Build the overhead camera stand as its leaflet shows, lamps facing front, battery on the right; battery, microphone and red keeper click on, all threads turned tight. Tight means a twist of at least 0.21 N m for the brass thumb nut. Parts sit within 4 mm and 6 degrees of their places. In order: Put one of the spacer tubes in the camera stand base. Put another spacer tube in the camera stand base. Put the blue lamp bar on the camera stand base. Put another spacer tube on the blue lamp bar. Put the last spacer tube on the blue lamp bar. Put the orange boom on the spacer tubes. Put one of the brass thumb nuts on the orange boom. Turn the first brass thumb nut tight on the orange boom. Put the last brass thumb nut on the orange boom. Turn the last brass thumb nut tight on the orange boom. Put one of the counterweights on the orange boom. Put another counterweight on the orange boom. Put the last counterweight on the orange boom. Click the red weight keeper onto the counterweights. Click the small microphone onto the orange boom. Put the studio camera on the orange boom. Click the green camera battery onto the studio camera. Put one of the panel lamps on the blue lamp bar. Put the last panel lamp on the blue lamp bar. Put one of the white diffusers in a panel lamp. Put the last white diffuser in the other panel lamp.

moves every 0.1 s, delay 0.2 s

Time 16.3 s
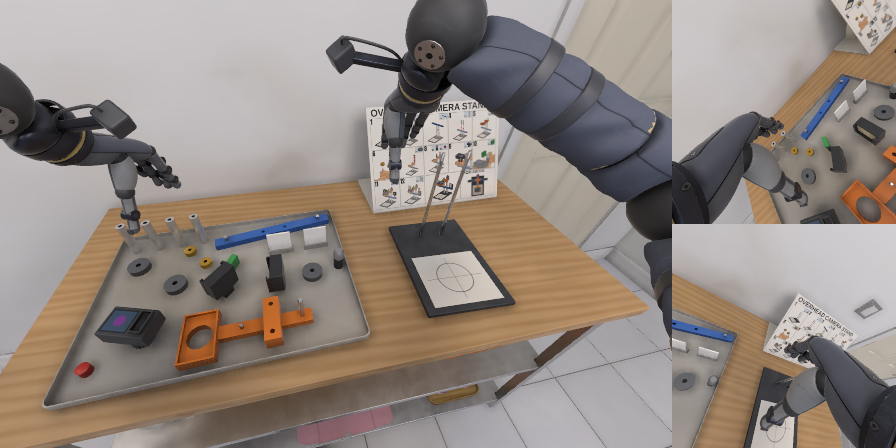C542 R524556357500600500506500600096t515488623i521606624m504606625r487607622l472604602e591541305 L426566339500600500494500400096t515512623i521394624m504394625r487393622l472396602e369560274 E503542

hold
R500499500 L500499500
R500495500e500495500 L500495500e500495500
R500490500e500490500 L500490500e500490500
R500486499e500486500 L501486499e500486500
R500483499e500483500 L501483499e500483500
R500478500e500479500 L500478500e500480501
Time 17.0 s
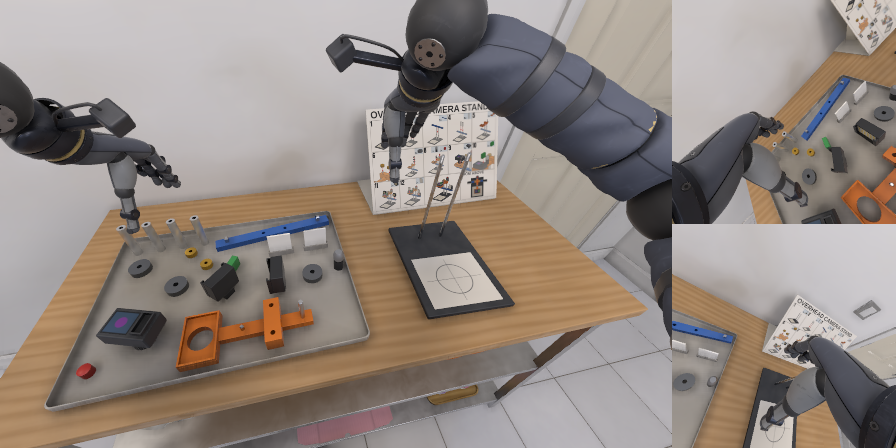C542 R524556357500600500506500600096t515488623i521606624m504606625r487607622l472604602e591541305 L425566340500600500494500400096t515512623i521394624m504394625r487393622l472396602e369560274 E503542

R500475500e499477500 L500474500e501478503
R500477500e499479500 L500477500e501480502
R500480500e500481500 L500481500e500482501
R500482500e500482500 L500483500e500483500
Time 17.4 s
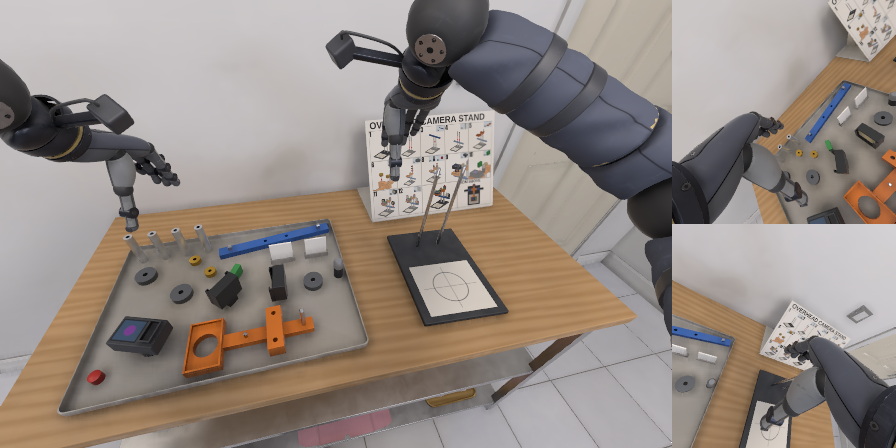C542 R523554357500600500506500600096t515488623i521606624m504606625r487607622l472604602e590539305 L426564339500600500494500400096t515512623i521394624m504394625r487393622l472396602e369559275 E503542

R500483499e501483500 L500483500e500482499
R500480499e500480500 L500480500e500480500
R501479500e500480500 L500479499e500480500
R501481500e500481500 L500480499e500481500
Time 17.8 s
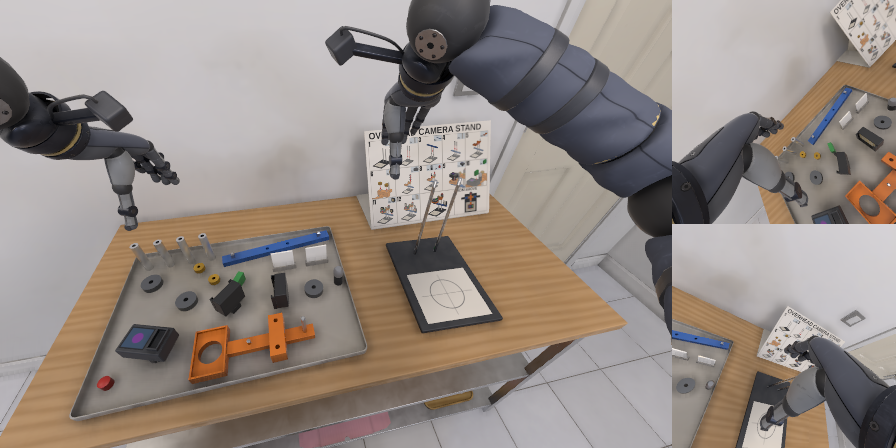C542 R523555357500600500506500600096t515488623i521606624m504606625r487607622l472604602e590539305 L426565340500600500494500400096t515512623i521394624m504394625r487393622l472396602e369559275 E503542

R500482500e500481500 L500482500e500481500
R500482500e500481500 L500481500e500481500
R500481500e500481500 L500481500e500481500
R500481500e500482500 L501481500e500481500
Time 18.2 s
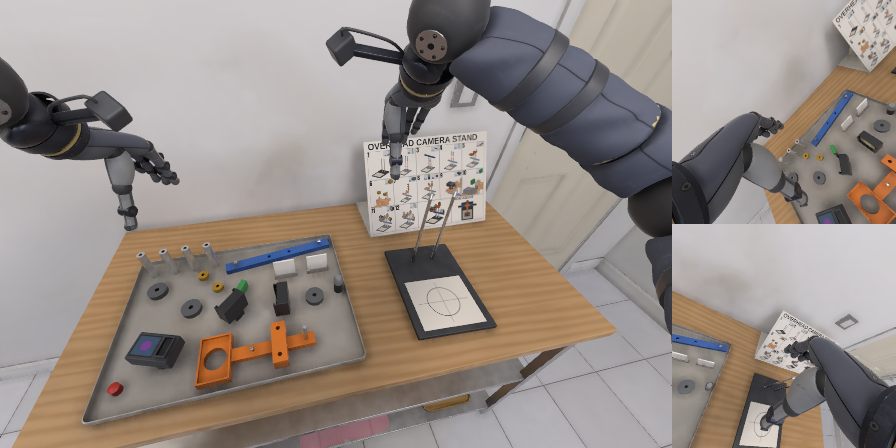C542 R524554357500600500506500600096t515488623i521606624m504606625r487607622l472604602e590540305 L425564339500600500494500400096t515512623i521394624m504394625r487393622l472396602e369560275 E503542

R500481500e500482500 L500481500e500481500
R500481499e500482500 L500482500e500482500
R500483499e501483500 L500484500e500483499
R500480500e500480500 L500480500e500480500
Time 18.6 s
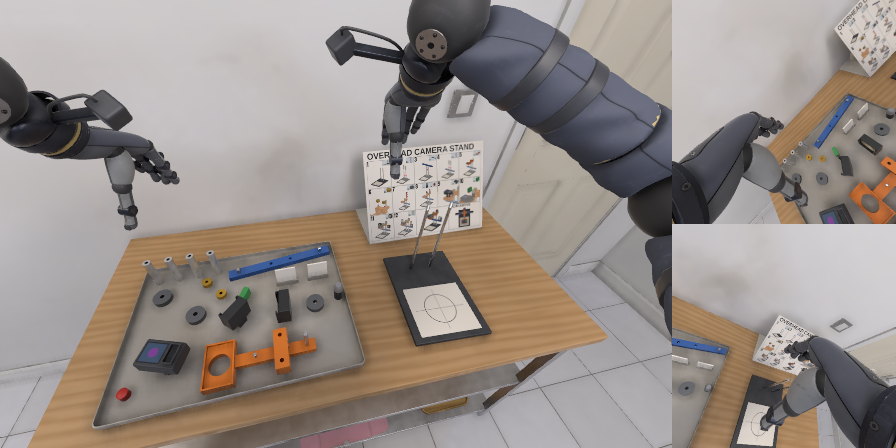C542 R524554357500600500506500600096t515488623i521606624m504606625r487607622l472604602e590539305 L425564340500600500494500400096t515512623i521394624m504394625r487393622l472396602e369559275 E503542

R500480500e500480500 L500479499e500479500
R500480500e500480500 L500480499e500481500
R500481500e500480500 L500481500e500480500
R500481500e500481500 L501481500e500480500
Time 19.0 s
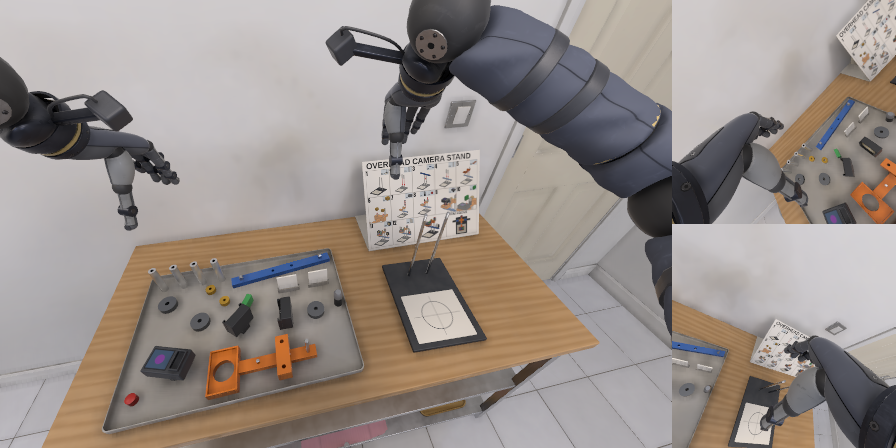C542 R524554357500600500506500600096t515488623i521606624m504606625r487607622l472604602e590540305 L425564339500600500494500400096t515512623i521394624m504394625r487393622l472396602e369560275 E503542

R501482500e501482500 L500481500e500481500
R501479500e500480500 L500479500e500480500
R500480499e500480500 L500480500e500480500
R500480499e500480500 L500480499e500480500
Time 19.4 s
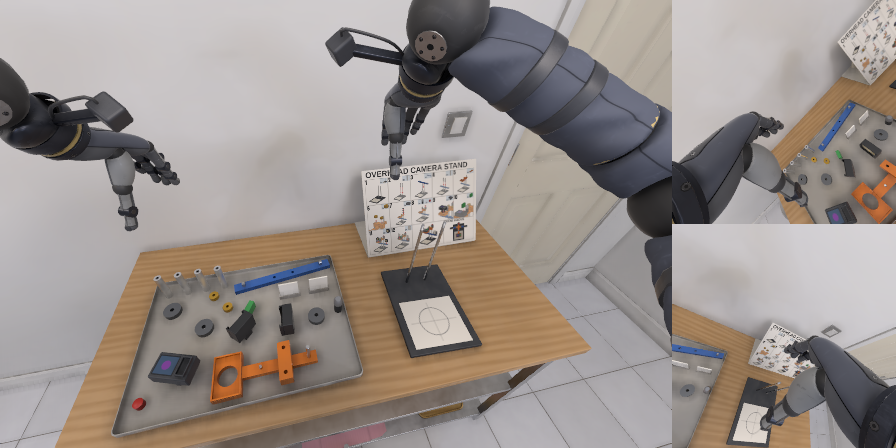C542 R524555357500600500506500600096t515488623i521606624m504606625r487607622l472604602e590540305 L426565339500600500494500400096t515512623i521394624m504394625r487393622l472396602e369560275 E503542

R500482500e500481500 L500482499e500481499
R500484500e501483500 L500485500e499481497
R500490500e501487500 L500489500e499484497
R500494500 L500494500e499491498
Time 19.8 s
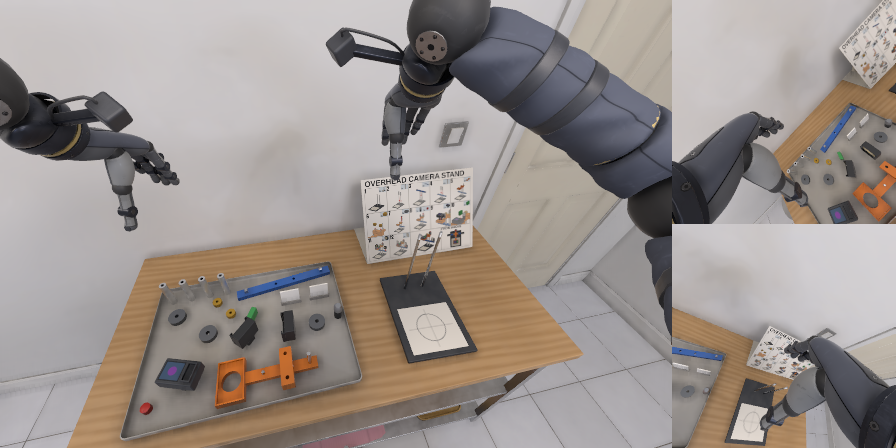C542 R524555357500600500506500600096t515488623i521606624m504606625r487607622l472604602e590540305 L425565339500600500494500400096t515512623i521394624m504394625r487393622l472396602e369560275 E503542

hold
hold
hold
B500500503
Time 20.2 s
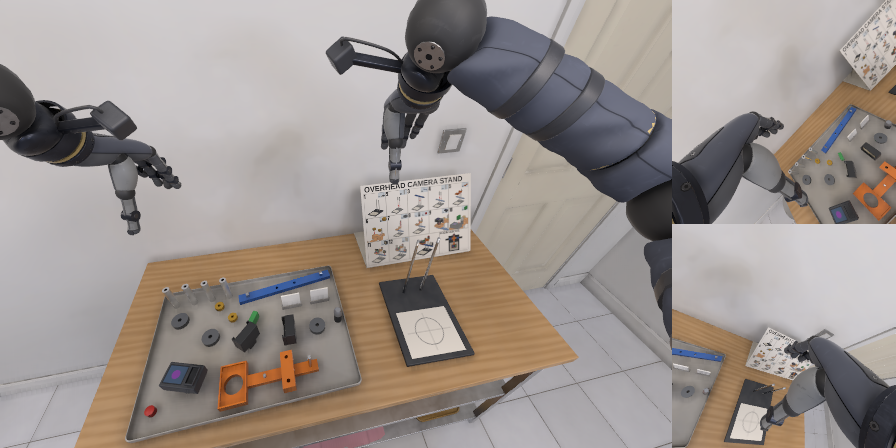C542 R524556357500600500506500600096t515488623i521606624m504606625r487607622l472604602e591541305 L425566340500600500494500400096t515512623i521394624m504394625r487393622l472396602e369560274 E503542

B500500509
B500500518
B500500525
R498500500 B500500532
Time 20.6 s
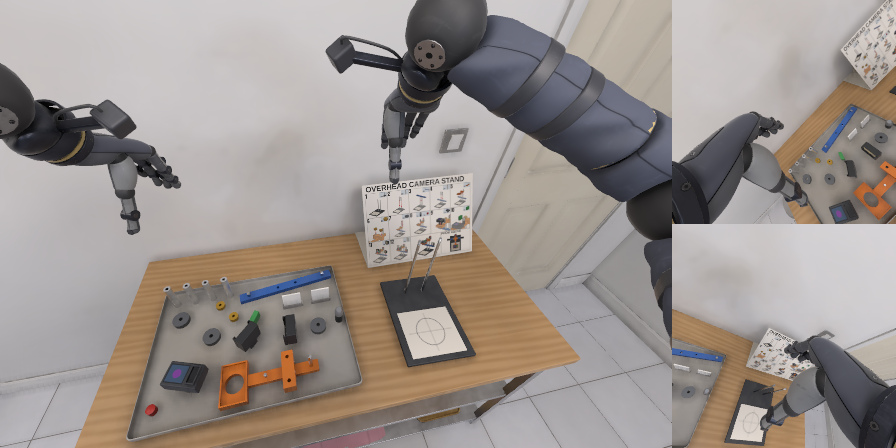C542 R523556357500600500506500600096t515488623i521606624m504606625r487607622l472604602e590541305 L425566340500600500494500400096t515512623i521394624m504394625r487393622l472396602e369560274 E503542

R498500500 L498500499 B500500538
B500500545
B500500551
R499499499 B500500557
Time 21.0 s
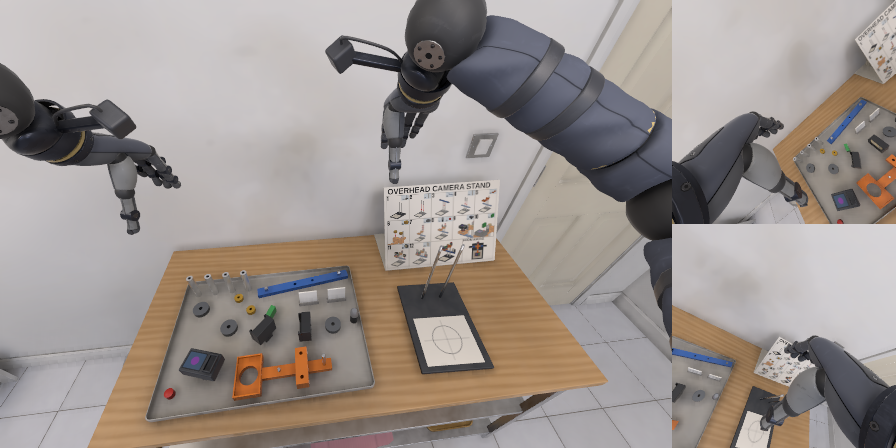C542 R523556357500600500506500600096t515488623i521606624m504606625r487607622l472604602e589541306 L425566339500600500494500400096t515512623i521394624m504394625r487393622l472396602e368560271 E503542

B500500562
B500500567
L499500499 B500500571
B500500574
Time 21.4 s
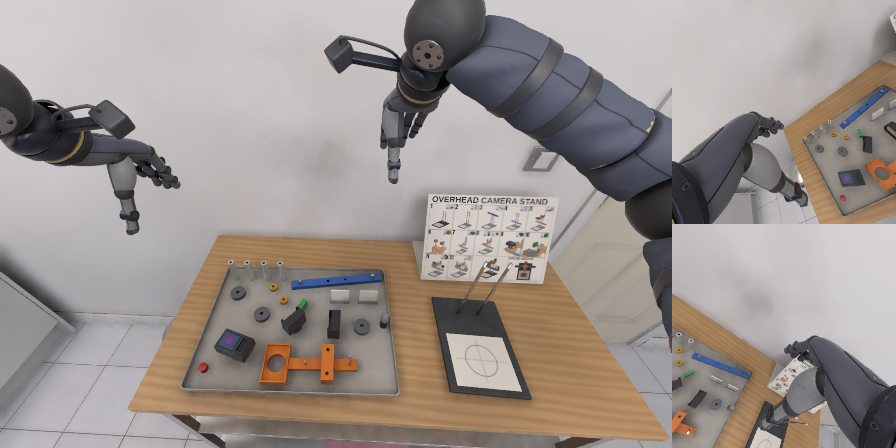C542 R523556357500600500506500600096t515488623i521606624m504606625r487607622l472604602e588541307 L425566339500600500494500400096t515512623i521394624m504394625r487393622l472396602e367560270 E503542

L499499499 B500500577
B500500580
B500500582
R499500500 B500500583
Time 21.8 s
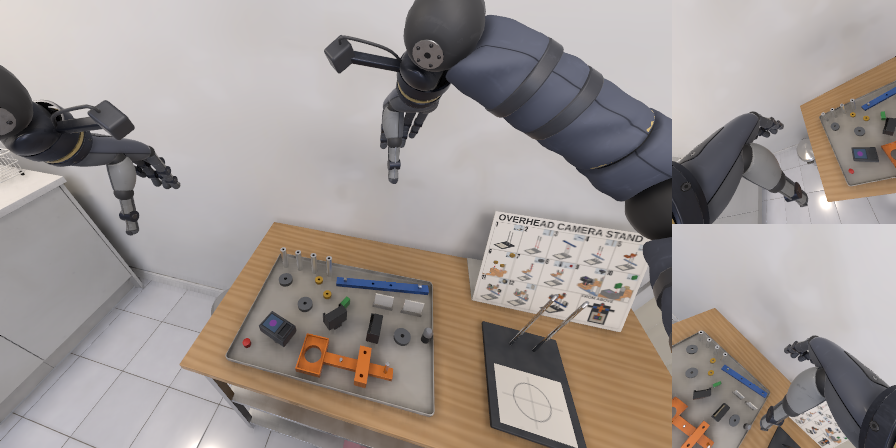C542 R523556357500600500506500600096t515488623i521606624m504606625r487607622l472604602e590541305 L425566339500600500494500400096t515512623i521394624m504394625r487393622l472396602e369560273 E503542

B500500584
B500500584
B500500583
B500500582
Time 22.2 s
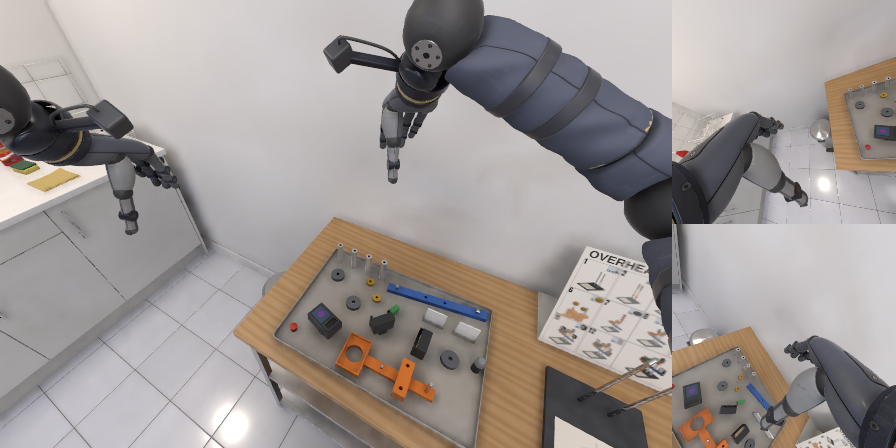C542 R523556357500600500506500600096t515488623i521606624m504606625r487607622l472604602e587541308 L425566339500600500494500400096t515512623i521394624m504394625r487393622l472396602e367560269 E503542

B500500580
R501499499 B500500577
B500500573
B500500569
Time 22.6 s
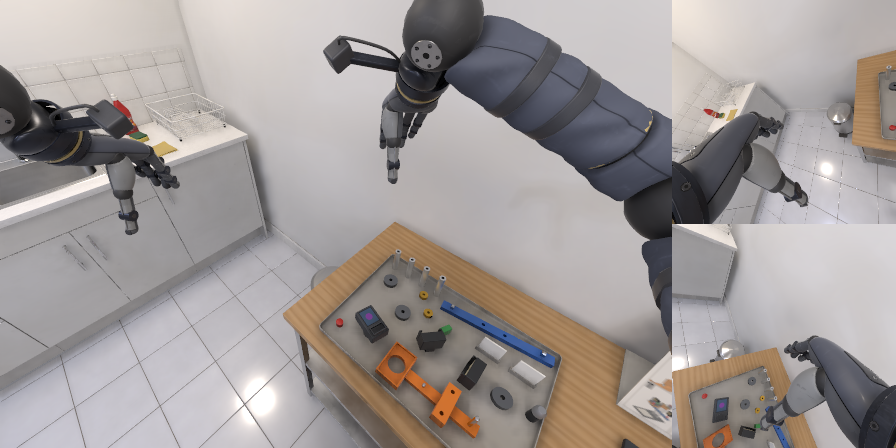C542 R523556357500600500506500600096t515488623i521606624m504606625r487607622l472604602e590541305 L425566339500600500494500400096t515512623i521394624m504394625r487393622l472396602e369560273 E503542

B500500564
B500500559
B500500554
L502500500 B500500549
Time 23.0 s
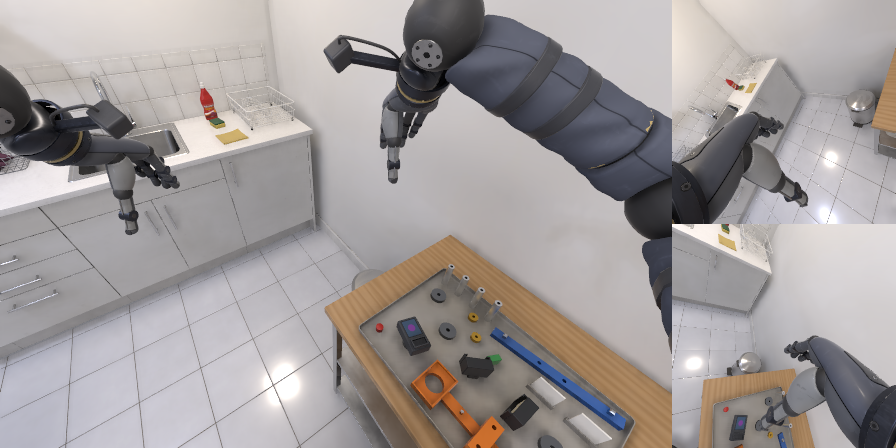C542 R523556357500600500506500600096t515488623i521606624m504606625r487607622l472604602e588541307 L425566339500600500494500400096t515512623i521394624m504394625r487393622l472396602e368560270 E503542

R502500499 B500500542
B500500535
B500500528
B500500522
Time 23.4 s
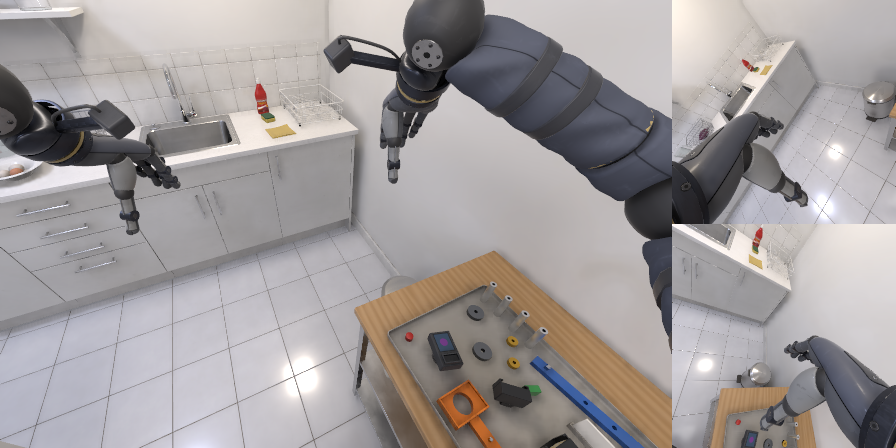C542 R523556357500600500506500600096t515488623i521606624m504606625r487607622l472604602e591541305 L425566339500600500494500400096t515512623i521394624m504394625r487393622l472396602e369560274 E503542

B500500514
R502500500 L502499501 B500500507
B505500501
B516500500
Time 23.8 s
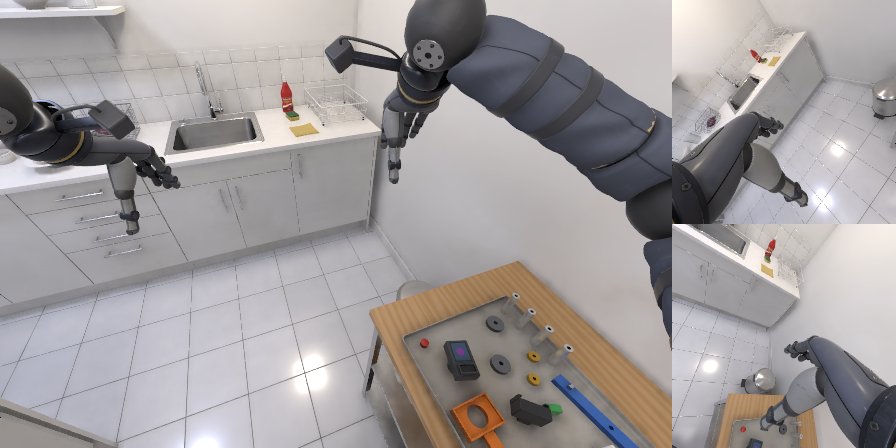C542 R523556357500600500506500600096t515488623i521606624m504606625r487607622l472604602e591541305 L425566339500600500494500400096t515512623i521394624m504394625r487393622l472396602e369560274 E503542

L501501502 B524500499
B522500499
B512500498
B503500492
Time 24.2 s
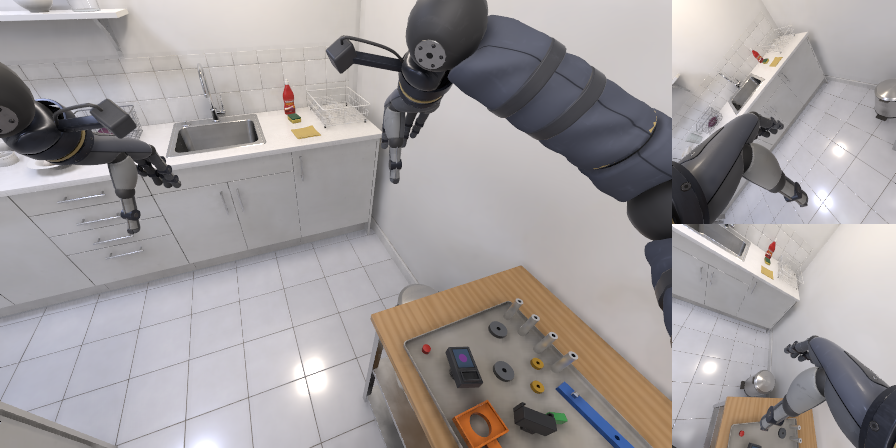C542 R524556357500600500506500600096t515488623i521606624m504606625r487607622l472604602e591541306 L426566340500600500494500400096t515512623i521394624m504394625r487393622l472396602e369560276 E503542

B500500478
B499500461
R504497494 L504497495 B499500448
B500500438
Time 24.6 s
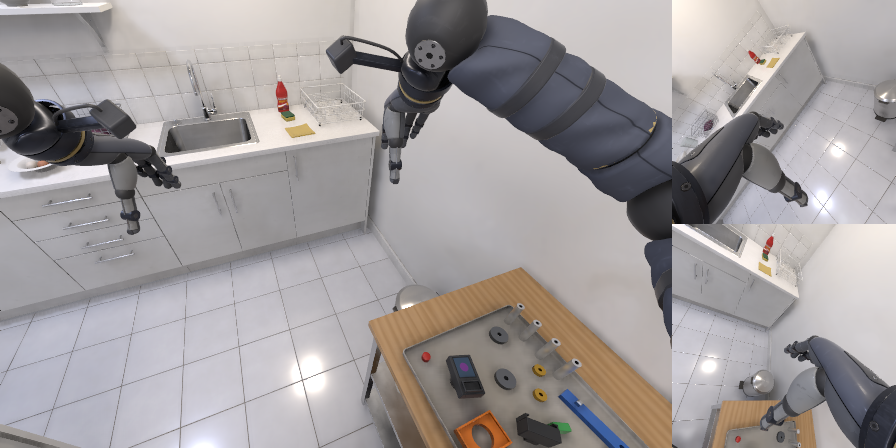C542 R524557356500600499506501600096t515488623i521606624m504606625r487607622l472604602e592541303 L426567339500600499494499400096t515512623i521394624m504394625r487393622l472396602e370560272 E503542

R503504508 B501500432
R501503505 L501502505 B500500430
B500500432
B500500438
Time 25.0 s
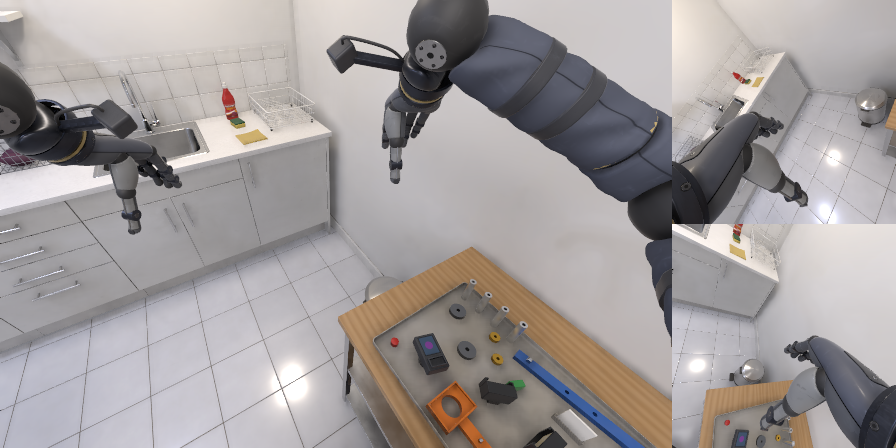C542 R524556357500600500506500600096t515488623i521606624m504606625r487607622l472604602e591541304 L426566340500600500494500400096t515512623i521394624m504394625r487393622l472396602e369560274 E503542

B500500447
B499500460
R497501503 L497501503 B500500475
L496501502
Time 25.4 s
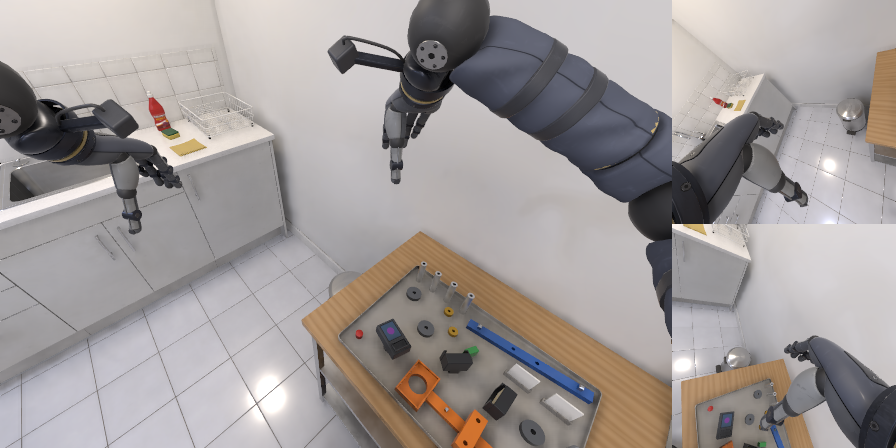C542 R524556357500600500506500600096t515488623i521606624m504606625r487607622l472604602e590541305 L426566340500600500494500400096t515512623i521394624m504394625r487393622l472396602e369560275 E503542

R496500500 L496500499
hold
hold
hold
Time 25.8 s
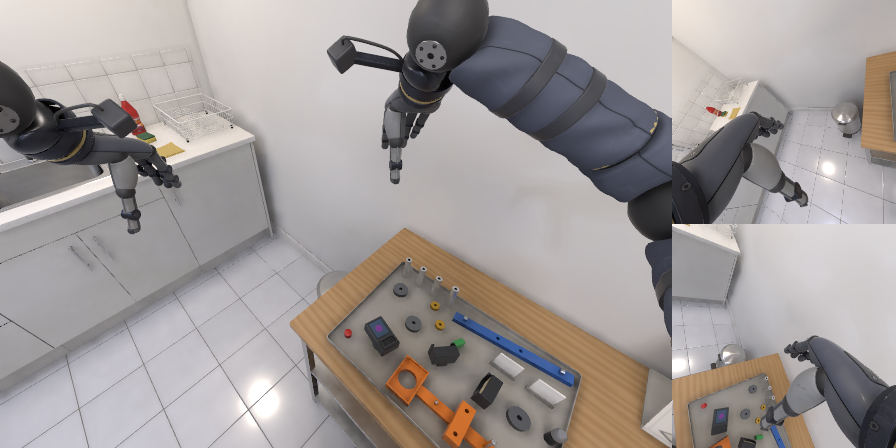C542 R524556357500600500506500600096t515488623i521606624m504606625r487607622l472604602e591541304 L426566339500600500494500400096t515512623i521394624m504394625r487393622l472396602e369560274 E503542

hold
hold
R499500501
hold
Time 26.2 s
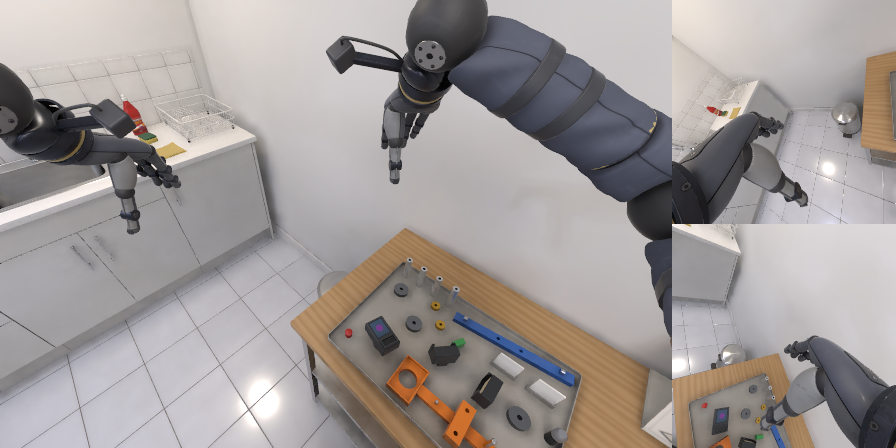C542 R524556357500600500506500600096t515488623i521606624m504606625r487607622l472604602e591541305 L425566339500600500494500400096t515512623i521394624m504394625r487393622l472396602e369560274 E503542

hold
hold
L501501501
L502504503499501499500
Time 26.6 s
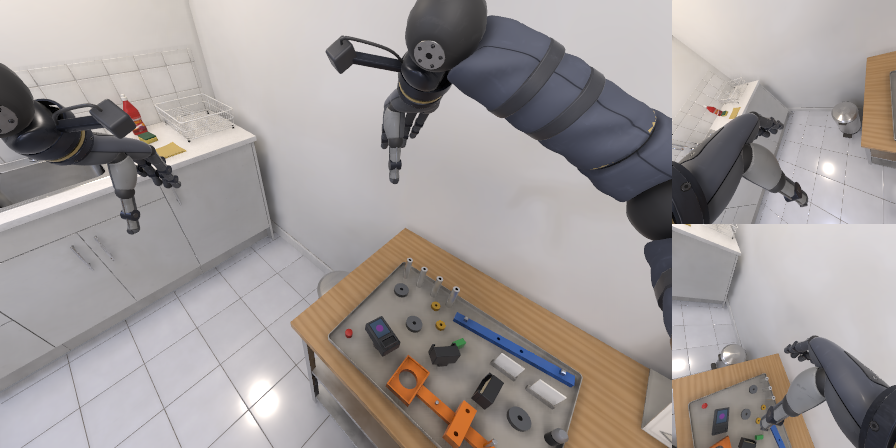C542 R524556357500600500506500600096t515488623i521606624m504606625r487607622l472604602e591541305 L426566339500600500494500400096t515512623i521394624m504394625r487393622l472396602e369560274 E503542

L503507505
L505511506499502499500e504510506
L507514508498503498500e505513507
L508518510497504497500e505515506
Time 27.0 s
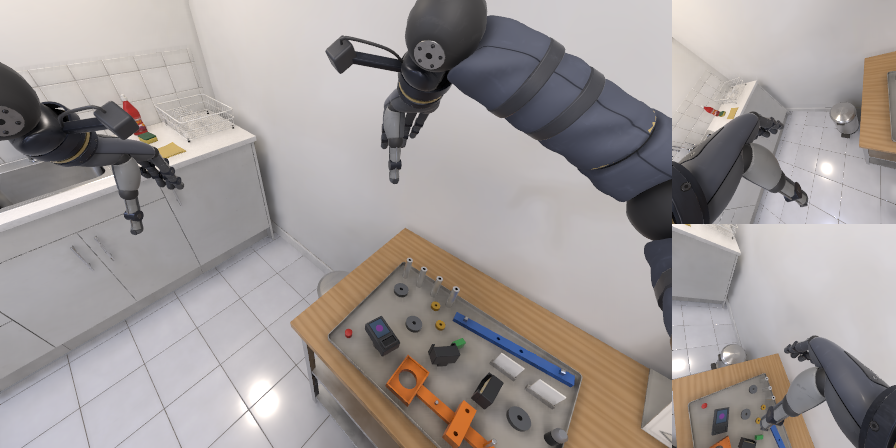C542 R523556357500600500506500600096t515488623i521606624m504606625r487607622l472604602e591541305 L426568341501600499493499400096t515512623i521394624m504394625r487393622l472396602e370562275 E503542

L509523512497504496500e506517505
L510529512497504495500e507522504
L510533513496504495500e508524504
L510537512495503494500e510527504
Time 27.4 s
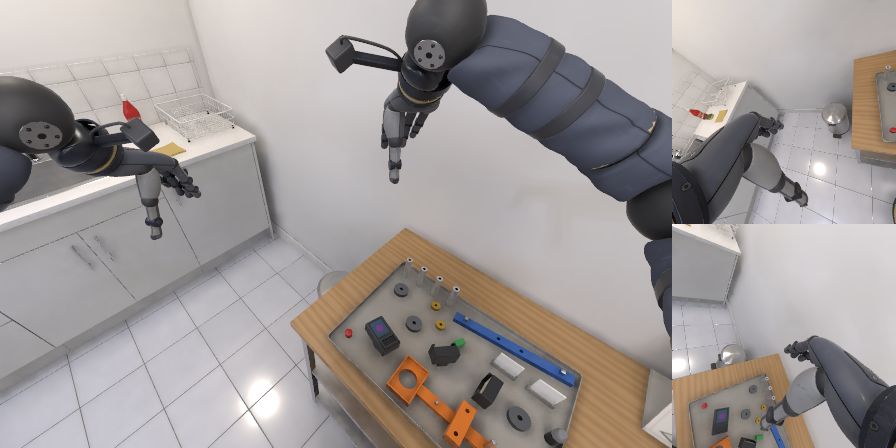C542 R523556357500600500506500600096t515488623i521606624m504606625r487607622l472604602e591541305 L430577345506600494487495401096t515512623i521394624m504394625r487393622l472396602e373570278 E503542

L511542511495503493500e511531501
L511548509495503493500e512534497
L510554506494502493500e513537493
L509559503494501493500e514539489
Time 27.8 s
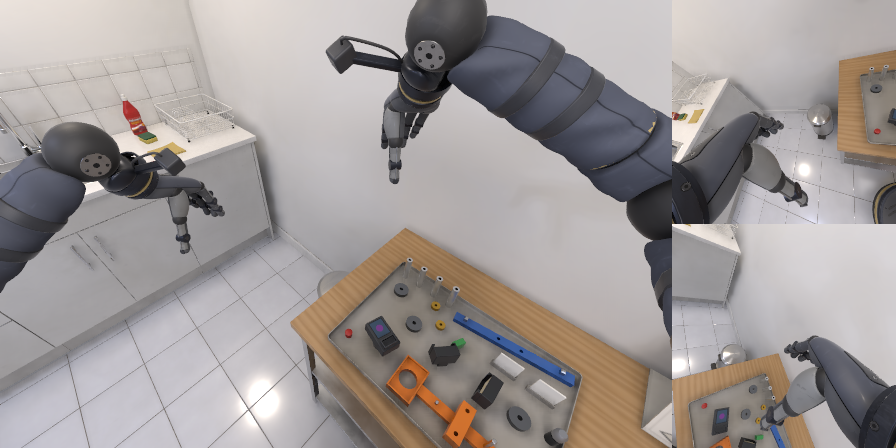C542 R524556357500600500506500600096t515488623i521606624m504606625r487607622l472604602e591541305 L435592350514598487481490402096t515512623i521394624m504394625r487393622l472396602e376579279 E503542

L507563498494500492500e515540484
L506568493493499492500e516539479
L504572487492498493500e517538474
L502574480492496494500e518537469
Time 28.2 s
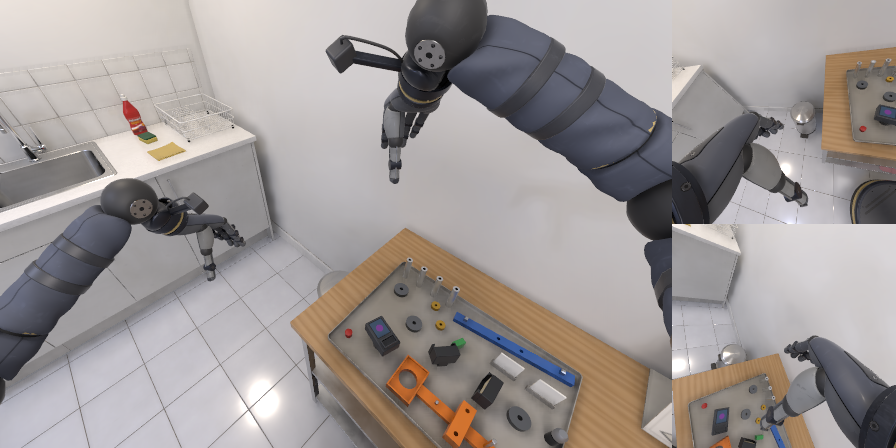C542 R523556357500600500506500600096t515488623i521606624m504606625r487607622l472604602e591541305 L439617351524594477478483404096t515512623i521394624m504394625r487393622l472396602e382596274 E503542

L500576472492495494500e518535464
L499578465491495495500e518532460
L497577457490494496500e519527457
L495575450490494498500e519523454
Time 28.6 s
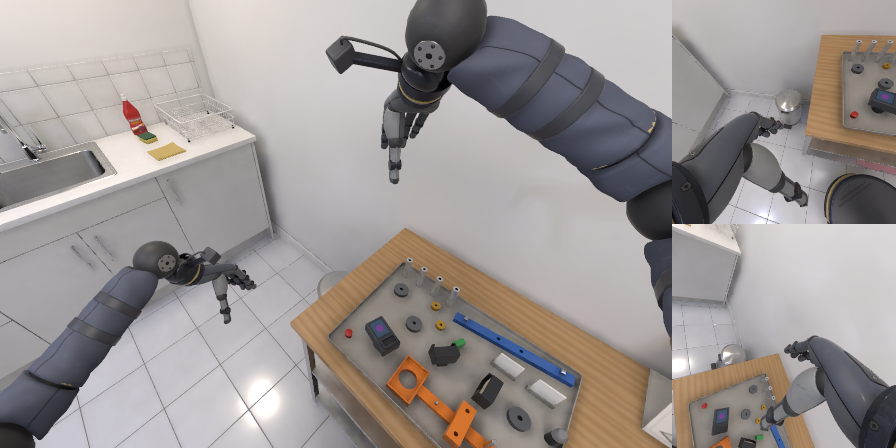C542 R523556357500600500506500600096t515488623i521606624m504606625r487607622l472604602e591541305 L441649342536588467480473406096t515512623i521394624m504394625r487393622l472396602e390612261 E503542

L494572443490494499500e519518452
L494567437490493499500e518514452
L493562432490493500500e517509452
L493556429490494501500e517505454
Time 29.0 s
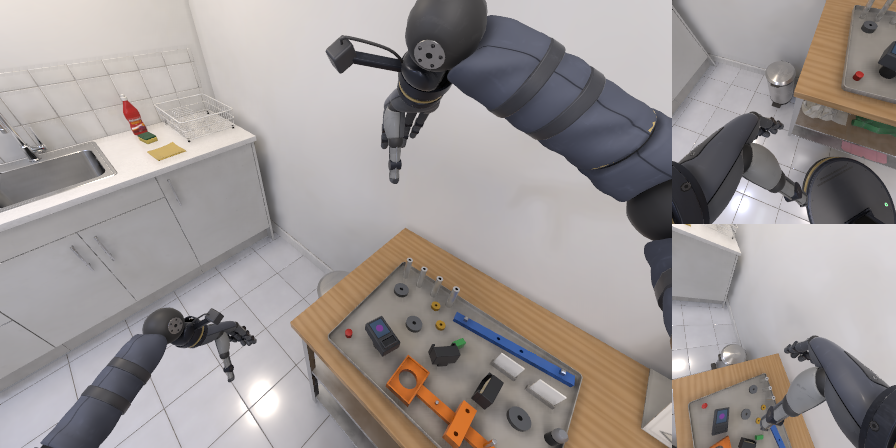C542 R524556357500600500506500600096t515488623i521606624m504606625r487607622l472604602e591541305 L439682320543580458487459410096t515512623i521394624m504394625r487393622l472396602e398623241 E503542

L493549429490495502500e517501457
L493541429490495502500e515498460
L494534431491496502500e514496463
L495528436492496503500e513494467
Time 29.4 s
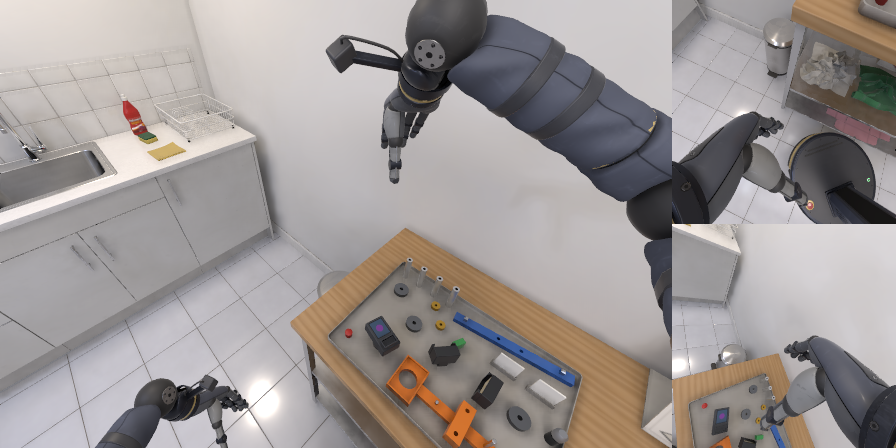C542 R524556357500600500506500600096t515488623i521606624m504606625r487607622l472604602e591541305 L435709286547572449497444417096t515512623i521394624m504394625r487393622l472396602e407625217 E503542

L496522443493497503500e511493472
L496517450493498502500e509494477
L497513458494498501500e508495482
L497509468496498501500e506495486
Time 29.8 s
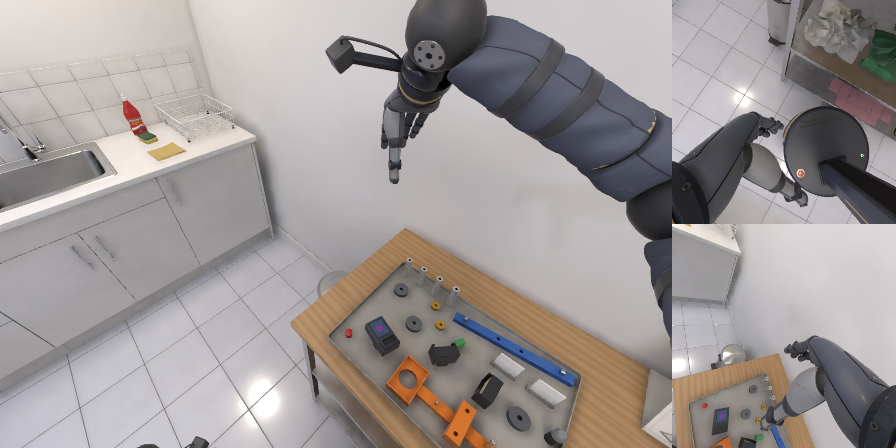C542 R523556357500600500506500600096t515488623i521606624m504606625r487607622l472604602e591541305 L433720261548568444503436423096t515512623i521394624m504394625r487393622l472396602e411623206 E503542

L499505479498499501500
L499502490499500501500
L500500496
L500500500
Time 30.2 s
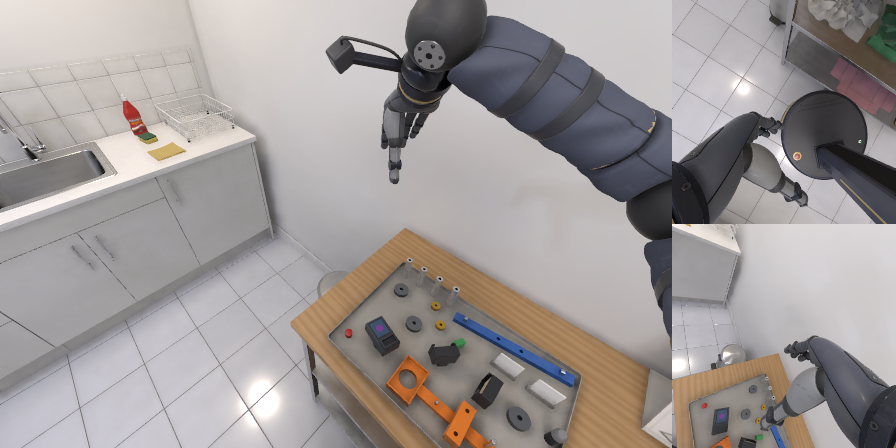C542 R523556357500600500506500600096t515488623i521606624m504606625r487607622l472604602e591541305 L432724247548565442506431428096t515512623i521394624m504394625r487393622l472396602e414621200 E503542

hold
hold
E495501
E476504
E446509
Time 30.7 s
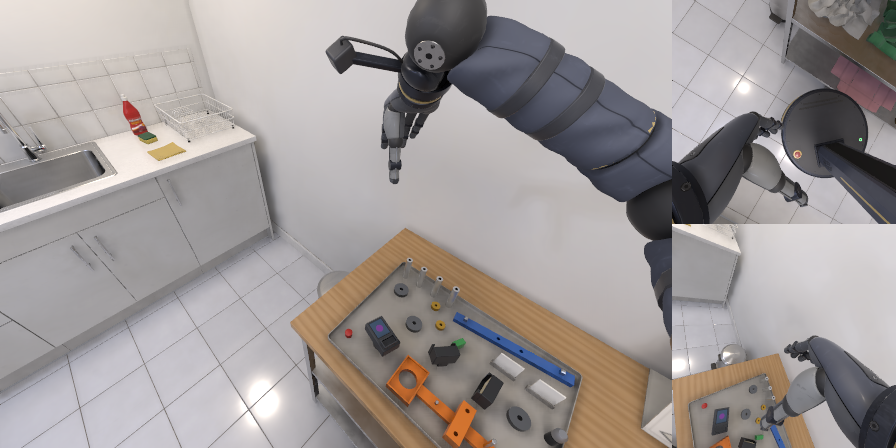C542 R523556357500600500506500600096t515488623i521606624m504606625r487607622l472604602e590541305 L432724245548565441506431428096t515512623i521394624m504394625r487393622l472396602e414620199 E503542

E412515
E383521
E366524
E362524
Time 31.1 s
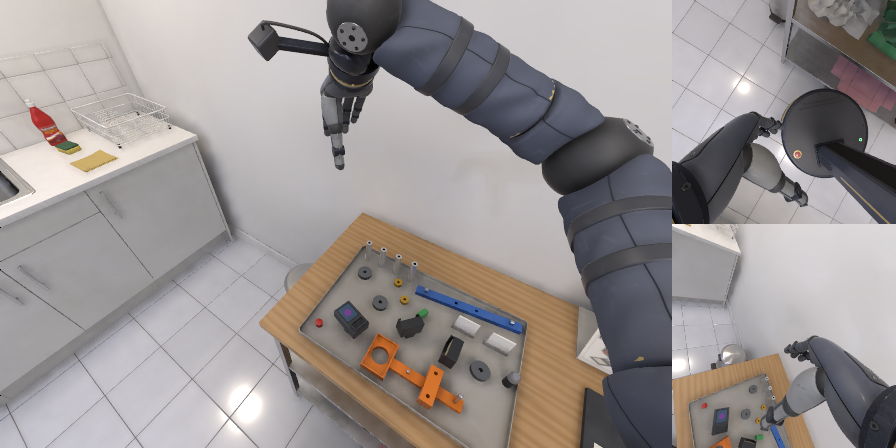C545 R482555359500600500474500597096t515488623i521606624m504606625r487607622l472604602e562540330 L430723224564565459528431434096t515512623i521394624m504394625r487393622l472396602e427619175 E485545

E373522
E397518
E431512
hold
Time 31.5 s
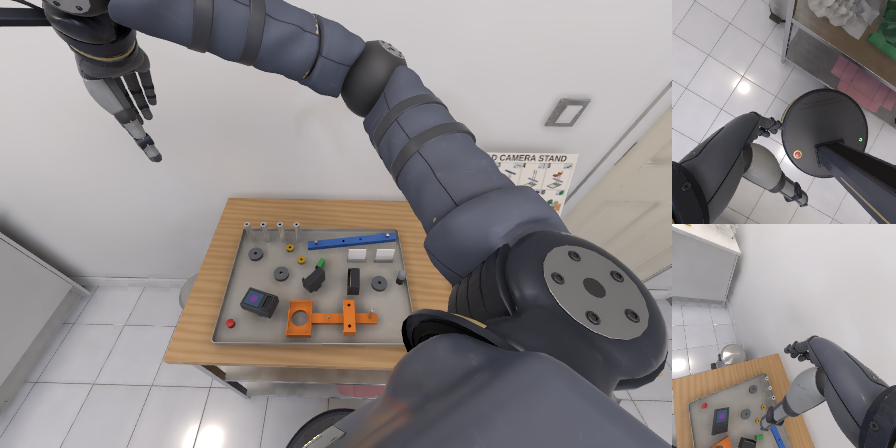C550 R421553336500600500430500572096t515488623i521606624m504606625r487607622l472604602e505538350 L441721193576565495557431456096t515512623i521394624m504394625r487393622l472396602e463618148 E456550

hold
hold
hold
hold
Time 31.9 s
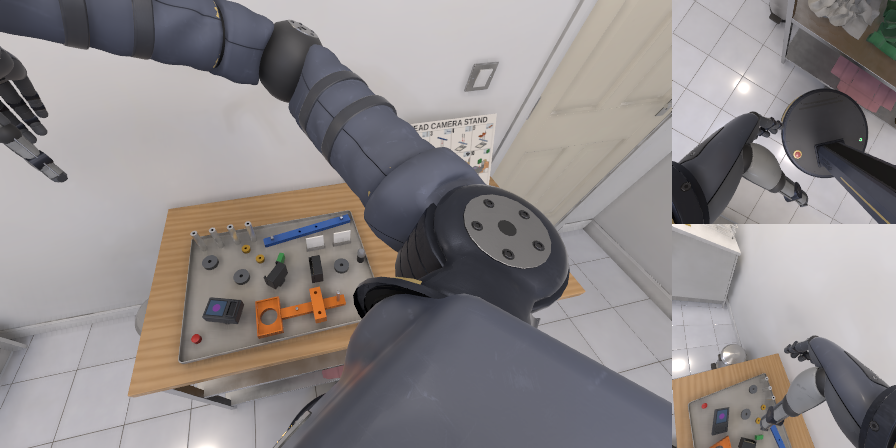C552 R404553321500600500419500558096t515488623i521606624m504606625r487607622l472604602e484538350 L449720184575565509564431467096t515512623i521394624m504394625r487393622l472396602e478617144 E445552

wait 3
Ri501500500r500489501l500498501
Ri502500500m501500500r500458494l502476507
Rm502500500r502436467l506446496
Ri502500500m502500500r503448447l507438468
Rr502477454l504461454
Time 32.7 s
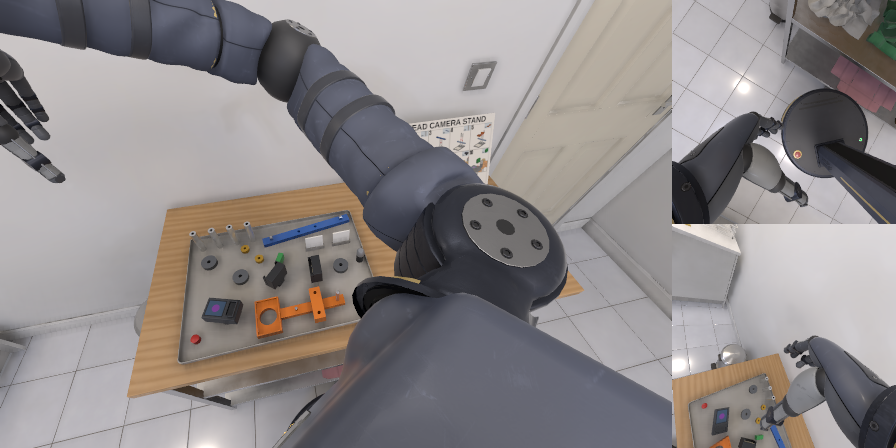C552 R404553321500600500419500558096t515488623i522605624m504606625r487579621l473590608e484538350 L449720184575565509564431467096t515512623i521394624m504394625r487393622l472396602e479617144 E445552

Rr501497475l502488462
Rr500500493
Rr500500498
R500501500499500500500r500500498l500500498
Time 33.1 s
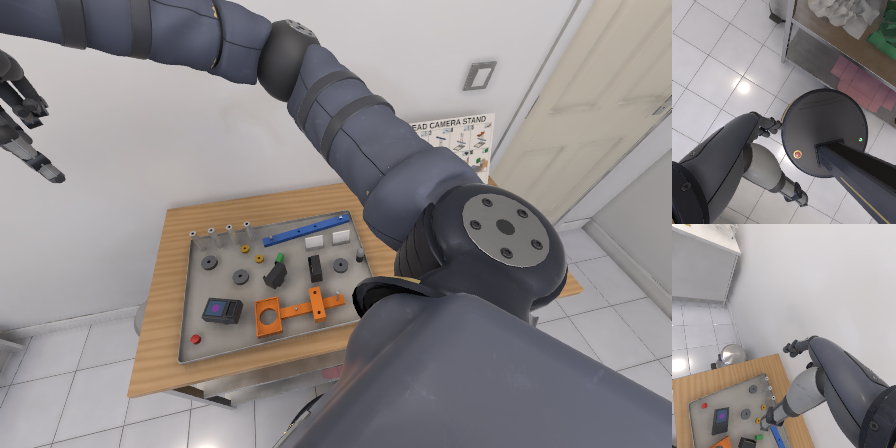C552 R404553321500600500419500558096t515488623i524605624m506606625r490541568l478539563e484538350 L449720184575565509564431467096t515512623i521394624m504394625r487393622l472396602e479617144 E445552

R497505498497500501500
R493511494492500502500
R489517490486500502500
R486523486480501503500e500520502
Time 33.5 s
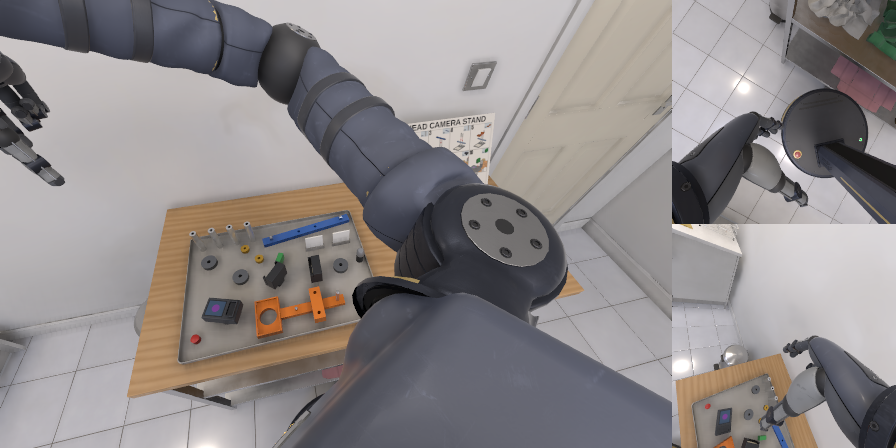C552 R402555319499600494419502558096t515488623i524605624m506606625r490540566l478539560e484540350 L449720184575565509564431467096t515512623i521394624m504394625r487393622l472396602e478617144 E445552

R483528482475503504500e502526503
R481530479470505505500e504532503
R480530478464507505500e505536502
R479530479459510504500e508541501
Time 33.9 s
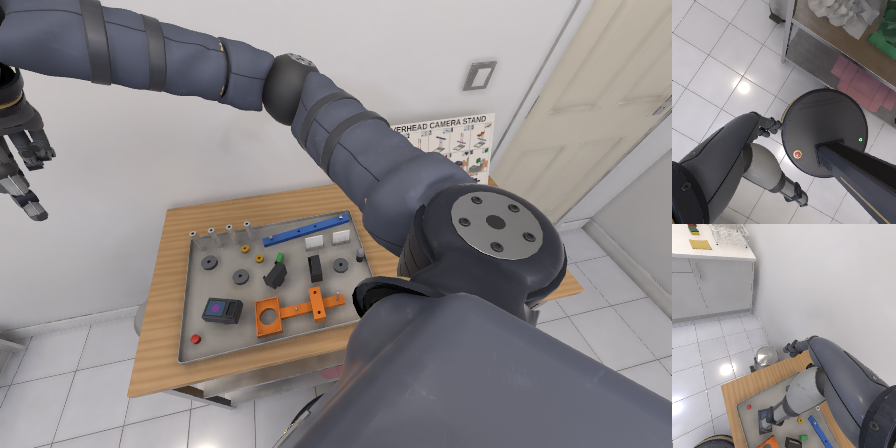C552 R396565312494593465420516558096t515488623i524605624m506606625r490540566l478539560e484548350 L449720184575565509564431467096t515512623i521394624m504394625r487393622l472396602e479617144 E445552

R479528482456514504500e510545499
R479526489453517503500e512549496
R479525498449521501500e516550494
R480526509448524499500e520549492
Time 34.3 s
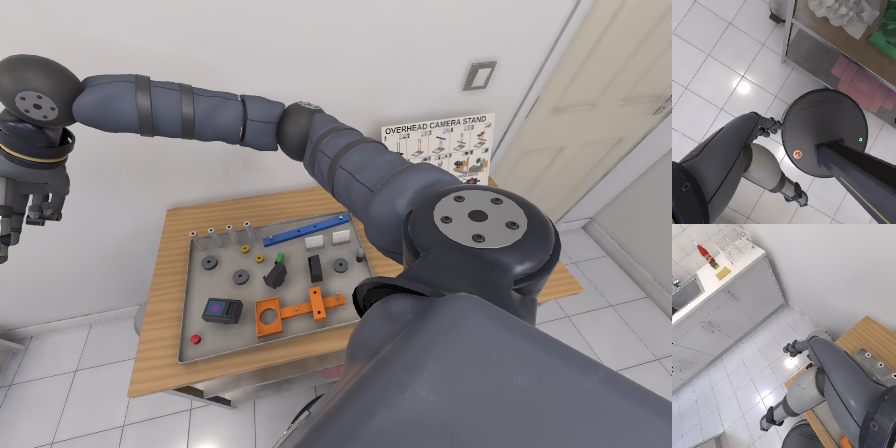C552 R386576301478555420427546551096t515488623i524605624m506606625r490540566l478539560e486565350 L449720184575565509564431467096t515512623i521394624m504394625r487393622l472396602e479617144 E445552

R483529521448527498500e524548490
R487534534448530497500e527546488
R493541545450531496500e529543486
R501549552453532495500e530539485
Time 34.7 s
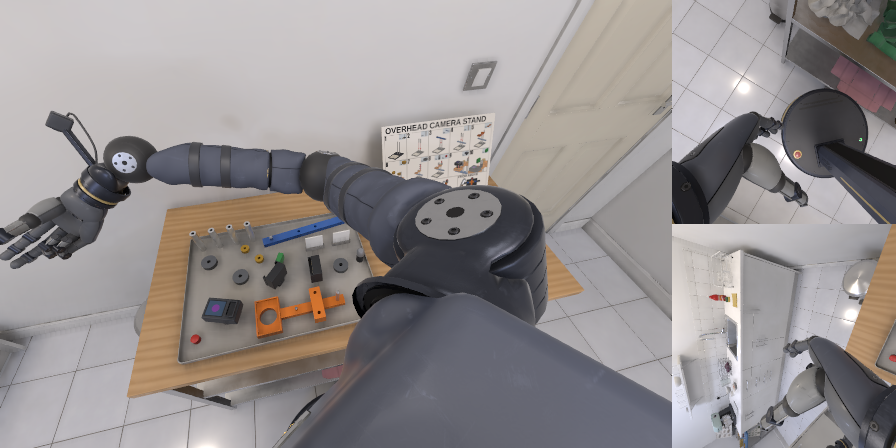C552 R376587309441480422445581521096t515488623i524605624m506606625r490540566l478539560e497591346 L449720184575565509564431467096t515512623i521394624m504394625r487393622l472396602e479617144 E445552

R509556556457532495500e531534484
R517561556461531495500e530529484
R525563553465530495500
R530561547470529495500
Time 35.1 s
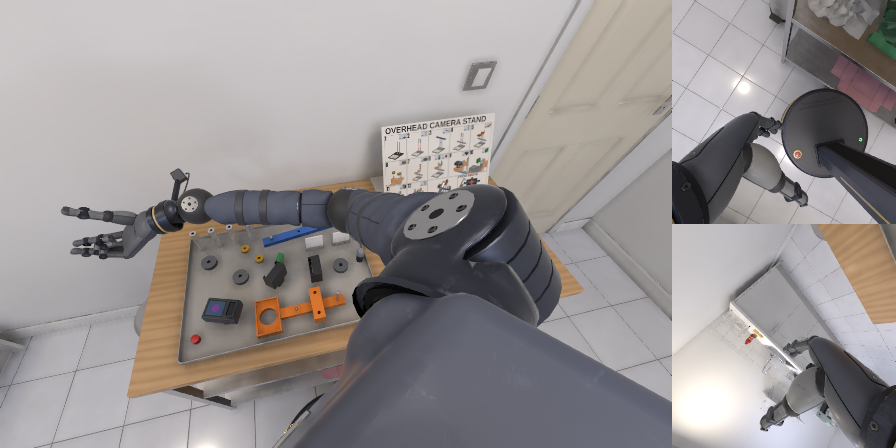C552 R377606332416453473453588491096t515488623i524605624m506606625r490540566l478539560e507603340 L449720184575565509564431467096t515512623i521394624m504394625r487393622l472396602e479617144 E445552

R532556540475526496500
R531549533480522497500
R528541524485517497500
R521529516489512498500
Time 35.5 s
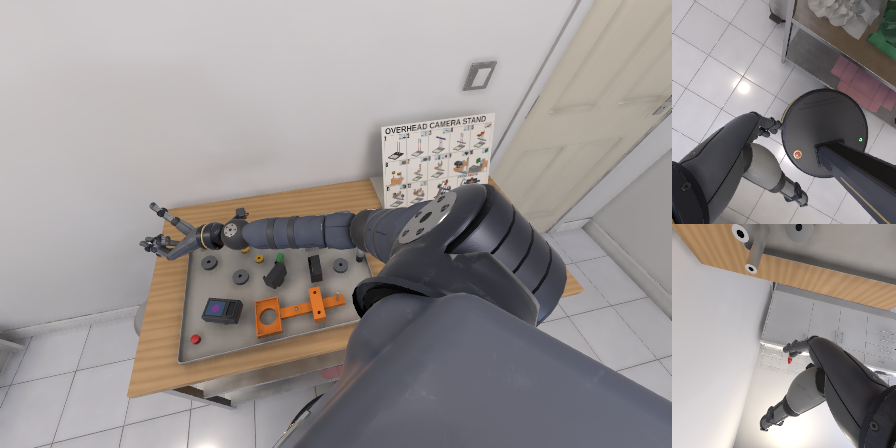C552 R391634355415460534450582472096t515488623i524605624m506606625r490540566l478539560e520613333 L449720184575565509564431467096t515512623i521394624m504394625r487393622l472396602e479617144 E445552

R513517509494507499500
R505506503
R501501501500501500500
hold
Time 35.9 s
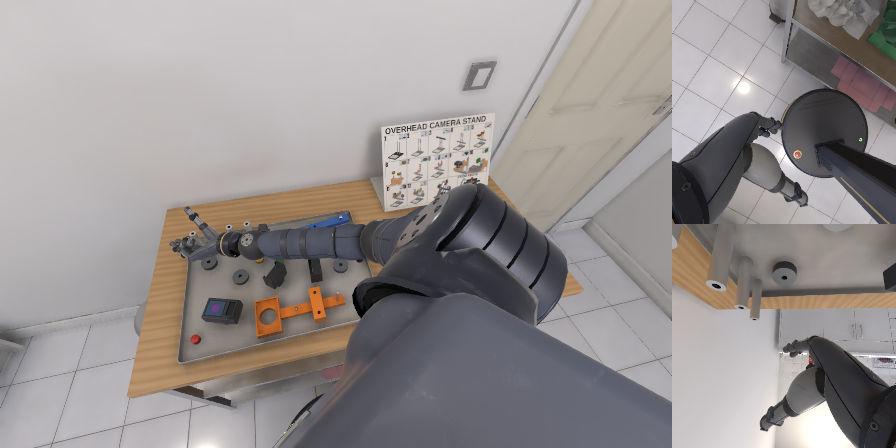C552 R398643361419466547448580469096t515488623i524605624m506606625r490540566l478539560e524616330 L449720184575565509564431467096t515512623i521394624m504394625r487393622l472396602e479617144 E445552

hold
R499499500499500500500
R499498503497502501500
R500496510492505503500
R501494516486509506500
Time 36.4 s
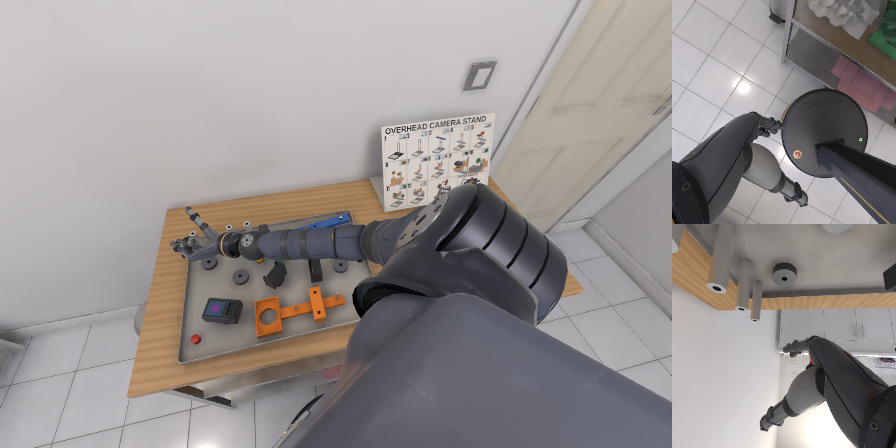C552 R398643361419466548448580469096t515488623i524605624m506606625r490540566l478539560e524615330 L449720184575565509564431467096t515512623i521394624m504394625r487393622l472396602e479617144 E445552

R502492522479513508500
R504493528473516511500
R507493533468519514500
R511498535463521516500
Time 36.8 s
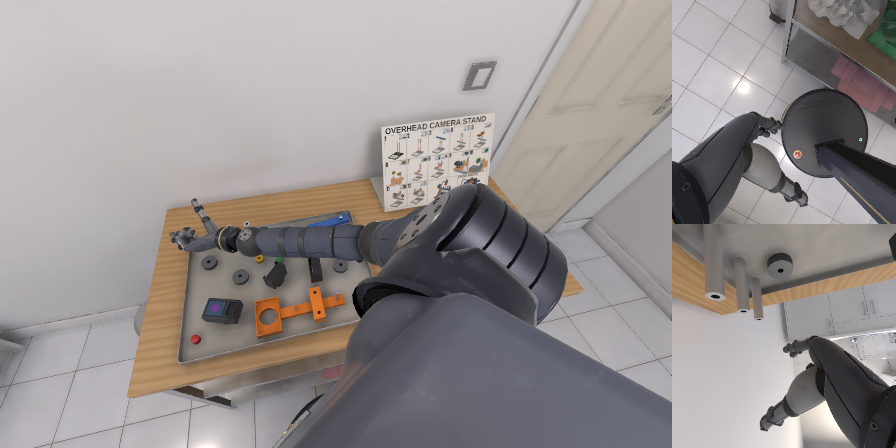C552 R399640370432473568435565460096t515488623i524605624m506606625r490540566l478539560e522616330 L449720184575565509564431467096t515512623i521394624m504394625r487393622l472396602e479617144 E445552

R513501536458523519500
R516506533454525522500e492508487
R518510529451526524500e492508486
R520515525449527525500e492507487
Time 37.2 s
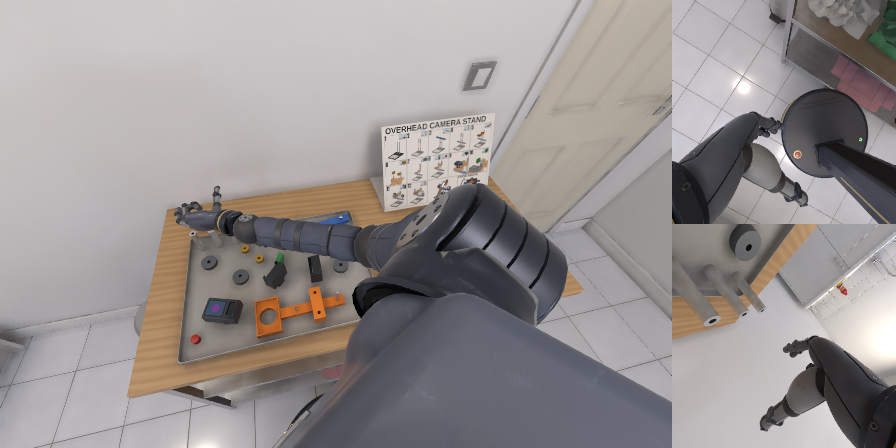C552 R404641384458502591413525459096t515488623i524605624m506606625r490540566l478539560e520617327 L449720184575565509564431467096t515512623i521394624m504394625r487393622l472396602e479617144 E445552

R521518520447528526500e491507487
R522521514446529527500e492507486
R522522508446530527500e492506486
R521521502446530526500e490506485
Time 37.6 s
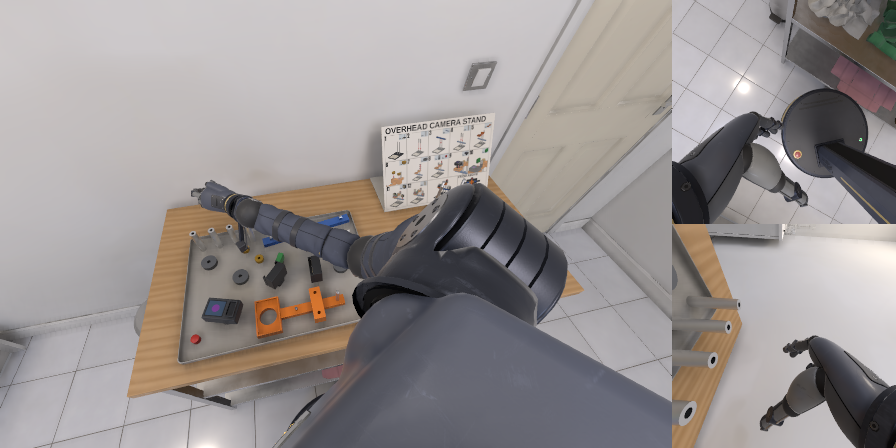C552 R415650396482567572407466509096t515488623i524605624m506606625r490540566l478539560e516621321 L449720184575565509564431467096t515512623i521394624m504394625r487393622l472396602e479617144 E445552

R516518494451528519500e484505483
R510514487464523506500e477503482
R505509485479516494500e472500483
R504505486489512488500e473498486
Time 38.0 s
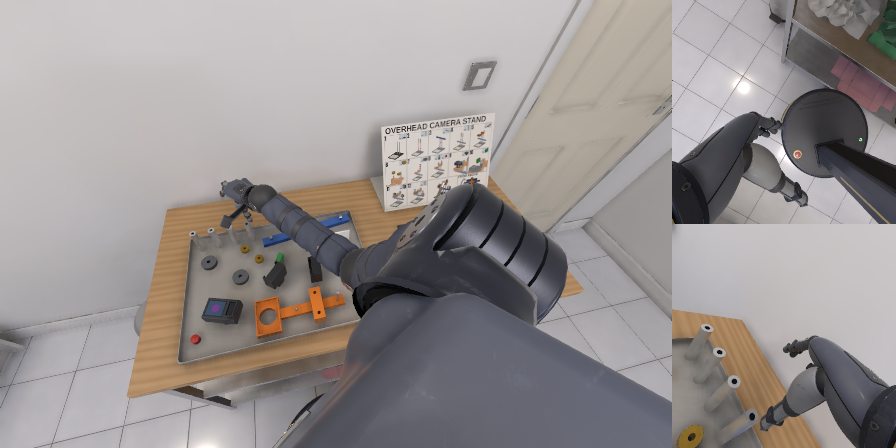C552 R423661393474595516437471572096t515488623i524605624m506606625r490540566l478539560e509623314 L449720184575565509564431467096t515512623i521394624m504394625r487393622l472396602e478617144 E445552

R505501489494509486500e477497489
R506498492497507487500e481496492
R506497495498506490500e485497493
R504497496499505493500e489497495
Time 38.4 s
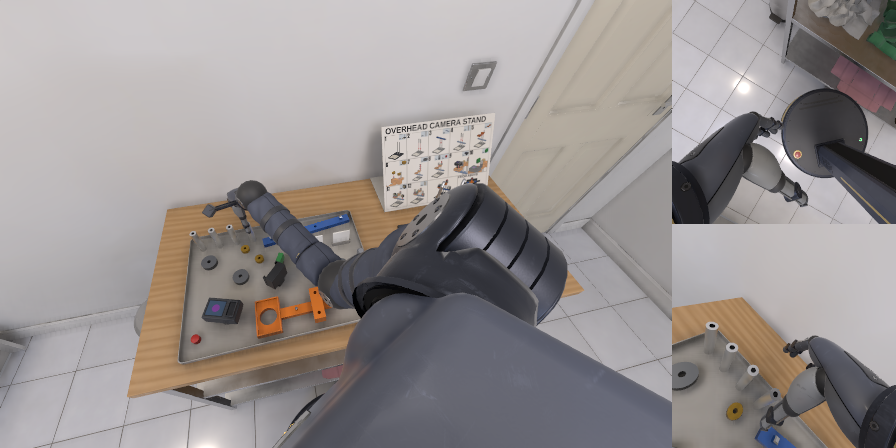C552 R426663387491600502449494586096t515488623i524605624m506606625r490540566l478539560e500622309 L449720184575565509564431467096t515512623i521394624m504394625r487393622l472396602e479617144 E445552

R502498497499503495500e493498497
hold
hold
hold
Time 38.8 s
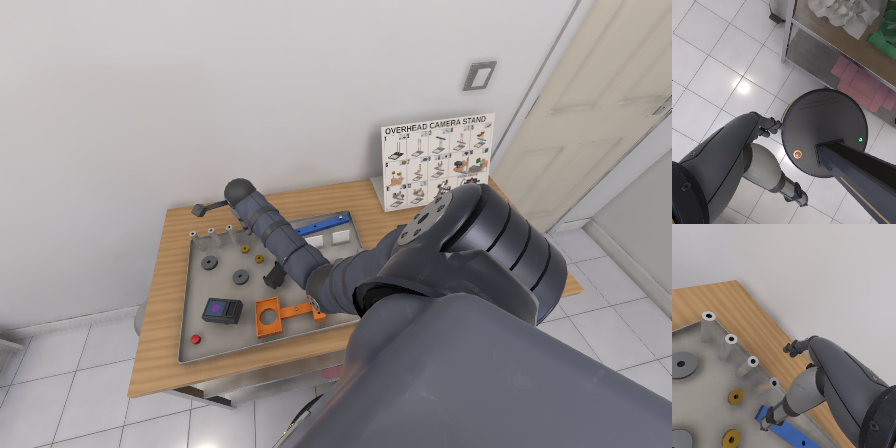C552 R428662385500600500454500589096t515488623i524605624m506606625r490540566l478539560e496621307 L449720184575565509564431467096t515512623i521394624m504394625r487393622l472396602e479617144 E445552

Rt500505501i500491501m500494500
Rt500512501i500485501m500488500
Ri500486500m500488500
Rt500513500i500489500m500488500
Rt500513500i500488500m500488500
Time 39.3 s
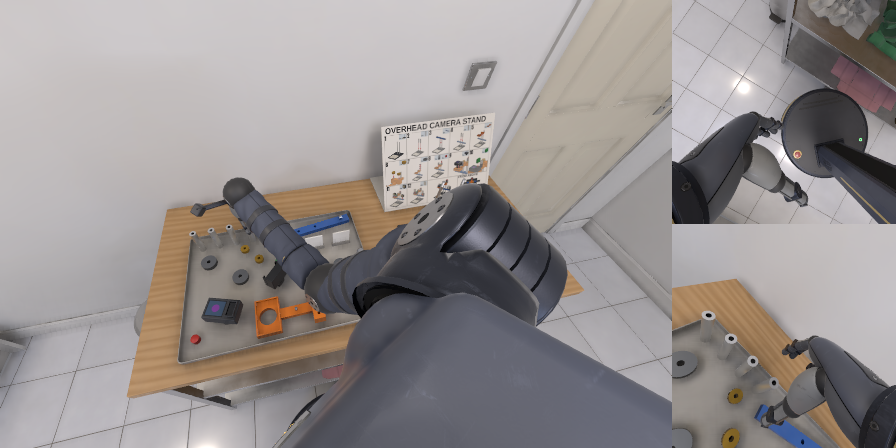C552 R428662385500600500454500589091t515493624i524597626m506601625r490540566l478539560e496621307 L449720184575565509564431467096t515512623i521394624m504394625r487393622l472396602e479617144 E445552

R501500500t500514500i500487500m500488500
Rt500513500i500488500m500488500
Rt500511500i500495500m500488500
Rt500503500i500496500m500495500
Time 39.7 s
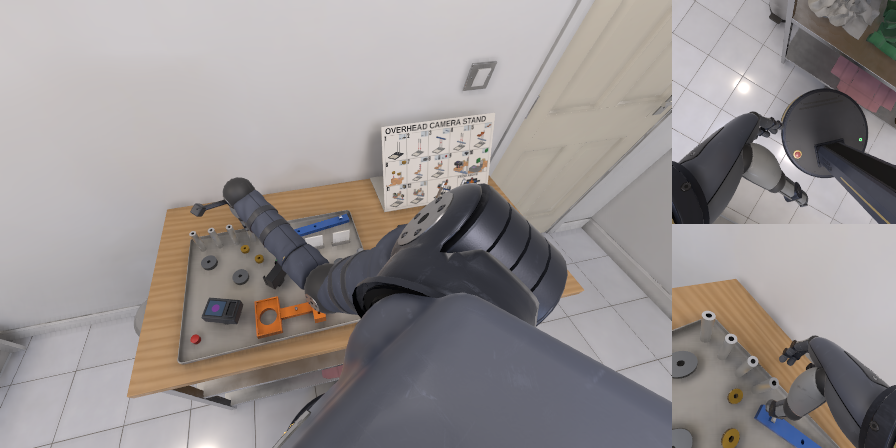C552 R428662385500600500454500589055t515511624i524579625m506583625r490540566l478539560e496621307 L449720184575565509564431467096t515512623i521394624m504394625r487393622l472396602e479617144 E445552

Rt500502500m500495500
Rt500499500i500499500m500499500
Rt500509499i499495499m500494499r500500499l501500498
Rt500503500i500499500m500499500r500500501l501500500
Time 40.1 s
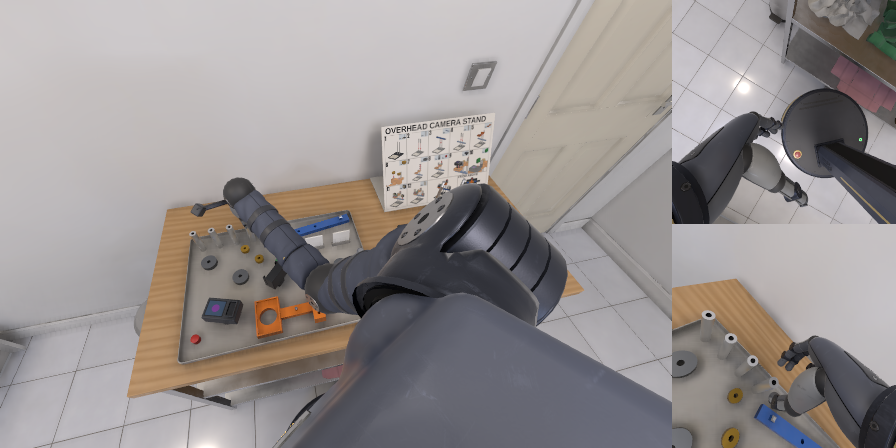C552 R428662385500600500454500589042t515518624i524574625m506575625r490540566l478539560e496621307 L449720184575565509564431467096t515512623i521394624m504394625r487393622l472396602e479617144 E445552

Rt500509499i500496500m500495499r500500499l501500499
Rt500498500i500502500m500502500r500500501l500500501
Ri500502500
hold
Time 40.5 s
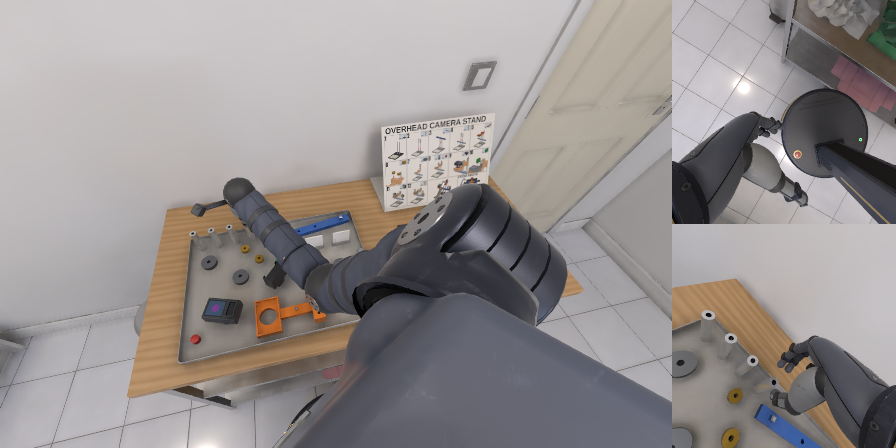C552 R428662385500600500454500589032t515524624i524571625m506571625r490540566l479539559e496621307 L449720184575565509564431467096t515512623i521394624m504394625r487393622l472396602e479617144 E445552

hold
hold
R500503500
R500506500e505501504
R501511501e510501508
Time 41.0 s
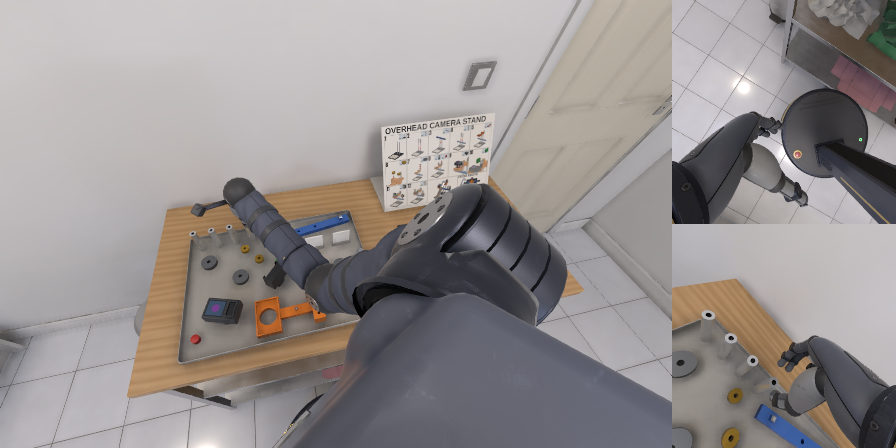C552 R428662385500600500454500589038t515521624i524573625m506573625r490540566l479539560e496621307 L449720184575565509564431467096t515512623i521394624m504394625r487393622l472396602e479617144 E445552

R501514501e512500510
R501516501e512500511
R501516501e511500510
R501513500e508500508
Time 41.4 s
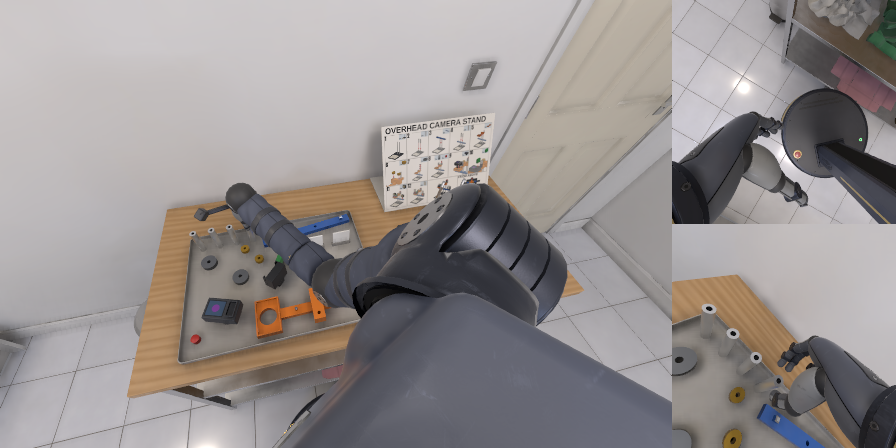C552 R428667385500600500454500589038t515521624i524573625m506573625r490540566l479539560e499622310 L449720184575565509564431467096t515512623i521394624m504394625r487393622l472396602e479617144 E445552

R501508500e506499505
Re503499503
hold
hold
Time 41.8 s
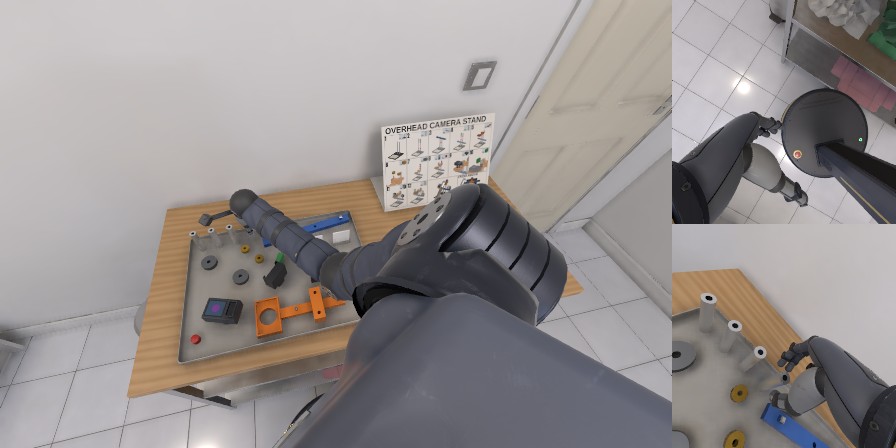C552 R428672385500600500454500589038t515521624i524573625m506573625r490540566l479539560e503621314 L449720184575565509564431467096t515512623i521394624m504394625r487393622l472396602e479617144 E445552

Rt500503500i500497500m500497500
Rt500504500i500496500m500496500
Ri500496500m500496500
Rt500503500i500496500m500496500
Rt500503500i500496500m500496500
Ri500496500m500496500
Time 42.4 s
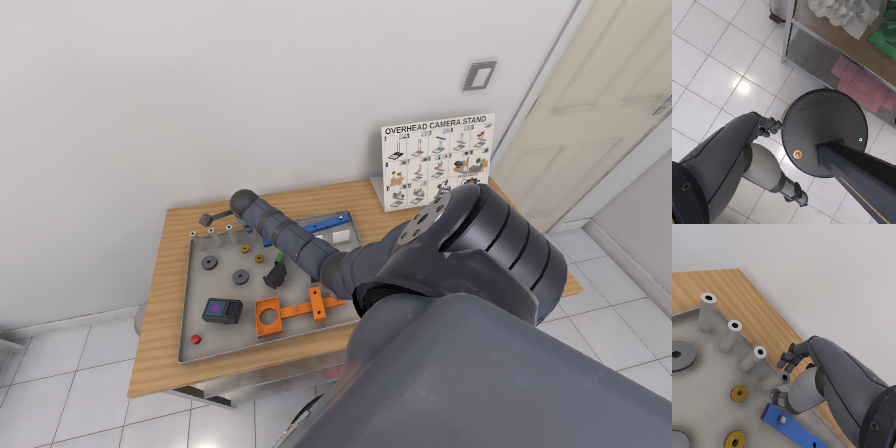C552 R428672385500600500454500589031t515524624i524570625m506570625r490540566l479539560e503621314 L449720184575565509564431467096t515512623i521394624m504394625r487393622l472396602e479617144 E445552

Rt500503500i500496500m500496500
Rt500503500i500496500m500496500
Ri500496500m500496500
Rt500503500i500496500m500496500
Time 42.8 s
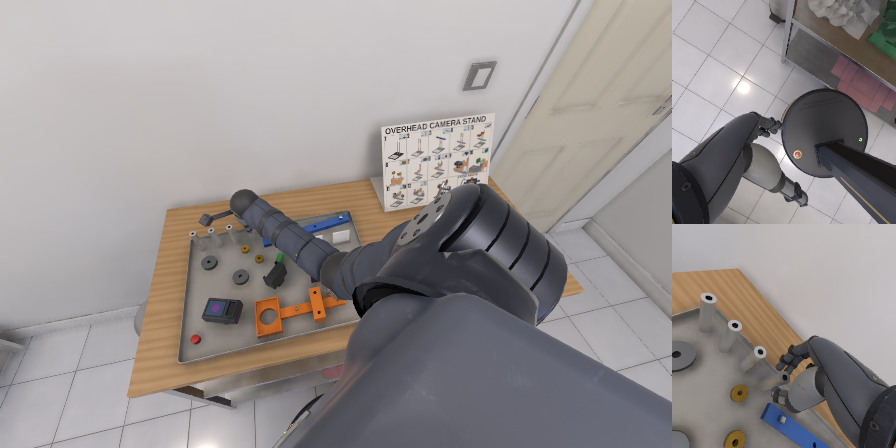C552 R428672385500600500454500589022t515527624i524564625m506565625r490540566l479539560e503621314 L449720184575565509564431467096t515512623i521394624m504394625r487393622l472396602e479617144 E445552

Rt500503500i500495500m500496500
Rt500503500i500495500m500496500
Rt500499500i500499500m500496500
Ri500501500m500495500
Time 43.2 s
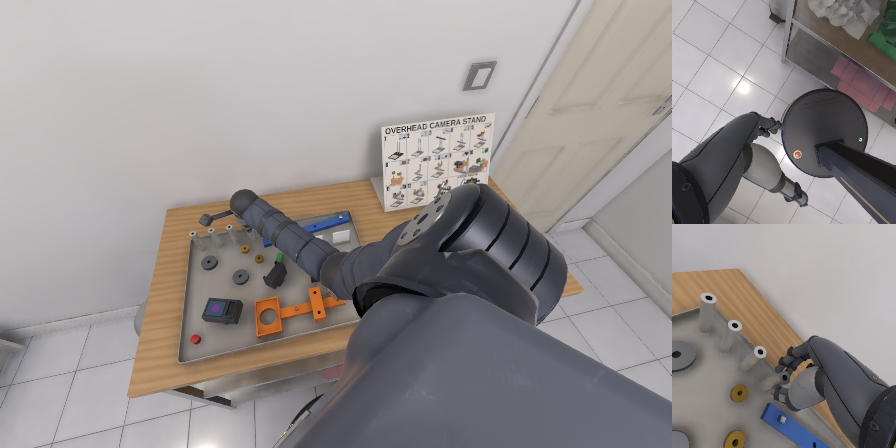C552 R428672385500600500454500589016t515530624i524560625m506560625r490540566l479539560e503621314 L449720184575565509564431467096t515512623i521394624m504394625r487393622l472396602e479617144 E445552

Rt500503499i500498499m500500499
Rt500509498i499495499m500499499r500500498l500500498
Rt500507499i499496499m500501499r500500497
Rt500504500l501500497
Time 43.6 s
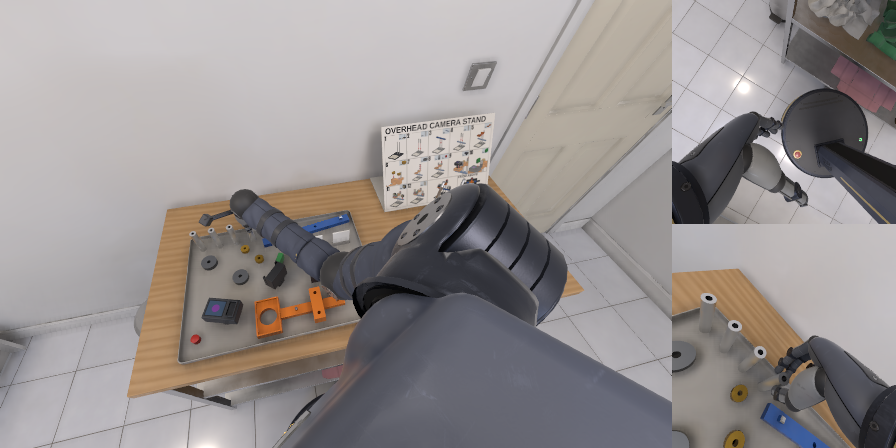C552 R428672385500600500454500589015t515529624i524560625m506557625r490540566l479539560e503621314 L449720184575565509564431467096t515512623i521394624m504394625r487393622l472396602e479617144 E445552

R500500500t501504499m500499499r500500497
Rt501505499i500496499m500498499r500500497l501501498
Rl500500498
R500499500r500501497l500500498
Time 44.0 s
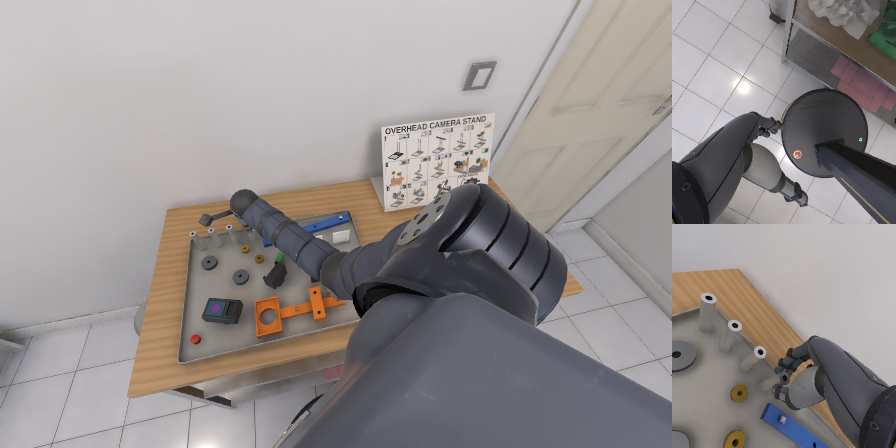C552 R428672385500600500454500589013t515530624i524559626m506558625r490540563l479539557e503621314 L449720184575565509564431467096t515512623i521394624m504394625r487393622l472396602e479617144 E445552

R500494500i499496499l500500498e504499505
R501487500t501506499l500501498e509499509
R506479500501502500500r500501498e510500506
R512474500501505500500l500501499e511503500
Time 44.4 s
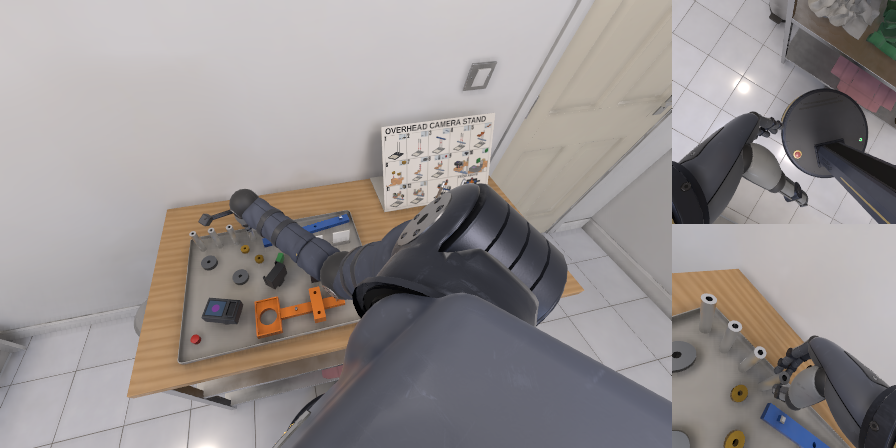C552 R428670385500600500454500589012t515531624i524558626m506558625r490541560l479540554e505621316 L449720184575565509564431467096t515512623i521394624m504394625r487393622l472396602e479617144 E445552

R521471500502508501500t501507498i499495498l500501499
R529472500503511501500m500497499r499501499l500501499
R536476499504515501500r499501498l500501498
R542480500504517501500t501507498
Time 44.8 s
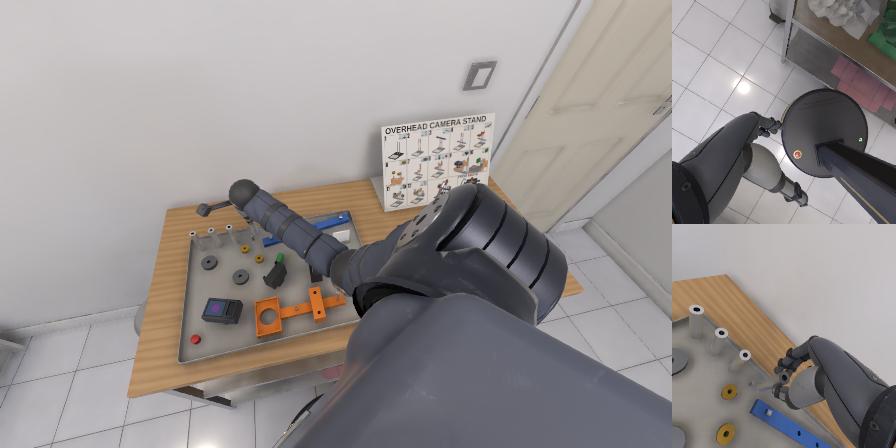C552 R434660385499600502460498592012t515531624i524558626m506558625r490542558l478541553e509622315 L449720184575565509564431467096t515512623i521394624m504394625r487393622l472396602e479617144 E445552

R544482500504518501500
R543482500505518501500
R543483499505518500500
R543483499505518499500
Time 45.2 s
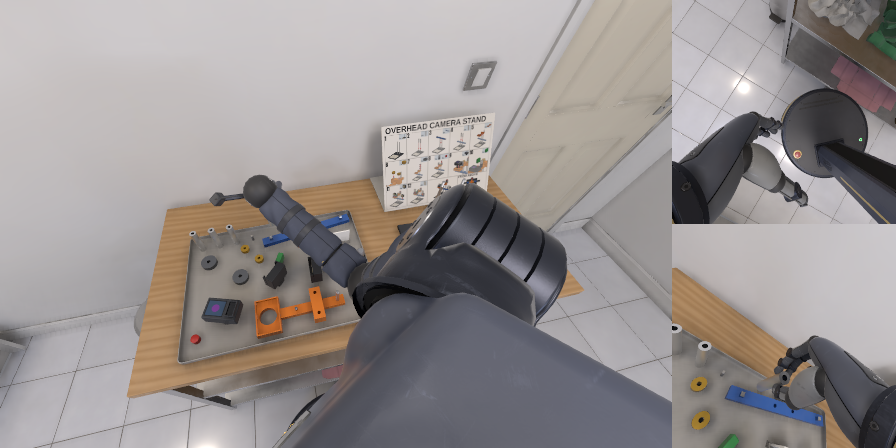C552 R451651385498600509484491598012t515531624i524558625m506558625r490543556l478542551e518626310 L449720184575565509564431467096t515512623i521394624m504394625r487393622l472396602e479617144 E445552

R543482500505518499500
R543482500505518499500
R543482500504518499500
R543482500504518498500e511501497
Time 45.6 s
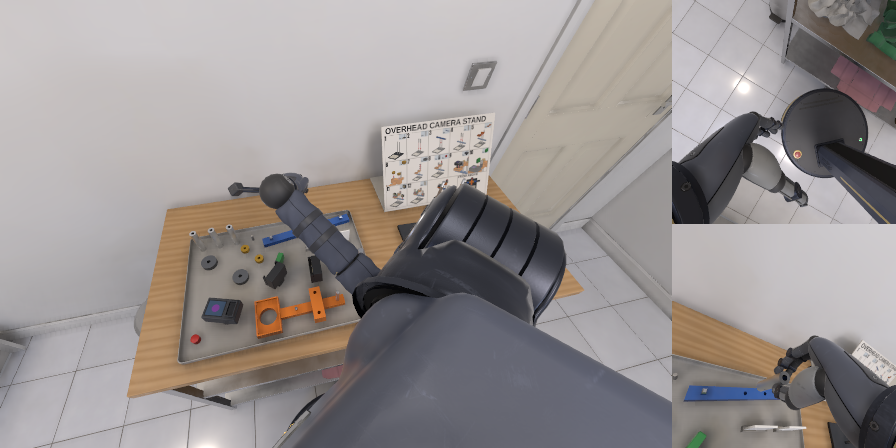C552 R470643385501599517510483598012t515531624i524558625m506558625r490543556l478542551e524629304 L449720184575565509564431467096t515512623i521394624m504394625r487393622l472396602e479617144 E445552

R543482500504518498500
R543483501505518497500
R543482501505518497500
R543482501504518497500
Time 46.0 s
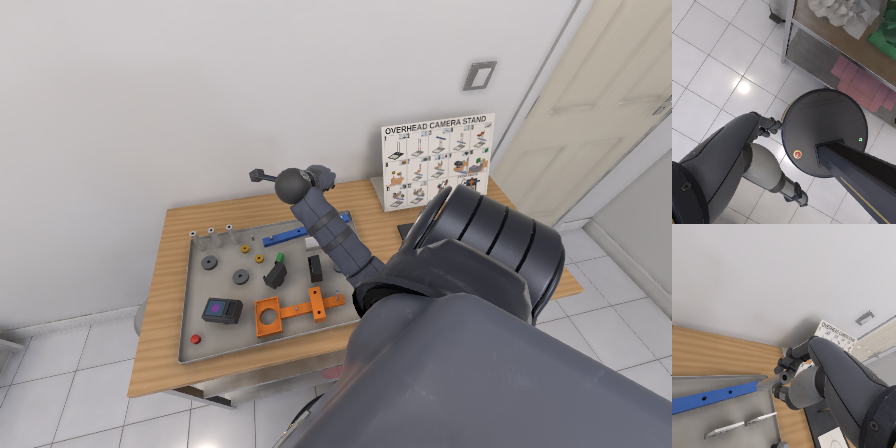C552 R489635385508597522535477591012t515531624i524558625m506558625r490543556l478542551e529630302 L449720184575565509564431467096t515512623i521394624m504394625r487393622l472396602e479617144 E445552

R542482500504518497500
R542482500504518496500e500499502
R542482501503518496500e501499505
R542482501503518496500e498499506
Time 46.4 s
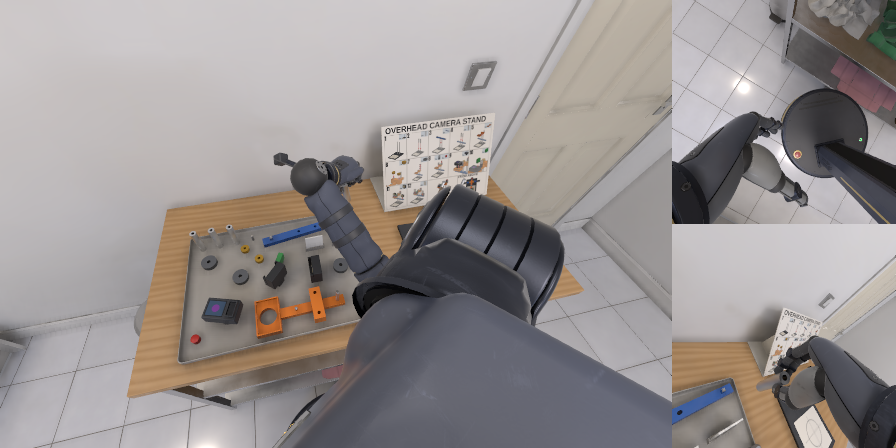C552 R508627385518595525557469576012t515531624i524558625m506558625r490543556l478542551e531630301 L449720184575565509564431467096t515512623i521394624m504394625r487393622l472396602e479617144 E445552

R542482501503518496500e491500503
R542482501503517496500e488499503
R542482501503517495500e493497508
R542482501502518495500e491497511
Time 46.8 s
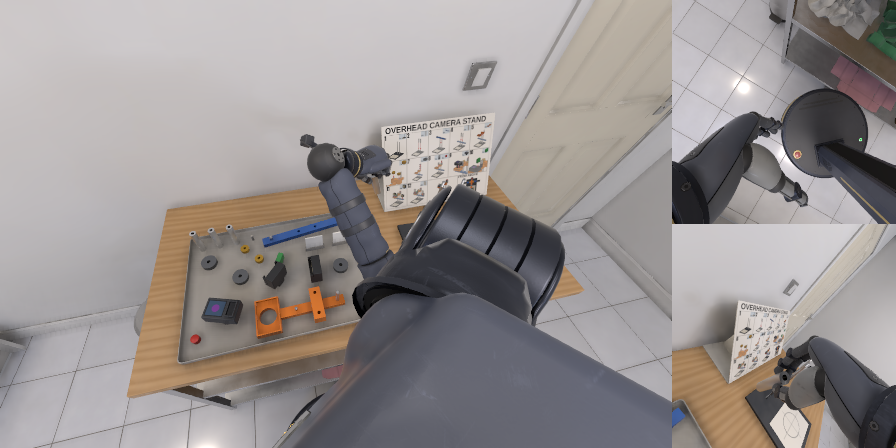C552 R529618385530593523575462554012t515531624i524558625m506558625r490543556l478542551e528629303 L449720184575565509564431467096t515512623i521394624m504394625r487393622l472396602e479617144 E445552

R542482502502518495500e484496512
R541483502502518495500e484495513
R537485501501516495500e484494513
R531487501501513495500e489494513
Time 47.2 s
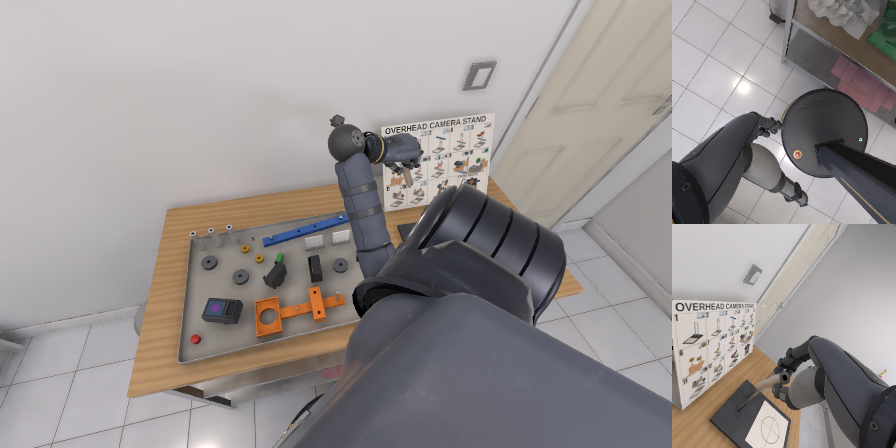C552 R546611386540590518583456535012t515531624i524558625m506558625r490543556l478542551e525628307 L449720184575565509564431467096t515512623i521394624m504394625r487393622l472396602e478617144 E445552

R522490501501509497500e494495510
R514493500501506498500e495497507
R507496500t501508498i498495498m500498500e497499503
R502499500
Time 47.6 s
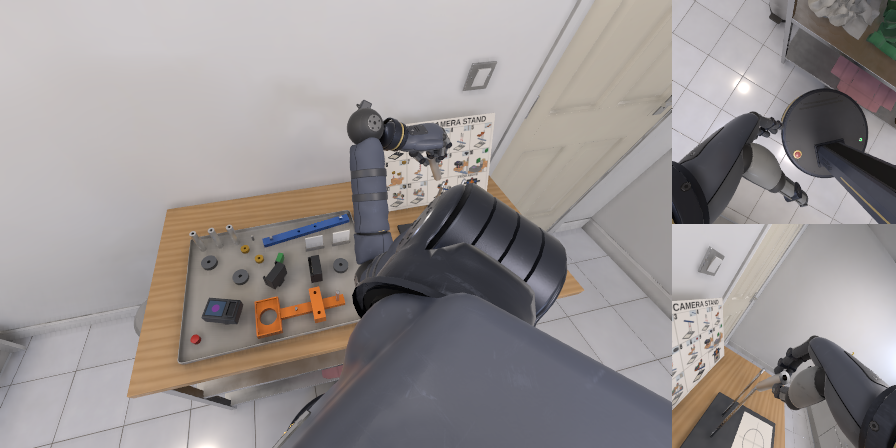C552 R560606386548587510586451517012t515531624i524558625m506558625r490543556l478542551e520625313 L449720184575565509564431467096t515512623i521394624m504394625r487393622l472396602e479617144 E445552

hold
hold
hold
R500502501
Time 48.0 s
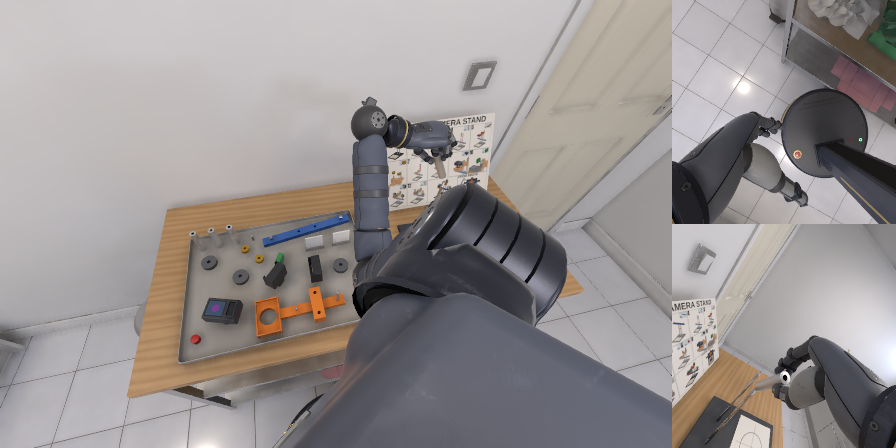C552 R562605385549587509585450515012t515531624i523558625m506558625r490543556l478542551e519625314 L449720184575565509564431467096t515512623i521394624m504394625r487393622l472396602e479617144 E445552

R500505502500500499500
R500508502
R501510502
R502509502
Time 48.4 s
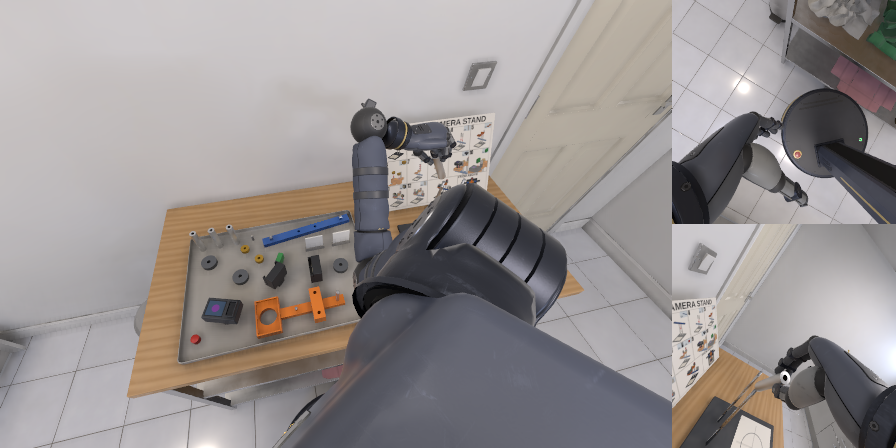C552 R562606386550586509585449515012t515531624i523558625m506558625r490543556l478542551e520625313 L449720184575565509564431467096t515512623i521394624m504394625r487393622l472396602e479617144 E445552

R502507501500500499500
R503504500
R504501500500500500500
R506499499500500502500
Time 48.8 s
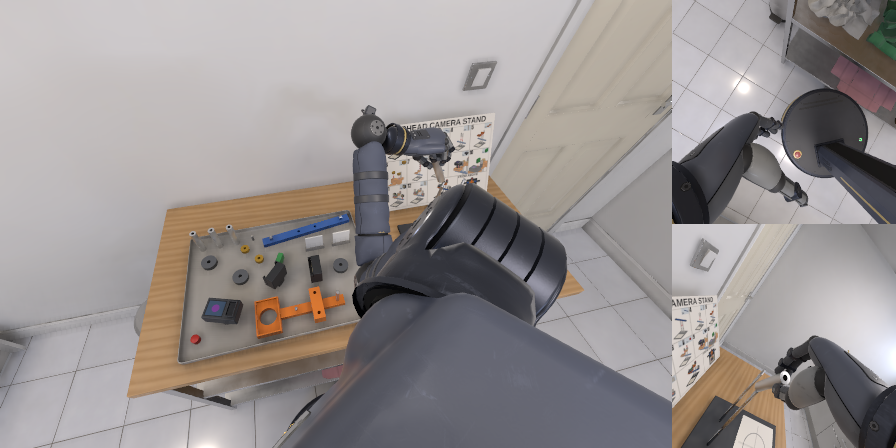C552 R563610387551586509585449515012t515531624i523558625m506558625r490543556l478542551e520626311 L449720184575565509564431467096t515512623i521394624m504394625r487393622l472396602e479617144 E445552

R508499499499500504500
R510498501498500509500
R513497503497500515500e487489520
R515497503497500518500e481485526
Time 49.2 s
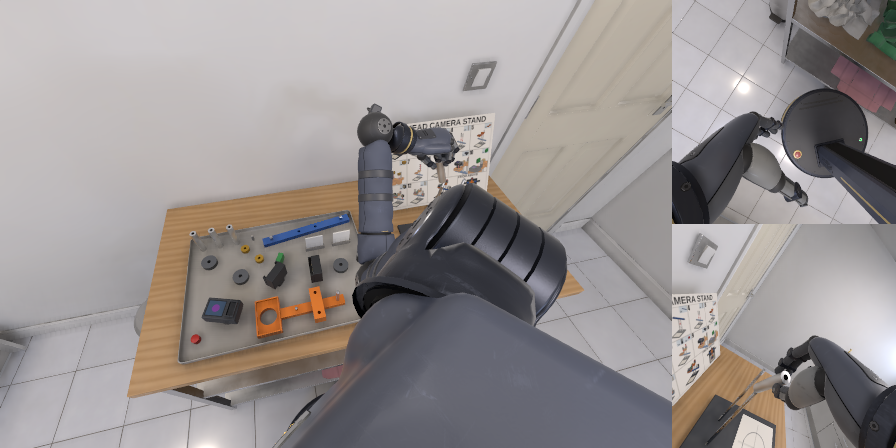C552 R566609387544589508588455515012t515532624i523558625m506558625r490543556l478542551e521625314 L449720184575565509564431467096t515512623i521394624m504394625r487393622l472396602e479617144 E445552

R515498504497500518500e479481529
R515500503496500518500e481478530
R515502503496500518500e485475530
R513504503497500515500e487477525
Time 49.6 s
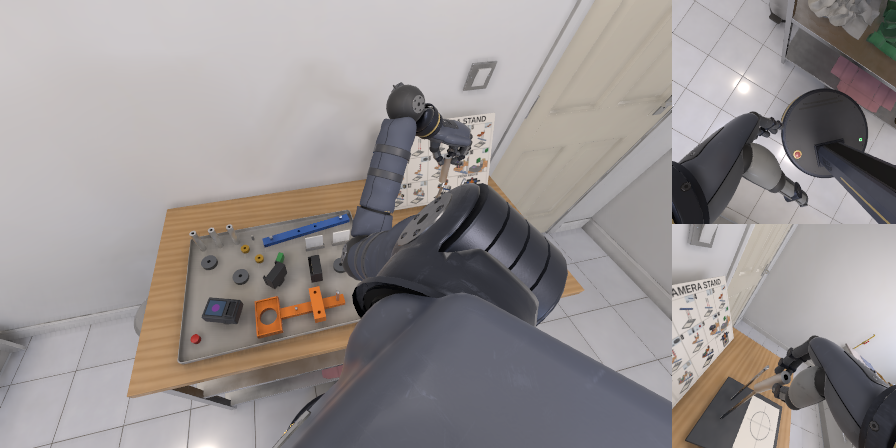C552 R571608388518598504597482517012t515532624i523558625m506558625r490543556l478542551e512617326 L449720184575565509564431467096t515512623i521394624m504394625r487393622l472396602e479617144 E445552

R509505502498500510500e493484517
R504504502499500505500
R501503501
hold
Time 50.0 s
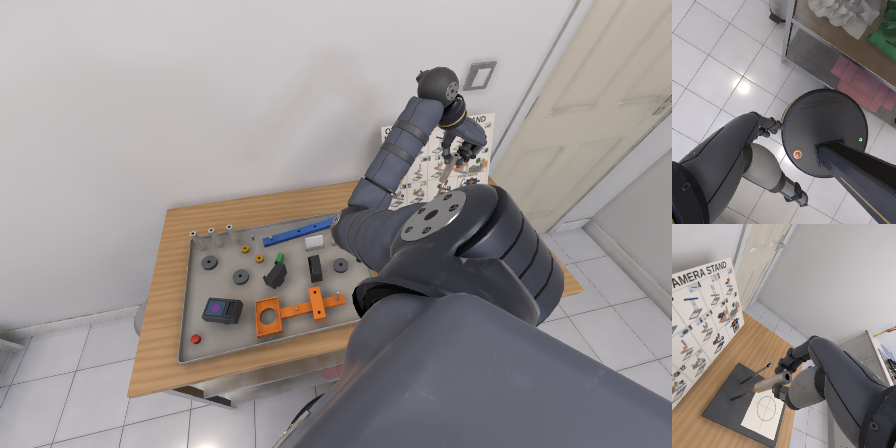C552 R574608388502600501598498517012t515532624i523558625m506558625r490543556l478542551e509609335 L449720184575565509564431467096t515512623i521394624m504394625r487393622l472396602e479617144 E445552

hold
R500501500
R500498500
R500493501
R499490500500500499500e493493505
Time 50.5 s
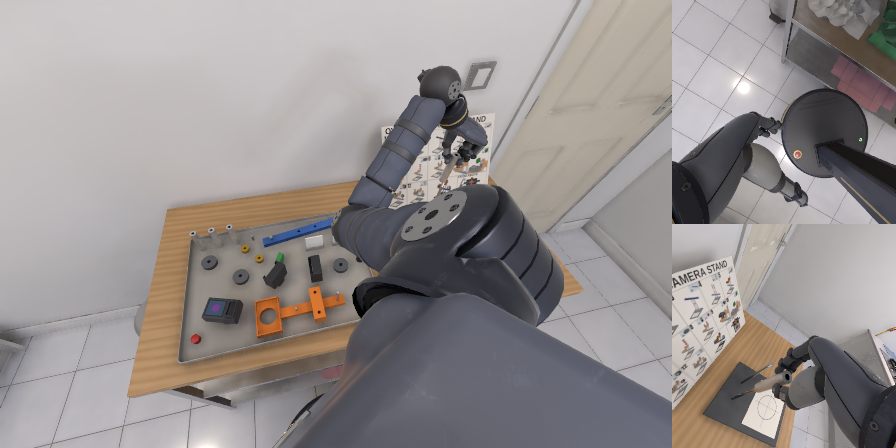C552 R574608388501600501598499517012t515532624i523558625m506558625r490543556l478542551e509609335 L449720184575565509564431467096t515512623i521394624m504394625r487393622l472396602e479617144 E445552

R495491499501500495500e485495500
R490494498502500491500e485504489
R486497497503500487500t500507498i500496499m500497498
R485499497503500485500
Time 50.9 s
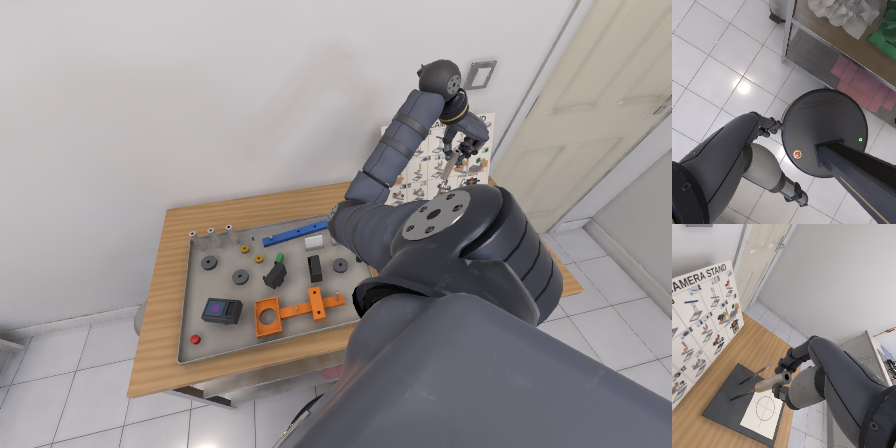C552 R573605388504600501598496517012t515531624i523558625m506558626r490543556l478542551e506607335 L449720184575565509564431467096t515512623i521394624m504394625r487393622l472396602e478617143 E445552

R484501497502500484500e501522471
R484502497502500484500e505522471
R484502497503500484500
R485501498503500484500
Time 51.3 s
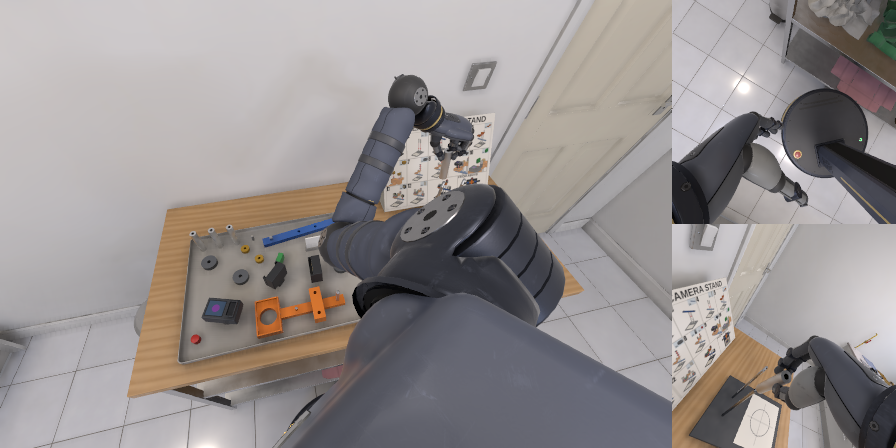C552 R567605387529596505594471517012t515532624i524558625m506558625r490543556l478542551e504617322 L449720184575565509564431467096t515512623i521394624m504394625r487393622l472396602e479617144 E445552

R487501498502500487500
R491501498502500491500
R496501499501500495500
hold
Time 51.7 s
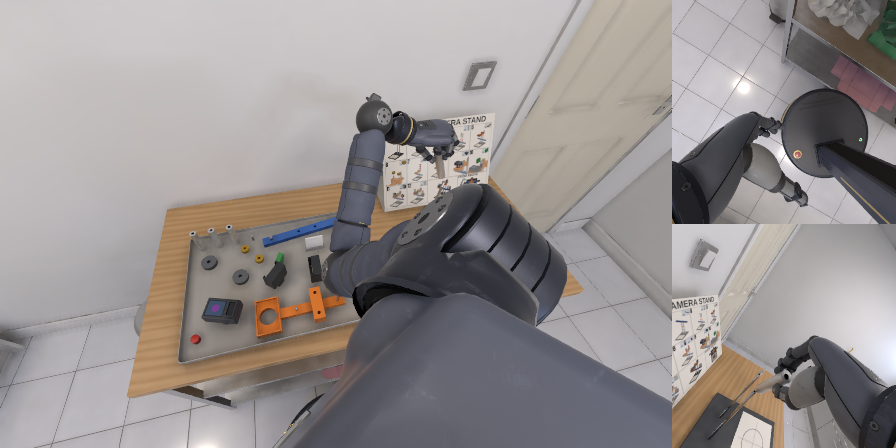C552 R562605386548587509586451515012t515532624i524558625m506558625r490543556l478542551e504622313 L449720184575565509564431467096t515512623i521394624m504394625r487393622l472396602e479617144 E445552

hold
hold
hold
R499502500
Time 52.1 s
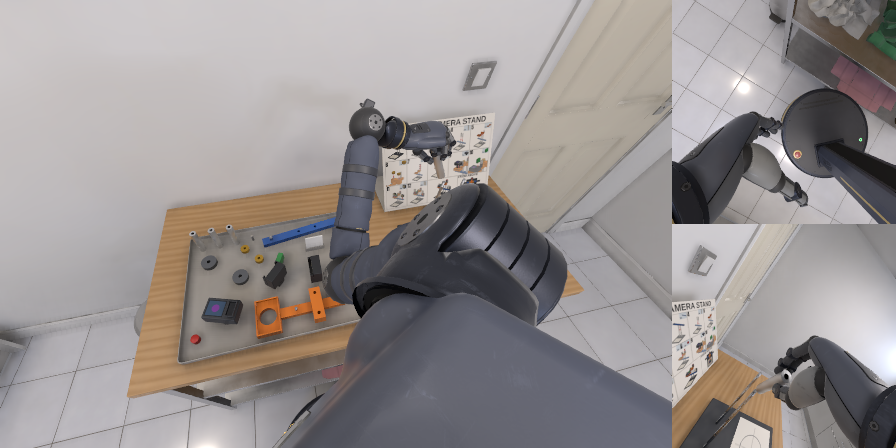C552 R561605386551586509584448515012t515532624i524558625m506558625r490543556l478542551e504622312 L449720184575565509564431467096t515512623i521394624m504394625r487393622l472396602e479617144 E445552

R500505501500500499500
R500508502500500497500
R500510502500500496500
R500510501500500496500
R502509501500500497500
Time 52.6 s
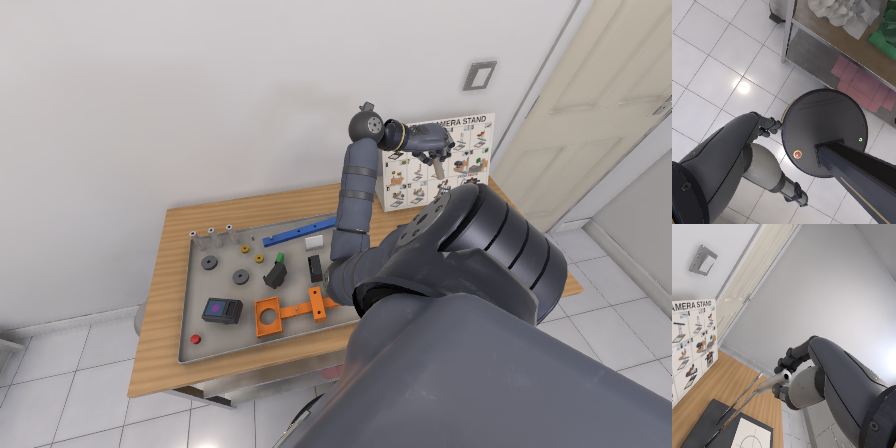C552 R561607387552585509583447515012t515532624i524558625m506558625r490543556l478542551e505623311 L449720184575565509564431467096t515512623i521394624m504394625r487393622l472396602e479617144 E445552

R503505500
R505501499
R506500499500500501500
R507499500500501503500
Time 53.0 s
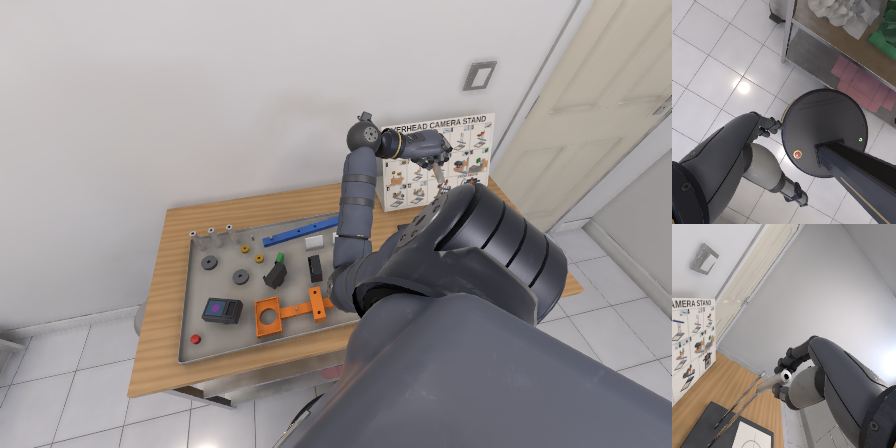C552 R562611387556582509581443515012t515532624i524558625m506558625r490543556l478542551e507625309 L449720184575565509564431467096t515512623i521394624m504394625r487393622l472396602e479617144 E445552

R510496501499500509500t502507498
R512495501497500515500
R514495502496500517500
R515496503496500518500
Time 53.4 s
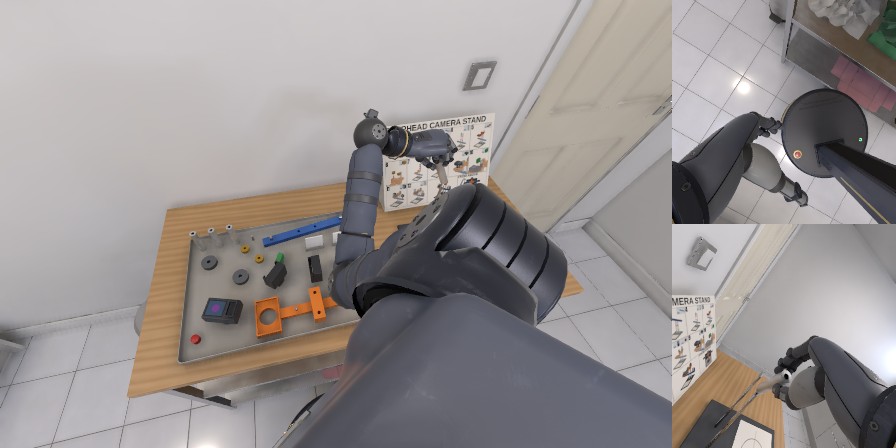C552 R565610387550586508585449515012t515532624i524558625m506558625r490543556l478542551e507624311 L449720184575565509564431467096t515512623i521394624m504394625r487393622l472396602e479617144 E445552

R515497503497500519500
R514499503497500518500
R511500502497500515500
R508501501498500511500
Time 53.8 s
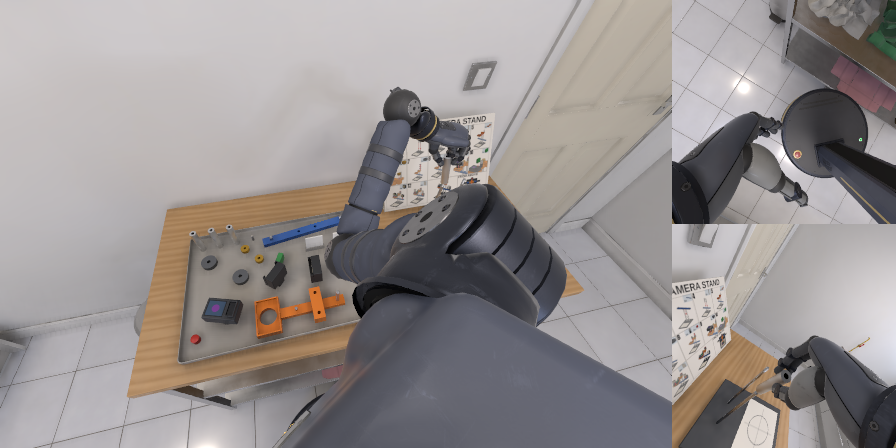C552 R571609388525597503595475517012t516532624i524558625m506558625r490543556l478542551e506616324 L449720184575565509564431467096t515512623i521394624m504394625r487393622l472396602e479617144 E445552

R504501501
R501499500500500501500
hold
hold
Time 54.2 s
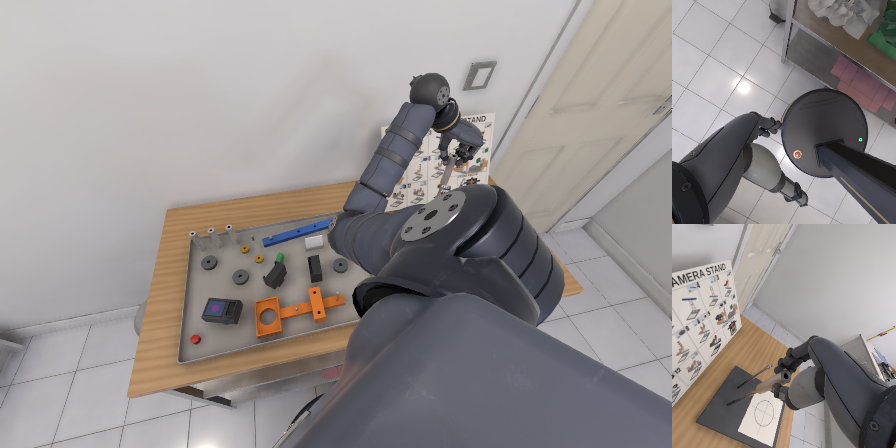C552 R574610388509600501598492517012t516532624i524558625m506558625r490543556l478542551e507611332 L449720184575565509564431467096t515512623i521394624m504394625r487393622l472396602e478617144 E445552

R500503499
R501506498t500507499i499495499
R503506500
R503505503
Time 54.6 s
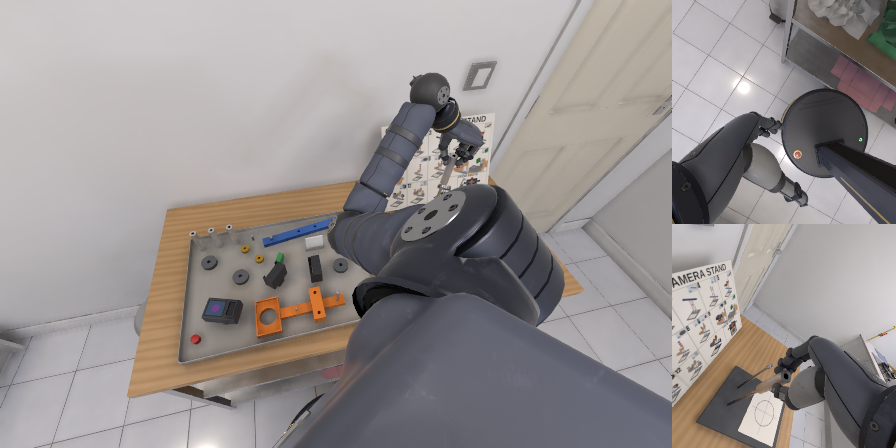C552 R574610388509600501598491518012t516532624i524558625m506558625r490543556l478542551e507612331 L449720184575565509564431467096t515512623i521394624m504394625r487393622l472396602e479617144 E445552

R499504504
R495504503
R495506498
R497509494
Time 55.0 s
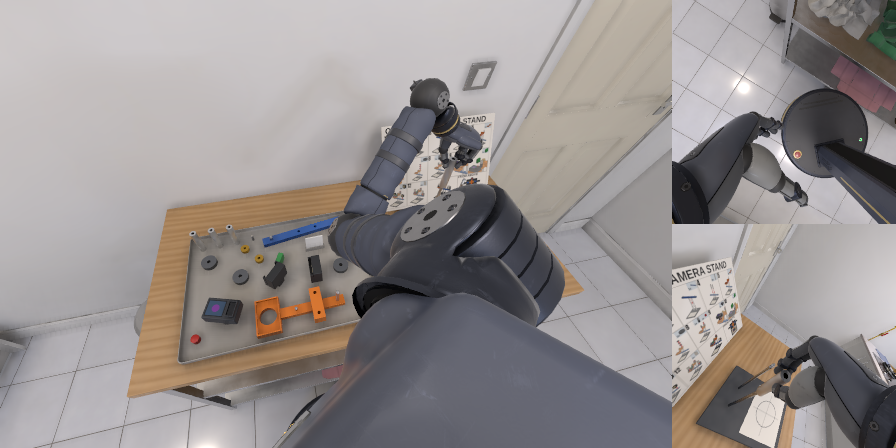C552 R574612389509600501598491518012t516531625i524558626m506558625r490543556l478542551e507612331 L449720184575565509564431467096t515512623i521394624m504394625r487393622l472396602e479617144 E445552

R500514495503500501500
R502519499508500502500e499511484
R502526500512499502500
R501532498515498503500
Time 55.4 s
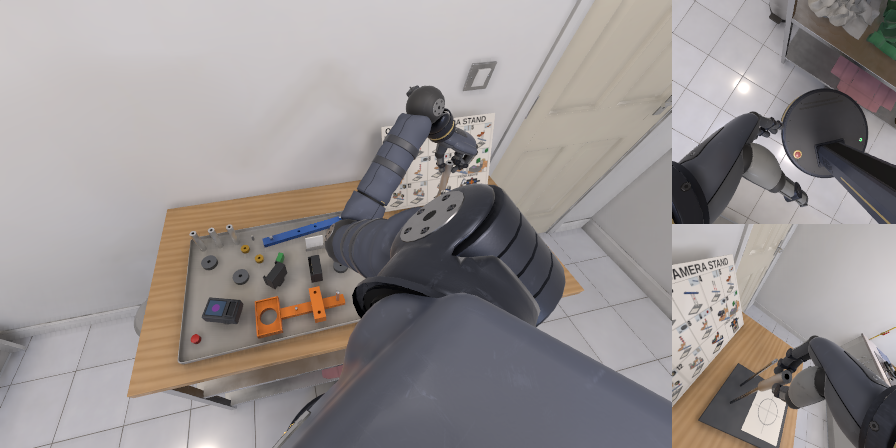C552 R573617388508600504598491517011t516532625i524558626m506558625r490543556l478542551e505615326 L449720184575565509564431467096t515512623i521394624m504394625r487393622l472396602e479617144 E445552

R500534497517498503500
R500535497518499503500
R500536498517499503500
R500536498516499503500e506516459
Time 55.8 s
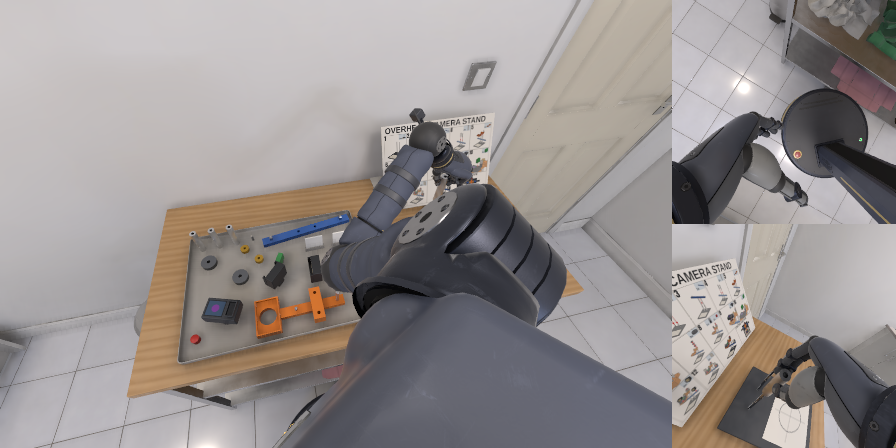C552 R574631388503596527598492518011t515532624i524558626m506559625r490543556l478542551e502622311 L449720184575565509564431467096t515512623i521394624m504394625r487393622l472396602e478617144 E445552

R500536499511499502500e518517459
R499536499507499501500e525515464
R499536500e526511471
R499536501t501507498m500498500e527508477
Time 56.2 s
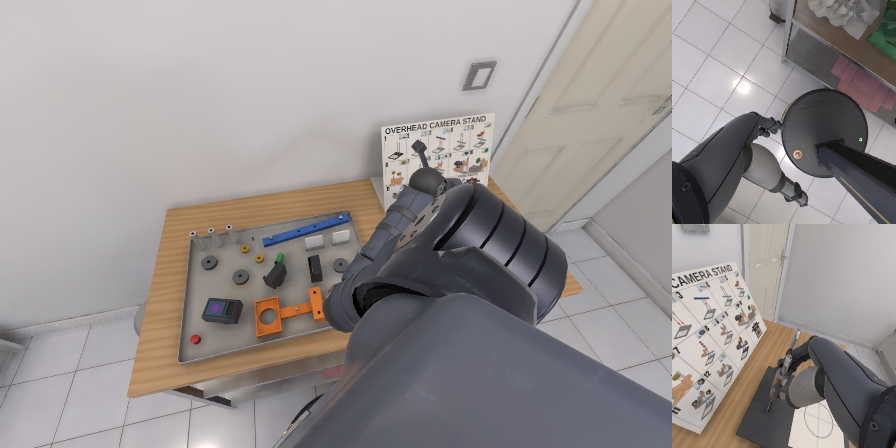C552 R574644388500590544598492517012t515532625i524558626m506558624r490543556l478542551e506628298 L449720184575565509564431467096t515512623i521394624m504394625r487393622l472396602e479617144 E445552

R499535501e527506481
R499533500e526505484
R499528500e523503488
R500521501e519502492
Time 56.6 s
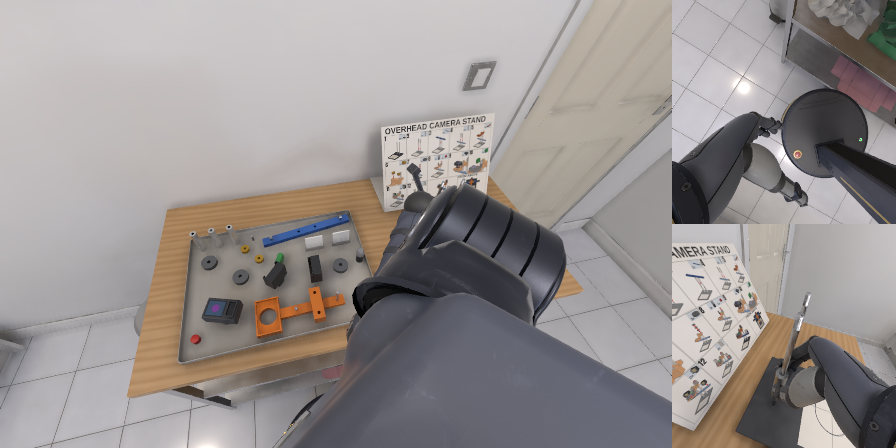C552 R574660388499588547598491517012t515532624i524558626m506559625r490543556l478542551e517631287 L449720184575565509564431467096t515512623i521394624m504394625r487393622l472396602e478617144 E445552

R500513501e514501495
R500506500e510500497
R499502500e506500498
Rt502507498i498494498m500497499
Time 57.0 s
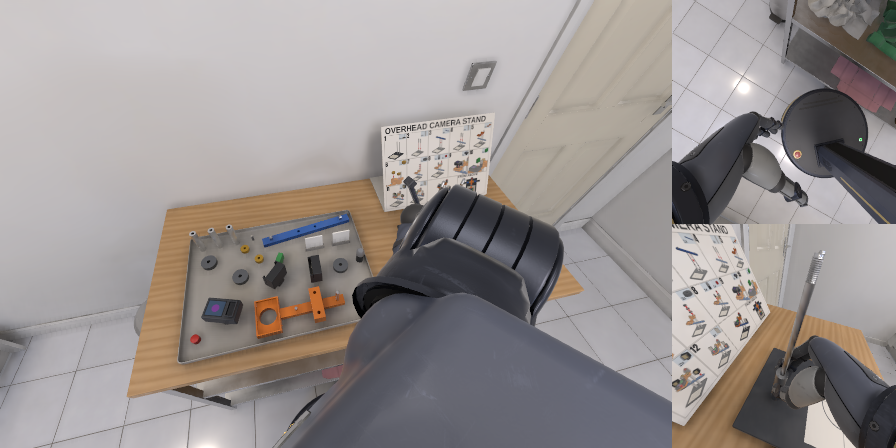C552 R574669388499588547598491518012t515532624i524558626m506559625r490543556l478542551e525632283 L449720184575565509564431467096t515512623i521394624m504394625r487393622l472396602e478617144 E445552

hold
hold
Rt501503499i499497499m500499500
Rt499500500i501500500m500500501e505500499 L500500500
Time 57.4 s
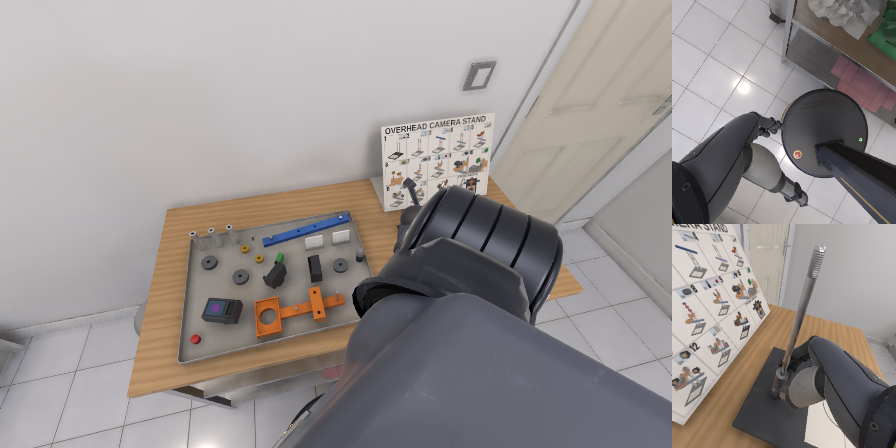C552 R573670388499588547598491518012t515532624i524558626m506559625r490543556l478542551e527632283 L449720184575565509564431467096t515512623i521394624m504394625r487393622l472396602e478617144 E445552

Rt500499500i500502500m500502500
Rt500497500i500503500m500503500
Rt500496500i500504500m500504500
Rt500492500i500511499m500508500r500499502l500499501
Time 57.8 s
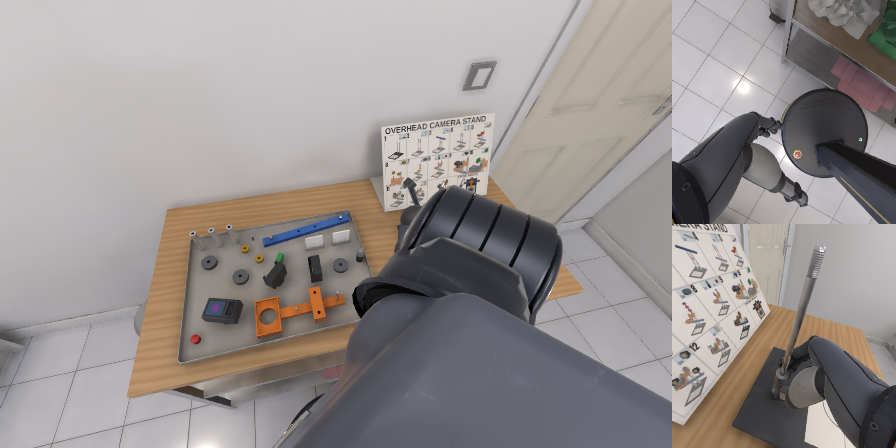C552 R573670388499588547598491518014t515531624i525560626m506560625r490543556l478542551e528632282 L449720184575565509564431467096t515512623i521394624m504394625r487393622l472396602e479617144 E445552

Rt500494500m500509500r500499504l501498505
Ri499507499m500506500l500499503
R501500500i499502500r500499507l501499505
Rr500499505l501499504
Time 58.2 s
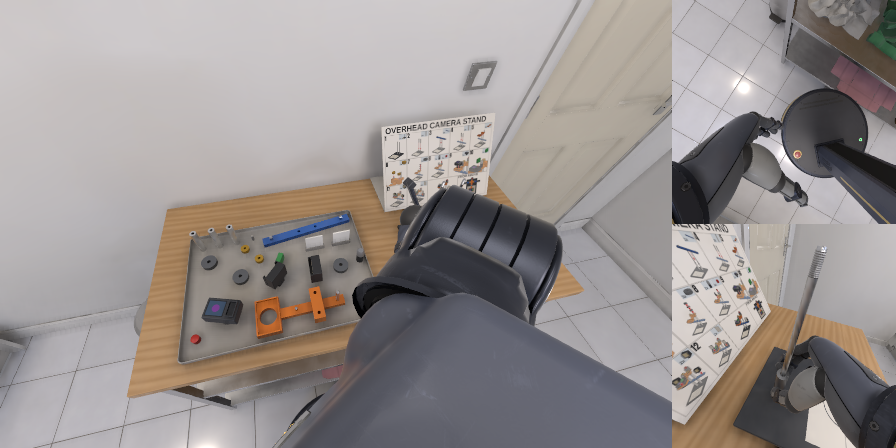C552 R573670388499588547598491518031t515524624i524570625m506569625r490541559l478540554e529632282 L449720184575565509564431467096t515512623i521394624m504394625r487393622l472396602e479617144 E445552

Ri500499500r500499505e504500499
Rl500499502e508500498
hold
Rl500500501
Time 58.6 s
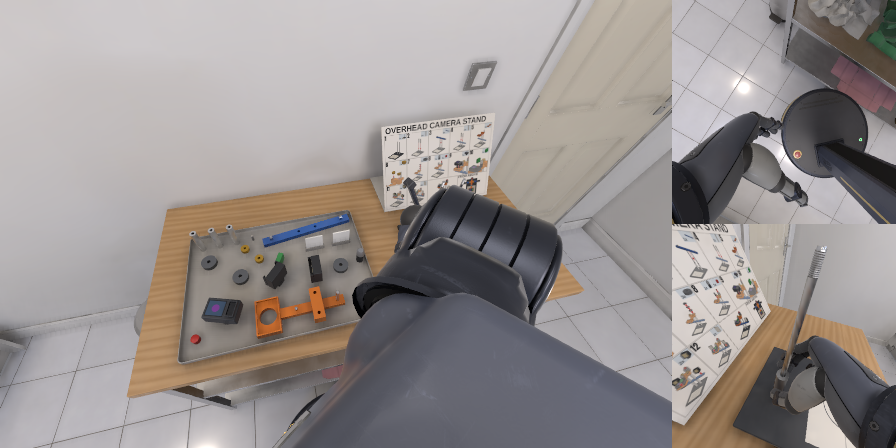C552 R574670388499588547598491518033t515523624i523571625m506570625r490540565l479539558e529632282 L449720184575565509564431467096t515512623i521394624m504394625r487393622l472396602e479617144 E445552

R500497499
R500493496
R500486492e509499491
R500477489e518498487
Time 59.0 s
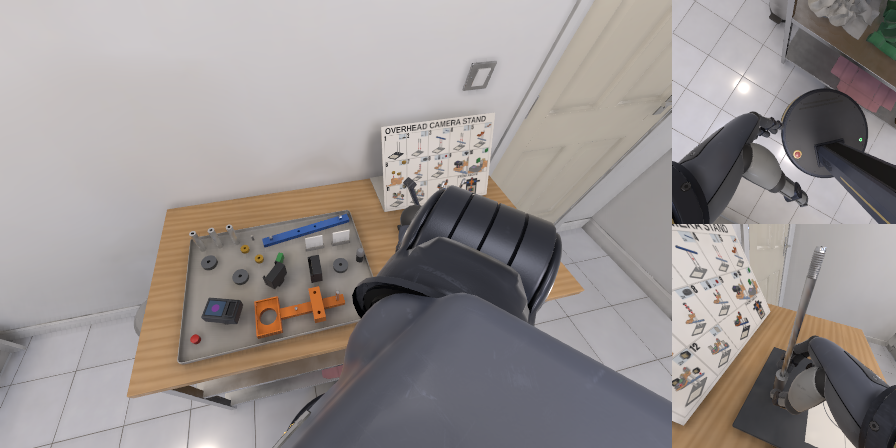C552 R574669388499588547598491518032t515523624i524570625m506570625r490540566l478539559e530632282 L449720184575565509564431467096t515512623i521394624m504394625r487393622l472396602e479617144 E445552

R499467488t500497500i500503500m501503500e524497487
R498459488e525497491
R496453491499499500500e518498498
R494449496499498500500m500501500e511499508
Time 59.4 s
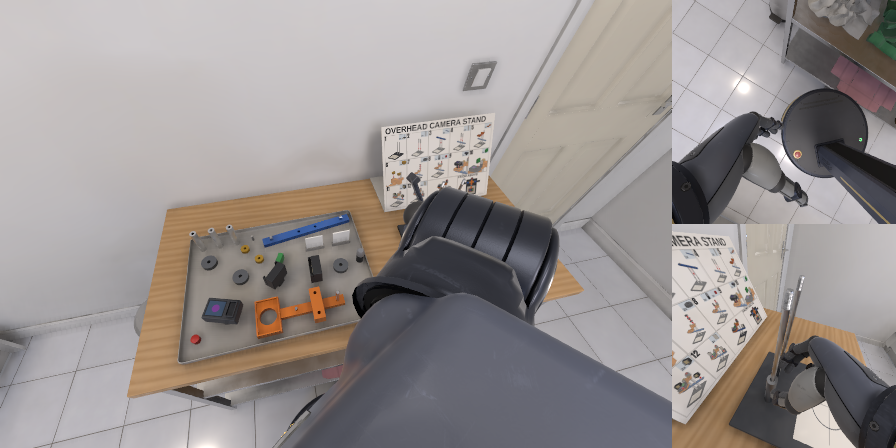C552 R573658383500588547598491517035t515522624i524572625m506572625r490540566l478539560e539631276 L449720184575565509564431467096t515512623i521394624m504394625r487393622l472396602e478617144 E445552

R493447499499497500500e508499516
R493446501499497500500e508498523
R493446501499497500500e509497529
R492448501499497500500e509496533
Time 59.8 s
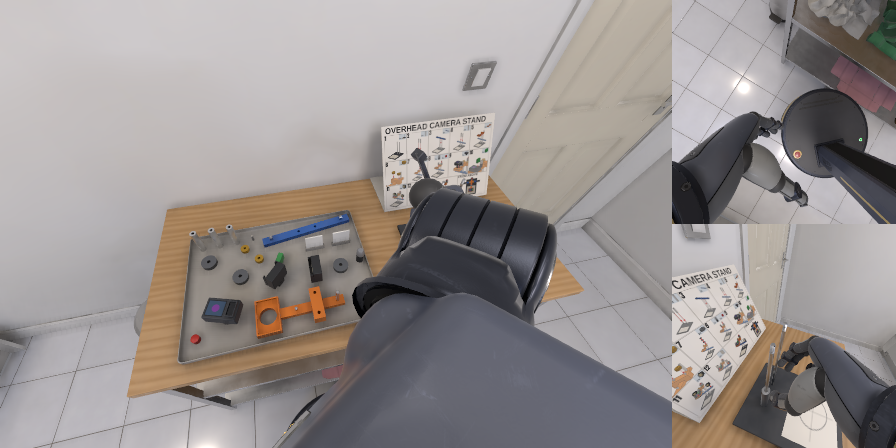C552 R571635381498589546597491521038t515520624i524573625m507573625r490540566l478539560e544631282 L449720184575565509564431467096t515512623i521394624m504394625r487393622l472396602e479617144 E445552

R487456501499495501500
R479468501498493500500e496497527
R470483501497490500500
R461497501496487499500
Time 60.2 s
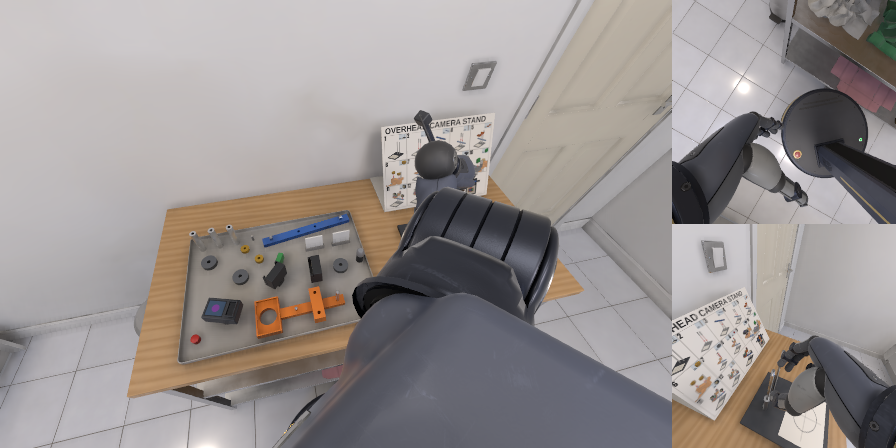C552 R565615381495589545596492527038t515520624i524573625m506573625r490540566l478539560e545629295 L449720184575565509564431467096t515512623i521394624m504394625r487393622l472396602e478617144 E445552

R455509501496484499500e500501496
R451515501496483499500e502501492
R450518501496483499500e498501493
R449518501496482499500e494502495
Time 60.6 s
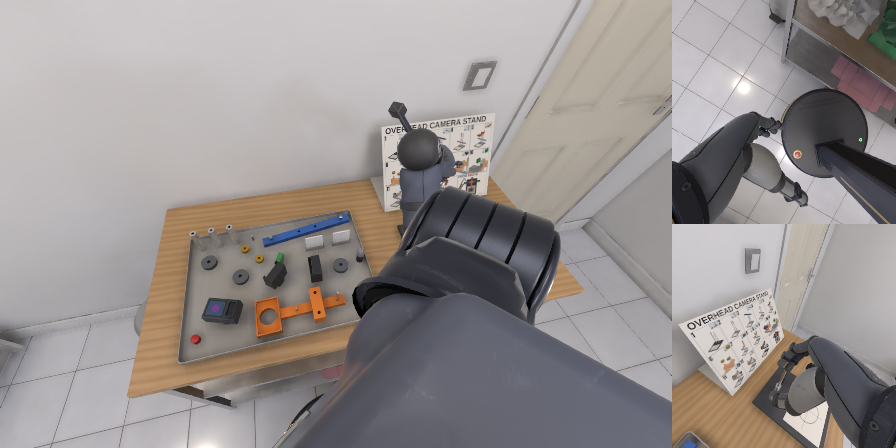C552 R550614381489592539590492543038t515520624i524573625m506573625r490540566l478539560e544629296 L449720184575565509564431467096t515512623i521394624m504394625r487393622l472396602e479617144 E445552

R448518501496482498500e492502498
R448518502496482498500e498500503
R449518502496483498500e500499506
R449518501496483498500e496499507
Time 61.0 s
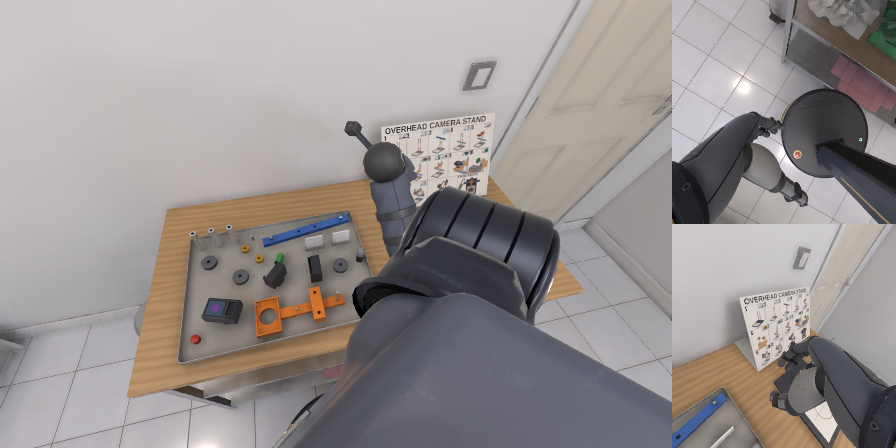C552 R528622381483594529575493566038t515520624i524573625m506573625r490540566l478539560e542630294 L449720184575565509564431467096t515512623i521394624m504394625r487393622l472396602e479617144 E445552

R449518501497482498500e491500507
R448518501497482497500e489500509
R448518501497482497500e487500511
R448518501497483497500e485499512
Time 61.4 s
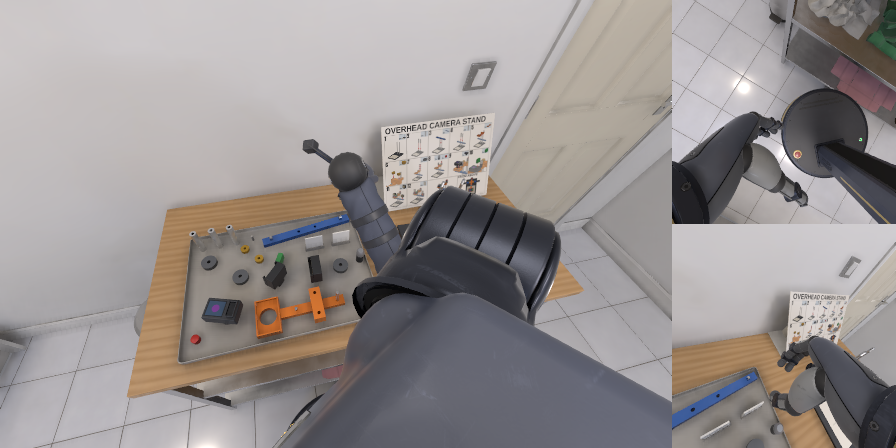C552 R505630382481596519555495583038t515520624i524573625m506573625r490540566l478539560e540630297 L449720184575565509564431467096t515512623i521394624m504394625r487393622l472396602e478617144 E445552

R448518501498483497500
R448518502498483497500
R448518501498482497500
R448518501499482496500
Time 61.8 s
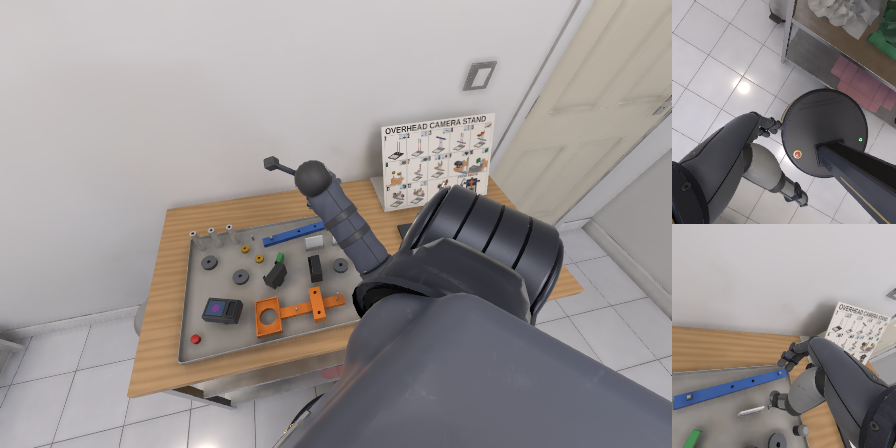C552 R479639382483598509528496596038t515520624i524573625m506573625r490540566l478539560e531629304 L449720184575565509564431467096t515512623i521394624m504394625r487393622l472396602e479617144 E445552

R448518501499483496500
R448517501499483496500
R448517500499482496500
R448518500500482497500
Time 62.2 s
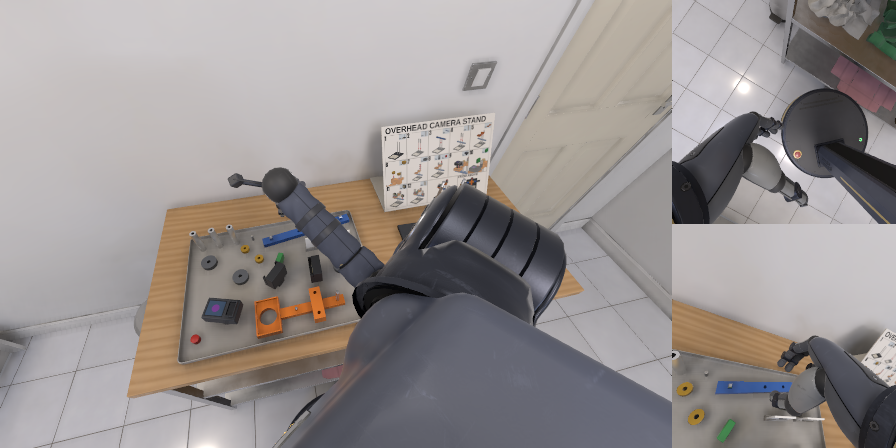C552 R456647382488599502502498600038t515520624i524573625m506573625r490540566l478539560e521627310 L449720184575565509564431467096t515512623i521394624m504394625r487393622l472396602e479617144 E445552

R447518501500483497500
R447518501501483496500e471485517
R451517500501484496500e473483519
R457515500501486497500
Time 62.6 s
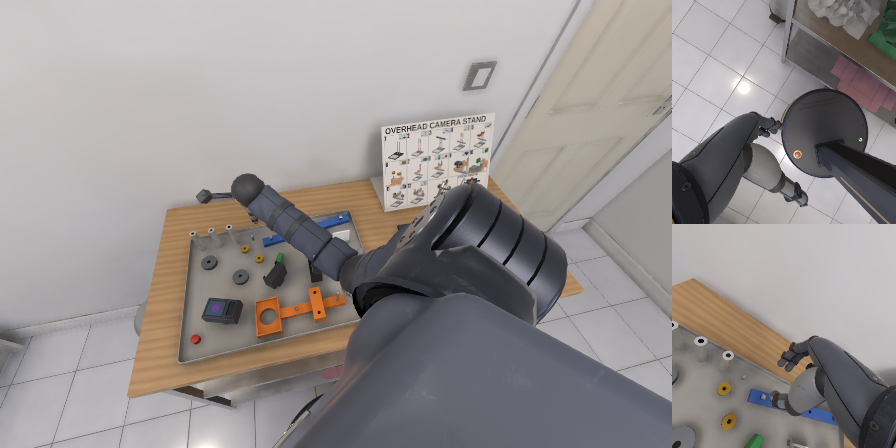C552 R437654383494600499478499598038t515520624i524573625m506573625r490540566l478539560e511623315 L449720184575565509564431467096t515512623i521394624m504394625r487393622l472396602e479617144 E445552

R466511501500489499500
R477507500500492500500
R487504500501495500500e493493506
Re499496505
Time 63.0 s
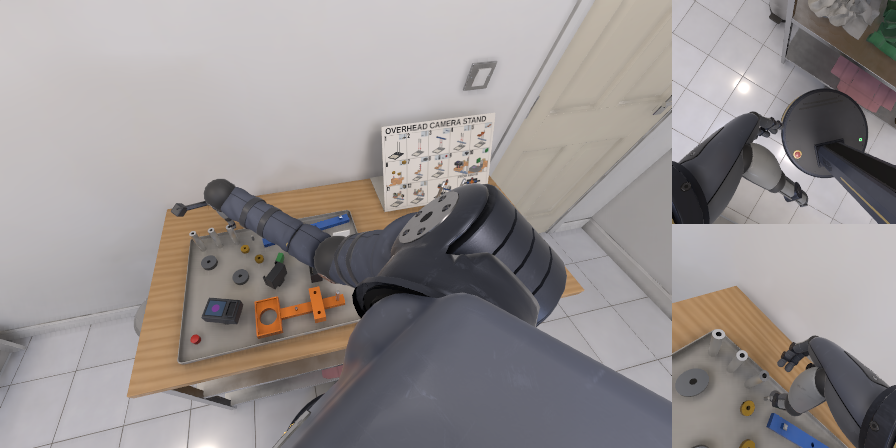C552 R417661383500600499457500590038t515520624i524573625m506573625r490540566l478539560e498615321 L449720184575565509564431467096t515512623i521394624m504394625r487393622l472396602e479617144 E445552

hold
hold
hold
hold
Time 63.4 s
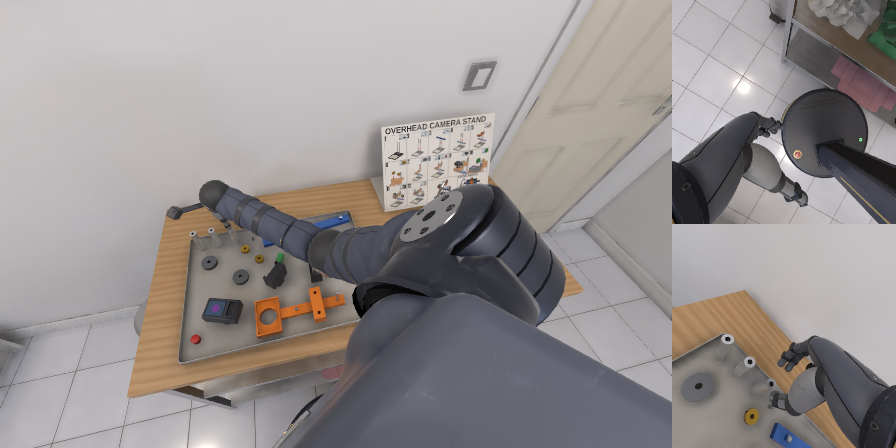C552 R415662383500600500454500589038t515520624i524573625m506573625r490540566l478539560e497614322 L449720184575565509564431467096t515512623i521394624m504394625r487393622l472396602e478617144 E445552

R500502499
R500506499
R500511499
R501515499
R501517499
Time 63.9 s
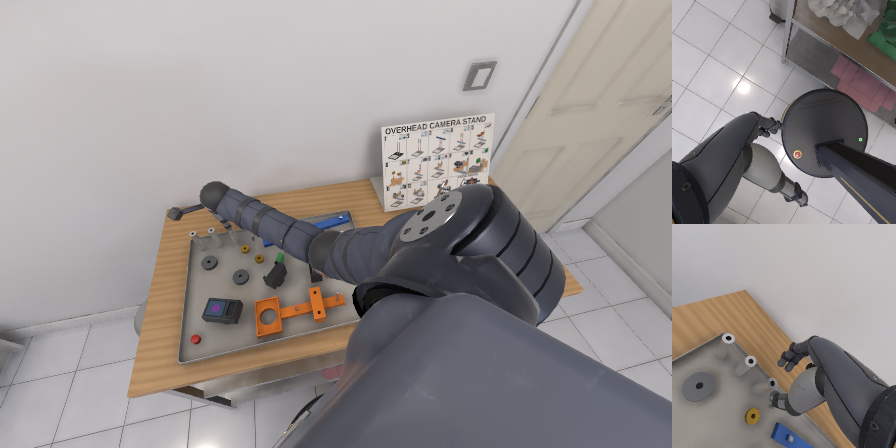C552 R415663383500600500454500589038t515520624i524573625m506573625r490540566l478539560e497615322 L449720184575565509564431467096t515512623i521394624m504394625r487393622l472396602e479617144 E445552

R501517499499500500500
R500512499
R500507500
R500503500
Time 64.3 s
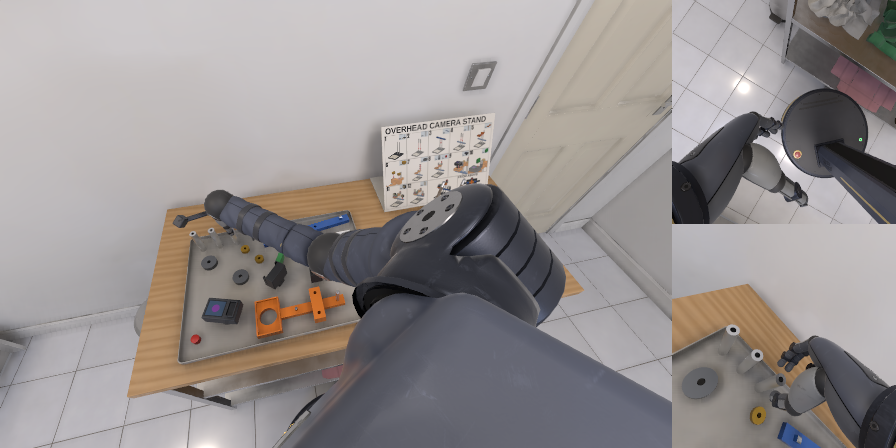C552 R415670382500600500454500589038t515520624i524573625m506573625r490540566l478539560e497615321 L449720184575565509564431467096t515512623i521394624m504394625r487393622l472396602e479617144 E445552

R500501500
hold
Rt500505500i500496500m500495500
hold
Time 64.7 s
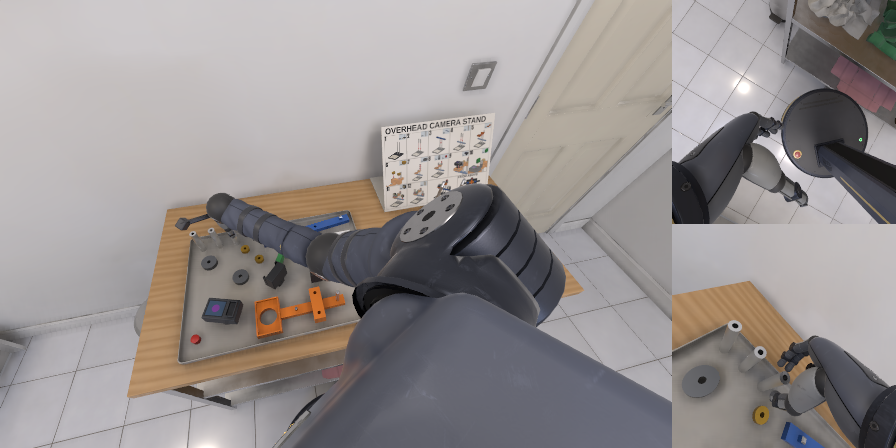C552 R415672382500600499454500589038t515520624i524573625m506573625r490540566l478539560e496615321 L449720184575565509564431467096t515512623i521394624m504394625r487393622l472396602e479617144 E445552

Ri500496500m500495500
Rt500504500i500495500m500495500
Rt500504500m500495500
Ri500495500m500495500
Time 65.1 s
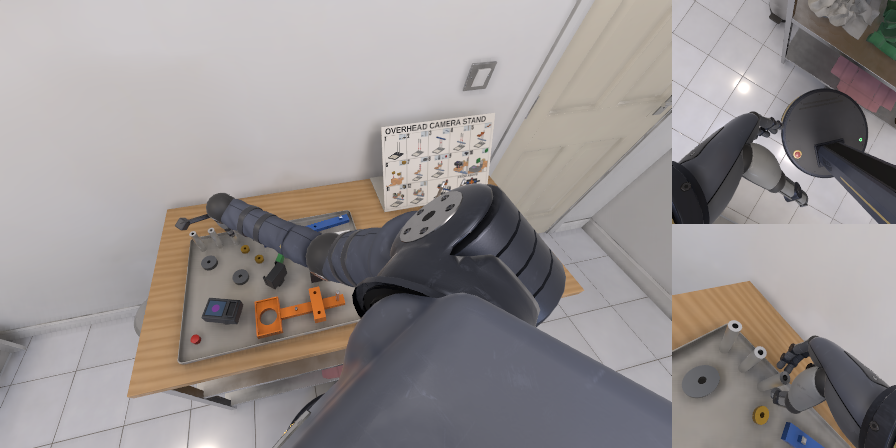C552 R415672382500600499454500589029t515525624i524569625m506568625r490540566l478539560e496615321 L449720184575565509564431467096t515512623i521394624m504394625r487393622l472396602e479617144 E445552

Rt500504500i500495500m500495500
Rt500504500i500495500m500495500
Rt500504500i500495500m500495500
Rt500504500i500495500m500495500
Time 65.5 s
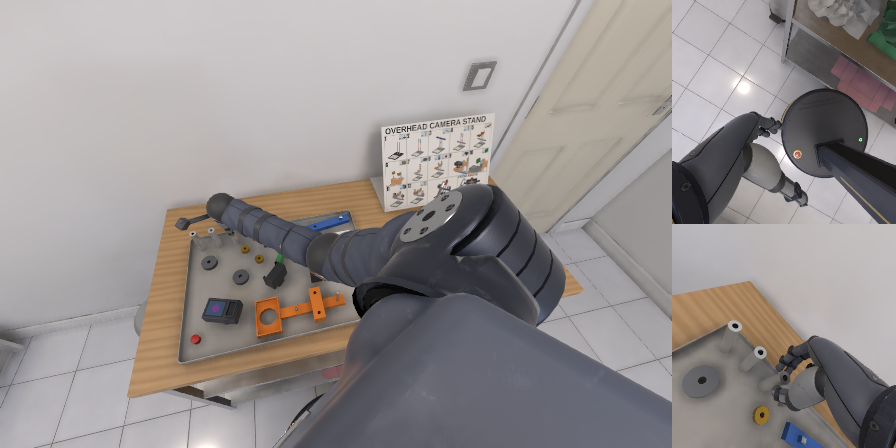C552 R415672382500600499454500589018t515529624i524563625m506562625r490540566l478539560e496615321 L449720184575565509564431467096t515512623i521394624m504394625r487393622l472396602e479617144 E445552

Rt500499500i500495500m500499500
Rt500502499i500499499m500498499
Rt501508498i499498499m500497498r500500499l501500499
Rt501510497m500496498r500500497l501500497
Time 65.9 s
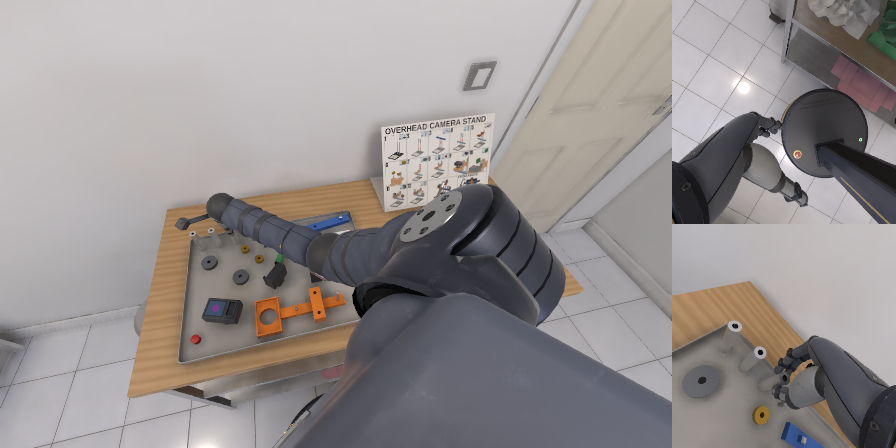C552 R415672382500600499454500589014t515529625i524559626m507559626r490540566l478539560e496615321 L449720184575565509564431467096t515512623i521394624m504394625r487393622l472396602e479617144 E445552

Rt501508499m500497499
Rt500506499r500500497
Rr500500497l500500498
Rt500506498l500500498
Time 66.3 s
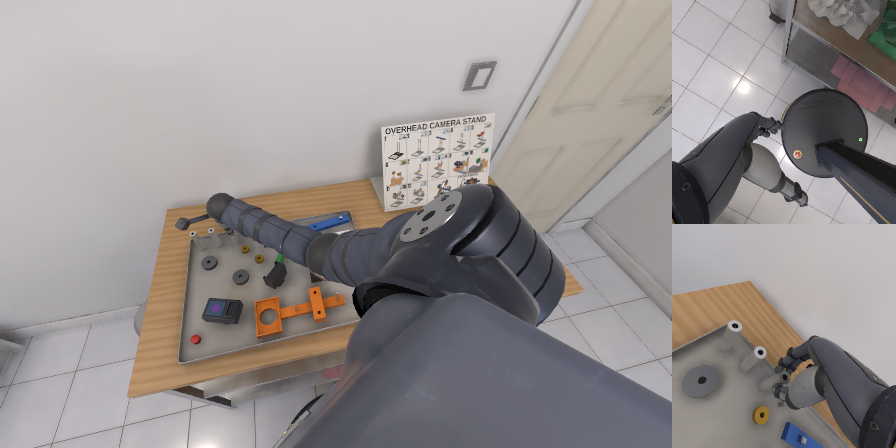C552 R415672382500600499454500589013t515532624i524560626m507559626r490540563l479539557e496615321 L449720184575565509564431467096t515512623i521394624m504394625r487393622l472396602e479617144 E445552

hold
R500497500r500501498l501501498
R500491500
R504482500
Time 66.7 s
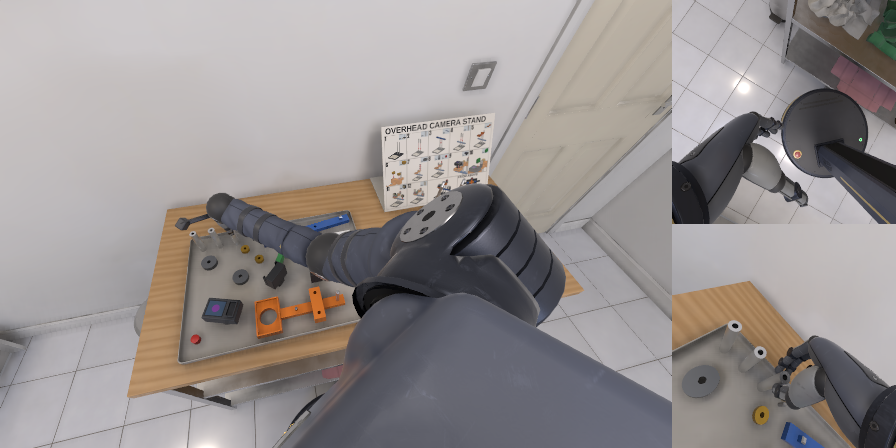C552 R415672382500600499454500589013t515532624i524560626m507559626r490540561l479539555e496615321 L449720184575565509564431467096t515512623i521394624m504394625r487393622l472396602e479617144 E445552

R510475500501501500500
R520472502501502501500r500501499l500501499
R531472502502503501500t500507498i499496498m499496498r500501498
R541474503503504501500t500508498m499495498l500501499
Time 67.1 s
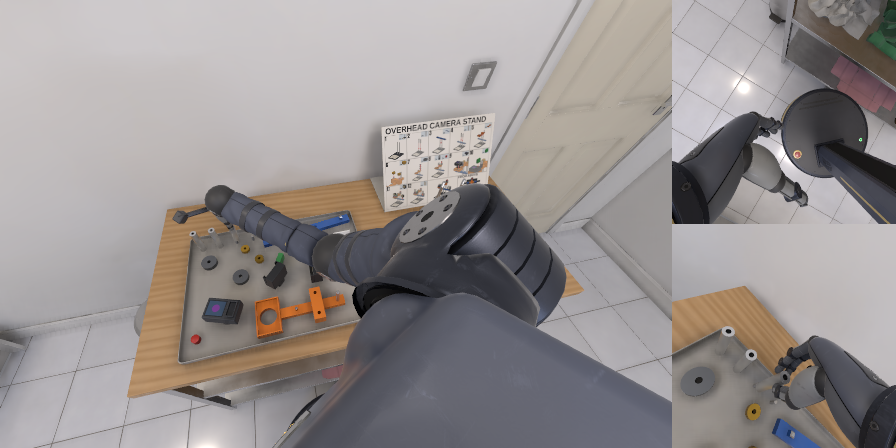C552 R419662382499600501455499590013t515532624i524560626m507559626r490541559l479540553e502617321 L449721184575565509564431467096t515512623i521394624m504394625r487393622l472396602e479617144 E445552

R547478503503505502500r500501498l500501499
R551481503503505502500i500496499e547509500
R553482503504505501500r500501498l500500499
R553482503504505501500
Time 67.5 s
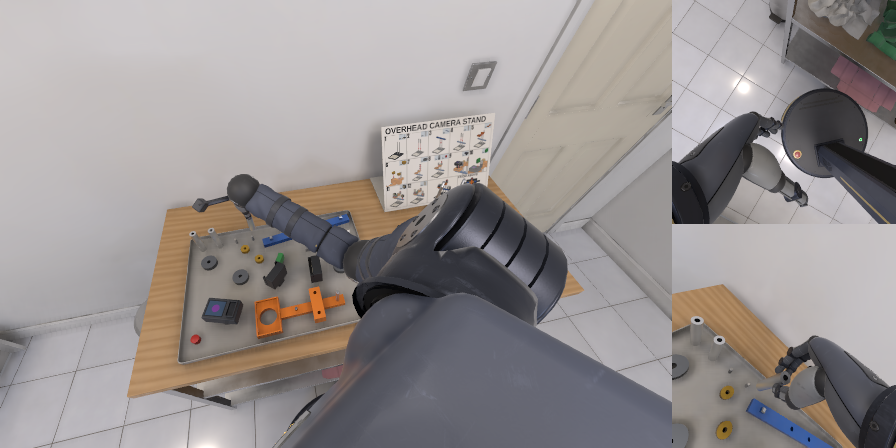C552 R436653383496600505461494592012t515532624i523559625m506558625r490542557l478542552e515621321 L449720184575565509564431467096t515512623i521394624m504394625r487393622l472396602e479617144 E445552

R553482502504505501500
R553482502504505501500
R552482502504505501500
R552482501504505501500
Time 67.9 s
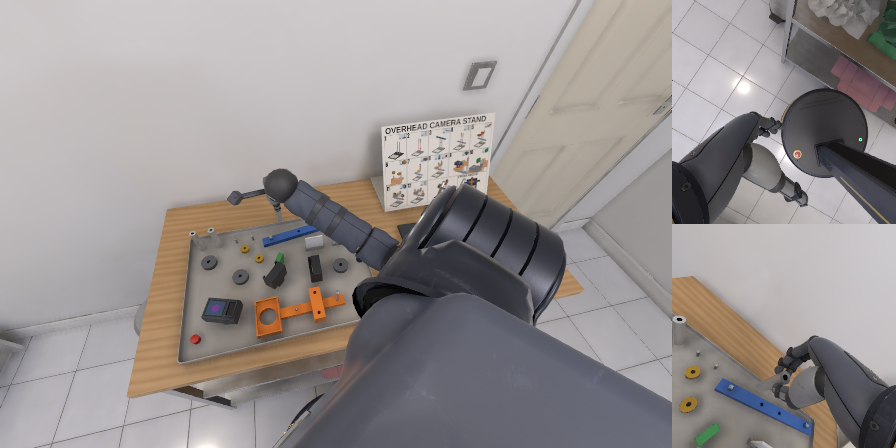C552 R462643385495599513469486594012t515532624i524559625m506558626r490543556l478542551e540622318 L449720184575565509564431467096t515512623i521394624m504394625r487393622l472396602e479617144 E445552

R553482501504505501500
R553482500504505501500
R552481500504505501500
R552481500504505500500e538487481
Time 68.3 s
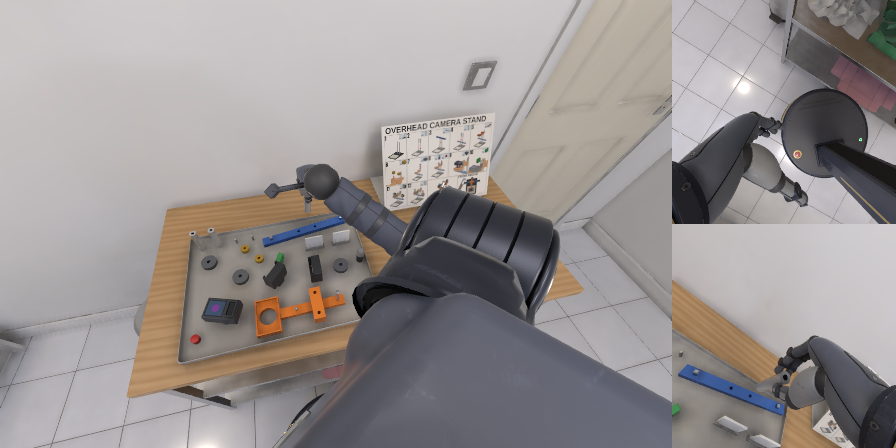C552 R482636385494598519475480595012t515532624i524559625m506558626r490543556l478542551e554621313 L449720184575565509564431467096t515512623i521394624m504394625r487393622l472396602e479617144 E445552

R552482499504505500500e537486478
R551482498505505500500e533487474
R551482498505505500500t499508498e530488471
R552482498504505501500e527487469
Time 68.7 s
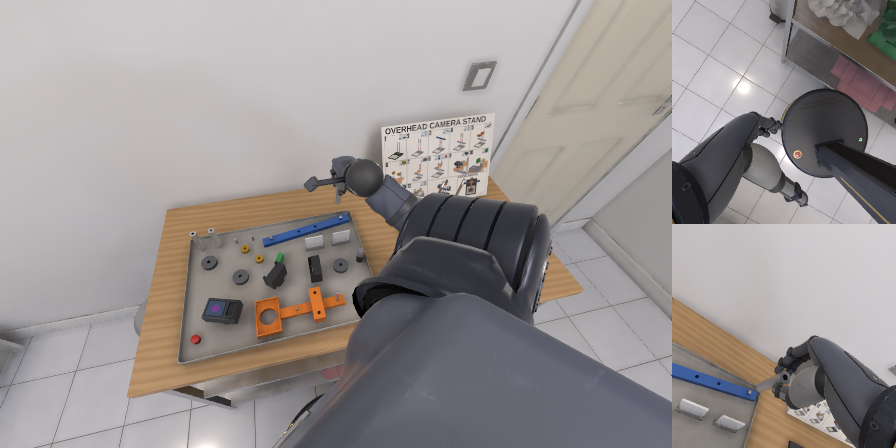C552 R508627385495596527483473595012t515532624i524559625m506558626r490543556l478542551e575614301 L449720184575565509564431467096t515512623i521394624m504394625r487393622l472396602e479617144 E445552

R552482497504506501500e524487468
R552481496505506500500
R552482496505505500500
R551482496505505500500
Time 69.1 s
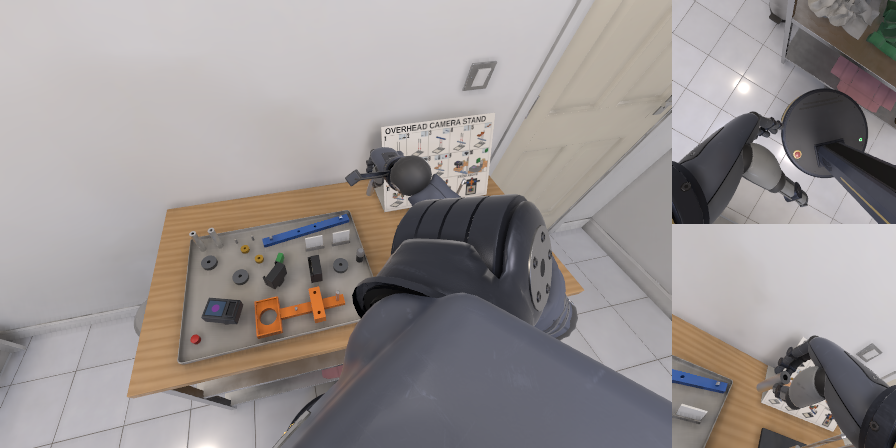C552 R528620384495594532491467594012t515532624i524559625m506559626r490543556l478542551e583610291 L449720184575565509564431467096t515512623i521394624m504394625r487393622l472396602e479617144 E445552

R552482496504505500500
R552482496504505500500e508488470
R552482495505505500500e499496471
R551484494505505499500e493504473
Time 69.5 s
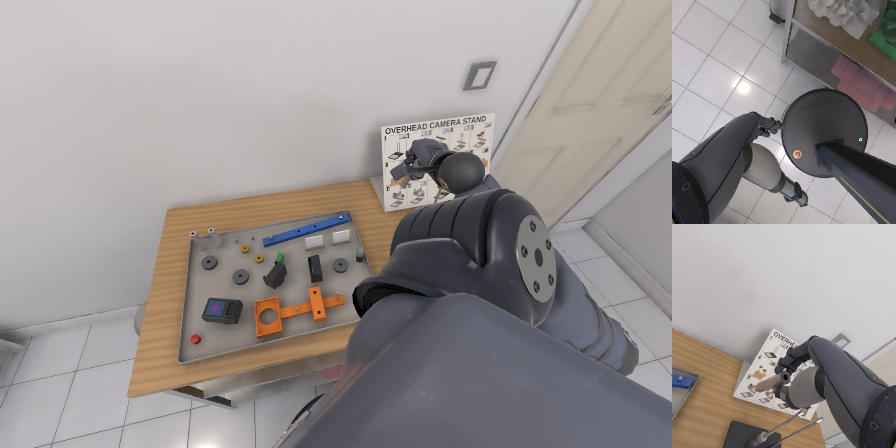C552 R553611382498592540498460592012t515532624i524559625m506559626r490543556l478542551e591602273 L449720184575565509564431467096t515512623i521394624m504394625r487393622l472396602e479617144 E445552

R551487494505505499500e495499475
R549491494505505500500
R544495495504505500500
R535498496503504499500e495503489
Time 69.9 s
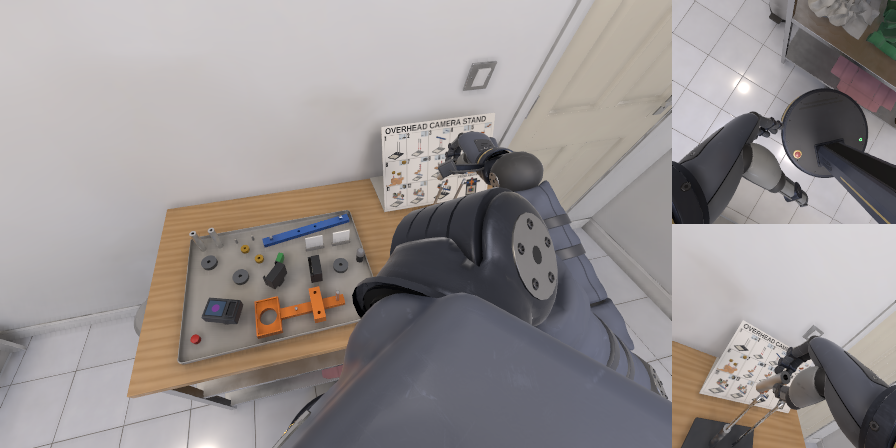C552 R573606380501589546504454589012t514532624i524559625m506559626r490543556l478542551e590602264 L449720184575565509564431467096t515512623i521394624m504394625r487393622l472396602e479617144 E445552

R524500497502503499500e491509494
R513501498e495505497
hold
hold
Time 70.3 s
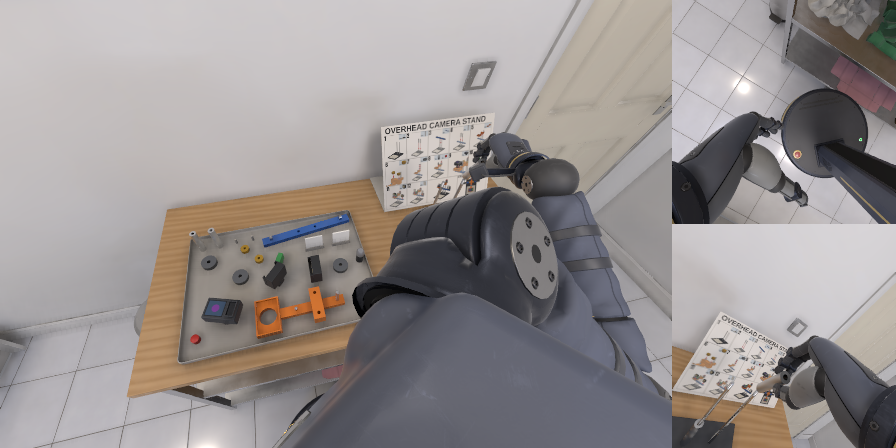C552 R587605378504587549508451587012t514532624i524559625m506559626r490543556l478542551e588601258 L449720184575565509564431467096t515512623i521394624m504394625r487393622l472396602e478617144 E445552

hold
hold
hold
hold
R499502500501500500500
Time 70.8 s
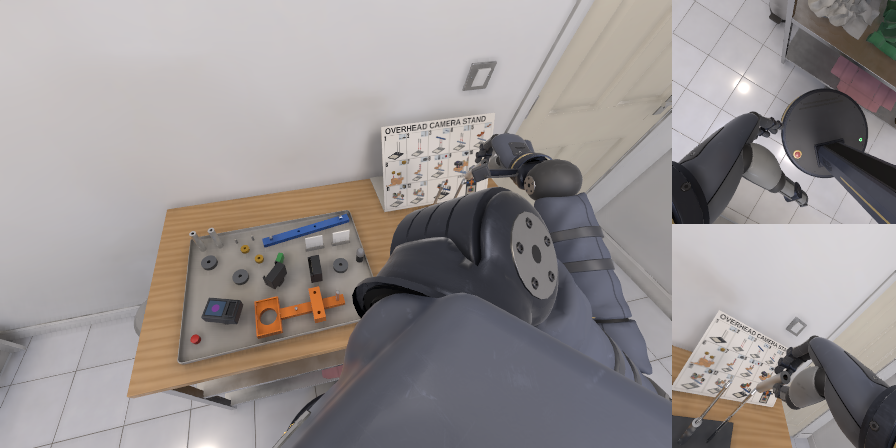C552 R587605378504587549508451587012t514532624i524559625m506559626r490543556l478542551e588601258 L449720184575565509564431467096t515512623i521394624m504394625r487393622l472396602e479617144 E445552

R499505500502500500500
R499508500502500500500
R498510500502500499500
R498510500503500499500
R499508501
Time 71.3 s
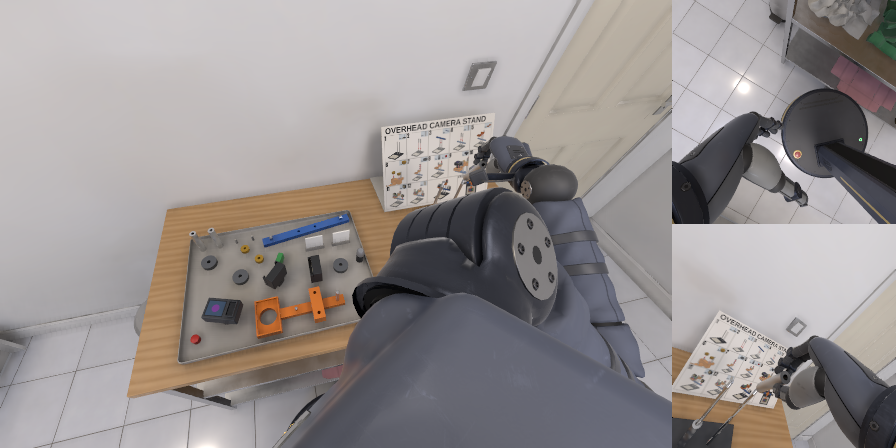C552 R587607378504586551508449586012t514532624i524559625m506559626r490543556l478542551e585604257 L449720184575565509564431467096t515512623i521394624m504394625r487393622l472396602e479617144 E445552

R500504503
R501501504
R502499506499500500500
R503498507496500500500
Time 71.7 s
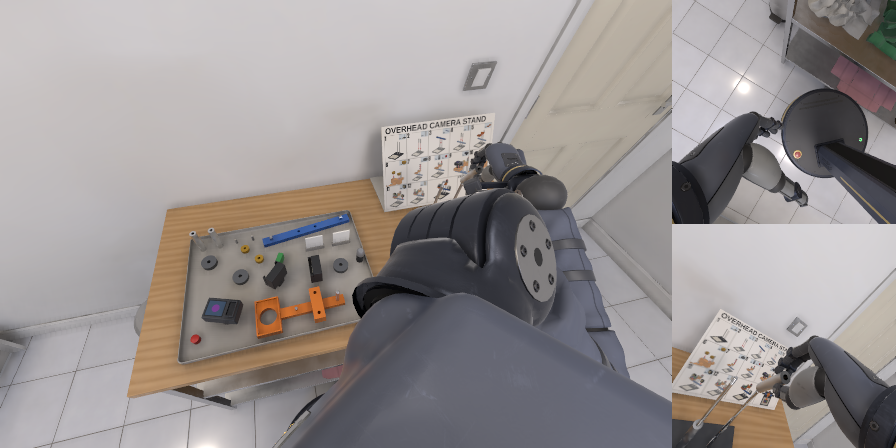C552 R587610379505585553508447584012t514532624i524559625m506559626r490543556l478542551e584605257 L449720184575565509564431467096t515512623i521394624m504394625r487393622l472396602e479617144 E445552

R503497510490500501500
R501495513485500501500e518490533
R501495514483501501500e515492541
R501496515482501501500e512492545
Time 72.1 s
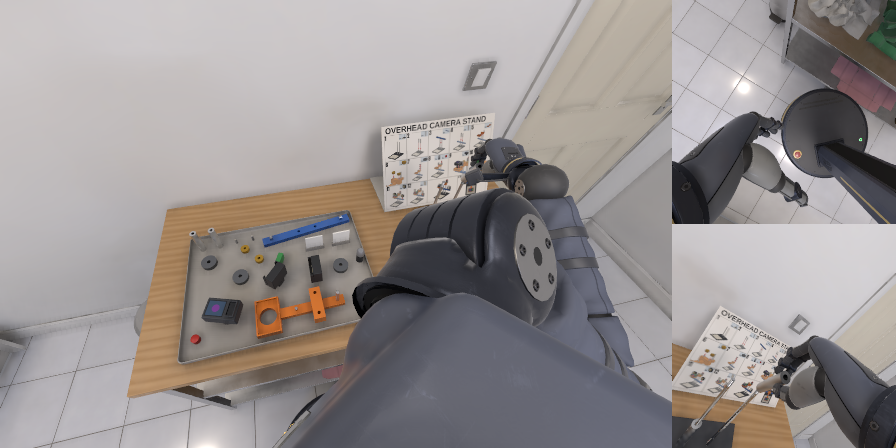C552 R588610383504590544508456589012t514532624i524559625m506559626r490543556l478542551e590602266 L449720184575565509564431467096t515512623i521394624m504394625r487393622l472396602e479617144 E445552

R500498515481500501500e510490547
R500499515481500501500e511484543
R500500512485500501500e509483534
R501501508490500501500e503491525
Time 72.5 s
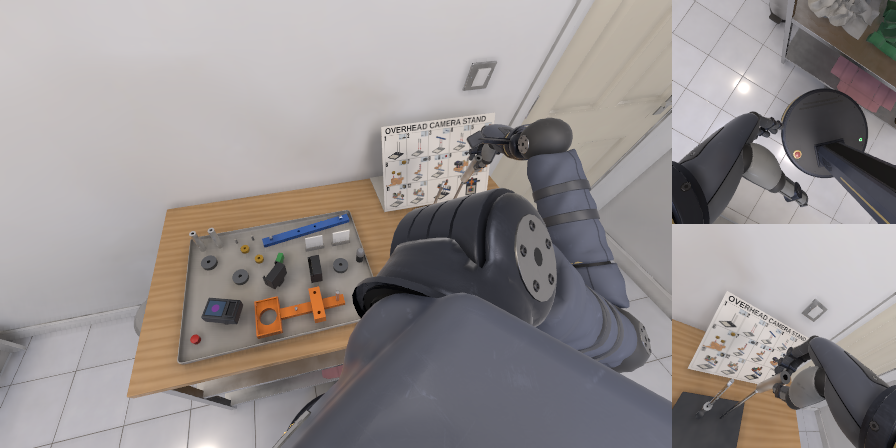C552 R588609388502598518509482598012t514532624i524559625m506559626r490543556l478542551e595597285 L449720184575565509564431467096t515512623i521394624m504394625r487393622l472396602e479617144 E445552

R501501503494500501500e499499514
hold
R499499500
hold
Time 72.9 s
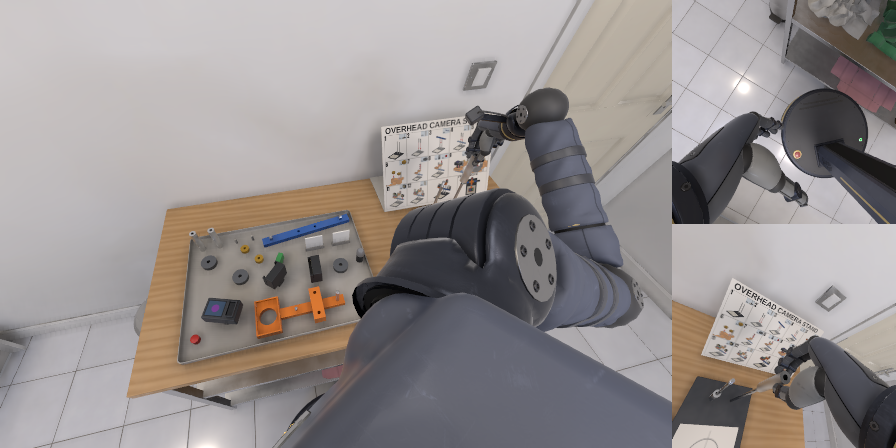C552 R588609390501600504509496599012t514532624i524559625m506559626r490543556l478542551e596595292 L449720184575565509564431467096t515512623i521394624m504394625r487393622l472396602e479617143 E445552

hold
hold
R500502499
R500505498
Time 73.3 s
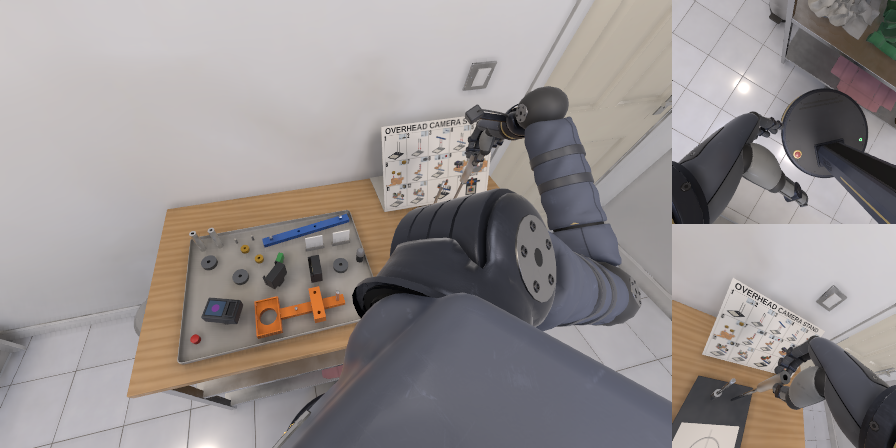C552 R588609391501600504509496600012t514532624i524559625m506559626r490543556l478542551e596595292 L449720184575565509564431467096t515512623i521394624m504394625r487393622l472396602e479617144 E445552

R502506500
R503505503
R499504504
R494504503
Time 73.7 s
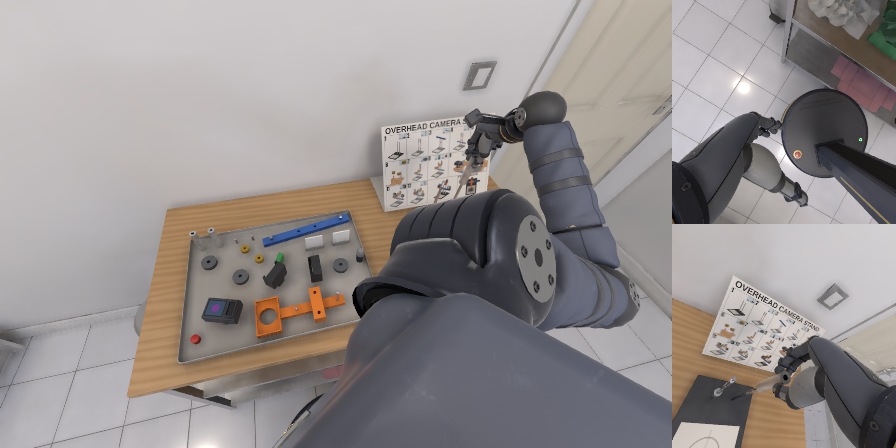C552 R589611391501600504509496600012t514532624i524559625m506559626r490543556l478542551e595596292 L449720184575565509564431467096t515512623i521394624m504394625r487393622l472396602e479617144 E445552

R495506498
R498508494
R501512495501500503500
R503517498501499508500
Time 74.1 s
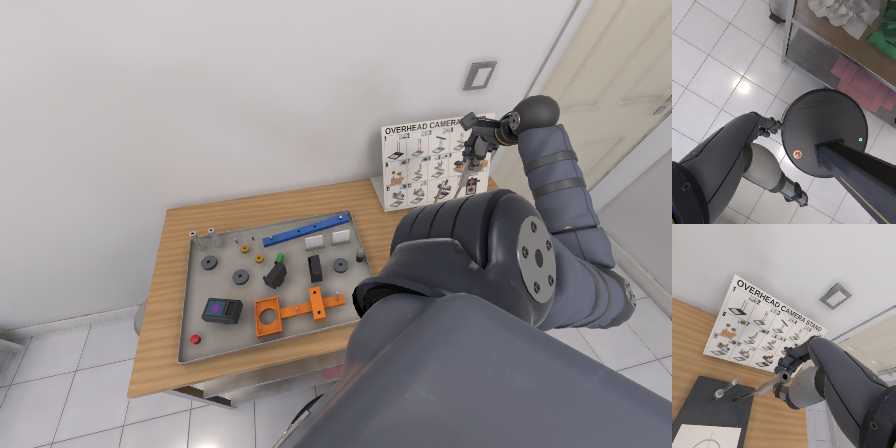C552 R587614391501600504509496599011t514532624i524558625m506559626r490543556l478542551e595596292 L449720184575565509564431467096t515512623i521394624m504394625r487393622l472396602e479617144 E445552

R504527500501499513500
R504534500501499516500t502507498i499497499m500494497
R504536500501500518500
R503536499501500518500
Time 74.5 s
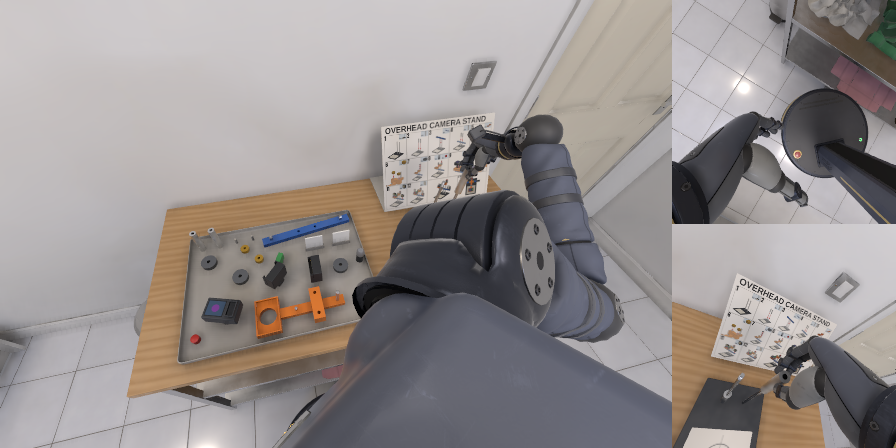C552 R588623390487599506509496600011t513533624i524558625m506559626r490543556l478542551e592601288 L449720184575565509564431467096t515512623i521394624m504394625r487393622l472396602e478617144 E445552

R502537499502499517500
R502537499502499516500
R501536499501500512500
R500536499500500507500
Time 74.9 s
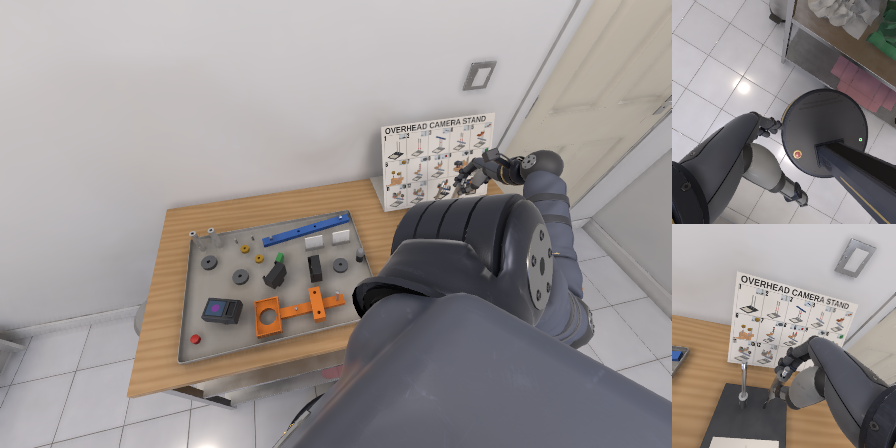C552 R589638391462592507509495600012t514532624i524559625m506559625r490543556l478542551e586607287 L449720184575565509564431467096t515512623i521394624m504394625r487393622l472396602e478617144 E445552

R499536499
R499536499
R499536499
R499534499
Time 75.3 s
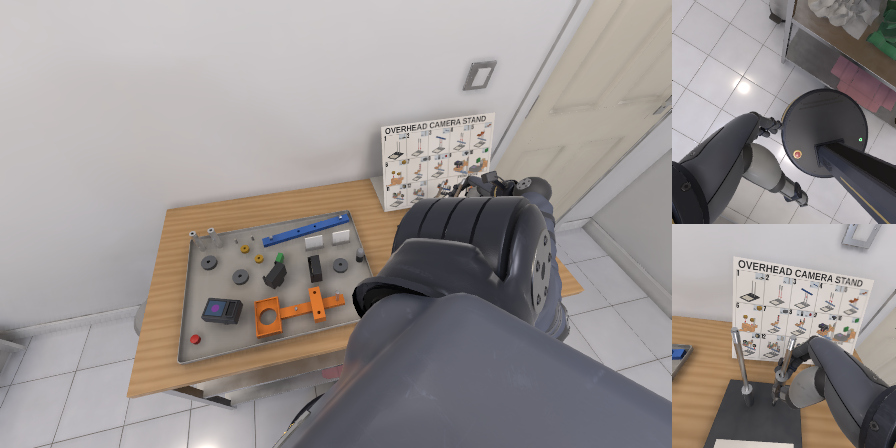C552 R589653390454588508509496600012t514532624i524559625m506559625r490543556l478542551e581612289 L449720184575565509564431467096t515512623i521394624m504394625r487393622l472396602e478617144 E445552

R499528499
R499522499
R499514499
R499507499
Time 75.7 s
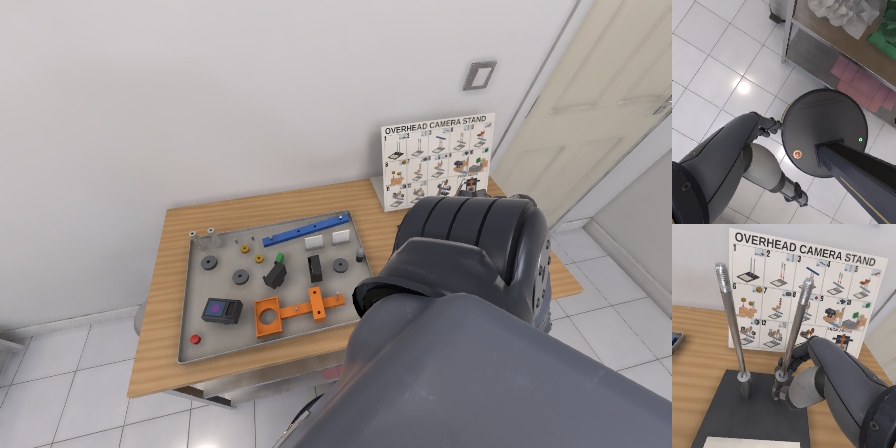C552 R589668390454589508509496600012t514532624i524559625m506559625r490543556l478542551e576615292 L449720184575565509564431467096t515512623i521394624m504394625r487393622l472396602e478617143 E445552

hold
R499501499
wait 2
Rt501506499i499497499m500497499
Rt500502500i500499500m500499500
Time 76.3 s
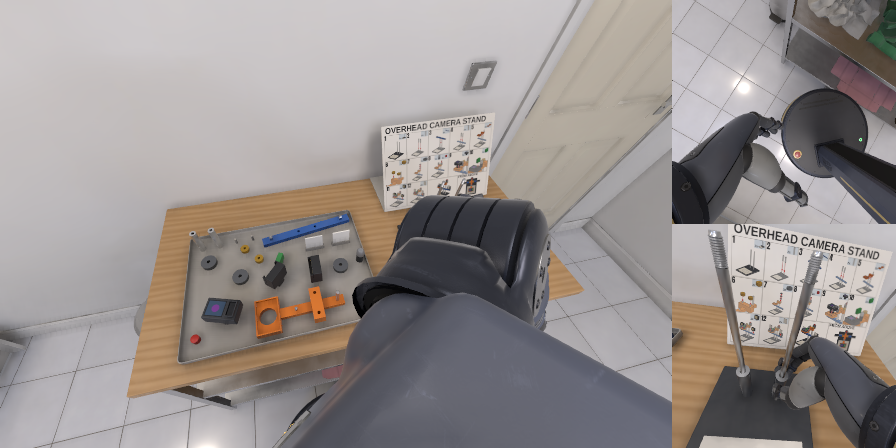C552 R589670390454589508509496599012t514532624i524559625m506559625r490543556l478542551e576615293 L449720184575565509564431467096t515512623i521394624m504394625r487393622l472396602e478617144 E445552

Rt500499500i500501500m500501500
Rt500498500i500502500m500502500
Rt500496500i500503500m500503500
Rt500495500i500504500m500504500
Rt500494500i500509500m500510500r500500503l500499501
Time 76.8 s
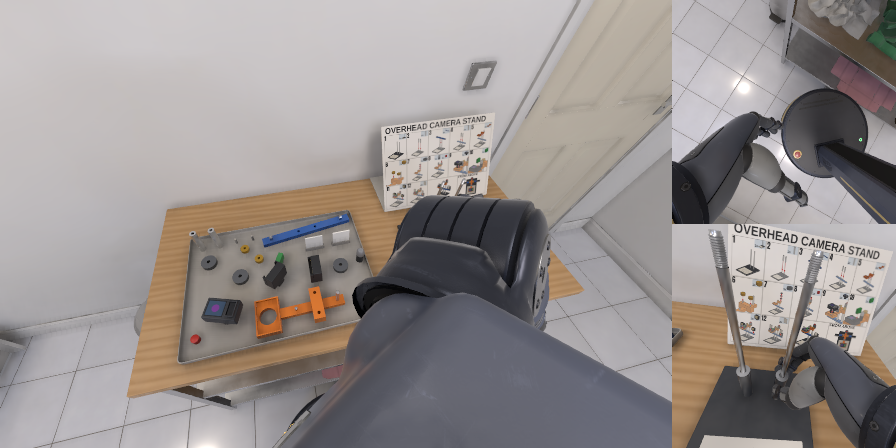C552 R589670390454589508509496600016t514530624i524561625m506561625r490543556l478542551e576615293 L449720184575565509564431467096t515512623i521394624m504394625r487393622l472396602e479617144 E445552

Rt501495500r500499504l501498505
Rm501506500r500498507l500499504
R500500500m501501500r500499504l500499503
Rr500500503l500500502
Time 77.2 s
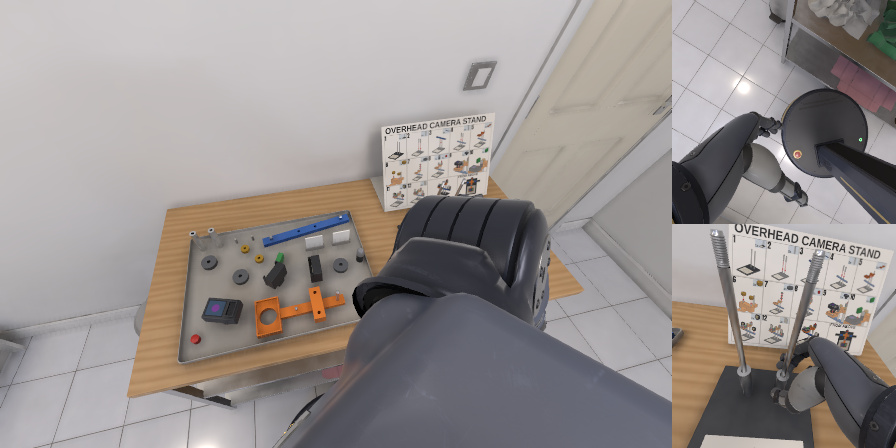C552 R589670390454589508509496600031t515524624i524570625m506570625r490542559l479540554e576615293 L449720184575565509564431467096t515512623i521394624m504394625r487393622l472396602e479617144 E445552

Rr500500502
Rl500500502
Rr500500502
R500499500r500500502l500500502
R502496500
R504492499r500499501l501500501
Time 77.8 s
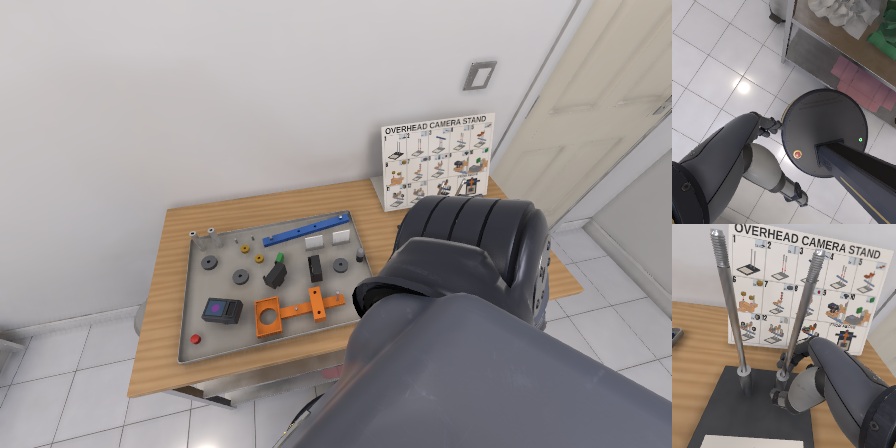C552 R589670390454589508509496600032t515523624i524570625m507570625r490541565l478540558e576615293 L449720184575565509564431467096t515512623i521394624m504394625r487393622l472396602e479617144 E445552

R507485499
R510480498l501499501
R512478498
R511479498
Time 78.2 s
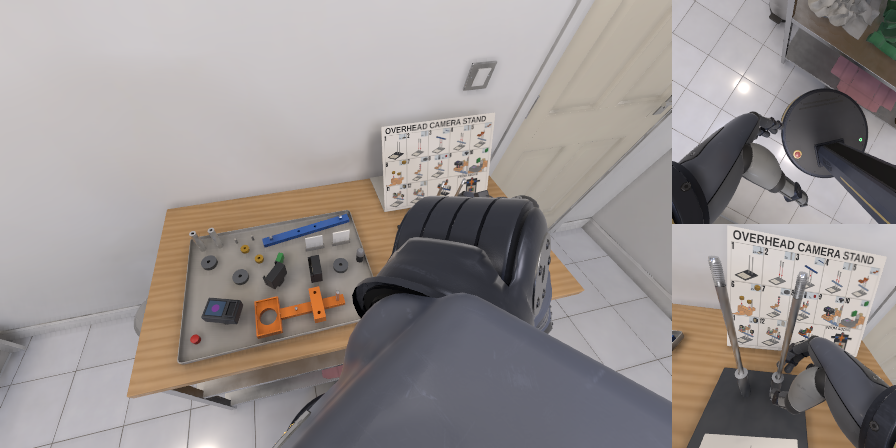C552 R591665390454589508509496600032t515523624i524570625m507570625r490540566l479540559e578614292 L449720184575565509564431467096t515512623i521394624m504394625r487393622l472396602e479617144 E445552

R508484499
R505490499
R503495500
R501498500
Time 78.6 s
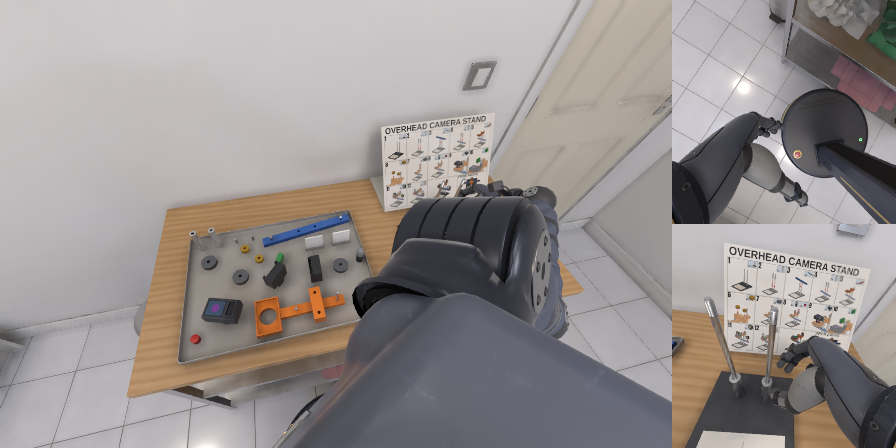C552 R595657389454589508509496600032t515523624i524570625m507570625r490540566l479539560e581611291 L449720184575565509564431467096t515512623i521394624m504394625r487393622l472396602e479617144 E445552

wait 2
Rt500499500i500502500m500499500
Rt499492501i498510502m499492496
Rt500479502i496523502m498477477
Rt500470500i493529499m499476462
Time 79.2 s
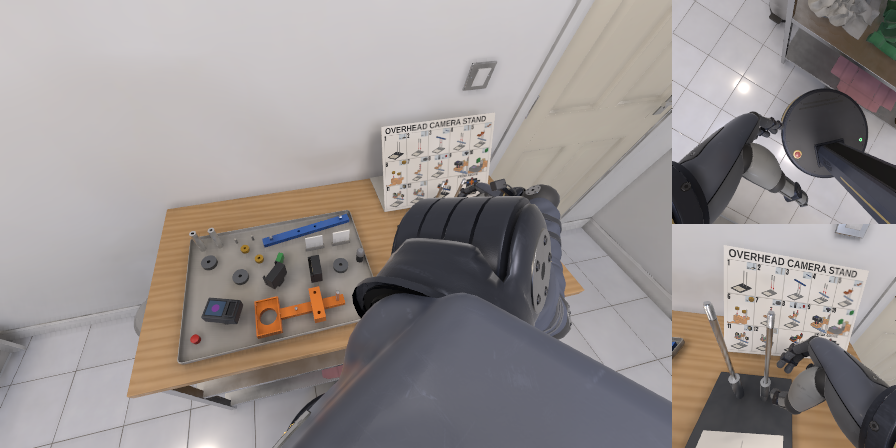C552 R596656389454589508509496600034t515522625i524573626m506568624r490540566l479539560e582611291 L449720184575565509564431467096t515512623i521394624m504394625r487393622l472396602e479617144 E445552

Rt501473497i493524496m498484461
Rm500494472
Ri498506498m501498490
Ri499502499m501499494
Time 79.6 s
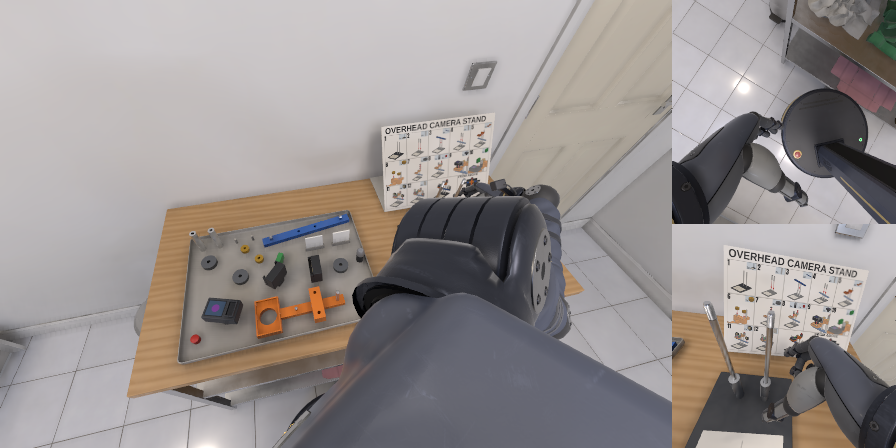C552 R596656389454589508509496600068t515491624i516604624m505544581r490540566l479539560e582611291 L449720184575565509564431467096t515512623i521394624m504394625r487393622l472396602e479617144 E445552

Rm501500497
hold
hold
R499496500
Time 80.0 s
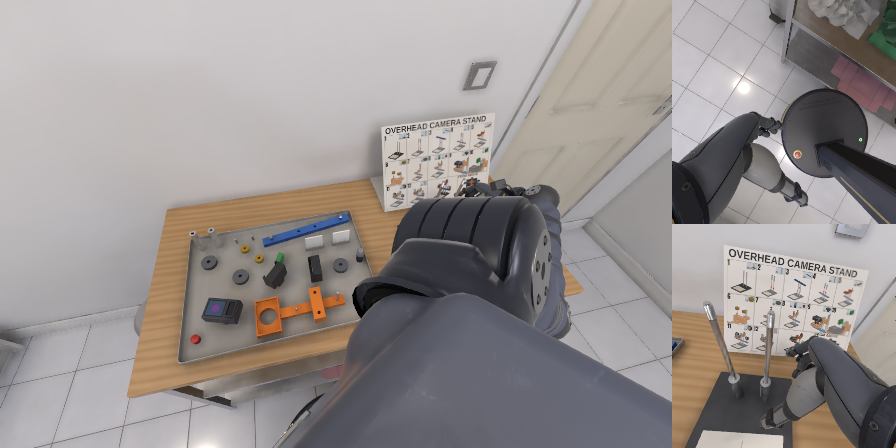C552 R596656389454589508509496600069t515488623i515602625m506544575r490540566l479539560e582611291 L449720184575565509564431467096t515512623i521394624m504394625r487393622l472396602e479617144 E445552

R497490500t500502501i499500500
R494480500t500515501i500491500
R491470501500499500500t500517501i500489500
R487460501500498501500i500489500
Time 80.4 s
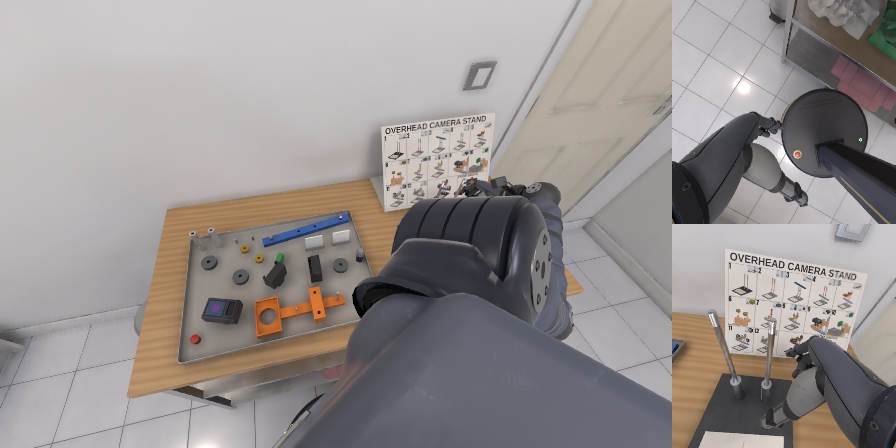C552 R595653389454589508509496600068t515489623i515601625m506544575r490540566l479539560e582611290 L449720184575565509564431467096t515512623i521394624m504394625r487393622l472396602e479617144 E445552

R484454501500498501500t500512500i500489500
R479454502500497501500t500514500i500488500
R473459503500496501500t500514500i500489500
R465469503500496501500t500511500i500489500
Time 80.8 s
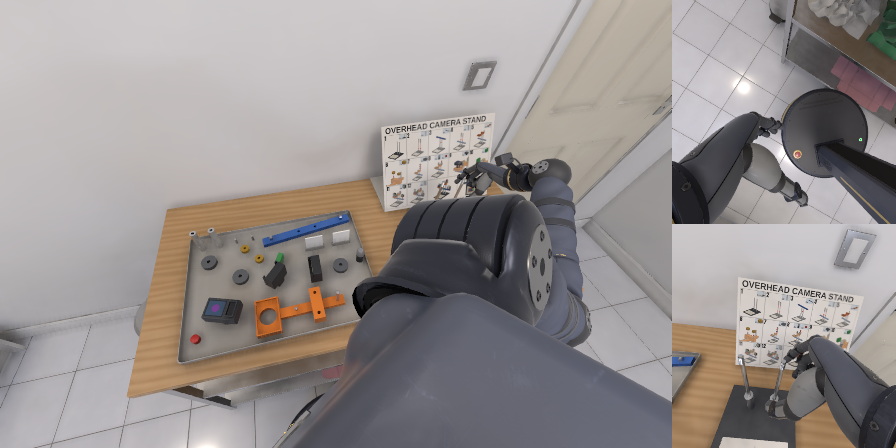C552 R589635390454588507507496600041t515508624i515586626m506544575r490540566l479539560e586608288 L449720184575565509564431467096t515512623i521394624m504394625r487393622l472396602e479617144 E445552

R457480504499495502500t500502500i500497500m500500499l500500499
R452492505499494502500t500506499i501492499m500500497r500500497l500500498
R450503505499494502500t500498500i500499500m499500500r499500500l500501500
R450512504499494502500t500502500i500494500m499500500
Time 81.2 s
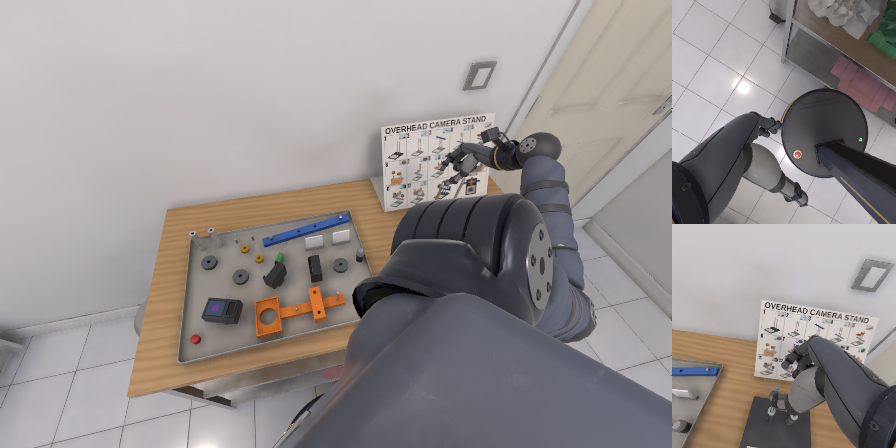C552 R572624391452588503500497600025t515520624i515575626m506544574r490540566l479539559e587606290 L449720184575565509564431467096t515512623i521394624m504394625r487393622l472396602e479617144 E445552

R451518504500494502500t499498500i499501500m500500502r500500502l500500501
R452523505500494502500t500504499i500496499m501500500r500501500
R454527504500494502500t500501500i500501500m501500501
R455529504499495501500i500501500
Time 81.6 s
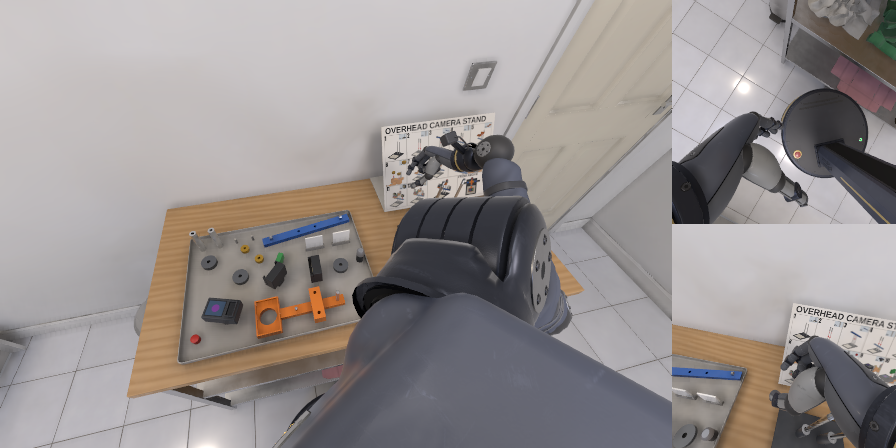C552 R550630393450586498491498600022t515521624i515571625m506543574r490540566l479539560e583610293 L449720184575565509564431467096t515512623i521394624m504394625r487393622l472396602e479617144 E445552

R455529504499495501500t500499501
R454528504500495501500r500500501
R454529504500495501500
R454529504499494501500
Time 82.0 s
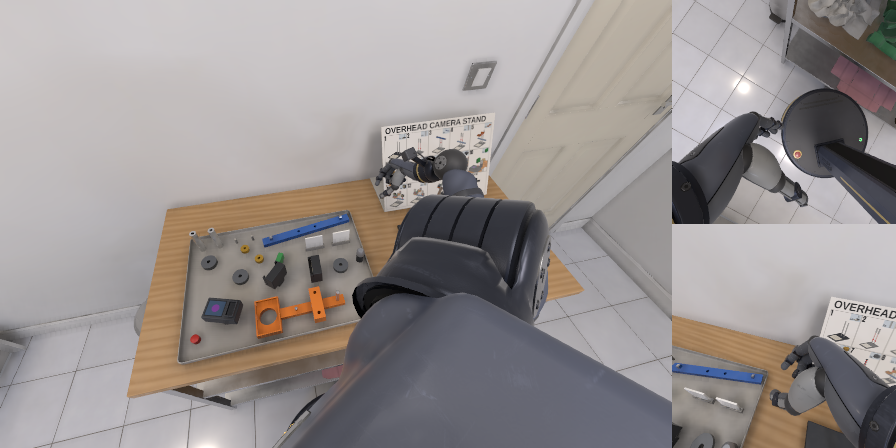C552 R528644395448585492482498598021t515521624i515572625m507543574r490541566l479539559e573616298 L449720184575565509564431467096t515512623i521394624m504394625r487393622l472396602e479617144 E445552

R455529504499494501500
R455528504500495502500
R455529504500495502500
R456529504499495501500
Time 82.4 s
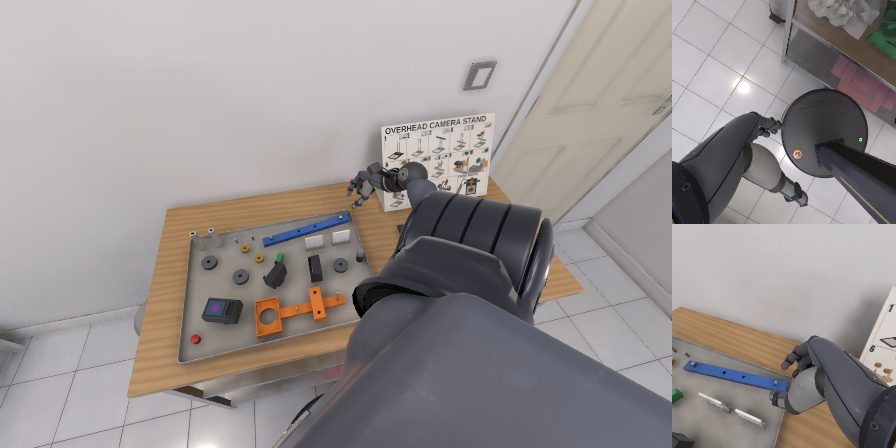C552 R507656397448584486473499596021t515521625i515572625m507543574r490541566l479539560e563621304 L449720184575565509564431467096t515512623i521394624m504394625r487393622l472396602e479617144 E445552

R459530504499496501500
R466530503500497501500
R475528501500497500500
R485522500
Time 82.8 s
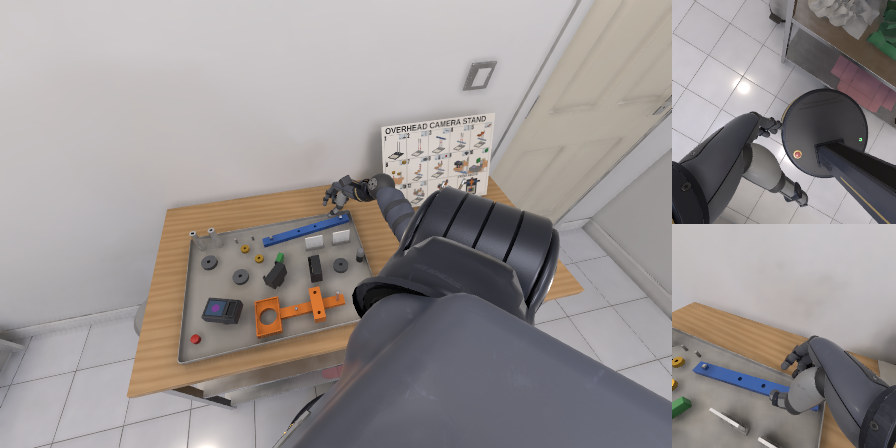C552 R491668398447583482467500594021t515521625i515572625m507543574r490541566l479539560e553623309 L449720184575565509564431467096t515512623i521394624m504394625r487393622l472396602e479617144 E445552

R494516500
R499509500
R500503500
hold
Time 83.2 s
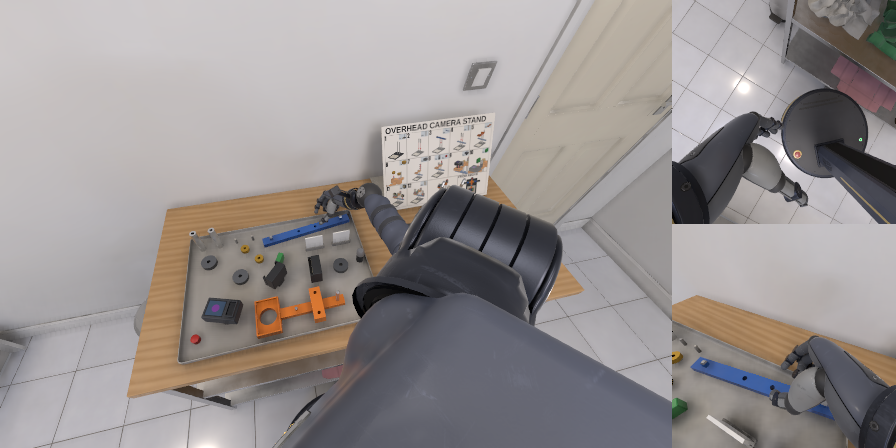C552 R486677398448583480465500594021t515521625i515572625m507543574r490541566l479539560e546624312 L449720184575565509564431467096t515512623i521394624m504394625r487393622l472396602e479617144 E445552

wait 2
R500502500
R500505500
R500508500
R500511500
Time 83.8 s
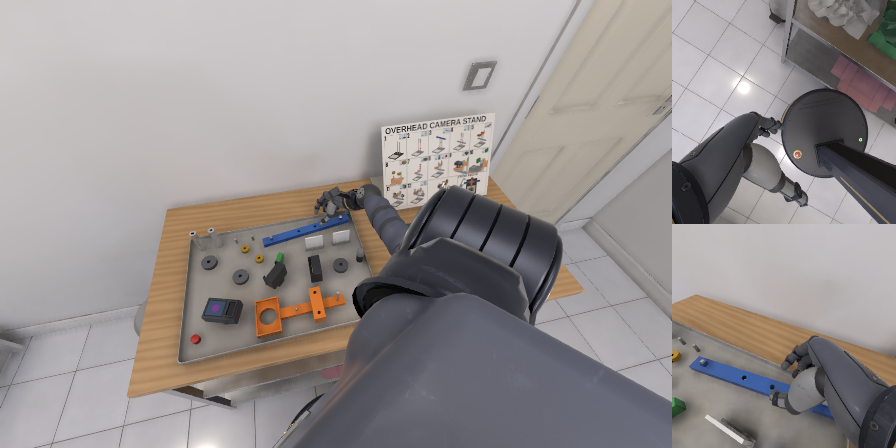C552 R486677399448583481465500594021t515521625i515572625m507543574r490541566l479539560e546624312 L449720184575565509564431467096t515512623i521394624m504394625r487393622l472396602e479617144 E445552

R500515499
R500517499
R500516500
R500513500
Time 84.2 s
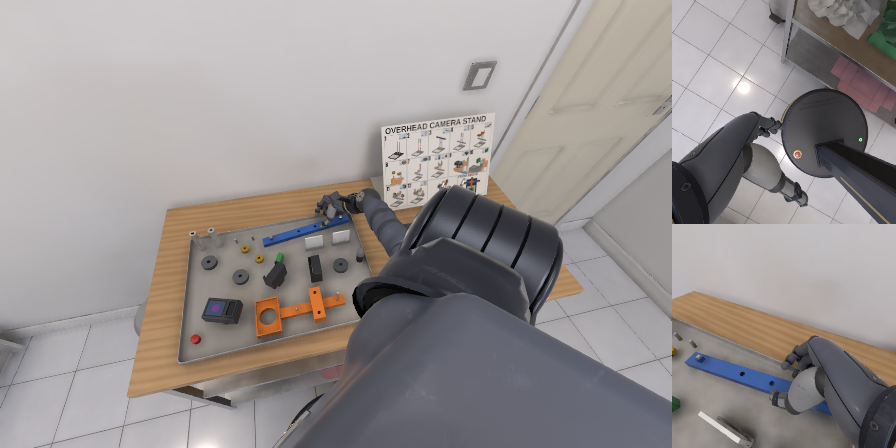C552 R486682398448583481465500594021t515521625i515572625m507543574r490541566l479539560e544624312 L449720184575565509564431467096t515512623i521394624m504394625r487393622l472396602e479617144 E445552

R500509499
R500506499
R500503500
hold
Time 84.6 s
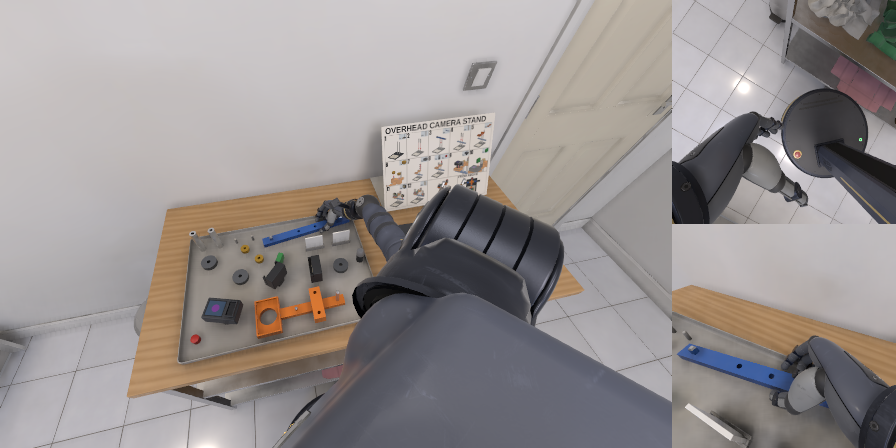C552 R486688398448583481465500594021t515521625i515572625m507543574r490541566l479539560e542624313 L449720184575565509564431467096t515512623i521394624m504394625r487393622l472396602e479617144 E445552

hold
Rt499505500i500497500
Ri500496500
Rt499506500
Rt499505500i500496500
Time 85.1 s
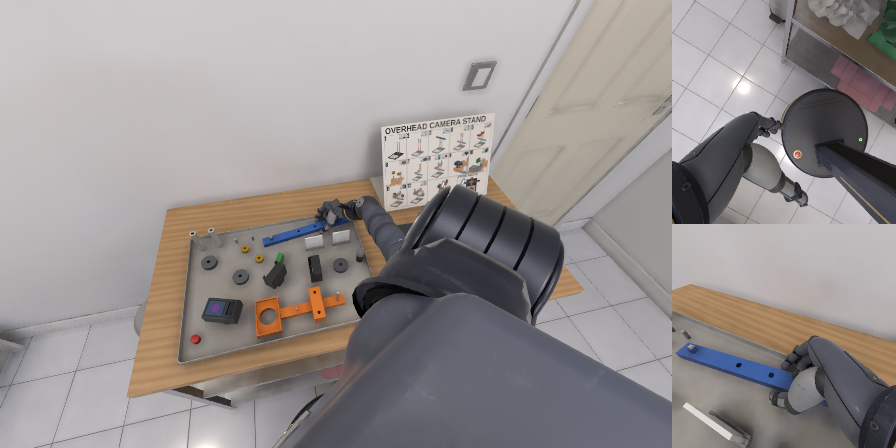C552 R486689398448583480465500594020t516523625i515571625m507543574r490541566l479539560e541624314 L449720184575565509564431467096t515512623i521394624m504394625r487393622l472396602e479617144 E445552

Rt499505499i500496500
Rt499501499i500496500
Rt499502499i499500500
Rt500517496i502486496m500500498r500500498l500500499
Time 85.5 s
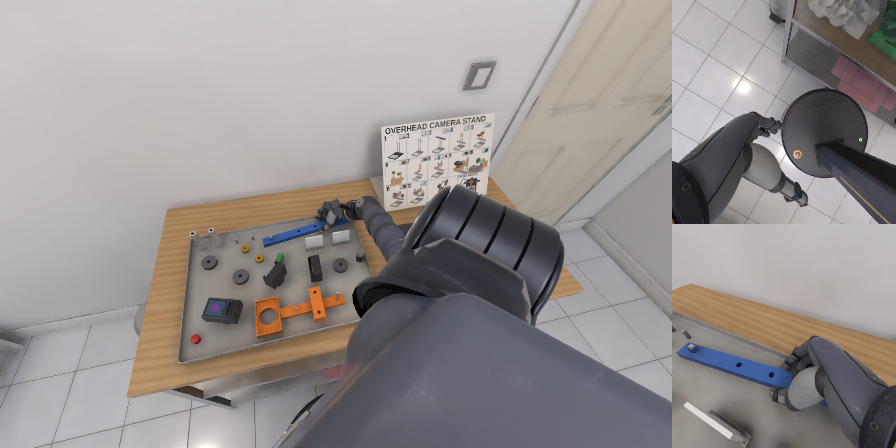C552 R486689398448583481465500594014t516526624i515567625m507543574r490541566l479539560e541624314 L449720184575565509564431467096t515512623i521394624m504394625r487393622l472396602e479617144 E445552

Rt503533488i505472488m500500497r500500497l501500497
Rt504543480i507462480m500500497
Rm500500497r500500497
Rt503535485i506468485m500500497r500500497l501501497
Rt502529489i504473489m500500497
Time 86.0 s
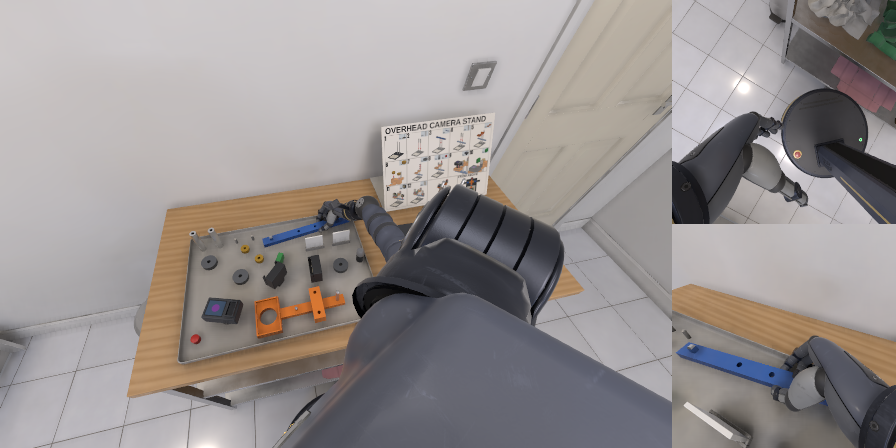C552 R486689398448583481465500594011t516529624i515565625m507544572r490541564l479539557e541624314 L449720184575565509564431467096t515512623i521394624m504394625r487393622l472396602e479617144 E445552

Rt501521493i503481493m500500497r500500497
Rt500524492i499477492m500500497r500500497l500500498
R500499500500499501500t502532487i493473488m500500497l500500498
R501495500t505534485i501468485m500500497r500501497l500500498
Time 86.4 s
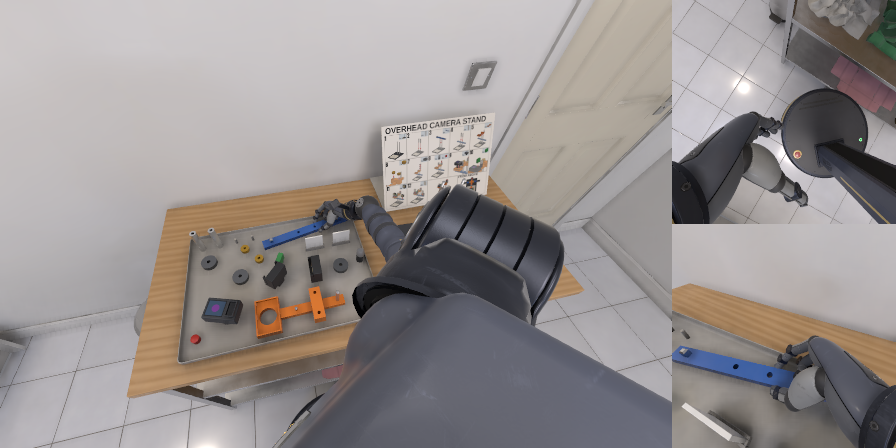C552 R485689398448583481465500594011t515529624i520565625m507544567r490540560l479540554e541624314 L449720184575565509564431467096t515512623i521394624m504394625r487393622l472396602e479617144 E445552

R502489501t509537483i506464483m500500497l500501498
R505477501501501500500t510541480i507461480m500501498
R512468499r500501499
R521462497502501501500m500501499l500501499e521499487
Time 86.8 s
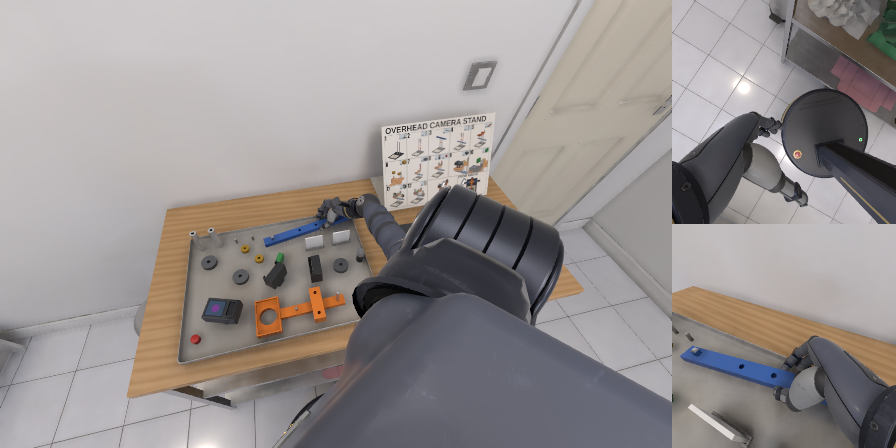C552 R487684398448583481465500594010t513529624i515565625m507544564r490541557l479541551e544624312 L449720183575565509564431467096t515512623i521394624m504394625r487393622l472396602e479617143 E445552

R528460497503502502500r499501499e524498485
R535463496504502502500
R540465496504502502500
R542467496504502503500
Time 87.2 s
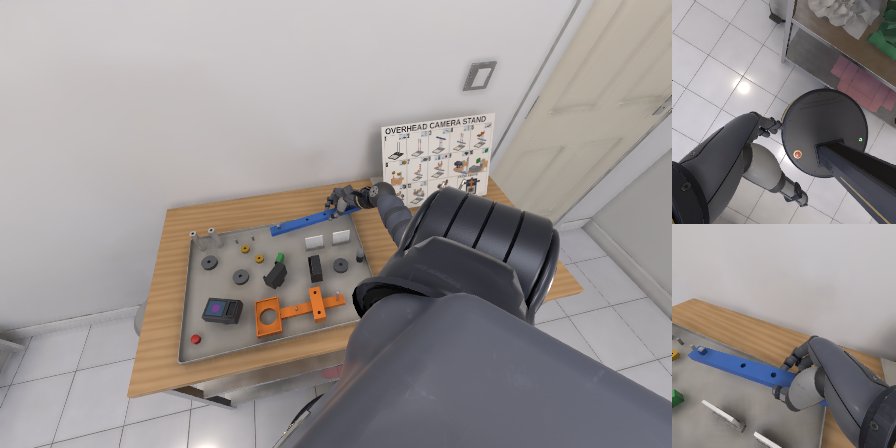C552 R496670397447583485467496594011t514530624i515566625m507545563r490542556l478542550e552624307 L449720184575565509564431467096t515512623i521394624m504394625r487393622l472396602e479617144 E445552

R542467496504502503500
R542467495504502502500
R541466495505502502500
R541467495505501502500
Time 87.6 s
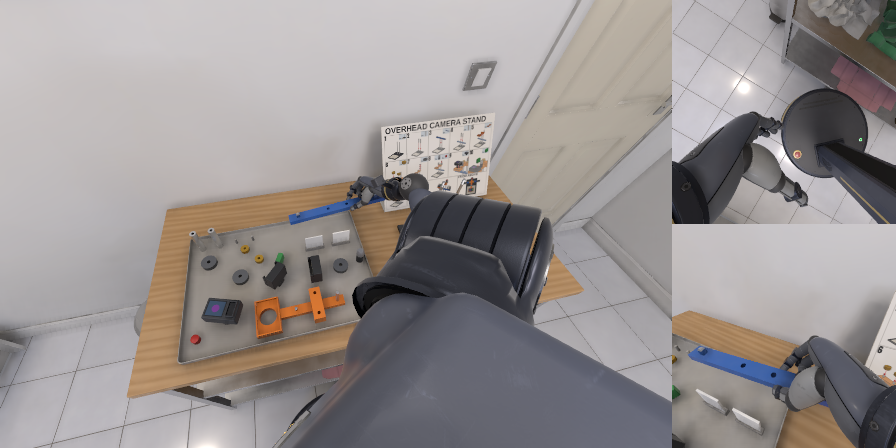C552 R514656396444583493471489595011t514530624i515566625m507545563r490542556l478542550e565621300 L449720184575565509564431467096t515512623i521394624m504394625r487393622l472396602e478617144 E445552

R542467495504501502500
R542467495504502502500
R542467495504502502500t509540480r500501500
R542468495504502502500
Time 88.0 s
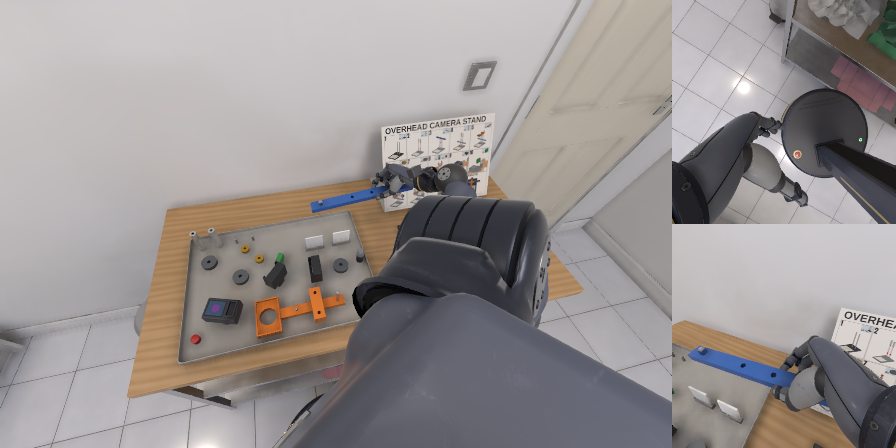C552 R532641394443582500473481594011t514530624i515566625m507545563r490542556l478542550e574616294 L449720184575565509564431467096t515512623i521394624m504394625r487393622l472396602e479617144 E445552

R541467495505502502500
R543470495505502502500
R545475495505502502500
R547481494505502502500
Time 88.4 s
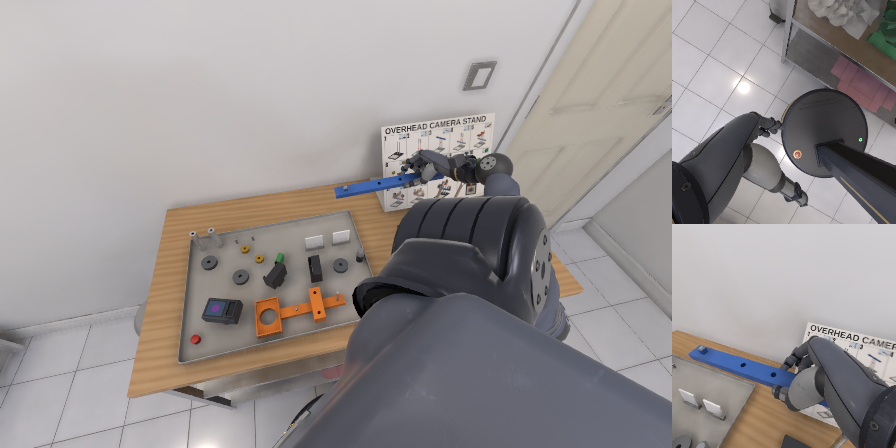C552 R551627392441581508477474594011t515530624i516566625m507545563r490543556l478542550e581612289 L449720184575565509564431467096t515512623i521394624m504394625r487393622l472396602e479617144 E445552

R549487494505502502500
R551493494505503502500
R551497494506503502500
R546499494505502501500
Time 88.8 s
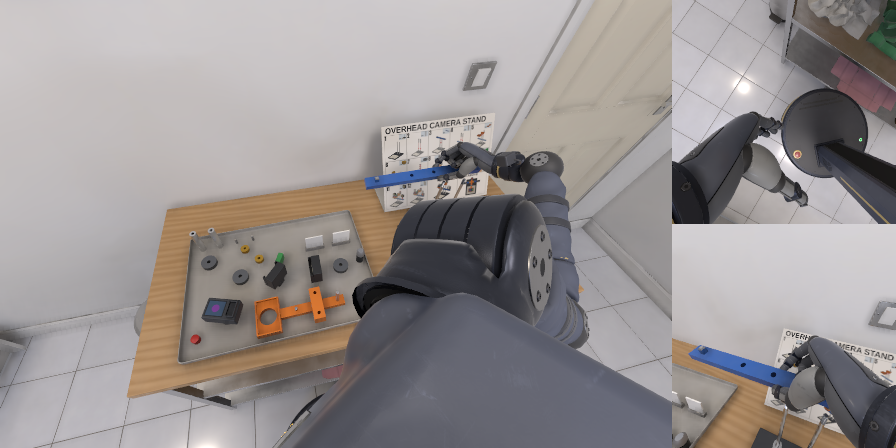C552 R572620390440578516481466592011t515530624i516566625m507545563r490543556l478542550e585609287 L449720184575565509564431467096t515512623i521394624m504394625r487393622l472396602e478617144 E445552

R538499495504502501500
R527500497503502501500
R518500498502501501500
R508499499
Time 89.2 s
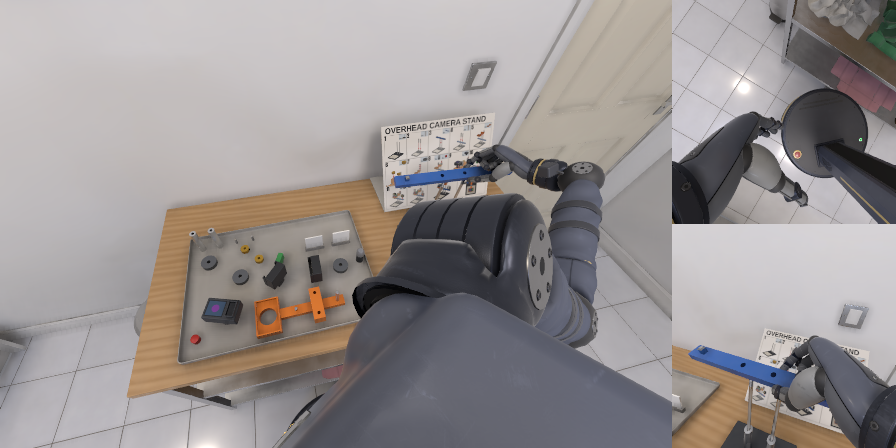C552 R591620388439576525485458590011t515530624i516566625m507545563r490543556l478542550e587606288 L449720184575565509564431467096t515512623i521394624m504394625r487393622l472396602e478617144 E445552

hold
hold
R500499499
hold
hold
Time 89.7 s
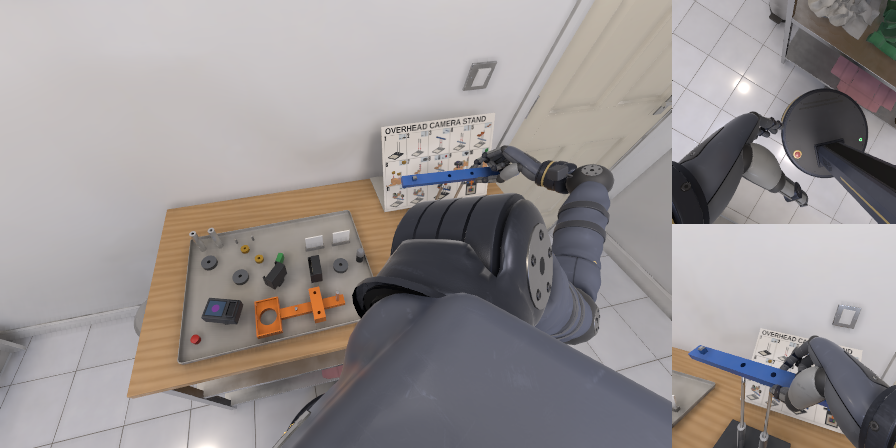C552 R594620388439575525485458589011t515530624i516566625m507545563r490543556l478542550e588606289 L449720184575565509564431467096t515512623i521394624m504394625r487393622l472396602e478617144 E445552

Rt510540480
hold
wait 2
R499498499
Rt503540480
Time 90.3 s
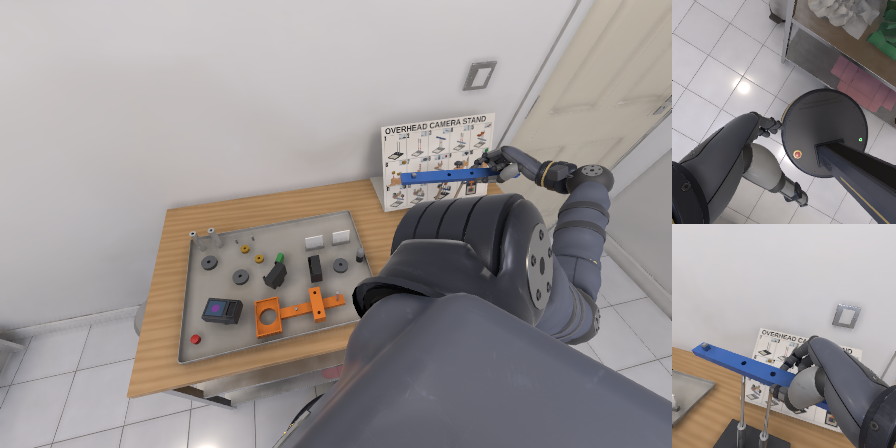C552 R594620387439575525485458589011t518530624i516566625m507545563r490543556l478542550e588606289 L449720184575565509564431467096t515512623i521394624m504394625r487393622l472396602e478617144 E445552

hold
Rt499539481
hold
hold
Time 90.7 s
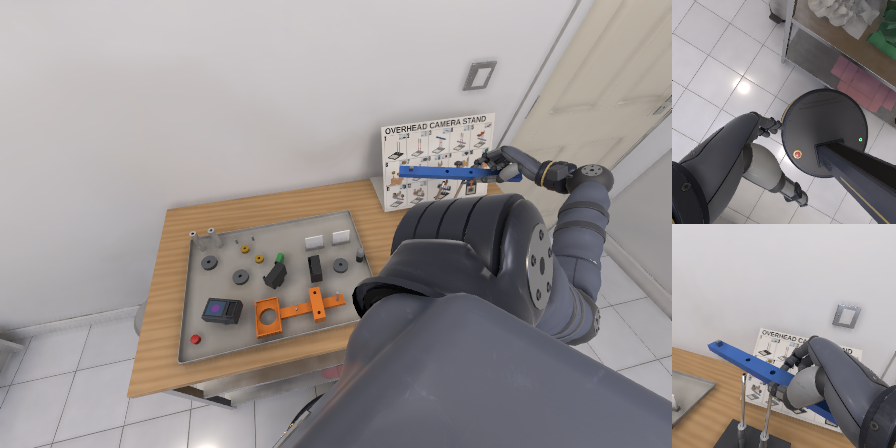C552 R594620387439575525485458589010t523530624i515566625m507545563r490543556l478542550e588606288 L449720184575565509564431467096t515512623i521394624m504394625r487393622l472396602e478617144 E445552

R501498499502497502500
R501498499504494502500
R501499500507490503500
R501499500508487504500t498539481i508461479
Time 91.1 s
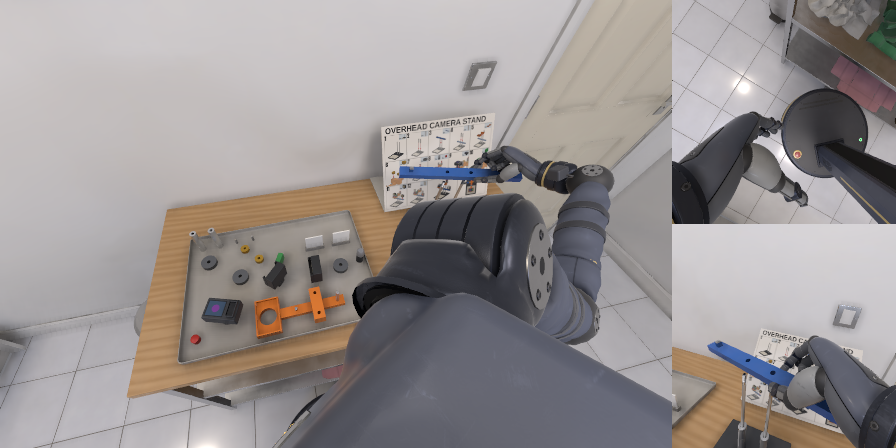C552 R594620387438575525484457589010t522530624i515566625m507545563r490543556l478542550e588605289 L449720184575565509564431467096t515512623i521394624m504394625r487393622l472396602e478617144 E445552

R501500499509486504500
R501499499509486503500
R501498500507489503500
R501498500505492502500
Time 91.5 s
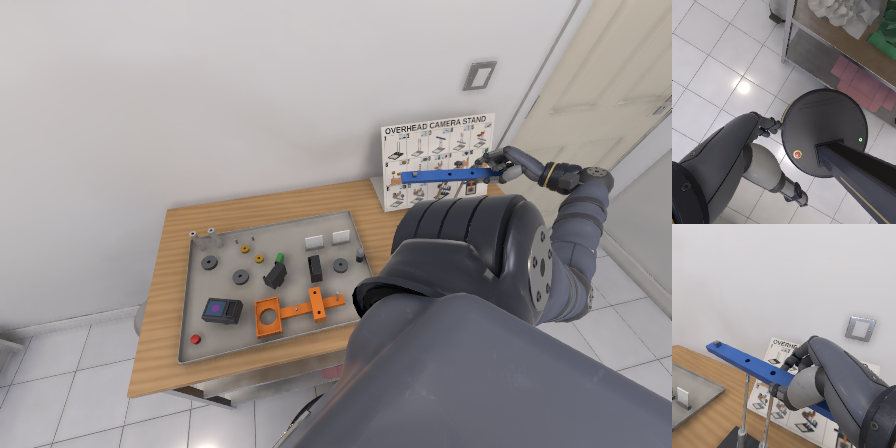C552 R594620387431569522471446579010t520530624i515566625m507545563r490543556l478542550e588603298 L449720183575565509564431467096t515512623i521394624m504394625r487393622l472396602e478617144 E445552

R500499499502495501500
hold
hold
hold
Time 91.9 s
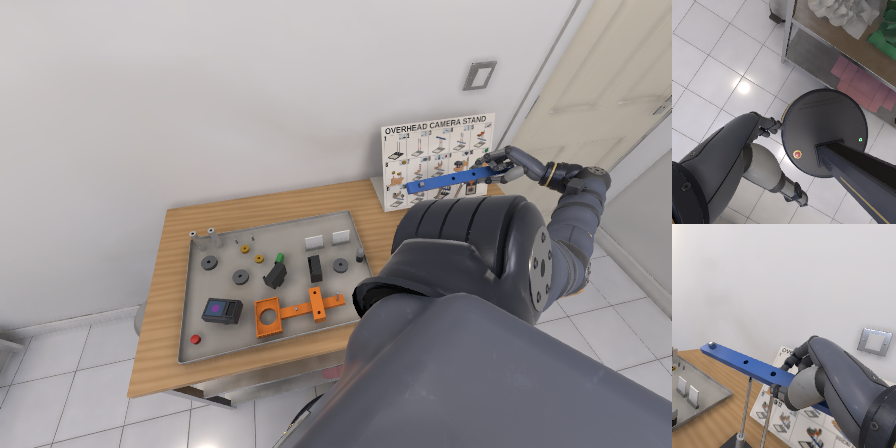C552 R594620387427566518463439570011t518529624i515566625m507545563r490543556l478542550e589599305 L449720183575565509564431467096t515512623i521394624m504394625r487393622l472396602e478617143 E445552

hold
R500498499499502500500
R500498498497504500500
R499498497495506500500
R499497498494506499500
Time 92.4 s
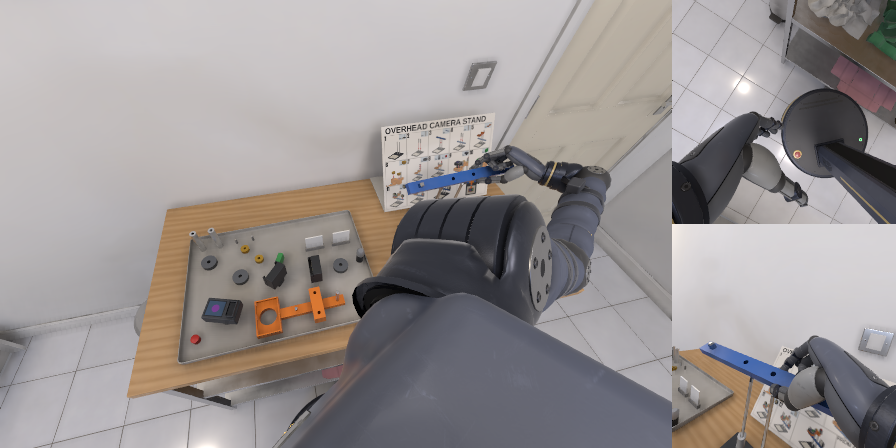C552 R594620387427566518464441572011t518529624i515566625m507545563r490543556l478542550e589600303 L449720183575565509564431467096t515512623i521394624m504394625r487393622l472396602e478617143 E445552

R499497498495505499500t500539480i508460478
R500497498496504499500
R500499499498503500500
hold
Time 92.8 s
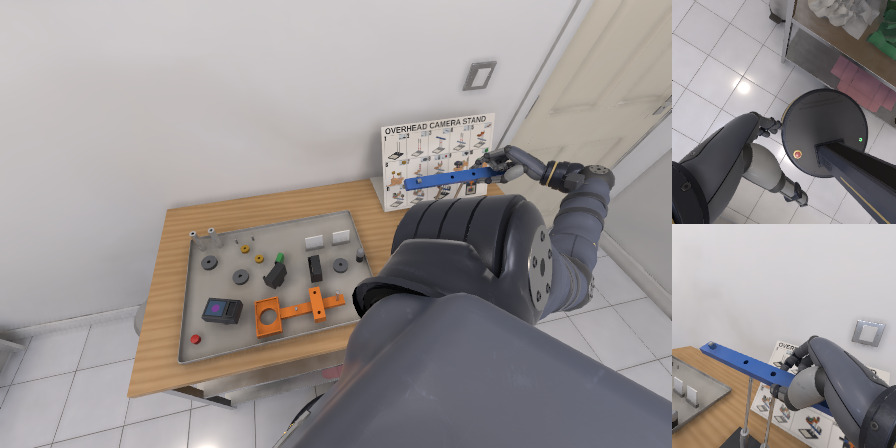C552 R594619386430569519468446578011t518529624i515566625m507545563r490543556l478542550e589601299 L449720184575565509564431467096t515512623i521394624m504394625r487393622l472396602e478617144 E445552

hold
hold
Rt511540481i507461479
hold
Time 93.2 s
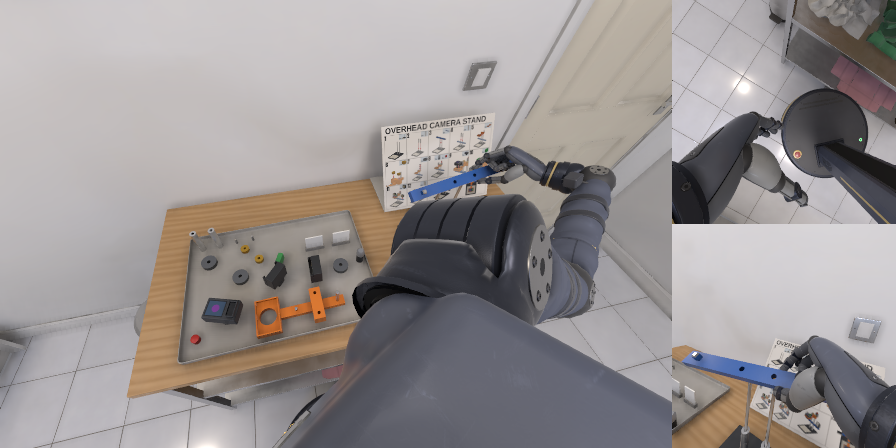C552 R594619386431569519470448580011t509529624i516565625m507545563r490543556l478542550e589602298 L449720184575565509564431467096t515512623i521394624m504394625r487393622l472396602e478617144 E445552

Rt518539482
Rt520540481i506463479
R500499499499500500500
R500500500497503501500t521540481i506463480
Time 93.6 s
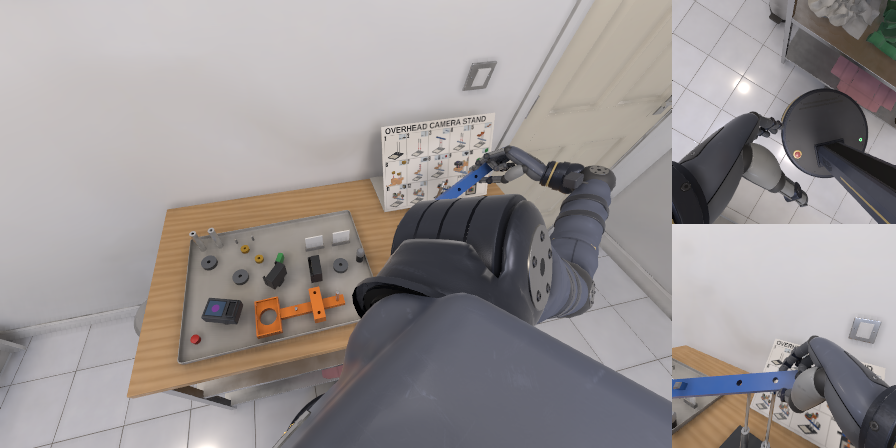C552 R594619386431569519470448580009t503530623i517564625m507545563r490543556l478542550e589602298 L449720184575565509564431467096t515512623i521394624m504394625r487393622l472396602e478617144 E445552

R499501500495506502500
R499503500492510502500t522540481
R499504501490513502500
R499505501489514503500t522541480
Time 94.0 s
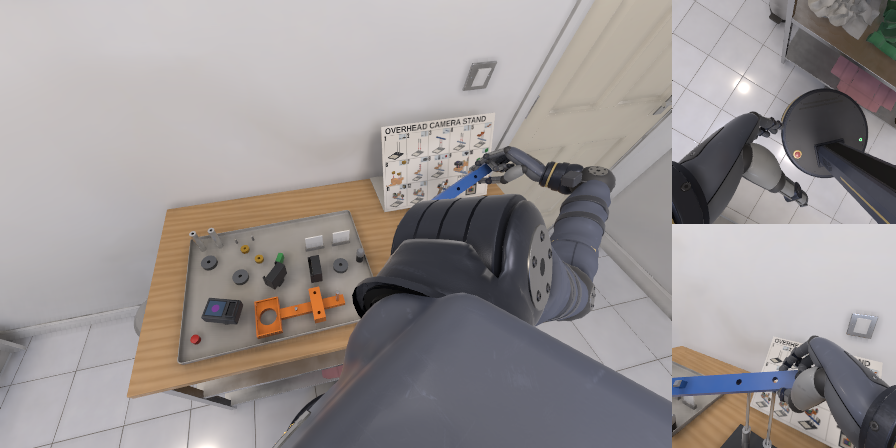C552 R594620386431569520476452584009t505530623i517564625m507545563r490543556l478542550e588604294 L449720183575565509564431467096t515512623i521394624m504394625r487393622l472396602e478617143 E445552

R498505500489514503500
R498505501489513503500t521541479
R498504502491511503500
R498502502494507502500t508542479i507464481
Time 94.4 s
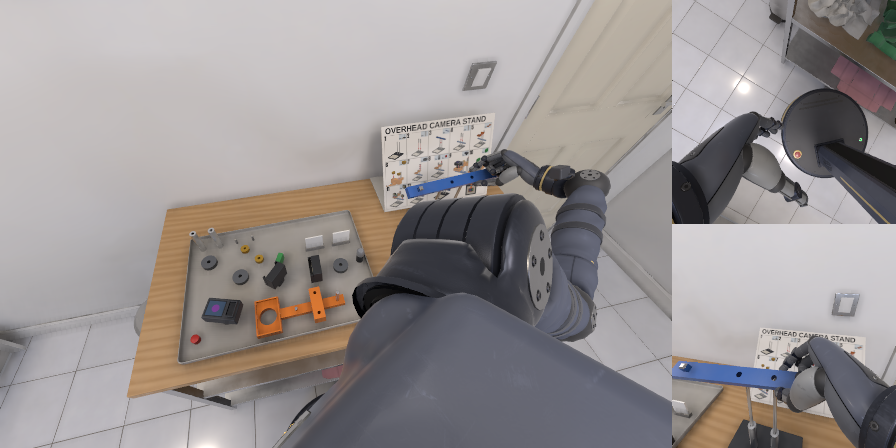C552 R593623387432570522494465593011t512529624i516564625m507545563r490543556l478542550e587606289 L449720184575565509564431467096t515512623i521394624m504394625r487393622l472396602e478617144 E445552

R497500503497503501500t497539481i508464481
R497499503t490536483i508463480
R496499504500500500500
R497499504496500499500t489536483
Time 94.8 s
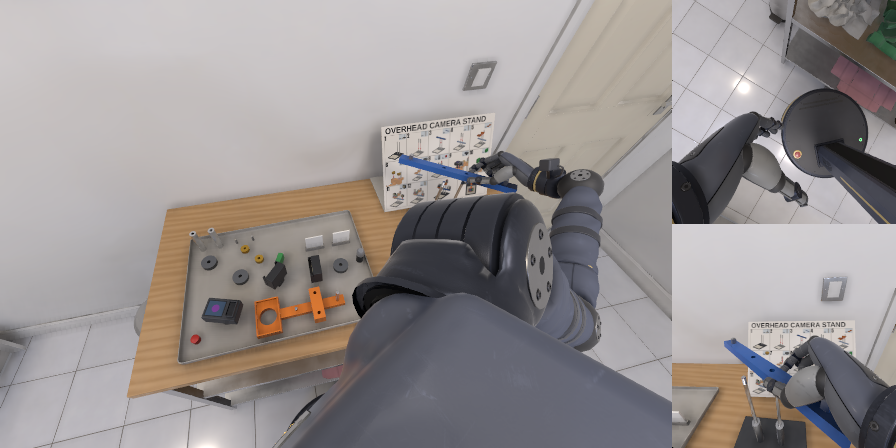C552 R592624388433571522505474597007t532532623i515564625m507545563r490543556l478542550e587606286 L449720184575565509564431467096t515512623i521394624m504394625r487393622l472396602e478617144 E445552

R498498504491500499500
R499498504486500498500t489537482i508462479
R499499504483500497500
R499499504483500497500
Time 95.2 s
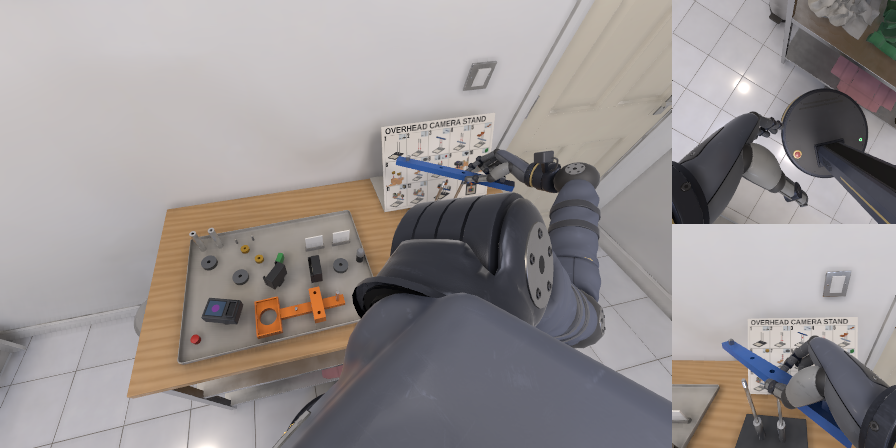C552 R591624390434574515505484599009t529531624i515564625m507545563r490543556l478542550e591602289 L449720184575565509564431467096t515512623i521394624m504394625r487393622l472396602e479617144 E445552

R499500504483500497500e514476515
R499501503486500498500t492539481e511479514
R500501502490500498500
R500501501495500499500
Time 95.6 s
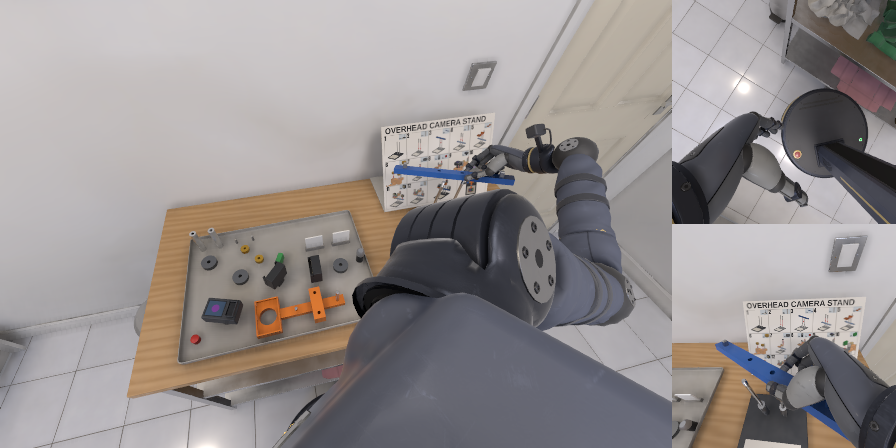C552 R591625391438578498505507600010t526530624i515564625m507545563r490543556l478542550e596594294 L449720184575565509564431467096t515512623i521394624m504394625r487393622l472396602e478617144 E445552

Rt491539481i508461478
hold
hold
R500499499
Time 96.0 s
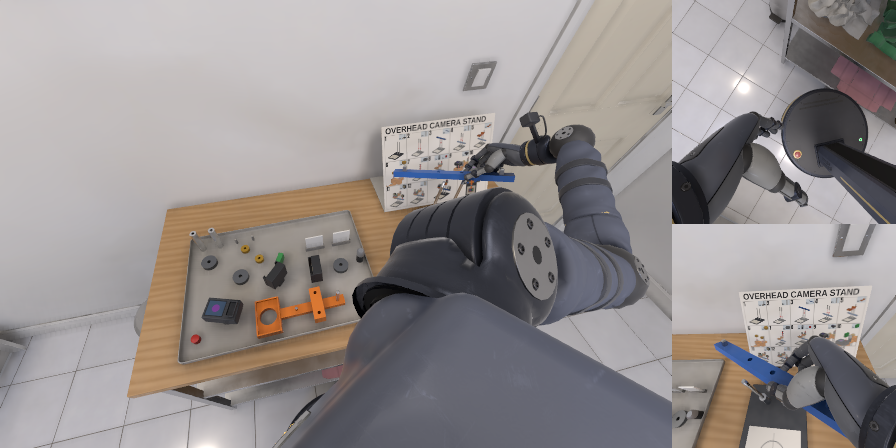C552 R591625392439579490505516599010t524530624i515564625m507545563r490543556l478542550e598590297 L449720184575565509564431467096t515512623i521394624m504394625r487393622l472396602e479617144 E445552

R501496499t492540481
R501492500
R500488499502500501500e498504500
R500488497506500502500e492514495
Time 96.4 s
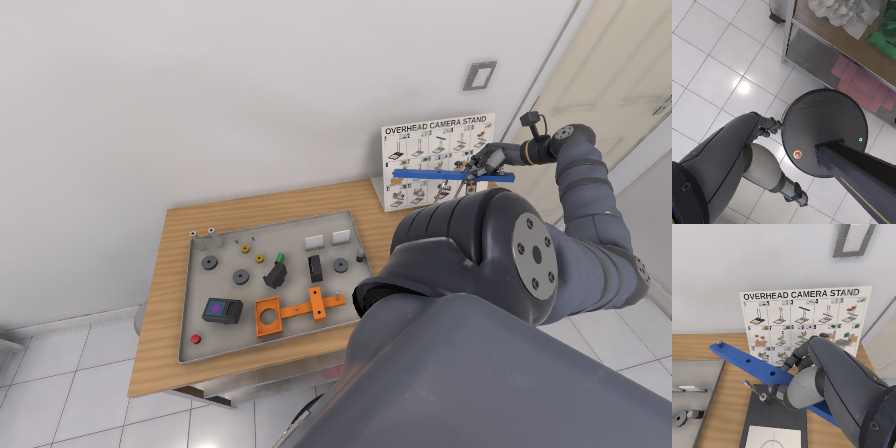C552 R591624392439579490505516599011t521529625i515565625m507545563r490543556l478542550e598590297 L449720184575565509564431467096t515512623i521394624m504394625r487393622l472396602e479617144 E445552

R501491494511500502500e491519488
R501494492514500503500
R502496490516500504500
R503496490518500504500
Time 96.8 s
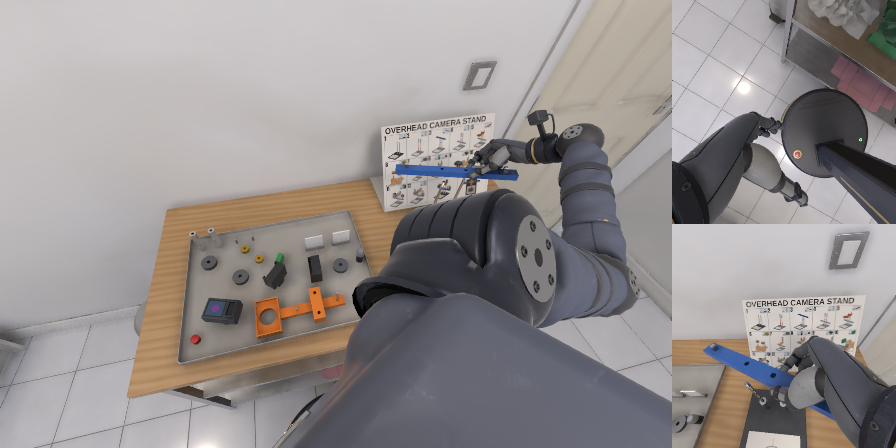C552 R591620391438579497505508600012t517528625i515564624m507545563r490543556l478542550e595595294 L449720184575565509564431467096t515512623i521394624m504394625r487393622l472396602e479617143 E445552

R502497491517500504500
R501498493514500503500
R501498495510500502500
R500498497505500502500
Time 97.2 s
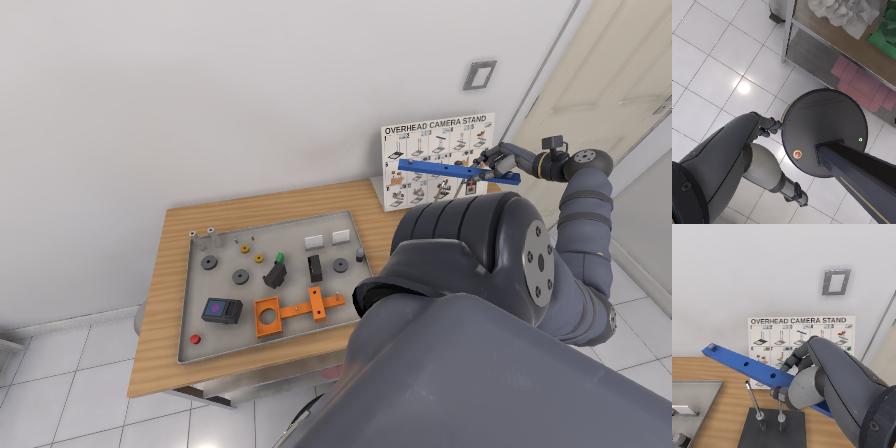C552 R592619387434573518505480598012t516527625i515563624m507545563r490543556l478542550e588605286 L449720184575565509564431467096t515512623i521394624m504394625r487393622l472396602e478617143 E445552

hold
hold
hold
hold
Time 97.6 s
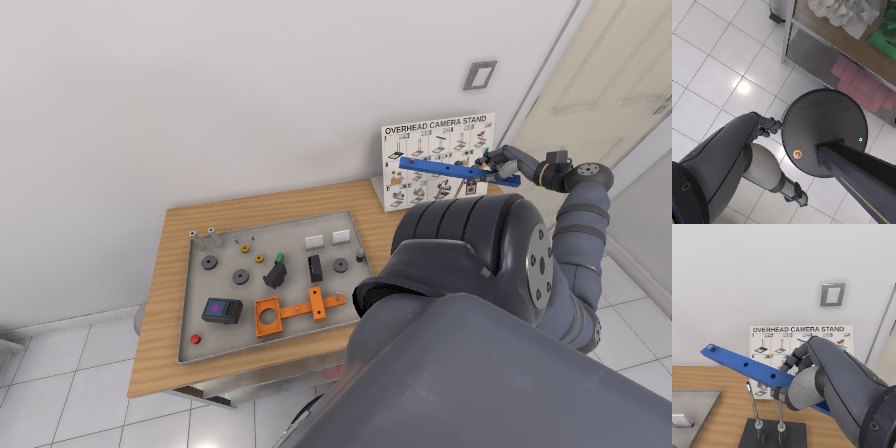C552 R592619387433571523506474596012t515527625i515563624m507545563r490543556l478542550e587607285 L449720184575565509564431467096t515512623i521394624m504394625r487393622l472396602e479617143 E445552

R501499500502496500500t500542479i507463479
R501498500503493499500
R501498501505489499500
R501498501506485498500
R501498501506484498500t501544479i506465481
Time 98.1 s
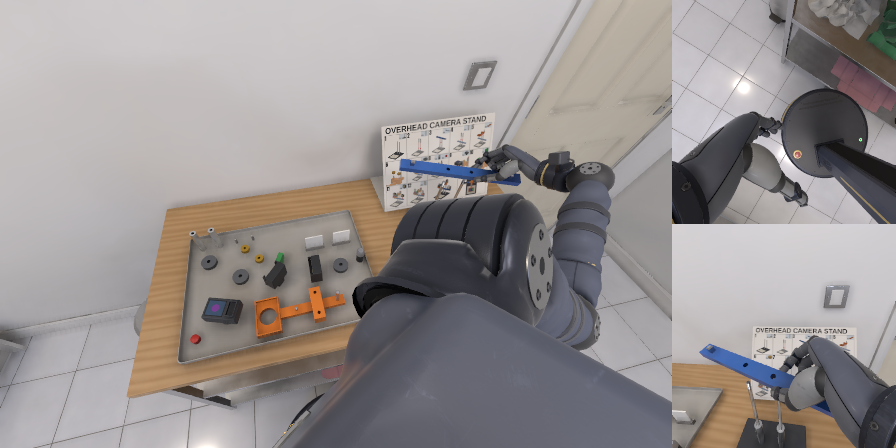C552 R592618387433571520498471596012t515526625i516562624m507545563r490543556l478542550e588606289 L449720184575565509564431467096t515512623i521394624m504394625r487393622l472396602e479617143 E445552

R501498501506485498500
R501498501505487498500
R500498501503491499500
R500498500501495500500
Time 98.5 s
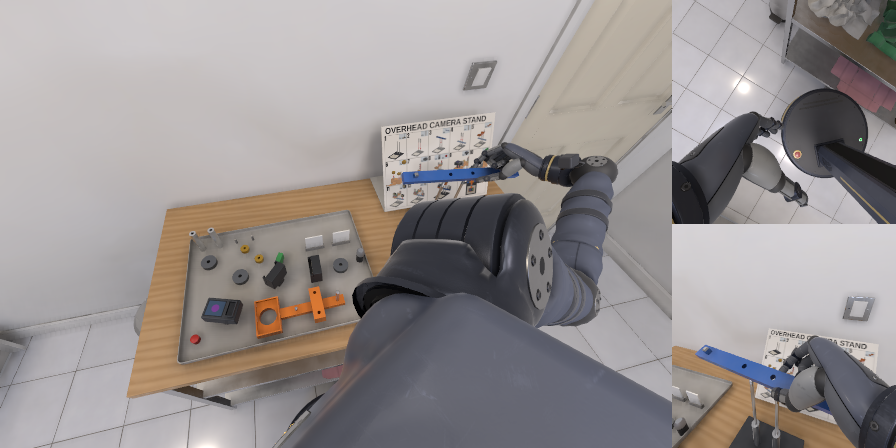C552 R593618387432572511476463590013t514526625i516562624m507545563r490543556l478542551e590601298 L449720183575565509564431467096t515512623i521394624m504394625r487393622l472396602e479617143 E445552

hold
hold
Rt504544479i506466482
hold
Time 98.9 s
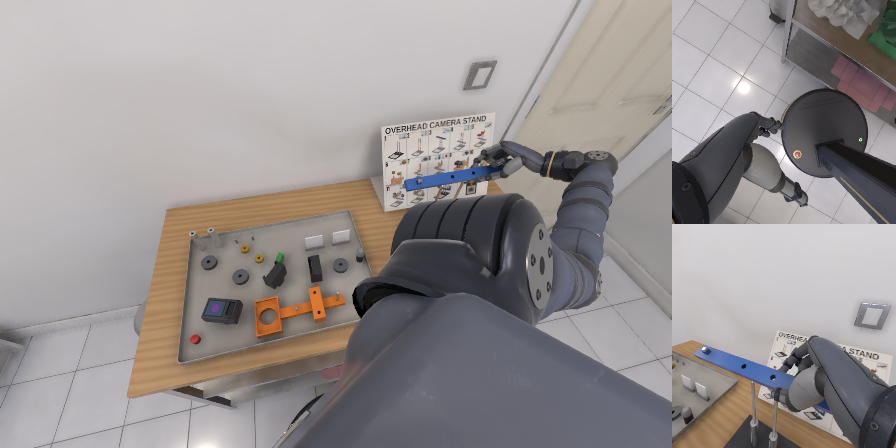C552 R593618387432573508469462587013t514526625i516562624m507545563r490543556l478542551e590599300 L449720184575565509564431467096t515512623i521394624m504394625r487393622l472396602e479617143 E445552

hold
R500501499500501500500
R501503500499502500500
R501506500498503500500
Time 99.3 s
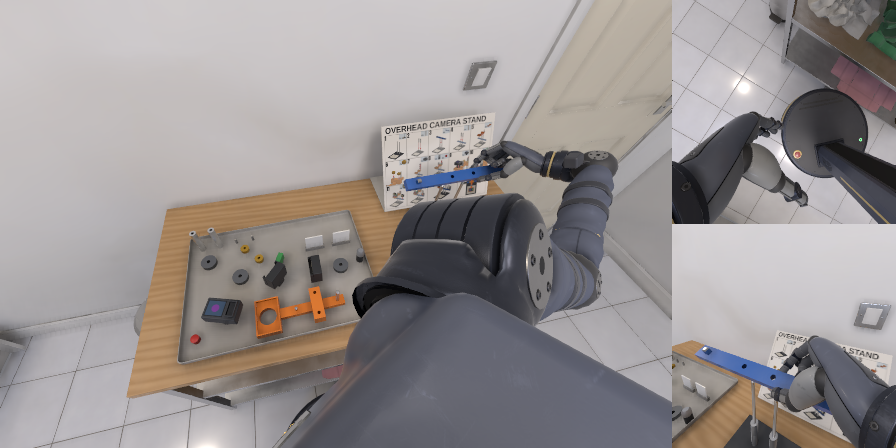C552 R593618387432573509470462587013t514526625i516562624m507545563r490543556l478542551e590600300 L449720183575565509564431467096t515512623i521394624m504394625r487393622l472396602e479617143 E445552

R501508501497504499500
R501509501497504499500
R501507502498503499500
R500504503t505545478
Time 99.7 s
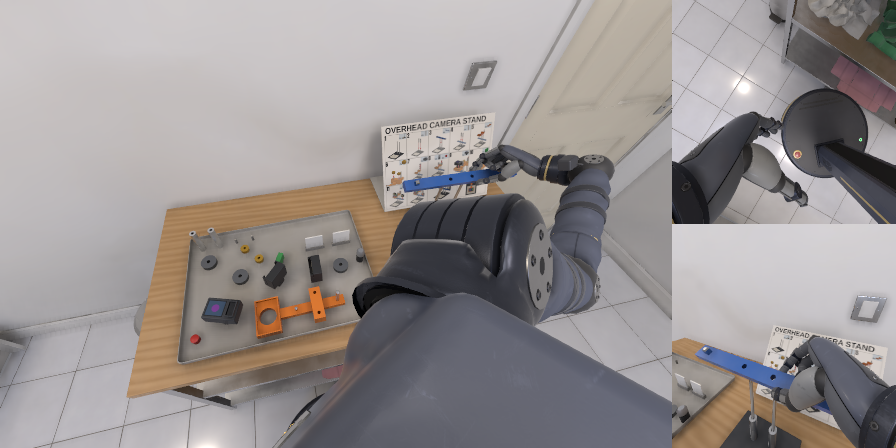C552 R594622388433574509473465590013t514526625i516562624m507545563r490543556l478542551e590600299 L449720184575565509564431467096t515512623i521394624m504394625r487393622l472396602e479617143 E445552

R498501503499501500500
R496499503
R496499503499500500500
R497499504495500500500
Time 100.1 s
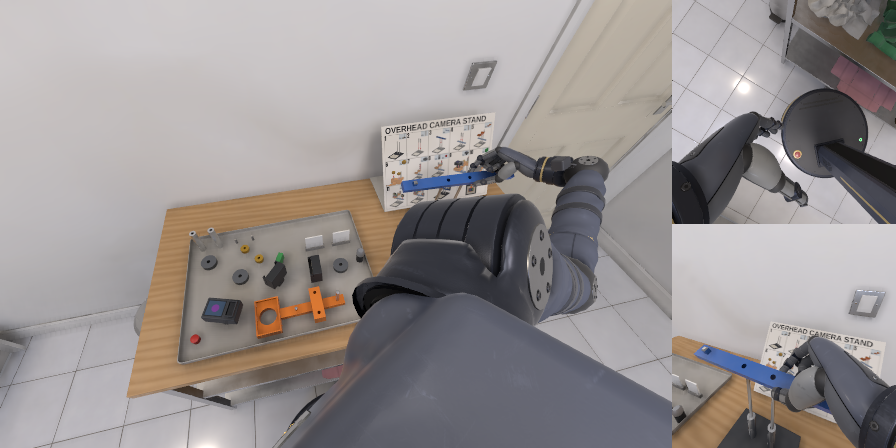C552 R593624389434575509475467591012t514526625i516562624m507545563r490543556l478542551e589601299 L449720184575565509564431467096t515512623i521394624m504394625r487393622l472396602e479617143 E445552

R497499504491500499500
R498499504487500498500
R499499505483500497500
R499499505482500497500
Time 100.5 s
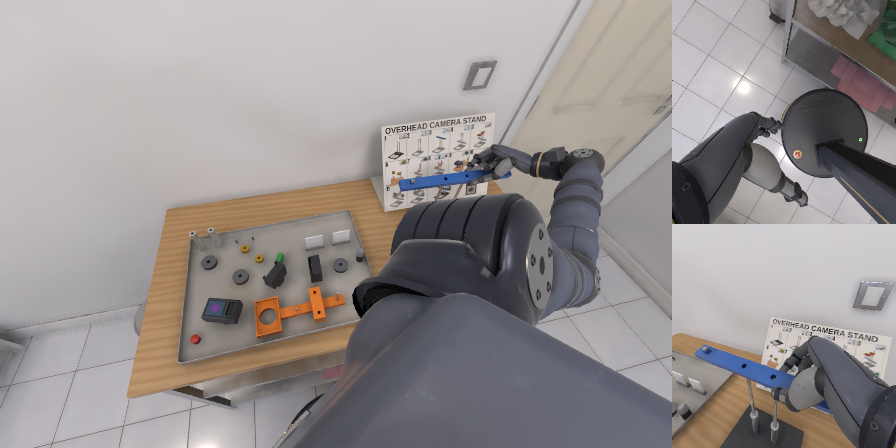C552 R592624391435576502475476594012t514526625i516562624m507545563r490543556l478542550e590599301 L449720184575565509564431467096t515512623i521394624m504394625r487393622l472396602e479617143 E445552

R498501505483500497500
R499501504486500498500
R499501503489500498500
hold
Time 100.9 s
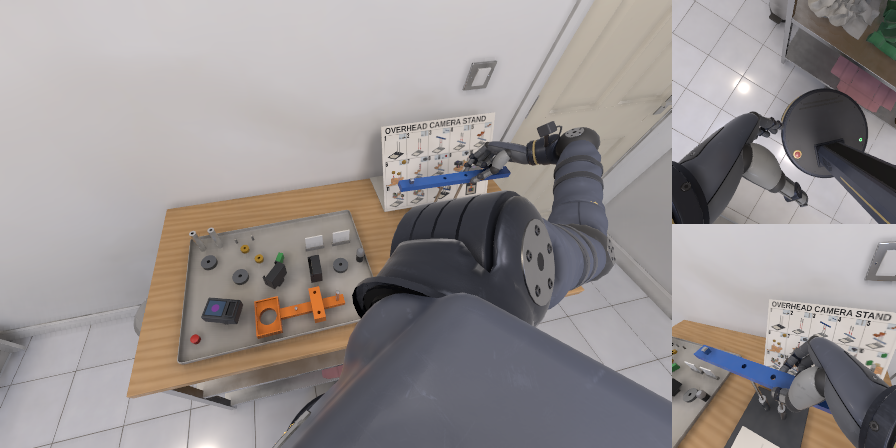C552 R592625392439577482474502596012t514526625i516562624m507545563r490543556l478542551e593591307 L449720184575565509564431467096t515512623i521394624m504394625r487393622l472396602e479617144 E445552

Rt506544478i507466482
hold
hold
R500502500
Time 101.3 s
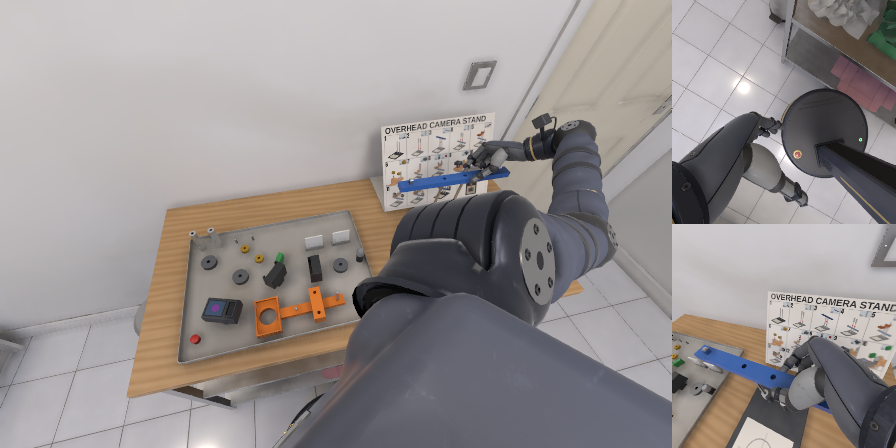C552 R592625392440577476474510596012t515526625i515563624m507545563r490543556l478542551e594588311 L449720184575565509564431467096t515512623i521394624m504394625r487393622l472396602e478617144 E445552

R501505499
R501506500
R500505501
hold
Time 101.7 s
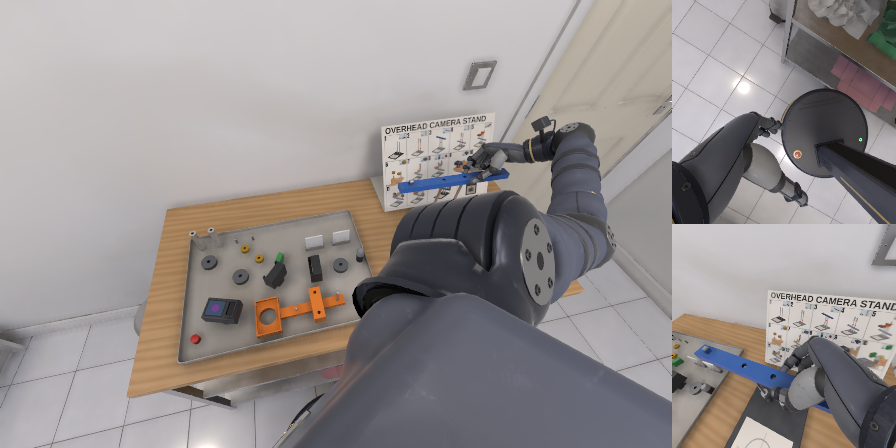C552 R592627392440576476474509596012t515527625i515563624m507545563r490543556l478542550e593589311 L449720184575565509564431467096t515512623i521394624m504394625r487393622l472396602e479617144 E445552

R499500500
R499500500
R499500499
hold
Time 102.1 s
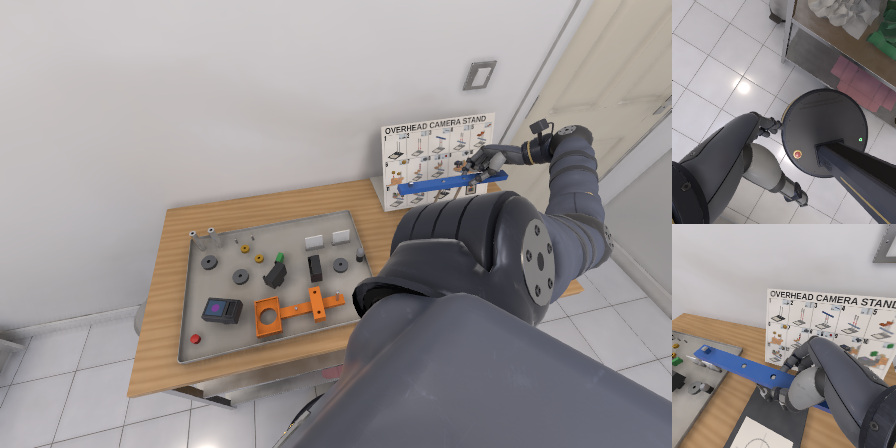C552 R592628392440577476474509596012t515527625i515563624m507545563r490543556l478542551e593589311 L449720184575565509564431467096t515512623i521394624m504394625r487393622l472396602e478617144 E445552

R500499498
hold
R500499499t506544478i507466483
R501499500
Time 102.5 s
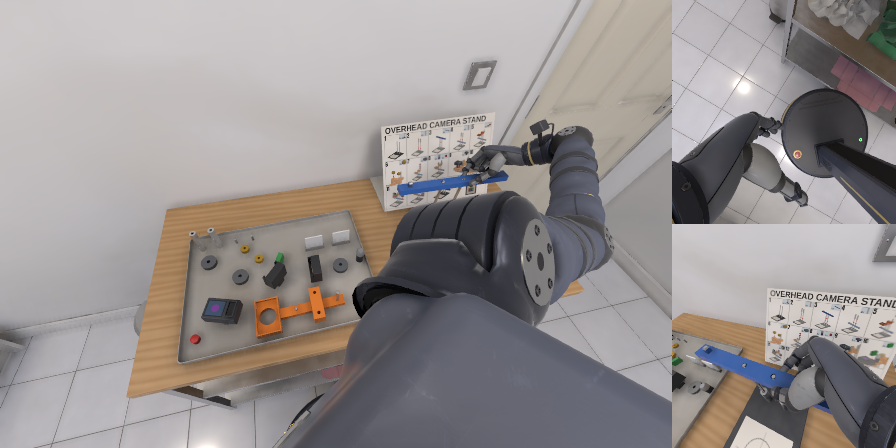C552 R592628392440577476474509596012t515527625i515563624m507545563r490543556l478542550e593589310 L449720183575565509564431467096t515512623i521394624m504394625r487393622l472396602e479617143 E445552

hold
R501499501
R501499501499501501500
R500499501
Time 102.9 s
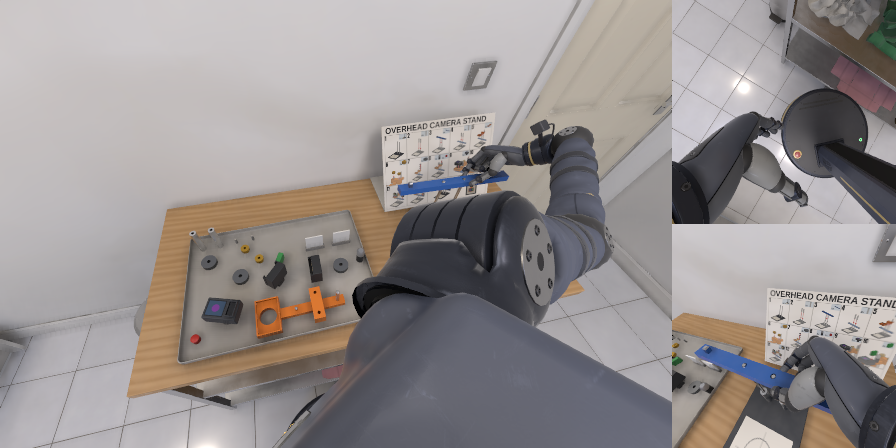C552 R592628392440577476474509596012t516527625i515563624m507545563r490543556l478542550e593589311 L449720184575565509564431467096t515512623i521394624m504394625r487393622l472396602e479617144 E445552

R499499502
R499500501
R499501500
hold
hold
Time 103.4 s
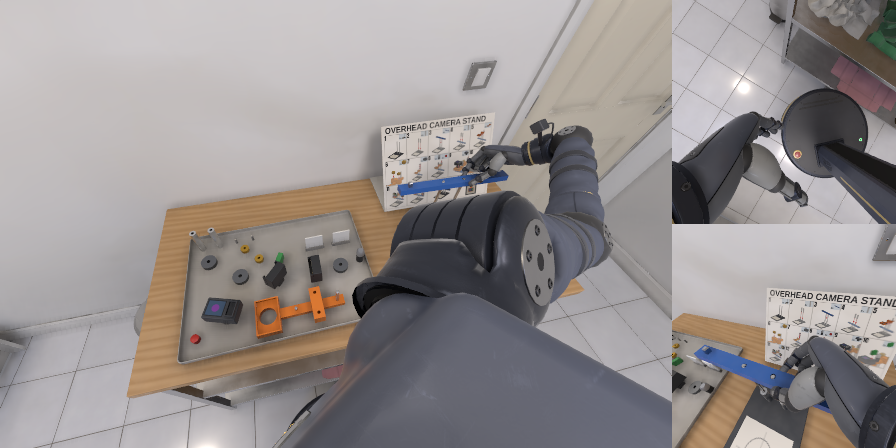C552 R592628392440576476474510596012t516527625i515563624m507545563r490543556l478542550e593589312 L449720184575565509564431467096t515512623i521394624m504394625r487393622l472396602e479617144 E445552

R499507500
R499515500
R500523500
R500528500
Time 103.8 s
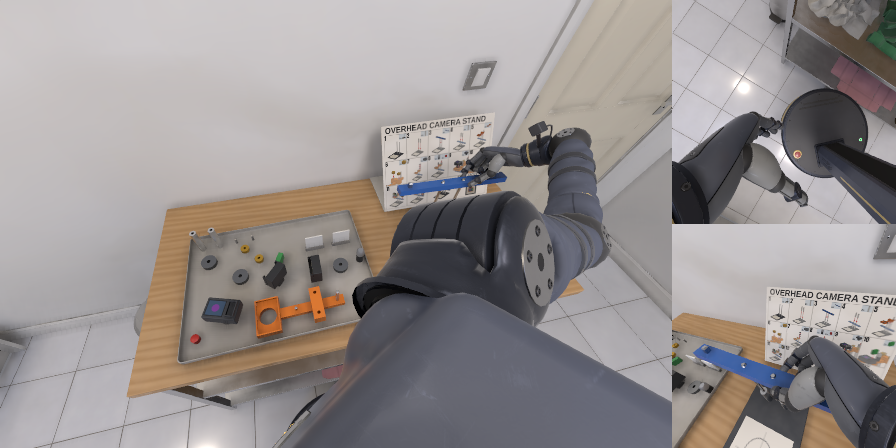C552 R592630392440576476474510596012t516527625i515563624m507545563r490543556l478542551e593589312 L449720184575565509564431467096t515512623i521394624m504394625r487393622l472396602e479617144 E445552

R500530500
R500530500
R500530501
R499531500
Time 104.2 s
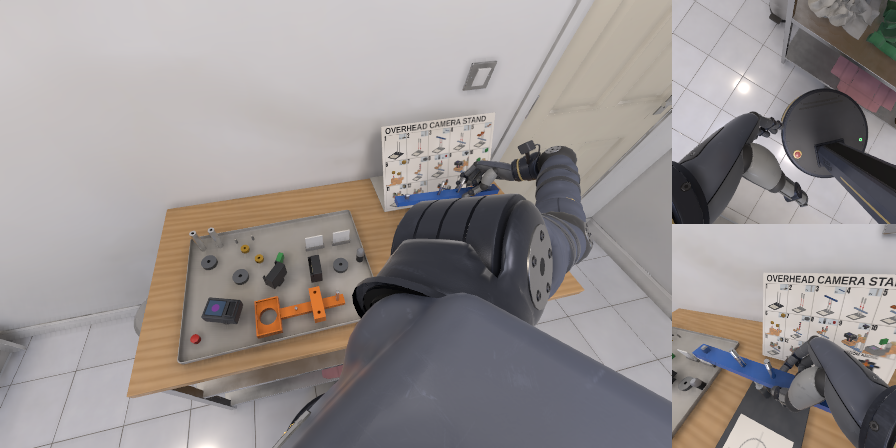C552 R592643392439576476474510596012t516527625i515563624m507545563r490543556l478542550e590592315 L449720184575565509564431467096t515512623i521394624m504394625r487393622l472396602e479617144 E445552

R499529500
R500527501
R499519501e486484530
R499508500e491486521
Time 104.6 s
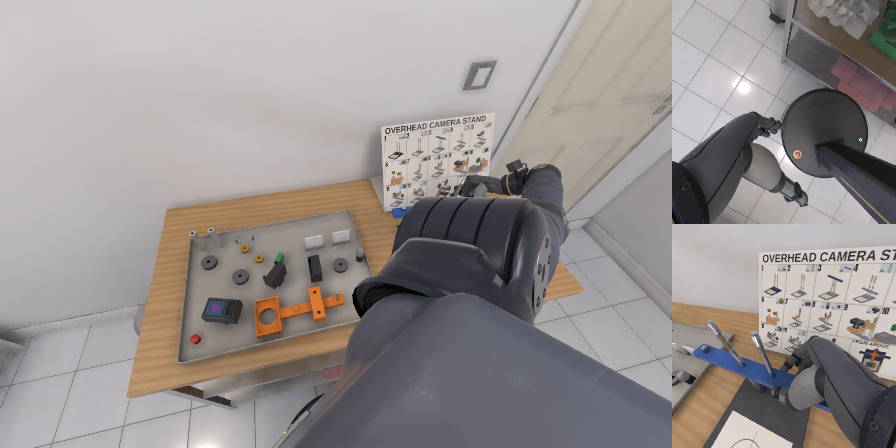C552 R592657392439576476474510596012t515528625i515564624m507545563r490543556l478542550e583591326 L449720184575565509564431467096t515512623i521394624m504394625r487393622l472396602e478617144 E445552

R499502500e495491511
hold
hold
R499500500
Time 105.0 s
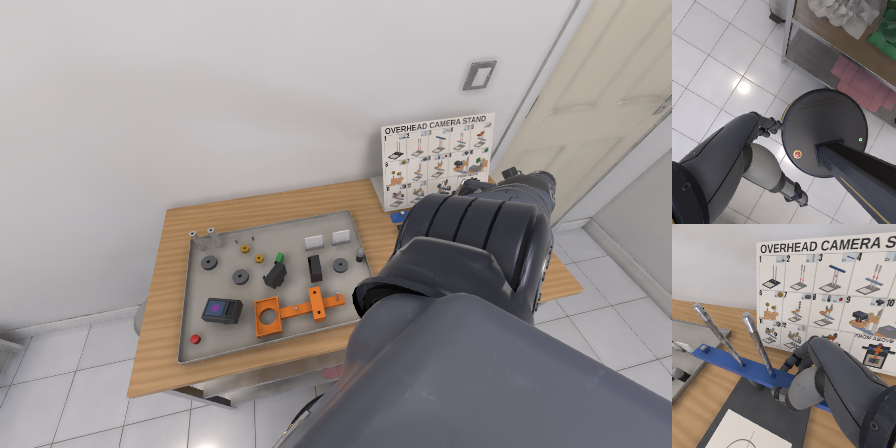C552 R592660392439576476475510596012t515528625i515564624m507545563r490543556l478542550e580587332 L449720184575565509564431467096t515512623i521394624m504394625r487393622l472396602e478617144 E445552

R499500500500500500500
R499501500 L500501500
R499502500 L500503500
R499503500e500503501 L500504500e500504501
R499504500t507544478e500504502 L499504500e501505500
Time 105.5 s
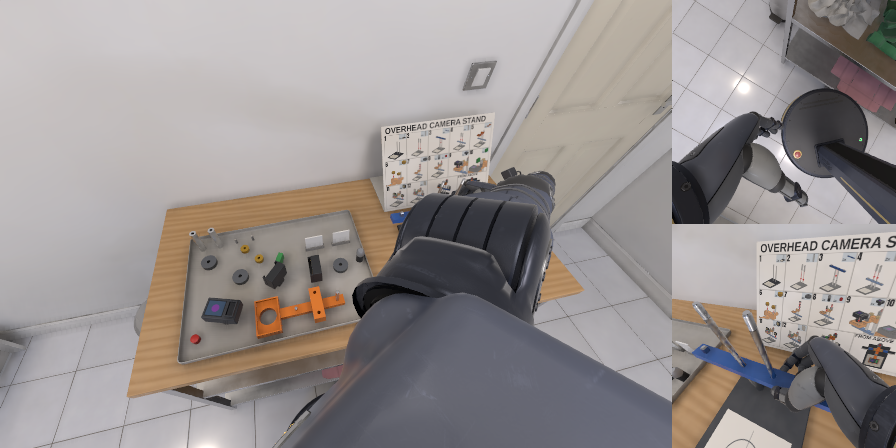C552 R592660392440576477475509596012t515528625i515564624m507545563r490543556l478542550e580587331 L449721184575565509564431467096t515512623i521394624m504394625r487393622l472396602e478617144 E445552

R499504500e500504501 L500503500e500505499
R499502500e500504500 L500503500e500504500
R499502500e500504500 L499504499e499504500
R499503500 L499503500e499503500
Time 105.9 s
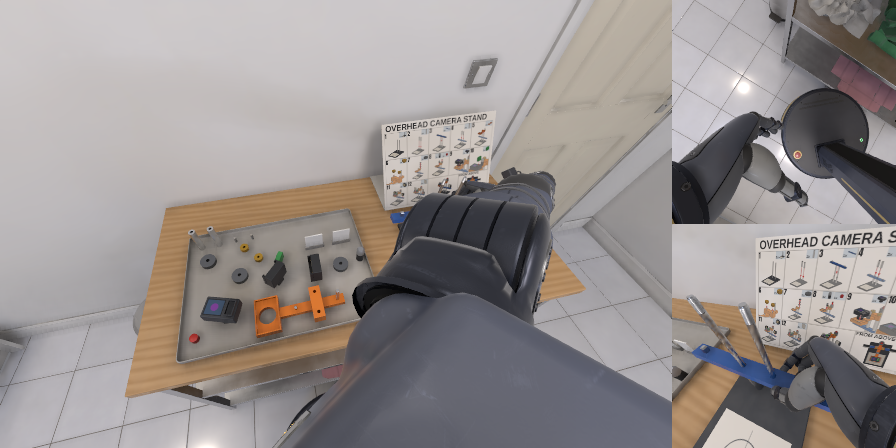C552 R592660392439576477475509596012t516528625i515564624m507545563r490543556l478542550e580587332 L449720184575565509564431467096t515512623i521394624m504394625r487393622l472396602e479617144 E445552

L500502500e500502500
R499501500 L500501500
hold
hold
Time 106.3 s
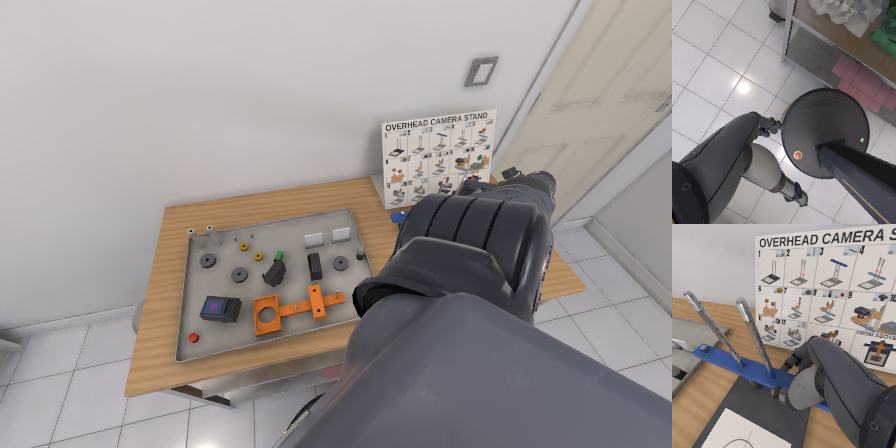C552 R592660392440576477475509596012t516528625i515564624m507545563r490543556l478542550e581587331 L449720184575565509564431467096t515512623i521394624m504394625r487393622l472396602e479617144 E445552

Rt506541481i506468485
Rt503520494i503485495
Rt500499500i500501500e502504496
Rt500498500i500502500
Rt500497500i499503500
Rt501497499i500503500
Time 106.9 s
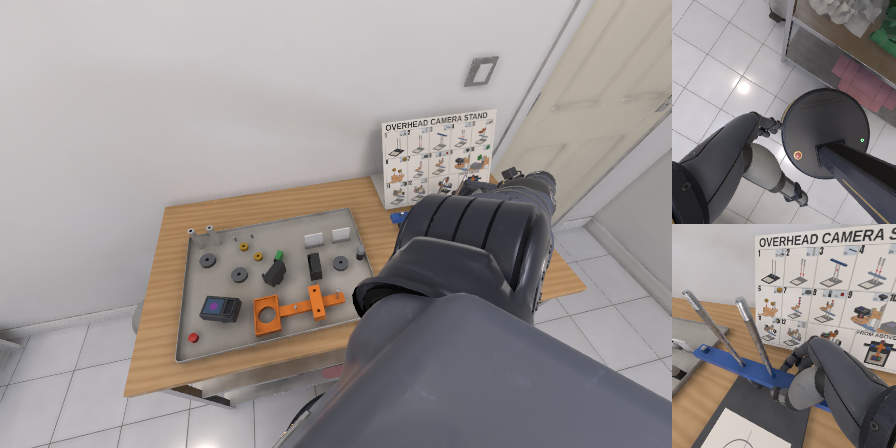C552 R592660392440576476474510596015t515525625i515566625m507545563r490543556l478542550e581588330 L449720184575565509564431467096t515512623i521394624m504394625r487393622l472396602e479617144 E445552

Rt500491499i499509500m500499504r500499502l500500502
Rt500493499i500507500m500498507r500500504l500499503
Rt499496500m500498508r500499504l501498506
Rt499501500m499500506r500497505l500499503
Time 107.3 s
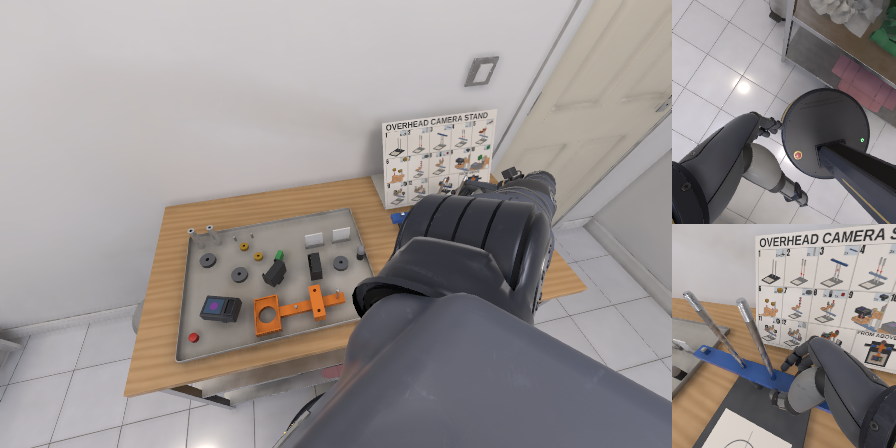C552 R592660392439576476475510596023t516520624i515572625m507544565r490542557l478542551e581588330 L449720184575565509564431467096t515512623i521394624m504394625r487393622l472396602e479617144 E445552

Ri500500501m499501505r500497504l501498504
Rt500502500r500499504l501498503
Rr500501503l501499503
Rr500500502
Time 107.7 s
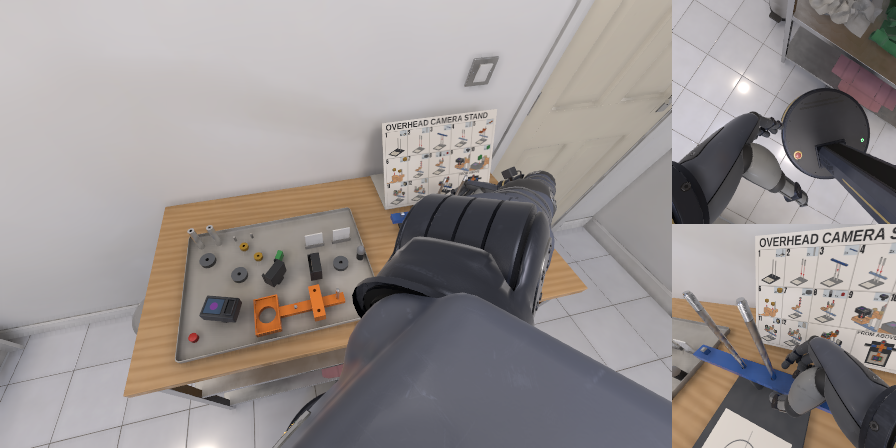C552 R592660392439576476475510596025t515519624i515575626m506543573r490540564l479539557e581588330 L449720184575565509564431467096t515512623i521394624m504394625r487393622l472396602e479617144 E445552

hold
R501498500r500500501l500500501
R502495500
R502495500
hold
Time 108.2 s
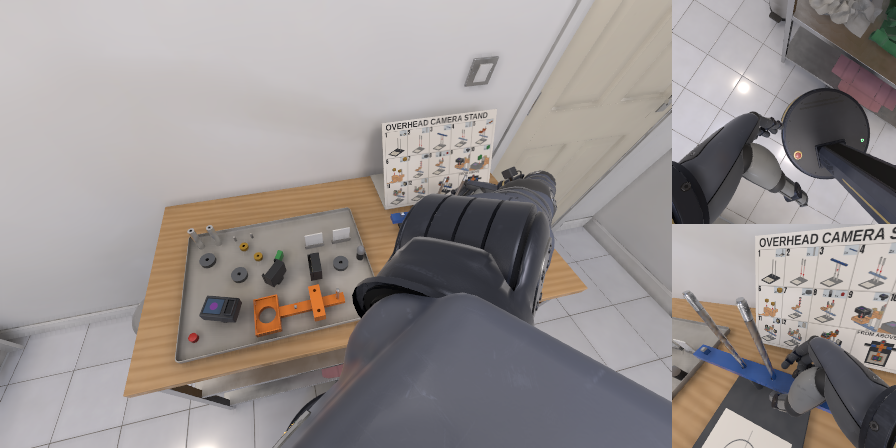C552 R592659392439576476475510596025t515519624i515575626m506544574r490540566l479539559e581588330 L449720184575565509564431467096t515512623i521394624m504394625r487393622l472396602e479617144 E445552

hold
hold
R500500500500500499500
Re500501499
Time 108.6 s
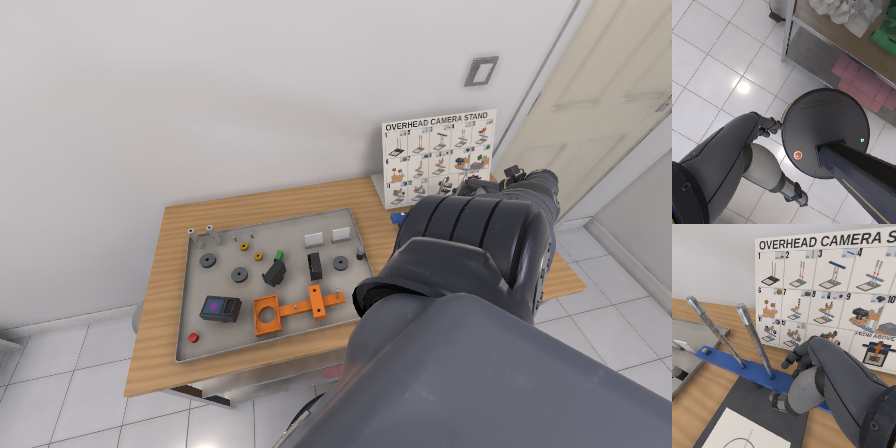C552 R593658392439576476474510596025t515519624i515575626m506544574r490540566l479539559e582588329 L449720184575565509564431467096t515512623i521394624m504394625r487393622l472396602e479617144 E445552

Rt500498501i500502500m500500502
R499499501t500490502i501511501m499502516
Rt500479501i502522500m499520539
Rt500474499i505523500m499543548
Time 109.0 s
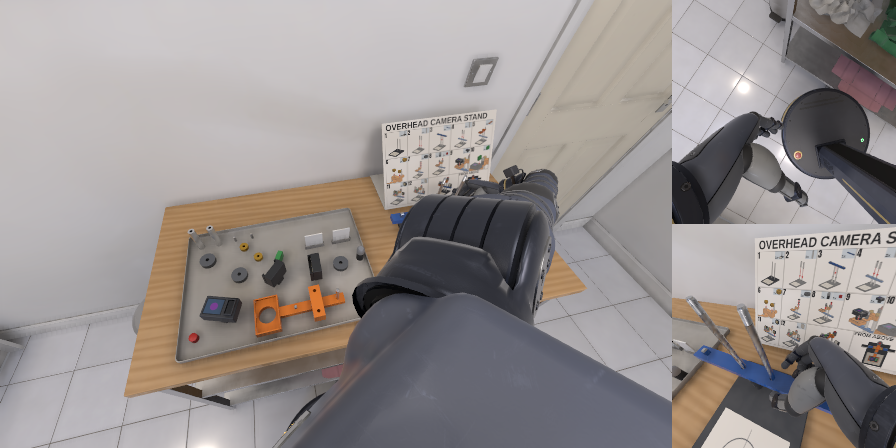C552 R593659392440576476475510596026t515518624i515576626m506543575r490540566l479539559e582589329 L449721184575565509564431467096t515512623i521394624m504394625r487393622l472396602e479617144 E445552

Rt500478497i507519498m501553534
Ri506511498m501546515
Rm501527502
Rm501512499
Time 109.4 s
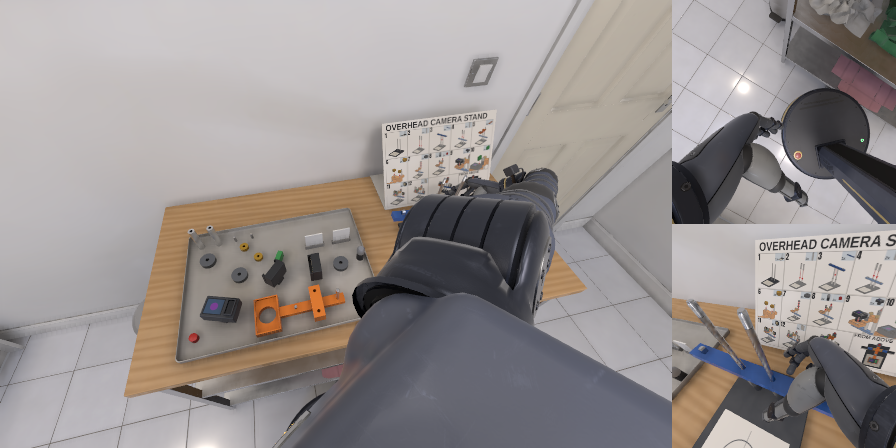C552 R593658392440577476474510596082t515493624i520601626m505579624r490540566l479539559e582589329 L449721184575565509564431467096t515512623i521394624m504394625r487393622l472396602e479617144 E445552

hold
hold
hold
R499494500
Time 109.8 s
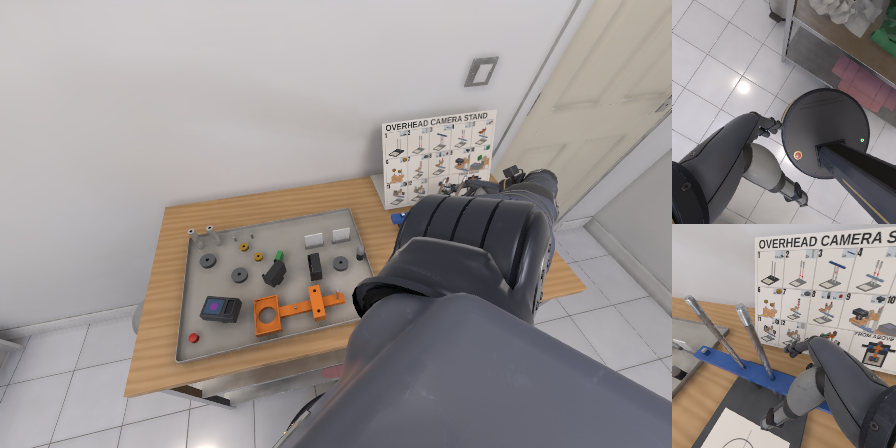C552 R593659392440576476475510596096t515488623i523606624m507606625r490540566l479539559e582589328 L449720184575565509564431467096t515512623i521394624m504394625r487393622l472396602e479617144 E445552

R498487501t500509501i500496501m500495500
R495477500t500517501i500488501m500487500
R490467501501500499500t500516501i500488501m500487500e516510465
R485459500501500498500t500513500i501489500m500487500
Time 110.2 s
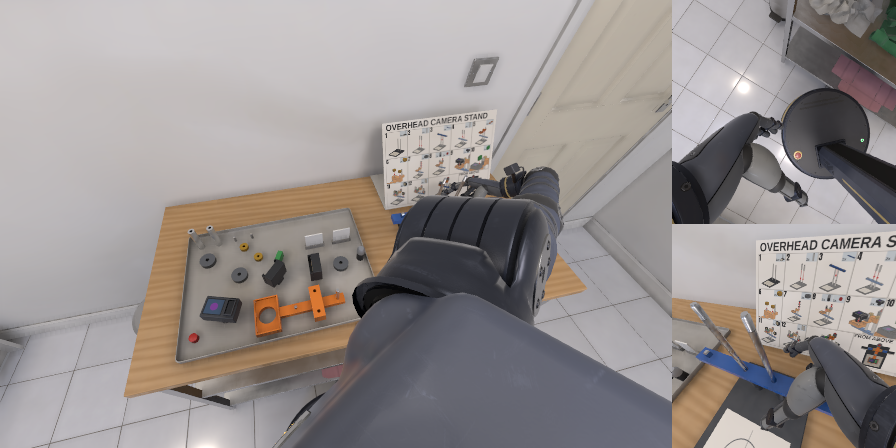C552 R592655392440577476474510596096t515493624i523603625m507604625r490540566l479539559e585593320 L449720184575565509564431467096t515512623i521394624m504394625r487393622l472396602e479617144 E445552

R480454501501500498500t500514500i501489499m500488500
R476455503502501498500t500514500i500489500m500488500
R472462503502501498500t500507500i500488500m500488500
R466474503502500497500t500504500i500488500m500489500
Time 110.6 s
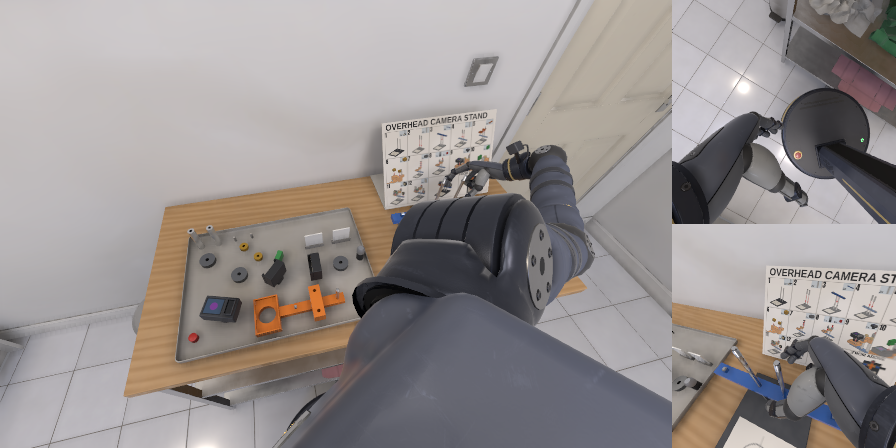C552 R585637393443579477475510596060t515511624i524587625m506587625r490540566l479539559e591595307 L449720184575565509564431467096t515512623i521394624m504394625r487393622l472396602e479617144 E445552

R460485504502500495500t500502500i500495500m500495500
R453497505502501495500i500495500m500496500
R449506506503501495500t502504500i500499500m500499500
R448511506502501494500t502516497i499492498m500493498r500500498l500501499
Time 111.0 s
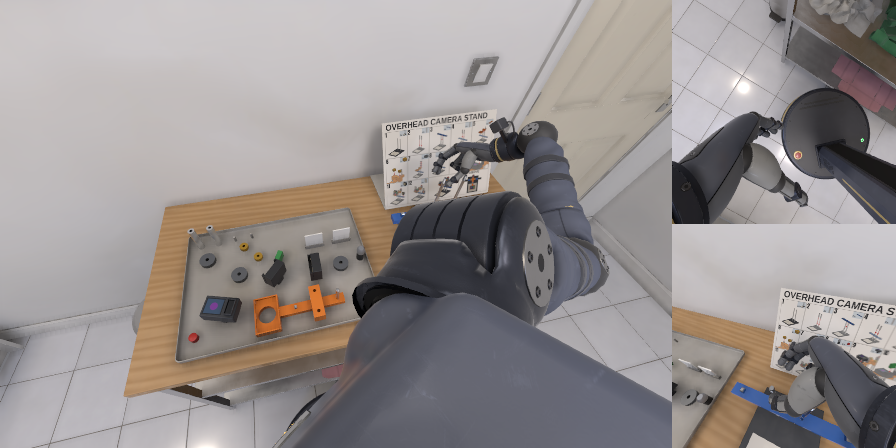C552 R572627394448583480476509597046t513514624i524575625m506575625r490540566l479539559e592596304 L449720184575565509564431467096t515512623i521394624m504394625r487393622l472396602e479617144 E445552

R447512506502501494500t503529493i498485497m499486496r500500497l501500497e495505503
R448513505503501494500t500501500i500499500m500499500r500500501l501500500
R449513504503501493500t499490502i501506501m500505502r500500502l500500501
R448512505503501493500i501509502r500500502
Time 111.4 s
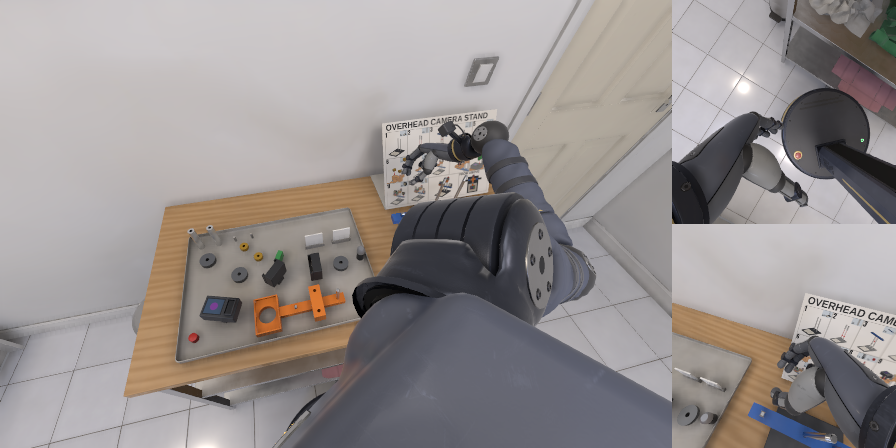C552 R547632397456588484479507597014t516536621i522565623m506565623r490540564l479539558e589600304 L449720184575565509564431467096t515512623i521394624m504394625r487393622l472396602e479617144 E445552

R448512505503501494500
R448513505503501494500
R448513505502501493500
R448512505502501493500
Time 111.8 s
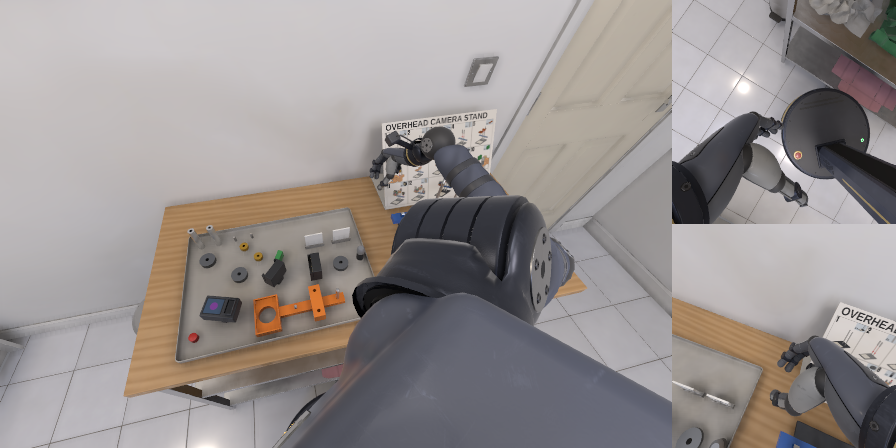C552 R525638400465593488481505598037t515521624i524573625m506573625r490540566l478539559e583602312 L449720184575565509564431467096t515512623i521394624m504394625r487393622l472396602e479617144 E445552

R448512505503501494500
R448513505503501494500
R448513505502501493500
R448513505502501493500
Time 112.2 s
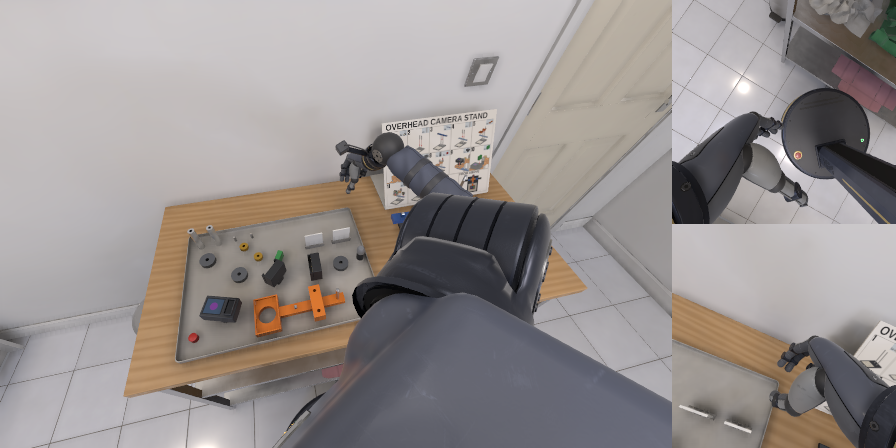C552 R502644402475596492483504598038t515520624i523573625m506573625r490540566l478539559e571605323 L449720184575565509564431467096t515512623i521394624m504394625r487393622l472396602e479617144 E445552

R448513505503501494500
R448513504503501494500
R448513504502501494500
R448513504502501493500
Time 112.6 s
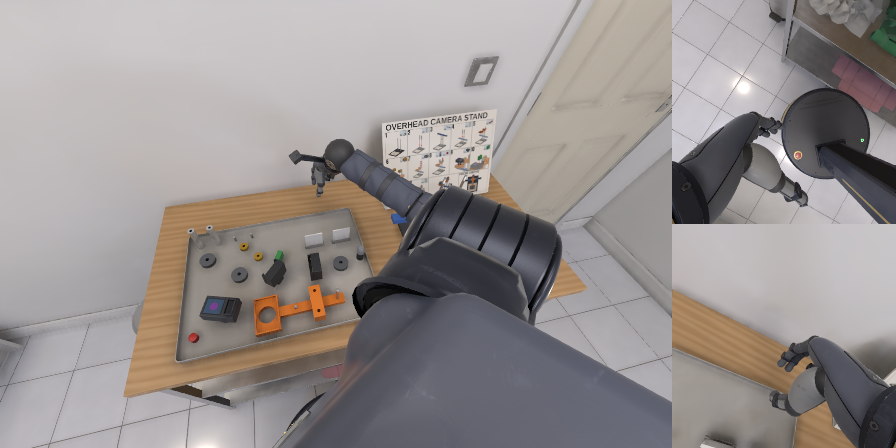C552 R480650405485599495485502599038t515520624i523573625m506573625r490540566l478539559e551610332 L449720184575565509564431467096t515512623i521394624m504394625r487393622l472396602e479617144 E445552

R449513505502501493500
R453511504502501494500
R460510503502501495500
R472507502502500497500
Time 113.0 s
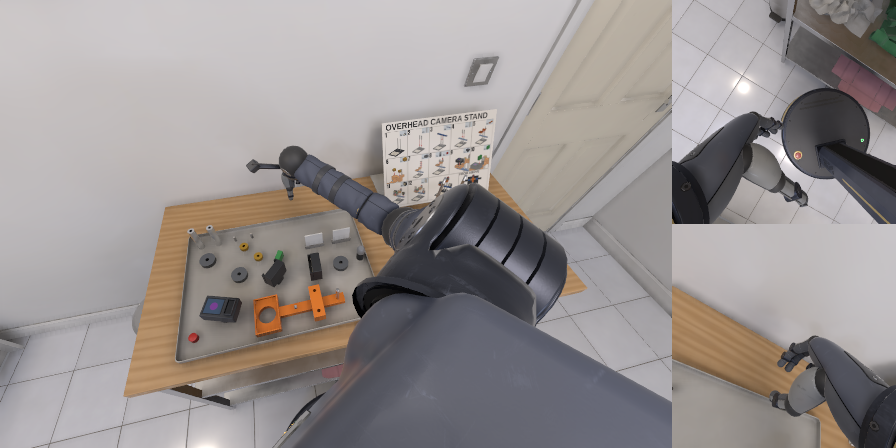C552 R461655407494600498486502599038t515520624i523573625m506573625r490540566l478539559e532612335 L449720184575565509564431467096t515512623i521394624m504394625r487393622l472396602e479617144 E445552

R482504501502500498500
R492502501
R497501500
hold
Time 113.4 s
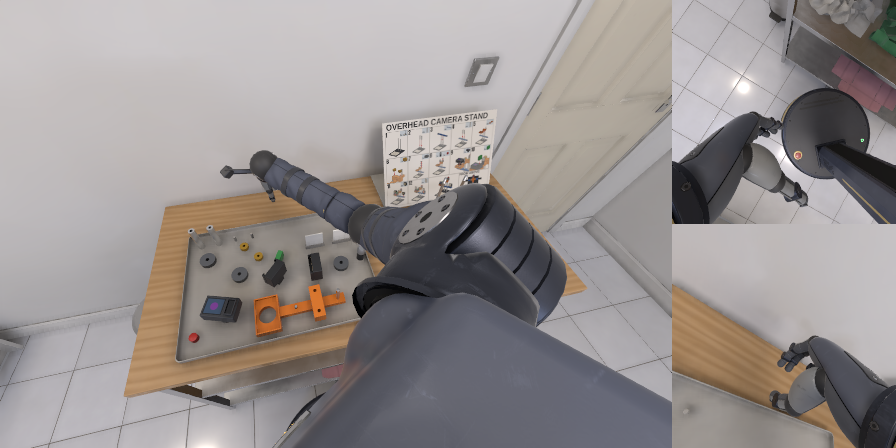C552 R447658408500600500487500599038t515520624i523573625m506573625r490540566l478539559e516610336 L449720184575565509564431467096t515512623i521394624m504394625r487393622l472396602e479617144 E445552

hold
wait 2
R501500500
R502500501
hold
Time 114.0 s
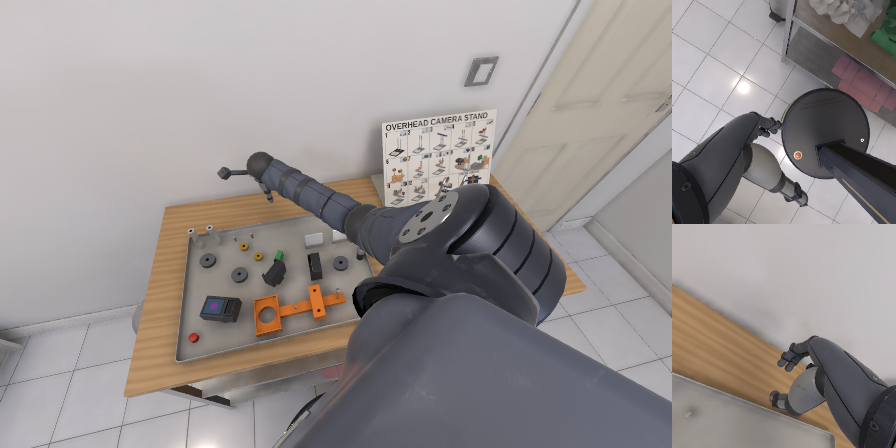C552 R447658408500600500487500599038t515520624i523573625m506573625r490540566l478539559e516610336 L449720184575565509564431467096t515512623i521394624m504394625r487393622l472396602e479617144 E445552

hold
hold
B500500503
B500500515
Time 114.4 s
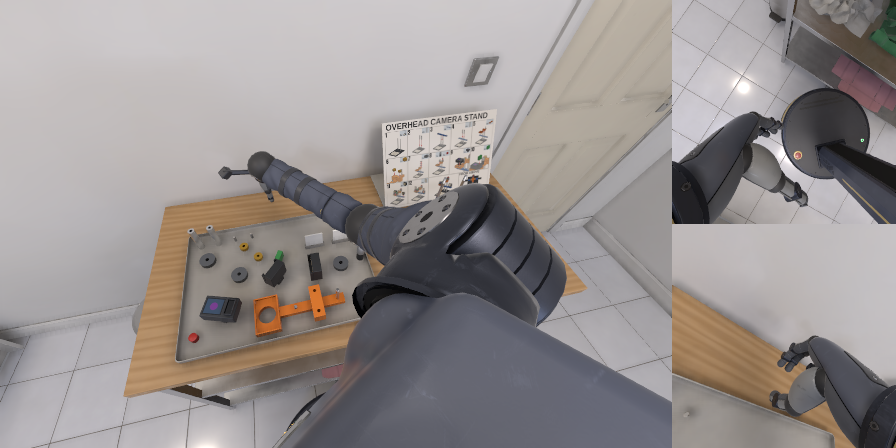C552 R447658409500600500487500599038t515520624i523573625m506573625r490540566l478539559e516610336 L449720184575565509564431467096t515512623i521394624m504394625r487393622l472396602e479617144 E445552

B500500532
R498500499 L500500499 B500500549
R497500498 B500500560
R497500498 L500501499 B500500565
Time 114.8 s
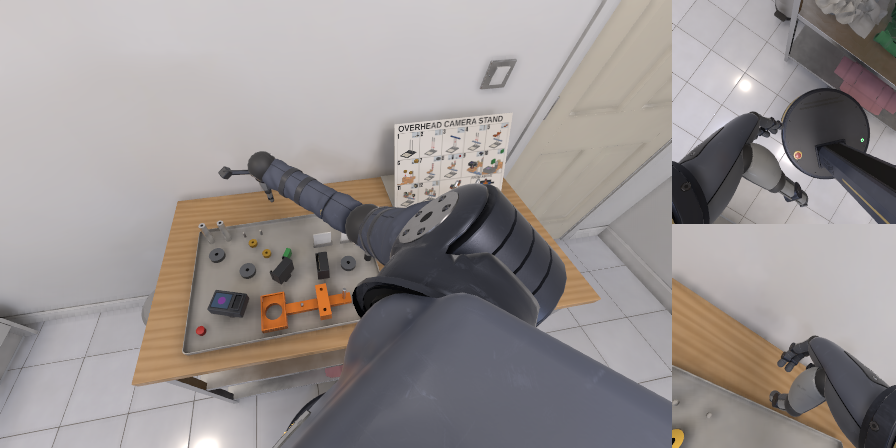C552 R447658408499600500487500599038t515520624i523573625m506573625r490540566l478539559e518610335 L449720183575565509564431467096t515512623i521394624m504394625r487393622l472396602e477617144 E445552

B500500565
L501500500 B500500561
B500500551
B500500536
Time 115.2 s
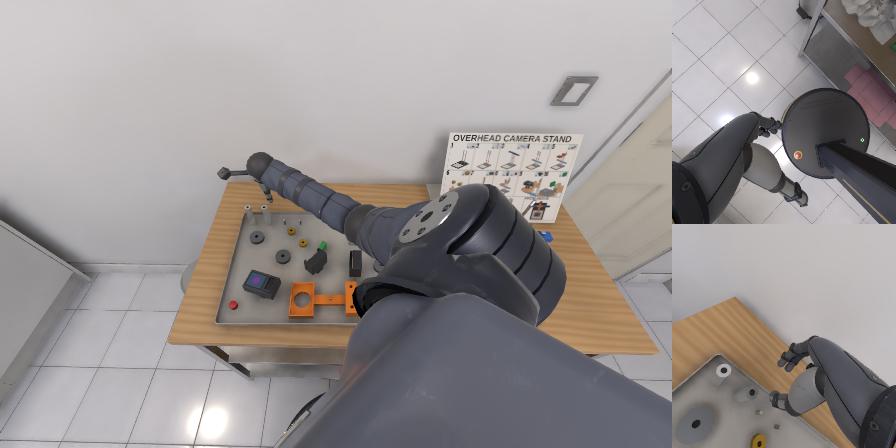C552 R446658408500600500487500599038t515520624i523573625m506573625r490540566l478539559e515610336 L449720184575565509564431467096t515512623i521394624m504394625r487393622l472396602e479617144 E445552

R502500501 B500500518
hold
R503500501 L500499501
hold
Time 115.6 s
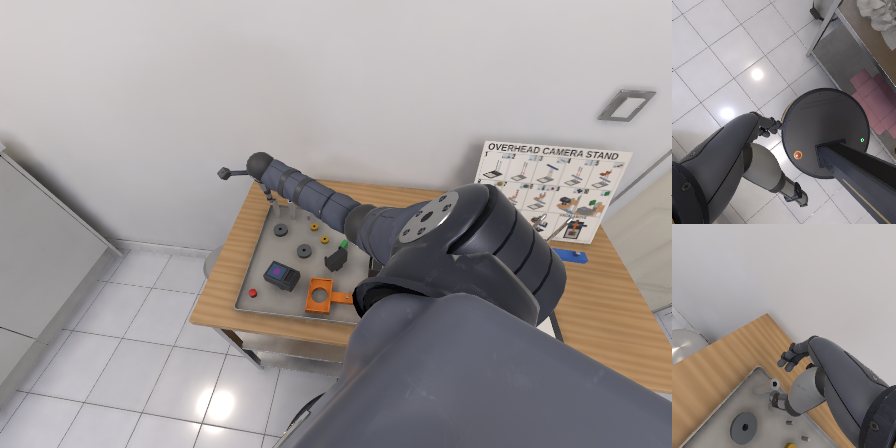C552 R447658408500600501487499599038t515520624i523573625m506573625r490540566l478539559e516610336 L449720184575565509564431467096t515512623i521394624m504394625r487393622l472396602e479617144 E445552

hold
hold
hold
hold
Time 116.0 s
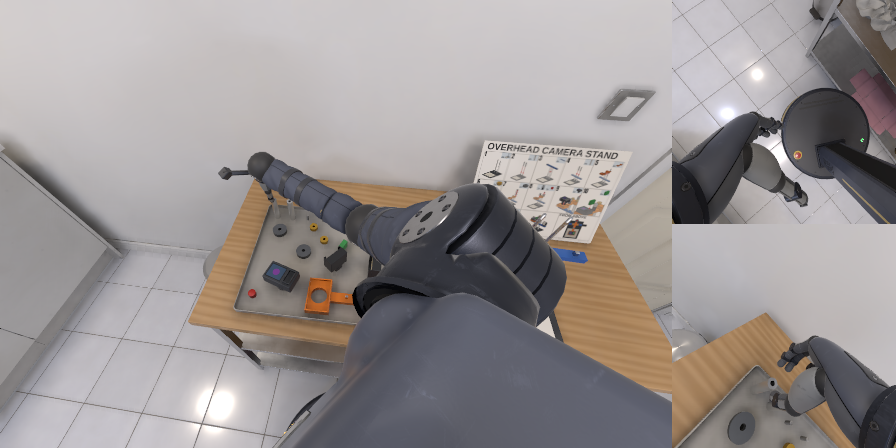C552 R447658408500600500487500599038t515520624i523573625m506573625r490540566l478539559e516610335 L449720184575565509564431467096t515512623i521394624m504394625r487393622l472396602e479617144 E445552

hold
hold
hold
hold
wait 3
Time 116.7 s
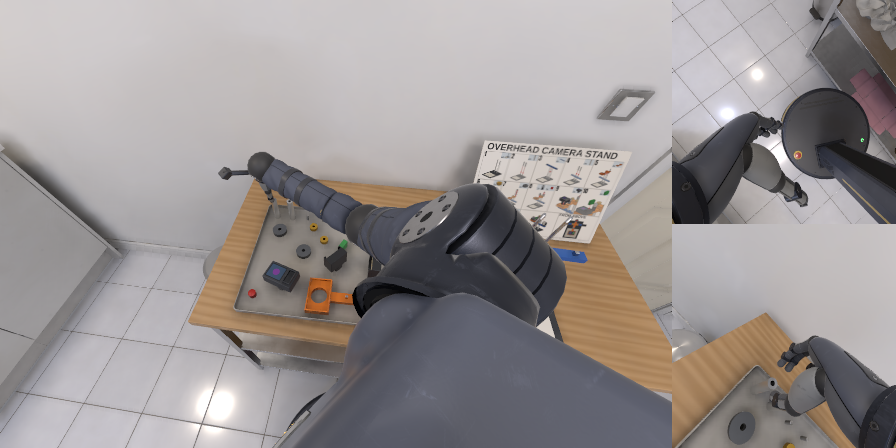C552 R447658408500600500487500599038t515520624i523573625m506573625r490540566l478539559e516610335 L449720184575565509564431467096t515512623i521394624m504394625r487393622l472396602e479617144 E445552

hold
R499503500
R500506499
R500511499
R501515500
R500516500
R501516499
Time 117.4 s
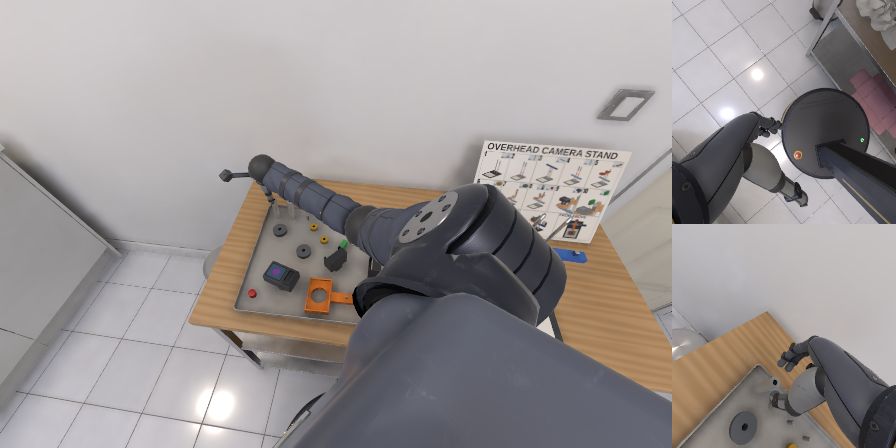C552 R447661408500600500487500599038t515520624i523573625m506573625r490540566l478539559e516611335 L449720184575565509564431467096t515512623i521394624m504394625r487393622l472396602e479617144 E445552

R500512499
R500508500
hold
R500501500
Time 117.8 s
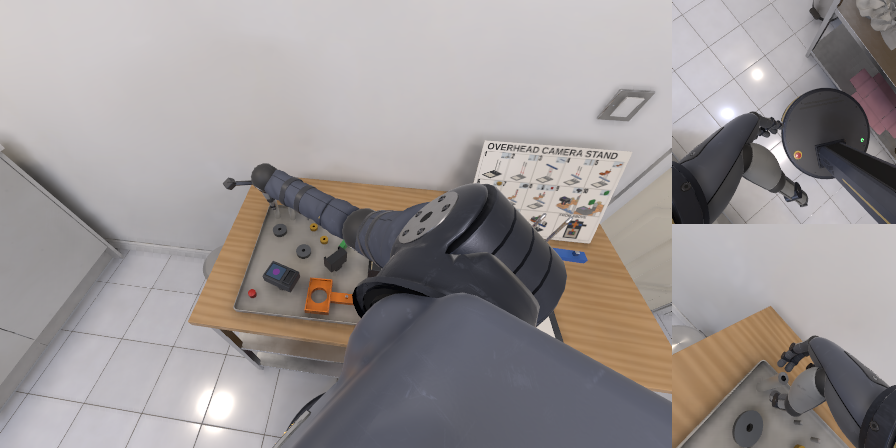C552 R447668408500600500487500599038t515520624i523573625m506573625r490540566l478539559e514612334 L449720184575565509564431467096t515512623i521394624m504394625r487393622l472396602e479617144 E445552

hold
Rt500505500i500495500m500495500
hold
Ri500495500m500495500
Rt500504500i500494500m500495500
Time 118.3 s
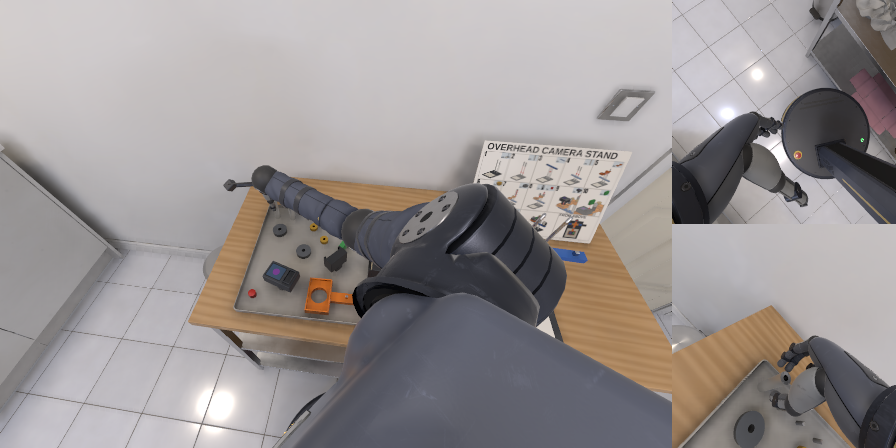C552 R447669408500600500487500599037t515521624i523572626m506572625r490540566l478539559e514612333 L449720184575565509564431467096t515512623i521394624m504394625r487393622l472396602e479617144 E445552

Rt500503500i500495500m500495500
Rt500503500i500494500m500495500
Rt500504500i500494500m500495500
Ri500494500m500495500
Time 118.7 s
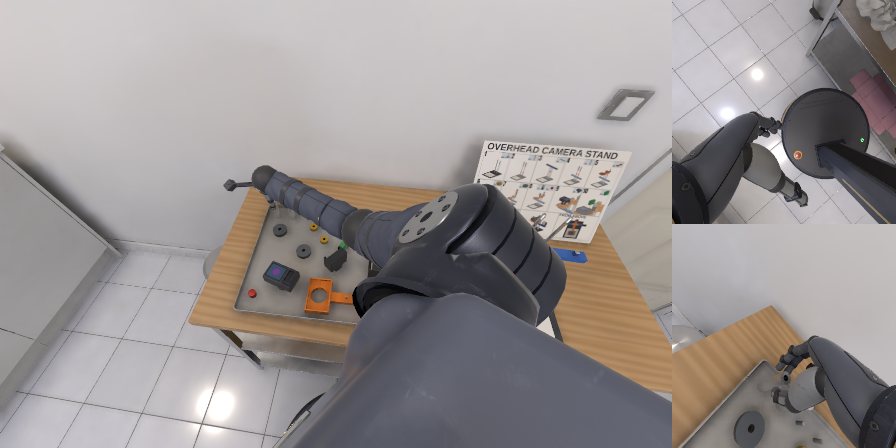C552 R447669408500600500487500599024t515526624i524565626m506565625r490540566l478539559e514612333 L449720184575565509564431467096t515512623i521394624m504394625r487393622l472396602e479617144 E445552

Rt500504500i500494500m500495500
Rt500504500i500494500m500495500
Rt500501500i500498500m500499500
Rt501505499i499498499m500498499r500500499
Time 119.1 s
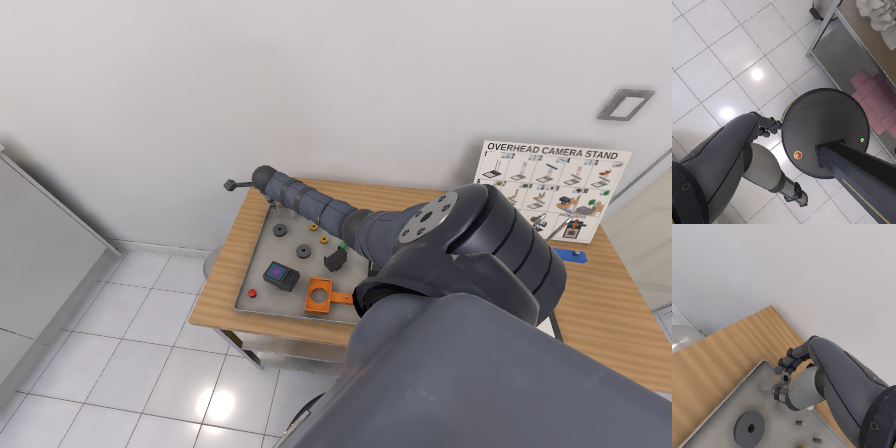C552 R447669408500600500487500599014t515530624i524558626m506559626r490540566l478539559e514612334 L449720184575565509564431467096t515512623i521394624m504394625r487393622l472396602e479617144 E445552

Rt501510497i499497498m500497498r500500497l501500497
Rt501509497i499496498
Rt501510498i499494498m500495498r500500497
Rr500500497l501501497
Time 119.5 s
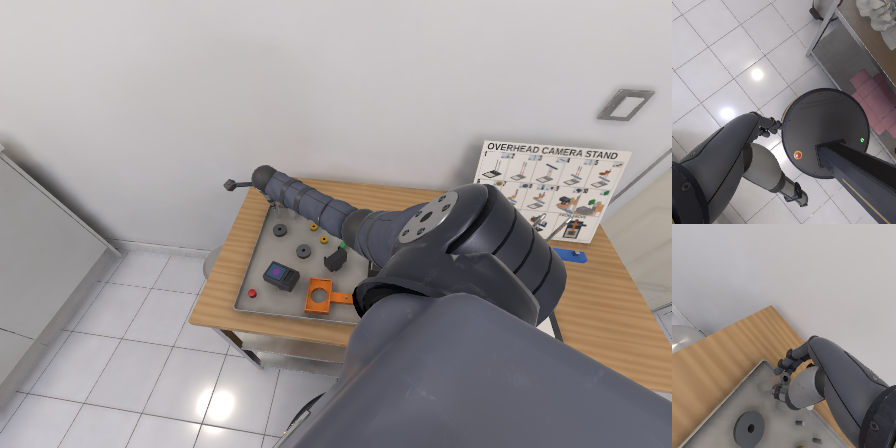C552 R447669408500600500487500599012t515531624i524557626m506559625r490540564l479539558e514612333 L449720184575565509564431467096t515512623i521394624m504394625r487393622l472396602e479617144 E445552

Rt500509498
Rr500500497
Rr500500497l500500498
R500496500
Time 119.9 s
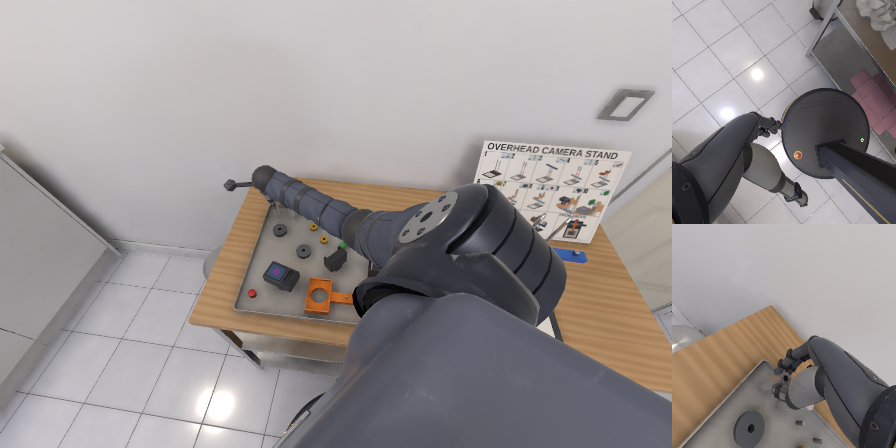C552 R447669408500600500487500599012t515531625i524557626m507559625r490540561l479540555e514612334 L449720184575565509564431467096t515512623i521394624m504394625r487393622l472396602e479617144 E445552

R500490500r500501497l500500498
R502480500500501500500
R505470499
R510462498501502500500r499501499l500501499
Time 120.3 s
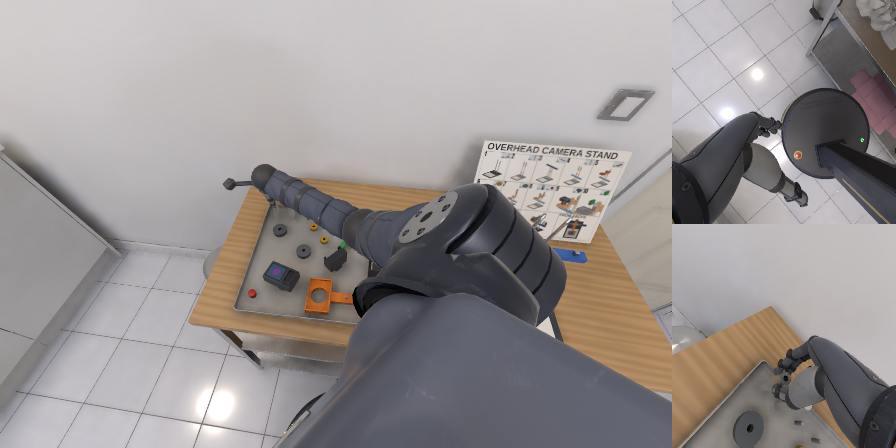C552 R447667408500600500487499599012t515531624i524557626m507559625r490540558l479540553e515612334 L449720184575565509564431467096t515512623i521394624m504394625r487393622l472396602e479617144 E445552

R516457498502503500500
R525459497502505500500
R535465496502508500500r500501499l500501499
R542474494503509500500e535500500
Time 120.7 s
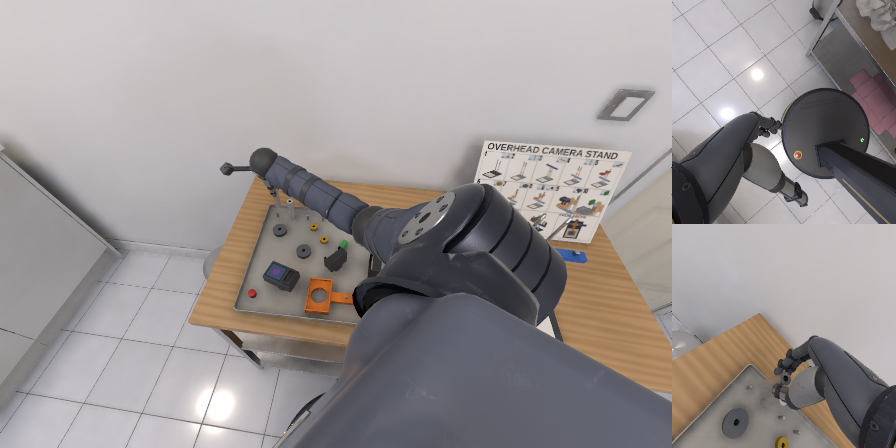C552 R453649407499600503491497600012t515531624i524557626m507559625r490542557l479541551e523611336 L449720184575565509564431467096t515512623i521394624m504394625r487393622l472396602e479617144 E445552

R548480492504510500500e539500497
R552485491504511499500e540501493
R553487491504512499500e539500491
R552488490504512499500
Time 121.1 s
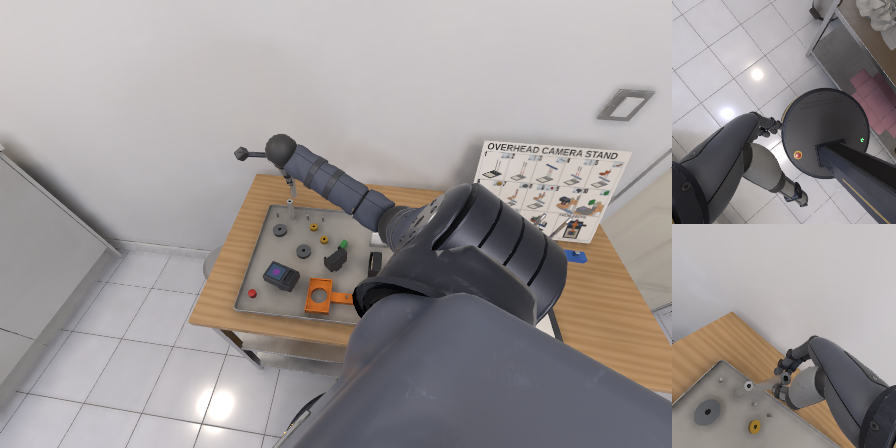C552 R469639405499600508503492600012t515531624i524557626m507559625r490542556l478542551e536611335 L449720183575565509564431467096t515512623i521394624m504394625r487393622l472396602e479617144 E445552

R552488489504512499500
R553488488504512498500
R553487488504512498500
R552488487504512498500e533495483
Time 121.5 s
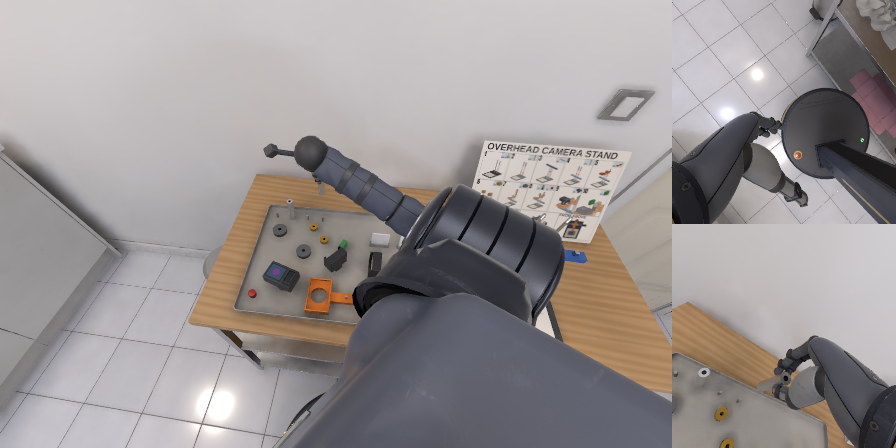C552 R491633401502599514520486597012t515531624i524557626m507559625r490542556l478542551e552611329 L449720184575565509564431467096t515512623i521394624m504394625r487393622l472396602e479617144 E445552

R552488486504513498500
R552488486504513498500
R552488485503512498500
R552488484503512497500e525496475
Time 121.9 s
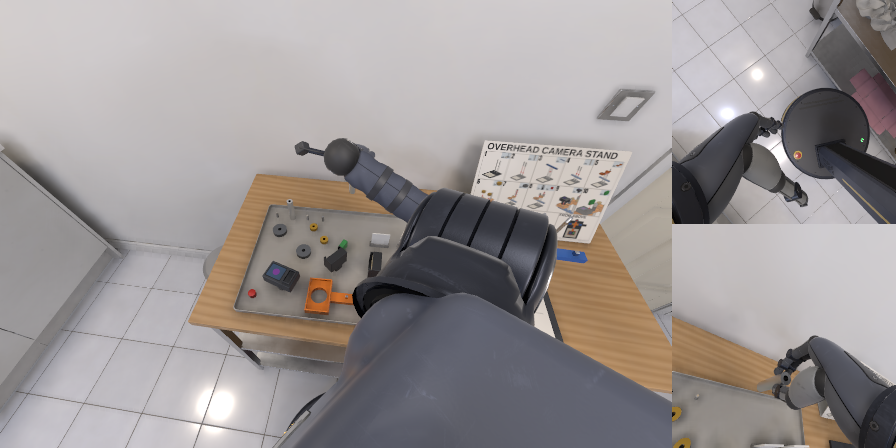C552 R514628395507598520537479591012t515531624i524557626m507559625r490542556l478542551e567610321 L449720184575565509564431467096t515512623i521394624m504394625r487393622l472396602e479617144 E445552

R551488483504512496500e524495474
R550488483504512497500e521496472
R551487482504513497500e518496470
R550488481503513496500e517496469
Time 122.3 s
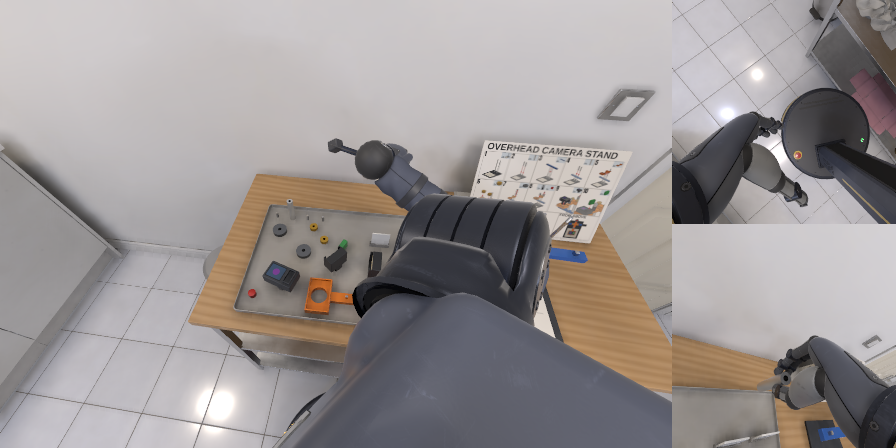C552 R539621387515596524553472580012t515531624i524557626m507559625r490542556l478542551e580608306 L449720184575565509564431467096t515512623i521394624m504394625r487393622l472396602e479617144 E445552

R549488480503512496500e515495469
R549488480503512496500e514495469
R549488479503512496500e512494469
R548487479503512496500e510494469
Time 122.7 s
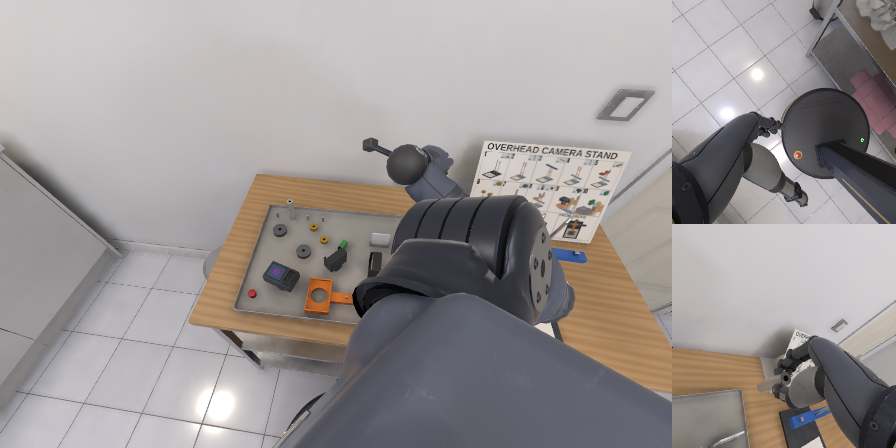C552 R561616379523594525565466568012t515531624i524557626m507559625r490542556l478542551e587606292 L449720184575565509564431467096t515512623i521394624m504394625r487393622l472396602e479617144 E445552

R547487478503512496500e508493469
R547487477503512496500e507493469
R547488477503512496500e499500470
R546488476502512496500e493506472
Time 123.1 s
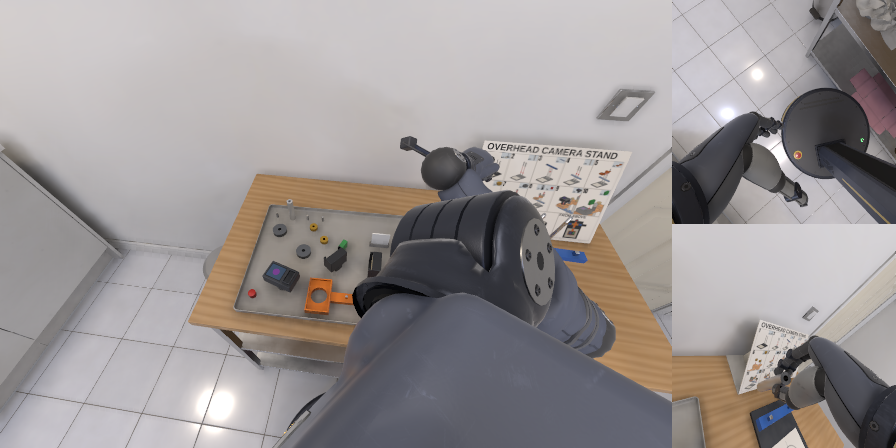C552 R580611370532592524573460555012t515531624i524557626m507559625r490542556l478542551e589604282 L449720184575565509564431467096t515512623i521394624m504394625r487393622l472396602e479617144 E445552

R545488475502512496500
R543488477502511495500e495501478
R538490479501509496500e491506483
R529492483501508497500e492505488
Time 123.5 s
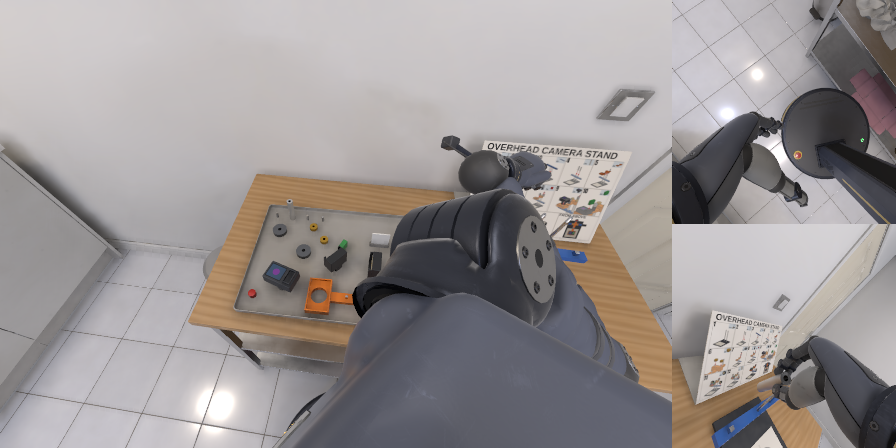C552 R600605360540589521580454540012t515531624i524557626m507559625r490542556l478542551e588605269 L449720184575565509564431467096t515512623i521394624m504394625r487393622l472396602e479617144 E445552

R519495489501506497500e497501492
R510497494
R504499498
R501499500
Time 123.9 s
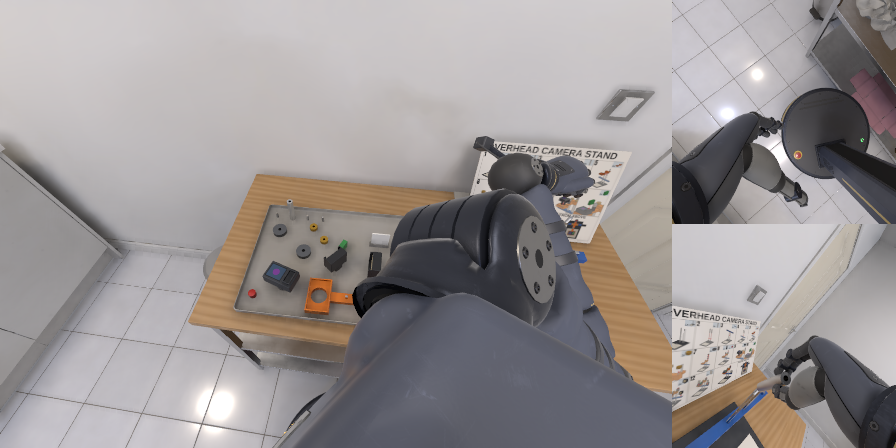C552 R614602352547587518581450530012t515531624i524557626m507559625r490542556l478542551e585606263 L449720184575565509564431467096t515512623i521394624m504394625r487393622l472396602e479617144 E445552

hold
hold
hold
R499502500
R499505501t502510498i499496499r500501500
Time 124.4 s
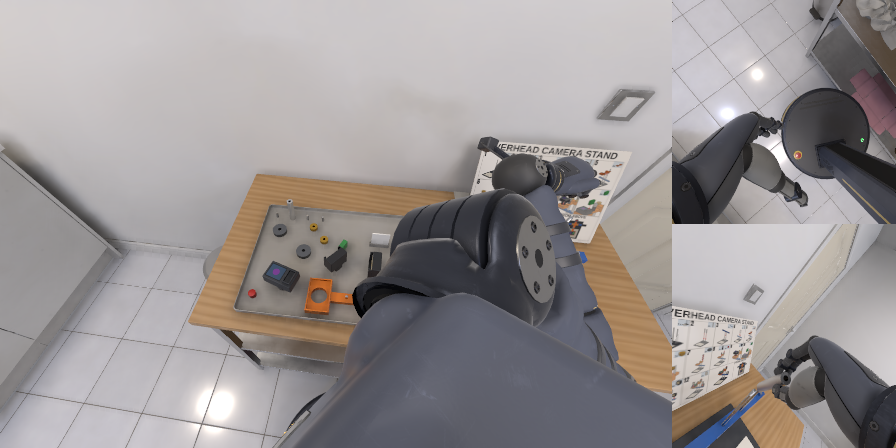C552 R615602351547586517581449529012t515531624i524557626m507559625r490542556l478542551e586606263 L449720184575565509564431467096t515512623i521394624m504394625r487393622l472396602e479617144 E445552

R499508502499501500500
R499509503
R500509503499500500500
R501507502
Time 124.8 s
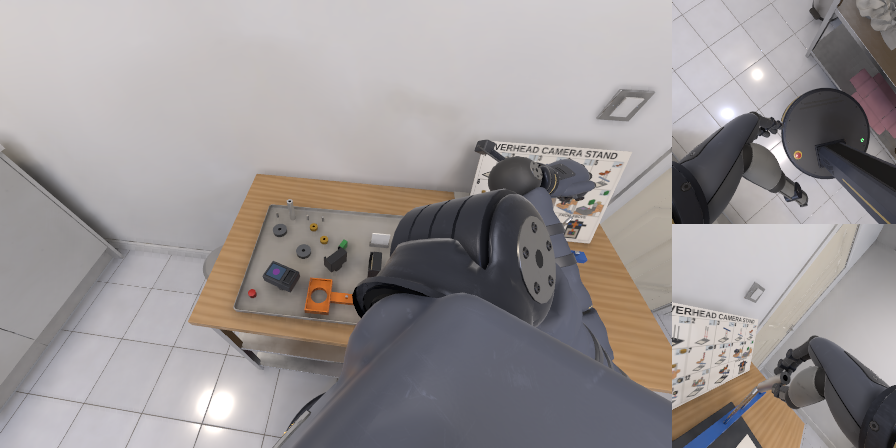C552 R615604352548586516581450529012t516531625i524557626m507559626r490543556l478542551e585606263 L449720184575565509564431467096t515512623i521394624m504394625r487393622l472396602e479617144 E445552

R503504500t500509497i499494498
R505501499
R506499500499500501500
R507498501498500504500
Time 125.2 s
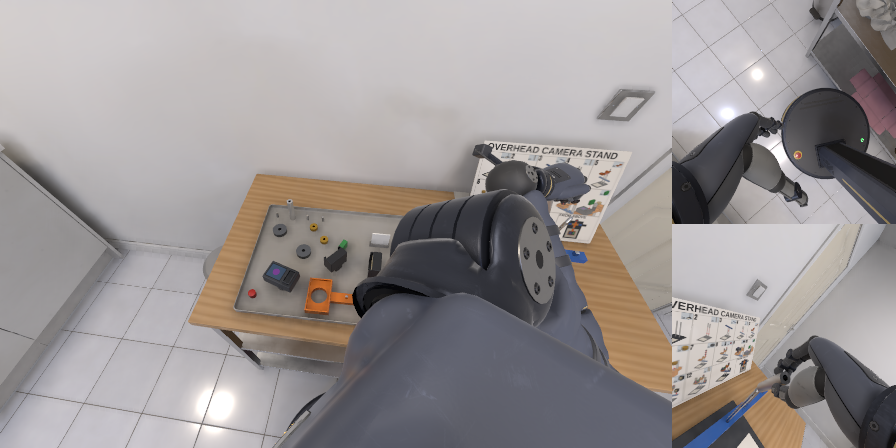C552 R616607353548587516581450530012t516531625i524557626m507559626r490543556l478542551e584607263 L449720184575565509564431467096t515512623i521394624m504394625r487393622l472396602e479617144 E445552

R510497503496500509500
R513496504495500514500e512492516
R514496505494500516500e513490520
R514496505493500517500e512491523
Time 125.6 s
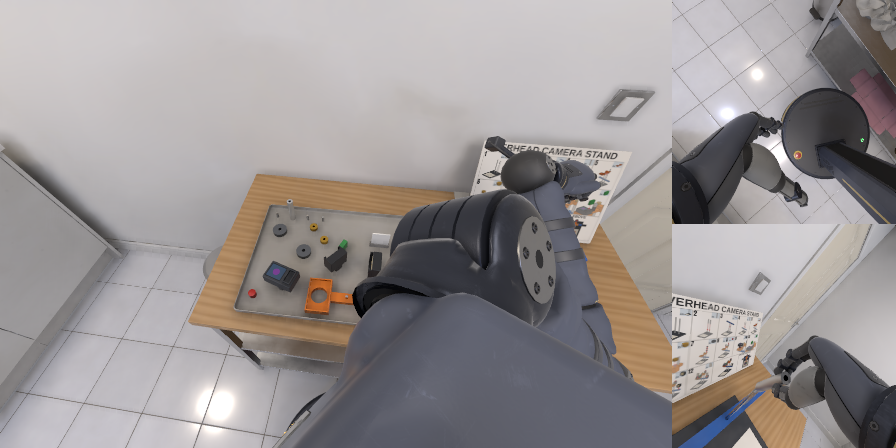C552 R620606353536593511587463532012t516531624i524557626m507559626r490543556l478542551e588605267 L449720184575565509564431467096t515512623i521394624m504394625r487393622l472396602e479617144 E445552

R513498506493500518500e510491523
R512500506494500517500e509491522
R510500504495500513500
R508500503497500509500
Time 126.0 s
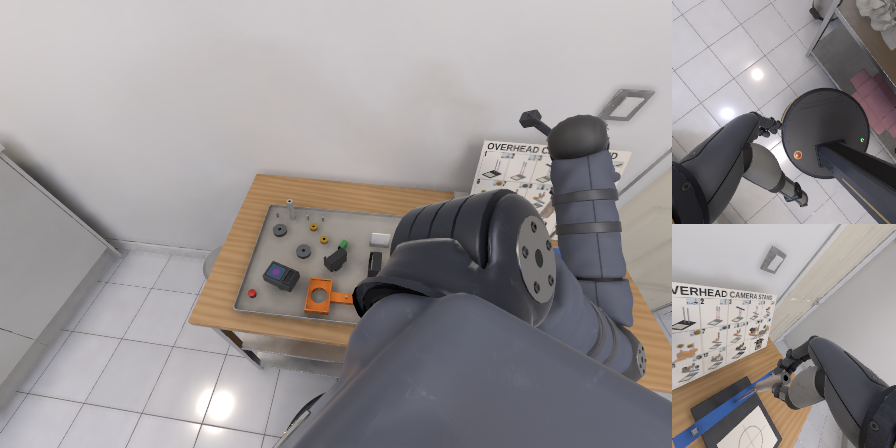C552 R624606355513599503593487534012t516531624i524557626m507559626r490543556l478542551e591602274 L449720184575565509564431467096t515512623i521394624m504394625r487393622l472396602e479617144 E445552

R504500501498500505500
R501500500
Rt499509498
hold
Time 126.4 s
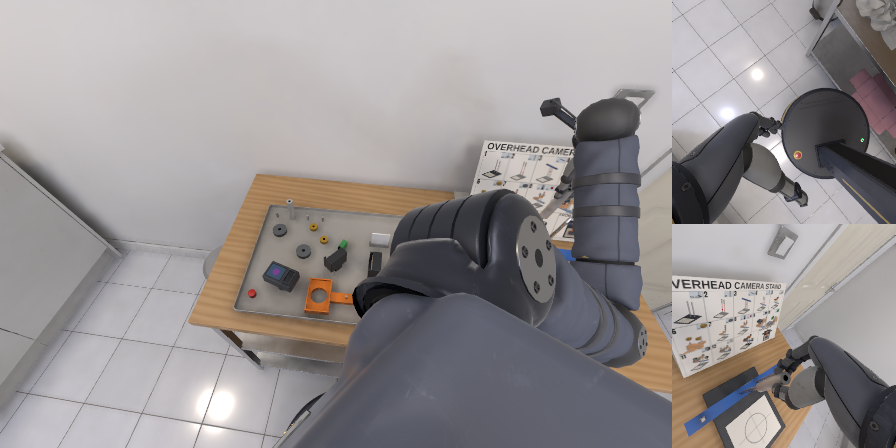C552 R626606356501600498594500535012t516531624i524557626m507559626r490543556l478542551e593600280 L449720184575565509564431467096t515512623i521394624m504394625r487393622l472396602e479617144 E445552

R500500500
R500503500
R500505500
R498506501
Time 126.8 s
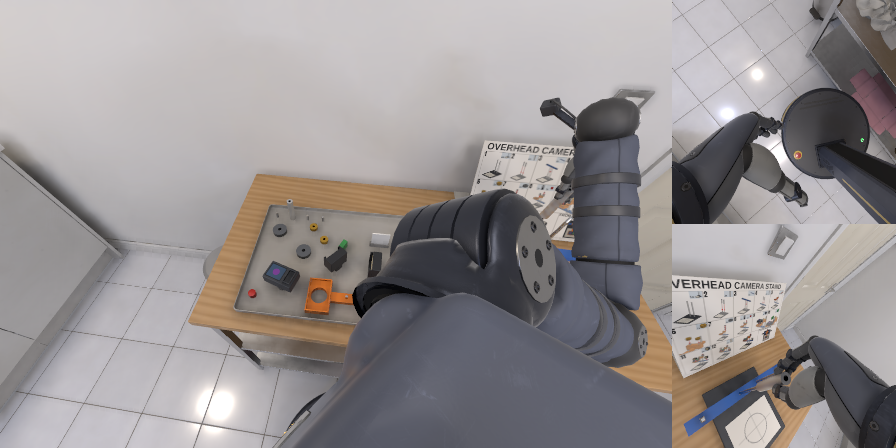C552 R626607356501600498594500535012t515531625i524557626m507559626r490543556l478542551e593600280 L449720184575565509564431467096t515512623i521394624m504394625r487393622l472396602e479617144 E445552

R496505502
R495504499
R497504495
R502506495
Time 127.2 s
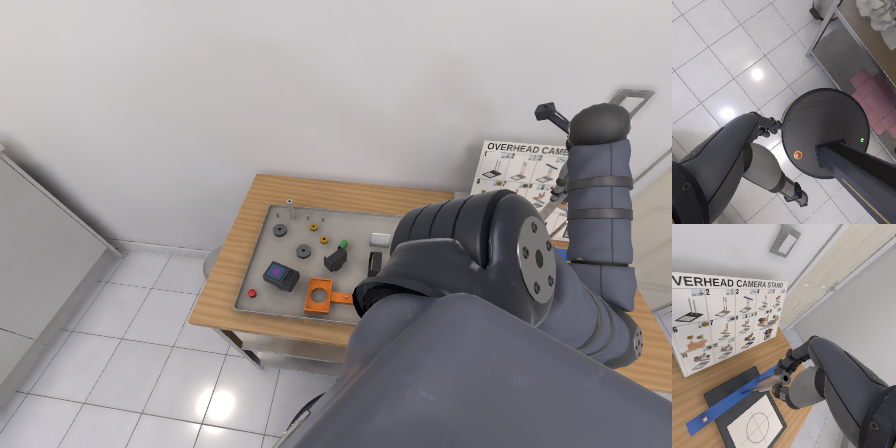C552 R625609356501600498594499535012t515531625i524557626m507559626r490543556l478542551e592601279 L449720184575565509564431467096t515512623i521394624m504394625r487393622l472396602e479617144 E445552

R505508497
R504511500
R501516501
R500524502
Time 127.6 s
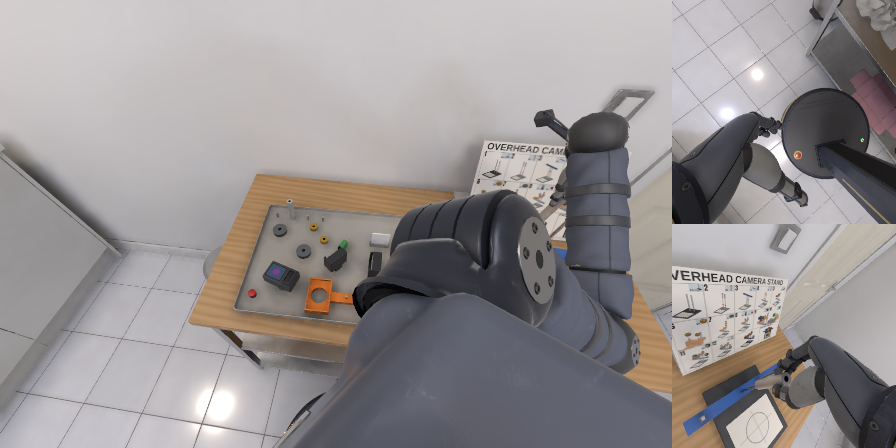C552 R626611355501600498594499535011t515531625i524557626m507559626r490543556l478542551e591602278 L449720184575565509564431467096t515512623i521394624m504394625r487393622l472396602e479617144 E445552

R500529502
R500531501
R500531500t501510497i499496499e491509491
R500531499e491508491
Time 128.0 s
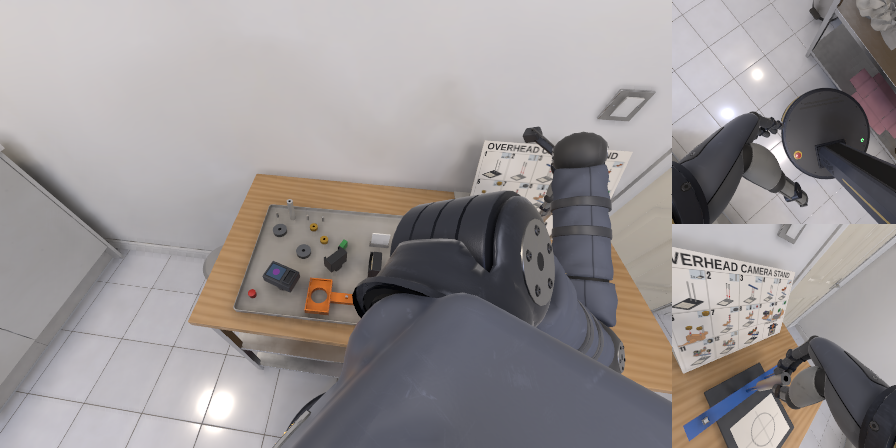C552 R626624356501600498594500535012t515531625i524557626m507559626r490543556l478542551e587607275 L449720184575565509564431467096t515512623i521394624m504394625r487393622l472396602e479617144 E445552

R500530499e491508493
R500524500
R500517500
R500510500
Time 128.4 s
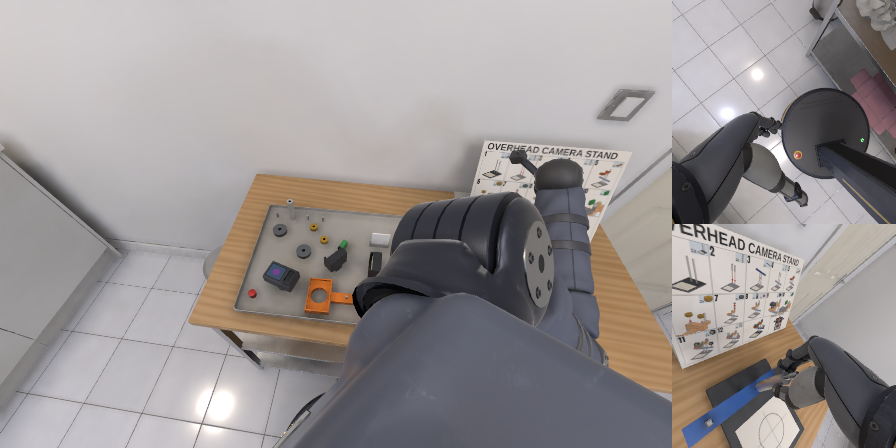C552 R626637356501600498594500535011t515532624i524557626m507559626r490543556l478542551e584610272 L449720184575565509564431467096t515512623i521394624m504394625r487393622l472396602e479617144 E445552

R500505499
R500502499
hold
R500500500
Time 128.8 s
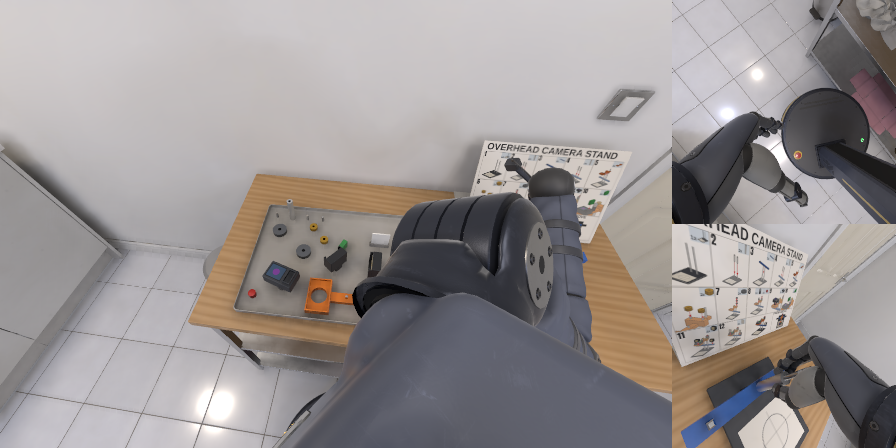C552 R626640356501600498594500535011t515532624i524557626m507559626r490543556l478542551e583611272 L449720184575565509564431467096t515512623i521394624m504394625r487393622l472396602e479617144 E445552

hold
Rt501507498m500496498
Rt500502499i500499499m500499499
Rt500499500i500501500m500501500
Rt500498500i500503500m500502500
Rt500497500i500504500m500503500
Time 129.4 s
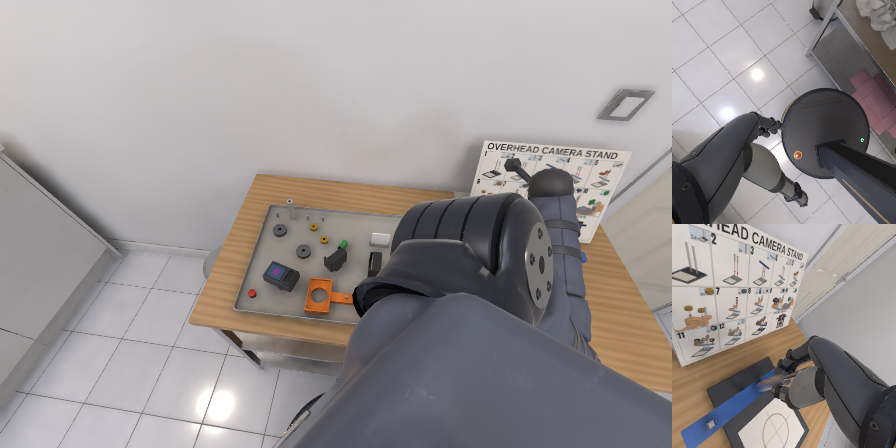C552 R626640356501600498594500535013t515530624i524558626m507560626r490543556l478542551e582611272 L449720184575565509564431467096t515512623i521394624m504394625r487393622l472396602e479617144 E445552

Rt500496500i500504500m500504500
Rt500492500i499512500m500510500r500498503l500498504
Rt500495500r500497504l500499503
Ri500507499r500499505l501498506
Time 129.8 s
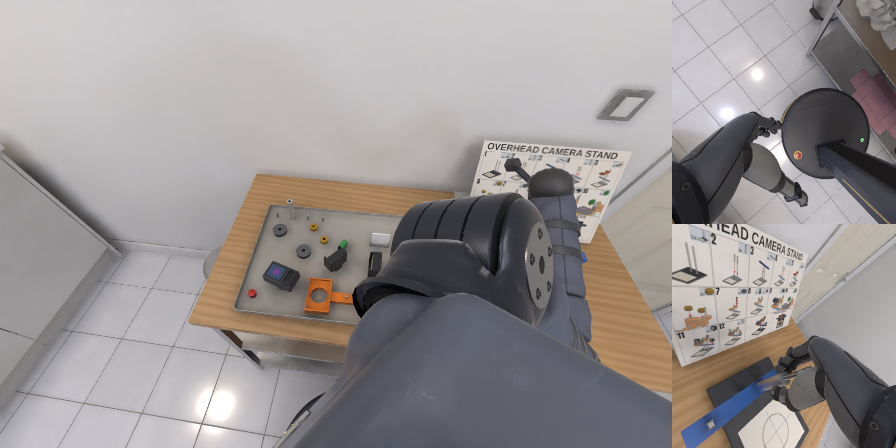C552 R626640356501600498594500535021t515527624i524562626m507563626r490543556l478542551e582611272 L449720184575565509564431467096t515512623i521394624m504394625r487393622l472396602e479617144 E445552

Ri500502499m500502500r500499503l501499503
Rl500500502
Rr500500502l500500502
Rr500500502
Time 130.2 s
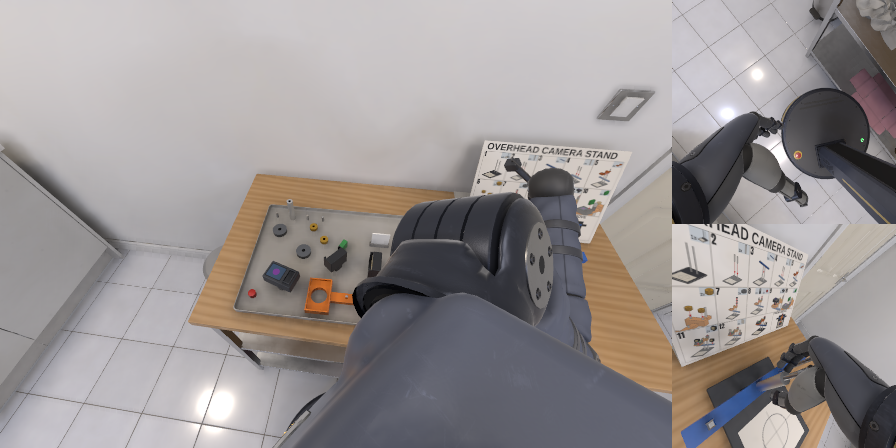C552 R626640356501600498594500535033t515523624i524571625m507571626r490541562l478540557e582611272 L449720184575565509564431467096t515512623i521394624m504394625r487393622l472396602e479617144 E445552

Rt500501500
R500499500r500500502l500500502
R500495500r500500502
R500488500r500500502
R499478500l501500501
R498469501t500497500i500503500m500503500
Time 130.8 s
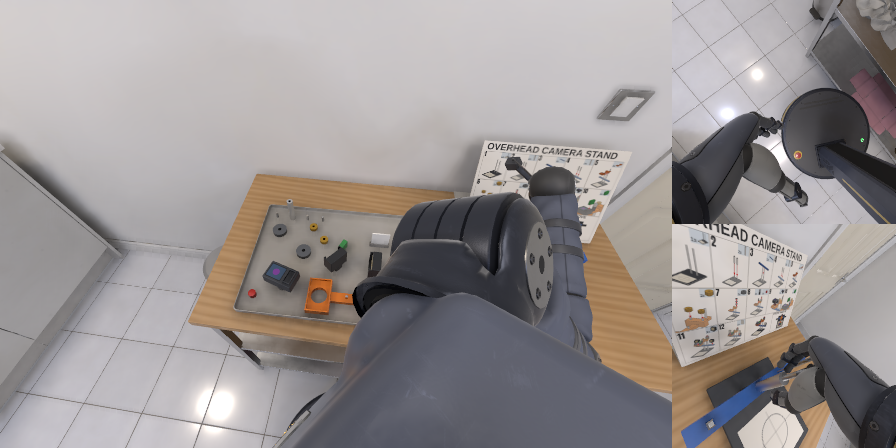C552 R626638356501600498594500535032t515523624i524571625m507571626r490540565l478539559e583611272 L449720184575565509564431467096t515512623i521394624m504394625r487393622l472396602e479617144 E445552

R493463503500498500500
R486462504500495500500i500502500
R476470507500491500500e509491505
R467482510500488501500
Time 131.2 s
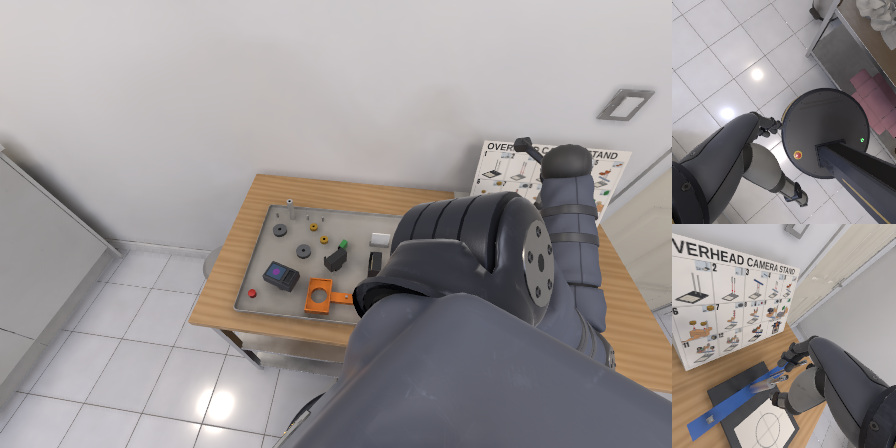C552 R624624357502600498593499537037t515521624i524573625m507573626r490540566l479539560e586608275 L449720184575565509564431467096t515512623i521394624m504394625r487393622l472396602e479617144 E445552

R458495513500485501500
R453506514500482500500
R450512515500481500500
R450513515500481501500e495505502
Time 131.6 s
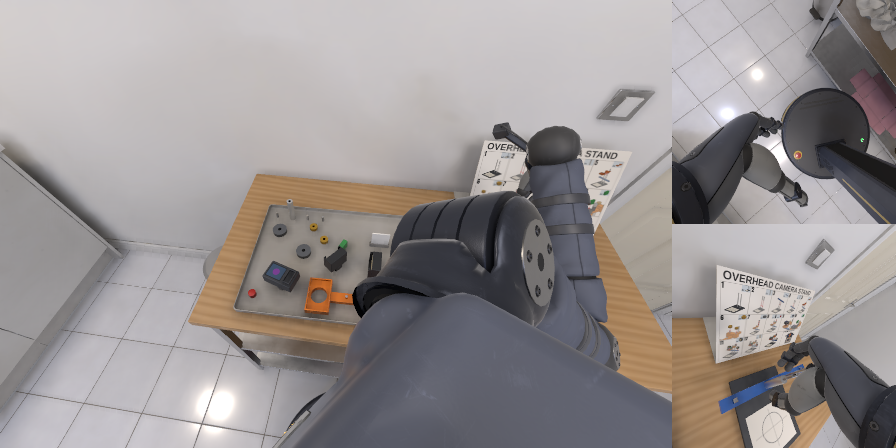C552 R608618362502600499584499555038t515521624i524573625m507574626r490540566l479539560e588606277 L449720184575565509564431467096t515512623i521394624m504394625r487393622l472396602e479617144 E445552

R450513515500482501500e496504504
R450514515500482501500e495505506
R450514515500481501500
R450513515500481501500
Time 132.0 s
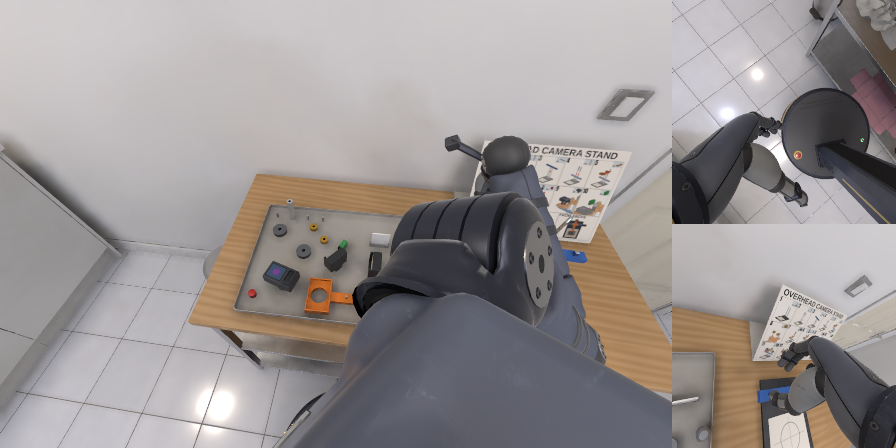C552 R584625369502600499563500578038t515521624i524573625m507574626r490540566l479539560e585609279 L449720184575565509564431467096t515512623i521394624m504394625r487393622l472396602e479617144 E445552

R450513515500482501500
R450514515501482501500
R451514515501481501500e497502516
R451514515500481500500e497501520
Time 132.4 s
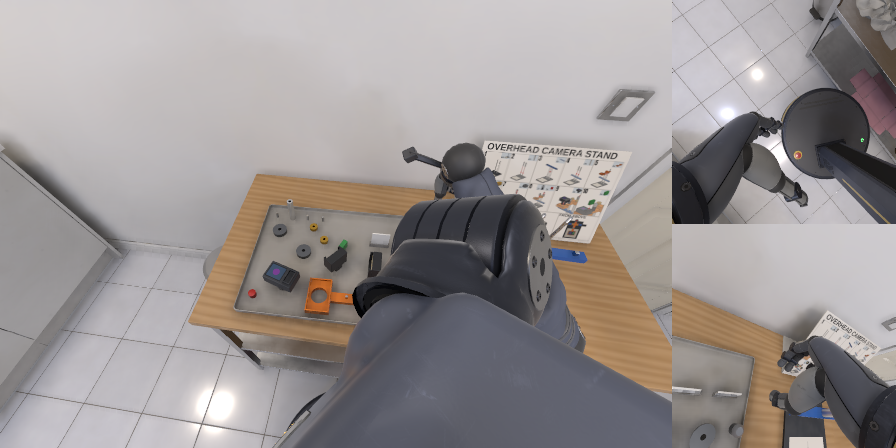C552 R562631376502600500538500592038t515521624i524573625m507574626r490540566l479539560e582612284 L449720184575565509564431467096t515512623i521394624m504394625r487393622l472396602e479617144 E445552

R450514515500482500500e494501523
R450513515500482501500
R450513515500481501500
R450514515500481501500
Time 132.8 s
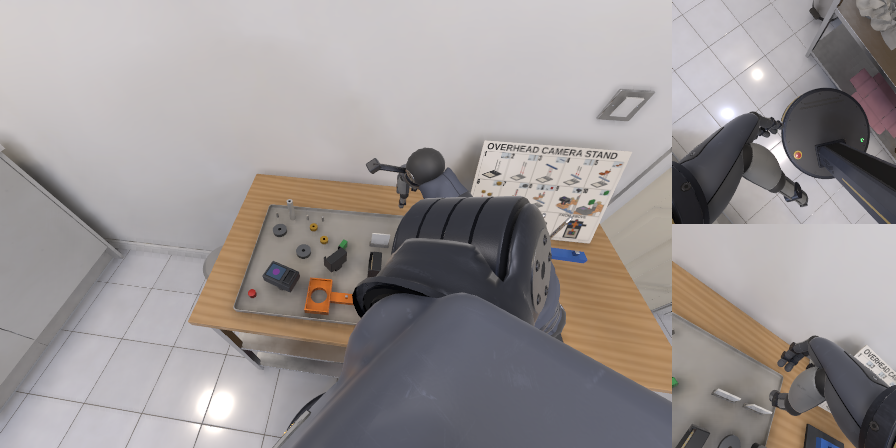C552 R540637383502600500511500599038t515521624i524573625m507574626r490540566l479539560e580612294 L449720184575565509564431467096t515512623i521394624m504394625r487393622l472396602e479617144 E445552

R451514515500482501500
R451513515500482501500
R450513516500481501500
R450514516501481501500
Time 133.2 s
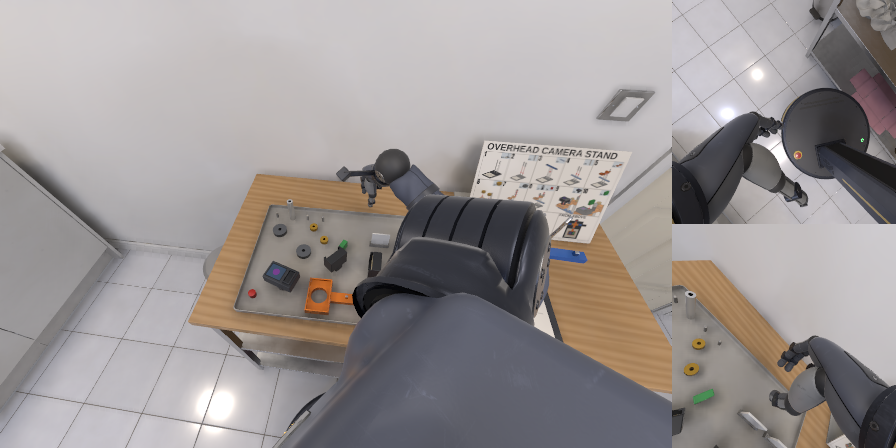C552 R521642389502600500486500599038t515521624i524573625m507574626r490540566l479539560e576613303 L449720184575565509564431467096t515512623i521394624m504394625r487393622l472396602e479617144 E445552

R450514515501482501500
R450513515500482501500
R450513515500481501500
R450513516500481501500
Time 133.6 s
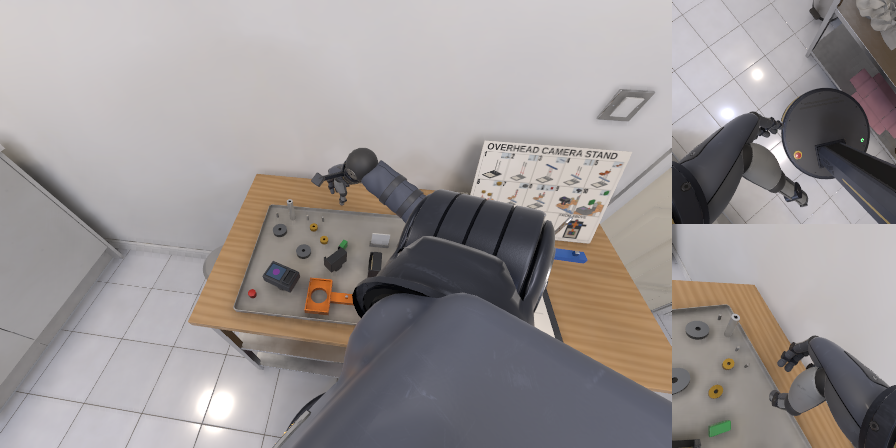C552 R499649395501600500459500591038t515521624i524573625m507574626r490540566l479539560e567612316 L449720184575565509564431467096t515512623i521394624m504394625r487393622l472396602e479617144 E445552

R450513516500482501500
R451513515500482501500
R456512513500484501500
R462510511500486502500
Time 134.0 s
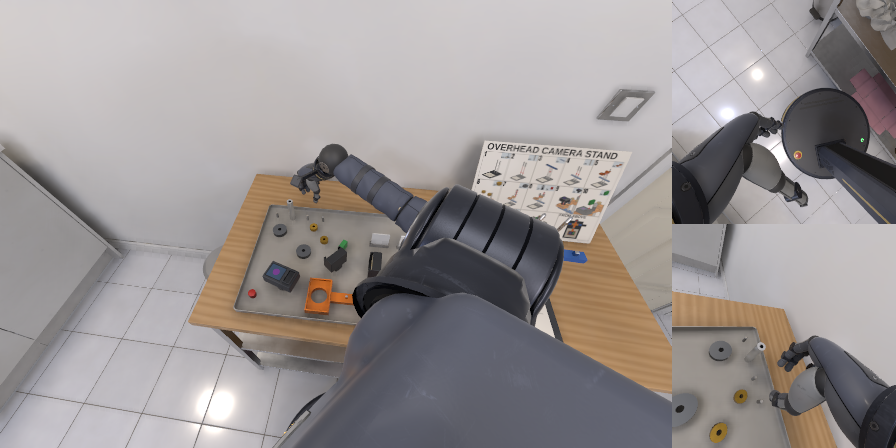C552 R475655403501600500433501574038t515521624i524573625m507574626r490540566l479539560e550610332 L449720184575565509564431467096t515512623i521394624m504394625r487393622l472396602e479617144 E445552

R472507508500490502500
R483504505500494501500
R492502502
R498501500501499500500
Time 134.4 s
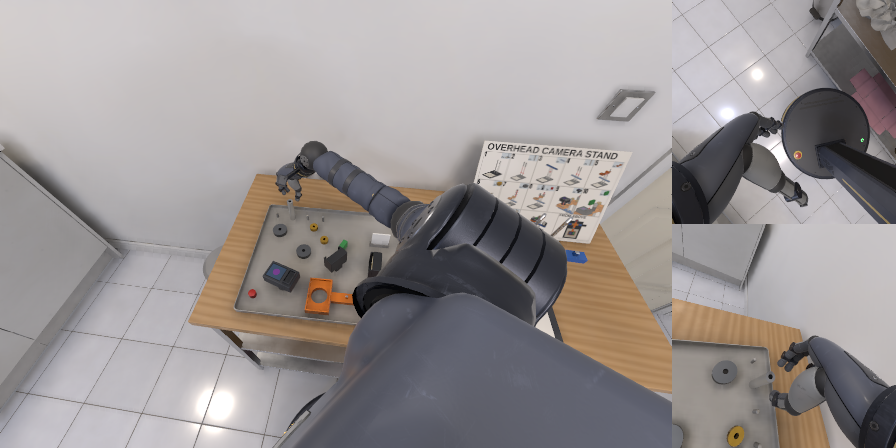C552 R462658407500600500422500562038t515521624i524573625m507574626r490540566l479539560e538609337 L449720184575565509564431467096t515512623i521394624m504394625r487393622l472396602e479617144 E445552

R500500500
hold
R500500500
hold
hold
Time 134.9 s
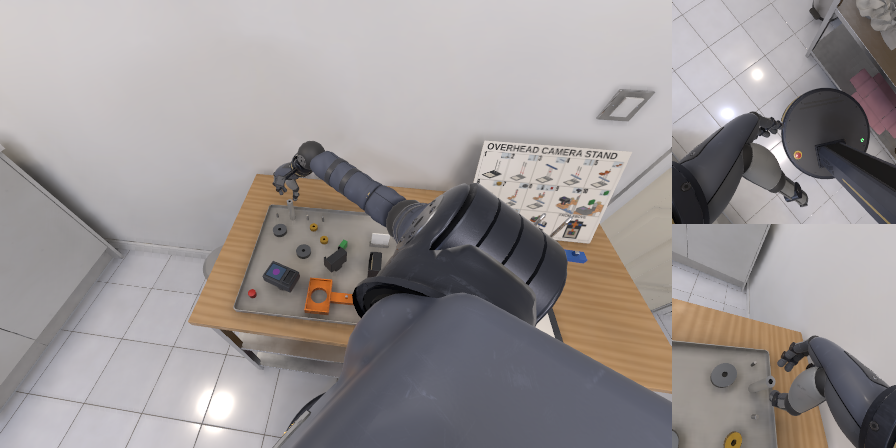C552 R461659407500600501421500562038t515521624i524573625m507574626r490540566l479539560e537609337 L449720184575565509564431467096t515512623i521394624m504394625r487393622l472396602e479617144 E445552

hold
R500503500
R500506500
R499511499
R499514499
R499516499
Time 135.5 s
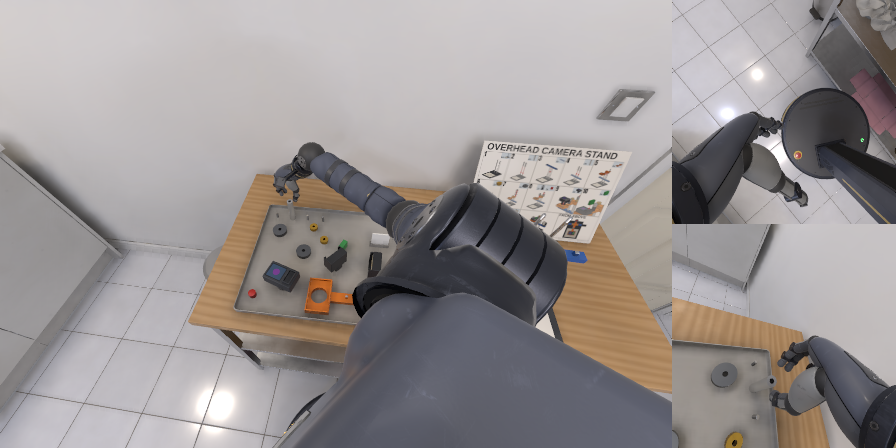C552 R461660407500600500421500562038t515521624i524573625m507574626r490540566l479539560e537609337 L449720184575565509564431467096t515512623i521394624m504394625r487393622l472396602e479617144 E445552

R499516499
R499512499499500501500
R500507500
R500503500500500500500
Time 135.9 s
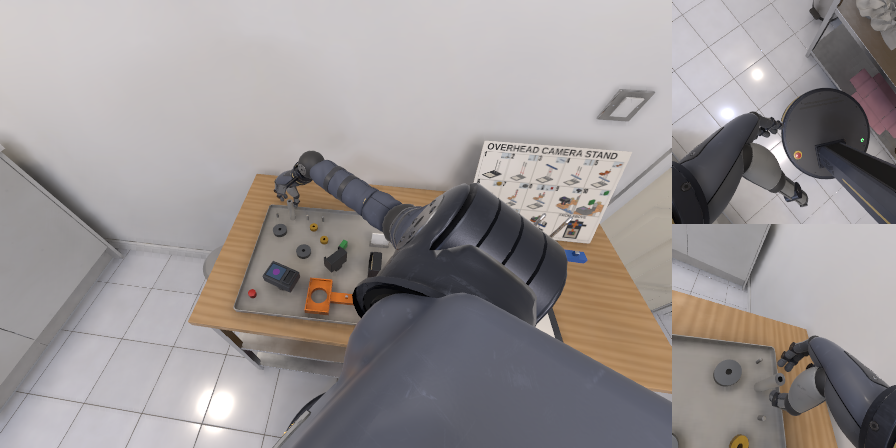C552 R461668406500600500421500562038t515521624i524573625m507574626r490540566l479539560e535611335 L449720184575565509564431467096t515512623i521394624m504394625r487393622l472396602e479617144 E445552

R500501500
hold
Rt500505500i500497500m500495500
Rt500506500i500496500m500494500
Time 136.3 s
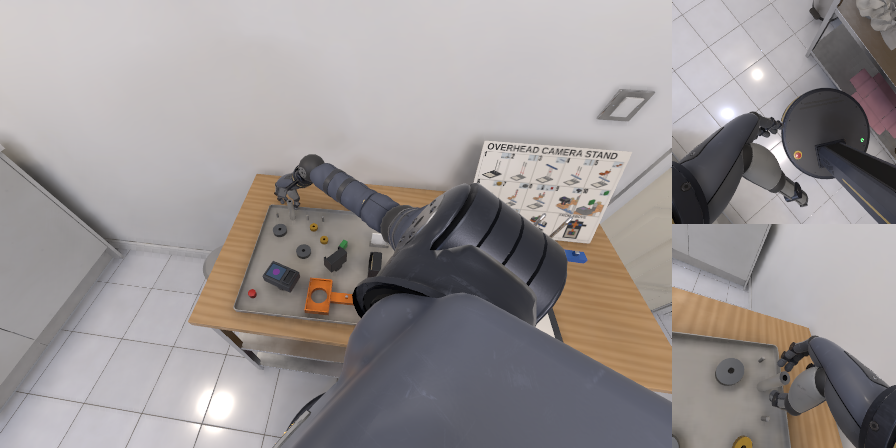C552 R461669407500600500421500561038t515521624i524573625m507574626r490540566l479539560e534611335 L449720184575565509564431467096t515512623i521394624m504394625r487393622l472396602e479617144 E445552

Ri500496500m500494500
Rt500505500i500496500m500494500
Rt500504500i500496500m500494500
Rt500504500i500496500m500494499
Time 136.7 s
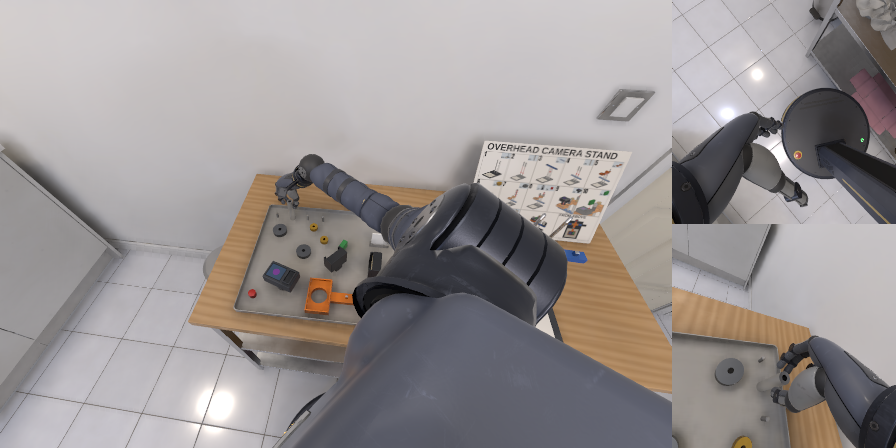C552 R461669407500600500421500562026t515527624i524569625m507567626r490540566l479539560e534611335 L449720184575565509564431467096t515512623i521394624m504394625r487393622l472396602e479617144 E445552

Rt500504500i500496500m500494499
Rt500504500i500496500m500494500
Rt500504500i500496500
Rt500499500i500496500m499500500
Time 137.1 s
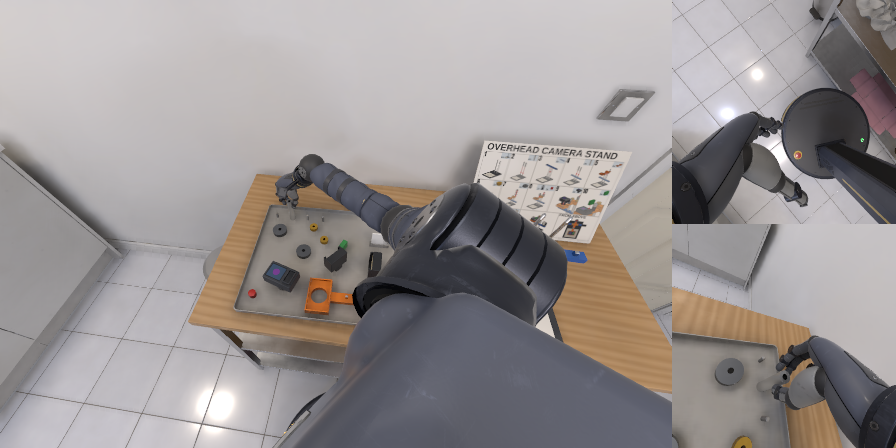C552 R461669407500600500421500562017t515531624i524565625m507560625r490540566l479539560e534611335 L449720184575565509564431467096t515512623i521394624m504394625r487393622l472396602e479617144 E445552

Ri500496500
Ri500495500
Rt500503499i499500500m500499500
Rt500509498i499499499m500497499r500500499l500500499
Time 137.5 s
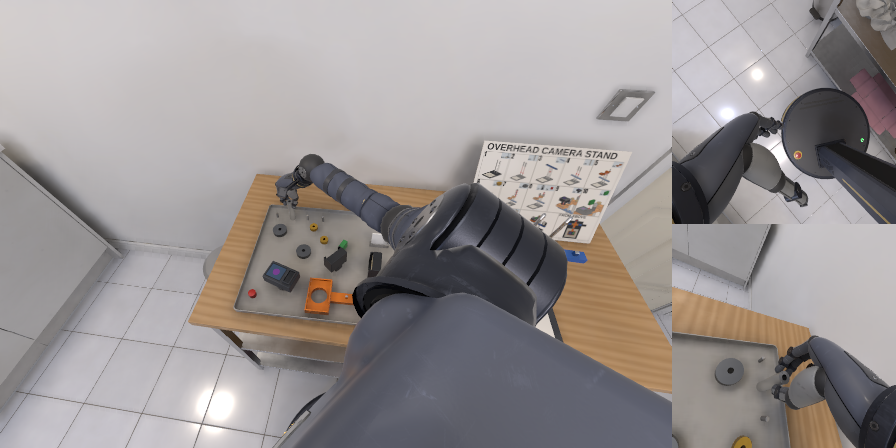C552 R461669407500600500421500562015t515529625i524560626m506560625r490540566l479539560e535611335 L449720184575565509564431467096t515512623i521394624m504394625r487393622l472396602e479617144 E445552

Rt500508498r500500497l500500497
Rt501505499i500498499
Rt501505499i500497499m500497499r500500497
Rr500500497l500500498
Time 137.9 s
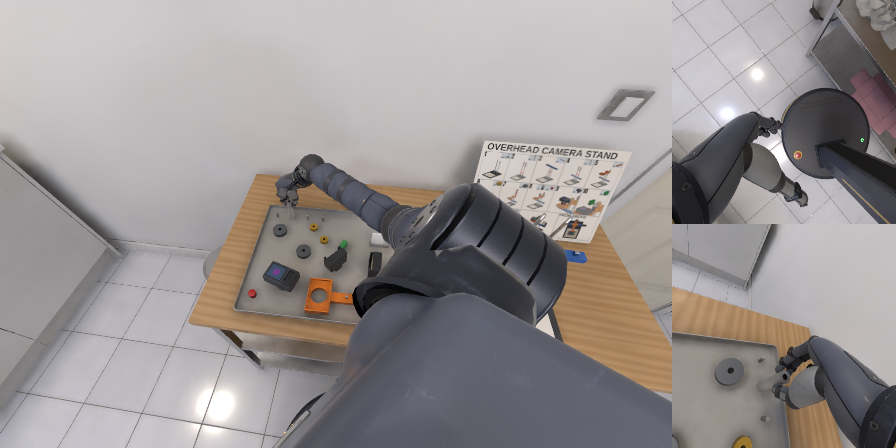C552 R461669407500600500421500562013t515532624i523561625m506559625r490540563l479539557e534611335 L449720184575565509564431467096t515512623i521394624m504394625r487393622l472396602e479617144 E445552

Rt500506499l500500498
R500499500r500501498l500501498
R500494500r500501498l500501498
R500487500
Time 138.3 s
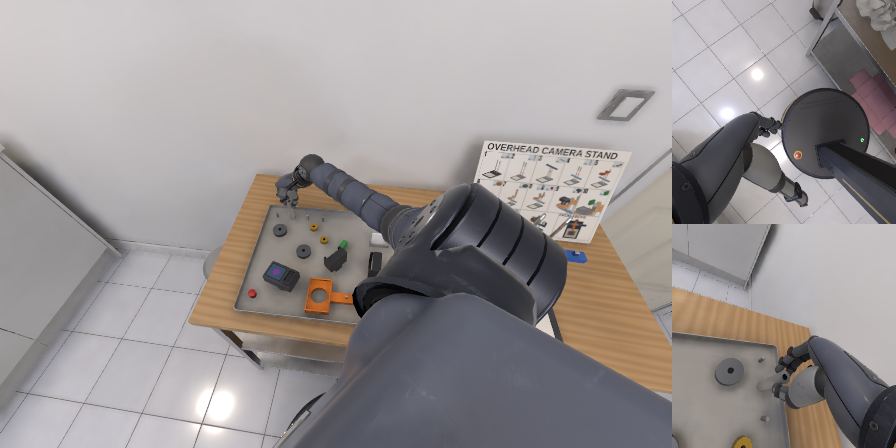C552 R461669407500600500421500562013t515532624i524561625m506558625r490540561l479540555e534611335 L449720184575565509564431467096t515512623i521394624m504394625r487393622l472396602e479617144 E445552

R501477499501500501500
R503468498502500502500
R505460496503501504500t500506498i499496499m500497498r499501499l500500499
R507455495504501506500t500507498m500496498
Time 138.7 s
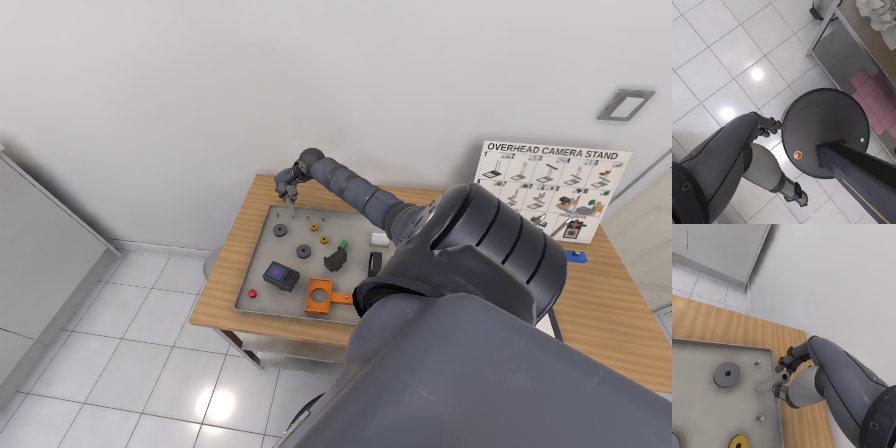C552 R461661406499600501421499562013t515532625i524561625m506559625r490541559l478541554e537610336 L449720183575565509564431467096t515512623i521394624m504394625r487393622l472396602e479617144 E445552

R509454492505500507500t500508498r500501498l500501498
R511453491506500509500r500501498
R511453491506501509500
R511454491507501509500
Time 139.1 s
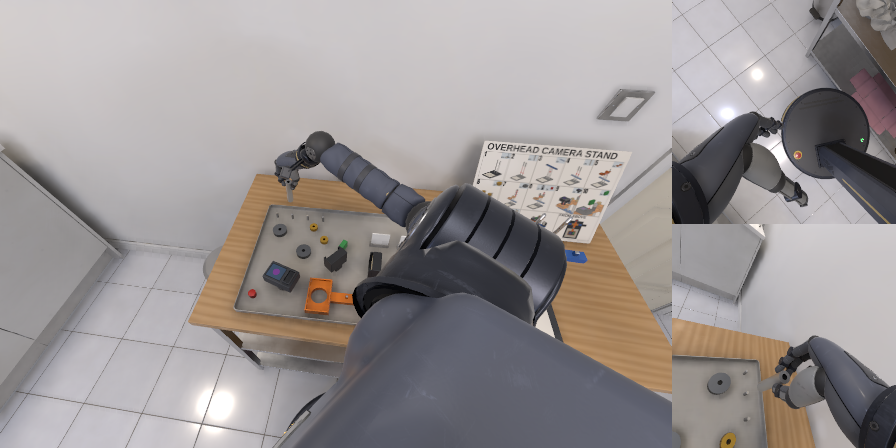C552 R465639403488599510423484562012t515532624i523561625m506558625r490542557l478541552e551608335 L449720184575565509564431467096t515512623i521394624m504394625r487393622l472396602e479617144 E445552

R511455491507501509500
R511455490507501509500
R511454490507501509500e514501491
R510455491507501509500
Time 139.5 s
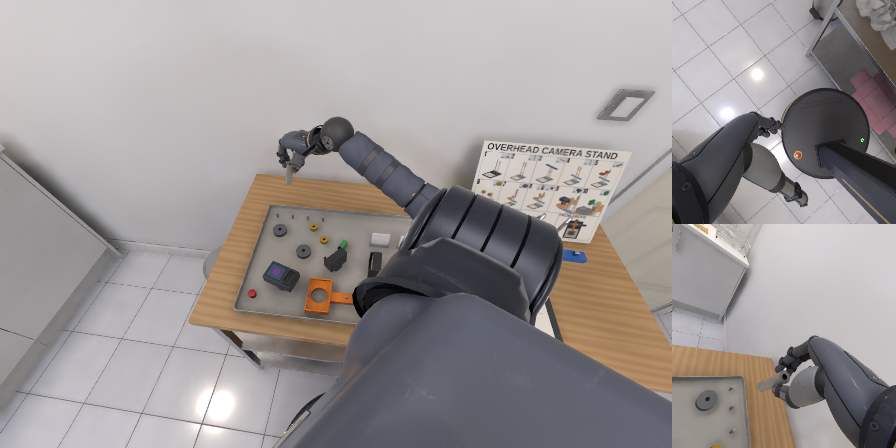C552 R469619400475594521427467560012t515532625i523561625m506558625r490543557l478542552e560606331 L449720184575565509564431467096t515512623i521394624m504394625r487393622l472396602e479617144 E445552

R509460492506500508500
R508466493505500506500
R505476495504500504500
R503485497502500503500
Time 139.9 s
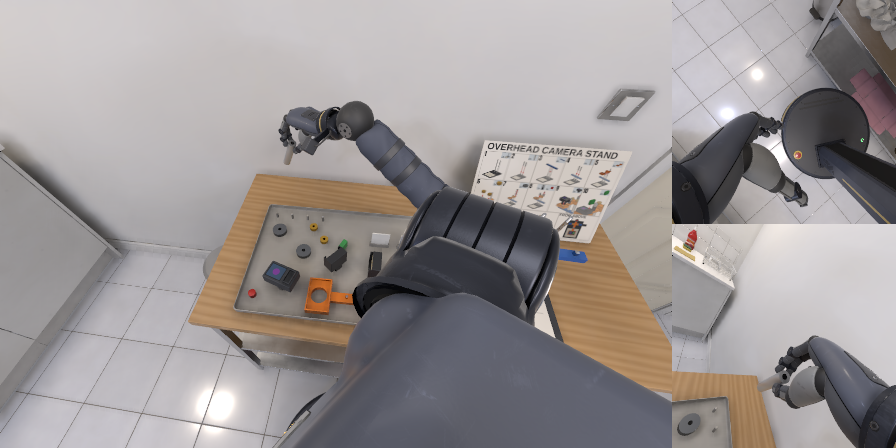C552 R472602397465589529432454557012t515532625i523561625m506558625r490543557l478542552e564606328 L449720184575565509564431467096t515512623i521394624m504394625r487393622l472396602e479617144 E445552

R502493499
hold
hold
hold
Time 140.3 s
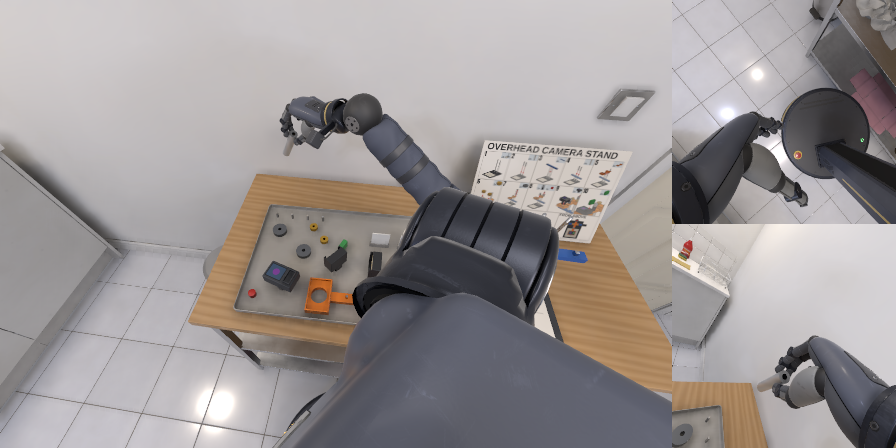C552 R474597396462587531434450556012t515532625i523561625m506558625r490543557l478542552e565606327 L449720184575565509564431467096t515512623i521394624m504394625r487393622l472396602e479617144 E445552

B500500495
B500500487
B500500477
R501499500 B500500468
B500500459
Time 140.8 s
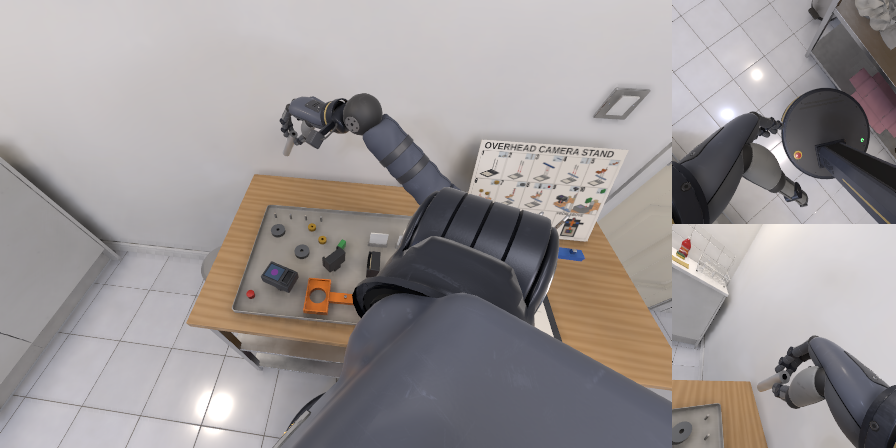C552 R474597396462587531434450556012t515532625i523561625m506558625r490543557l478542552e565606327 L449720184575565509564431467096t515512623i521394624m504394625r487393622l472396602e479617144 E445552

R501500500 L500500501 B500500451
R501500500 B500500443
R501500500501501500500 B500500437
B500500432
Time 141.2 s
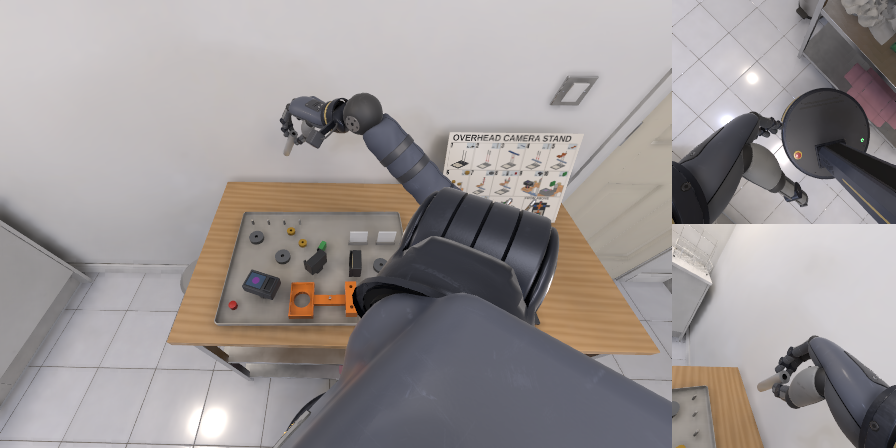C552 R474597396462587531434450556012t515532625i523561625m506558625r490543557l478542552e565606327 L449720184575565509564431467096t515512623i521394624m504394625r487393622l472396602e479617144 E445552

R501500499 B500500427
B500500423
B500500421
B500500419
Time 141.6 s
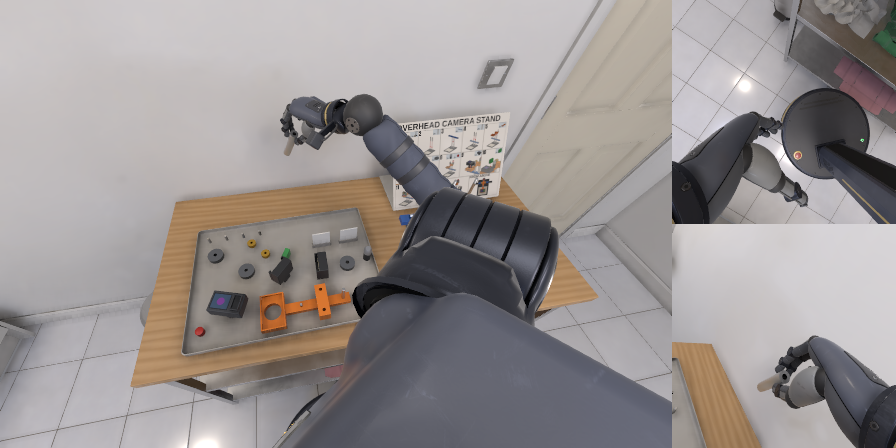C552 R474597396462587532434450556012t515532625i523561625m506558625r490543557l478542552e569607325 L449720184575565509564431467096t515512623i521394624m504394625r487393622l472396602e476617145 E445552

B500500419
B500500420
B500500422
B500500425
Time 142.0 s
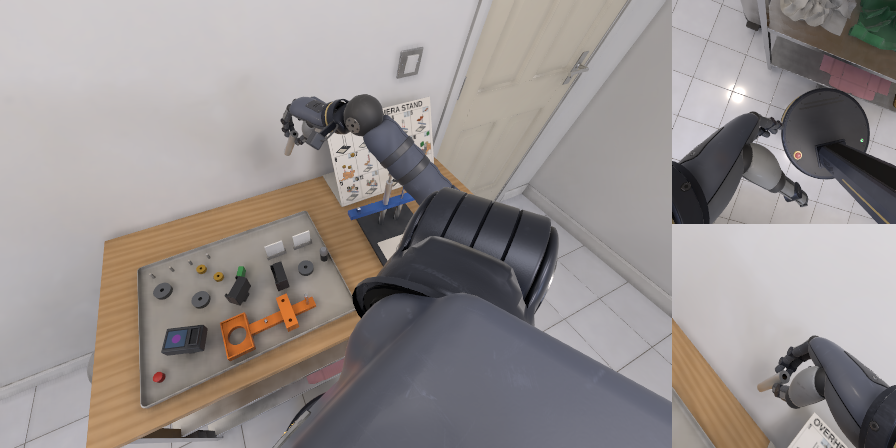C552 R474597396462587532434450556012t515532625i523561625m506558625r490543557l478542552e565607327 L449720184575565509564431467096t515512623i521394624m504394625r487393622l472396602e479617144 E445552

B500500429
B500500434
B500500440
B500500448
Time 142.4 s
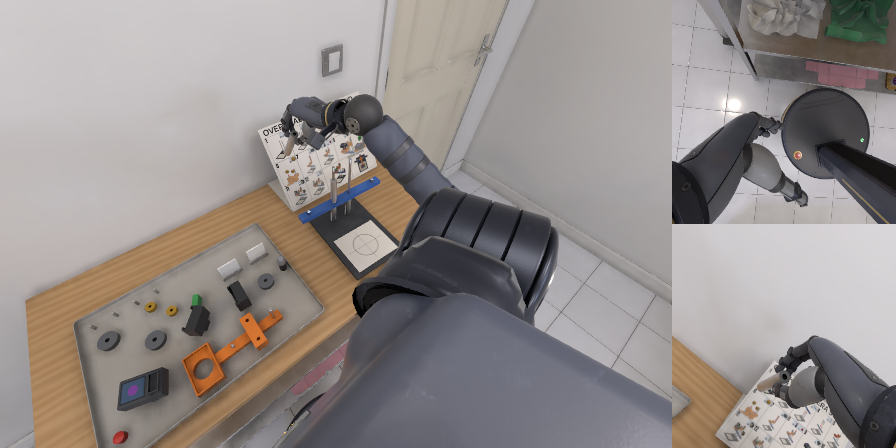C552 R474597396462587532434450556012t515532625i523561625m506558625r490543557l478542552e568607325 L449720184575565509564431467096t515512623i521394624m504394625r487393622l472396602e477617144 E445552

R499499500 B500500456
B500500464
B500500472
R499500499 B500500482
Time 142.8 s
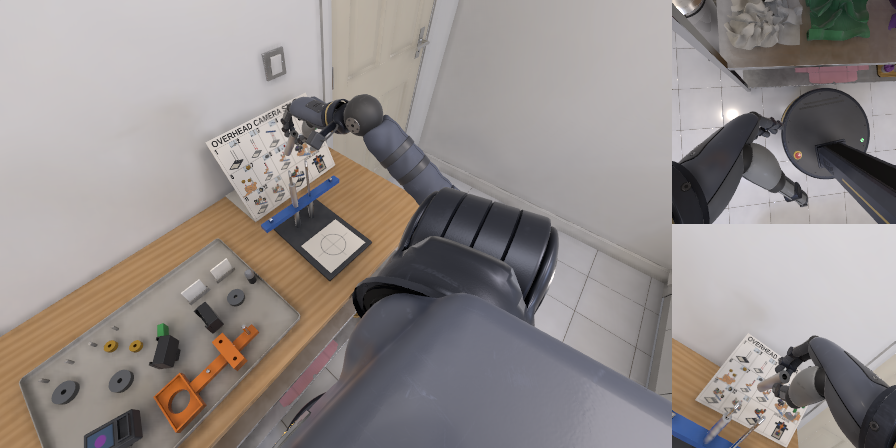C552 R474597396462587532434450556012t515532625i523561625m506558625r490543557l478542552e565607327 L449720184575565509564431467096t515512623i521394624m504394625r487393622l472396602e479617144 E445552

L500500499 B500500492
R498500499
L500500499
hold
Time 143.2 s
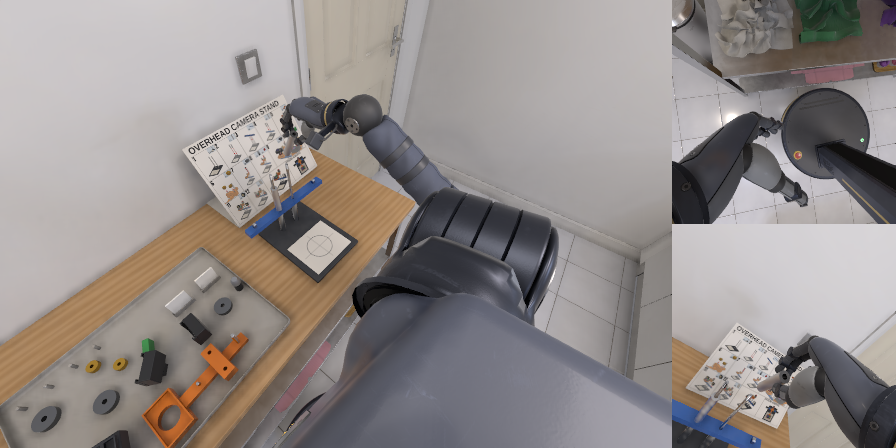C552 R474597396462587532434450556012t515532625i523561625m506558625r490543557l478542552e565607327 L449720184575565509564431467096t515512623i521394624m504394625r487393622l472396602e479617144 E445552

hold
R501502500
R501505499
R501508499
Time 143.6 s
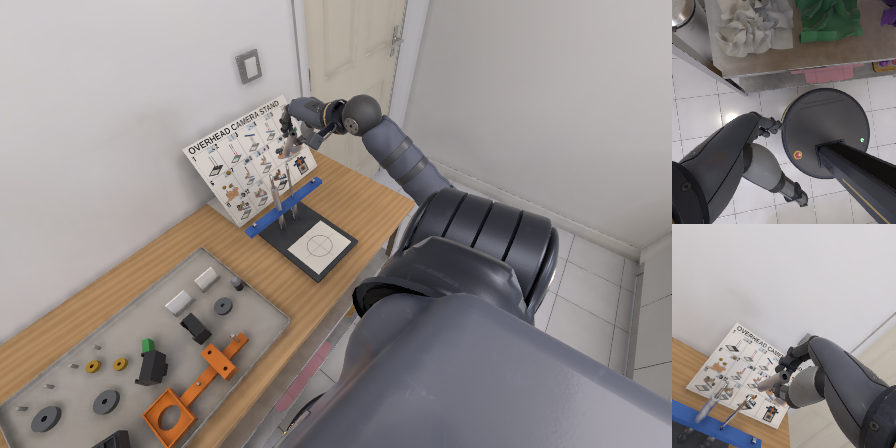C552 R474597396462587532434450556012t515532625i523561625m506558625r490543557l478542552e565607327 L449720184575565509564431467096t515512623i521394624m504394625r487393622l472396602e479617144 E445552

R501509498
R501508499
R501506499
R501504499
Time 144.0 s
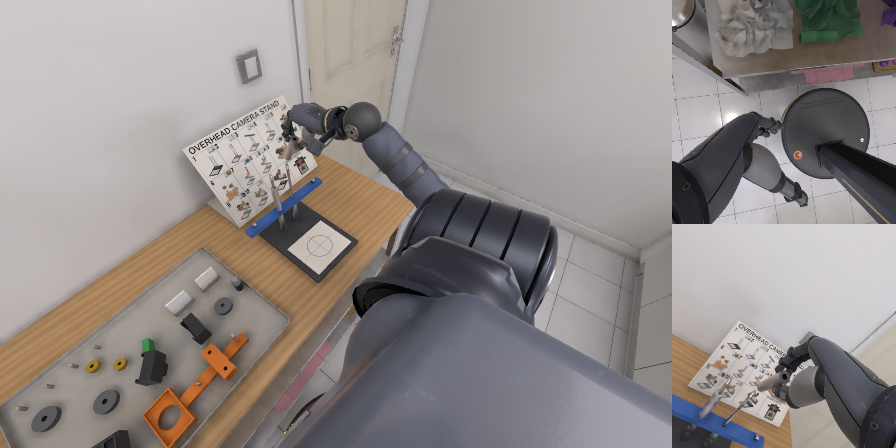C552 R474601395462587532434450556012t515532625i523561625m506558625r490543557l478542552e566608325 L449720184575565509564431467096t515512623i521394624m504394625r487393622l472396602e479617144 E445552

hold
hold
hold
hold
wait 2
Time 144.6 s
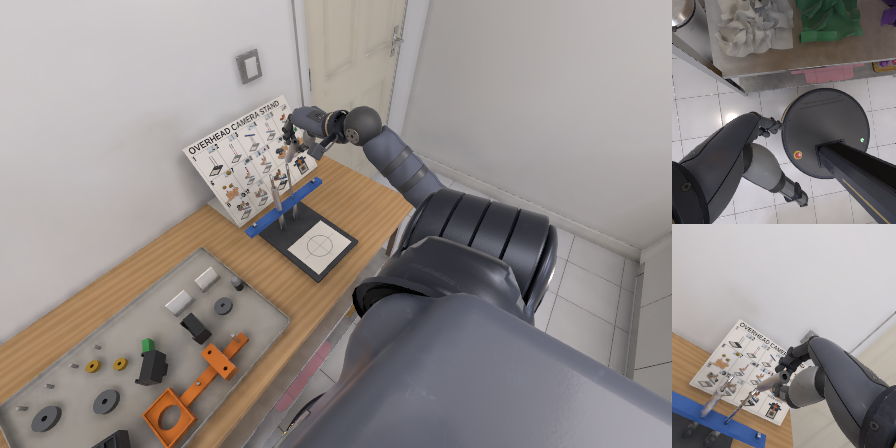C552 R474602395462587532434450556012t515532625i523561625m506558625r490543557l478542552e566609324 L449720184575565509564431467096t515512623i521394624m504394625r487393622l472396602e479617144 E445552

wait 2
R500502500
R500504500500499501500
R500508499
R499509499500500501500
R499509500
R498507501500500501500
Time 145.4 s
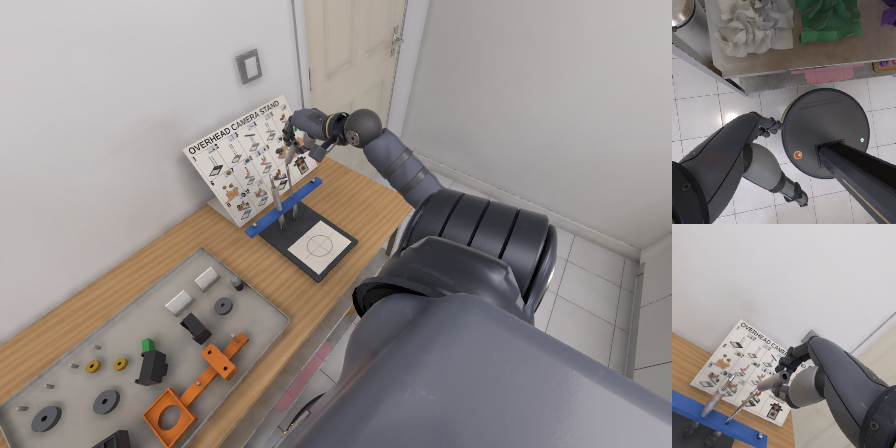C552 R474604395461586532434449556012t515532625i523561625m506558625r490543557l478542552e566609323 L449720184575565509564431467096t515512623i521394624m504394625r487393622l472396602e479617144 E445552

R498504503
R497501504499500500500
R496499505498500499500
R495498506497500497500
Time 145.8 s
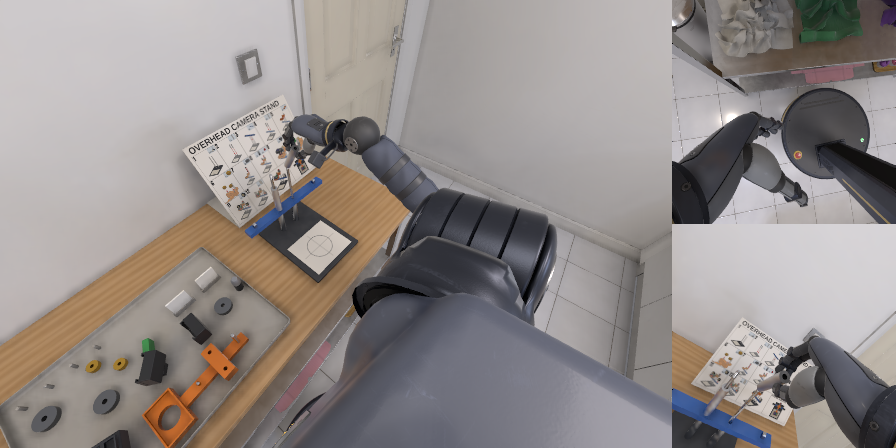C552 R473607395460586532435449556012t515532625i523561625m506558625r490543557l478542552e566610322 L449720184575565509564431467096t515512623i521394624m504394625r487393622l472396602e479617144 E445552

R492496507494500492500
R490495508490500488500
R489495509488500487500
R489496510488500486500
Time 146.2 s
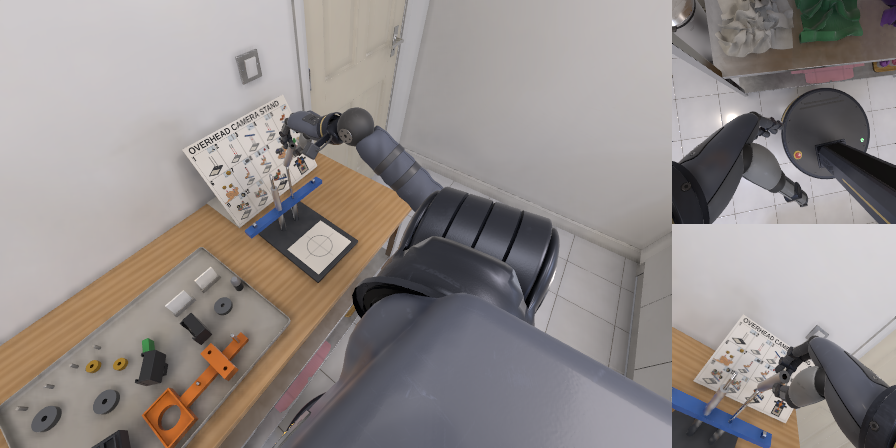C552 R471606398465590527432456559012t515532625i523561625m506558625r490543557l478542552e563607328 L449720184575565509564431467096t515512623i521394624m504394625r487393622l472396602e479617144 E445552

R489498510489500486500
R490499509489500486500
R491500506491500489500
R494500505493500492500
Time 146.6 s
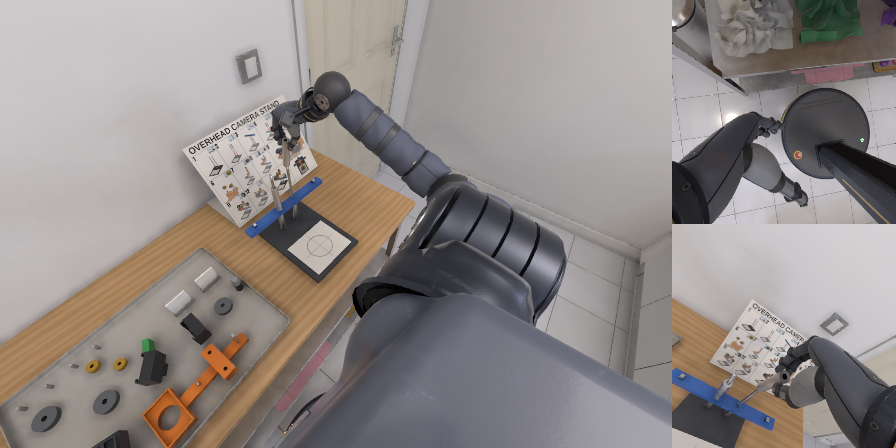C552 R467605401485598510425482564012t515532625i523561625m506558625r490543557l478542552e555595344 L449720184575565509564431467096t515512623i521394624m504394625r487393622l472396602e479617143 E445552

R497500502
R499499500
hold
hold
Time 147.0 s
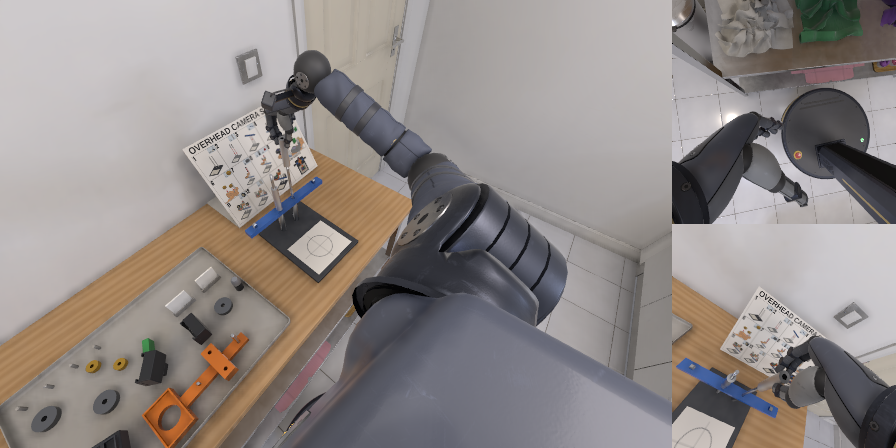C552 R465606403498600499424499565012t515532625i523561625m506558625r490543557l478542552e547590350 L449720184575565509564431467096t515512623i521394624m504394625r487393622l472396602e479617143 E445552

R500503501
R500506502
R498506502
R496505500
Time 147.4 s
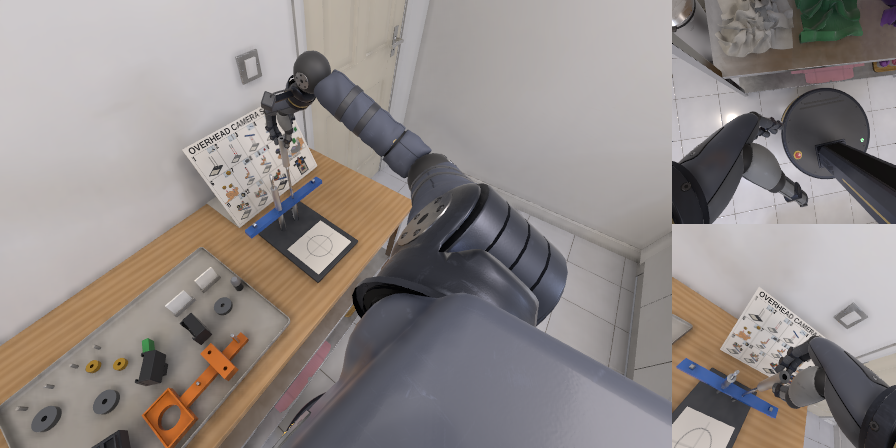C552 R465607404498600499424499565012t515532625i523561625m506558625r490543557l478542552e547590350 L449720184575565509564431467096t515512623i521394624m504394625r487393622l472396602e479617144 E445552

R498504497
R501504494
R505505497
R506507502t500507498i500496499m500498499l500500499
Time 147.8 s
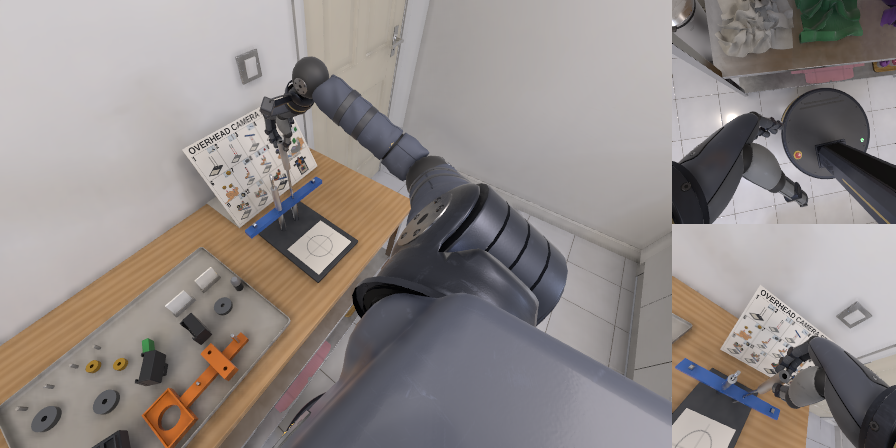C552 R464609403498600499424499565012t515532625i523561625m506558625r490543557l478542552e547591349 L449720184575565509564431467096t515512623i521394624m504394625r487393622l472396602e479617143 E445552

R504511502t500505499i500497499l501500500
R500516501r500500501l501500501
R498523500
R497528499r500499501
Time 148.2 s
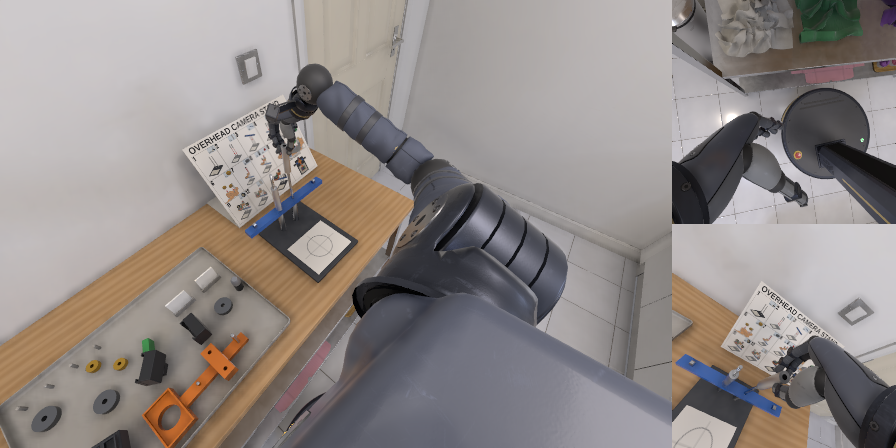C552 R466613403497600499424498565013t515532625i524561625m506559625r490543557l478542551e549593347 L449720184575565509564431467096t515512623i521394624m504394625r487393622l472396602e479617143 E445552

R498531499
R500532499
R500532499t501506498
R500530499l500499500
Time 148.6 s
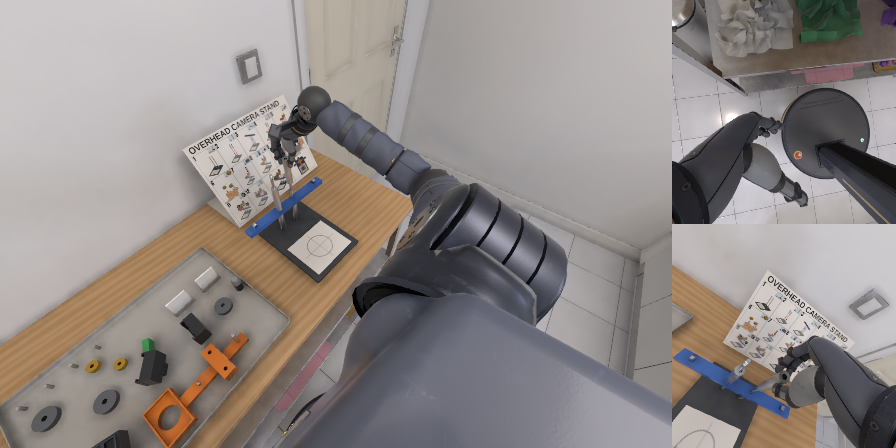C552 R465624403498600499424499565013t515532625i524561625m506559625r490542558l479542552e549596345 L449720184575565509564431467096t515512623i521394624m504394625r487393622l472396602e479617144 E445552

R500524499t501506498i499496499m500496499
R500517499t501507498r500501499
R500510499l500501499
R500505499r500501498
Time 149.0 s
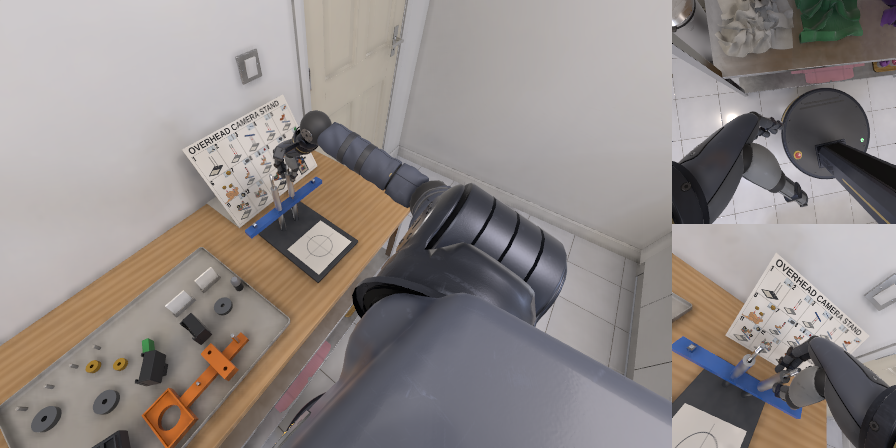C552 R465636403497600499424499565012t515533624i524561625m506559625r490542558l478541552e549601342 L449720183575565509564431467096t515512623i521394624m504394625r487393622l472396602e479617143 E445552

R500502499
hold
hold
hold
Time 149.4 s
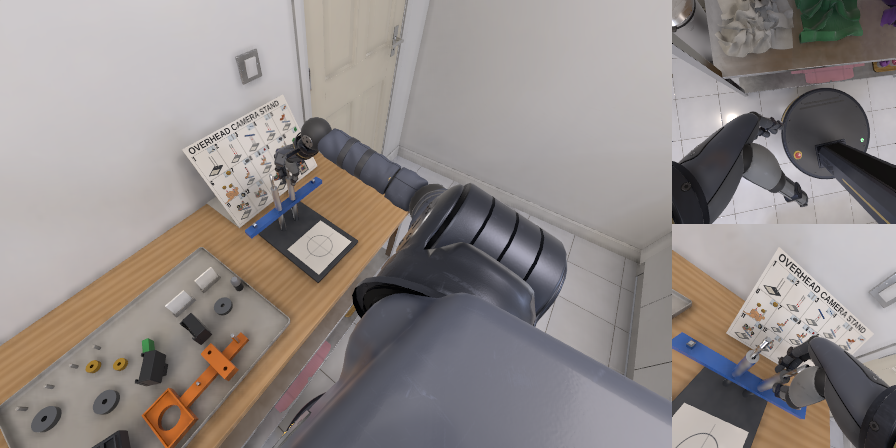C552 R465639403497600499424498565012t515533624i524561625m506559625r490543556l478542551e549602341 L449720183575565509564431467096t515512623i521394624m504394625r487393622l472396602e479617143 E445552

Rt501504499i500498499m500498499
Rt500499500i500499500m500499500
Rt500498500i500502500m500502500
Rt500497500i500503500m500503500
Rt500496500i500504500m500504500
Rt500493500i500508500m500510500r500499502l500499501
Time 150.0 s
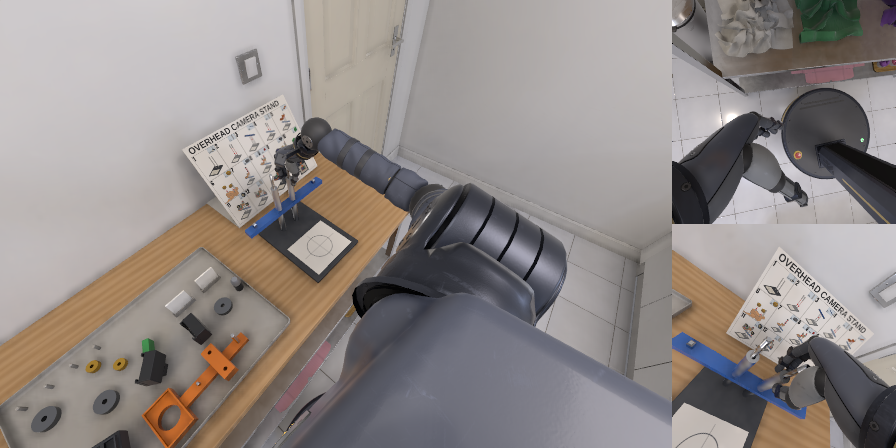C552 R465639403497600499424498565014t515531624i524562625m506560626r490543556l478542551e549602341 L449720183575565509564431467096t515512623i521394624m504394625r487393622l472396602e479617143 E445552

Rm500510500r500498504l500500503
Rm500506500r500499503l500499504
Rt500498500r500499506
Rl501497504
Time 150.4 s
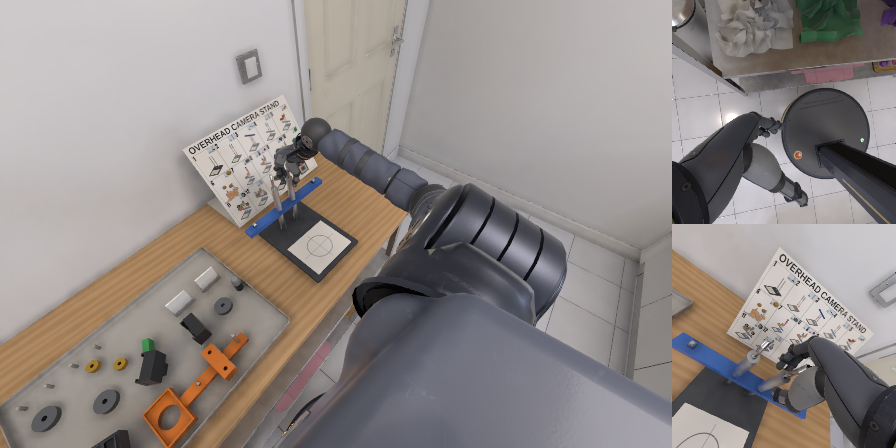C552 R465639403497600499424499565030t515525624i524570625m506570626r490541559l478541553e549602341 L449720184575565509564431467096t515512623i521394624m504394625r487393622l472396602e479617144 E445552

Rr500499505l501498503
Rr500500502l501499503
Rr500500502
Rl500500502
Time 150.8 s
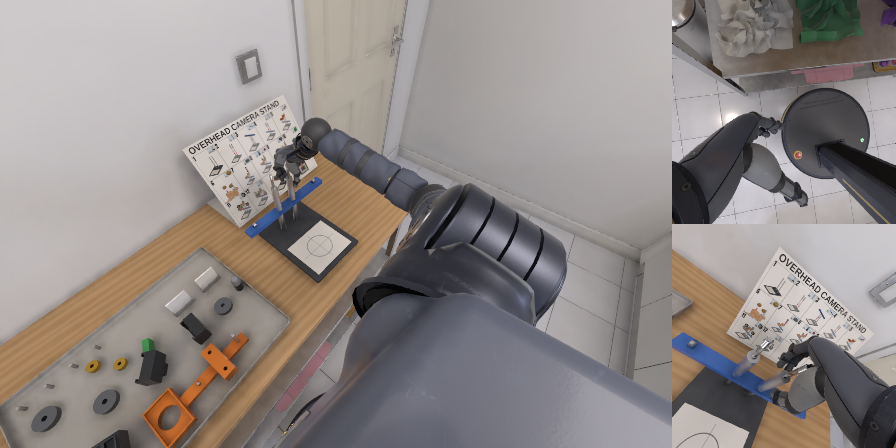C552 R465639403497600499424499565032t515524624i524570625m506571626r490540564l479539558e549602341 L449720184575565509564431467096t515512623i521394624m504394625r487393622l472396602e479617144 E445552

R500497500l500500501
R500492500
R500484498t500493500i500507500m500507500
R499475496
R497468490500500499500
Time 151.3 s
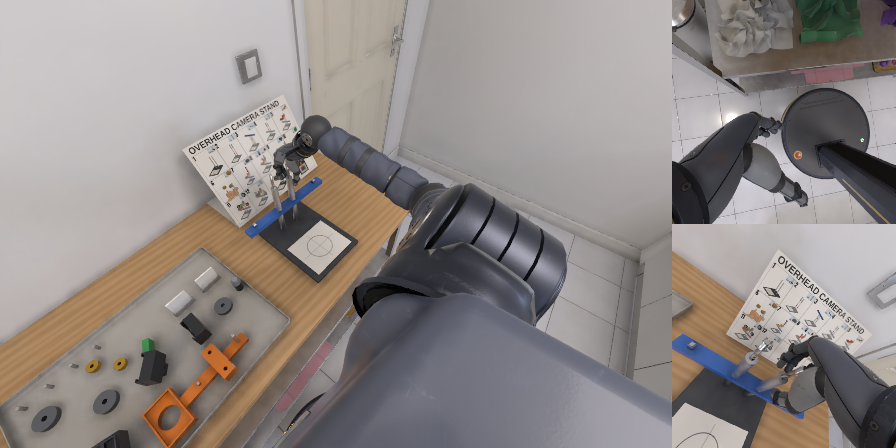C552 R465637403498600499424499565032t515523624i524571625m506571626r490541566l479539560e549601341 L449720184575565509564431467096t515512623i521394624m504394625r487393622l472396602e479617144 E445552

R494466481501499499500
R490470472502499498500
R487477464502500498500
R484489458502500498500
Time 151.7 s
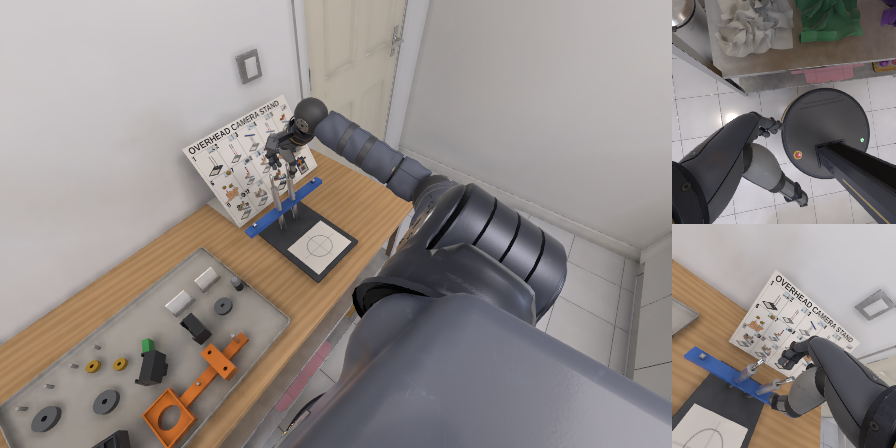C552 R463624397498600501424498565046t515517624i524577625m506577626r490541566l479539559e550598344 L449720184575565509564431467096t515512623i521394624m504394625r487393622l472396602e479617143 E445552

R483501454502499497500
R483510452502499497500
R483517453502499497500
R483520453502499497500
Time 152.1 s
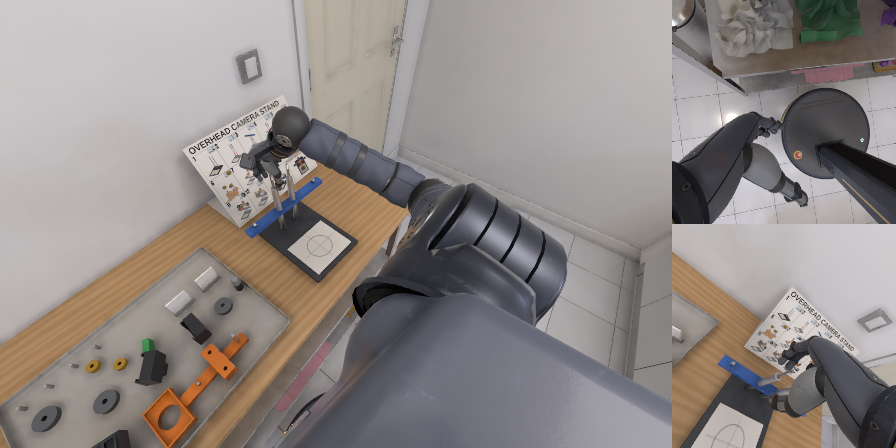C552 R456620378502600505423499564046t515517624i524577625m506577626r490541566l479539559e548600343 L449720184575565509564431467096t515512623i521394624m504394625r487393622l472396602e479617144 E445552

R483521453503499498500
R484521454503499498500
R484521454502499497500
R483520454502499497500
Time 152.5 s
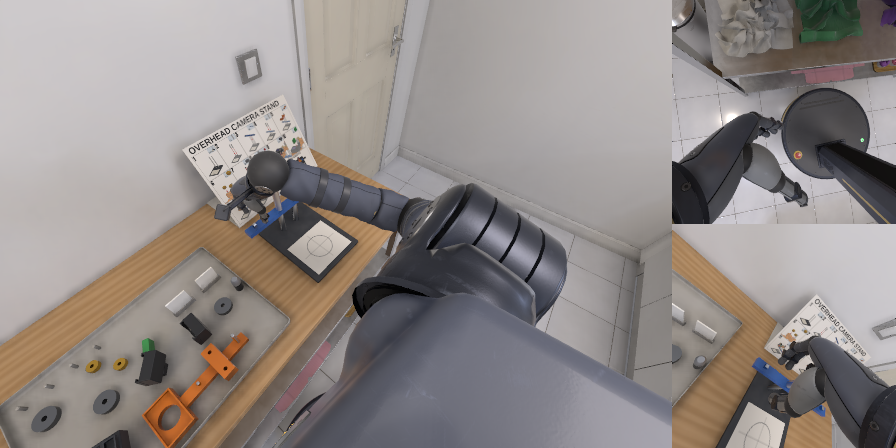C552 R449629358506599509423499563046t515517624i524577625m506577626r490541566l479539559e542608337 L449720184575565509564431467096t515512623i521394624m504394625r487393622l472396602e479617144 E445552

R483521453503499498500
R483521453503499498500
R484521453502499497500
R484521454502499497500
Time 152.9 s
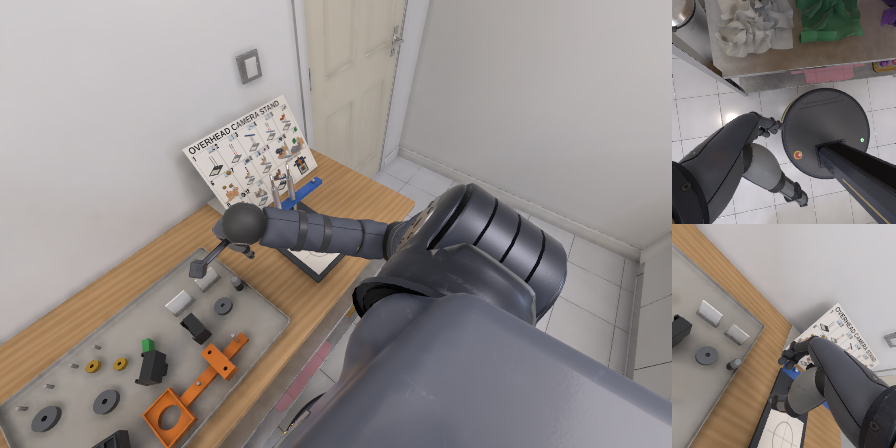C552 R441639335510599513422499562046t515517624i524577625m506577626r490541566l479539559e531618327 L449720184575565509564431467096t515512623i521394624m504394625r487393622l472396602e479617144 E445552

R484521454503499498500
R484521454503499498500
R483521454503499498500
R483521454503500498500
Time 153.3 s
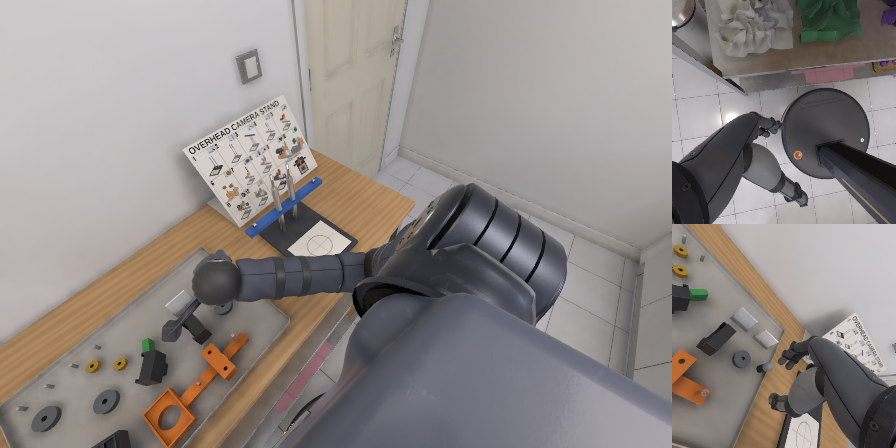C552 R435647318513598517421500561046t515517624i524577625m506577626r490541566l479539559e523623318 L449720184575565509564431467096t515512623i521394624m504394625r487393622l472396602e479617144 E445552

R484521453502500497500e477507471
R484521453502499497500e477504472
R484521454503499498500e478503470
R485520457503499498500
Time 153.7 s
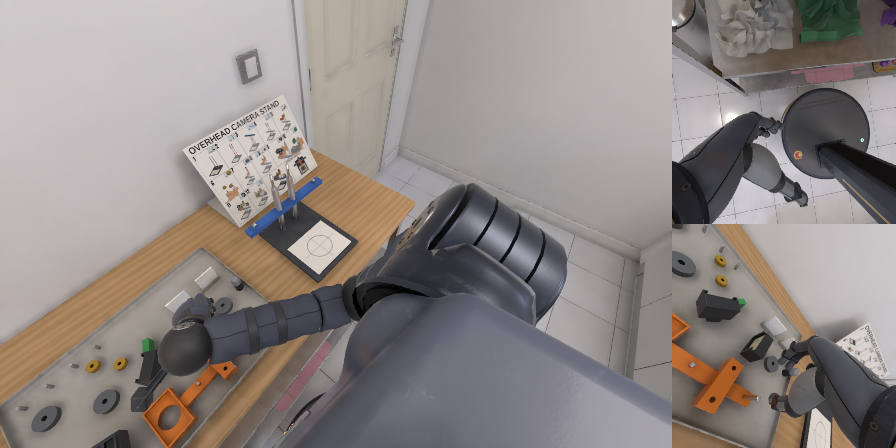C552 R427656298517596521421500561046t515517624i524577625m506577626r490541566l479539559e513627305 L449720184575565509564431467096t515512623i521394624m504394625r487393622l472396602e479617144 E445552

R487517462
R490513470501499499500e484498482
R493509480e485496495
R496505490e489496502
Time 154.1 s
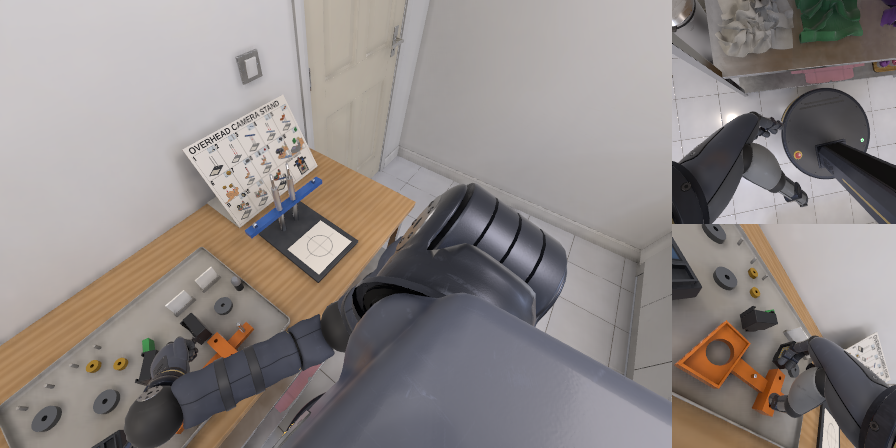C552 R421665280519595525420500560046t515517624i524577625m506577626r490541566l479539559e504628292 L449720184575565509564431467096t515512623i521394624m504394625r487393622l472396602e479617144 E445552

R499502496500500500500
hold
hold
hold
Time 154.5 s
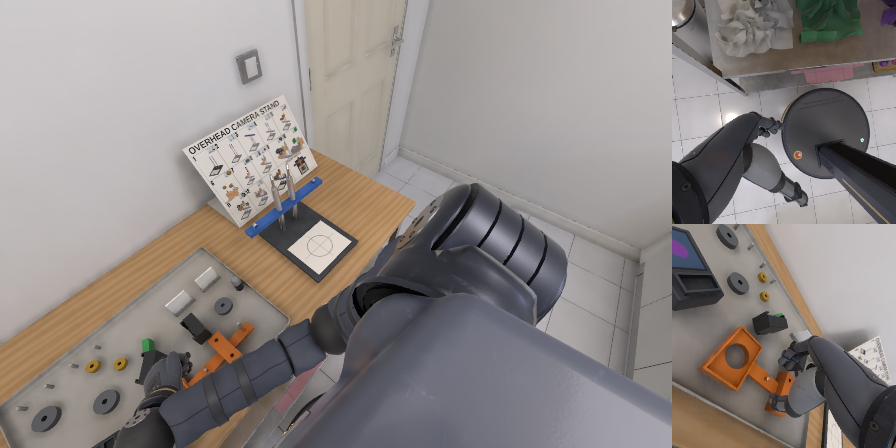C552 R420667276519595526420500560046t515517624i524577625m506577626r490541566l479539559e499627291 L449720183575565509564431467096t515512623i521394624m504394625r487393622l472396602e479617143 E445552

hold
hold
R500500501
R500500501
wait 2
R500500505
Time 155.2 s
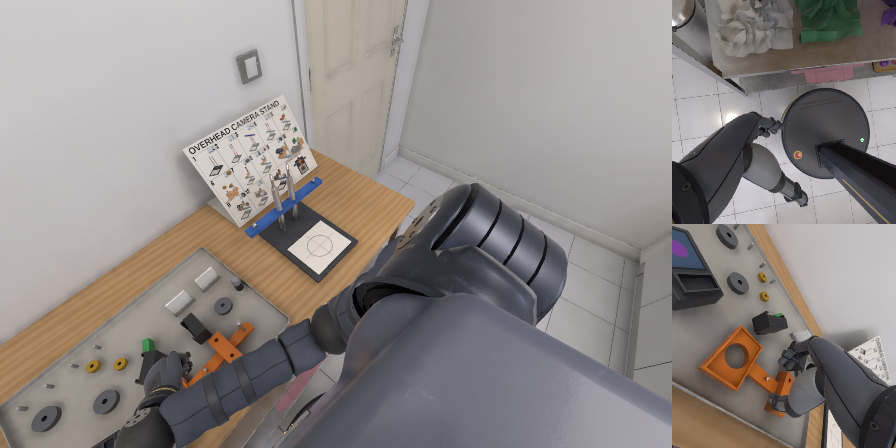C552 R420667276519595526420500560046t515517624i524577625m506577626r490541566l479539559e499627291 L449720184575565509564431467096t515512623i521394624m504394625r487393622l472396602e479617144 E445552

R501500510
R503501515
R503501517
R503500515
R502500511
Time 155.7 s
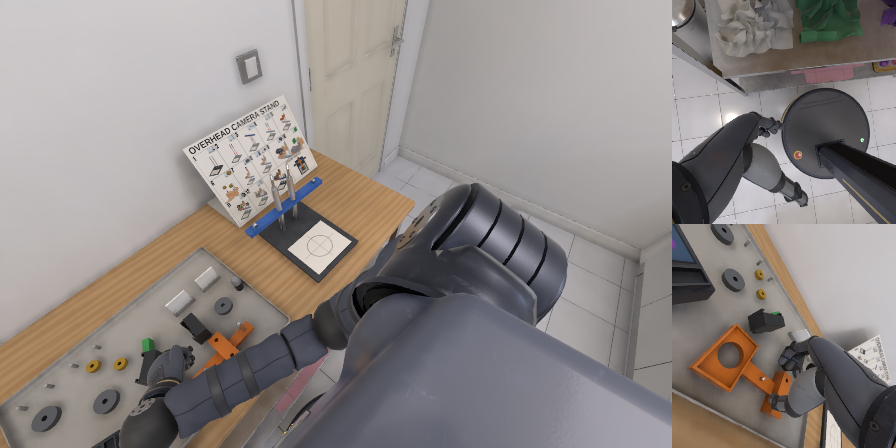C552 R420667280519595526420500560046t515517624i524577625m506577626r490541566l479539559e501627293 L449720184575565509564431467096t515512623i521394624m504394625r487393622l472396602e479617144 E445552

R501500506
hold
hold
hold
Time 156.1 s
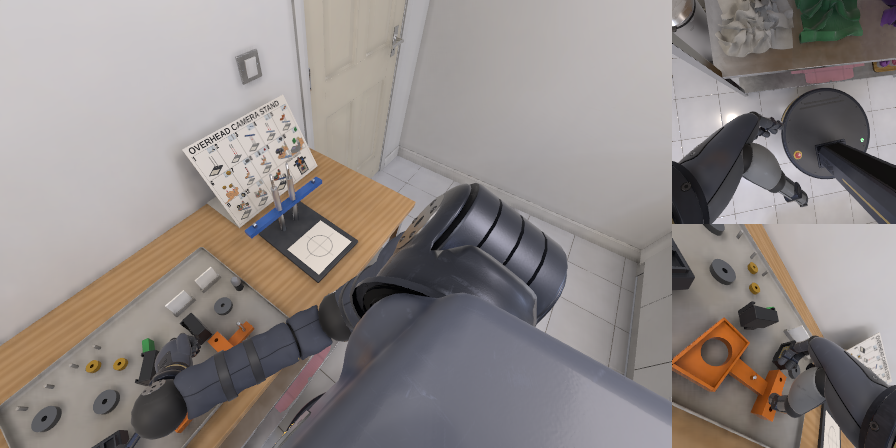C552 R421667285519595526420500560046t515517624i524577625m506577626r490541566l479539559e503627296 L449720184575565509564431467096t515512623i521394624m504394625r487393622l472396602e479617144 E445552

hold
R500503501
R500506500
R501510500
R500513500
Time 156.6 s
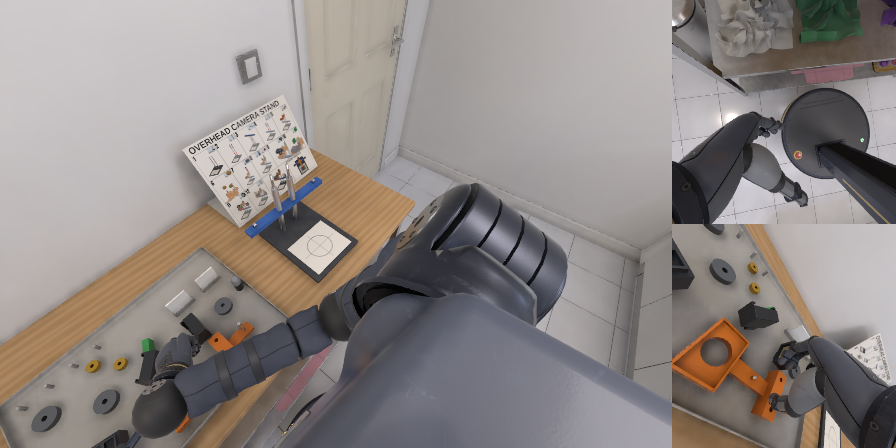C552 R421668285519595526420500560046t515517624i524577625m506577626r490541566l479539559e503627296 L449720184575565509564431467096t515512623i521394624m504394625r487393622l472396602e479617144 E445552

R500517500
R500520499
R501521500
R501521500e500500499
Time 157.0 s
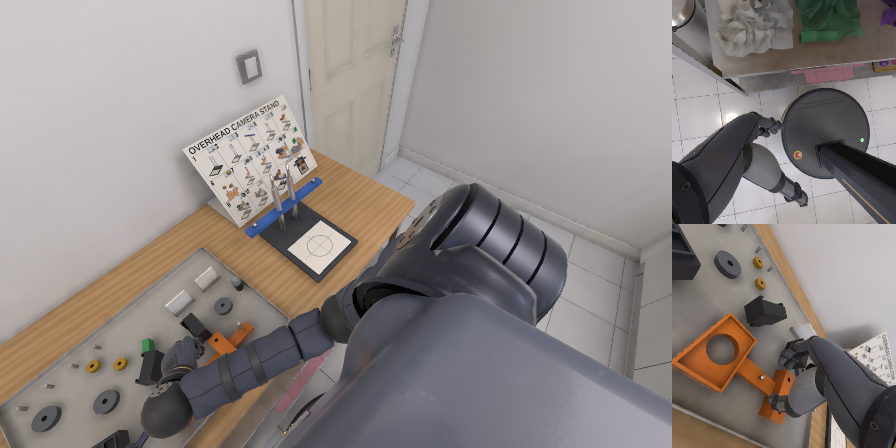C552 R421675285520595526420500560046t515517624i524577625m506577626r490541566l479539559e504627295 L449720184575565509564431467096t515512623i521394624m504394625r487393622l472396602e479617144 E445552

R500519499e498500499
R500515500
R500511500
R500507500
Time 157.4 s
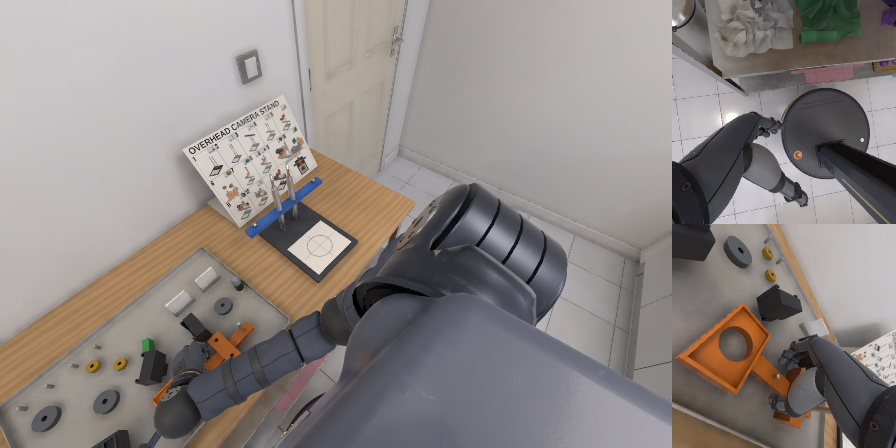C552 R421683285520595526420500560046t515517624i524577625m506577626r490541566l479539559e503627295 L449720184575565509564431467096t515512623i521394624m504394625r487393622l472396602e479617144 E445552

hold
R501503500
Rt500505500i500496500m500495499
R501503500500500499500
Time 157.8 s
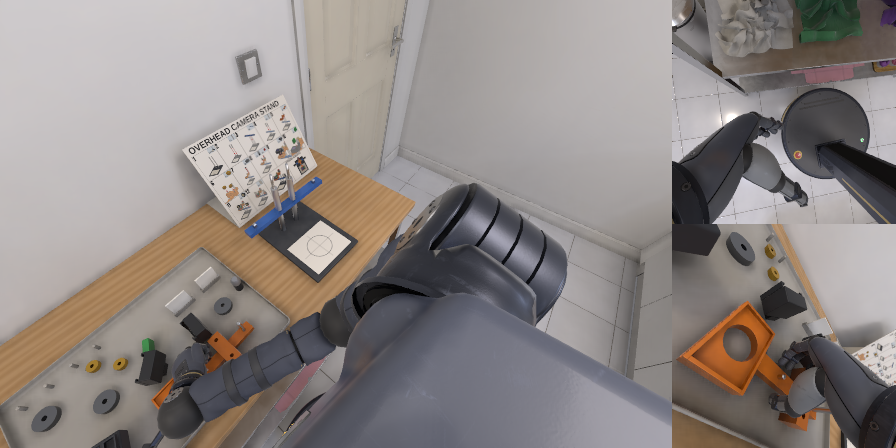C552 R421685285519595526420499560046t515517624i523577625m506577626r490541566l479539559e503628294 L449720184575565509564431467096t515512623i521394624m504394625r487393622l472396602e479617144 E445552

Rt500505500i501496500m500495500
Rt500504500i501496500m500496500
Rt500504500i501496500m500496500
Rt500504500m500495500
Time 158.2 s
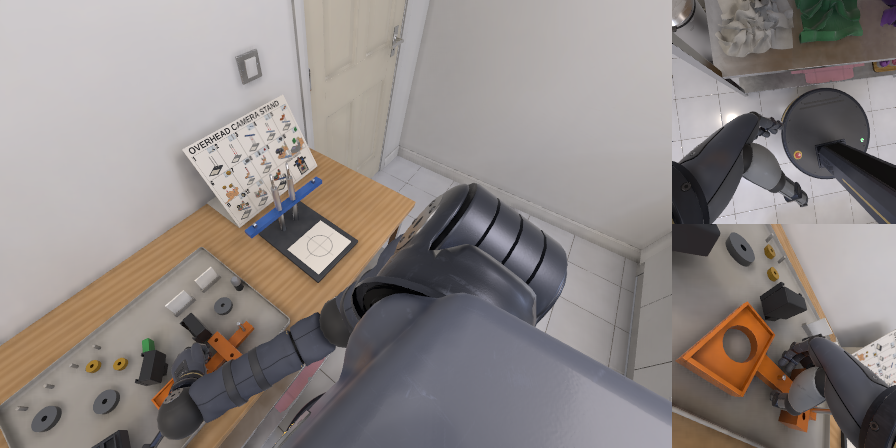C552 R420685285519595527420499560037t515522624i523575625m506572625r490541566l479539559e503628294 L449720184575565509564431467096t515512623i521394624m504394625r487393622l472396602e479617144 E445552

Rt500504500i500495500m500495500
R502503500t500499500m500496500
Ri500498500m500495500
Rt500501500m500499500
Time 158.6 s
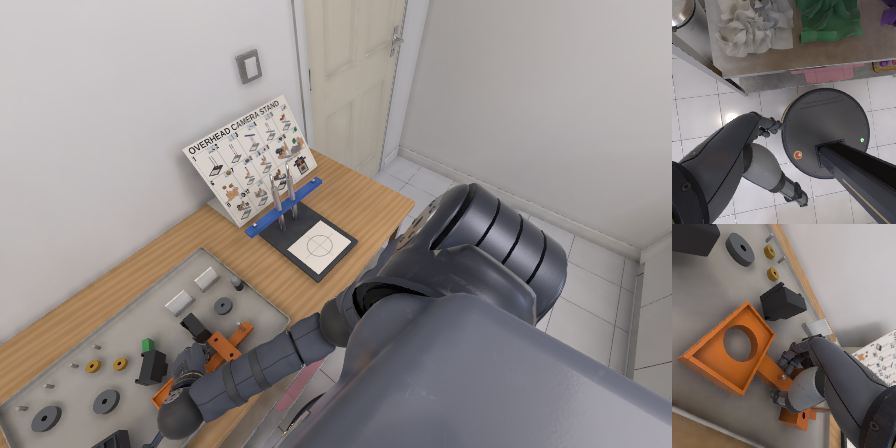C552 R420685285518595527420499560031t515525624i523574625m506567625r490541566l479539559e503628294 L449720184575565509564431467096t515512623i521394624m504394625r487393622l472396602e479617144 E445552

Rt501512497i500495499m500496498r500500499l500500499
Rt502523494i500489498m500492496r500500497l501500497
Rt503529490i499485496m499487494
Rt502525492i499489498m499485494r500500497l501501497
Rt502524491m499483493r500500497l501501497
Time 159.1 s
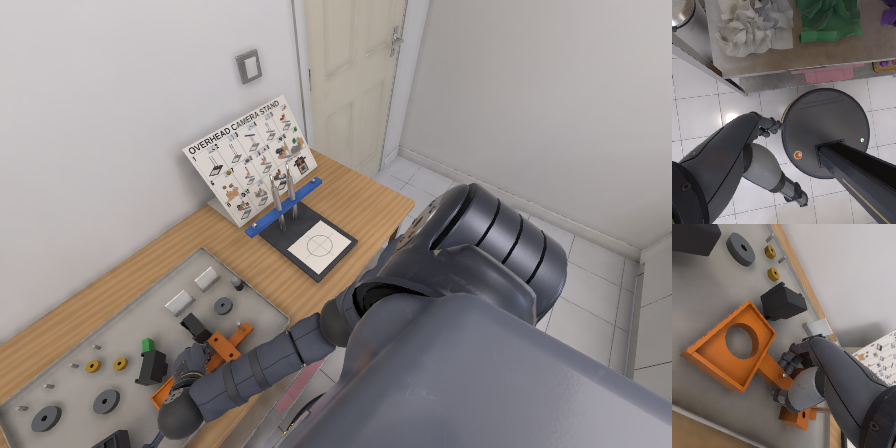C552 R421685285519595526420499560023t515529624i523568624m507567625r490541564l479539558e503628294 L449720184575565509564431467096t515512623i521394624m504394625r487393622l472396602e479617144 E445552

hold
Rr500500497l500500498
R502501501r500500497l500500498
R501496501
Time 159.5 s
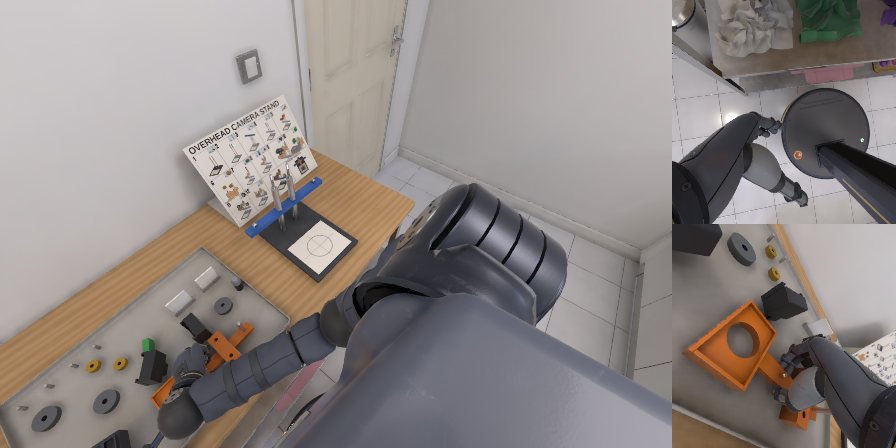C552 R421685285519595526420499560022t515529624i523567624m506566625r490540561l479540554e503628294 L449720184575565509564431467096t515512623i521394624m504394625r487393622l472396602e479617144 E445552

R501488501r500501497l500501498
R499474501t500521493i500493498m499484494
R499463501t499519494i500494499m499485495
R500459503501498500500t499521493i500493498m500484494r499501499l500501499
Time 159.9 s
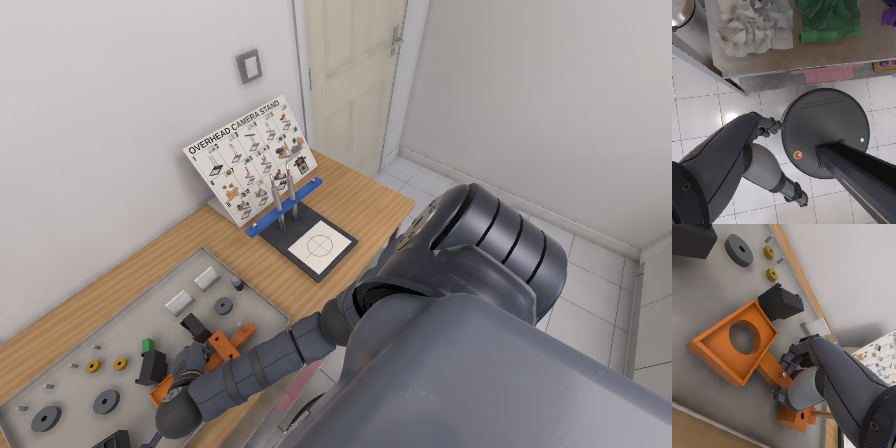C552 R421681285520595526420500560022t517530624i523568625m506566625r490541558l479540552e504628294 L449720184575565509564431467096t515512623i521394624m504394625r487393622l472396602e479617143 E445552

R502461508501495500500t499524491i499492498m500483493e499496517
R504469517502491499500r499501499
R506479524503488498500r500501499
R508489529504485498500
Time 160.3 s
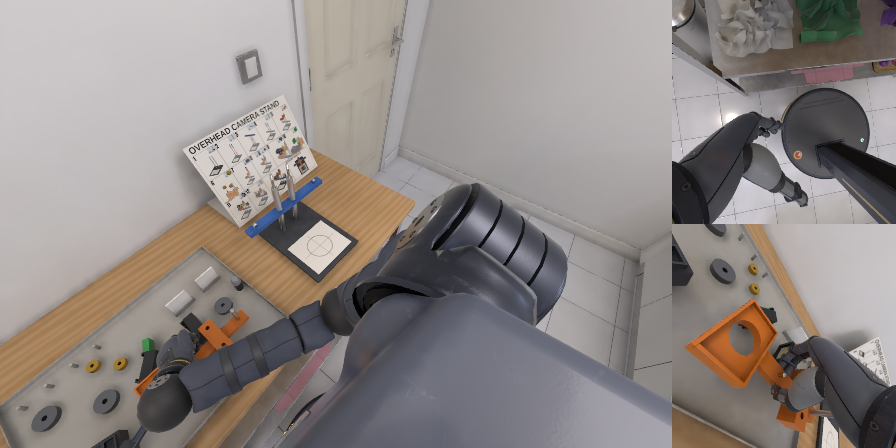C552 R422663289517594529415499553022t516529624i523567625m507566626r490542556l478541551e504626302 L449720184575565509564431467096t515512623i521394624m504394625r487393622l472396602e479617144 E445552

R508494532504483498500
R508497530504484498500
R507497526503487499500
R505497518502490499500
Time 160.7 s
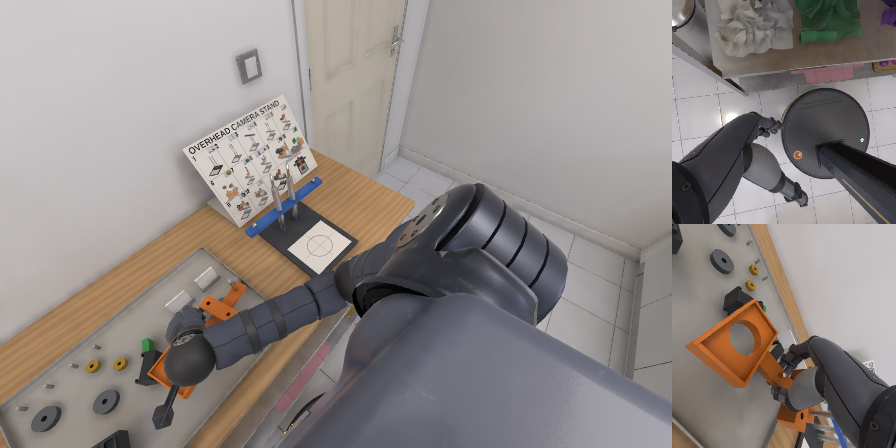C552 R425660301513592537406499535022t516529624i523567625m506566626r490543556l478542551e510624313 L449720184575565509564431467096t515512623i521394624m504394625r487393622l472396602e479617143 E445552

R503498511502494500500
R502499505501497500500
hold
hold
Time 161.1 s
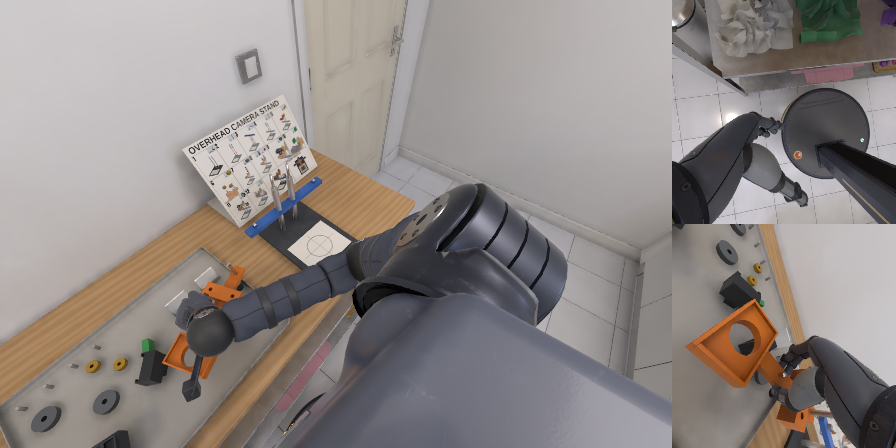C552 R426660308509590542402499522022t516529624i523567625m506566626r490543556l478542551e516620322 L449720183575565509564431467096t515512623i521394624m504394625r487393622l472396602e479617143 E445552

Rt498524491i500493498m499483492
B500500498
B500500488
B500500471
R501500501 B500500456
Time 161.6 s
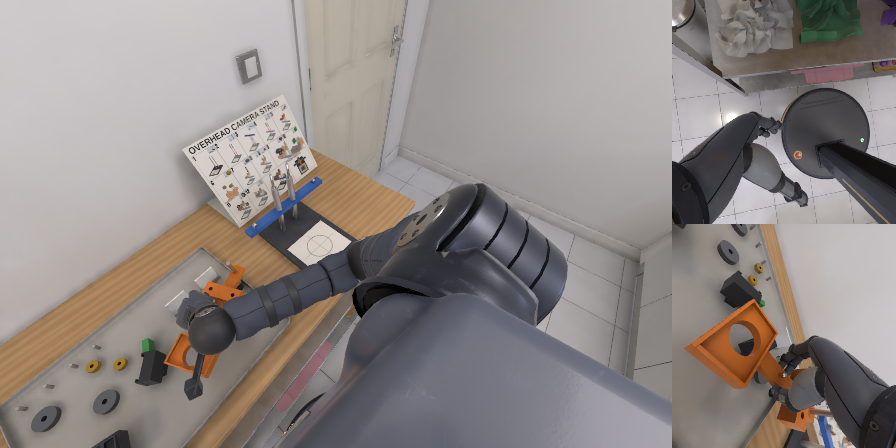C552 R427659308509590542402500522022t515529624i523567624m506566626r490543556l478542551e517620322 L449720184575565509564431467096t515512623i521394624m504394625r487393622l472396602e479617143 E445552

B500500449
L500500501 B500500453
B500500466
B500500485
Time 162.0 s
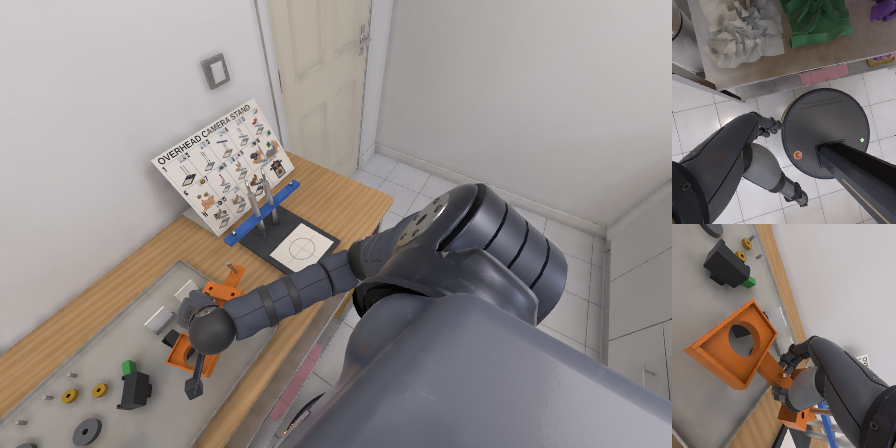C552 R427660308509590542402500522022t515529624i523567624m506566626r490543556l478542551e518620322 L449720184575565509564431467096t515512623i521394624m504394625r487393622l472396602e478617144 E445552

R499498498 L501500498
hold
hold
hold
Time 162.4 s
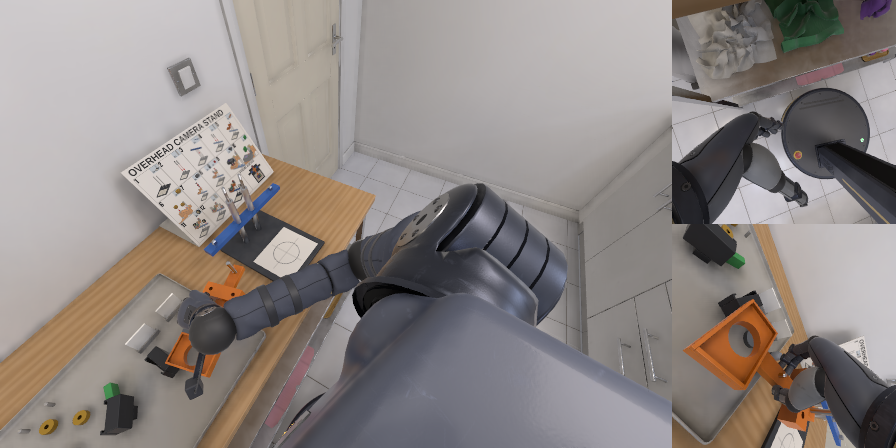C552 R427660308509591542402500522022t515529624i523567624m506566626r490543556l478542551e517620322 L449720184575565509564431467096t515512623i521394624m504394625r487393622l472396602e479617143 E445552

hold
R501496504501498500500
R503491508501495500500
R505484516502491500500
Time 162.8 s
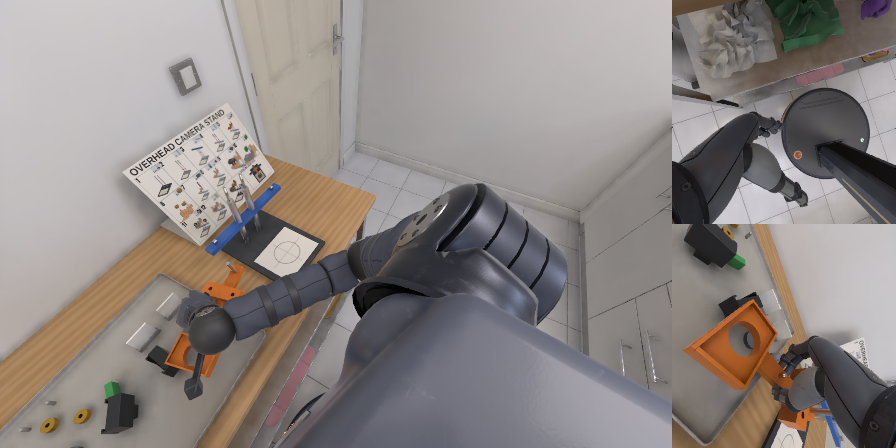C552 R427659308509590542402500522022t515529624i523567624m506566626r490543556l478542551e517620322 L449720183575565509564431467096t515512623i521394624m504394625r487393622l472396602e479617143 E445552

R507479523503488500500
R508474530504485500500
R509471533504483500500
R509469535505482500500
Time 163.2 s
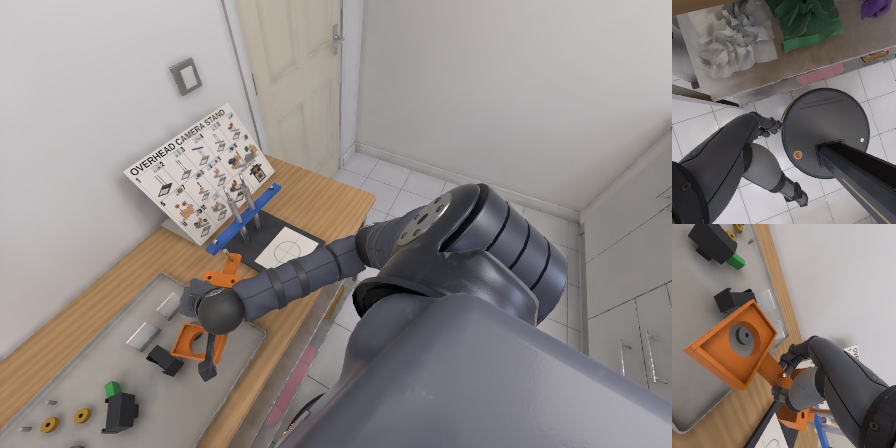C552 R428653315503589545400499509022t515529624i523567624m506566626r490543556l478542551e521615330 L449720184575565509564431467096t515512623i521394624m504394625r487393622l472396602e479617144 E445552

R510469535505481500500
R510469535504481501500
R510470535504482501500
R510472536504482502500
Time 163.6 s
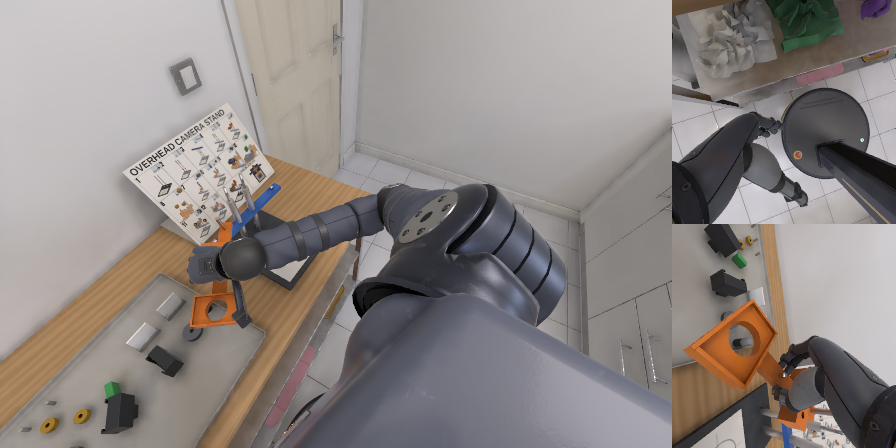C552 R432641330490585551402500482022t515529624i523567624m506566626r490543556l478542551e532601345 L449720183575565509564431467096t515512623i521394624m504394625r487393622l472396602e479617143 E445552

R510476535504482502500
R510482535504481502500
R510487535504481502500
R510490534503483503500
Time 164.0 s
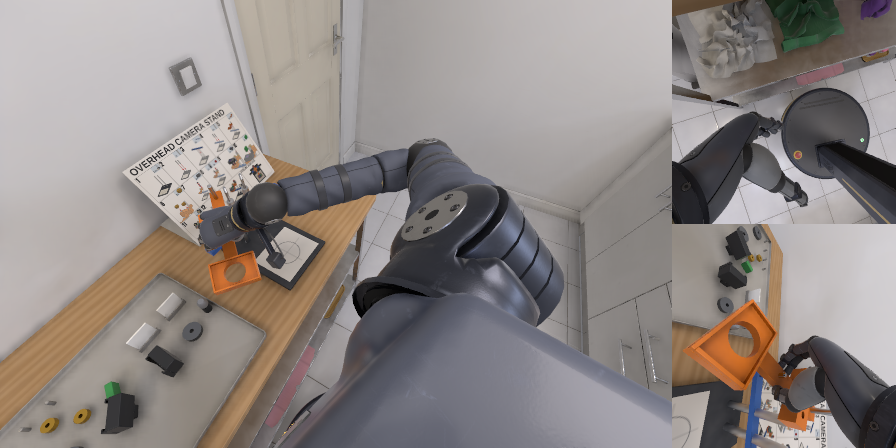C552 R436628347472581551412500452022t515529624i523567624m506566626r490543556l478542551e548578355 L449720183575565509564431467096t515512623i521394624m504394625r487393622l472396602e479617143 E445552

R509493531503485503500
R508495529503486503500
R507496528503486502500t498524492m499482491
R507496528503486502500
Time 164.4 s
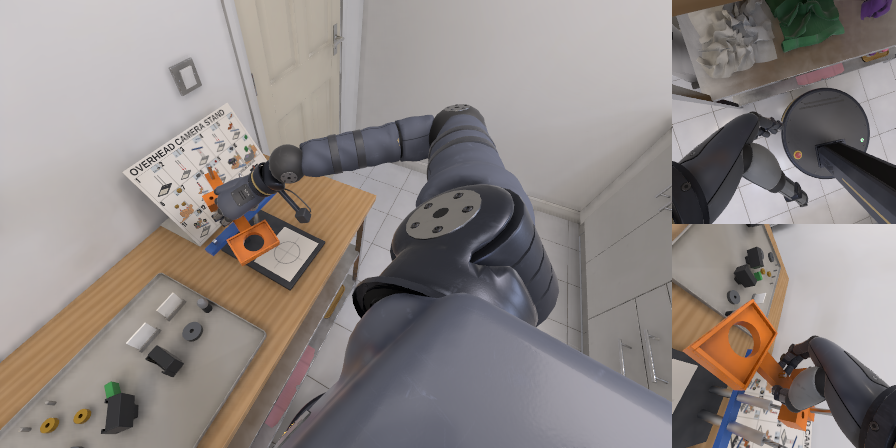C552 R440624361456577546427500432022t515529624i523567624m506566626r490543556l478542551e554567356 L449720183575565509564431467096t515512623i521394624m504394625r487393622l472396602e479617143 E445552

R507496526502486503500
R507495525502487503500
R505496519502489503500t499525491i500495499
R503497512501492502500
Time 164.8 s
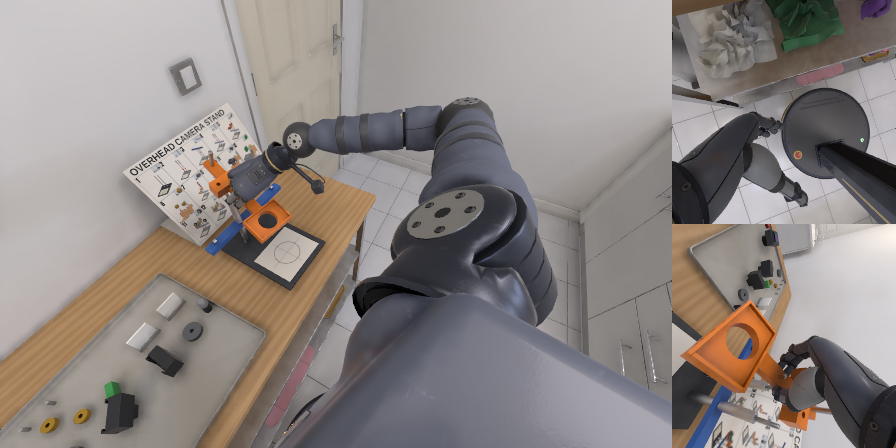C552 R443622373445574539442500418023t514528624i523566624m506565625r490543556l478542551e555567356 L449720183575565509564431467096t515512623i521394624m504394625r487393622l472396602e479617143 E445552

R502498506
hold
hold
hold
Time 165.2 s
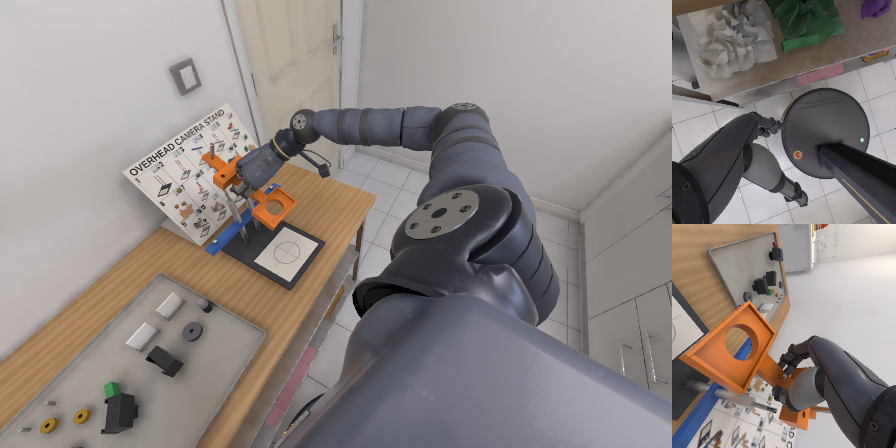C552 R444621378440572534450499413023t514528624i524566624m506565625r490543556l478542551e554569356 L449720183575565509564431467096t515512623i521394624m504394625r487393622l472396602e479617143 E445552

hold
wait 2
R500499499t500525491i499495499
hold
hold
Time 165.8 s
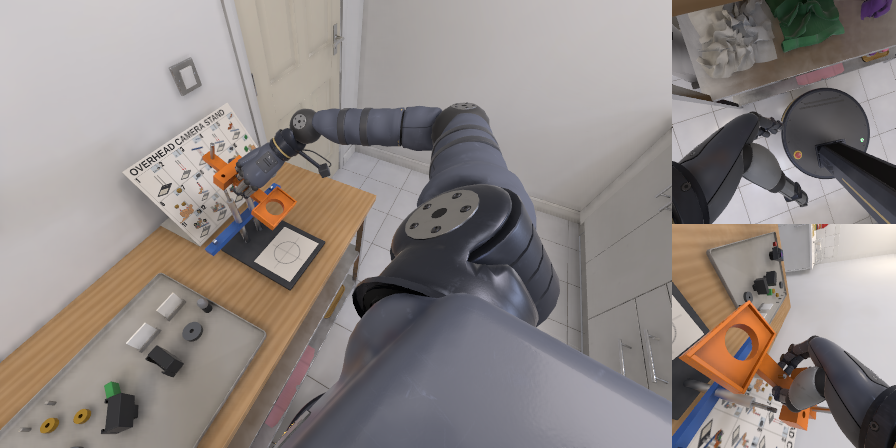C552 R444621378440572534450499413023t514528624i524566624m506565625r490543556l478542551e554568356 L449720183575565509564431467096t515512623i521394624m504394625r487393622l472396602e479617143 E445552

R501501499
R501503500
R501506501501500500500
R501508501
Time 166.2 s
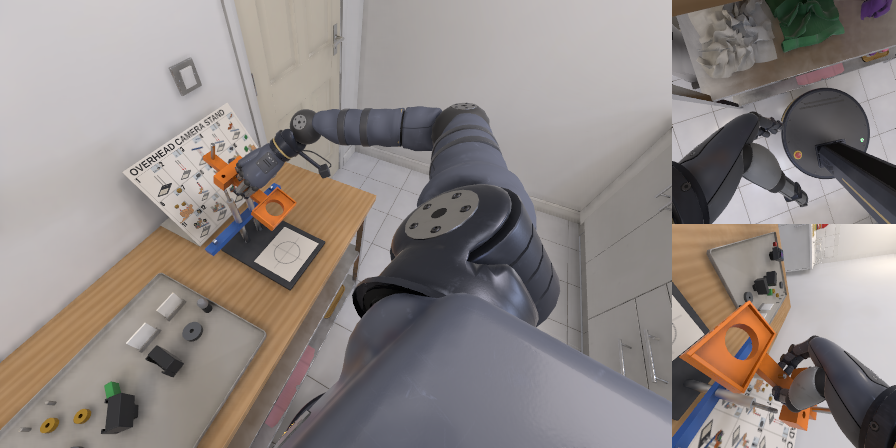C552 R444622377440572534450499413023t514528624i523566625m506565625r490543556l478542551e554569356 L449720183575565509564431467096t515512623i521394624m504394625r487393622l472396602e479617143 E445552

R501509501
R500507502
R498504502
R496501501
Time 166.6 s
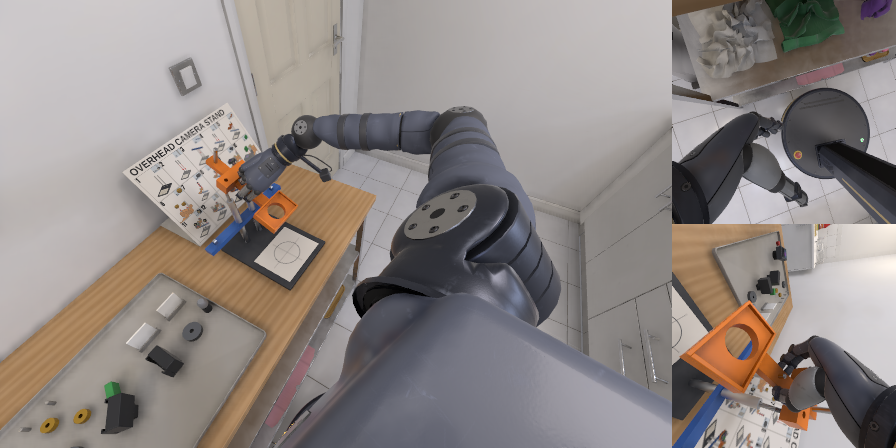C552 R444626378440572535450500413023t514528624i523566625m506565625r490543556l478542551e554570356 L449720183575565509564431467096t515512623i521394624m504394625r487393622l472396602e479617143 E445552

R495499500t501525491
R496498500500500499500
R497496500497500495500
R498494501495500491500
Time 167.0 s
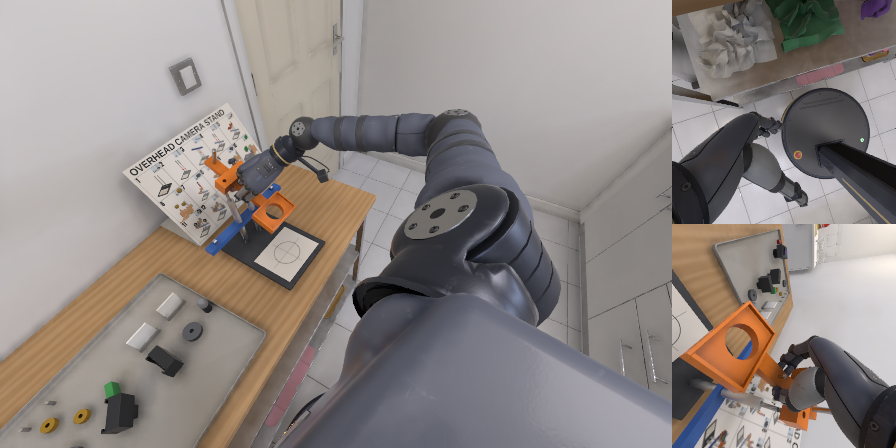C552 R442626379440572535450500413023t514528624i523567625m506565625r490543556l478542551e552571356 L449720183575565509564431467096t515512623i521394624m504394625r487393622l472396602e479617143 E445552

R498492501493500487500
R497491501492500485500
R496492501491500485500
R496493501491500486500
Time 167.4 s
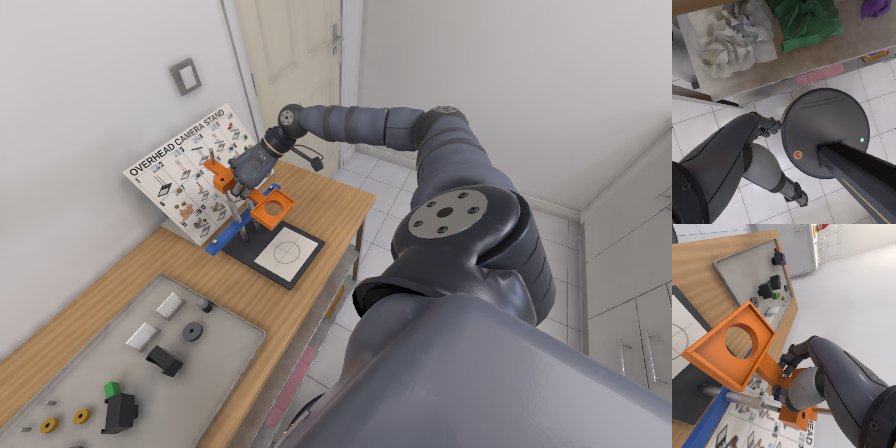C552 R442624379452583528450500413023t515528624i523567625m506565625r490543556l478542551e547571358 L449720183575565509564431467096t515512623i521394624m504394625r487393622l472396602e479617143 E445552

R496494501493500488500
R497496501495500491500
hold
R499499500
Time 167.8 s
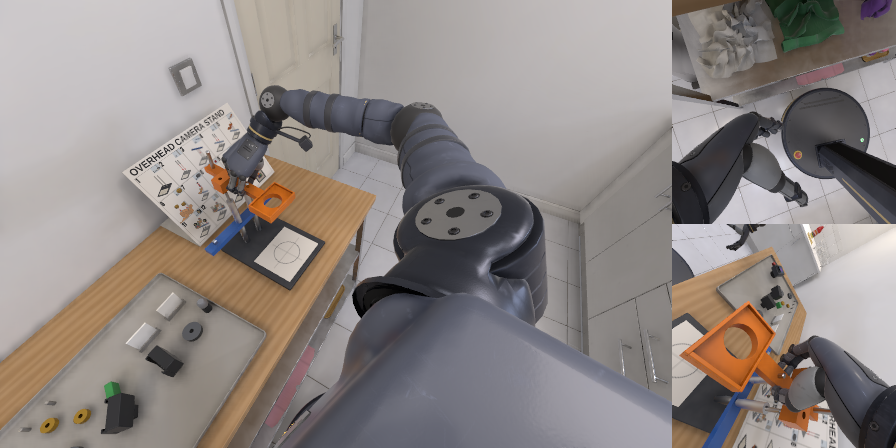C552 R441622379469593518451500413023t515528624i523567625m506565625r490543556l478542551e536570360 L449720183575565509564431467096t515512623i521394624m504394625r487393622l472396602e479617143 E445552

hold
hold
R500502499
R501505499
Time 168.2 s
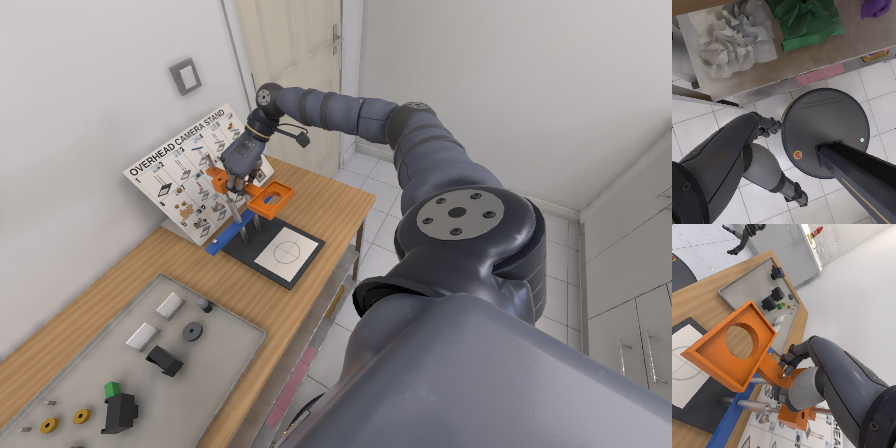C552 R441622379471594516451500413023t515528624i523567625m506565625r490543556l478542551e534570360 L449720183575565509564431467096t515512623i521394624m504394625r487393622l472396602e479617143 E445552

R500507500
R500506501500501499500
R500503500
R499500499500500500500
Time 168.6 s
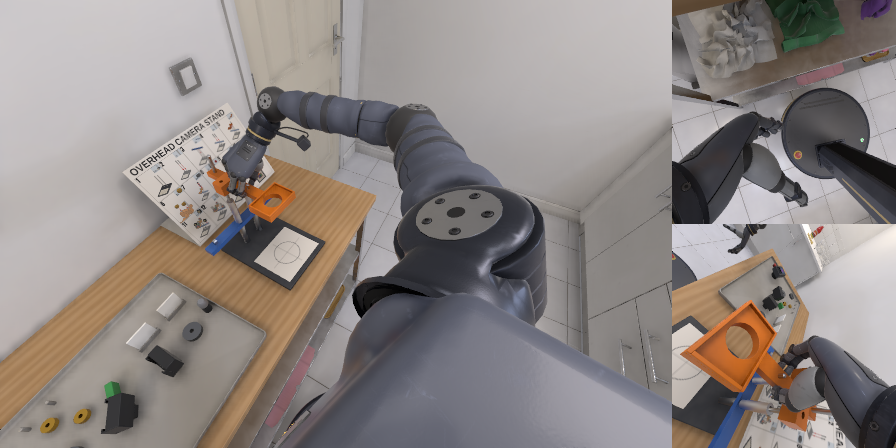C552 R441624379471594517450500413023t515528624i523567625m506565625r490543556l478542551e534571360 L449720183575565509564431467096t515512623i521394624m504394625r487393622l472396602e479617143 E445552

R499500498
R500499498
R501499499
R501499499
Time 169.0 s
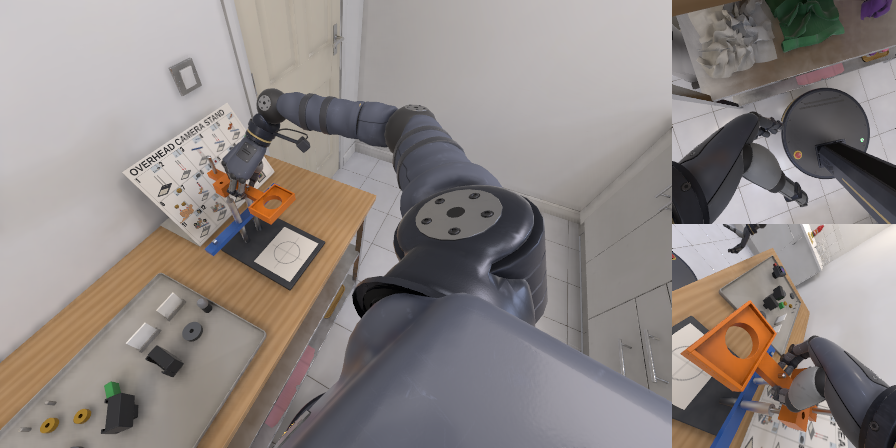C552 R441625379471594517450500413023t515528624i523567625m506565625r490543556l478542551e534571360 L449720183575565509564431467096t515512623i521394624m504394625r487393622l472396602e479617143 E445552

R502499499
hold
R502499500
R501499501
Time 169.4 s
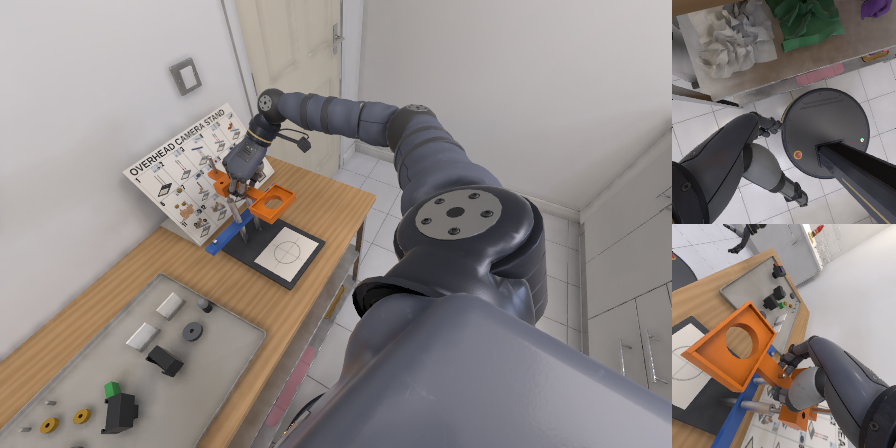C552 R442625379471594517450500413023t515528624i523567625m506565625r490543556l478542551e535571360 L449720183575565509564431467096t515512623i521394624m504394625r487393622l472396602e479617143 E445552

hold
R499499500
hold
R499499500
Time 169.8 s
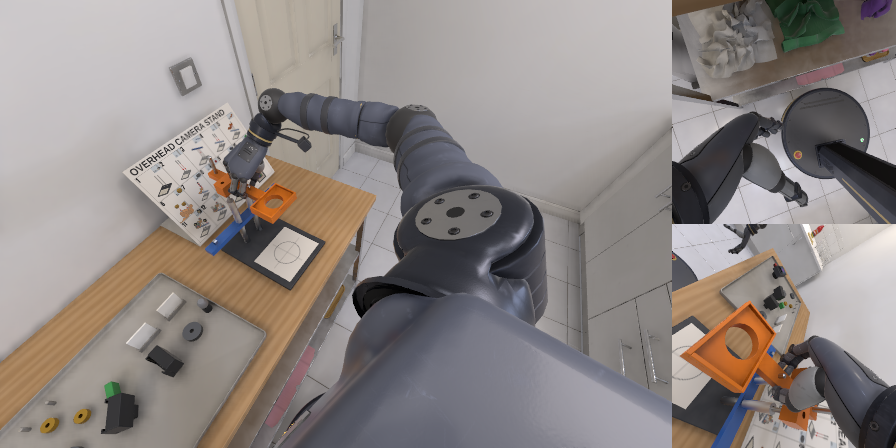C552 R442625379471594516450500413023t515528624i523567625m506565625r490543556l478542551e534571360 L449720183575565509564431467096t515512623i521394624m504394625r487393622l472396602e479617143 E445552

R500500499
R500501498
hold
hold
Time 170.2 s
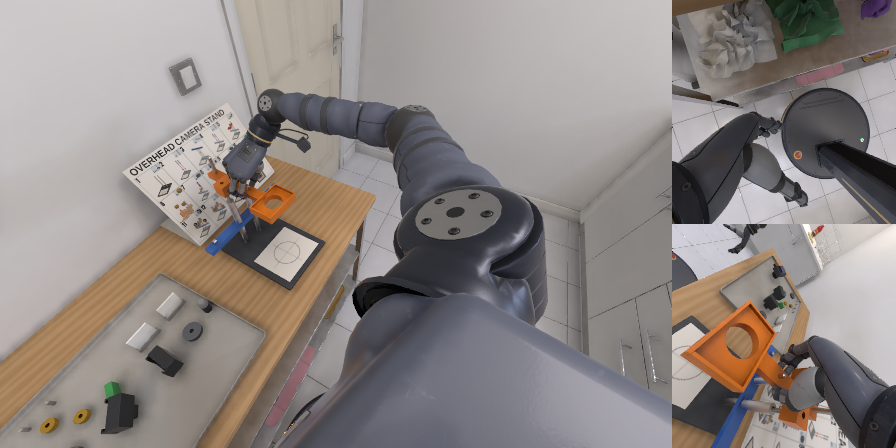C552 R441625379471594516450500413023t515528624i523567625m506565625r490543556l478542551e534571360 L449720183575565509564431467096t515512623i521394624m504394625r487393622l472396602e479617143 E445552

hold
R501505500
R501512500
R500515500
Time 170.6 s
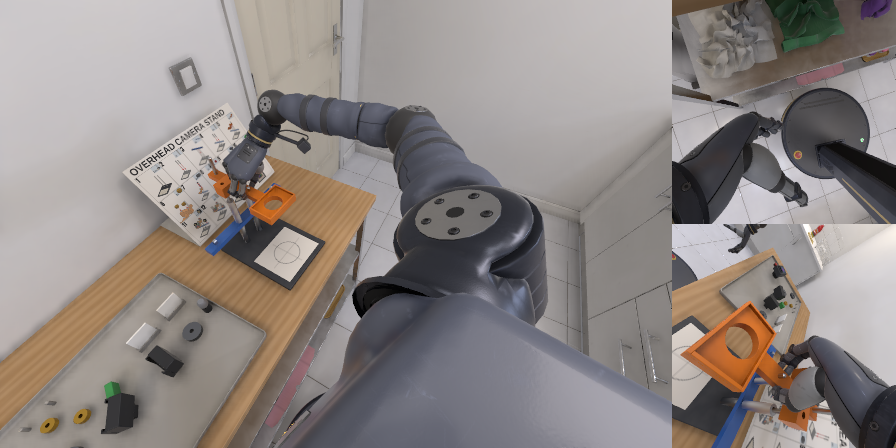C552 R441626379471594517450500413023t515528624i523567625m506565625r490543556l478542551e534572360 L449720183575565509564431467096t515512623i521394624m504394625r487393622l472396602e479617143 E445552

R500514499
R500509499
R500504500
hold
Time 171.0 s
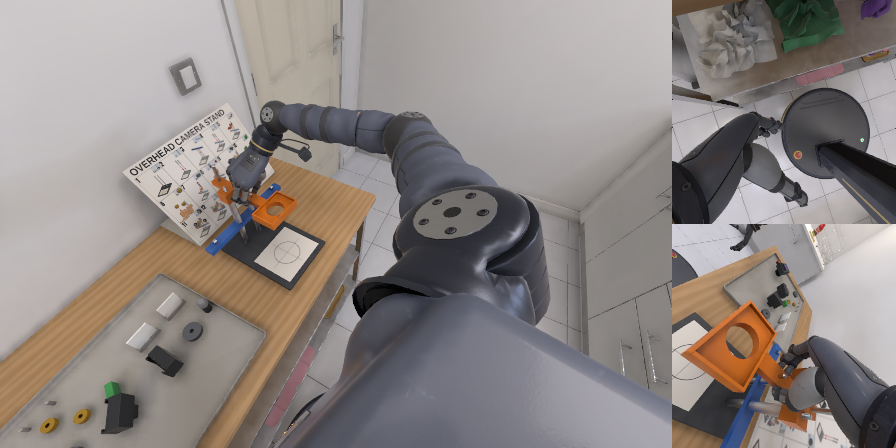C552 R442632379471594516450500413023t515528624i523567625m506565625r490543556l478542551e533574359 L449720183575565509564431467096t515512623i521394624m504394625r487393622l472396602e479617143 E445552

hold
hold
R500500499t500513496i500497499m500491496
Rt499500500i500499500m500499500
Rt500498500i500502500m500501500
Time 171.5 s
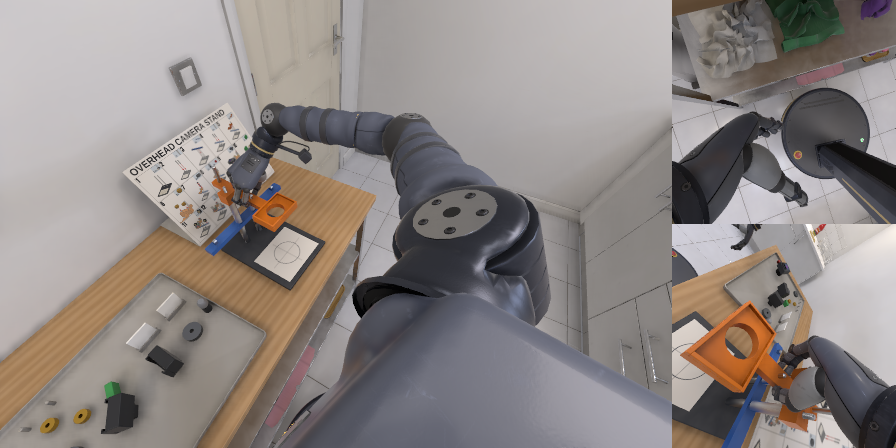C552 R441633379471594516450500413023t515528624i523567625m506565625r490543556l478542551e533575359 L449720183575565509564431467096t515512623i521394624m504394625r487393622l472396602e479617143 E445552

Rt500498500i500503500m500503500
R501499500t500497500i500504500m500504500
Rt500493500i500507501m500507500r500499502l500499501
Ri500504500r500498506l501497503
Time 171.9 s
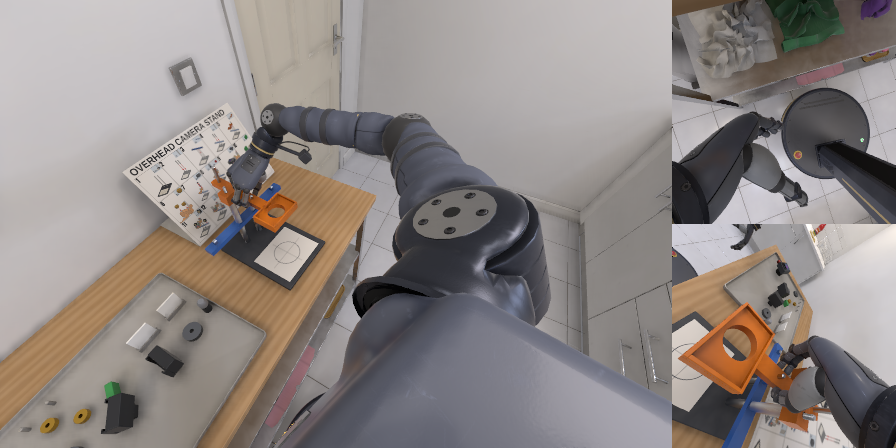C552 R441633379471594517450500413028t515525624i523569625m506568625r490543556l478542551e533575359 L449720183575565509564431467096t515512623i521394624m504394625r487393622l472396602e479617143 E445552

Rt500496500r500499505l500498505
Rr500499503
Ri500501500r500500502l500500502
Rr500500502l500501503
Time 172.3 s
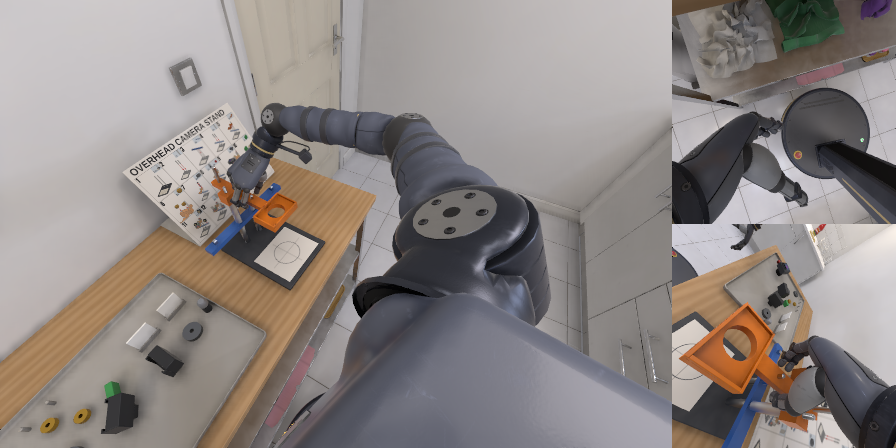C552 R442633379471594517450500413039t515519624i523573625m506574625r490541560l479539554e533575359 L449720183575565509564431467096t515512623i521394624m504394625r487393622l472396602e479617143 E445552

Rr500500502
Rr500500502
Rr500500502l501500501
R500498499r500500502
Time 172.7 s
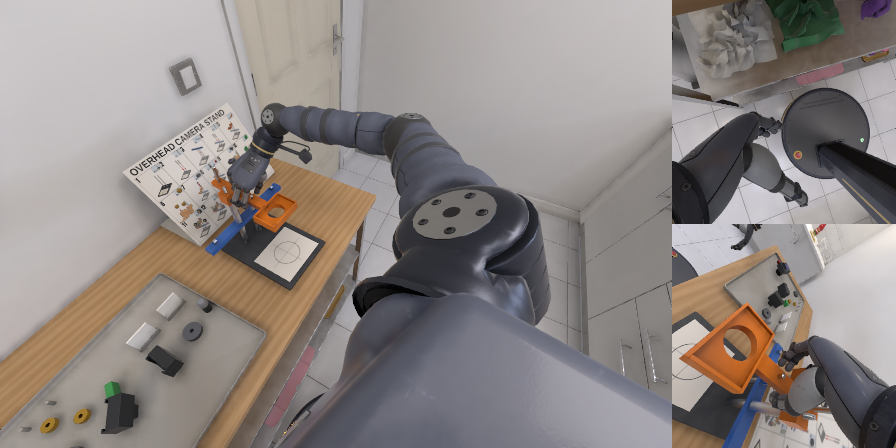C552 R442633379471594517450500413040t515519624i523574625m506574625r490541564l478540558e533575359 L449720183575565509564431467096t515512623i521394624m504394625r487393622l472396602e479617143 E445552

R501494499r500500502l501500501
R503489498l500499501e506491502
R506483497
R508477496
R508472495
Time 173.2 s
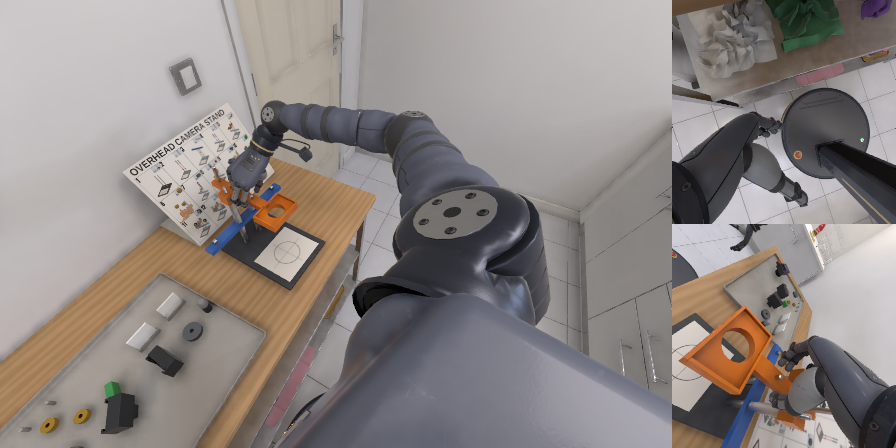C552 R443630378471594517450500413040t515519624i523574625m506574625r490541566l479539559e536572360 L449720183575565509564431467096t515512623i521394624m504394625r487393622l472396602e479617143 E445552

R508472495
R508475496
R506481497
R504487498
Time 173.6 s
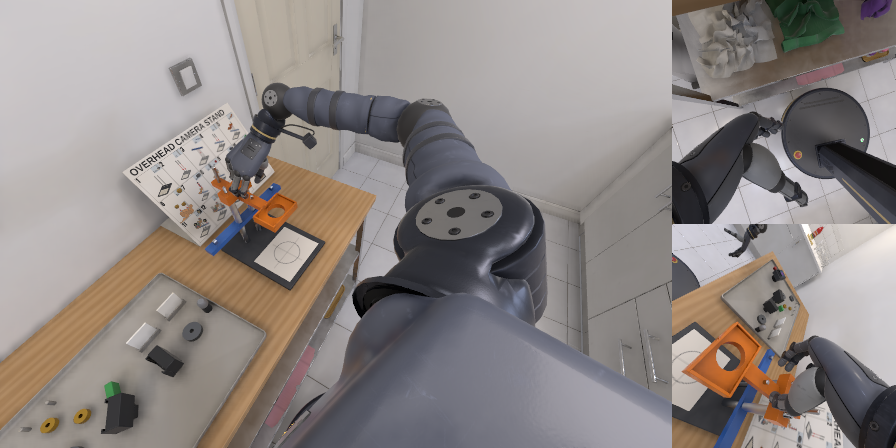C552 R446620377471594517450500413040t515519624i523574625m506574625r490541566l478539559e540568360 L449720183575565509564431467096t515512623i521394624m504394625r487393622l472396602e479617143 E445552

R502493499
hold
hold
hold
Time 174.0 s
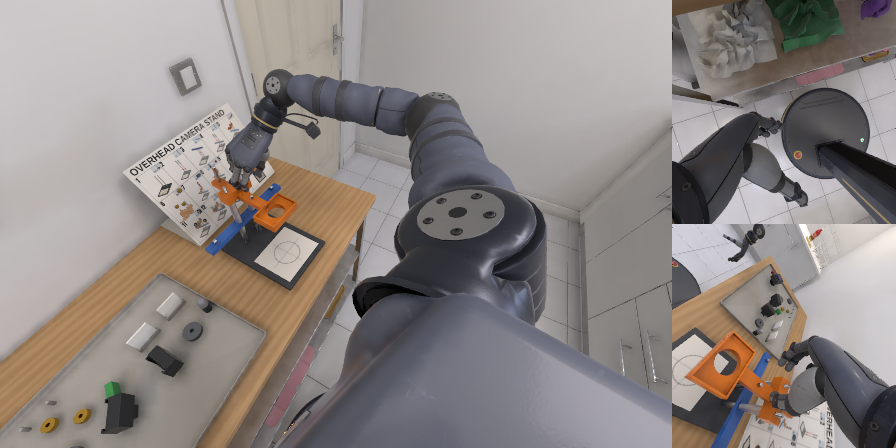C552 R448613376471594517450500413040t515519624i523574625m506574625r490541566l478539559e542566360 L449720183575565509564431467096t515512623i521394624m504394625r487393622l472396602e479617143 E445552

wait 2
Rt501497501i500505502m499496498
Rt500487501i497515502m499483487
Rt500477501i495522501m499471468
Rt500473498i494525497m500476458
Ri494517496m501487464
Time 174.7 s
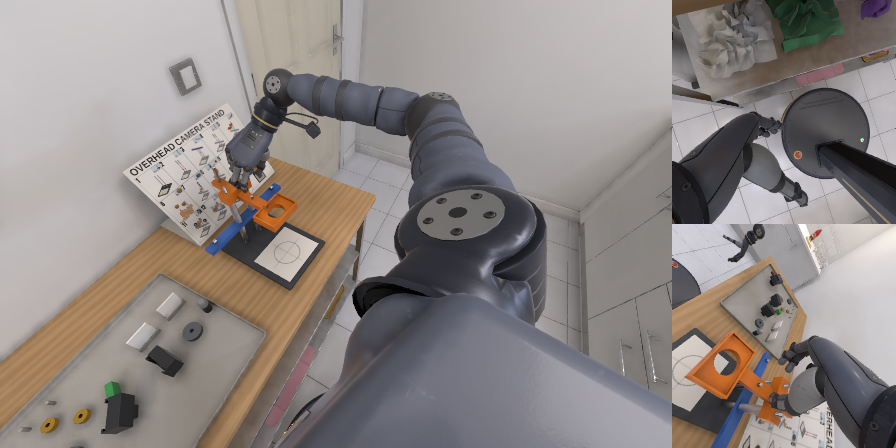C552 R448614376471594517450500413044t515515625i523580627m506568622r490541566l478539559e542566360 L449720183575565509564431467096t515512623i521394624m504394625r487393622l472396602e479617143 E445552

Ri496509497m501497484
Rt500496499i498503499m501499493
Rm500500497
hold
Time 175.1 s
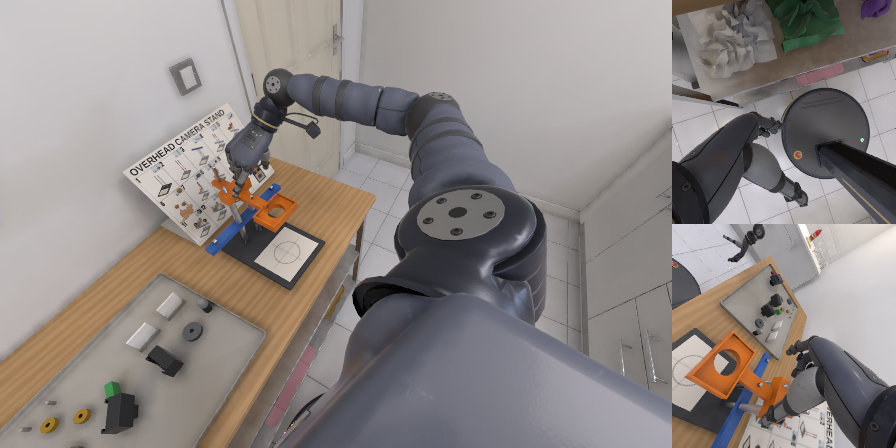C552 R448614376471594517450500413070t515489623i515605623m506543578r490541566l478539559e542566360 L449720183575565509564431467096t515512623i521394624m504394625r487393622l472396602e479617143 E445552

hold
hold
R500500500500502500500
R500501501499504499500t500504501i500490502
R500503502499507498500t500512502i500482502
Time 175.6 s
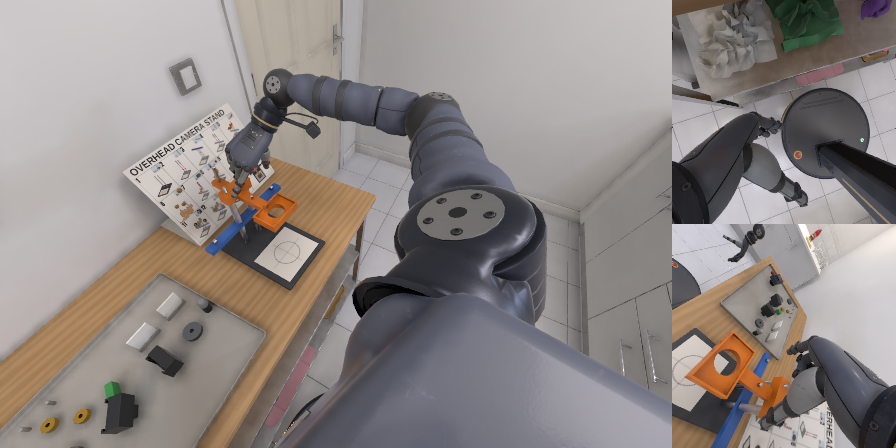C552 R448614376471594517450500413072t515488623i515606624m506543575r490541566l478539559e542566360 L449720183575565509564431467096t515512623i521394624m504394625r487393622l472396602e479617143 E445552

R499504502499511498500t500515501
R500505503498514497500t500513500i500488500
R500506504497516497500t500510500i500489500
R499507504497517497500t500512500i500489500
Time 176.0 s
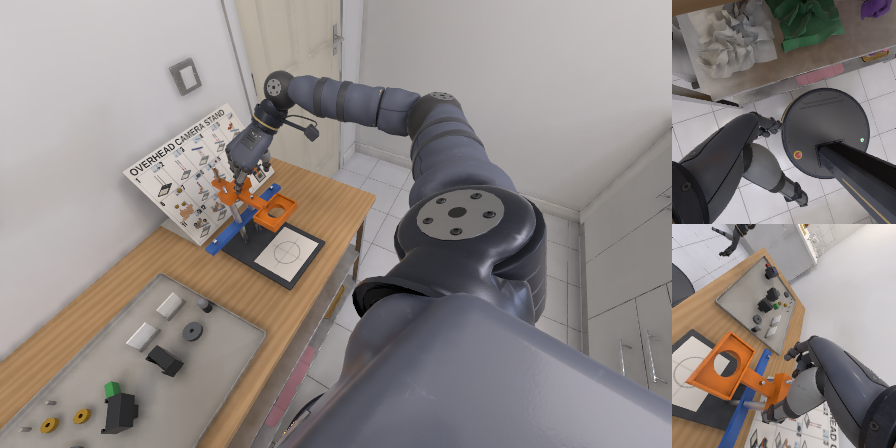C552 R448615377476595518439500421051t515501625i515589626m506543575r490541566l478539559e544566360 L449720183575565509564431467096t515512623i521394624m504394625r487393622l472396602e479617143 E445552

R499507504497517497500t500505500i500498500
R500506504497516498500t501514499i501490499m500500498r500500499l501500499
R500506504497516498500t500503500i500498500m500500499r500499500l501500500
R500506504497515498500t500503500e503496500
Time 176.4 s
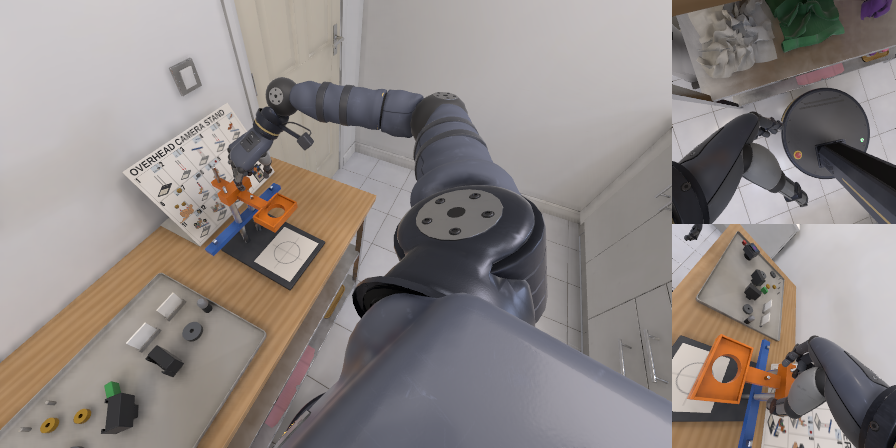C552 R448618378485597519423500436035t515511625i515579626m506543575r490541566l478539559e545566360 L449720183575565509564431467096t515512623i521394624m504394625r487393622l472396602e479617143 E445552

R500505503497512498500t500503500i500497500
R500503502498508499500t500501500i500501500m500500501
R500502501499506499500
R500501501
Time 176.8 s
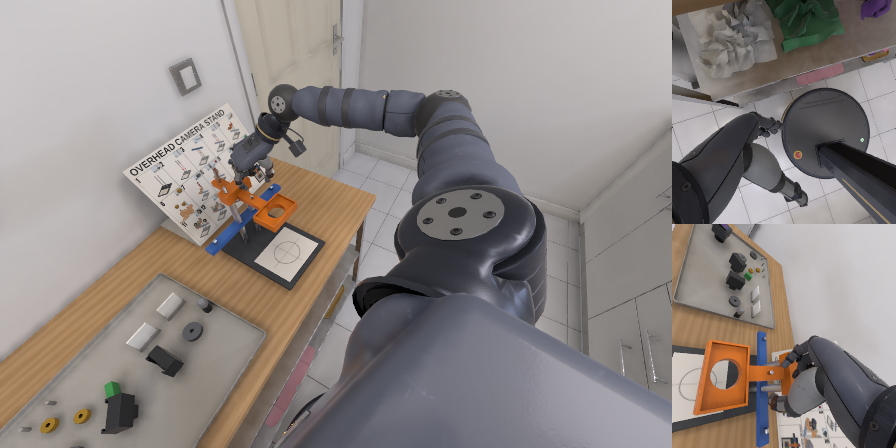C552 R448621380492598516410500456027t515517624i516574625m506543574r490540566l479539559e546565360 L449720183575565509564431467096t515512623i521394624m504394625r487393622l472396602e479617143 E445552

hold
hold
hold
B500500502
B500500508
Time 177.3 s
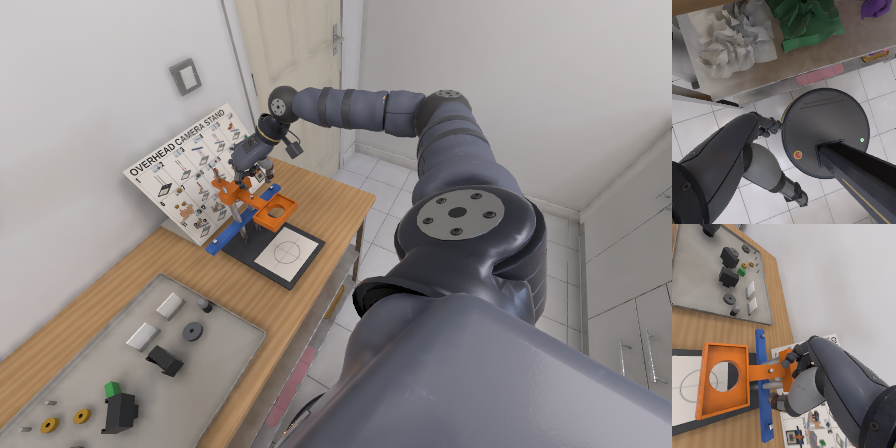C552 R448621380493599516409500460028t515517624i515576625m506543574r490540566l479539559e546565359 L449720183575565509564431467096t515512623i521394624m504394625r487393622l472396602e479617143 E445552

B500500518
B500500528
R498500499 B500500537
L500500499 B500500545
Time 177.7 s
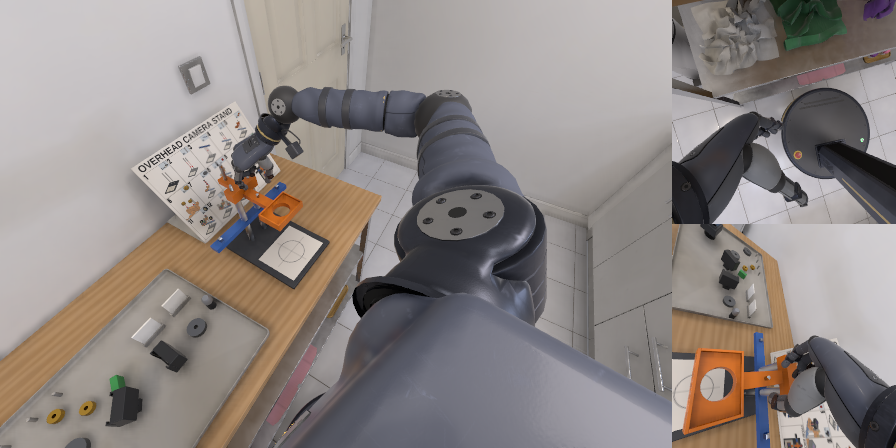C552 R448621380493599516409500459028t515517624i515576625m506543574r490540566l479539559e546565359 L449720183575565509564431467096t515512623i521394624m504394625r487393622l472396602e479617143 E445552

B500500553
B500500560
R499499499 B500500566
B500500571
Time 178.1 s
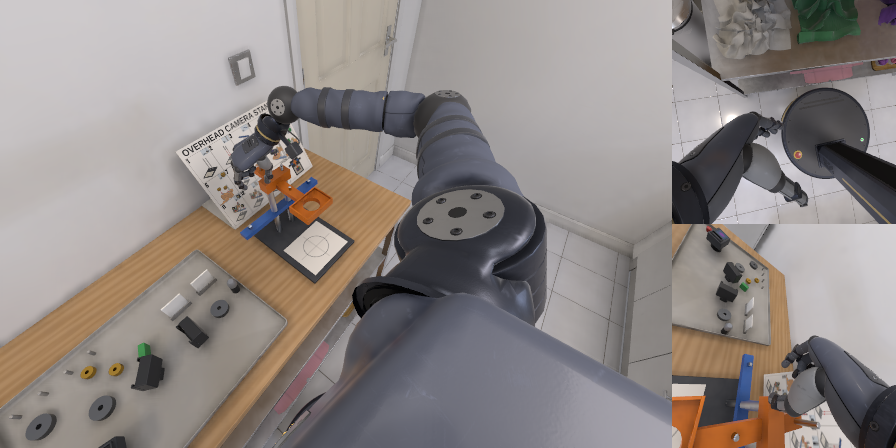C552 R448621380493599516409500459028t515517624i515576625m506543574r490540566l479539559e549565359 L449720183575565509564431467096t515512623i521394624m504394625r487393622l472396602e477617144 E445552

R499500499 B500500575
B500500578
B500500580
B500500581
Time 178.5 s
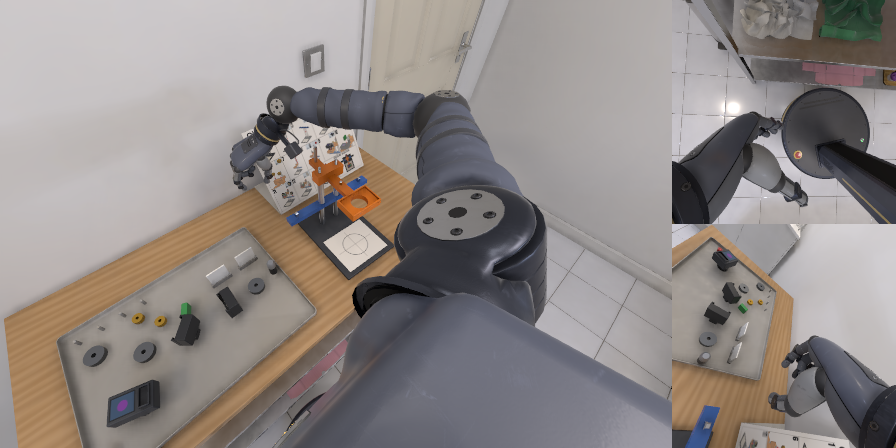C552 R448621380493599516409500459028t515517624i515576625m506543574r490540566l479539559e546565359 L449720183575565509564431467096t515512623i521394624m504394625r487393622l472396602e479617143 E445552

B500500581
B500500579
B500500577
B500500573
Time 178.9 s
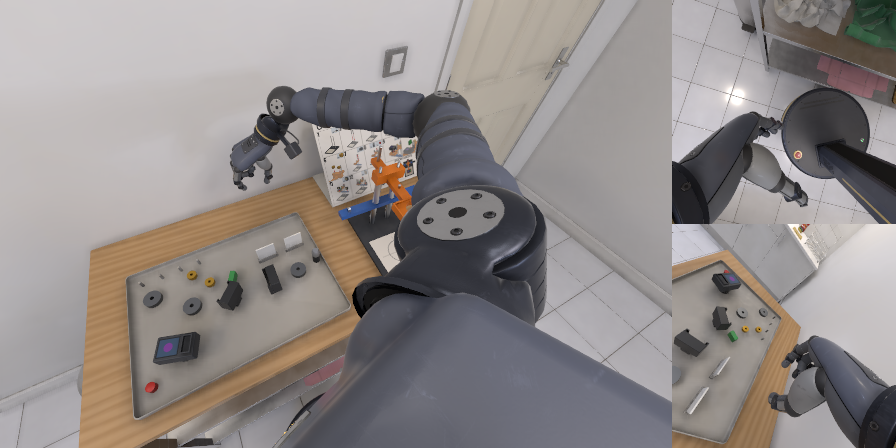C552 R448621380493599516409500459028t515517624i515576625m506543574r490540566l479539559e550565358 L449720183575565509564431467096t515512623i521394624m504394625r487393622l472396602e477617144 E445552

B500500568
B500500563
B500500556
R501500500 B500500549
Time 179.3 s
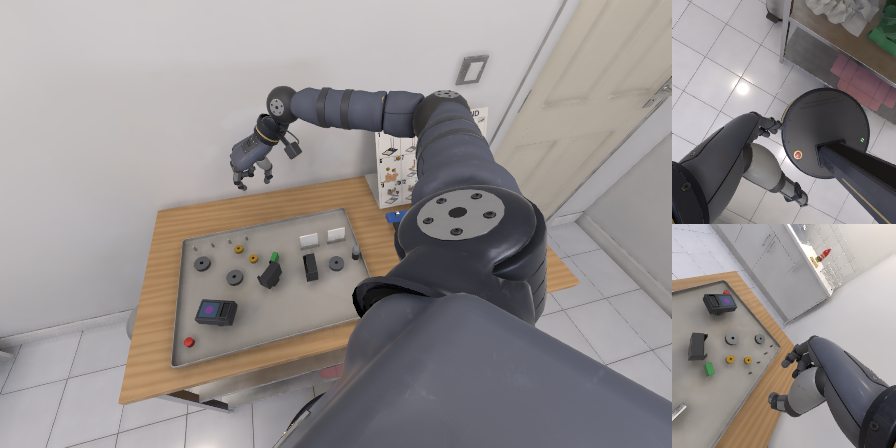C552 R448621380494599516409501459028t515517624i515576625m506543574r490540566l479539559e549565359 L450720183575565509564431467096t515512623i521394624m504394625r487393622l472396602e477617144 E445552

B500500540
B500500532
R501500501 B500500523
B500500514
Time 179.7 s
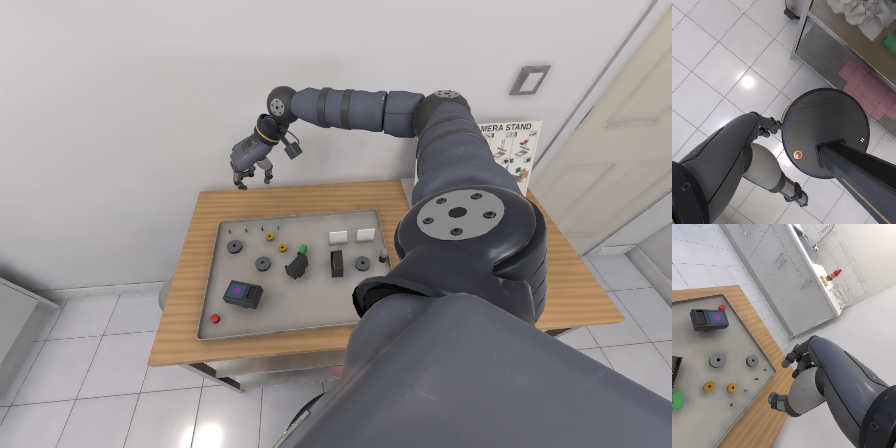C552 R448621380494599516409501459028t515517624i515576625m506543574r490540566l479539559e547565359 L450720183575565509564431467096t515512623i521394624m504394625r487393622l472396602e478617144 E445552

R502500501 L500500501
hold
R501499500
hold
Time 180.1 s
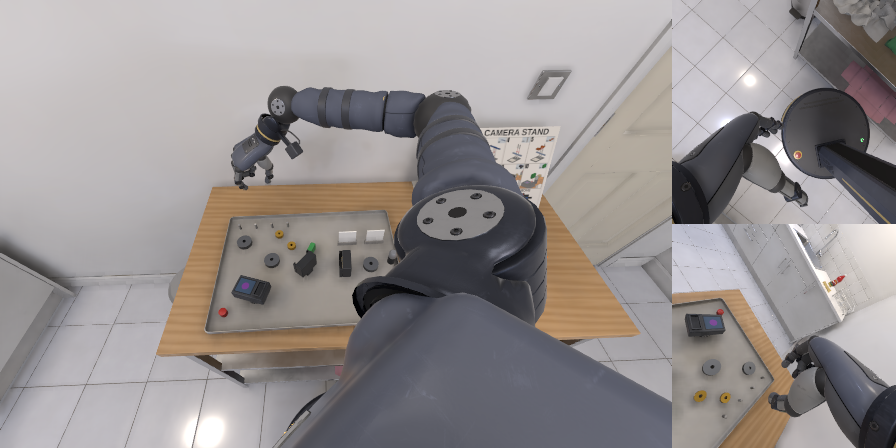C552 R448621381494599516409501459028t515517624i515576625m506543574r490540566l479539559e546565359 L449720184575565509564431467096t515512623i521394624m504394625r487393622l472396602e479617144 E445552

hold
hold
R499500500
R496500500
R491500501502500501500e494506500
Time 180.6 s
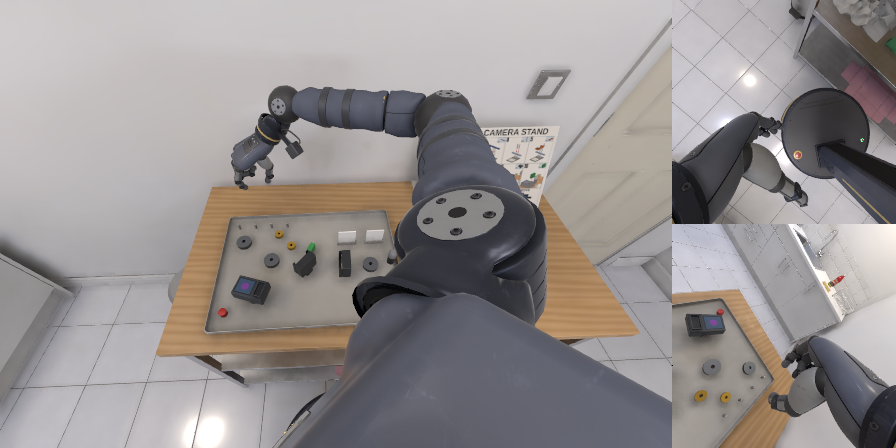C552 R448621380493599516409500459028t515517624i515576625m506543574r490540566l479539559e546565360 L449720184575565509564431467096t515512623i521394624m504394625r487393622l472396602e479617144 E445552

R486500501503499502500e492512499
R481501502503500503500e488515499
R477501502503501504500e484519498
R476502503503501504500e482523496
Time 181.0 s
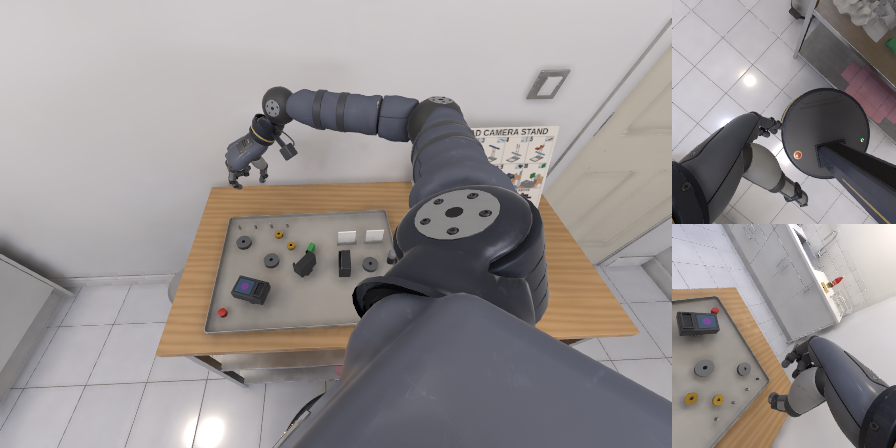C552 R443621381491598519409500459028t515517624i515576625m506543574r490540566l479539559e543567359 L449720184575565509564431467096t515512623i521394624m504394625r487393622l472396602e479617144 E445552

R476505504502503505500e481527494
R477509506501505505500e482531490
R481513507500507505500e482535487
R486518508499509504500e484537483
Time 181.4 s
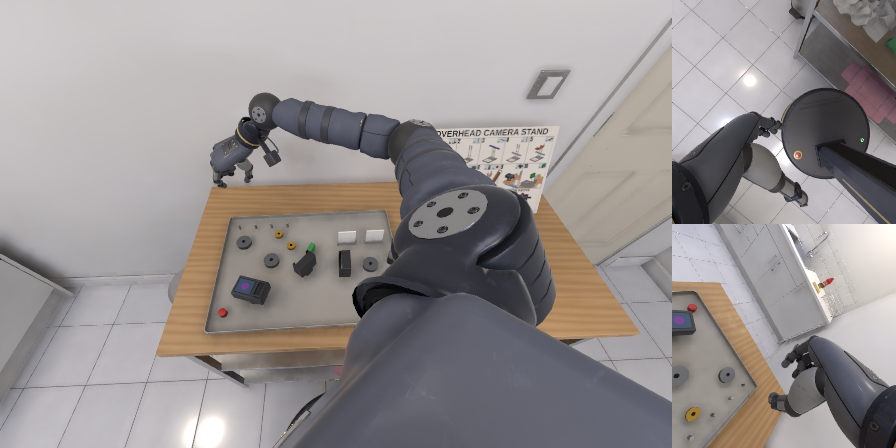C552 R433622383485596522408495462028t515517624i515576625m506543574r490540566l479539559e536577358 L449720184575565509564431467096t515512623i521394624m504394625r487393622l472396602e479617144 E445552

R493525509498511503500e486539479
R500531510496513502500e489539476
R508538510494514501500e492538473
R516544509493515499500e495535471
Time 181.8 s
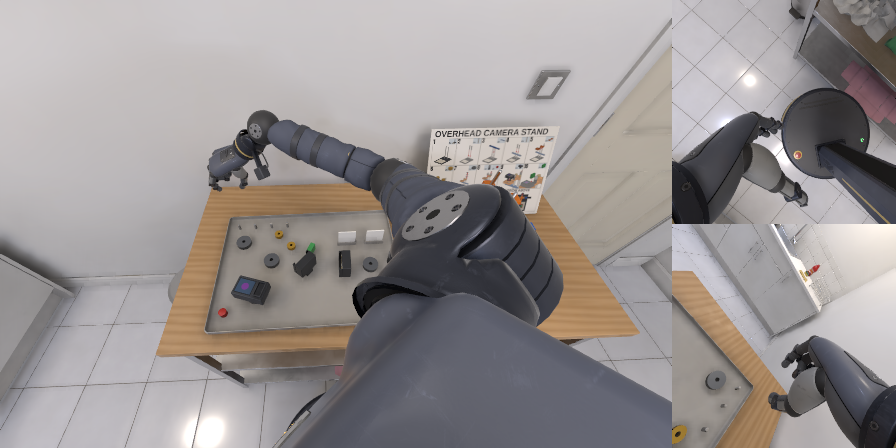C552 R428633387484597520403488479028t515517624i515576625m506543574r490540566l479539559e527597348 L449720184575565509564431467096t515512623i521394624m504394625r487393622l472396602e479617144 E445552

R522549506493516497500e497532470
R527551502492515496500e499529470
R530549498492514495500e501526471
R530545496493512495500e502521474
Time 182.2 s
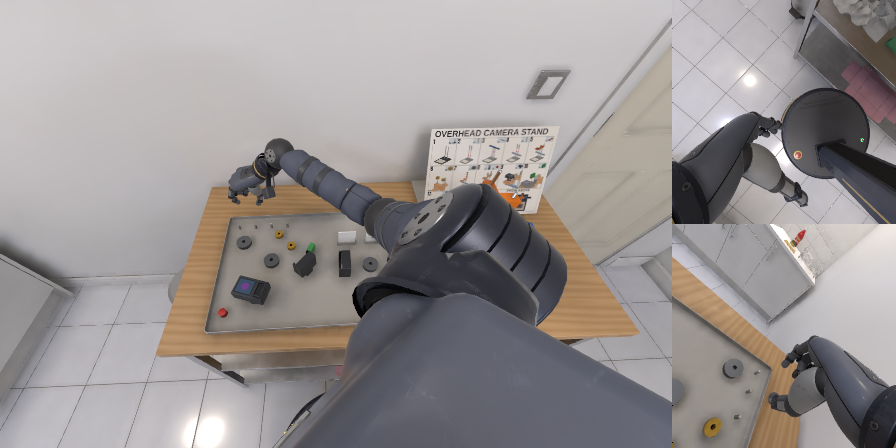C552 R435652390489599513401489500028t515517624i515576625m506543574r490540566l479539559e526609338 L449720183575565509564431467096t515512623i521394624m504394625r487393622l472396602e479617143 E445552

R528540494494510495500e502517478
R523532494495508496500e502512482
R517522495496506497500e501508487
R509511497498503498500e500504493
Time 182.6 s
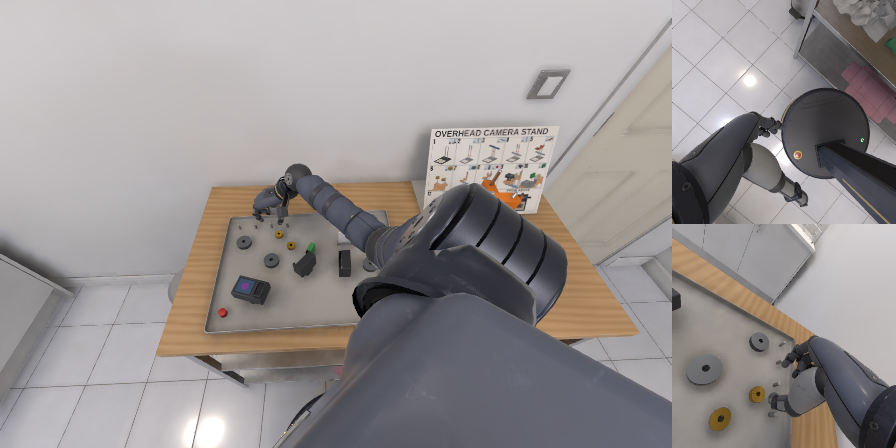C552 R448671387497600503402497518028t515517624i515576625m506543574r490540566l479539559e526618327 L449720184575565509564431467096t515512623i521394624m504394625r487393622l472396602e479617144 E445552

R503504498
hold
hold
hold
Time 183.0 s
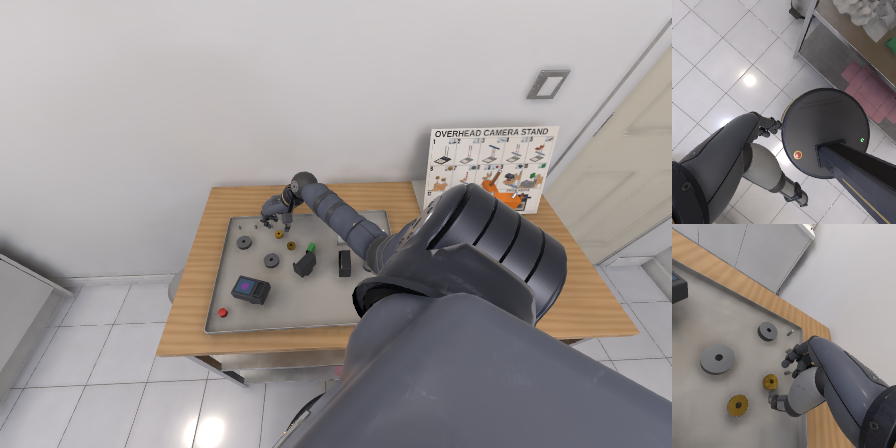C552 R452675386500600500402500522028t515517624i515576625m506543574r490540566l479539559e527620323 L449720184575565509564431467096t515512623i521394624m504394625r487393622l472396602e479617144 E445552

hold
hold
R499500500
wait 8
R500502500
R500506500
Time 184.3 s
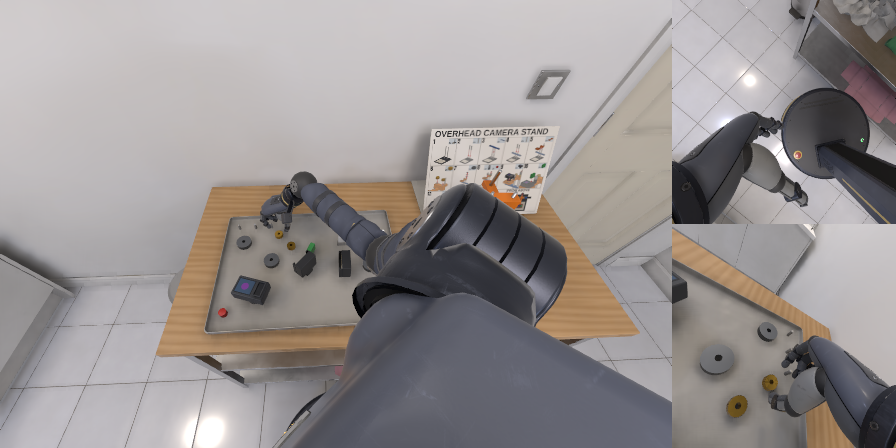C552 R452675386500600500402500522028t515517624i515576625m506543574r490540566l479539559e527620323 L449720184575565509564431467096t515512623i521394624m504394625r487393622l472396602e479617144 E445552

R499511501
R499514501
R499516500
R498516500
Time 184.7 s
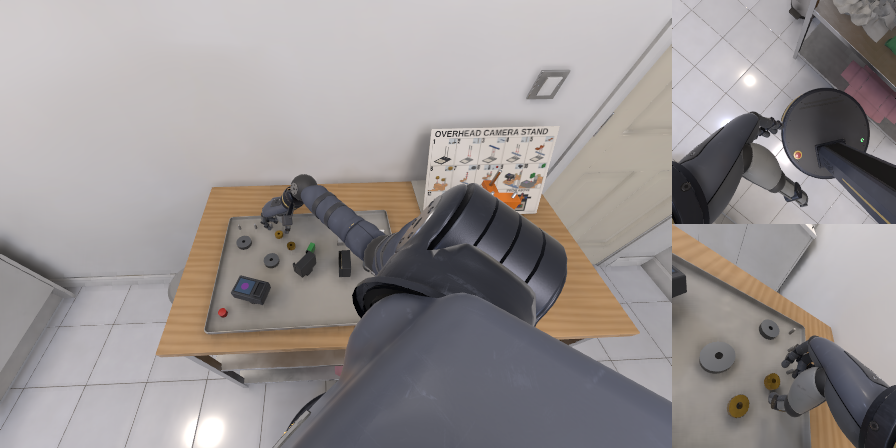C552 R452679386500600500402500522028t515517624i515576625m506543574r490540566l479539559e525620323 L449720184575565509564431467096t515512623i521394624m504394625r487393622l472396602e479617144 E445552

R499512500
R500507500
R500503500500500499500
R500501500
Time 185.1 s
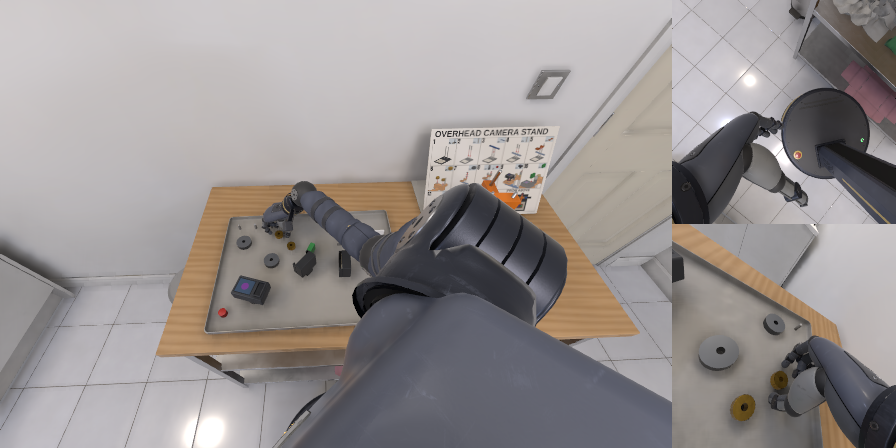C552 R451685386500600500402500522028t515517624i515576625m506543574r490540566l479539559e523620323 L449720184575565509564431467096t515512623i521394624m504394625r487393622l472396602e479617144 E445552

hold
Rt500504500i500496500
Rt500505500i500495500
hold
Rt500504500i500495500
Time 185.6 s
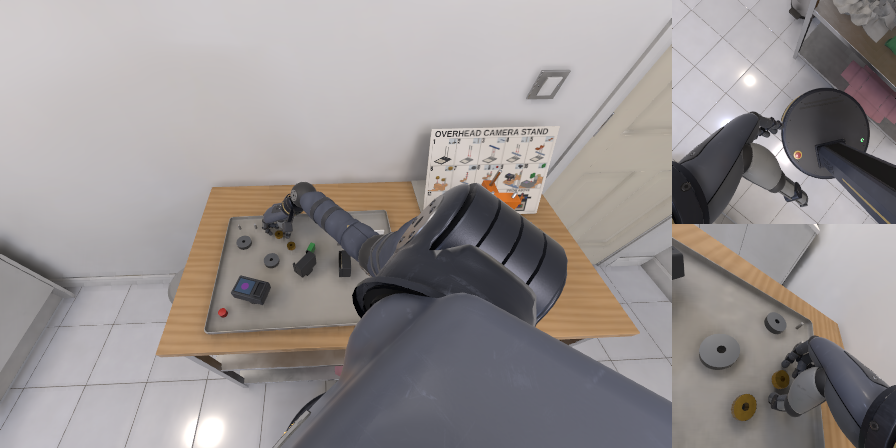C552 R451685386501600500402501522025t515519624i516575626m506543574r490540566l479539559e523620323 L449720184575565509564431467096t515512623i521394624m504394625r487393622l472396602e479617144 E445552

Rt500504500i500495500
Rt500504500i500495500
Rt499504500i499495500
Rt500504500i500495500
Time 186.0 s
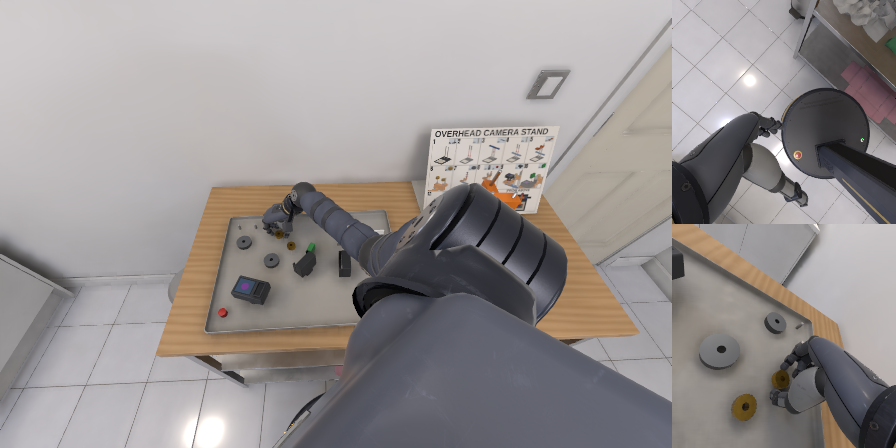C552 R451685386501600500402501522017t515524624i516569626m506543574r490540566l479539559e523620323 L449720184575565509564431467096t515512623i521394624m504394625r487393622l472396602e479617144 E445552

Rt500505500i500494500
Rt500502499i500497499
Rt501506498i501493498m500500498r500501499l500500499
Rt501509498i501491497m500500497r500500497l500500497
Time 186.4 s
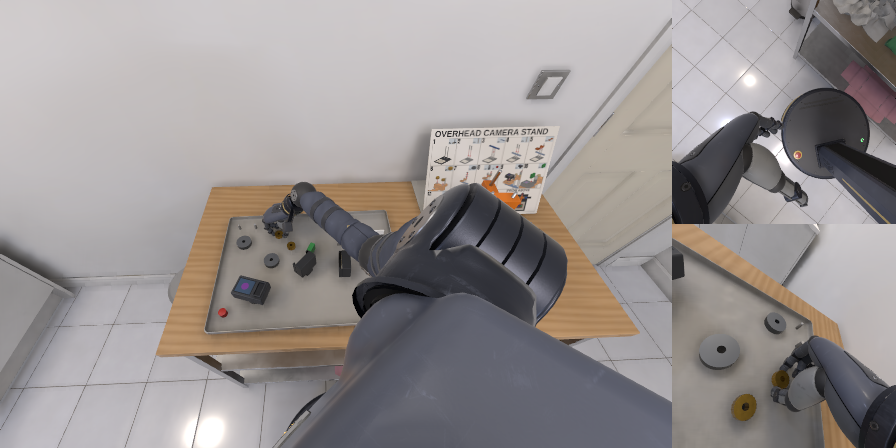C552 R451685386500600500402500522013t515526625i515566626m506543574r490540566l479539559e523620323 L449720184575565509564431467096t515512623i521394624m504394625r487393622l472396602e479617144 E445552

Rl501500497
Rt500509498m500500497r500500497
Rm500500497r500500497l501501497
Rm500500497
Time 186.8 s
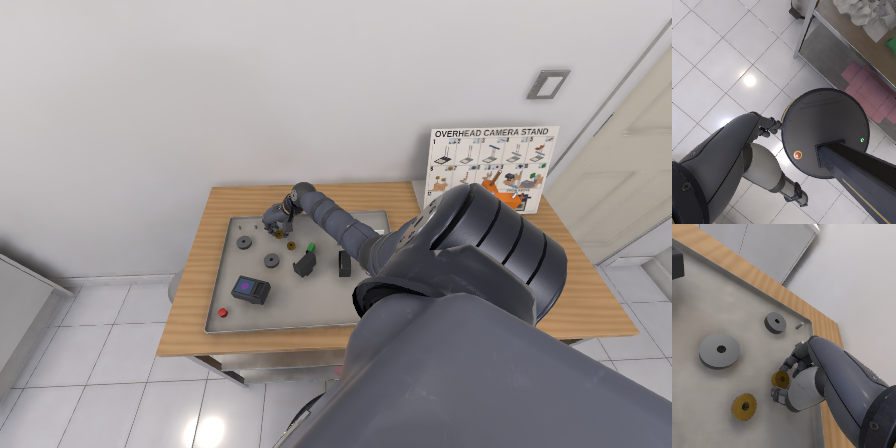C552 R451685386501600500402501522012t515527624i515565625m506544572r490540563l479539557e523620323 L449720184575565509564431467096t515512623i521394624m504394625r487393622l472396602e479617144 E445552

Rm500500497r500500497
R500499500m500500497r500500497l500500498
R501494500
R503488500500501500500m500500497r500501498l500500498
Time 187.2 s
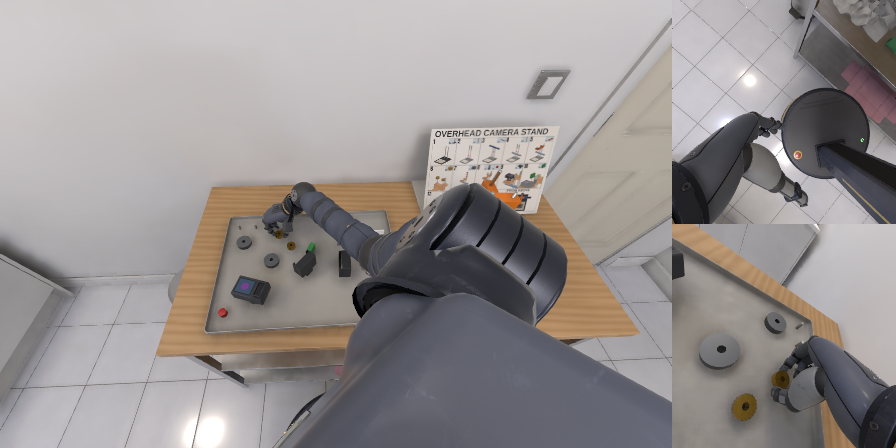C552 R451685386501600500402501522012t515527624i515565625m506544569r490540560l479540554e523620323 L449720184575565509564431467096t515512623i521394624m504394625r487393622l472396602e479617144 E445552

R510481499500503500500
R518477498500505500500m500500497r499501499l500501499
R529475498500507500500
R538475497499509500500i501491498m500501498r499501499
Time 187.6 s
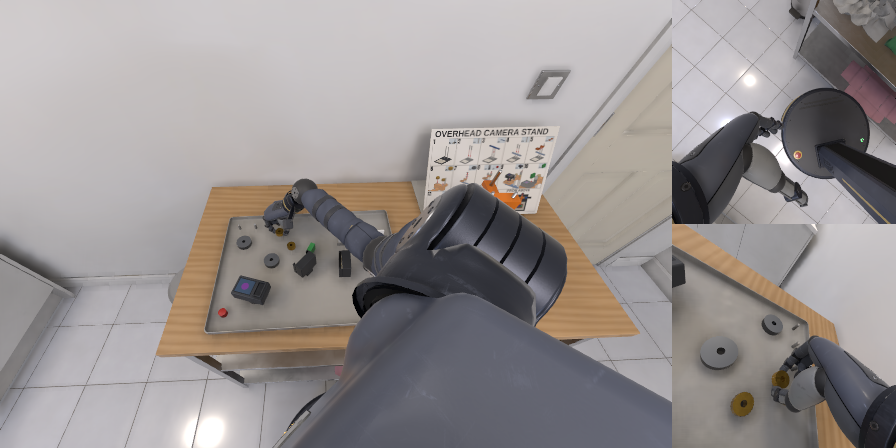C552 R453680386501600500403501524012t515527624i515565625m506544565r491540558l479540552e527621322 L450720183575565509564431467096t515512623i521394624m504394625r487393622l472396602e479617143 E445552

R544477496499511500500
R547480497500512500500r500501499l500501499e536503481
R548481497500512499500
R548480496499513499500
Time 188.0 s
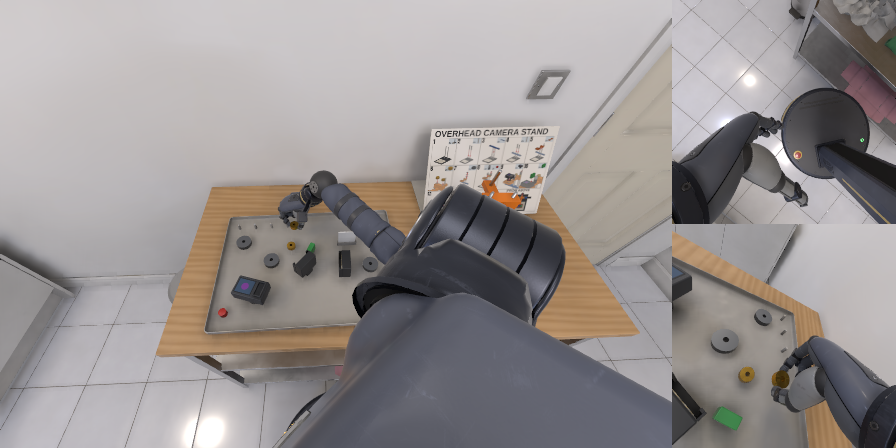C552 R469670385500600500407500537013t515527624i515565625m506545563r490541557l479541552e542622317 L449720184575565509564431467096t515512623i521394624m504394625r487393622l472396602e479617143 E445552

R548480496499513500500r500502499
R548481496500512500500
R548481496500512500500
R548480496500512500500e522496479
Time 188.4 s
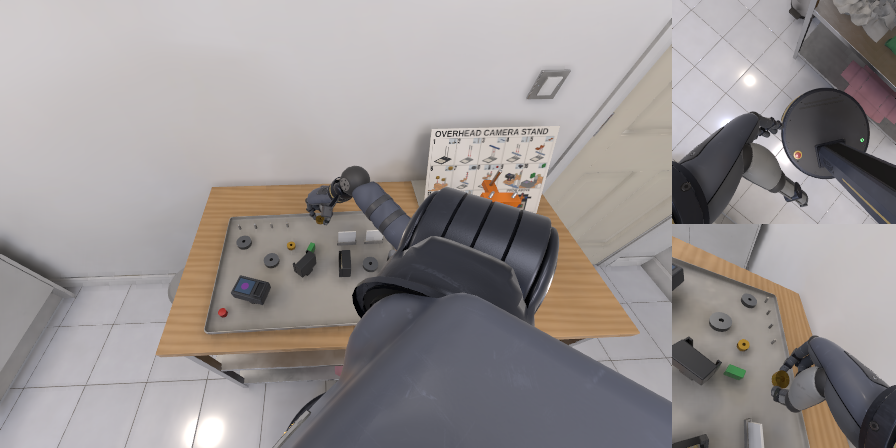C552 R492660383500600500417500556013t515527624i515565626m506545562r490543556l478542551e560621306 L449720184575565509564431467096t515512623i521394624m504394625r487393622l472396602e479617143 E445552

R548480496499512499500
R548480496499512499500
R548481497500513499500
R548481497500513500500
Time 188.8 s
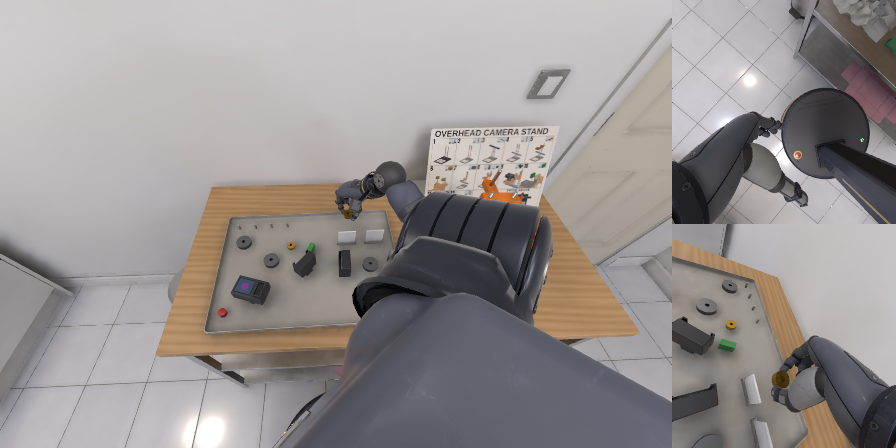C552 R514651381500600500429501570013t515527624i515565626m506545562r490543556l478542551e570619297 L449720184575565509564431467096t515512623i521394624m504394625r487393622l472396602e479617144 E445552

R548480496500512500500
R548480496500512499500
R548480496499512499500
R548480497499512500500
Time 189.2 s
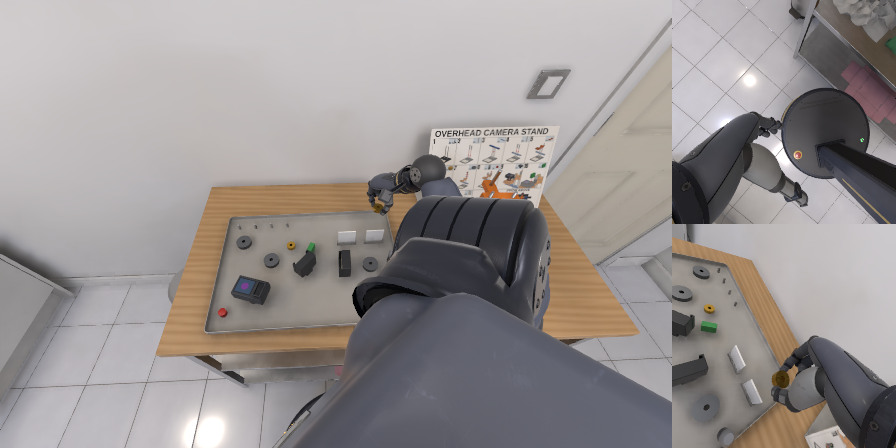C552 R535642379500600500443500582013t515527624i515565626m506545562r490543556l478542551e577616288 L449720184575565509564431467096t515512623i521394624m504394625r487393622l472396602e479617143 E445552

R548480497500512500500
R548480496500513500500e508494489
R549480496500513499500e508493492
R548480496500512499500
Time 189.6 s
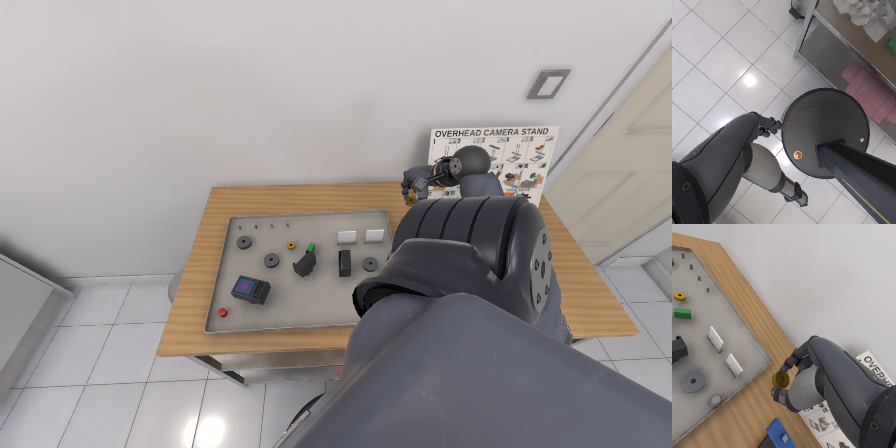C552 R553635378500600500458500591013t515527624i515565626m506545562r490543556l478542551e581613284 L449720184575565509564431467096t515512623i521394624m504394625r487393622l472396602e479617143 E445552

R548480496500512499500
R548480497500513500500
R548481497499513500500
R547483496500512499500
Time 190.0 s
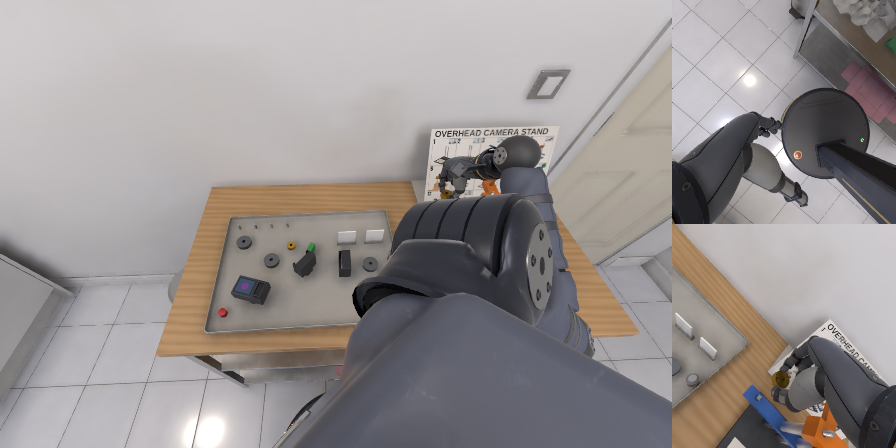C552 R577625376500600500478500598013t515527624i515565626m506545562r490543556l478542551e586608280 L449720184575565509564431467096t515512623i521394624m504394625r487393622l472396602e479617144 E445552

R543487496500511499500
R536491497500509500500
R526494498500506500500
R516498499500504499500
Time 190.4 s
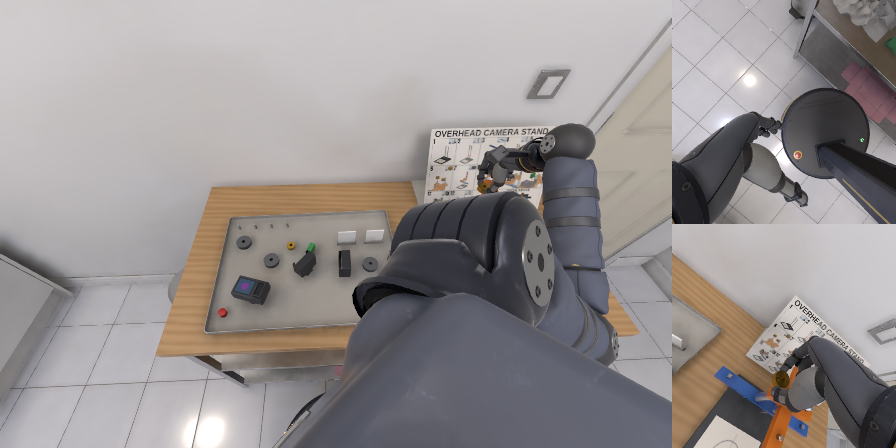C552 R595619374500600499494501600013t515527624i515565626m506545562r490543556l478542551e589605280 L449720184575565509564431467096t515512623i521394624m504394625r487393622l472396602e479617143 E445552

R508500500
R502500500
hold
hold
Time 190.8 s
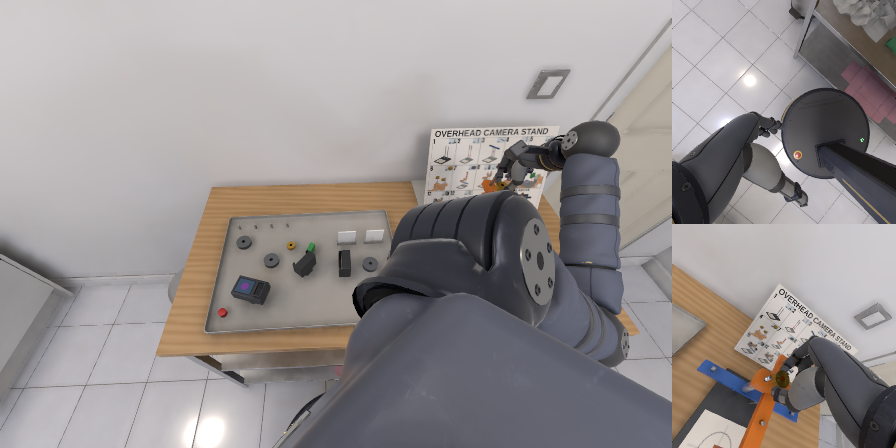C552 R603618373500600499501501600013t515527624i515565626m506545562r490543556l478542551e590603280 L449720184575565509564431467096t515512623i521394624m504394625r487393622l472396602e479617143 E445552

hold
R498500501
R495500502501501499500
R494500502
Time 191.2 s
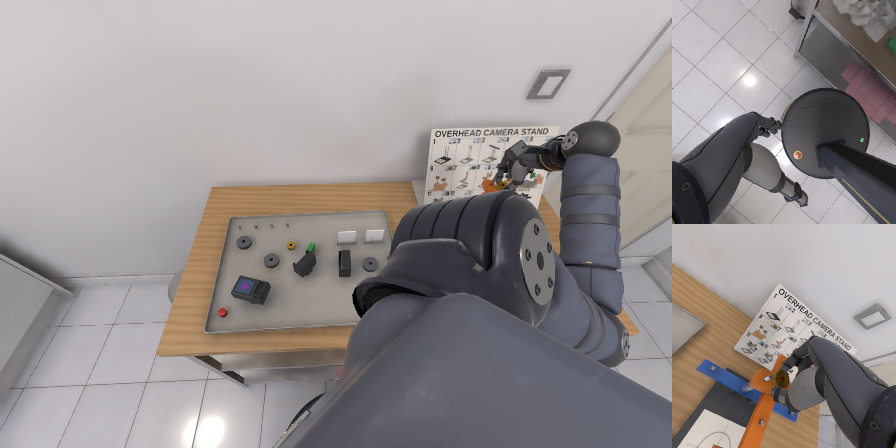C552 R603618374500600499501501600013t515527624i515565626m506545562r490543556l478542551e590603280 L449720184575565509564431467096t515512623i521394624m504394625r487393622l472396602e479617144 E445552

R495500501501500499500
R497499501
hold
R500500500
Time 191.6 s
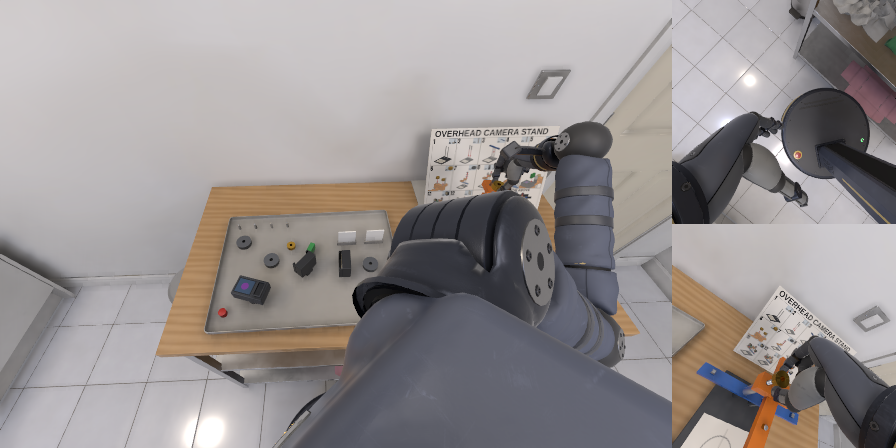C552 R601617374502600501501499600013t515527624i515565626m506545562r490543556l478542551e590604280 L449720184575565509564431467096t515512623i521394624m504394625r487393622l472396602e479617143 E445552

hold
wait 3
R500501500
R500503500501500500500
R499505499501500499500
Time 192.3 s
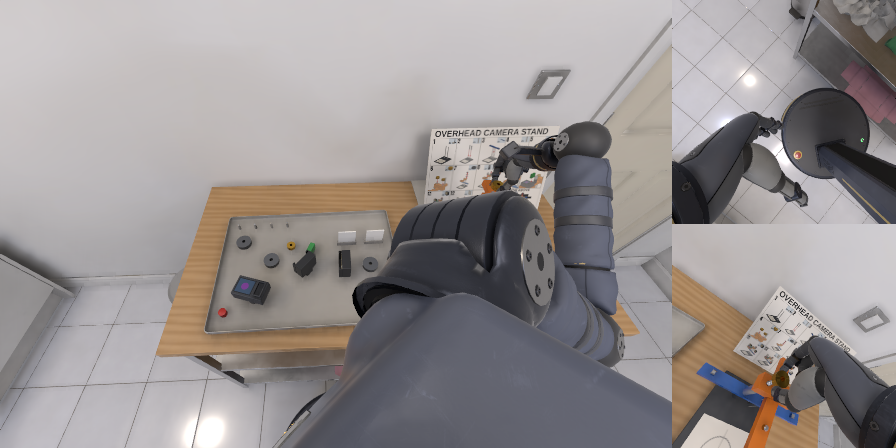C552 R601618374502600501501499600013t515527624i515565626m506545562r490543556l478542551e590604280 L449720184575565509564431467096t515512623i521394624m504394625r487393622l472396602e479617144 E445552

R499505499501500499500
R499505500
R500505500
R500505500
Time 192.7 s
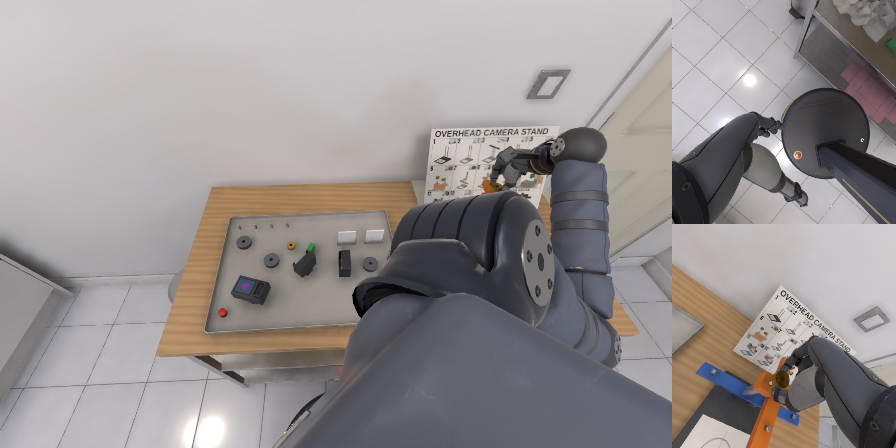C552 R601620374503600502501498600013t515527624i515565626m506545562r490543556l478542551e588605279 L449720184575565509564431467096t515512623i521394624m504394625r487393622l472396602e479617144 E445552

R500505500
R500505500
R500505500
R500505499
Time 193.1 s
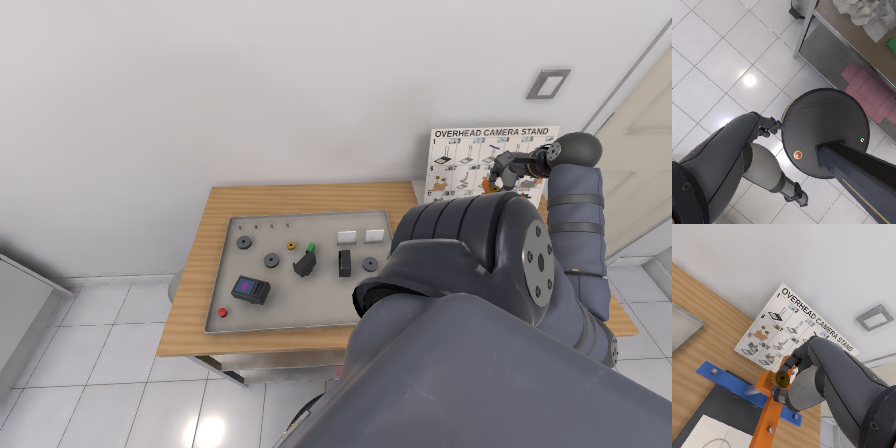C552 R601622374503600502501498600013t515527624i515565626m506545562r490543556l478542551e588606278 L449720183575565509564431467096t515512623i521394624m504394625r487393622l472396602e479617143 E445552

R500504499
R500504500
Rt499507498i502490497
hold
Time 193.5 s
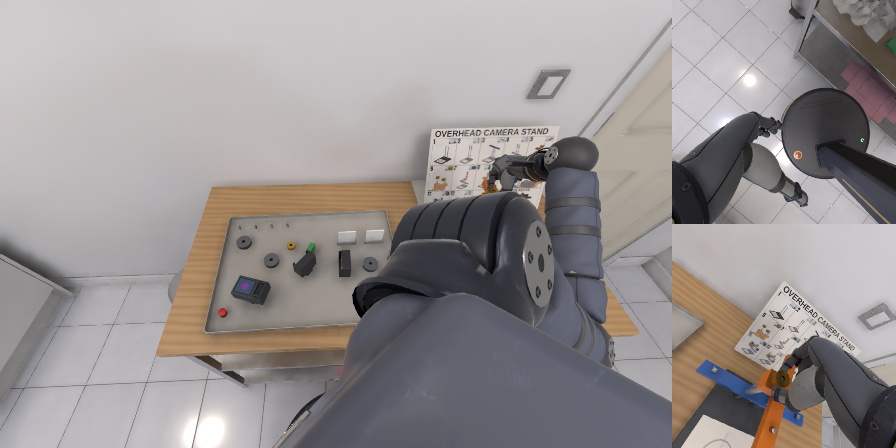C552 R601624374503600502501498600012t515528624i515565626m506545562r490543556l478542551e587607278 L449720183575565509564431467096t515512623i521394624m504394625r487393622l472396602e479617143 E445552

hold
hold
hold
Rt500504499i500495499
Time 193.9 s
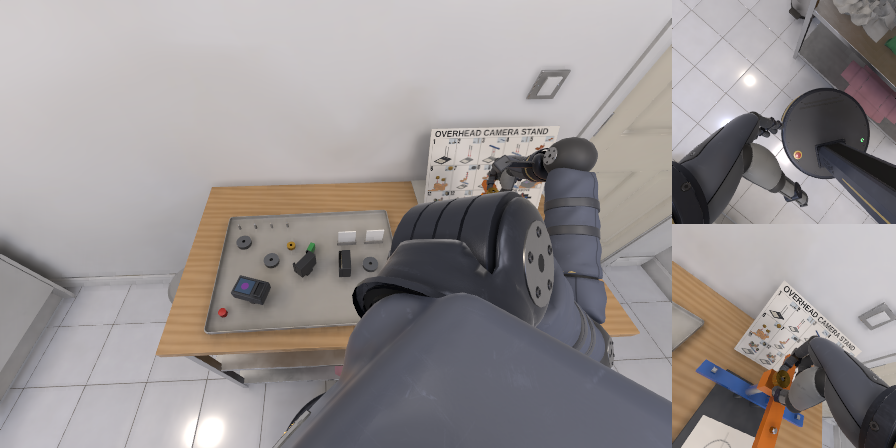C552 R601624375503600502501498600012t514527624i515565625m506545562r490543556l478542551e587607278 L449720184575565509564431467096t515512623i521394624m504394625r487393622l472396602e479617143 E445552

Rt500501500i500500501
Rt500498500i500501500
Rt500497500i501502500
R500501500t500496500i500503499
Rt500493500i500508499m500499503r500499502l500499501
Ri500508500m500499507r500496504l501498505
Rt501495500i500505500m500499509r500499505l500499504
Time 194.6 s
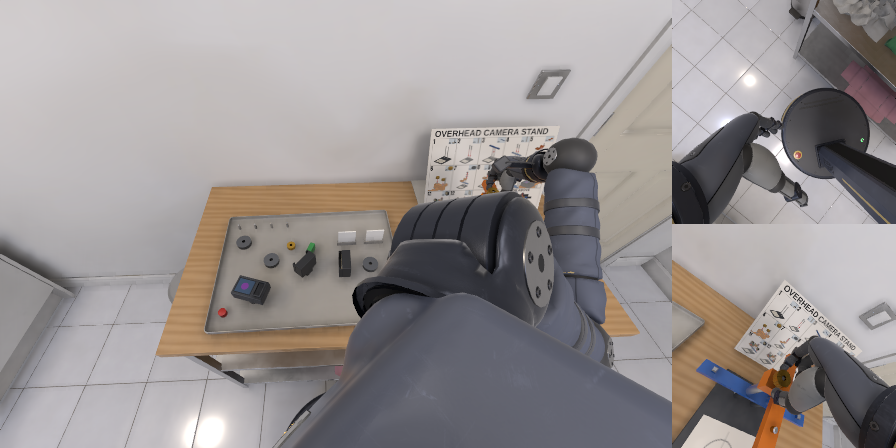C552 R601625374503600502501498600018t514524624i515569625m506545563r490543556l478542551e587607278 L449720184575565509564431467096t515512623i521394624m504394625r487393622l472396602e479617143 E445552

Rr500499503l501498504
Rm500500505r500501504l500499504
Rr500500504l501499504
hold
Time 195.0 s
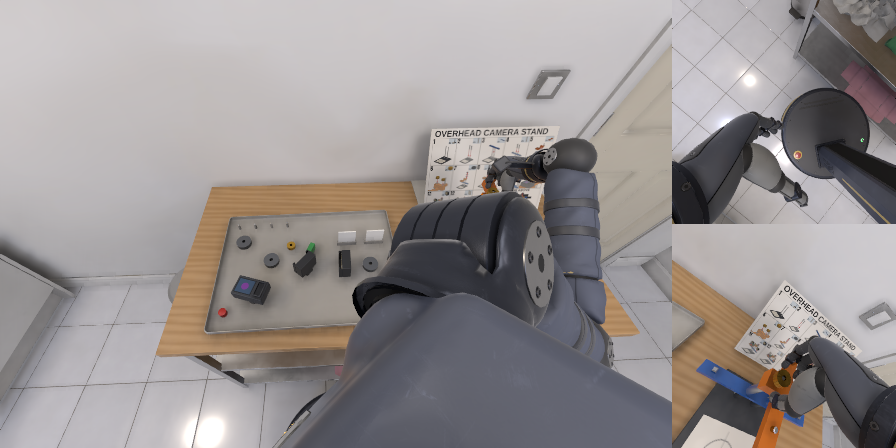C552 R601625374503600502501498600026t515519624i515575625m506543572r490541561l479539555e587607278 L449720184575565509564431467096t515512623i521394624m504394625r487393622l472396602e479617144 E445552

Rm500500501r500500502
Rr500500502l500500501
R500499499r500499501
R500499497r500499501
R500500495499500501500
R500499493499500502500
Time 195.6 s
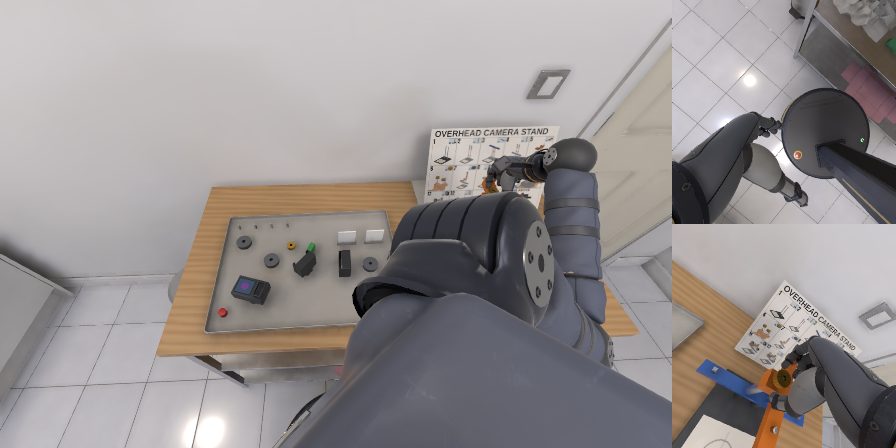C552 R601624374503600502501498600026t515518624i515575625m506543574r490541565l479539559e587607278 L449720184575565509564431467096t515512623i521394624m504394625r487393622l472396602e479617144 E445552

R500499492499500502500
R501499494499500501500
R503499495499500501500
R507500495i500496500
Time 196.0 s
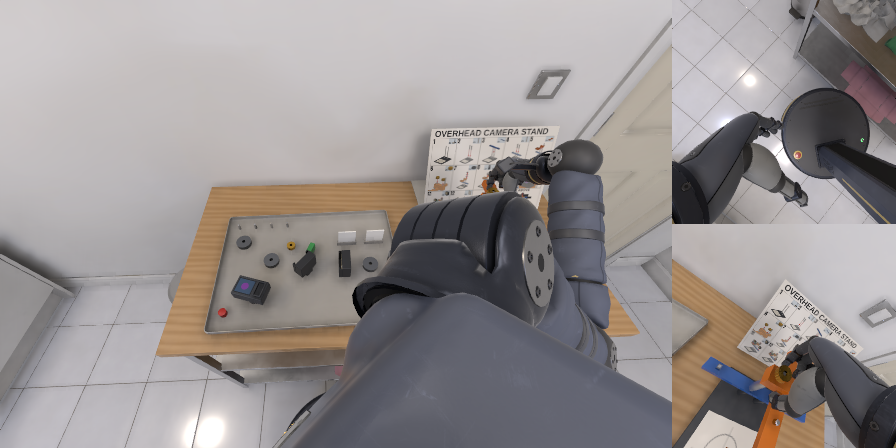C552 R601624371501600501501499600028t515518624i515578625m506543574r490540566l479539560e587607275 L449720183575565509564431467096t515512623i521394624m504394625r487393622l472396602e479617143 E445552

R510500494i500494500
R511500492i499492500
R508500490i500490499
R503500488i500489499
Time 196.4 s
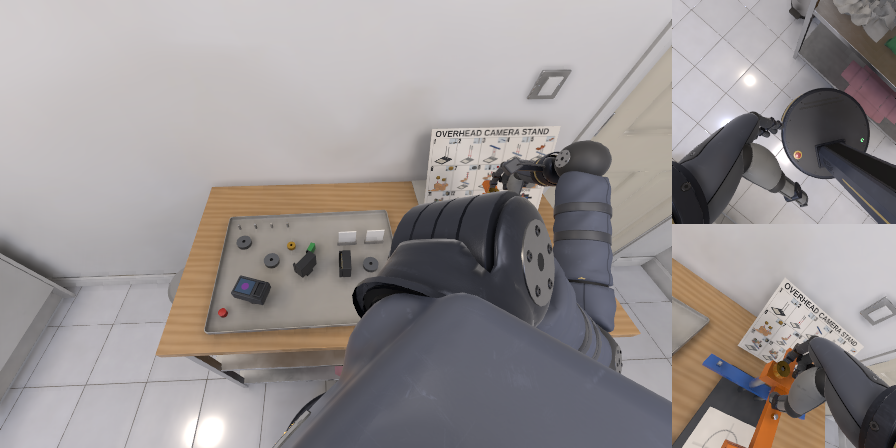C552 R603624370500600500501500600029t515518624i515581626m506543574r490540566l479539560e588606274 L450720183575565509564431467096t515512623i521394624m504394625r487393622l472396602e479617143 E445552

R498500489i501489499
R494500490i502490499
R490500492i502491499
R485500495
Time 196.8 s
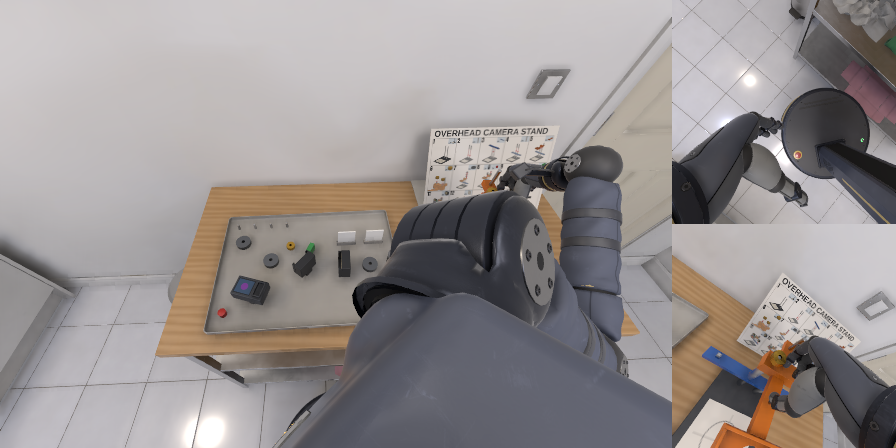C552 R605624366500600500502500600027t515518624i513577625m506543574r490540566l479539560e587606271 L449720183575565509564431467096t515512623i521394624m504394625r487393622l472396602e478617143 E445552

R484500499i502498500
R485501503i501503501
R488501506i501505501
R492501508i500507501
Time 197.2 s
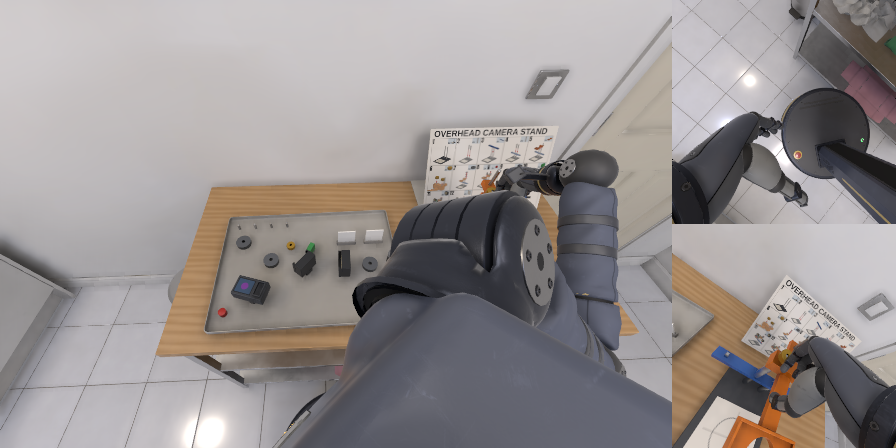C552 R601624364500600501502499600022t515518624i516566624m506543574r490540566l479539560e586607270 L449720184575565509564431467096t515512623i521394624m504394625r487393622l472396602e479617144 E445552

R496501508i500507501
R499500509i499508501
R502500509i499507500
R505500509i498507500
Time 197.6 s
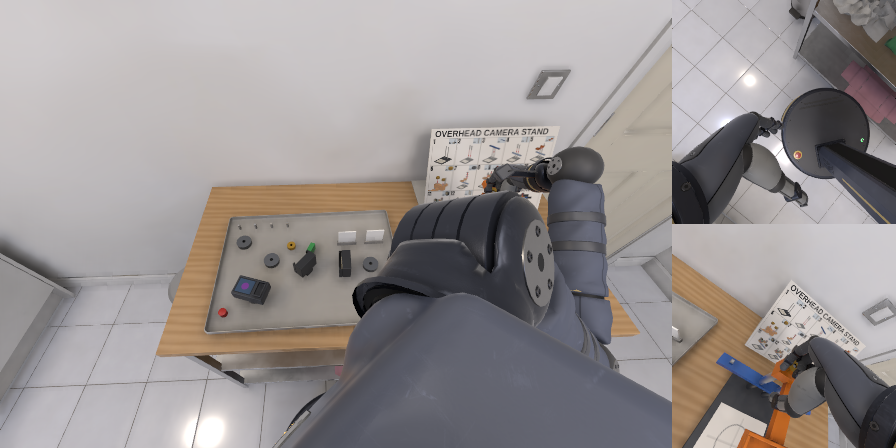C552 R597624367500600500501500600024t515518624i517571625m506543574r490540566l479539560e586608272 L449720184575565509564431467096t515512623i521394624m504394625r487393622l472396602e479617144 E445552

R508500508i498506500
R512500506
R514500502
R514500498i498499500
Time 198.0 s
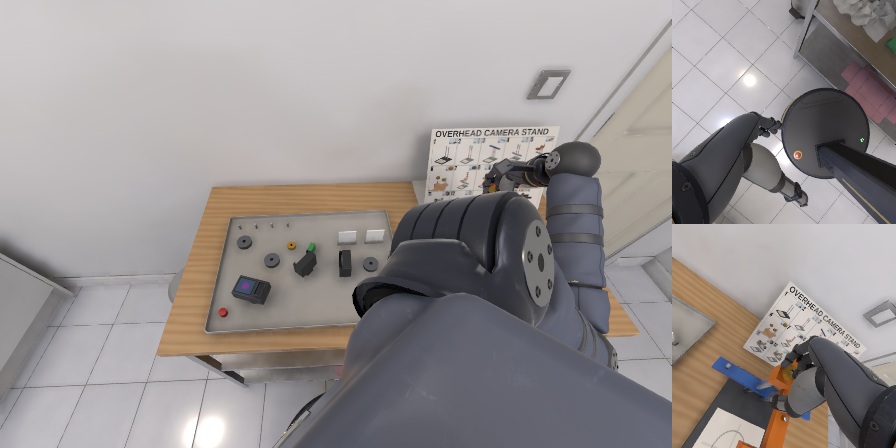C552 R598624370500600500501500600027t515518624i516577625m506543574r490540566l479539560e587607275 L450720184575565509564431467096t515512623i521394624m504394625r487393622l472396602e479617144 E445552

R511500495i499497500e499500498
R508500492i499495500e498501496
R505500491i500494500
R502500490i501493500
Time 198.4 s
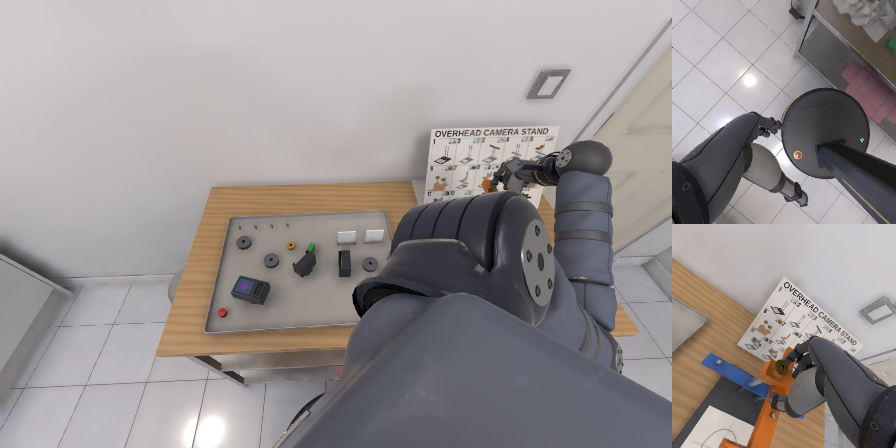C552 R603624370500600500501500600029t515518624i513581625m506543574r490540566l479539560e587607274 L449720183575565509564431467096t515512623i521394624m504394625r487393622l472396602e479617143 E445552

R498500490i502492500
R494499490i502491500
R489499492i503490499
R487499495
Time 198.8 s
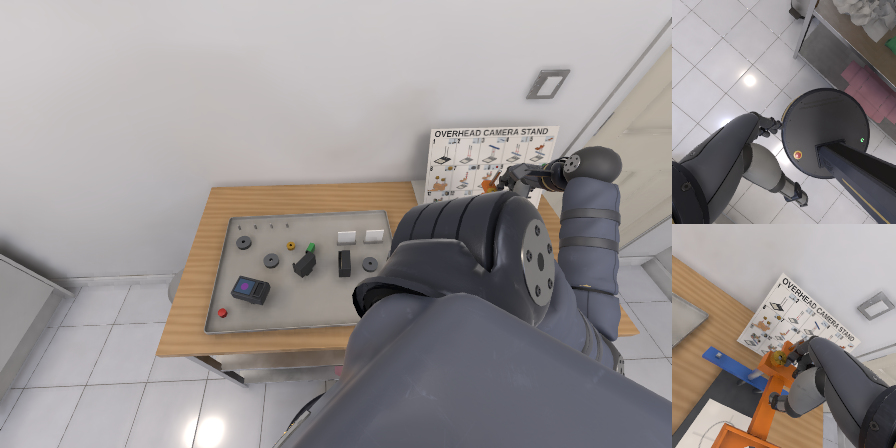C552 R604624366500600500502500600029t515518624i513580626m506543574r490540566l479539560e586607271 L449720183575565509564431467096t515512623i521394624m504394625r487393622l472396602e478617143 E445552

R483499499
R483500502
R486501506i501503501
R491501508i500505501
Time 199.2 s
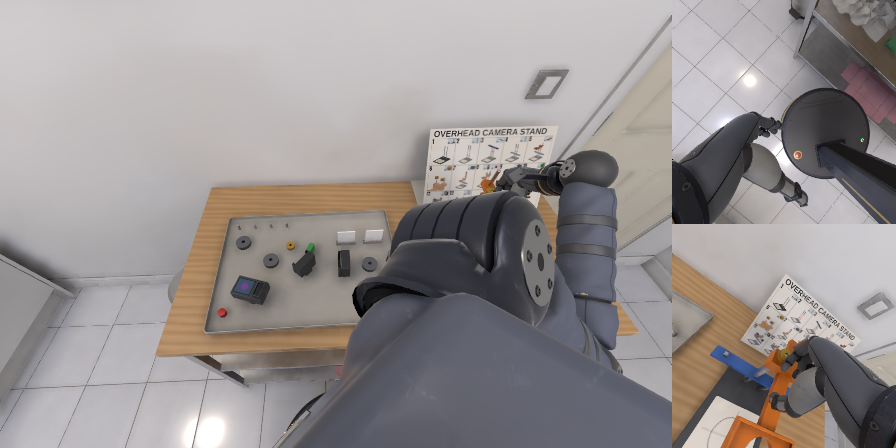C552 R601624364500600501502499600023t515518624i515569624m506543574r490540566l479539560e585608270 L449720184575565509564431467096t515512623i521394624m504394625r487393622l472396602e479617144 E445552

R496500509i500506501
R499500509i499507501
R502500509
R505500509i498506501
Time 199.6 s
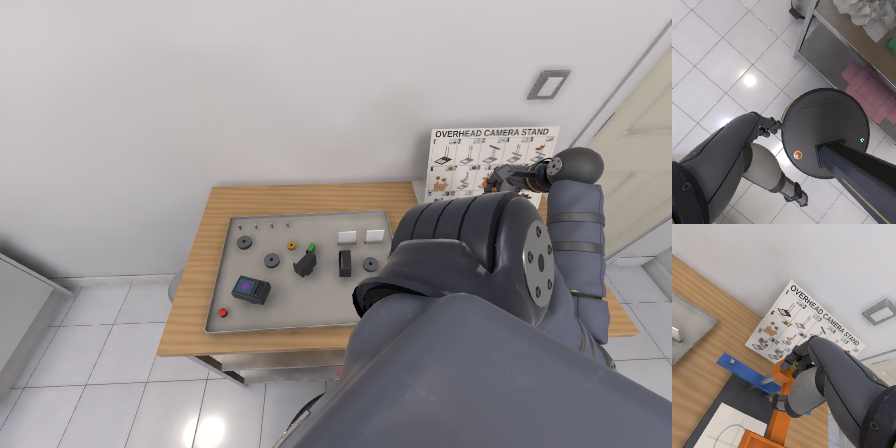C552 R597624366500600500501500600024t515518624i516572625m506543574r490540566l479539560e585609271 L449720183575565509564431467096t515512623i521394624m504394625r487393622l472396602e479617143 E445552

R508500507
R512500505
R515501502i498503499
R515501498i498500499
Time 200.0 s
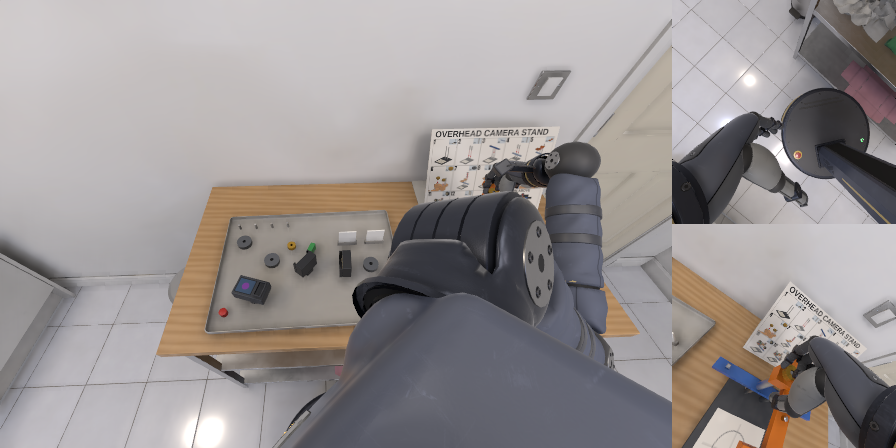C552 R598624370500600500500500600026t515518624i516576626m506543574r490540566l479539560e587608275 L450720184575565509564431467096t515512623i521394624m504394625r487393622l472396602e480617144 E445552

R512500494i499497499
R509499492i500495500
R505499491i500493500
R502500490i501492500
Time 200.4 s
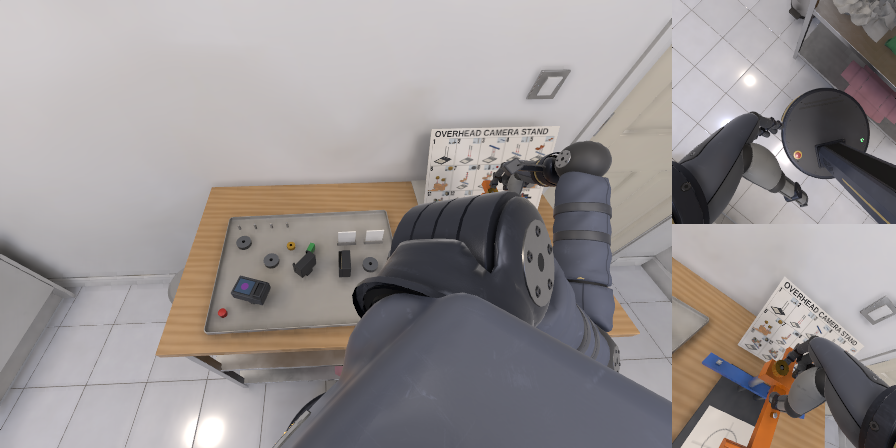C552 R603624370500600500501500600029t515518624i514582625m506543574r490540566l479539560e587607275 L449720183575565509564431467096t515512623i521394624m504394625r487393622l472396602e479617143 E445552

R498500490i501492499
R494500491i502491499
R489500492i502491499
R486499495i502493500
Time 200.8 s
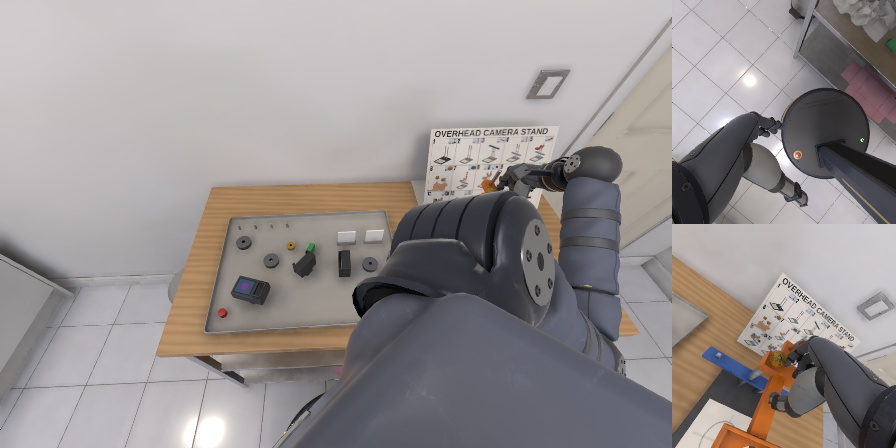C552 R605624366500600500501500600029t515518624i513580625m506543574r490540566l479539560e587607272 L449720183575565509564431467096t515512623i521394624m504394625r487393622l472396602e479617143 E445552

R483499499
R484500502i502500501
R487502505i501504501
R492502508i500506501
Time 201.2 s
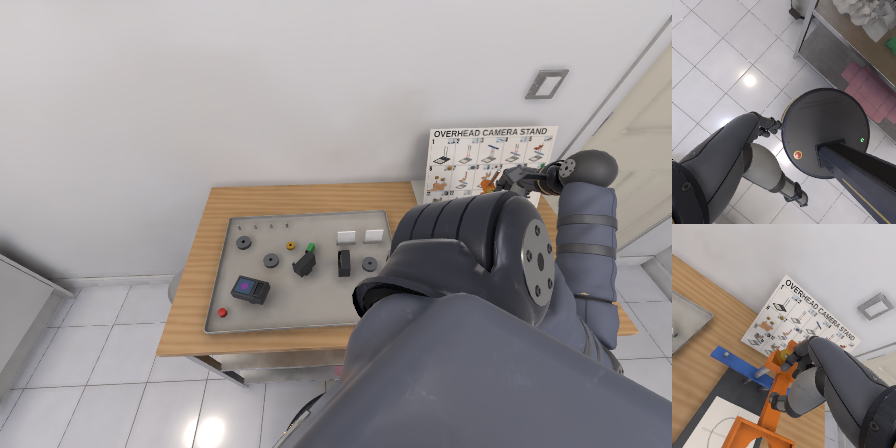C552 R600624364500600501501499600023t515518624i515568624m506543574r490540566l479539560e585608270 L449720184575565509564431467096t515512623i521394624m504394625r487393622l472396602e479617144 E445552

R496500508i499506500
R499500509i499507500
R502500509i499506500
R505500509i499507501
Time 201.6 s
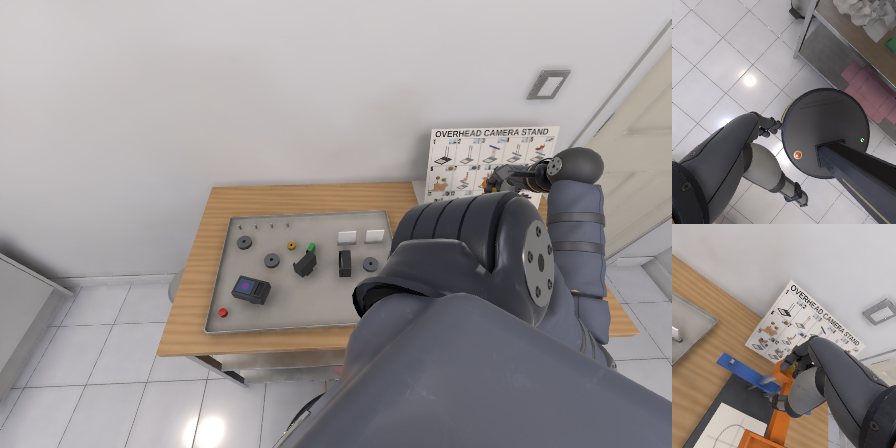C552 R597624367500600500501500600024t515518624i516571625m506543574r490540566l479539560e585608272 L449720184575565509564431467096t515512623i521394624m504394625r487393622l472396602e479617144 E445552

R509500508i498507501
R512500506
R512500503
hold
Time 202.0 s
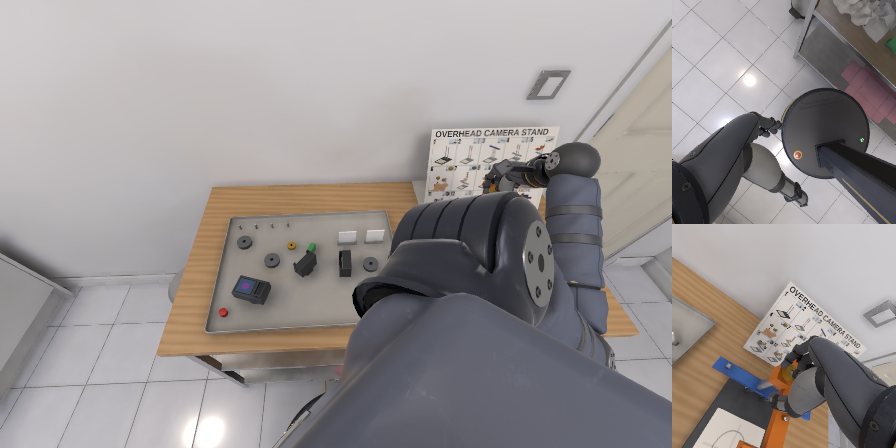C552 R599624370500600500500500600027t515518624i516578626m506543574r490540566l479539560e587607275 L450720184575565509564431467096t515512623i521394624m504394625r487393622l472396602e479617144 E445552

Ri499497500
Ri500496499
Ri500494499
R501500499i500493499
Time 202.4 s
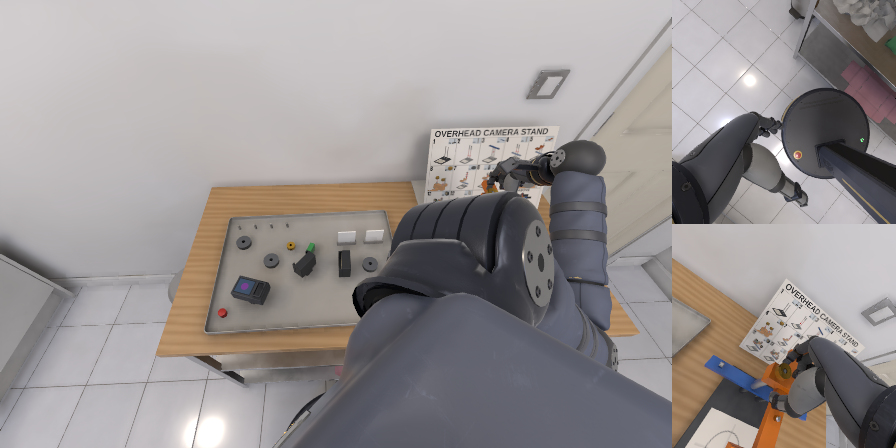C552 R600624371500600500501500600029t515518624i514581626m506543574r490540566l479539560e587607275 L449720183575565509564431467096t515512623i521394624m504394625r487393622l472396602e479617143 E445552

Ri500493500
R505499497i500492500
R509499496i501491499
R510500493i501490499
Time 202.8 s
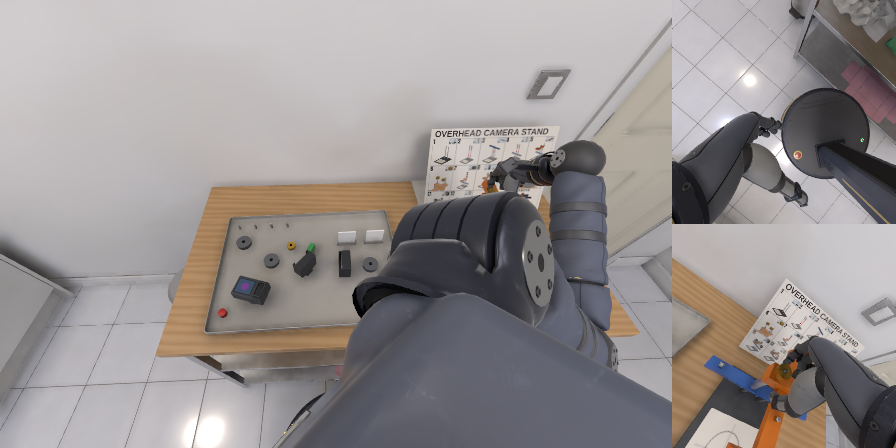C552 R601624371500600500501500600029t515518624i514580625m506543574r490540566l479539560e587607275 L449720183575565509564431467096t515512623i521394624m504394625r487393622l472396602e479617143 E445552

R509500491i501489499
R505499489i501488499
R501499488
R496499488i502490499
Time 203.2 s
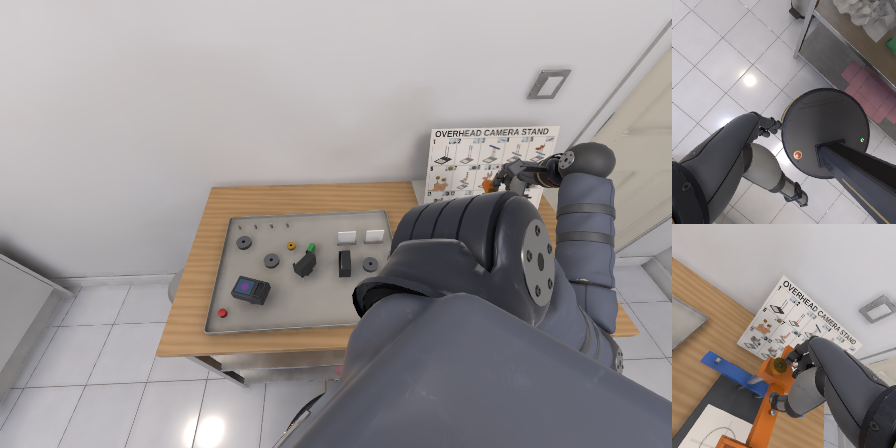C552 R605624368500600500501500600028t515518624i514578625m506543574r490540566l479539560e587606273 L449720183575565509564431467096t515512623i521394624m504394625r487393622l472396602e479617143 E445552

R492499490i502492499
R488500494i502495499
R486500497
R487501500i501503501 L500500500
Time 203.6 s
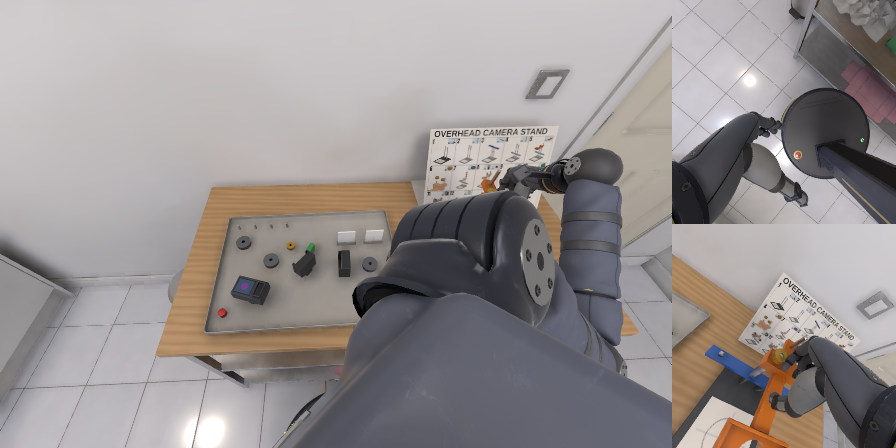C552 R603624364500600500502500600023t515518624i515568624m506543574r490540566l479539560e586607270 L449720184575565509564431467096t515512623i521394624m504394625r487393622l472396602e479617144 E445552

R488501503i500505501e496505504
R490500506i500507502
R493500507i499508501
R497500509i499508501
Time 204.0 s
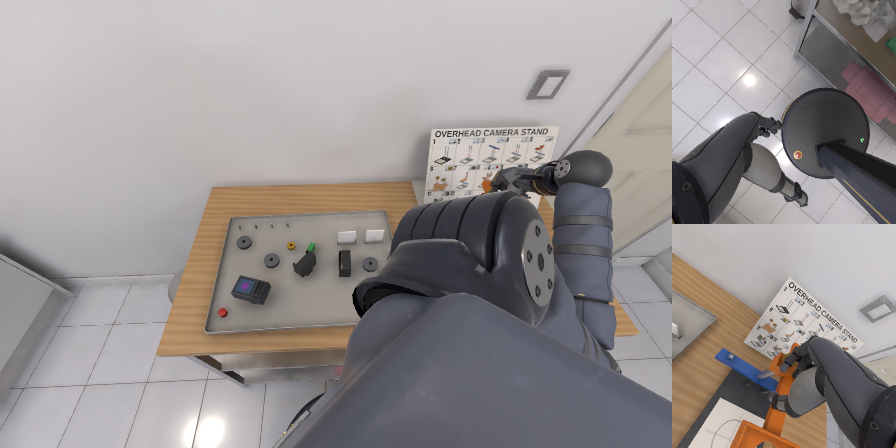C552 R599624364500600500501500600022t515518624i516568624m506543574r490540566l479539560e585608270 L450720184575565509564431467096t515512623i521394624m504394625r487393622l472396602e479617144 E445552

R500500510i499507500
R504500510i498507500
R507501508i498506500
R510500506
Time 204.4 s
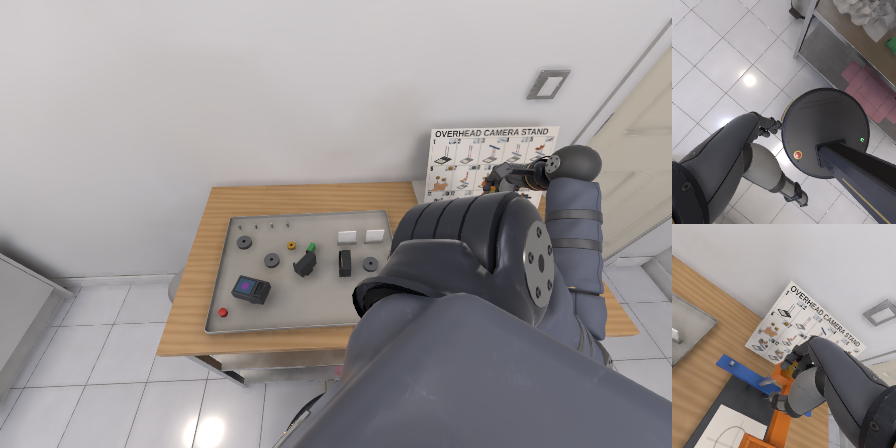C552 R597624368500600500501500600025t515518624i516574625m506543574r490540566l479539560e585608274 L450720184575565509564431467096t515512623i521394624m504394625r487393622l472396602e479617144 E445552

R513500504
R515500500
R514500497i499498500
R510500494i499495500 L500500500
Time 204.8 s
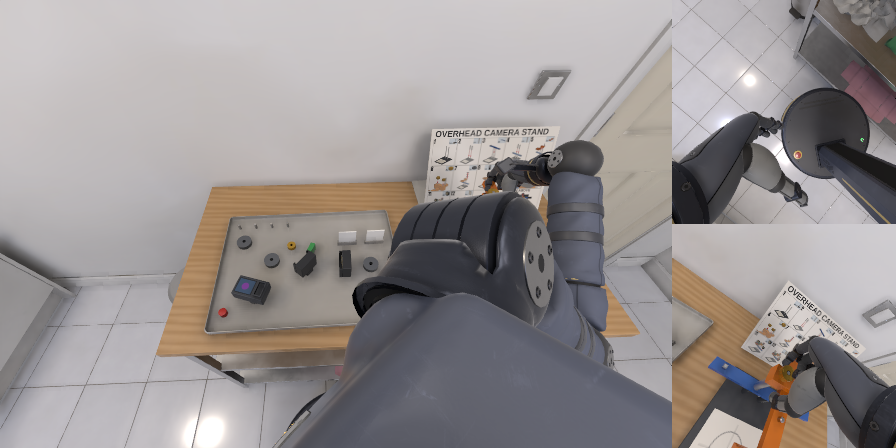C552 R600624371500600500500500600029t515518624i515581625m506543574r490540566l479539560e587608275 L450720183575565509564431467096t515512623i521394624m504394625r487393622l472396602e479617143 E445552

R507500492i500494500
R504500490i501493500
R501500490i502492500
R497500490i502491500
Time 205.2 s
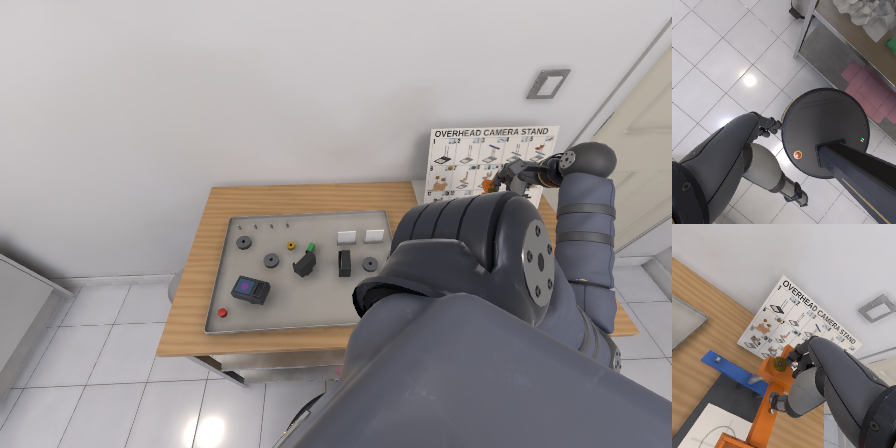C552 R605624368500600500501500600029t515518624i513581625m506543574r490540566l479539560e587607273 L449720183575565509564431467096t515512623i521394624m504394625r487393622l472396602e479617143 E445552

R492500491i502490500
R488499493
R484499496i503493499
R483500500
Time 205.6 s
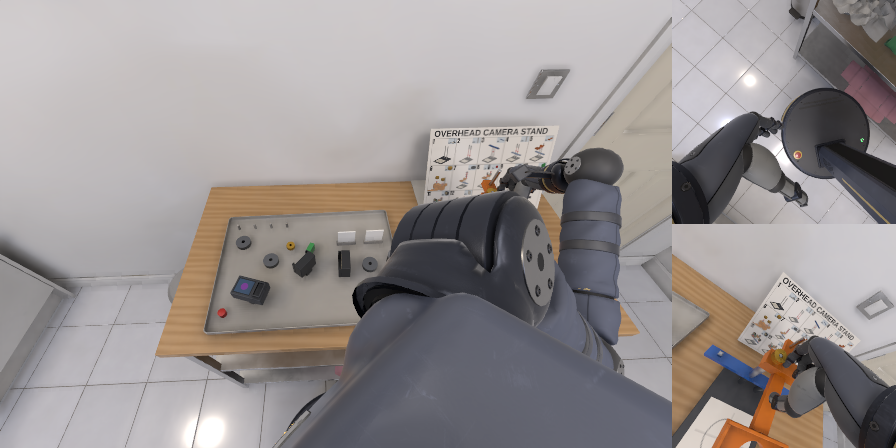C552 R604624365500600500502499600027t515518624i513577626m506543574r490540566l479539560e585607271 L449720183575565509564431467096t515512623i521394624m504394625r487393622l472396602e478617143 E445552

R485501504i502501500
R490501507i500504501
R494500508i499505501
R497500508i498506501
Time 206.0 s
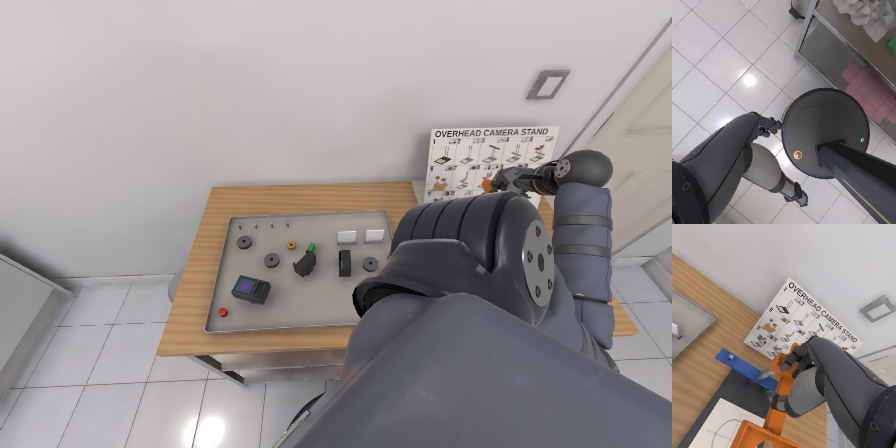C552 R599624364500600500501500600023t515518624i516569625m506543574r490540566l479539560e585608270 L450720184575565509564431467096t515512623i521394624m504394625r487393622l472396602e479617144 E445552

R499500508i498506500
R503500509i498507500
R507500510i499508500
R511500508i499507500
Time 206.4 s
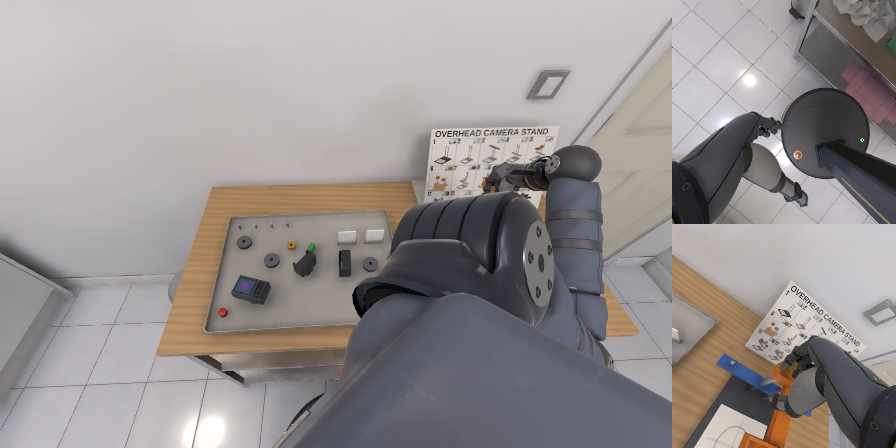C552 R597624368500600500501500600024t515518624i516571625m506543574r490540566l479539560e586608274 L450720184575565509564431467096t515512623i521394624m504394625r487393622l472396602e479617144 E445552

R514500504i498506500
R515500500i498503500
R514500496i498499500
R510500494i499496500
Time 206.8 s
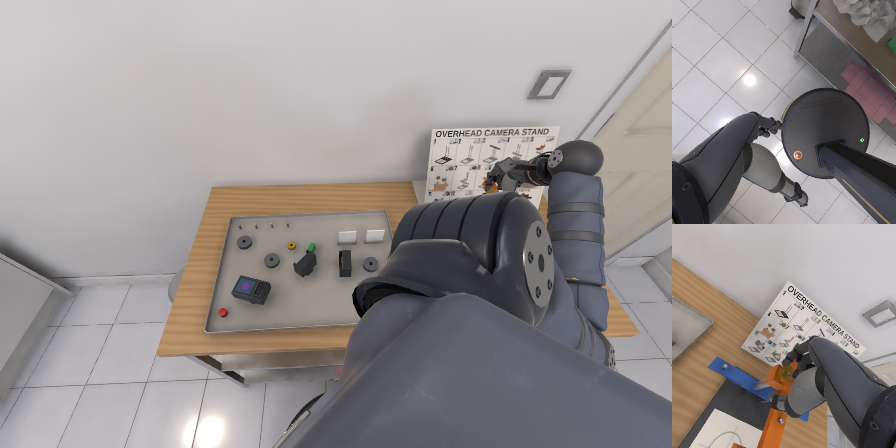C552 R600624370500600500500500600028t515518624i515580625m506543574r490540566l479539560e587607275 L450720183575565509564431467096t515512623i521394624m504394625r487393622l472396602e479617143 E445552

R507500492i500494500
R504500491i501493500
R501500490i502493500
R497500490i502492500
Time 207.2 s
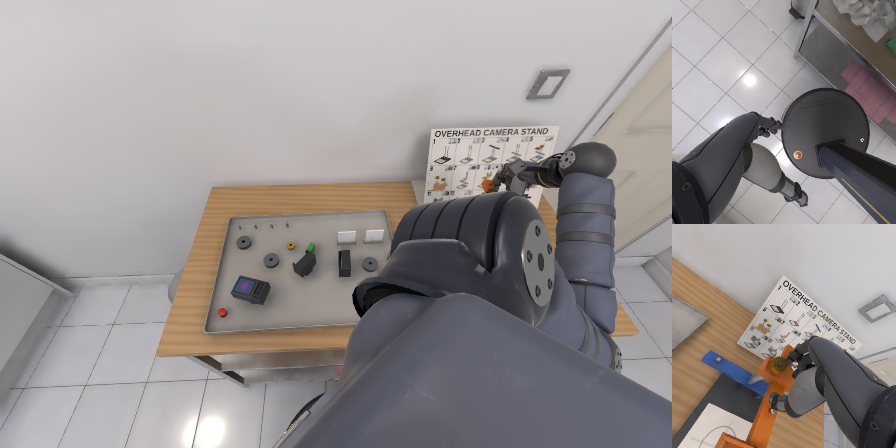C552 R605624368500600500501500600029t515518624i513581625m506543574r490540566l479539560e587607273 L449720183575565509564431467096t515512623i521394624m504394625r487393622l472396602e479617143 E445552

R492499491i502491500
R488499493i503491500
R485499496i503492500
R482500501
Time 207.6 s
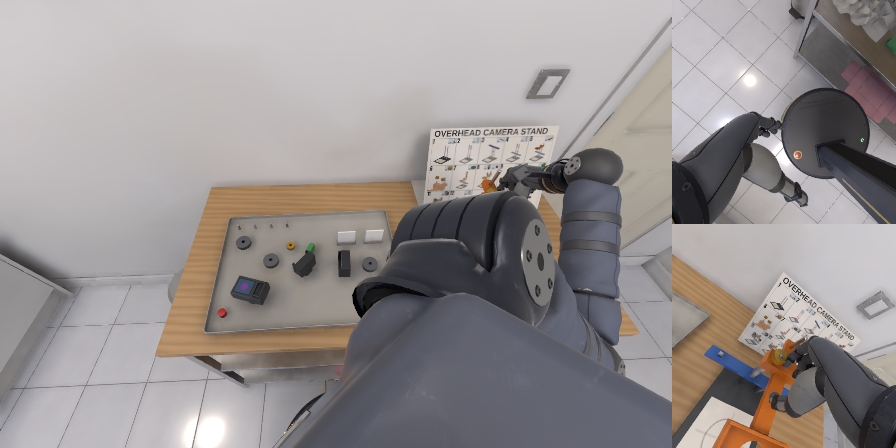C552 R604624365500600500502500600028t515518624i513578625m506543574r490540566l479539560e586607270 L449720183575565509564431467096t515512623i521394624m504394625r487393622l472396602e478617143 E445552

R484501504i501501500
R489501506i500504500
R494500508i499505500
R498500508i499505500
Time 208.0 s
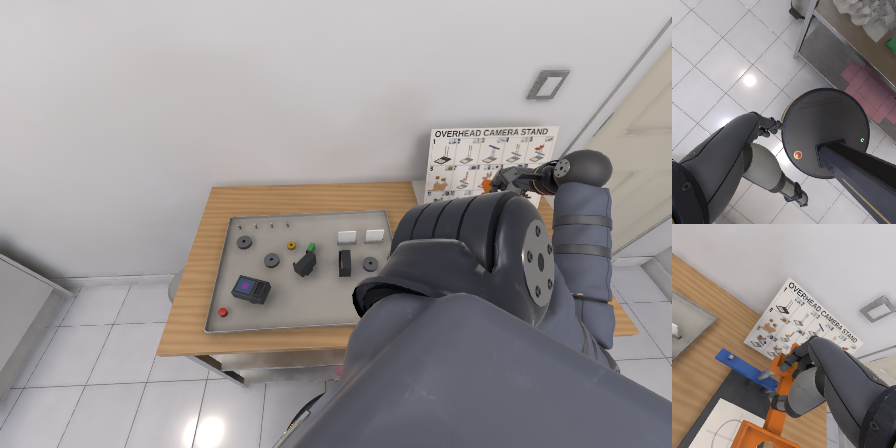C552 R598624365500600500501500600023t515518624i516569625m506543574r490540566l479539560e585608270 L450720184575565509564431467096t515512623i521394624m504394625r487393622l472396602e480617144 E445552

R500500508i499506500
R503500509
R507500510i498508501
R511500508i498507501
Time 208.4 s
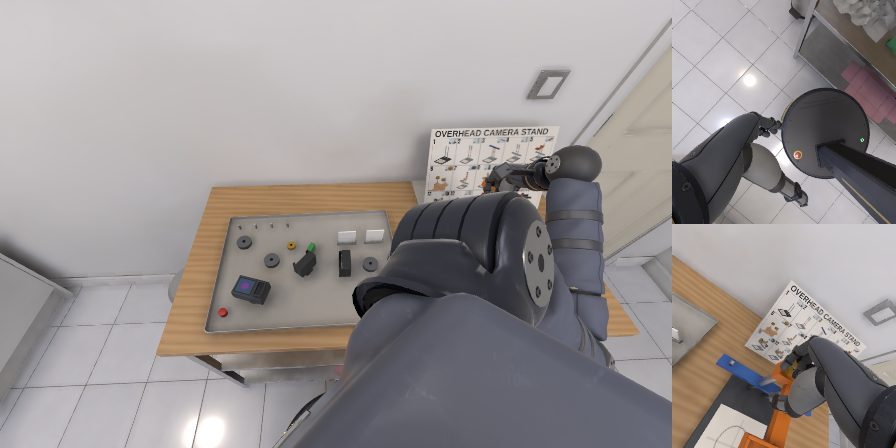C552 R597624368500600500501500600024t515518624i516570625m506543574r490540566l479539560e585608273 L450720184575565509564431467096t515512623i521394624m504394625r487393622l472396602e479617144 E445552

R514500504i498506501
R515500500i498502500
R514500496
R510500494i499496500
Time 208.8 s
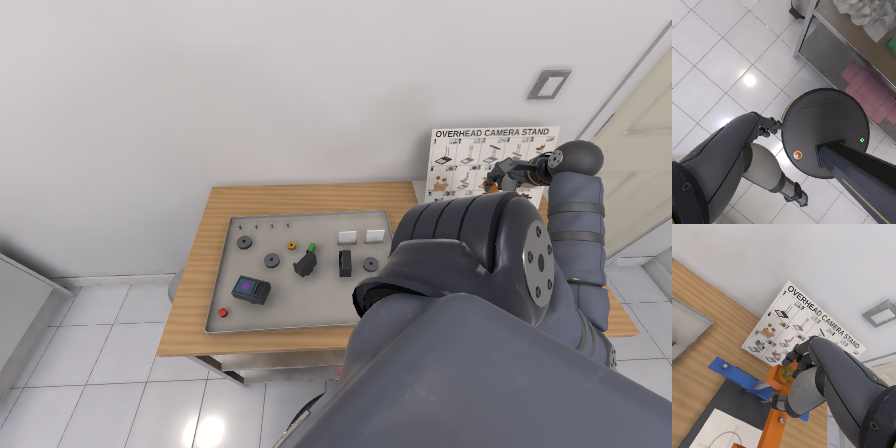C552 R600624370500600500500500600029t515518624i515580626m506543574r490540566l479539560e587607275 L450720183575565509564431467096t515512623i521394624m504394625r487393622l472396602e479617143 E445552

R507500492i500494500
R504500491i501493500
R501500490i501492499
R497499490i502491499
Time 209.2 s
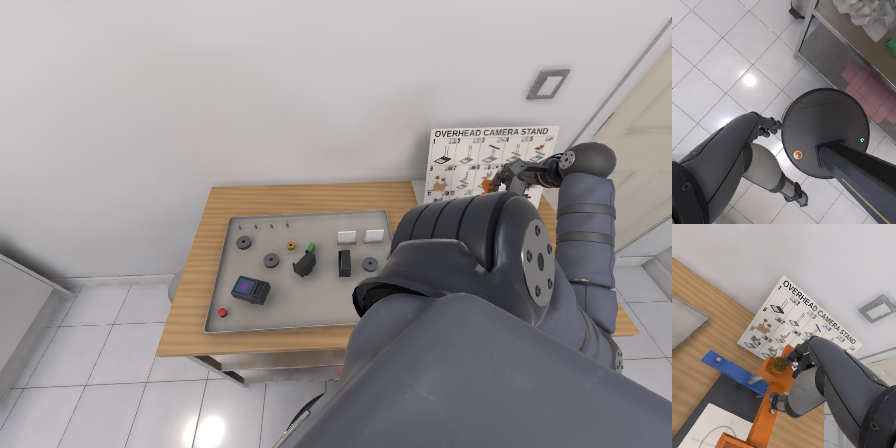C552 R604624369500600500501500600030t515518624i513582626m506543574r490540566l479539560e587606274 L449720183575565509564431467096t515512623i521394624m504394625r487393622l472396602e479617143 E445552

R492499491i502490499e495504494
R488499493i502492499e494505496
R485499496i502493500
R484500500i502498500
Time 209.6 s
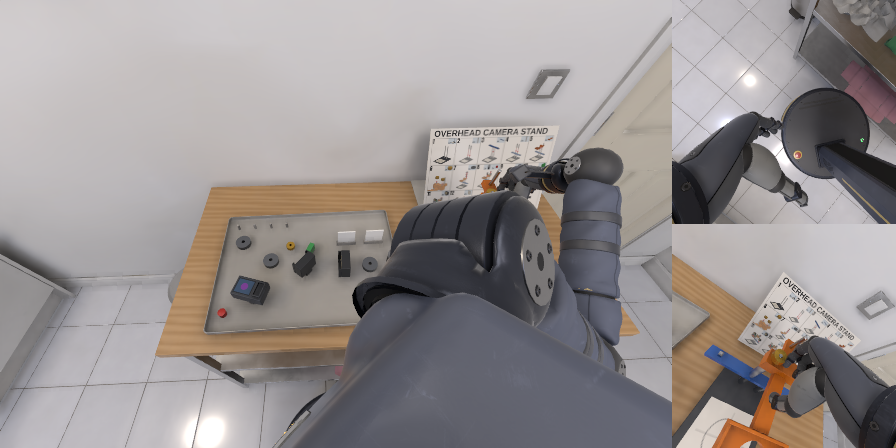C552 R603624364500600500502500600026t515518624i514575625m506543574r490540566l479539560e585608270 L449720184575565509564431467096t515512623i521394624m504394625r487393622l472396602e478617144 E445552

R486501504
R492501504i501504501
R499500501i500505501
Ri499505501
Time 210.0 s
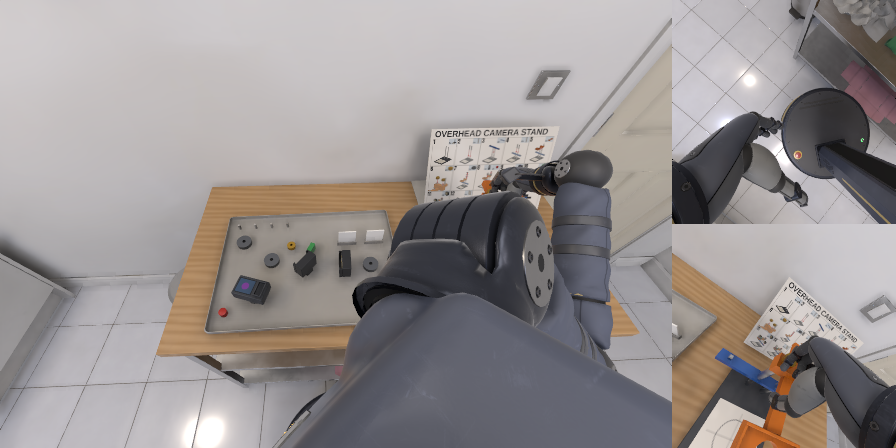C552 R598624364500600500501500600023t515518624i516569624m506543574r490540566l479539560e585609270 L450720184575565509564431467096t515512623i521394624m504394625r487393622l472396602e479617144 E445552

Ri499506501
Ri498506500
R499500504
R497500507i498506500
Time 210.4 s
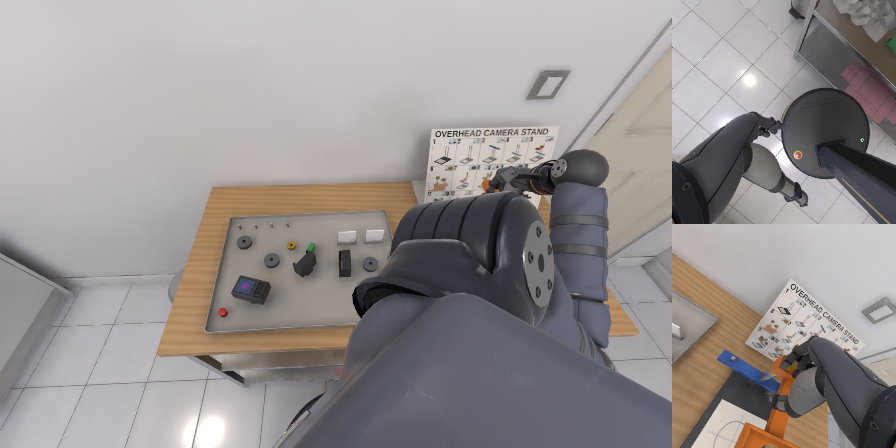C552 R598624364500600500501500600025t515518624i516572626m506543574r490540566l479539560e584609270 L450720184575565509564431467096t515512623i521394624m504394625r487393622l472396602e479617144 E445552

R497500510i498507500
R499500511i498509501
R503500511
R508500510i498509501
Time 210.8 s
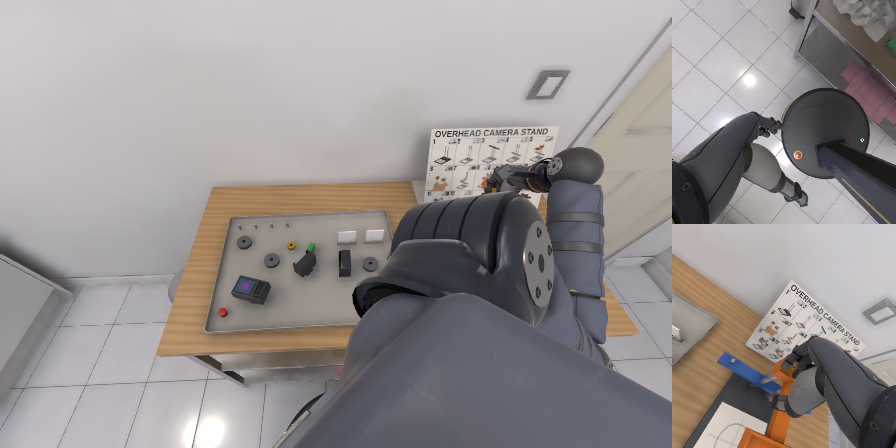C552 R597624367500600500501500600024t515518624i516571625m506543574r490540566l479539560e585609273 L450720184575565509564431467096t515512623i521394624m504394625r487393622l472396602e479617144 E445552

R512501508i498508500
R514501505
R514500500i499501499
R512499497i500498500
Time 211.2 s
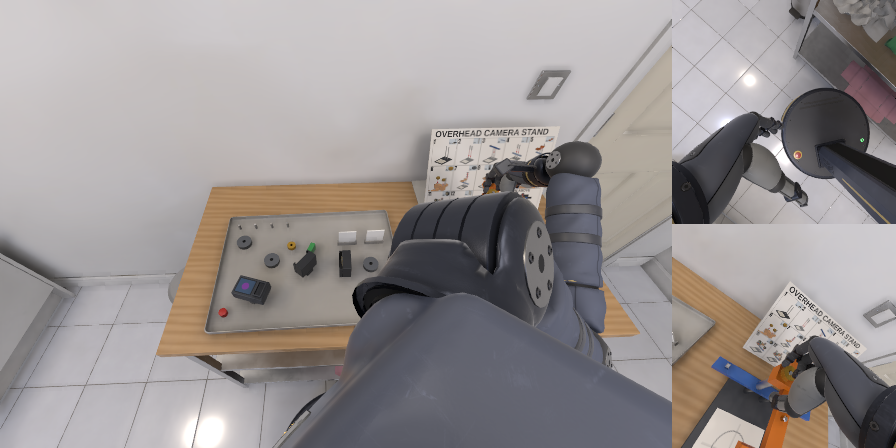C552 R599624370500600500501500600029t515518624i514582626m506543574r490540566l479539560e586608275 L450720183575565509564431467096t515512623i521394624m504394625r487393622l472396602e479617143 E445552

R509499494i501496500
R507500493i501494500
R504501491i501493500
R501500490i501491500
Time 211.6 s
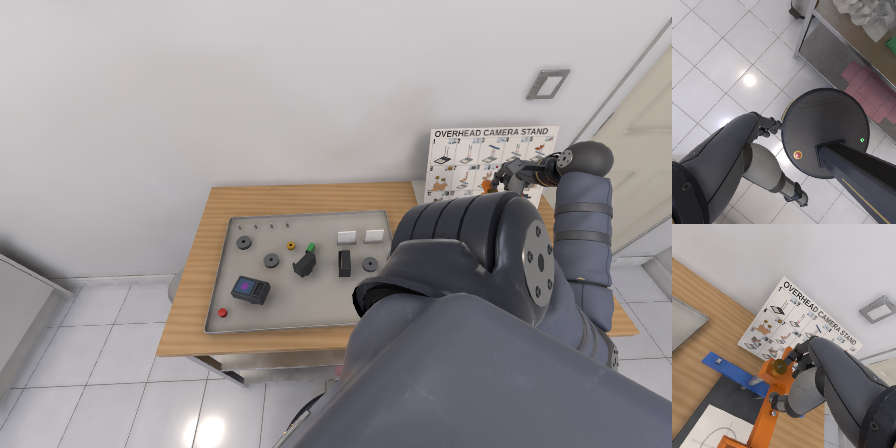C552 R604624369500600500501500600030t515518624i514583625m506543574r490540566l479539560e587607274 L449720183575565509564431467096t515512623i521394624m504394625r487393622l472396602e479617143 E445552

R497499490i501491500
R493499490i502490499
R488500492i503489499
R484500496i503489499
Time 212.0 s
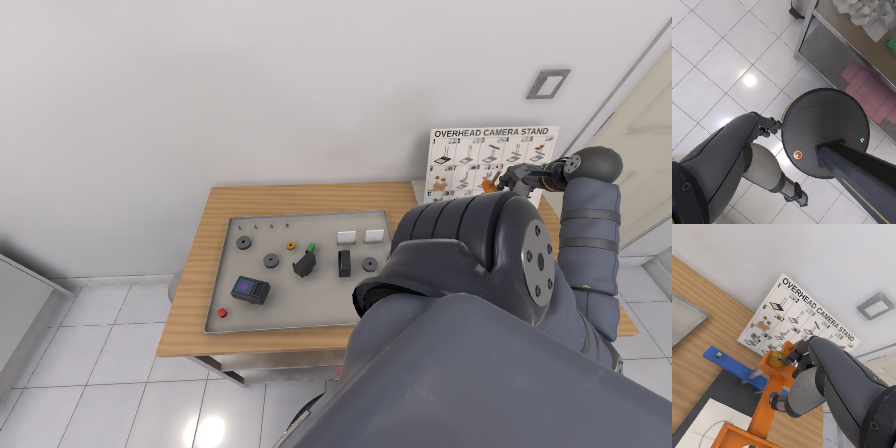C552 R605624366500600500501500600029t515518624i513581626m506543574r490540566l479539560e586607272 L449720183575565509564431467096t515512623i521394624m504394625r487393622l472396602e479617143 E445552

R482500500
R485500504i501500500
R490501507i500503501
R494500507i499505501
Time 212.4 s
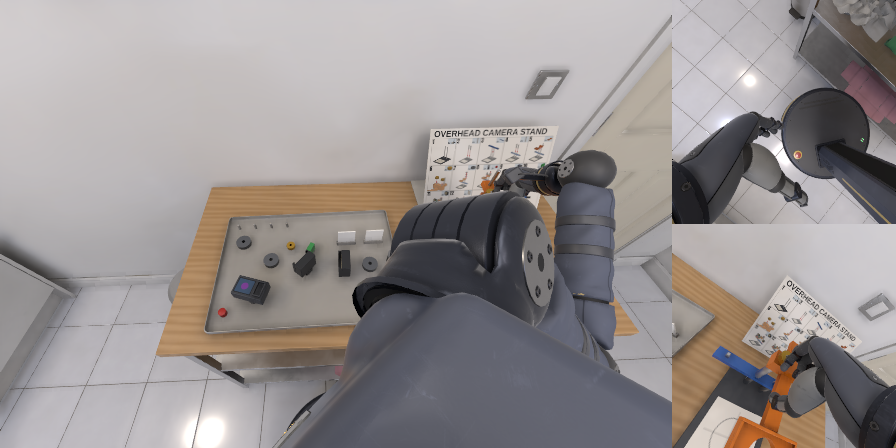C552 R600624364500600501501499600023t515518624i516569624m506543574r490540566l479539560e585608270 L449720184575565509564431467096t515512623i521394624m504394625r487393622l472396602e479617144 E445552

R497500507i499506501
R499499509i498508501
R503500510i498509501
R507501510i498507500
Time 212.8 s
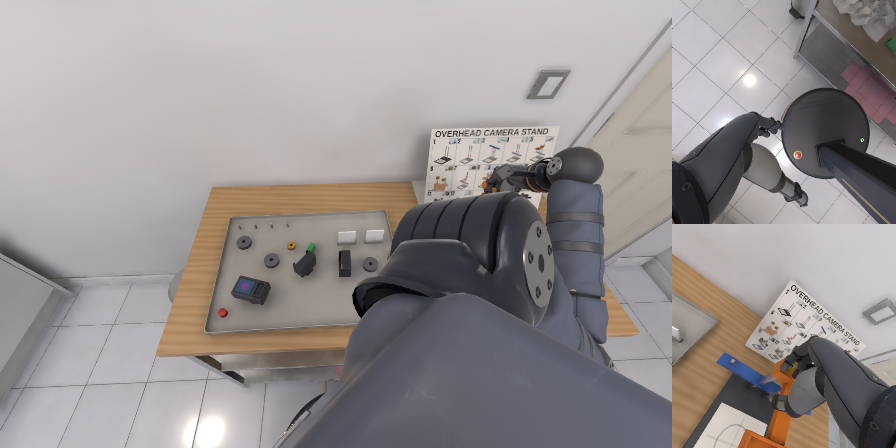C552 R597624366500600500501500600023t515518624i516569625m506543574r490540566l479539560e584609272 L449720184575565509564431467096t515512623i521394624m504394625r487393622l472396602e479617144 E445552

R511501508i498508500
R514501505
R511502507
R504504511
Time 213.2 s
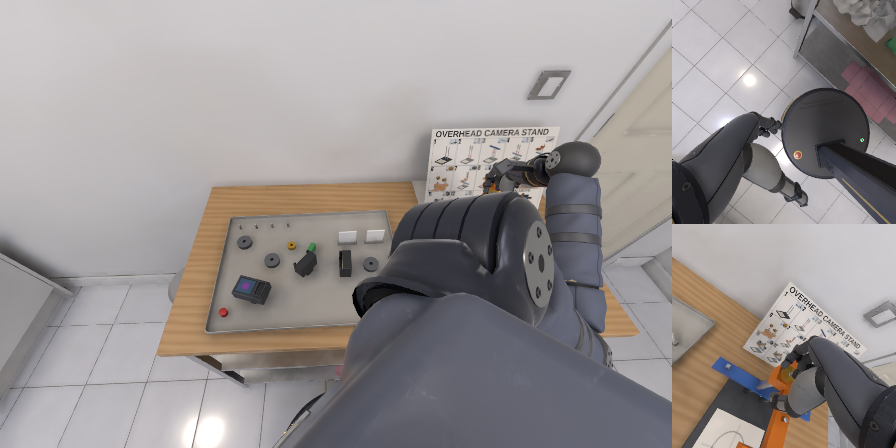C552 R599624370500600500500500600028t515518624i515579625m506543574r490540566l479539560e587608276 L450720183575565509564431467096t515512623i521394624m504394625r487393622l472396602e480617143 E445552

R500502510i500497500
Ri501496500
Ri501496500
R499500500i501497500
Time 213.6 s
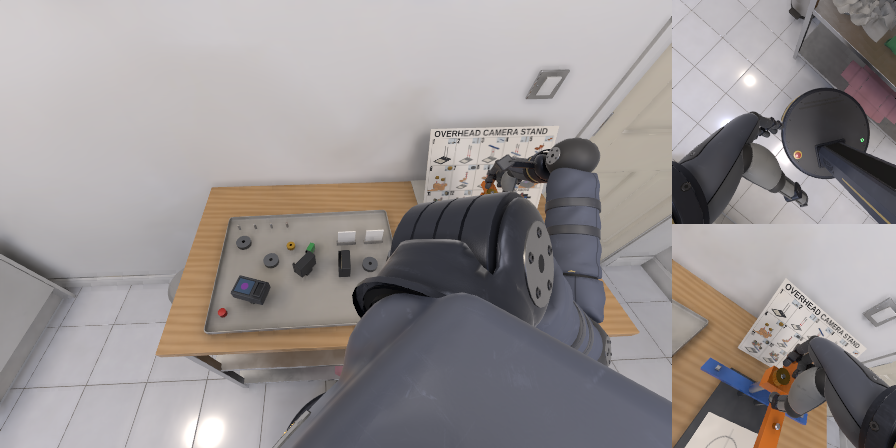C552 R601625374500600500501500600028t515518624i514580625m506543574r490540566l479539560e587607279 L449720184575565509564431467096t515512623i521394624m504394625r487393622l472396602e479617144 E445552

hold
hold
hold
R501500500t500501501i500498500
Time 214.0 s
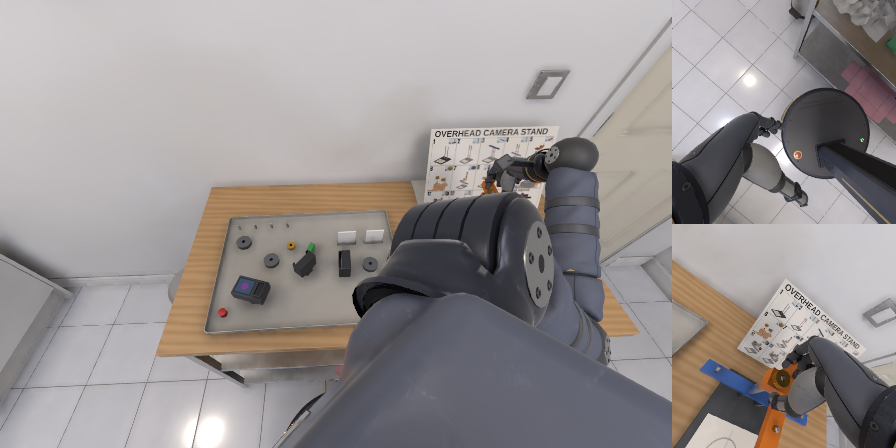C552 R601625374500600500501500600027t515518624i515576625m506543574r490540566l479539560e587607279 L449720184575565509564431467096t515512623i521394624m504394625r487393622l472396602e479617144 E445552

R502500500500497500500t501506500i501493499m500500499r500500499l500500499
R501500500499483500500t500502500i500497500m499500500r499500500l501500500
R500500500499467500500t500499500i500501500m500500501r500500501e512487509
R501500500500460500500m500500501r500500501l500500501
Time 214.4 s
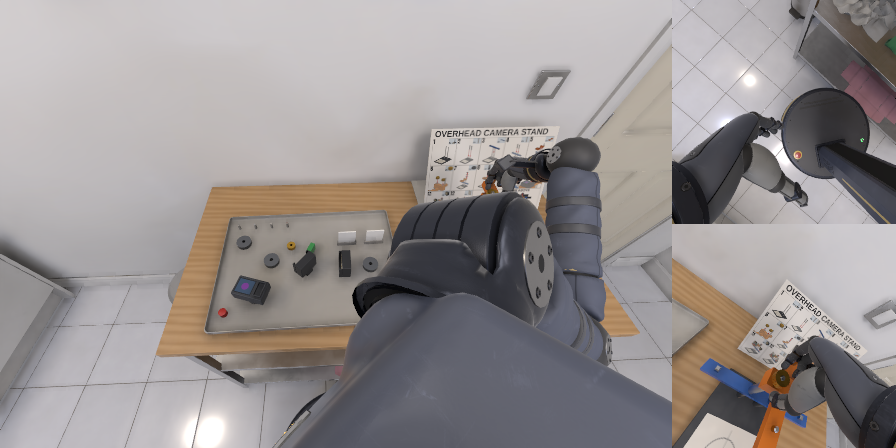C552 R601625374500600500490500600021t515521624i516571625m506543574r490540565l479539559e588606279 L450720184575565509564431467096t515512623i521394624m504394625r487393622l472396602e479617144 E445552

R501500500501462500500t500498500
R500500500501476500500
R499499500500491500500
hold
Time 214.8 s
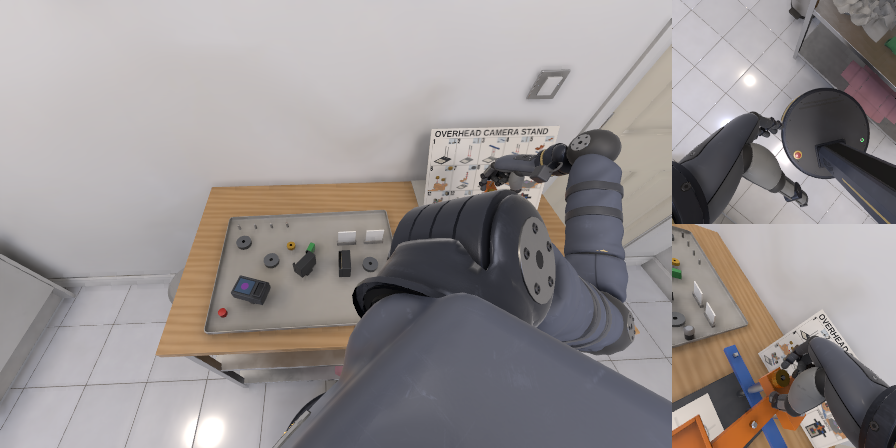C552 R601625374500600500443500582025t515519624i515574625m506543575r490540566l478539560e593599285 L449720183575565509564431467096t515512623i521394624m504394625r487393622l472396602e479617143 E445552

hold
Rt500504500i500496500
Rt500512500i500489500
Rt500512500i500489500
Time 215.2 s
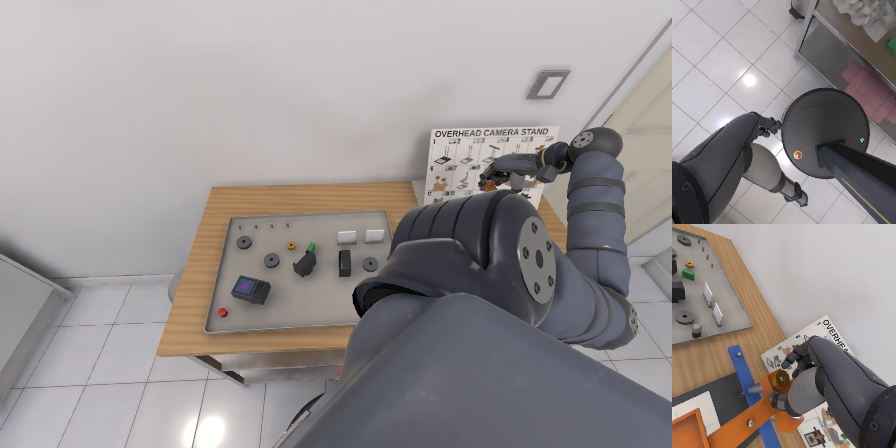C552 R601625374500600500442500581025t515519624i515574625m506543575r490540566l478539560e594599286 L450720184575565509564431467096t515512623i521394624m504394625r487393622l472396602e479617144 E445552

Rt500511500i500490500
Rt500506498i501492497m500500499r500500499l501500499
Rt502519493i503480492m500500497r500500497l501500497
R501501500t504531486i506469485
Ri506469486m500500497r500500497l501500497
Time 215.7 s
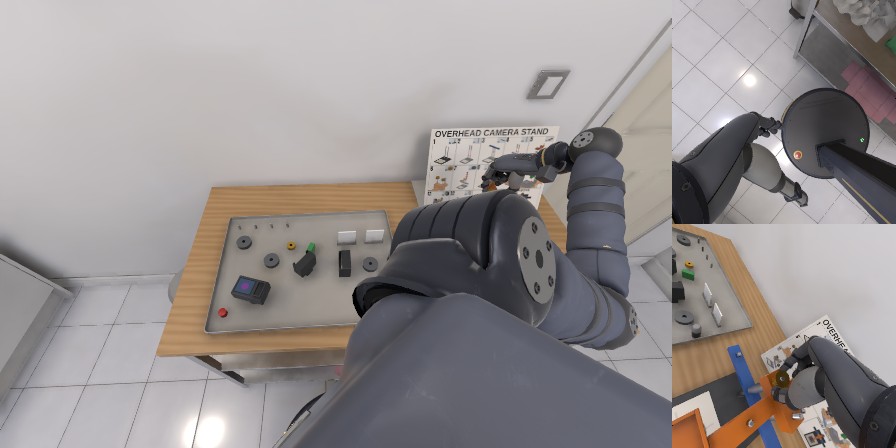C552 R601625374500600500442500582012t515528625i515566626m506543574r490540566l479539560e594599286 L450720184575565509564431467096t515512623i521394624m504394625r487393622l472396602e479617144 E445552

Rt503532487i506468486m500500497r500500497l501500497
Rm500500497
Rm500500497r500500497l500500498
Rm500500497r500500497l500500498
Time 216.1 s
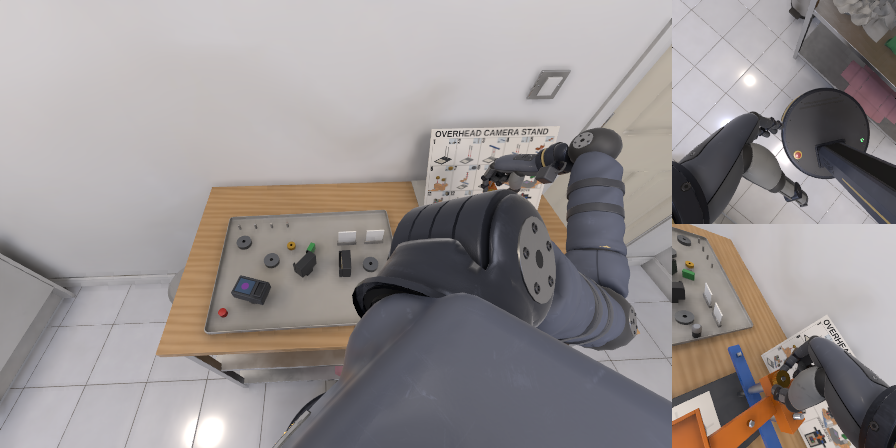C552 R601625374500600500442500581010t516529624i515565625m506544570r490540562l479539556e594599285 L450720184575565509564431467096t515512623i521394624m504394625r487393622l472396602e479617144 E445552

hold
R501500500500502500500m500500497r500501497l500501498
R501500500500512500500
R501500500500522500500m500500497
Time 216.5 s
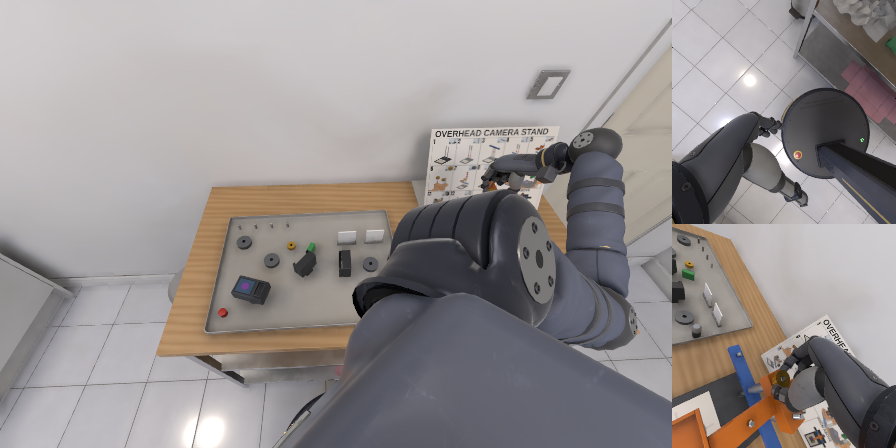C552 R601625374500600500442500581010t516529624i516565625m507544567r490540559l479539553e594599285 L450720184575565509564431467096t515512623i521394624m504394625r487393622l472396602e479617144 E445552

R501500500500527500500
R501500500500528500500m500501498r499501499l500501499
R501500500500528499500
R501500499500528499500t503529489i505471488m500501499
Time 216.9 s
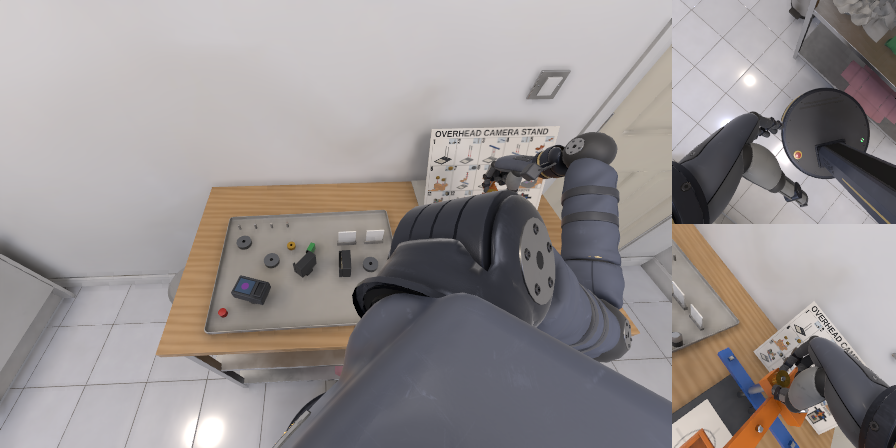C552 R601625374500600500466500594010t515529624i516565625m507544564r490541557l479540552e591602281 L450720184575565509564431467096t515512623i521394624m504394625r487393622l472396602e479617144 E445552

R502500499500528500500t502521493i503479492m500501499r500501499l500501499
R502500499500528500500t502520493e487513502
R502500499500528500500t503524492i505475491r500502499
R501500499500527500500t503522492i504476491
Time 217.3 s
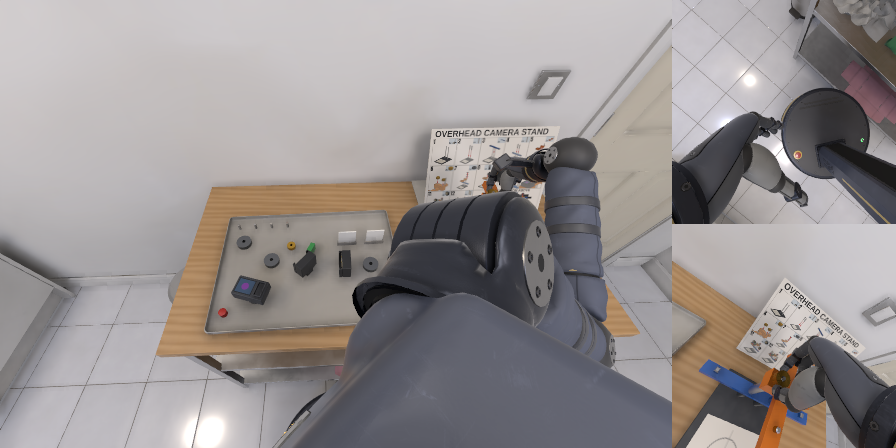C552 R601625374500600500513500599011t515529624i515565625m507545562r490542556l478541551e586609279 L450720183575565509564431467096t515512623i521394624m504394625r487393622l472396602e479617143 E445552

R500500499500522500500t503514496i500484495
R499500500499516500500t505513496i498485495
R501500499499514499500t506517495i500482494
R501500499500513499500t507521493i503479492
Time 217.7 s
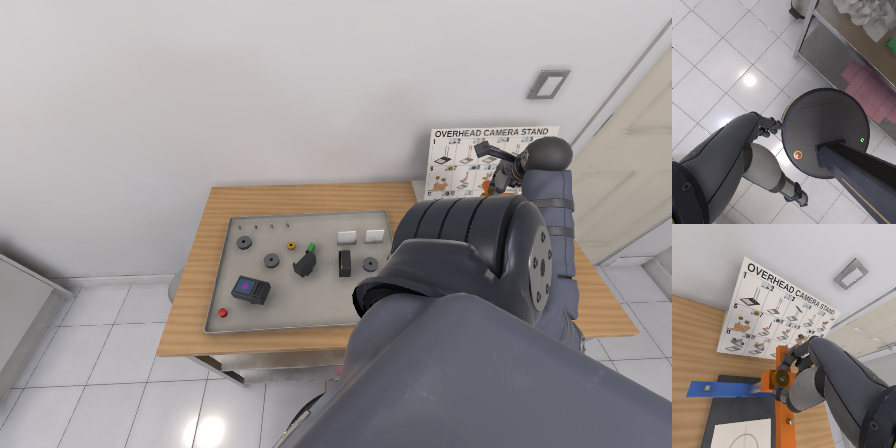C552 R601625374500600500547500588011t512529623i517565625m507545562r490543555l478542550e581613281 L450720183575565509564431467096t515512623i521394624m504394625r487393622l472396602e479617143 E445552

R500499499500508500500t506524492i503476491
Rt506528490i504473489
R500500499t507531488i505470487
Rt507532487i505469486
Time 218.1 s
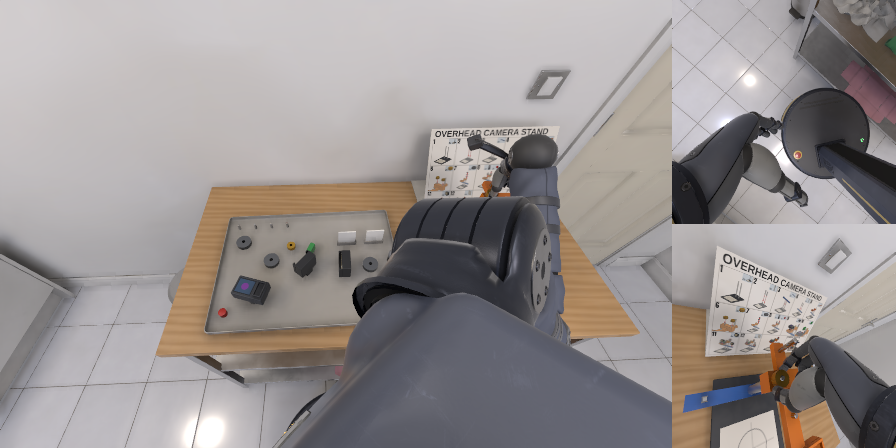C552 R601625374500600500560500580011t514529624i515565625m507545562r490543555l478542550e580614283 L449720183575565509564431467096t515512623i521394624m504394625r487393622l472396602e479617143 E445552

Rt505525491i502475490
hold
Rt502513496i502487496
Rt500501500i500499500
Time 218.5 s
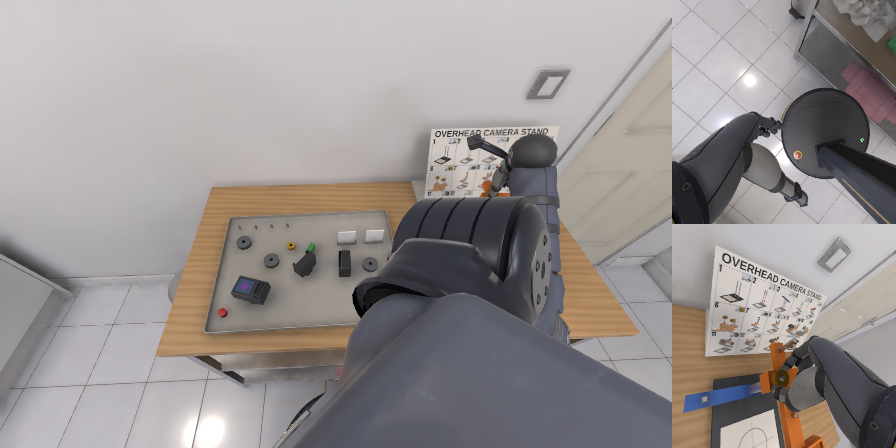C552 R601625374500600500560500580012t515529624i515565625m507545562r490543555l478542550e580614283 L449720183575565509564431467096t515512623i521394624m504394625r487393622l472396602e479617143 E445552

Rt500499500i500501500
R501500500t500497500i500502500
R501500500t500497500i500503500
Rt500491500i500508500m500499503r500499502l500499501
Rm500498507r500496504l501498505
Rt500494500i500504500m500499508r500499505l500499504
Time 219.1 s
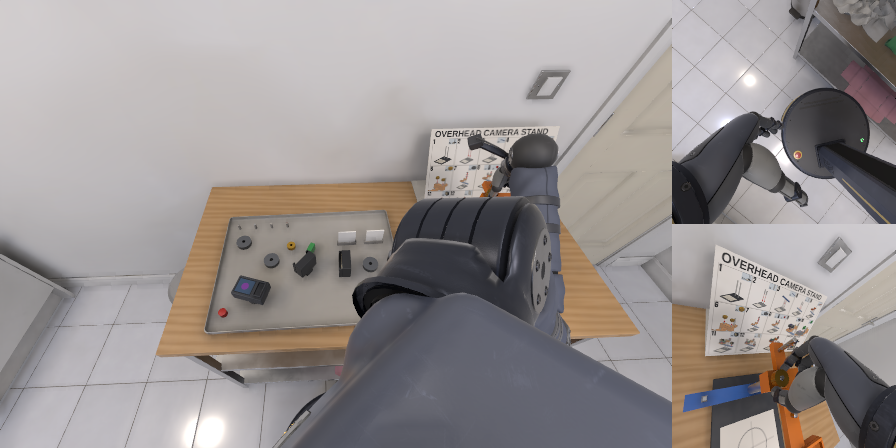C552 R601625374500600500560500580016t515526624i515568625m507545562r490543555l478542550e580614283 L450720184575565509564431467096t515512623i521394624m504394625r487393622l472396602e479617144 E445552

Ri500501500m500499507r500499503l501498504
Rm500500505r500500506l501499504
Rm500500504l501499504
hold
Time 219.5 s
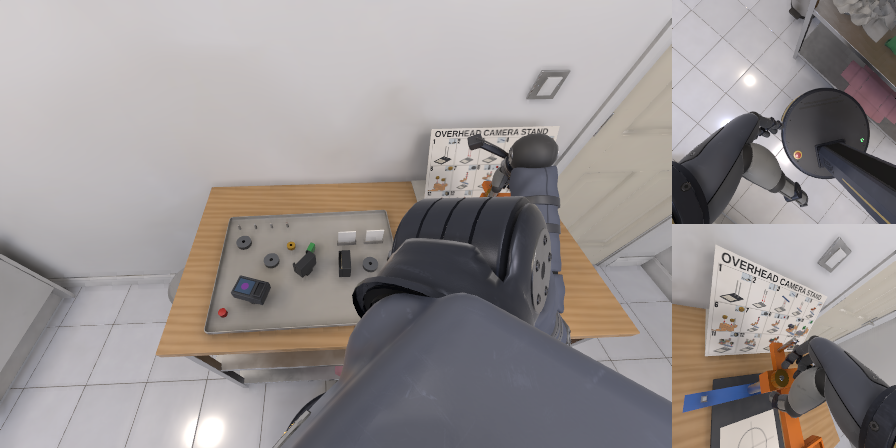C552 R601625374500600500560500580025t515519624i515575625m507543571r490541560l478539555e580614283 L449720184575565509564431467096t515512623i521394624m504394625r487393622l472396602e479617144 E445552

Rr500500502
Rl500500501
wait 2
R499500500
R499500500500498500500
R499500500500486500500
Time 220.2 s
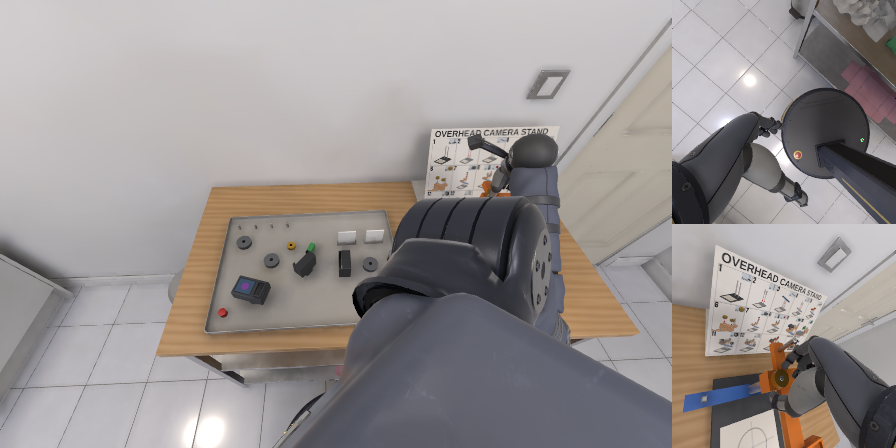C552 R601625374500600500560500580026t515518624i515575625m507544574r490540566l479539559e580614283 L449720184575565509564431467096t515512623i521394624m504394625r487393622l472396602e479617144 E445552

R500500500500474500500
R501499499500468500500
R501499499500467501500
R500499500500467501500
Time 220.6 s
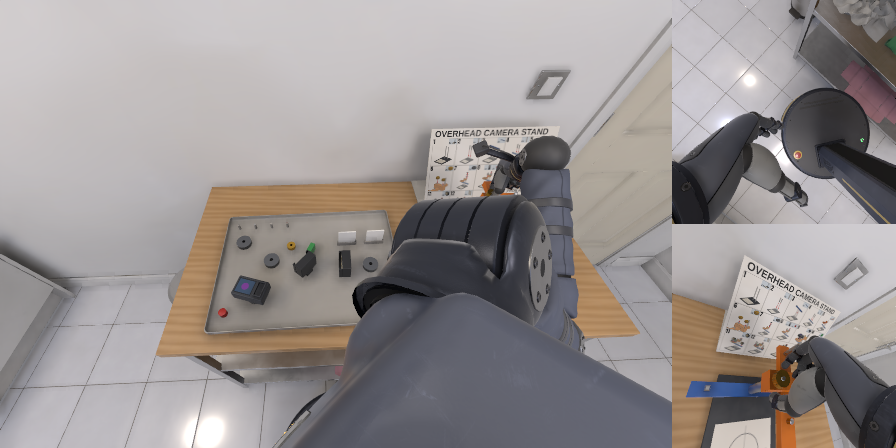C552 R601625374501600499531500595026t515518624i515575625m507544574r490540566l479539559e584610280 L450720184575565509564431467096t515512623i521394624m504394625r487393622l472396602e479617144 E445552

R500500500500467500500
R500500500501467500500
R500500500500466501500
R500500500500466500500
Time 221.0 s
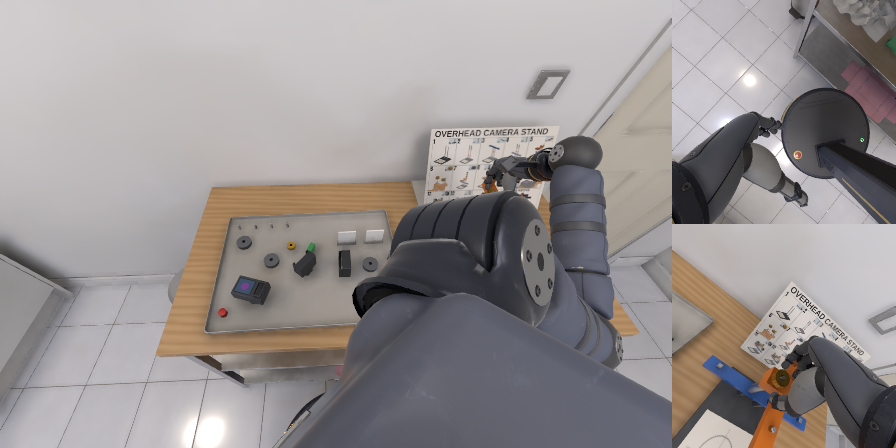C552 R601625374500600500481500598026t515518624i515575625m507544574r490540566l479539559e590603279 L449720184575565509564431467096t515512623i521394624m504394625r487393622l472396602e479617144 E445552

R500499500501469500500
R500499500500481500500
hold
hold
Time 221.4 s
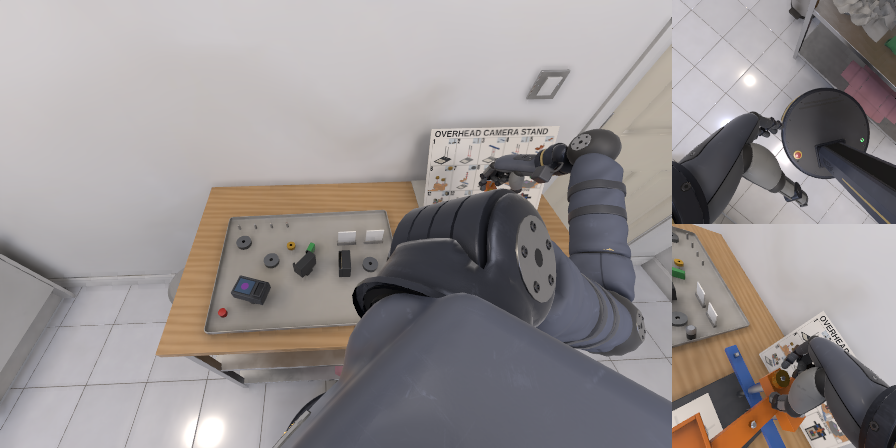C552 R601625374500600500444500583026t515518624i515575625m507544574r490540566l479539559e594599283 L449720184575565509564431467096t515512623i521394624m504394625r487393622l472396602e479617144 E445552

hold
Rt500508500i500492500
Rt500512500i500488500
Rt500511500i500488500
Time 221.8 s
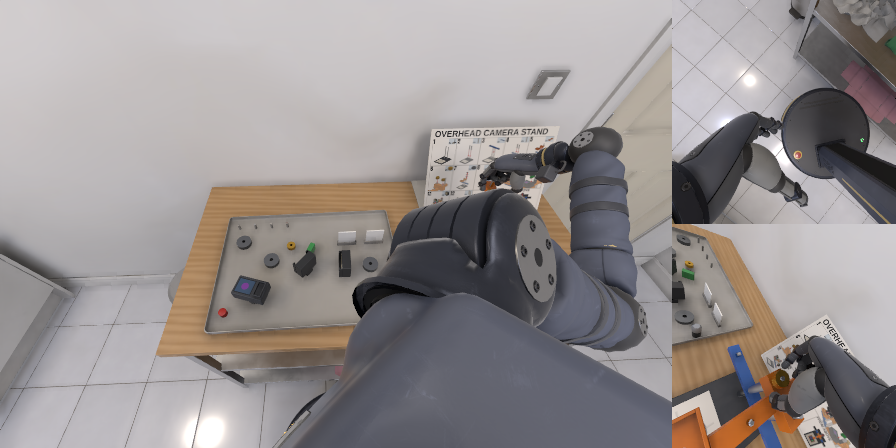C552 R601625374500600500442501582026t515518624i515574625m507544574r490540566l479539559e595598285 L449720184575565509564431467096t515512623i521394624m504394625r487393622l472396602e479617144 E445552

Rt500509500i500494500
Rt501506498i502491497
Rt502519494i504479492m500500497r500500497l501501498
Rt504530487i506468485
Rt503528489i505470487m500500497r500500497l501500497
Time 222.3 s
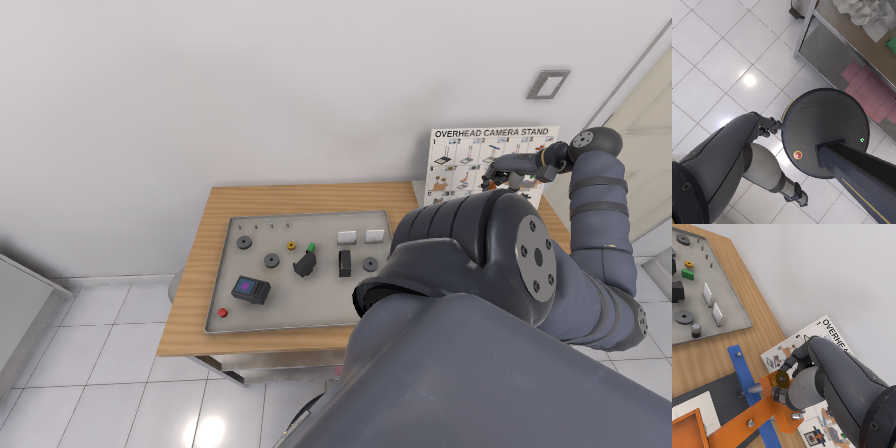C552 R601625374500600500442500582012t515528624i515566626m507544574r490540566l479539559e595598285 L450720184575565509564431467096t515512623i521394624m504394625r487393622l472396602e479617144 E445552

Rt502519493i503479492m500500497r500500497l501500497
Rm500500497
R501500500t502522492i504476491m500500497r500500497l500500498
Rt501515496i502483495m500500497r500500497l500500498
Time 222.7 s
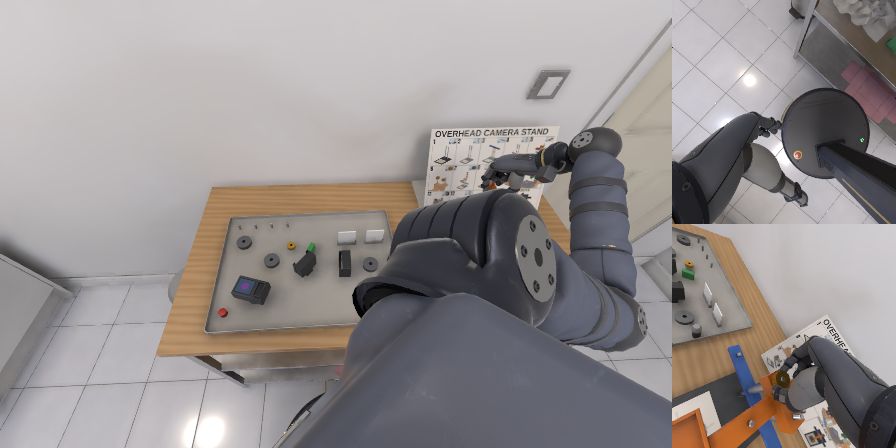C552 R601625374500600500442501582011t515529624i515565625m507544570r490540562l479539556e595598284 L450720184575565509564431467096t515512623i521394624m504394625r487393622l472396602e479617144 E445552

Rt501514496i502485495m500500497l500500498
Rt502519494i504480493m500500497r500501497l500501498
Rt501512497i502486496m500500497l500501498
hold
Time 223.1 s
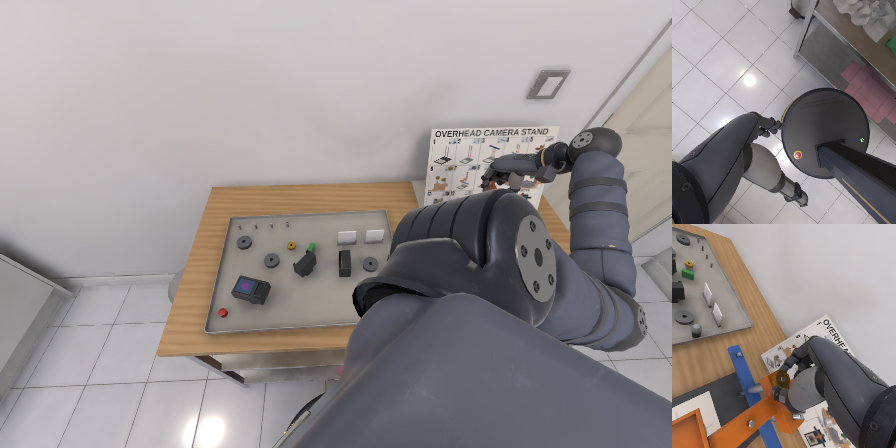C552 R601625374500600500442500582011t515528624i515565625m507544566r490540559l479540553e595598285 L450720184575565509564431467096t515512623i521394624m504394625r487393622l472396602e479617144 E445552

Rm500501498r500501499l500501499
Rt501516495i502483494
Rt501520494i503479493r499501499l500501499
Rt502523492i504476491r499501499
R501500500500503500500t503528489i505472488r499502499
R501500500500509500500t504530488i506469486
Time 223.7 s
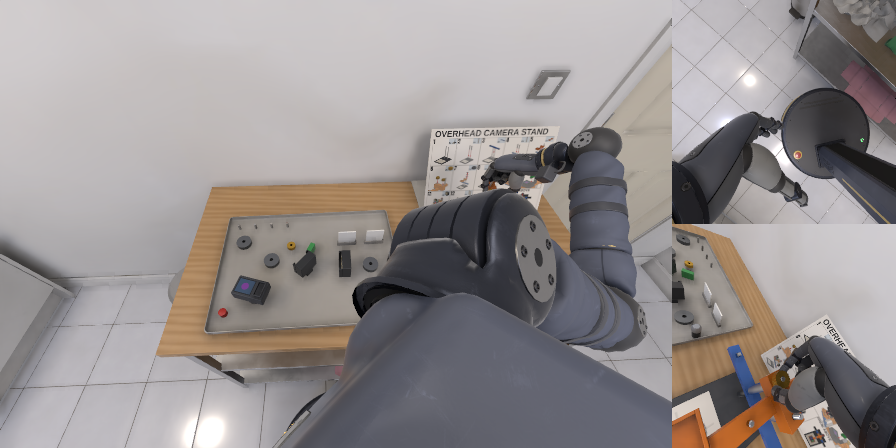C552 R601625374500600500442501582012t515528624i515565625m507545563r490542556l478541551e595598284 L450720183575565509564431467096t515512623i521394624m504394625r487393622l472396602e479617144 E445552

R501500500500514500500t503530488r500501500
R501500500500516500500
R501500500500516500500
R502500500501516500500
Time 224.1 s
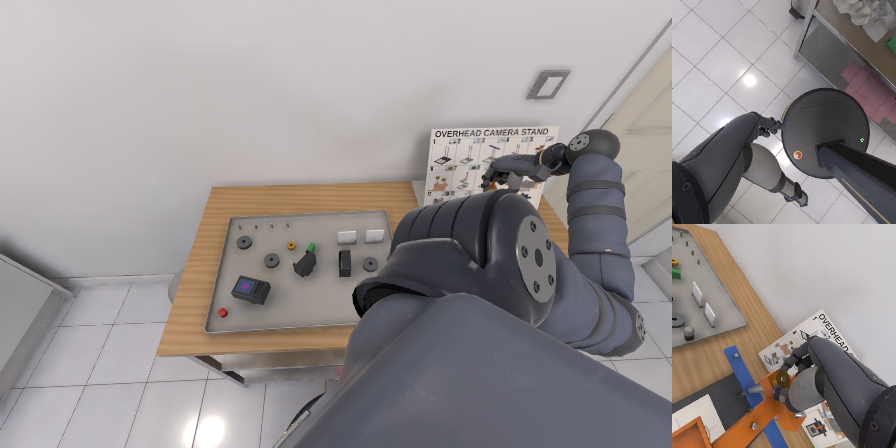C552 R601625374500600499452501588011t515529624i515564625m507545563r490543556l478542551e594599283 L450720184575565509564431467096t515512623i521394624m504394625r487393622l472396602e479617144 E445552

R502500500501515500500e493509495
R502500500500516500500
R502500500500516500500
R502500500500516500500
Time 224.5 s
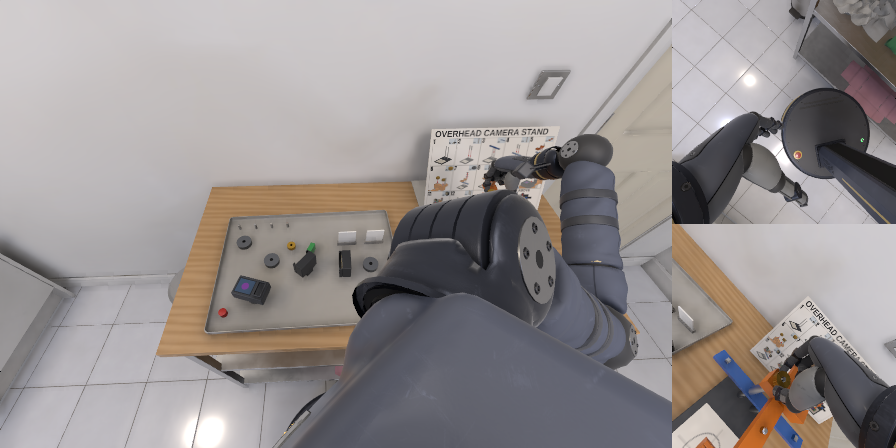C552 R601625374500600500476500597011t513529623i515564625m507545563r490543556l478542551e591603279 L450720184575565509564431467096t515512623i521394624m504394625r487393622l472396602e479617144 E445552

R503500500500516500500t507530487
R502500499500516500500
R501500499500515500500t507527489i505472488
R501500499500515500500t508530488i506469486
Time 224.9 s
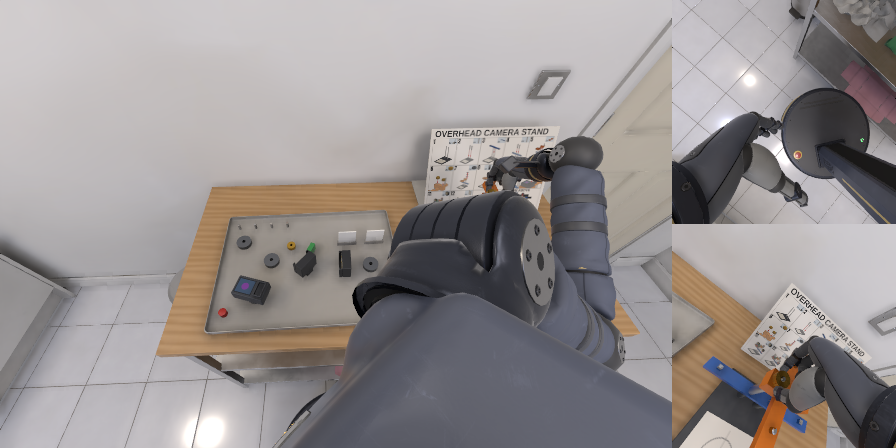C552 R601625374500600500496500600011t512529623i515564625m507545563r490543556l478542551e589605278 L450720183575565509564431467096t515512623i521394624m504394625r487393622l472396602e479617143 E445552

R501500499500516500500
R500500499499516499500t509530488
R501500499499515499500t510530488
R501500499500515500500
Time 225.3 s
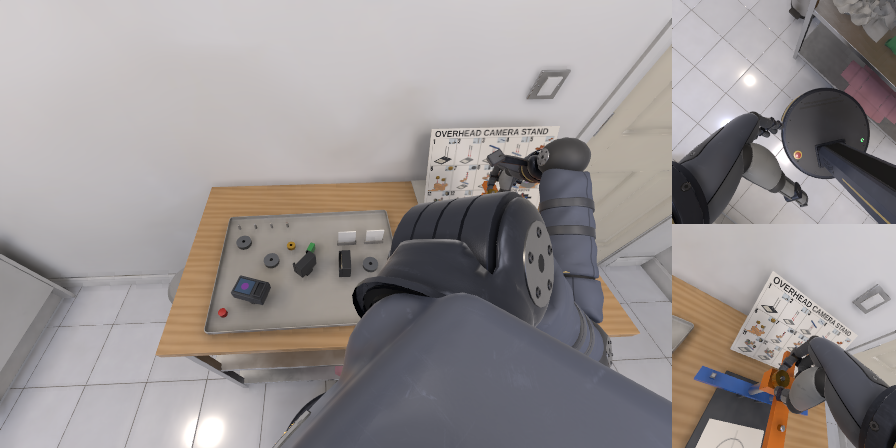C552 R601625374500600501519500598010t511529623i517564625m507545563r490543556l478542551e586608278 L450720183575565509564431467096t515512623i521394624m504394625r487393622l472396602e479617143 E445552

R501500499500516500500
R500500499500516500500
R500500499499516500500t512530487i505470486
R500500499499515500500
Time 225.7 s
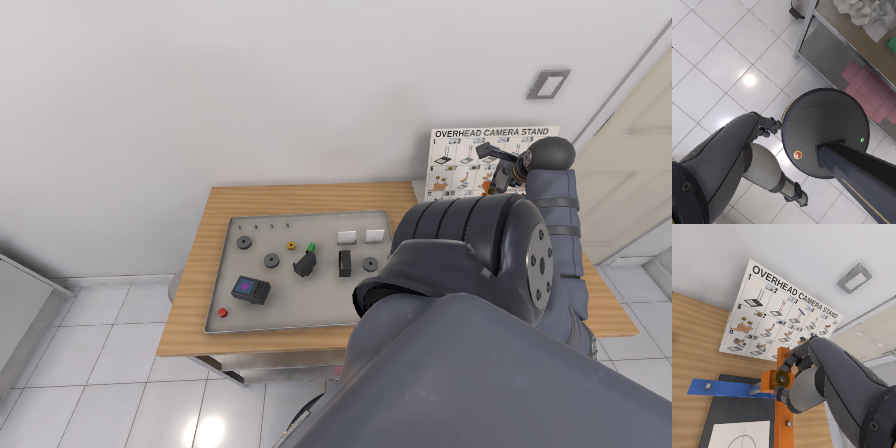C552 R601625374500600500543500590010t511529623i516564625m507545563r490543556l478542551e583611280 L450720183575565509564431467096t515512623i521394624m504394625r487393622l472396602e479617143 E445552

R500500498500512500500
R500499498
hold
R500499499500499500500
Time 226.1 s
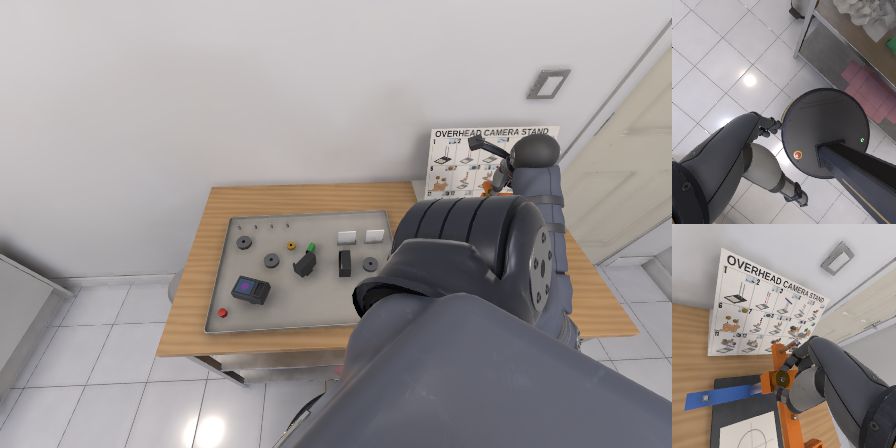C552 R601625374500600501559500581010t511529623i515564625m507545563r490543556l478542551e581612282 L450720183575565509564431467096t515512623i521394624m504394625r487393622l472396602e479617143 E445552

Rt513530487i505471487
hold
hold
Rt512530487i503470486
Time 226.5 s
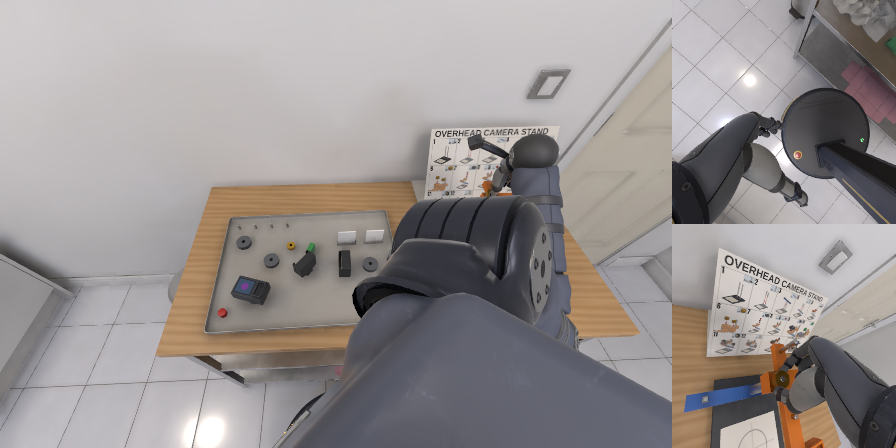C552 R601625374500600501558499581010t511529623i516564625m507545563r490543556l478542551e581612282 L449720183575565509564431467096t515512623i521394624m504394625r487393622l472396602e479617143 E445552

hold
R499500500t507517495i501482494
R500500500500501500500t501502500i501498500
Rt500499500i501501500
R500500500t500498500i500503500
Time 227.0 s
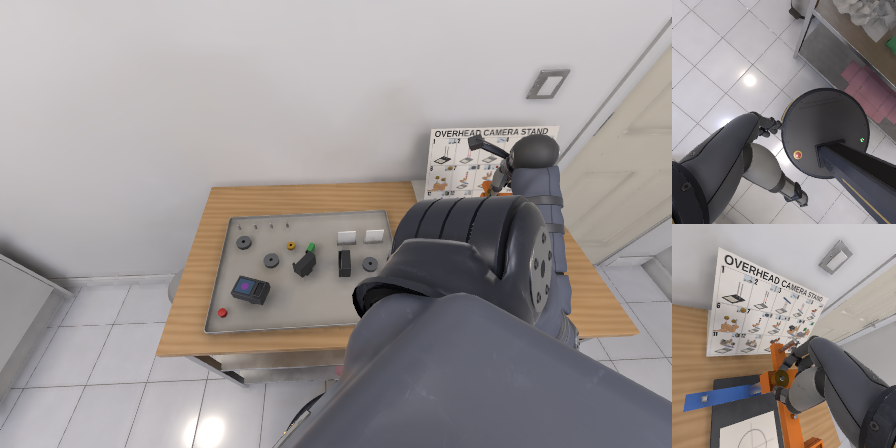C552 R601625374500600501558499581011t513529623i518564625m507545563r490543556l478542551e581612282 L449720183575565509564431467096t515512623i521394624m504394625r487393622l472396602e479617143 E445552

Rt501497500i501503500
Rt501492500i500507500m500499502r500499502l500499501
Rt502492500i498508500m500499506r500498503l500499504
Rt502494501i497505500m500498507r500498507l500499503
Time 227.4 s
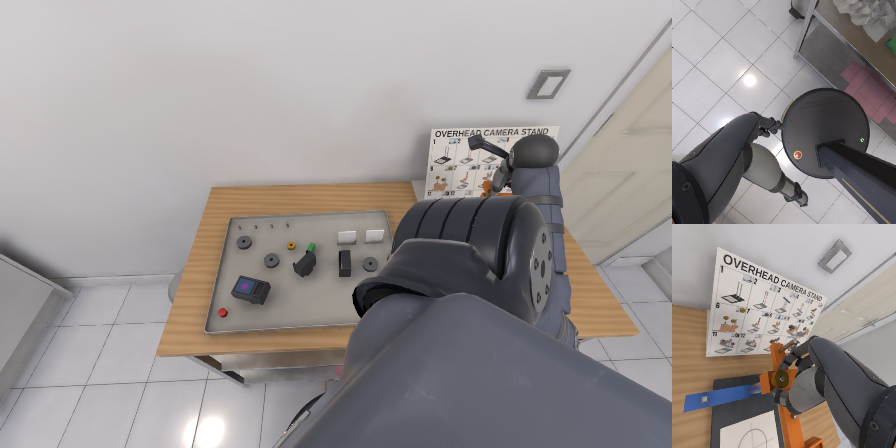C552 R601625374500600501559500581017t513524623i519569625m507545563r490543556l478542551e581612282 L449720184575565509564431467096t515512623i521394624m504394625r487393622l472396602e479617143 E445552

Rm500499507r500500505l501499505
Rm499500506r500499503
Ri499500500r500500502l500500503
Rr500500502l500500502
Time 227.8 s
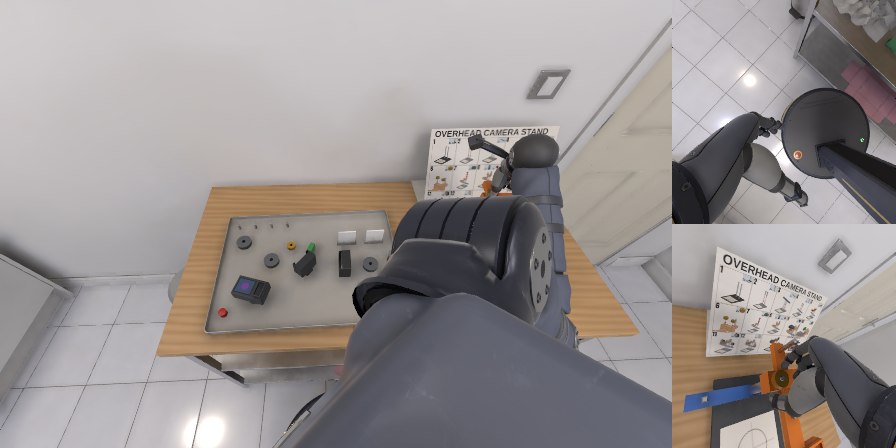C552 R601625374500600501559500581025t515518624i516574625m507543571r490541562l478540555e581612282 L449720184575565509564431467096t515512623i521394624m504394625r487393622l472396602e479617144 E445552

Rr500500502
Rr500500502
R501500499l501500501
Rr500499501
Rr500499501
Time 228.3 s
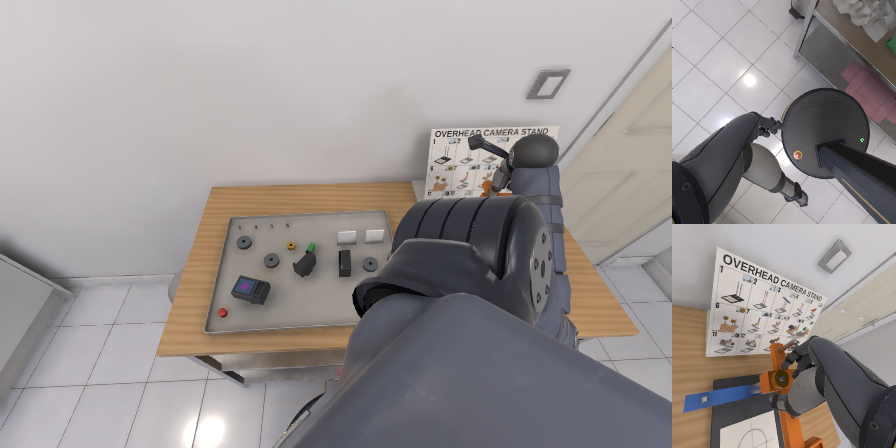C552 R601625374500600501559499581026t515518624i515574625m506543574r490541565l478540558e581612282 L449720184575565509564431467096t515512623i521394624m504394625r487393622l472396602e479617144 E445552

Rl500499501
hold
R498500501
R497500501499498500500
R498500500499484500500
R500500500500468500500
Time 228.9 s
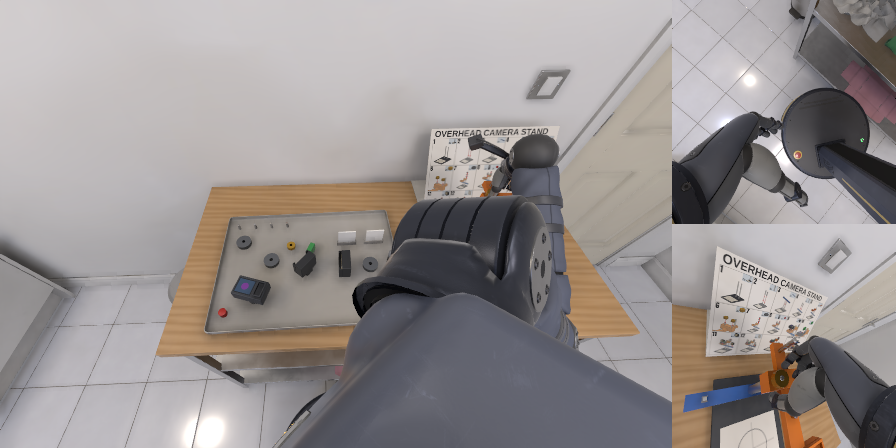C552 R601625375500600500558500581026t515518624i515574625m506543574r490540566l478539560e581612282 L449720184575565509564431467096t515512623i521394624m504394625r487393622l472396602e479617144 E445552

R501500499500461500500
R501499499500459500500
R501499500501458501500
R500500501501458501500
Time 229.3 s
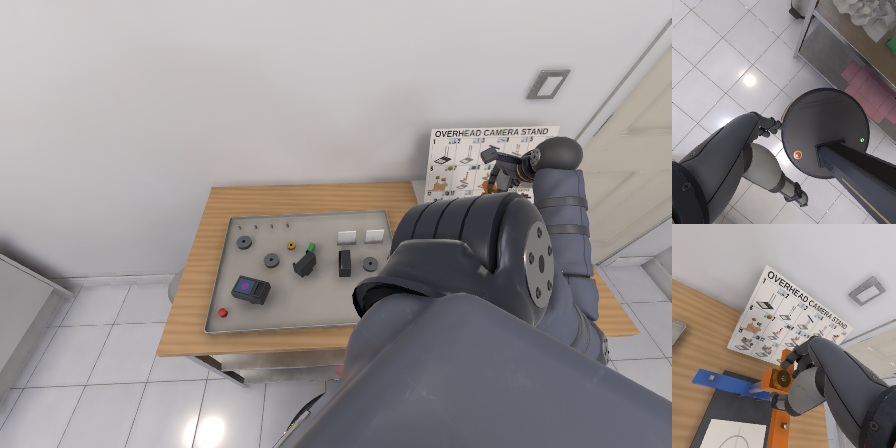C552 R601626374501600499516501599026t515518624i515574625m506543574r490540566l478539560e586608279 L449720184575565509564431467096t515512623i521394624m504394625r487393622l472396602e479617144 E445552

R500499501501459501500e513484514
R500499500500461501500
R500499500500475500500
R500499500501491500500
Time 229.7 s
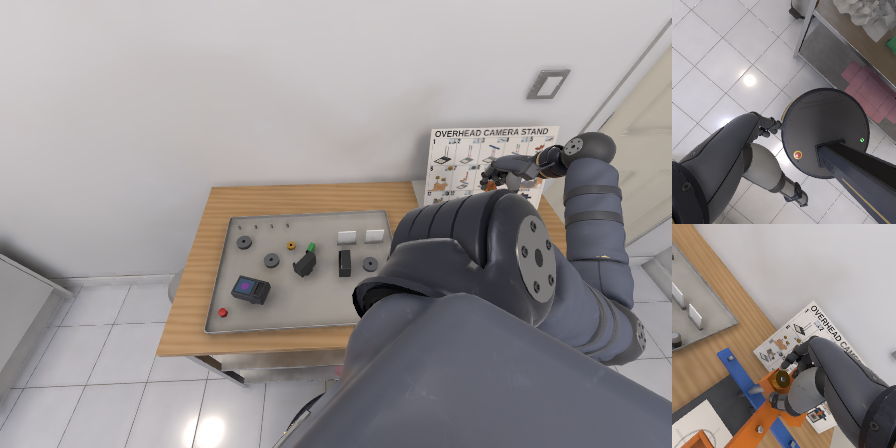C552 R601625374500600500455500590026t515518624i515574625m506543574r490540566l478539560e593600281 L449720184575565509564431467096t515512623i521394624m504394625r487393622l472396602e479617144 E445552

R500500499
R500500499500500500500
R500500500t500504500i500497500
Rt500512500i500488500
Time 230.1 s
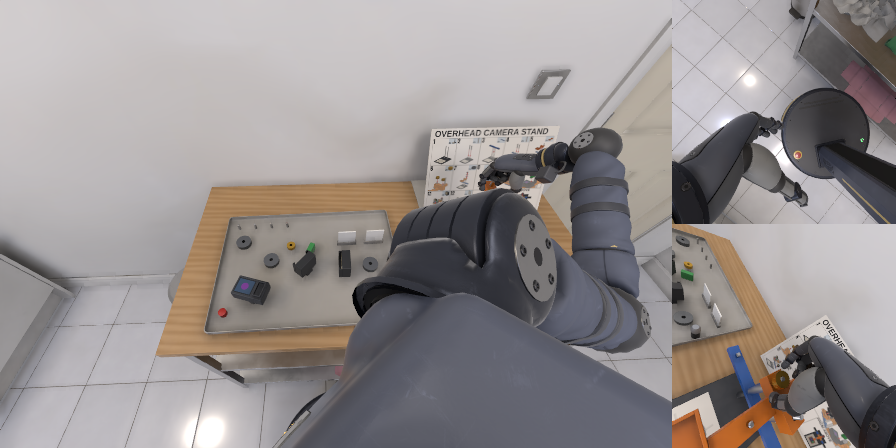C552 R601625374500600500442500582026t515518624i515574625m506543574r490540566l478539560e595597284 L450720184575565509564431467096t515512623i521394624m504394625r487393622l472396602e479617144 E445552

Rt500512500i500488500
hold
Rt501509498i501492498r500500499l500500499
Rt502521492i503480492m500500497r500500497l501500498
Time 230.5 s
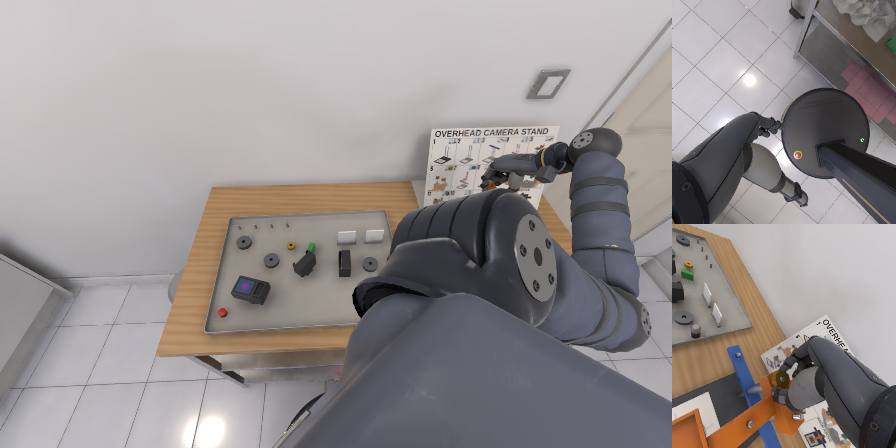C552 R601625374500600500442500582013t515527625i515566626m506543574r490540566l478539560e595597284 L449720183575565509564431467096t515512623i521394624m504394625r487393622l472396602e479617143 E445552

Rt504533486i506468485l501500497
Rt504533486i506468485m500500497r500500497
Rt504534486i506468485m500500497r500500497l501501497
Rm500500497r500500497
Rm500500497r500500497l500500498
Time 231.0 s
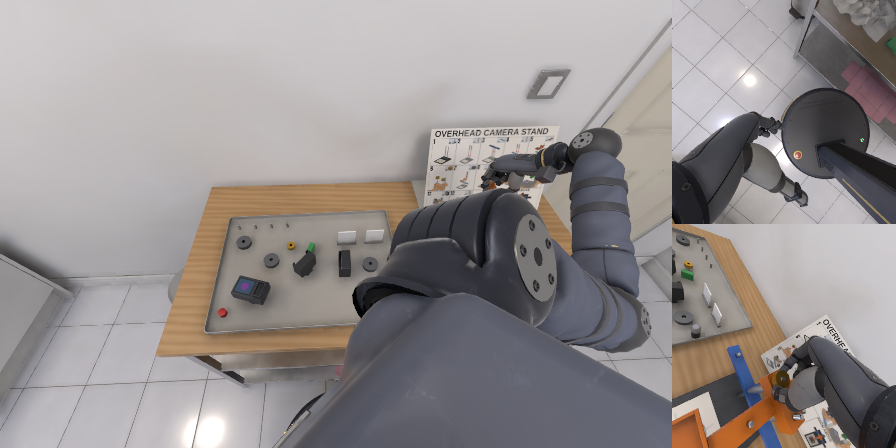C552 R601625374500600500442500582010t515529624i515564625m506543571r490540563l479539557e595597284 L449720183575565509564431467096t515512623i521394624m504394625r487393622l472396602e479617143 E445552

Rm500500497r500500497l500500498
hold
Rm500500497r500501497l500501498
R499499500500505500500
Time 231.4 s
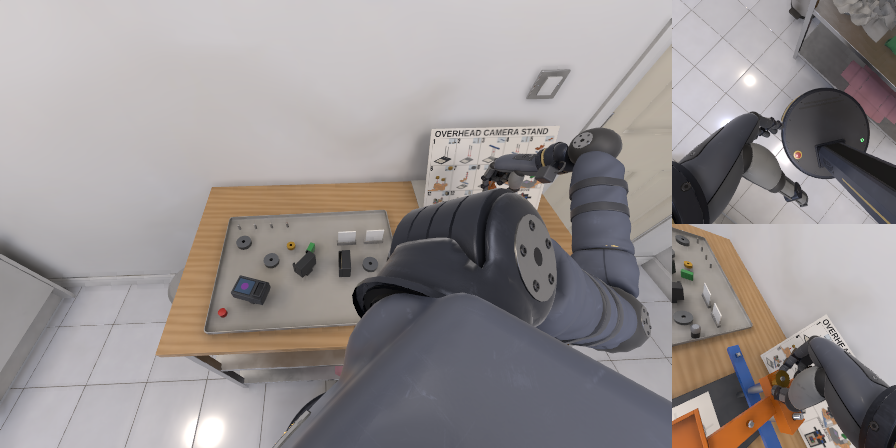C552 R601625374500600500442500582010t515529624i516564625m506544567r490540559l479540554e595597284 L449720183575565509564431467096t515512623i521394624m504394625r487393622l472396602e479617143 E445552

R499499500500512500500
R500499500500515500500t504534485m500501498r500501499l500501499
R500499500500515500500
R500500500500515500500
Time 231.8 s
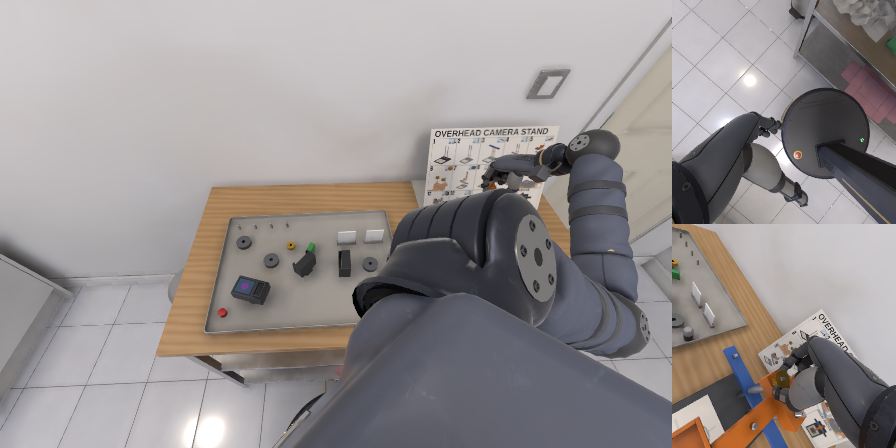C552 R601625374500600500455500589010t513529624i516564625m506544564r490541557l478541552e594599282 L449720184575565509564431467096t515512623i521394624m504394625r487393622l472396602e479617144 E445552

R500499500500515500500t509534486m500501499r499501499l500501499
R501499500500515500500
R501500501500516499500
R501499500500516499500t513534485r500501500
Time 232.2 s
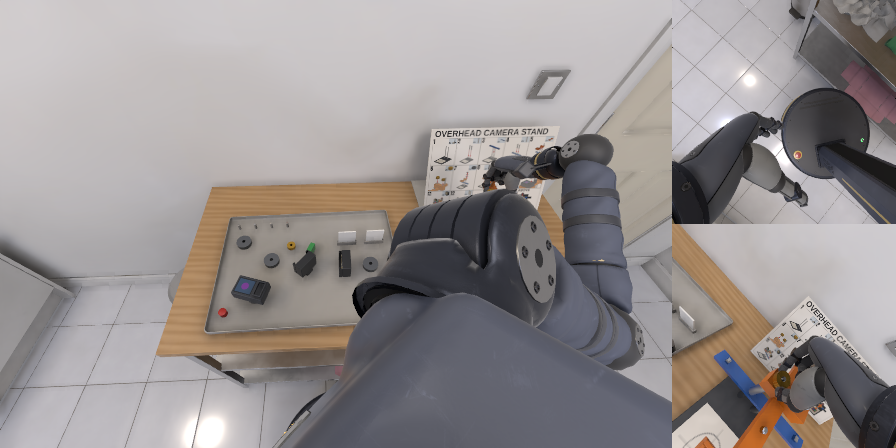C552 R601625374499600500475500597010t509529624i517564625m506545562r490542556l478542551e592601279 L449720184575565509564431467096t515512623i521394624m504394625r487393622l472396602e479617143 E445552

R501499500500515500500
R502499500500515500500t517534486
R502499500500516500500
R502499500500516499500t518534486i503470486
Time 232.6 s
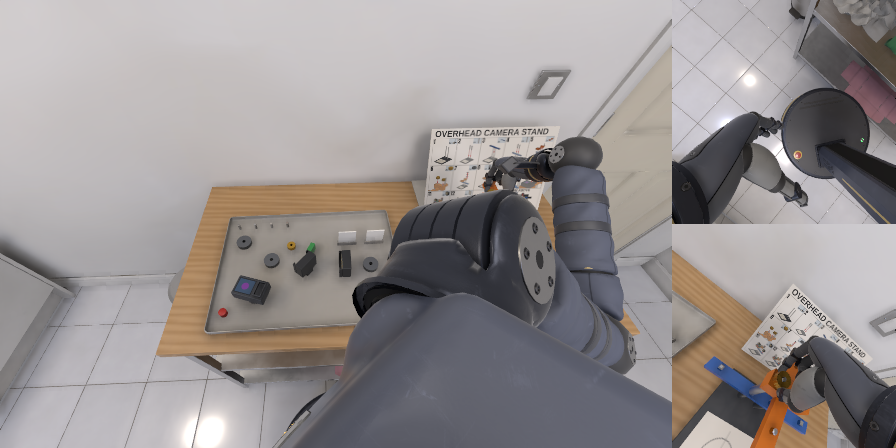C552 R600625374500600500497500600010t506529623i518563625m506545562r490543556l478542551e590604277 L450720183575565509564431467096t515512623i521394624m504394625r487393622l472396602e479617143 E445552

R502499499500516499500
R501500500500499500500t516534485i503472487
Rt509531486
Rt495512495i504475488
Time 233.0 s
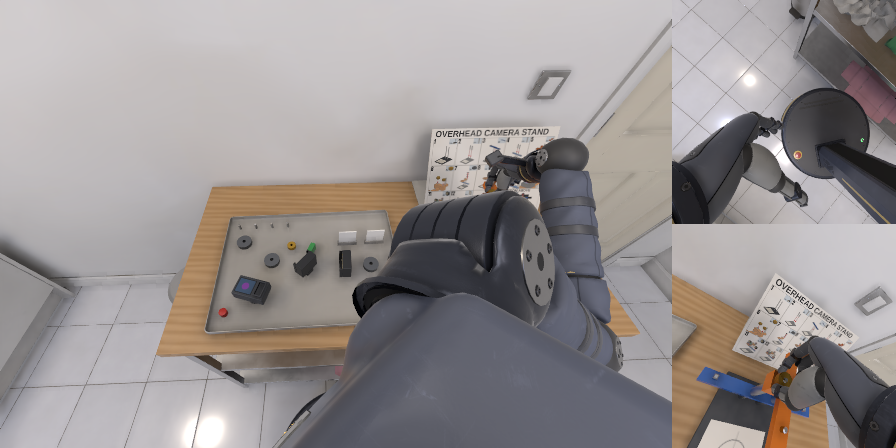C552 R600625375500600501511499599000t524549618i517556623m506545562r490543556l478542551e590605277 L450720183575565509564431467096t515512623i521394624m504394625r487393622l472396602e480617143 E445552

Rt493507498
hold
Rt494510495i505475487
Rt490480507i499506502m500498509r500498507l501497506
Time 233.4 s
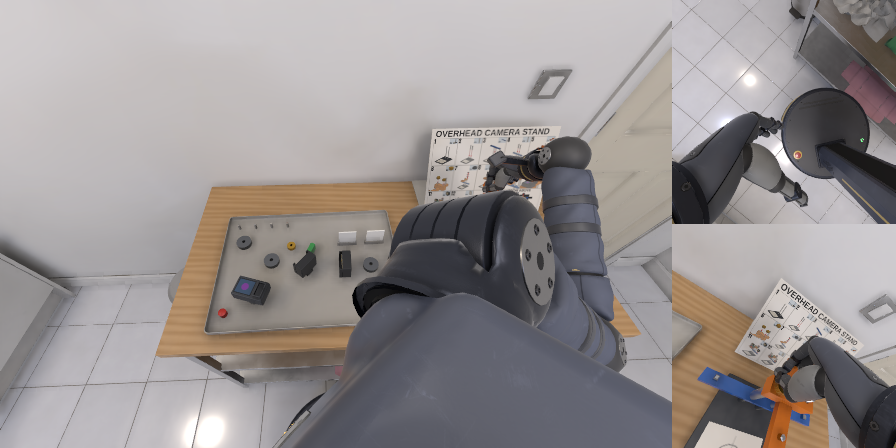C552 R600625375499600501508499600000t525553617i517555623m506545562r490543556l478542551e590605277 L450720183575565509564431467096t515512623i521394624m504394625r487393622l472396602e480617143 E445552

R501500498i498507502
R495500502i498508503
R495501502t489479506i499504501l500500502
Rt491480505i500500501m500500502r500500502l500500502
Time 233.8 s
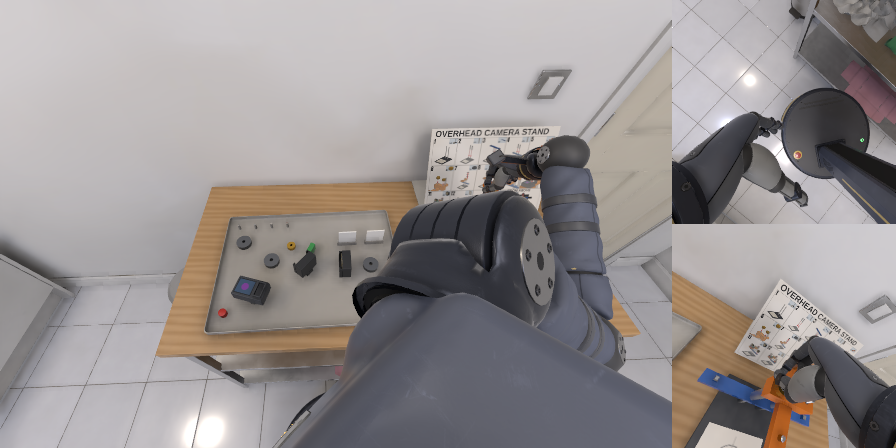C552 R598625377499600501508499600000t521546620i515562626m506543571r490541563l479539556e589605278 L450720183575565509564431467096t515512623i521394624m504394625r487393622l472396602e479617143 E445552

R501503498t491481505i500498500m500500502r500500502
R501503498t492485503m500500502r500500502
R501500499500500500500t492485503i500499499m500500502r500500502l501500502
Rt492487502
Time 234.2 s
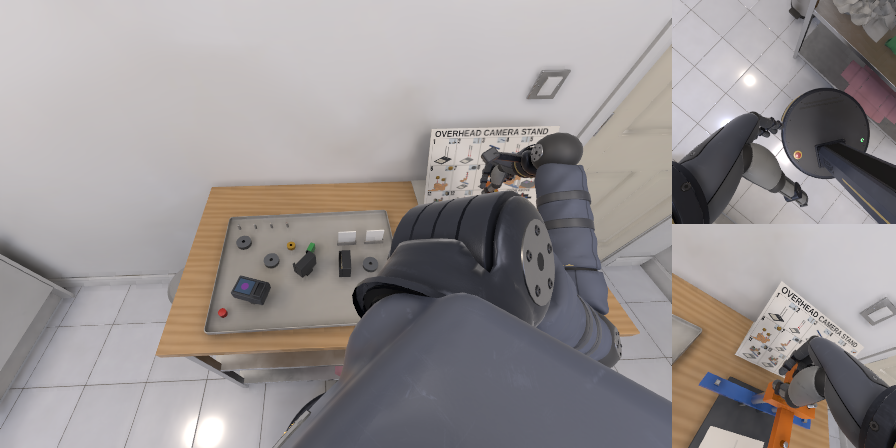C552 R597625378499600501508499600002t517535624i515562626m506543572r490541564l478539558e589605279 L450720183575565509564431467096t515512623i521394624m504394625r487393622l472396602e479617143 E445552

hold
Rt496500499
Rt497503499
Rt498506499
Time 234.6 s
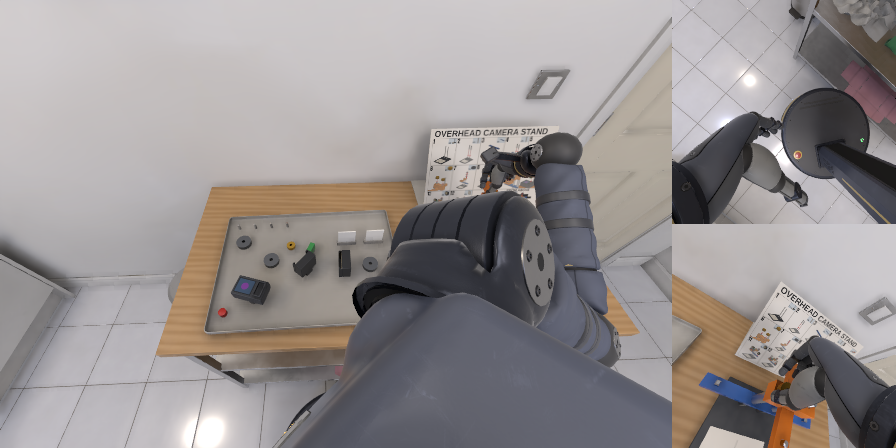C552 R597624378499600502509499600015t512522626i515561626m506543574r490541566l479539560e589605280 L450720184575565509564431467096t515512623i521394624m504394625r487393622l472396602e479617144 E445552

R500500500500500500500t498508499
Rt499509498
Rt500510498
Rt500511497
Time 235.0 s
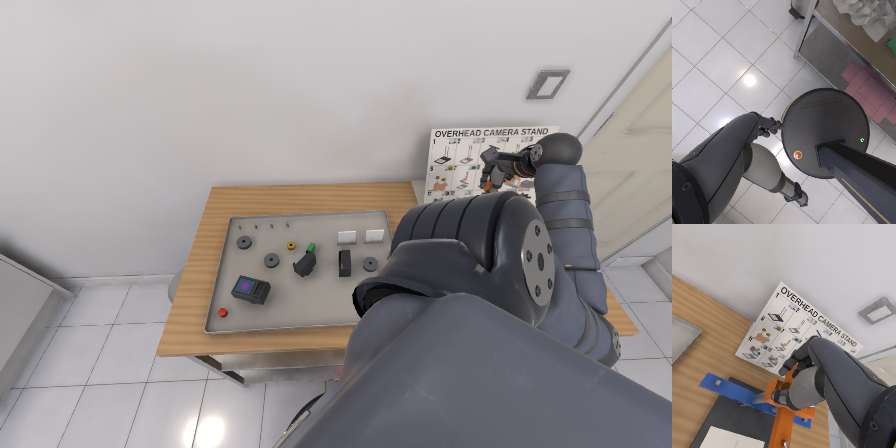C552 R597624378499600502509498600012t512524626i515561626m506543574r490541566l479539560e589605280 L450720184575565509564431467096t515512623i521394624m504394625r487393622l472396602e479617144 E445552

Rt500511497
Rt499506498i499505500
Rt499495498i499514500
Rt499491499
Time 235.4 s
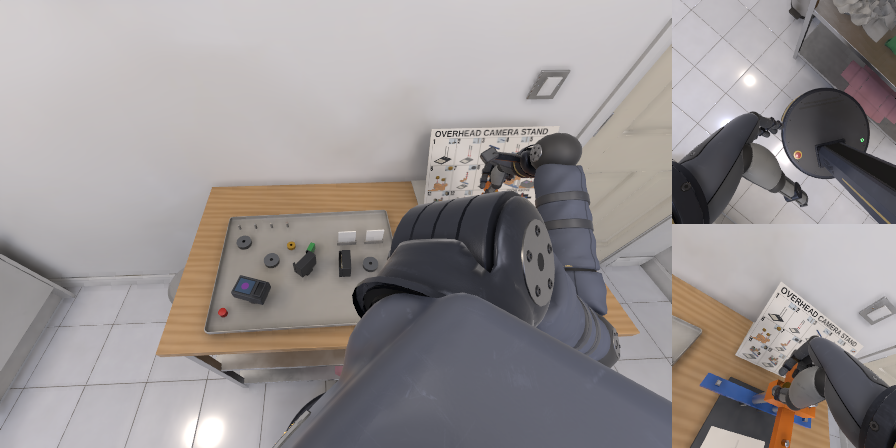C552 R597624378499600502509498600008t514529625i515561626m506543574r490541566l479539560e589605279 L450720184575565509564431467096t515512623i521394624m504394625r487393622l472396602e479617144 E445552

Rt499490499i500510500
Rt499492500
Rt500495500
R500500499t501499501
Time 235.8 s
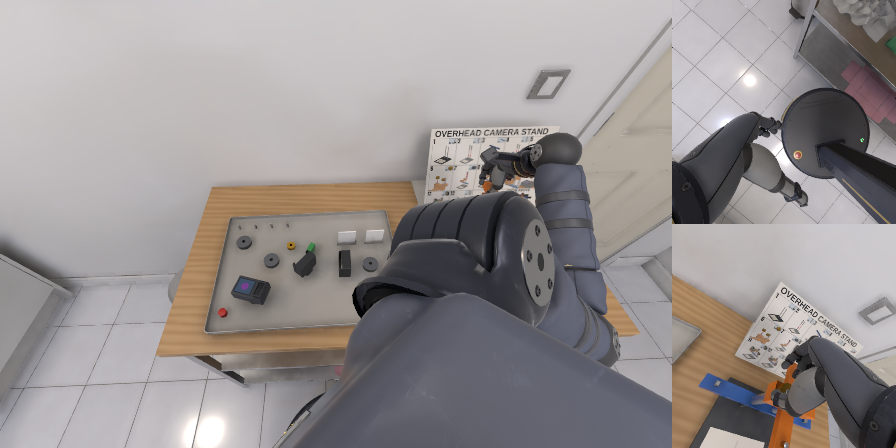C552 R597624378499600502509498600023t514521623i515575626m506543574r490541566l479539560e589605279 L449720183575565509564431467096t515512623i521394624m504394625r487393622l472396602e479617143 E445552

R501502499499499500500i500499500
R501503498t501501501
hold
R500501499
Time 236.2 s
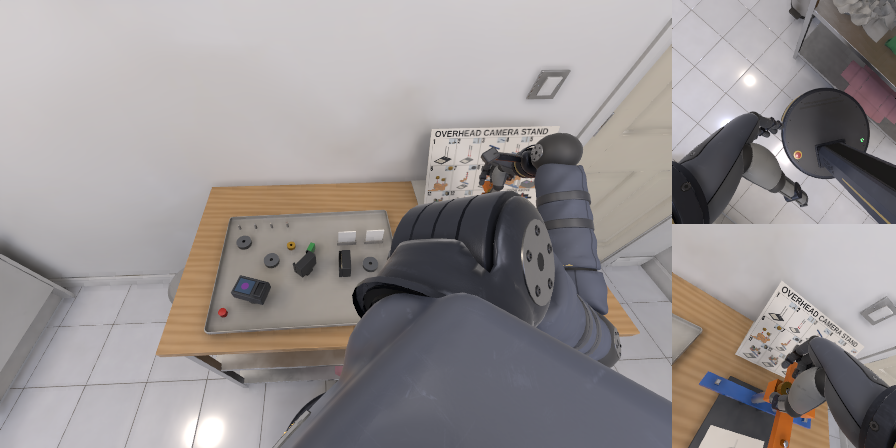C552 R597625378499600501508499600025t514519624i515575626m506543574r490541566l479539560e589605279 L449720184575565509564431467096t515512623i521394624m504394625r487393622l472396602e479617144 E445552

hold
hold
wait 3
R507499494499500499500
R513499490499497499500
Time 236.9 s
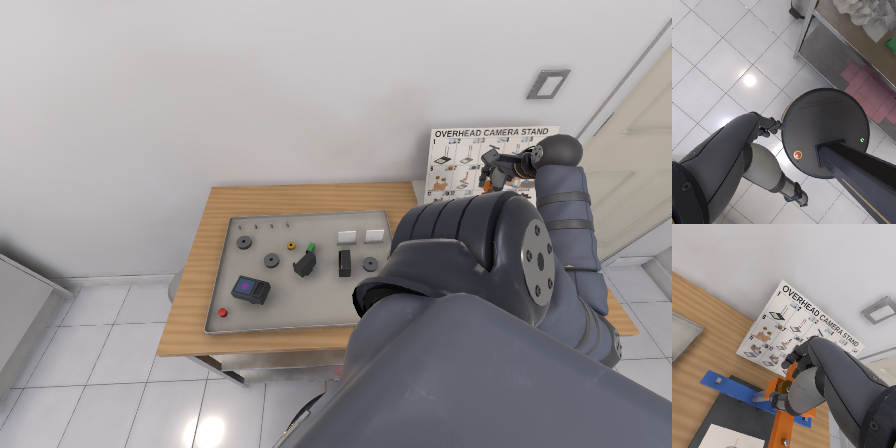C552 R597625377499600501508499600025t514519624i515575626m506543574r490541566l479539560e589605279 L449720184575565509564431467096t515512623i521394624m504394625r487393622l472396602e479617143 E445552

R511499492499486500500
R504499497500475500500
R501500500500469500500
R500500501500470500500
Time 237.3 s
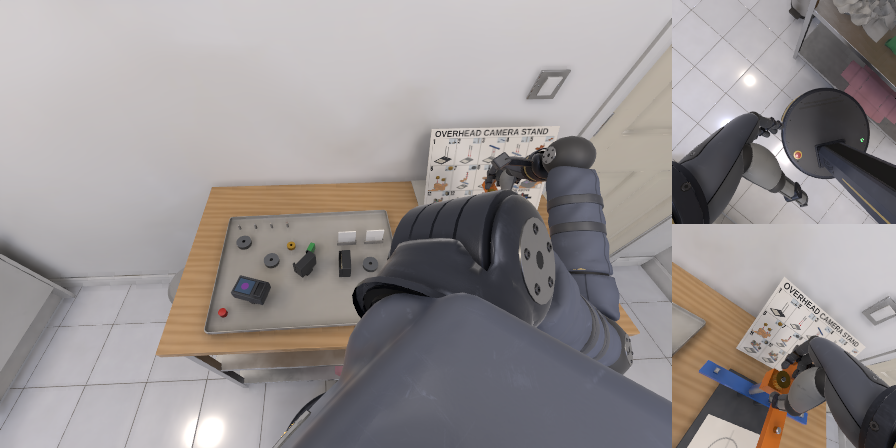C552 R601625374500600499499501600025t514519624i515575626m506543574r490541566l479539560e591603277 L450720184575565509564431467096t515512623i521394624m504394625r487393622l472396602e479617144 E445552

R500499501501481500500 L500500500
hold
hold
hold
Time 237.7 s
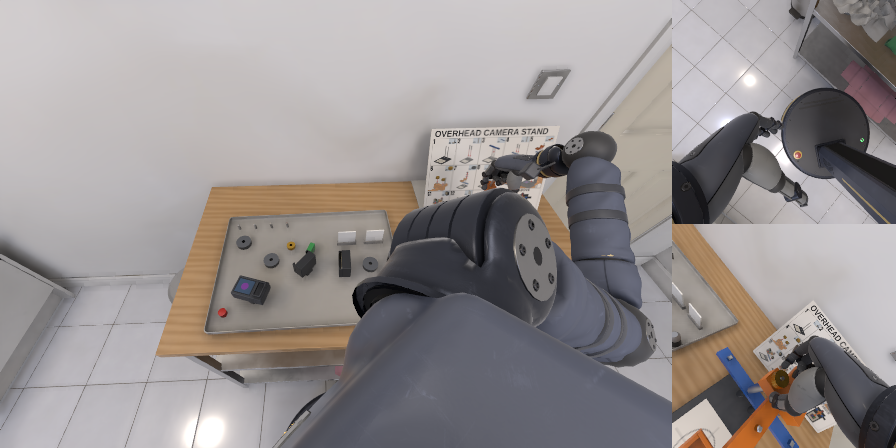C552 R601625374500600500461500592025t514519624i515575626m506543574r490541566l479539560e594598280 L449720183575565509564431467096t515512623i521394624m504394625r487393622l472396602e479617143 E445552

Rt501509500i500491500
Rt500512500i500487500
Rt500512500i500487500
Rt500505499i500494499l500500499
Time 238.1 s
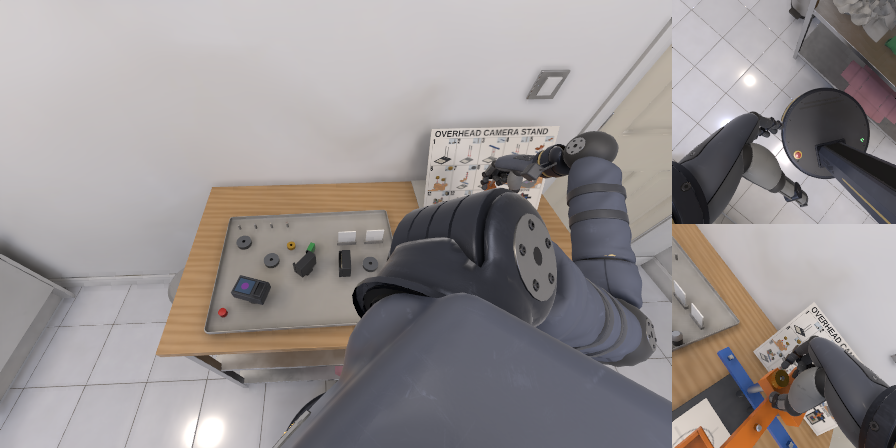C552 R601625374500600500460500592023t515520625i515573626m506543574r490541566l479539560e595598280 L450720184575565509564431467096t515512623i521394624m504394625r487393622l472396602e479617144 E445552

Rt502519493i503480492m500501498r500500498l500500498
Rt504533486i506467484m500500497r500500497l500500497
Rt504536484i507464482m500500497
Rt505538482i507463480m500500497r500500497l501501497
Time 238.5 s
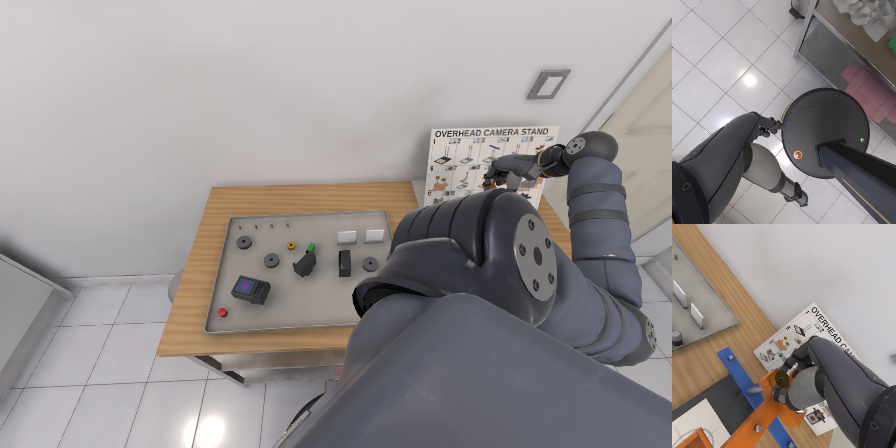C552 R601625374500600500460500592011t515528624i515565626m506543574r490541566l479539559e595598280 L450720183575565509564431467096t515512623i521394624m504394625r487393622l472396602e479617143 E445552

Rt505538481i507462479m500500497r500500497
Rt505538481m500500497l501501498
Rm500500497r500500497l500500498
R499499500499502500500t505537482i507463480m500500497l500500498
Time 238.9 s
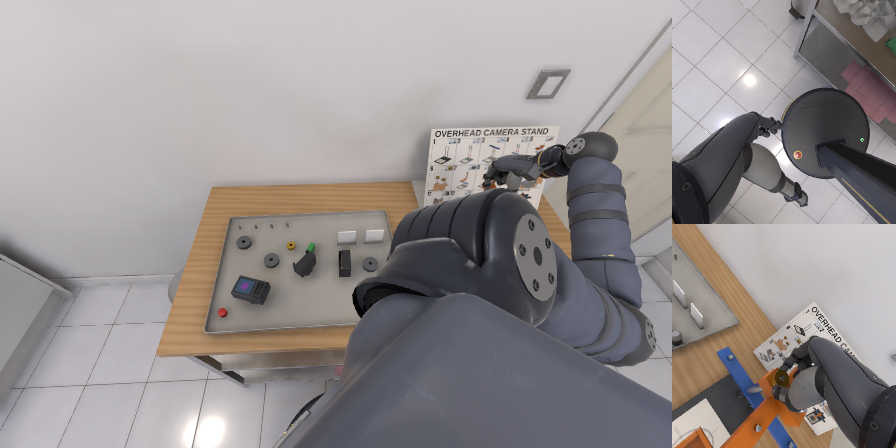C552 R601625374500600500460500592010t515529624i516564625m506544569r490541561l479540555e594598280 L449720183575565509564431467096t515512623i521394624m504394625r487393622l472396602e479617143 E445552

R500499500499506500500t505536483i507464481m500500497r500501497l500500498
R500499500500508500500t506535484i507465482m500500497r500501497l500501498
R500499499501509500500t506534485i506466483
R500500499500509500500t506533485i506467484m500501498r500501498l500501499
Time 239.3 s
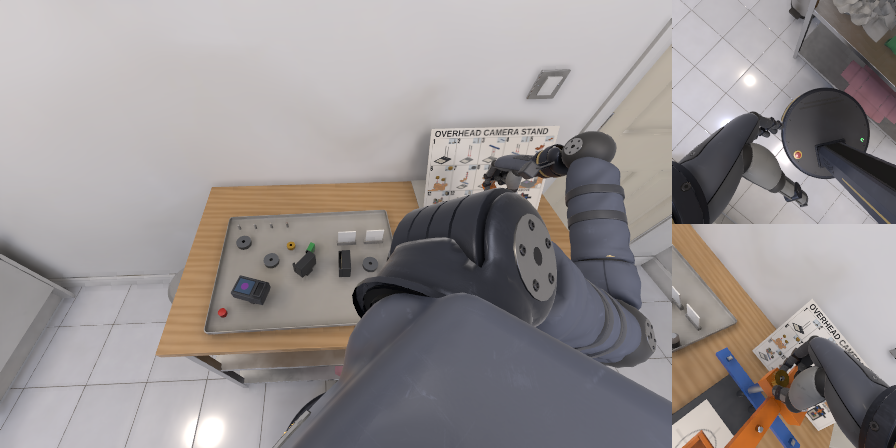C552 R601625374500600500467500594010t514529624i516564625m507544565r490541558l479540553e594599279 L450720183575565509564431467096t515512623i521394624m504394625r487393622l472396602e479617143 E445552

R500500500500509500500t507533486i506468484l500501499
R500499500500510500500t508532486r499501499
R501499500500510500500t510533486i506468485m500501499r499501499
R501499500500509500500
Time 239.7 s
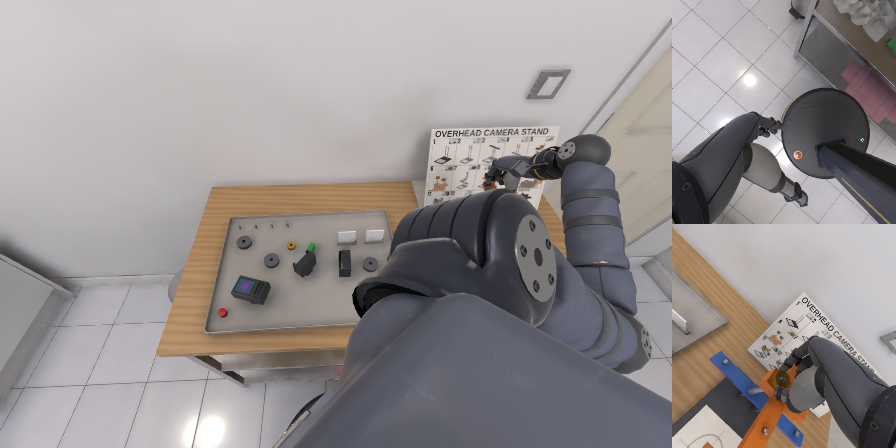C552 R601625374500600500478500598010t511529623i516564625m507545563r490542556l478542551e593600278 L450720183575565509564431467096t515512623i521394624m504394625r487393622l472396602e479617143 E445552

R501499499500510500500t512535485i506468484
R501499499500510500500
R501499499500510499500
R501499499500510499500
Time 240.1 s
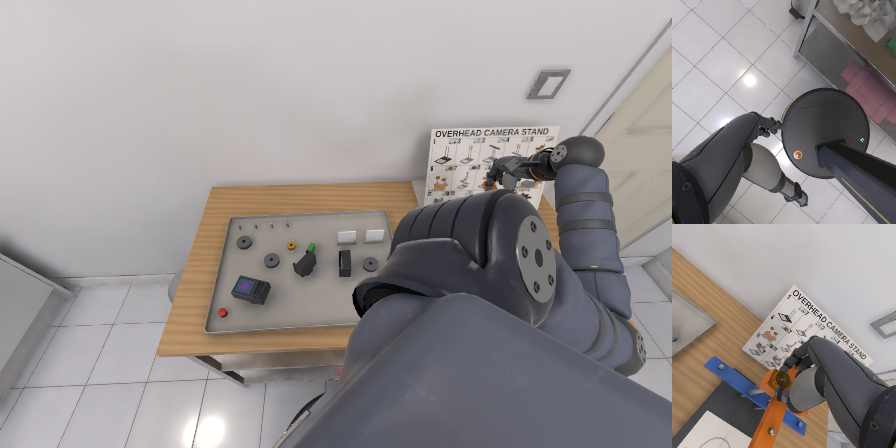C552 R601625374500600500492500600011t509529623i516564625m507545562r490543556l478542551e592601277 L450720183575565509564431467096t515512623i521394624m504394625r487393622l472396602e479617143 E445552

R502499499500510500500t515535484
R502499499500510500500
R500499499499510500500t517536484i506467484
R498499499499510500500
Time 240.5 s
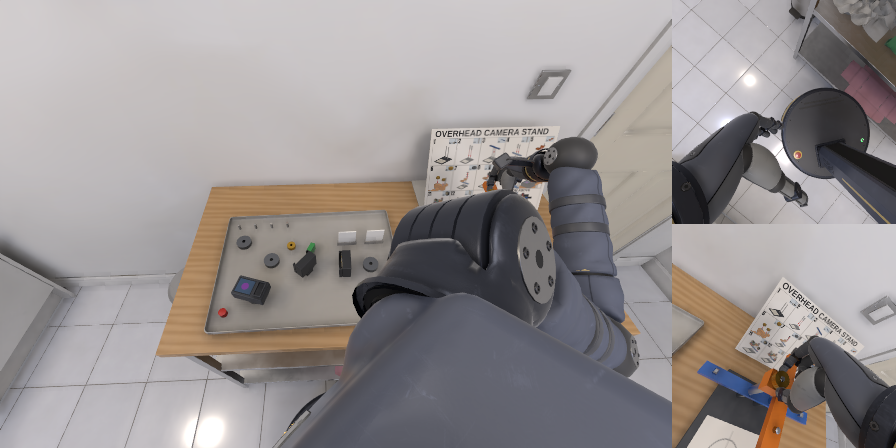C552 R601625374500600500506500600010t510529623i516563625m507545562r490543556l478542551e591603276 L450720183575565509564431467096t515512623i521394624m504394625r487393622l472396602e479617143 E445552

R497499499500510500500
R497499498500509500500
R498499498500509500500
R498499499499510500500
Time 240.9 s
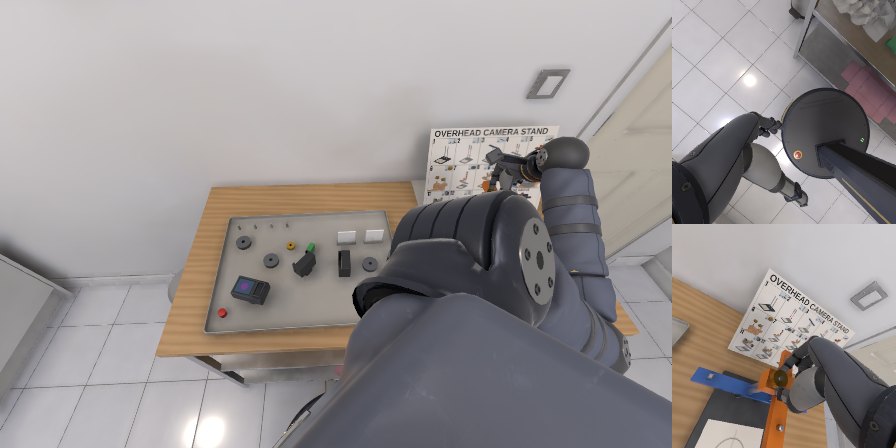C552 R601625374500600500521500598010t509530623i515563625m507545562r490543556l478542551e589605276 L449720183575565509564431467096t515512623i521394624m504394625r487393622l472396602e479617143 E445552

R496499501500497500500t513532485i506470485
hold
hold
hold
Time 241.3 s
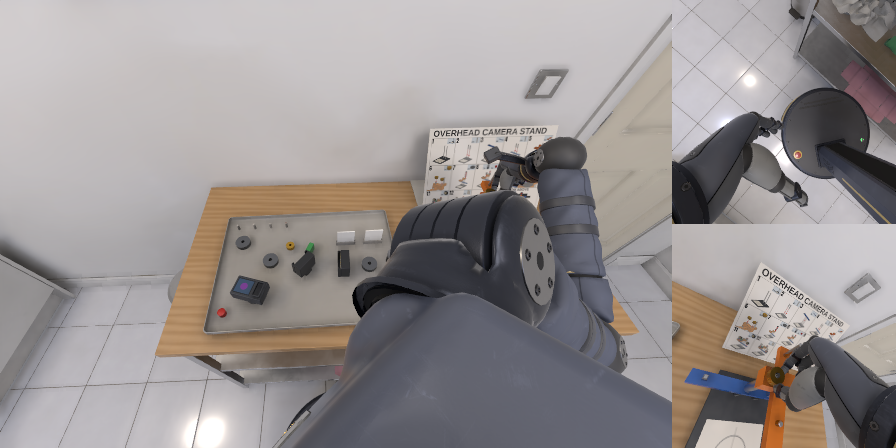C552 R602625374501600500523500597006t515532623i515562624m507545562r490543556l478542551e588605277 L449720184575565509564431467096t515512623i521394624m504394625r487393622l472396602e478617144 E445552

hold
hold
R501499501t511528487i505474488
R507499500t511520492i503481493
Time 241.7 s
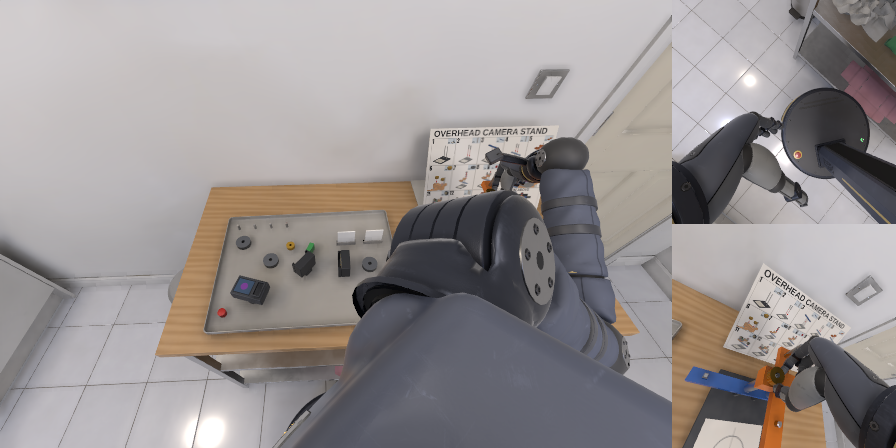C552 R603625374501600500523500597006t515532623i515562624m507545562r490543556l478542551e588605276 L449720184575565509564431467096t515512623i521394624m504394625r487393622l472396602e478617144 E445552

R504498500t508512495i501491497
Rt498505499i500499501
Rt496502500i499502502
Rt497500501i499503502
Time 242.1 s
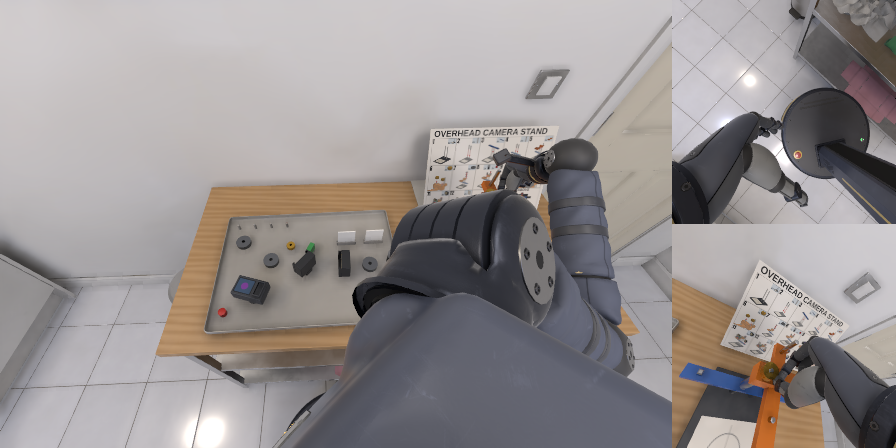C552 R606625373501600500523500597000t520541620i518548620m507545562r490543556l478542551e589604276 L449720184575565509564431467096t515512623i521394624m504394625r487393622l472396602e478617144 E445552

R499500500500500500500t499500501i499502502
hold
Rt500501500
Rt500503500
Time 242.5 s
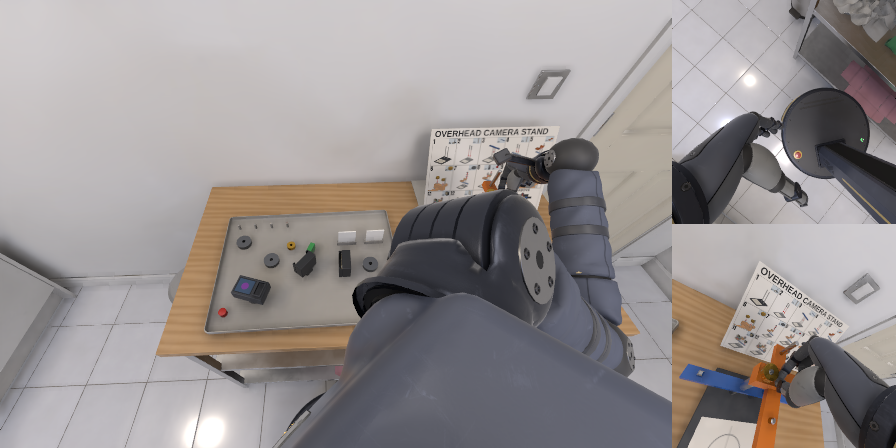C552 R606625373501600500523500597000t516540622i517551623m507545562r490543556l478542551e590604276 L449720184575565509564431467096t515512623i521394624m504394625r487393622l472396602e479617144 E445552

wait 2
Rt501500500i500501500m500499501r500500501l500500501
Rt500491501i499510501m500500502r501498503l501499504
Rt500481502i499519502m500497507r500498506l501498506
Rt499480502i498520502m500499510r500498508l501498506
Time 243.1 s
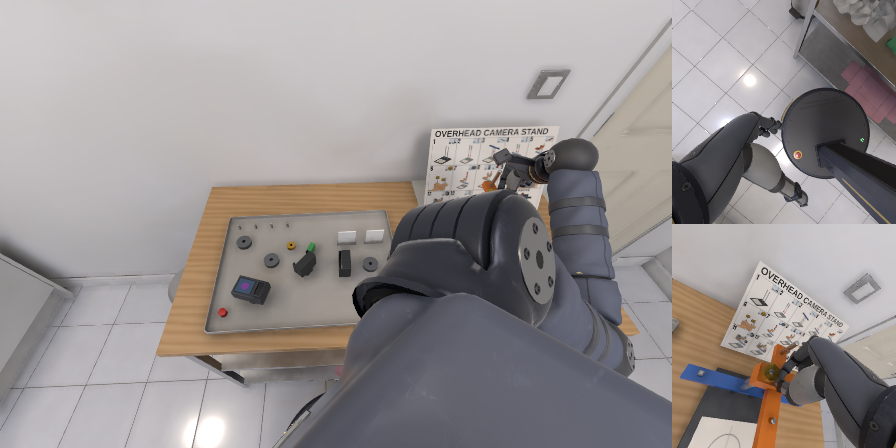C552 R606625373501600500523500597000t516539623i517554624m507545563r490542557l478542552e590604275 L450720183575565509564431467096t515512623i521394624m504394625r487393622l472396602e479617144 E445552

Ri499514501r500499507
Rm499501505l500499503
Ri500502500
hold
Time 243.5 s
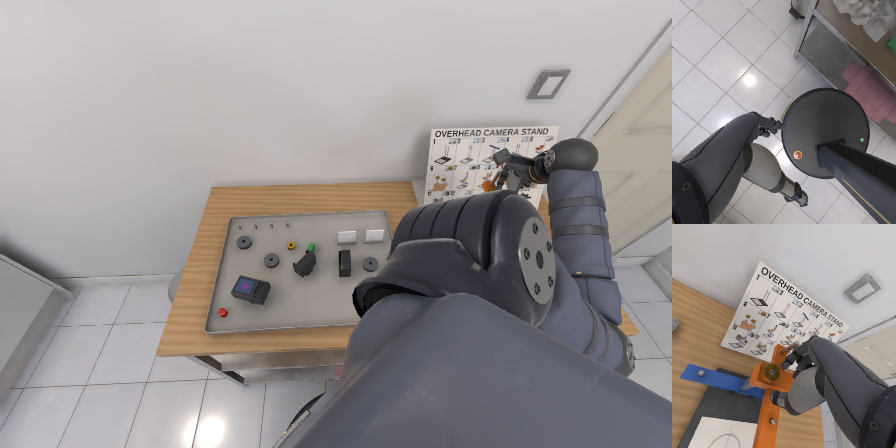C552 R606625373501600500523500597024t515520625i515574625m507543573r490540565l479540558e590604276 L450720183575565509564431467096t515512623i521394624m504394625r487393622l472396602e479617144 E445552

Rm500500501
hold
R500500501
R499500501
R499499501
hold
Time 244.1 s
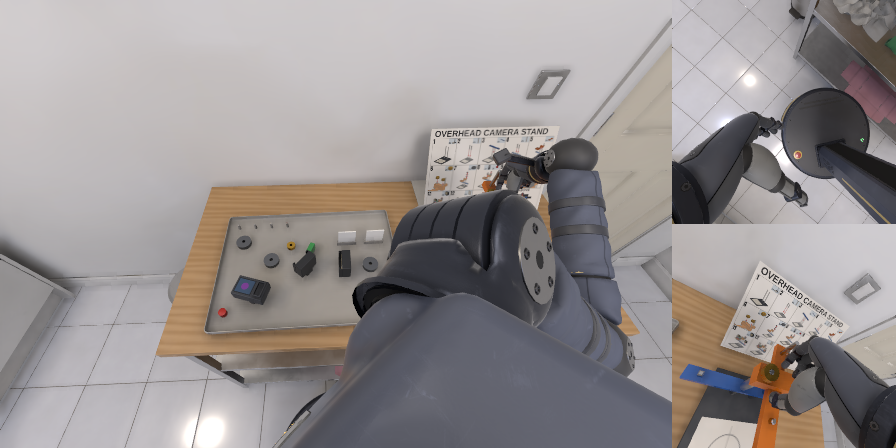C552 R606625374501600500523500597026t515519625i515575625m506544574r490540566l479539559e590604276 L450720183575565509564431467096t515512623i521394624m504394625r487393622l472396602e479617144 E445552

hold
R500500500
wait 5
R499500500
hold
hold
hold
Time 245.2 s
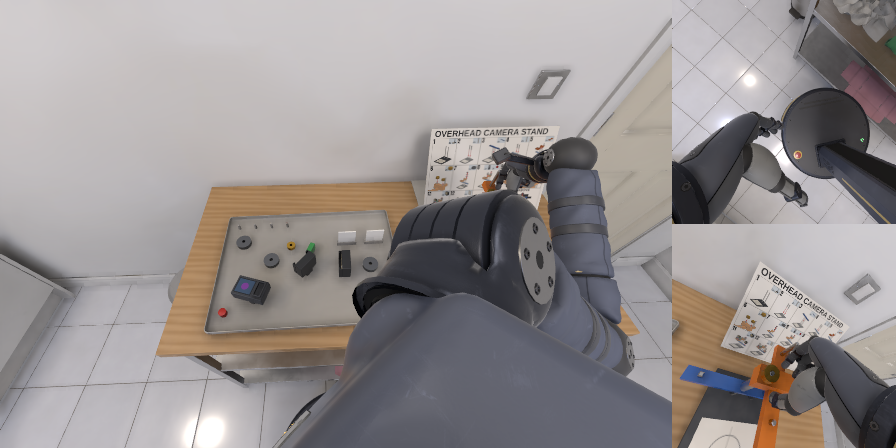C552 R606625374501600500523500597026t515519625i515575626m506544574r490540566l479539559e590604276 L450720183575565509564431467096t515512623i521394624m504394625r487393622l472396602e479617143 E445552

R498499500
R496498500
R493496501500499501500
R490493501
R486490501
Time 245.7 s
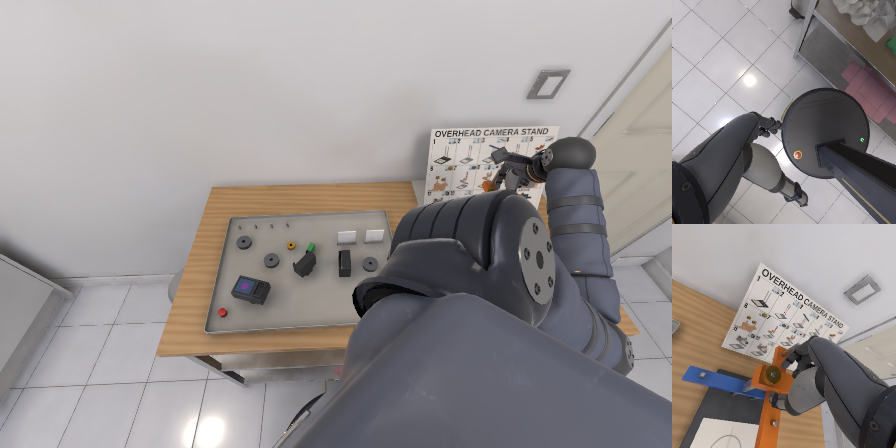C552 R605625374501600500523500597026t515519625i515575626m506544574r490540566l479539559e590604276 L449720183575565509564431467096t515512623i521394624m504394625r487393622l472396602e479617143 E445552

R481491501t501498500i500502500
R474496500
R467502500t500498500
R459510500
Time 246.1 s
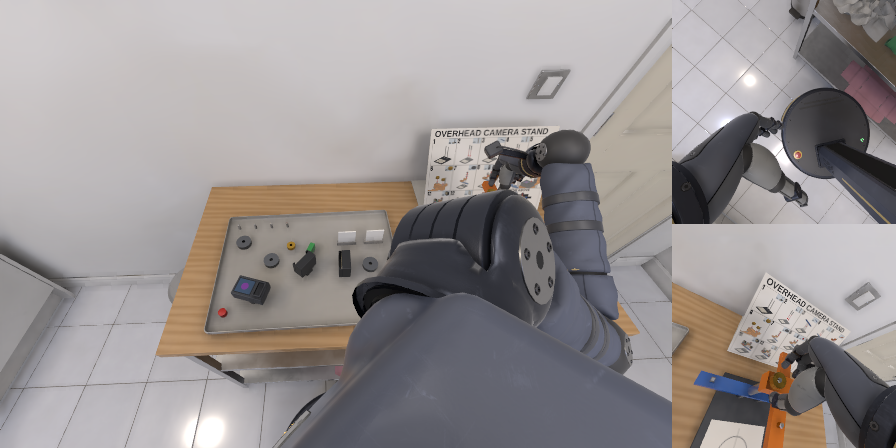C552 R599621374500600500522500598026t515519625i515575626m506544574r490540566l479539559e590604277 L449720183575565509564431467096t515512623i521394624m504394625r487393622l472396602e479617143 E445552

R454517500
R451520500
R451520500
R451520499
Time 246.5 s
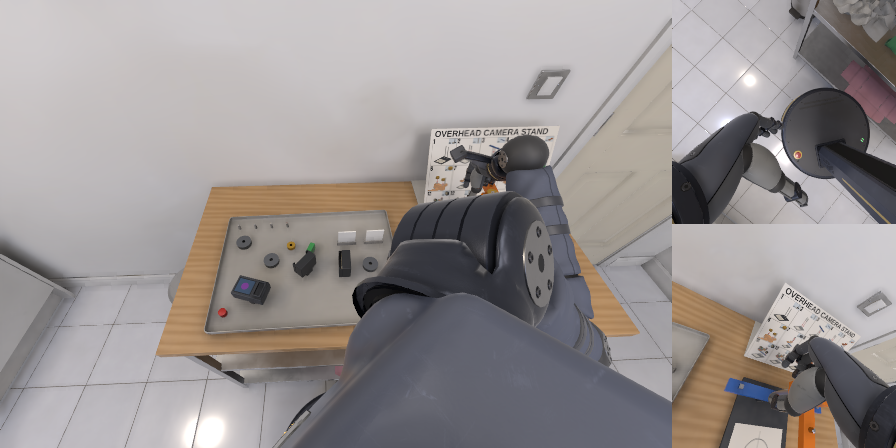C552 R582625374500600500522500597029t515517625i515577626m506544574r490540566l479539559e585609277 L449720183575565509564431467096t515512623i521394624m504394625r487393622l472396602e479617143 E445552

R452520499
R452520500
R451520500
R451520499
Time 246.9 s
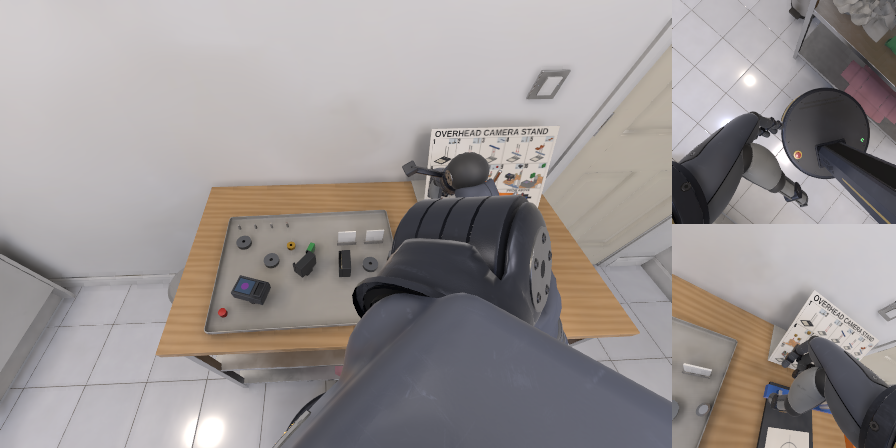C552 R558635374500600500522500597029t515517625i515577626m506544574r490540566l479539559e575617280 L450720183575565509564431467096t515512623i521394624m504394625r487393622l472396602e479617144 E445552

R452520499
R452520500
R451520500
R451521499
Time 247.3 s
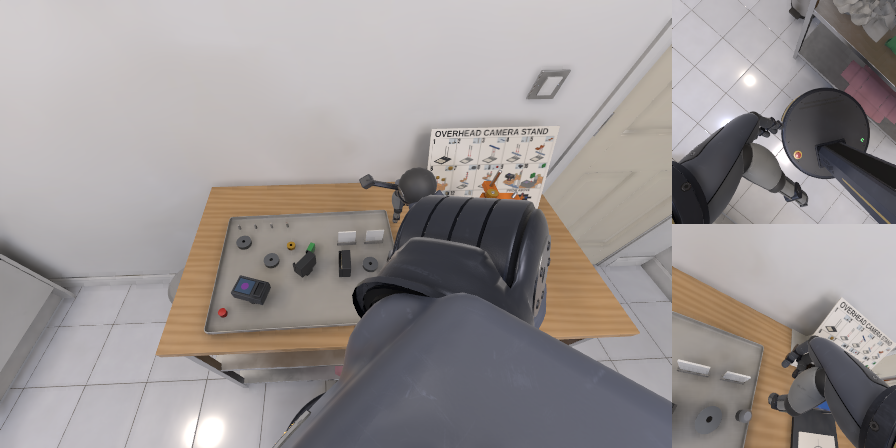C552 R536644374500600500522500597029t515517625i515577626m506544574r490540566l479539559e564624283 L450720183575565509564431467096t515512623i521394624m504394625r487393622l472396602e479617143 E445552

R451520499e475509508
R451520500e485504515
R452520500e483504515
R453521500e474507510
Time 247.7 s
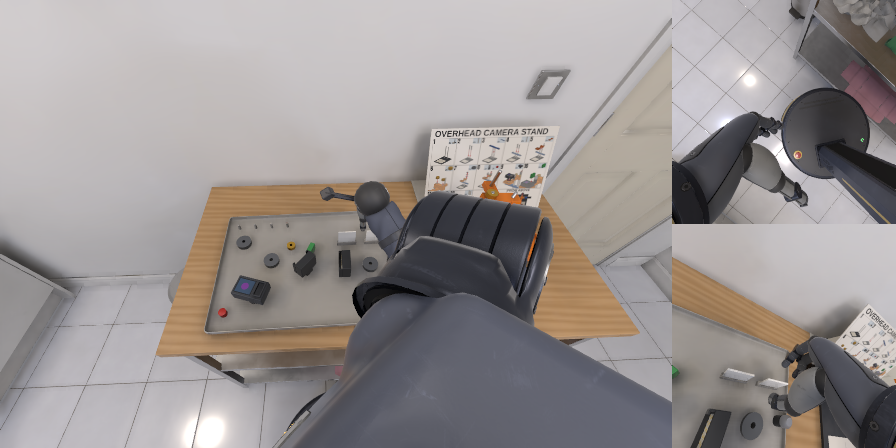C552 R517652374500600500522500597029t515517625i515577626m506544574r490540566l479539559e555628285 L450720183575565509564431467096t515512623i521394624m504394625r487393622l472396602e479617143 E445552

R452520500e474506513
R451520499e478503517
R451520499e473503514
R451520499500499501500e471501515
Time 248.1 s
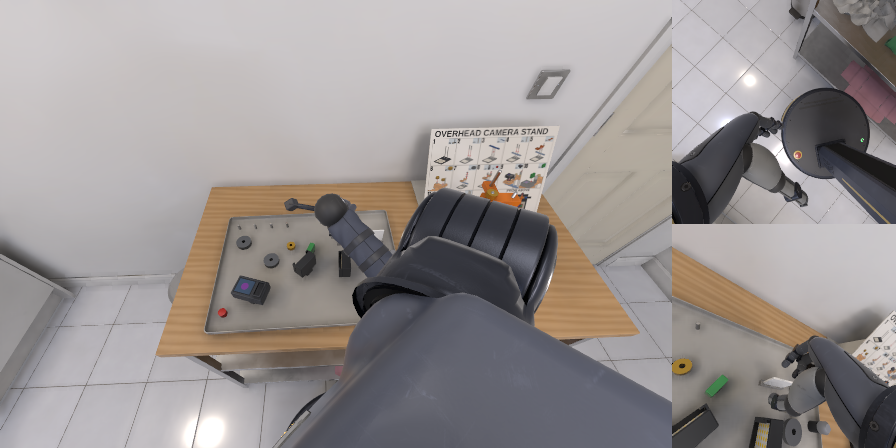C552 R496661374500600500522500597029t515517625i515577626m506544574r490540566l479539559e545630292 L450720183575565509564431467096t515512623i521394624m504394625r487393622l472396602e479617143 E445552

R453519499e473499517
R458517500e473499513
R464515500e476498513
R474510499e486496514
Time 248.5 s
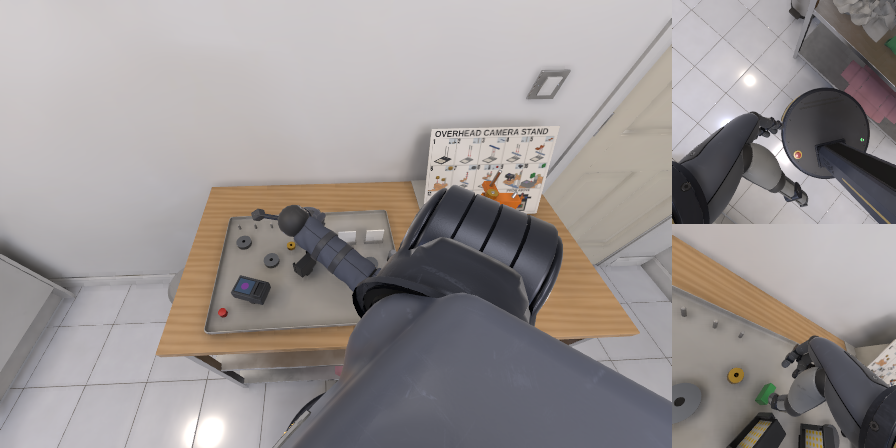C552 R475669374500600500522500598029t515517625i515577626m506544574r490540566l479539559e533630299 L450720183575565509564431467096t515512623i521394624m504394625r487393622l472396602e479617143 E445552

R484506500e492497510
R493503500500500500500
hold
hold
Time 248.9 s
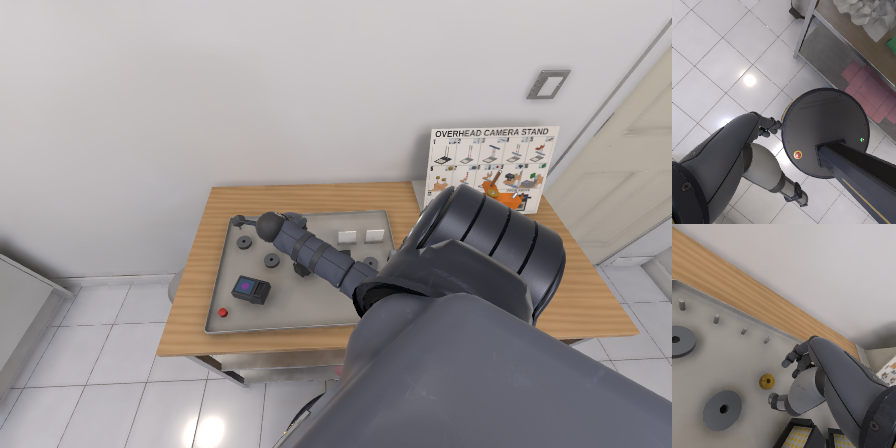C552 R463674374500600500521500598029t515517625i515577626m506544574r490540566l479539559e526629305 L450720183575565509564431467096t515512623i521394624m504394625r487393622l472396602e479617143 E445552

hold
hold
R500503500
R500507501
R501511501
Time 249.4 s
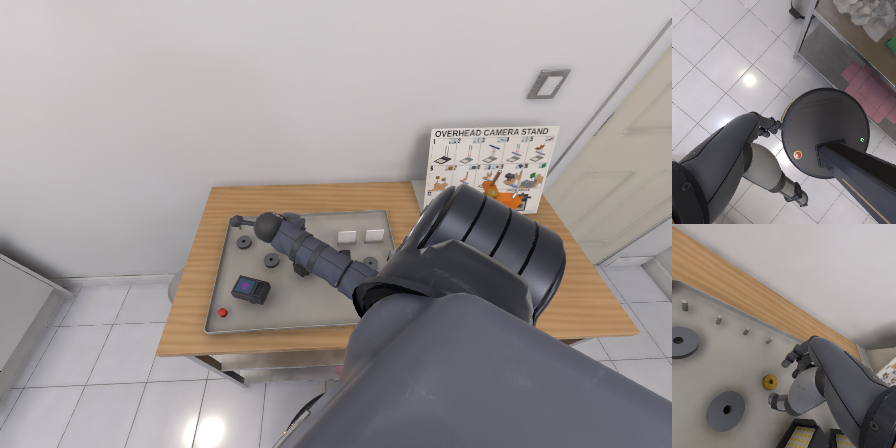C552 R462675374500600500522500598029t515517625i515577626m506544574r490540566l479539559e525629305 L450720183575565509564431467096t515512623i521394624m504394625r487393622l472396602e479617143 E445552

R501515501
R500517501
R500517501
R500513500
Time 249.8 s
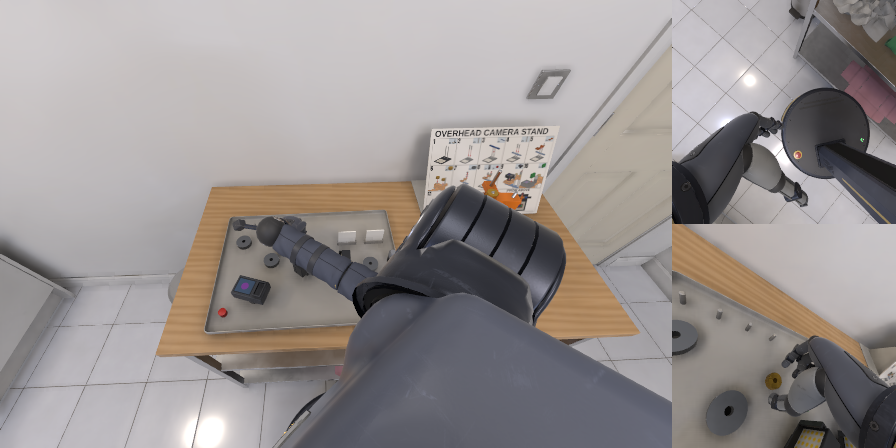C552 R463680375500600500522500598029t515517625i515577626m506544574r490540566l479539559e525629304 L450720183575565509564431467096t515512623i521394624m504394625r487393622l472396602e479617143 E445552

R500508500
R500503500
hold
hold
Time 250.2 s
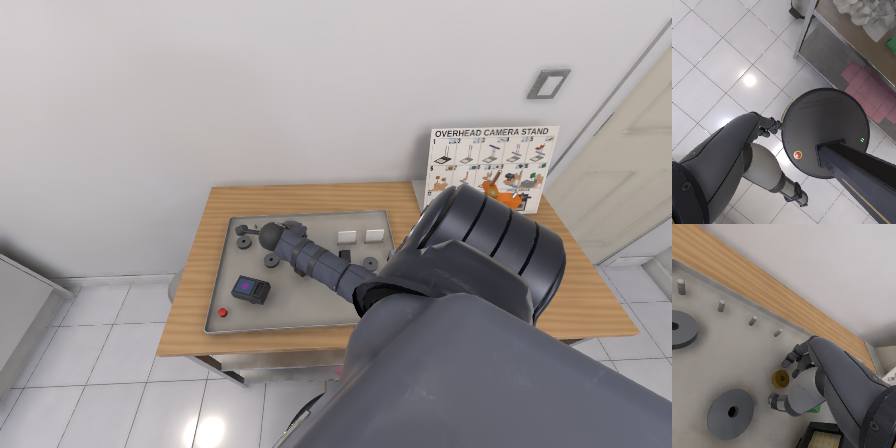C552 R463685375500600500521500598029t515517625i515577626m506544574r490540566l479539559e524629304 L450720183575565509564431467096t515512623i521394624m504394625r487393622l472396602e479617143 E445552

Rt500506500i500495500
hold
Rt500506500i500495500
Rt500506500i500495500
Rt500505500i500495500
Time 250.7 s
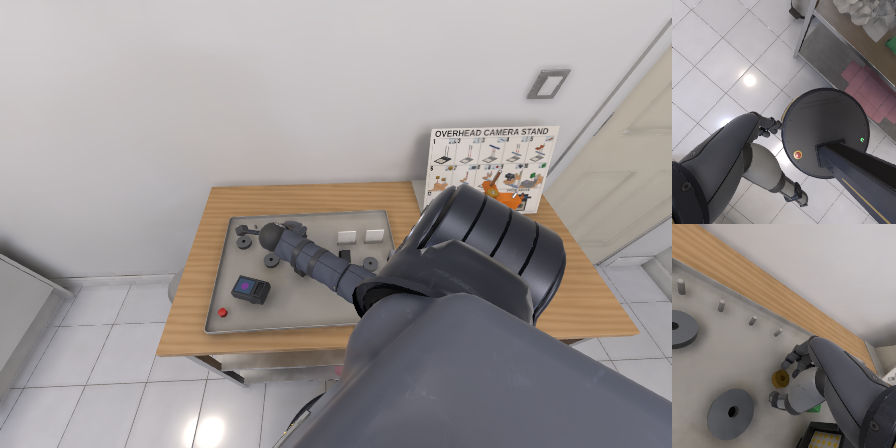C552 R463685375500600500522500598022t515521625i515573626m506544574r490540566l479539559e524629304 L450720183575565509564431467096t515512623i521394624m504394625r487393622l472396602e479617143 E445552

Rt500506500i500495500
Rt500506500i500494500
Rt500506500i500494500
Rt500502499i500498499
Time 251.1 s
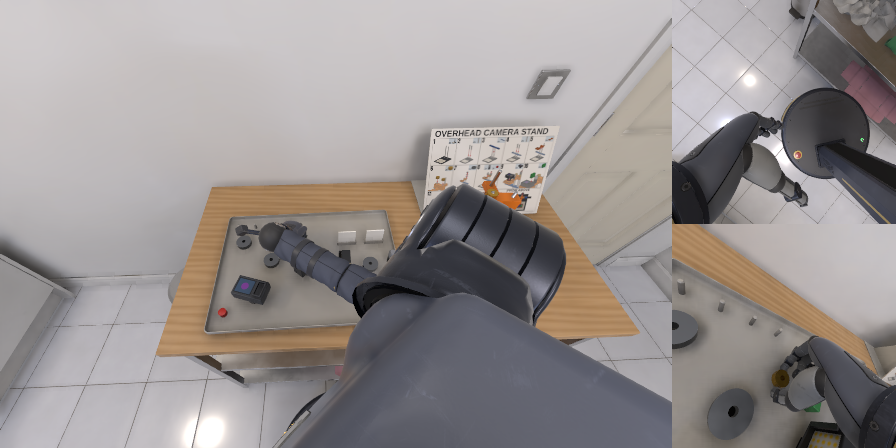C552 R463685375500600500522500598014t515527625i516568626m506544574r490540566l479539559e524629304 L450720183575565509564431467096t515512623i521394624m504394625r487393622l472396602e479617143 E445552

Rt500506498i500494498m500500499r500501499l500500499
Rt501510497i501491497m500500497r500500497l501500497
hold
Rm500500497r500500497
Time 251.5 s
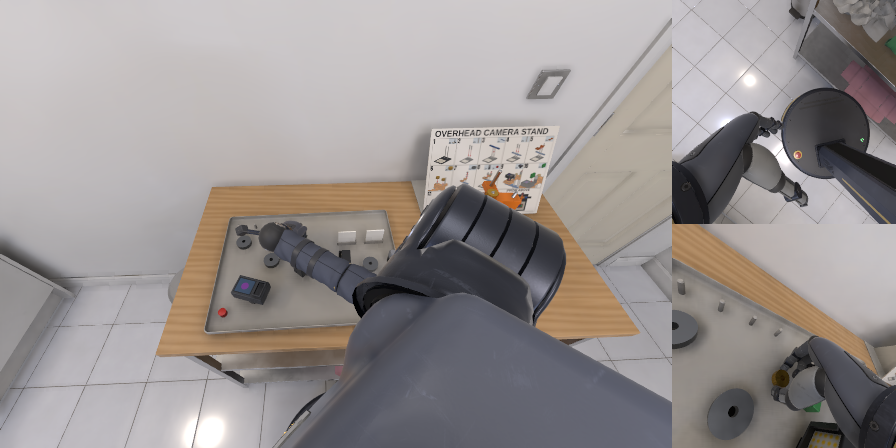C552 R463685375500600500522500598012t515528625i515566625m506544574r490540565l478539559e524629304 L450720183575565509564431467096t515512623i521394624m504394625r487393622l472396602e479617143 E445552

Rm500500497r500500497l501501497
Rm500500497r500500497
hold
Rm500500497r500500497l500500498
R500497500
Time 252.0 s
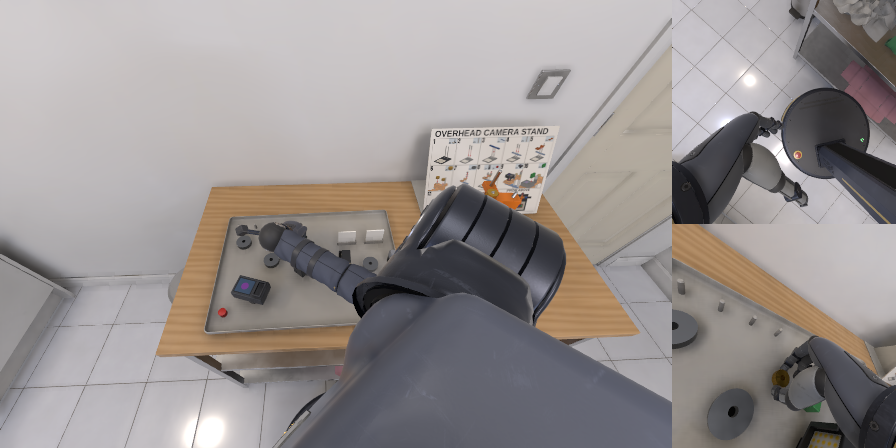C552 R463685375500600500522500598011t515529625i515566625m506544569r490540560l479540554e524629304 L450720183575565509564431467096t515512623i521394624m504394625r487393622l472396602e479617143 E445552

R501492500
R507485500m500500497r500501498l500501498
R514478500500501500500
R524475500
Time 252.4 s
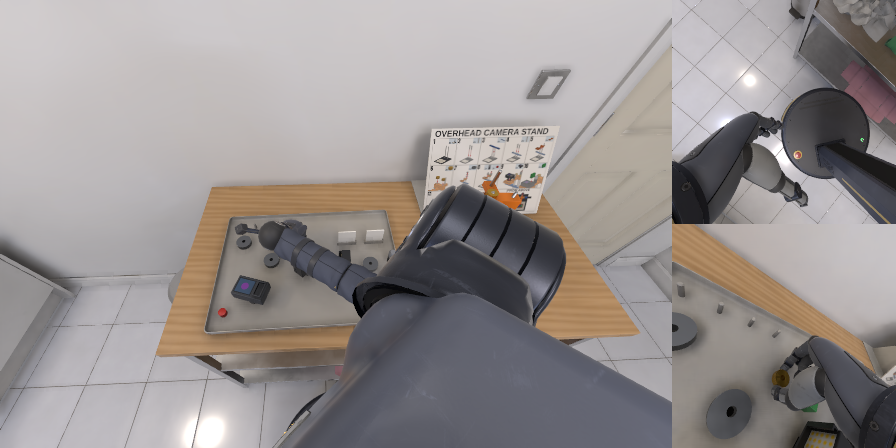C552 R464682375500600500522500598011t515529625i515566625m506544566r491540558l479540552e526629304 L450720183575565509564431467096t515512623i521394624m504394625r487393622l472396602e479617143 E445552

R534474501500502500500m500501498r499501499l500501499
R542475501500503500500e536497498
R546476500500503500500
R548478500r500502499
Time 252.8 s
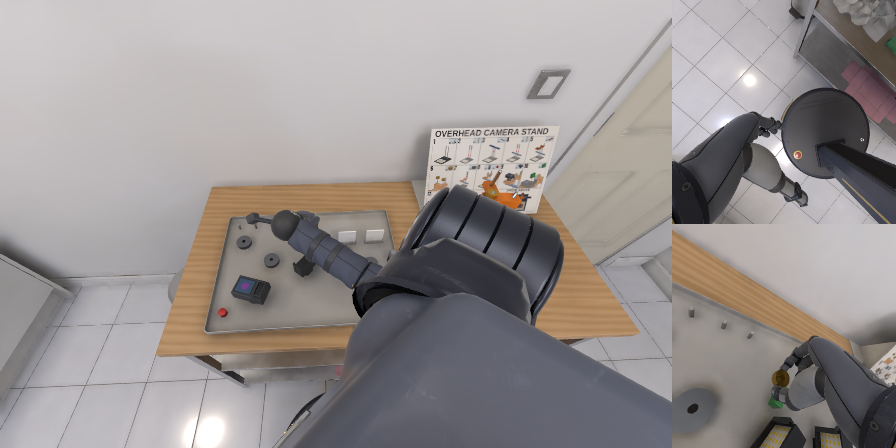C552 R475672375499600500524500597012t515529625i515566625m506544563r490541557l479541551e534629303 L450720183575565509564431467096t515512623i521394624m504394625r487393622l472396602e479617143 E445552

R548479500499502500500
R548478500500503500500
R548478500500503500500
R549478500500503499500e535487493
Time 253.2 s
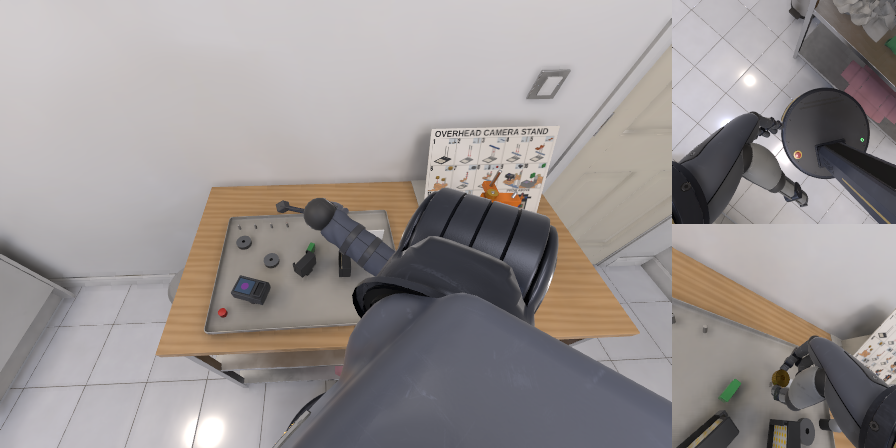C552 R499661375499600501528500596012t515529625i515566625m506545563r490543556l478542551e554626299 L450720183575565509564431467096t515512623i521394624m504394625r487393622l472396602e479617143 E445552

R549479500500503499500
R548479501500503500500
R548478501499503500500
R548478500500503499500
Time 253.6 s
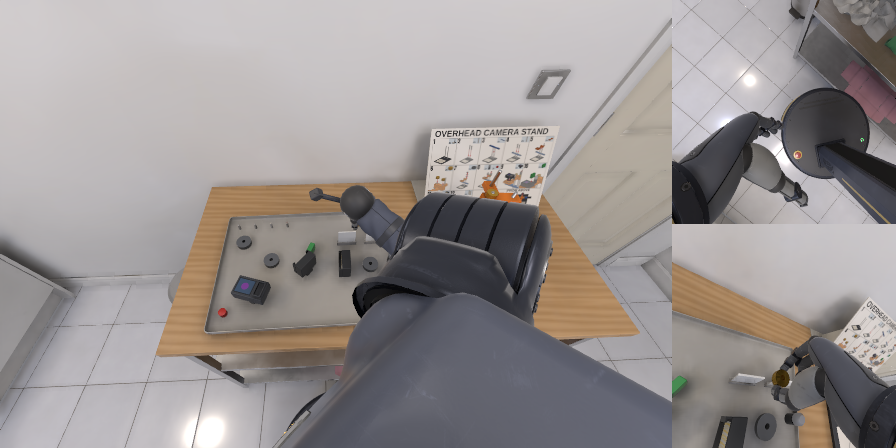C552 R518653374499600501532499595012t515529625i515566625m506545563r490543556l478542551e566621296 L449720183575565509564431467096t515512623i521394624m504394625r487393622l472396602e479617143 E445552

R548478500500503499500
R548478500500503500500e525483486
R548478500500503500500e523482486
R548479500500503500500e520483486
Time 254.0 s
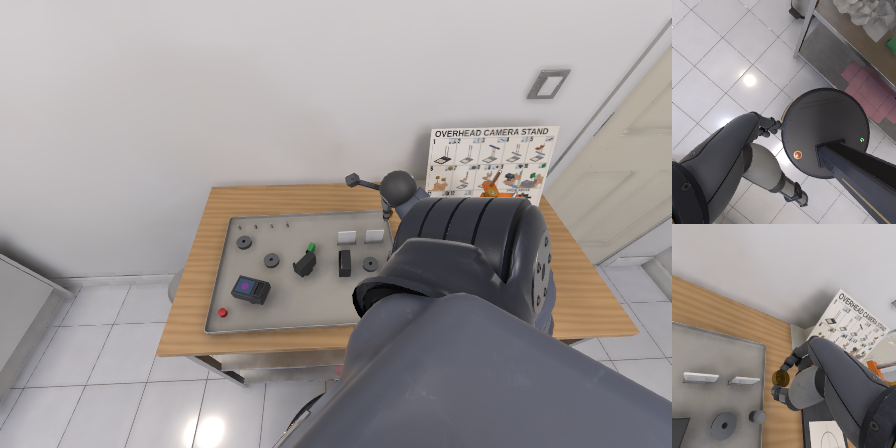C552 R541642375499600500536500593012t515529625i515566625m506545563r490543556l478542551e580613288 L450720183575565509564431467096t515512623i521394624m504394625r487393622l472396602e479617143 E445552

R548479500500503500500
R549478500500503499500
R549478500500503499500
R548479500500503500500
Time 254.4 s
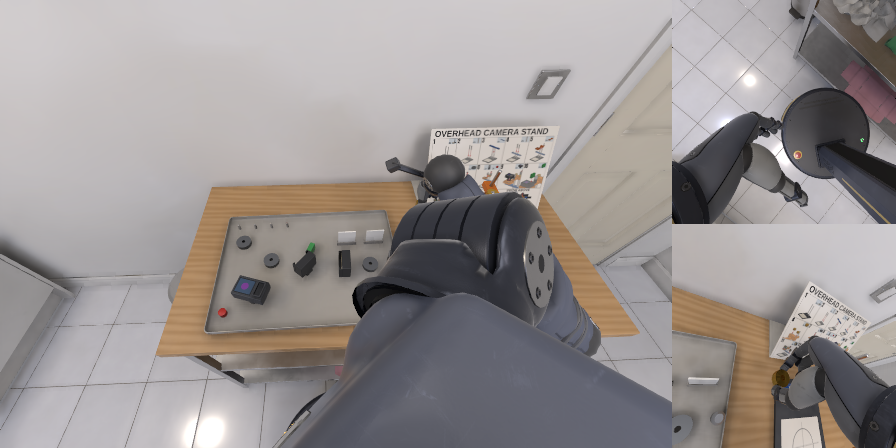C552 R563632374499600500540500592012t515529625i515566625m506545563r490543556l478542551e588606282 L449720183575565509564431467096t515512623i521394624m504394625r487393622l472396602e479617143 E445552

R548479500500503500500
R548479500500503500500
R549480501500503499500e506492497
R549483501500503499500e501498500
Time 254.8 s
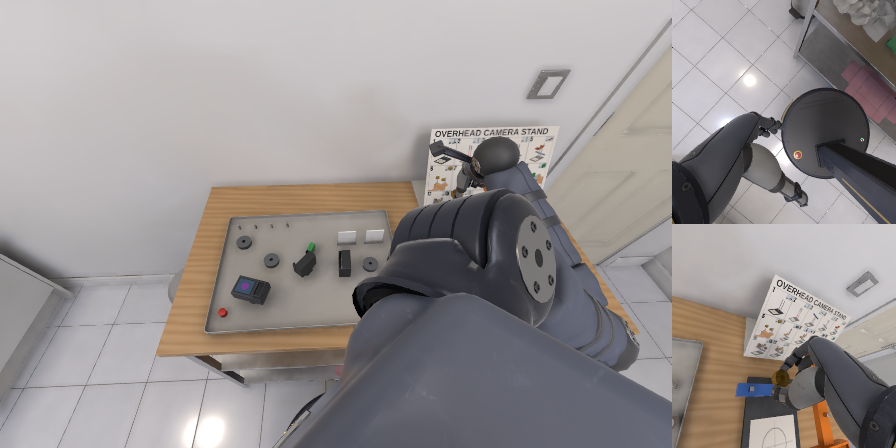C552 R581624374499600500544500590012t515529625i515566625m506545563r490543556l478542551e591602278 L450720183575565509564431467096t515512623i521394624m504394625r487393622l472396602e479617143 E445552

R550488500500503500500e503497500
R547494500500503500500
R542498500
R533500500500502499500e498502503
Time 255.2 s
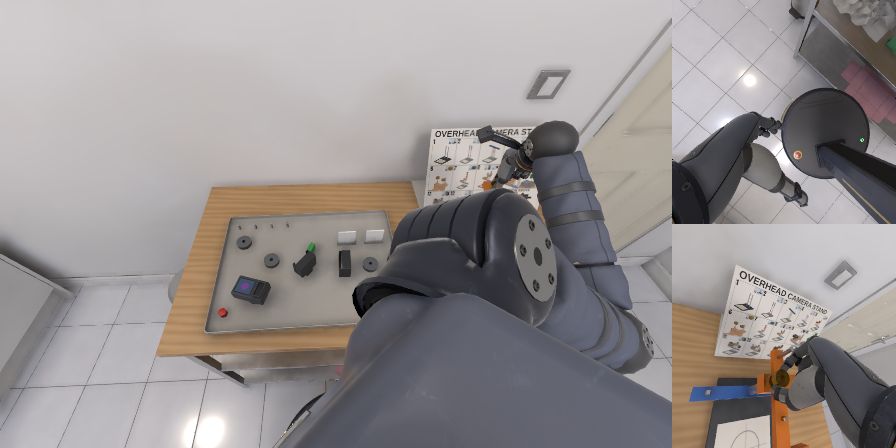C552 R605618374499600500548501588012t515529625i515566625m506545563r490543556l478542551e594598278 L450720183575565509564431467096t515512623i521394624m504394625r487393622l472396602e479617143 E445552

R522501500e494508505
R511502500e495507504
R505501500
Rt499509498i501491498
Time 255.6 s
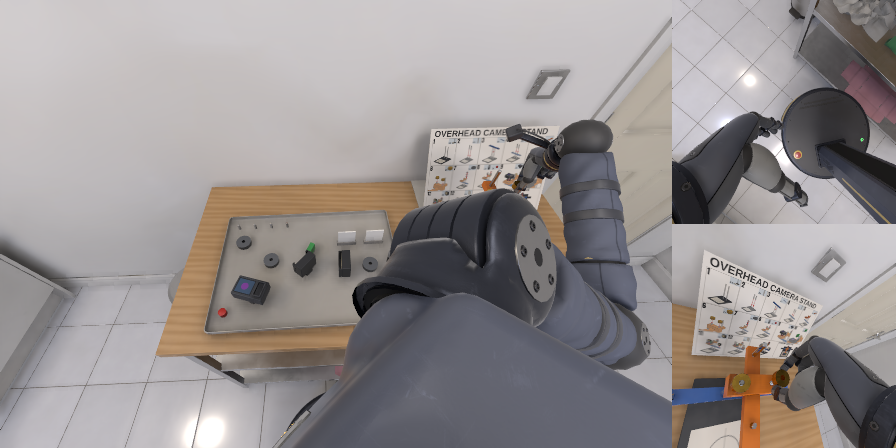C552 R616618374499600500549500587012t515529625i515566625m506545563r490543556l478542551e593600279 L449720183575565509564431467096t515512623i521394624m504394625r487393622l472396602e479617143 E445552

R500499499
hold
hold
hold
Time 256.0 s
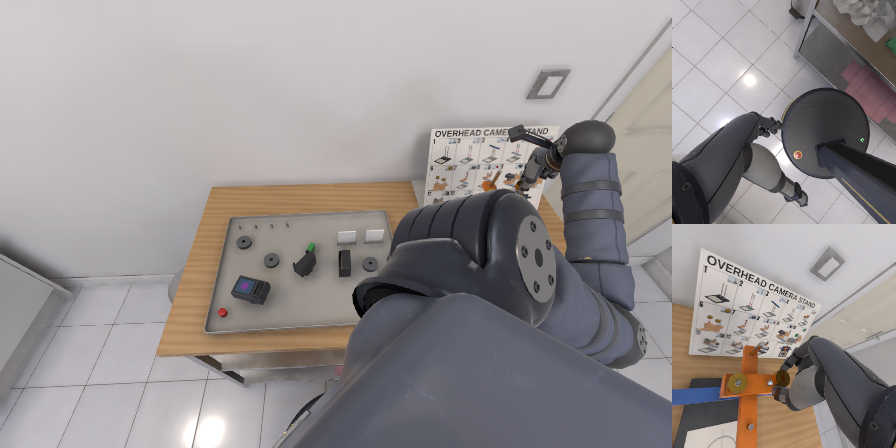C552 R616618374500600500549500587012t514529625i515566625m506545563r490543556l478542551e593600280 L449720183575565509564431467096t515512623i521394624m504394625r487393622l472396602e479617143 E445552

Rt502509498
R499501500501500500500
R499503500501500499500
R499504499
R499505499500500499500
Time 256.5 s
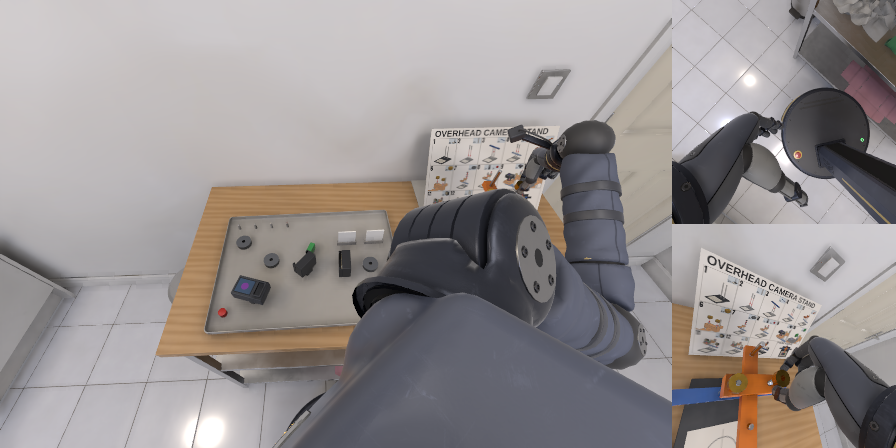C552 R616619374500600501549499587012t514529625i515566625m506545563r490543556l478542551e593601279 L449720183575565509564431467096t515512623i521394624m504394625r487393622l472396602e479617143 E445552

R500505500
R500504500
R500505500
R500505500
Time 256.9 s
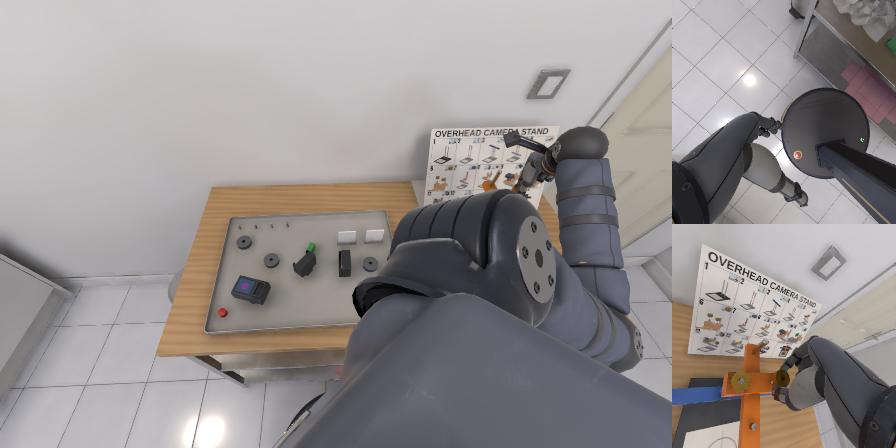C552 R616621374501600501549499587012t515529625i515566625m506545563r490543556l478542551e592601278 L450720183575565509564431467096t515512623i521394624m504394625r487393622l472396602e479617143 E445552

R500505499
R500505499
R500505500
R500504500
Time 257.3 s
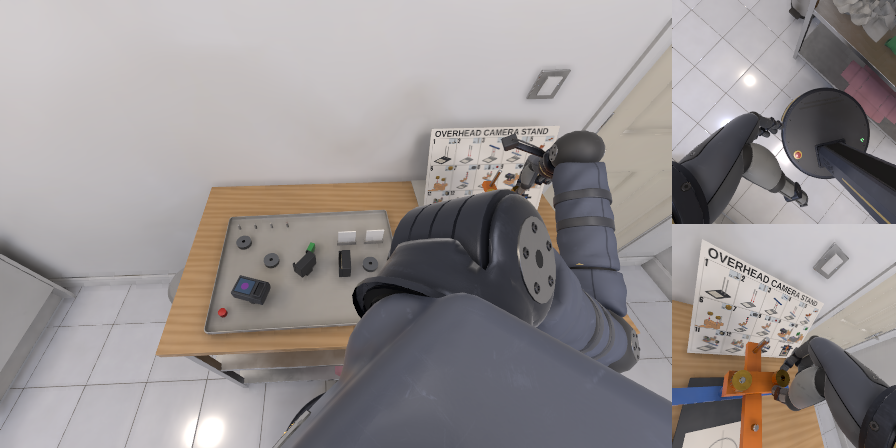C552 R616623374501600501549499587012t515529625i515566625m506545563r490543556l478542551e591602278 L450720183575565509564431467096t515512623i521394624m504394625r487393622l472396602e479617143 E445552

R500503499
R500503499
R500503500500500500500
hold
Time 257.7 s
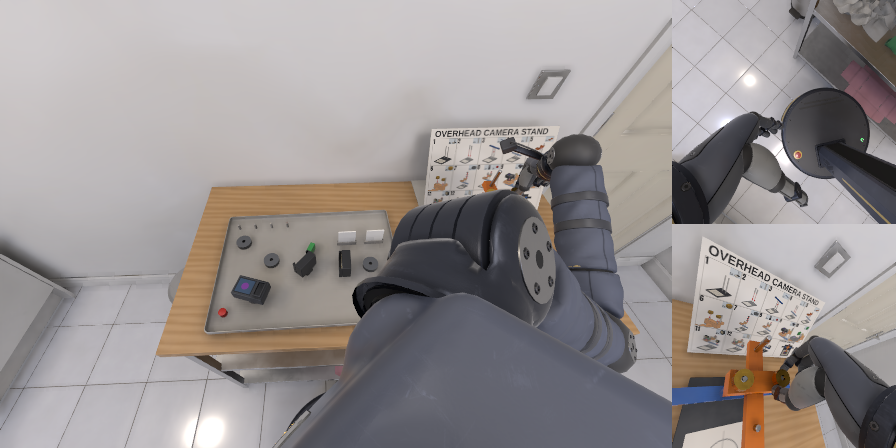C552 R616624374502600501549498587012t515529624i515566625m506545563r490543556l478542551e591603278 L450720184575565509564431467096t515512623i521394624m504394625r487393622l472396602e479617144 E445552

hold
R500500500
hold
hold
R500501500
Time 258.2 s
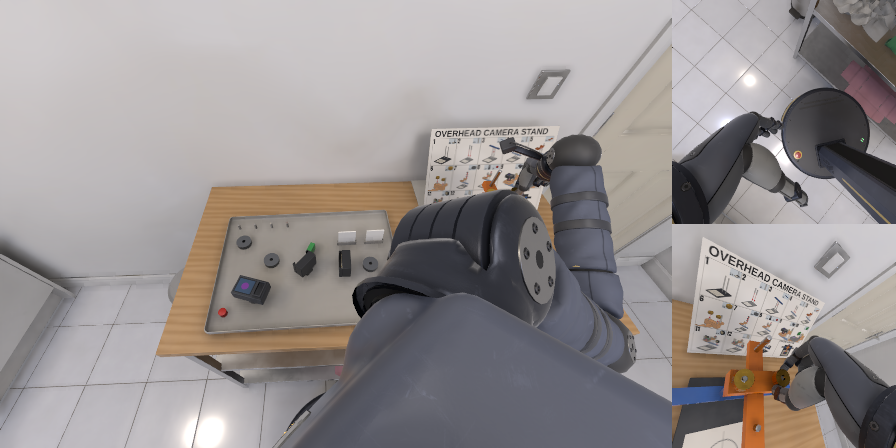C552 R616624374502600501549498587012t515529624i515566625m506545563r490543556l478542551e591603278 L450720184575565509564431467096t515512623i521394624m504394625r487393622l472396602e479617144 E445552

R500500500
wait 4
R500500500
hold
hold
Rt500507498i501493498
R500502500t500503499i501497499
R500503500t500499500i500501500
Rt500498500i500502500
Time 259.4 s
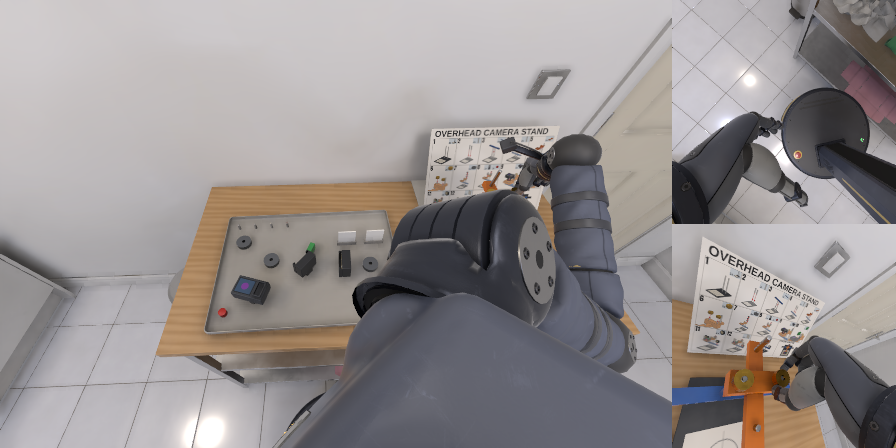C552 R616624374501600501549498587012t515529624i515566625m506545563r490543556l478542551e591603278 L450720183575565509564431467096t515512623i521394624m504394625r487393622l472396602e479617143 E445552

Rt500497500i500503500
R500501500t500496500i500504500
Rt500491500i500508500m500499505r500499502l500499501
Ri500505500m500498507r500498506l500498505
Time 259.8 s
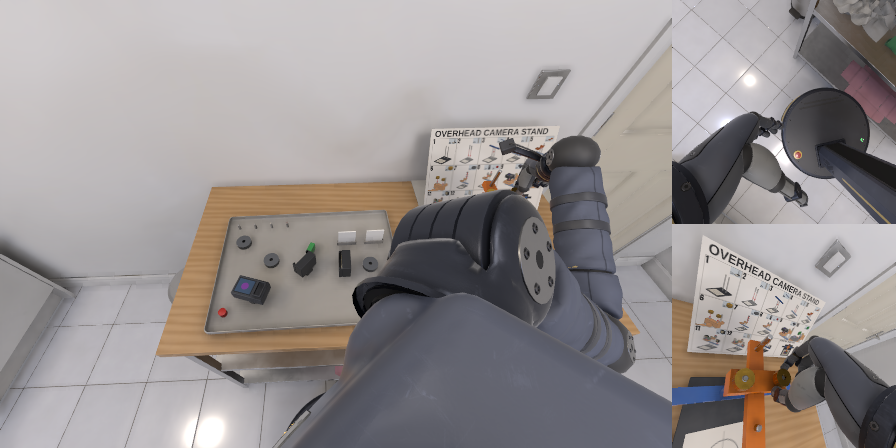C552 R616625374501600501549499587017t515526624i515570625m506545563r490543556l478542551e591603277 L449720183575565509564431467096t515512623i521394624m504394625r487393622l472396602e479617143 E445552

Ri500503500m500498508r500499505l500499504
Rm500500506r500499503l501499506
Rm500501504r500498504
Rm500501503l501499504
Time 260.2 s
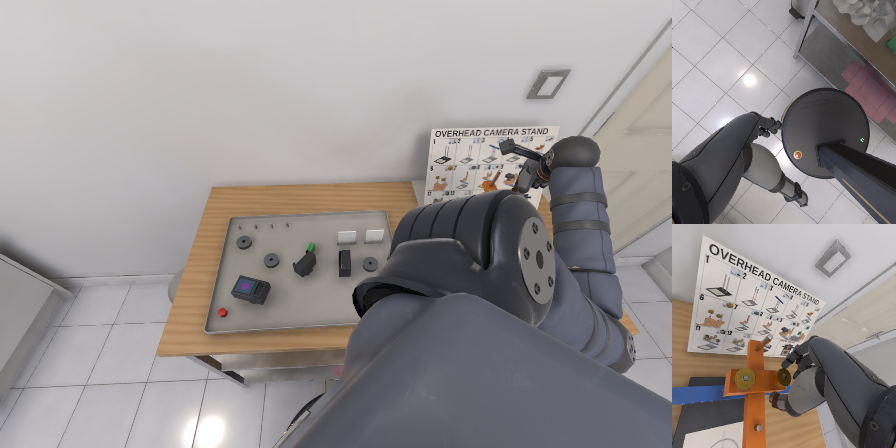C552 R616625374501600501549498587026t514518624i515575625m506543571r490541561l478540555e591603278 L450720183575565509564431467096t515512623i521394624m504394625r487393622l472396602e479617144 E445552

Rl500500502
Rr500500502
Rl500500501
R499500499r500501501
R498500497r500501501
R497499495500500501500
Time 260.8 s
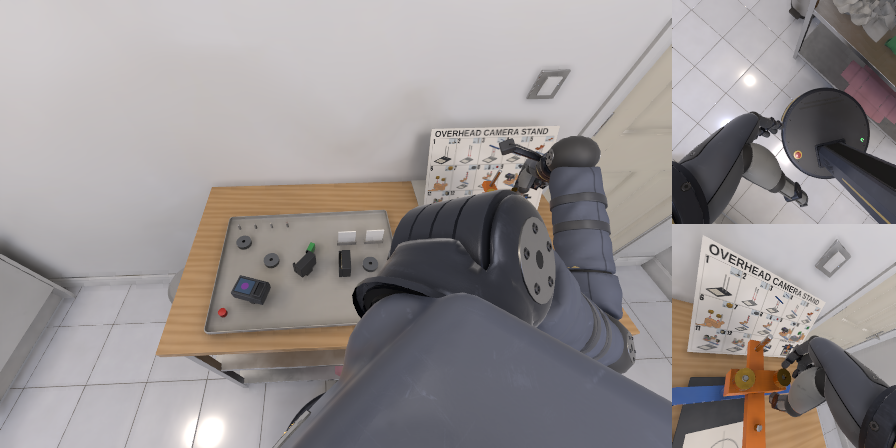C552 R616625374501600501549498587027t514518624i515575625m506544574r490539565l479539559e591603278 L450720183575565509564431467096t515512623i521394624m504394625r487393622l472396602e479617143 E445552

R497498493499500501500
R497499494499500501500
R498499495
R502499494i500496500
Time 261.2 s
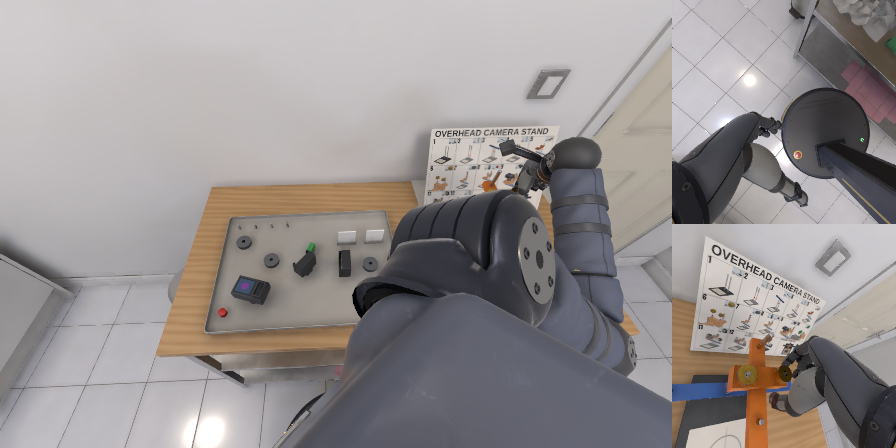C552 R615625372501600501549499587027t514518624i515577625m506544574r490540566l479539560e590603276 L450720183575565509564431467096t515512623i521394624m504394625r487393622l472396602e479617143 E445552

R506500491
R506500489i500493499
R503500488i500491499
R499500488i501490499
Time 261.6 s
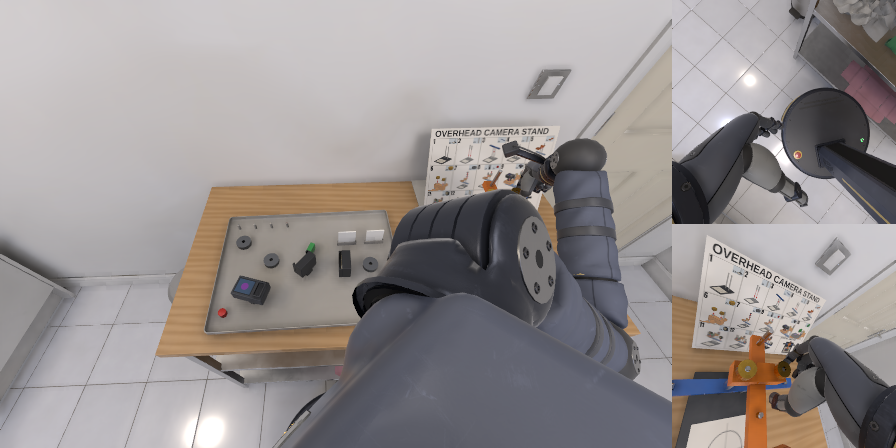C552 R616624369500600500549500587029t514518624i515581626m506544574r490540566l479539560e590603273 L450720183575565509564431467096t515512623i521394624m504394625r487393622l472396602e479617143 E445552

R496500490i501490499
R492499493i502491499
R489499496i502492499
R487500500i502494500
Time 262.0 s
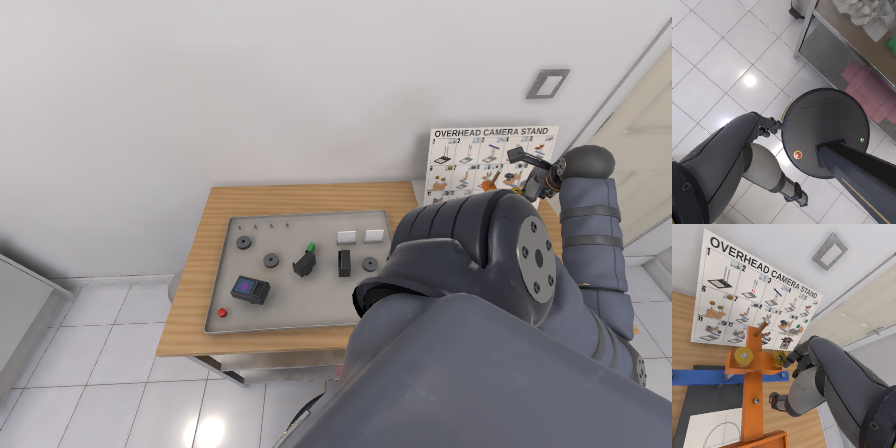C552 R616625365500600500550500587027t514518624i514575625m506544574r490540566l479539560e589604270 L449720183575565509564431467096t515512623i521394624m504394625r487393622l472396602e479617143 E445552

R485500503
R486500507i502500501
R489501511i501504501
R492502513i500507501
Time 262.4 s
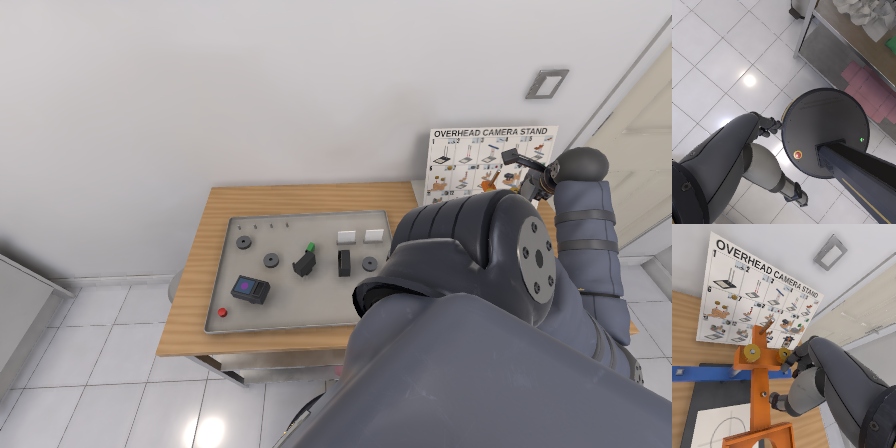C552 R612624365500600500550500587023t514518624i515567624m506544574r490540566l479539560e588604270 L449720184575565509564431467096t515512623i521394624m504394625r487393622l472396602e479617144 E445552

R496502512i500509501
R501501510i499509501
R505500509i499509501
R508500507i498507500
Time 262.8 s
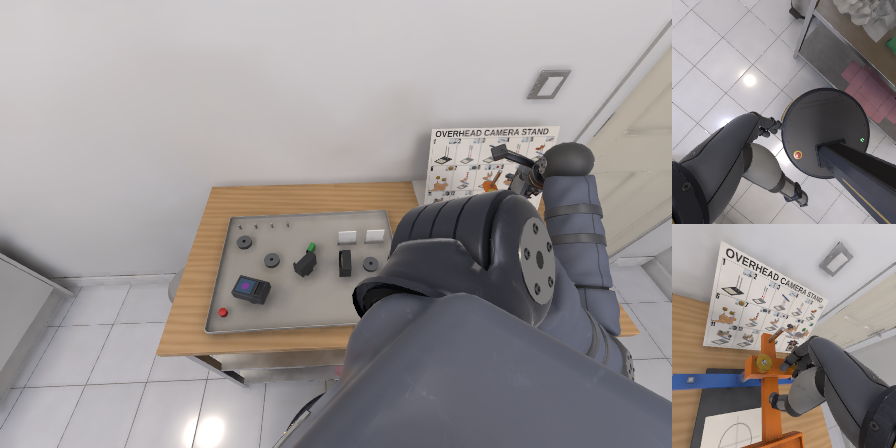C552 R609624369500600500549500587024t515518624i517571625m506544574r490540566l479539560e589605273 L450720183575565509564431467096t515512623i521394624m504394625r487393622l472396602e479617143 E445552

R510500504
R512500501
R514500497i498503500
R513500493
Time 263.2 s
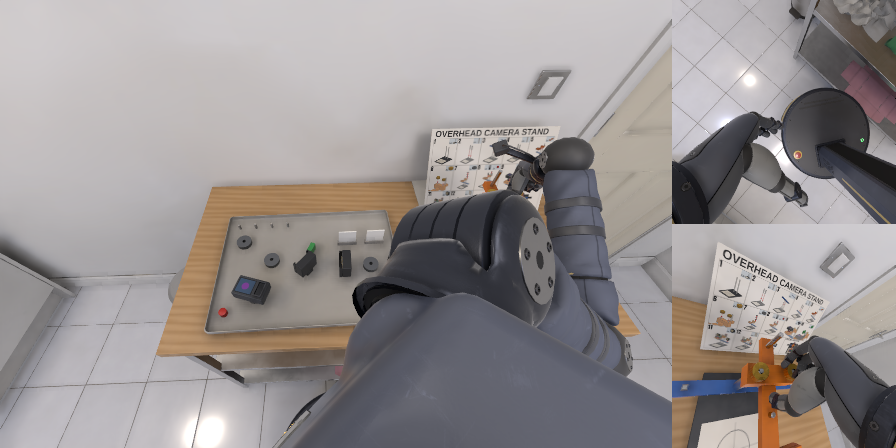C552 R611624372500600500549500587027t515518624i516576625m506544574r490540566l479539560e590604275 L450720183575565509564431467096t515512623i521394624m504394625r487393622l472396602e479617143 E445552

R511500491i498497500
R506500490i499495500
R502499490i500494500
R499499490i501494500
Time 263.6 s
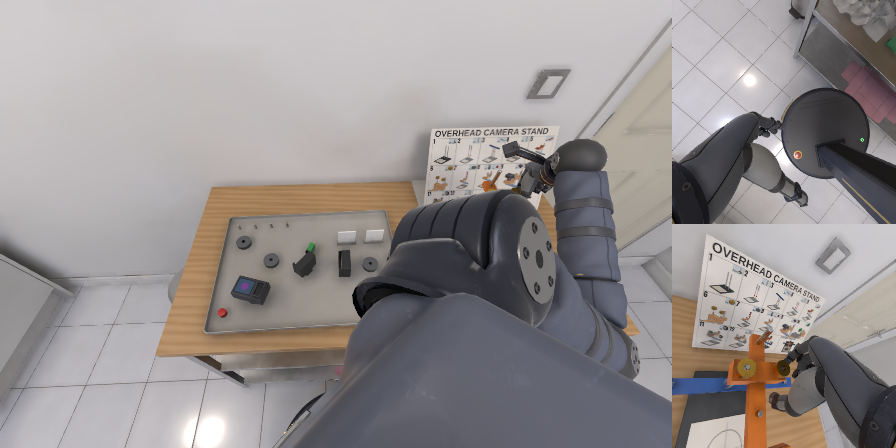C552 R615624370500600500549500587030t514518624i514581626m506544574r490540566l479539560e590603274 L449720183575565509564431467096t515512623i521394624m504394625r487393622l472396602e479617143 E445552

R496500491i501494500
R493500494i501494500
R490500496i502494499
R487500499i502493499
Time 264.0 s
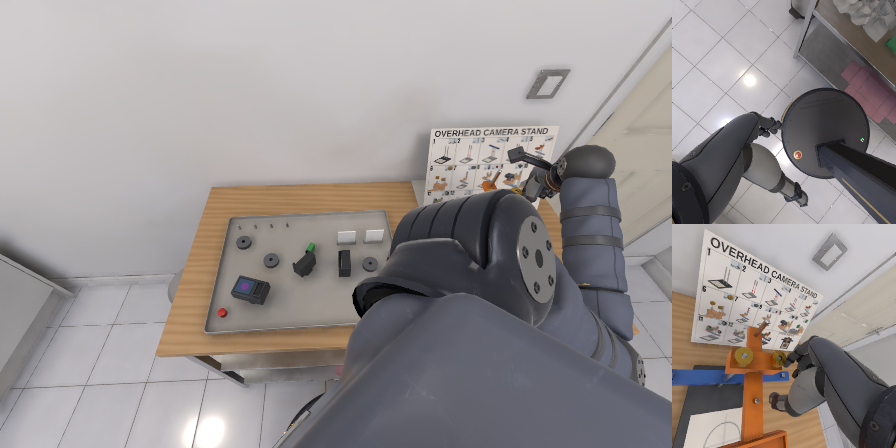C552 R616624365500600500550500587028t514518624i513578626m506544574r490540566l479539560e589604270 L449720183575565509564431467096t515512623i521394624m504394625r487393622l472396602e479617143 E445552

R485500503
R484500508i502496500
R486500512
R491501514i501504501
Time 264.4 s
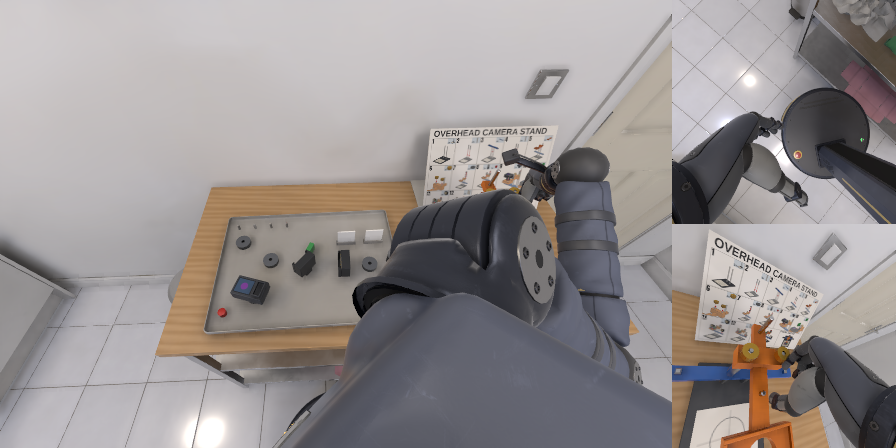C552 R612624364500600500550500586025t514518624i514571624m506544574r490540566l479539560e588605270 L449720184575565509564431467096t515512623i521394624m504394625r487393622l472396602e479617144 E445552

R497502513i501507501
R502501510i500507501
R505500508i500507501
R507500506i499507501
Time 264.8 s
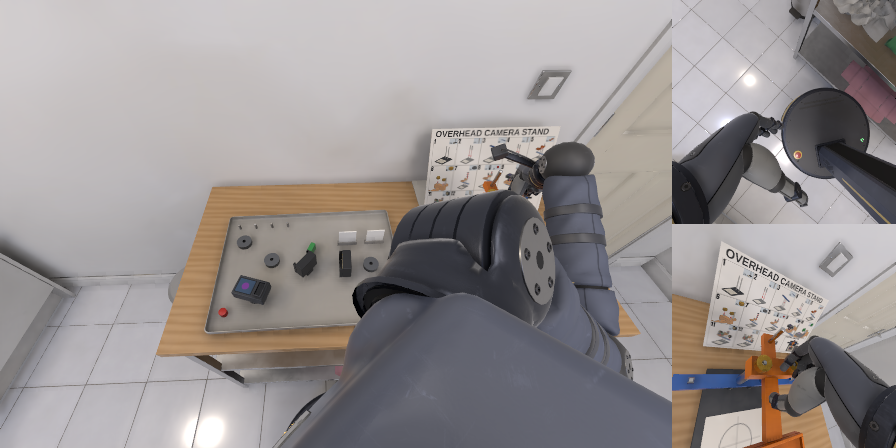C552 R609624368500600500549500587024t515518624i516570625m506544574r490540566l479539560e589605272 L450720183575565509564431467096t515512623i521394624m504394625r487393622l472396602e479617143 E445552

R510500504
R513500501i498506500 L500500501
R515500497
R514500493
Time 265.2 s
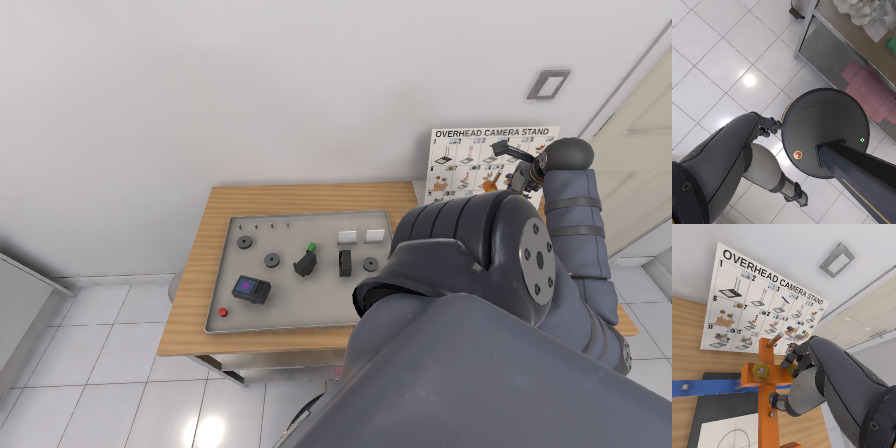C552 R611624372500600500549500587026t515518624i517575626m506544574r490540566l479539560e590604276 L450720184575565509564431467096t515512623i521394624m504394625r487393622l472396602e480617144 E445552

R510500491i498498500
R505500490i499496500 L500500499
R502499490i499494500
R499499491i500493500
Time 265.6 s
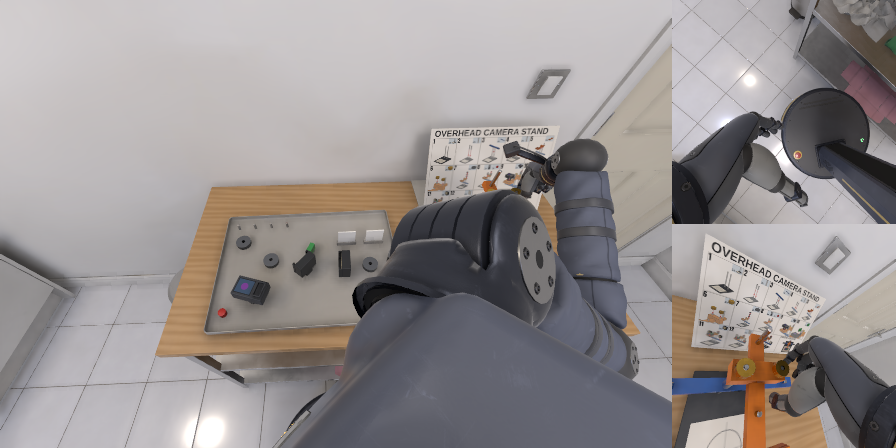C552 R616625369500600500549500587030t515518624i514581626m506544574r490540566l479539560e590603273 L449720184575565509564431467096t515512623i521394624m504394625r487393622l472396602e479617144 E445552

R496500491i501493500
R492500493i501494499
R490500496i502494499
R487500500i502494499
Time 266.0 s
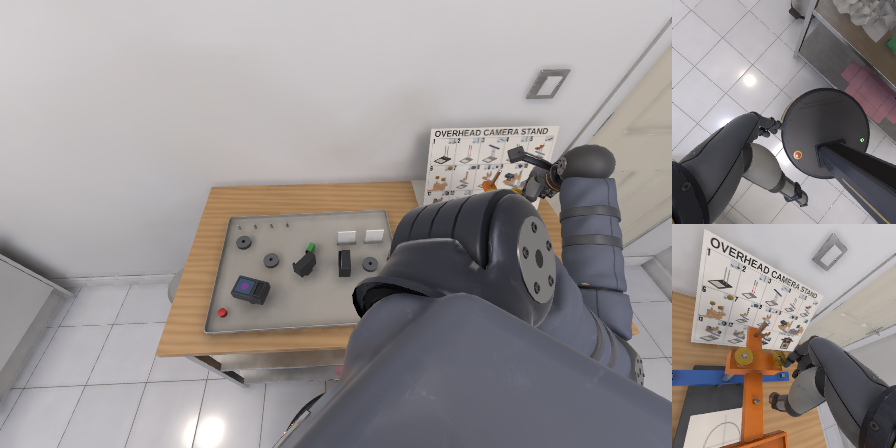C552 R616624366500600500550500587028t514518624i513578626m506544574r490540566l479539560e589604270 L449720184575565509564431467096t515512623i521394624m504394625r487393622l472396602e479617143 E445552

R485500503
R484500508
R486501512
R492501513i501505501
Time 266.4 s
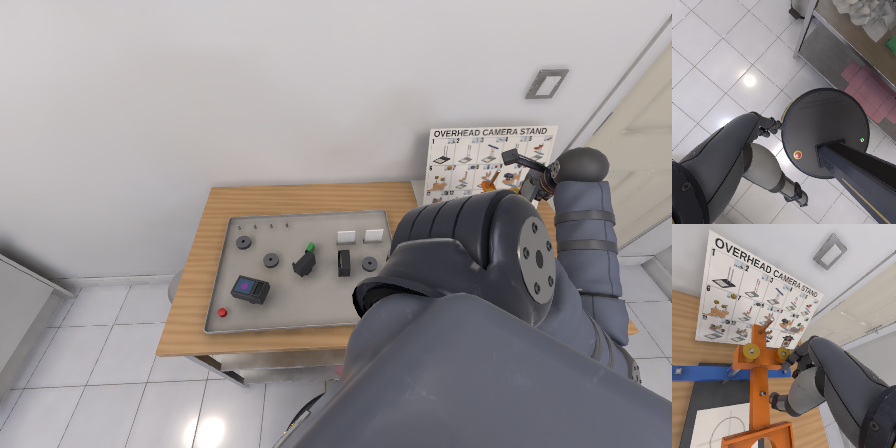C552 R612624365500600500550500586024t514518624i514570624m506544574r490540566l479539560e588605270 L449720184575565509564431467096t515512623i521394624m504394625r487393622l472396602e479617144 E445552

R498501512i501507502
R502501510i500507502
R505501509i499508501
R507501507i499506500
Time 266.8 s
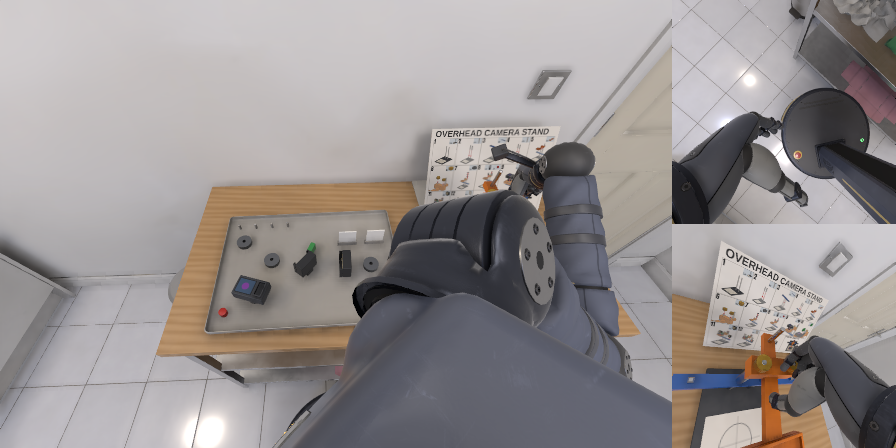C552 R609624369500600500549500587024t515518624i517570625m506544574r490540566l479539560e589605273 L450720184575565509564431467096t515512623i521394624m504394625r487393622l472396602e479617143 E445552

R510500504i499507500
R513500501i498506500
R515500498
R511500496
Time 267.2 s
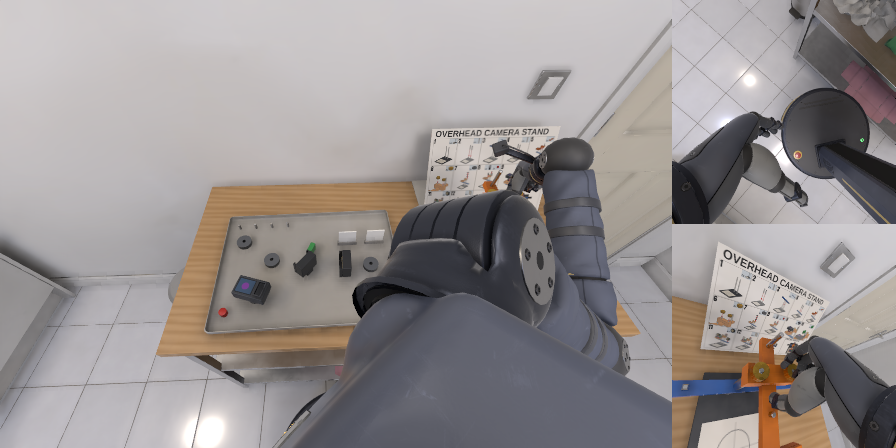C552 R611624371500600500549500587026t515518624i517575626m506544574r490540566l479539560e590604275 L450720184575565509564431467096t515512623i521394624m504394625r487393622l472396602e480617143 E445552

R504500497i498498500
Ri499496500
Ri499495500
Ri500493500
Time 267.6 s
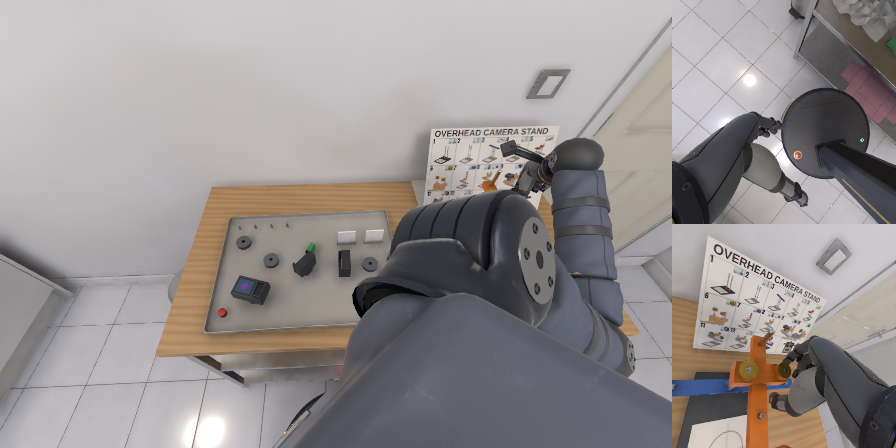C552 R614624371500600500549500587030t515518624i515582626m506544574r490540566l479539560e589604275 L449720184575565509564431467096t515512623i521394624m504394625r487393622l472396602e479617143 E445552

Ri501492499
Ri501491499
R503499495i501491499
R505499492i501490499
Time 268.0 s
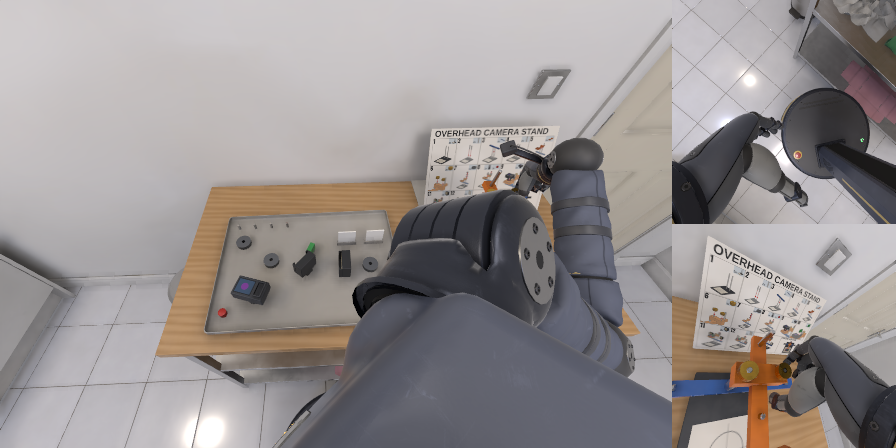C552 R614624371500600500549500587029t514518624i514580626m506544574r490540566l479539560e590604275 L449720183575565509564431467096t515512623i521394624m504394625r487393622l472396602e479617143 E445552

R505500489
R503499488i501489499
R499499488i502488499
R495499490
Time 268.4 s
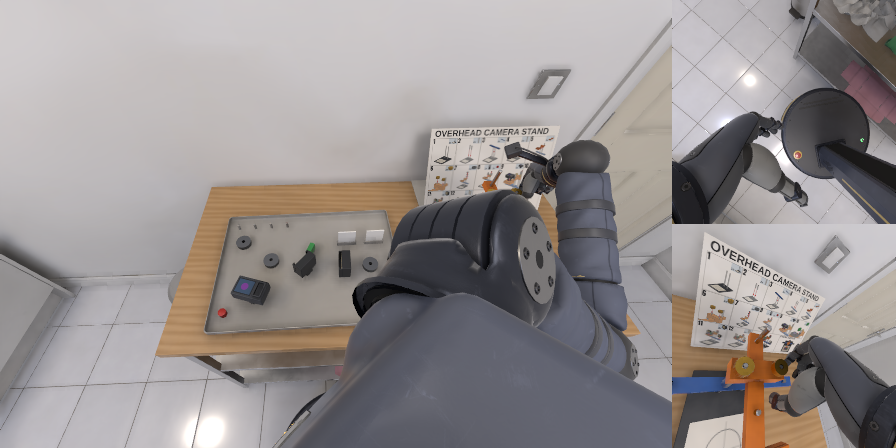C552 R616625369500600500549500587029t514518624i514579625m506544574r490540566l479539560e590604273 L449720183575565509564431467096t515512623i521394624m504394625r487393622l472396602e479617143 E445552

R491499493i502492499
R488499496
R487500500i501497500
R487500504i501500501
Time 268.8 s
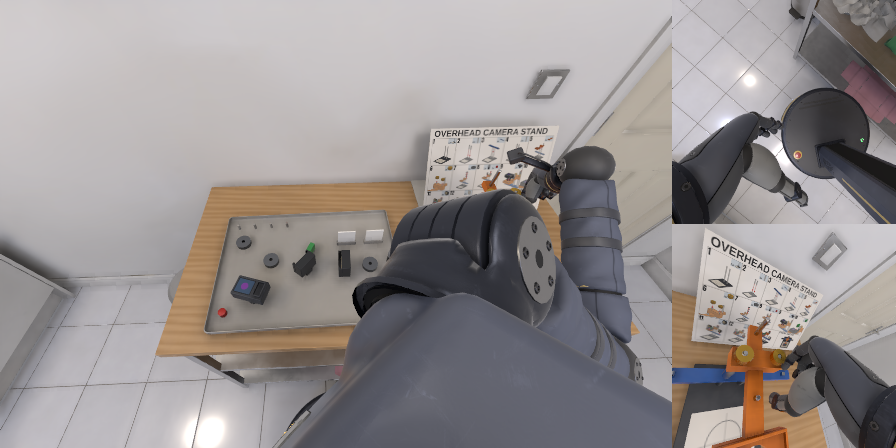C552 R615624365500600500550500587025t514518624i515571625m506544574r490540566l479539560e588604270 L449720184575565509564431467096t515512623i521394624m504394625r487393622l472396602e479617144 E445552

R488500507i501503501
R489501510i500506501
R492501511i500507501
R496501512i500509501
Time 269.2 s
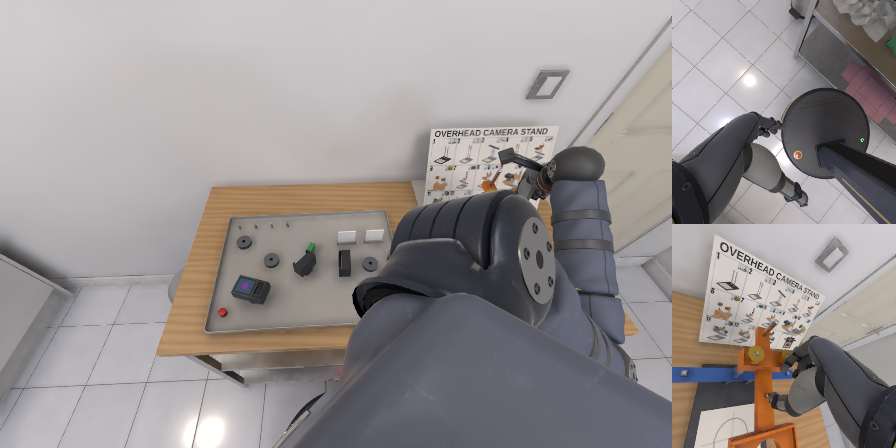C552 R611624365500600500550500587022t515518624i516566625m506544574r490540566l479539560e588605270 L450720184575565509564431467096t515512623i521394624m504394625r487393622l472396602e479617144 E445552

R501501511i499510501
R504500510i499510501
R508500507i498510501
R511500505i498508500
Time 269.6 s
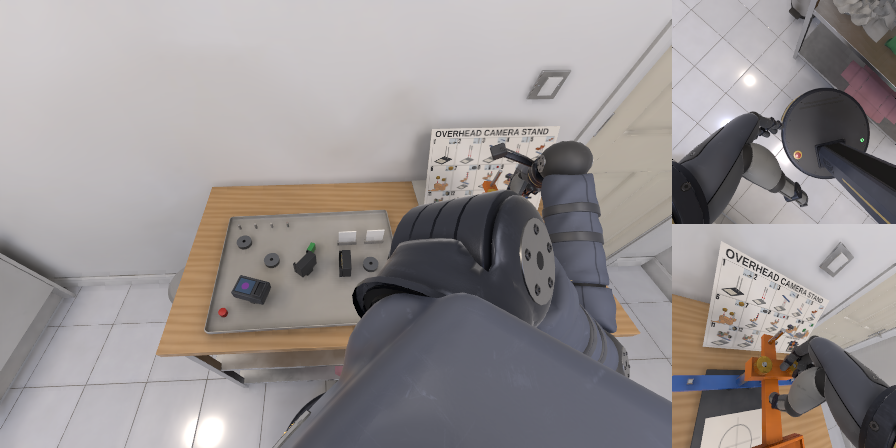C552 R609624369500600500549500587024t515518624i517570625m506544574r490540566l479539560e588605274 L450720184575565509564431467096t515512623i521394624m504394625r487393622l472396602e479617144 E445552

R512500501i498506500
R513500497
R513500494i498500499
R510500491i499496499 L500500499
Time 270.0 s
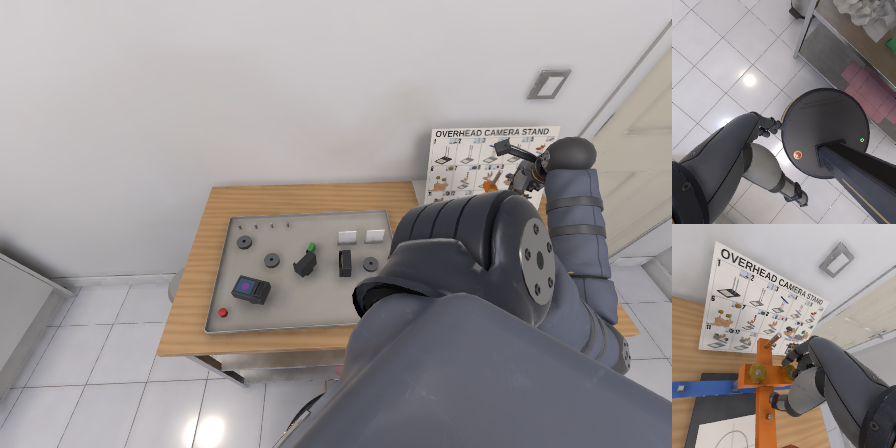C552 R612624371500600500549500587029t515518624i516580626m506544574r490540566l479539560e590604276 L450720183575565509564431467096t515512623i521394624m504394625r487393622l472396602e479617143 E445552

R506500490i500495499
R502499490i501494500
R499499491i501494500
R496500491i501493500
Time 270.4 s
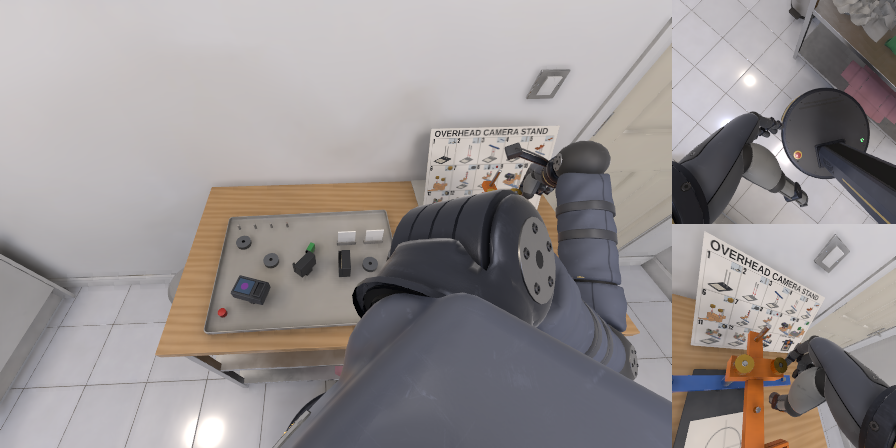C552 R616625368500600500549500587030t514518624i514581625m506544574r490540566l479539560e589604272 L449720184575565509564431467096t515512623i521394624m504394625r487393622l472396602e479617143 E445552

R492500493i501493500
R489500496
R487499500i502493500
R486500503
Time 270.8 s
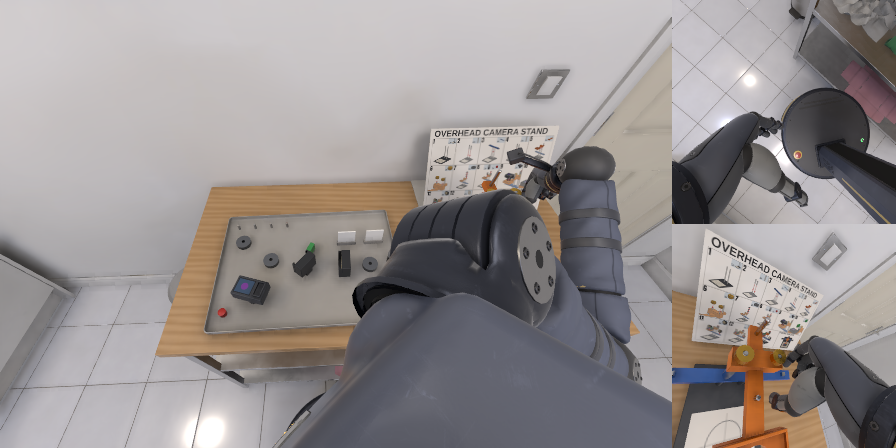C552 R615625365500600500550500587028t514518624i514578625m506544574r490540566l479539560e588604270 L449720183575565509564431467096t515512623i521394624m504394625r487393622l472396602e479617143 E445552

R486500508i502497500
R488501511i502501501
R492501512i501504501
R497501512i500506501
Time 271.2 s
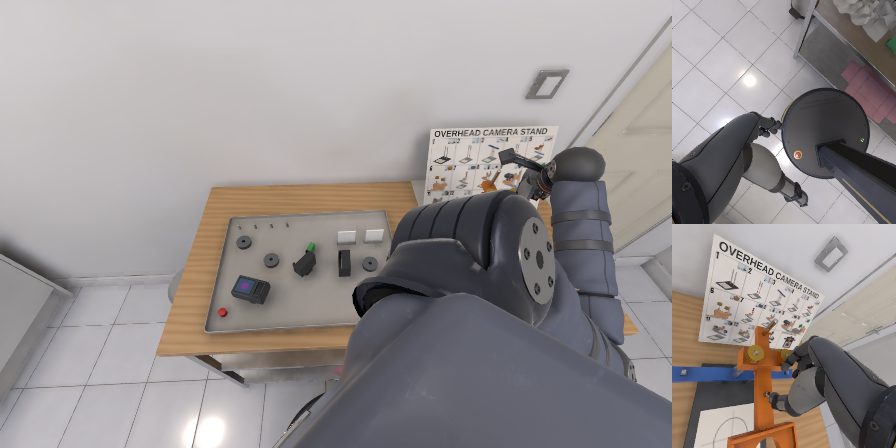C552 R611624365500600500550500587023t514518624i515568625m506544574r490540566l479539560e588606271 L449720184575565509564431467096t515512623i521394624m504394625r487393622l472396602e479617144 E445552

R501501510i499507501
R504500509i499507501
R508500507i499508500
R511500505i498508500
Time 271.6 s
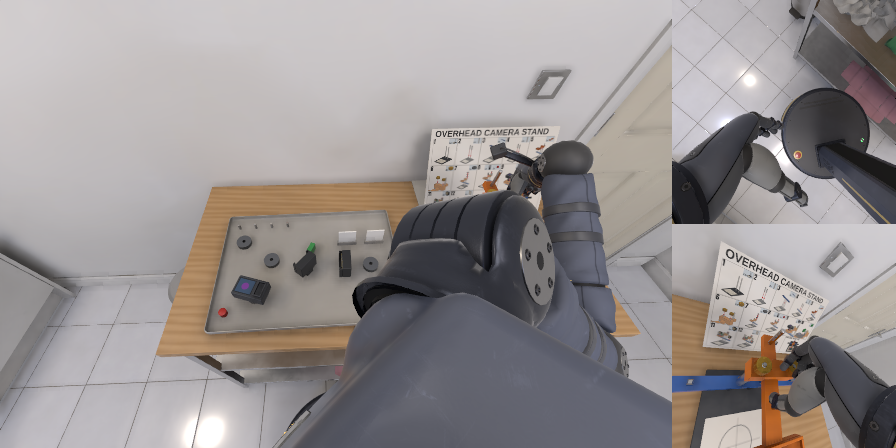C552 R609624370500600500549500587024t515518624i516570625m506544574r490540566l479539560e588605275 L450720184575565509564431467096t515512623i521394624m504394625r487393622l472396602e479617143 E445552

R513500501i498507500
R515500497i498506500
R514500492i498502500
R510500490i498498499
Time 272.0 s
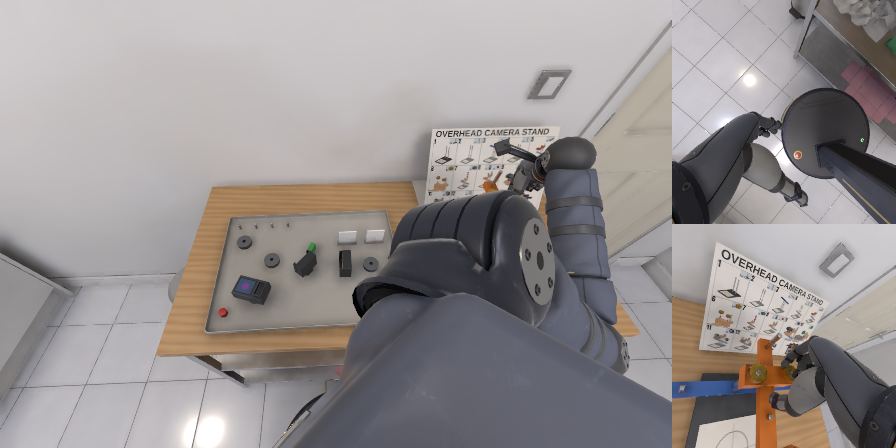C552 R612624372500600500549500587028t515518624i516578626m506544574r490540566l479539560e590604276 L450720183575565509564431467096t515512623i521394624m504394625r487393622l472396602e479617143 E445552

R505500490i499496500
R502499490i500494500
R499500491i501493500
R496500492i501493500
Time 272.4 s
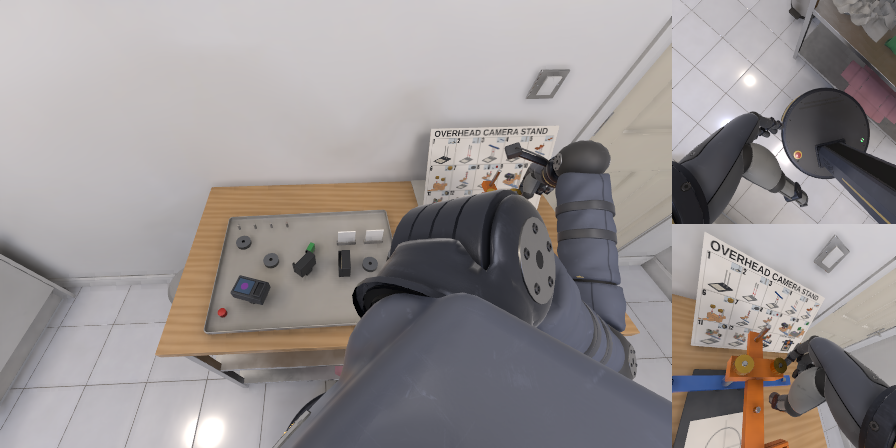C552 R616624369500600500549500587030t514518624i513582625m506544574r490540566l479539560e589604274 L449720184575565509564431467096t515512623i521394624m504394625r487393622l472396602e479617144 E445552

R493500494i501493499
R490500495i502493499
R487500499
R485499503i502495500
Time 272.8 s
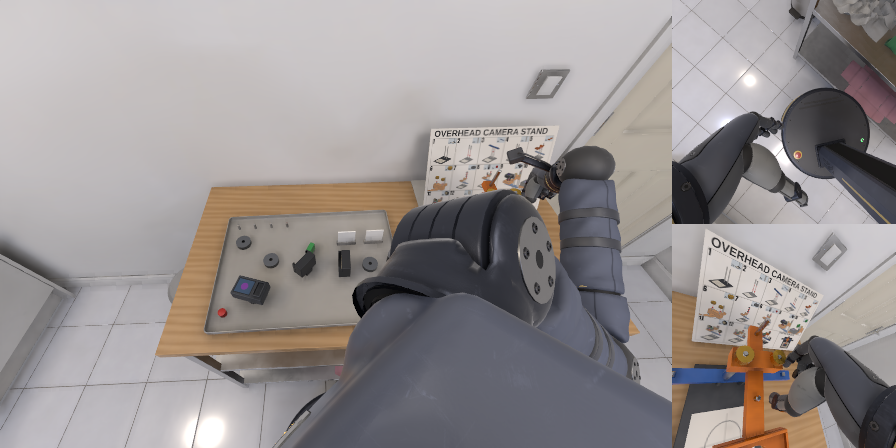C552 R615624365500600500550500587028t514518624i513578625m506544574r490540566l479539560e588605270 L449720184575565509564431467096t515512623i521394624m504394625r487393622l472396602e479617143 E445552

R486499508
R489501511i501501501
R493502512i501504501
R496501512i501506501
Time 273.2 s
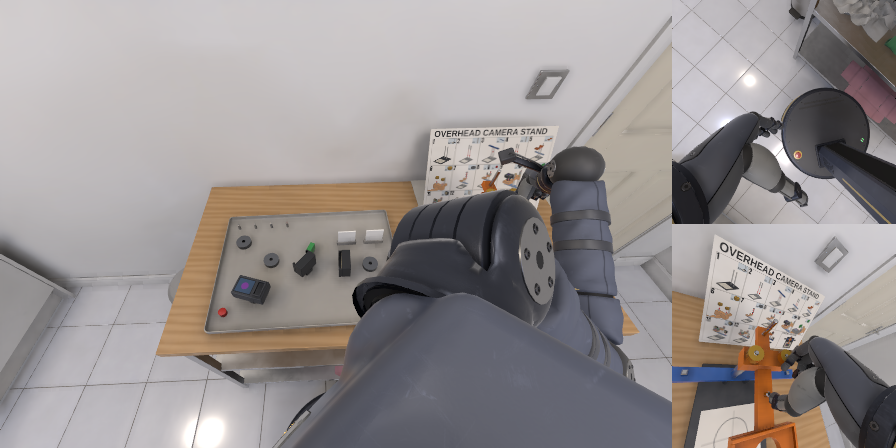C552 R611624365500600500550499587024t514518624i515569624m506544574r490540566l479539560e588606271 L450720184575565509564431467096t515512623i521394624m504394625r487393622l472396602e479617144 E445552

R501501511i500507501
R504501509i499508501
R507500506i499507501
R510500504i498508500
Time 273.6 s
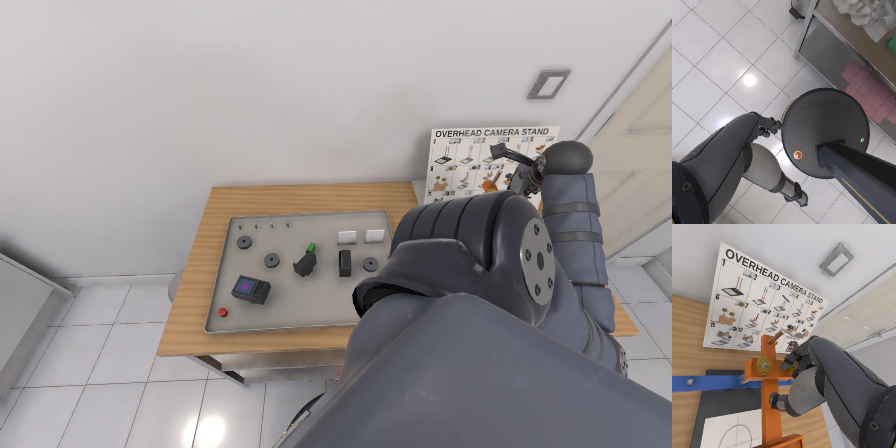C552 R609624369500600500549500587024t515518624i517571625m506544574r490540566l479539560e588606274 L450720184575565509564431467096t515512623i521394624m504394625r487393622l472396602e479617143 E445552

R513500502i498507500
R515500498
R514500493i497502500
R511500490i498498500
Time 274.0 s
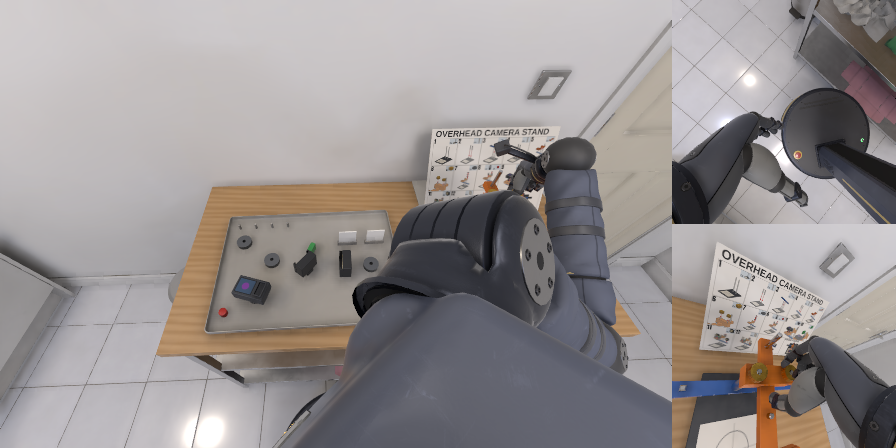C552 R613624371500600500549500587029t515518624i516580626m506544574r490540566l479539560e590604276 L450720183575565509564431467096t515512623i521394624m504394625r487393622l472396602e479617143 E445552

R506500489i499496500
R502499490i500495500
R499499491i501494500
R496500492i501494500
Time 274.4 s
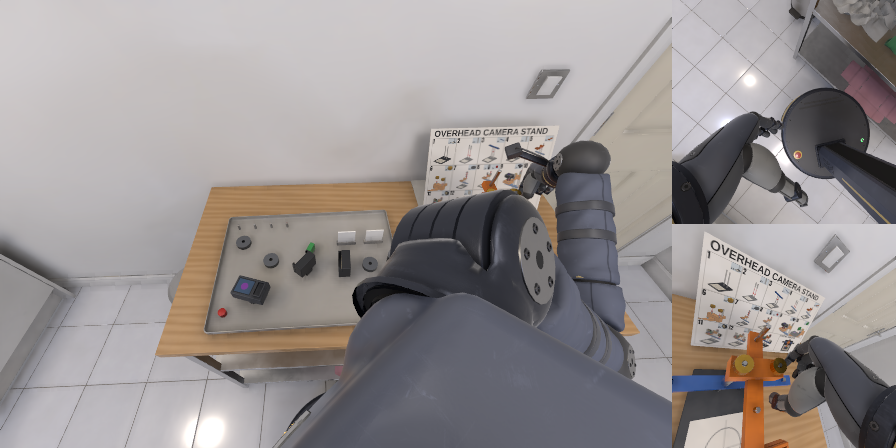C552 R616624368500600500549500587030t514518624i513581626m506544574r490540566l479539560e589604273 L449720184575565509564431467096t515512623i521394624m504394625r487393622l472396602e479617144 E445552

R493500494i501493499
R490500496i502493499
R487500499i502493499
R485500503
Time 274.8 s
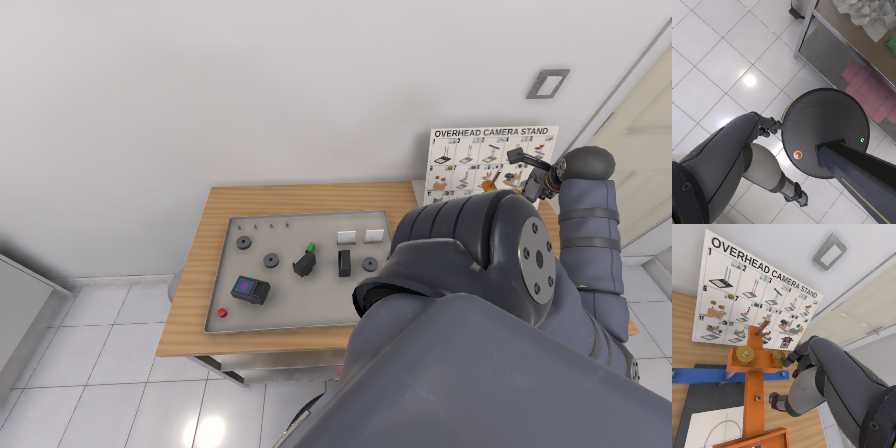C552 R615624365500600500550500587028t514518624i513578626m506544574r490540566l479539560e588605270 L449720183575565509564431467096t515512623i521394624m504394625r487393622l472396602e479617143 E445552

R485500508i502497500
R489501510i502501501
R494501508i501504501
Ri500505501
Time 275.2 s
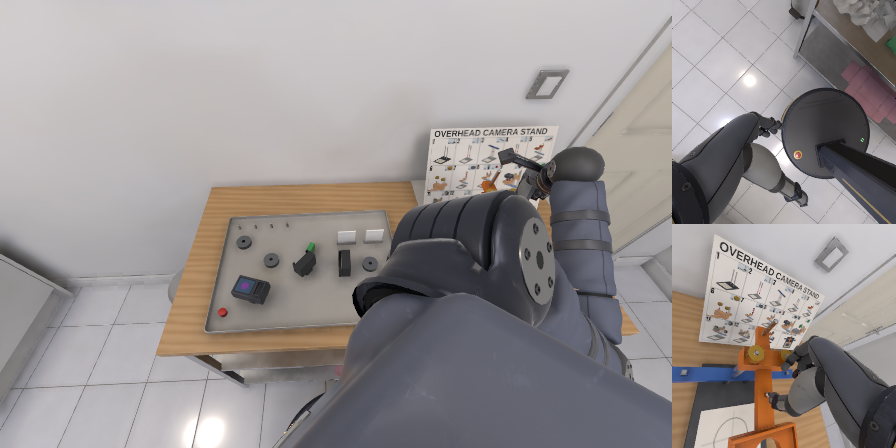C552 R611624365500600500550499587024t514518624i515569624m506544574r490540566l479539560e587606271 L450720184575565509564431467096t515512623i521394624m504394625r487393622l472396602e479617144 E445552

Ri499507501
Ri499508501
Ri499509501
R500500505i499509501
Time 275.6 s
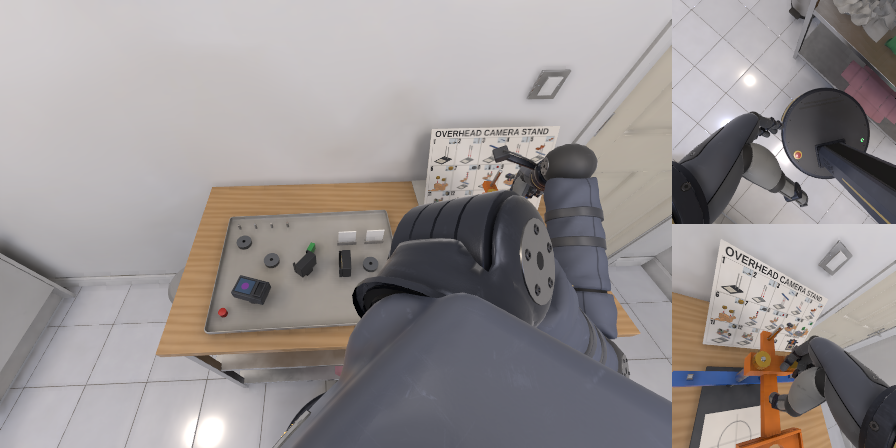C552 R609624367500600500549500587024t515518624i516570625m506544574r490540566l479539560e587606272 L449720184575565509564431467096t515512623i521394624m504394625r487393622l472396602e479617144 E445552

R500500510i498509501
R502501512i498510501
R505501511i498510500
R509501507i498509500
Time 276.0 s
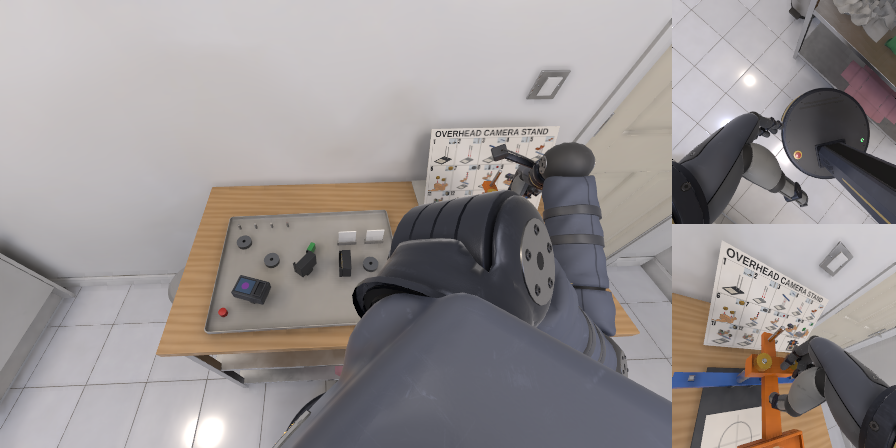C552 R608624369500600500549500587025t515518624i516572626m506544574r490540566l479539560e588606274 L450720184575565509564431467096t515512623i521394624m504394625r487393622l472396602e479617144 E445552

R511500504
R513500500
R514500497i499501499
R512500494i499497499
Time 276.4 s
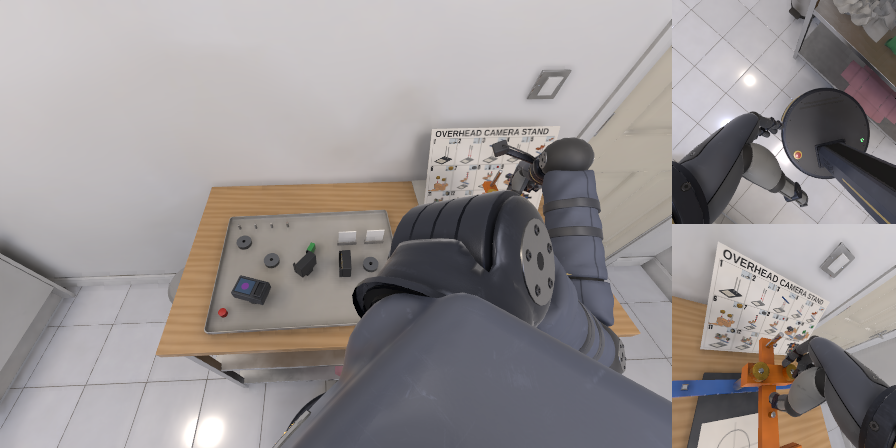C552 R611624371500600500549500587029t515518624i515580626m506544574r490540566l479539560e589605276 L450720183575565509564431467096t515512623i521394624m504394625r487393622l472396602e479617143 E445552

R509499492i500495499
R505500491i500494500
R502500490i501494500
R499500490i501493500
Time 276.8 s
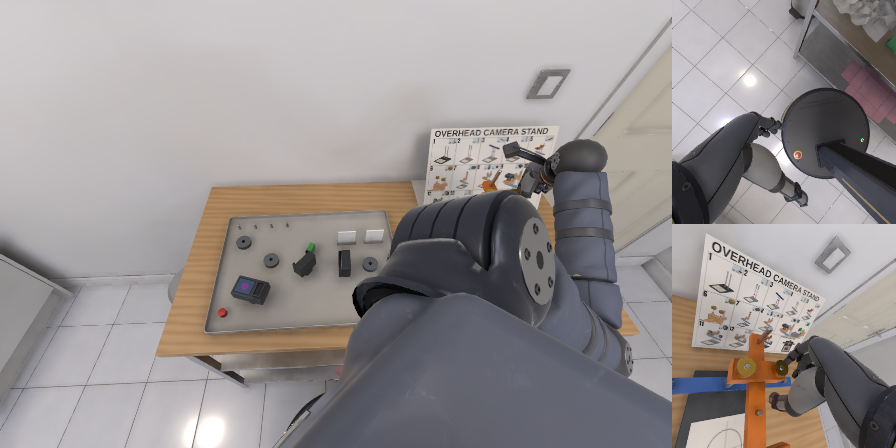C552 R615624369500600500549500587030t514518624i514582625m506544574r490540566l479539560e589604274 L449720183575565509564431467096t515512623i521394624m504394625r487393622l472396602e479617143 E445552

R496499491i501492500
R492499494i502493500e500499493
R490500496i502493500
R487500499i502493500
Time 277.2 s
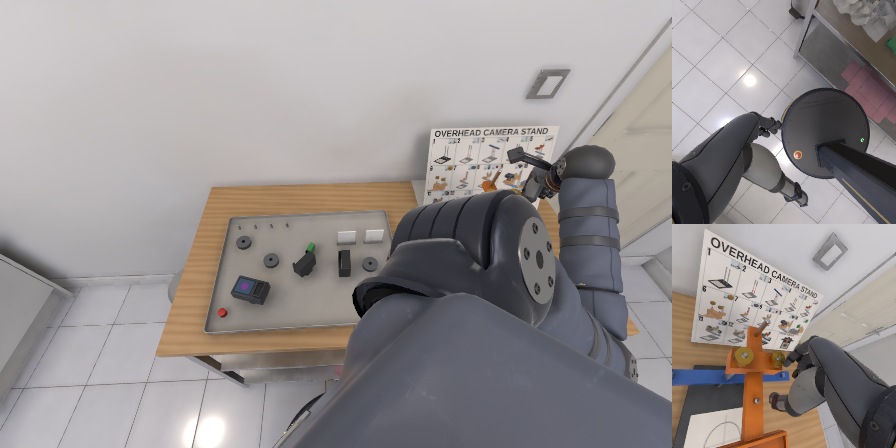C552 R616624365500600500550500587028t514518624i514578625m506544574r490540566l479539560e588605271 L449720184575565509564431467096t515512623i521394624m504394625r487393622l472396602e479617143 E445552

R485500503i503492500
R485500508
R488501511i502500500
R493501512i500503500
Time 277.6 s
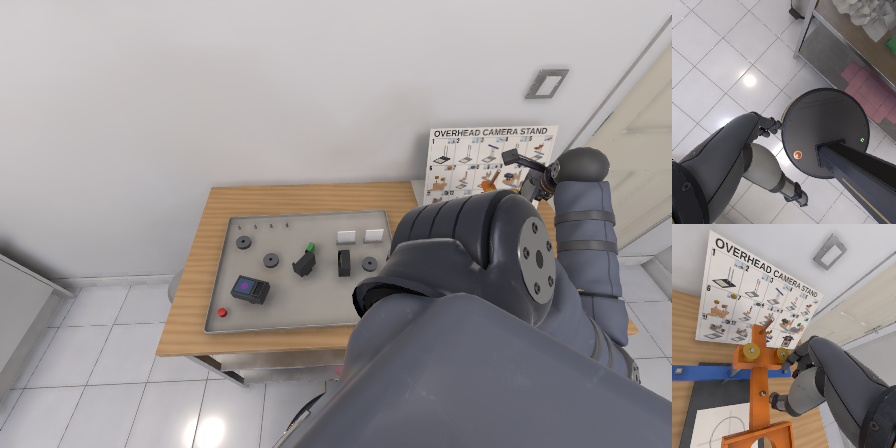C552 R612624365500600500550500586024t514518624i515571625m506544574r490540566l479539560e587605270 L449720184575565509564431467096t515512623i521394624m504394625r487393622l472396602e479617144 E445552

R497500511i500505501
R501500509i499506501
R504500508i499506501
R507500507i498507500
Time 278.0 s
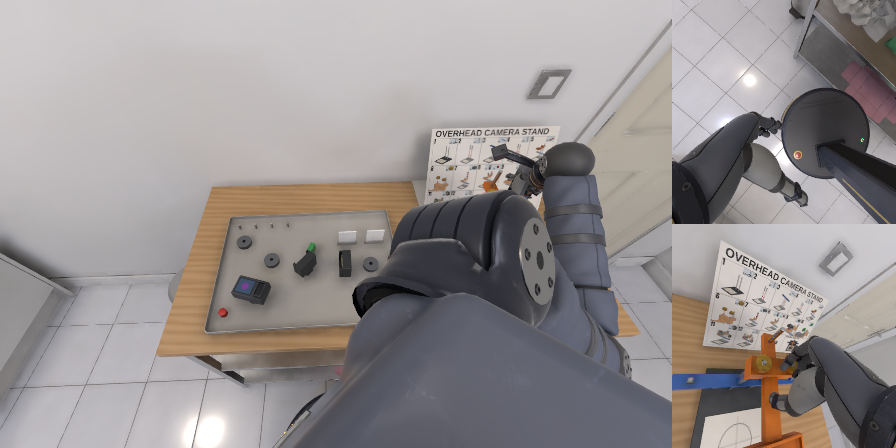C552 R608624369500600500549500587024t515518624i517570625m506544574r490540566l479539560e588605274 L449720183575565509564431467096t515512623i521394624m504394625r487393622l472396602e479617143 E445552

R511501505i498508500
R514501502i498508500
R516501499i497509501
R517502501i496511501
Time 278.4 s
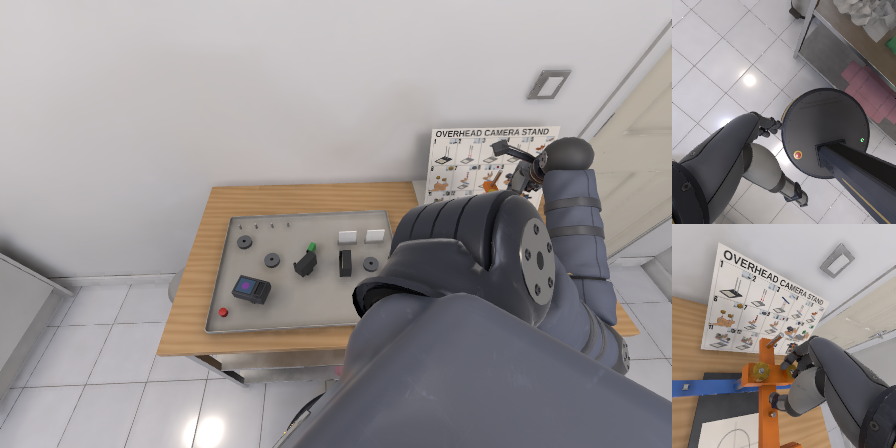C552 R611624372500600500549500587024t515518624i517571625m506544574r490540566l479539560e590605276 L450720183575565509564431467096t515512623i521394624m504394625r487393622l472396602e480617143 E445552

R517504505
R509503506i499500500
R500501505i501496500
Ri501495500
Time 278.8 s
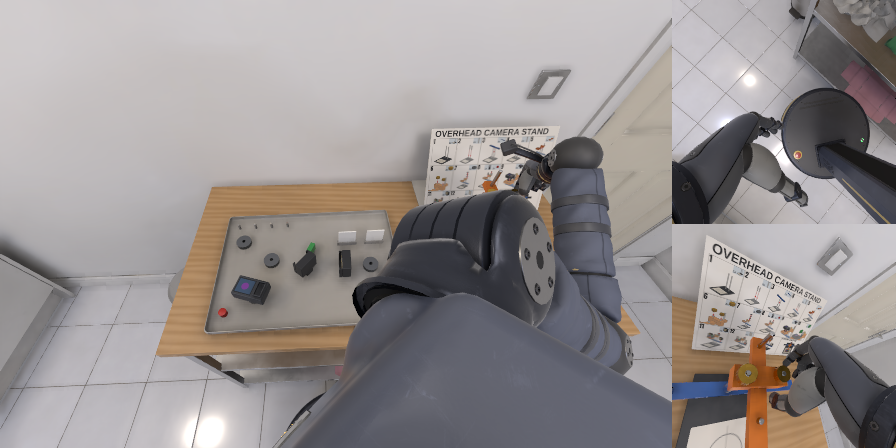C552 R616625373500600500549500587029t515518624i514581626m506544574r490540566l479539560e590603277 L449720184575565509564431467096t515512623i521394624m504394625r487393622l472396602e479617144 E445552

hold
hold
Ri501499500
hold
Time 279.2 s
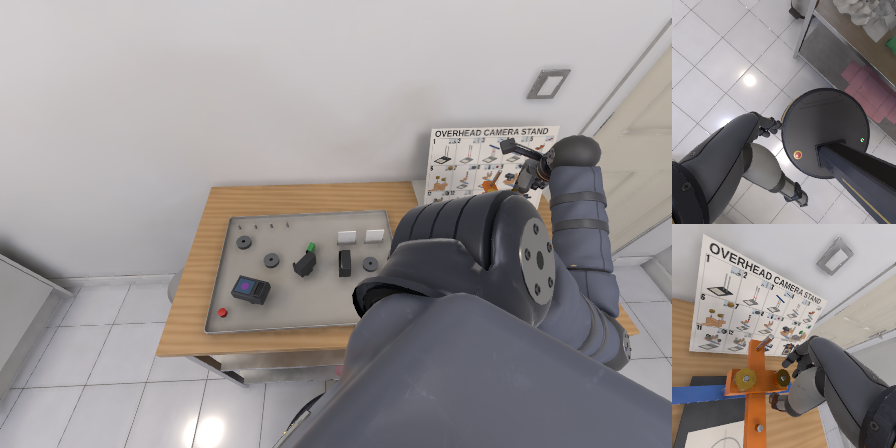C552 R616625374500600500549500587028t514518624i514577626m506544574r490540566l479539560e591603278 L450720183575565509564431467096t515512623i521394624m504394625r487393622l472396602e479617143 E445552

R500500500
Ri500498500
R501499500t501501500i500499500
R502499500500498500500
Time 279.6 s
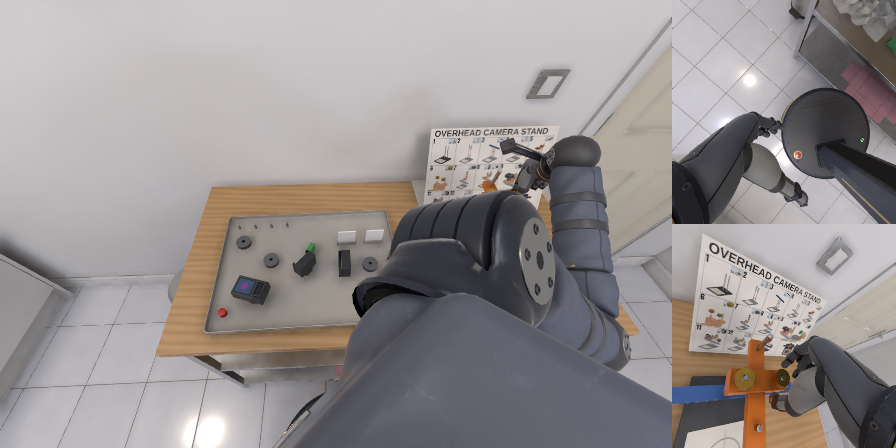C552 R616625374500600500549500587027t514518624i515576626m506544574r490540566l479539560e590604278 L449720183575565509564431467096t515512623i521394624m504394625r487393622l472396602e479617143 E445552

R501499500500484500500
R500500500499468500500
R500500499500460500500
R500499500501459501500
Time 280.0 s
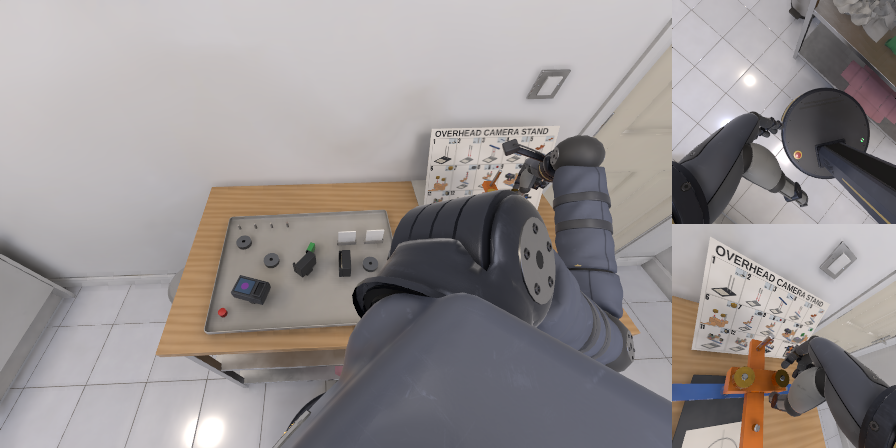C552 R616625374500600500541500591026t515518624i515575626m506544574r490540566l479539560e591602278 L449720183575565509564431467096t515512623i521394624m504394625r487393622l472396602e479617143 E445552

R501499501501459501500e506492517
R500500501500458500500e502496527
R499500501500458500500
R500499500500460500500
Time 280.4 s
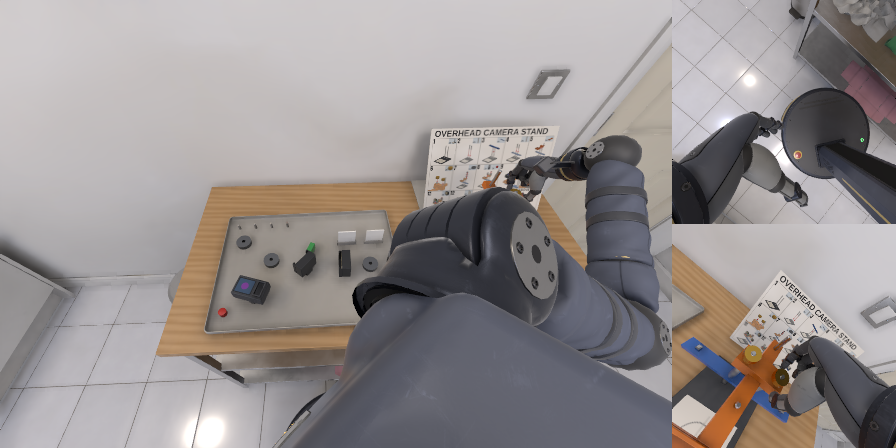C552 R616625374500600500481500598026t515519624i515575626m506544574r490540566l479539560e596596280 L449720184575565509564431467096t515512623i521394624m504394625r487393622l472396602e479617144 E445552

R500499499500474500500
hold
R500500499
R500500500500500500500
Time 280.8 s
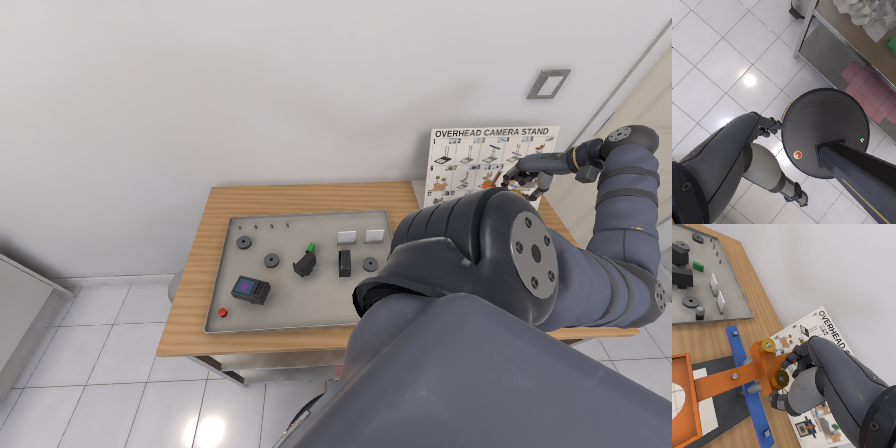C552 R616625374500600500434500575026t515519624i515575626m506544574r490540566l479539560e598590290 L449720183575565509564431467096t515512623i521394624m504394625r487393622l472396602e479617143 E445552

Rt500507500i500491500
Rt500512500i500487500
Ri500487500
Rt500509500
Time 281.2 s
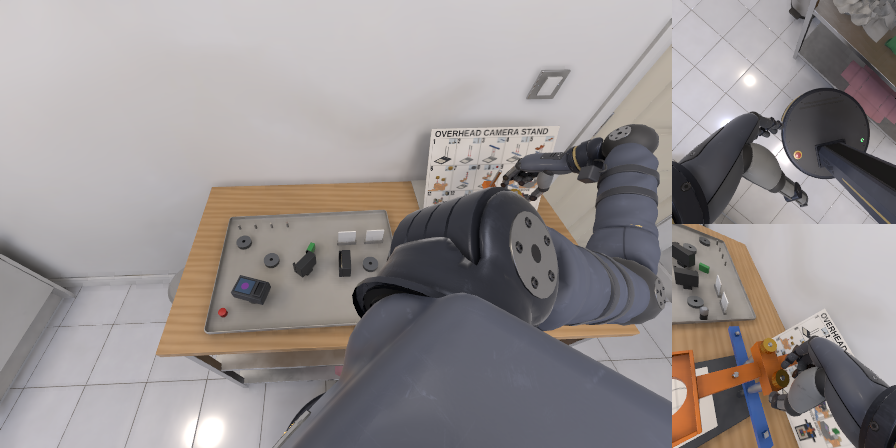C552 R616625374500600500433500574024t515520624i515574626m506544574r490540566l479539560e599590291 L449720184575565509564431467096t515512623i521394624m504394625r487393622l472396602e479617144 E445552

Rt500505498i501490497r500500499l500500499
Rt502518493i504478491m500500497r500500497l500500498
Rt503526489i505470486l501500497
Rt503529489i505469486m500500497r500500497
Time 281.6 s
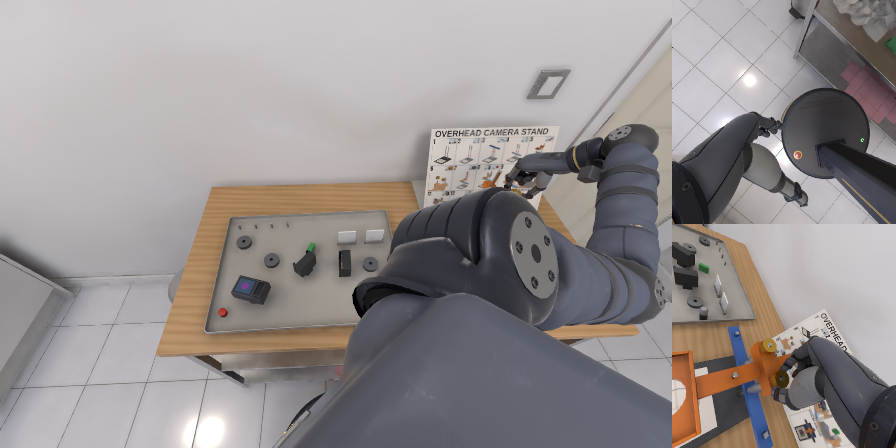C552 R616625374500600500433500574012t515528624i515565626m506544574r490540565l479539559e599590291 L450720183575565509564431467096t515512623i521394624m504394625r487393622l472396602e479617143 E445552

Rt503531487i504468485m500500497r500500497l501501497
Rm500500497
Rt504531487m500500497r500500497l500500498
R500499499500505500500t505531487i504468484m500500497r500500497l500500498
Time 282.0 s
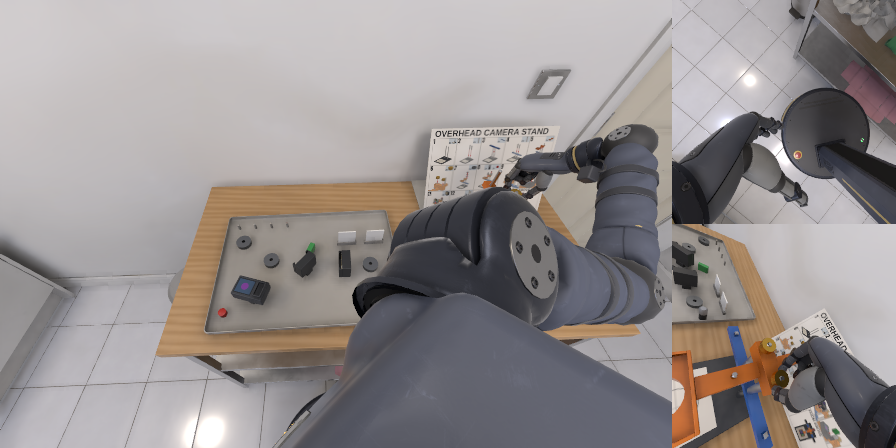C552 R616625374500600500433500574010t515529624i517564626m506544569r490540561l479540555e599590291 L449720183575565509564431467096t515512623i521394624m504394625r487393622l472396602e479617143 E445552

R500499499500516500500m500500497l500500498
R500499499500524500500m500500497r500501497l500501498
R501499499500527500500
R501499499500528500500t507531487m500500497l500501498
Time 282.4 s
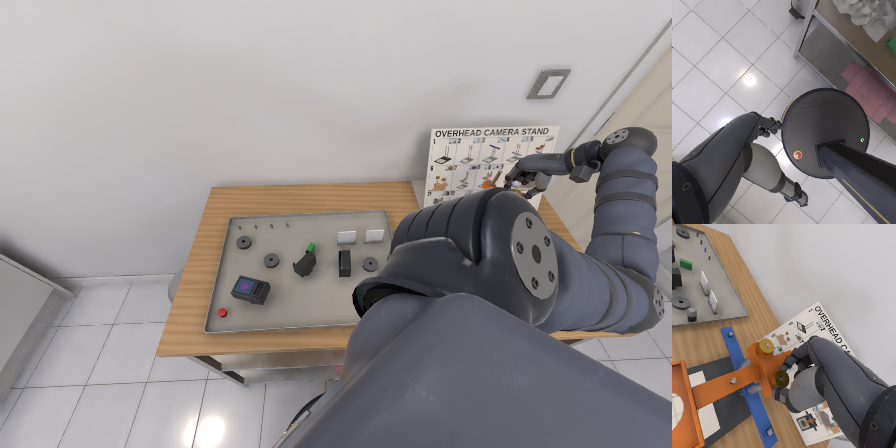C552 R616625374499600500445500584010t514529624i517564625m506544566r491540559l479540553e598592288 L449720183575565509564431467096t515512623i521394624m504394625r487393622l472396602e479617143 E445552

R501499499500528499500m500501498r499501499
R501499499500528499500
R501499499500529500500
R501499499500529500500t509531487i505468485r500502499l500501500
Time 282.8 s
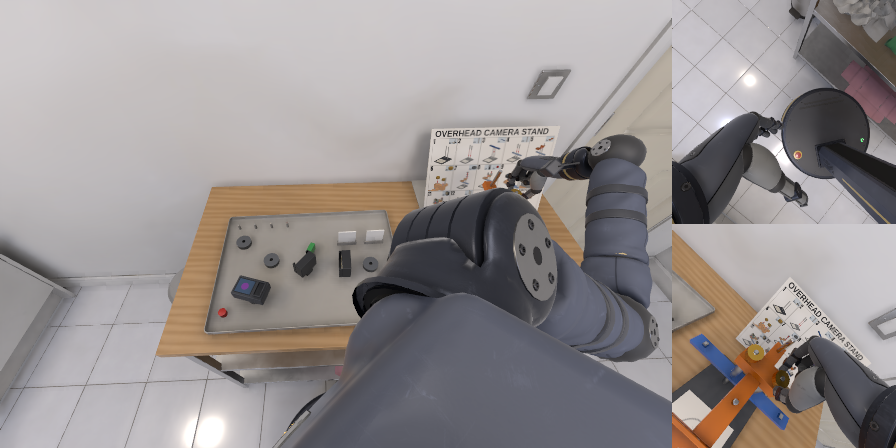C552 R616625374500600500488500599011t513529624i517564625m506545563r490541556l478541551e595598280 L449720183575565509564431467096t515512623i521394624m504394625r487393622l472396602e479617143 E445552

R501499499500528500500e490512497
R501499499500526499500
R501499498500521499500
R501499498500517500500t512532486
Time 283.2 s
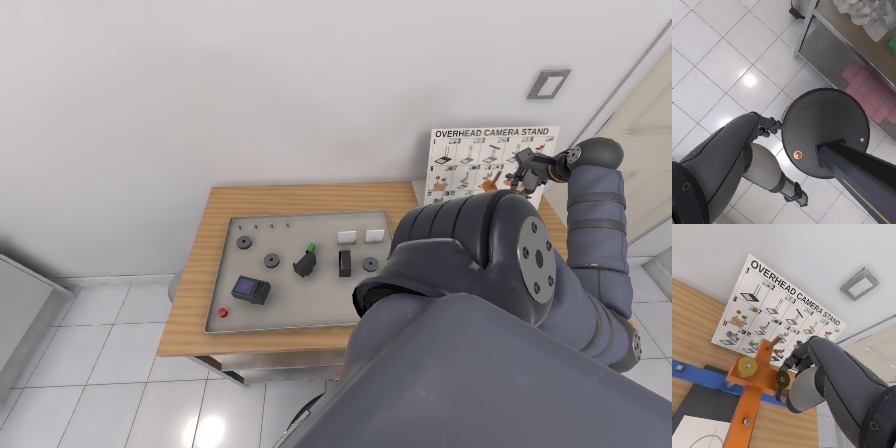C552 R616625374499600500525500597011t511528623i516564625m506545563r490543556l478542551e592602278 L450720183575565509564431467096t515512623i521394624m504394625r487393622l472396602e479617143 E445552

R502499498500516500500
R502499498499516500500
R501499498499516500500
R501499498499517500500t514532487i505469486
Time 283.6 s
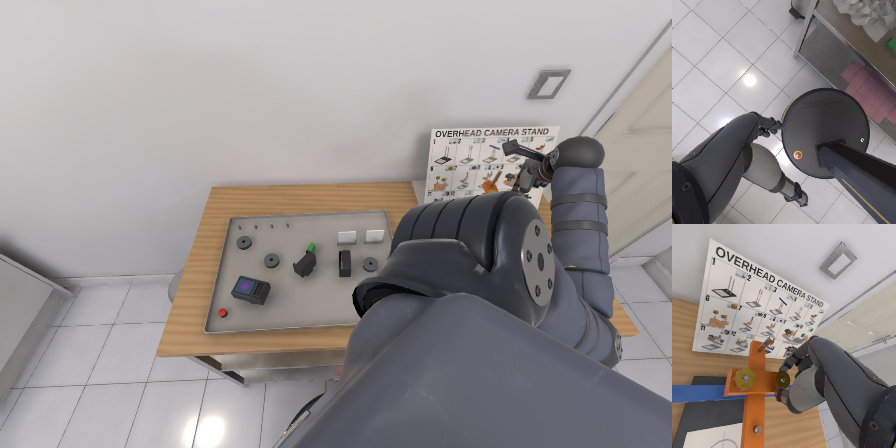C552 R616625374499600501551500586011t510528623i516563625m506545563r490543556l478542551e589605279 L450720183575565509564431467096t515512623i521394624m504394625r487393622l472396602e479617143 E445552

R501499497499517499500
R501499497499516499500t516532486
R501499498500516500500
R502499497499517500500t517533486i504469485
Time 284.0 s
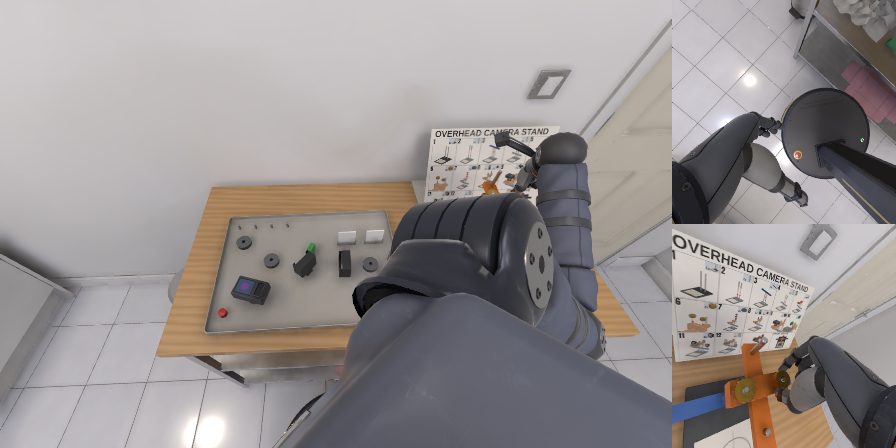C552 R616625374500600500567500574011t509529623i518563625m506545563r490543556l478542551e587607282 L449720183575565509564431467096t515512623i521394624m504394625r487393622l472396602e479617143 E445552

R501499498500495500500t509531487
Rt493517493i505471485
Ri506472486
Rt493503500
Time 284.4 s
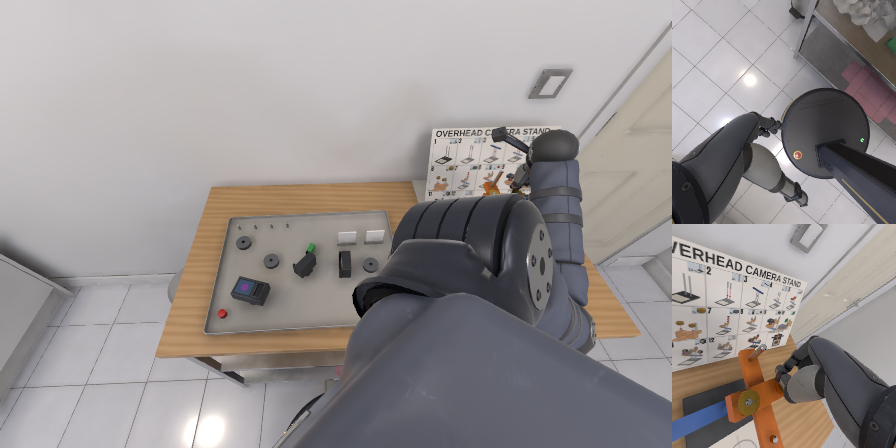C552 R616626375500600501571499571000t527556613i517555623m507545563r490543556l478542551e585608282 L449720182575565509564431467096t515512623i521394624m504394625r487393622l472396602e479617141 E445552

hold
hold
R498499499t490480509i499505502m500499508r500497507l501498506
R498499505i499507502
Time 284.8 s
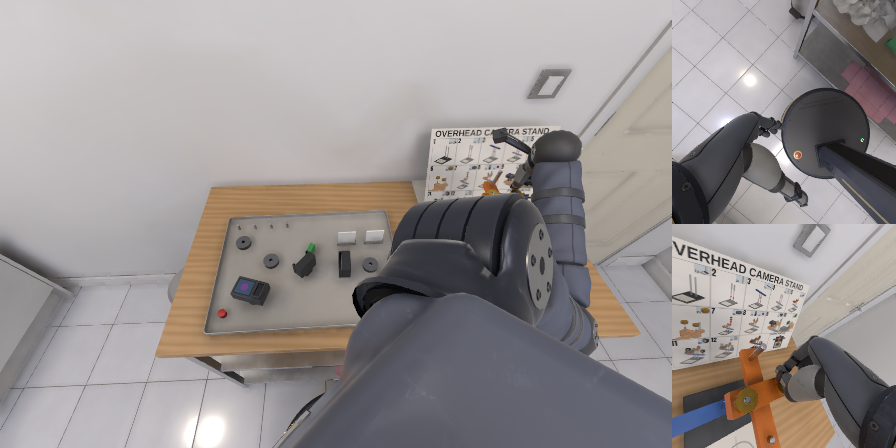C552 R616626375500600502570499571000t525556614i516556624m507545563r490543556l478542551e586608282 L449720183575565509564431467096t515512623i521394624m504394625r487393622l472396602e479617142 E445552

R497498504t491480508r500498506
Rt491481506i499504501r500500503
Rt492481505i499500500m500500502r500500502l500500502
R500502497t491480505i500499500m500500502r500500502
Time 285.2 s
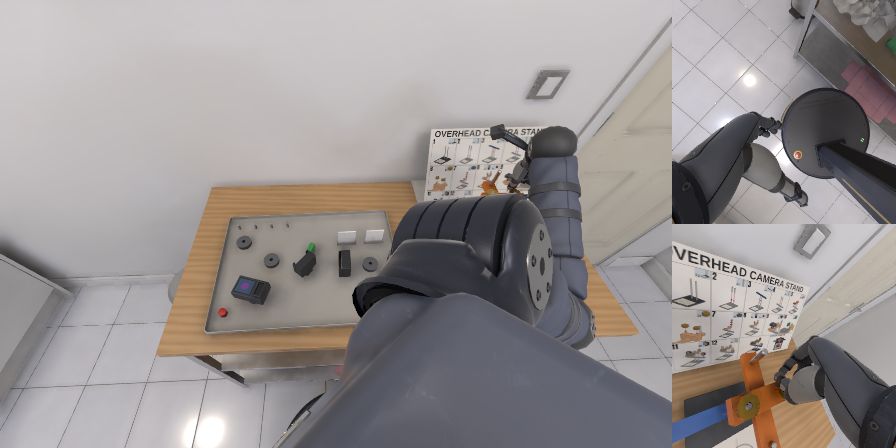C552 R616625379500600502570499571000t521546620i515562626m507544571r490540563l479540557e587607287 L450720183575565509564431467096t515512623i521394624m504394625r487393622l472396602e479617144 E445552

R500499498500500500500t491479505m500500502r500500502
Rt490478505m500500502r500500502l500499501
Rt490478504
Rt490478503
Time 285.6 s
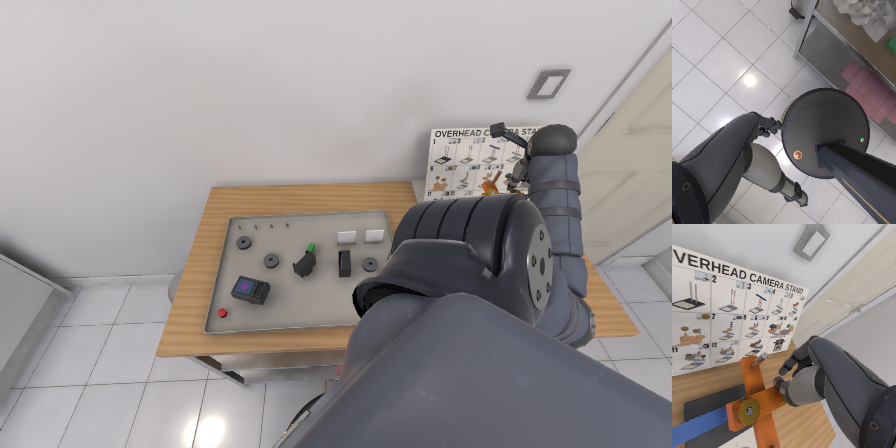C552 R616624380500600503571498571000t518539623i515561626m507544573r490540565l479540559e586607287 L449720183575565509564431467096t515512623i521394624m504394625r487393622l472396602e479617143 E445552

hold
Rt491483502
Rt490479501i499503500
Rt490470499i499512500
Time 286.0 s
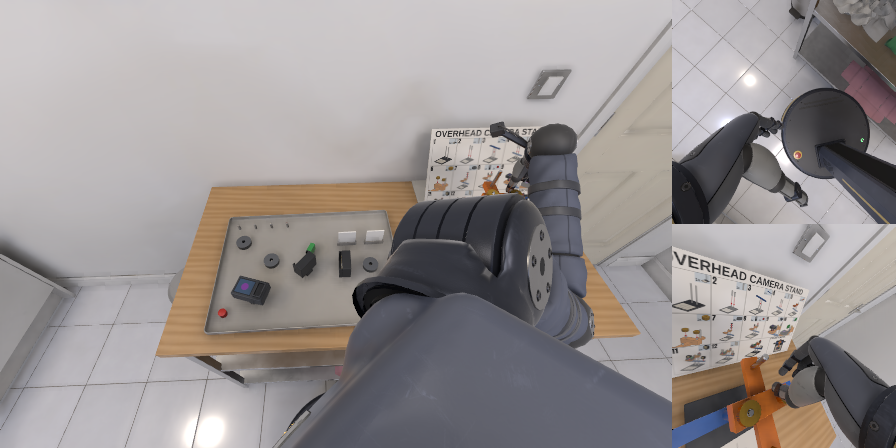C552 R616624380500600503571498571005t516533624i515561626m507544574r490540566l478539559e586607287 L449720183575565509564431467096t515512623i521394624m504394625r487393622l472396602e479617143 E445552

Rt490465498i499514500
Rt490463497
Rt497485498i500505500
Rt506511501
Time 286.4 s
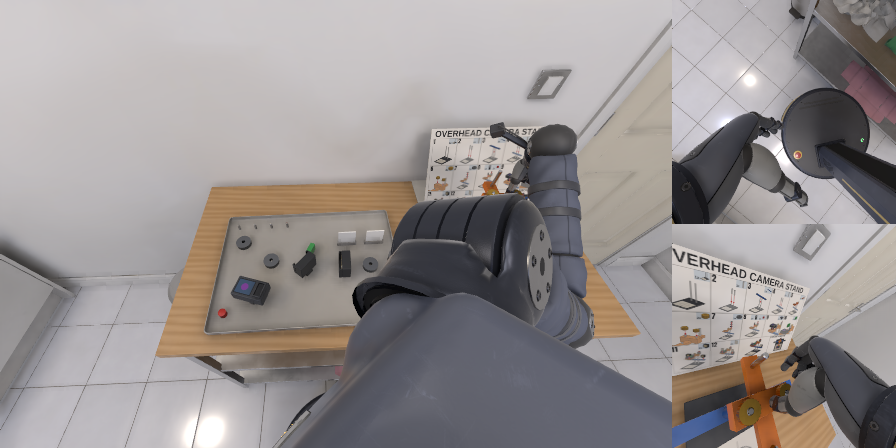C552 R616625379500600502571499571042t507502624i514574626m507544574r490540566l478539559e586607287 L449720183575565509564431467096t515512623i521394624m504394625r487393622l472396602e479617143 E445552

Rt508520502
Rt506518501i500499499
hold
hold
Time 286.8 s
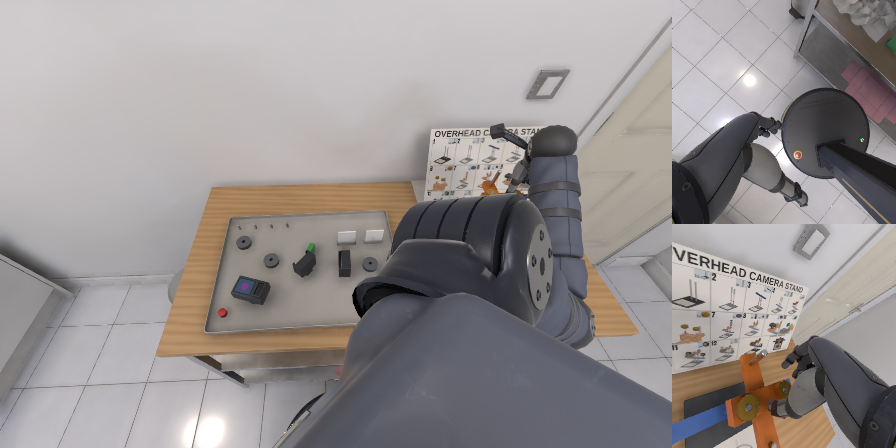C552 R616625379500600502570499571032t513512625i515575626m507544574r490540566l478539559e586607287 L449720183575565509564431467096t515512623i521394624m504394625r487393622l472396602e479617143 E445552

hold
hold
hold
R500502499
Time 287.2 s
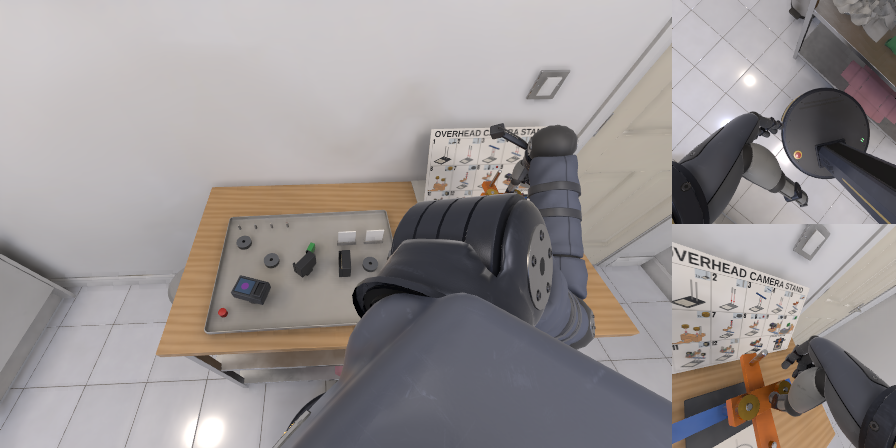C552 R616624379500600502570499571026t515518624i515574625m507544574r490540566l478539559e586607287 L449720184575565509564431467096t515512623i521394624m504394625r487393622l472396602e479617144 E445552

R499503498499499500500
hold
hold
hold
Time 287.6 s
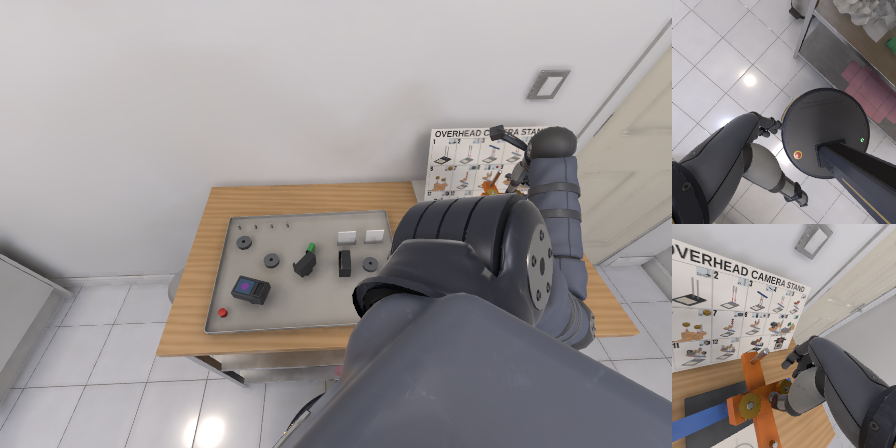C552 R615625378500600501570499572026t515518624i515574625m507544574r490540566l478539559e586607287 L449720183575565509564431467096t515512623i521394624m504394625r487393622l472396602e479617144 E445552

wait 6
R501500500
hold
hold
hold
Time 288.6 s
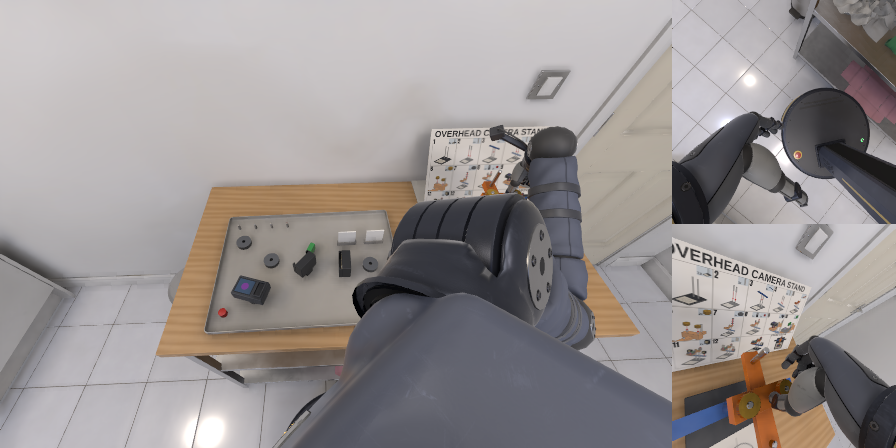C552 R616625378500600501570499572026t515518624i515574625m507544574r490540566l478539559e586607287 L449720183575565509564431467096t515512623i521394624m504394625r487393622l472396602e479617144 E445552

R501499491499500500500
R502499484499498500500
R502500488500487500500
R500500496500476500500
R500500499500471500500
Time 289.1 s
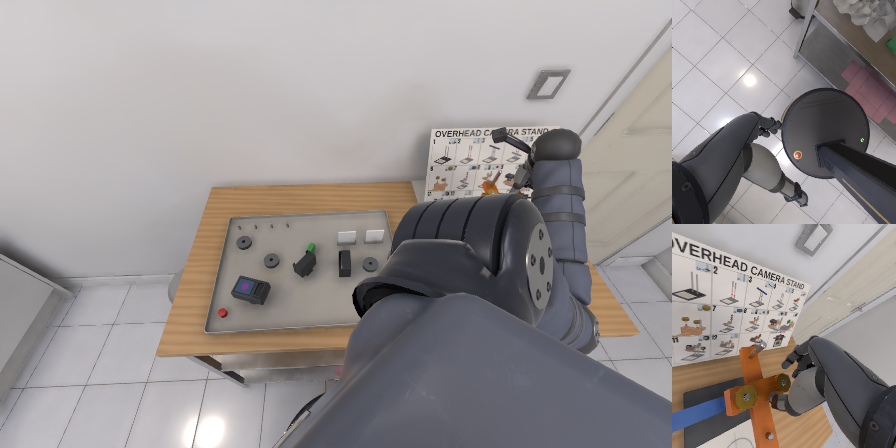C552 R616625375500600500569500572026t515518624i515574625m507544574r490540566l478539559e586607283 L449720183575565509564431467096t515512623i521394624m504394625r487393622l472396602e479617143 E445552

R500500500500471501500
R501500500500482501500
hold
hold
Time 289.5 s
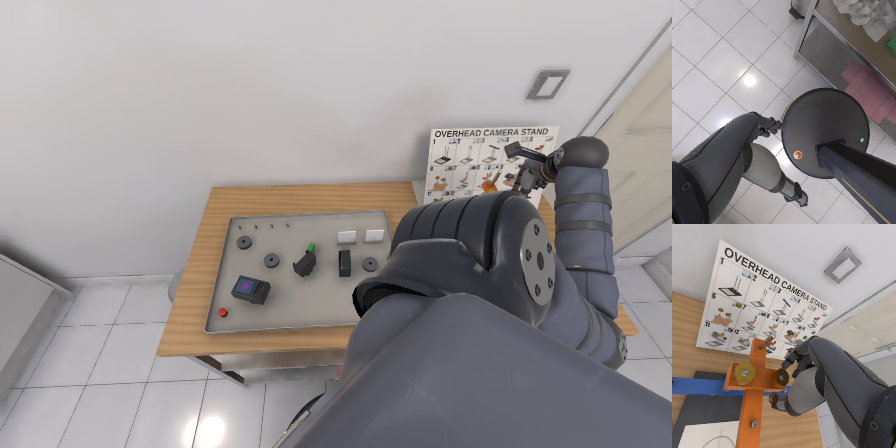C552 R616625374500600500532501595026t515518624i515574625m507544574r490540566l478539559e591603278 L449720183575565509564431467096t515512623i521394624m504394625r487393622l472396602e479617144 E445552

R499500500500500500500
Rt500507500i500492500
Rt500511500i500489500
Rt500511500i500489500
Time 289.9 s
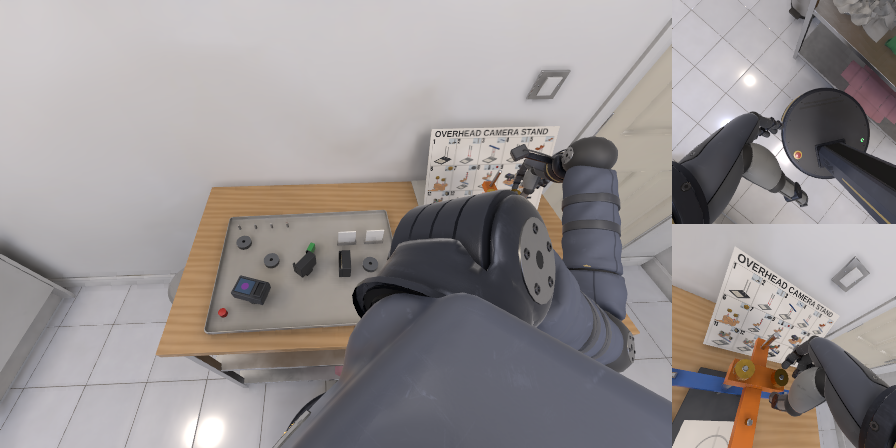C552 R616625374500600500530500595026t515518624i515574625m507544574r490540566l478539559e591603278 L449720184575565509564431467096t515512623i521394624m504394625r487393622l472396602e479617144 E445552

Rt500510500i500498500
Rt501506498i502491498m500500499r500500499
Rt502521492i504476491m500500497r500500497l501501498
Rt504534483i507462481
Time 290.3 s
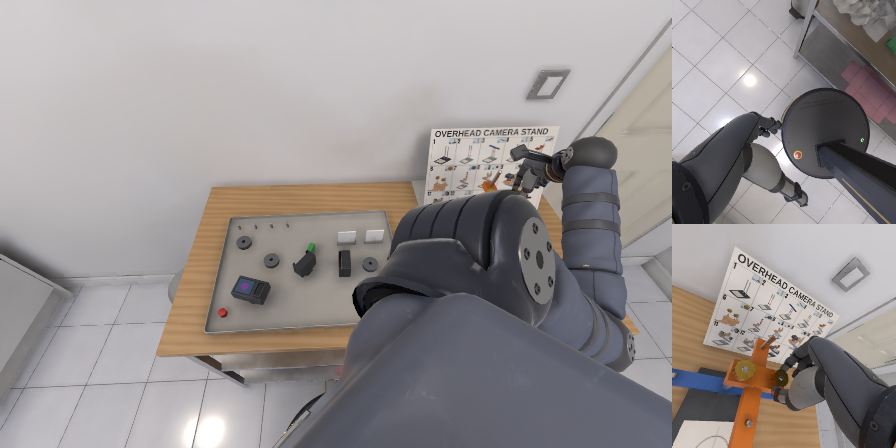C552 R616625374500600500530500595012t515528625i515567626m507544574r490540566l478539559e591603278 L449720183575565509564431467096t515512623i521394624m504394625r487393622l472396602e479617143 E445552

Rt505536482i508461479m500500497r500500497l501501497
Rt505538481i508460479m500500497r500500497
Rm500500497r500500497l500500498
Rm500500497r500500497l500500498
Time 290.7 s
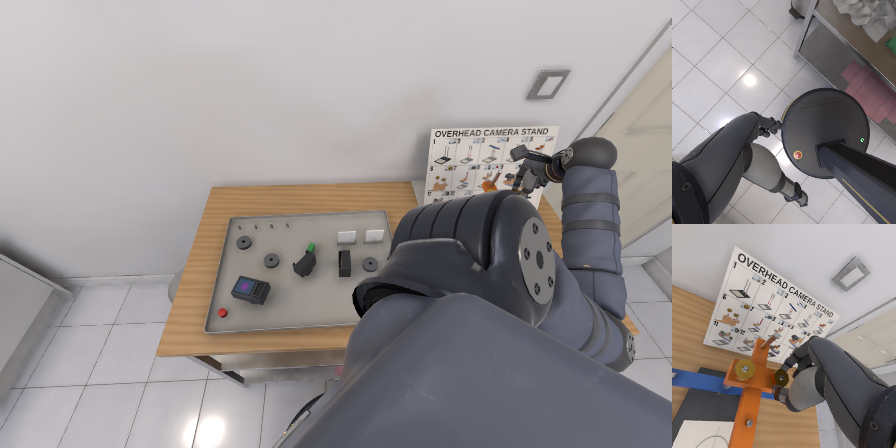C552 R616625374500600500530500595010t515530623i515565625m507544571r490540563l479540557e591603278 L449720183575565509564431467096t515512623i521394624m504394625r487393622l472396602e479617143 E445552

Rm500500497r500500497l500500498
hold
R500499500500502500500m500500497r500501497l500501498
R500499500500506500500
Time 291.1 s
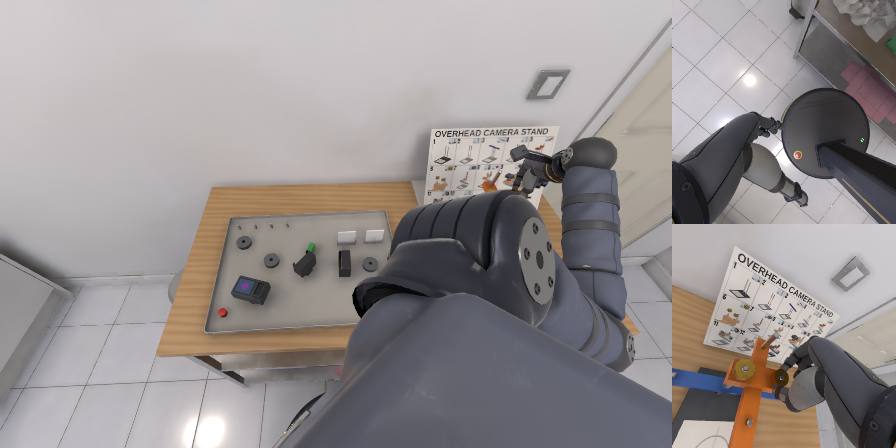C552 R616625374500600500530500595009t515530623i515565625m507544567r490540559l479540554e591603278 L449720183575565509564431467096t515512623i521394624m504394625r487393622l472396602e479617143 E445552

R500499500500508500500
R500499500500509500500m500501498r499501499l500501498
R500499500500510500500
R500499499500510500500
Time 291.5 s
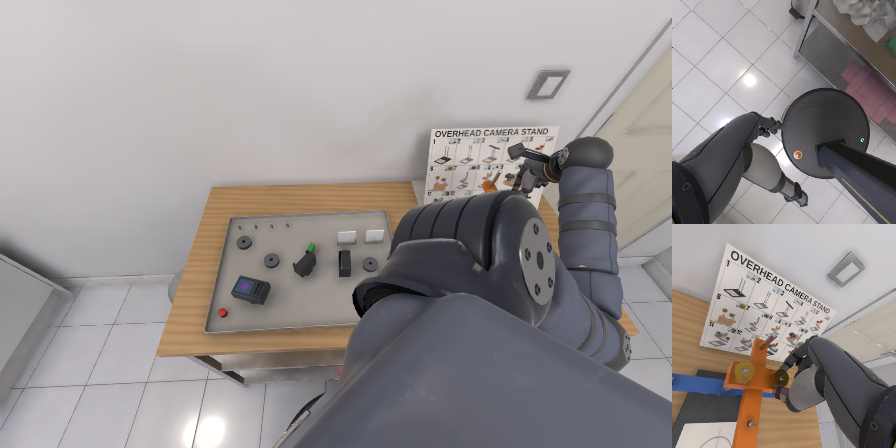C552 R616625374500600500537500593009t514530623i516565625m507544564r490541557l479541552e590604278 L449720183575565509564431467096t515512623i521394624m504394625r487393622l472396602e479617143 E445552

R500499499500509500500t509538482r500502499
R501499499500509499500
R501499499499509499500t512537482
R501499499499510500500
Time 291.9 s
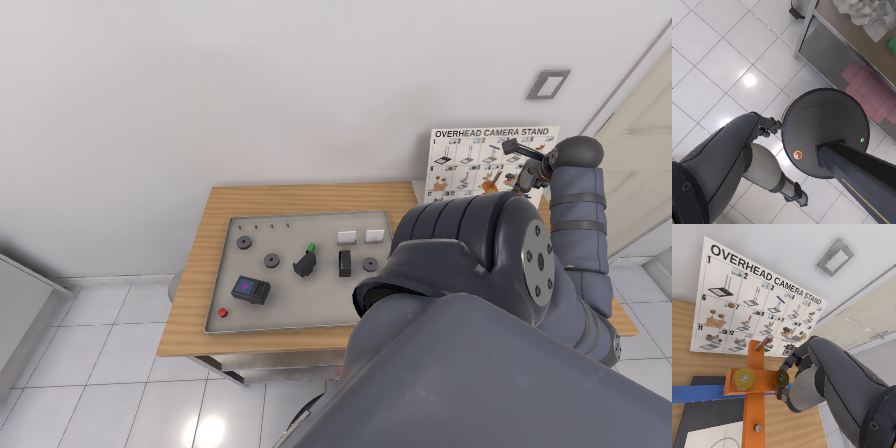C552 R616625374500600500551500586009t510531623i516565625m507545563r490543556l478542551e588606279 L449720183575565509564431467096t515512623i521394624m504394625r487393622l472396602e479617143 E445552

R500499499500510500500
R498499501500509500500t510533485i506465483
R498499501500509500500t510537482i507463481
R498499501500509500500t511536482
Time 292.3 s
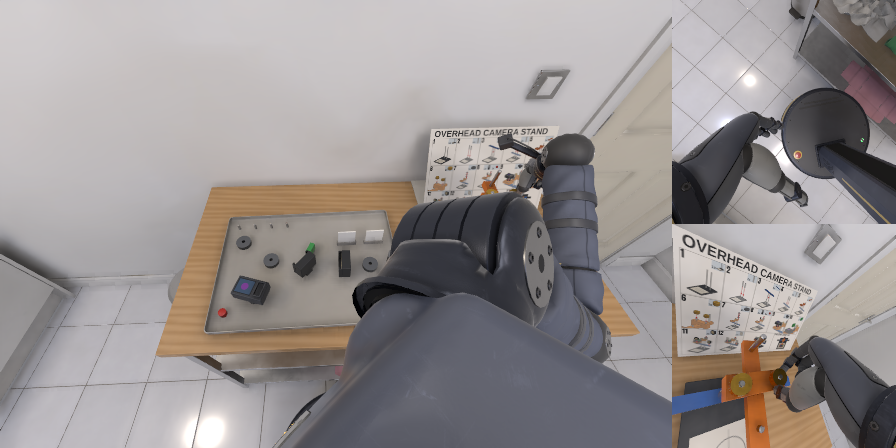C552 R616625374500600500562500579009t513531623i516564625m507545563r490543556l478542551e587607281 L449720184575565509564431467096t515512623i521394624m504394625r487393622l472396602e479617144 E445552

R498499501500509500500t512536483i507465482
R498499501500509500500t513535484i507465483
R498499500500509500500
R498499502500498500500t511533484i506469485
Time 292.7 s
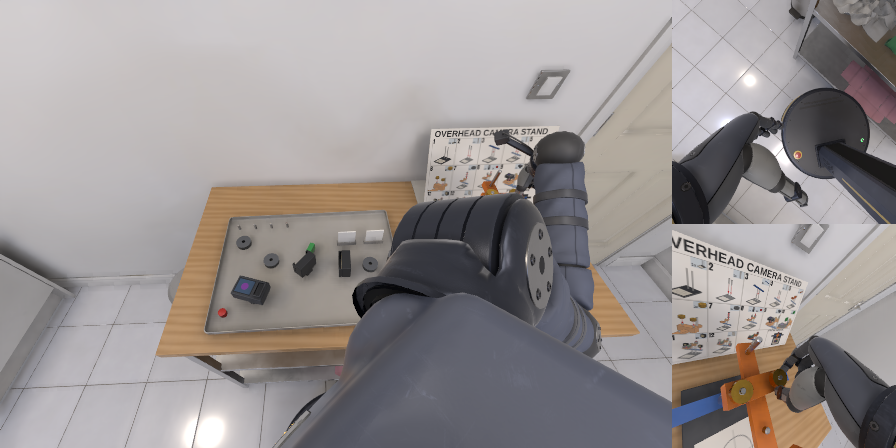C552 R617625374500600500572500570009t510531623i516564625m507545563r490543556l478542551e586608283 L449720183575565509564431467096t515512623i521394624m504394625r487393622l472396602e479617143 E445552

R497500504t509531485i506471486
hold
hold
hold
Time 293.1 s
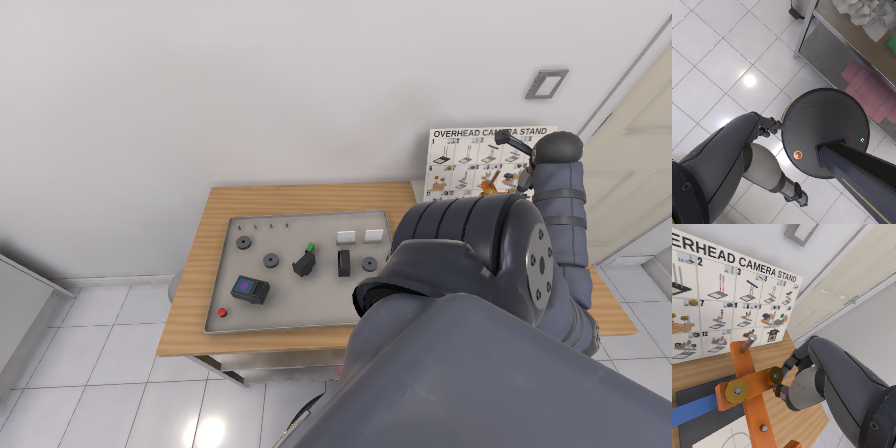C552 R618625373501600499574500568004t515533623i516560624m507545563r490543556l478542551e586608284 L449720184575565509564431467096t515512623i521394624m504394625r487393622l472396602e478617144 E445552

hold
R501499500t509526489i505475489
R505499495t508519493i503482493
R503499498t501510497i502491497
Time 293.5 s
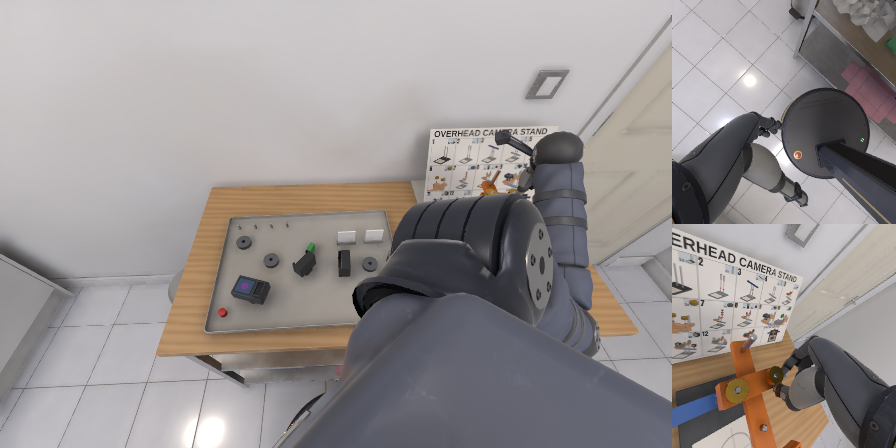C552 R619625372501600499574500567000t516536622i516556623m507545563r490543556l478542551e586608283 L449720184575565509564431467096t515512623i521394624m504394625r487393622l472396602e479617144 E445552

R500499501t499506499i501495499
Rt498503500i500498500
R500500501t498495502i498508503m499499511r500497510l501497509
Rt499498501i499506502m499499508r500498507l501498506
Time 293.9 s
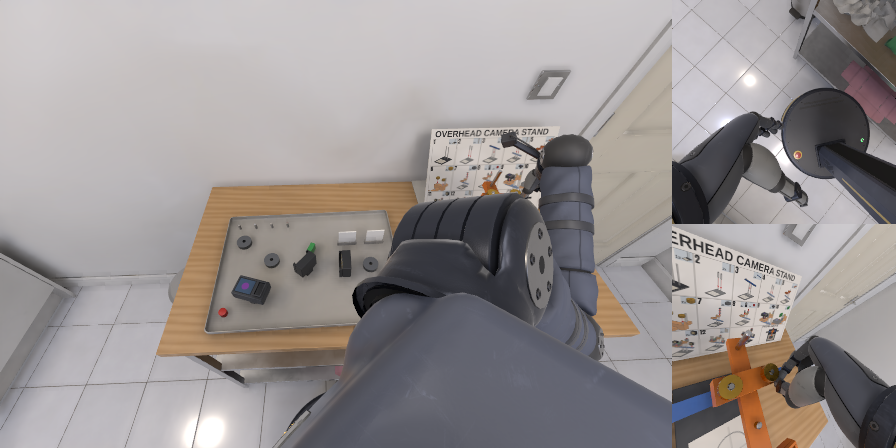C552 R620625371501600500573500568000t516540622i517551622m507545563r490543556l478542551e586608281 L449720184575565509564431467096t515512623i521394624m504394625r487393622l472396602e479617144 E445552

Rt499494502i499509502
Rt500487501i499512501m500500502r500500502l500500502
Rt500483501i499516501m500500502r500500502
Rt500485501i499514501m500500502
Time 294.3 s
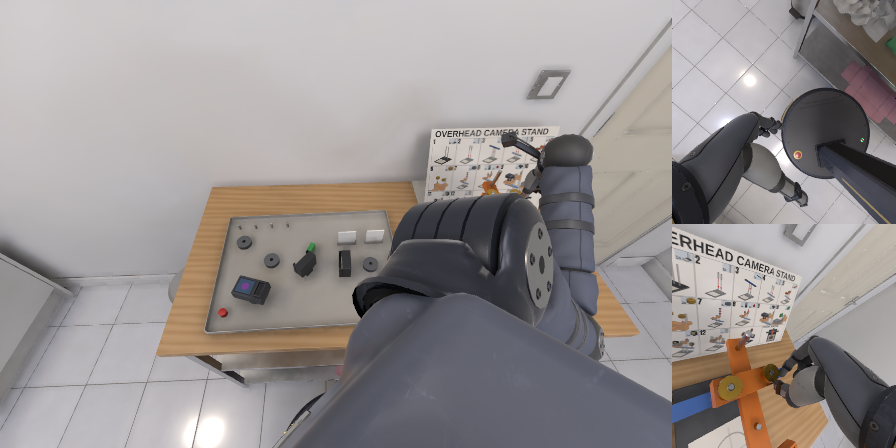C552 R620625371500600500573500568004t515533624i516561625m506544571r490541563l479540557e586608281 L449720183575565509564431467096t515512623i521394624m504394625r487393622l472396602e479617143 E445552

Rm500500502r500500502l500500502
Rr500499501l500500501
Rt500499500r500499501
hold
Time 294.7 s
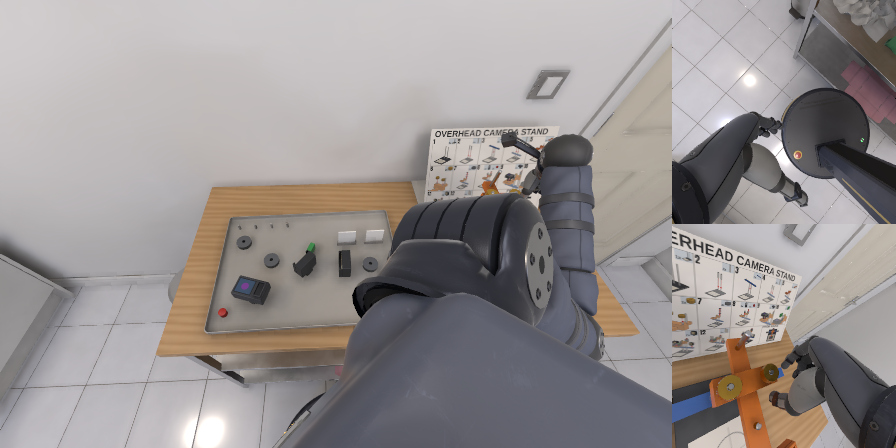C552 R620625371500600500573500568025t515519625i515575626m506544574r490541566l478539560e586608281 L449720184575565509564431467096t515512623i521394624m504394625r487393622l472396602e479617144 E445552

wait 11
R498499502
R496498504
R494495505
R493491506
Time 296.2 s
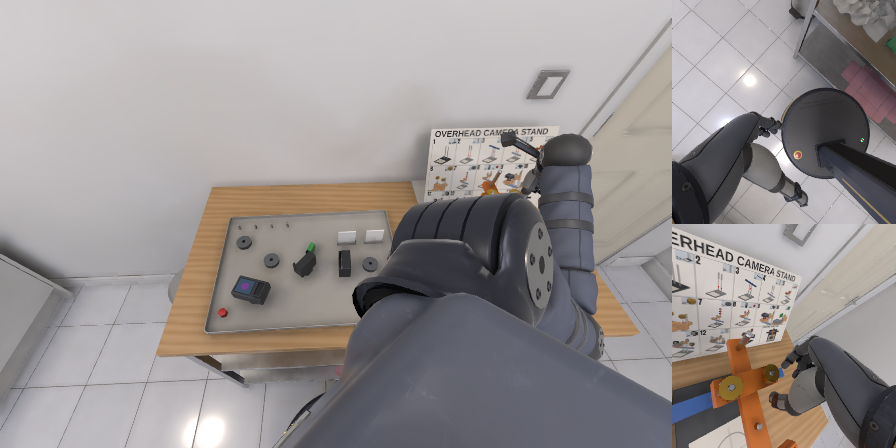C552 R619625372500600500573500568026t515519625i515575626m506544574r490540566l478539560e586608282 L449720184575565509564431467096t515512623i521394624m504394625r487393622l472396602e479617144 E445552

R494487506
R495485505
R496486503
R498489501
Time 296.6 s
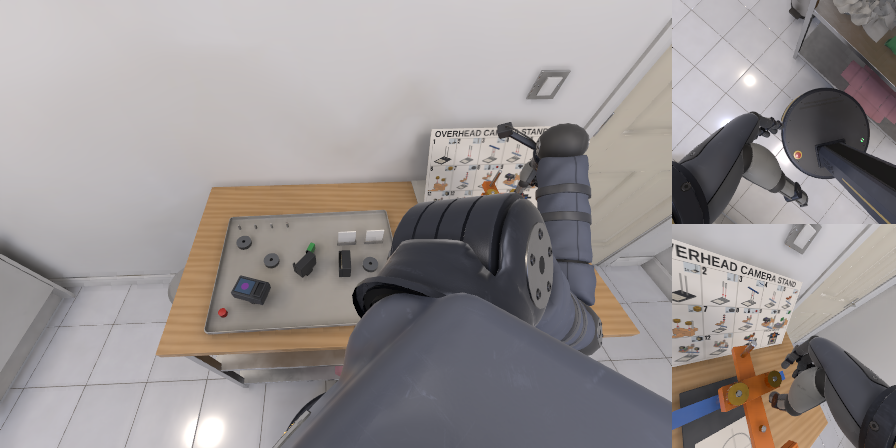C552 R617621374501600500573500568026t515519625i515575626m506544574r490540566l478539560e587607284 L449720183575565509564431467096t515512623i521394624m504394625r487393622l472396602e479617144 E445552

R500494500
hold
hold
hold
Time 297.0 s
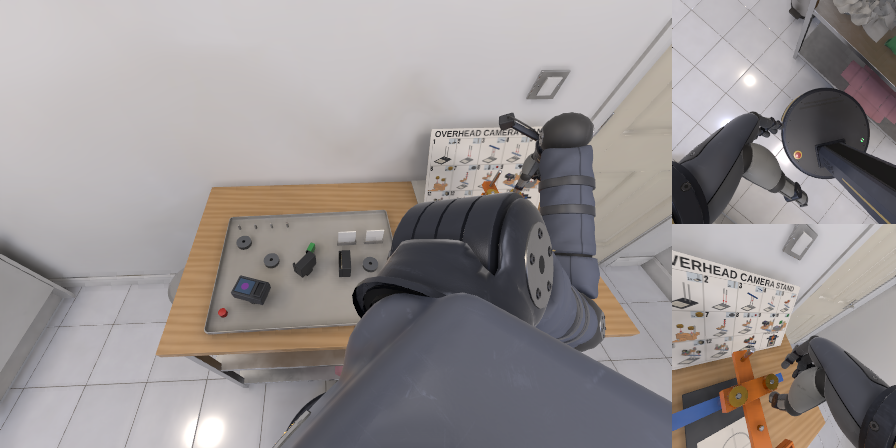C552 R616617374500600500573500568026t515519625i515575626m506544574r490540566l478539560e588605286 L449720183575565509564431467096t515512623i521394624m504394625r487393622l472396602e479617144 E445552

Rt500499500i500502500m500500501
Rt500492501i501510501m499501510
Rt500482501i502519501m498513534
Rt500474499i505525499m498543548
Rt500476497i507520497m499558539
Ri507512497m502545517
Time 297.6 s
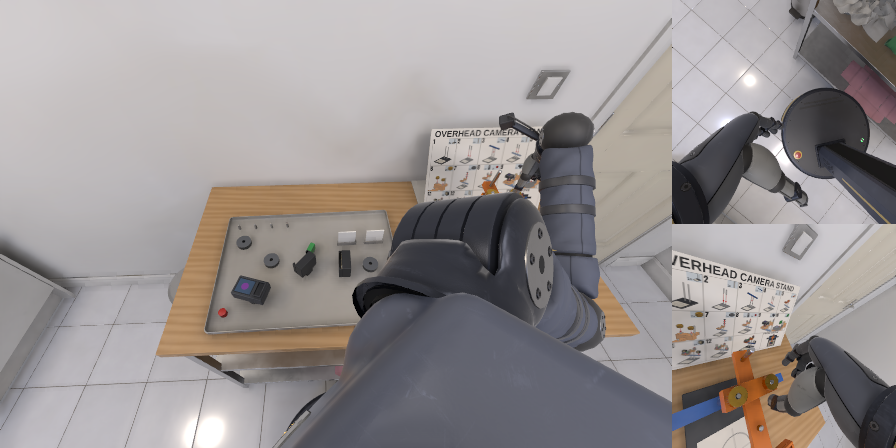C552 R616617374500600500573500568038t515511626i516585627m505544587r490540566l478539560e588605286 L449720184575565509564431467096t515512623i521394624m504394625r487393622l472396602e479617144 E445552

Ri504505499m502526502
Rm502511500
hold
hold
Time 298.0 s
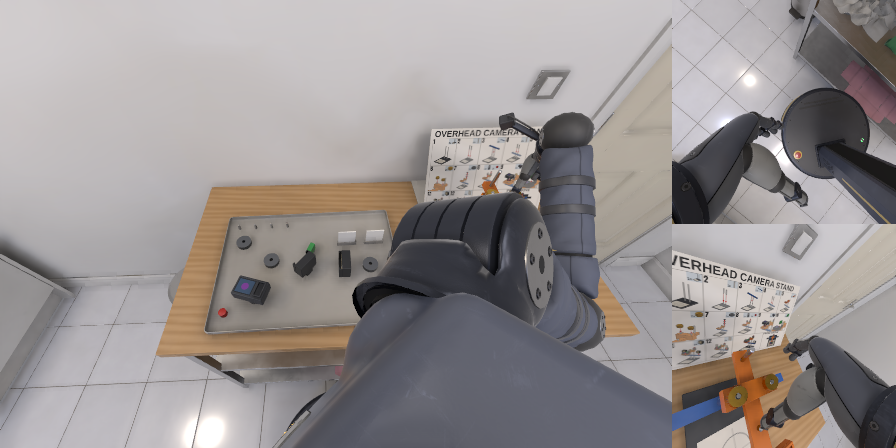C552 R616617374500600500573500568096t515488623i524606624m506602625r490540566l478539560e588605286 L449720183575565509564431467096t515512623i521394624m504394625r487393622l472396602e479617144 E445552

hold
R494498499501498501500
R487497498501495501500t500510502i500496501m500496500
R476496495500492500500t500518502i500488501m500488500
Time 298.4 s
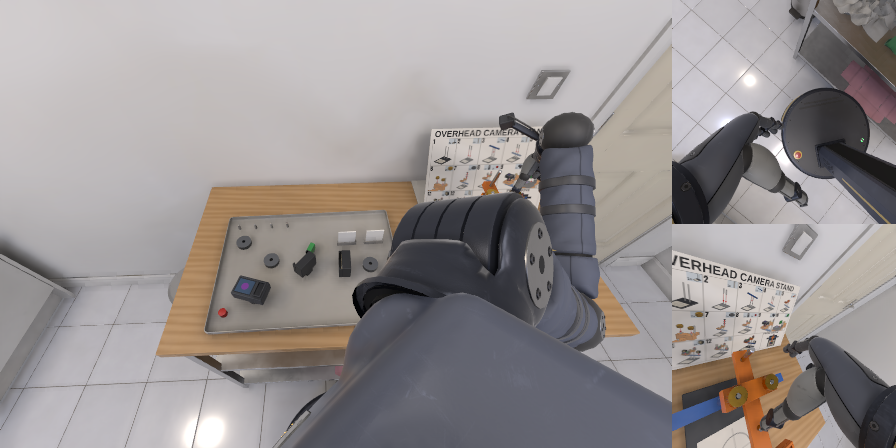C552 R616617374500600500573500568096t515488623i524606624m506607626r490540566l478539560e588605286 L449720183575565509564431467096t515512623i521394624m504394625r487393622l472396602e479617144 E445552

R467497493500488500500i500488501
R459501493500485500500t500510500i500489500m500489500
R455508492500484500500i500497500m500491500
R454517492500483500500t500501500i500496500m500496500e491508481
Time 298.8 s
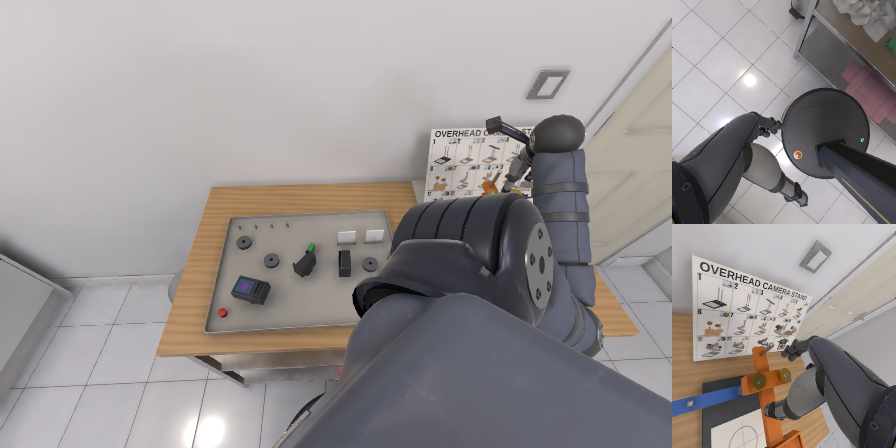C552 R604616372500600501562499578076t515504625i524593626m506596626r490540566l478539560e587607283 L449720183575565509564431467096t515512623i521394624m504394625r487393622l472396602e479617144 E445552

R455524492500484501500i500497500m500496500
R458529492500484501500t500505500i500499500m500500499r500500499
R459531492500485500500t500501500i500499500m500498500r500500501
R459532493500485500500t500502500r500500499
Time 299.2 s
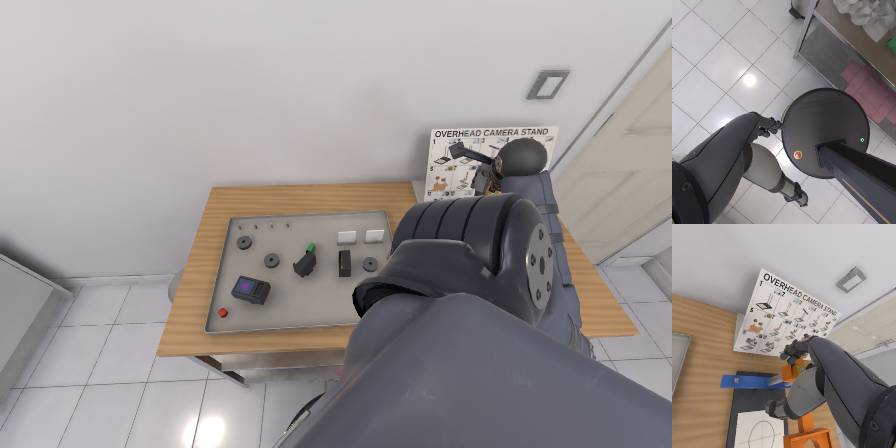C552 R582626368500600501538499592067t515506625i524589626m506589626r490540566l478539560e581612273 L449720183575565509564431467096t515512623i521394624m504394625r487393622l472396602e479617144 E445552

R459533493500485501500t500498500i500498500r500500501
R459533492500485501500m500499500
R459533492500485500500
R459533493500485500500e497500489
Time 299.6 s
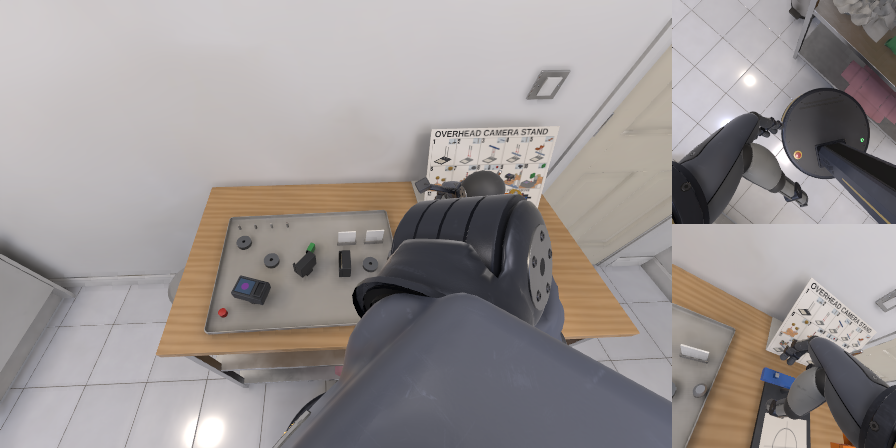C552 R564640365500600500517500599065t515507625i524587626m506588626r490540566l478539560e575616266 L449720183575565509564431467096t515512623i521394624m504394625r487393622l472396602e479617144 E445552

R459532493500485501500e513489495
R460532493500486501500e524483502
R461533493500486501500e526482511
R462534493500486500500e517489514
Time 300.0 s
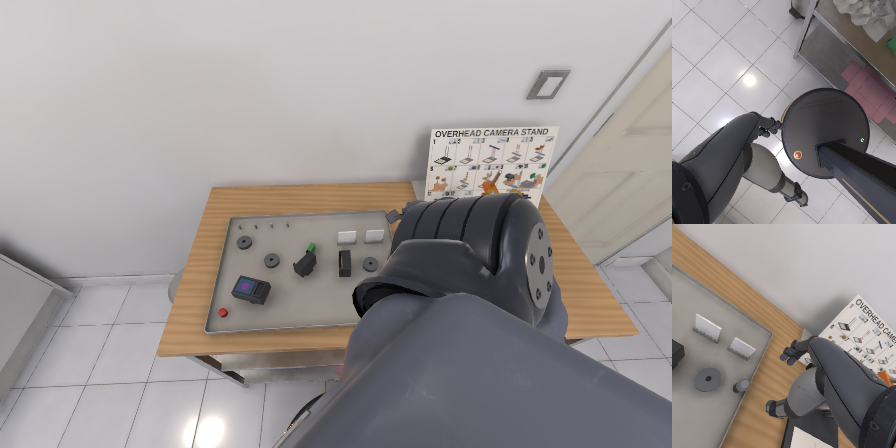C552 R548652363500600500497500600066t515507625i524587626m506587626r490540567l478539560e575615263 L450720184575565509564431467096t515512623i521394624m504394625r487393622l472396602e479617144 E445552

R464533493500486500500e502500511
R470530494500489501500e494507507
R477527496500492501500e493508505
R487520498e494506503
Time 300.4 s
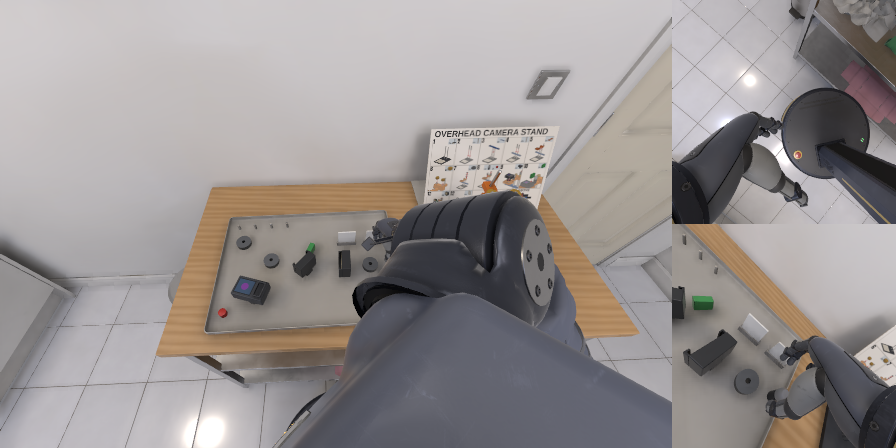C552 R531669359500600500475500597066t515507625i524587626m506587626r490540567l478539560e580612268 L449720183575565509564431467096t515512623i521394624m504394625r487393622l472396602e479617143 E445552

R495513499500498500500e496503501
R499506499
hold
R500500500
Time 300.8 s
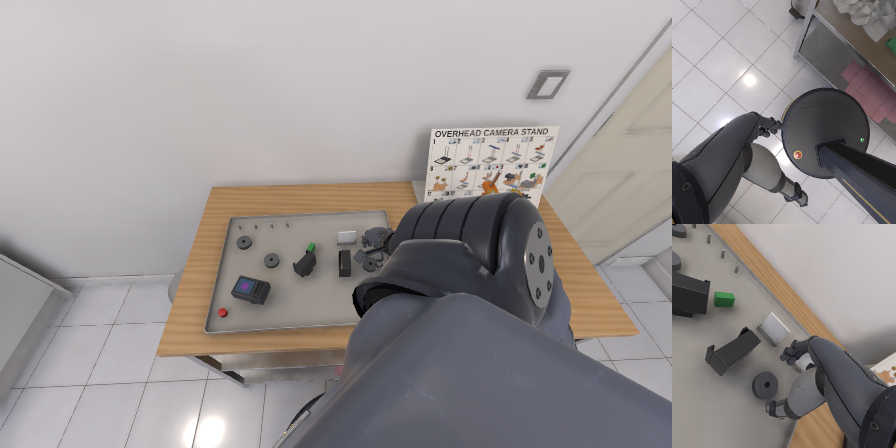C552 R527675359500600500470500595066t515507625i524587626m506587626r490540567l478539560e578614269 L449720183575565509564431467096t515512623i521394624m504394625r487393622l472396602e479617144 E445552

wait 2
R500503499
R499506499
R498511498
R498514498e501500502
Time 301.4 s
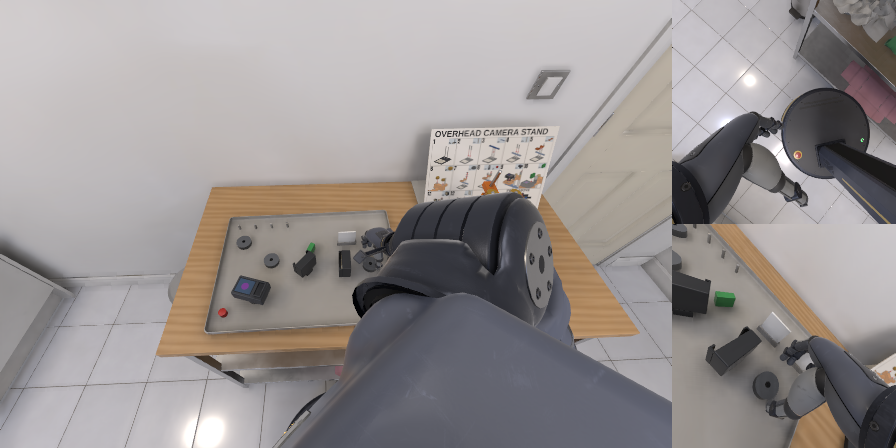C552 R527675358500600500470500596066t515507625i524587626m506587626r490540567l478539560e578614269 L449720183575565509564431467096t515512623i521394624m504394625r487393622l472396602e479617144 E445552

R499516498e505497506
R500516499e502499505
R500513499
R500508500
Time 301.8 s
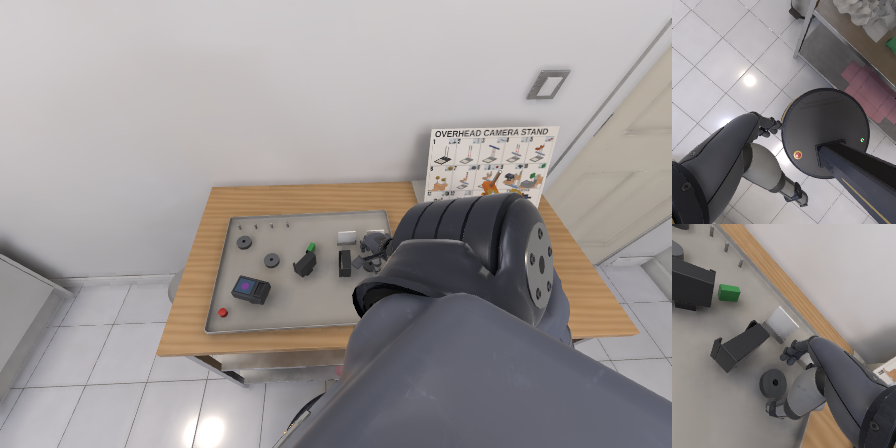C552 R526681358500600500470500596066t515507625i524587626m506587626r490540567l478539560e578614270 L450720184575565509564431467096t515512623i521394624m504394625r487393622l472396602e479617144 E445552

hold
hold
R500500500t500503500i500497500m500496500
Rt500504500m500495500
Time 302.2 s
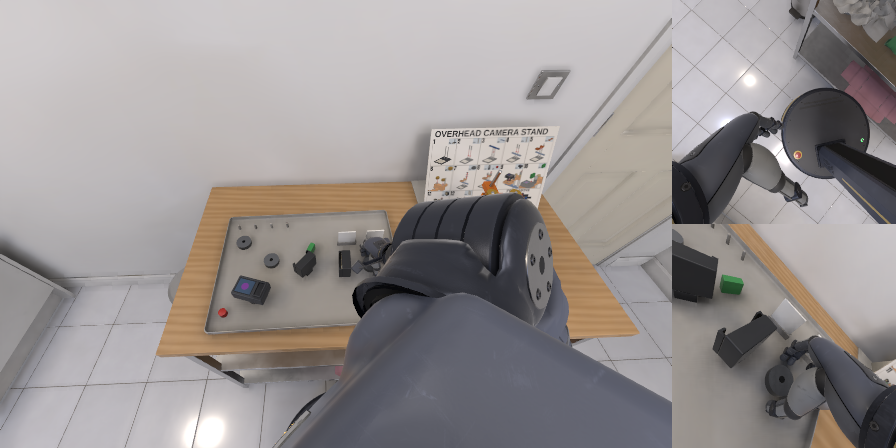C552 R526685358500600500470500596066t515507625i524587626m506587626r490540567l478539560e578615271 L450720184575565509564431467096t515512623i521394624m504394625r487393622l472396602e479617144 E445552

Ri500496500m500495500
Rt500504500i500496500m500495500
Rt500504500i500496500m500495500
Rt500504500i500496500m500495500
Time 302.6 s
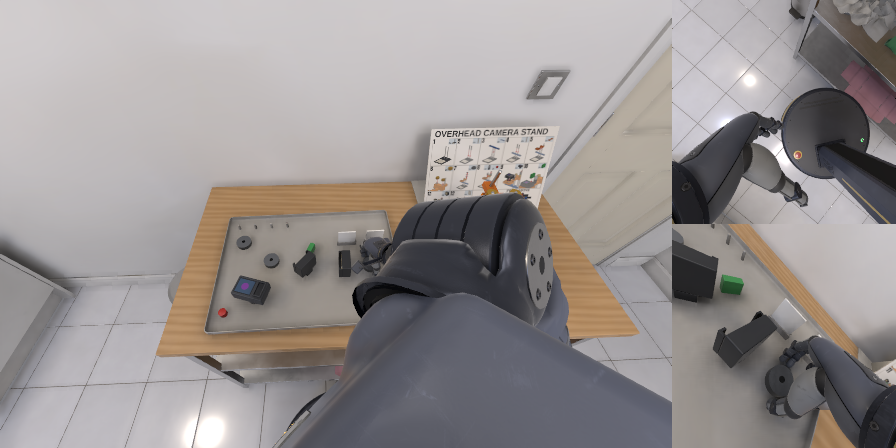C552 R526685357500600500470500596057t515510625i524583626m506582626r490540567l478539560e578615271 L449720184575565509564431467096t515512623i521394624m504394625r487393622l472396602e479617144 E445552

Rt500504500i500495500m500494500
Rt500504500i500495500m500494500
Rt500504500i500495500m500494500
Rt500504500i500494500m500499500
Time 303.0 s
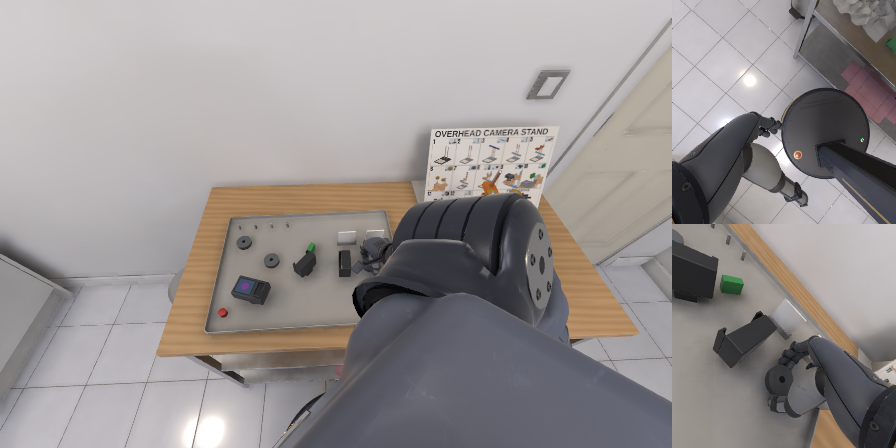C552 R526685357500600500470500596047t515515625i524578626m506576626r490540567l478539560e578615271 L449720184575565509564431467096t515512623i521394624m504394625r487393622l472396602e479617144 E445552

Rt500499500i500494500
Ri500494500
Rt500506499i500497499m500495499r500500499
Rt501514498i500496499m500493498r500500497l501500498
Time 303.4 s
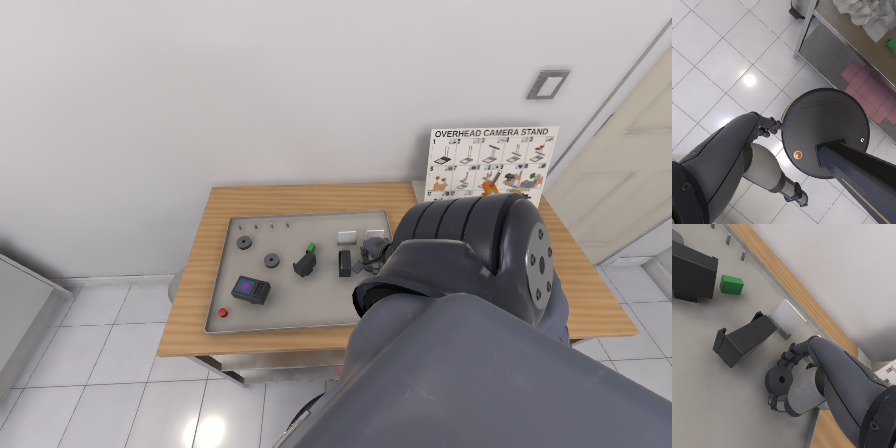C552 R526685358500600500470500596044t515515625i524573626m506575626r490540567l478539560e578615271 L449720183575565509564431467096t515512623i521394624m504394625r487393622l472396602e479617144 E445552

Rt501518497i499495498m500492497
Rm500493498r500500497l501500497
Rt501511499i499496499m500495499r500500497
Rr500500497l501500497
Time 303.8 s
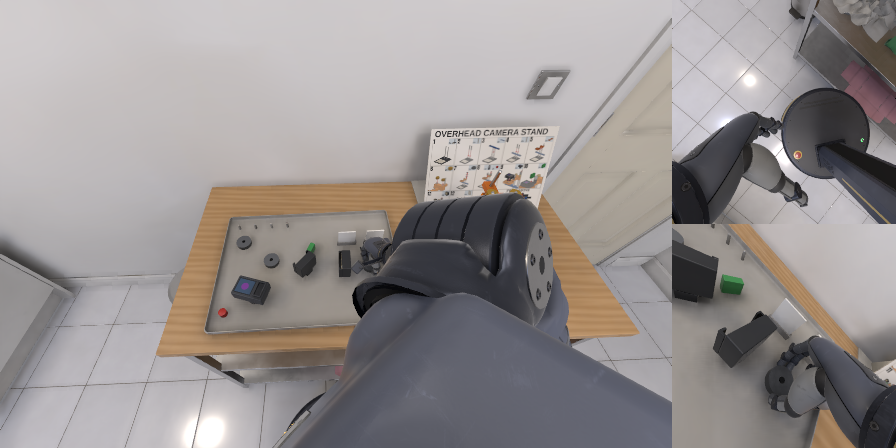C552 R526685357500600500470500596041t515517624i524572625m506573625r490540564l479539557e578615271 L449720184575565509564431467096t515512623i521394624m504394625r487393622l472396602e479617144 E445552

Rt501512498m500494498r500500497
R500498500t501511498r500500497l500500498
R500493500l500500498
R501486501r500501497l500500498
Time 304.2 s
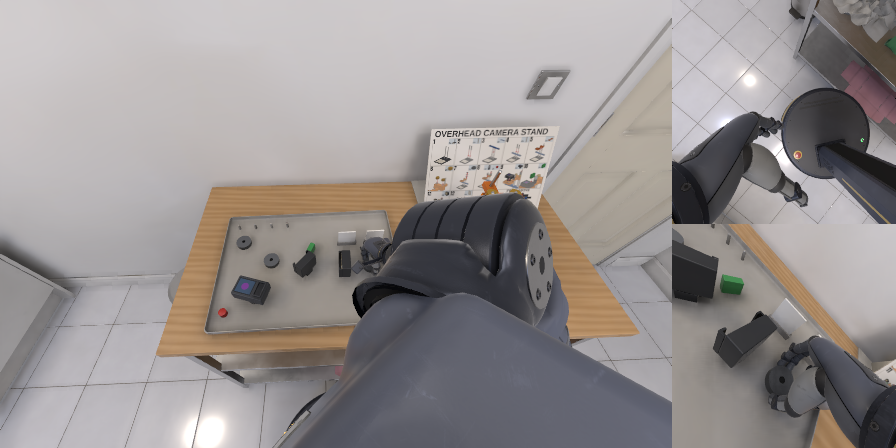C552 R526685357500600500470500596041t515517624i524572625m506573625r490540560l479539554e578615270 L449720183575565509564431467096t515512623i521394624m504394625r487393622l472396602e479617144 E445552

R506476503500502500500l500501498
R512467505500505500500t500513498i499495499
R520462508500508500500t500515498i499494499m500493498r499501499l500501499
R528460511500511500500l500501499
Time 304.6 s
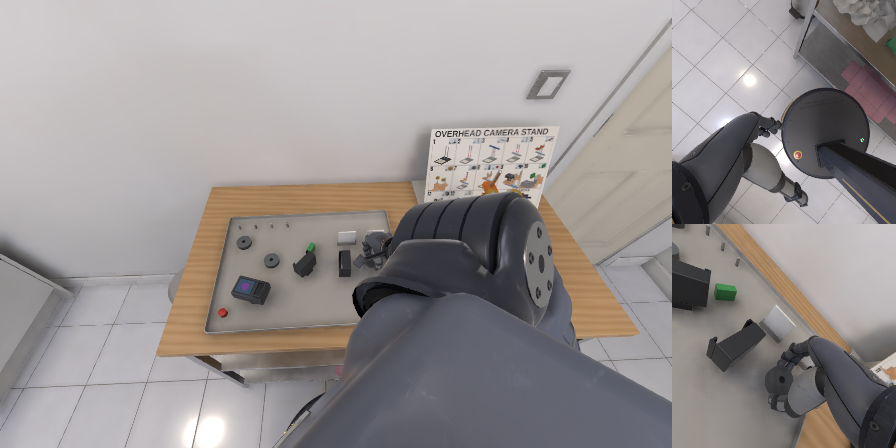C552 R529675359500600500474499597041t515517624i524572625m506573625r490541557l479540552e581612270 L449720183575565509564431467096t515512623i521394624m504394625r487393622l472396602e479617144 E445552

R534461513500513500500t501515498r500501499
R538464515500514500500r500501499l500501499
R540466516500515500500
R541466516500515500500
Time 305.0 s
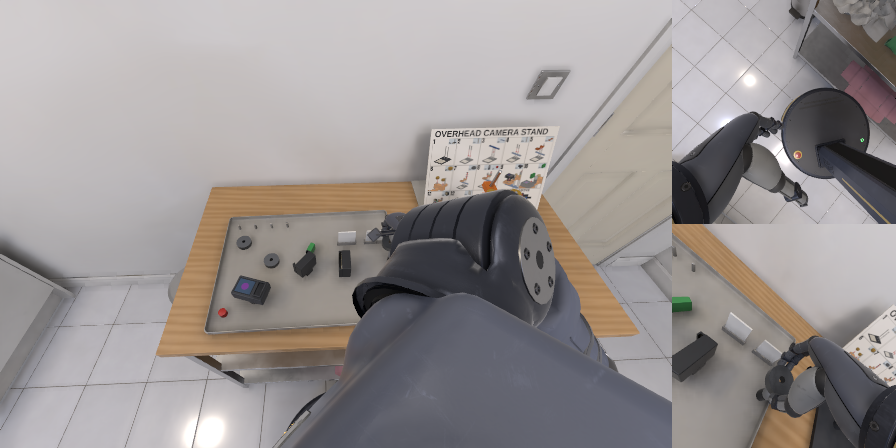C552 R543659364499600501492499600041t515517624i523572625m507573625r490542556l478541551e586607270 L449720183575565509564431467096t515512623i521394624m504394625r487393622l472396602e479617144 E445552

R541466516500515500500
R540466516500516500500e511490510
R540466516500516500500
R541466516500515499500
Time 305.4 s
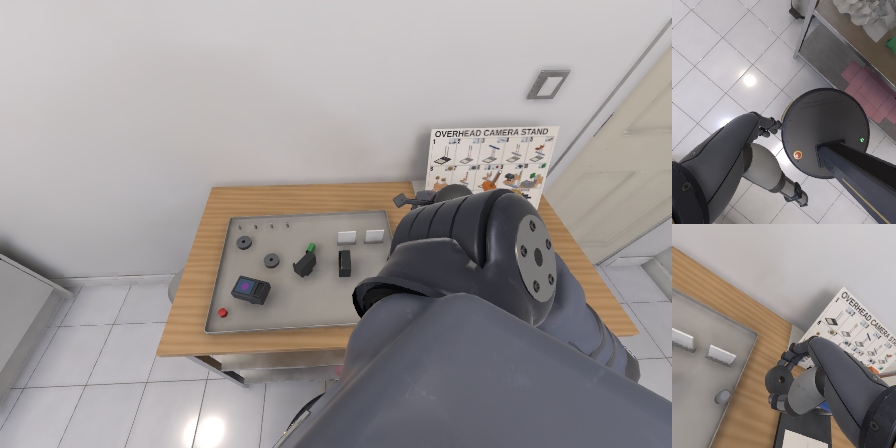C552 R559646370499600501513499599041t515517624i523572625m507573625r490542556l478542551e589604271 L449720183575565509564431467096t515512623i521394624m504394625r487393622l472396602e479617144 E445552

R541466516500515499500
R541466516500516500500
R540465516500516500500e503496521
R540466516500515500500e498501525
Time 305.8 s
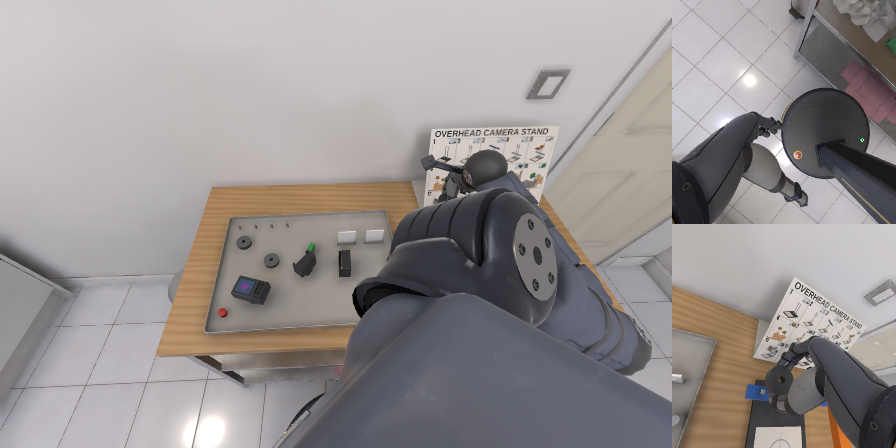C552 R579629378499600501538499592041t515517624i523572625m507573625r490542556l478542551e594599279 L449720183575565509564431467096t515512623i521394624m504394625r487393622l472396602e479617143 E445552

R541469516500515499500
R542474516500516499500
R539480515500515499500
R534487513500513499500
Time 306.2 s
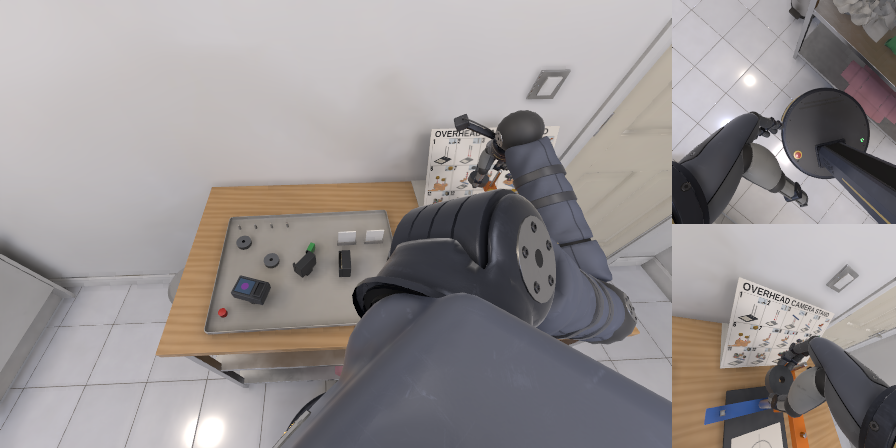C552 R595617384499600501556500583041t515517624i523573625m507573625r490542556l478542551e594599287 L449720183575565509564431467096t515512623i521394624m504394625r487393622l472396602e479617143 E445552

R525494510500510499500
R516498506500506500500
R507499503500503500500
hold
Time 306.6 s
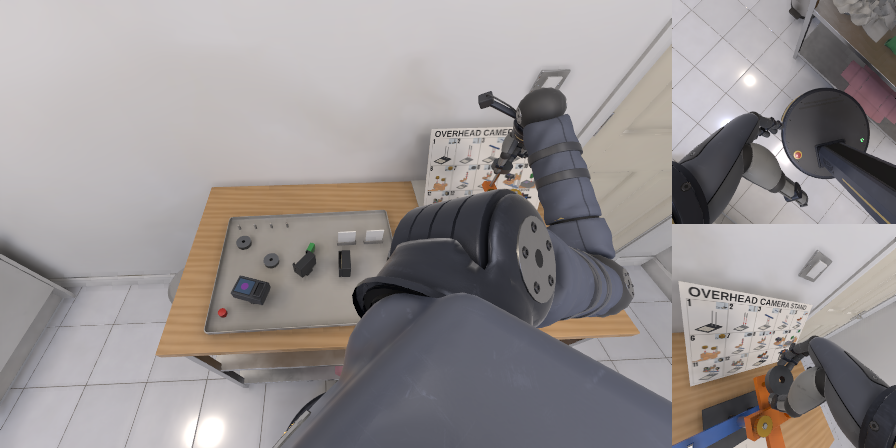C552 R608613389499600501570500571041t515517624i523573625m507573625r490542556l478542551e595595295 L449720183575565509564431467096t515512623i521394624m504394625r487393622l472396602e479617143 E445552

hold
R500499499500500499500
hold
hold
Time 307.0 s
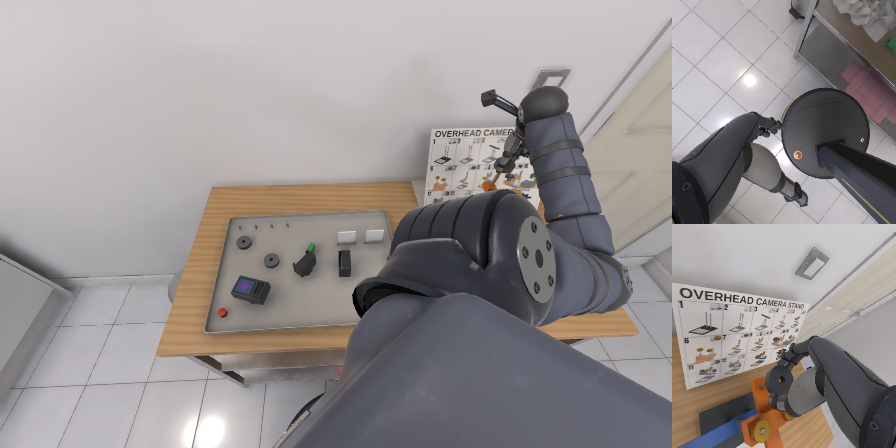C552 R609613390499600501571500570041t515517624i523573625m507573625r490542556l478542551e595594297 L449720183575565509564431467096t515512623i521394624m504394625r487393622l472396602e479617143 E445552

hold
R499500500
R499501500
R499503500
R499504500
R500504500501500499500
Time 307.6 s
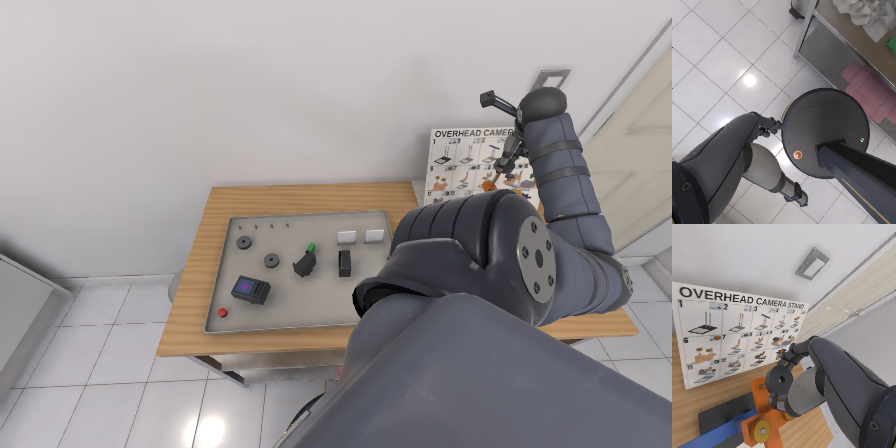C552 R609613390500600501571500570041t515517624i523573625m507573625r490542556l478542551e595594297 L449720183575565509564431467096t515512623i521394624m504394625r487393622l472396602e479617143 E445552

R500504500
R499505499
R499505500
R500504500
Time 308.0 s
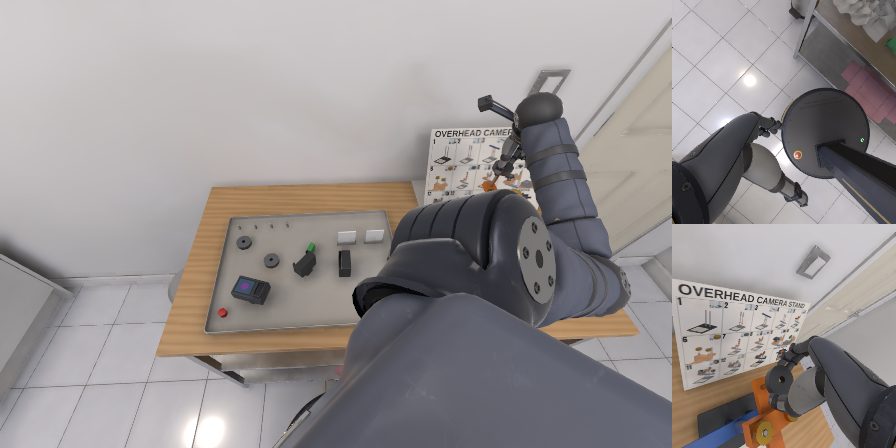C552 R609615390501600501571499570041t515517624i523573625m507573625r490542556l478542551e595595296 L449720183575565509564431467096t515512623i521394624m504394625r487393622l472396602e479617143 E445552

R500504500
R500505499
R500505499
R500505500
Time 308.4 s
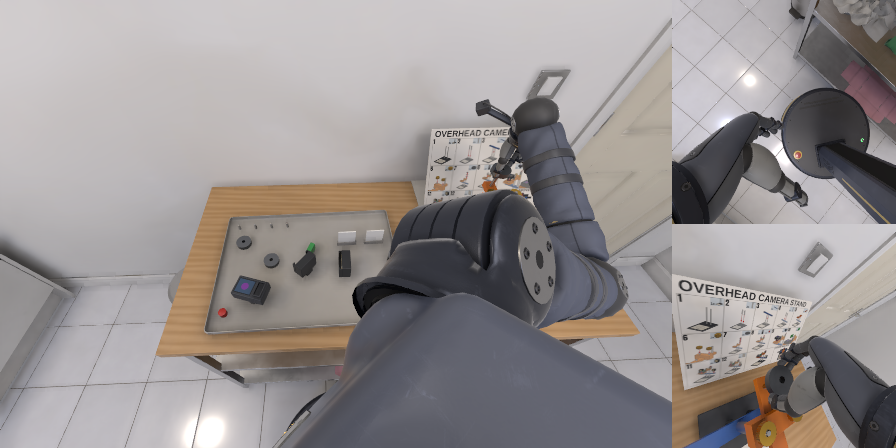C552 R609618390501600501571498570041t515517624i523572625m507573625r490542556l478542551e594597295 L449720183575565509564431467096t515512623i521394624m504394625r487393622l472396602e479617143 E445552

R499505500
R499505500
R500504499
R500504499e501499498
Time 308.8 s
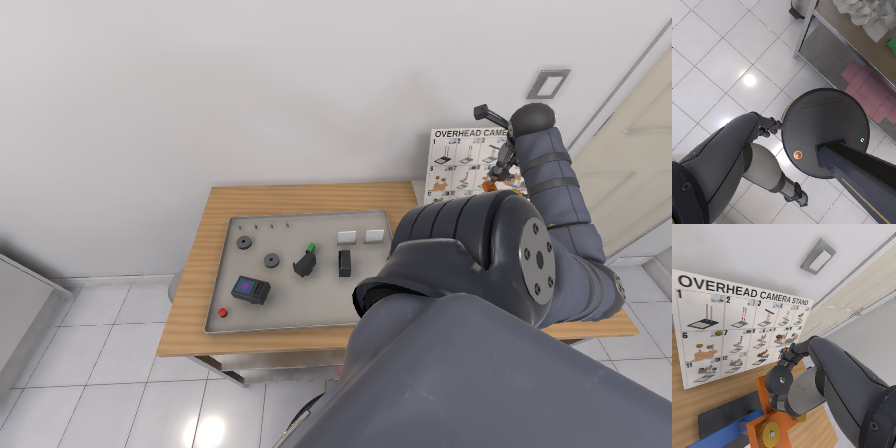C552 R609621390501600501571499570041t515517624i523573625m507573625r490542556l478542551e593597294 L449720183575565509564431467096t515512623i521394624m504394625r487393622l472396602e479617143 E445552

R500505500
R500505500
R500505500
R500504500
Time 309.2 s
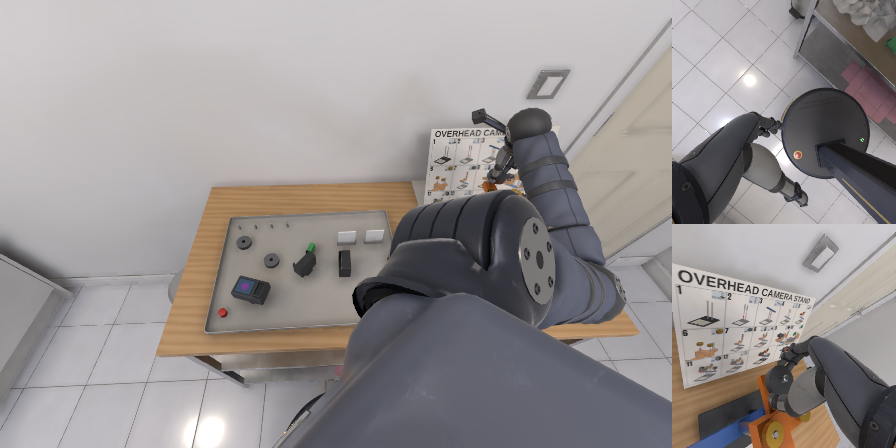C552 R609623390501600501571499570041t515517624i523573625m507573625r490542556l478542551e593597294 L449720183575565509564431467096t515512623i521394624m504394625r487393622l472396602e479617143 E445552

R500504499
R499505499
R499505500
R500504500
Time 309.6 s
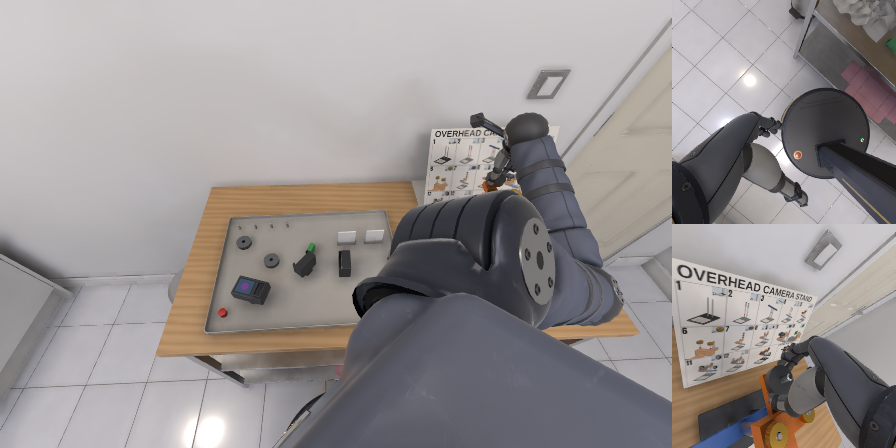C552 R609625390501600501571499570041t515517624i523573625m507573625r490542556l478542551e593598293 L449720183575565509564431467096t515512623i521394624m504394625r487393622l472396602e479617143 E445552

R500505500
R500505499
R499505499
R500504500
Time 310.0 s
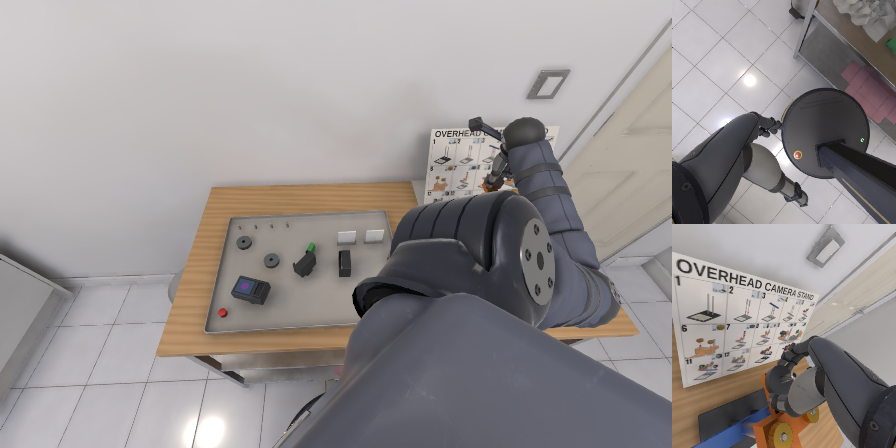C552 R609628390501600501571498570041t515517624i523573625m507573625r490542556l478542551e592599293 L449720183575565509564431467096t515512623i521394624m504394625r487393622l472396602e479617143 E445552

R500502500
R500501500
hold
hold
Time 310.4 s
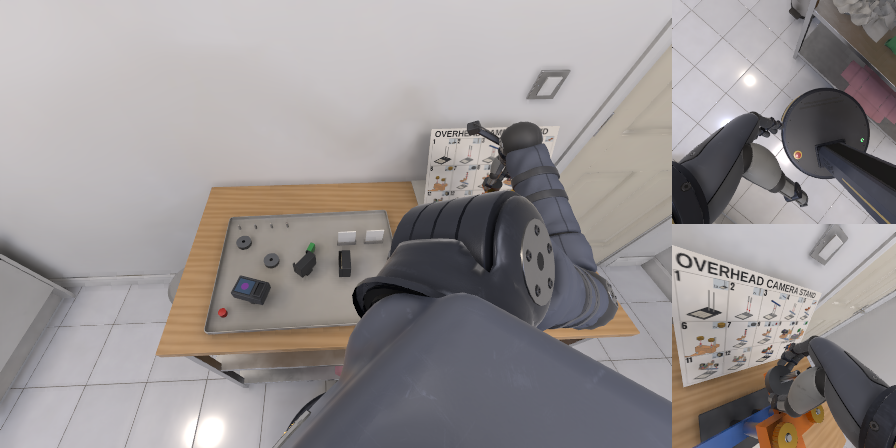C552 R609630390501600501571499570041t515517624i523573625m507573625r490542556l478542551e592600293 L449720183575565509564431467096t515512623i521394624m504394625r487393622l472396602e479617143 E445552

Rt501511498i500495499m499494498r500501500
Rt500504500i500498500m500498500
Rt500499500i500501500m500501500r500499500
Rt500498500i500502500m501502500r500499500
Rt500497500i500504500m500503500
Rt500496500i500504500m500504500
Rt500492500i500509500m500509500r500500503l500499504
Rt500495500r500499503l500499503
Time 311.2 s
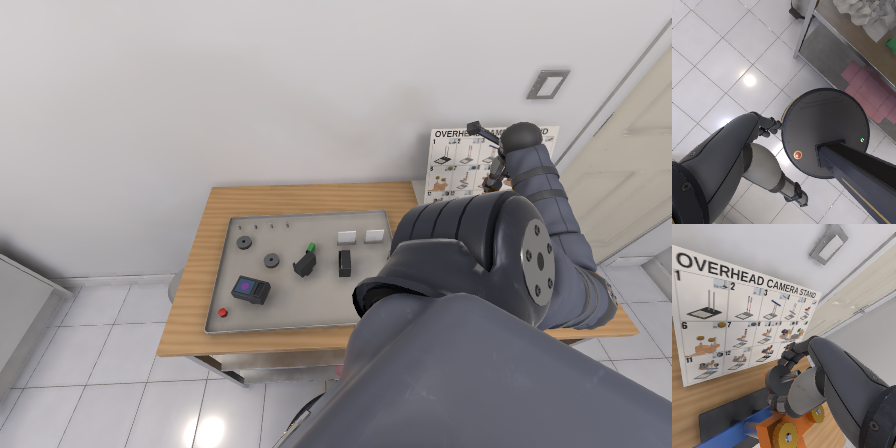C552 R609630390501600501571499570047t515514624i524576625m507576625r490541556l478542551e592600293 L449720184575565509564431467096t515512623i521394624m504394625r487393622l472396602e479617144 E445552

Rr500499507l501498506
Ri500502500l500500503
Rl500500503
Rt500501500r500500502l500500502
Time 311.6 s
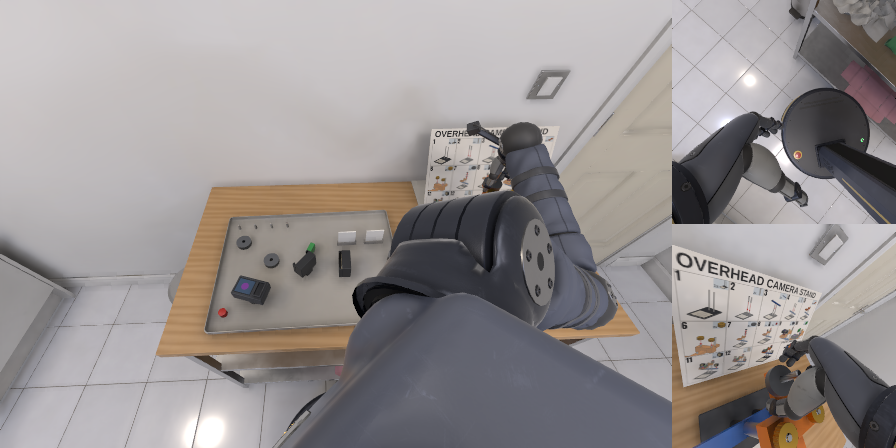C552 R609630390501600501571498570060t515509624i524583625m507584625r490540561l478540556e592600293 L449720184575565509564431467096t515512623i521394624m504394625r487393622l472396602e479617144 E445552

Rr500500502
R500495500r500500502
R499489499t500497500i500503500m500503500l500500501
R494480499500499500500
R488475498500498500500i500503500
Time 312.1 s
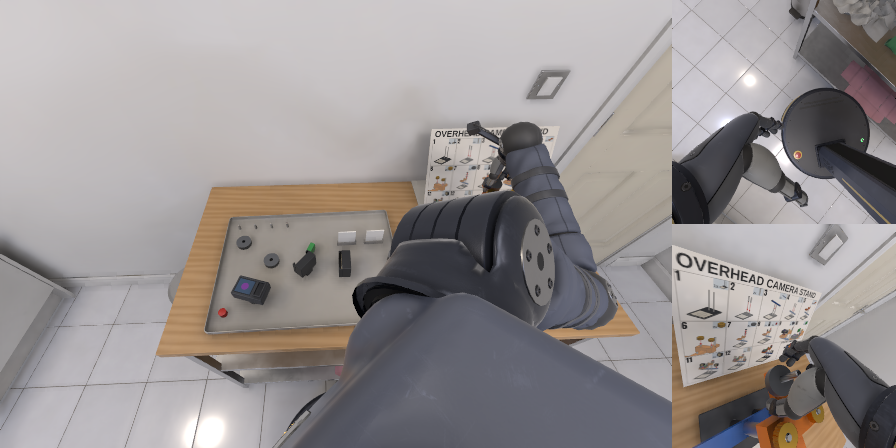C552 R609629390501600501571498570060t515509624i524584625m507584625r490540565l478540558e592600293 L449720183575565509564431467096t515512623i521394624m504394625r487393622l472396602e479617144 E445552

R478476496500497500500l501499501e504494501
R469481494500496500500e503496500
R460493492499494501500
R454504491499493501500
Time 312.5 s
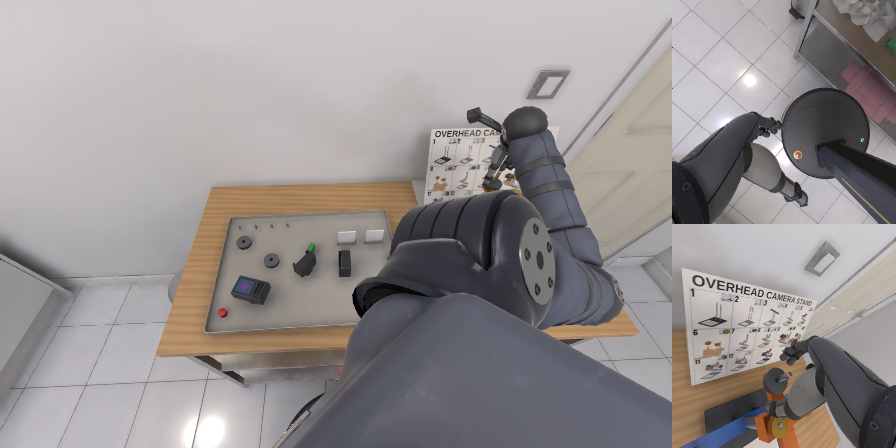C552 R602619388501600502569498572066t515506624i524587626m507587625r490540566l479539559e594597293 L449720183575565509564431467096t515512623i521394624m504394625r487393622l472396602e479617144 E445552

R451513491500493500500
R451518491500492500500
R451519491499492501500
R451519491499493501500e493508500
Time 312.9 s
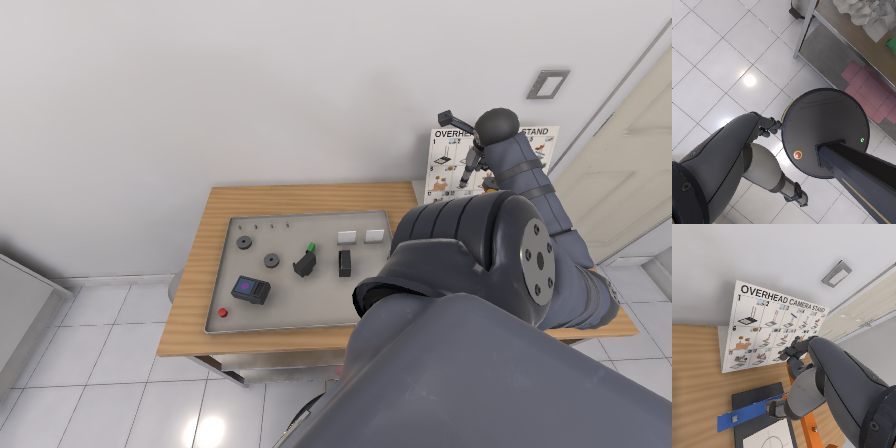C552 R582621385501600502561498579066t515506624i524587626m507587625r490540566l479539560e591602292 L449720183575565509564431467096t515512623i521394624m504394625r487393622l472396602e479617144 E445552

R450520491500493500500e493507502
R451520490500492500500e492509503
R451519490500492501500e490509506
R451519491499493501500
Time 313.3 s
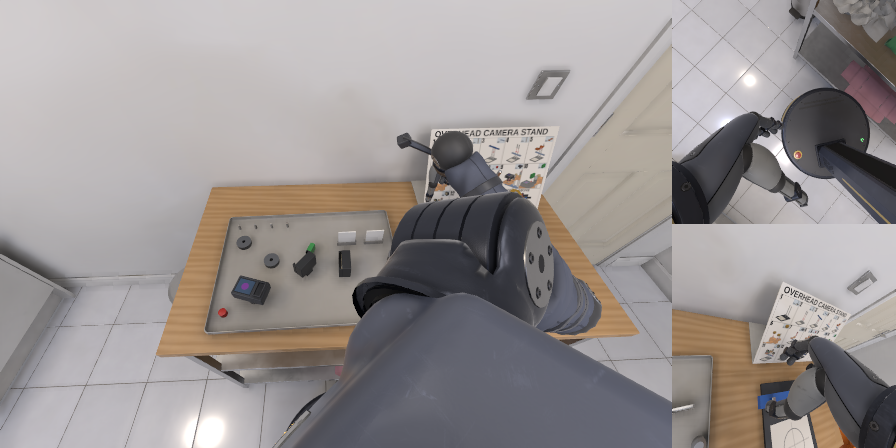C552 R560630381501600502552498586066t515506624i524587626m507587625r490540566l479539560e587606292 L449720183575565509564431467096t515512623i521394624m504394625r487393622l472396602e479617144 E445552

R450519491499493501500
R451520491500493500500
R451519491500492500500
R451519491500492501500
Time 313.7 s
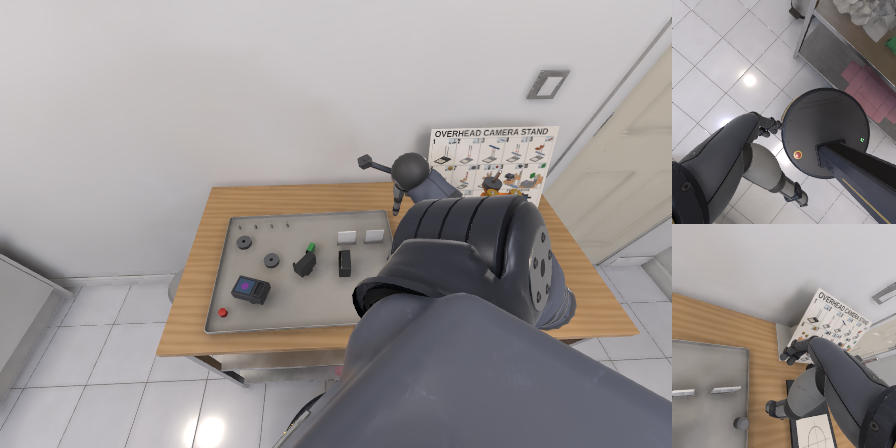C552 R541637377500600501543499590066t515506624i524587626m507587625r490540566l479539560e583609296 L449720184575565509564431467096t515512623i521394624m504394625r487393622l472396602e479617144 E445552

R451519491500493501500e480511513
R451520490499493500500e478511514
R451520491499492500500e475513512
R450519491500492501500e472514510
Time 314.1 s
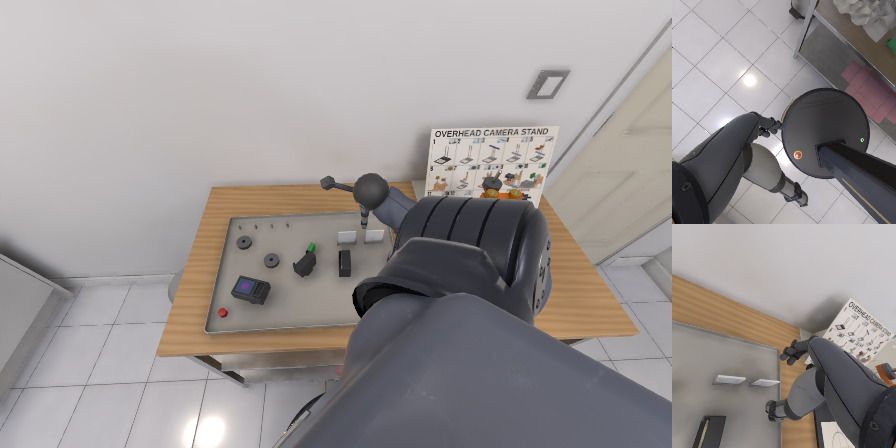C552 R520646374500600501533499594066t515506624i524587626m507587625r490540566l479539560e575614301 L449720184575565509564431467096t515512623i521394624m504394625r487393622l472396602e479617144 E445552

R450519491500493501500e471513508
R451519490500493501500e469513507
R451519490500492500500
R451519491500492500500
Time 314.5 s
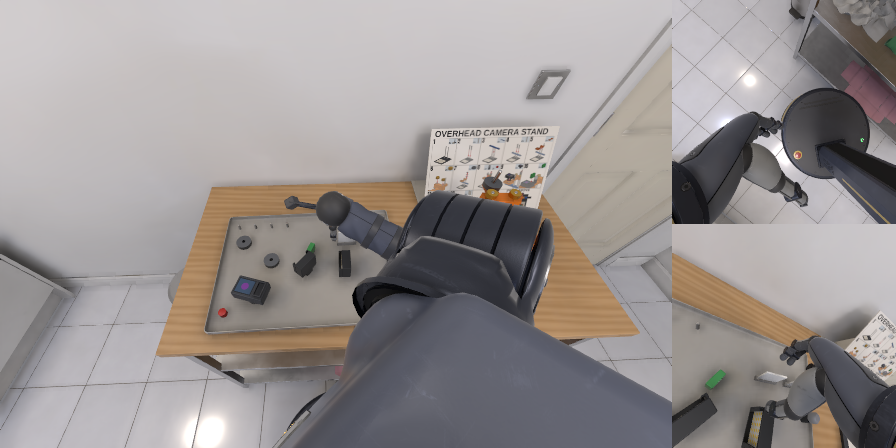C552 R498655370500600501522499598066t515506624i524587626m507587625r490540566l479539560e563620306 L449720183575565509564431467096t515512623i521394624m504394625r487393622l472396602e479617144 E445552

R451519491500493501500
R451520490499493501500
R451520490500493500500
R452519491500493500500
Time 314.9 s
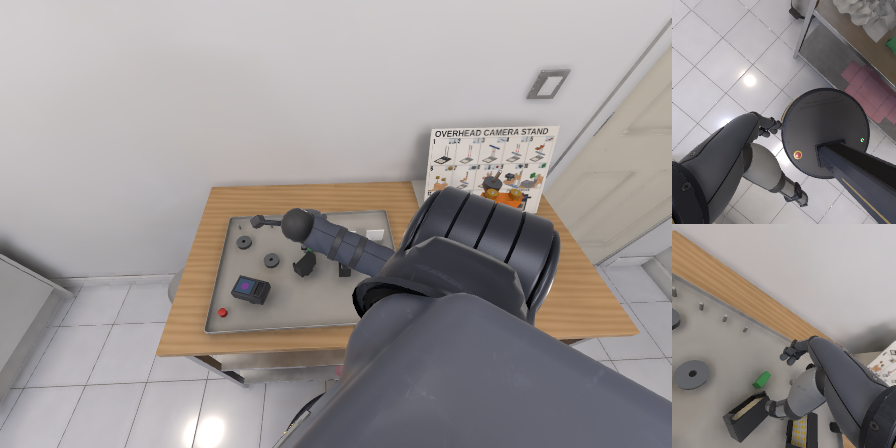C552 R476663366500600501511499599066t515506624i524587626m507587625r490540566l479539560e548625308 L449720183575565509564431467096t515512623i521394624m504394625r487393622l472396602e479617143 E445552

R458518492500493501500
R464515493500494501500
R475511495500496501500
R484506497
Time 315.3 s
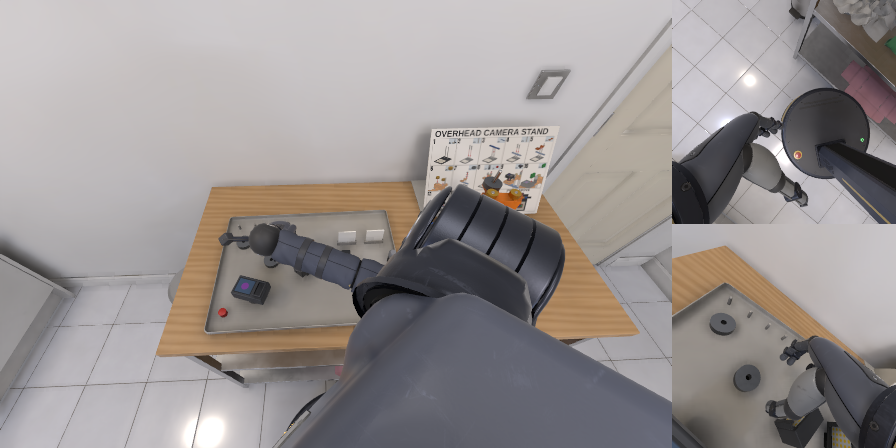C552 R454672362500600500499500600066t515506624i524587626m507587625r490540566l479539560e529628308 L450720183575565509564431467096t515512623i521394624m504394625r487393622l472396602e479617143 E445552

R493503498500499500500
hold
R500500500
hold
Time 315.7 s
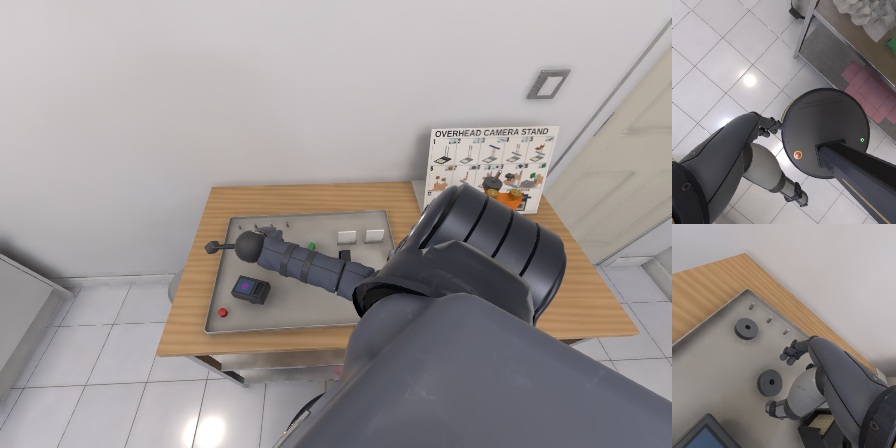C552 R448675360500600500496500600066t515506624i524587626m507587625r490540566l479539560e525628308 L450720183575565509564431467096t515512623i521394624m504394625r487393622l472396602e479617143 E445552

hold
R501503501e502498503
R501506501
R501510502
R501515501
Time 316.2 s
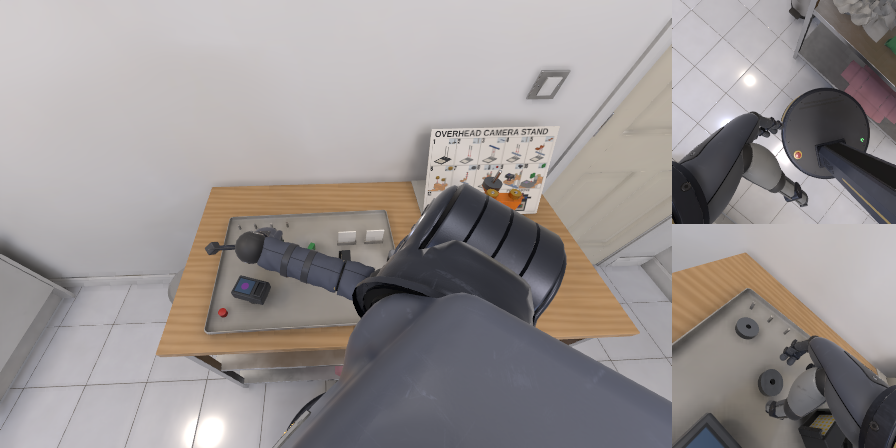C552 R448676361500600500496500600066t515506624i524587626m507587625r490540566l479539560e526628308 L449720183575565509564431467096t515512623i521394624m504394625r487393622l472396602e479617144 E445552

R501517501
R501516501
R500512500
R500507500
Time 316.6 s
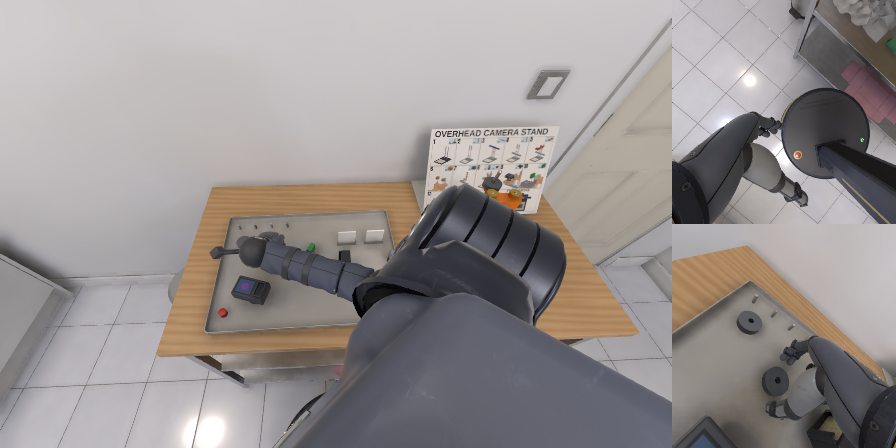C552 R448683361500600500496500600066t515506624i524587626m507587625r490540566l479539560e525628308 L449720184575565509564431467096t515512623i521394624m504394625r487393622l472396602e479617144 E445552

R500504500
hold
R500500500
Rt500504500i500496500m500496500
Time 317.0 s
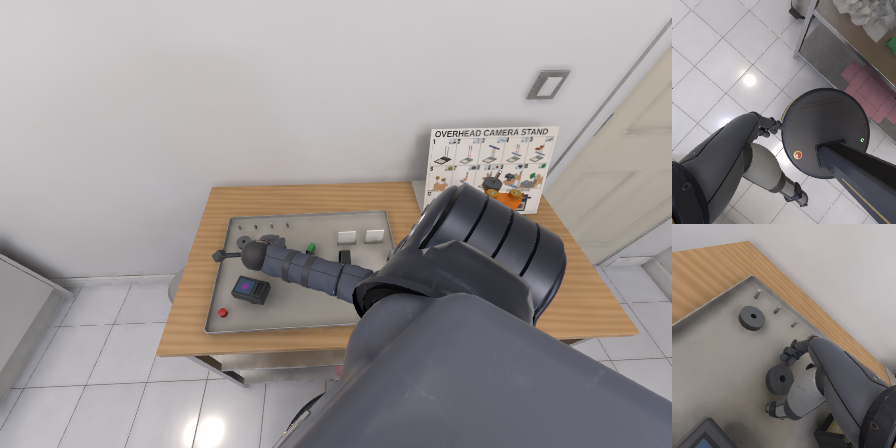C552 R448685361500600500496500600066t515506624i524587626m507587625r490540566l479539560e525628307 L449720184575565509564431467096t515512623i521394624m504394625r487393622l472396602e479617144 E445552

Rt500505500m500495500
Rt500505500i500495500m500495500
Rt500505500i500495500m500495500
Rt500504500i500495500m500495500
Rt500504500i500495500m500495500
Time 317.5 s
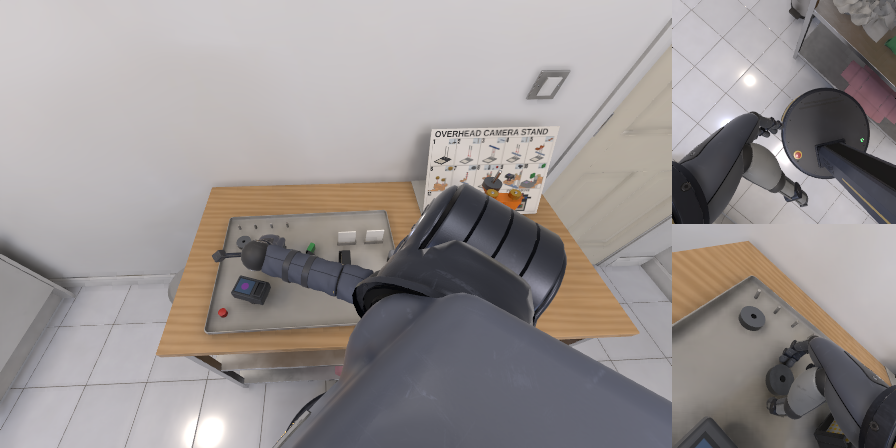C552 R448685361500600500496500600055t515511624i524582626m507582625r490540566l479539560e525628307 L449720184575565509564431467096t515512623i521394624m504394625r487393622l472396602e479617144 E445552

Rt500504500i500495500m500495500
Rt500504500i500495500m500495500
Rt500504500i500495500m500495500
Rt500504500i500494500m499500500
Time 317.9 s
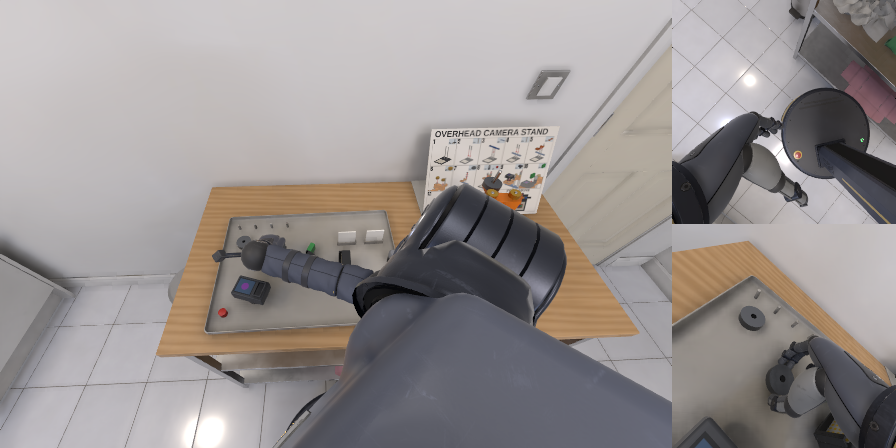C552 R448685361500600500496500600045t515516624i524576626m507576626r490540566l479539560e525628307 L449720183575565509564431467096t515512623i521394624m504394625r487393622l472396602e479617144 E445552

Rt500501500i500499500m500499500
Rt500506499i499497499m500496499l500500499
Rt501512498i499495499m500493498r500500497l500500497
Rt501515497i499493498m500492497l501500497
Rm500493498r500500497
Rt501515497i499492498m500492498r500500497l501501497
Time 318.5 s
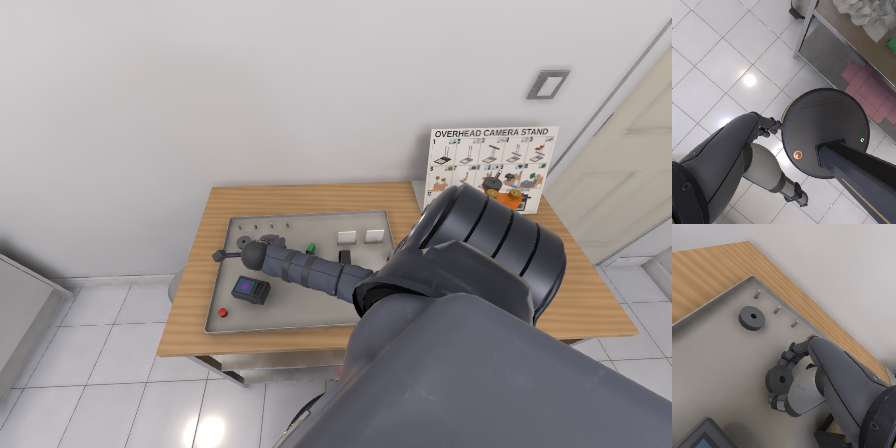C552 R448685361500600500496500600042t515517624i524573625m507574626r490540565l479539559e525628307 L449720183575565509564431467096t515512623i521394624m504394625r487393622l472396602e479617144 E445552

Ri499492499
Rr500500497
Rr500500497l500500498
R500498500
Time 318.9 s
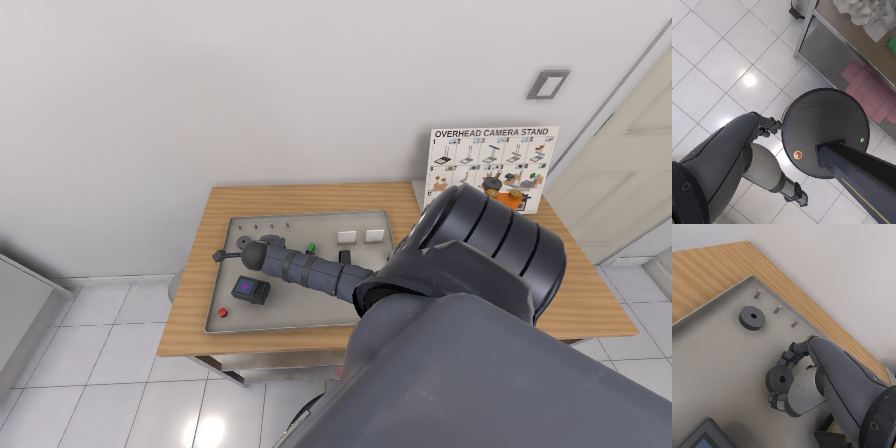C552 R448685361500600500496500600040t515518624i524573625m507574625r490540561l479540554e525628307 L449720183575565509564431467096t515512623i521394624m504394625r487393622l472396602e479617144 E445552

R501494500r500501497l500500498
R503488501
R509480502500501500500t500510499i500495499m499494499l500501499
R517474503500503500500r499501499l500501499
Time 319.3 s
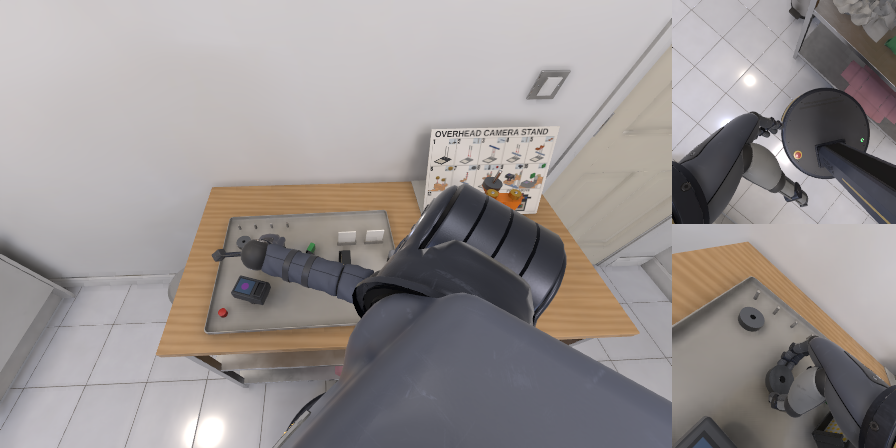C552 R448684361500600500496500600040t515518624i524573625m507574625r491541558l479540552e525628307 L450720183575565509564431467096t515512623i521394624m504394625r487393622l472396602e479617143 E445552

R527471505500505500500t500512498i499494499
R536471506500505500500t501514498m500493498r499501499l500501499e530497505
R542474508500506500500t501516497i499493499r500502499e534495505
R546476509500507500500
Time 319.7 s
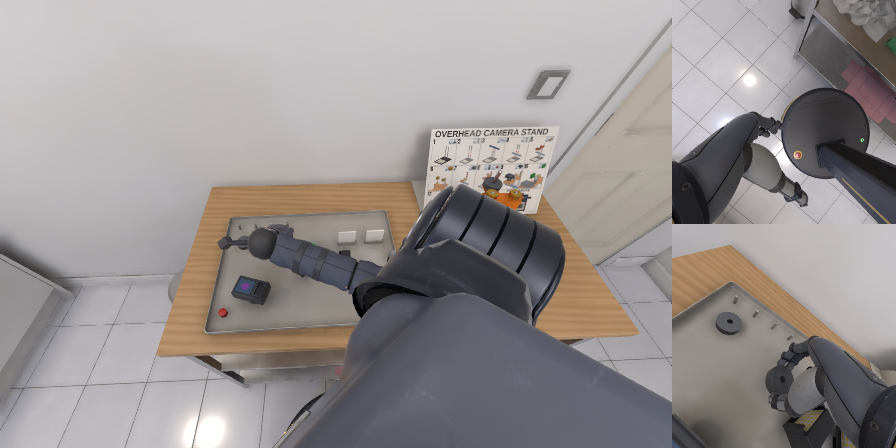C552 R460671363500600500502500600041t515518624i524573625m506574626r490542556l478541551e535627308 L450720184575565509564431467096t515512623i521394624m504394625r487393622l472396602e479617144 E445552

R547478509500507500500
R548479509500507500500m500492498
R548480509500508499500
R548480508500508499500
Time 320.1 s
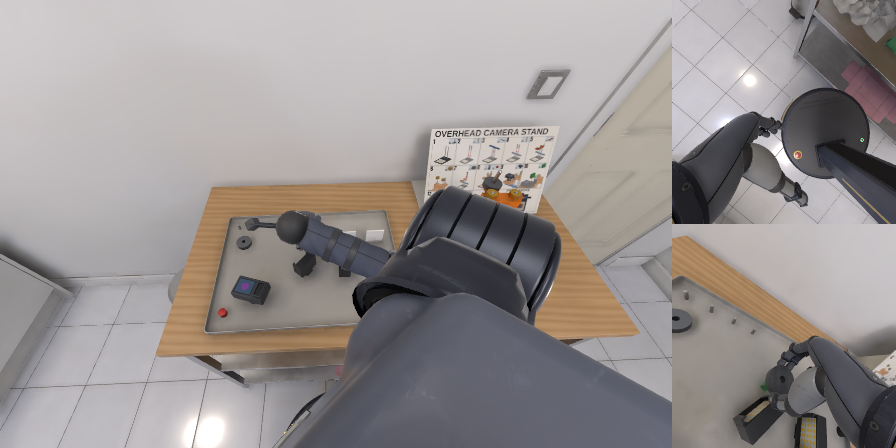C552 R480661367499600500513500599040t515518624i524573626m506574626r490543556l478542551e551624308 L449720183575565509564431467096t515512623i521394624m504394625r487393622l472396602e479617143 E445552

R548480508499507500500e533487497
R548480509499507500500e533485497
R548480509500507499500
R548481509500507499500
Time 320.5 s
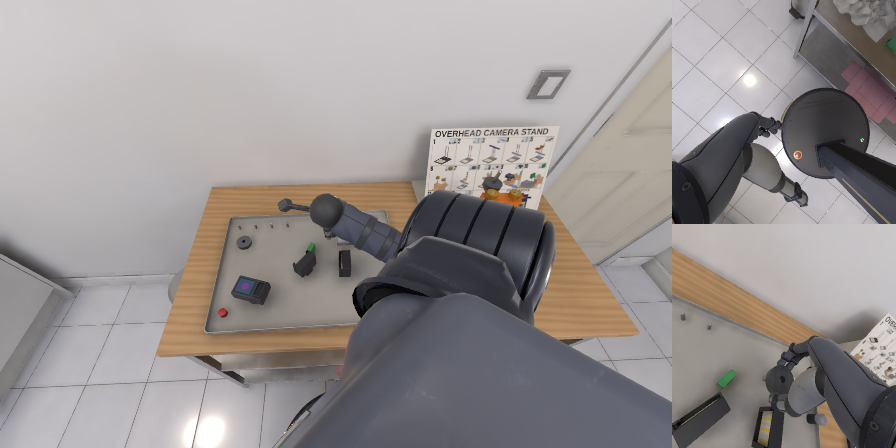C552 R501653370499600500524501597040t515518624i524573626m506574626r490543556l478542551e565619306 L449720183575565509564431467096t515512623i521394624m504394625r487393622l472396602e479617143 E445552

R548481509500508500500
R548480509500508500500
R548480508500507499500
R548480508500507499500e521486489
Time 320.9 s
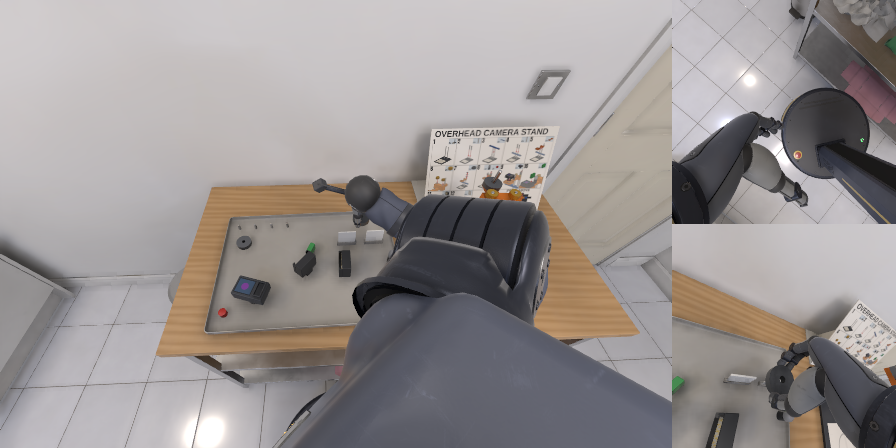C552 R520646374499600500533501594040t515518624i524573626m506574626r490543556l478542551e574614302 L449720183575565509564431467096t515512623i521394624m504394625r487393622l472396602e479617143 E445552

R548480509500508499500e519487490
R548480509500508499500e516488490
R548481509500507500500e513490490
R548480509500507500500e512491491
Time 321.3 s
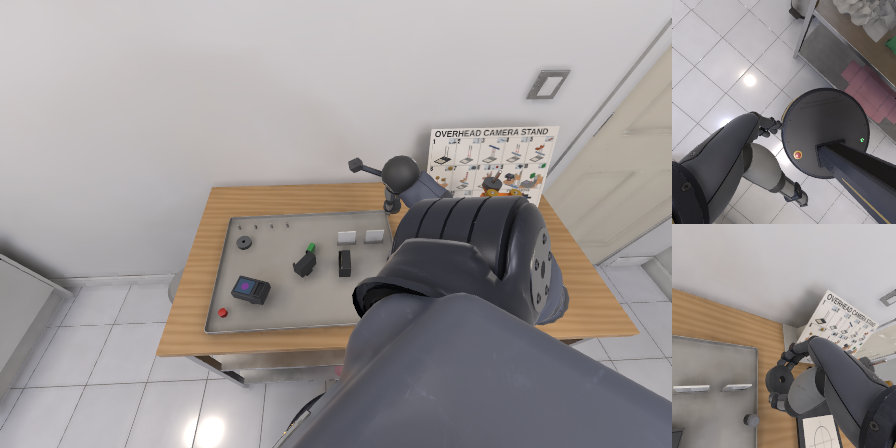C552 R544636378499600500545501589040t515518624i524573626m506574626r490543556l478542551e584607296 L449720183575565509564431467096t515512623i521394624m504394625r487393622l472396602e479617144 E445552

R548480508500508499500e511491493
R548480508501508499500e510490495
R548480509500507500500
R548480509500507500500
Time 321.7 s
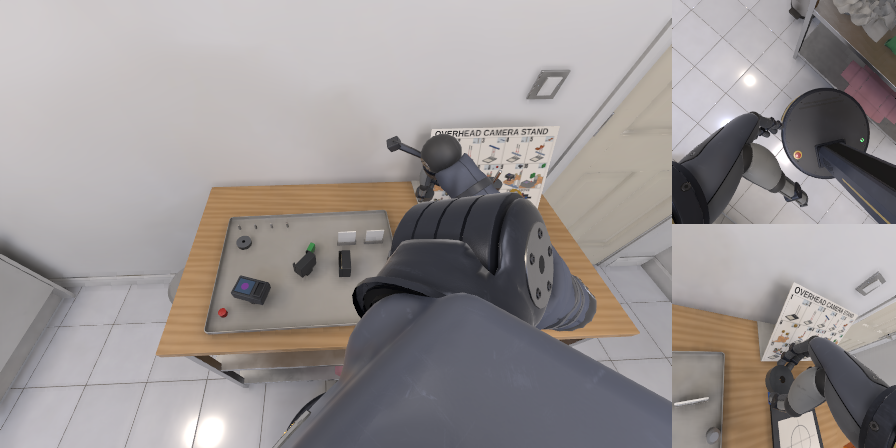C552 R562629381499600500553501585040t515518624i524573626m506574626r490543556l478542551e588604293 L449720183575565509564431467096t515512623i521394624m504394625r487393622l472396602e479617144 E445552

R548480509500507499500
R548480509500507499500
R548481508500508499500
R547484508501508500500e508488505
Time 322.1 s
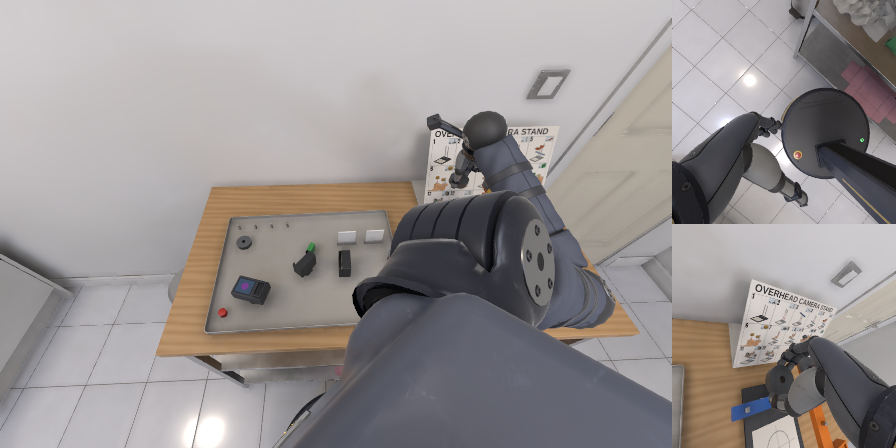C552 R583620385499600500562501579040t515518624i524573626m506574626r490543556l478542551e591600293 L449720183575565509564431467096t515512623i521394624m504394625r487393622l472396602e479617143 E445552

R542487508501507500500
R536491506500505499500
R526495504500504499500
R517498503500503499500
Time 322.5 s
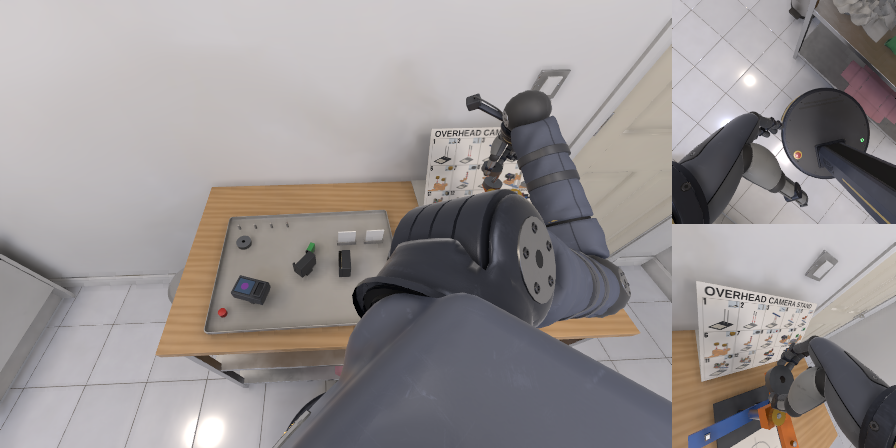C552 R603614389499600500570501571040t515518624i524573626m506574626r490543556l478542551e594595296 L449720183575565509564431467096t515512623i521394624m504394625r487393622l472396602e479617143 E445552

R508499501
hold
hold
hold
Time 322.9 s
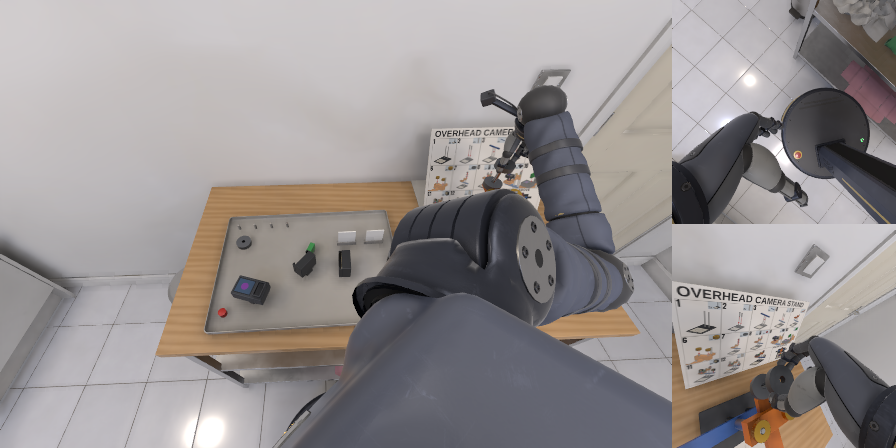C552 R610613389499600500572501569040t515518624i524573626m506574626r490543556l478542551e595594297 L449720183575565509564431467096t515512623i521394624m504394625r487393622l472396602e479617143 E445552

hold
R499500500
R499501500
R499502500501500499500
R499504500
R499505500
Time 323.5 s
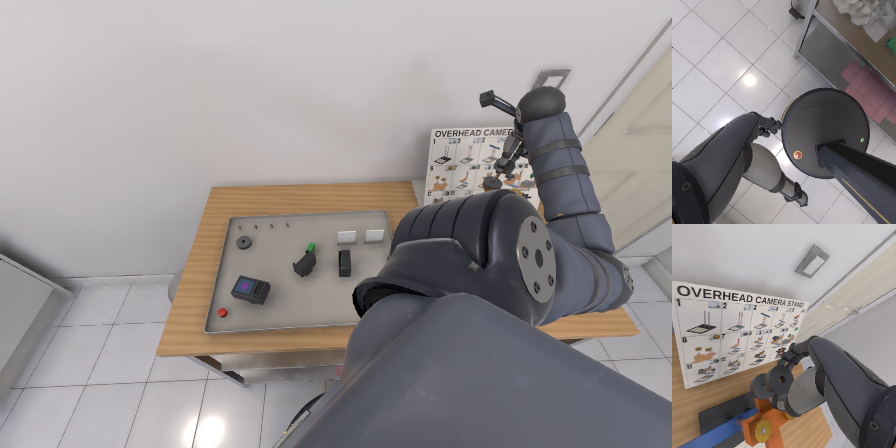C552 R609614390500600500572500569040t515518624i524573626m506574626r490543556l478542551e595594297 L449720183575565509564431467096t515512623i521394624m504394625r487393622l472396602e479617143 E445552

R499505500
R500505500
R500504500
R500504500
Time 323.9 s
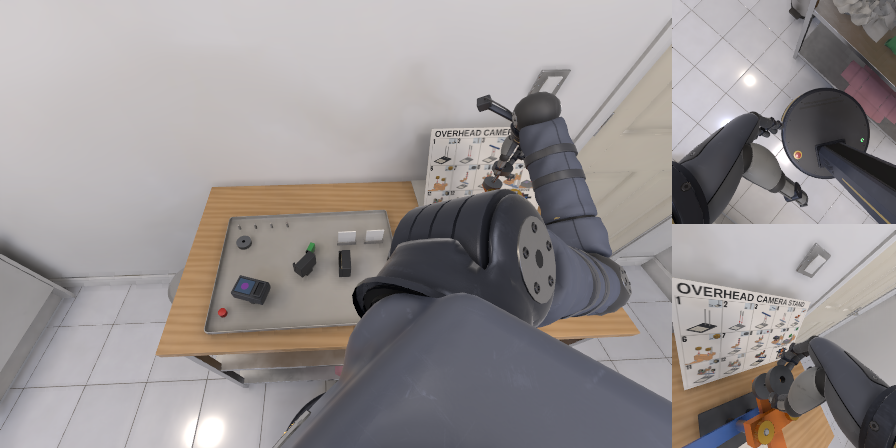C552 R609616390501600501572499569040t515518624i524573626m506574626r490543556l478542551e595595296 L449720183575565509564431467096t515512623i521394624m504394625r487393622l472396602e479617143 E445552

R500505500
R500505500
R500505500
R500505500
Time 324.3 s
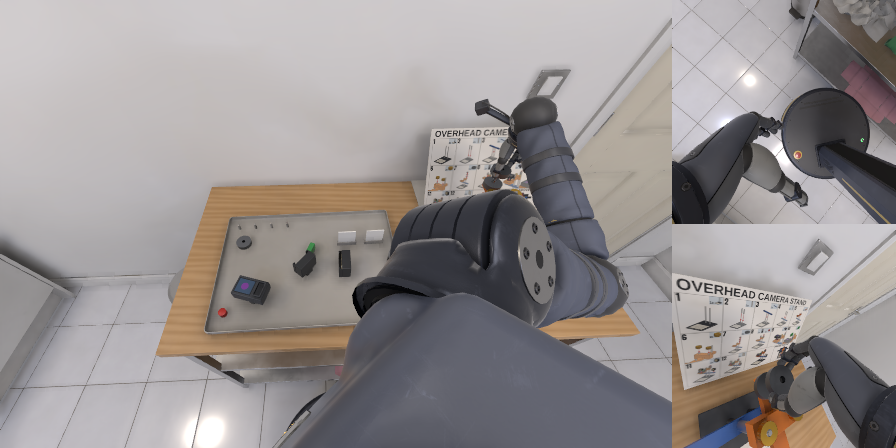C552 R609618390501600501572499569040t515518624i524573626m506574626r490543556l478542551e594596296 L449720183575565509564431467096t515512623i521394624m504394625r487393622l472396602e479617143 E445552

R500505500
R500505500
R500505500
R500504500
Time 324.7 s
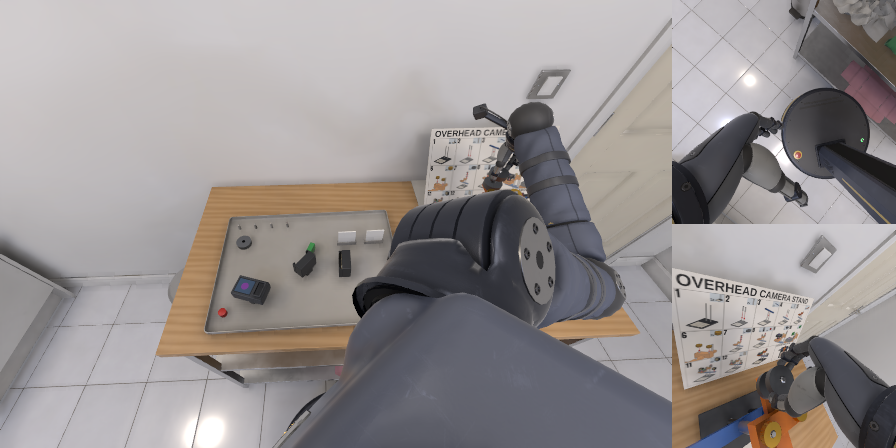C552 R609621390501600501572499569040t515518624i524573626m506574626r490543556l478542551e594597295 L449720183575565509564431467096t515512623i521394624m504394625r487393622l472396602e479617143 E445552

R500504500
R500505500
R500506500
R500505500
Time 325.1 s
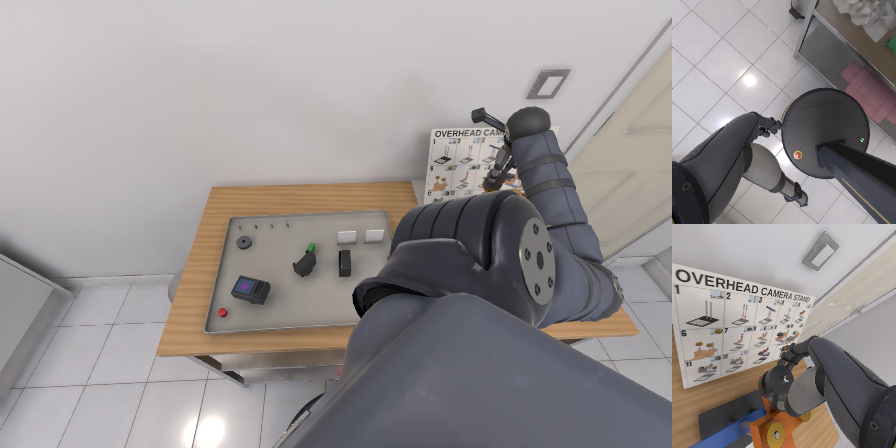C552 R609623390501600501572499569040t515518624i524573626m506574626r490543556l478542551e593598295 L449720183575565509564431467096t515512623i521394624m504394625r487393622l472396602e479617143 E445552

R500504500
R500504500
R500503500
R500502500
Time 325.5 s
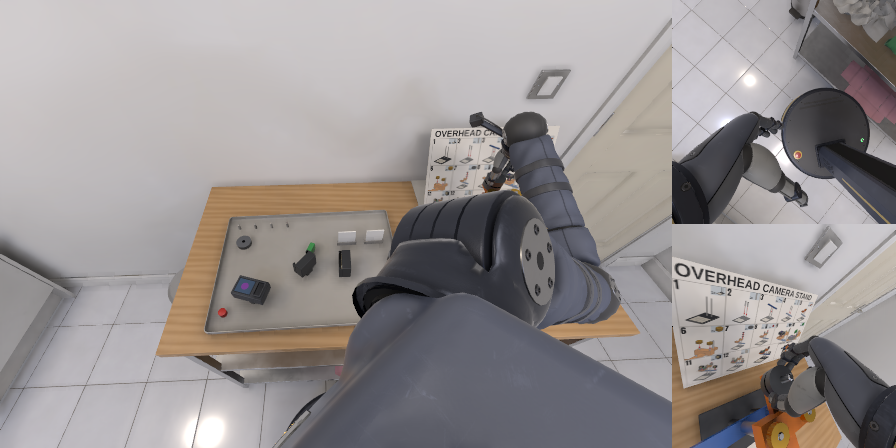C552 R609625390501600500572499569040t515518624i524573626m506574626r490543556l478542551e593598294 L449720183575565509564431467096t515512623i521394624m504394625r487393622l472396602e479617143 E445552

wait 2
Rt500507499i500496499m500496499
Rt500499500i500499500m500499500
Rt500498500i500502500m500502500
Rt500498500i500503500m500503500
Rt500497500i500504500m500504500
Rt500493500i500509500m500508500r500499502l500499501
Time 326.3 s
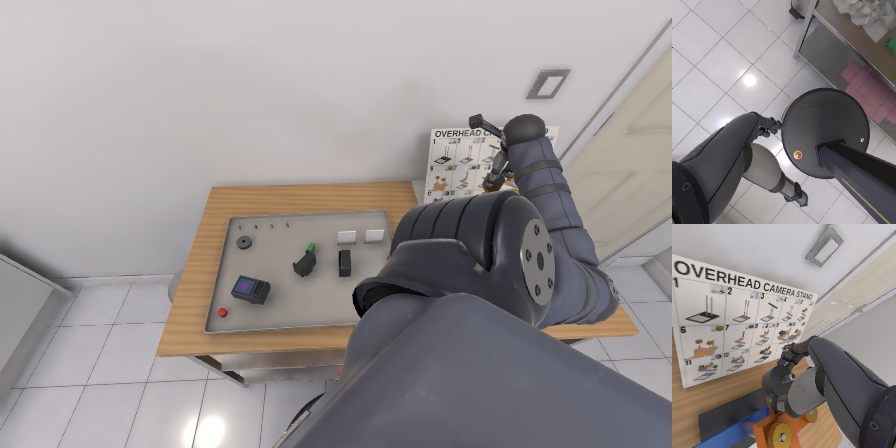C552 R609626390501600501572499569044t515516624i524574626m506575626r490543556l478542551e592599294 L449720184575565509564431467096t515512623i521394624m504394625r487393622l472396602e479617143 E445552

Ri500509500m500508500r500496504l500498505
Rt500496500r500499505l500499504
Rr500499503l501498504
Rr500501505l501499504
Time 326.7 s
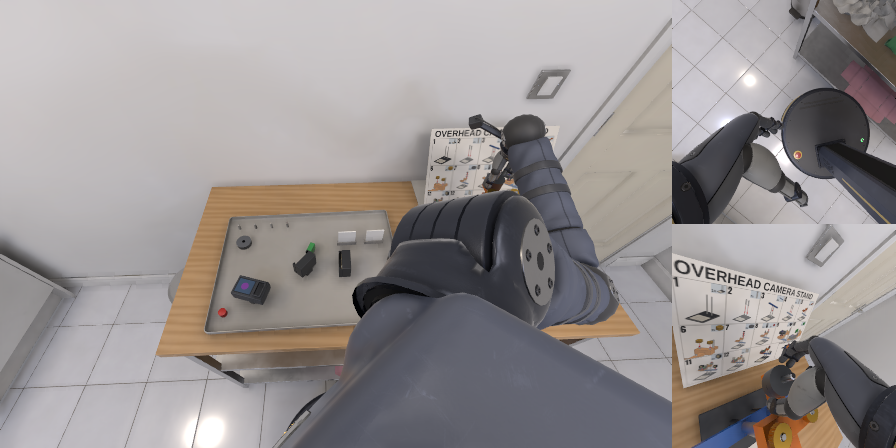C552 R609627390501600501572499569059t515510624i524583626m506583626r490541559l478540553e592599294 L449720184575565509564431467096t515512623i521394624m504394625r487393622l472396602e479617143 E445552

Rl501499504
hold
R500497500r500500502
R499492499l500500501e503495500
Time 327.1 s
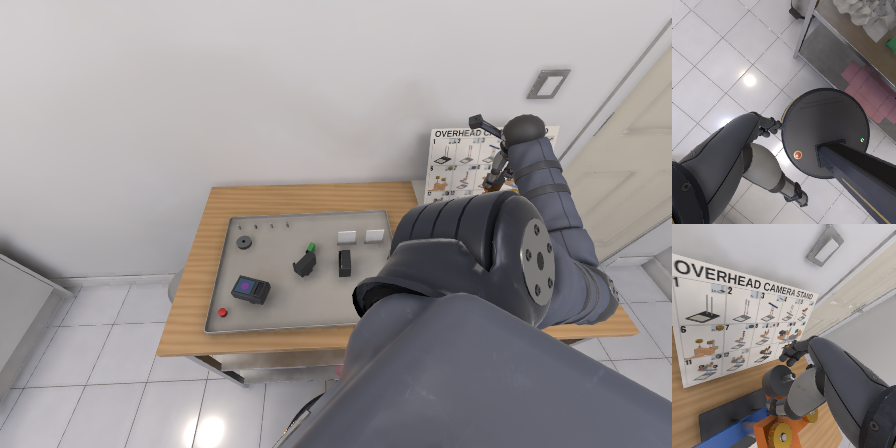C552 R609627390501600501572499569061t515509624i524584625m506585626r490541564l479539558e592599294 L449720183575565509564431467096t515512623i521394624m504394625r487393622l472396602e479617143 E445552

R494487499500499500500t500497500i500503500m500503500r500499501e504494501
R486482499500498500500r500499501e503495503
R476482499500497500500
R465486498500496500500
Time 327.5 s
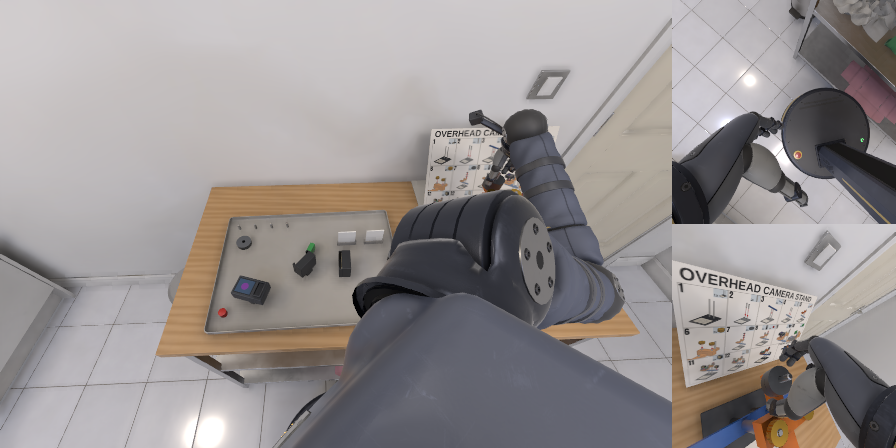C552 R607623390500600501572499570063t515508624i524586626m506586626r490541565l479539560e593597294 L449720183575565509564431467096t515512623i521394624m504394625r487393622l472396602e479617144 E445552

R457496497500494500500
R452506497500493500500
R449514497500494500500e494507502
R448517496499493501500
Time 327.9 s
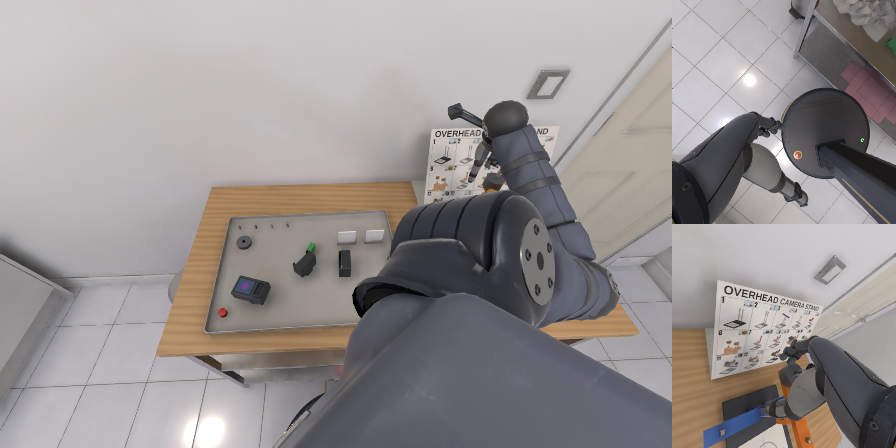C552 R589619389501600501565498576066t515506624i524587625m506587626r490540566l479539560e592599296 L449720184575565509564431467096t515512623i521394624m504394625r487393622l472396602e479617144 E445552

R448518496499493501500
R447518497500493501500
R447517497500493500500
R448517497500493500500e490506513
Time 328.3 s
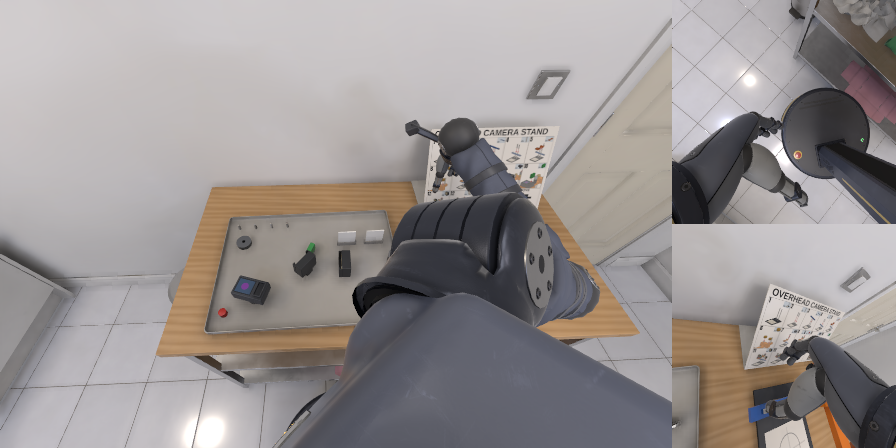C552 R565627387501600501557499582066t515506624i524587625m506587626r490540566l479539560e588603298 L449720183575565509564431467096t515512623i521394624m504394625r487393622l472396602e479617144 E445552

R448518497500493501500e489506515
R448518496500493501500e486507517
R448518496499493500500
R448517497500493500500
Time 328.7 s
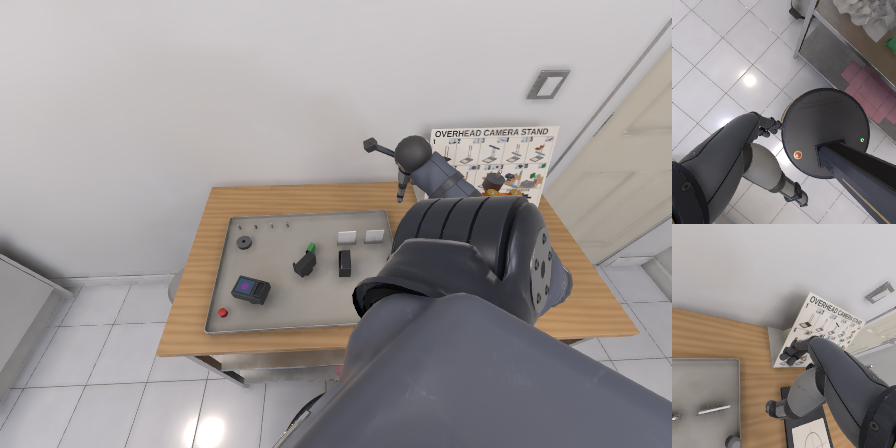C552 R545634386501600501550499587066t515506624i524587625m506587626r490540566l479539560e585605303 L449720184575565509564431467096t515512623i521394624m504394625r487393622l472396602e479617144 E445552

R448517497500493501500
R448518496500493501500
R448518496500493501500
R448517496500493501500e471510517
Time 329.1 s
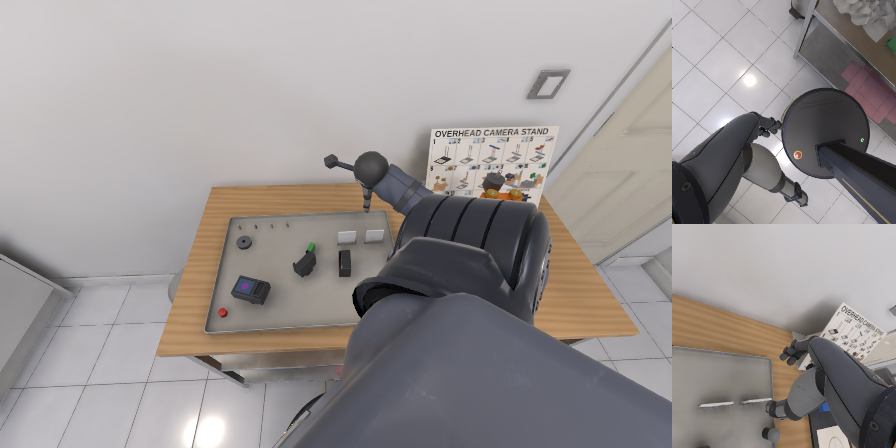C552 R523642385501600501540499592066t515506624i524587625m506587626r490540566l479539560e576609311 L449720183575565509564431467096t515512623i521394624m504394625r487393622l472396602e479617143 E445552

R448517496499493500500e469510516
R448518497500493500500e465511512
R447518496500493501500e463512508
R447518496500493501500e462511506
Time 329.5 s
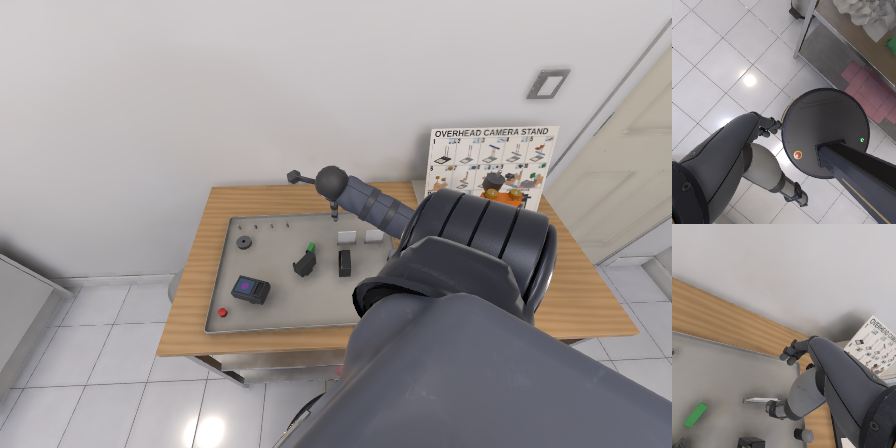C552 R497651383501600500529499596066t515506624i524587625m506587626r490540566l479539560e559615319 L449720183575565509564431467096t515512623i521394624m504394625r487393622l472396602e479617143 E445552

R448517496500493501500e461510505
R448517496500493501500e461508504
R448518496500493501500
R448518496500493500500
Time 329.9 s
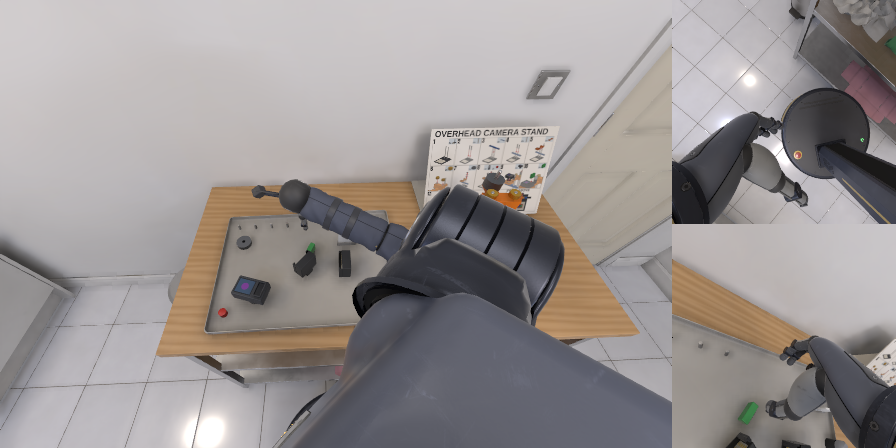C552 R474658382500600500519500598066t515506624i524587625m506587626r490540566l479539560e542620322 L449720184575565509564431467096t515512623i521394624m504394625r487393622l472396602e479617144 E445552

R448517496500493500500
R448517496500493501500
R448517496500493501500
R448517497500493501500
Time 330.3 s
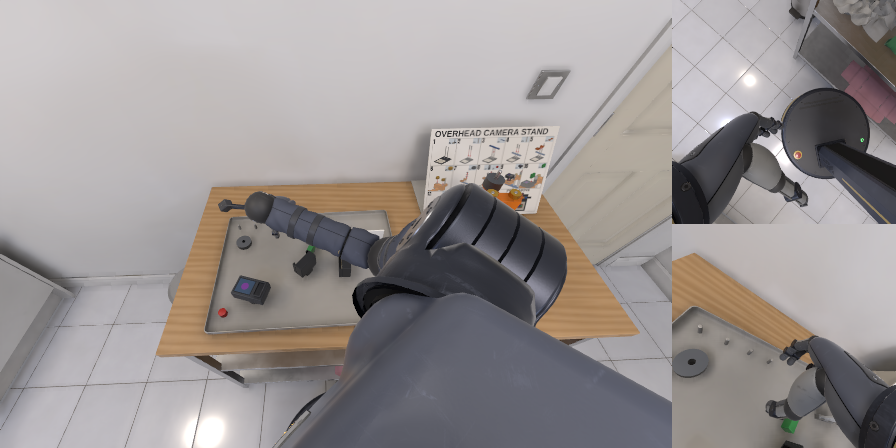C552 R451666380501600500509500600066t515506624i524587625m506587626r490540566l479539560e523621322 L449720183575565509564431467096t515512623i521394624m504394625r487393622l472396602e479617144 E445552

R452517497500494501500
R458515497500495500500
R467511497500496500500
R477507498501497501500
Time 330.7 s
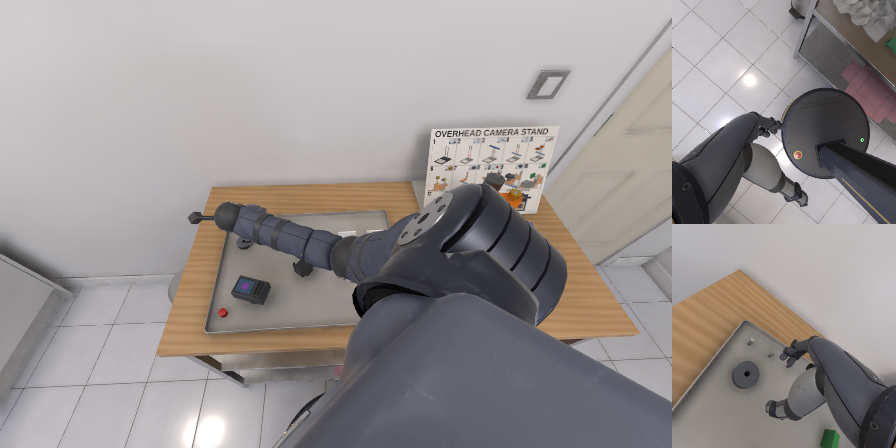C552 R432673379500600499500501600066t515506624i524587625m506587626r490540566l479539560e508619322 L450720183575565509564431467096t515512623i521394624m504394625r487393622l472396602e479617143 E445552

R488505499501498501500
hold
hold
R501500500
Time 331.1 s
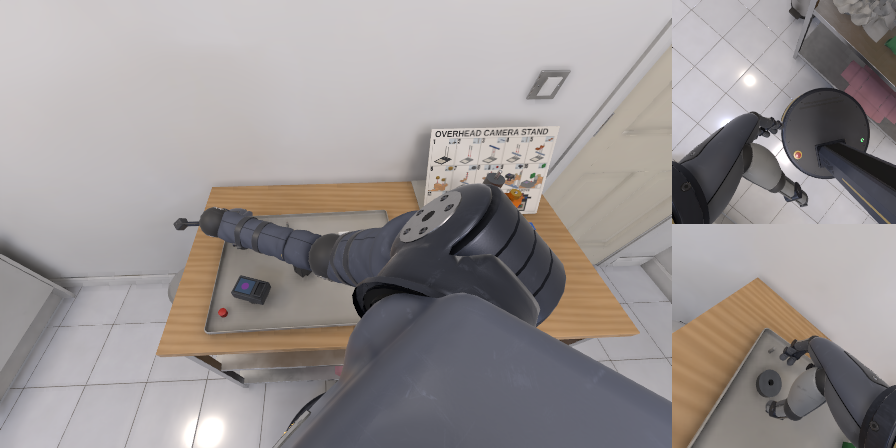C552 R423675379500600500496500600066t515506624i524587625m506587626r490540566l479539560e497615321 L450720184575565509564431467096t515512623i521394624m504394625r487393622l472396602e479617144 E445552

hold
R500500500
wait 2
R500502500
R500506500
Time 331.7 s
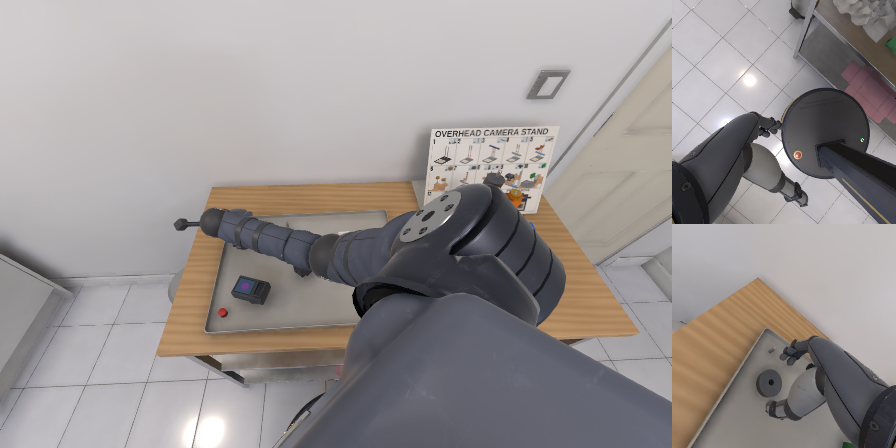C552 R423676379500600500496500600066t515506624i524587625m506587626r490540566l479539560e498615321 L449720184575565509564431467096t515512623i521394624m504394625r487393622l472396602e479617144 E445552

R500511500
R500514501
R500516501
R500515500
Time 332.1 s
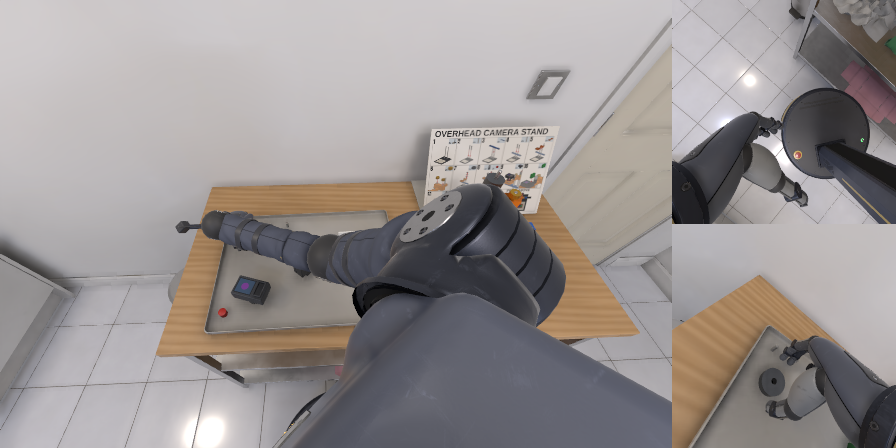C552 R423679379500600500496500600066t515506624i524587625m506587626r490540566l479539560e497615320 L449720184575565509564431467096t515512623i521394624m504394625r487393622l472396602e479617144 E445552

R500511500
R500507500
hold
R500501500
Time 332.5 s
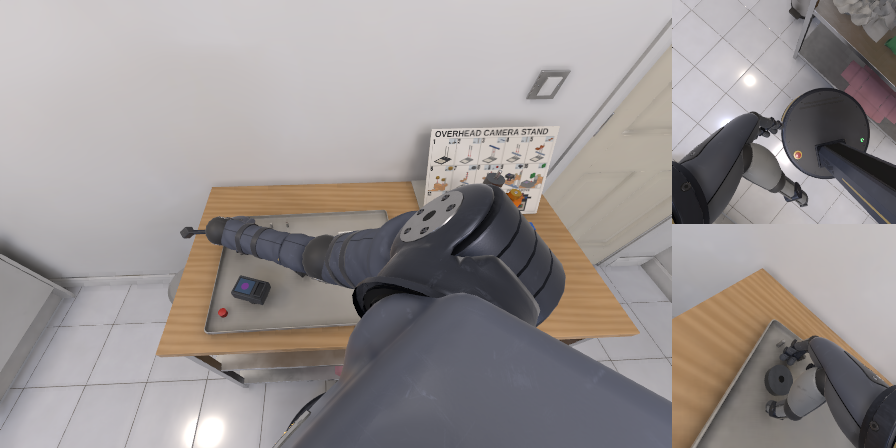C552 R423685379500600500496500600066t515506624i524587625m506587626r490540566l479539560e494615319 L449720183575565509564431467096t515512623i521394624m504394625r487393622l472396602e479617144 E445552

Rt500505500i500496500m500496500
Rt500506500i500495500m500495500
hold
Rt500505500i500495500m500495500
Rt500504500i500495500m500495500
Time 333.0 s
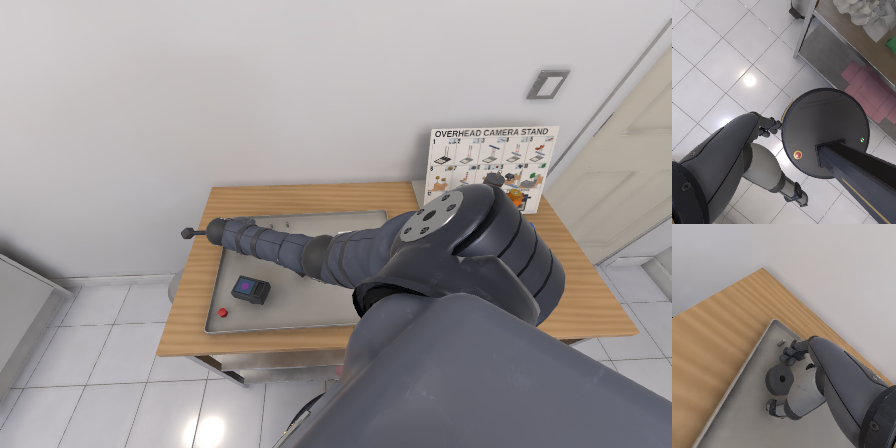C552 R423685379500600500496500600060t515510624i524584625m506585626r490540566l479539560e494615319 L449720184575565509564431467096t515512623i521394624m504394625r487393622l472396602e479617144 E445552

Rt500504500i500495500m500495500
Rt500504500i500495500m500495500
Rt500504500i500495500m500495500
Rt500504500i500495500m500494500
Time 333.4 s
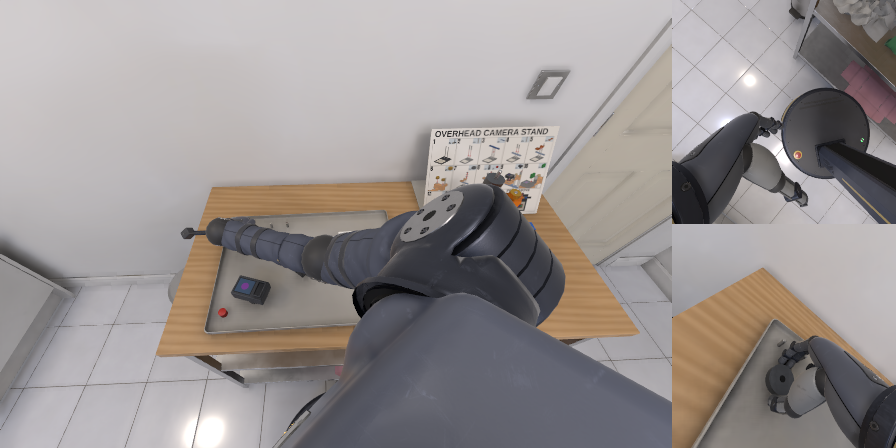C552 R423685379500600500496500600048t515515624i524578626m506579626r490540566l479539560e494615319 L449720184575565509564431467096t515512623i521394624m504394625r487393622l472396602e479617144 E445552

Rt500499500i500494500m500494500
Rt500502500i499498500m500499500
Rt501508499i499497499m500497499r500500499l500501499
Rt501516498i499496499m500496498r500500497l501500497
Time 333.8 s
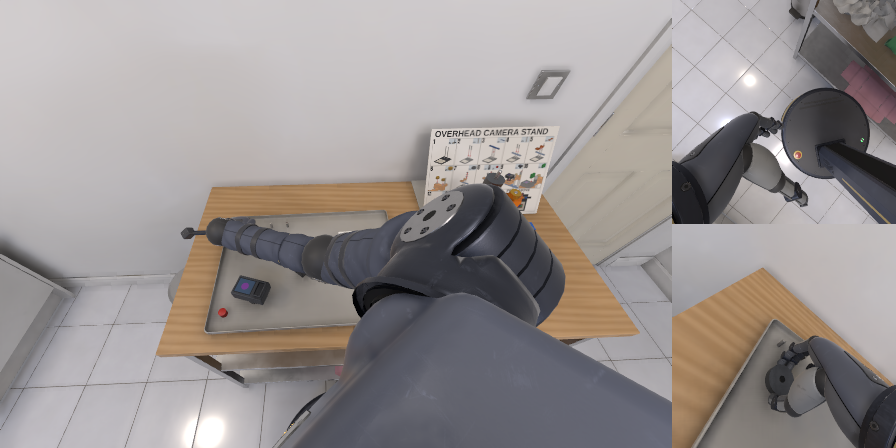C552 R423685379500600500496500600043t515515625i524573626m506574626r490540566l479539560e494615319 L449720184575565509564431467096t515512623i521394624m504394625r487393622l472396602e479617144 E445552

Rt501517497i499494499m500494498
Ri499492499m500493498r500500497l501500497
Rr500500497l501500497
Rm500492498
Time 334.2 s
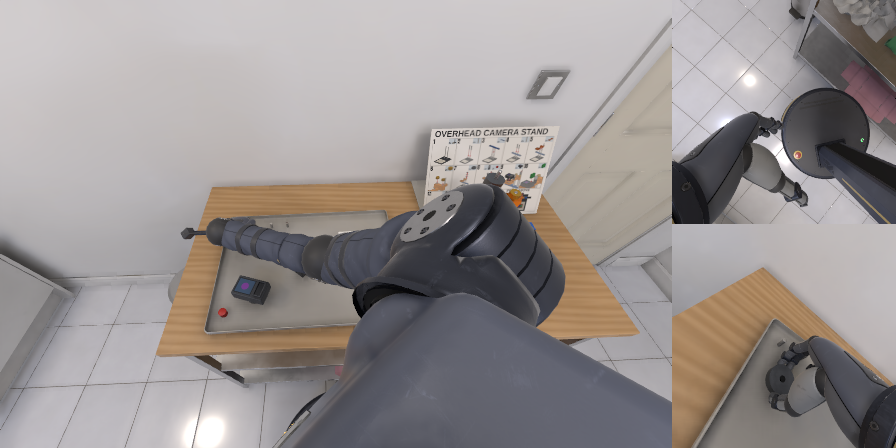C552 R423685379500600500496500600041t515518624i524574626m506575625r490540563l479539557e494615319 L449720184575565509564431467096t515512623i521394624m504394625r487393622l472396602e479617144 E445552

Rr500500497l500500498
Rr500500497l500500498
R501499500
R501495500r500501498l500501498
R503488501
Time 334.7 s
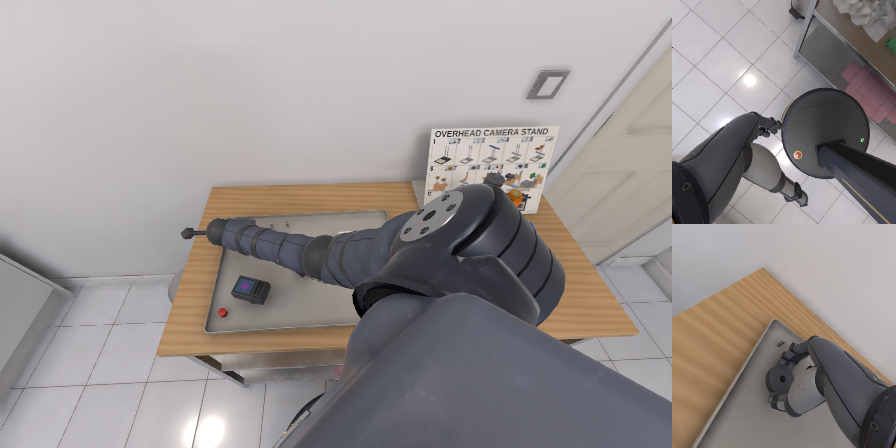C552 R423685379500600500496500600041t515518624i524573626m506574625r491540559l479539553e495615319 L449720184575565509564431467096t515512623i521394624m504394625r487393622l472396602e479617144 E445552

R511480501500502500500e518504506
R520476501500503500500r499501499l500501499
R532475502500504500500
R541476503500505500500
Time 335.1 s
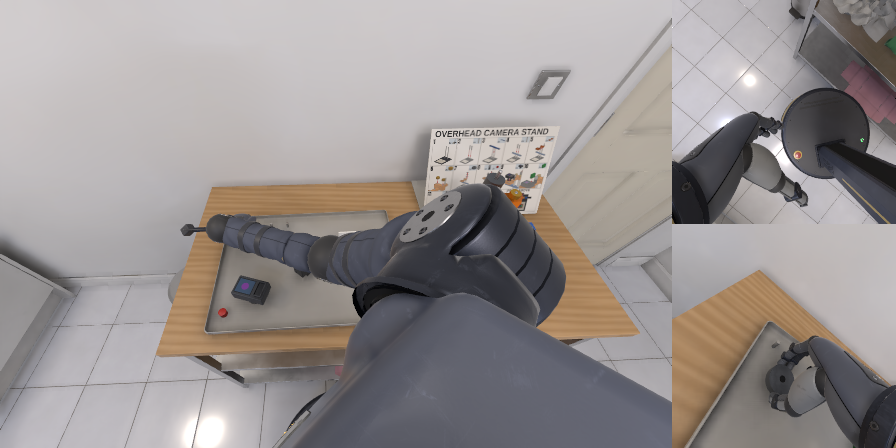C552 R425681379500600500497500600041t515518624i524573626m506574625r491541558l479540552e499616320 L450720183575565509564431467096t515512623i521394624m504394625r487393622l472396602e479617143 E445552

R548478503500506500500r500501499l500501499
R551479503499507500500
R552480504499507500500
R552481504500507500500
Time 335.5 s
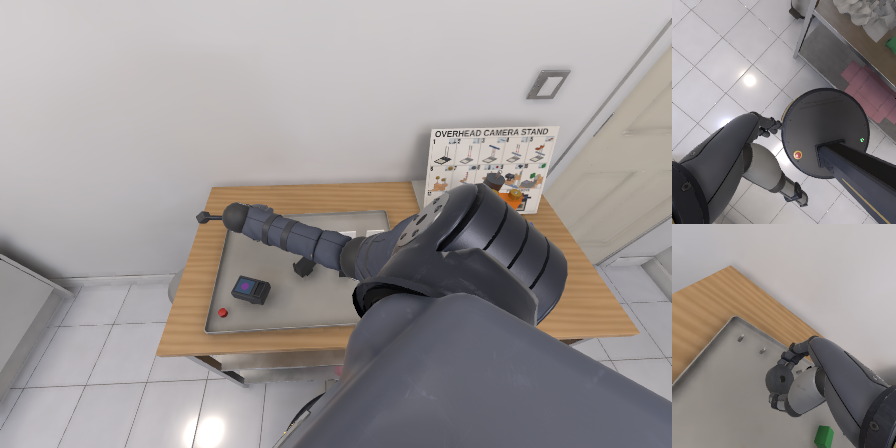C552 R445669380500600501506499600041t515518624i524573626m506574625r490542557l478541551e521621322 L449720183575565509564431467096t515512623i521394624m504394625r487393622l472396602e479617143 E445552

R553481504500507499500
R553481504499507499500e542494502
R553481504500507500500e542492502
R553481504500507500500e541491499
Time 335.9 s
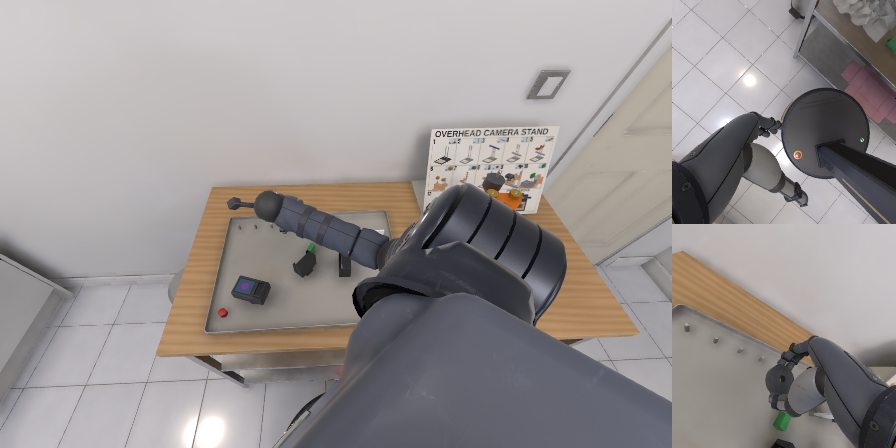C552 R465662381500600500515500599041t515518624i524573626m506574625r490542556l478542551e535621322 L449720183575565509564431467096t515512623i521394624m504394625r487393622l472396602e479617144 E445552

R552480503500507499500e539490497
R552480503500507499500e538488495
R552481503500507500500e537487493
R552481504500507500500e536486491
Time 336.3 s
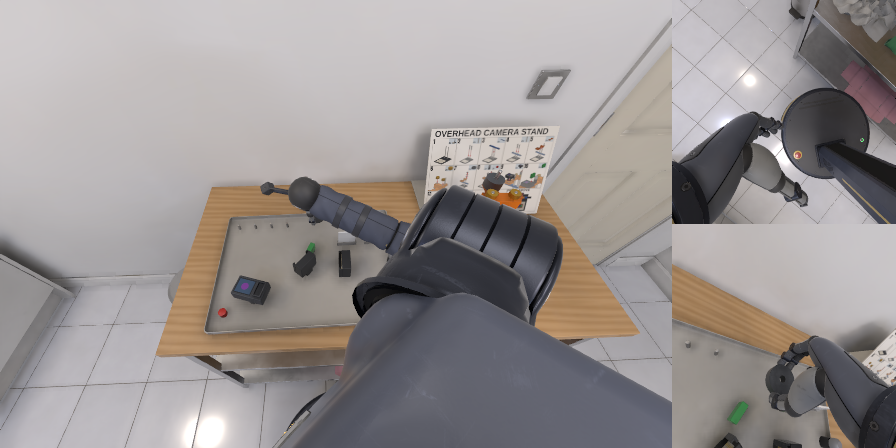C552 R490653383500600501526499597041t515518624i524573626m506574625r490542556l478542551e557616320 L449720183575565509564431467096t515512623i521394624m504394625r487393622l472396602e479617143 E445552

R552480504499507499500e533486490
R552480504500507499500e531486487
R552481503500507499500e529487484
R552481503500507499500e526488483
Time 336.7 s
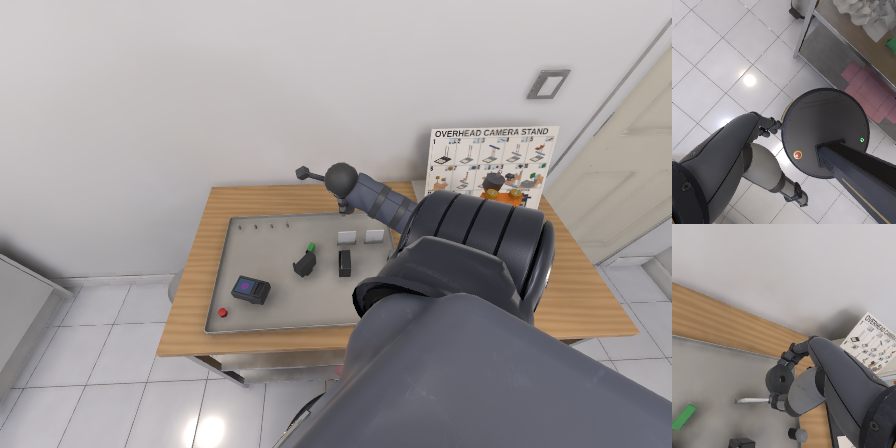C552 R513644384500600500536500593041t515518624i524573626m506574625r490542556l478542551e573610315 L449720183575565509564431467096t515512623i521394624m504394625r487393622l472396602e479617143 E445552

R551481503500507500500e523490482
R551481503500507500500e520491482
R552481503500507499500e517491483
R552480503500507499500e515491484
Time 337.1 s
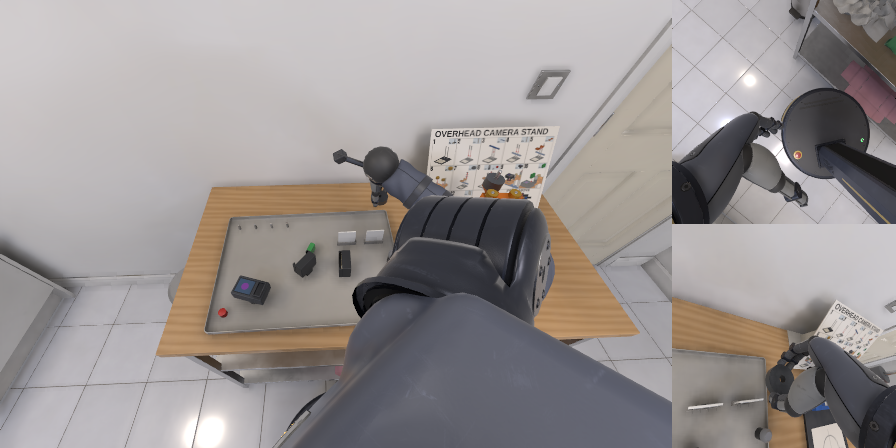C552 R533637385499600500544500590041t515518624i524573626m506574625r490542556l478542551e581606309 L449720184575565509564431467096t515512623i521394624m504394625r487393622l472396602e479617143 E445552

R551481503500507500500e513492485
R551481503500507500500e511492487
R552480503500507499500e510492489
R552480503500507499500e509491492
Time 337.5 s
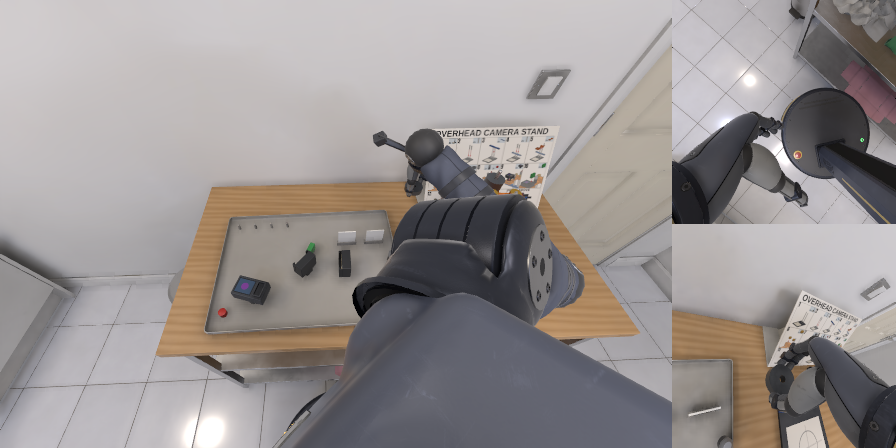C552 R559628387499600500555500584041t515518624i524573626m506574625r490542556l478542551e589601300 L449720183575565509564431467096t515512623i521394624m504394625r487393622l472396602e479617143 E445552

R552481503500507499500e509491494
R552481503500507499500e508491496
R551482503500507500500e507490498
R550483504500507500500e507490500
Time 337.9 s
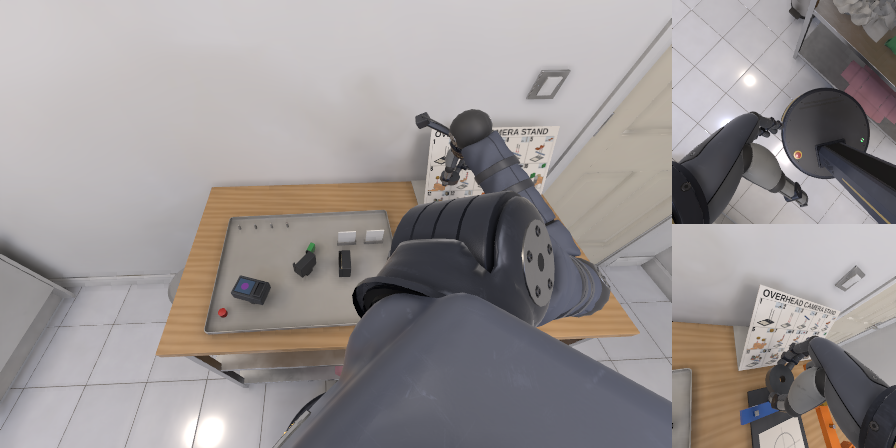C552 R582620388500600500563500578041t515518624i524573626m506574625r490542556l478542551e593598296 L449720183575565509564431467096t515512623i521394624m504394625r487393622l472396602e479617143 E445552

R546487503500506499500e506491500
R539492502500505499500e505493500
R528496501501504499500e503495500
R518498501501503499500
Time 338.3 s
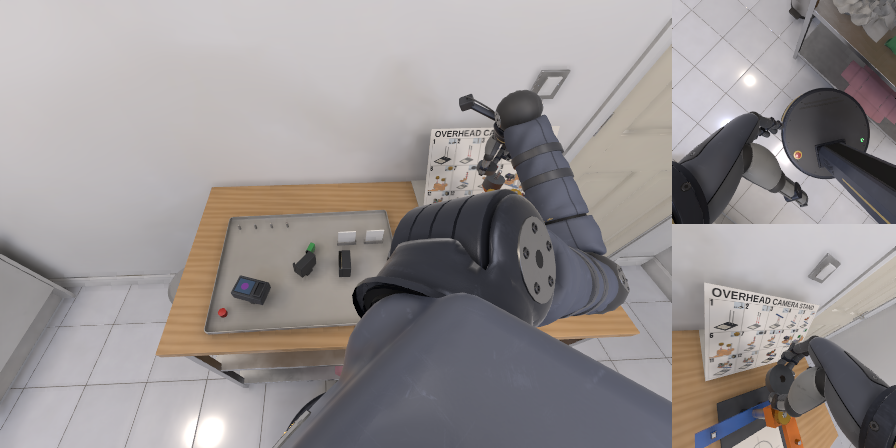C552 R603614389500600499570501571041t515518624i524573626m506574625r490542556l478542551e595594297 L449720183575565509564431467096t515512623i521394624m504394625r487393622l472396602e479617143 E445552

R508499500
R502499500
hold
hold
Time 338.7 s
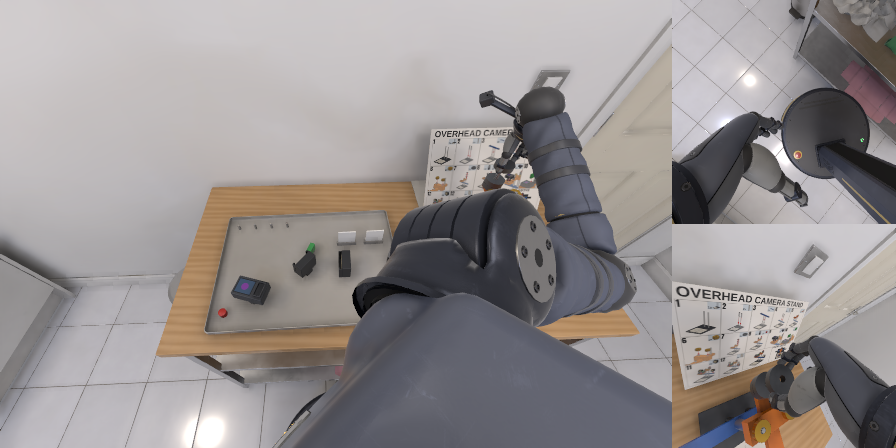C552 R609613390500600500573500569041t515518624i524573626m506574625r490542556l478542551e596593297 L449720183575565509564431467096t515512623i521394624m504394625r487393622l472396602e479617144 E445552

hold
R499500500
R499501500
R499503500
R499504500
R499505500
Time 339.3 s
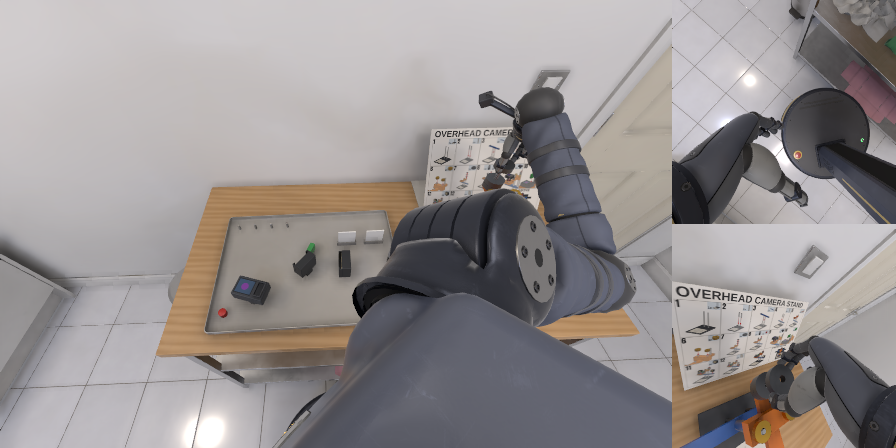C552 R609614390500600500573500569041t515518624i524573626m506574625r490542556l478542551e595594297 L449720183575565509564431467096t515512623i521394624m504394625r487393622l472396602e479617144 E445552

R499505499
R500505499
R500504500
R500504500
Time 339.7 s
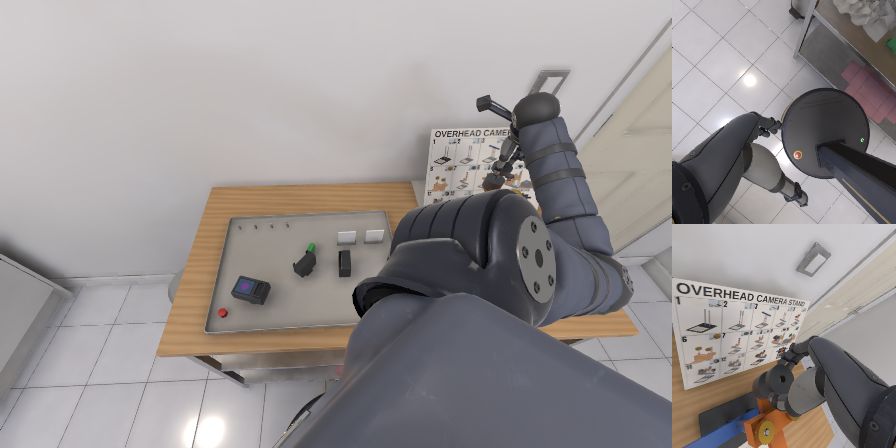C552 R609616390500600500573500569041t515518624i524573626m506574625r490542556l478542551e595594296 L449720183575565509564431467096t515512623i521394624m504394625r487393622l472396602e479617144 E445552

R500505500
R500505500
R500505500
R500505500
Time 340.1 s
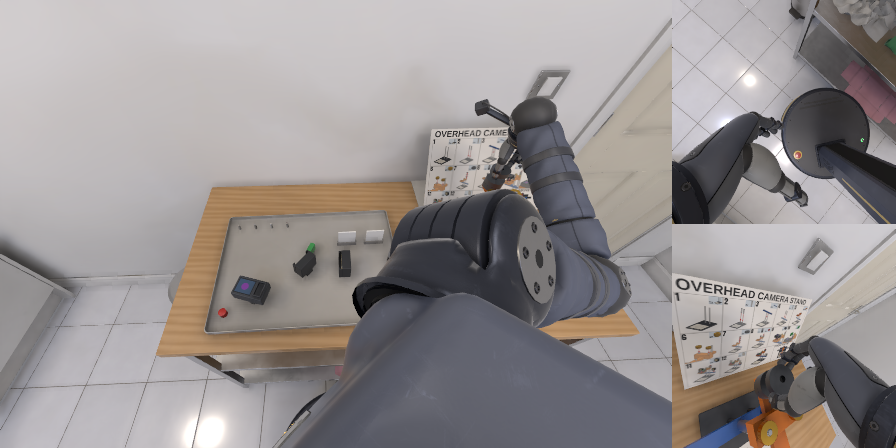C552 R609619390500600500573500569041t515518624i524573626m506574625r490542556l478542551e595595296 L449720183575565509564431467096t515512623i521394624m504394625r487393622l472396602e479617144 E445552

R500505499
R500505500
R499505500
R499504500
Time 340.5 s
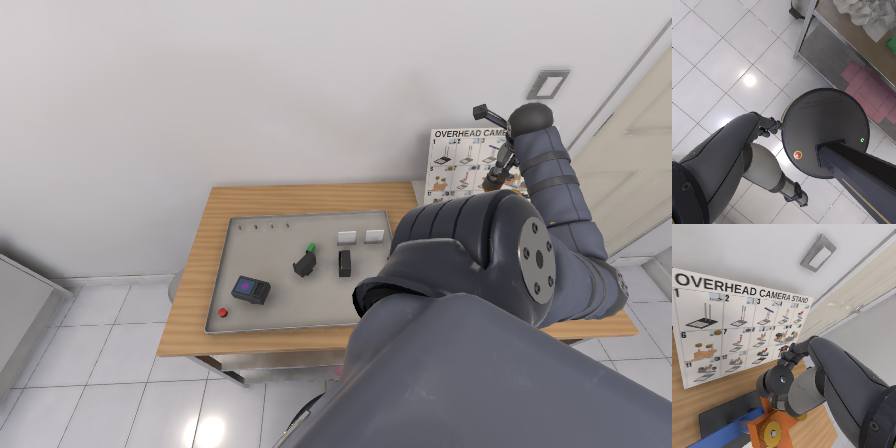C552 R609621390500600500573500569041t515518624i524573626m506574625r490542556l478542551e594596295 L449720183575565509564431467096t515512623i521394624m504394625r487393622l472396602e479617144 E445552

R500503499
R500502499
hold
hold
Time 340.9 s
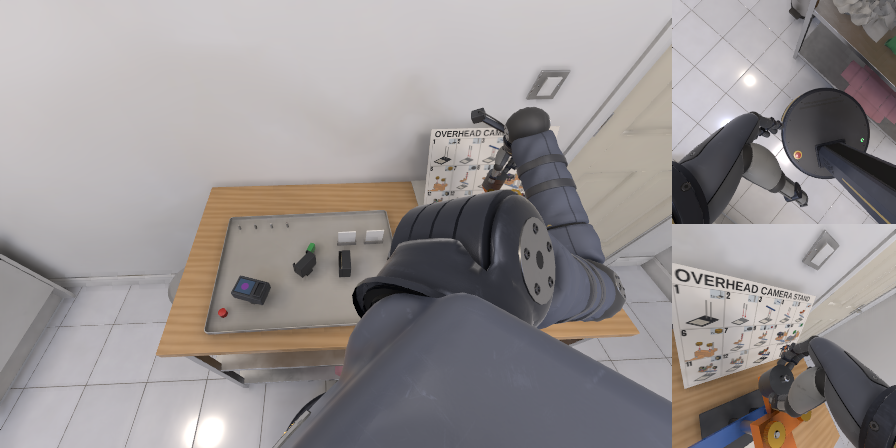C552 R609623390500600500573500569041t515518624i524573626m506574625r490542556l478542551e594597294 L449720183575565509564431467096t515512623i521394624m504394625r487393622l472396602e479617144 E445552

Rt500508499i500496499m500497499
Rt500499500i500499500m500499500
Rt500498500i500502500m500501500
Rt500497500i500503500m500503500
Rt500497500i500504500m500504500
Rt500493500i500509500m500508500r500499502l500499501
Rt500494500i500508500m500507500r500497503l500498505
Rt500496500r500499506l500499504
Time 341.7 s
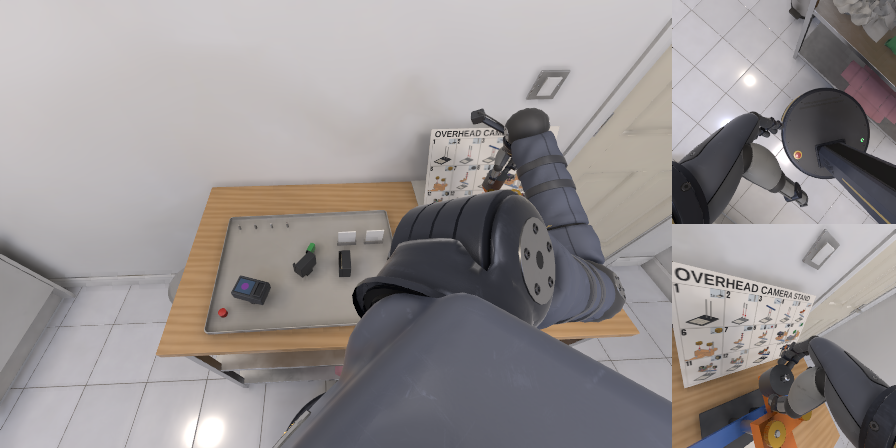C552 R609623390500600500573500569049t515514624i524577626m506578625r490542556l478542551e594597294 L449720183575565509564431467096t515512623i521394624m504394625r487393622l472396602e479617144 E445552

Rr500499504l501498504
Rr500499503l501499504
Rr500500502l501499504
Rr500500502
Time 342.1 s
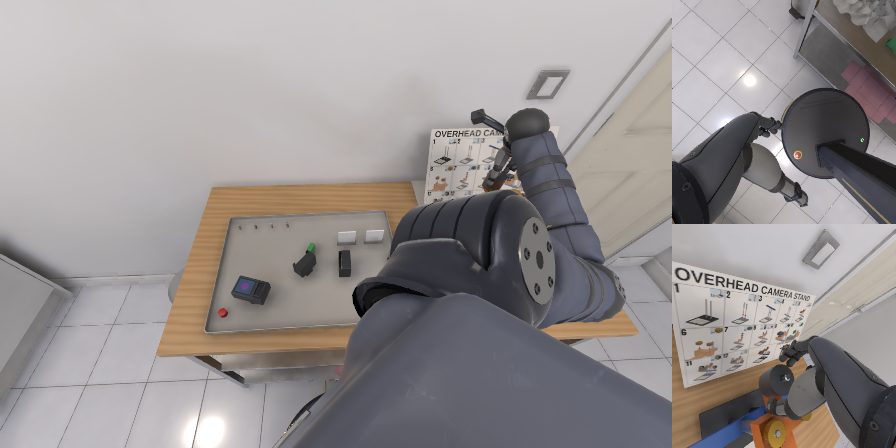C552 R609623390500600500573500569060t514509624i524584626m506584625r490540562l478539555e594597294 L449720183575565509564431467096t515512623i521394624m504394625r487393622l472396602e479617144 E445552

R500497500r500500502
R500492500r500500502l500500501
R497485499
R492479498r500501501
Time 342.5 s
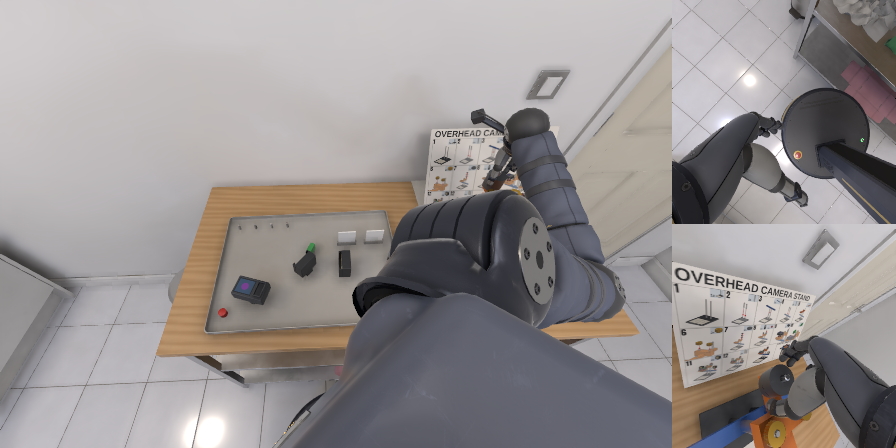C552 R609623390500600500573500569060t514509624i524584626m506584625r490540564l479539559e594597295 L449720183575565509564431467096t515512623i521394624m504394625r487393622l472396602e479617144 E445552

R483478496500499500500t501505500i500492500m500495500r500501501
R472481493500497500500i500490500e503496500
R463489490500497500500t500505500i500495500m500495500
R456500487499496500500t500504500i500496500m500495500
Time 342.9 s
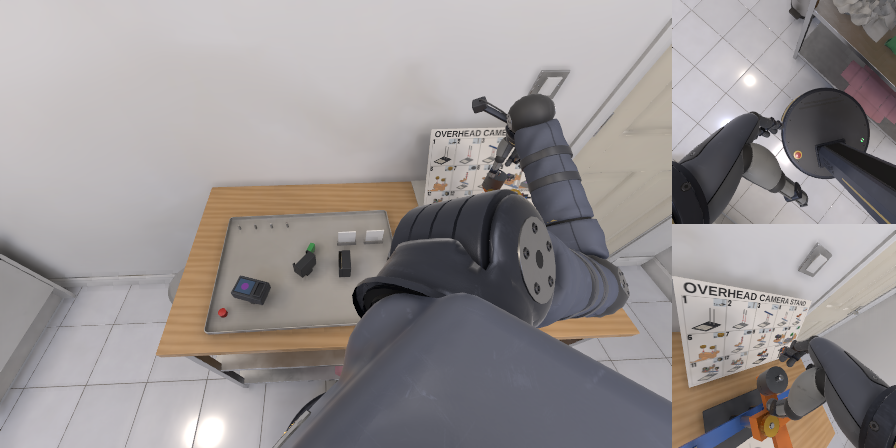C552 R605615389500600500572499569059t515510624i524583626m506583625r490540565l479539559e594596296 L449720183575565509564431467096t515512623i521394624m504394625r487393622l472396602e479617144 E445552

R452509486499496500500t500504500m500495500
R451513486500496501500t500504500
R451515485500495501500t500501500m500499500e494509497
R450515485499495500500t500505499i499497499m500498499r500500499e495506500
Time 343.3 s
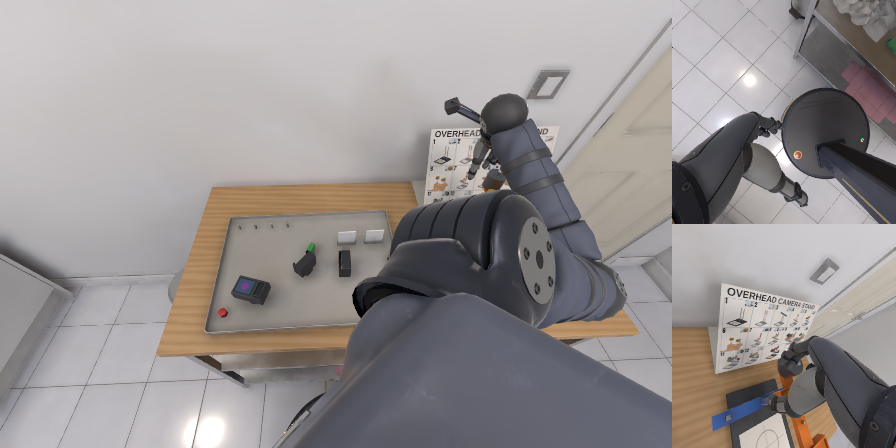C552 R587614384501600500568499573045t515515624i524575626m506576625r490540566l479539559e593597295 L449720184575565509564431467096t515512623i521394624m504394625r487393622l472396602e479617144 E445552

R451515484499496500500t500502500i499500500m500499500r499500500e494507503
R451514485500496501500t500504500i500498500m500498500e492508505
R451514485500495501500t500500501i500502500m500501500r500500501e491509507
R451514484499495501500m500501500e490508511
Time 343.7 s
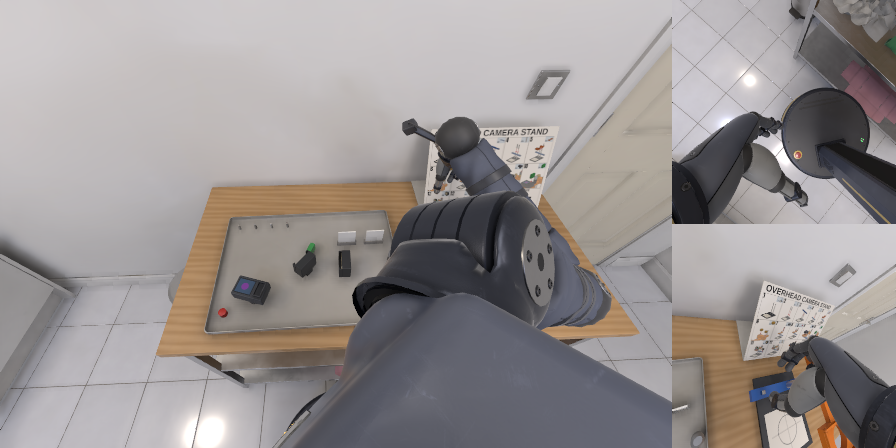C552 R565620377501600500563499577039t515520624i523573625m506574625r490540565l479539559e591601294 L449720183575565509564431467096t515512623i521394624m504394625r487393622l472396602e479617144 E445552

R451515484499496501500t500499500e488508514
R452515484500496500500
R452515483500495500500
R452514483499495500500
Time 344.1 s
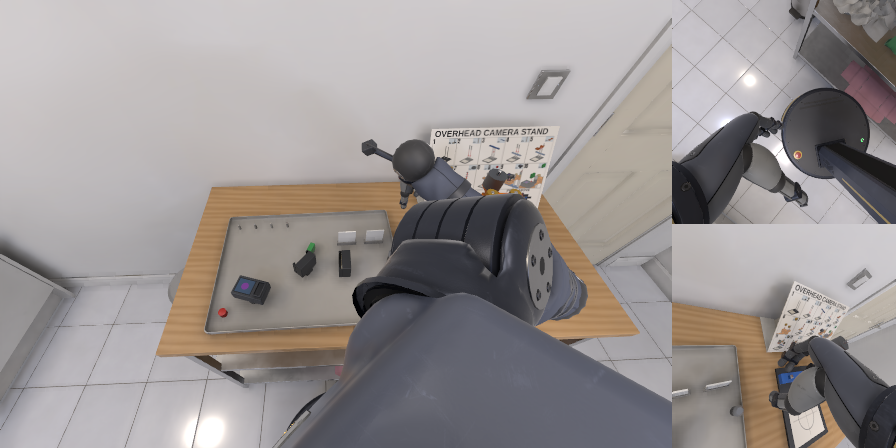C552 R541628369500600501558499582040t515520625i523575625m506574625r490540566l479539559e585606300 L449720183575565509564431467096t515512623i521394624m504394625r487393622l472396602e479617144 E445552

R451514483499496501500
R451515483499496501500e474513519
R453514483500495501500e483496535
R457512484500495501500e494468560
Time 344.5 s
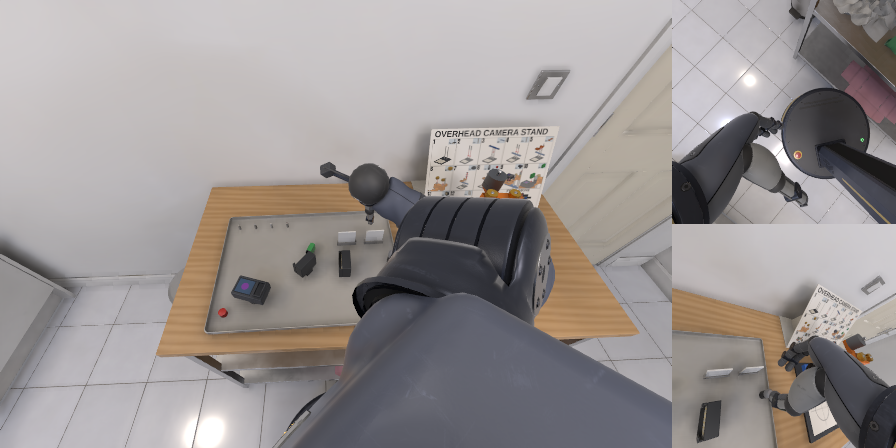C552 R520634362500600500552500585040t515520624i523575625m506574625r490540566l479539559e575611309 L449720184575565509564431467096t515512623i521394624m504394625r487393622l472396602e479617144 E445552

R462512485499496501500e489457568
R465512486498497500500e476463559
R465511486498497500500e466474547
R463511485499497501500e461482538
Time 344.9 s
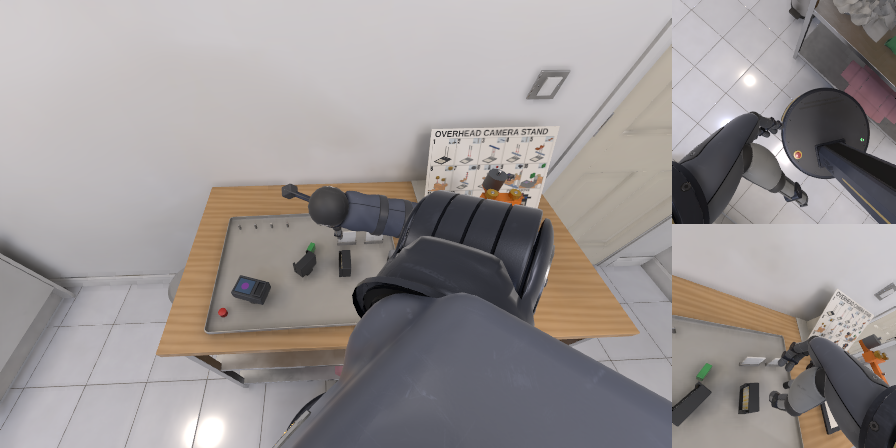C552 R503639356500600501547499588040t515520624i523575625m506574625r490540566l479539559e571601328 L449720184575565509564431467096t515512623i521394624m504394625r487393622l472396602e479617144 E445552

R462512484499497501500e456488530
R461512483499496500500e453493523
R458513482499496500500e449498516
R455514480499496500500e447503509
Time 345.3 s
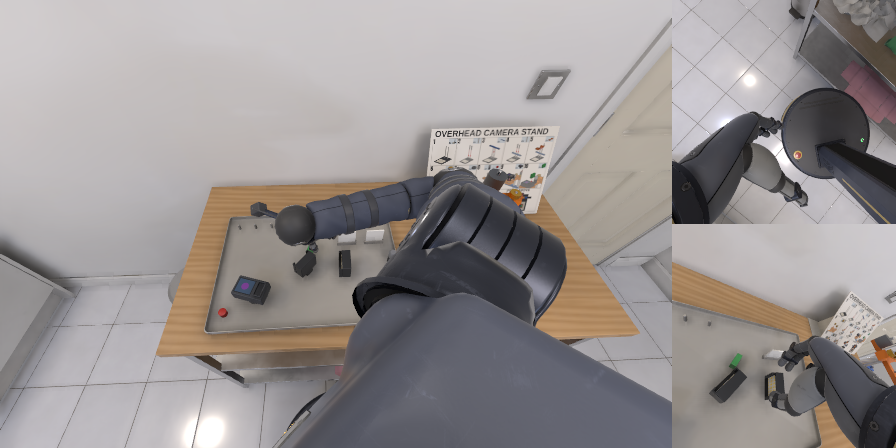C552 R487644350500600501543499590040t515520624i523575625m506574625r490540566l479539559e554593346 L450720184575565509564431467096t515512623i521394624m504394625r487393622l472396602e479617144 E445552

R453514479499495501500e447506503
R452514479499495501500e449509496
R453514479499495500500e452513489
R453514479500496500500e454514484
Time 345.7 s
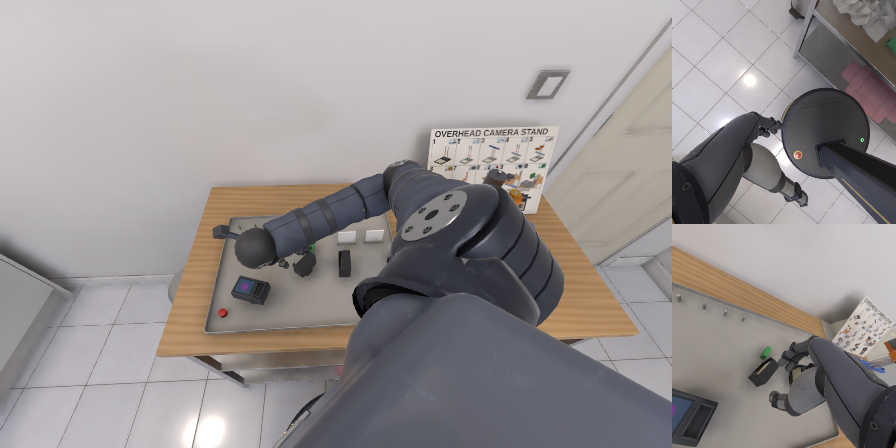C552 R465651341500600500536500593040t515520624i523575625m506574625r490540566l479539559e525595349 L450720184575565509564431467096t515512623i521394624m504394625r487393622l472396602e479617143 E445552

R454514478500496501500e456513481
R454514478500495501500
R454515478500495500500
R454515478499496500500
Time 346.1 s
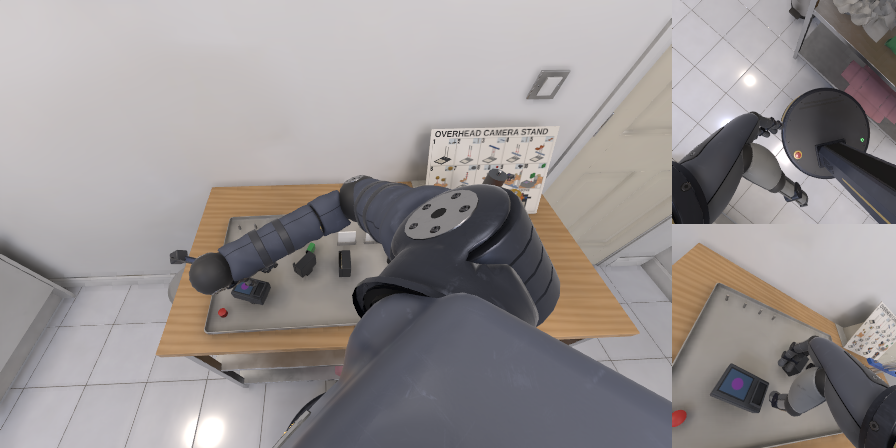C552 R445657331500600500530500595040t515520624i523575625m506574625r490540566l479539559e506601341 L449720183575565509564431467096t515512623i521394624m504394625r487393622l472396602e479617144 E445552

R459518480500496501500
R466521483500496501500e470503477
R476523488
R485523493500499501500
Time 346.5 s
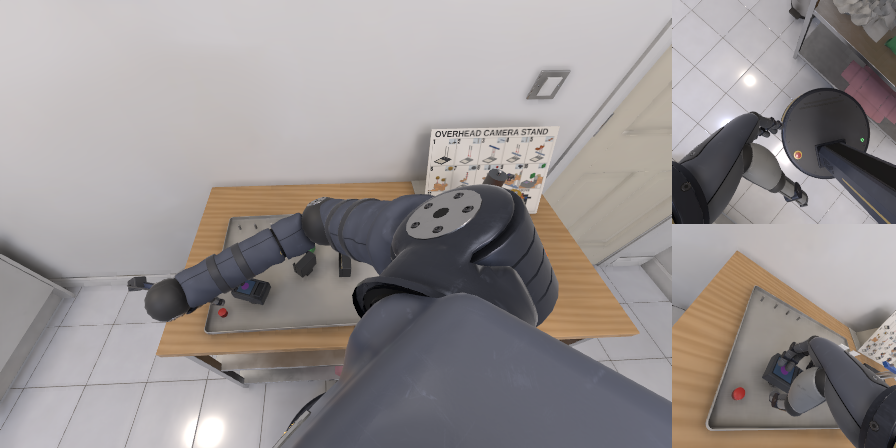C552 R428663324501600500525500597040t515520624i523575625m506574625r490540566l479539559e493604333 L450720184575565509564431467096t515512623i521394624m504394625r487393622l472396602e479617144 E445552

R493520496
R498514499
R501507500
hold
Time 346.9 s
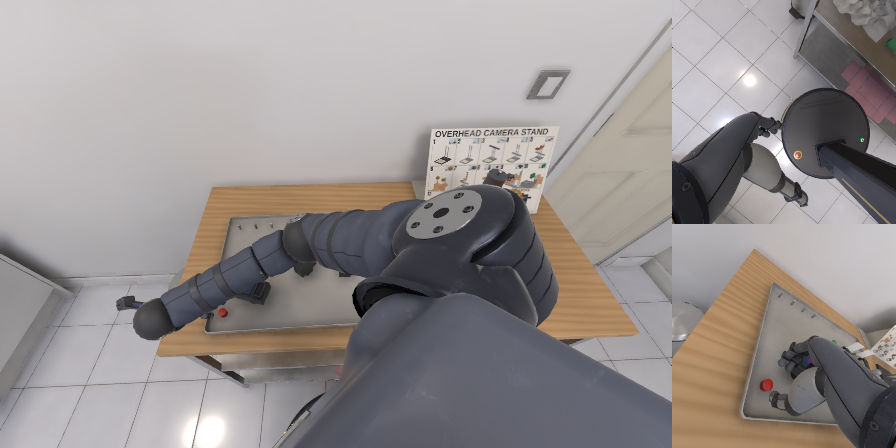C552 R420674320500600500523500597040t515520624i523575625m506574625r490540566l479539559e486606324 L450720184575565509564431467096t515512623i521394624m504394625r487393622l472396602e479617144 E445552

hold
hold
hold
R500503500
R500506500
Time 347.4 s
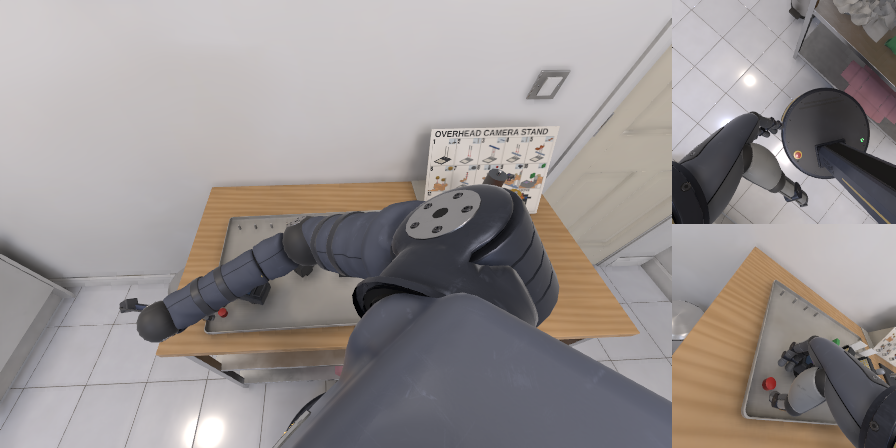C552 R420675320500600500523500597040t515520624i523575625m506574625r490540566l479539559e486606324 L450720184575565509564431467096t515512623i521394624m504394625r487393622l472396602e479617144 E445552

R500511500
R500514500
R501516500
R501516499
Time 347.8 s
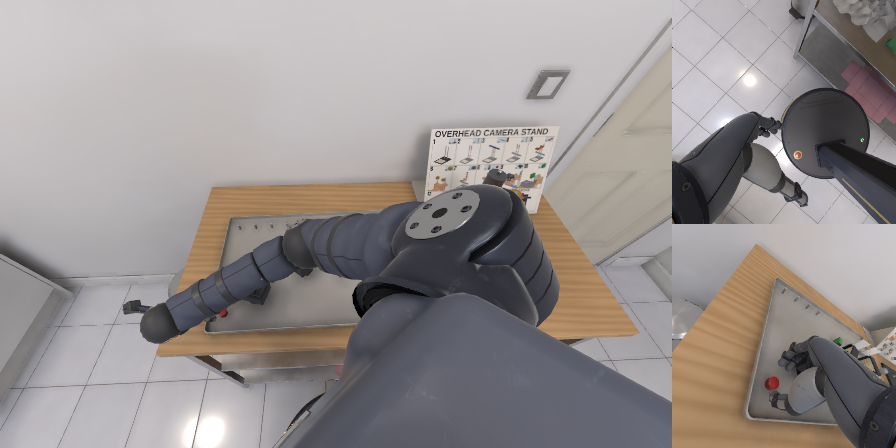C552 R420679320500600500523500597040t515520624i523575625m506574625r490540566l479539559e486607323 L449720184575565509564431467096t515512623i521394624m504394625r487393622l472396602e479617144 E445552

R500512500
R500507500
hold
R500501499500499500500
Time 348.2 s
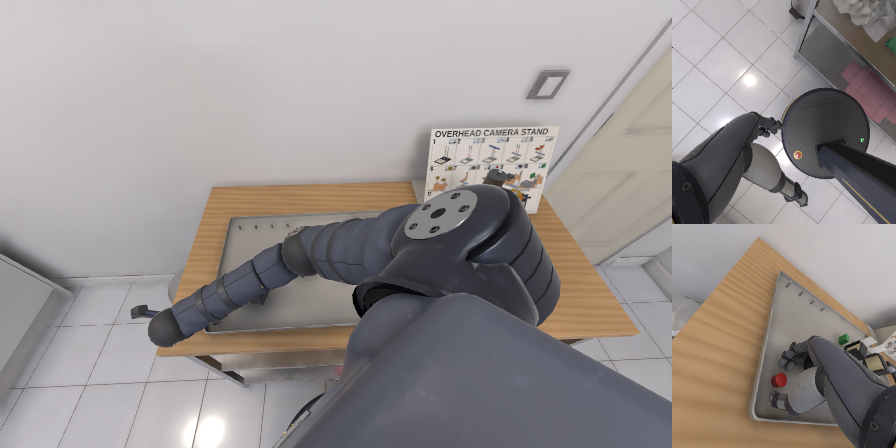C552 R420685320500600500523500597040t515520624i523575625m506574625r490540566l479539559e486609320 L449720184575565509564431467096t515512623i521394624m504394625r487393622l472396602e479617144 E445552

Rt500504500i500496500m500496500
R500500500t500505500m500495500
Rt500505500i500496500
Rt500504500i500496500m500495500
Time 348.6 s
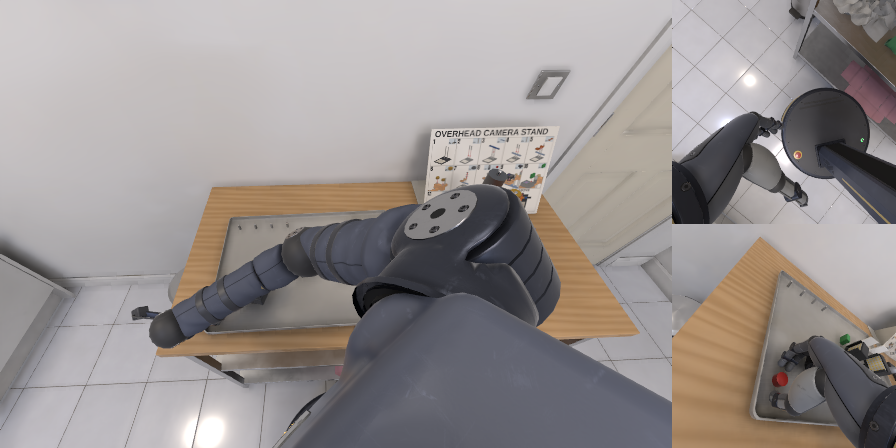C552 R420685320500600500522500598037t515521624i523573625m506573625r490540566l479539559e486609320 L449720184575565509564431467096t515512623i521394624m504394625r487393622l472396602e479617144 E445552

Rt500504500i500496500m500495500
Rt500504500i500496500m500495500
Rt500504500i500496500m500495500
Rt500504500i500496500m500495500
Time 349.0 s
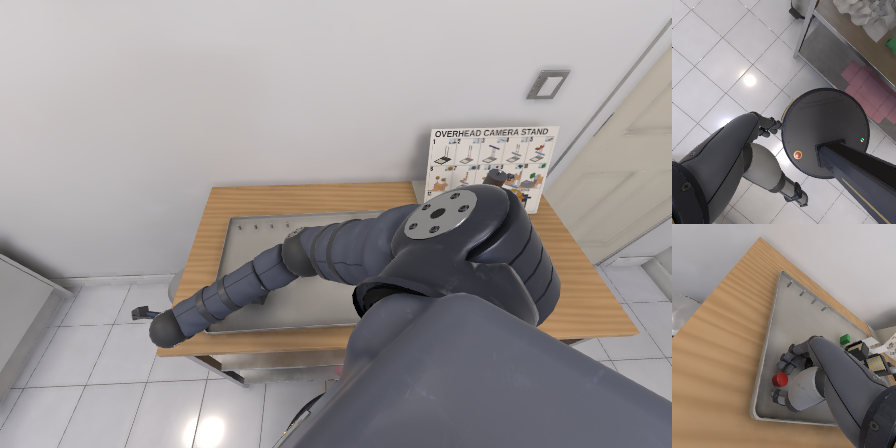C552 R420685320500600500522500598024t515527624i523567625m506566625r490540566l479539559e486609320 L449720184575565509564431467096t515512623i521394624m504394625r487393622l472396602e479617144 E445552

Rt500504500i500496500m500495500
Rt500504500i500496500m500495500
Rt499499500i500496500m500501500
Ri500495500m500501500
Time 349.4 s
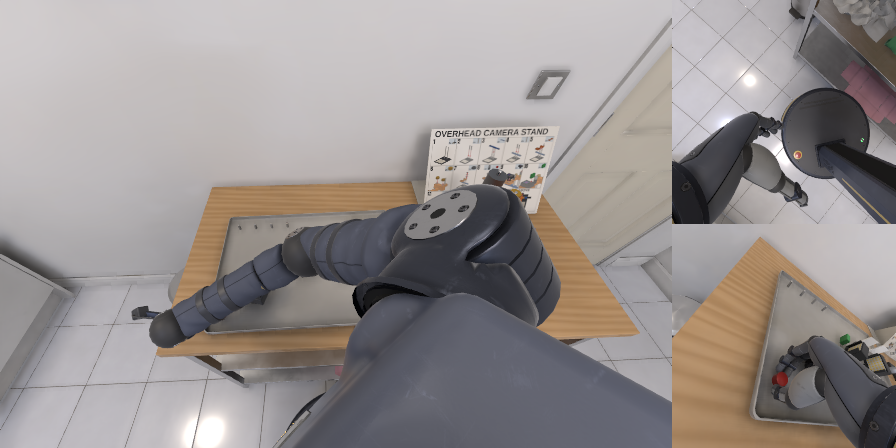C552 R420685320500600500522500598017t516530625i523563625m506561626r490540566l479539559e486609320 L449720184575565509564431467096t515512623i521394624m504394625r487393622l472396602e479617144 E445552

Ri500495500
Rt501508499i500499500m500496499r500500499
Rt502513497i500499499m500494498r500500497l500500498
Rt501510498i500501499m500495499l501500497
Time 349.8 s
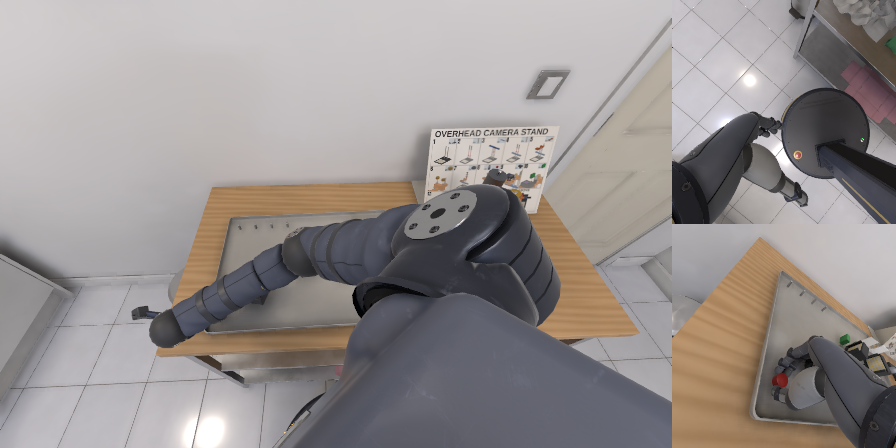C552 R420685320500600500522500598017t515529625i524559626m506562626r490540566l479539559e486609320 L449720184575565509564431467096t515512623i521394624m504394625r487393622l472396602e479617144 E445552

Rt501509498i499498499m500495498r500500497
Rt500509497i499496498m499493497r500500497l501501497
Rt500510497r500500497
Rr500500497l500500498
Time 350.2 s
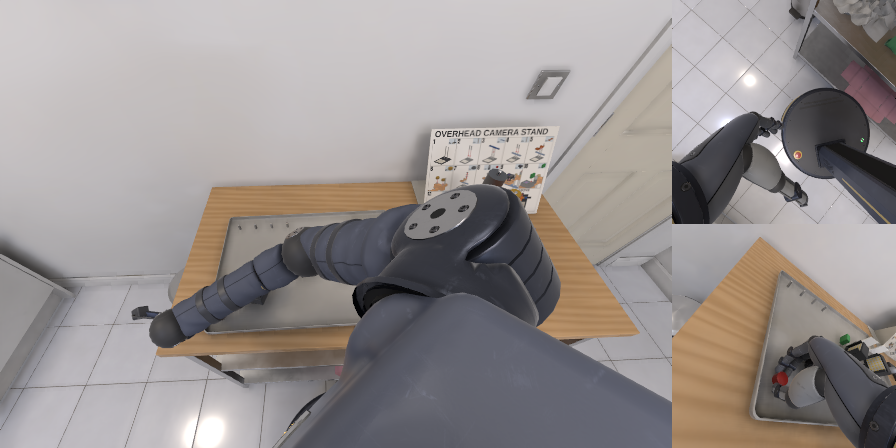C552 R420685320500600500522500598014t516532624i524561625m507562626r490540563l479539557e486609320 L449720184575565509564431467096t515512623i521394624m504394625r487393622l472396602e479617144 E445552

Rr500500497l500500498
R500499500i499496499l500500498
R500493500r500501497l500501498
R500486501e500494508
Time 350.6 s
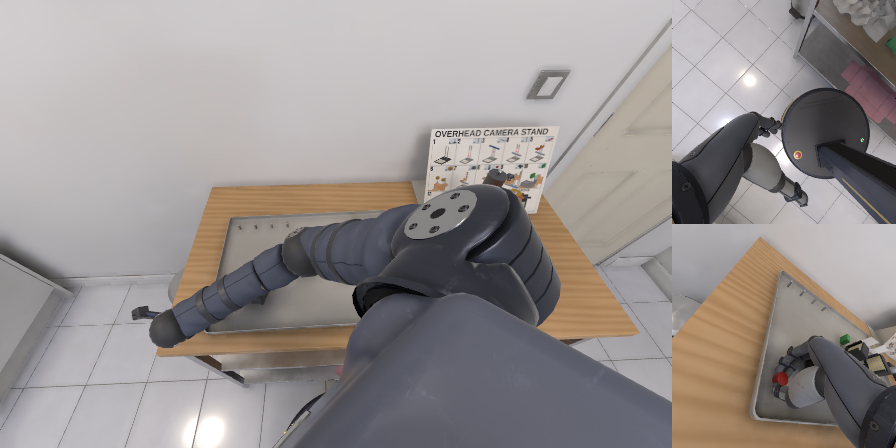C552 R420685320500600500522500598014t516532624i524560625m506561625r490540559l479540553e486609320 L449720184575565509564431467096t515512623i521394624m504394625r487393622l472396602e479617144 E445552

R502476502e502492513
R505468504r499501499l500501499e506491518
R513466507500501500500t499511497m500493497e512491522
R522468511t500512496i499495498m500492497l500501499
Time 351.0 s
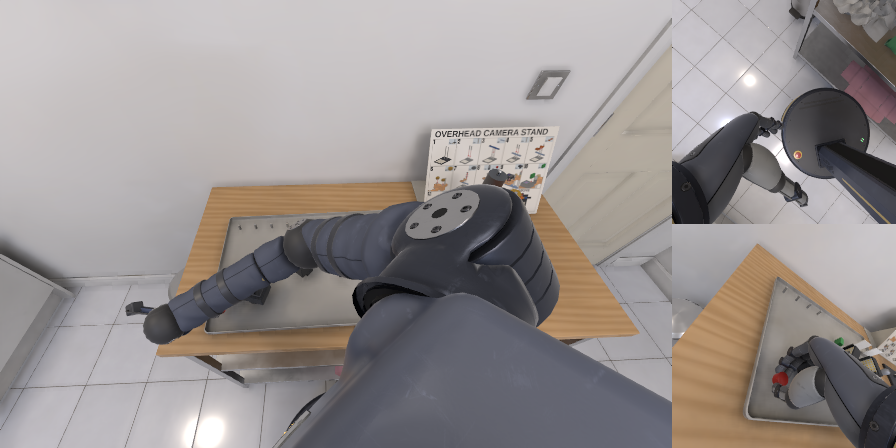C552 R421677320500600500522500598014t516532624i523560625m506561625r490541557l479540552e486607323 L450720184575565509564431467096t515512623i521394624m504394625r487393622l472396602e479617144 E445552

R533473516500502499500t500514496r500501499
R542479520500503499500
R546484522t500513496r500501499
R547486523500502500500e544489527
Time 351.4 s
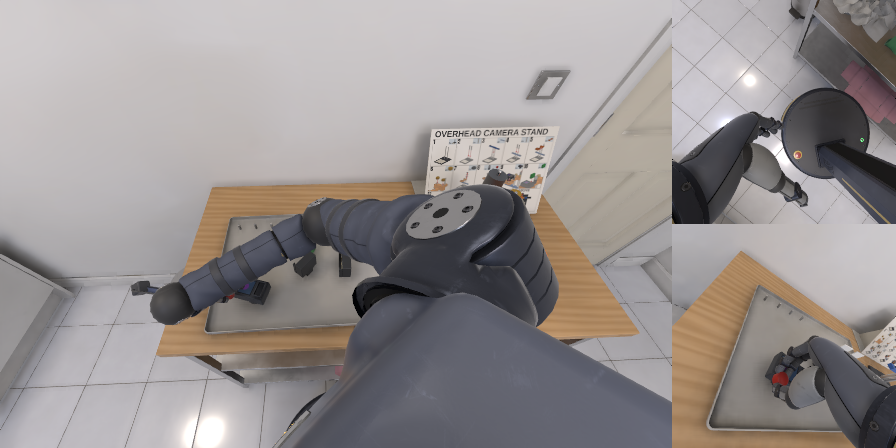C552 R432664325500600500524500597013t516532624i523560625m506561626r490542556l478542551e495604334 L450720184575565509564431467096t515512623i521394624m504394625r487393622l472396602e479617144 E445552

R548486523500503500500e544485525
R548485522499503499500e545484522
R548485521499503499500e547483518
R549486521500503500500e547478516
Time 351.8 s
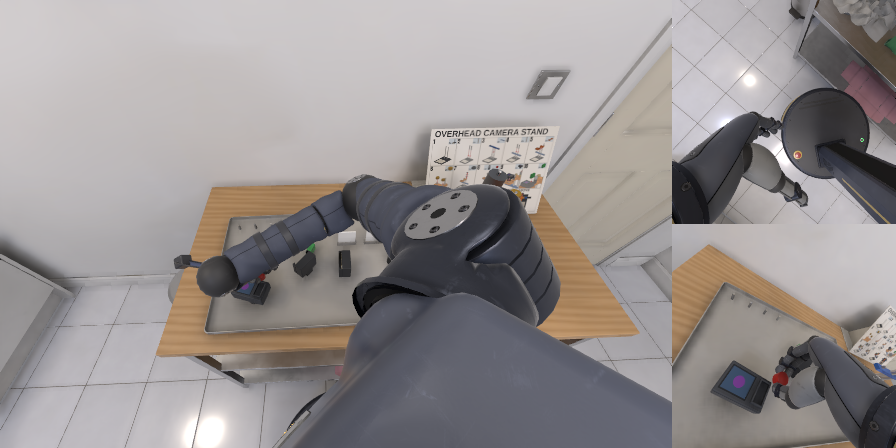C552 R453657335500600500527500596013t516532624i523560625m506561626r490543556l478542551e514599345 L449720183575565509564431467096t515512623i521394624m504394625r487393622l472396602e479617144 E445552

R549486521
R548486521500502499500
R548485521500503499500
R548485520500503499500
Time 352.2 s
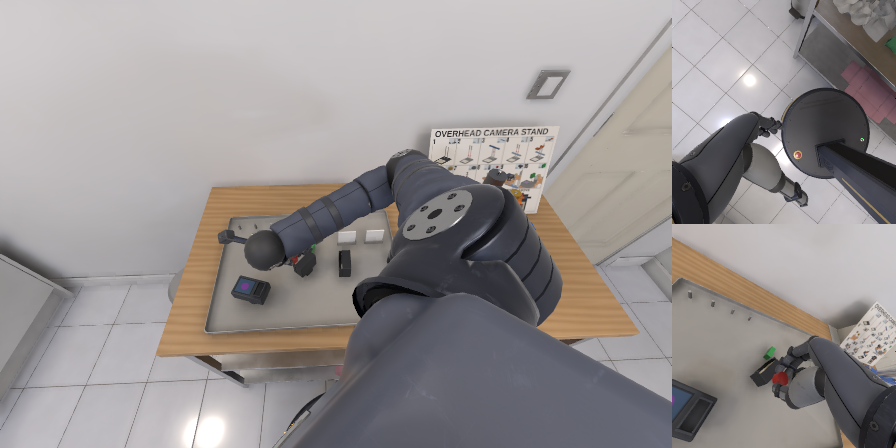C552 R477650345500600500531500595013t516532624i523560625m506561626r490543556l478542551e540586353 L449720183575565509564431467096t515512623i521394624m504394625r487393622l472396602e479617144 E445552

R548485520500503500500
R549485520500503500500t499513496m500491496
R549485519
R549485519500502499500
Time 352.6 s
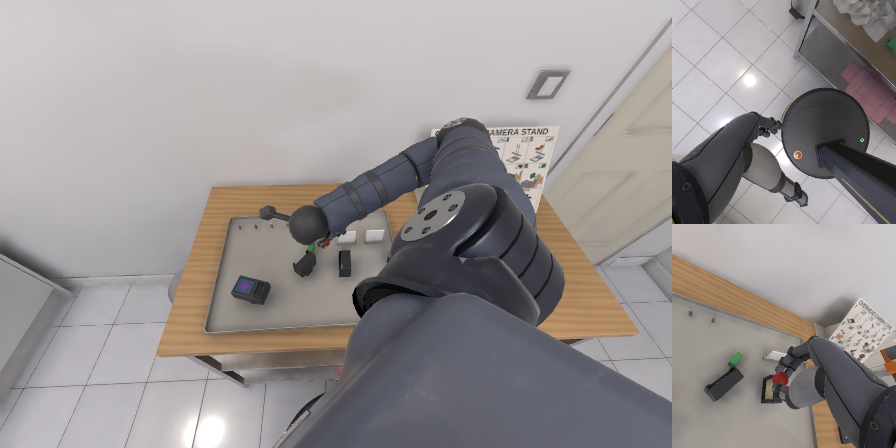C552 R495644353500600500535500594013t516532624i523560625m506561626r490543556l478542551e556574354 L449720183575565509564431467096t515512623i521394624m504394625r487393622l472396602e479617143 E445552

R549485519500503499500
R549485518500503500500
R549484518500503500500
R550484518e523448472
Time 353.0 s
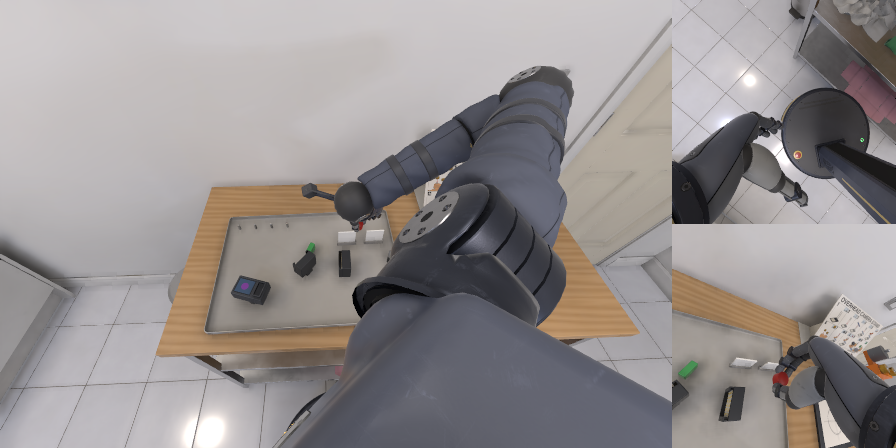C552 R517638361500600500538500592013t515533624i523560624m506561625r490543556l478542551e573551349 L449720183575565509564431467096t515512623i521394624m504394625r487393622l472396602e479617143 E445552

R550485518500502500500
R550485517500503500500
R550485517500503500500
R550485517500503500500
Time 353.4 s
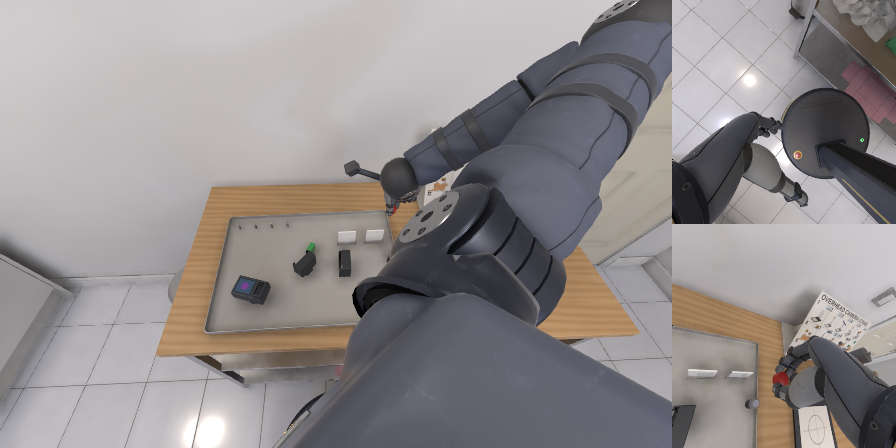C552 R541630370500600500542500591013t515533624i523560624m506561625r490543556l478542551e584524334 L449720184575565509564431467096t515512623i521394624m504394625r487393622l472396602e479617143 E445552

R550484516
R550484516500502499500
R550485516500503500500
R550485516500503500500
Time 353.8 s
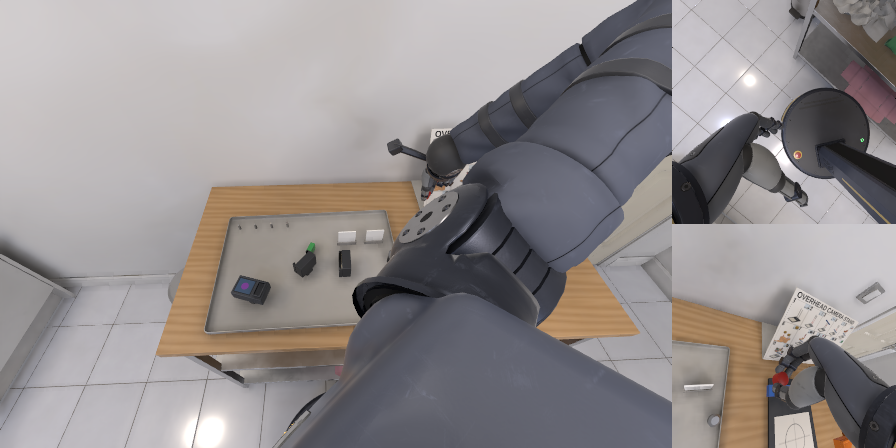C552 R561624376500600500545500589013t515533624i523560624m506561625r490543556l478542551e586513325 L449720183575565509564431467096t515512623i521394624m504394625r487393622l472396602e479617143 E445552

R550485516500503500500
R550485515
R550485515500502499500
R549486514500503499500
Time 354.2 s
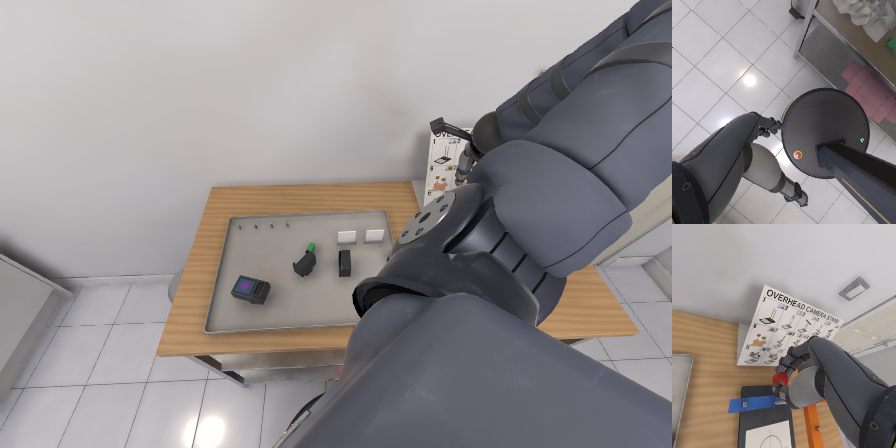C552 R586617384500600499549501587013t515533624i523560624m506561625r490543556l478542551e584503318 L449720183575565509564431467096t515512623i521394624m504394625r487393622l472396602e479617143 E445552

R543490512
R536493510501502500500
R525496507
R515499504
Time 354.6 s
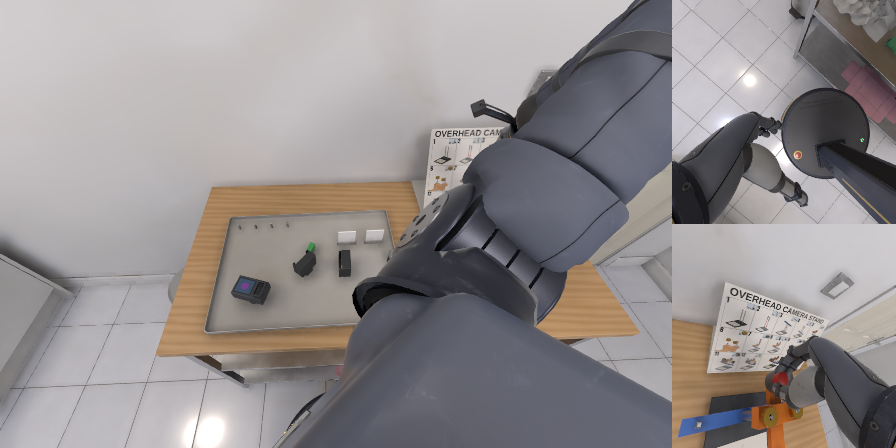C552 R603613388500600499551500586013t515533624i523560624m506561625r490543556l478542551e581501320 L449720183575565509564431467096t515512623i521394624m504394625r487393622l472396602e479617143 E445552

R507500502
hold
hold
hold
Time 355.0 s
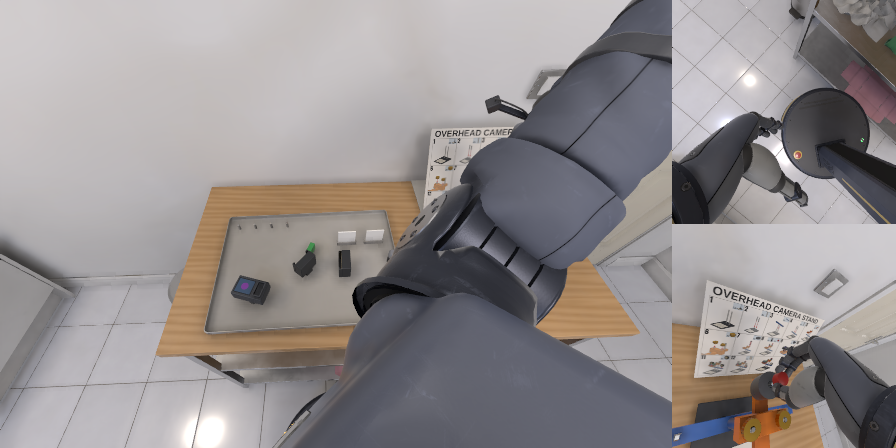C552 R609612390500600500552500585013t515533624i523560624m506561625r490543556l478542551e581502322 L449720183575565509564431467096t515512623i521394624m504394625r487393622l472396602e479617143 E445552

hold
hold
R500501500
R500502499
R499503499499500500500
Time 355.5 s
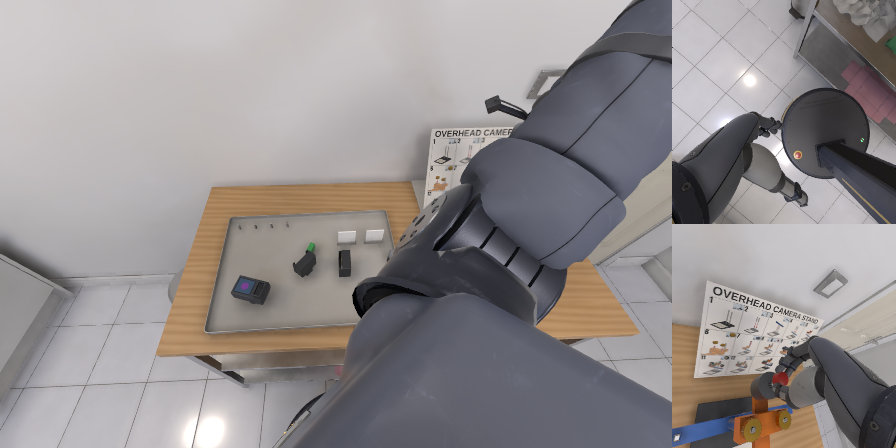C552 R609613390500600500552500585013t515533624i523560624m506561625r490543556l478542551e581502322 L449720183575565509564431467096t515512623i521394624m504394625r487393622l472396602e479617143 E445552

R499504499
R499505499i500495499m500490495
R500506499
R500505499
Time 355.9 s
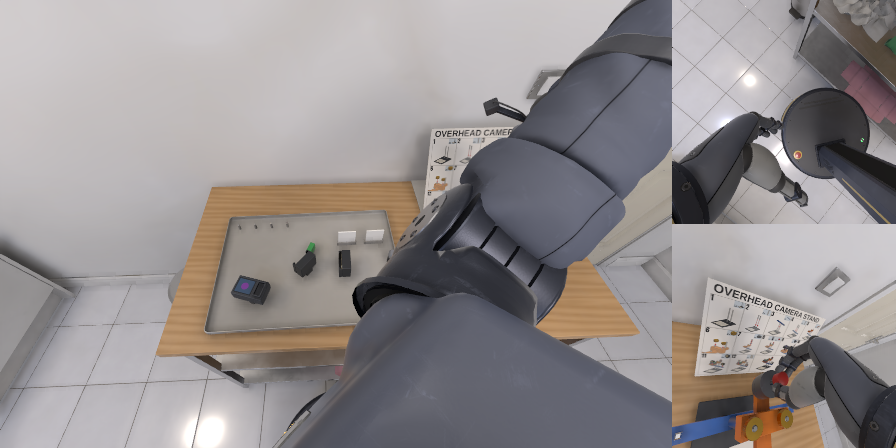C552 R609614390500600499552501585013t515533624i523560624m506561625r490543556l478542551e581503322 L449720183575565509564431467096t515512623i521394624m504394625r487393622l472396602e479617143 E445552

R500505500
R500505500
R500505500
R499505500
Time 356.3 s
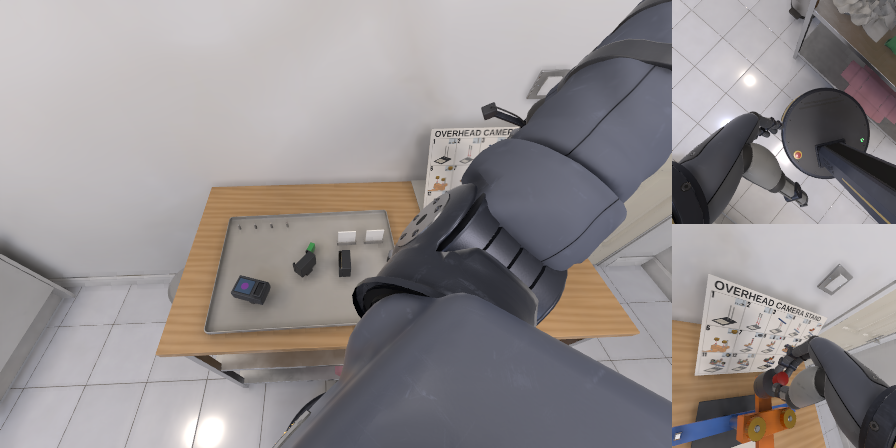C552 R609616390500600499552500585013t515532624i524559625m506561625r490543556l478542551e583505322 L449720184575565509564431467096t515512623i521394624m504394625r487393622l472396602e479617144 E445552

R499503500
R499502500
hold
hold
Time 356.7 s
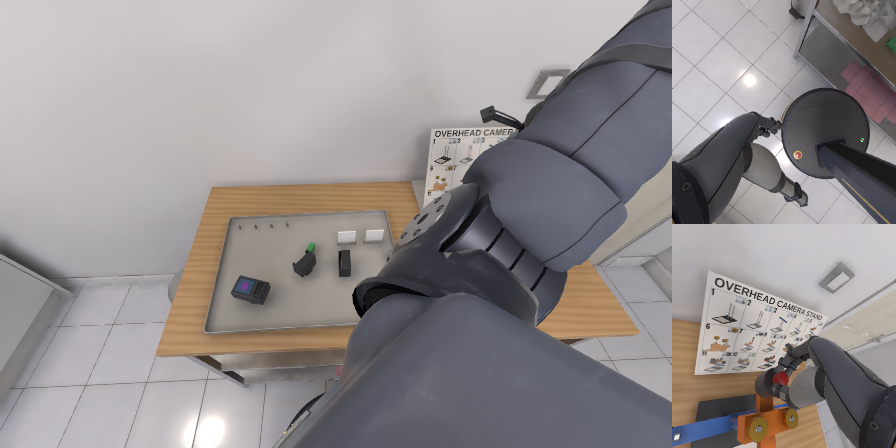C552 R608618389500600499552501585013t515532624i524559625m506561625r490543556l478542551e584506322 L449720184575565509564431467096t515512623i521394624m504394625r487393622l472396602e479617143 E445552

Rt500517494i498494498m500489495
R500501500t502527489i497489496m499484492r500500501
R500502500t504533484i497485494m499481490
R499503500t504534484m499480490
R499504500t504533485r500501499
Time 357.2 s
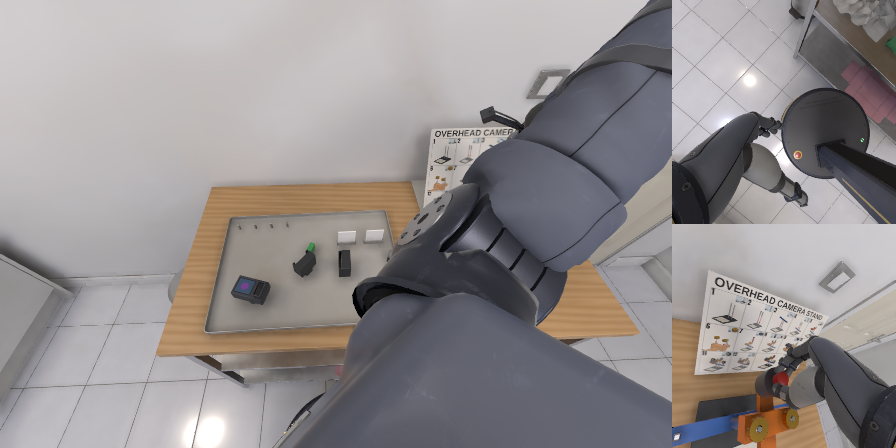C552 R609618389500600499552501585012t515533624i523559625m506561625r490543556l478542551e584507322 L449720184575565509564431467096t515512623i521394624m504394625r487393622l472396602e479617143 E445552

R499505500499500500500
R499507500499500500500
R498509501
R499511500
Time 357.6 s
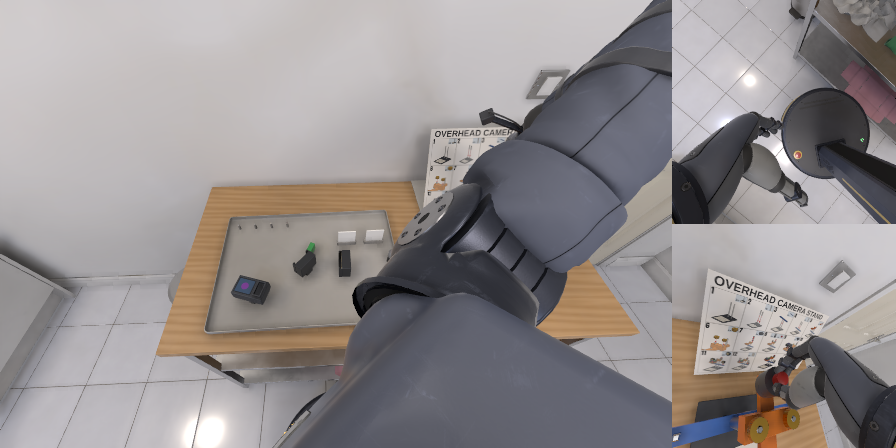C552 R609619390501600499552500585012t515533624i524559625m508561625r490543556l478542551e585507323 L449720184575565509564431467096t515512623i521394624m504394625r487393622l472396602e479617144 E445552

R499512500
R498514500
R498516500t505534484m497482492
R498517501
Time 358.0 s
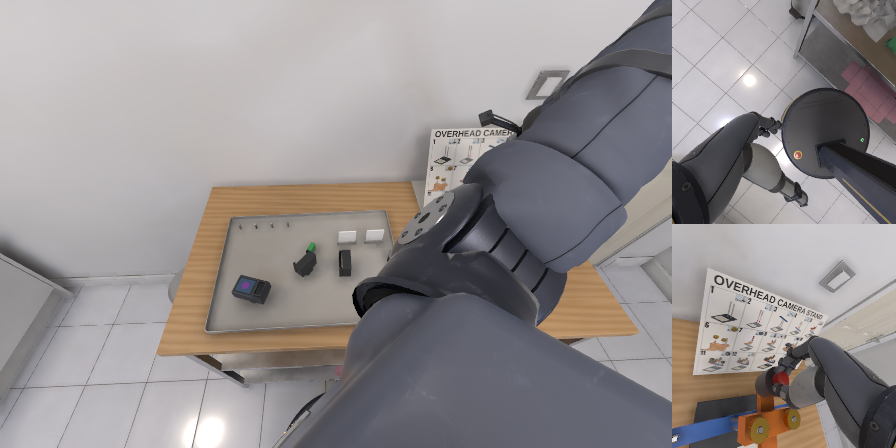C552 R609620390501600500552499585012t514533624i524558624m508561625r490543556l478542551e586509323 L450720184575565509564431467096t515512623i521394624m504394625r487393622l472396602e479617145 E445552

R498518501
R502503504500500500500
hold
R502505504
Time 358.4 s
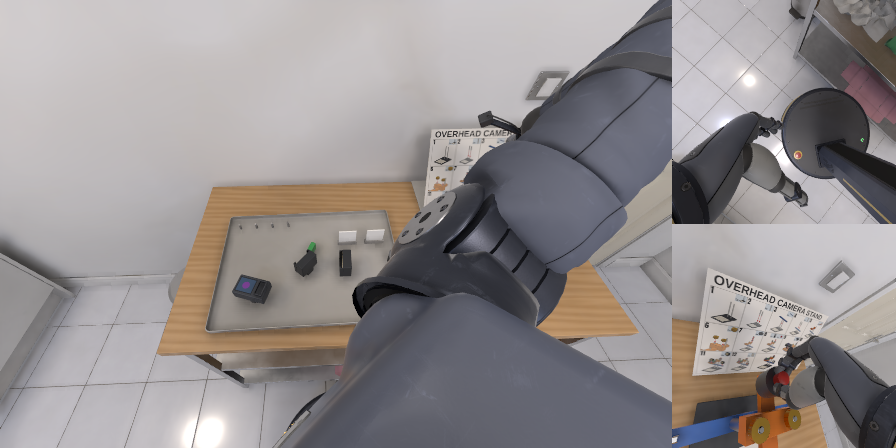C552 R610620391502600500552499585011t514533624i524558624m507561625r490543556l478542551e587509324 L450721184575565509564431466096t515512623i521394624m504394625r487393622l472396602e480617145 E445552

hold
hold
hold
hold
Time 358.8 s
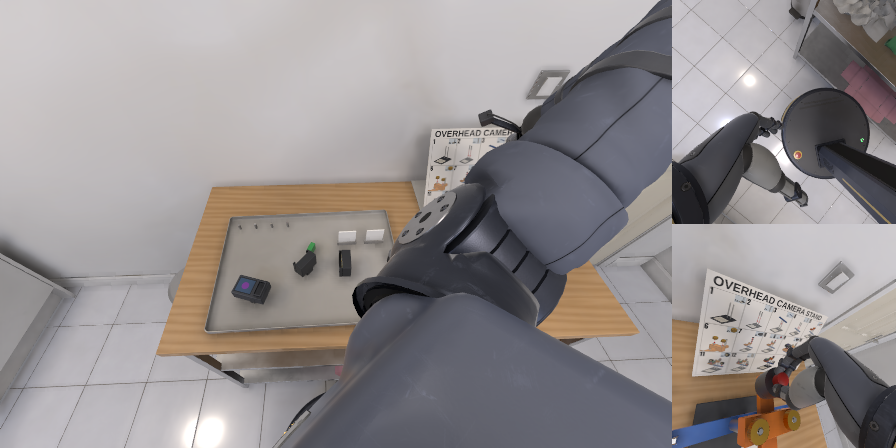C552 R609619391502600501552499585012t514532624i523557624m507560625r490543556l478542551e587509322 L450720184575565509564431467096t515512623i521394624m504394625r487393622l472396602e479617144 E445552

R502503503
R502501503
R502499503
R502497503
R502496502
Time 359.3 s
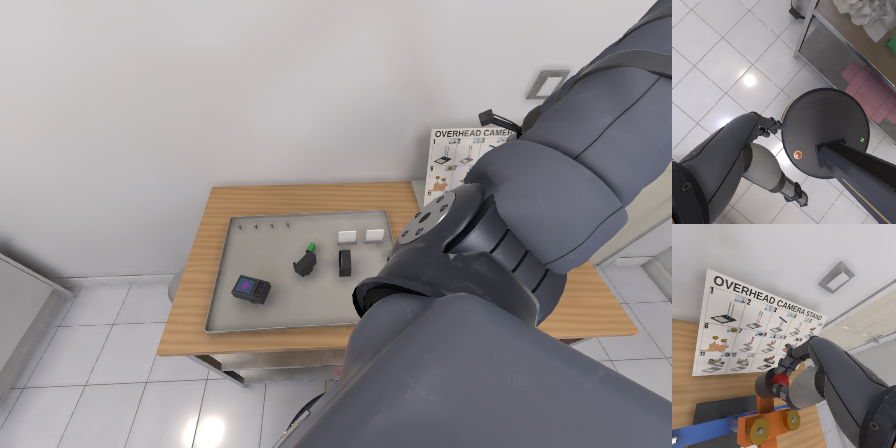C552 R609619390502600500552499585012t514532624i523557624m507560625r490543556l478542551e586508322 L450720184575565509564431467096t515512623i521394624m504394625r487393622l472396602e479617144 E445552

hold
Rt505537482i498488495m498484492
hold
R500500500500500500500
hold
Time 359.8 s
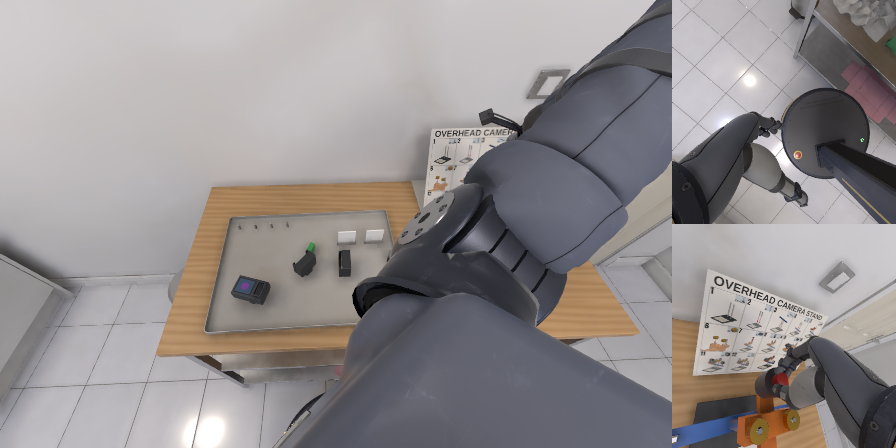C552 R609619390501600500552500585012t514532624i524557624m507560625r490543556l478542551e585508322 L449720184575565509564431467096t515512623i521394624m504394625r487393622l472396602e479617143 E445552

hold
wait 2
R500500500
hold
hold
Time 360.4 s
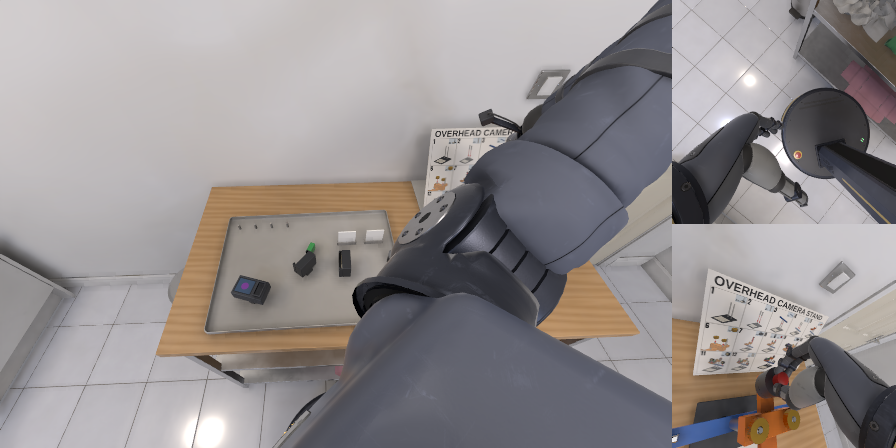C552 R609619390501600500552499585011t514533624i524557624m506560625r490543556l478542551e586508321 L449720184575565509564431467096t515512623i521394624m504394625r487393622l472396602e479617144 E445552

hold
R500499501t503524491i498492497m499488495
R501498502t501506498i499498499m500497499
R502496503t500499500i500501500m500501500
R502496503t500498500i500502500m500503500
Rt500499499i500504500m500504500
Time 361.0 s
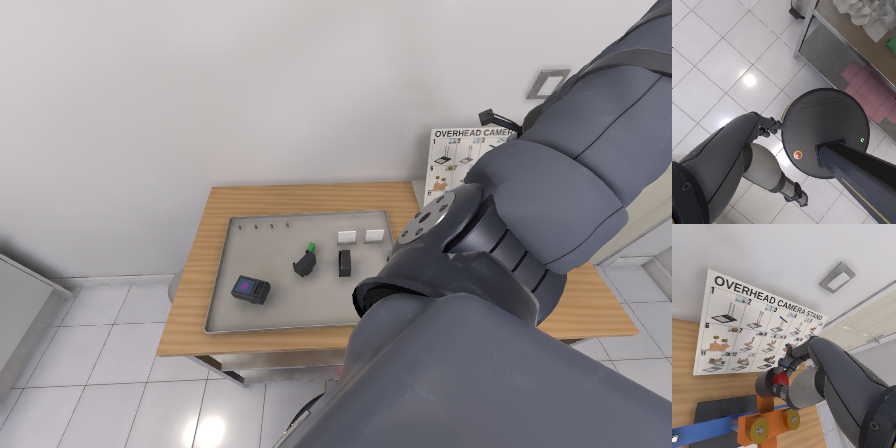C552 R609619390501600500552500585012t514532624i524558624m506560625r490543556l478542551e586508321 L449720184575565509564431467096t515512623i521394624m504394625r487393622l472396602e479617144 E445552

Rt500498499i500506500m500506500r500499501l500500501
Rt501495499i500510501m500509500r500498503l500500503
Rt501495500i500509501m500507500r500497505l500499503
Ri500507501r500498506l501498505
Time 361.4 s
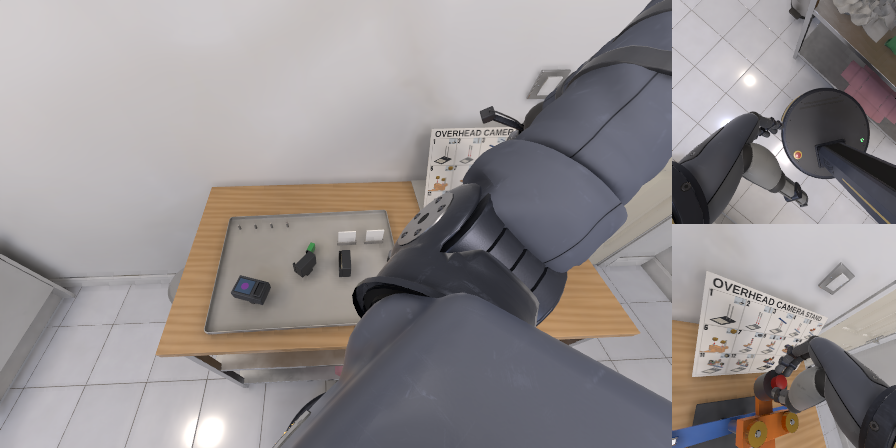C552 R609618390501600500552499585022t514526624i524561624m506564625r490543556l478542551e585507322 L450720183575565509564431467096t515512623i521394624m504394625r487393622l472396602e479617143 E445552

Rt501499500r500499504
Rl500500502
Rt500501500r500500502l500500502
Rr500500502
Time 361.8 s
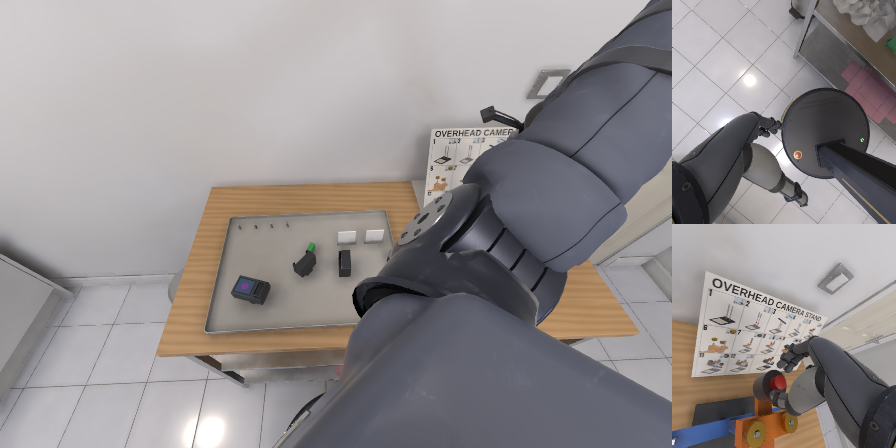C552 R609618390501600500552499585034t515522624i524571625m506571625r490540563l478540557e585507322 L449720183575565509564431467096t515512623i521394624m504394625r487393622l472396602e479617143 E445552

Rr500500502
R500499500r500500502l500500501
R500494499l500500501
R500487497t500496500i500504500m500504500
R500479492
R500473487
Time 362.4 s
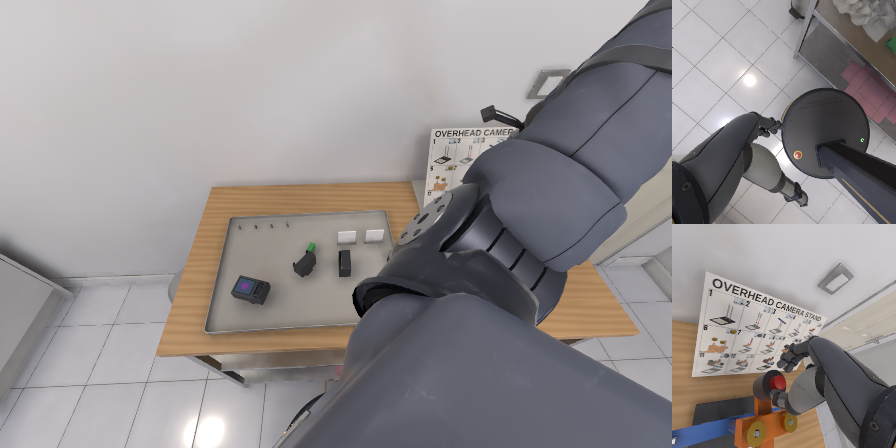C552 R609616390501600500552500585034t515522624i524571625m506571625r490540566l478540559e583505321 L449720183575565509564431467096t515512623i521394624m504394625r487393622l472396602e479617143 E445552

R500471482l501499501
R500473481
R500481485
R501489490
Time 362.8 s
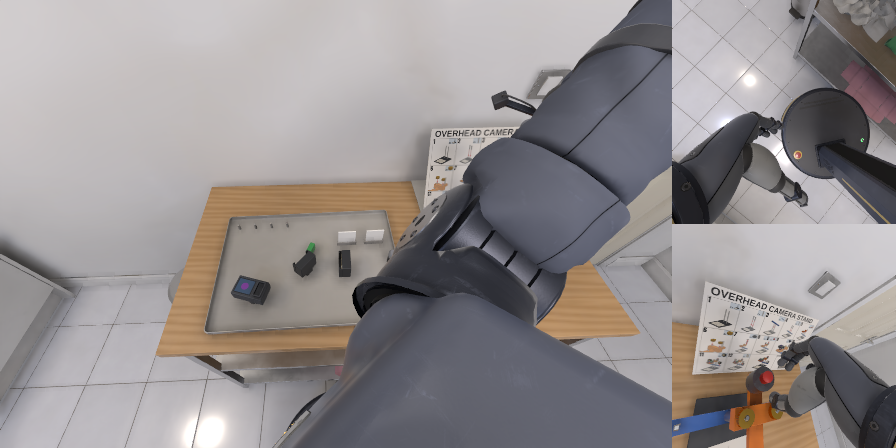C552 R610605384501600500552499585042t515518624i524575625m506575625r490540566l479539559e578494315 L449720184575565509564431467096t515512623i521394624m504394625r487393622l472396602e479617143 E445552

R501496495
R501499499
hold
hold
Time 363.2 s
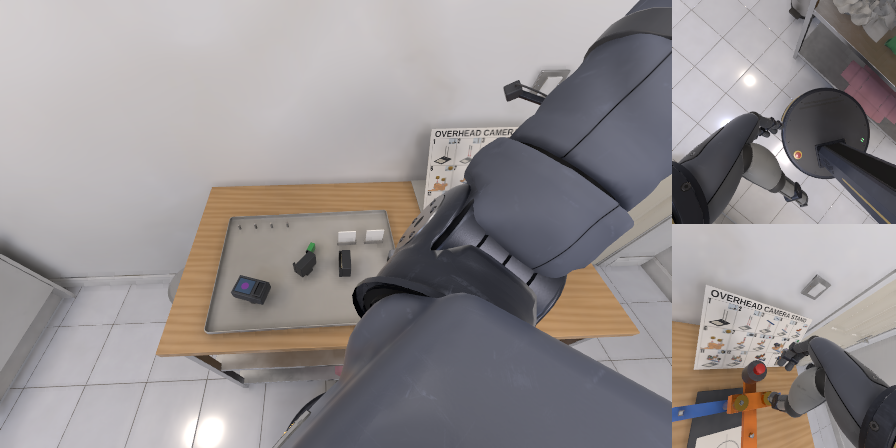C552 R610601380501600500552499585042t515518624i524575625m506575625r490540566l479539560e576492313 L449720184575565509564431467096t515512623i521394624m504394625r487393622l472396602e479617143 E445552

R499500500
R494502503499498500500
R485508508498494499500
R472516514496489499500
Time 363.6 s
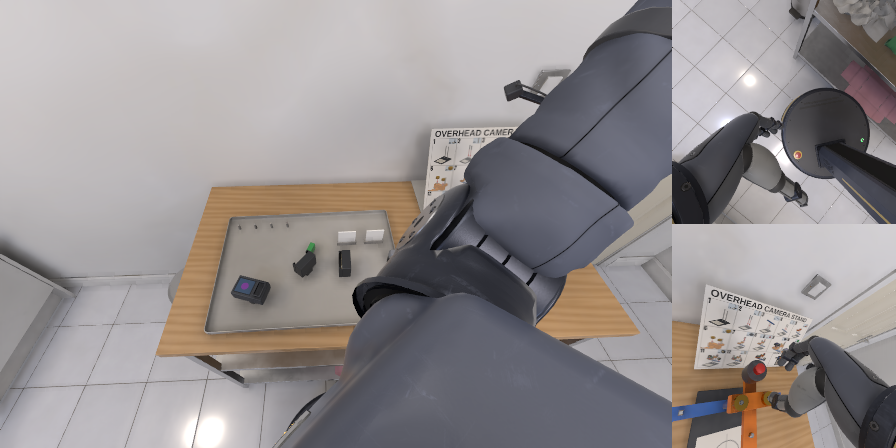C552 R610601380501600500552500585042t515518624i524575625m506575625r490540566l479539560e576492313 L449720184575565509564431467096t515512623i521394624m504394625r487393622l472396602e479617143 E445552

R458524518494484499500
R446531518492480499500
R436539515491476500500e491520533
R428545510490474501500e493527534
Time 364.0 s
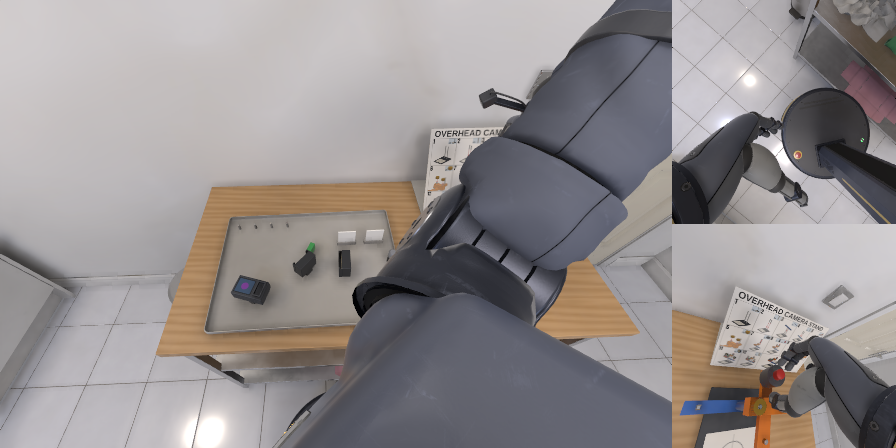C552 R595609387503600493534506594042t515518624i524575625m506575625r490540566l479539560e572496324 L449720184575565509564431467096t515512623i521394624m504394625r487393622l472396602e479617144 E445552

R423549502490473503500e493531534
R420551493491472505500
R421549485491473506500
R425545478492475507500e496540526
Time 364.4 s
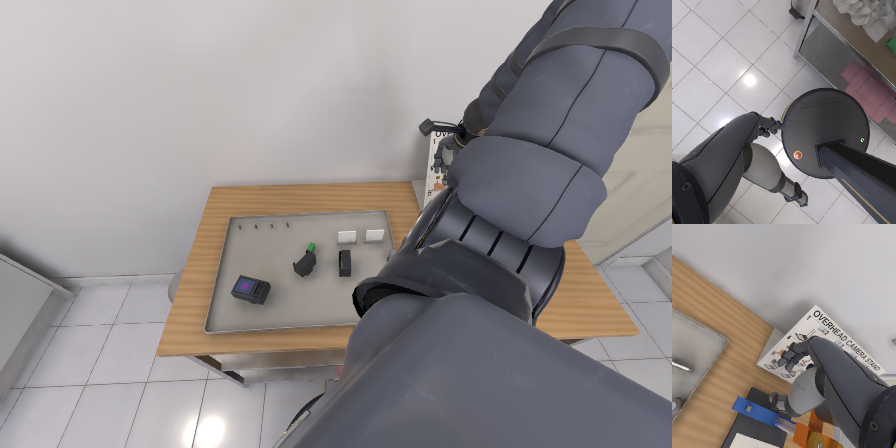C552 R568626389506598481501519598042t515518624i524575625m506575625r490540566l479539560e570505336 L449720183575565509564431467096t515512623i521394624m504394625r487393622l472396602e479617143 E445552

R432540474493478509500e502542519
R439533473494481510500
R449526474496484509500
R458519478497488508500
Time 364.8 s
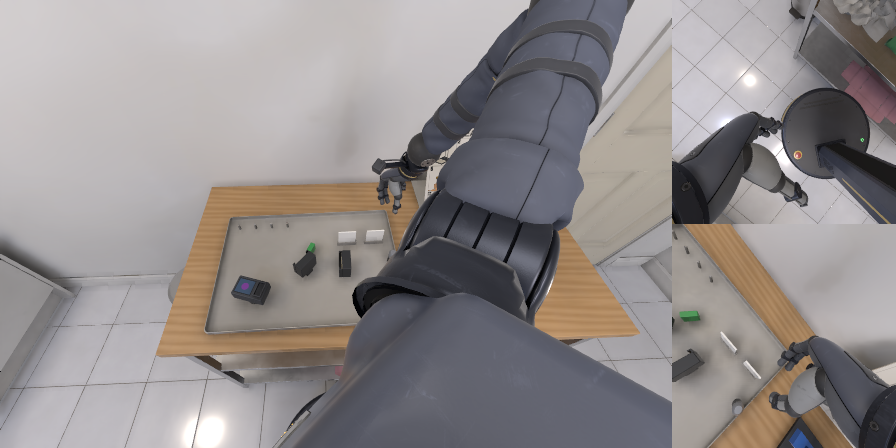C552 R535646380506595471462529588042t515518624i524575625m506575625r490540566l479539560e568523347 L450720183575565509564431467096t515512623i521394624m504394625r487393622l472396602e479617143 E445552

R468513483498491507500
R478508488499494506500
R487504492499496504500
R495502497
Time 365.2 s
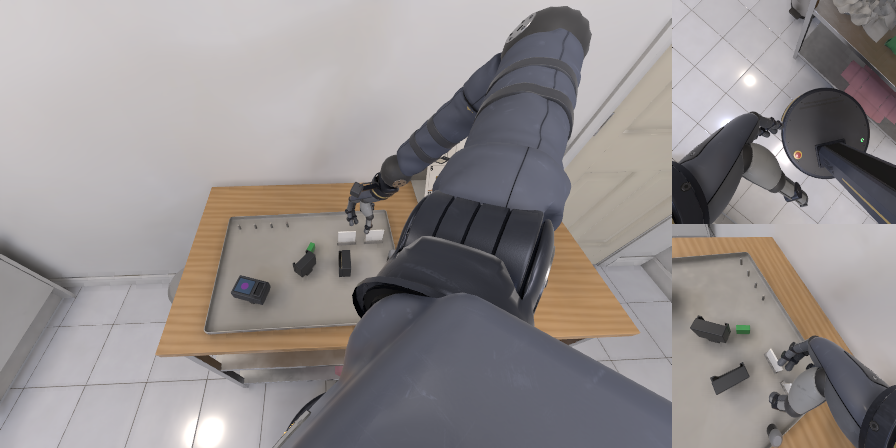C552 R515656370500594466441527576042t515518624i524575625m506575625r490540566l479539560e569537351 L450720183575565509564431467096t515512623i521394624m504394625r487393622l472396602e479617143 E445552

hold
hold
hold
hold
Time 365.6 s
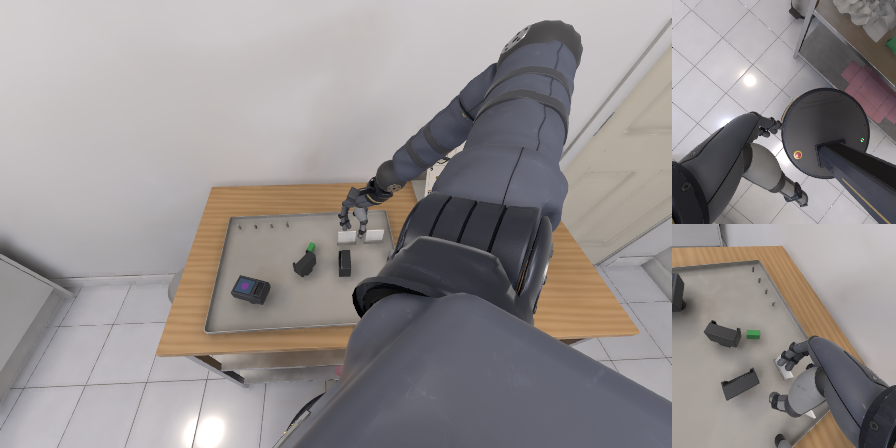C552 R512657369499594466439526575042t515518624i524575625m506575625r490540566l479539560e568538351 L449720183575565509564431467096t515512623i521394624m504394625r487393622l472396602e479617143 E445552

R497500498
R493502497500498501500
R488503495500497502500
R483504492501496503500
R476504490501495505500
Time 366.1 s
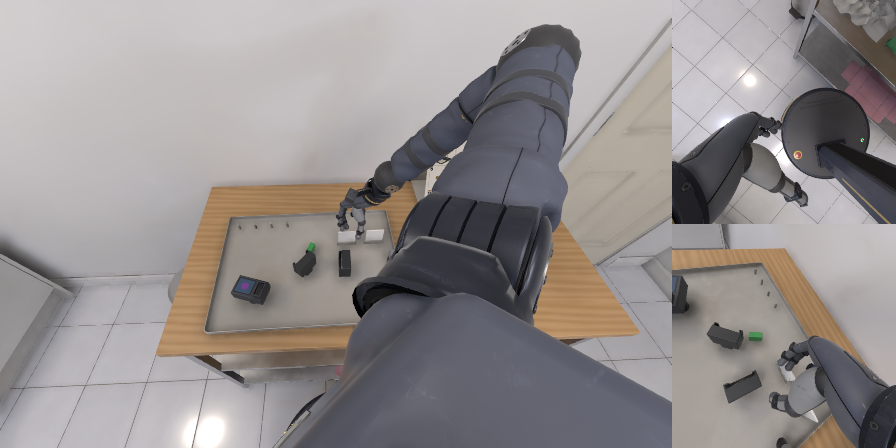C552 R510657368498594466437526573042t515518624i524575625m506575625r490540566l479539560e569539351 L449720184575565509564431467096t515512623i521394624m504394625r487393622l472396602e479617143 E445552

R472504490501494506500
R469503490502493506500
R467501490503493507500
R465499490504493508500e509538490
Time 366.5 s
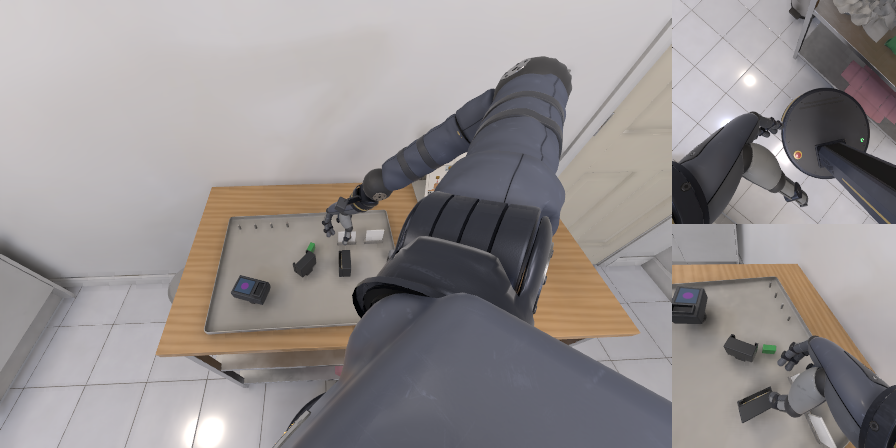C552 R497659363494594467428519567042t515518624i524575625m506575625r490540566l479539560e572552350 L449720183575565509564431467096t515512623i521394624m504394625r487393622l472396602e479617143 E445552

R465496492505493509500e509541487
R467493496506495509500e509543483
R470490500507496509500e507544480
R476488504507497508500e507545475
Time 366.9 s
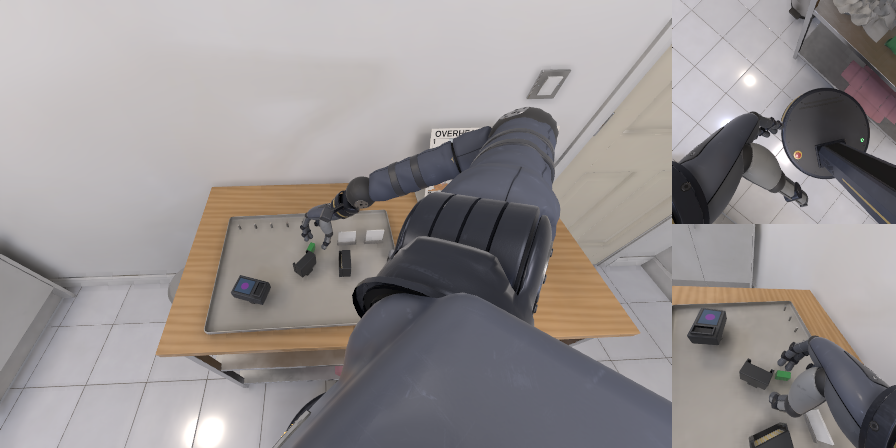C552 R482657360485595473421504561042t515518624i524575625m506575625r490540566l479539560e576570344 L449720183575565509564431467096t515512623i521394624m504394625r487393622l472396602e479617143 E445552

R482488508508499508500e506546471
R490488512509502507500e505545466
R499488515509503505500e503543463
R510491518508505503500e501541459
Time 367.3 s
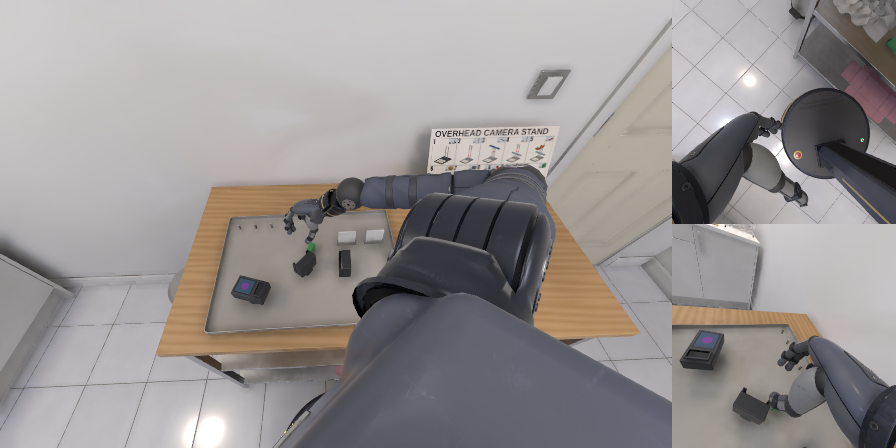C552 R474653363475595483420490559042t515518624i524575625m506575625r490540566l479539560e578584336 L449720184575565509564431467096t515512623i521394624m504394625r487393622l472396602e479617143 E445552

R519495519507506501500e500539456
R528498519507507499500e498535454
R537502516506509498500e496531452
R544507512505509496500e494527451
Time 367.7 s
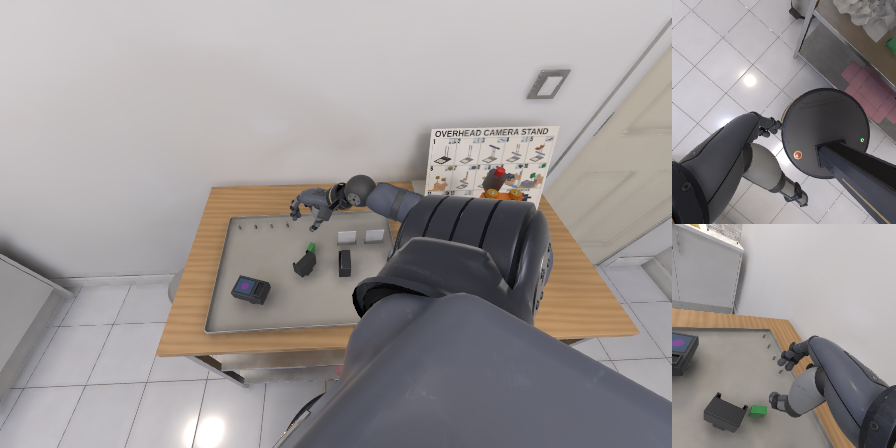C552 R479649372471596496425480563042t515518624i524575625m506575625r490540566l479539560e579602318 L449720184575565509564431467096t515512623i521394624m504394625r487393622l472396602e479617143 E445552

R550511507503509494500e492523452
R553514502502509493500e491519453
R554517496501509492500e490515455
R554518491499509492500e490512458
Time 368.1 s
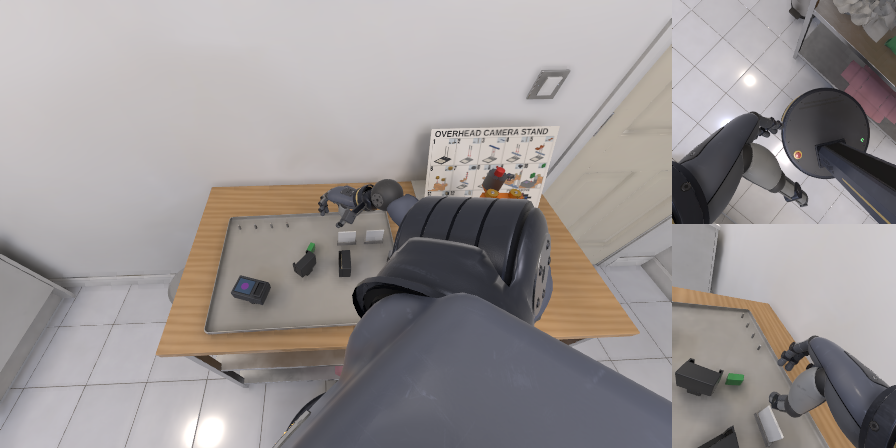C552 R499653377477597505433480571042t515518624i524575625m506575625r490540566l479539560e576614297 L449720183575565509564431467096t515512623i521394624m504394625r487393622l472396602e479617144 E445552

R552517486498508492500e489509462
R549516483497506492500e489506465
R543515481497505493500e490504470
R537513481497505494500e491502474
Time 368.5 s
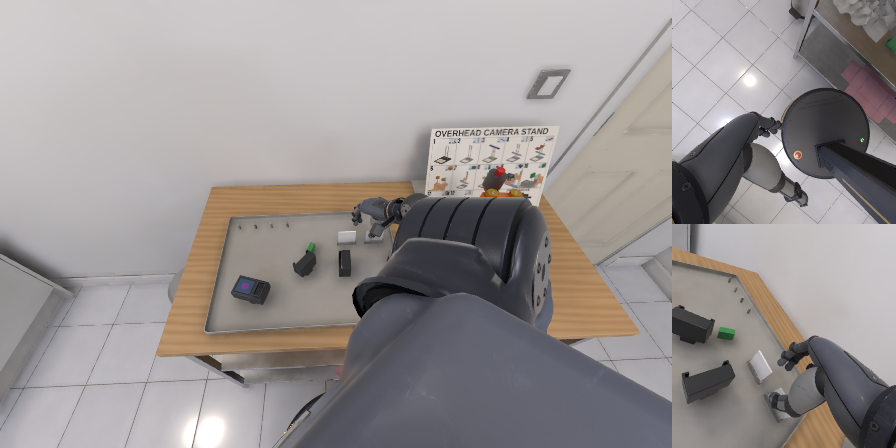C552 R524660372489599506440489580042t515518624i524575625m506575625r490540566l479539560e572619279 L449720184575565509564431467096t515512623i521394624m504394625r487393622l472396602e479617143 E445552

R531511483497504495500e492501479
R524509485497503496500e494500484
R517506489498502497500e496500489
R510503493499501498500e497500494
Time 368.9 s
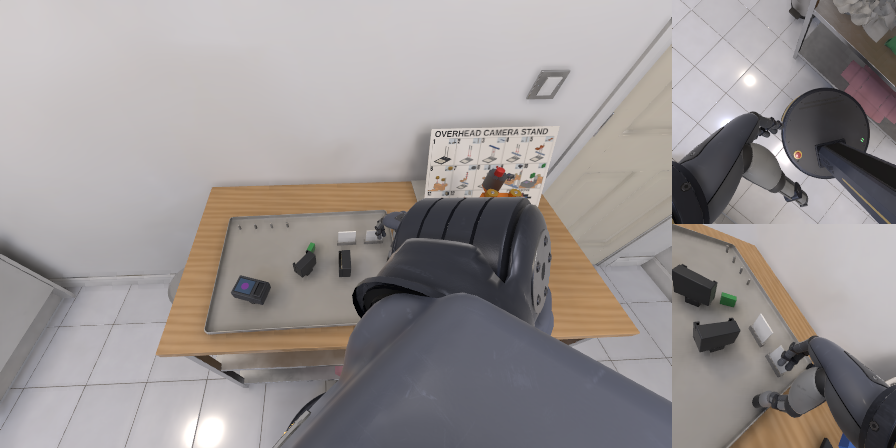C552 R539666364498600502445497584042t515518624i524575625m506575625r490540566l479539560e568621267 L449720184575565509564431467096t515512623i521394624m504394625r487393622l472396602e479617144 E445552

R503501497499501499500
hold
hold
hold
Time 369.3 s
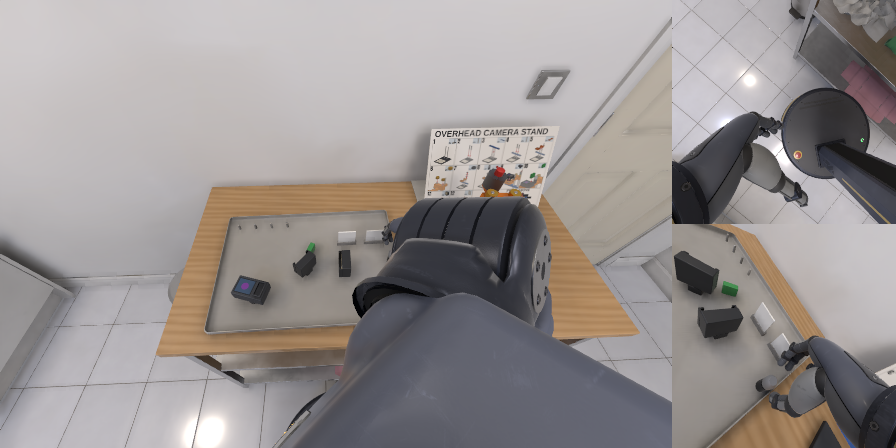C552 R543667361500600500447500585042t515518624i524575625m506575625r490540566l479539560e566621263 L449720184575565509564431467096t515512623i521394624m504394625r487393622l472396602e479617144 E445552

hold
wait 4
R500503500e504498501
R500506500e508496501
R500511501e511494502
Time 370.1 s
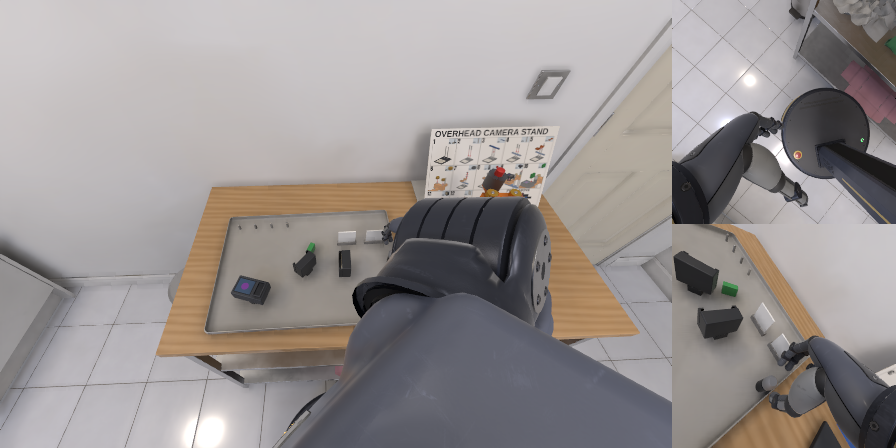C552 R543667361500600500447500585042t515518624i524575625m506575625r490540566l479539560e566621263 L449720184575565509564431467096t515512623i521394624m504394625r487393622l472396602e479617144 E445552

R500515501e513493503
R500517500e514492504
R500516500e513493505
R500512501e510494505
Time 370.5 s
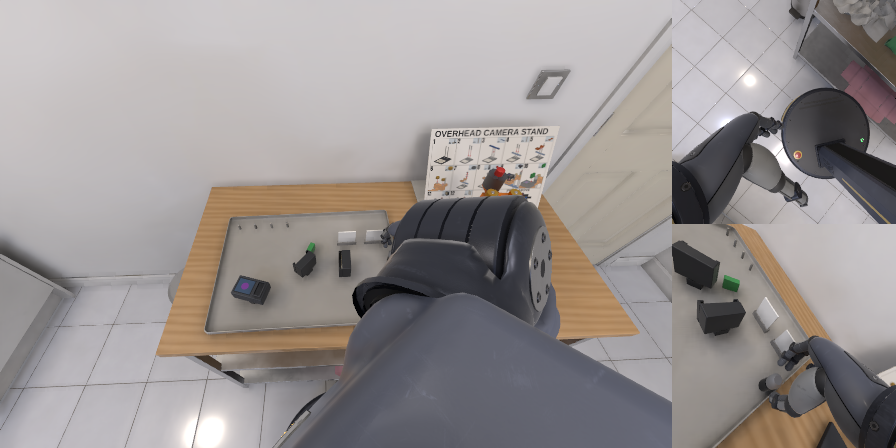C552 R543673361500600500447500585042t515518624i524575625m506575625r490540566l479539560e571618264 L449720184575565509564431467096t515512623i521394624m504394625r487393622l472396602e479617144 E445552

R500508500e507495504
R500503500
hold
hold
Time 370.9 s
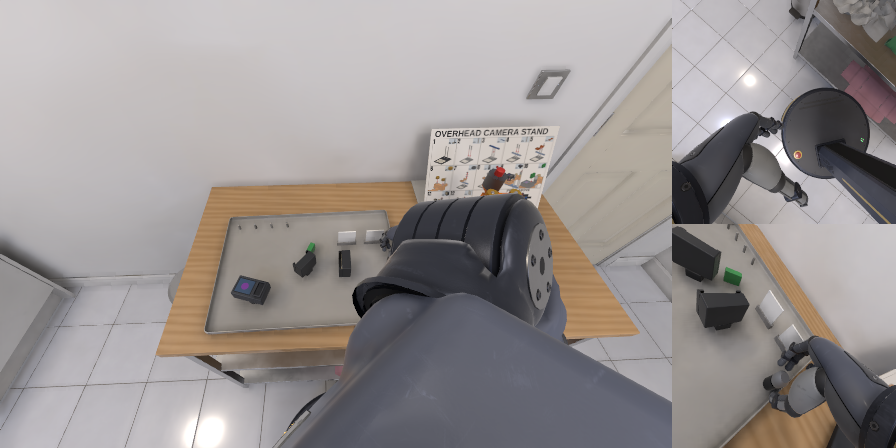C552 R543677361500600500447500585042t515518624i524575625m506575625r490540566l479539560e576615266 L449720183575565509564431467096t515512623i521394624m504394625r487393622l472396602e479617143 E445552

Rt500505500i500495500m500495500
hold
Ri500495500m500495500
Rt500504500i500494500m500495500
Ri500494500m500495500
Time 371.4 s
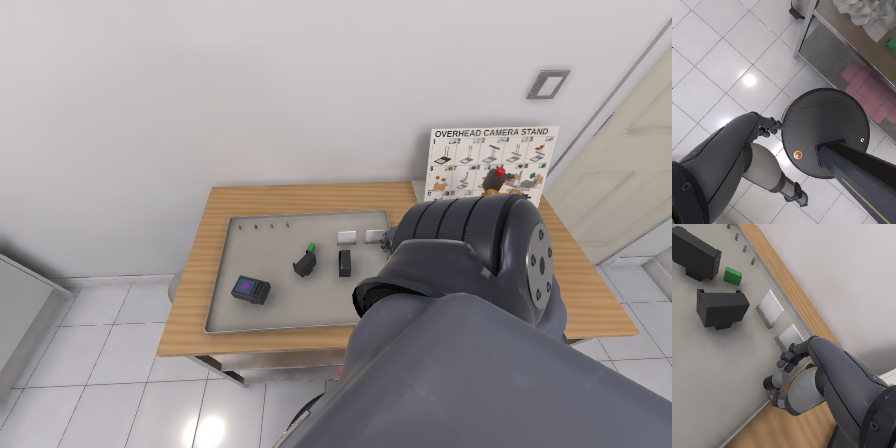C552 R543677361500600500447500585034t515522624i524571626m506571625r490540566l479539560e576615266 L449720184575565509564431467096t515512623i521394624m504394625r487393622l472396602e479617144 E445552

Rt500503500i500494500m500495500
Rt500503500i500494500m500495500
Rt500504500i500494500m500495500
Rt500504500i500494500m500495500
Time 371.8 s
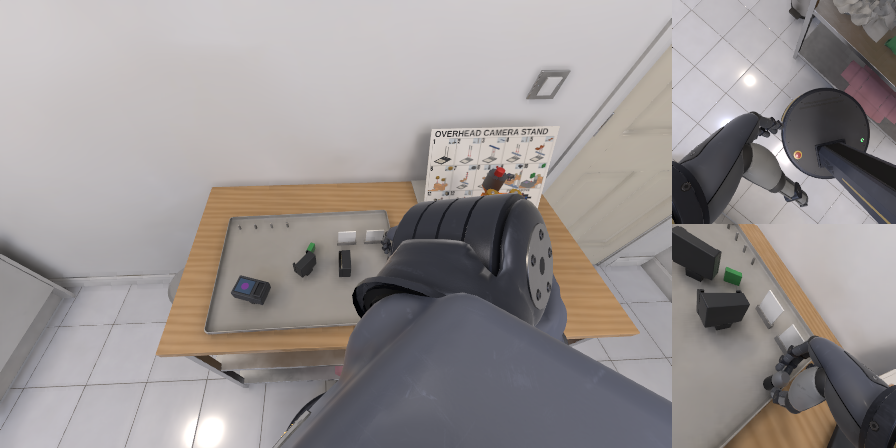C552 R543677361500600500447500585024t515525624i524564626m506565625r490540566l479539560e576615266 L449720184575565509564431467096t515512623i521394624m504394625r487393622l472396602e479617144 E445552

Rt500499500i499499500m500495500
Rt500503499i499497499m500498499
Rt501509498i499495498m500497498r500500498l500501498
Rt501515497i499493498m500496498r500500497l501500497
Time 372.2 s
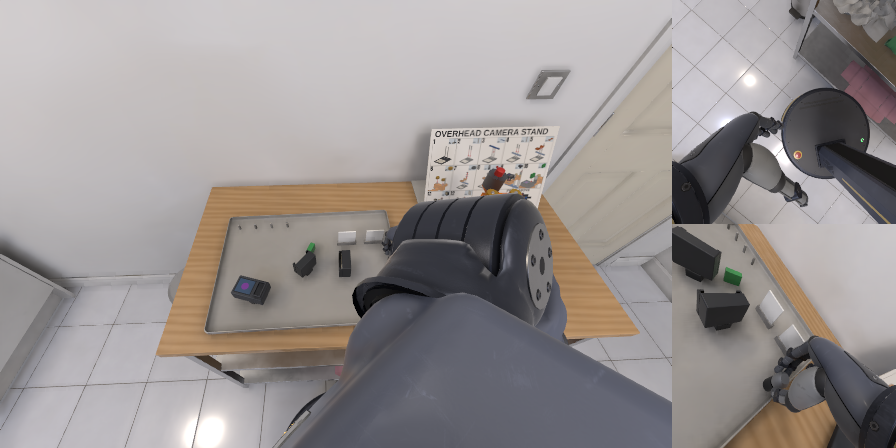C552 R543677361500600500447500585020t515525625i524560626m506561626r490540566l479539560e576615266 L449720184575565509564431467096t515512623i521394624m504394625r487393622l472396602e479617144 E445552

Rt501512497i499495498m500497498
Ri499494498m500496498r500500497l501500497
Rm499495498r500500497
Rl500500497
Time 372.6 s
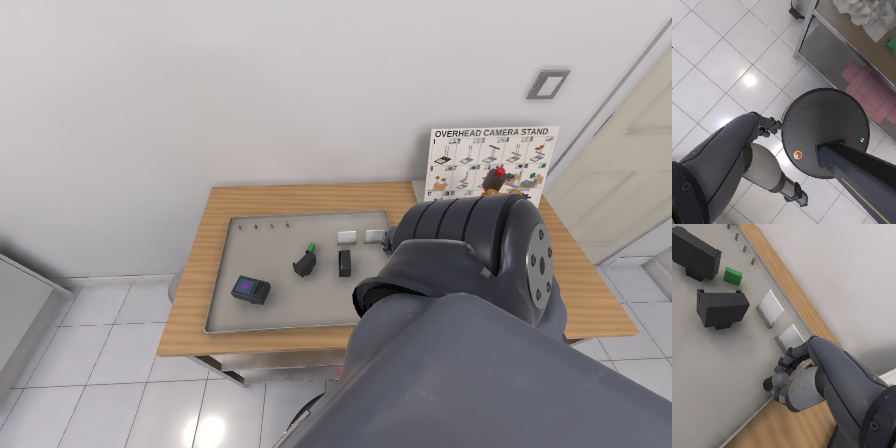C552 R543677361500600500447500585018t515528624i524560626m507561625r490540563l479539557e576615266 L449720184575565509564431467096t515512623i521394624m504394625r487393622l472396602e479617144 E445552

Rt501511498r500500497l500500498
Rm500495498l500500498
R500497500r500501497l500501498e505497501
R500491500e513491503
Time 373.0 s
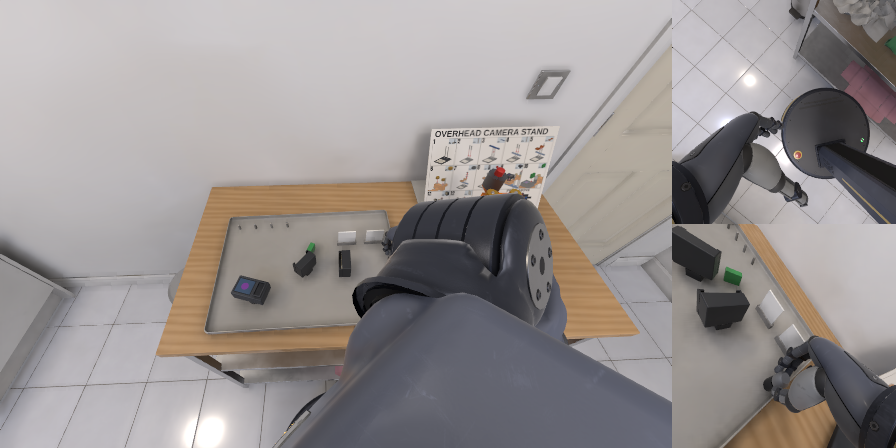C552 R543677361500600500447500585018t515528624i524560626m506561625r490540559l479539554e576615266 L449720184575565509564431467096t515512623i521394624m504394625r487393622l472396602e479617144 E445552

R501482500e516488503
R503472500500501500500r499501499l500501499
R508466500500504500500
R514462500500507500500
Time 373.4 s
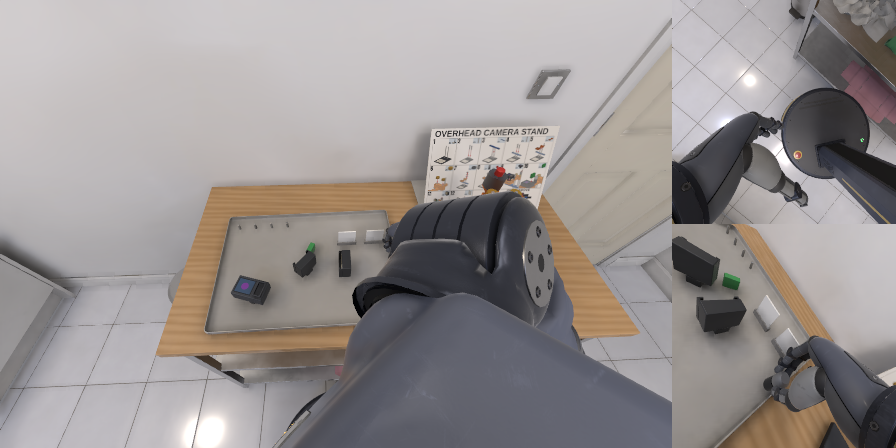C552 R543670361500600500447500585018t515528624i524560626m506561625r490541557l479540552e581611266 L449720183575565509564431467096t515512623i521394624m504394625r487393622l472396602e479617143 E445552

R523462500500511500500r500501499l500501499
R530466500500514500500t501512497i498493498
R534469500500516500500t502514496i498492498m500494498r500501499
R535469499499517500500r500501499
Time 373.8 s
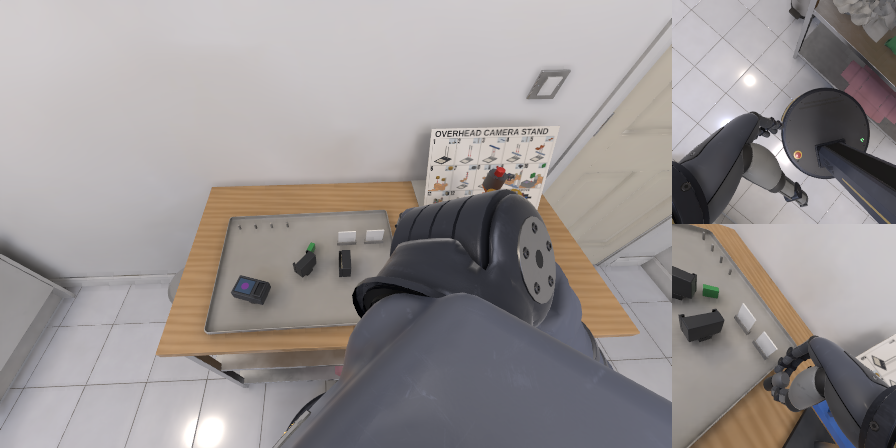C552 R553654361500600500461500592018t515528624i524560626m506561625r490542556l478542551e584607263 L450720184575565509564431467096t515512623i521394624m504394625r487393622l472396602e479617143 E445552

R536469500499518500500t502515496e502496493
R536470500500518500500m500493497e497501495
R536470500500518500500i499491497e499500497
R536470500500517500500
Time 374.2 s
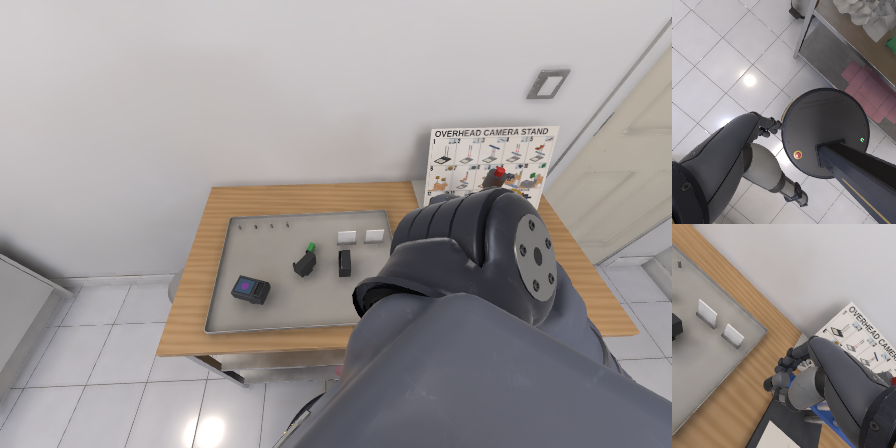C552 R567642361500600500484500599017t515528624i524560626m506561625r490543556l478542551e585605260 L449720183575565509564431467096t515512623i521394624m504394625r487393622l472396602e479617143 E445552

R536470500500517499500
R537470499500518499500
R536470499500518500500
R536471500500517500500e507496511
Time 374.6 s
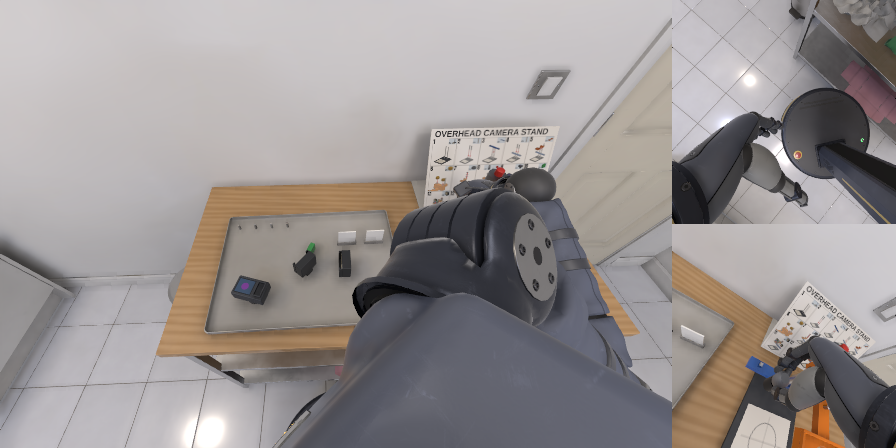C552 R585627361500600500514500599017t515528624i525559626m507561625r490543556l478542551e588603260 L449720183575565509564431467096t515512623i521394624m504394625r487393622l472396602e479617144 E445552

R536474500499517500500e506498513
R535478500499517500500e505498513
R531485500500515499500e499505514
R525495500500512499500e496509512
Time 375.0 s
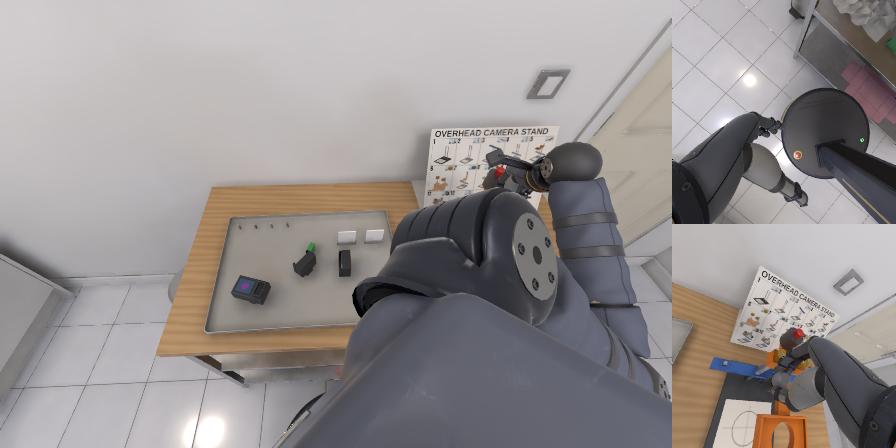C552 R598617360499600500536500593017t515528624i525559626m507561625r490543556l478542551e590601264 L450720184575565509564431467096t515512623i521394624m504394625r487393622l472396602e479617144 E445552

R517502500500509499500e497506507
R509505500500505499500
R504505500
hold
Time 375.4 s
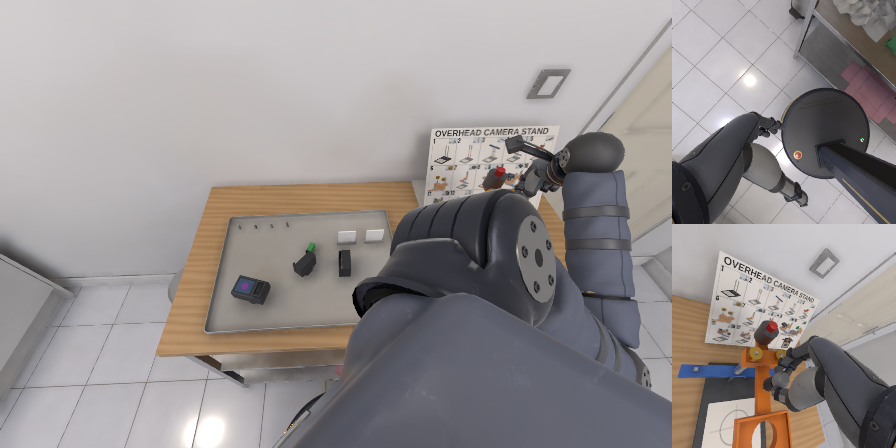C552 R608615360500600500551500586017t515528624i525559626m507561625r490543556l478542551e589603268 L449720183575565509564431467096t515512623i521394624m504394625r487393622l472396602e479617143 E445552

hold
hold
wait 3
R499501499
R499503499501500501500
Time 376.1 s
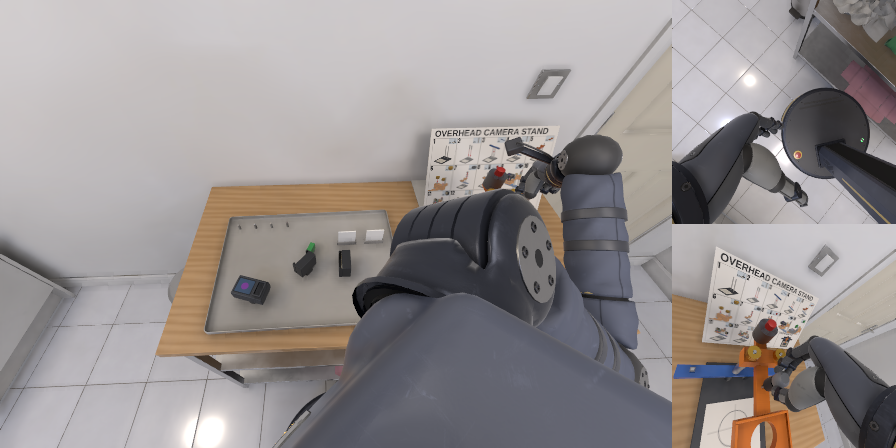C552 R609616360500600500552500586017t515528624i525559626m507561625r490543556l478542551e589604268 L449720183575565509564431467096t515512623i521394624m504394625r487393622l472396602e479617143 E445552

R499504499
R500504499
R499505500
R499505500
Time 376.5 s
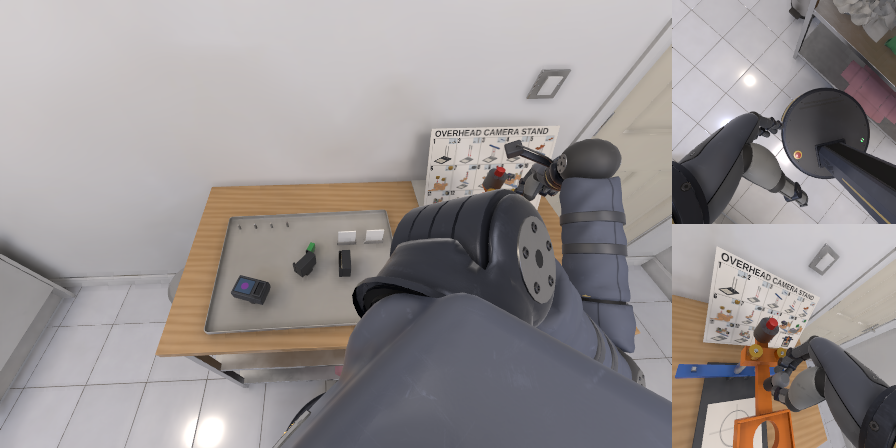C552 R608617360499600501552499586017t515528624i525559626m507561625r490543556l478542551e588605267 L449720184575565509564431467096t515512623i521394624m504394625r487393622l472396602e479617143 E445552

R500505500
R500504500
R500504500
R500504500
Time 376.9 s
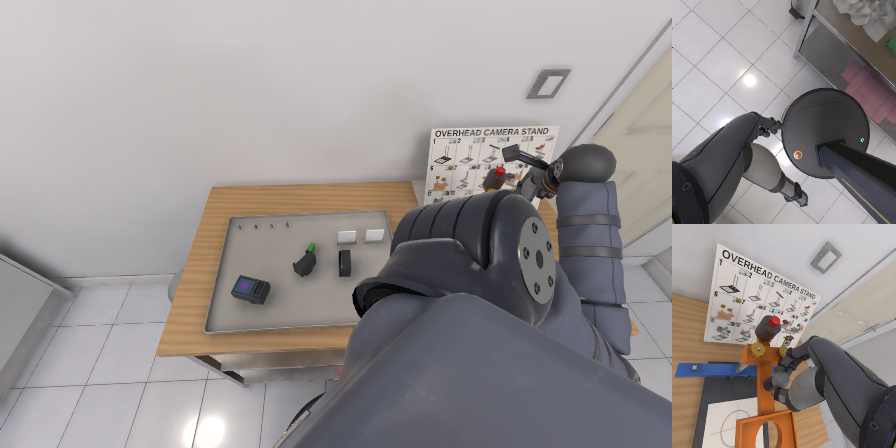C552 R608619360499600501552499586017t515528624i525559626m507561625r490543556l478542551e587605266 L449720183575565509564431467096t515512623i521394624m504394625r487393622l472396602e479617143 E445552

R500504500
hold
hold
hold
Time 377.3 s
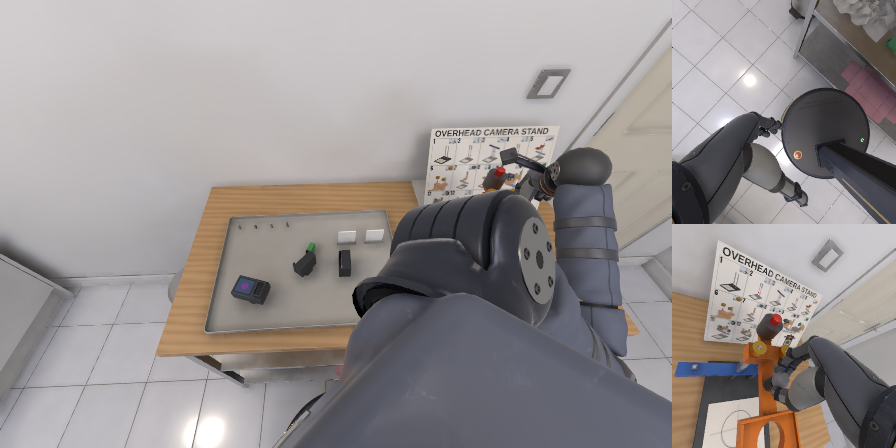C552 R608621360499600501552499586017t515528624i525559626m507561625r490543556l478542551e586606266 L449720183575565509564431467096t515512623i521394624m504394625r487393622l472396602e479617143 E445552

R500500500t504523492i497488495m499489495r500500501l500500501
R500501500t505532487i496483493m499485493
R500503500t505533486
R500504500t505534486i496481493m499484493r500501499
R500506500l501500499
R500508500i496481492m498483492
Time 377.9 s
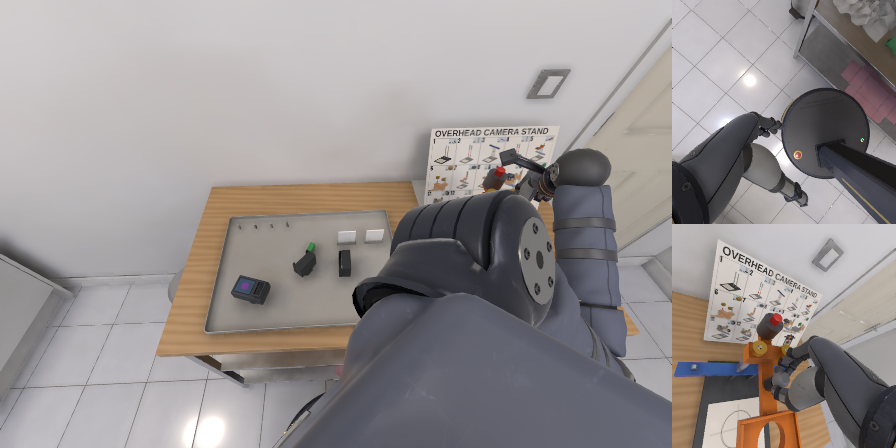C552 R608621360499600501552499586016t515529624i524559626m507561625r490543557l478542552e586606266 L449720184575565509564431467096t515512623i521394624m504394625r487393622l472396602e479617143 E445552

R500510500500500501500
R501512500
R501513500
R501515500t504533486
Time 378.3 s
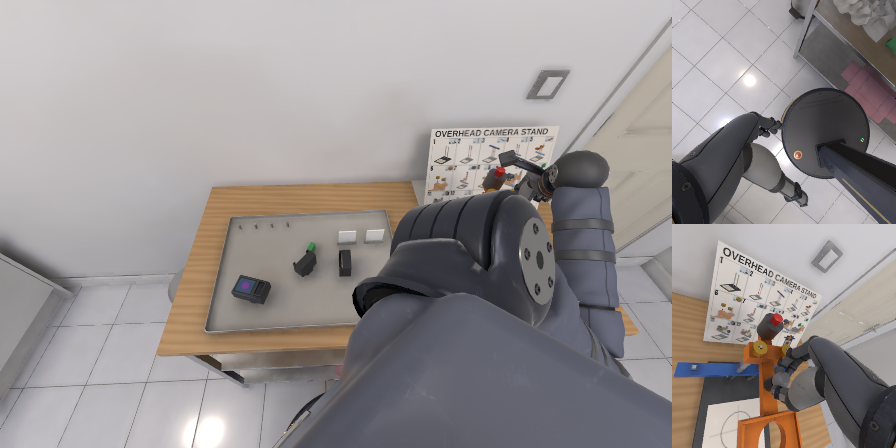C552 R609622361500600503551498586015t515529624i525558626m505560625r490543556l478542551e586607266 L450720184575565509564431467096t515512623i521394624m504394625r487393622l472396602e480617144 E445552

R501517500
R502502503500500500500
R501502502499500501500
hold
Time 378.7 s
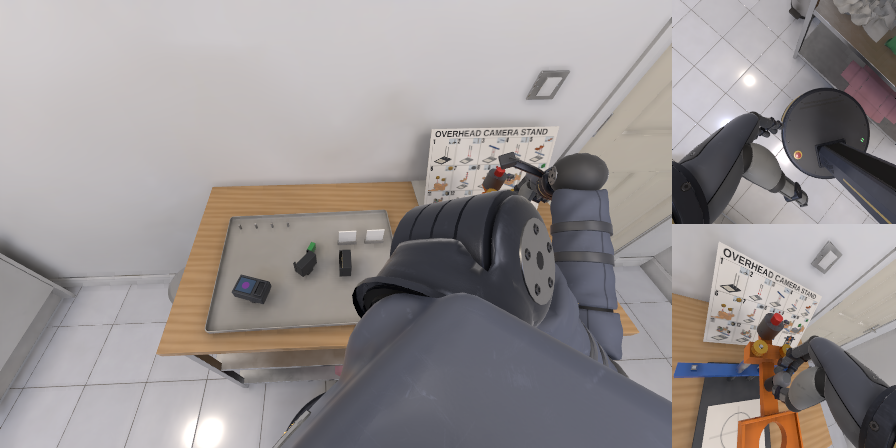C552 R609622361500600503551497586015t514530624i525558626m504560625r490543556l478542551e586607266 L450720184575565509564431467096t515512623i521394624m504394625r487393622l472396602e480617145 E445552

Ri496484493m501485493
R501503501
R501503501
hold
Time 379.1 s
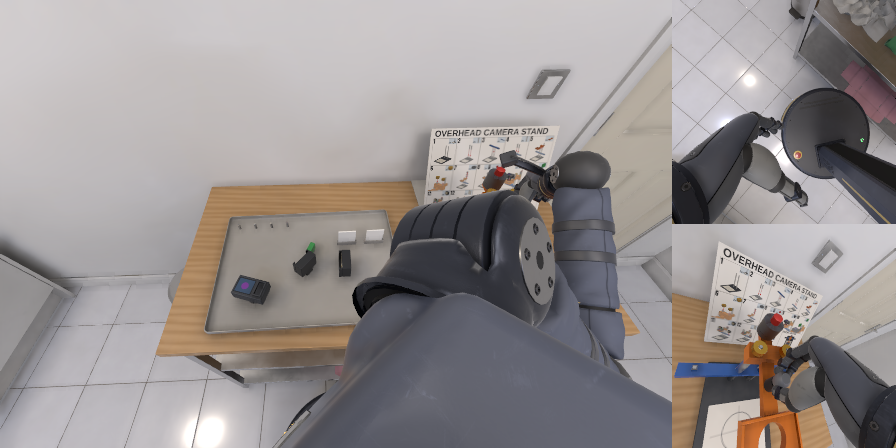C552 R608622360499600503551498586015t515529624i524558625m506560625r490543556l478542551e586607266 L450720184575565509564431467096t515512623i521394624m504394625r487393622l472396602e479617144 E445552

R500502500499501500500
R500500500
R500498500
R500496500i497483493m499484492
R500496500t503526491i498487495m499487494
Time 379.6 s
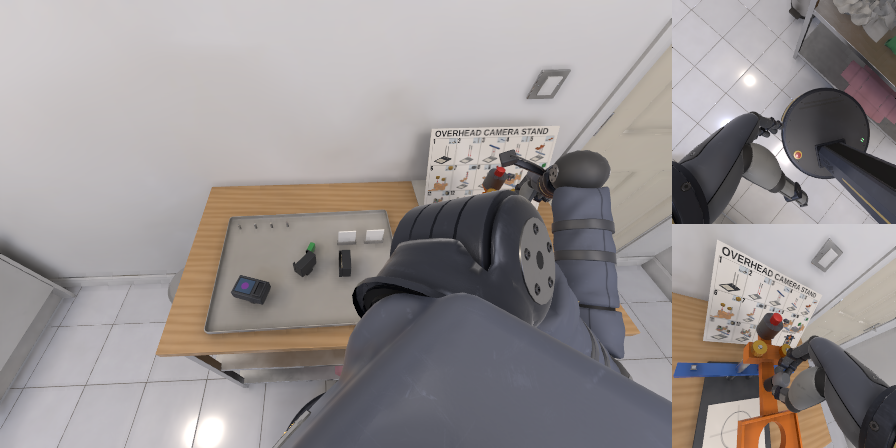C552 R608622360499600502552499585016t515529624i524558626m506560625r490543556l478542551e586606266 L450720184575565509564431467096t515512623i521394624m504394625r487393622l472396602e479617143 E445552

Rt503529489i497486494m499486493
Rt503532487i496485494m499485492
Rt504534486i496484494m499484492
R499499499
hold
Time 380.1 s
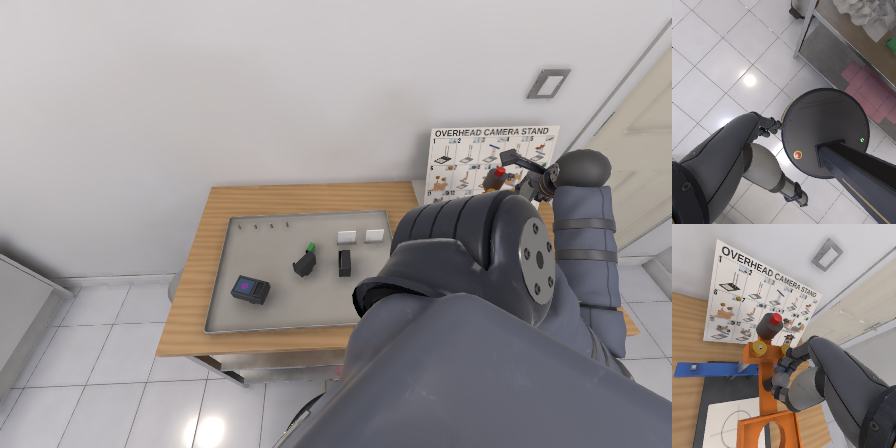C552 R608622360499600502552499585016t515529624i525558626m506560625r490543556l478542551e586606265 L449720183575565509564431467096t515512623i521394624m504394625r487393622l472396602e479616143 E445552

Ri495484493
R500499500
hold
hold
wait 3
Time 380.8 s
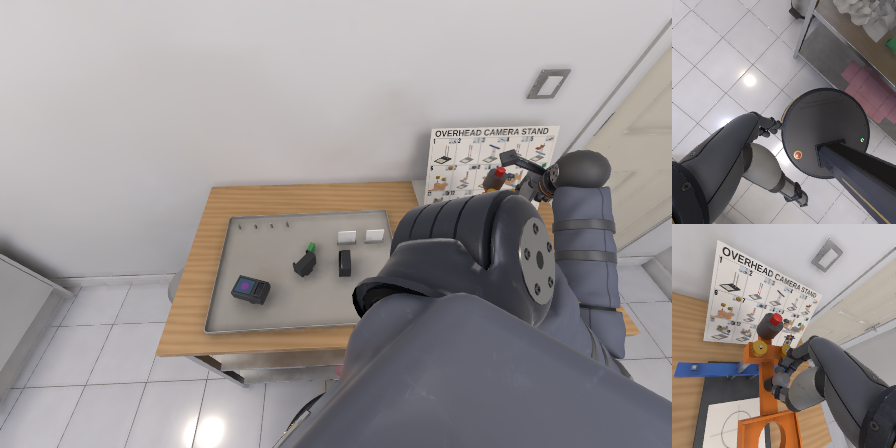C552 R608622360499600502552499586015t515529624i524559626m506560625r490543556l478542551e586606265 L449720183575565509564431467096t515512623i521394624m504394625r487393622l472396602e479617143 E445552

Rt502521493i498489496m500490495
R500497500t500504499i500498499m500498499
R500496500t500499500i500501500m500501500
Rt500498500i500502500m500502500
Rt500497500i499504500m500503500
Rt500496500i500508500m500506500r500499501l500499501
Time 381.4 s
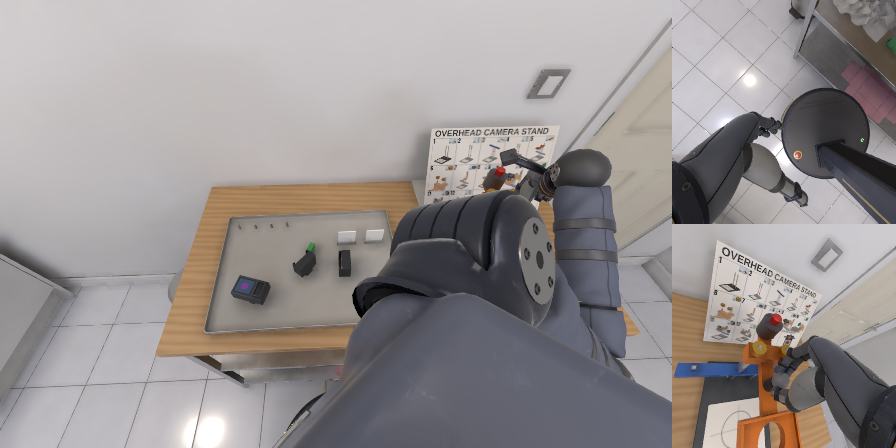C552 R608621360499600502552499585020t515526624i524561626m506562626r490543556l478542551e586606266 L449720183575565509564431467096t515512623i521394624m504394625r487393622l472396602e479617143 E445552

Rt500492500i500512500m500510500r500499502
Rt500496500i500509500r500498506l500498505
Ri500505499r500499504l500499504
Ri500501499r500497504l501498504
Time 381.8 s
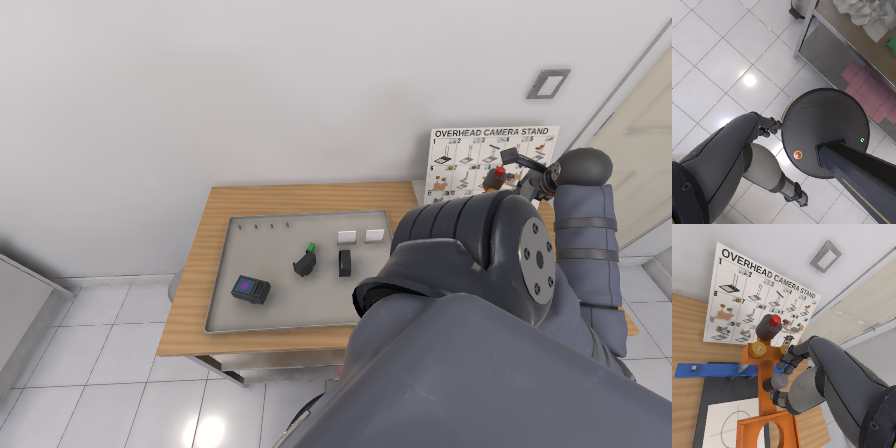C552 R608621360499600502552499585036t515520624i524572626m506571626r490542558l478540552e586606266 L449720183575565509564431467096t515512623i521394624m504394625r487393622l472396602e479617143 E445552

Rm501500499r500499505l501498503
Rt500501500l501499503
hold
Rr500500502
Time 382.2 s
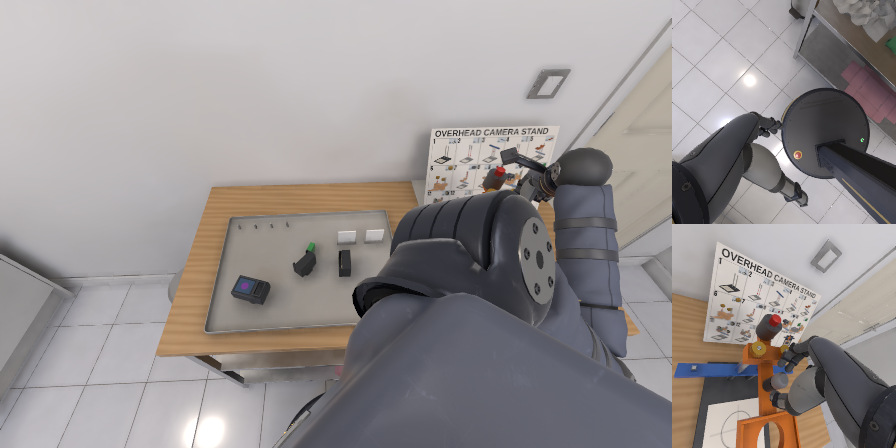C552 R608621360499600502552499585037t515521624i524573625m506573625r490540563l479538557e586606266 L449720184575565509564431467096t515512623i521394624m504394625r487393622l472396602e479617143 E445552

R500498500l500501501
R500493500
R498488501
R493486502
R485487505500499500500t500493500i500507500m500507500
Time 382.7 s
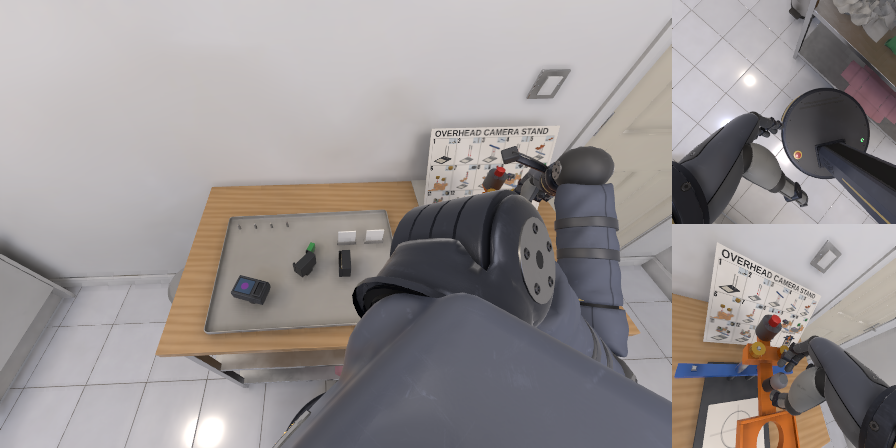C552 R608619360499600502552499585036t515521624i524573625m507572625r490540566l479539559e587606266 L449720183575565509564431467096t515512623i521394624m504394625r487393622l472396602e479617143 E445552

R474492508t500484500i500515500m500516500
R464499511500498500500t500481500i500518500m500518500
R457506513500498500500
R452511514499498500500
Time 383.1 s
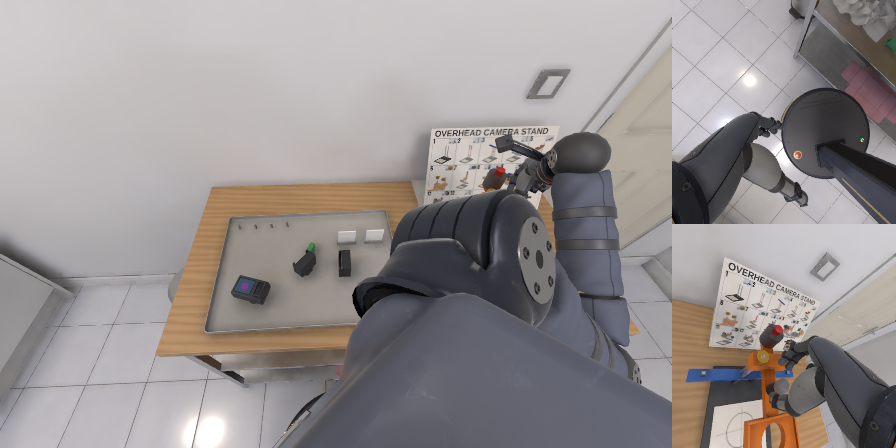C552 R602614362499600502551499586049t515515624i524579625m507579625r490540566l479539559e588605270 L449720184575565509564431467096t515512623i521394624m504394625r487393622l472396602e479617143 E445552

R450514513499498500500
R450514511500497501500
R450514509500497501500
R450514508500498500500
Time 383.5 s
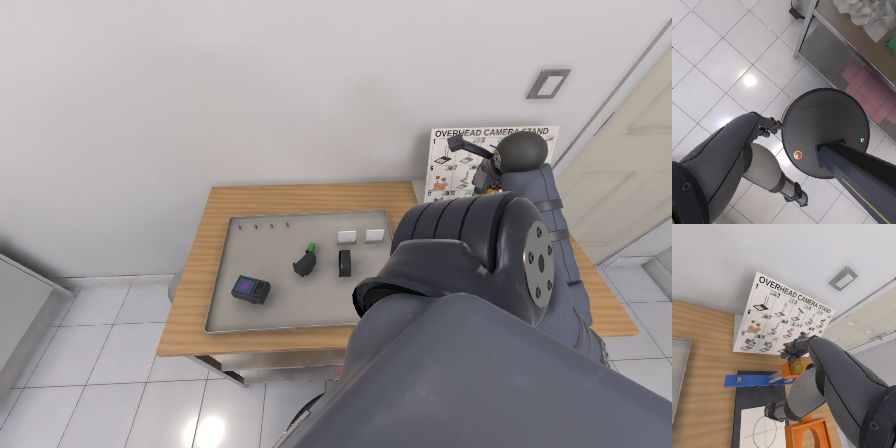C552 R579619368500600501548499588075t515501624i524592625m507591625r490540566l479539559e583611278 L449720183575565509564431467096t515512623i521394624m504394625r487393622l472396602e479617143 E445552

R449514506500498500500e489508517
R449515504500497500500e489508517
R449515503500497500500e486510517
R449514501500497501500e482511517
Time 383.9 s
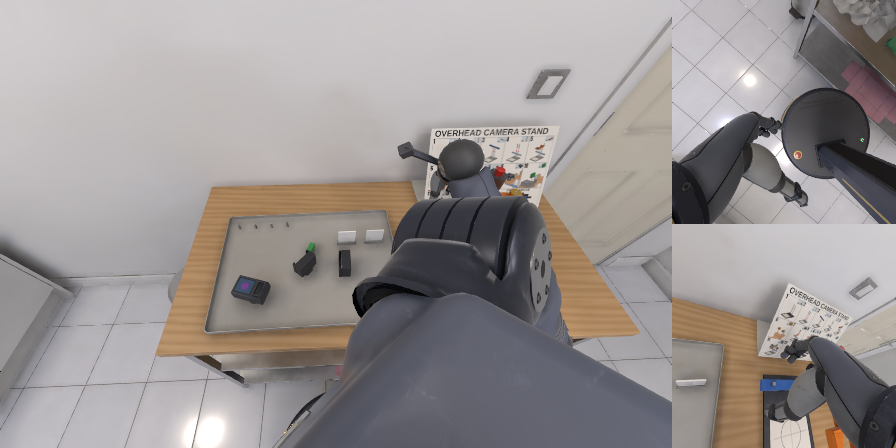C552 R557626372500600501545499589075t515501624i524592625m507592625r490540566l479539559e578615285 L449720183575565509564431467096t515512623i521394624m504394625r487393622l472396602e479617143 E445552

R449514499e481510517
R449515496499498500500
R450515495499497500500
R450515493500497500500
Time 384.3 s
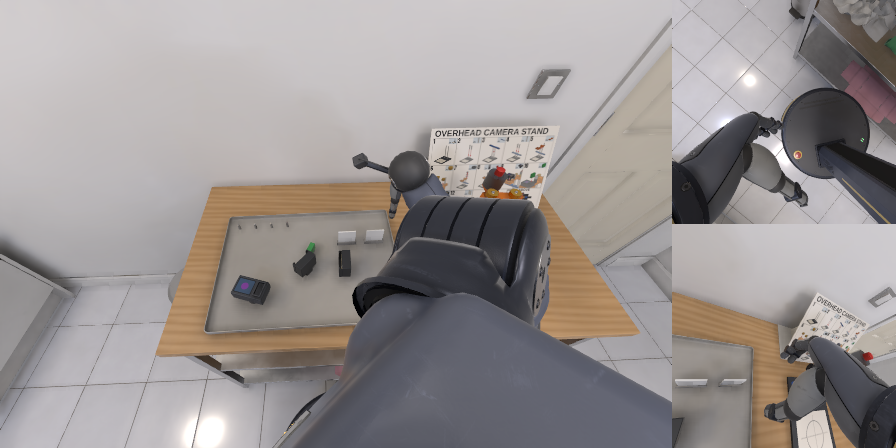C552 R534632372499600502542499591075t515501624i524592625m507592625r490540566l479539559e570619293 L449720183575565509564431467096t515512623i521394624m504394625r487393622l472396602e479617143 E445552

R450515491500497500500
R450515489
R451515487500497501500
R451515485500497501500e472509504
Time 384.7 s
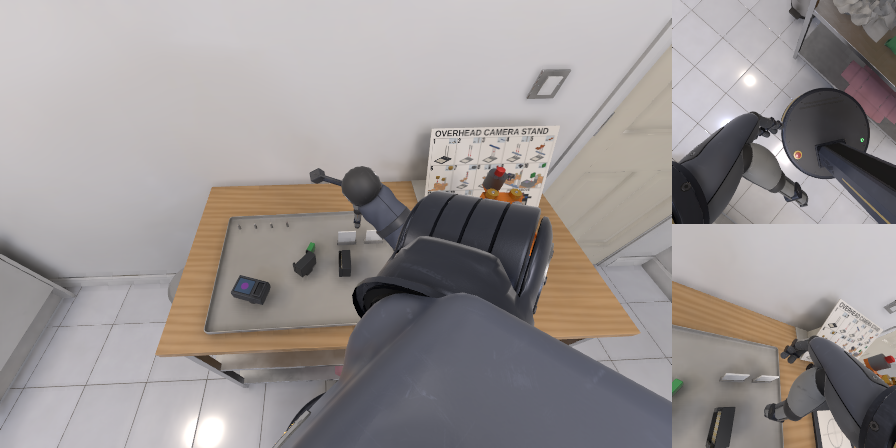C552 R512639369500600501538499593075t515501624i524592625m507592625r490540566l479539559e558624298 L449720183575565509564431467096t515512623i521394624m504394625r487393622l472396602e479617143 E445552

R452515483499497500500e471508503
R453515482e469508500
R453515480500498500500e469507497
R454514479500497501500
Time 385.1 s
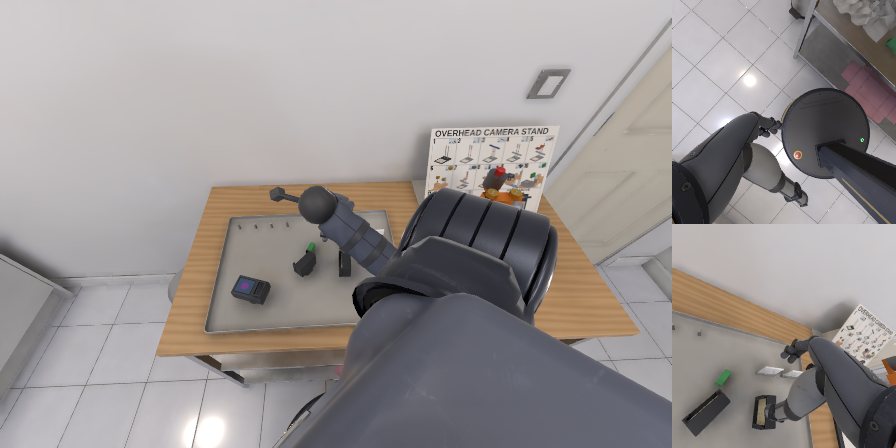C552 R491645362500600501534499594075t515501624i524592625m507592625r490540566l479539559e545628299 L449720183575565509564431467096t515512623i521394624m504394625r487393622l472396602e479617143 E445552

R455514477500497501500
R456514475500498500500
R456514474499498500500
R457514473499497500500e471502491
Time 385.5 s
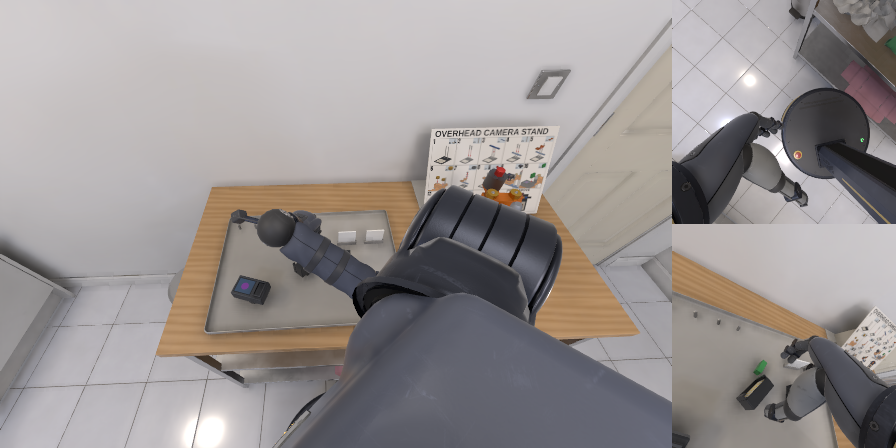C552 R473651354500600501531499595075t515501624i524592625m507592625r490540566l479539559e535630297 L449720183575565509564431467096t515512623i521394624m504394625r487393622l472396602e479617143 E445552

R458514471500497500500e472501490
R461513471500498501500e473500488
R465511474500498501500
R472509479
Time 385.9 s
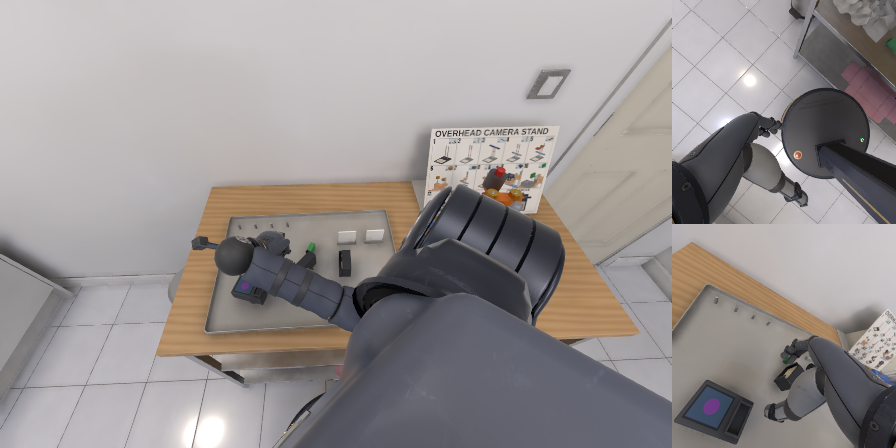C552 R452658340500600501528499596075t515501624i524592625m507592625r490540566l479539559e518631291 L450720184575565509564431467096t515512623i521394624m504394625r487393622l472396602e479617143 E445552

R481506485
R489503491500499500500
hold
R500501499
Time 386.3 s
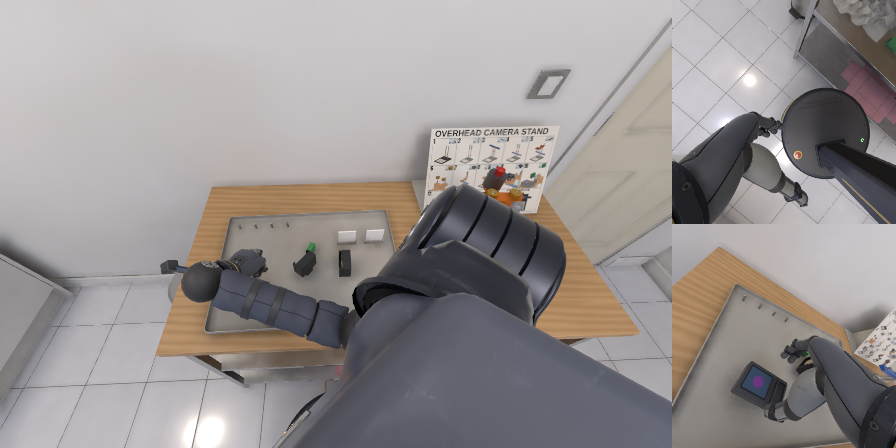C552 R442661333500600501526499596075t515501624i524592625m507592625r490540566l479539559e512631288 L450720184575565509564431467096t515512623i521394624m504394625r487393622l472396602e479617143 E445552

hold
R500500500
hold
hold
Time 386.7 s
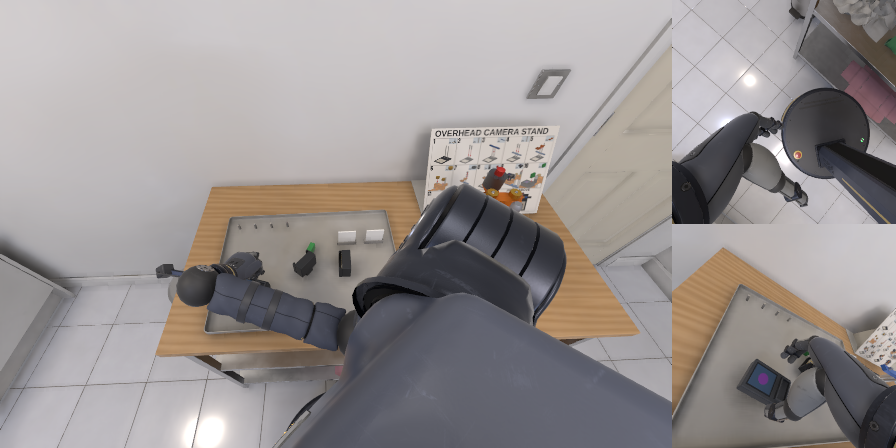C552 R440661332500600501525499597075t515501624i524592625m507592625r490540566l479539559e511630288 L450720184575565509564431467096t515512623i521394624m504394625r487393622l472396602e479617143 E445552

hold
R500502500
R500505500
R501509500499500500500
R500512500
R500515500
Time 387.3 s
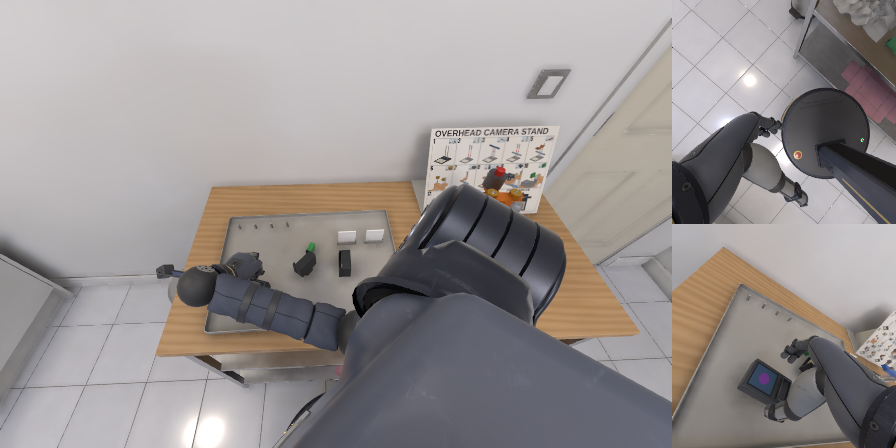C552 R440663332500600501525499597075t515501624i524592625m507592625r490540566l479539559e511631287 L449720184575565509564431467096t515512623i521394624m504394625r487393622l472396602e479617143 E445552

R500516501
R500515501500501500500
R500513500
R500509500
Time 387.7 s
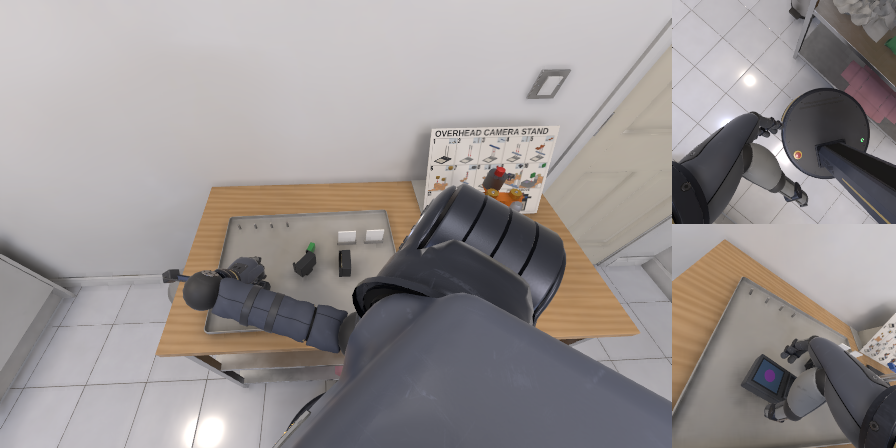C552 R440669332500600500525500597075t515501624i524592625m507592625r490540566l479539559e512631287 L449720184575565509564431467096t515512623i521394624m504394625r487393622l472396602e479617143 E445552

R500506500
hold
hold
Rt500504500i500495500m500496500
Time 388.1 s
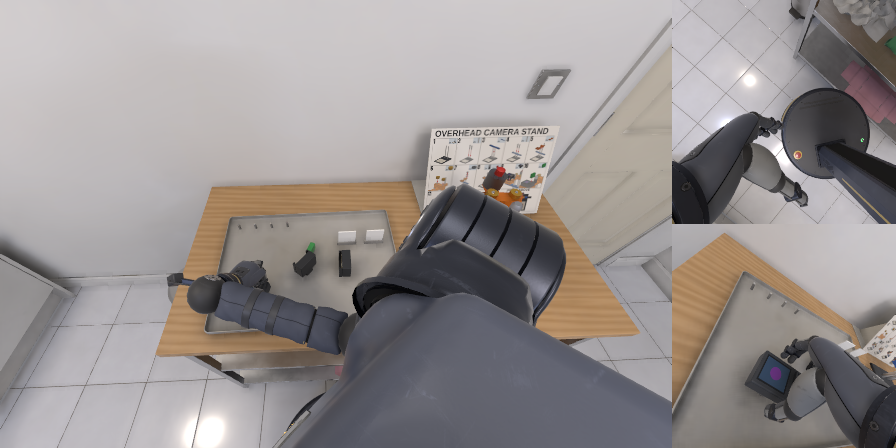C552 R440673332500600500526500596075t515501624i524592625m507592625r490540566l479539559e512631286 L449720184575565509564431467096t515512623i521394624m504394625r487393622l472396602e479617143 E445552

Rt500505500i500494500m500495500
Rt500505500i500494500m500495500
Rt500505500i500494500m500495500
Rt500505500i500494500m500495500
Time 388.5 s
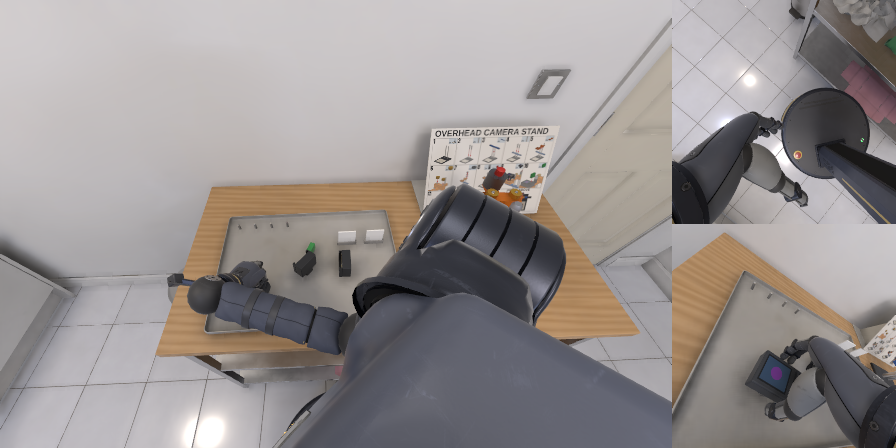C552 R440673332500600500526500596067t515505624i524587625m507588625r490540566l479539559e512631286 L449720184575565509564431467096t515512623i521394624m504394625r487393622l472396602e479617143 E445552

Rt500505500i500494500m500495500
Rt500505500i500495500m500495500
Rt500504500i500501500m500495500
Rt500499500i500501500m500495500
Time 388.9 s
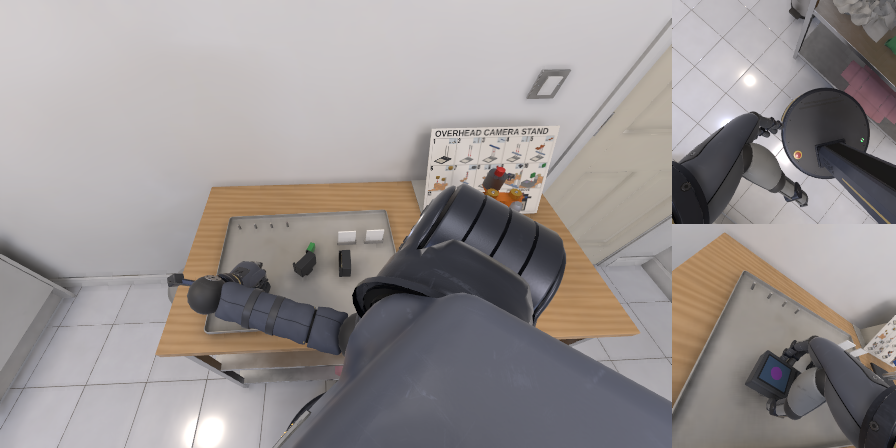C552 R440673332500600500526500596056t515510624i524581625m507582625r490540566l479539559e512631286 L449720183575565509564431467096t515512623i521394624m504394625r487393622l472396602e479617143 E445552

Rt501506500i500497500m500498500r500500499
Rt501513499i499493500m500496499r500500497l500500498
Rt501519498i499490499m499493498
Rr500500497l501500497
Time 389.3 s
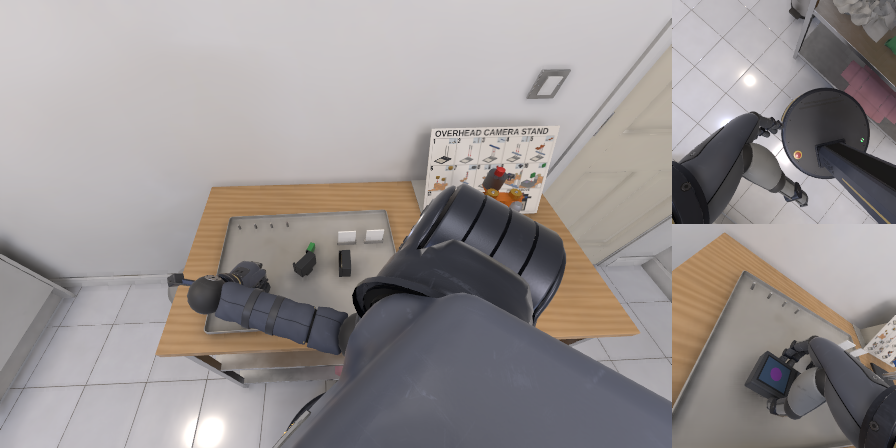C552 R440673332500600500526500596054t515512624i524580625m507580625r491540565l479539559e512631286 L449720184575565509564431467096t515512623i521394624m504394625r487393622l472396602e479617143 E445552

Rt501518498i499490499m500491499r500500497
Rl501501498
Rr500500497l500500498
Rm500492498r500500497l500500498
hold
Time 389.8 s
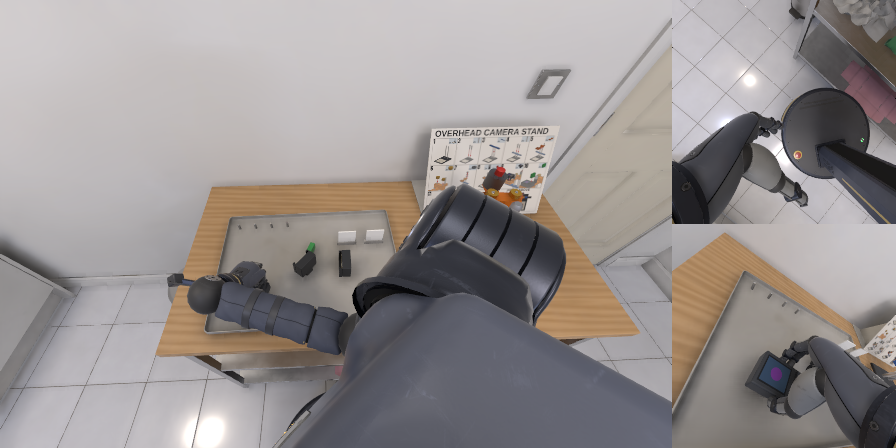C552 R440673332500600500526500596052t515512624i523579625m507580625r491540562l479540556e512631286 L449720184575565509564431467096t515512623i521394624m504394625r487393622l472396602e479617143 E445552

R502496501t501519497r499501497l500501498
R504491503500499500500
R509485508500497501500
R514480512500496500500r500501499l500501498e514501512
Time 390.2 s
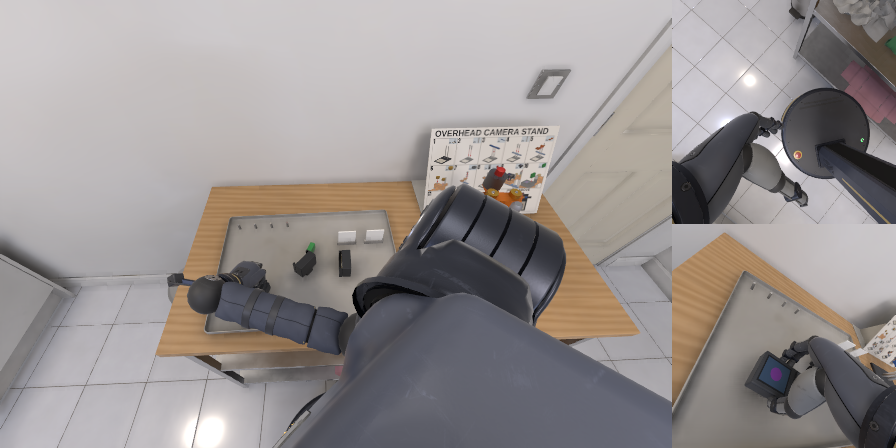C552 R441672332500600500526500597052t515512624i523579625m507579625r490540558l479540553e513631287 L450720183575565509564431467096t515512623i521394624m504394625r487393622l472396602e479617143 E445552

R520475516500495500500e518501516
R523473520500494500500e522500516
R526474522500494500500m499491498r500502499e523499516
R526475522500494500500e523498517
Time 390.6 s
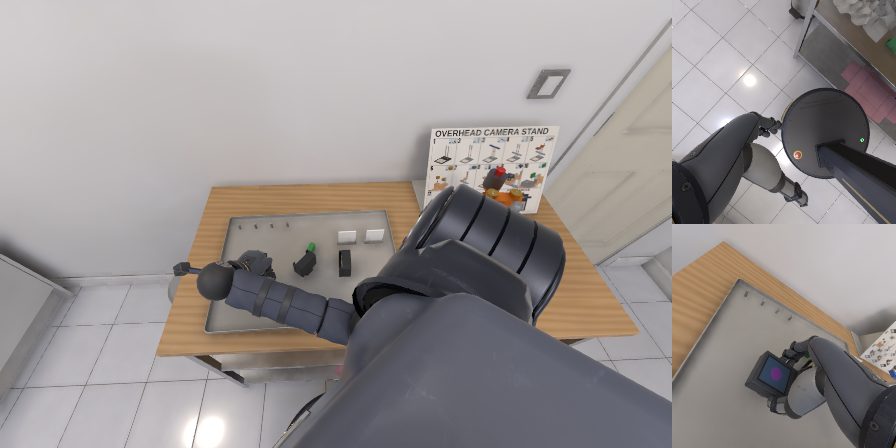C552 R448663338500600500520500598052t515513624i523579626m507580625r490541557l478541551e521631292 L450720183575565509564431467096t515512623i521394624m504394625r487393622l472396602e479616143 E445552

R523477519500494500500
R520480516500495500500
R514486511500496500500
R509491507
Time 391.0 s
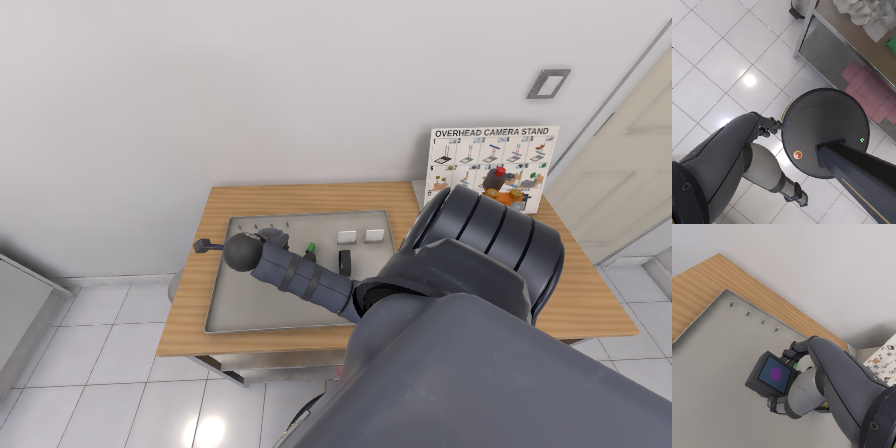C552 R457654346500600500512500599052t515513624i523579626m506580625r490543556l478541551e528631297 L449720183575565509564431467096t515512623i521394624m504394625r487393622l472396602e479617143 E445552

R504495503500499499500
hold
hold
R500499500
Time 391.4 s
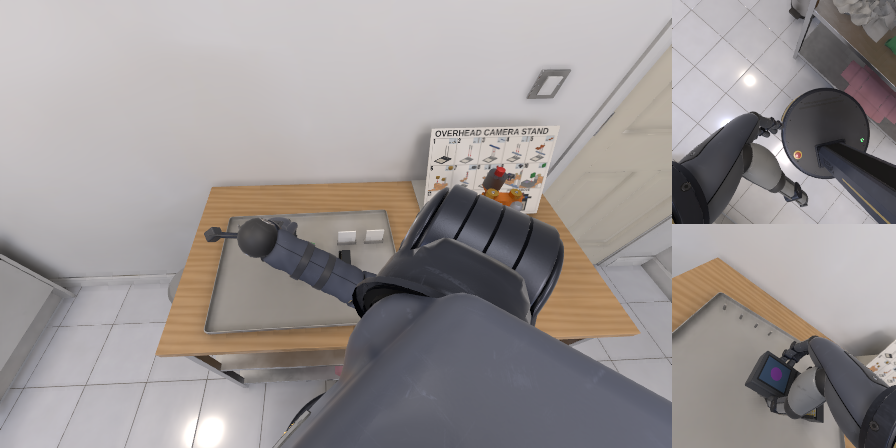C552 R462650349500600499508501600052t515513624i523579626m506580625r490543556l478541551e532630300 L449720183575565509564431467096t515512623i521394624m504394625r487393622l472396602e479617143 E445552

B500500499
Rt500518498i500490499 B500500492
B500500479
R501499500 B500500464
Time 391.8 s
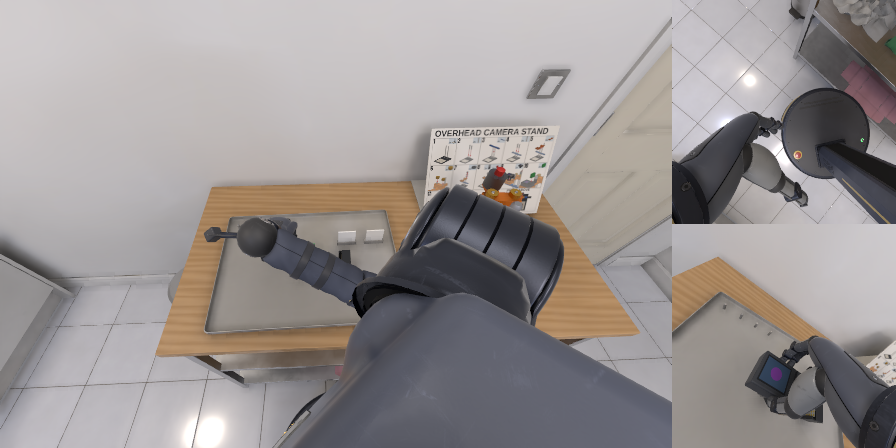C552 R462650349500600499507501600052t515513624i523579626m506580625r490543556l478541551e532630300 L450720183575565509564431467096t515512623i521394624m504394625r487393622l472396602e479617143 E445552

L500500501 B500500452
R502499501 B500500441
B500500433
B500500429
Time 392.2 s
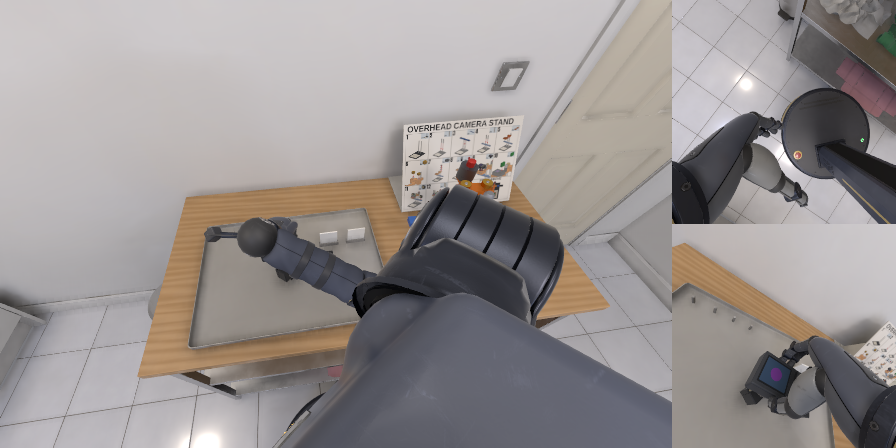C552 R462650349500600499507500600052t514512624i524579626m506580625r490543556l478541551e532630300 L449720184575565509564431467096t515512623i521394624m504394625r487393622l472396602e479617143 E445552

L500500500 B500500428
B500500429
B500500434
B500500442
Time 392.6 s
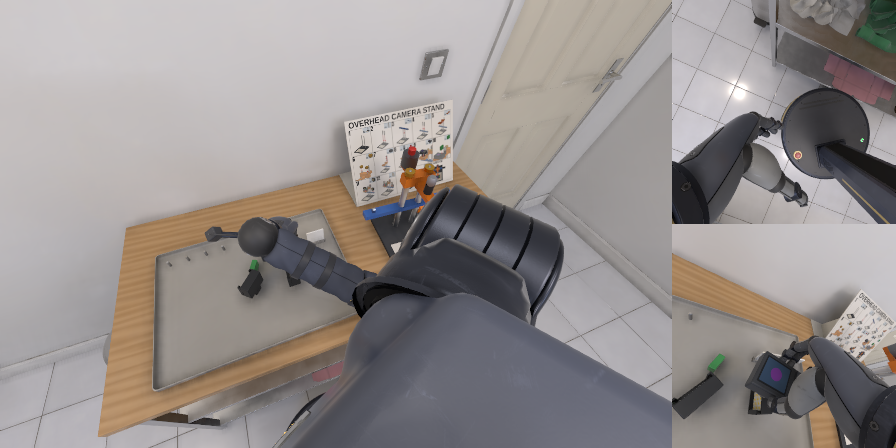C552 R462650349500600499507501600052t514512624i524579626m506580625r490543556l478541551e532630300 L449720184575565509564431467096t515512623i521394624m504394625r487393622l472396602e479617143 E445552

B500500453
L500500499 B500500466
R499499499 B499500481
hold
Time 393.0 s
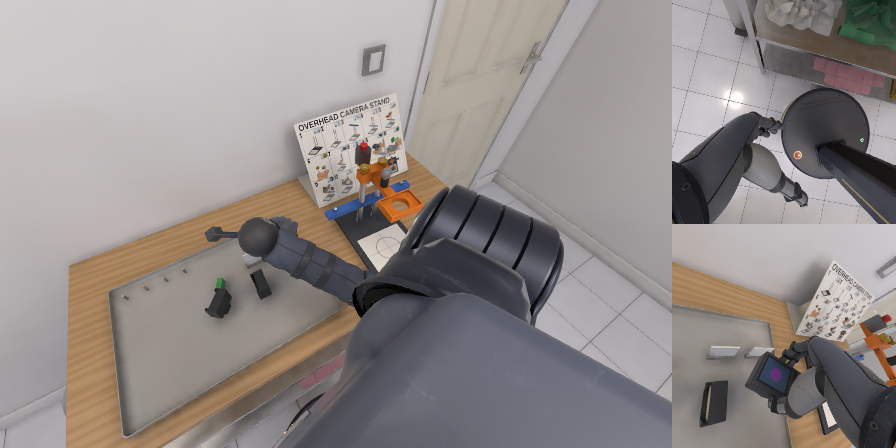C552 R462650349500600499507501600052t514512624i524579626m506580625r490543556l478541551e531630300 L449720184575565509564431467096t515512623i521394624m504394625r487393622l472396602e480617143 E445552

R499498499
L500500499
hold
Rt502519498i499491499m500491498
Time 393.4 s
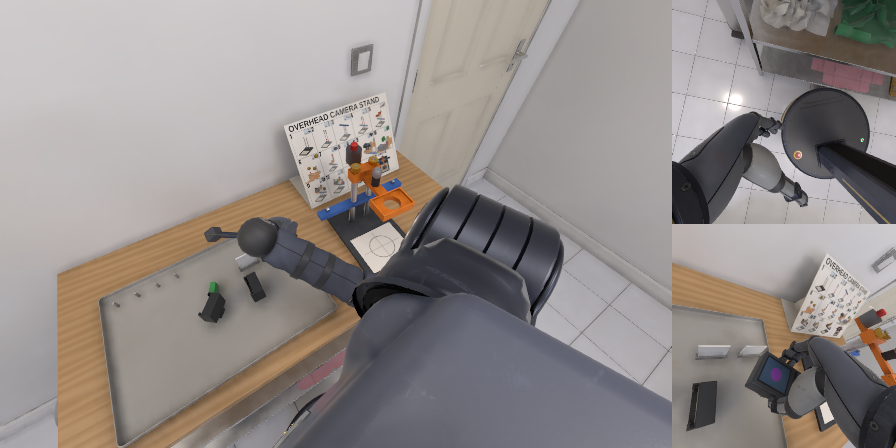C552 R462650349500600499507500600052t514512624i524579626m506580625r490543556l478541551e532630300 L449720184575565509564431467096t515512623i521394624m504394625r487393622l472396602e479617143 E445552

R500499500
hold
hold
R504495503500499500500
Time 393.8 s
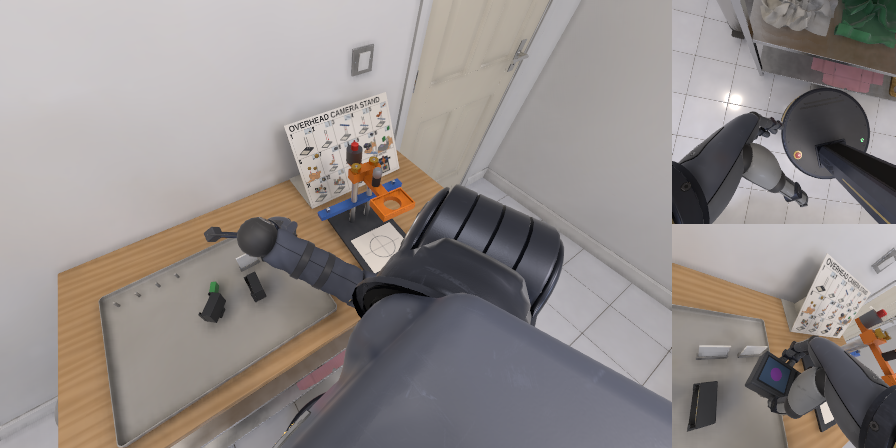C552 R462650349500600499507501600052t514512625i524579626m506580625r490543556l478541551e532630300 L449720183575565509564431467096t515512623i521394624m504394625r487393622l472396602e479617143 E445552

R509491508500498500500
R518486515500496500500
R525481520500494500500
R531475525500492500500
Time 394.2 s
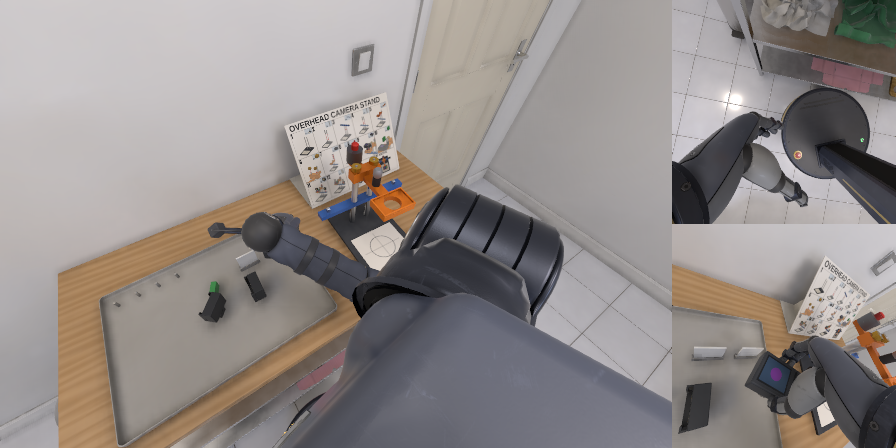C552 R464648352500600499505501600052t514512625i524579626m506580625r490543556l478541551e533629301 L450720183575565509564431467096t515512623i521394624m504394625r487393622l472396602e479617143 E445552

R536472527500491500500
R539470526500491500500e536485518
R541469523500491500500e538483516
R542469520501490500500
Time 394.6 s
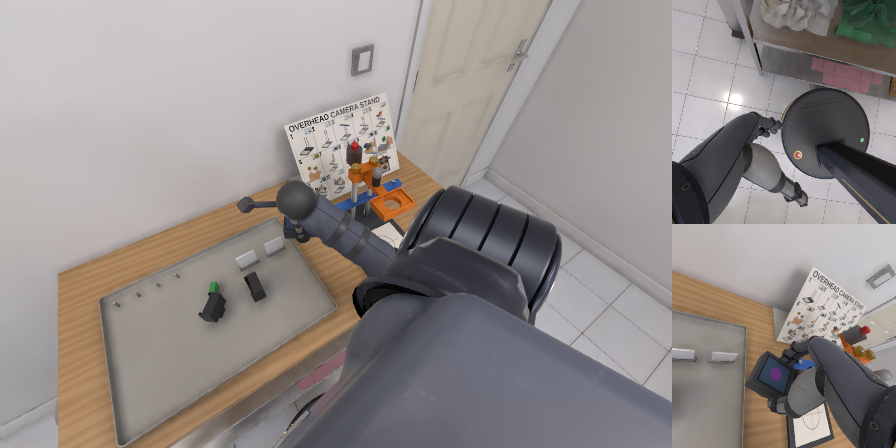C552 R481636364500600499491501600052t514512625i524579626m506580625r490543556l478541551e549624310 L449720183575565509564431467096t515512623i521394624m504394625r487393622l472396602e479617143 E445552

R543470518501490500500
R543469515500491500500
R544469512500491500500
R546473510500490500500
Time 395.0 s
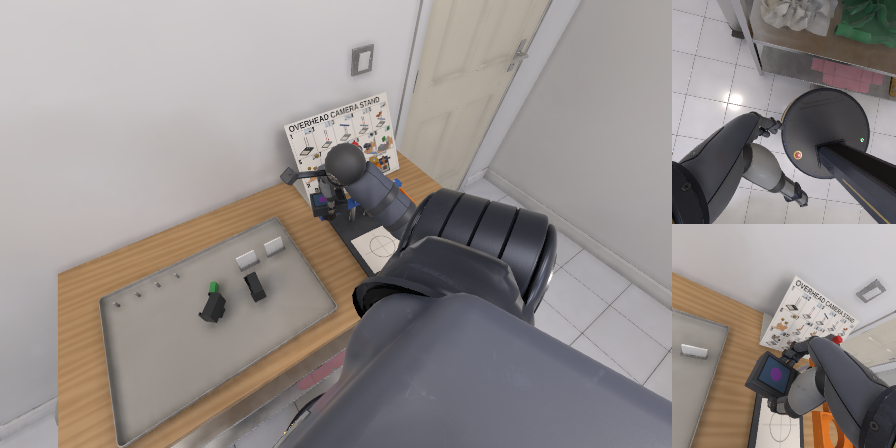C552 R499623372500600500477500597052t514512625i524579626m506580625r490543556l478541551e564617312 L449720183575565509564431467096t515512623i521394624m504394625r487393622l472396602e479617143 E445552

R548477507500490500500
R550483504500491499500
R550490501500491499500
R544497499500492500500
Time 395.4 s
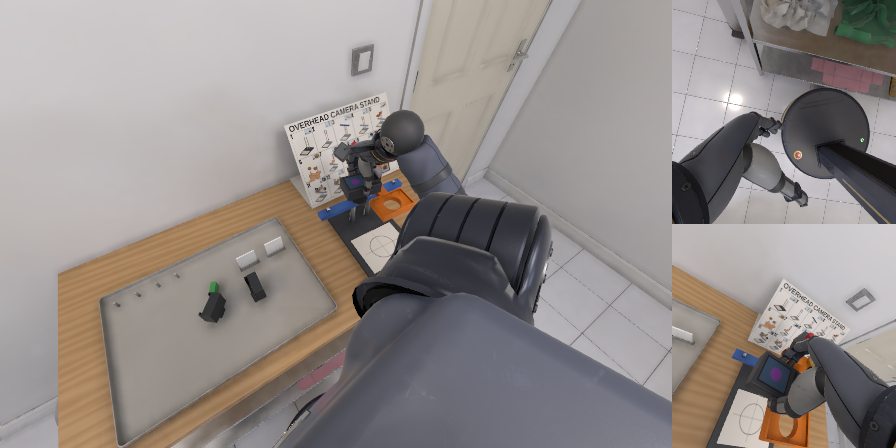C552 R517614375500600500464500593052t514512625i524579626m506580625r490543556l478541551e572613309 L449720183575565509564431467096t515512623i521394624m504394625r487393622l472396602e479617143 E445552

R536503499501493500500
R524505499
R513505499500498500500
R505503499
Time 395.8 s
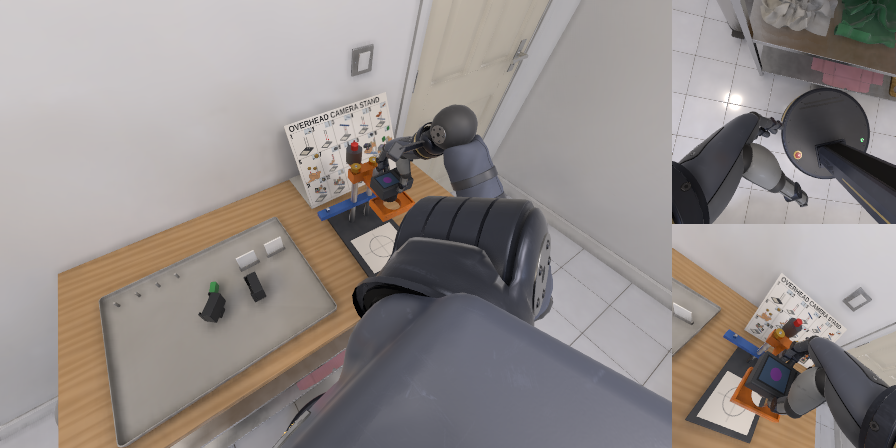C552 R536614375500600500453500588052t514512625i524579626m506580625r490543556l478541551e579612297 L449720183575565509564431467096t515512623i521394624m504394625r487393622l472396602e479617143 E445552

hold
R499499500500500499500
hold
R500498499
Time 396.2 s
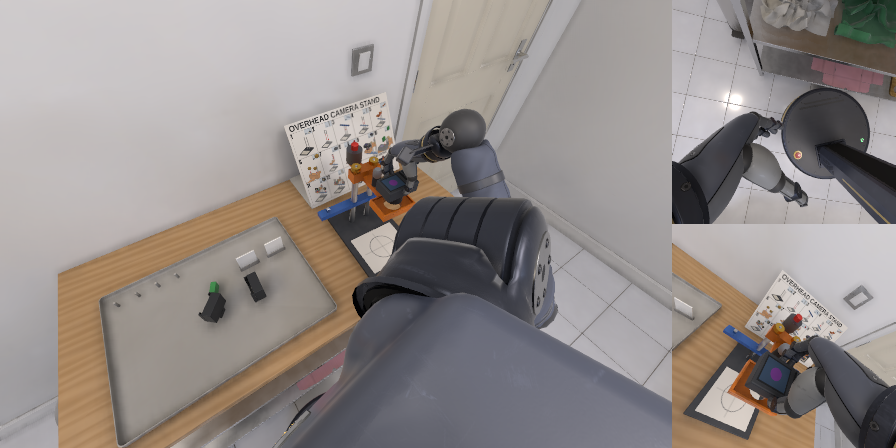C552 R537615374500600500452500588052t514512625i524579626m506580625r490543556l478541551e580612296 L449720183575565509564431467096t515512623i521394624m504394625r487393622l472396602e479617143 E445552

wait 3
R500500500
R499501499
R499501498500501500500
R499502497
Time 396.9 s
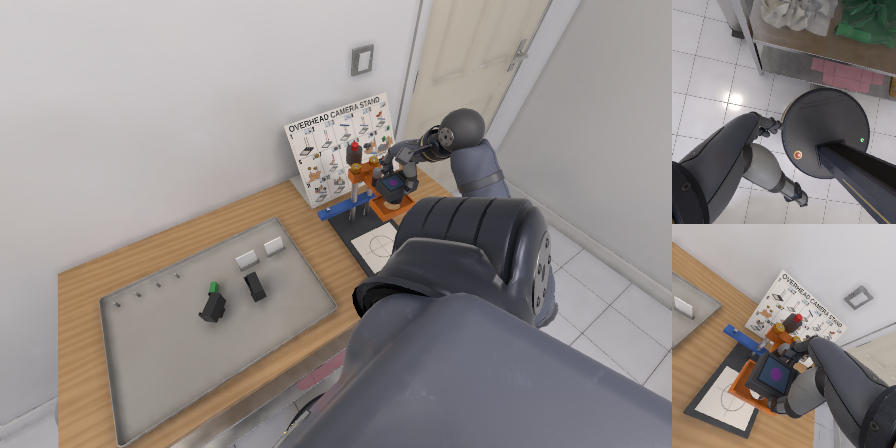C552 R537615374501600500452500588052t514512625i524579626m506580625r490543556l478541551e580612296 L449720183575565509564431467096t515512623i521394624m504394625r487393622l472396602e479617143 E445552

R499503498500501500500
R499504498
R500504499
R500504499
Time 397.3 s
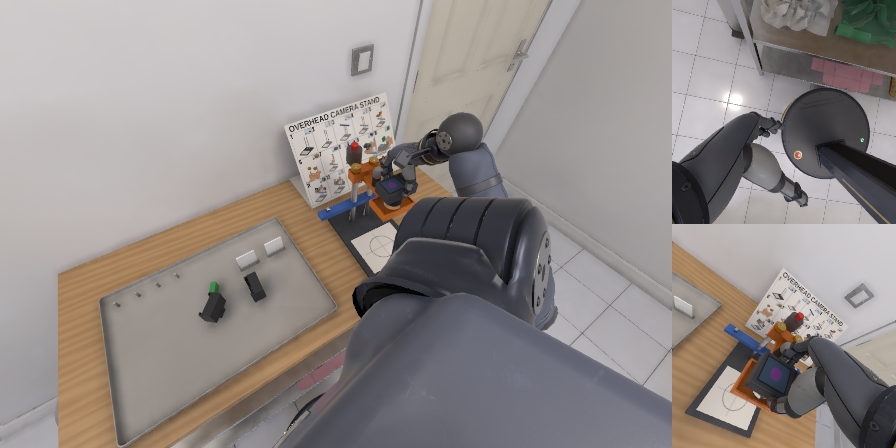C552 R537616374501600500453500588052t514512625i524579626m506580625r490543556l478541551e579612295 L449720183575565509564431467096t515512623i521394624m504394625r487393622l472396602e479617143 E445552

R500505500
R500505500
R500504499
R500504499
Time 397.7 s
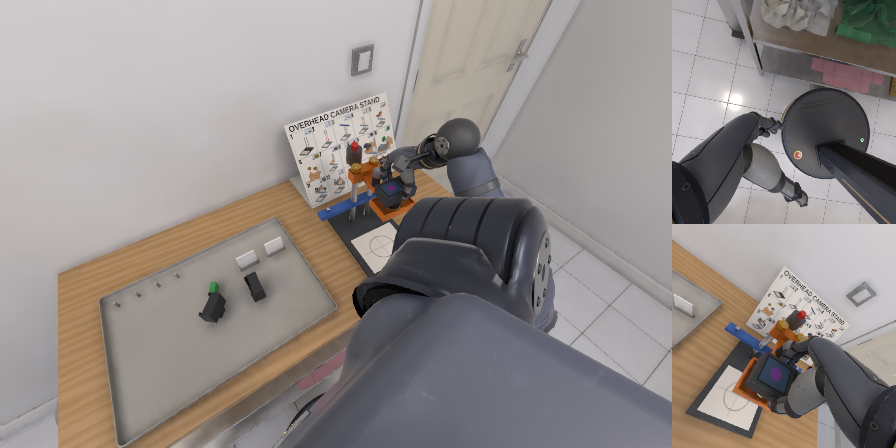C552 R537619373500600500453500588052t514512625i524579626m506580625r490543556l478541551e579613293 L449720183575565509564431467096t515512623i521394624m504394625r487393622l472396602e479617143 E445552

R500504500
R500504500
R500504499
R500504499
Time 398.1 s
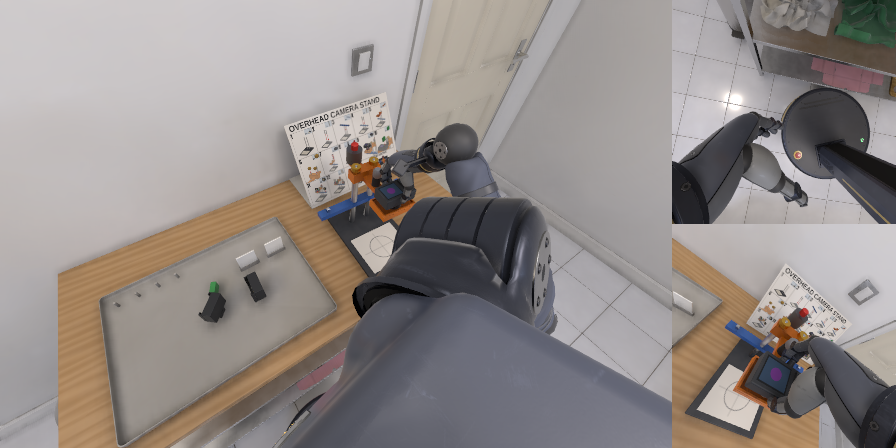C552 R537621374501600500453500588052t514512625i524579626m506580625r490543556l478541551e578614292 L449720183575565509564431467096t515512623i521394624m504394625r487393622l472396602e479617143 E445552

R500504500
R500504500
R500504500
R500504499
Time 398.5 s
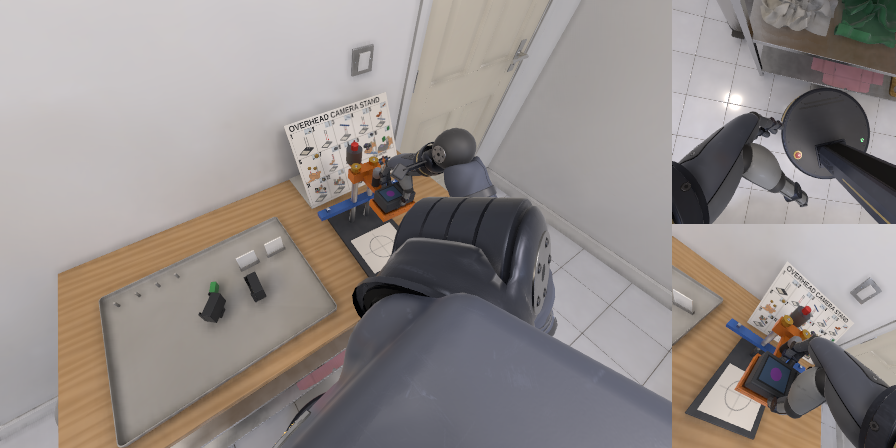C552 R537624373500600500453500588052t514512625i524579626m506580625r490543556l478541551e578614290 L449720183575565509564431467096t515512623i521394624m504394625r487393622l472396602e479617143 E445552

R501504499
R501503500
hold
hold
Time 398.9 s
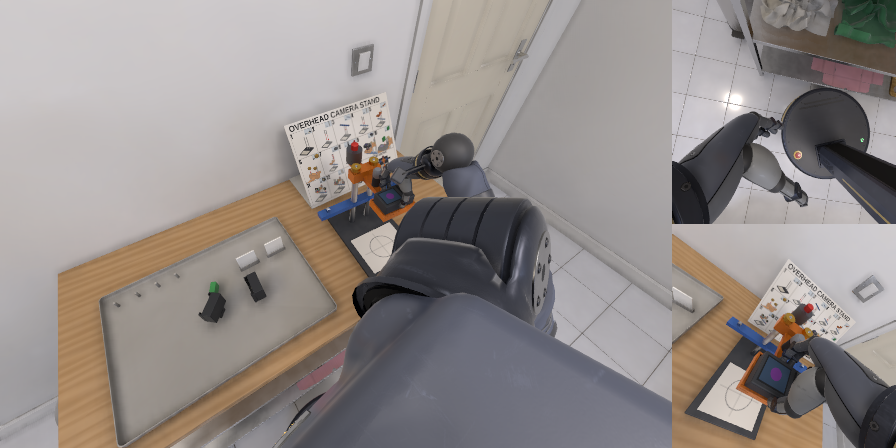C552 R537626373500600500453500588052t514513625i524579626m506580625r490543556l478541551e578615289 L449720183575565509564431467096t515512623i521394624m504394625r487393622l472396602e479617143 E445552

R500501500t502514498i499493499m500493498
Rt501505500i500498500m500498500
Rt500499500i500501500m500501500
Rt500498500i500502500m500502500
Rt500497500i500503500m500503500
Rt500496500i500504500m500504500
Rt500493500i500507500m500507500r500500503l500500503
Rt500495500r500499504l500499503
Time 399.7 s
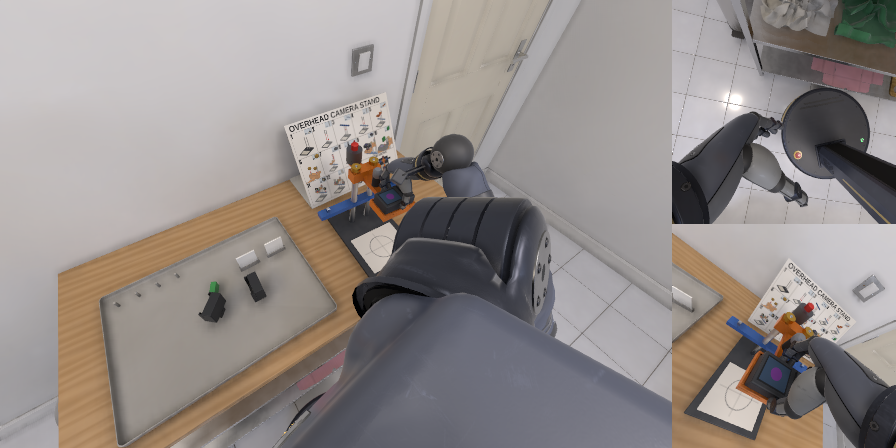C552 R537626374501600500453500588057t515510625i524582626m507582625r490543556l478541551e578615289 L449720184575565509564431467096t515512623i521394624m504394625r487393622l472396602e479617143 E445552

Rt500498500r500498507l501498506
Rl500499503
Rr500500503l501498503
Rr500500502l500499503
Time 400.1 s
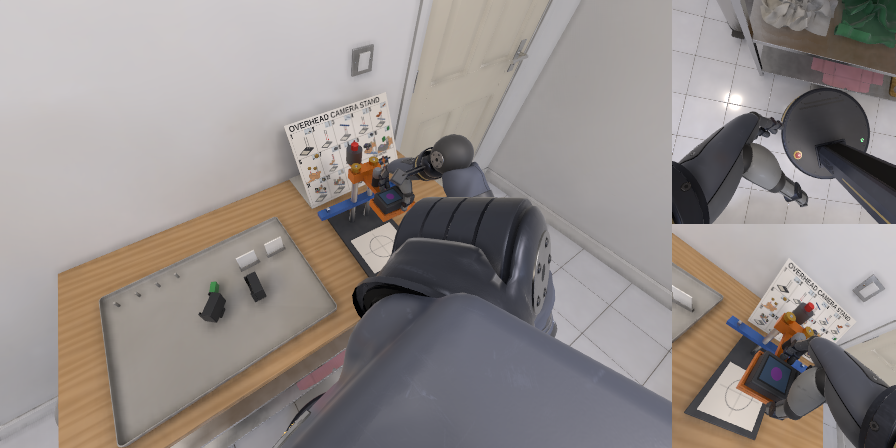C552 R537627374501600500453500588069t515504625i524588626m507589625r490541562l479540555e578615289 L449720184575565509564431467096t515512623i521394624m504394625r487393622l472396602e479617143 E445552

R500499500r500500502
R500494500
R499489500r500499502l500500501
R494485498500499500500
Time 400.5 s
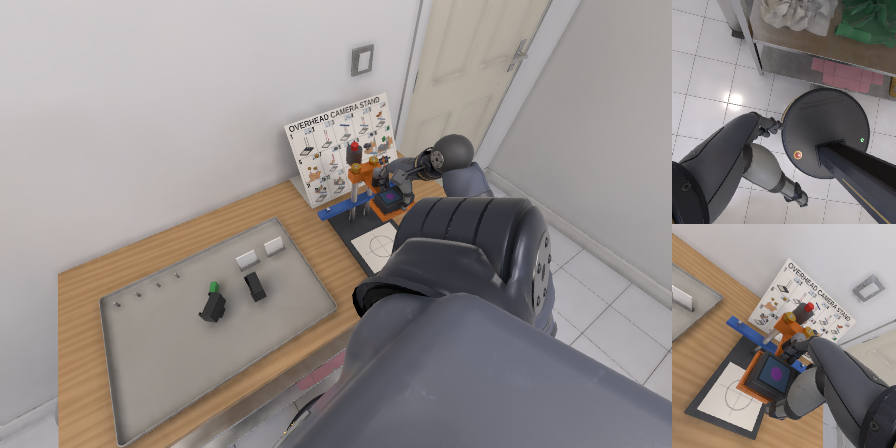C552 R537626374501600500453500588069t515505625i524588626m507589625r490541565l478539559e578615289 L449720184575565509564431467096t515512623i521394624m504394625r487393622l472396602e479617143 E445552

R487484496500497500500t500502500i500497500m500496500
R477487494500494500500t500510500i500489500m500488500
R467494490499491500500i500489500m500488500
R458504488500488500500t500510500i500489500m500488500
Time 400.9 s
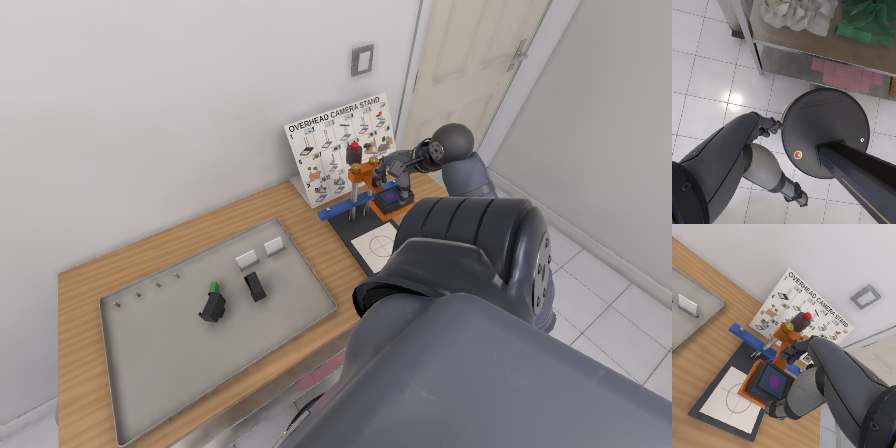C552 R532619372501600500449500586062t515507625i524585626m507584625r490540566l478539559e578614294 L449720184575565509564431467096t515512623i521394624m504394625r487393622l472396602e479617143 E445552

R453513486500487500500t500510500i500495500m500495500
R451518486500487501500i500494500m500495500
R451521486500487501500t501501499i500497499
R452523486500487501500t501506499i499493499m500494499r500501498l501501499
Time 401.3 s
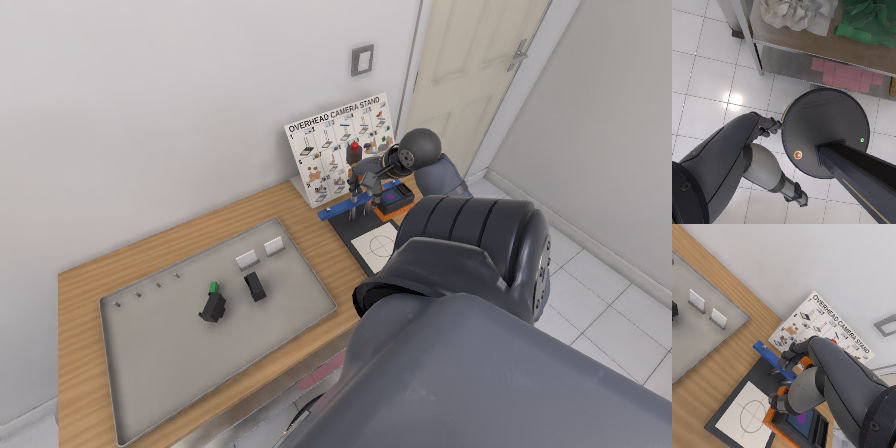C552 R515623367501600500436500577041t515518625i524575626m507574625r490540566l478539559e576614297 L449720184575565509564431467096t515512623i521394624m504394625r487393622l472396602e479617143 E445552

R453523486500487501500t500503500i500498500m500499500r499500500l501500500
R452522486500487500500t500510499i500496500m500497499r500500498l500501499
R452522486500487500500t500499500i500502500m500502500r500500501l500500501e477510511
R452522486500487501500i500502500
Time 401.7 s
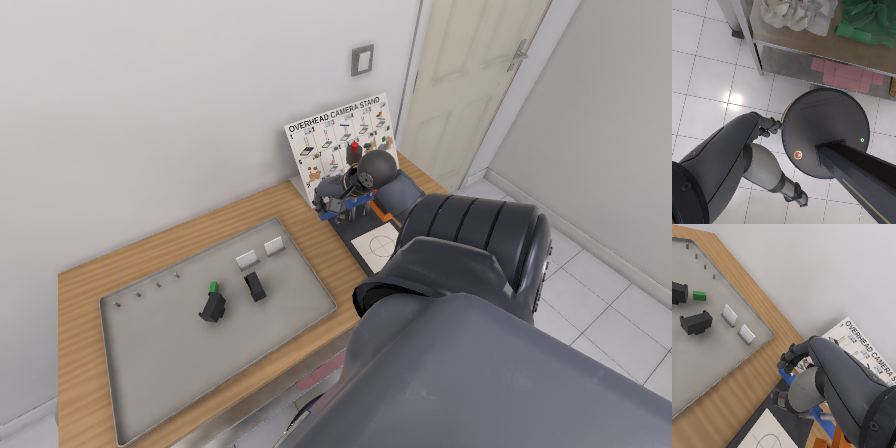C552 R494633361500600500422500562031t515524624i523569625m507570625r490540565l479539559e570617301 L449720184575565509564431467096t515512623i521394624m504394625r487393622l472396602e479617143 E445552

R452523486500487501500
R452522486500487501500
R452522486500487501500
R452522486500487501500
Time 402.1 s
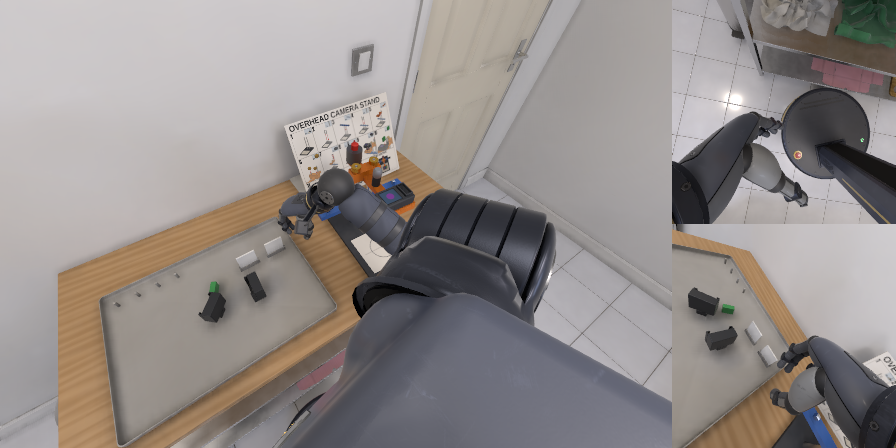C552 R470644354501600500410501544034t515523624i523571625m507571625r490540566l479539560e557622308 L449720184575565509564431467096t515512623i521394624m504394625r487393622l472396602e479617143 E445552

R452523486500487501500
R452523486500487501500e464507504
R452522486500487501500e462506503
R452522485500487501500
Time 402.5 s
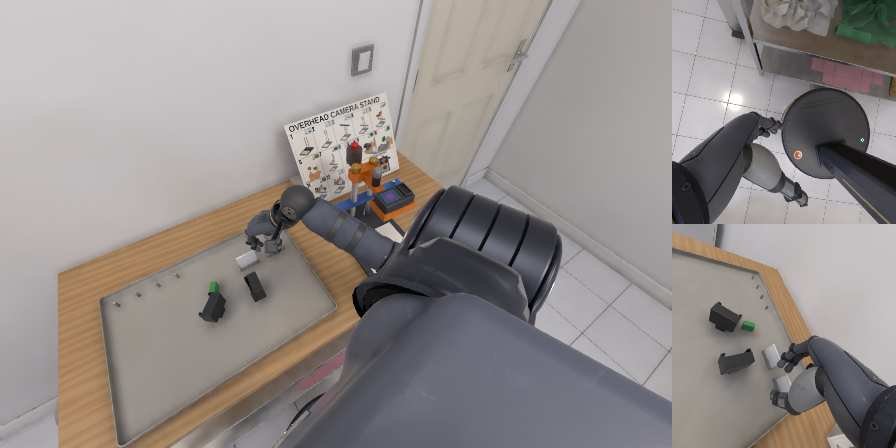C552 R449654348501600500403501525034t515522624i524571625m507571625r490540566l479539560e542625312 L449720183575565509564431467096t515512623i521394624m504394625r487393622l472396602e479617143 E445552

R452522486500487501500
R452522486500488501500
R453522486500488501500
R458520487500489501500
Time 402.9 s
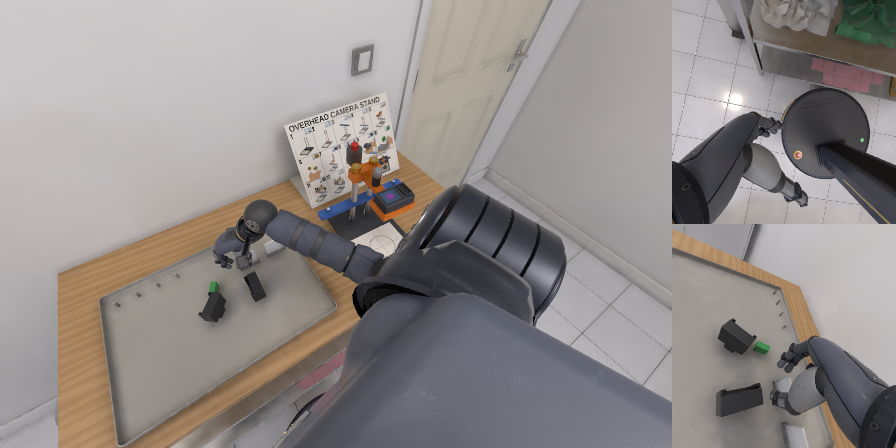C552 R430662343500600500400500508034t515522624i524571625m507571625r490540566l479539560e529625314 L449720184575565509564431467096t515512623i521394624m504394625r487393622l472396602e479617143 E445552

R464517490500490501500
R474512493500493500500
R484507495499496500500
R493503497500498501500
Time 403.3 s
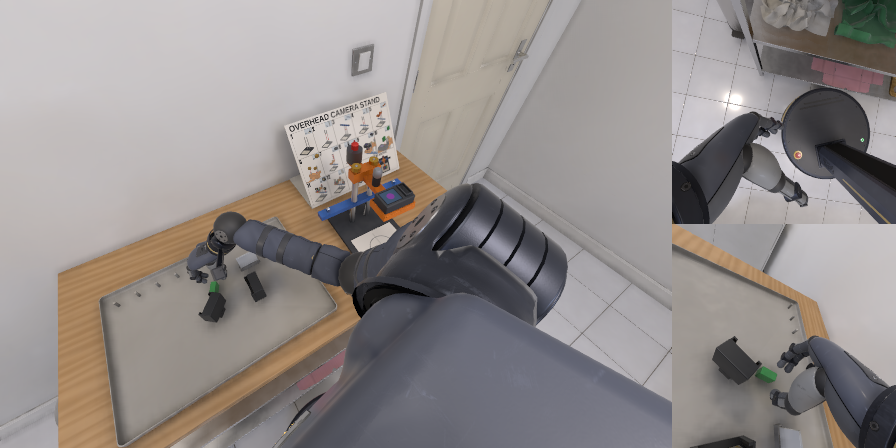C552 R412671338501600500400501491034t515522624i524571625m507571625r490540566l479539560e510623315 L449720184575565509564431467096t515512623i521394624m504394625r487393622l472396602e479617143 E445552

hold
hold
hold
hold
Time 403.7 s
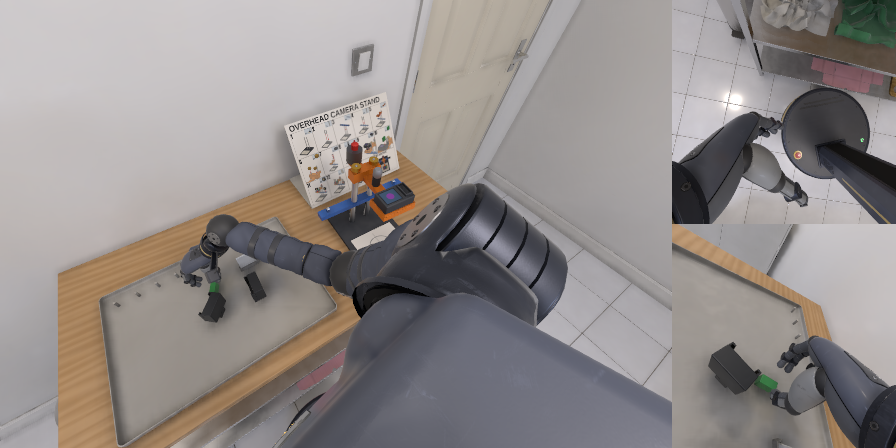C552 R410671337500600500401500489034t515522624i524571625m507571625r490540566l479539560e508622315 L449720184575565509564431467096t515512623i521394624m504394625r487393622l472396602e479617143 E445552

R500503500
R500506500
R500511499
R500514498499499500500
R500516498
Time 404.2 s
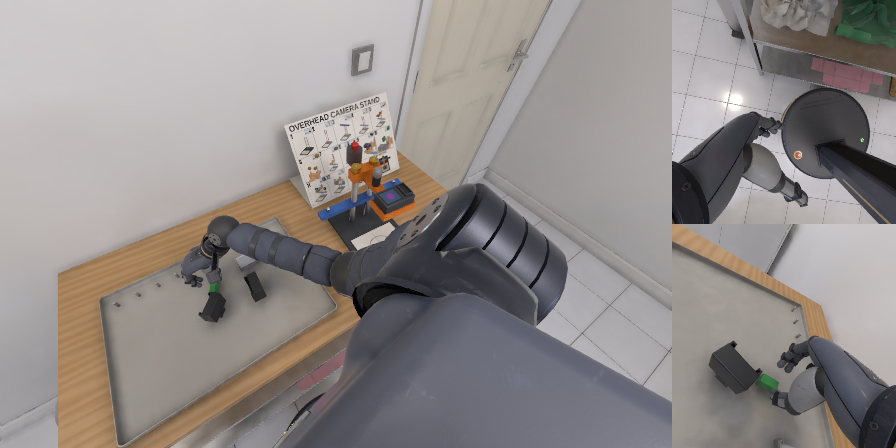C552 R410673337500600500401500489034t515522624i524571625m507571625r490540566l479539560e508622315 L449720184575565509564431467096t515512623i521394624m504394625r487393622l472396602e479617143 E445552

R500515499e501498505
R501512499e502497506
R501508500
R500504500
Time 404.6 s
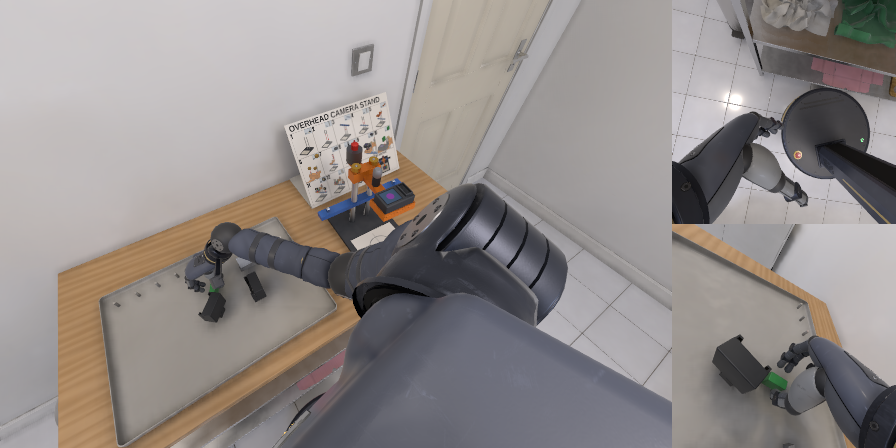C552 R410679336500600499401500488034t515522624i524571625m507571625r490540566l479539560e507622315 L449720184575565509564431467096t515512623i521394624m504394625r487393622l472396602e479617143 E445552

hold
hold
Rt500504500i500497500m500497500
Ri500496500m500496500
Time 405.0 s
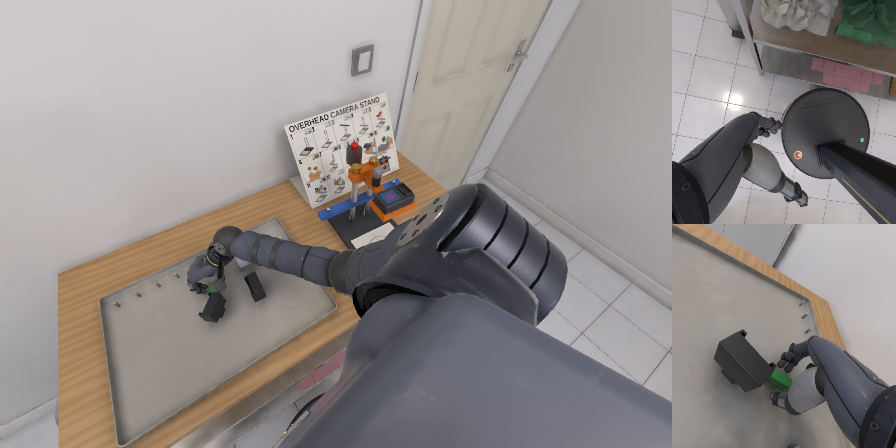C552 R410682336500600499401500488034t515522624i524571625m507571625r490540566l479539560e507622315 L449720184575565509564431467096t515512623i521394624m504394625r487393622l472396602e479617144 E445552

Rt500504500i500496500
Rt500504500i500496500m500496500
Ri500496500m500496500
Rt500503500i500496500m500496500
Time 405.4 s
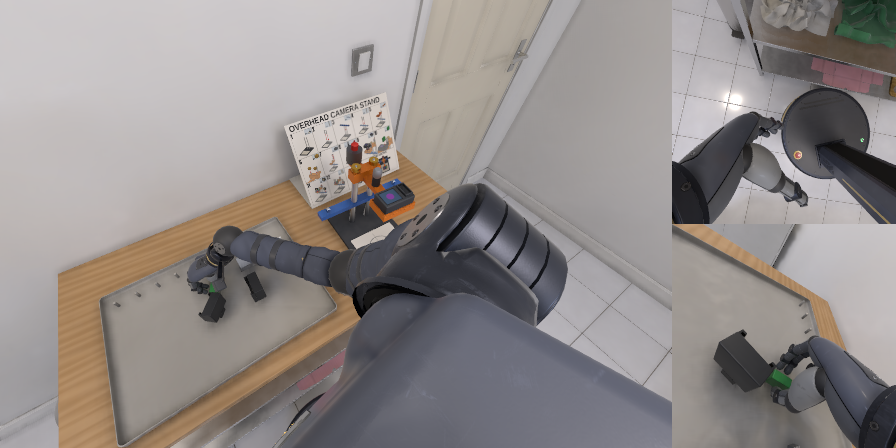C552 R410682336500600499401500488026t515526624i523567625m507568625r490540566l479539560e507622315 L449720184575565509564431467096t515512623i521394624m504394625r487393622l472396602e479617143 E445552

Rt499503500i500496500m500496500
Rt499503500i500496500m500496500
Rt500503500i500496500m500496500
Rt500504500i500495500m500496500
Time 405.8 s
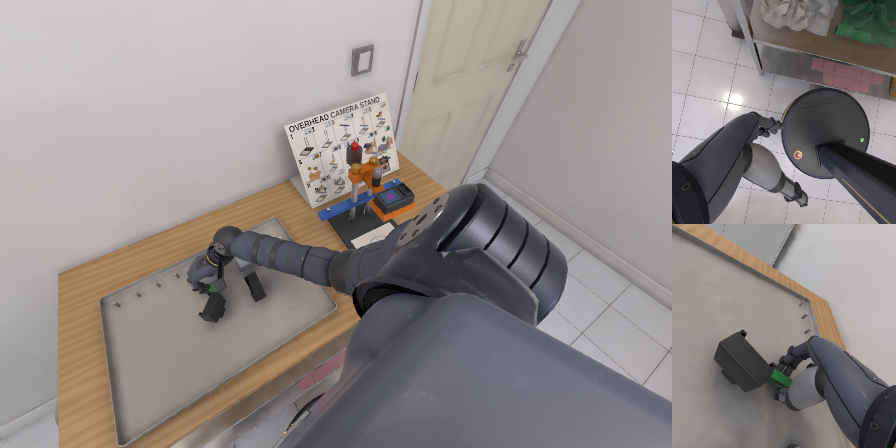C552 R410682336500600499401500488018t515530624i524562625m506563625r490540566l479539560e507622315 L449720184575565509564431467096t515512623i521394624m504394625r487393622l472396602e479617143 E445552

Rt500501500i500495500m500496500
Rt500502499i500499499m500499499
Rt501507498i499498499m500498499r500500498l500500498
Rt501513496i499497498m499497498r500500497
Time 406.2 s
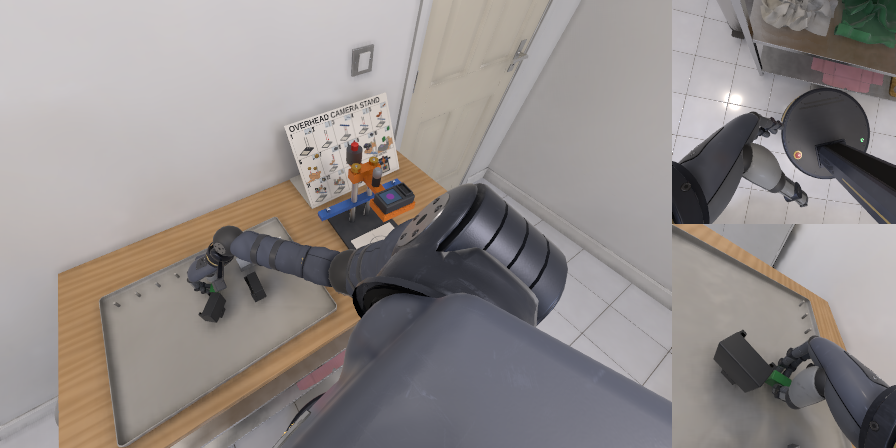C552 R410682336500600499401500488013t515531625i524559626m507559625r490540566l479539560e507622315 L449720184575565509564431467096t515512623i521394624m504394625r487393622l472396602e479617144 E445552

Rl501500497
Rt501511497i499494498m499495498r500500497l501501497
Rr500500497
Rl500500498
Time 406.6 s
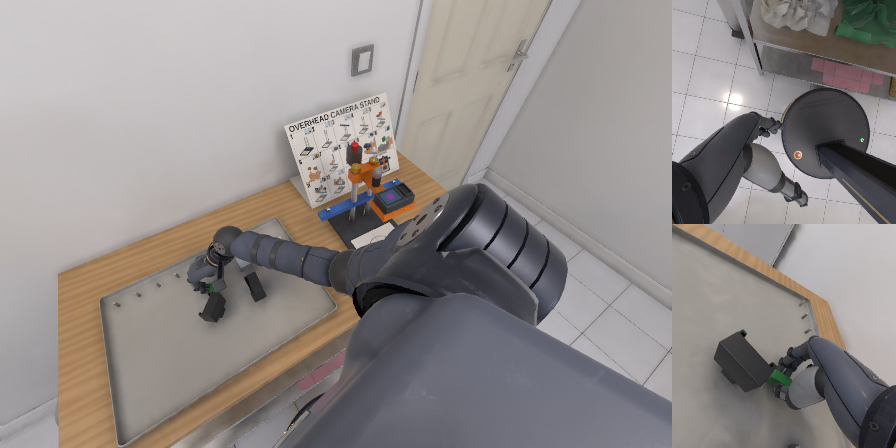C552 R410682336500600499401500488012t515533624i524560625m506560625r490540563l479539557e507622315 L449720184575565509564431467096t515512623i521394624m504394625r487393622l472396602e479617143 E445552

Rm500495498r500500497l500500498
R500499500
R500493500r500500497l500501498
R500486500
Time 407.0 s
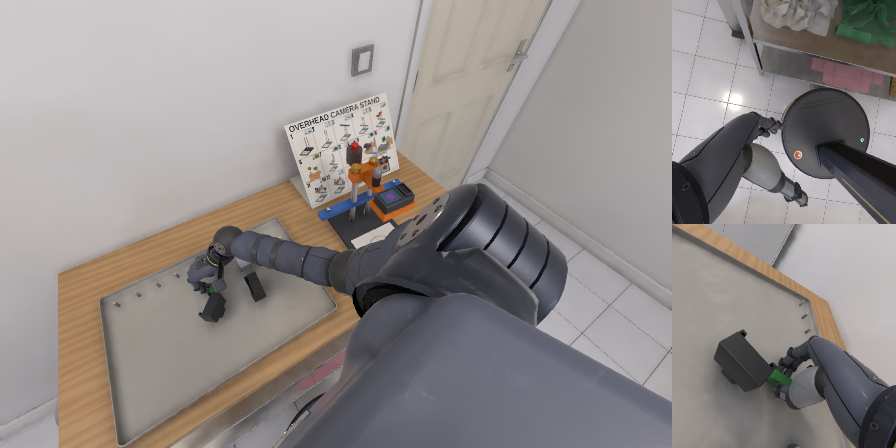C552 R410682336500600499401500488012t515533624i523559625m506560625r490540560l479540554e507622315 L449720184575565509564431467096t515512623i521394624m504394625r487393622l472396602e479617143 E445552

R501475500
R502465501500501500500r499501498l500501498
R505461503500503500500
R510462506499507500500
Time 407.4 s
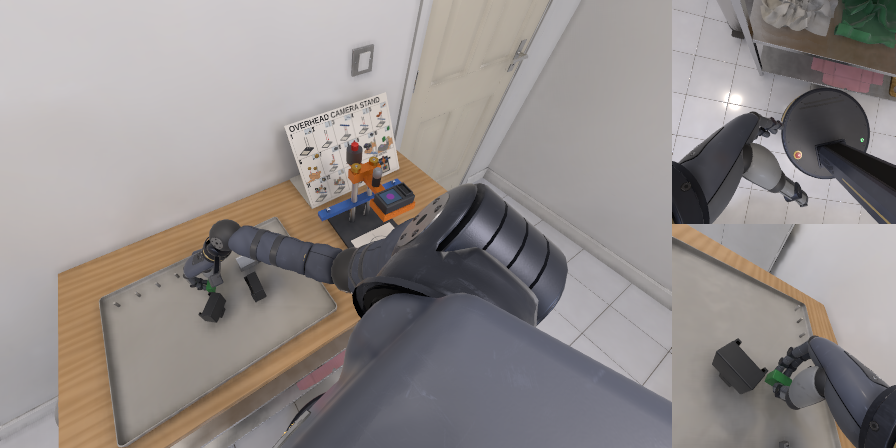C552 R411671336500600500401500489012t515533624i523559625m506560625r490541558l478541552e510622317 L449720184575565509564431467096t515512623i521394624m504394625r487393622l472396602e479617143 E445552

R517469509499511500500r500502499
R523477510500514500500
R528483512500517499500
R530485513500518499500
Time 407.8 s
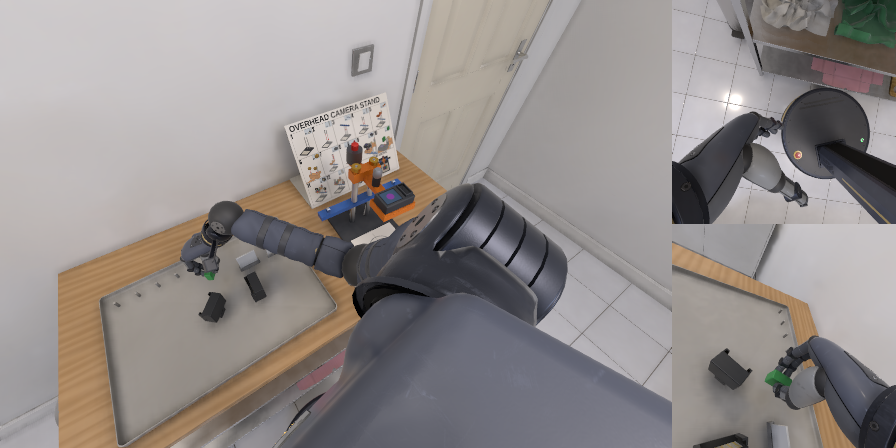C552 R416659339499600499400499501012t515533624i523559625m506560625r490542556l478542551e514622319 L449720184575565509564431467096t515512623i521394624m504394625r487393622l472396602e479617143 E445552

R530487514500519500500
R530488513500519500500
R531487513500519499500
R531487512500519499500
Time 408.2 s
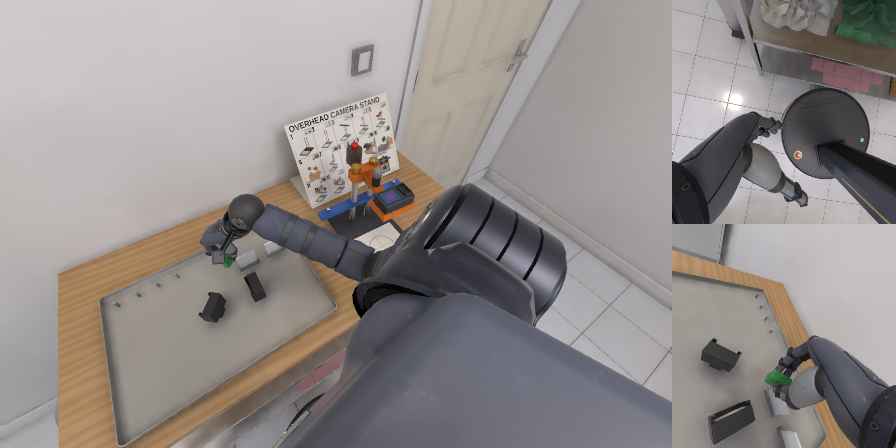C552 R429652345499600499404499529012t515533624i523559625m506560625r490543556l478542551e525624316 L449720184575565509564431467096t515512623i521394624m504394625r487393622l472396602e479617143 E445552

R531487512500519499500
R531487512500518499500e513504488
R531487512500518500500e511504488
R531488511499519500500e511503490
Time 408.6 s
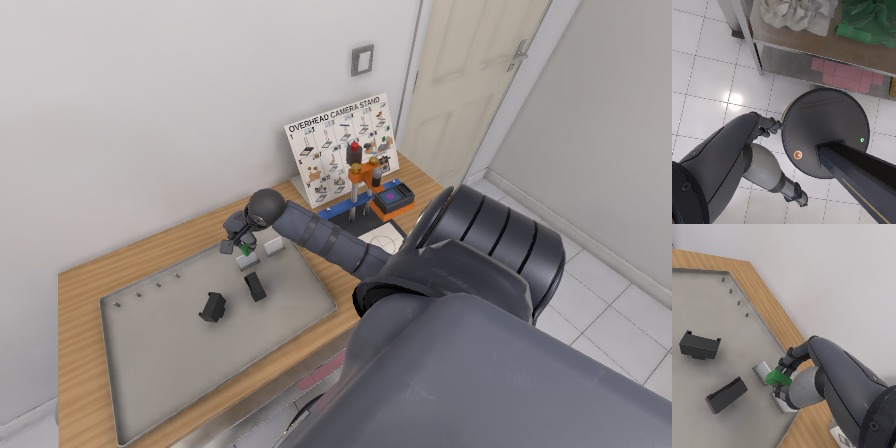C552 R445646351499600499418500558012t515533624i523559625m506560625r490543556l478542551e535626311 L449720183575565509564431467096t515512623i521394624m504394625r487393622l472396602e479617143 E445552

R531488511500519499500
R531487511500519499500
R531487511500519499500
R531487510500519499500
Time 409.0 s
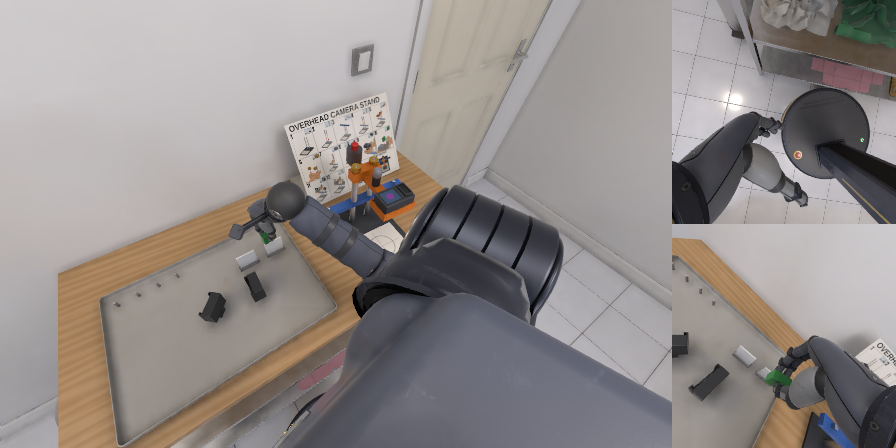C552 R458640356499600499438500579012t515533624i523559625m506560625r490543556l478542551e540627307 L449720184575565509564431467096t515512623i521394624m504394625r487393622l472396602e479617143 E445552

R530487510500518499500
R531487510499518499500
R531488510499519499500
R531488510500519499500
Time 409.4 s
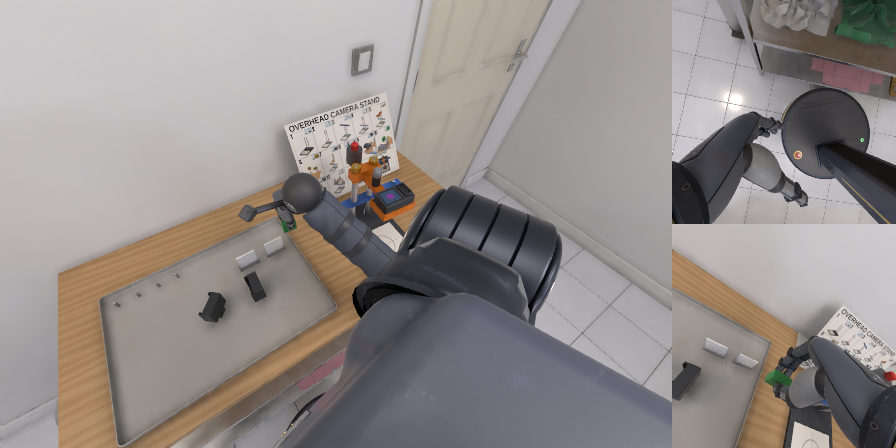C552 R471635360499600500460500592012t515533624i523559625m506560625r490543556l478542551e542628305 L449720184575565509564431467096t515512623i521394624m504394625r487393622l472396602e479617143 E445552

R531487509500519499500t500510498
R532486509500519499500
R532487509500519500500
R532487509500519500500
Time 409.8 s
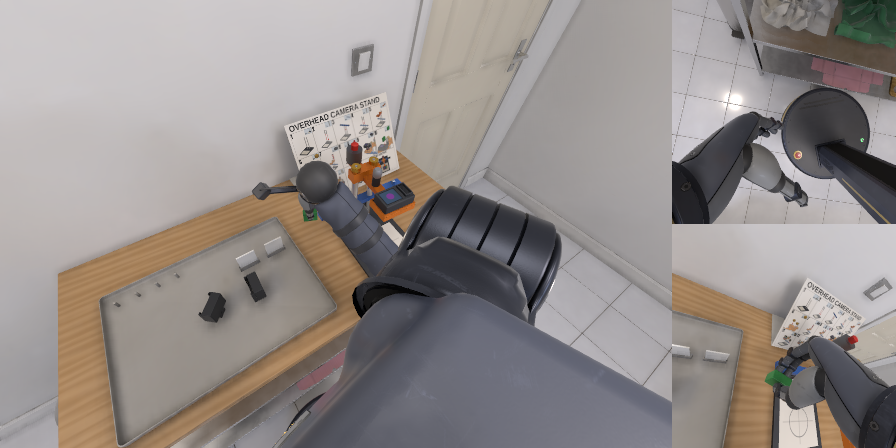C552 R486628364499600499492500600012t514533624i523559625m506560625r490543556l478542551e542628303 L449720184575565509564431467096t515512623i521394624m504394625r487393622l472396602e479617143 E445552

R532487509500519499500
R531486509500519499500
R531486509500519499500e477504497
R532486509500519499500e451509487
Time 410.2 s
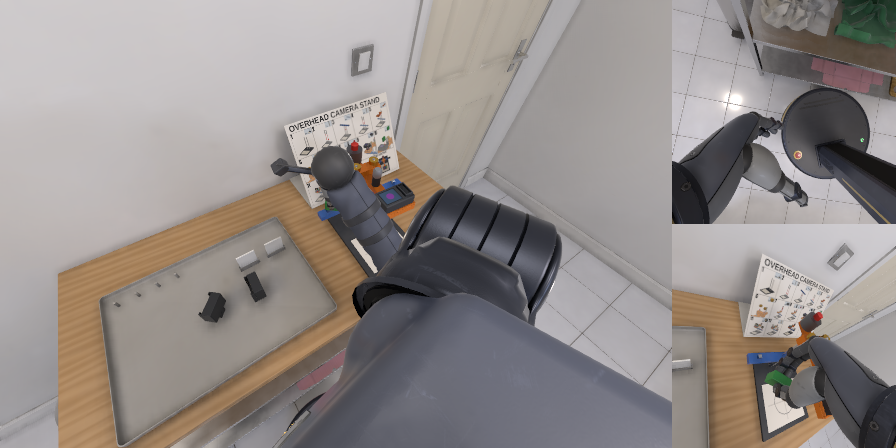C552 R500623368498600500521500598012t514533624i523559625m506560625r490543556l478542551e542627305 L449720184575565509564431467096t515512623i521394624m504394625r487393622l472396602e479617143 E445552

R532487507500518499500e443506488
R531488506500518499500e452500497
R532490507500519499500e465496505
R533492507500519499500e475494510
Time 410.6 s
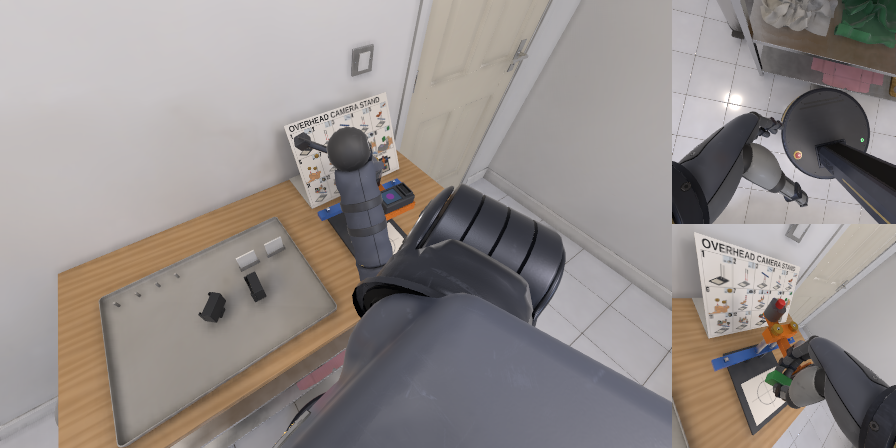C552 R515617371498600500547501588012t514533624i523559625m506560625r490543556l478542551e521630301 L450720184575565509564431467096t515512623i521394624m504394625r487393622l472396602e479617144 E445552

R534493507500519499500e484494512
R533494507500519499500e491494514
R532495507500519499500e496494515
R532496506500518499500e498494514
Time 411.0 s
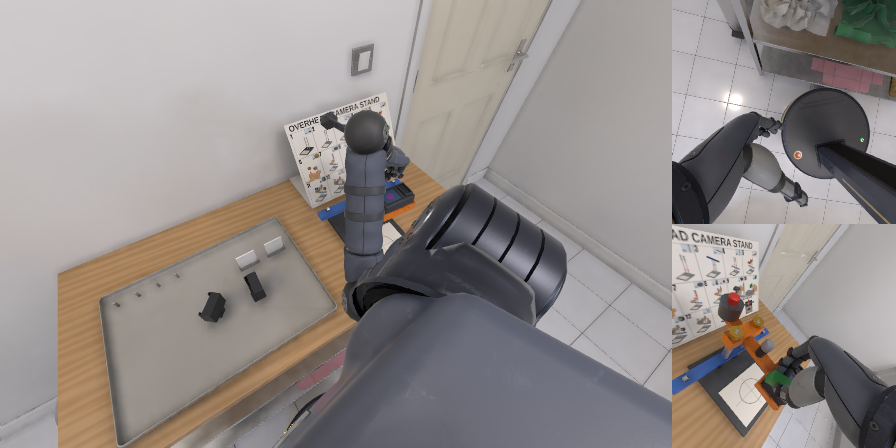C552 R529614374498600500571501571012t514533624i523559625m506560625r490543556l478542551e513627306 L449720183575565509564431467096t515512623i521394624m504394625r487393622l472396602e479617143 E445552

R528499505500516499500e494494512
R523501504500514499500e488494509
R516501503500509499500t502511497i499495499e488495506
R509501502500505499500e491496503
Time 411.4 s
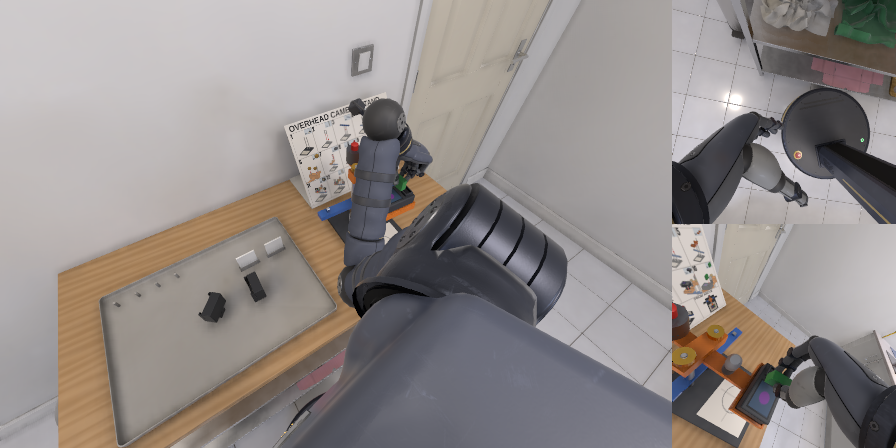C552 R540613376499600500585501553012t514533624i523559625m506560625r490543556l478542551e512625310 L449720184575565509564431467096t515512623i521394624m504394625r487393622l472396602e479617143 E445552

R504501500e495498500
hold
R500500500
hold
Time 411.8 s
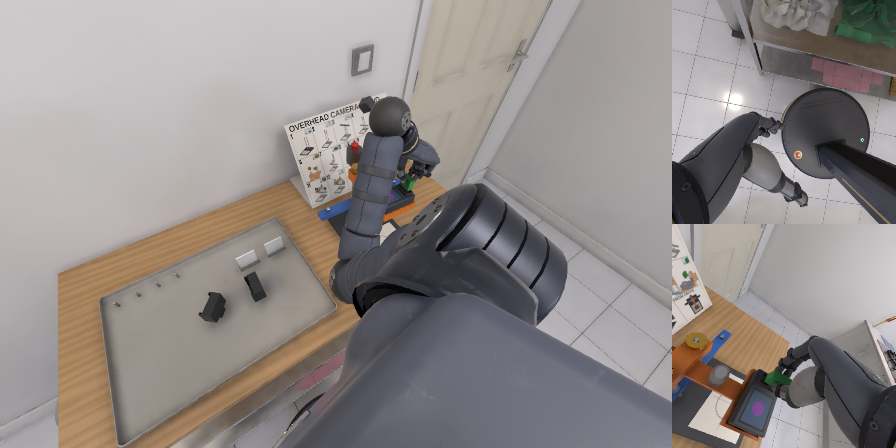C552 R544614377499600500588500547012t515533624i523559626m506560625r490543556l478542551e508623312 L449720183575565509564431467096t515512623i521394624m504394625r487393622l472396602e479617143 E445552

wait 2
R500501500
R501503501
R501504501501501500500
R500504501
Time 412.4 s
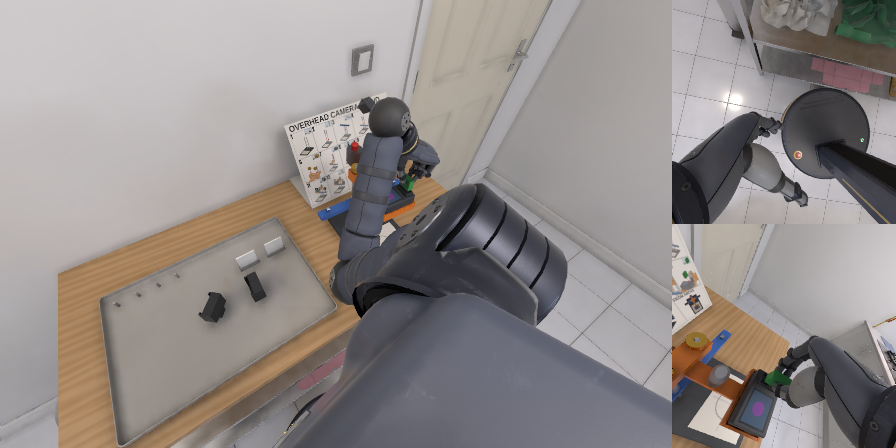C552 R544614377500600500588500547012t515533624i523559626m506560625r490543556l478542551e508624312 L449720184575565509564431467096t515512623i521394624m504394625r487393622l472396602e479617143 E445552

R500504500
R500505500
R501505500
R501504500
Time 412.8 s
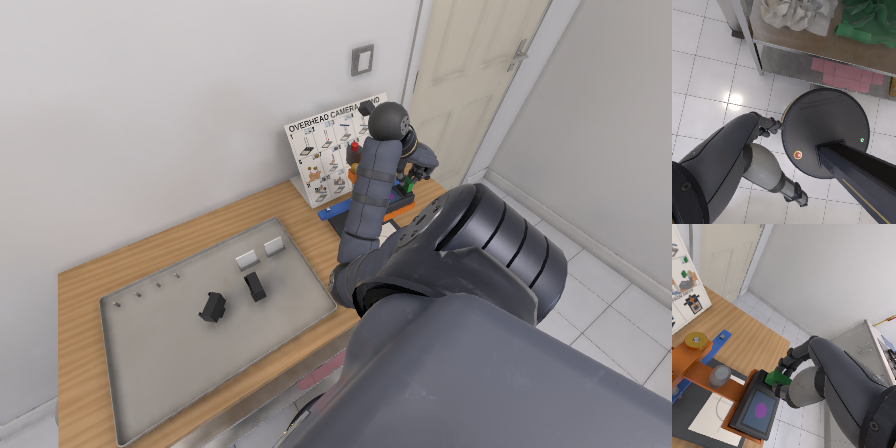C552 R544616377500600501588500547012t515533624i523559626m506560625r490543556l478542551e507624310 L449720184575565509564431467096t515512623i521394624m504394625r487393622l472396602e479617143 E445552

R501504500
R501504500
hold
R501500500
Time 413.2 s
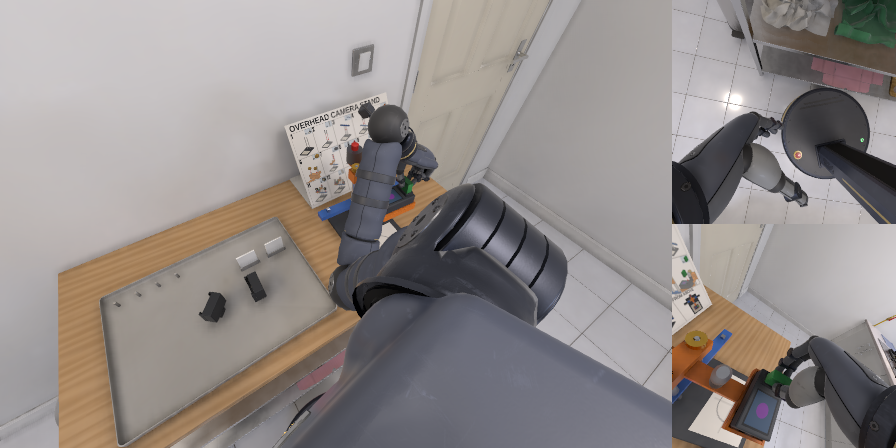C552 R544617378500600502588499547012t515533625i523559626m506559625r490543556l478542551e508624310 L449720184575565509564431467096t515512623i521394624m504394625r487393622l472396602e479617144 E445552

Rt500511496
hold
hold
hold
hold
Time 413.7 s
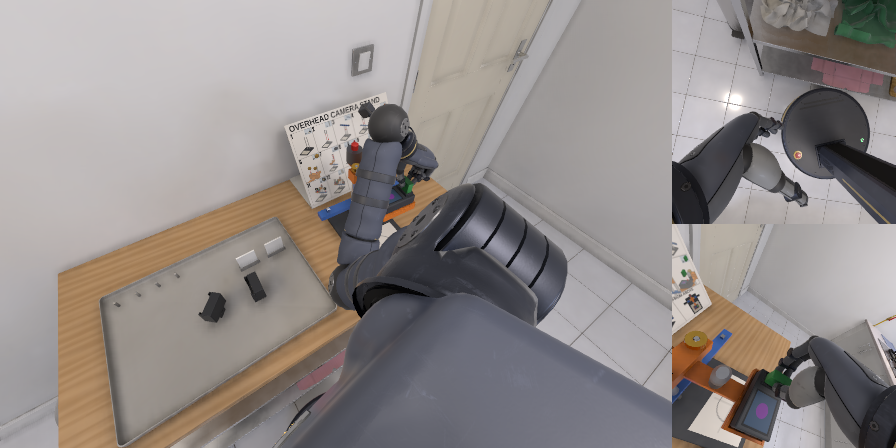C552 R544617377500600501588500547012t515533624i523559626m506559625r490543556l478542551e507624310 L449720184575565509564431467096t515512623i521394624m504394625r487393622l472396602e479617143 E445552

Rt501518494i499491497m500492497r500500501l500500501
R500502499t503530487i498484493m499486493
R500504499t505538481i497480491m499482491
R500506500500499500500
R500508500t505538480i496480491m499481490r500500499l501500499
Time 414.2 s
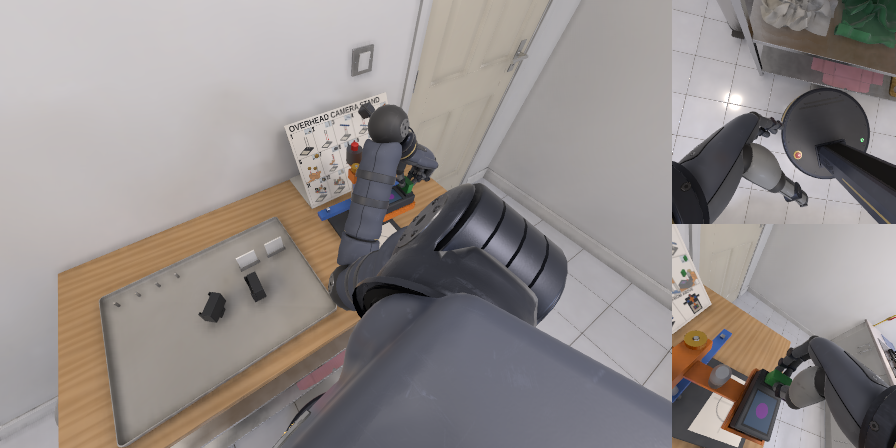C552 R544617377500600502589499546010t515534624i524558625m506559625r490543557l478542552e507625309 L449720184575565509564431467096t515512623i521394624m504394625r487393622l472396602e479617144 E445552

R500509500
R500511500
R500512501
R500513501
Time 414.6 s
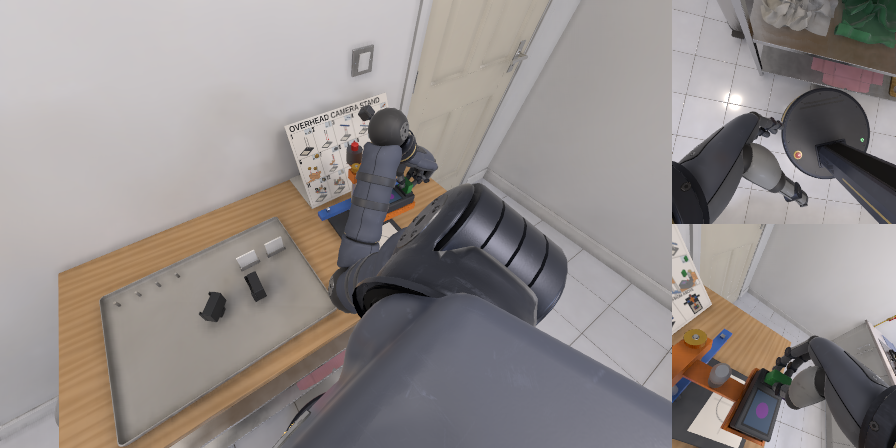C552 R545618377500600502588499547009t515533624i528557625m504558624r490543556l478542551e507625309 L449720184575565509564431467096t515512623i521394624m504394625r487393622l472396602e479617144 E445552

R500513500t505539480i492483493
R499515500
R500517501
R501502502499500500500i495481491
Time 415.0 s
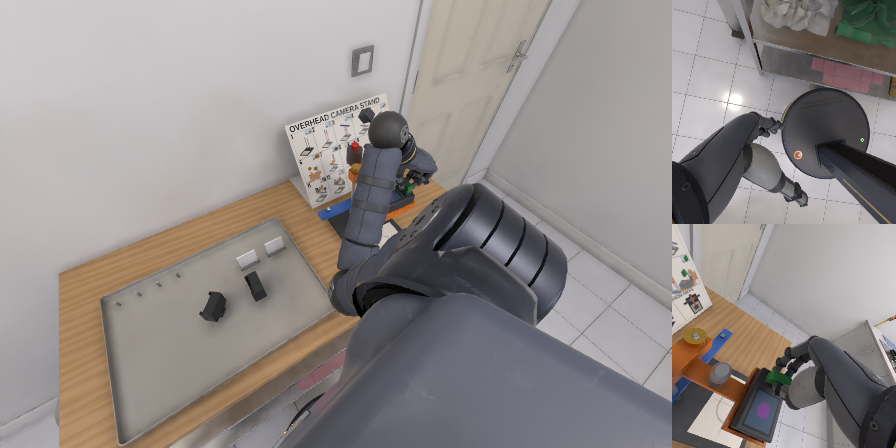C552 R545619378500600503588498547009t516533624i526557625m504558624r490543556l479542551e508625308 L450720184575565509564431467096t515512623i521394624m504394625r487393622l472396602e479617145 E445552

hold
hold
Ri493483493m501483491
R500503501
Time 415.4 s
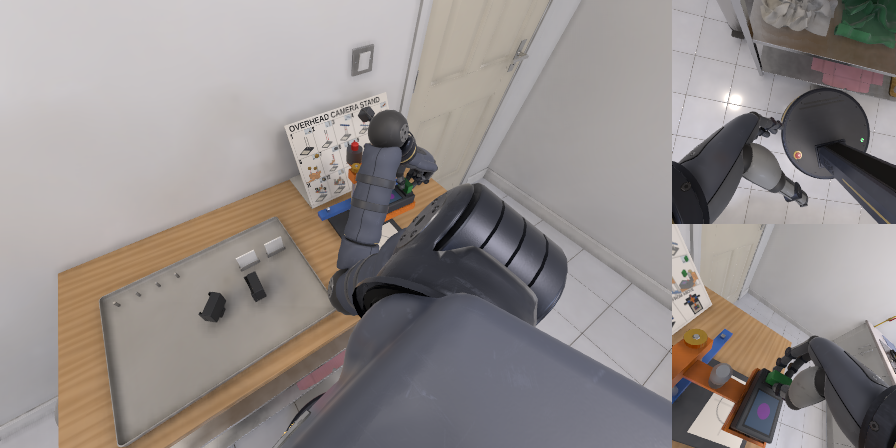C552 R545619377500600503588499547009t515533624i527557625m504558624r490543556l479542551e507625308 L449720184575565509564431467096t515512623i521394624m504394625r487393622l472396602e479617144 E445552

hold
R501503500499500501500t506539480i497481491m501482490
R501502499
R501501499499500500500
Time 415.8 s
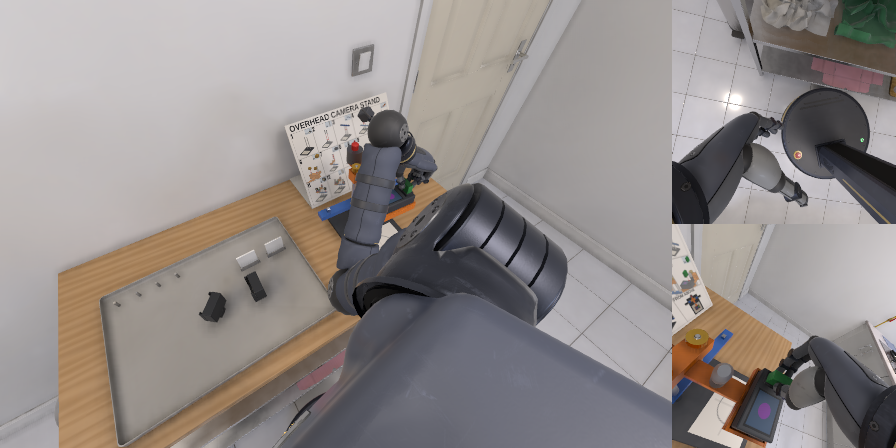C552 R545619377500600503588499547010t514534624i521558625m503558625r490543556l479542551e507625308 L450720184575565509564431467096t515512623i521394624m504394625r487393622l472396602e479617144 E445552

R501499498
hold
hold
R500499499500500500500
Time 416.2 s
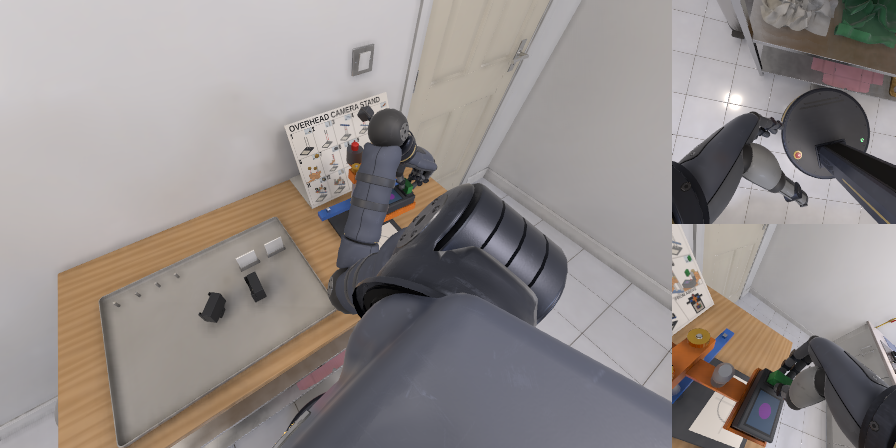C552 R544618377500600502588499548009t513534623i518558625m500558624r490543556l479542551e507625308 L449720183575565509564431467096t515512623i521394624m504394625r487393622l472396602e479617143 E445552

hold
hold
hold
R500499499500500500500t506539480i502479491m505483491
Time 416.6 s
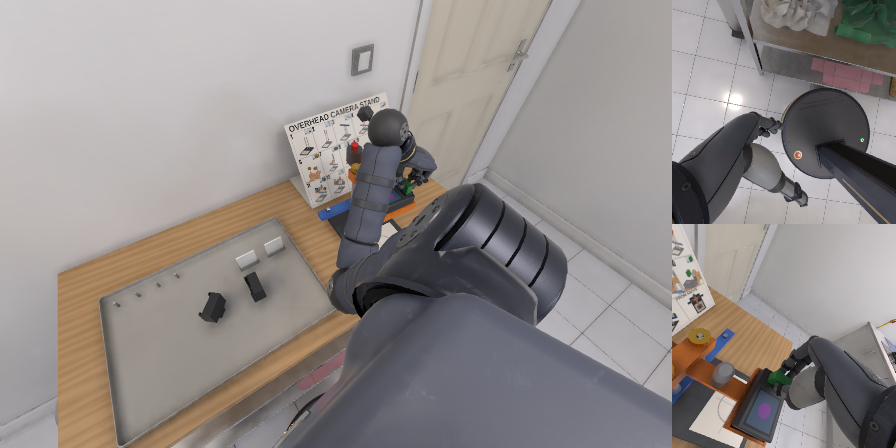C552 R544618377500600502587499549009t513534623i518558625m500558624r490543556l479542551e507625308 L449720183575565509564431467096t515512623i521394624m504394625r487393622l472396602e479617143 E445552

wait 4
R501499499t502523491i502487495m504490495
R502499498500501500500t500502500i500499500m501499500
R502499498499502500500t500499500i499501500m499501500
Rt500498500i499503500m498502500
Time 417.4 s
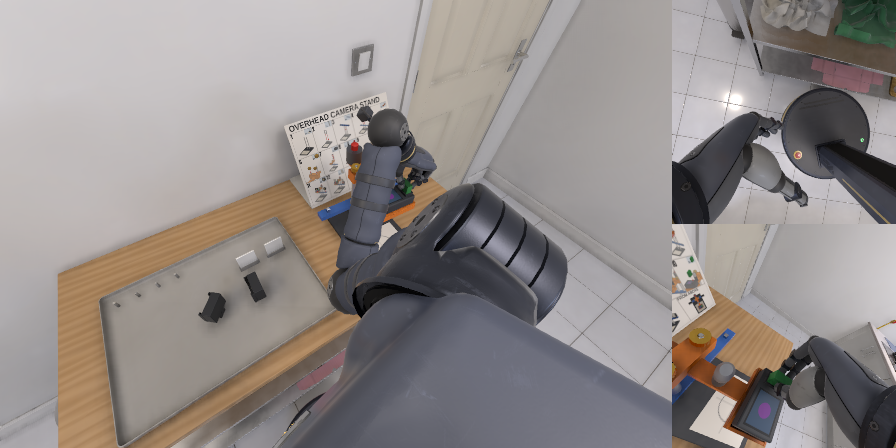C552 R544619377499600502587499549010t513534623i518559625m500558624r490543556l479542551e507625308 L449720183575565509564431467096t515512623i521394624m504394625r487393622l472396602e479617143 E445552

Rt499497499i499504499m498503499
Rt500493500i500507500m500508500r500499502l500499501
Rt501493500i503506500m502508500r500499504l500499503
Rt502496501m504506501l500499503
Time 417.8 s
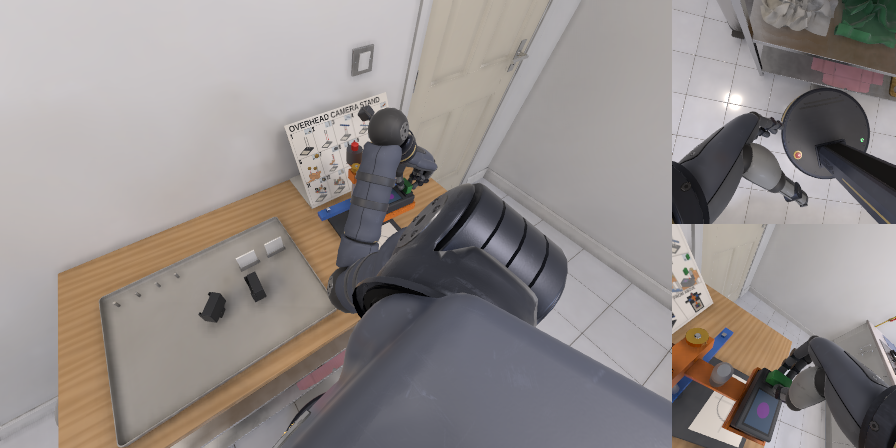C552 R544618377499600501588500547016t513530624i518561625m499560625r490543556l479542551e507625308 L449720183575565509564431467096t515512623i521394624m504394625r487393622l472396602e479617143 E445552

R500500500i503502500m505502500r500499506l501499506
Rt501501500i503501500l500499504
Ri503501500m503500500r500499505l500500503
Rr500500502l500500502
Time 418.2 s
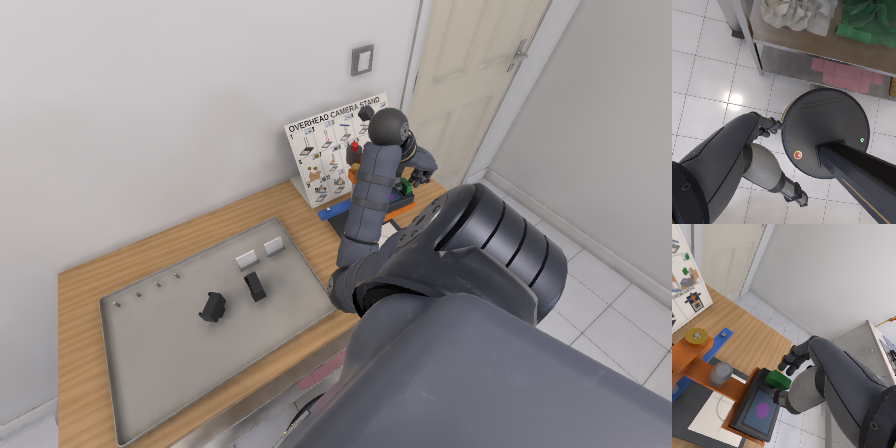C552 R544618377500600501588500547028t515524624i521568625m504568625r490541562l479540556e507625308 L449720184575565509564431467096t515512623i521394624m504394625r487393622l472396602e479617143 E445552

Rr500500502
hold
R500498500l500500501
R500494500
R500487500t500492500i500508500m500509500
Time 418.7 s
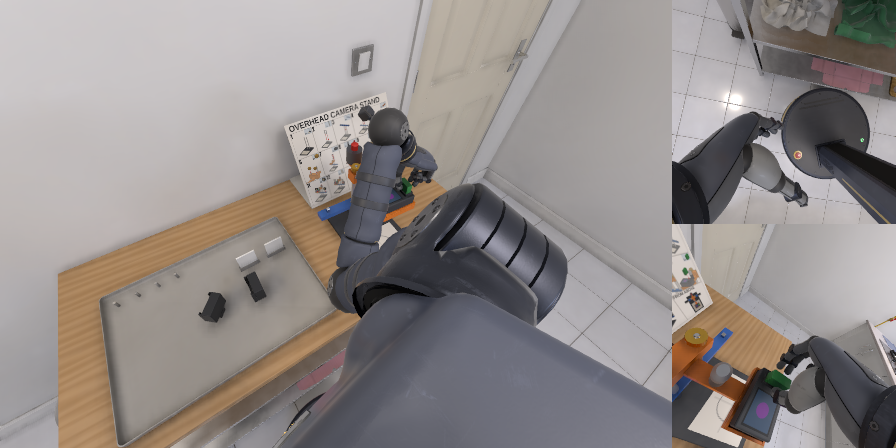C552 R544618377499600501588500547028t515525624i524568625m506568625r490540565l478540559e507625308 L449720184575565509564431467096t515512623i521394624m504394625r487393622l472396602e479617143 E445552

R500479500t500483500i500517500m500517500
R500474500t500476500i500524500m500524500l501499500e488487520
R500471500t500480500i500519500m500519500e476481522
R500474500e475480520
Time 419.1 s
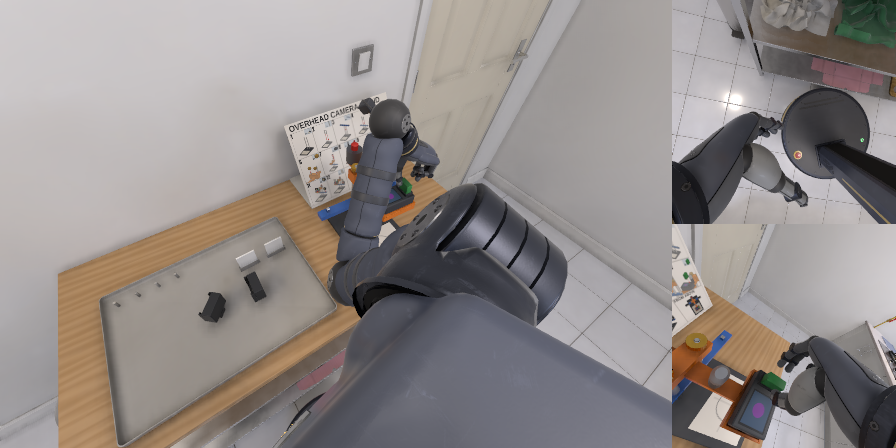C552 R544613377499600501588500547042t515519624i524576625m506576625r490540566l478540559e507623313 L449720184575565509564431467096t515512623i521394624m504394625r487393622l472396602e479617143 E445552

R500481500e482485515
R500489500e490491508
R501495500e496496503
hold
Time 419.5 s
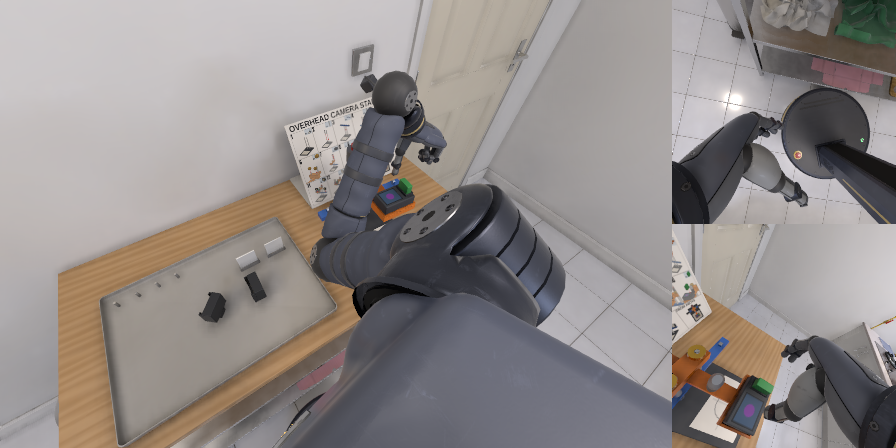C552 R544602377499600501588500547081t515499624i524594625m506595625r490540566l479539559e497614322 L449720184575565509564431467096t515512623i521394624m504394625r487393622l472396602e479617143 E445552

hold
hold
R499500500
R497499503501498499500
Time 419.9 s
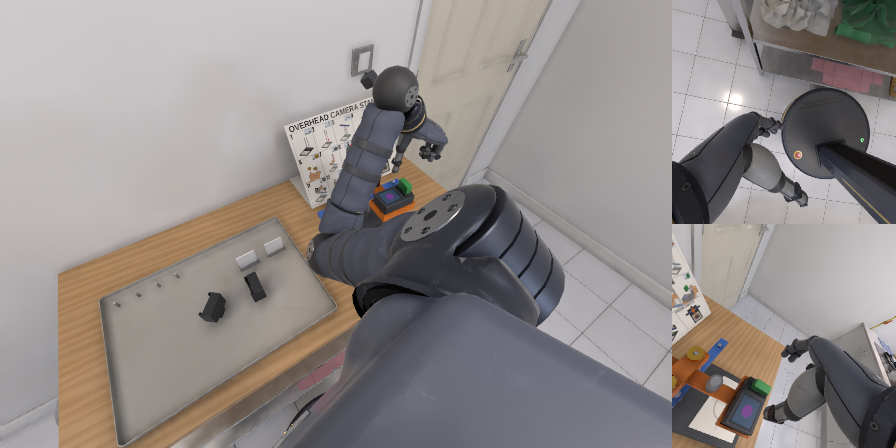C552 R545601377500600501588500547081t515499624i524594625m506595625r490540566l479539559e497614322 L449720183575565509564431467096t515512623i521394624m504394625r487393622l472396602e479617143 E445552

R492497509503495497500e504505497
R486496515504491494500e508508495
R478495520506487492500e511509493
R468496524507482492500e513511490
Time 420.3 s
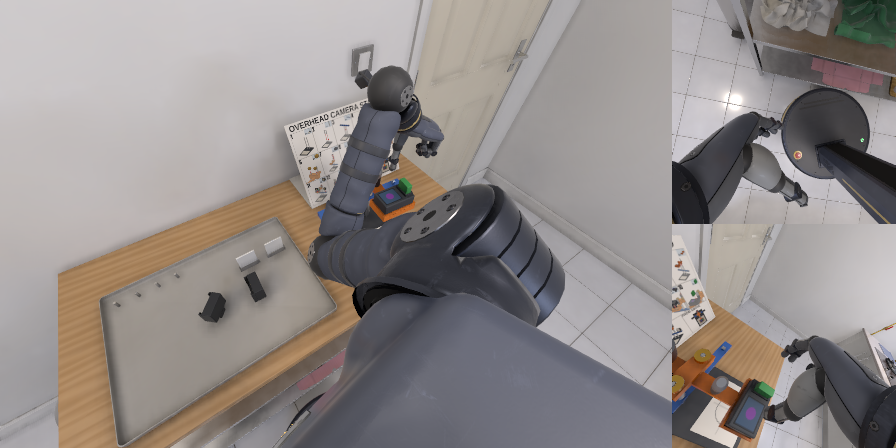C552 R541600381504600505584494554081t515499624i524594625m506595625r490540566l479539559e498616321 L449720184575565509564431467096t515512623i521394624m504394625r487393622l472396602e479617143 E445552

R457499524507478491500e516512488
R445505522507475491500e520514485
R434513517506472492500e521514483
R425522509504470493500e521514482
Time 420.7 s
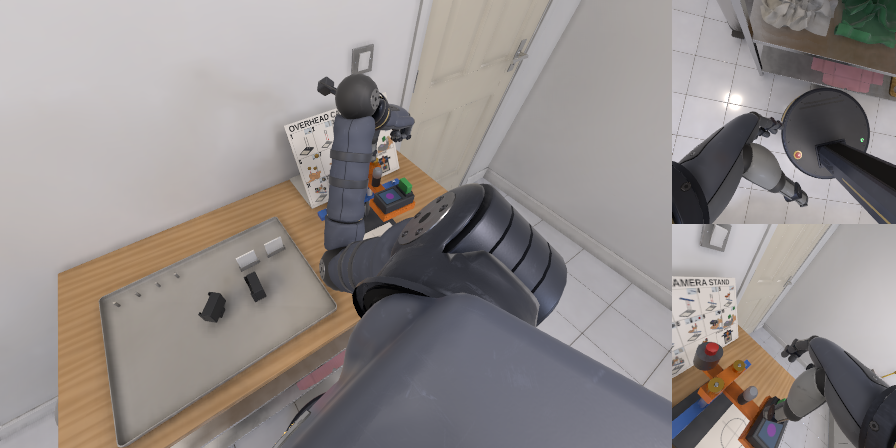C552 R524599392515597518561477575081t515499624i524594625m506595625r490540566l479539559e505621316 L449720183575565509564431467096t515512623i521394624m504394625r487393622l472396602e479617143 E445552

R418532498502468494500e522513481
R414543486499468496500e523512480
R415551472497468498500e522511479
R421557459494469499500e522510479
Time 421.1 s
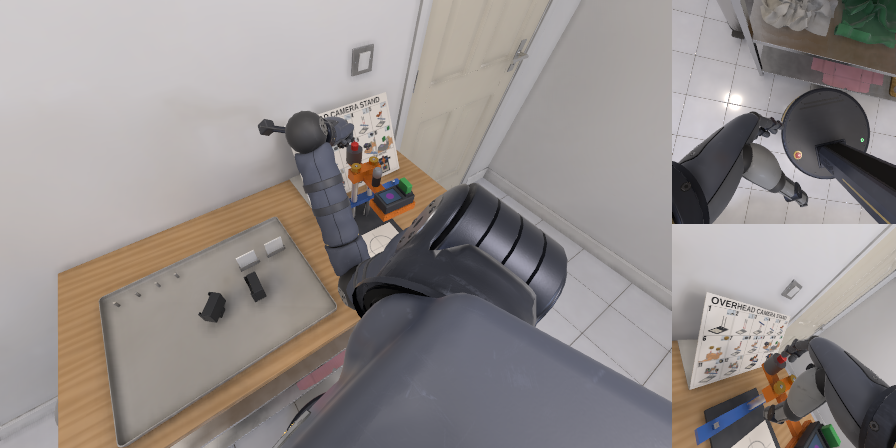C552 R494610393515595527525470592081t515499624i524594625m506595625r490540566l479539559e512625310 L449720183575565509564431467096t515512623i521394624m504394625r487393622l472396602e479617143 E445552

R429561447492471500500e522508479
R440562438490474501500e522506480
R452560432488477502500e521505481
R463554432488480502500e519504483
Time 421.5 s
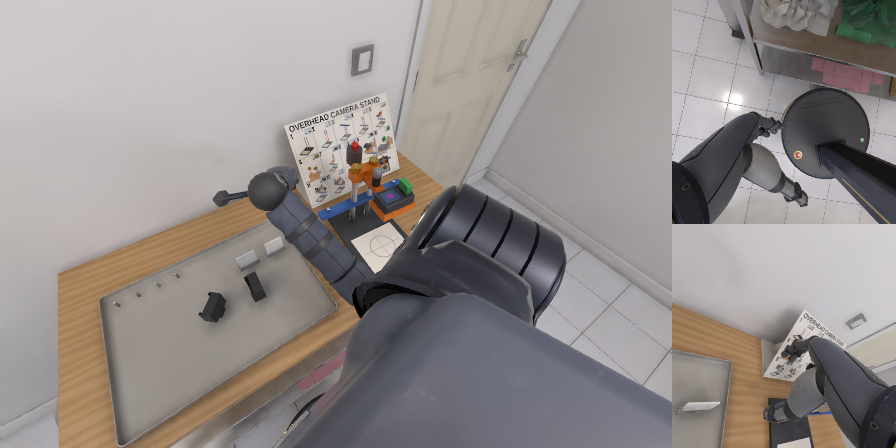C552 R460635374506597523482479596081t515499624i524594625m506595625r490540566l479539559e521629301 L449720183575565509564431467096t515512623i521394624m504394625r487393622l472396602e479617143 E445552

R473546437488483501500e516503486
R482537445490487501500e513502489
R489528457492491501500e510501491
R495518472494494501500e507501494
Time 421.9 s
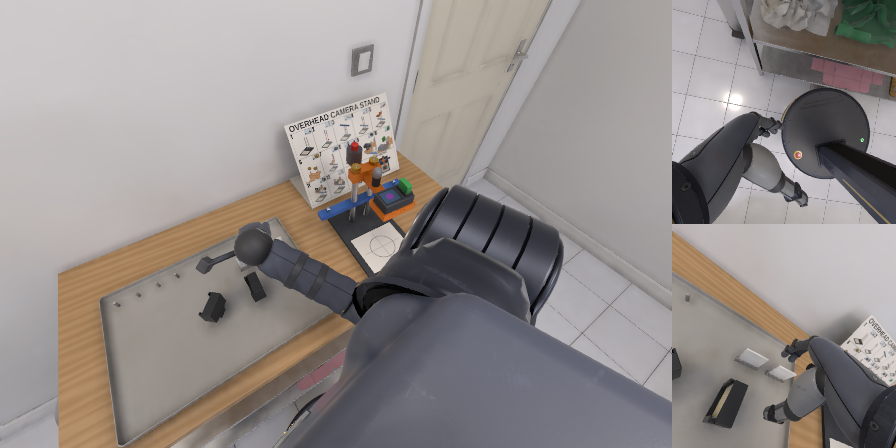C552 R445659343501600506454495589081t515499624i524594625m506595625r490540566l479539559e530631293 L449720184575565509564431467096t515512623i521394624m504394625r487393622l472396602e479617144 E445552

R498508487e503500498
R499502496
hold
hold
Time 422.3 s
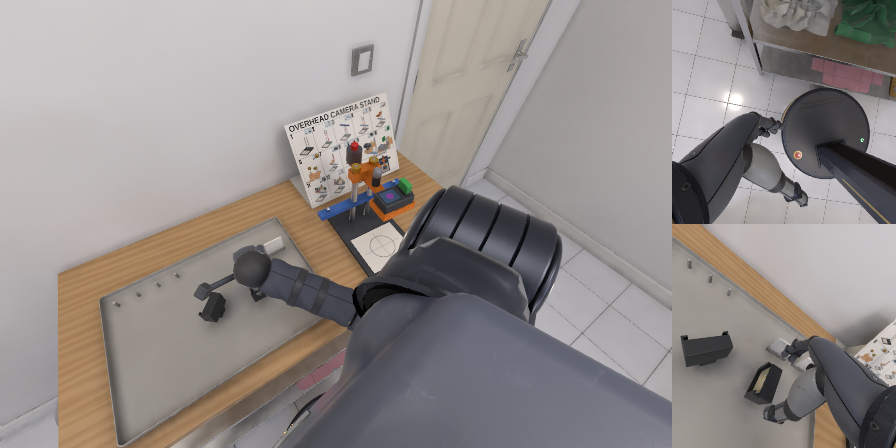C552 R443664335500600501450499586081t515499624i524594625m506595625r490540566l479539559e532632291 L449720183575565509564431467096t515512623i521394624m504394625r487393622l472396602e479617143 E445552

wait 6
R500502500e502499504
R500506500e504499509
R500511500e505498512
R500515501499499500500
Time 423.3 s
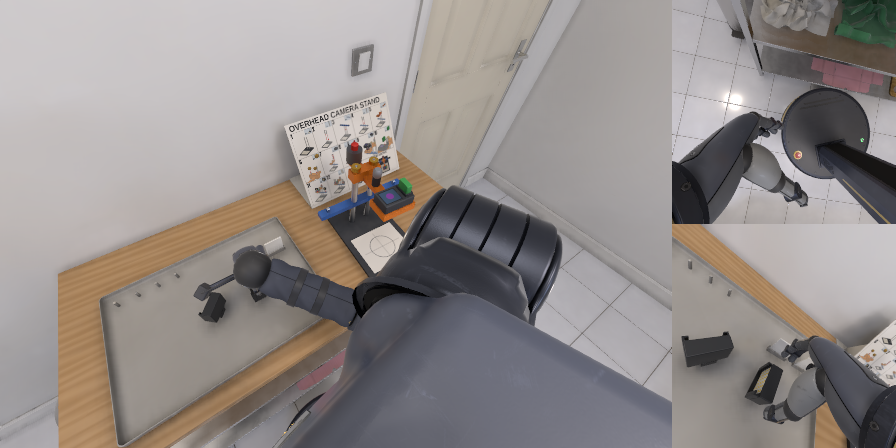C552 R443664335500600500450499586081t515499624i524594625m506595625r490540566l479539559e533631293 L449720184575565509564431467096t515512623i521394624m504394625r487393622l472396602e479617144 E445552

R500516501
R501515500
R500511499
R500508499
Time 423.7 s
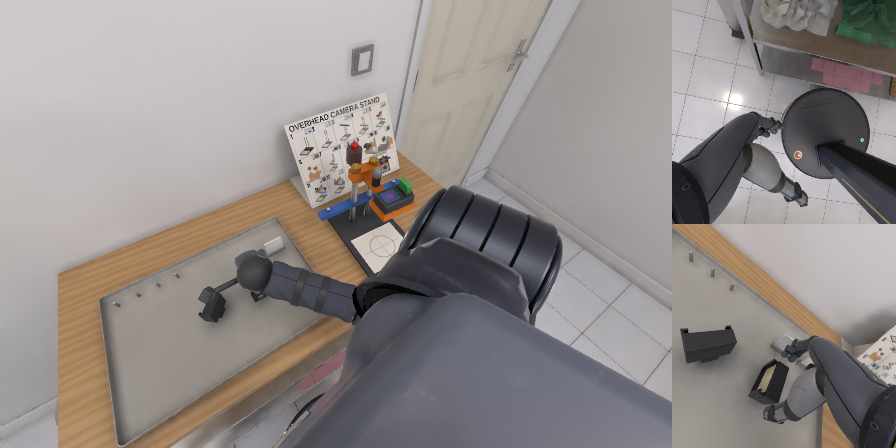C552 R443670335500600500449500586081t515499624i524594625m506595625r490540566l479539559e534631295 L449720183575565509564431467096t515512623i521394624m504394625r487393622l472396602e479617143 E445552

R500504500
hold
hold
Rt500506500i500495500m500495500
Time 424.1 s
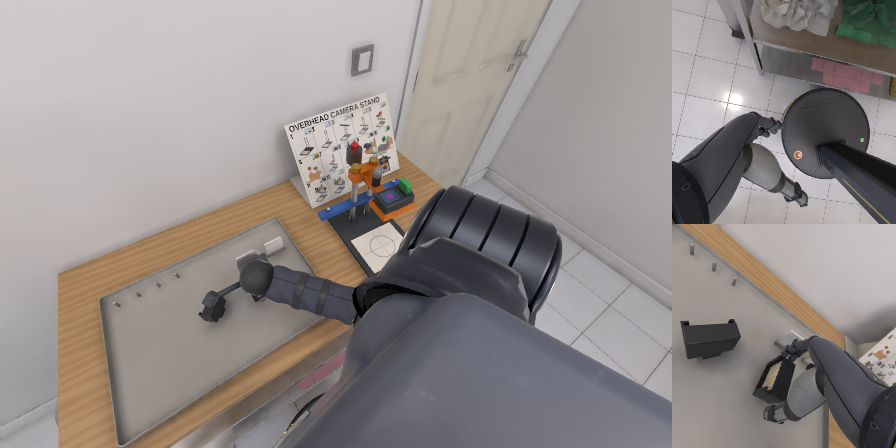C552 R443674335500600500449500586081t515499624i524594625m506595625r490540566l479539559e534631294 L449720184575565509564431467096t515512623i521394624m504394625r487393622l472396602e479617143 E445552

hold
Rt500506500i500495500m500495500
Rt500506500i500495500m500495500
Rt500506500i500495500m500495500
Rt500505500i500495500m500495500
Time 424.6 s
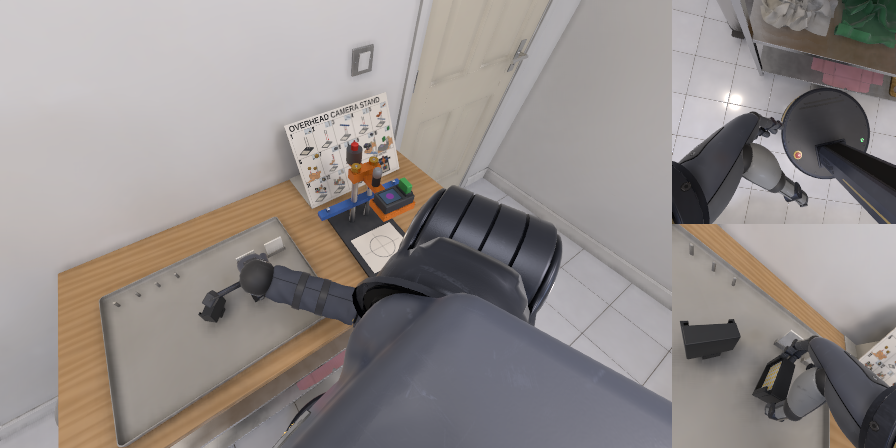C552 R443673335500600500449500586070t515505624i524589625m506590625r490540566l479539559e534631294 L449720184575565509564431467096t515512623i521394624m504394625r487393622l472396602e479617143 E445552

Rt500505500i500495500m501495500
Rt500501500i500499500m501500500
Rt500505500i500498500m500499500
Rt501510500i500497500m500497500r500500497l500501498
Rt501513499i500495500m500495499l501500497
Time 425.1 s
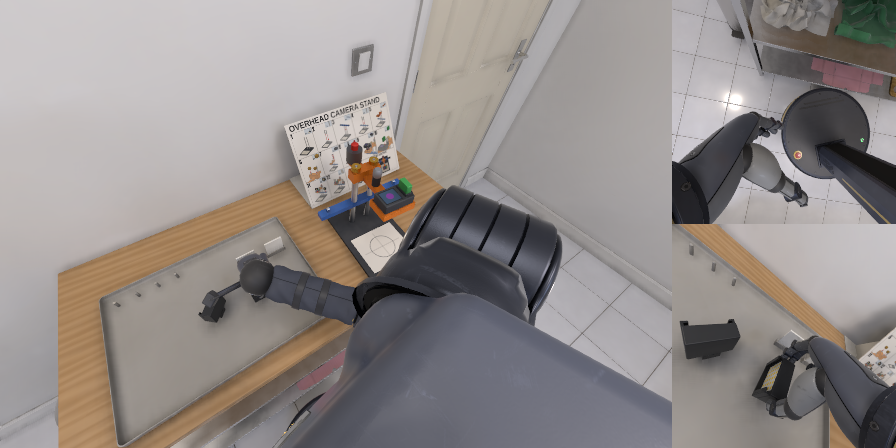C552 R443673335500600500449500586062t515508624i524585625m507585625r490540566l479539559e534631294 L449720184575565509564431467096t515512623i521394624m504394625r487393622l472396602e479617143 E445552

Rm500494499
Rt501512499i499493500m500493499r500500497l501500498
Rl500500498
Rr500500497l500500498
Rr500500497l500500498
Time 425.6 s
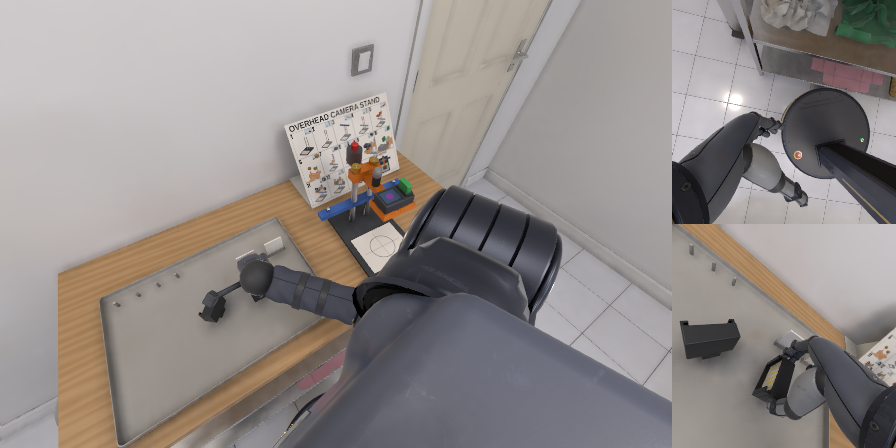C552 R443673335500600500449500586060t515510624i524585625m507585625r491540561l479539556e534631294 L449720184575565509564431467096t515512623i521394624m504394625r487393622l472396602e479617143 E445552

hold
R500497500r499501497l500501498
R501492501
R502485503500498500500
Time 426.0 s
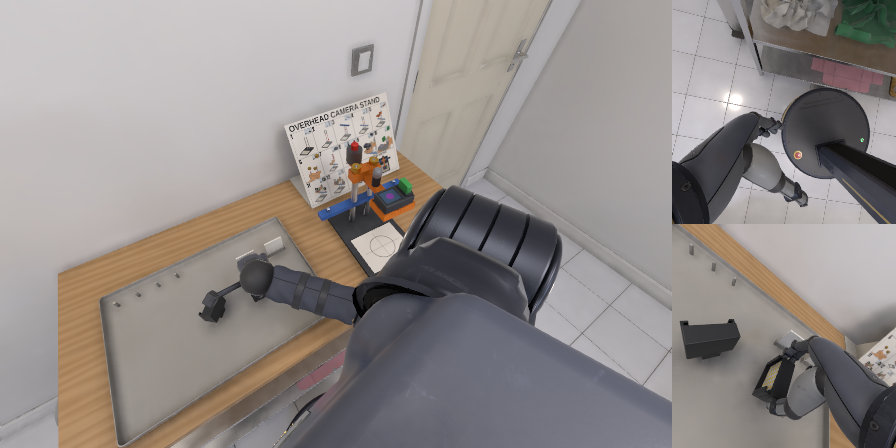C552 R443673335500600500449500586060t515510624i524585625m507585625r490540559l479539553e534631294 L449720184575565509564431467096t515512623i521394624m504394625r487393622l472396602e479617143 E445552

R505481506500495500500i500493500r500501499l500501499
R510479511499491500500
R515480516499487500500
R518482519500484500500m499494499r500501499l500501499
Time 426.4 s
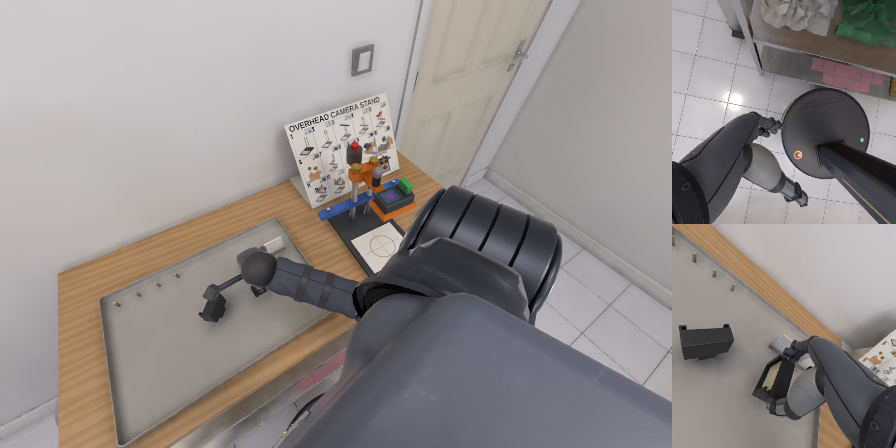C552 R445667337500600499444500583060t515510624i524585625m507585625r490541557l478541552e536630297 L449720184575565509564431467096t515512623i521394624m504394625r487393622l472396602e479617144 E445552

R520485521500483500500
R520487522500482500500e531478535
R520487522500482500500
R521487522499482500500
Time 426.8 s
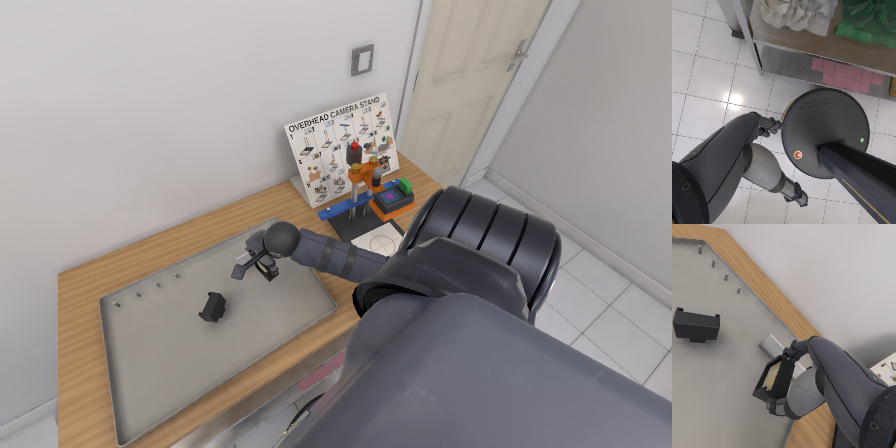C552 R453660345500600499426501567060t515510624i524585626m506585625r490542556l478542551e546625308 L449720183575565509564431467096t515512623i521394624m504394625r487393622l472396602e479617143 E445552

R521487522499482501500
R521487523500482501500
R520488522500482500500
R520487522499482500500
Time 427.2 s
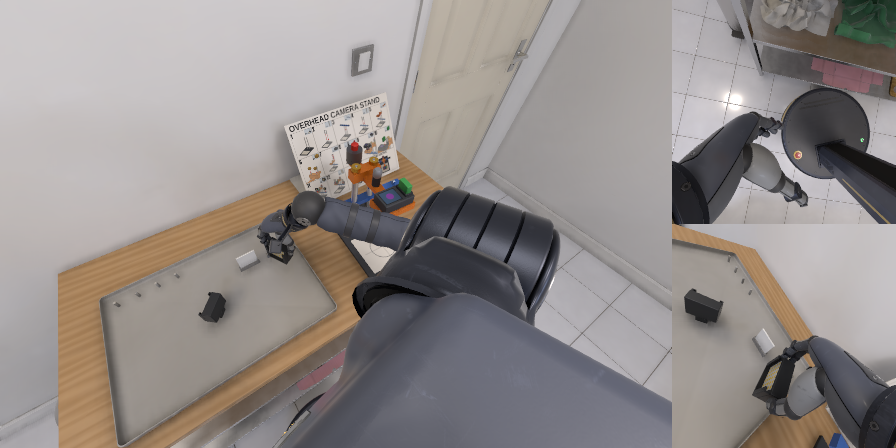C552 R463654356500600500409500541060t515510624i524585626m506585625r490542556l478542551e562609326 L449720183575565509564431467096t515512623i521394624m504394625r487393622l472396602e479617143 E445552

R520487522499482500500
R520487522500482500500
R521487521500482500500
R521487522499482500500e506480511
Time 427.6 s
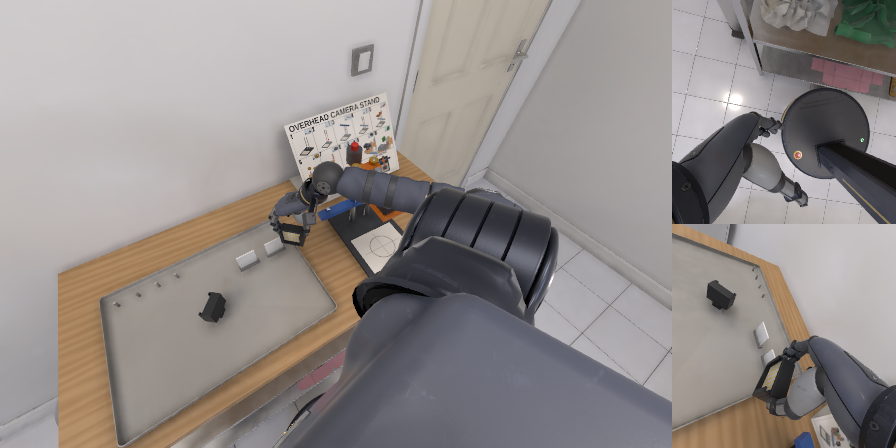C552 R471649365501600499402501518060t515510624i524585626m506585625r490542556l478542551e568598334 L449720183575565509564431467096t515512623i521394624m504394625r487393622l472396602e479617143 E445552

R520488522499482500500
R519487522500482500500
R520487521500482500500
R520488521500482500500
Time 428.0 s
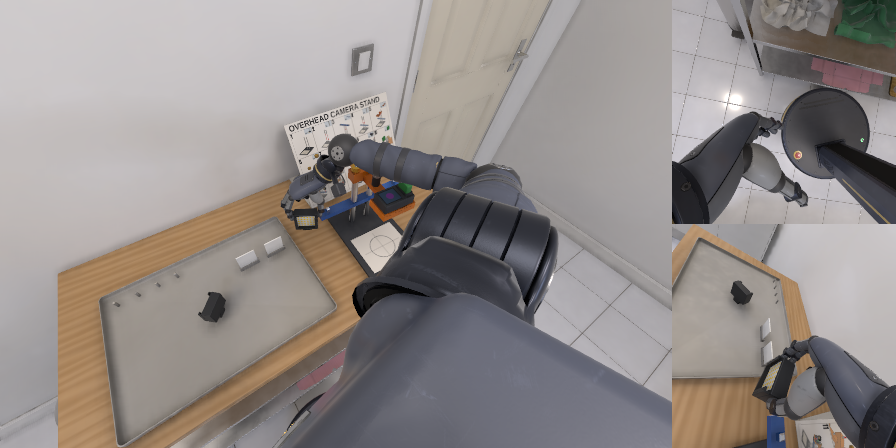C552 R480643374501600499400501491059t515510624i524585626m506585625r490542556l478542551e571588340 L449720184575565509564431467096t515512623i521394624m504394625r487393622l472396602e479617143 E445552

R520489521500482500500
R519492520499483500500
R517496518499485500500
R513499513500489500500
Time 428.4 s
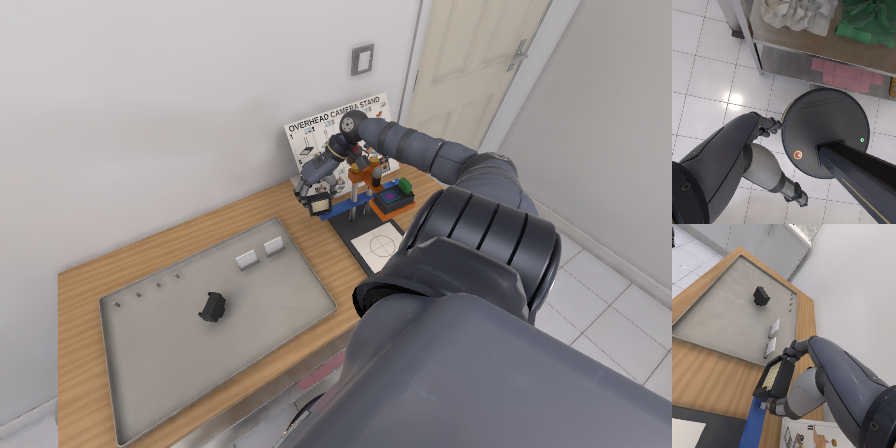C552 R490638385500600499408500462059t515510624i524585626m506585625r490542556l478542551e567584344 L449720183575565509564431467096t515512623i521394624m504394625r487393622l472396602e479617143 E445552

R508501508501492500500
R504501505
R502500502500499499500
hold
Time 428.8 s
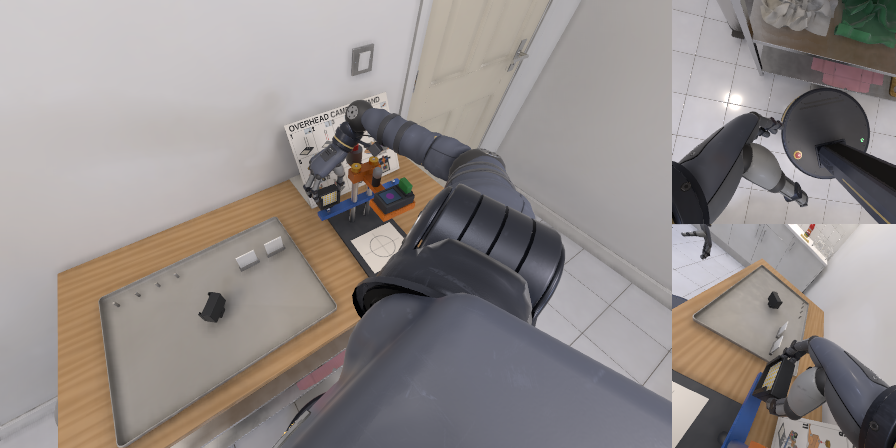C552 R494638389500600499413499451059t515510624i524585626m506585625r490542556l478542551e564584346 L449720183575565509564431467096t515512623i521394624m504394625r487393622l472396602e479617143 E445552

hold
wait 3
R500501499
R500503499t499512499m500494499r500501500
R500504499501500500500
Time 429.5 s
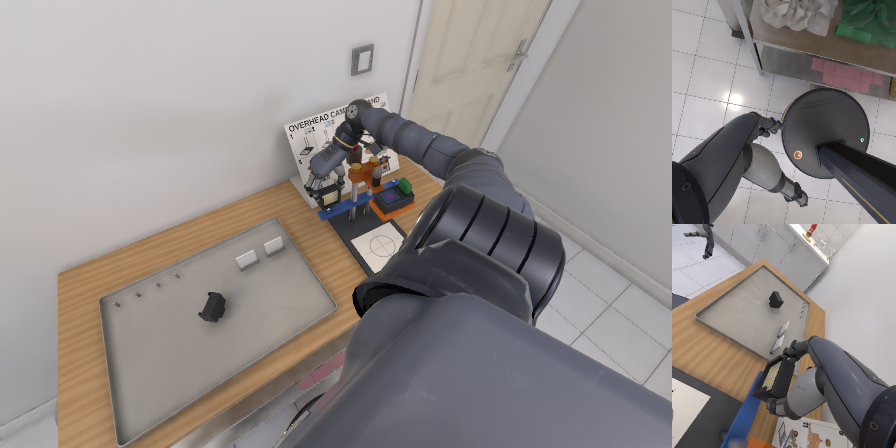C552 R494638389501600499413500450059t515510624i524585626m506585625r490542556l478542551e564584346 L449720183575565509564431467096t515512623i521394624m504394625r487393622l472396602e479617143 E445552

R501504499
R500504499
R500504499
R500505500
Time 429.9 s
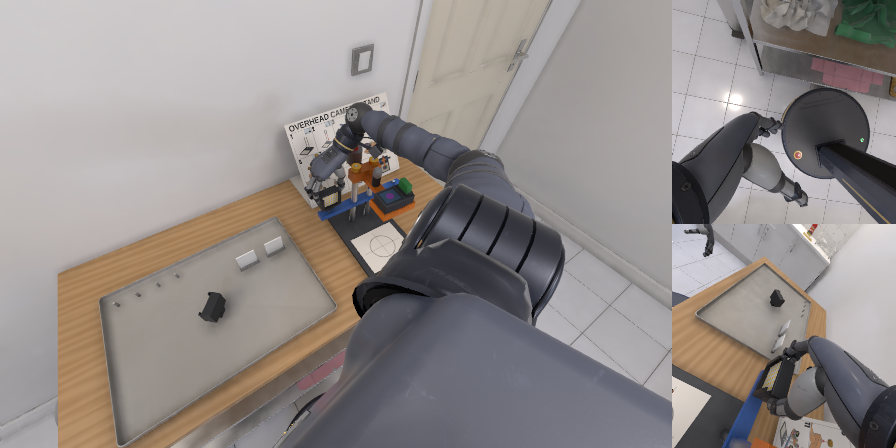C552 R494640389501600500413501450059t514510624i524584626m506585625r490543556l478542551e564585345 L449720183575565509564431467096t515512623i521394624m504394625r487393622l472396602e479617143 E445552

R500505500t502512499
R500505500
R501505500
R501504500
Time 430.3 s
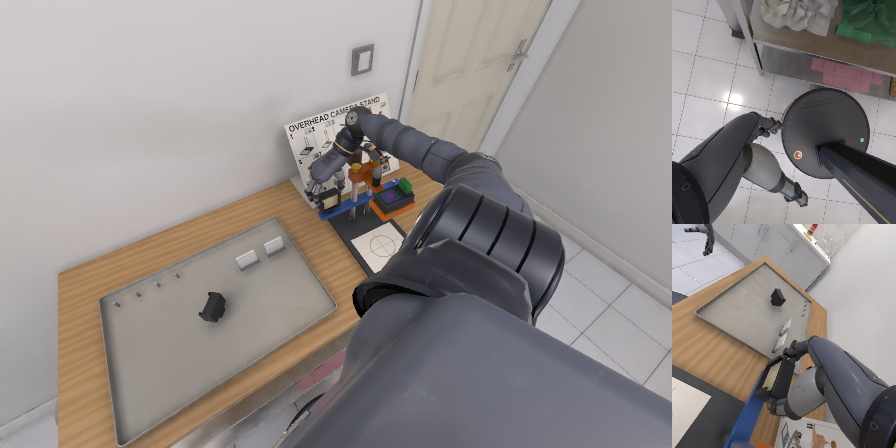C552 R494642389501600500413500450059t515510624i524584626m506585625r490543556l478542551e564586345 L449720184575565509564431467096t515512623i521394624m504394625r487393622l472396602e479617143 E445552

R500504500
R500503500
R500502500
hold
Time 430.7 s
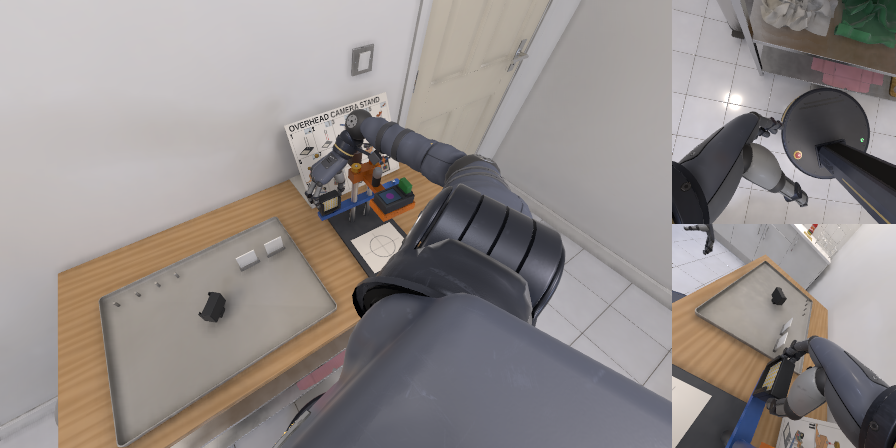C552 R494644389501600500413500451060t515510624i524584626m506585625r490543556l478542551e563587345 L449720184575565509564431467096t515512623i521394624m504394625r487393622l472396602e479617143 E445552

hold
R501500500t500509500i499495500m500496500
Rt500503500i500498500m500498500
Rt500499500i500501500m500501500
Rt500498500i500502500m500502500
Rt500497500i500503500m500503500
Rt500496500i500504500m500504500
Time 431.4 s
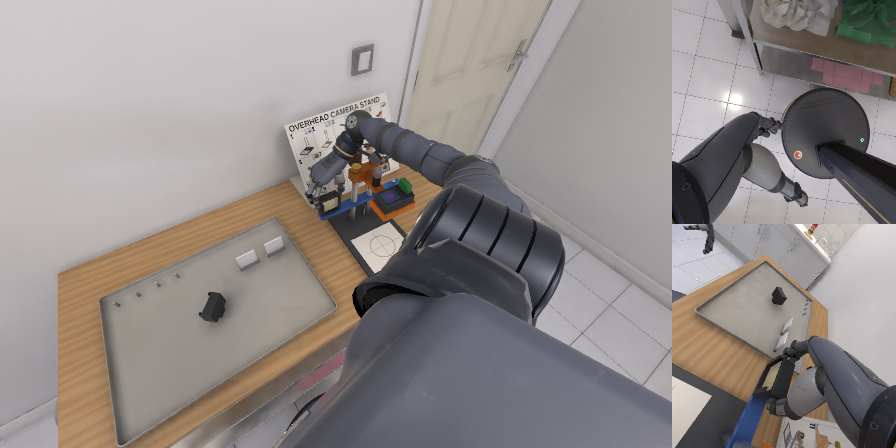C552 R494644389501600500413500450061t515509624i524585626m506585625r490543556l478542551e563587345 L449720184575565509564431467096t515512623i521394624m504394625r487393622l472396602e479617143 E445552

Rt500493500i500506500m500506500r500498503l500498504
Rt500495500i500503500m500504500r500497504l500499503
Rm500502500r500498506l501498506
Rl501500503
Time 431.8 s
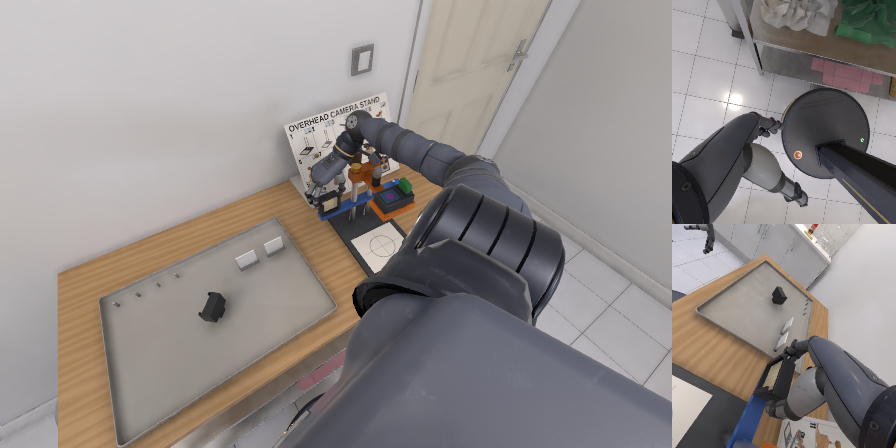C552 R494645389501600500413501450073t515504624i524591626m506591625r490542558l478541553e563587345 L449720183575565509564431467096t515512623i521394624m504394625r487393622l472396602e479617143 E445552

Rr500500503l500500503
Rr500500502l500500502
R500499500r500500502
R499495500r500500502
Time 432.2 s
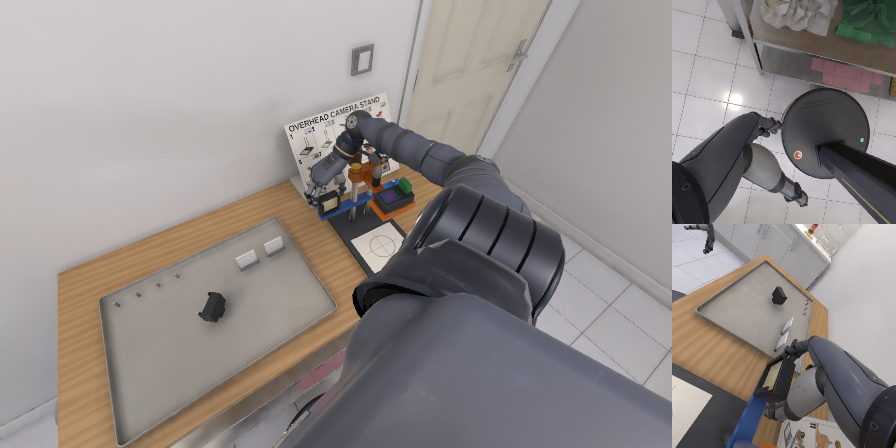C552 R494645389501600500413501450075t515502624i524591626m506592625r490540563l478540557e563587345 L449720183575565509564431467096t515512623i521394624m504394625r487393622l472396602e479617143 E445552

R498490499500499500500t500497500i500503500m500503500r500500502l500500501
R494485495500498500500
R488483489500496500500i500503500
R480484482500493500500
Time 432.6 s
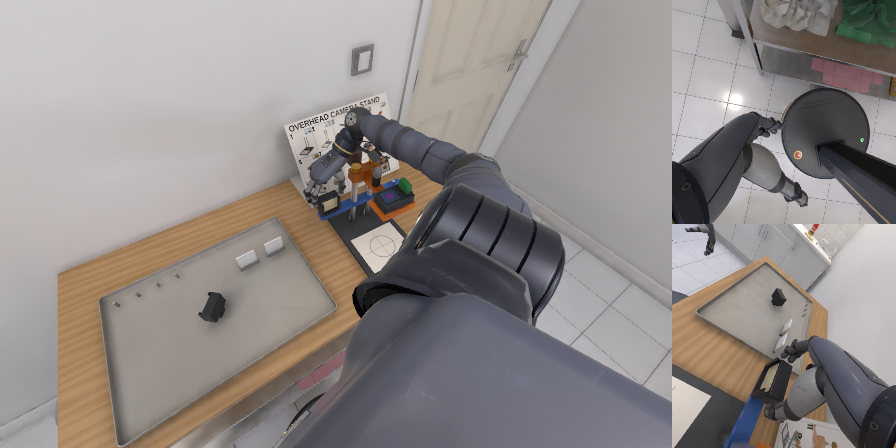C552 R493642388501600500414501450078t515500624i524593626m506593625r490540565l478540559e563586345 L449720183575565509564431467096t515512623i521394624m504394625r487393622l472396602e479617143 E445552

R472489475500491500500l501499501
R465497469500489500500
R462505466499488500500
R461510465499487500500
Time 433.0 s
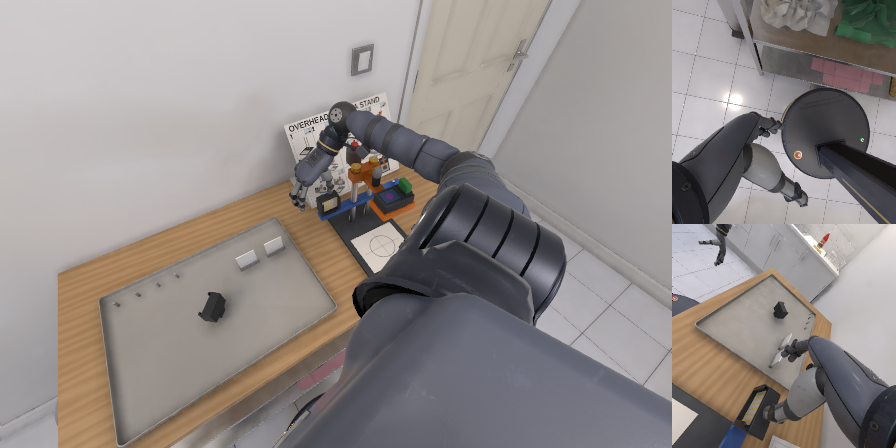C552 R483636380501600500420501440081t515499624i524595626m506595625r490540566l479539559e561586347 L449720184575565509564431467096t515512623i521394624m504394625r487393622l472396602e479617143 E445552

R461513465500487501500
R462516465500487501500
R462517465500487500500
R462517465500488500500
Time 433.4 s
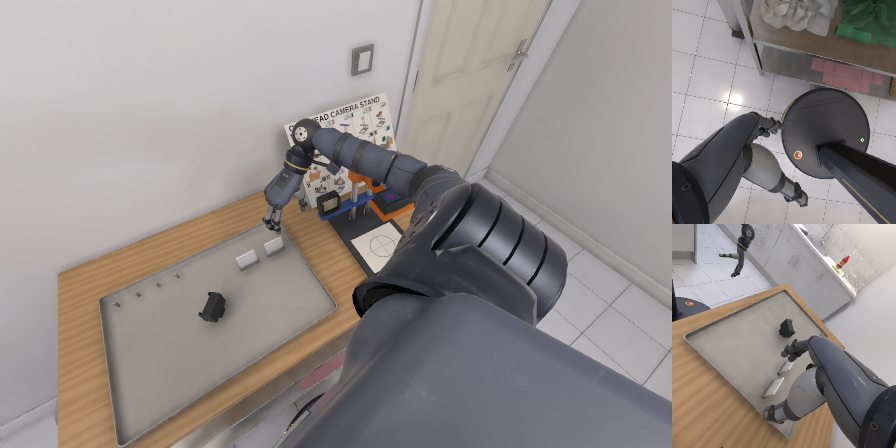C552 R467641364501600500433501426081t515499624i524595626m506595625r490540566l479539560e549594347 L449720183575565509564431467096t515512623i521394624m504394625r487393622l472396602e479617143 E445552

R462517465500488501500
R463518466500487501500
R463517466500487500500
R462517466500488500500
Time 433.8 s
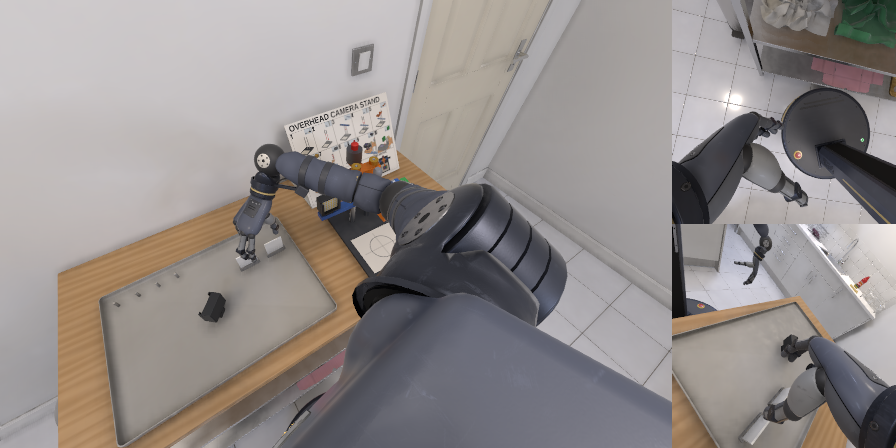C552 R450649349500600500449500414081t515499624i524595626m506595625r490540566l479539560e534602344 L449720183575565509564431467096t515512623i521394624m504394625r487393622l472396602e479617143 E445552

R462517465500488501500
R462517465500487501500
R463516466500487500500
R467515470500489500500
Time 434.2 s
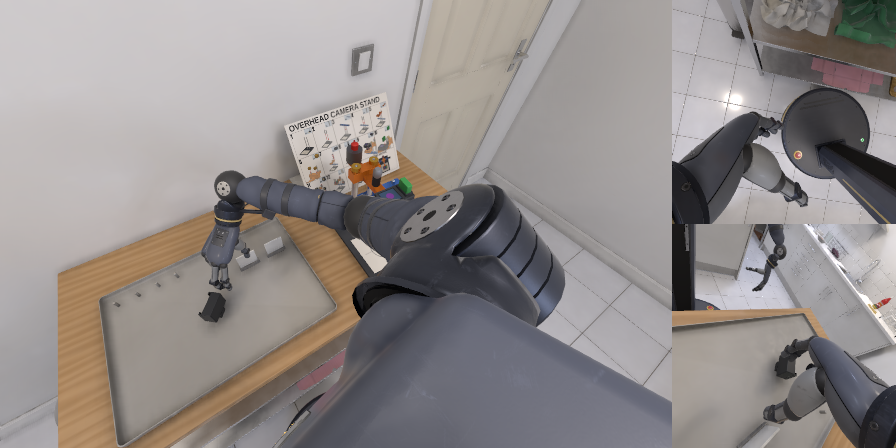C552 R431657332500600500469500405081t515499624i524595626m506595625r490540566l479539560e510607337 L449720183575565509564431467096t515512623i521394624m504394625r487393622l472396602e479617143 E445552

R472513474500491501500
R480509482500493501500
R488505488500496501500
R495502494
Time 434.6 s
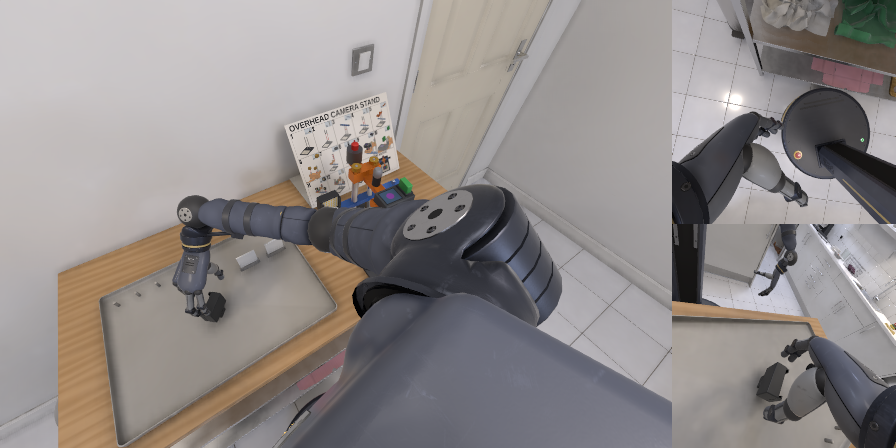C552 R419663321500600500483500401081t515499624i524595626m506595625r490540566l479539560e495607331 L450720184575565509564431467096t515512623i521394624m504394625r487393622l472396602e479617143 E445552

R499501499500500500500
hold
hold
hold
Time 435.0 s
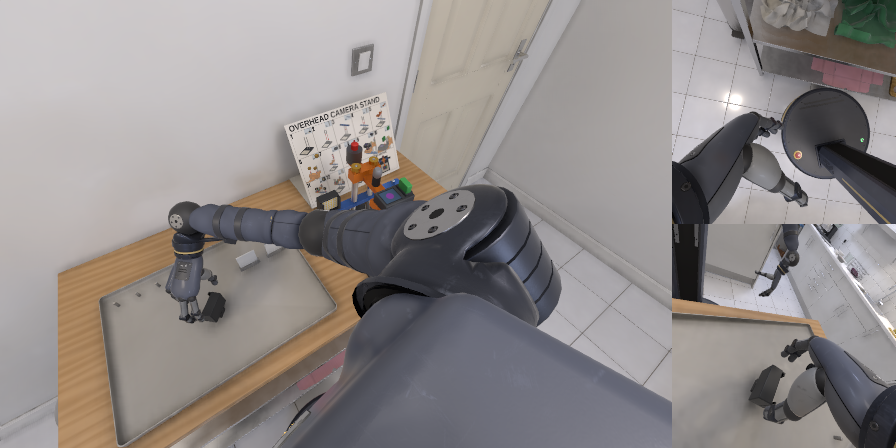C552 R417664320500600500484500401081t515499624i524595626m506595625r490540566l479539560e493607329 L449720184575565509564431467096t515512623i521394624m504394625r487393622l472396602e479617143 E445552

R500502500
R500506500
R500511500500499500500
R501514501
R501516501
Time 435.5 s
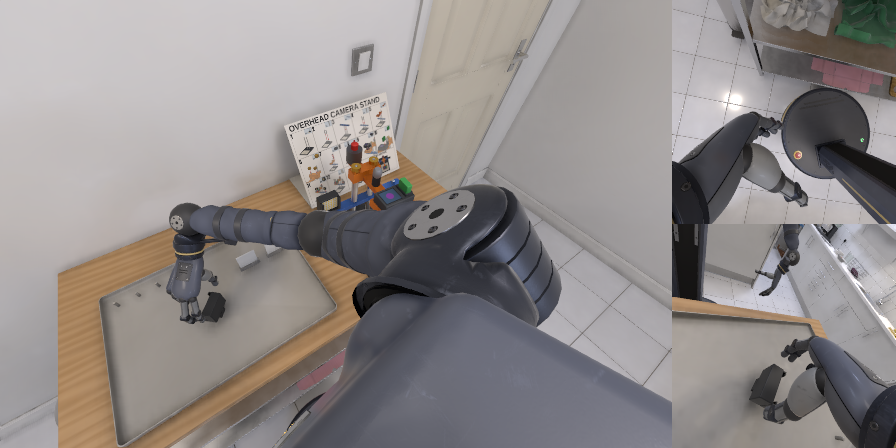C552 R417666320500600500484500401081t515499624i524595626m506595625r490540566l479539560e492607329 L449720184575565509564431467096t515512623i521394624m504394625r487393622l472396602e479617143 E445552

R501516501
R500512500
R500507500
R500503500
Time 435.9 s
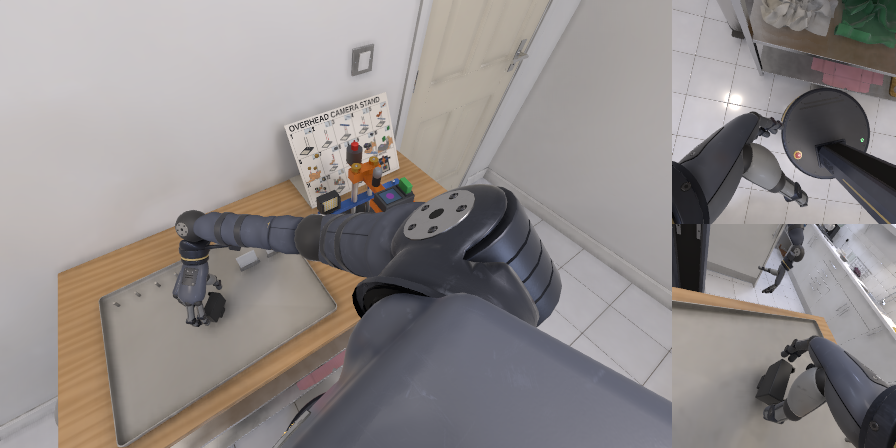C552 R417673320500600500485500401081t515499624i524595626m506595625r490540566l479539560e491607327 L449720184575565509564431467096t515512623i521394624m504394625r487393622l472396602e479617143 E445552

hold
hold
Rt500506500i500496500m500495500
hold
Rt500506500i500496500m500495500
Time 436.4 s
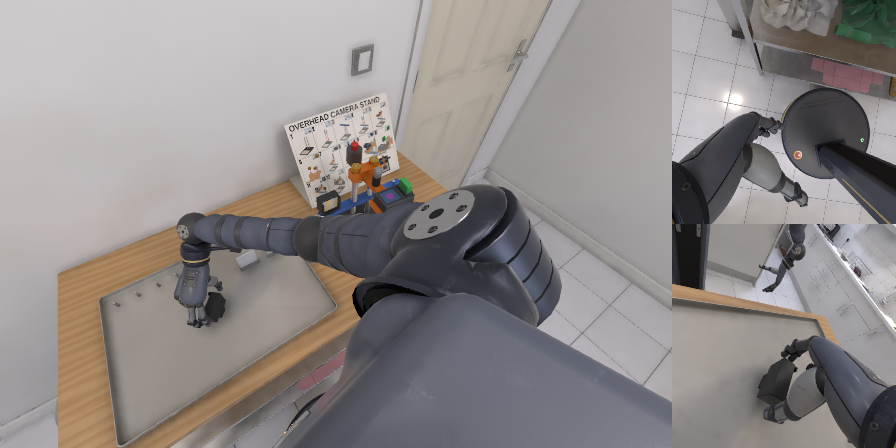C552 R417673320500600500485500401081t515499624i524595626m506595625r490540566l479539560e490608326 L449720184575565509564431467096t515512623i521394624m504394625r487393622l472396602e479617143 E445552

Rt500505500i500496500m500495500
Rt500505500i500496500m500495500
Rt500505500i500496500m500495500
Rt500505500i500496500m500495500
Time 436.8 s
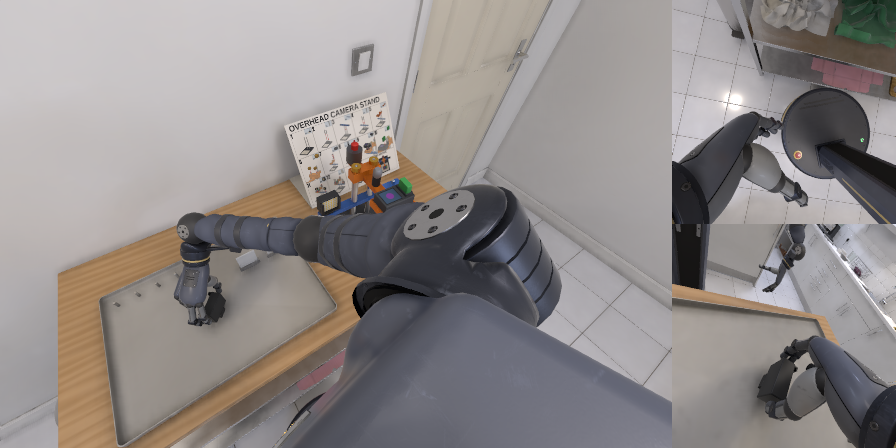C552 R417673320500600500485500401068t515506624i524589626m506588625r490540566l479539560e490608326 L449720184575565509564431467096t515512623i521394624m504394625r487393622l472396602e479617143 E445552

Rt500505500i500496500m500499500
Rt500499500i500496500
Rt500503500i499500500m500498500
Rt500507500i500498500m500496499r500500499l500501498
Rt501513500i500496500m500494499r500500497l500500497
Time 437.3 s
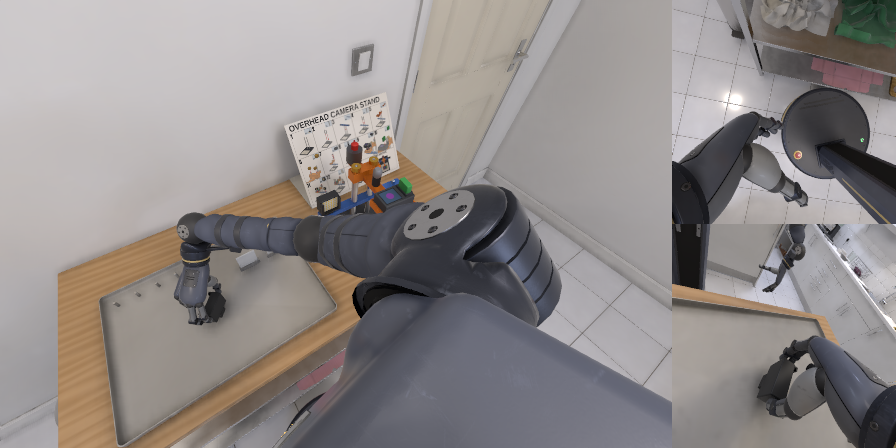C552 R417673320500600500485500401062t515508624i524585626m506586625r490540566l479539560e491608327 L449720184575565509564431467096t515512623i521394624m504394625r487393622l472396602e479617143 E445552

Rt501513499i500495500l501500497
Ri499494500m500494499r500500497l501500497
Rr500500497
Rm500493499l500500498
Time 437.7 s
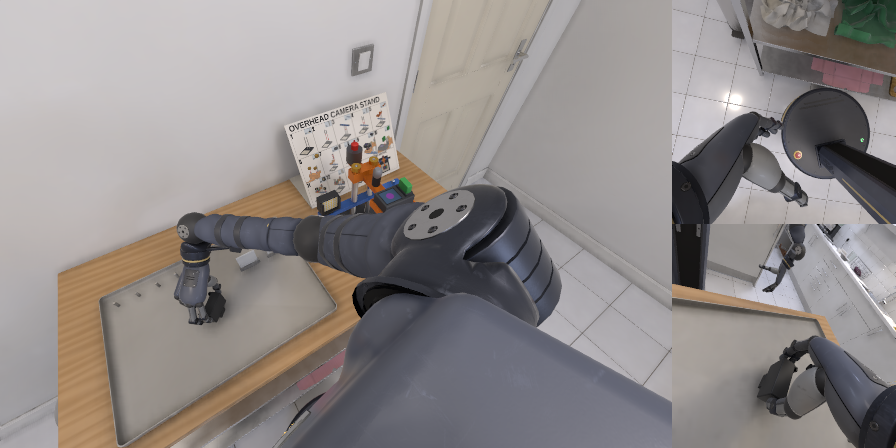C552 R417673320500600500485500401060t515510624i523585626m506585625r491540562l479539556e491608326 L449720184575565509564431467096t515512623i521394624m504394625r487393622l472396602e479617143 E445552

R500500500r500500497l500500498
R500497500
R501492501t500512499r500500497l500501498
R503485502500502500500
R507480504500506500500
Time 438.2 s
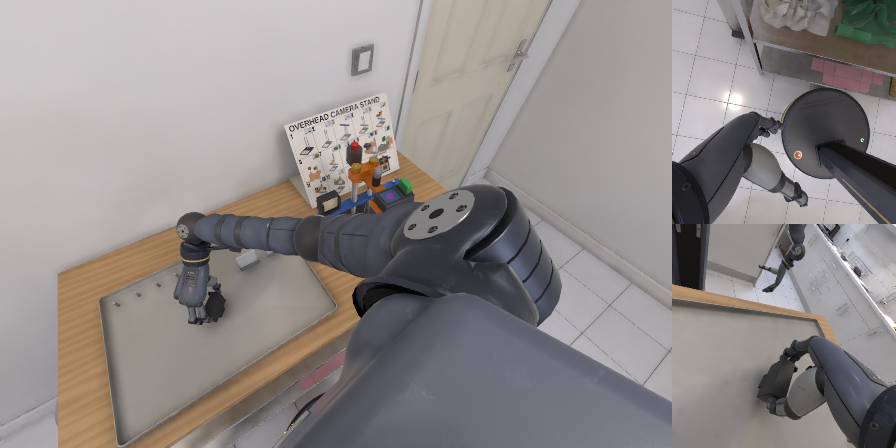C552 R417672320500600500485500401060t515510624i523585626m506585625r491540559l479539554e491607327 L449720184575565509564431467096t515512623i521394624m504394625r487393622l472396602e479617143 E445552

R511479508500510500500r499501499l500501498
R515479512500513500500
R519482514500516500500e535502515
R521484516500518500500r500501499l500501499
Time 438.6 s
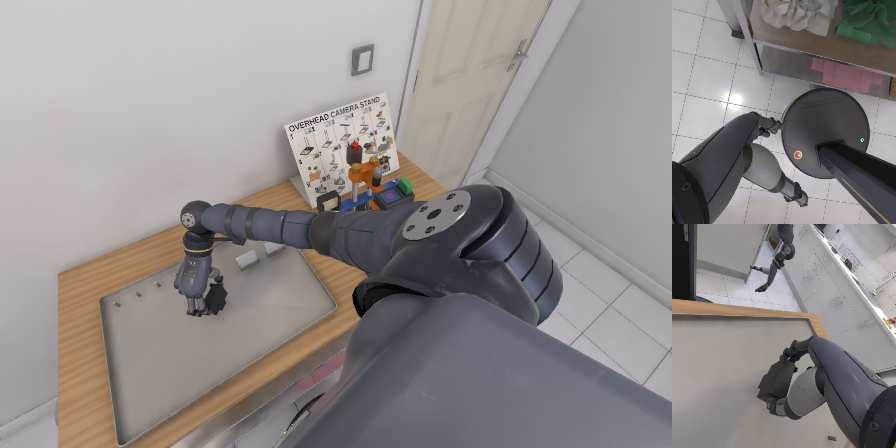C552 R422663324500600500471500404060t515510624i523585626m506585625r490541557l479541551e501609332 L449720184575565509564431467096t515512623i521394624m504394625r487393622l472396602e479617143 E445552

R521486517500519500500
R521486516499519500500
R521487516499519500500r500502499
R521487516500519500500
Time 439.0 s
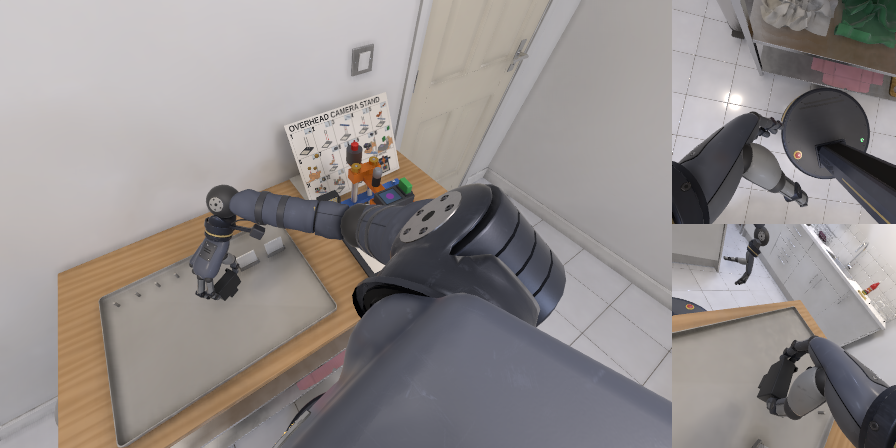C552 R430657330500600500449500414060t515510624i523585626m506585625r490542556l478542551e514610336 L449720183575565509564431467096t515512623i521394624m504394625r487393622l472396602e479617143 E445552

R522486517500519500500
R522486517500519500500
R521487516500519500500
R521487516500519500500
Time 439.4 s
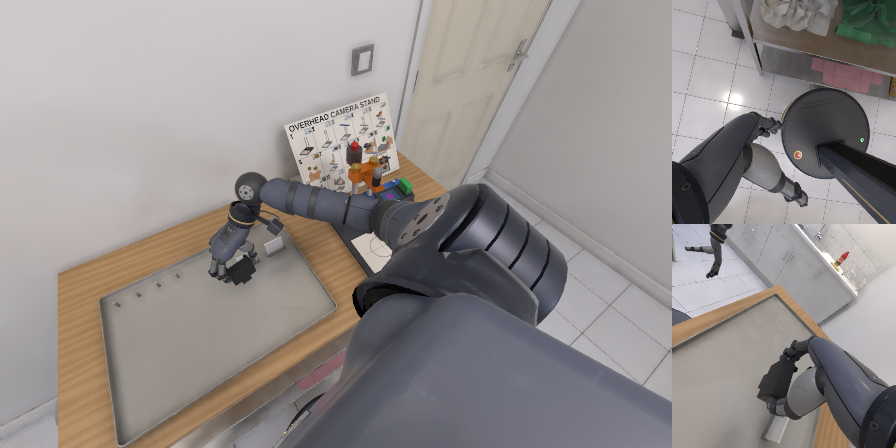C552 R439651337500600500426500433060t515510624i523585626m506585625r490543556l478542550e529609338 L449720183575565509564431467096t515512623i521394624m504394625r487393622l472396602e479617143 E445552

R521486516500519500500
R521486517500519500500
R522487516500518500500
R522487516500518499500
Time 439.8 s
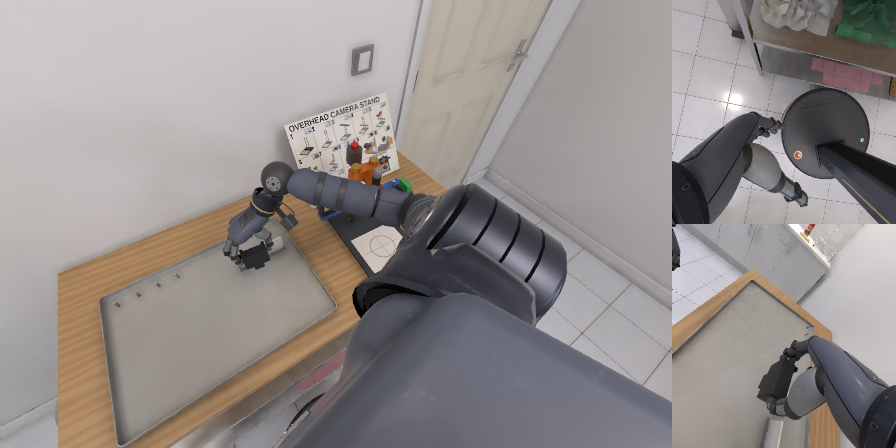C552 R449646344500600500410500457060t515510624i523585626m506585625r490543556l478542550e544606339 L449720183575565509564431467096t515512623i521394624m504394625r487393622l472396602e479617143 E445552

R521487516500519499500
R521486517500519500500
R521486516500519500500e524490495
R521486516500519500500
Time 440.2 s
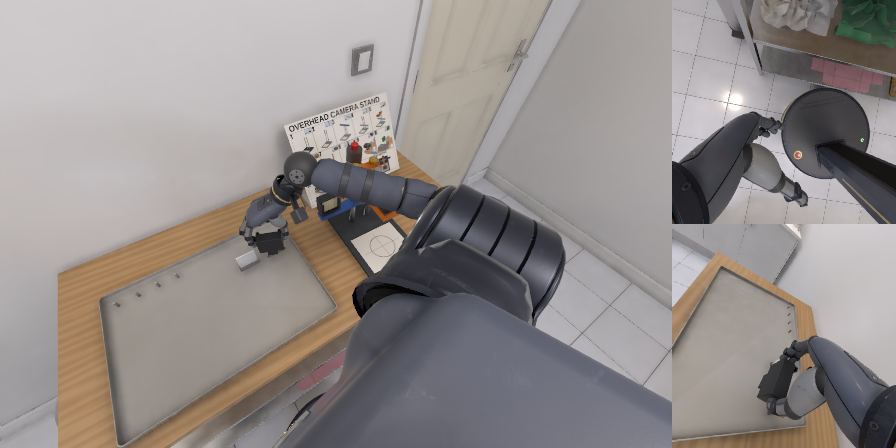C552 R458640351500600500401500484060t515510624i523585626m506585625r490543556l478542550e556601339 L449720183575565509564431467096t515512623i521394624m504394625r487393622l472396602e479617143 E445552

R521487516500519500500
R522487517500519499500
R521487516500519499500
R521486516500519499500
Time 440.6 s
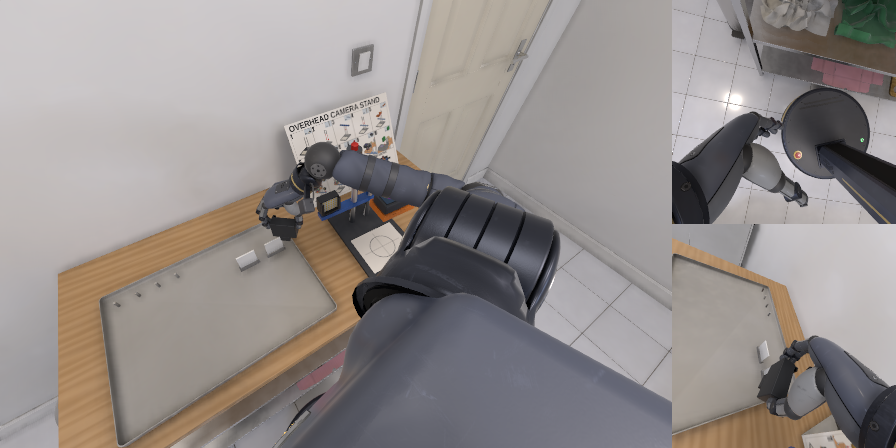C552 R467634358499600500401499513060t515510624i523585626m506585625r490543556l478542550e567596336 L449720183575565509564431467096t515512623i521394624m504394625r487393622l472396602e479617143 E445552

R521486516500519500500
R521486516501518500500
R522487516500518499500
R522487517500519499500t499512499i501495499
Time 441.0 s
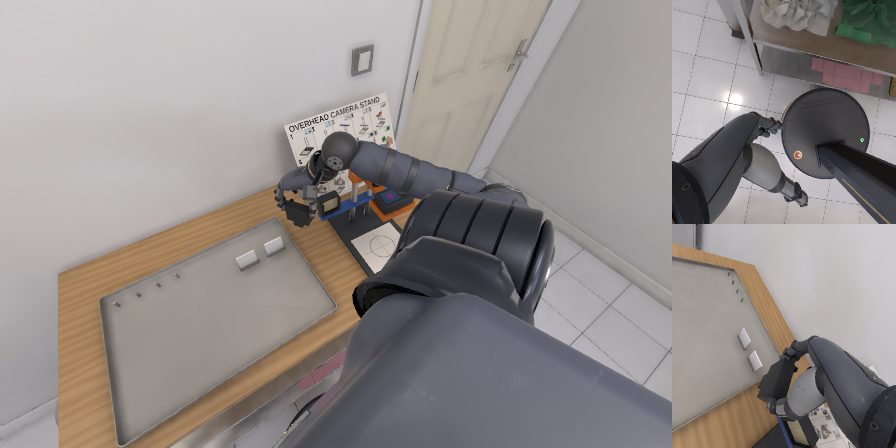C552 R477628365499600500409499541060t515510624i523585626m506585625r490543556l478542550e574594333 L449720183575565509564431467096t515512623i521394624m504394625r487393622l472396602e479617143 E445552

R521486516500519500500
R520486516500519500500
R521486516500519499500
R521487516500519499500
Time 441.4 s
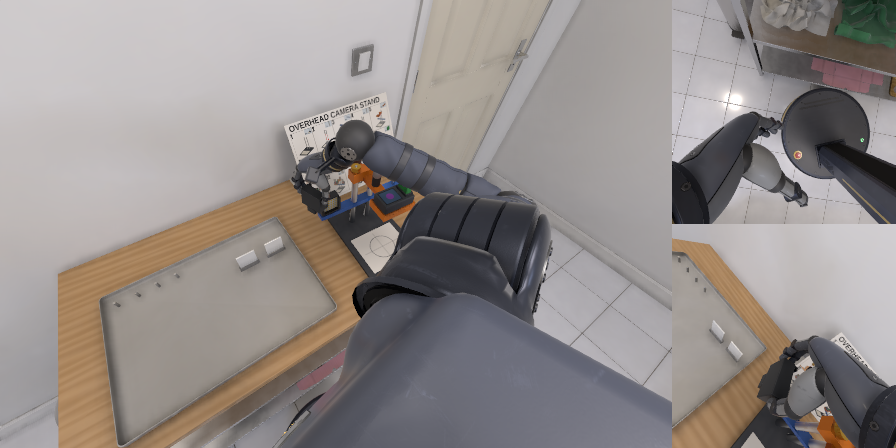C552 R487621374499600500427499568059t514510624i524585625m506585625r490543556l478542550e578595328 L449720183575565509564431467096t515512623i521394624m504394625r487393622l472396602e479617143 E445552

R521487516500519499500
R521486516500519499500
R521485516501519500500t501512499i499495500
R521486516501519500500
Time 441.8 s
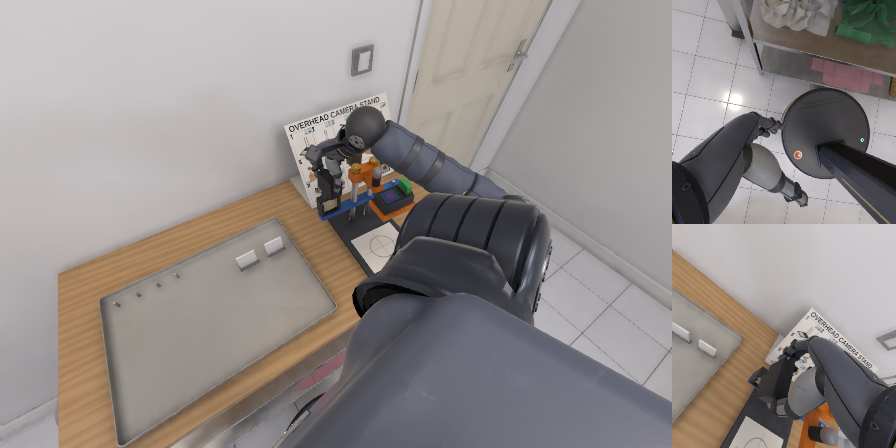C552 R496616380500600499446500584059t514510624i525585625m506585625r490543556l478542550e578595327 L449720183575565509564431467096t515512623i521394624m504394625r487393622l472396602e479617143 E445552

R521487516500519499500
R521487517500519499500
R521487517500519500500
R521488516500519500500
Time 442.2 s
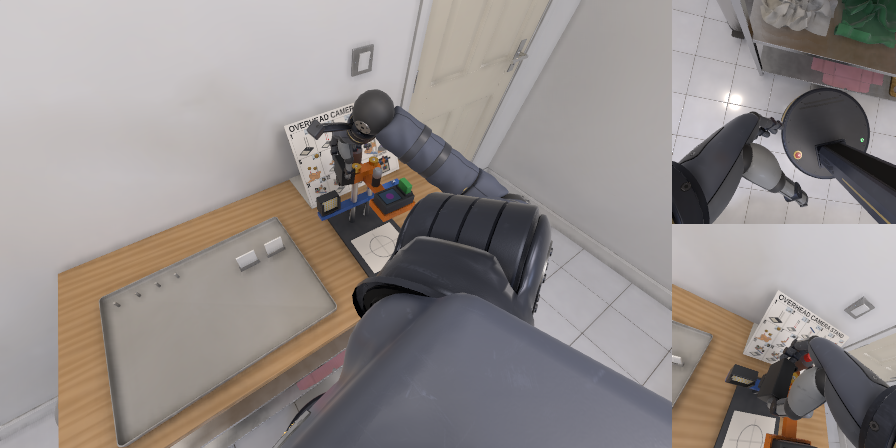C552 R505610387499600500473500596060t514510624i524585625m506585625r490543556l478542550e577595328 L449720184575565509564431467096t515512623i521394624m504394625r487393622l472396602e479617143 E445552

R521490516500518499500
R521491516500518499500t502512499
R521492516500519499500
R521495516500519500500
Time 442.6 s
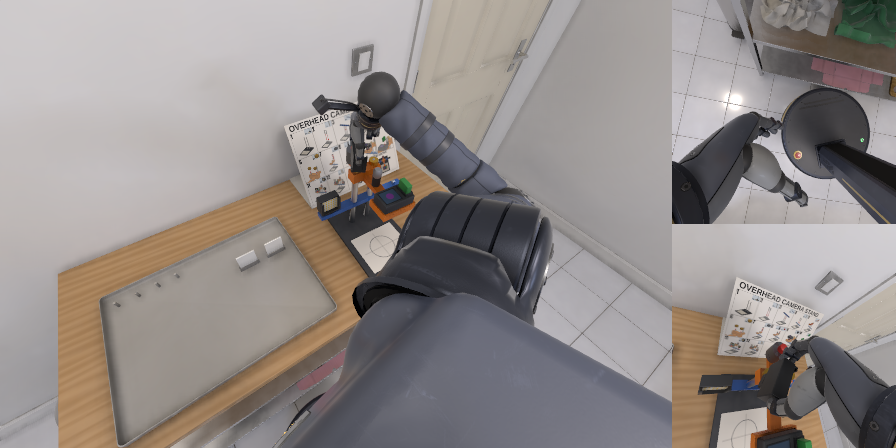C552 R516605395499600500505500600060t515510624i524585625m506585625r490543556l478542550e576593331 L449720183575565509564431467096t515512623i521394624m504394625r487393622l472396602e479617143 E445552

R521497516500519500500
R521500516500519499500
R521502516500519499500
R521503516500519500500e498494506
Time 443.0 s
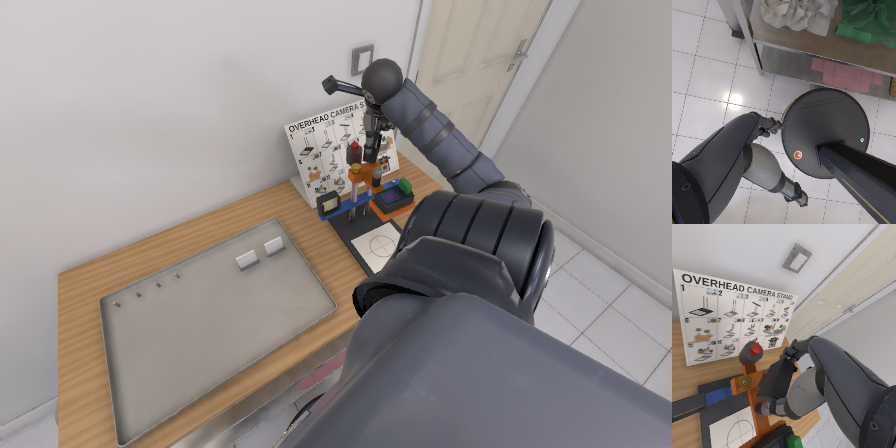C552 R524604401499600500530500595060t516510624i524585625m506585625r490543556l478542550e575592333 L449720183575565509564431467096t515512623i521394624m504394625r487393622l472396602e479617143 E445552

R521506516500519500500e498494506
R521510516500519499500
R521517516501519499500
R521527516501518500500
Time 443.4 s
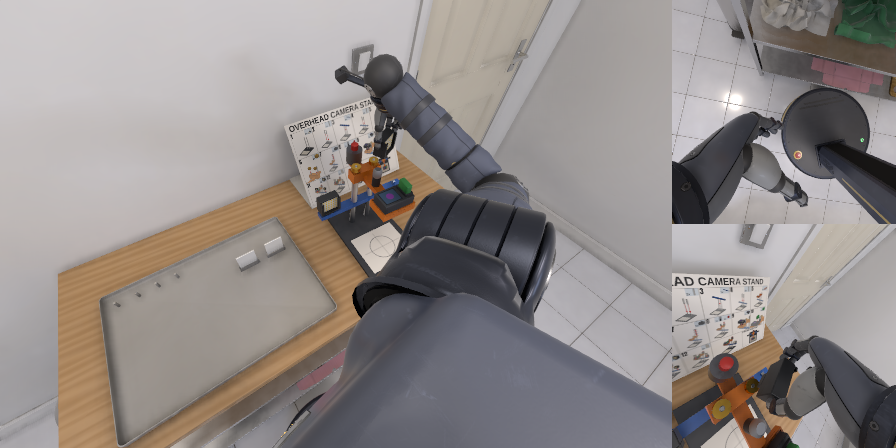C552 R533606408499600500556501583060t516510624i524585625m506585625r490543556l478542550e573590336 L449720183575565509564431467096t515512623i521394624m504394625r487393622l472396602e479617143 E445552

R520536515500517500500
R518544514500517500500
R516545512500515500500e491510499
R513541510501512499500t499512499e492508499
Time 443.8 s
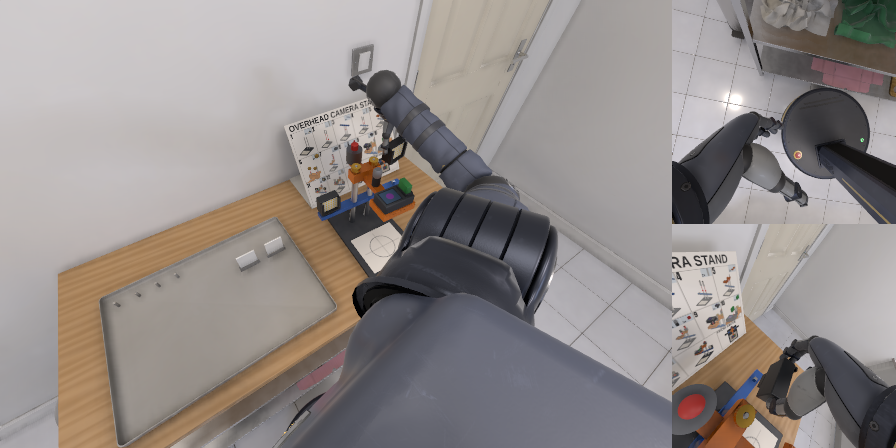C552 R543622416499600500579501562060t516510624i524585625m506585625r490543556l478542550e569594336 L449720183575565509564431467096t515512623i521394624m504394625r487393622l472396602e479617143 E445552

R509532507501509499500
R506522504500505500500
R503512502500503500500
hold
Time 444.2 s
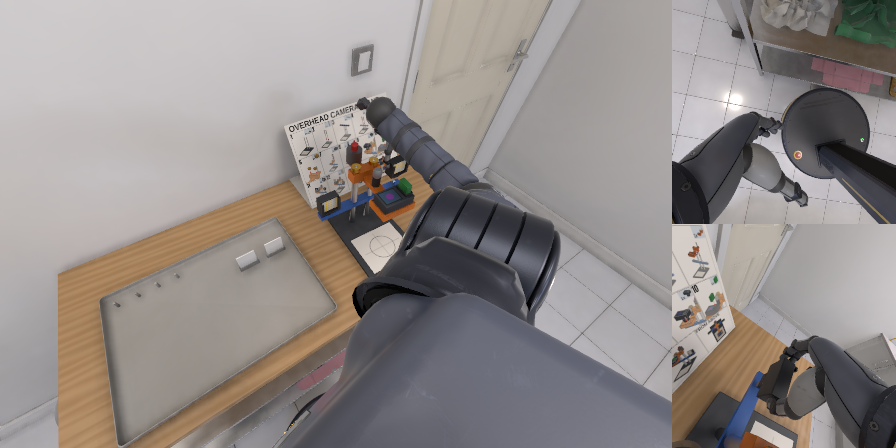C552 R548636419500600500586500551060t515510624i524585625m506585625r490543556l478542550e567596336 L449720183575565509564431467096t515512623i521394624m504394625r487393622l472396602e479617143 E445552

hold
hold
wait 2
R500500500
R500501500500500501500
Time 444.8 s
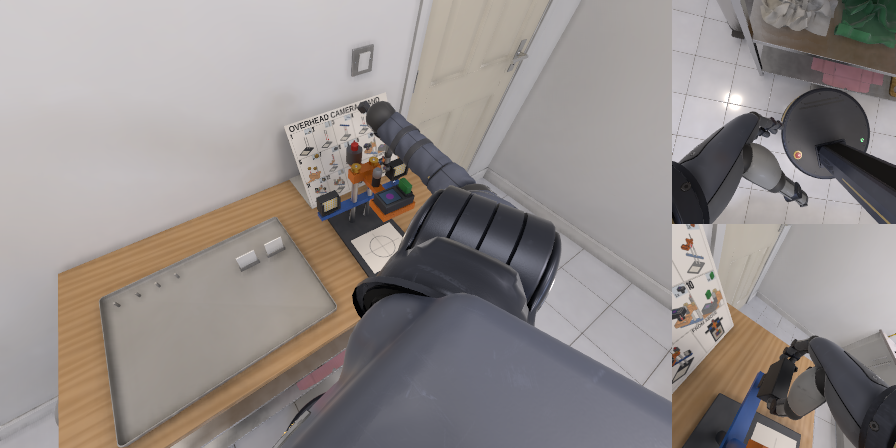C552 R548638420500600500587500549060t515510624i524585625m506585625r490543556l478542550e565597336 L449720183575565509564431467096t515512623i521394624m504394625r487393622l472396602e479617143 E445552

R500503500
R500504500499501501500
R500504500
R500504500
R500505500
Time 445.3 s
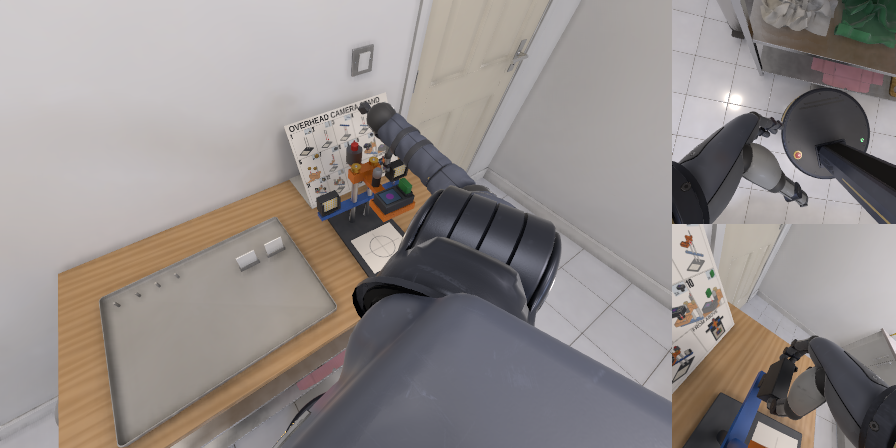C552 R548640420499600499587502549060t515510624i524585625m506585625r490543556l478542550e565598336 L449720183575565509564431467096t515512623i521394624m504394625r487393622l472396602e479617143 E445552

R500505500
R500504500
R499504500t501512499
R499505500
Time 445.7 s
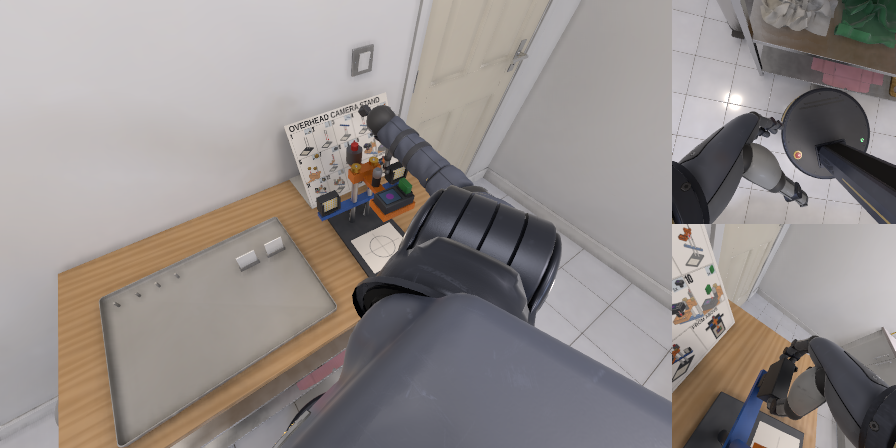C552 R548642420499600499587502549060t515510624i524585625m506585625r490543556l478542550e564598336 L449720183575565509564431467096t515512623i521394624m504394625r487393622l472396602e479617143 E445552

R500505500
R500504500
R500503500
hold
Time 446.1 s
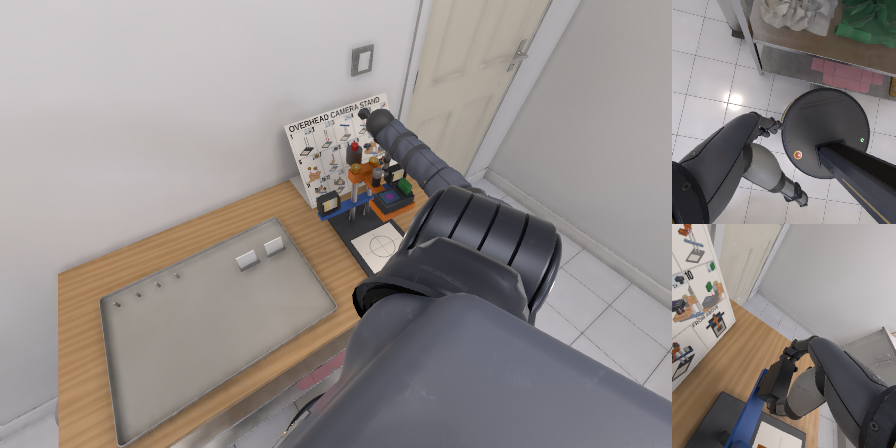C552 R548644420499600499587502548060t515510624i524585625m506585625r490543556l478542550e564599336 L449720183575565509564431467096t515512623i521394624m504394625r487393622l472396602e479617143 E445552

hold
R500500499
hold
hold
R500500500t500506500i500497500m500497500
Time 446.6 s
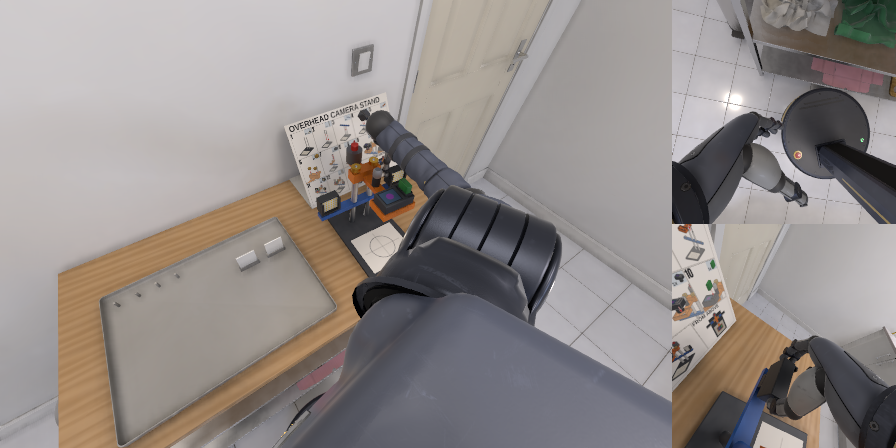C552 R548645420499600499587502549060t515510624i524585625m506585625r490543556l478542550e564599336 L449720183575565509564431467096t515512623i521394624m504394625r487393622l472396602e479617143 E445552

Rt499500500i500499500m500499500
Rt500498500i500502500m500502500
Rt500498500i500503500m500503500
Rt500497500i500505500m500504500
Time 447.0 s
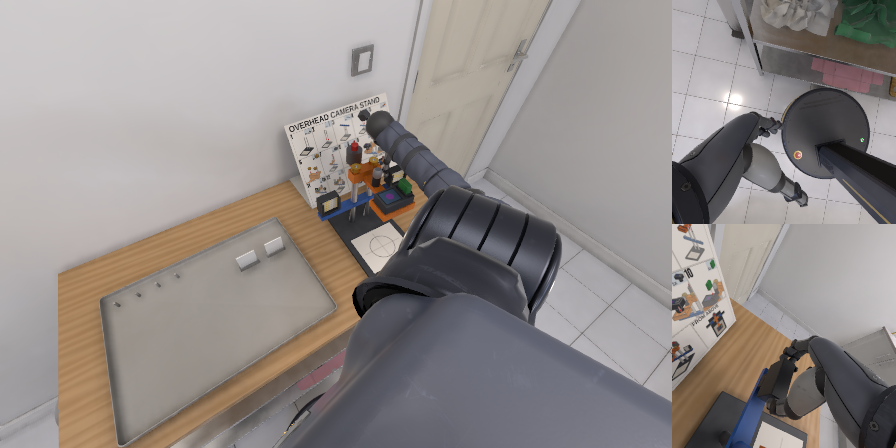C552 R548645420499600499587502548061t515509624i524585625m506585625r490543556l478542550e564599336 L449720183575565509564431467096t515512623i521394624m504394625r487393622l472396602e479617143 E445552

Rt500493500i500506500m500506500r500499502l500499501
Rt500494500i500504500m500504500r500496503l501498505
Rr500499505l500498504
Rr500499504l501498504
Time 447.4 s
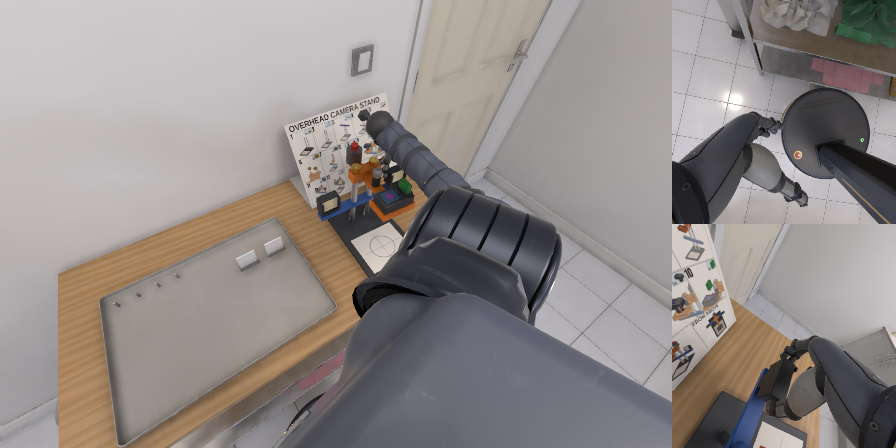C552 R548645420499600499587502549069t515506624i524590625m506589625r490543556l478542551e564599336 L449720183575565509564431467096t515512623i521394624m504394625r487393622l472396602e479617143 E445552

Rr500501505l500499504
Rr500499505
Rr500499504l500501503
R500497500r500500502l501500502
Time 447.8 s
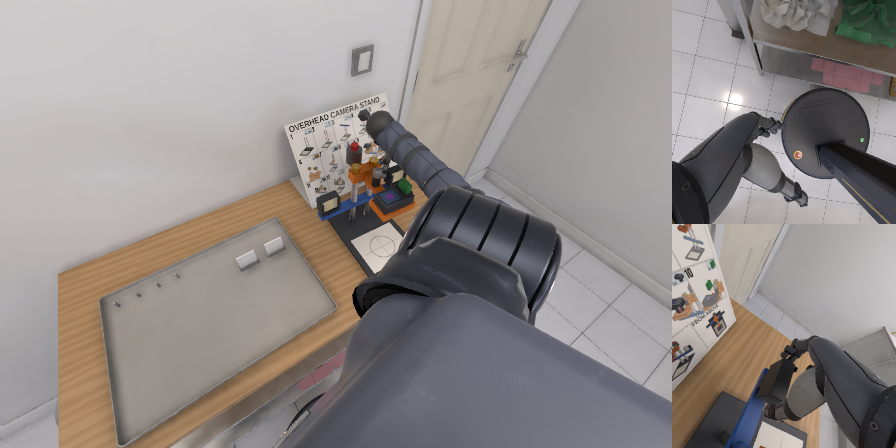C552 R548645420499600499587502549075t515501624i524592625m506592625r490541562l478539557e564599336 L449720183575565509564431467096t515512623i521394624m504394625r487393622l472396602e479617143 E445552

R500492500r500500501
R498484499500499500500t500509500i500490500m500492500
R495475497500497500500t500513500i500486500m500488500
R489467494500495500500t500512500i500487500m500488500
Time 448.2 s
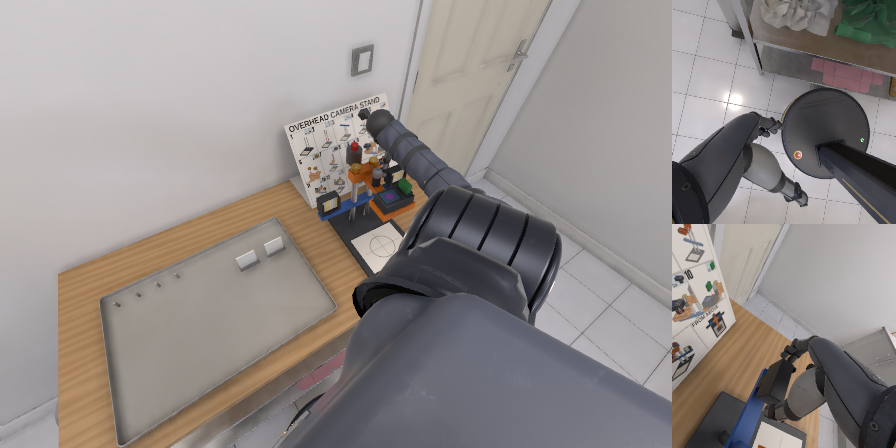C552 R548643420499600499587502549075t515501624i524592625m506592625r490540565l479539559e564599336 L449720183575565509564431467096t515512623i521394624m504394625r487393622l472396602e479617143 E445552

R483461491500492500500t500511500i500487500m500488500e508488505
R477461488500488500500t500510500i500488500m500488500
R471465485500485500500t500509500i500489500m500488500
R467474483499484500500t500509500i500496500m500495500
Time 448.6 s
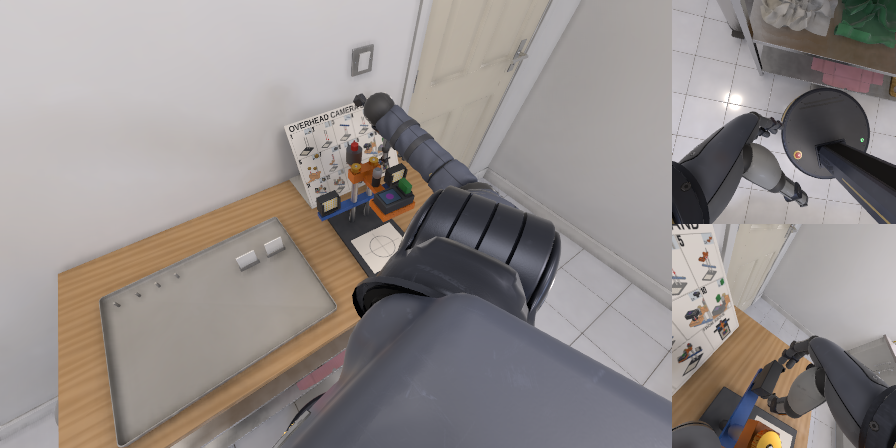C552 R542627417499600500582501557044t515516624i524574625m506576625r490540566l479539559e568594337 L449720184575565509564431467096t515512623i521394624m504394625r487393622l472396602e479617143 E445552

R465482482499483500500t500504500i500497500m500495500
R463489481500482500500t500502499i499498500m500498499
R462495480500482500500t500502500i500498500m500498500e499500501
R462500480500482500500t500502500m500499500e498500501
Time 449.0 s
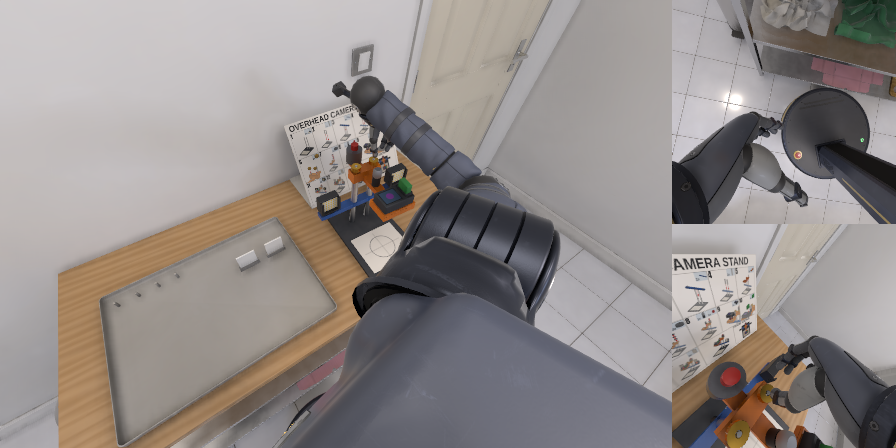C552 R528617409500600499565501576027t515525624i524567625m506567625r490540566l479539559e568593338 L449720184575565509564431467096t515512623i521394624m504394625r487393622l472396602e479617143 E445552

R462502480500481501500t501507499i500498499m500497499r500500498l500500499e496502501
R462506480499481501500t500501500i499500500m500499500r499500500l500500501e495504501
R462511480499482501500t500504499i499498500m500498499l500500499e494505500
R461518480500482501500t499498501i500502501m500501501r500500501l500500501
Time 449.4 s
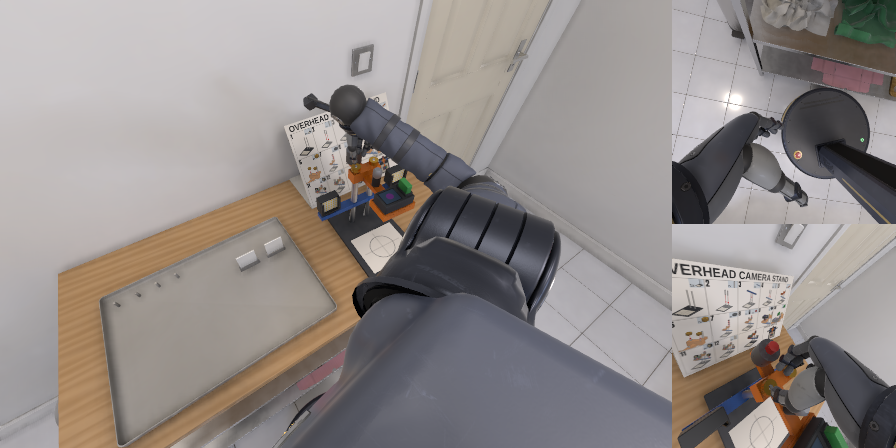C552 R511617401500600499542501591020t515529624i524564625m506564625r490540565l479539559e566594339 L449720184575565509564431467096t515512623i521394624m504394625r487393622l472396602e479617143 E445552

R461523480500481500500t500503500i500499500m500499500l500500499
R462527480500481500500t500499501i501501501m500501501l500500501
R462528481500481501500t500499500m500501500
R462530480500481501500i500501500
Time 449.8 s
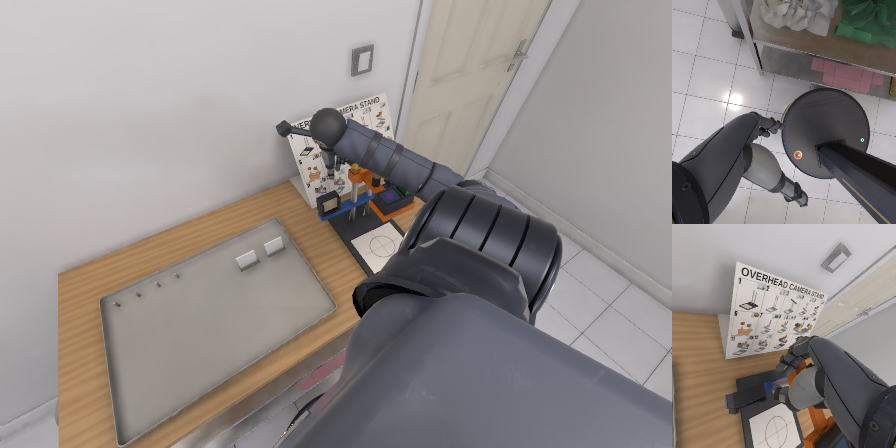C552 R494626392501600499515501599020t515530624i523565625m506564625r490540566l479539559e562598338 L449720183575565509564431467096t515512623i521394624m504394625r487393622l472396602e479617143 E445552

R462531480500482501500
R462532480500482501500
R463532480501482501500
R463533480501482501500
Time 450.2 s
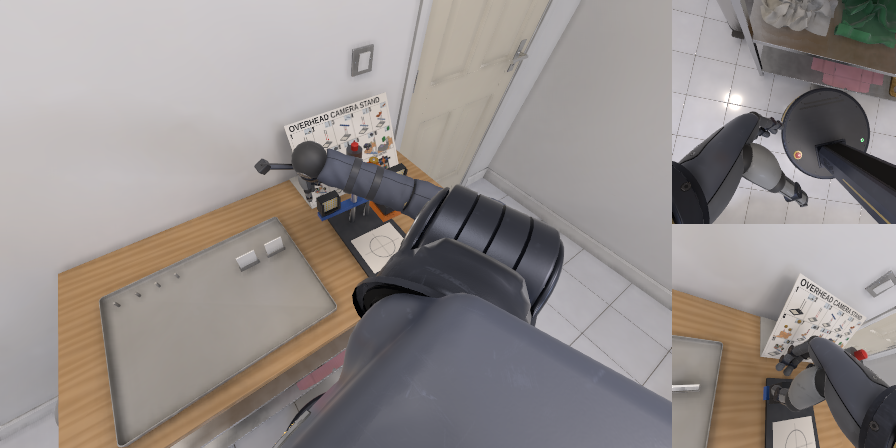C552 R479637384501600499490501599022t515528624i524565625m506565625r490540566l479539560e558603336 L449720184575565509564431467096t515512623i521394624m504394625r487393622l472396602e479617143 E445552

R463533481500482501500
R465531482500483501500
R469528484500485501500
R476522488500488500500
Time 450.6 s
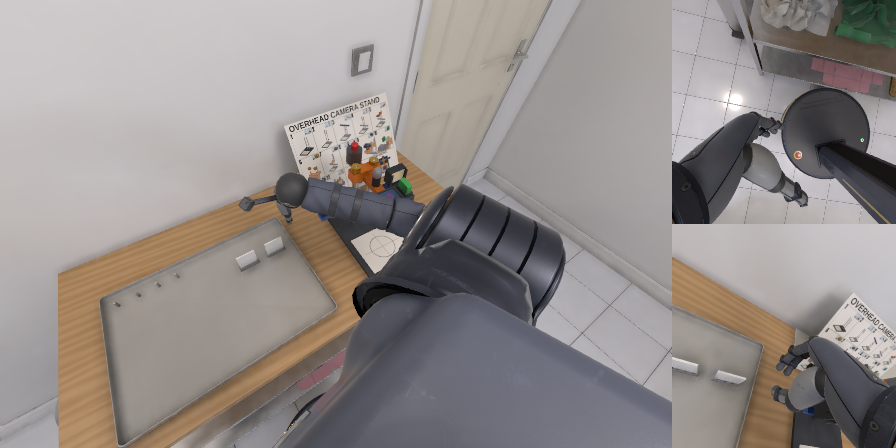C552 R460653375500600500460501592022t515528624i523566625m506565625r490540566l479539560e548610333 L449720184575565509564431467096t515512623i521394624m504394625r487393622l472396602e479617143 E445552

R484515492500492500500
R492508495500496501500e496501501
R497503498500498501500
hold
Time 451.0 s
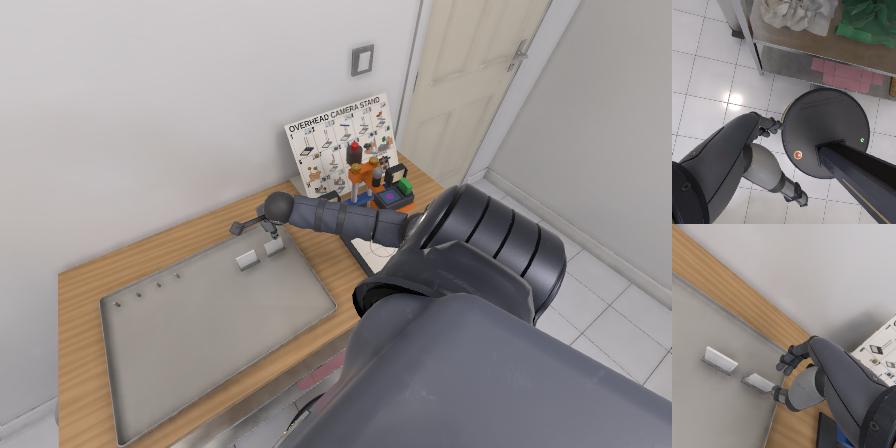C552 R451662370500600500446501584022t515528624i523566625m506565625r490540566l479539560e544612332 L449720184575565509564431467096t515512623i521394624m504394625r487393622l472396602e479617143 E445552

hold
hold
hold
R501503500
R501506500
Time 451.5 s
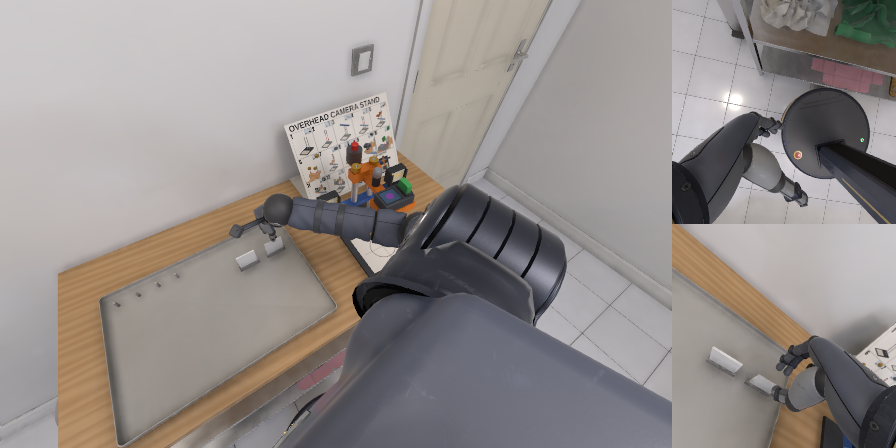C552 R451662370500600500445500584022t515528624i523566625m506565625r490540566l479539560e544612332 L449720184575565509564431467096t515512623i521394624m504394625r487393622l472396602e479617143 E445552

R500511500
R500515500
R500517500
R500516500
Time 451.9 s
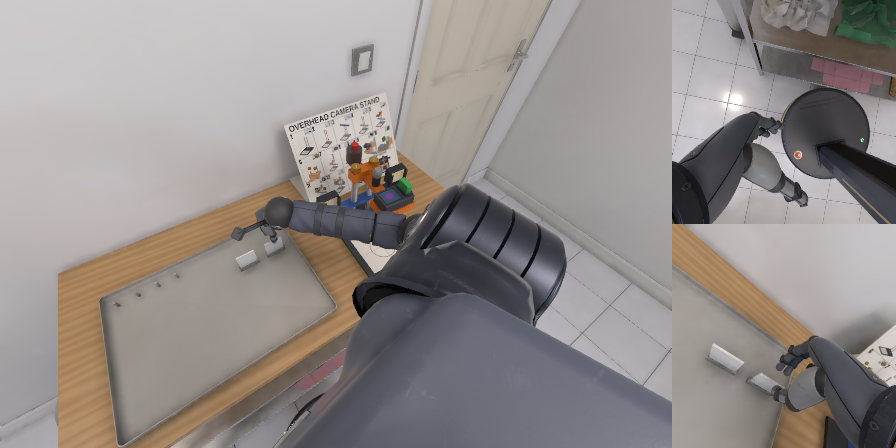C552 R451666370500600500445500584022t515528624i523566625m506565625r490540566l479539560e543613331 L449720183575565509564431467096t515512623i521394624m504394625r487393622l472396602e479617143 E445552

R500512500
R500508500
hold
hold
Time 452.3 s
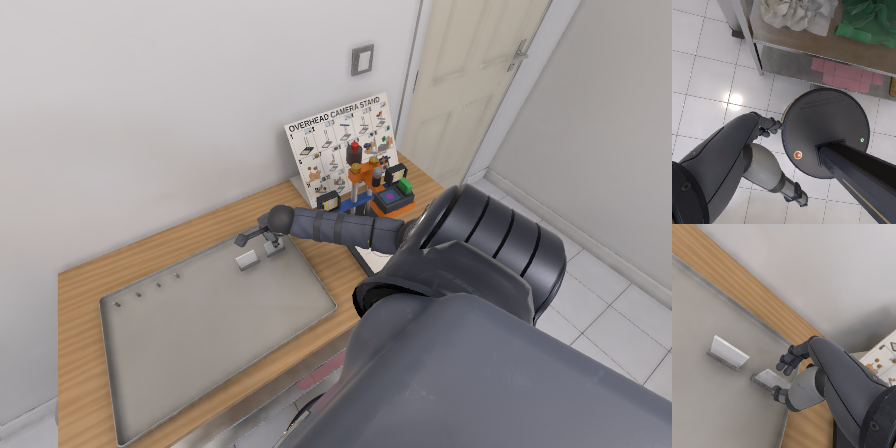C552 R451671370500600500445500584022t515528624i523566625m506565625r490540566l479539560e543614330 L449720183575565509564431467096t515512623i521394624m504394625r487393622l472396602e479617143 E445552

R500500500t500504500i500496500m500496500
Rt500505500i500495500m500495500
Ri500495500
Rt500504500i500495500m500495500
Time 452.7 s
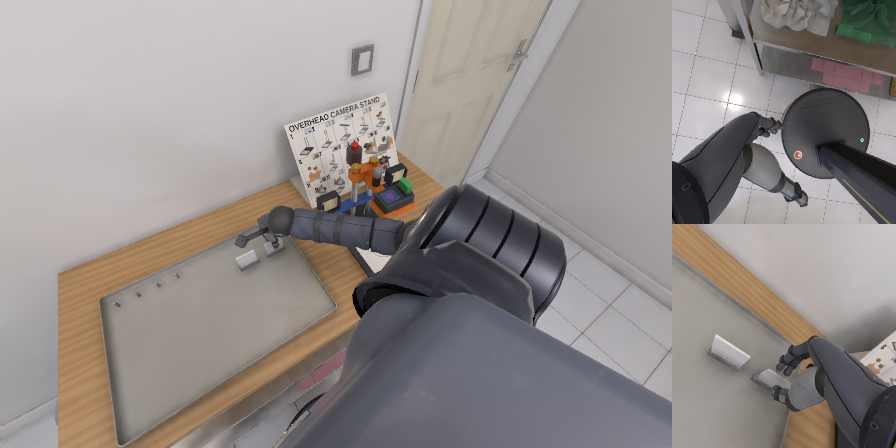C552 R451672370500600500445500584017t515531624i523563625m506562625r490540566l479539560e543615329 L449720184575565509564431467096t515512623i521394624m504394625r487393622l472396602e479617143 E445552

Rt500504500i500495500m500495500
Ri500495500m500495500
Rt500504500i500494500m500495500
Rt500504500i500494500m500495500
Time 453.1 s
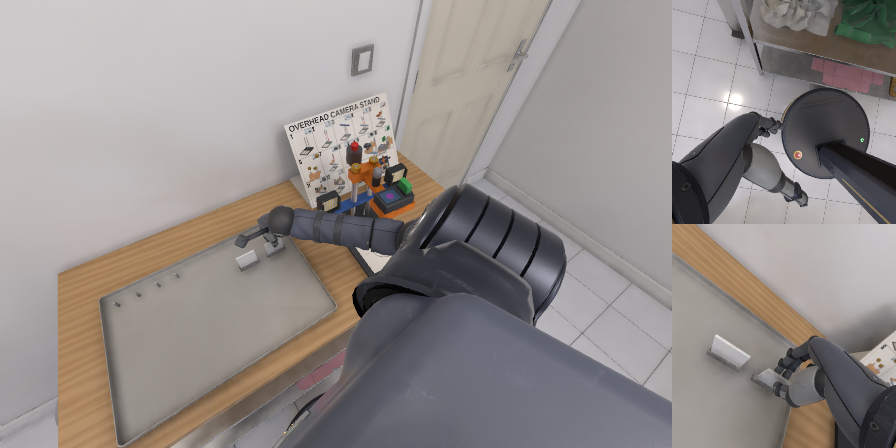C552 R451672370500600500445500584008t515535624i524558626m506557625r490540566l479539560e543615329 L449720184575565509564431467096t515512623i521394624m504394625r487393622l472396602e479617143 E445552

Rt500504500i500495500m500495500
Rt500502499i500498499m500499499
Rt501508497i499497498m500498498r500500499l500500498
Rt501514495i498495497m499496497r500500497l501500497
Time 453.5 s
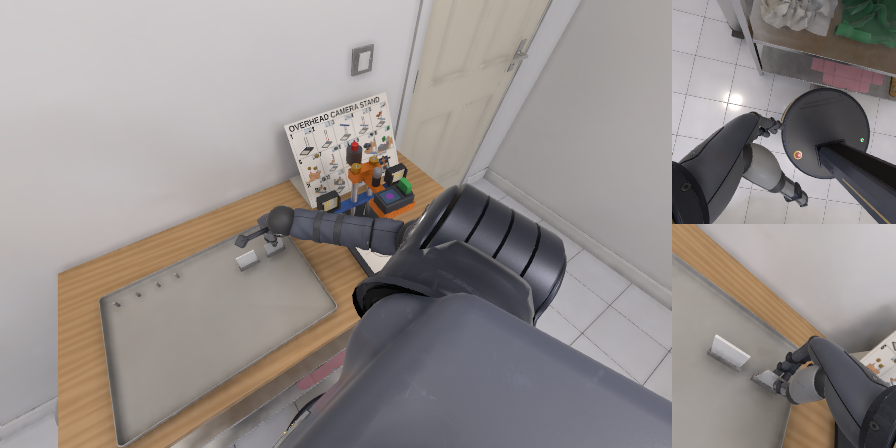C552 R451672370500600500445500584001t515537625i524553626m506553626r490540566l479539560e543615329 L449720184575565509564431467096t515512623i521394624m504394625r487393622l472396602e479617143 E445552

Rt501515495i498494497m499494497
Ri498493497r500500497l501501497
Rr500500497
Rl501500498
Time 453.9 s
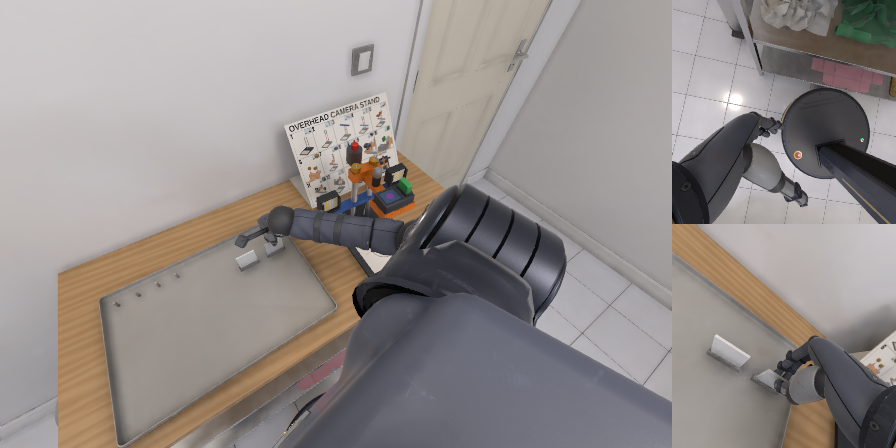C552 R451672370500600500445500584000t515539624i523553625m506553625r490540563l479539557e543615329 L449720183575565509564431467096t515512623i521394624m504394625r487393622l472396602e479617143 E445552

Rr500500497l500500498
R500499500
R500494500r500501497l500500498
R501487500
R503477501r500501498l500501498
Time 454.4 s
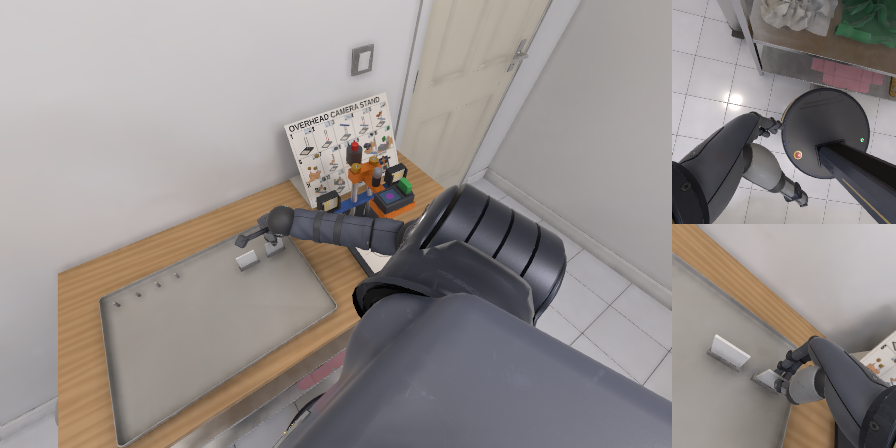C552 R451672370500600500445500584000t515539624i523553625m506553625r490540560l479540554e543615329 L449720183575565509564431467096t515512623i521394624m504394625r487393622l472396602e479617143 E445552

R508469502500500499500
R514462505501501499500
R520459506501501498500t502512496r499501499l500501499
R525458507501501498500e521476516
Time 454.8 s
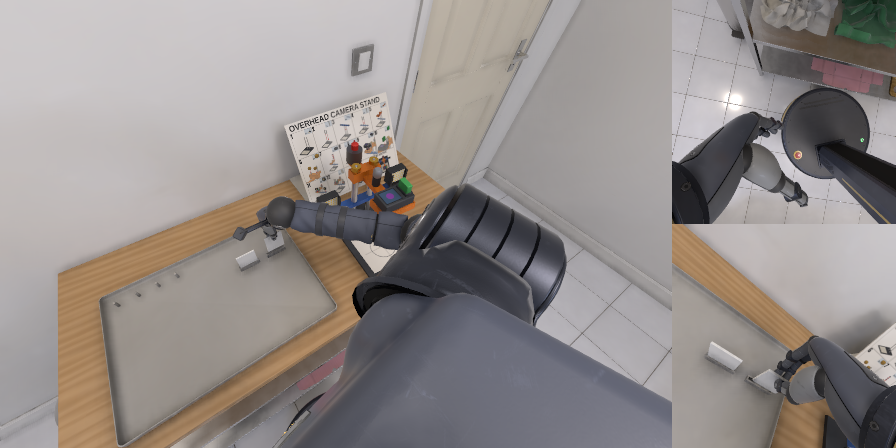C552 R452663370500600500445500584000t515539624i523553625m506553625r491541557l479540552e545612332 L449720184575565509564431467096t515512623i521394624m504394625r487393622l472396602e479617143 E445552

R528459509501501497500
R529459509501501497500r500502499
R529460509501501497500
R530462510502502497500
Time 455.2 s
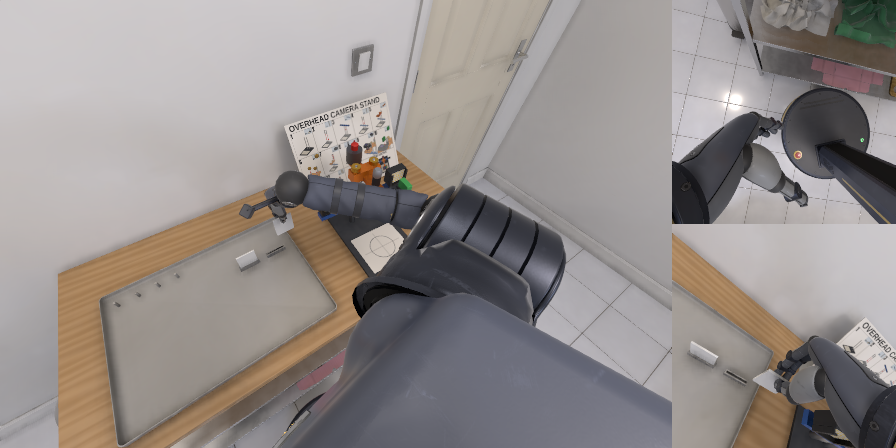C552 R463645373503600502447500585000t515539624i523553625m506553625r490542556l478541551e554603338 L449720183575565509564431467096t515512623i521394624m504394625r487393622l472396602e479617143 E445552

R532465510502502497500
R536473511501502496500
R538480512501502496500
R535489511502501497500
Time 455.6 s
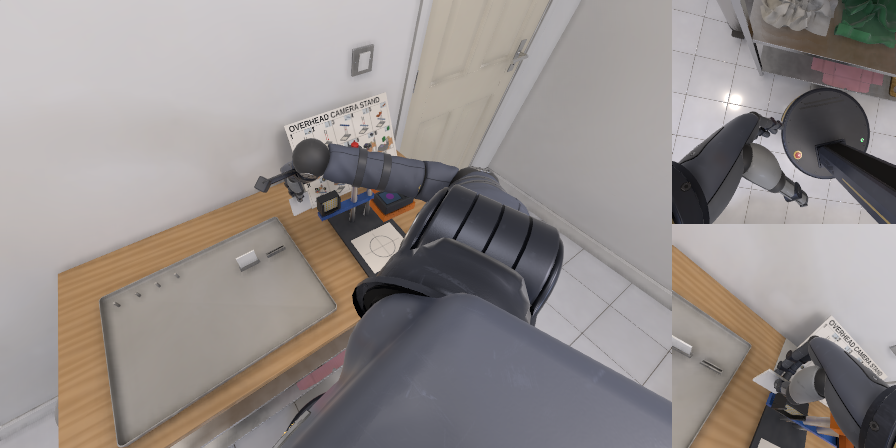C552 R476628378507600505449499586000t515539624i523553625m506553625r490543556l478541551e566589342 L449720183575565509564431467096t515512623i521394624m504394625r487393622l472396602e479617143 E445552

R529497509502501497500
R520502506
R512503504500501498500
R505502502
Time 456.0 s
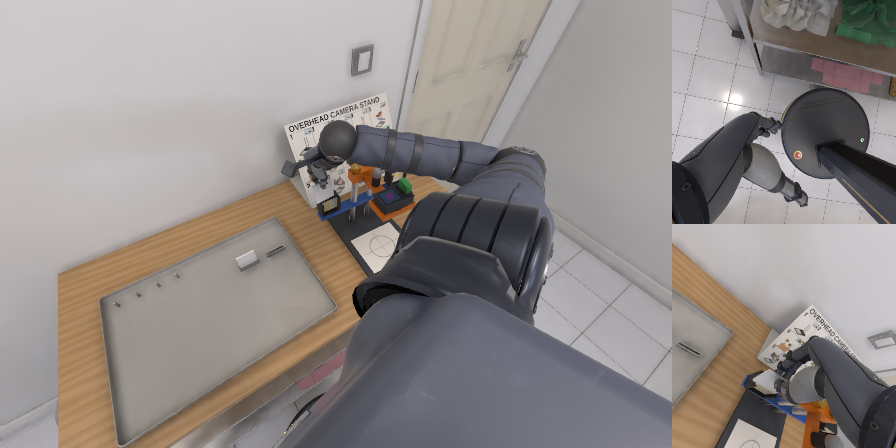C552 R492623383512599507451500587000t515539624i523553625m506553625r490543556l478541551e578580338 L449720184575565509564431467096t515512623i521394624m504394625r487393622l472396602e479617143 E445552

hold
R500500500
hold
hold
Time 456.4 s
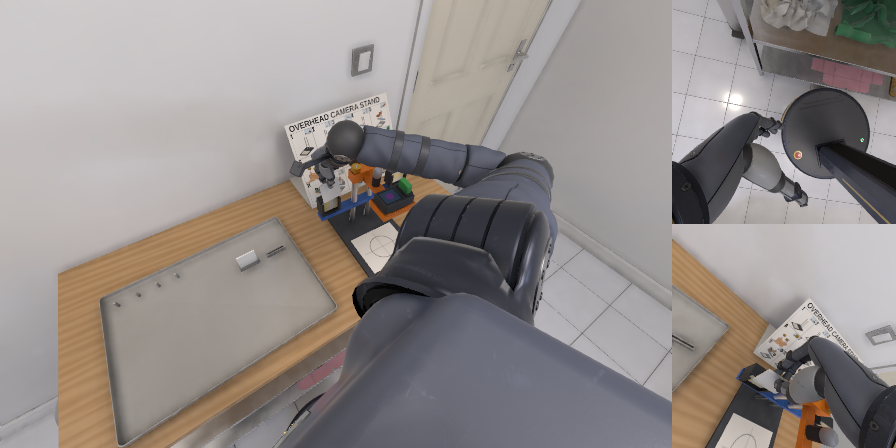C552 R495624383513599507451501587000t515539624i523553625m506553625r490543556l478541551e579580338 L449720183575565509564431467096t515512623i521394624m504394625r487393622l472396602e479617143 E445552

R500501500502499500500
R500502500503498500500
R499503500503498500500
R498504502
R498504503501499500500
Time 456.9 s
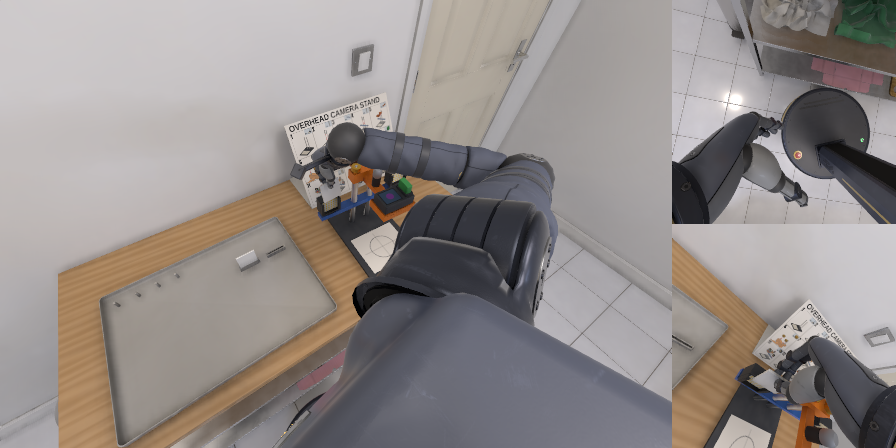C552 R495624383513599510450498586000t515539624i523553625m506553625r490543556l478541551e579581337 L449720183575565509564431467096t515512623i521394624m504394625r487393622l472396602e479617143 E445552

R498504503
R498504502
R498503502
R498503500
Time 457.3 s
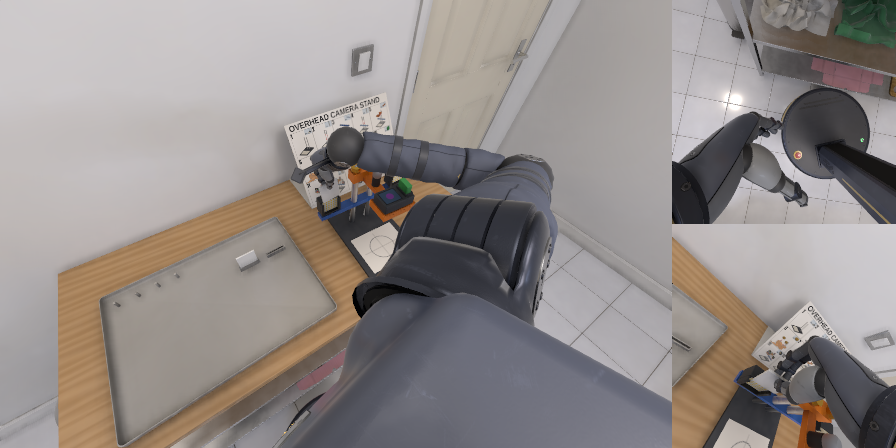C552 R494626384513598511449497586000t515539624i523553625m506553625r490543556l478541551e579581337 L449720183575565509564431467096t515512623i521394624m504394625r487393622l472396602e479617143 E445552

R498504499
R498504499
R499504500499500501500
R502505500498500503500
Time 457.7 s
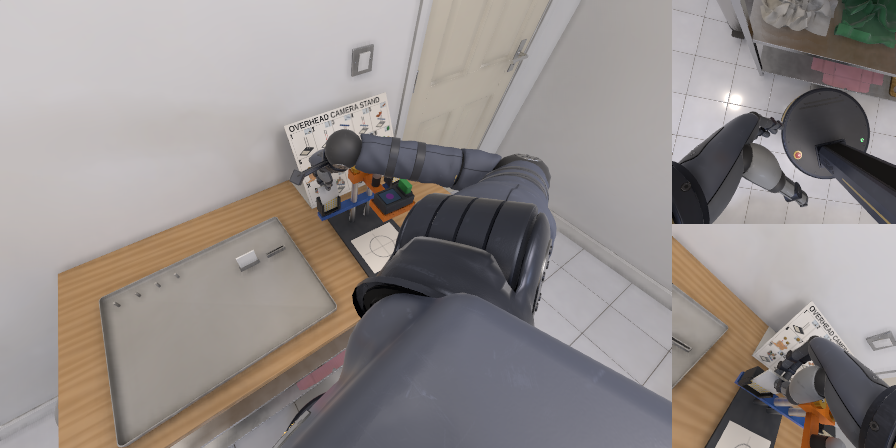C552 R493628385513598512449497586000t515539624i523553625m506553625r490543556l478541551e578581338 L449720184575565509564431467096t515512623i521394624m504394625r487393622l472396602e479617143 E445552

R504505501497500505500
R505503501497500505500
R504502501498500504500
hold
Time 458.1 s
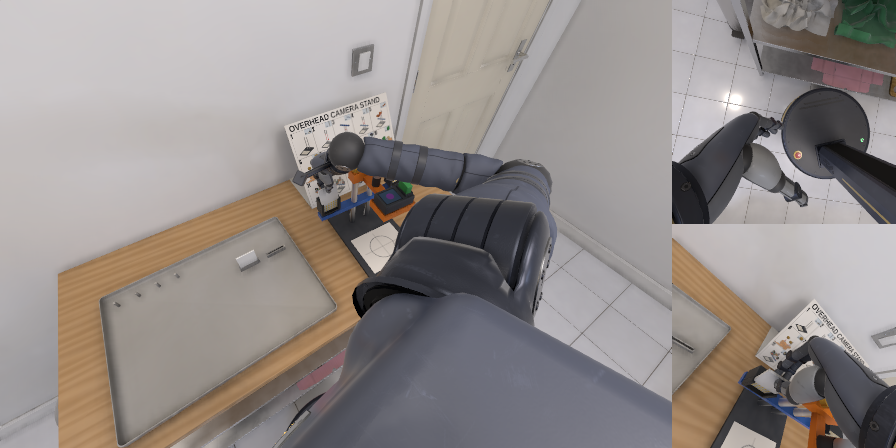C552 R494630385509599509449497586000t515539624i523553625m506553625r490543556l478541551e579583335 L449720183575565509564431467096t515512623i521394624m504394625r487393622l472396602e479617143 E445552

Rt501512496
hold
hold
R501501500
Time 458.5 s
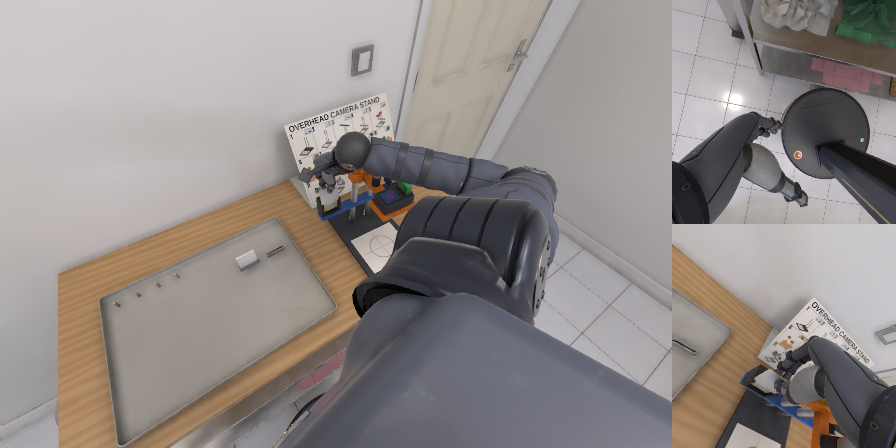C552 R494630385506600507449497586000t515539624i523553625m506553625r490543556l478541551e581584333 L449720183575565509564431467096t515512623i521394624m504394625r487393622l472396602e479617143 E445552

R501502500499500501500
R502503500499500502500
R502503501499500503500
R502504501498500503500
R502505500498500503500
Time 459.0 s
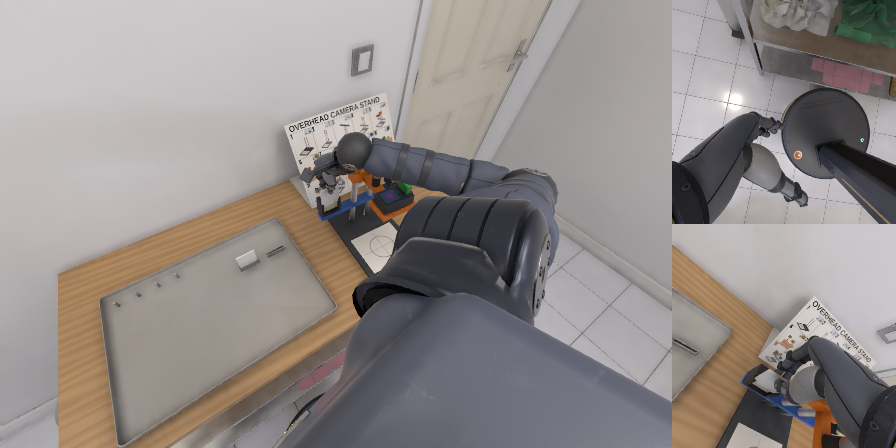C552 R495631385504600506449497586000t515539624i523553625m506553625r490543556l478541551e581585332 L449720183575565509564431467096t515512623i521394624m504394625r487393622l472396602e479617143 E445552

R502505501499500502500
R502505501
R501505500500500501500
R500505499e501499500
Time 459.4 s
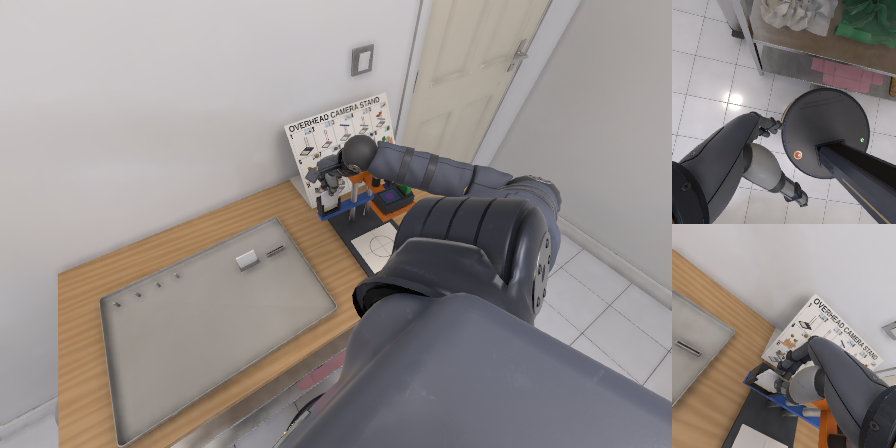C552 R495633385500600504449497586000t515539624i523553625m506553625r490543556l478541551e582587330 L449720183575565509564431467096t515512623i521394624m504394625r487393622l472396602e479617143 E445552

R500505500e500499501
R500506500
R500506500
R500505500
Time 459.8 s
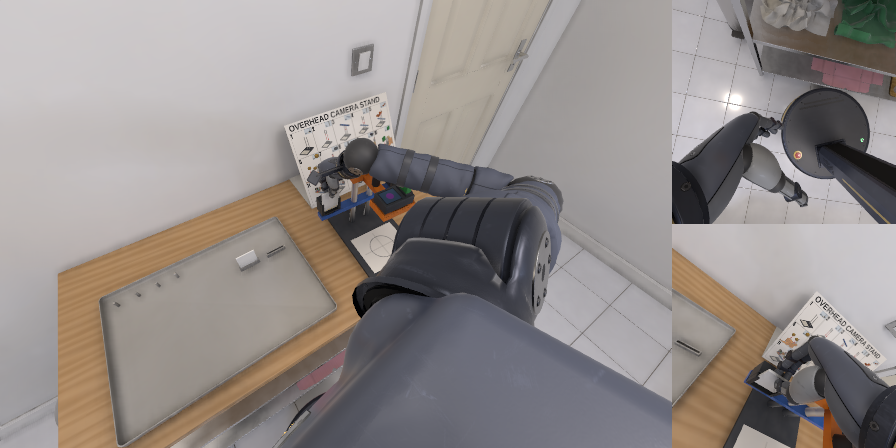C552 R496635385499600504449496586000t515539624i523553625m506553625r490543556l478541551e582587329 L449720184575565509564431467096t515512623i521394624m504394625r487393622l472396602e479617143 E445552

R500504500
R500504499
hold
hold
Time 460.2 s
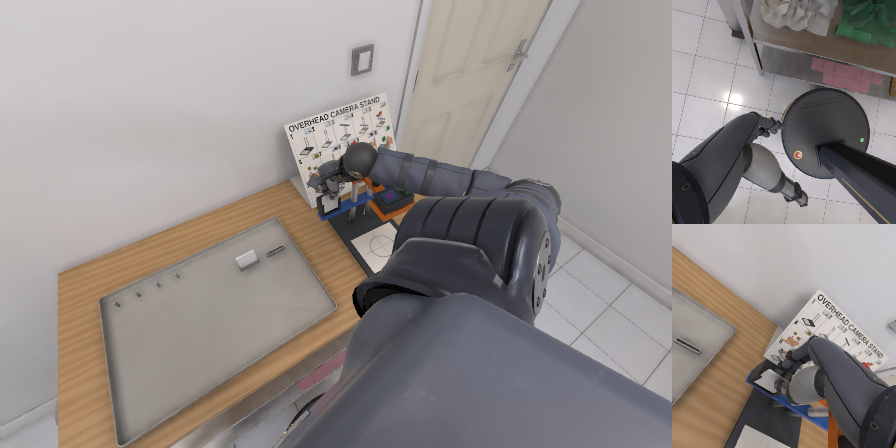C552 R496637385499600504449496586000t515539624i523553625m506553625r490543556l478541551e582588329 L449720183575565509564431467096t515512623i521394624m504394625r487393622l472396602e479617143 E445552

hold
R500500500t500506498i500496499m500497499
Rt501500500i500499500m500499500
Rt500498500i500502500m500501500
Rt500497500i500503500m500503500
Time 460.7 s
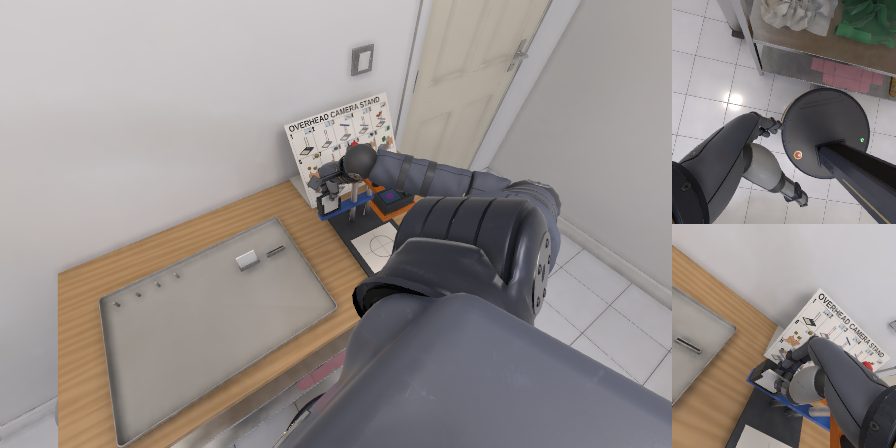C552 R496638385499600504449496586000t515539624i524553626m506554625r490543556l478541551e582588329 L449720183575565509564431467096t515512623i521394624m504394625r487393622l472396602e479617143 E445552

Rt500497500i500504500m500504500
Rt500495500i500507500m500507500r500499502l500499501
Rr500496504l501497503
Rr500499505l501498505
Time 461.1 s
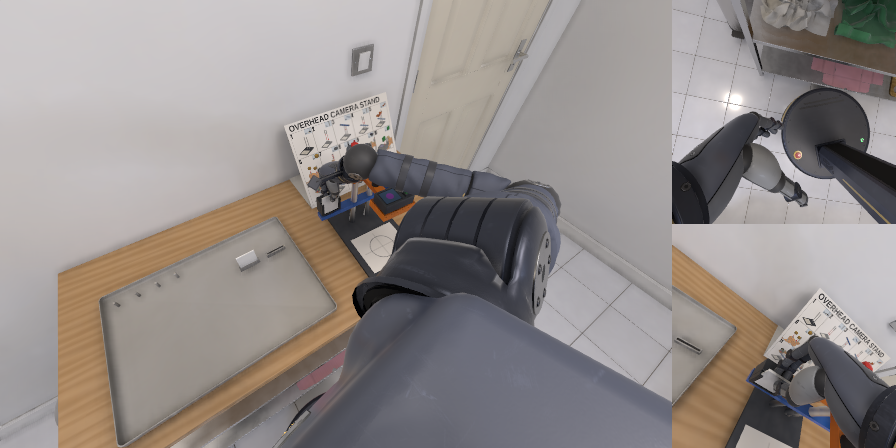C552 R496638385499600504449496586006t515536624i524556626m506556625r490543556l478541551e582588329 L449720183575565509564431467096t515512623i521394624m504394625r487393622l472396602e479617143 E445552

Ri500502500m500502500r500499503l500499503
Rr500501505l500500502
Rl500501503
hold
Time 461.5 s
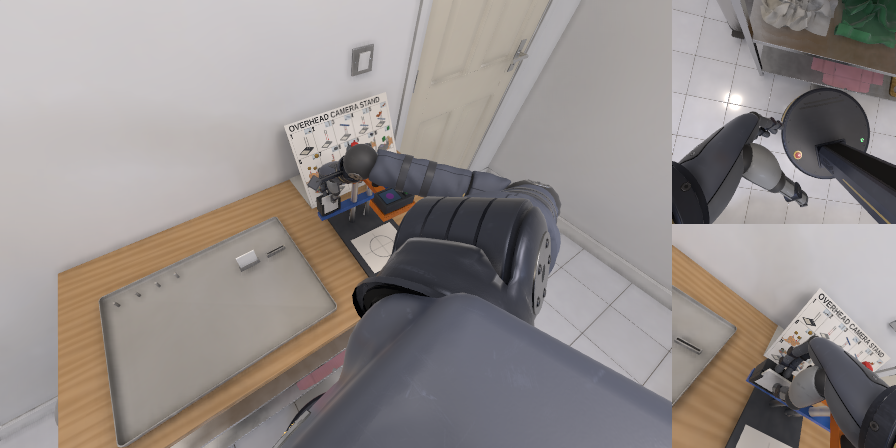C552 R496638385499600504449496586015t515532624i524562625m506562625r490541561l479539555e582588329 L449720184575565509564431467096t515512623i521394624m504394625r487393622l472396602e479617143 E445552

Rr500500502l500501503
Rl500500502
R500497500r500499501
R500493500r500499501
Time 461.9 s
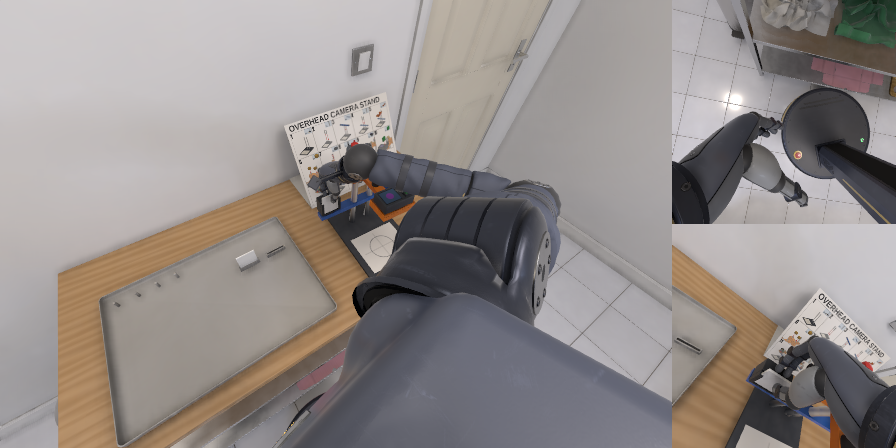C552 R496638385499600504449496586016t515532624i524562625m506562625r490541565l478540559e582588329 L449720184575565509564431467096t515512623i521394624m504394625r487393622l472396602e479617143 E445552

R501485498t500497500i500503500m500503500l501499500
R503477495
R504468492
R506461489
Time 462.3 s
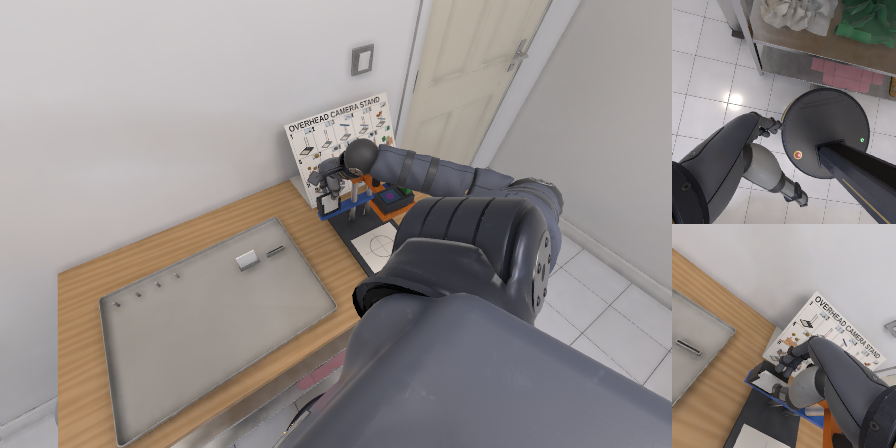C552 R496632384499600504449496586020t515530624i524564625m506564625r490540566l479539559e584586329 L449720183575565509564431467096t515512623i521394624m504394625r487393622l472396602e479617143 E445552

R508457486
R510456484
R511456483e505495497
R511456483
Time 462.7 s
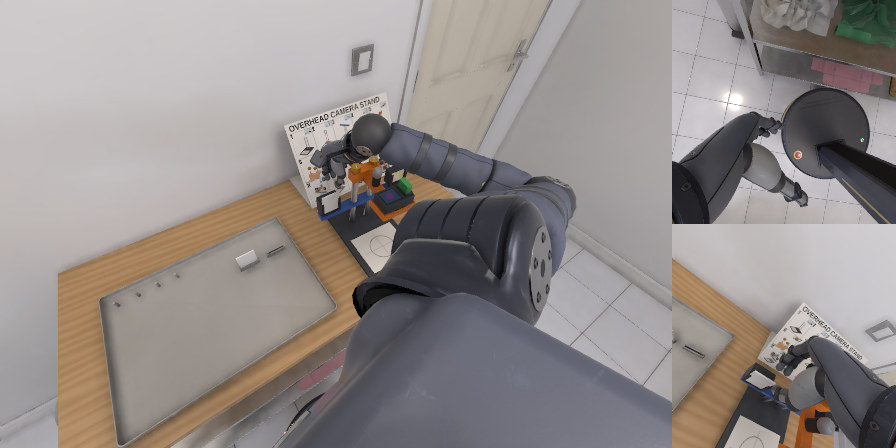C552 R499616380499600504449496586022t515529624i524565625m506565625r490540566l479539559e586585328 L449720184575565509564431467096t515512623i521394624m504394625r487393622l472396602e479617143 E445552

R510455483
R510455483
R509458484
R508463486
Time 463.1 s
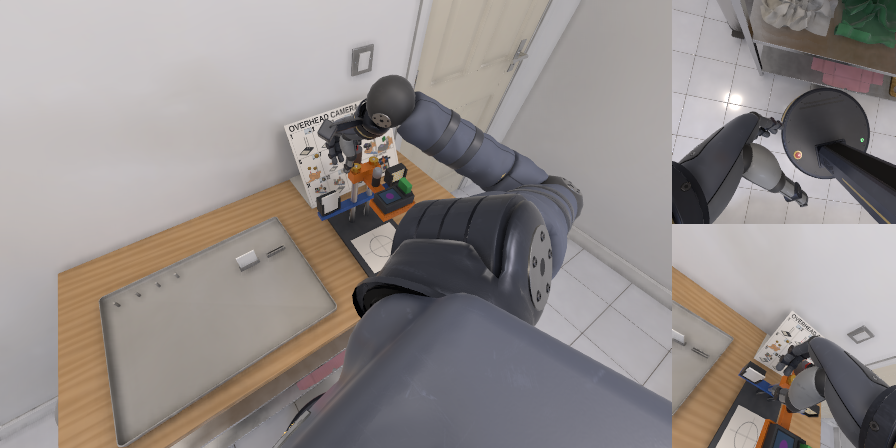C552 R504594371499600504449496586022t515529624i524565625m506565625r490540566l479539559e586583327 L449720184575565509564431467096t515512623i521394624m504394625r487393622l472396602e479617143 E445552

R506471489
R504480493
R503488496
hold
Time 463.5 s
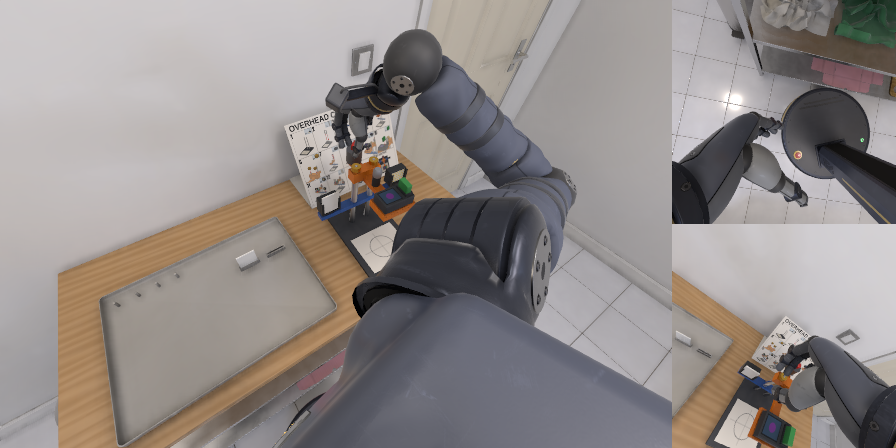C552 R507582366499600504449496586022t515529624i524565625m506565625r490540566l479539559e585582330 L449720184575565509564431467096t515512623i521394624m504394625r487393622l472396602e479617143 E445552

hold
hold
hold
R500503502499501500500
R501509504499502500500
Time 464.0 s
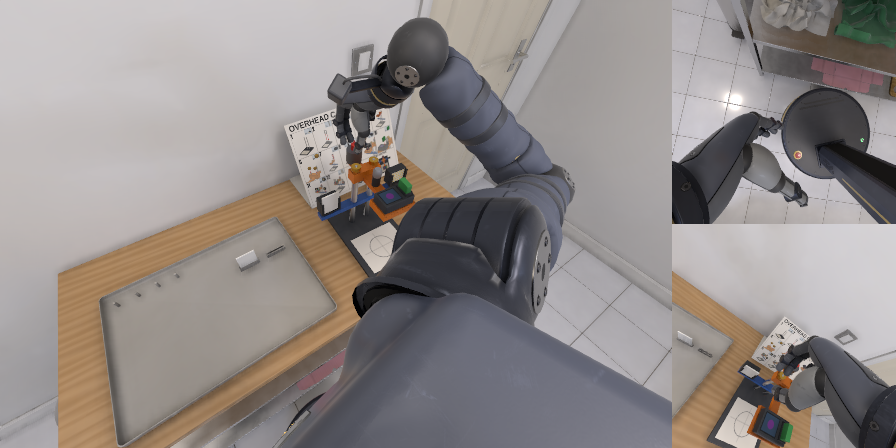C552 R508580366499600504449496586022t515529624i524565625m506565625r490540566l479539559e584581332 L449720184575565509564431467096t515512623i521394624m504394625r487393622l472396602e479617143 E445552

R502516506499504500500
R502522508498505500500e499515491
R502529509497506500500e496522489
R501536508497507500500e495526486
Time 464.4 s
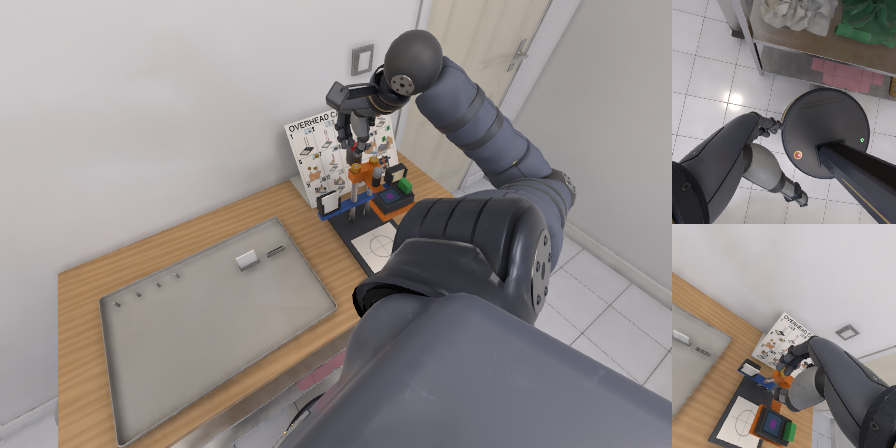C552 R508586368500600502453498588022t515529624i524565625m506565625r490540566l479539559e585582330 L449720184575565509564431467096t515512623i521394624m504394625r487393622l472396602e479617143 E445552

R499542506497507500500e493528484
R496547503497507499500e490531482
R493551499496506499500e487533480
R488554494496504498500e484534478
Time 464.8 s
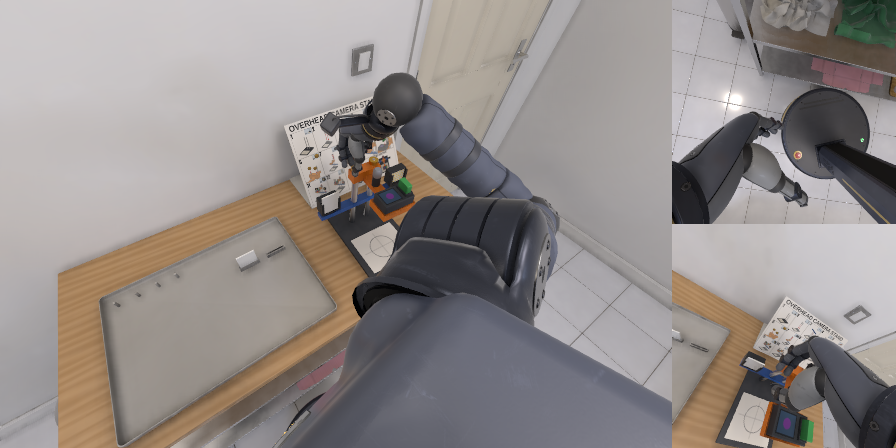C552 R508602371500600497462503592022t515529624i524565625m506565625r490540566l479539559e583593324 L449720184575565509564431467096t515512623i521394624m504394625r487393622l472396602e479617143 E445552

R482556488497503498500e480534477
R475555481498501498500e477533475
R469552475498499498500e474532475
R463547470499497498500e471530475
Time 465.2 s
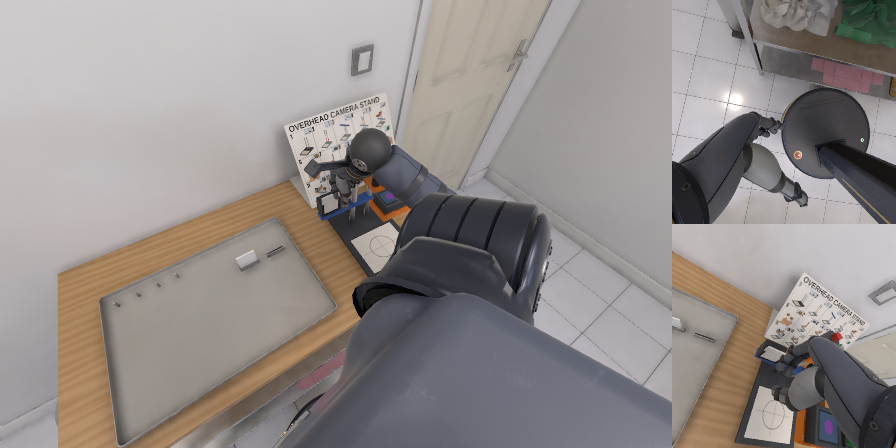C552 R500629366503600491468510594022t515529624i524565625m506565625r490540566l479539559e573611313 L449720183575565509564431467096t515512623i521394624m504394625r487393622l472396602e479617143 E445552

R458541466500496499500e470527474
R455534463501494500500e469524475
R454526461502493501500e469520476
R454518461503493502500e470517478
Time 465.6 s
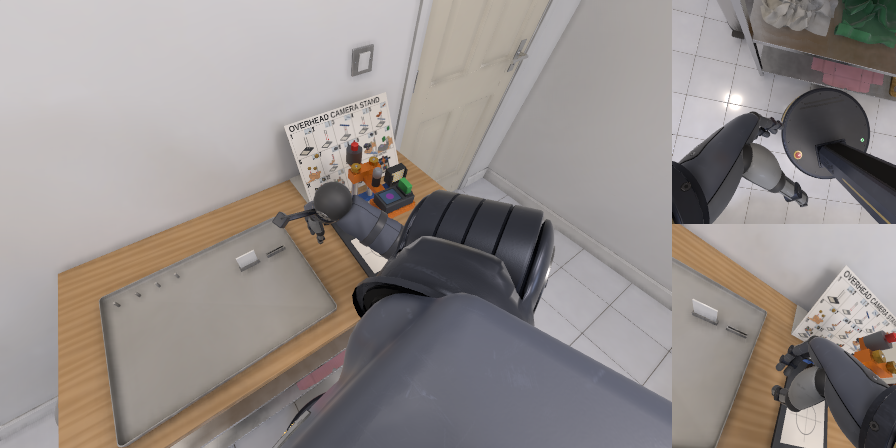C552 R485646353505599490463511592022t515529624i524565625m506565625r490540566l479539559e563620305 L449720183575565509564431467096t515512623i521394624m504394625r487393622l472396602e479617143 E445552

R455511462503492502500e471513480
R459506464503492502500e474510482
R464501468503493503500e478508485
R470498474503495503500e482506487
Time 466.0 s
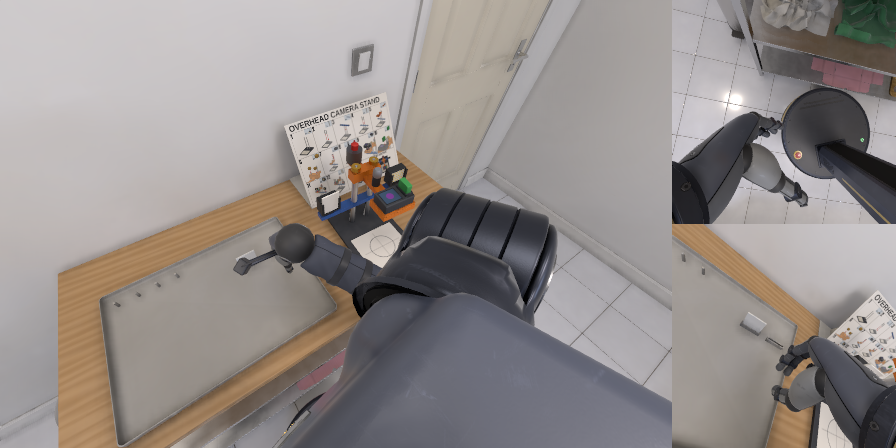C552 R465653337504600495453507588022t515529624i524565625m506565625r490540566l479539559e549628295 L449720183575565509564431467096t515512623i521394624m504394625r487393622l472396602e479617143 E445552

R477498480503496503500e486504490
R484498486502497502500e491502494
R492498492500498501500e495501497
hold
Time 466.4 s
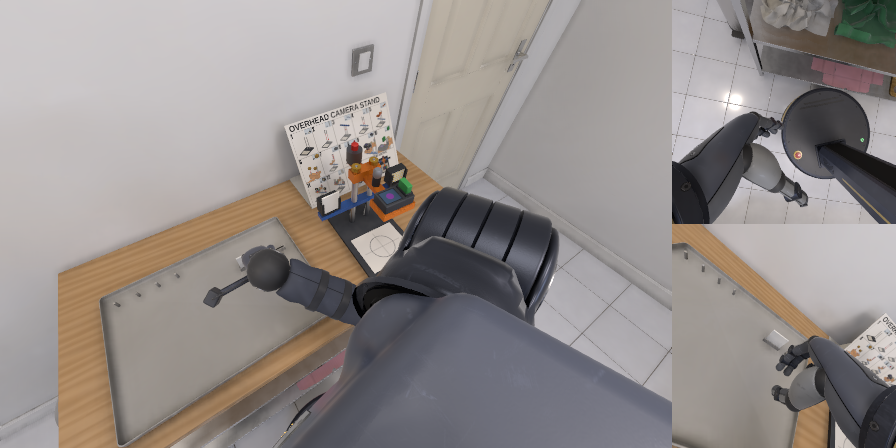C552 R452652326501600500446500584022t515529624i524565625m506565625r490540566l479539559e540631289 L449720184575565509564431467096t515512623i521394624m504394625r487393622l472396602e479617144 E445552

R500500500
hold
hold
R498501504e500500507
R494503510e497499513
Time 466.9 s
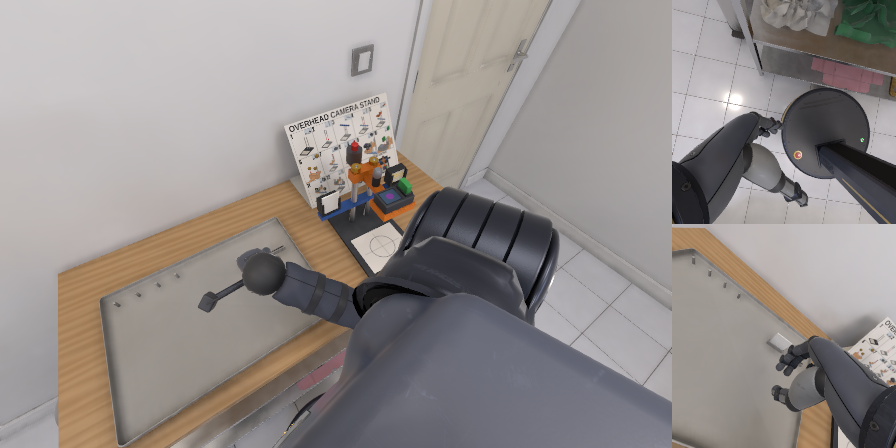C552 R451652325500600500445500583022t515529624i524565625m506565625r490540566l479539559e539631289 L449720183575565509564431467096t515512623i521394624m504394625r487393622l472396602e479617143 E445552

R489505518e492499516
R485508525
R481509531501500500500
R479510534
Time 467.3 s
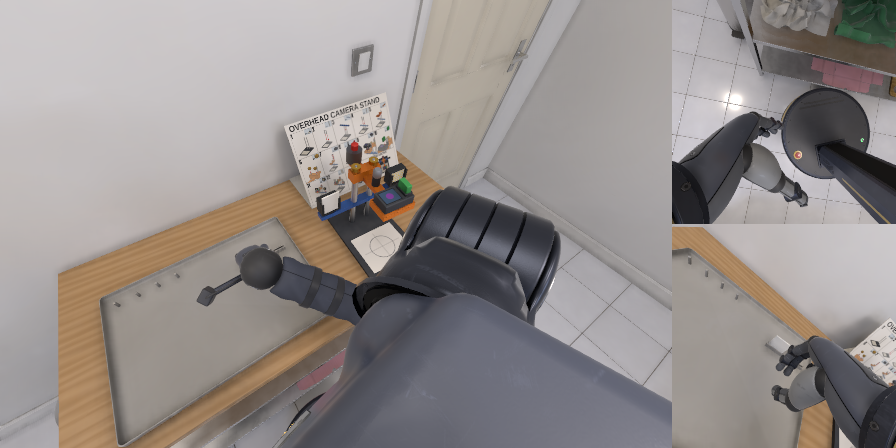C552 R449653330500600500445500583022t515529624i524565625m506565625r490540566l479539559e537631293 L449720184575565509564431467096t515512623i521394624m504394625r487393622l472396602e479617144 E445552

R478511536
R478511536
R480509533500500501500
R484508528
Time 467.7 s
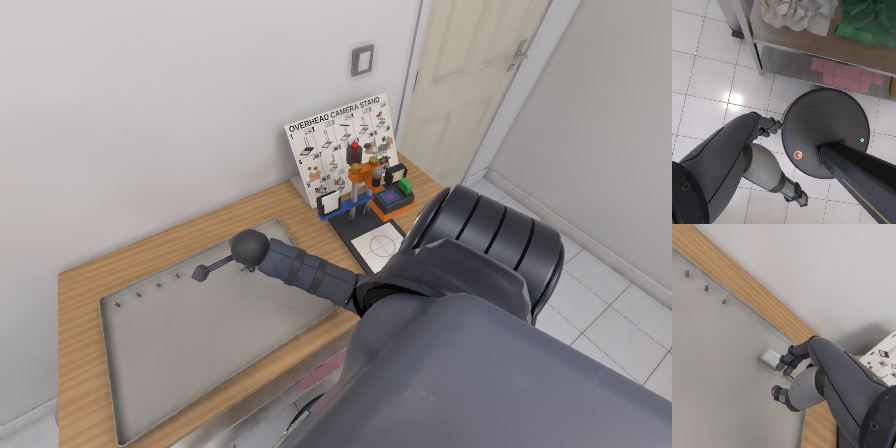C552 R440658344501600500445500583022t515529624i524565625m506565625r490540566l479539559e529630301 L449720184575565509564431467096t515512623i521394624m504394625r487393622l472396602e479617144 E445552

R489506520
R493503512
R497501505
R499500501
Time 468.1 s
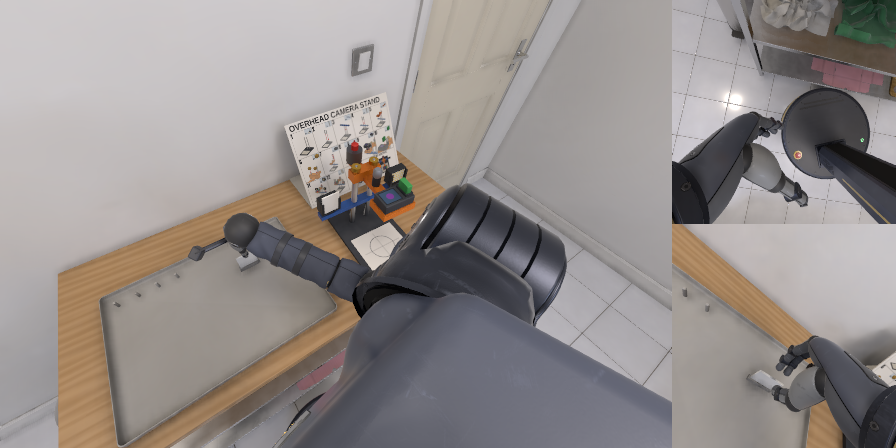C552 R433662356500600500445500583022t515529624i524565625m506565625r490540566l479539559e521628307 L449720183575565509564431467096t515512623i521394624m504394625r487393622l472396602e479617143 E445552

hold
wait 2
R500503500
R500506500
R500511500
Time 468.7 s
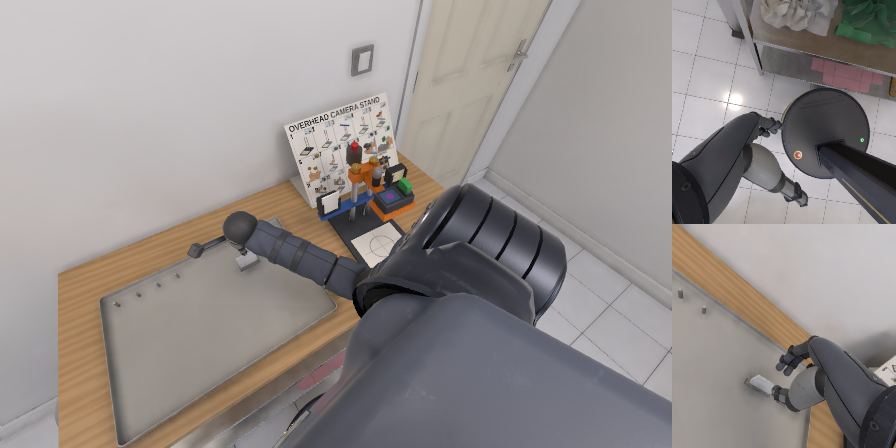C552 R432662358500600500445500583022t515529624i524565625m506565625r490540566l479539559e520627308 L449720184575565509564431467096t515512623i521394624m504394625r487393622l472396602e479617143 E445552

R500514500
R500516499
R499516499500501500500
R499513500
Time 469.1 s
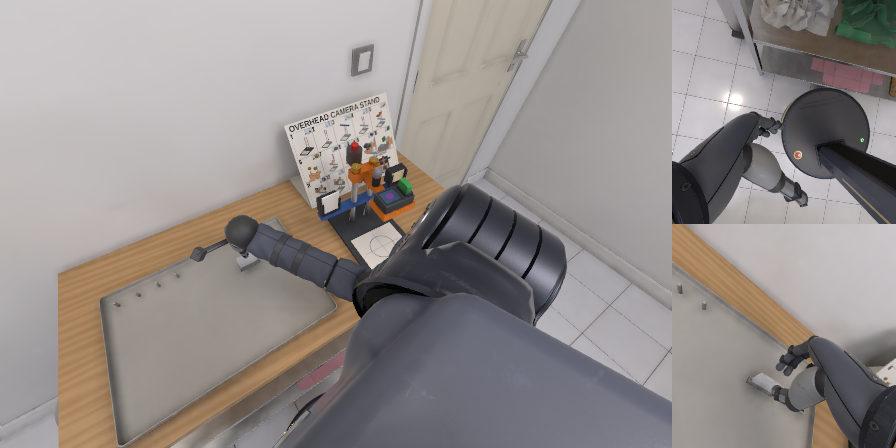C552 R432666358500600500445500584022t515529624i524565625m506565625r490540566l479539559e520628307 L449720184575565509564431467096t515512623i521394624m504394625r487393622l472396602e479617143 E445552

R500507500
R500503500
hold
hold
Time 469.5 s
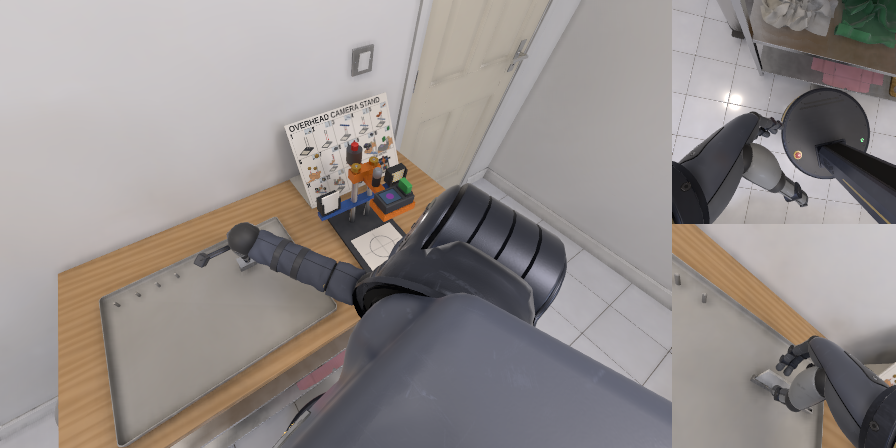C552 R432672358500600500446500584022t515529624i524565625m506565625r490540566l479539559e520628306 L449720184575565509564431467096t515512623i521394624m504394625r487393622l472396602e479617143 E445552

Rt500504500i500496500m500496500
Rt500505500i500495500m500495500
Rt500505500i500495500m500495500
Rt500504500i500495500m500495500
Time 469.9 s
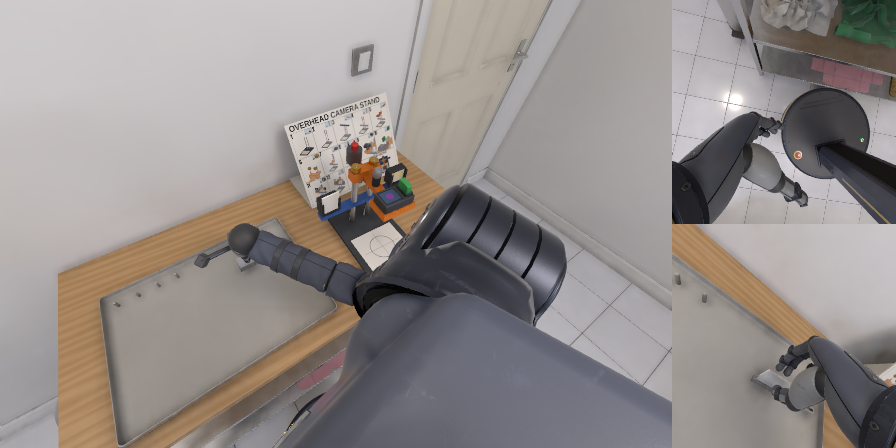C552 R432672358500600500446500584018t515530624i524564625m506564625r490540566l479539559e520628306 L449720184575565509564431467096t515512623i521394624m504394625r487393622l472396602e479617143 E445552

Rt500504500i500495500m500495500
Rt500504500i500495500m500495500
Rt500504500i500494500m500495500
Rt500504500i500494500m500495500
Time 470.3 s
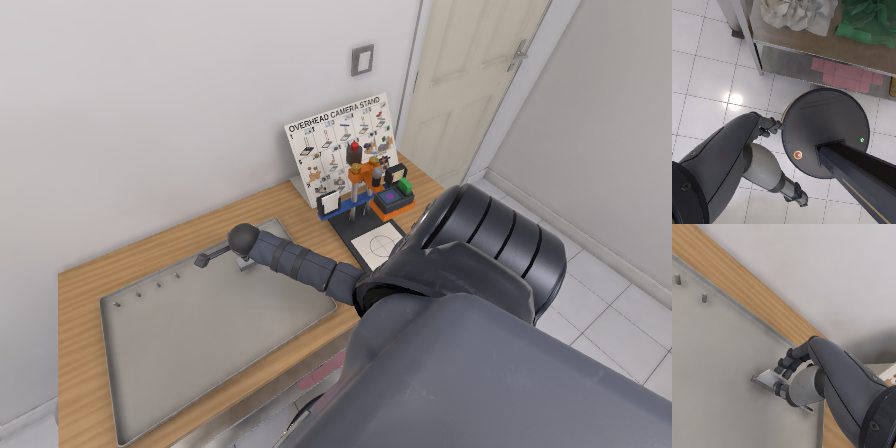C552 R432672358500600500446500584007t515535624i524557626m506557626r490540566l479539559e520628306 L449720184575565509564431467096t515512623i521394624m504394625r487393622l472396602e479617143 E445552

Rt500504500m500495500
Rt501505498i499498498m500498498
Rt501511496i498496498m500497497r500500497l500501498
Rt502515494i498494497m500495496l501500497
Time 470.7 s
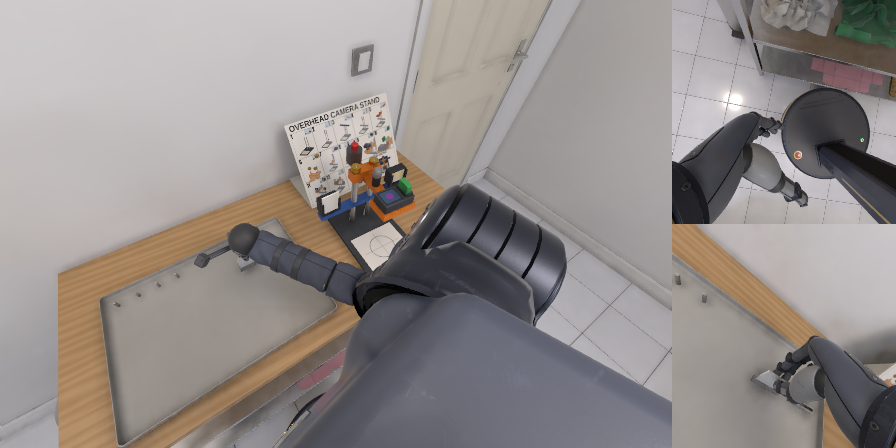C552 R432672358500600500446500584001t515537625i524553626m506553626r490540566l479539559e520628306 L449720184575565509564431467096t515512623i521394624m504394625r487393622l472396602e479617144 E445552

Rr500500497
Ri499492497m499493497r500500497l501500497
Rr500500497
Rr500500497l500500498
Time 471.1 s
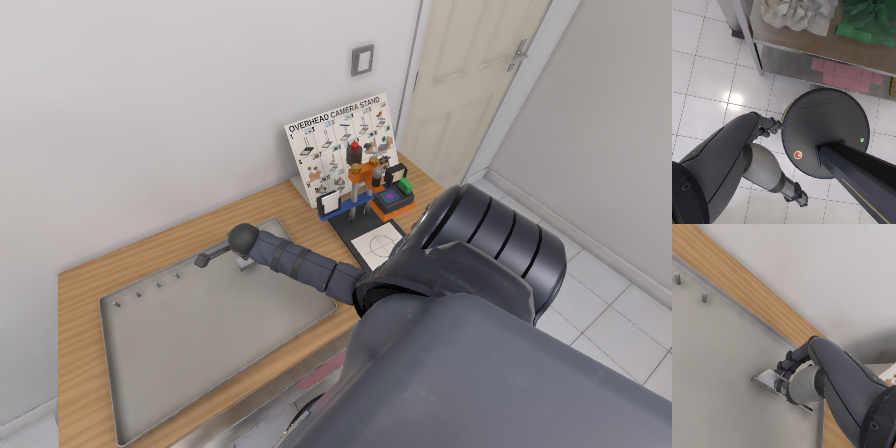C552 R432672358500600500446500584000t515539624i524553626m507554625r490540563l479539557e520628306 L449720183575565509564431467096t515512623i521394624m504394625r487393622l472396602e479617143 E445552

Rr500500497l500500498
R500499500
R500494500r500501497l500501498
R501487501
R505477503
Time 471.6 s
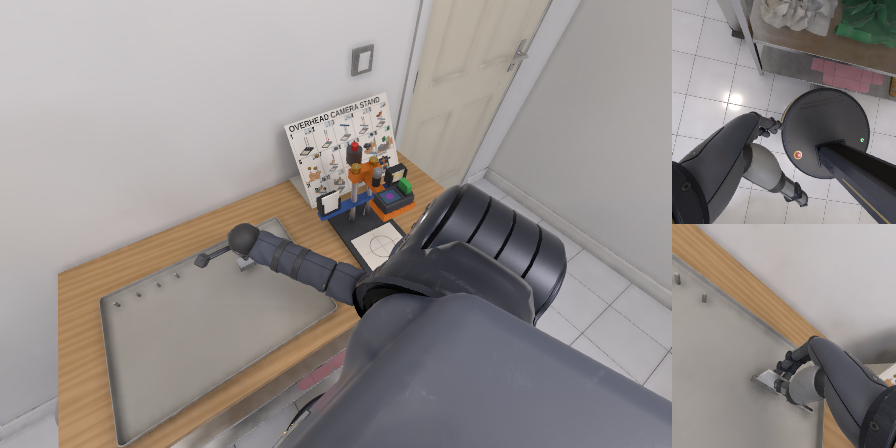C552 R432672357500600500446500584000t515539624i524553626m506553625r491540559l479539553e520628306 L449720183575565509564431467096t515512623i521394624m504394625r487393622l472396602e479617143 E445552

R511470505r499501499l500501499e509497510
R519466509
R526465513499500501500
R532466516r500502499l500501499
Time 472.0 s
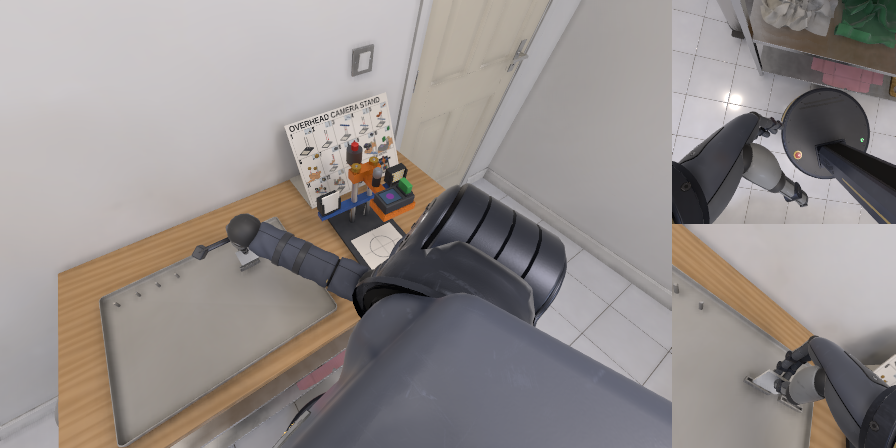C552 R435661359500600500446499584000t515539624i524553625m506553625r490541557l479541552e524627310 L449720184575565509564431467096t515512623i521394624m504394625r487393622l472396602e479617144 E445552

R536468518499501501500
R538468519499501501500
R538468519
R538469519499500501500
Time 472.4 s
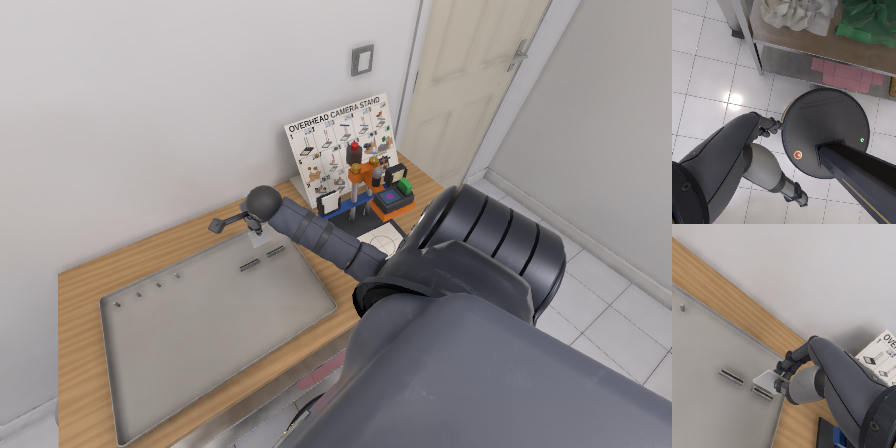C552 R447648365498600499446499584000t515539624i524553625m506553625r490543556l478542551e531625314 L449720183575565509564431467096t515512623i521394624m504394625r487393622l472396602e479617143 E445552

R538469518
R538469518499501501500
R538468519499501501500
R538469519499501501500
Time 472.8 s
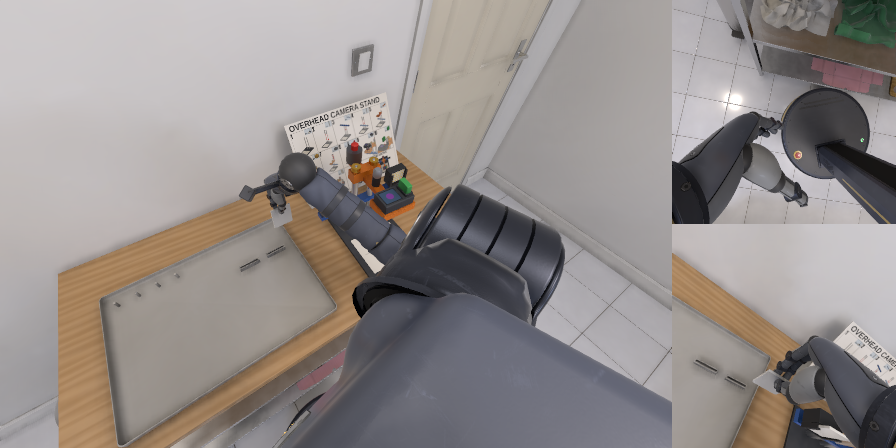C552 R466633374496600498447499585000t515539624i524553625m506553625r490543556l478542551e545620320 L449720183575565509564431467096t515512623i521394624m504394625r487393622l472396602e479617143 E445552

R539470519
R540471519499500501500
R540472520499500501500
R541474520499501501500
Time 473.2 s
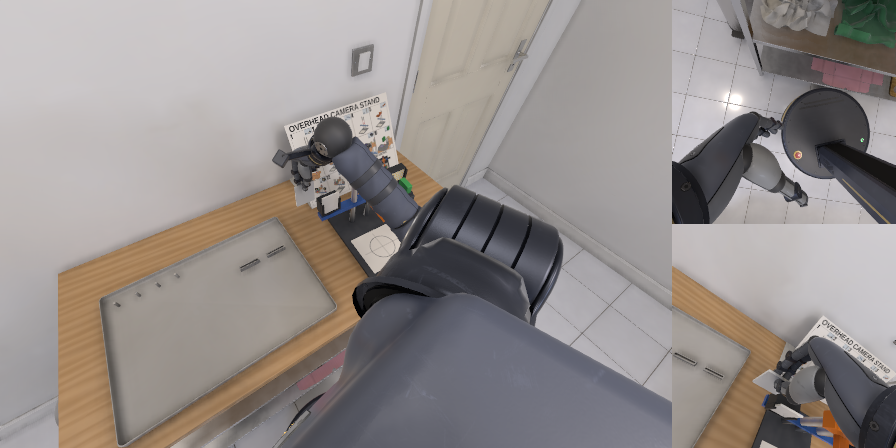C552 R481621381494600497448499585000t515539624i524553625m506553625r490543556l478542551e552616323 L449720184575565509564431467096t515512623i521394624m504394625r487393622l472396602e479617143 E445552

R541475520499501501500
R542479521499501501500
R543482522499501501500
R545488522
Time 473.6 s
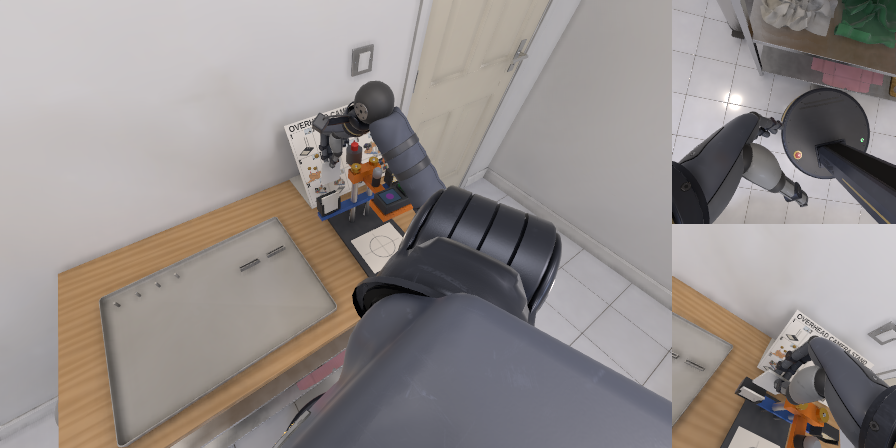C552 R501608391492600496448499586000t515539624i524553625m506553625r490543556l478542551e561609327 L449720184575565509564431467096t515512623i521394624m504394625r487393622l472396602e479617143 E445552

R546493522499500501500
R546499522499501501500
R546503523499501501500
R545509522500501501500
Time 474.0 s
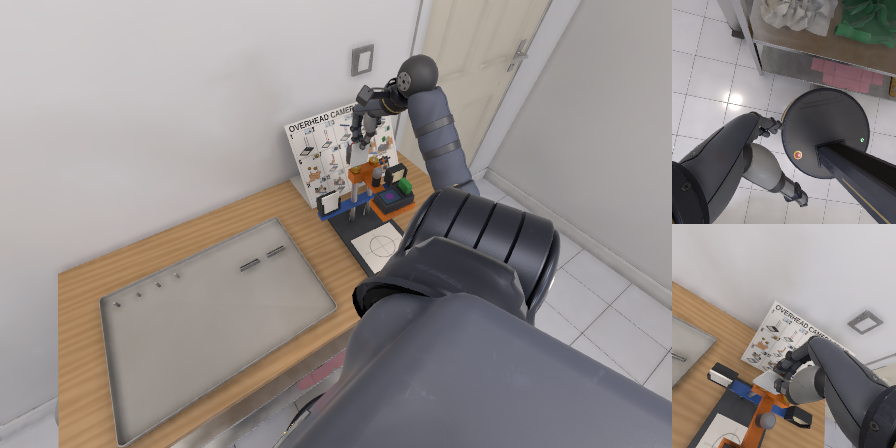C552 R521603400490599494449500586000t515539624i524553625m506553625r490543556l478542551e566605328 L449720183575565509564431467096t515512623i521394624m504394625r487393622l472396602e479617143 E445552

R543515521500501501500
R539523519
R535529517500500501500
R528531513
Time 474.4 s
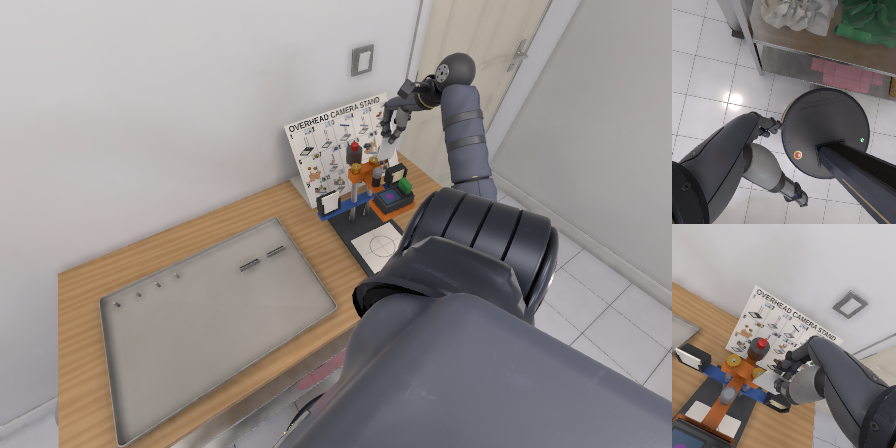C552 R540608410487599493450499587000t515539624i524553625m506553625r490543556l478542551e569604327 L449720183575565509564431467096t515512623i521394624m504394625r487393622l472396602e479617143 E445552

R520529510500501500500
R513522506
R507514503
R503506501
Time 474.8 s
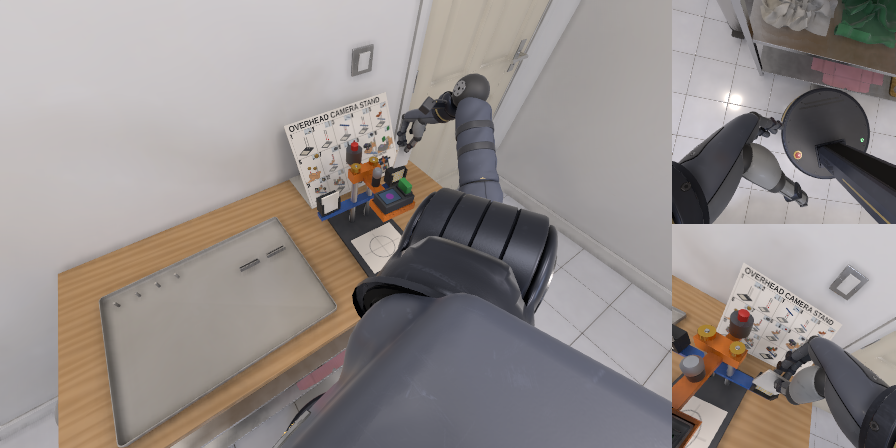C552 R550620415486599493450499587000t515539624i524553625m506553625r490543556l478542551e569604326 L449720183575565509564431467096t515512623i521394624m504394625r487393622l472396602e479617143 E445552

R500502500
hold
hold
hold
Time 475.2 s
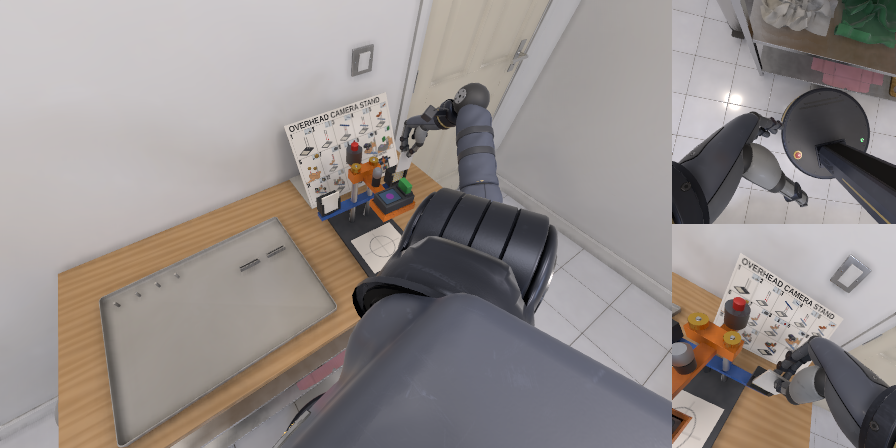C552 R553624416486599493451499587000t515539624i524553625m506553625r490543556l478542551e569605326 L449720184575565509564431467096t515512623i521394624m504394625r487393622l472396602e479617143 E445552

R500500500502502502500
R500501500504504504500
R500502501504504503500
R499503502503503502500i497492496m500494497
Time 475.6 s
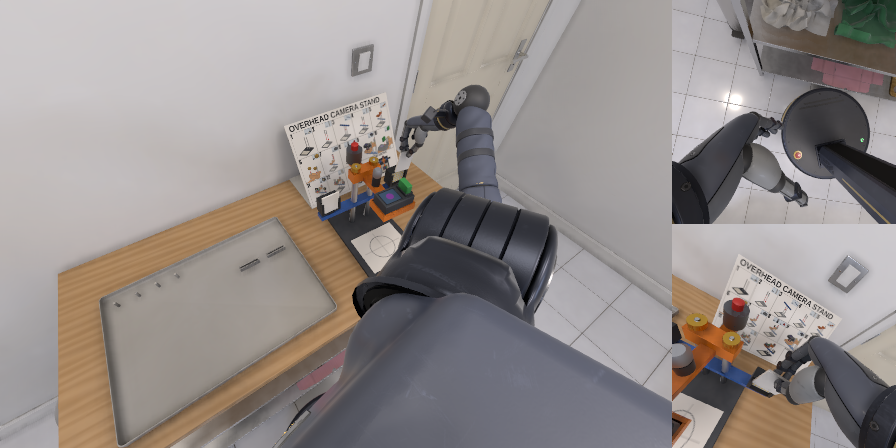C552 R552624416483599497453495588000t515539624i524553625m506553625r490543556l478542551e568607324 L449720183575565509564431467096t515512623i521394624m504394625r487393622l472396602e479617143 E445552

R498503503
R498504503
R499504503
R499504503
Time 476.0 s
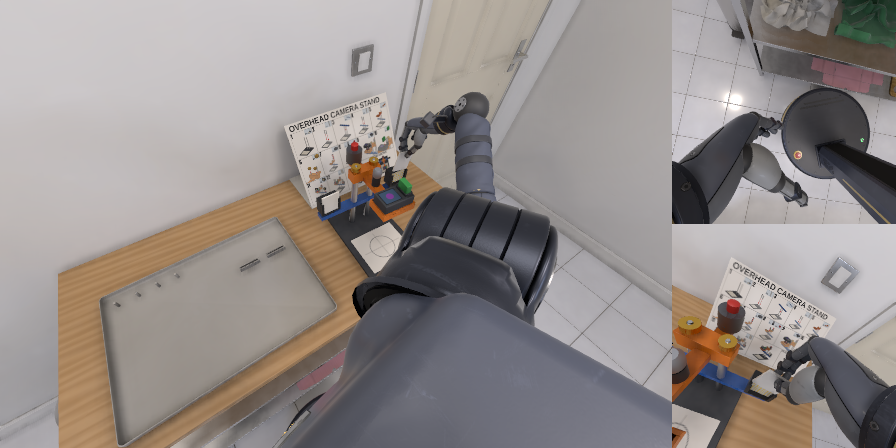C552 R552626417482598500456492589000t515539624i523553625m507553625r490543556l478542551e567608323 L449720183575565509564431467096t515512623i521394624m504394625r487393622l472396602e479617143 E445552

R501504502
R502504502
R502504501
R500504500501500500500
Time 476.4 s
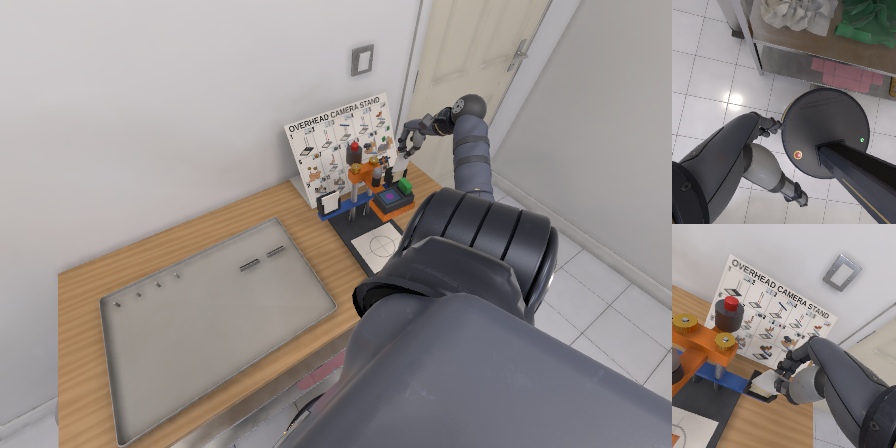C552 R552627418482598500456492589000t515539624i523553625m507553625r490543556l478542551e567608324 L449720184575565509564431467096t515512623i521394624m504394625r487393622l472396602e479617143 E445552

R499505498502500498500
R497505497503500495500
R496504497503500495500
R497502498502500496500i499493498
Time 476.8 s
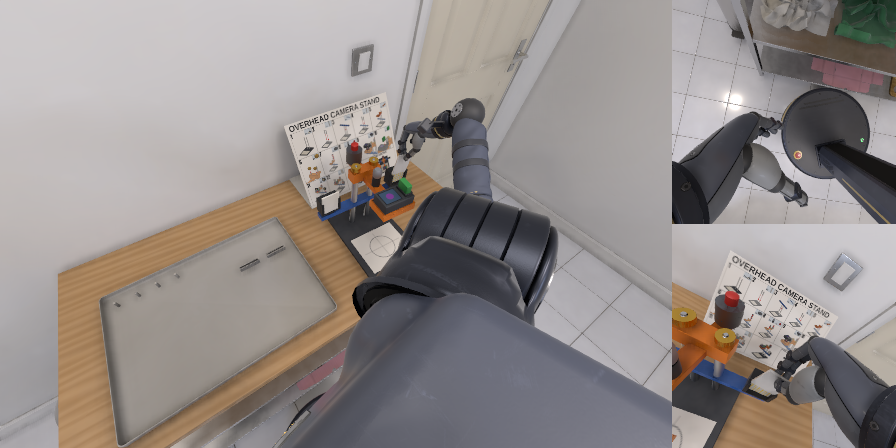C552 R552630418485599502455491589000t515539624i523553625m507553625r490543556l478542551e567609322 L449720183575565509564431467096t515512623i521394624m504394625r487393622l472396602e479617143 E445552

hold
hold
R500500499
hold
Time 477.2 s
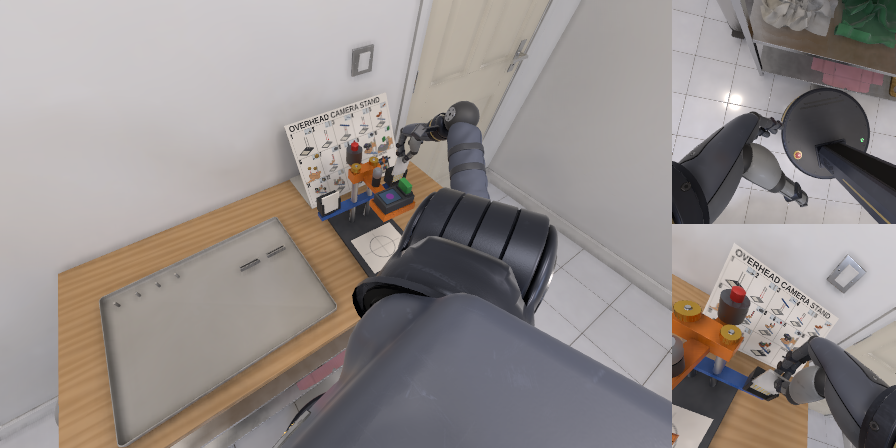C552 R551630417489599504455491589000t515539624i524553626m507553625r490543556l478542551e567610321 L449720183575565509564431467096t515512623i521394624m504394625r487393622l472396602e479617143 E445552

hold
R499501500501500499500
R499502500
R499503499501500498500
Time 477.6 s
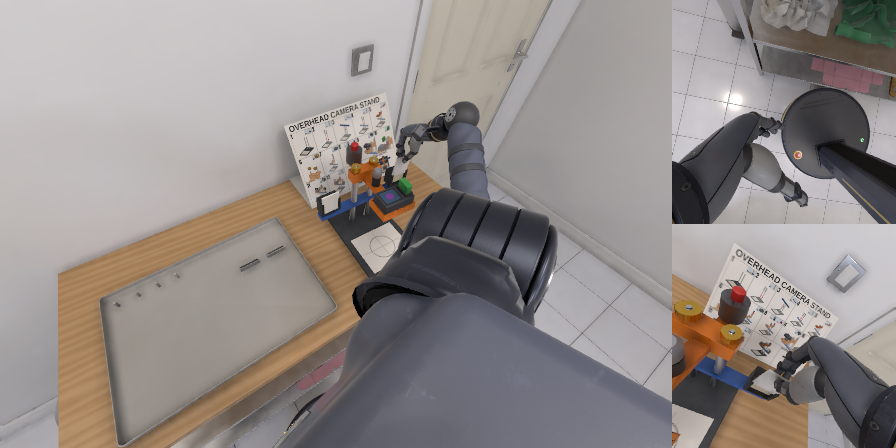C552 R551630417489599504455491589000t515539624i524553626m507553625r490543556l478542551e566611320 L449720184575565509564431467096t515512623i521394624m504394625r487393622l472396602e479617143 E445552

R499504498501500497500
R498505498502500497500
R498505498502500497500
R498505499
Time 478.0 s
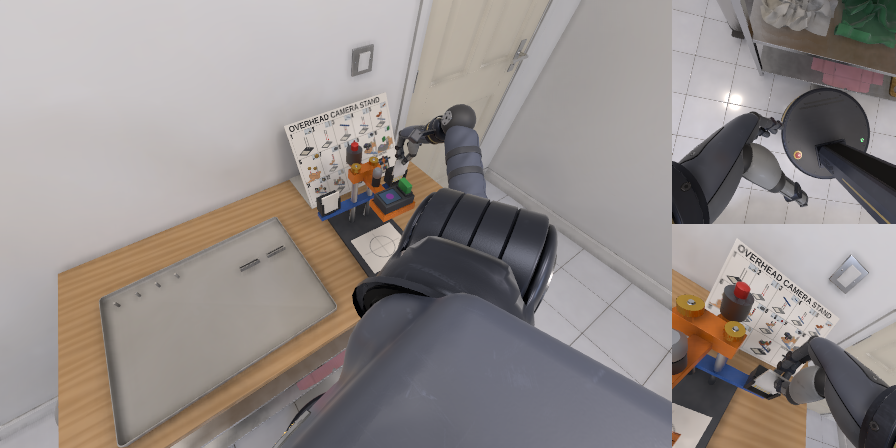C552 R550632417493600506455491589000t515539624i524553626m507553625r490543556l478542551e566612319 L449720183575565509564431467096t515512623i521394624m504394625r487393622l472396602e479617143 E445552

R499506499500500499500
R500506500
R501505500
R500505500
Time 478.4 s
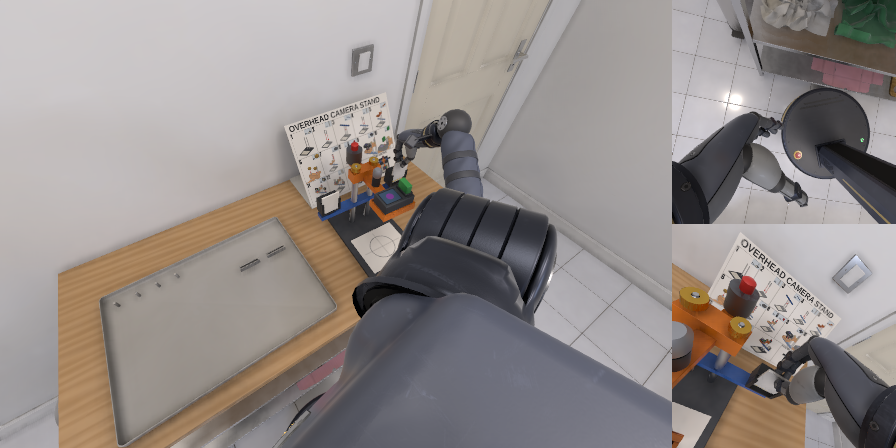C552 R550634416495600507454491589000t515539624i524553626m507553625r490543556l478542551e566613318 L449720183575565509564431467096t515512623i521394624m504394625r487393622l472396602e479617143 E445552

R500505499
R500505500
R500505500
R500505500
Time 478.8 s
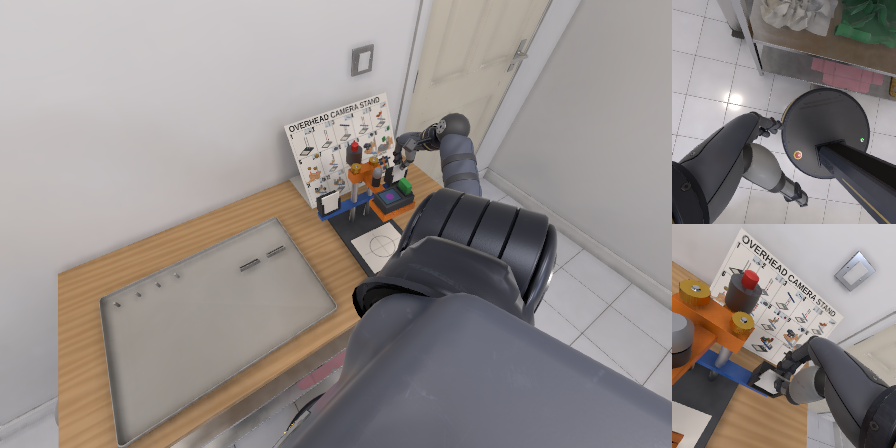C552 R550637416495600507455491589000t515539624i524553626m507553625r490543556l478542551e566613317 L449720184575565509564431467096t515512623i521394624m504394625r487393622l472396602e479617143 E445552

hold
R500501500
hold
hold
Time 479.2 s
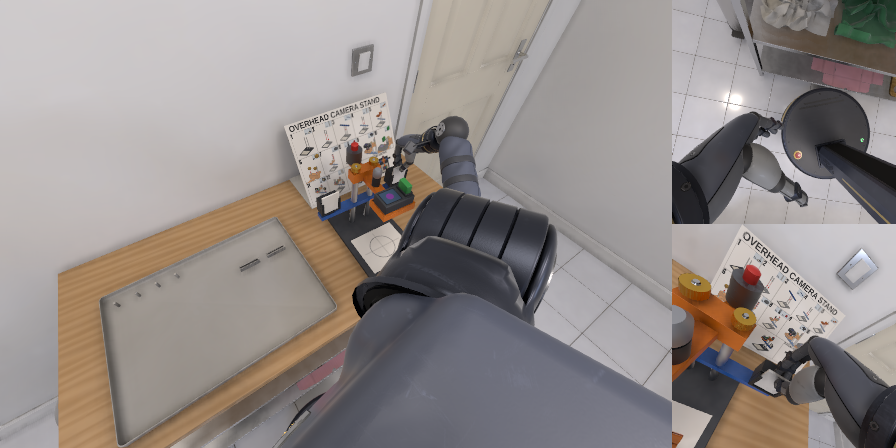C552 R550638416495600507454491589000t515539624i524553626m507553625r490543556l478542551e565613317 L449720184575565509564431467096t515512623i521394624m504394625r487393622l472396602e479617143 E445552

Rt501506498i499496498m499497498
Rt501500500i500499500m500499500
Rt500499500i500502500m500501500
Rt500498500i500503500m500503500
Rt500497500i500504500m500504500
Rt500493500i500508500m500508500r500499502l500499501
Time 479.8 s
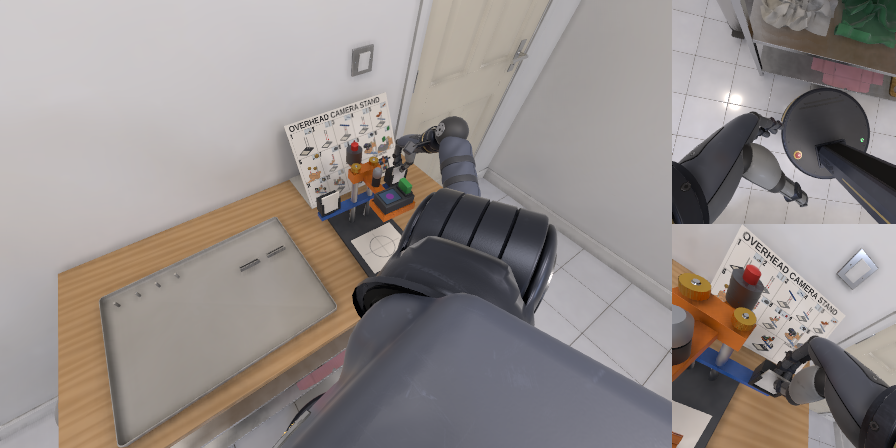C552 R550638416494600507455491589002t515537624i524554626m507554626r490543556l478542551e565613317 L449720183575565509564431467096t515512623i521394624m504394625r487393622l472396602e479617143 E445552

Rt500495500m500506500r500497503l501497503
Rr500499505l500499504
Rr500499503l500499503
Rr500500502l500500506
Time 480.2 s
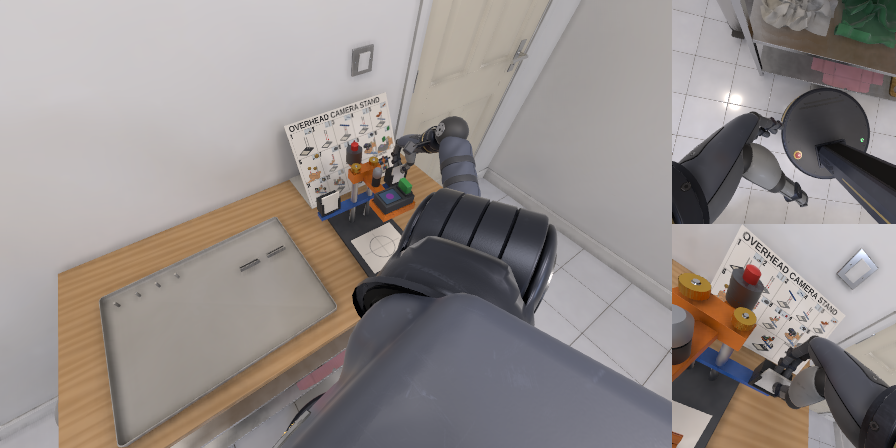C552 R550638416494600507455491589014t515532624i524561626m507561625r490542557l478541552e565613317 L449720183575565509564431467096t515512623i521394624m504394625r487393622l472396602e479617143 E445552

Rr500501504
Rr500500504
hold
hold
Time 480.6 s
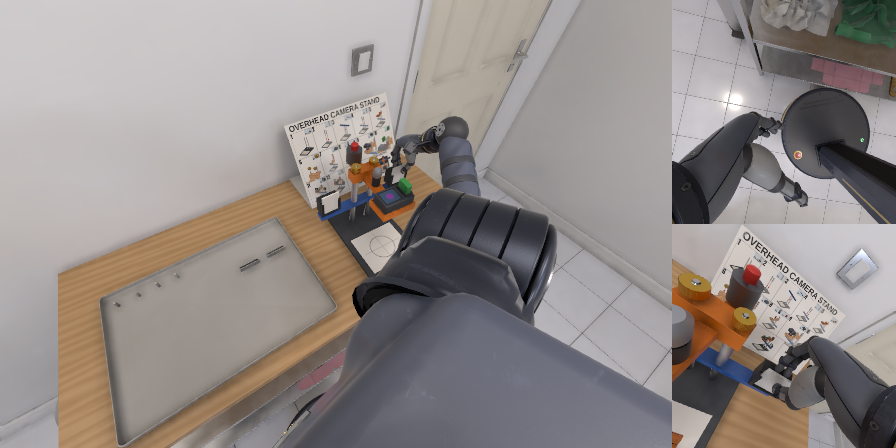C552 R550638416494600507455491589016t515531624i524563626m506562625r490541562l478539558e565613317 L449720183575565509564431467096t515512623i521394624m504394625r487393622l472396602e479617143 E445552

R500498499r500499501
R501493499r500499501
R505486498t500491500i500509500m500509500r500499501
R511478497499500499500t500483500i500517500m500517500r500500501
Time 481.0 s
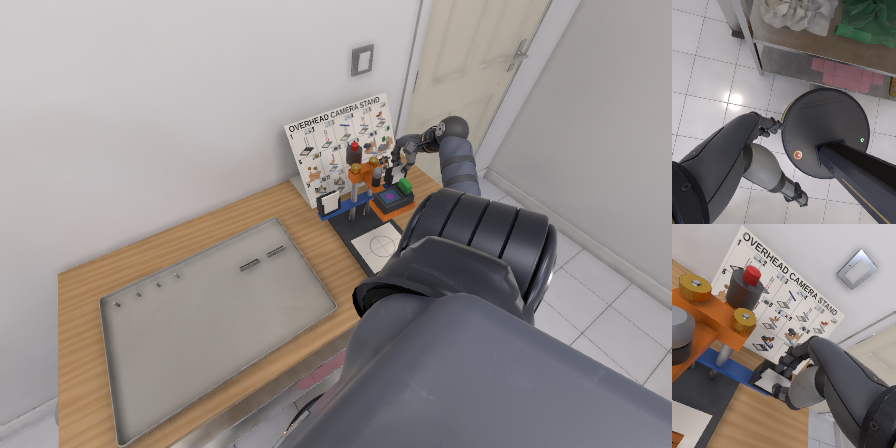C552 R550638416494600507455491589016t515531624i524563626m506562625r490540565l478540559e565613317 L449720183575565509564431467096t515512623i521394624m504394625r487393622l472396602e479617143 E445552

R520472495498500498500t500479500i500520500m500521500
R529468493497500498500
R532470492497500498500m500507500
R531474493497500497500
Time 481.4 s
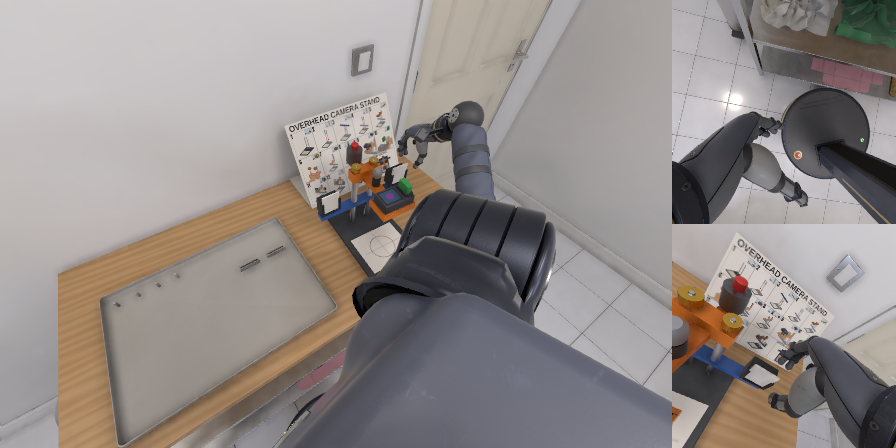C552 R557628414496600505455494589052t515514624i524580626m506581625r490540566l478540559e569610318 L449720183575565509564431467096t515512623i521394624m504394625r487393622l472396602e479617143 E445552

R526480495497500498500
R518486496498500498500
R510493497498500499500
R504497499
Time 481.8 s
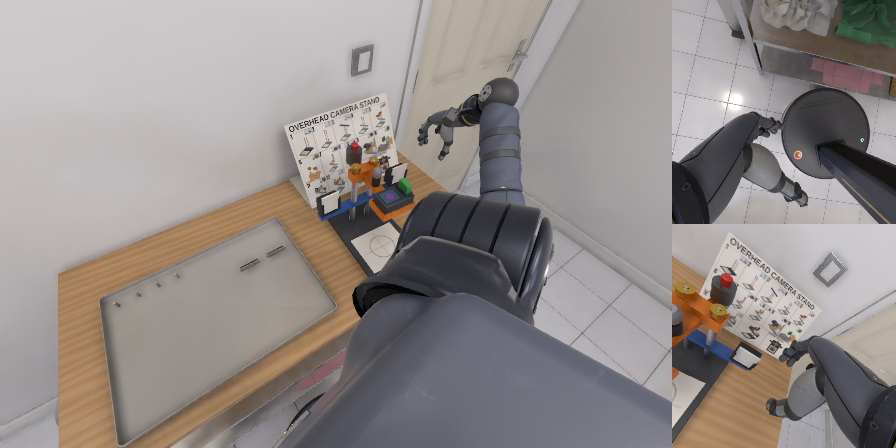C552 R570617411500600501454499589060t515509624i524584626m506584625r490540566l478540559e576603320 L449720184575565509564431467096t515512623i521394624m504394625r487393622l472396602e479617143 E445552

hold
R500500500
hold
hold
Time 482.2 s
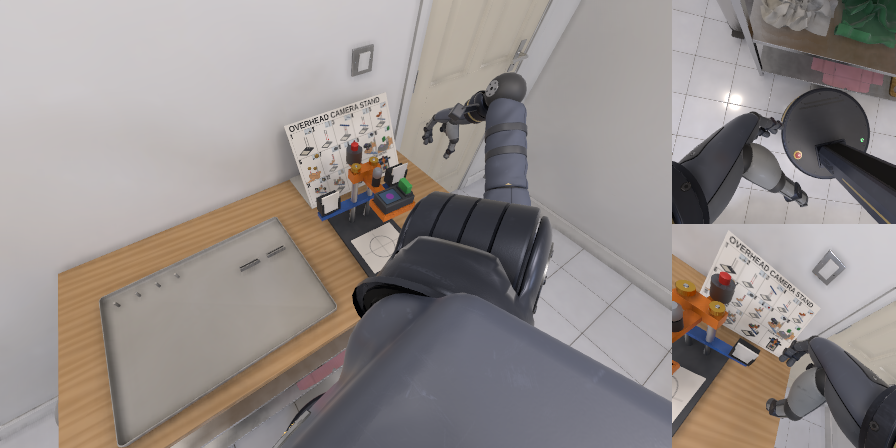C552 R571616411500600500454500589060t515509624i524584626m506584625r490540566l478540559e577602321 L449720183575565509564431467096t515512623i521394624m504394625r487393622l472396602e479617143 E445552

hold
hold
hold
hold
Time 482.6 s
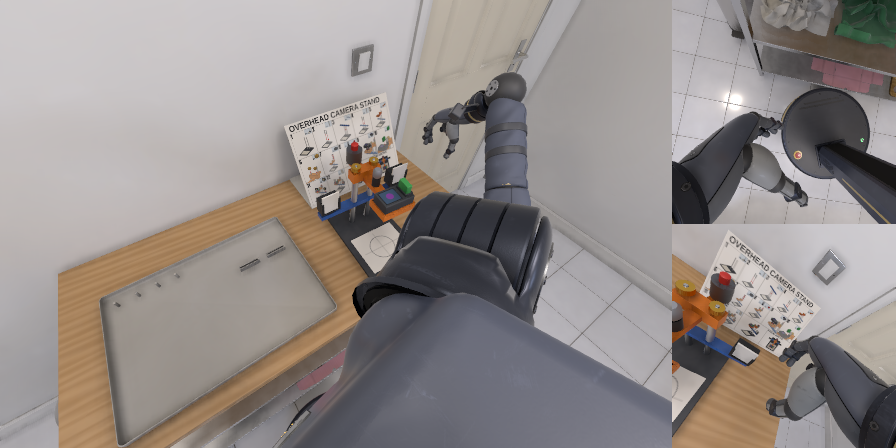C552 R571616411500600500454500589060t515509624i524584626m506584625r490540566l478540559e577602321 L449720183575565509564431467096t515512623i521394624m504394625r487393622l472396602e479617143 E445552

hold
hold
hold
hold
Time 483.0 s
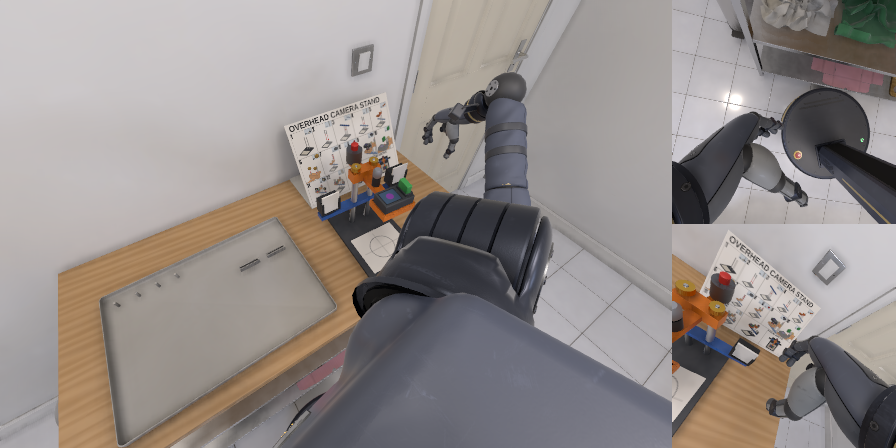C552 R571616411500600500454500589060t515509624i524584626m506584625r490540566l478540559e577602321 L449720183575565509564431467096t515512623i521394624m504394625r487393622l472396602e479617143 E445552

done
